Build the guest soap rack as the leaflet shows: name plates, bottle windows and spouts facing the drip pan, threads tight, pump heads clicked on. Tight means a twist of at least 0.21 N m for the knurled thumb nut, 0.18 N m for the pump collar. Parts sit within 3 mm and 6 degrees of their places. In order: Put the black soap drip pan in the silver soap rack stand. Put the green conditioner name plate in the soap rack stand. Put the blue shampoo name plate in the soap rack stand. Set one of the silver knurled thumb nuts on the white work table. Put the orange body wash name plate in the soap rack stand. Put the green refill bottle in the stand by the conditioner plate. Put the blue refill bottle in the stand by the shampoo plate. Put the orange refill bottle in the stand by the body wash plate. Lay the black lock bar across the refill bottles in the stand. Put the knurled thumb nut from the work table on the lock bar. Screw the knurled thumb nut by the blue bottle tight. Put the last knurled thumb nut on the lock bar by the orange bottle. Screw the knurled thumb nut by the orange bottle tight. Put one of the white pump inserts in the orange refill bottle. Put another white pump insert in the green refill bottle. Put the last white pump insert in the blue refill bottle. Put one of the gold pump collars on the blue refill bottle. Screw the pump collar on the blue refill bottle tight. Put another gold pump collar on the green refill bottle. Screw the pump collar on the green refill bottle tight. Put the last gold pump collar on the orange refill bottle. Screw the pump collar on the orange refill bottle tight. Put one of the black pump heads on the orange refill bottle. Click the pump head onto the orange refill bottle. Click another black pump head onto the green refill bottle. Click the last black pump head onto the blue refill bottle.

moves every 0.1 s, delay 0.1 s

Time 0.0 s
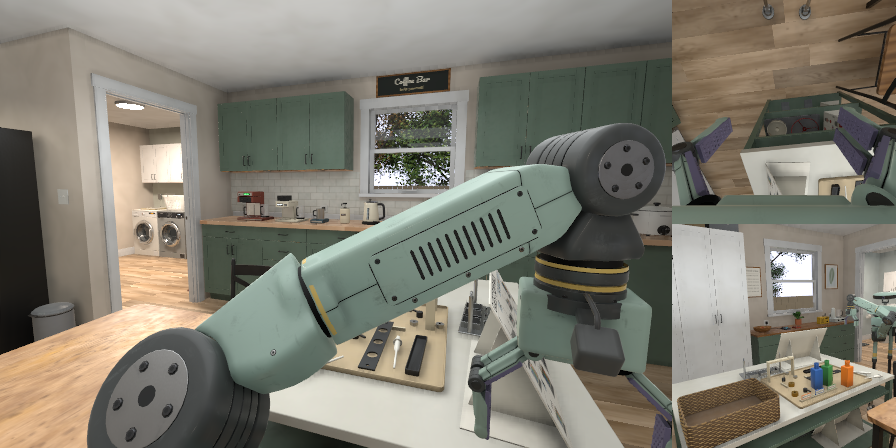C506 R547556315500600500411500545120e469539304 E527507

hold
R500498500
R500493500e500493500
R500485500e500485500
R500479500e500479500
R500474500e501477500
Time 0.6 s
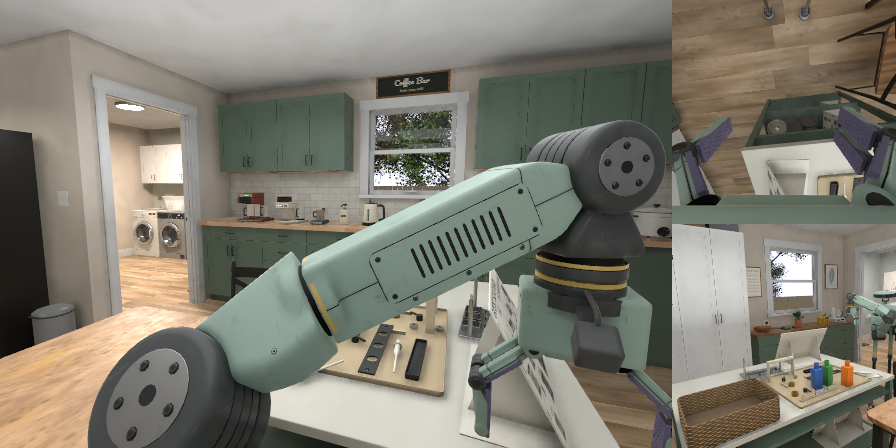C506 R547556316500600500411500545120e469538304 E527507

R500474500e501476500
R500476500e501476500
R500478500e500478500
R500477500e500478500
R500477500e500478500
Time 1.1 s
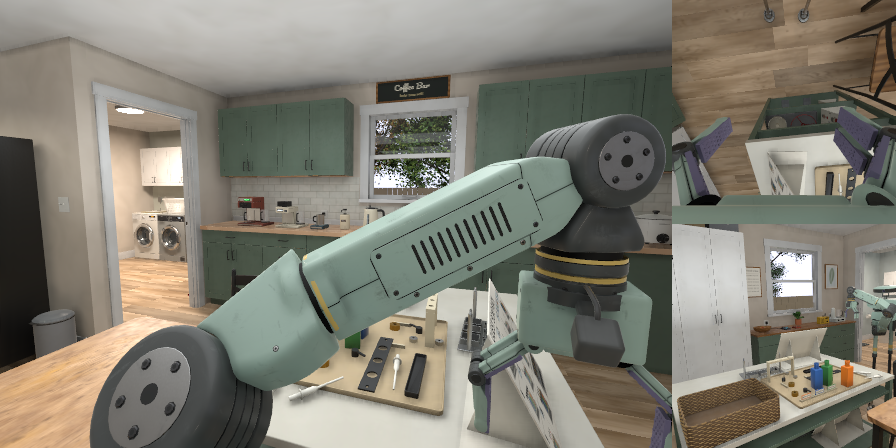C506 R547555316500600500411500545120e469538304 E527507

R500480500e500479500
R500480500e500479500
R500481500e499480500
R500483500e498480500
R500490500e498486501
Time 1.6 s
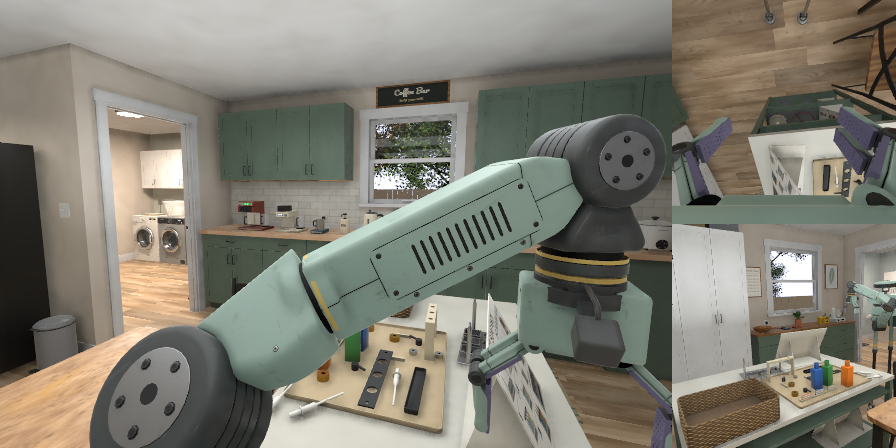C506 R547555315500600500411500545120e469538304 E527507

hold
hold
R500500500
hold
hold
E494507
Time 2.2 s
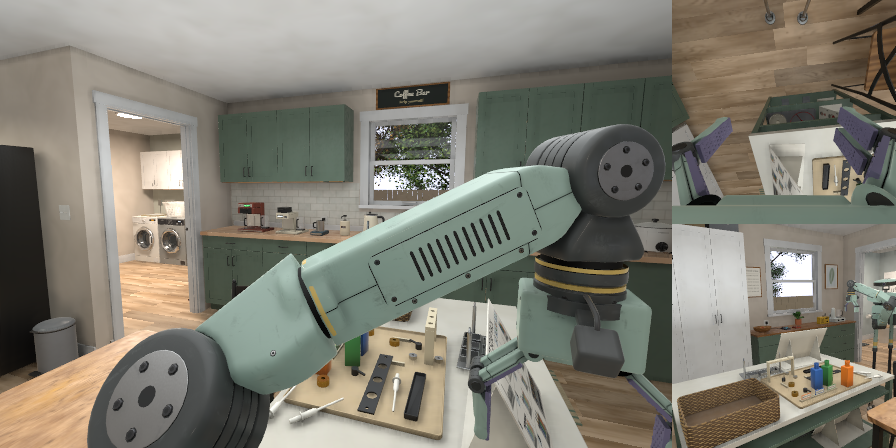C506 R547556315500600500411500545120e469539304 E527507

E473529
E443561
E415592
E402606
E407601
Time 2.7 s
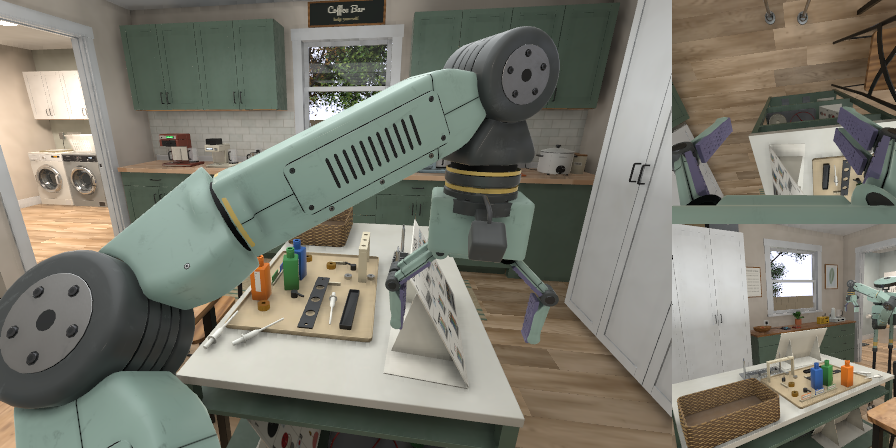C525 R518548327500600500401500517120e446531294 E510525

E431575
hold
hold
hold
hold
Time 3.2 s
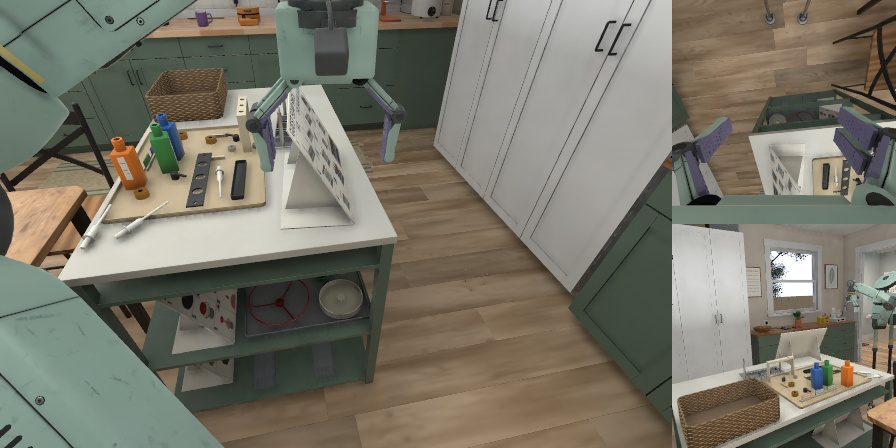C540 R493542332500600500400500493120e432524283 E496540

hold
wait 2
R491507502500492500460
R480515505500482500460
R467524509500471500460
R458530512500462500460e480513478
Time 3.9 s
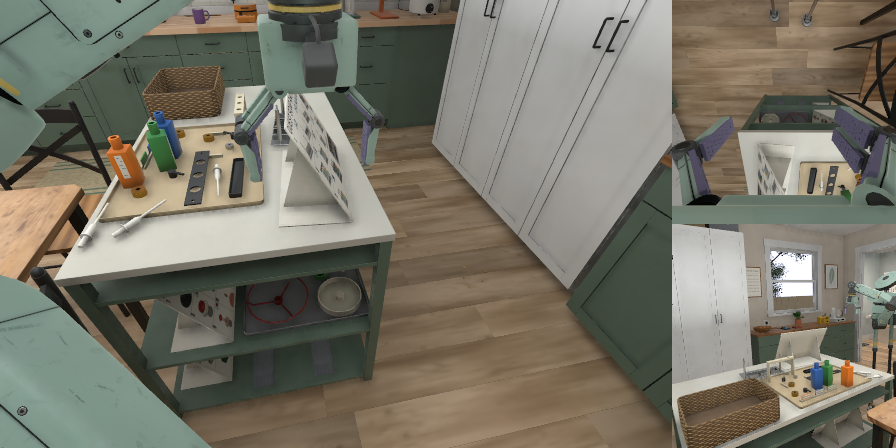C540 R485548334500600500405500469110e427526277 E496540

R453534513500457500460e479518479
R450536513500455500460e480518479
R449537513500454500461e481521482
R449537513500453500500e484520483
R449537514501454501500
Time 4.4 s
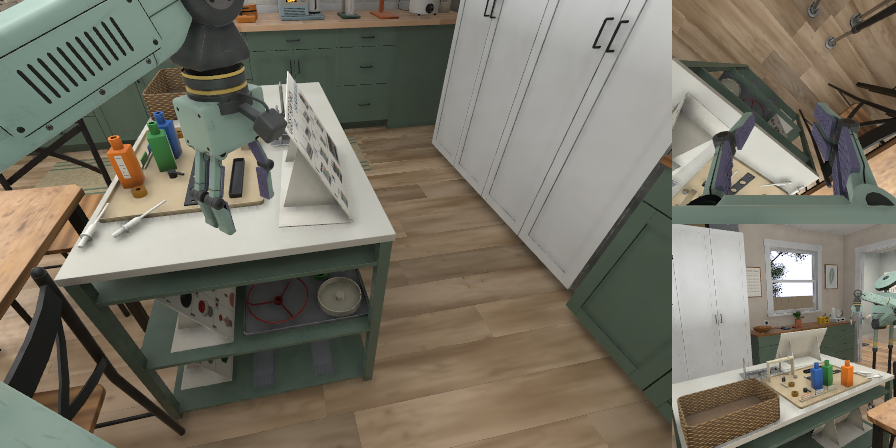C540 R459567341501600499460500409065e417536267 E496540

R449537514501454501500
R448537514500453501500
R448537514500453501500
R449537514501454501500
R450537514501454501500
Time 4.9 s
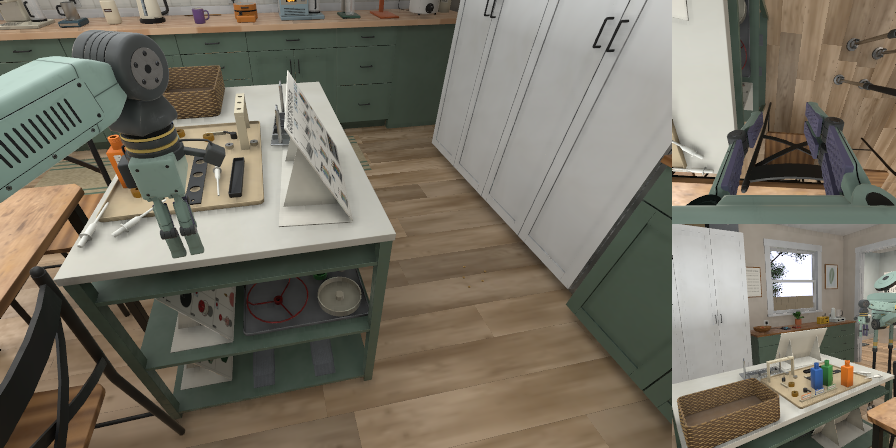C540 R432587348500600499543499410054e413541262 E496540

R448537514501453501500
R449537515501454501500
R452535514501456500500
R459530512501462501500
R467523509500470501500
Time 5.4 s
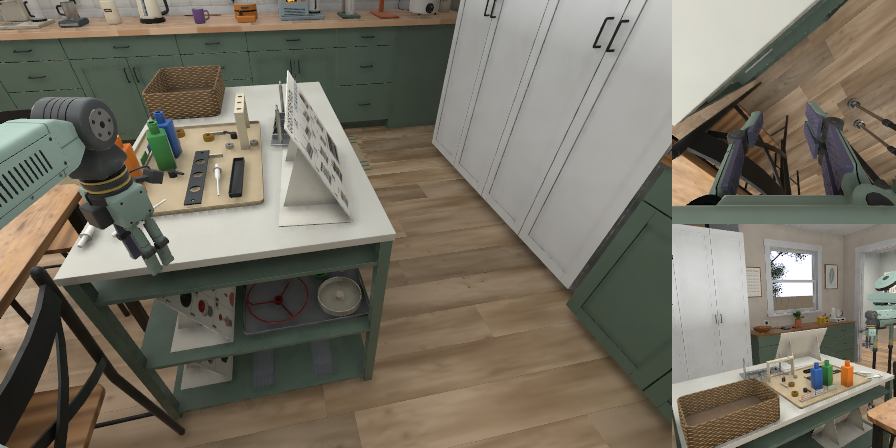C540 R406606355501600499595499470054e412548265 E496540

R478515507501480501500
R489507504501490501500
R497502502
hold
hold
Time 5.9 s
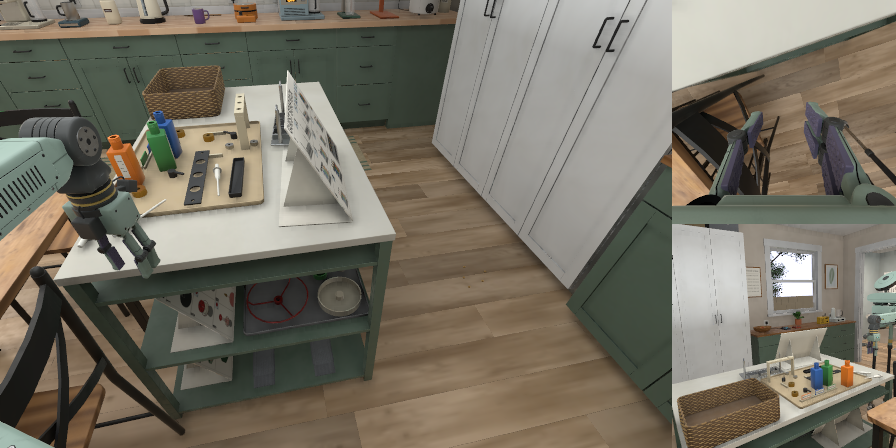C540 R400611357500600500599500489054e411550268 E496540

R500499500500500500500
hold
B501499500
B505496502
B511492504
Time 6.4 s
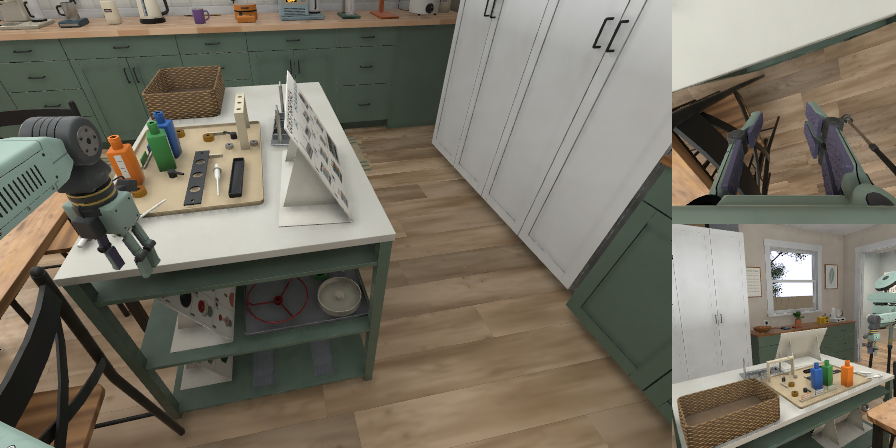C540 R400610357500600500599500489054e412550268 E496540

B517487506
B522482507
B527478509
B532475511
B537472513
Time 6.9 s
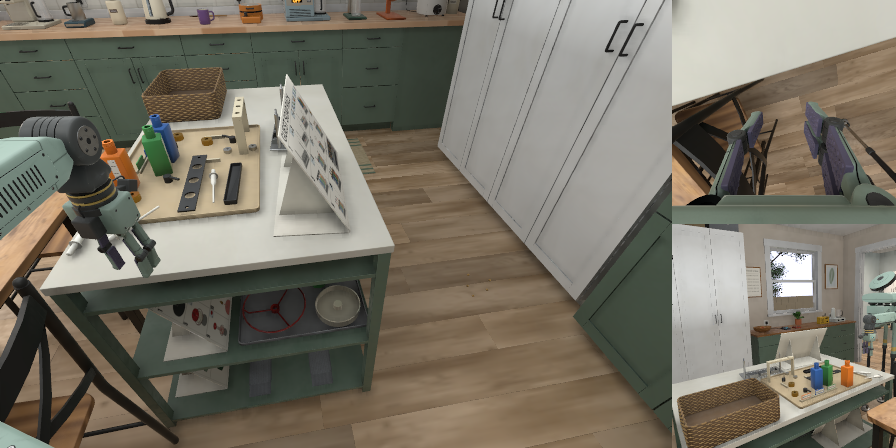C540 R400610357500600500599500489054e411550268 E496540

B541469514
B545465516
B549462517
R501501501 B550461517
B554459519
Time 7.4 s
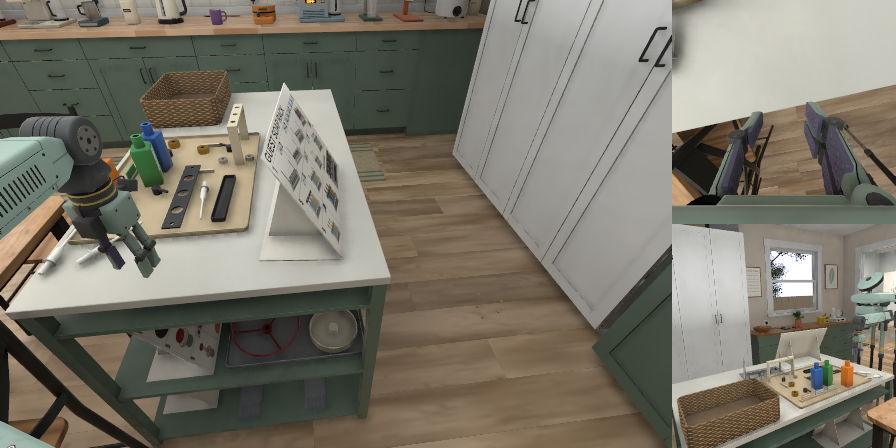C540 R400611357500600500599500489054e412550268 E496540

B555458520
B556457519
B557456519
B556457519
B555458519
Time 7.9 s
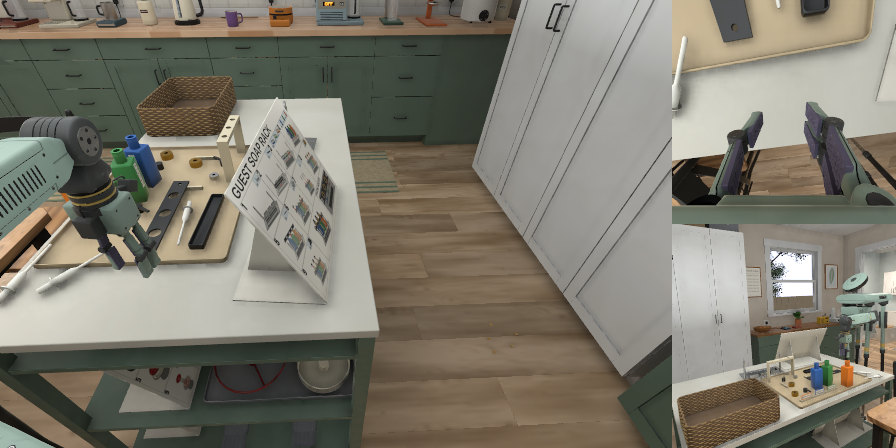C540 R400611357500600500599500488054e411550267 E496540

B555458519
B553459518
B551461518
B546464517
B544466516
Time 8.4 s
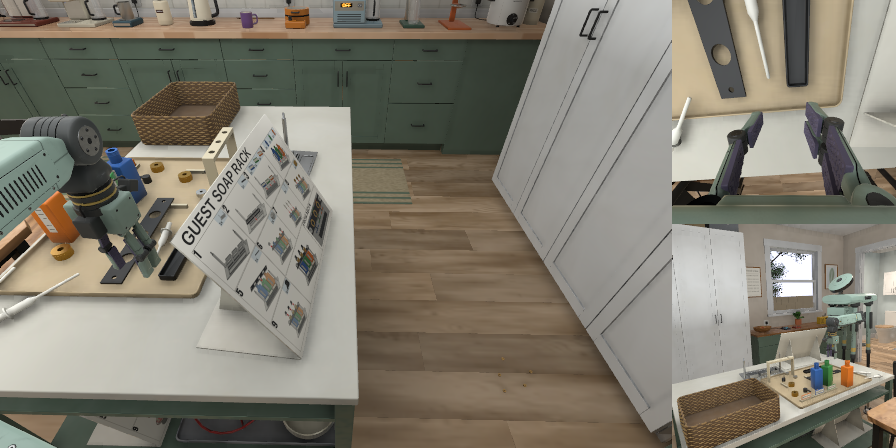C540 R400611357500600500599500489054e411550268 E496540

B540469514
B535473512
B531476510
B526479509
B521483507
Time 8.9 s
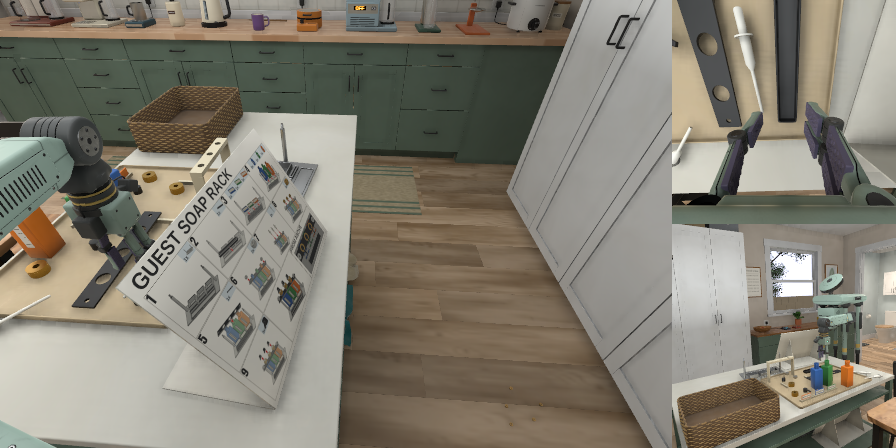C540 R400611357500600500599500489054e411550267 E496540

B515488505
B509493503
hold
hold
hold
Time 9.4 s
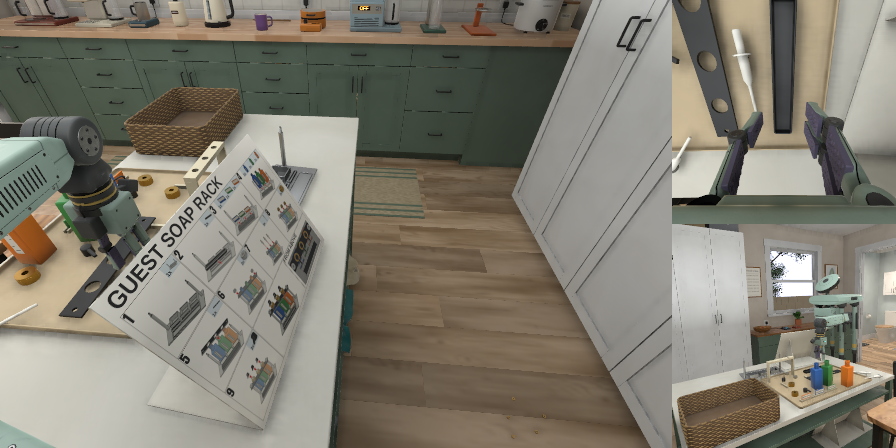C540 R400611357500600500599500489054e411550268 E496540

hold
R500500500
hold
R499500499
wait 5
R500510500
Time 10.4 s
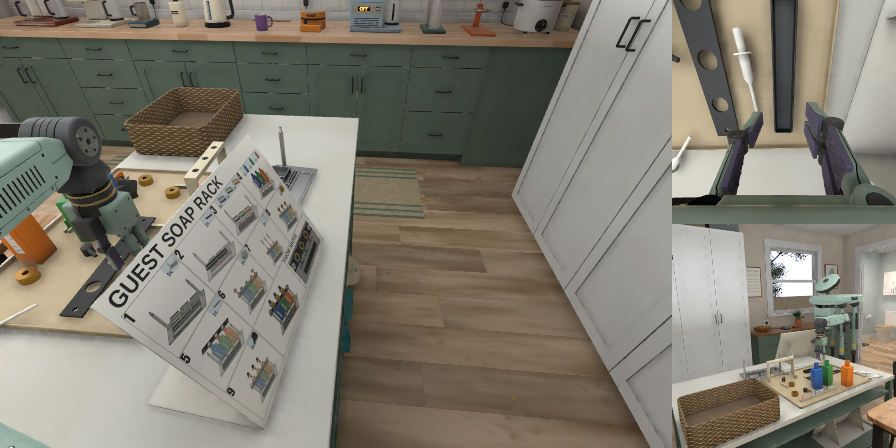C540 R400611357500600500599500489054e411550267 E496540

R499521500
R499529500
R499528500
R500524499
R500517500
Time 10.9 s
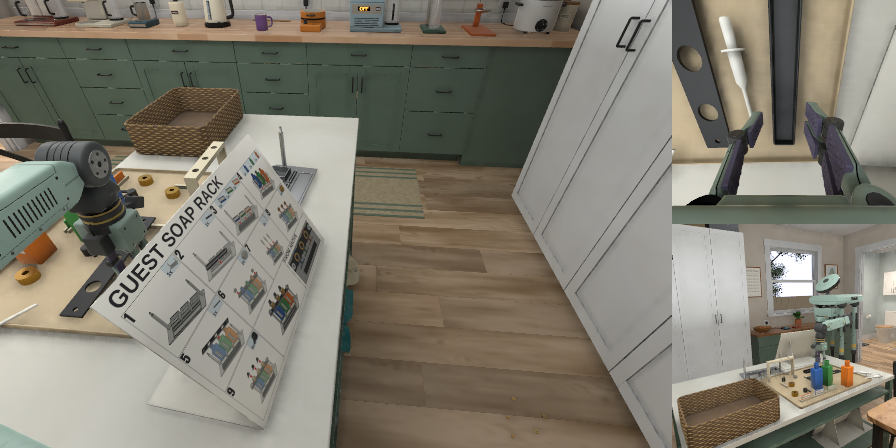C540 R399623357500600500599500489054e410556267 E496540

R500509500
R500503500
hold
hold
R500499500500500500460
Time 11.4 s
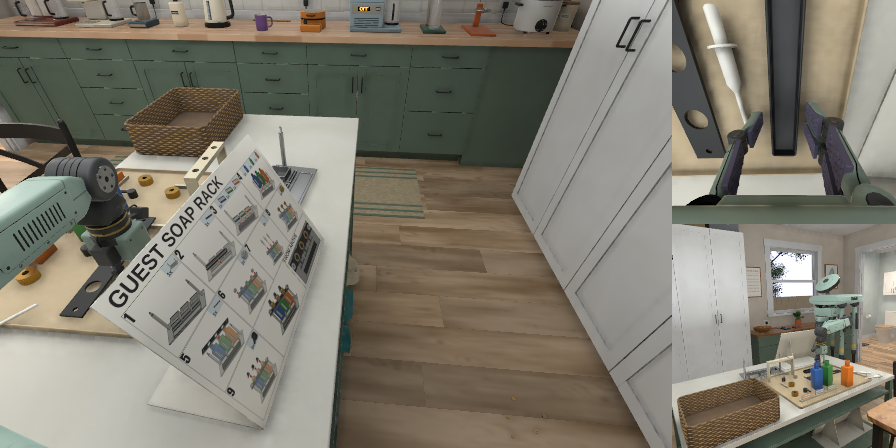C540 R399626357500600500599500489054e409557267 E496540

R500499500500500500460
R500500500500500500460
R500500500500500500460
R500500500500500500461
hold
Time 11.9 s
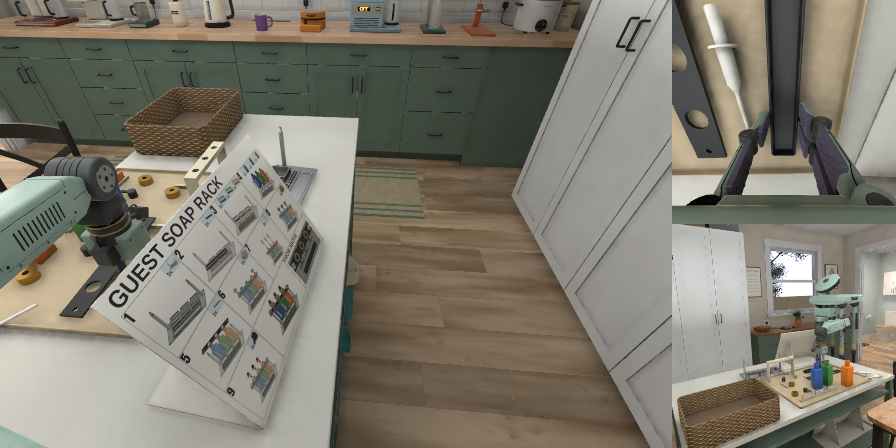C540 R399626357500600500599500488035e409557267 E496540

hold
hold
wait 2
R500490500
R500478501501500501500
R500463504502501502500
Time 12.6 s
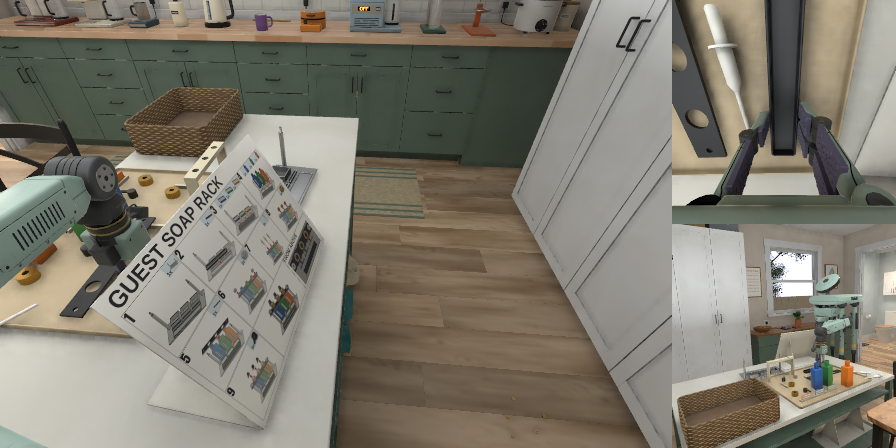C540 R399623357500600500599500488035e410555267 E496540

R500454508503501502500
R500447511504501503500
R501444512505502504500
R501441512505502504500e507486505
R501440512505501504500e507488508
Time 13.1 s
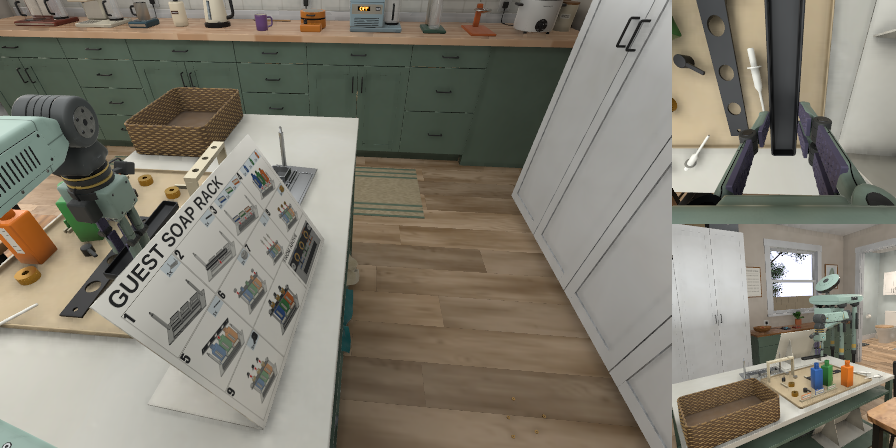C540 R399597362494600507599507486035e414544268 E496540

R500442512504501504500e511482510
R500442512504502504500e514478512
R501441513505502504500e513485515
R500443512505501504500e514486515
R500447511505501504500
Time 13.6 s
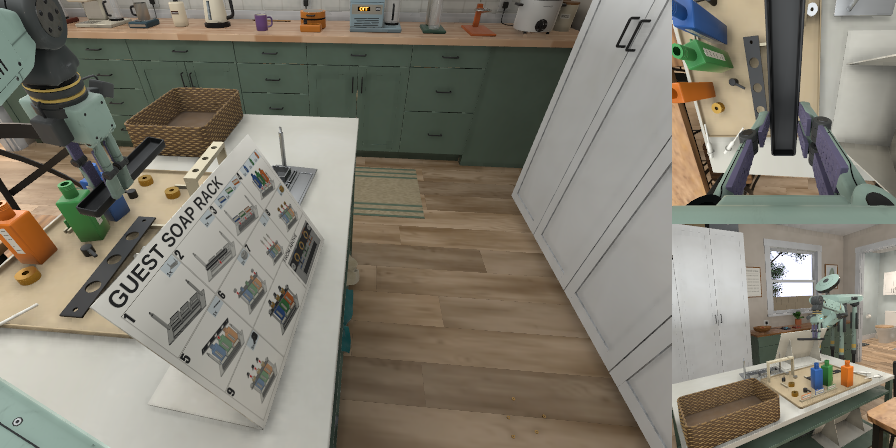C540 R400565368488598516598514484035e421535275 E496540

R500452510504501504500
R500462508503501503500
R500474506502500502500
R500487503
R500496501501500501500
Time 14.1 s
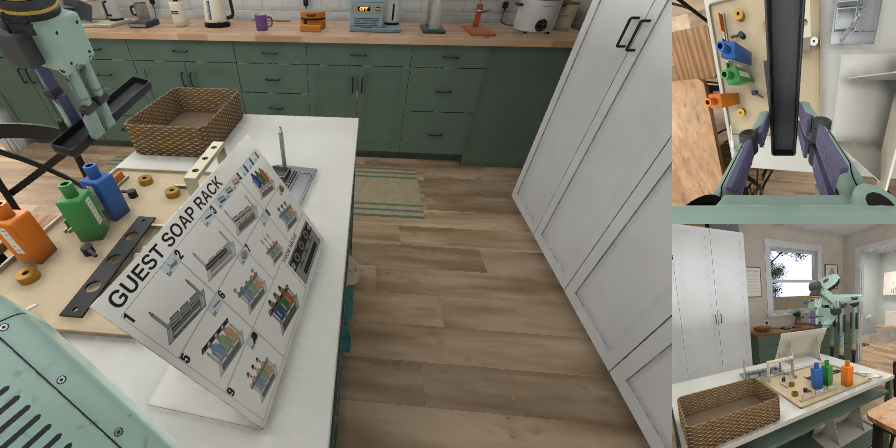C540 R400544372484596522597520484035e428528282 E496540

hold
hold
hold
B501496501
B502491503
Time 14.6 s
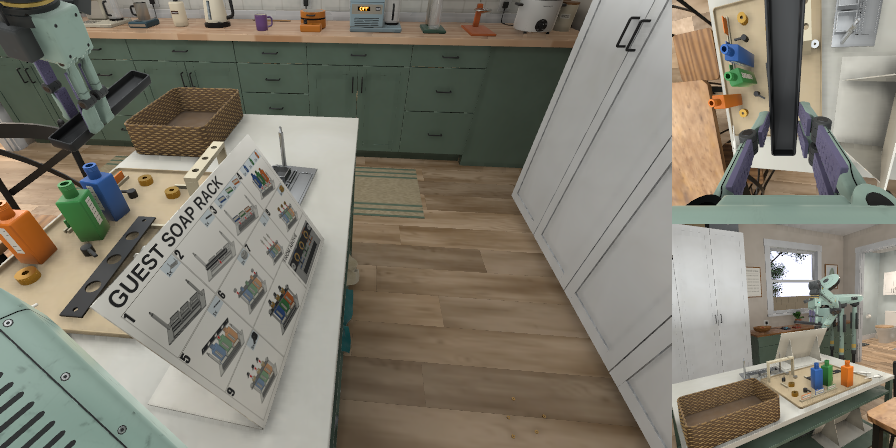C540 R400544372483596522597520484035e428528281 E496540

R501500500 B503484504
B504478505
B505472507
B506468509
B506464510
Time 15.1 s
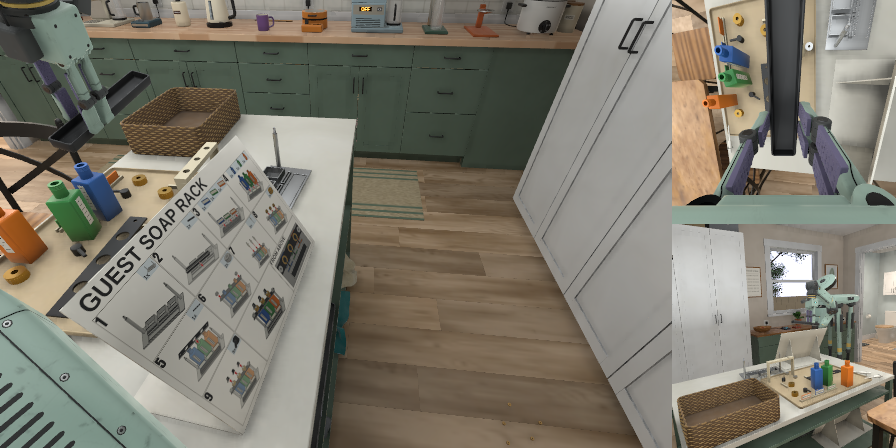C540 R400544372483596522597520484035e428528281 E496540

B507461510
B507459510
B508458511
B508460511
B507461510
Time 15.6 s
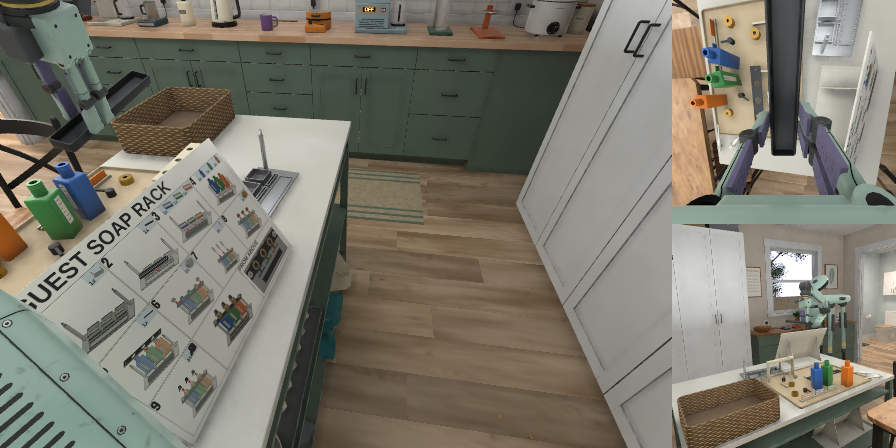C540 R400544372483596522597521484035e427528281 E496540

B506463510
B506466509
B506471508
B505476506
B503482505
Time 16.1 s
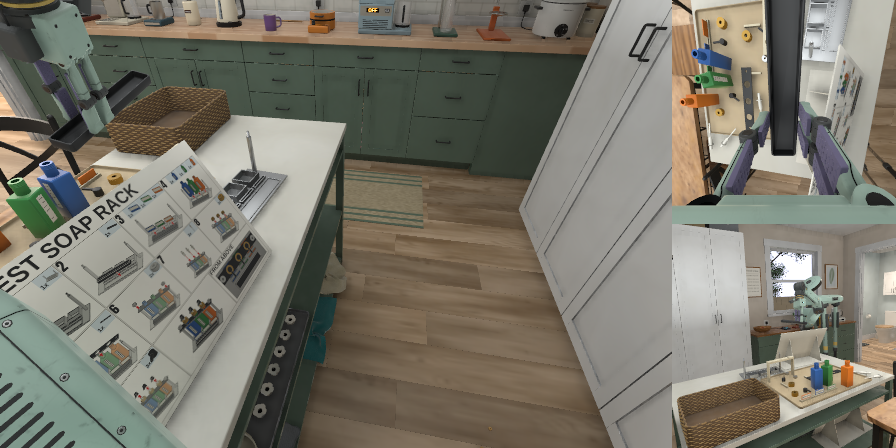C540 R400544372483596522597520484035e428528281 E496540

B502488503
B501494502
B505495499
B514489496
B526479494
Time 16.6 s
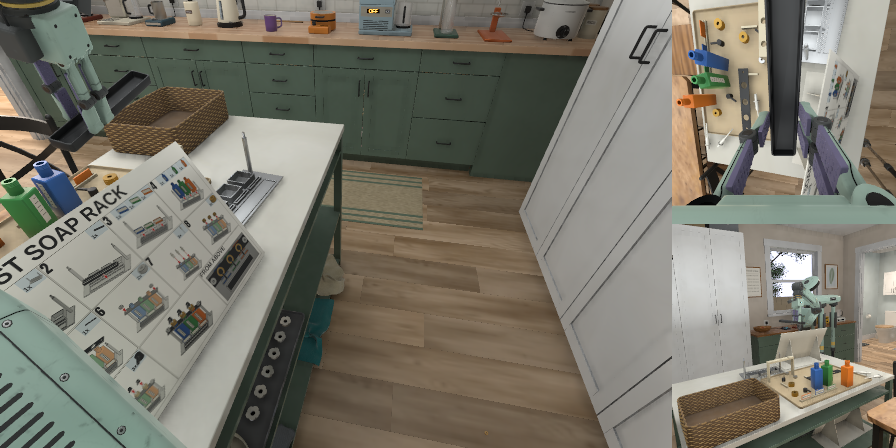C540 R400544372484596523597520484035e428528282 E496540

B537471492
B543466491
B546463490
B544464490
B539469491
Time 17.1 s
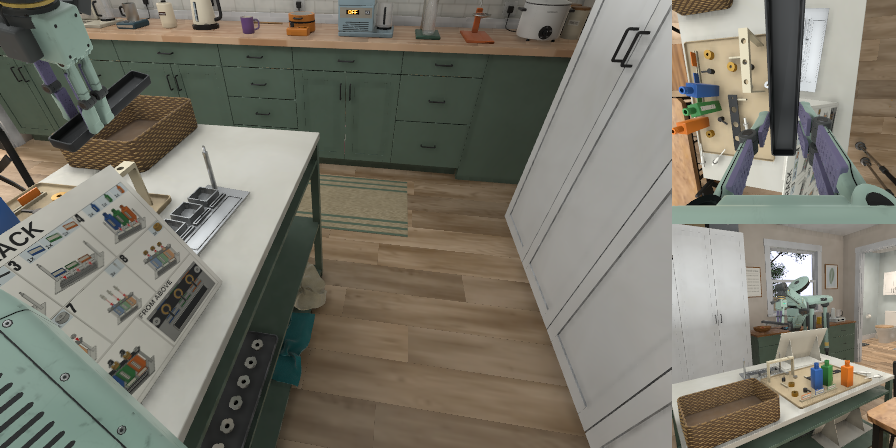C540 R400544372483596522597520484035e428528281 E496540

B530476493
B519485496
hold
hold
R499501499 B500500500
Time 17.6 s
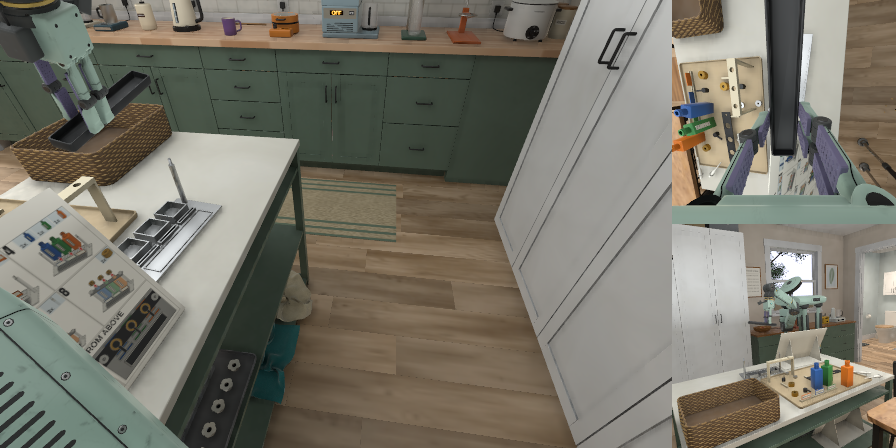C540 R400544372483596522597521484035e428528281 E496540

R500511502499500499500
R501524507497501499500
R500539508496501498500
R499549509496501496500
R500557512495502496500
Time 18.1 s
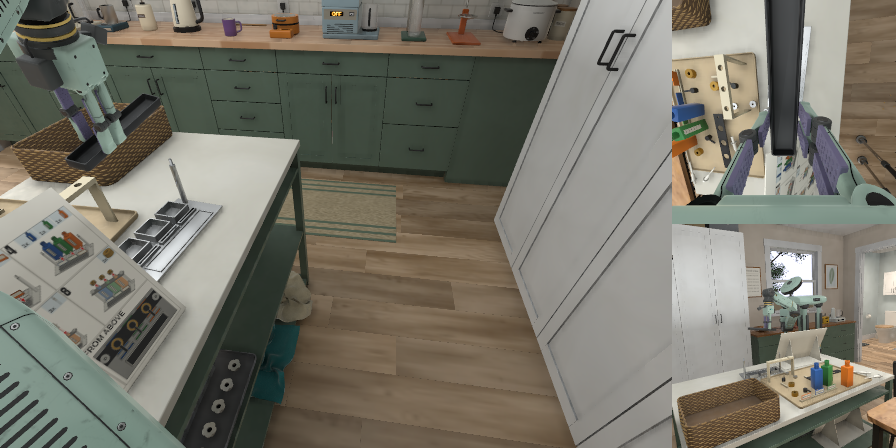C540 R400560375487598517597516482035e424535283 E496540

R500560512494502496500
R500561512494502496500
R499559512495501496500
R500559512495501496500
R500561512495502496500
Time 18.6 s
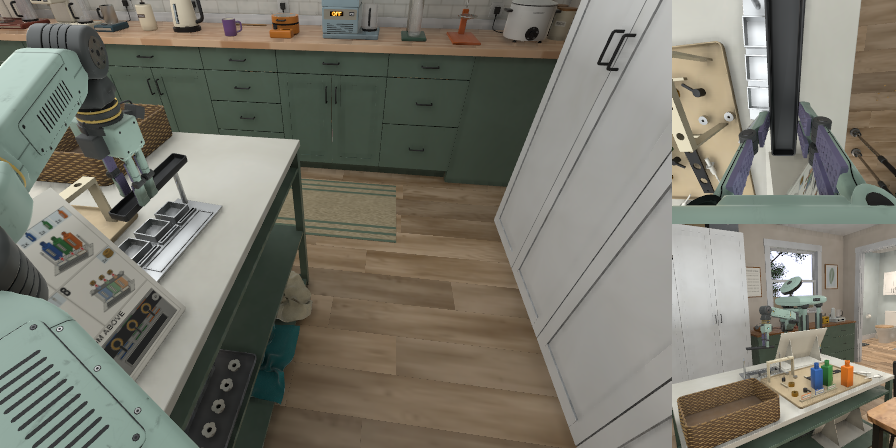C540 R399592382495600507597506478035e422551292 E496540

R500555511495502496500
R500549509496501497500
R500534506498501498500
R499521502
R499511500500500500500
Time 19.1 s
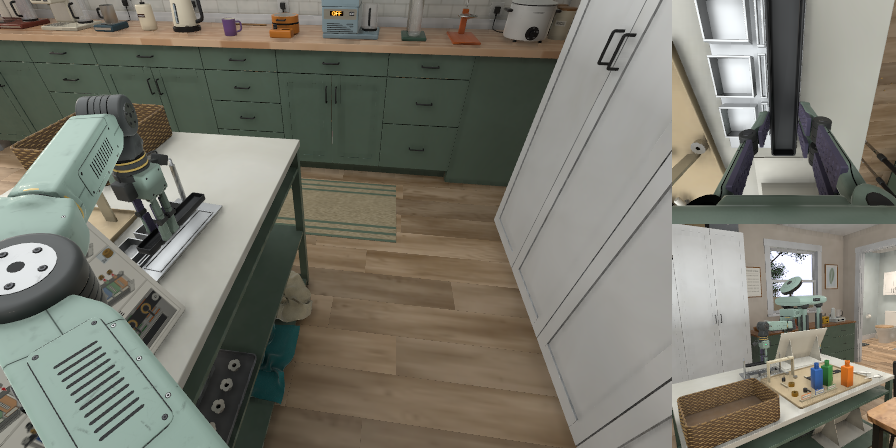C540 R399615386501600500597500475035e424562299 E496540

R500506500
R500503500
R500502500
hold
hold
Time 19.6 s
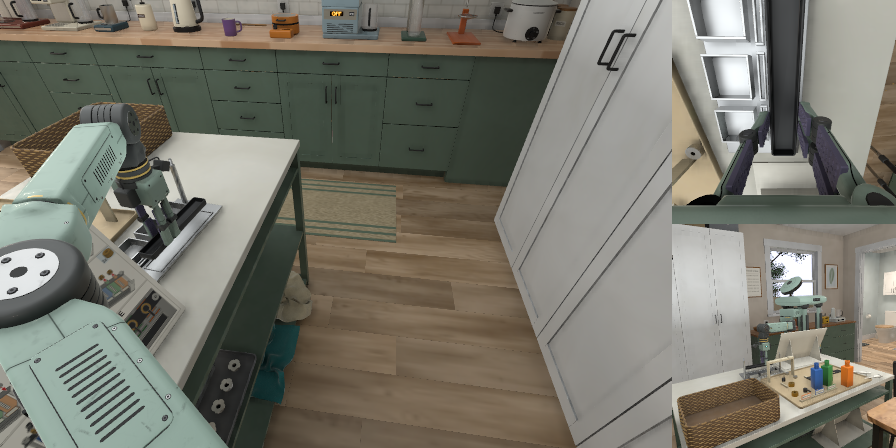C540 R399617386500600500597500476035e423563299 E496540

hold
R501504499499500500500
R501508499498500501500
R501511499498500501500
R500510500
R499508499499500500500
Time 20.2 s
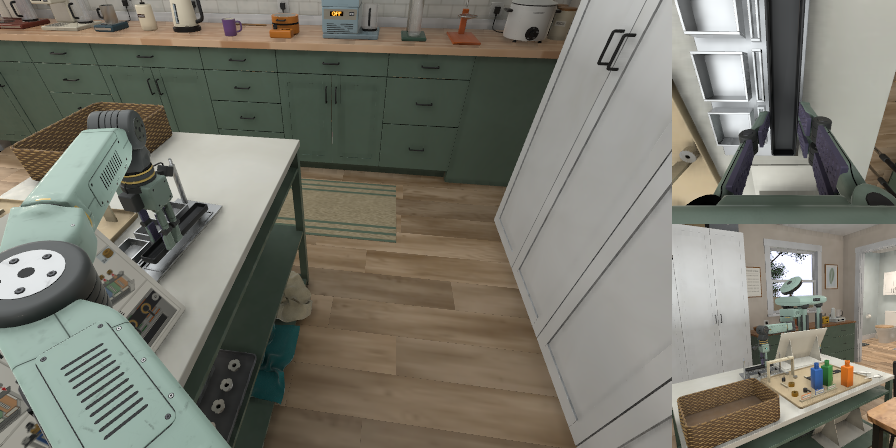C540 R400621385499600498597500476035e424565300 E496540

R500506499
R500505500
R499505500
R500503501
R500502501
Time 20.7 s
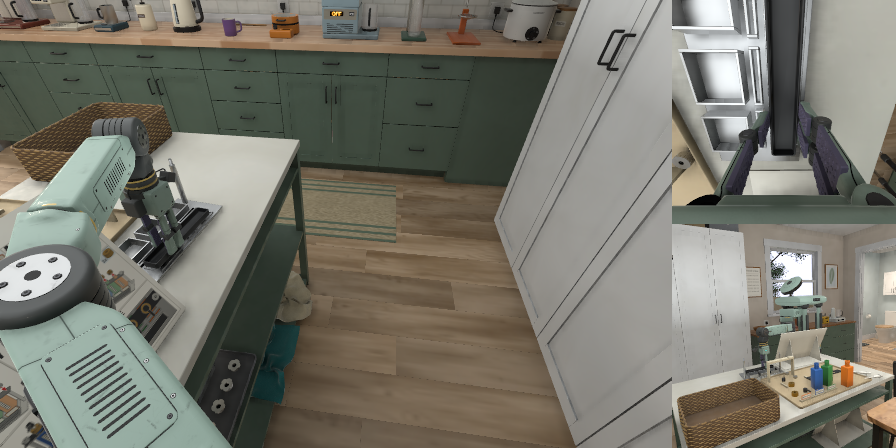C540 R400624385499600497597500476035e424566300 E496540

R501501502
R501501502
R500501501501500500500
R500503500
R500504499502500500500
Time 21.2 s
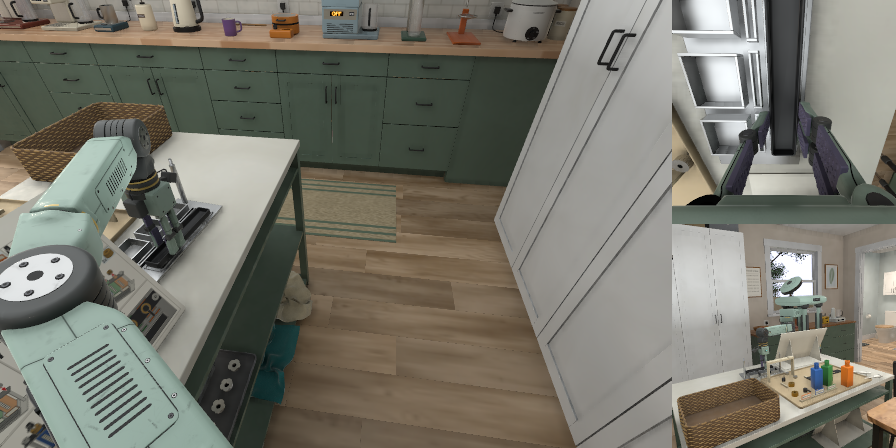C540 R400624386499600498597500476035e424567300 E496540

R500505499
R500504499500500499500
R500503500
R500503500500500500500
hold
hold
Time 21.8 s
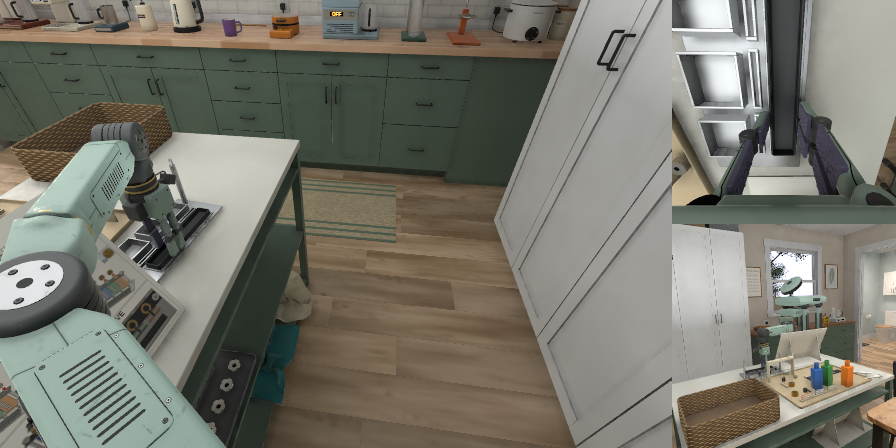C540 R400625386500600500597500476035e422567299 E496540

E503500
E519502
E547504
E574506
E586507
E576506
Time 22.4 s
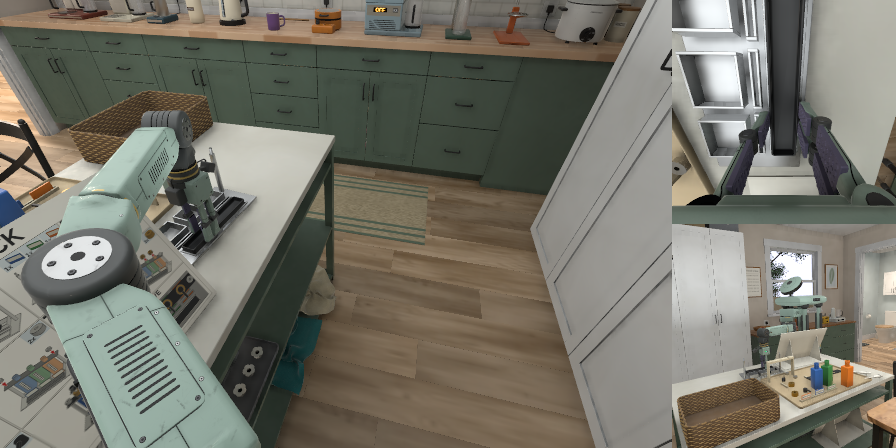C541 R433625402500600500590500457035e438567312 E507541

E548504
hold
hold
hold
hold
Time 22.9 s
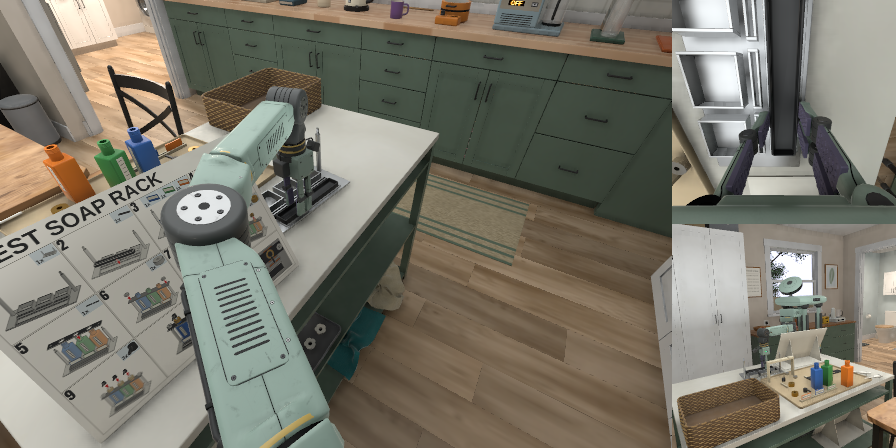C542 R472624412500600500579500438035e458567323 E520542

hold
hold
R500503500500500500511
hold
hold
hold
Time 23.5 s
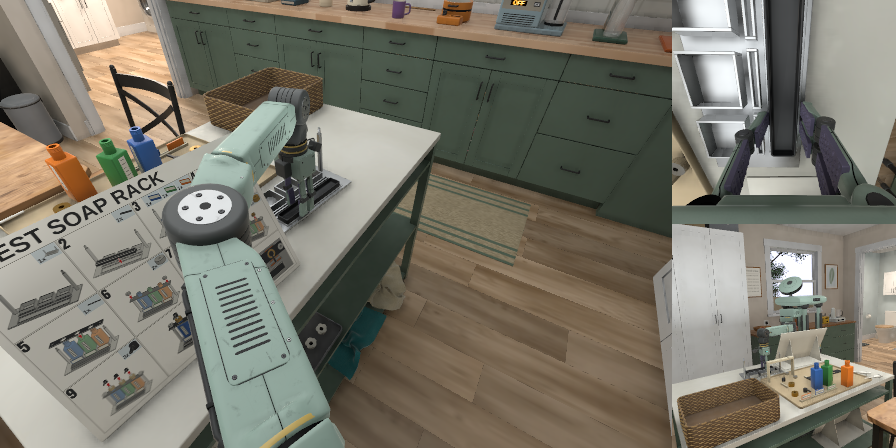C542 R473625412500600500579500438046e457567323 E520542

R500498501
R500488501
R502475500
R510463499501500500500
R519455499502500500500
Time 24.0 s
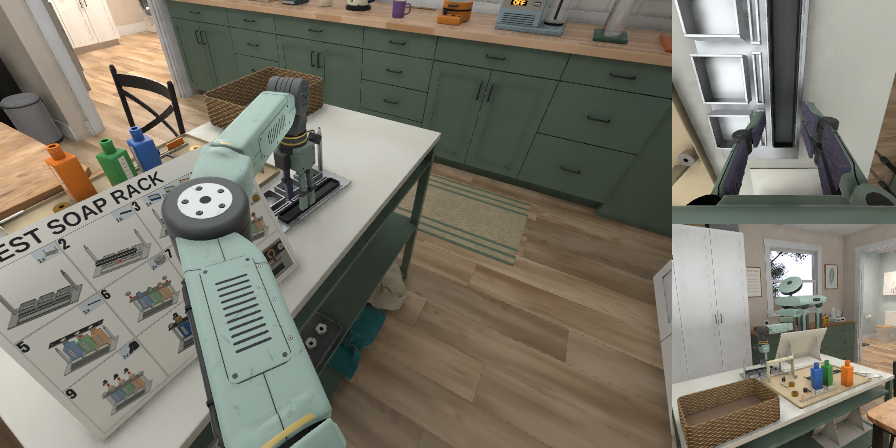C542 R474615412500600501579500438046e459562323 E520542

R527452499502501500500
R531452499503501500478
R533451498503500500500
R533450498503500499500
R533451498503500499500
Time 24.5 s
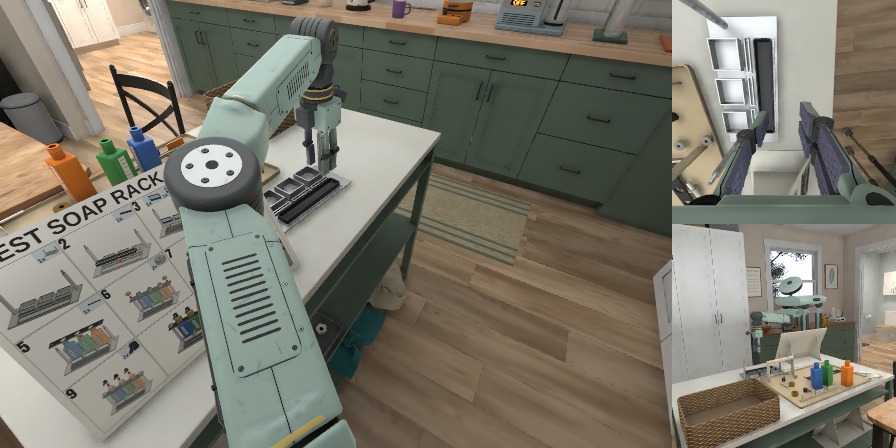C542 R490589411500600506578504438031e466549323 E520542

R534451498503501500500
R534451499503501500500
R533452498503500500500
R529456498503500500500
R527460499
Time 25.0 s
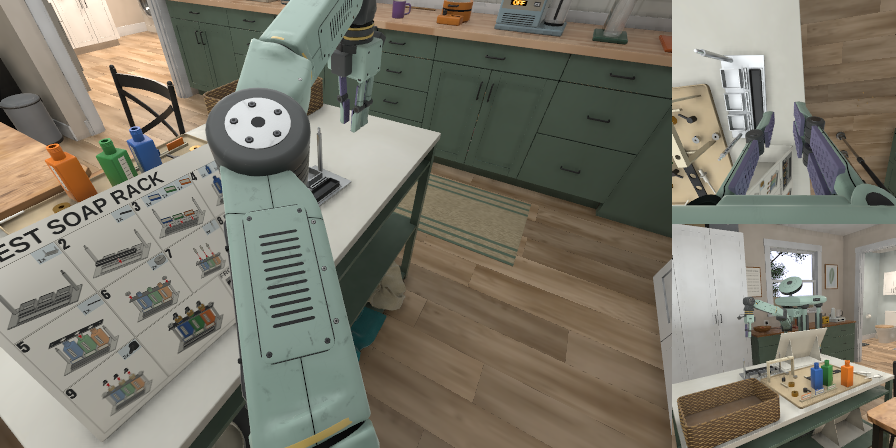C542 R508563410501599512578507438024e481537323 E520542

R520470499502500500500
R513482499
R505492500
hold
hold
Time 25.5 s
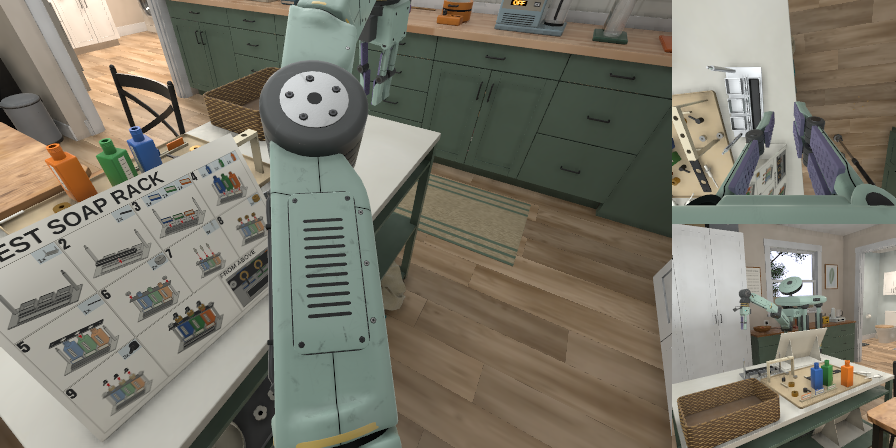C542 R514554410501599514578508438024e491533323 E520542

hold
B499501500
B492506502
B480515505
B468524507
B459531509
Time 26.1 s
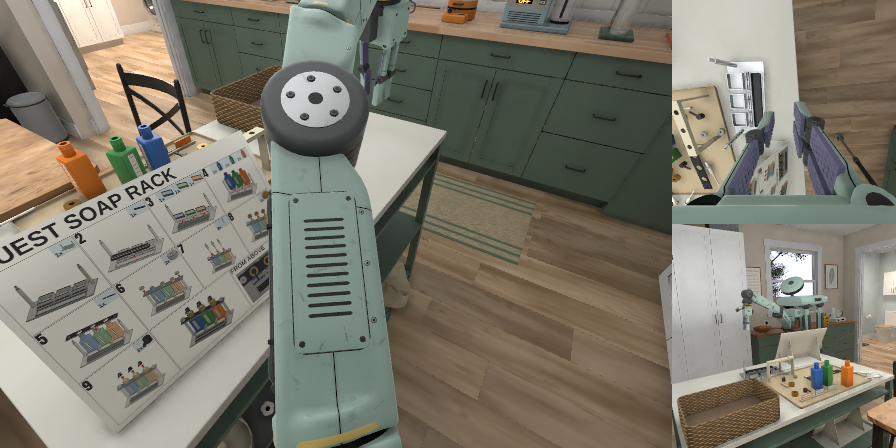C542 R514554410501599513578508438024e491533323 E520542

B455534510
B454535511
B457533510
B463528509
B473520506
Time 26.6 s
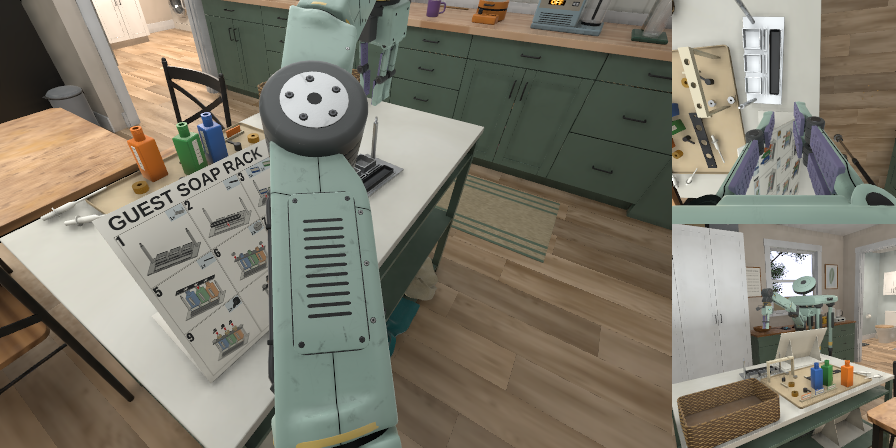C542 R514554410501599514578508438024e491533324 E520542

B484512504
hold
B501504502
B502509505
B500516508
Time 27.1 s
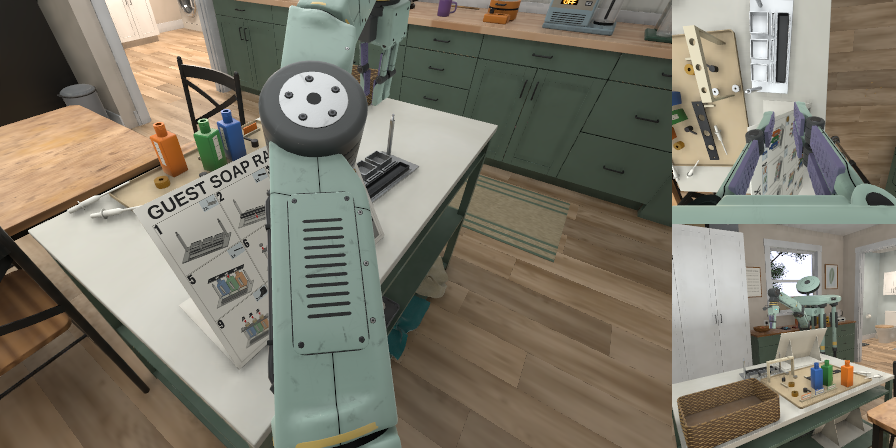C542 R514554410501599514578508438024e490533323 E520542

B499521511
B499525514
B499530516
B499534518
B499538519
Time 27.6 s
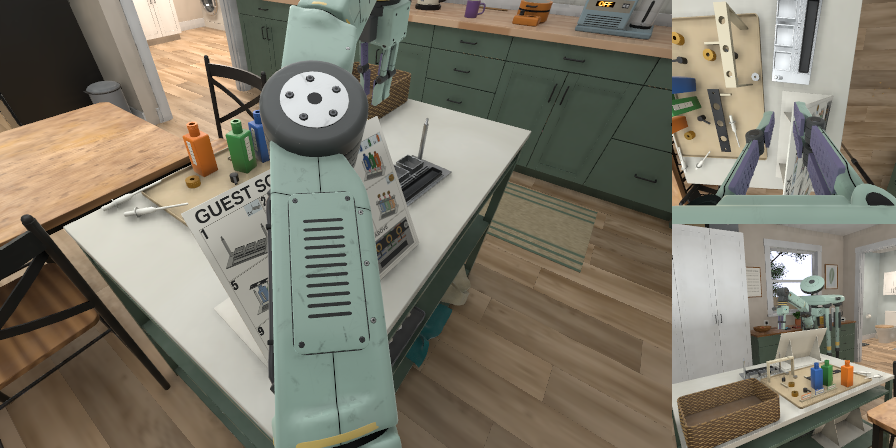C542 R514554410501599514578508438024e491533323 E520542

B499540521
B499542522
B499543523
B500542523
B500542523
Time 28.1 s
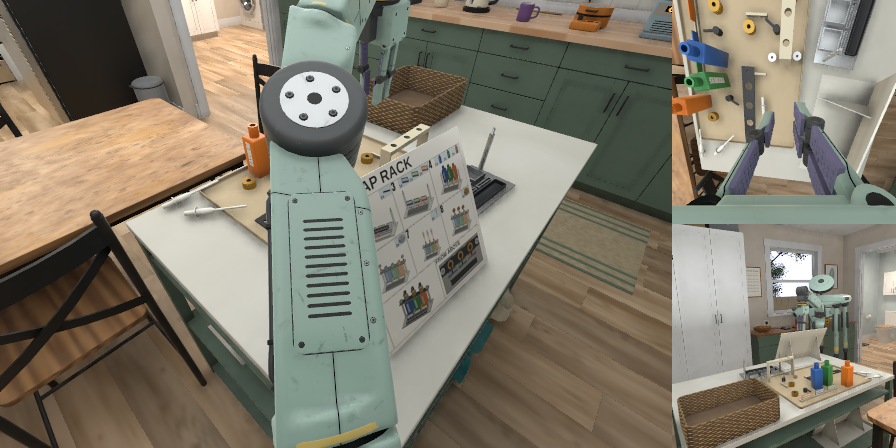C542 R514554410501599514578508438024e491533323 E520542

B499542522
B499541521
B499538520
B499535519
B499531517
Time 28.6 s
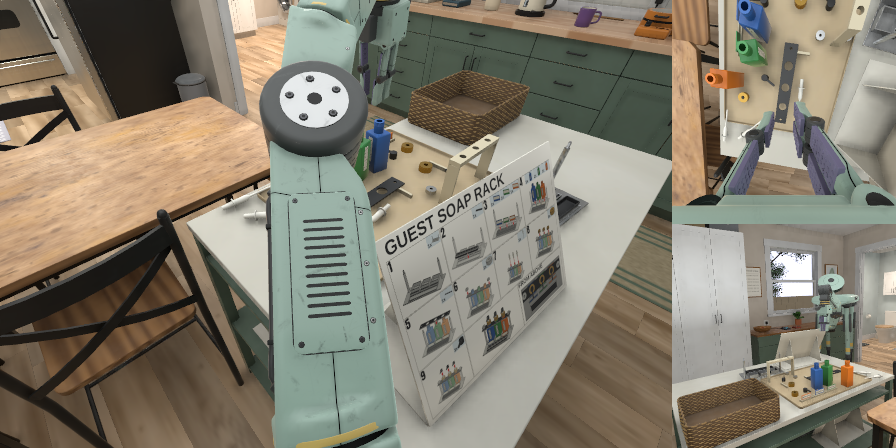C542 R514554410501599514578508438024e491533323 E520542

B500527515
B500522512
B500517509
B500512506
hold
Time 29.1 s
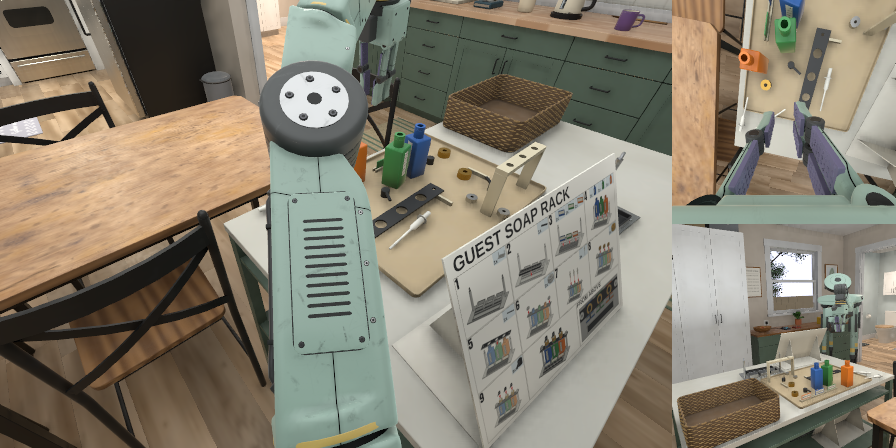C542 R514554410501599514578508438024e491533323 E520542

B501503500
B502504499
B505509497
B508515496
B511520494
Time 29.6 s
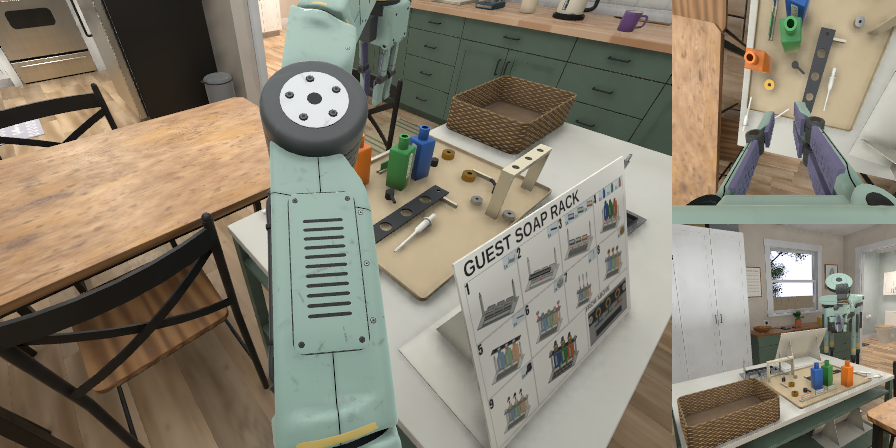C542 R514554410501599514578508438024e491533323 E520542

B513524493
B515528491
B517532490
B519535489
B521538488
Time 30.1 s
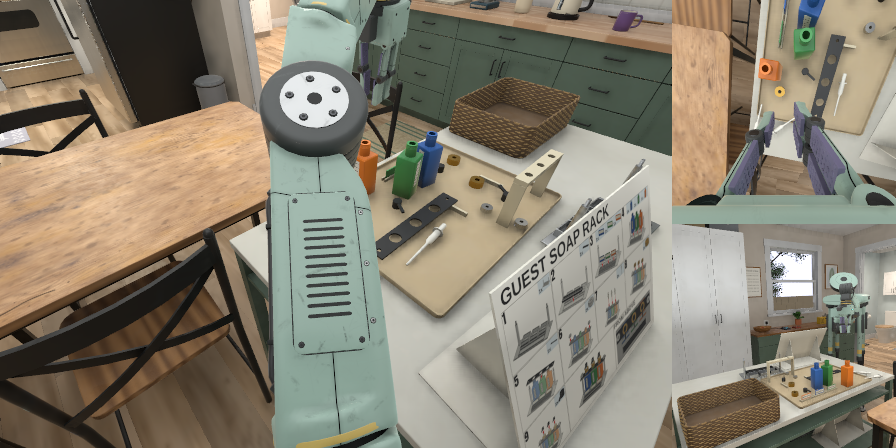C542 R514554410501599514578508438024e491533323 E520542

B522540487
B523541487
B523542487
B524544486
B524543486
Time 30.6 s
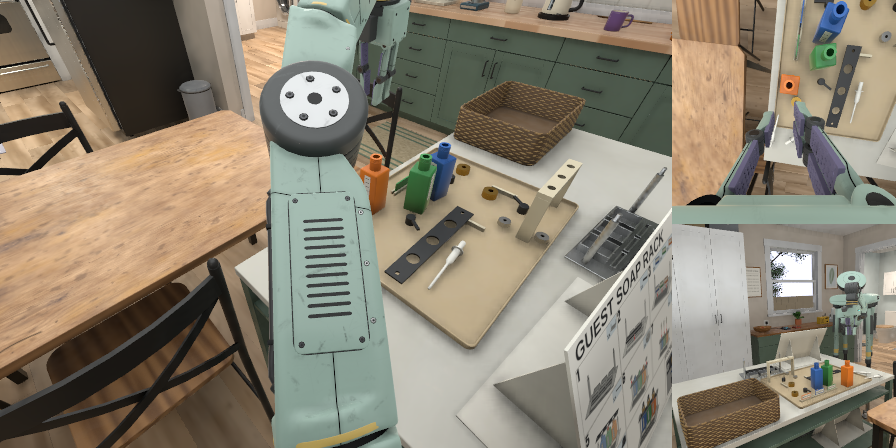C542 R514554410501599514578508438024e491533323 E520542

B524543486
B524542487
B522539488
B520537489
B519535489
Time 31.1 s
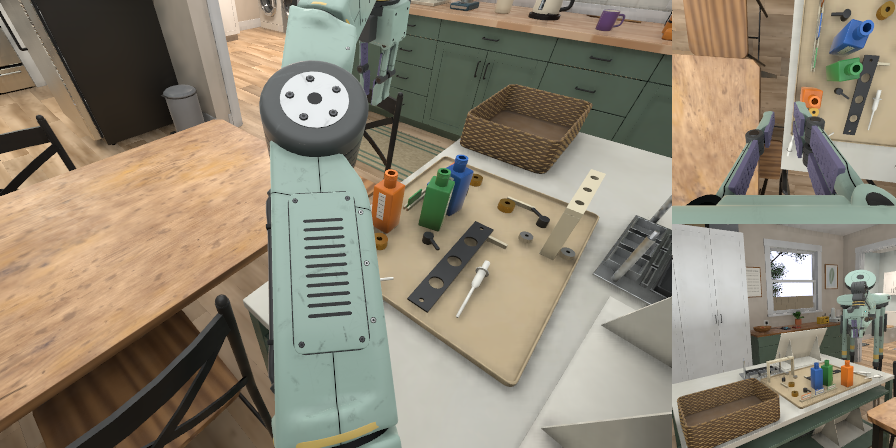C542 R514554410501599514578508438024e491533323 E520542

B517531490
B515527491
B513523492
B510519494
B508515496
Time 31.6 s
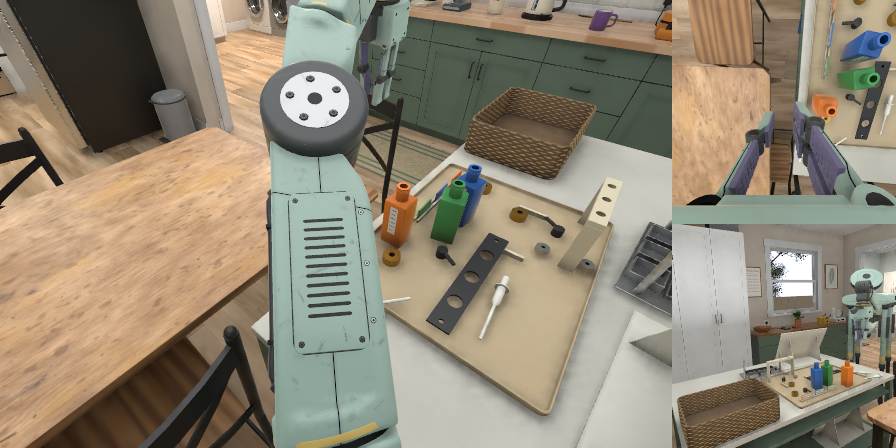C542 R514554410501599514578508438024e491533323 E520542

B505509497
B502504499
hold
hold
hold
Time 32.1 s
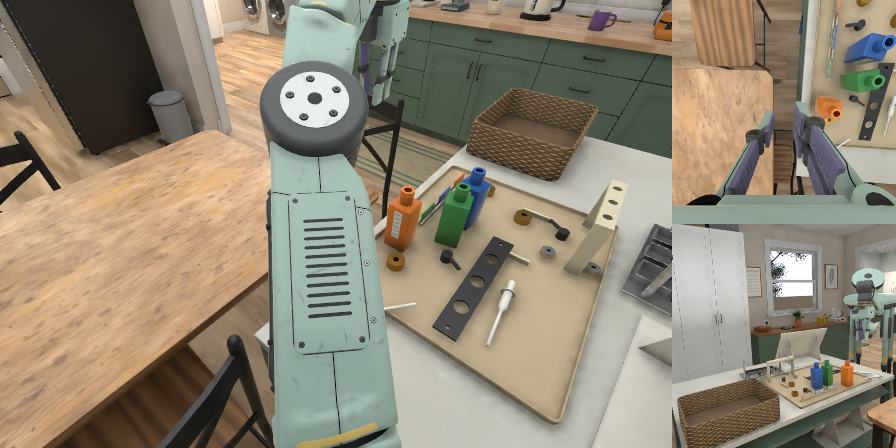C542 R514554410501599514578508438024e491533323 E520542

hold
hold
R508510500499500500500
R517523499
R527536499497501500500
R534545499496501500500
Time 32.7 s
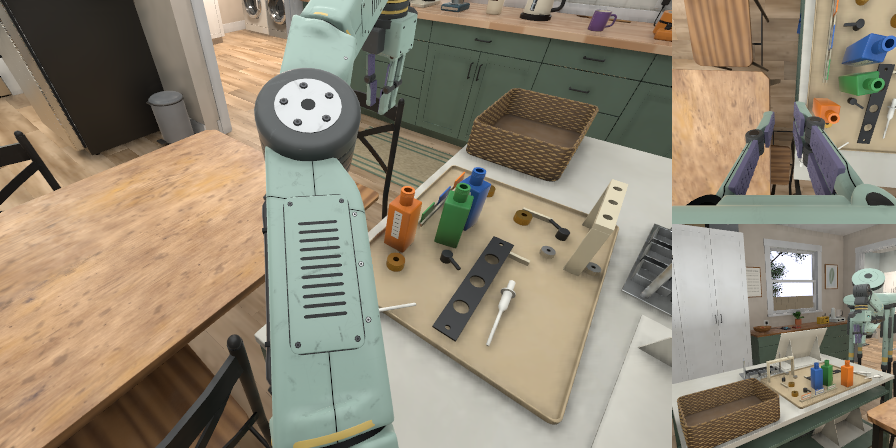C542 R521563409501599511577507437024e489537325 E520542

R538550499496500500500
R541553498497500500500
R541552498497501500500
R539551498496501500500
R539551498496501500500
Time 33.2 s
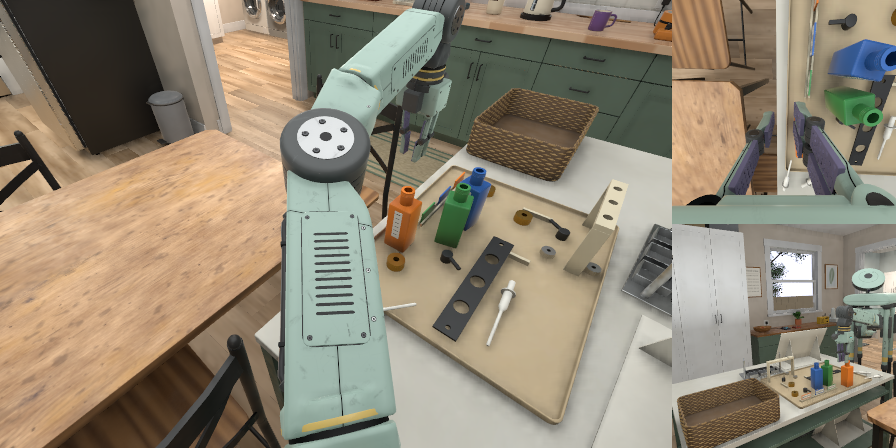C542 R542590408500600504577503436024e495550331 E520542

R535546498497500500500
R526533498498500500500
R516520499
R508510500
R505507500499500500500
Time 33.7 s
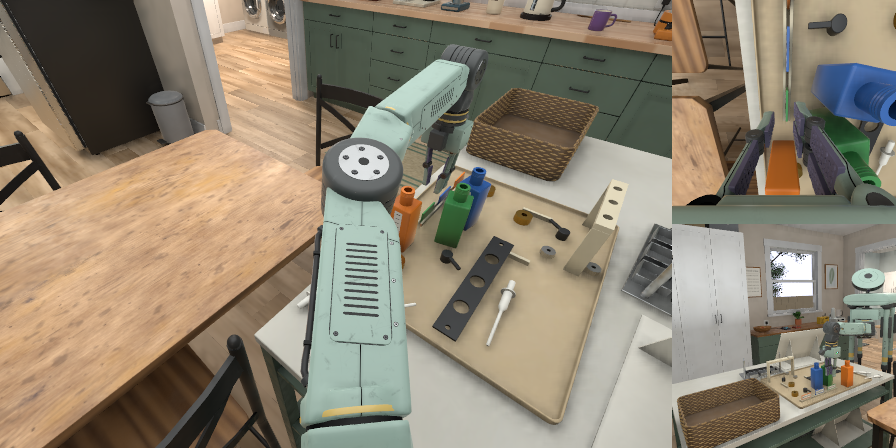C542 R554606408500600501577501436024e504558333 E520542

R503503500
R502502500
hold
hold
hold
R501510501
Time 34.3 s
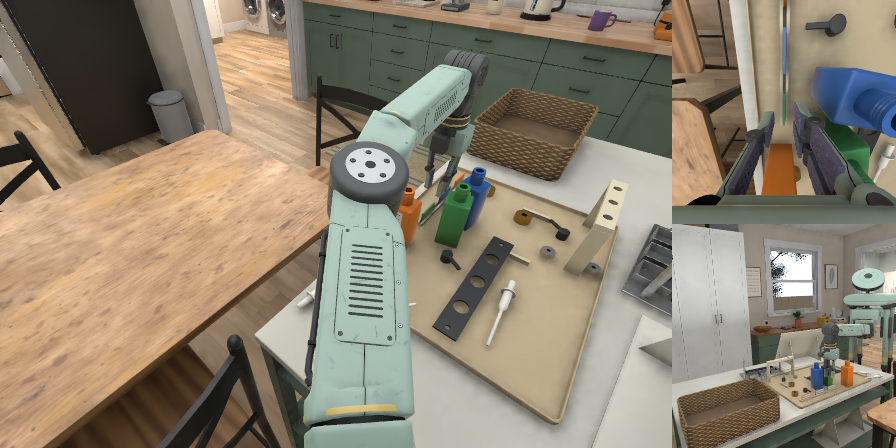C542 R555607408500600500577500436024e505558333 E520542

R501521502
R501528502
R501529501
R500524500
R500518500
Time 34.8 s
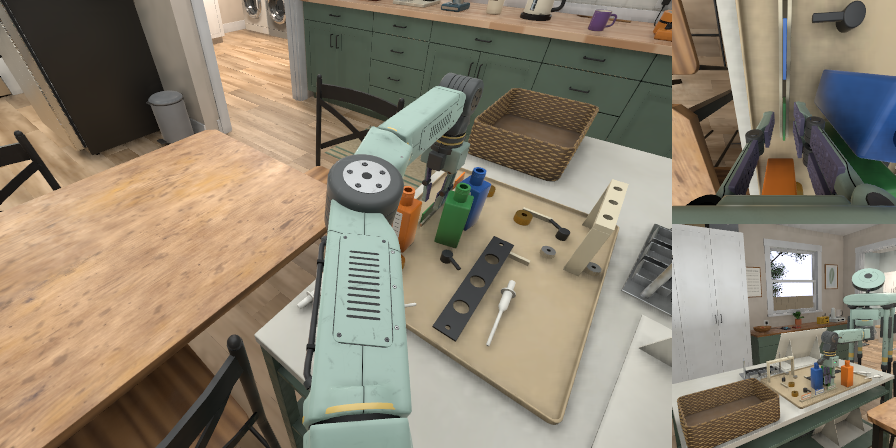C542 R555620408500600500577500436024e504565334 E520542

R500509500
R500503500
hold
R500500500500501499500
hold
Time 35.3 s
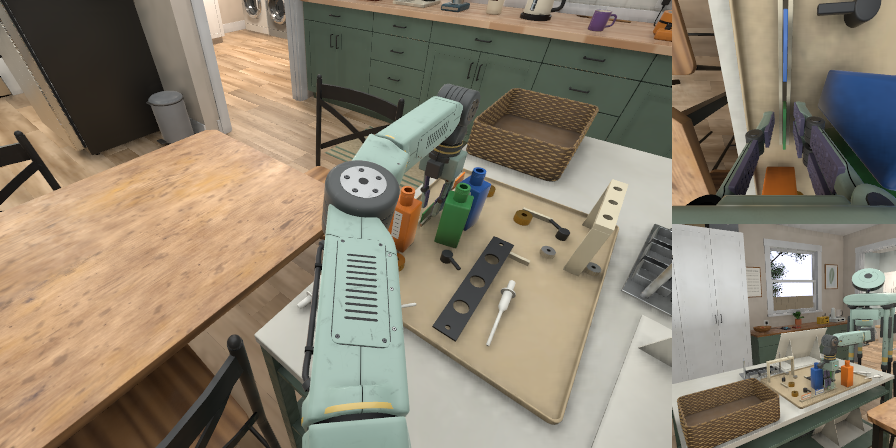C542 R555623408500600500576500435024e503566334 E520542

R500500500500500500500
R500500500500500500476
hold
hold
hold
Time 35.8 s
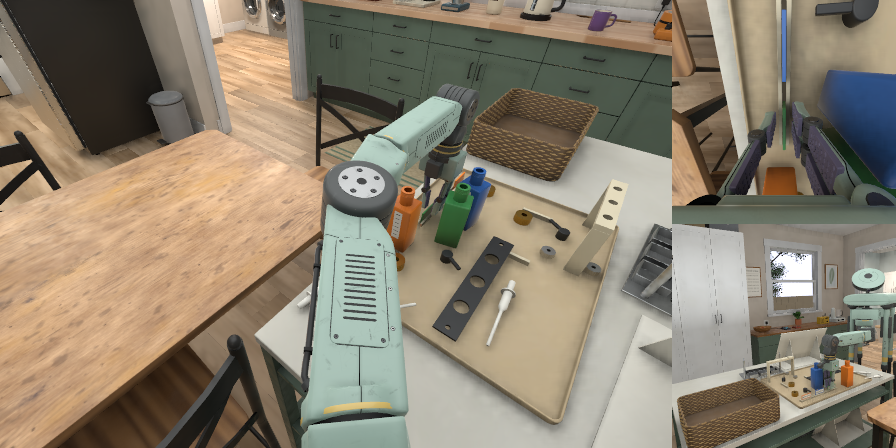C542 R555623408501600500576500435013e503566334 E520542

hold
hold
hold
hold
hold
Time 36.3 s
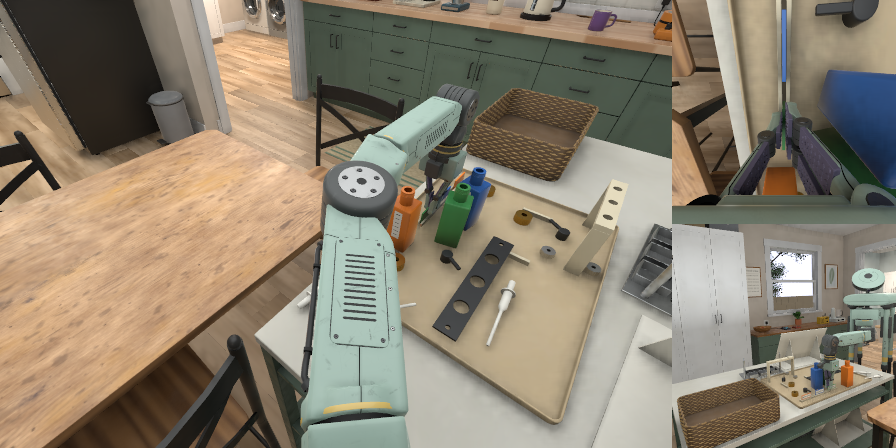C542 R555623408501600500576500435003e503566334 E520542

hold
R500489500500499500500
R498477500501497500500
R492464501502488500500
R485456502504478499500
R480448503505471498500
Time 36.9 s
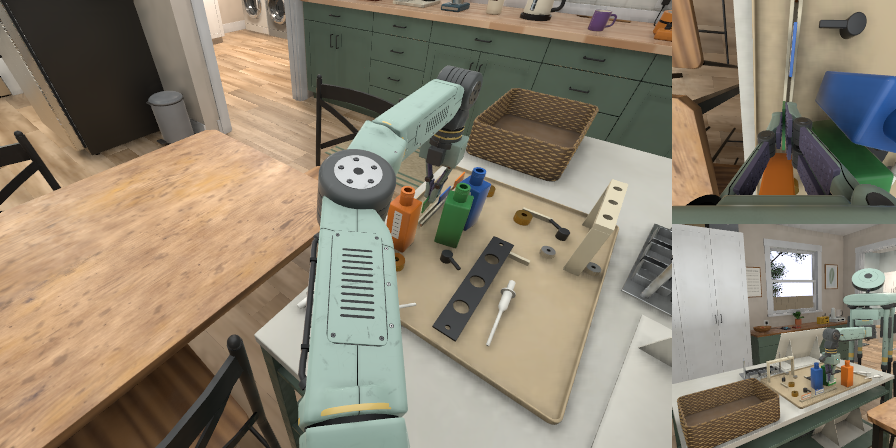C542 R552609409501600504586501449003e500558333 E520542

R478445503505468497500
R478444503505467496500
R479445502505467496500
R478444502505467495500
R477443503505467494500
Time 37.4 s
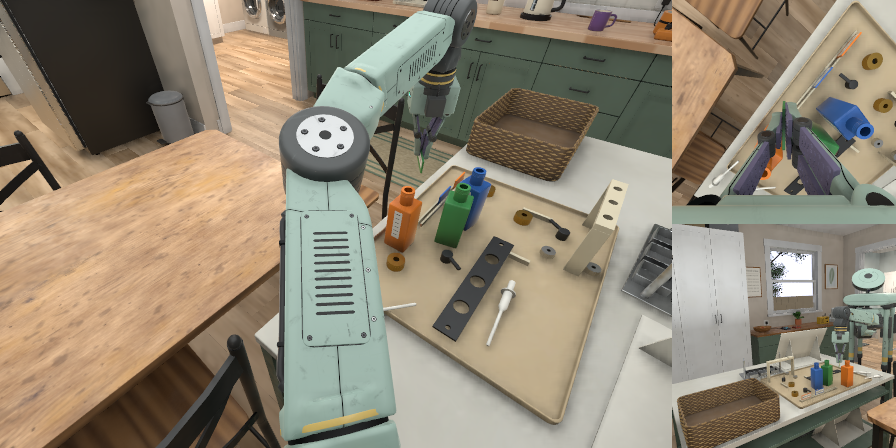C542 R540579410503599515600496508003e491543328 E520542

R478444503505468494500
R478444503505467493500
R480447503504470493500
R482454503504474493500
R486465502503479495500
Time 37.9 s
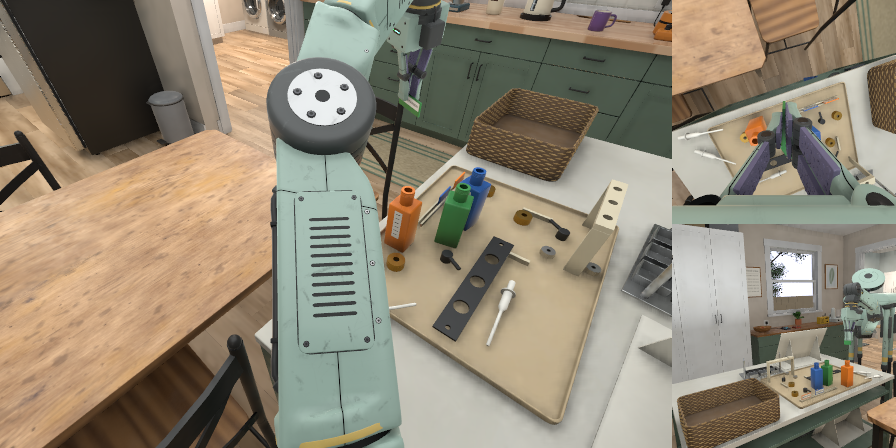C542 R529550412505597525578481559003e493531322 E520542

R490476501502486497500
R495487501501492498500
hold
hold
hold
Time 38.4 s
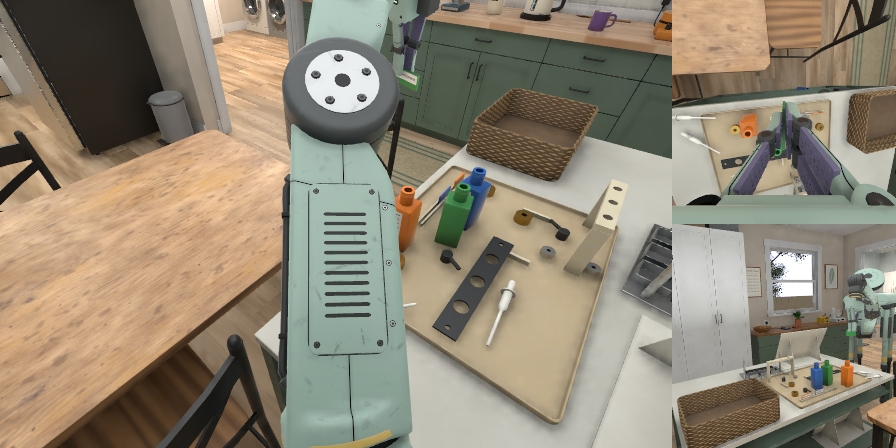C542 R526544412504596527569477569003e496528321 E520542

hold
B499497501
B496493502
B493488504
B491483505
B489478507
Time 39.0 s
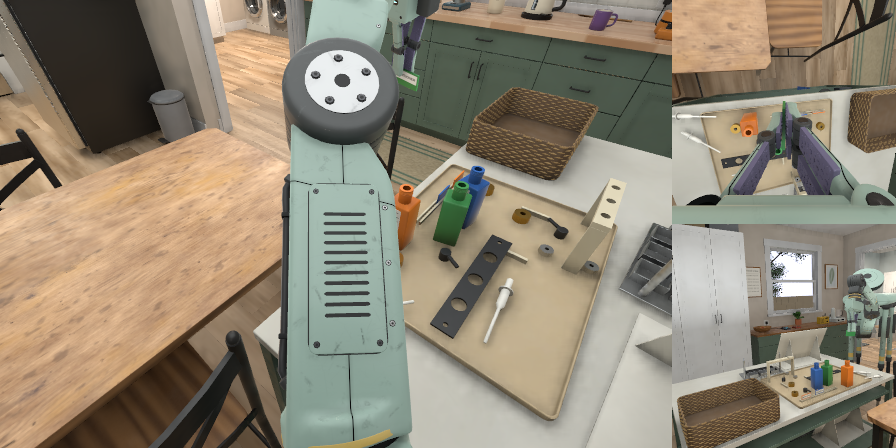C542 R526544412504596527569477569003e497528320 E520542

B486473508
B484470509
B482466510
B481463512
B480461513
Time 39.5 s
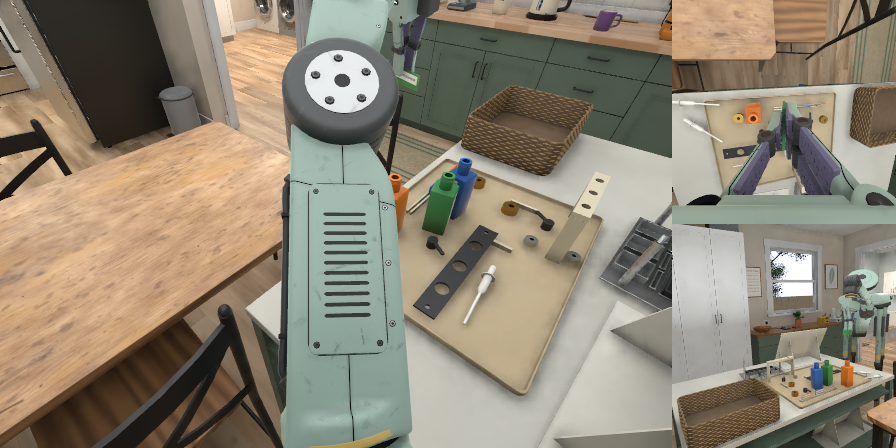C542 R526544412504596527569477569003e497528319 E520542

B479459513
B478457513
B477455514
B477456514
B477457513
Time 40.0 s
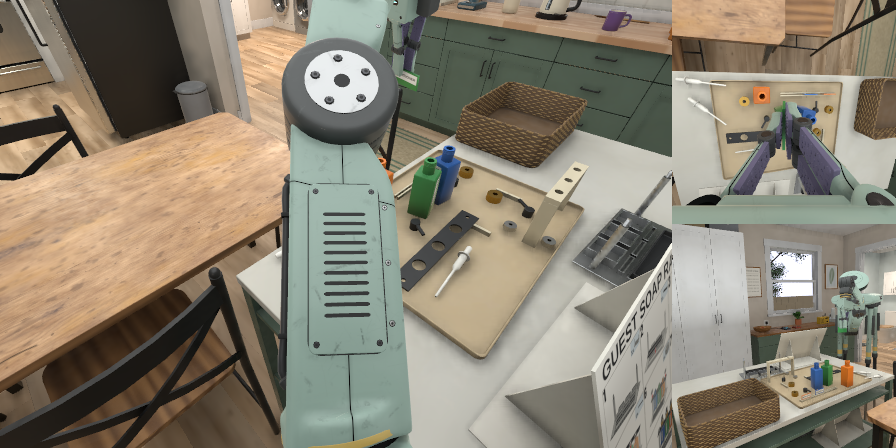C542 R526544412504596527569477569003e497528319 E520542

B478458513
B479460513
B480461513
B481464511
B483467510
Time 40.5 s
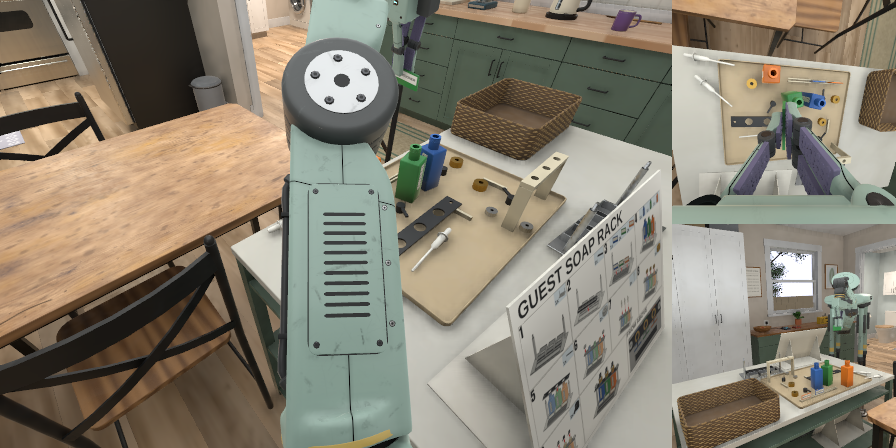C542 R526544412504596527569477569003e497528320 E520542

B485470509
B487475508
B489480506
B492484505
B494489504
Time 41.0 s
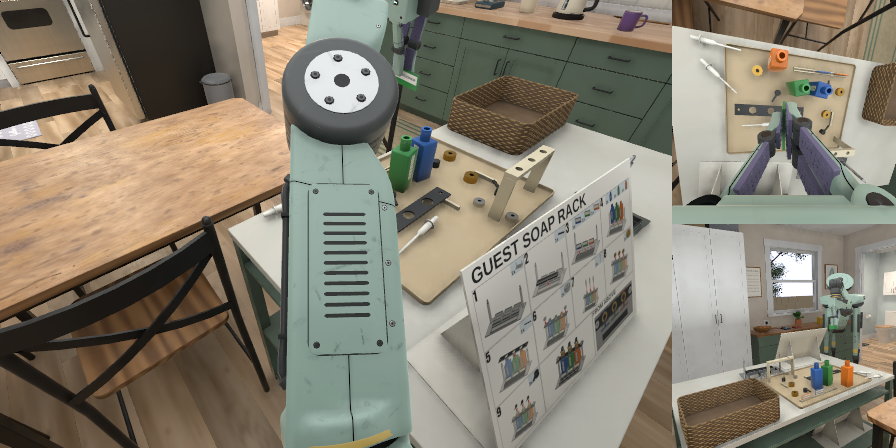C542 R526544412504596527569477569003e497528321 E520542

B497494502
B499497500
B500495497
B500490494
B500484492
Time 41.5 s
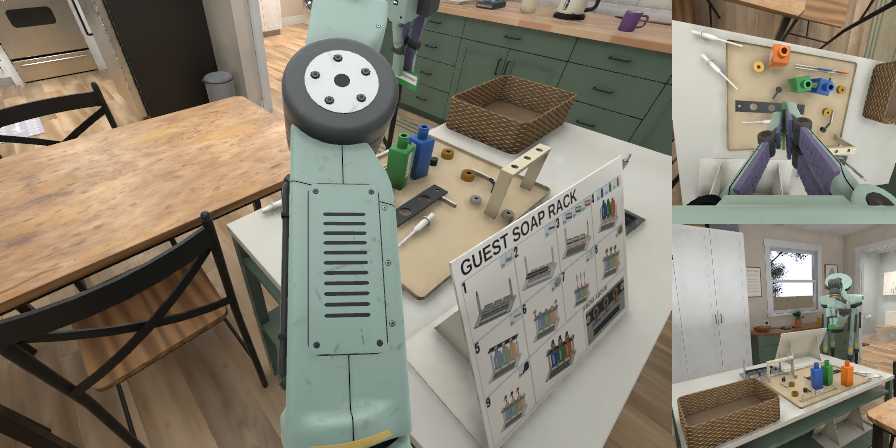C542 R526544412505596527569477569003e498528321 E520542

B500479489
B499474487
B499470485
B499466483
B500464481
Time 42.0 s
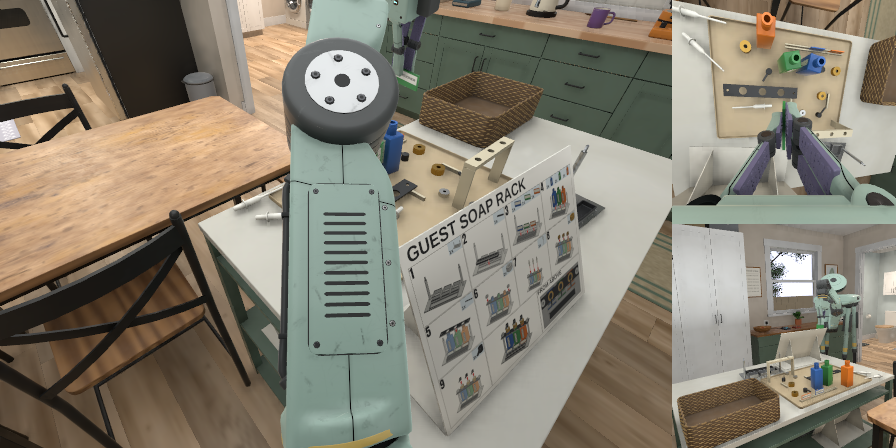C542 R526544412504596527569477569003e499528320 E520542

B500461479
B499459478
B499458478
B499458478
B499457477
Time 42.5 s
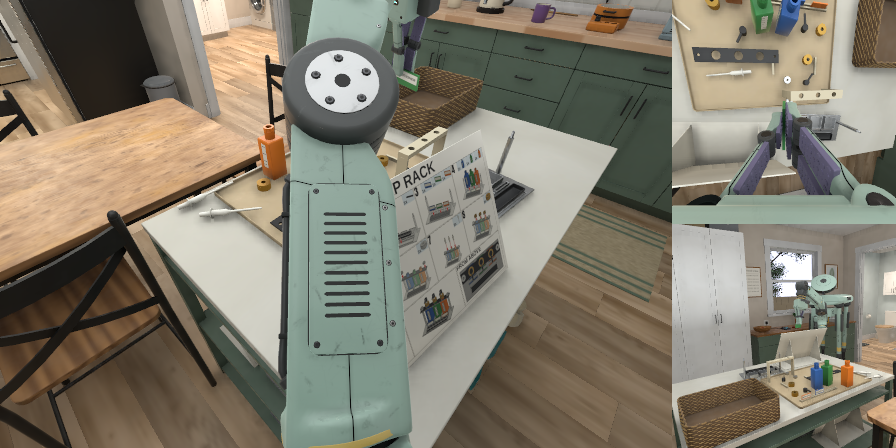C542 R526544412504596527569477569003e500528320 E520542

B499458478
B499459479
B499462480
B500466482
B500468483
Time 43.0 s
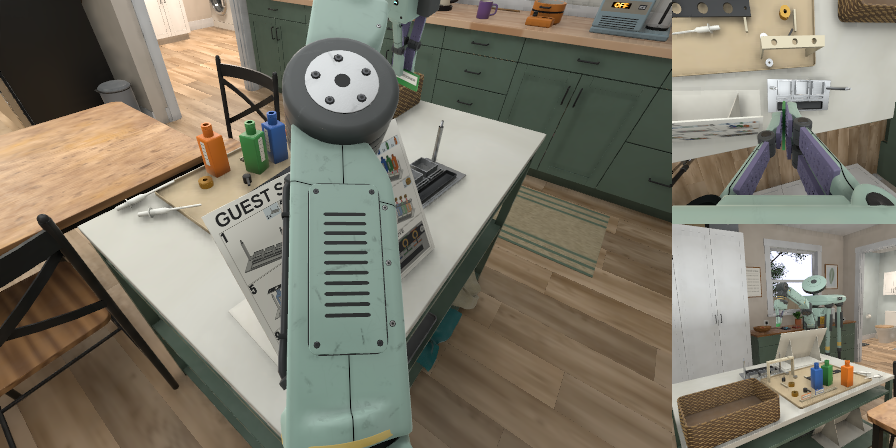C542 R526544412504596527569477569003e499528320 E520542

B500473486
B499477488
B500482491
B500487493
B500493496
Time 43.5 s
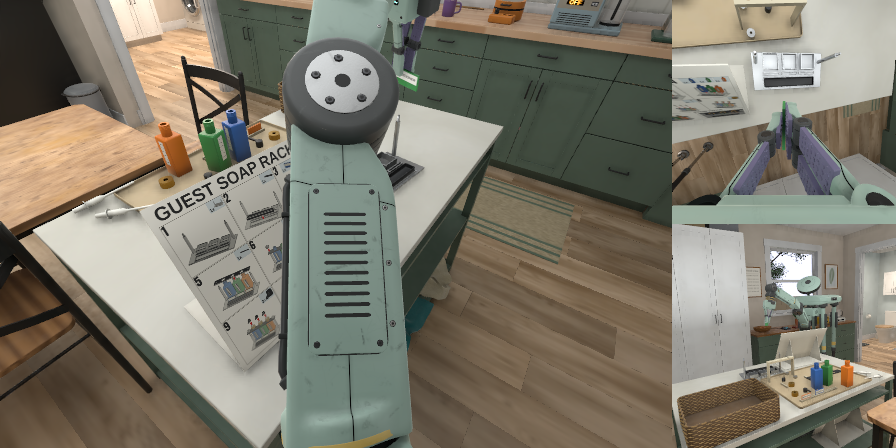C542 R526544412504596527569477569003e497528321 E520542

B501496499
B507494503
B517487506
B528478509
B536470512
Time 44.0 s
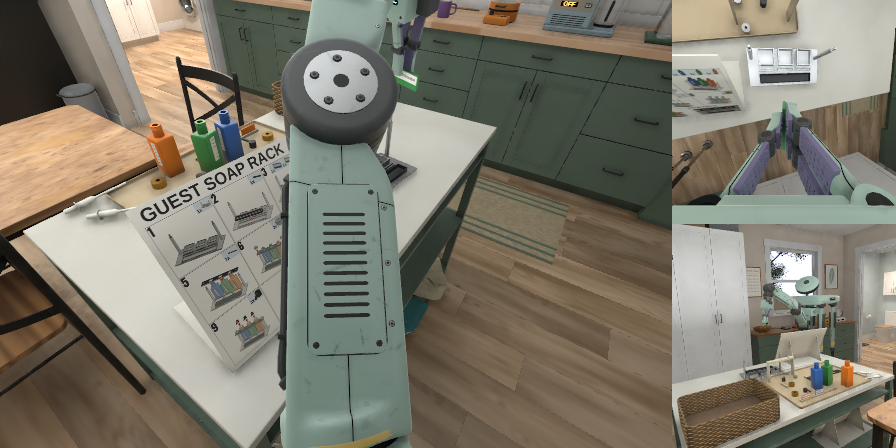C542 R526543412505596527569477569003e498528322 E520542

B542466514
B546463515
B546463516
B546463516
B542466514
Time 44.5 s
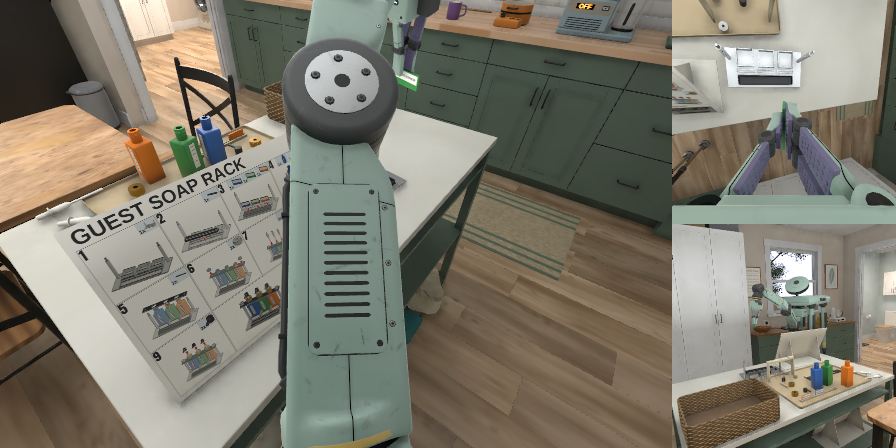C542 R526544412504596527569477569003e498528323 E520542

B536471512
B529477510
B520484507
B510492504
hold
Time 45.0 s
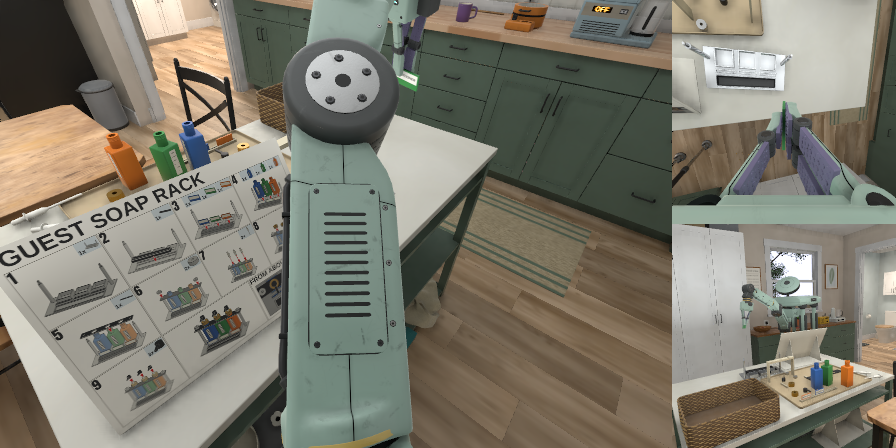C542 R526544412504596527569478569003e496528321 E520542

hold
hold
hold
hold
hold
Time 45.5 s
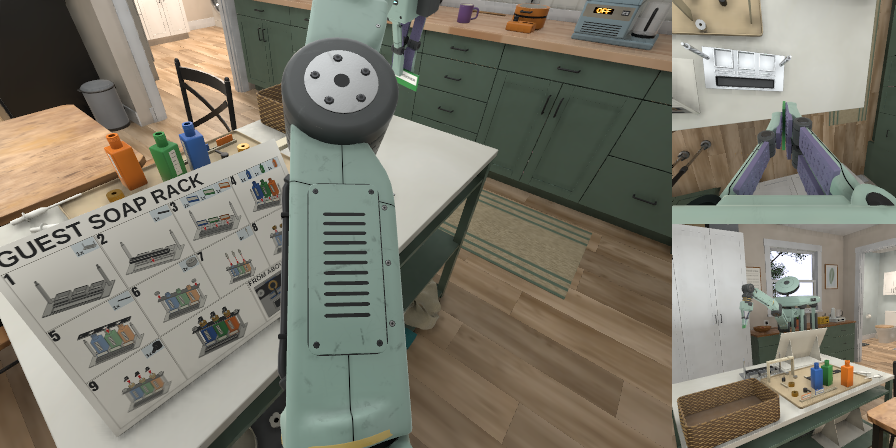C542 R526544412504596527569477569003e496528321 E520542

R495512500498493498500
R489525501496485496500
R482541502495476495500
R478550502493469494500
R475558501492464493500
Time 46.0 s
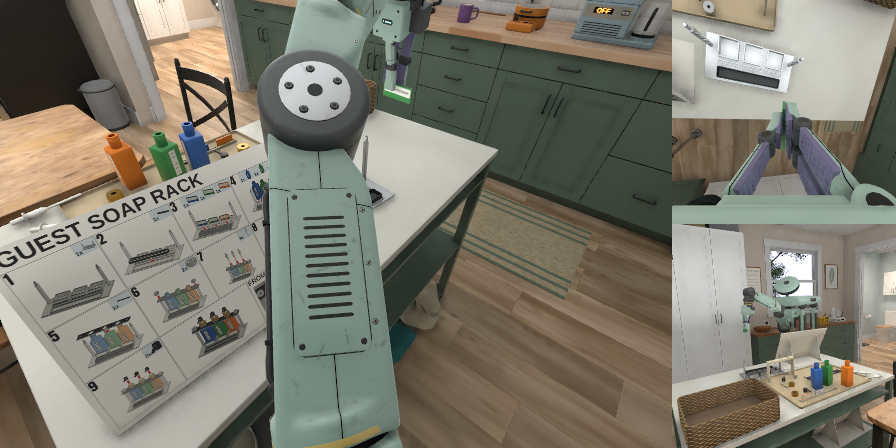C542 R521556412503597523547479586003e485534323 E520542

R475559501492463494500
R474559502492463495500
R473560502492462496500
R474560502493462497500
R475560501493462498500
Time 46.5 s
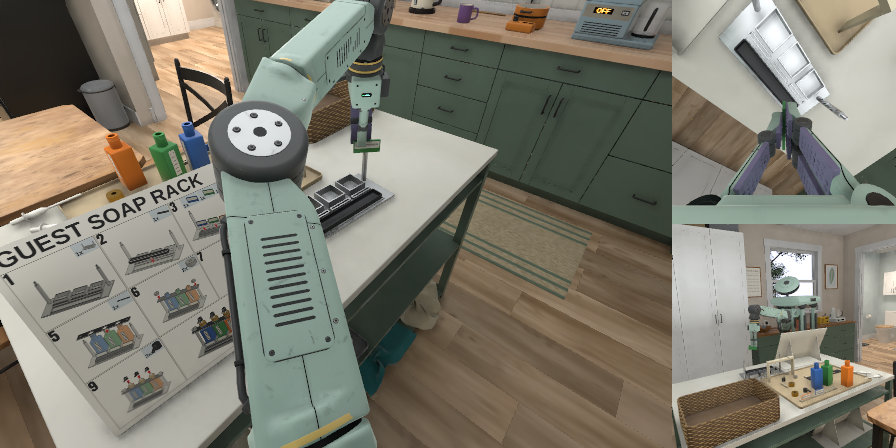C542 R507588413501600510479491597003e474547325 E520542

R476556501493464499500
R479549501494469500500
R487537501497480500500
R495523501499492500500
R498512500500498501500
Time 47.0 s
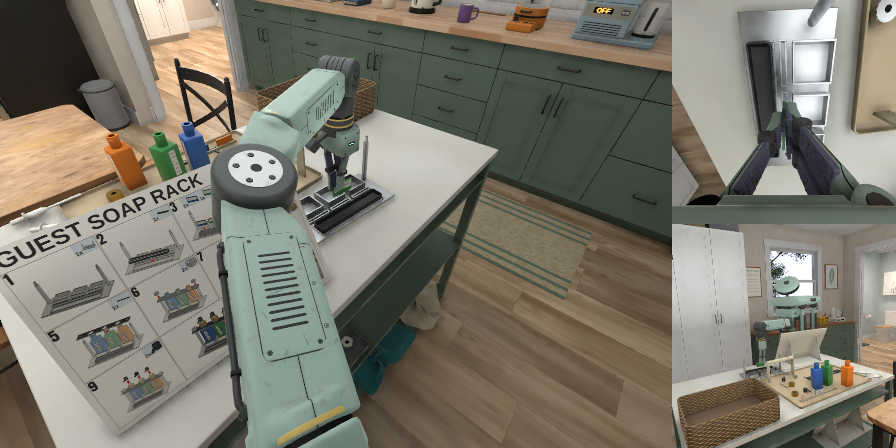C542 R497614414500600500433500575003e471557327 E520542

R499507500500499501500
R500504500
R500502500
hold
hold
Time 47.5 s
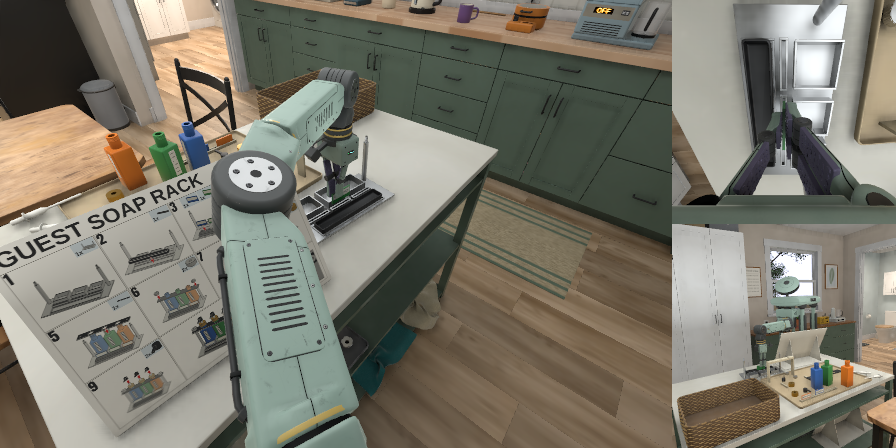C542 R497617414499600500433500574003e471558328 E520542

hold
R501501500497500502500
R501503500495500505500
R502504500495500506500
R501503500497500504500
R500503500
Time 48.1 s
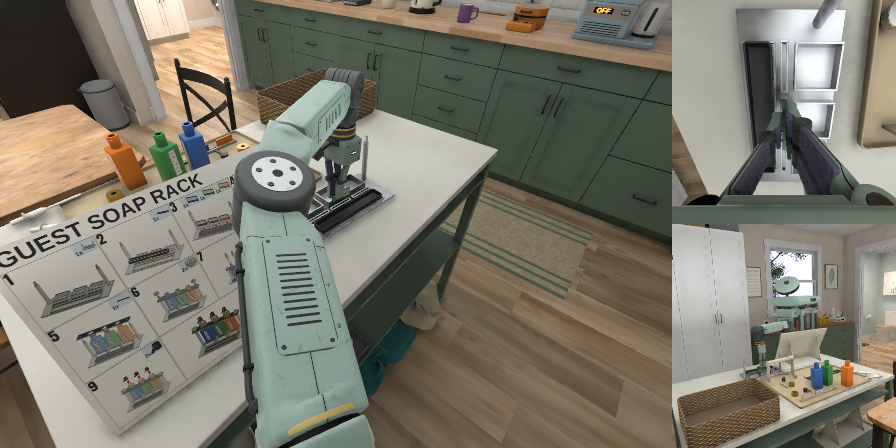C542 R497618414494600494432500574003e479560330 E520542

R499504500
R500504501
R501504501
hold
R501501500
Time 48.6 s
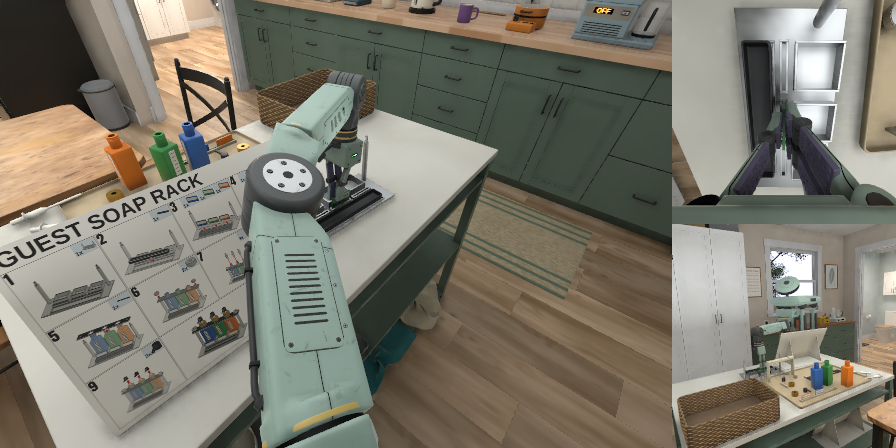C542 R497620414493600494432500574003e479561331 E520542

R501500501
R501501501
R500503500501500499500
R499504500503500497500
R499504499504500495500
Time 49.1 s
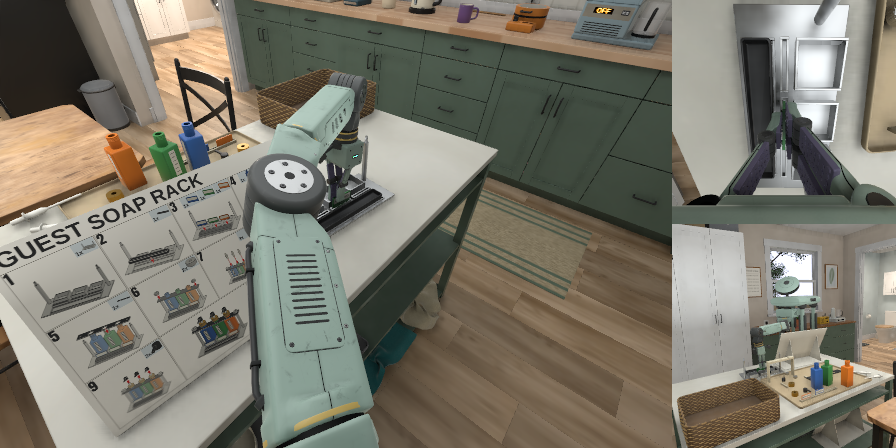C542 R497621414494600495433500574003e476561330 E520542

R499504499504500495500
R499504499503500496500
R499504499
hold
R500503499500500500500
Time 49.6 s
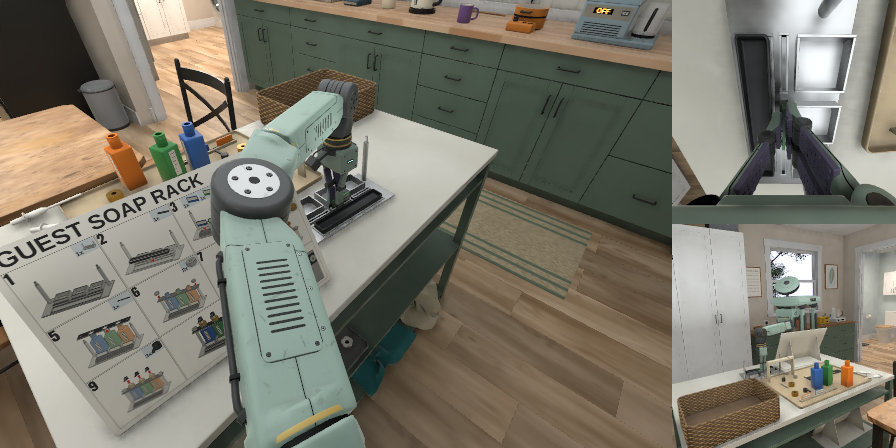C542 R497622414500600500432500574003e470561328 E520542

hold
hold
R500503500499500499510
R500503500499500500508
R500503500500500500500
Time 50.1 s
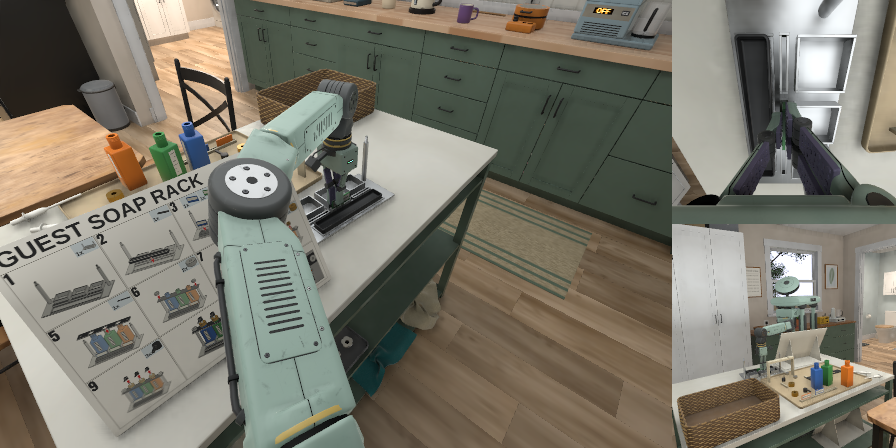C542 R497622414501600500432500574007e470561328 E520542

R499502500
R498501501
R499490501
R501476501500503500500
R510460501502514499500
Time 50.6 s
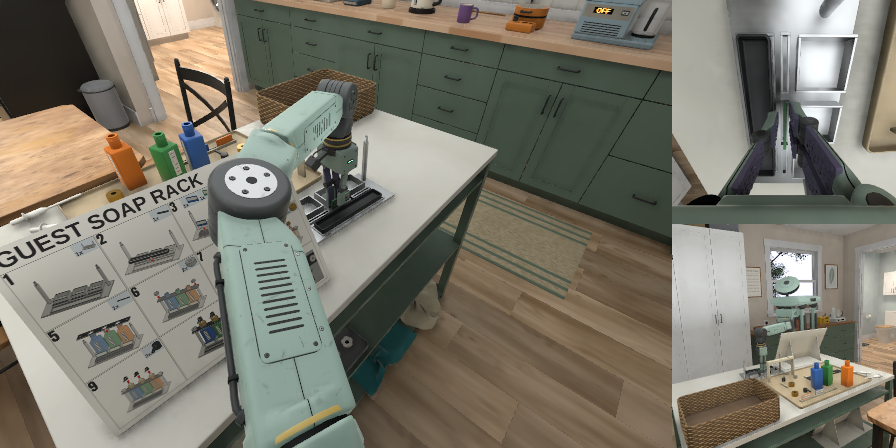C542 R497619414501600500433500574014e470559327 E520542

R520451501504525499500
R527446502506534500500
R530444502507538500510
R531443502508540500500
R531443502508540501500
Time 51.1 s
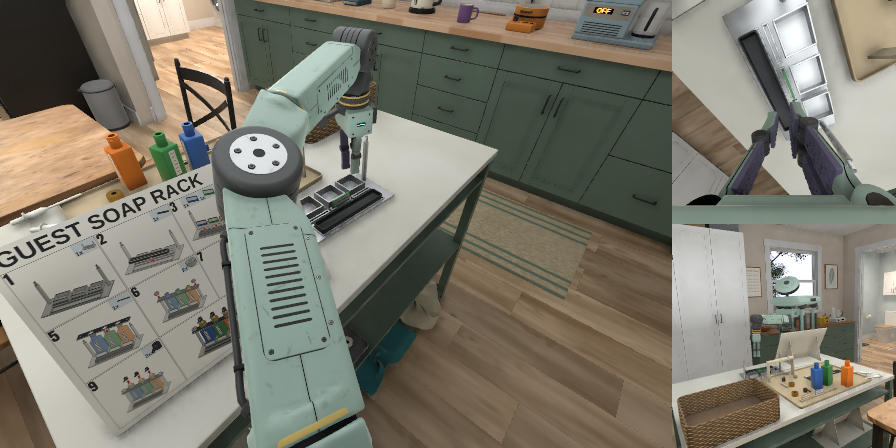C542 R509592415504600509480492598016e476547326 E520542

R532443503509540502500
R531444503509539503500
R530446502509538504500
R527452502509534505500
R520464502507525504500
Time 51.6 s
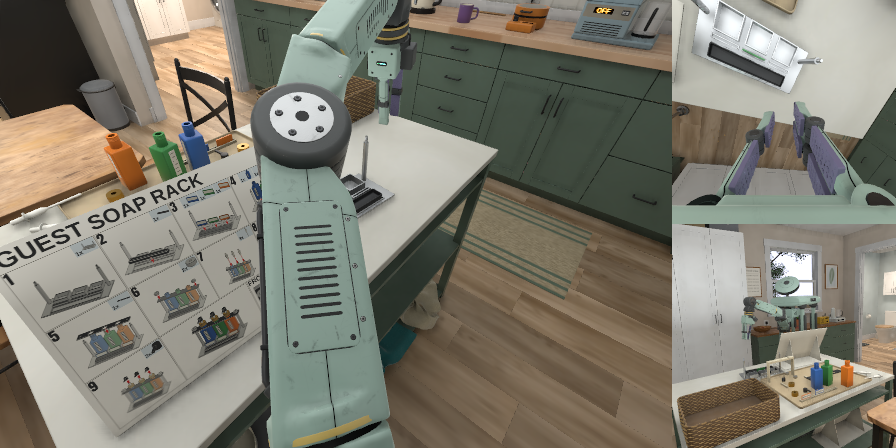C542 R525562416510598520550478584024e492536325 E520542

R515474502505518503500
R507488501502509502500
R502496501501503501500
hold
hold
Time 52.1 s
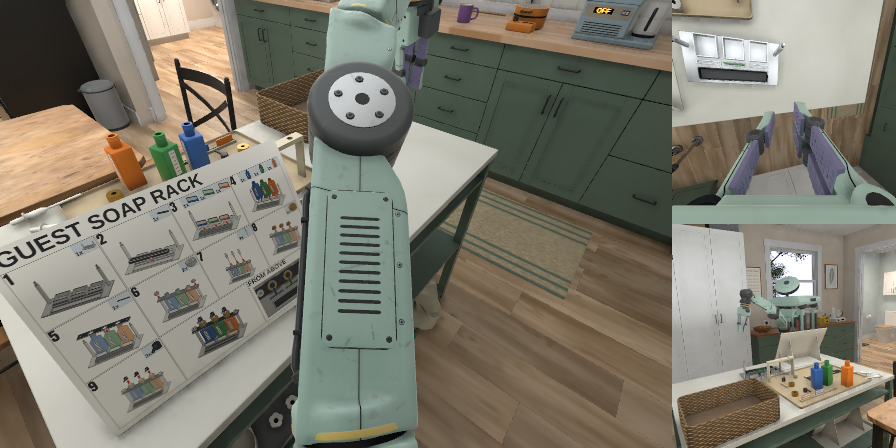C542 R531553416511597523568476569024e501534324 E520542

B499501500
B494505498
B486511495
B476520492
B467527489
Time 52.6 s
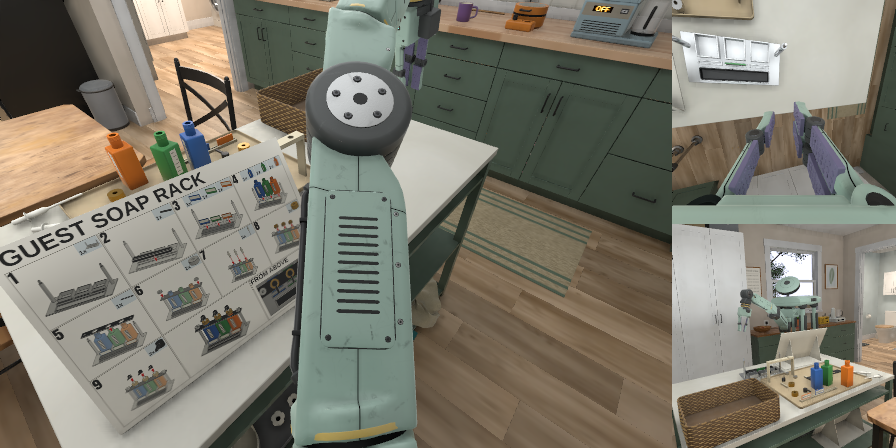C542 R531553416510597523568476569024e499534323 E520542

B460534486
B457537485
B455539484
B455538484
B457536485
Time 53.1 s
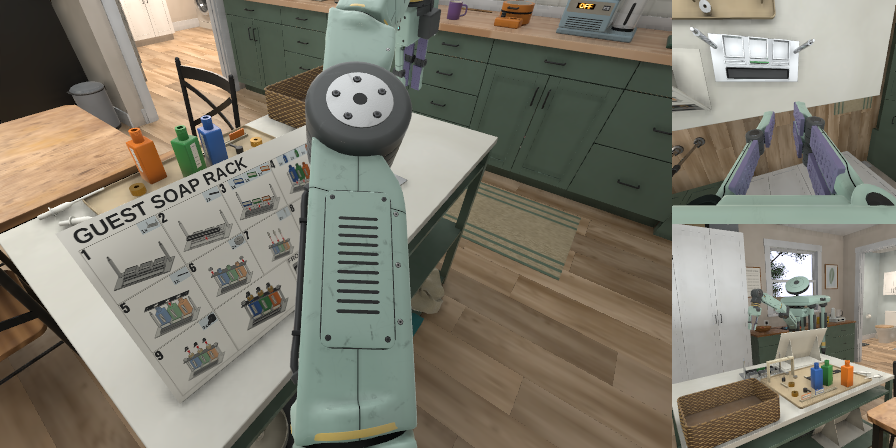C542 R531553416511597524568476569024e499534323 E520542

B461533486
B468527488
B476519492
B486511496
hold
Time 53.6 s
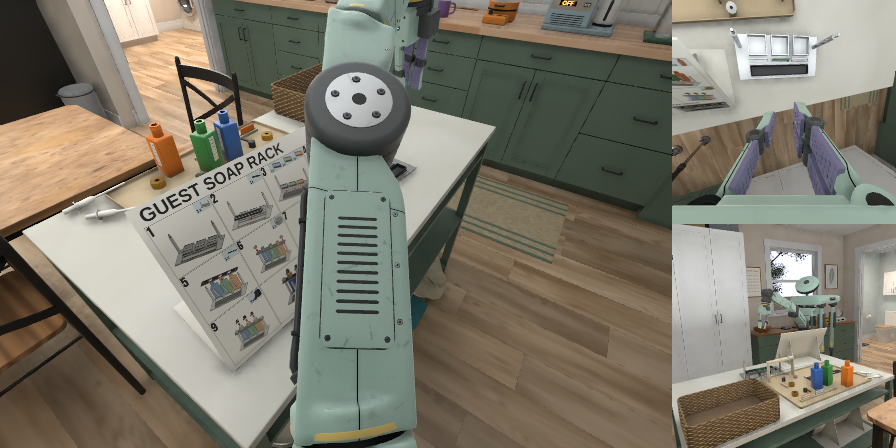C542 R531553416511597524568476569024e500534324 E520542

B501504502
B501508505
B500515508
B499521511
B499526513
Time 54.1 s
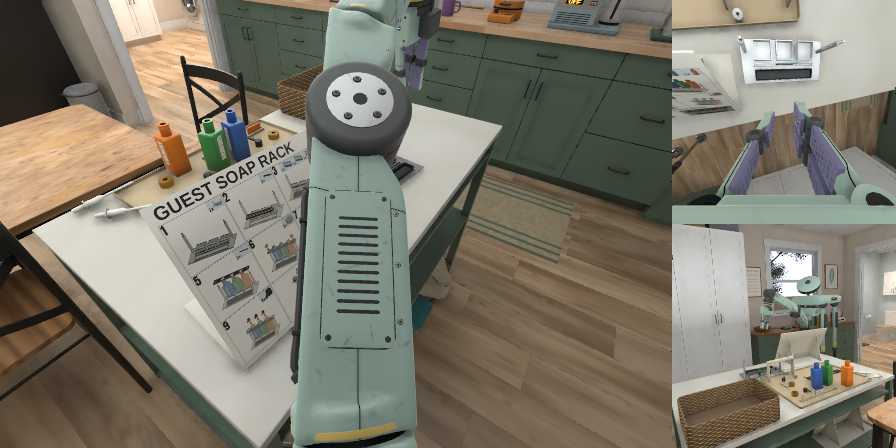C542 R531553416510597524568476569024e499534325 E520542

B499530515
B499533517
B499537520
B499538521
B500541522
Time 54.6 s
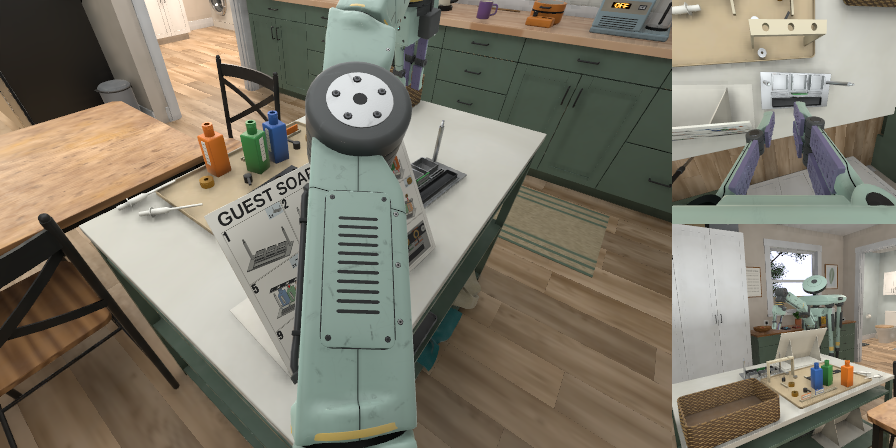C542 R531553416511597524568476569024e497534325 E520542

B500542522
B499544523
B499543523
B499542522
B499541522
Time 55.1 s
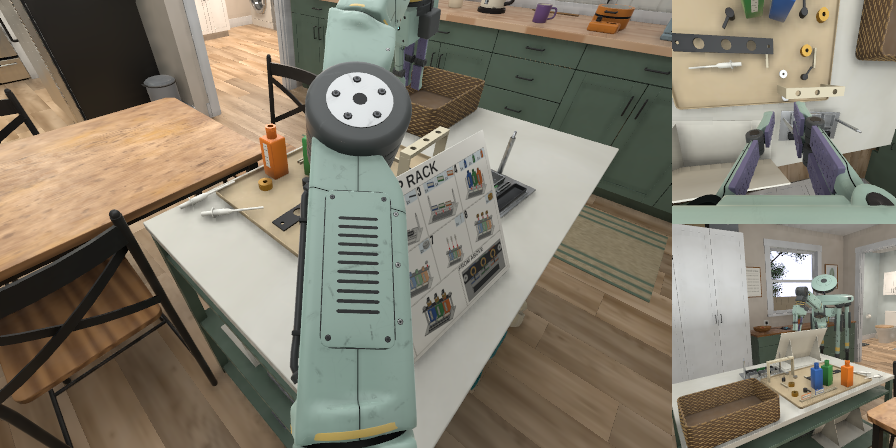C542 R530553416511597524568476569024e497534325 E520542

B499538520
B499534519
B500531517
B500528515
B500523512
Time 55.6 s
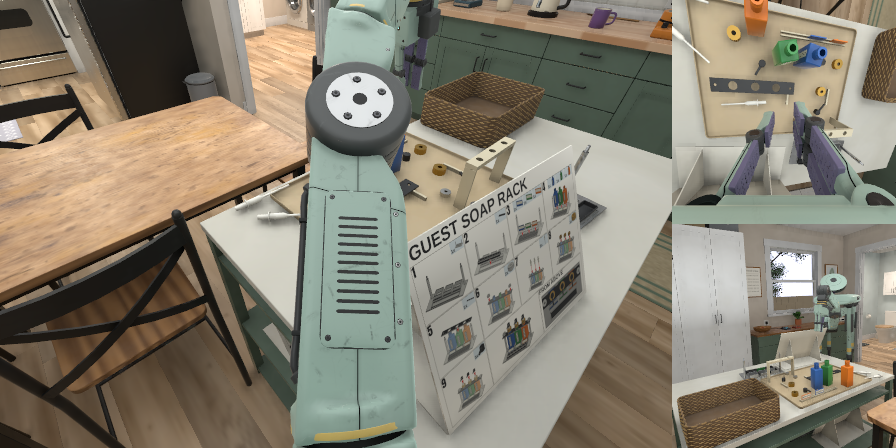C542 R531553416511597523568476569024e499534325 E520542

B500519510
B500513507
B500507504
B500503501
B502503499
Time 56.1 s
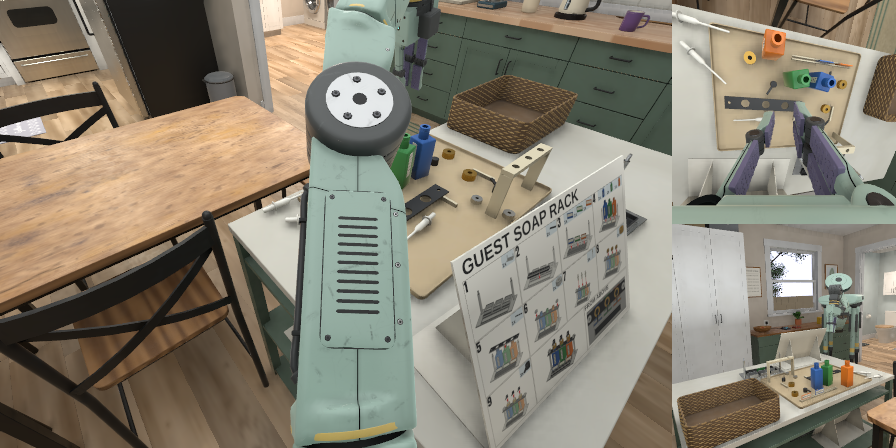C542 R531553416511597523568476569024e501534324 E520542

B504508497
B507514496
B510519494
B513523493
B515527492
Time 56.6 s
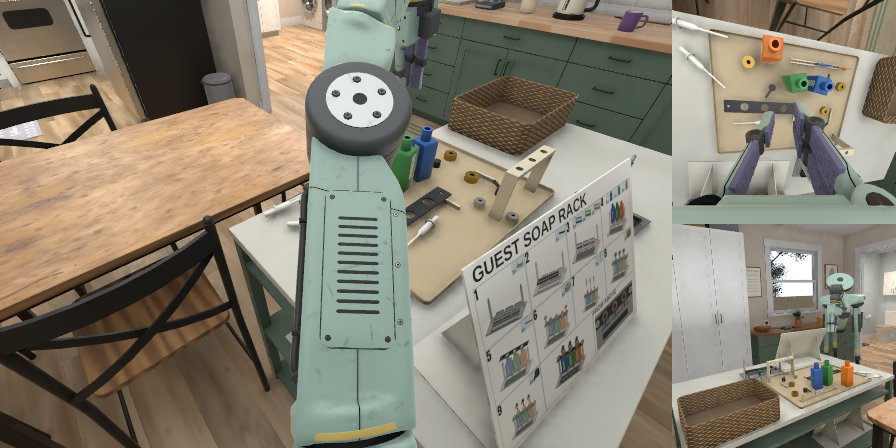C542 R531553416511597524568476569024e500534326 E520542

B517531490
B519535489
B521538488
B522539488
B523540488
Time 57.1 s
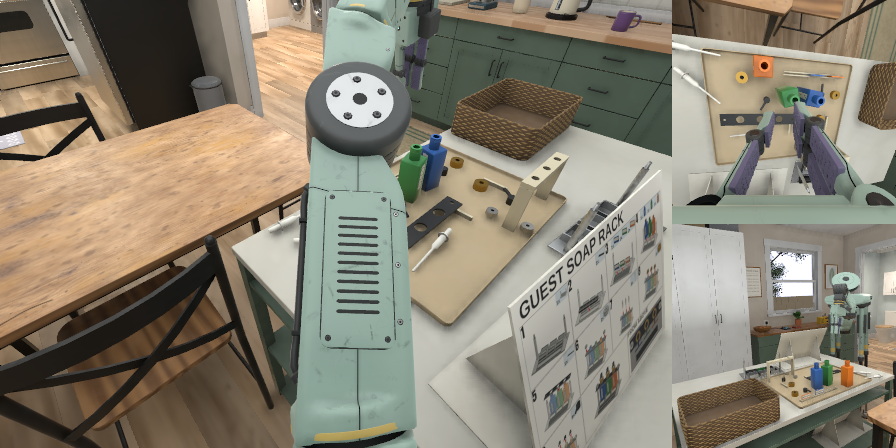C542 R531553416511597524568476569024e500534326 E520542

B523542487
B524544486
B525544486
B524542487
B523541488
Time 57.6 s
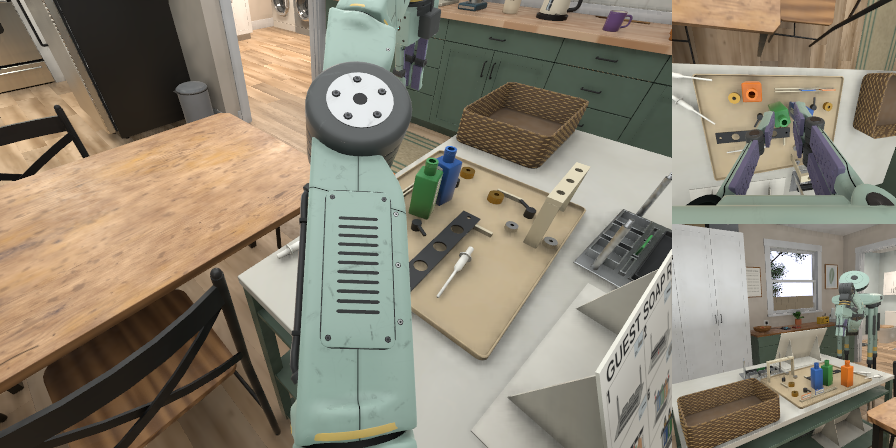C542 R531553416511597523568476569024e500534326 E520542

B522540488
B521538488
B519535489
B518532490
B516529491
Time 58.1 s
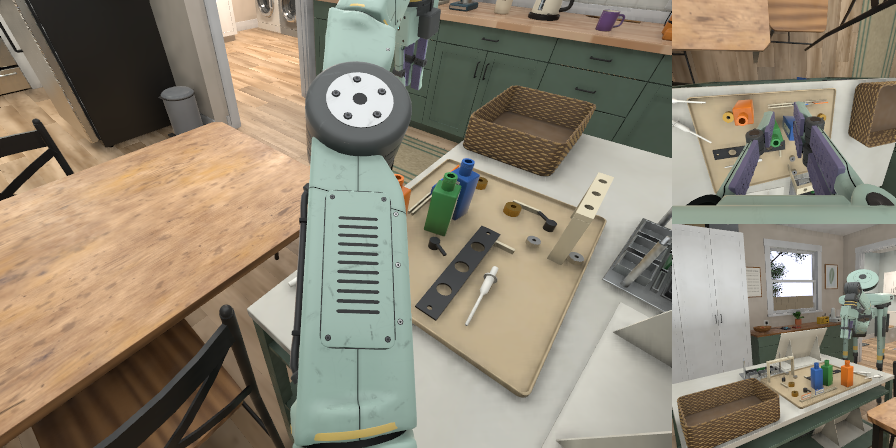C542 R531553416511597523568476569024e500534326 E520542

B513524492
B510520494
B508515496
B506511497
B503506498
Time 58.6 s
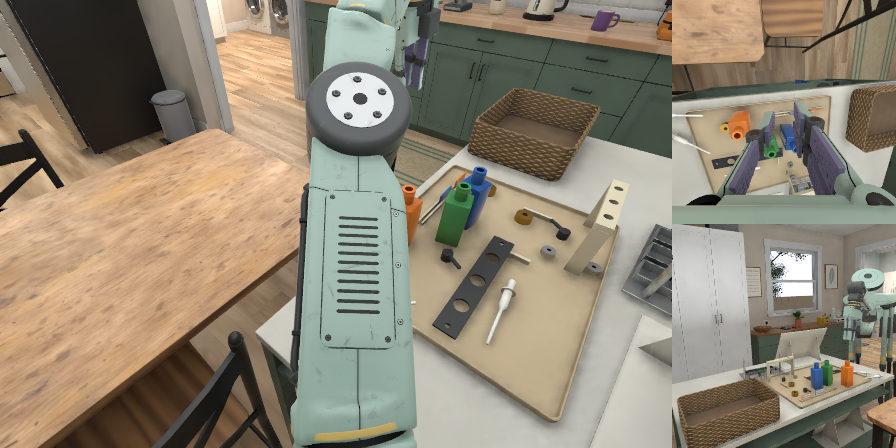C542 R531553416511597523568476569024e501534325 E520542

hold
hold
hold
hold
hold
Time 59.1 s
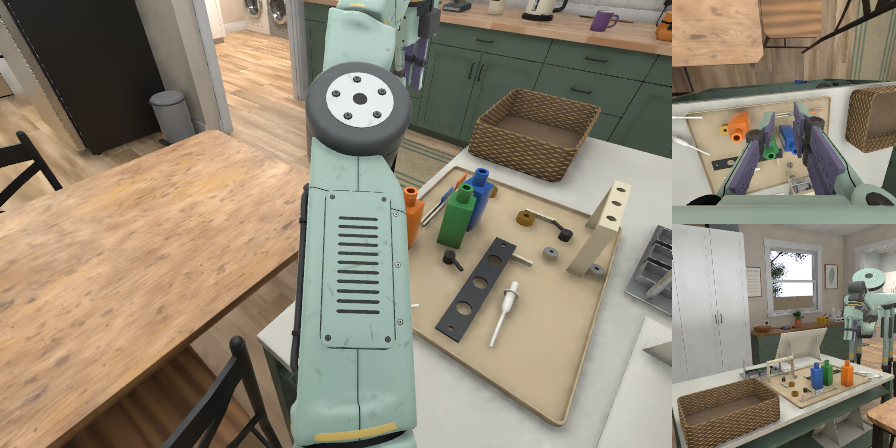C542 R531553416511597523568476569024e501534324 E520542

hold
R507510500501508502500
R515522501502517503500
R523536502502527505500
R528545502503535507500
R532551502504540507500
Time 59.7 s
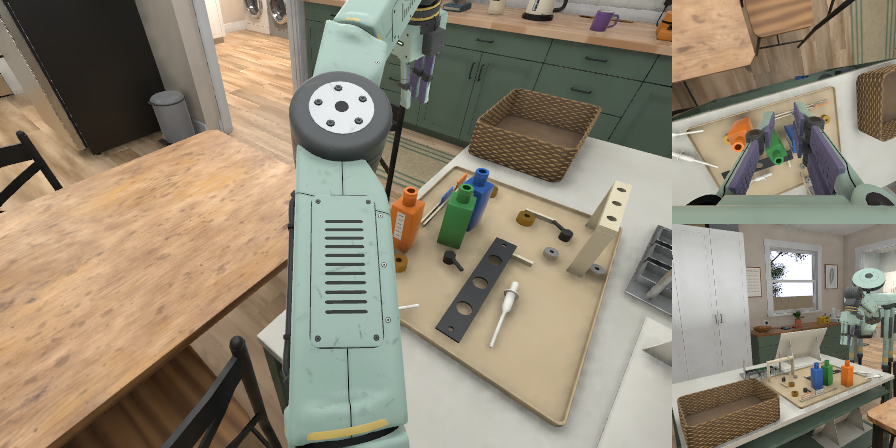C542 R538564417512597523587479545024e496539327 E520542

R534554502504542507500
R536554502505543507500
R535552502506542507500
R533551501505540507500
R530546502505537506500
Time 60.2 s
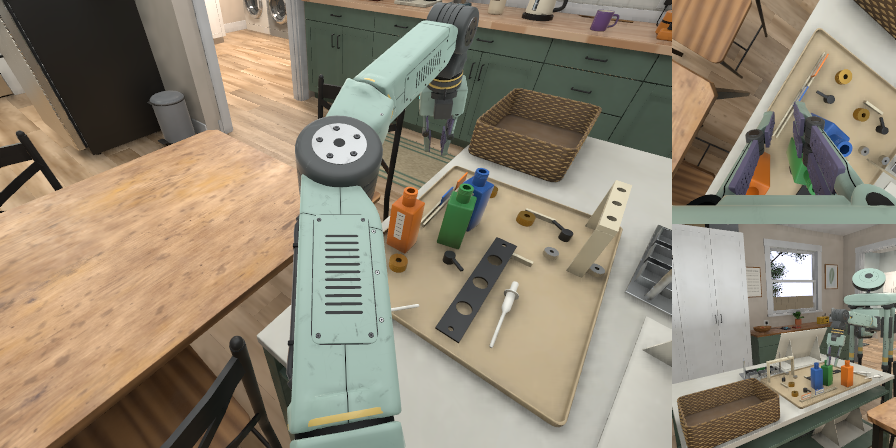C542 R556593418515597521595492469024e499554332 E520542

R522533501504527504500
R513520501503517502500
R507510501502509501500
R504506500501505501500
R502504500
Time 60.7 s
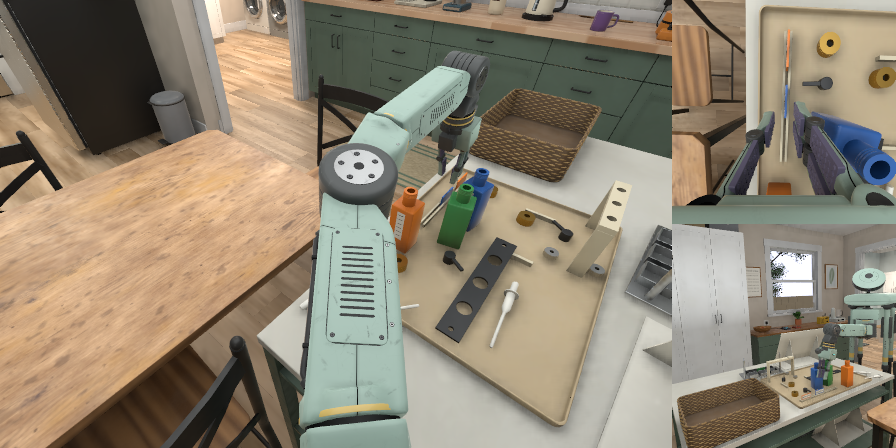C542 R565606418517597520577500437024e503559333 E520542

R501502500500501500500
hold
hold
hold
R502511502
R504522504
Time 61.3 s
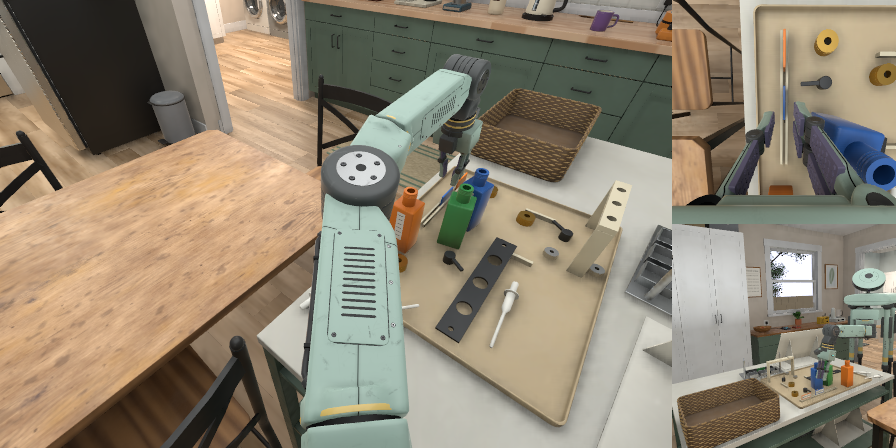C542 R566607418517597520576500435024e503560334 E520542

R505528506
R505527506
R504523505
R503518504
R501509502
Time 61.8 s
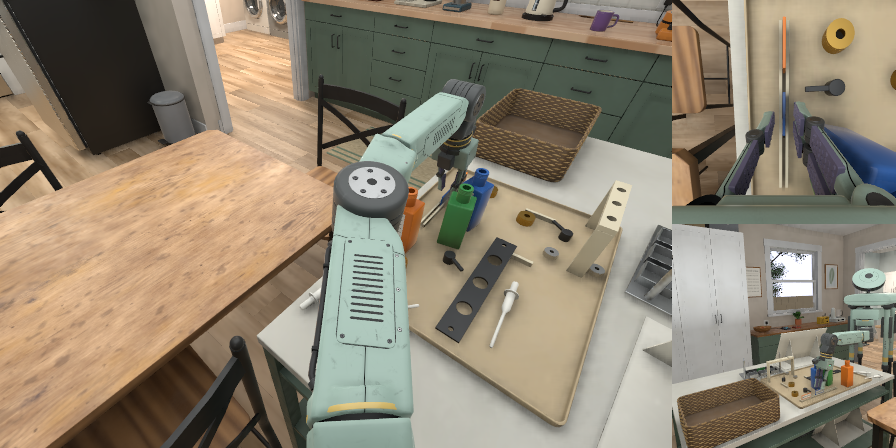C542 R568621421517597519576500435024e508567334 E520542

R501503500
hold
hold
R500500500500500500476
hold
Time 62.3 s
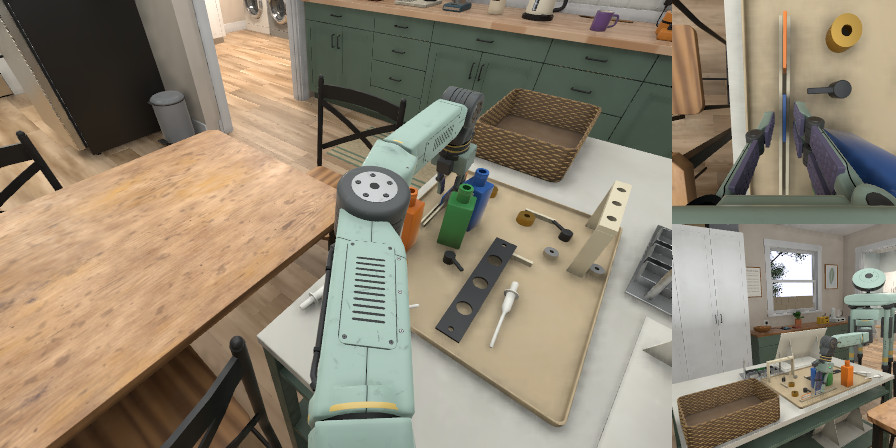C542 R568622421517597520576500435024e507568334 E520542

hold
hold
hold
hold
hold
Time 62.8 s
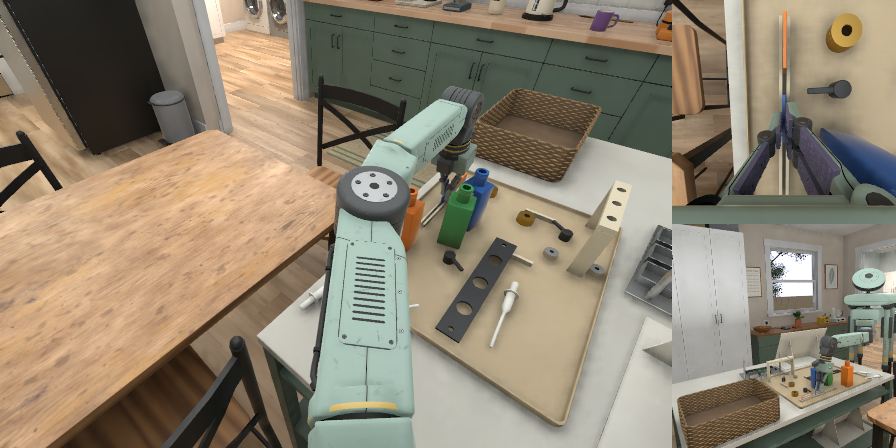C542 R568622421517597520576500435003e507568334 E520542

hold
hold
hold
R500490500
R498479500500498500500
R489467498499489499500
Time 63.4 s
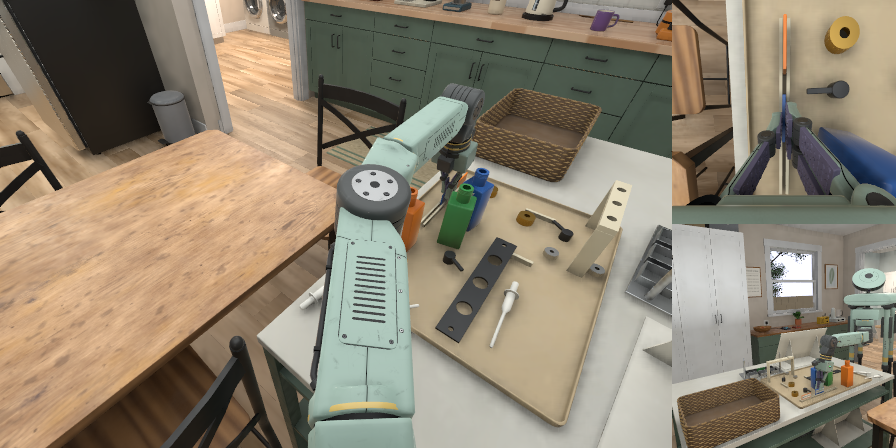C542 R568618421517597520577500436003e508565334 E520542

R479461496498478497500
R472455495497472496500
R469452494497469496500
R469450494497467496500
R469450494497466495500
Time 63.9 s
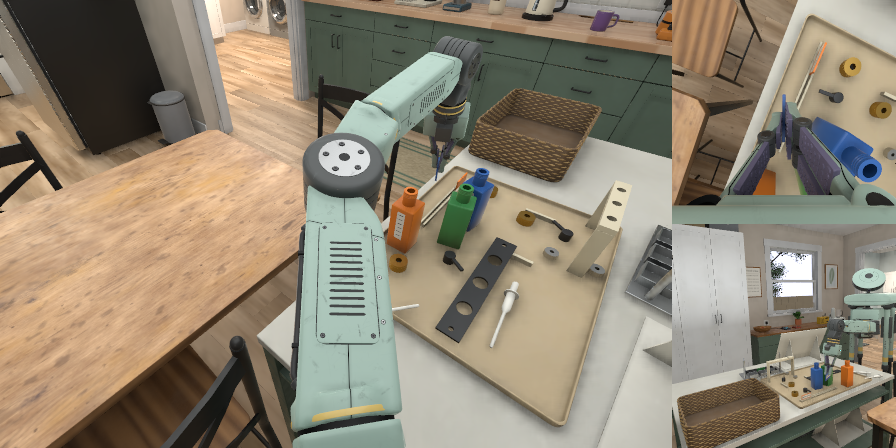C542 R554594419512596524598492482003e496552331 E520542

R468451494497466495500
R467451494498466495500
R468451494499467495500
R469451494499468495500
R471455494499470495500
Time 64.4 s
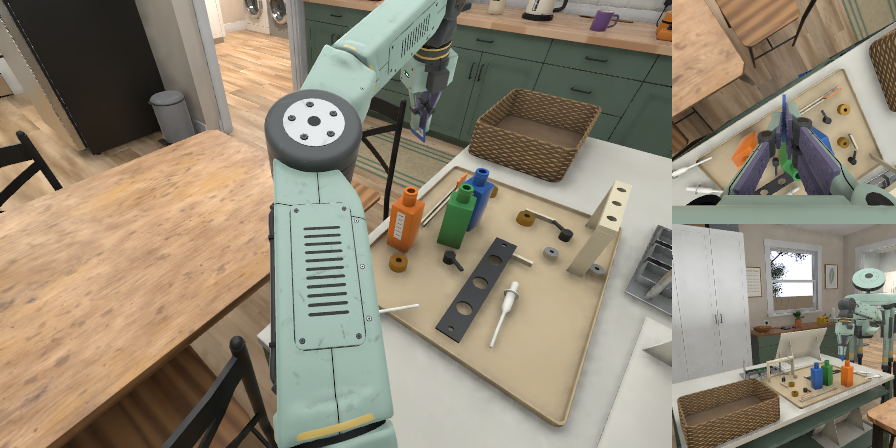C542 R537568416506596527589483542003e489538326 E520542

R475461495500473495500
R481470497500479496500
R486479498500486498500
R493490499500493499500
hold
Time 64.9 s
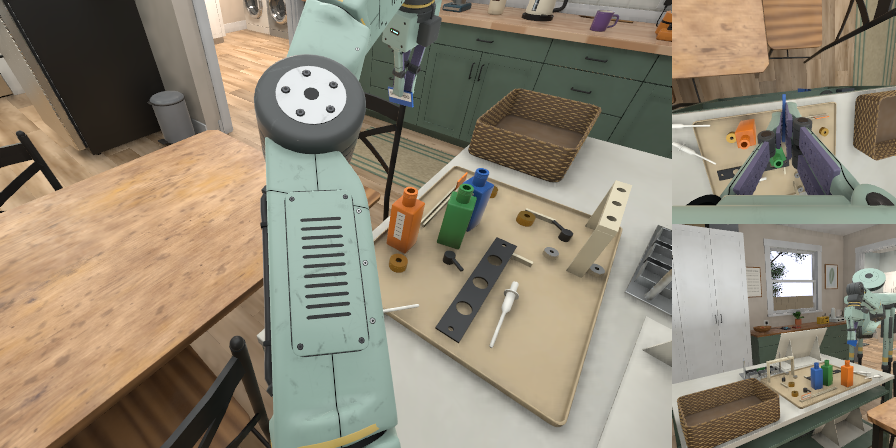C542 R528553414503596528569477569003e490531322 E520542

R500500500
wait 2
B499497501
B496493502
B493488504
B491483505
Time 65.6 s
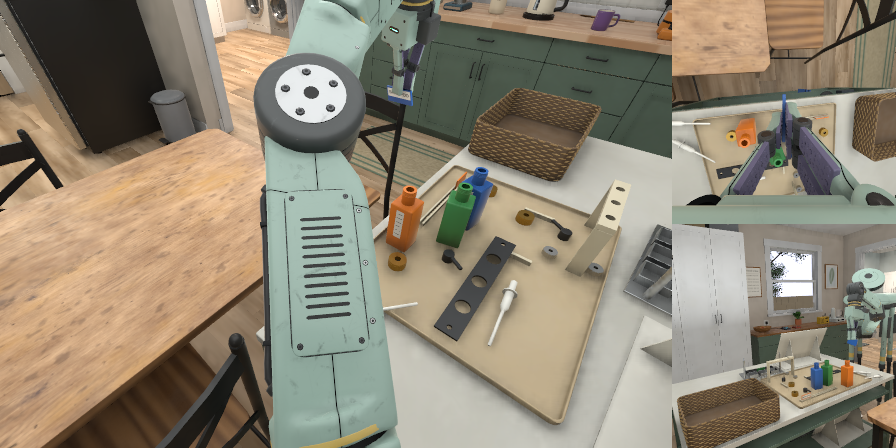C542 R528553414503596528569478569003e490531322 E520542

B488478507
B486474508
B484470509
B483466510
B481463511
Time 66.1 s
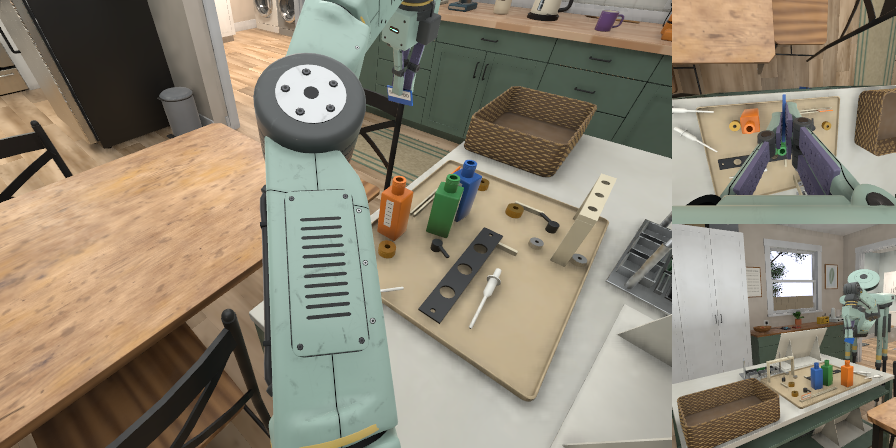C542 R528553414503596528569477569003e490531322 E520542

B479460512
B478459512
B477457513
B477456514
B477456514
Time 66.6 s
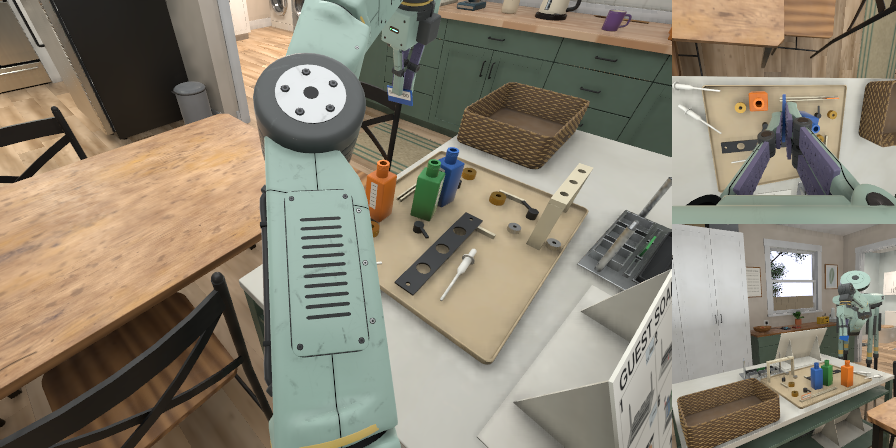C542 R528553414503596528569477569003e490531322 E520542

B478457513
B478458513
B479459512
B479461512
B480463511
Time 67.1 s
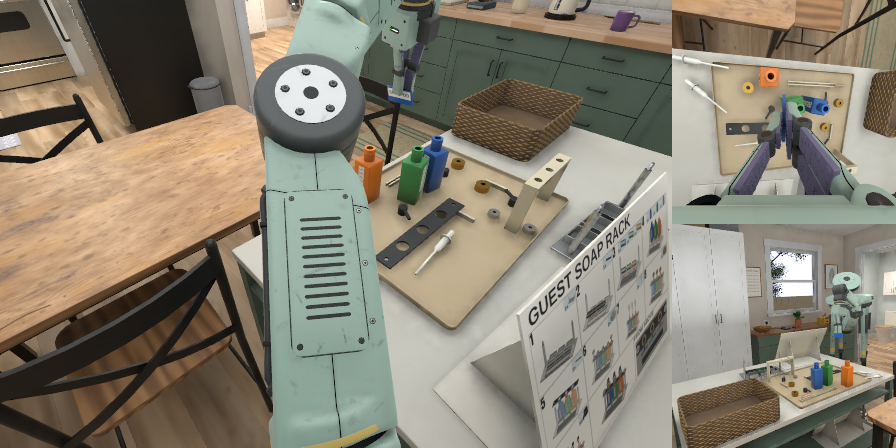C542 R528553414503596528569477569003e490531322 E520542

B482466510
B485470509
B486474508
B488479507
B491483505
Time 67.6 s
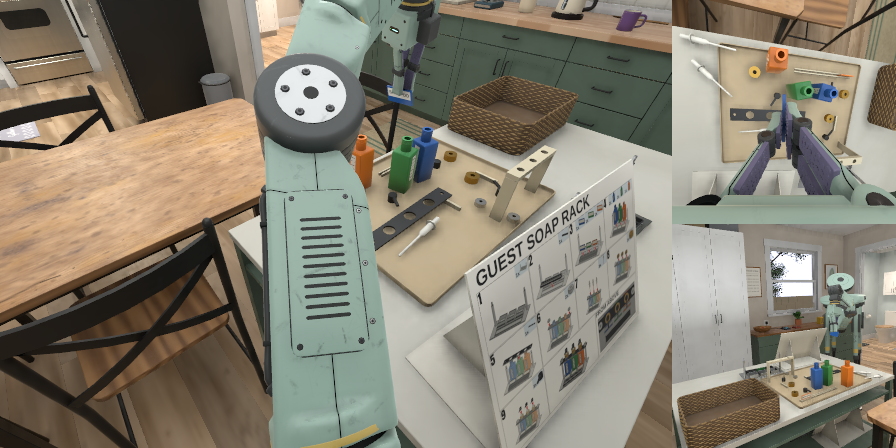C542 R528553414503596528569478569003e490531322 E520542

B494488504
B496493502
B498497501
B500496498
B500491495
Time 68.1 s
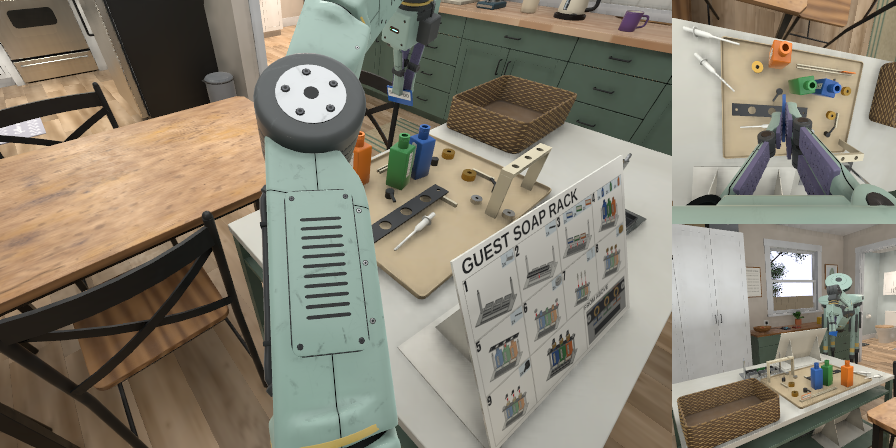C542 R528553414503596528569477569003e490531322 E520542

B500485492
B500480490
B500476487
B499471485
B499467483
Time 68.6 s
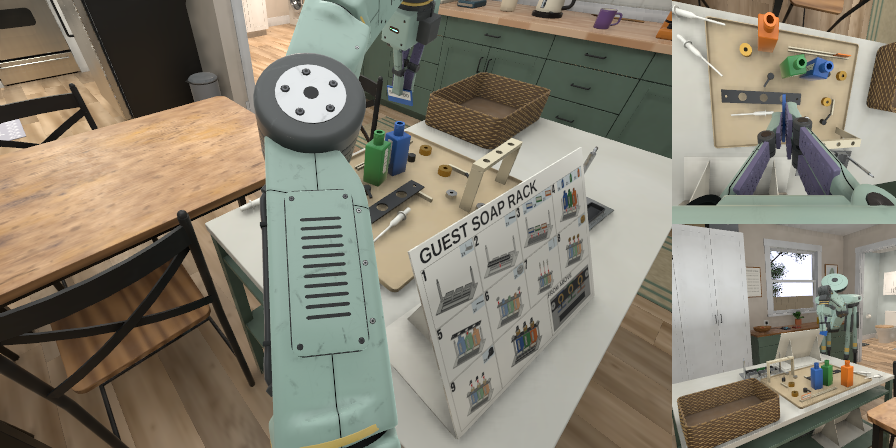C542 R528553414503596528569477569003e490531322 E520542

B499464481
B500461479
B499459478
B499457478
B499457478
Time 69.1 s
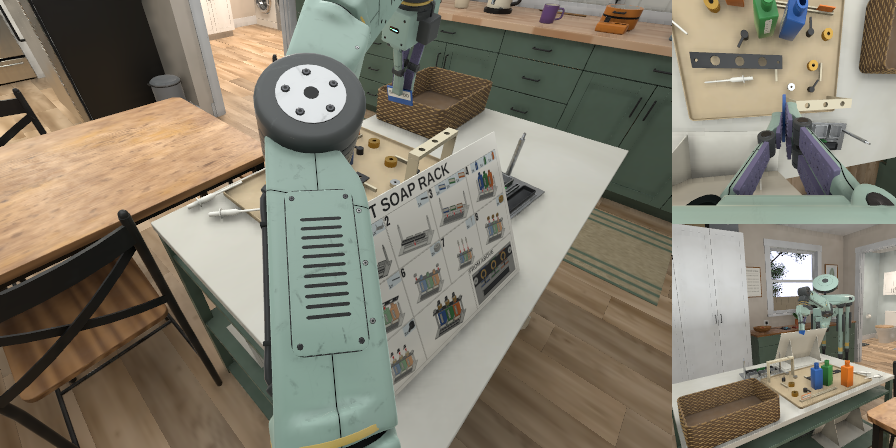C542 R528553414503596528569478569003e490531322 E520542

B499457477
B499458477
B499459478
B500461479
B500464481
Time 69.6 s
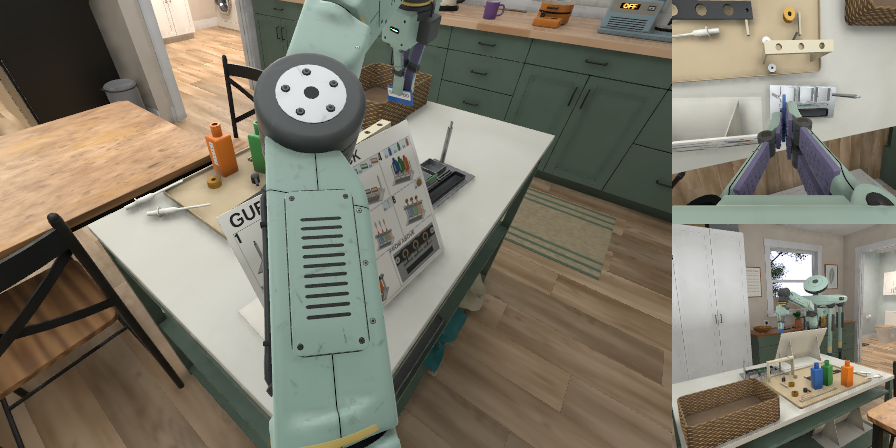C542 R528553414503596528569478569003e490531322 E520542

B499467482
B499471485
B500476487
B500481490
B500487493
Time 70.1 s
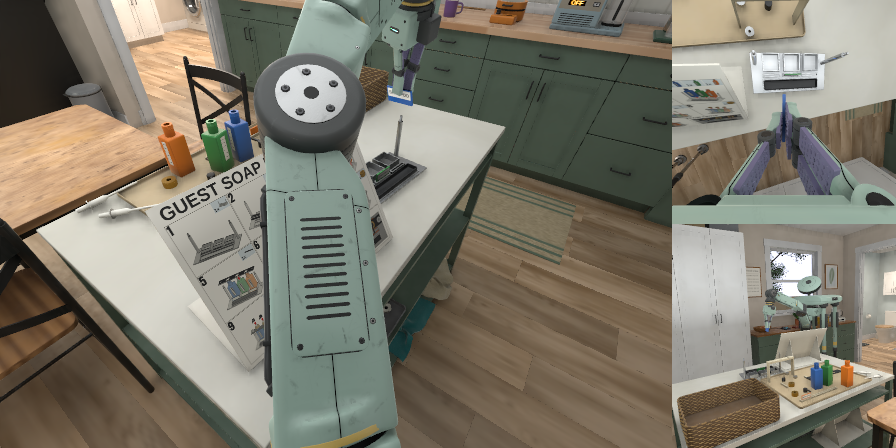C542 R528553414503596528569478569003e489531322 E520542

B500492496
B501496498
B506494502
B515488505
B525480509
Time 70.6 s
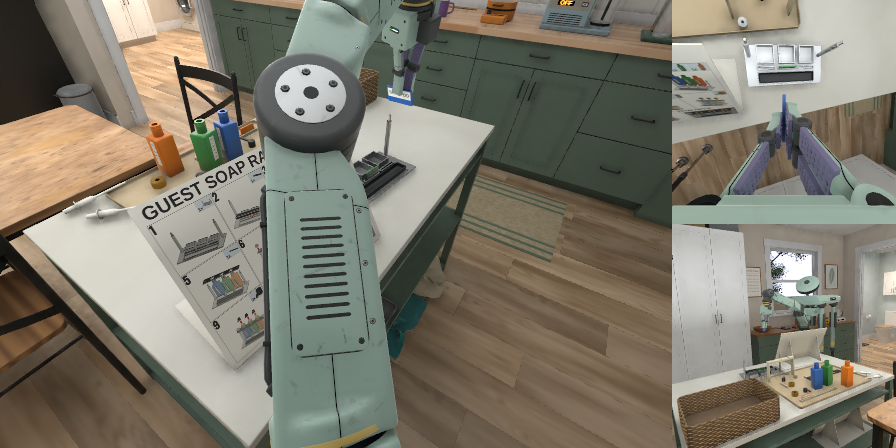C542 R528553414504596528569477569003e490531322 E520542

B534473511
B540467514
B545463515
B546462515
B546463516
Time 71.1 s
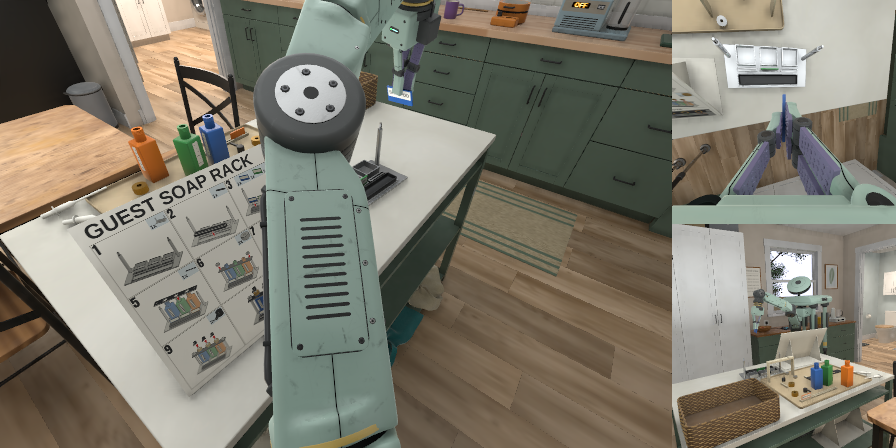C542 R528553414503596528569477569003e490531322 E520542

B543466515
B538470513
B531475511
B522482507
B513489504
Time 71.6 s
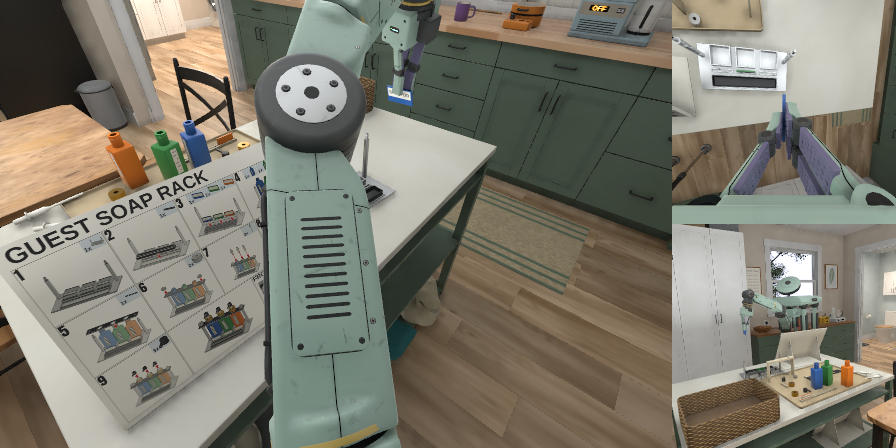C542 R528553414503596528569478569003e490531322 E520542

hold
hold
hold
hold
hold
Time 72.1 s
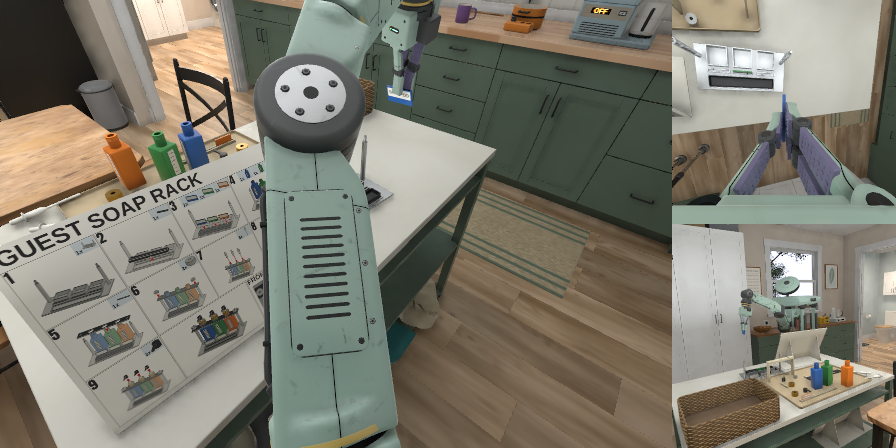C542 R528553414503596528569477569003e490531322 E520542

hold
hold
R493510499498493499500
R485521497495485498500
R475534495492476498500
R469542494490469498500
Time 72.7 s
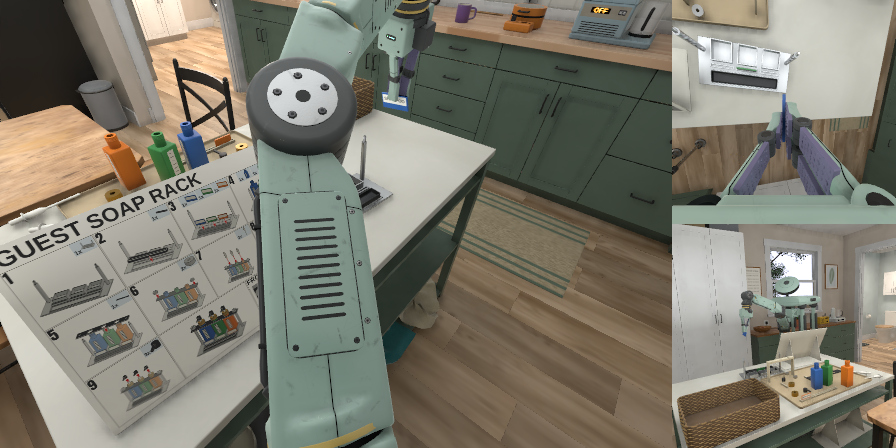C542 R523559413501597524558480579003e485534323 E520542

R465548493490464499500
R463551492490461501500
R463551492490461502500
R463552492491461504500
R462552493492461506500
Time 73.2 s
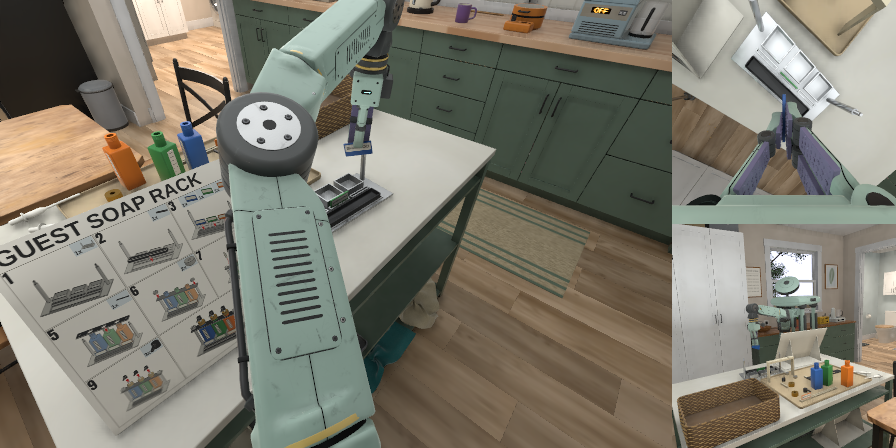C542 R504586409491600503493496600003e476544325 E520542

R463550493493462507500
R466546493495464508500
R471542494496469509500
R482530496498482506500
R493521498499492503500
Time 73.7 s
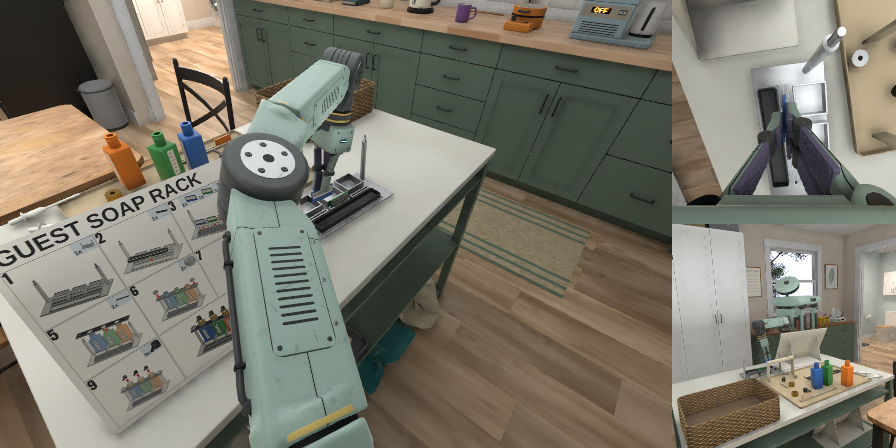C542 R486611405482597484435501576003e475555328 E520542

R498511500
R500507500
R500504500500500500500
hold
hold
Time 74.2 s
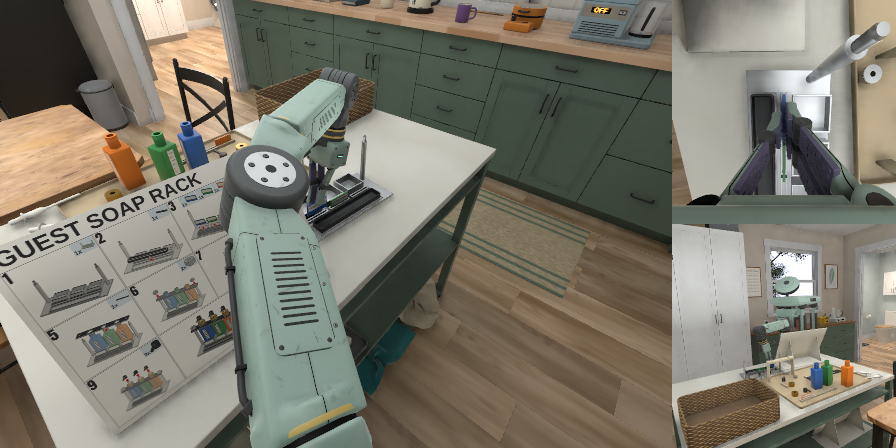C542 R485616405481597482432500574003e474557328 E520542

R500500500
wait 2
R500502500502500498500
R499504499504500496500
R499503498504500495500
R499503499503500496500
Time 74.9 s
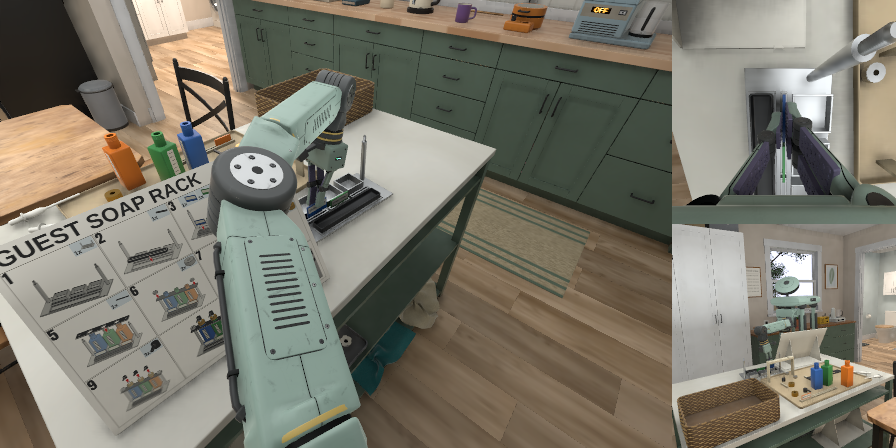C542 R485617405485598487432500574003e469556326 E520542

R500504500
R500504500
R500504500
R500504500
R500503499
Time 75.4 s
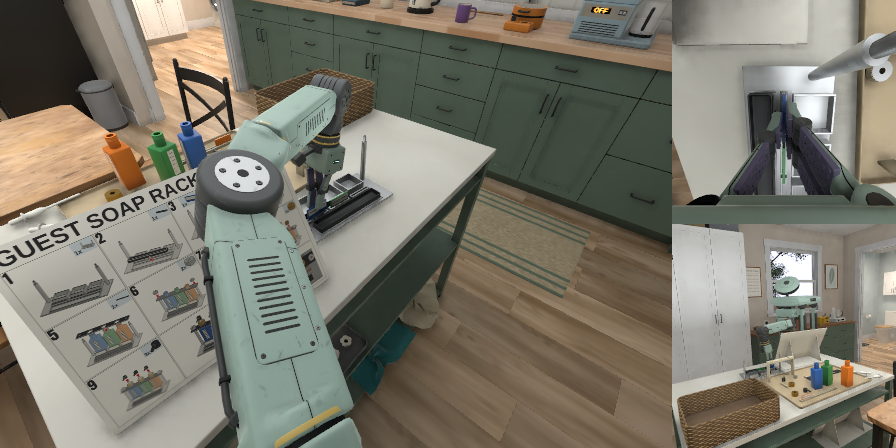C542 R485618405487598488432500574003e467557326 E520542

R499504499
R498501499
R499500499
R500501500499500502500
R501503501497500504500
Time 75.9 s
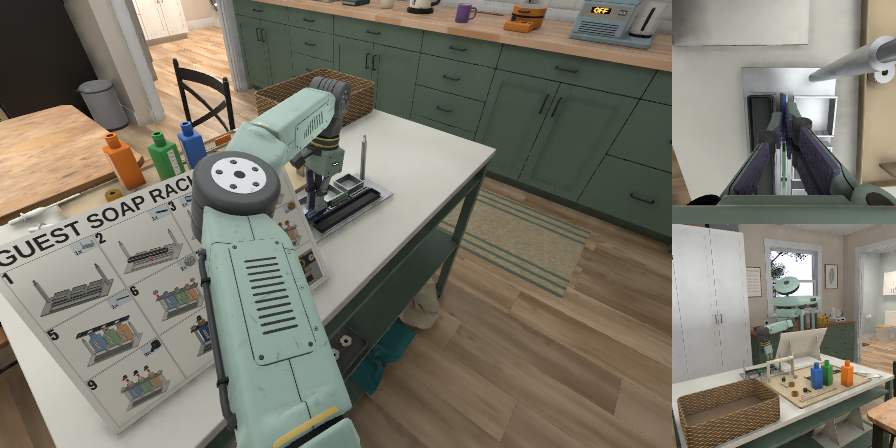C542 R485619404486598487432500574003e467557326 E520542

R501505501496500505500
R501505502496500504500
R501504501497500503500
R501503501499500502500
hold
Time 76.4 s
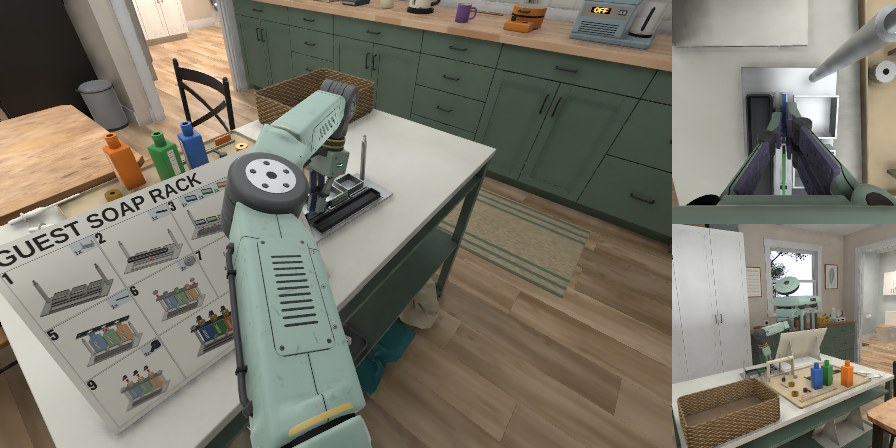C542 R485621405480596482432500574003e474560329 E520542

R500503500499500501500
hold
hold
R500503500500500500510
R500503500500500500508
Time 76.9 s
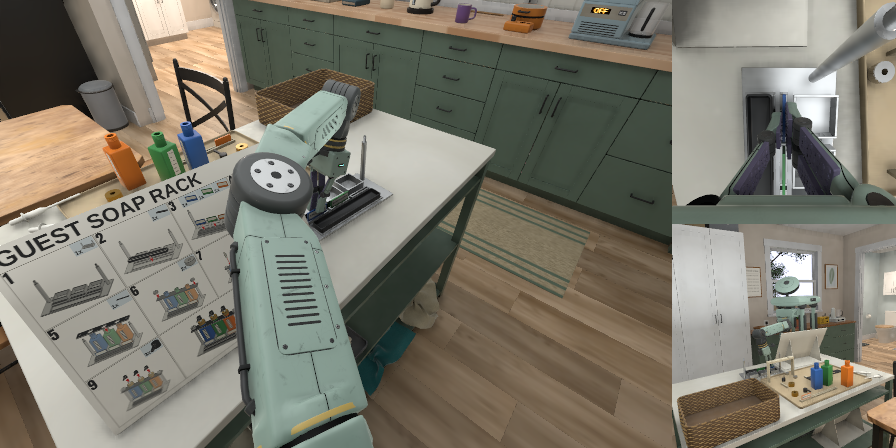C542 R485621405479596482432500574004e475560329 E520542

hold
hold
R499500500
R499492500
R499483500
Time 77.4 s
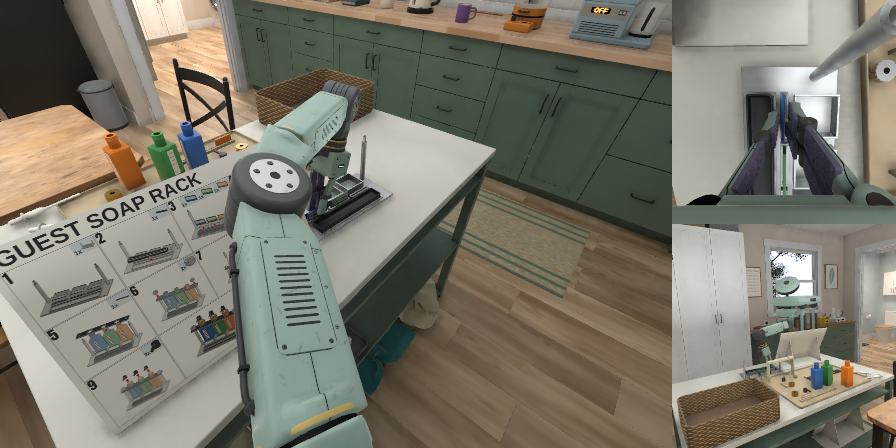C542 R485621405479596481432500574013e475559329 E520542

R501481498
R503486496500502500500
R503492495500503500500
R503496494500503499524
R505498491500504499500
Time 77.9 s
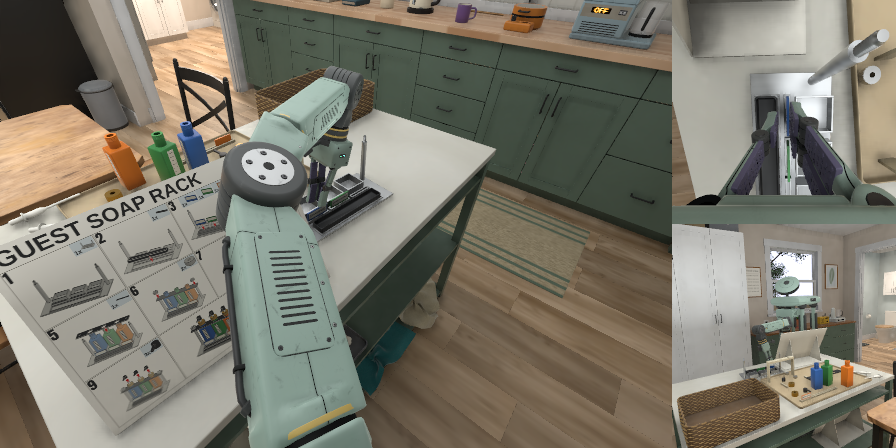C542 R487614403479596482435500576014e473555327 E520542

R507499487500506499500
R512499478500511498500
R517499468501516498500
R523499457501521498500
R526499450500525498500
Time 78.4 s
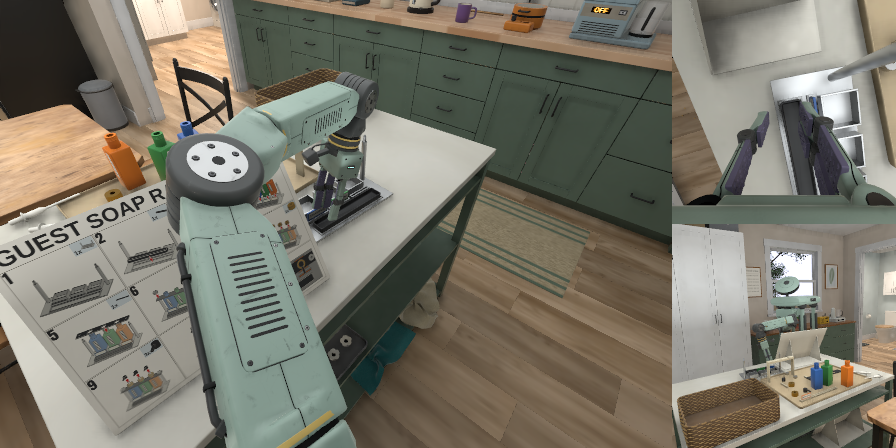C542 R494614389478597490455499589038e460548319 E520542

R526499451500524498500
R524500455500522498500
R519500464500518499500
R512500476499512499500
R507500488499506499500
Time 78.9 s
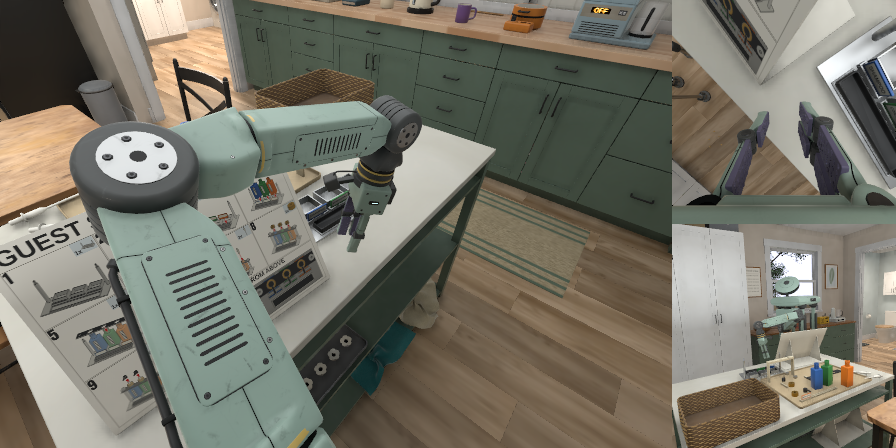C542 R505613368477597499490498599038e451541310 E520542

R503500496
R500500500499500500500
R500500500
hold
B502498500
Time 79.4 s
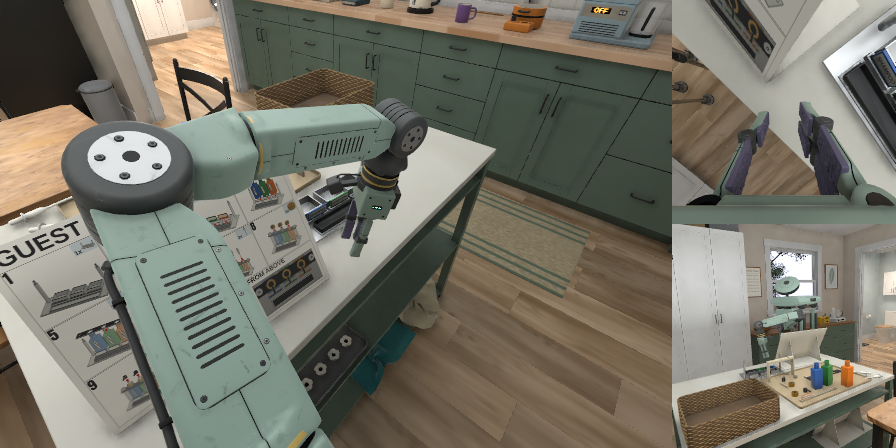C542 R506613367477597499492499600038e451541310 E520542

B506495501
B512490502
B518485503
B522481504
B526478505
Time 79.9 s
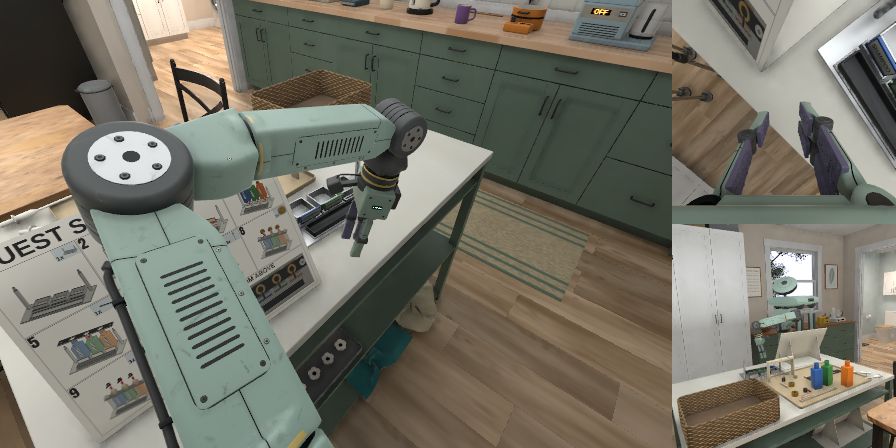C542 R506613367477597499491499600038e451541310 E520542

B531475506
B535471507
B539467508
B541465508
B545463508
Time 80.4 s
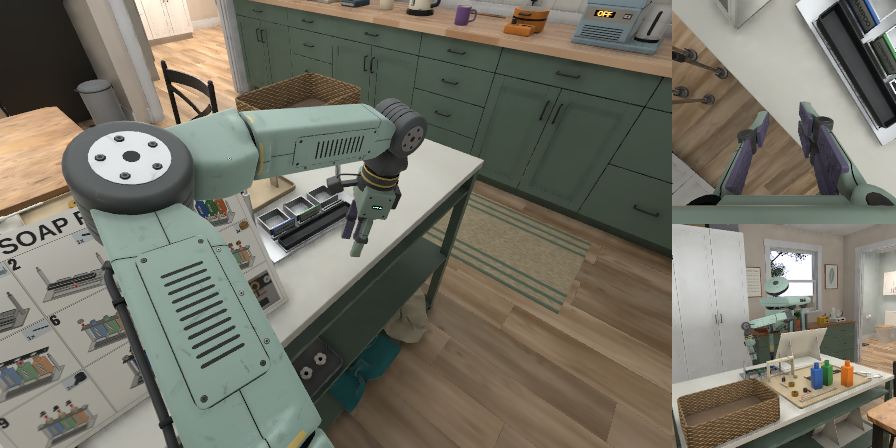C542 R506613367477597499491499600038e451542311 E520542

B548460509
B549459509
B552457510
B552457510
B552457510
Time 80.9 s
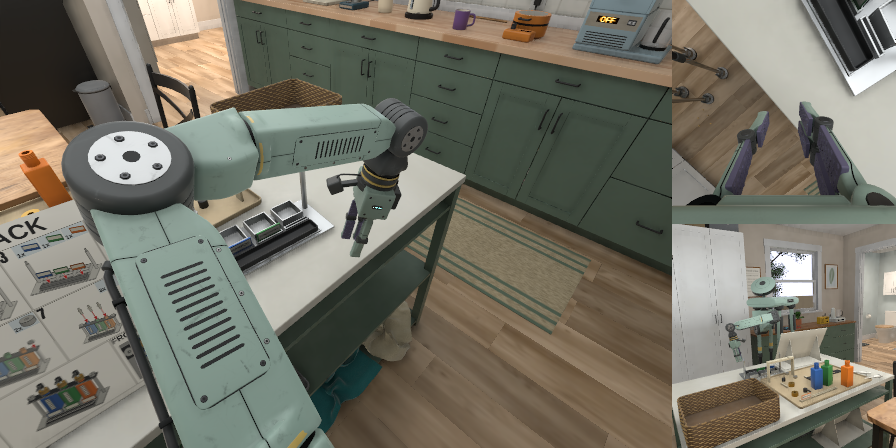C542 R506614367477597498491500600038e450541310 E520542

B554455510
B553456509
B552457509
B550458509
B549459510
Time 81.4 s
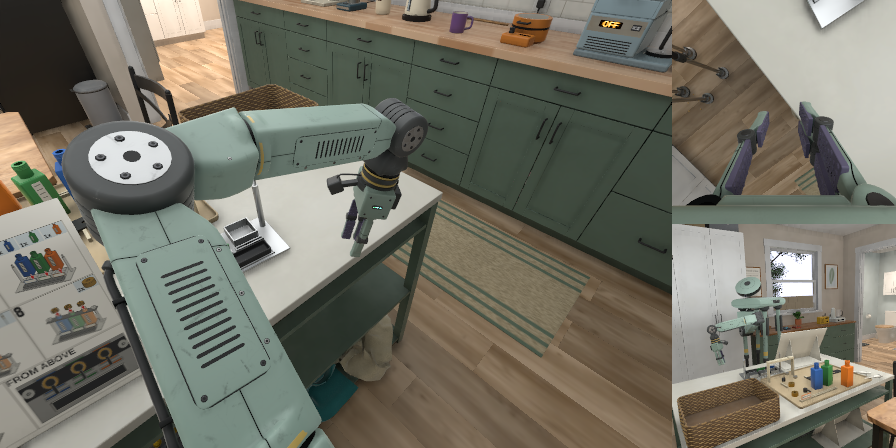C542 R506613367477597498491500600038e451541310 E520542

B548461509
B544464508
B540466507
B538468507
B534471507
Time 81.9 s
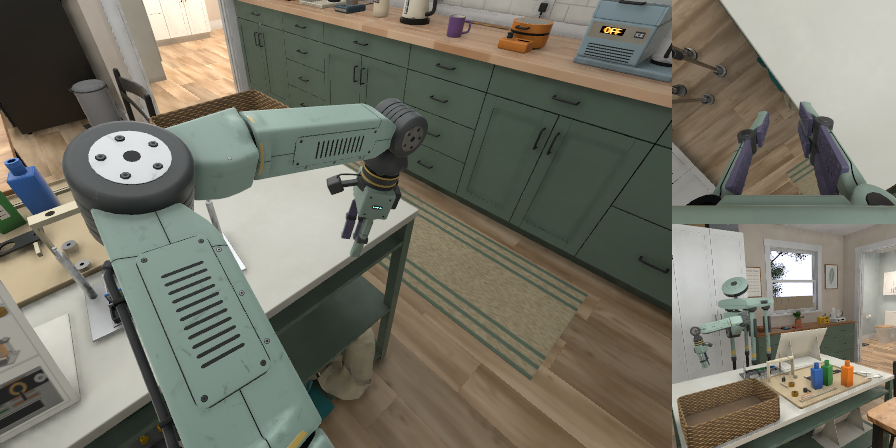C542 R506613367477597499491500600038e451541311 E520542

B530475506
B526479505
B521482504
B516486503
B511491502
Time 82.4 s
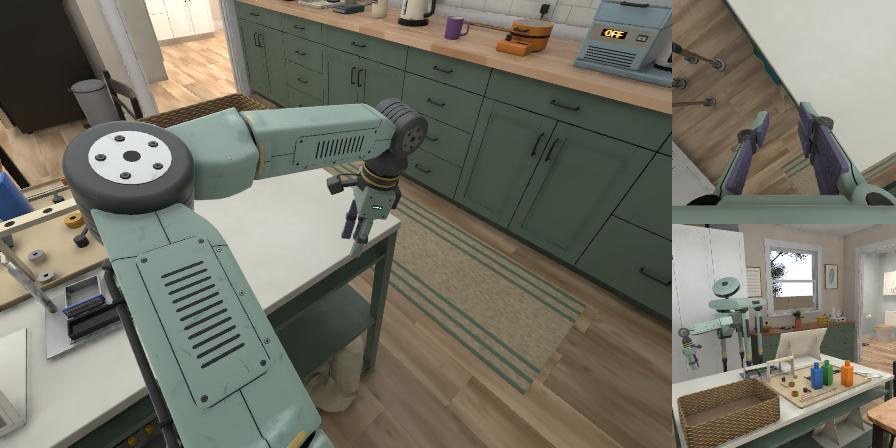C542 R506614367477597498491500600038e451541310 E520542

B506495501
hold
hold
hold
hold
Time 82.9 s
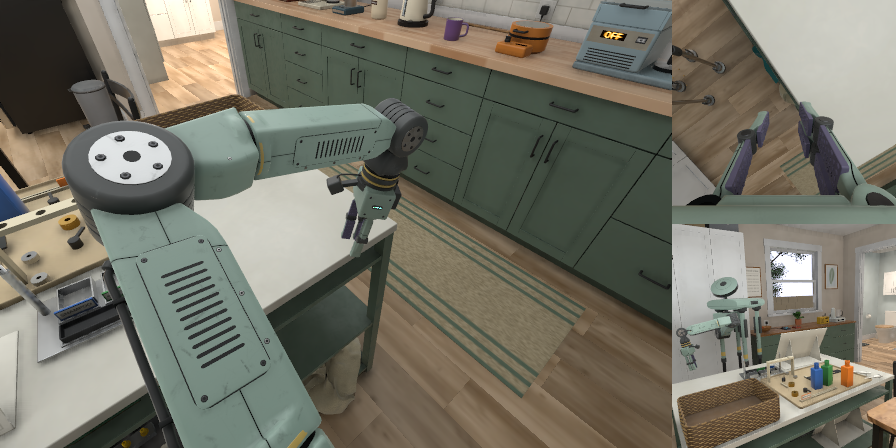C542 R506613367477597499491500600038e451541310 E520542

hold
hold
R488500499500501500500e489508495
R474500498500503500500e478514489
R458500496500505500500e470512479
R448499495500506500500e468505471
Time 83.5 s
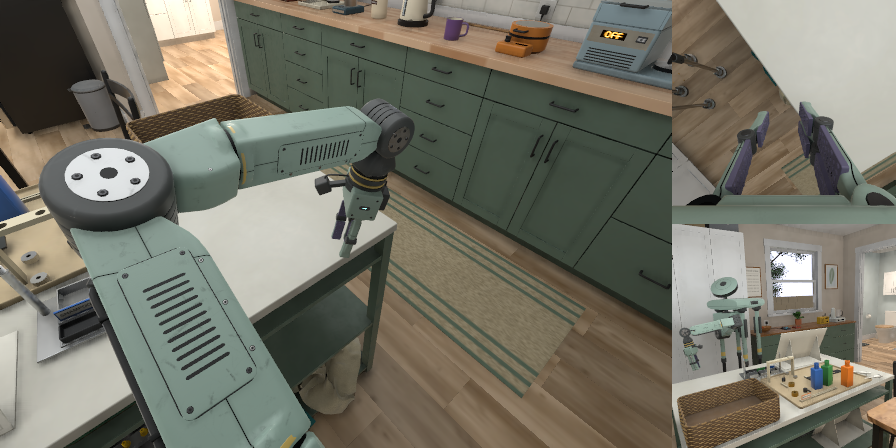C542 R496613366477597500496499600038e443545306 E520542

R441499494500507500500
R438499495500508501500
R438500494500508501500
R438499494501508501500
R437499494501507501500
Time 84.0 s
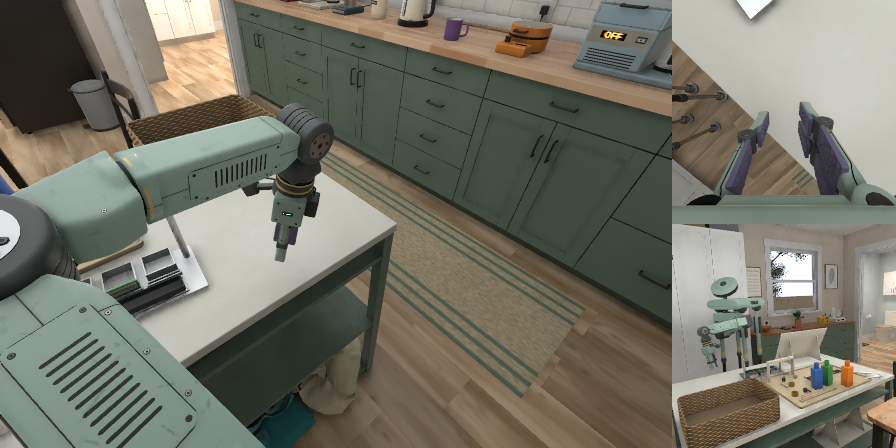C542 R463613363477597503510499600038e427546286 E520542

R438499495500507501500
R437500494500507501500
R438499494500508501500
R437499494500508501500
R438499494500507501500
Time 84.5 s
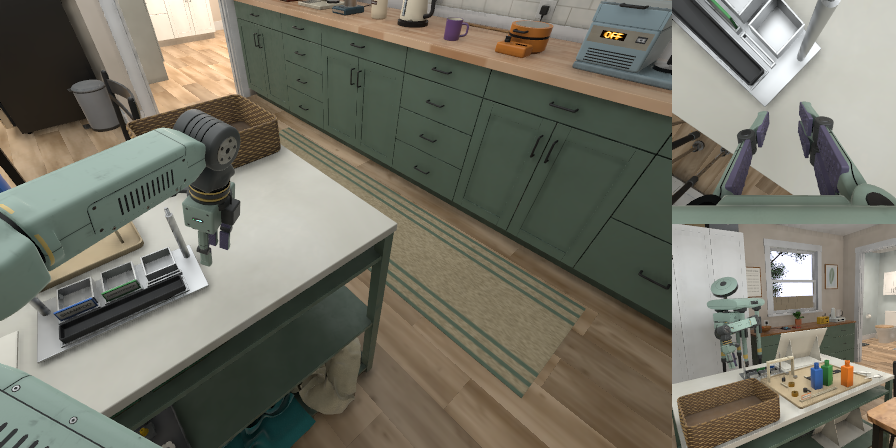C542 R429613360477597507524499597038e419549269 E520542

R438500494501507501500
R438499494501508502500
R437499494500508502500e494511486
R438499495500507502500
R438499495501507502500
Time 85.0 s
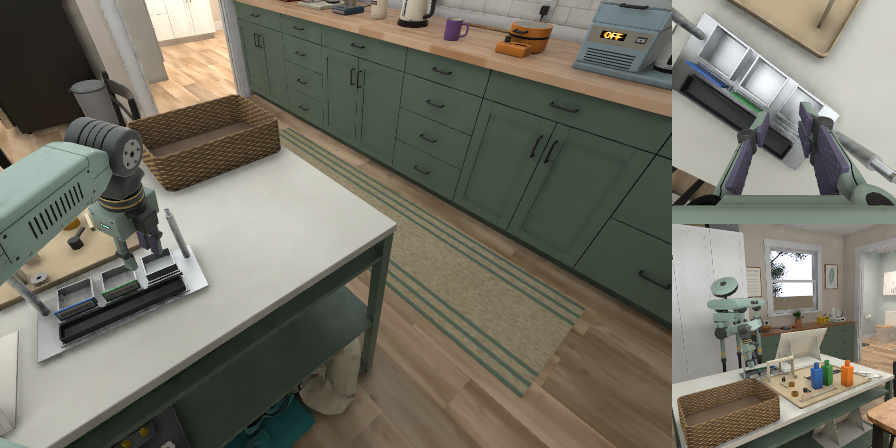C542 R396612357477597510537499593038e416554260 E520542

R437499494501508502500
R436499494501508502500
R439499495500507502500
R443499496500507502500
R447499497501507502500
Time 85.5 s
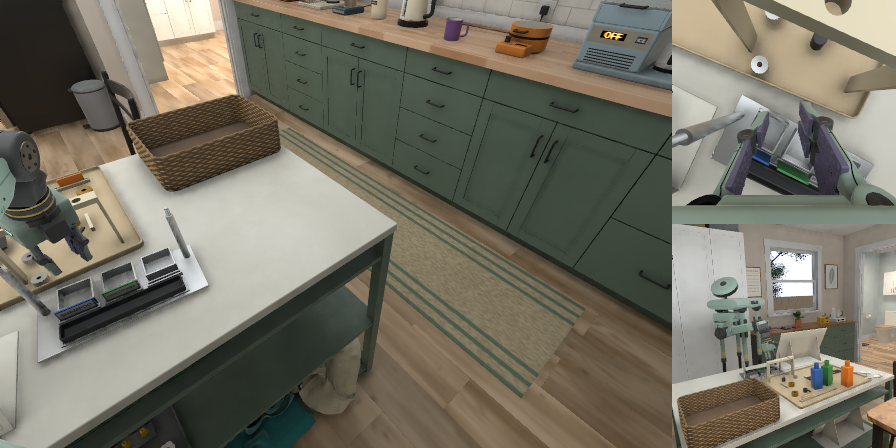C542 R363612353477596514549500587038e415560263 E520542

R462500498501505502500
R478499499
R488498501500501502500
R493499501
R496500501
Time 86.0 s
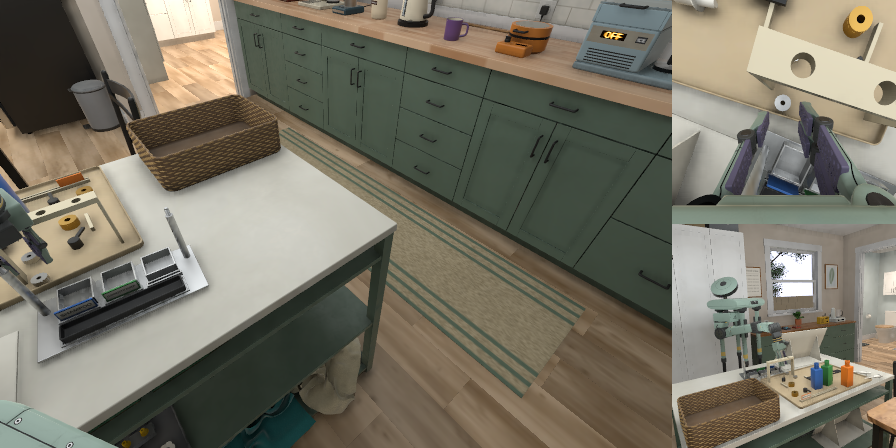C542 R350612352476596515554500584038e416562269 E520542

hold
R500500500500501500500
R500500500
hold
hold
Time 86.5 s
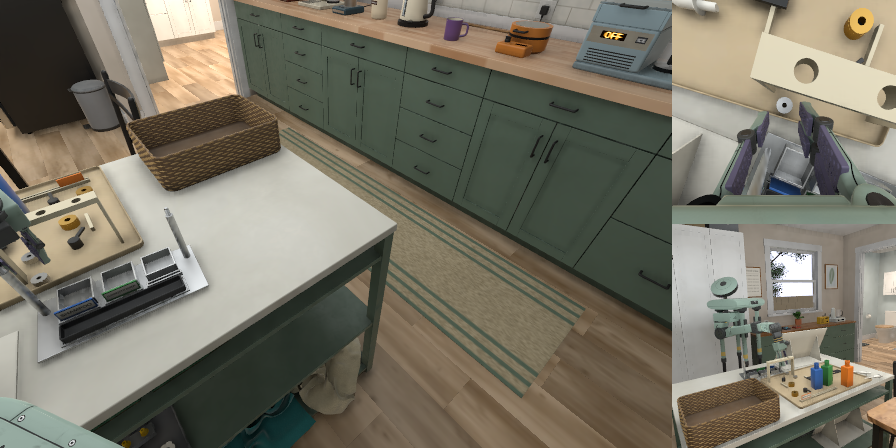C542 R349612352476596516554500584038e416562269 E520542

hold
R497510502
R494521504
R492528505
R492527504
R494523504
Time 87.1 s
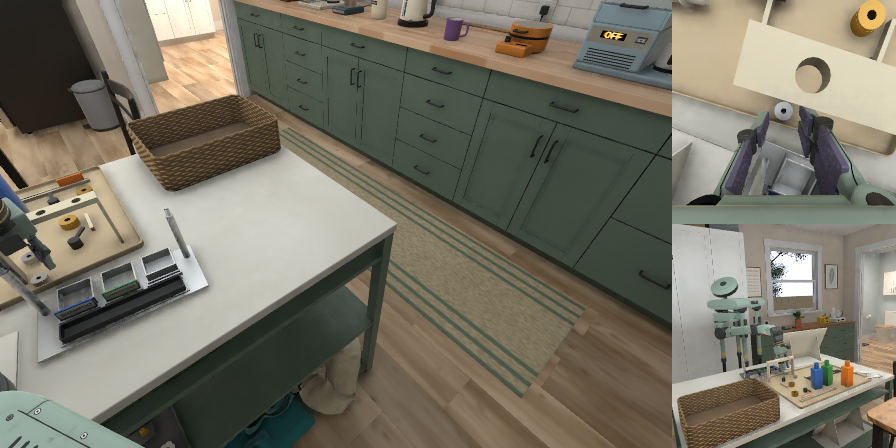C542 R347620354476596515554500584038e417567273 E520542

R496517503
R498510501
hold
R500500500
hold
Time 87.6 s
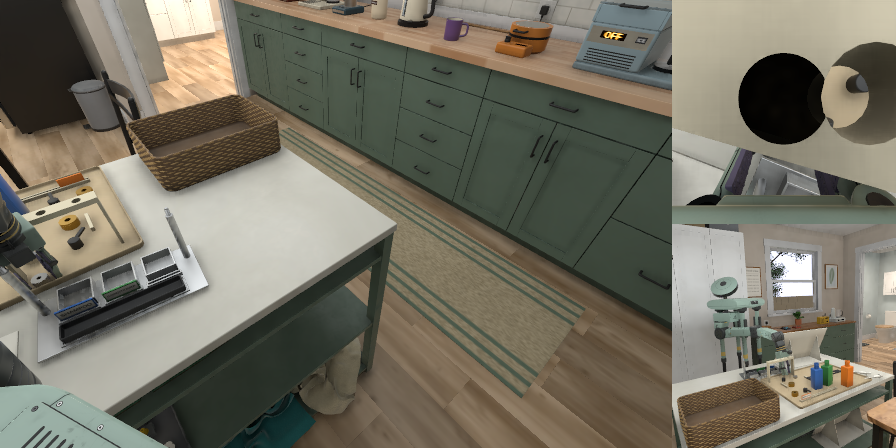C542 R345626355476596516554500584038e417570275 E520542

R500500500500500500462
hold
hold
hold
hold
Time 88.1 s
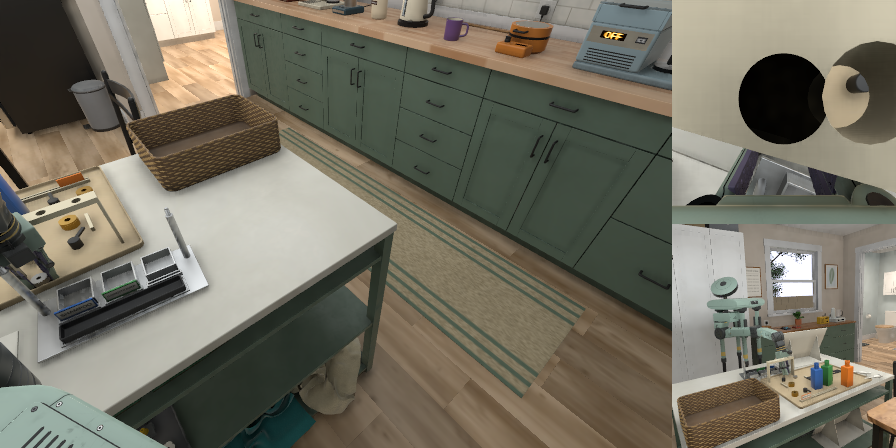C542 R345626355476596516554500584025e417570275 E520542

hold
hold
hold
R503490499
R506478497
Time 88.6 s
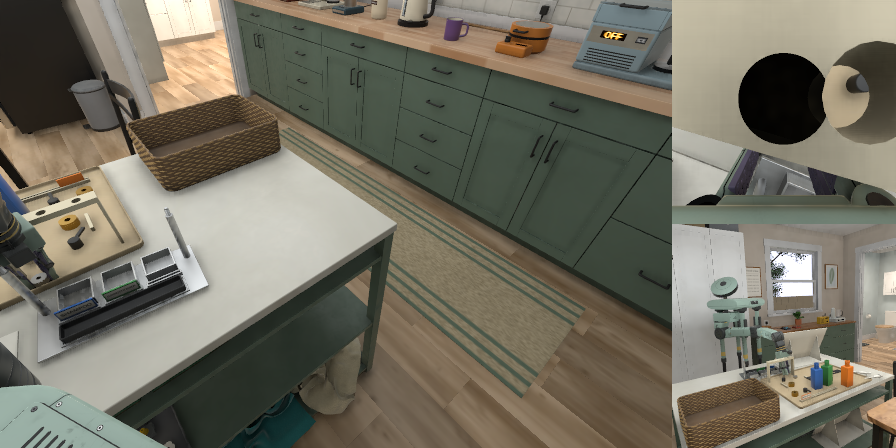C542 R346625355476596516554500584025e417569274 E520542

R513468494
R522467493
R538478494
R553493496
R561501496
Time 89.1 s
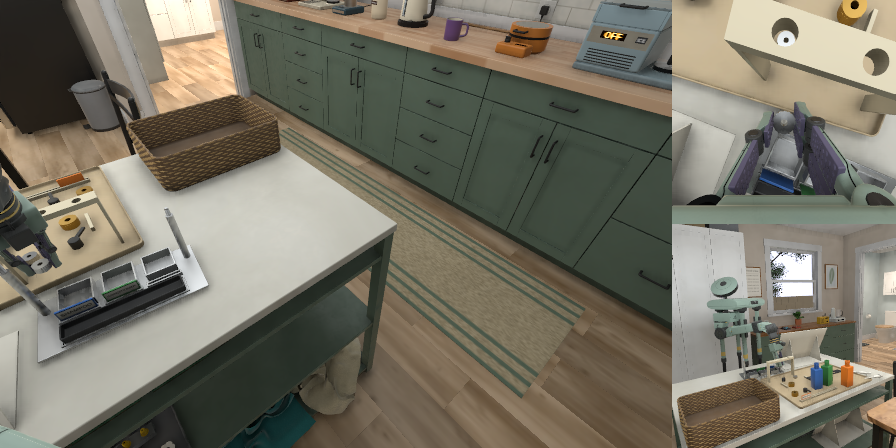C542 R362613352475595516554500584025e414560260 E520542

R564502497500500499500
R562502502
R558503510
R540506530
R521508550
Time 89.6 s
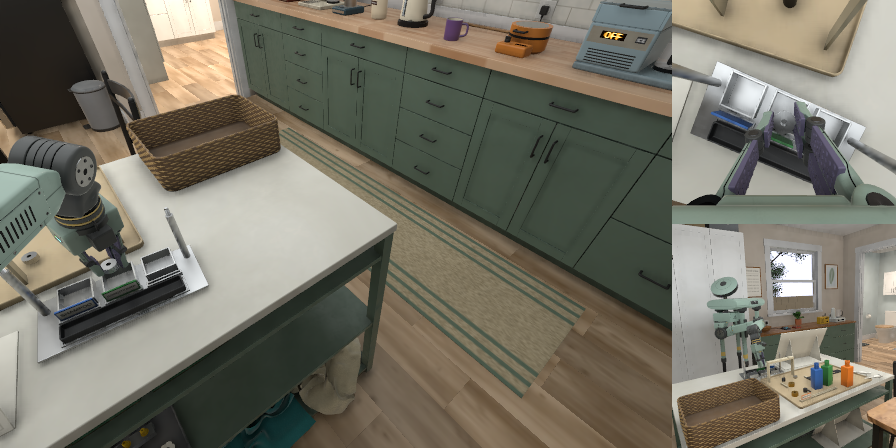C542 R391614357475595516554500584025e415556257 E520542

R506510560
R500510560
R498508556
R498507547
R498506535
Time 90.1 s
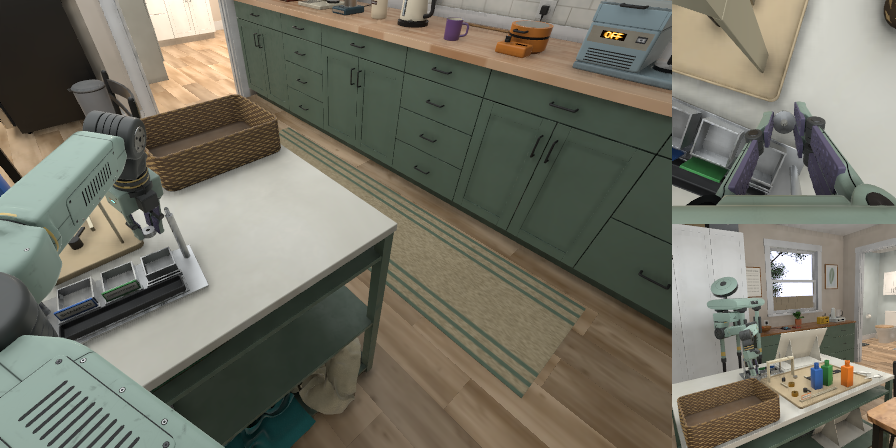C542 R393619386476596515554500584025e424562288 E520542

R498505523
R498506512
R499508506
R499510503
R500511501
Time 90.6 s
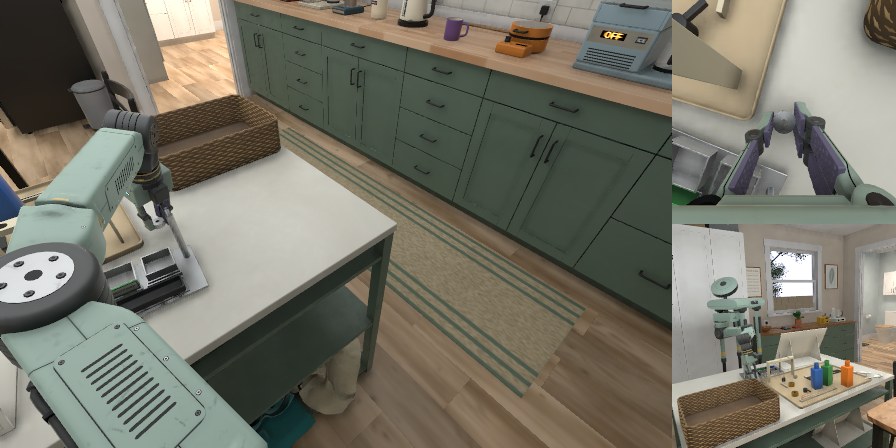C542 R392623393475596516554500584025e428565295 E520542

R500511500
R500509500
R500507500
R500505500
hold
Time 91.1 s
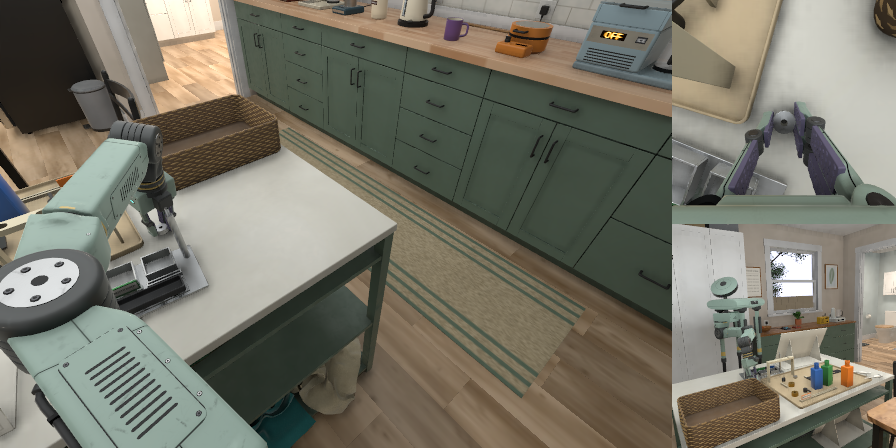C542 R392627393475596516554500584025e428567295 E520542

hold
R500500500
hold
hold
R500500500500500500511
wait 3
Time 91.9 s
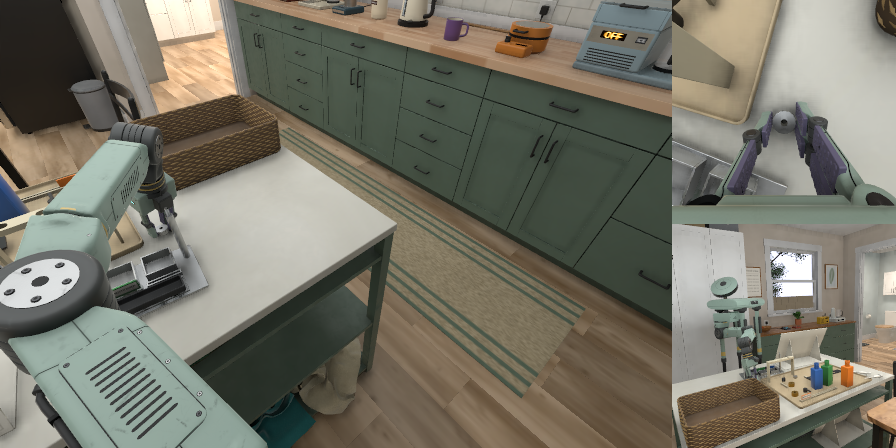C542 R392627393475596516554500584036e427567295 E520542

hold
hold
R502493499
R505482497
R515472498498507501500
R529469503495520502500
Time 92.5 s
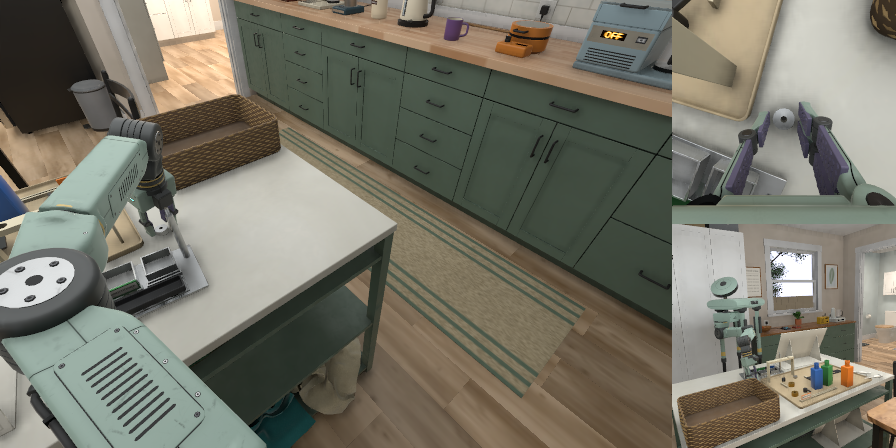C542 R394622392475596516555500583036e427563294 E520542

R541471507492532503500
R547474511490540504500
R552476513489545504488
R553477513489545504500
R552477513490546505500
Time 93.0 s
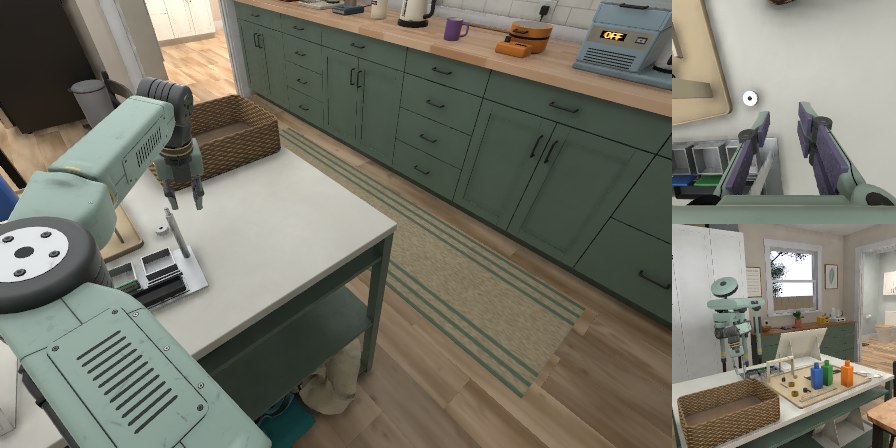C542 R417608397479597516594515530034e432555298 E520542

R552477513491546505500
R552477513491546504500
R553477513491546504500
R549479513493543504500
R547479512494542503500
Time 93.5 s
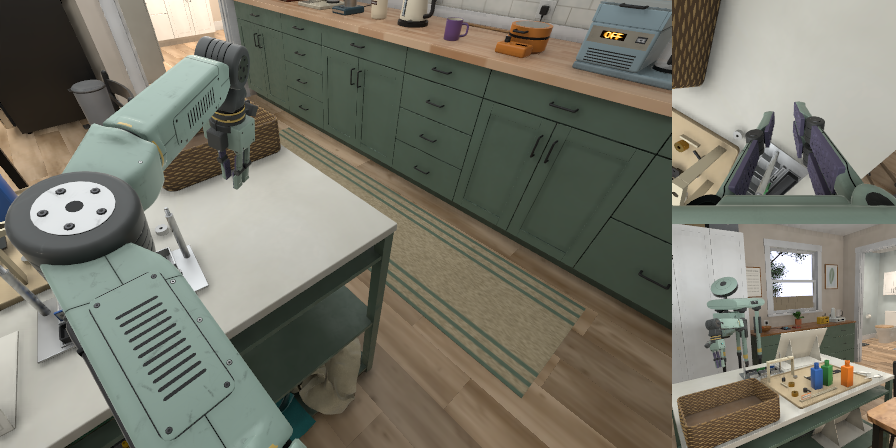C542 R445595404484598515582522447024e443549307 E520542

R537483509495534503500
R528488507496525502500
R517493504498515501500
R507497502499507500500
hold
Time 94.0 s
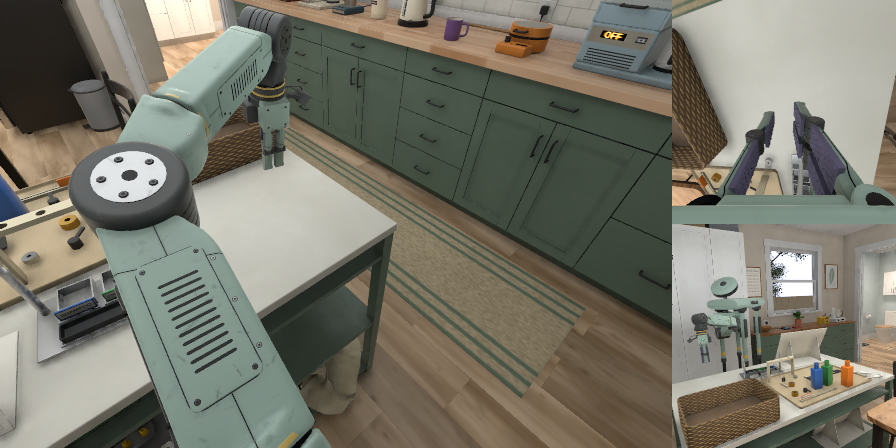C542 R461588408488598515547519414024e449547312 E520542

R500500500500500500500
hold
B501500500
B505498500
B511496500
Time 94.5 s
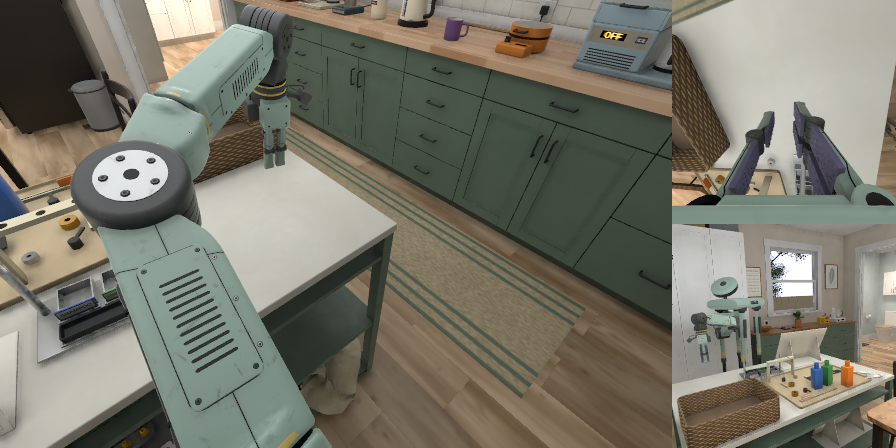C542 R461588408488598515547519414024e450547313 E520542

B518494500
B524492500
B530490500
B535488500
B540486500
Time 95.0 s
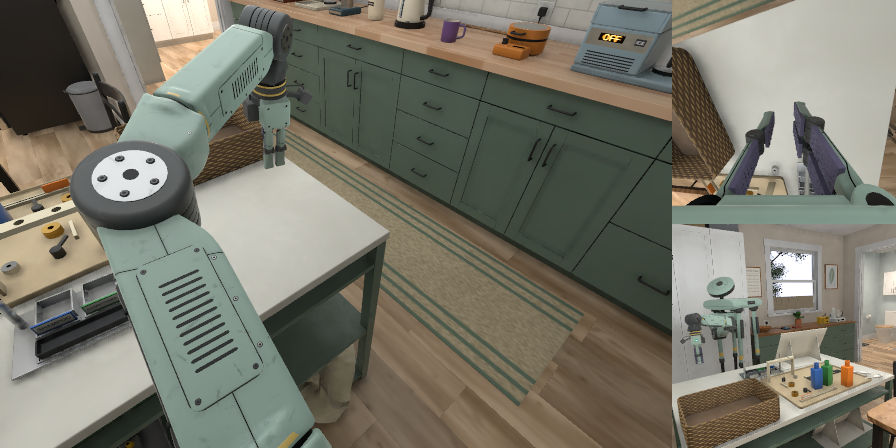C542 R461588408488598515547519414024e451547314 E520542

B545484500
B549483500
B555481500
B558480500
B562479500
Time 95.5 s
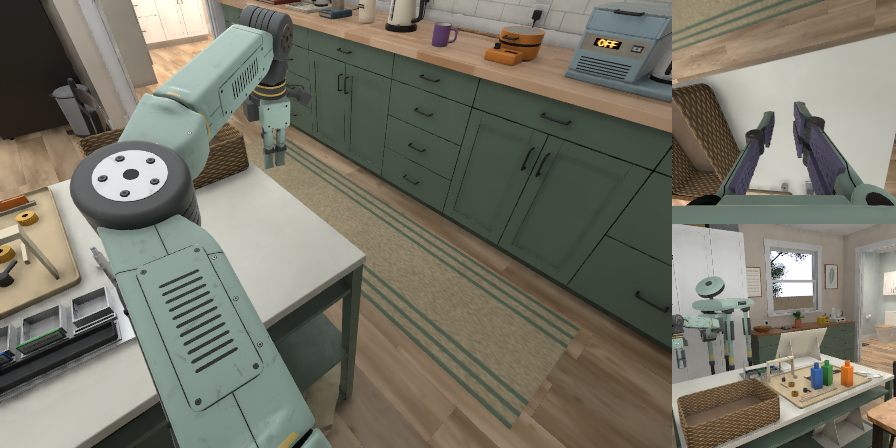C542 R461588408488598515547519414024e452547315 E520542

B563479500
B566477500
B568476499
B569476499
B571476500
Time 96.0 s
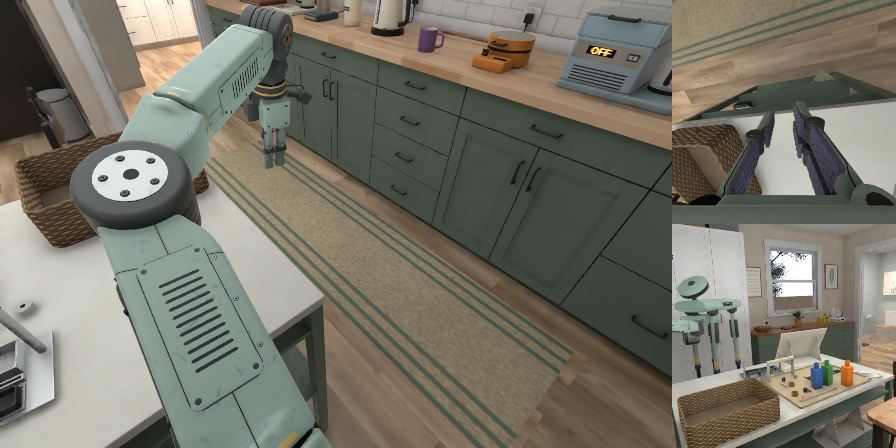C542 R461588408488598515547519414024e452547315 E520542

B570476500
B569476500
B569476500
B569477500
B566478500
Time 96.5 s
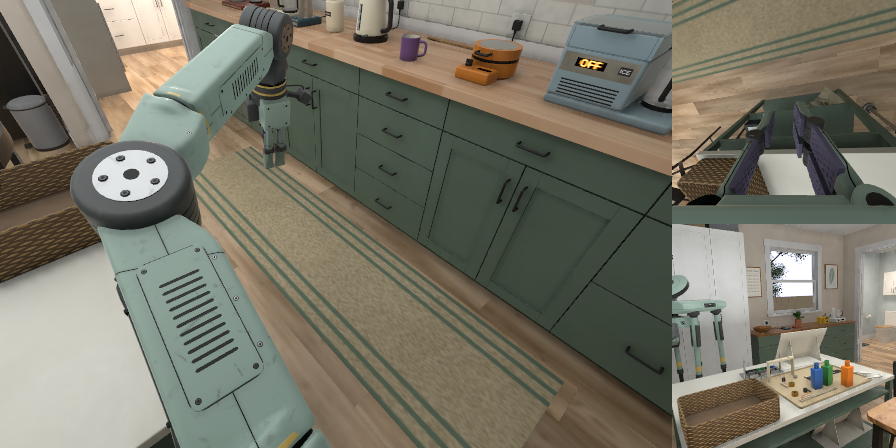C542 R461588408488598515547519414024e452547315 E520542

B564478500
R500500500 B560479500
B558480500
B553482500
B548483500
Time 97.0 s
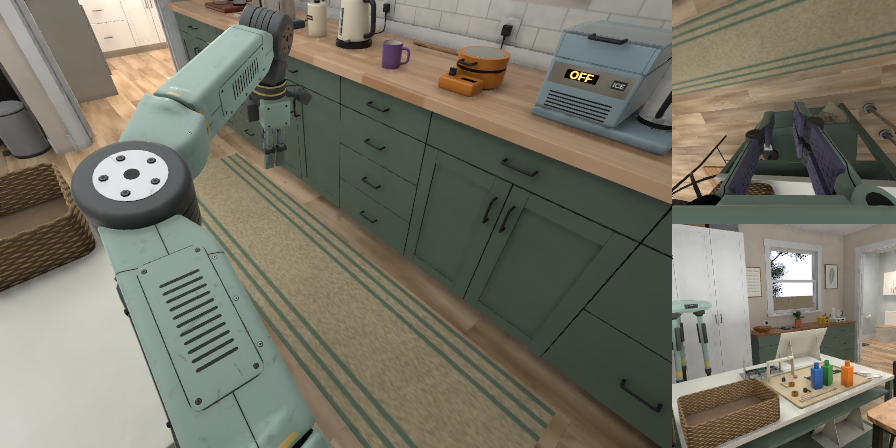C542 R461589408488598515547519414024e451547314 E520542

B544485500
B540486500
B534488500
B528490500
B523492500
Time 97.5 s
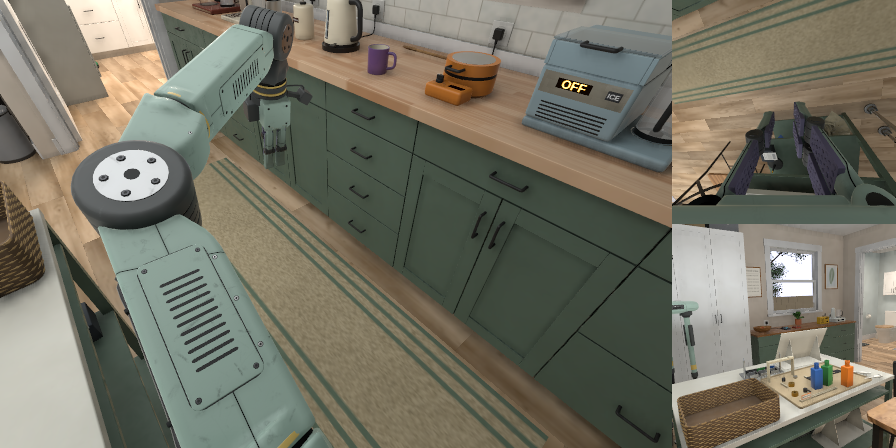C542 R461589408488598515547519414024e450547313 E520542

B516495500
B510497500
hold
hold
hold
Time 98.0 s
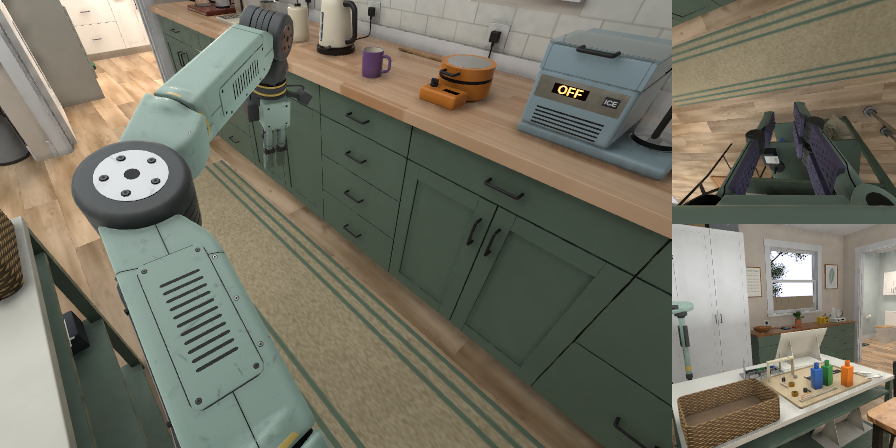C542 R461589408488598515547519414024e449547312 E520542

B501500501
B504498504
B507496508
B511495512
B515493517
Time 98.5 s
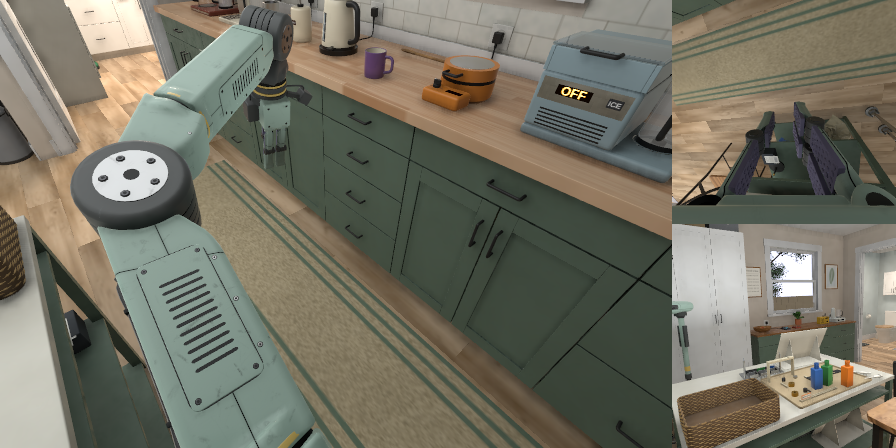C542 R461588408488598515547519414024e449547313 E520542

B519491522
B522490526
B525489530
B529487534
B533485538
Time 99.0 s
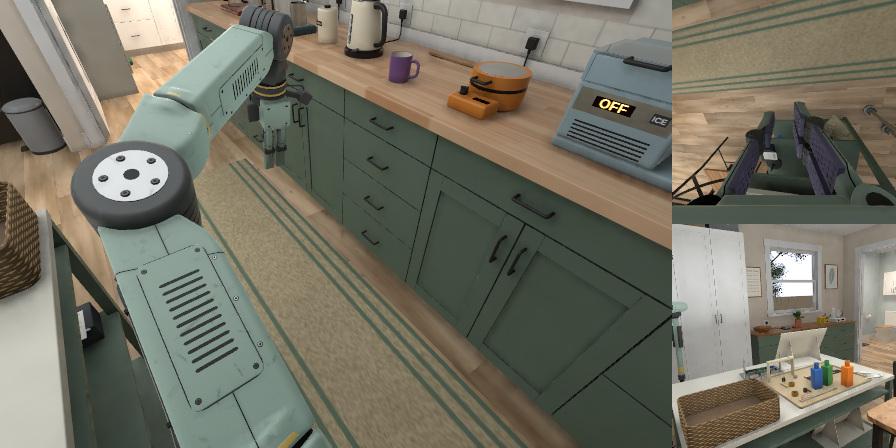C542 R461588408488598515547519414024e449547313 E520542

B536484542
B540483547
B543482550
B545480553
B548479557
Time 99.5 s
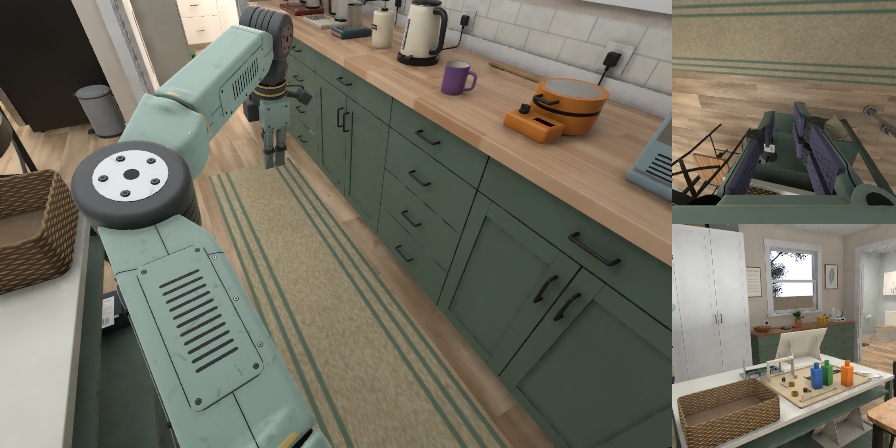C542 R461588408488598515547519414024e449547313 E520542

B551478560
B555477564
B558476567
B559476569
B561475571
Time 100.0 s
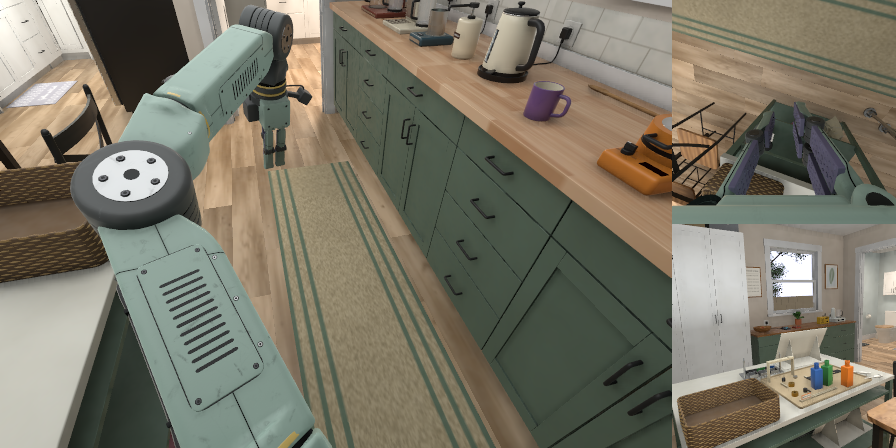C542 R461588408488598515547519414024e449547314 E520542

B564474574
B565473575
B567473577
B568473580
B568473579
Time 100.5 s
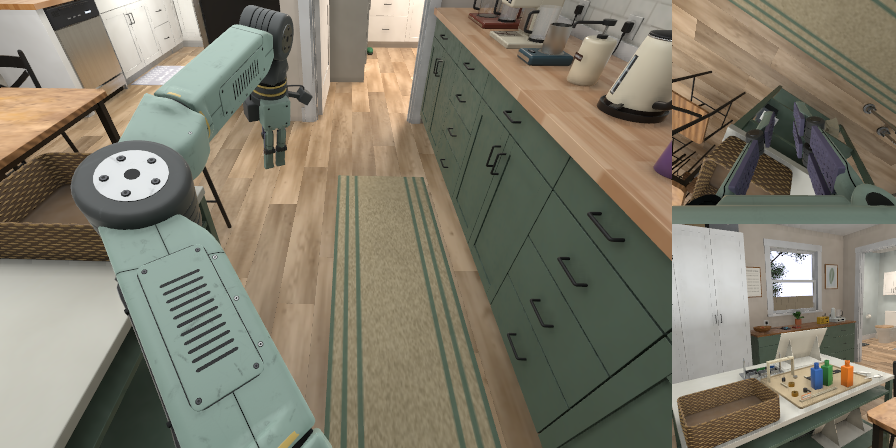C542 R461588408488598515547519414024e448547314 E520542

B570472581
B570472581
B570472582
B571471583
B571471582
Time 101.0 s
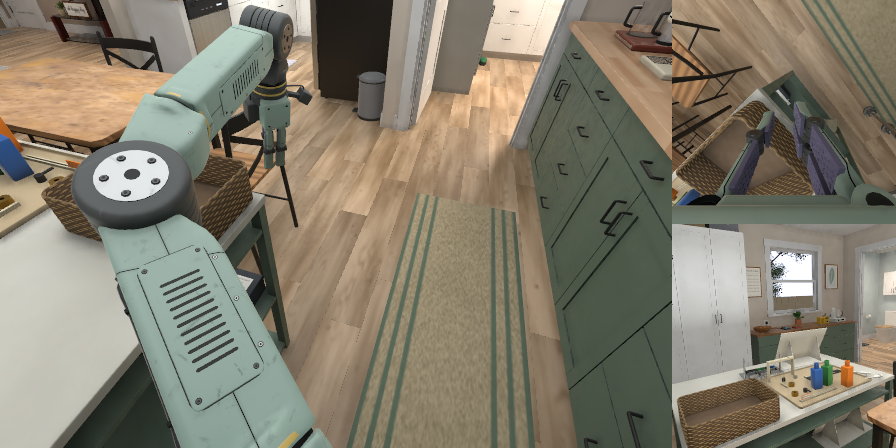C542 R461588408488598515547519414024e449547314 E520542

B570472581
B570472581
B569472580
B570472581
B570472581
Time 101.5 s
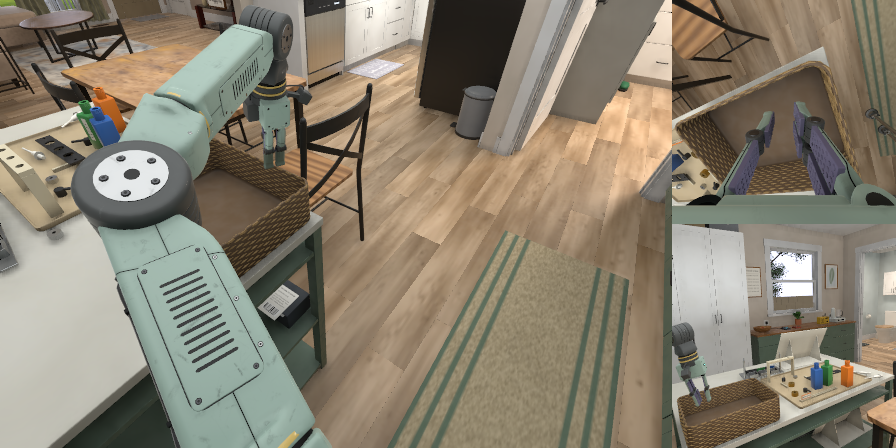C542 R461588408488598515547519414024e449547314 E520542

B567473577
B564474575
B563474574
B562474573
B561475571
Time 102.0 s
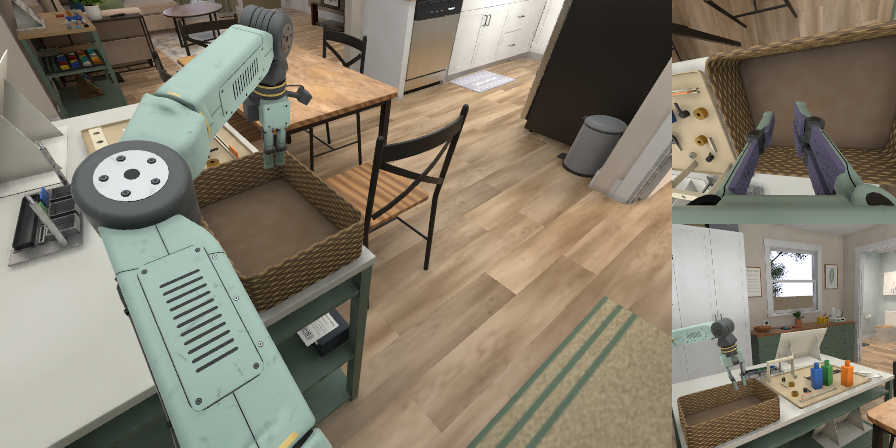C542 R461588408488598515547519414024e449547314 E520542

B558476567
B556477564
B553478562
B550479558
B547479556
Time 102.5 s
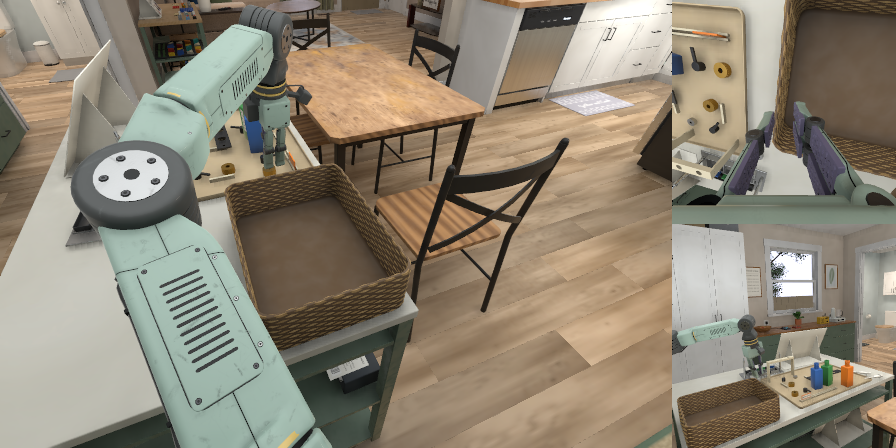C542 R461588408488598515547519414024e449547313 E520542

B544481552
B541482549
B537484543
B533485539
B530486536
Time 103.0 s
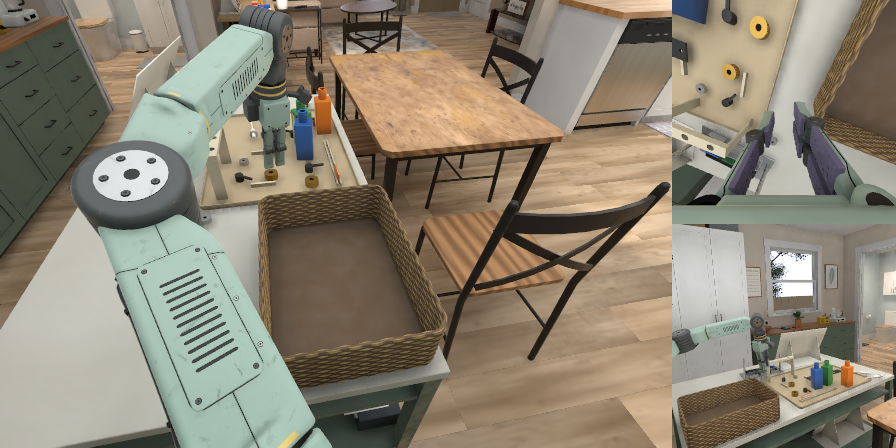C542 R461589408488598515547519414024e449547313 E520542

B527487533
B524489528
B520491522
B516493518
B512494514
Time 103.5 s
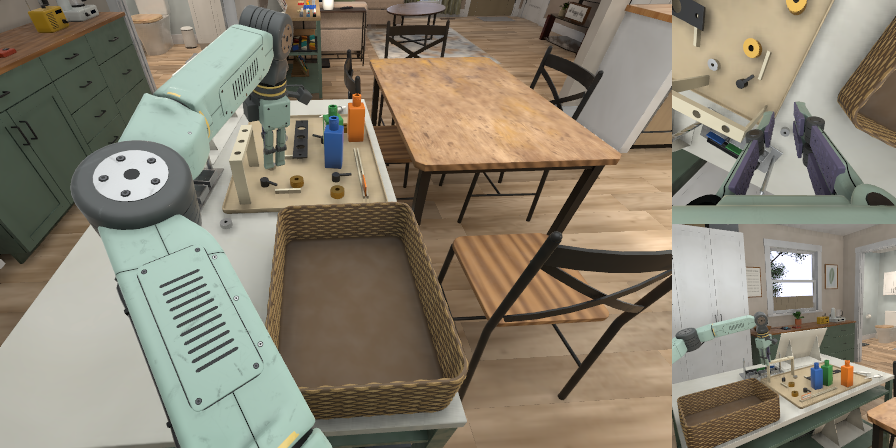C542 R461588408488598515547519414024e449547312 E520542

B508496510
B504498506
hold
hold
hold
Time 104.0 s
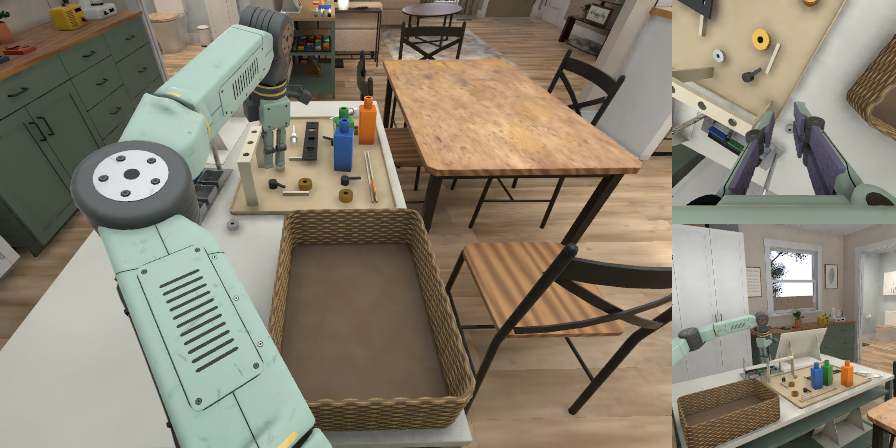C542 R461588408488598515547519414024e450547312 E520542

hold
hold
R508502502499507501500
R517505505498516501500
R527509509497526502500
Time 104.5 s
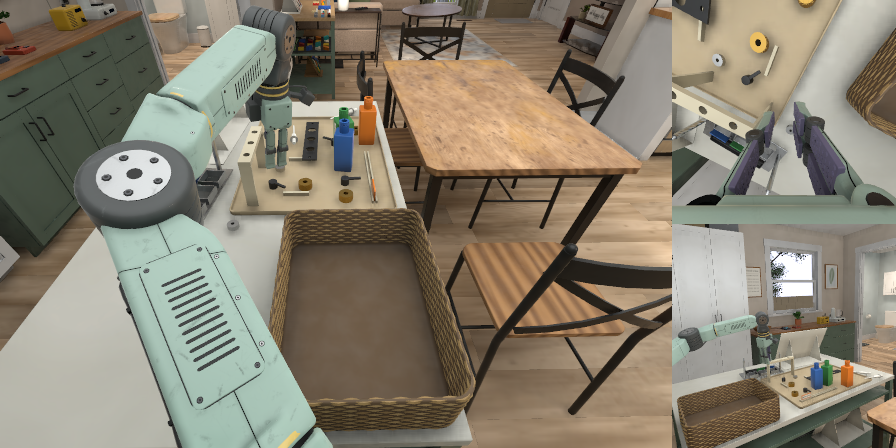C542 R464589409489598515536518409024e451548314 E520542

R533511511496532503500
R540513513496537504500
R544514515496541504500
R545514515497543504500
R544514514497543504500
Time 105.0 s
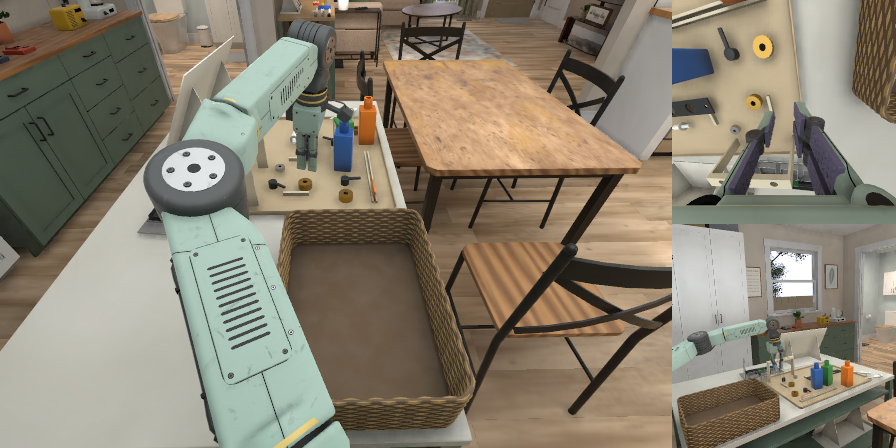C542 R485596416492599514468511406024e463552322 E520542

R544513514497543504500
R545513515498543503500
R545514515498543503500
R544514514499542504500
R541512513499539503500
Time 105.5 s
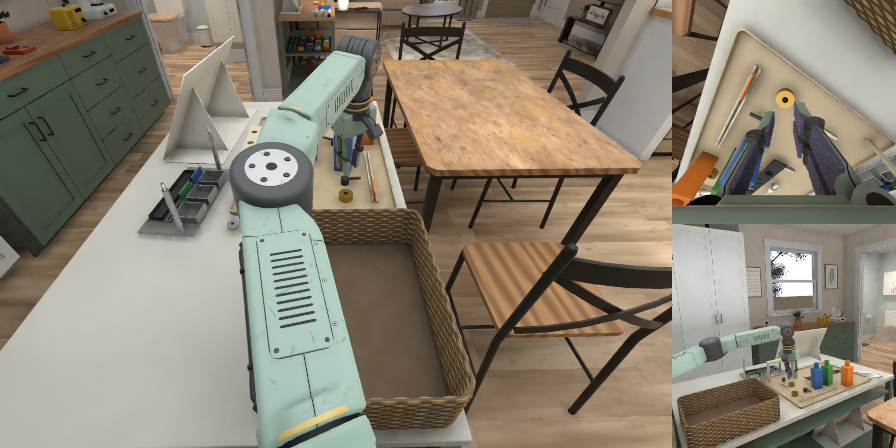C542 R509604423497599514410503457024e482558331 E520542

R534510511500533503500
R525507508500524502500
R514505505500515501500
R508503503500509501500
R505501502501505501500
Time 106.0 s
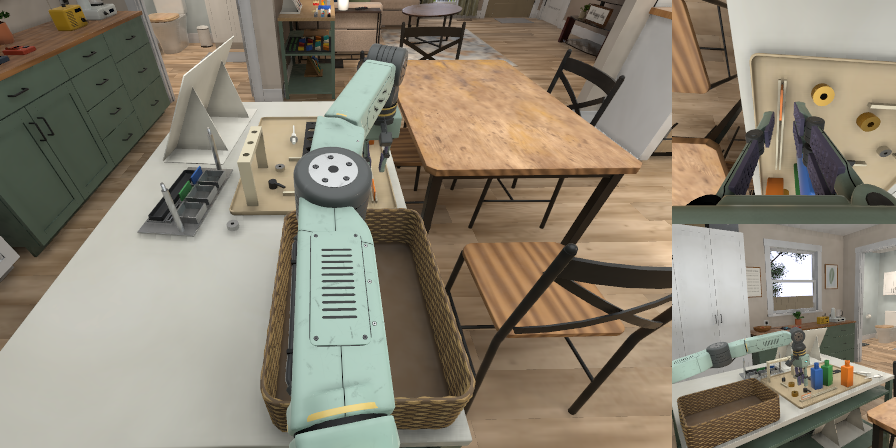C542 R521607427500599513400500496024e496560333 E520542

hold
R501500501500501500500
hold
hold
hold
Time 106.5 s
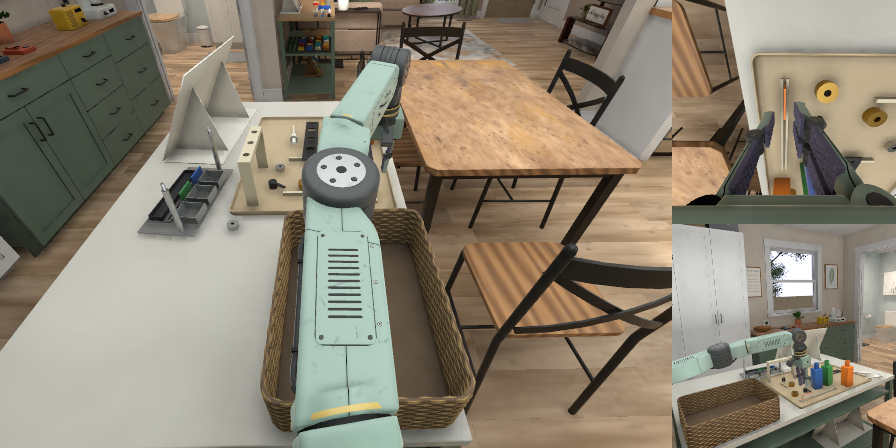C542 R522607428499599514400500498024e497560333 E520542

hold
R500510501
R500521503
R499529504
R500528504
R500524504
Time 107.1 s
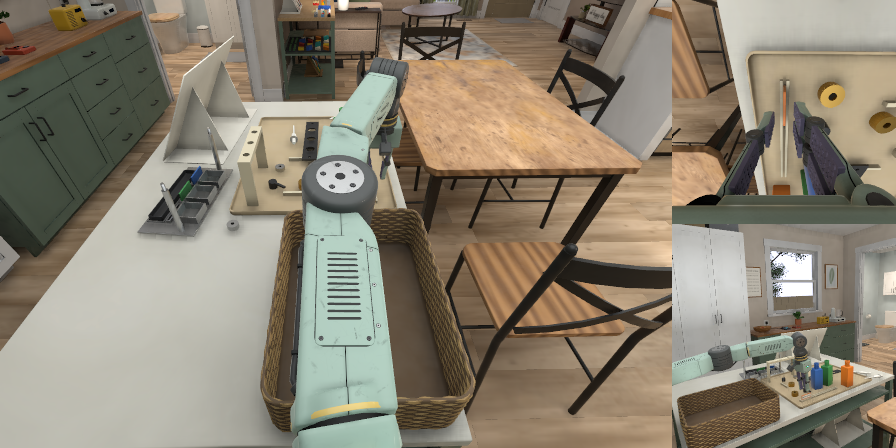C542 R522616429499599514400500498024e497566334 E520542

R500518503
R499509501
R500503500
hold
hold
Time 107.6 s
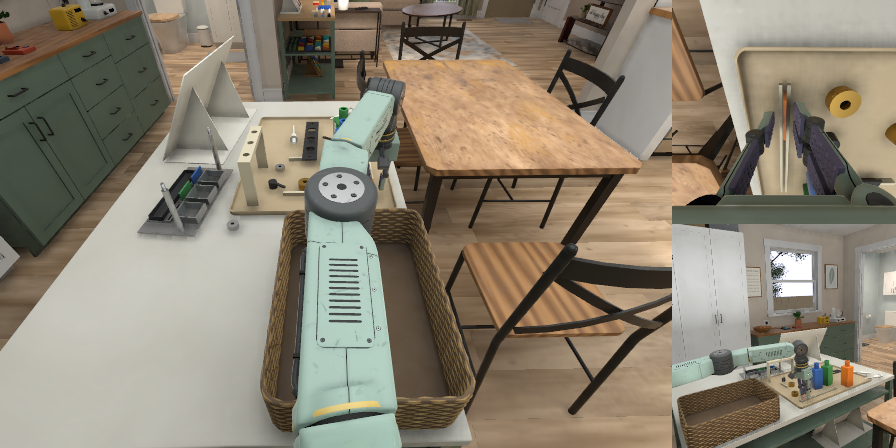C542 R522623430499599514400500498024e497568335 E520542

R500500500500500499476
hold
hold
R500500500
hold
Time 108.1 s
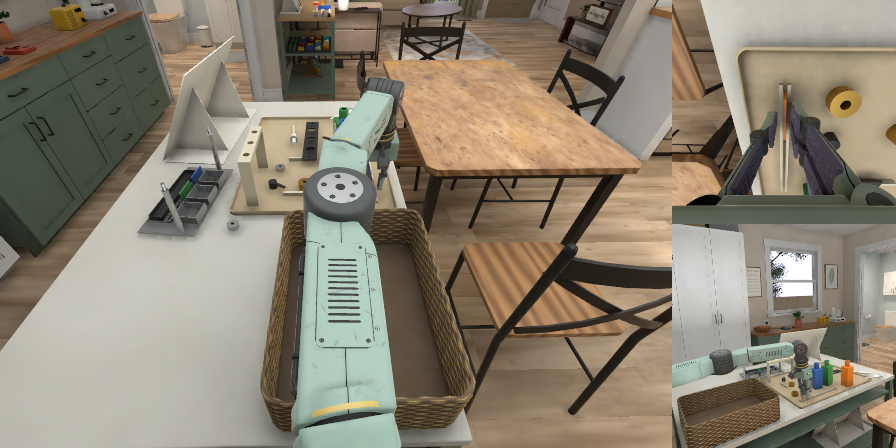C542 R522623430500599514400501498009e497568334 E520542

hold
hold
hold
hold
hold
R500489499500499500500
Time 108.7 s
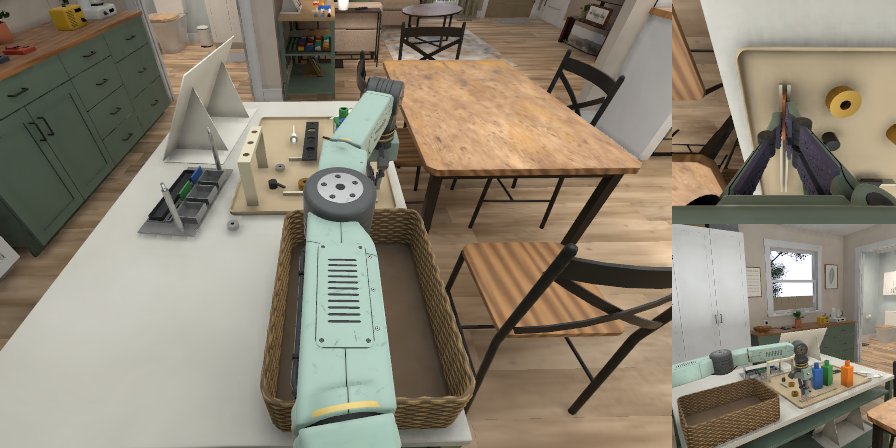C542 R522623430500599514400501498003e497568334 E520542

R501478497500496500500
R502470490499484499500
R504467482497471497500
R505465476496462496500
R506462472495457496500
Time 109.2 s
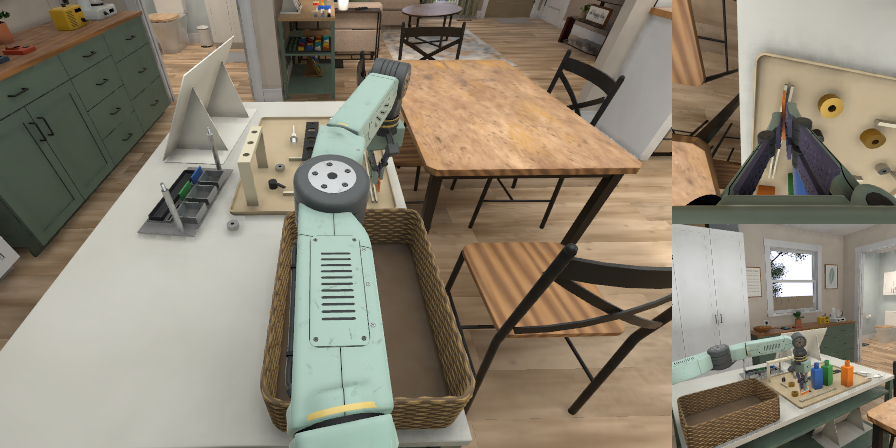C542 R523610424499599512405503469003e492560333 E520542

R506460471495455497500
R507461471496455498500
R506465474496458499500
R505469477496463499500
R504476482497472499500
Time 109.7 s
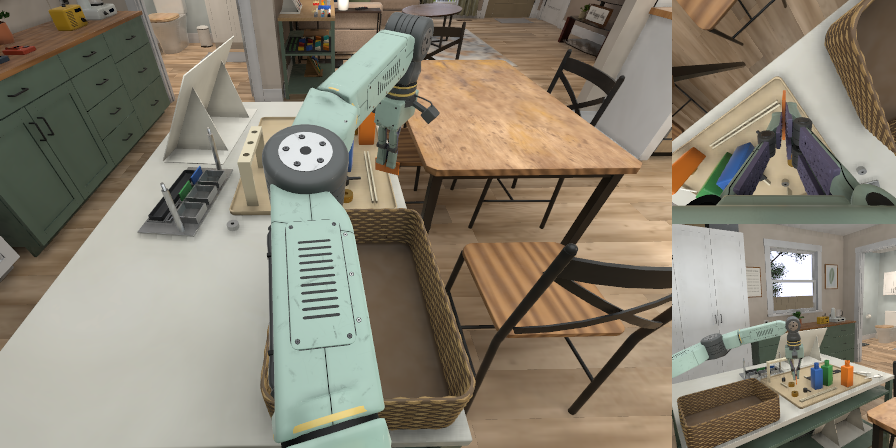C542 R526590410497600504456502410003e487549330 E520542

R503483488498481500500
R501492494499490500500
hold
hold
hold
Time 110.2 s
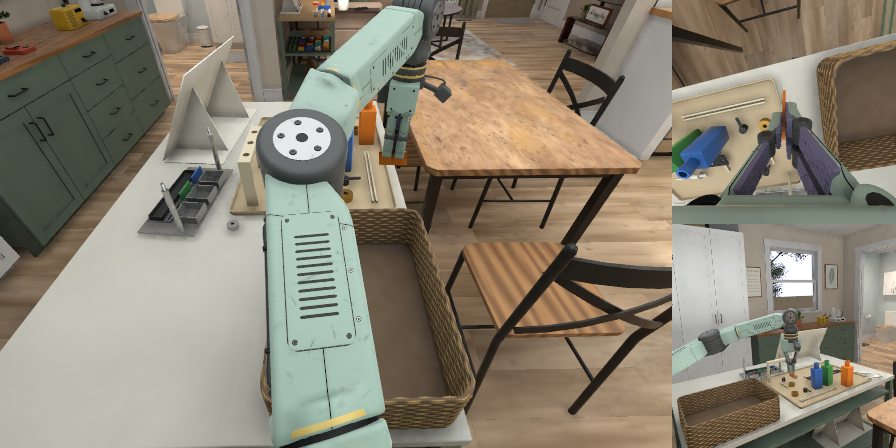C542 R527584406497600501479500402003e487546329 E520542

hold
B499504503
B498510509
B498516517
B497522523
B496528529
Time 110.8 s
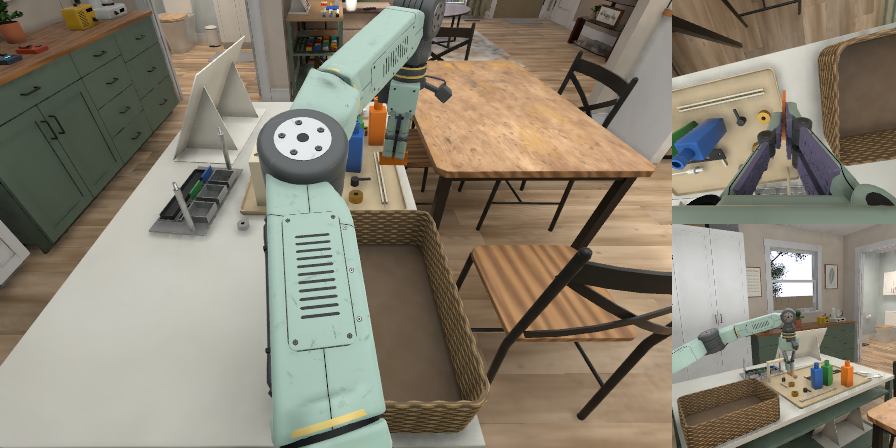C542 R527584406497600501479500402003e484546329 E520542

B494534534
B494536537
B493539539
B493541541
B493542542
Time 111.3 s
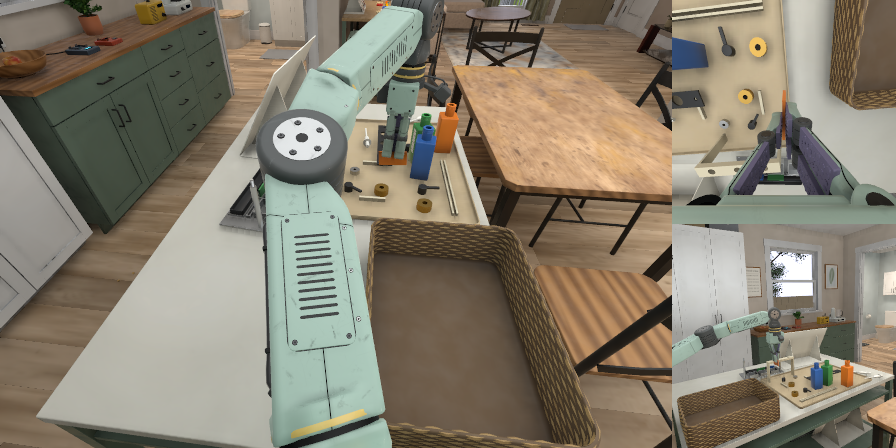C542 R527584406497600501478500402003e482546329 E520542

B493539541
B493538539
B494535536
B495531532
B496525526
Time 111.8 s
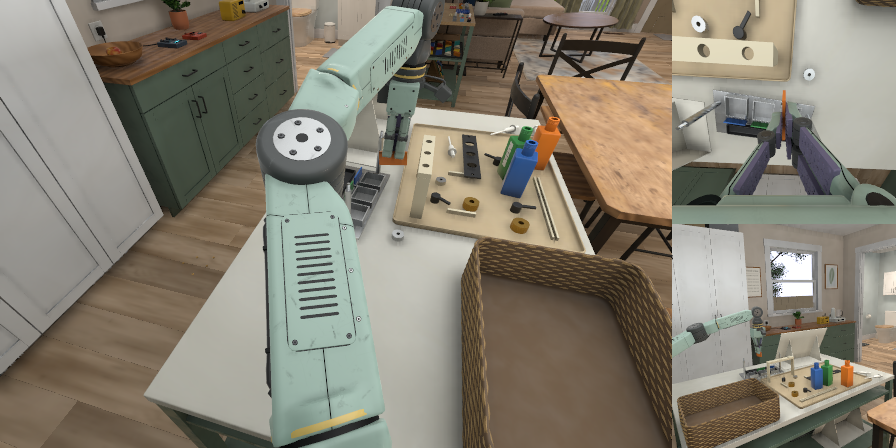C542 R527584406497600501479500402003e484546329 E520542

B497519520
B498513514
B499506507
hold
hold
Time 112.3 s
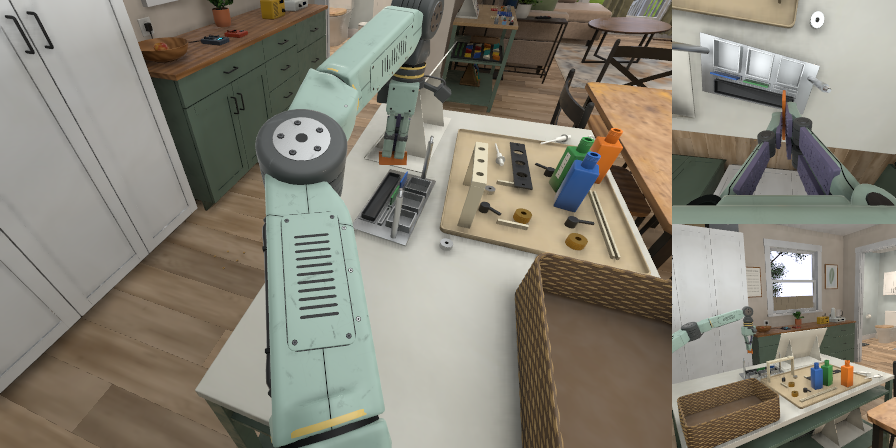C542 R527584406497600501479500402003e487546328 E520542

hold
hold
hold
hold
R500506500499492500500
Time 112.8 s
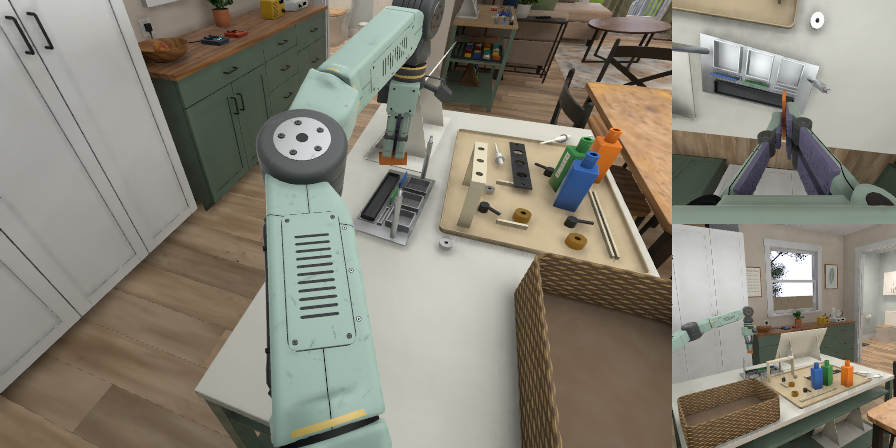C542 R527584406497600501479500402003e487546329 E520542

R500512500499484500500
R500520500498474501500
R499525500498467502500
R499530500498461502500
R499530500498459503500
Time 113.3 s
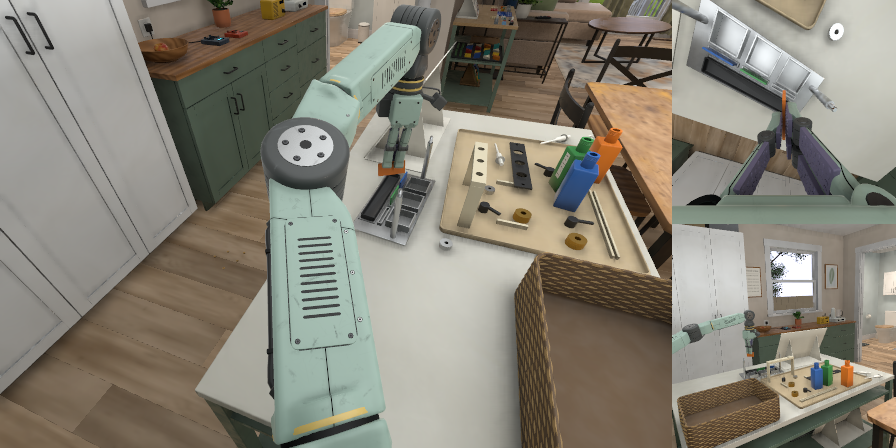C542 R527593406496600496522498402003e487551330 E520542

R499531500498457503500
R500532500498457504500
R500529500498461504500
R500525500499467504500
R499521500500480503500
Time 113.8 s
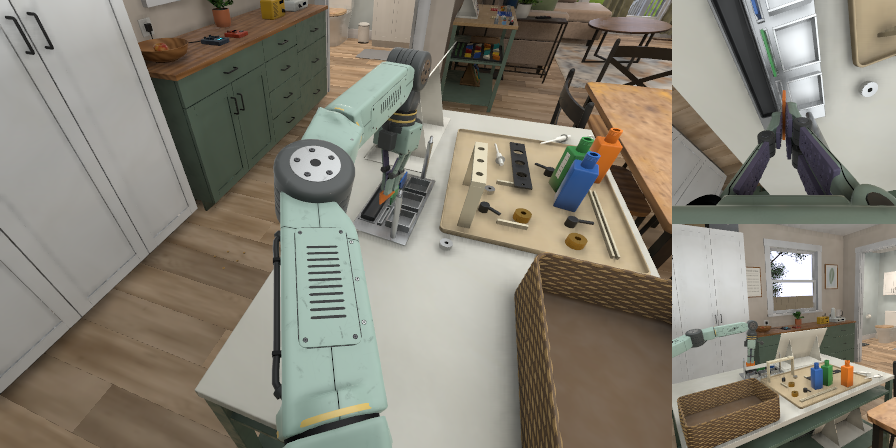C542 R527609406495599489583498444003e489559332 E520542

R500516500500492501500
R500511500
R500507500500499500500
R500503500
R500501500
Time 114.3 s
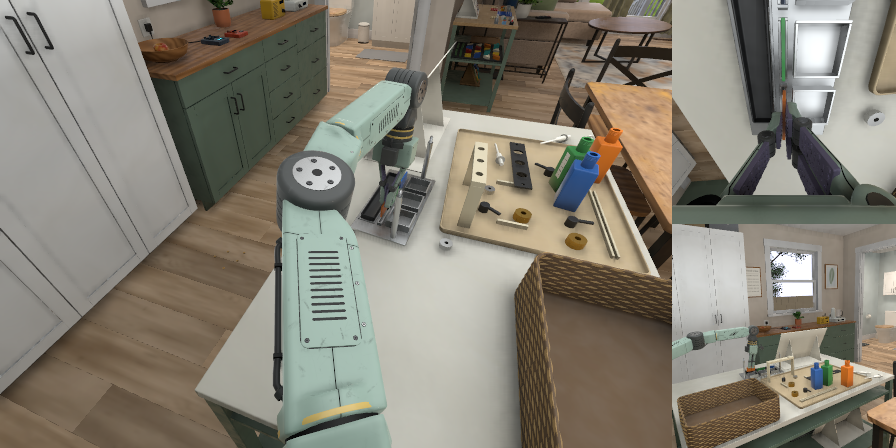C542 R527616406494599488590500456003e489561333 E520542

R500501500
hold
hold
hold
R499501499504500498500
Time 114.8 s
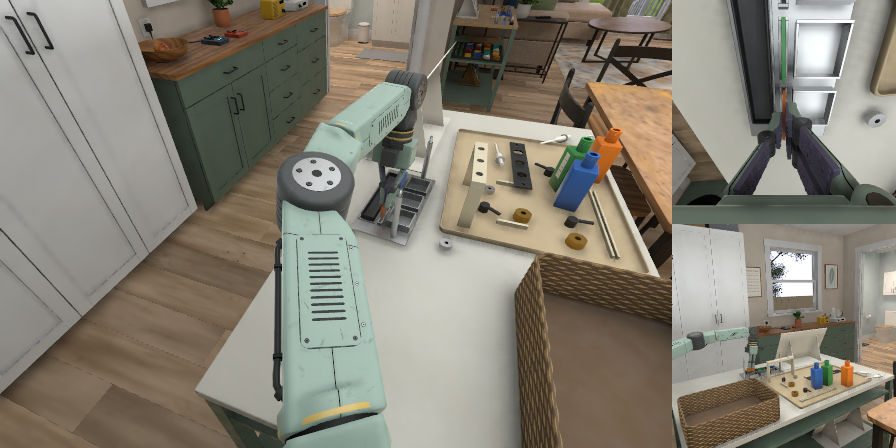C542 R527617406494599488589500455003e489562333 E520542

R498503498508499497500
R498503498508499496500
R500503498505500497500
R500504499
R500504500
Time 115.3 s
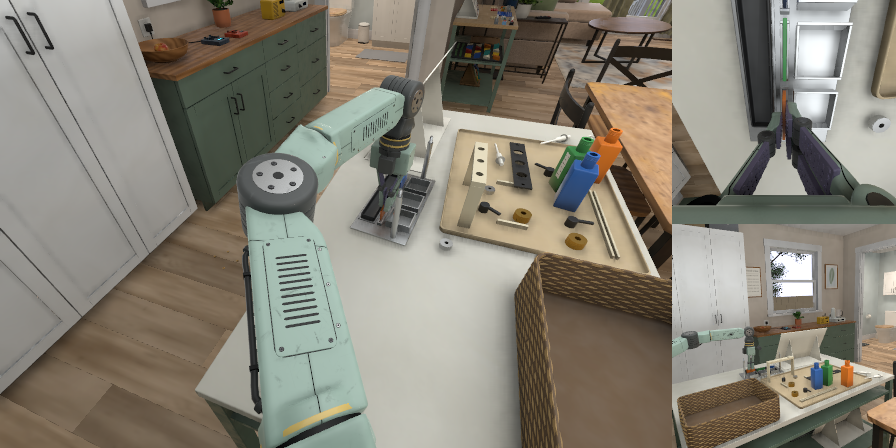C542 R526618405499600498590500456003e477561330 E520542

R500504501
R500504500
hold
R499501499
R499501499
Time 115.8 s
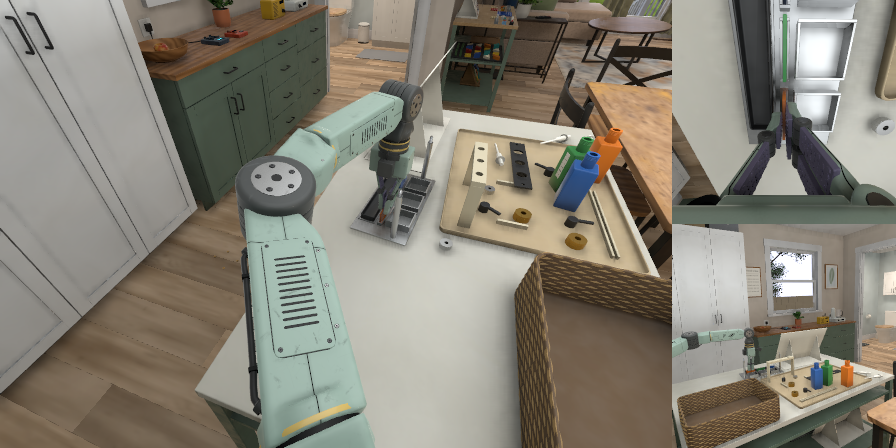C542 R526620405499600498590500456003e477562330 E520542

R499501499
R500502500498500501500
R501503501495500502500
R501504501494500503500
R501505501495500503500
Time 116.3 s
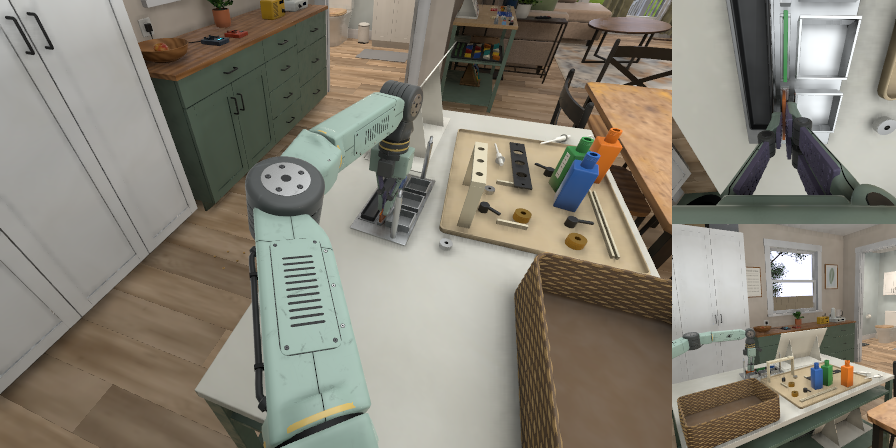C542 R526621405496600493590500456003e482563332 E520542

R500504501497500502500
R500503501498500501500
R500503500
R500503500
R500503500500500500500
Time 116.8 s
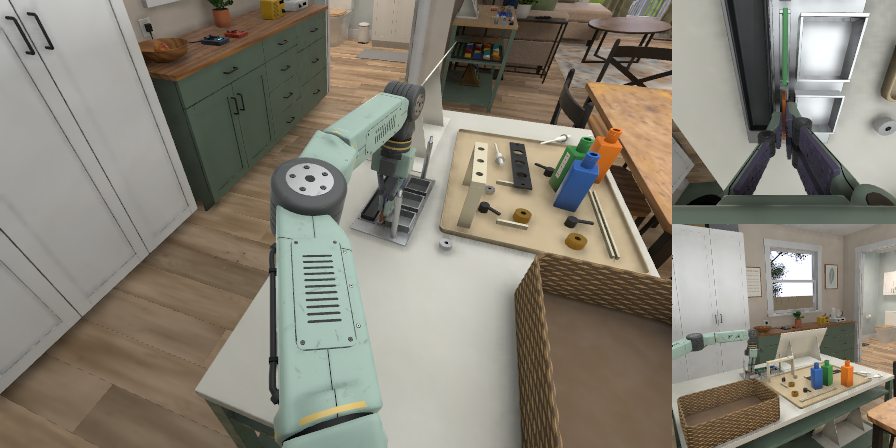C542 R526622405494599489590500456003e487564333 E520542

hold
hold
R500503500500500500510
R500503500500500500508
hold
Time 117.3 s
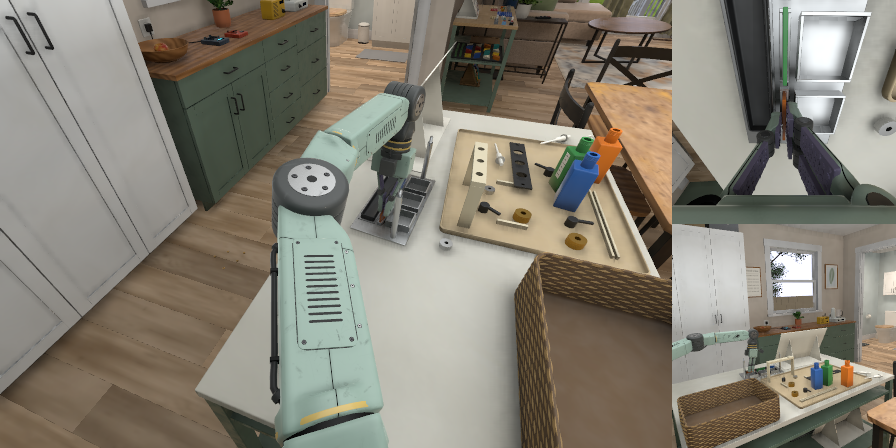C542 R526622405494599488590500456010e487564333 E520542

hold
R501499499
R501489500
R499476499501500499500
R488463498504498499500
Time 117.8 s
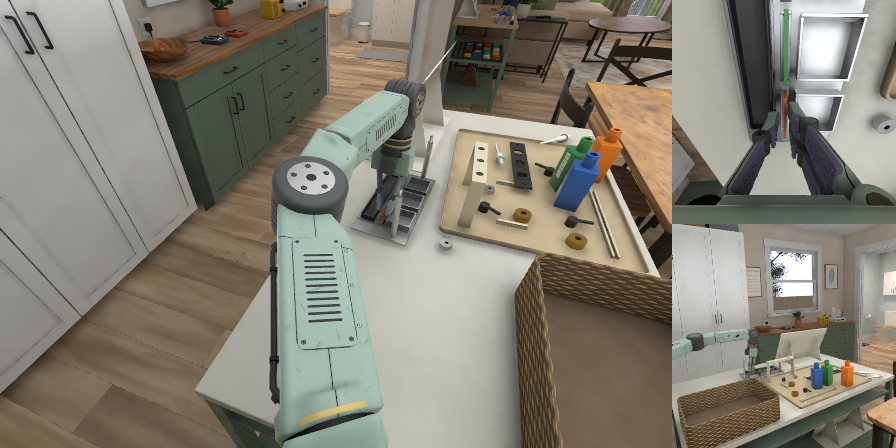C542 R526617405494599489590500456014e486561332 E520542

R475457496508495499500
R467454495510494498500
R464453494511493498540
R465455495511493498540
R468460495510494497540
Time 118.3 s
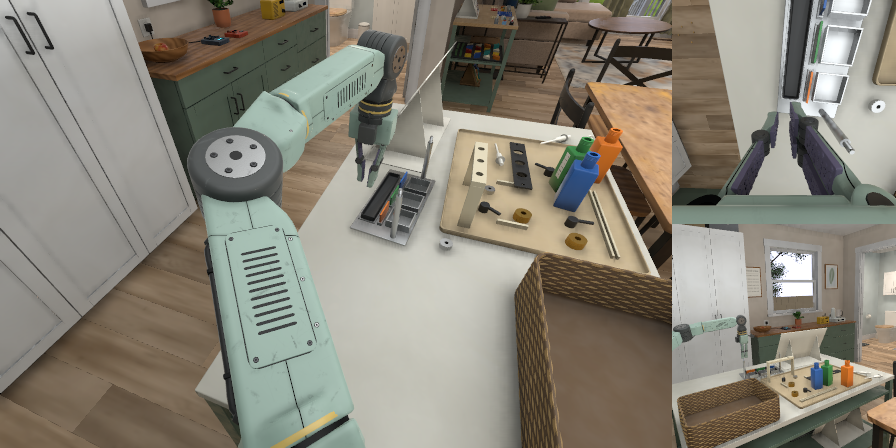C542 R510593403497600507594505467018e465547322 E520542

R475469496508495497540
R483479497505496498540
R491489499502498500537
R497497500
R500500500500500500500
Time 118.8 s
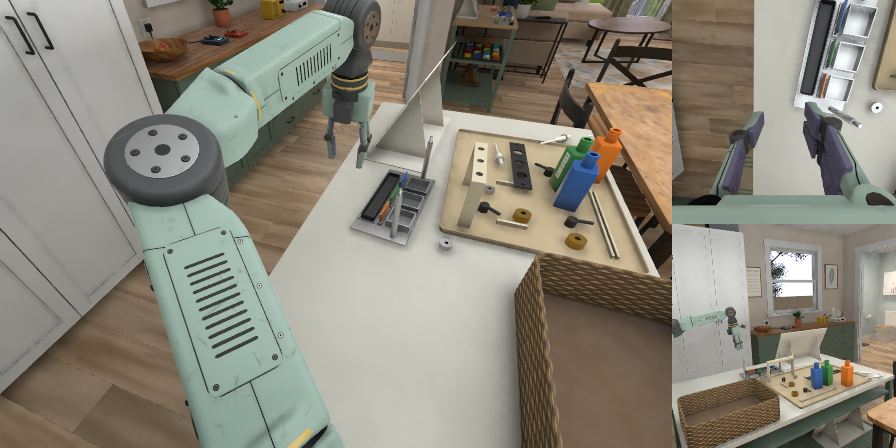C542 R502583401499599516596505472060e457542315 E520542

hold
R500500500
hold
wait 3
B500501499
B499504497
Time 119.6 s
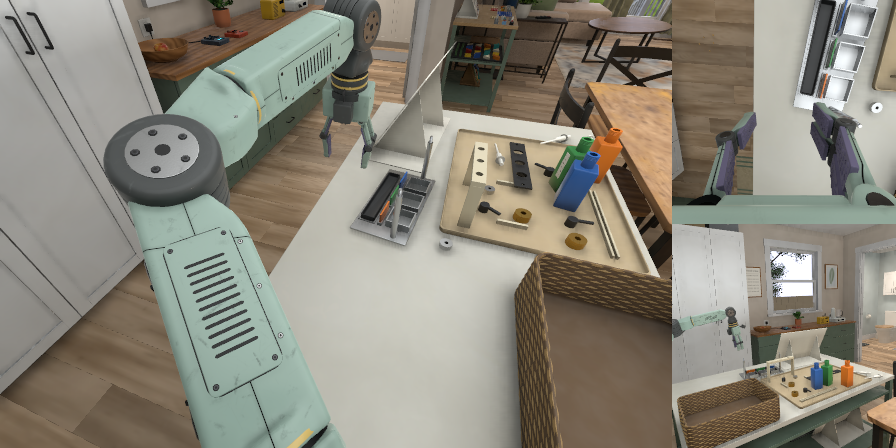C542 R502583401500599516596505472070e457542315 E520542

B498508494
B497511491
B497514489
B496517487
B495519485
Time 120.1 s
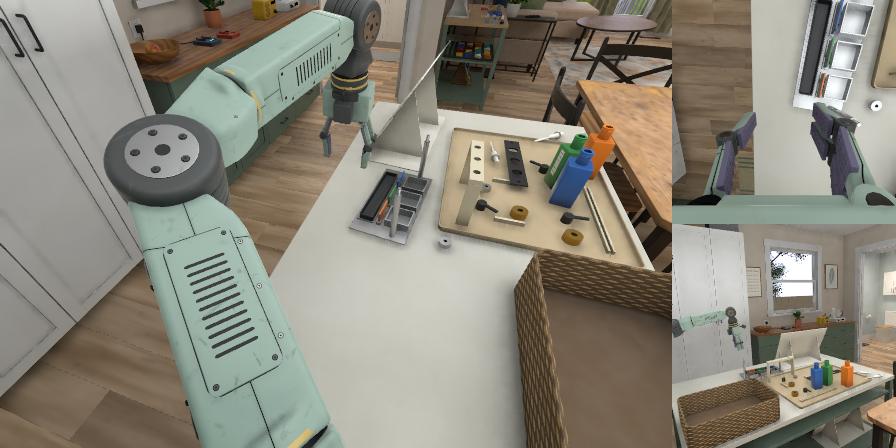C542 R502584401500599516596505472070e457542315 E520542

B495522483
B495525481
B494528479
B493530476
B493532475
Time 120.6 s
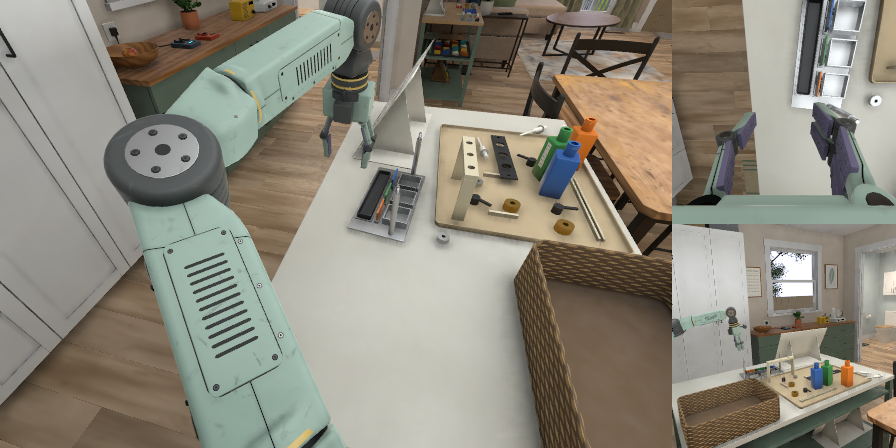C542 R502584401500599516596505472070e457542315 E520542

B492535473
B492537472
B492538470
B491540469
B491542468
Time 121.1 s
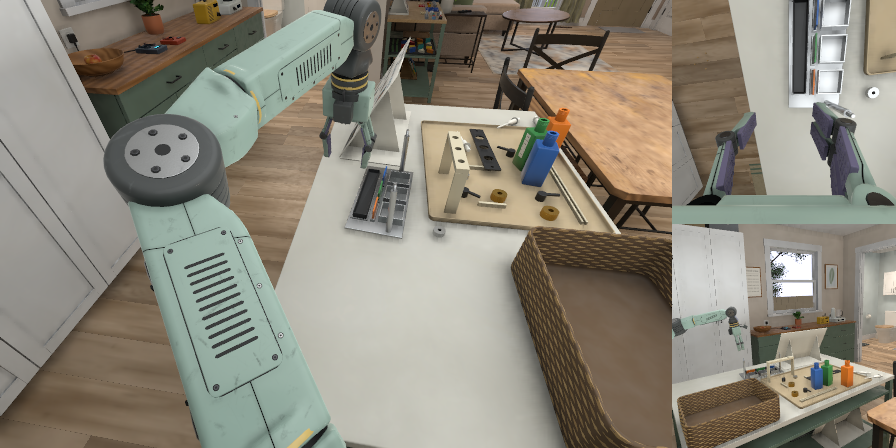C542 R502584401499599516596505472070e457542315 E520542

B491543467
B491544466
B490545464
B490546464
B490547464
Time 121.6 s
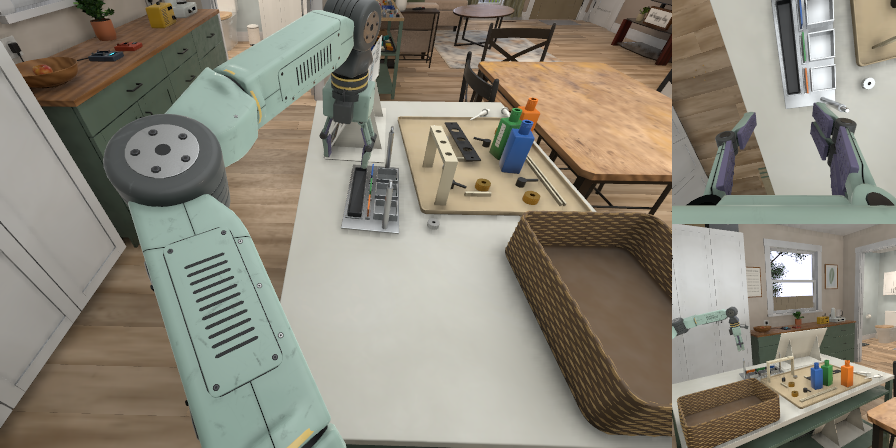C542 R502583401500599516596505472070e457542315 E520542

B490547464
B490546465
B490545465
B491545465
B491545465
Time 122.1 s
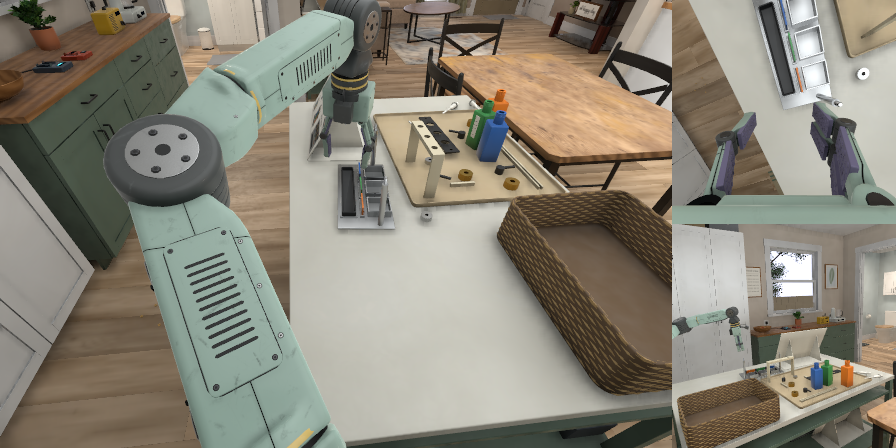C542 R502583401500599516596505472070e457542316 E520542

B491545465
B491543467
B491542468
B491541469
B491539470
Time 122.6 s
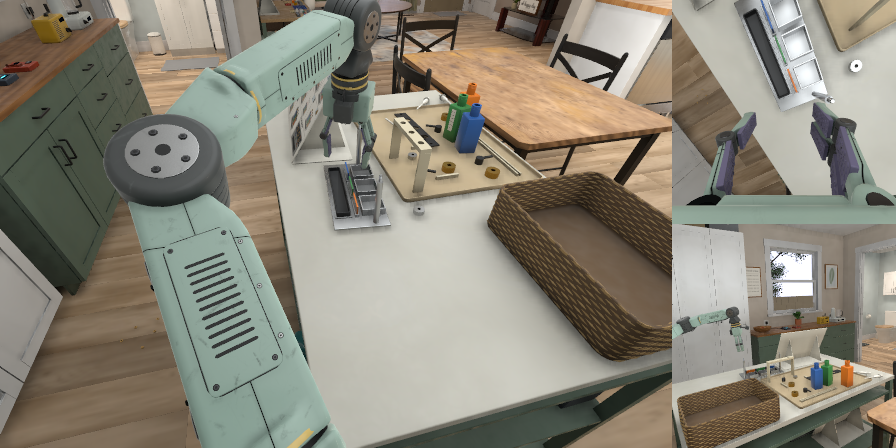C542 R502583401500599516596505472070e457542315 E520542

B492537471
B492534473
B493533474
B493530477
B494528479
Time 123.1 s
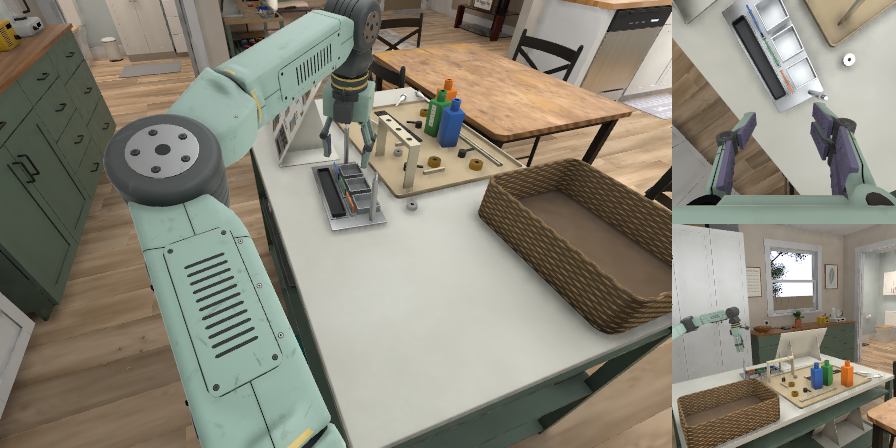C542 R502583401500599516596505472070e457542315 E520542

B494525480
B495522482
B495520485
B496517487
B497514489
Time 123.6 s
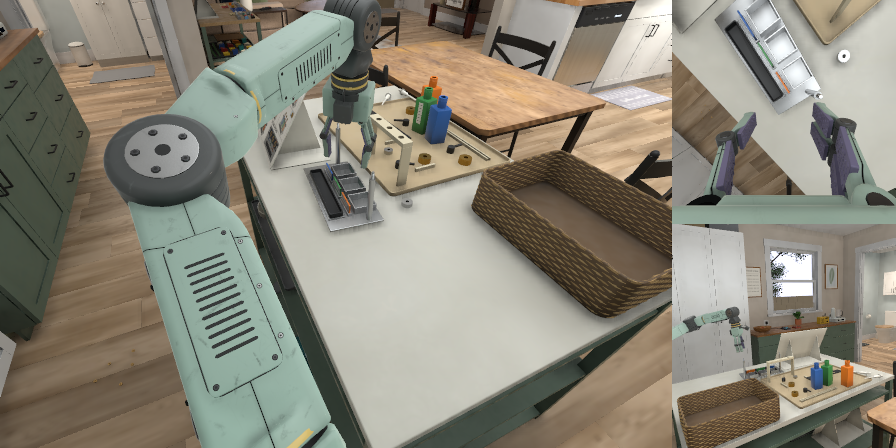C542 R502584401500599516596505472070e457542315 E520542

B498511492
B498508494
hold
B500502500
B502505506
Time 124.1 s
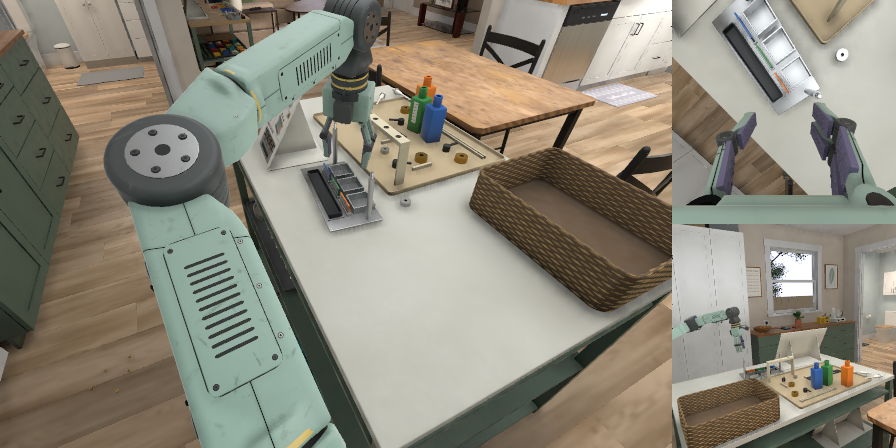C542 R502583401500599516596505472070e457542316 E520542

B506511516
B510519528
B513525538
B515531546
B518536552
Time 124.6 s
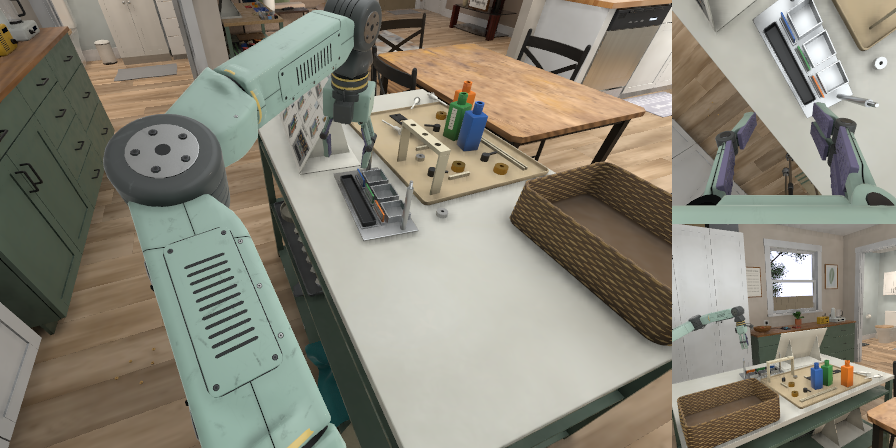C542 R502583401499599516596505472070e457542315 E520542

B519539557
B520541560
B520542562
B520541561
B519540559
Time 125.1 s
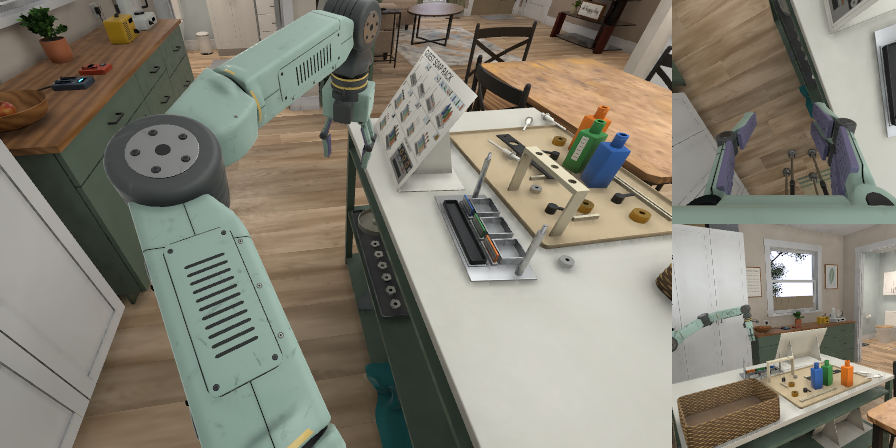C542 R502584401500599516596505472070e457542315 E520542

B518537555
B516532548
B514528542
B511521531
B508514522
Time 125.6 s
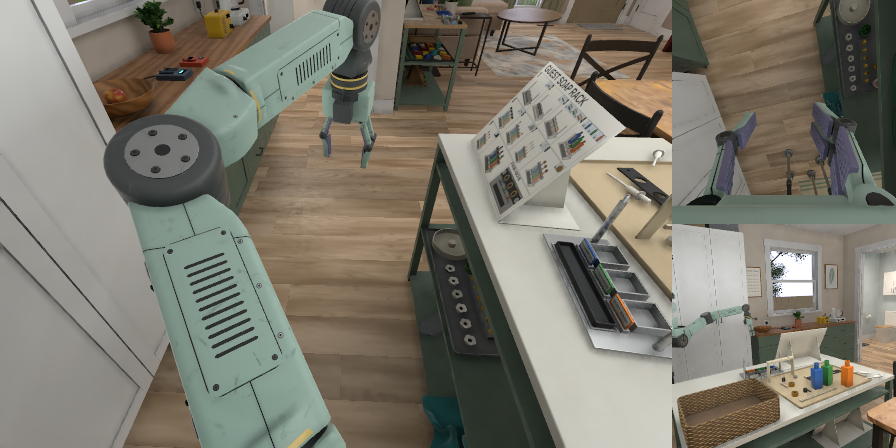C542 R502584401500599516596504472070e457542315 E520542

B504507511
hold
hold
hold
hold
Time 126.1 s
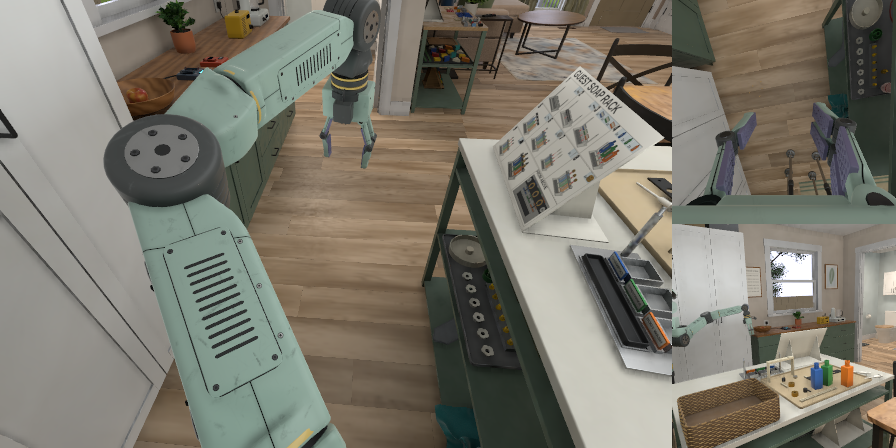C542 R502583401500599516596505472070e457542315 E520542

hold
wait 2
B502500500
B504501500
B505501500
B505502500
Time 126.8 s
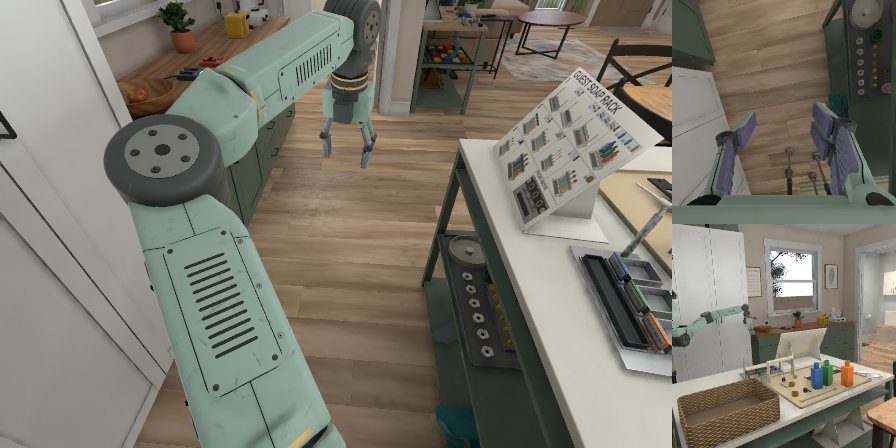C542 R502583401500599516596505472070e457542316 E520542

B507502500
B508502500
B509502500
B509502500
B509503500
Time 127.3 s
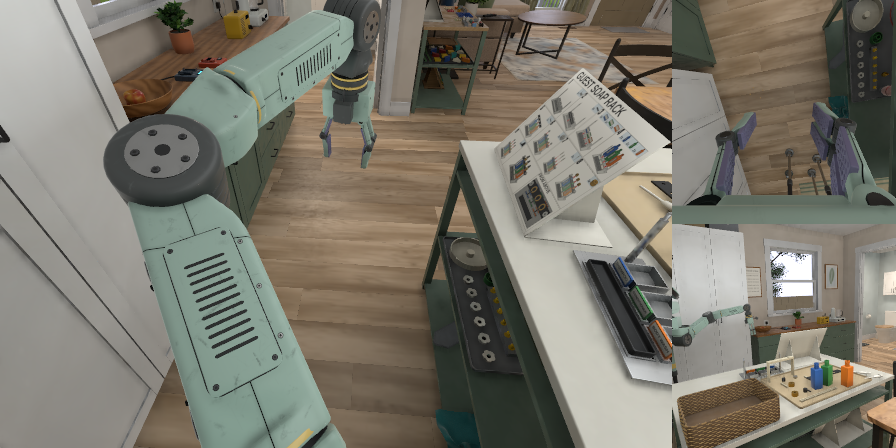C542 R502584401500599516596505472070e457542316 E520542

B510503500
B510503500
B510502500
B510502500
B510502500
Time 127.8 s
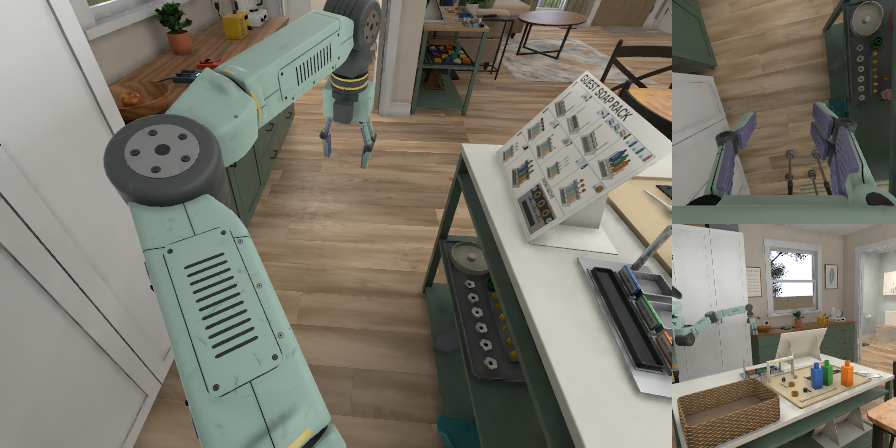C542 R502583401500599516596505472070e457542316 E520542

B509503500
B508503500
B507502500
B507501500
B506501499
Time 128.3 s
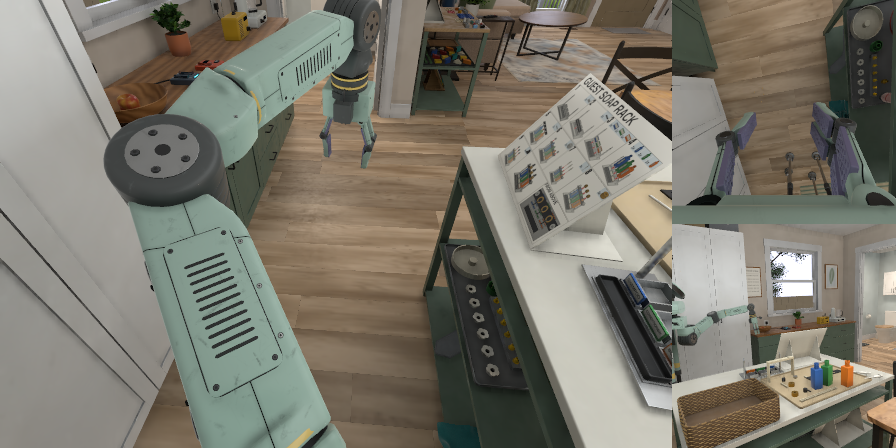C542 R502584401500599516596505472070e457542316 E520542

B504501499
B503501500
hold
hold
hold
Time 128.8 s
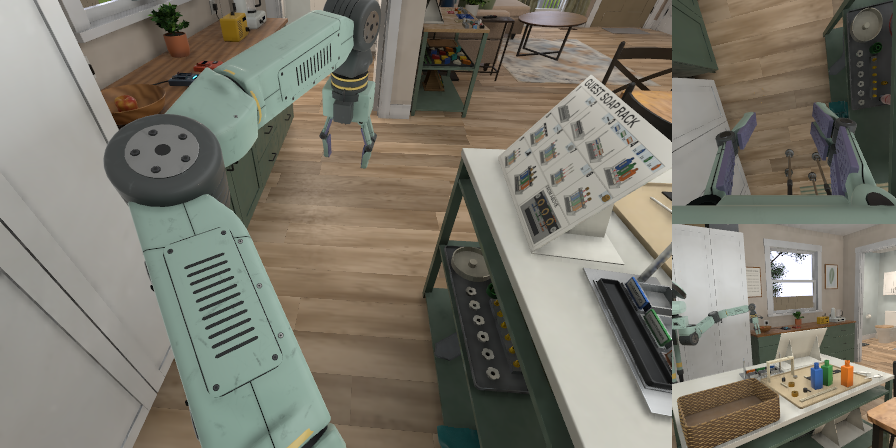C542 R502584401500599516596505472070e457542315 E520542

hold
B501501500
B502501500
B502501500
B502500500
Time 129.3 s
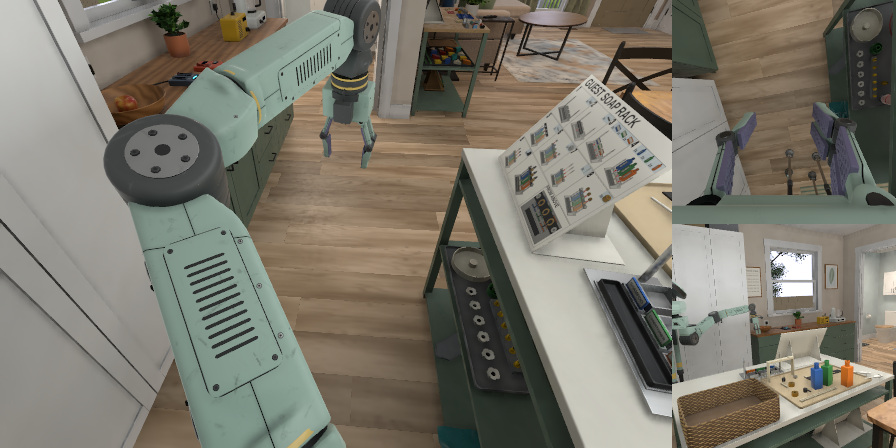C542 R502584401500599516596505472070e457542315 E520542

B503500500
B503501500
B503501500
B503501500
B504501500
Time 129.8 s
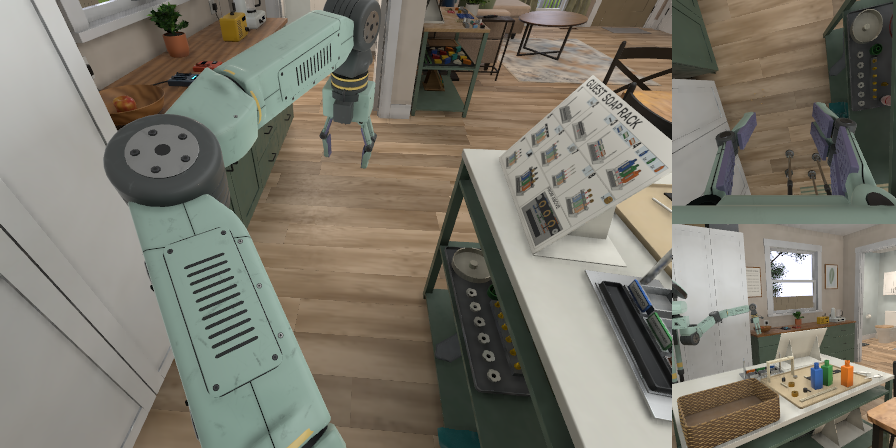C542 R502584401500599516596505472070e457542316 E520542

B504501500
B504501500
B504501500
B504501500
B505501500
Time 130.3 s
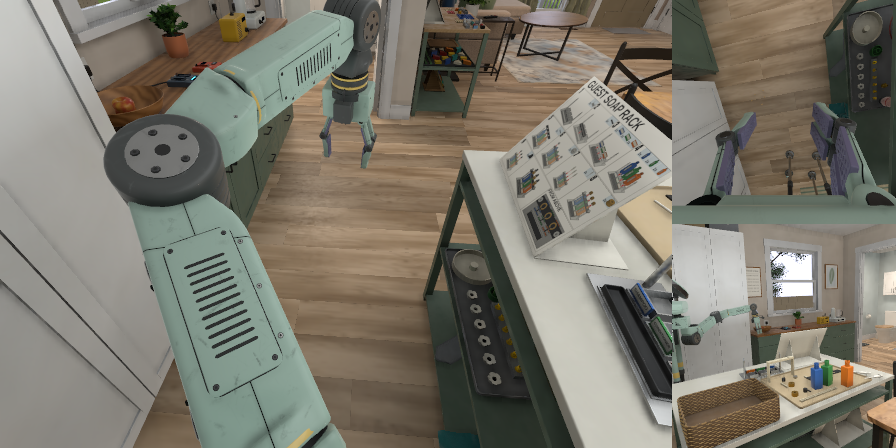C542 R502583401500599516596505472070e457542316 E520542

B505501500
B505501500
B505502500
B505502500
B505501500
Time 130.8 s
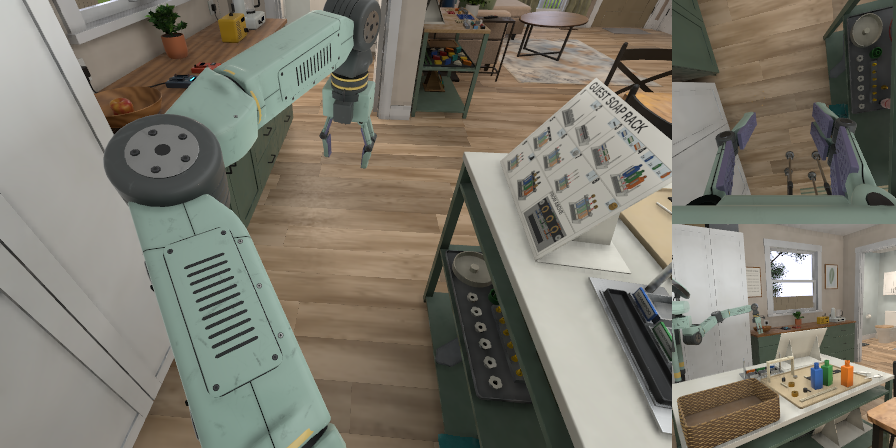C542 R502583401500599516596505472070e457542316 E520542

B506501500
B506501500
B505502500
B505502500
B505501500
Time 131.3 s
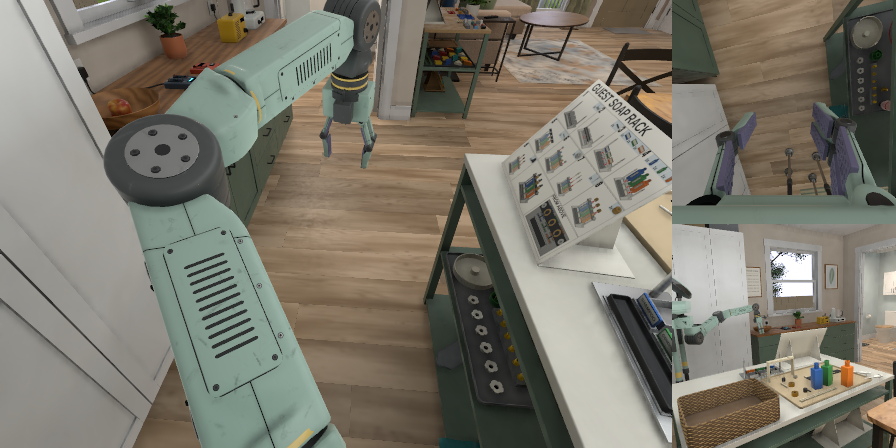C542 R502584401500599516596505472070e457542316 E520542

B505501500
B505501500
B505502500
B505502500
B505501500
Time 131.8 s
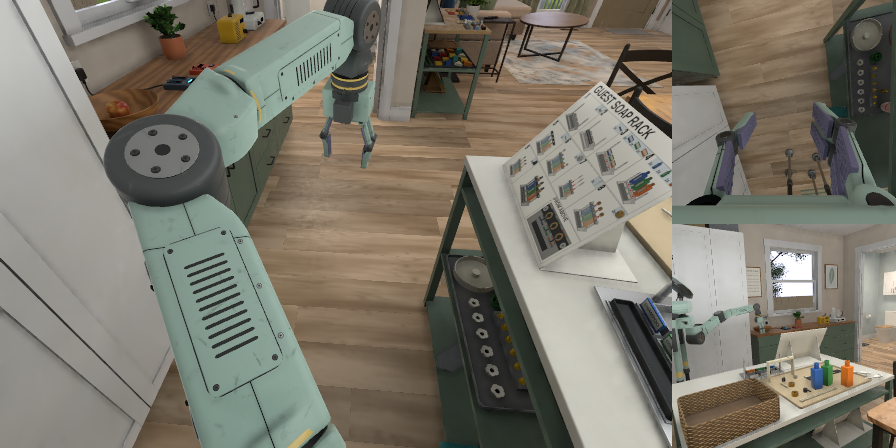C542 R502584401500599516596505472070e457542316 E520542

B505501500
B504501500
B504501500
B503501500
B503501500
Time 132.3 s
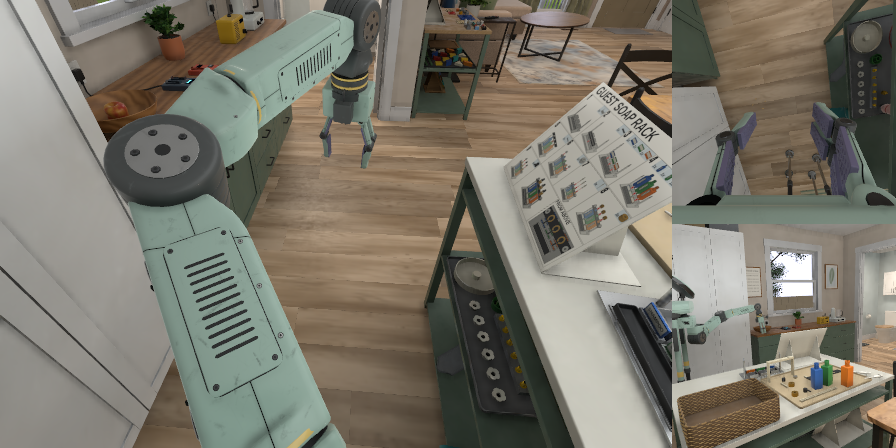C542 R502583401500599516596505472070e457542316 E520542

B503501500
B503501500
B503500500
B502500500
B502500500
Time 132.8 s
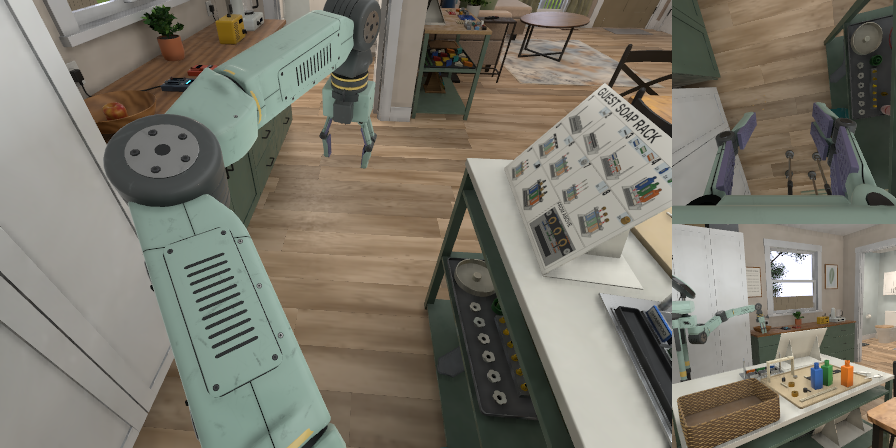C542 R502584401500599516596505472070e457542315 E520542

hold
B501501500
hold
hold
B503500500
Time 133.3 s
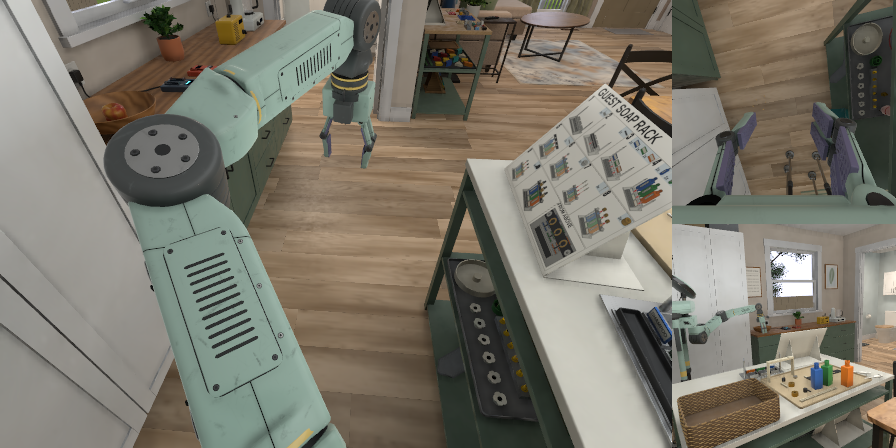C542 R502584401500599516596505472070e457542315 E520542

B513503500
B527507500
B540511499
B550513499
B557515500
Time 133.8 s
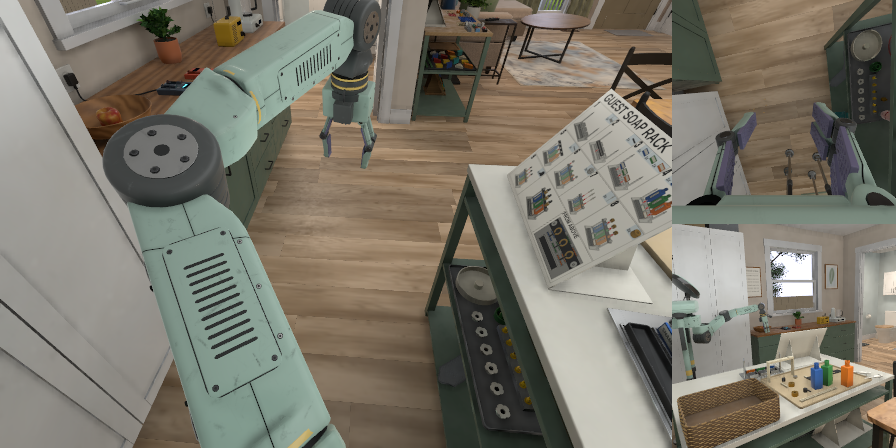C542 R502584401500599516596505472070e458542319 E520542

B558515500
B556515500
B550513500
B540511500
B527507499
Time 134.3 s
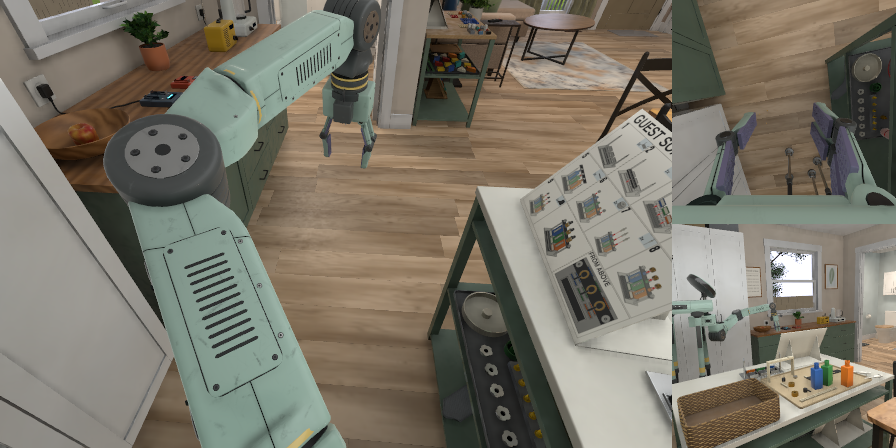C542 R502584401500599516596505472070e457542317 E520542

B512503500
hold
hold
B500500499
B503501499
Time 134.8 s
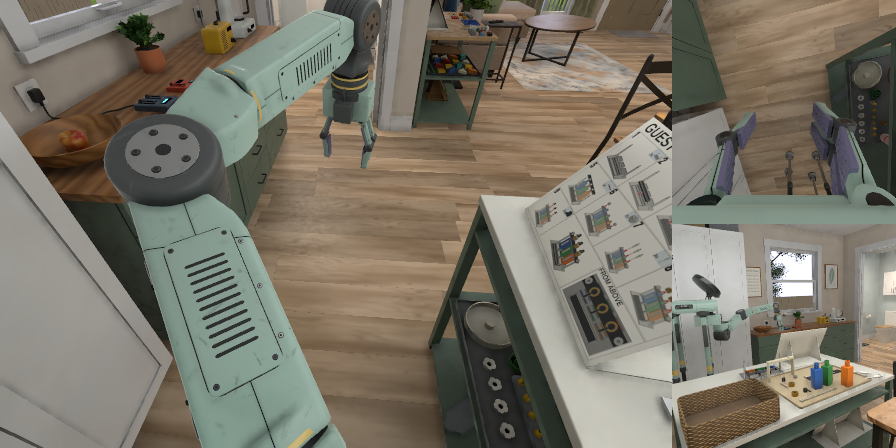C542 R502583401500599516596505472070e457542316 E520542

B504501500
B504501501
B504501500
B505501500
B505501500
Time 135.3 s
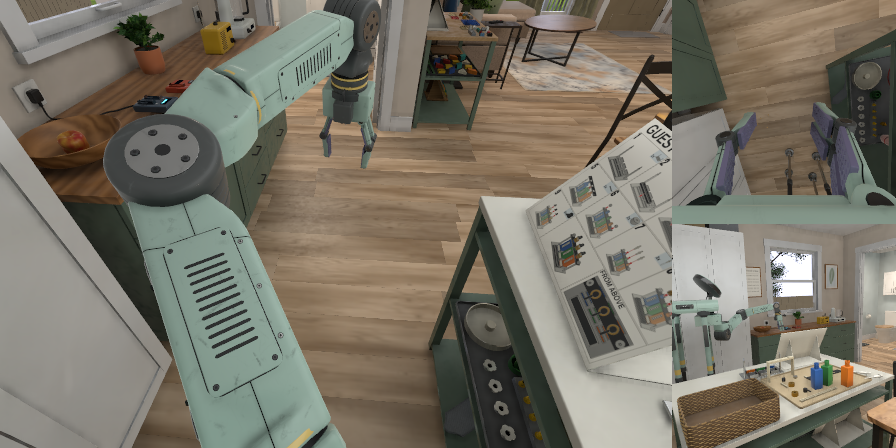C542 R502583401500599516596505472070e457542316 E520542

B506502500
B506502500
B506502500
B507502500
B508502500
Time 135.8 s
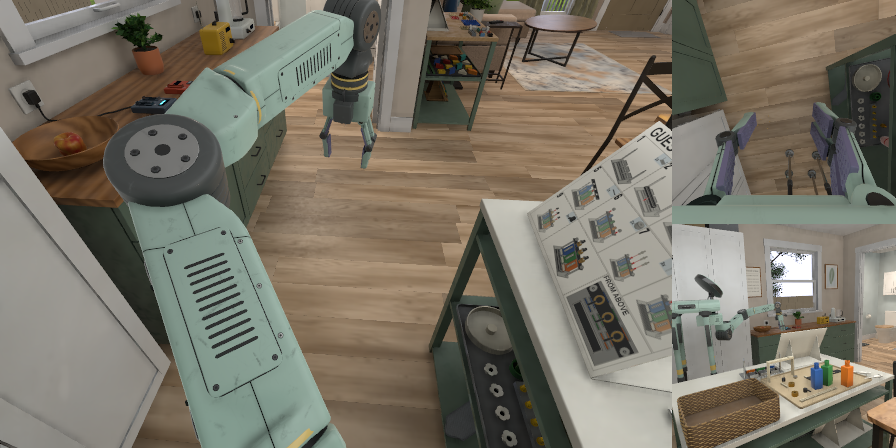C542 R502584401500599516596505472070e457542316 E520542

B508502500
B508502500
B509502500
B509502500
B510503500
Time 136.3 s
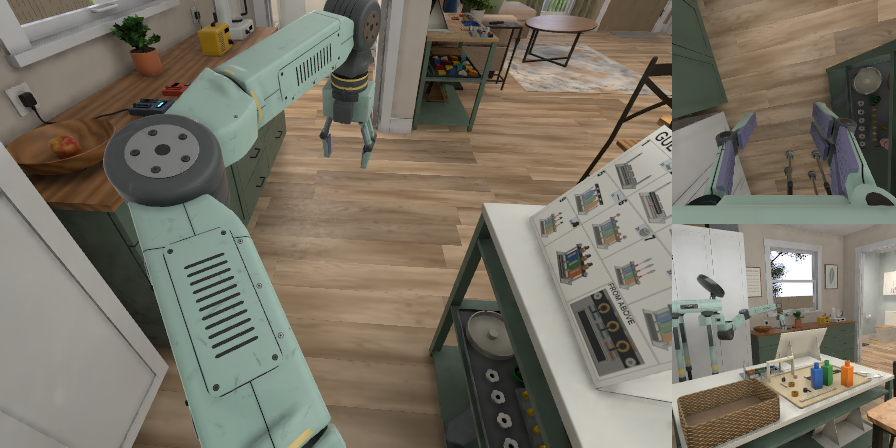C542 R502583401500599516596505472070e457542316 E520542

B510503500
B510503500
B510502500
B510502500
B510503500
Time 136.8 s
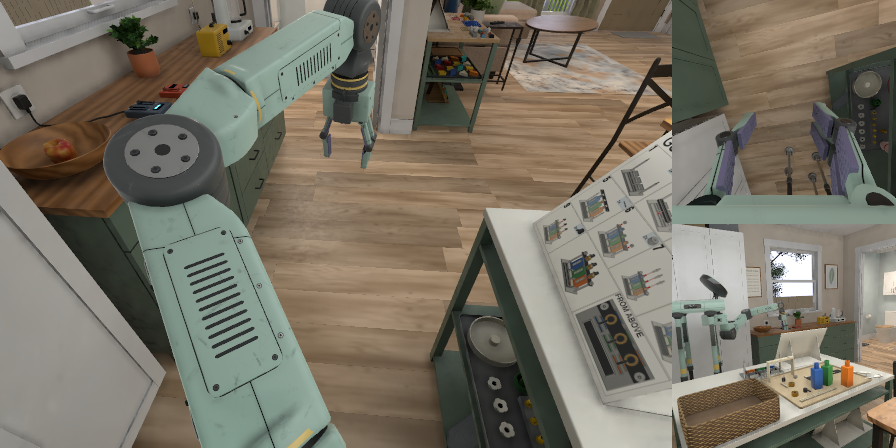C542 R502583401500599516596505472070e457542316 E520542

B511503499
B511503500
B511503500
B511503500
B511503500
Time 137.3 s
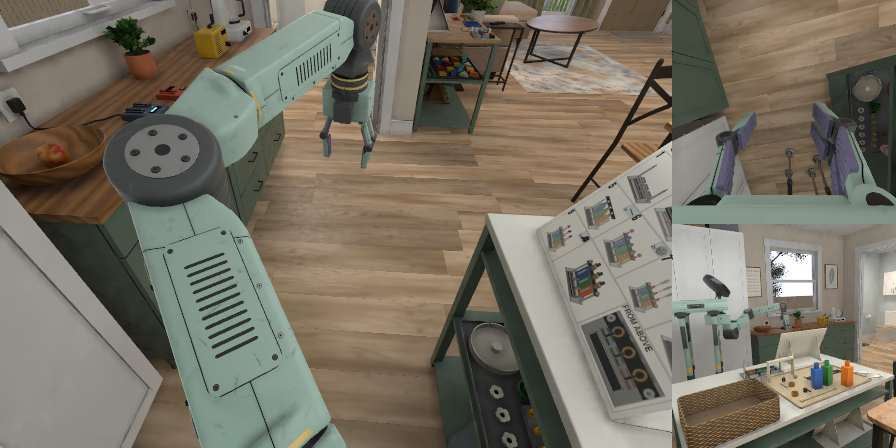C542 R502584401500599516596505472070e457542316 E520542

B511503500
B510503500
B510503500
B510502500
B511502500
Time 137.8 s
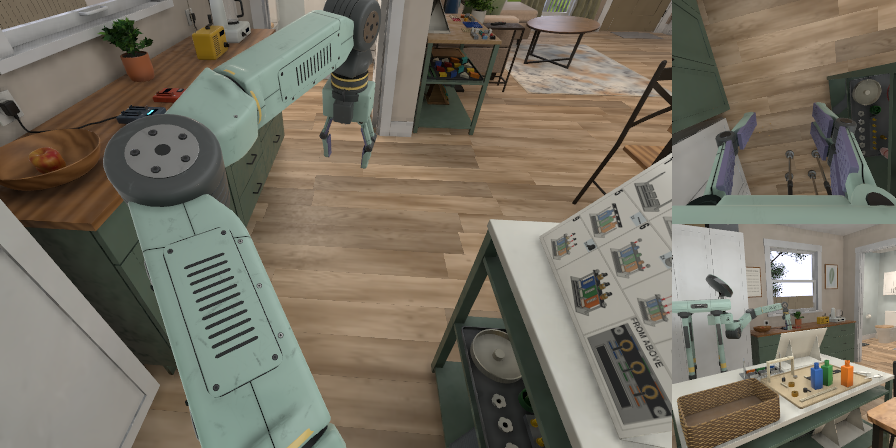C542 R502583401500599516596505472070e457542316 E520542

B510503500
B510503500
B509502500
B509502500
B508502500
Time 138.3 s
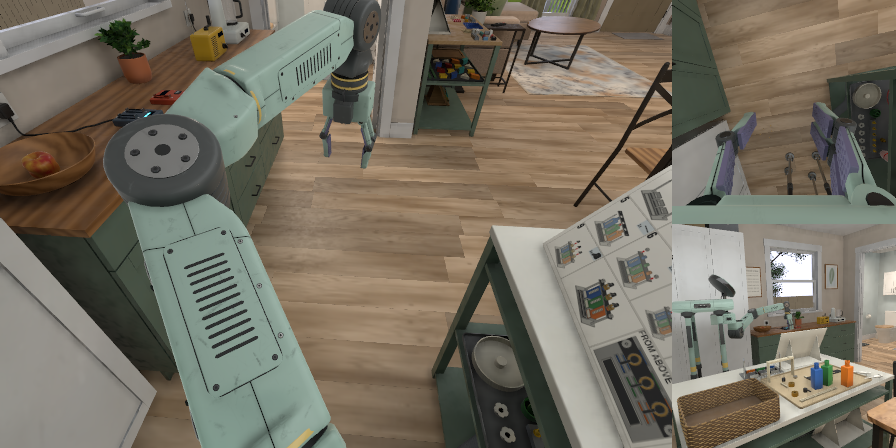C542 R502584401500599516596505472070e457542316 E520542

B508502500
B508502500
B507502499
B507502500
B506502500
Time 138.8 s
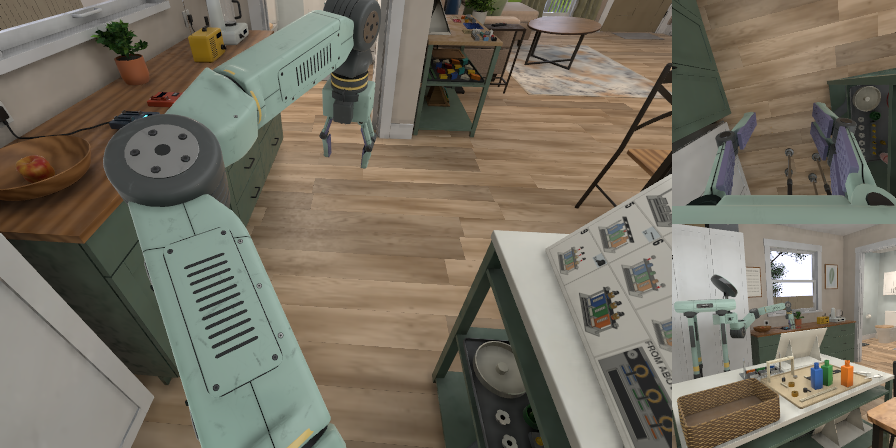C542 R502584401500599516596505472070e457542316 E520542

B506502500
B505501500
B505501500
B504501500
B503501500
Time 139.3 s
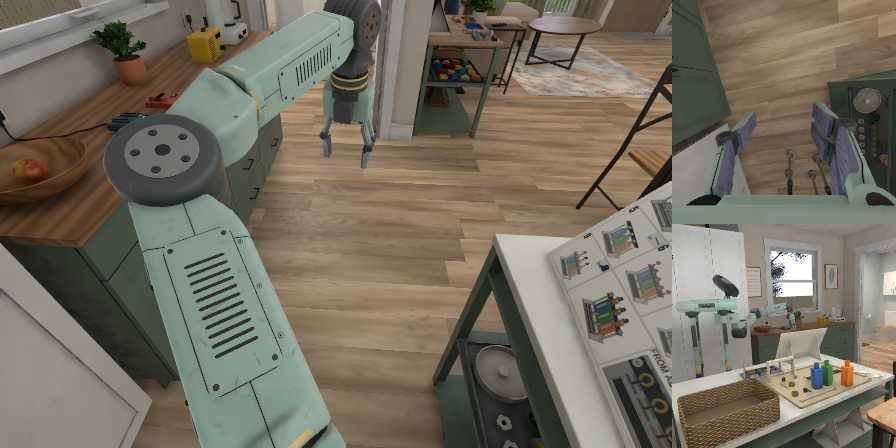C542 R502583401500599516596505472070e457542316 E520542

B503501500
hold
B502500500
hold
hold
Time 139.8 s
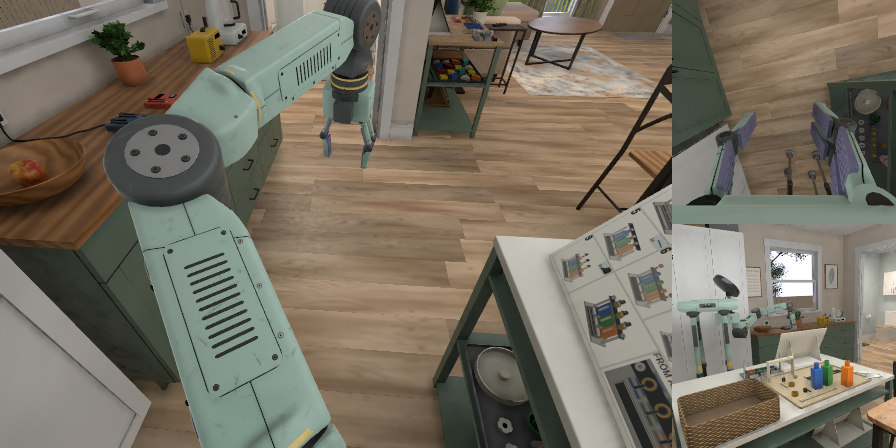C542 R502583401500599516596505472070e457542315 E520542

B503501500
B508503500
B515504500
B521505500
B527507500
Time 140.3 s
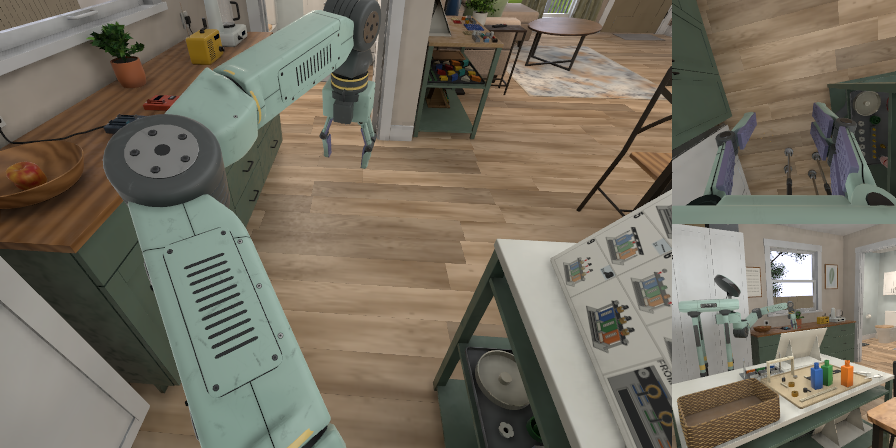C542 R502583401500599516596505472070e457542317 E520542

B532509500
B537510499
B542511499
B547512500
B551514500
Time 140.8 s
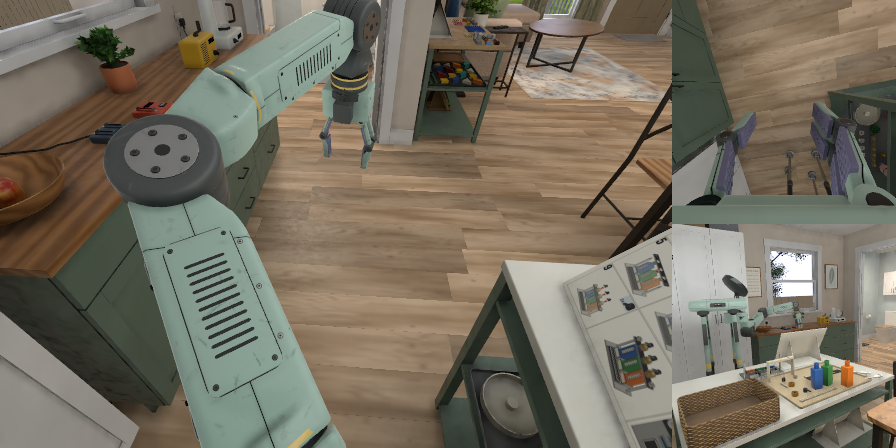C542 R502583401500599516596505472070e457542318 E520542

B556515500
B560516500
B562516500
B565517499
B567518499
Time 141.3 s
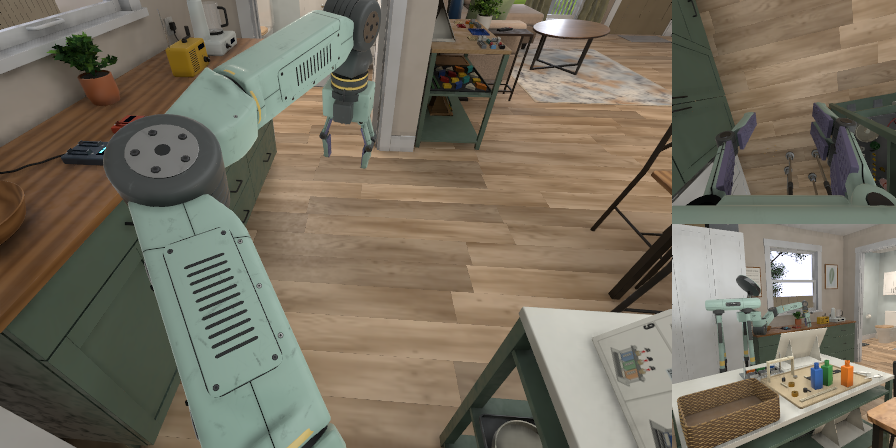C542 R502583401500599516596505472070e458542319 E520542

B571519500
B571518500
B572519500
B573519499
B572519499
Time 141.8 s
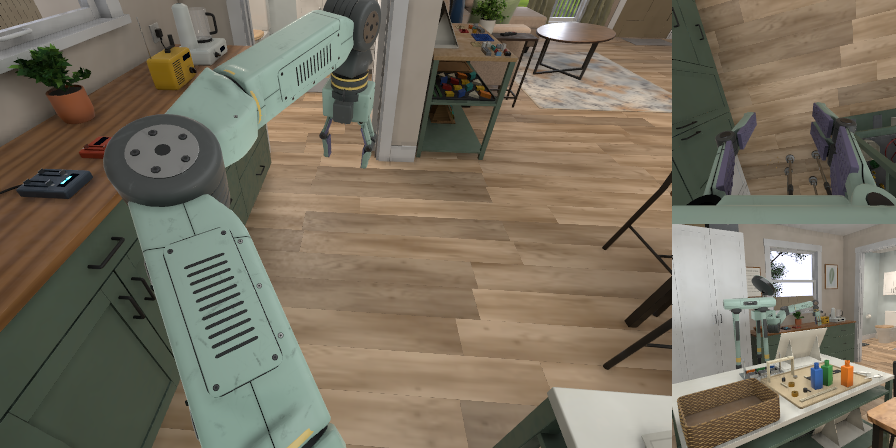C542 R502583401500599516596505472070e458542319 E520542

B572519500
B569518500
B569518500
B566518499
B563517499
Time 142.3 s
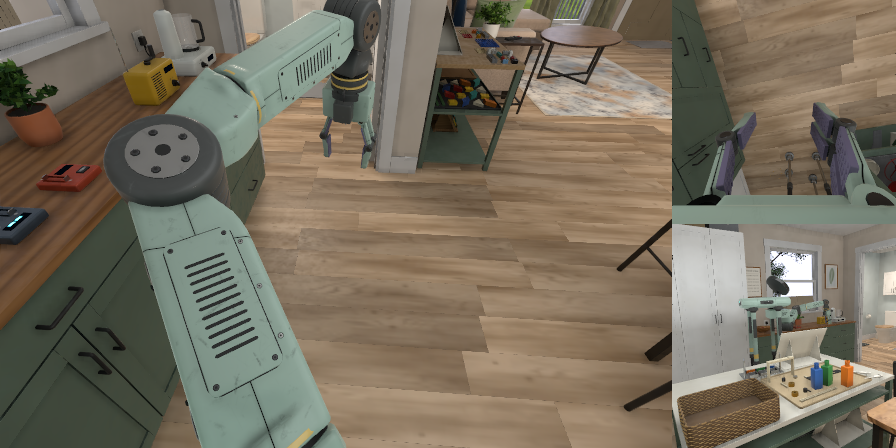C542 R502584401500599516596505472070e458542319 E520542

B560516500
B556514500
B554514500
B549513500
B544512500
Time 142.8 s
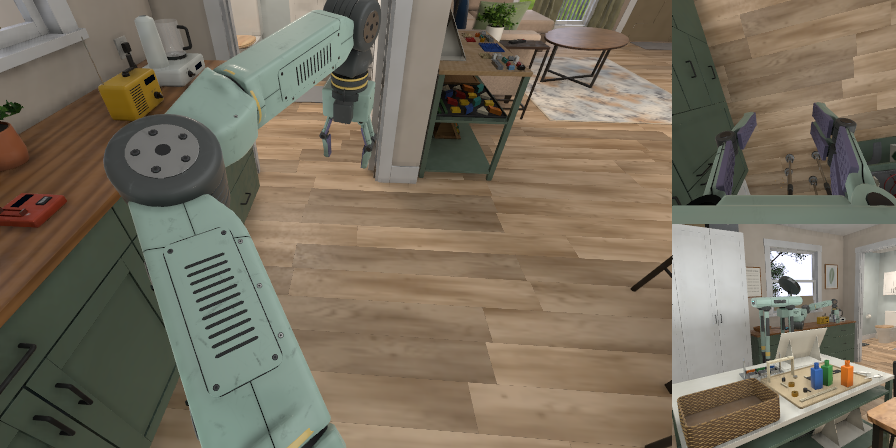C542 R502584401500599516596505472070e457542318 E520542

B538510499
B533509499
B529507500
B523506500
B517504500
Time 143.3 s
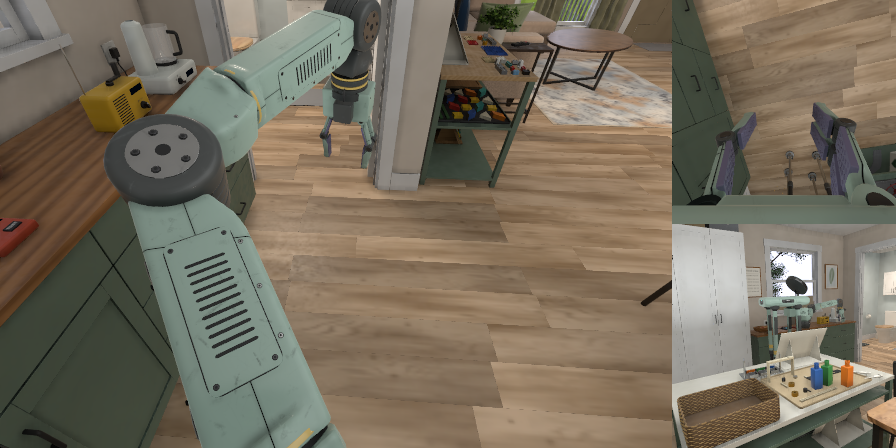C542 R502584401500599516596505472070e457542316 E520542

B510503500
B504501500
hold
hold
hold
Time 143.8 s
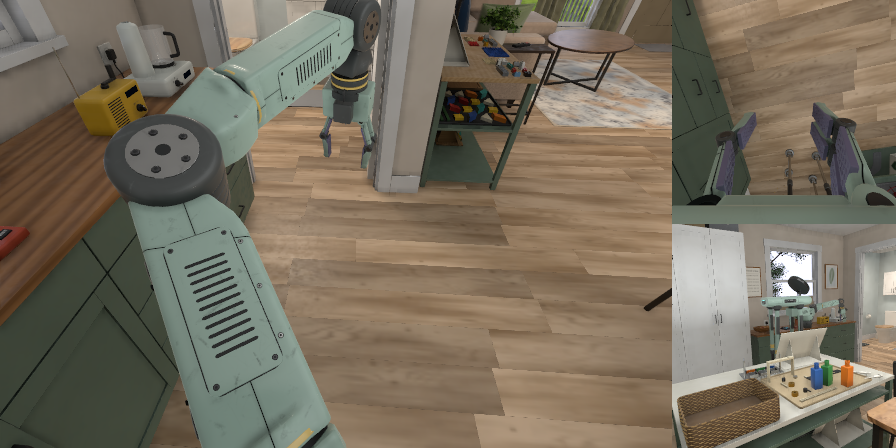C542 R502583401500599516596505472070e457542315 E520542

hold
B501500499
B503501495
B507503490
B512504484
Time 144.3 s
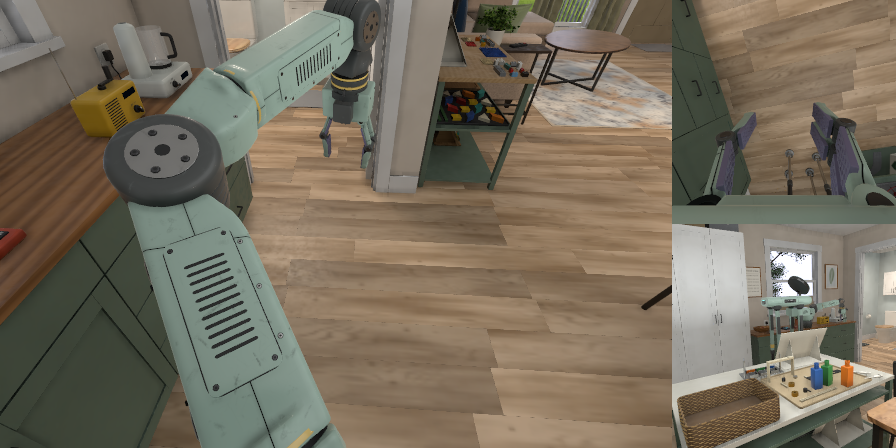C542 R502583401500599516596505472070e457542316 E520542

B517505478
B521506472
B525507466
B528509461
B532510455
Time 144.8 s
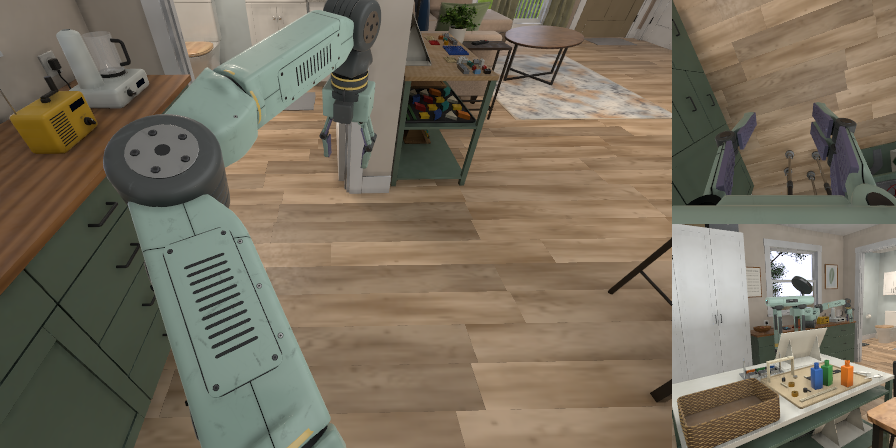C542 R502583401500599516596505472070e457542316 E520542

B536510451
B539511447
B542512443
B545512437
B548513433
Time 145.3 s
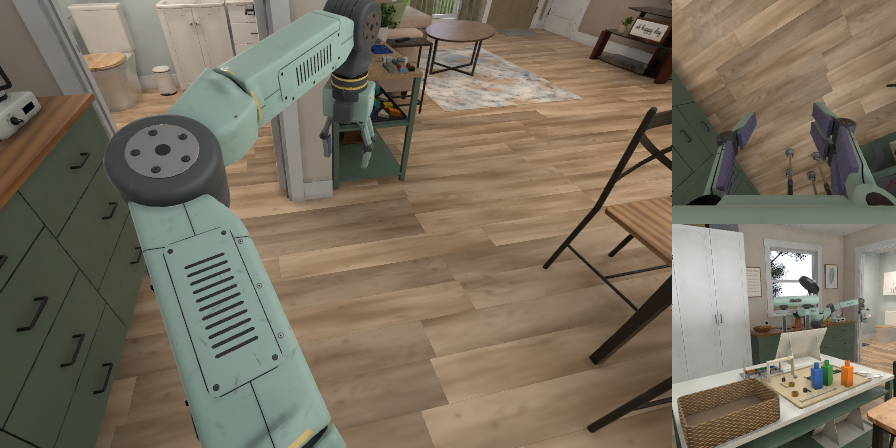C542 R502583401500599516596505472070e458542315 E520542

B551513430
B553514428
B556514425
B558515422
B558515421
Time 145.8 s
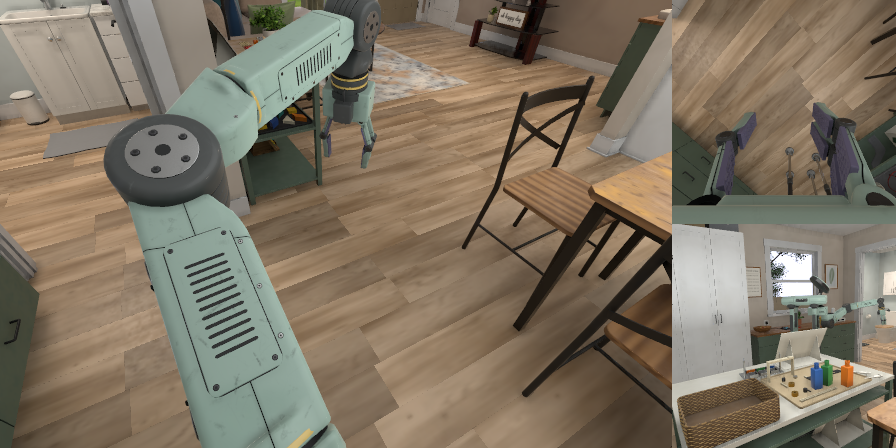C542 R502584401500599516596505472070e457542315 E520542

B560516417
B562516415
B562515416
B563515414
B561515417
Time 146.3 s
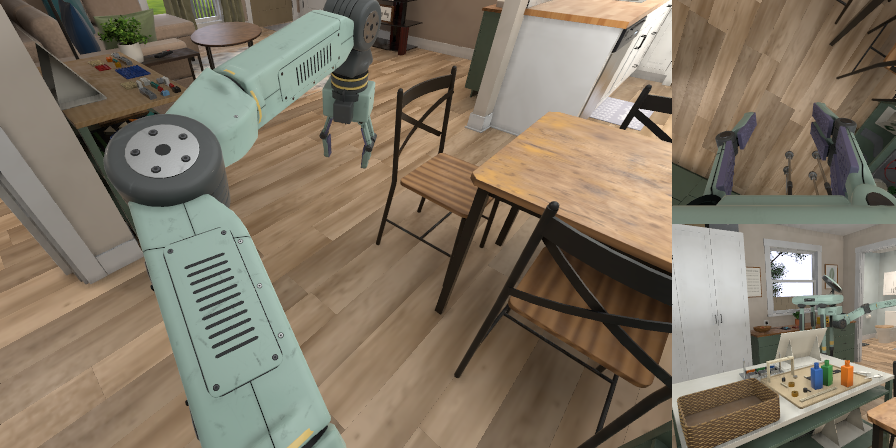C542 R502584401500599516596505472070e457542315 E520542

B561516417
B560516417
B561515416
B560515418
B558515421
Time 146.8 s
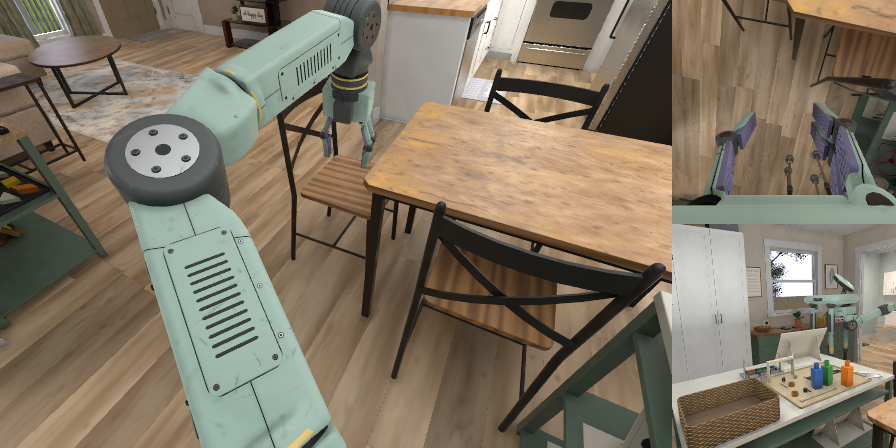C542 R502584401500599516596505472070e457542315 E520542

B555515424
B553514428
B552514429
B550513432
B547512436
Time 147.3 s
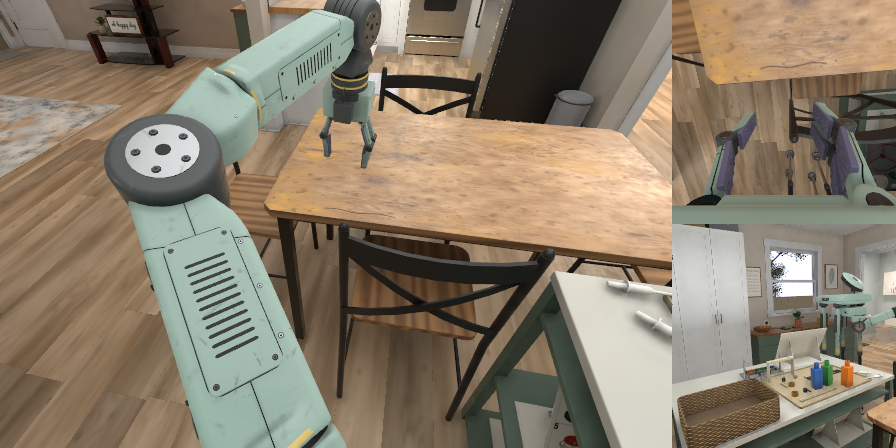C542 R502584401500599516596505472070e457542315 E520542

B543512442
B538511447
B535510450
B533510454
B529509460
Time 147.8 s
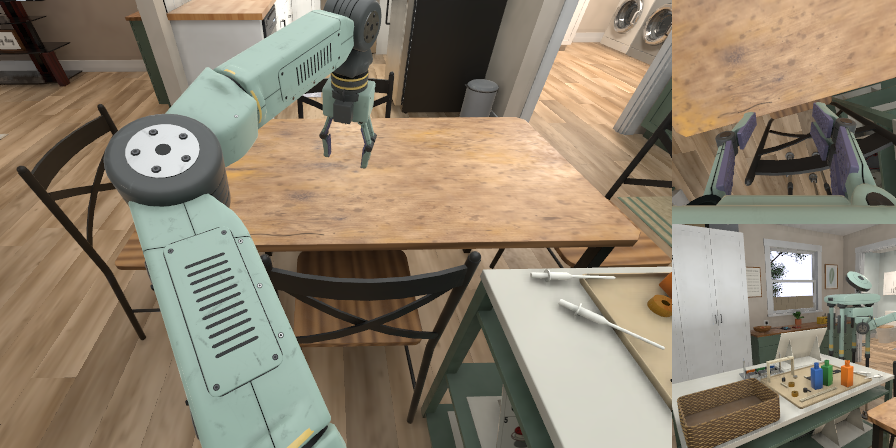C542 R502583401499599516596505472070e457542315 E520542

B524507467
B521506472
B517505476
B512504482
B508503488
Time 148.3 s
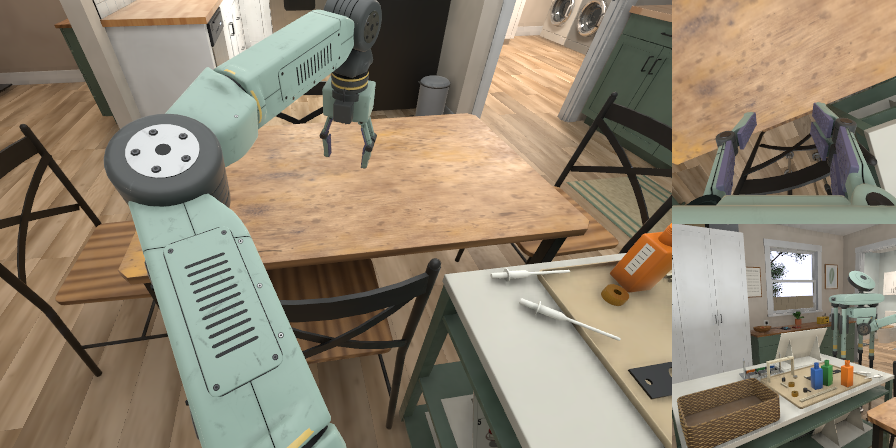C542 R502584401499599516596505472070e457542315 E520542

B504502495
B502501496
B502502491
B503504481
B505506472
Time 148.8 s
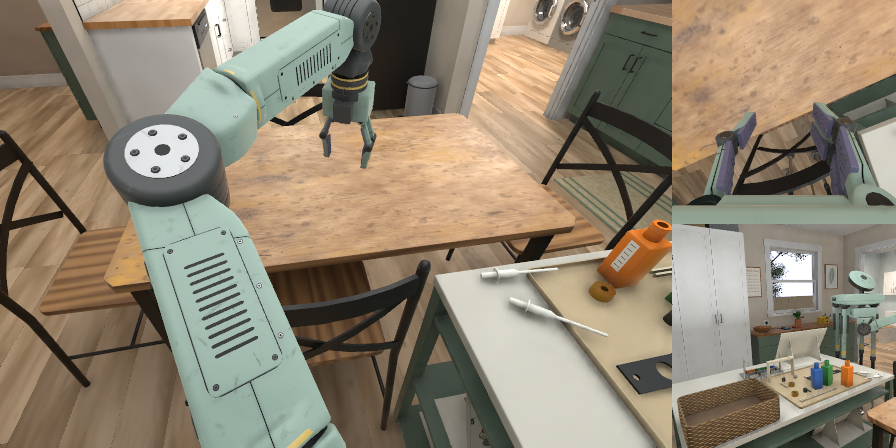C542 R502583401500599516596505472070e457542315 E520542

B507508463
B508510456
B509511447
B510512441
B512513434
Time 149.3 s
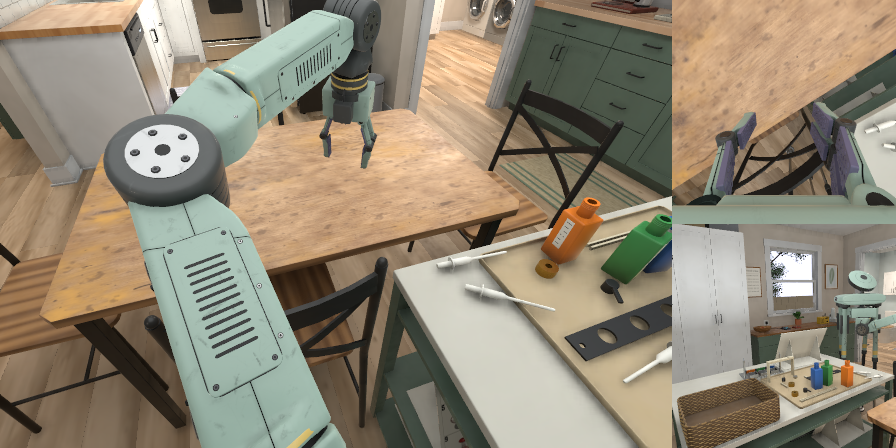C542 R502583401500599516596505472070e457542315 E520542

B513514430
B514515427
B514516422
B515517420
B515517420
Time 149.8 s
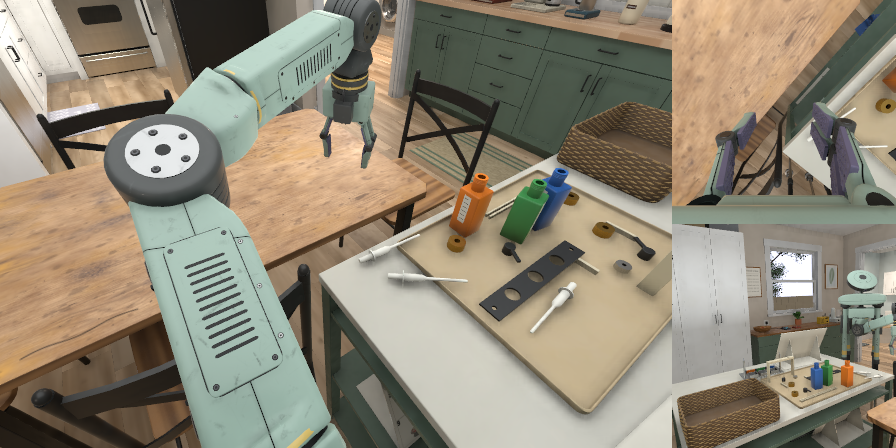C542 R502583401500599516596505472070e457542315 E520542

B515516420
B514516420
B514515422
B513515426
B512514432
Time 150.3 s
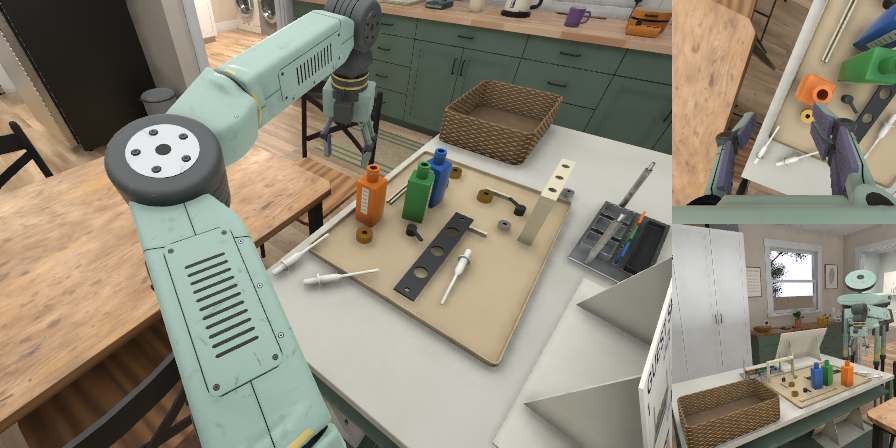C542 R502584401499599516596505472070e457542315 E520542

B512513436
B511512442
B509511449
B507509456
B506507464
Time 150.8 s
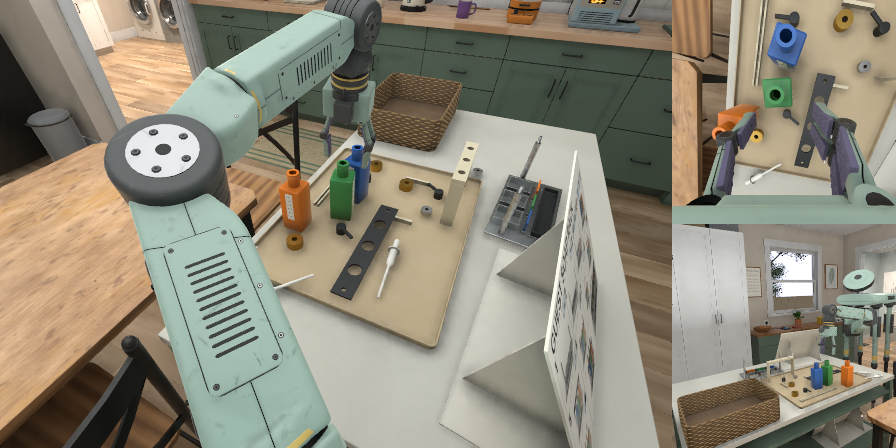C542 R502584401499599516596505472070e457542315 E520542

B505506473
B504504481
B502502490
hold
hold
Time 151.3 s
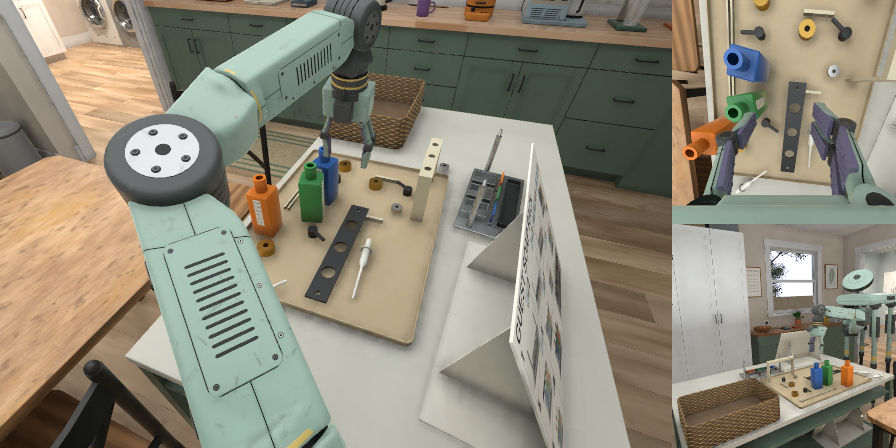C542 R502583401499599516596505472070e457542315 E520542

hold
hold
R498501500501500500500
R489504499504498499500
R477509498508495497500
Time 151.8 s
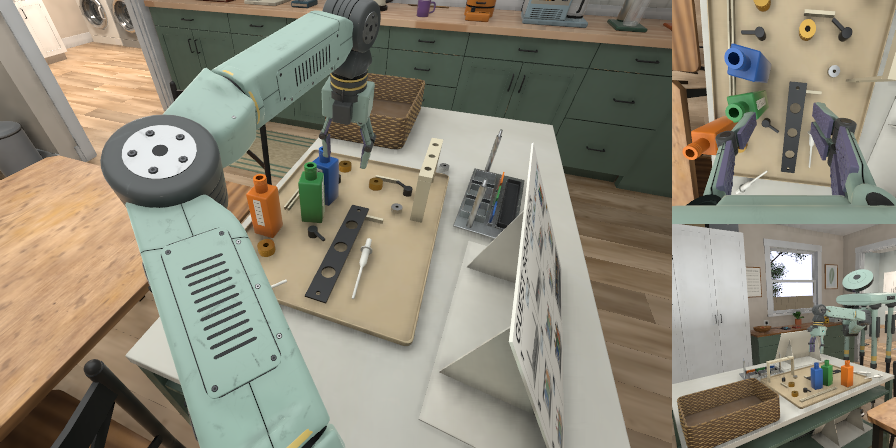C542 R500584401500598518596505474070e455542314 E520542

R464513497513493495500
R458515496515492494500
R467512496512494494500
R479508497508496496500
R489505499505497498500
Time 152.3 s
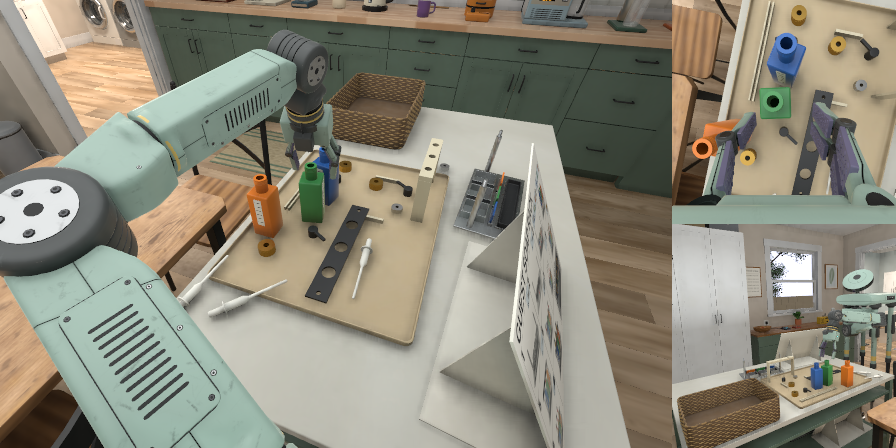C542 R483590400505592539599501486070e435547298 E520542

R493503499
R496502499501499499500
R498501500
hold
hold
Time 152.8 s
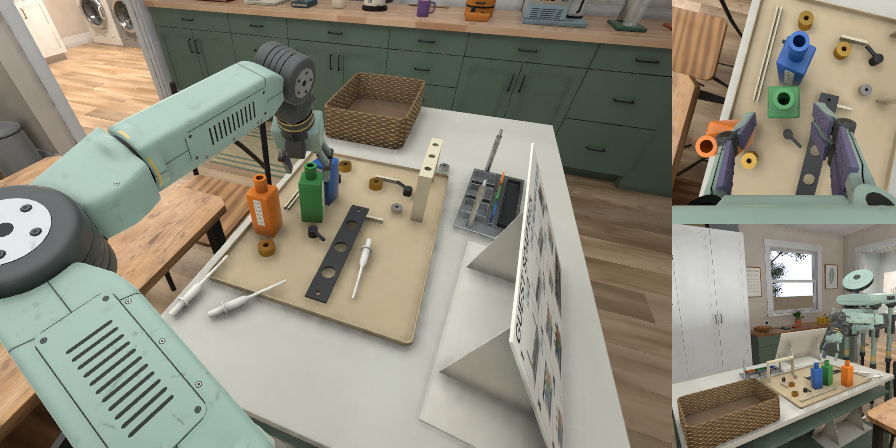C542 R481591399505591542599500487070e433548296 E520542

hold
R499509504
R499519508500499500500
R500527511
R501526512
R501522510
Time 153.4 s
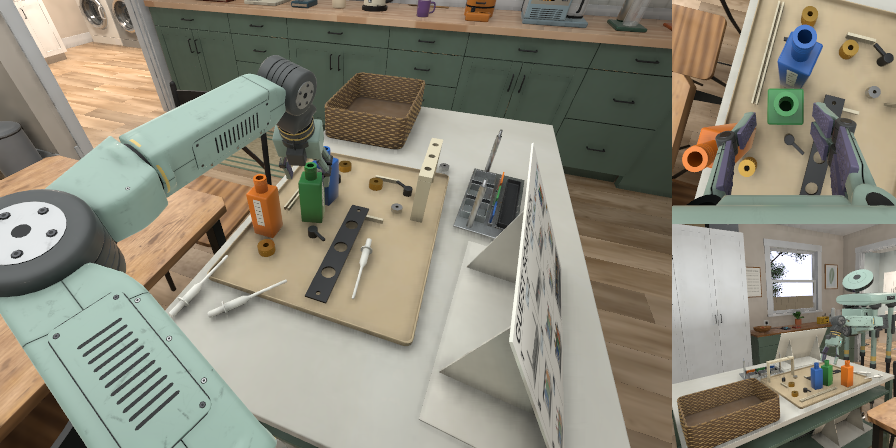C542 R481600403505591541599500488070e434553299 E520542

R501515507
R501509504
hold
hold
hold
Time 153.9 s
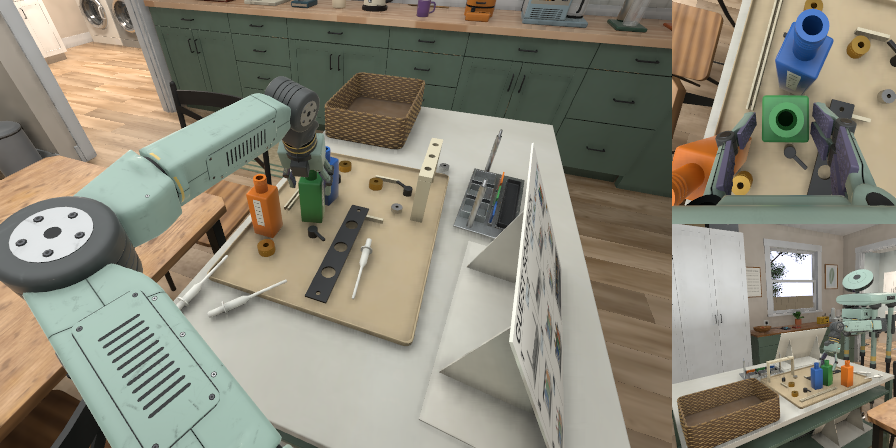C542 R481605406505591542599500488070e435555301 E520542

hold
R500500500501500500460
R500500500500500500460
R500500499500500500460
hold
hold
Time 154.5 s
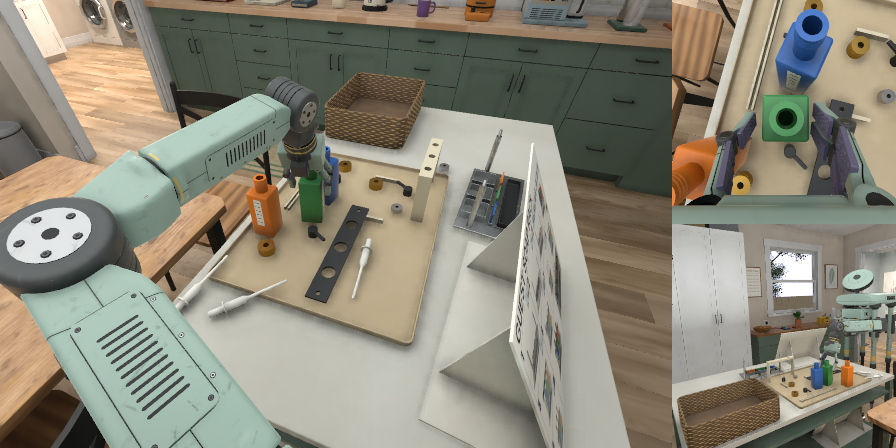C542 R481605405505591542599500488069e434555301 E520542

hold
R500500500500500500460
R500500500500500500460
R500500500500500500490
R500500500500500500490
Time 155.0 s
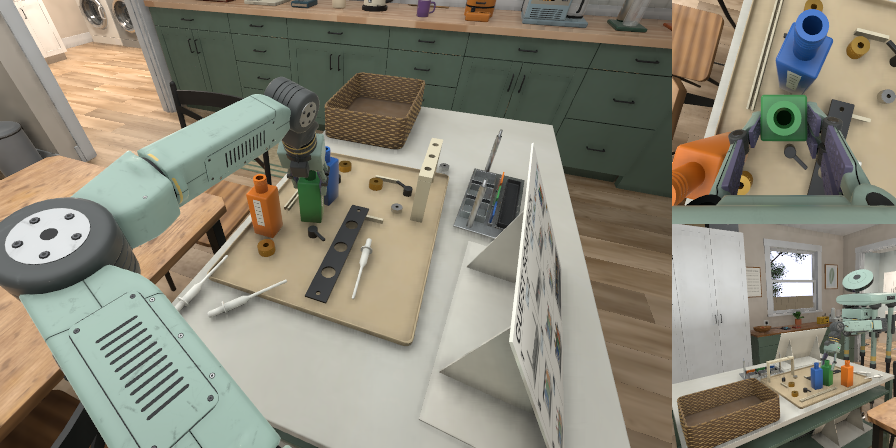C542 R481605405505590542599500488051e434555301 E520542

R500500500500500500490
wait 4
R501489499
R505479496
R519474487500502500500
R534474477499504500500
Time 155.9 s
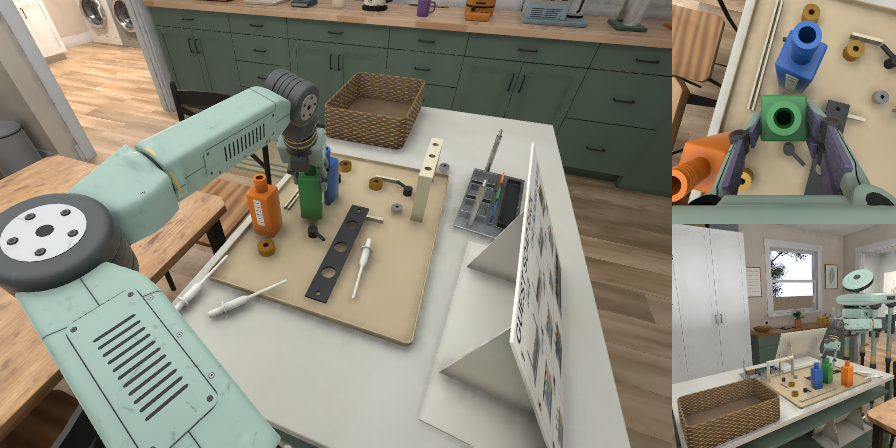C542 R483600404505590542599500488051e435551300 E520542

R542472471499505501500
R546471468499505500500
R546472468499505500500e506494504
R548471467500505500500e508497508
R547472468499505500500e511496510
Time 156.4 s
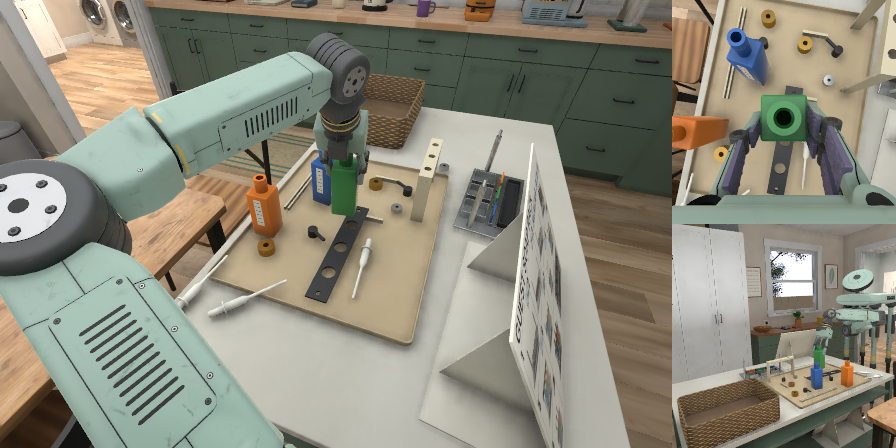C542 R506585388508591541598501479051e438544300 E520542

R548471470499506500500e516497515
R551475481499506499500e524496522
R556479494500505499500e534502532
R554488514500504500500e542505536
R552496531500504500500
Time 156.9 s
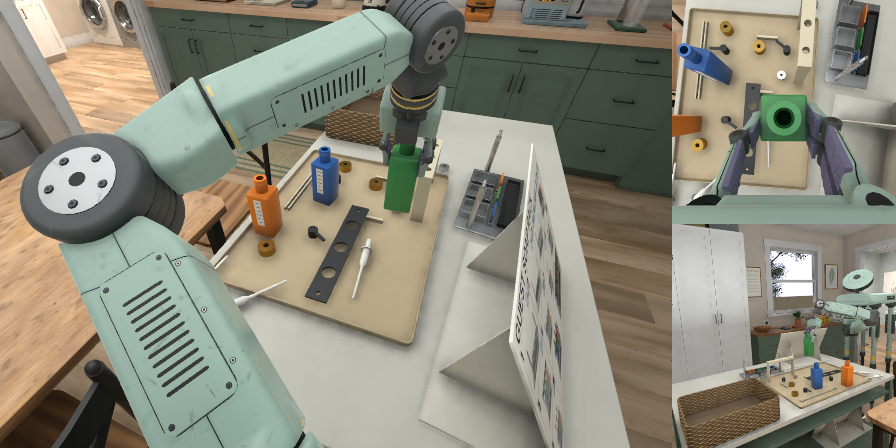C542 R533571379512591540595500470051e453544314 E520542

R551500539500504500500
R551500541501504499500
R549501540502504499500
R548503540502504499500
R547510539502504500500
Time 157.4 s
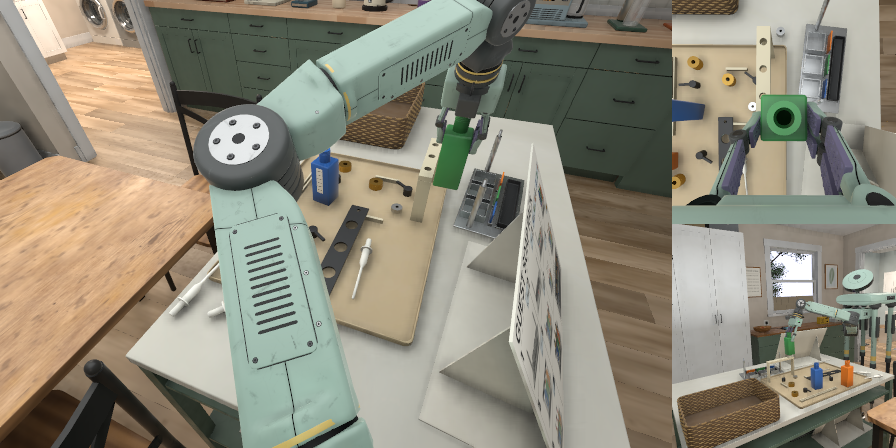C542 R560571399515591537593500463051e484544327 E520542

R546519539502504500500
R543528537502504499500
R541534535502504499500
R536533531502503500500
R531530527502503500500
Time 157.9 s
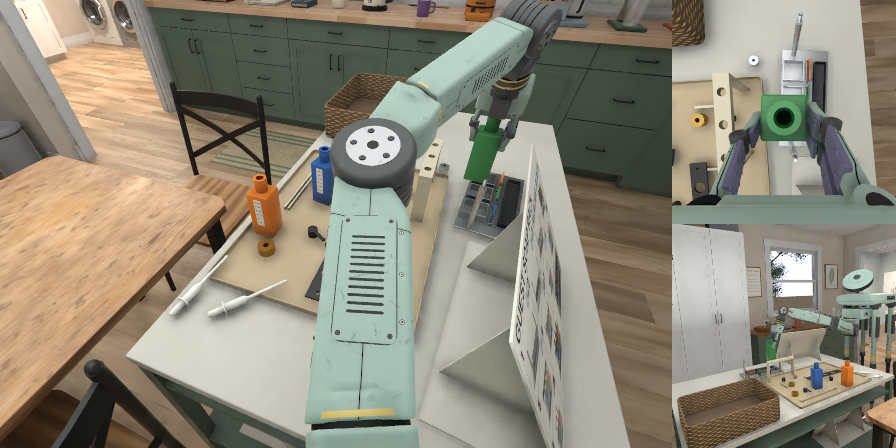C542 R584585417518591536590499456051e517553331 E520542

R520525518
R508519509
R500511504
R499507502
R500504501
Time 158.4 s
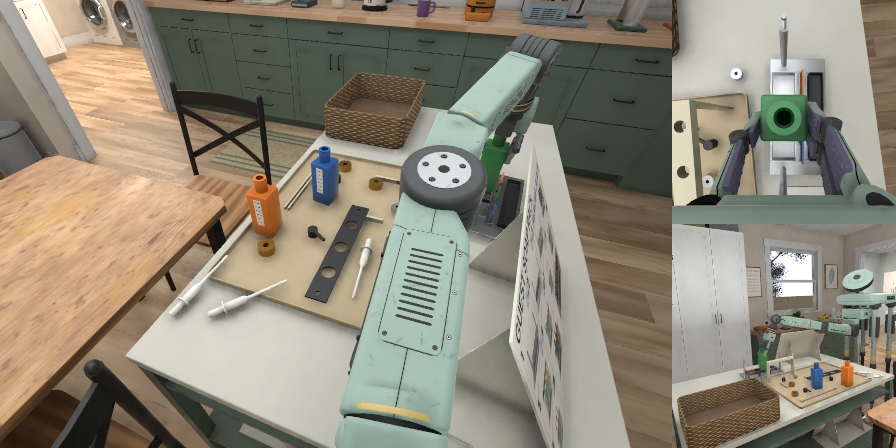C542 R591595424519591537589500454051e527558330 E520542

R501502500
hold
R500500500
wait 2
R500506500
R500511501501501500500
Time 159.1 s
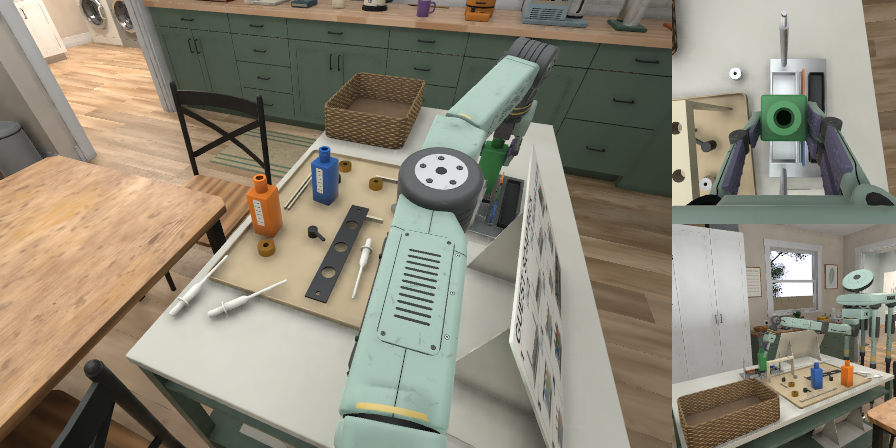C542 R591596424519591537589500454051e526559330 E520542

R499513501
R499511500
R500506500
hold
hold
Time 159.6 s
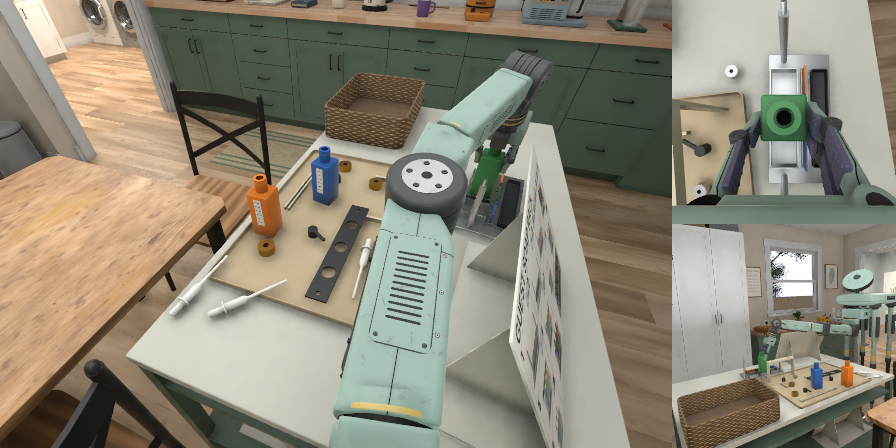C542 R591601424520590538588500453051e524561331 E520542

hold
R500504500
R500508500
R500510500
R499508500
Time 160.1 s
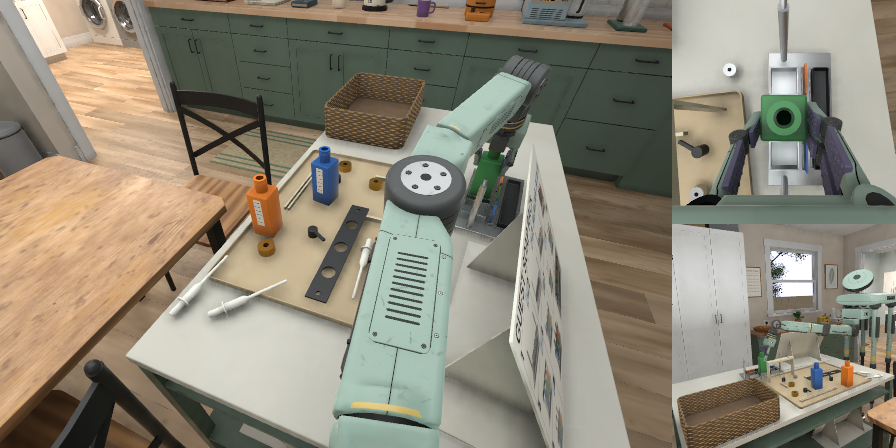C542 R591604424520590538588500453051e523562331 E520542

R499505500
hold
hold
R500504500499500501510
R500504500500500501508
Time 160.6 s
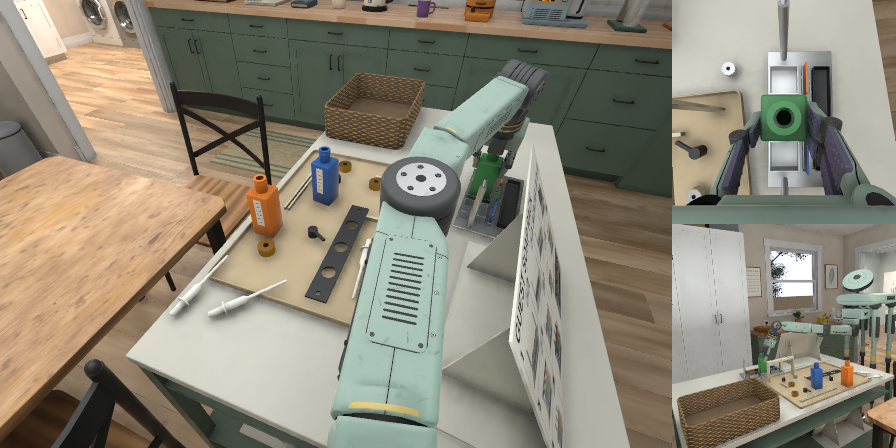C542 R591604424520590538588500453051e523563332 E520542

hold
hold
R500491500
R500479500
R500471500
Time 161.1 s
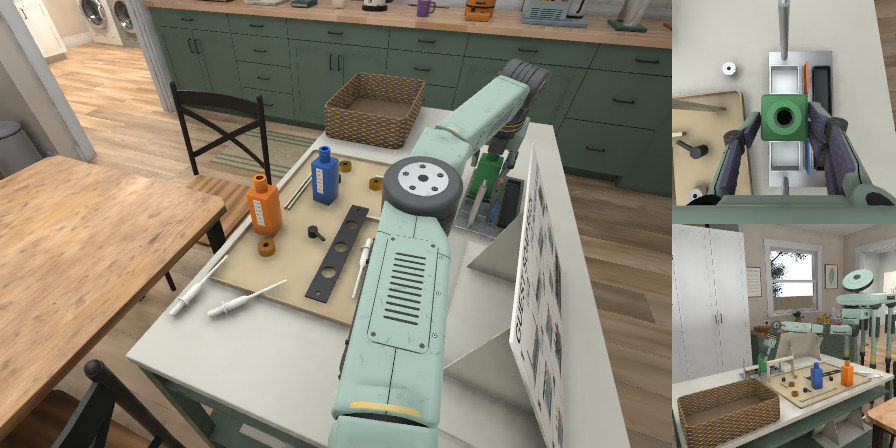C542 R591601424519590538588501453059e523561331 E520542

R500470500
R501477500
R500490500
R500498500
hold
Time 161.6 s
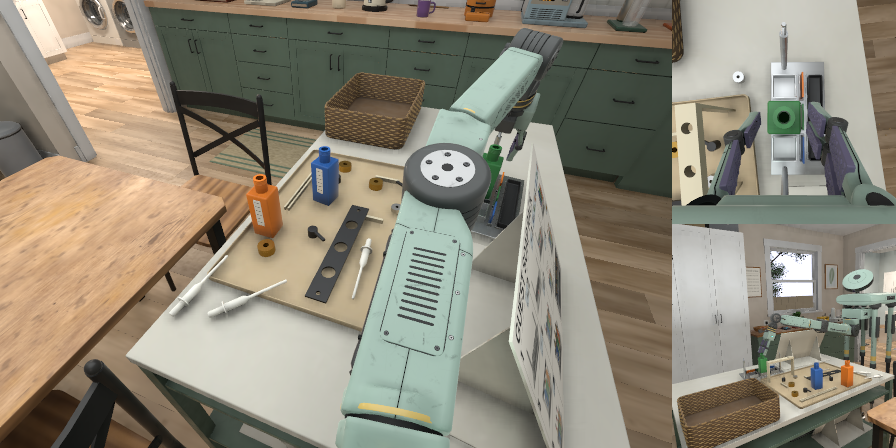C542 R591592424519590538588501453059e528557329 E520542

hold
R495491500500500500497
R486484500
R467484500
R451491499
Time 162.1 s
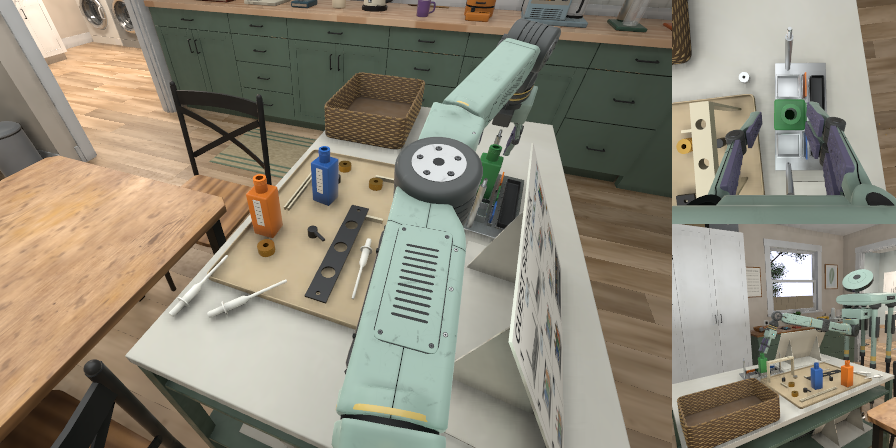C542 R584587424519590538588501453056e520554330 E520542

R438495498
R436495497499500499500
R436495498
R435495498499499500500
R436496498497497500500
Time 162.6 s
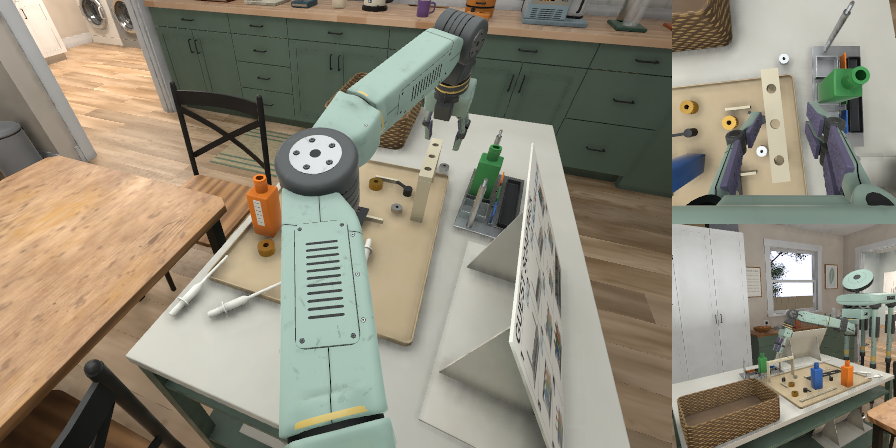C542 R551584423519590539589501454056e486553330 E520542

R436496498496493500500e463501491
R435497497494489501500
R436498497493485501500
R436497498493483501500
R435498498493482502500
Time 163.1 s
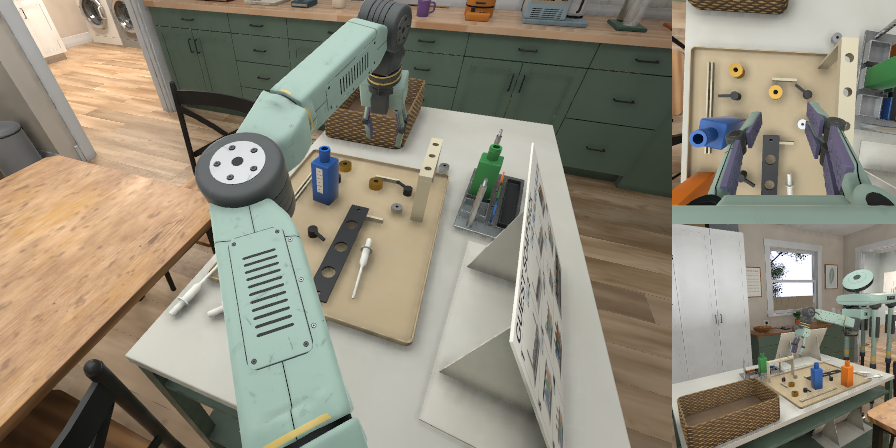C542 R516582422511594533597498475056e469551325 E520542

R440498498494483502500
R445498498495485502500
R459498498496489502500
R477499499498493502500
R488500500499496502500
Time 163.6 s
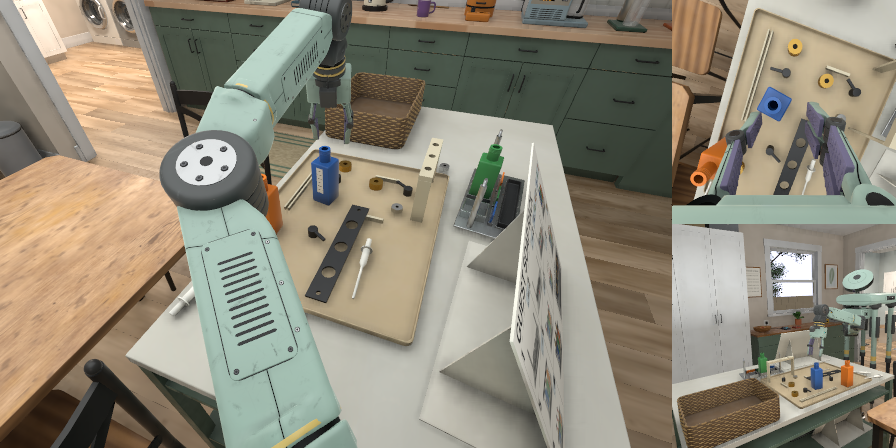C542 R492581421501596527600499498056e464549322 E520542

R492500500499498501500
R495500500
R498500500500499500500
hold
hold
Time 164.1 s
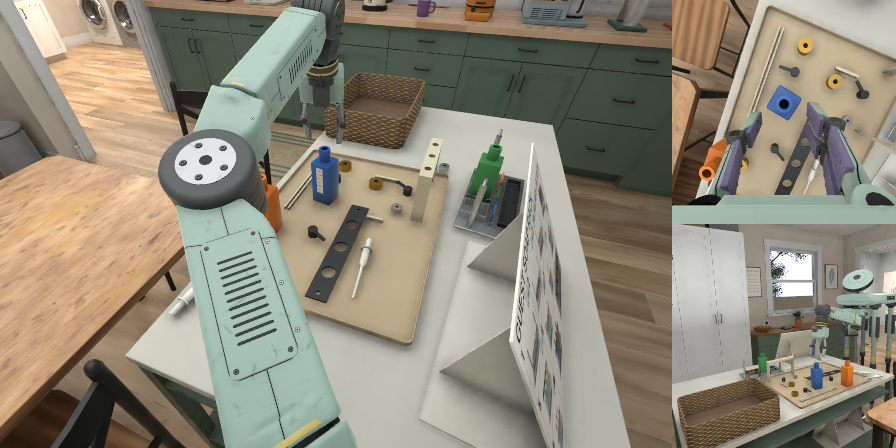C542 R489581421500597526600500501056e464549322 E520542

hold
R500510503500501500500
R499520505
R499527507
R499527507
R500523506
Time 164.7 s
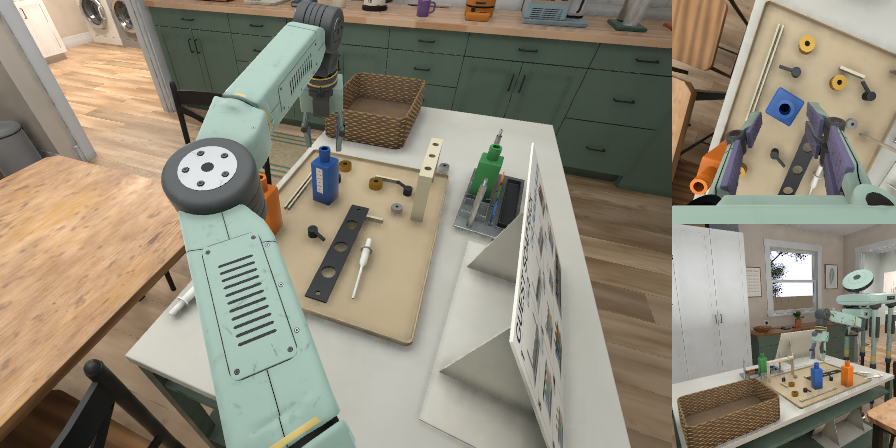C542 R489590423500597526600500500056e464554323 E520542

R500517505
R501509503
hold
hold
hold
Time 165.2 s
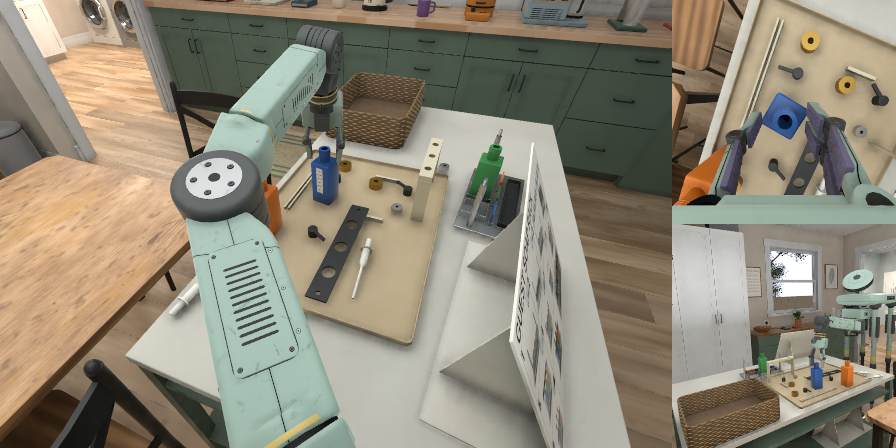C542 R489596425500597526600500500056e464556324 E520542

R500500500500501500460
R500500500500501500460
R500500500500500500460
R500500500500500500460
R500500500500500500460
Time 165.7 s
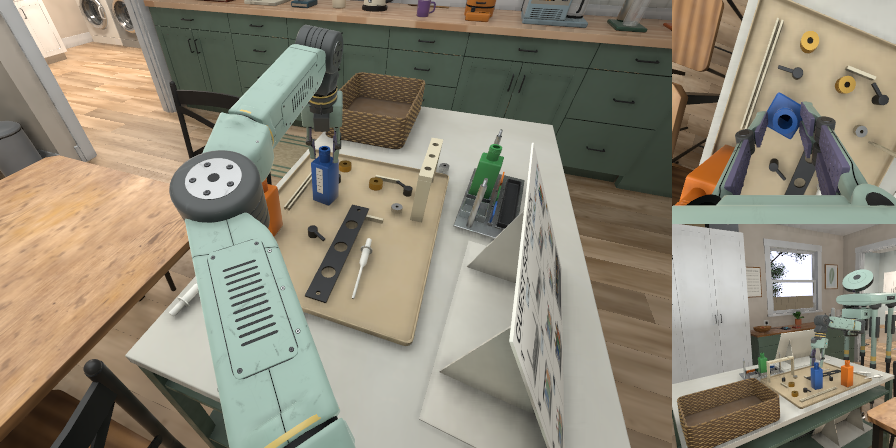C542 R489596425500597526600500499032e464556324 E520542

hold
hold
hold
hold
hold
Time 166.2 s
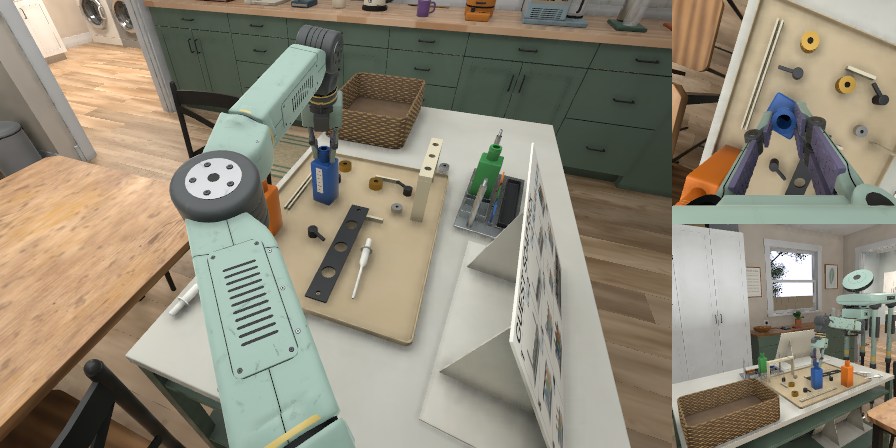C542 R489596425500597526600500499026e464556324 E520542

R500488500500498500500
R499474499501495500500
R498458497504484499500
R496448495506472498500
R495439494509464497500
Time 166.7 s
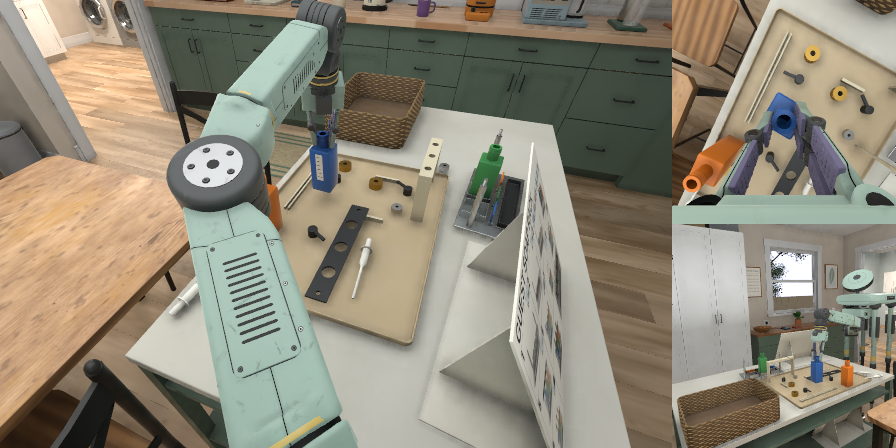C542 R488580423495595530597498522026e465548322 E520542

R495437494511462496500
R495436494512462495500
R495436494513462494500
R495439494514465493500e515478494
R495445495514469493500e515484497
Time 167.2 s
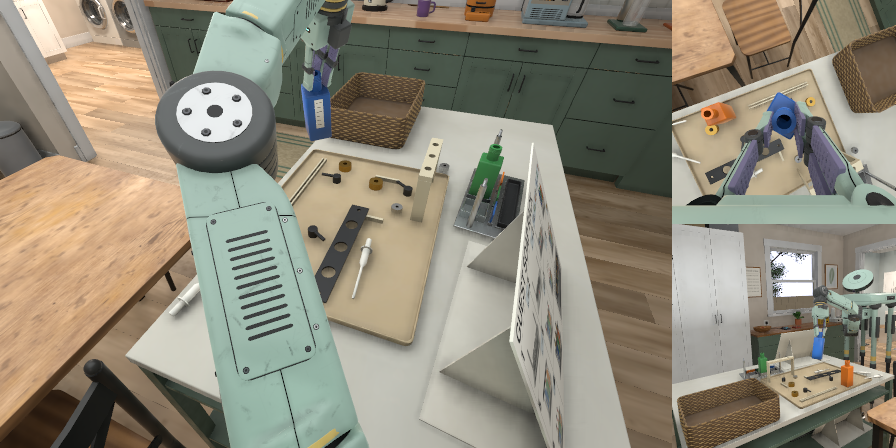C542 R485546420479588543560477577026e472532317 E520542

R496457496511475494500e515487497
R497471497508483497500
R499486499505492499500
hold
R500500500500499500500
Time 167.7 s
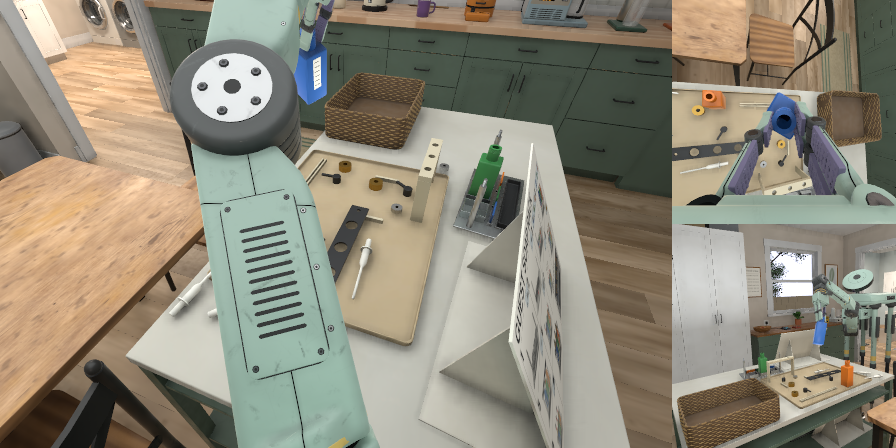C542 R484532419472584547536463586026e476527316 E520542

R500500500
R500499500500500500500
hold
B499496500
B499489500
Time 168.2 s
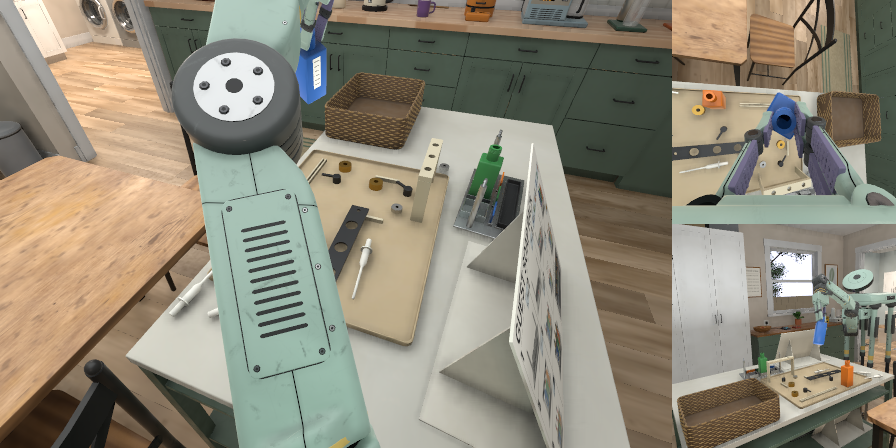C542 R484532419472584547535464586026e477527316 E520542

B498480499
B497473499
B497467499
B496464499
B496462498
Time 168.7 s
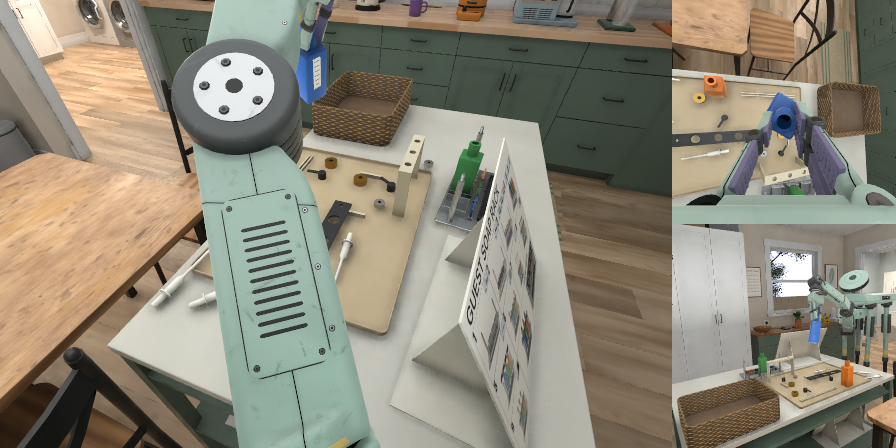C542 R484532419472584547535464586026e477527316 E520542

R500500500 B496461498
B496463498
B496466499
B497470499
B498477499
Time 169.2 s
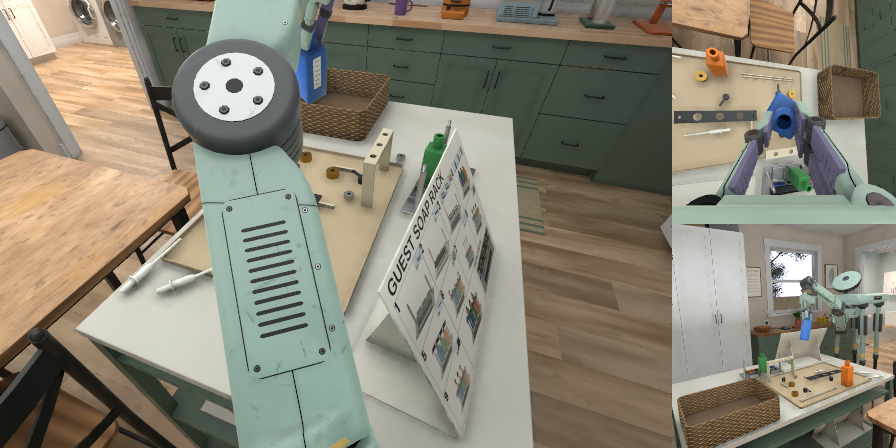C542 R484532419472584547535464586026e477527317 E520542

B499484499
B499493500
B500497500
B500496501
B501492503
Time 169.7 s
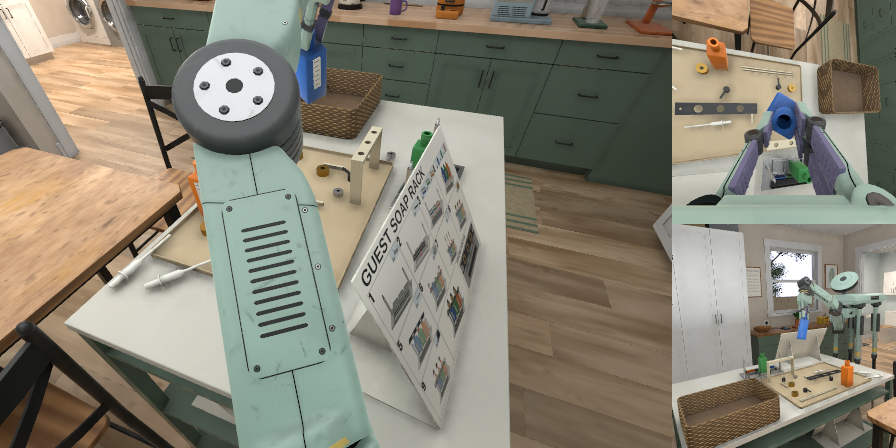C542 R484532419472584547535464586026e477527316 E520542

B502487505
B502483506
B503480507
B503476508
B504473510
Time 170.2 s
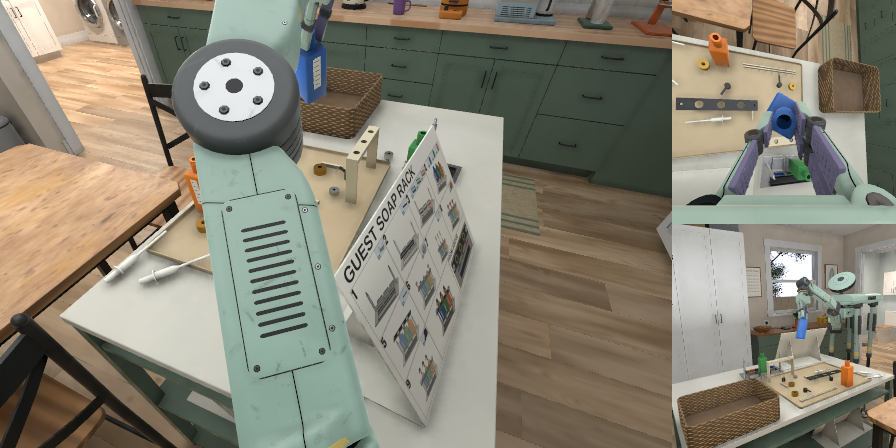C542 R484532419472584547535464586026e477527316 E520542

B504470511
B504467511
B505464512
B505462514
B506460515
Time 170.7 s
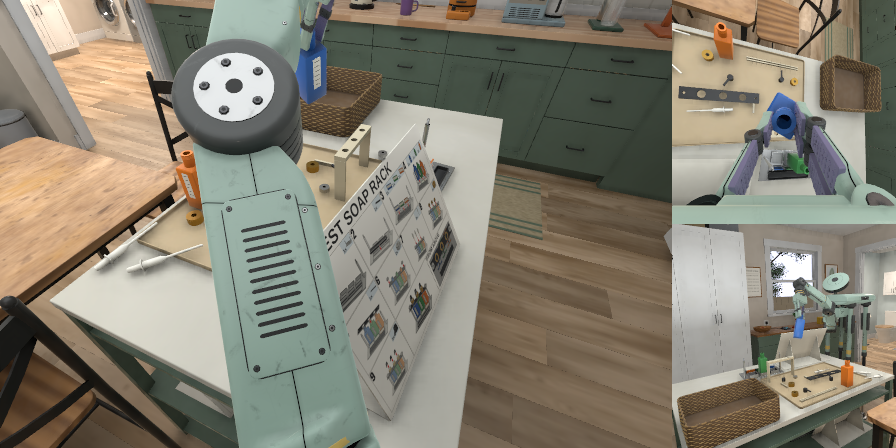C542 R484532419472584547535464586026e477527316 E520542

B506459515
B506457515
B506456515
B506454516
B506455516
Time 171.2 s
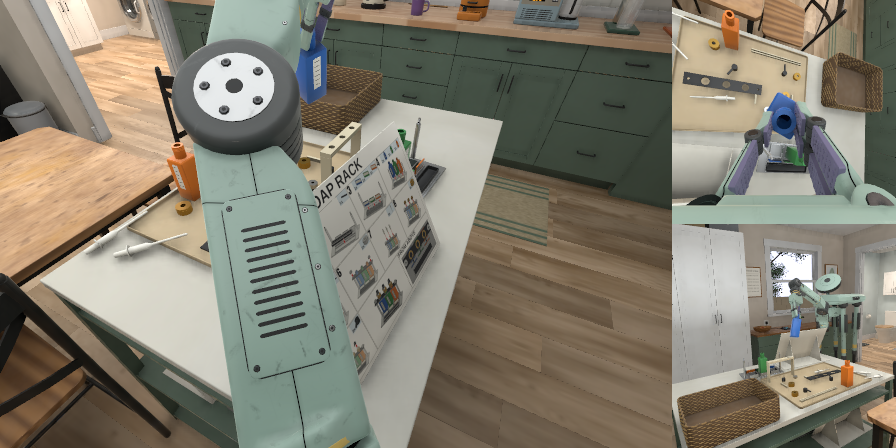C542 R484532419472584547536464586026e477527316 E520542

B506454516
B507455516
B507456516
B506457516
B505459515
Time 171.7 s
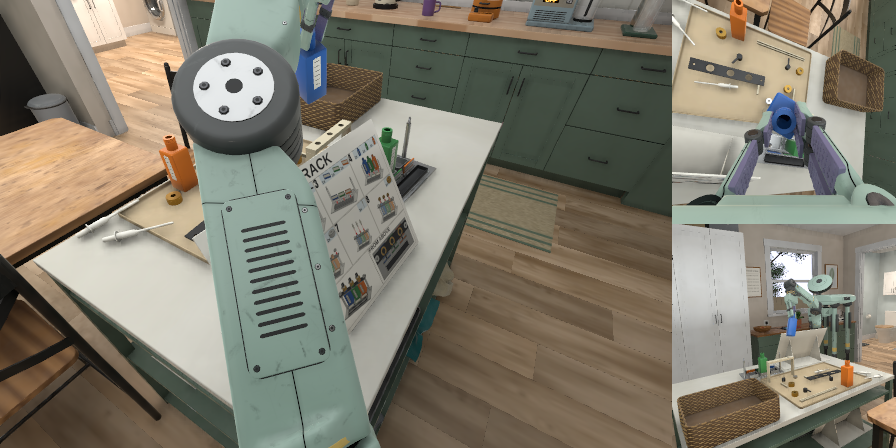C542 R484532419472584547535464586026e477527316 E520542

B505461514
B505463513
B505466512
B505468511
B504471510
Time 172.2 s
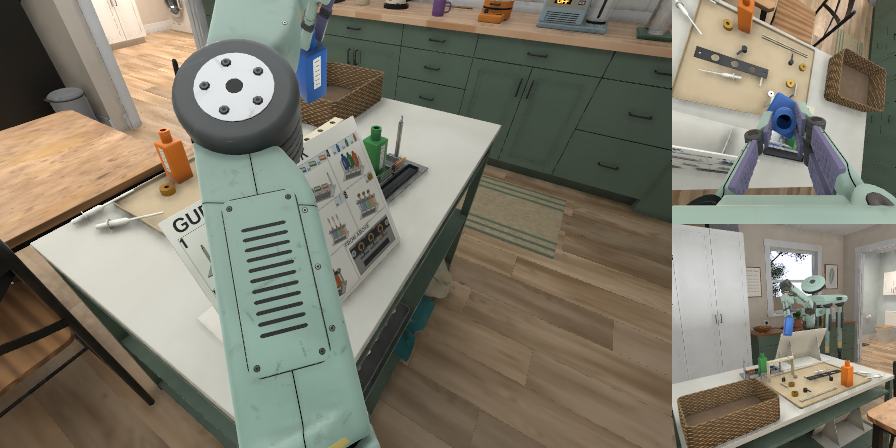C542 R484532419472584547535464586026e477527316 E520542

B503475509
B503478508
B502482507
B502485505
B501489504
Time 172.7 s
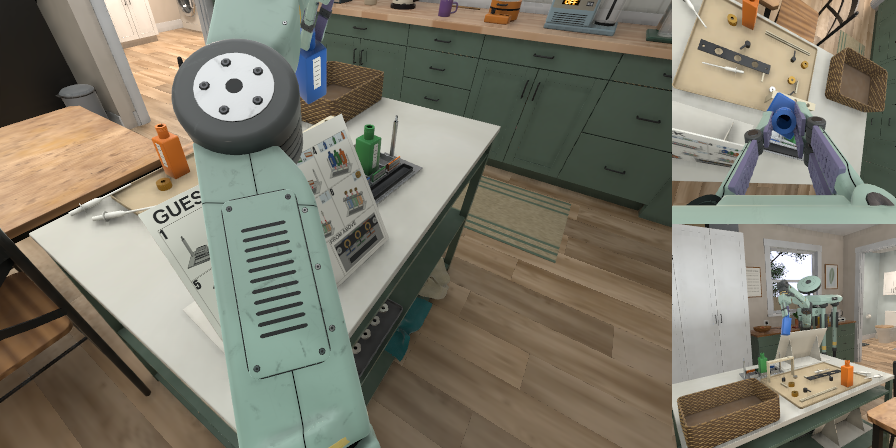C542 R484532419472584547536464586026e477527316 E520542

B501493502
hold
B505496502
B514489505
B524480508
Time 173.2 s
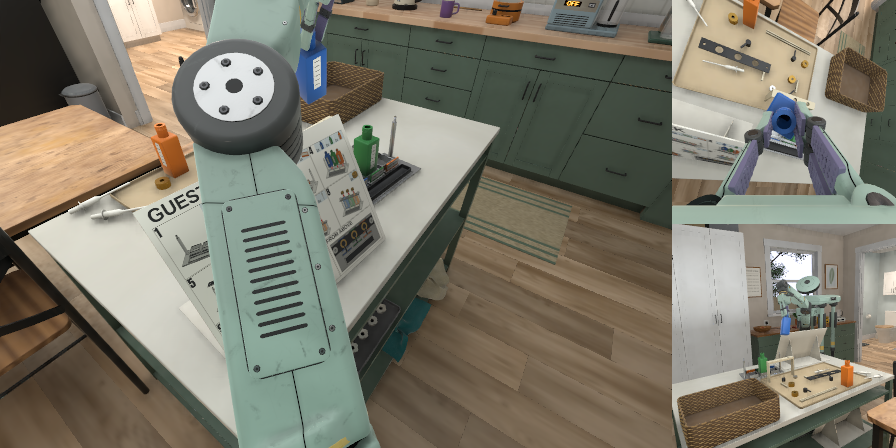C542 R484532419472584547535463586026e477528317 E520542

B533473511
B540467514
B545464516
B547462516
B546462516
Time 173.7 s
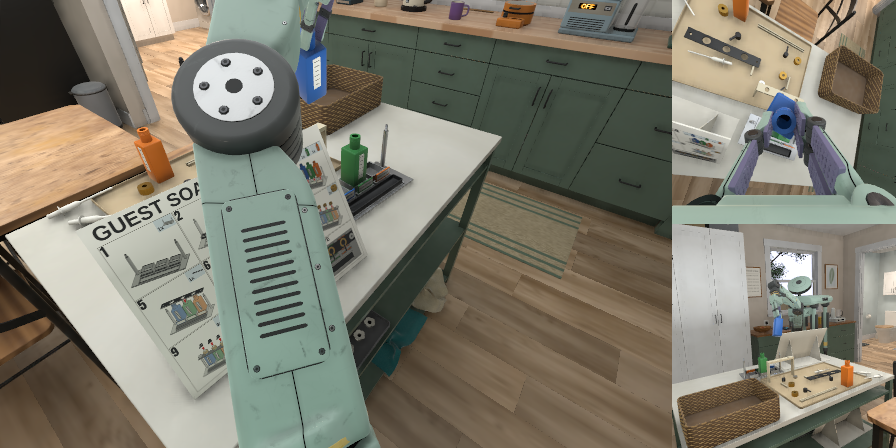C542 R484532419472584547535464586026e477527316 E520542

B542465514
B537470513
B530476511
B522482508
B513489504
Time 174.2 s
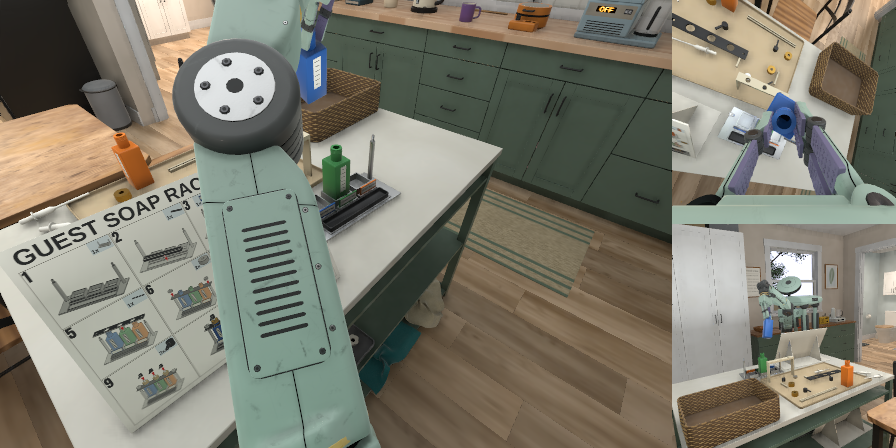C542 R484532419472584547535464586026e477527316 E520542

hold
hold
hold
hold
hold
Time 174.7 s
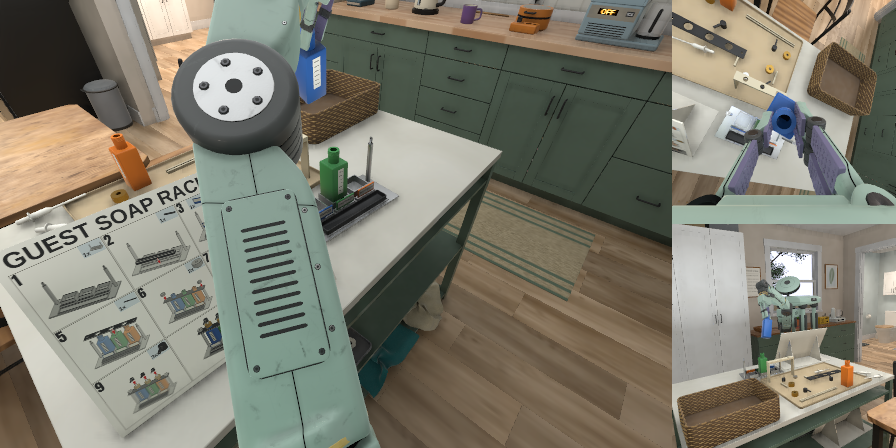C542 R484532419472584547535464586026e477527316 E520542

hold
hold
R500510498498500500500
R499523496495499499500
R498536495491499499500
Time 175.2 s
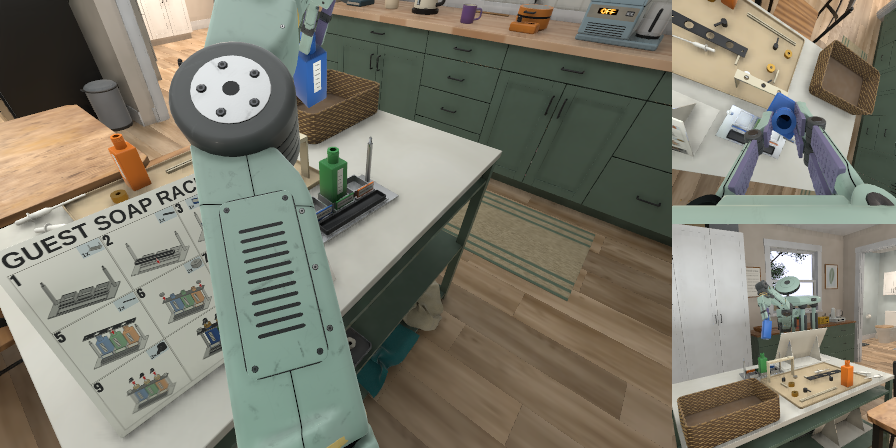C542 R484537418472585544535466587026e475529317 E520542

R497545493489499499500
R498552491488499498500
R497555490486499498500
R497557490486498498500
R498556491486498498500
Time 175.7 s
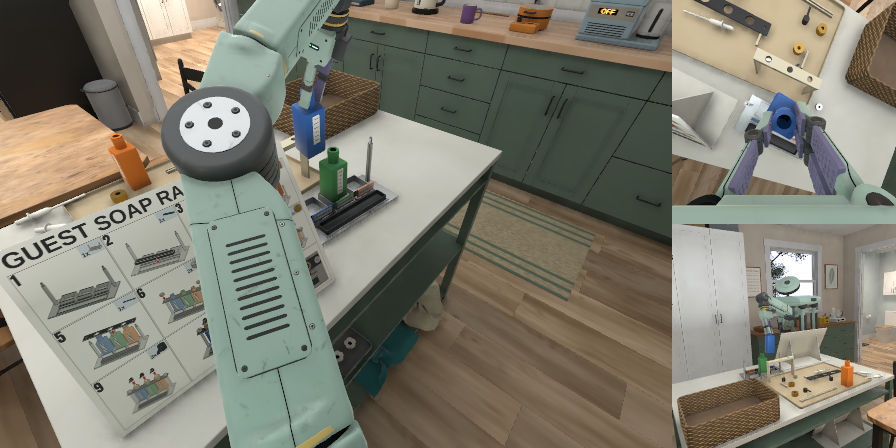C542 R482564413474594523532486594026e469540321 E520542

R498552491488499498500
R499542493490499499500
R499531496
R500519499498500500500
R500510499
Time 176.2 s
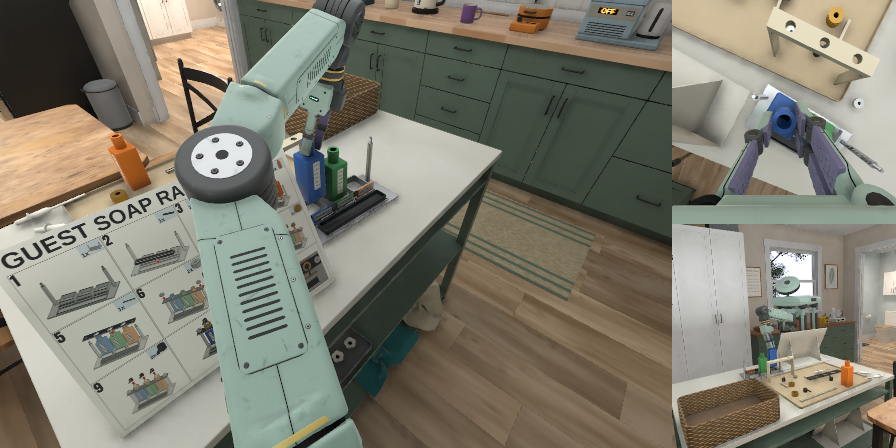C542 R482585411475596508531500595026e467549323 E520542

R499505499
R500502500
R500501500
R500501500
hold
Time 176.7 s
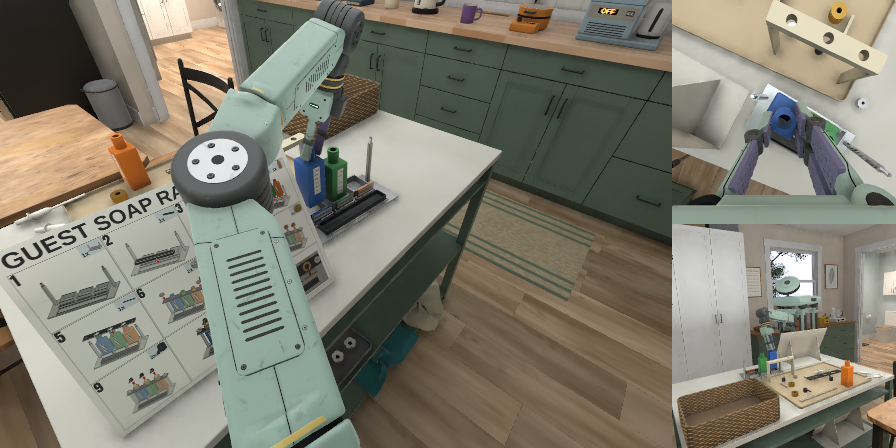C542 R482587410475596509531500595026e466550323 E520542

hold
hold
R500505500499499500500
R500511500
R500514500
R499512500
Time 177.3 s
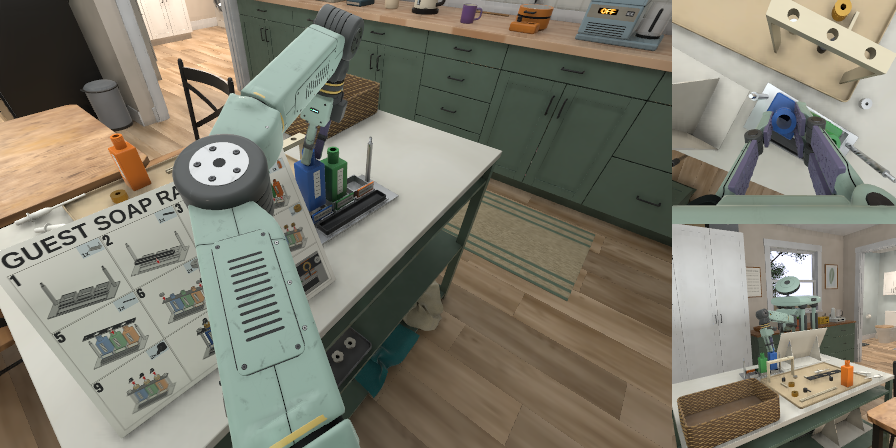C542 R482590410475597507530500595026e466552324 E520542

R499506500
hold
hold
R501504500
R500508500
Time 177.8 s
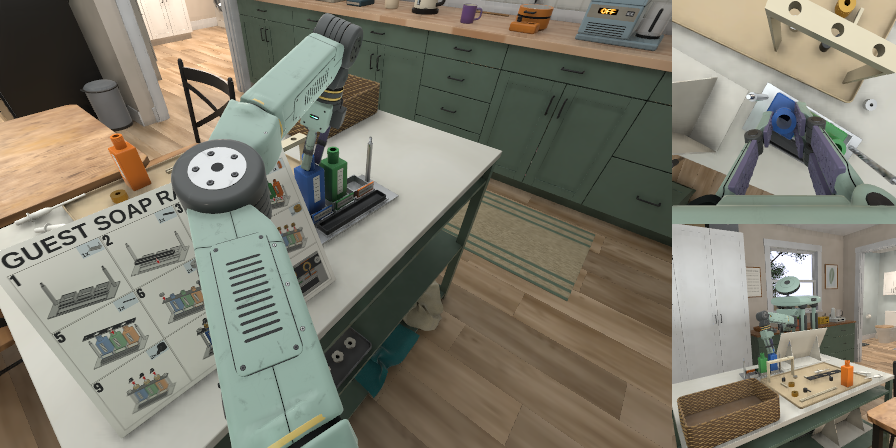C542 R482593410475596507530501596026e465553324 E520542

R500510501
R500508501500500499500
hold
R501503500
hold
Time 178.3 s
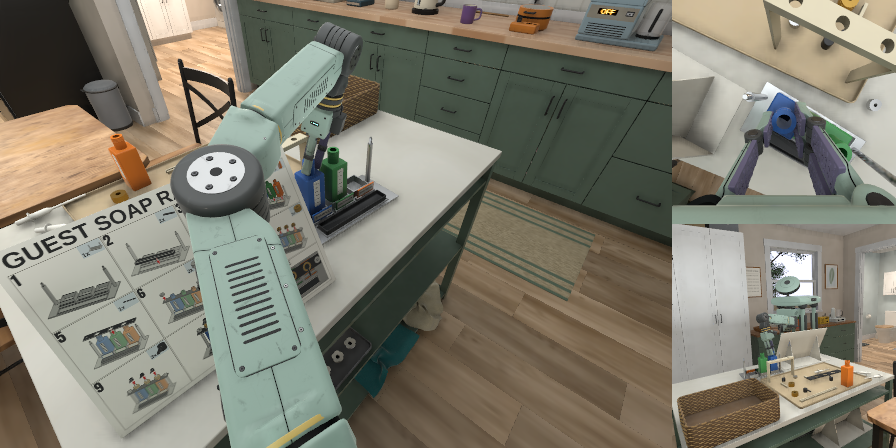C542 R481595411475597507530501595026e464554324 E520542

hold
hold
R500503500500500499516
hold
hold
hold
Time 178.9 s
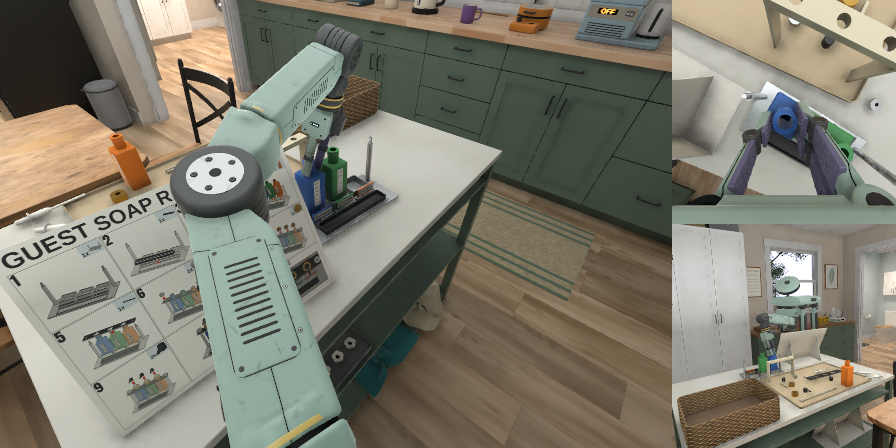C542 R482596410475597507530501595036e464555324 E520542

hold
hold
R500494501
R500484500
R503472499500502500500
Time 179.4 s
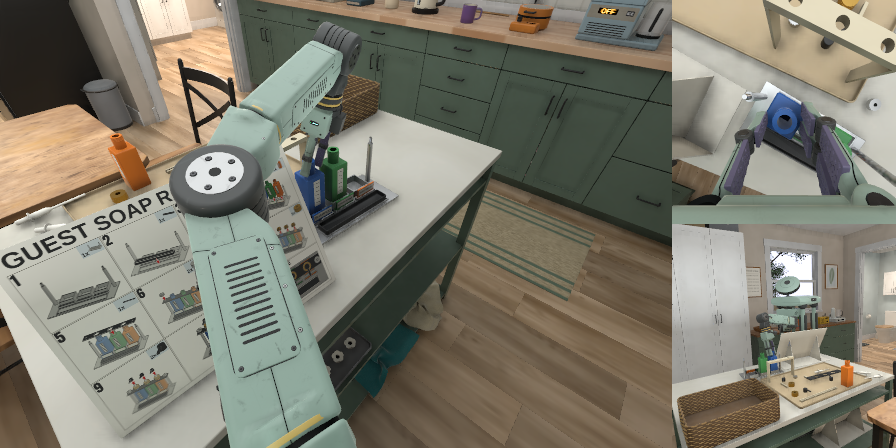C542 R481593410476597507530501596042e465553324 E520542

R509463498499504499500
R521461496499509498500
R536464492498516496500
R546468489498521494514
R550468488498523494500
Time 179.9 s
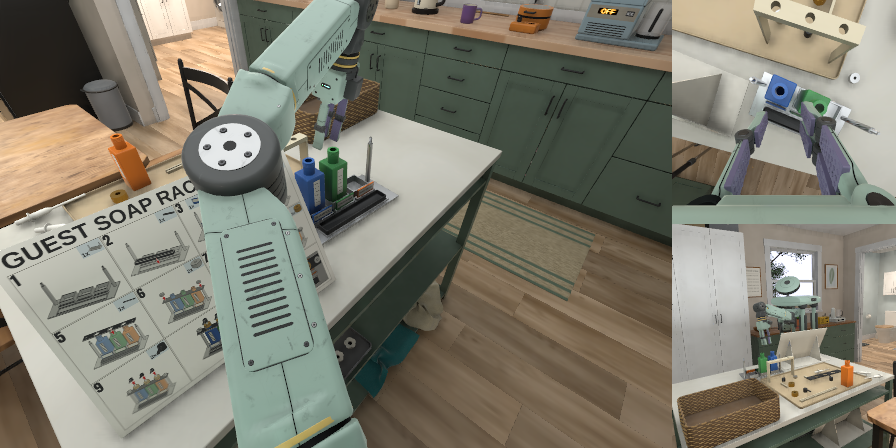C542 R496574407483598509550500586042e472544323 E520542

R550469489498523494500
R550469489499523494500
R547471489500522494500
R543473490501520495500
R536478492501516496500
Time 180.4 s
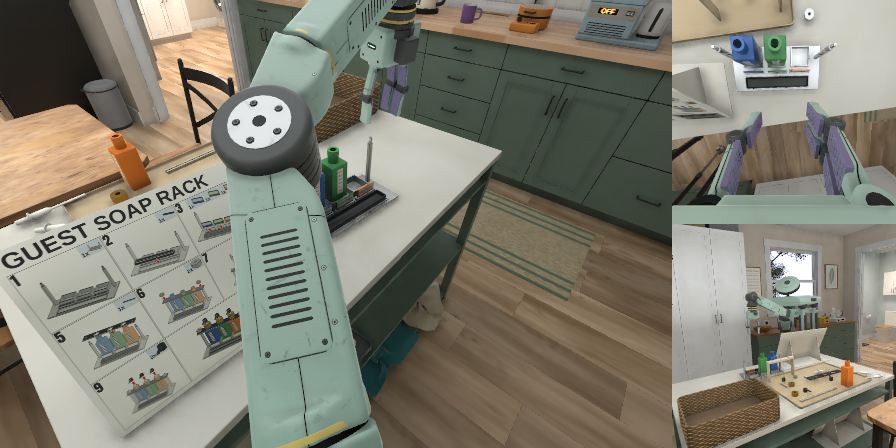C542 R521558401498599513581494559056e482537324 E520542

R526484495501512497500
R516490497500508498500
R507496498
hold
hold
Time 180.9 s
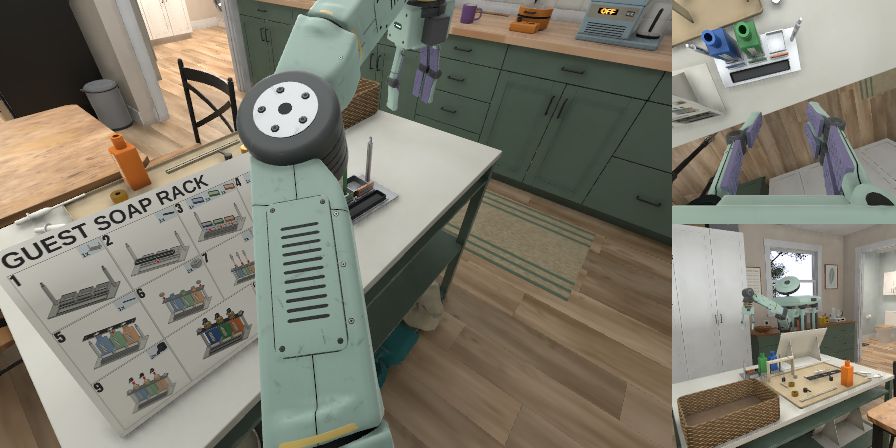C542 R529553399502599513587492548056e487535324 E520542

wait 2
B499501500
B494505498
B485512495
B475520491
R498498499 B466528488
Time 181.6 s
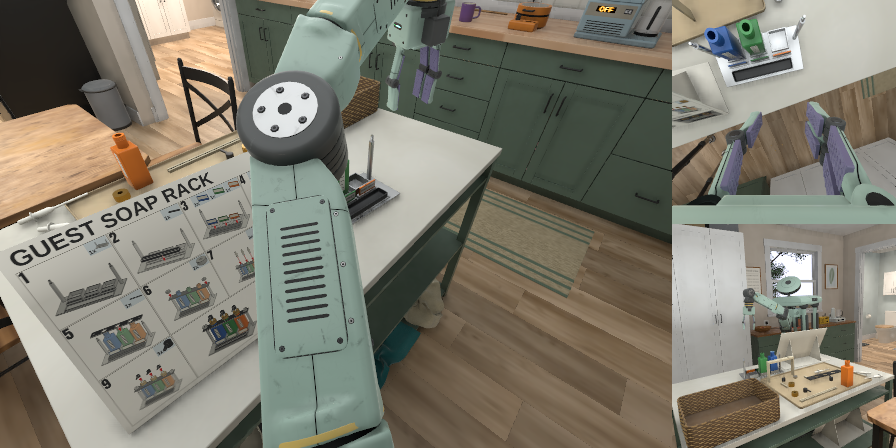C542 R529553399502599513587492549056e486535324 E520542

B459534486
B454537484
B453538484
B454538484
B457535485
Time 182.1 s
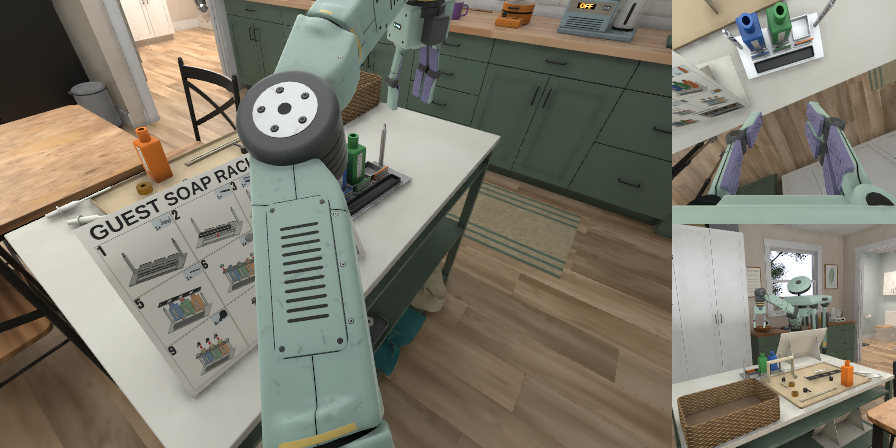C542 R529553400502599513587492549056e487535324 E520542

B462531486
B470525489
B478518492
B489509496
R501501501500500500500 B498503501
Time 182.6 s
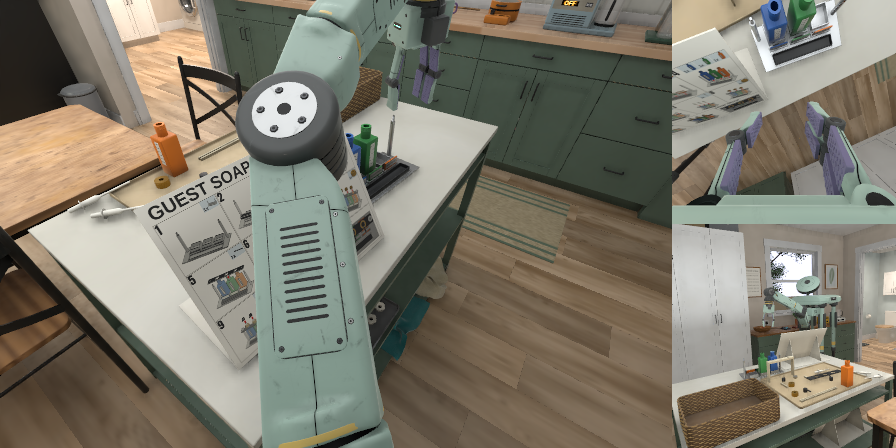C542 R529553400502599513587491549056e487536324 E520542

B501505507
B501512513
B499519520
B499525526
B499530531
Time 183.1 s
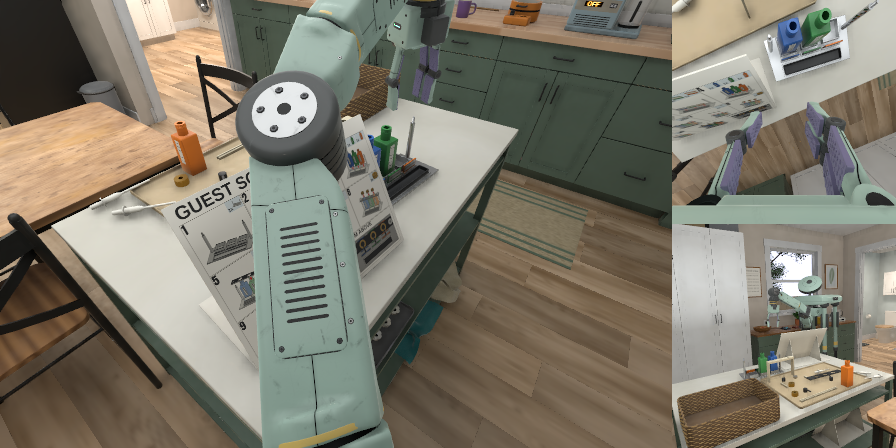C542 R529553400502599513587492549056e486535324 E520542

B499534534
B498538539
B498540541
B498541543
B498541543
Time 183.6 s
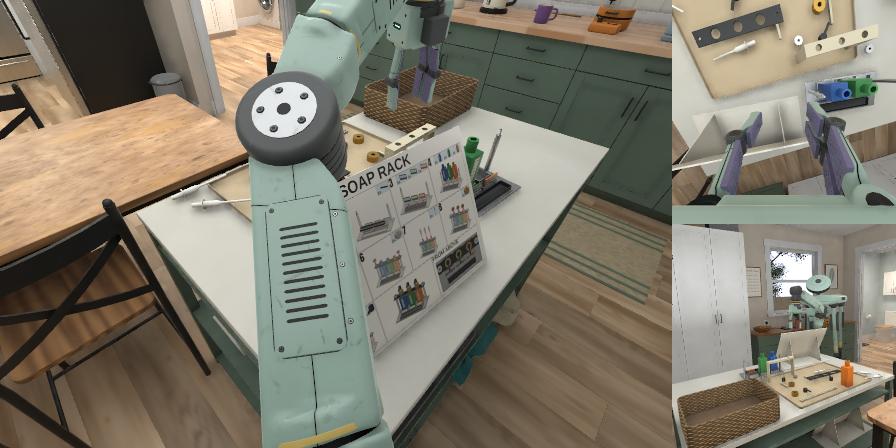C542 R529553400502599513587491549056e486535324 E520542

B498541544
B499541542
B499538539
B499534535
B499529531
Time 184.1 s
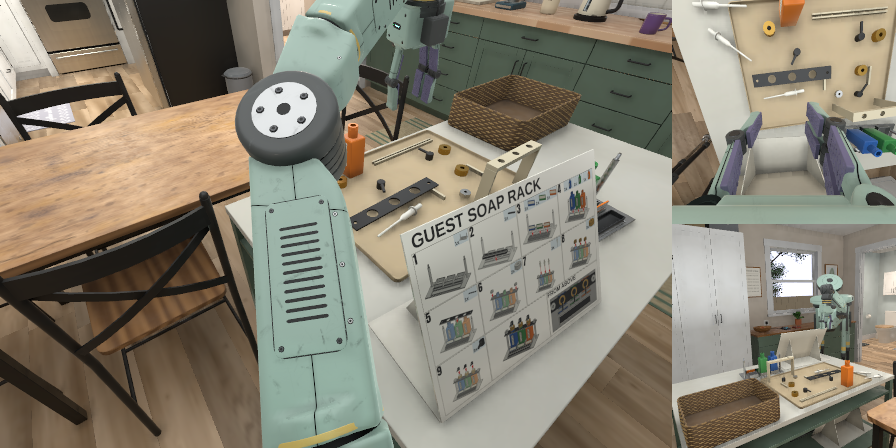C542 R529553400503599513587491549056e486535324 E520542

B499524526
B499519520
B500513514
B500507508
B502504502
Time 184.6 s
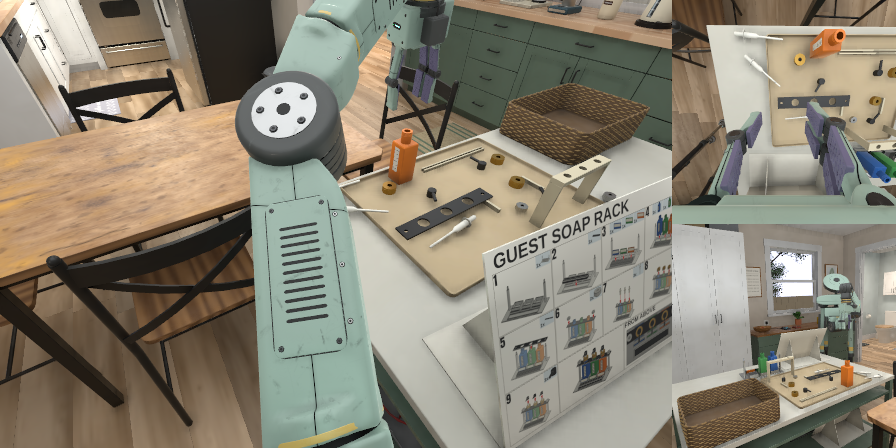C542 R529553400503599513587491548056e487535324 E520542

B506506500
B513513500
B519521502
B525527502
B529532502
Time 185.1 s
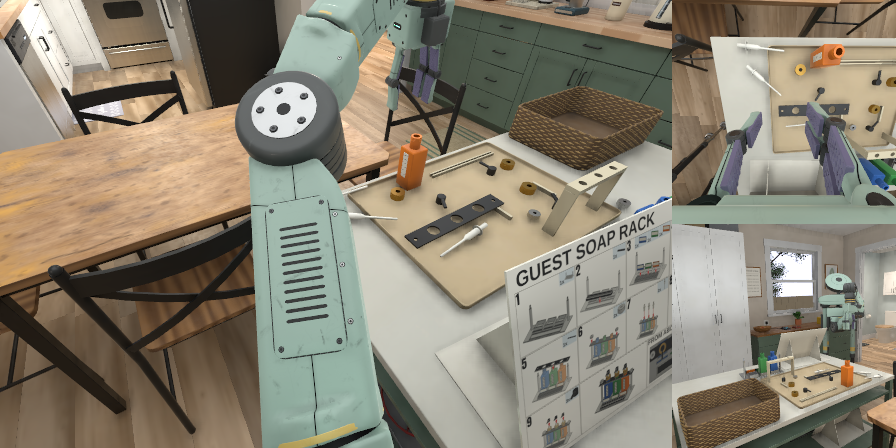C542 R529553400502599513587491549056e486536324 E520542

B534536502
B537539502
B537540502
B538541502
B537540502
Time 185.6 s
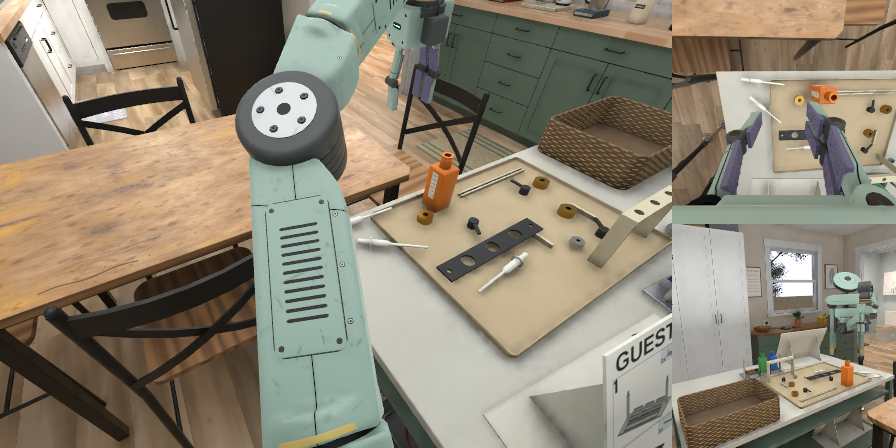C542 R529553400502599513587491548056e486535324 E520542

B535538503
B532534502
B528529502
B522523501
B515517501
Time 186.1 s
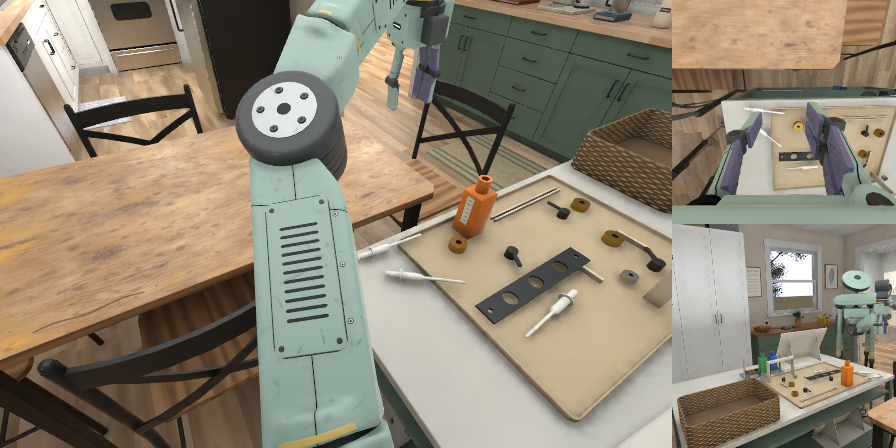C542 R529553400502599513587491548056e486535323 E520542

B509510501
hold
hold
hold
hold
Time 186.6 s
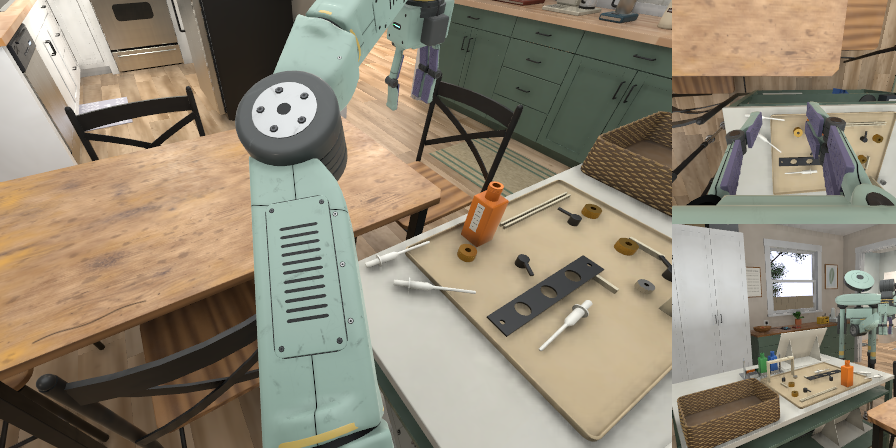C542 R529553400502599513587491548056e486536324 E520542

hold
hold
hold
R509505498499500500500
R520512495
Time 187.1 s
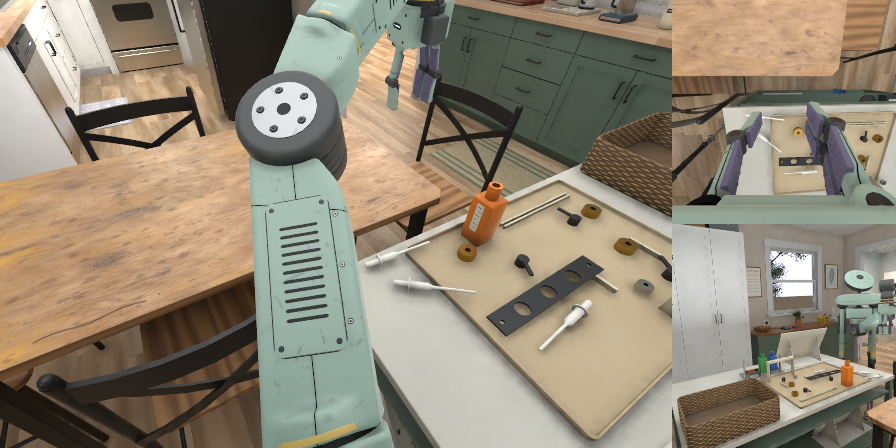C542 R530554399502599513587492549056e487536324 E520542

R533520493498500501500
R541524491497500501500
R548527489496501500500
R551529488496501500500
R551529488496500501500
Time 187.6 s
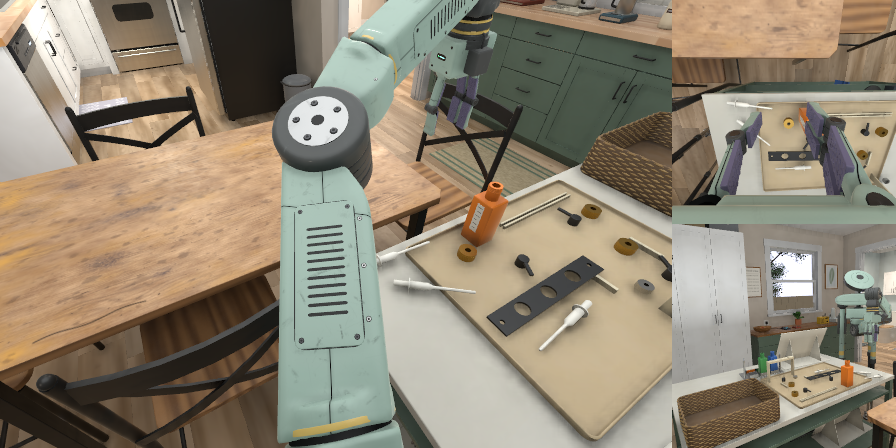C542 R552567394501600507587495548056e497542328 E520542

R550529488496500501500
R548528489496500500500
R542525491497500500500
R530517493498500500500
R519510495
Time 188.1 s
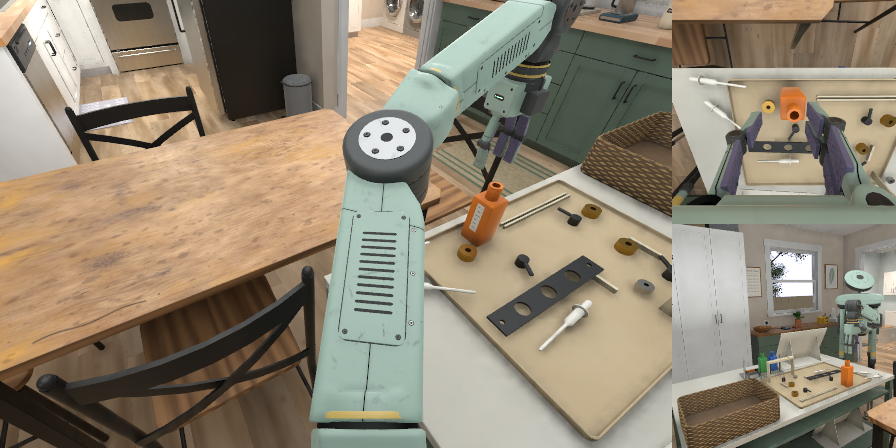C542 R575580389500600501587500548056e513548330 E520542

R509505498
R505503499499501500500
R503502500
R502501500500500500500
hold
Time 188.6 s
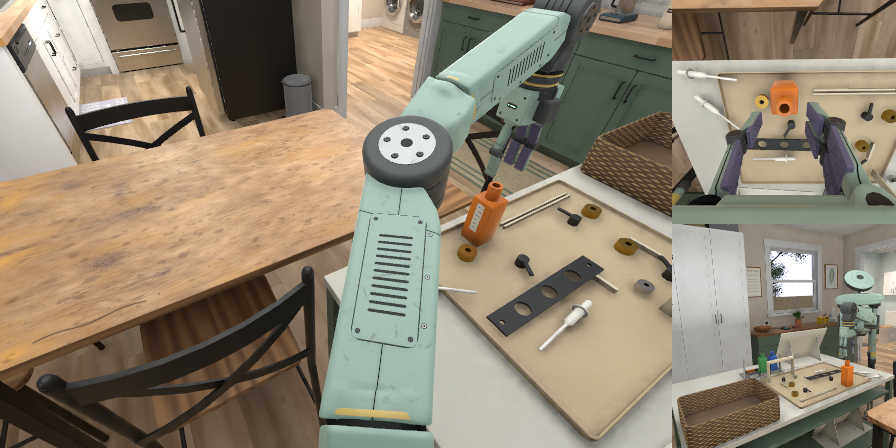C542 R578582388500600500588500548056e516549329 E520542

R500500500
hold
hold
R500511499
R500522499500499500500
R500528500
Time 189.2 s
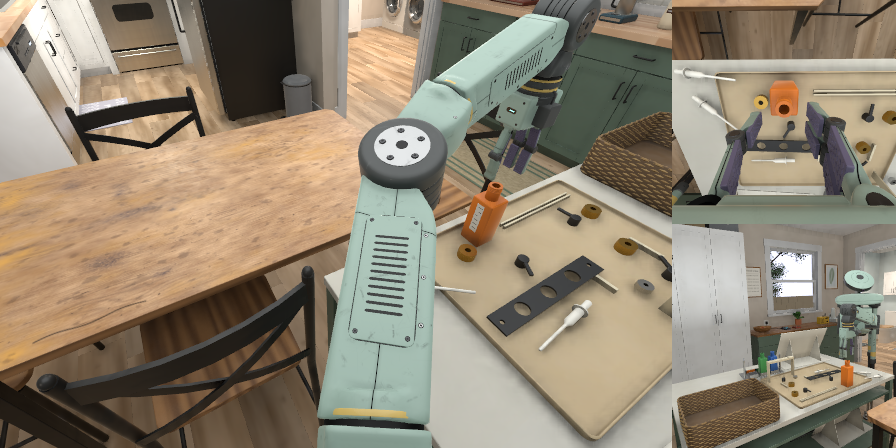C542 R579586388500600500587500549056e514551331 E520542

R500529501
R500523500
R500518500
R500510500
hold
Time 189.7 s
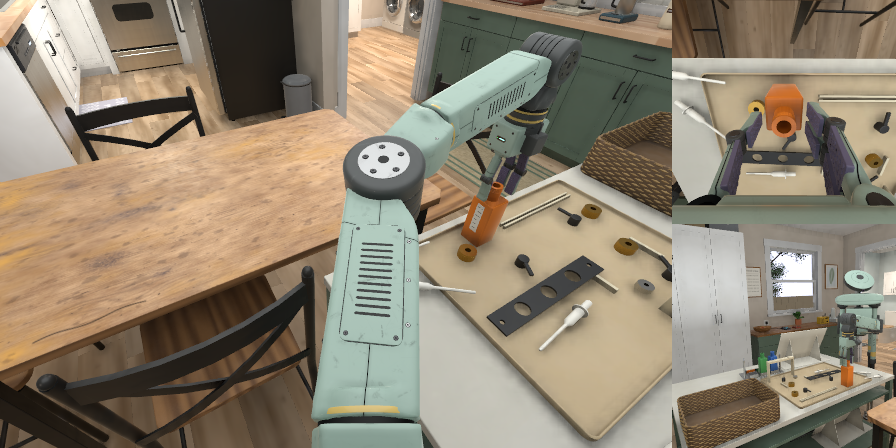C542 R579597388500600500587500549056e511556332 E520542

hold
hold
R500499500500499500460
R500500500500499500460
R500500500500500500460
R500500500500500500460
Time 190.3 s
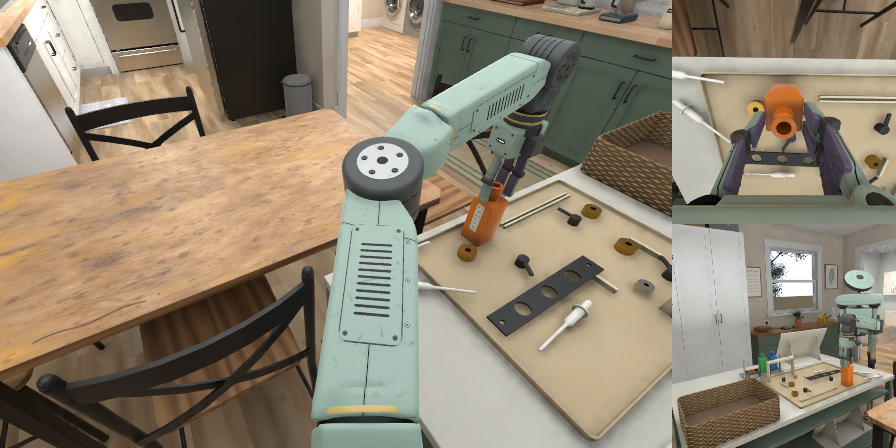C542 R579597388500600500587500550041e510556332 E520542

R500500500500500500460
hold
hold
hold
hold
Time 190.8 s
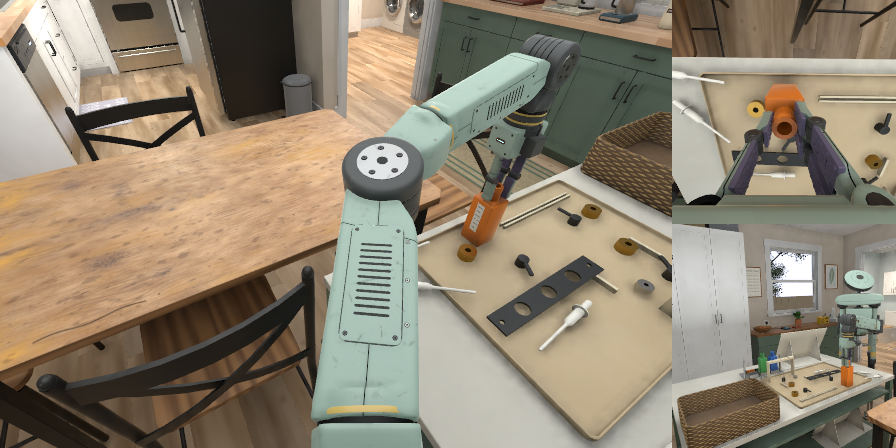C542 R579597388500600500587500550026e510556332 E520542

hold
R500488500500499499500
R500474500501497499500
R500457500505490497500
R501446501508482495500
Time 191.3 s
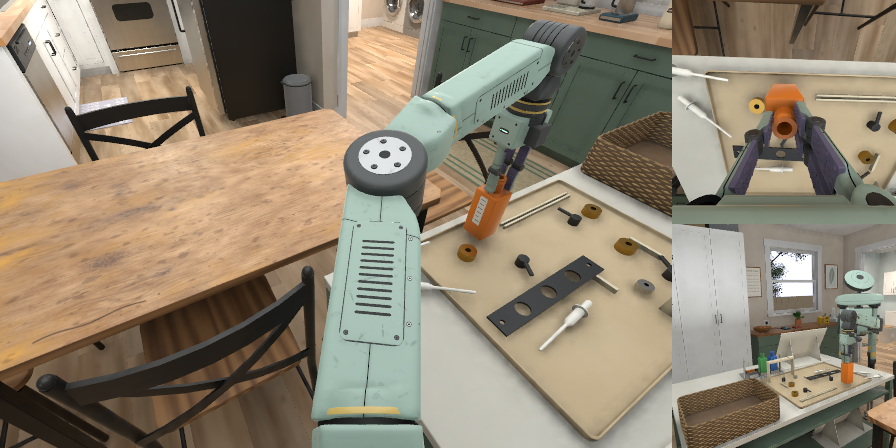C542 R579587388502600503583496556026e510551331 E520542

R500439501510478493500
R500436501510476491500e492472490
R500434501509476489500
R500435501508476489500
R501438501508478489500
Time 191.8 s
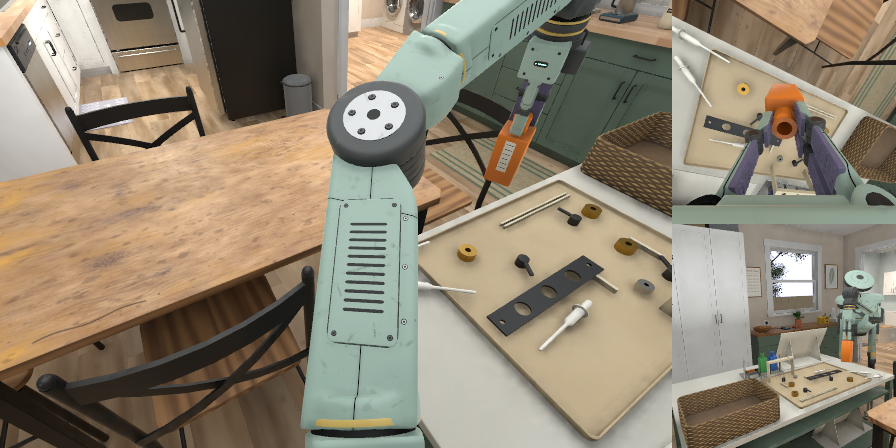C542 R579553389513596523549473583026e507535325 E520542

R501444500507480489500
R500456501506484491500
R500469501504489493500
R501485501502495496500
hold
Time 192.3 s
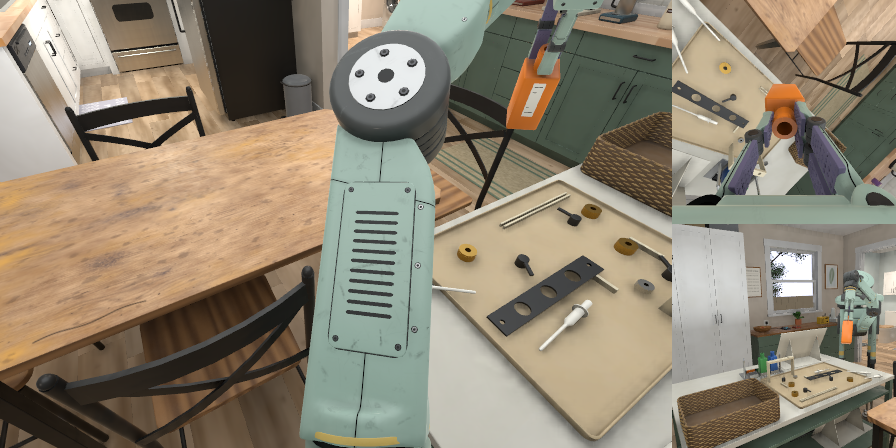C542 R579532389520591536523460589026e509526319 E520542

hold
hold
hold
B499499500
B497496500
B491490499
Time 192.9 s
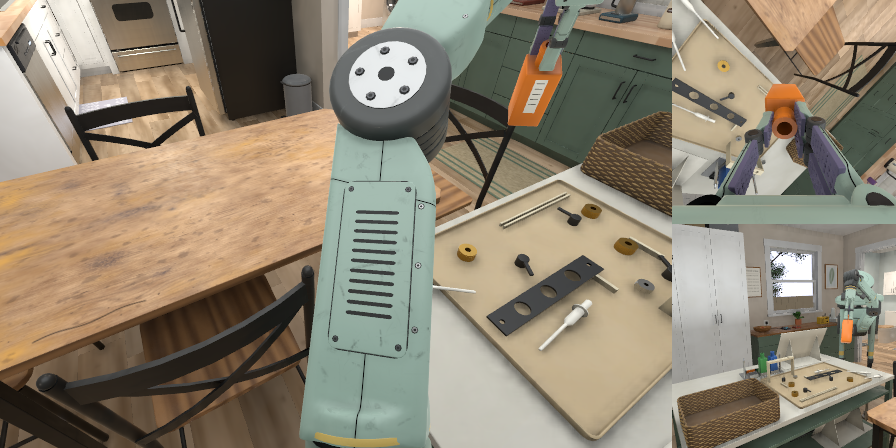C542 R579532389520591536523460589026e509526319 E520542

B485484499
B479477498
B473471498
B469466498
B466462497
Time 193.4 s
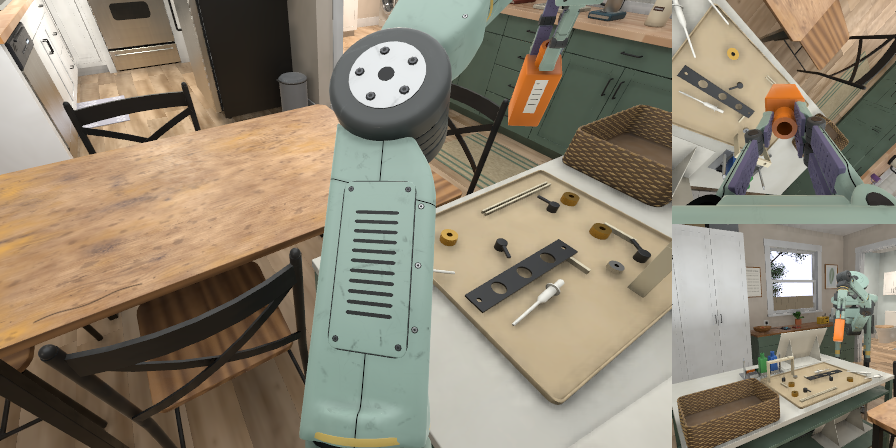C542 R579532389520591536523460589026e509526319 E520542

R500499499 B464460497
B463460497
B464461497
B465462497
B467464497
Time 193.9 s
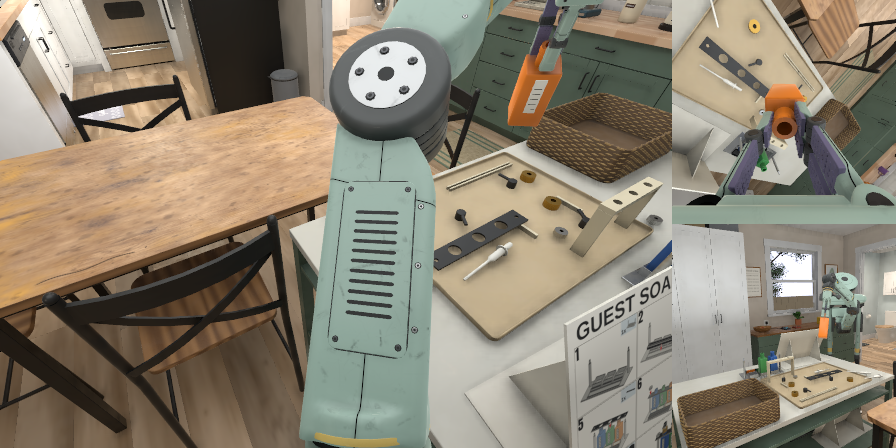C542 R579532389520591536523460589026e508526319 E520542

B471468498
B476473498
B481479499
B487486499
B493493499
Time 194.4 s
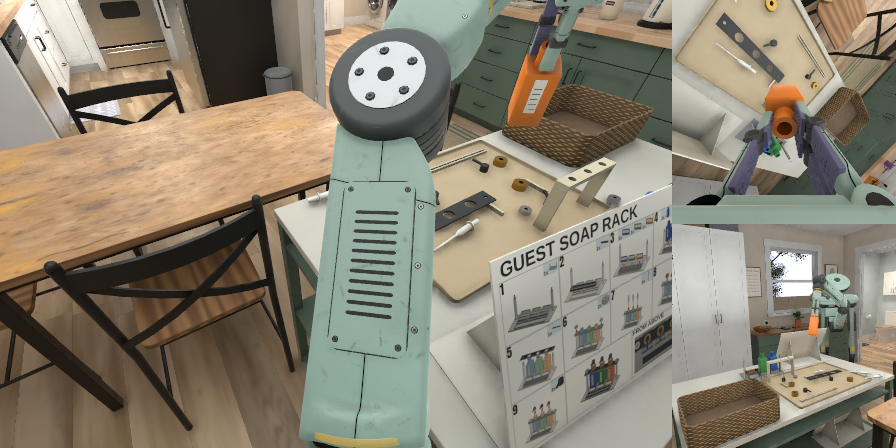C542 R579532389520591536523460589026e508526320 E520542

B498497498
B500494494
B500488488
B500481481
B499475475
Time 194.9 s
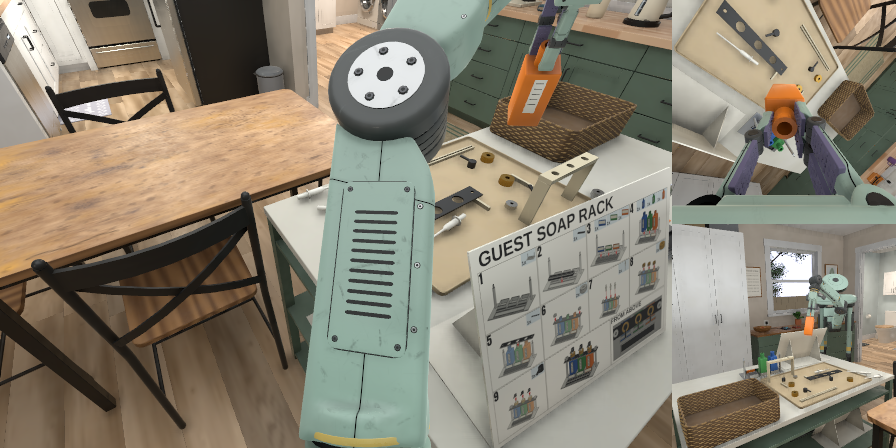C542 R579532389520591536523460589026e509526320 E520542

B499470470
B499466465
B499462462
B498460459
B498459459
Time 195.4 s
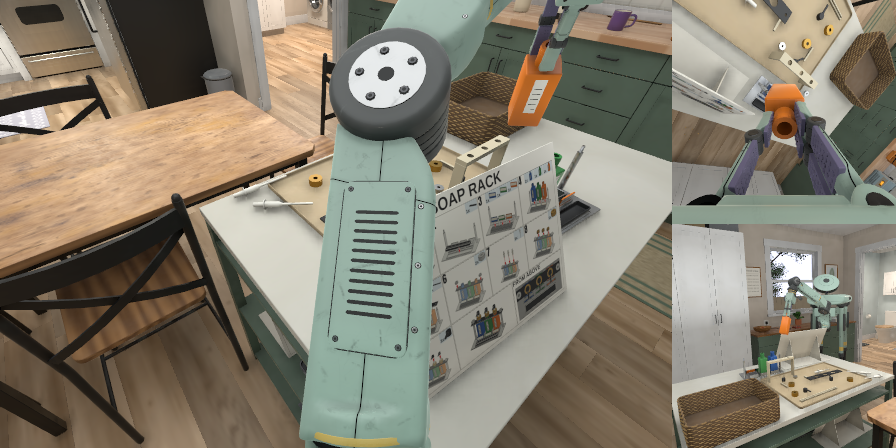C542 R579532389520591536523460589026e508526319 E520542

B498458457
B499459458
B499461459
B499462461
B498465465
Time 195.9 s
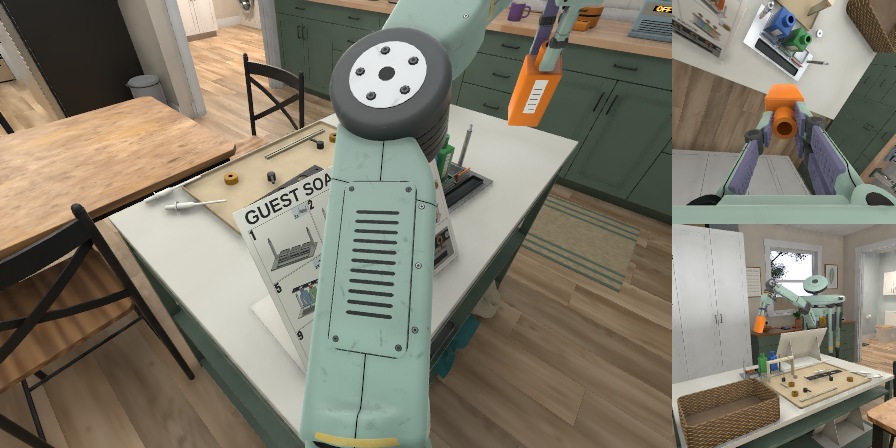C542 R579532389519591536523460589026e508526319 E520542

B499469469
B499475474
B500480479
B500486485
B500492491
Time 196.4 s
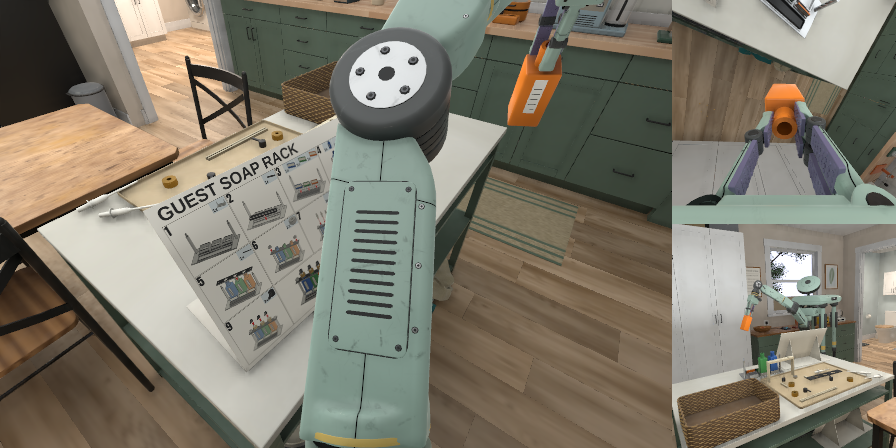C542 R579532389519591536523460589026e508526320 E520542

B501497497
B505496503
B512491507
B520485510
B527480513
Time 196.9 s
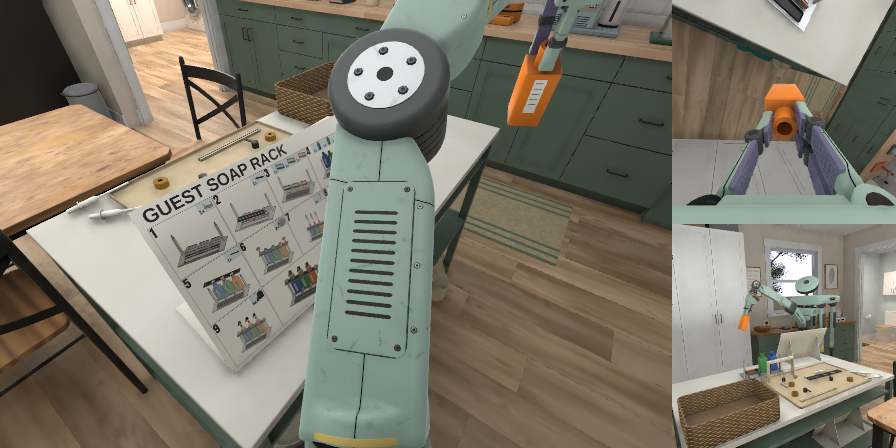C542 R579532389520591536523460589026e508526320 E520542

B534475517
B540471521
B545467523
B549465525
B553462527
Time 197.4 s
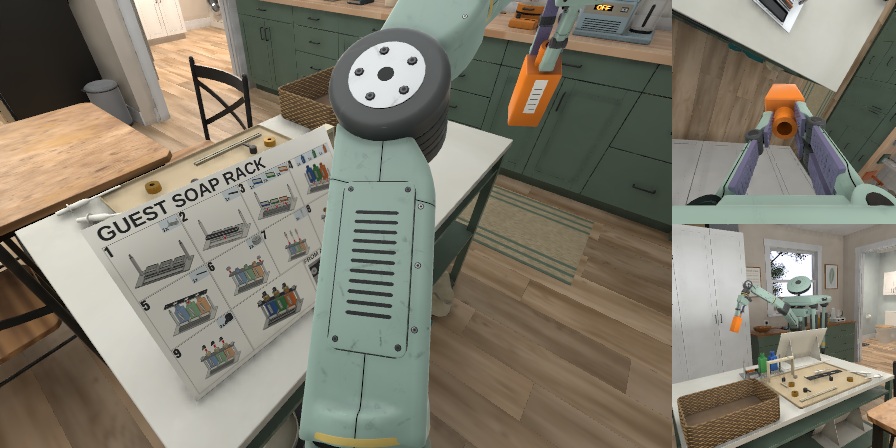C542 R579532389520591536523460589026e509526320 E520542

B555461528
B556460529
B557459529
B558459530
B556461529
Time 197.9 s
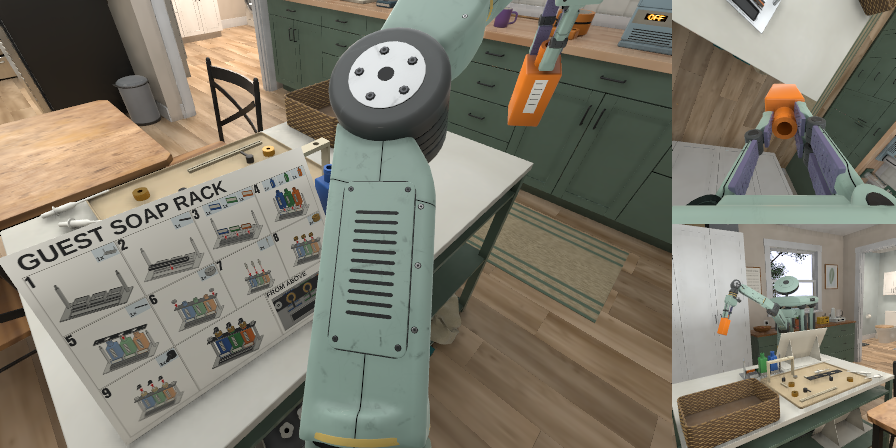C542 R579532389520591536523460589026e508526320 E520542

B553463527
B550464525
B546467523
B540471521
B535475519
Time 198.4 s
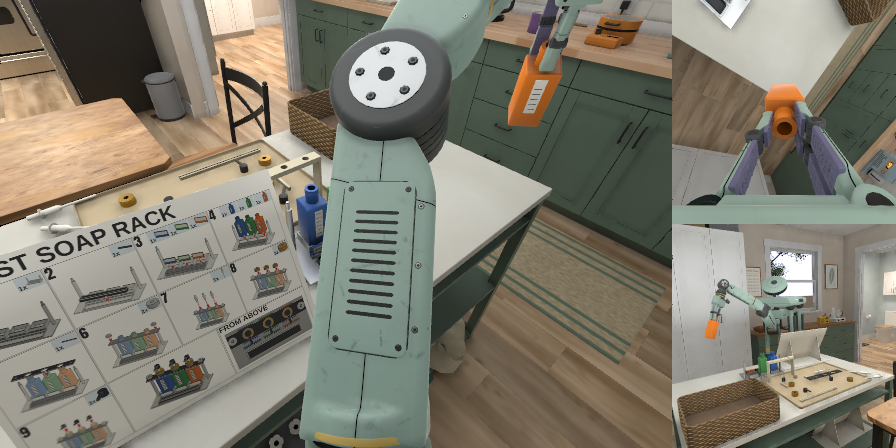C542 R579532389520591536523460589026e508526319 E520542

B528480515
B521484511
B514489507
B507495503
hold
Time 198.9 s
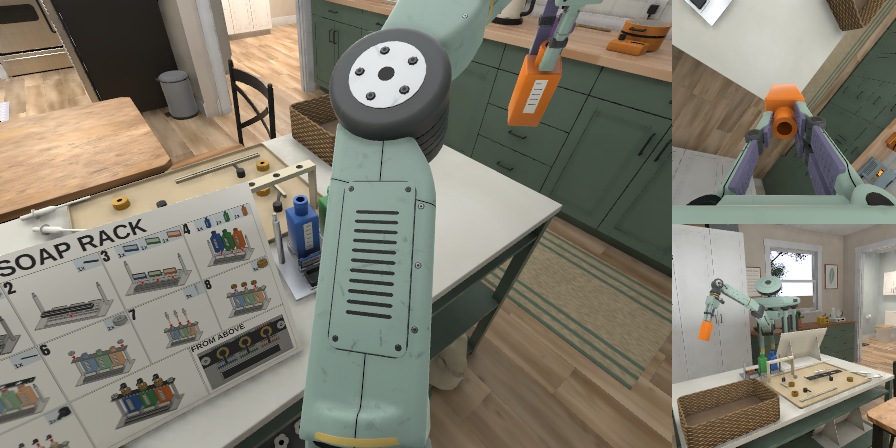C542 R579532389520591536523461589026e508526319 E520542

hold
hold
hold
hold
hold
R489504500498497500500
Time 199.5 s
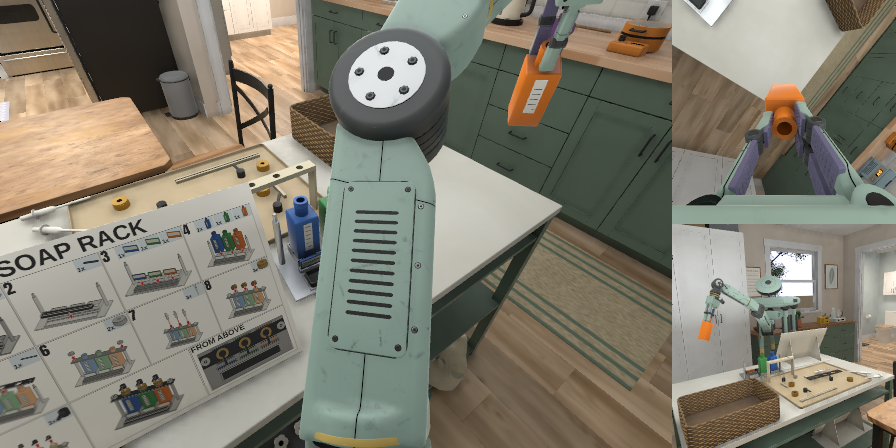C542 R579532389520591536523460589026e508526320 E520542

R477509501496494499500
R462514503493490499500
R453517503490487499500
R447520503489485500500
R444522503489484500500
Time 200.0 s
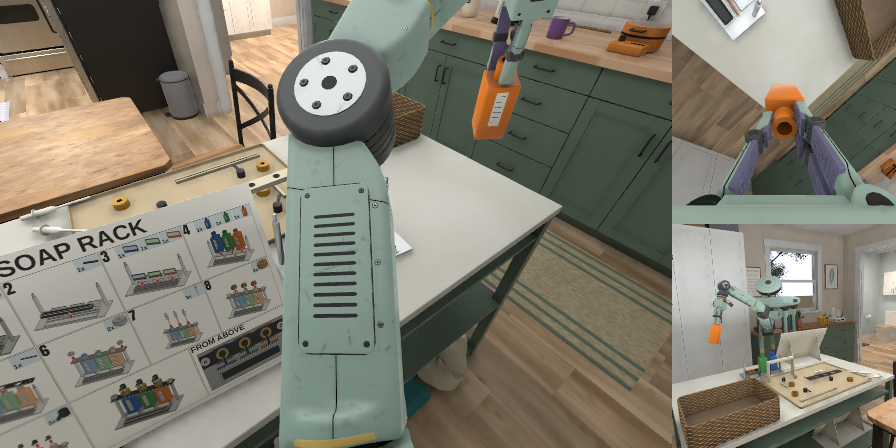C542 R558540390515595527504472596026e493529321 E520542

R443521503489483501500
R442521504490483501500
R444521503490484502500
R442523503490483503500
R445527503491483503500
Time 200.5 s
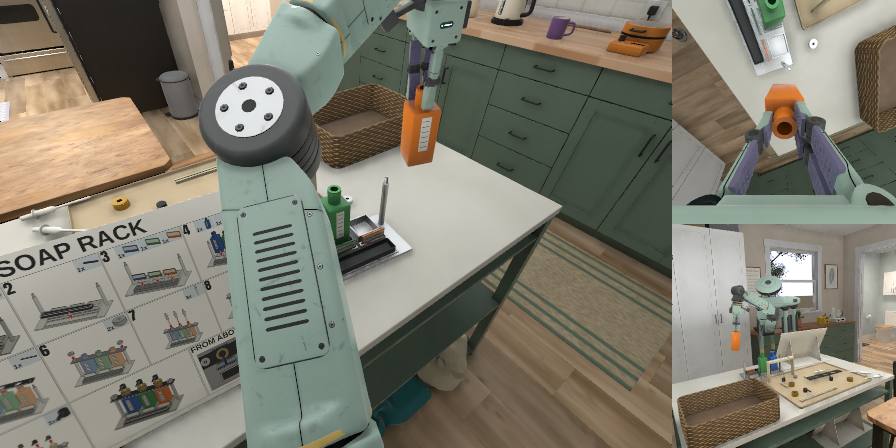C542 R528552392506599512474490596026e477534321 E520542

R450532503491484503500
R467542502493487503500e479522502
R481553501495490503500
R493555501497494502500
R498548500498496501500e486514499
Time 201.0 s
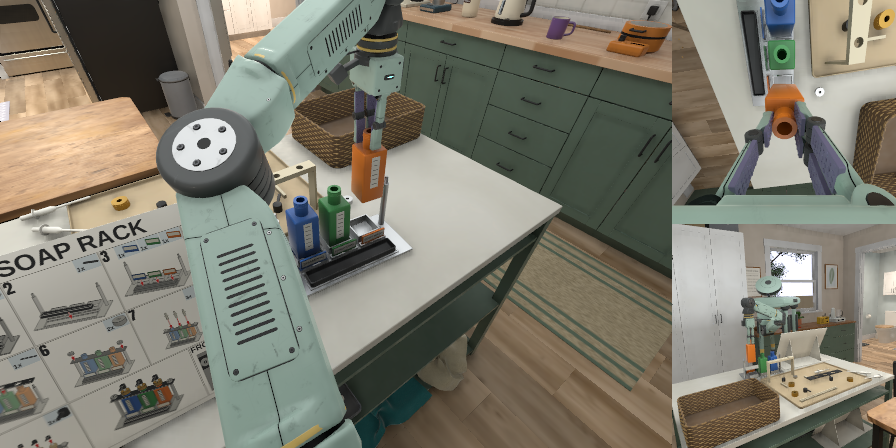C542 R512575393500600501453499589026e465546321 E520542

R500535500499497500500e491506498
R500520500
R500511500
R500507500
R500503500
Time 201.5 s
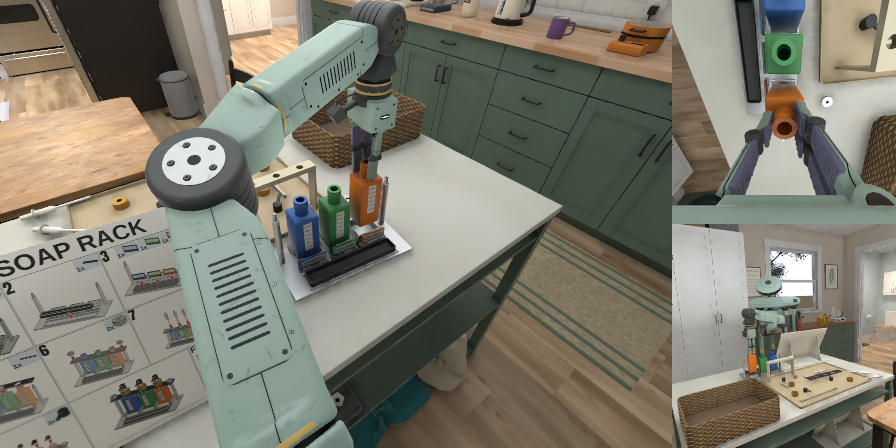C542 R512587393500600501451500587026e462548321 E520542

R500502500
hold
hold
hold
R500505499
R499510498499500501500
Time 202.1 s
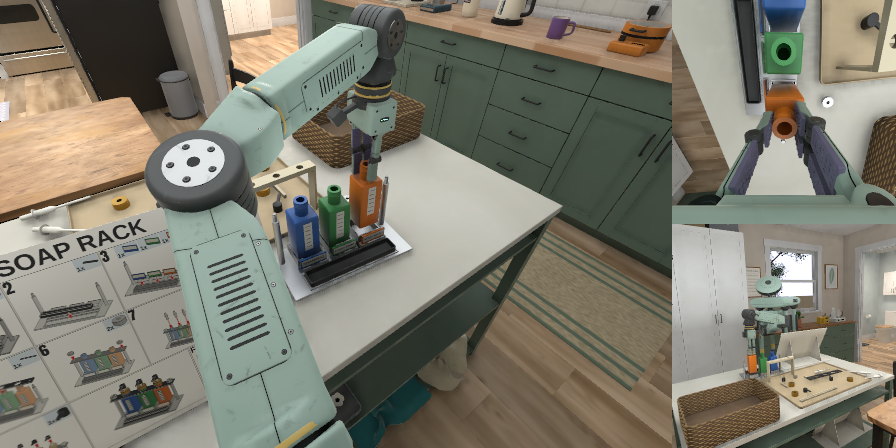C542 R512588393500600501451500587026e461549321 E520542

R499513499
R500511500500500500500
R500506500
hold
hold
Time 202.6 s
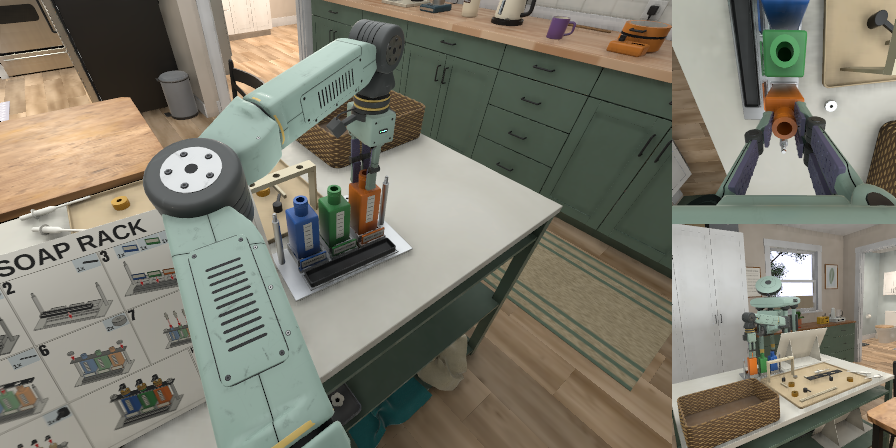C542 R512593393500600500451500587026e460551321 E520542

R500504500
R500508500
R500510500
R500508500
R500505500
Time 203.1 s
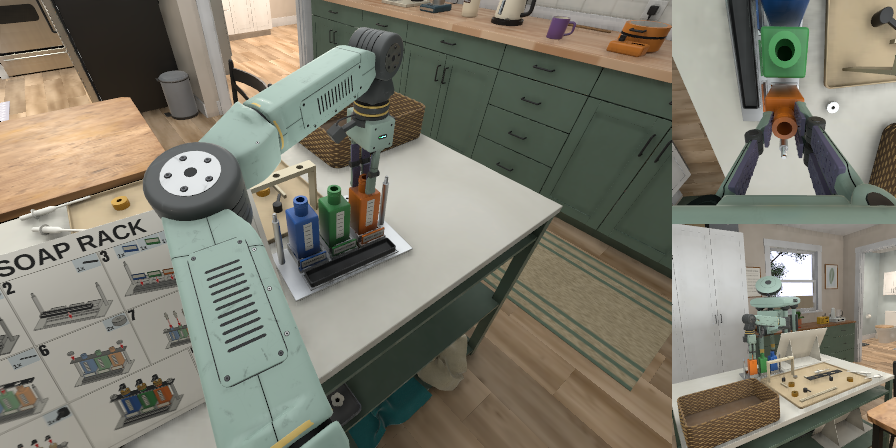C542 R512596393500600500451500587026e460552321 E520542

hold
hold
R500503500500500500516
hold
hold
hold
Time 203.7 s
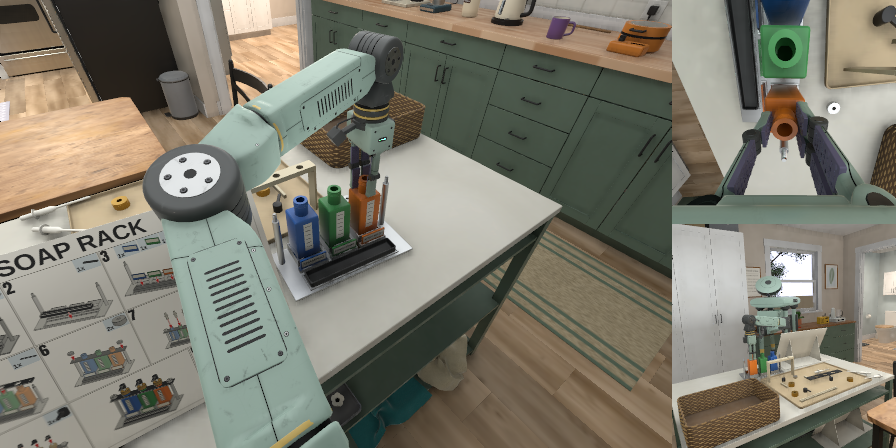C542 R512597393500600500451500587037e459553321 E520542

hold
hold
R500493500
R500482500
R502468501
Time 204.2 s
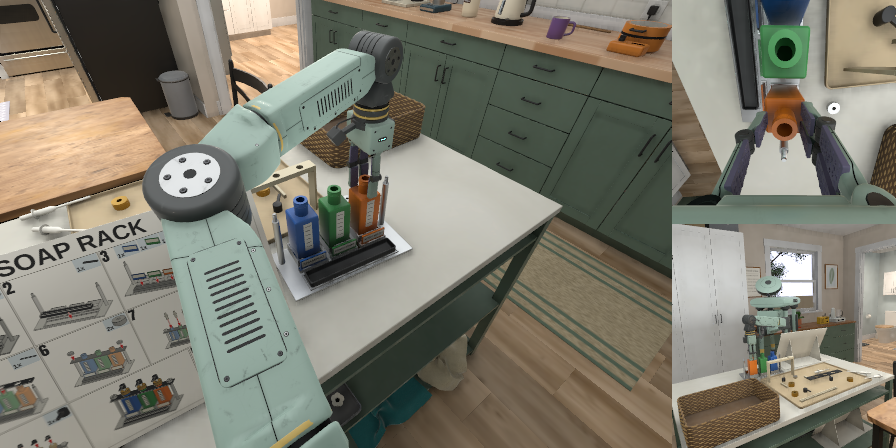C542 R512595393500600500451500587042e460551321 E520542

R506457504501500500500
R512451508504499499500
R519448513506499499500
R522447515507499498522
R524449515507499498500
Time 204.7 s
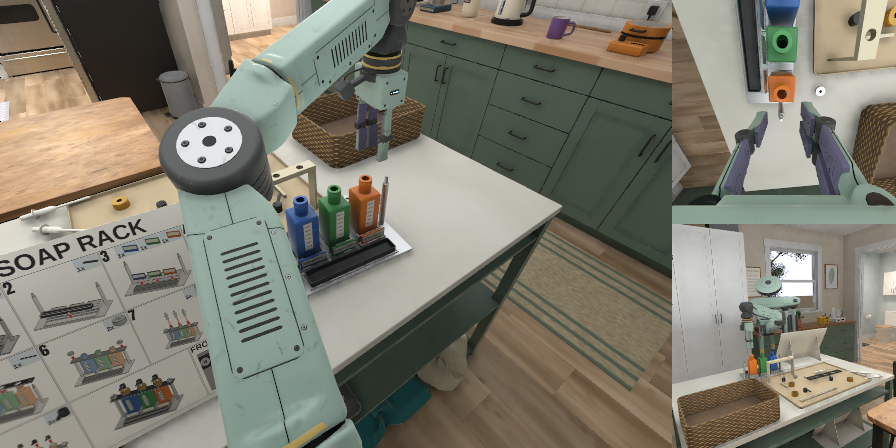C542 R518570397501600506450495587042e473539322 E520542

R520457513506499498500
R514470510505499499500
R508482506
R503492503502500500500
hold
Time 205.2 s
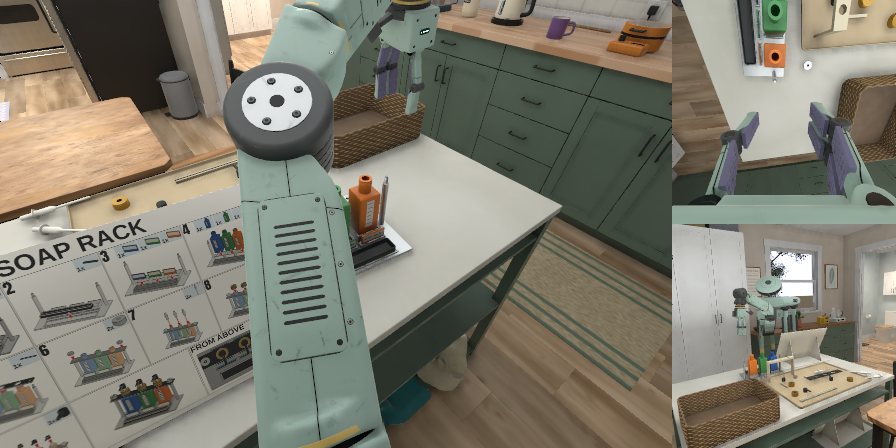C542 R525553402504599514449490585064e485532322 E520542

hold
hold
B498501499
B493505496
B486511493
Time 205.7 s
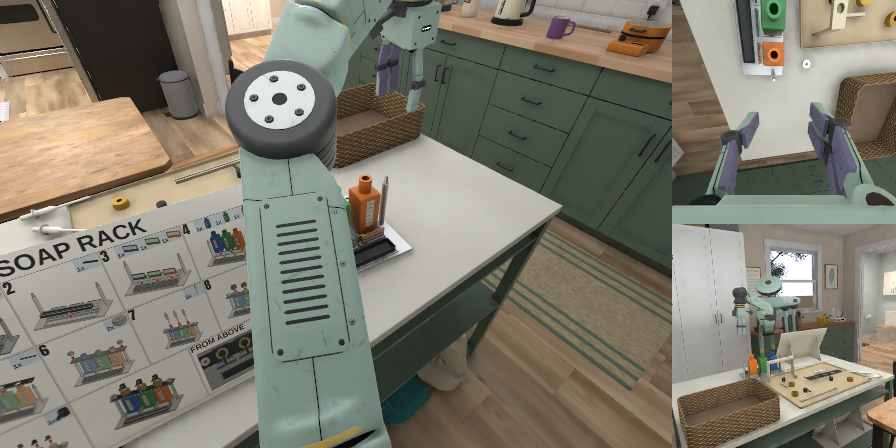C542 R525553402504599515449489585064e484532321 E520542

R499499499 B479516489
B472522485
B465527481
B460531479
B455534476
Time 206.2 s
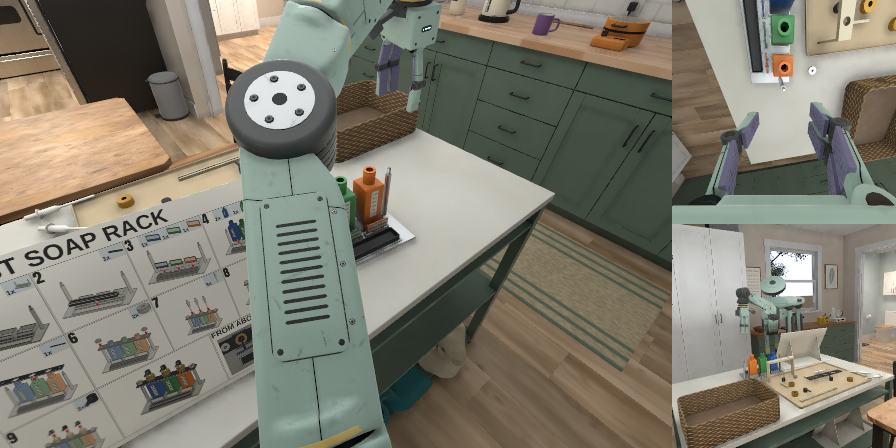C542 R525553402503599515449489585064e483532320 E520542

B452537474
B449540472
B447542471
B445543470
B444544469
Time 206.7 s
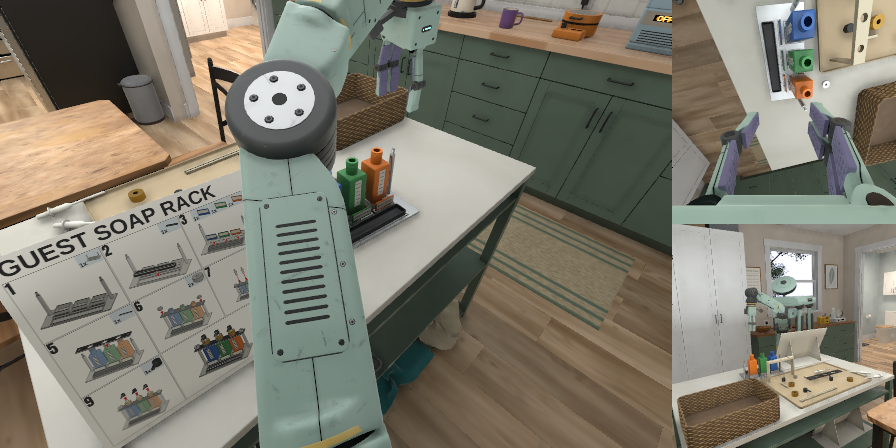C542 R525553402503599515449489585064e483532319 E520542

B445543470
B447542472
B448541472
B452538474
B457533477
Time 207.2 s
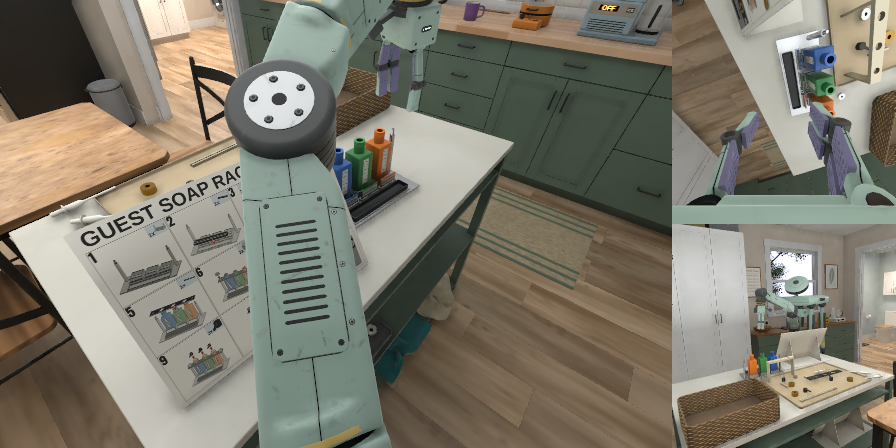C542 R526553402504599515449489585064e483533320 E520542

B461529479
B467525482
B473521485
B481515489
B487509493
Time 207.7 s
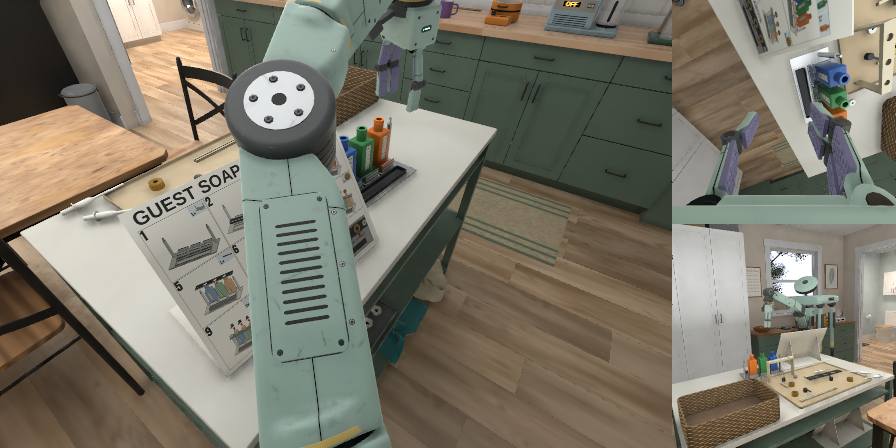C542 R525553402504599515449489585064e484533321 E520542

B495504498
B499504504
B501510513
B500517524
B500525533
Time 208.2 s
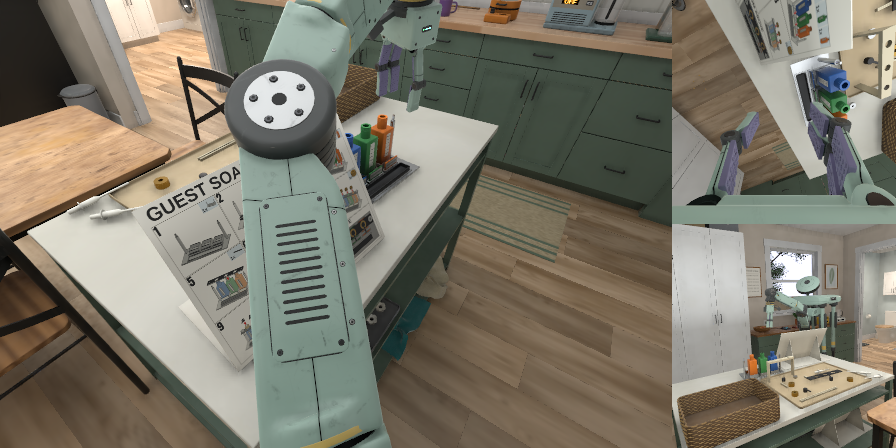C542 R525553402503599515449489585064e482532322 E520542

B500531541
B500535547
B499538552
B499540554
B499541554
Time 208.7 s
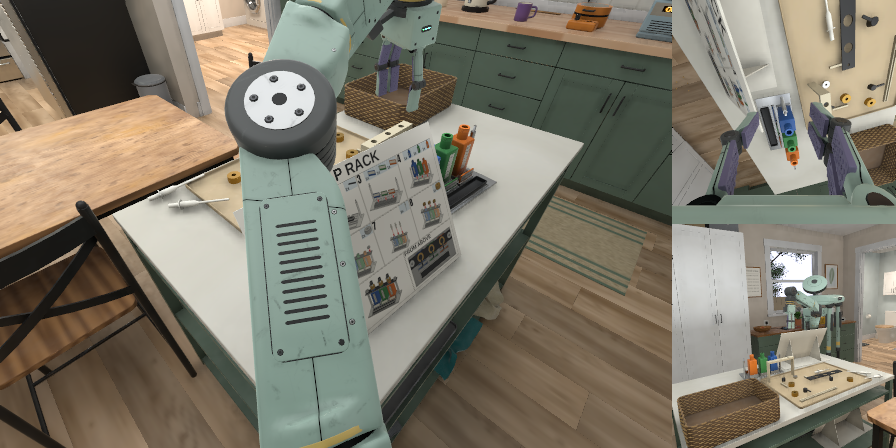C542 R525553402503599515449489585064e479532323 E520542

B500538551
B500534547
B500530541
B500525534
B500518525
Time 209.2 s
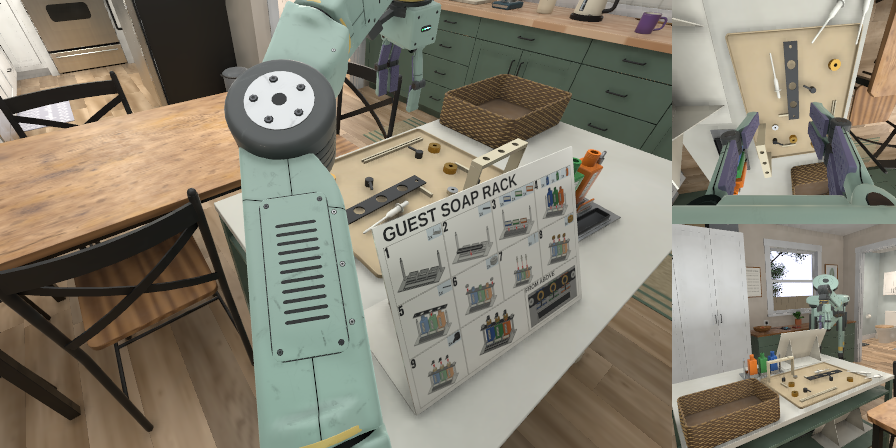C542 R525553402504599515449489585064e482533322 E520542

B500511515
hold
hold
hold
hold
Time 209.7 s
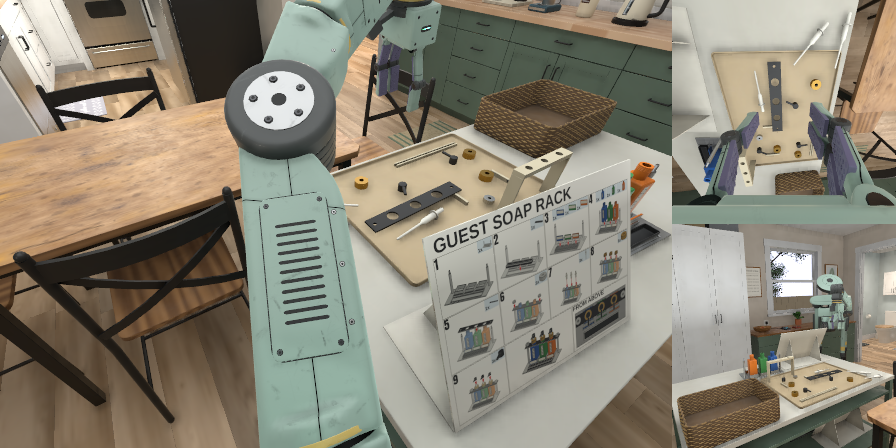C542 R525553402504599515449489585064e484533322 E520542

hold
R502511502499500500500
R506524503
R509539506498499500500
R510548508497499500500
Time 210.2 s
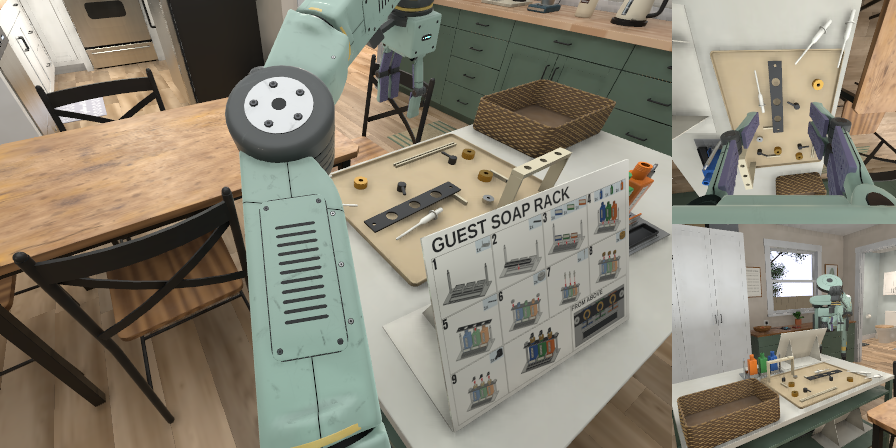C542 R527560403504599514449490585064e483537324 E520542

R512555508496500500500
R513557508496500500500
R513560509496499499500
R514559509497499499500
R513555508497499500500
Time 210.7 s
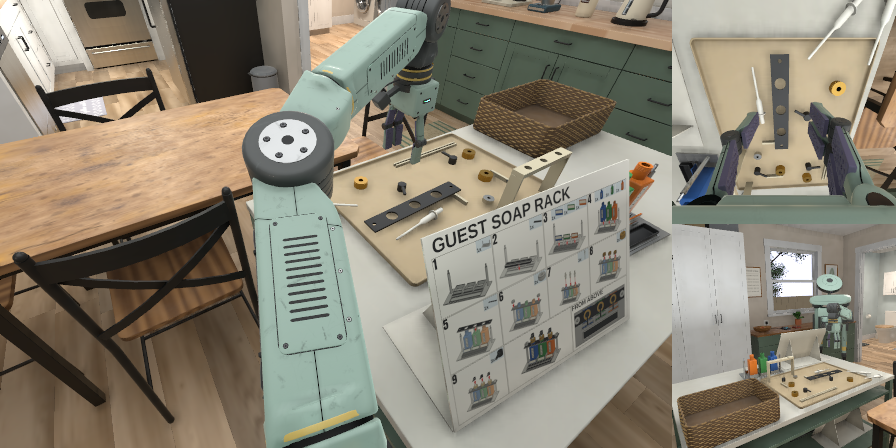C542 R534590408504600506448497585064e485551330 E520542

R511549507497499500500
R508535505
R504521503
R502510502500500500500
R502506501
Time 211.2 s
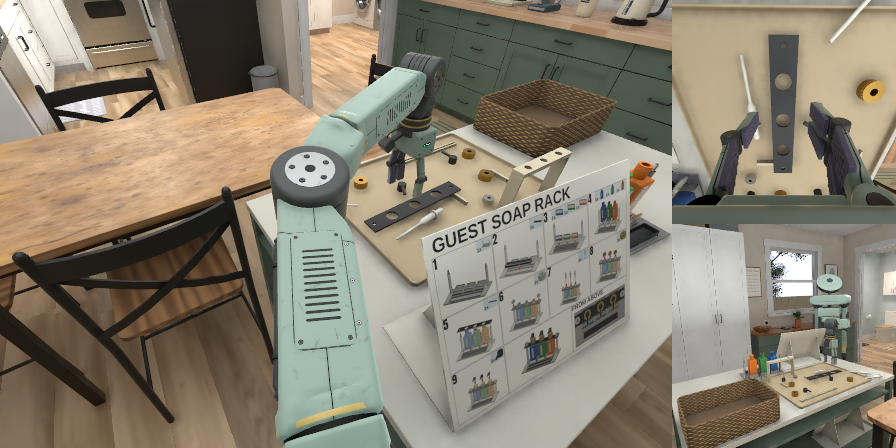C542 R538610410504600503447500585064e489560333 E520542

R501504501
hold
hold
R500500500
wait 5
R501500500
hold
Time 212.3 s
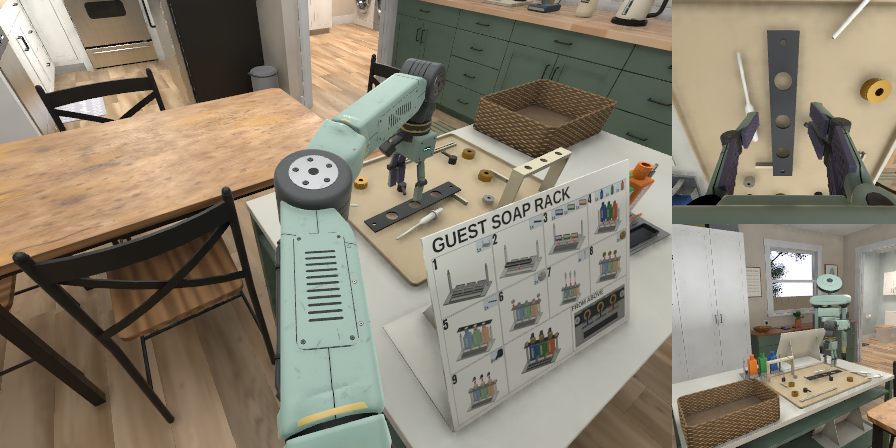C542 R538611411504600503447500585064e489561333 E520542

hold
hold
R500511499
R501522499
R501529500
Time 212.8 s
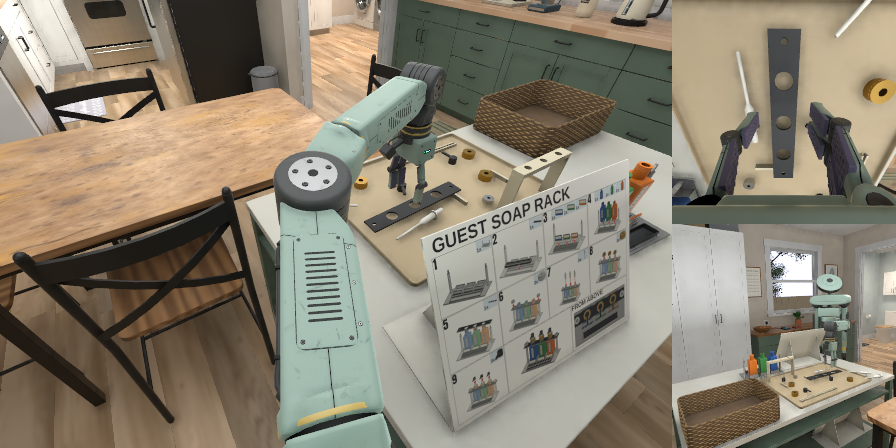C542 R539616410503600503447500585064e488563333 E520542

R502529500
R502524500
R501518501
R500509501
R500503500
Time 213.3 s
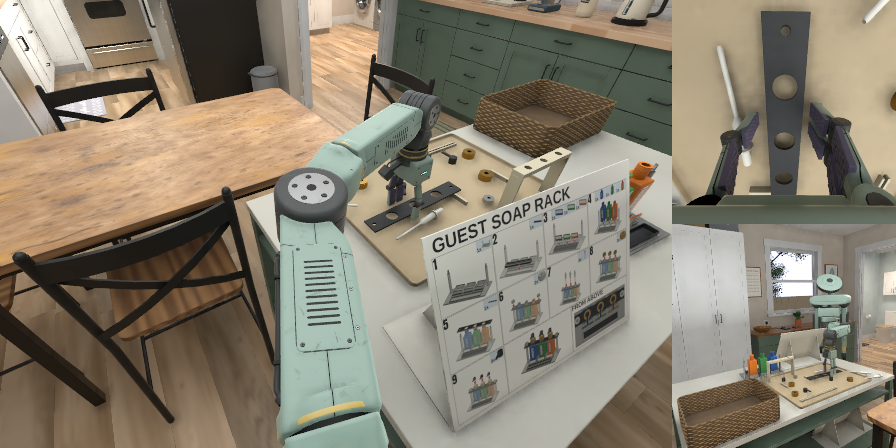C542 R539627411504600503447500585064e488568333 E520542

hold
hold
R500500500499501500460
R500500500499501500460
R501500500500500500460
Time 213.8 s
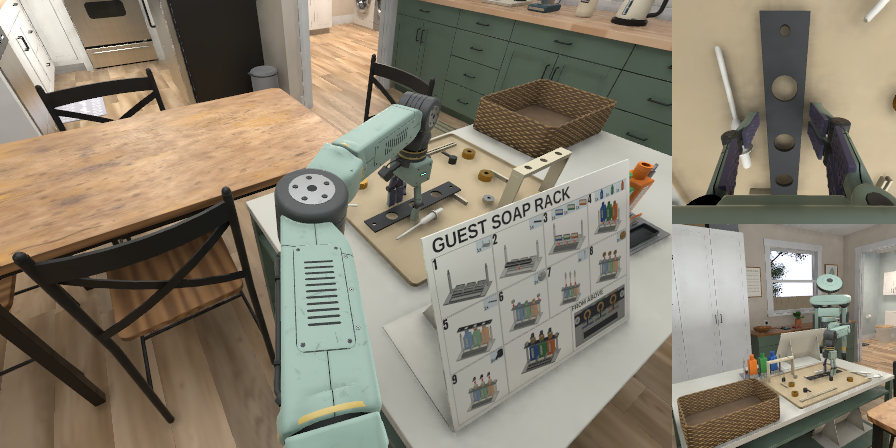C542 R539627411504600502448500585057e488568334 E520542

R500500500500499500460
R500500500500500500460
R500500500500500500490
R500500500500500500490
R500500500500500500490
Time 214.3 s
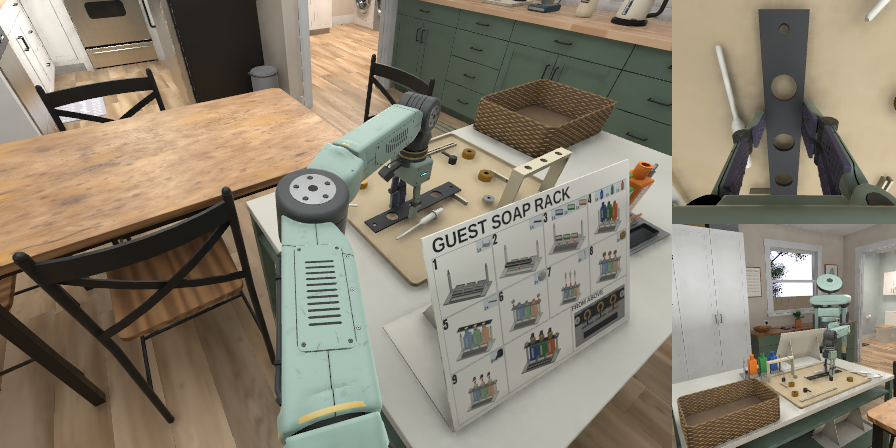C542 R539627411504600502447500585045e488568334 E520542

hold
hold
R500491500
R500483500
R499481500
R498486499
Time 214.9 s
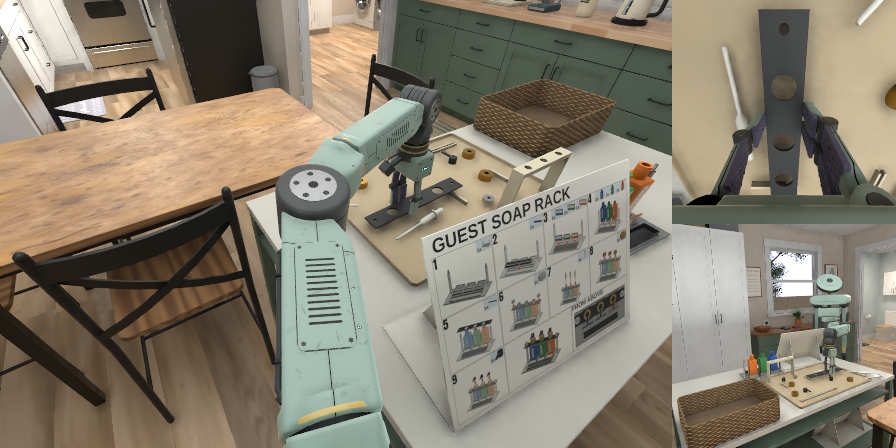C542 R539621411504600502447500585045e488565333 E520542

R497490498
R496489497501500500500
R492482495
R488474493501500500500
R482464489502500500500
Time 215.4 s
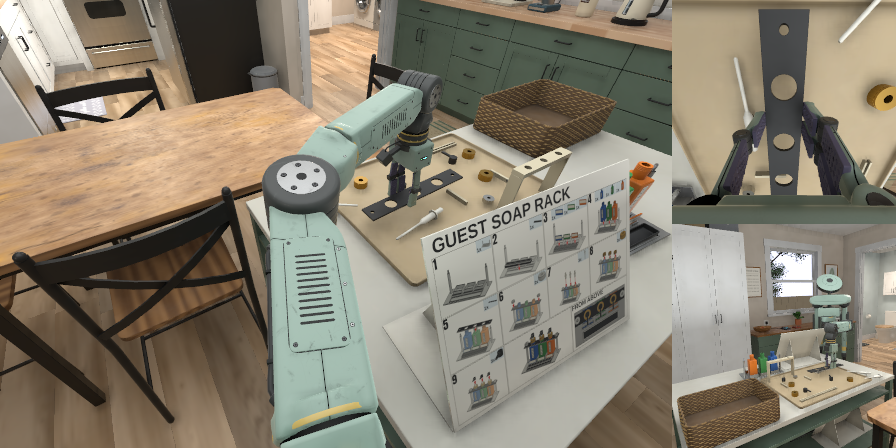C542 R536613408503600504447499585045e483561332 E520542

R478454486503501500500
R475449484502501500500
R474447483502500500500e476476485
R475447484502500500500e479476484
R475447484502501500500e482475483
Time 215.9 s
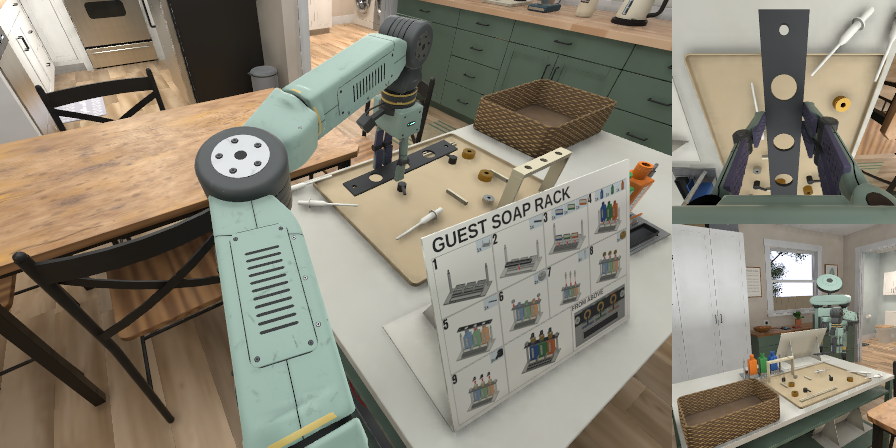C542 R523586400503600509448494585045e469547324 E520542

R475446483502501500500e484475483
R475448483502500501500
R476449485502500501500
R479456487502501500500
R483465489502500500500
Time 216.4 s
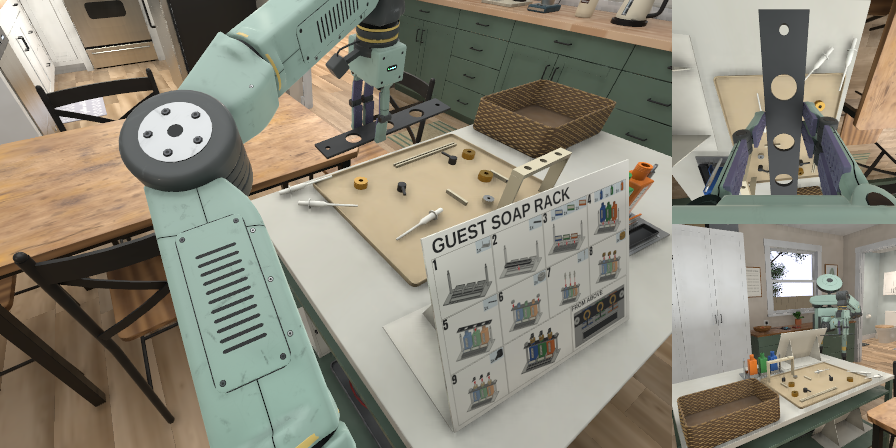C542 R510560392503599514449490585045e462535314 E520542

R488476492
R494488497
R498496500
hold
hold
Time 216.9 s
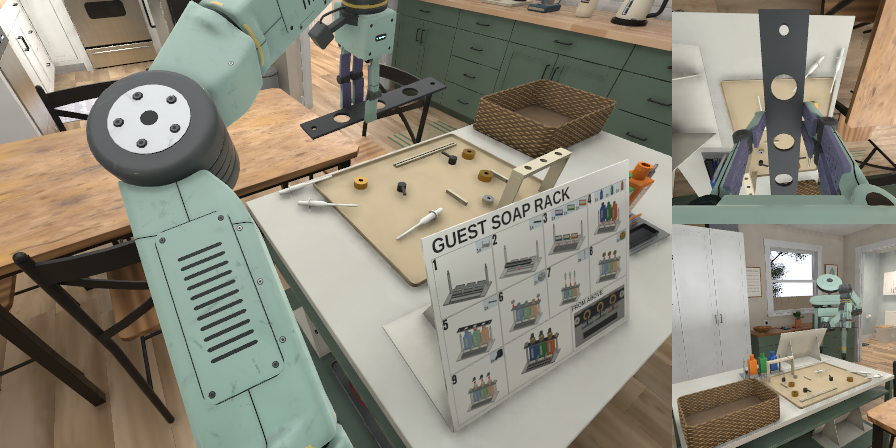C542 R507553390503599515448489585045e462532312 E520542

B500499499
B500496495
B499489486
B499482475
B498475466
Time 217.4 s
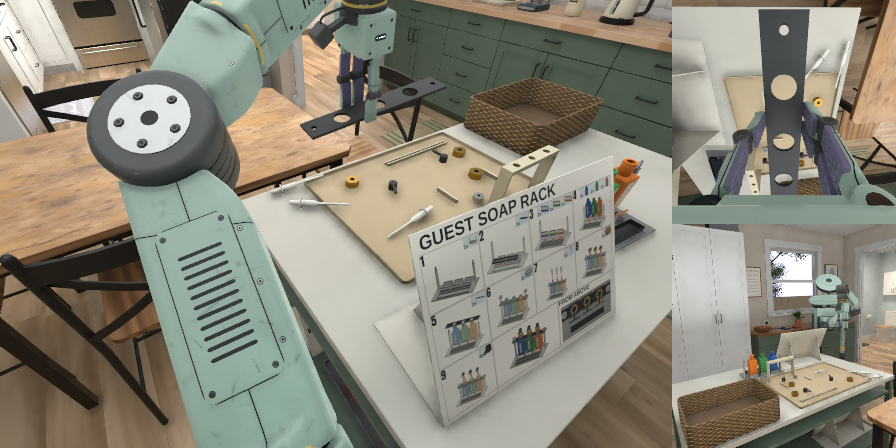C542 R507553390503599515448489585045e462532312 E520542

B497469459
B497464453
B497462449
B496460446
B496461448
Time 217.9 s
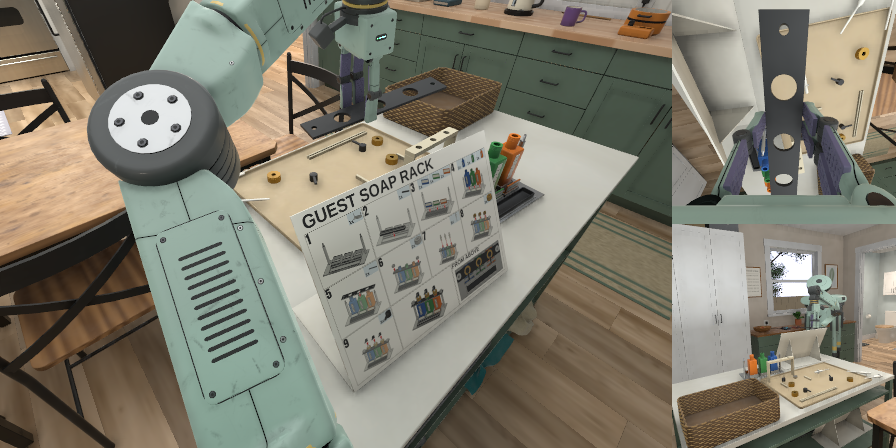C542 R507553390502599515449489585045e461532312 E520542

B496462449
B497466454
B497471459
B498477468
R498500500 B499483477
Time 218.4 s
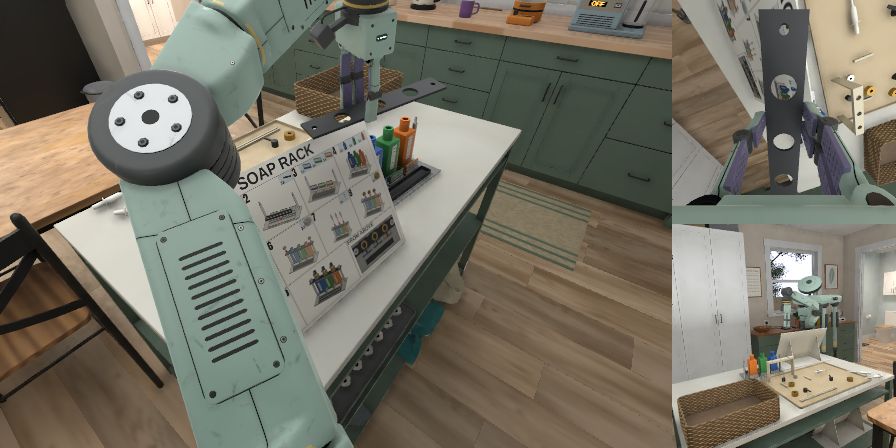C542 R507553390502599515448488585045e462532312 E520542

B500490487
B501496497
B506496504
B513491507
B521485510
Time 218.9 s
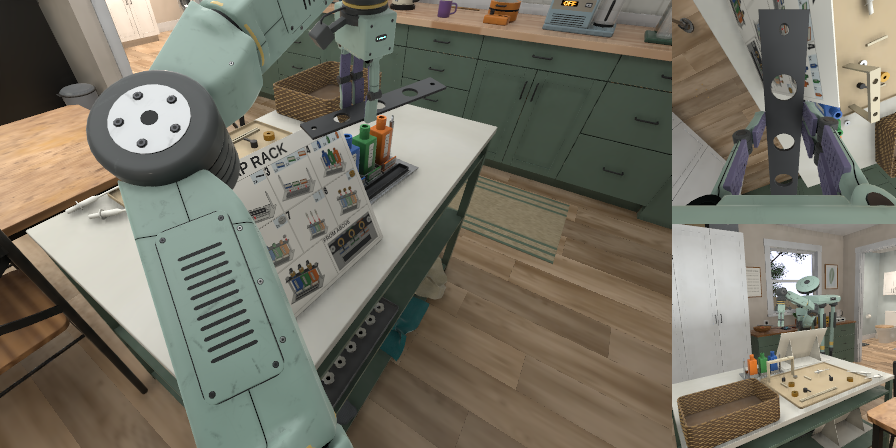C542 R507553390503599515448489585045e462532312 E520542

B528479514
B534475518
B540471521
B545467523
B549464525
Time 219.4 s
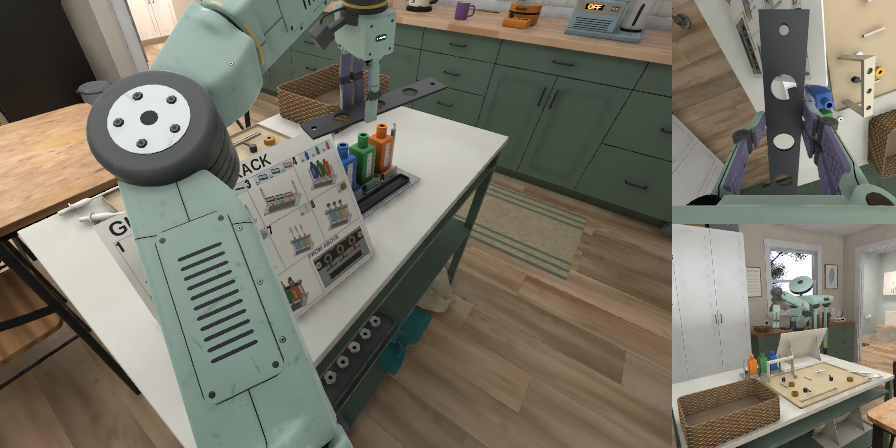C542 R507553390503599515448489585045e462532312 E520542

B553462527
B556461529
B557460530
B558459530
B556460529
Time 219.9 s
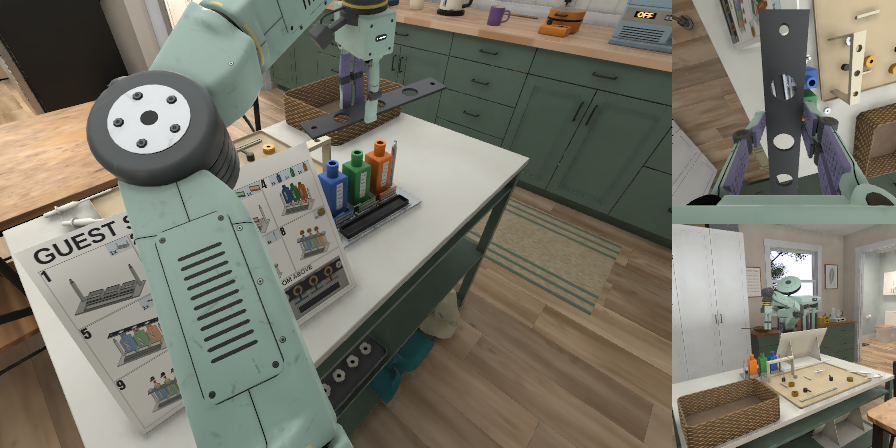C542 R507554390503599515448489585045e461532312 E520542

B556460529
B552463527
B549465525
B544469522
B538472520
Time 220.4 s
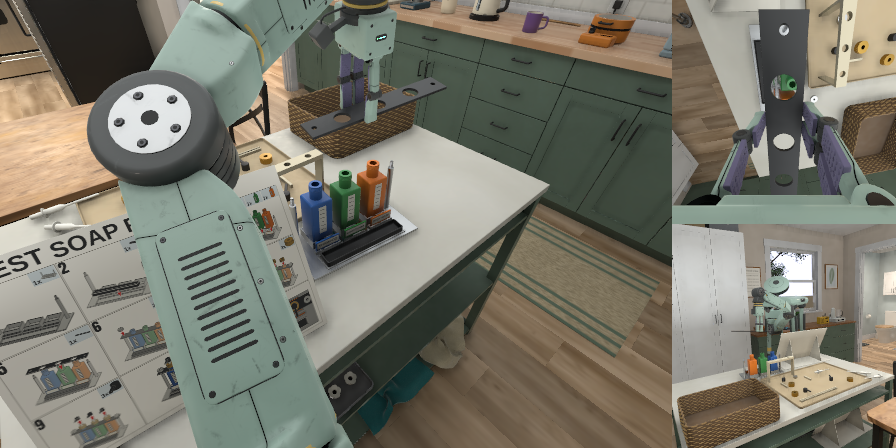C542 R507554390502599515448489585045e461532312 E520542

B534476518
B528480515
B521485511
B513490507
hold
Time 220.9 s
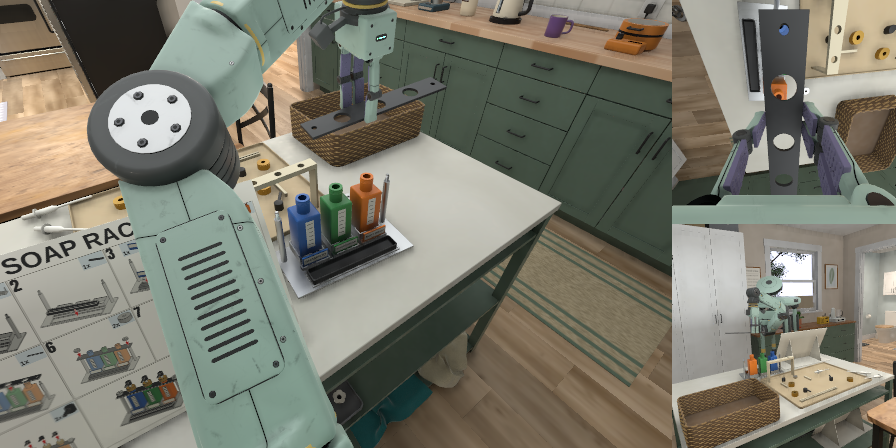C542 R507554390502599514448489585045e461532312 E520542

hold
hold
hold
hold
hold
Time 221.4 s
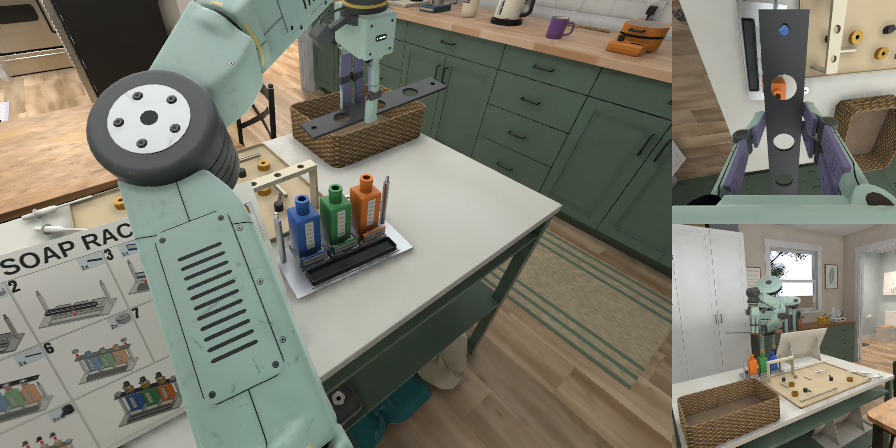C542 R507553390503599515448489585045e462532312 E520542

hold
R495508497499500500500
R488517494498500500500
R481528491496501501500
R477535488494501501500
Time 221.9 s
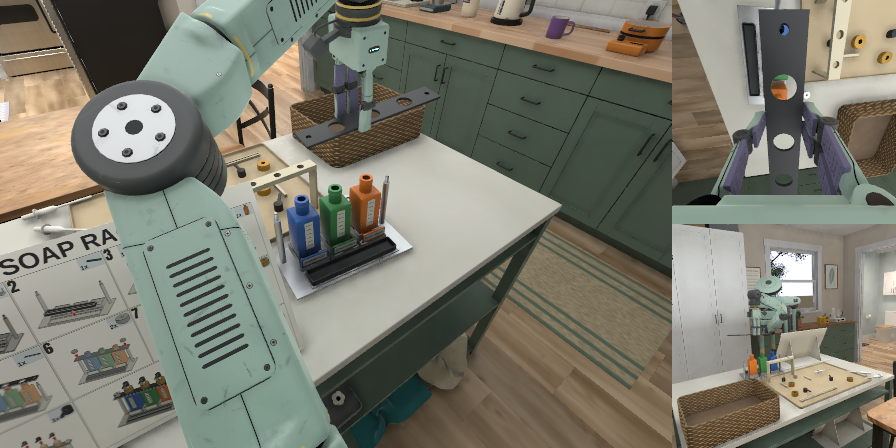C542 R502560388502599512449491586045e456535311 E520542

R473540487494501501500
R471543486494501501500
R474539487494501500500
R478536488494501501500
R487526493
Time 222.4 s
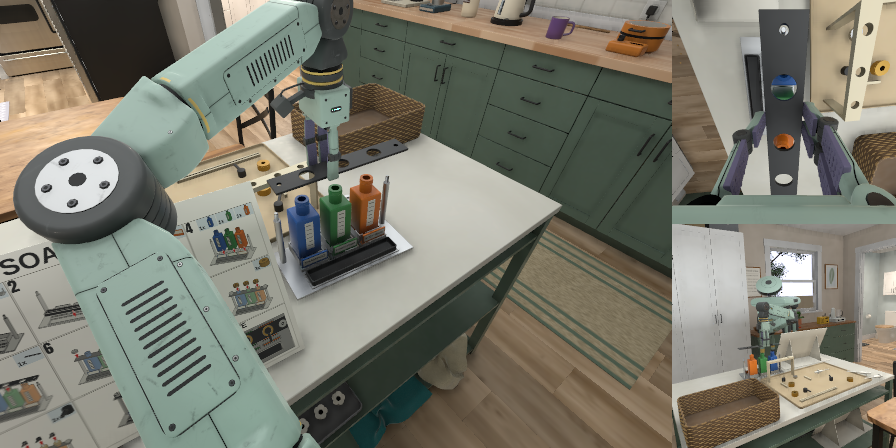C542 R489581381500600501451499587045e443545306 E520542

R496517497
R499509500
R500505500
R500503500
hold
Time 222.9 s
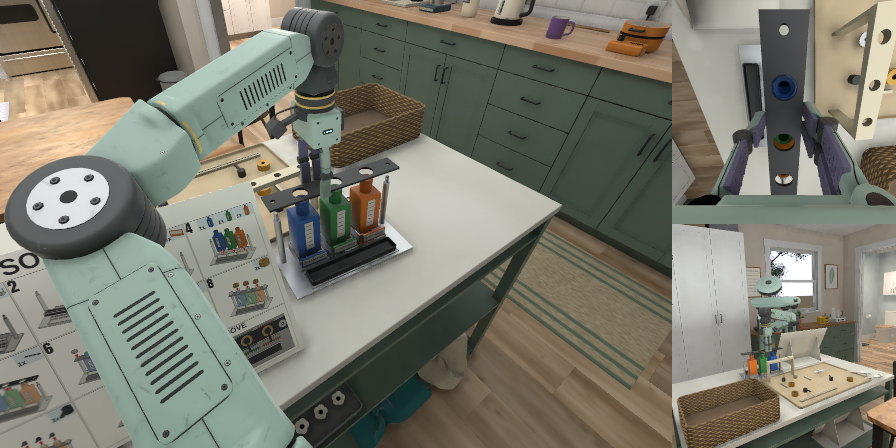C542 R488587380500600500451500587045e442547305 E520542

R500500500
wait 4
R499500500
hold
hold
hold
R501504500
R502508501499501500500
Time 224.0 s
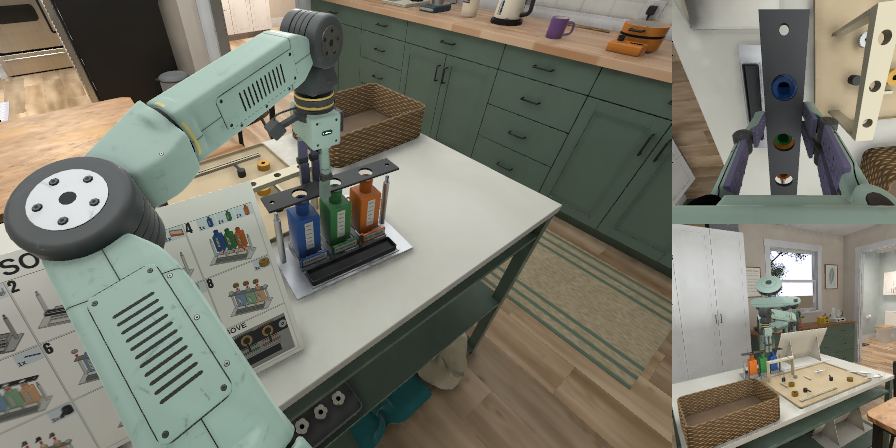C542 R487588380500600500451500587045e441547305 E520542

R502509501
R501507501
R500504500
hold
hold
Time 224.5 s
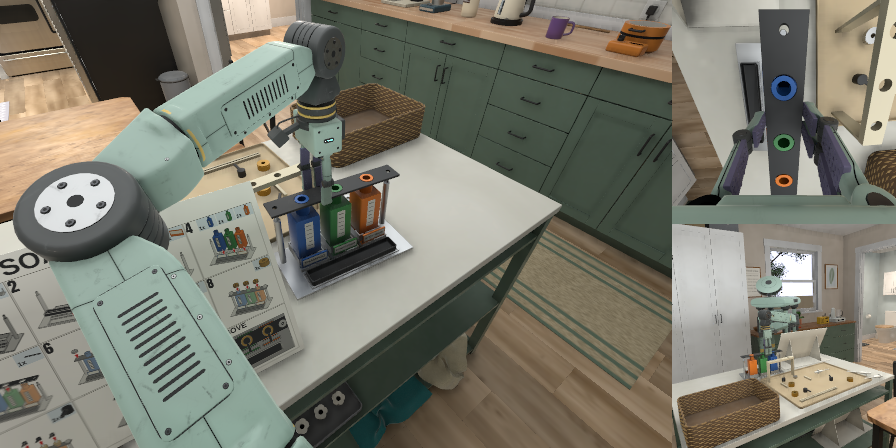C542 R488591380500600499452500588045e441549306 E520542

hold
R500504500
R500508500
R500511500
R500511500e497509501
R500510500
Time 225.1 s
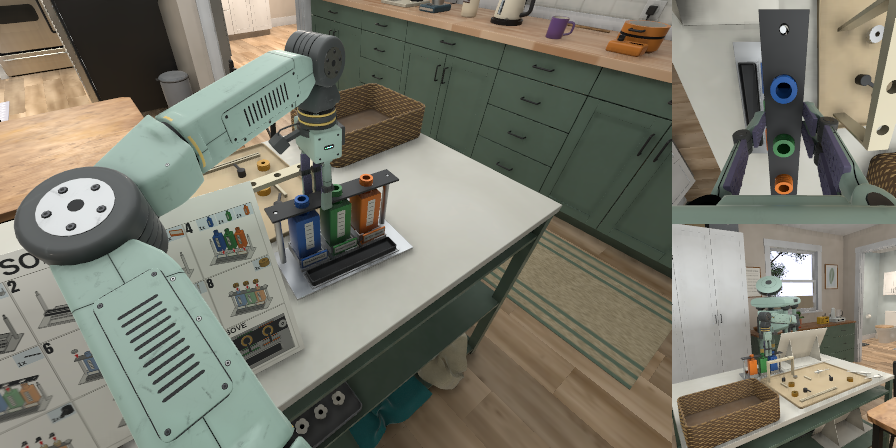C542 R488595380500600499452500587045e440551306 E520542

R500509500
R500506500
hold
hold
R500502500500500500512
hold
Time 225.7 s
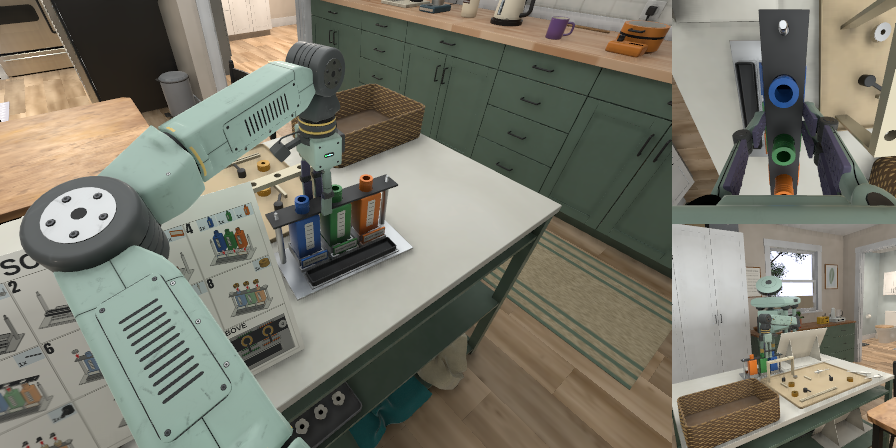C542 R488598380500600500452500587045e440553306 E520542

hold
hold
hold
hold
R500493500
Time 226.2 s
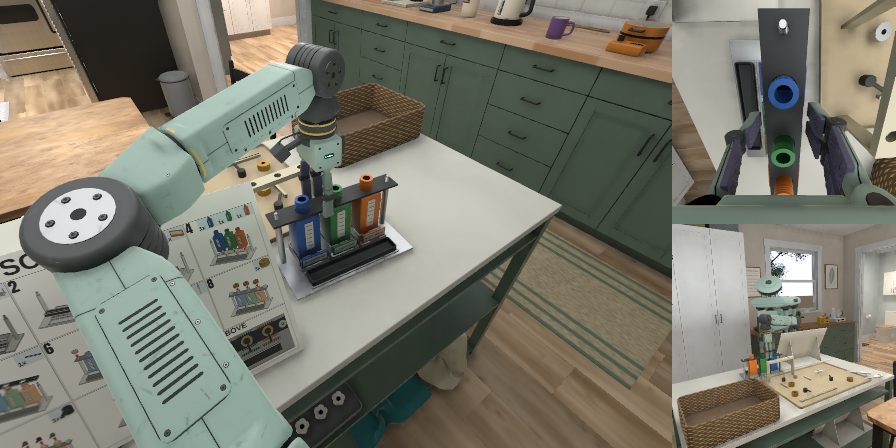C542 R488598380500600500452500587058e440553306 E520542

R500482500
R507473499500501500500
R519470498500504500500
R535475497500507500500
R549487496500510501500
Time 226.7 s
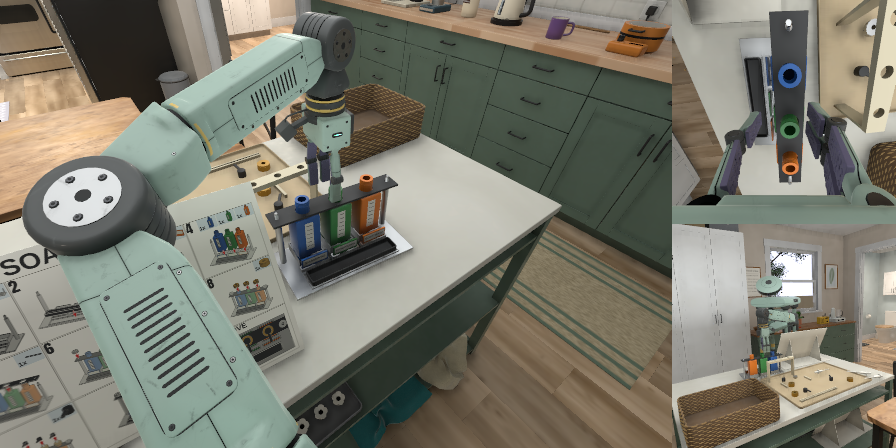C542 R496586380500600500456500590058e445547308 E520542

R559496496500511500490
R563499495500512500500
R563498495500512500500e534500522
R562498495500512499500
R559499496500512499500
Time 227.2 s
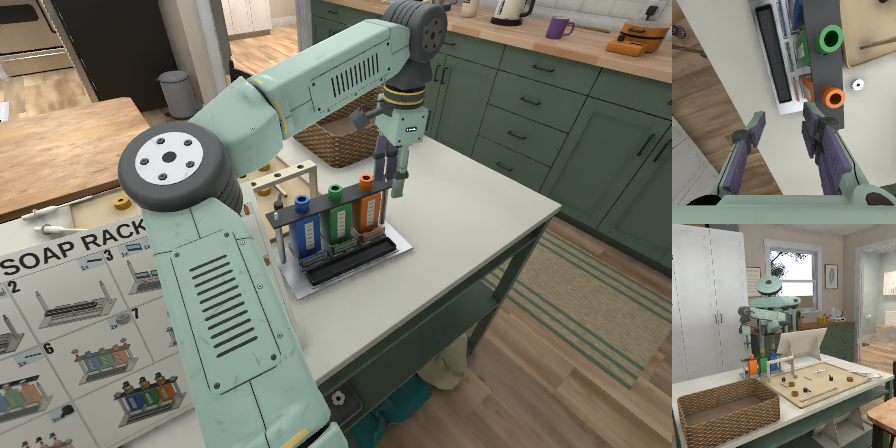C542 R528584377499600500477500597048e462545320 E520542

R556498496500512499500
R545498496500509500500
R534499497500507500500
R520500498
hold
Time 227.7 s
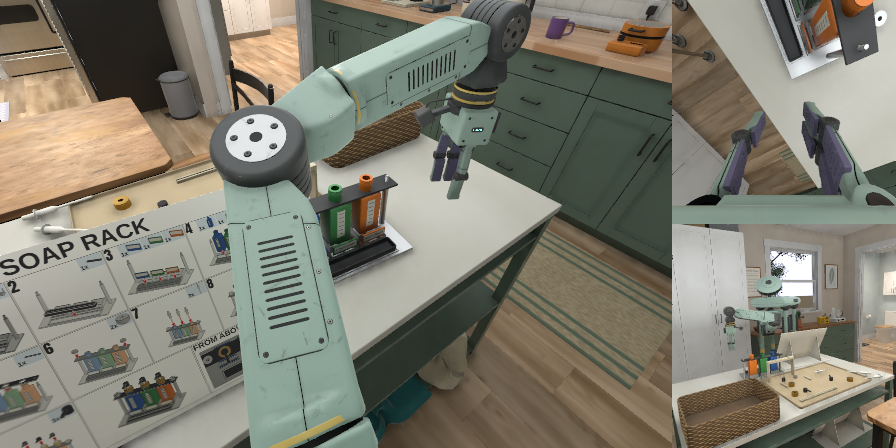C542 R550584375499600499492501600048e478544326 E520542

hold
hold
R500500500500501499500
hold
R500500500500500500500 B500498503
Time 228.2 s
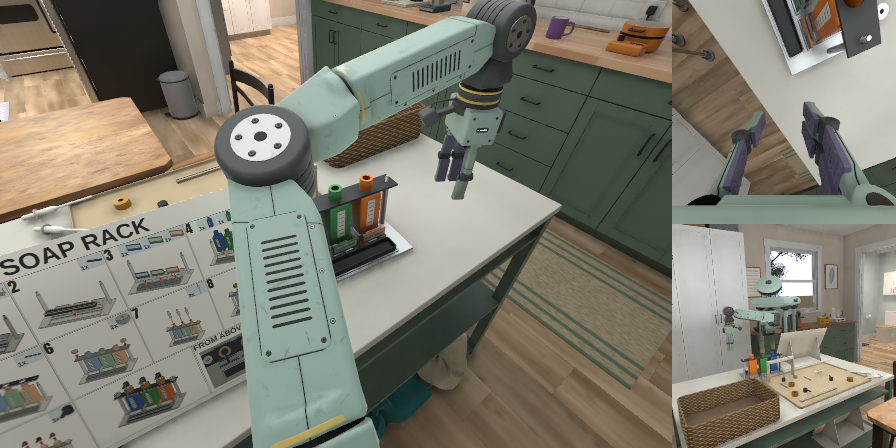C542 R550583375500600500493500600048e478544326 E520542

B500495508
B501490513
B502486519
B502482524
B503478530
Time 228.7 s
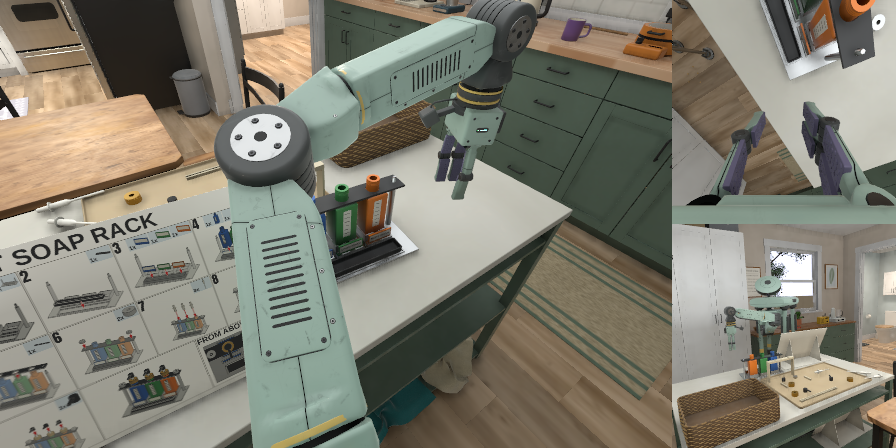C542 R550583375500600499492500600048e478544326 E520542

B503474535
B504471539
B504469543
B505466547
B505463550
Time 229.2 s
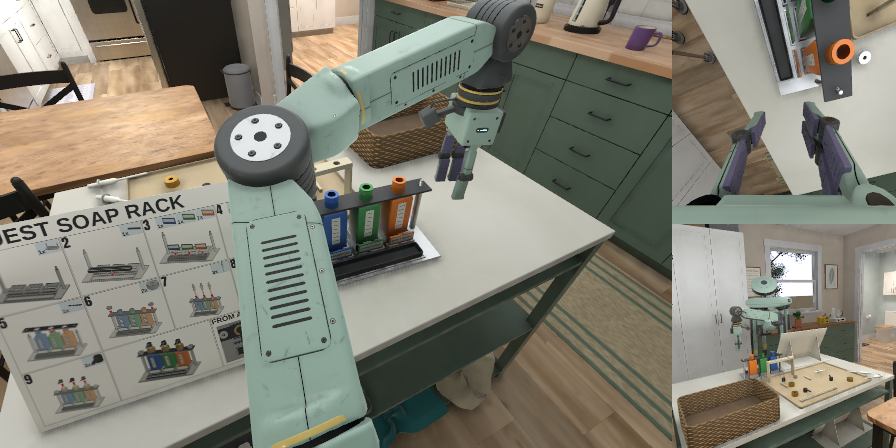C542 R550583375500600499492500600048e478544326 E520542

B506461553
B506459556
B506458558
B507457560
B507456560
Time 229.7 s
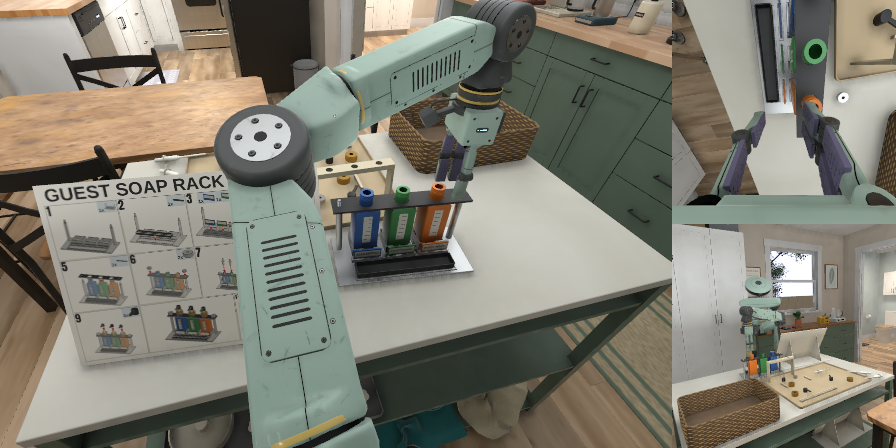C542 R550583375500600500492500600048e478544326 E520542

B507456560
B507455561
B507456560
B506458558
B506459557
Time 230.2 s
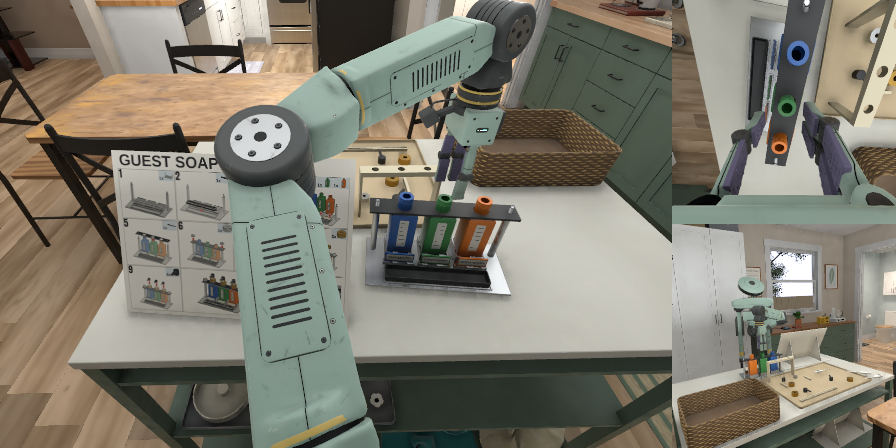C542 R550583375500600499492501600048e478544326 E520542

B506460554
B506461553
B505463550
B505467546
B504469542
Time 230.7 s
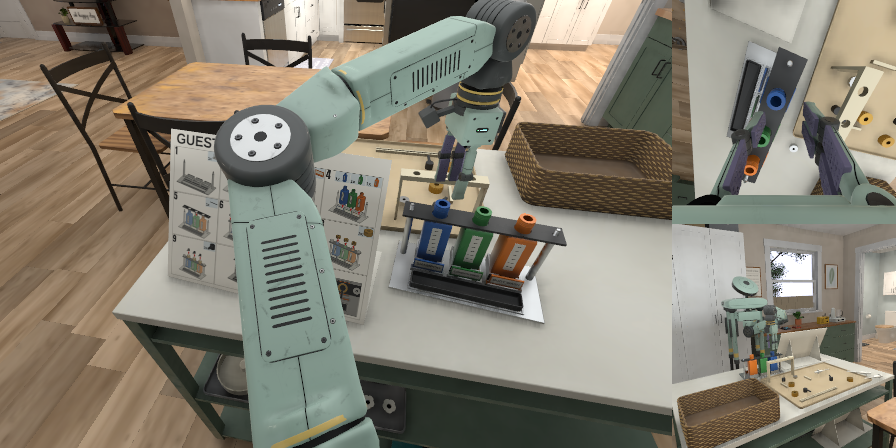C542 R550583375500600499492500600048e478544326 E520542

B503473537
B503476533
B503480528
B502483523
B501487517
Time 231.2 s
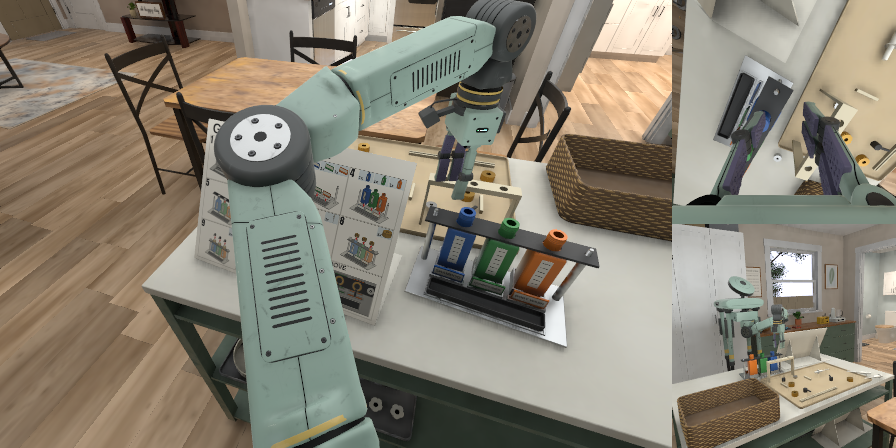C542 R550584375500600499492501600048e478544326 E520542

B501491512
hold
hold
hold
hold
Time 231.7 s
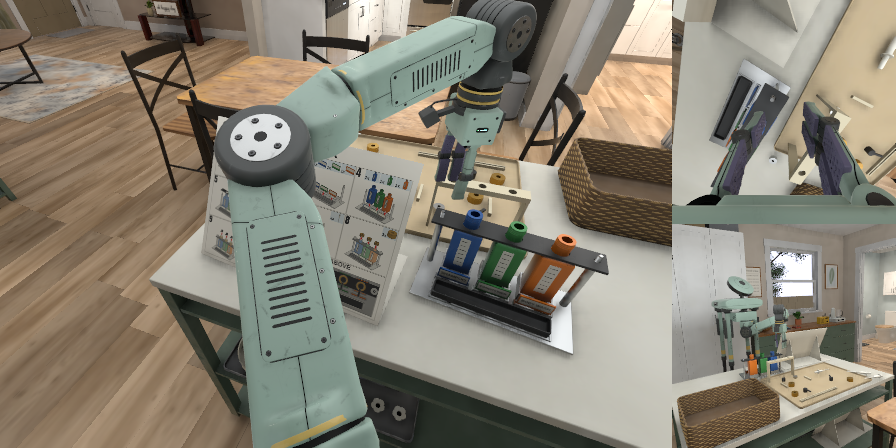C542 R550583375500600500492500600048e478544326 E520542

hold
R512500499500502500500
R525500498500504500500
R540500497500507500500
R550500497500508500500
R558500496501510500500
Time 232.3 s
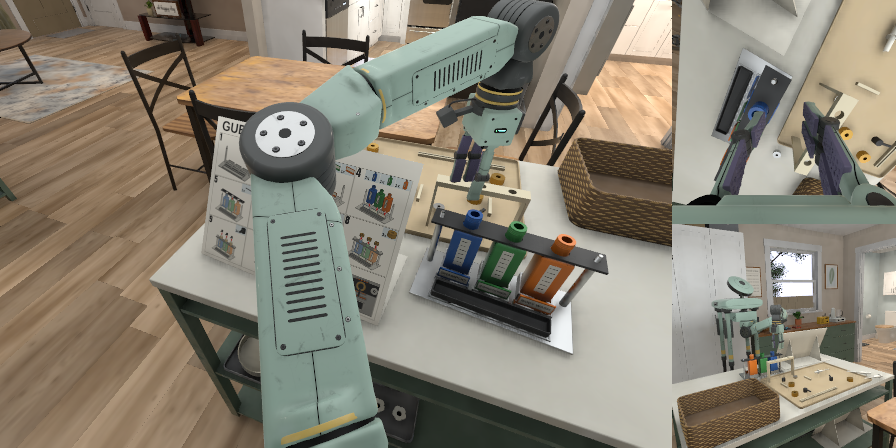C542 R563583374500600499500501600048e492544328 E520542

R560500495501510500500
R562500495501510499500
R562501495501510499500
R561503496501511500500
R559509496501511500500
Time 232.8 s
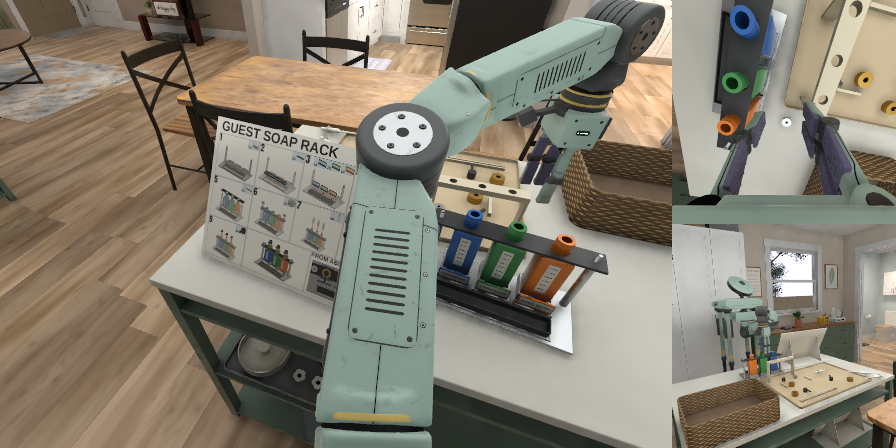C542 R596584372500600499519501598048e525546327 E520542

R545527497501509499500
R529545498501507499500
R513554501501505499500
R504551501501504499500
R500538500500503499500
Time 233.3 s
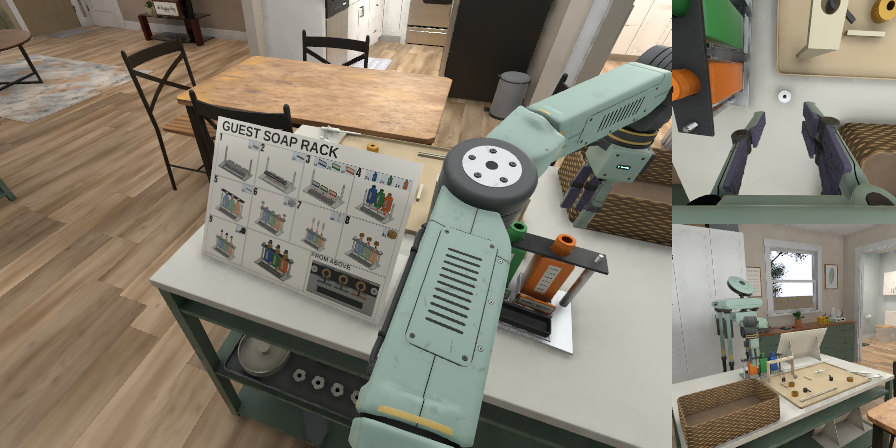C542 R613603370500600500532500595048e535557326 E520542

R499523500
R500512500
R500507501
R499504501
R499503500
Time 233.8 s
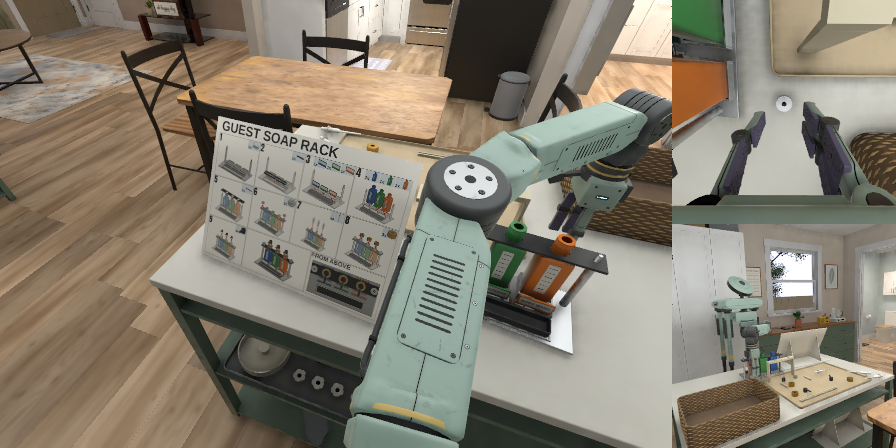C542 R613612371500600500534500594048e533560328 E520542

R500501500
hold
hold
hold
R500511500500501500500
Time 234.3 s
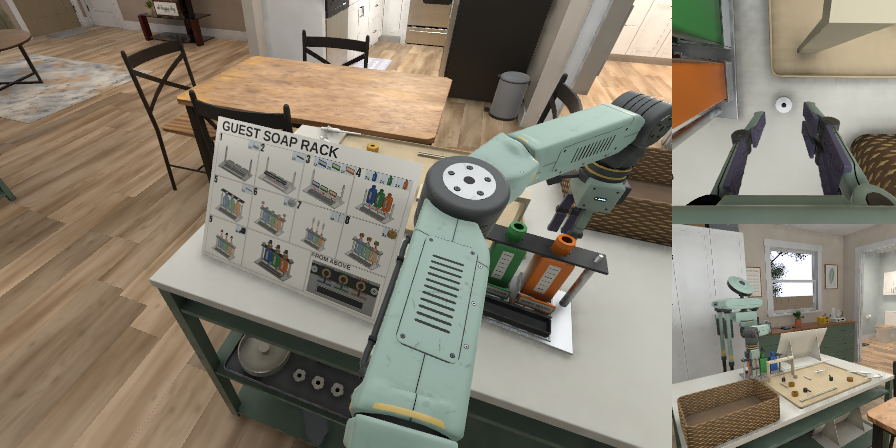C542 R613613370500600500534500594048e533560328 E520542

R500522500
R500529500
R500527500
R500524500
R500518500
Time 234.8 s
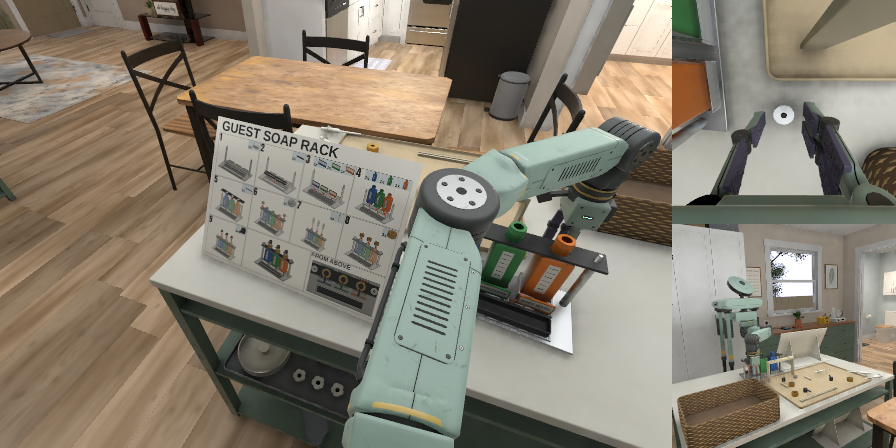C542 R613626371500600500535500594048e532566329 E520542

R500510500
hold
hold
hold
R500500500501500500460
R500500499501500501460
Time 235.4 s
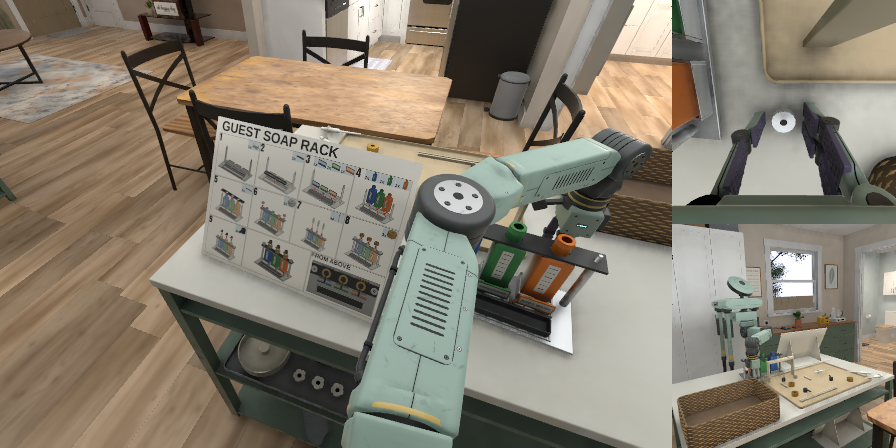C542 R613628370500600500535500594046e532568329 E520542

R500500500500500501460
R501500500500500500460
R500500500
hold
hold
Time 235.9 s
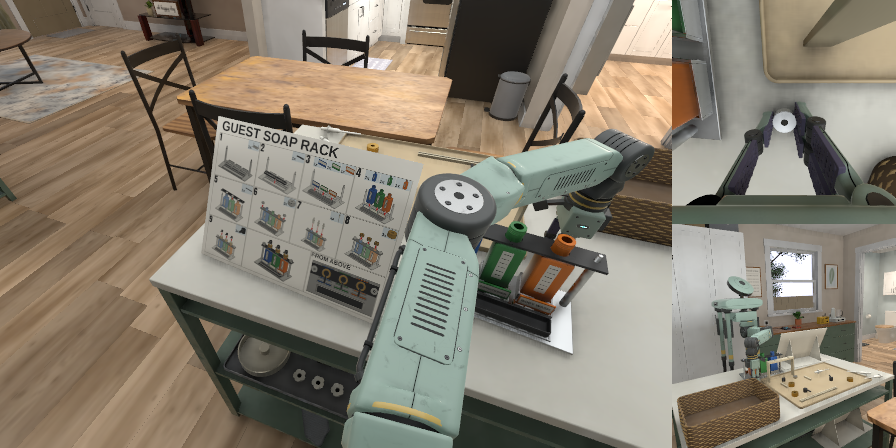C542 R613628370500600501535500594026e532567329 E520542

hold
hold
hold
R500490500
R498478500
R489466500
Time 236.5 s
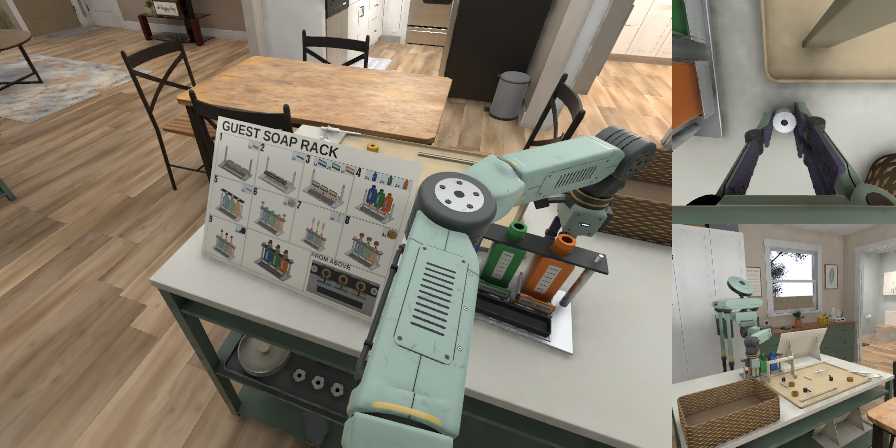C542 R612624370500600501535499594025e532565329 E520542

R479461500499501500500
R472454501499502500500
R470450500e474478502
R469448500500502501500
R468451500
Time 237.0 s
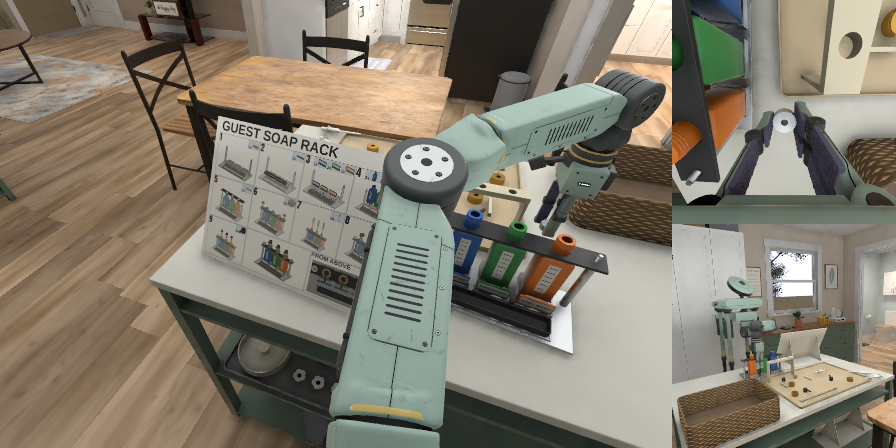C542 R599600371500600501537499593025e519553330 E520542

R462458500499502500500
R454467500499502500500
R446479500499503500500
R443492500499503501500
R440499500499503501500
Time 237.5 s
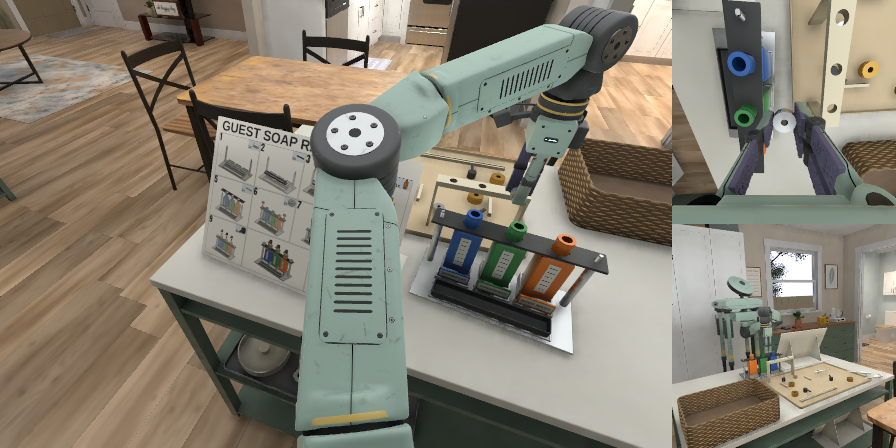C542 R574585370500600501541499591025e496545329 E520542

R441500500499503500500
R444501500499502500500e452505492
R453502500499502501500
R472507500
R489511500
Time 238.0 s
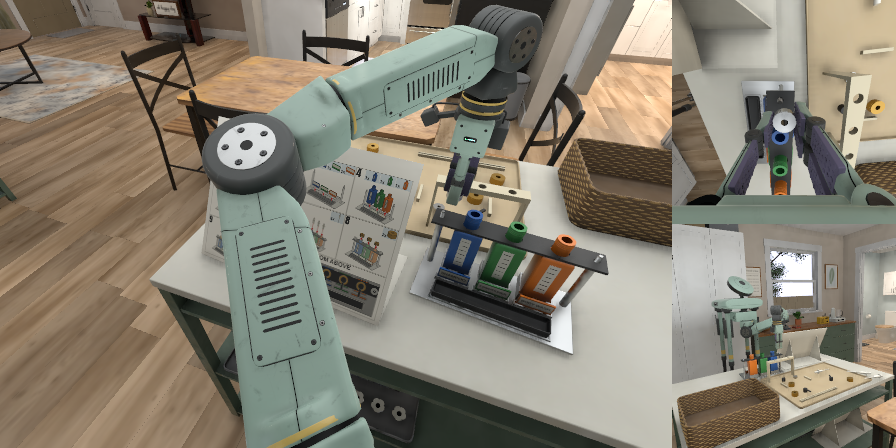C542 R548586370500600501545499589025e473547325 E520542

R497511501
R499507501
R499503500
R500502500
R500501500
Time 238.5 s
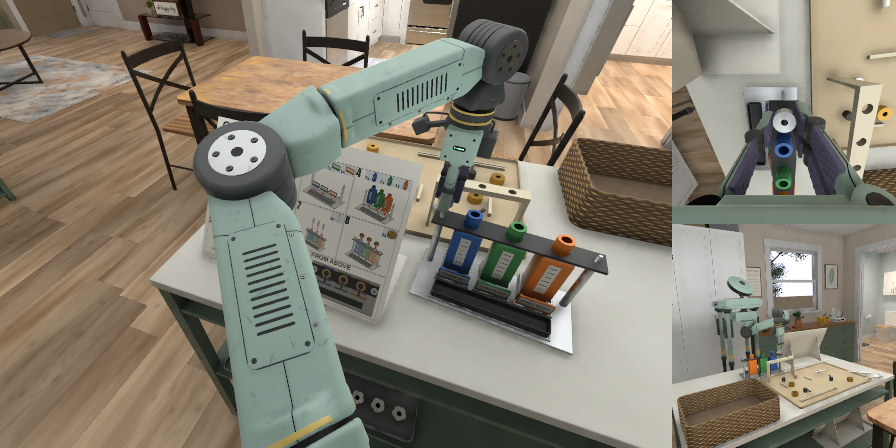C542 R547589371499600500545500589025e472548325 E520542

hold
hold
R500501500500497499500
R500502500500493499500
R500502500500492499500
R500502499500492499500
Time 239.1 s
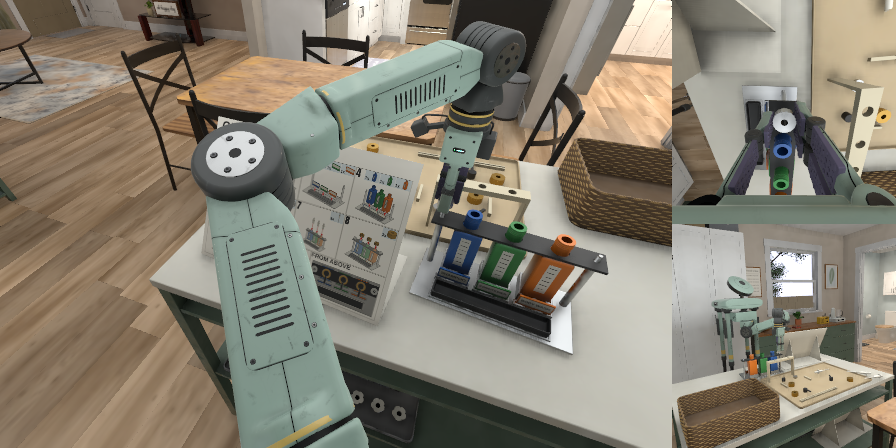C542 R547590370500600500539500592025e471549325 E520542

R499505499500494500500
R499508500500497500500
R500510500
R500510500
R500507500500499500500
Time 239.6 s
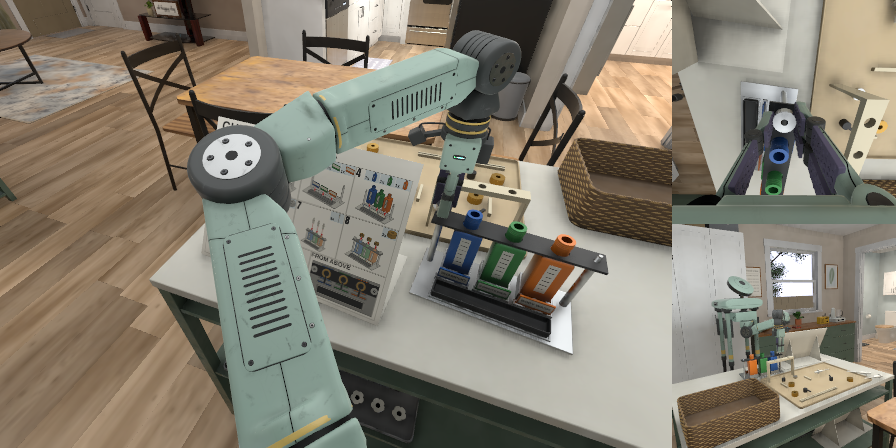C542 R547593370501600500532499595025e470550325 E520542

hold
hold
R500501501500522500500
R500501501500544500500
R500501501500554500500
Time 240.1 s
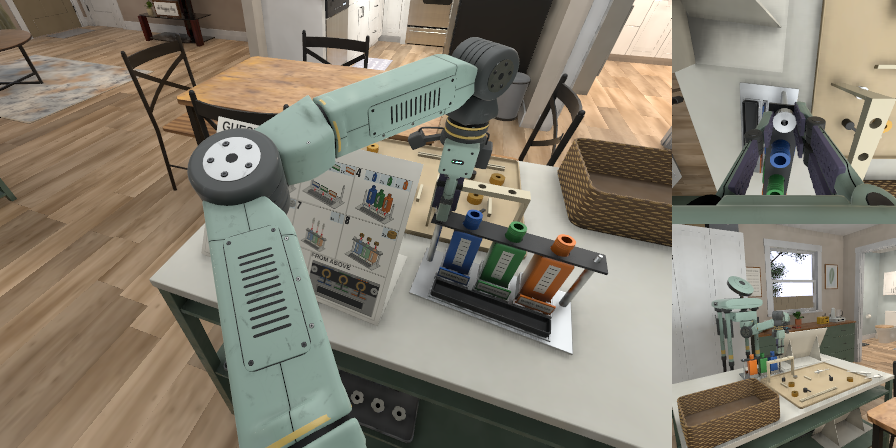C542 R547594370501600500551500586025e470552326 E520542

R500501501500555500500e502504502
R500501501500555500500e501499500
R500501501500553500500
R501501501500553500500
R501501500500553500500e500497499
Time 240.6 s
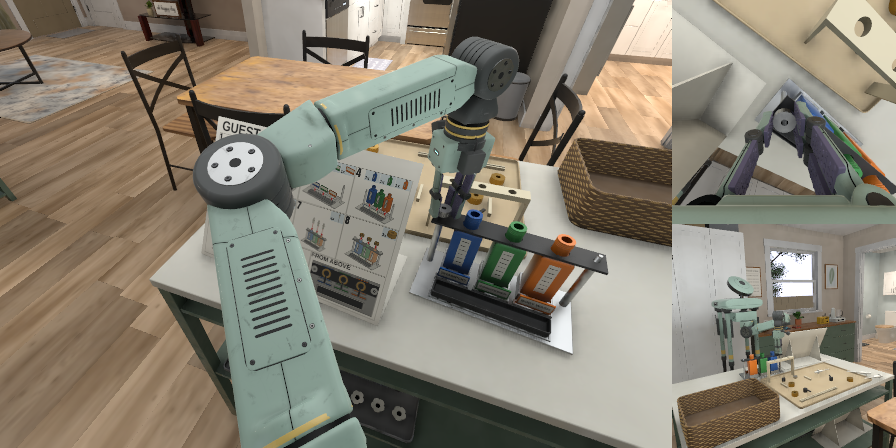C542 R547594370500600499600500504025e471554327 E520542

R501501500501553500500
R501501500501554500500
R501501500500554500500e501503501
R501501500500554500500e500493498
R501501500500554500500
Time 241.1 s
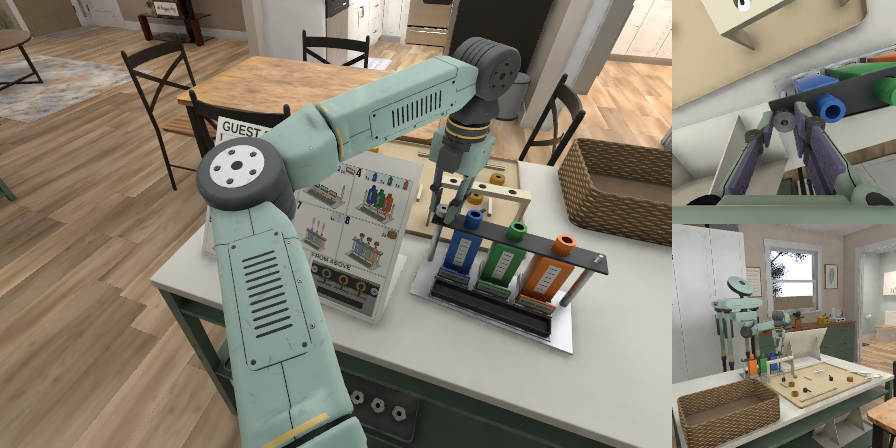C542 R547594370500600500558500419025e471552326 E520542

R501501500500554500500
R501501499500553500500e500504501
R501501499500554500500e499495498
R500501499500554500500
R500501499500553500500
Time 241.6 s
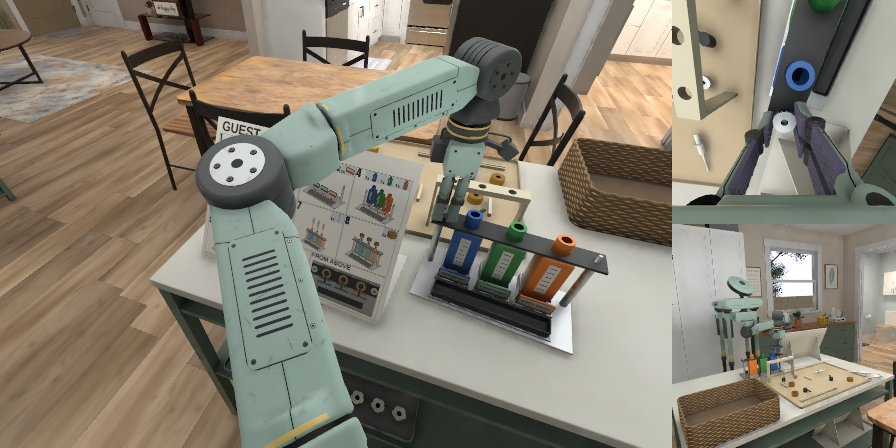C542 R548595370500600500464500407025e471552326 E520542

R500501499500555500500
R500501499500555500500e498496498
R500501499501554500500
R500502499501553500500
R499502499500553500500
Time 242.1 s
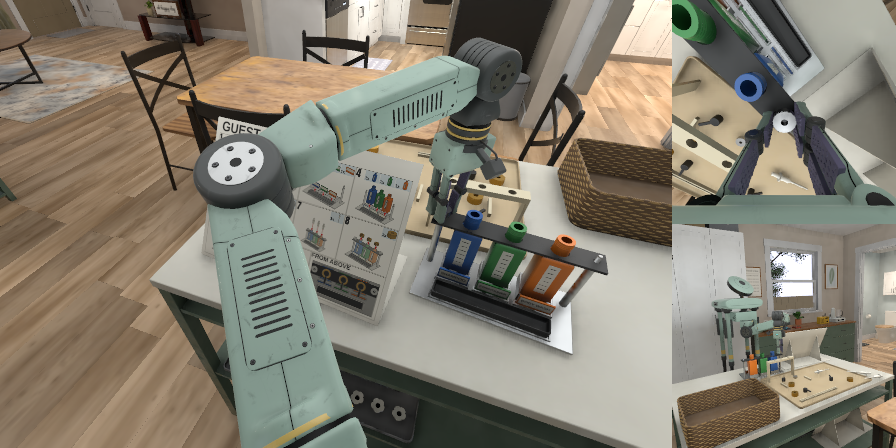C542 R548595370500600501402500480025e471554326 E520542

R499501500500554500500e499495498
R499502500500554501500
R499502500500550501500
R499501500500532500500
R499501500500512500500
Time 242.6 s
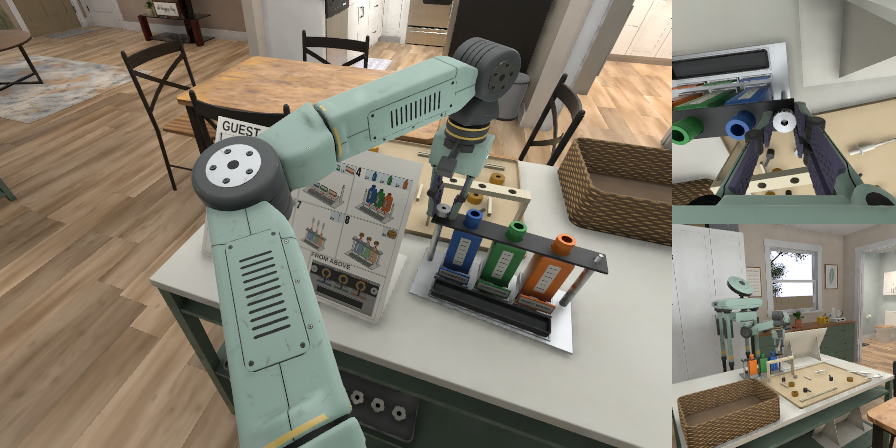C542 R547594370501600501425500566025e470554326 E520542

hold
hold
R499501500500499501511
R499501500500494501500
R500501500500477500500e500493498
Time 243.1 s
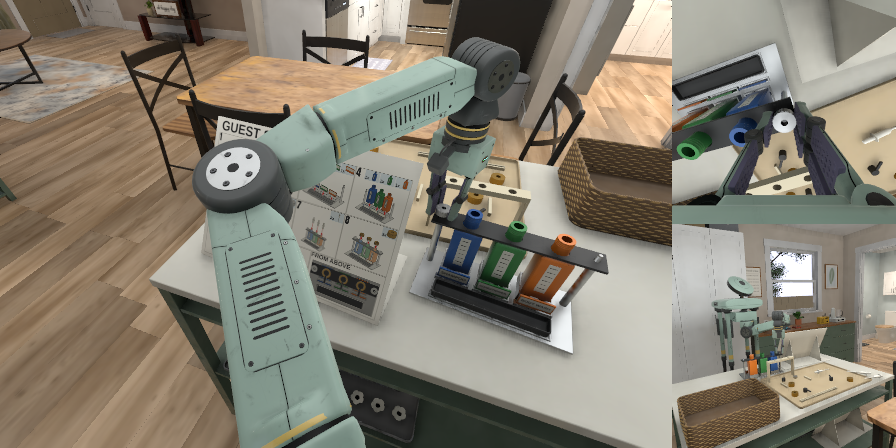C542 R547595370500600501428500569030e470554326 E520542

R501500500500458500500
R501499500500449500500
R501499500500447500500
R500500500500448499500
R500500500500447499500
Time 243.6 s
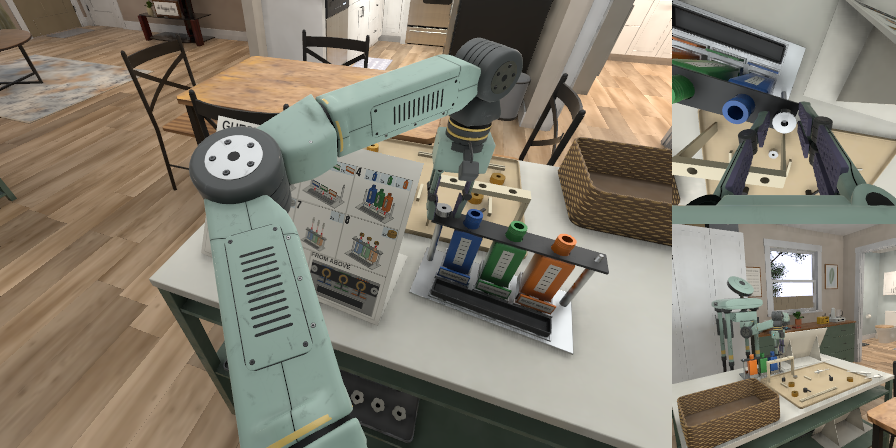C542 R548595370500600501400500497036e471548325 E520542

R500500500500447500500
R500500500500447500500
R500500500500447500500
R500499500500447500500
R500499501500447500500e501497499
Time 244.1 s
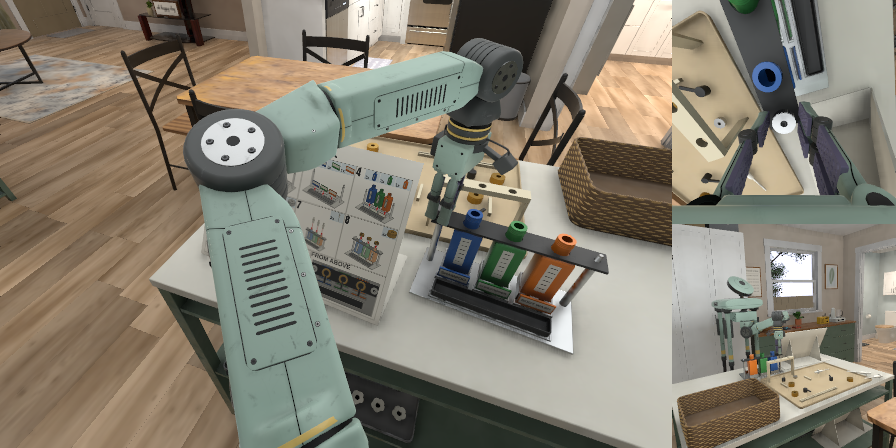C542 R547595370499600500447500415036e472542323 E520542

R501500501500448499500
R500501501500448499500e500499500
R500500500500448500500e499504502
R500500500500447500500
R500500500500448500500e500497499
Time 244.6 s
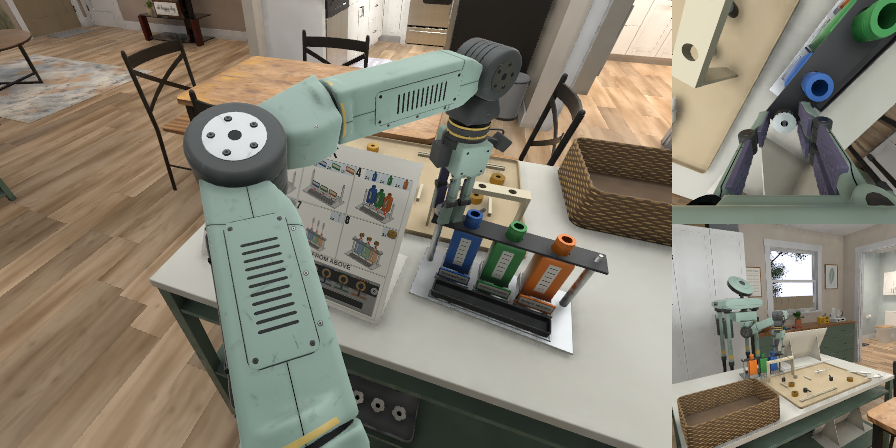C542 R548595370500600500541500409036e472543323 E520542

R499499500500448500500e498503500
R499500500500447500500
R500500501500447500500e500497498
R500499500500448500500e500502501
R500500499500447500500
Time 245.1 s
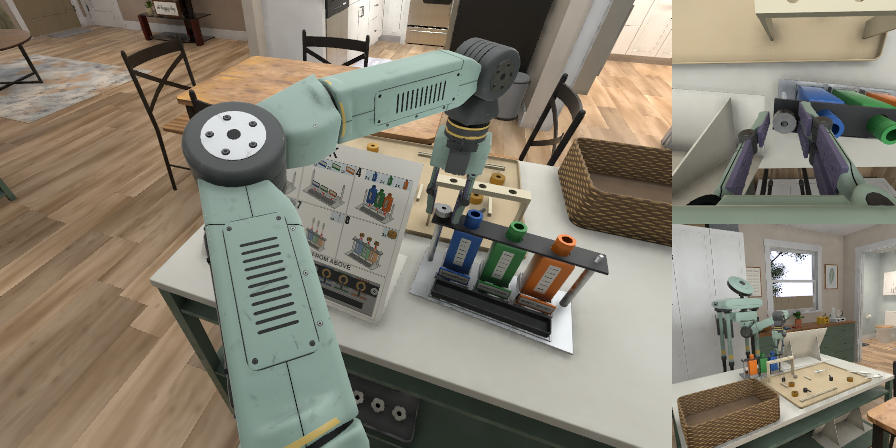C542 R547594371500600500598500482036e471542323 E520542

R500501500500447500500e498501500
R500500500500449500500e498504501
R499500500500450499500
R499500500500469500500
hold
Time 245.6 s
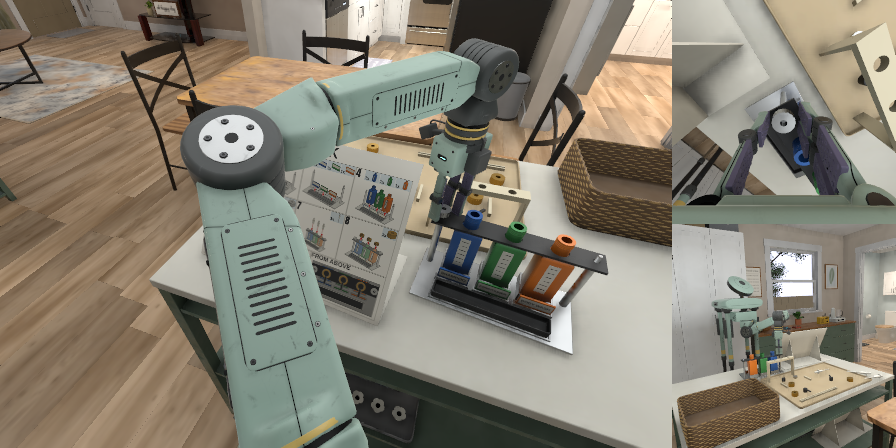C542 R547595370501600500574499568037e471542322 E520542

hold
R500500500500500500500
hold
R500500500500500500464
R500500500500499500500
R500500500500502500500
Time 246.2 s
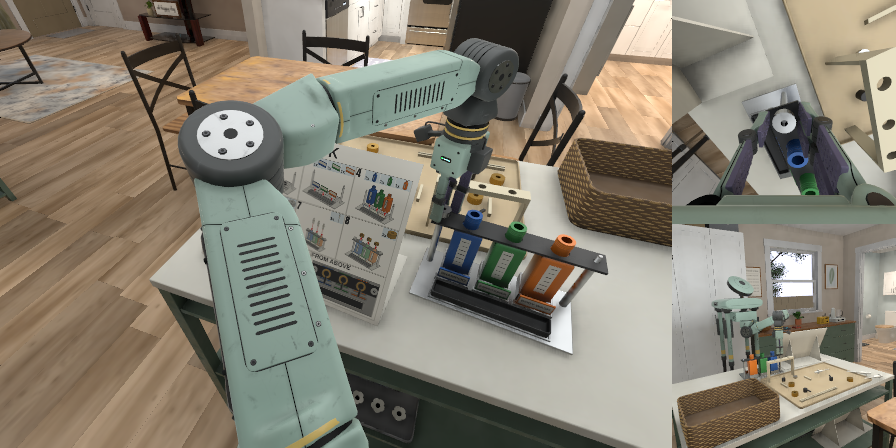C542 R547595370501600500571500571033e471542322 E520542

R500500500500521500500
R501500500500541500500
R500500501500551500500
R501500501500553500500
R501500501500553500500
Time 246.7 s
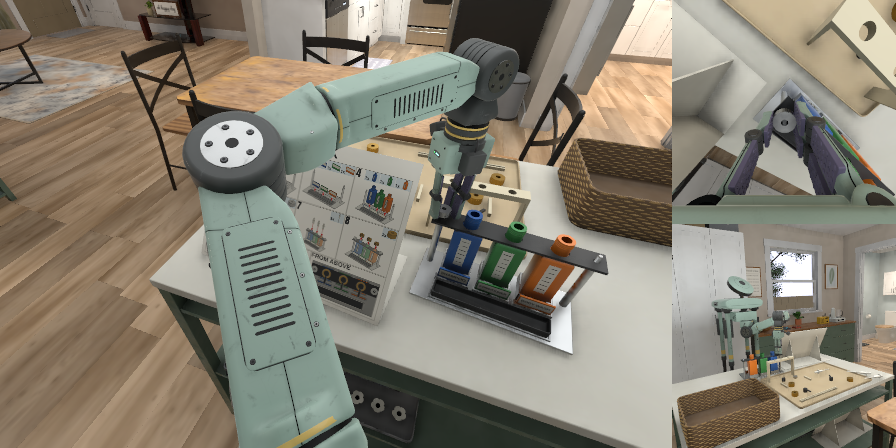C542 R547595370500600499599500510025e471546324 E520542

R501500501500554500500
R501500500500552500500
R501500500500553500500
R501500500500554500500
R501500500500554500500
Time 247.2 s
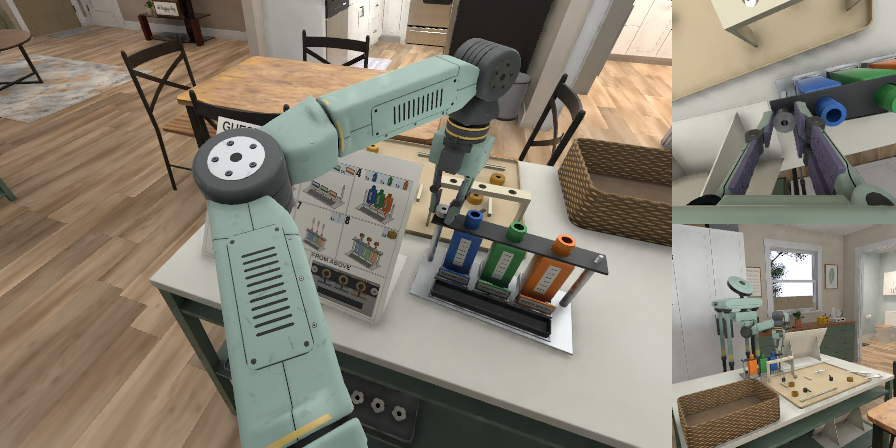C542 R547595370499600500563500422025e471551326 E520542

R501500500500554500500e500504501
R501500500500554500500e500498499
R501500499500553500500
R501500499500553500500
R500500499500554500500e499500500
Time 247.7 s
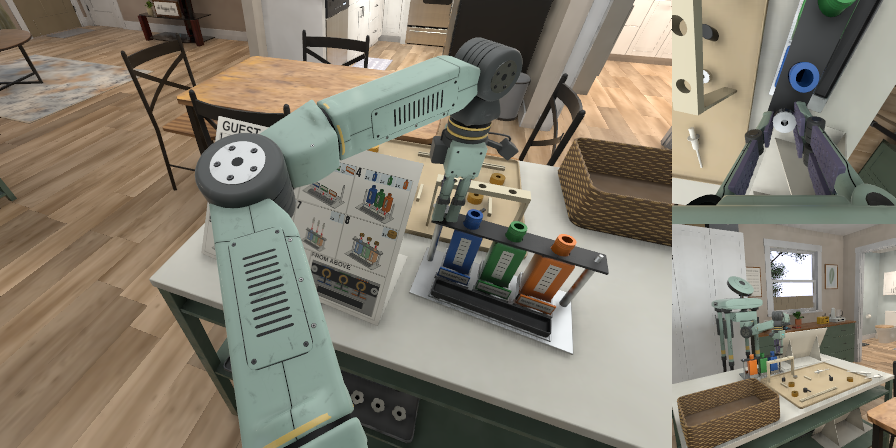C542 R548595370499600500470500405025e471553326 E520542

R500500499500553500500e499494498
R500500499500554500500
R500500499500553500500
R500500499500553500500e499504501
R500500499500553500500e498495498
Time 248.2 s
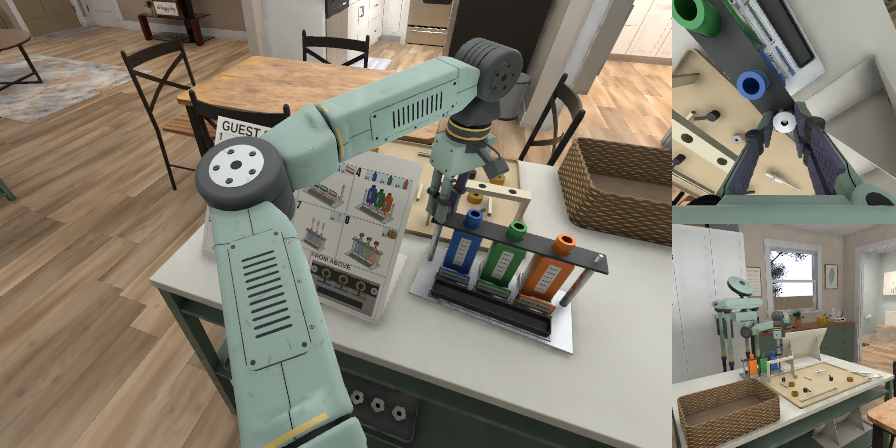C542 R548595370500600501404500473025e471554326 E520542

R499500499500553500500
R499500500500553500500
R499500500500553500500
R499500500500549500500
R499500500500533500500
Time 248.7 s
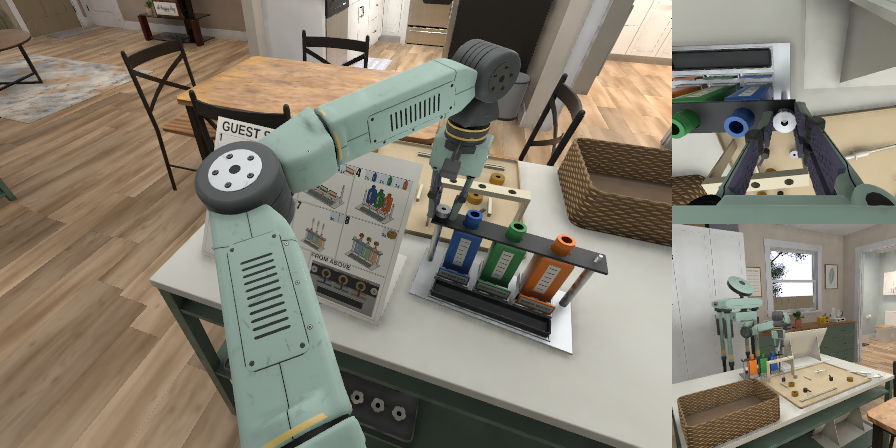C542 R547595370501600501423500563025e471556327 E520542

hold
hold
hold
R499500500500499500511
R499500500500494500500
R500500500500476500500
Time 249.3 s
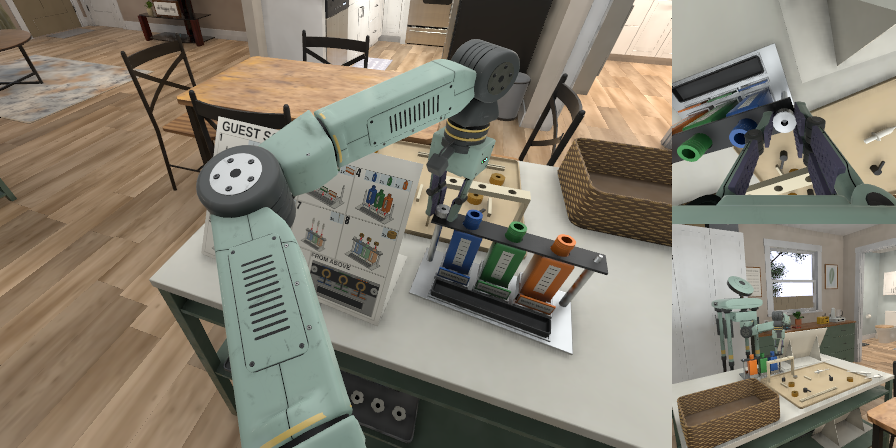C542 R547595370501600501429500570027e470556327 E520542

R501500500500458500500
R501500500500450500500
R500500500500447500500
R500500500500447500500
R500500500500448500500
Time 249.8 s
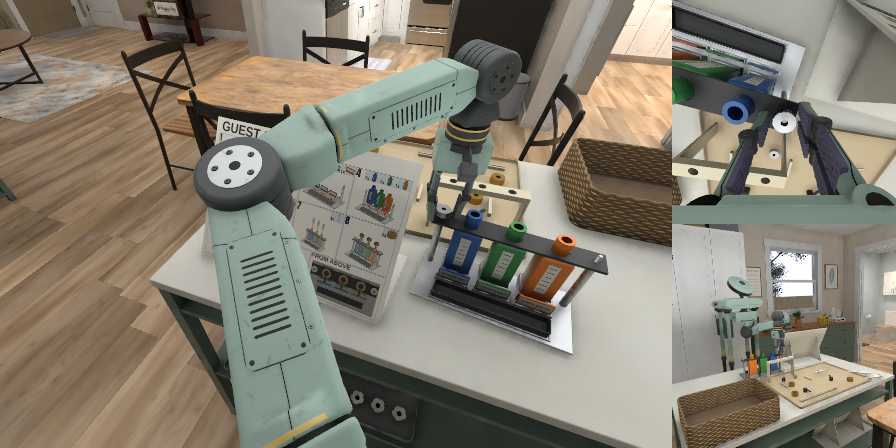C542 R547595370500600501400500497036e471552326 E520542

R500500500500448500500
R500499500500448499500e501487496
R500499500500448499500
R500500501500448500500
R500500501500447500500
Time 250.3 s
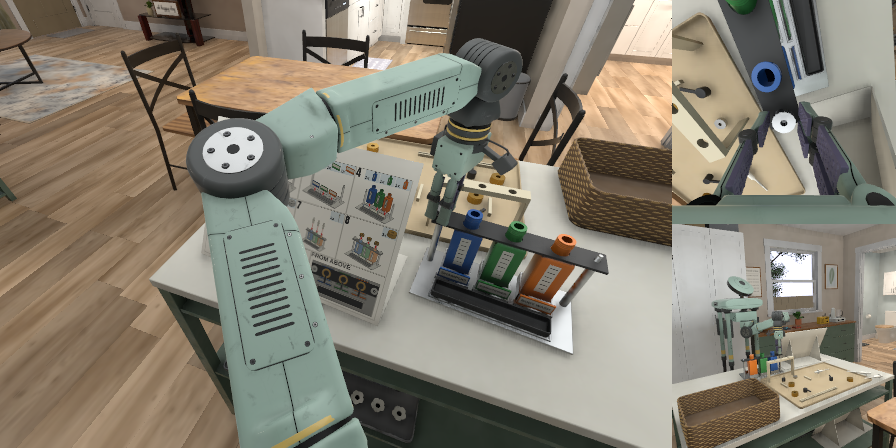C542 R547595370500600501445500416036e471545324 E520542

R501500500500447500500
R500500500500448500500e500495498
R500500500500448499500e500501501
R500500501500448499500
R500500500500447500500e501499500
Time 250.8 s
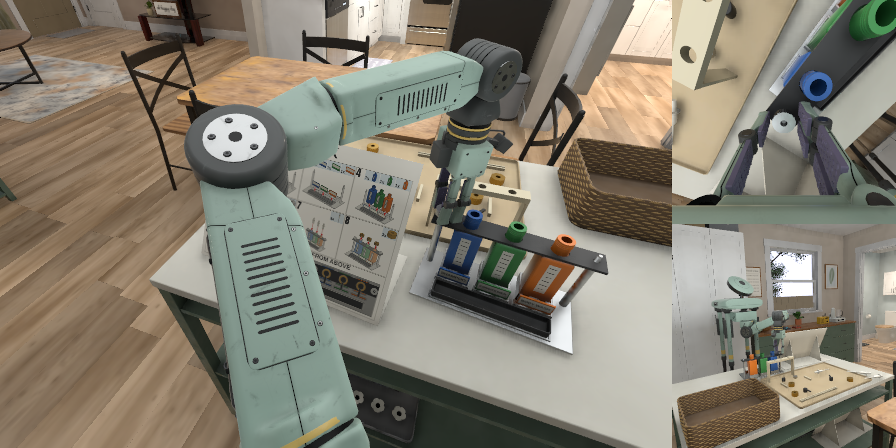C542 R548595370500600500538500408036e471543323 E520542

R500499500500447500500e500502501
R500501500500448500500
R499500500500447500500e499503501
R499500500500448500500
R500501500500447500500e499496498
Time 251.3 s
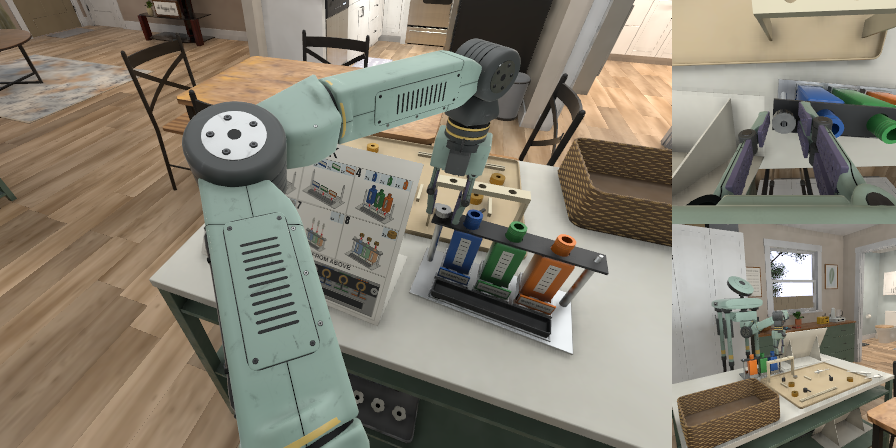C542 R547595370500600499598500480036e471543323 E520542

R500500500500447500500e499502500
R500499500500447500500
R499500500500452500500e499496498
R500499500500470500500
R500500500500489499500
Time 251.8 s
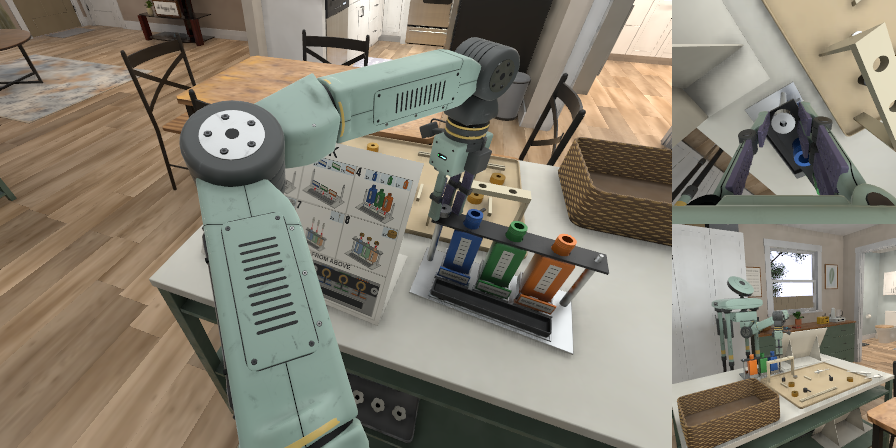C542 R547595370500600500575500566036e471542322 E520542

hold
hold
R500500500500500500464
R500500500500502500500
R500500500500520500500
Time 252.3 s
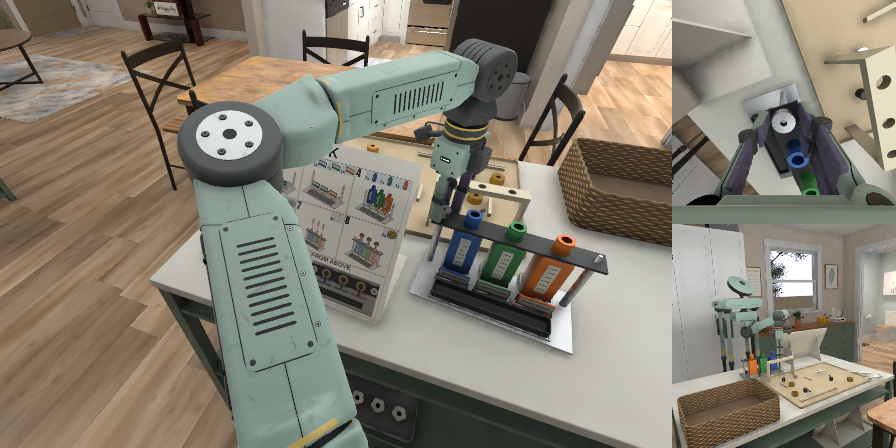C542 R547595370501600500572499569034e471542322 E520542

R500500500500541501500
R501500501500552500500
R501500501500553500500
R501500501500554500500
R501500500500553500500
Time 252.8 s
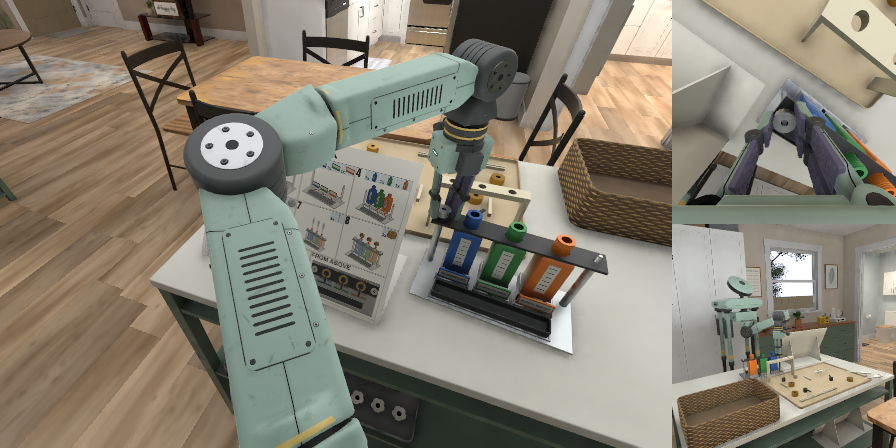C542 R547595370500600499600500498025e471547324 E520542

R501500500500553500500
R501500500500554500500
R501500500500552499500
R501500500500552499500
R501500500500553500500
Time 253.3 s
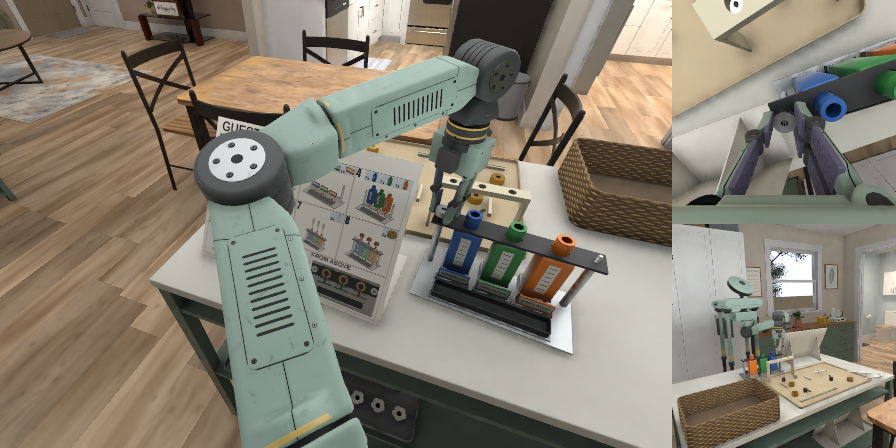C542 R547595370500600499554500416025e471552326 E520542

R501500499500553500500e500497499
R501500499500553500500
R500500499500552500500
R500500499500553500500
R500500499500554500500e498496498
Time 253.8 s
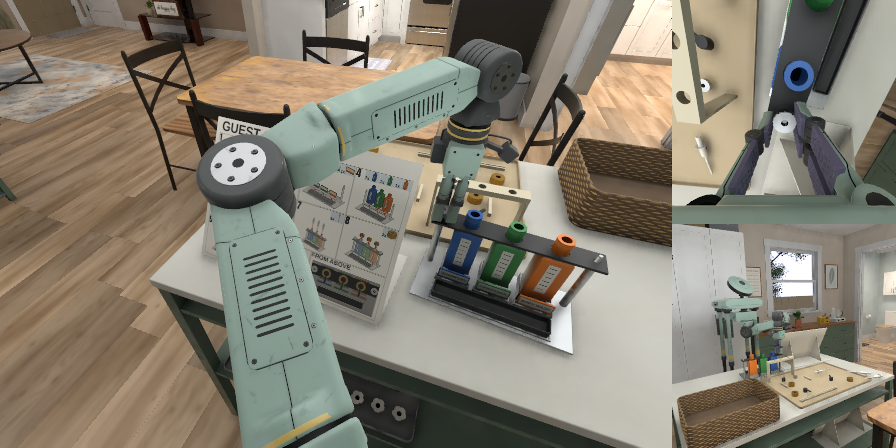C542 R548595370499600500460500408025e471554327 E520542

R500500499500553500500
R500500499500552500500
R499500499500554500500e499505501
R499500500500554500500e498493497
R499500500500554500500
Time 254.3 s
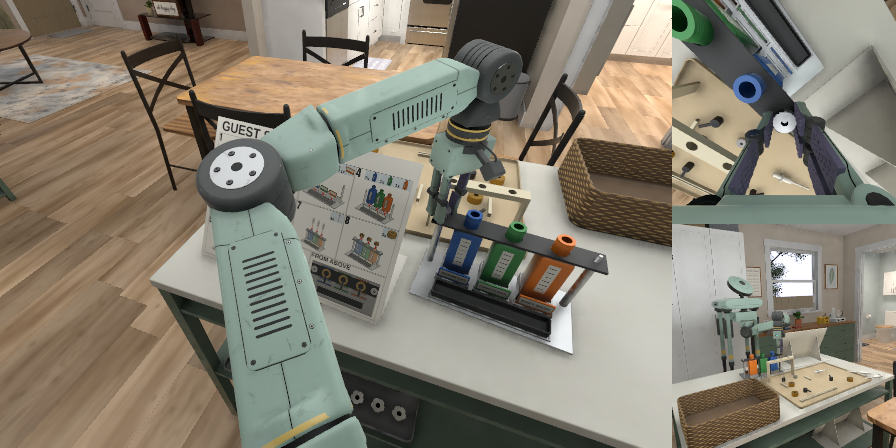C542 R548595370500600501401500483025e471552326 E520542

R499500500500552500500
R499500500500553500500
R499500500500549500500
R499500500500532500500
hold
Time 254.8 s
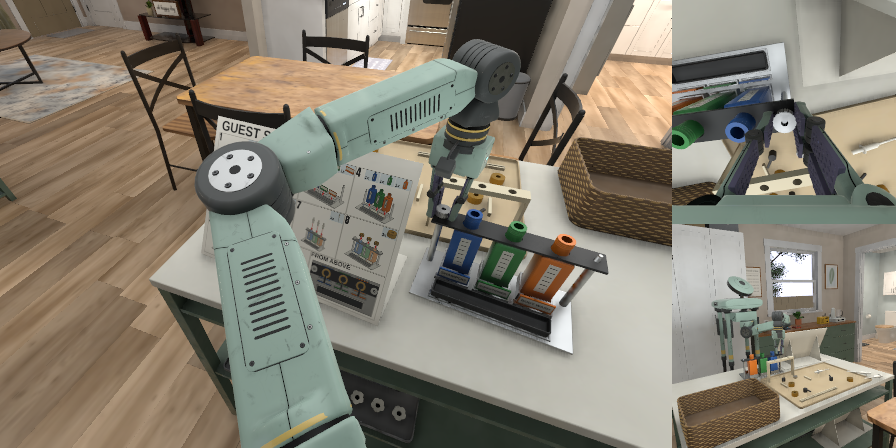C542 R547595370500600501427500568025e471556327 E520542

hold
hold
R500500501500499500511
R500500501500494500500
R500500500500476500500
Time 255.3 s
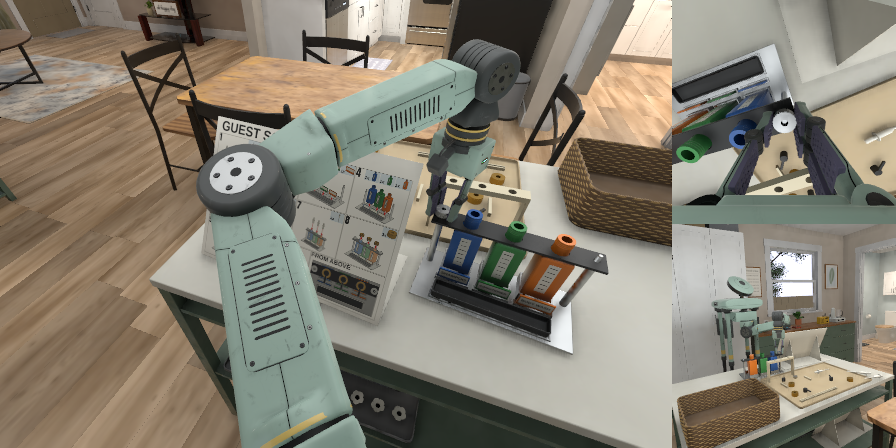C542 R547595370500600501428500569030e471556327 E520542

R500500499500458500500
R500500500500450500500
R500500500500447500500
R500500500500446500500e500487496
R500500500500447500500
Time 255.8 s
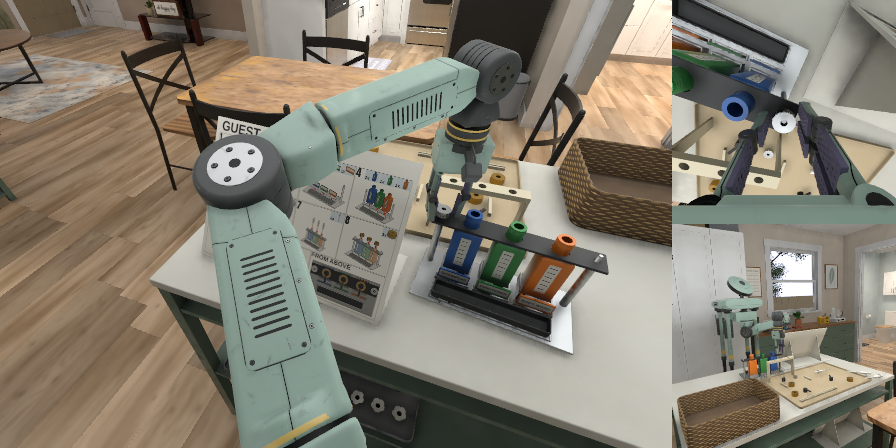C542 R547595370499600501401500489036e471551325 E520542

R501500500500447499500
R501500500500448499500
R500500501500447500500
R500499501500448500500
R500500500500448500500
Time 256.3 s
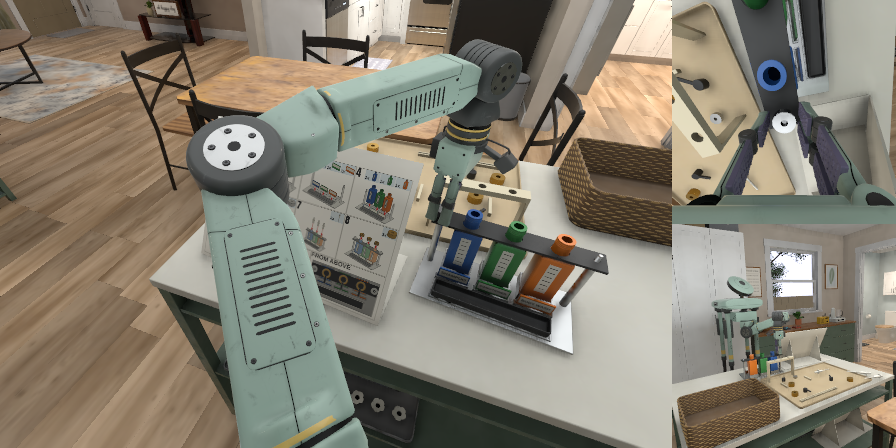C542 R548595370499600500454500411036e471545324 E520542

R500500500500448500500
R500500500500447500500e500498499
R500499500500447499500
R500500501500448500500e499499499
R500500501500447500500e500504502
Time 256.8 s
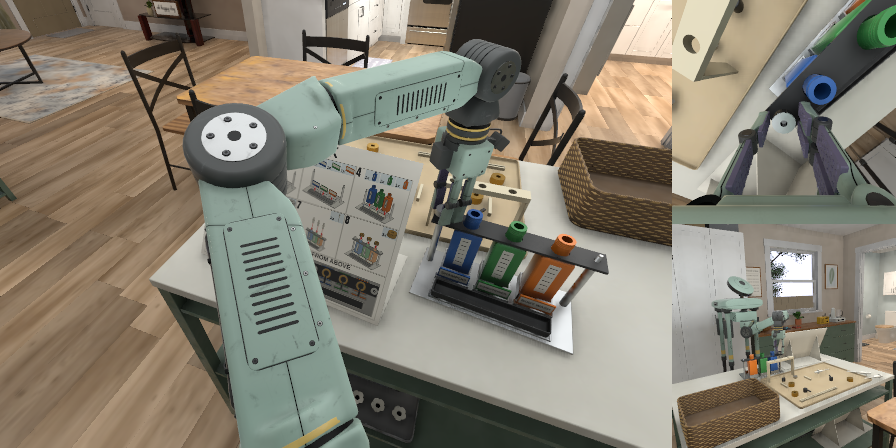C542 R548595370500600500548500412036e472542323 E520542

R500501500500448500500
R499501500500447500500e499497498
R500499500500448500500e499503501
R500500500500448500500
R500500500500448500500e499501500
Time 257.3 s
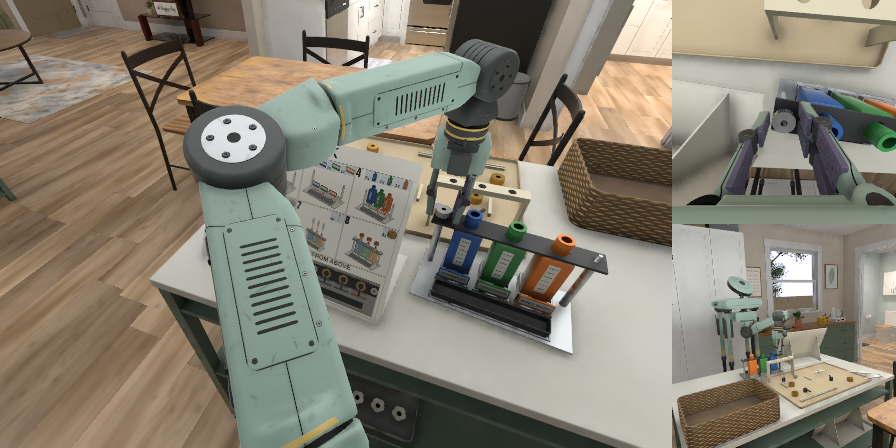C542 R548595370500600499599500489036e471543323 E520542

R499499500500447500500e498503500
R499500500500448500500
R500500500500451500500e499496498
R500500499500468500500
hold
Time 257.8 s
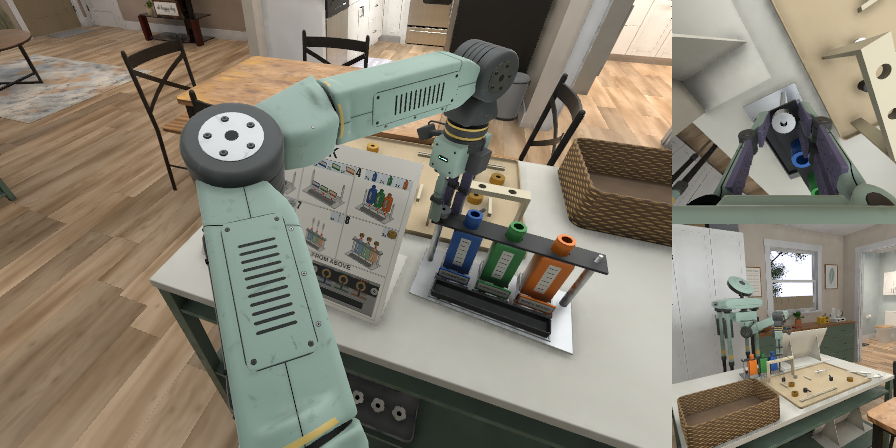C542 R547595370501600500574500568036e471542322 E520542

hold
hold
R500500500500499500464
R500500500500502500500
R500500500500520500500
R501500501500541500500
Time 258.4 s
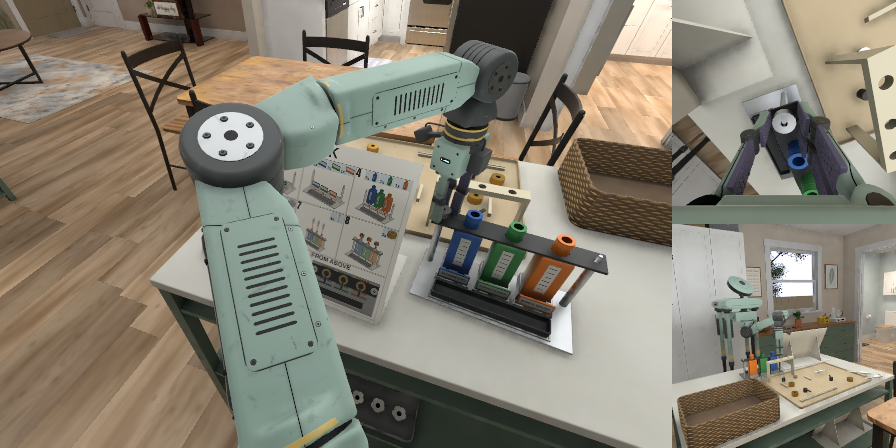C542 R547595370501600500575500566027e471543323 E520542

R501500501500552500500
R501500501500554500500
R501500501500553500500
R501500500500553499500
R501500500500553499500
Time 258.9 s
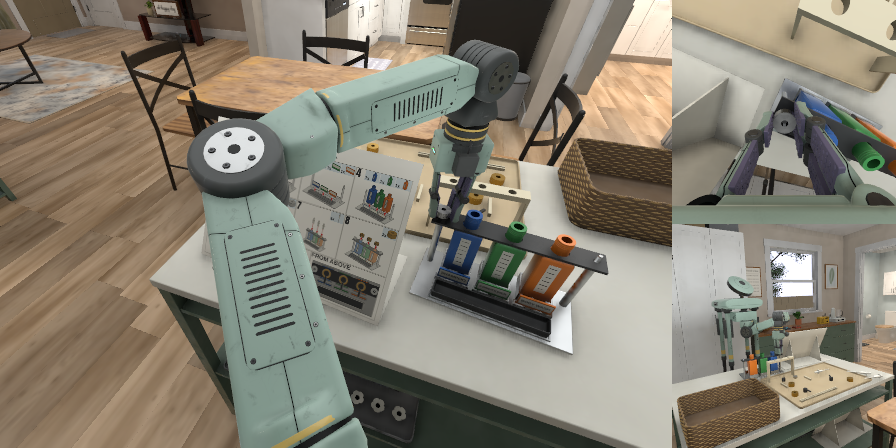C542 R547595370500600499598500478025e471549325 E520542

R501500500500553500500e500514504
R501500500500553500500
R501500500500553500500
R501500500500554500500e500497499
R501500499500554500500
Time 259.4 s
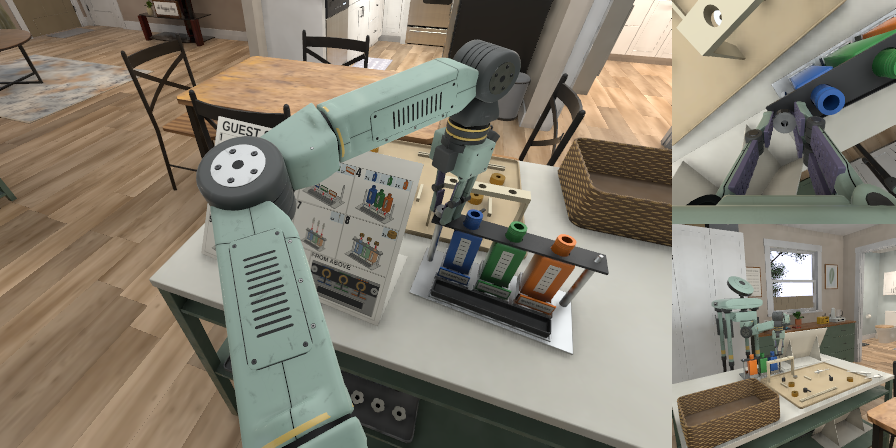C542 R547595370499600500537500407025e471553326 E520542

R500500499500554500500
R500500499500553500500
R500500499500552500500e499494498
R500500499500553500500
R500500499500552500500
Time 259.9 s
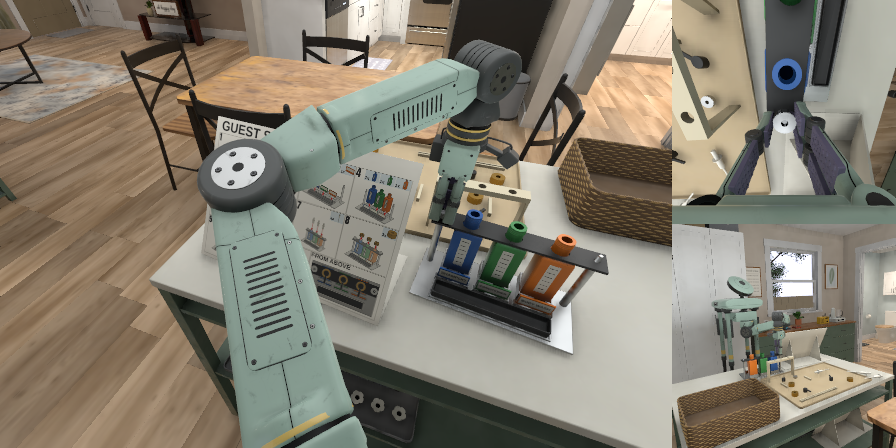C542 R548595370499600500443500418025e471553326 E520542

R500500500500553500500
R500500500500554500500e499498499
R499500500500554500500e498491497
R499500500500552500500
R499500500500552500500
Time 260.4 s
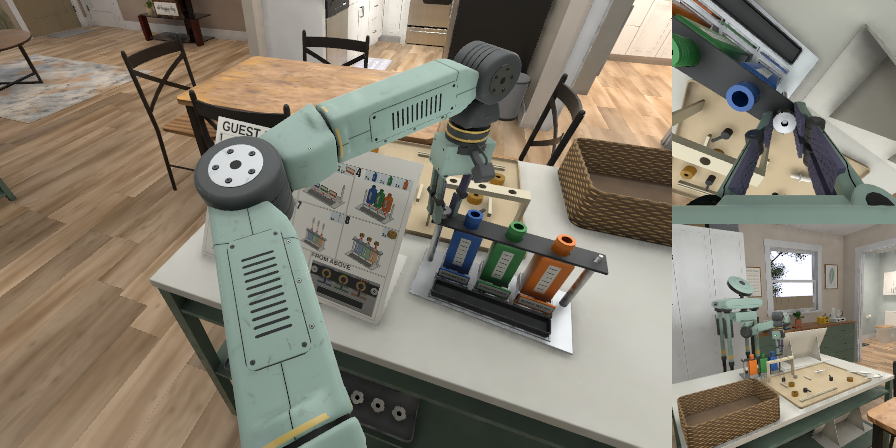C542 R548596370500600501400500502025e470553326 E520542

R499500500500553500500
R499500500501550500500
R500500501501533500500
hold
R500500501
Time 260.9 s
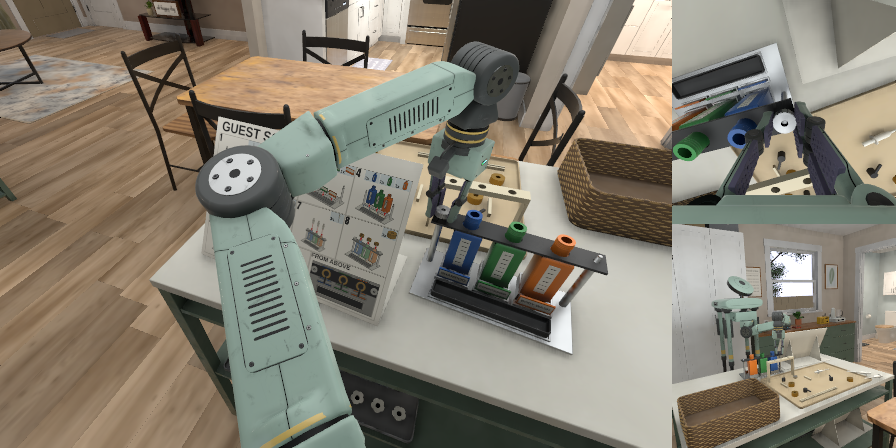C542 R547596370501600501430500571025e470557327 E520542

hold
R500500501500499500511
hold
R500500501500494500500
R500500500500477500500
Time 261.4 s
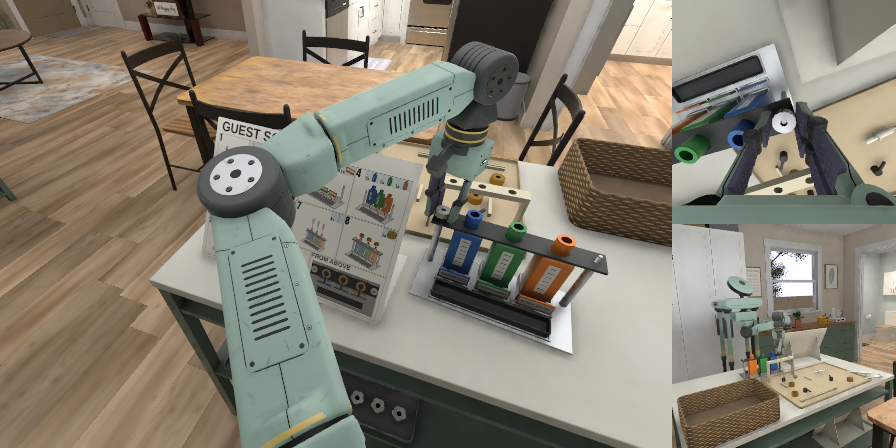C542 R547596370501600501428500569036e471556327 E520542

R500500499500458500500
R500499499500449500500
R500500500500448500500
R500500500500448500500
R501500500500447500500
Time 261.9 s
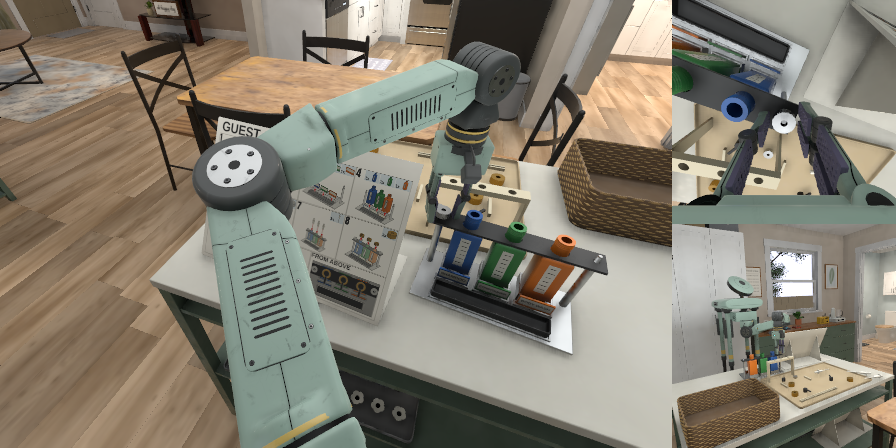C542 R547596370500600501401500488036e470552326 E520542

R501500500500448500500
R500500501500448500500
R500500501500448499500
R500500500500447499500
R500499500500448500500
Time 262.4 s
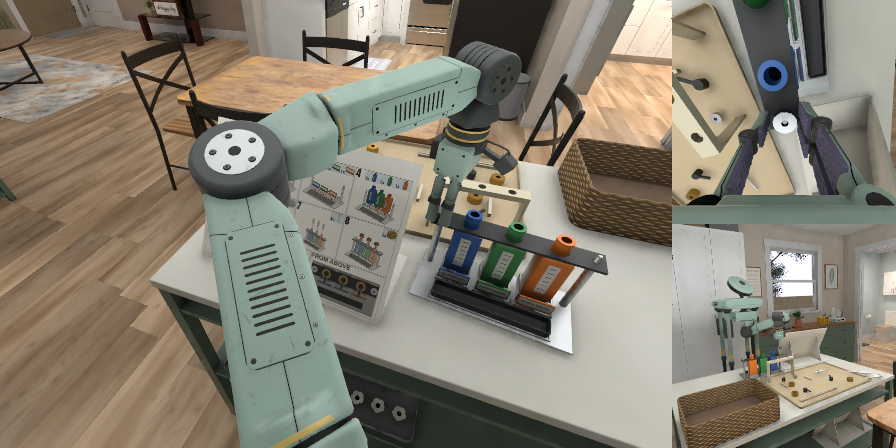C542 R548596370500600500454500411036e471547324 E520542

R500500500500448500500
R501500500500448500500
R499500501500447500500e500499499
R500499501500448499500
R500500500500448499500e499498499
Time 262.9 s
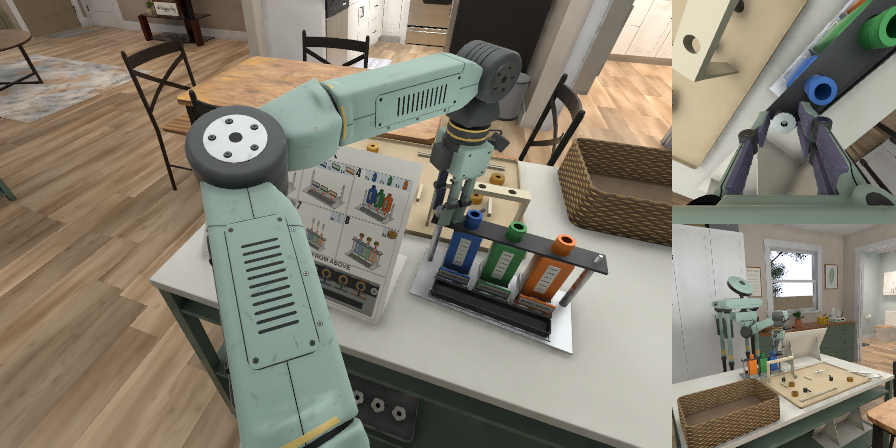C542 R548595370500600500547500412036e471543323 E520542

R500499500500447500500e500502501
R500501500500447500500
R500501500500448500500e500497499
R499499500500447500500e498502500
R499500500499447500500
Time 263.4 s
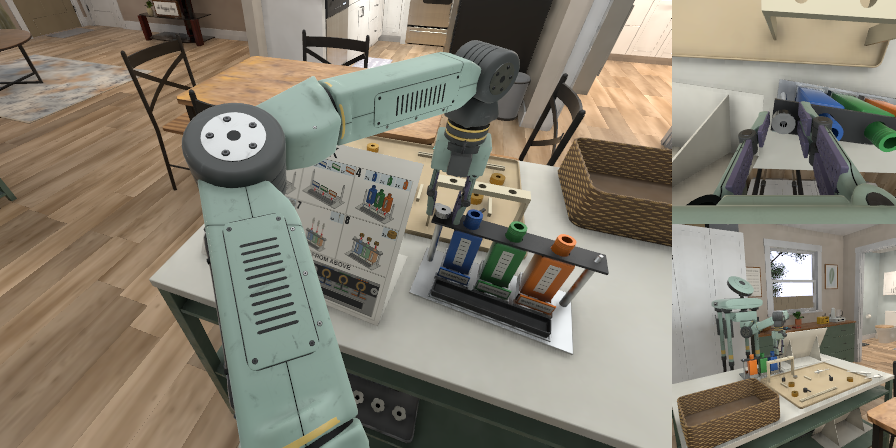C542 R548595371500600500599500490036e471543323 E520542

R499501500499447500500e499501500
R500500500500446500500e498502500
R500500500500451500500
R500500500500469500500
R500499500500488500500
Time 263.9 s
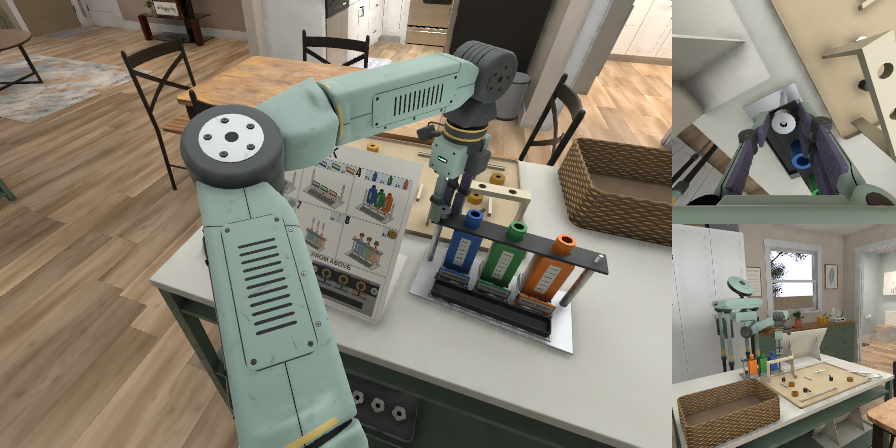C542 R547595371501600500574500568036e471542322 E520542

hold
R500500500
R500500500500500500464
R500500500500499500500
R500500500500502500500
R500500500500521500500
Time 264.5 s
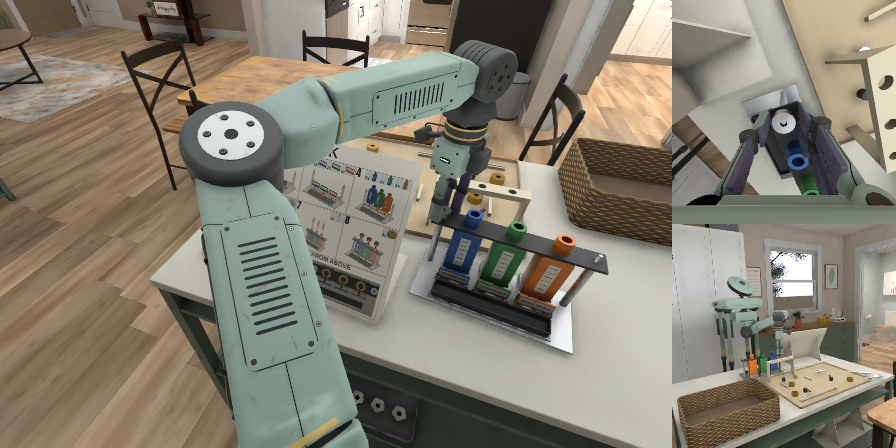C542 R547595370501600500572500569029e471542322 E520542

R501500501500541500500
R501500501500551500500
R501500501501553499500
R501500500500554499500
R501500500500554500500
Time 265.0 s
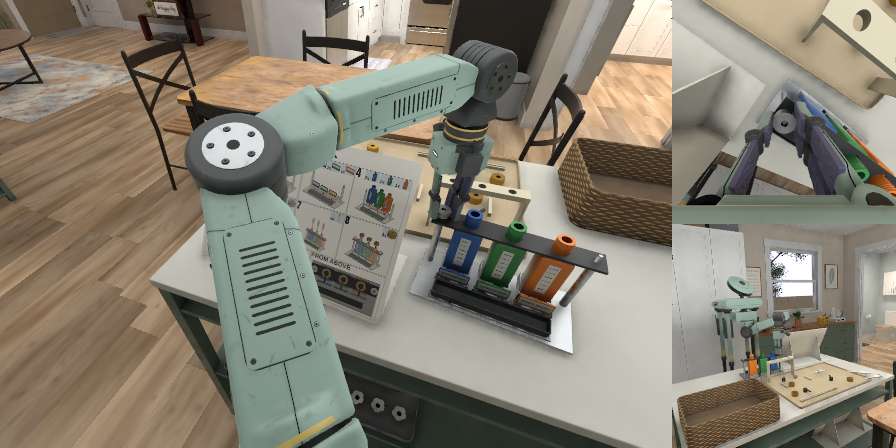C542 R547596370500600499600500498025e471547324 E520542

R501500500500553500500
R501500500500553500500
R501500500500553500500
R501500500500552500500
R501500500500554500500
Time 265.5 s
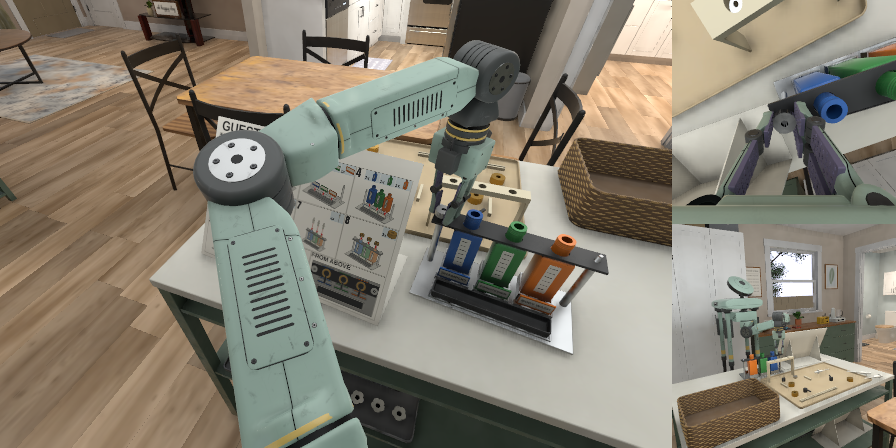C542 R548596371499600500554500416025e471552326 E520542

R500500499500553500500e499499499
R500500499500553500500
R500500499500554500500
R500500500500553500500e498503500
R500500500500552500500e498492497
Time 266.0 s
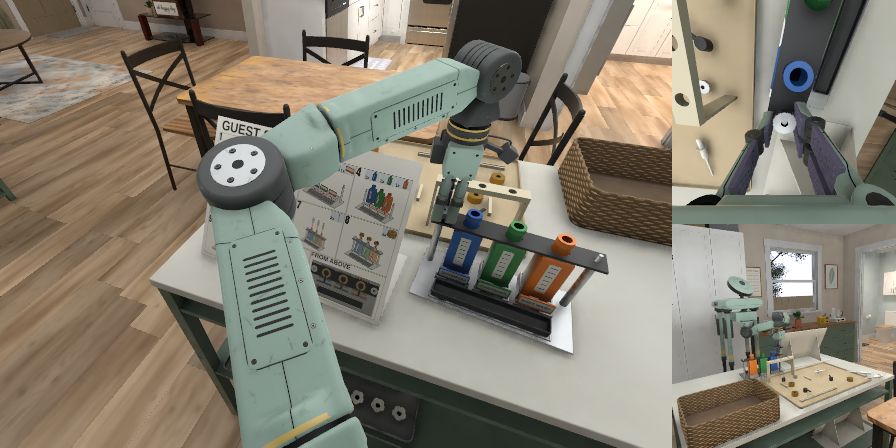C542 R548595370499600500459500409025e471554326 E520542

R500500500500553500500
R500500500500553500500
R499500500500553500500
R499500500500552500500e498496498
R499500500500554500500
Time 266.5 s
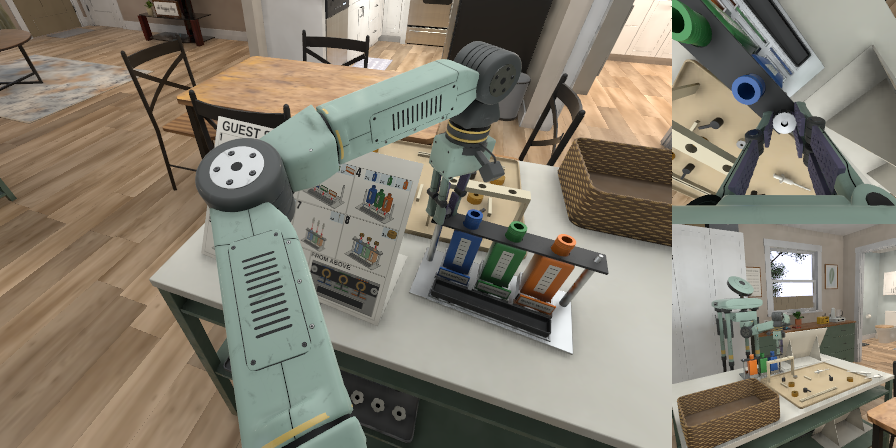C542 R548596370500600501402500483025e471553326 E520542

R499500500501553500500
R499500501501554500500
R500500501500550500500
R500500501500531500500
R500500501500511500500
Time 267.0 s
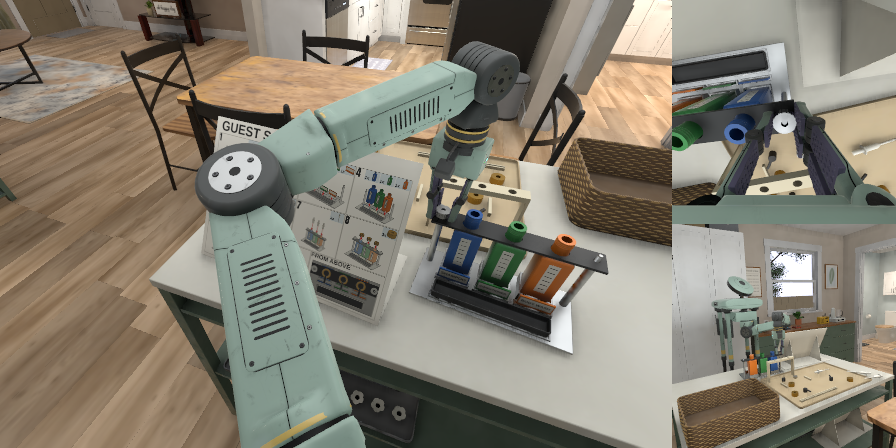C542 R547596370500600501427500568025e471556327 E520542

hold
hold
R500500501500499500511
R500500501500494500500
R500500501500476500500
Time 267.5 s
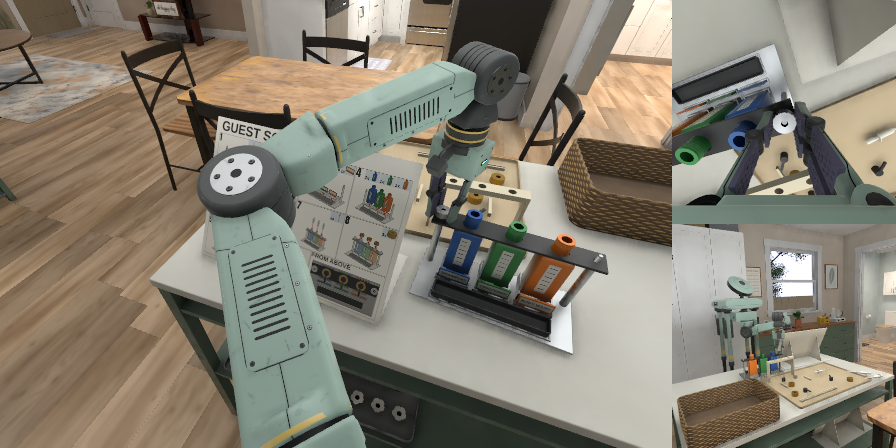C542 R547596370500600501429500571028e471556327 E520542

R500500500500458500500
R500500499500449500500
R500500500500447500500e499487496
R501500500500447500500
R501500500500448500500
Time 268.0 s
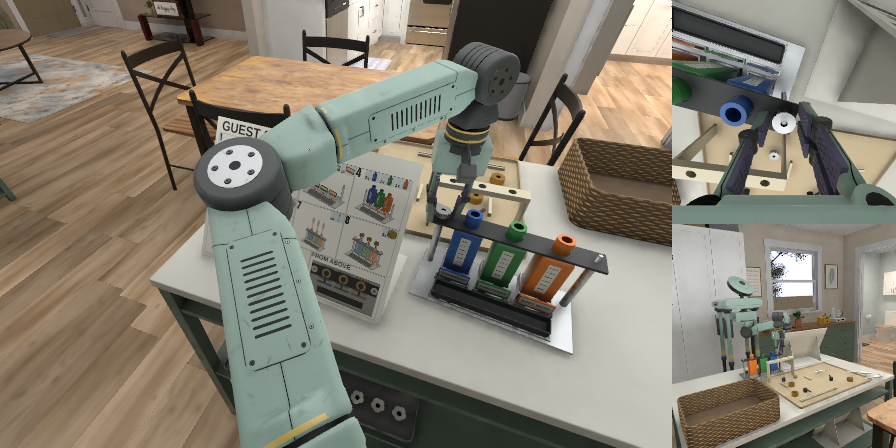C542 R547596370500600501400500498036e471551326 E520542

R501500500500447500500
R500500500500447500500
R500499500500449499500
R500500500500447500500
R500500501500447500500
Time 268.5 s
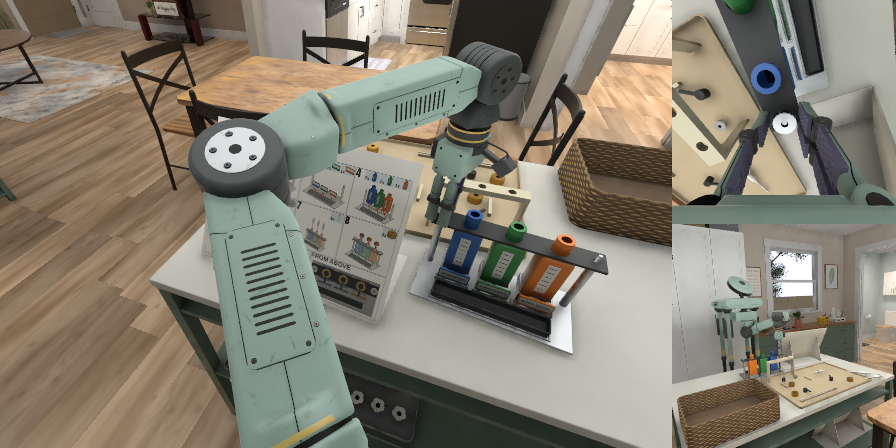C542 R548596370500600500445500417036e471546324 E520542

R500500501500447500500
R499500500500447500500e500495498
R500499500500447500500e499501500
R500500500500448500500
R500500501500448500500e500503501
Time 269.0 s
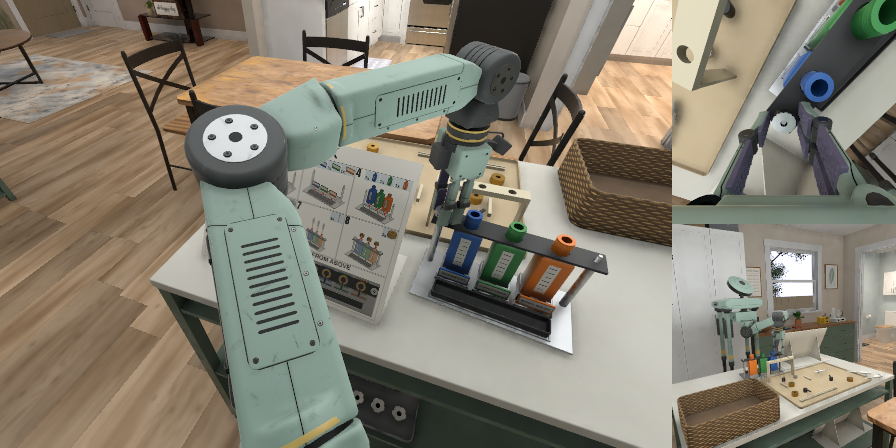C542 R548596370500600499538500408036e472543323 E520542

R500500500500447500500
R500501500500447500500e499497498
R500500500500448500500e498502500
R499500500500452500464e498504501
R499500500500468500500
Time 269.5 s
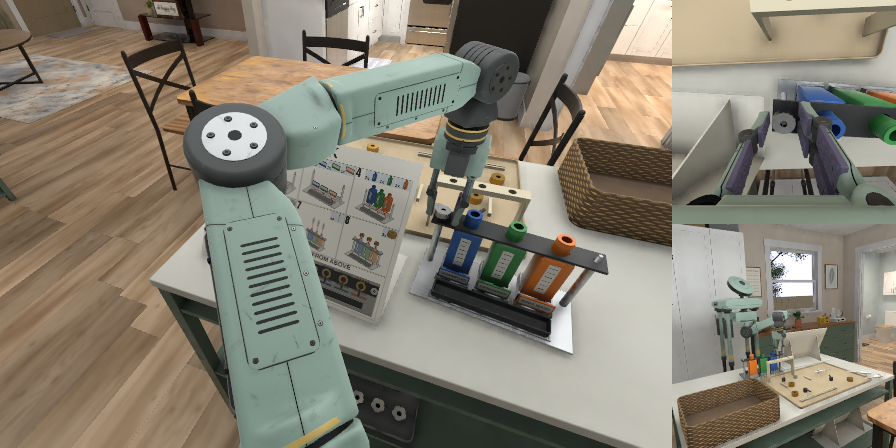C542 R548596371501600499598499479036e471544323 E520542

R500499500500491500500
R500500500500520500500
R501500500500543500500
R501500500500552500500
R501500500500555500500
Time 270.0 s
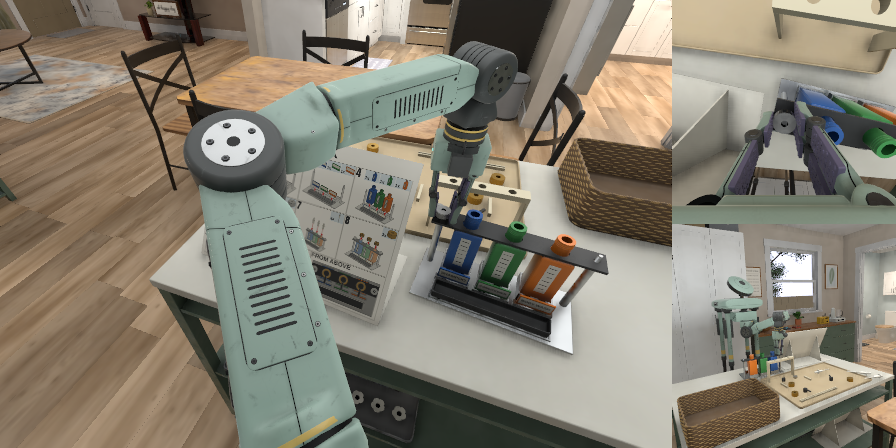C542 R547596370500600499591500459025e471546324 E520542

R501500500500555500500
R501500500500555500500
R501500500500555500500
R500500499500554500500
R500500499500554500500
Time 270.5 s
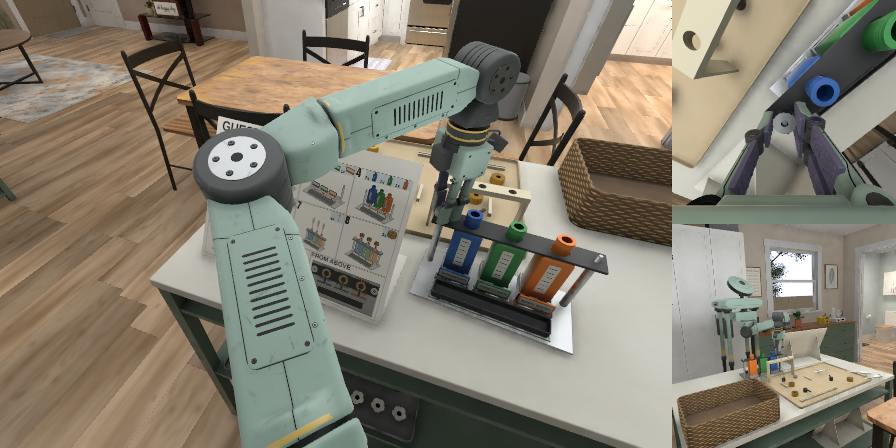C542 R548596370499600500514500401025e471552326 E520542

R500500500500556500500
R500500500500556500500e499499499
R500500501500553500500
R499500501500533500500
R500500500500513500500
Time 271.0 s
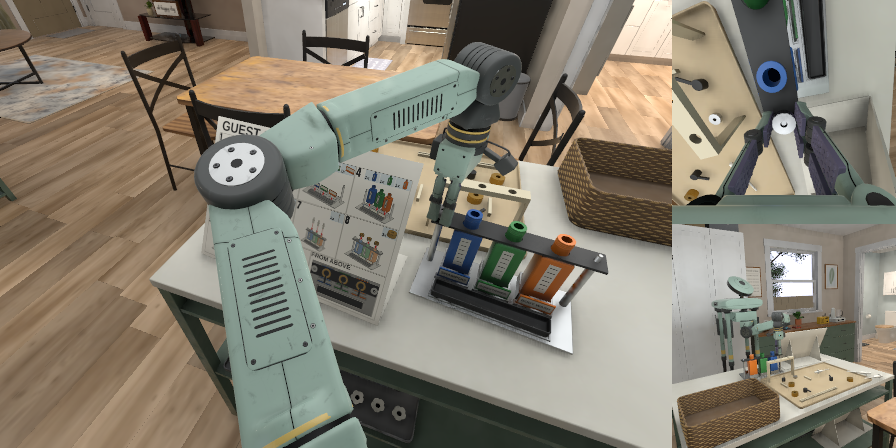C542 R548596370499600500427500432026e471553326 E520542

hold
hold
R500500500500500500511
hold
hold
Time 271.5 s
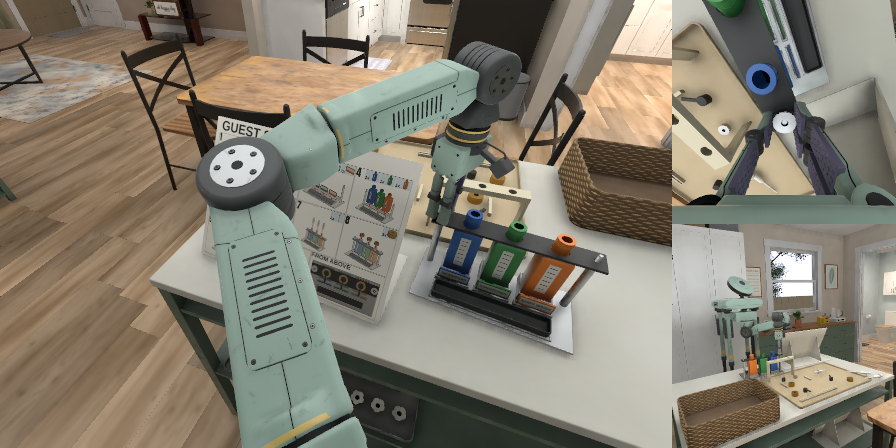C542 R548596370499600500424500435028e471553326 E520542

R500500500
R500498500
R500488500
R500478500500498500500
R501477502500486500500
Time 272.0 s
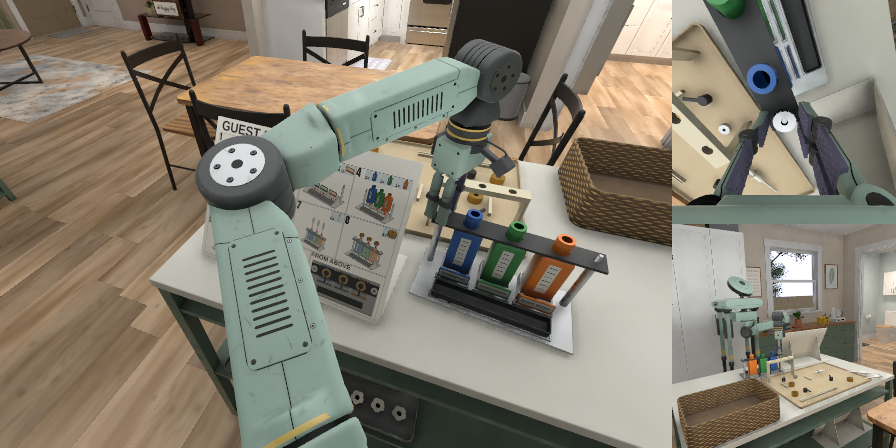C542 R548592370499600500424500435036e472551326 E520542

R502483504499472501500
R503491506499461501500
R502497508500456502512
R502500507500456502500
R503500507500454502500
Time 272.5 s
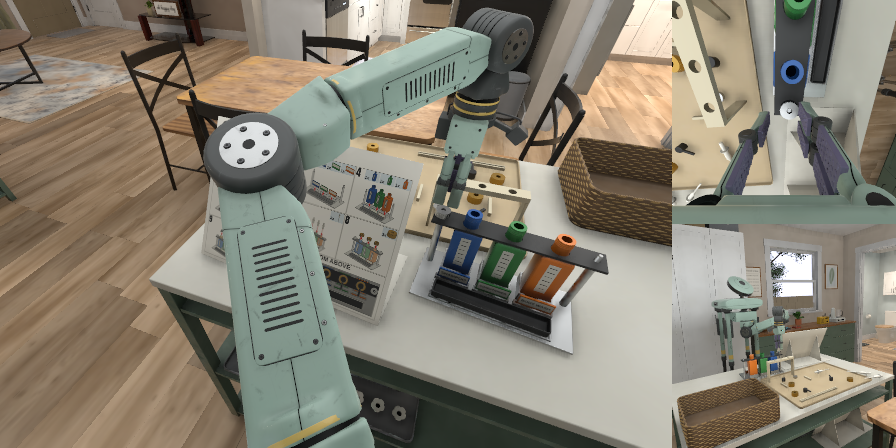C542 R549586373498600499475498403037e477545326 E520542

R503500507500455503500
R502500507501454503500
R502500507501455503500
R502500507501454503500
R503500507502454503500
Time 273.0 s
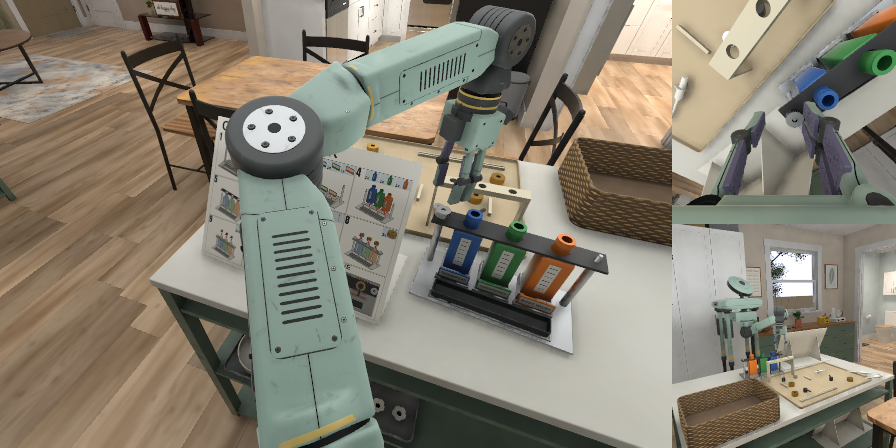C542 R550586377495600496556499417048e483541326 E520542

R503500507502456504500
R503500507502459504500
R502500506502462503500
R501500504502472502500
R501500503501481502500
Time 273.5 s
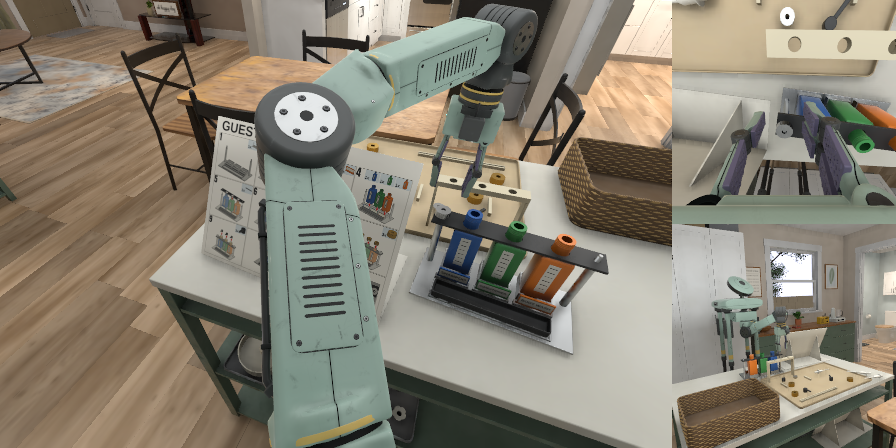C542 R551586380492600494597506478048e488538325 E520542

R501500502501490501500
hold
R500500500500500500500
hold
R500500500
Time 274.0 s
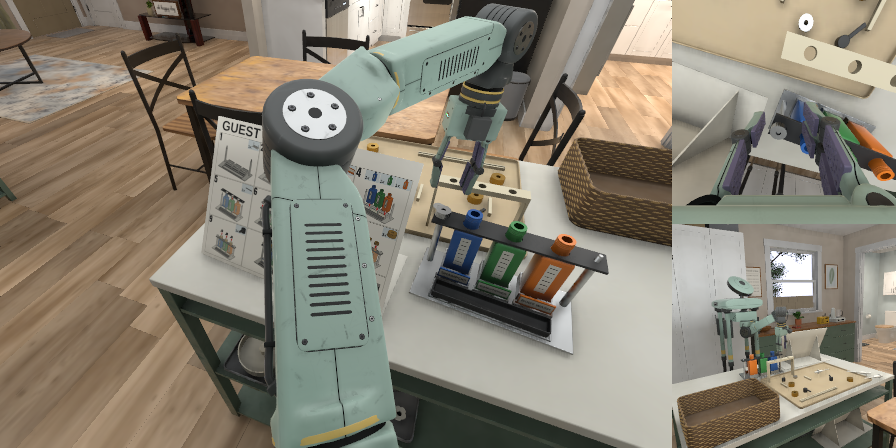C542 R552586381492599494599508491048e490538325 E520542

hold
B501498500
B503493500
B506488500
B508482500
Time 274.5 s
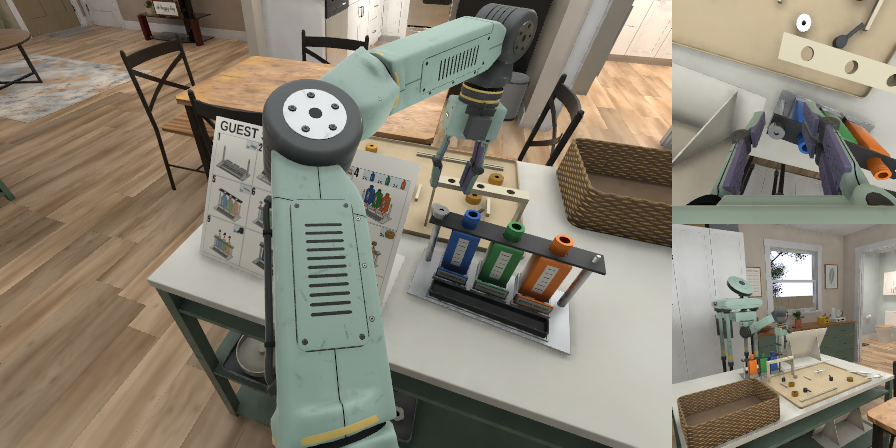C542 R551586381492599494599507491048e489538326 E520542

B510478500
B512474500
B514469500
B515465500
B516463499
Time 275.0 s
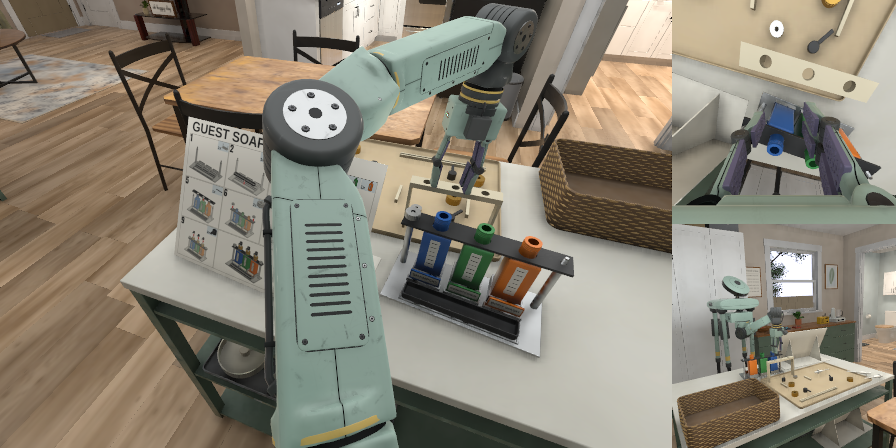C542 R551586381492599494599508491048e489538325 E520542

B517461499
B519459500
B519458500
B520457500
B520456500
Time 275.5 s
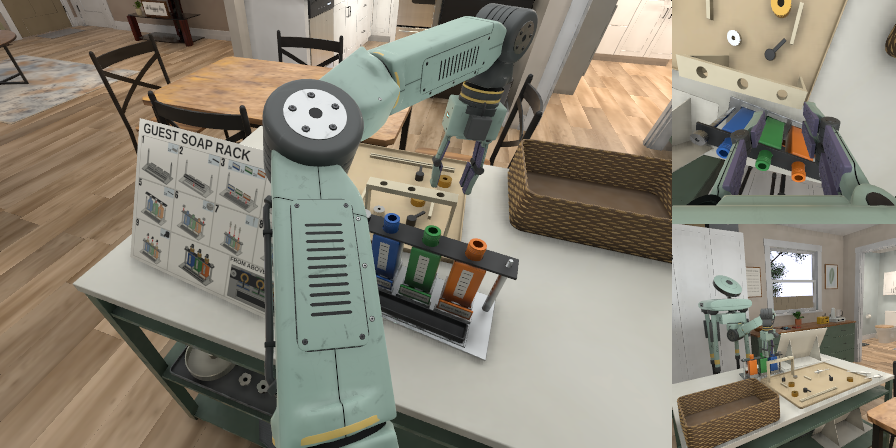C542 R551586381492599494599508491048e490538325 E520542

B520456500
B518458499
B518459500
B517462500
B516465500
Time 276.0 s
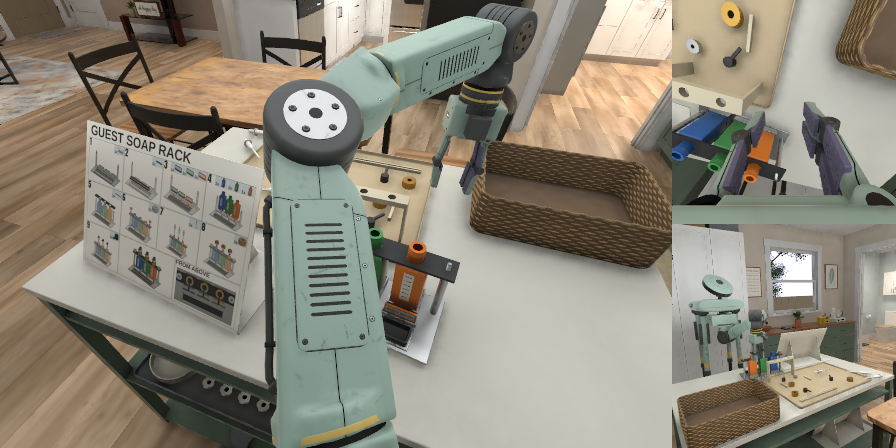C542 R551586381492599494599508491048e489538325 E520542

B514468500
B513471500
B511476499
B509481499
B506486500
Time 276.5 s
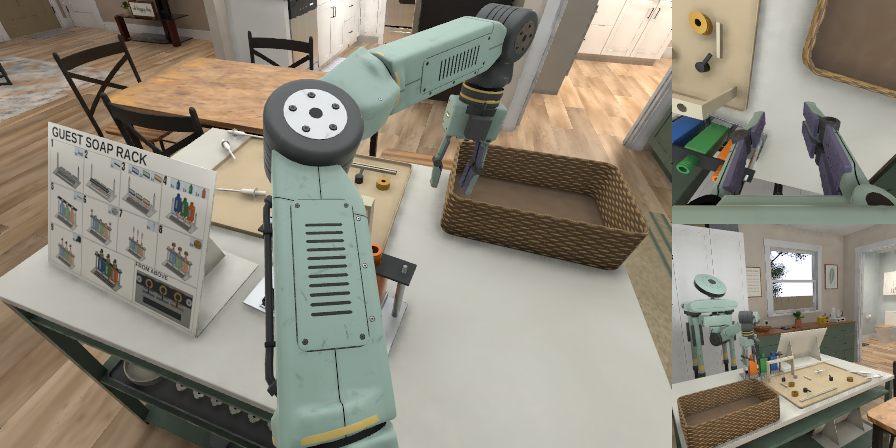C542 R551586381492599494599508491048e489538325 E520542

B504491501
hold
hold
hold
hold
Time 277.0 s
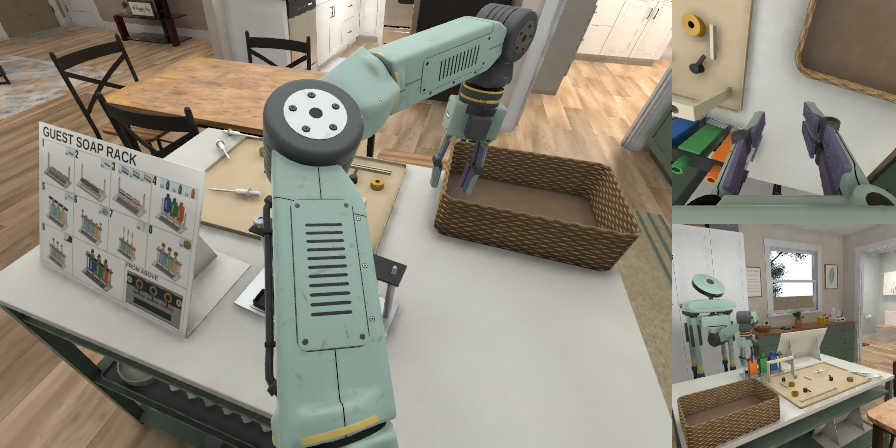C542 R551586381492599494599508491048e490538325 E520542

hold
R492503503500493501500
R483506507501484502500
R472509511502475502500
R465512513502468503500
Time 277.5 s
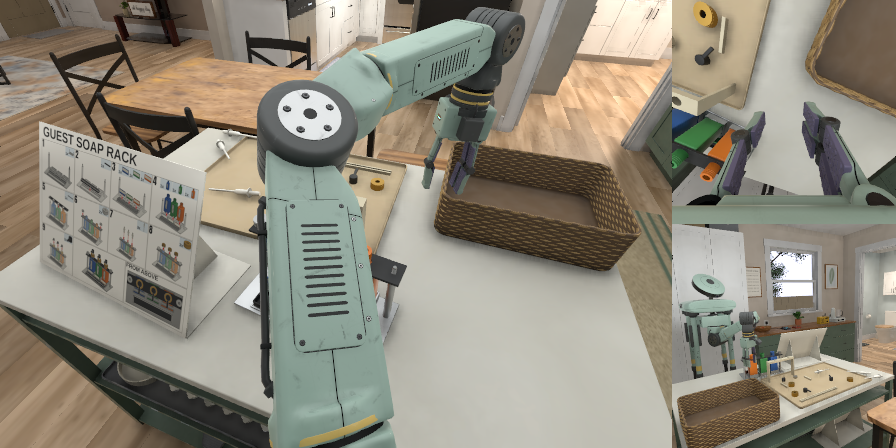C542 R545589384491599493599510512048e486538325 E520542

R458515516502462504500
R456516518503458505500
R454516518503457505500
R453516518504457505500
R454516518504458506500
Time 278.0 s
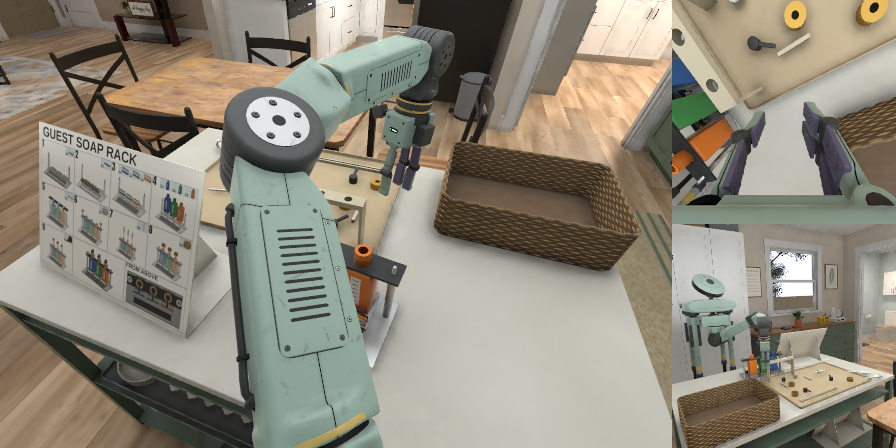C542 R522597393489599491563514577048e478540324 E520542

R454516518504458506500
R456516518504459506500
R454516518505458507500
R455516518505458507500
R455516517505459507500
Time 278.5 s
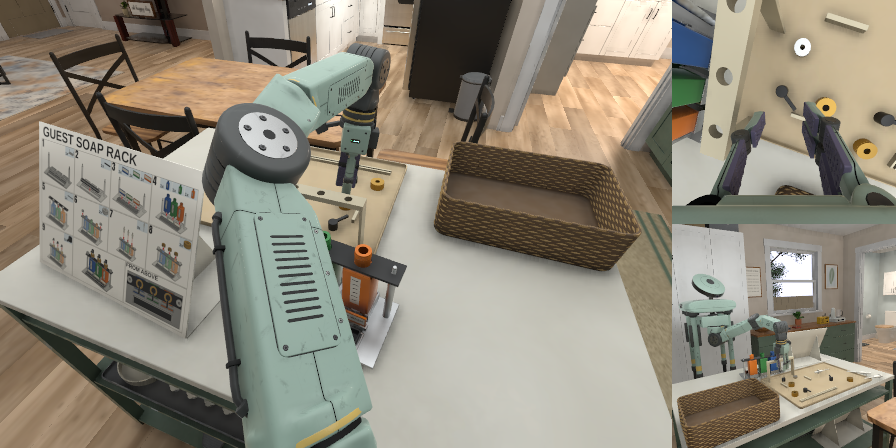C542 R497606402486598488488510599048e475545325 E520542

R459515516505462506500
R465512514505468505500
R476508510503477504500
R486505506502486503500
R492503503501493502500
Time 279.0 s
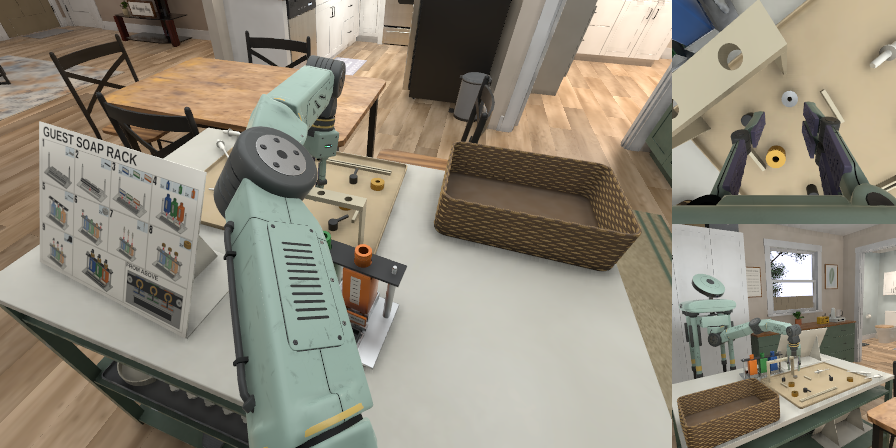C542 R481611409485598486439502579048e476551328 E520542

R495502502501496501500
R498501502501498501500
hold
R500500500
R500500500500500500500
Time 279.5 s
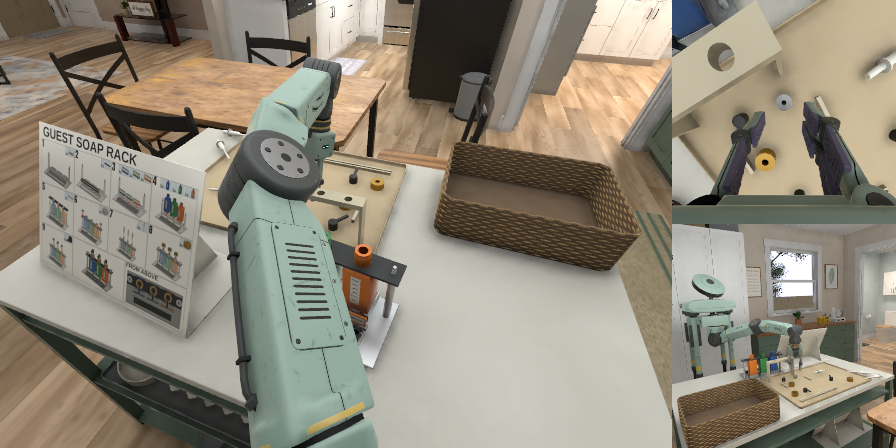C542 R479612409484598487436500577048e476552328 E520542

hold
R500500500
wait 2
R498510498
R496521496
R495527496
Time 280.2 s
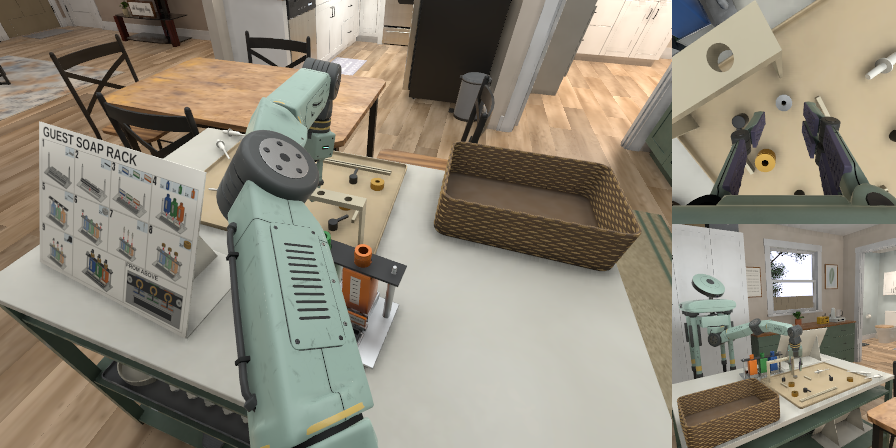C542 R478615409484598487436500577048e474553327 E520542

R495527496
R496523497
R497517498
R499509499
R500503499
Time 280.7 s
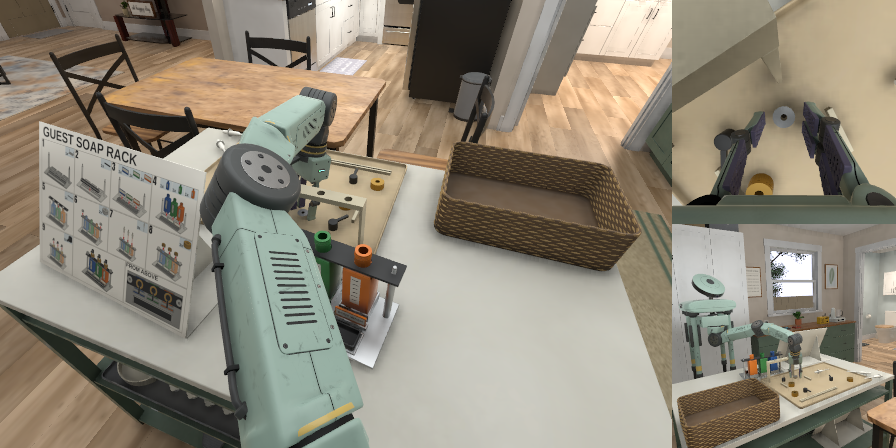C542 R476627407484598487436500577048e470556327 E520542

R500500500500499500500
hold
hold
R500500500500500500460
R500500500500500500460
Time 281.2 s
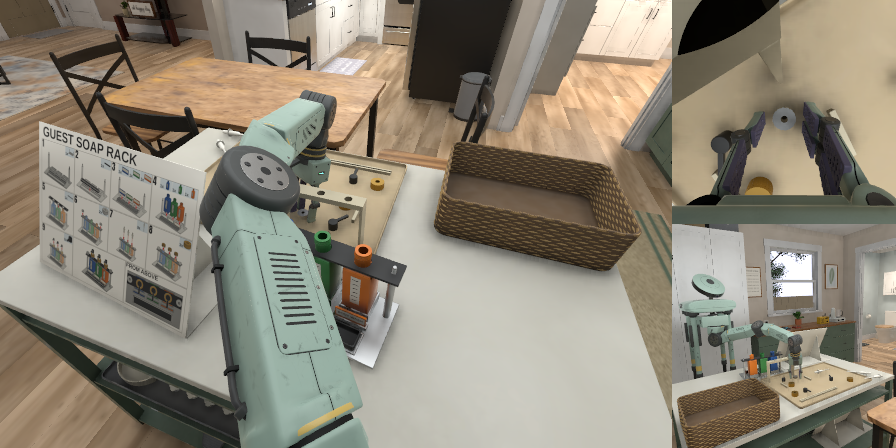C542 R476627407484598486435500576048e470556327 E520542

R500500500500500500460
R500500500500500500460
hold
hold
hold
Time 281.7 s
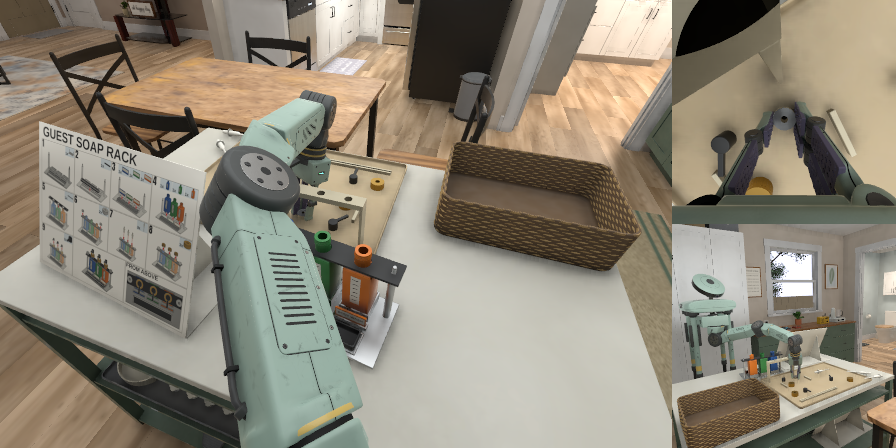C542 R476627407484598486435500576026e470556327 E520542

hold
hold
hold
R500489500
R500476500500501500500
R500461500500504499500
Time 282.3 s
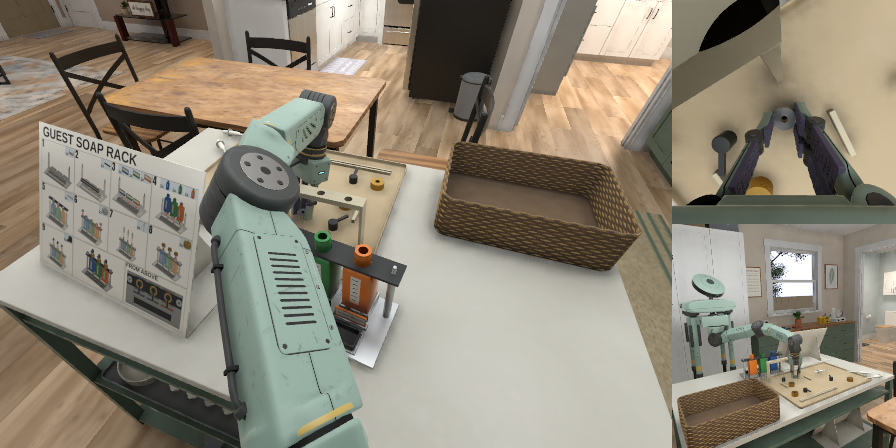C542 R476624407484598487435500576025e471554326 E520542

R500451500500506499500
R500442500500507499500
R501440498500509500500
R507444490500512500500
R513450480500514499500
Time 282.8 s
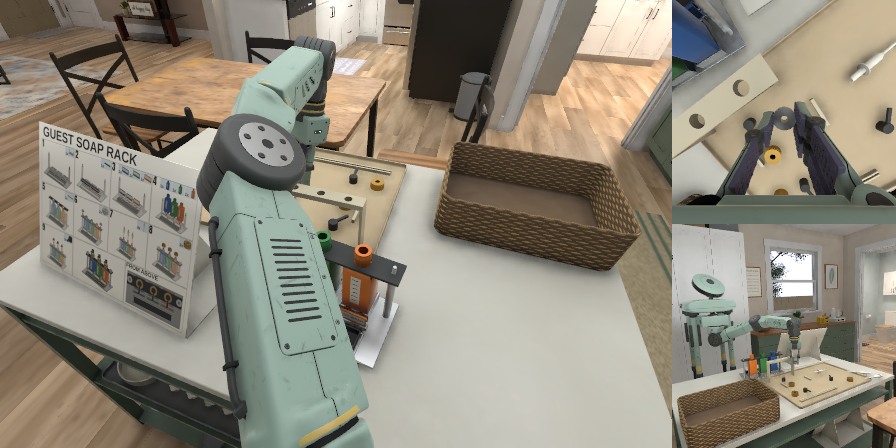C542 R477596406484598490446500584025e473541323 E520542

R519469468500516498500
R524488458499517499500e463481471
R529498452499519499500e457499475
R532500449500520499500e458510479
R531500448500520499500e468507481
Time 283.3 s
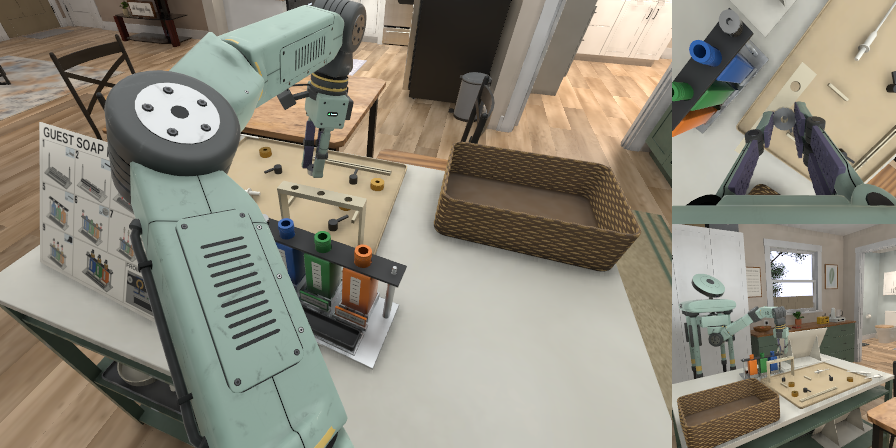C542 R490584386482598496477499597025e455533308 E520542

R532500448499520499500e475510486
R533500446498521499500e480509489
R532501448499520500500
R532501447499520501500
R534501445499521501500
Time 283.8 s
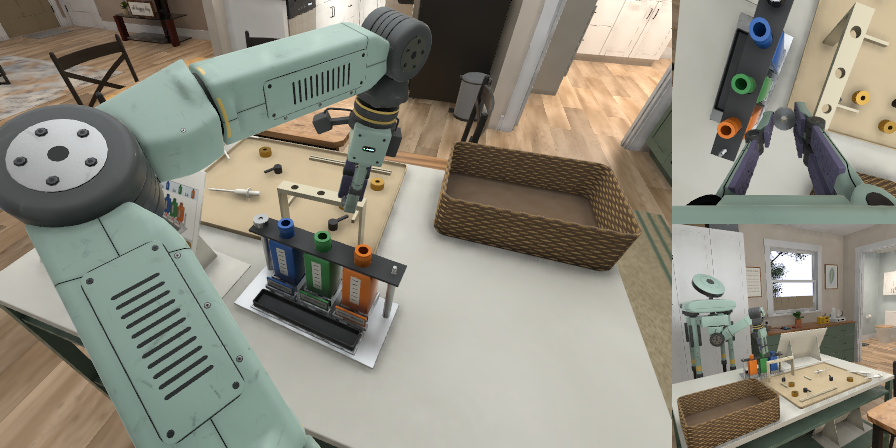C542 R506584358481598504514498599025e446534301 E520542

R532501449499520501500
R529501454499518501500
R520505468498512500500
R510511484498506500500e500506505
R503512495e499508505
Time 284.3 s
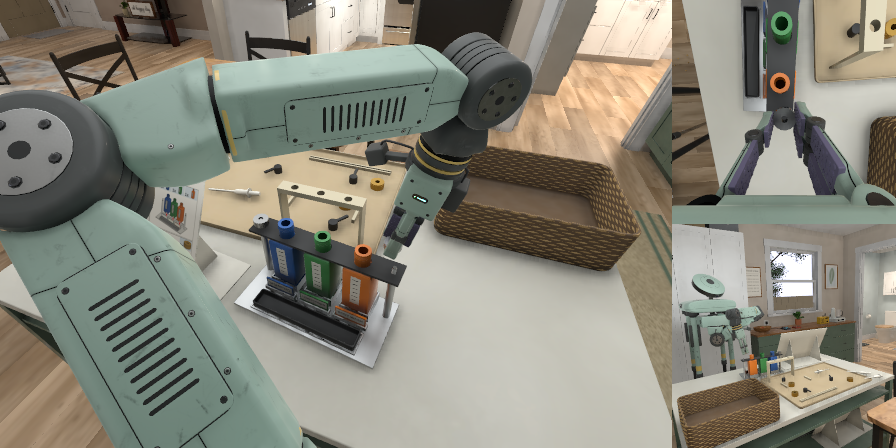C542 R520586336481598509543500590025e446532301 E520542

R502508499
R501504499
hold
R500501500
hold
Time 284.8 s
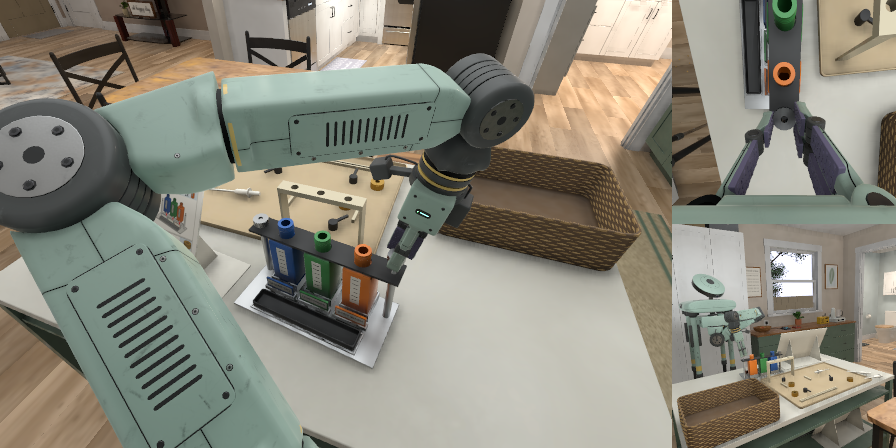C542 R521589335481598509544500590025e446533301 E520542

hold
R500501500500501498500
R499503500499501496500
R499506500
R500509499499500498500
R500510499
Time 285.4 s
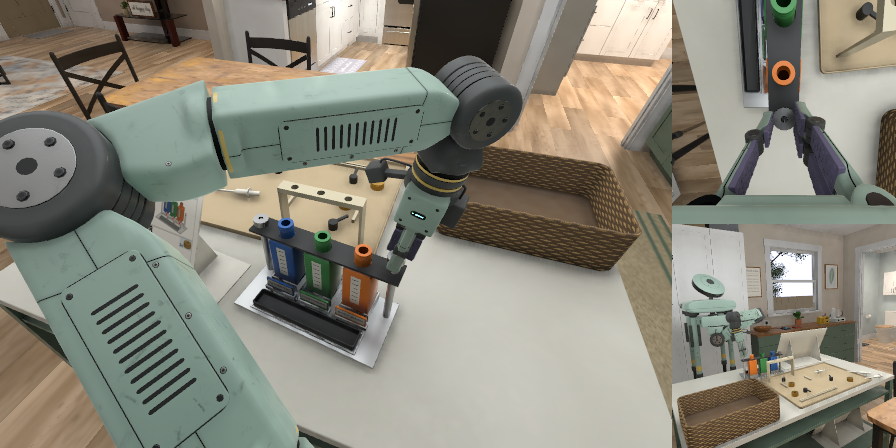C542 R520591335485599508544500590025e444536301 E520542

R500509500
R500508501
hold
hold
R501501501500500499511
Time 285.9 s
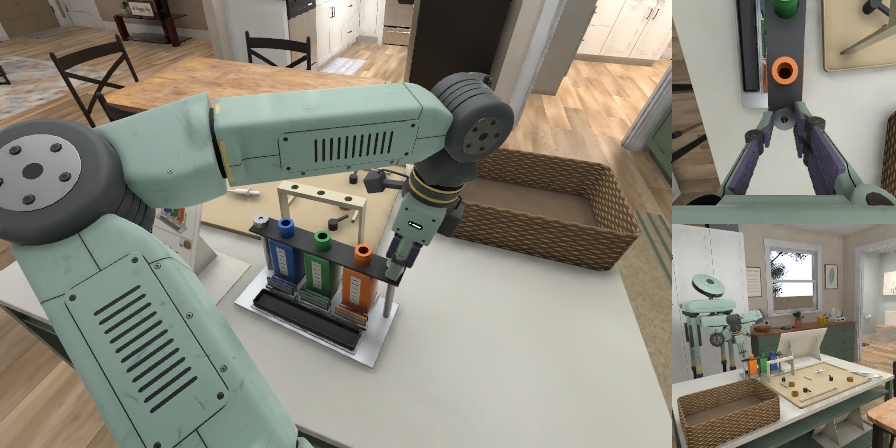C542 R520594335485599507544500590025e444537302 E520542

hold
hold
R500500500501500500500
hold
hold
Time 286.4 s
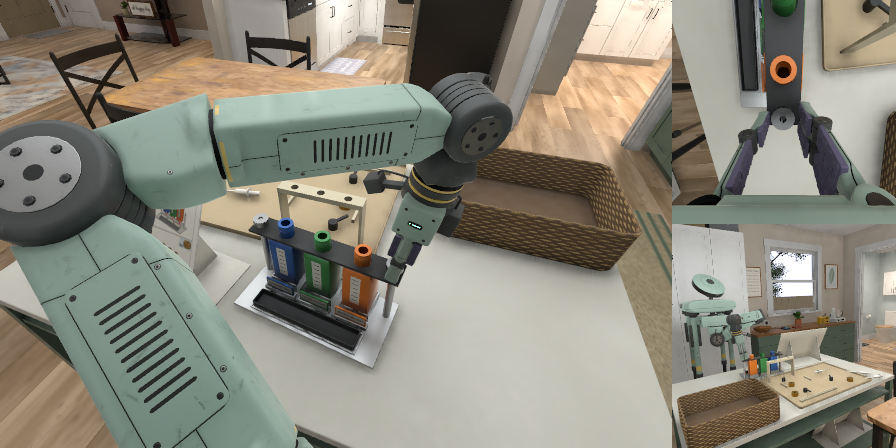C542 R521594335486599508544499590036e444537301 E520542

R499500501499500498500
R498500501497500494500
R498501501495500491500
R498501501495500490500
R499501501496500492500
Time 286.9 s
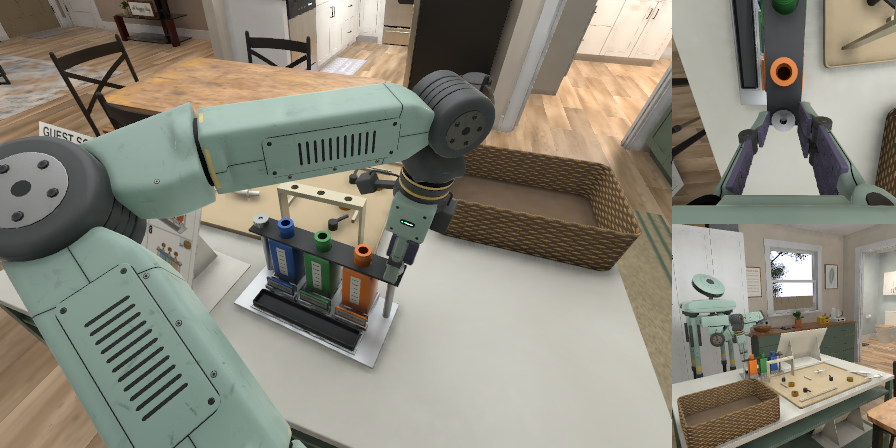C542 R520594335495600503544500590036e439543300 E520542

hold
hold
hold
R500500500500500500464
hold
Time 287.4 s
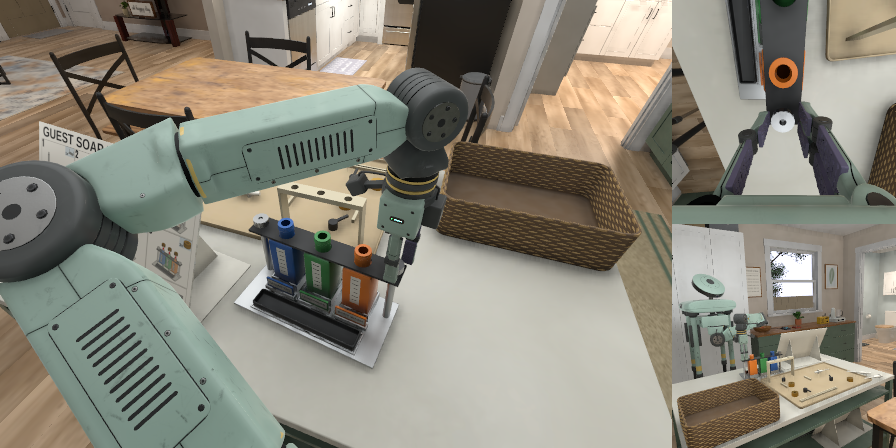C542 R520594335500600500544499590036e437544299 E520542

hold
hold
R500500501
hold
hold
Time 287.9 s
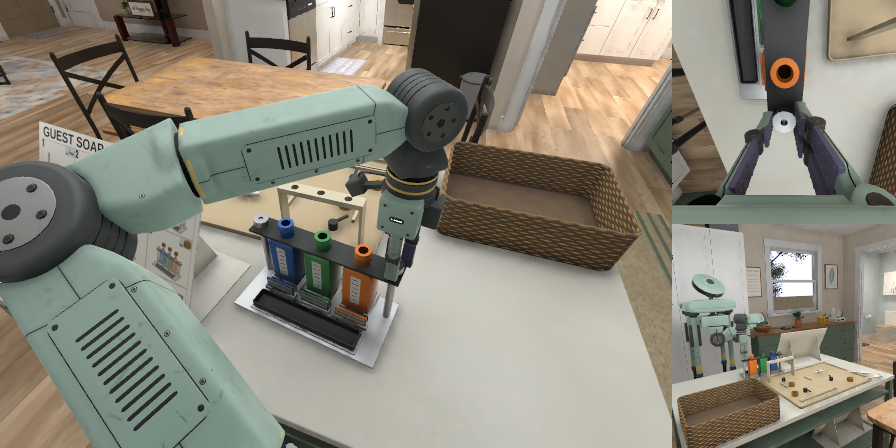C542 R520594335500600500544500590025e437545299 E520542

hold
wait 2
R500500501500523500500
R501500501500545500500e500523512
R501500501500555500500e500517509
R501500501500555500500e500507504
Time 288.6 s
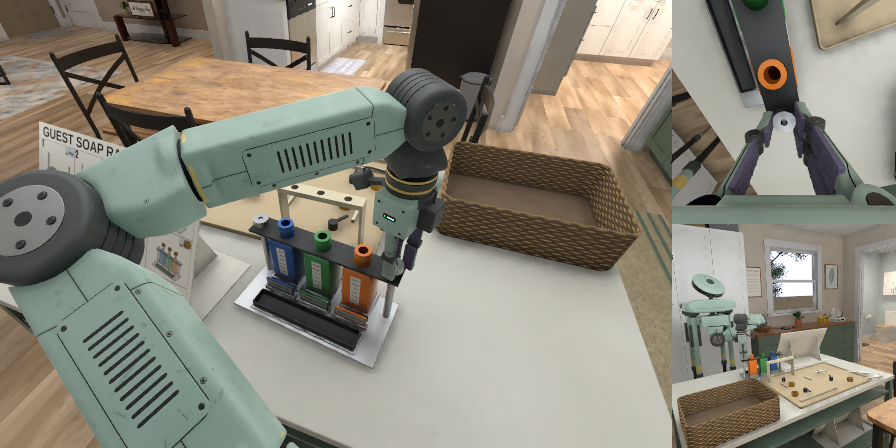C542 R520594335500600500577500564025e437550302 E520542

R501500501501555500500e500501501
R501500501500555500500e500503502
R501500501500555500500e501501501
R501500500500555500500e500502501
R501500500501556500500e500496498
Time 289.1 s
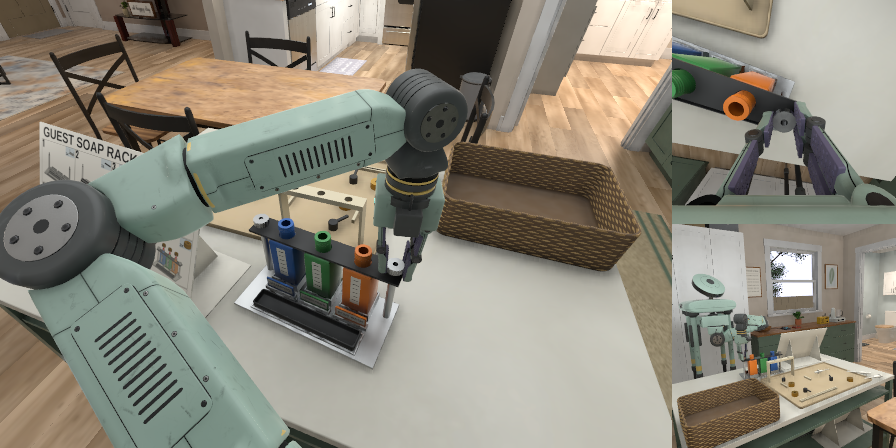C542 R520594335500600500595500469025e437551303 E520542

R501500500500556500500e500501501
R501500500500554500500e500499500
R501500500500555500500e500502501
R501500500500555500500e500499500
R501500500500555500500e500499500
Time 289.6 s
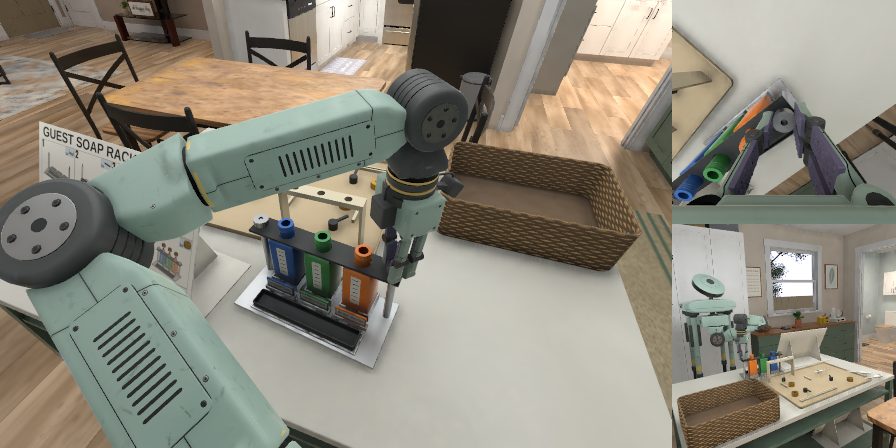C542 R520594335500600500522500403025e437551303 E520542

R501500499500555500500e499497498
R501500499500555500500e500502501
R500500499500556500500e499500499
R500500499500556500500e499502500
R500500499500555500500e499500499
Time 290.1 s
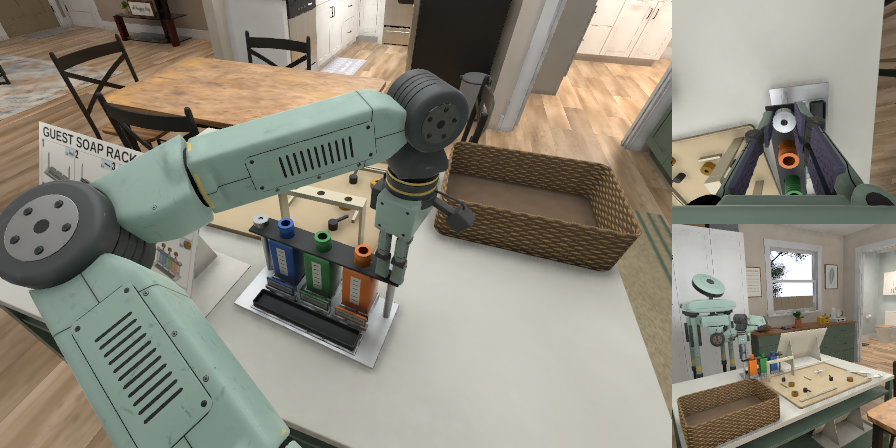C542 R520594335500600500429500430025e437551302 E520542

R500500500500555500500e499503501
R500500500500555500500e500500500
R500500500500556500500e499497498
R500500500500555500500e499499499
R500500500500554500500
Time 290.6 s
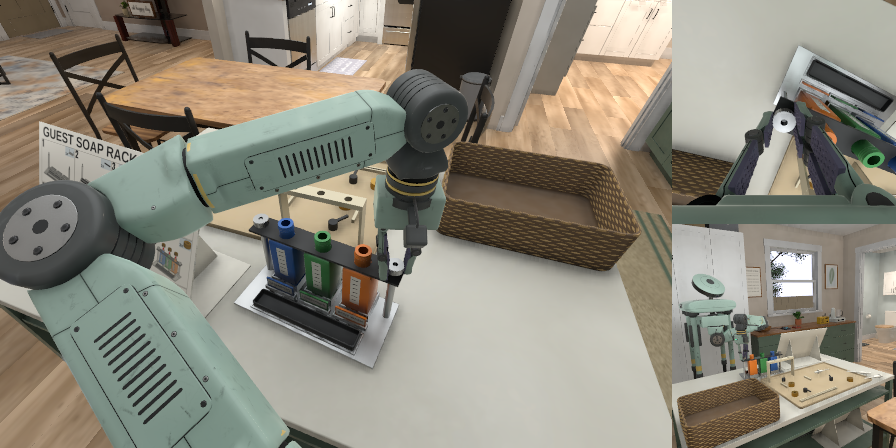C542 R520595335500600500403500524025e437551302 E520542

R500500500500554500500
R500500500500551500500e501520508
R500500500500532500500
R500500500500512500500
hold
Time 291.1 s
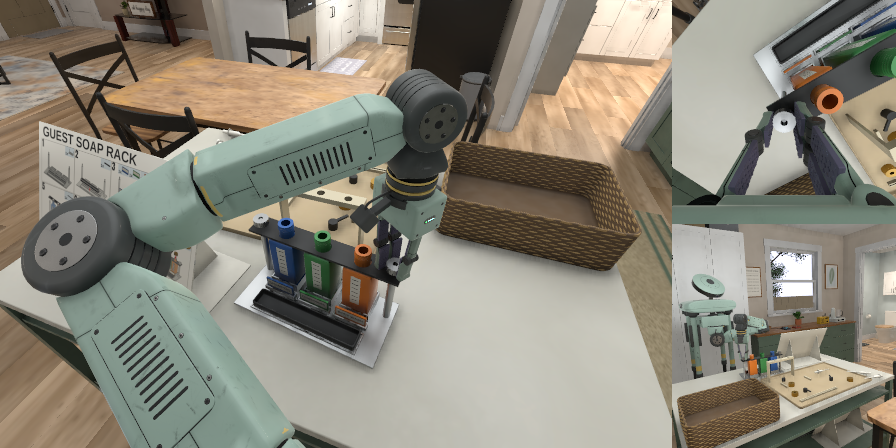C542 R520594335500600500449500586025e438559306 E520542

hold
R500500500500499500511
R500500500500494500500
R500500500500477500500e497474488
R499500500500458500500e496463482
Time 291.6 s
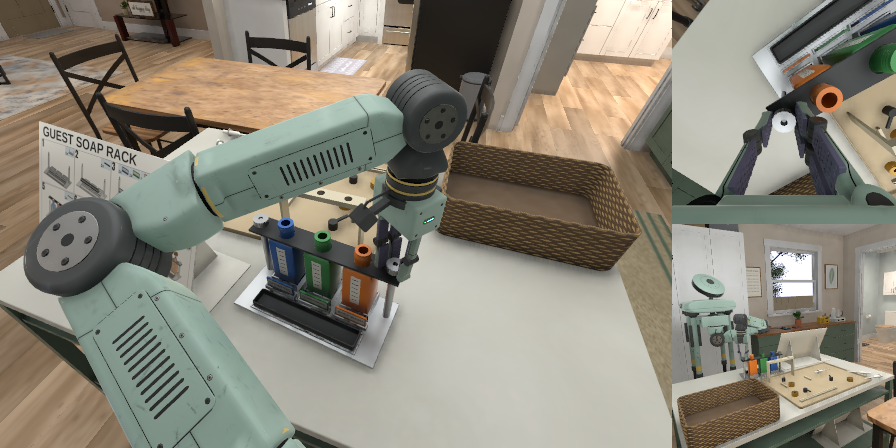C542 R520595335500600500444500583035e437555304 E520542

R499499500500448500500
R500500500500447500500e499483491
R500500500500448500500
R500500500500448499500
R500499500500447499500e500495497
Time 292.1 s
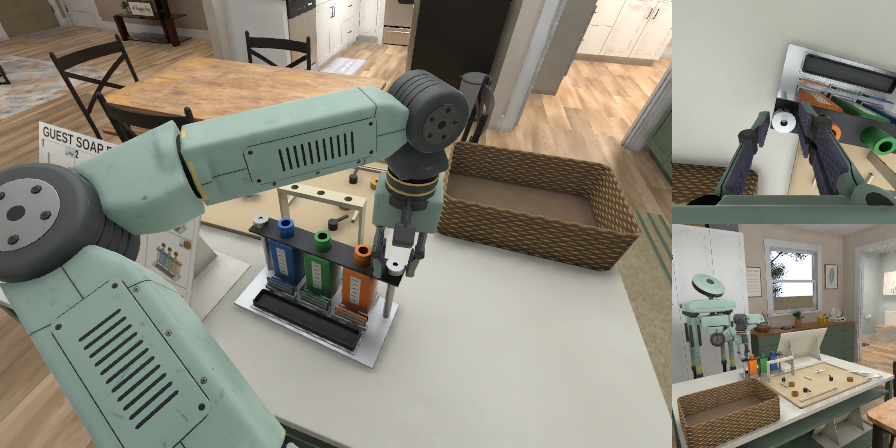C542 R519595335500600500400500503036e437542298 E520542

R500500500500447500500e500502501
R500500500500447500500e500502501
R500500499500447500500e500498499
R500499499500447500500e500503502
R500500500500447500500e501498499
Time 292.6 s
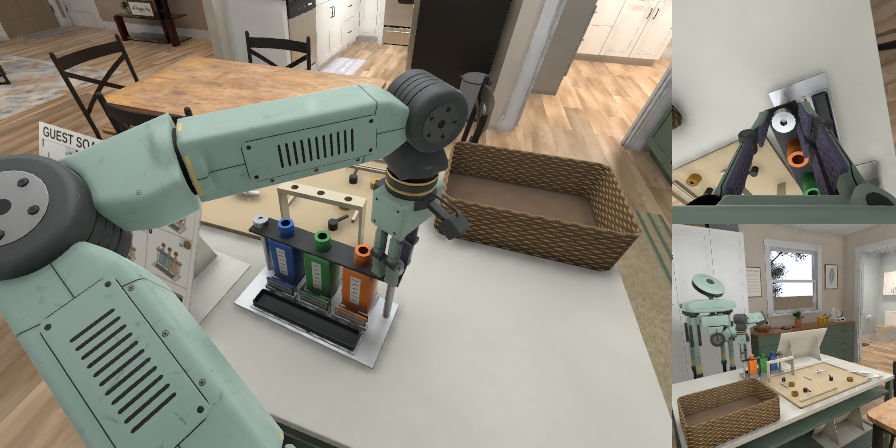C542 R519595335500600500441500419036e437543298 E520542

R501500501500447500500e500500500
R500500500500447500500e500499500
R500500500500448500500e500501501
R500500500500447500500e500504502
R501500500500447500500e500501501
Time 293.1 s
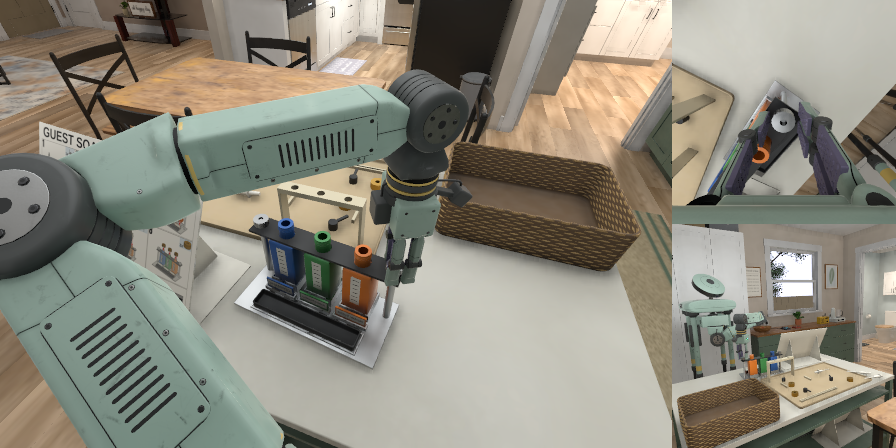C542 R520595335500600500533500406036e438543299 E520542

R501500500500446500500e500499500
R500500500500448500500e499498498
R500500501500448500500e499503501
R500500501500448500500e500498499
R500500500500447500500e500500500
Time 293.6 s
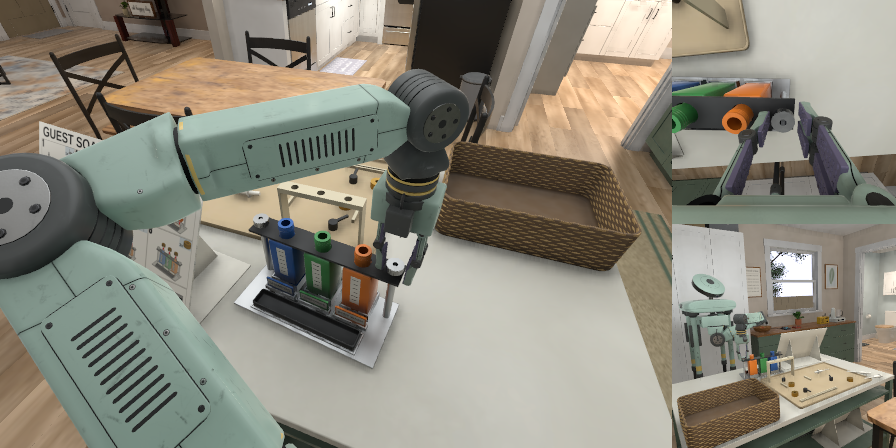C542 R520594335500600500597500475036e438542298 E520542

R499500500500447500500e499500499
R500500500500447500500e499503501
R500500500500448500500e500497498
R500499500500447500500e500498499
R499499500500447500500e500502501
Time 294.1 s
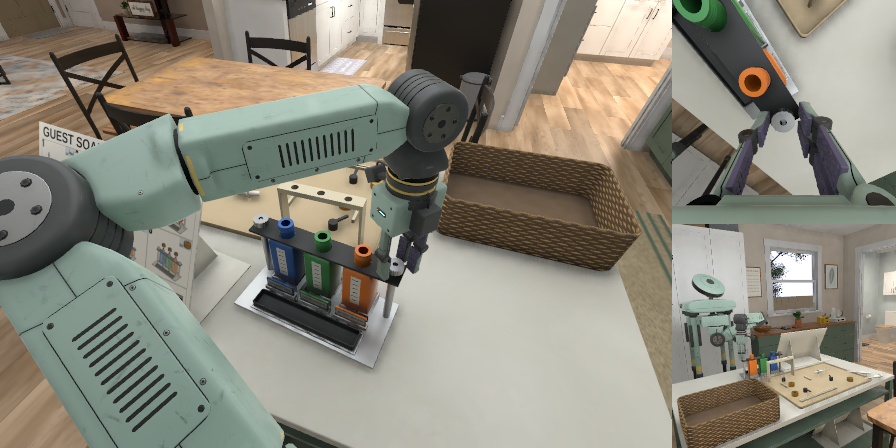C542 R520594335500600500575500566036e438542298 E520542

R500500500500451500500e500502501
R500501500500469500500
R500500500500488500500
hold
hold
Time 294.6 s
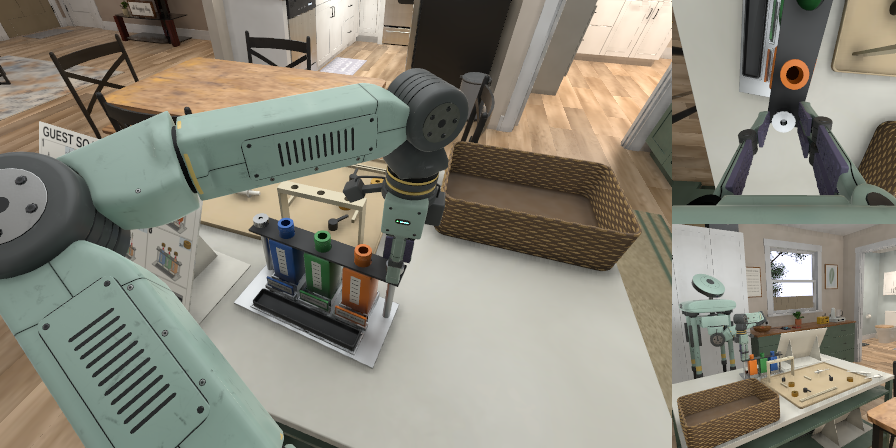C542 R520594335500600500527500596036e438542298 E520542

R500500500500499500464
R500500500500502500500
R500500500500521500500
R501500500500541500500e498522511
R501500501500551500500
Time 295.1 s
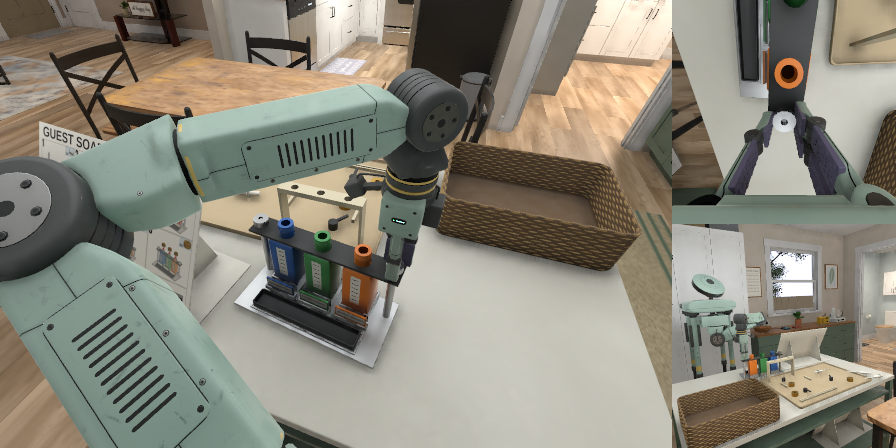C542 R520594335500600500554500584026e437546300 E520542

R501500501500554500500
R501500501500554500500e500508504
R501500501500554500500e500501501
R501500501500554500500e499498499
R501500501500553500500e500501501
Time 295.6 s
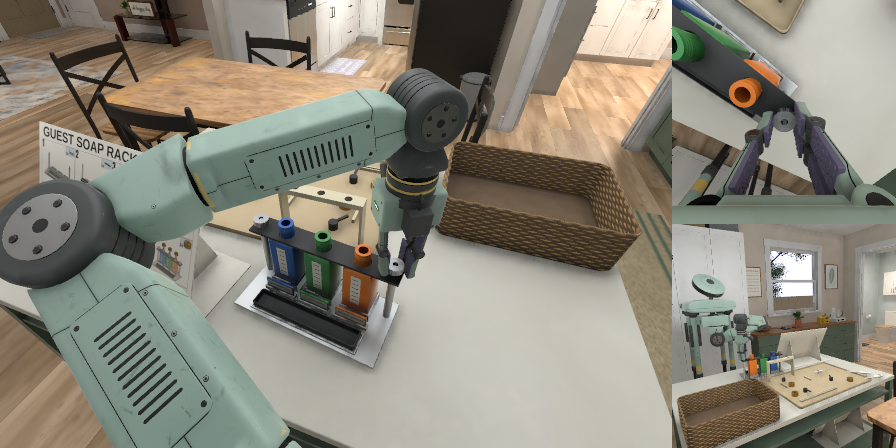C542 R520594335500600500600500501025e437551303 E520542

R501500500500553500500e500500500
R502500500500555499500e500502501
R502500500500554500500e500499500
R502500500500555500500e500496499
R501500500500555499500e500499499
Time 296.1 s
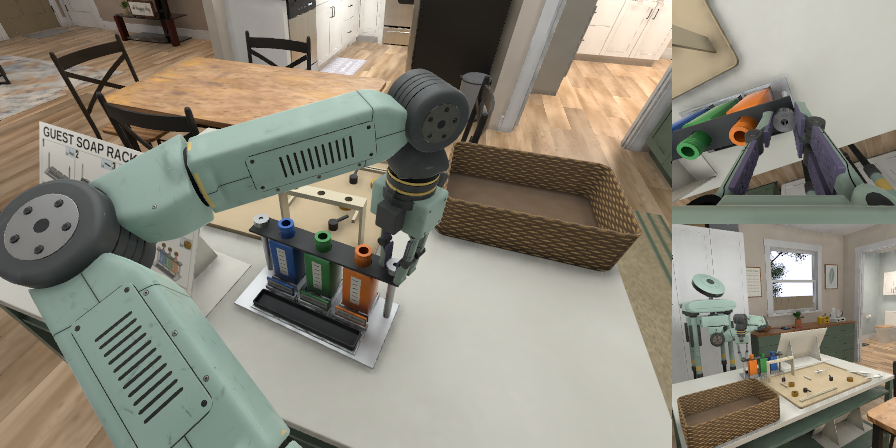C542 R520594335499600500555500417025e437551302 E520542

R501500499500554499500e500499499
R501500499500554500500e500502501
R501500499500555500500e500500500
R501500499500555500500e500503501
R501500499500553500500e500500500
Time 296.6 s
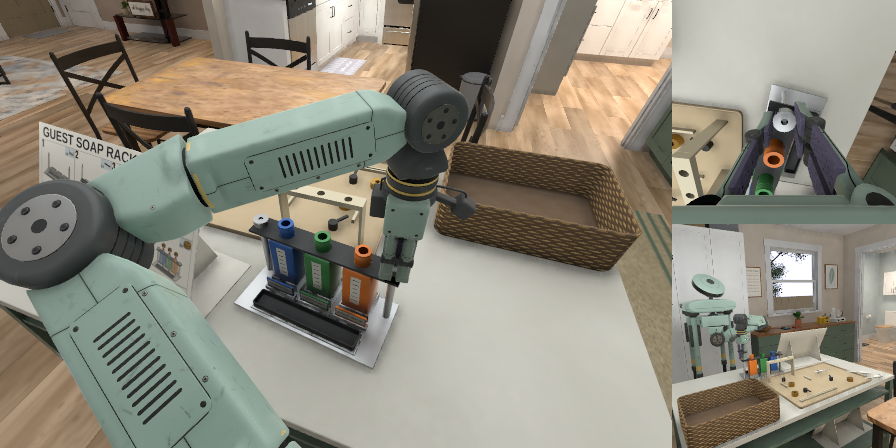C542 R520594335500600501460501408025e437551303 E520542

R501500499499553500500e499501500
R500500499500555500500e500499499
R500500499500554500500e500501500
R500500499500554500500e500496498
R500500499500554500500e500501500
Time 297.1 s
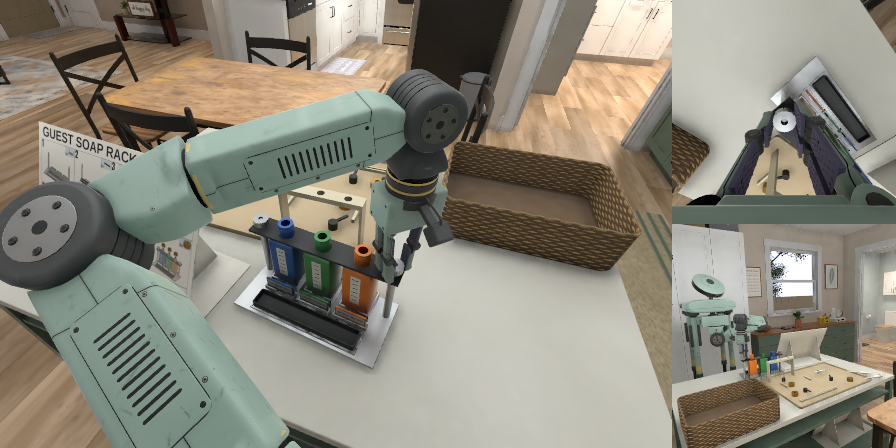C542 R520594335500600501401501483025e437551302 E520542

R500500499500554501500e500497499
R500500500500554501500e500503502
R499500500500554501500
R499500500500554501500
R500500500500550500500
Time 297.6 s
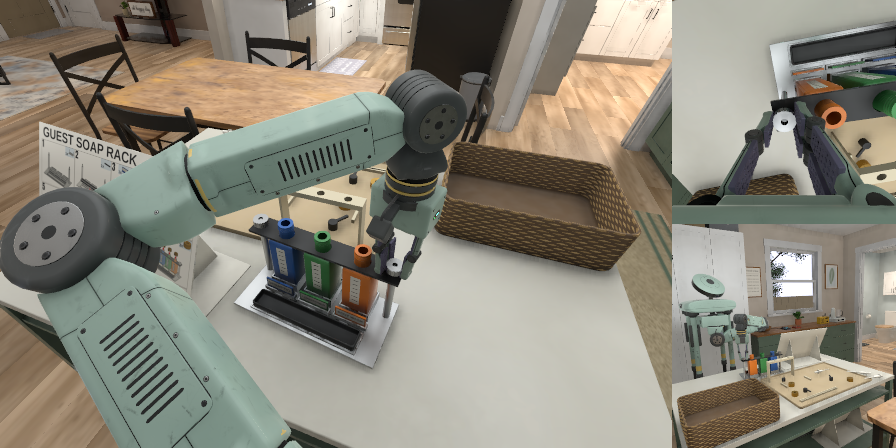C542 R520595335500600500432500573025e437557305 E520542

R500500500500532500500
hold
hold
hold
R500500501500499500511
R500500501500495500500
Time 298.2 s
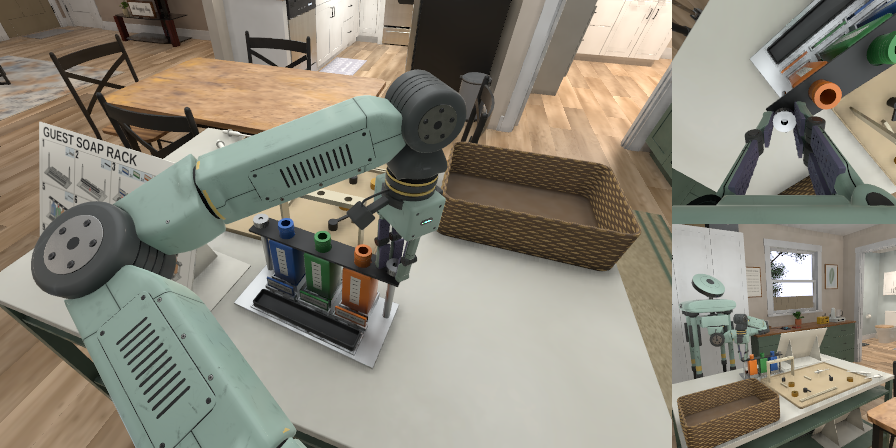C542 R520595335500600500455500589025e438560306 E520542

R499500500500477500500e498487494
R500500499500458500500
R500500499500448500500
R500500500500447500500
R500500500500447500500e500475488
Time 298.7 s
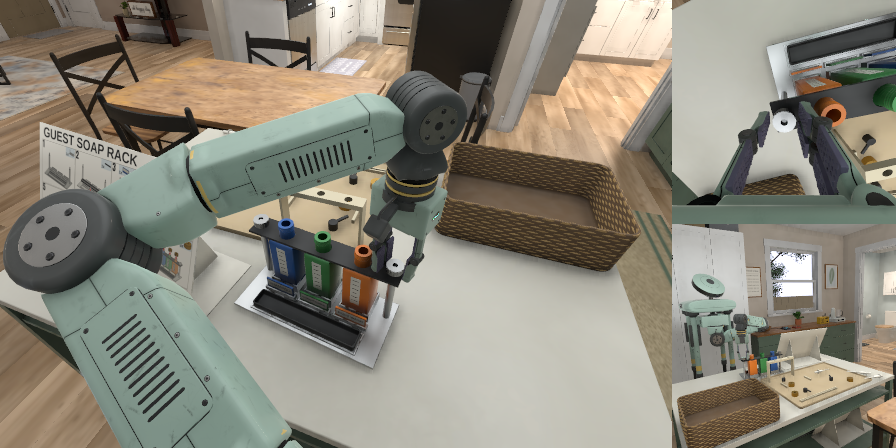C542 R520595335500600500412500547036e437551303 E520542

R500500500500447500500
R500499500500448500500
R500500500500447500500e500489494
R500500500500447499500e499498498
R500500500500448499500e498503500
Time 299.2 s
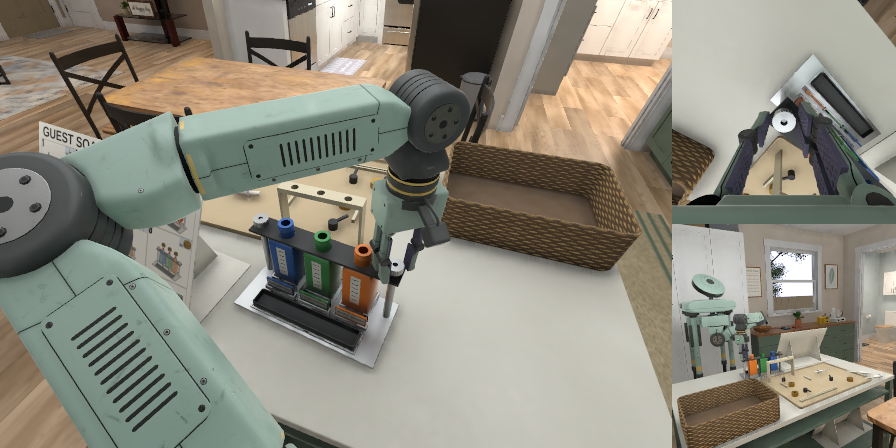C542 R520595335500600500411500454036e438542298 E520542

R500500500500447500500e500498499
R500500500500448500500e501499500
R500500500500447500500e500502501
R500500500500448500500e500501501
R500500500500448500500e500504502
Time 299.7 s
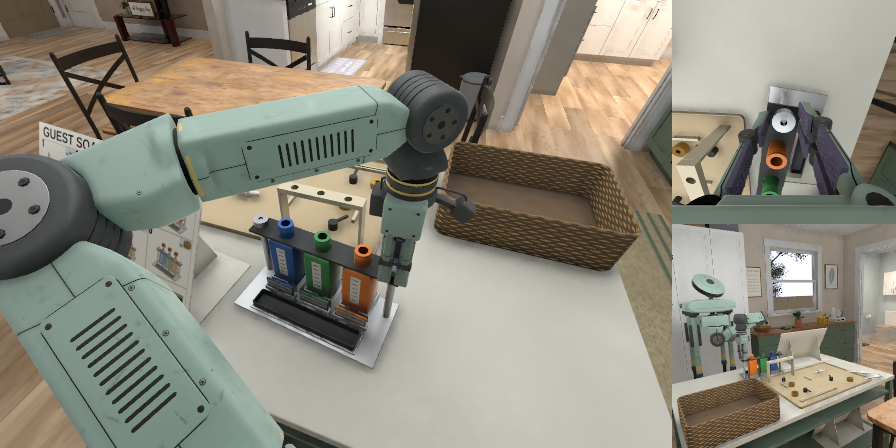C542 R520595335500600500489500401036e438542298 E520542

R501500500500448500500e500498499
R501500500500448500500e500500500
R500499500500447500500e500499500
R500500500500446500500e499503501
R500500500500447500500e500498499
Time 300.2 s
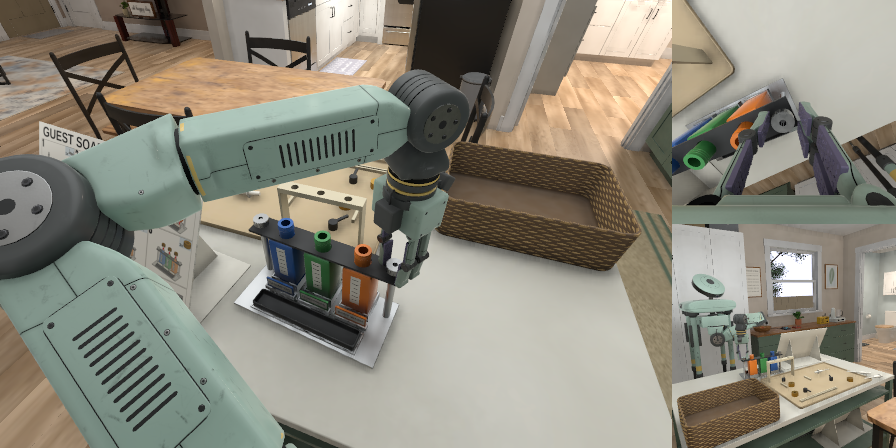C542 R520595335500600500576500435036e438543299 E520542

R500500500500447500500e500500500
R500500500500448500500e499503501
R500500500500447500500e500500500
R500500500500447500500e500499499
R500500500500447500500e500497498
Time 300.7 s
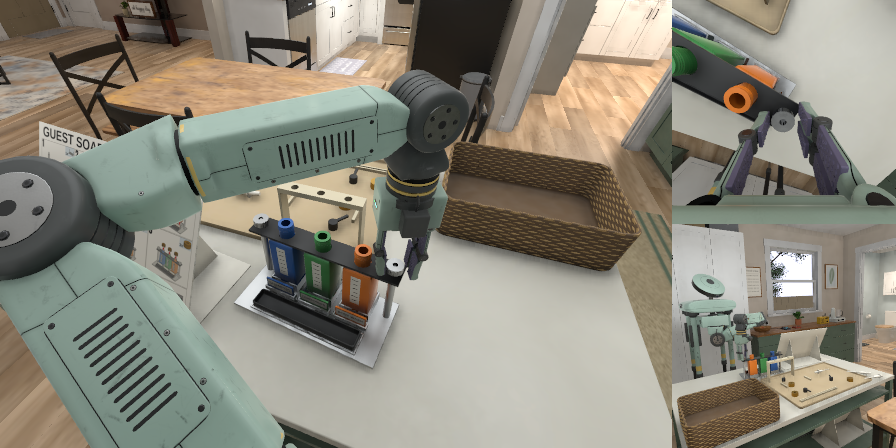C542 R520595335500600500596500526036e438542298 E520542

R500500501500447500500e499503501
R499500501500447500500e500498499
R500500500500451500500e499502501
R500500500500468500500e499504502
R500500500
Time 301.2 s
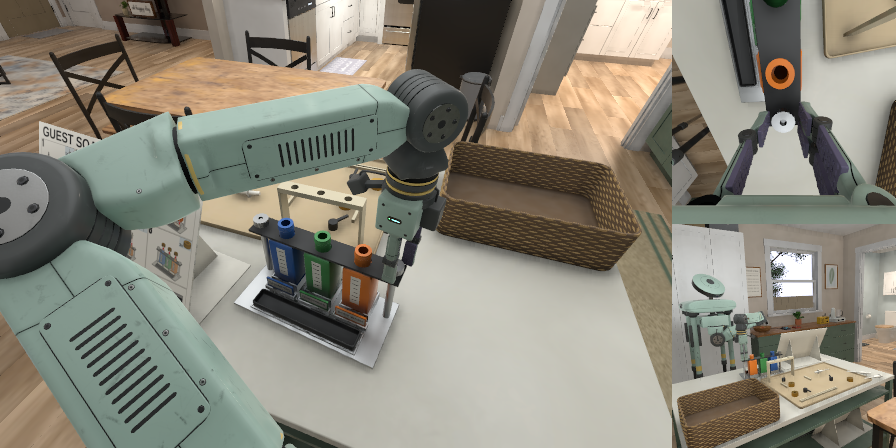C542 R520595335500600500537500593036e437543299 E520542

hold
hold
R500500500500499500464
R500500500500502500500
R500500500500521500500
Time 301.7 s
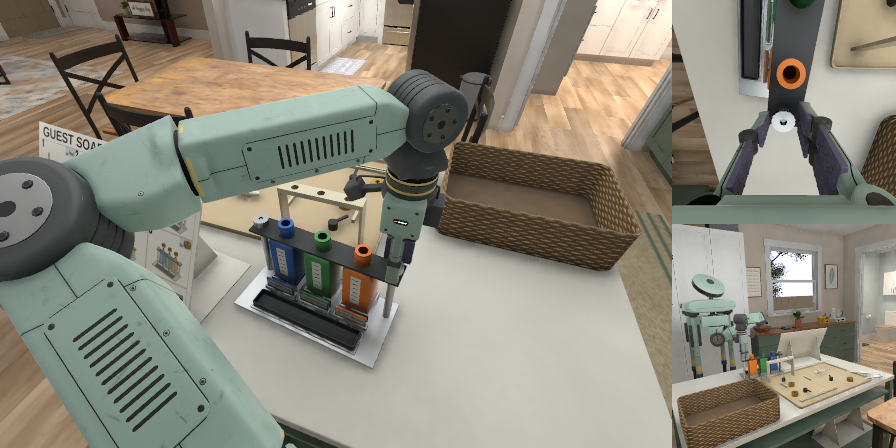C542 R520595335500600500534500594031e437543299 E520542

R501500500500541500500
R501500501500550500500e500526513
R501500501500554500500e500516508
R501500501500554500500e500507504
R501501501500554500500e500501501
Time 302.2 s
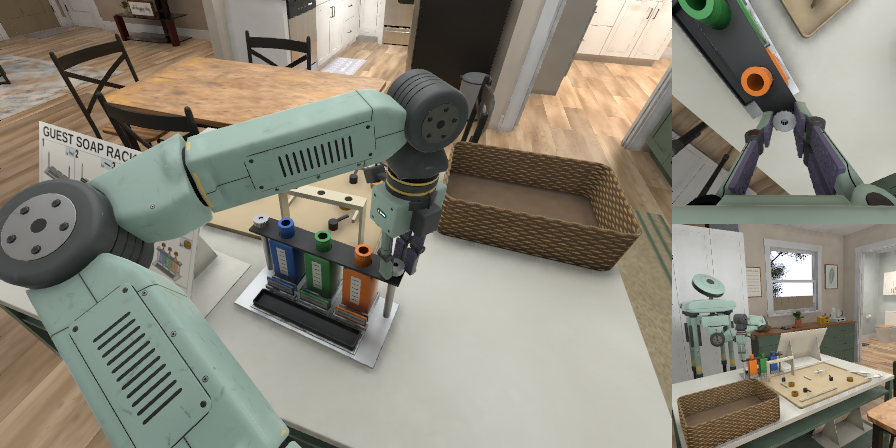C542 R519595335500600500594500534025e437551303 E520542

R502501501500553500500e500501501
R502501501500554500500e500499500
R502501500500555500500e500501501
R502501500500554500500e500500500
R502501500500554500500e499501500
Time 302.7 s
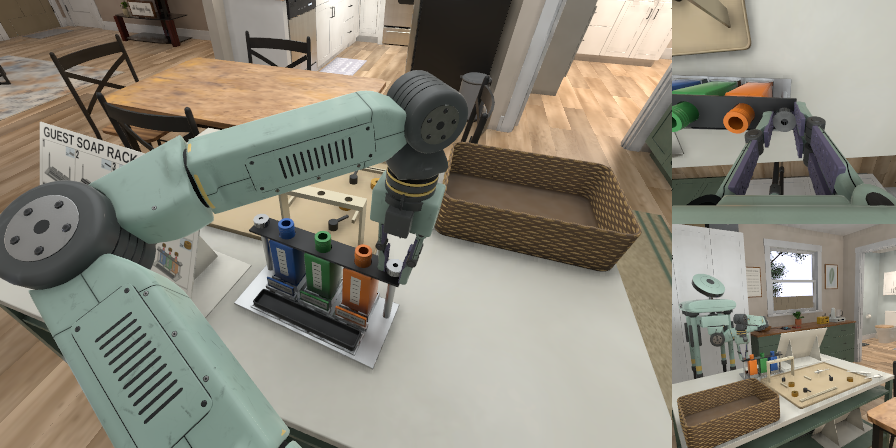C542 R520595335500600500581500441025e437551303 E520542

R502501500500554500500e499496498
R502501499500554500500e500501501
R502501499500553500500e500498499
R501501499500555500500e500503501
R501501499500555500500e500498499
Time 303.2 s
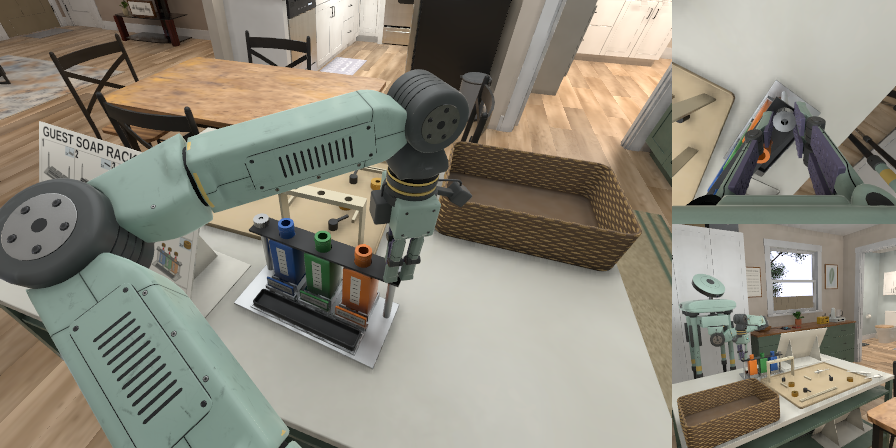C542 R520595335500600500496500400025e437551302 E520542

R501501499500555500500e500503501
R501501499500555500500e500498499
R501501499500553500500e500503501
R500501499500554500500e500499499
R500501499500554500500e500503501
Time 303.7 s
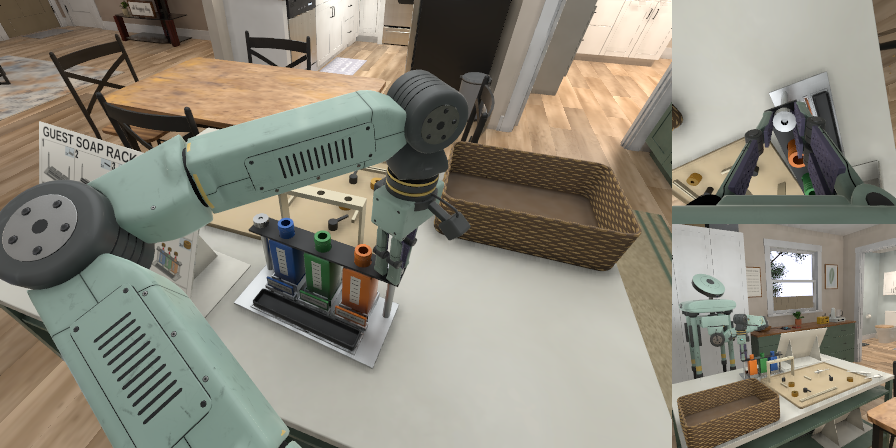C542 R520594335500600501415500448025e437551302 E520542

R500501499500554500500e500498499
R500501499500553500500e500503501
R500501499500553501500e499499499
R500501500500554501500e500503502
R499501500500553501500
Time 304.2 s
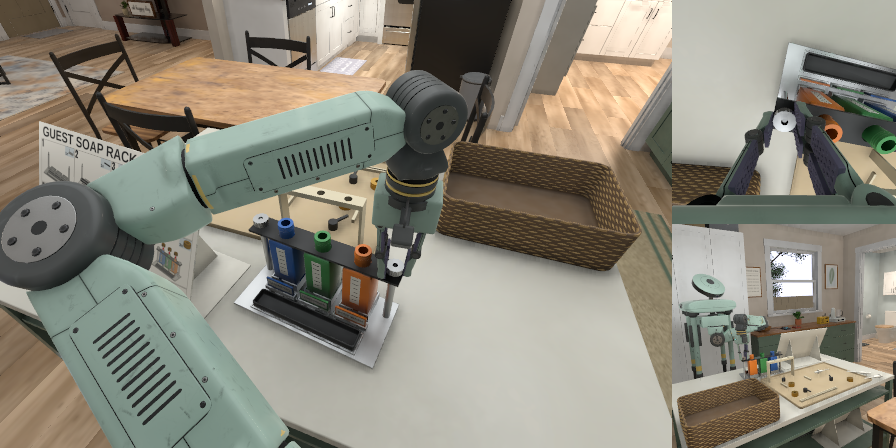C542 R520595335501600501410500543025e437552303 E520542

R499501500500554501500
R500501500500550501500
R500501500500532500500
R500501501500511500500
hold
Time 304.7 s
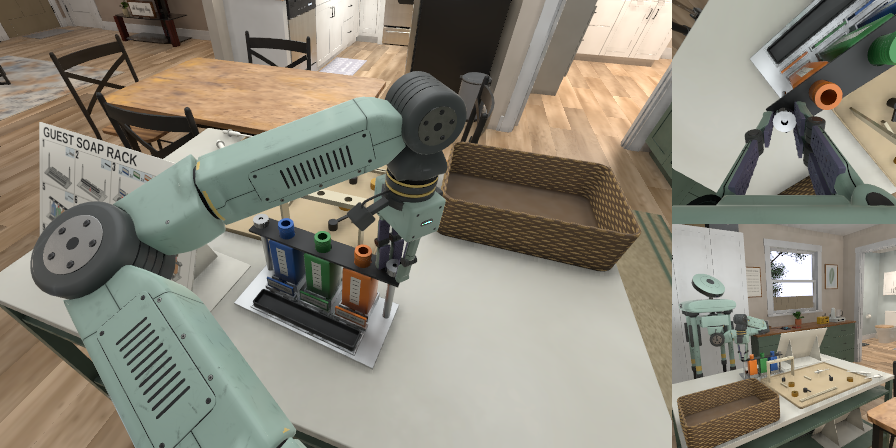C542 R520595335500600500457500590025e438560307 E520542

hold
R500501501500498500511
R500501501500494500500
R500501501500476500500e498487494
R500500500500458500500
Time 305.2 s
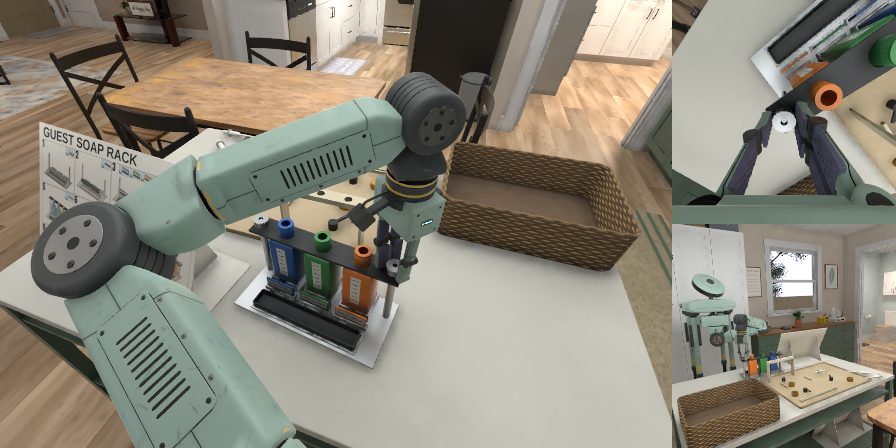C542 R520595335500600500444500583036e438558305 E520542

R499499499500449500500
R499499500500448500500
R500500500500447500500
R500500500500448500500e500475488
R500500499500447500500
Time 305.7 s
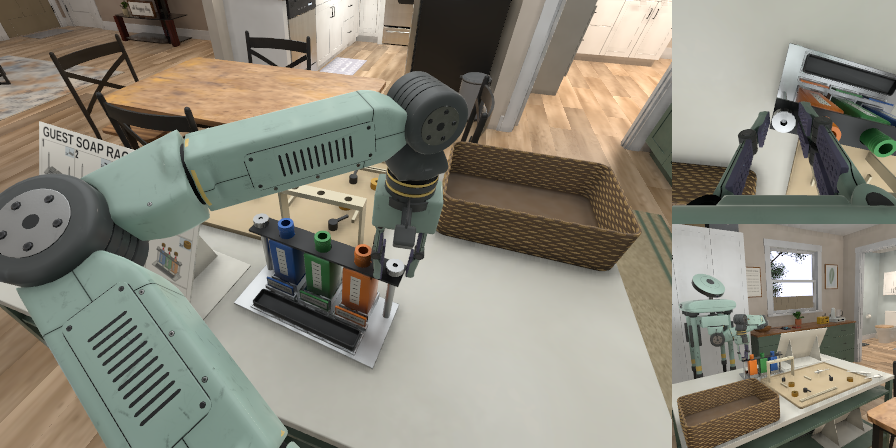C542 R520595335500600500400500502036e437546300 E520542

R500499500500446499500e500490494
R500500500500448499500e499499498
R500500500500448500500e500502501
R501500499500448500500e501498500
R501500500500447500500e500500500
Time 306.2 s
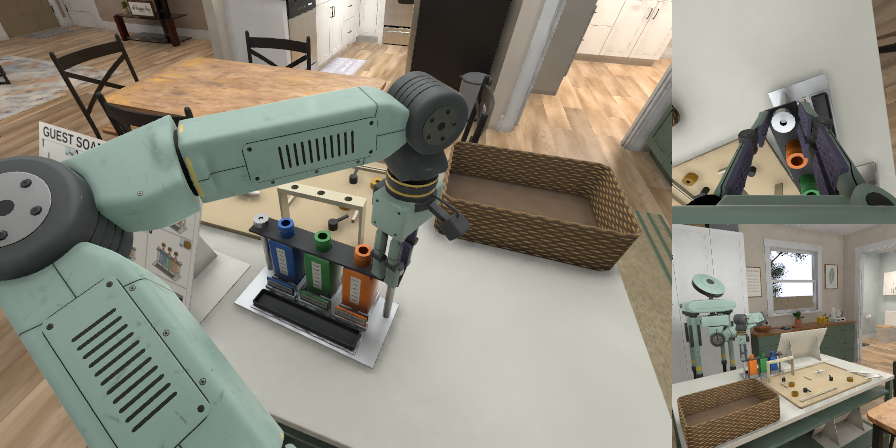C542 R520595335500600500443500418036e437543298 E520542

R500500500500447500500e499503501
R500500500500447500500e500500500
R500500500500448500500e500500500
R500500500500448500500e500499499
R500500501500447500500e500503502
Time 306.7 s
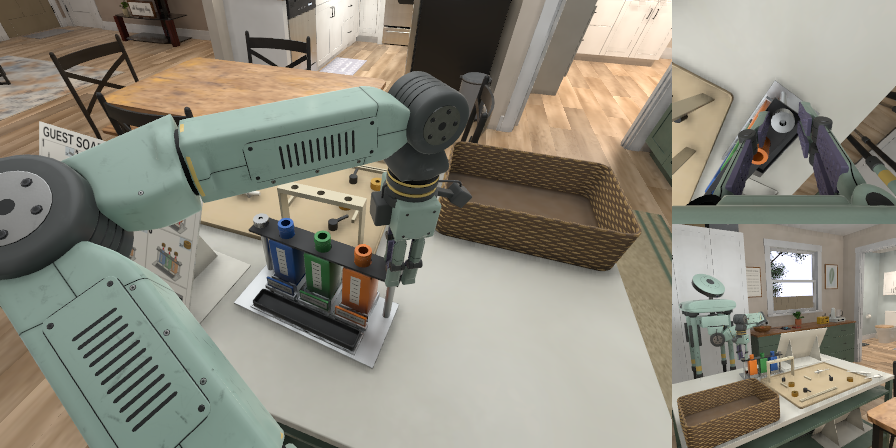C542 R520595335500600500536500407036e438543298 E520542

R500500500500447500500e500498499
R500500500500447500500e500500500
R500500500500448500500e500500500
R500500501500447500500e500503502
R500500500500448500500e500498499
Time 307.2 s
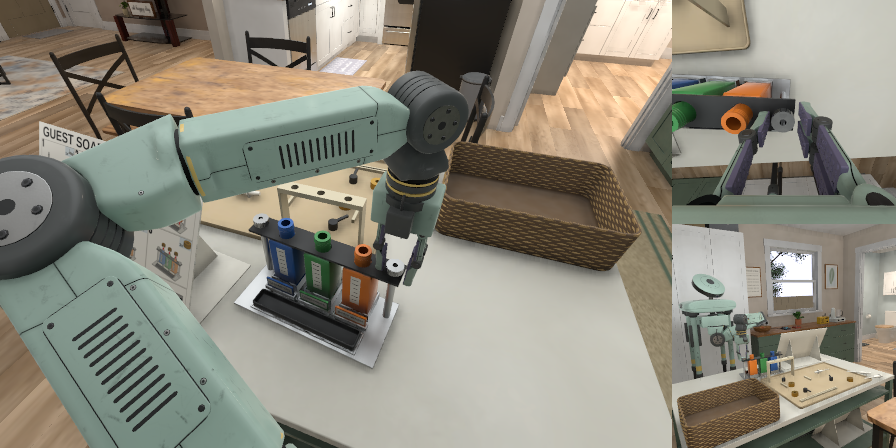C542 R520595335500600500597500477036e438543299 E520542

R500500500500446500500e500499499
R500500500500447500500e499503501
R500500501500448500500e500501501
R500500500500447500500e500499500
R500500500500447500500e500497498
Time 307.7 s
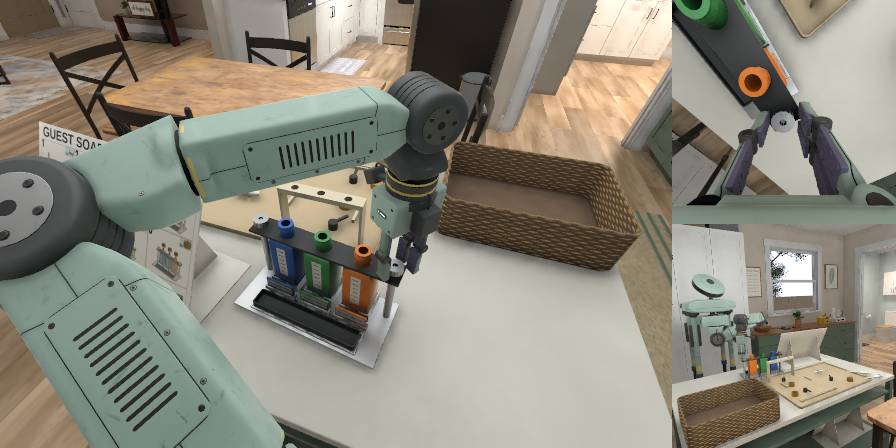C542 R520595335500600500573500568036e437543299 E520542

R500500500500451500500e500497498
R500500500500469500500
R500500500500488500500
hold
hold
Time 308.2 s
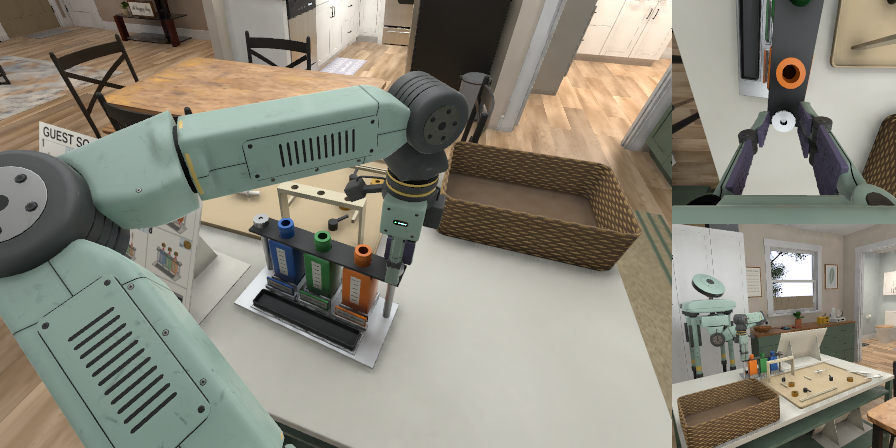C542 R520595335500600500534500594036e438541298 E520542

R500500500500500500464
R500500500500502500500
R500500500500521500500e498513506
R500500500500541500500
R501500501500551500500
R501500501500553500500
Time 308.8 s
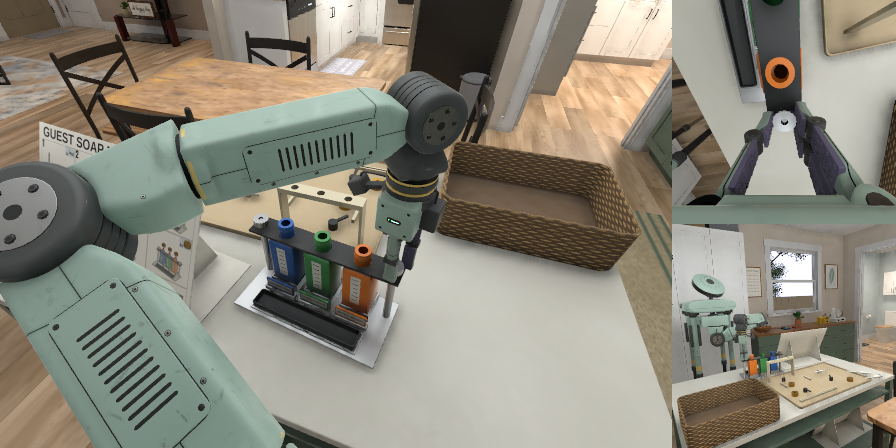C542 R520595335500600500567500574026e437548301 E520542

R501500501500553499500e500511505
R501500501500554499500e500507503
R501500501501554499500e501500500
R502500501501554499500e500503501
R502500500500553499500e500498499
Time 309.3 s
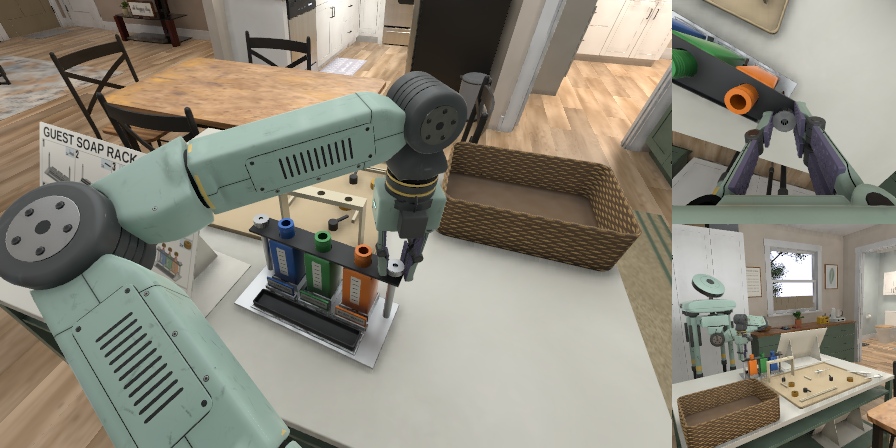C542 R519595335500600500599500485025e437552303 E520542

R502500500500553499500e500502501
R502500500500553499500e500498499
R502500500500553499500
R502500499500554499500e500501500
R502500499500554499500e500501500
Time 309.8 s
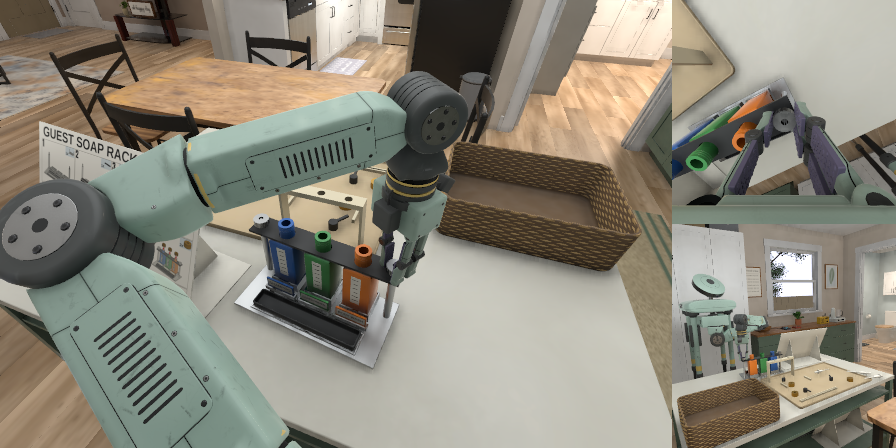C542 R519595335500600500544500410025e437552303 E520542

R502500499500555500500e499496498
R502500499500554500500e500502501
R501500498500554500500e500498499
R501500498500554500500e499504501
R501501498500554500500e500498499
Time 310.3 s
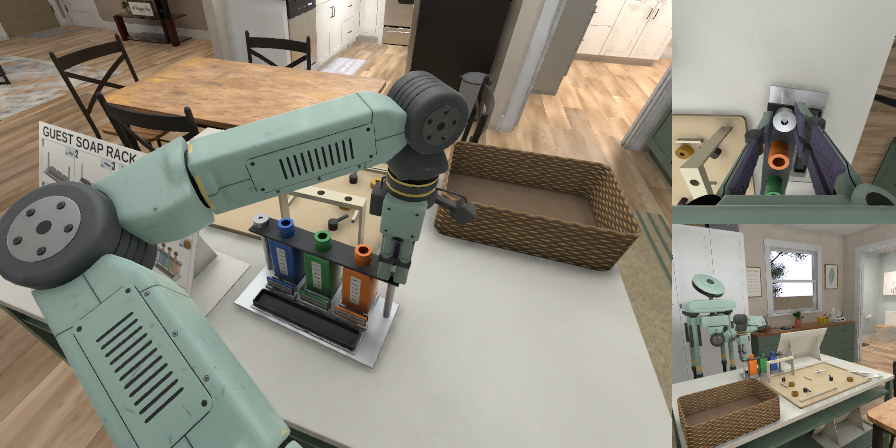C542 R520595335499600501449500414025e437552303 E520542

R501501498499554500500e500502501
R500501498499553500500e499498498
R500501499499554500500e499502500
R500501499499553500500e500498499
R500501499499554500500e500503501
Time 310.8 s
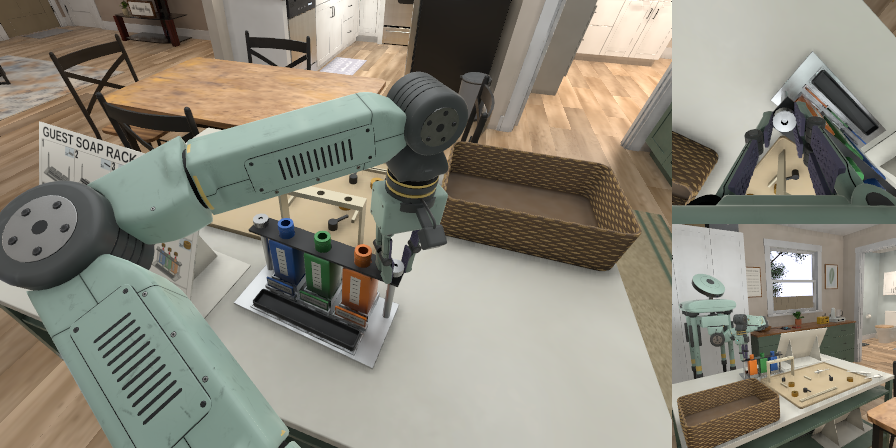C542 R520595335500600501400500495025e437552303 E520542

R500501499500553500500e500499499
R499501499500552501500e500502501
R499501500500552501500
R499501500500550500500
R500500500500532500500
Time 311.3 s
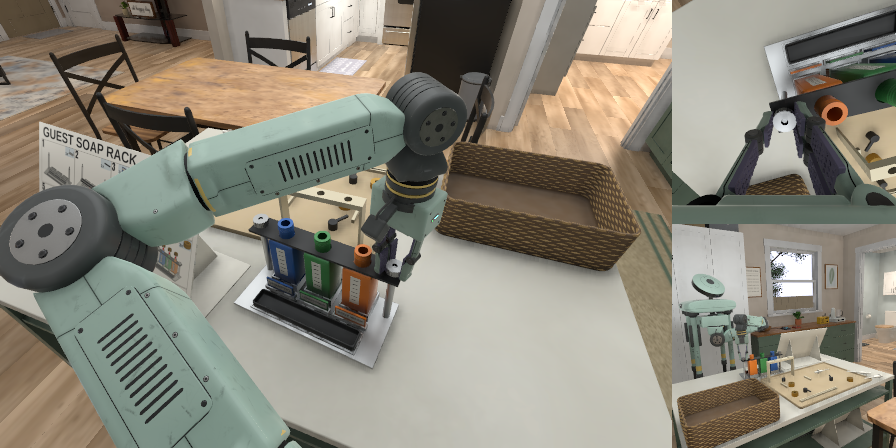C542 R520595335500600500440500580025e437557305 E520542

hold
hold
R499500500500500500500
hold
R499500500500500500510
R500500500500499500500
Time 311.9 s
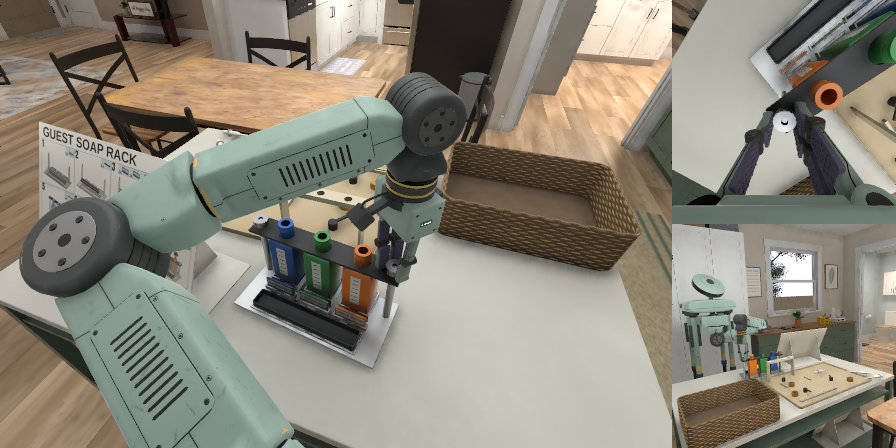C542 R520595335500600500456500590026e437558305 E520542

R500500501500495500500
R500500500500477500500
R500500500500458500500e498480491
R500500500500449500500
R500500500500447500500
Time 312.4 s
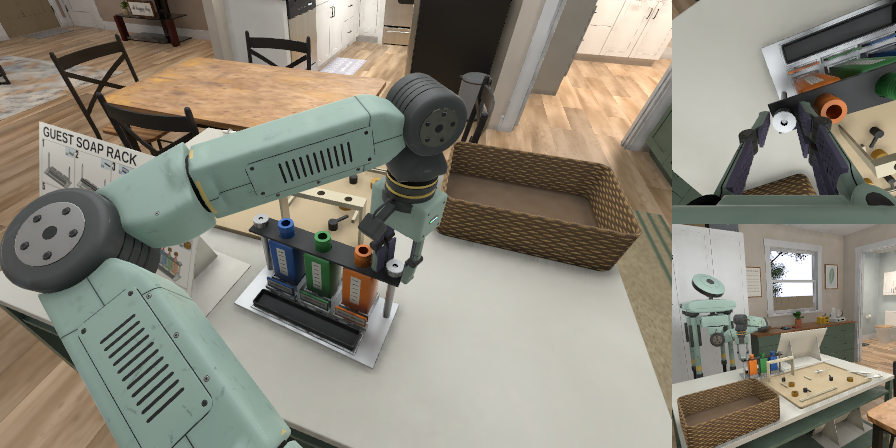C542 R520595335500600501417500556036e437551303 E520542

R499500499500448500500e500476488
R500500500500448500500
R500500500500447499500e500490494
R500499500500447499500e500494496
R500500499500448499500e499501499
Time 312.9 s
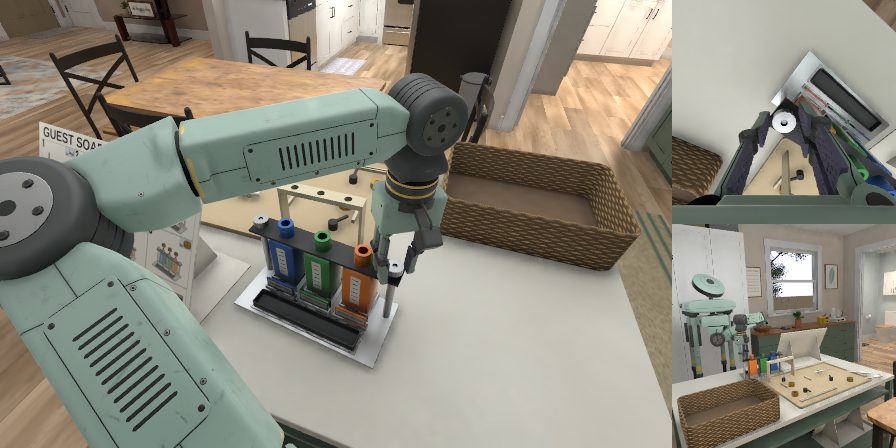C542 R520595335500600500407500463036e437543298 E520542

R500500500500447500500e500500500
R501500500500447500500e500503502
R501500500500447500500e501498500
R500500500500446500500e500500500
R500500500500446500500e499503501
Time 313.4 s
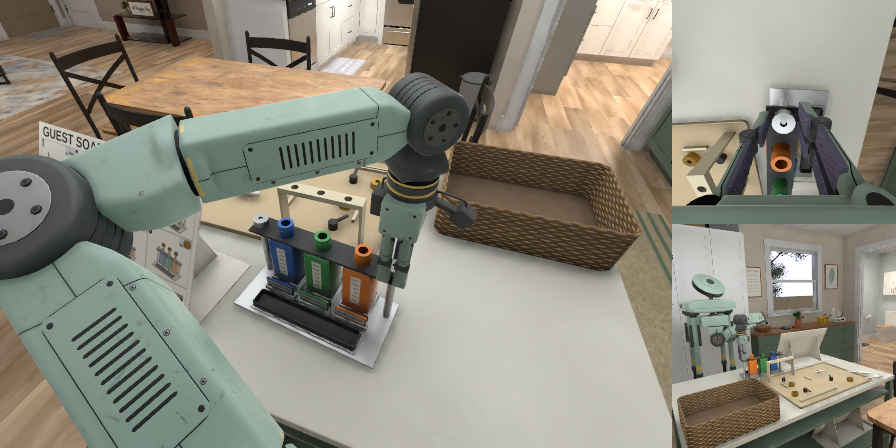C542 R520595335500600500479500402036e438542298 E520542

R500500500500447500500e500501501
R500500500500448500500e500499500
R500500500500448500500e500498499
R500500500500447500500e499503501
R500500500500448500500e500498499
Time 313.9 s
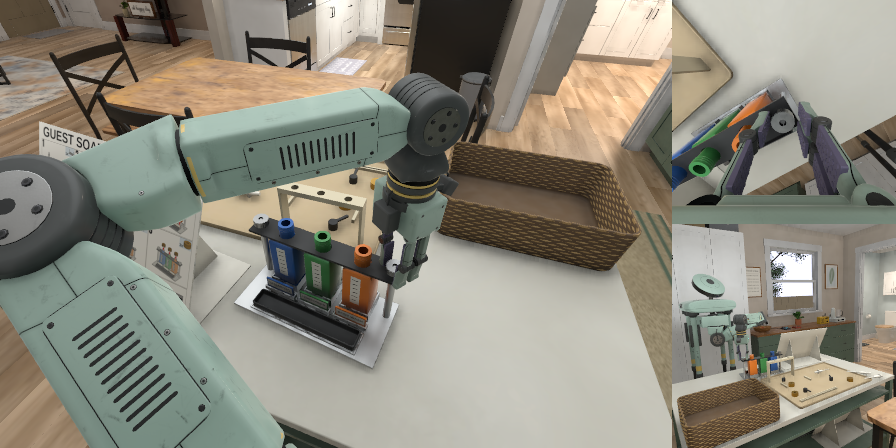C542 R520595335500600500569500428036e438543299 E520542

R500500500500448499500e501500500
R500500500500448500500e500500500
R500500501500448500500e499503501
R500500501500447500500e500498499
R500500500500448500500e500499499
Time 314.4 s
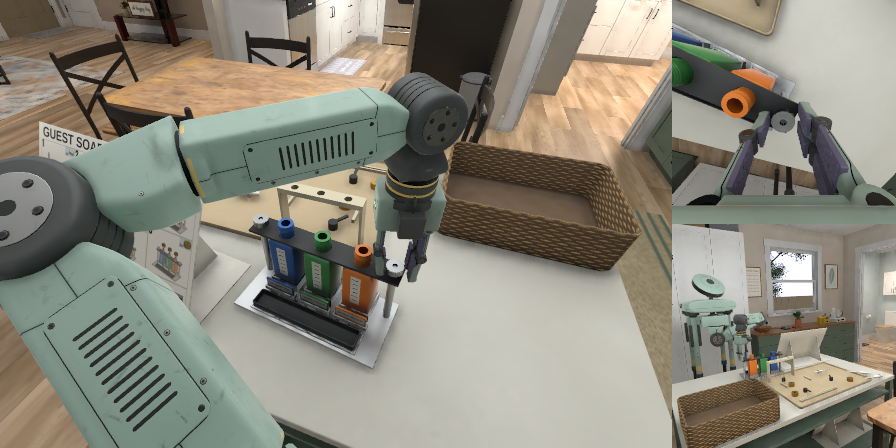C542 R520595335500600500599500517036e437543298 E520542

R500500500500448500500e499503501
R500500500500452500500e500503502
R500500500500470500500
R500500500500488500500
R500500500
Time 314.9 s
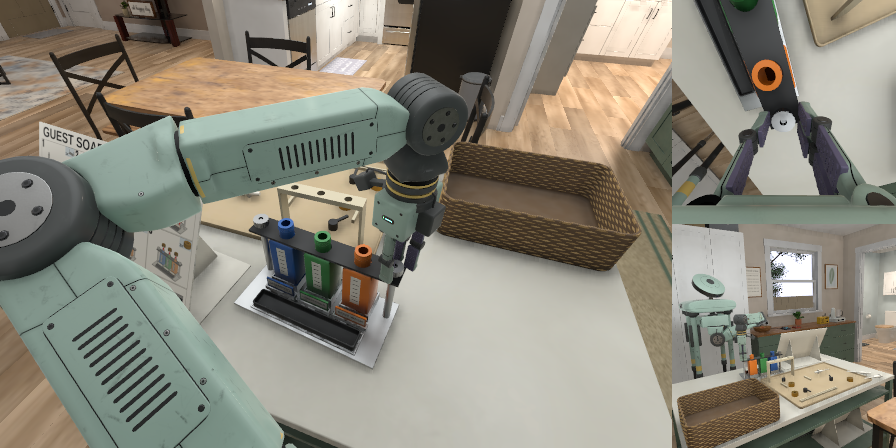C542 R520595335500600500567500574036e437543298 E520542

hold
R500500500500497500500
R500500500500479500500e500501500
R500500500500462500464e500501500
R500500500500470500500
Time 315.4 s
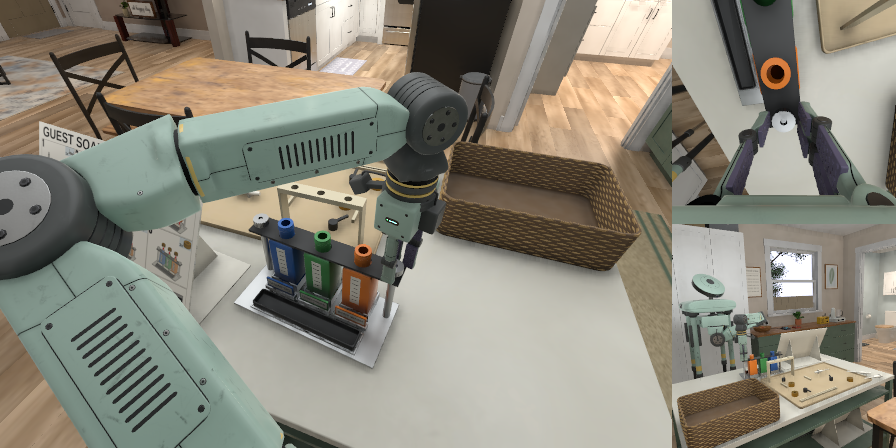C542 R520595335500600500543500590035e438543298 E520542

R500500500500491500500
R500500500500520500500
R501500501500544500500
R501500501500555500500e499528514
R501500501500557500500e500524512
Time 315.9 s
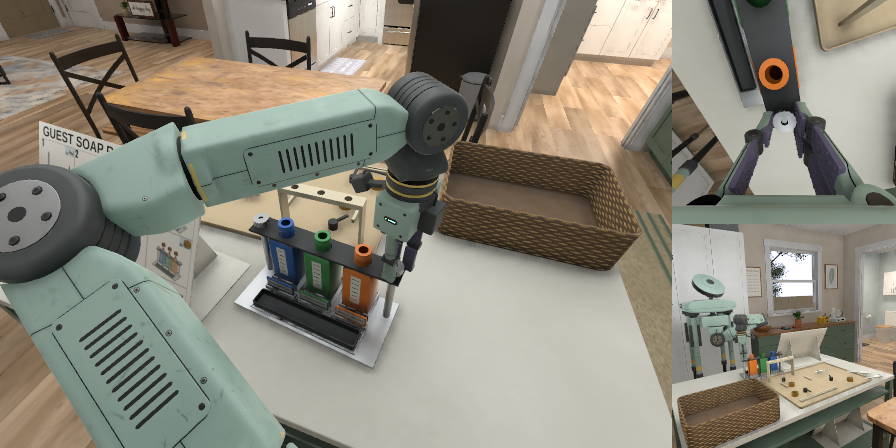C542 R520595335500600500576500565025e437549301 E520542

R501500501500557500500e500509505
R501500501500557499500e500504502
R502500501500558500500e500500501
R502500500500557500500e500497499
R502500500500558500500e500500500
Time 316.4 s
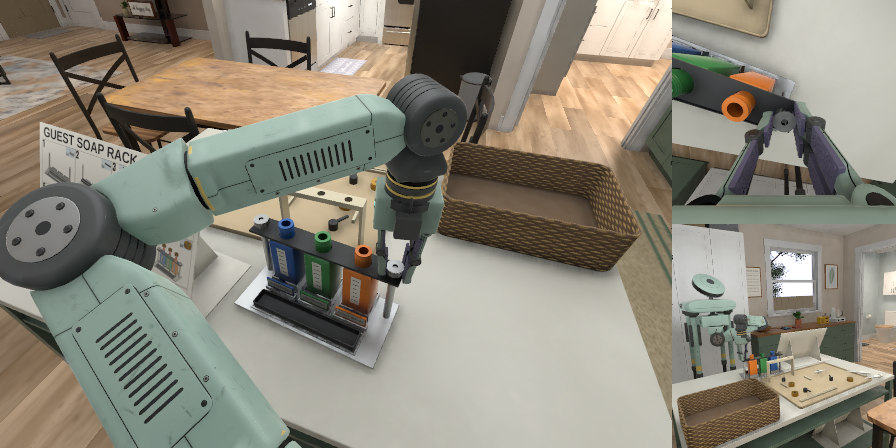C542 R520596335500600500594500467025e437551303 E520542

R502500500500557500500e500500500
R502500500500558500500e500501501
R502500499500558500500e500496499
R502500499500558500500e500502501
R502500499500558500500e499499499
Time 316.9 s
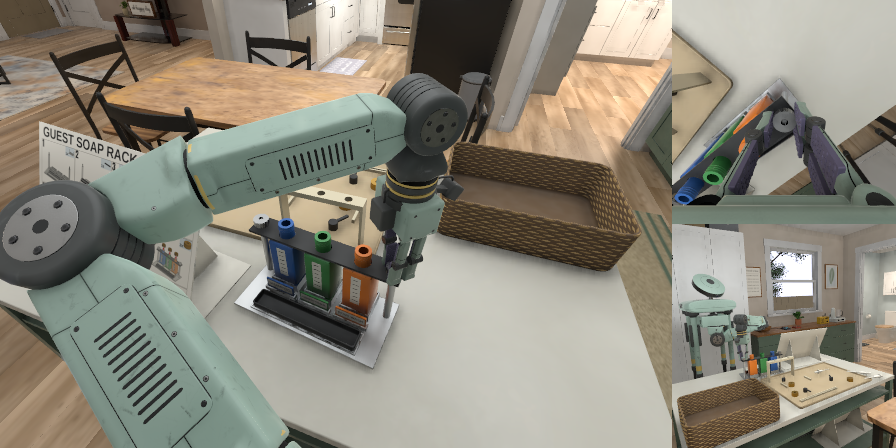C542 R519595335500600500520500402025e437552303 E520542

R502500499500559500500e500504502
R501500498500558500500e500500500
R501500498500558500500e499500499
R501500498499557500500e499497498
R501500498499557500500e500502501
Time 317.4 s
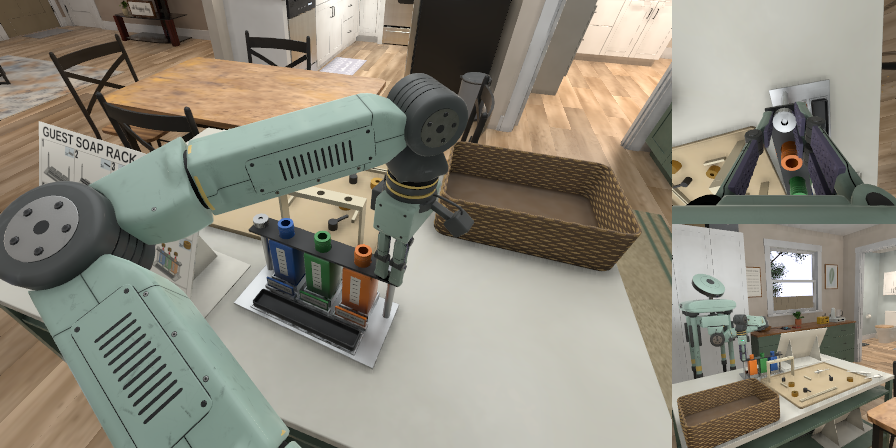C542 R520595335500600501425500434025e437551302 E520542

R500500499500557500500e499502500
R500500499500558500500e500503501
R500500500500555500500e500498499
R500500501500535500500
hold
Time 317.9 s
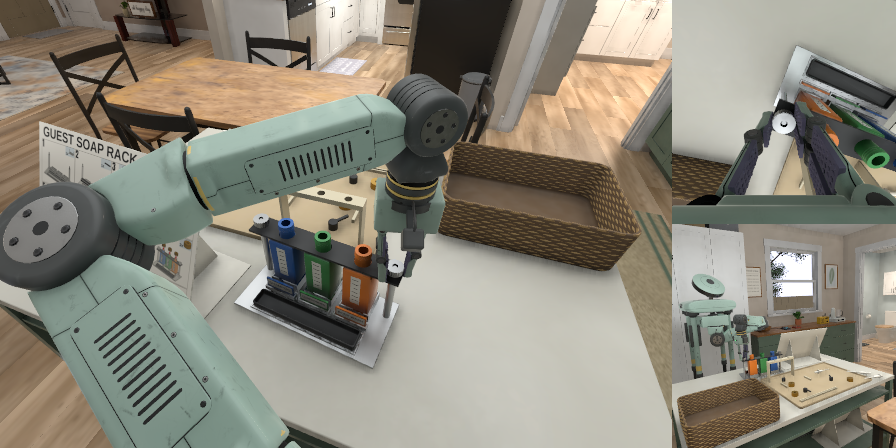C542 R520596335500600500402500518027e437552302 E520542

R500500500500503500500
R500500500
R500500500500504500500
R500500500500523500500e499497498
R500500500500545500500e500498499
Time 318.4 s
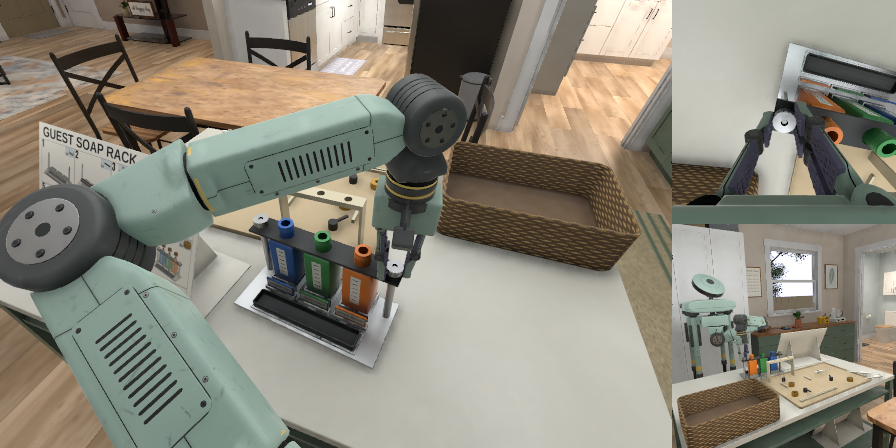C542 R520596335500600500406500534026e437552302 E520542

R500500500500555500500
R500499501500554500500
R501499501500534500500
R501499500500515500500
hold
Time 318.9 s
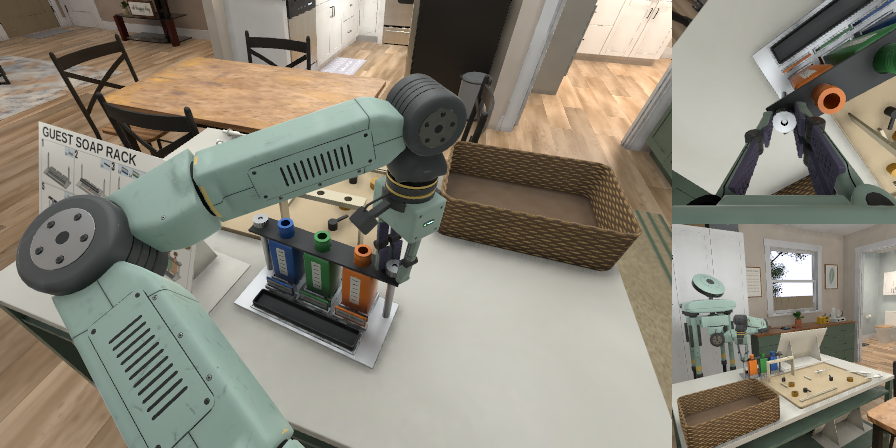C542 R520596335500600500450500587025e437558305 E520542

hold
R499499500500499500511
R499499500500495500500
R499499500500477500500e498488494
R499499500500458500500
R499499499500448500500
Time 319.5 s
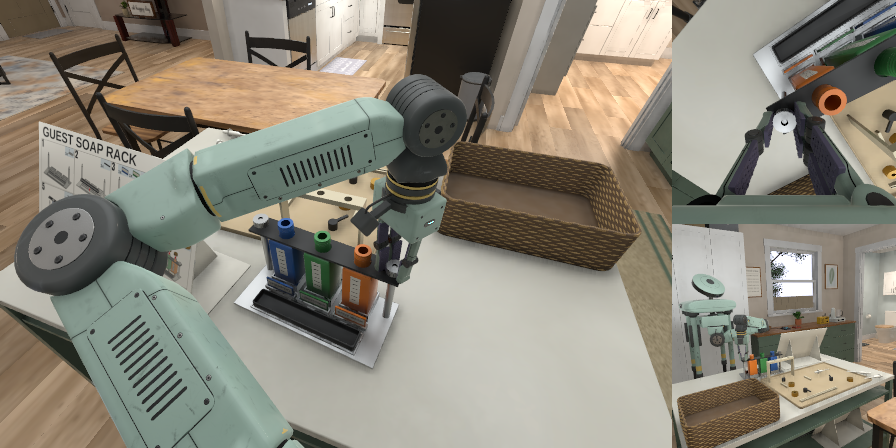C542 R520596335500600500433500574025e437553303 E520542

R499499498500447500500
R500499499500447500500e501473488
R500500500500447500500
R500500500500448500500e501492496
R500500500500448499500e500500499
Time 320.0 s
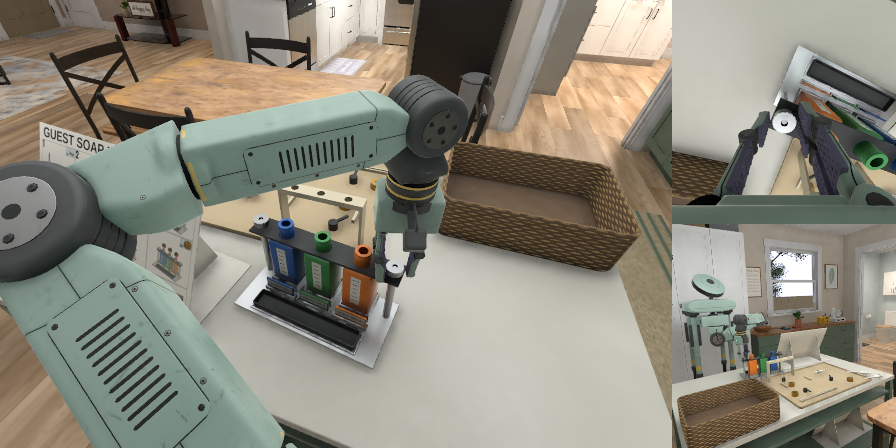C542 R519596335499600501401500485036e437543298 E520542

R500500500500449499500e499502500
R500500499499448500500e500497499
R501500499499447500500e500499500
R500500500500451500464e500501501
R500500501500469500500
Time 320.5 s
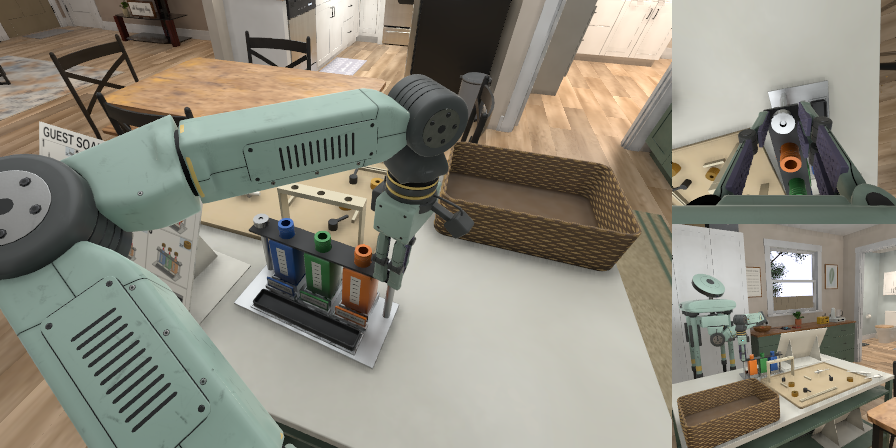C542 R520596335500600500455500411036e437543298 E520542

R500500500500491500500
R500500500500520500500
R500500498500544500500
R500500498500555500500
R499500499500555500500e499520508
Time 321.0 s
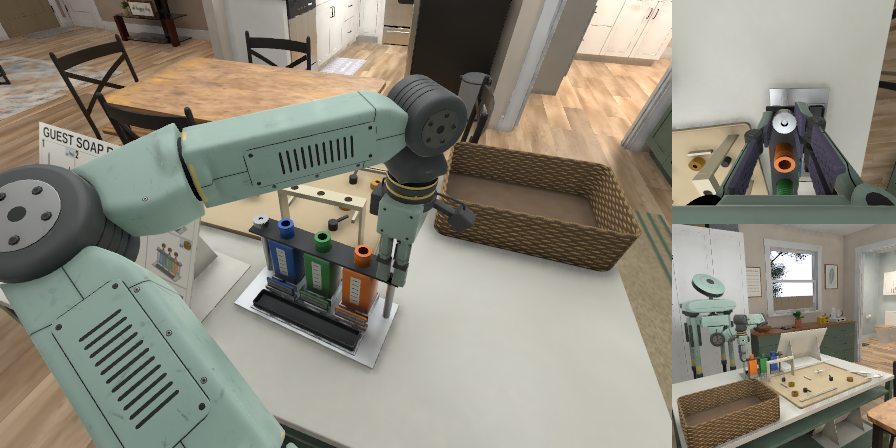C542 R520596335500600500437500423026e437550301 E520542

R499500500500535500500
R500499499500514500500
hold
hold
R500499498500501500511
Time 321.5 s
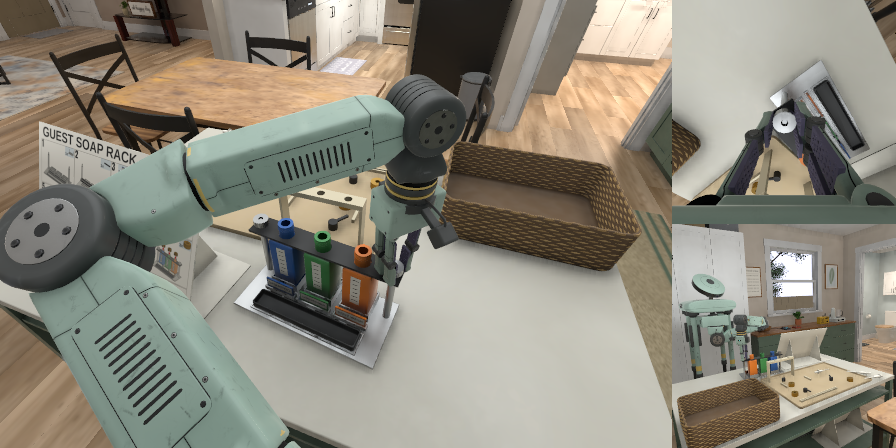C542 R520596335500600501411501455025e437552302 E520542

hold
hold
hold
R500498501
R500489500
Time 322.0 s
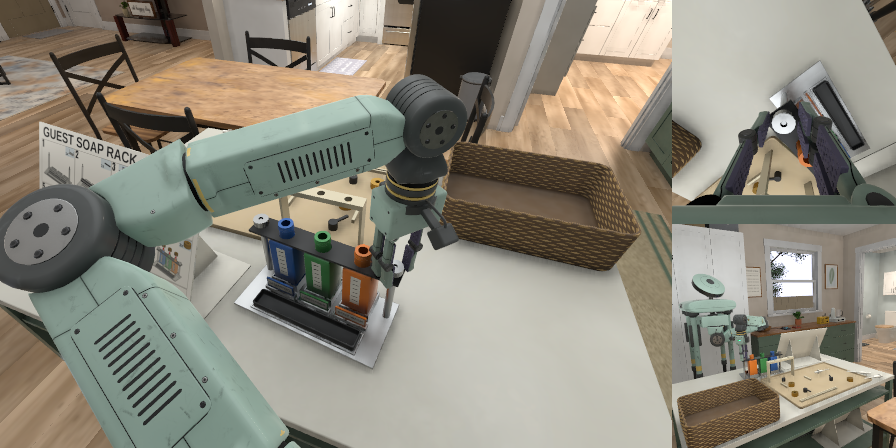C542 R520596335500600501410501455036e437552303 E520542

R500479500500498500500
R498472502500488500500e503479493
R495471503500476499500
R493473505501465498500
R492479505501460498490
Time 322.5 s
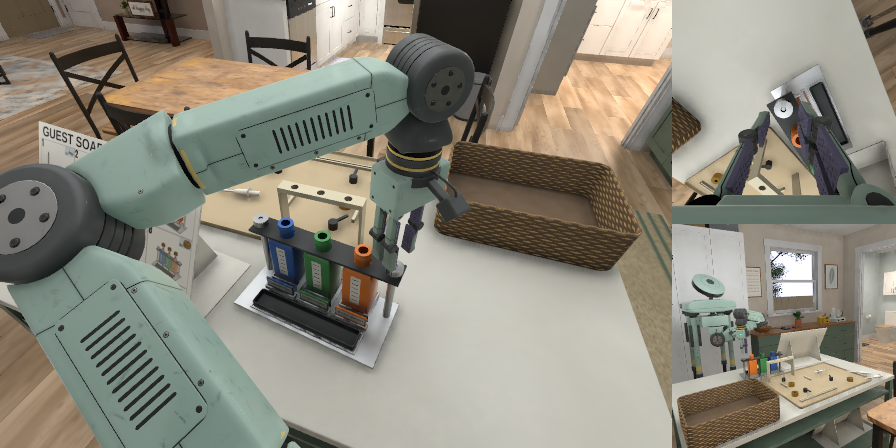C542 R518583336501600501424502435036e437542298 E520542

R492481506500458498500
R492480506500457497500e498487488
R492481506501458497500e497497494
R491481506500457497500e497500496
R492481506500457496500e498502498
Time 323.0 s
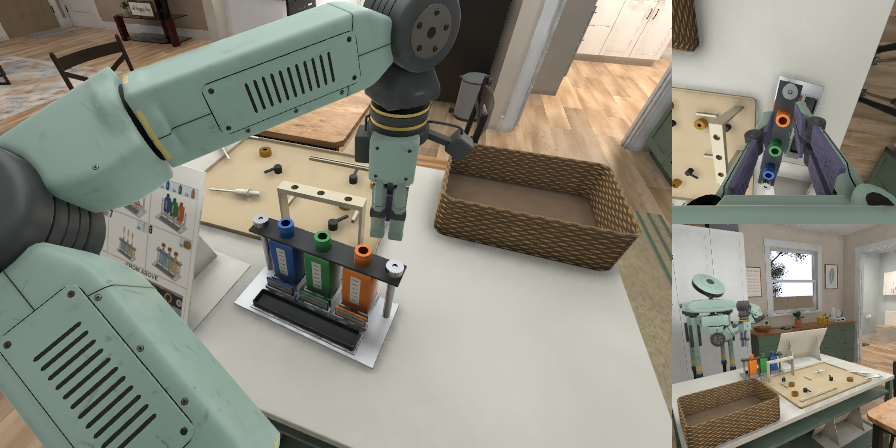C542 R514572339504600504493504400026e436536292 E520542

R492481506499457496500e498500498
R492481506499457496500e499500499
R492481506499457496500e499501500
R492482505498458496500e500498498
R492481506498458495500e500497497
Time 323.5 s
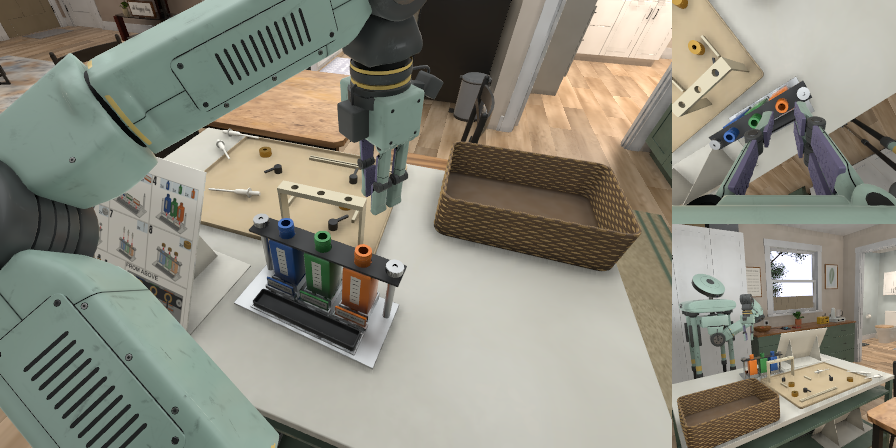C542 R510562342508599507567500425026e436536291 E520542

R493483505498462496500e500498499
R493484504498466496500e500499500
R495488504499474497500e500501501
R497493503499482498500
R499496501499491499500
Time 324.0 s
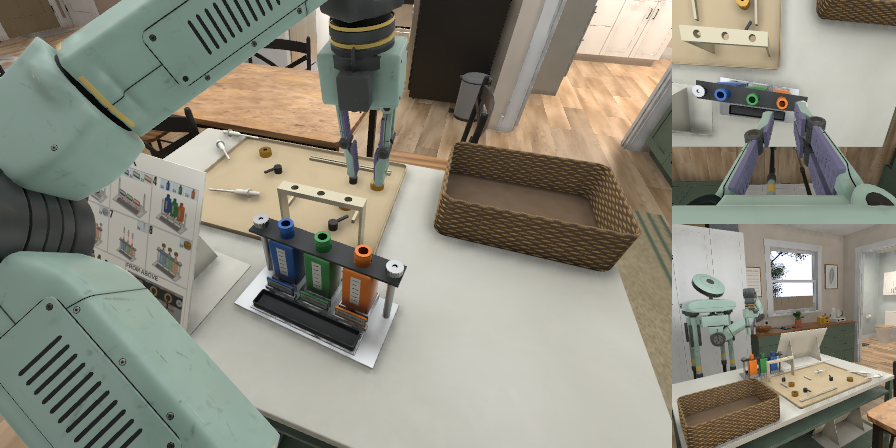C542 R506554344510599509597492476026e436535291 E520542

R499499500500497500500
hold
R500500500
hold
Re500511509
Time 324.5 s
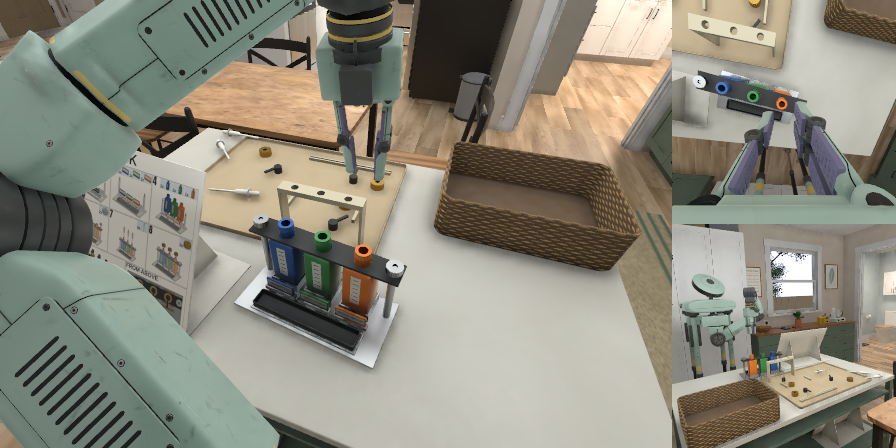C542 R506553344510599510598492482026e436535290 E520542

Re501520518
Re502520518
hold
hold
hold
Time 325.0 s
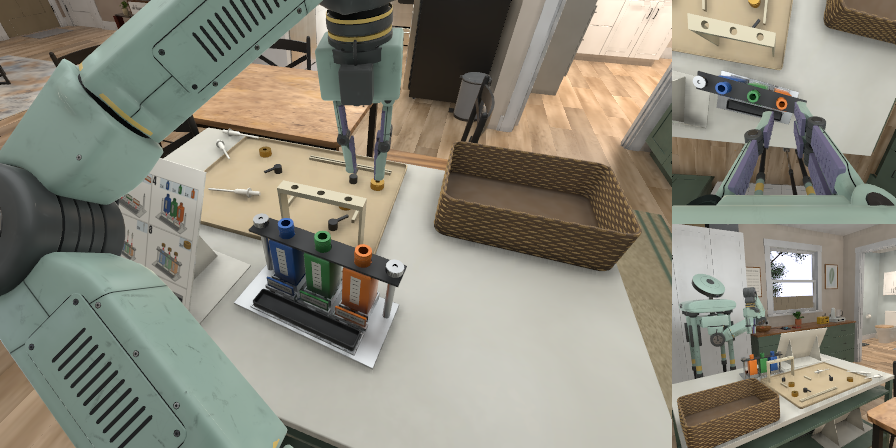C542 R506553344510599510598492481026e436541296 E520542

hold
B499501498
B497505486
B493510469
B490515454
B489516450
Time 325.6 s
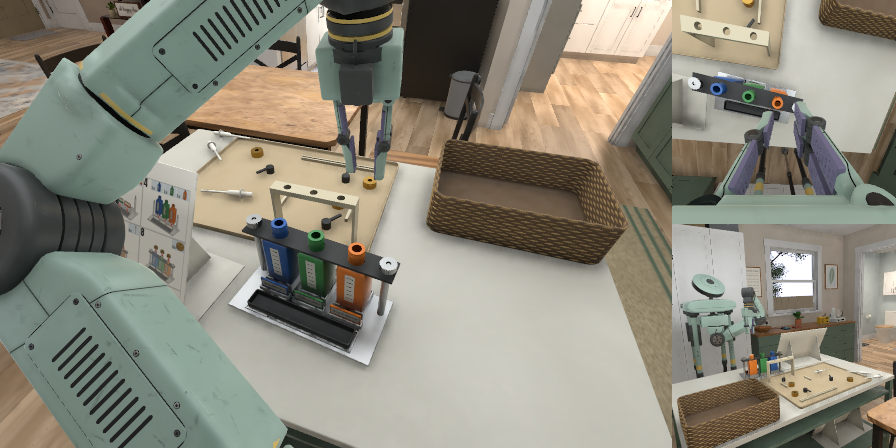C542 R506553344510599509598492481026e437541297 E520542

B491514455
B494509471
B498504489
B500501498
B500500499
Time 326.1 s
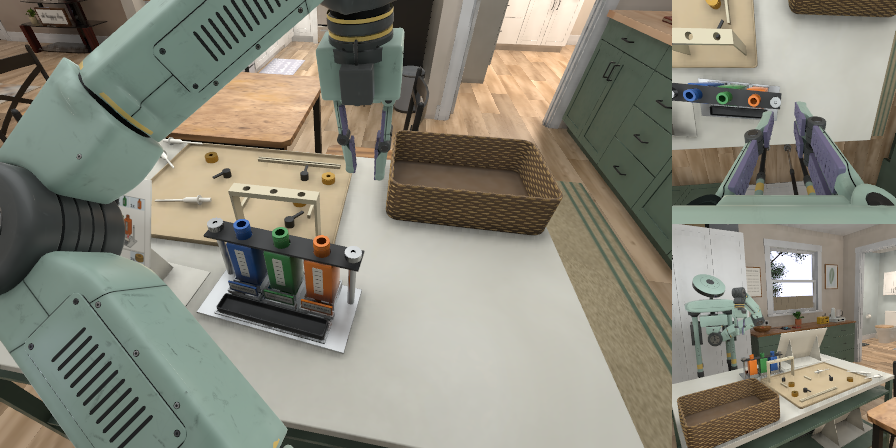C542 R506553344510599510598492481026e436541296 E520542

B499501496
B498502494
B498502492
B498503490
B498504488
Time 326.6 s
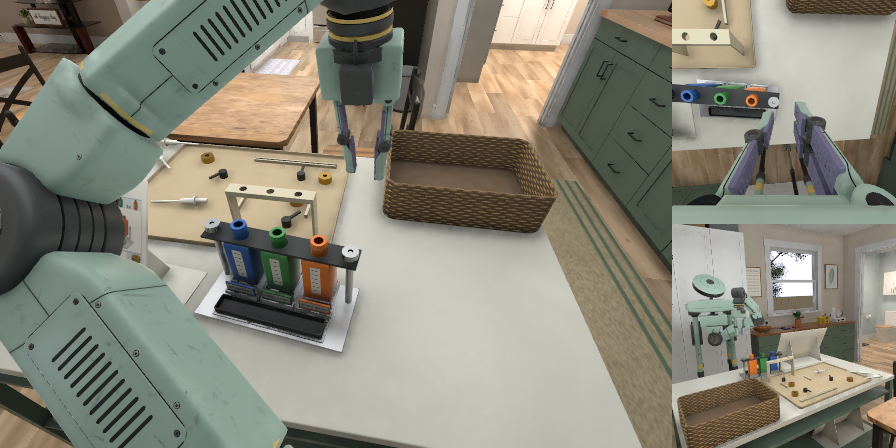C542 R506553344510599510598492481026e437541296 E520542

B497504488
B497504487
B497504486
B497505484
B496505484
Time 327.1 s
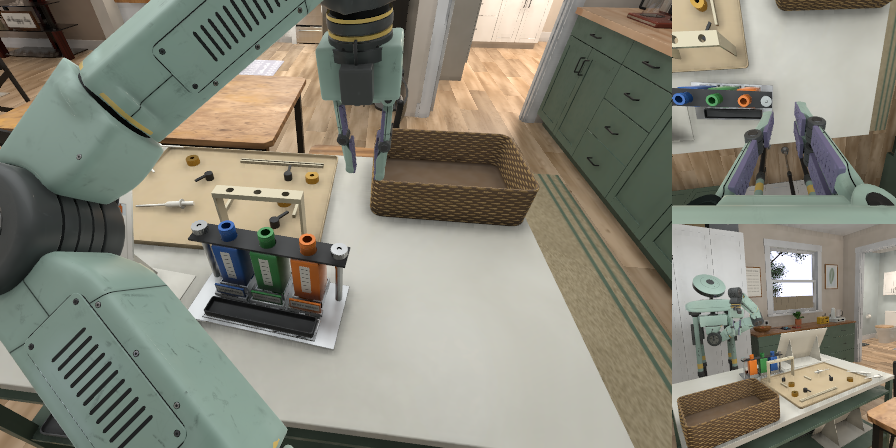C542 R506553344510599510598492481026e437541296 E520542

R500500500 B496505483
B496506482
B496506482
B496506482
B496505483
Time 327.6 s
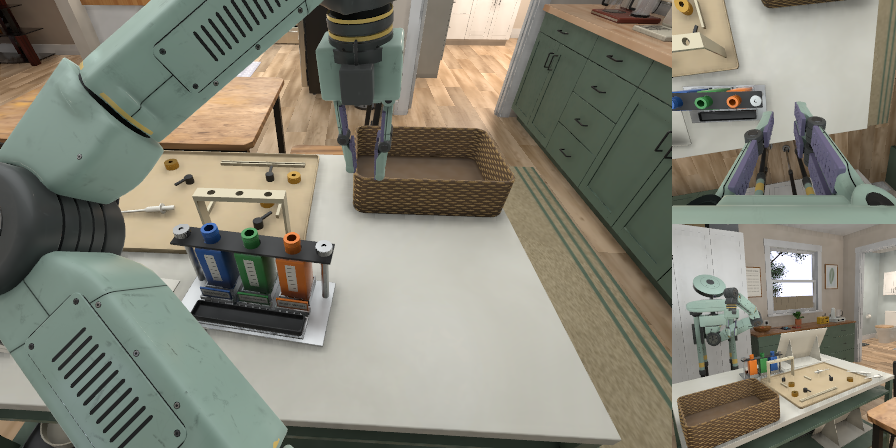C542 R506553344510599510598492481026e437541296 E520542

B496505483
B497505483
B497505483
B497505484
B496505485
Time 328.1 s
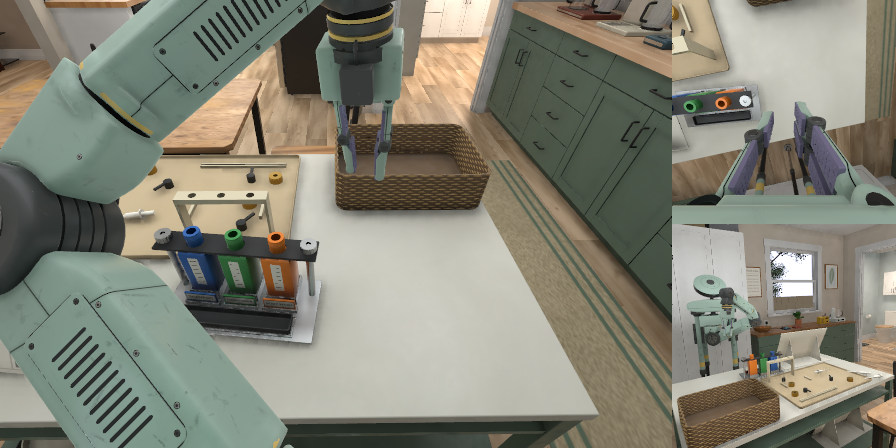C542 R506553344510599510598492481026e437541296 E520542

B496505486
B497504487
B498503488
B498503490
B498503492
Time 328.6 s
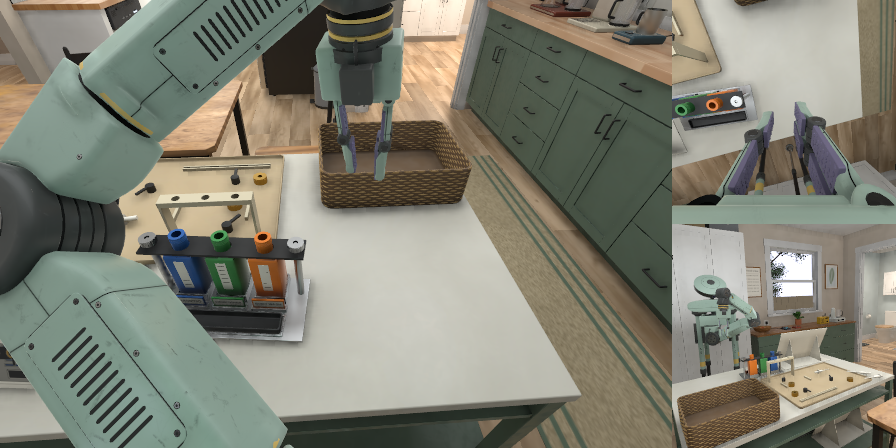C542 R506553344510599510598492481026e437541296 E520542

B498502493
B499502495
B499501496
hold
hold
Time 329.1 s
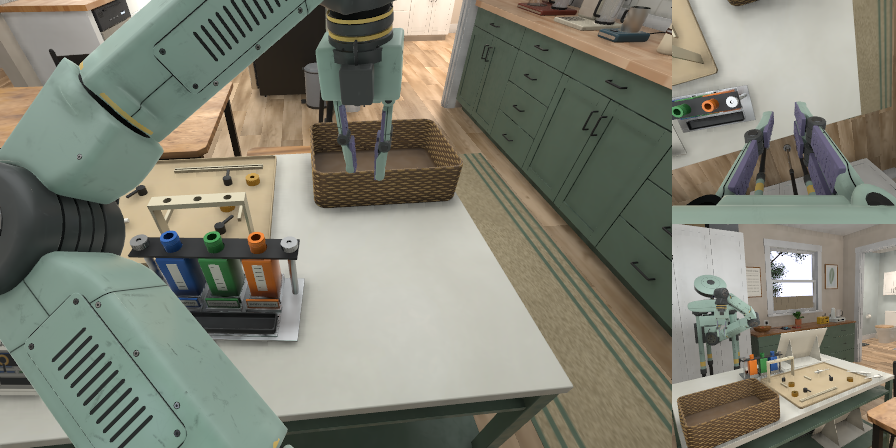C542 R506553344510599510598492481026e437541296 E520542

hold
B500501499
B500501498
B500501497
B499501497
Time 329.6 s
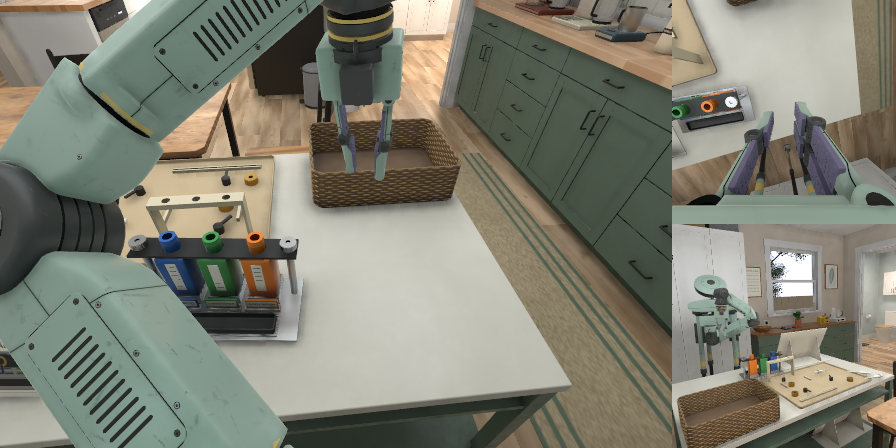C542 R506553344510599510598492481026e436541296 E520542

B499501496
B499501496
B499501495
B499502495
B499502494
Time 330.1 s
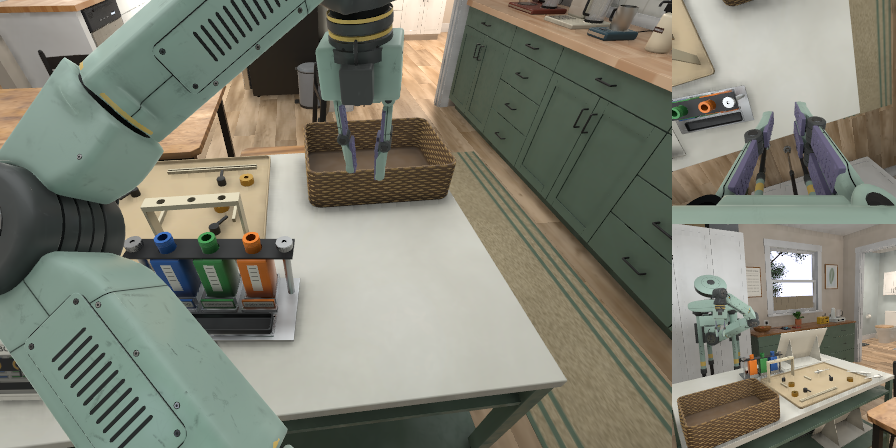C542 R506553344510599510598492481026e436541296 E520542

B499502494
B498502493
B498502493
B498502493
B499502493
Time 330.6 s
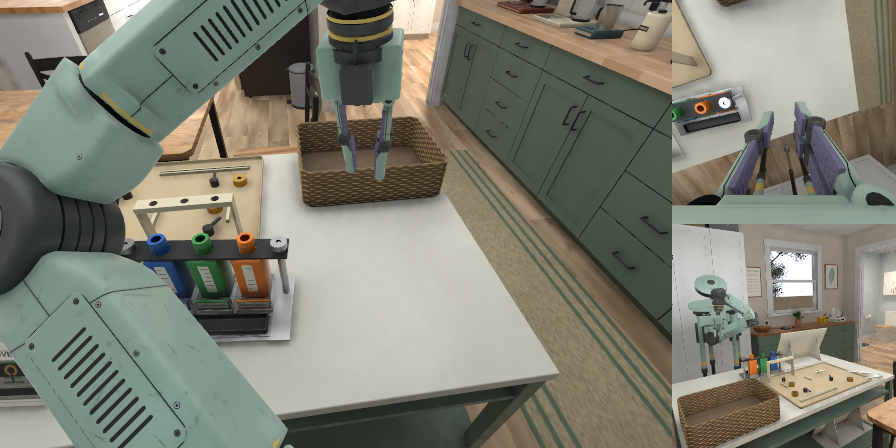C542 R506553345510599510598492481026e436541296 E520542

B498503492
B498503492
B498503491
B498503491
B498503491
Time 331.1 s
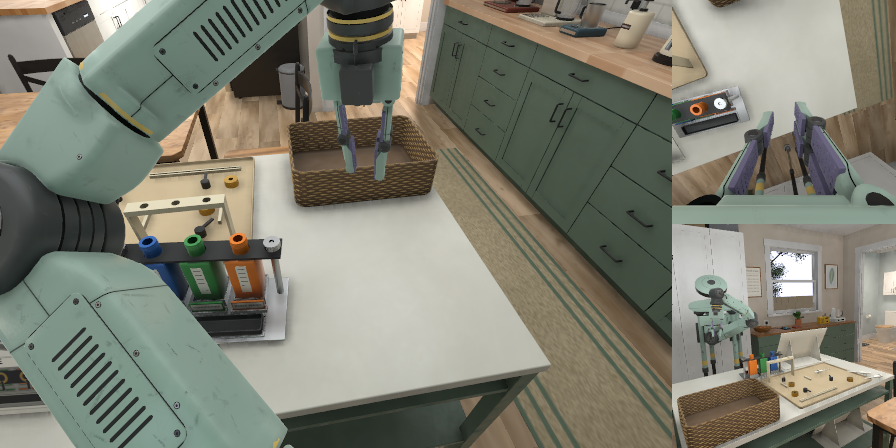C542 R506553344510599510598492481026e436541296 E520542

B498502491
B498502491
B498503491
B498503491
B498503491
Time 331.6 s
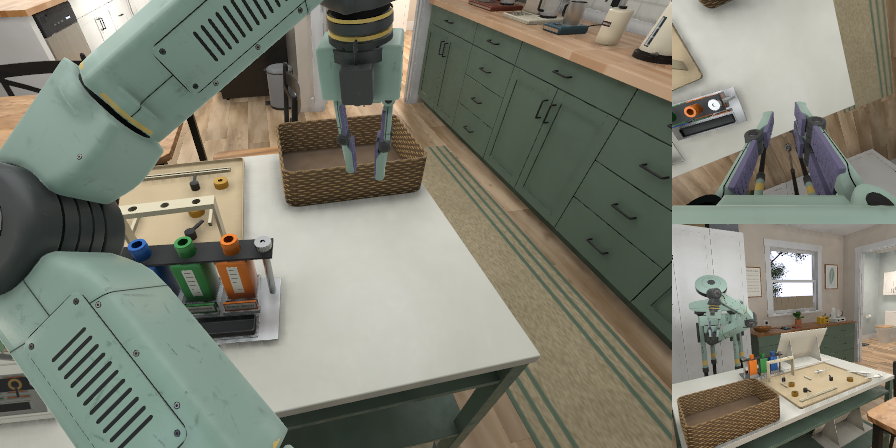C542 R506553344510599510598492481026e437541296 E520542

B498503491
B498503491
B498503491
B498502492
B498502492
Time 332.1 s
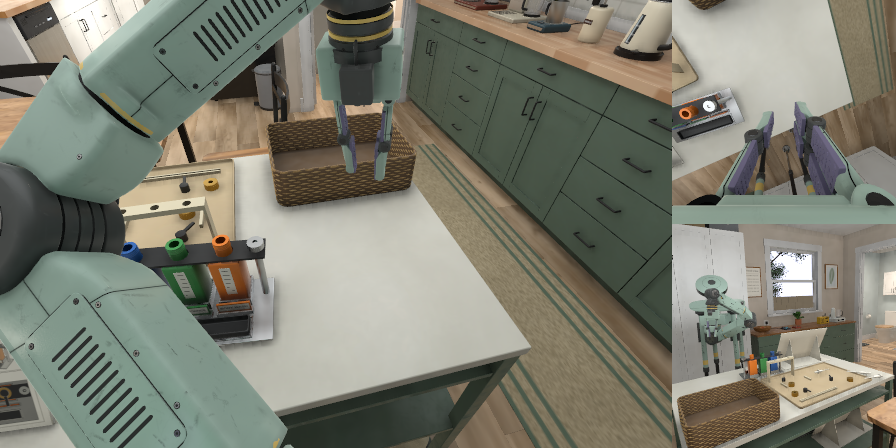C542 R506553344510599510598492481026e436541296 E520542

B499502492
B499503492
B498503493
B498502494
B499502494
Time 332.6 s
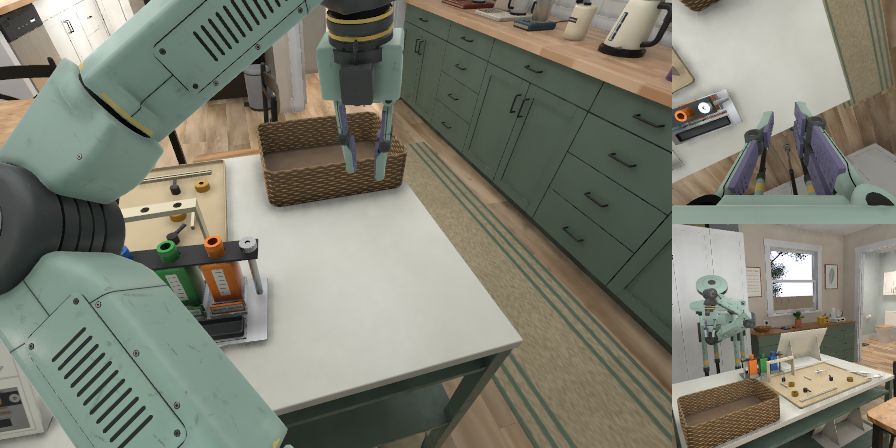C542 R506553345510599510598492481026e437541296 E520542

B499502494
B499502495
B499501495
B499501496
B499501496
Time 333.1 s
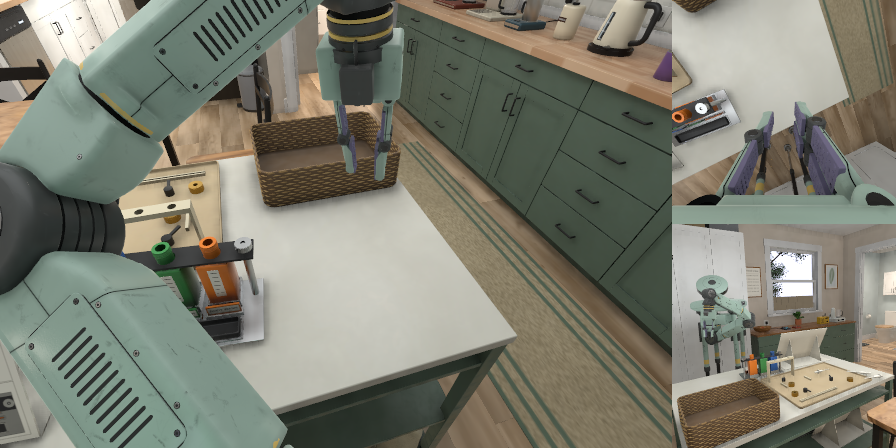C542 R506553344510599510598492481026e436541296 E520542

B499501497
B499501497
hold
B500500499
hold
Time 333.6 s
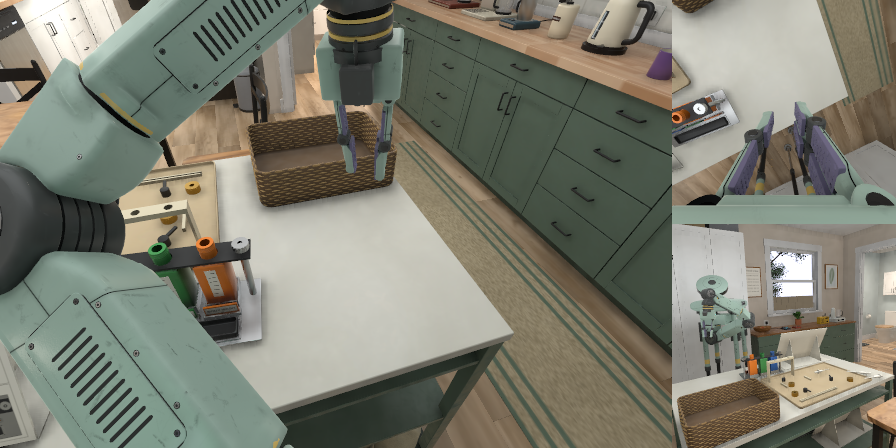C542 R506553344510599510598492481026e437541296 E520542

B499501496
B497505485
B493510469
B490515455
B488519443
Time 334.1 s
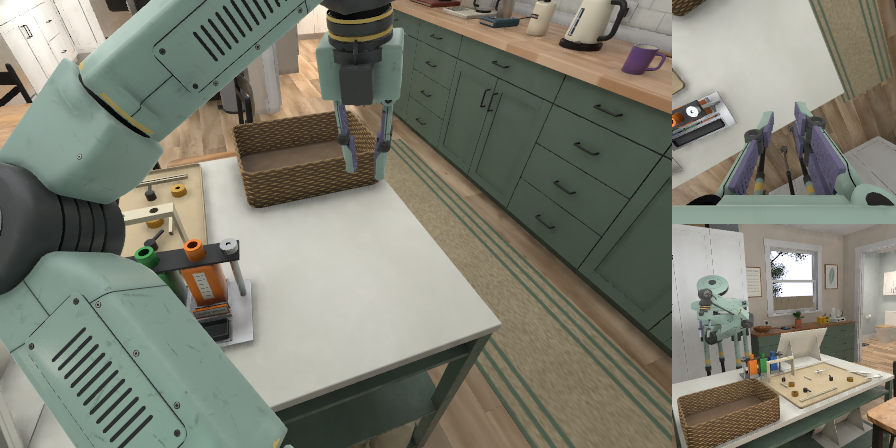C542 R506553344510599509598492481026e436541296 E520542

B487521435
B486522432
B486521433
B488519440
B490516450
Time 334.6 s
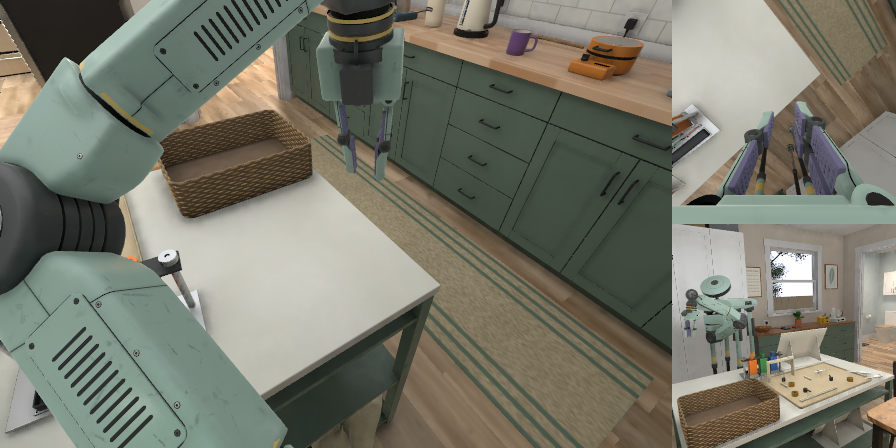C542 R506553345510599510598492481026e437541296 E520542

B492512462
B495507478
hold
hold
hold
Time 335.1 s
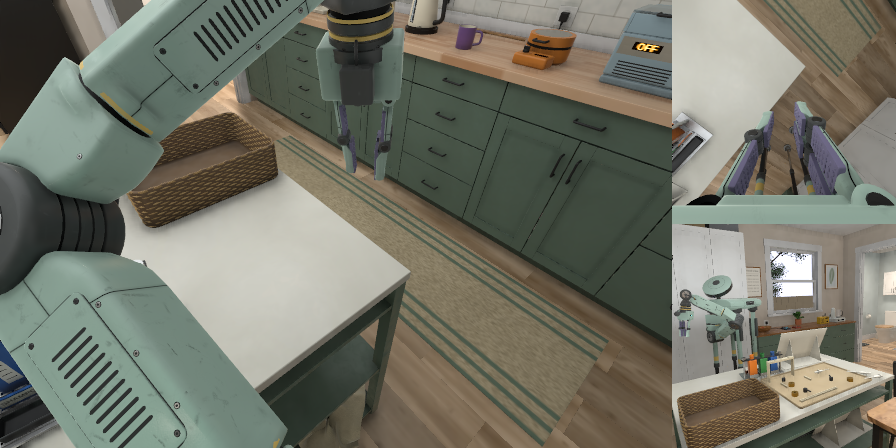C542 R506553344510599510598492481026e436541296 E520542

hold
hold
hold
B497501498
B492502496
B486504493
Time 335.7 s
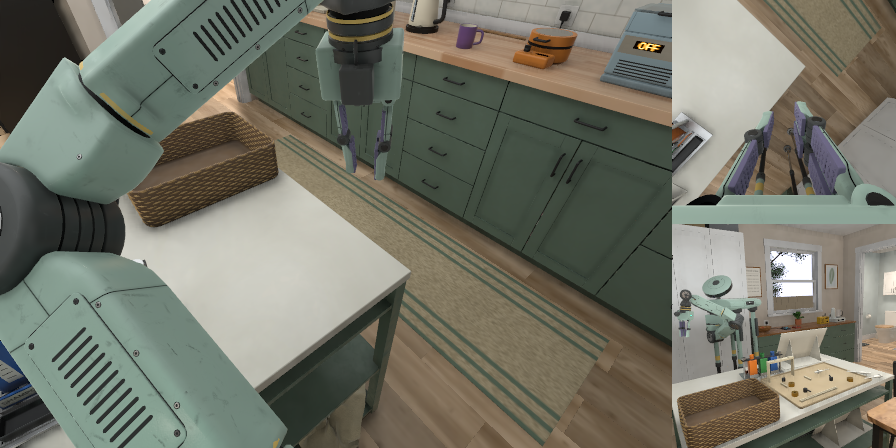C542 R506554344510599509598492481026e436541296 E520542

B481506491
B476507488
B472508486
B467510484
B463511482
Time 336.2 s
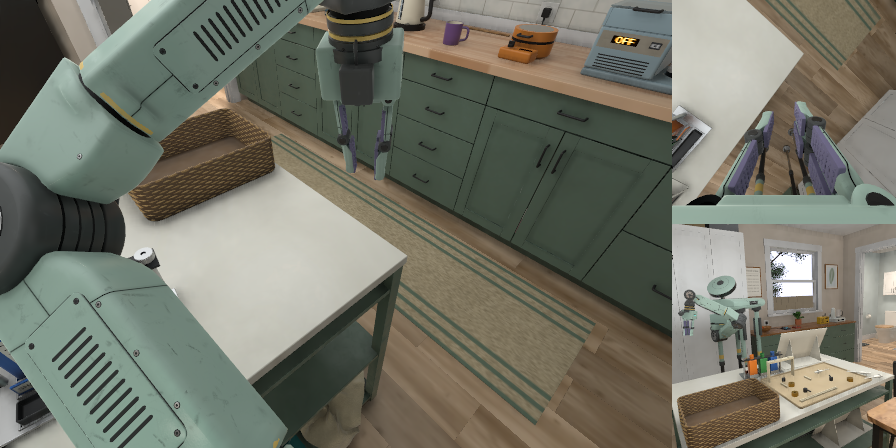C542 R506553344510599509598492481026e436541296 E520542

B459512480
B454514477
B452515476
B449516475
B445517473
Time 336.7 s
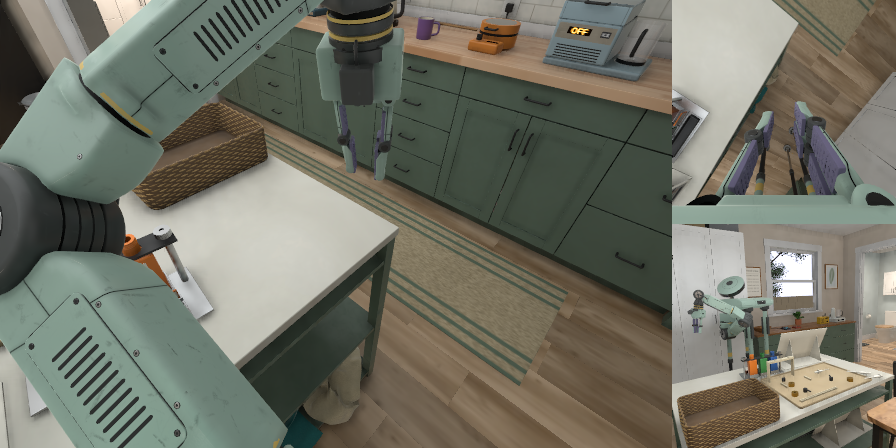C542 R506553344510599510598492481026e436541296 E520542

B441518471
B439519470
B435520468
B434520467
B432521466
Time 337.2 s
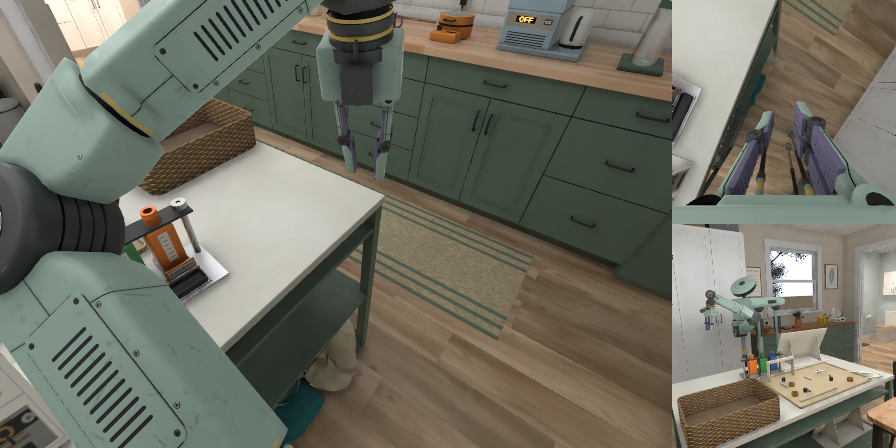C542 R506553345510599510598492481026e436541296 E520542

B430522465
B430522465
B427523464
B428523464
B429523464
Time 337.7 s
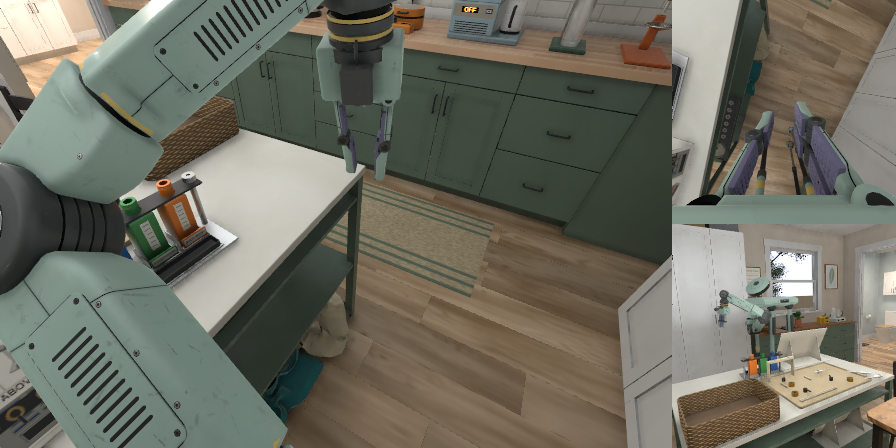C542 R506553345510599510598492481026e437541297 E520542

B427523463
B428523465
B429522466
B429522465
B431522465
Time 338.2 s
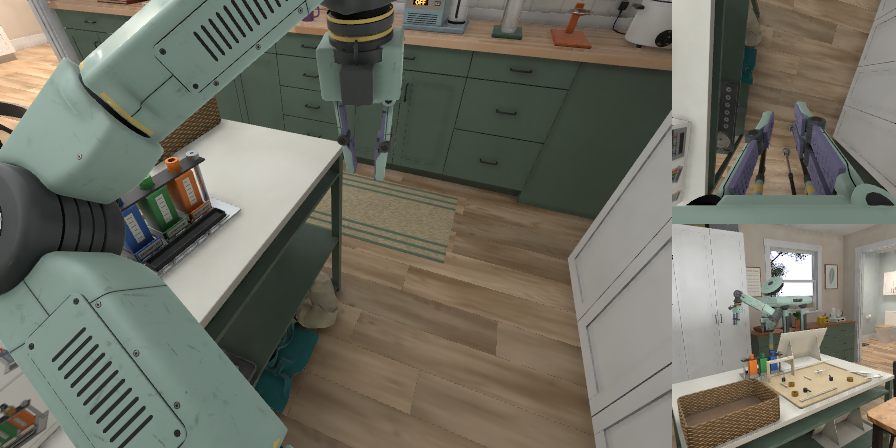C542 R506553344510599510598492481026e437541296 E520542

B434521467
B436520468
B439519470
B441518471
B443517472
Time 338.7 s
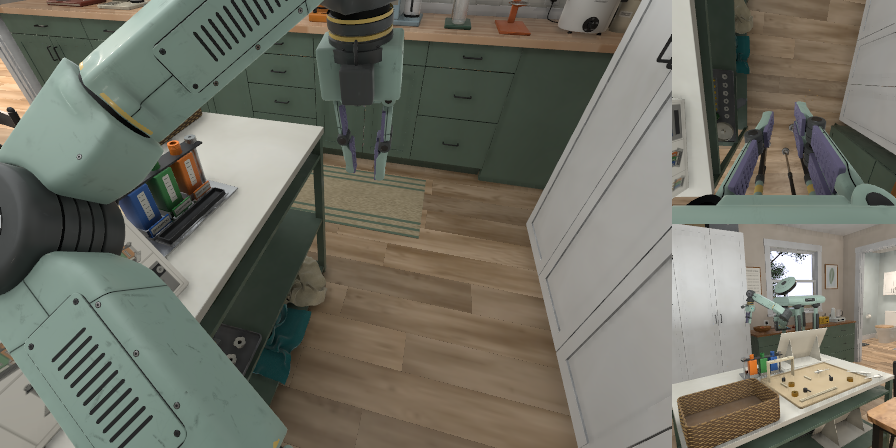C542 R506554344510599510598492481026e436541296 E520542

B448516474
B450515475
B454514477
B459513480
B463511482
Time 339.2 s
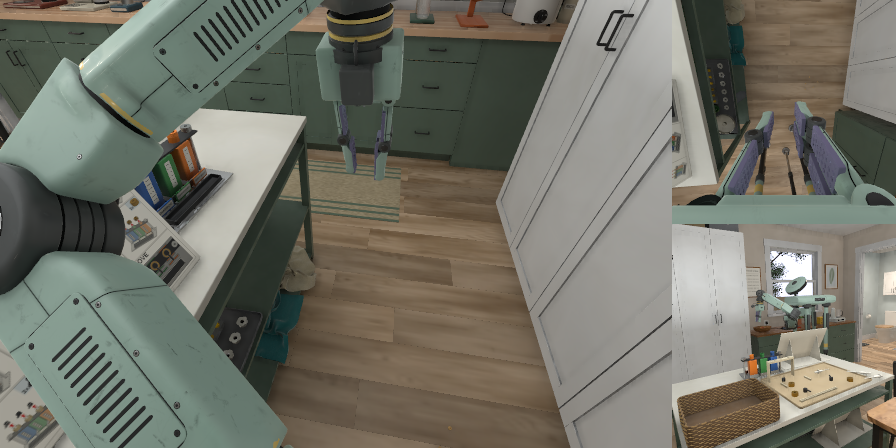C542 R506553345510599510598492481026e436541296 E520542

B467510484
B472508486
B476507488
B481505490
B486504493
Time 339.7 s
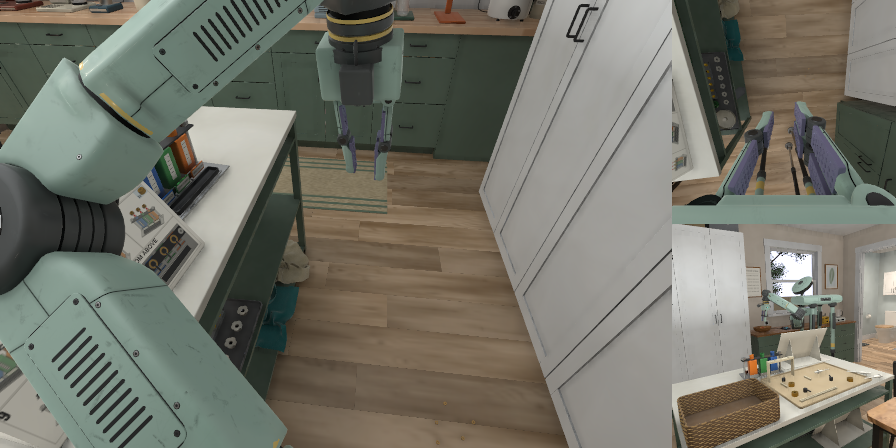C542 R506553344510599510598492481026e436541296 E520542

B491503496
hold
hold
hold
hold
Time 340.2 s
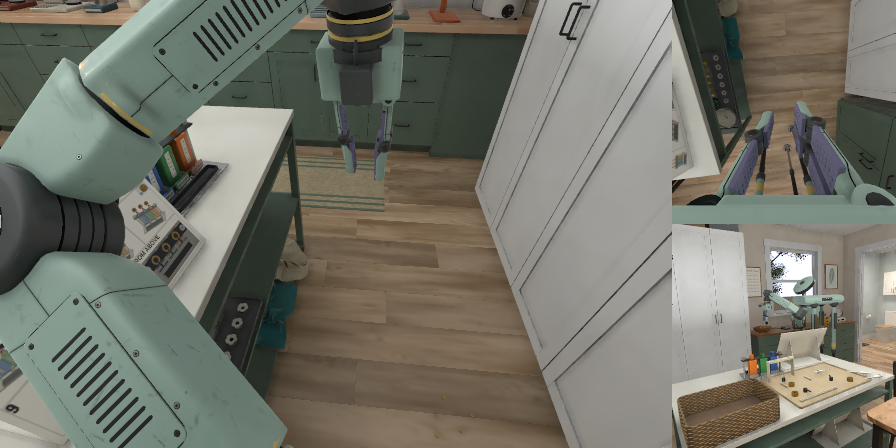C542 R506553344510599510598492481026e436541296 E520542

hold
hold
B499502501
B496507504
B493513508
B490519511
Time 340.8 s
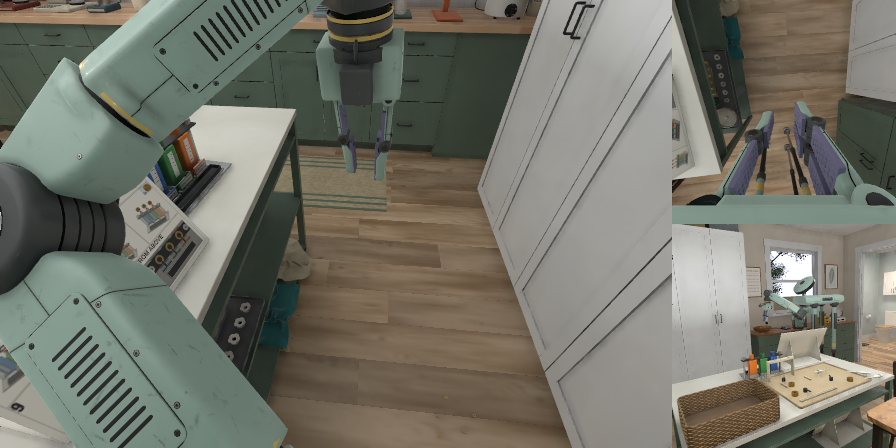C542 R506553344510599510598492481026e436541296 E520542

B487525514
B484529517
B482533519
B479537521
B478539523
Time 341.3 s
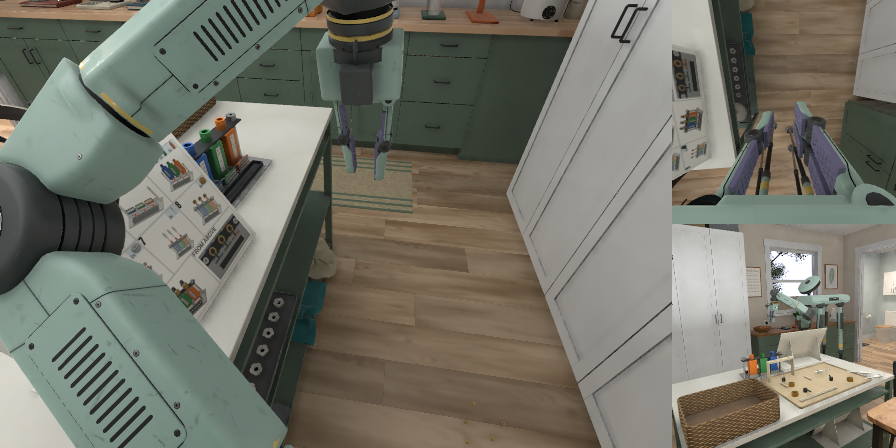C542 R506553344510599510598492481026e436541296 E520542

B477541524
B477542525
B477541524
B477540524
B478539523
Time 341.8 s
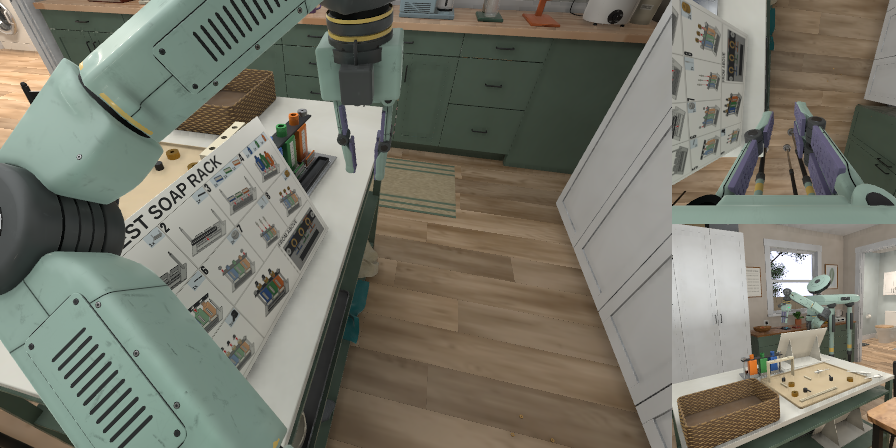C542 R506553344510599509598492481026e437541296 E520542

B479538522
B481534520
B484529517
B487524514
B489520511
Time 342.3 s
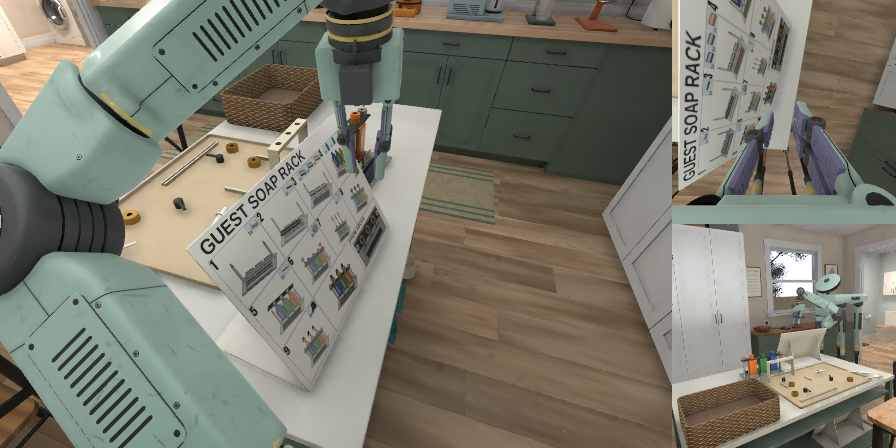C542 R506553345510599510598492481026e436541296 E520542

B492515509
B495509505
B499504503
B502505507
B504512517
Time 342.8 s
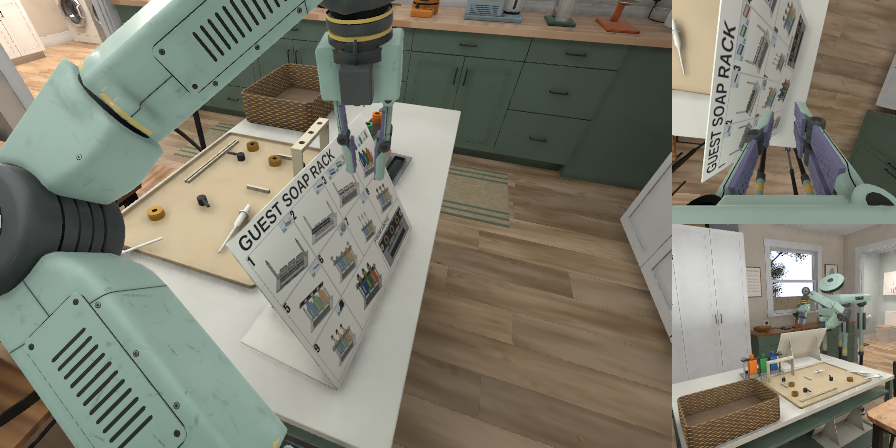C542 R506553345510599510598492481026e436541296 E520542

B506521528
B508529537
B510534545
B511538549
B511539551
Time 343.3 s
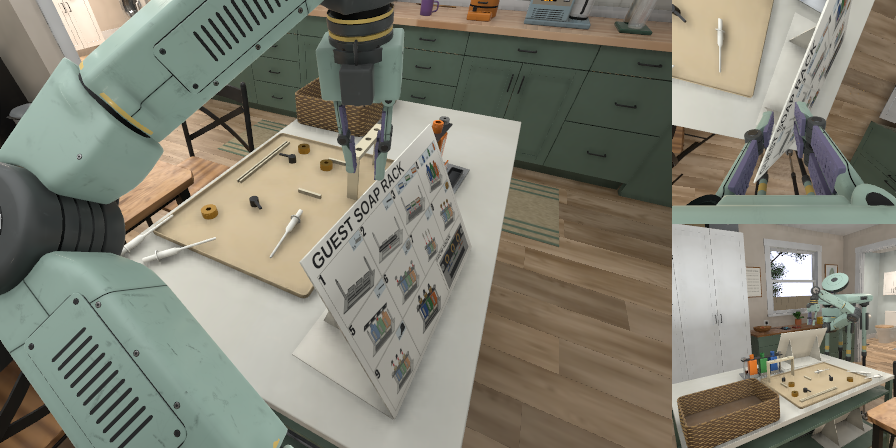C542 R506553345510599510598492481026e436541296 E520542

B510539551
B509536548
B509532543
B508527535
B506520527
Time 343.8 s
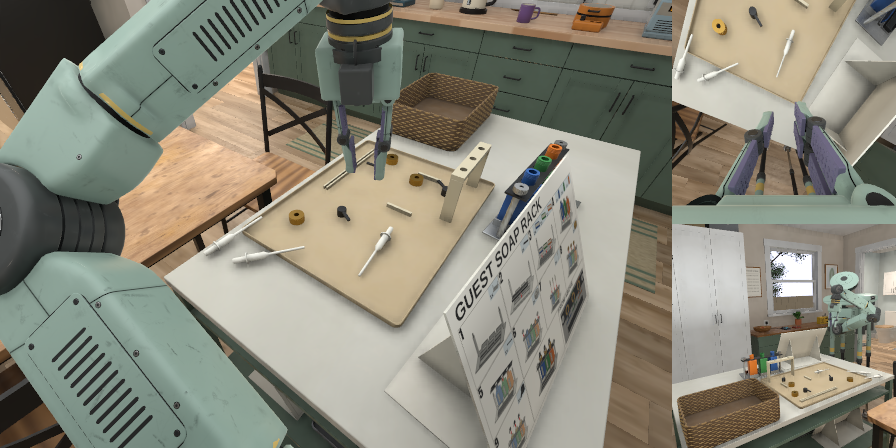C542 R506553344510599509598492481026e437541296 E520542

B504512517
hold
hold
hold
hold
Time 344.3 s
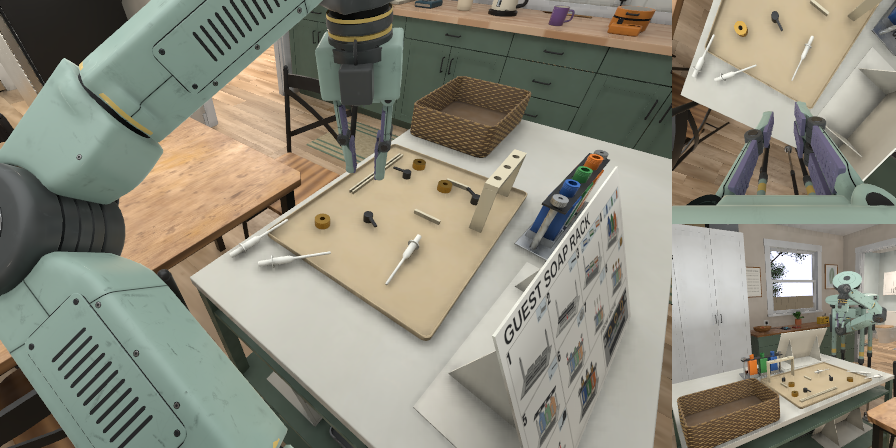C542 R506553344510599510598492481026e436541296 E520542

hold
hold
hold
R497511501500496499500e494498491
R494525502499491499500e488499483
R490540503499486498500e483508481
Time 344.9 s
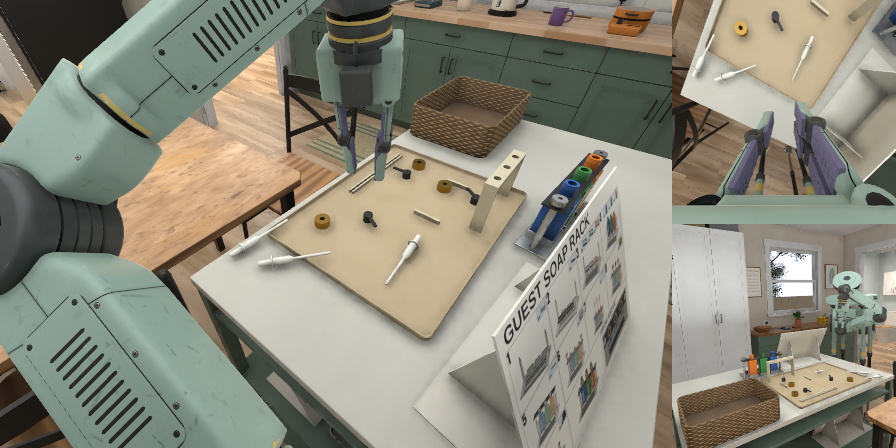C542 R505557345510599510599491486026e434541293 E520542

R488549504499482497500
R486557505499479497500
R486559505498479497500
R485561505498478496500
R485561505498478496500
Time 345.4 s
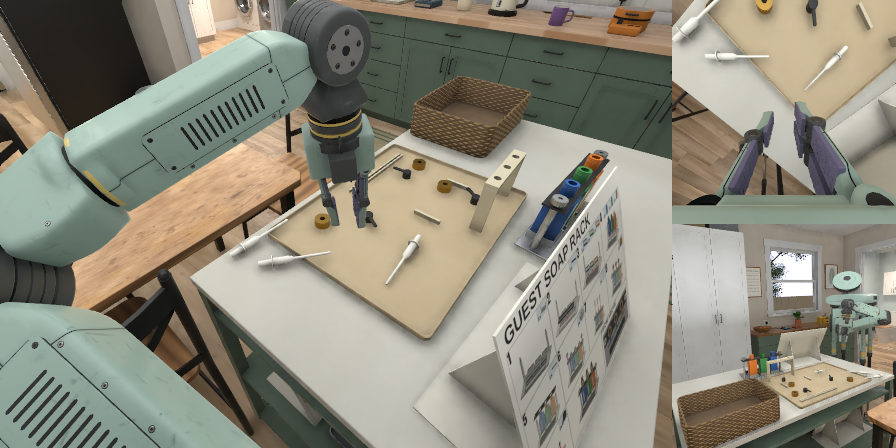C542 R498585347511599510597487521026e424553285 E520542

R482557506498476496500
R477555507498472496500e487528484
R467539511497465494500
R457523515497459493500
R451509517496456493500
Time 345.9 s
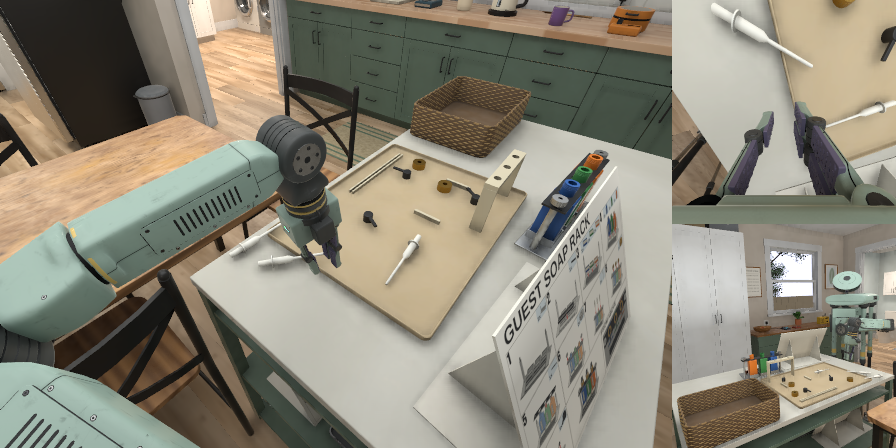C542 R485612352514598512571481568026e418565275 E520542

R450502517495456492500
R449499518495456492500
R449500518494457492500
R450500518494457492500
R450499517494457492500
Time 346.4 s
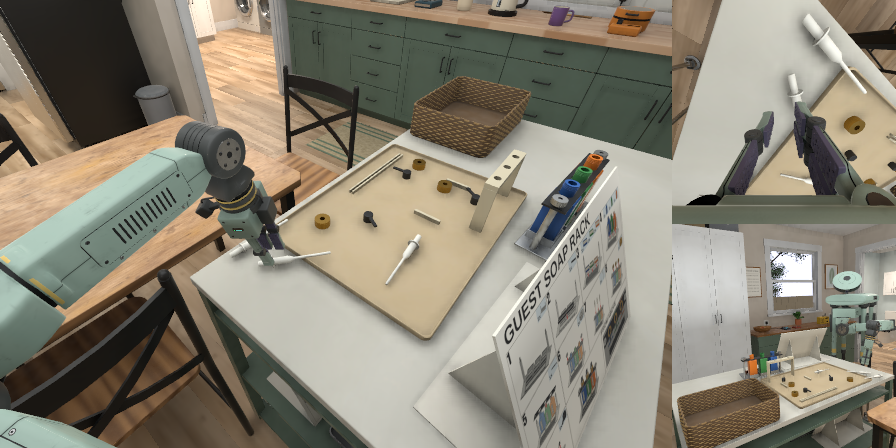C542 R458613361518597515495485599026e415565268 E520542

R454499516494460492500e500500500
R460500514495465493500e500502501
R472501510496475495500
R482500506498485498500
R491500504499492499500
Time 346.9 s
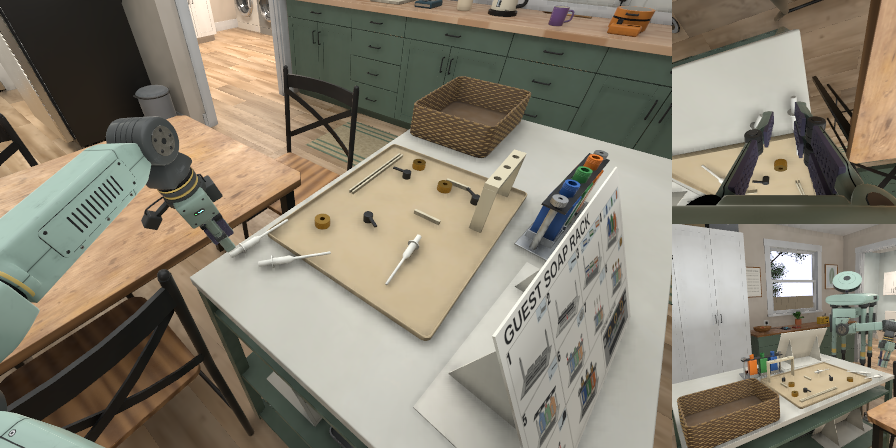C542 R438613368521596517438499578026e416565268 E520542

R495500502500495499500
R498500501500497500500
hold
R500500501500500500500
hold
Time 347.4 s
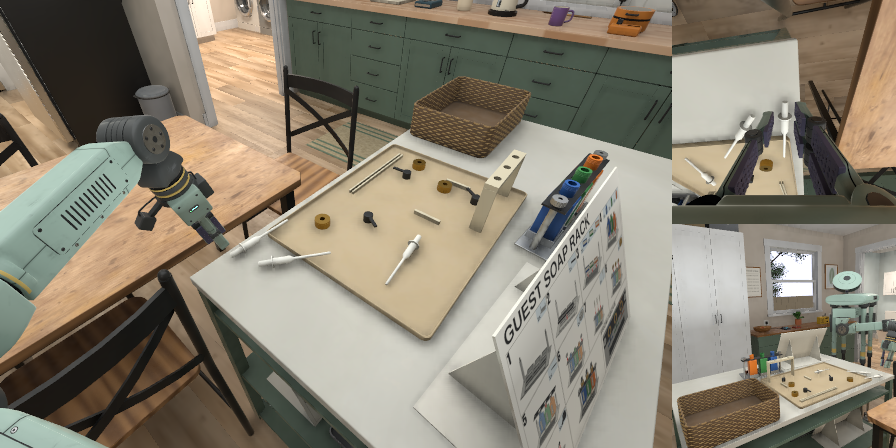C542 R435613369520596518432500574026e416564269 E520542

R500500500
hold
hold
hold
R502510502
R504521505
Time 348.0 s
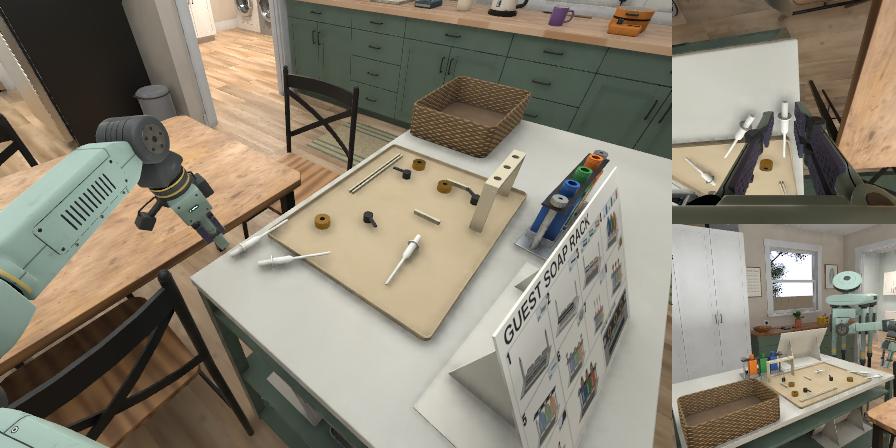C542 R436614370520596518432500574026e416565269 E520542

R505527506501500499500
R506527505
R505523504
R504518504
R502510502
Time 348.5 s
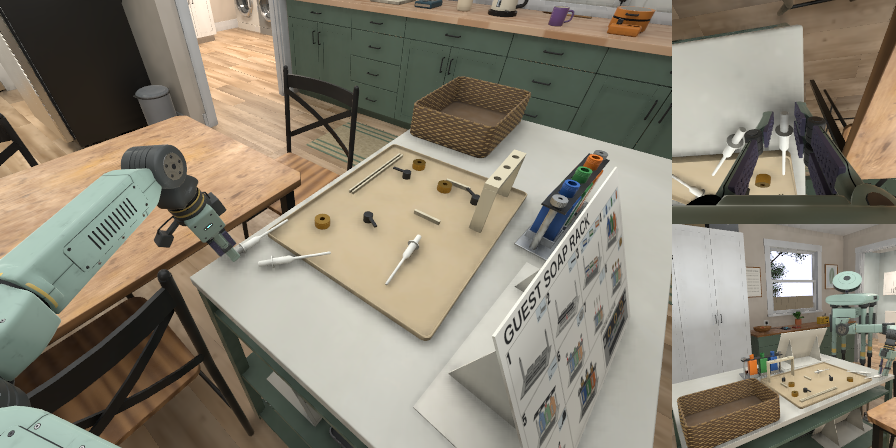C542 R438627372521596519432500574026e416572271 E520542

hold
hold
hold
R500501500500500500474
hold
hold
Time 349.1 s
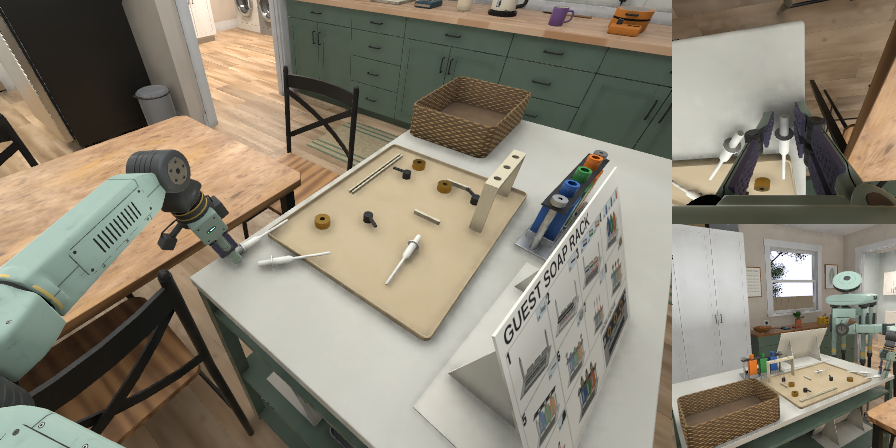C542 R438628373521596519432500574024e416572271 E520542

hold
hold
hold
hold
hold
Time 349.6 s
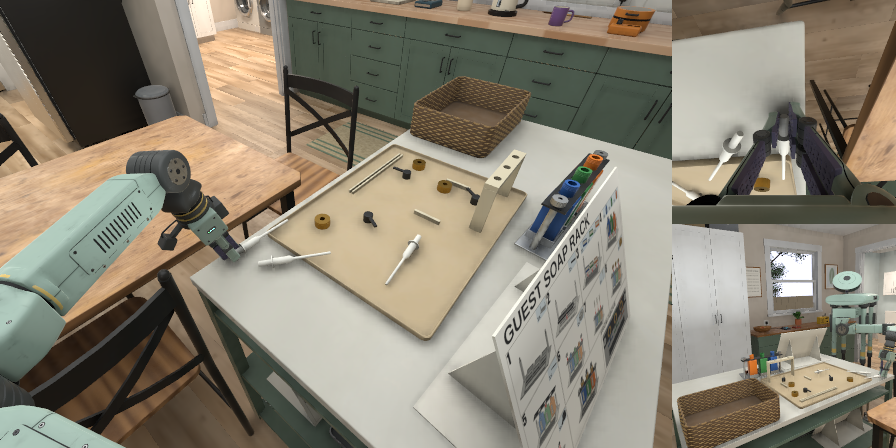C542 R438628372521596519432500574011e416572271 E520542

hold
hold
R500489500
R500476500500501500500
R500460500502506500500
R501449500504510499500
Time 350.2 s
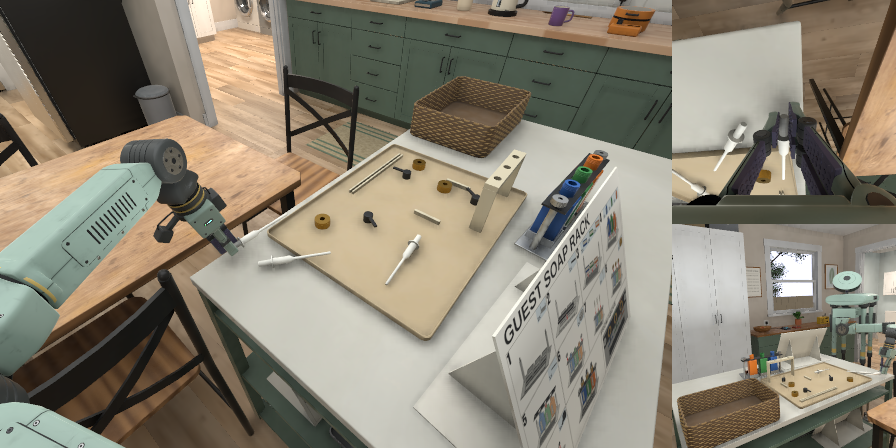C542 R439619372521596520435499576011e416567271 E520542

R500441500505513499500
R502439501507516499500e503484502
R512441503509520499500
R524447505510522499500
R540463508511523499500
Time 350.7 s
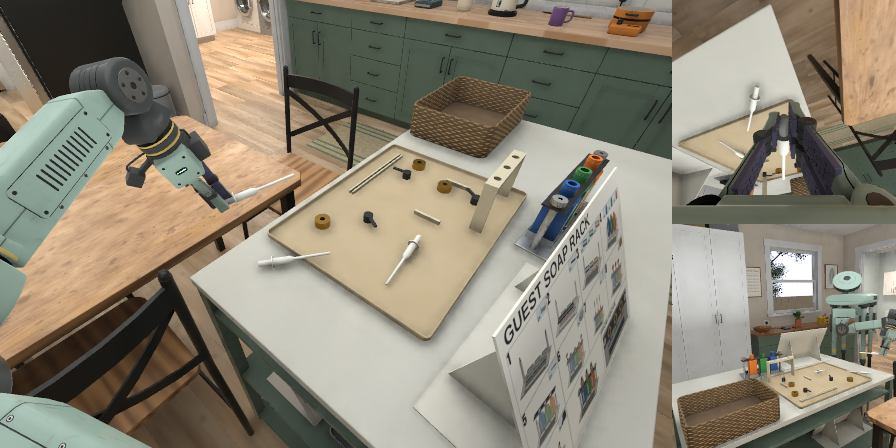C542 R444587373530592525462488592011e418559272 E520542

R554479512513524499500
R562487513514524499500
R564489513515523500500
R562489512515522500500
R561489512516522500500
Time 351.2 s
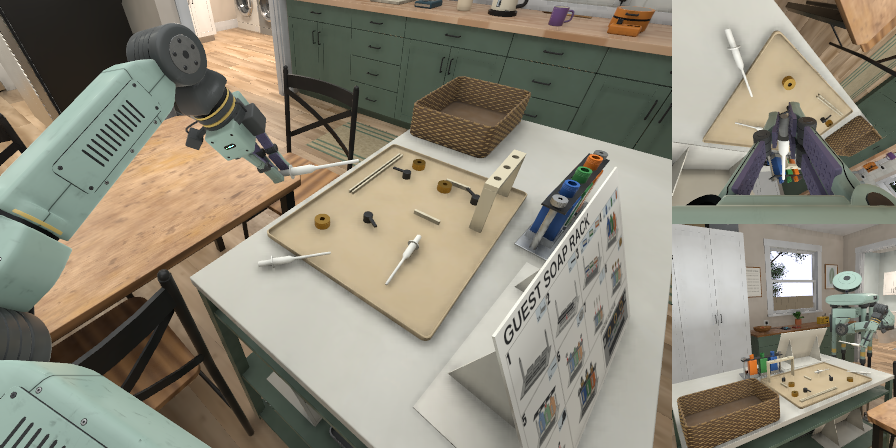C542 R475579380542585532503464593011e421561282 E520542

R561489513516522501500
R563490513517521501500
R562489512518520501500e515510528
R562489512519520502500
R563489512519520503500
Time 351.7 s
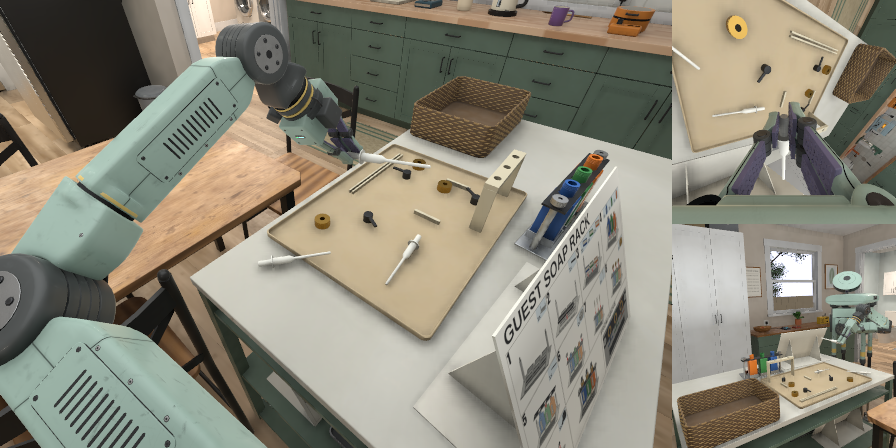C542 R508573386553576538538438569011e428564296 E520542

R561489512519519503500
R560489512519518502500
R562489513520518503500
R560489513521516503500
R562488513522516504500
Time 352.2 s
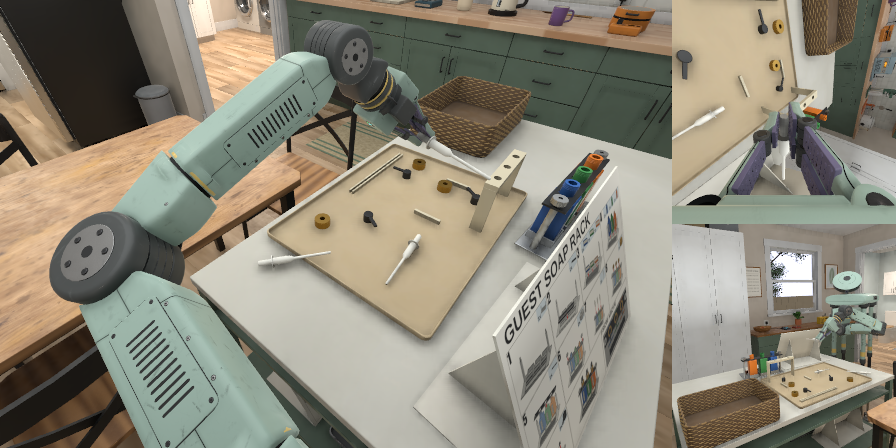C542 R541567393563565543559424527011e442565311 E520542

R562489513522516504500
R562489513523516504500
R560489513523514504500
R560488512523513505500
R562489513524513505500
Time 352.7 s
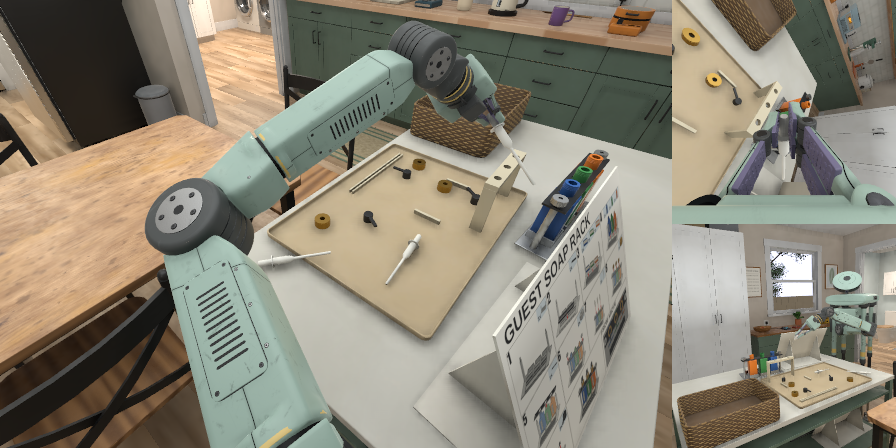C542 R574560399571552548567429478011e461563324 E520542

R560490513523512505500
R560489513524511505500
R560489513524510505500
R561489513525510505500
R560489513525509506500
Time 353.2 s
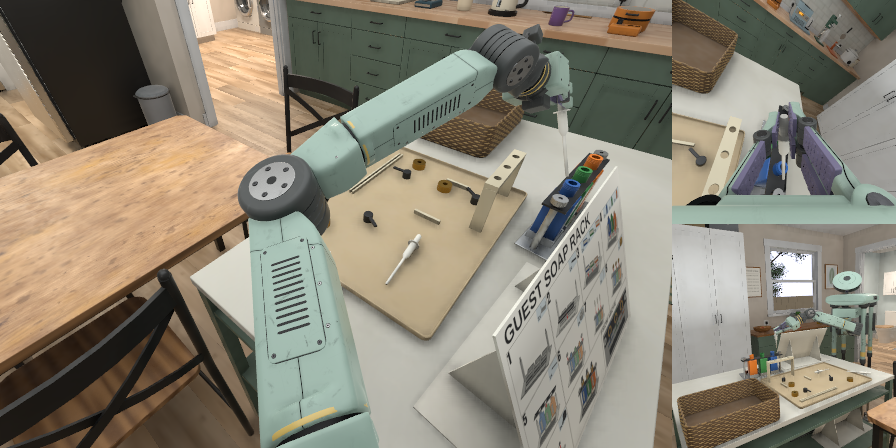C542 R608555406577537551563455437011e486562332 E520542

R559489513525508506500
R561488513526507506500
R557489513525506505500
R550492511522504505500
R529501508514502503500
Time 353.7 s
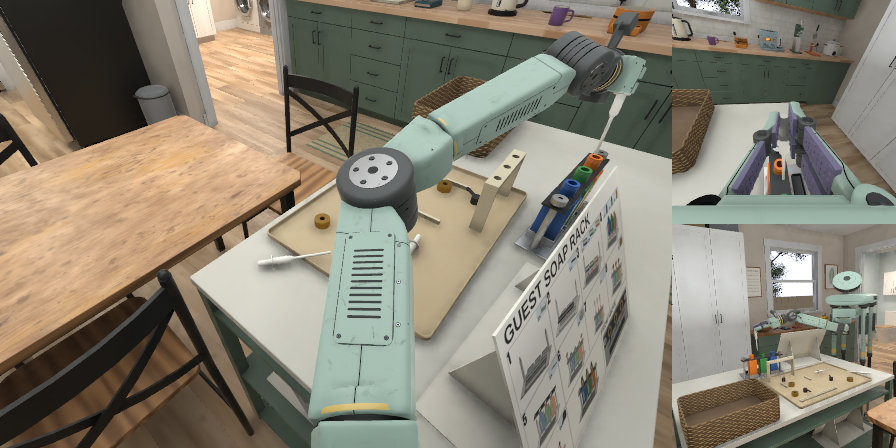C542 R638549411581523553556494417011e515560333 E520542

R512508504
R502510504502500500500
R501506502
R500503501
R500502500
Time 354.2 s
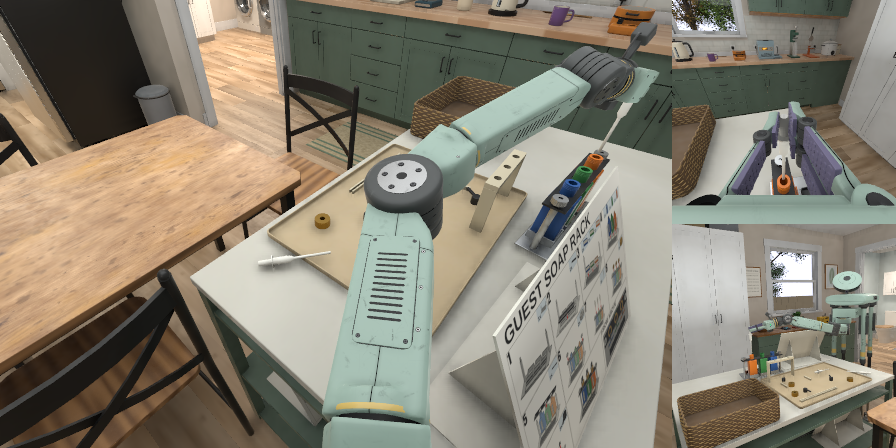C542 R642552413582521554555500417011e518562332 E520542

hold
hold
hold
R501505501502500498500
R501510501503500496500
R501514501502500497500
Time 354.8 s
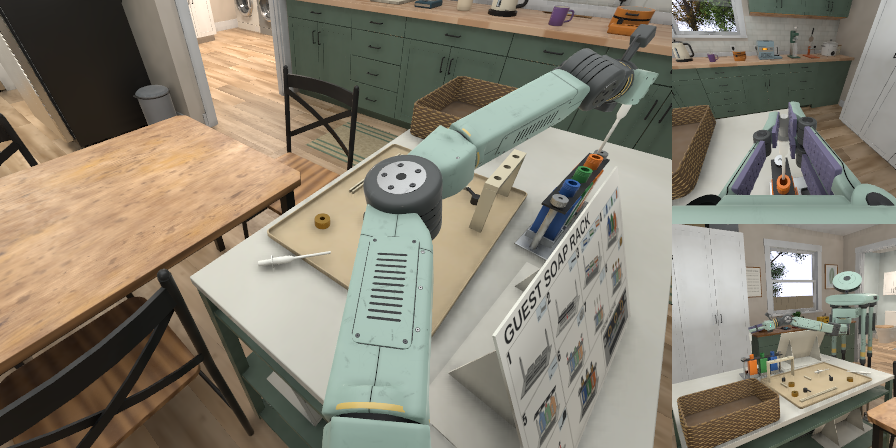C542 R642554413582519554555500417011e517565333 E520542

R500513501502500498500
R500508500501500499500
hold
hold
hold
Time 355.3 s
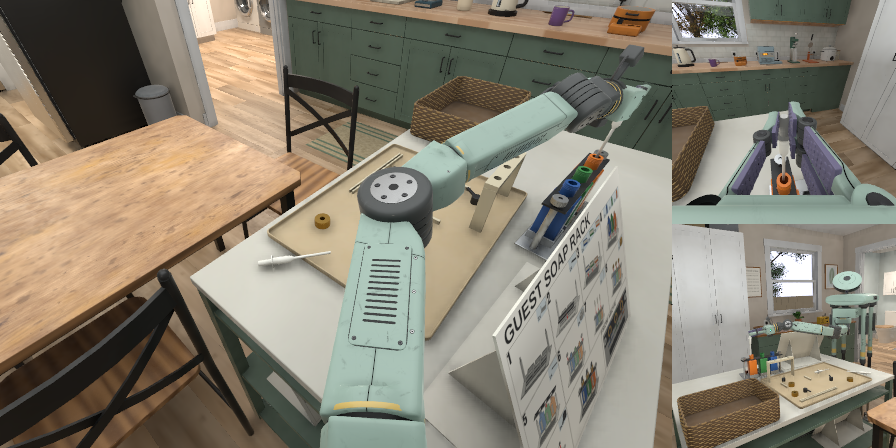C542 R642558413582515555555500417011e516567333 E520542

hold
R500510500
R500521500
R501532501
R501536500
R500534500
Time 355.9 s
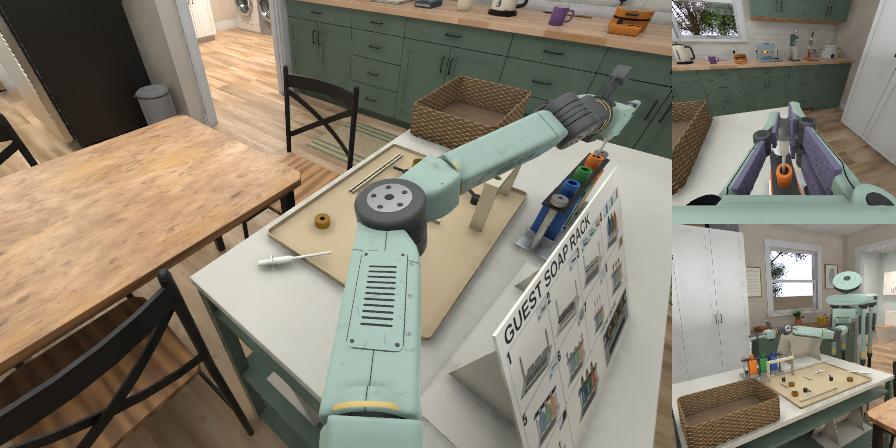C542 R642570413582515555555500417011e515575334 E520542

R499529500
R500524500
R500519500e500510500
R500520501e500508500
R500519501e500511499
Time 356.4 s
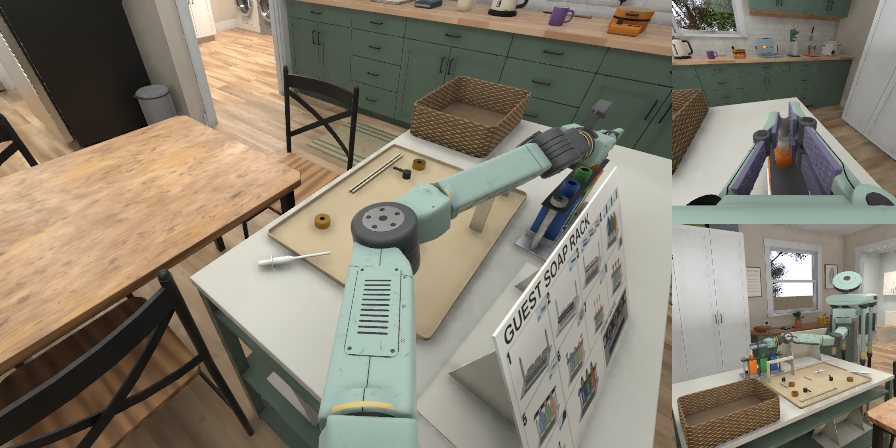C542 R642583413582515555555500417011e514583334 E520542

R500517501
R500513501
R500507500
hold
hold
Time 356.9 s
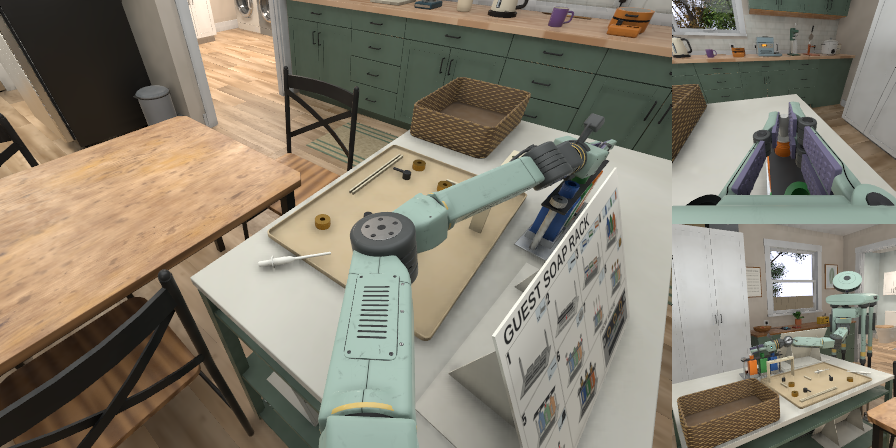C542 R642587413582515555555500417011e514587334 E520542

R500503501
R499501501500499500513
hold
hold
hold
hold
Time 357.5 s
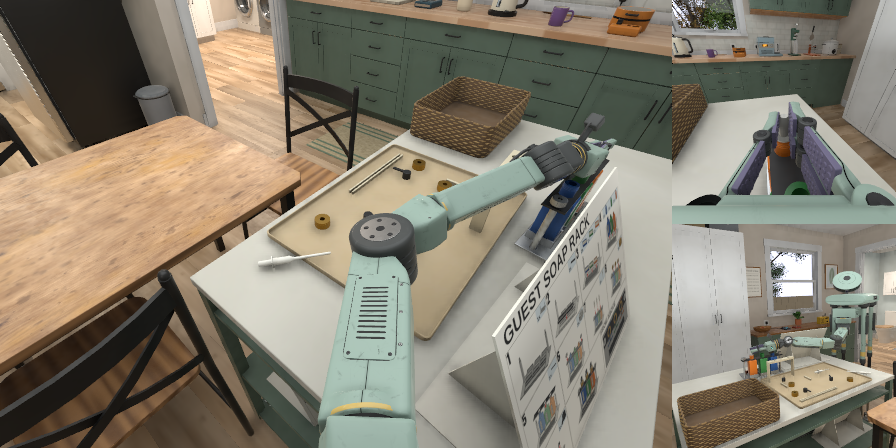C542 R642587413582515555556500417013e514587334 E520542

R500500500
hold
hold
R500498500
R501487500
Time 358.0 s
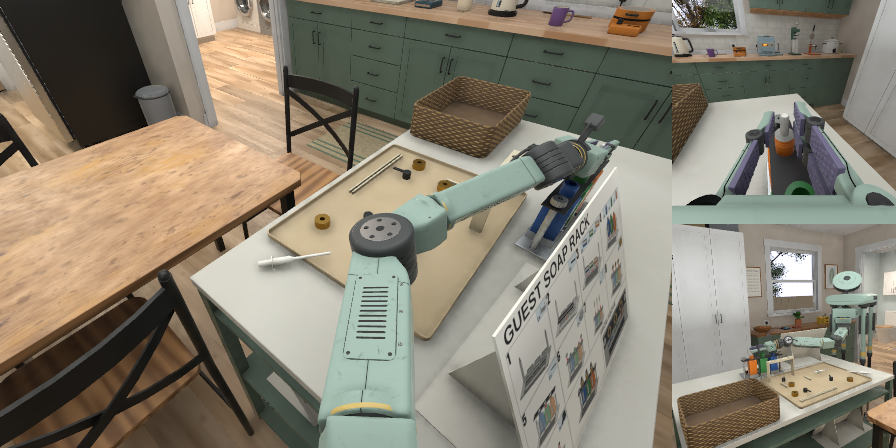C542 R642587413582515555556500417024e514587333 E520542

R501475501
R501470500
R500475500e499477501
R500484500e500484501
Re501494501
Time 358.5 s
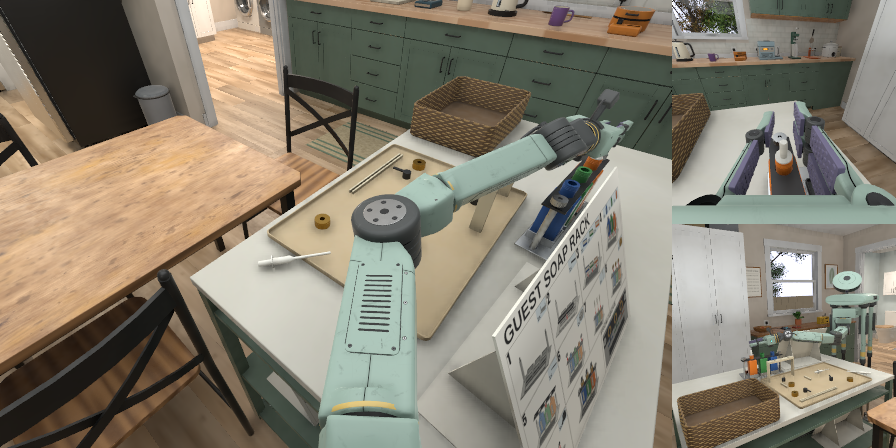C542 R642575413582515555556500417024e514578334 E520542

hold
hold
R489502498495500499503
R475505494489499498503
R459508491482497497503
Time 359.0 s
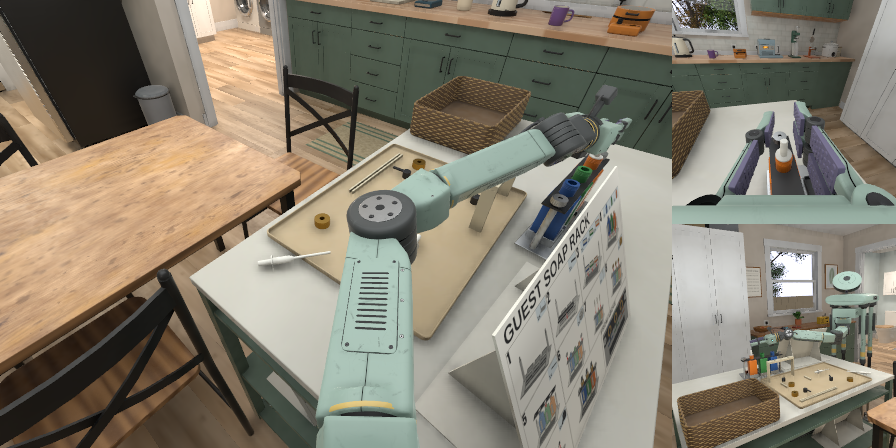C542 R637575412582518555557493418027e509578335 E520542

R450510487478496496500
R444511486476495496500
R439513485473494495500
R438513485473493495500e448505491
R438513485473493496500e450504488
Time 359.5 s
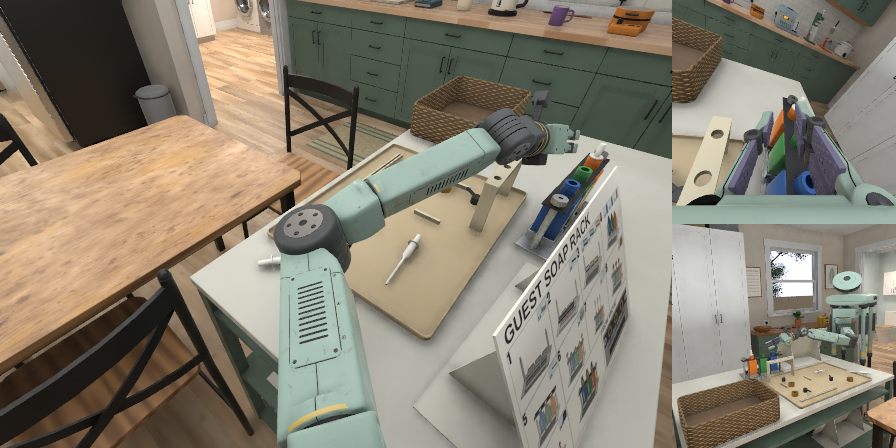C542 R607582405578535552562455436027e482584332 E520542

R440512485474492497500
R439513484473491497500
R438513484473489497500
R438512485474488497500
R438512485475488498500
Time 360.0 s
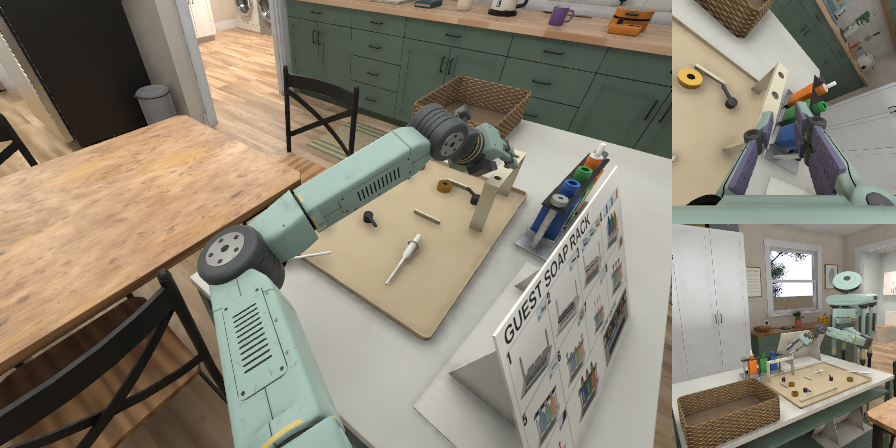C542 R575588397572552545566429476027e459587323 E520542

R439513485475488498500
R439513485475486499500
R438513484475485499500
R438512484476484500500
R437513485476484500500
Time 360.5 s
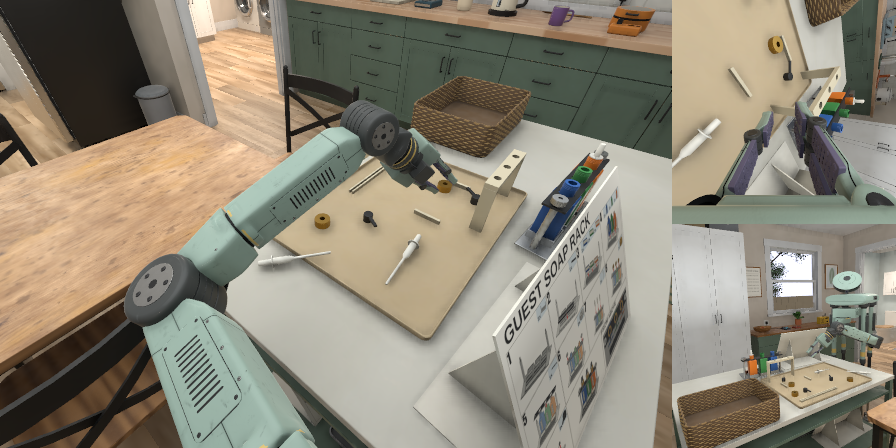C542 R542595388563568537563427526027e441588310 E520542

R439512485477484500500
R437513485478482501500
R438512484479482502500
R437512484479481502500
R437512484479480502500
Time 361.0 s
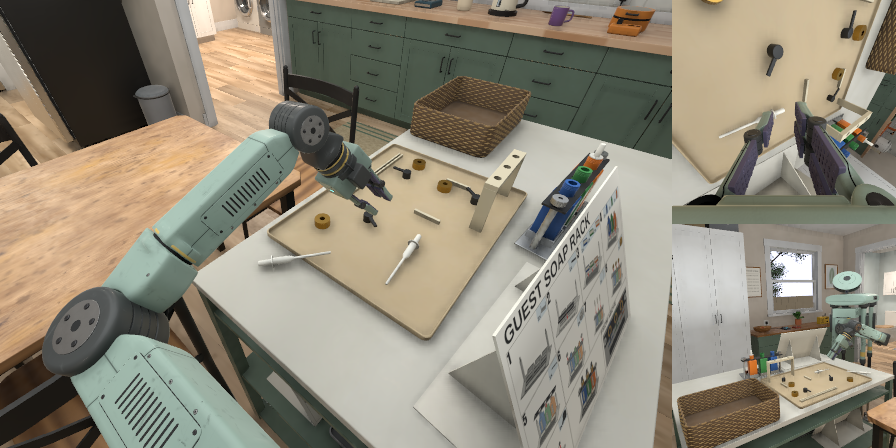C542 R509601380552581526548446570027e428585296 E520542

R438512485480480503500
R438512485481480504500
R438512485481479504500
R438512484482478505500
R438512485483478506500
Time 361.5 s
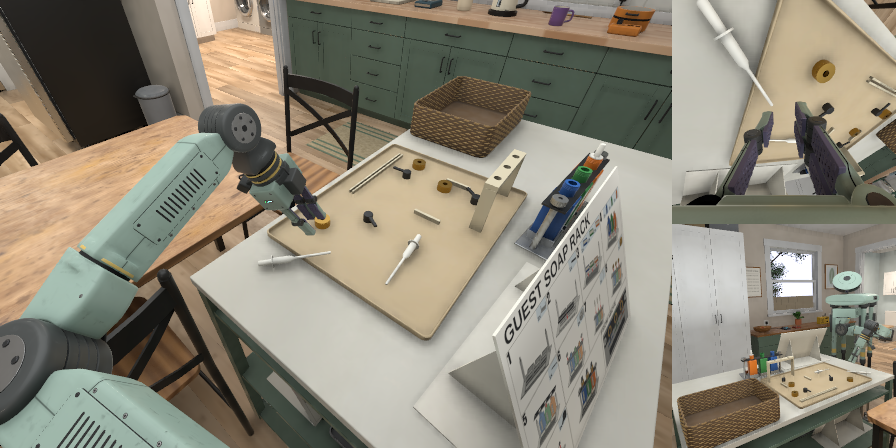C542 R476608372540591514517477596027e420579283 E520542

R442511486485480506500
R447510487487481505500
R462507490490486504500
R477504494494492504500
R488503497497495503500
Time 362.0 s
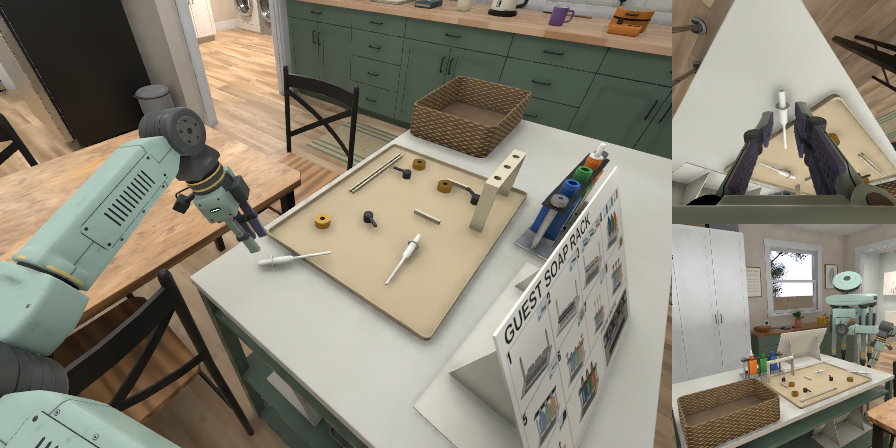C542 R453612366530595505489498599027e417574277 E520542

R493502499498497501500
R496500499
R498500500
R499500500500500501500
hold
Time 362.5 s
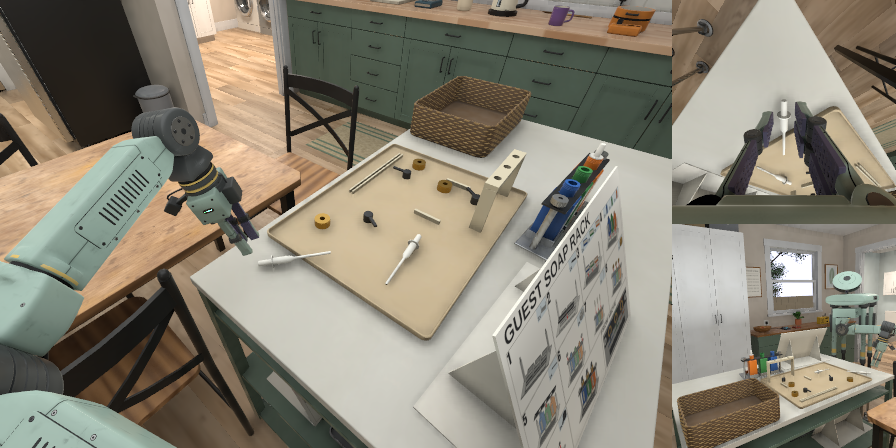C542 R450612366528596504487500599027e417573276 E520542

hold
R502511500e500508501
R505522500500499501500
R507528501
R507528501
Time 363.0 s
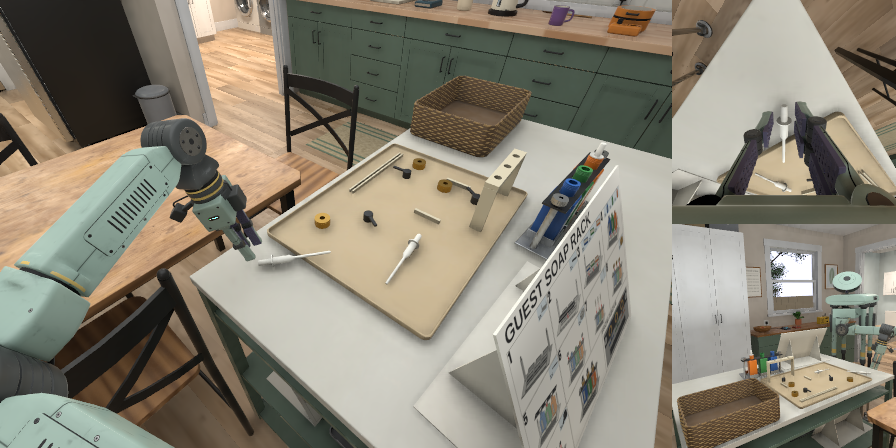C542 R452620366527596504486500599027e417577276 E520542

R506523501
R505518501
R503509500
R501503500
hold
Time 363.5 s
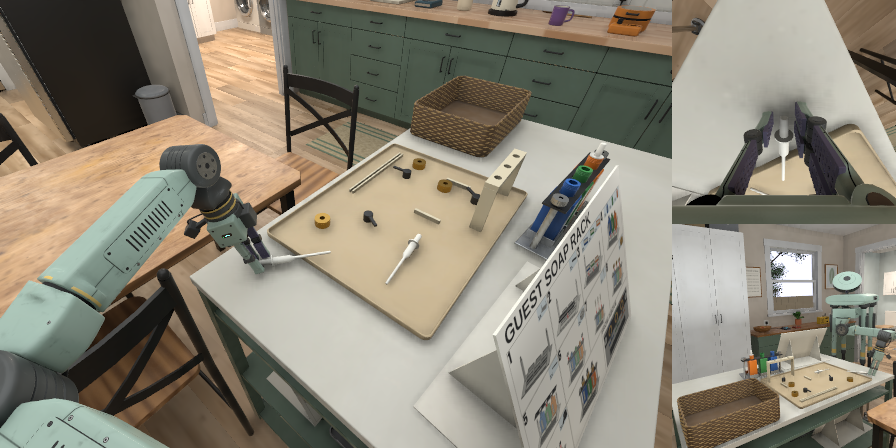C542 R454627366527596505486499599027e417581276 E520542

R500501500499500500500
hold
hold
R500501500500500500473
hold
hold
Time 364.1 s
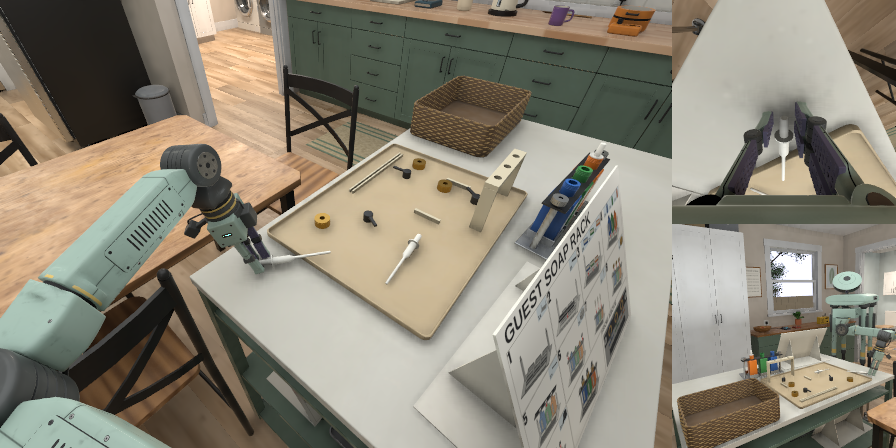C542 R454627366527596504486500599025e417580276 E520542

hold
hold
hold
hold
hold
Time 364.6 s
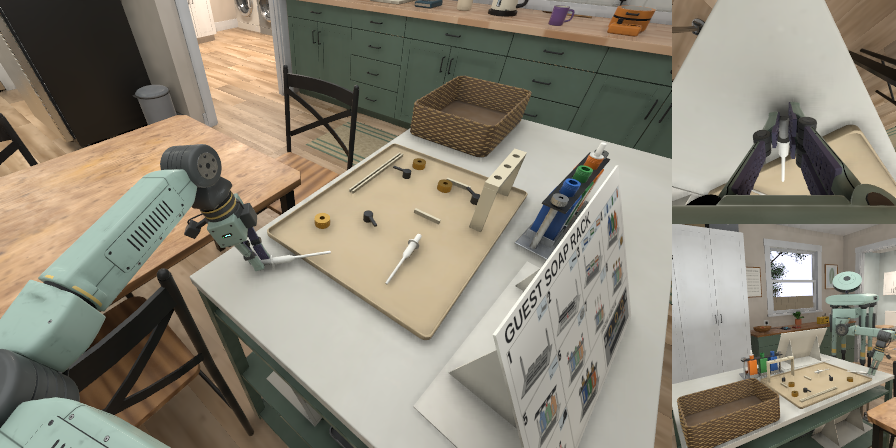C542 R454627366527596504486500599011e417581276 E520542

R500489500
R501476500500501500500
R501461500502505499500
R500451500504509497500
R500443500505512496500e502482504
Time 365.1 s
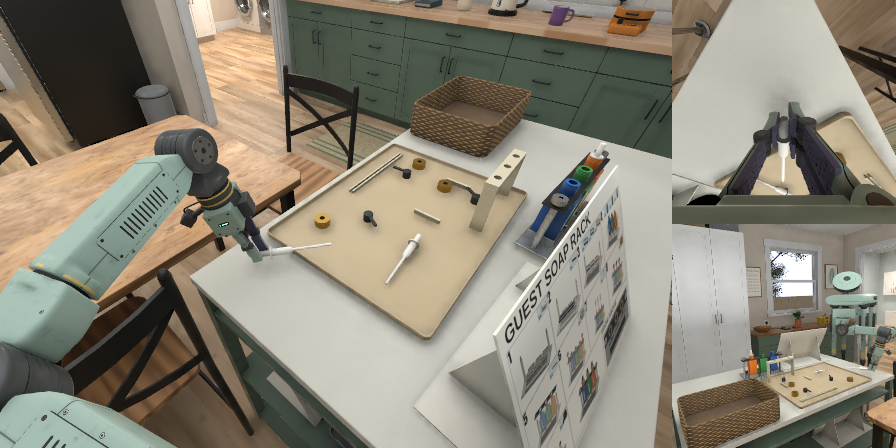C542 R454615366528596505491498600011e417574277 E520542

R502440501505514495500
R511440503508518494500
R522446504510521494500e507476511
R539461507512523494500e507483511
R553475511513524493500e509496518
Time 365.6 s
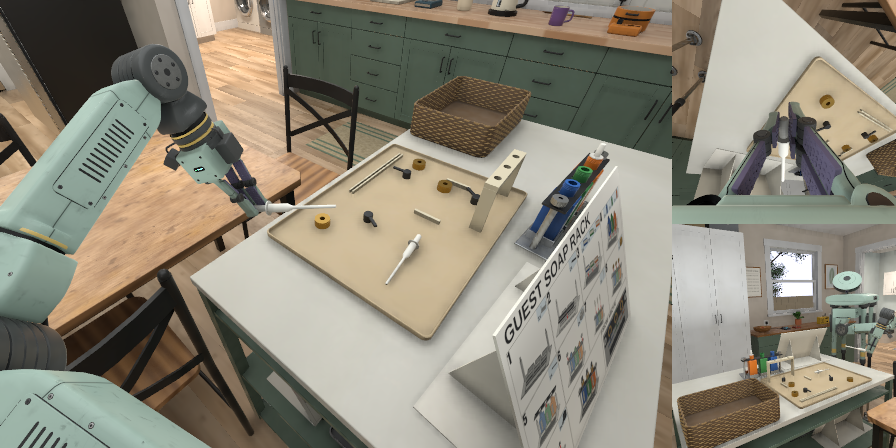C542 R461585367539592508521483596011e421563282 E520542

R559485513514524492500
R561487513516524492500
R561488512517523493500
R563487512518524493500
R561488512518523493500
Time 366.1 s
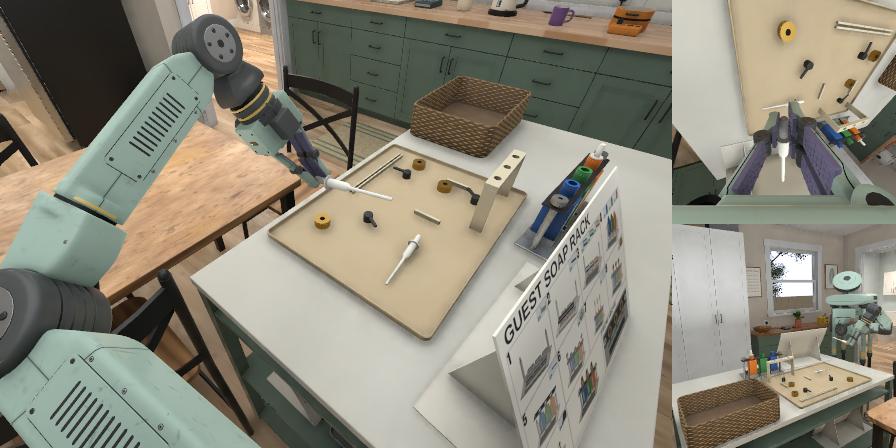C542 R493577374554583512556454569011e428568295 E520542

R560488512519521493500
R560488512520520493500
R561487513521520494500
R562487513522520494500
R560488512522518494500
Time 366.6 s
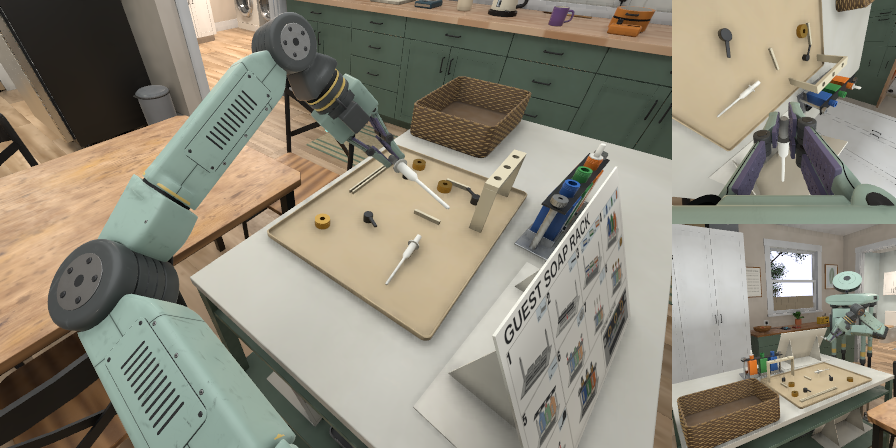C542 R526570380568572515568431522011e439573310 E520542

R560487512523518494500
R561487513524517495500
R561488513524516495500
R562488513525515495500
R559488512525514495500
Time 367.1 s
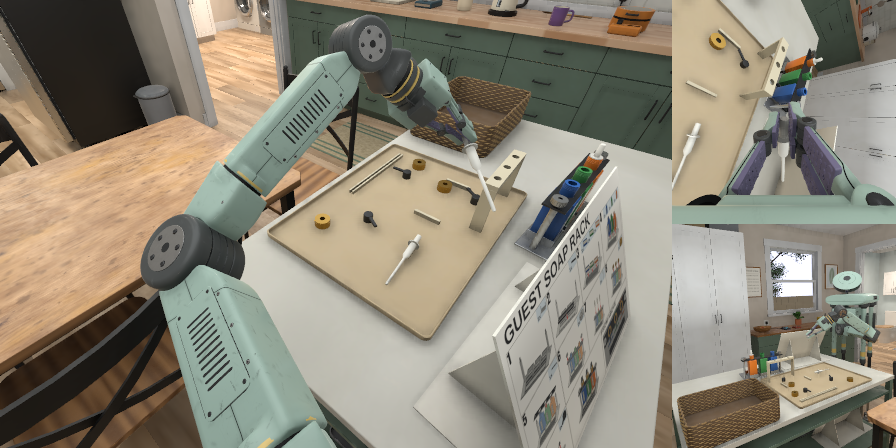C542 R558563387580558518560426470011e457576323 E520542

R560487513527514495500
R561487513527513495500
R560487513527511496500
R561487513528511496500
R560488513528510496500
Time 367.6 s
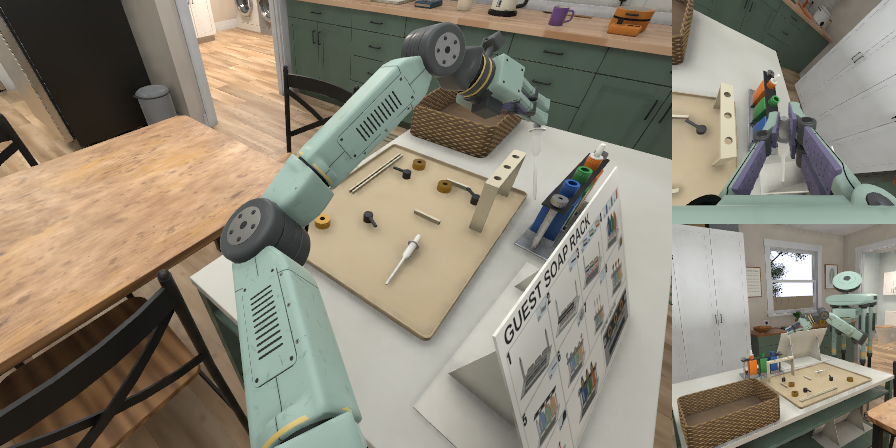C542 R591556393588542521542449425011e479577332 E520542

R560488513528509496500
R559488513528507496500
R556488513527506496500
R549491511524505496500
R529501507515502498500
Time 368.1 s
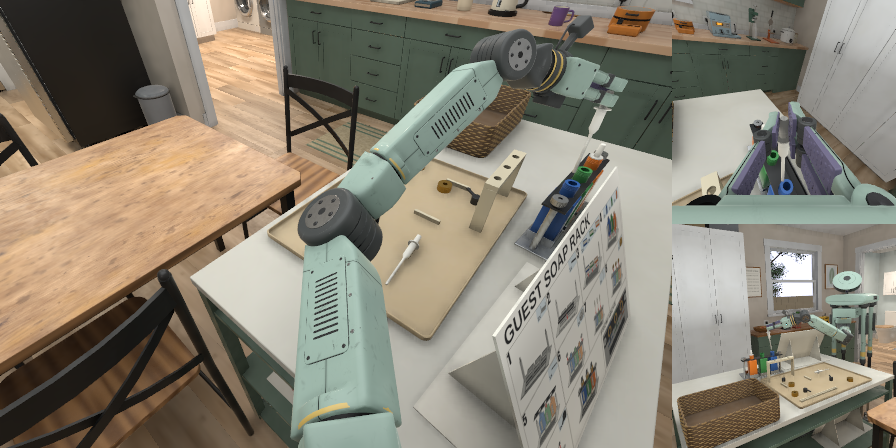C542 R622550399594525522525490404011e505577335 E520542

R512509504506500499500
R503510503502500499500
R501506502501500500500
R501504501
hold
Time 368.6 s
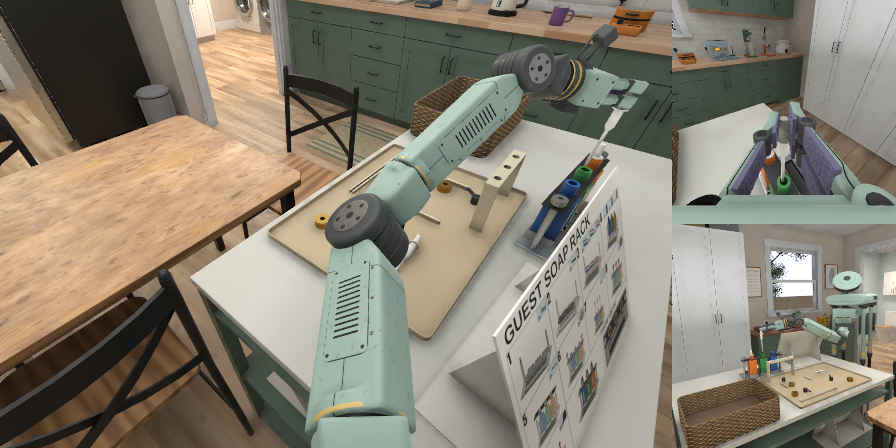C542 R628552401595521523524500403011e507579335 E520542

R500501500500500500500
hold
hold
R500504500500500498500
R500508500499500497500
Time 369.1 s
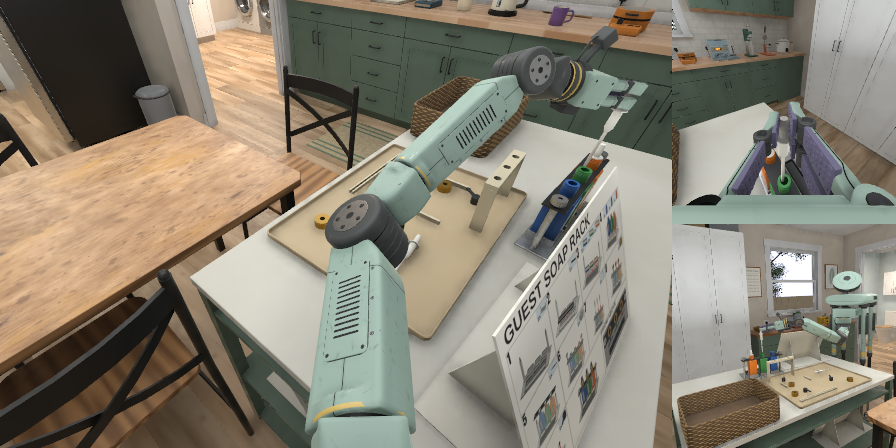C542 R628553401595520523524500403011e507580335 E520542

R500510501
R500508500500500499500
R500506500
hold
R500500500
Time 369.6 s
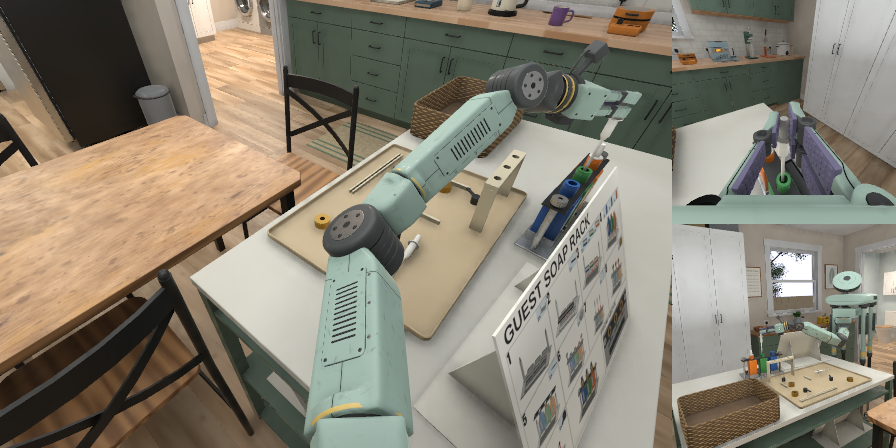C542 R628557401595518523524499403011e506584335 E520542

hold
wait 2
R500510500
R500521500
R500532500
R500535500e498526496
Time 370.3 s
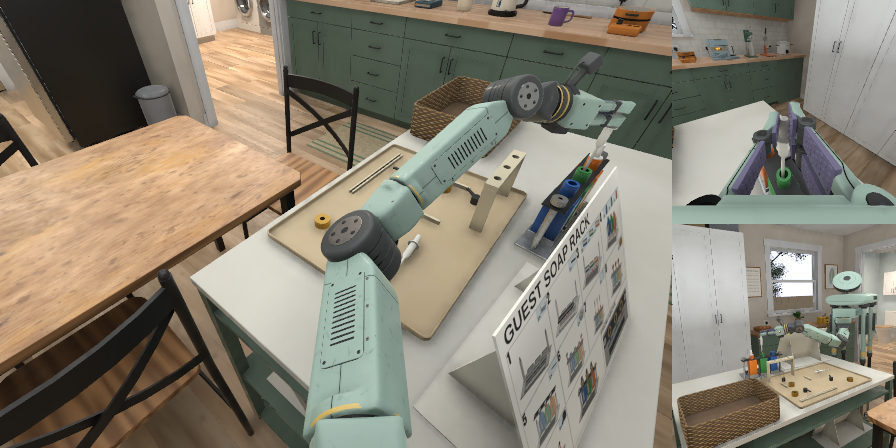C542 R628565401595518523524499403011e505589334 E520542

R500535500
R500530500
R500523501
R500519500
R500519500
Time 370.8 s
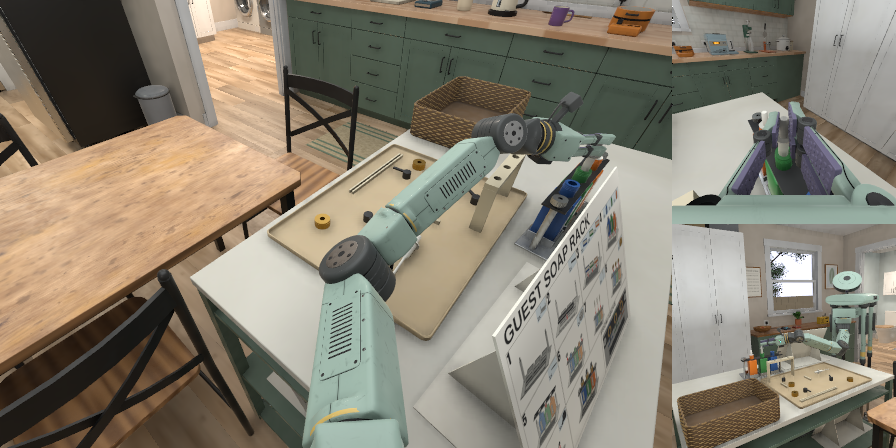C542 R628580401596518523524499403011e504599332 E520542

R500520500
R500517500
R500511500
R500506500
hold
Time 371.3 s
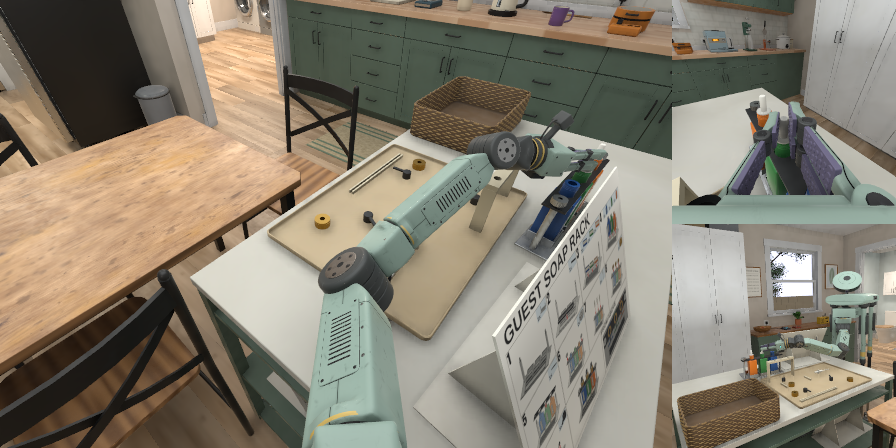C542 R628586401596518523524499403011e504603331 E520542

hold
R500503501
R500501501500500501513
hold
hold
hold
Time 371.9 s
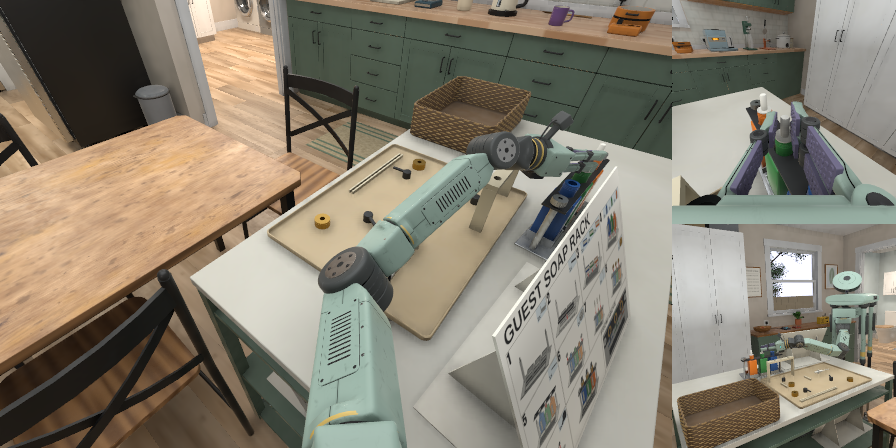C542 R628586401595519523524499403024e504603331 E520542

R501497500
R501487500
R500475500
R499471499
R500473500
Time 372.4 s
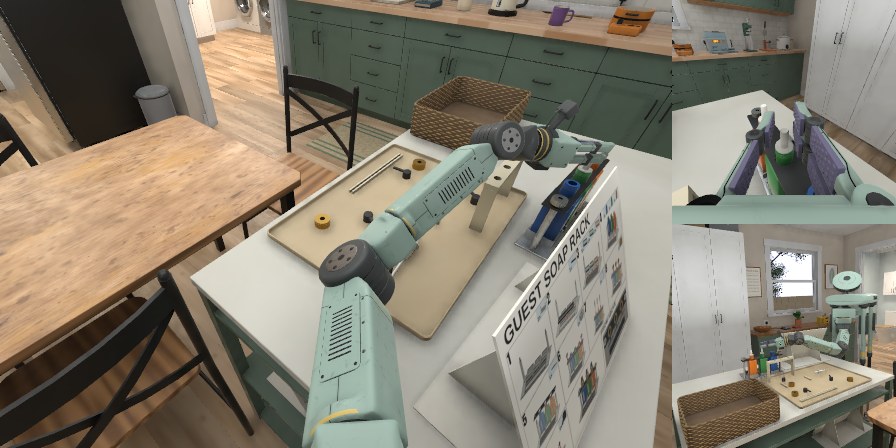C542 R628578401595519523524499403024e504598332 E520542

R500485500
hold
hold
hold
hold
R490502498496500504503
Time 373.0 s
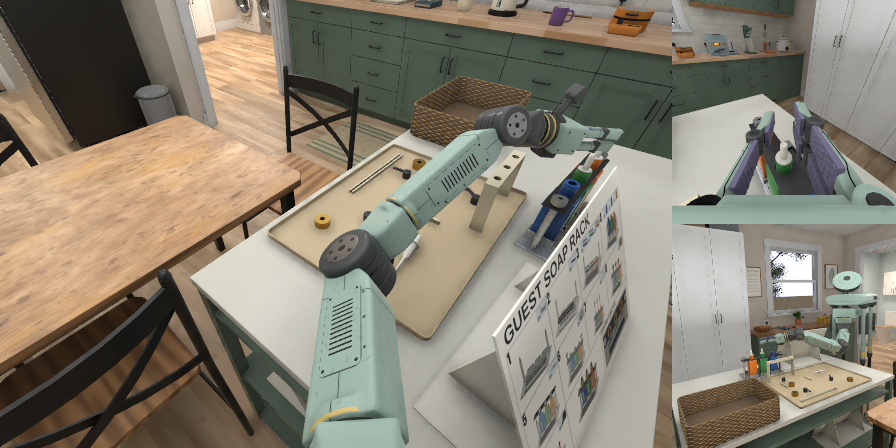C542 R628574401595519523524499403024e505595333 E520542

R478505496492499509500
R463508494488498514500
R453512492485497519500
R445514491482496522500
R443514489481495524500
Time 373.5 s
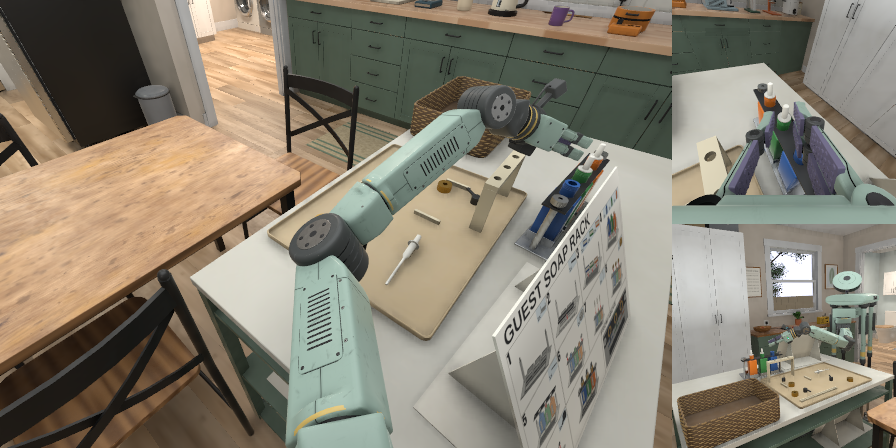C542 R608579397585548520531485406026e490585334 E520542

R440515489481494525500
R441514489482493525500
R440515489483492526500
R439514489483491527500
R440513489484490526500
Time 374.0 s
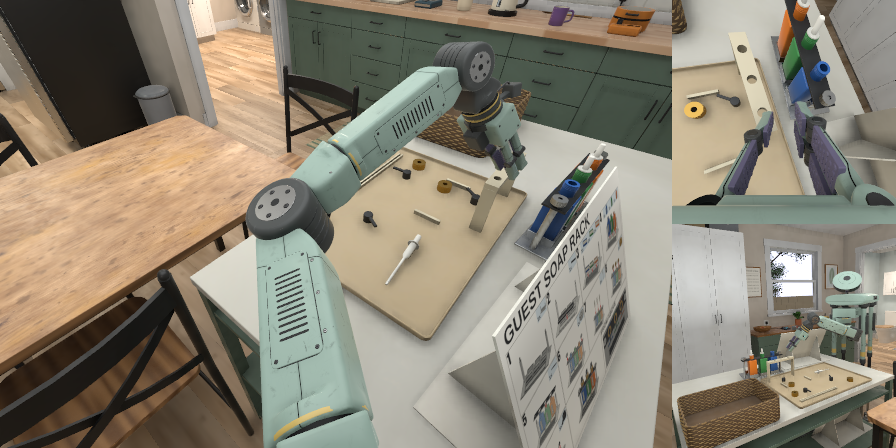C542 R576587392553585509554475419027e480568332 E520542

R439514489485489527500
R439517489487489528500
R443521489488489529500
R459533492490490525500e507485499
R478542495493492520500e511497502
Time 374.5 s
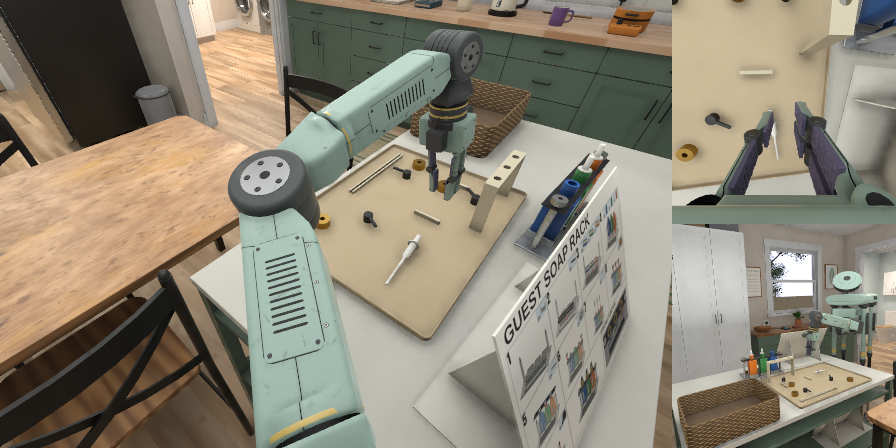C542 R547598386507600494577491437027e479558330 E520542

R491537498496494514500
R498525499498497508500
R499513500499499504500
R500507500
R501504500500500501500
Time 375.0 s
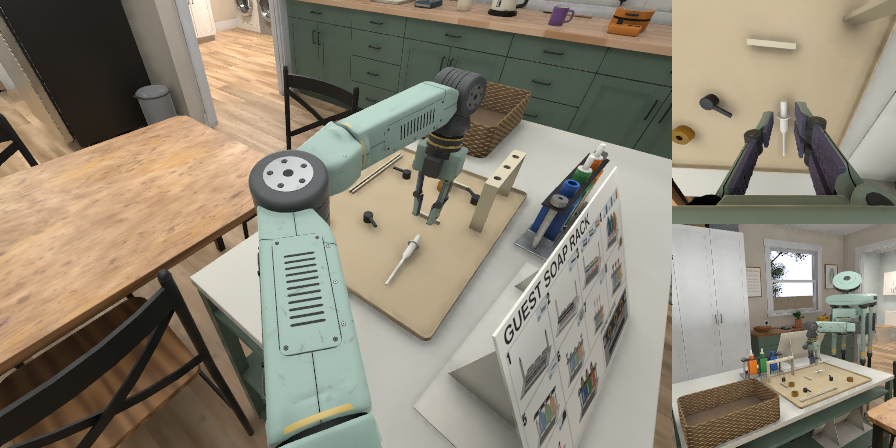C542 R545610386493599490581500442027e482560331 E520542

R501503500
R500501500
hold
hold
hold
R499511499500499500500
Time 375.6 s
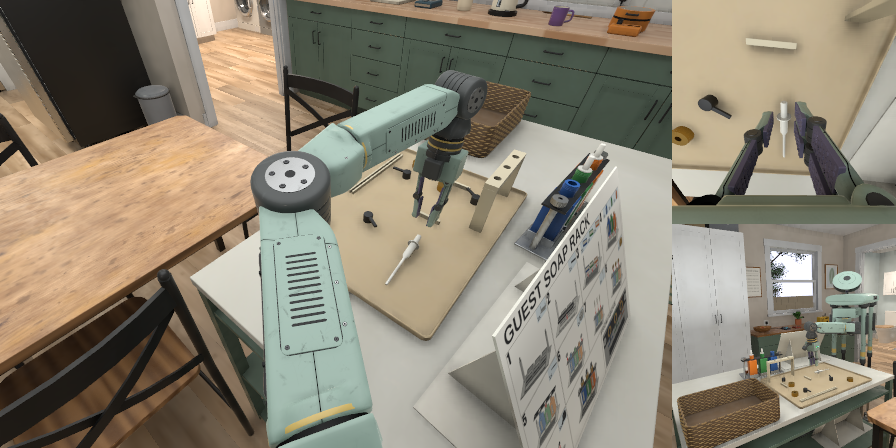C542 R545611386493599490581500442027e483561332 E520542

R498522498
R497529498
R498529497
R498524497
R499518498
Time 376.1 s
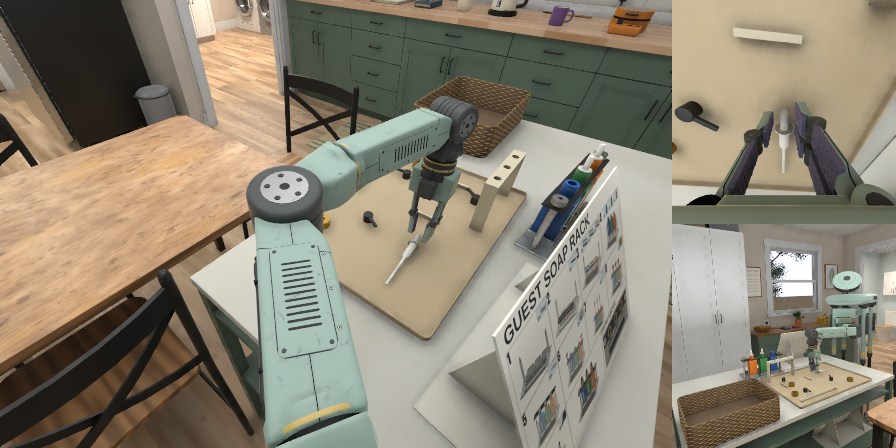C542 R544624385493599490582500443027e480567332 E520542

R499510499
hold
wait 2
R500500500500500500473
hold
hold
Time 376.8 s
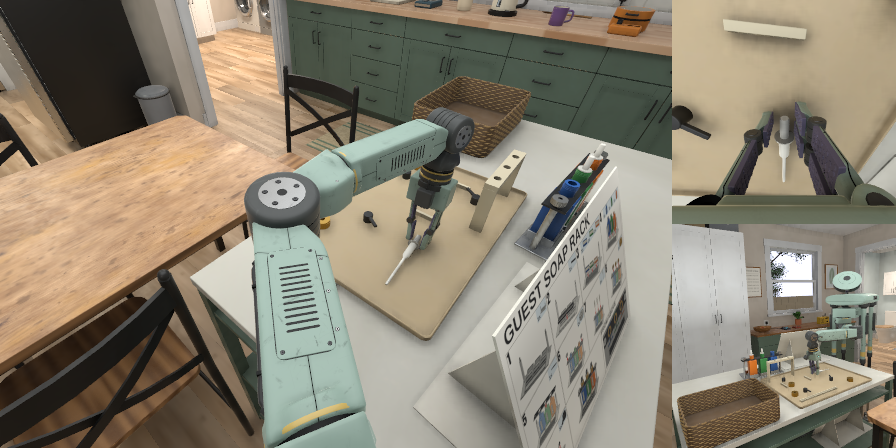C542 R543627384493599490582500443025e479568332 E520542

hold
hold
hold
hold
hold
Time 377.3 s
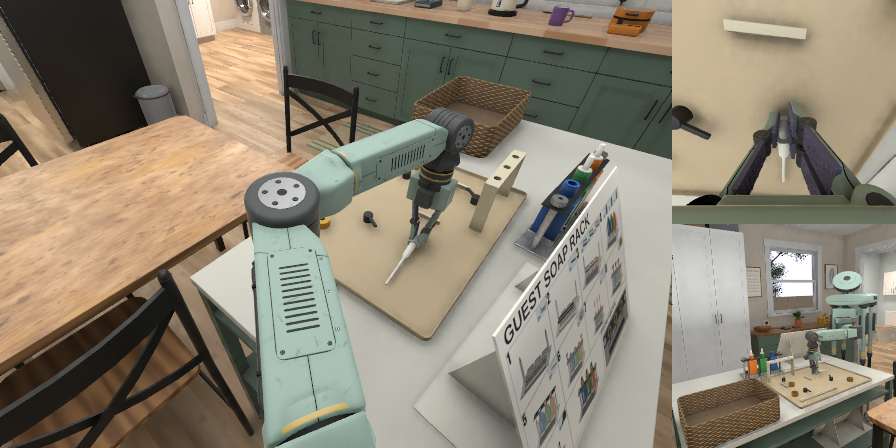C542 R543627384493599490582500443011e479568332 E520542

hold
hold
R500490500
R501481500
R502480500500500499500
R502485500500501499500
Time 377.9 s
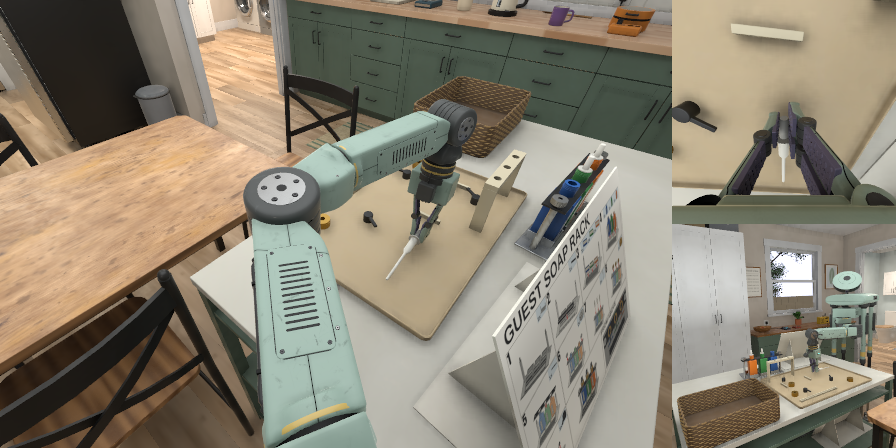C542 R544621384493599490582500443011e479565332 E520542

R503490501500501498500
R505492501500501497500
R510490500501502494500
R516485500503504491500
R524477501505507486500
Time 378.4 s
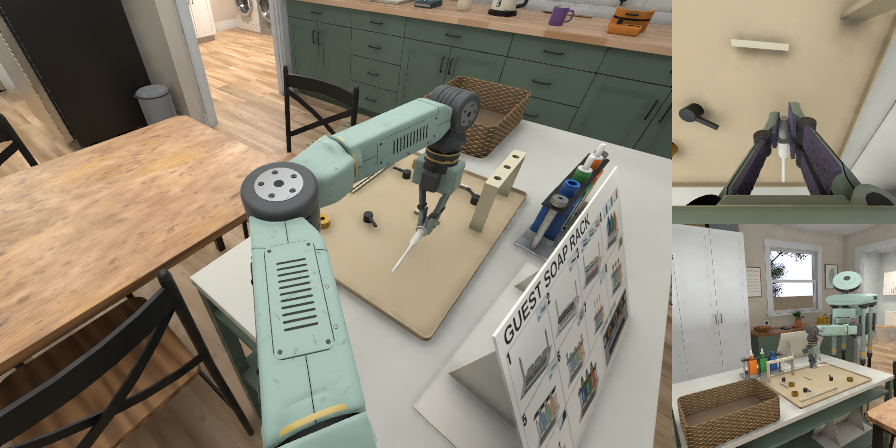C542 R548615385502600492579494439011e479564331 E520542

R533468502507509481500
R540461503509510477500
R545457503510511475500
R547455502512512474500
R547455503514511474500
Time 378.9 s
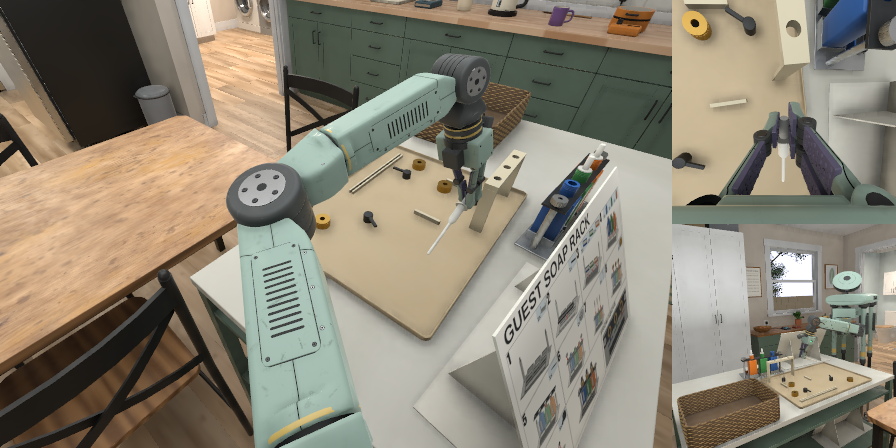C542 R569594386541591504560477423011e476565330 E520542

R547454503515510474500
R547454503516510475500
R548453502517509475500
R548454502518508474500
R546455503518506475500
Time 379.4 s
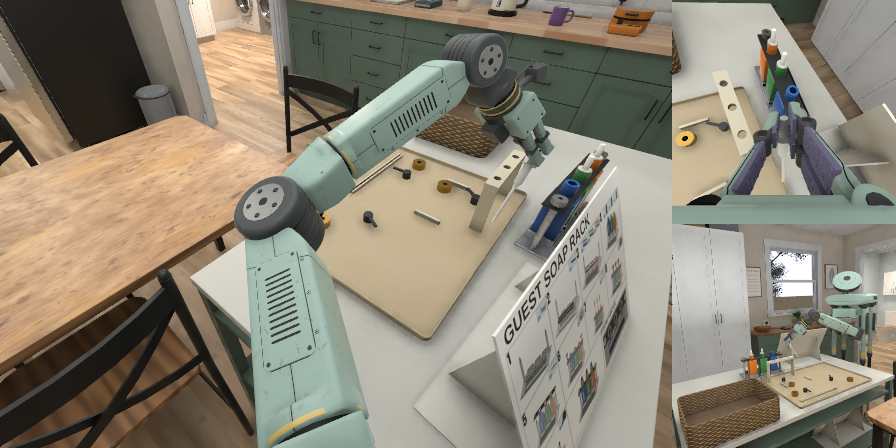C542 R594570387578561517535481408011e479572332 E520542

R546454503519506476500
R542458502518504478500
R535465501516502481500
R524482501511501487500e516520502
R512500500506501493500e507519500
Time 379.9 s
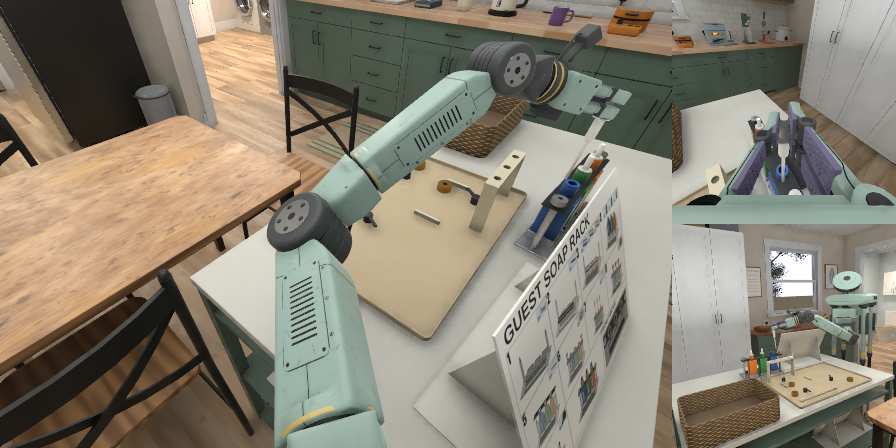C542 R614550388594525523524498403011e489580334 E520542

R505508501
R502505500501500498500
hold
R501502500
hold
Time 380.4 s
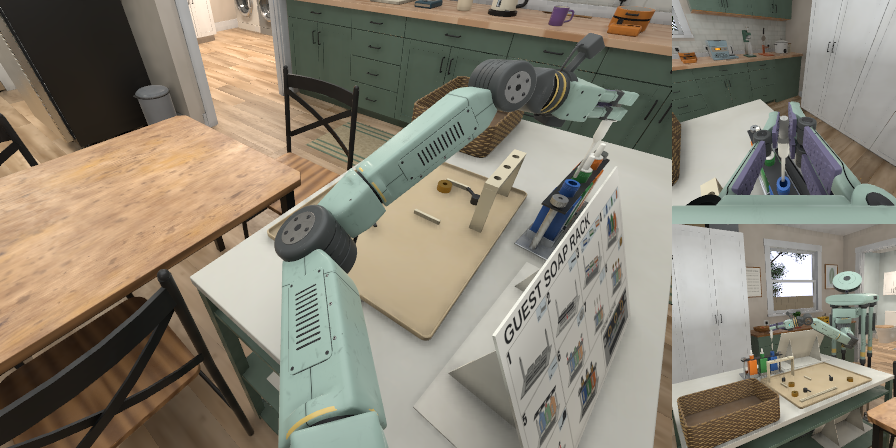C542 R615552388595520523524500403010e489584334 E520542

hold
hold
R500505500
R501510499500500499500
R501512500
R500510500
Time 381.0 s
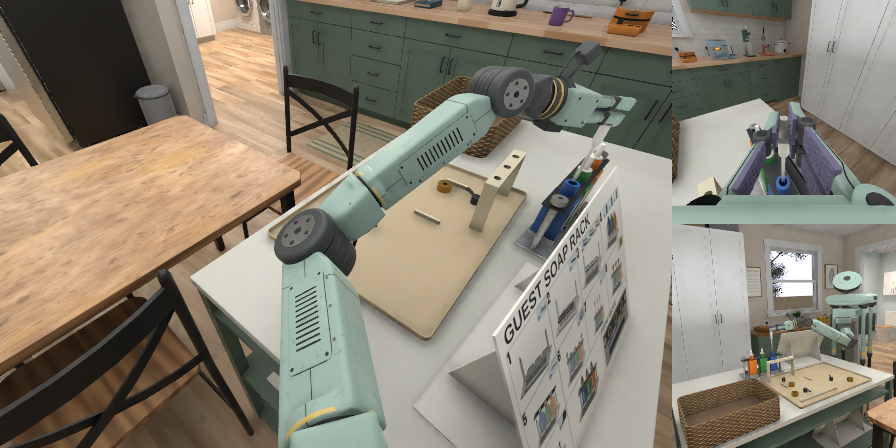C542 R616556388595520523524499403010e489586333 E520542

hold
R500502500
R500500500
hold
R500501500
R500510500
R500521500
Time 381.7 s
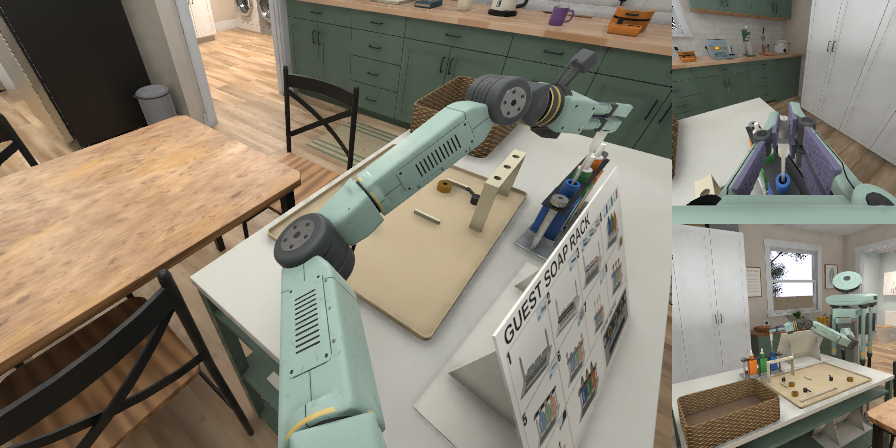C542 R616558388595520523524499403010e488588333 E520542

R500530501
R500536500
R500534500
R500530500
R500523500
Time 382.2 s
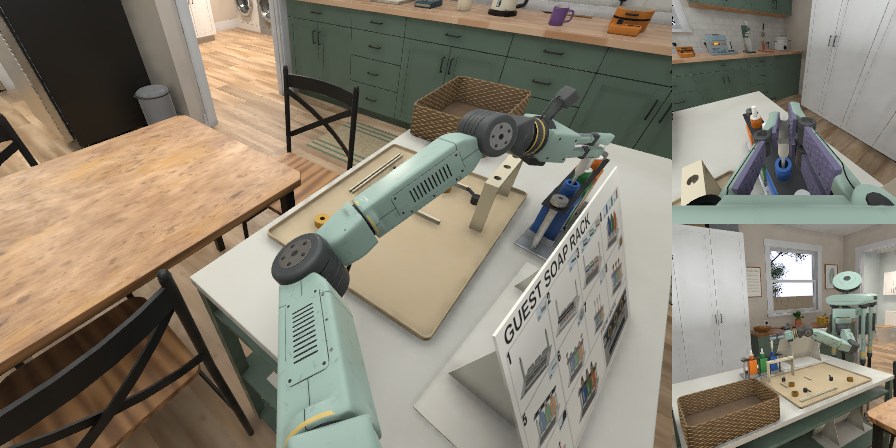C542 R616574388595520523524499403010e486599331 E520542

R500519500
R500520500
R500520500
R500516500
R500512500
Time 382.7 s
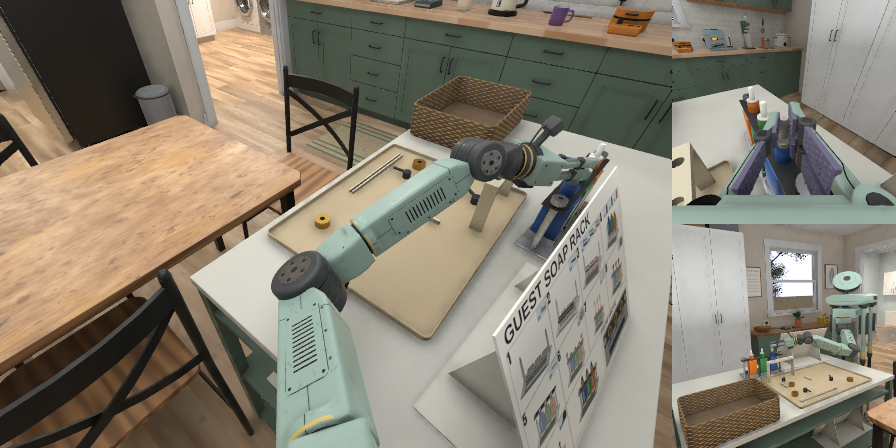C542 R616585388595520523524499403010e485605329 E520542

R500507500
hold
R500502500
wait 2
R500502500500500501513
hold
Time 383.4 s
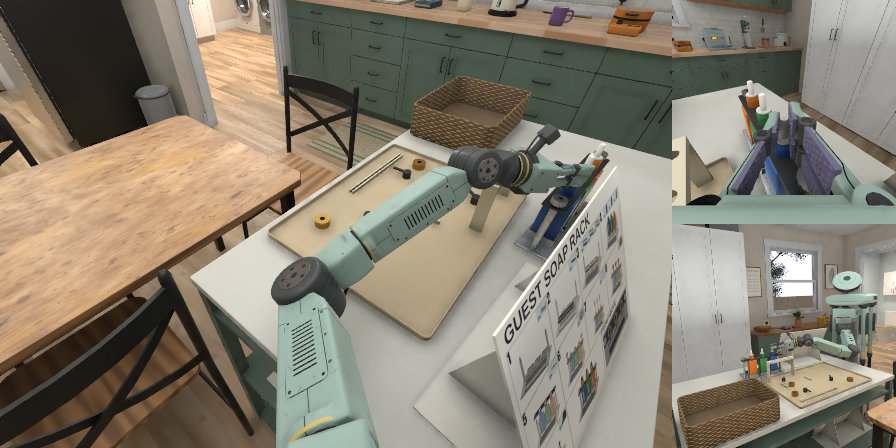C542 R616587388595520523524499403011e485606328 E520542

hold
hold
hold
hold
R501494500
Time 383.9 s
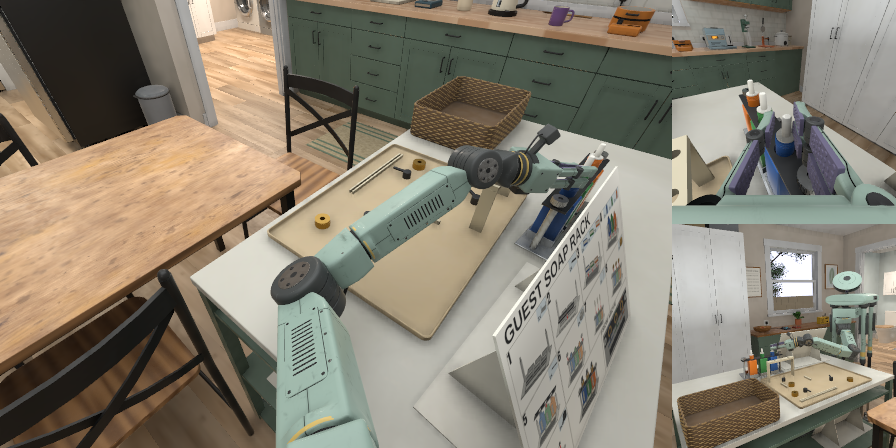C542 R615587388595520523524500403023e485606328 E520542

R501482500
R500472500
R500469500
R500477500
R500490500
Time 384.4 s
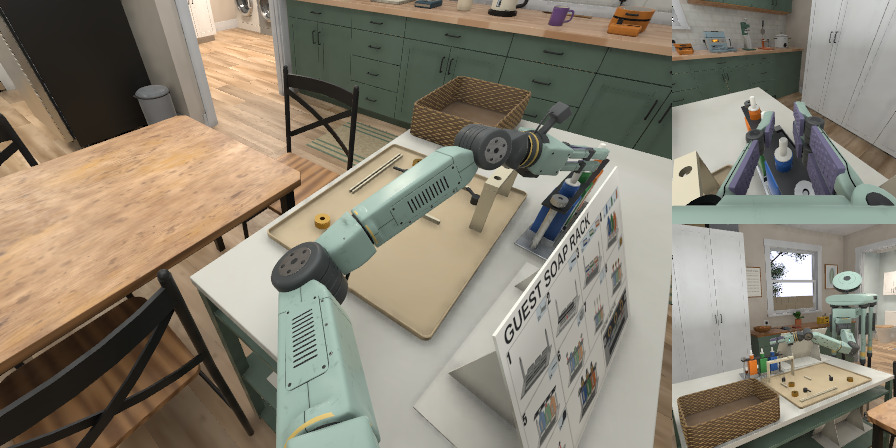C542 R616575388595520523524500403024e486598331 E520542

hold
hold
R488503501494499502532
R475507502486497504500
R460511504479494507500
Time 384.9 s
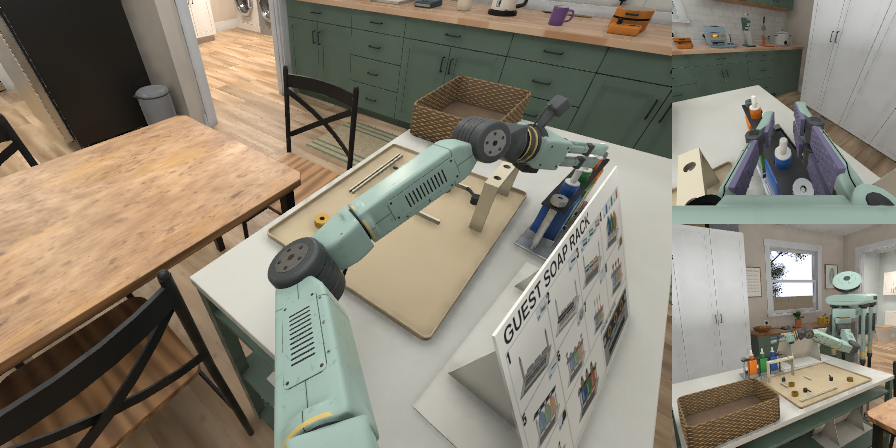C542 R610576389594525523526491404030e482597330 E520542

R451515505474492510500
R442516506470490511500
R439517506469488512500
R439518506469485513500
R439518506470483513500
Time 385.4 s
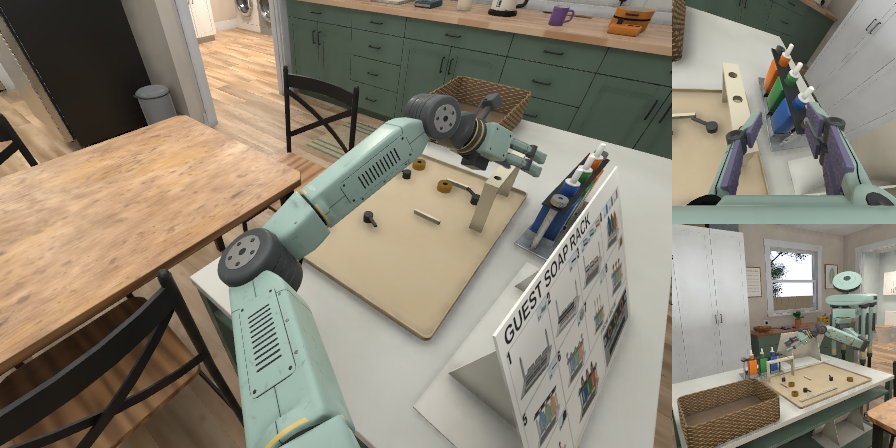C542 R581585391582554520550452428056e466587327 E520542

R436518506471481514500
R436517506473480514500
R436517506474477514500
R438517506476476514500e487478493
R437518506477475515500e490478494
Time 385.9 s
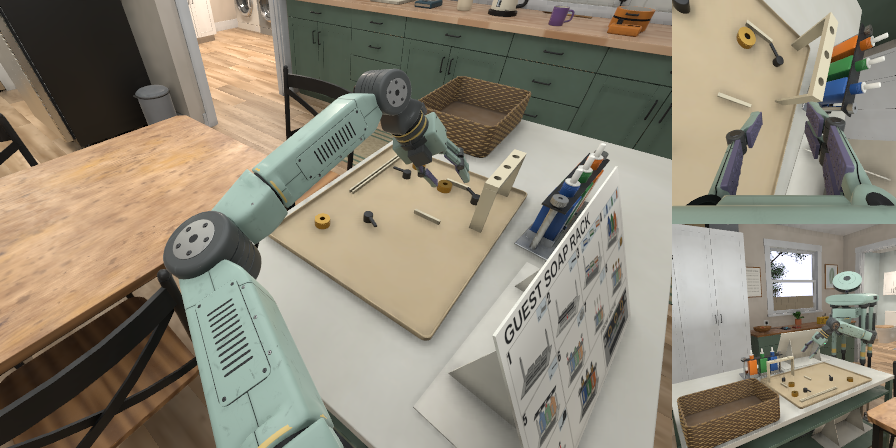C542 R547594395558580515581445481056e455575322 E520542

R438518506479474516500e493478495
R437517506481473516500
R437517506483472517500
R436517506485470517500
R437516506488470517500
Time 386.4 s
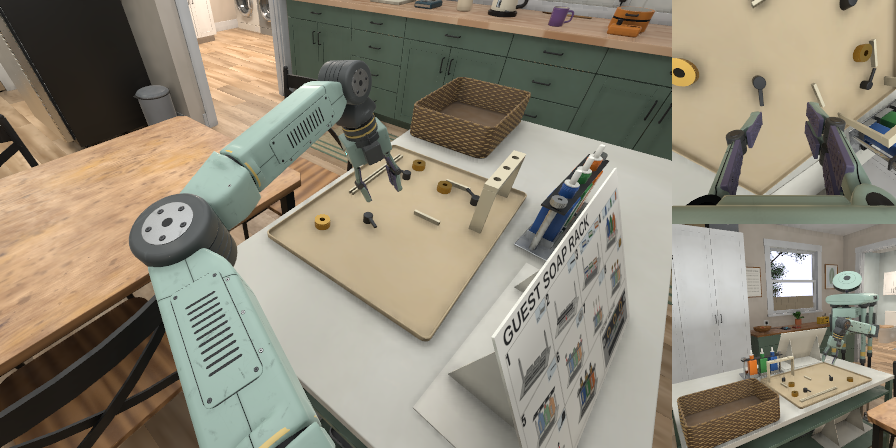C542 R514604398527596507587472541056e451566318 E520542

R441515505490472517500
R448513505492475516500
R461510504495481512500
R477506503498489508500
R487504501499494505500
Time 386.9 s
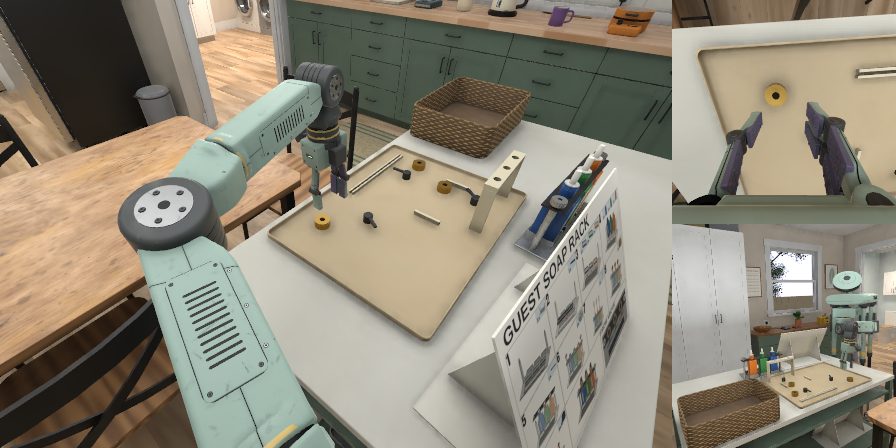C542 R490610400503600500567498574056e451561318 E520542

R493502501500496503500
R496501501
R498500501500499501500
hold
hold
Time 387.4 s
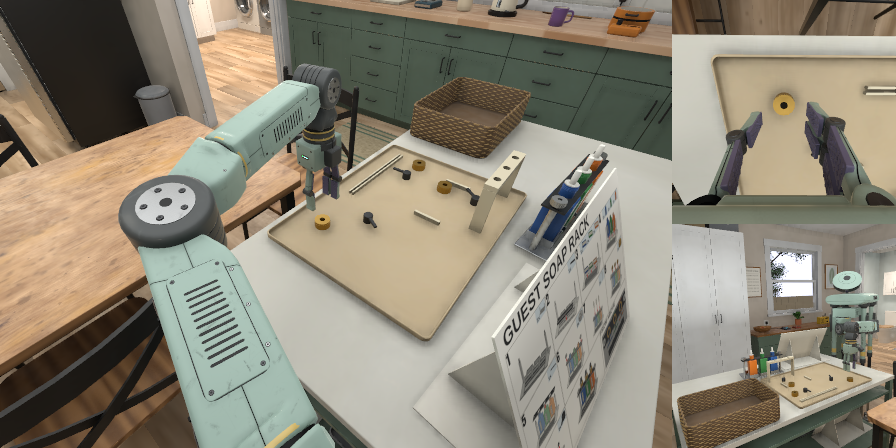C542 R488611400500600500564500577056e451560318 E520542

hold
hold
hold
R501501500
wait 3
R500510499
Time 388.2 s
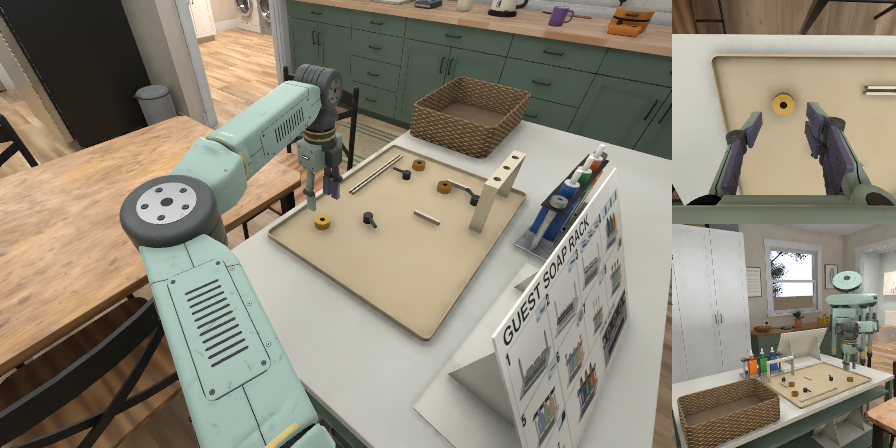C542 R488611400500600500564500577056e452560318 E520542

R500522499
R500529499
R500529500
R500525500
R500518500
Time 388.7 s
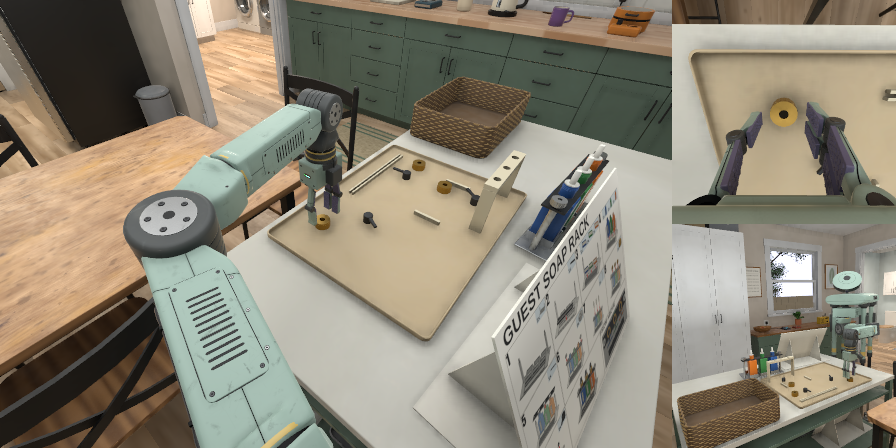C542 R488624400500600500564500577056e450567318 E520542

R500509500
hold
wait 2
R500500500500500500460
R500500500500500500460
R500500500500500500460
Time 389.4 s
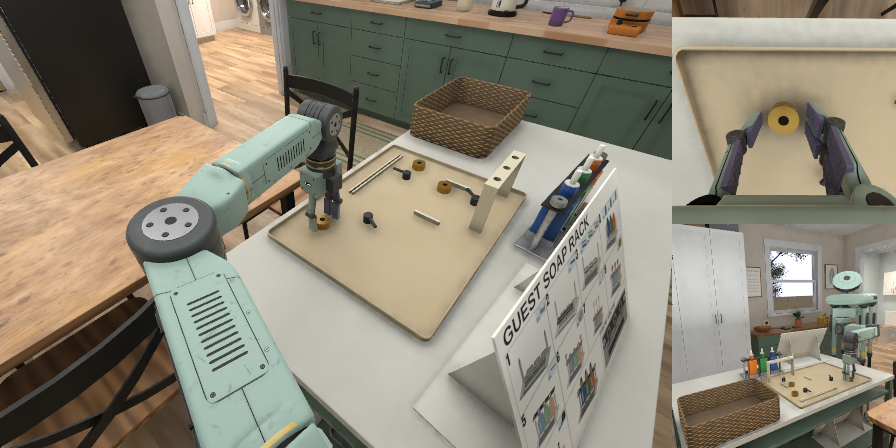C542 R488627400500600500564500577053e450568318 E520542

R500500500500500500460
R500500500500500500460
R500500500500500500490
R500500500500500500490
R500500500500500500490
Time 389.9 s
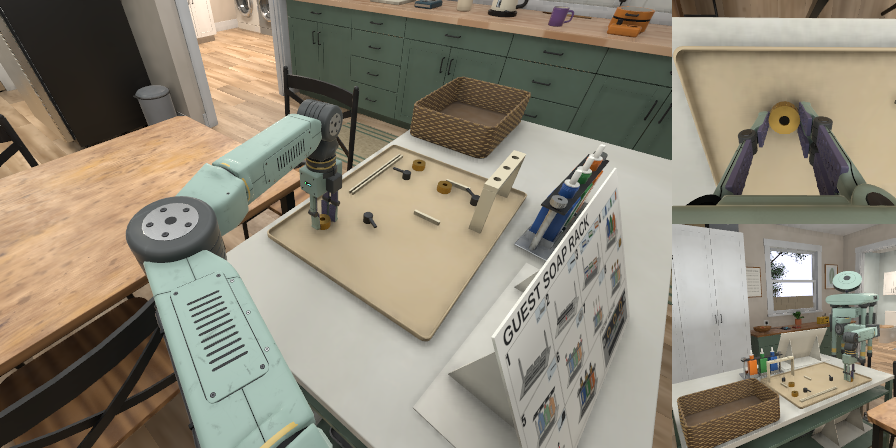C542 R488627400500600500564500577036e450568318 E520542

hold
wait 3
R500489499
R500475497500499500500
R499460490501496500500
R500451484503493500500
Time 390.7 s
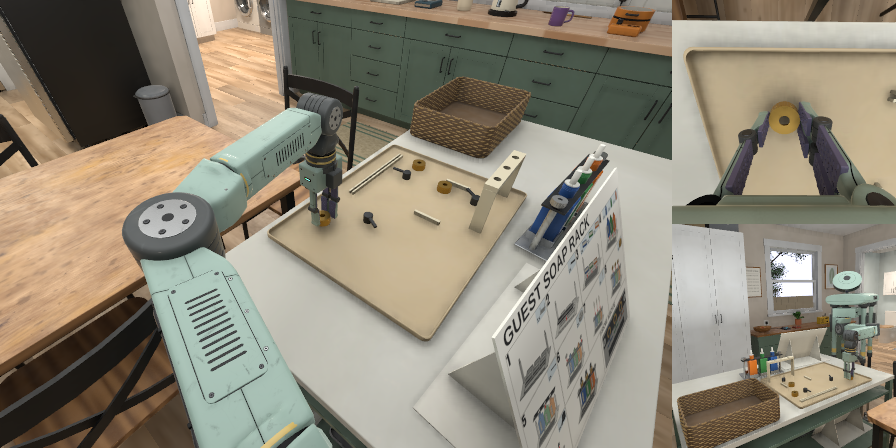C542 R488620399500600501563500578036e448563316 E520542

R499444479503491500500
R500440477503491500500e489471481
R500439477503490499500e492472482
R500439477503490499500e495471483
R500438477502490499500
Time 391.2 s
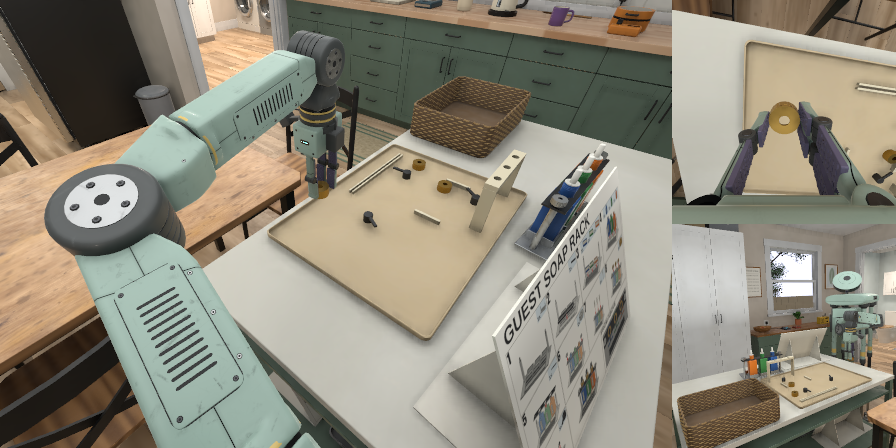C542 R488588387499600508549494587036e443547306 E520542

R500440477502490500500
R500444478503491500500
R500447480503492499500
R500459485502494499500
R500472490501495500500e503492497
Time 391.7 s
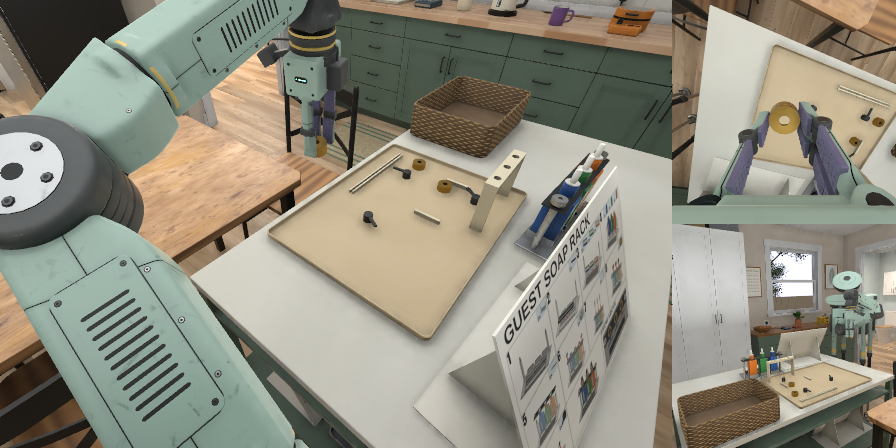C542 R488558376499599514535488593036e443532297 E520542

R500487495e501501502
hold
hold
hold
hold
Re499504502
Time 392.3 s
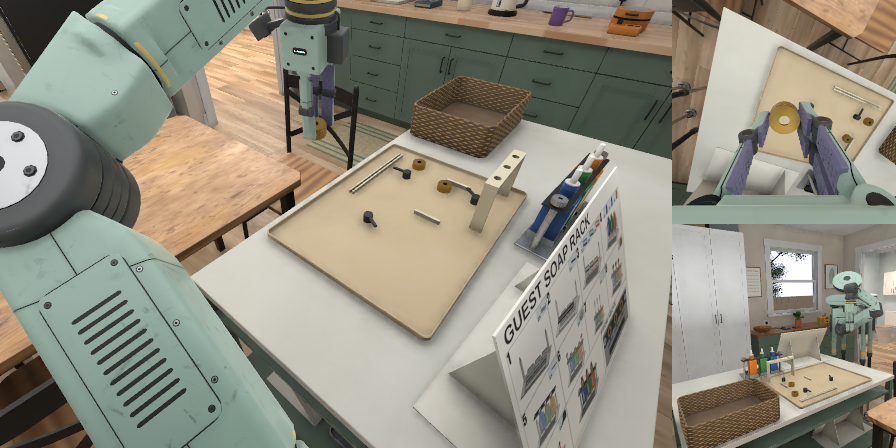C542 R488553374498599514532487594036e444532298 E520542

Re498512507
Re499517512
hold
Re500506504
hold
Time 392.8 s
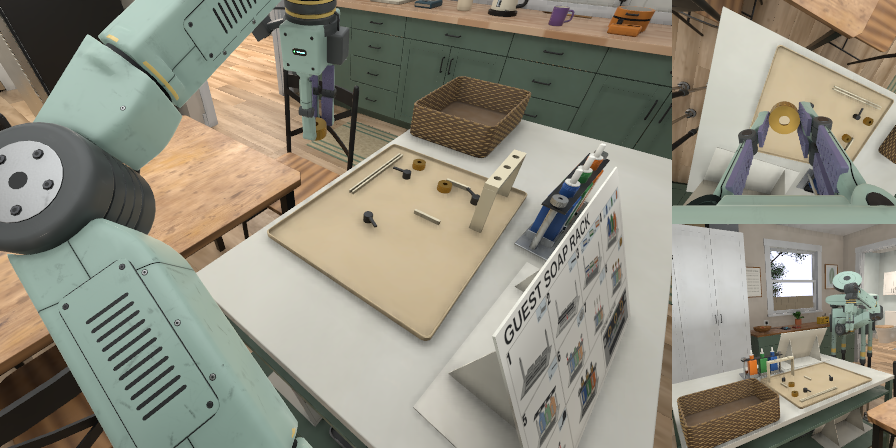C542 R488554374498599514532487594036e443538301 E520542

hold
R500499500
R500499500
B500499499
B498494492
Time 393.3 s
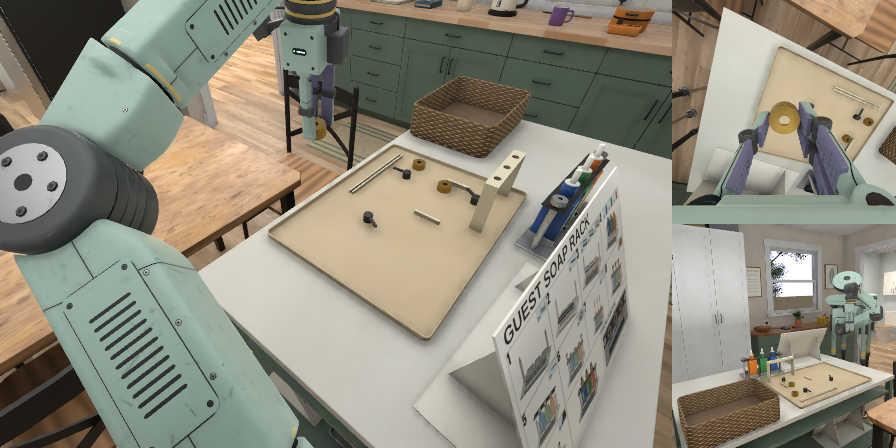C542 R488553374498599514532487594036e443538302 E520542

B495487482
B492479471
B489472461
B487466453
B486464449
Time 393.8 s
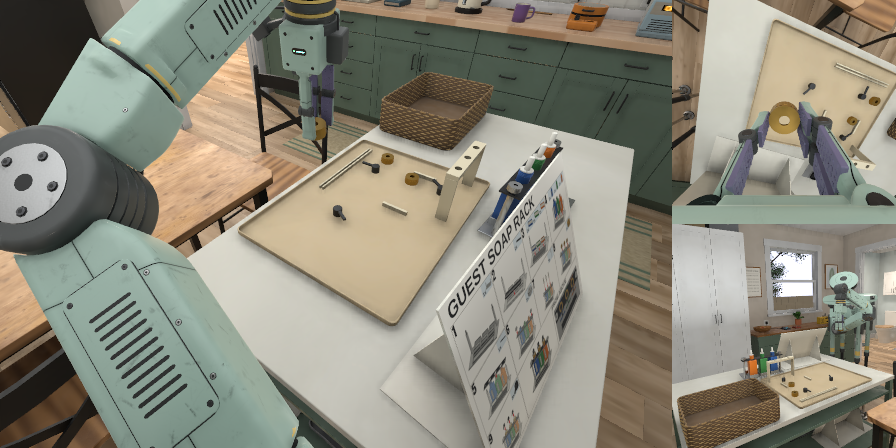C542 R488554374498599514532488594036e447538301 E520542

B486463447
B486463448
B486465450
B488470457
R498500500500500499500 B491476466
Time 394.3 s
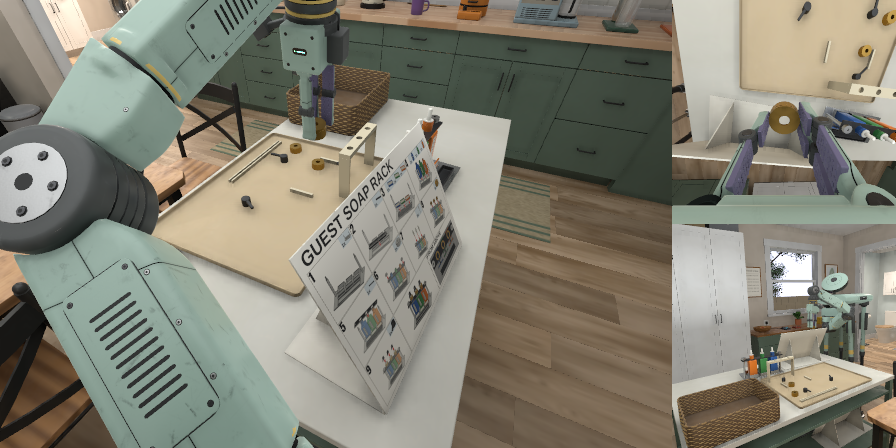C542 R488553374498599514532488594036e446538302 E520542

B494483476
B497490486
B500496495
B503495497
B507490494
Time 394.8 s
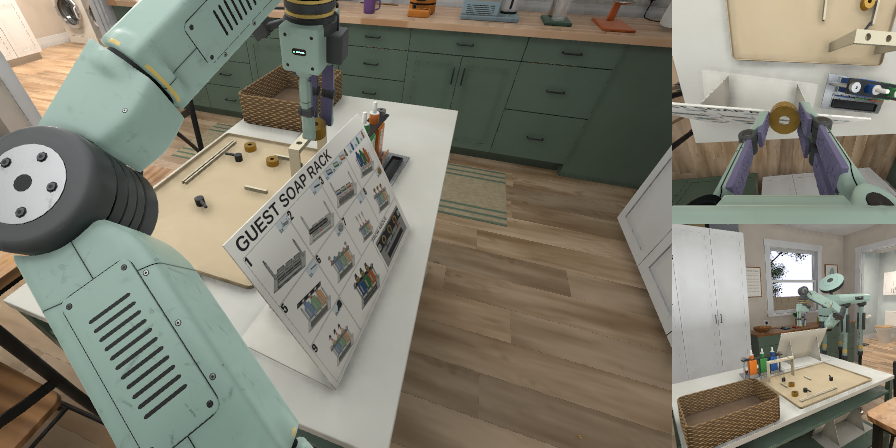C542 R487554374499599514532487594036e444538302 E520542

B510482489
B513476486
B516471483
B518467481
B520463478
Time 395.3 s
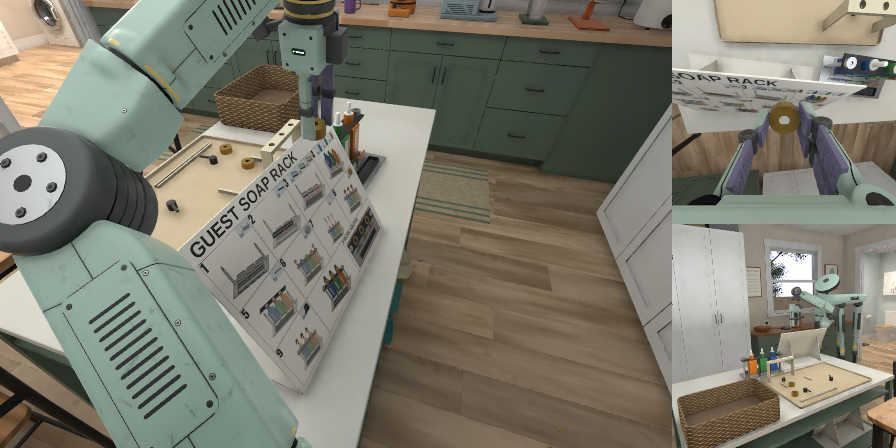C542 R488554374499599514532487594036e446538302 E520542

B522460476
B523458475
B523458475
B523458475
B523458475
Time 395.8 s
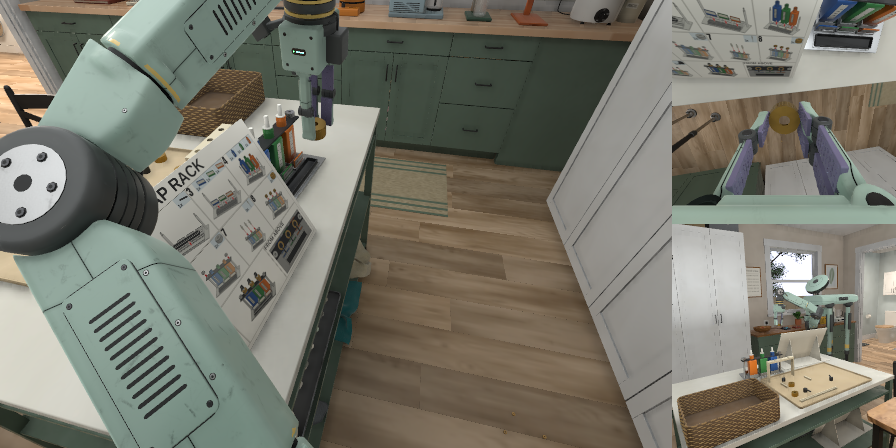C542 R488554374499599514532487594036e447538302 E520542

B522459476
B521463477
B519466479
B517469482
B515474485
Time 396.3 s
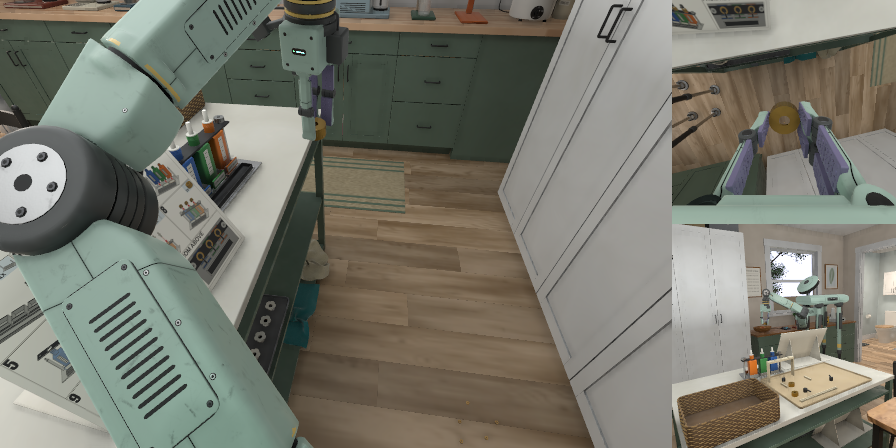C542 R487554374499599514532487594036e446538302 E520542

B512480488
B508486491
B504491495
hold
hold
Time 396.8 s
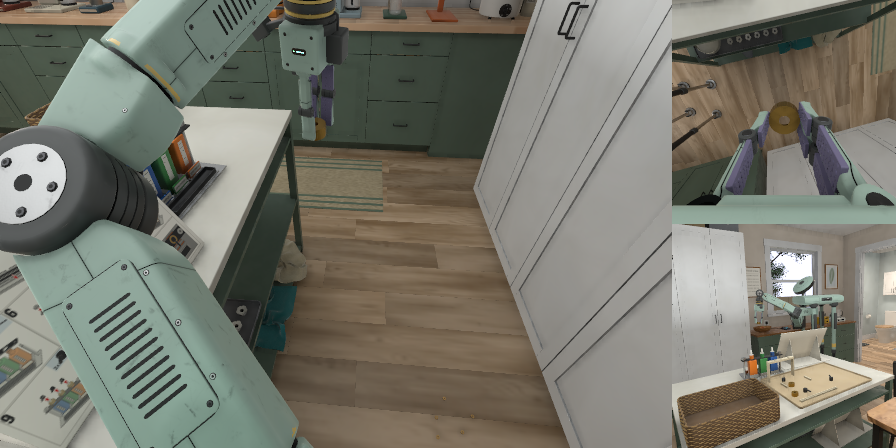C542 R487554374498599514532487594036e443538302 E520542

hold
hold
hold
hold
B503499502
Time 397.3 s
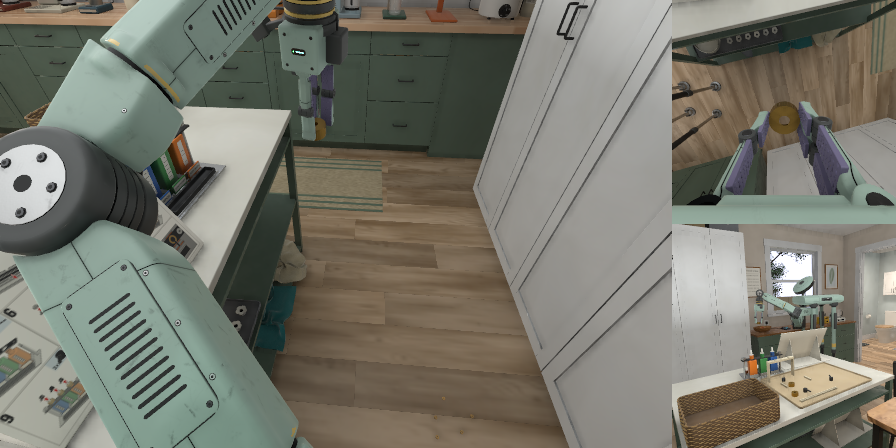C542 R487554374499599514532487594036e443538302 E520542

B508498504
B513496507
B519495509
B524494512
B528493514
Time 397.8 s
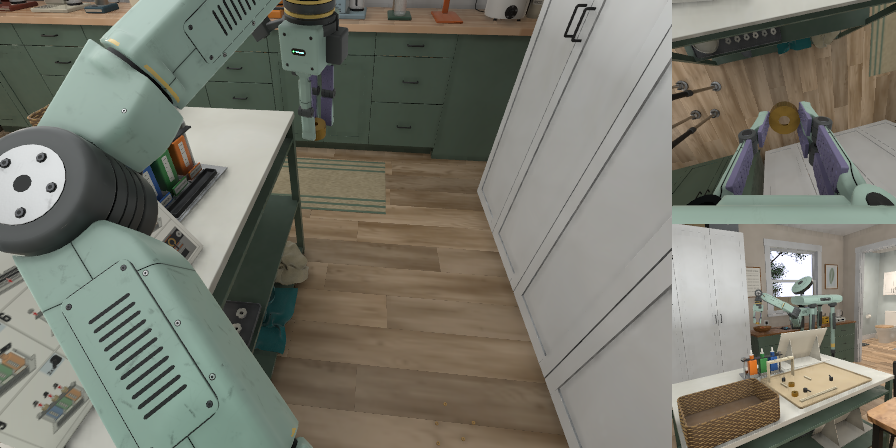C542 R487553374499599514532487594036e443538303 E520542

B533491516
B537490518
B541489520
B546488523
B549487525
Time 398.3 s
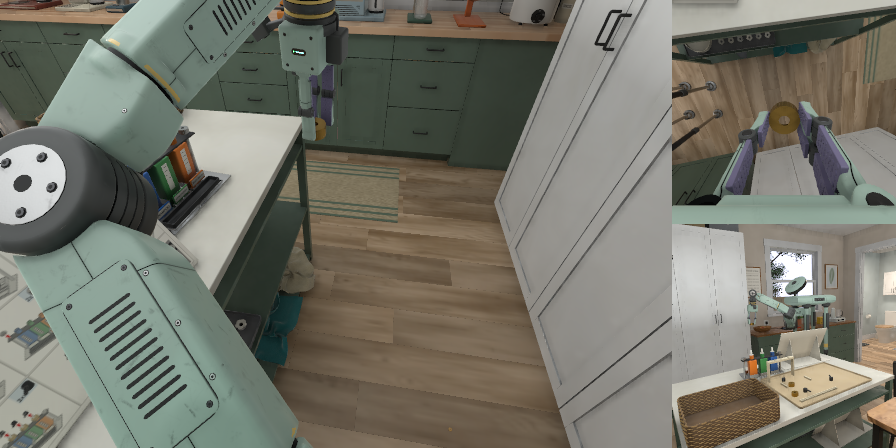C542 R487553374499599514532487594036e444538304 E520542

B552487526
B556486528
B559485529
B564484532
B566483533
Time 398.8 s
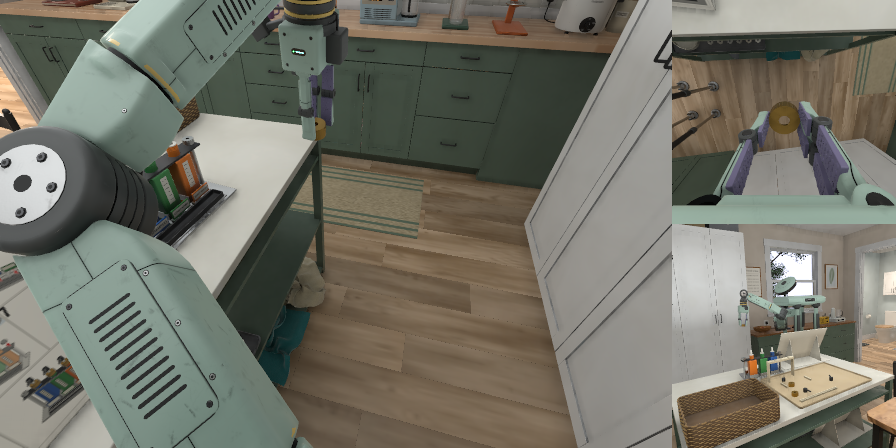C542 R487553374499599514532487594036e444538304 E520542

B567483533
B569483534
B571483535
B571483535
B572482536
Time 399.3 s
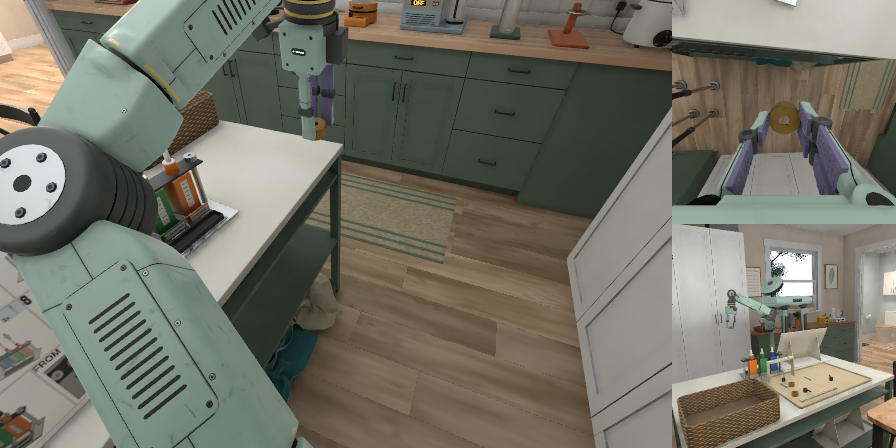C542 R487554374499599514532487594036e444538304 E520542

B574481537
B574482537
B575482537
B572482536
B570482535
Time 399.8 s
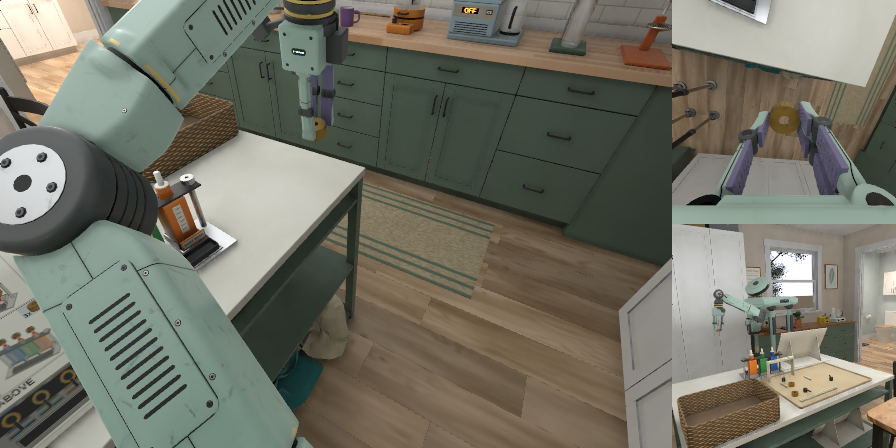C542 R487554374499599514532487594036e444538304 E520542

B570483535
B568483534
B568483534
B565484532
B562485530
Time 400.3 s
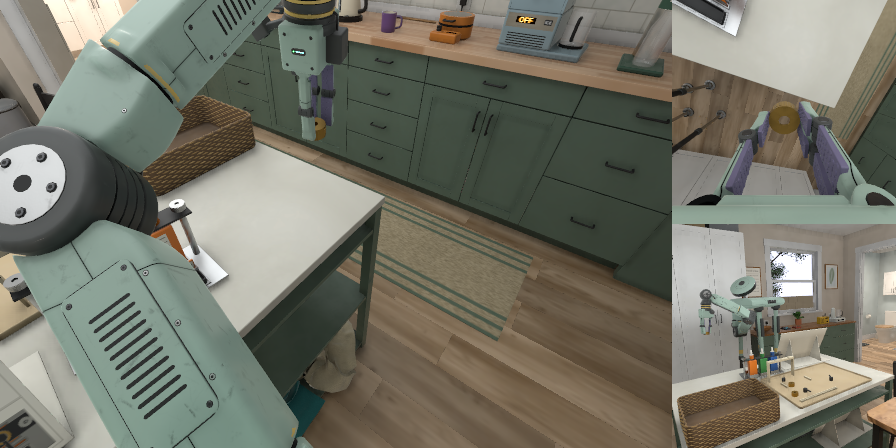C542 R487554374499599514532487594036e444538304 E520542

B558485529
B555486528
B552486526
B548487524
B544489522
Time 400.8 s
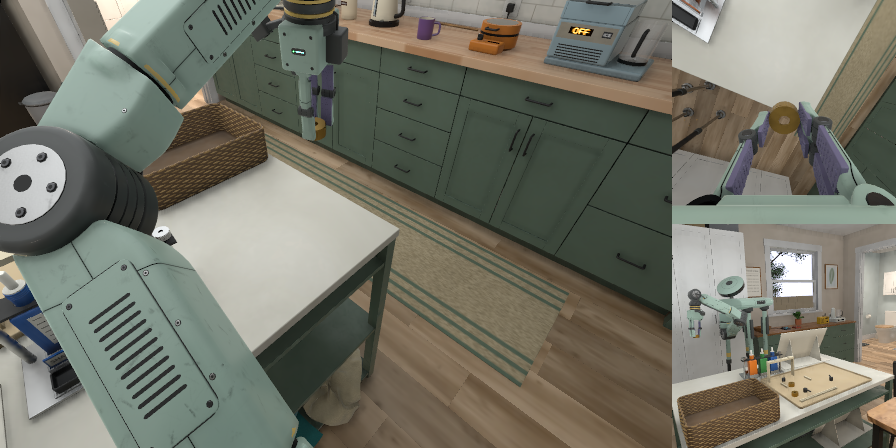C542 R487554374499599514532487594036e444538303 E520542

B541490520
B536491517
B532491516
B527492514
B521494511
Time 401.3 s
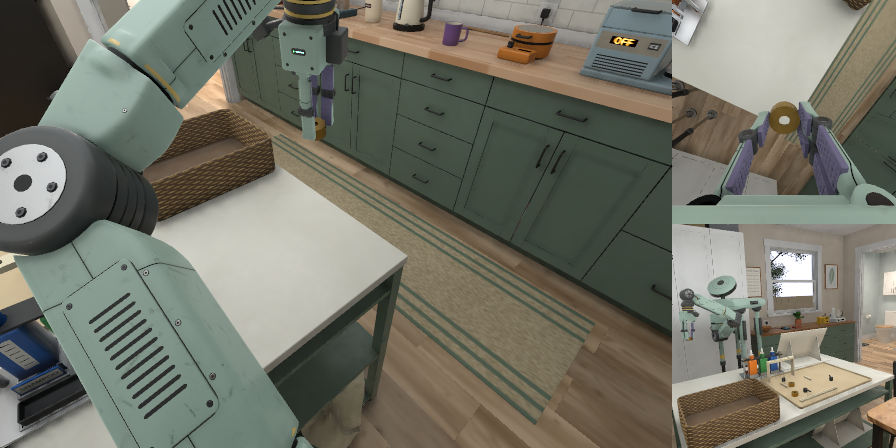C542 R487554374499599514532487594036e443538302 E520542

B516496508
B512497506
B507498504
hold
hold
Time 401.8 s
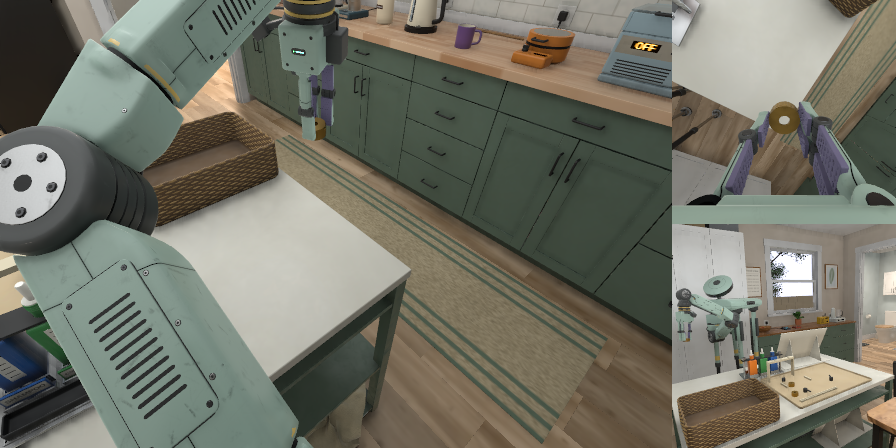C542 R487554374499599514532487594036e443538301 E520542

B500500501
hold
B501499502
B501499503
B501499505
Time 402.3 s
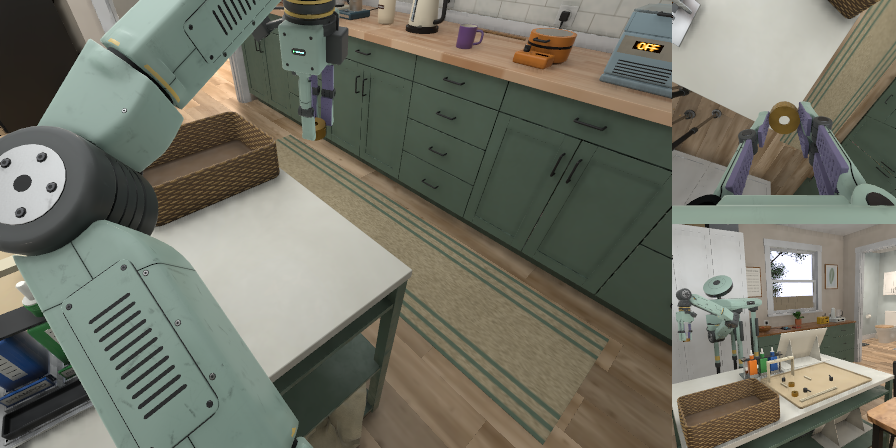C542 R487554374499599514532487594036e443538302 E520542

B501499505
B501499505
B501498506
B501498507
B501498507
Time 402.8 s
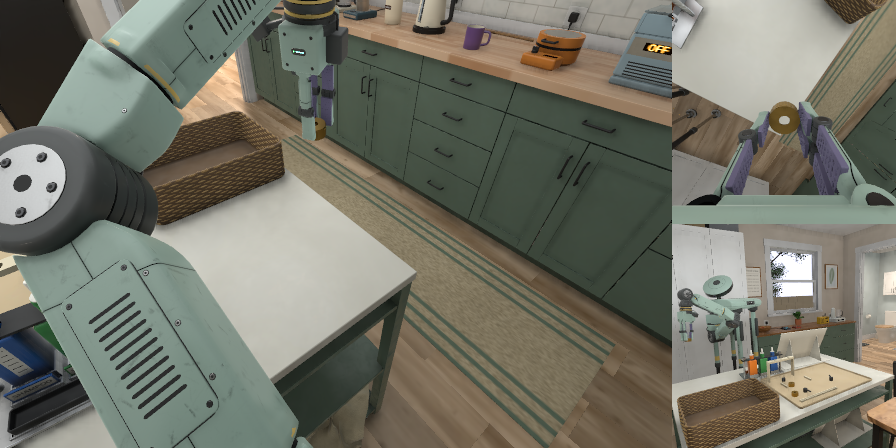C542 R487554374499599514532487594036e443538302 E520542

B501499507
B502499507
B502498508
B501498508
B501498509
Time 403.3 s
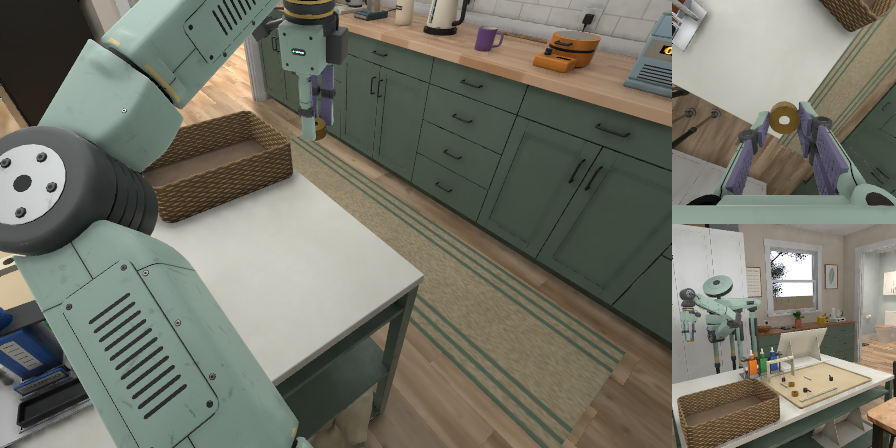C542 R487554374499599514532487594036e443538301 E520542

B502498509
B502498509
B501498508
B501498509
B502498509
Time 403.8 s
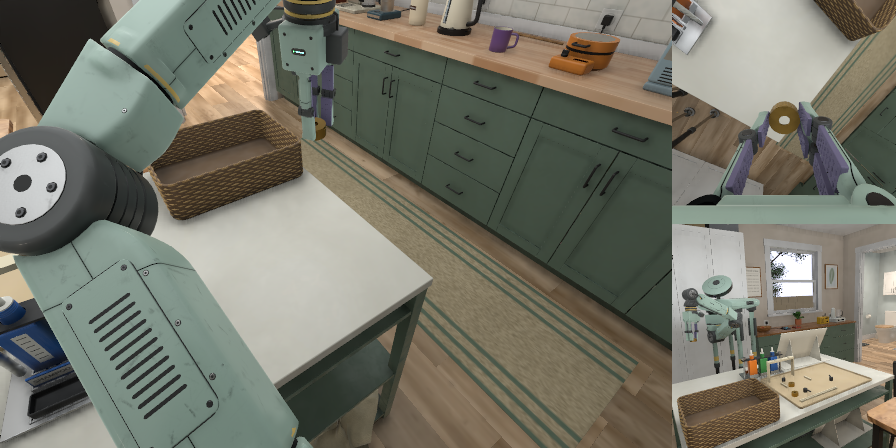C542 R488554374499599514532487594036e443538302 E520542

B502498509
B502498509
B501498509
B501498508
B501498508
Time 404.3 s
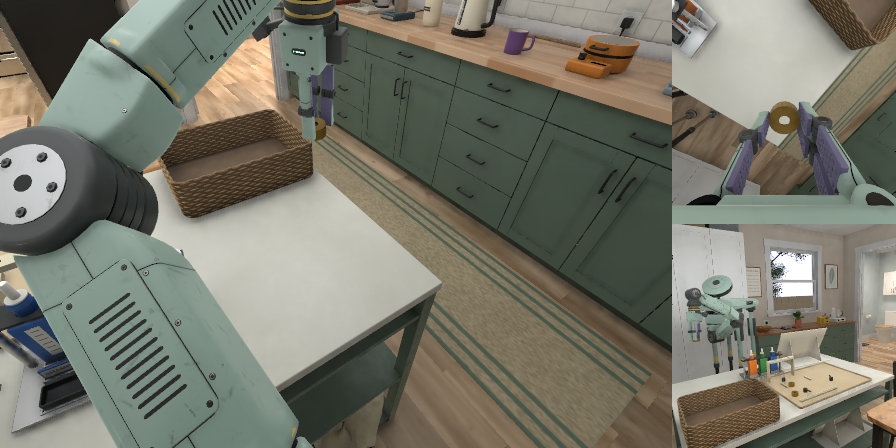C542 R487554374499599514532487594036e443538302 E520542

B502498508
B502499507
B501499506
B501499506
B501498506
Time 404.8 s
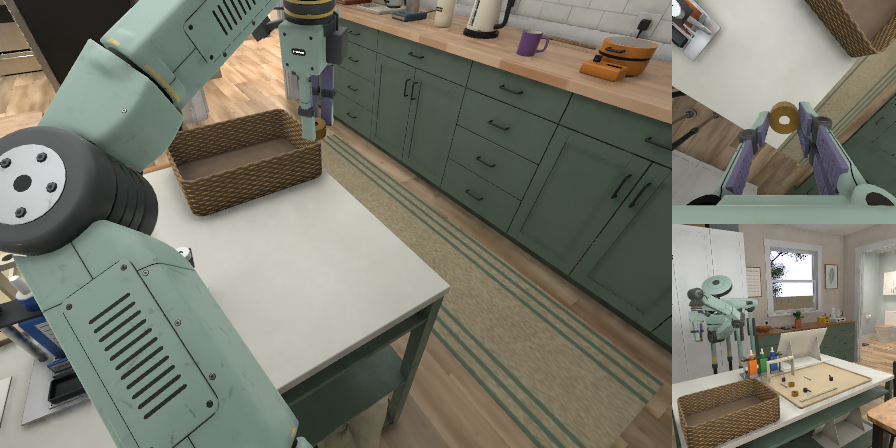C542 R488554374499599514532487594036e443538302 E520542

B501499505
B501499505
B501499504
B500499503
B500499502
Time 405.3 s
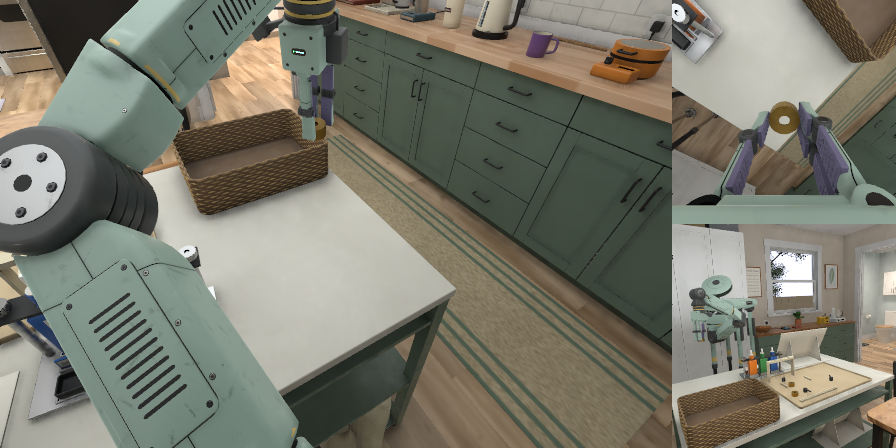C542 R487554374499599514532487594036e443538302 E520542

B500500502
hold
hold
B501499502
B501499504
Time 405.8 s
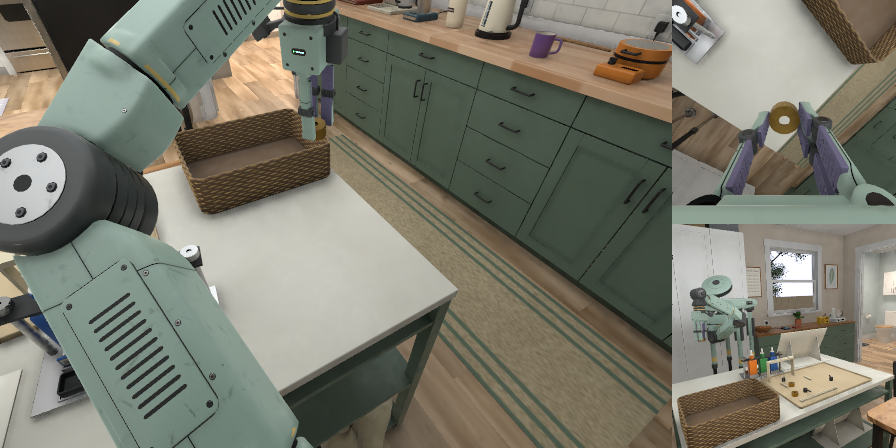C542 R487554374499599514532487594036e443538302 E520542

B501499506
B501498508
B502497511
B502497513
B503497514
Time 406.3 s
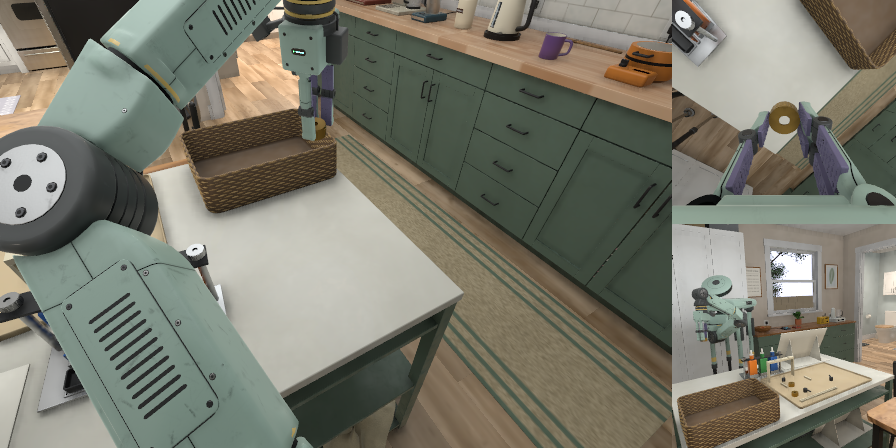C542 R487554374499599514532487594036e443538302 E520542

B503497515
B503496517
B503496517
B503496517
B503496517
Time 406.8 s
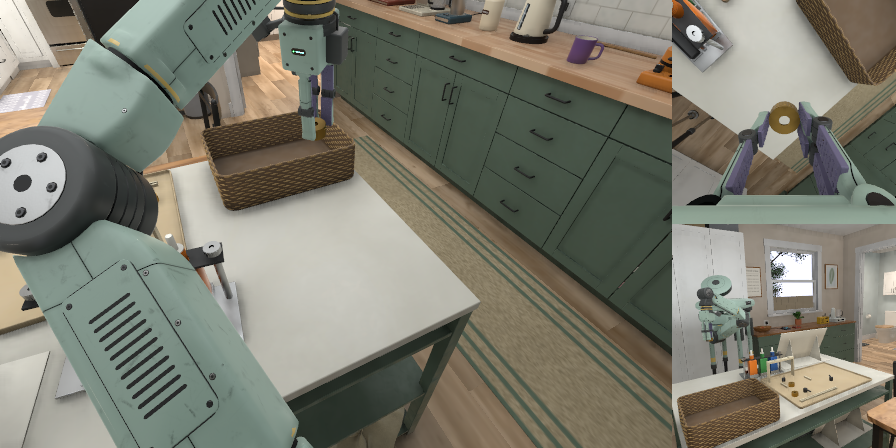C542 R487554374499599514532487594036e443538302 E520542

B503496516
B503497515
B502497514
B502497513
B502498510
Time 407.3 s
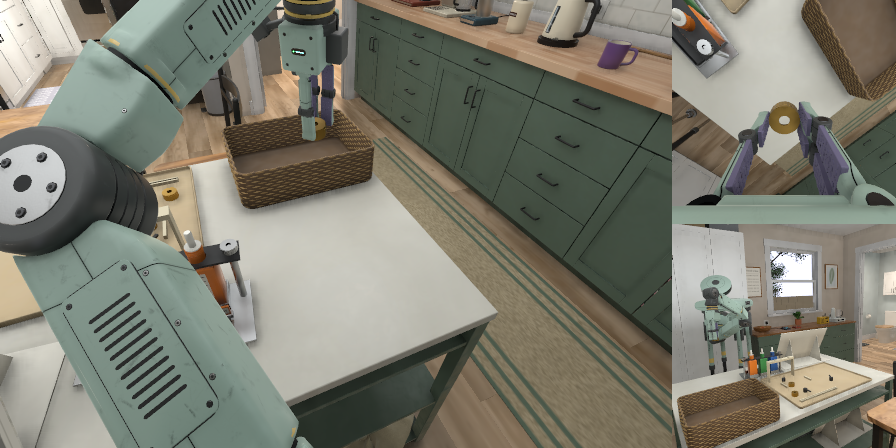C542 R488554374499599514532487594036e443538301 E520542

B502499508
B501499506
hold
B500499503
B502497510
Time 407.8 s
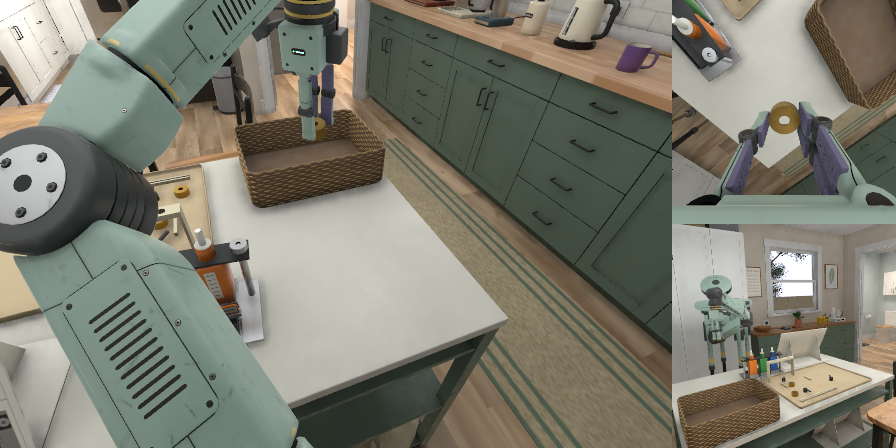C542 R487554374499599514532487594036e443538302 E520542

B504495522
B506493535
B508490546
B511488556
B512486563
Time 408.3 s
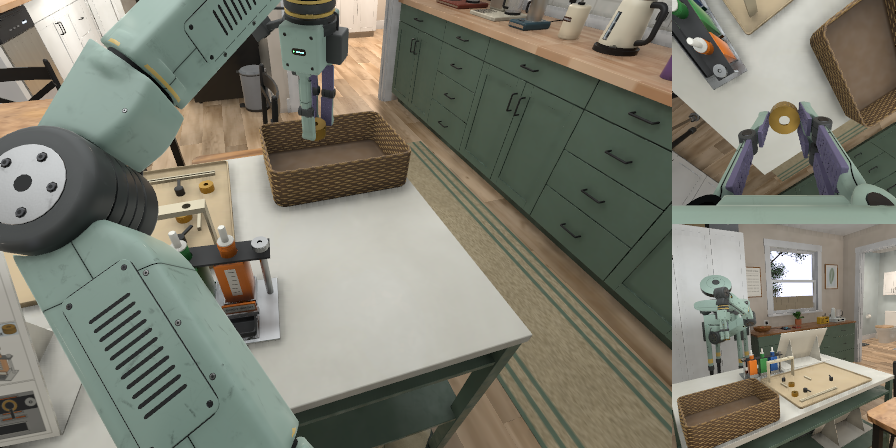C542 R487554374499599514532487594036e442538301 E520542

B513485568
B514484572
B515484577
B514484577
B514484576
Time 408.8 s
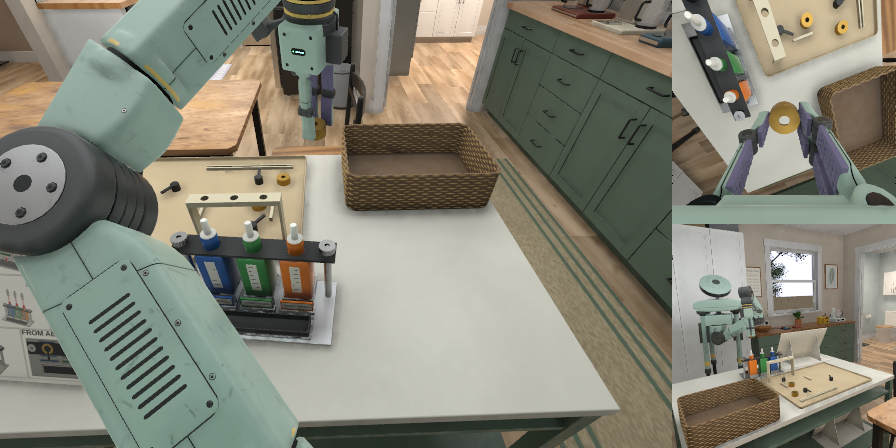C542 R487554374499599514532487594036e441538301 E520542

B513485571
B513486566
B511487559
B509489550
B507491540
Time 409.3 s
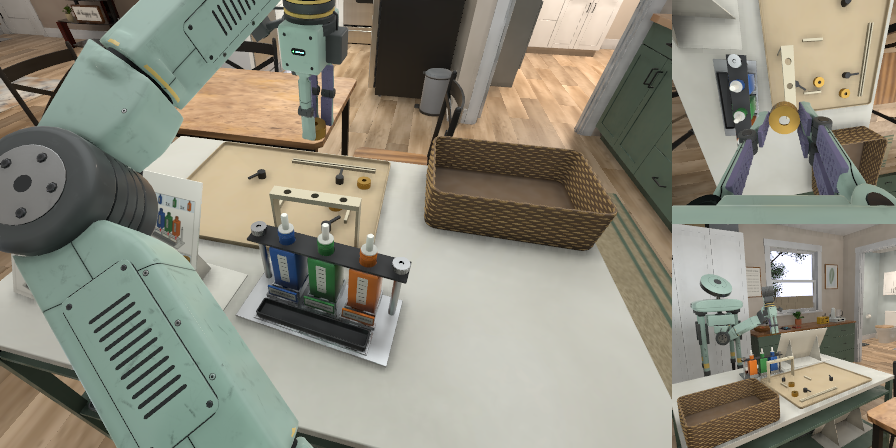C542 R487554374499599514532487594036e442538301 E520542

B506494530
B503496517
hold
hold
hold
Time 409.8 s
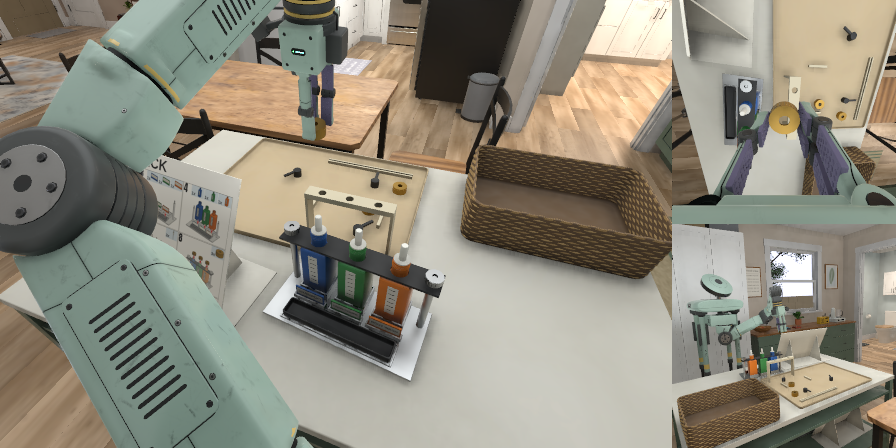C542 R487554374499599514532487594036e443538302 E520542

hold
hold
hold
R500507492499492499500
R501516483497482498500
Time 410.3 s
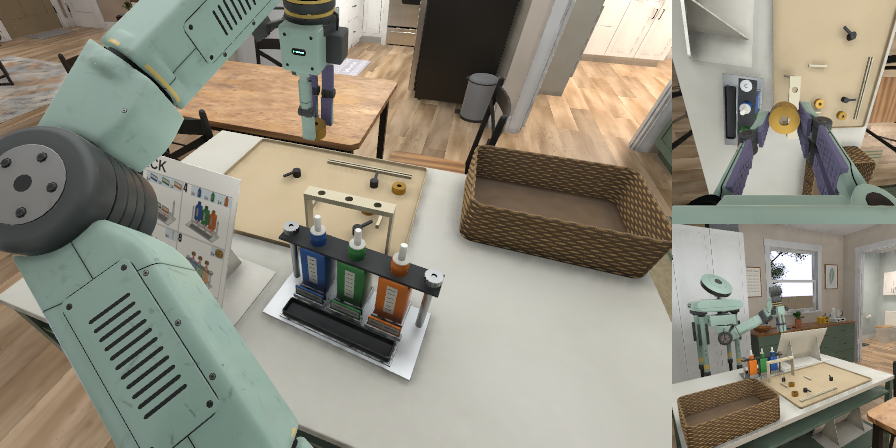C542 R488555373499599513527488595036e442538301 E520542

R501524473495472496500
R501531466493464495500e481496474
R501533463493461496500e482492470
R501531465493464497500
R501526477495476498500
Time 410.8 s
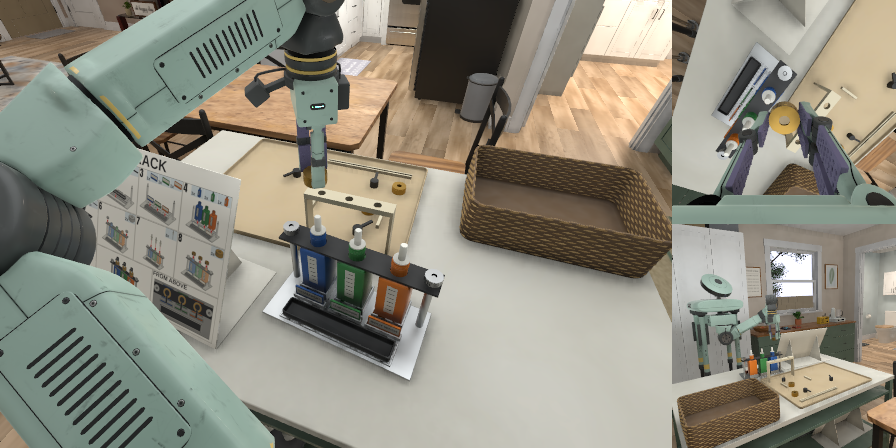C542 R488570356499600503467497594036e433538289 E520542

R500519491497489499500
R500513497
R500508499499499500500
R500504499
R500502500
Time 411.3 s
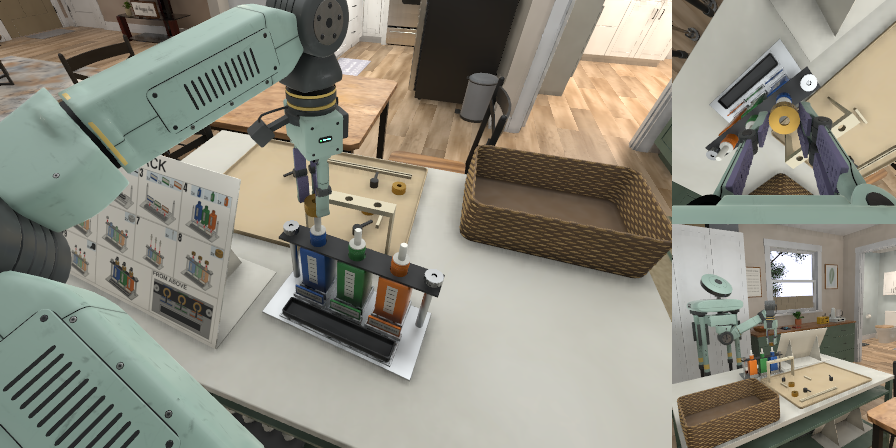C542 R488577353500600500457500590036e431539287 E520542

hold
R500500500
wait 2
R500504500500496500500
R501509500500493501500
R501512500500492501500
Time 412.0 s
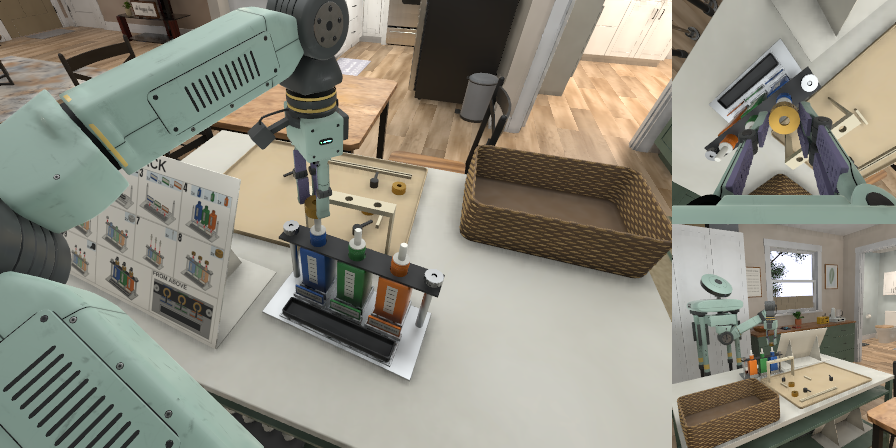C542 R488578353500600500454500589036e431540287 E520542

R501512500500493501500
R500511500500496500500
R500511500500498500500
R500512500
R500512500
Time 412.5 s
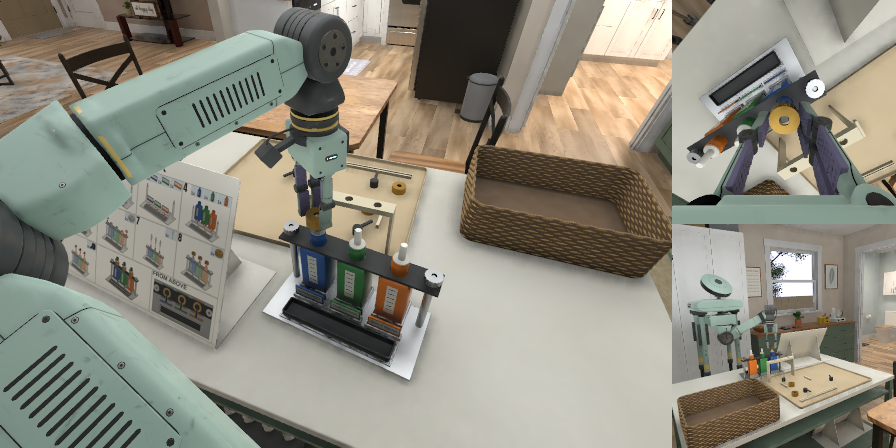C542 R489584353499600500446500584036e430541287 E520542

R500511500
R500510500
R500506500
hold
hold
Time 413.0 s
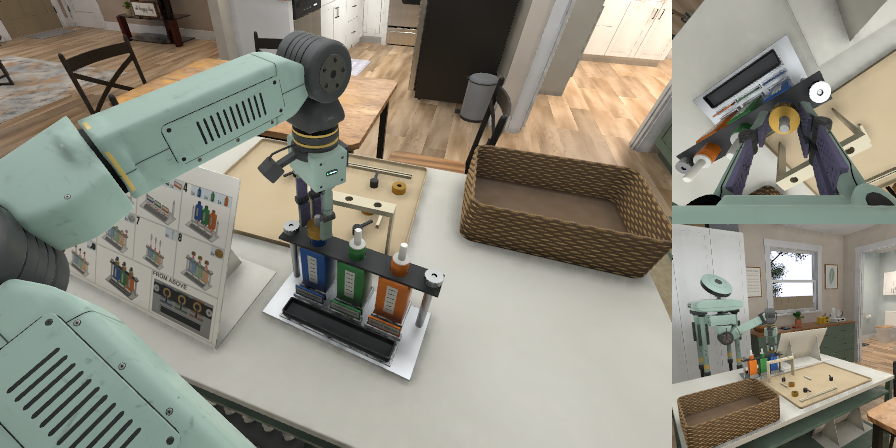C542 R489589353499600500446500584036e430543287 E520542

R500501500500522500500
R501501500500544500500e496520508
R501501500500553500500
R501501500500553500500e498506501
R500501500500553500500
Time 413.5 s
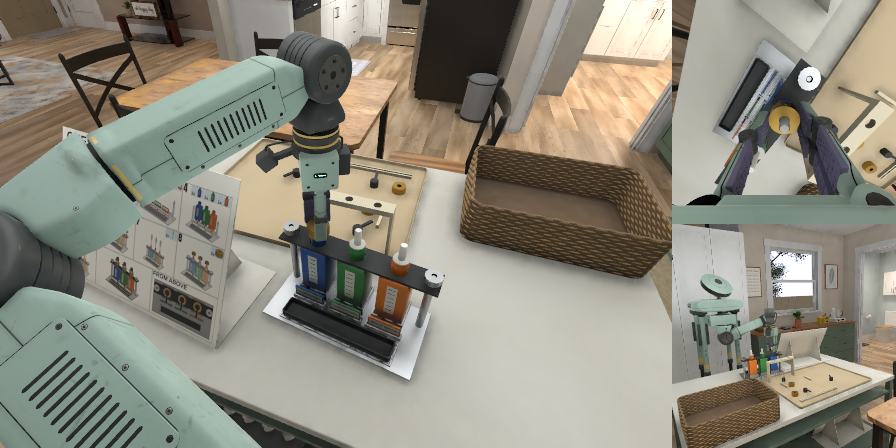C542 R489589353499600500504500600036e429548289 E520542

R500501500500553500500e498500497
R500501500500554499500e498500497
R500501500501553499500e498503498
R500501500501553499500e498501497
R500501500500553500500
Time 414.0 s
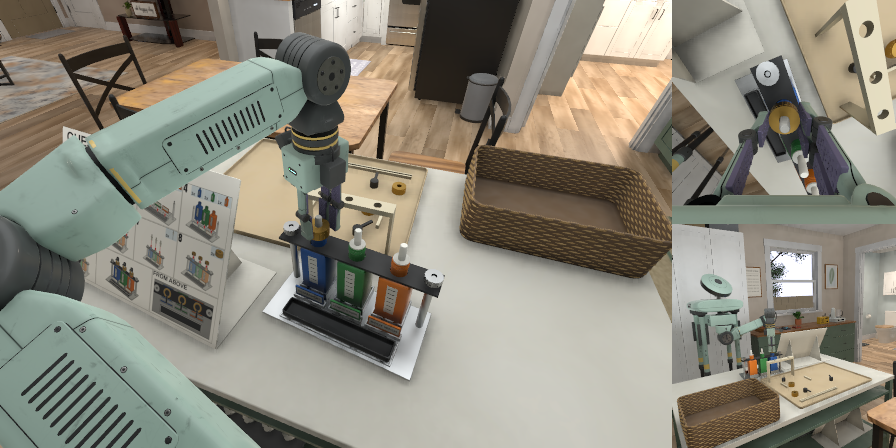C542 R489589353499600501585500553036e428548289 E520542

R500501500500554500500e498501498
R500501500500553499500e498502498
R500501500500553499500e498500497
R500501500500553499500e499501499
R500501500500552499500e499504501
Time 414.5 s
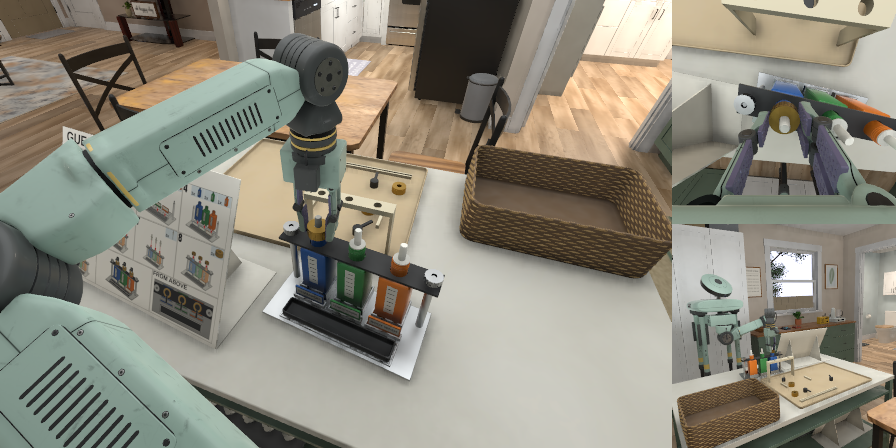C542 R488589353500600501591500458036e428549288 E520542

R500501500500554500500e500501500
R500501500500554500500
R500501500499553500500e500499500
R500501501499554500500e501499501
R500501500500553500500e501495499
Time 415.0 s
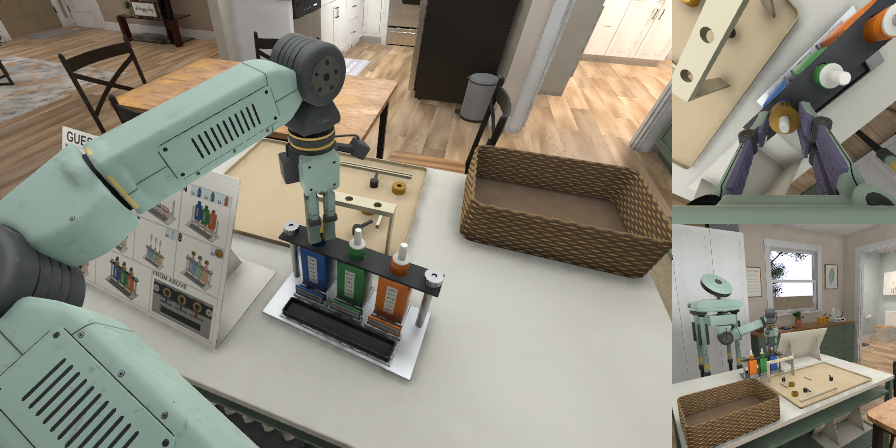C542 R488590353501600500515500401036e428550289 E520542

R500501501500552500500e501500501
R500501501500554500500e501499501
R500501501500554500500e501501502
R500501501500553500500e501502503
R501501501500552500500e501498501
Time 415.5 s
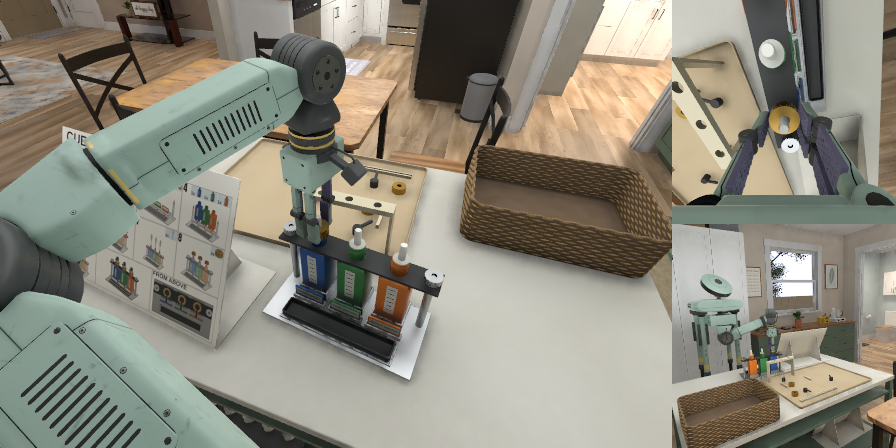C542 R488590353501600499426500433036e428549289 E520542

R501501501500552500500
R501501500501554500500e501498500
R500501500501553500500e500499499
R501501500500554500500
R501501501500550500500
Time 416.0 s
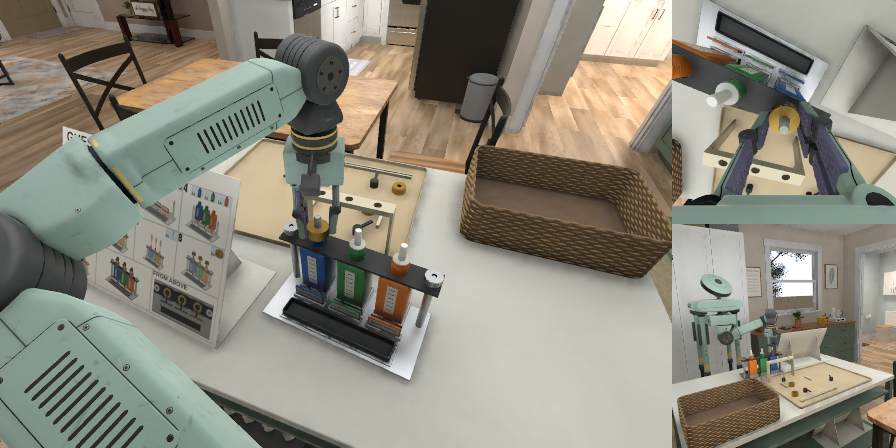C542 R488590353500600499403500523036e428551291 E520542

R501501501500532500500
R500501500
hold
hold
R500501500500499500510
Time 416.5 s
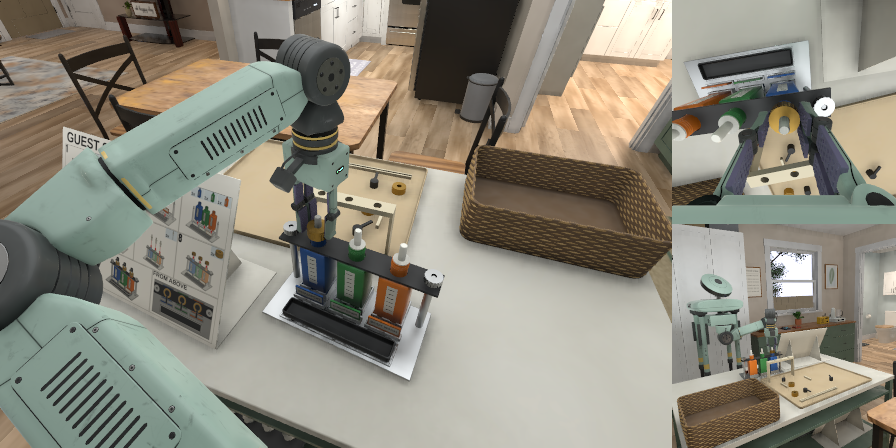C542 R489590353499600499418500558036e428554292 E520542

R500501500500494500500
R500501500500476500500
R499500500500456500500e501483492
R499500500500446500500
R499499500500445500500
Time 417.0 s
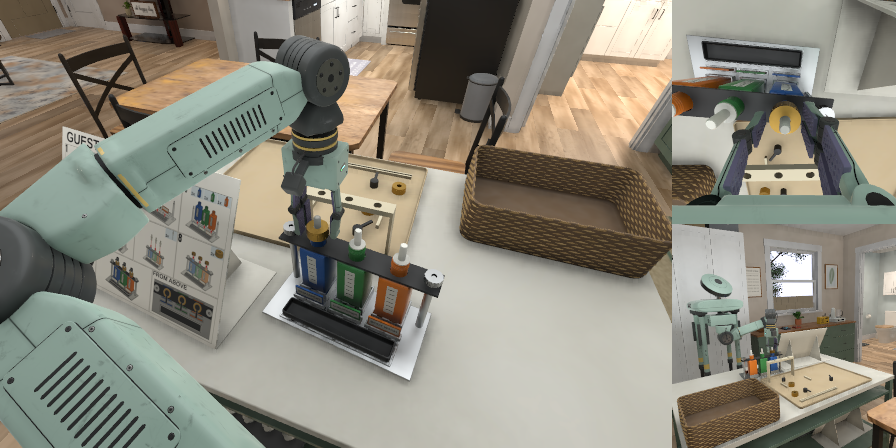C542 R488590353500600499401500517046e429548289 E520542

R499499500500445500500
R500499500500445500500
R500500500500444500500e502487493
R499500499501445500500e500493494
R499500499500446500500e498500497
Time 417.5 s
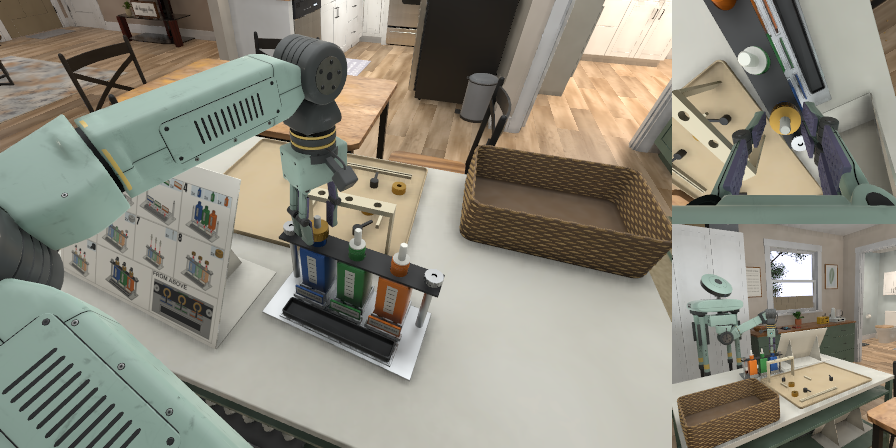C542 R488590353501600499434500425046e430540285 E520542

R500500499500444500500e499500499
R500500500500444500500e498505501
R500500499500445500500e499500498
R500500499500445500500e499502499
R500500499500446500500e500498498
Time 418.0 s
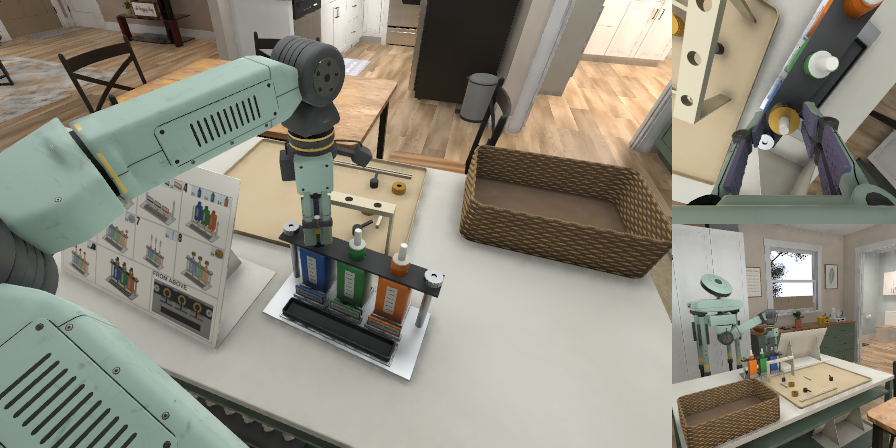C542 R488590353501600500529500404046e429541285 E520542

R501500500500444500500e499502500
R501499500500445500500e501497499
R501500500500444500500e500501501
R500500500500445500500e500500501
R501500500500444500500e500502502
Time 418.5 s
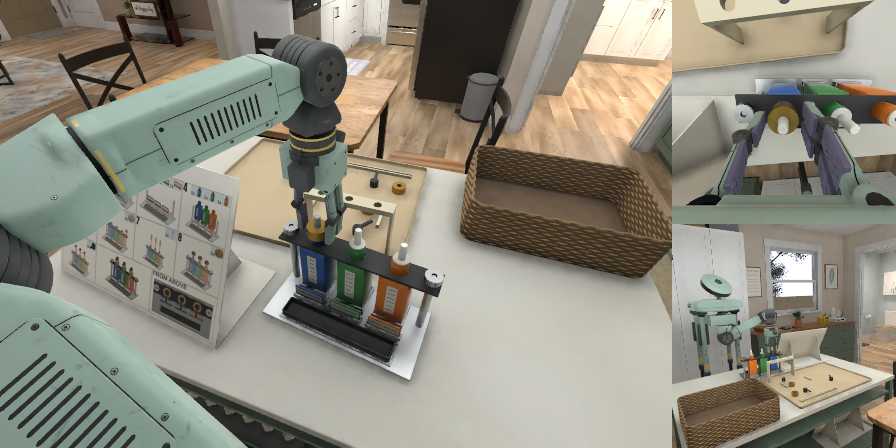C542 R488590353500600501597500476046e429541285 E520542

R501500500500445500500e501499500
R501500500500446500500e501501502
R500500500500445500500e501498501
R500500501500444500500e501500502
R500500501500444500500e502498501
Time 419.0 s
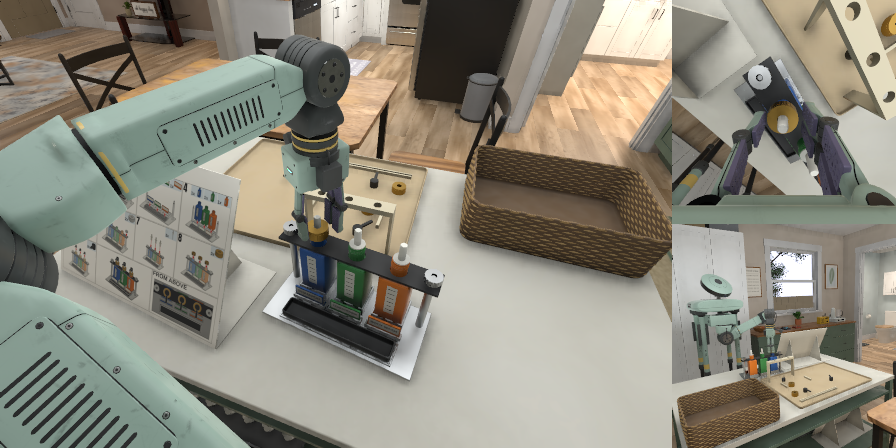C542 R489590353499600501571500570046e430541285 E520542

R500500501500445500500e501501502
R500499500500445500500e501498501
R500500500500445500500e500501502
R500500501500450500500
R500500501500468500500
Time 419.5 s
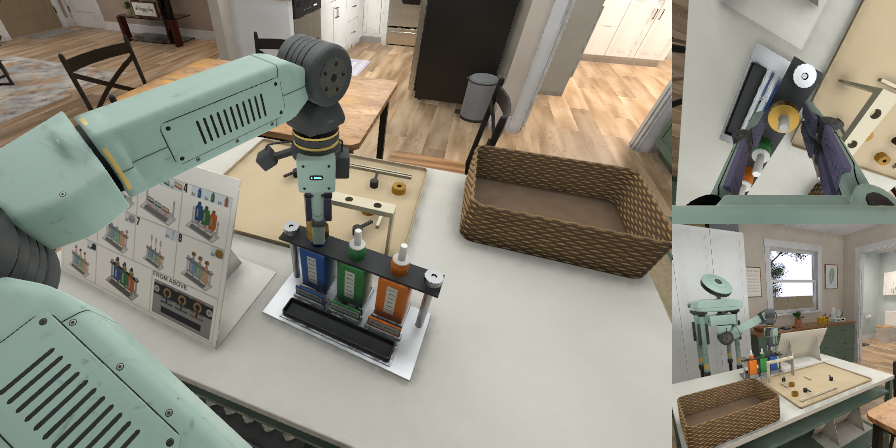C542 R489590353499600500479500598046e430540286 E520542

R500500500500487500500
hold
R500500500
hold
hold
R500500500500499500460e498507502
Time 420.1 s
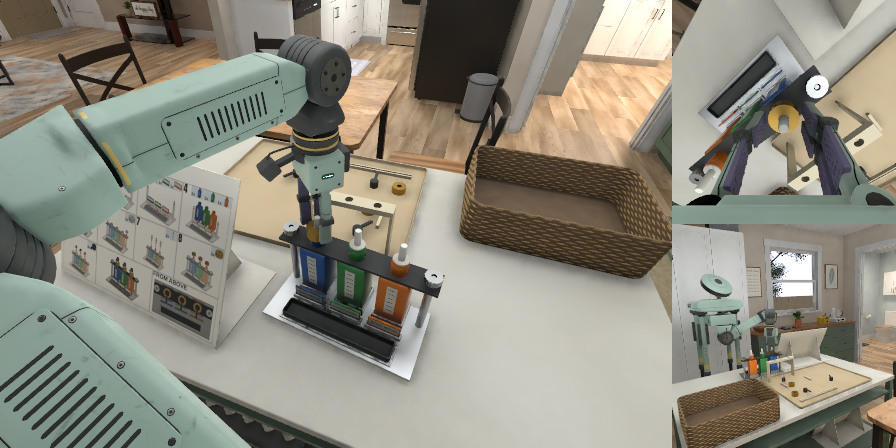C542 R489590353499600500460500592046e431538285 E520542

R500500500500502500460e497512504
R500500500500522500460e496516506
R500500500500543500460
R500501499500554500500
R500501499500556500500
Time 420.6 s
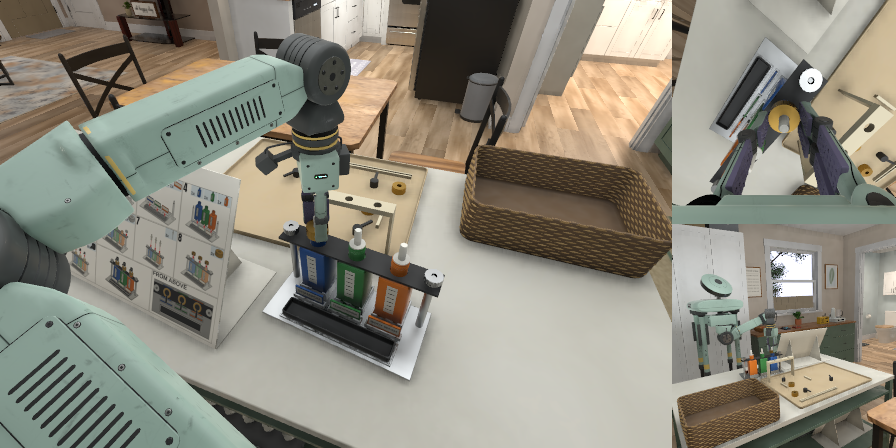C542 R489590353499600500500500600037e429547288 E520542

R500501500500555500500e498513505
R500501500500556500500e499502500
R500501500501555500500e499499498
R499501500501556500500e499498497
R499501500500557500500e499500498
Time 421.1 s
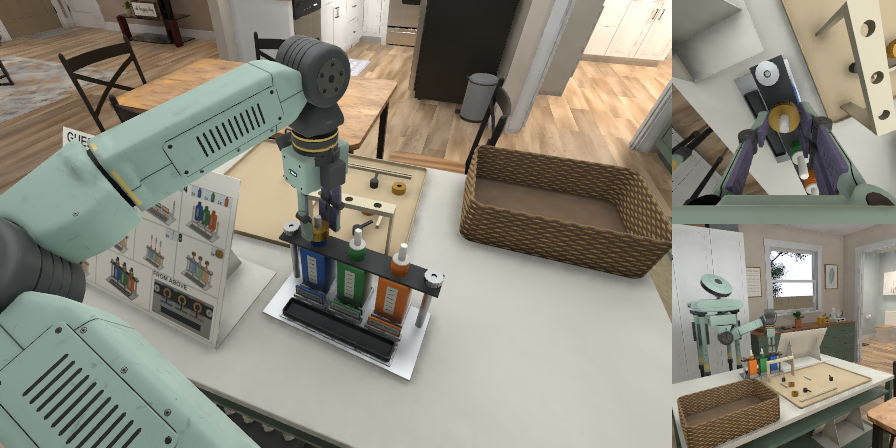C542 R489590353499600501586500551037e428549289 E520542

R500501500500557500500e499504500
R500501500500556500500e499501499
R500501501500555499500e499501499
R499501501500557499500e500497498
R500501501500557500500
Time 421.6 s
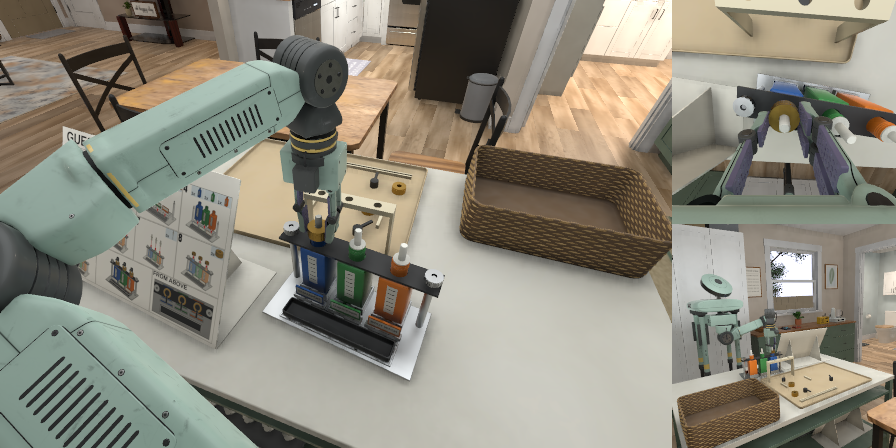C542 R488590353501600501588500452037e428549288 E520542

R500501500500556500500e500501501
R500501501500556500500e500502501
R500501500500555500500e501497499
R500501501500556500500e501501502
R501501501500555500500e500500501
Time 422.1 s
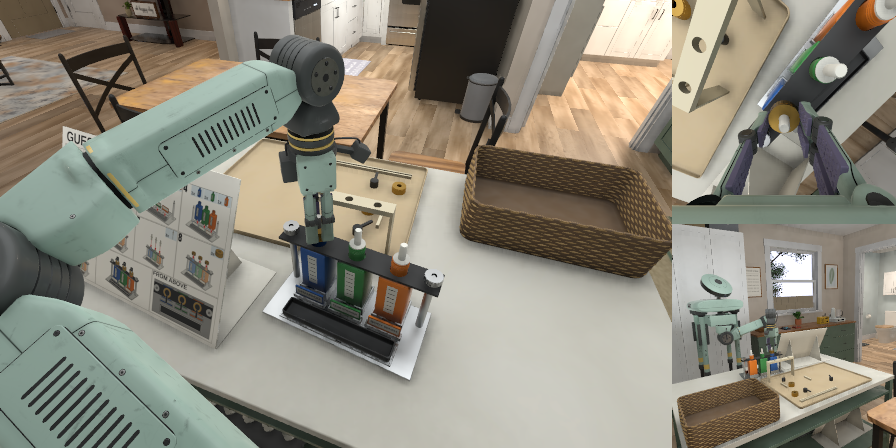C542 R488590353501600500503500400036e428549289 E520542

R501501501500555500500e501500502
R501501500501556500500e501497500
R501501500501557500500e501498500
R501501500500557500500e500503502
R501501501500555500500e501501502
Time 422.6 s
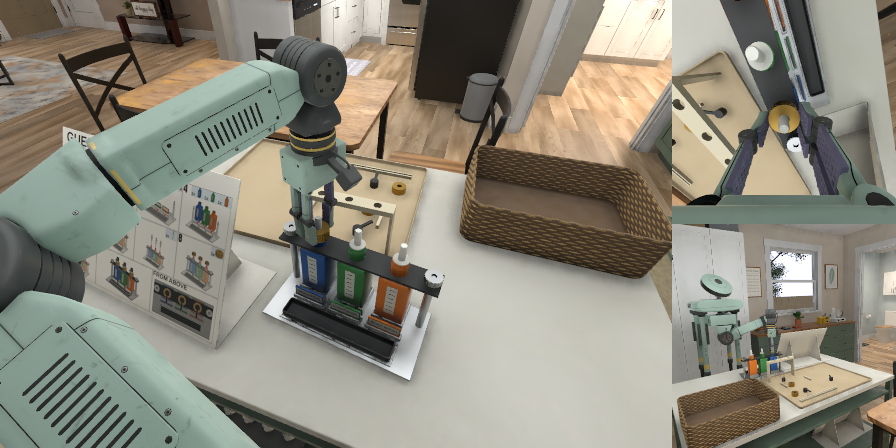C542 R488590353500600499416499446036e428549290 E520542

R501501500500556499500
R501501500500556499500e500502501
R501501500500556500500e501498500
R501500500500553500500
R500500500500533500500
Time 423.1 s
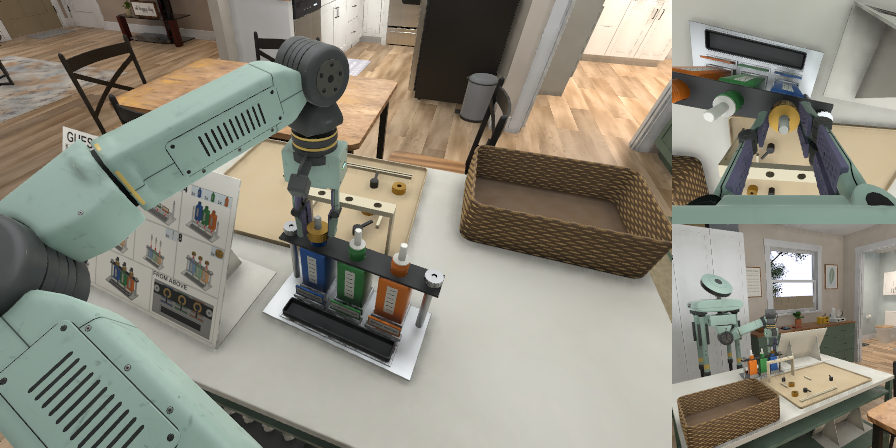C542 R489590354499600499410500544036e428551291 E520542

R500500500500513500500
hold
hold
R500500500500499500510
R500500500500494500500
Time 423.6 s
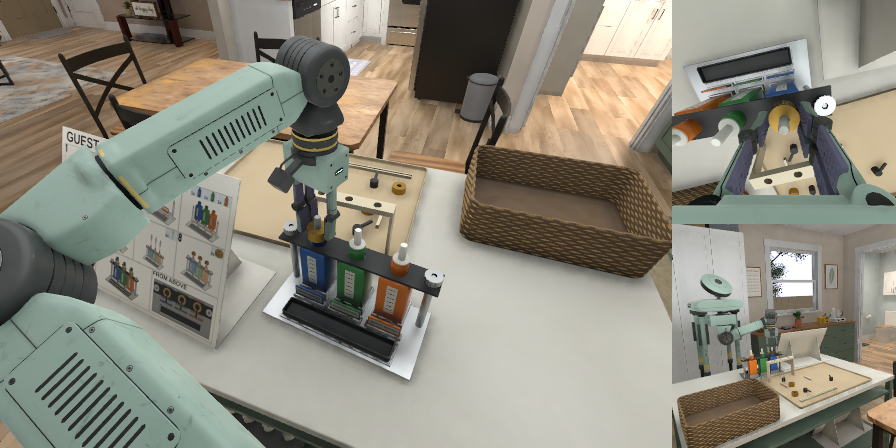C542 R489590353499600499421500561036e428552291 E520542

R500500500500476500500
R499500500500457500500
R499500500500446500500e502480491
R499500500500444500500
R499500500500444500500
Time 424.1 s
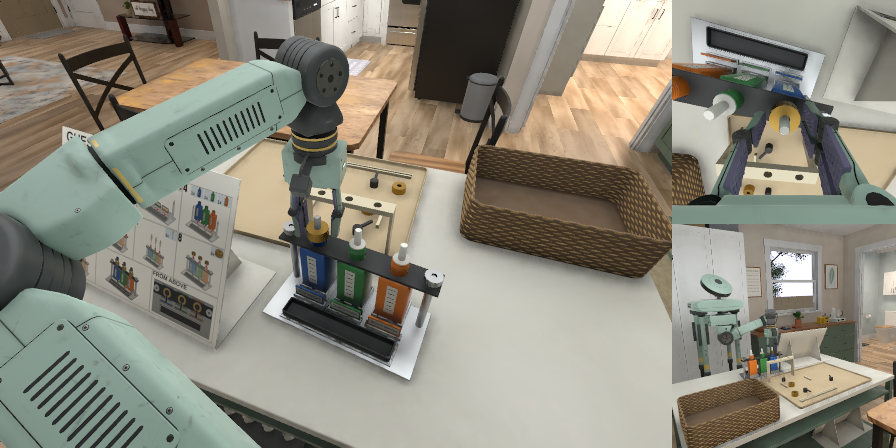C542 R488590353500600499400500502047e429545288 E520542

R499500500500445500500
R500500499500445500500e501493496
R500500499500445500500e499498497
R499500500500445500500e498502499
R499500500500444500500e497506500
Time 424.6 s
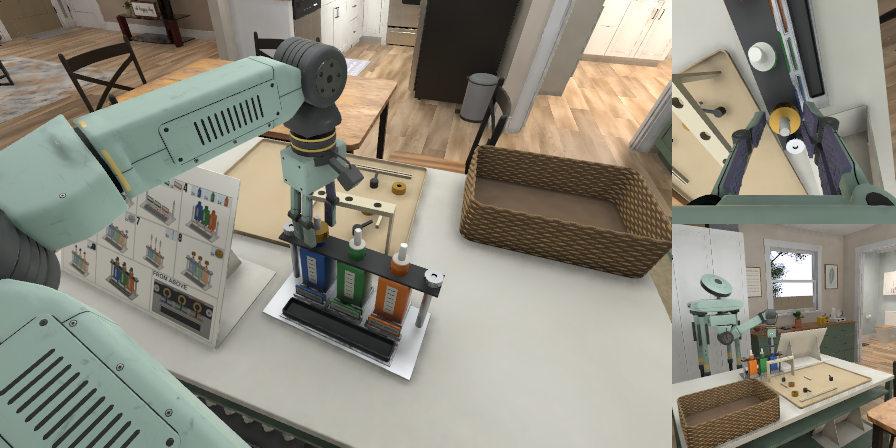C542 R488591353500600499447500415047e430541286 E520542

R500500499500445500500e498503499
R500500499500445500500e499501498
R500499499500444500500e500498498
R501500500500445500500e499501499
R501500500500446500500e500499499
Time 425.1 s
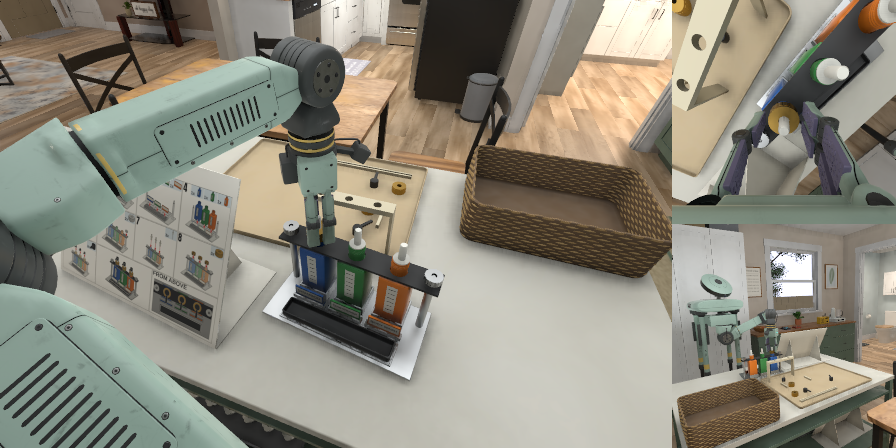C542 R488590353501600500545500410047e429541285 E520542

R501500500500445500500e500501501
R500500499500445500500e500498499
R500500500500444500500e500500500
R500500500500444500500e501499500
R501500500500445500500e500504503
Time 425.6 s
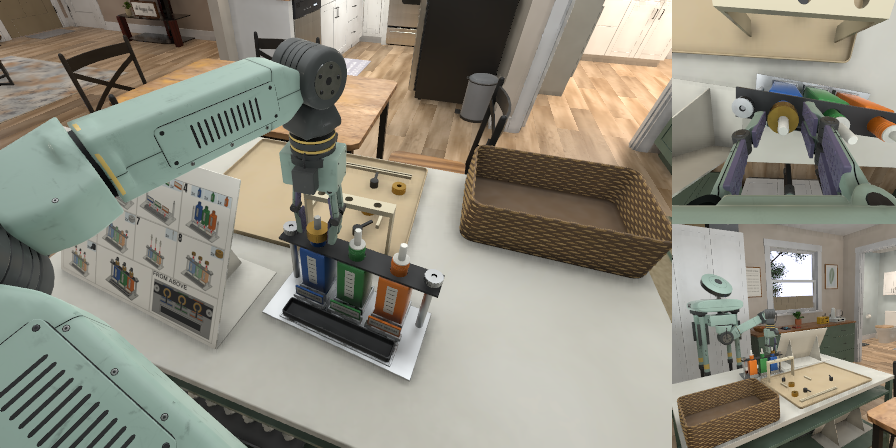C542 R488590353500600501600500492047e429541285 E520542

R501500500500446500500e501499501
R501500500500444500500e501502503
R500500500500444500500e502497501
R500500501500446500500e501501503
R500500501500445500500e502498502
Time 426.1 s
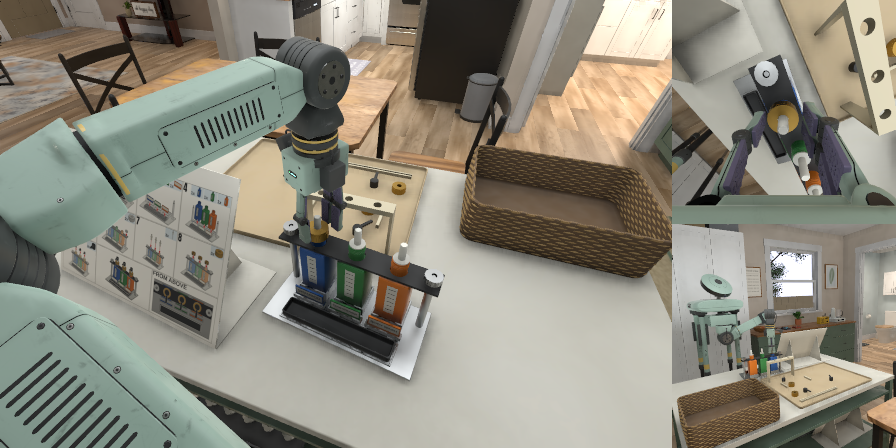C542 R489590353499600501560500580047e429541286 E520542

R501501501500444500500e501502503
R500500500500445500500e502497500
R500500500500449500500e502496500
R500499500500467500500
R500500501500489500500
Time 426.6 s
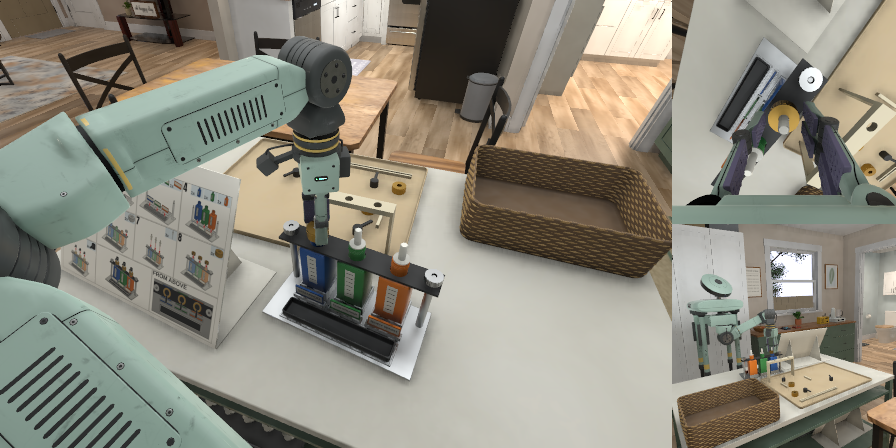C542 R489590353499600500468500595047e430540286 E520542

R499500500500498500500
R500500500
hold
R500500500500500500460
R500500500500499500460
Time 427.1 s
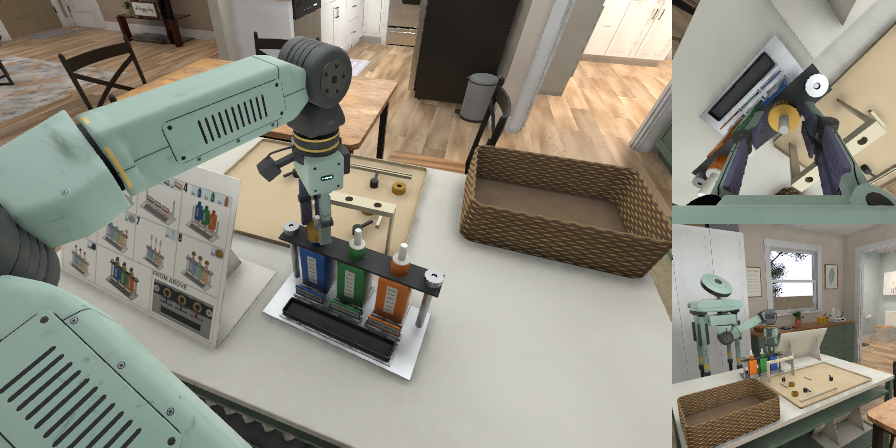C542 R489590353499600500464500593047e430540286 E520542

R500500500500502500460
R500500500500522500460
R500500500500543500500e495519507
R500500499500553500500
R500500499500556500500
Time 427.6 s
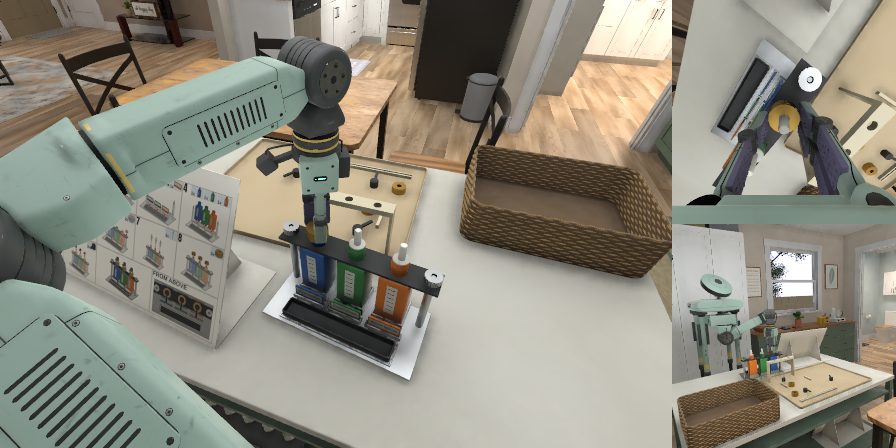C542 R489590353499600500503500600037e429546288 E520542

R500501500500557500500
R500501500500556500500e499505501
R500501500500556500500
R499501500501556500500e498499496
R499501500500555499500e498500497
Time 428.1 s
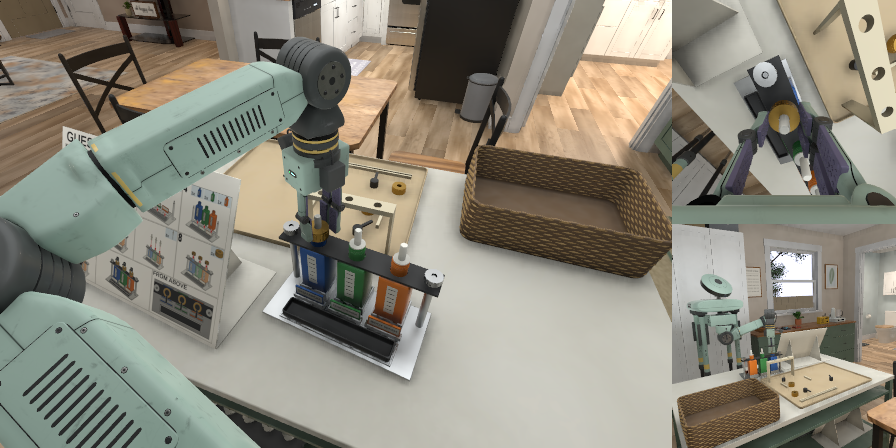C542 R489590353499600501588500548037e428550289 E520542

R499501500500555499500e499497496
R500501500500556500500
R500501500500555500500e500500500
R500501501500555500500e500499500
R500501501500555500500e500497499
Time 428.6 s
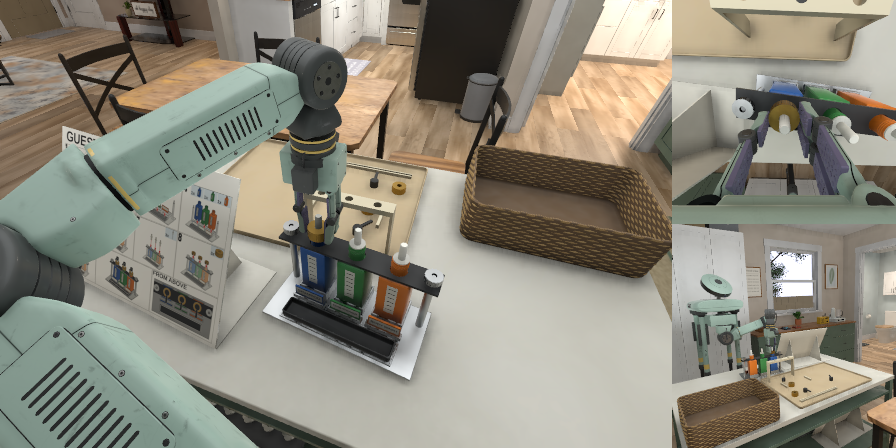C542 R488590353500600501587500450037e428550288 E520542

R500501501500555500500e500500500
R500501501500555500500e500503501
R500501500500557500500e500500500
R500501500500556500500
R501501500500555500500e501499501
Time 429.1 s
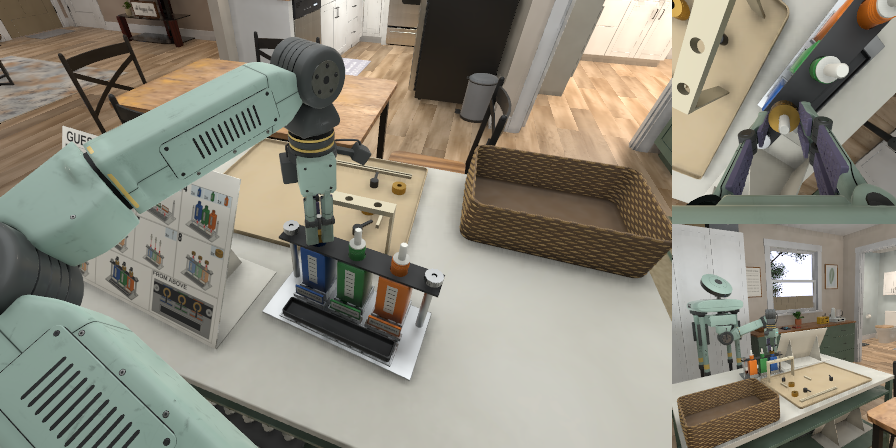C542 R488591353501600500502500400037e427551289 E520542

R501501501500556500500e501499501
R501501501500556500500e501495499
R501501501500555500500e501499501
R501500500500555500500e501499501
R501500500500555500500e500501501
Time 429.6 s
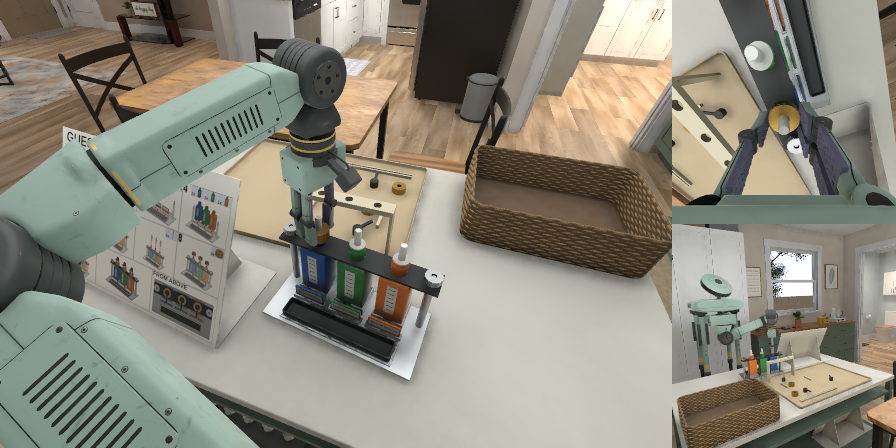C542 R488591354500600499416500446037e428549290 E520542

R501501500500556500500e500503502
R501501500500555500500e500500500
R501500500500556500500e500502501
R501500500500551500500
R500500500500532500500
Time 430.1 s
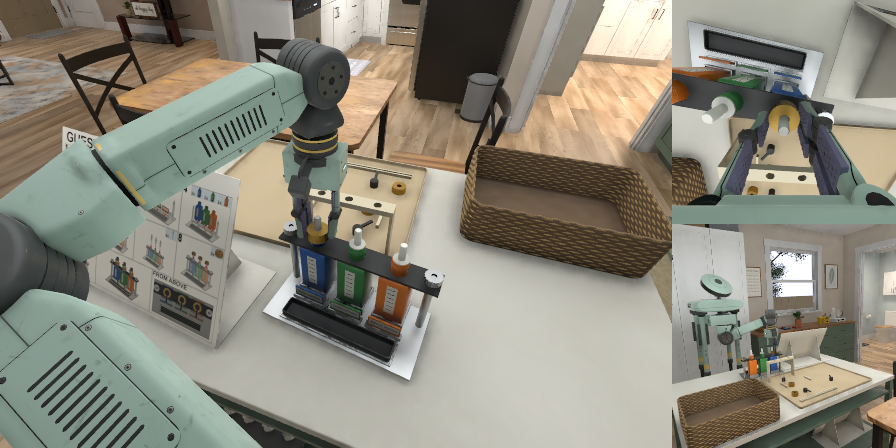C542 R489591353499600499410499545037e428551291 E520542

R500500500
hold
R500500500500500500500
hold
R500500500500500500510
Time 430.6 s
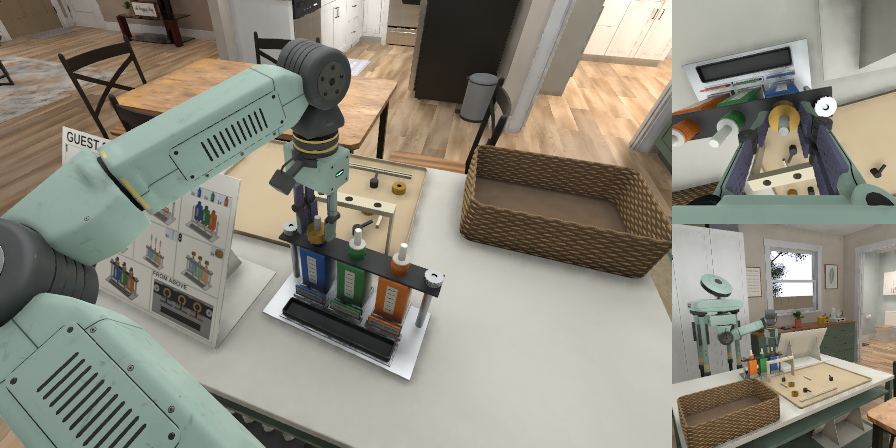C542 R489591353499600499420500561037e428553291 E520542

R500500500500499500509
R500500500500495500500
R500500500500477500500
R499500500500458500500
R499500500500449500500
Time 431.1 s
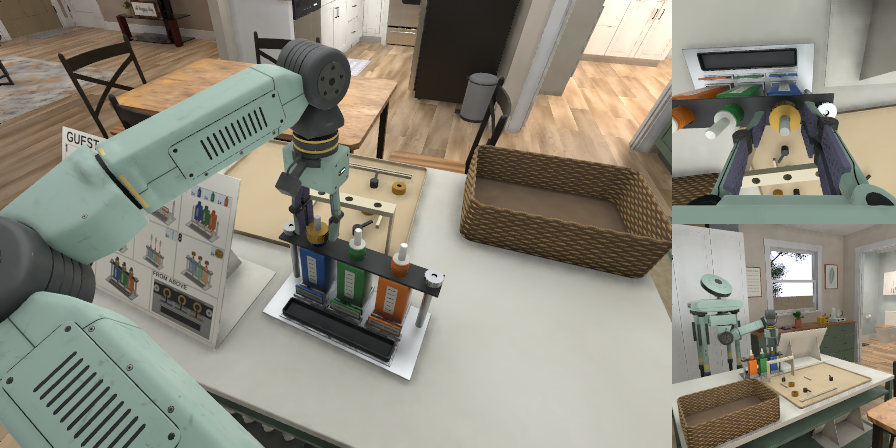C542 R489591353499600499405500532046e428550290 E520542

R499500500500448500500e502481491
R499500500500447500500
R499500500501447500500
R500500500501449500500e501490494
R500500499500448500500e500495496
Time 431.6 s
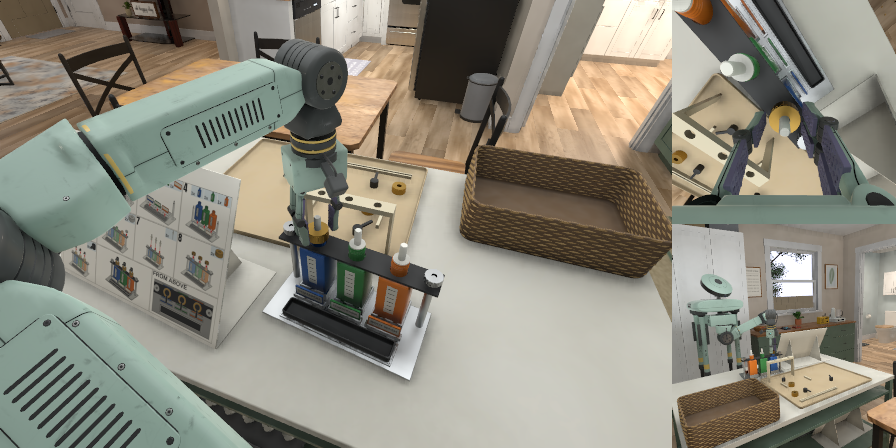C542 R488591353500600499420500440046e430541286 E520542

R500500499500447499500e498501498
R499500499500447500500e498501498
R499500500500448500500e498503499
R500500500500448500500e499501499
R500500499500447500500e499502499
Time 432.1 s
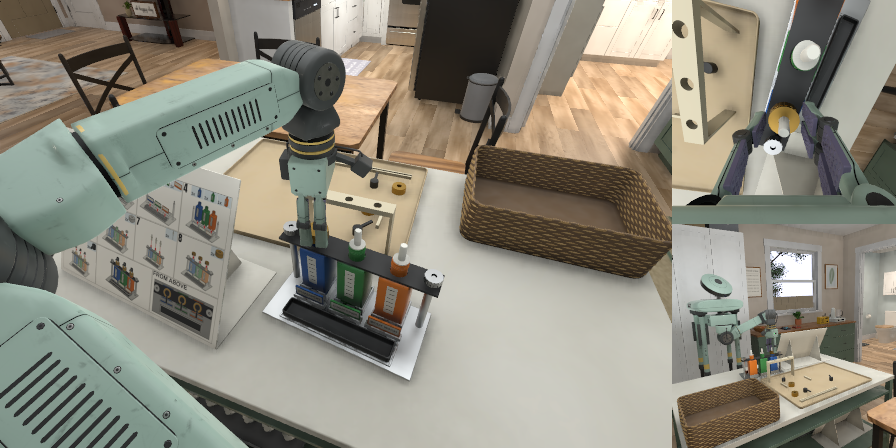C542 R488591353501600500505500400046e429542285 E520542

R500500499500448500500e499500498
R501500500500448500500e499502500
R501500500500452500460e500501501
R501500500500468500460
R500500500500490500460
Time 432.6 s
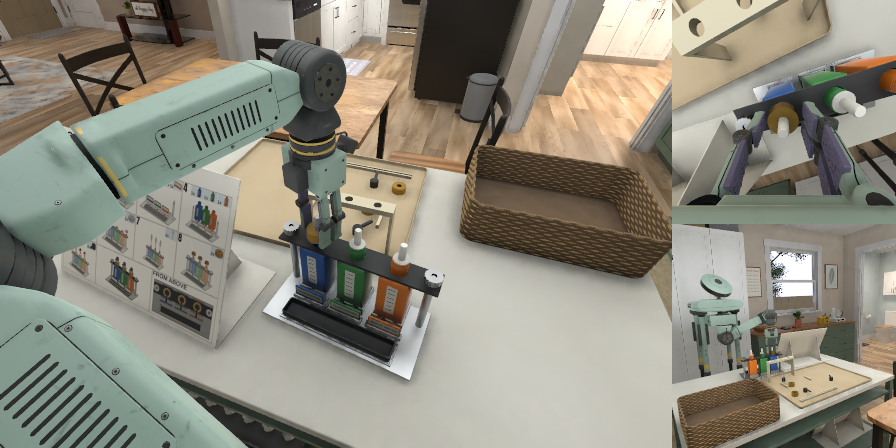C542 R488591353501600501578500437042e429541285 E520542

R500500500500518500460
R500500500500540500463
R499500500500549500500
R499500500500551500500
R500500501500550500500
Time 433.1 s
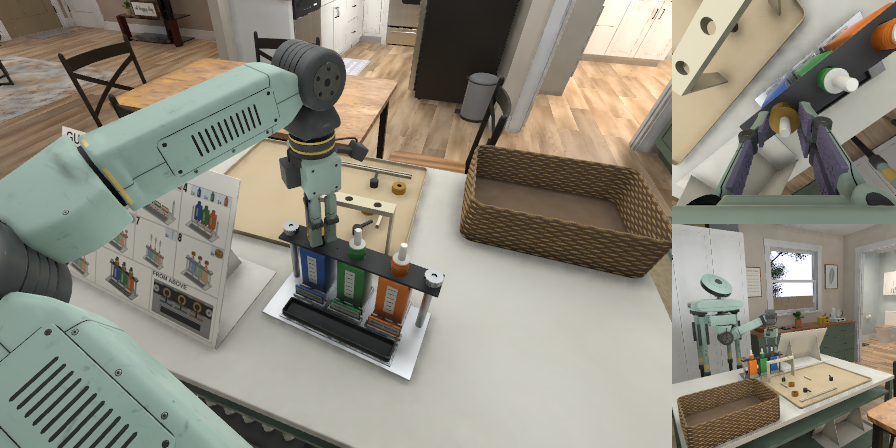C542 R488591353501600500525500403036e428549288 E520542

R500500501500550500500e500503502
R500500501500549500500
R500500500501550500500e501494498
R500501501501551500500e500498499
R500500501500551500500e500501501
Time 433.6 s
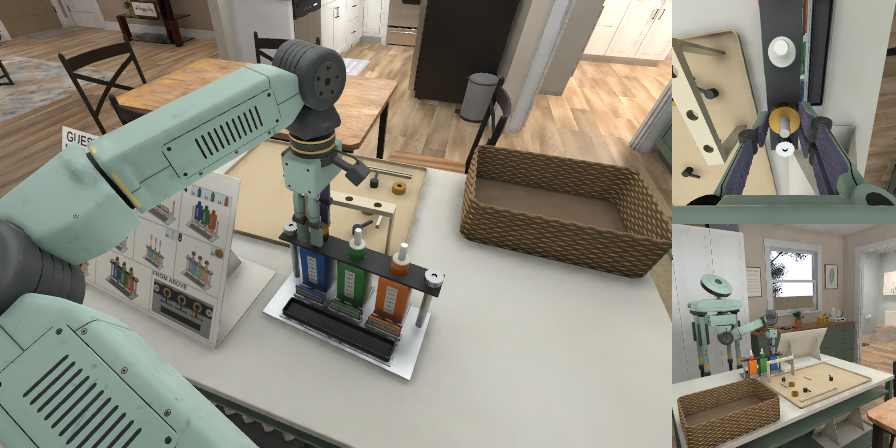C542 R488591353500600499438499422036e428549289 E520542

R501500501500552500500e501499501
R501501501500547500500
R500501500501532500500
hold
hold
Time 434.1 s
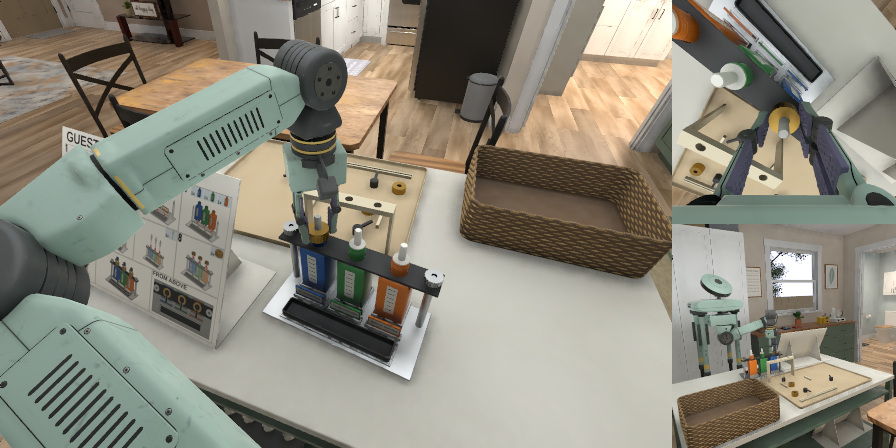C542 R488591353500600500403500474036e428551290 E520542

R500500500499501500500
hold
hold
R500500500500517501500e502489497
R500500500500533501500e502489497
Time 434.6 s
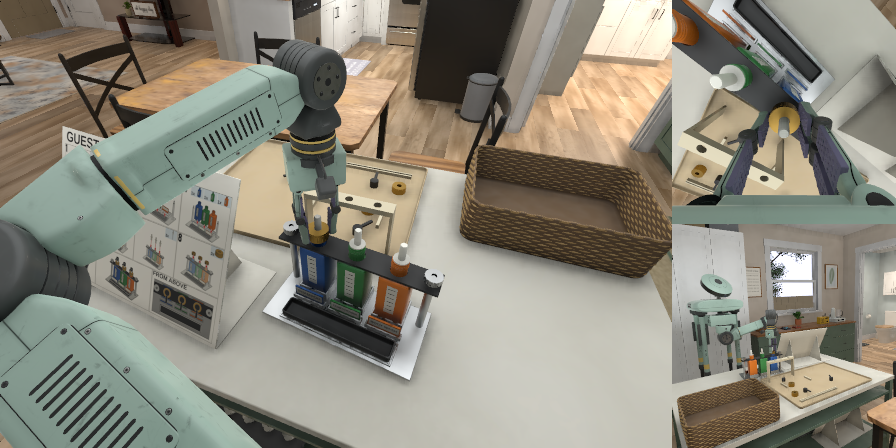C542 R488591353500600499402500483036e428550290 E520542

R500500501500540500500
R501500501500537499500
R501500500500524499500
hold
hold
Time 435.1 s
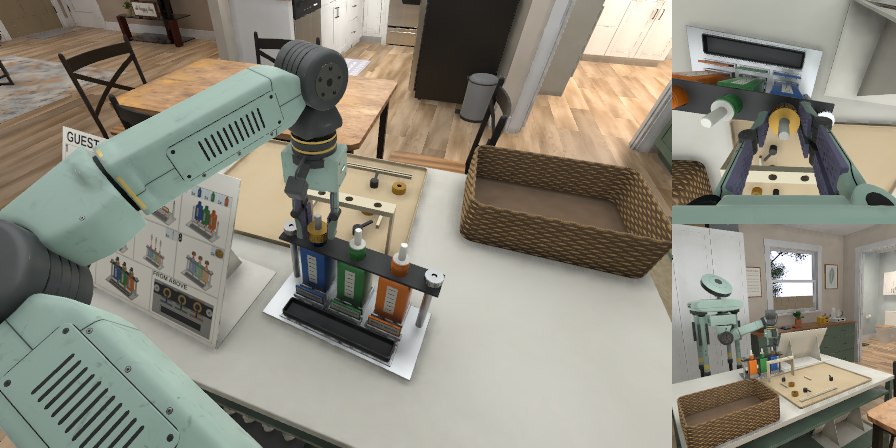C542 R488591353500600499405500531036e428552290 E520542

hold
R500500500500501500510
hold
hold
hold
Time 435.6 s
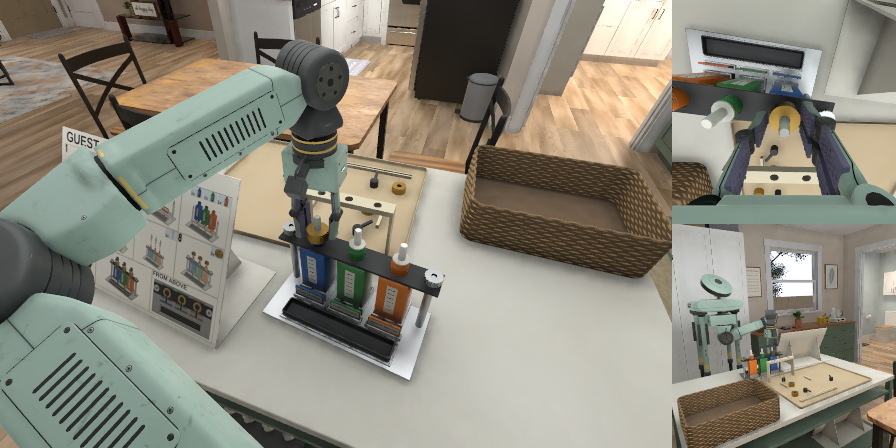C542 R488591353500600499405500532046e428552291 E520542

R500495500
R500487500
R500478500
R500473500
R500473500
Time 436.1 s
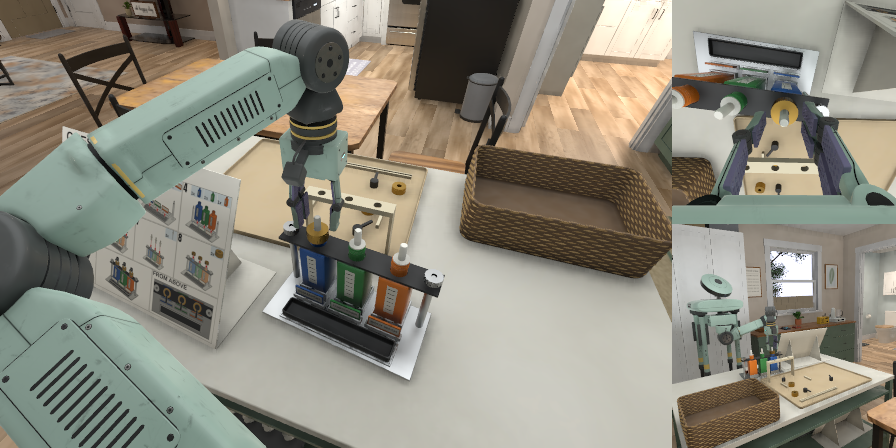C542 R488583353500600499405500532046e430548291 E520542

R500477500
R500485500
hold
hold
R500500500
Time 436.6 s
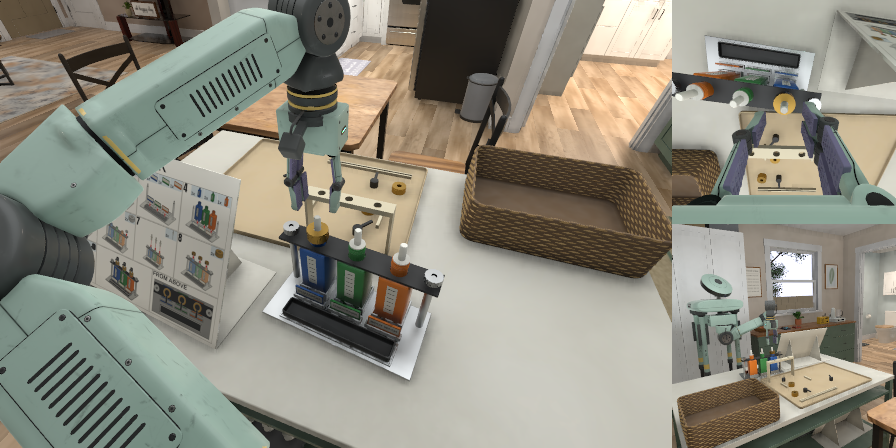C542 R488576353500600499405500532046e431545291 E520542

R500500500
R503502505501497501510
R508504514501490501500
R514507526501482502500
R520511537502475503500e526488525
R525514544503470504500
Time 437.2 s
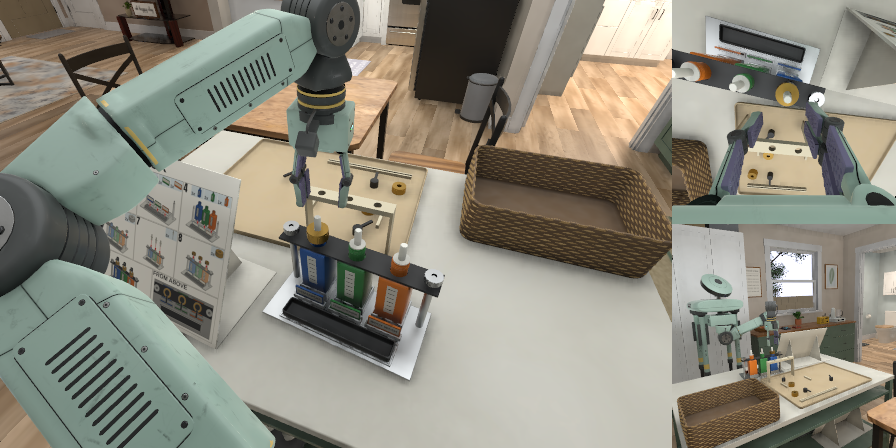C542 R493579361497600500401497513056e438542299 E520542

R527514548504467504500
R528514551505465504500
R528515550506466503500
R529515550507466503500
R529515551508465503500
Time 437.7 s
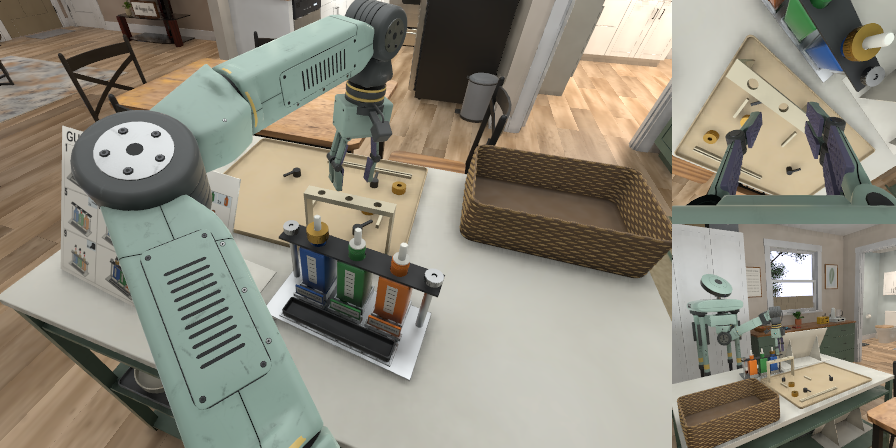C542 R507586387490599502412492454056e461541317 E520542

R529518551508464503500
R527522548508465503500
R521530538508470503500
R513541523507477502500
R504540510506485501500
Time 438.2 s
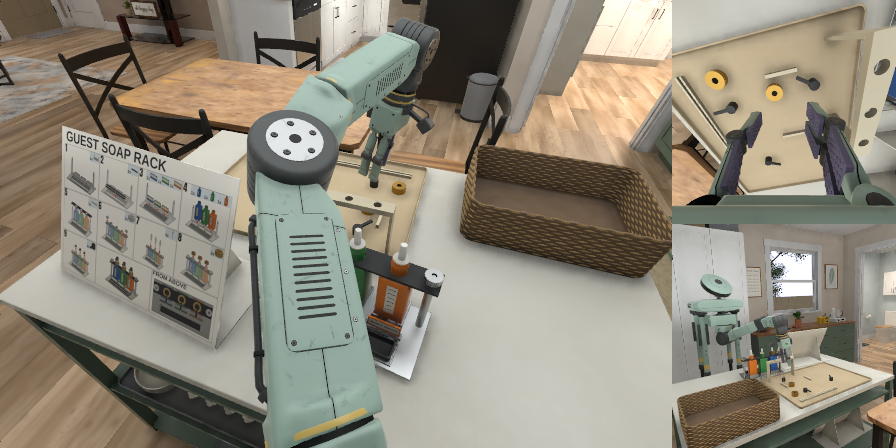C542 R520599410482598505454496411056e487550330 E520542

R500527503504492500500
R500516500502495500500
R501509500
R500506500501499500500
R500503500
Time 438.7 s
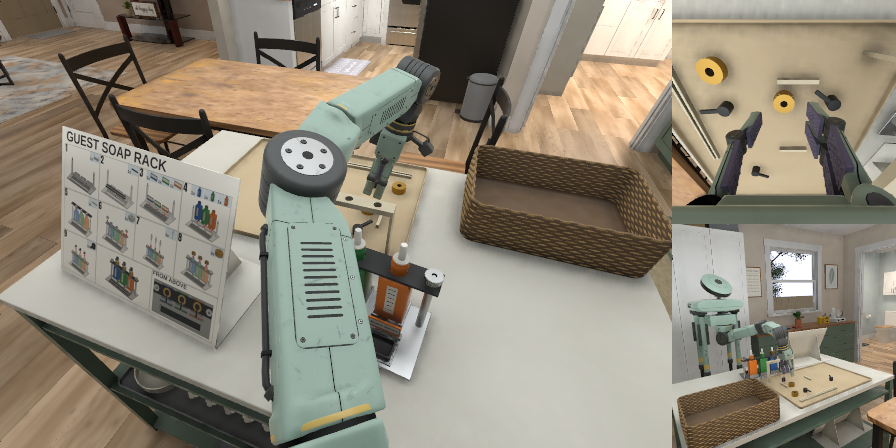C542 R521610412480598507466500406056e485554330 E520542

hold
hold
hold
hold
R498511501
R496522502
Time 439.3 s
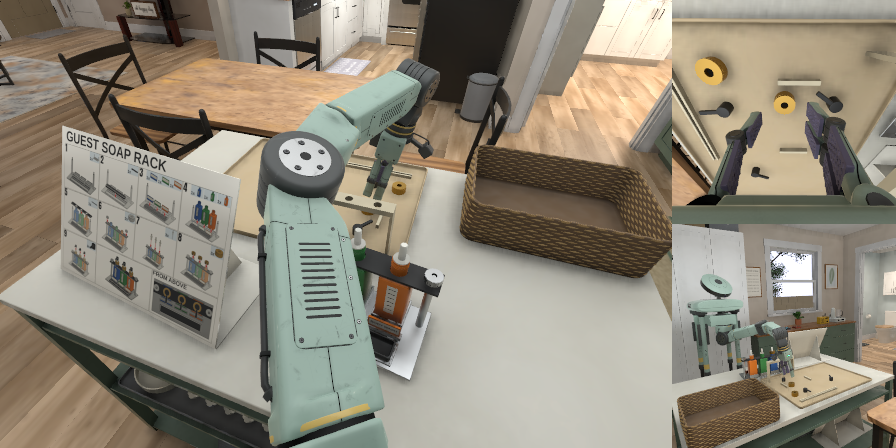C542 R521611412481598508466501406056e485554331 E520542

R494529502499500500500
R494528502
R495523501
R497517501
R498509501
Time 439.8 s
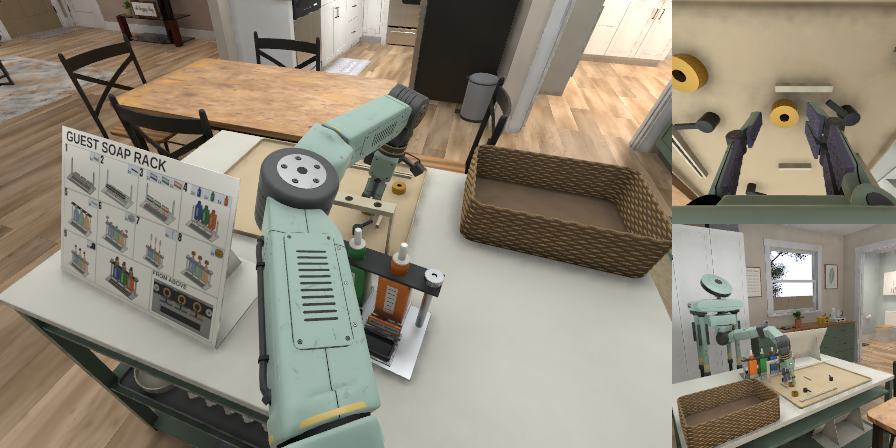C542 R518624412481598507466500406056e483561332 E520542

hold
hold
hold
R500500500500500500460
R500500500500500500460
R500500500500500500460
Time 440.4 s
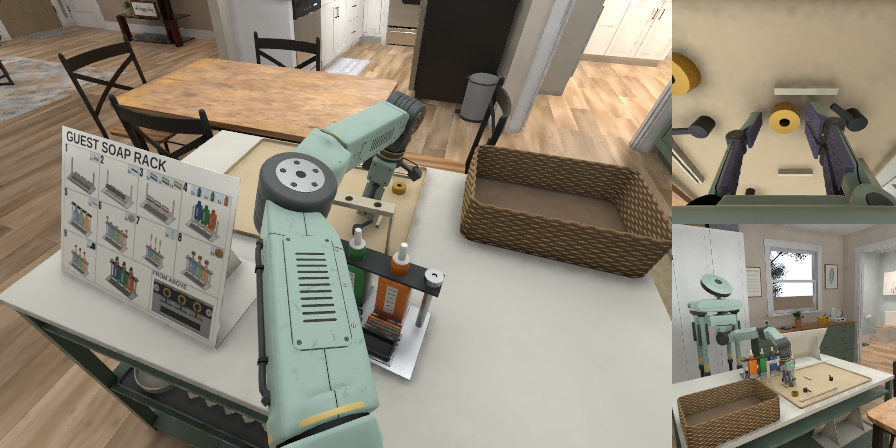C542 R518626413481598507466500406053e483561332 E520542

R500500500500500500460
R500500500500500500460
R500500500500500500490
R500500500500500500490
R500500500500500500490
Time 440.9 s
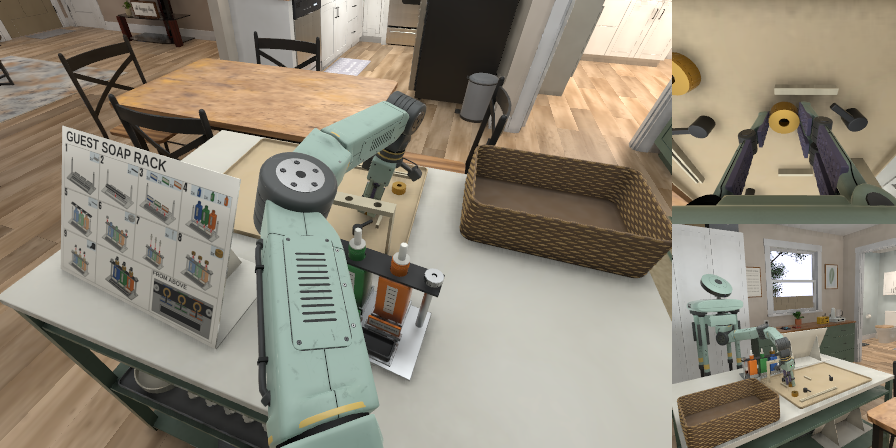C542 R518626413481598507466500406036e483561332 E520542

hold
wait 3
R500489500500499500500
R500476500501497500500
R500460500501491498500
R500450499502484497500
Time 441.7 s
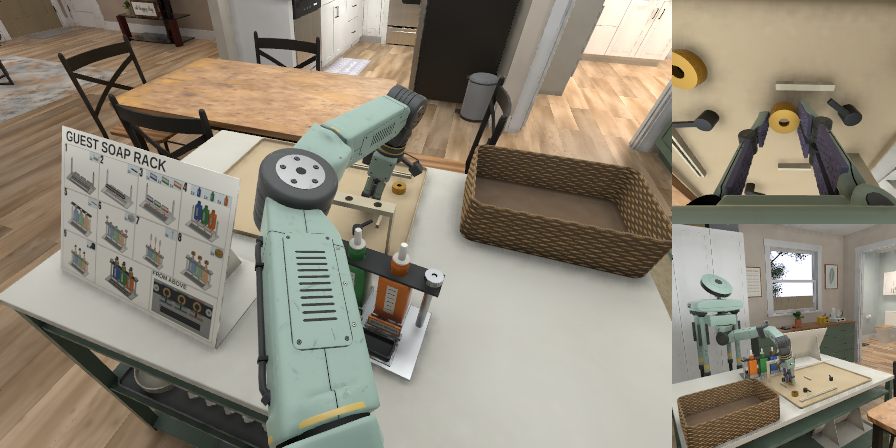C542 R518619413481598507469501405036e483557331 E520542

R500445493503475495500
R498446486503467494500
R494459476503461494500
R493475468503458493500
R492485463502456493500
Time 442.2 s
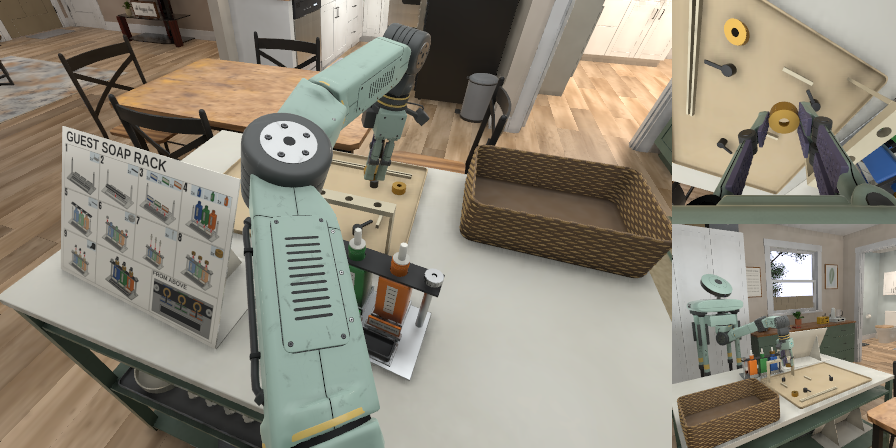C542 R517594405487599504525507403036e476544325 E520542

R492486461500455493500
R493487462499456493500e467489480
R492487462498456494500e467493479
R492487461497455494500e467499480
R492486461497455495500e470499479
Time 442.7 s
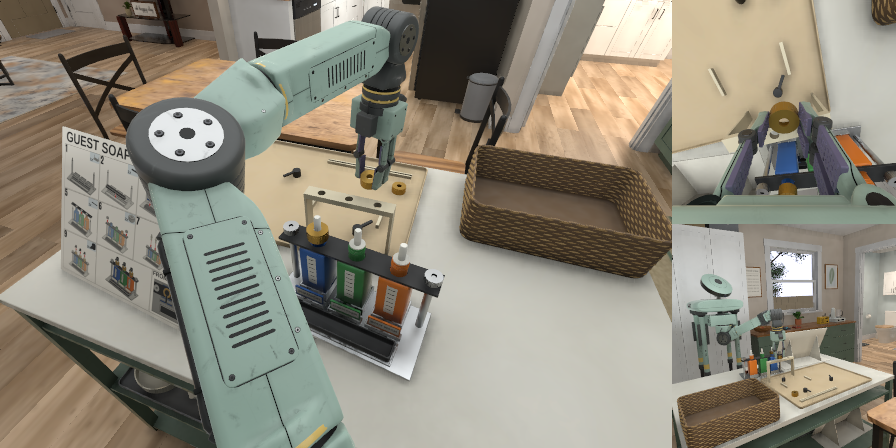C542 R512587385498600500588502453036e457538313 E520542

R492487462496456495500e471503480
R492487462495456495500e473500479
R492487462493456496500e475498477
R493486462493455496500e477499477
R493487463492456497500e478501476
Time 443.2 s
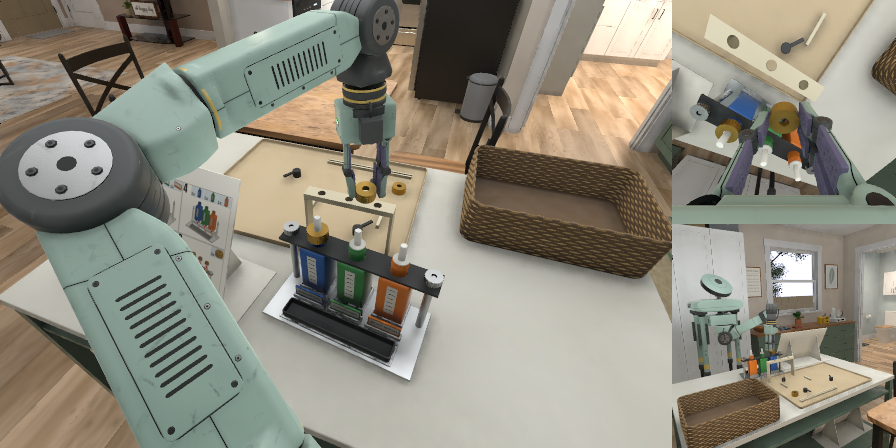C542 R508579364509600495594493534036e442538301 E520542

R492487463491457497500e479501476
R493488466491461498500e482499476
R494491470492467498500e484504481
R496500480494478499500e488508489
R498509492497490499500
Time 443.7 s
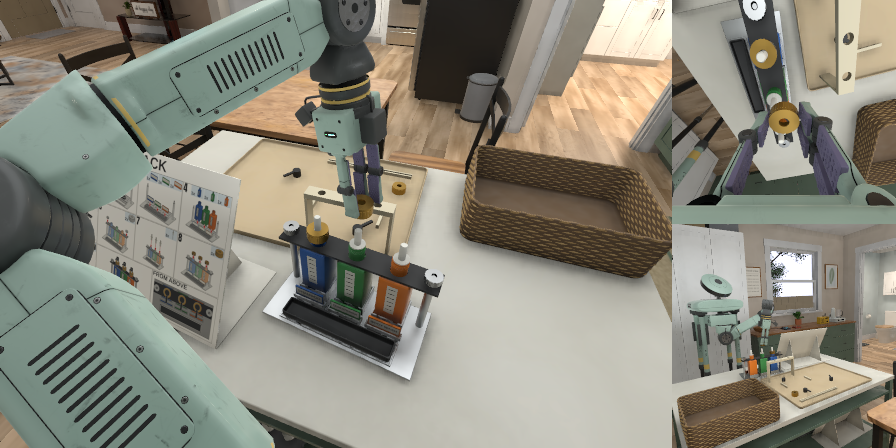C542 R505573347518598492549498587036e433539290 E520542

R500510498498496499500
R500506499
R500503499
R500502499500500500500
R500501500
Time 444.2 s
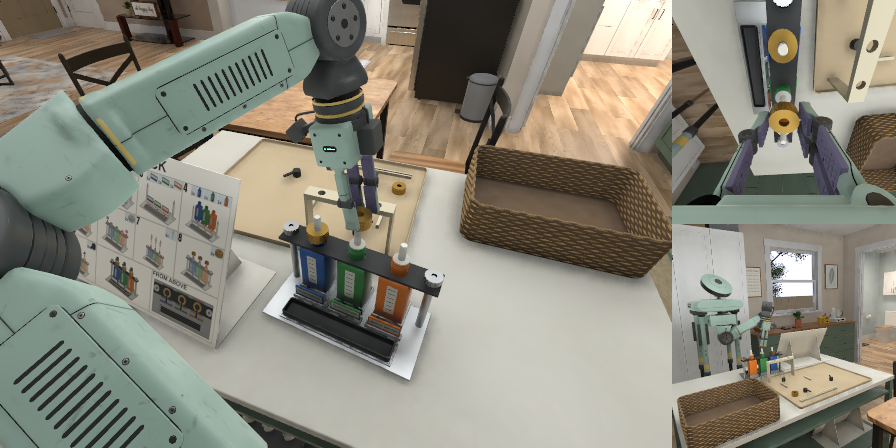C542 R504576345519598491544500590036e432540289 E520542

hold
hold
R500508500
R499515499501500500500
R499517499
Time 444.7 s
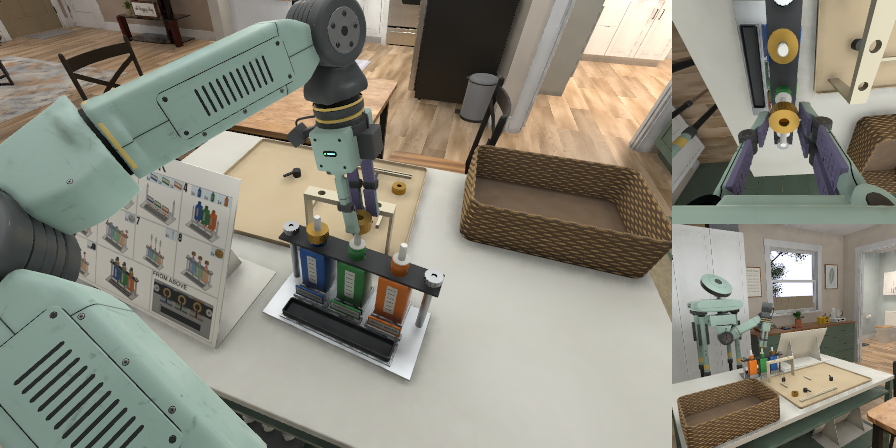C542 R504580345519598491544500590036e431542289 E520542

R499516499
R500515500
R500514500
R500512500
R500510500
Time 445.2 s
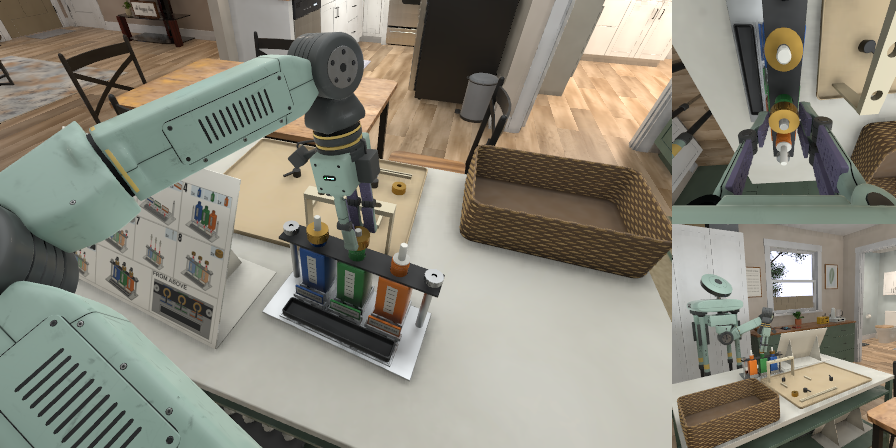C542 R504588345519598491544499590036e429545288 E520542

R500506500
hold
R500502500
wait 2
R500502500500500501510
hold
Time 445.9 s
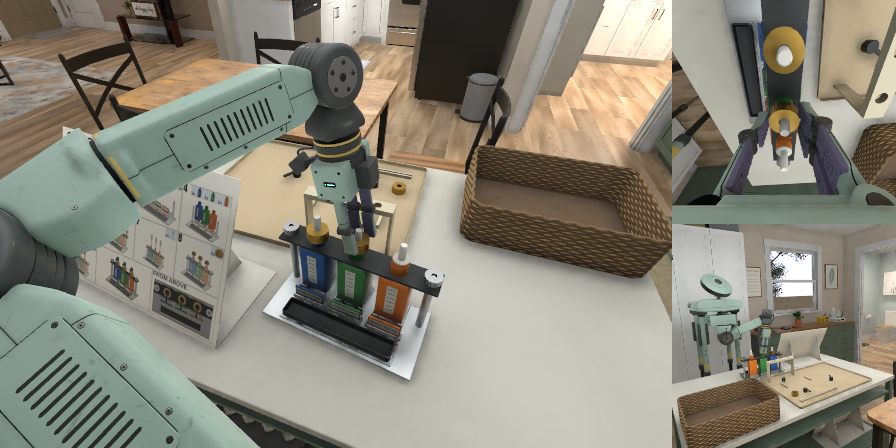C542 R504589345518598491544500590038e429545289 E520542

hold
hold
R500499500501500502500
R501500500503500507500
R502500499505497511500e508489505
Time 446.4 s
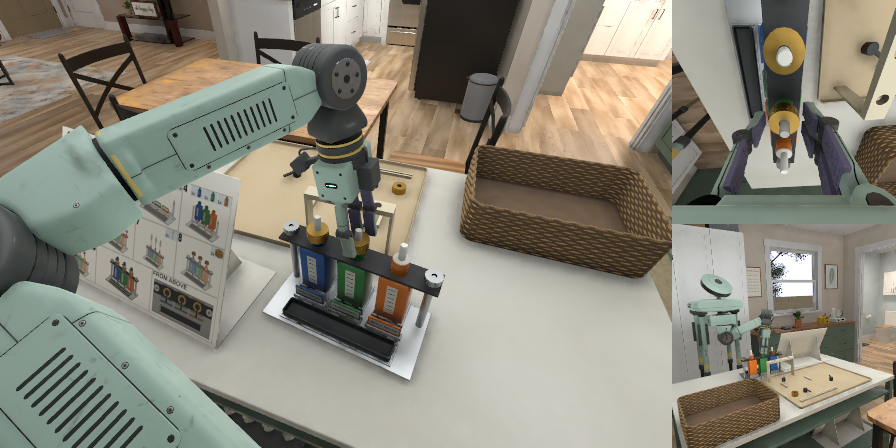C542 R504589345514599493544500590046e430543289 E520542

R502500499506492513500e509493509
R501499499504483511500
R501500500501471505500e506492502
R500500500500468501500e501503503
R500500500500474500500
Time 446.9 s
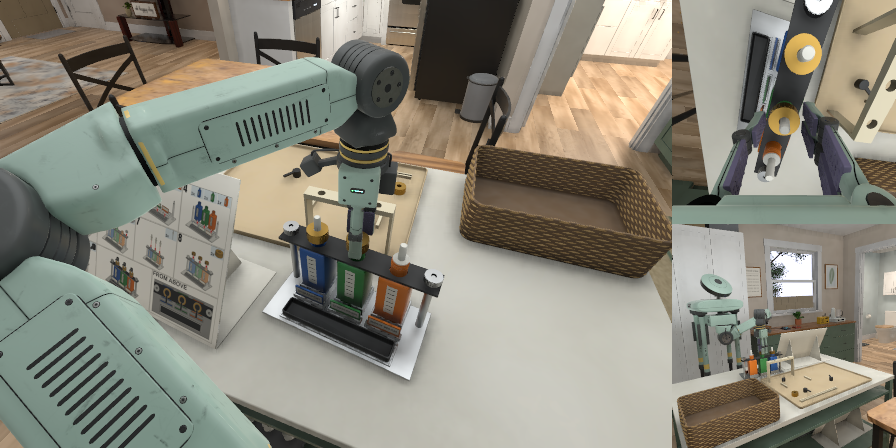C542 R505589345500600500508500600046e433540291 E520542

R500500500500484500500
R500500499500493500500
R500500500500498500500
hold
hold
R500500500500500500460
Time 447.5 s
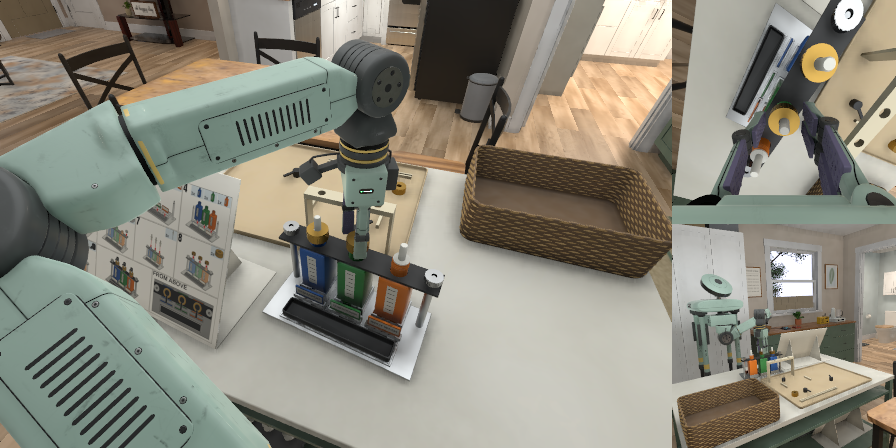C542 R505589345500600500493500600046e434539291 E520542

R500500500500500500460
R500500500500500500460
R500500500500501500461
hold
R500500500500500500500
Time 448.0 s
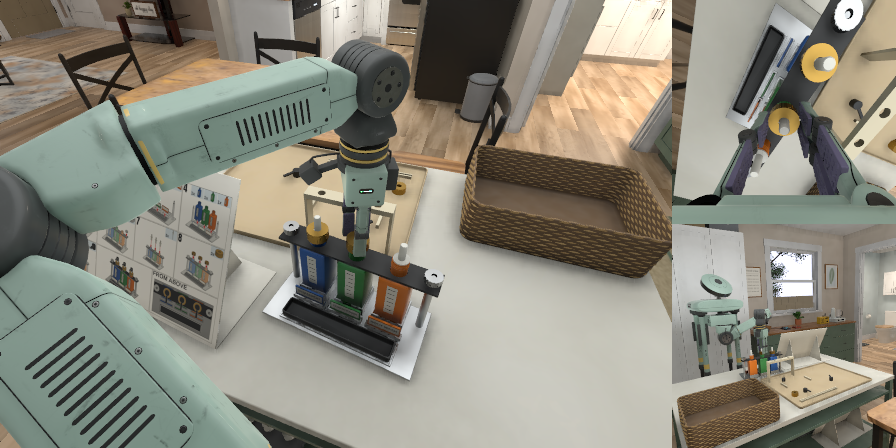C542 R505589345500600500493500600036e434539291 E520542

hold
hold
R500500500500522500500e497513506
R500500500500544500500
R500500500500552500500
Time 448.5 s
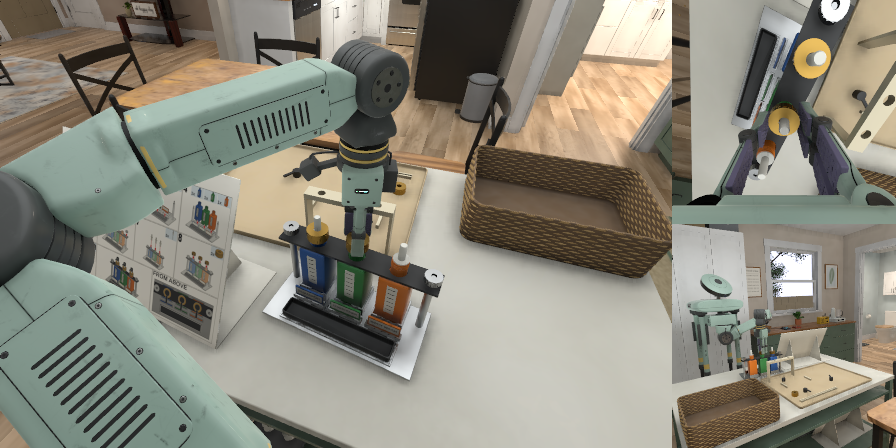C542 R505589345499600500524500597036e433543293 E520542

R500500500500554500500
R500500500500554500500e499510504
R500500500500555500500e500506503
R500500500500554500500e500500500
R500501500500553500500e500502501
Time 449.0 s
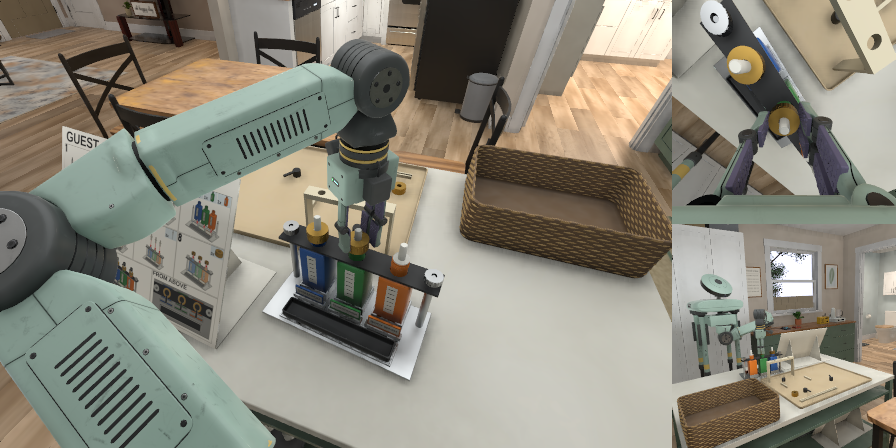C542 R505589345500600500595500532036e432549295 E520542

R500500500500553500500e500498499
R500500500500553500500e500502501
R500500500500553500500e500498499
R499500500500555500500e500503501
R499500500500554500500e500499499
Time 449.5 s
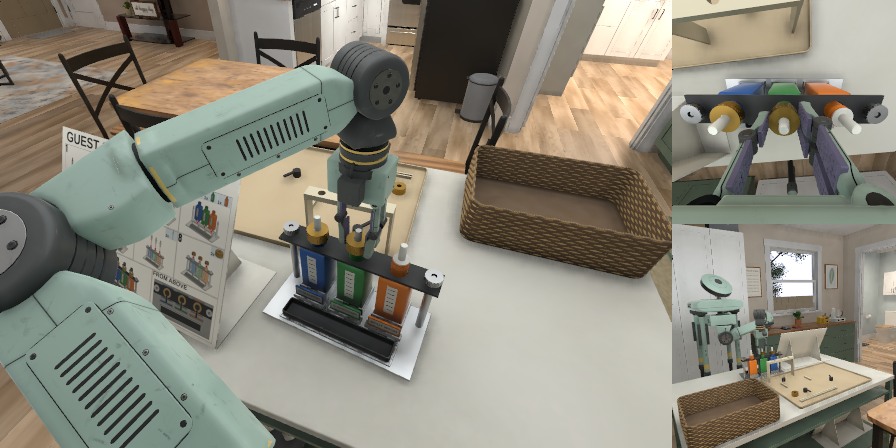C542 R505590345500600500579500439036e432550295 E520542

R500500500500554500500e501501501
R500500500500554501500e501496499
R500500500500554501500e501501502
R500500500500553500500e500497499
R500500501500553500500e500501501
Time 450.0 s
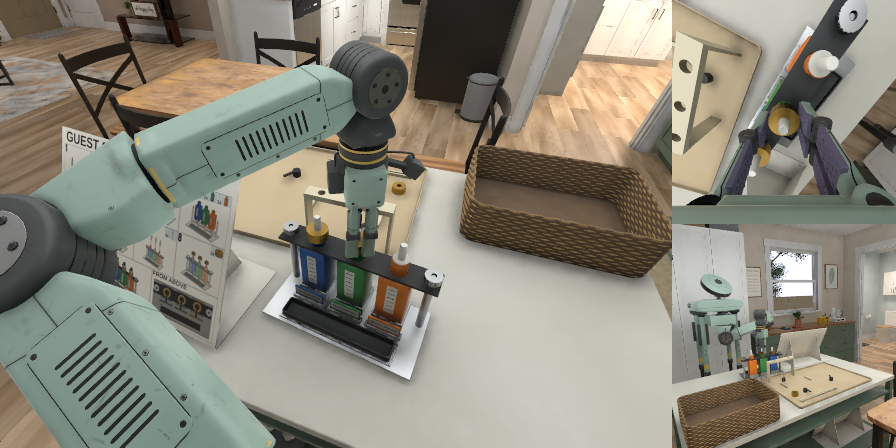C542 R505590345500600500490500400036e432549295 E520542

R500500500500553500500e501498500
R500501500500554500500e500502501
R500500500500554500500e500498499
R500500500500555500500e500502501
R500500500500554500500e500498499
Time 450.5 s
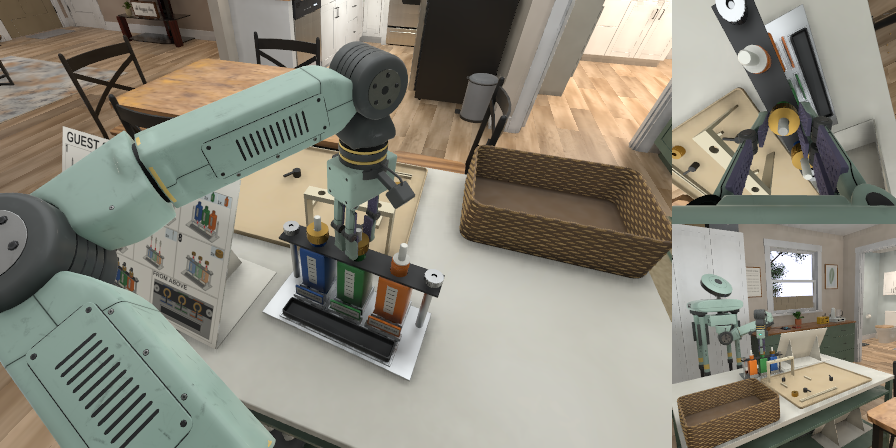C542 R505590345500600500412500453036e432550295 E520542

R500500500500554500500e500502501
R500500500500555500500e500497499
R500500500500554500500e501502502
R500500500500553500500
R500501500500550500500
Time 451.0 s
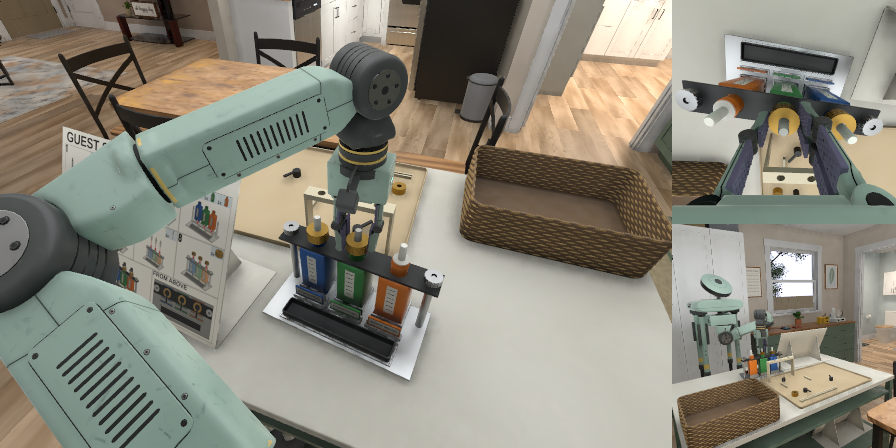C542 R505590345500600500413500549036e432552297 E520542

R500501500500531500500
R500500500500512500500
hold
hold
R500500500500499500510
R500500500500495500500
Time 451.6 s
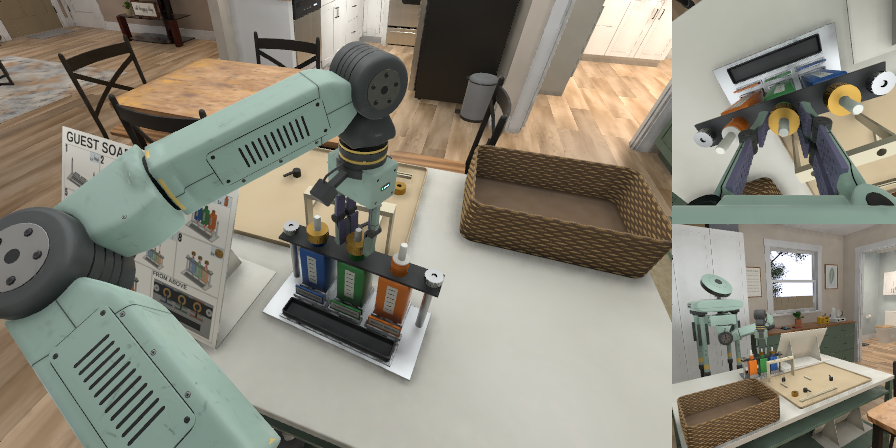C542 R505590345500600499430500571036e432555298 E520542

R500500500500476500500e500487494
R500500500500456500500
R500499500501447500500
R500500500500444500500
R500500500500446500500
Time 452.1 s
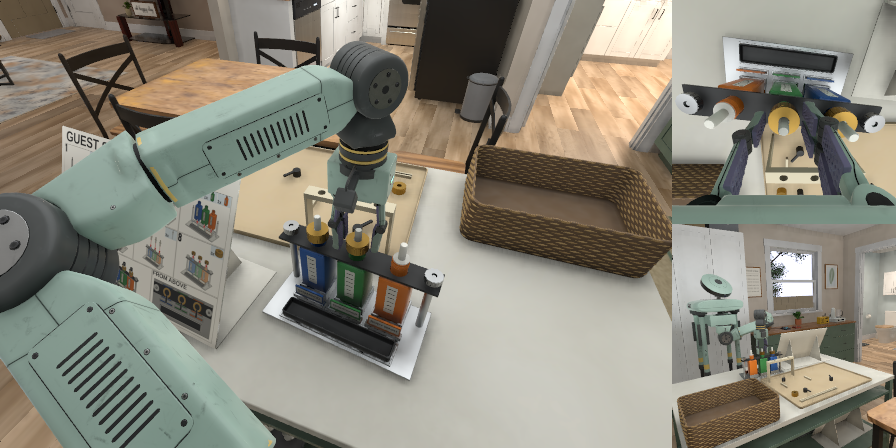C542 R505590345500600500401500515046e432546294 E520542

R500500500500445500500
R499499500500445500500e501489494
R499499500500444500500e500494497
R500500500500446500500e500498499
R500501500500446500500e500502501
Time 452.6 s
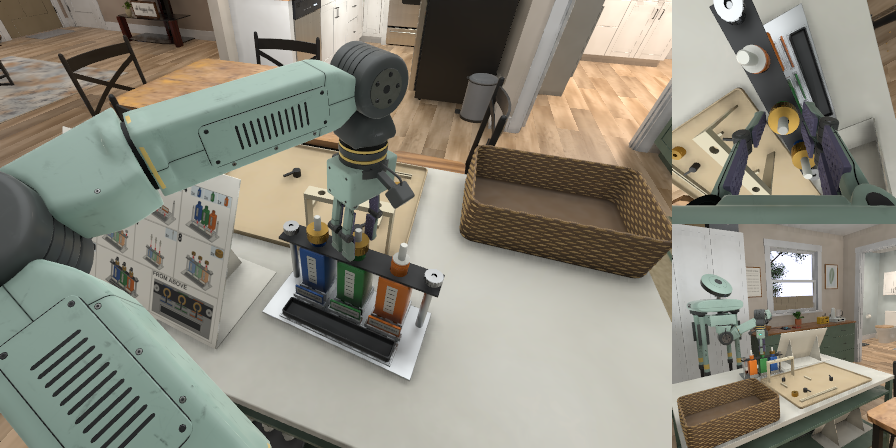C542 R505590345500600500436500423046e433540291 E520542

R500500500500445500500e499502500
R500500500500444500500e499503501
R500500500500445500500e500497498
R500500500500445500500e500500500
R500499499500445500500e500500500
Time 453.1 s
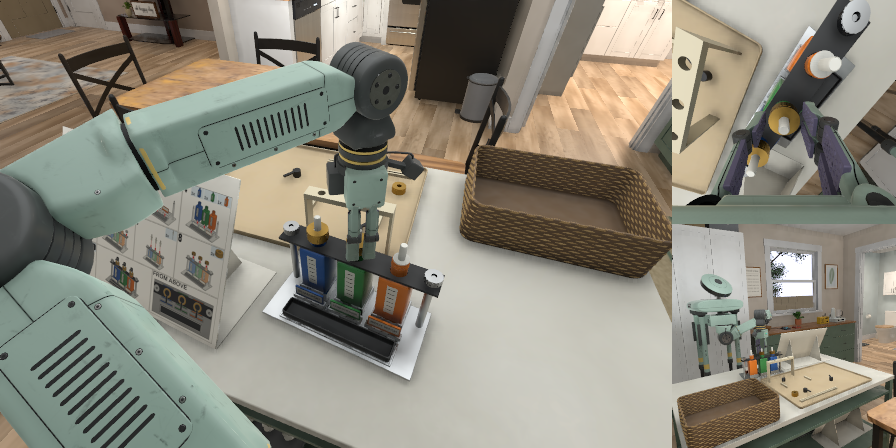C542 R505590345500600500533500405046e433541291 E520542

R500500500500446500500e500501500
R500500500500446501500e500502501
R500500500500445501500e500500500
R501500500500445500500e500499500
R500500500500446500500e500497498
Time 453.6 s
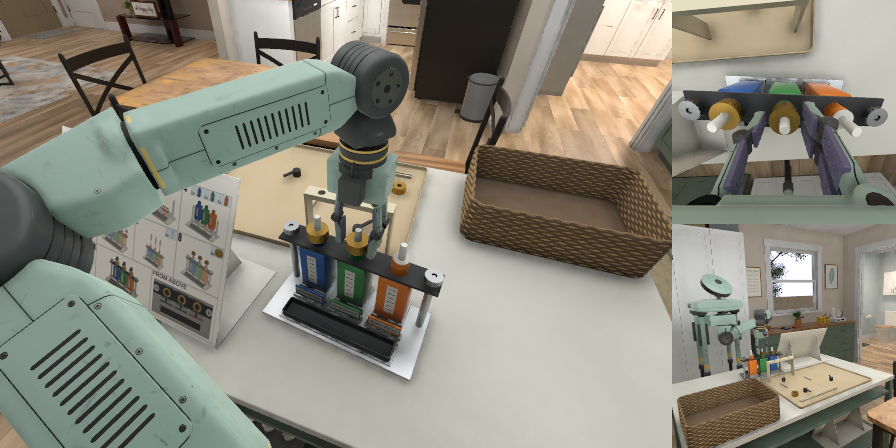C542 R505590345500600500598500479046e433540291 E520542

R500500500500446500500e500501501
R500500500500445500500e500500500
R501500500500445500500e500501501
R500500500500446500500e501498499
R500500500500446500500e500500500
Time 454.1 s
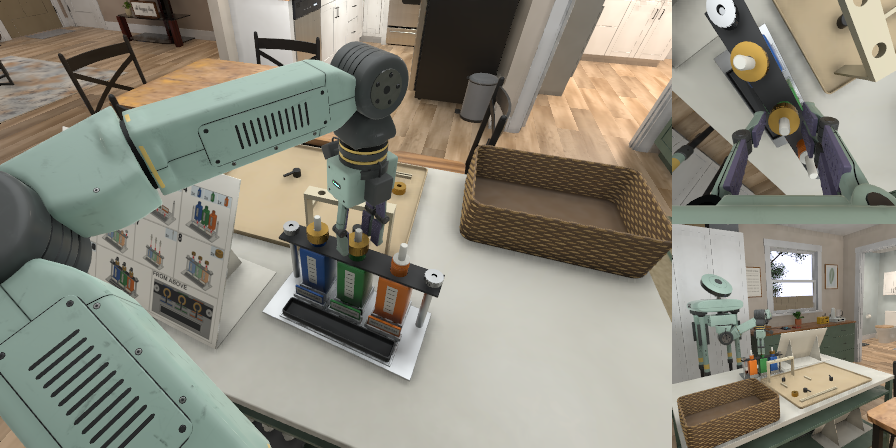C542 R505590345500600500569500572046e433540291 E520542

R500500500500446500500e500502501
R500499500500446500500e501498500
R500500500500448500500
R500500500500467500500
hold
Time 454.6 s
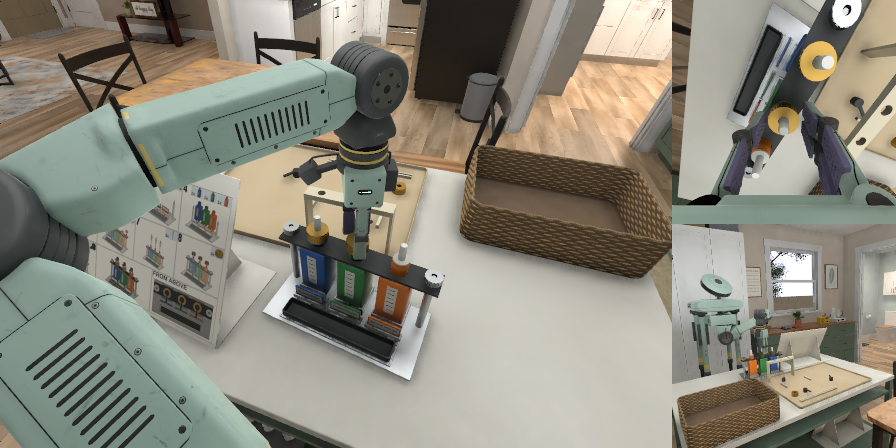C542 R505590345500600500481500598046e434537289 E520542

hold
hold
hold
R500500500500499500460e499507504
R500500500500502500460e498512506
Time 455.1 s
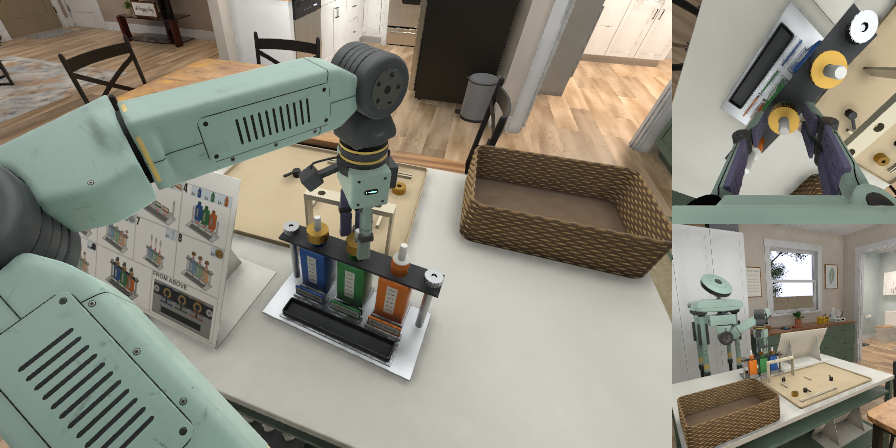C542 R505590345500600500476500597046e434538290 E520542

R500500500500522500460e497517509
R500500500500544500460
R500501500500555500490
R500500500500557500490
R500500500500556500490e500512506
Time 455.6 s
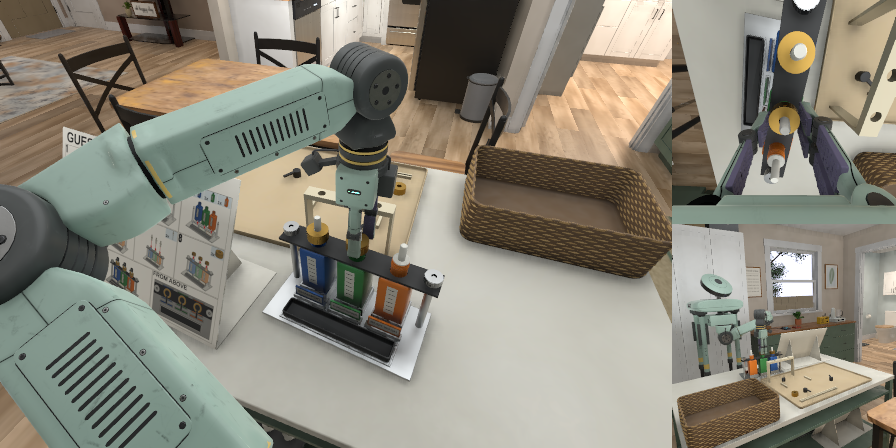C542 R505590345500600500548500588036e432549295 E520542

R500500500500556500500e501499500
R500500500500556500500e500500500
R500500500500556500500e500500500
R500501500500556500500e500502501
R500500500500557500500e500500500
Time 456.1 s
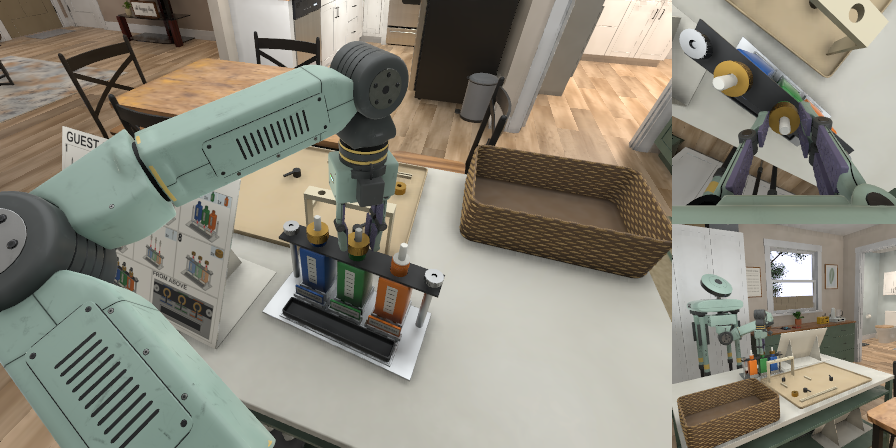C542 R505590345500600500600500503036e432549295 E520542

R500500500500557500500e500496498
R500500500500556500500e499499499
R500500500500557500500e499500499
R500500500500557500500e500502501
R500500500500556500500e500500500
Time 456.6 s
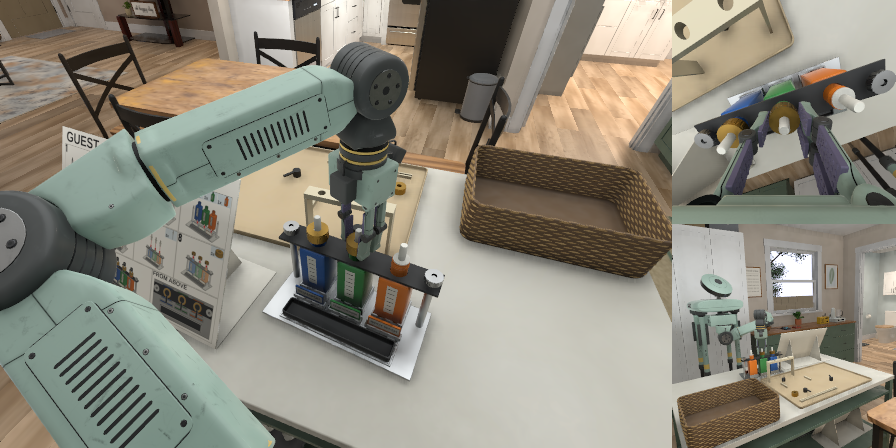C542 R505590345500600500553500415036e432549295 E520542

R500500500500557500500e500502501
R500500500500557500500e500500500
R500500501500556500500e499501500
R500500500500557500500e500496498
R500500500500557500500e500500500
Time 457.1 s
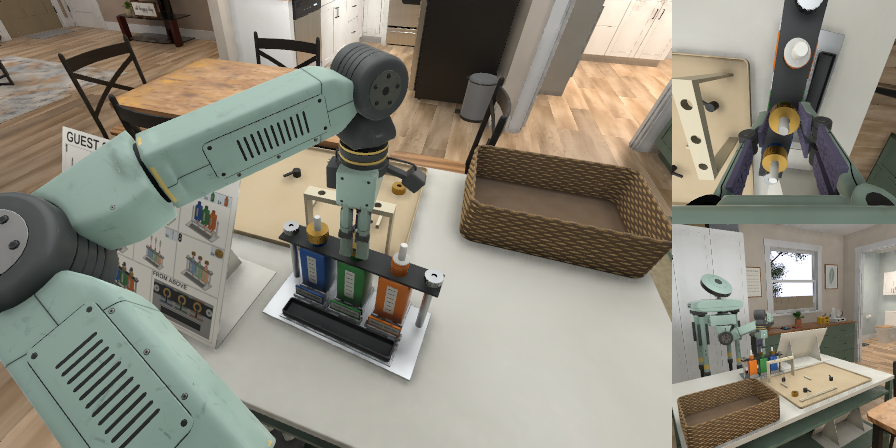C542 R505590345500600500453500412036e432549295 E520542

R500500500500556500500e500498499
R500500500500556500500e500504502
R500500500500556500500e500500500
R500500500500556500500e500502501
R500500500500558500500e500498499
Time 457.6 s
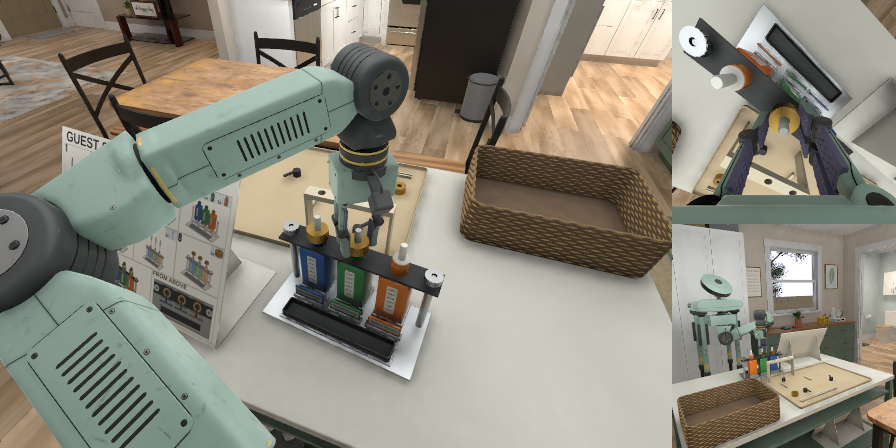C542 R505590345500600500400500495036e432550295 E520542

R500500500500557500500e500504502
R500500500500555500500
R500500500500553500500
R500501500500534500500
R500500500500513500500
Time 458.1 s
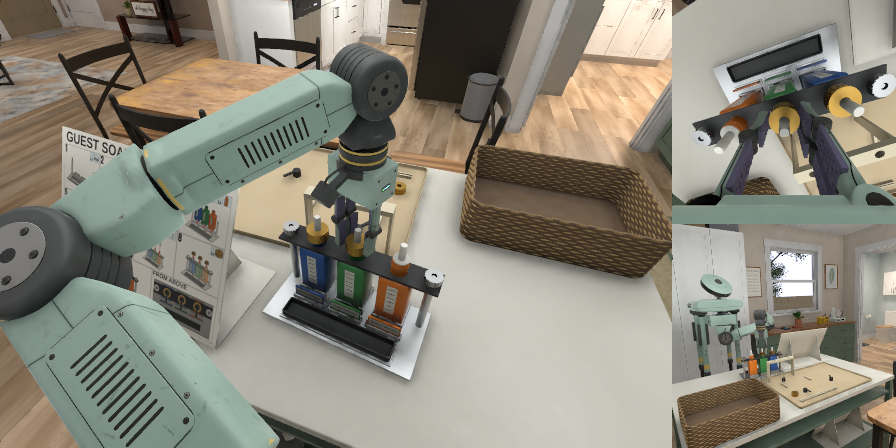C542 R505590345500600500435500576036e432556298 E520542

hold
hold
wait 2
R500500500500499500510
R500500500500495500500
R500500500500476500500e500488495
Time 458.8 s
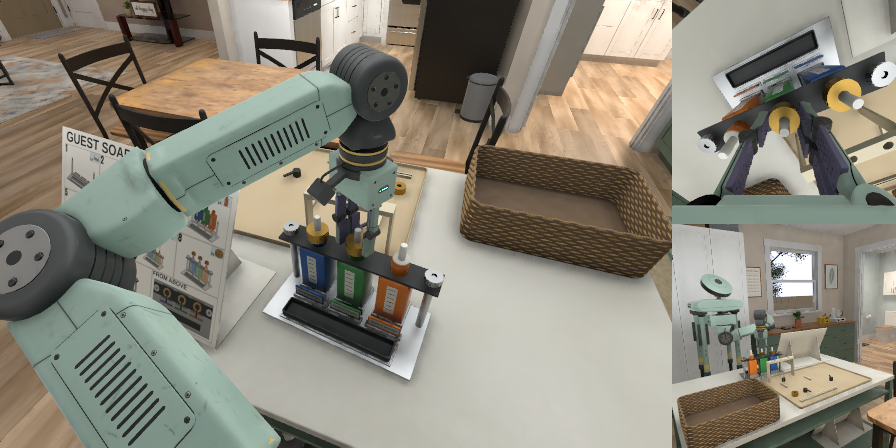C542 R505590345500600500434500575036e432556298 E520542

R500500500500456500500
R500500500500447500500
R500500500500446500500e501477489
R500500500500446500500
R500500500500445500500
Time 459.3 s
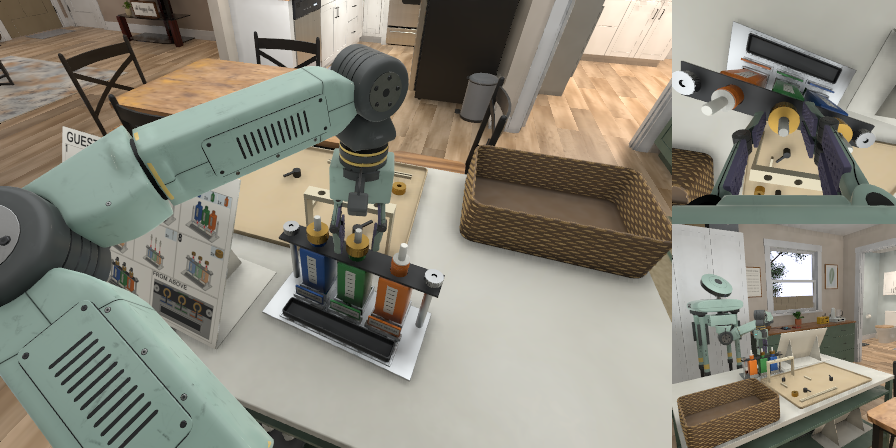C542 R505591345500600500400500493046e433544293 E520542

R500500500500445500500e501490494
R499499500500444500500
R500499500500444500500e499499499
R500500500501445500500e499501500
R500501500501446500500e499503501
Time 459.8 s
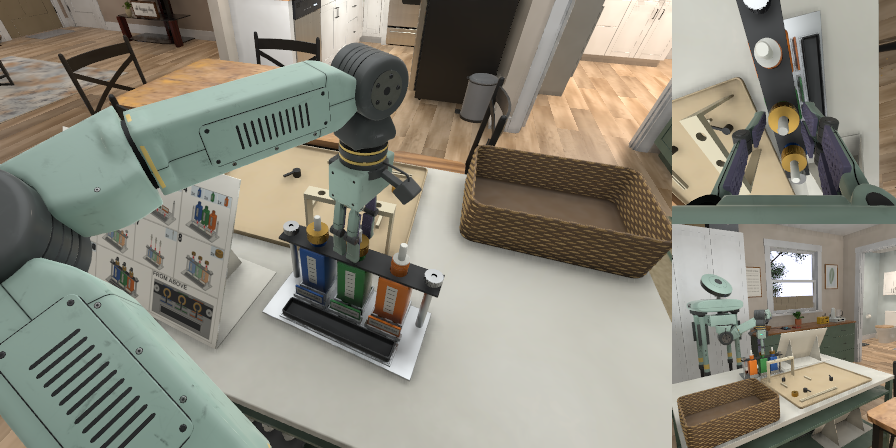C542 R505591345500600500454500411046e433541291 E520542

R499500500500445500500e499504501
R500499500500445500500e500500500
R500500500500445500500e500499499
R500500499500445500500e500497498
R500500499500445500500e499502501
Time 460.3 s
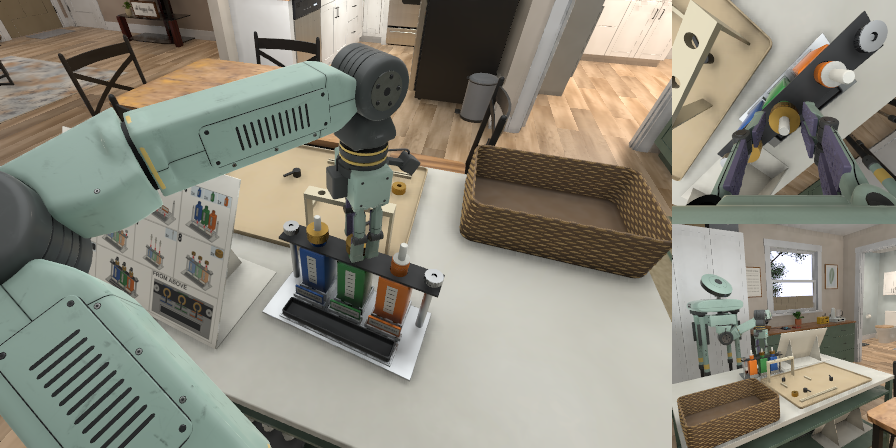C542 R505590345500600500552500415046e433540291 E520542

R500500500500445500500e500501501
R501500500500444500500e500502501
R500500500500445500500e501498499
R500500500500446500500e500499499
R500500500500445500500e500502501
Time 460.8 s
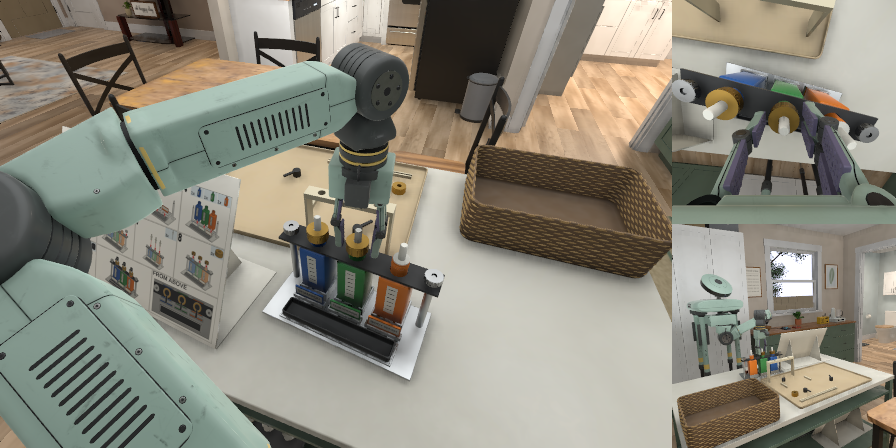C542 R505590345500600500600500499046e433540291 E520542

R500500500500444500500e500500500
R500500500500445500500e500502502
R500500500500445500500e501497499
R501501500500445500500e501500501
R500500500500445501500e501500501
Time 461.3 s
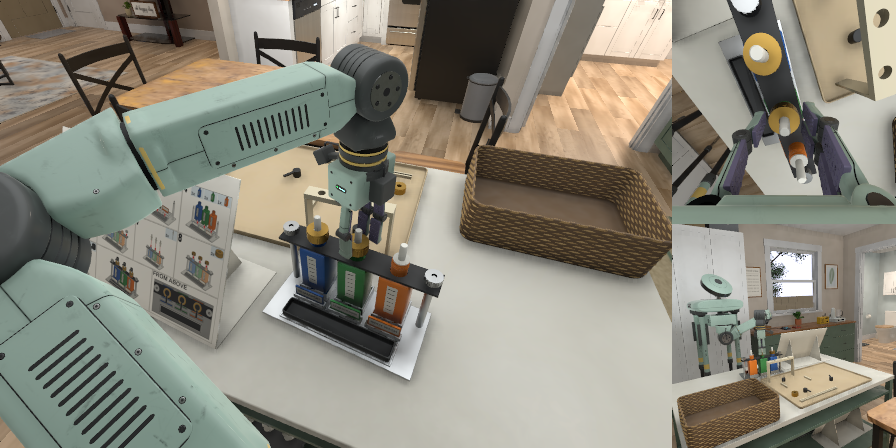C542 R505590345500600500552500585046e433540291 E520542

R500500500500445500500e500501501
R500500500500449500500
R500500500500467500500e502492497
hold
R500500500500498500500
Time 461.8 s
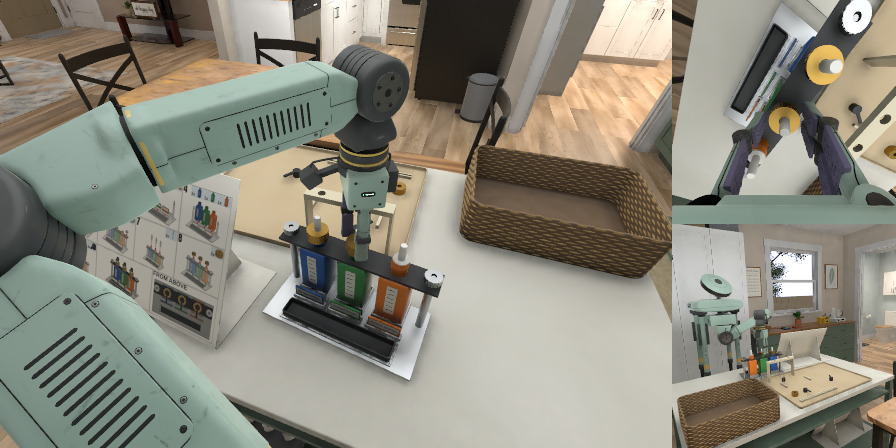C542 R505591345500600500486500599046e434539290 E520542

hold
hold
R500500500500499500460
R500500500500502500460
R500500500500522500460
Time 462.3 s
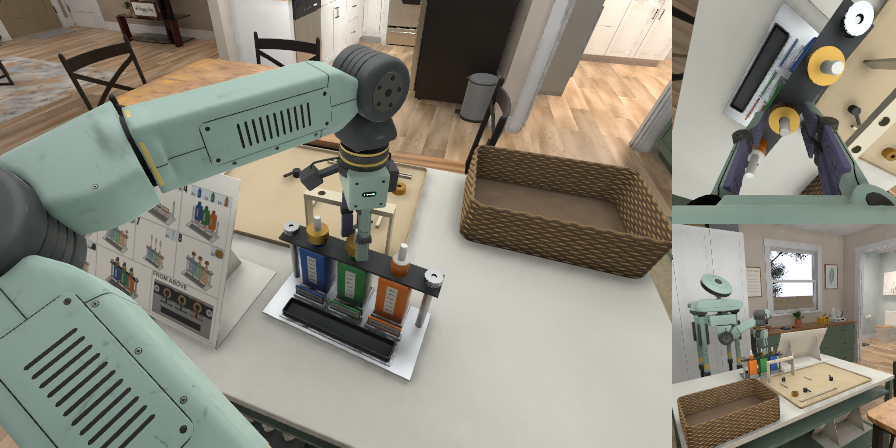C542 R505591345500600500486500599042e434539290 E520542

R500500500500543500460
R500501501500554500490
R500501500500556500490e497526512
R500501500500555500490e498516507
R500501500500555500500e500507503
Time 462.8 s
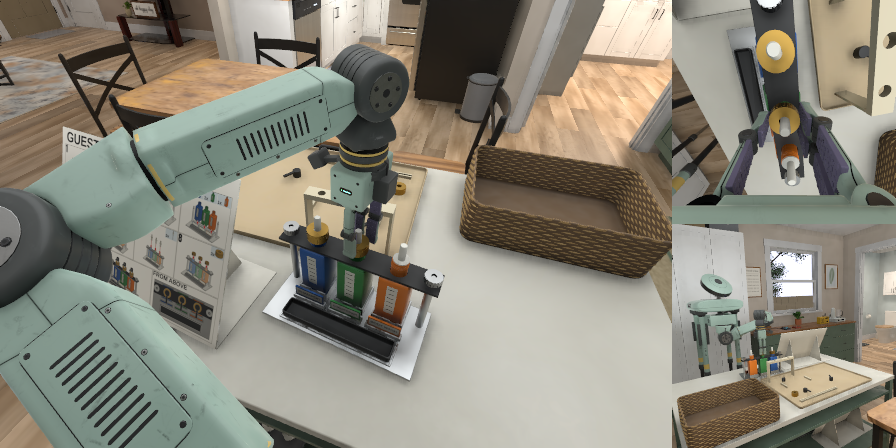C542 R505591345500600500571500570036e432549295 E520542

R500501500500554500500e500501500
R500501500500555500500e500502501
R500501500500556500500e500500500
R500501500500556500500e501501501
R500501500499555500500e500500500
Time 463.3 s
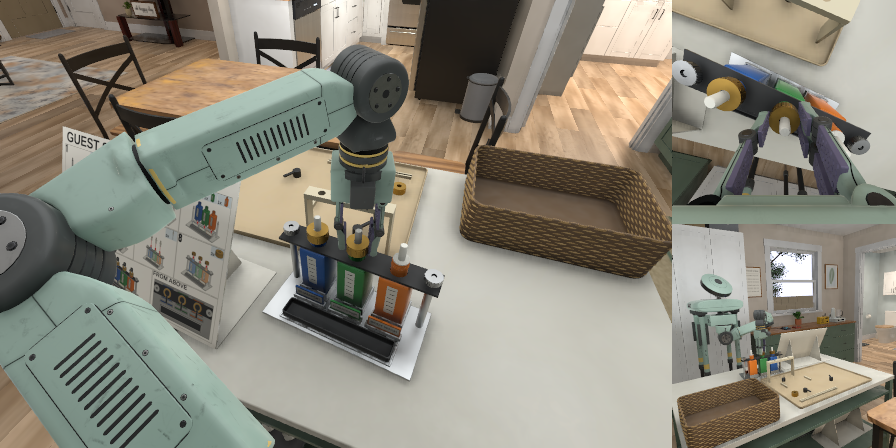C542 R505591345500600500597500477036e432549295 E520542

R500501500499557500500e500502501
R500501500500555500500e500500500
R500501500500555500500e500501501
R500501500500555500500e500500500
R500501500500555500500e500501500
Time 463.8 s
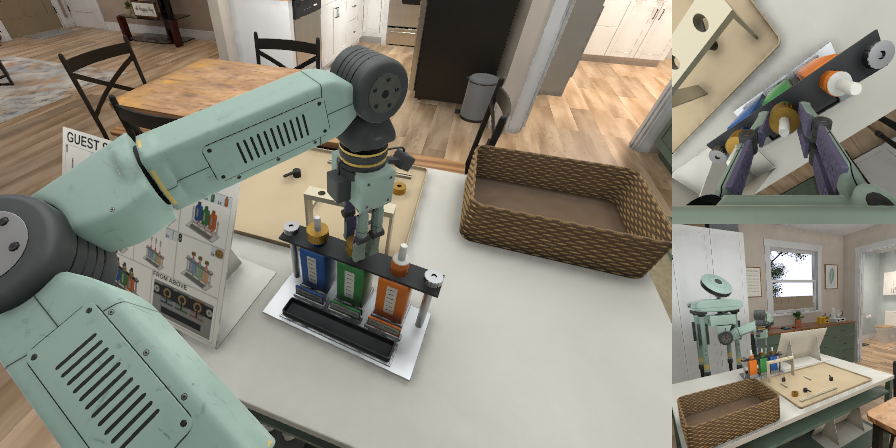C542 R505591345500600500531500405036e432550295 E520542

R500501500500557500500e500497498
R500501500500557500500e500500500
R500501500500556500500e500498499
R500501500500555500500e500502501
R500501500500555500500e500500500
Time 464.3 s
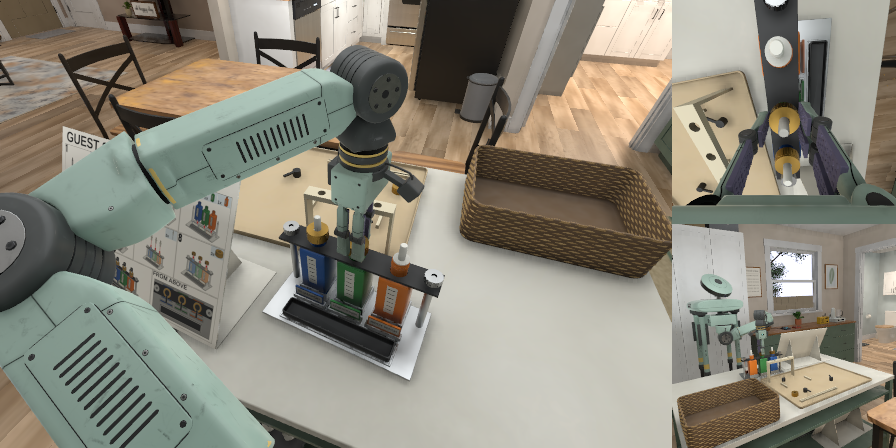C542 R505591345500600500433500426036e432550295 E520542

R500501501500555500500e501502502
R500501500500556500500e501498500
R500501500500555500500e500502501
R500501500500555500500e500500500
R500501500500555500500e501503502
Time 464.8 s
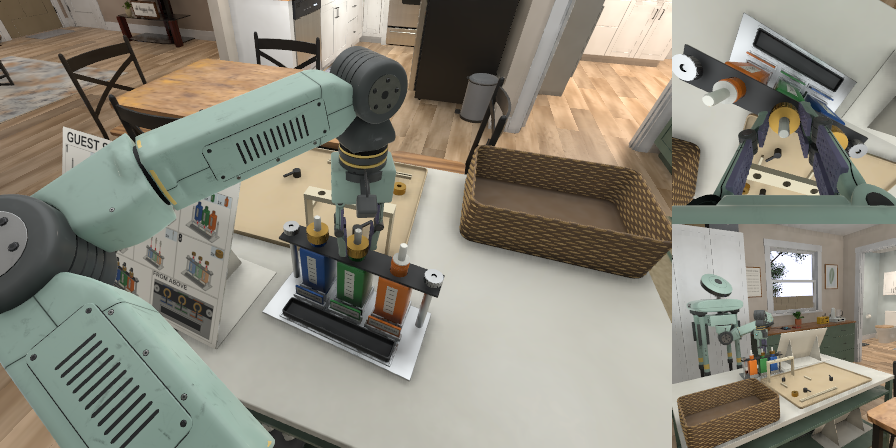C542 R505591345500600500402500518036e432550295 E520542

R500501500500555500500
R500501500500553500500
R500501501500534500500
hold
hold
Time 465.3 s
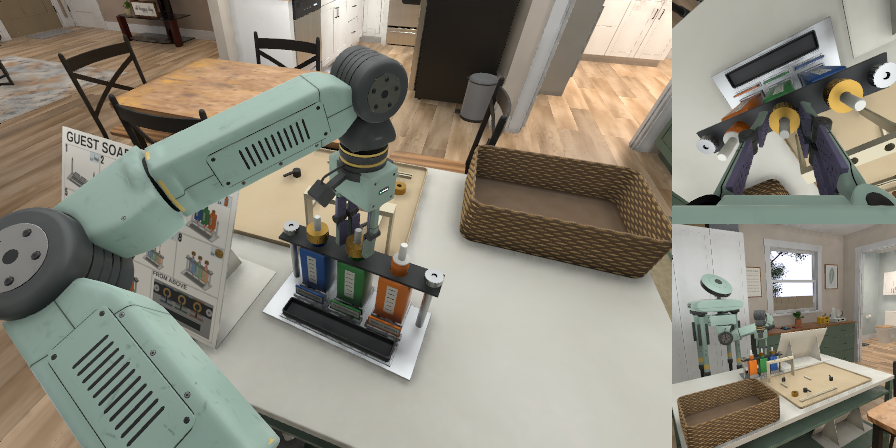C542 R505591345500600500437500578036e432556298 E520542

hold
R500501500500499500510
R500501500500495500500
R500500500500476500500
R500499500500457500500e500480491
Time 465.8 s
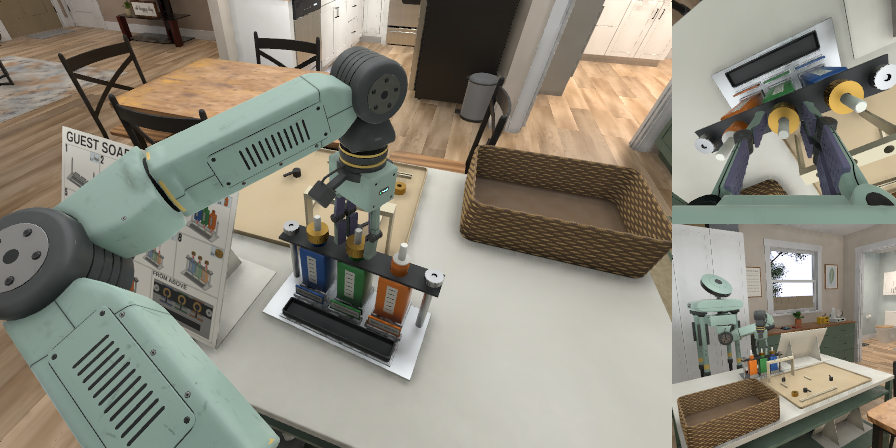C542 R505591345500600499426500568046e432554297 E520542

R500499500501447500500
R500500500501446500500
R500500500500446500500
R499500500500445500500
R499499500500446500500e501489494
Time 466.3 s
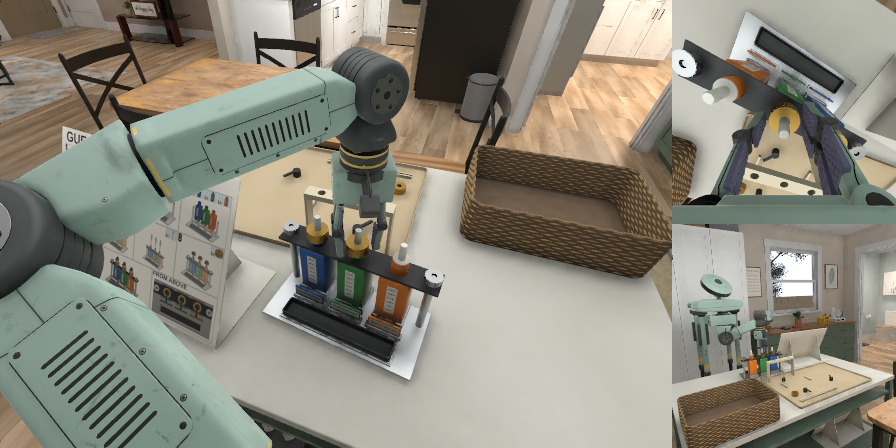C542 R505591345500600500403500475046e433542292 E520542

R500500500500445500500
R500500500500446499500e500499499
R500500500500446500500e499503501
R500500500500445500500e499505502
R500500500500447500500e499504502
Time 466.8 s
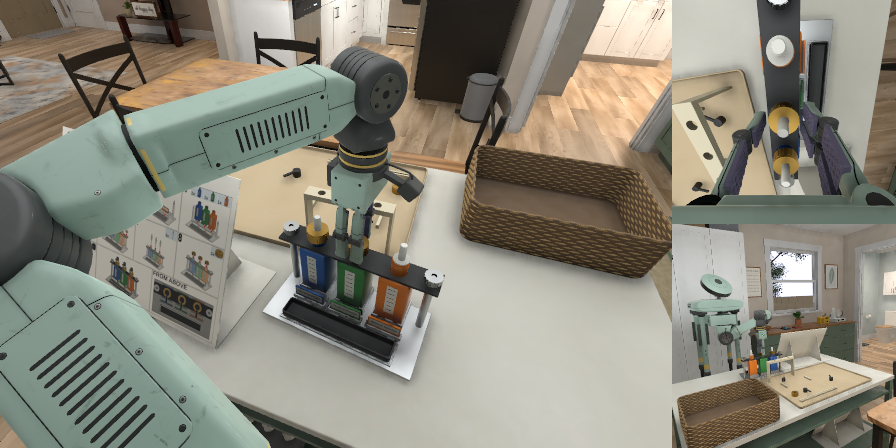C542 R505591345500600500470500405046e433541291 E520542

R500500500500446500500e499501500
R500500500500446500500e500499499
R500500500500446500500e500497498
R500500500500446500500e499503501
R500500499500445500500e500498499
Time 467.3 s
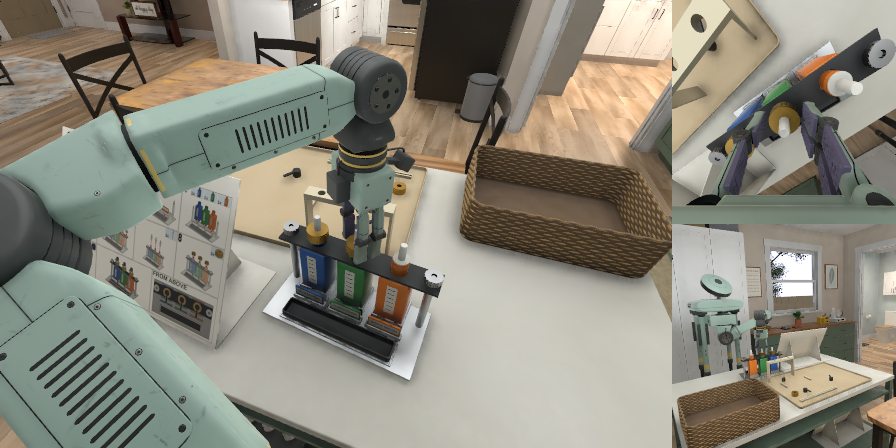C542 R505591345500600500565500424046e433542291 E520542

R500500499500449500460e500502501
R500500500500466501460e500503502
R500501500500490500460
R500500500500521500461
R500500500500544500500
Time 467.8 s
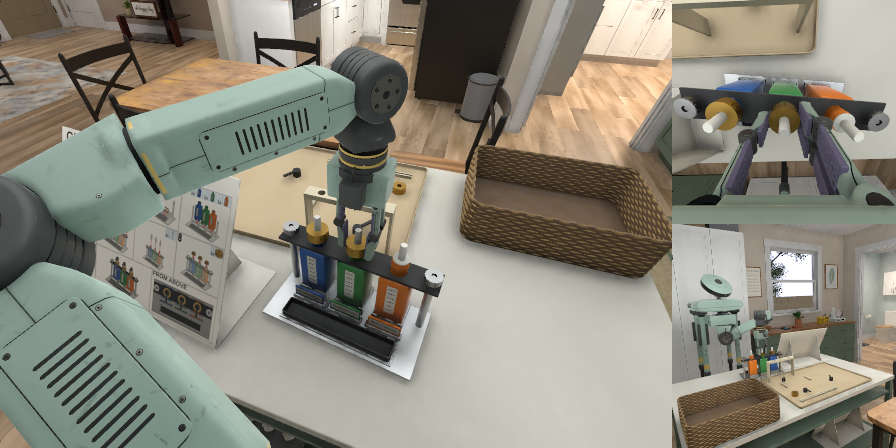C542 R505591345500600500588500452036e432544292 E520542

R500500500500554500500
R500500500500556500500e499511505
R500500500500557500500e500506503
R500500500500556500500e500500500
R500500500499557500500e500503502
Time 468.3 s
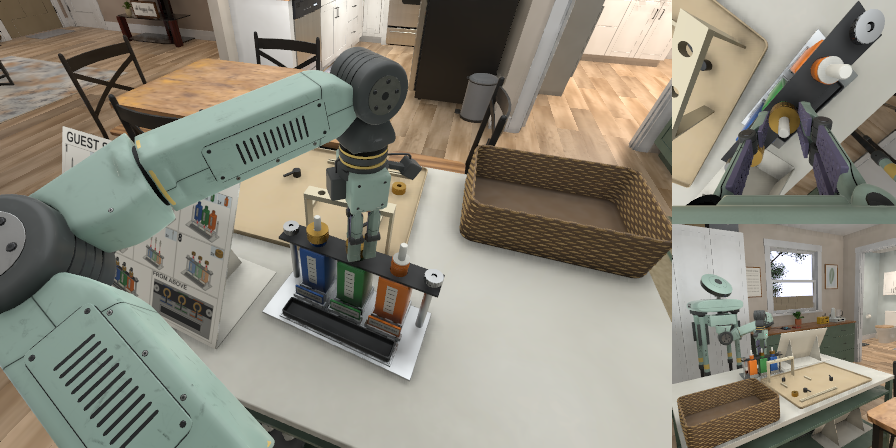C542 R505591345500600500503500400036e432550295 E520542

R500500500499555500500e500499500
R501500500500556500500e500502501
R500500500500556500500e500498499
R500500500499556500500e501502502
R500500500499553500500e500497499
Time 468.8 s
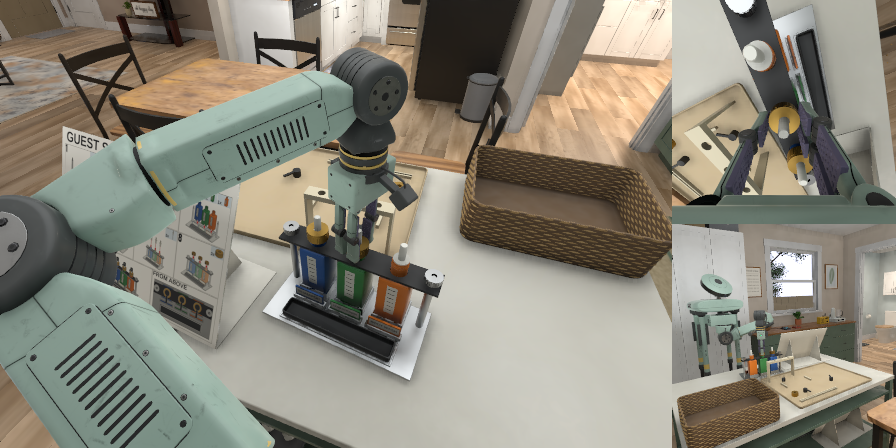C542 R505591345500600500416500445036e432550295 E520542

R500500500500534500500e501494498
R500500500501514500500
hold
R500500500500502500500
R500500500500501500510
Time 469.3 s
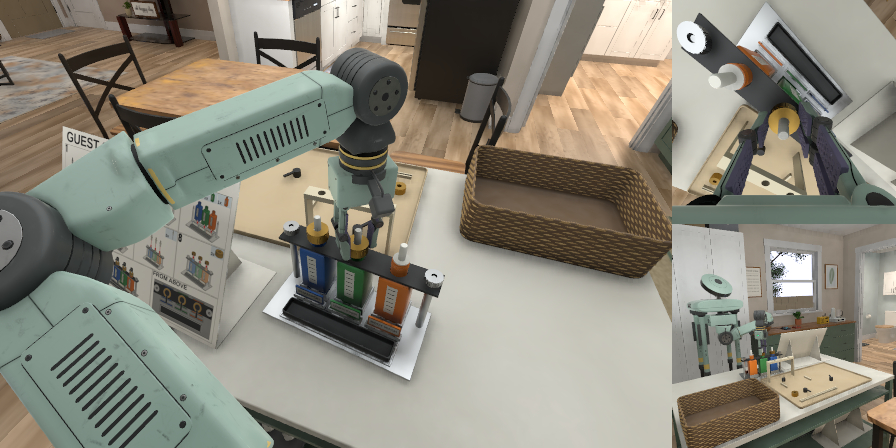C542 R505591345500600500404500472036e432549295 E520542

hold
hold
hold
R500499500
R500492500
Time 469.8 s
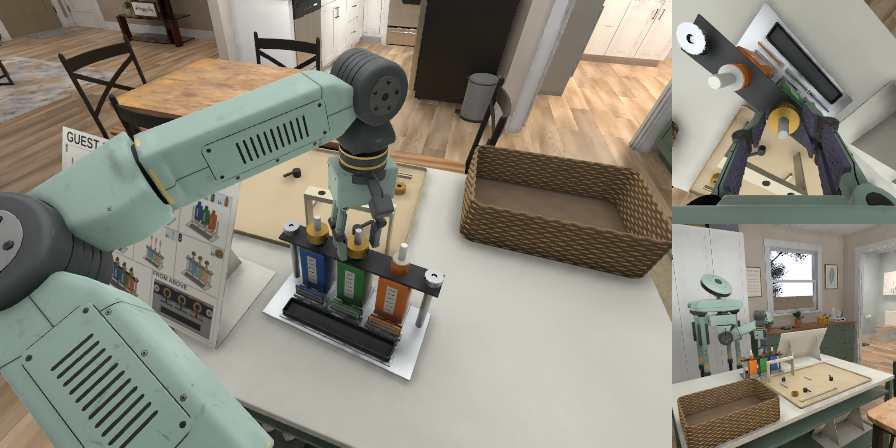C542 R505591345500600500404500472047e432549295 E520542

R500483500
R500475500
R500471500
R501473500
R500481500
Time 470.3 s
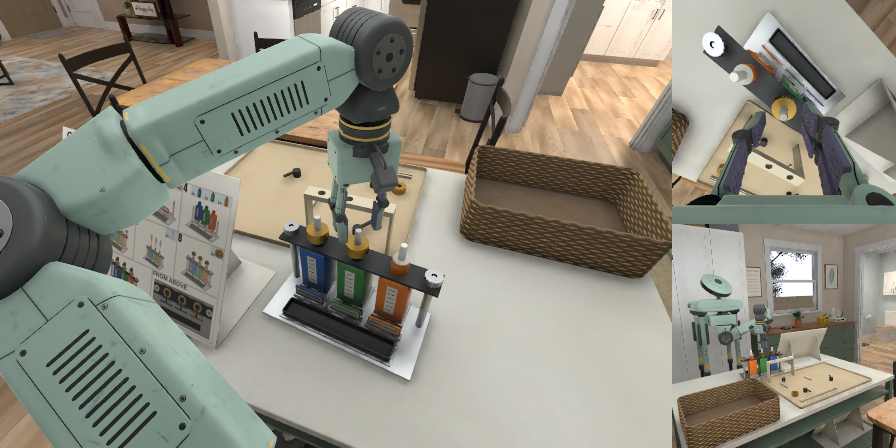C542 R505579345500600500404500472047e434543294 E520542

R500491500
hold
R500500500
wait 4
R499500500
hold
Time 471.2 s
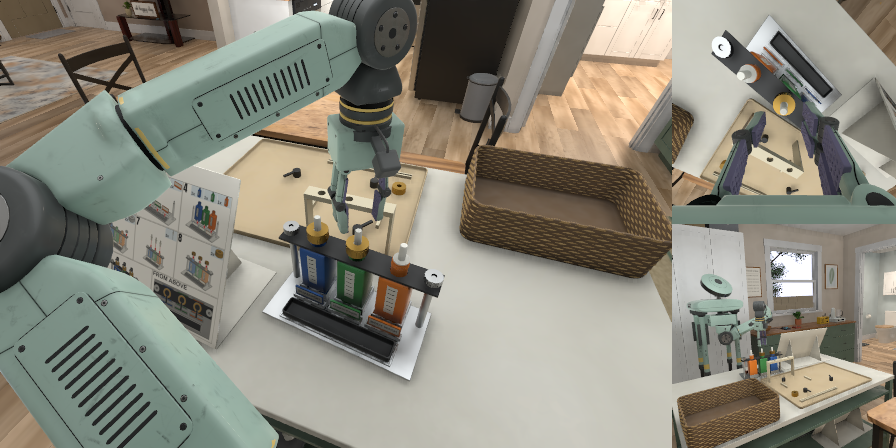C542 R505577345500600500404500472047e435542294 E520542

hold
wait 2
B499498501
B499495503
B498492505
B498490506
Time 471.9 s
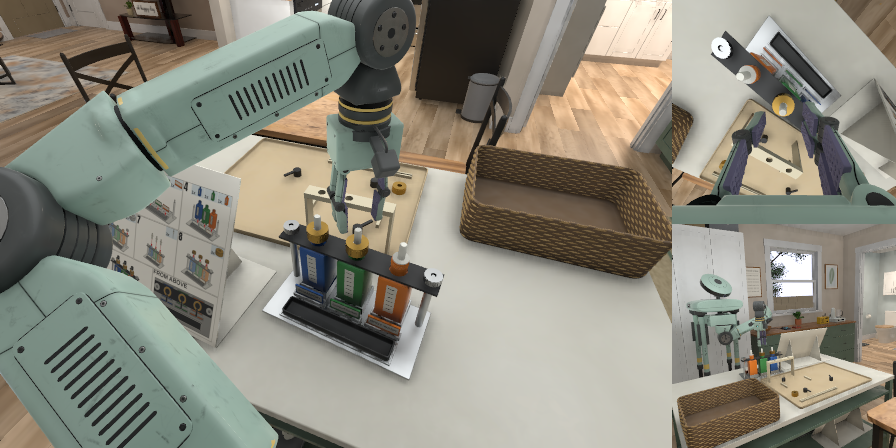C542 R505576345500600500404500472047e435542294 E520542

B497487508
B496485510
B495482511
R500500500 B495480512
B495477514
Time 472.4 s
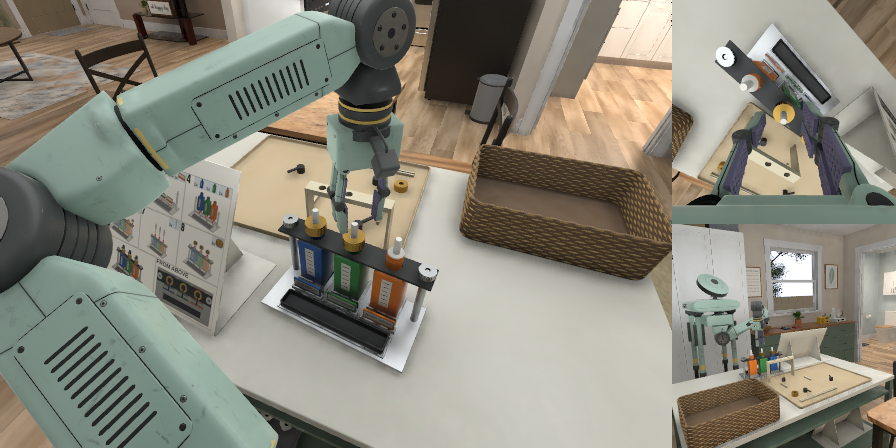C542 R505577345500600500404500472047e435542294 E520542

B495476515
B494473517
B493471518
B492469520
B492468520
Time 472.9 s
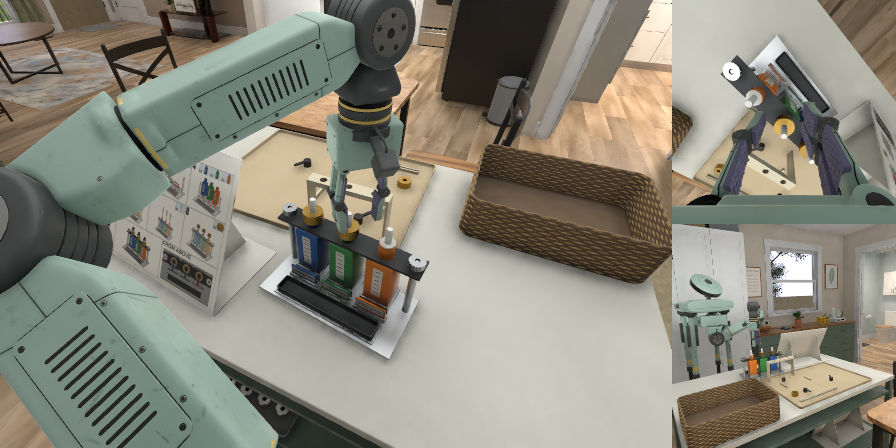C542 R505577345500600500404500472047e434542294 E520542

B492465521
B492464522
B492461524
B491461524
B491459526
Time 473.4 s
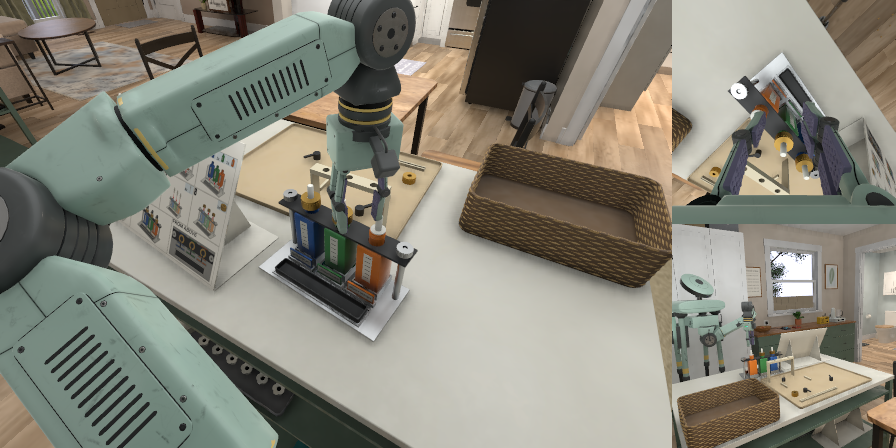C542 R505577345500600500404500472047e435542294 E520542

B491459526
B490457527
B490456527
B490455527
B490455528
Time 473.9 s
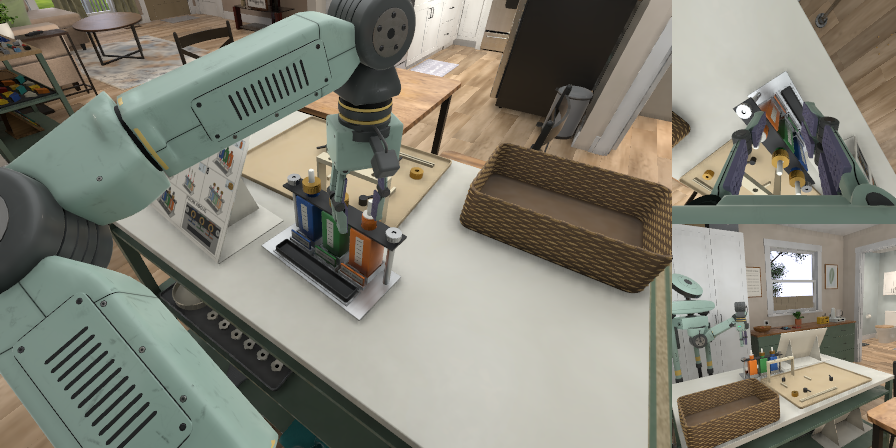C542 R505576345500600500404500472047e435542294 E520542

B490453529
B490454529
B489453529
B489453529
B490452529
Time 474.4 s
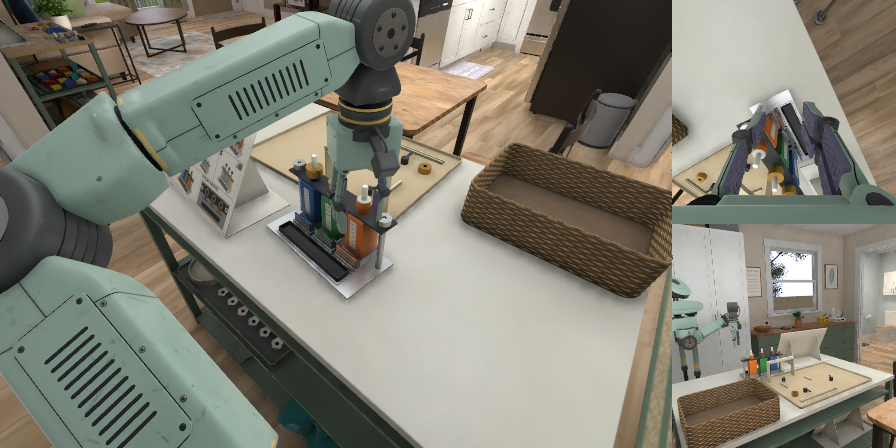C542 R505577345500600500404500472047e435542294 E520542

B490453529
B490453530
B490455528
B490455528
B490455528
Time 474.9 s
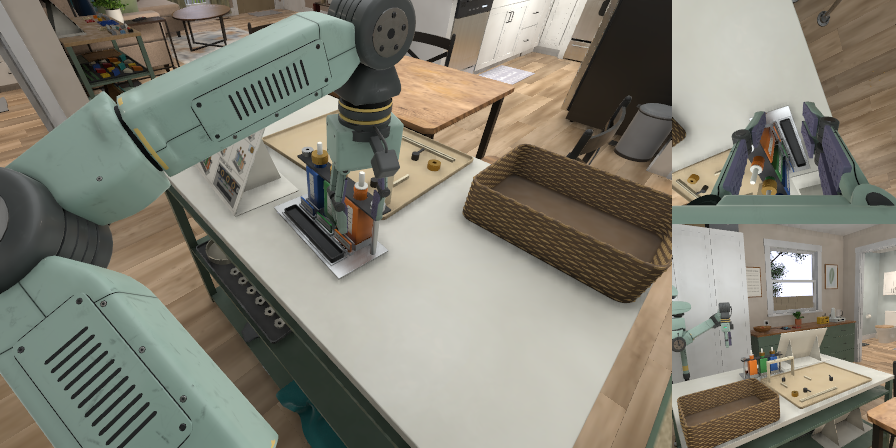C542 R505577345500600500404500472047e435542294 E520542

B490455528
B490457527
B490459525
B491461524
B491462524
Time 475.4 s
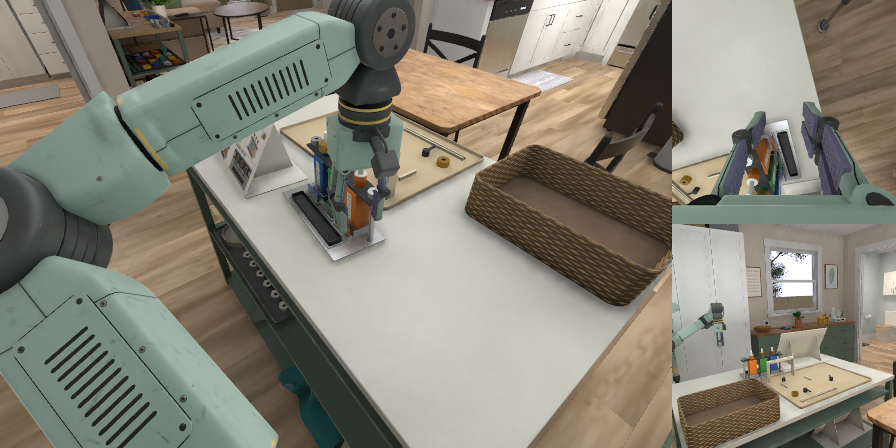C542 R505577345500600500404500472047e435542294 E520542

B492462524
B492464522
B492466521
B492468520
B493470519
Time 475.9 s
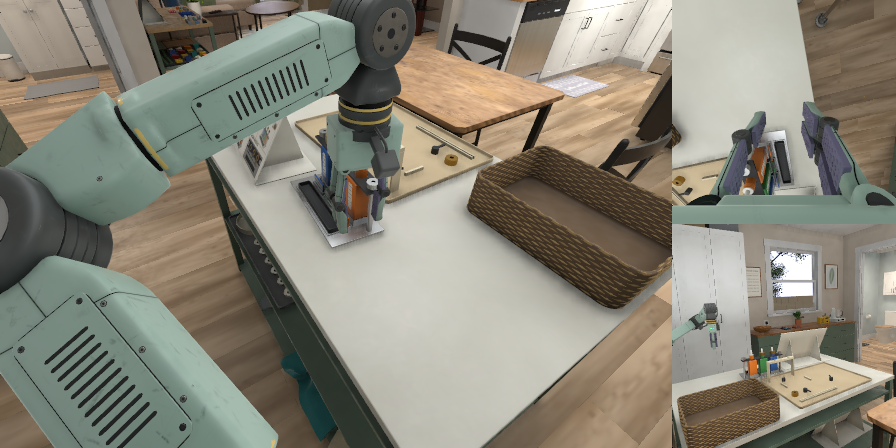C542 R505577345500600500404500472047e435542294 E520542

B494472517
B494474516
B494477515
B495479513
B496481511
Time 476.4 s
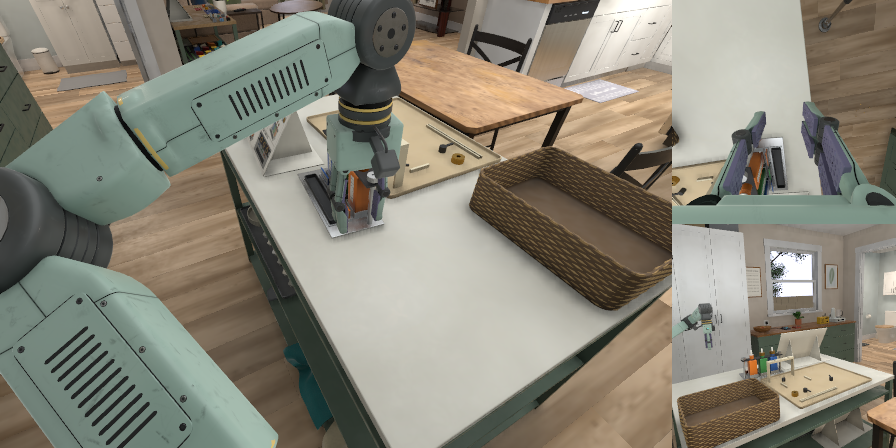C542 R505577345500600500404500472047e435542295 E520542

B496483510
B496486509
B497489508
B498491506
B499493504
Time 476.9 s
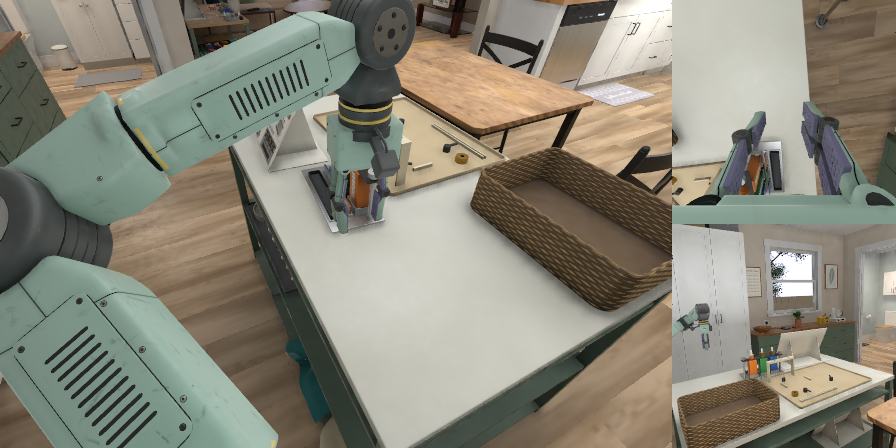C542 R505577345500600500404500472047e435542294 E520542

B499496502
hold
hold
hold
hold
hold
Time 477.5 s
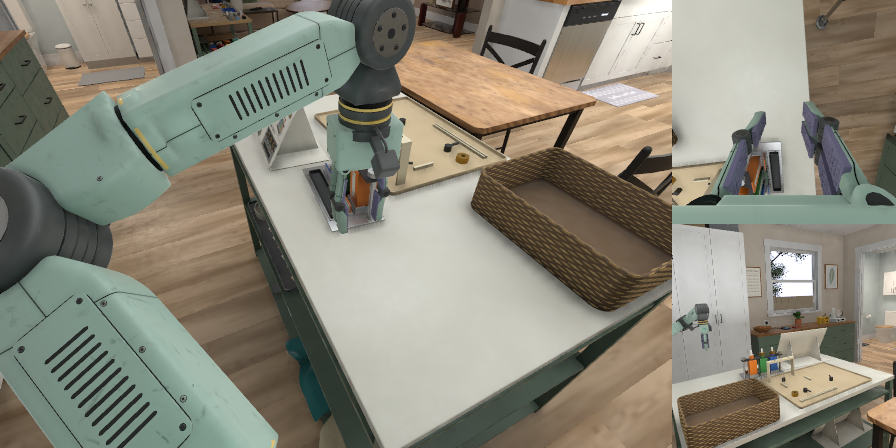C542 R505577345500600500404500472047e435542294 E520542

B500499501
B501496502
B502493504
B503491506
B503489507
B503486509
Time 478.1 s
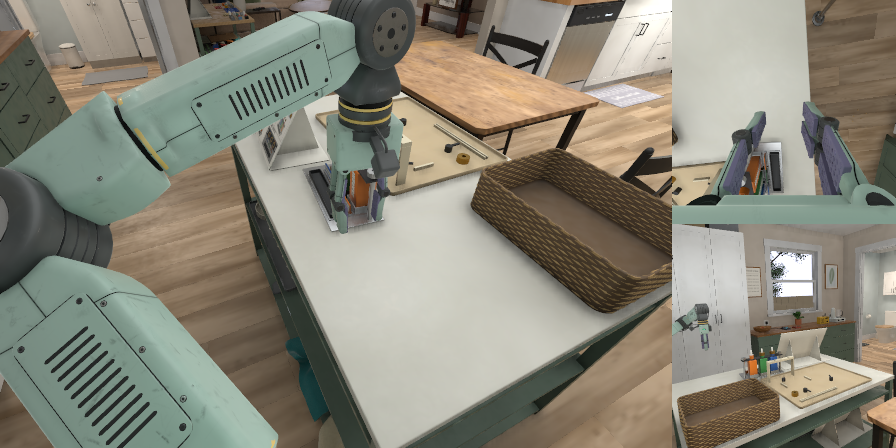C542 R505577345500600500404500472047e435542294 E520542

B504484510
B505481512
B506479514
B507477515
B507475516
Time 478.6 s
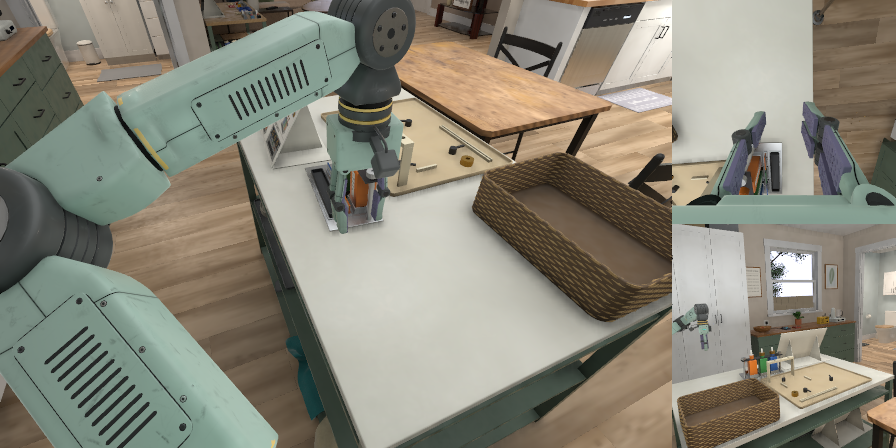C542 R505577345500600500404500472047e435542294 E520542

B508473517
B508471519
B509468520
B509467521
B510465522
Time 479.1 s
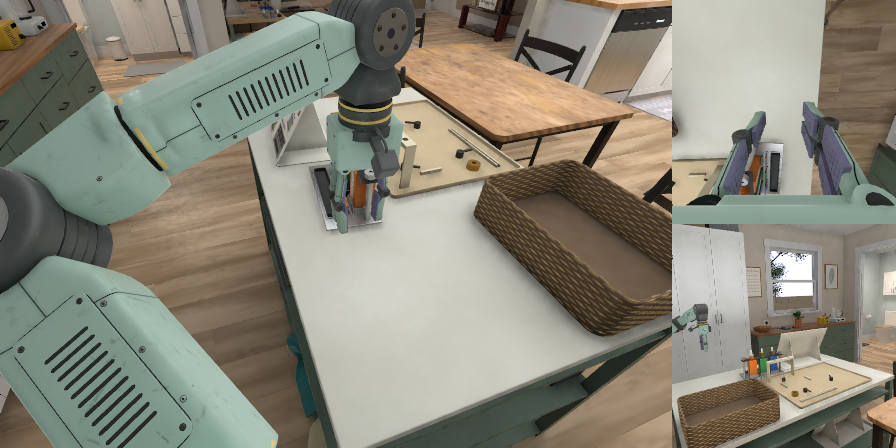C542 R505577345500600500404500472047e436542294 E520542

B510464523
B511462524
B512460526
B512460526
B512459527
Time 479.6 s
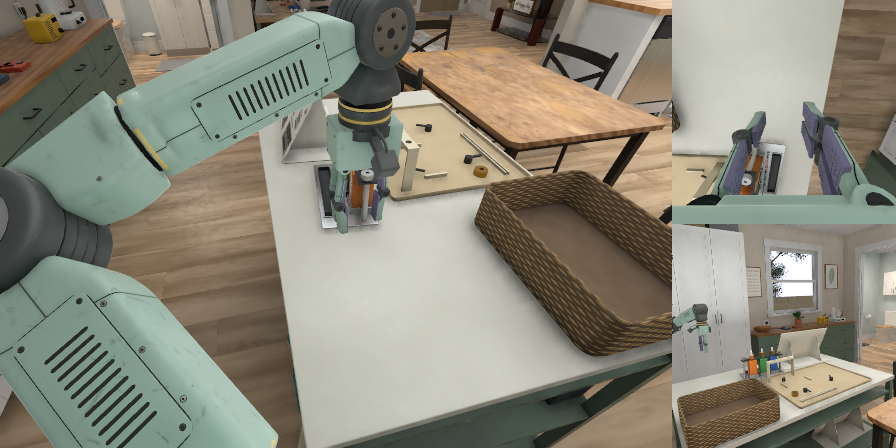C542 R505577345500600500404500472047e436542294 E520542

B512457527
B513455528
B513455529
B513456529
B513454530
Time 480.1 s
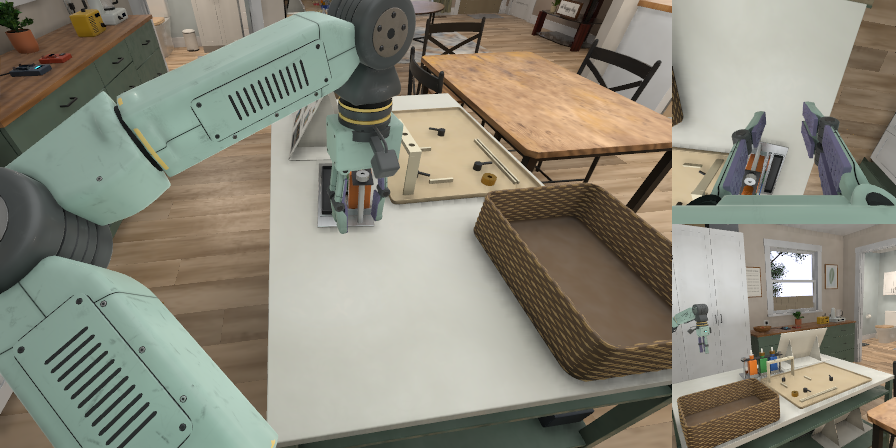C542 R505577345500600500404500472047e436542294 E520542

B513454530
B514453530
B514453530
B514453530
B513454529
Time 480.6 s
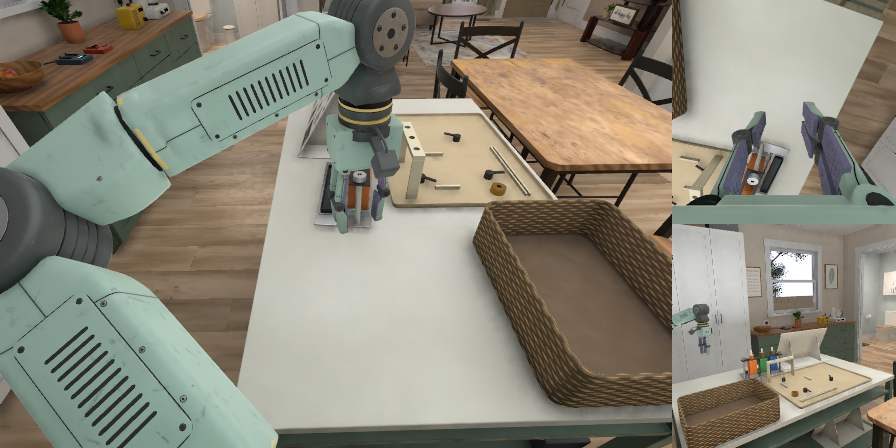C542 R505577345500600500404500472047e436542294 E520542

B513455529
B514454530
B514454529
B512456528
B512457528
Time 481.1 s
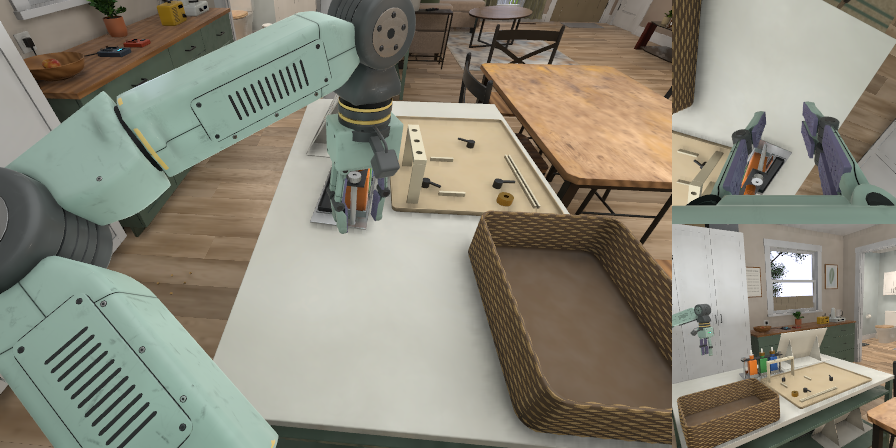C542 R505577345500600500404500472047e436542293 E520542

B512458528
B512458527
B512460525
B512461525
B511463524
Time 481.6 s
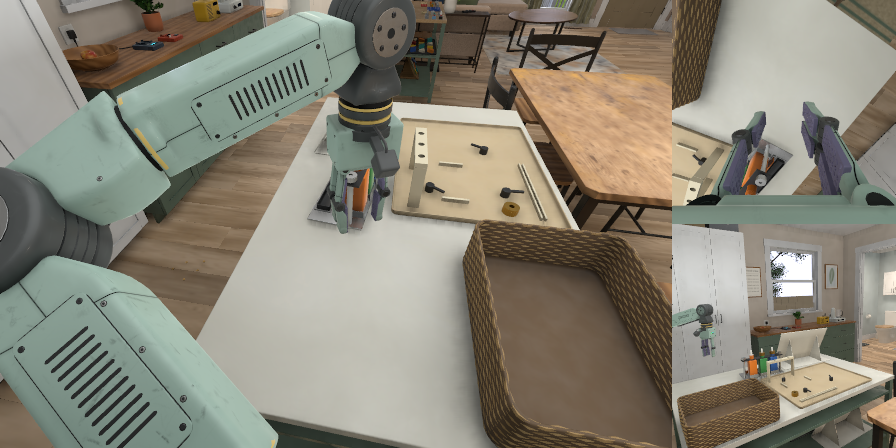C542 R505577345500600500404500472047e436542294 E520542

B510464523
B509466522
B509467521
B509469519
B508471518
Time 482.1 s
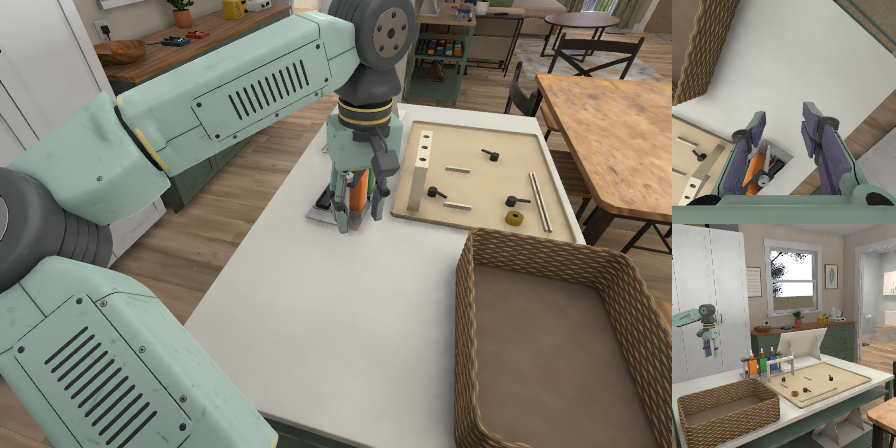C542 R505577345500600500404500472047e435542294 E520542

B507473517
B506476516
B506478515
B506480513
B505482511
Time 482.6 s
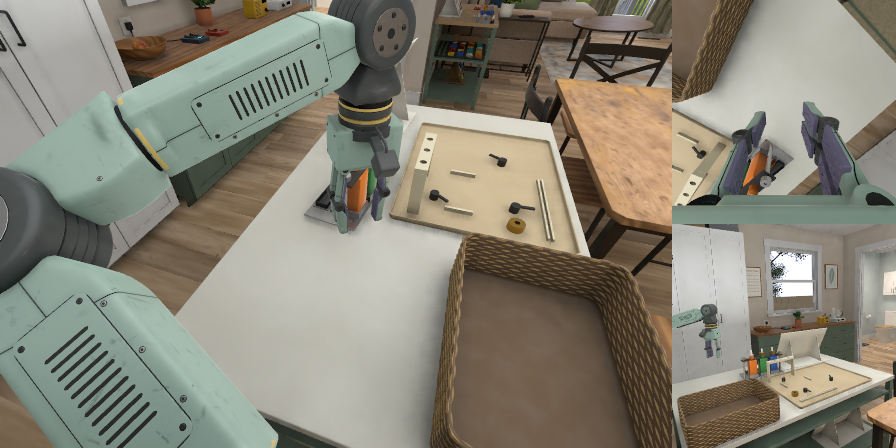C542 R505577345500600500404500472047e435542294 E520542

B504485510
B504488508
B503490506
B502491505
B501494504
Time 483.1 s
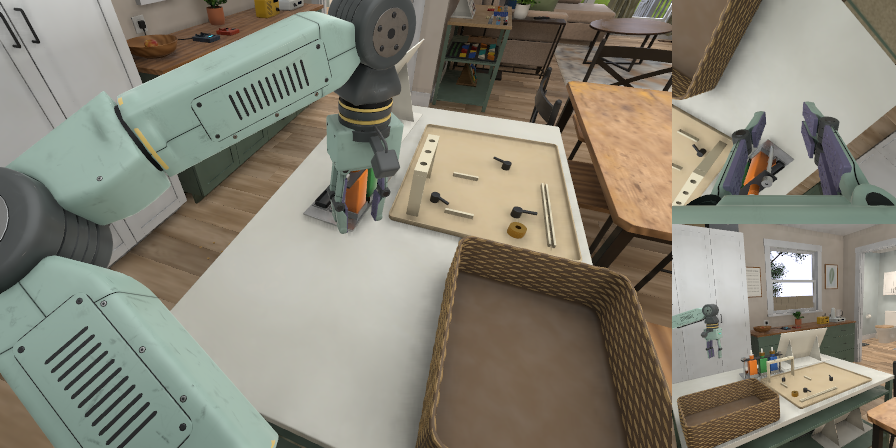C542 R505577345500600500404500472047e435542294 E520542

hold
hold
hold
hold
R512502505501492500509
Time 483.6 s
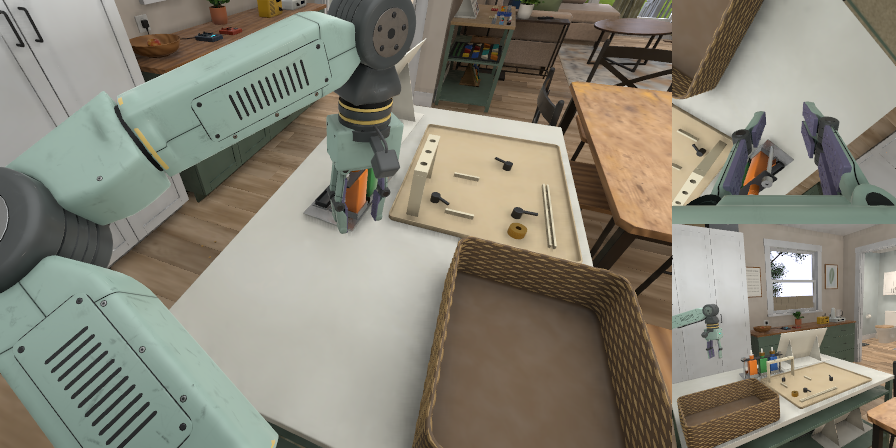C542 R505577345500600500404500472047e435542294 E520542

R525505511501484499500
R540507517502475499500
R550508522502467498500e533490529
R557509525503463497500e539498536
R560511527503461497500e543508540
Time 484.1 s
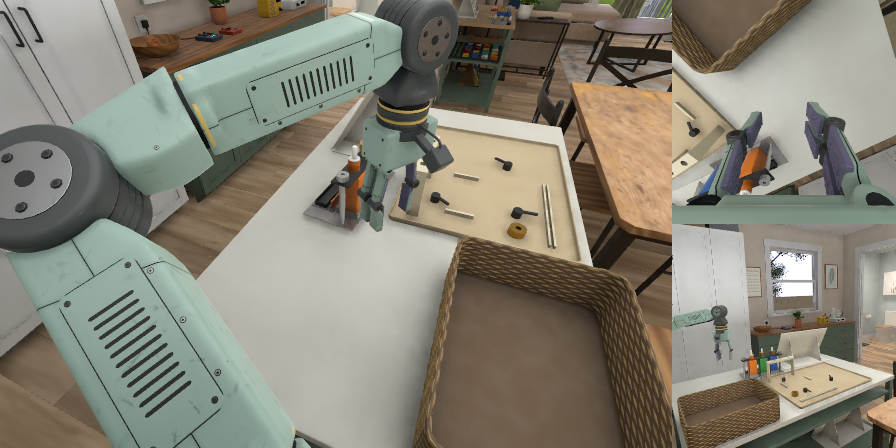C542 R523580353501600503424503435056e449538307 E520542

R560511526503461497500e546506535
R560511526503461496500e548507532
R560510526503461495500e549509528
R561511526503460494500e552506524
R561511527503460494500
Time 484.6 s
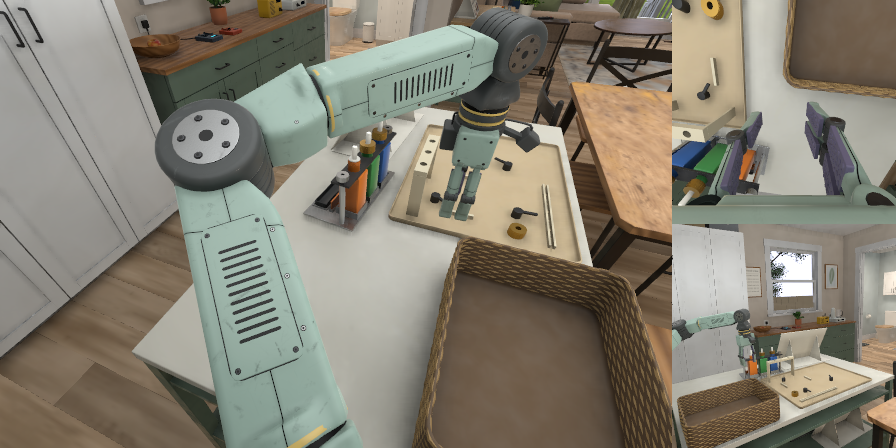C542 R555585367503600508486508401056e476541324 E520542

R560510526503461494500
R561510526502461493500
R561511527502461493500
R560513527502460493500
R556517524502461492500
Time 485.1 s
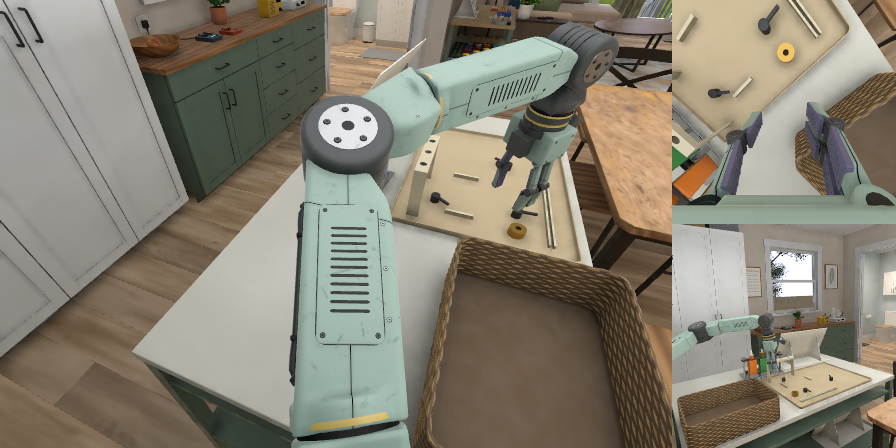C542 R587591381505599513556508417056e509545329 E520542

R541531518502464492500
R524542511502469493500
R509538506502479495500
R503525501501489497500
R500515500500494498500
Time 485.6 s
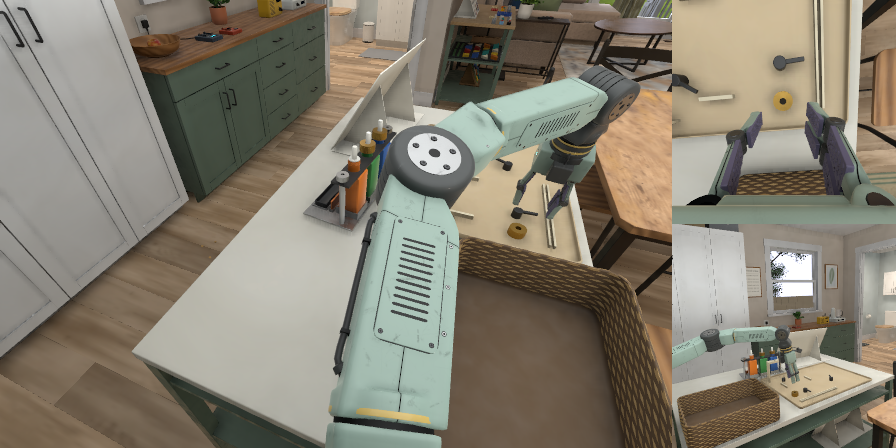C542 R603608387507598519591501458056e520553330 E520542

R500509500500497499500
hold
R500502500500499500500
hold
hold
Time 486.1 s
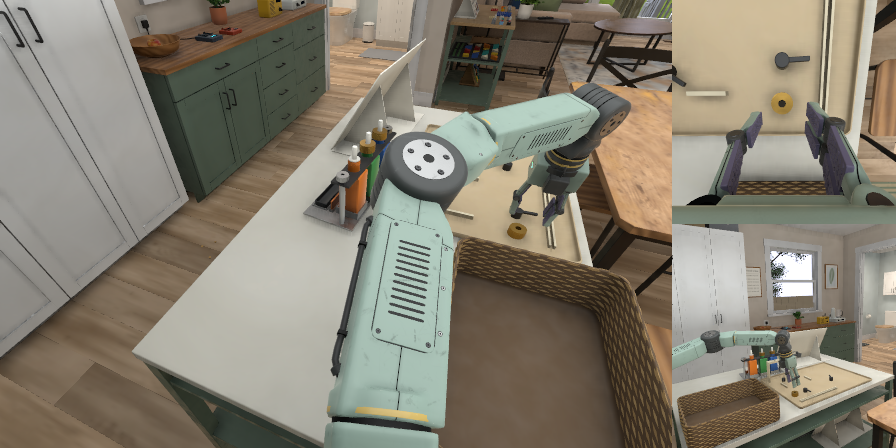C542 R603611387508598519593500462056e520554330 E520542

hold
R499510503
R499521505501500499500
R500528506
R501528506500500500500
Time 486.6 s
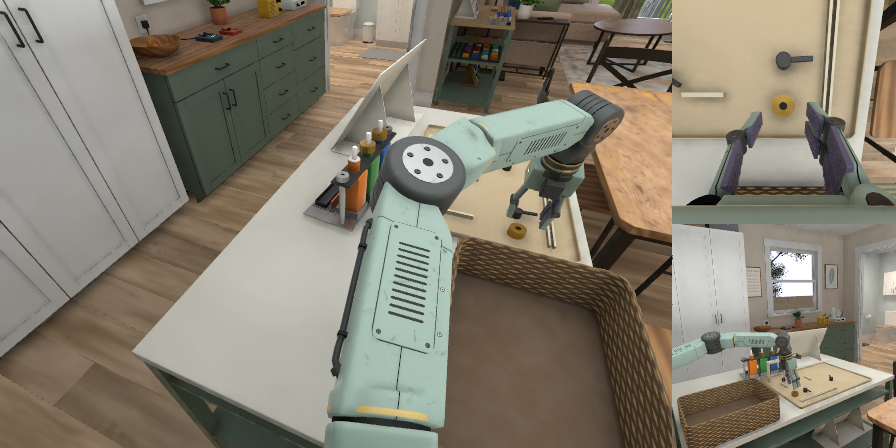C542 R602617389508598520593500462056e519558331 E520542

R501523505
R501517503
R501509502
hold
hold
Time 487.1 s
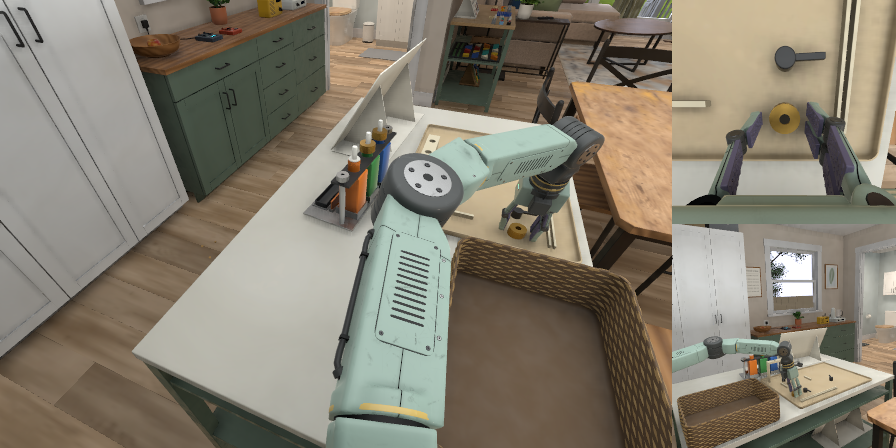C542 R603626391508598519593500462056e521562332 E520542

hold
R500500500500500500460
R500500500500500500460
R500500500500500500460
R500500500500500500460
R500500500500500500460
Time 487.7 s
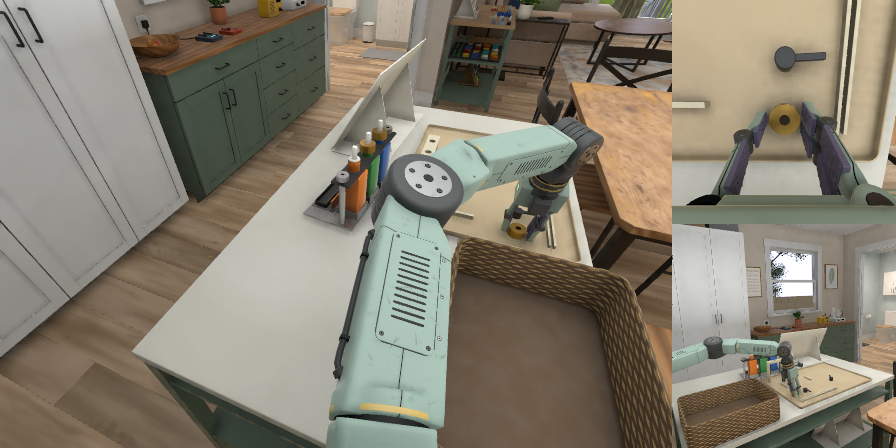C542 R603626391508598519593500462037e521562332 E520542

hold
hold
hold
hold
hold
R500488499
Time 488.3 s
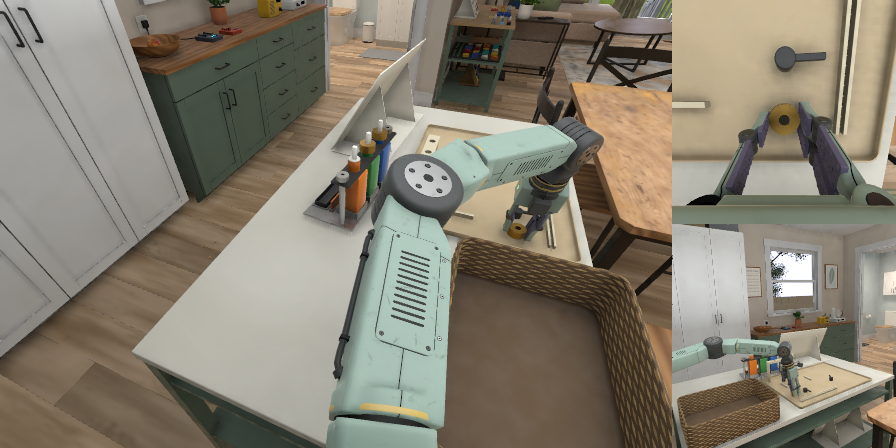C542 R603626391508598519593500462036e521562332 E520542

R500475499500499500500
R500459500500497500500
R498450501499495500500
R489445502499492500500
R477448505499489500500
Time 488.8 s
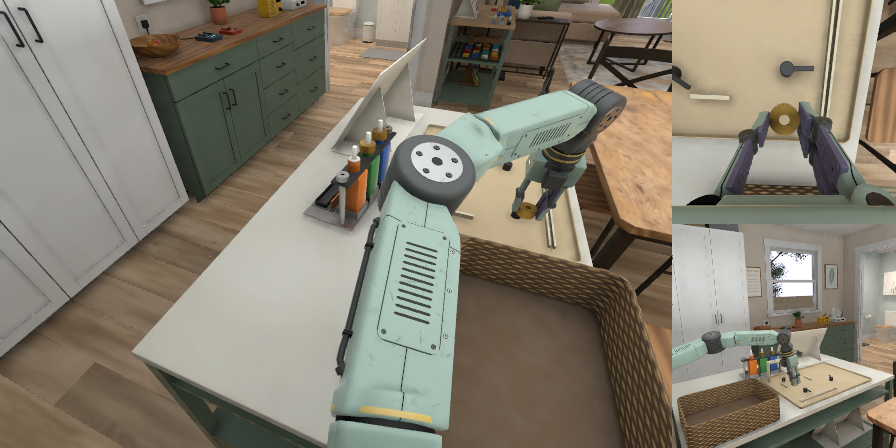C542 R601605391507598519595500469036e522552329 E520542

R461459509499486500500
R447473512499485501500
R439482514499485501500
R438484514499485500500
R439485514499484500500
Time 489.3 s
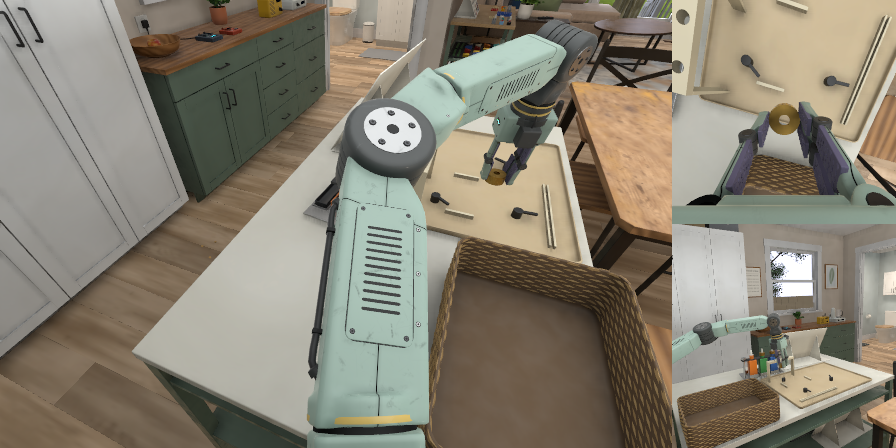C542 R574590397502598519600499495036e504542328 E520542

R439485514499484501500e465498497
R439485513499485501500e467501498
R439486513500485501500
R439485514500484501500
R440485513500485500500
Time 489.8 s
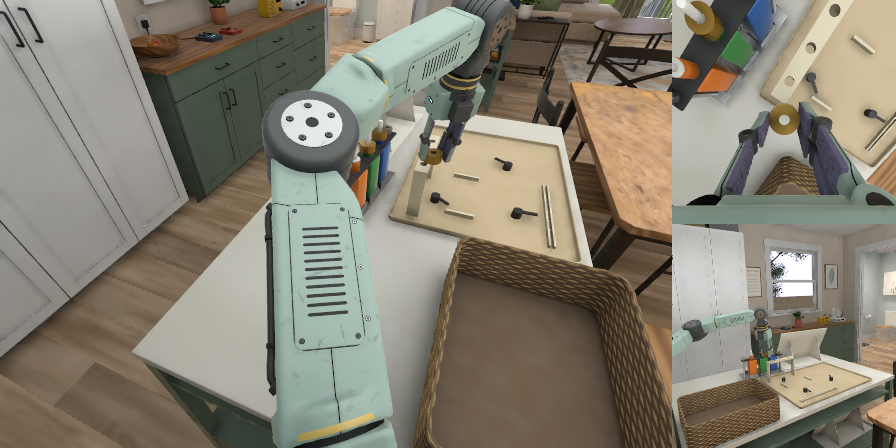C542 R541581404496598518597500525036e487540326 E520542

R440485514501485500500
R439484514501484501500
R444486512501485501500
R451490511501488501500
R468499507501492501500
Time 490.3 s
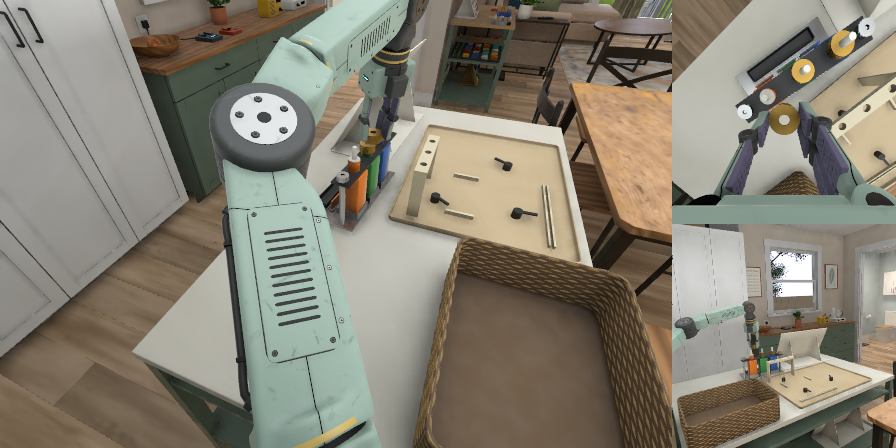C542 R511574411491598518587499549036e477538322 E520542

R487507503
R497509501500499501500
R498506501
R499503501
R499502500
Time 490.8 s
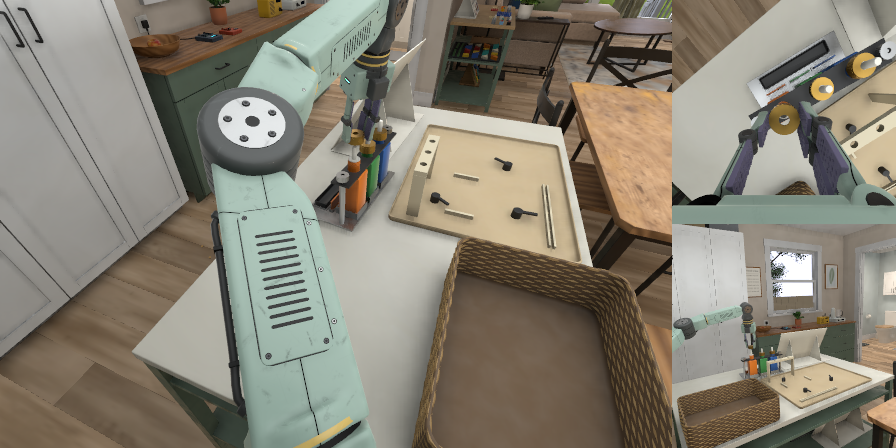C542 R507577412489598518585500552036e475539322 E520542

hold
hold
R501500500
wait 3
R500507500
R501514500
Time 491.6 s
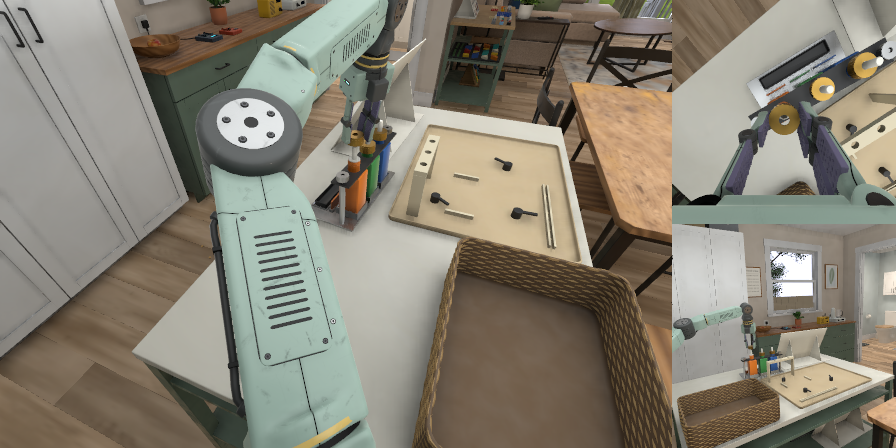C542 R507578412489598518585500552036e474539322 E520542

R501517500
R501515499
R500514500
R499513500
R499517500
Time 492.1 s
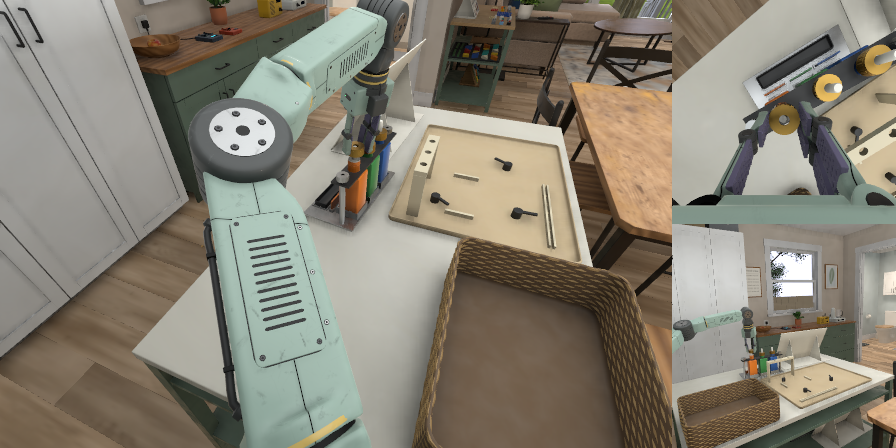C542 R507584412489598519585500552036e472542323 E520542

R500520501
R500517501
R500512500498500500500
hold
hold
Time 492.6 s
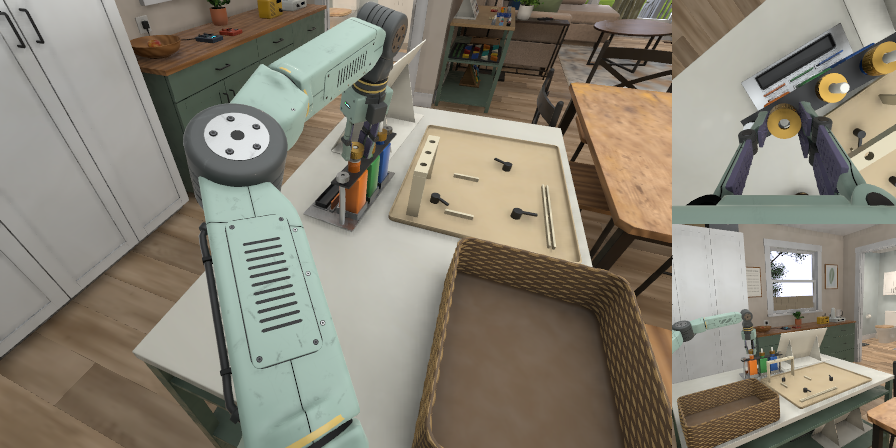C542 R507587412489598519585500552036e471543323 E520542

R500502501
R500494501
R500486501
R500480499
R500479499
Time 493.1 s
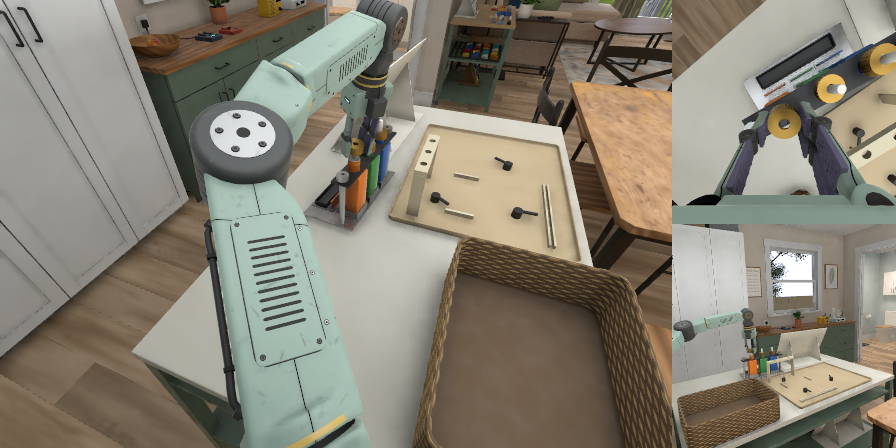C542 R507583412489598517585500552035e473541322 E520542

R500481500
R500482500
R501484500
R500491500
R500497500
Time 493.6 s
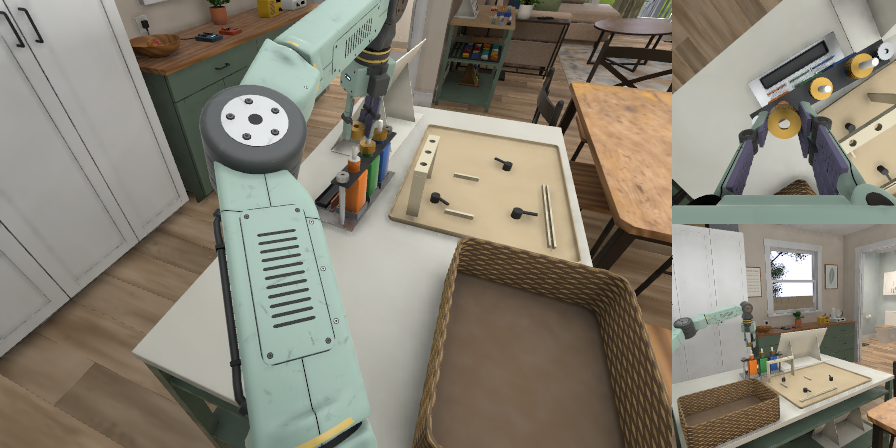C542 R507574412489598518585500552035e477538322 E520542

hold
hold
R499503502501500501500
R498506503
R498508502
R499507501
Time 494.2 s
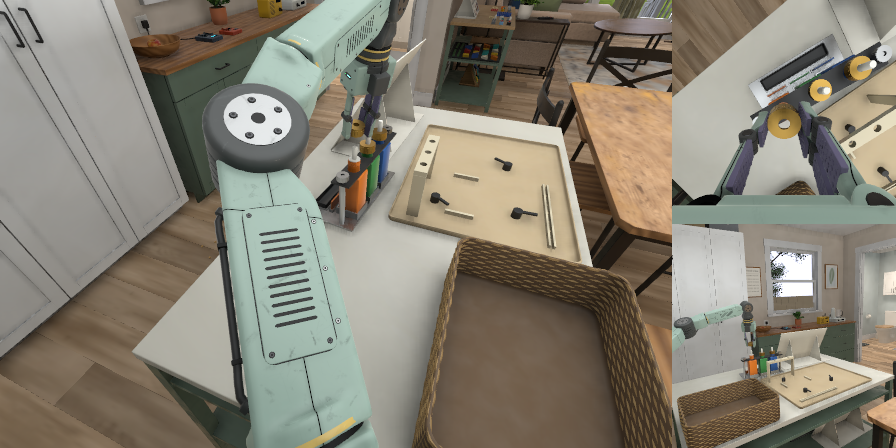C542 R507575413488598518585501552035e476538322 E520542

R500505501
R500503500
R500502500
hold
hold
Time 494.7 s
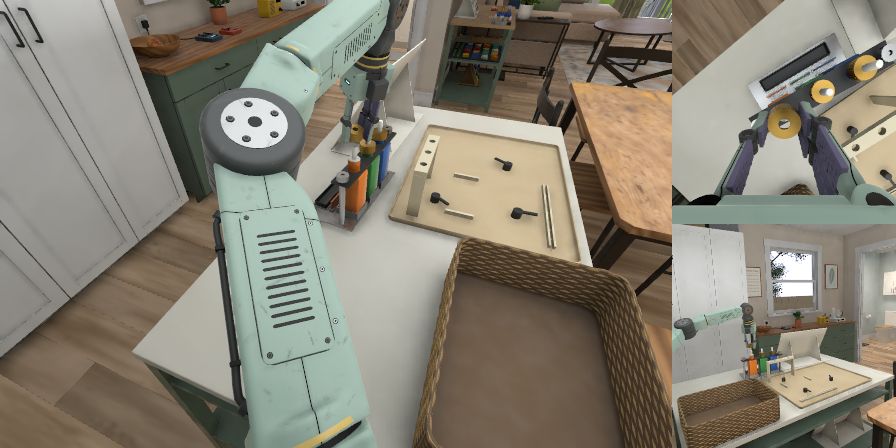C542 R507578413488598518585501552035e475539323 E520542

hold
hold
R502493499500496499500
R505487497500491498500
R513490494499480495500
R520498491498468493500
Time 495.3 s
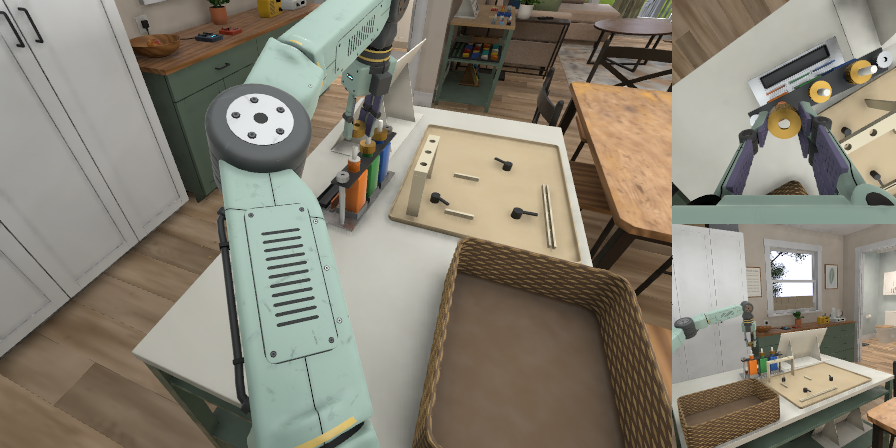C542 R509574412489598516576498565035e478538323 E520542

R524503490497461492500
R525503488496458492500
R524502488496458493500
R522502490496462495500
R518501492496470497500
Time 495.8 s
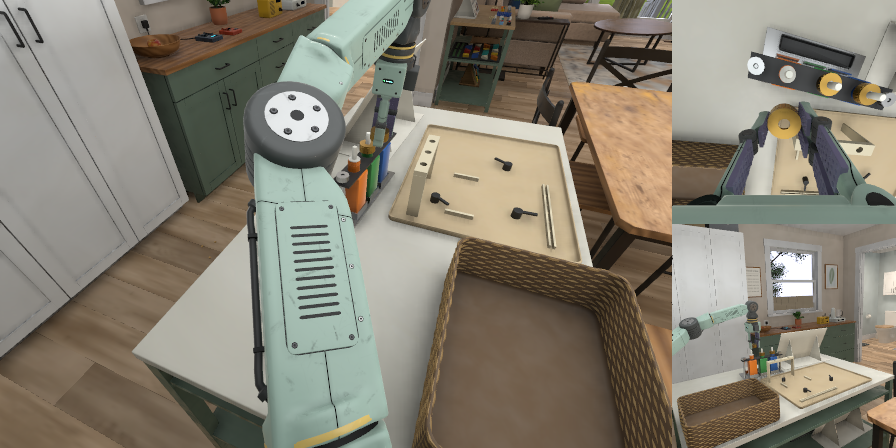C542 R522575406495600504513497599035e487538325 E520542

R512501494497480498500
R505501497498490499500
hold
hold
hold
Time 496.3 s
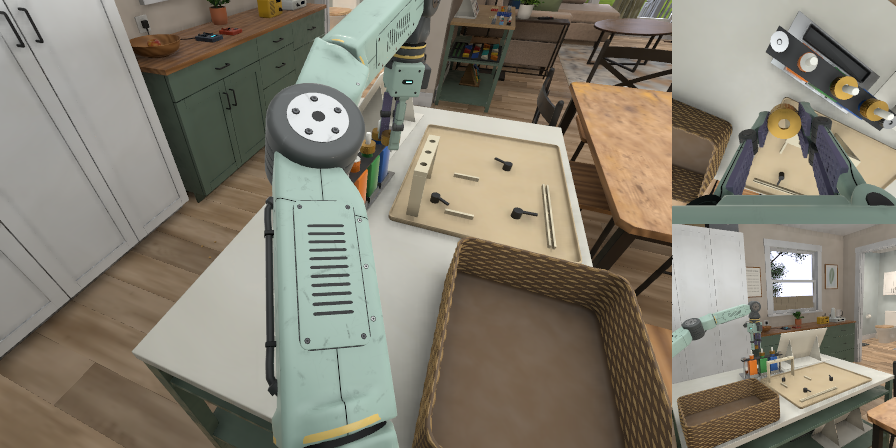C542 R525576404496600500494500600035e490539326 E520542

hold
B500505499
B500513498
B500523496
B501530495
B501534494
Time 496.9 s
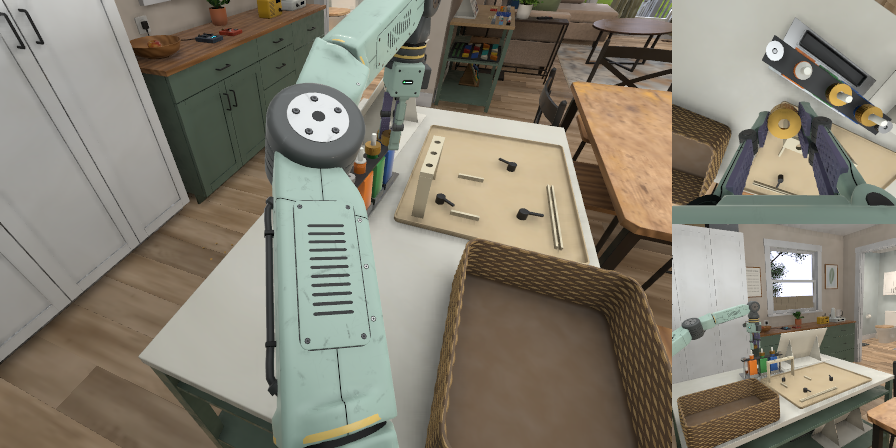C542 R525576404496600500494500600035e490539326 E520542

R500500500 B501536493
B500535493
B500531494
B500524496
B501515498
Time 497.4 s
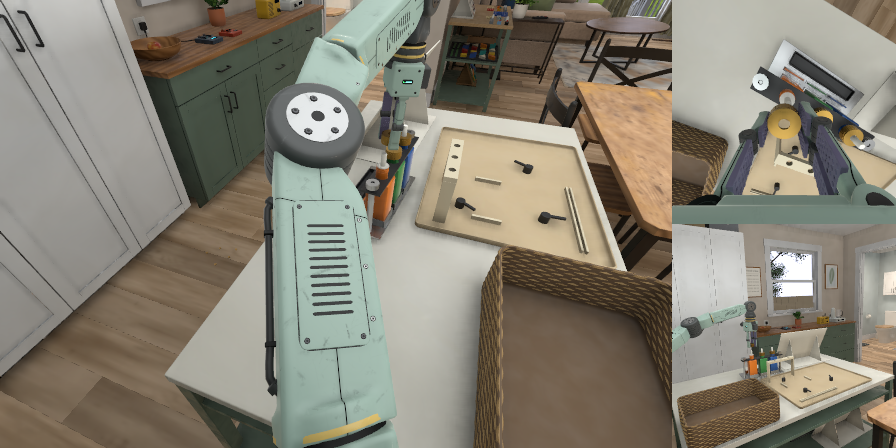C542 R525576404496600500494500600035e490539326 E520542

hold
hold
hold
hold
hold
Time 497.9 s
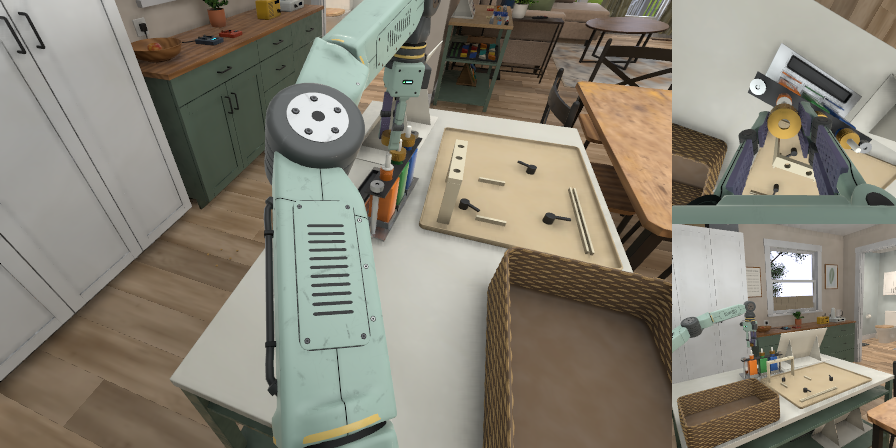C542 R525576404496600500494500600035e490539326 E520542

R500500500500493500500
R500500500500485500500
R500500500500477500500
R500500500500471500500
R501500500500470500500
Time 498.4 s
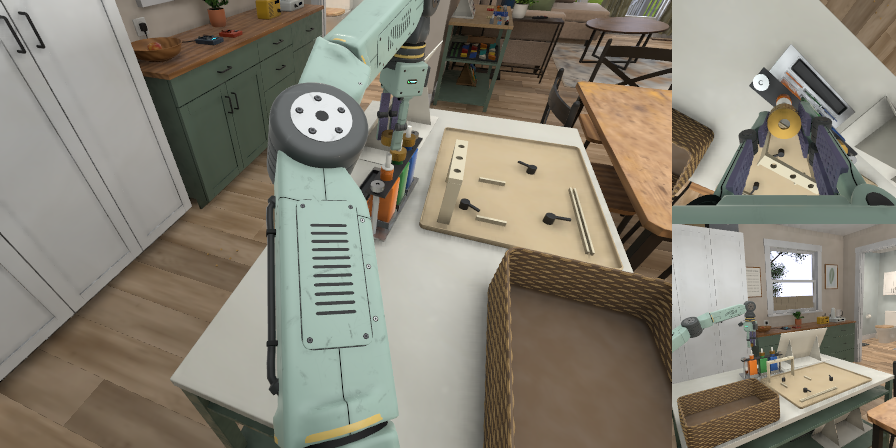C542 R525576404496600499463500593035e491539326 E520542

R500501501500472500500
R500506501500482500500
R500511500500493500500
R500510500500498500500
R500506500
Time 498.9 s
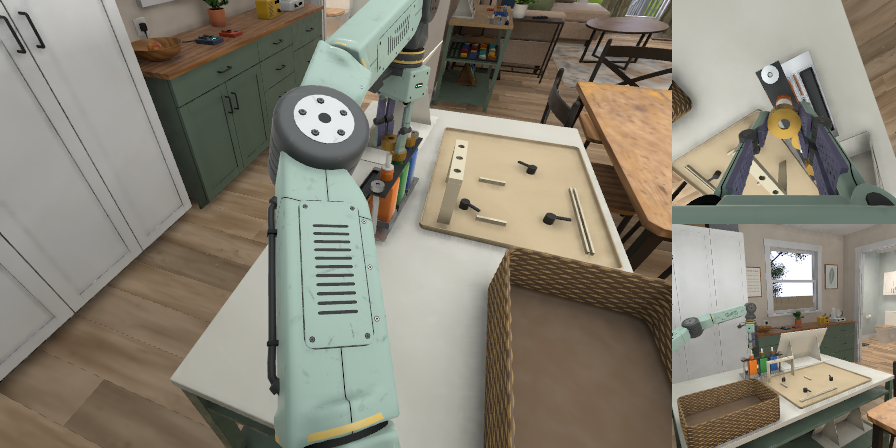C542 R525579405497600498438500579035e490540326 E520542

R500503500500499499500
R500502500
R500501500500500500500
hold
hold
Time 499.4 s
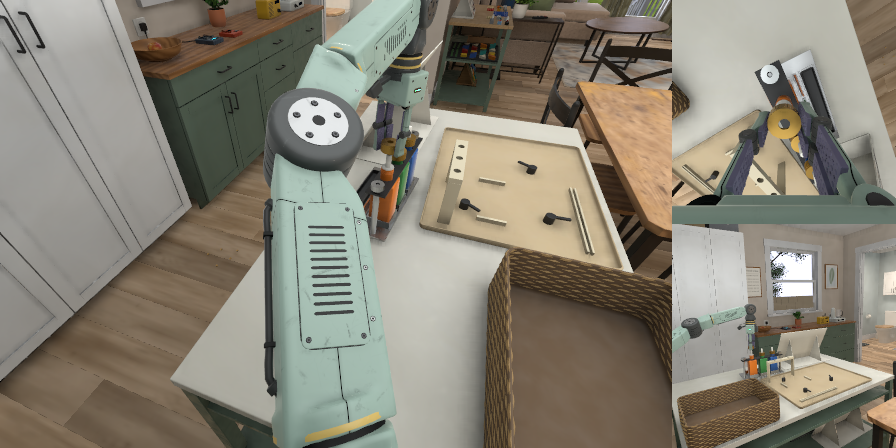C542 R525580405497600498438500578035e489540327 E520542

hold
hold
hold
R500499499
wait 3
R501508500
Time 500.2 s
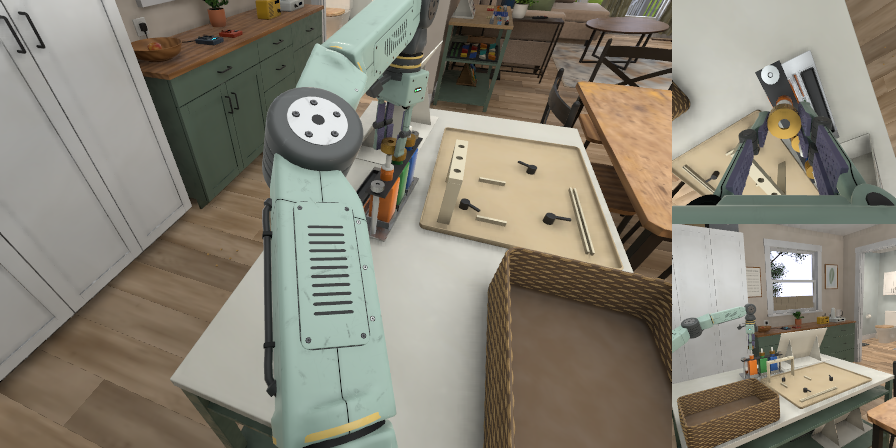C542 R525580404497600498438500578035e489540326 E520542

R501515500500500501500
R501518501
R500515500
R500514500
R500513500
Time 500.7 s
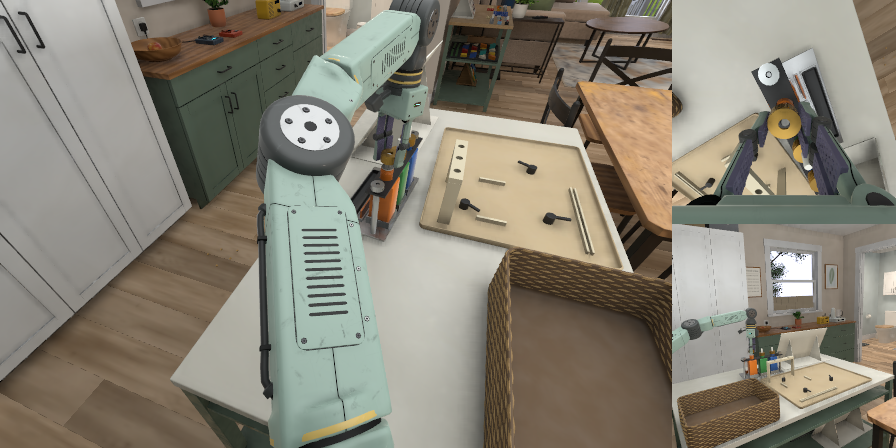C542 R525588404496600498438499578035e486543327 E520542

R500513500
R500511500
R500506500
R500506500
hold
hold
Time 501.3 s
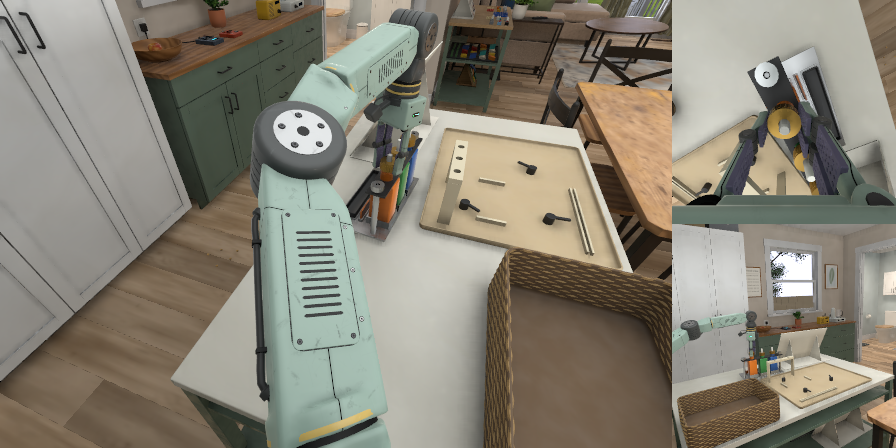C542 R525591405496600498438499578035e485544327 E520542

R500499500
R500491500
R499483500
R500479500
R500480500
R501481500
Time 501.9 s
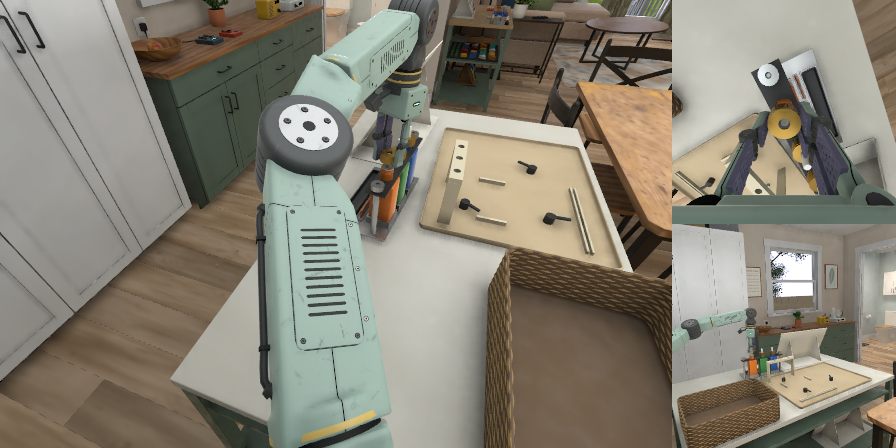C542 R525584404496600498438500578035e488541327 E520542

R500482500
R500483500
R500491500
hold
hold
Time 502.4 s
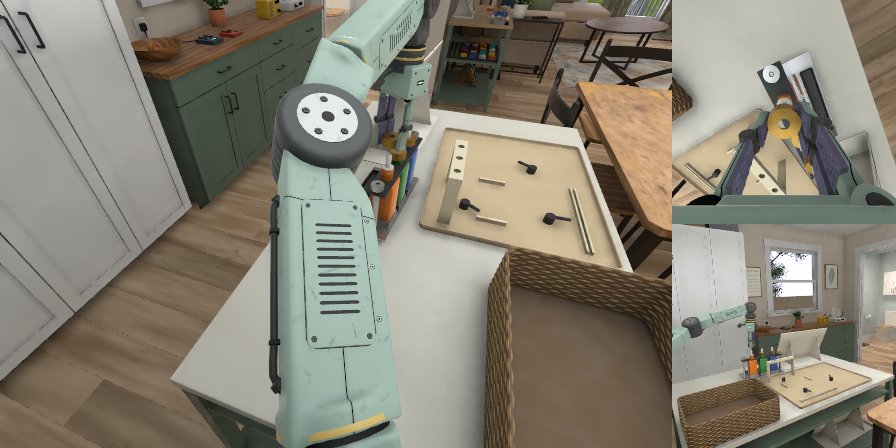C542 R525577404496600498438500578035e492539326 E520542

hold
hold
R500504500
R500508500
R500508500
R500505500
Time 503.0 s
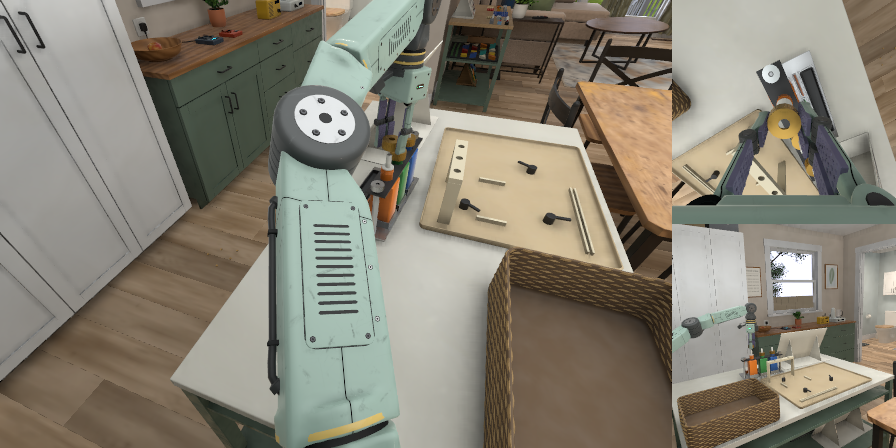C542 R525579404496600498438499578035e490540326 E520542

R500502500
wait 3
R500500500
hold
hold
R499508500
R499515500
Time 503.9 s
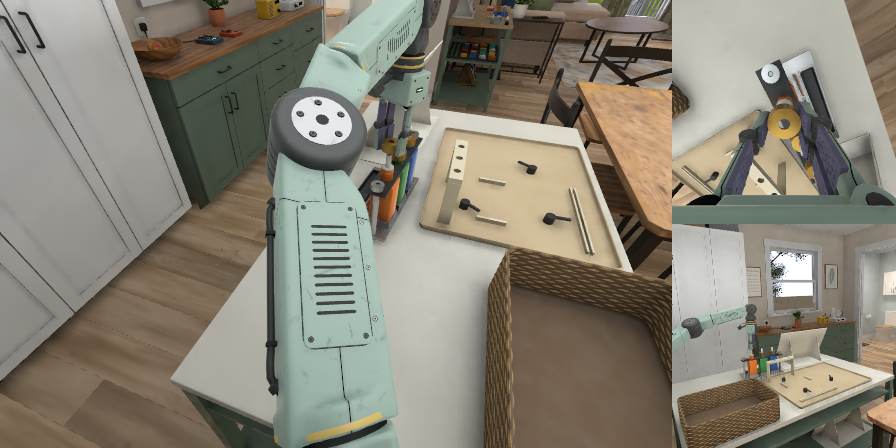C542 R525580404496600498438499578035e489540327 E520542

R499518500
R500515500
R500515500
R500514500
R500512500
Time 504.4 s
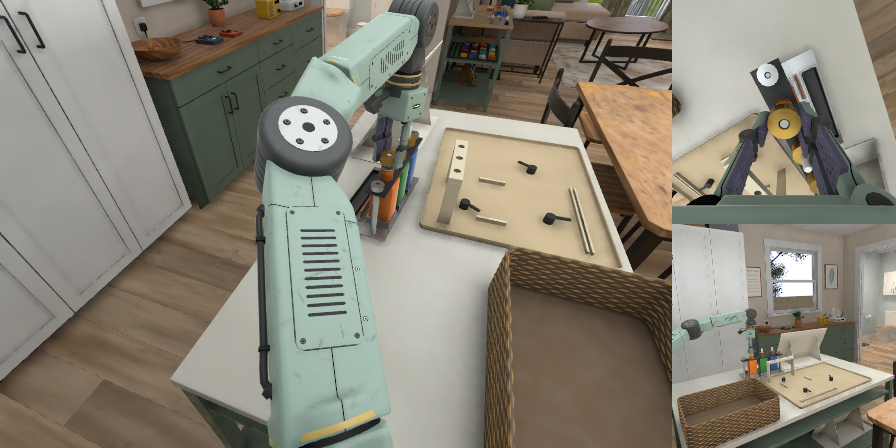C542 R525589404496600498438500578035e486543327 E520542

R500510500
R500506500
hold
R500502500
R500502500499500500500
hold
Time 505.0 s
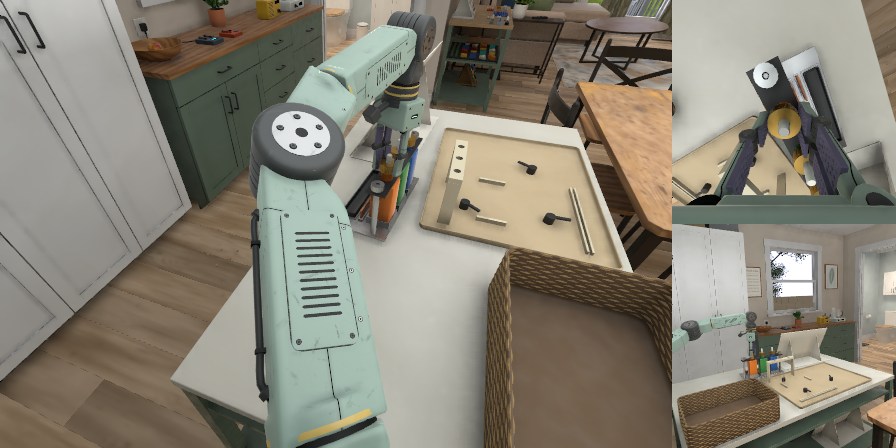C542 R525592405496600498438500578035e485544327 E520542

hold
R500502499500523500500
R500502499500545500500
R500502499499555500500
R500502499500556500500
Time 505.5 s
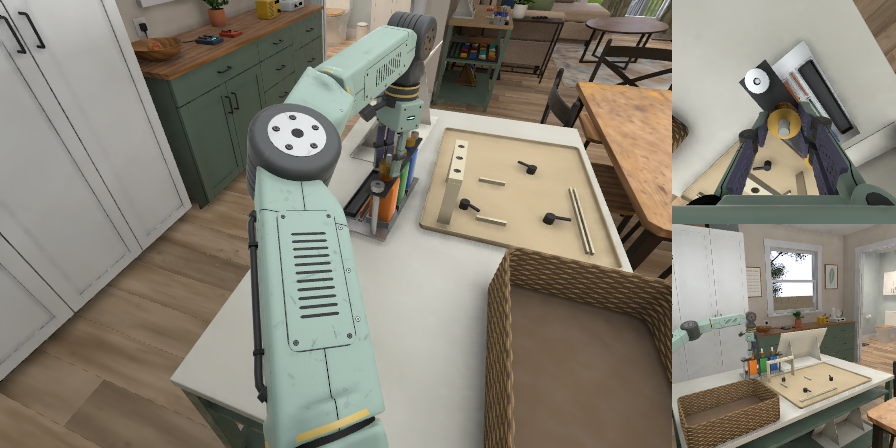C542 R525592404496600499475500597035e483545327 E520542

R500502499500557500500
R500502499500556500500
R500502500500557500500
R499502500500556500500
R499502500500556500500
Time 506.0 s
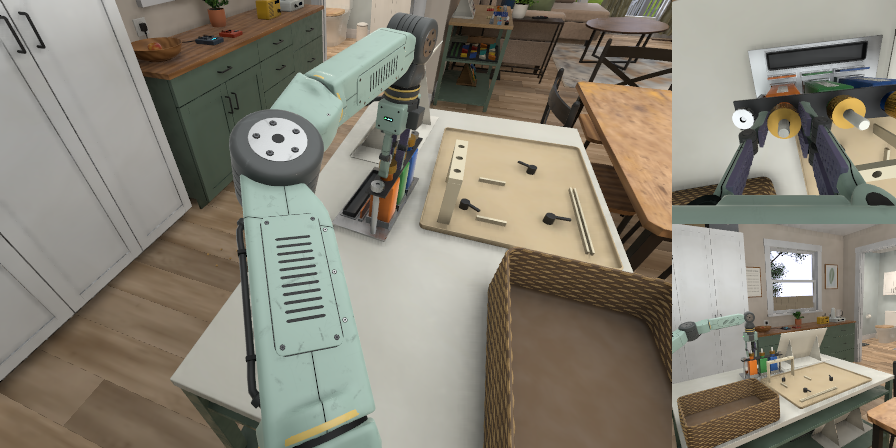C542 R525592404497600503570500571035e479546327 E520542

R499502500500556500500
R500502500500557500500
R500502501500556500500
R500502501500555499500
R500502501500556499500
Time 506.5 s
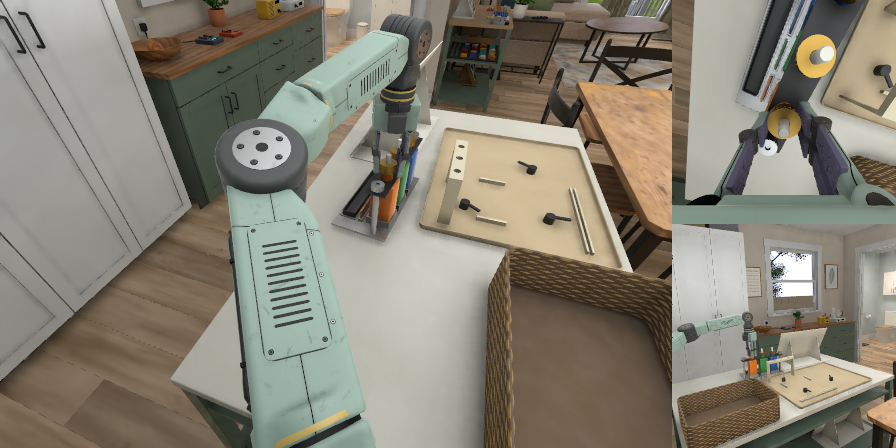C542 R524592404501600504597500476035e476549327 E520542

R500502501500556499500
R500502501500557500500
R501502501500556500500
R501502501500556499500
R501502501500556499500
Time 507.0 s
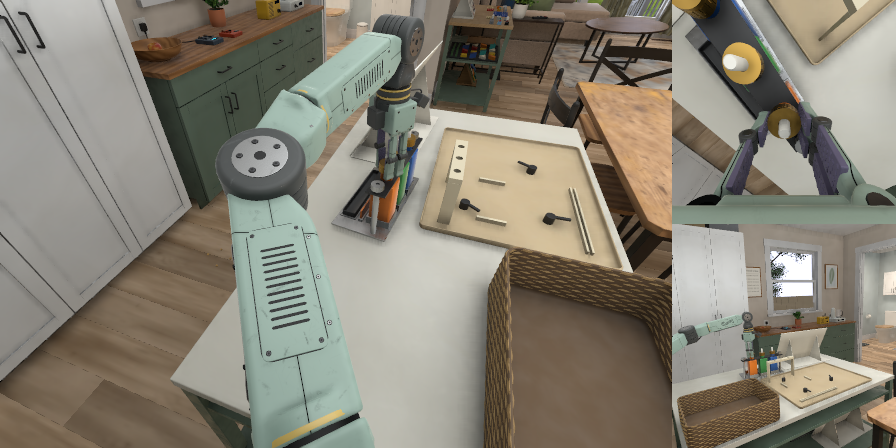C542 R524593404504600501531500405035e477552328 E520542

R501502501500557500500
R502502501500557500500
R502502501500557500500
R502502500500557500500
R502502500500555500500
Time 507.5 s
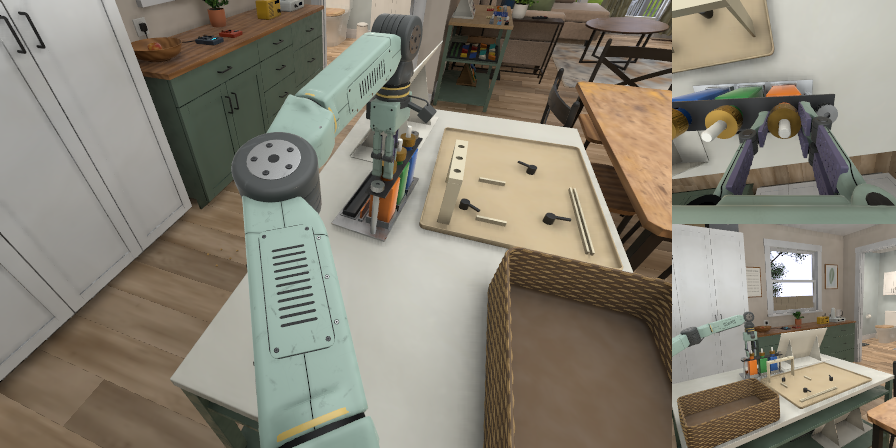C542 R524593405503600497434500425035e481554330 E520542

R502502500500556500500
R501502500499556500500
R502502500499557500500
R502502499500553500500
R501502499500533500500
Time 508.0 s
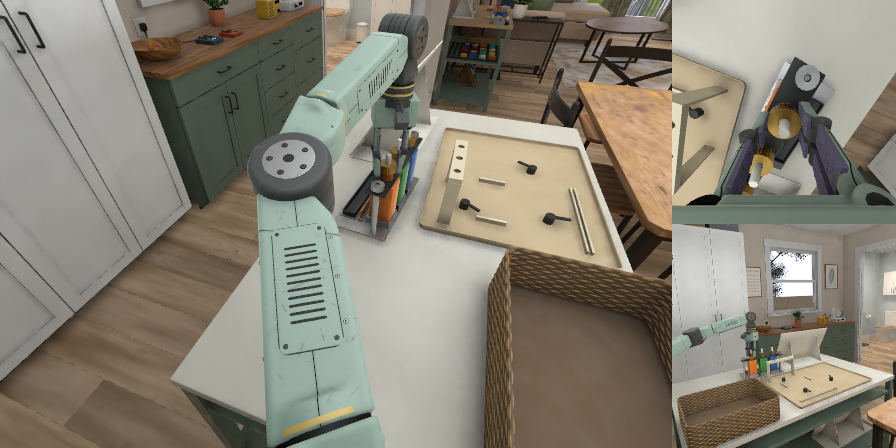C542 R525593405499600496402499517035e484554330 E520542

hold
R500502500499503499500
hold
R501502500
R501502500500500500510
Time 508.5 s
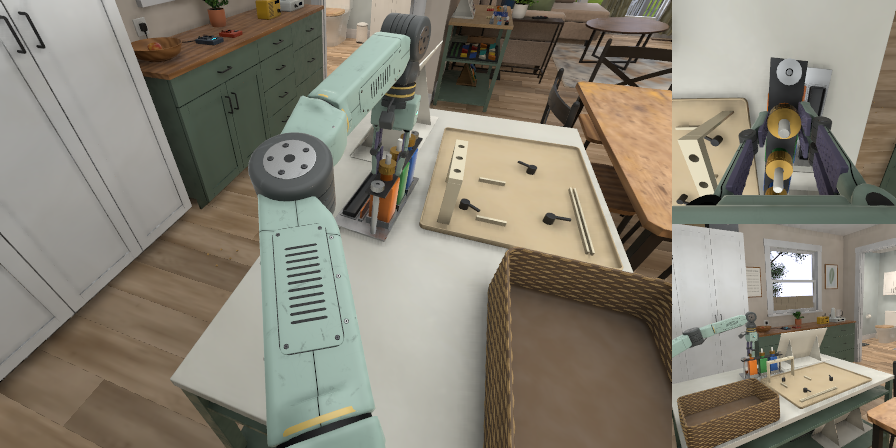C542 R525593405498600496407500536035e484554330 E520542

R501502500500499500500
R500502500500495500500
R500500500500476500500
R499499500500456500500
R499499500500447500500
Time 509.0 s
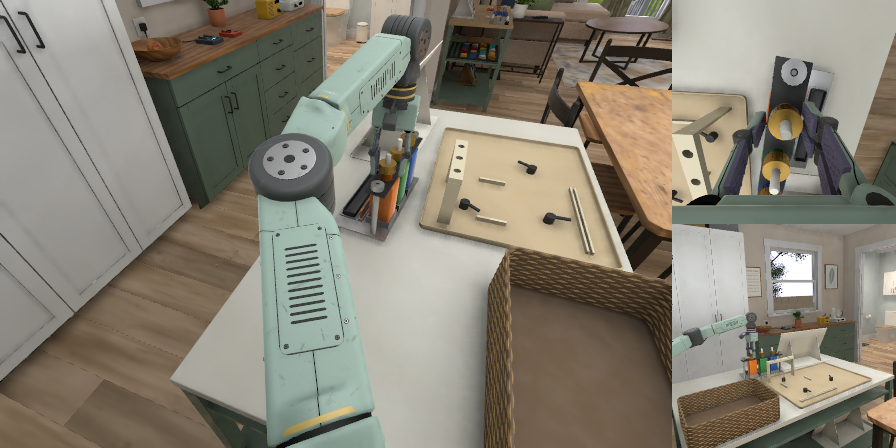C542 R525593405499600496401500513046e484554330 E520542

R499500500500445500500
R499500500500446499500
R499500500500446499500
R499499499500445500500
R500500499500445500500
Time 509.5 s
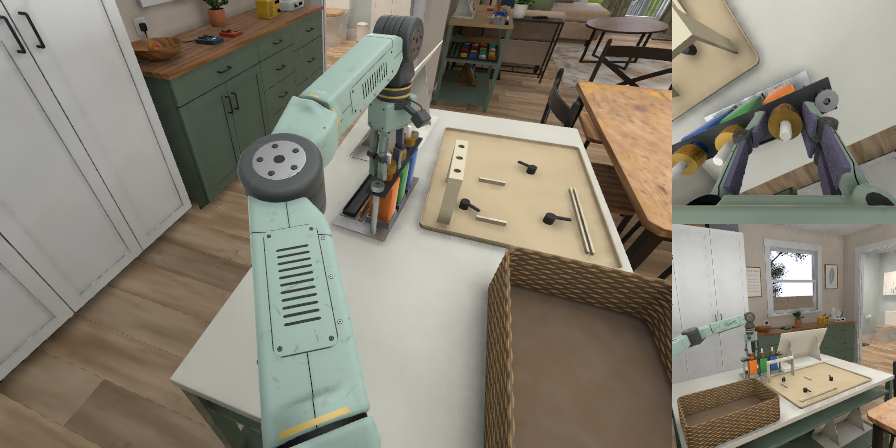C542 R524593405504600497437500423046e480554329 E520542

R500500499500445500500
R499500499500445500500
R500500499500444500500
R500500499500445500500
R500500499500444500500
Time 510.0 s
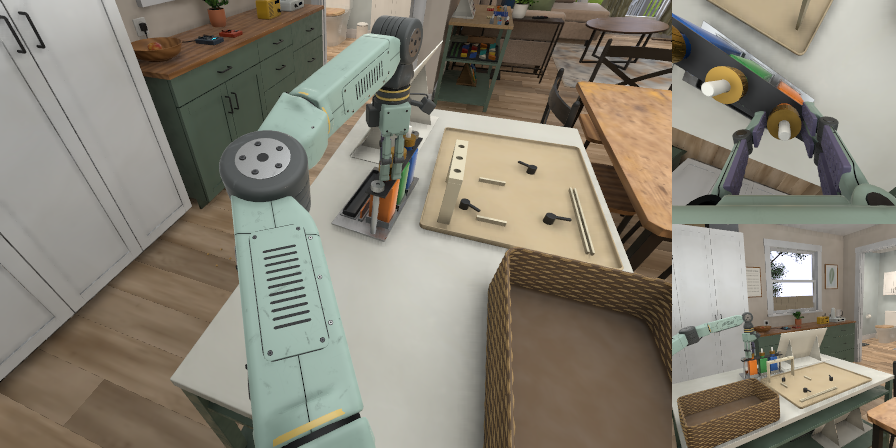C542 R524593404504600501533500406046e476552328 E520542

R500499500500445500500
R501499499500444500500
R501500499500445500500
R501500500500445499500
R501500500500445500500
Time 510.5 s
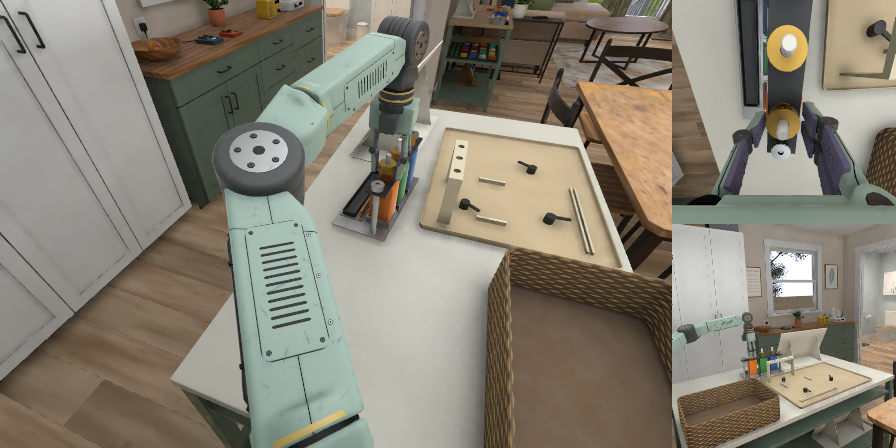C542 R524593404501600504598500480046e476548327 E520542

R501500500500445500500
R501500500500445500500
R500500500500445500500
R501500500500445500500
R501500500500445500500
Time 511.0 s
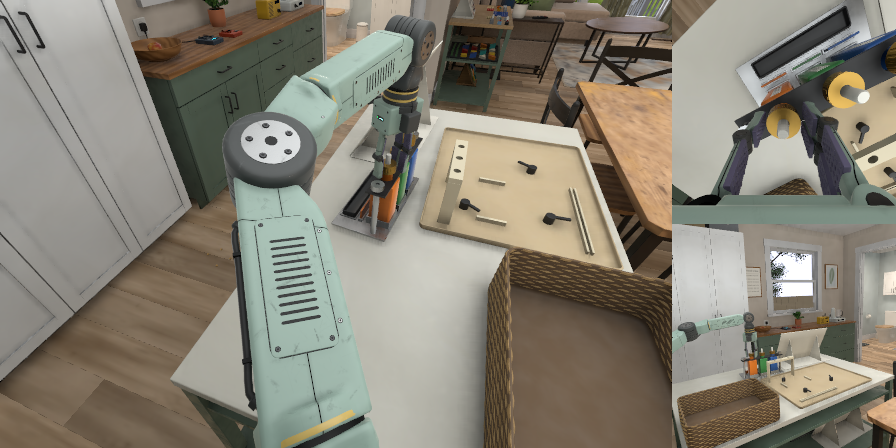C542 R525593404497600503569500572046e479546327 E520542

R501499501500444500500
R500499501500445500500
R500500501500446500500e508501503
R500500501500444500500
R500501501500449500500
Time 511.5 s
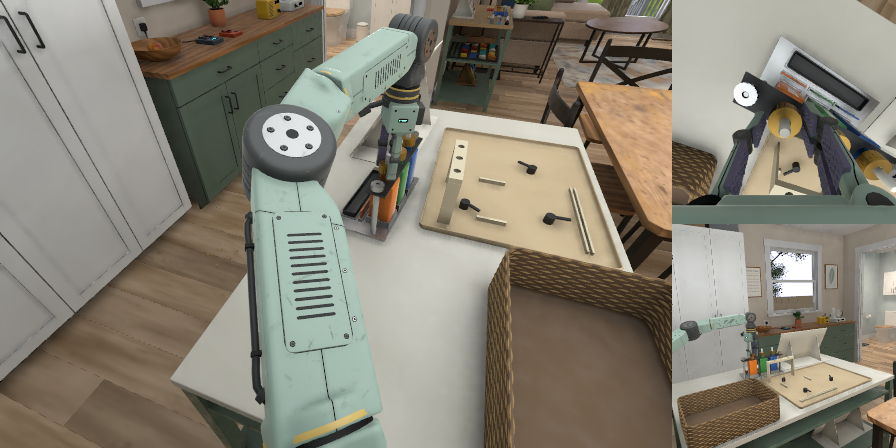C542 R525593404496600499473500596046e484545327 E520542

R500500500500468500500
hold
hold
hold
R500500500500499500460
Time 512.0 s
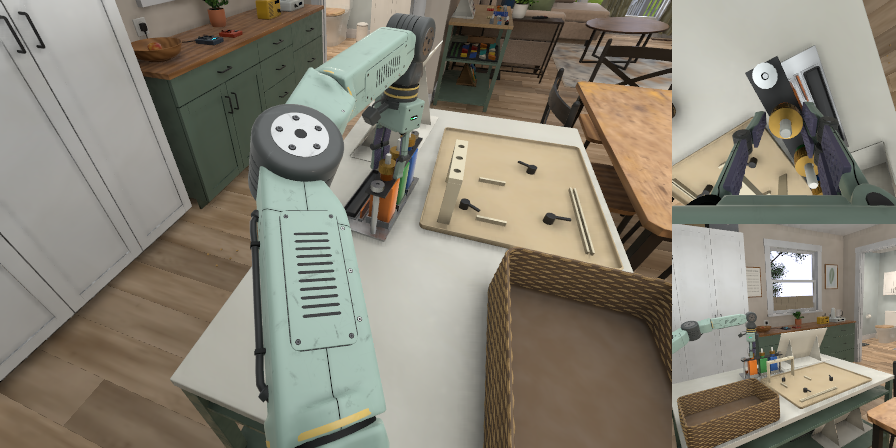C542 R525593404497600497439500579046e484545327 E520542

R500500500500502500460
R500500500500522500460
R500500499500543500460
R500500499500553500500
R500500499500555500500
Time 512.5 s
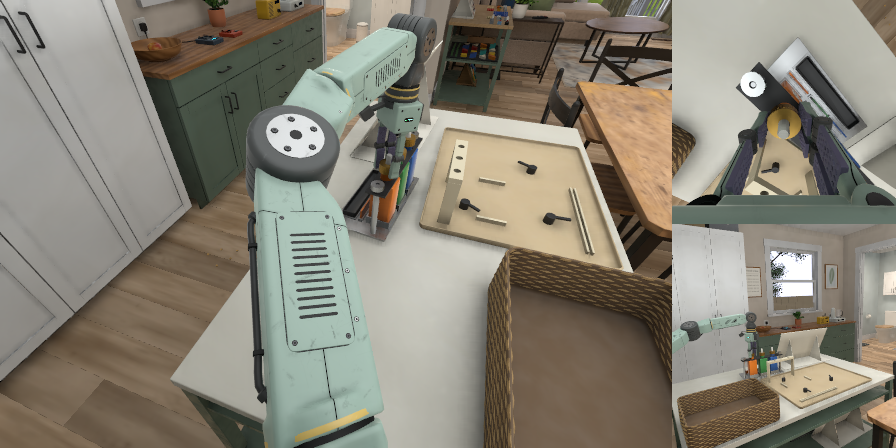C542 R525593404496600499486500599036e483545327 E520542

R500500499500555500500
R500501500500557500500
R499501500500556500500
R499500500500556499500
R499500500500556499500
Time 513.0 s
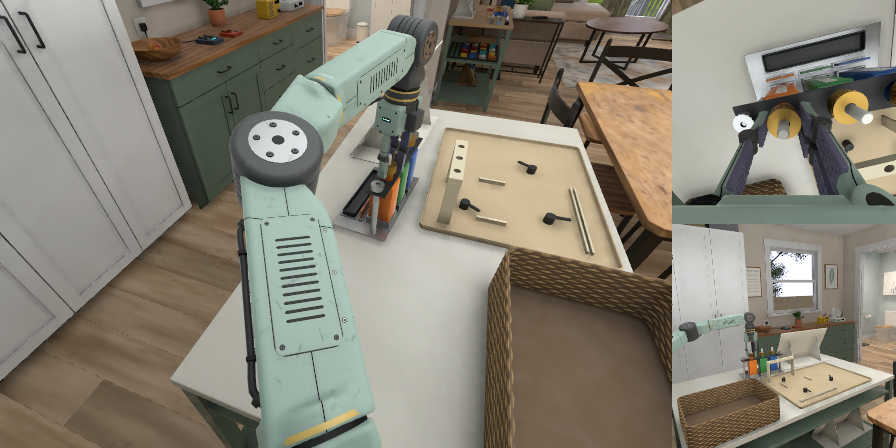C542 R525593404497600503578501563036e479547327 E520542

R500500500500556499500
R500500500501555499500
R500500500501557499500
R500500501500555499500
R500500501500556499500
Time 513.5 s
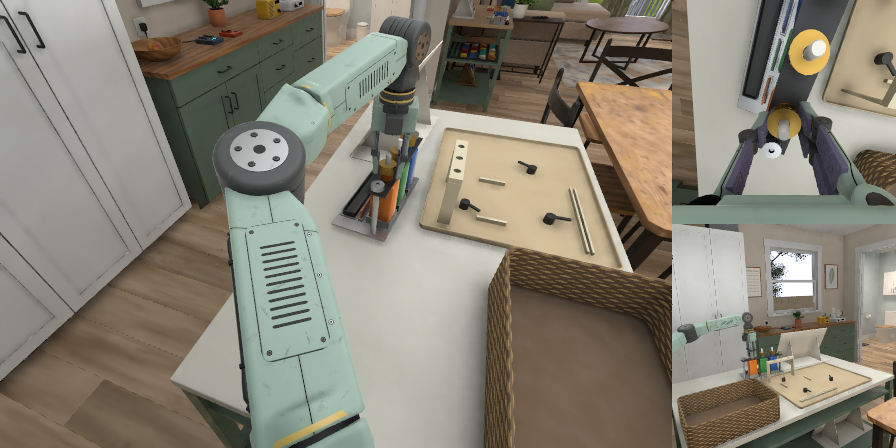C542 R524593404501600504594501465036e476550327 E520542

R500500501500555499500
R500500501500555499500
R501500500500555499500
R501500500499557499500
R501500501499556499500
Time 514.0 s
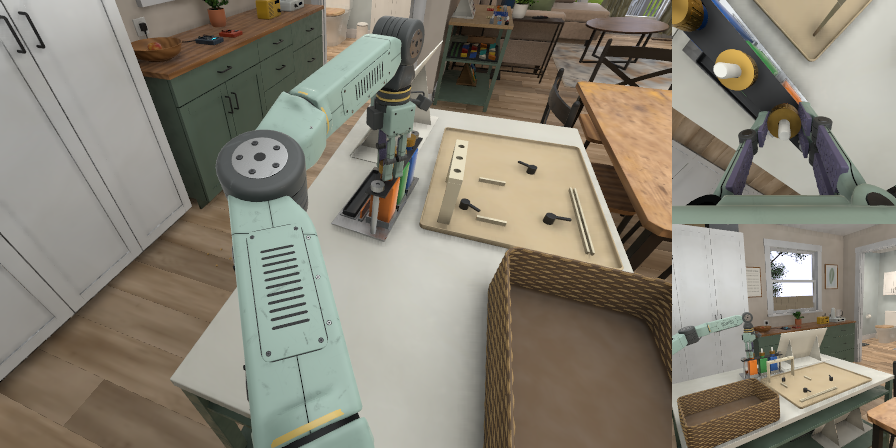C542 R524593404504600501518501402036e477552328 E520542

R501501500499555499500
R501501500500555500500
R501500500500555500500
R500500500499556500500
R501501500499555500500
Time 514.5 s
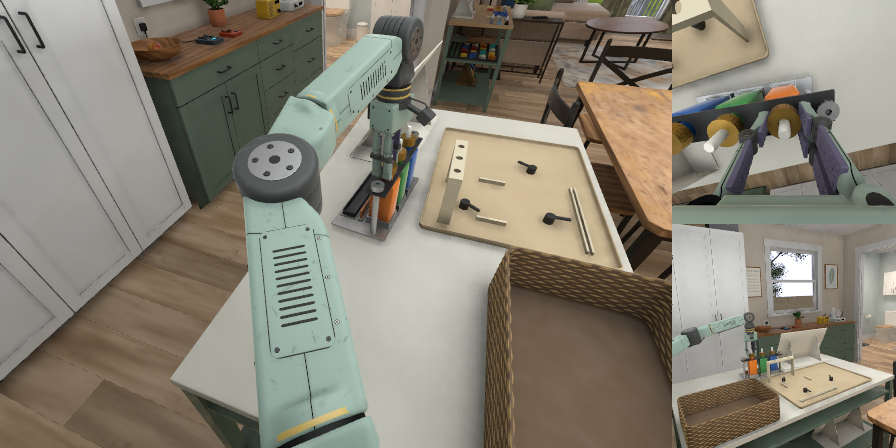C542 R524593405503600497426500433036e481554330 E520542

R501500500500557500500
R501500500500556500500
R501500500500557500500
R501500500500551500500
R500500500500532500500
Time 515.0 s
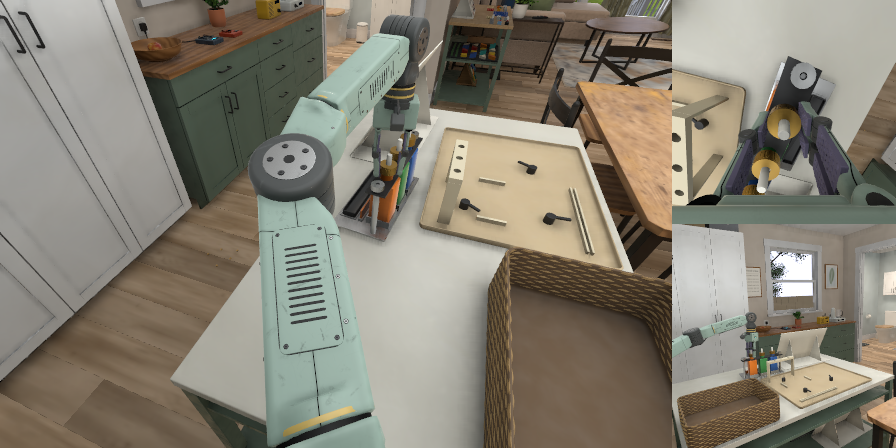C542 R525593405498600495404500528036e484554330 E520542

R500500500500512499500
hold
hold
R501500500500499500510
R500500500500495500500
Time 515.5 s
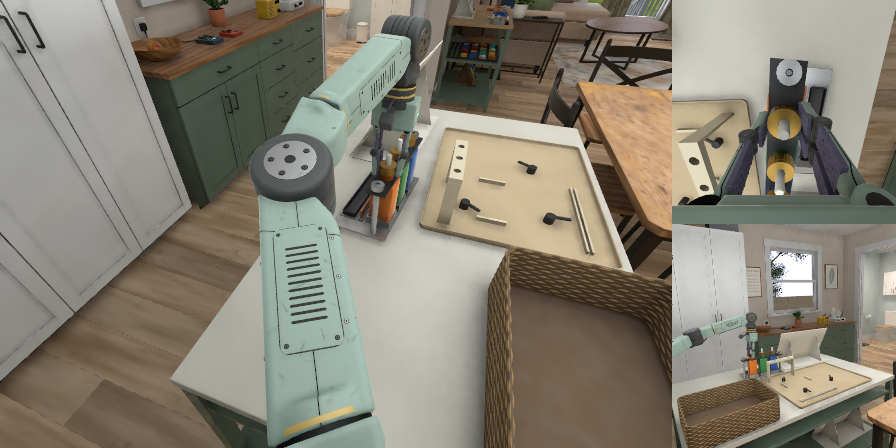C542 R525593405498600495407500538036e484554330 E520542

R500500501500476500500
R499500501501456500500
R499500500501447500500
R498500500500445500500
R499500500500444499500
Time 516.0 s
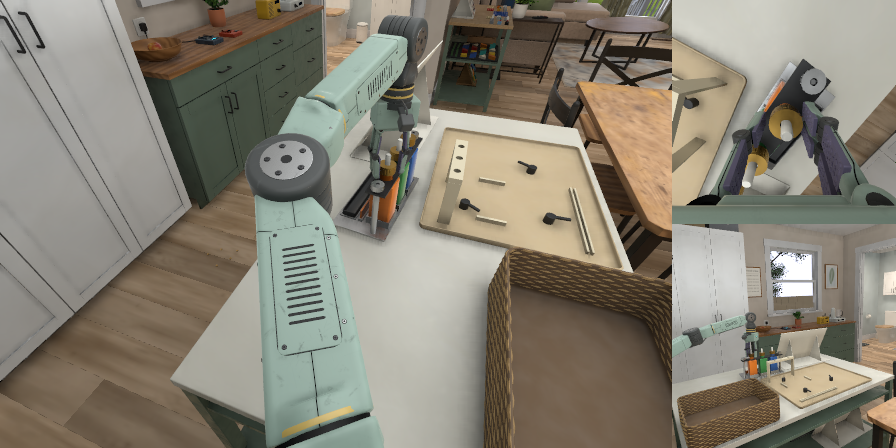C542 R525593405501600496406500466046e483554330 E520542

R499500500500444500500
R499500499500444500500
R500500499500445500500
R500500499500446500500
R499500499500445500500
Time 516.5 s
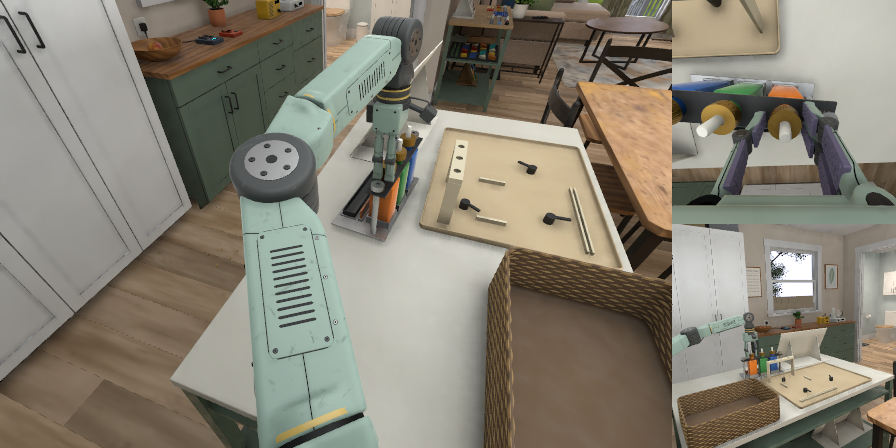C542 R524594404504600499481500402046e478553329 E520542

R499500499500445499500
R500500499500444499500
R500500499500445500500
R501500499500446500500
R501499499500445500500
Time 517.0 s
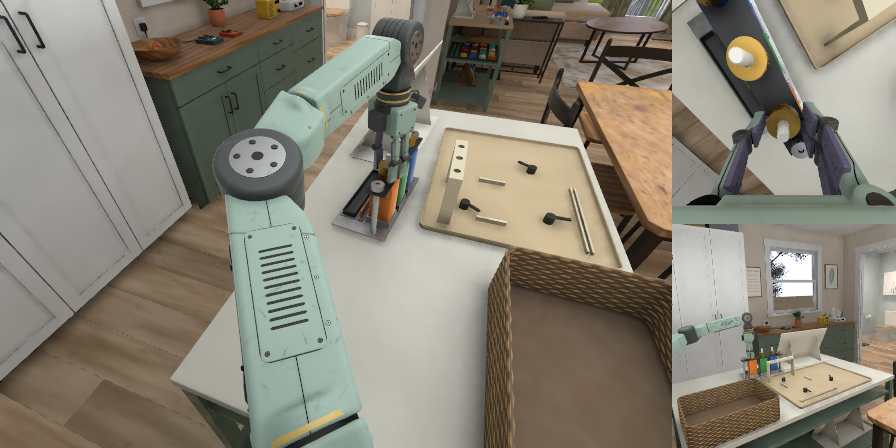C542 R524594404503600503573500432046e475551327 E520542

R501500500500444500500
R501500500500445500500
R501500499500444500500
R501500499500445500500
R501500500500445500500e507499502
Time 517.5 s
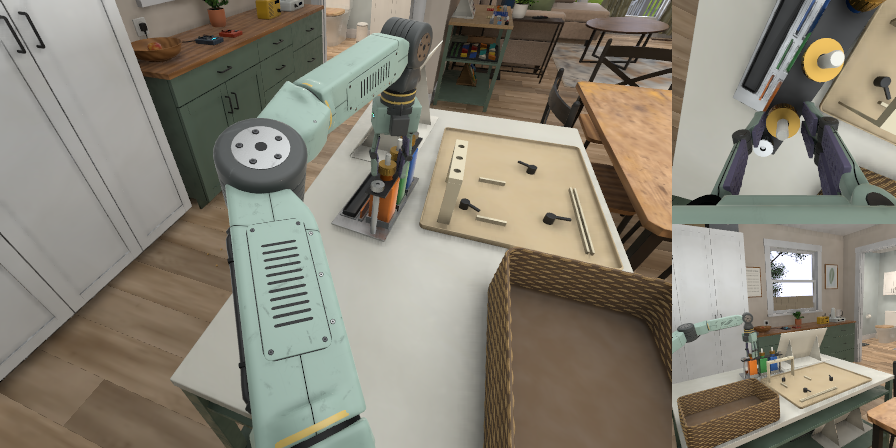C542 R525594404499600505596500528046e476547326 E520542

R501500501500444500500
R500500501500445500500
R501499501500444500500
R501500500500446500500
R500500501500446500500
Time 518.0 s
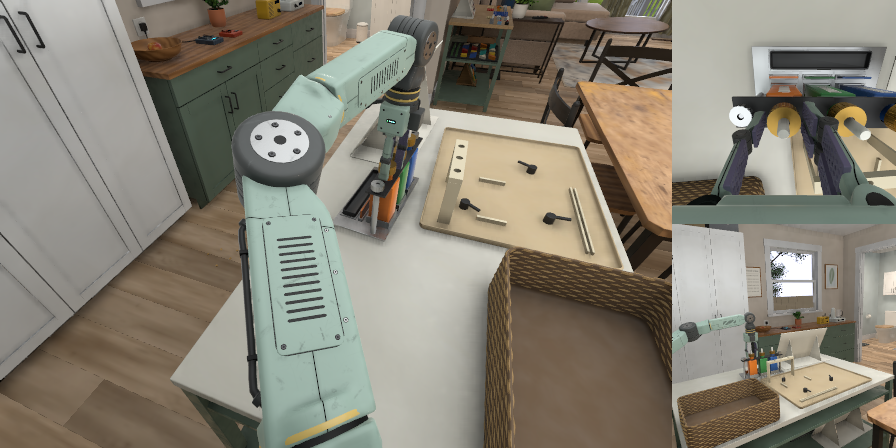C542 R525593404495600501526500597046e481546327 E520542

R500500501500445500500
R500500501500445500500
R500500501500449500500
R500500500500468500500
R500500500500488500500
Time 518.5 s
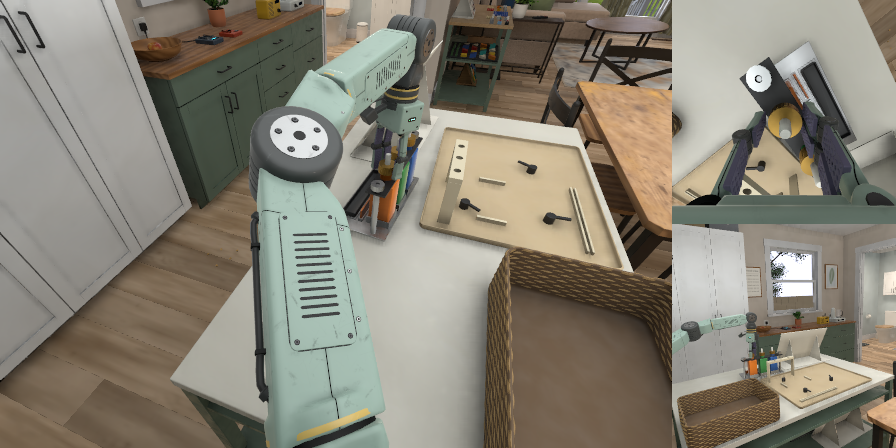C542 R525593404496600497442500581046e484545328 E520542

hold
hold
R500500500500500500460
R500500500500502500460
R500500499500521500460
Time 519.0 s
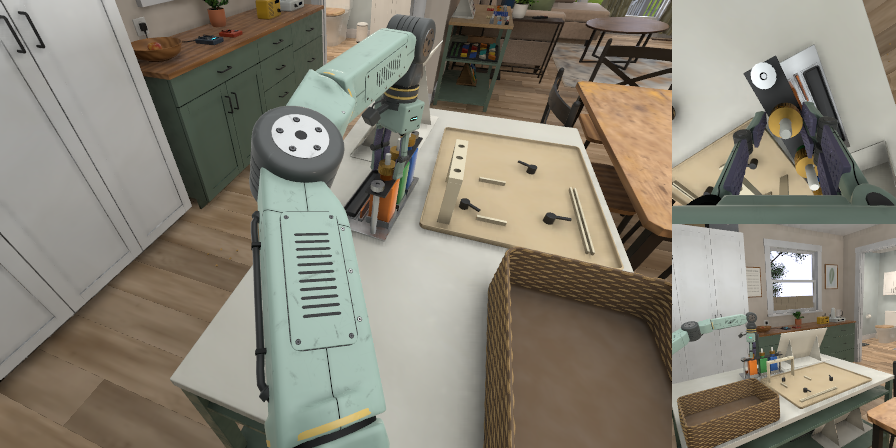C542 R525593405496600497441500581039e485545328 E520542

R500500499500543500461
R500500499500554500500
R500500499500555500500
R500500499500556500500
R499500500500555500500
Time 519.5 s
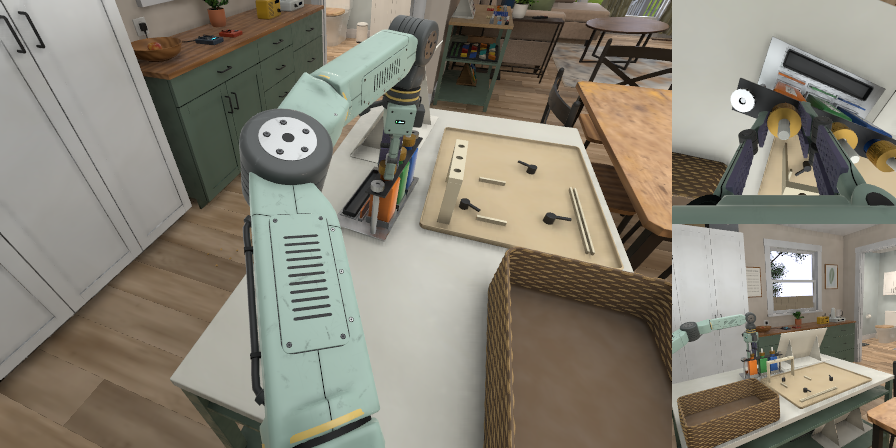C542 R525593404495600501529500596036e481546327 E520542

R499500500500554499500
R499501500500556499500
R500500500501556499500
R500500500501555500500
R500500500500555500500
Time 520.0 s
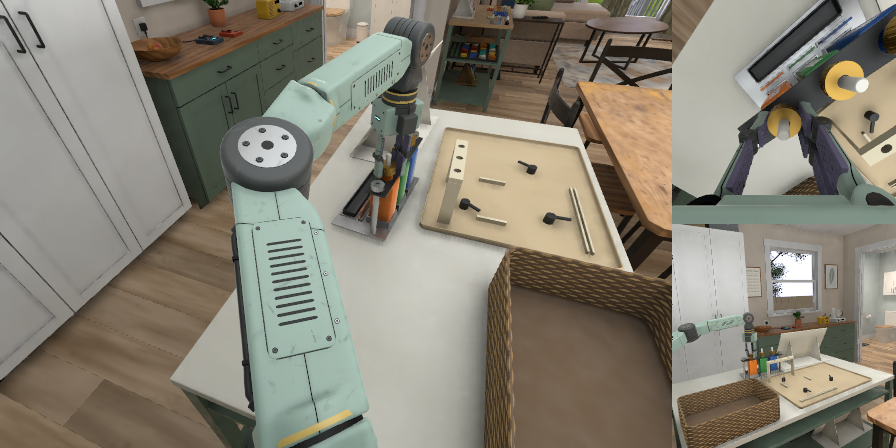C542 R525593404498600504597500526036e477548327 E520542

R499500500500556499500
R499500501500555499500
R500500501500556499500
R500500501500557499500
R500500501500555499500
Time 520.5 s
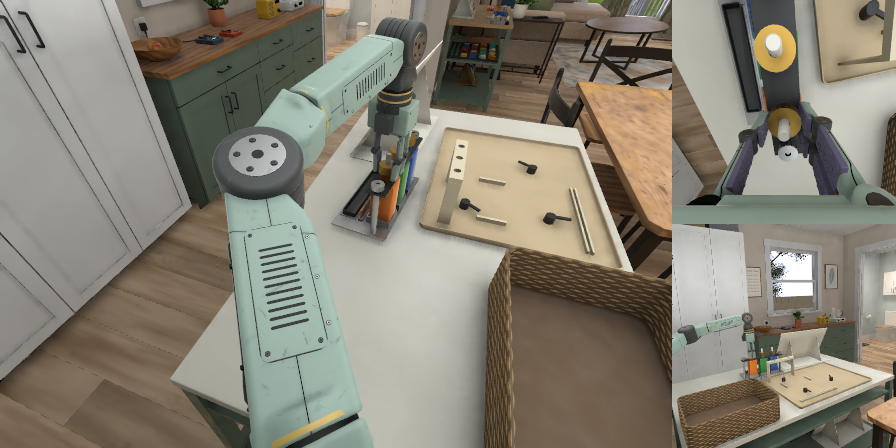C542 R524594404503600503571500430036e475551327 E520542

R501500500500555499500
R501500500500555500500
R501501501500556500500
R500501501499557500500
R501500501499557500500
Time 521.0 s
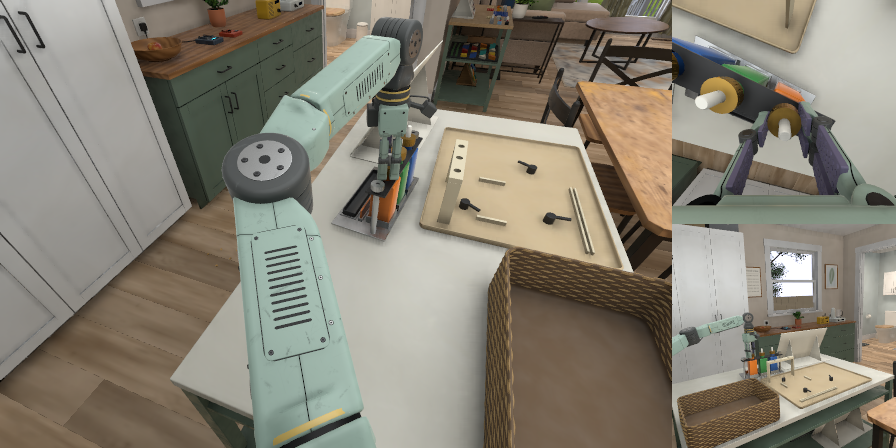C542 R524594405504600499476500403036e478554329 E520542

R501500500500555500500
R501501500500556499500
R501500500500556499500
R501500500500556500500
R501500500500556500500
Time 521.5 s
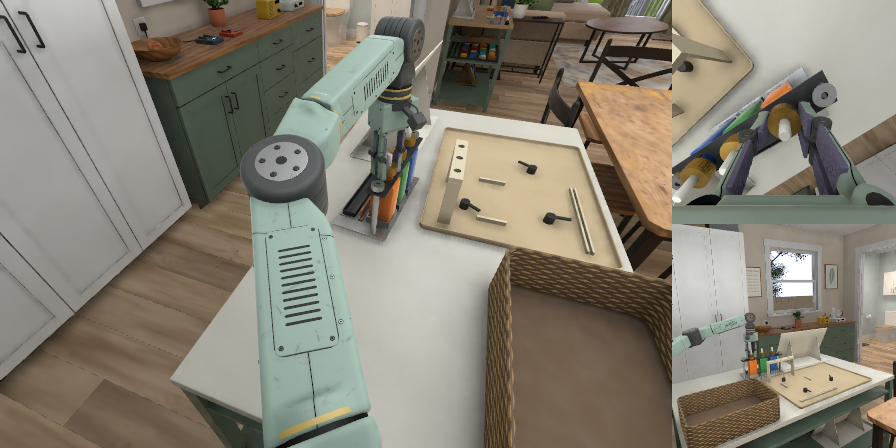C542 R525594405501600496405500470036e482554330 E520542

R501500500500555500500
R501500500500552500500
R501500500500534499500
R500500500500513499500
hold
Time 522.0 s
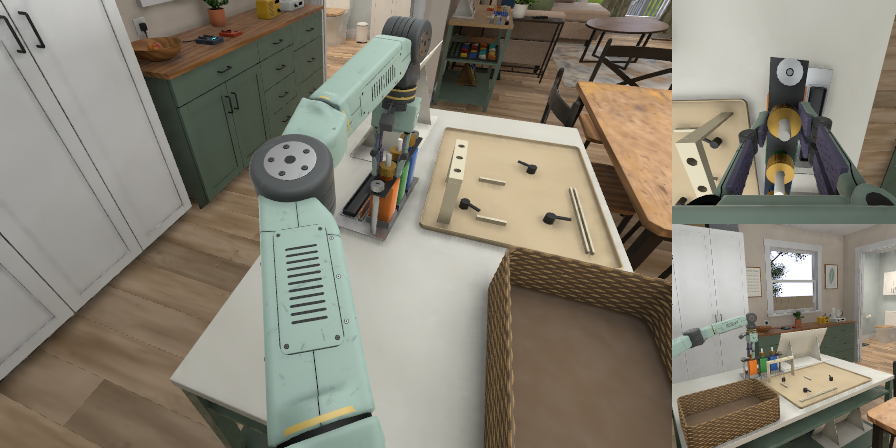C542 R525594405498600496408500539036e484555330 E520542

hold
R501500500500499500510
R501500500500494500500
R500500500500476499500
R498500500500457499500
R498500500500448500500
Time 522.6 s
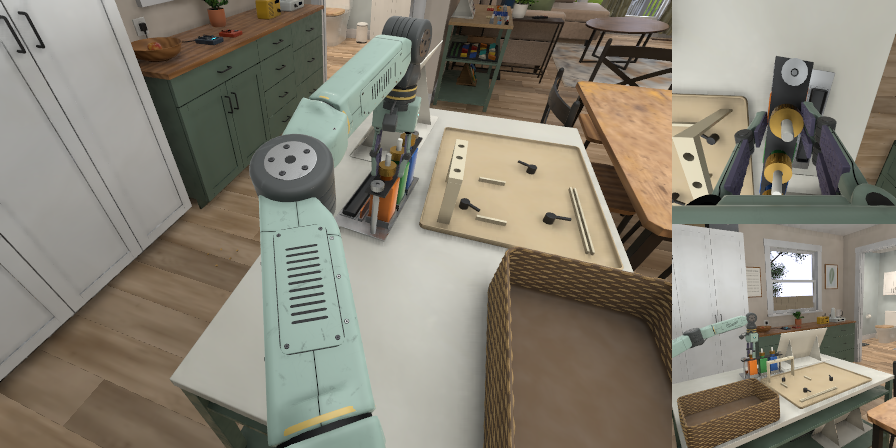C542 R525594405499600495401500516046e483555330 E520542

R499500500500445500500
R500500500500445500500
R499500500500445500500
R499500500500446500500
R499500499500445500500
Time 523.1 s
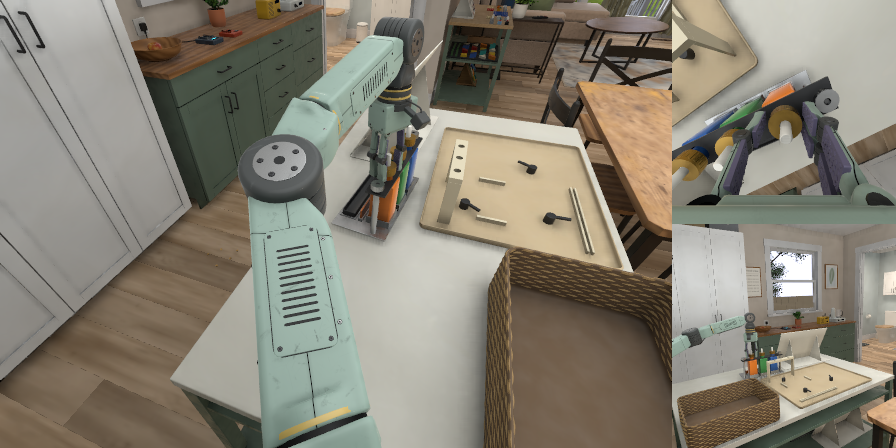C542 R524594405503600497433500425046e480554329 E520542

R500500499500445500500
R499500499500445500500
R500500500500445500500
R500500499500445500500
R500500499500446500500
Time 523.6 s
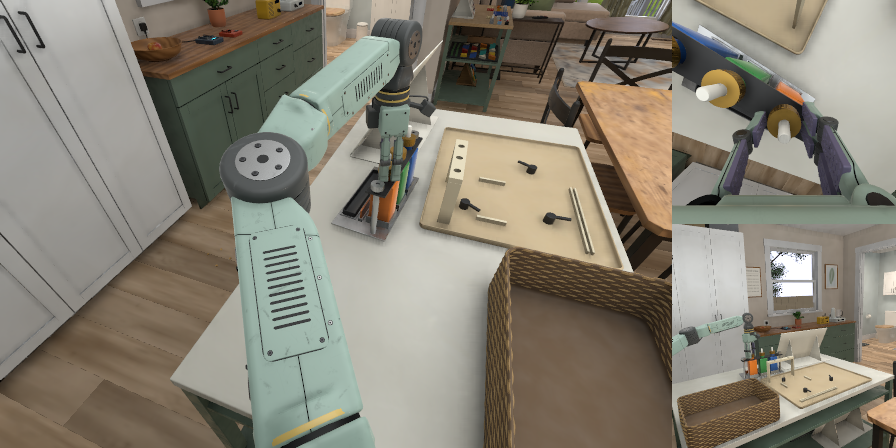C542 R524594404504600501529500404046e476552328 E520542

R500500499500446500500
R501499499500445500500
R501500499500446500500
R501500500500446500500
R501500500500450500460
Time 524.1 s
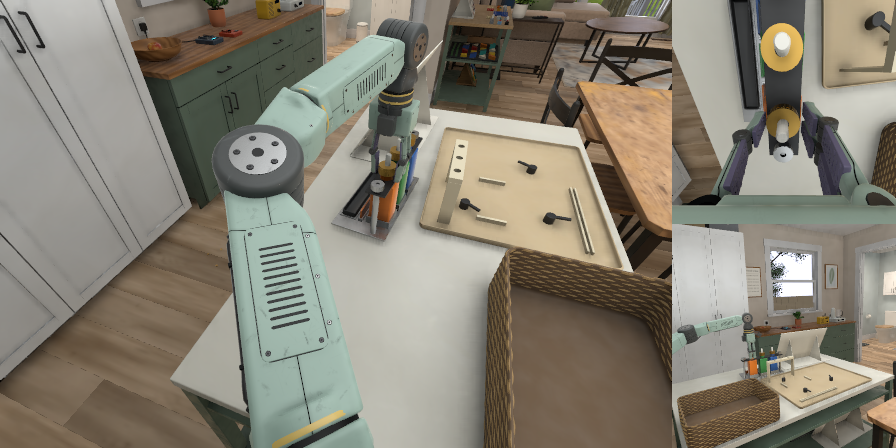C542 R524594404501600504596500472046e476549327 E520542

R501500500500466500460
R500500500500490500460
R499500500500519500460
R499500500500542500463
R499500500500552499500
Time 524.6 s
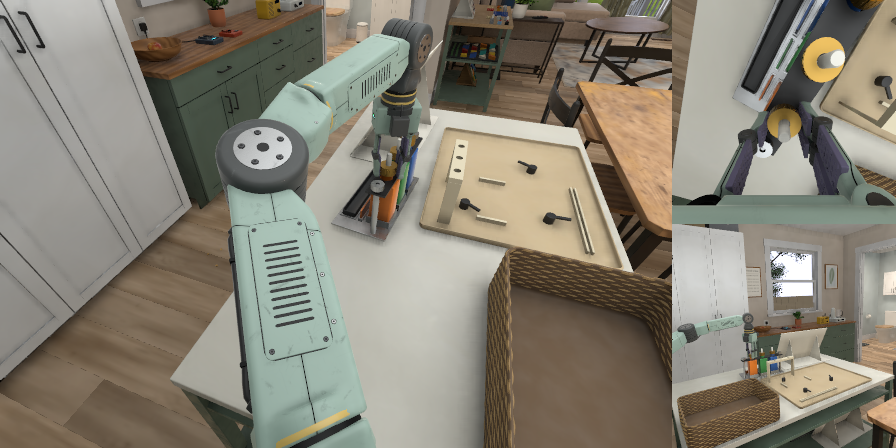C542 R525594404500600504600500492036e476549327 E520542

R499500500500554499500
R500500501500553500500
R500500501500555500500
R500500501500554500500
R500500501500553499500
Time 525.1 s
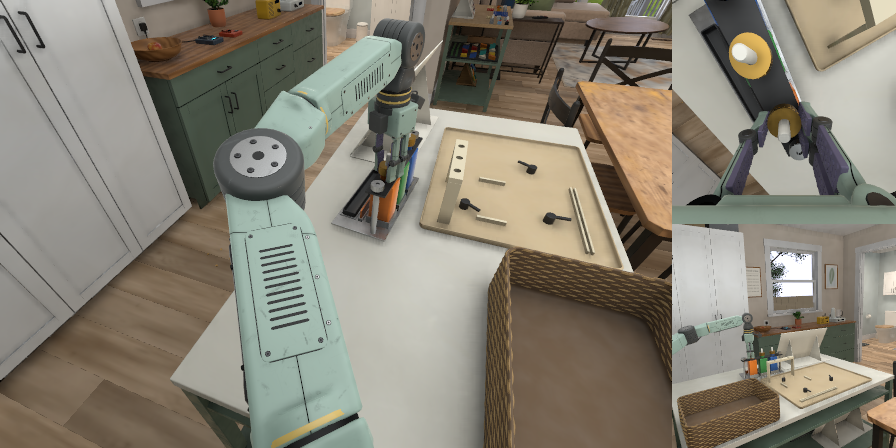C542 R524594404504600502547500412036e476552328 E520542

R500500501500554499500
R501500500500555500500
R501500500500553500500
R501500500500551500500
R500500501500532500500
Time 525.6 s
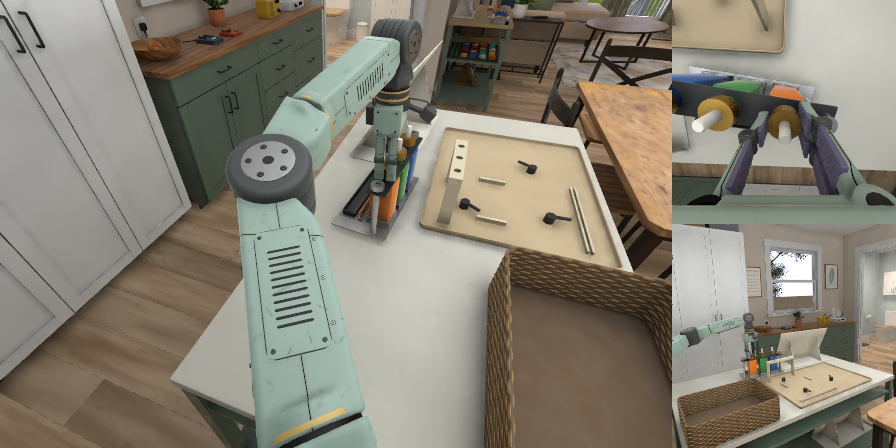C542 R524594404504600497452500412036e479554329 E520542

hold
hold
hold
R500500500500517500500
R501500500500533500500
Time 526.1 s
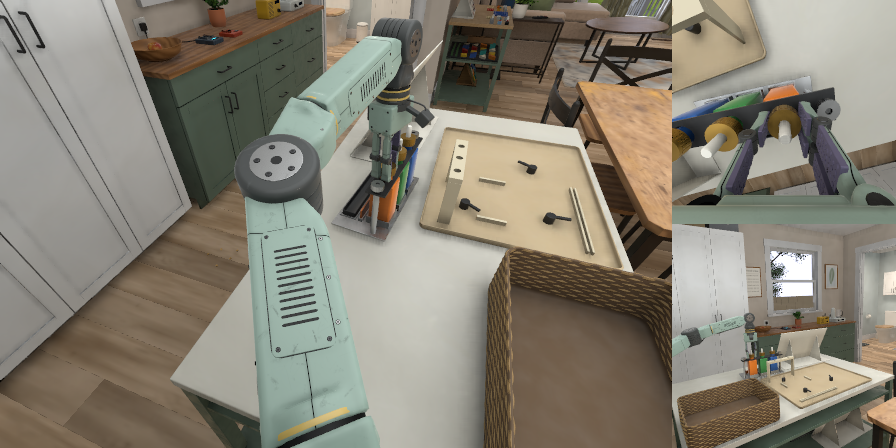C542 R524594405503600496435499424036e481554330 E520542

R501500500500539500500
R500500501500537500500
R500500501500524499500
hold
R501500500501503500500
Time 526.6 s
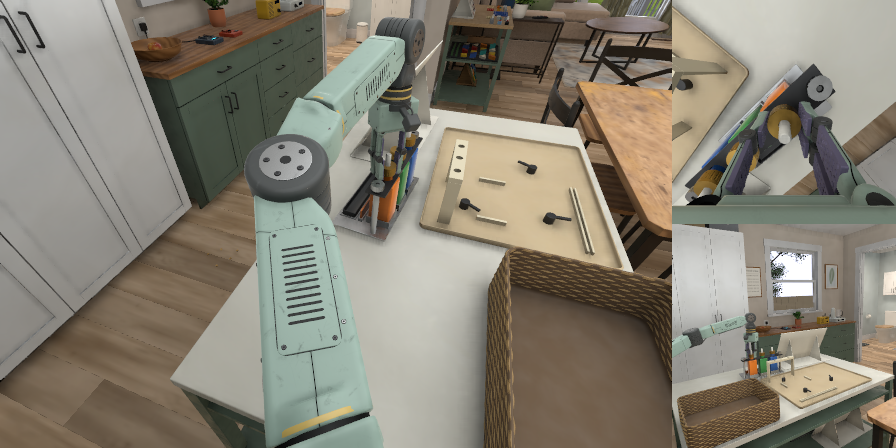C542 R524594405501600495405500468036e483555330 E520542

hold
hold
R500500500500501500510
hold
hold
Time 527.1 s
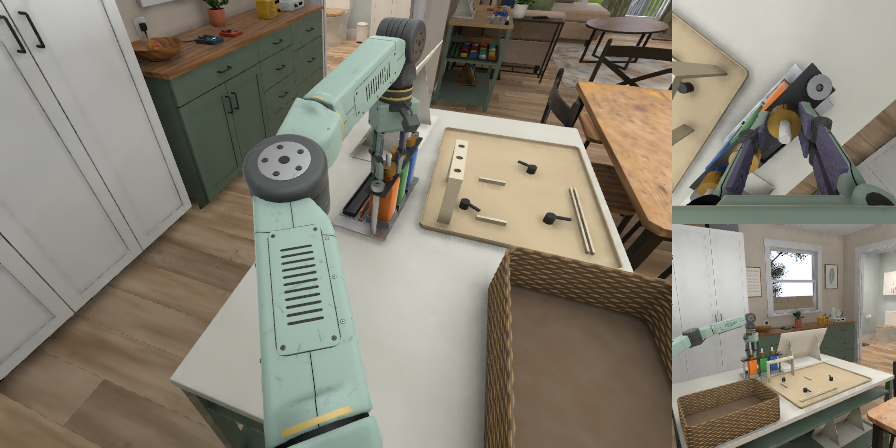C542 R525594405501600496405500470040e482554330 E520542

hold
R500498500
R500489500
R501478500
R502467500500496499500
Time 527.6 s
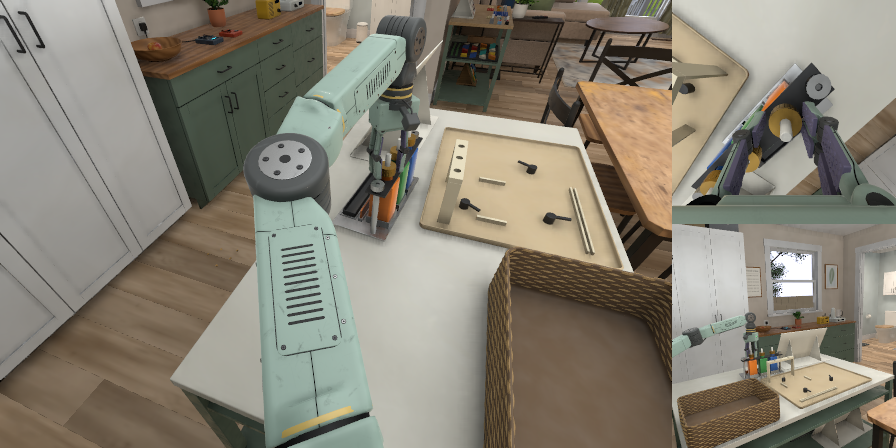C542 R525591405501600496405500470046e484552330 E520542

R504464500500490499500
R511476500500477499500
R518491501500465498488
R522499502499459498500
R521500502499458497500
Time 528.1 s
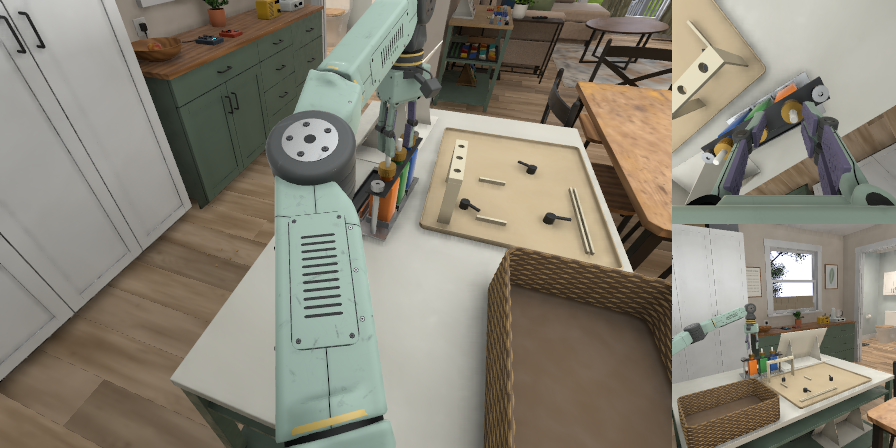C542 R530579405505600497423502436044e492547330 E520542

R522500502498457497500
R521501502497458497500
R523501502497457496500
R522500502497457496500
R520499502496458496500
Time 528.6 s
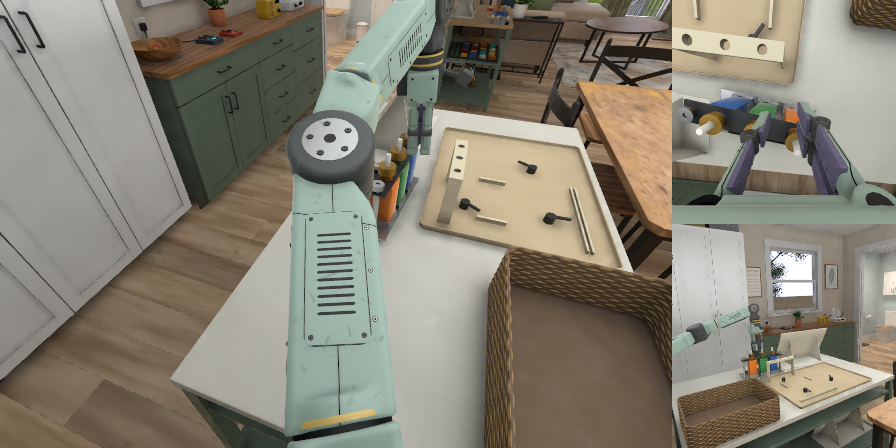C542 R542579406513599499492500400034e496547330 E520542

R521500502495457496500
R522501502494457496500
R521500501494459495500
R520499501494462495500
R517500501494466496500
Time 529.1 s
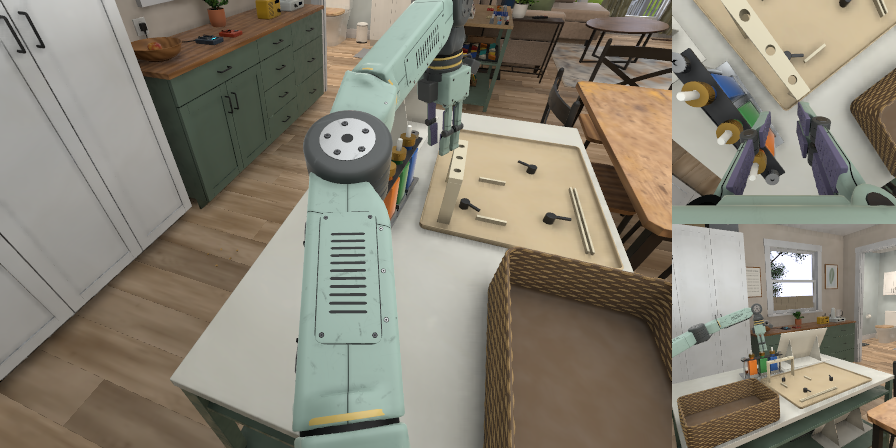C542 R553579407520598502563489423034e500548330 E520542

R513500501495475497500
R509500501497483497500
R505500501498491498500
hold
R500500500500499500500
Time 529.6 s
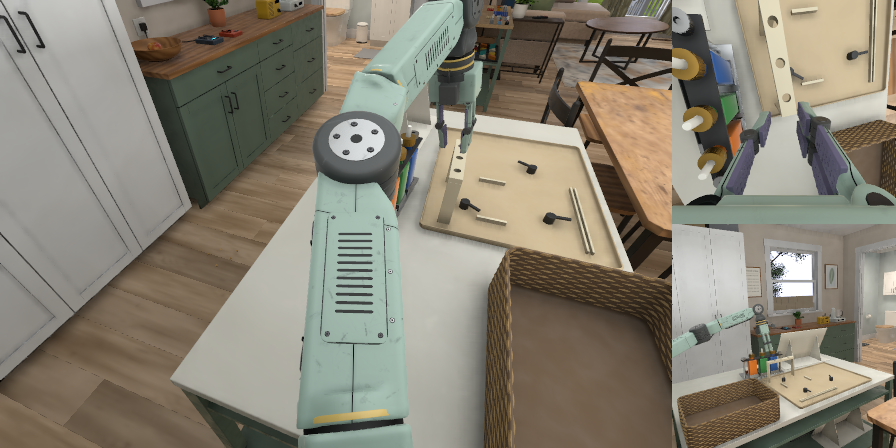C542 R558579407524597503585481450034e503548330 E520542

hold
hold
B500499500
B500495500
B500487500
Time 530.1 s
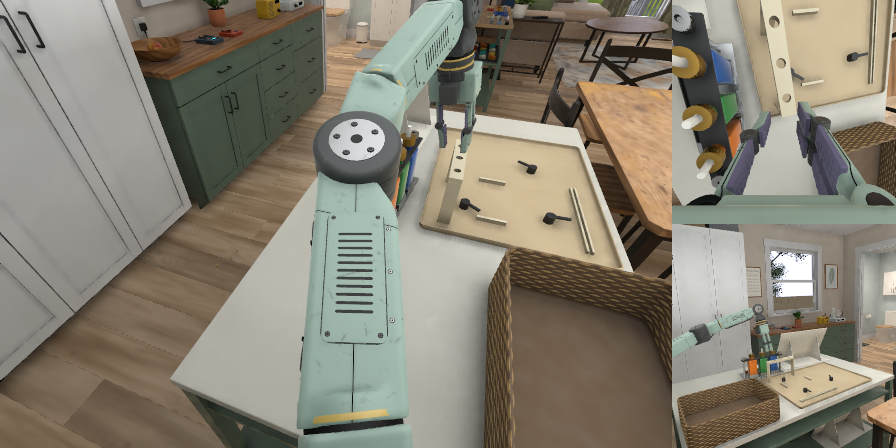C542 R558579407524597503585481451034e503548330 E520542

B500478500
B501471500
B501466499
B501463499
B500464500
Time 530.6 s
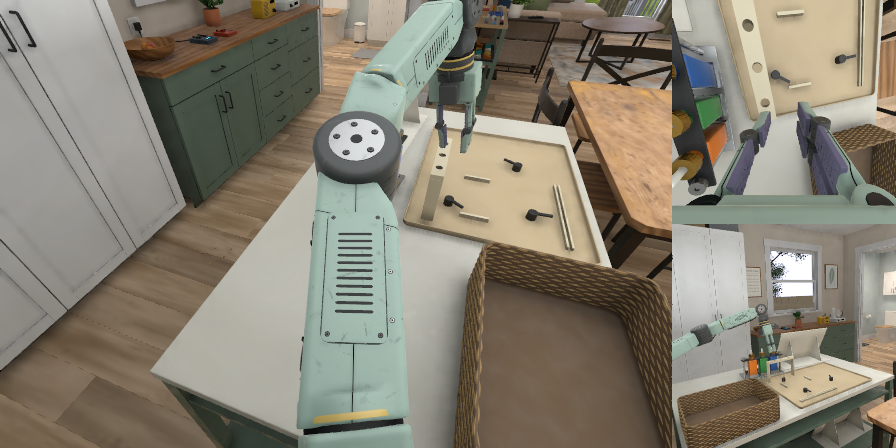C542 R558579407524597503585481451034e504548330 E520542

B500468500
B500474500
B501481500
B501491500
hold
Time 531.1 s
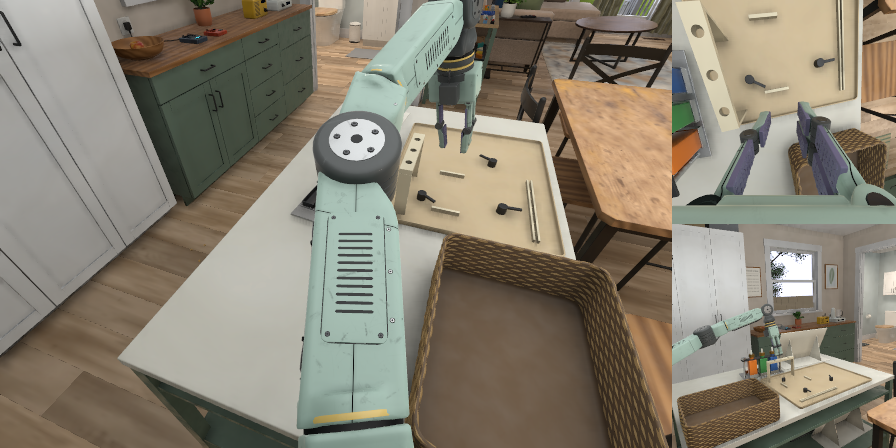C542 R558579407523597503585481450034e502548330 E520542

hold
hold
hold
hold
hold
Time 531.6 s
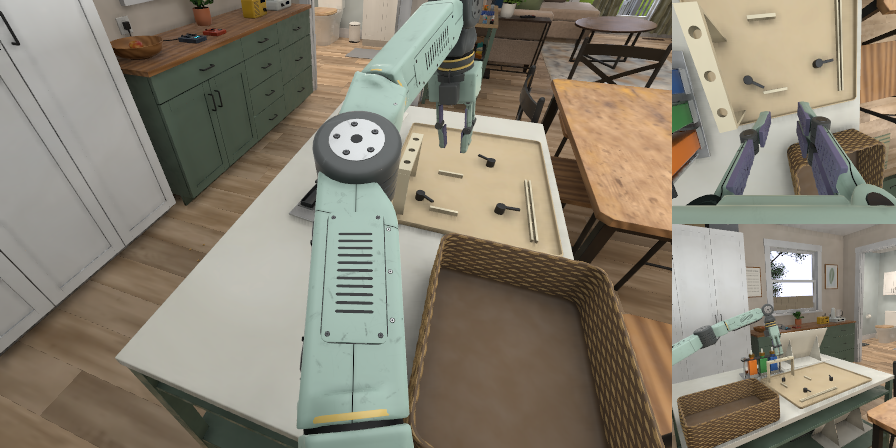C542 R558579407524597503585481451034e502548330 E520542

R504504500498493499500
R508508501497485498500
R513513501495476497500
R516516501493469496500
R519519501491464495500
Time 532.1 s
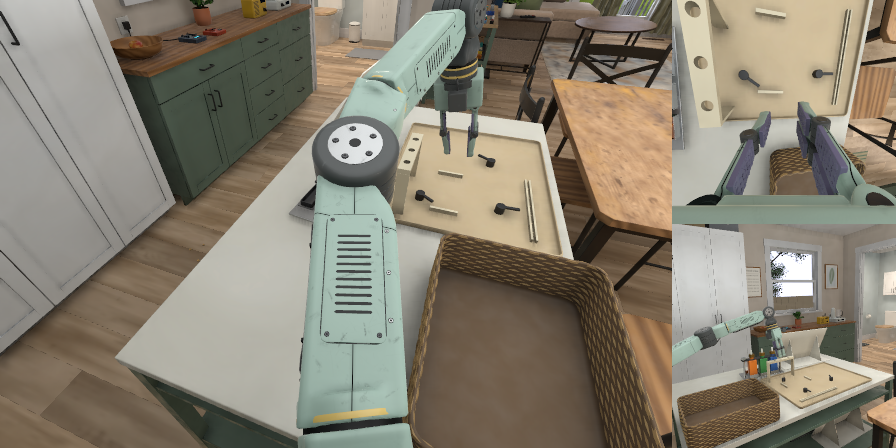C542 R563584408527596504595475483034e502550331 E520542

R520520502490461494500
R521521502489460493500
R522521502488459493500
R522521501487460493500
R522521501487460493500
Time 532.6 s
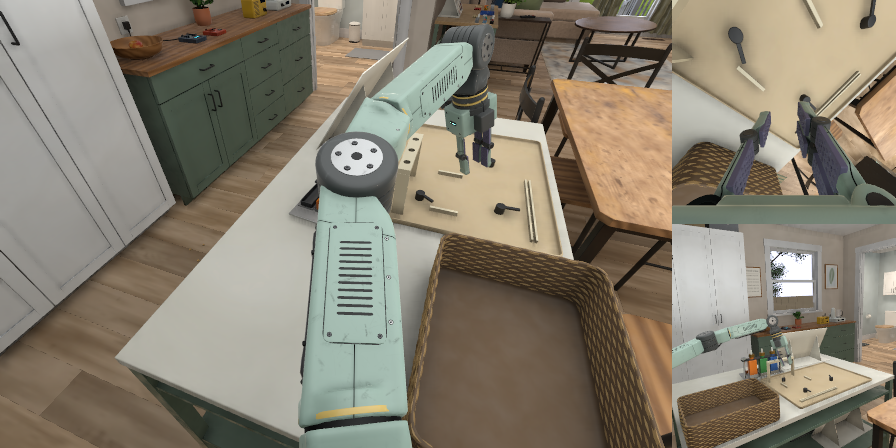C542 R575595408534594506577469555034e503556333 E520542

R521521502487460493500
R522521502486460493500
R522520502485461492500
R521521501485462492500
R519519501486465493500
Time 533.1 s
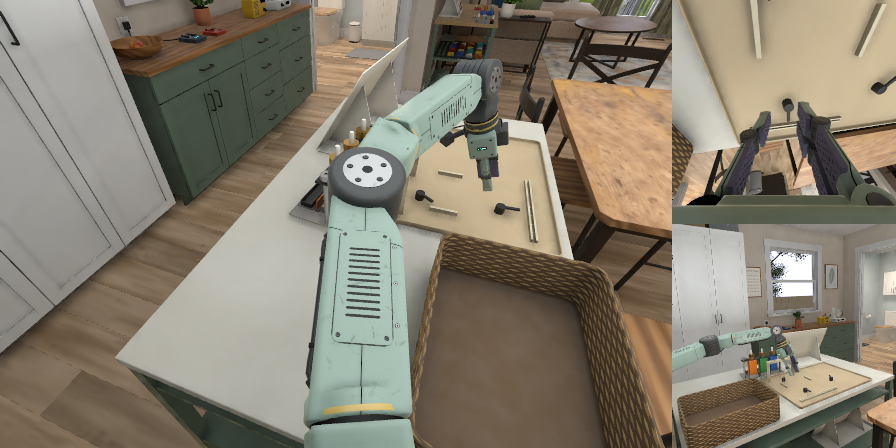C542 R586607409541591508516484597034e506562334 E520542

R516516501488470494500
R511511501491479495500
R507507501494487497500
R504503501497493499500
R503502500499496499500
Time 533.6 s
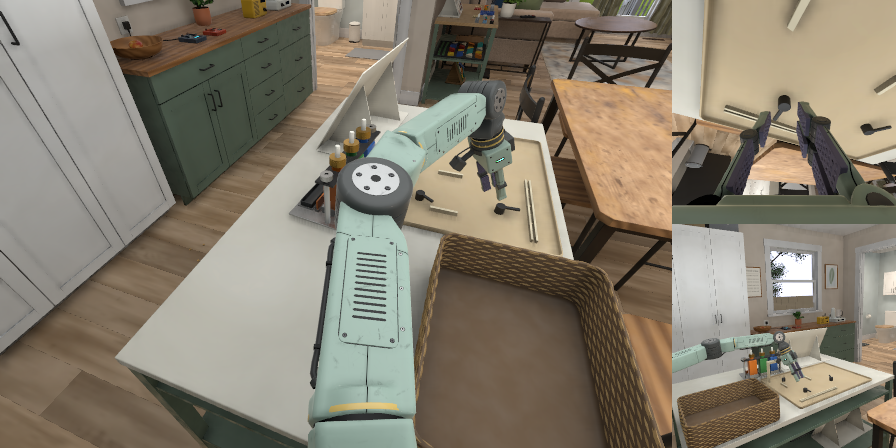C542 R592612410544589510480499598034e508564334 E520542

R501501500499498499500
hold
R501500500500499500500
hold
hold
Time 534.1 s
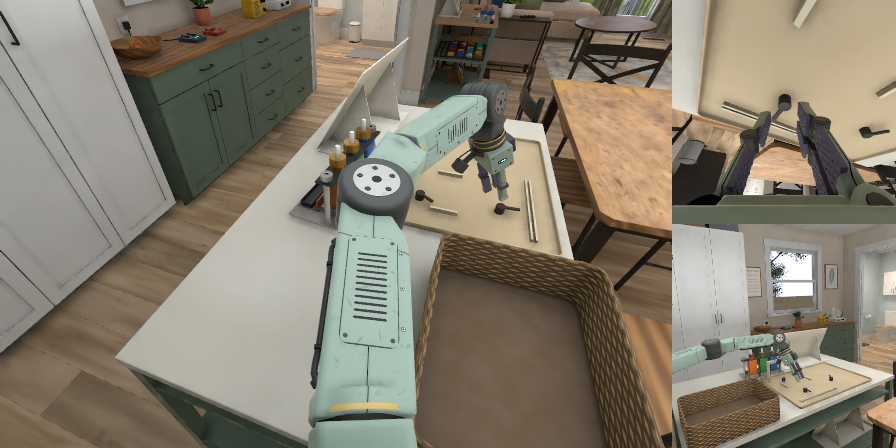C542 R592613410544589510477500597034e508565334 E520542

hold
hold
hold
R499500500
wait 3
R504510501
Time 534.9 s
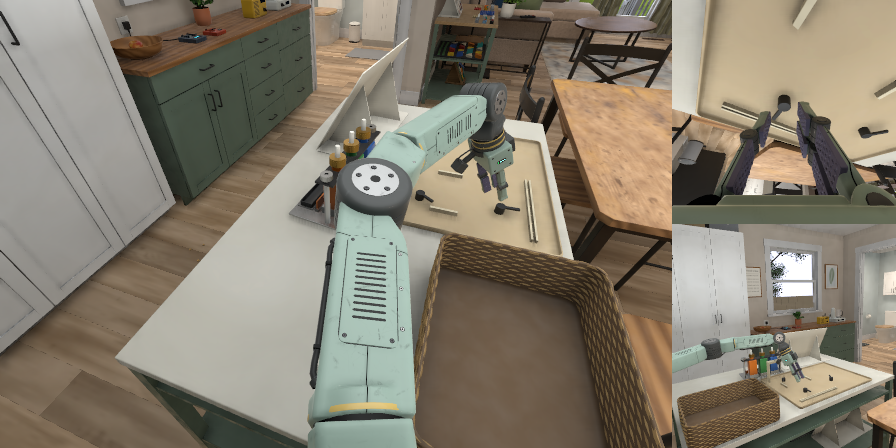C542 R592613410544589510477500597034e507564334 E520542

R509520502
R512527503
R512526504
R511521503
R508515502
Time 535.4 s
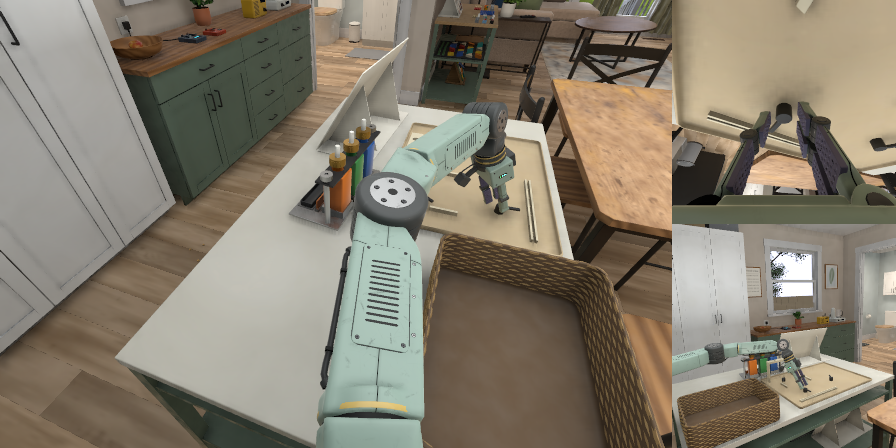C542 R598624411544589510477500597034e515571334 E520542

R504508501
R501503500
hold
hold
R500501500500500500466
hold
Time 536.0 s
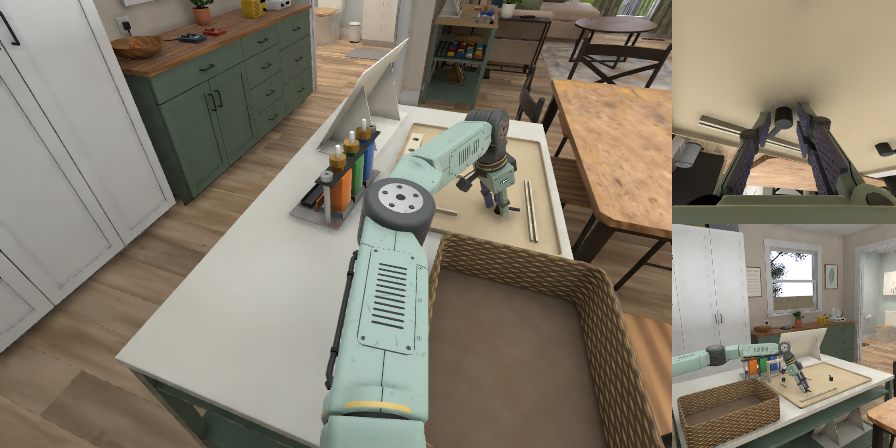C542 R599626412544589511477500597034e516572334 E520542

hold
hold
hold
hold
hold
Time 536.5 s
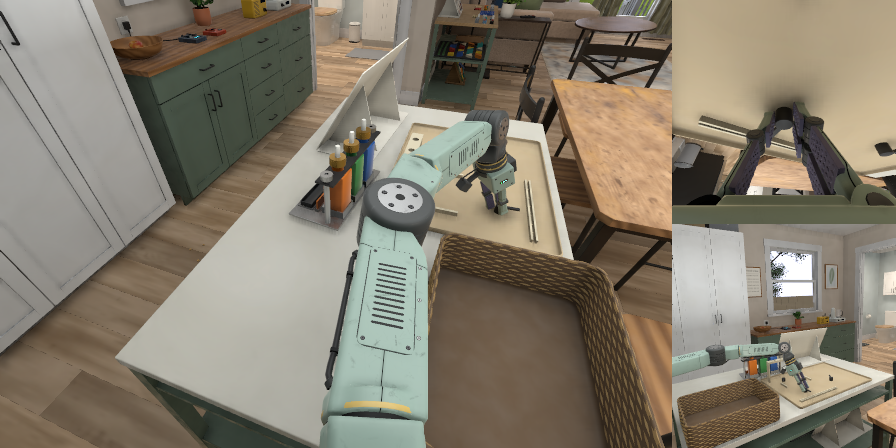C542 R599626412544589511477500597022e516572334 E520542

hold
hold
hold
R500490498
R500477495500503501500
R498463484502510504500
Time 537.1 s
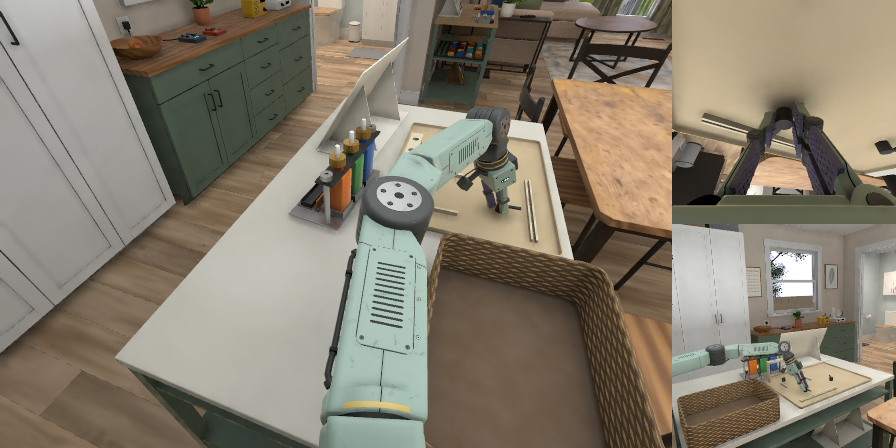C542 R599622411544589510478499598022e515570334 E520542

R497456471503518507500
R494451463503522508500
R494449460501524508500
R494449460501525508500
R496448460501526507500
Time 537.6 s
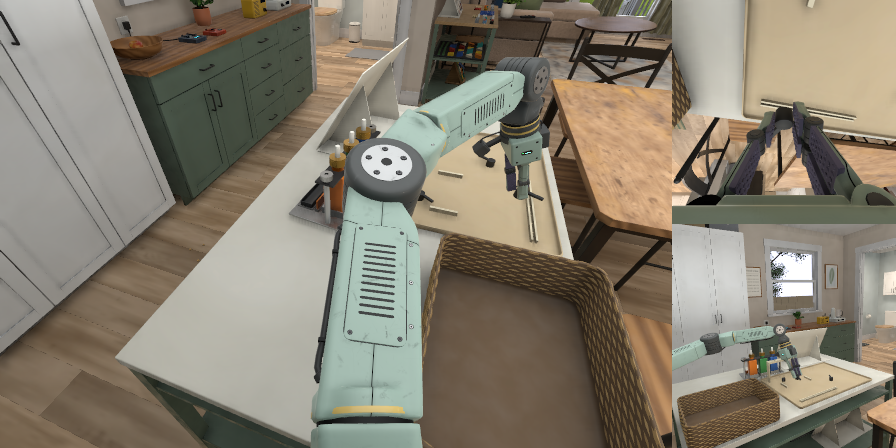C542 R596596392534594500517494598022e510554332 E520542

R495448459500526507500
R495451457499527506500
R494460449498530506500
R493472442498533505500
R492485437496534504500
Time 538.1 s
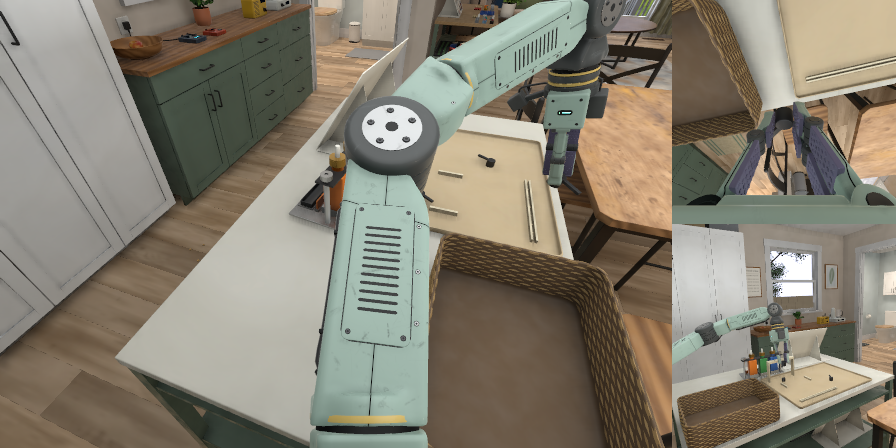C542 R593574366520597486565498576022e509541328 E520542

R491495436495534504500
R491499433494535503500
R491500434493534501500
R491500433491534500500
R492500434490534499500
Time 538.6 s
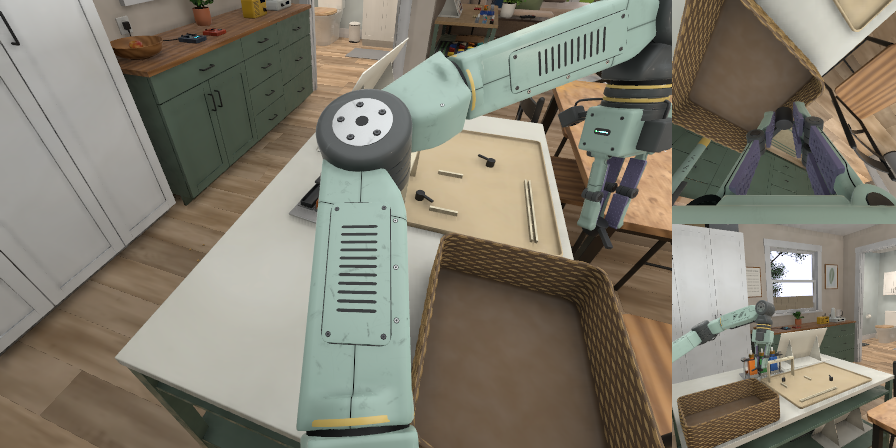C542 R589573332503595470597505524022e504542328 E520542

R492500436489533498500e506516506
R493499443489529497500e508518506
R494499454490523497500e509514505
R496500468493516498500e504503501
R498500483496508499500
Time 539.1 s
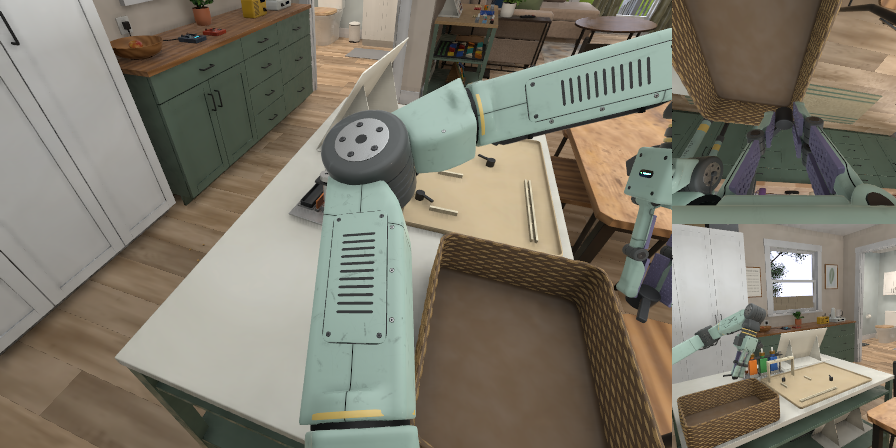C542 R585572305489590457597500477022e506547330 E520542

hold
hold
hold
hold
B500501504
B500502512
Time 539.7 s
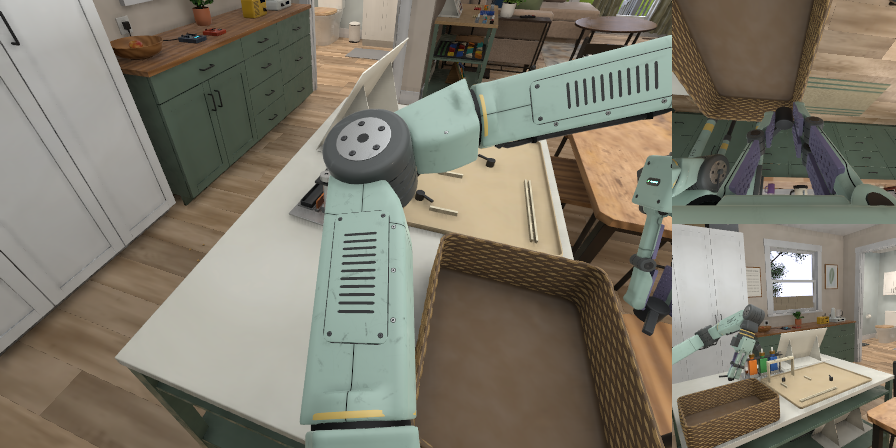C542 R585572304489589456597500475022e506547330 E520542

B500503522
B501503531
B501504539
B501505547
B500507554
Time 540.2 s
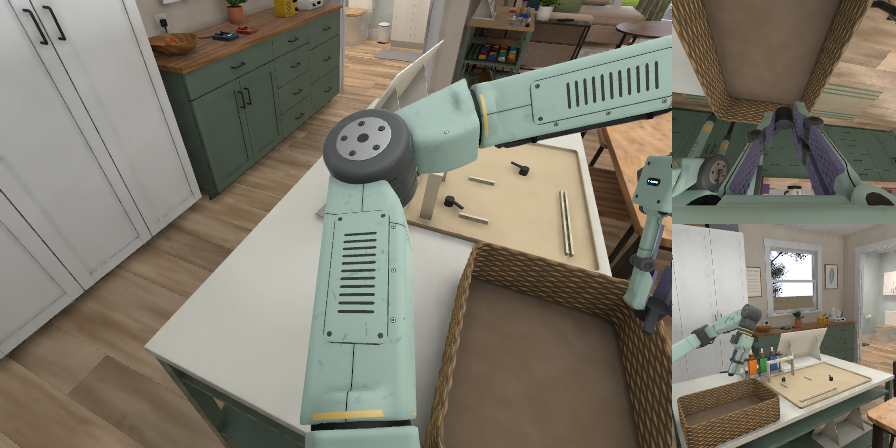C542 R585572304489589456597500475022e503547331 E520542

B500507560
B501508567
B501508572
B501509576
B500509578
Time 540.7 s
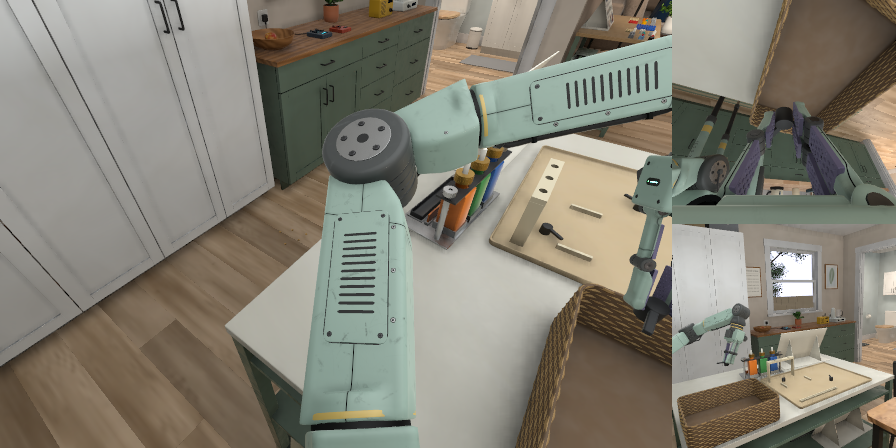C542 R585572304489589456597500475022e502547331 E520542

B500509579
B501509581
B501509580
B501509578
B501509576
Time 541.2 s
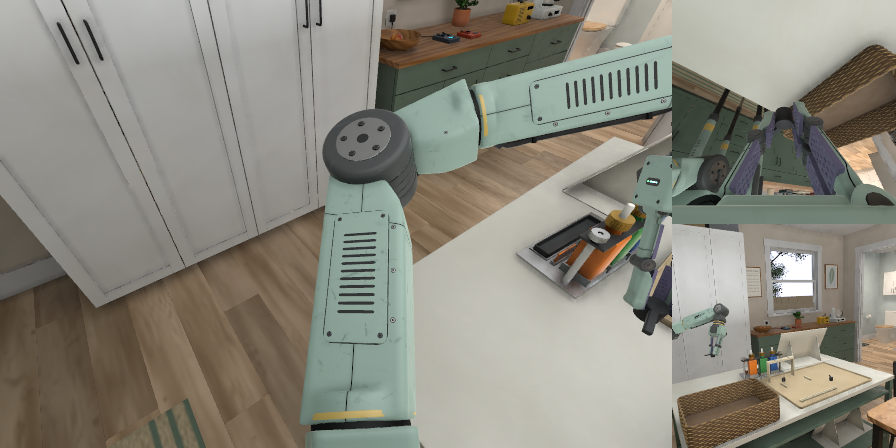C542 R585572304489589456597500475022e502547331 E520542

B501509574
B501508569
B500507563
B500507557
B501506549
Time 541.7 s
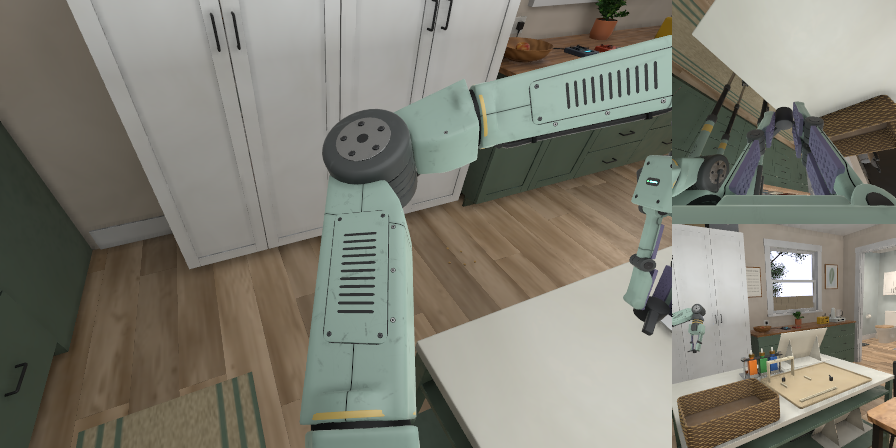C542 R585572304489589456597500475022e503547331 E520542

B501505542
B500504534
B500503524
B500502516
B501501507
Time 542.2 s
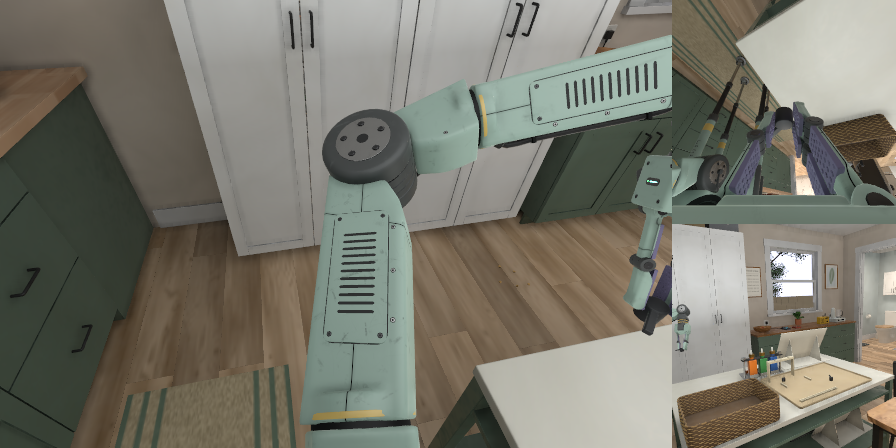C542 R585572304489589456597500475022e506547330 E520542

B507504500
B516510496
B521514495
B517512497
hold
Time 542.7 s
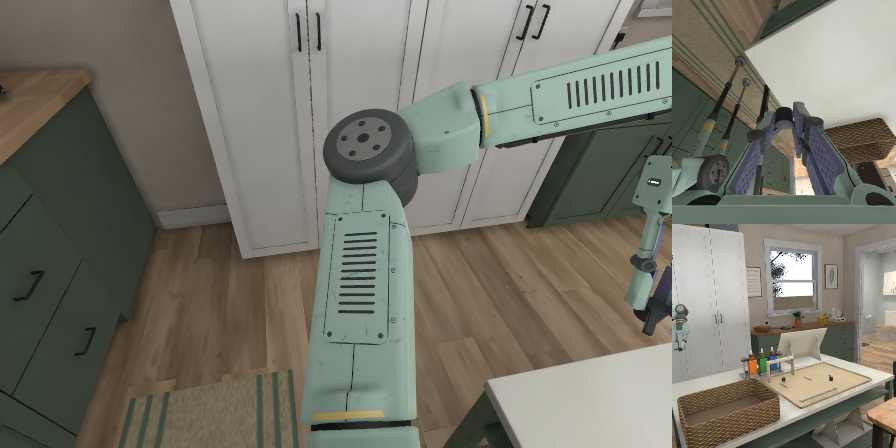C542 R585572304489589456597500475022e506547330 E520542

hold
B500500499
B502501499
B503502499
B504503499
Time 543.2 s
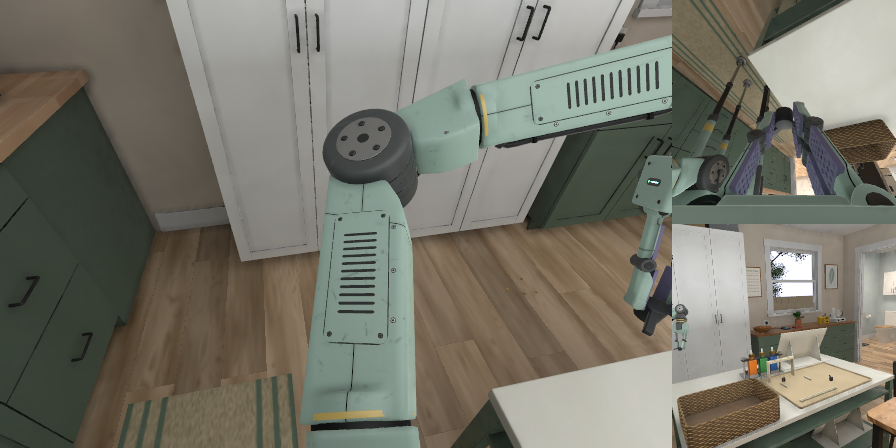C542 R585572304489589456597500475022e506547330 E520542

B505504499
B506504499
B507504499
B507505498
B507505498
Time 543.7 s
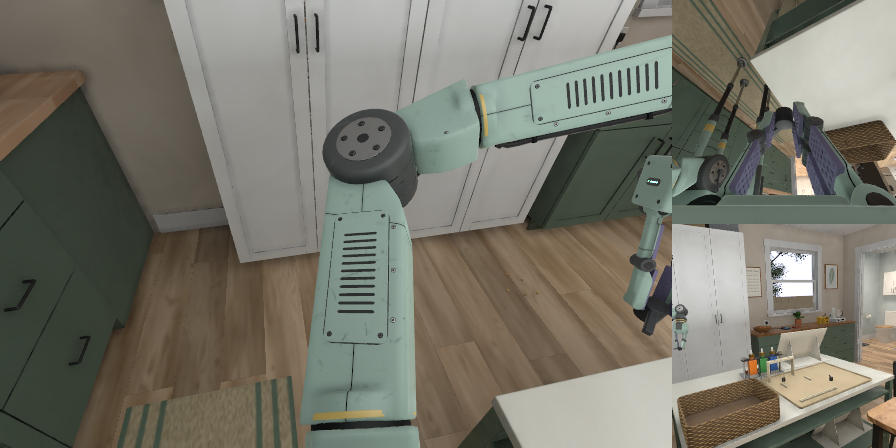C542 R585572304489589456597500475022e506547330 E520542

B508505498
B508506499
B508506498
B509506498
B509506498
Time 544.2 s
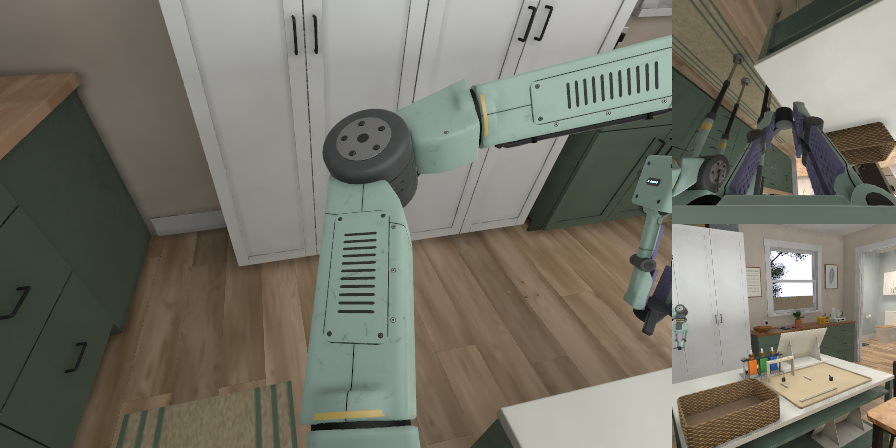C542 R585572304489589456597500475022e507547331 E520542

B509506498
B509506498
B509506498
B509506498
B509506498
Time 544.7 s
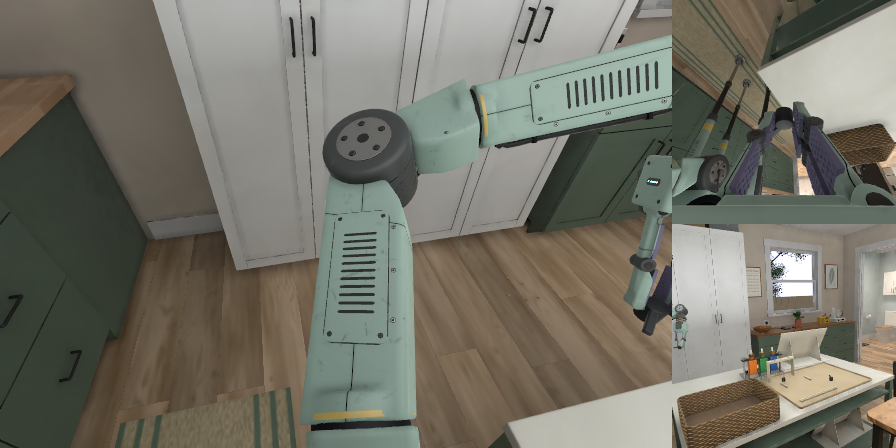C542 R585572304489589456597500475022e506547330 E520542

B508506498
B507505498
B507504499
B506504499
B506504499
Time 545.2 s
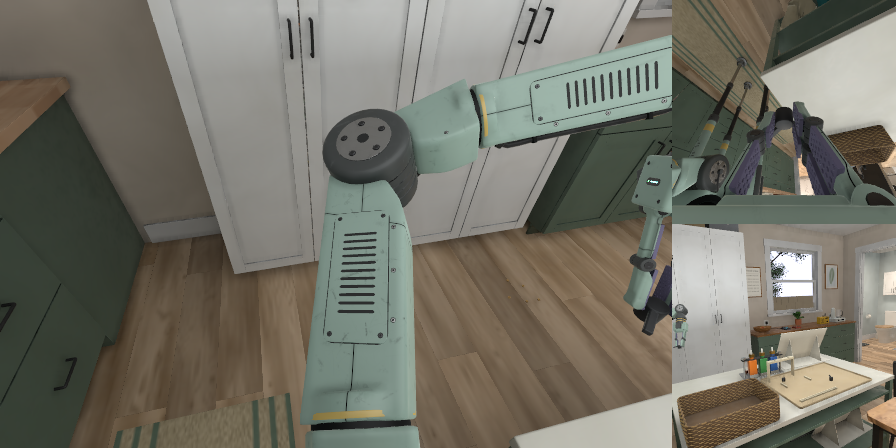C542 R585572304489589456597500475022e506547330 E520542

B505504498
B504503499
B503502499
B503502500
hold
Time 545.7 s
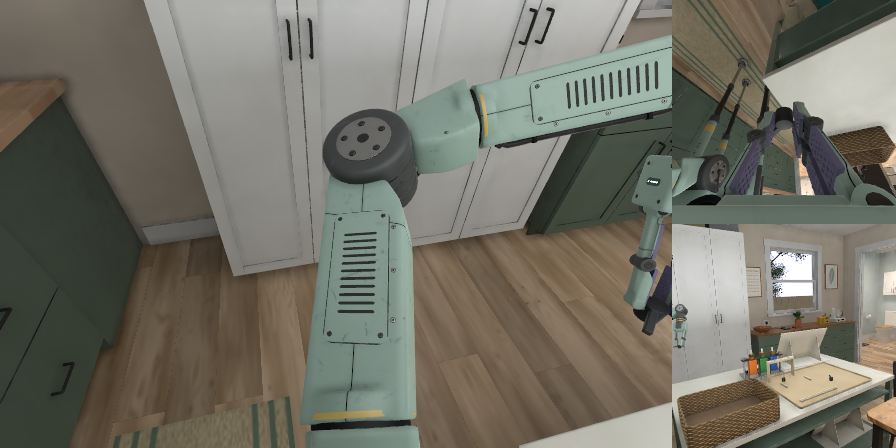C542 R585572304489589456597500475022e506547330 E520542

hold
hold
B501500499
hold
B501501500
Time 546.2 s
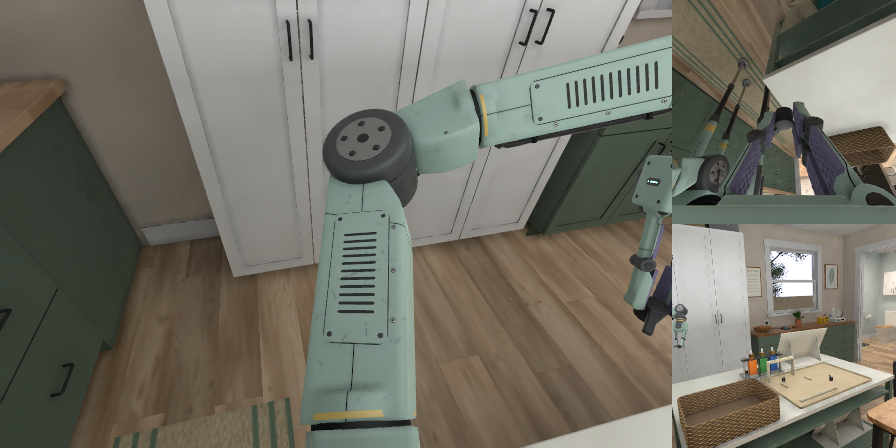C542 R585572304489589456597500475022e507547330 E520542

B501501500
B502501500
B502501499
B502502499
B502502499
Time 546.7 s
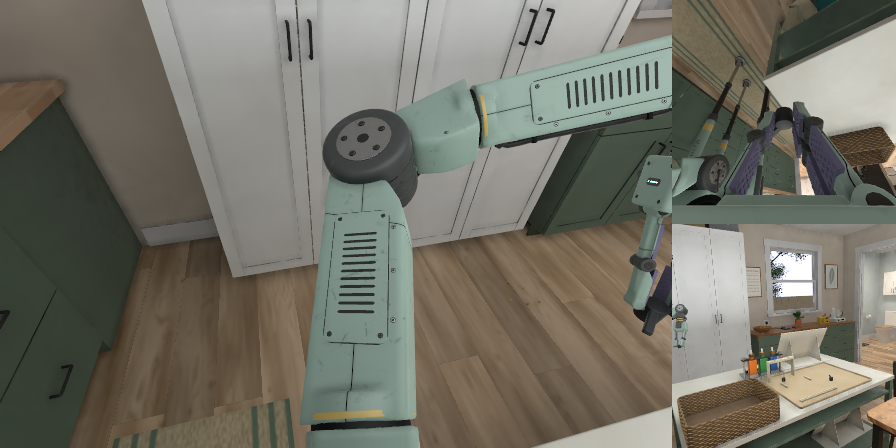C542 R585572304489589456597500475022e506547330 E520542

B503502500
B503502500
B503502499
B503502499
B504502499
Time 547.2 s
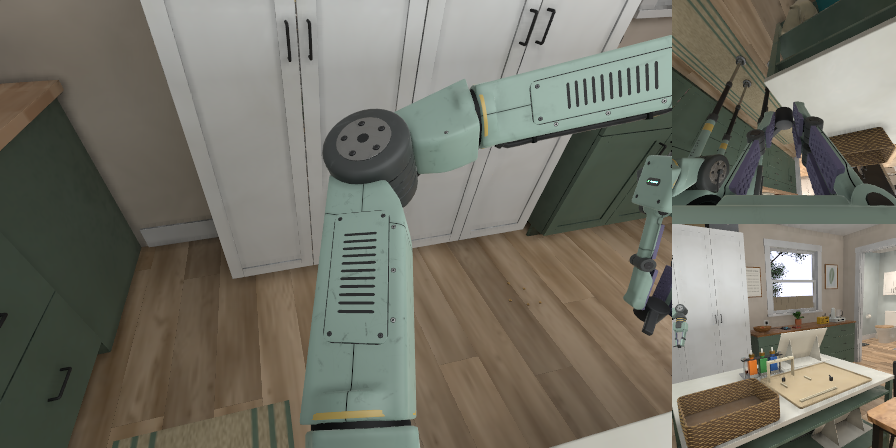C542 R585572304489589456597500475022e506547330 E520542

B504503499
B504503499
B504503499
B504503499
B504503499
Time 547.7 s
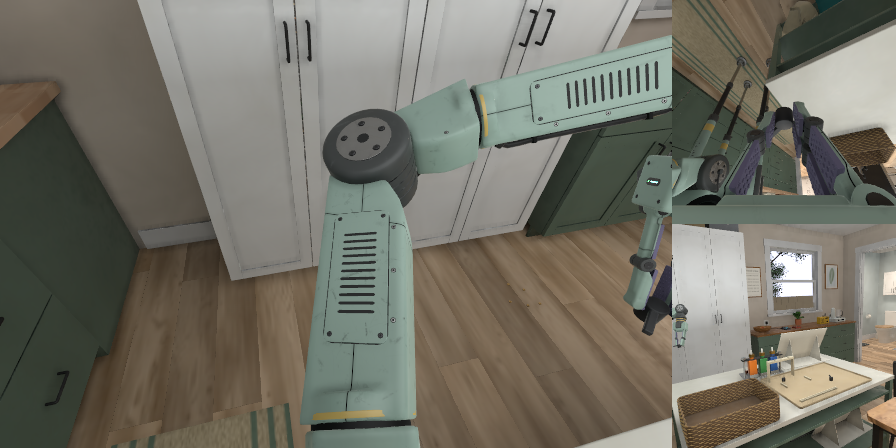C542 R585572304489589456597500475022e506547330 E520542

B504503499
B504503499
B505503499
B505503499
B505503499
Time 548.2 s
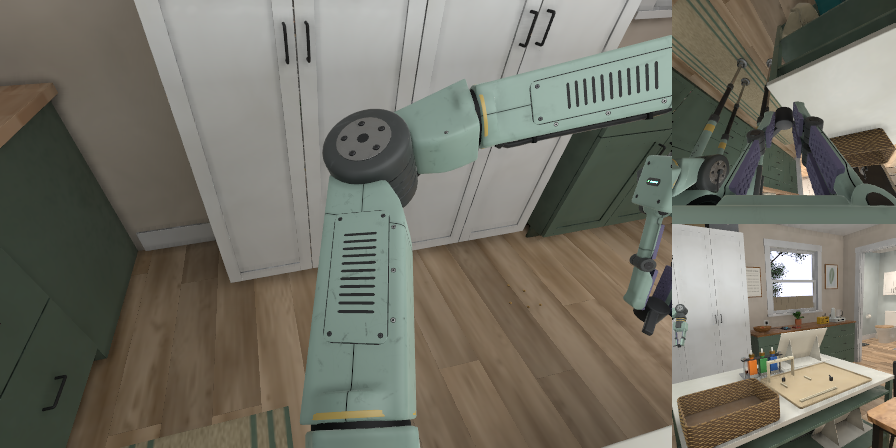C542 R585572304489589456597500475022e506547330 E520542

B504503499
B504503499
B505503499
B505503499
B504503499
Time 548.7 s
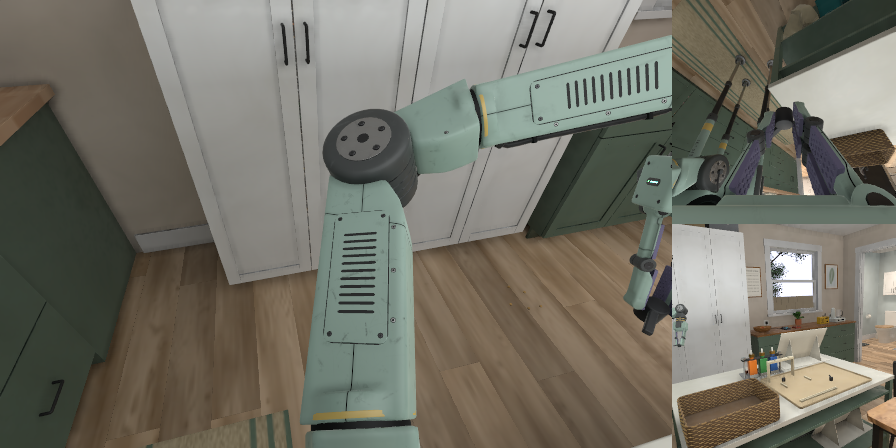C542 R585572304489589456597500475022e506547330 E520542

B504503499
B504503499
B504503499
B504502500
B504502500
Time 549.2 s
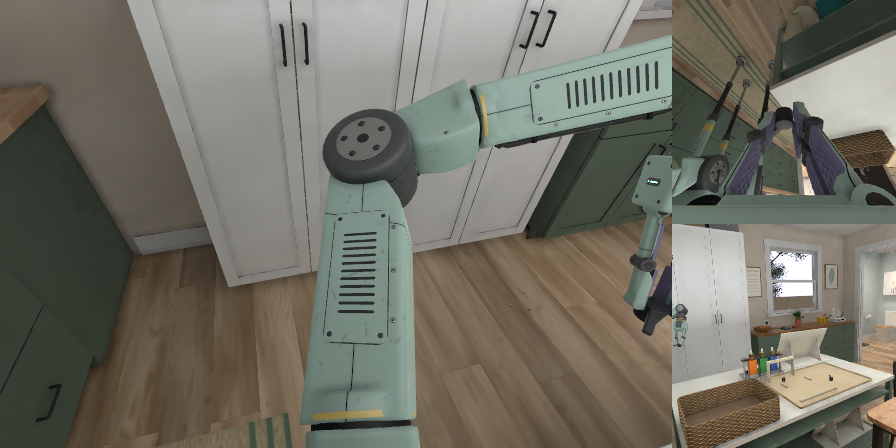C542 R585572304489589456597500475022e506547330 E520542

B503502499
B503503499
B503502499
B503502499
B502501499
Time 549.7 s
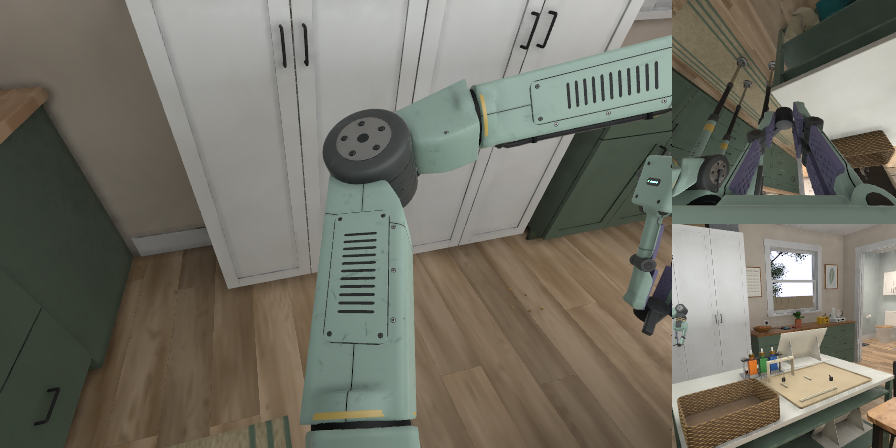C542 R585572304489589456597500475022e507547330 E520542

B502501500
B502501500
B502502500
hold
hold
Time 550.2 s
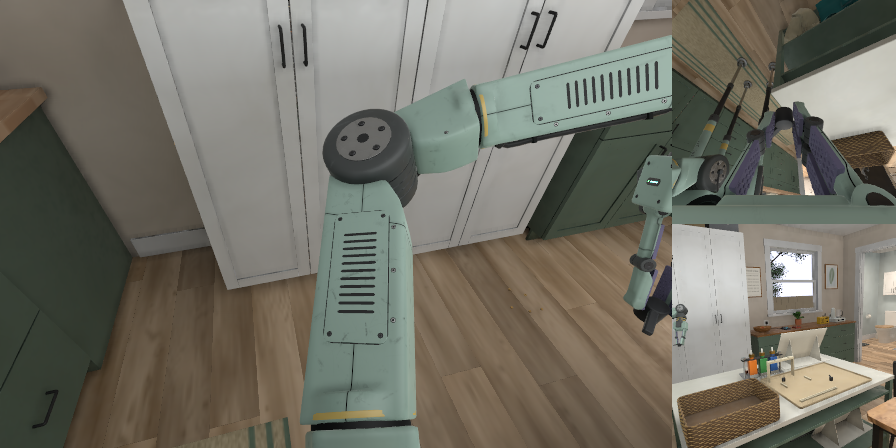C542 R585572304489589456597500475022e506547330 E520542

hold
hold
B501500500
B502501499
hold
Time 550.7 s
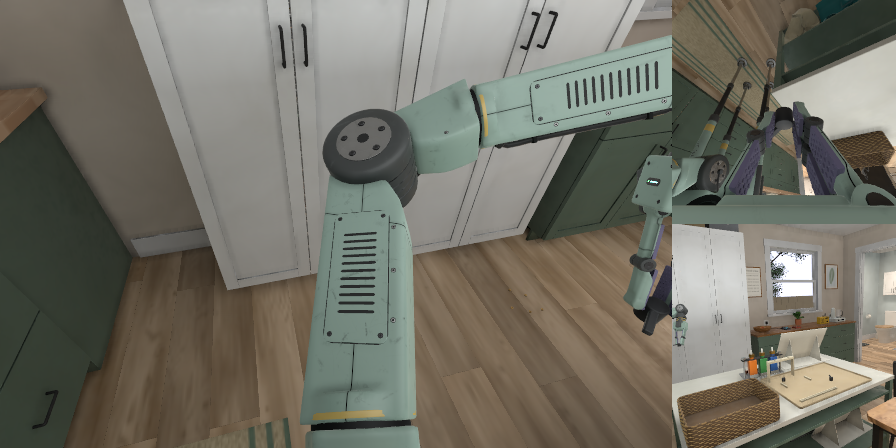C542 R585572304489589456597500475022e506547330 E520542

B502502499
B503502500
B504503499
B505503499
B506504499
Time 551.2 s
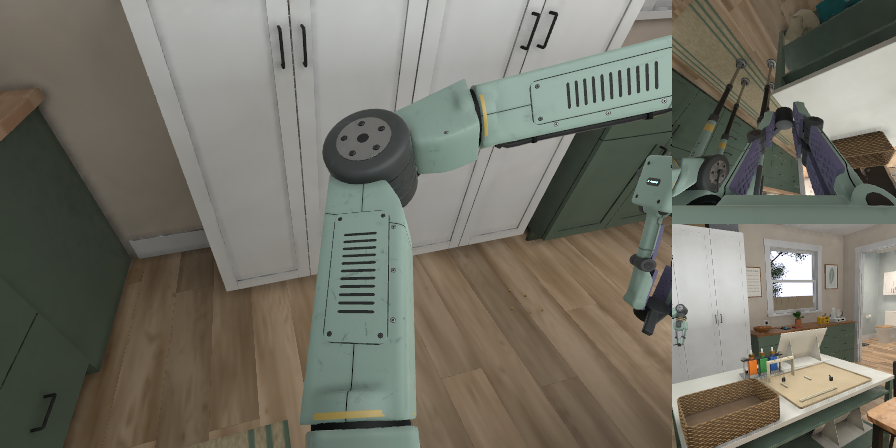C542 R585572304489589456597500475022e506547330 E520542

B506504499
B506504498
B507505498
B508505498
B508506499
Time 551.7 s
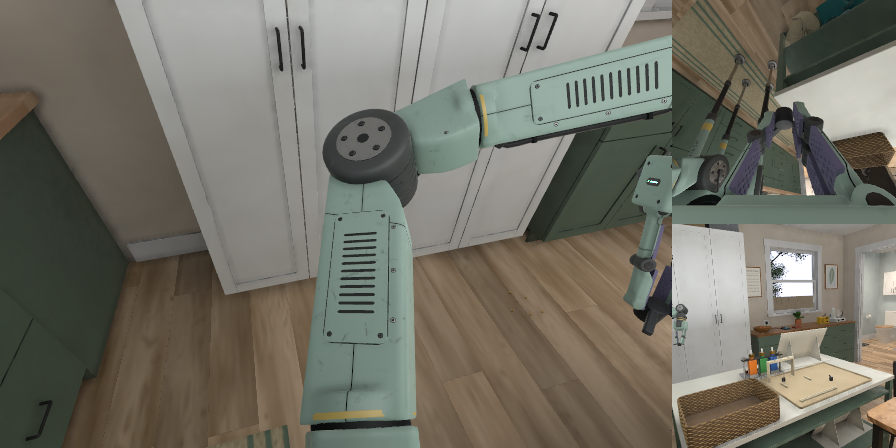C542 R585572304489589456597500475022e506547330 E520542

B508506499
B508506498
B509506497
B509506498
B509506498
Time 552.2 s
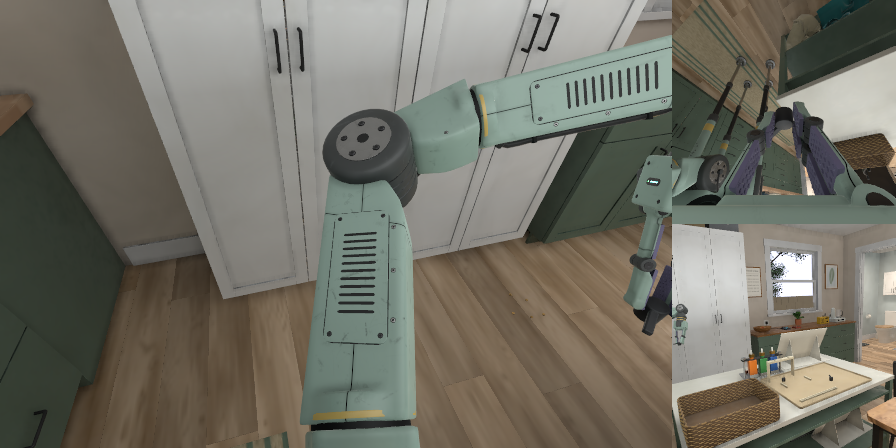C542 R585572304489589456597500475022e506547330 E520542

B509506498
B509506498
B509506498
B509506498
B508505498
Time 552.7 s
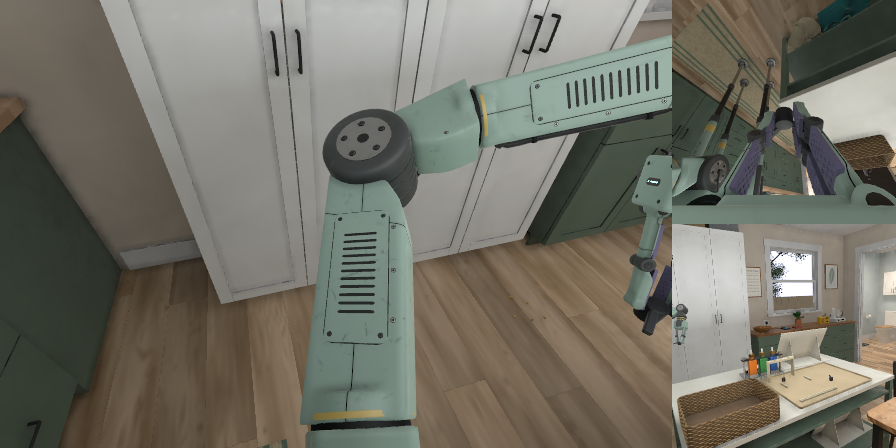C542 R585572304489589456597500475022e506547330 E520542

B507505498
B507505498
B507505499
B507504499
B506504499
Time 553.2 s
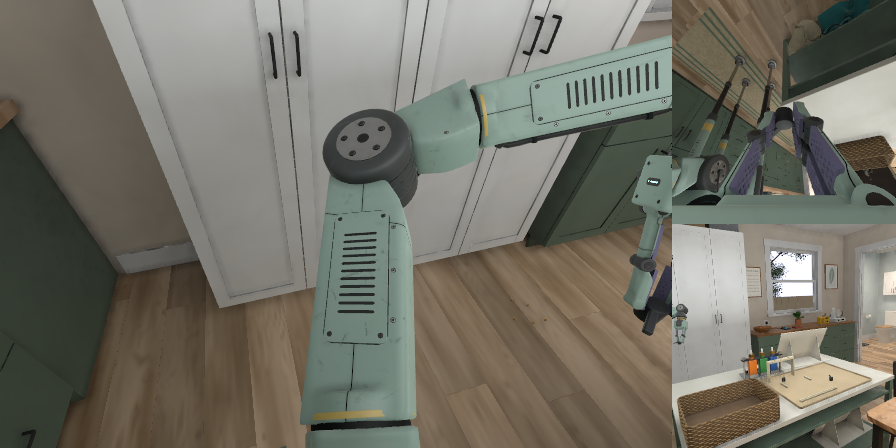C542 R585572304489589456597500475022e506547330 E520542

B505504499
B504503499
B503502499
B503502499
hold
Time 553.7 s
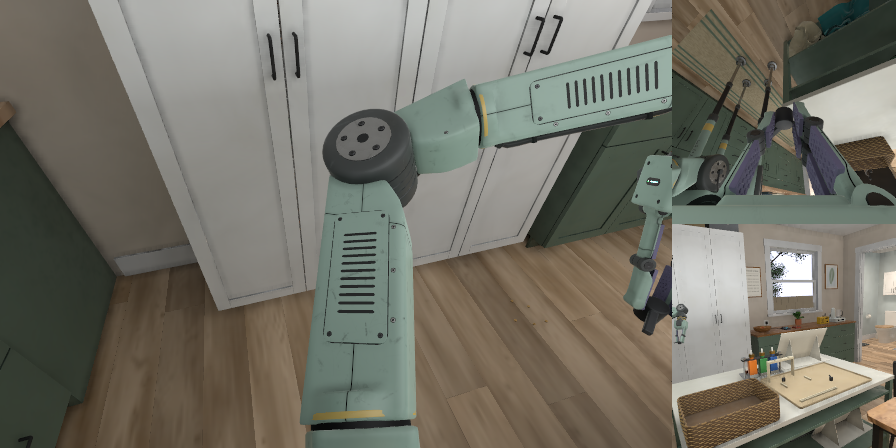C542 R585572304489589456597500475022e506547330 E520542

B502501500
hold
B507505498
B518512496
B531521493
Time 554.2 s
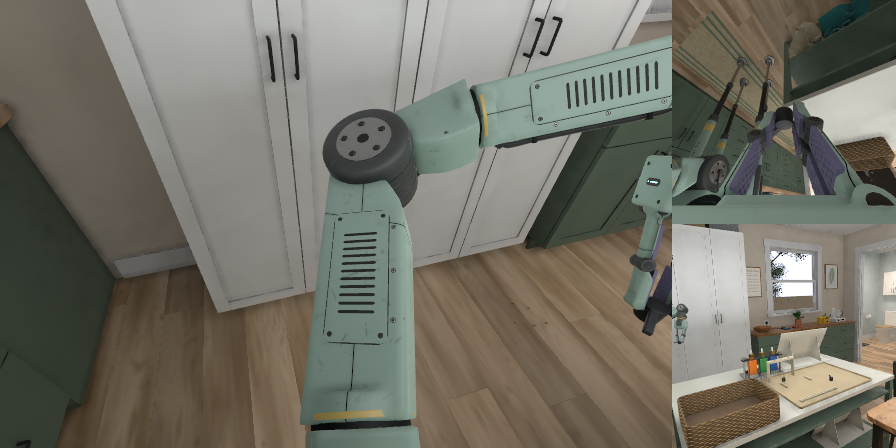C541 R585572304489589457597500475022e506547331 E520542

B541528491
R499501501499500500500 B547532489
B549533489
R500500501 B547531490
B540526491
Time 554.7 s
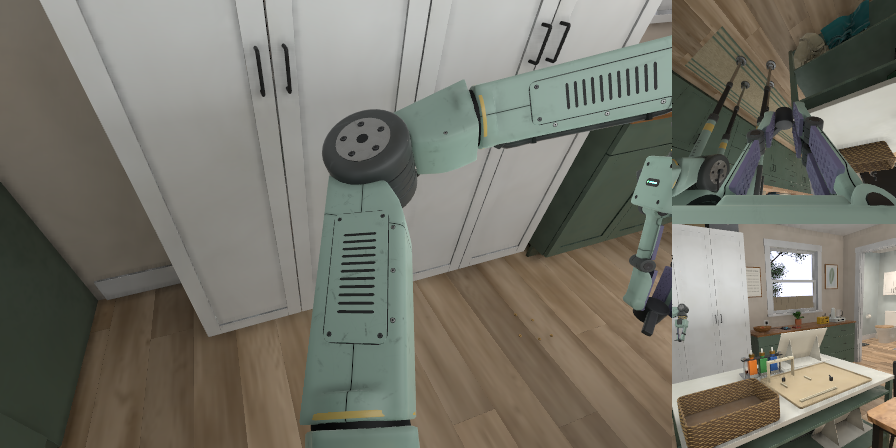C542 R585572304489589456597500475022e506547330 E520542

B530520493
B517512496
hold
hold
hold
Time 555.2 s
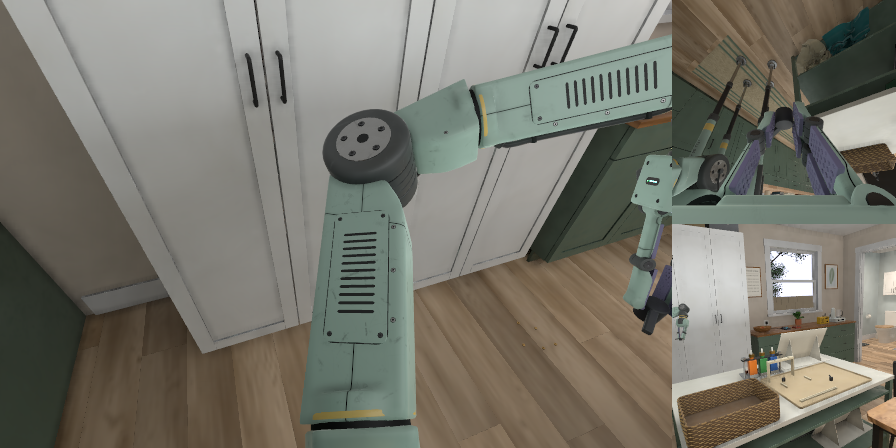C542 R585572304489589456597500475022e506547330 E520542

hold
hold
hold
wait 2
B504501496
B510502491
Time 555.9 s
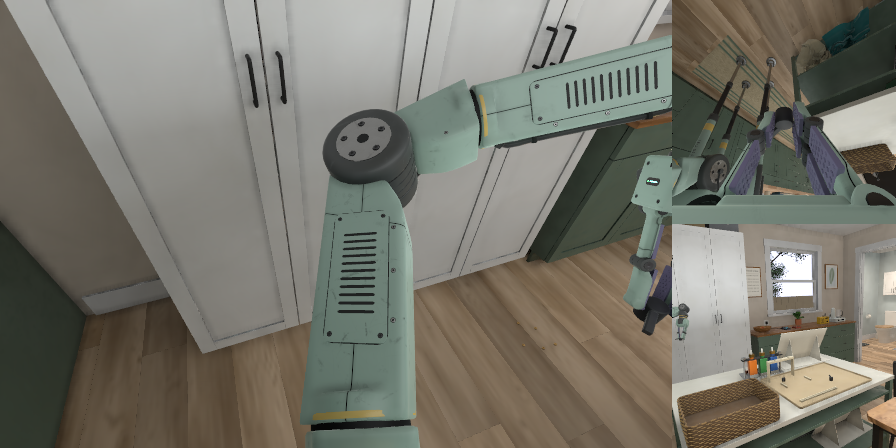C542 R585572304489589456597500475022e507547330 E520542

B517504485
B523505480
B529506474
B535507468
B539508464
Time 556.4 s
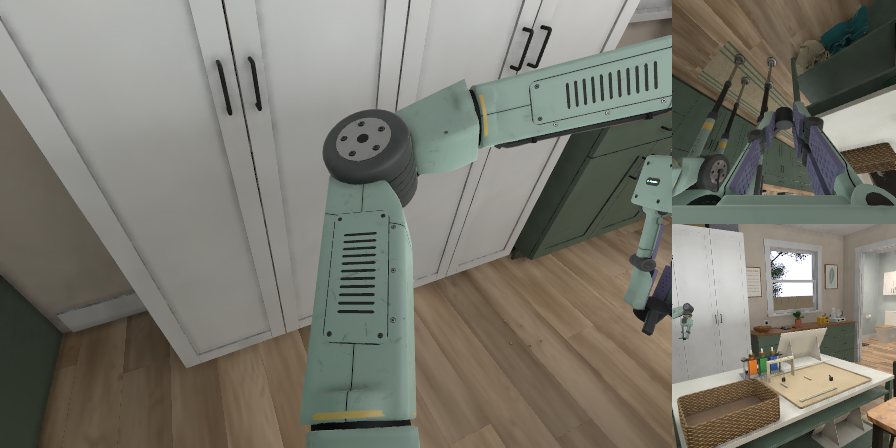C542 R585572304489589456597500475022e509547332 E520542

B544508460
B549509456
B553510452
B557511449
B562511444
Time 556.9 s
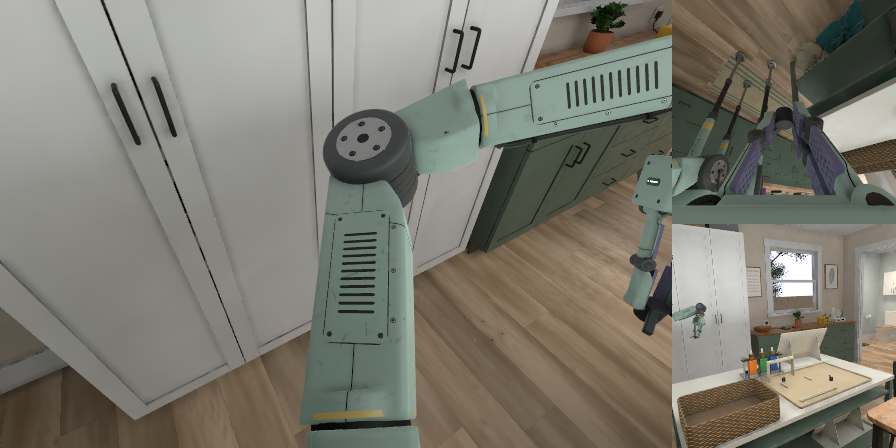C542 R585572304489589456597500475022e510547333 E520542

B565511442
B566511440
B570512437
B571512436
B573513434
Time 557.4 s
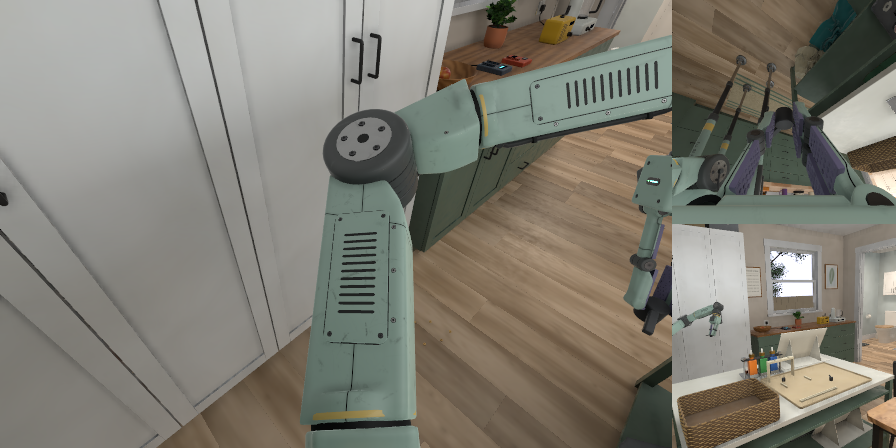C542 R585572304489589456597500475022e511547334 E520542

B573512434
B573512435
B573512434
B573513434
B571512436
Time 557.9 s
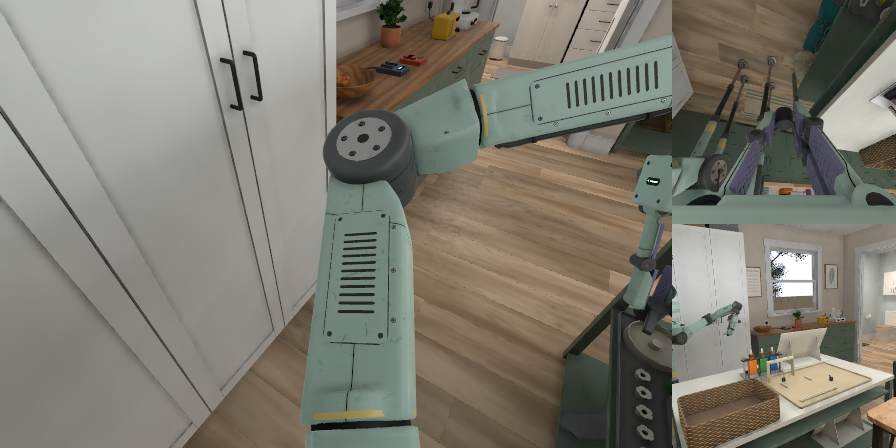C542 R585572304489589456597500475022e510547333 E520542

B569512439
B565511441
B564511442
B559511447
B555511450
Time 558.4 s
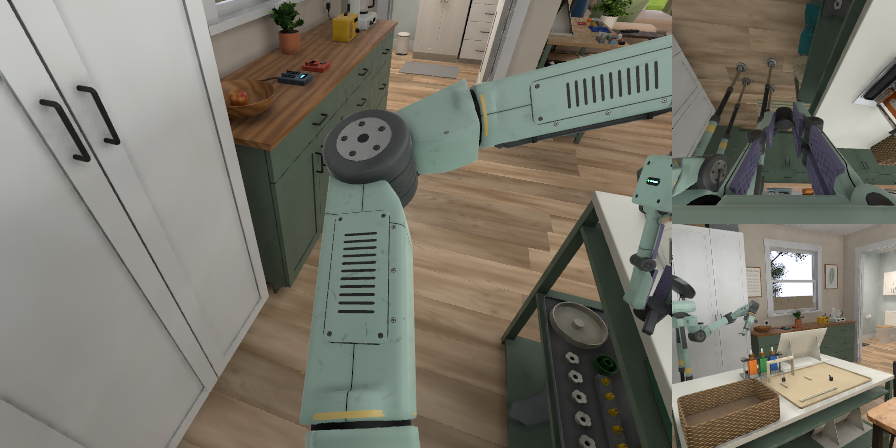C542 R585572304488589456597500475022e509547332 E520542

B551510453
B548509457
B543508462
B538507466
B532507471
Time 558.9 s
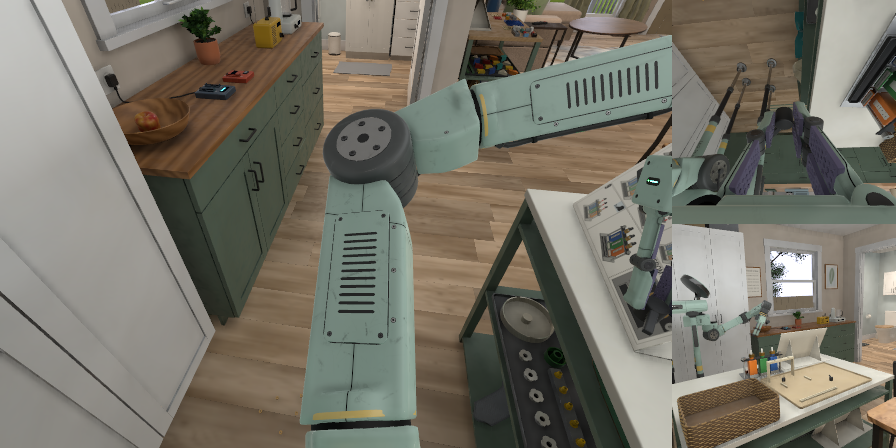C542 R585572304489589456597500475022e508547331 E520542

B526506476
B520504482
B514503487
B508502492
hold
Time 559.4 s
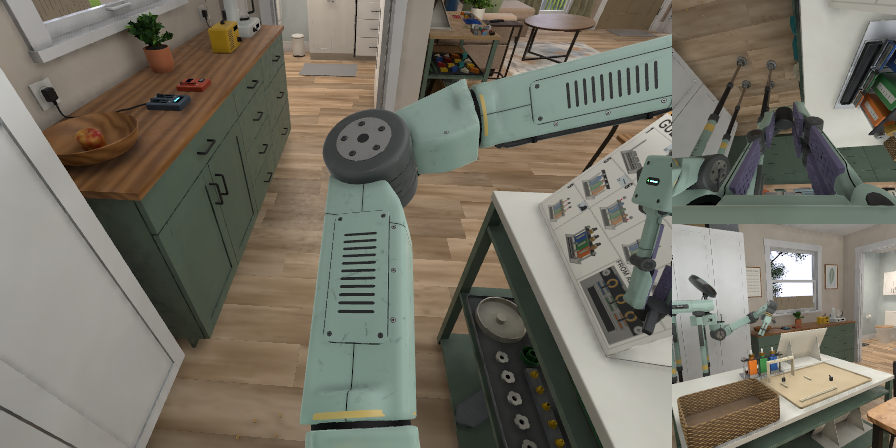C542 R585572304489589456597500475022e507547330 E520542

hold
B501500499
B503501497
B505501496
B506501496
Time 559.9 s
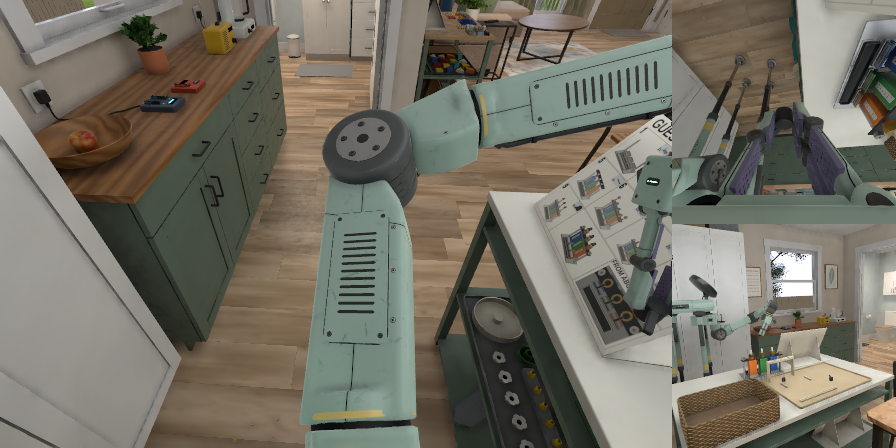C542 R585572304489589456597500475022e507547330 E520542

B506501495
B506502494
B507502493
B508502493
B509502492
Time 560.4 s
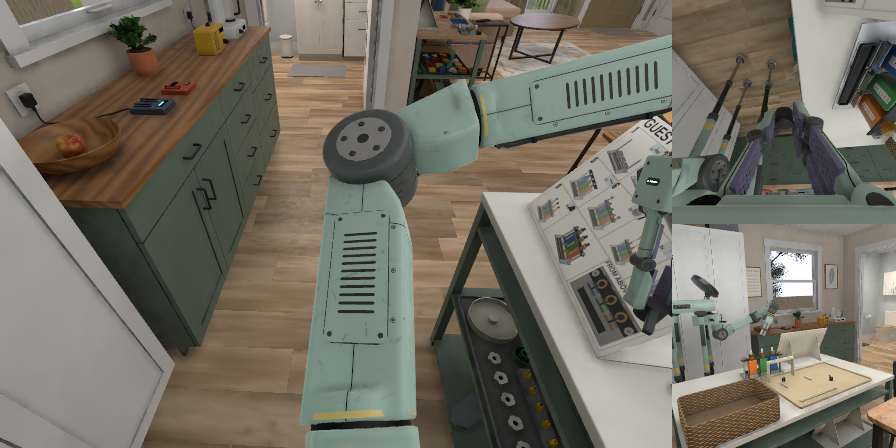C542 R585572304489589456597500475022e507547331 E520542

B510502492
B510502491
B510502491
B510502490
B510502490
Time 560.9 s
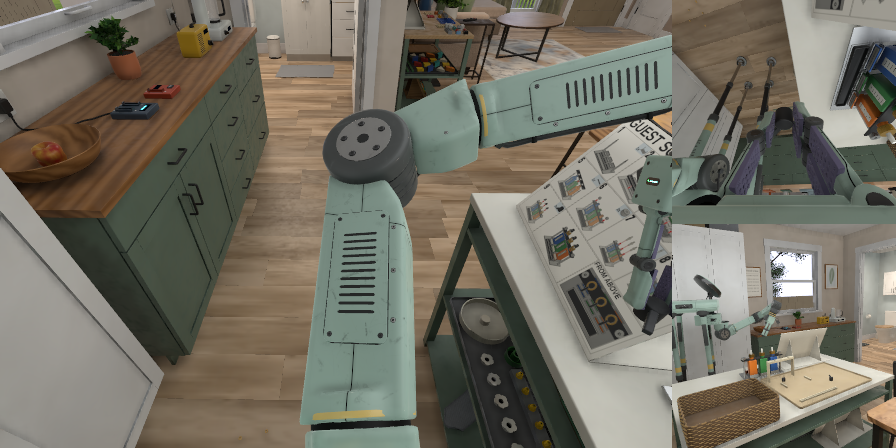C542 R585572304489589456597500475022e507547330 E520542

B511502490
B511503491
B510503491
B510502491
B510502491
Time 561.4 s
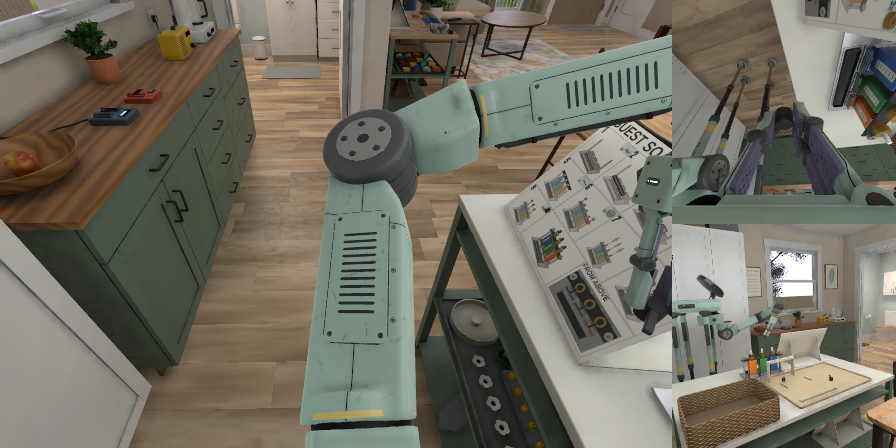C542 R585572304489589456597500475022e507547330 E520542

B510502491
B509502491
B508502492
B508502493
B507502494
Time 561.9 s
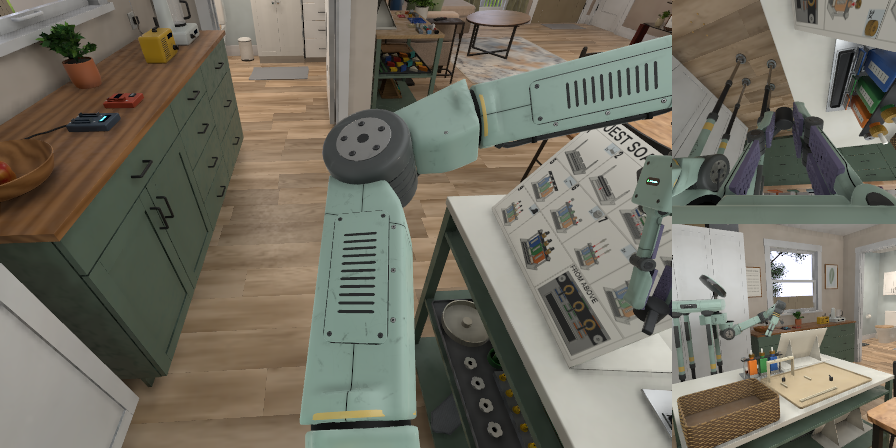C542 R585572304489589456597500475022e507547330 E520542

B506501495
B505501495
B504501496
B503501497
B502500498
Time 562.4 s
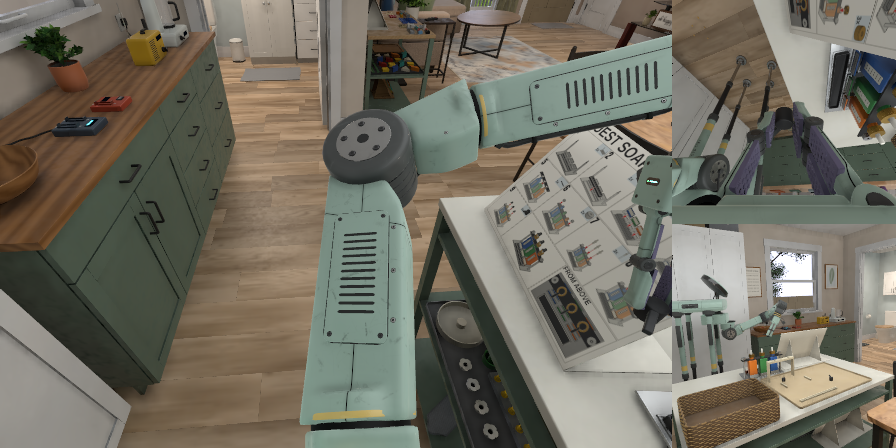C542 R585572304489589456597500475022e507547330 E520542

hold
B501500500
hold
B501501499
hold
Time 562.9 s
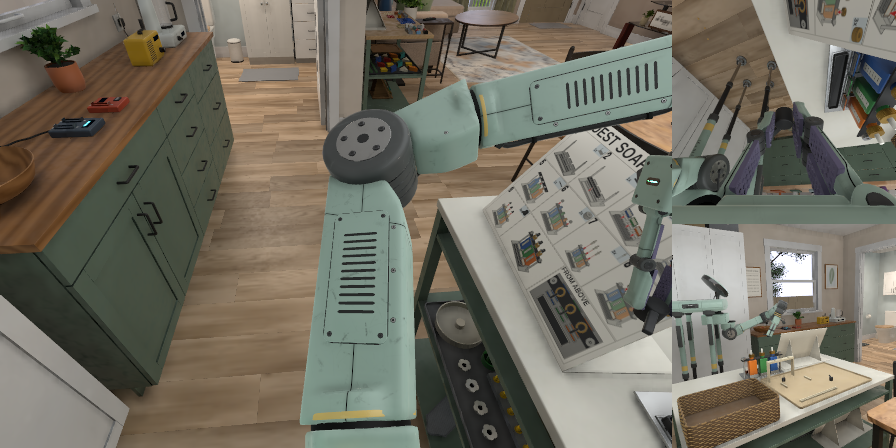C542 R585572304489589456597500475022e507547330 E520542

B502500498
B503500498
B503501497
B503501497
B503501497
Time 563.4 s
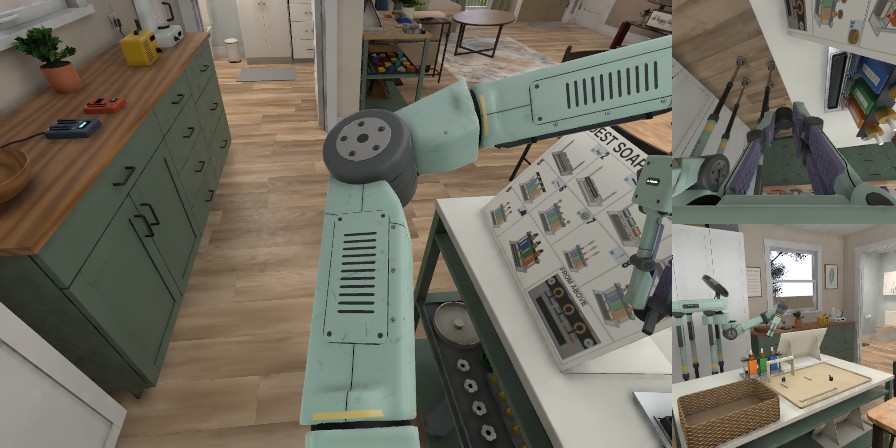C542 R585572304489589456597500475022e507547330 E520542

B504501497
B504501497
B504501496
B504501496
B505501495
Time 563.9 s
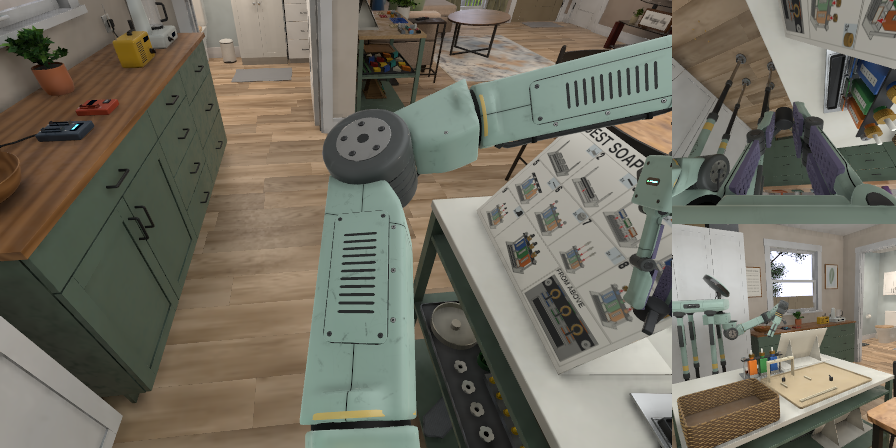C542 R585572304489589456597500475022e507547330 E520542

B505501495
B505501495
B505501496
B506501496
B506501495
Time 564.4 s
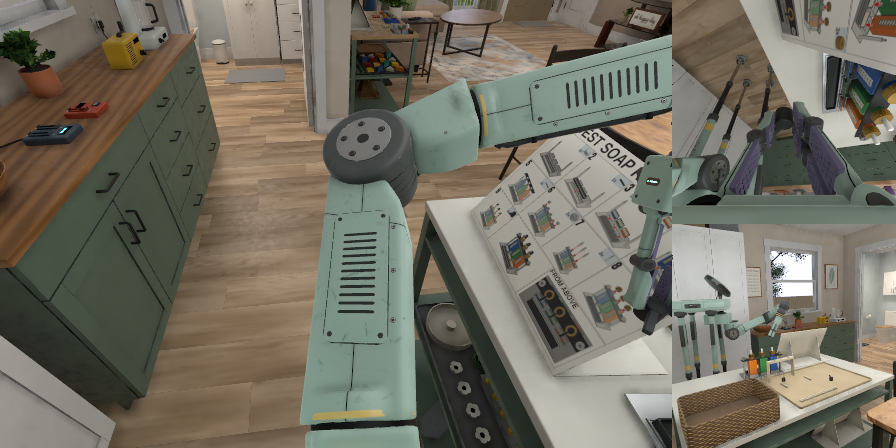C542 R585572304489589456597500475022e507547330 E520542

B505501495
B505501495
B505501495
B505501495
B505501496
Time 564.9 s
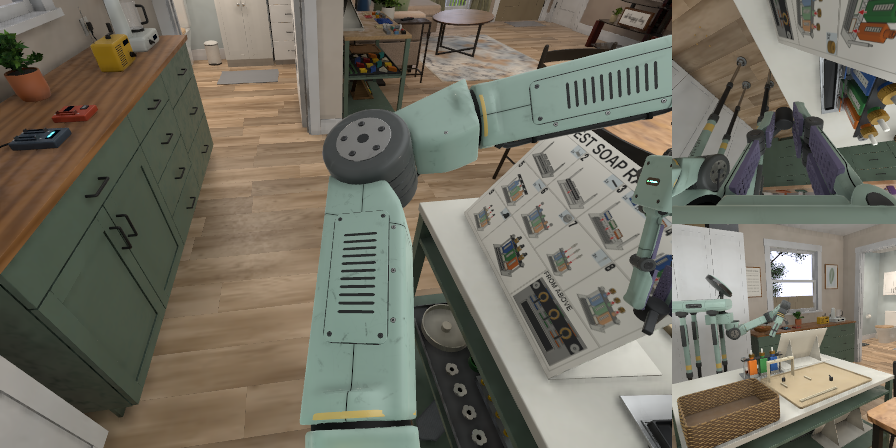C542 R585572304489589456597500475022e507547330 E520542

B505501496
B504501496
B504501496
B504501496
B504501497
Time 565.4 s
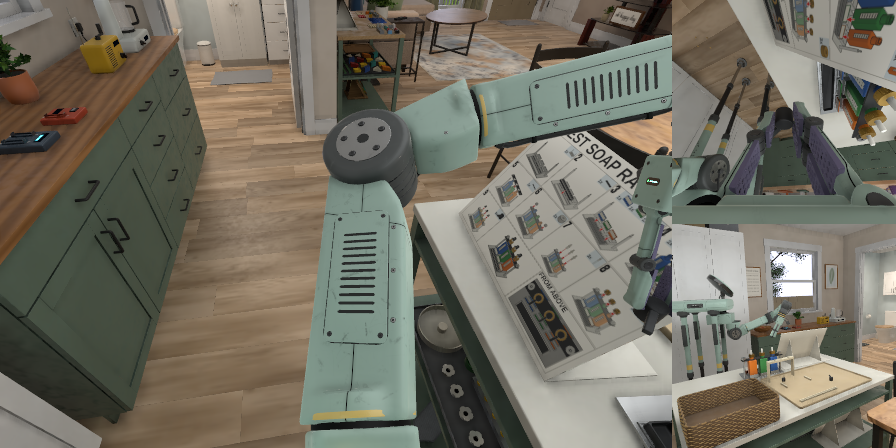C542 R585572304489589456597500475022e507547330 E520542

B503501497
B503501498
B502501498
hold
B501500498
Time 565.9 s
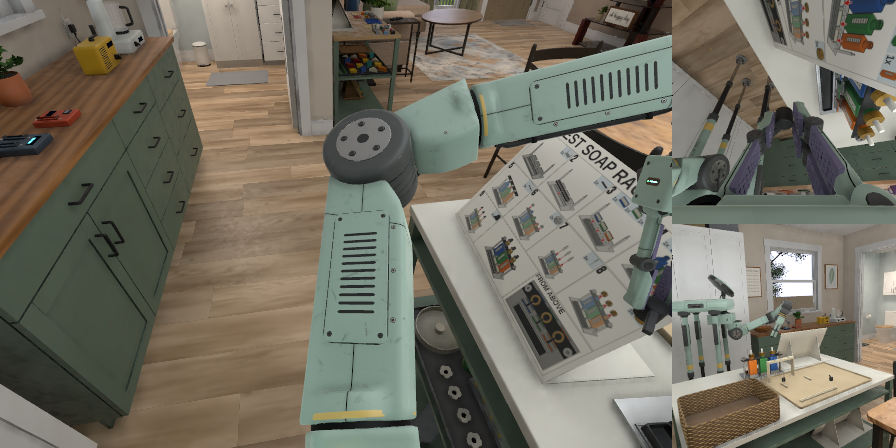C542 R585572304489589456597500475022e506547330 E520542

hold
hold
B501501498
B504503490
B507506478
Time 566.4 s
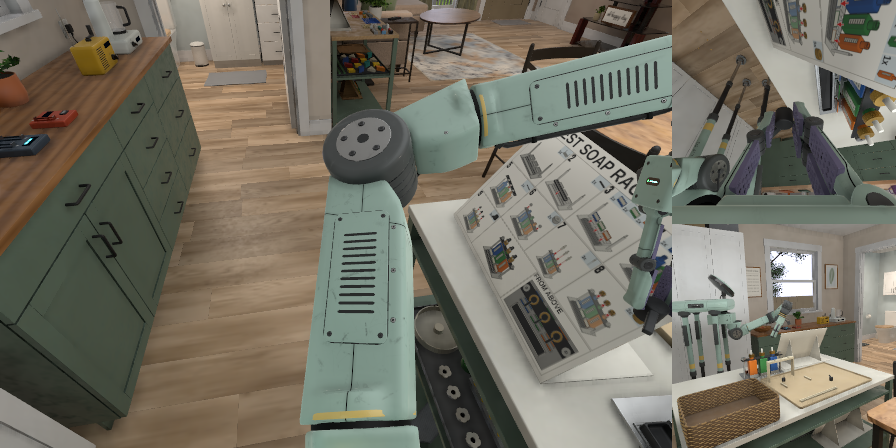C542 R585572304489589456597500475022e507547330 E520542

B510509466
B514512455
B517514446
B519516438
B521517431
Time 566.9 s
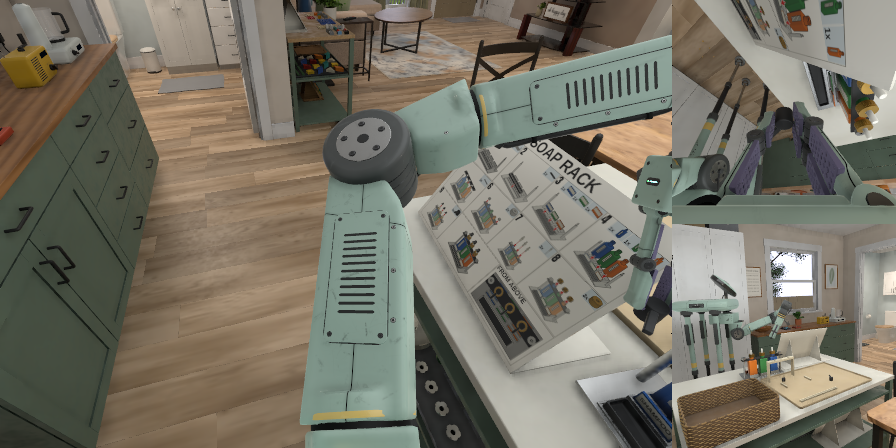C542 R585572304489589456597500475022e510547331 E520542

B522518428
B523519425
B524520423
B524519424
B523518428
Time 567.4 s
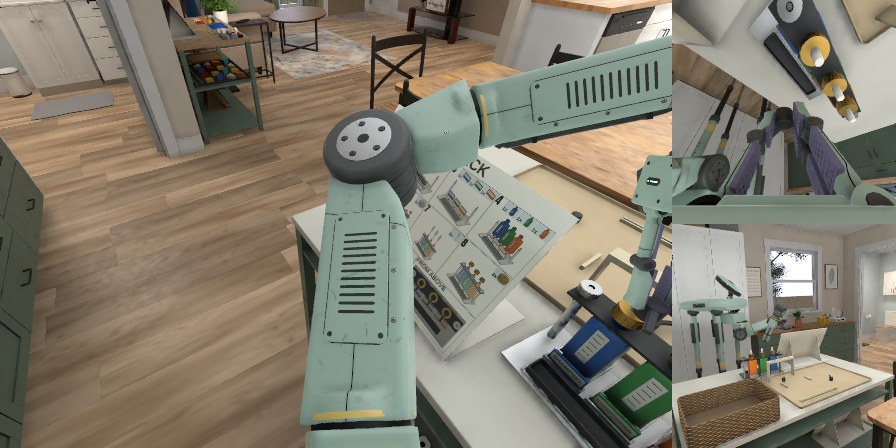C542 R585572304488589456597500475022e510547331 E520542

B521517431
B519516438
B516514448
B513512456
B510508466
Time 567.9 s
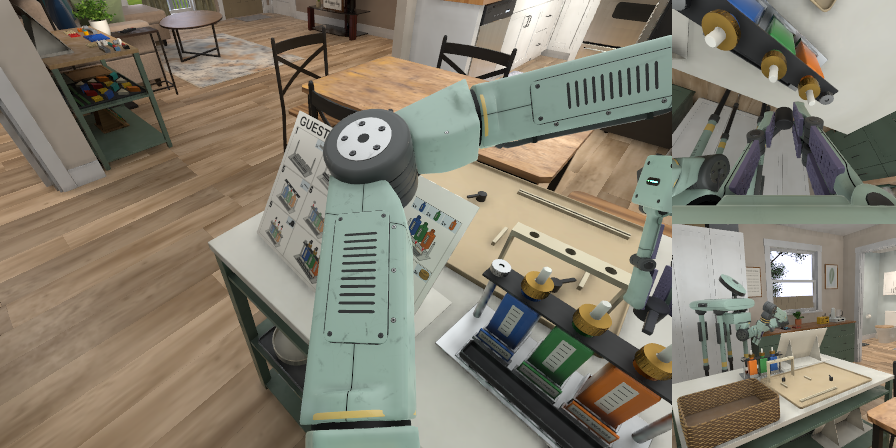C542 R585572304488589456597500475022e508547330 E520542

B507506476
B503503489
hold
hold
hold
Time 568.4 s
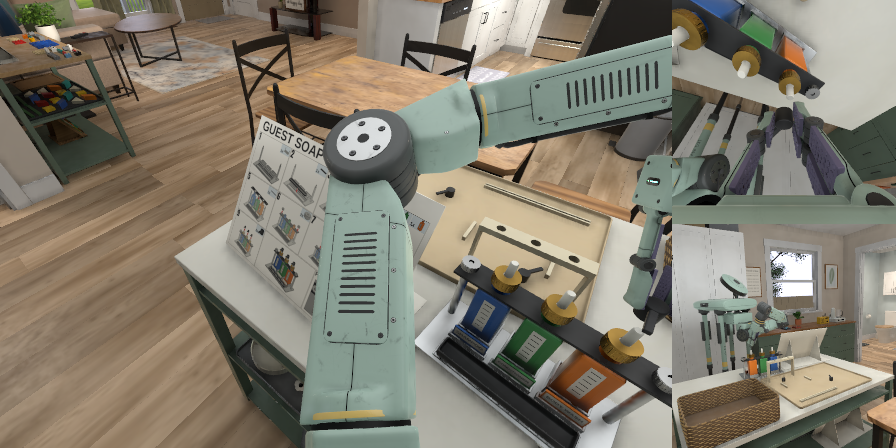C542 R585572304489589456597500475022e506547330 E520542

hold
E496500
E476500
E445500
E413500
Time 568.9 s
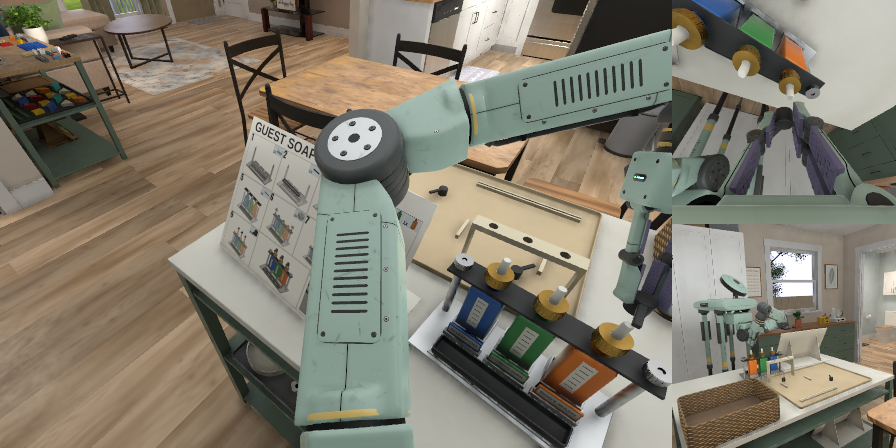C542 R578572311492589455599500483022e498547331 E515542

E392500
E390500
E409500
E442500
hold
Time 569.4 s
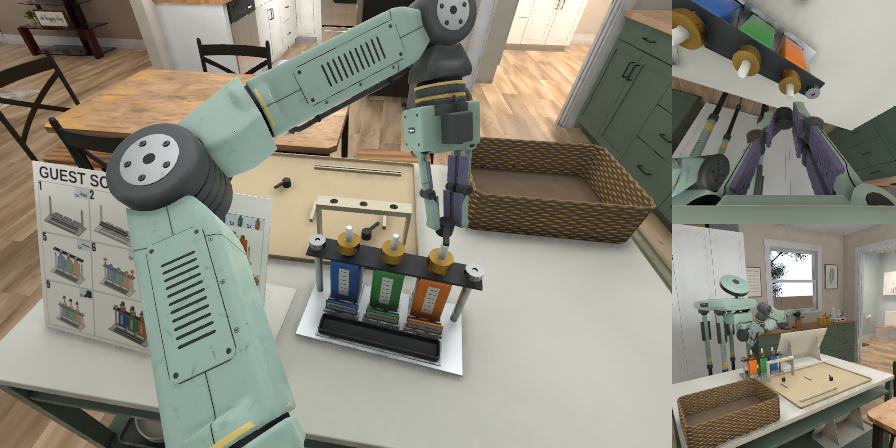C542 R528572341515589457594500533022e448547319 E486542

hold
hold
hold
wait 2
R504503502500501500500
R508506505500502500500
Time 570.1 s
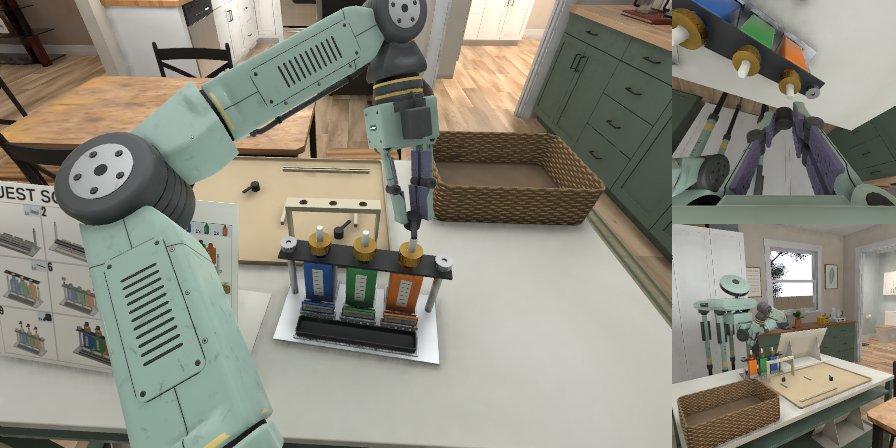C542 R524573342517589458593500536022e445547317 E484542

R507509504
R503509501
R500507500
R499504500
R500503500
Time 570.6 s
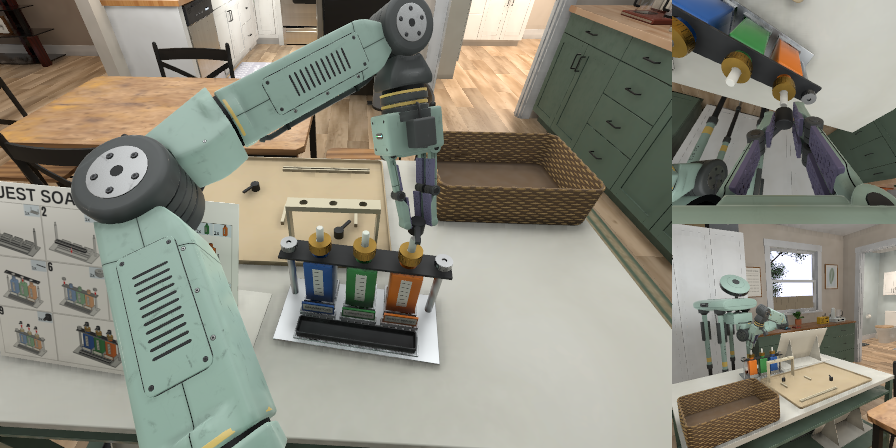C542 R525576343516589457594500535022e446549318 E484542

hold
hold
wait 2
R500506500
R500512499500500501500
R500513499
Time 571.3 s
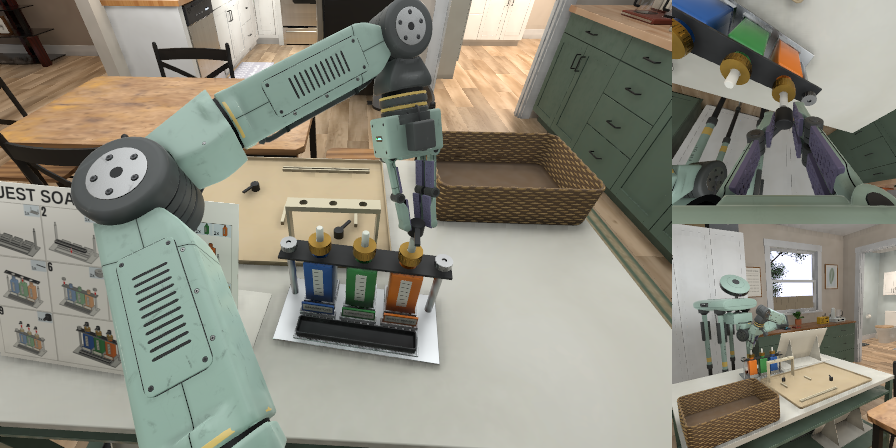C542 R526579343516589457594500535022e445550319 E484542

R500511500e498498498
Re498496497
R500502500
hold
hold
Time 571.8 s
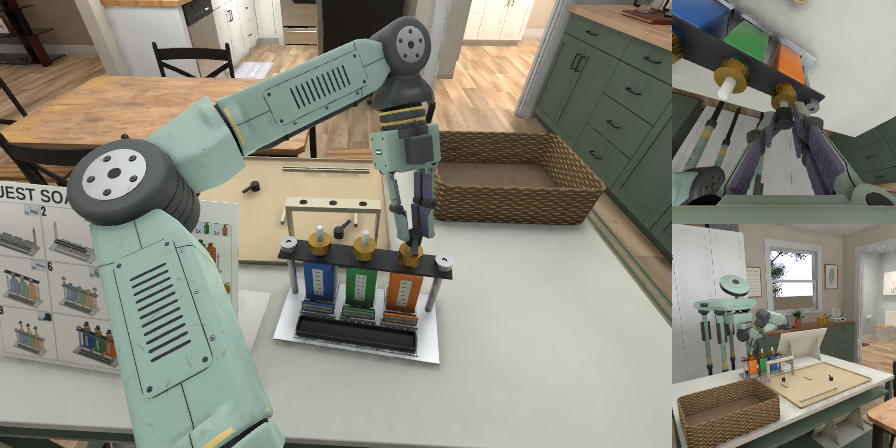C542 R526582343515589457594501535022e445550318 E484542

R500500500500500500514
hold
hold
hold
hold
hold
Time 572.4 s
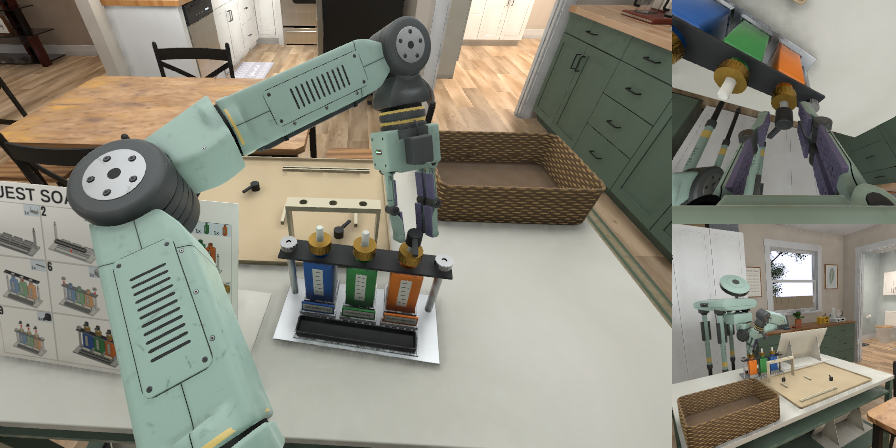C542 R526582343515589457594501535036e445550318 E484542

R500500500501501500500
R500501499505505500500
R501501498509509499500
R501501498513512499500
R501501498515514500500
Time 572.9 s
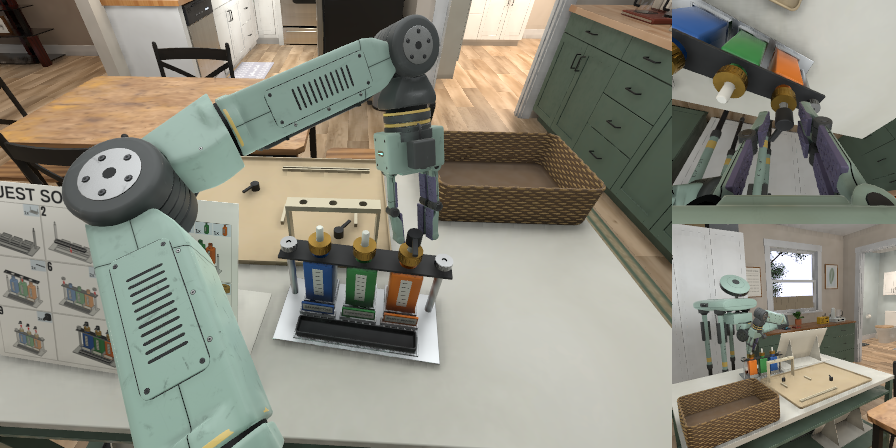C542 R526583342512594467597496524036e444548317 E484542

R501501497515516501500
R501501497514516501500
R501502498514515502500
R500501498514515503500
R500501498512513503500
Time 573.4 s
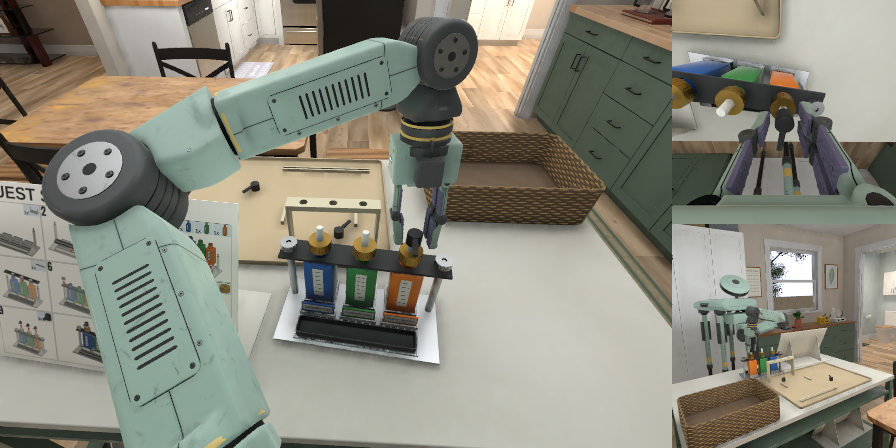C542 R526583341502600491600497494036e443545315 E484542

R501500498509511502500
hold
R500500500
R500501500500500500500
hold
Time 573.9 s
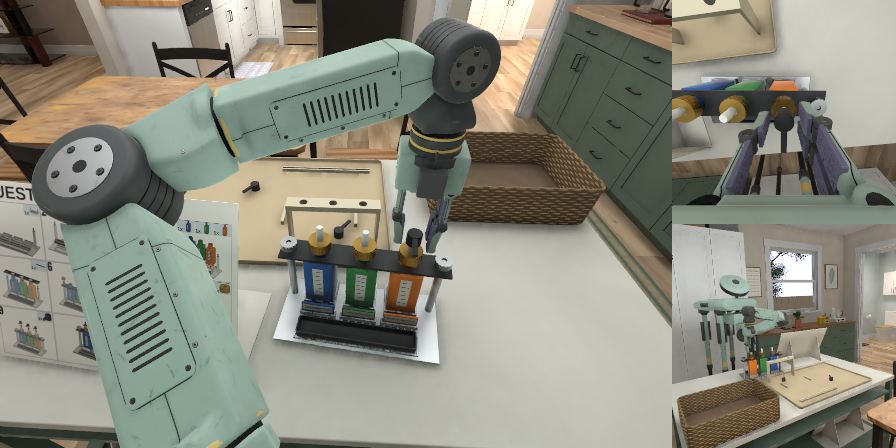C542 R526584340500600500599500484036e443544314 E484542

R500500500500500500464
hold
hold
hold
hold
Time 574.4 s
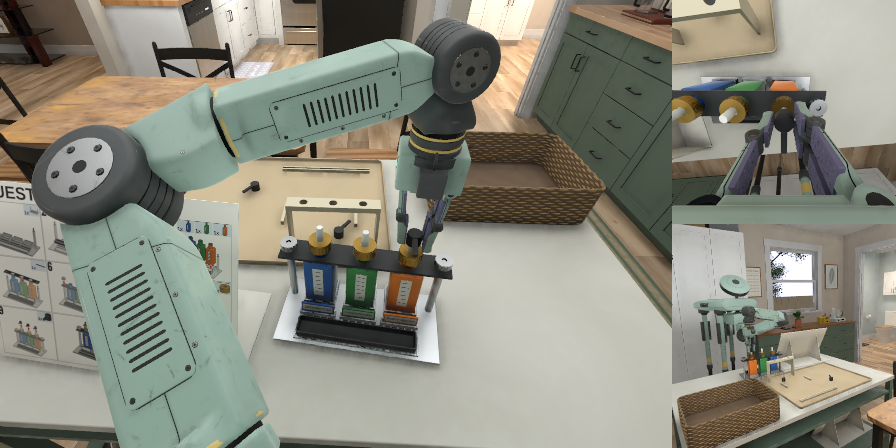C542 R526584340500600500599500484023e443544314 E484542

hold
hold
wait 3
R500504500
R500507500
R500511500
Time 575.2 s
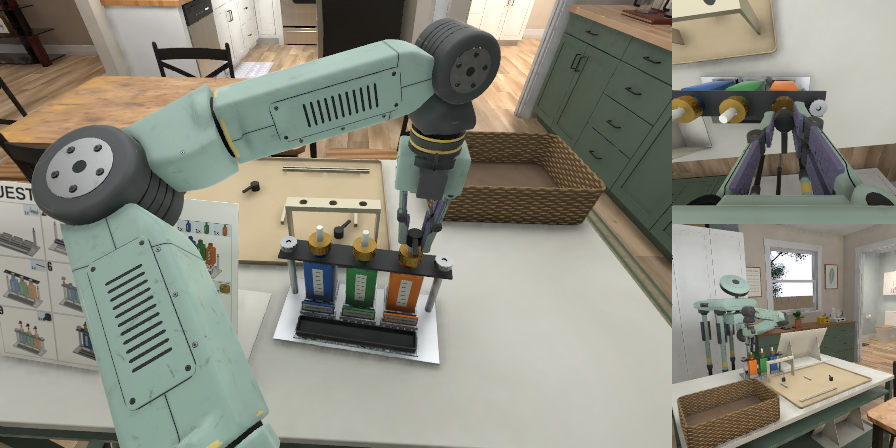C542 R526584341500600500599500484022e443544314 E484542

R500514500
R500514500
hold
hold
hold
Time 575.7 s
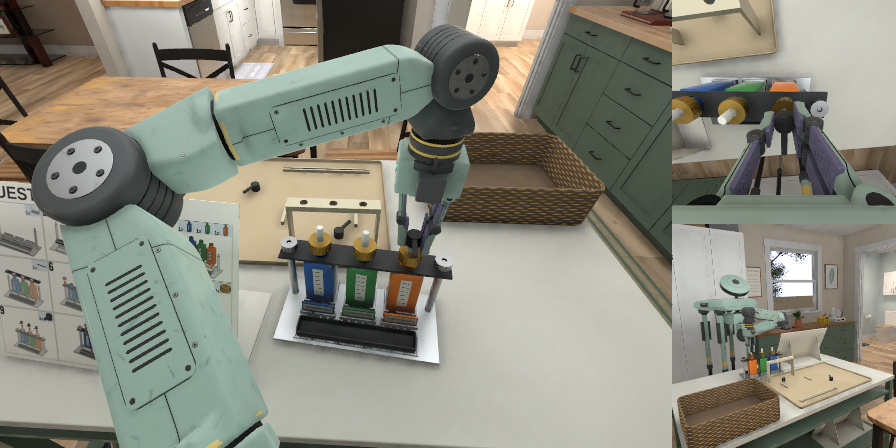C542 R526585341500600501599500484022e443545315 E484542

R501507500
R501503500
R500499500
R500496500
hold
hold
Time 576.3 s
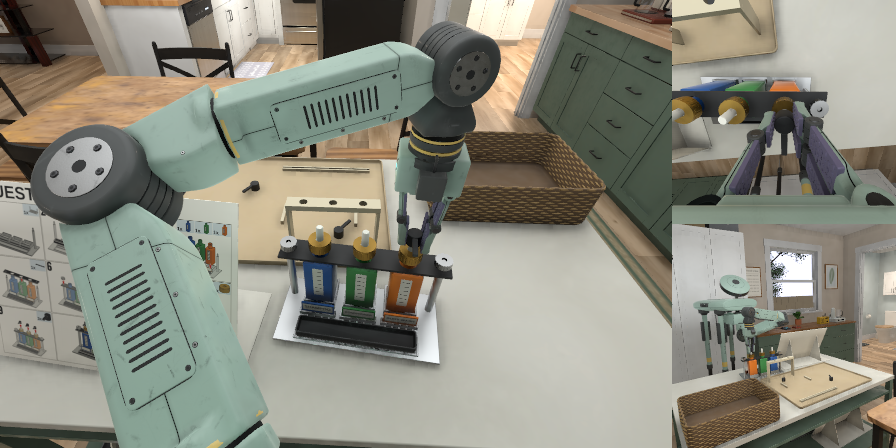C542 R526584340499600500599501484022e443544314 E484542

hold
R501499500
R501500500500500500514
hold
hold
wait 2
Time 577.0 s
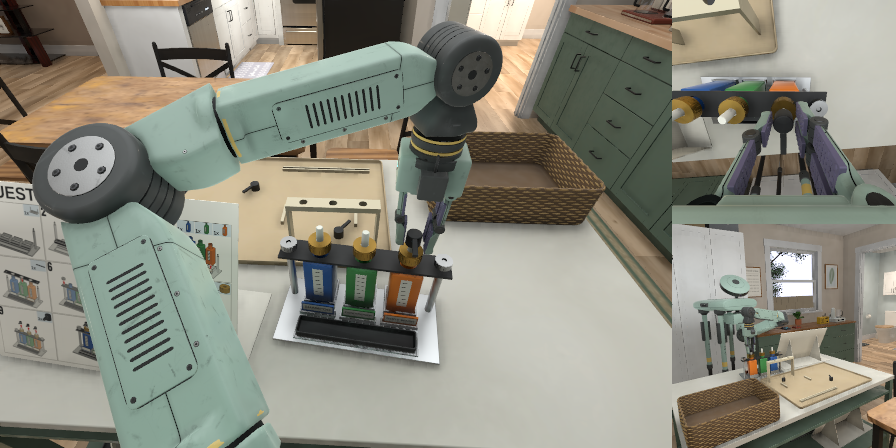C542 R527584341499600500599501484036e443544314 E484542

hold
R500499499
R500489499
R500479500
R500475500
R500478500
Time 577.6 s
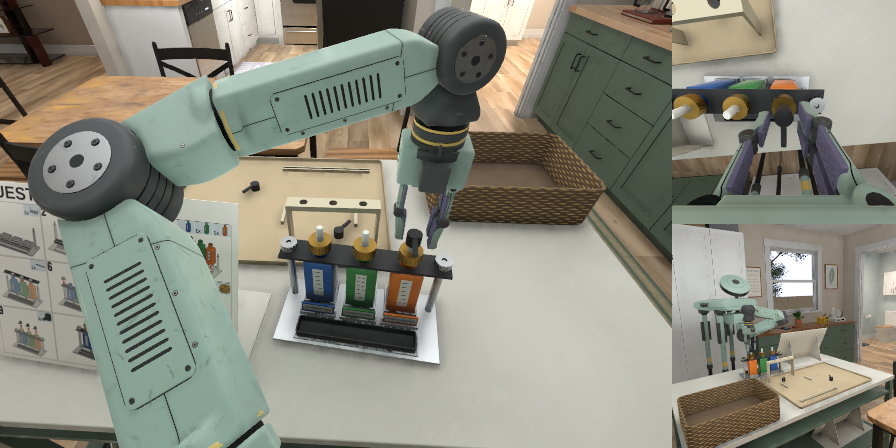C542 R526578340500600500599500484036e444540313 E484542

R500486500
hold
hold
hold
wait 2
B499496500
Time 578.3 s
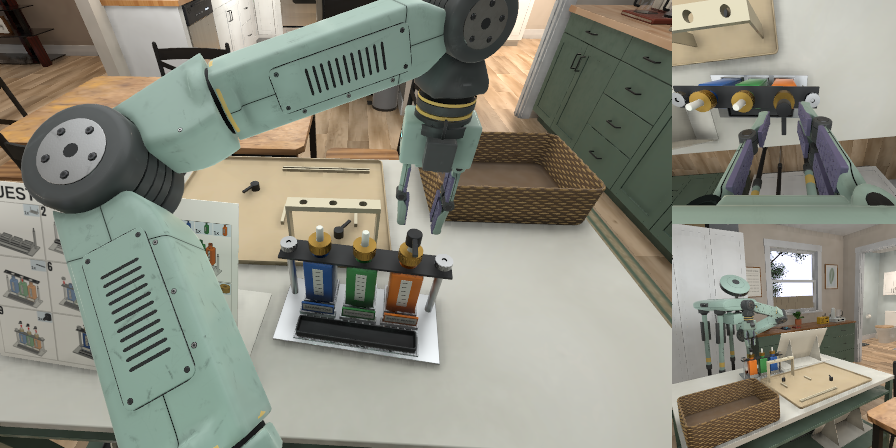C542 R526574340499600500599501484036e445539313 E484542

B497490501
B494483501
B492477501
B490471501
B489467502
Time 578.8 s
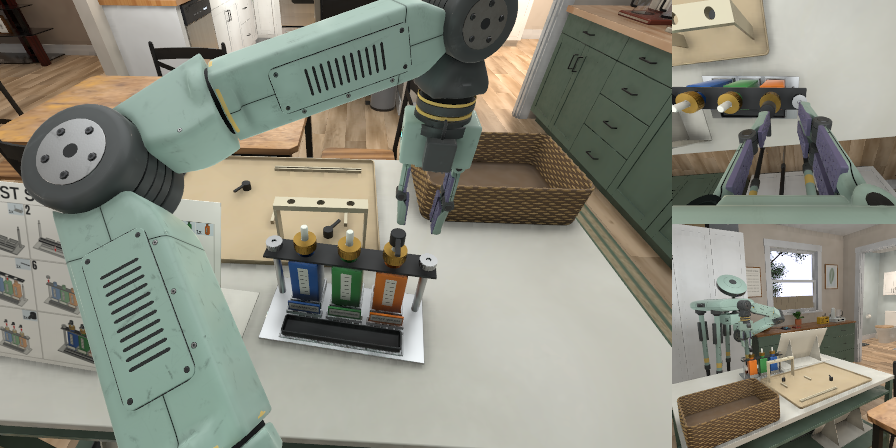C542 R526574340500600500599500484036e445539313 E484542

B488463502
B488461502
B487460502
B487460502
B487460502
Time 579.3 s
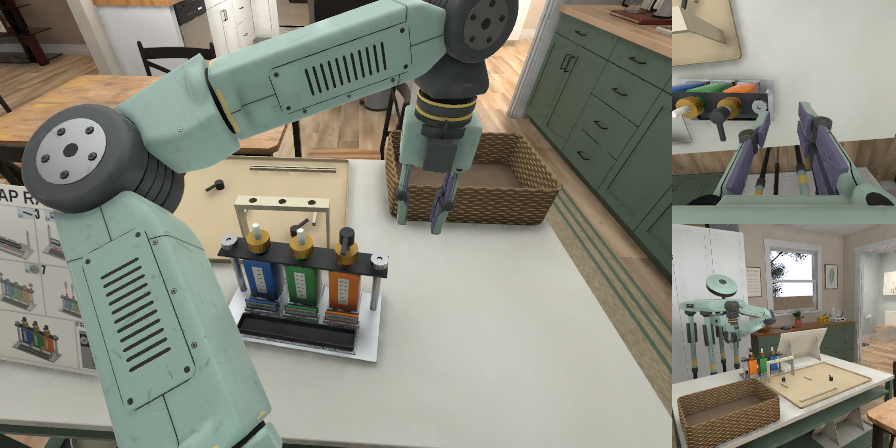C542 R526574340499600500599500484036e445539313 E484542

B488462502
B488465502
B490470502
B492476502
B494482501
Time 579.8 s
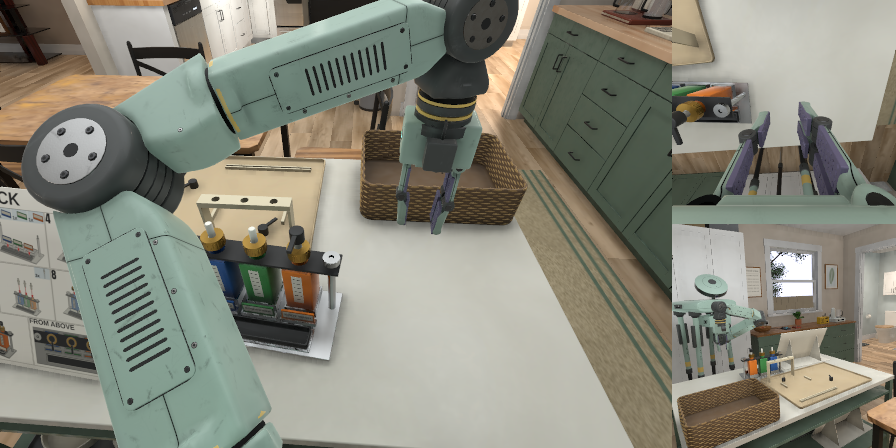C542 R526574340499600500599501484036e445539313 E484542

B496488500
hold
hold
hold
hold
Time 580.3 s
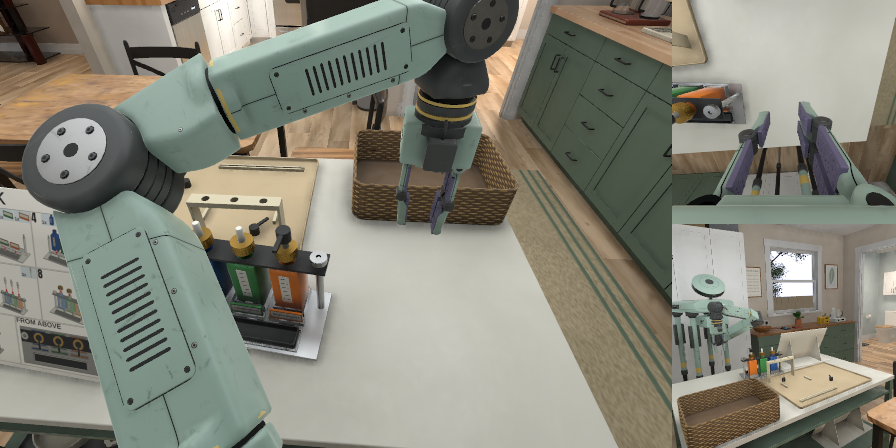C542 R526574340499600500599501484036e445539313 E484542

hold
hold
hold
R491500507500492501508
R480500515500483501500
R468500524501473501500
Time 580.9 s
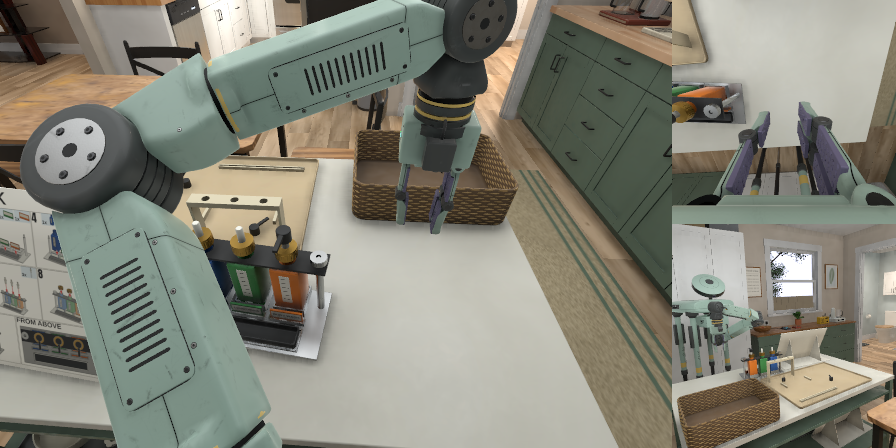C542 R524574342498600500600501492040e443538311 E484542

R459500530501466502500
R453500534501460503500
R451500536502458503500
R449500538503457503500
R449500537503458503500e496495493
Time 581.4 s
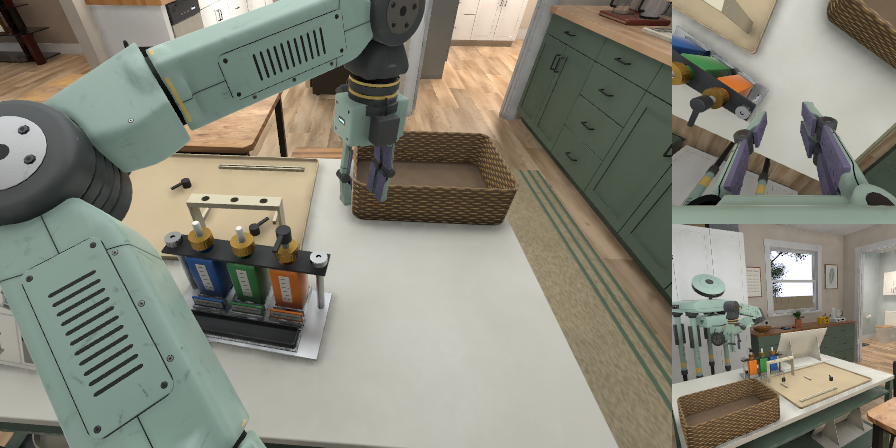C542 R501574359495600499582504556044e436533303 E484542

R450500537503458504500
R450500537504458504500
R449500538505457504500
R449500538505457503500
R450500538505457503500
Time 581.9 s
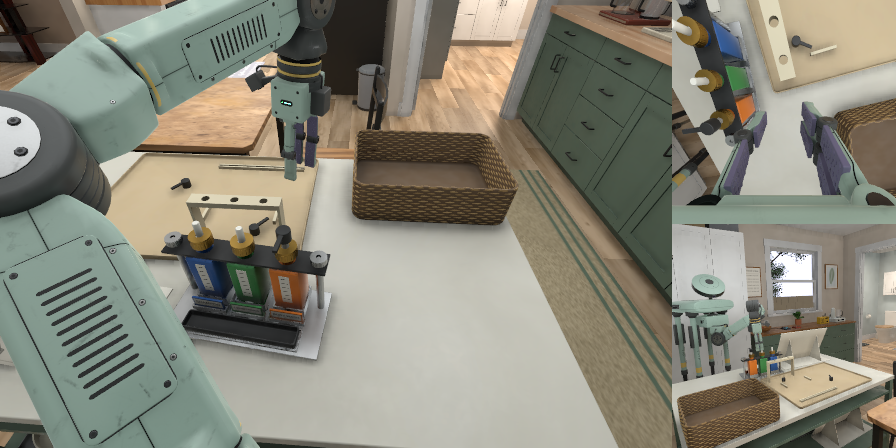C542 R474574379490599499517503598044e438532303 E484542

R452503537506458504500
R458516532505459504500
R467532525502463503500
R481548515499470503500
R494558506497477502500
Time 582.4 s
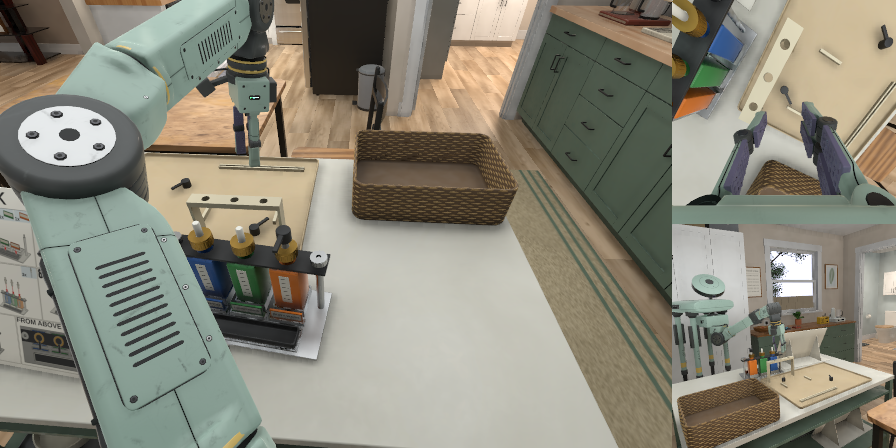C542 R451583395487599495446497584044e443539312 E484542

R501559500496482502500
R502553499497485502500
R501538500498489501500
R501524500499493500500
R500512500499496500500
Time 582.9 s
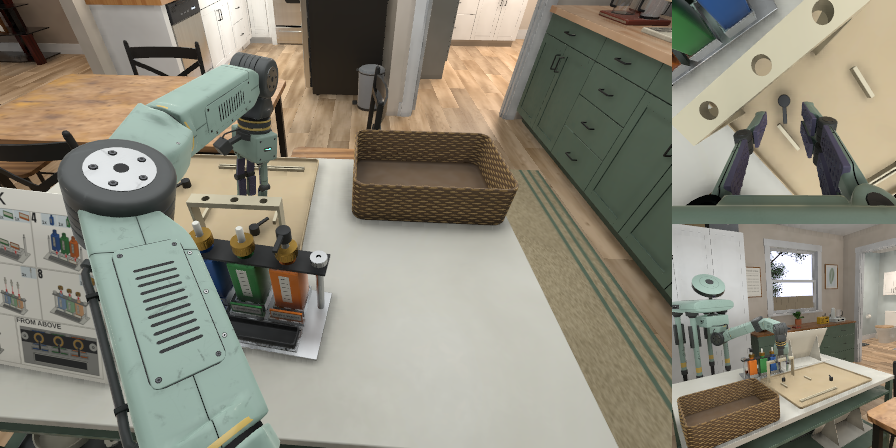C542 R451609396487598485424500565044e442550316 E484542

R500507500
R500504500
R501502500500500501500
hold
R500500500
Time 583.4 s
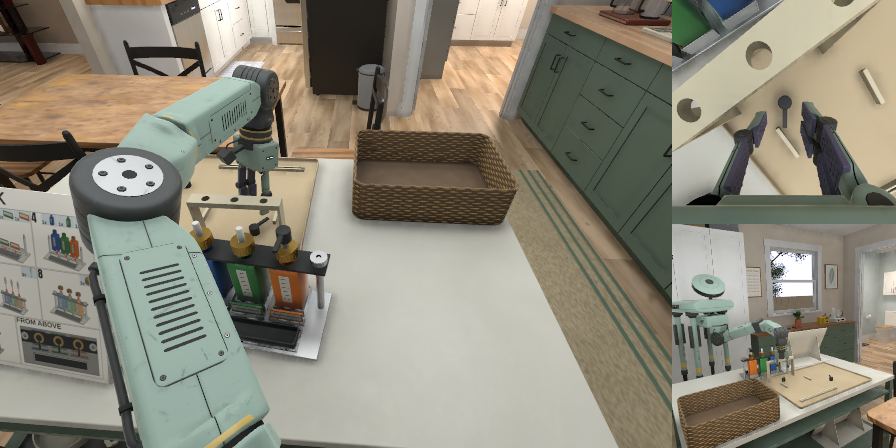C542 R451612396487598484423500563044e443551317 E484542

hold
hold
hold
R498510499500499499500
R495521498
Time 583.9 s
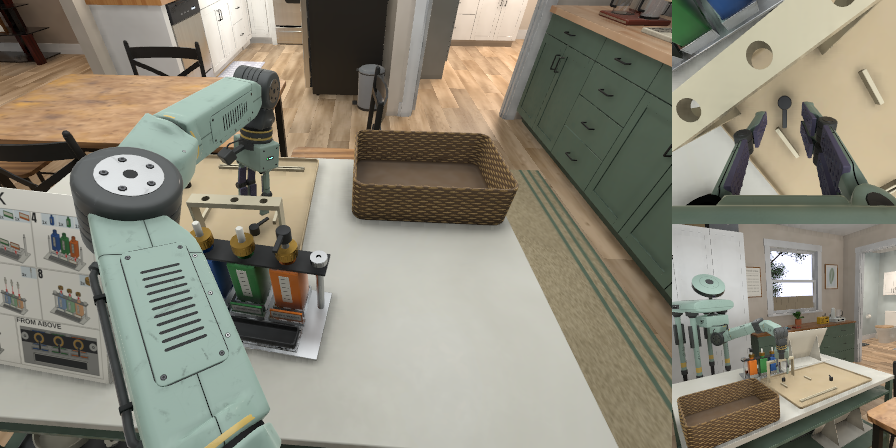C542 R451612396487598484423500563044e442552317 E484542

R493528498
R495527497
R496523496
R497516497
R499509499
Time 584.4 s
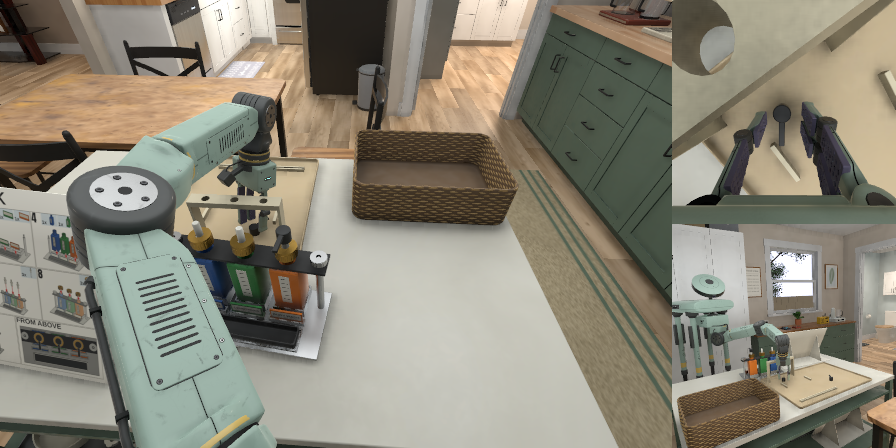C542 R448625394487598484422500563044e438557316 E484542

R500504500
hold
hold
R500500500500500500460
R500499500500500500460
R500499500500500500460
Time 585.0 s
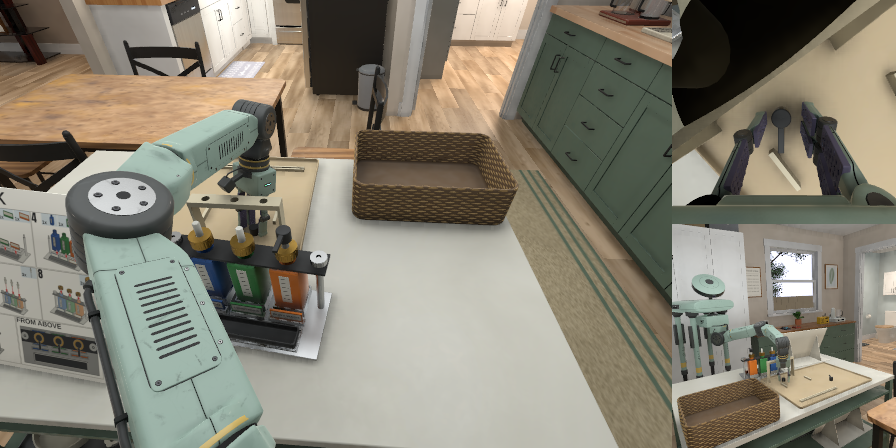C542 R448627394487598484422500563041e438558316 E484542

R500500500500500500460
hold
hold
hold
hold
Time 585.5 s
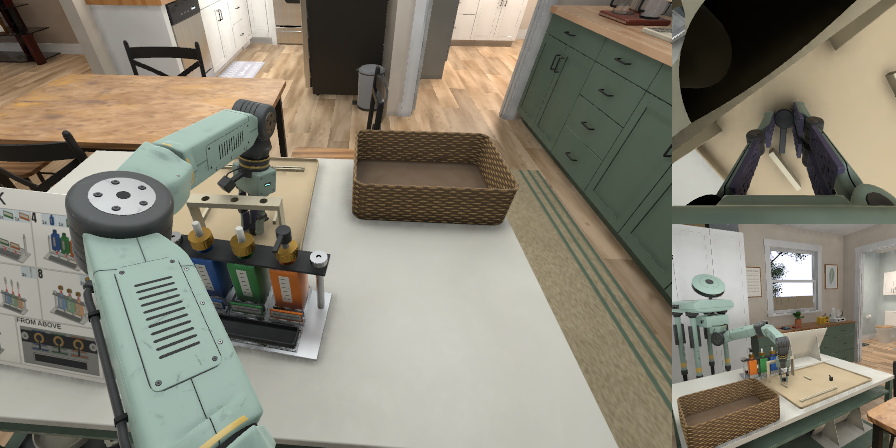C542 R448627394487598484422500563023e438558316 E484542

hold
hold
R500488500
R500475500500502500500
R500458500500506499500
R500448500500511498500
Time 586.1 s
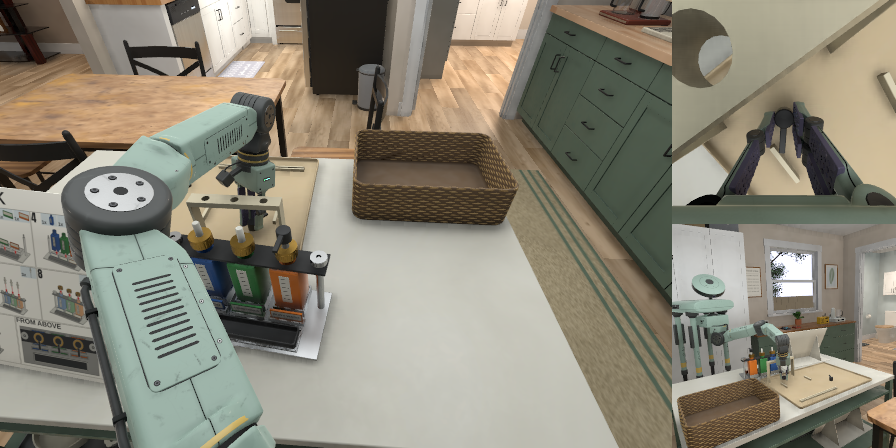C542 R448620394487598484424500565022e439553315 E484542

R500441500500514497500
R500438500500514497500
R500436500500515497500
R501437498500518497500
R502448489500526496500
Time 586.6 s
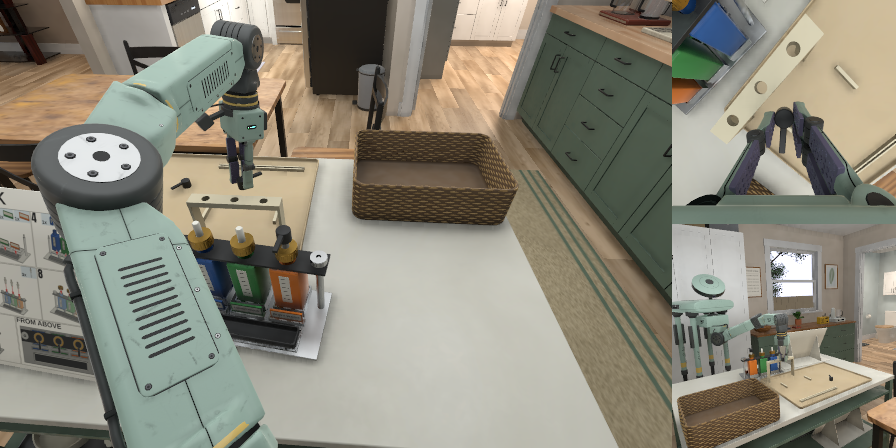C542 R448587394489599488443503582022e444539312 E484542

R504462479501536494500
R504479472502542494500
R505493467502544494500e465496465
R506501466502544495500e464504464
R506502465503546496500
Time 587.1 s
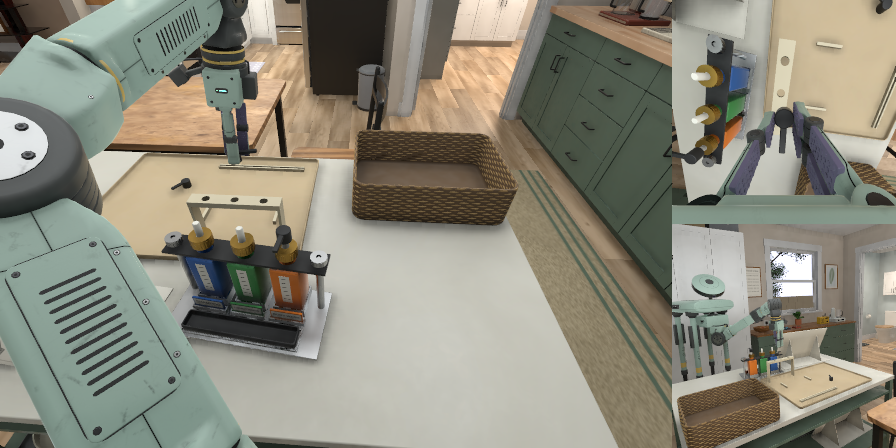C542 R450573381493600498510503599022e429534295 E484542

R506500464503546497500
R507500465503545498500
R507501466504545500500
R506502465505546501500
R506501465505545501500e478522472
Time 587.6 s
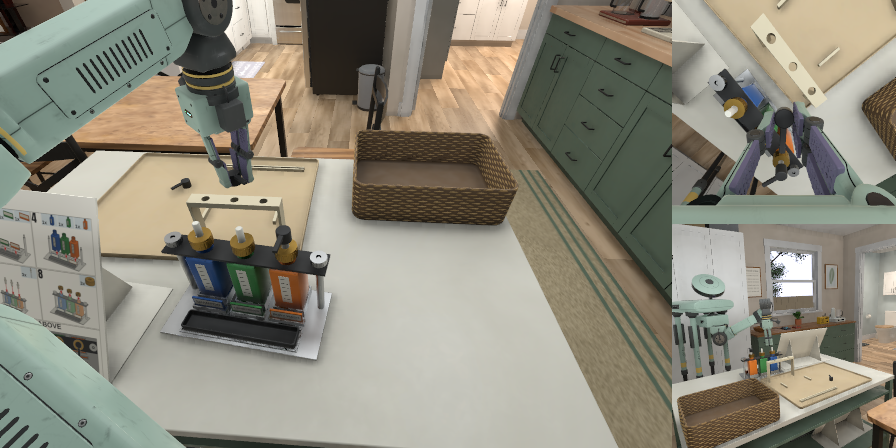C542 R454573362498599510581496558022e415539277 E484542

R506501465505545502500e479526473
R506501468505541503500e484524479
R505502473504535504500e488514477
R503507483503522502500e494502479
R502512492501510501500e497500486
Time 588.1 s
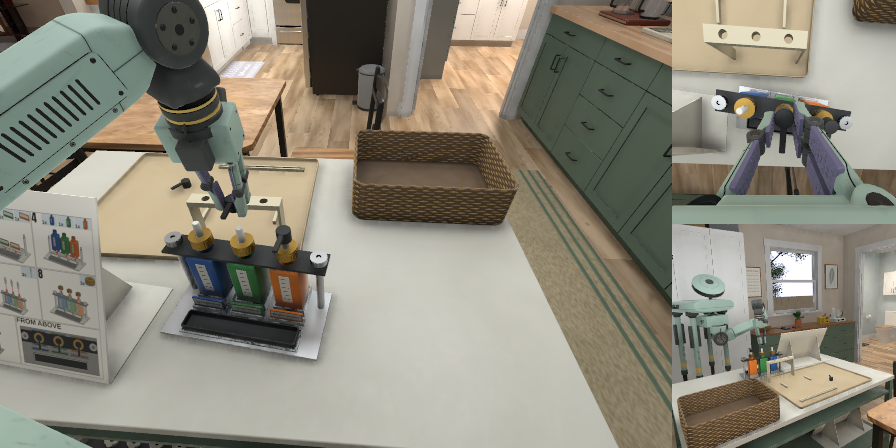C542 R457573346503598520599500488022e407547264 E484542

R501512497500504500500
R500507499
R500503500
R500502500500500500500
hold
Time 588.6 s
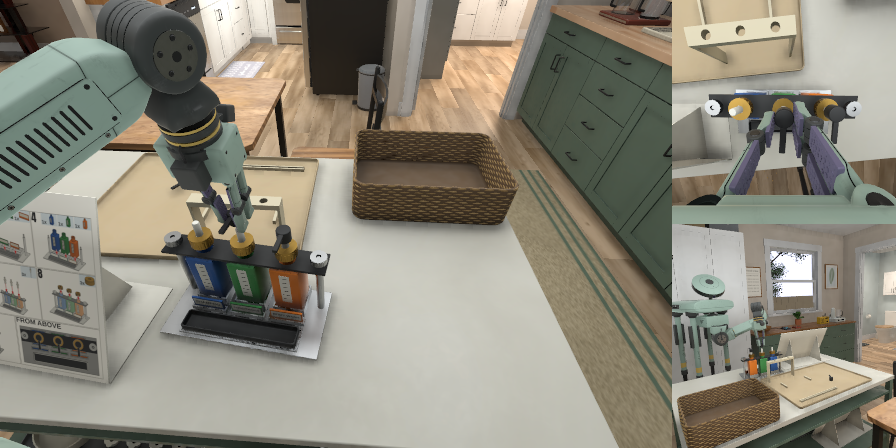C542 R457577344504598520598500483022e407548262 E484542

hold
hold
R500502500501497500500
R500505500502495500500
R500508500
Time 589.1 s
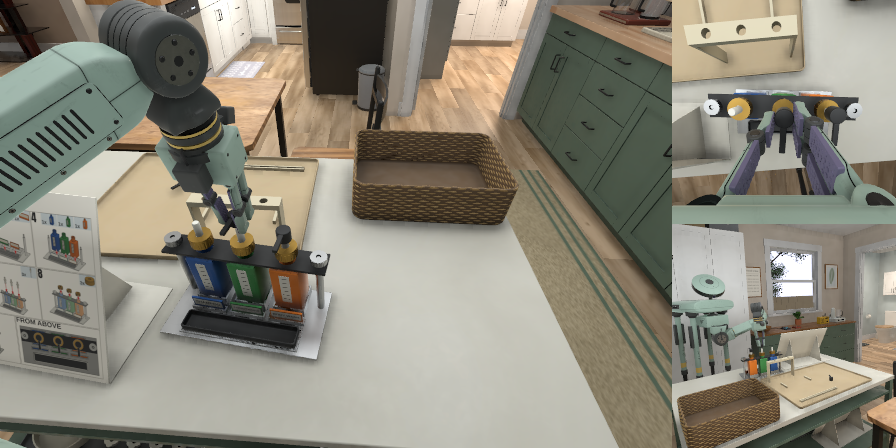C542 R457578345503598521599500486022e407549261 E484542

R500511500
R499511500500499500500
R499510500
R500506500
hold
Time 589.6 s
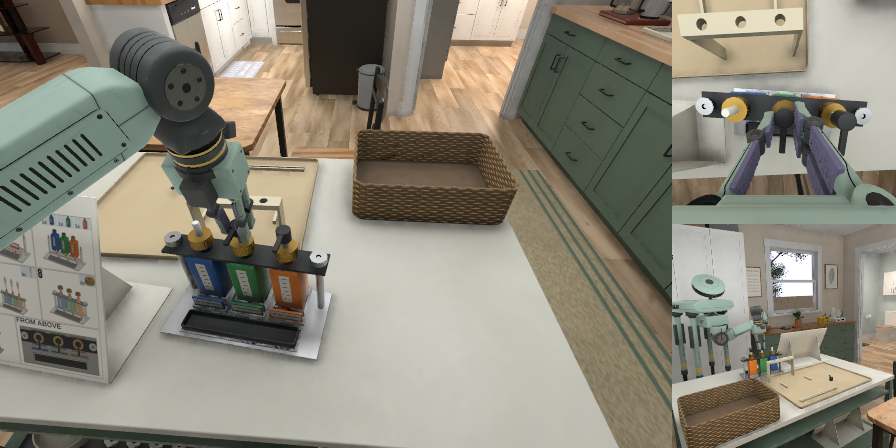C542 R457583345503598522599500488022e406551261 E484542

hold
R500505500
R500509500
R500512500
R500515500
hold
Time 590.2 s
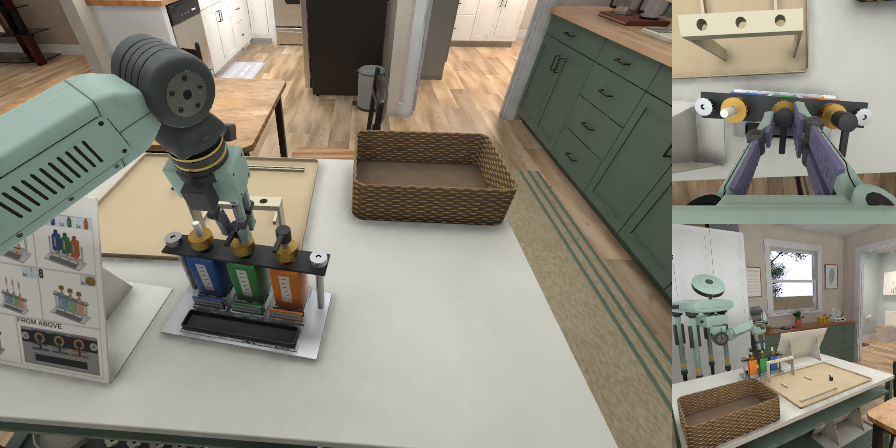C542 R457584345502597524599501488023e405552260 E484542

hold
hold
hold
R500506500
R500503500
R500499500
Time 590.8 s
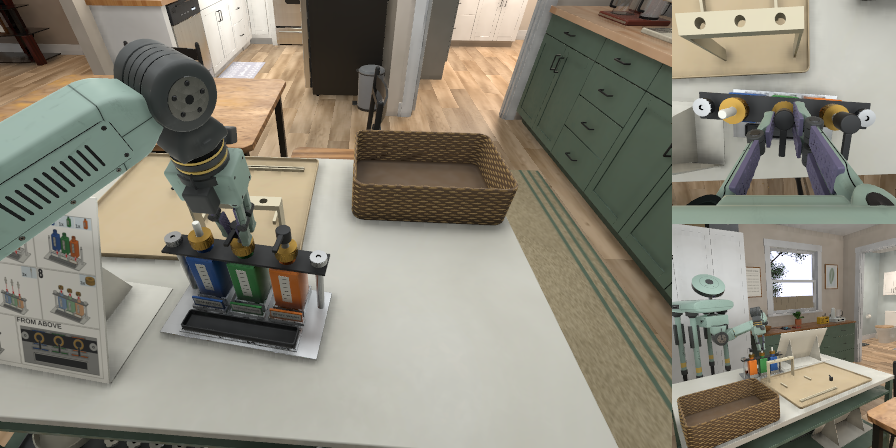C542 R457584345502597523599501488022e405551260 E484542

R500497499
R501496499
hold
hold
R500499499
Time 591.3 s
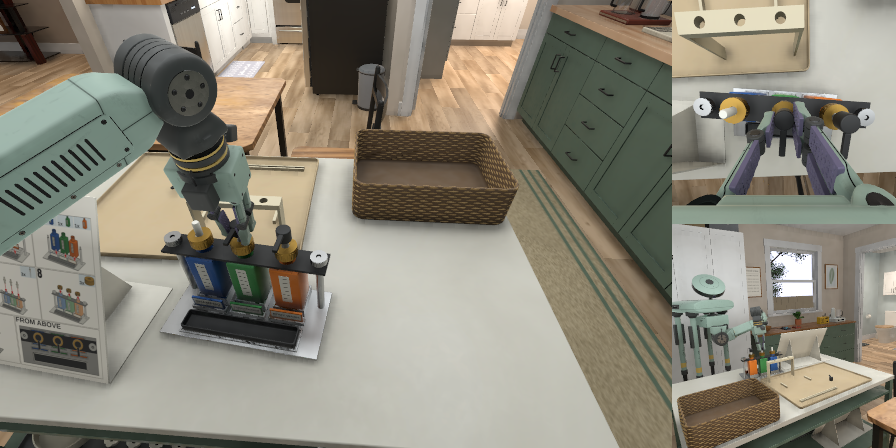C542 R457584345502598522599501488022e406551260 E484542

R500500499500500499514
R500501500
hold
hold
hold
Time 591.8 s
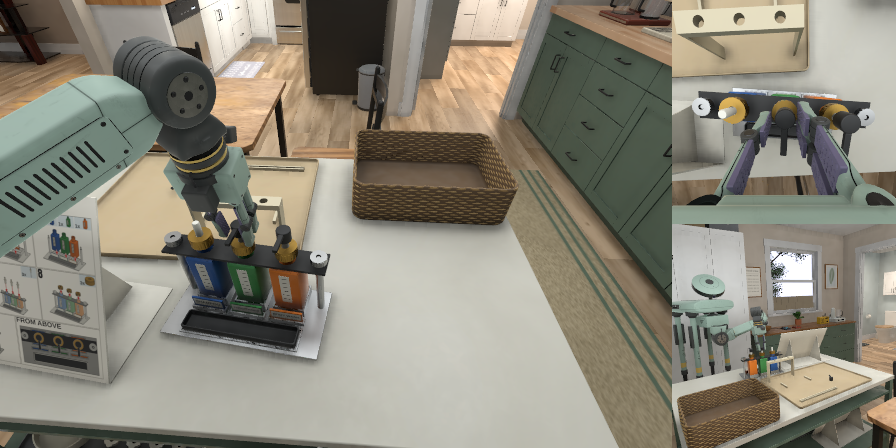C542 R457584345503598522599500488036e406551260 E484542

hold
R500498500
R500487500
R502476500
R508471504499498500500
R516471510499496500500
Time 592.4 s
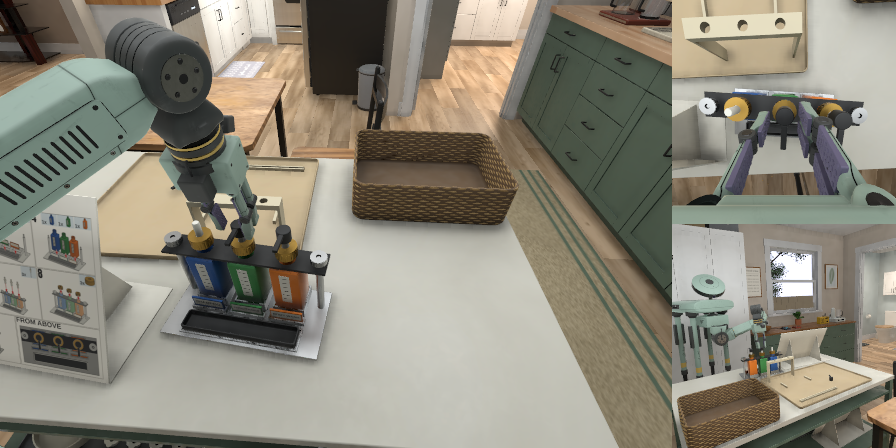C542 R457578345503598522599500488036e408546262 E484542

R529475518498492499500
R539477524497489498508
R546477528497487498500e530475547
R549477529498486499500e534485553
R549477529498486499500e538486551
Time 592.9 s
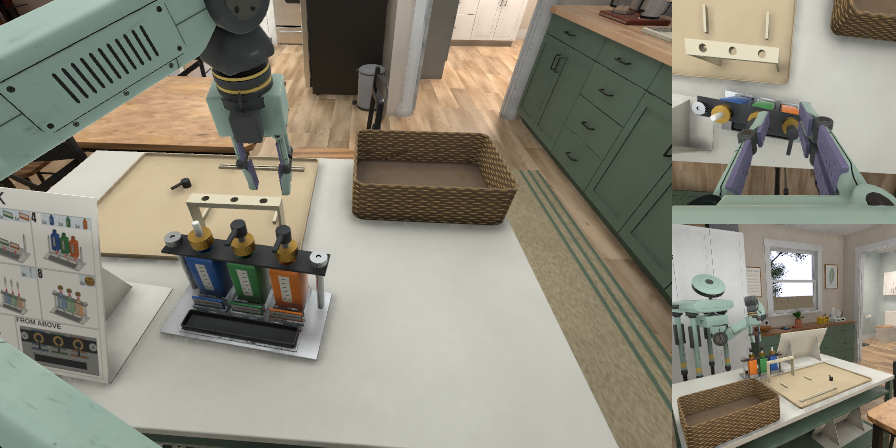C542 R476564356502598517600497507043e422534284 E484542

R544480527498487498500e537493546
R536483521498490498500e532495536
R523490514499494499500e523495521
R512494508500496500500
hold
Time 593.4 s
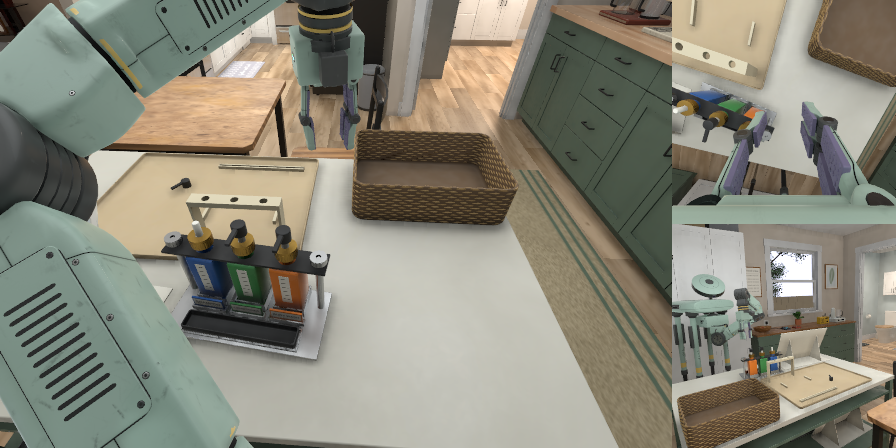C542 R495555367501599513597496525044e437530300 E484542

hold
hold
hold
hold
R500500500
B501501502
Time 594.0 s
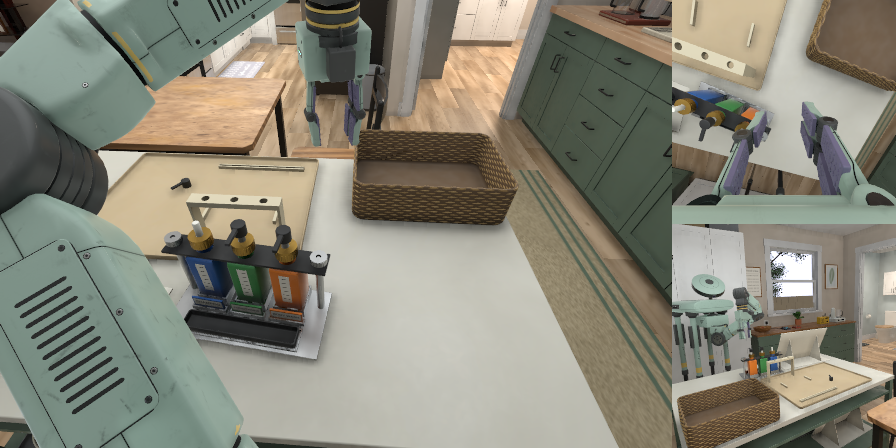C542 R495555368500599514596496526044e437530300 E484542

B502503504
B502504506
B503504507
B504505509
B505506511
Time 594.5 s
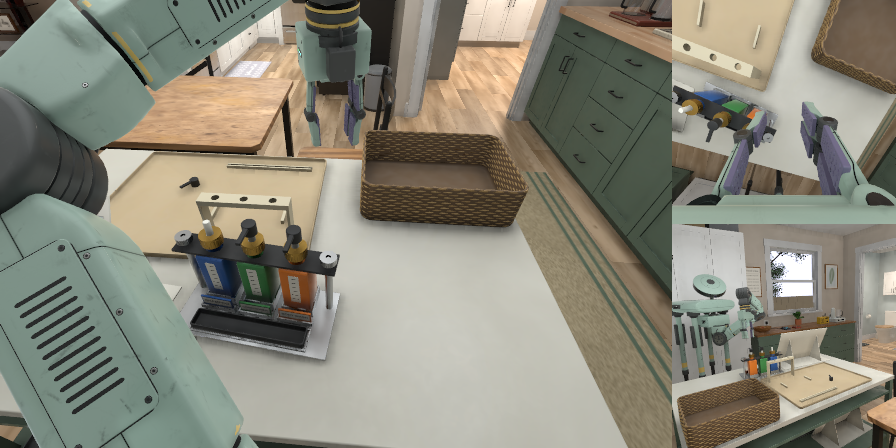C542 R495555368500599514596496526044e436530300 E484542

B505507513
B505508514
B505508514
B506508515
B506509515
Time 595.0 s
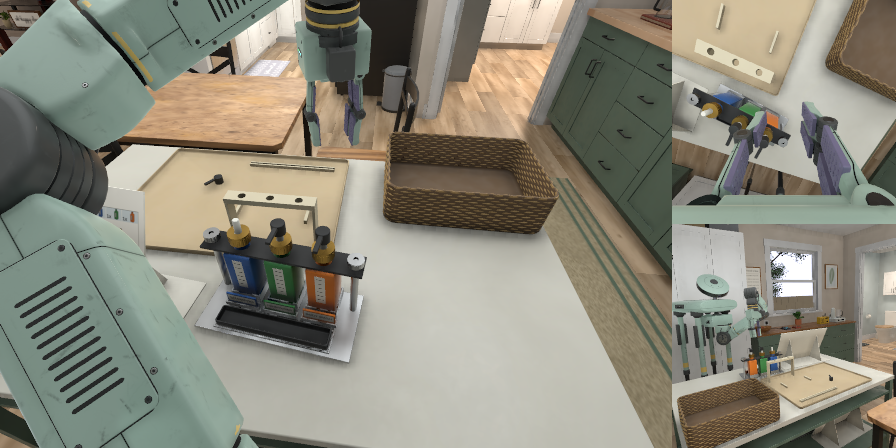C542 R495555368500599514596496526044e437530300 E484542

B506509515
B506509515
B506508515
B506508514
B505507513
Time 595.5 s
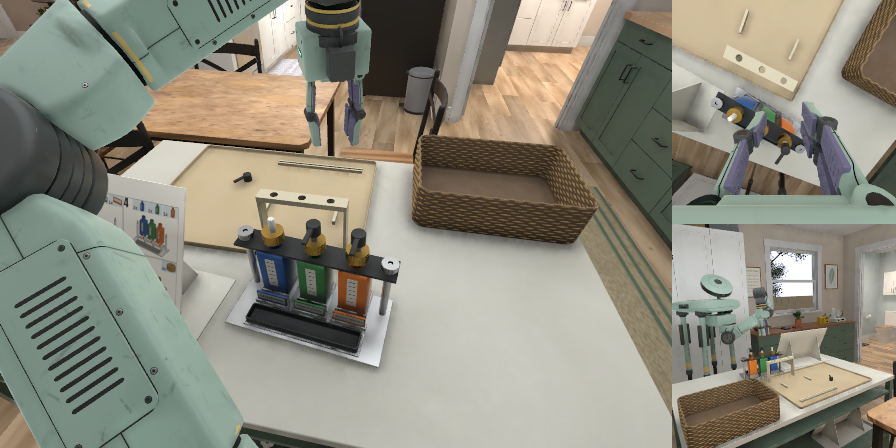C542 R495555368501599514596496526044e437530300 E484542

B505507512
B504506510
B503505508
B502503507
B502502505
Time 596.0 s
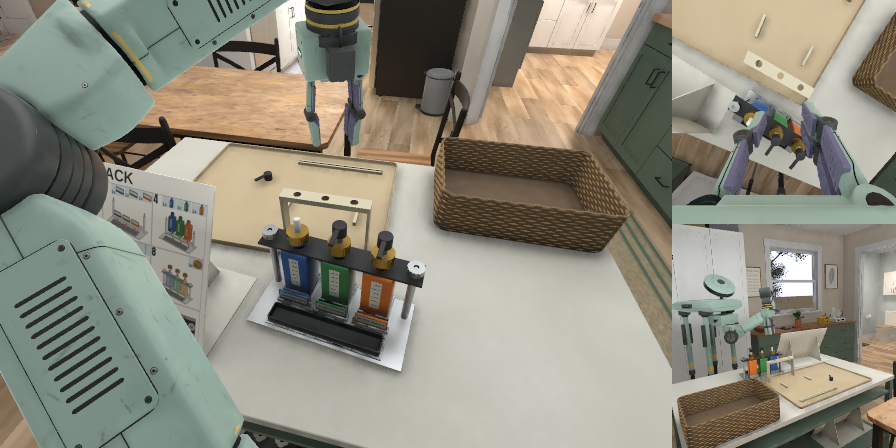C542 R495555368501599514596496526044e437530300 E484542

B502502503
hold
hold
B500500501
B500501502
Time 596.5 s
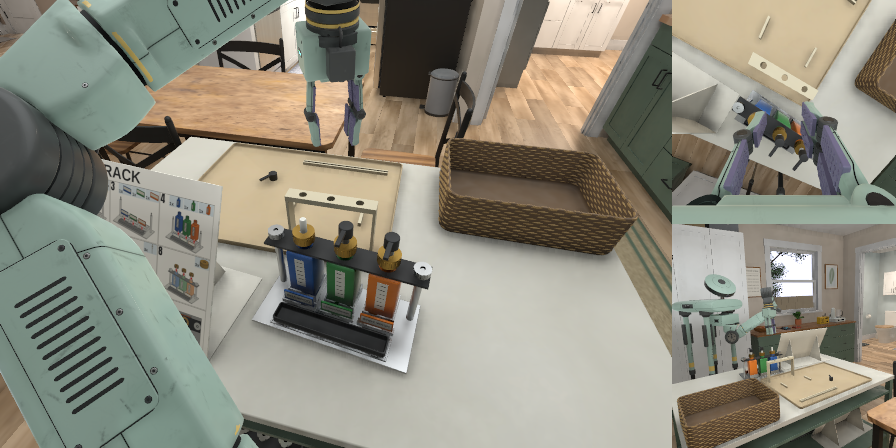C542 R495555368500599514596496526044e437530300 E484542

B501501502
B501501502
B501502503
B501502504
B502502504
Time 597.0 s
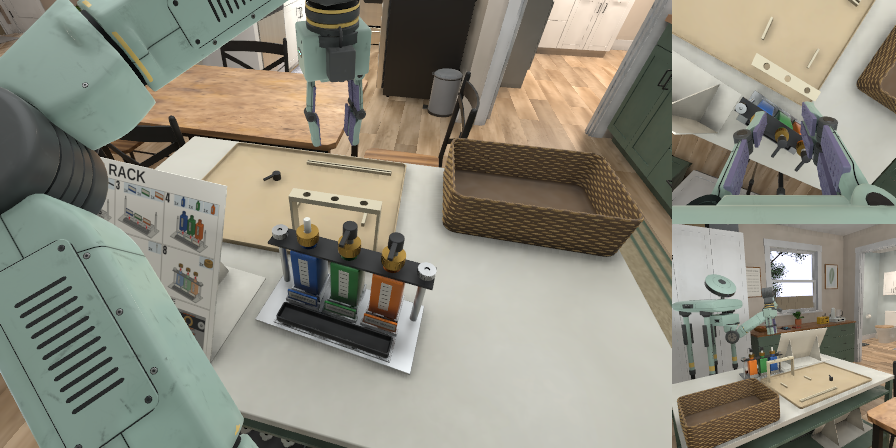C542 R495555368500599514596496526044e437530300 E484542

B502502504
B502503505
B502503505
B502503506
B502503506
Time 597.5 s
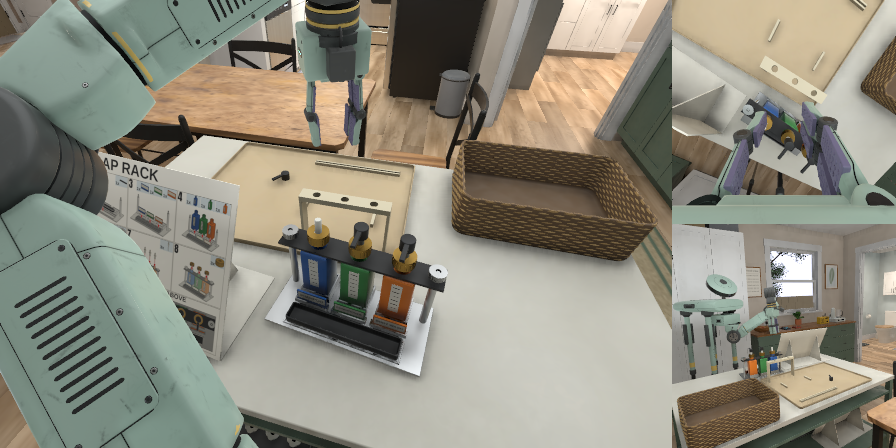C542 R495555368500599514596496526044e437530300 E484542

B503504506
B503504507
B503504507
B503504507
B503504507
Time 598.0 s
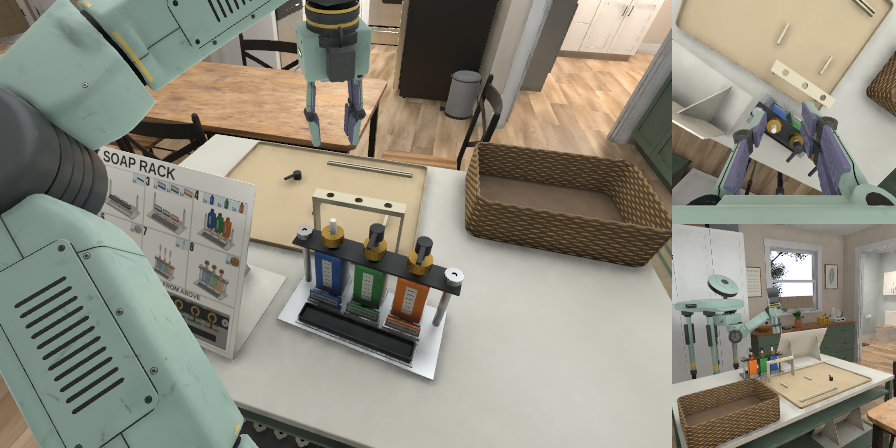C542 R495555368500599514596496526044e437530300 E484542

B503504508
B503505508
B503505508
B503505508
B503504508
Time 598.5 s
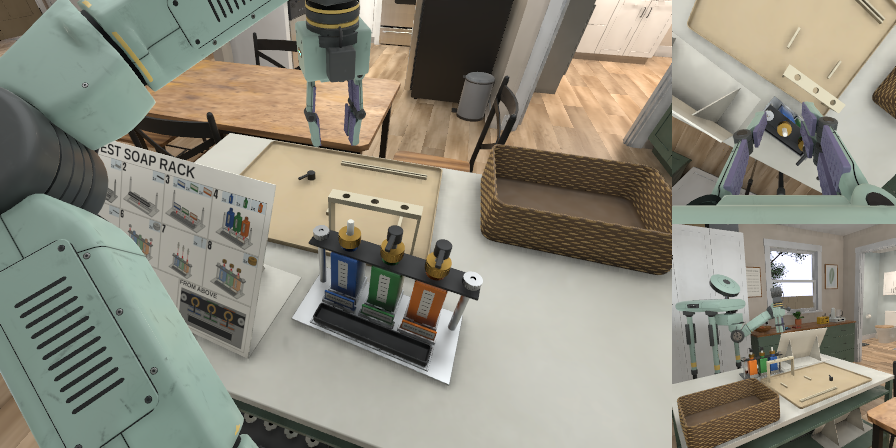C542 R495555368500599514596496526044e437530300 E484542

B503504508
B503504508
B503505508
B503505508
B503504507
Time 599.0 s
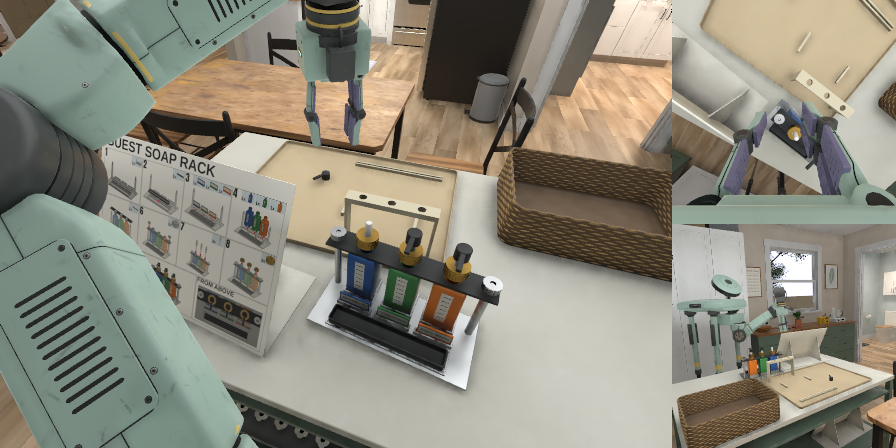C542 R495555368500599514596496526044e437530300 E484542

B503504507
B503504507
B503504507
B503504507
B503504507
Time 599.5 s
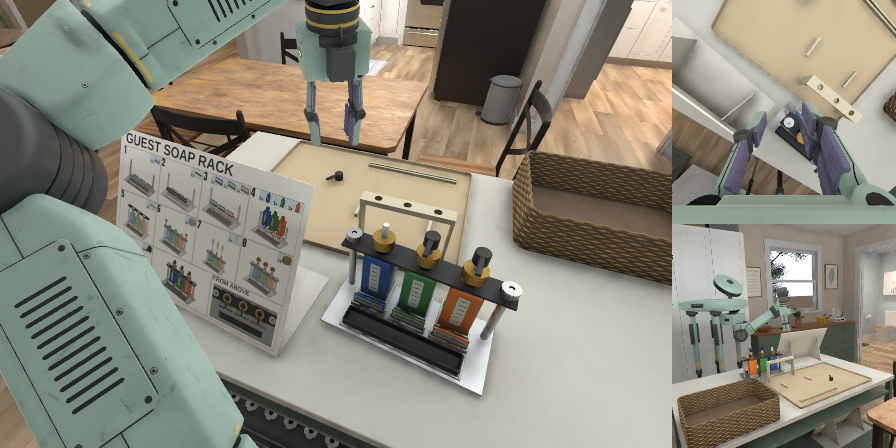C542 R495555368500599514596496526044e437530300 E484542

B503503506
B502503506
B502503505
B502503505
B502502504
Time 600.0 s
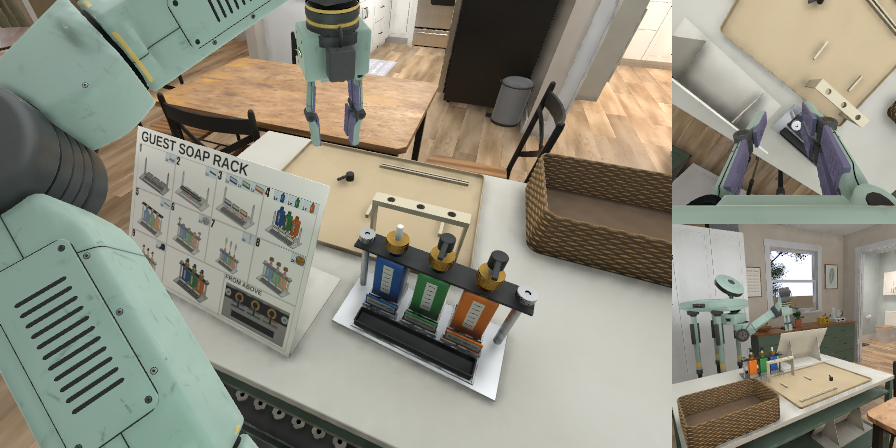C542 R495555368500599514596496526044e437530300 E484542

B501502504
B501502504
B501502503
B501502502
B501501502
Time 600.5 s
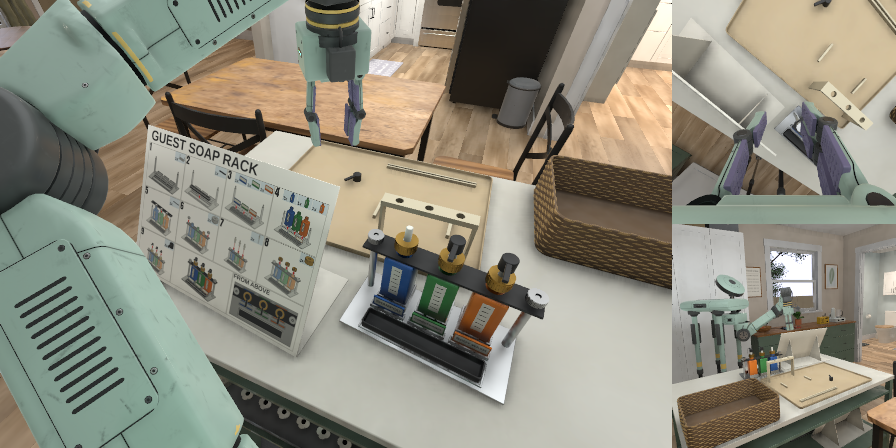C542 R495555368500599514596496526044e437530300 E484542

hold
hold
hold
B501501501
B501502503
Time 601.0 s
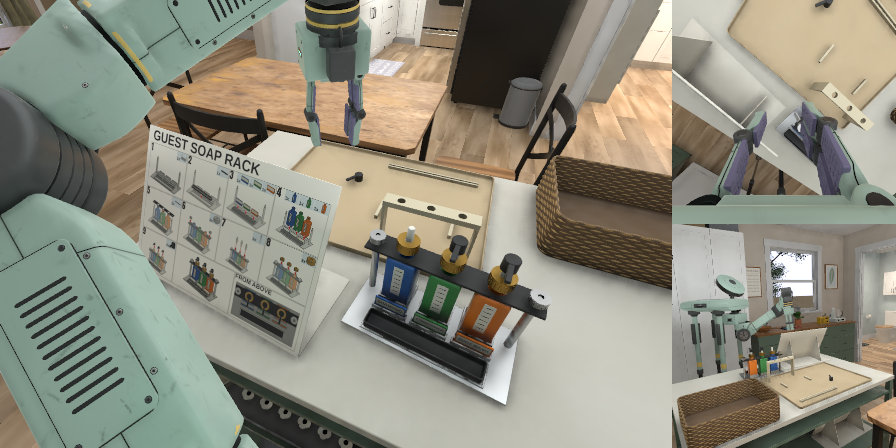C542 R495555368500599514596496526044e437530300 E484542

B502503505
B502503506
B503504507
B504505508
B504506510
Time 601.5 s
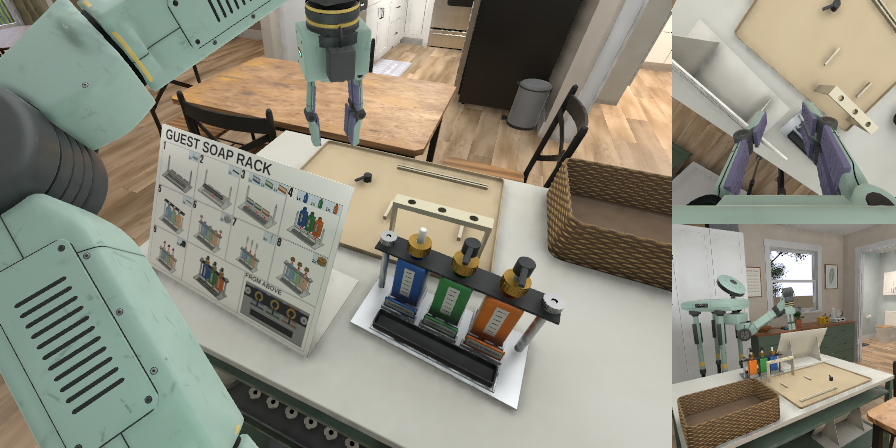C542 R495555368500599514596496526044e437530300 E484542

B504506512
B505507513
B506508513
B506508514
B506508515
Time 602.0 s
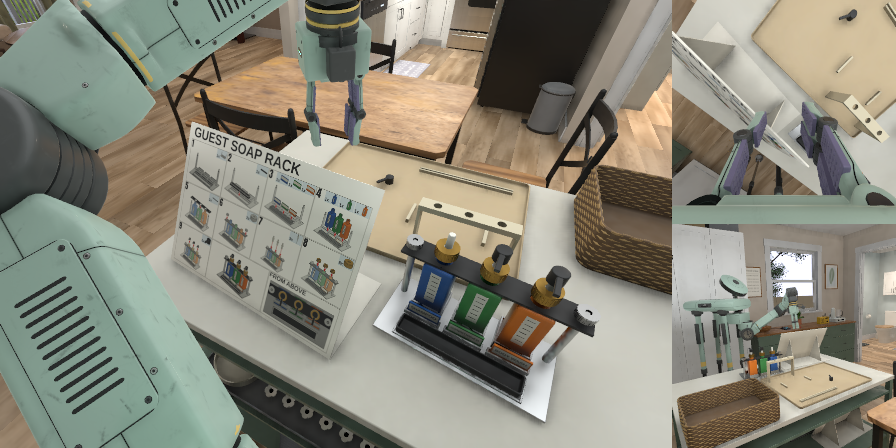C542 R495555368500599514596496526044e437530300 E484542

B506509515
B506509515
B506509516
B506509516
B506508515
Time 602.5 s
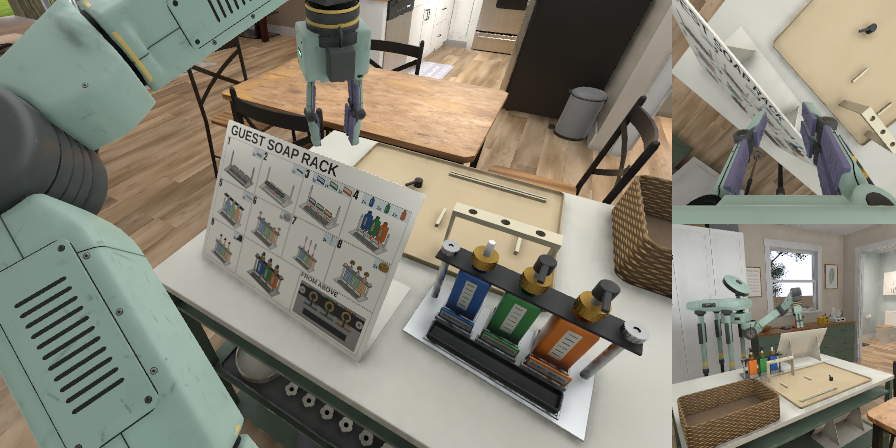C542 R495555368500599514596496526044e437530300 E484542

B506508514
B505508514
B505508513
B505507512
B505506511
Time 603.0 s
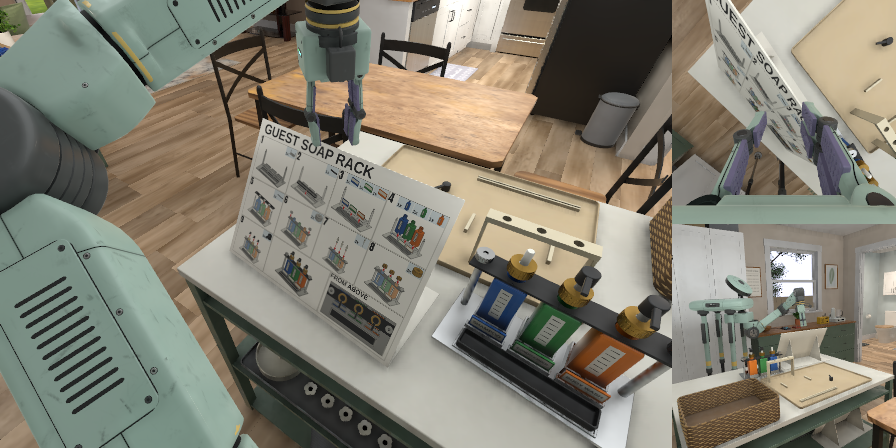C542 R495555368501599514596496526044e437530300 E484542

B504505510
B503504508
B502504506
B502503505
B501502504
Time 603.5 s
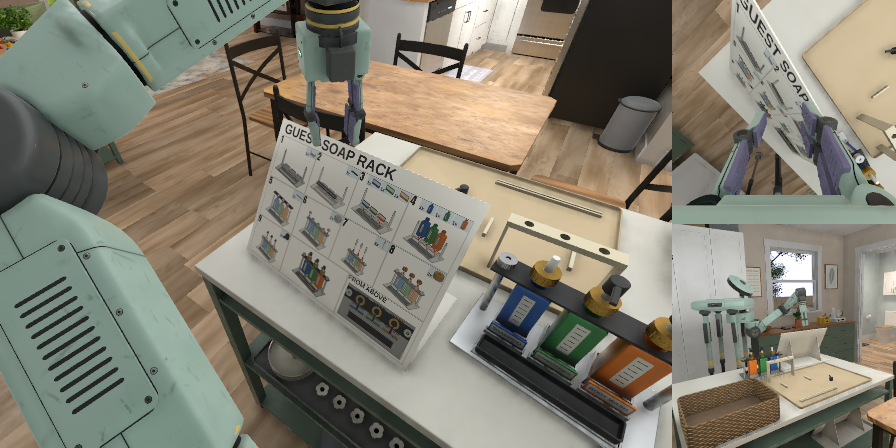C542 R495555368500599514596496526044e437530300 E484542

hold
B503504506
B508511520
B514520536
B517526544
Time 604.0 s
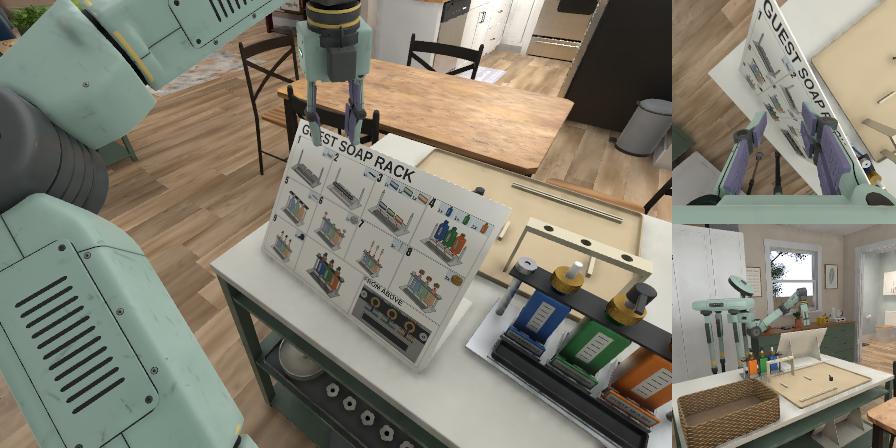C542 R495555368500599514597496526044e436529300 E484542

B516524540
B510515525
B505506510
B505502500
B510504498
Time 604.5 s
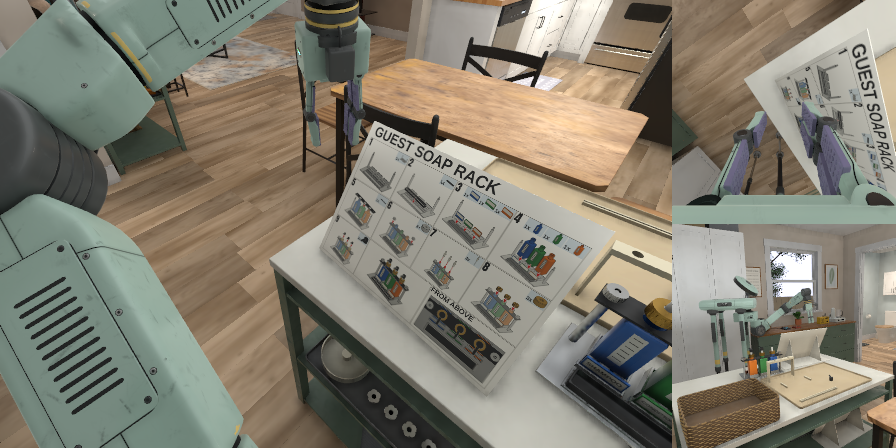C542 R495555368501599514597496526044e436530300 E484542

B517509499
B523513500
B529516501
B535519501
B541522500
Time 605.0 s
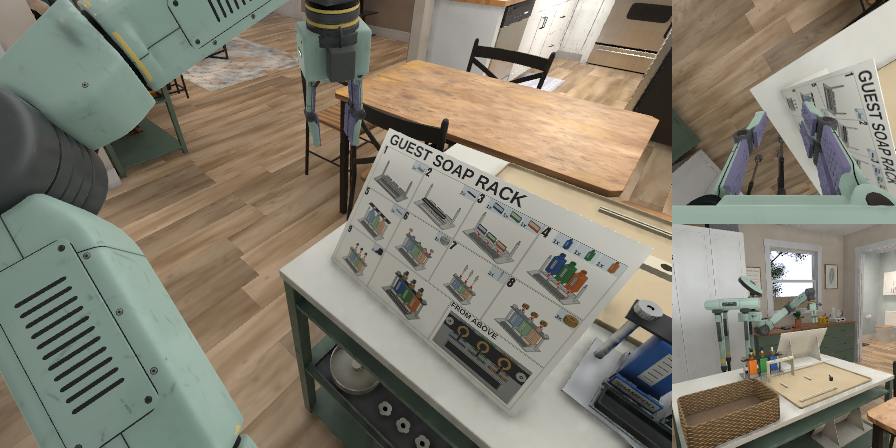C542 R495555368500599514597496526044e436530300 E484542

B546525500
B549527500
B552528500
B557530500
B561532500
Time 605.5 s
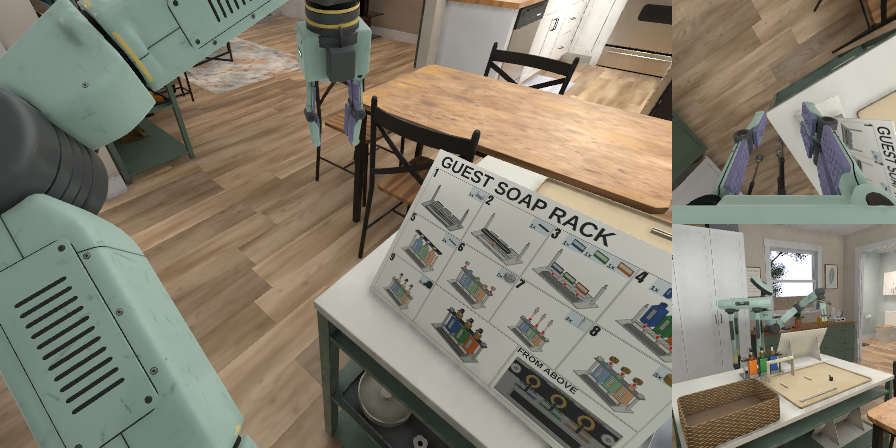C542 R495555368500599514597496526044e437530300 E484542

B563534500
B563535500
B564535500
B565535500
B564534500
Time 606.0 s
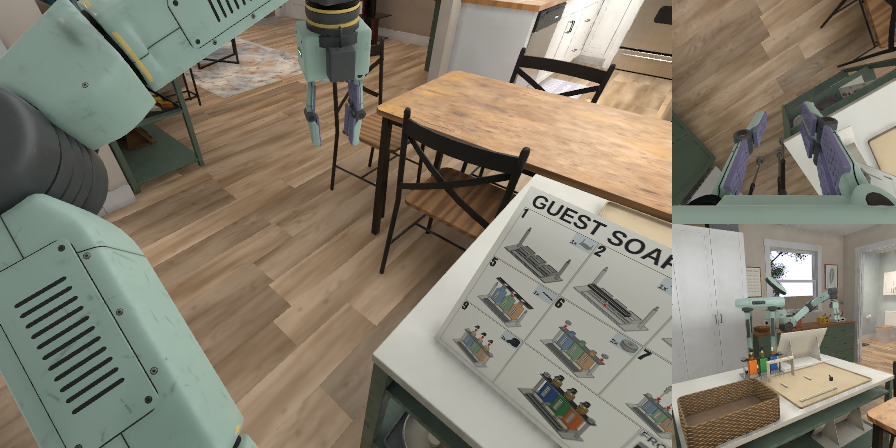C542 R495555368500599514596496526044e437529300 E484542

B564534500
B562533500
B560533500
B558531500
B555530500
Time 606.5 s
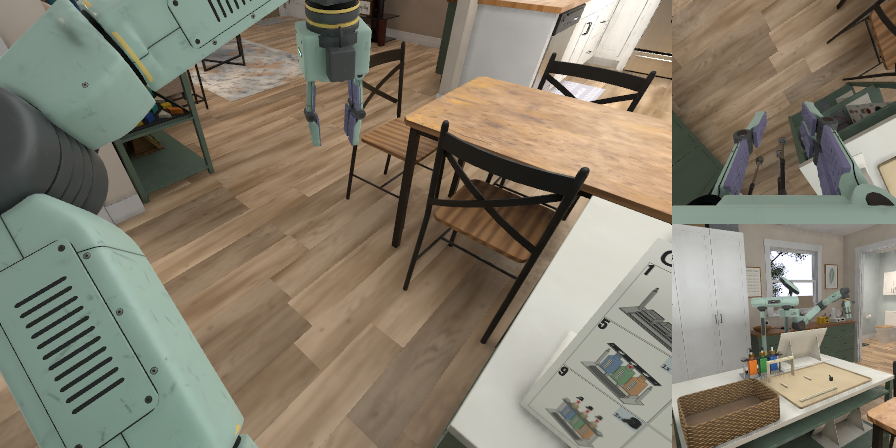C542 R495555368500599514596496526044e437530300 E484542

B551527500
B546525500
B542523500
B537520500
B532517500
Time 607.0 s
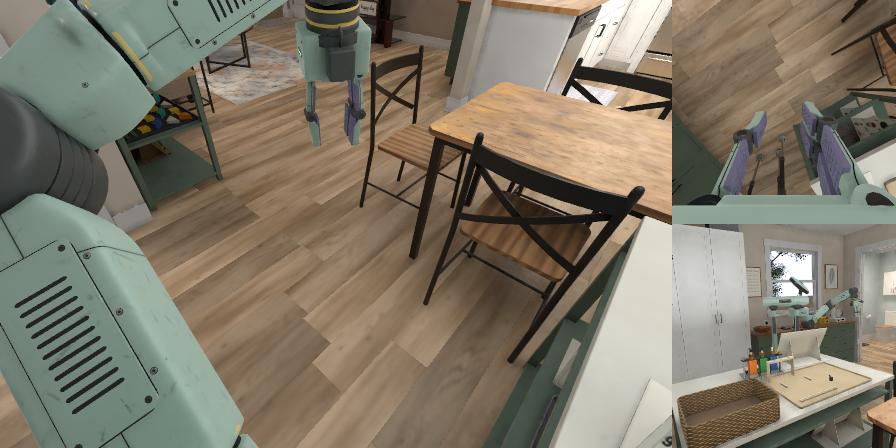C542 R495555368501599514596496526044e437530300 E484542

B526514500
B520511500
B514508500
B508504500
hold
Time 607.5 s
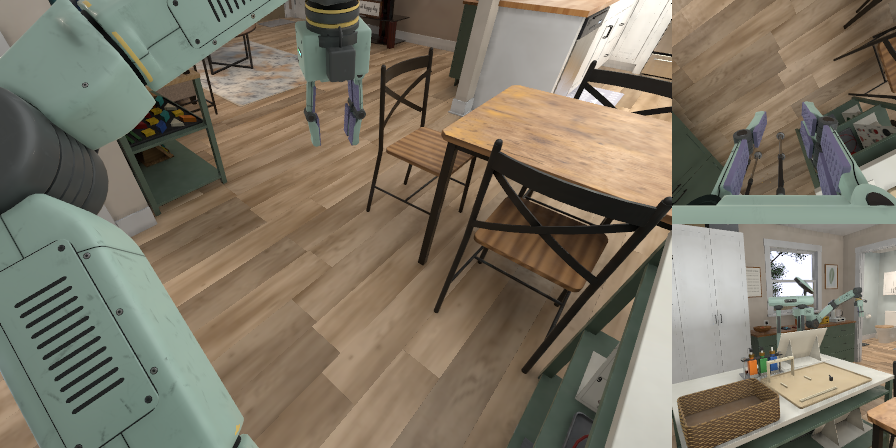C542 R495555368501599514596496526044e437530300 E484542

hold
hold
hold
hold
B501500499
B504501495
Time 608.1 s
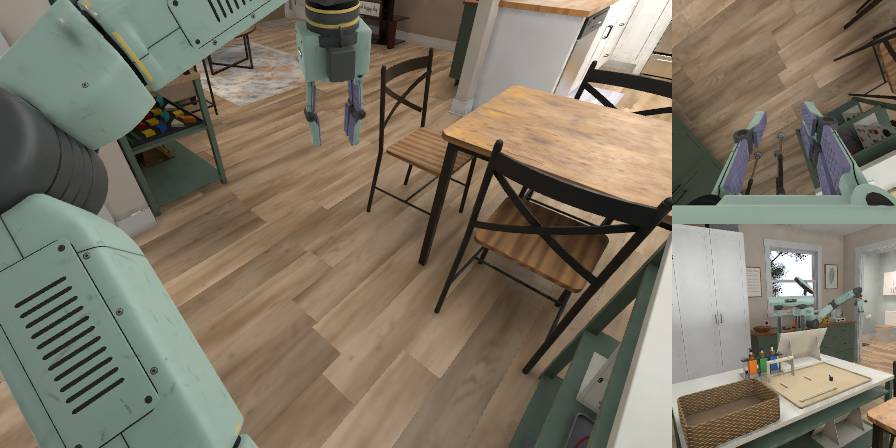C542 R495555368500599514596496526044e437530300 E484542

B508503488
B514505481
B519506475
B524507469
B528509463
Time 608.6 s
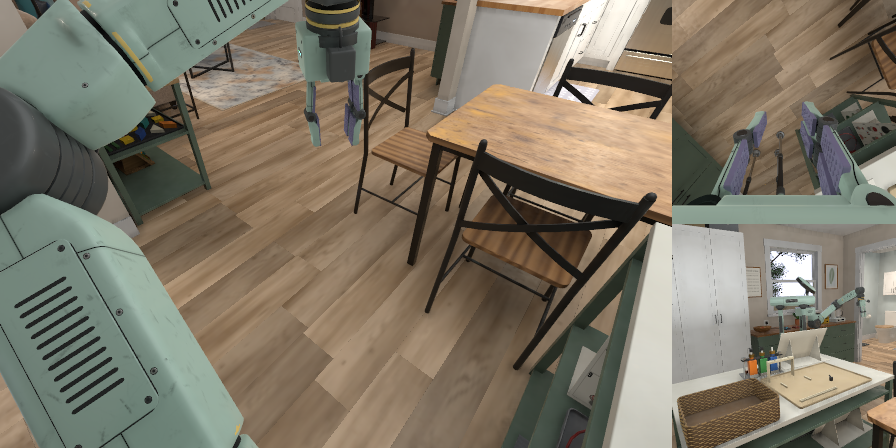C542 R495555368500599514596496526044e437530300 E484542

B532510456
B536511451
B541512445
B544512442
B547513437
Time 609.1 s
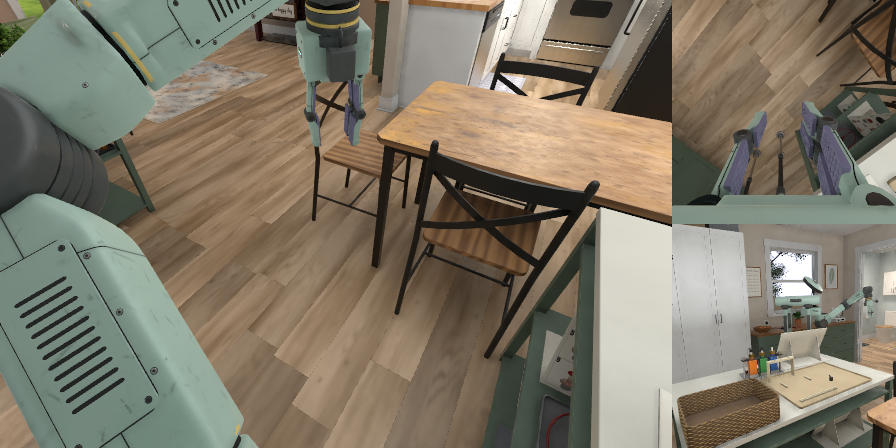C542 R495555368500599514596496526044e437530300 E484542

B550514433
B554515428
B555515426
B559515421
B560515420
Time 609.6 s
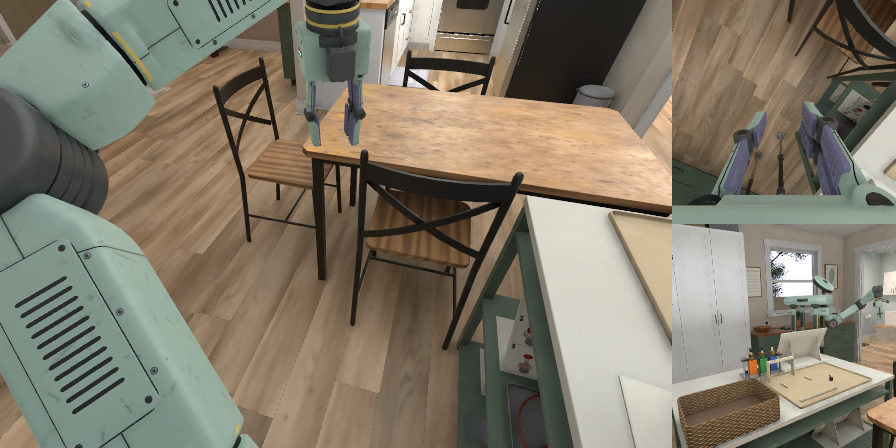C542 R495555368500599514596496526044e437530300 E484542

B562516418
B562516418
B562516417
B561516417
B561516418
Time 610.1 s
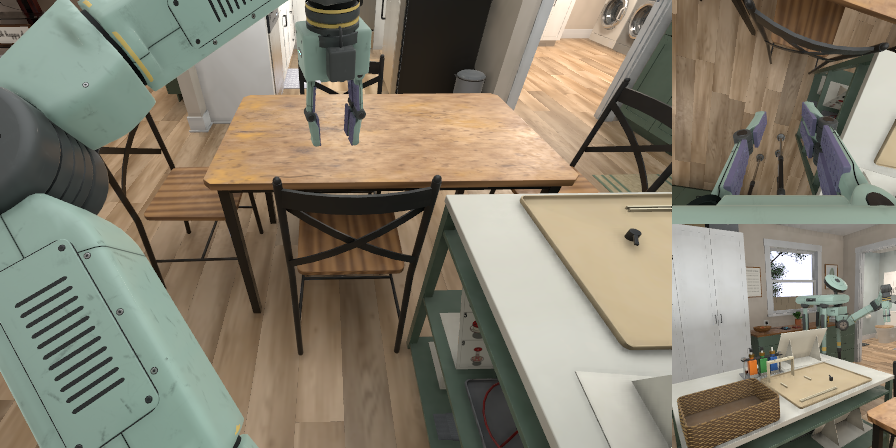C542 R495555368500599514596496526044e437529300 E484542

B561516418
B560516420
B560516420
B557515425
B554515428
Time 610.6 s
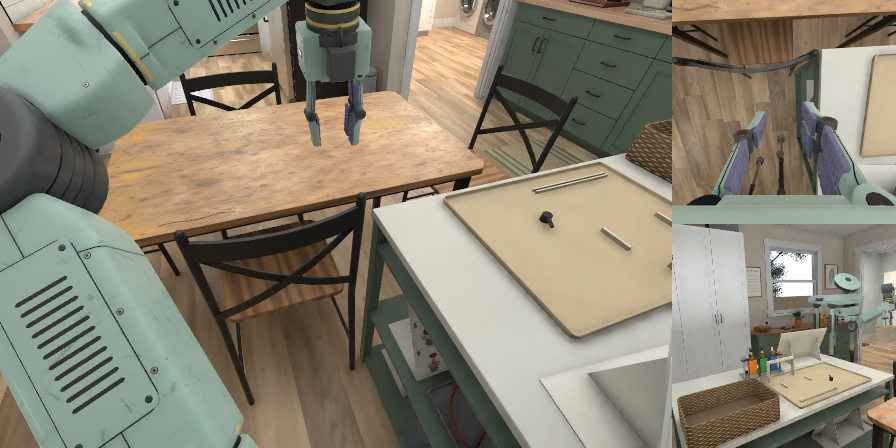C542 R495555368500599514596496526044e437529300 E484542

B551514431
B550514432
B546513438
B542512443
B539512447
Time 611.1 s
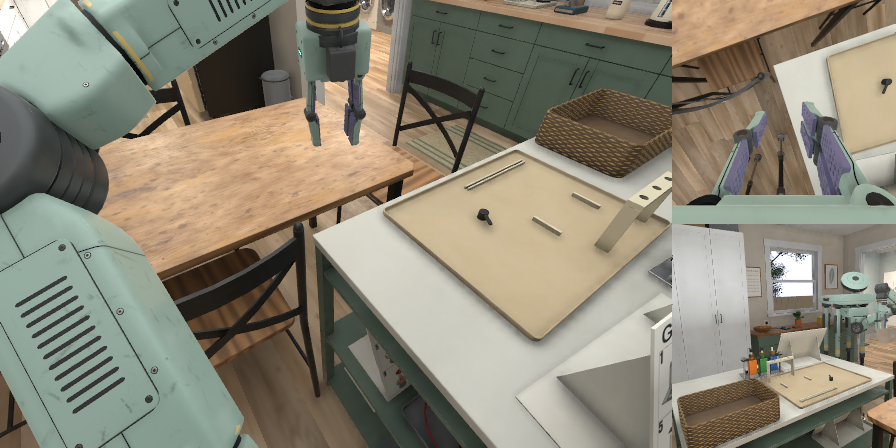C542 R495555368500599514596496526044e437530300 E484542

B535511454
B531509459
B526508465
B521507470
B516505477
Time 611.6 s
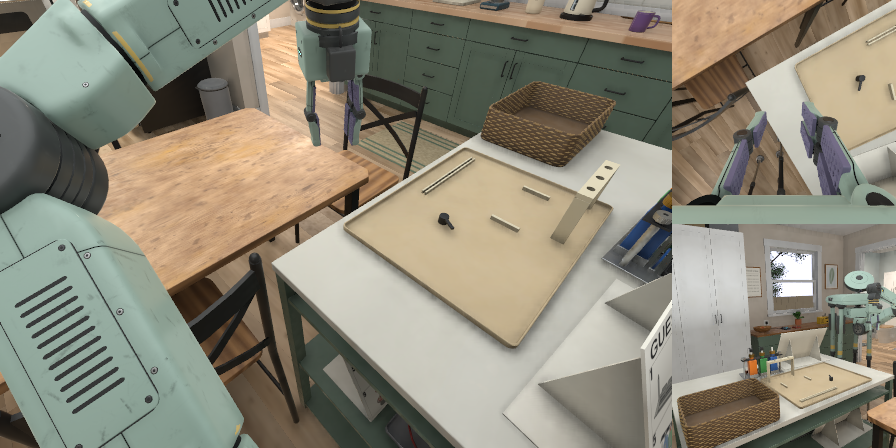C542 R495555368500599514597496526044e437529300 E484542

B512504484
B507502491
hold
hold
R508507504
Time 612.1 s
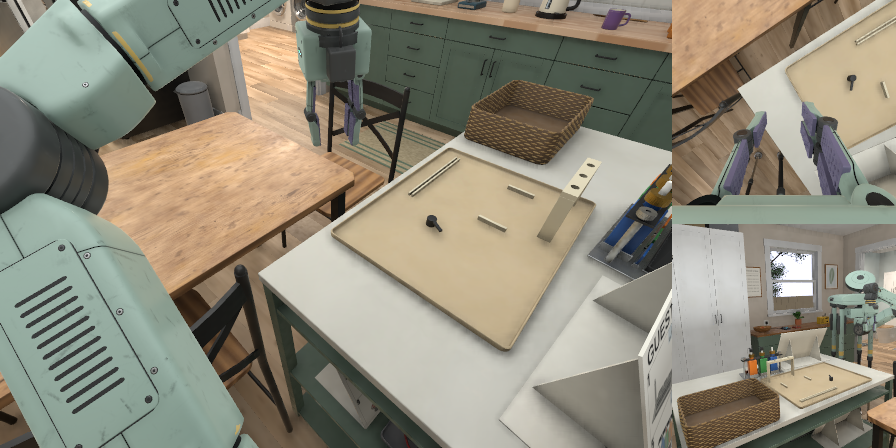C542 R495555368500599514596496526044e437529300 E484542

R517517509499500500500
R527527515498500500500
R535533519497500500500
R539537521497500500500
R541539522498500500500
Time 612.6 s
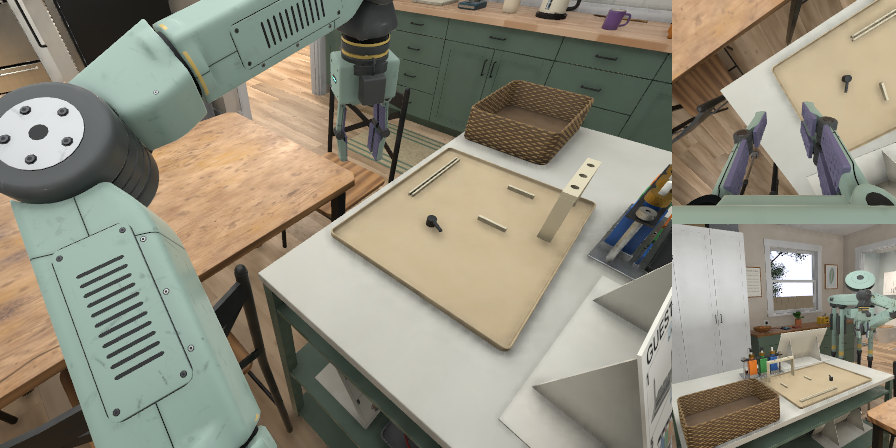C542 R510569376500600509596497526044e446534311 E484542

R542540522498500500500
R542540522498500500500
R542541523498500500500
R541540523498500500500
R543540523
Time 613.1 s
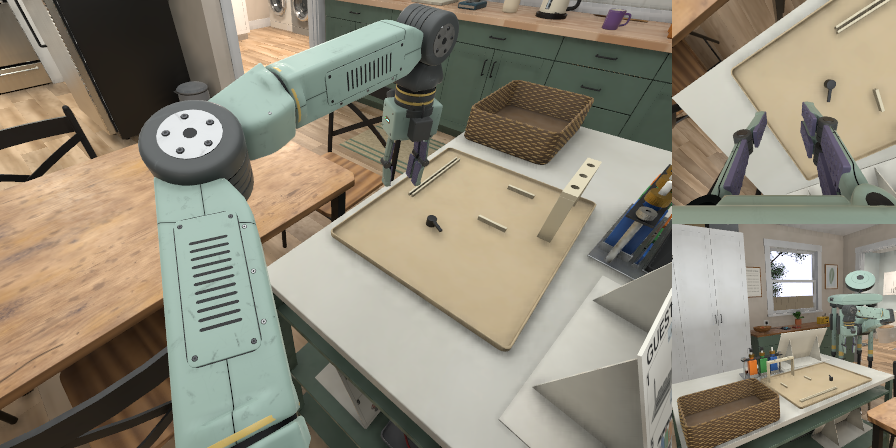C542 R532591388499600504596499526044e466544326 E484542

R542540523499500499500
R539538521498500499500
R535535519498500500500
R525524514
R515514509
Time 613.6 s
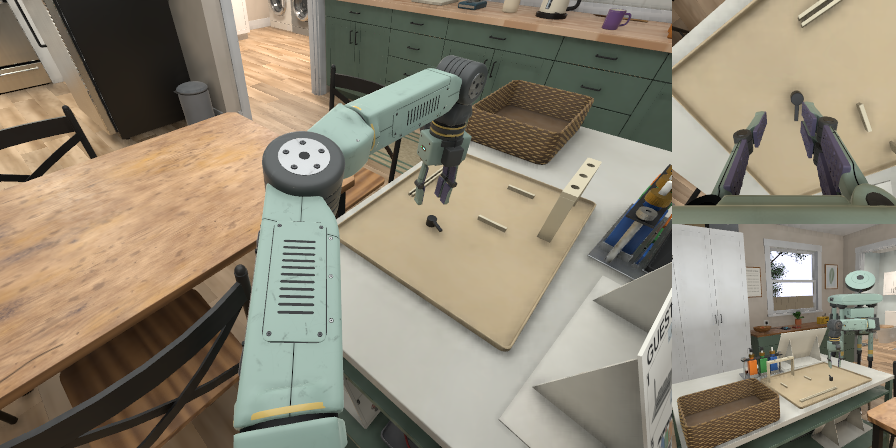C542 R551609398499600500597501526044e489556333 E484542

R508507506
R505505503500500499500
R503503502
R501501501500500500500
hold
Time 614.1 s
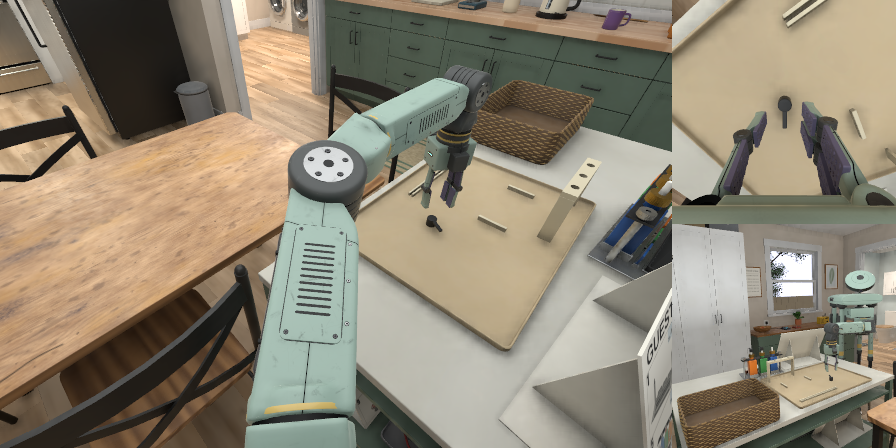C542 R554612400500600500596500526044e493558333 E484542

hold
hold
R500510501
R500521501
R500529501
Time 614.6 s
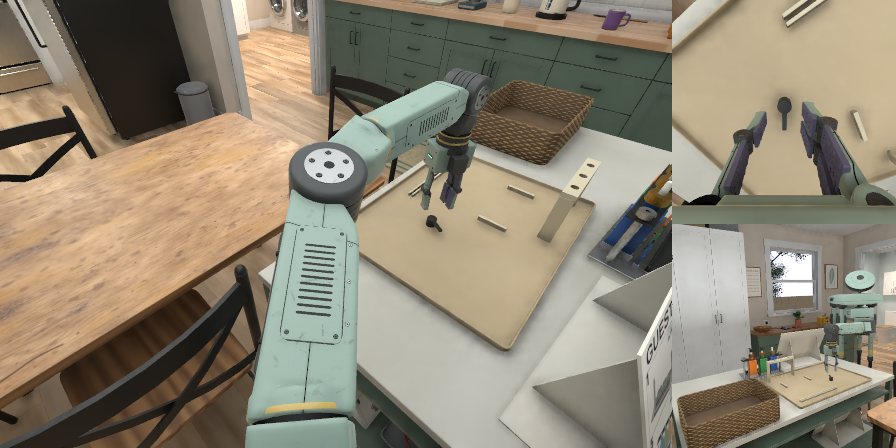C542 R554616400500600500597500526044e493560334 E484542

R500529501
R500524500
R500518500
R500509500
hold
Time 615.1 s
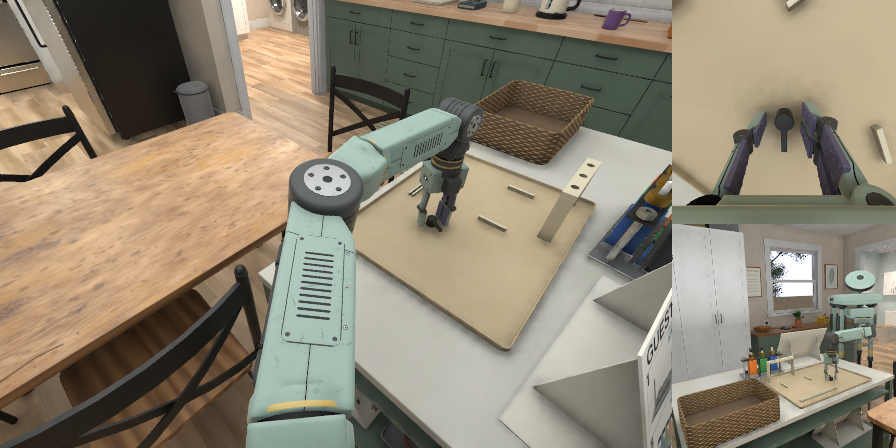C542 R554627400500600500597500526044e492565335 E484542

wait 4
R501500501
hold
R500500500
hold
hold
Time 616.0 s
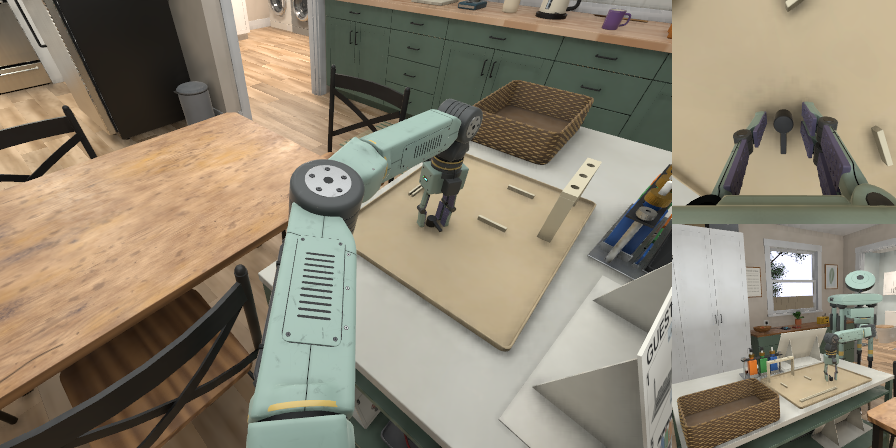C542 R554627400500600500597500526044e492565335 E484542

R500500500500500500460
R500500500500500500460
R500500500500500500460
R500500500500500500460
hold
hold
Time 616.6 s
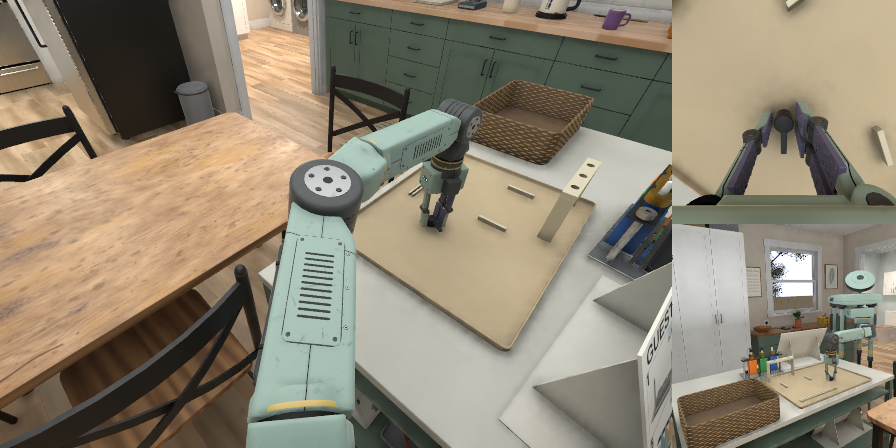C542 R554627400500600500597500526023e492565335 E484542

hold
hold
hold
hold
R500492500
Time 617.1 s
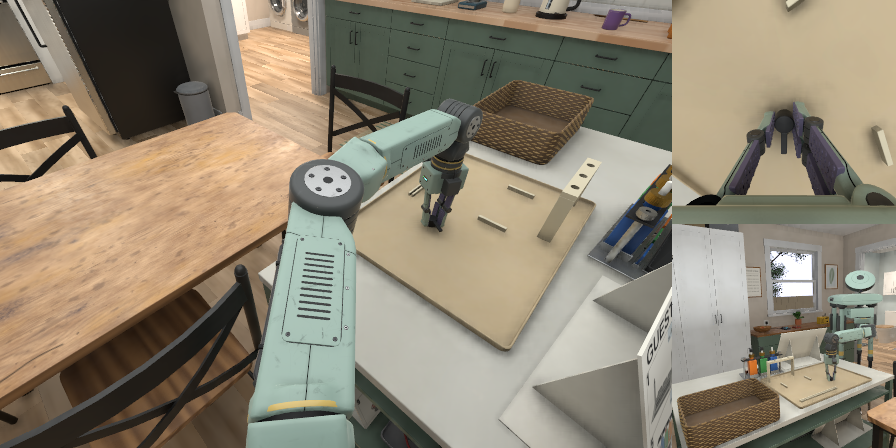C542 R554627400500600500597500526022e492565335 E484542

R500484500
R497481499
R492484498500499500500
R485481498501498500500
R478474497502497500500
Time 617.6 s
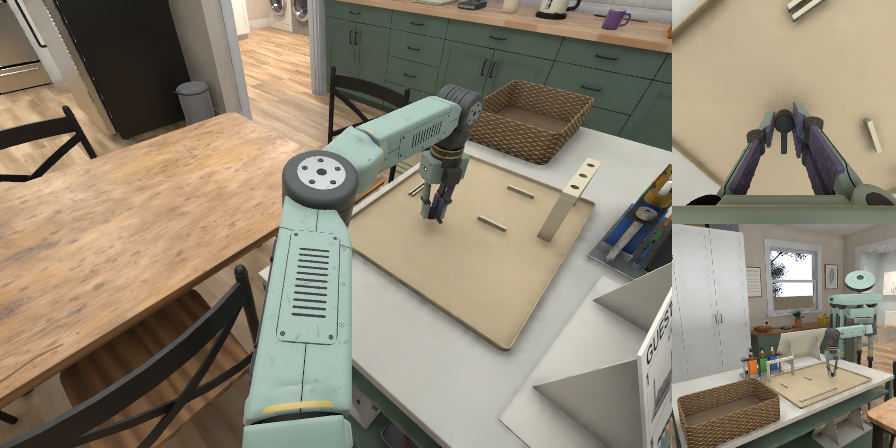C542 R551618399500600501596500528022e488560334 E484542

R471466495502495500500
R464459494502494500500
R462456494501494500500
R461454494502495499500
R461455493502495499500
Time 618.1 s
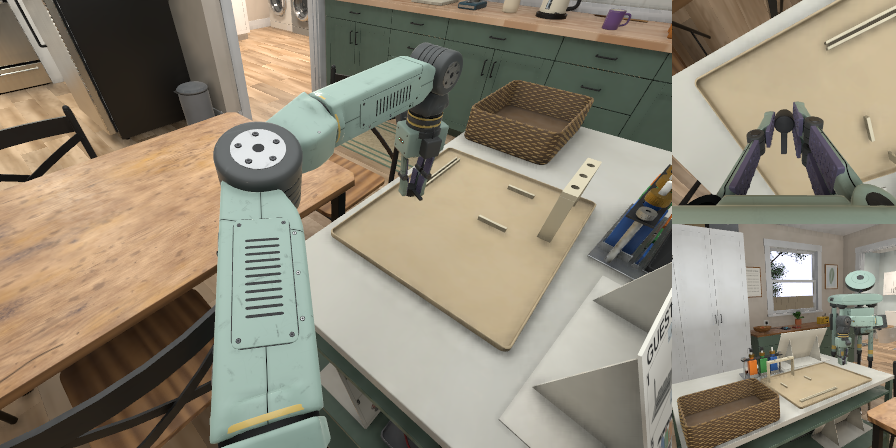C542 R533597397500600506593497537022e470548328 E484542

R461456493502494500500
R462456494501494500500e478481485
R462455494502494500500e479482484
R461455494502494500500
R462457494502495500500
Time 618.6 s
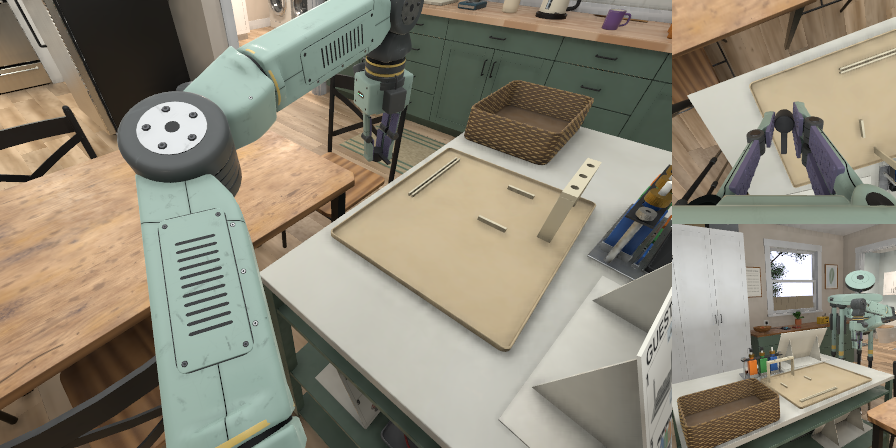C542 R512573393500599511588495546022e457537319 E484542

R464459494502495499500
R469464495502495499500
R475472496501496500500
R483480497
R492490499500499500500
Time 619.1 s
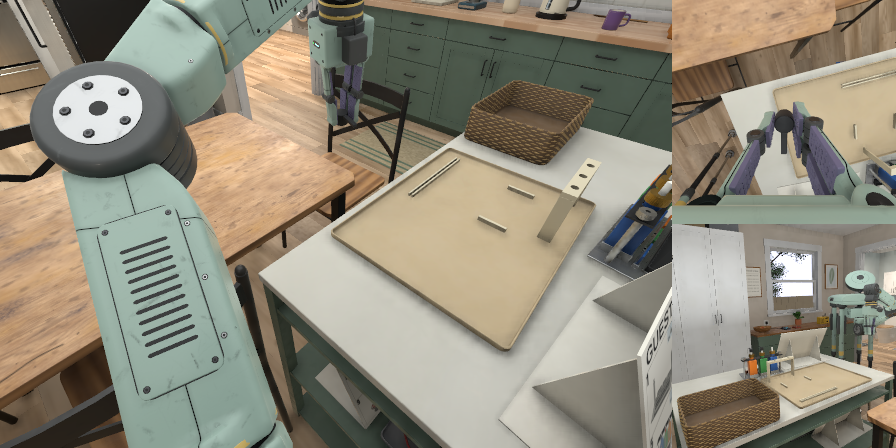C542 R497555391501599513585492552022e452530312 E484542

hold
hold
hold
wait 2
B492497500
B479492500
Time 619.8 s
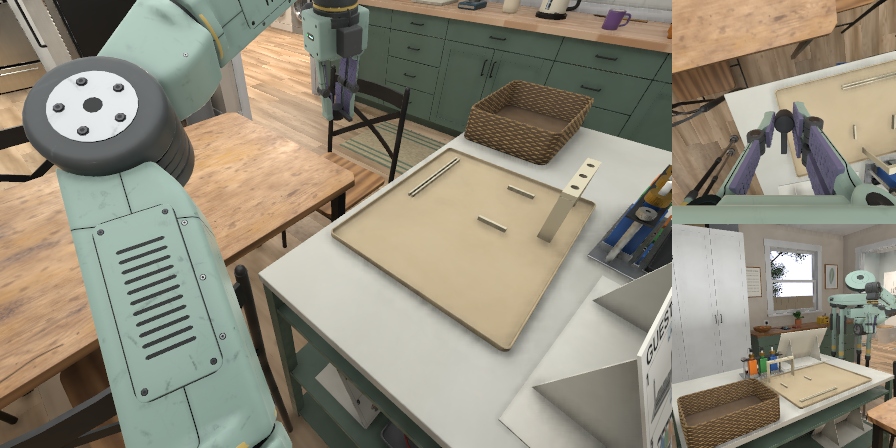C542 R496555390501599513584492553022e452529311 E484542

B464486500
R502497497501500501500 B454482499
B447479500
B448479500
B454481500
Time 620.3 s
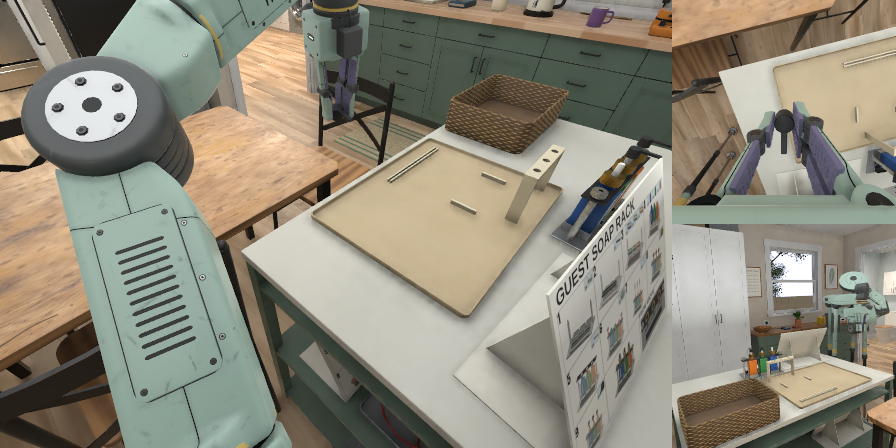C542 R496554390500599514584492553022e452529312 E484542

R500500501 B463486500
B478492500
B491496500
B498496498
B497491494
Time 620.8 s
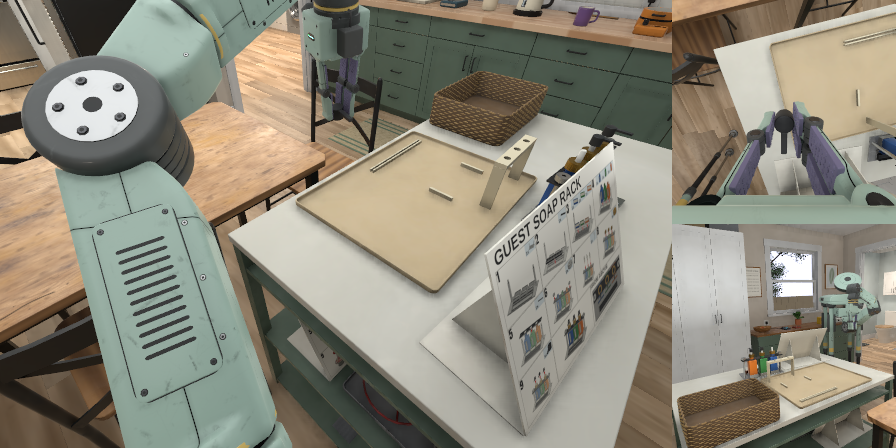C542 R496554390500599514584492553022e452529311 E484542

B492485490
B487478487
B483473484
B481469481
B478465478
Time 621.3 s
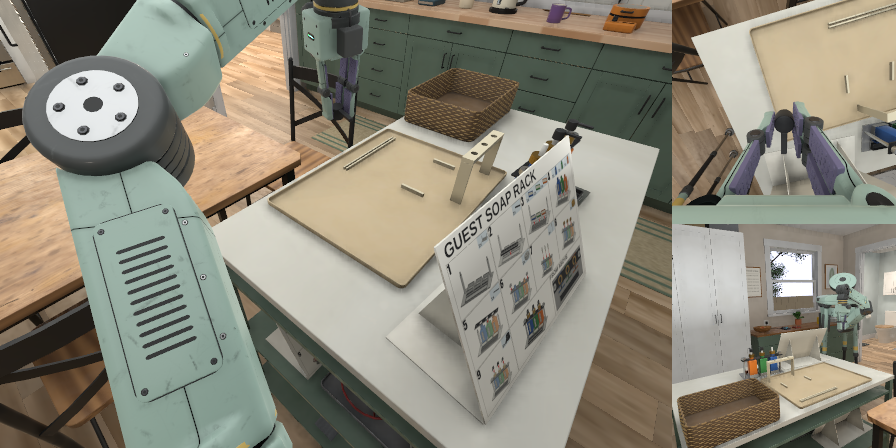C542 R496554390501599514584492553022e452529311 E484542

B477463477
B475460475
B475458475
B475458474
B475459474
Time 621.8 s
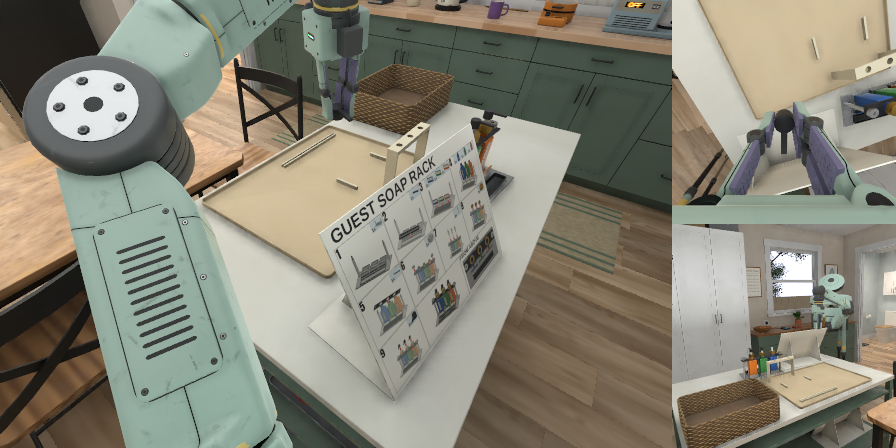C542 R496554390500599514584493553022e452529311 E484542

B475460475
B477462477
B479464478
B481468480
B484474484
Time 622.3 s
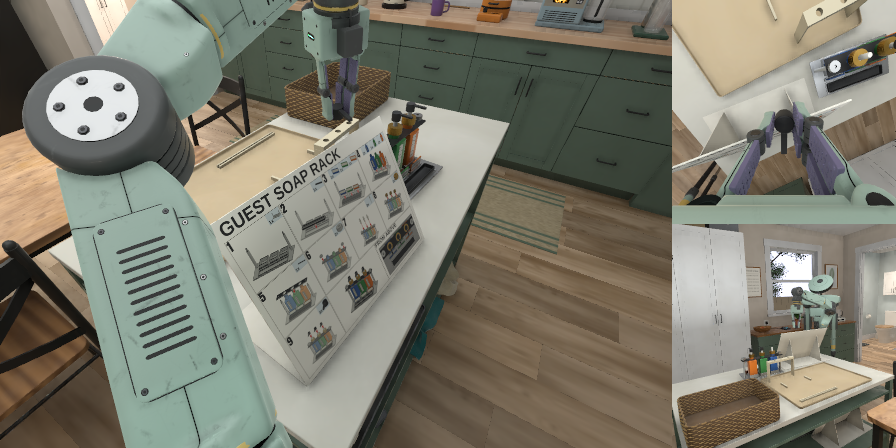C542 R496554390500599514585493553022e452529311 E484542

B487479487
B491484490
B494489493
hold
B501497500
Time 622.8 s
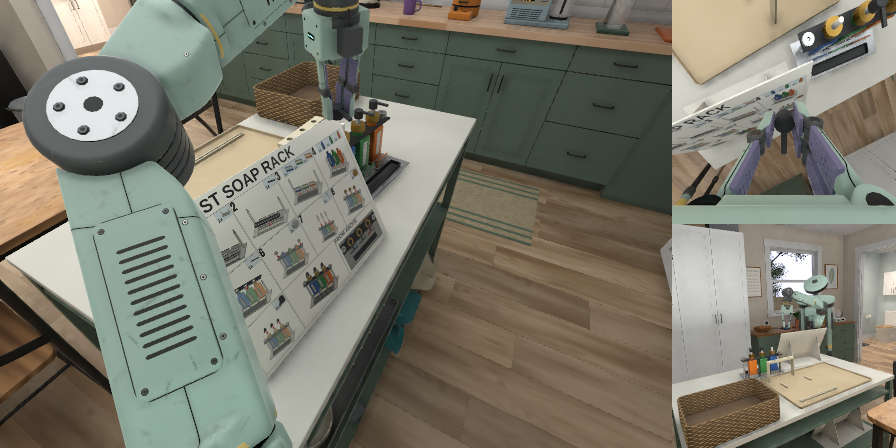C542 R496554390500599514584493553022e452529311 E484542

B504493502
B506486503
B509480504
B511475505
B514469506
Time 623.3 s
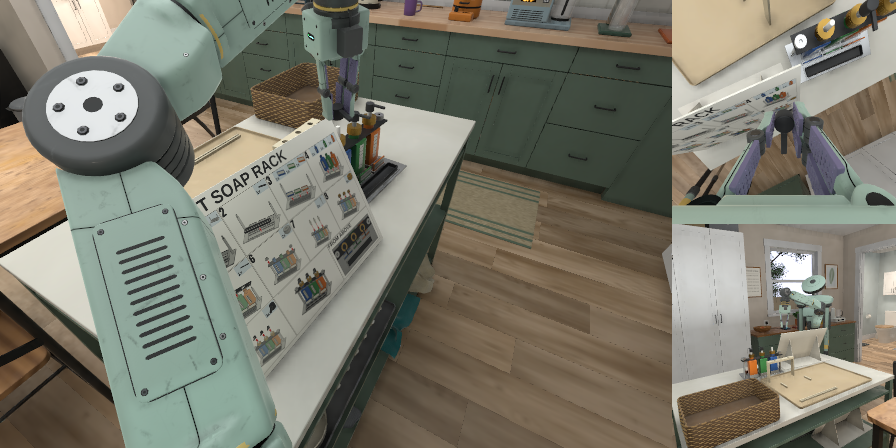C542 R496554391500599514584492553022e452529312 E484542

B516466507
B517463507
B518461508
B519458509
B520458509
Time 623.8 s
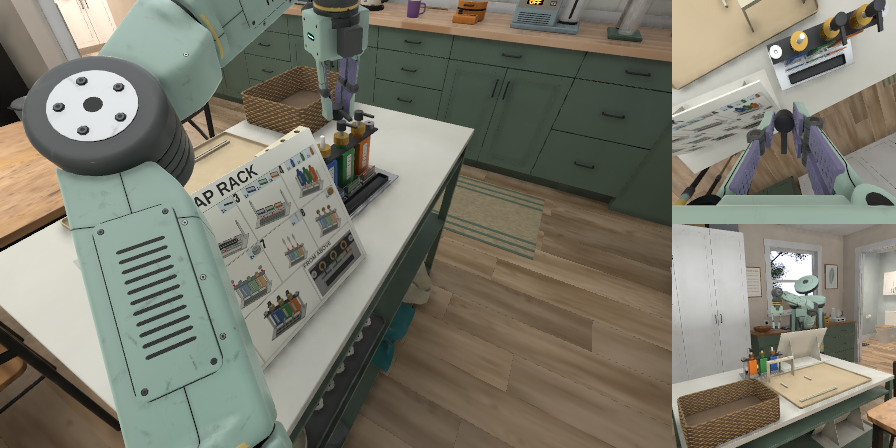C542 R496554390500599514584492553022e452529311 E484542

B520458508
B519459508
B518461508
B517463508
B516467507
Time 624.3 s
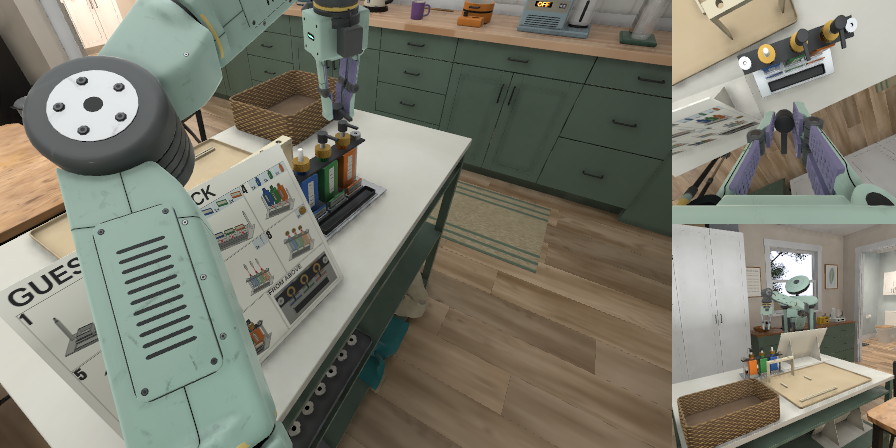C542 R496554390500599514584492553022e452529311 E484542

B513471505
B511477504
B508482504
B506487503
B503493502
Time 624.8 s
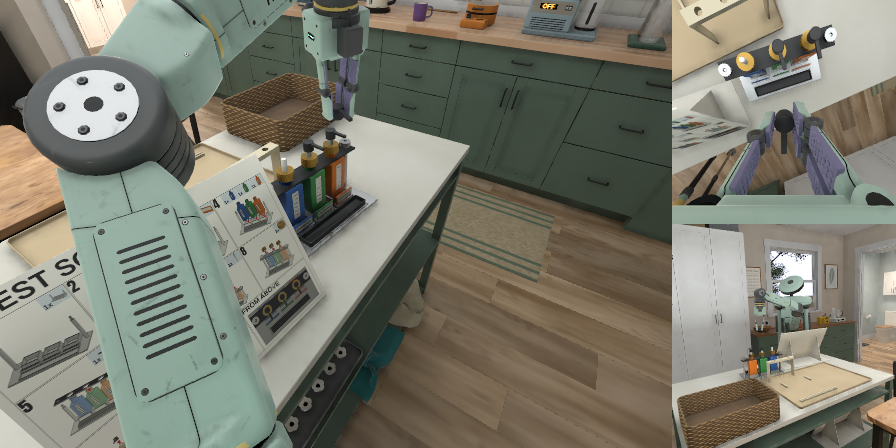C542 R496554390500599514584493553022e452529311 E484542

hold
hold
hold
hold
hold
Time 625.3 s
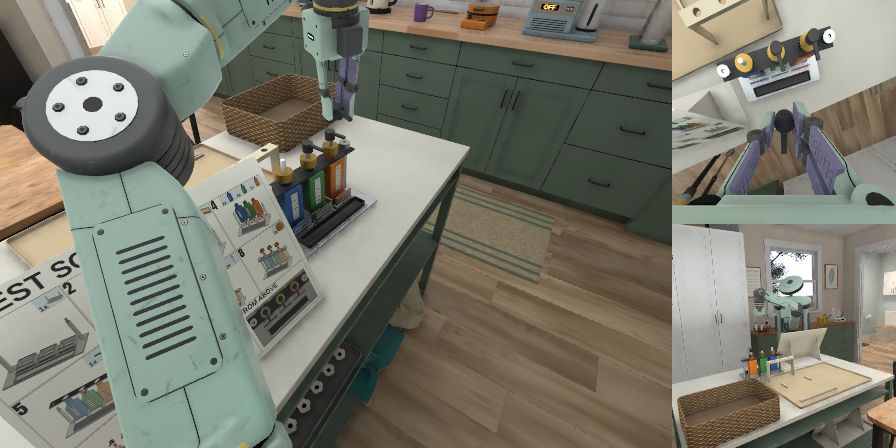C542 R496554390500599514584492553022e452529311 E484542

hold
R492505502499498500500
R483511505498495499500
R473518508496492499500
R465523509495489499500
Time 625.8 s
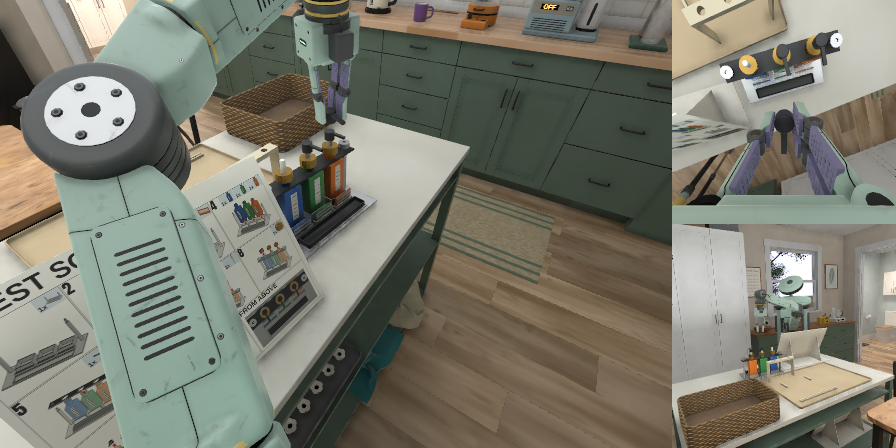C542 R490559392500599510581493559022e450531312 E484542

R460527511494488499500
R458529512494487500500
R462527511495488500500
R469524508496490501500
R482519504
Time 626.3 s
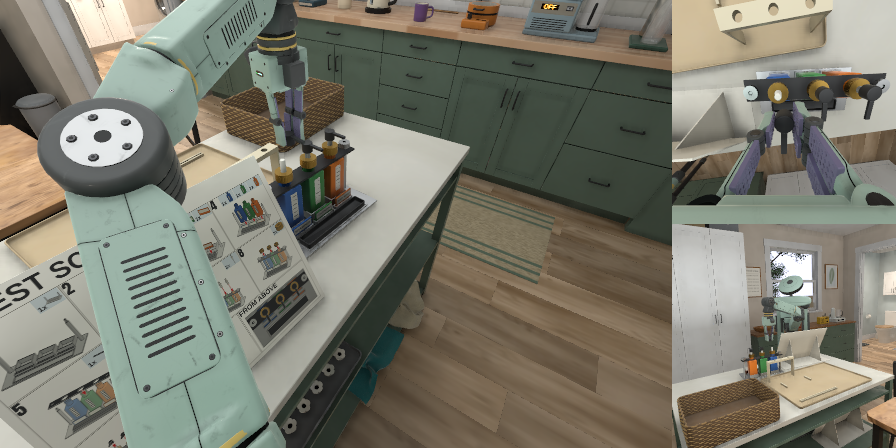C542 R470573398500600500566499575022e447539314 E484542

R493514502500498501500
R499509501
R500505500
R500503500
R500502500
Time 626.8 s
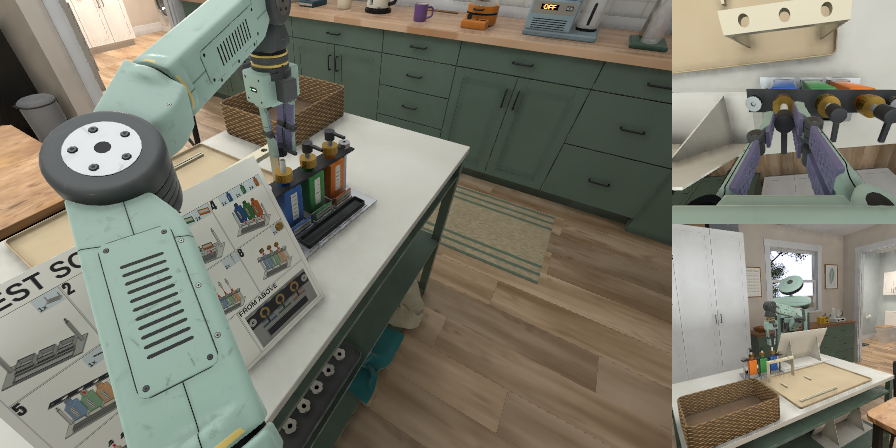C542 R468578398500600500565500576022e445541314 E484542

R500501500
hold
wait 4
R499500499
hold
hold
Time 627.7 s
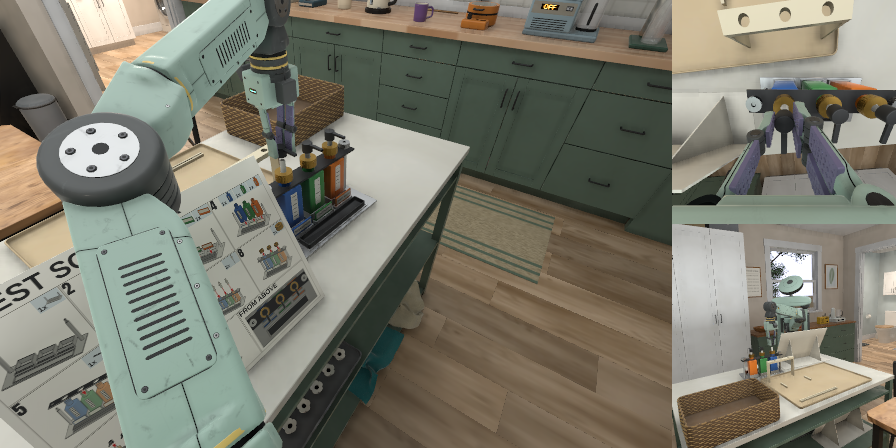C542 R468578398500600500565500576022e445541314 E484542

hold
R501505500
R500511499499499499500
R500514500
R500512500
R500509500
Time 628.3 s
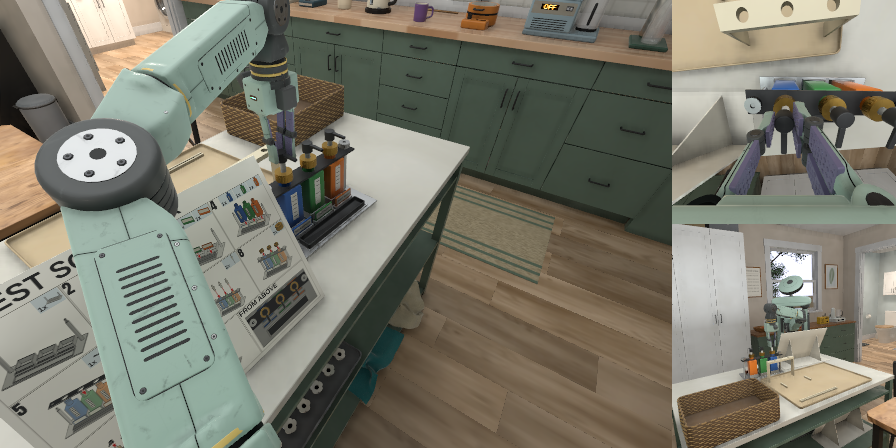C542 R468581398501600500564500577022e443543314 E484542

hold
hold
R500503501
R500497501
R500491501
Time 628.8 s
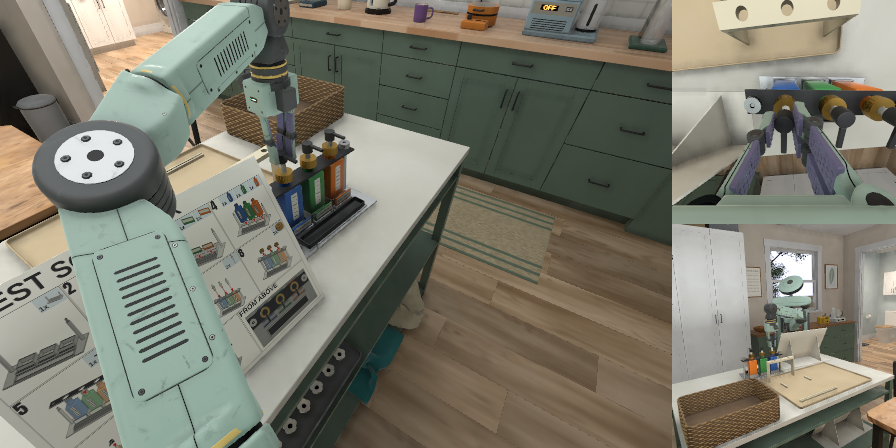C542 R468581398501600500564500577022e444543314 E484542

R500485500
R500485500
R500488500
R500493500
hold
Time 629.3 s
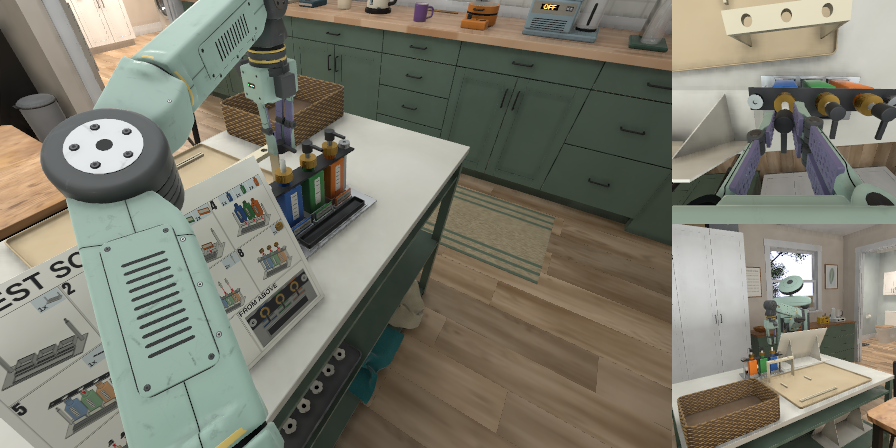C542 R468575398501600500564500577022e446540314 E484542

hold
hold
hold
R499501501499500498500
R499502501497500497500
R499505501
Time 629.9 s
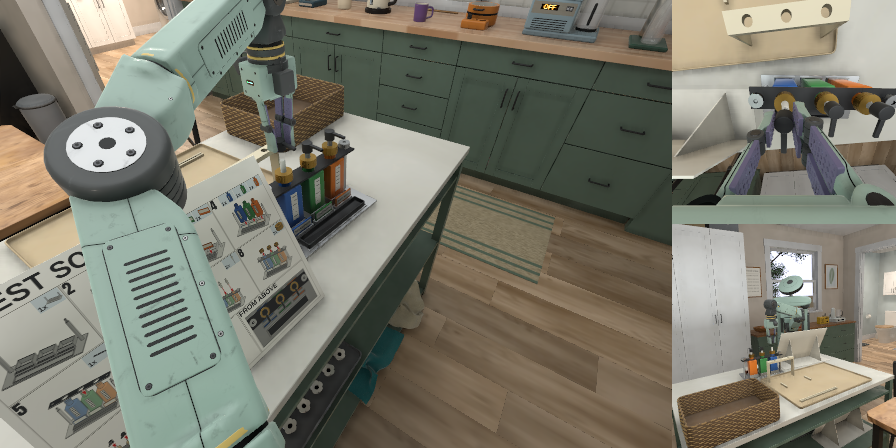C542 R467575398503600497564500577022e447541316 E484542

R500507500
R500506500
R500504500
hold
R500501500
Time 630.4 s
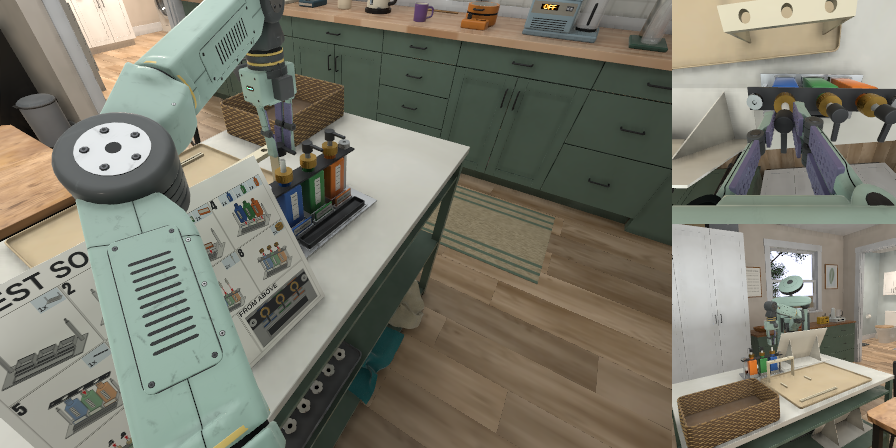C542 R467577398503600497564500577022e446542316 E484542

hold
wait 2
R501506500
R501512500
R501514501
R500512501
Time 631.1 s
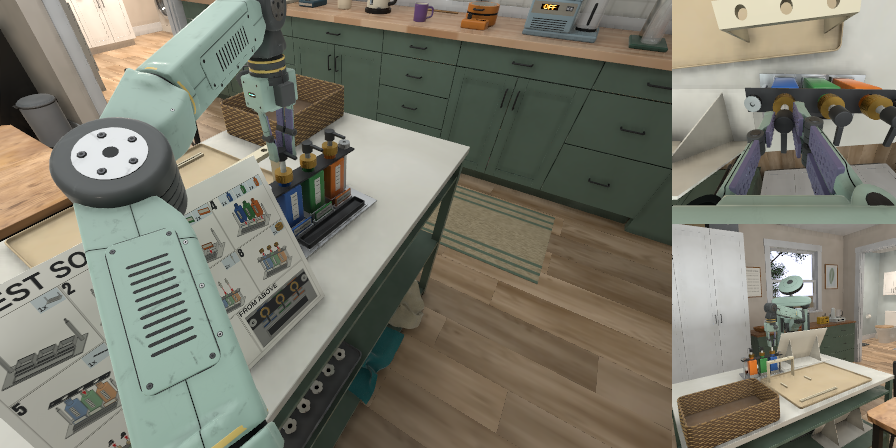C542 R468581398503600497564501577022e445544316 E484542

R500507500
hold
R500500500
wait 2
R500504500
R500507500
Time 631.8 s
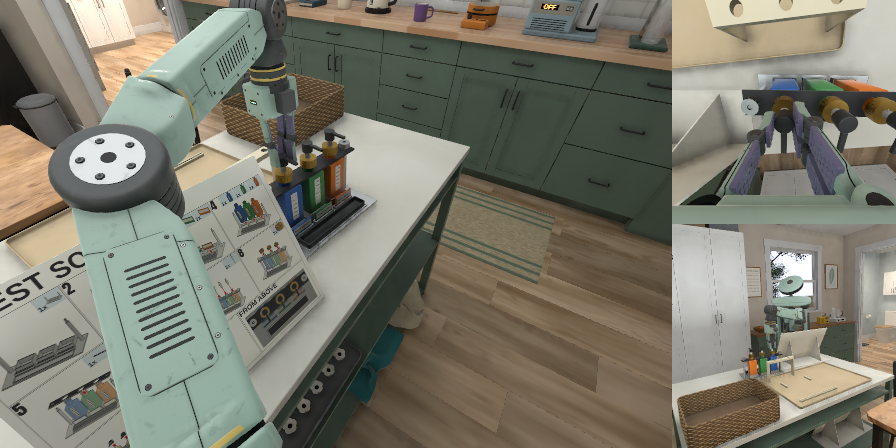C542 R468584398503600497564500577022e444545315 E484542

R500510500
R500513500
hold
R500512501
hold
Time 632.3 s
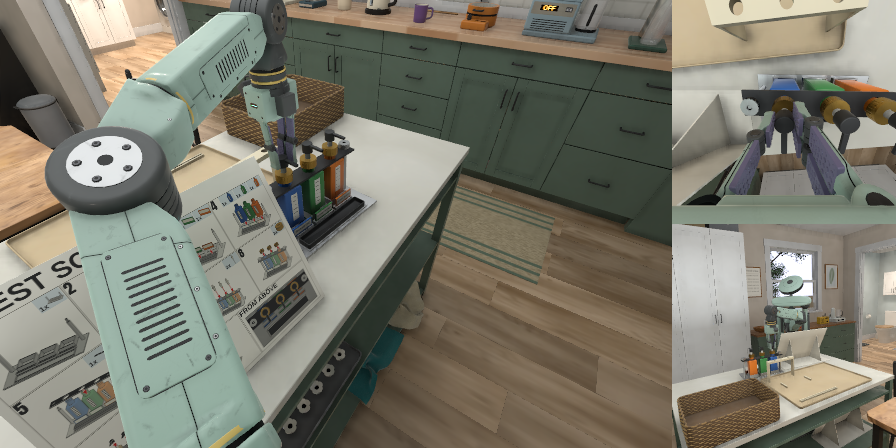C542 R468584399503600497564500577022e444545316 E484542

hold
R500508501
R500504501
R500500501
R500497500
R500496500
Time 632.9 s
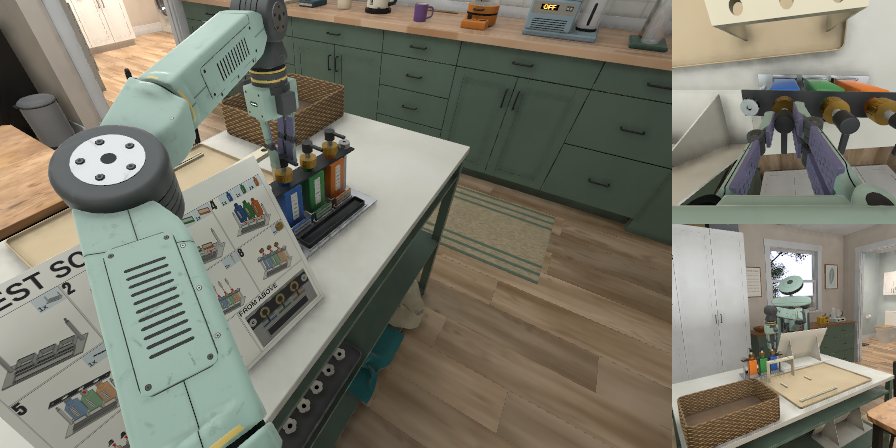C542 R468584398503600497564501577022e444545315 E484542

R500497500500500499500
hold
hold
R500499500
R500500500500500500514
R500501500
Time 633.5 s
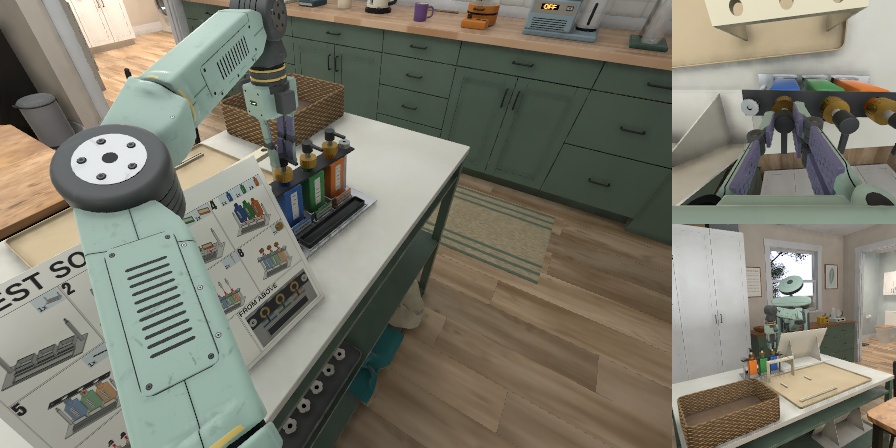C542 R468584398503600496564501577022e445545316 E484542

hold
hold
hold
hold
R500498500
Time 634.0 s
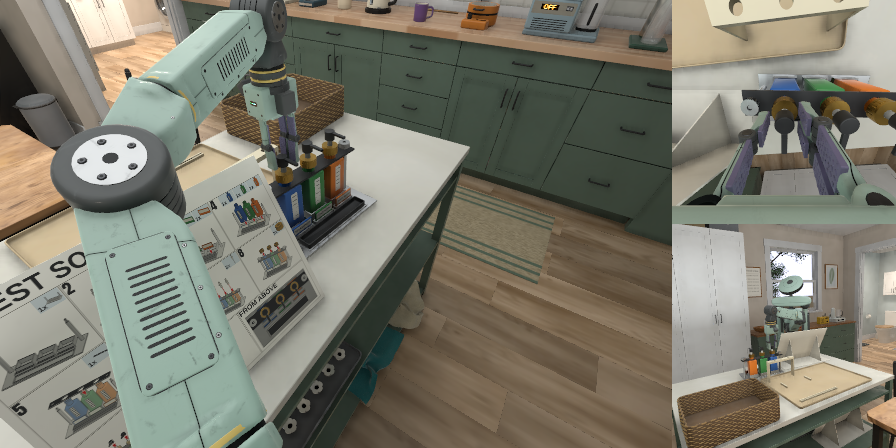C542 R468584398503600496564501577036e444545316 E484542

R500487500
R500474500
R501463500
R501460500
R500466500
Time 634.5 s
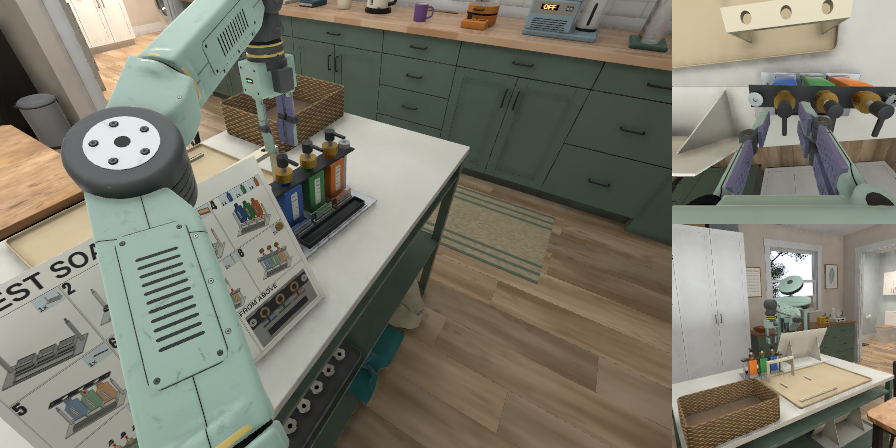C542 R468570398504600496564501577036e451539317 E484542

R499478500
R499487500
R500492500
hold
R500498500
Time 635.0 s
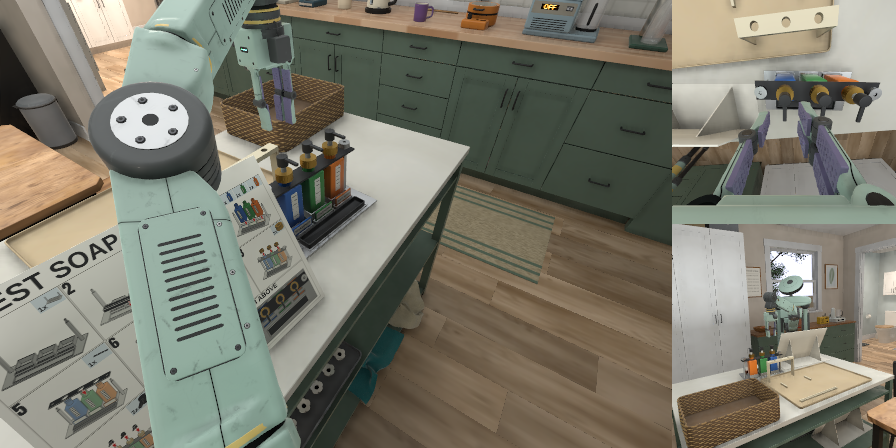C542 R468562398503600496564501577036e456536318 E484542

hold
hold
hold
hold
hold
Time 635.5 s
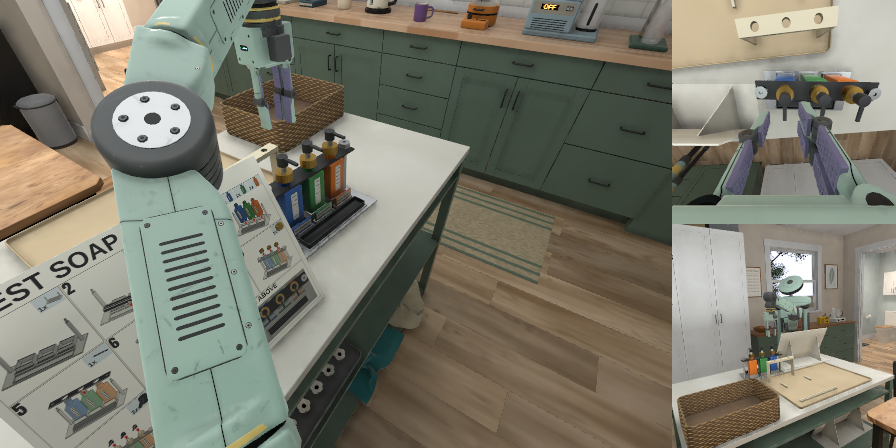C542 R468562398503600496564501577036e456536318 E484542

hold
hold
hold
hold
hold
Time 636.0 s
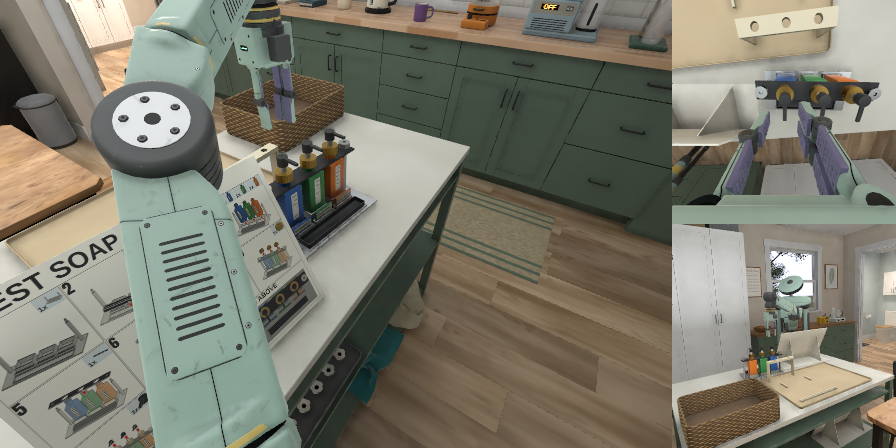C542 R468562398503600496564501577036e456536318 E484542

done
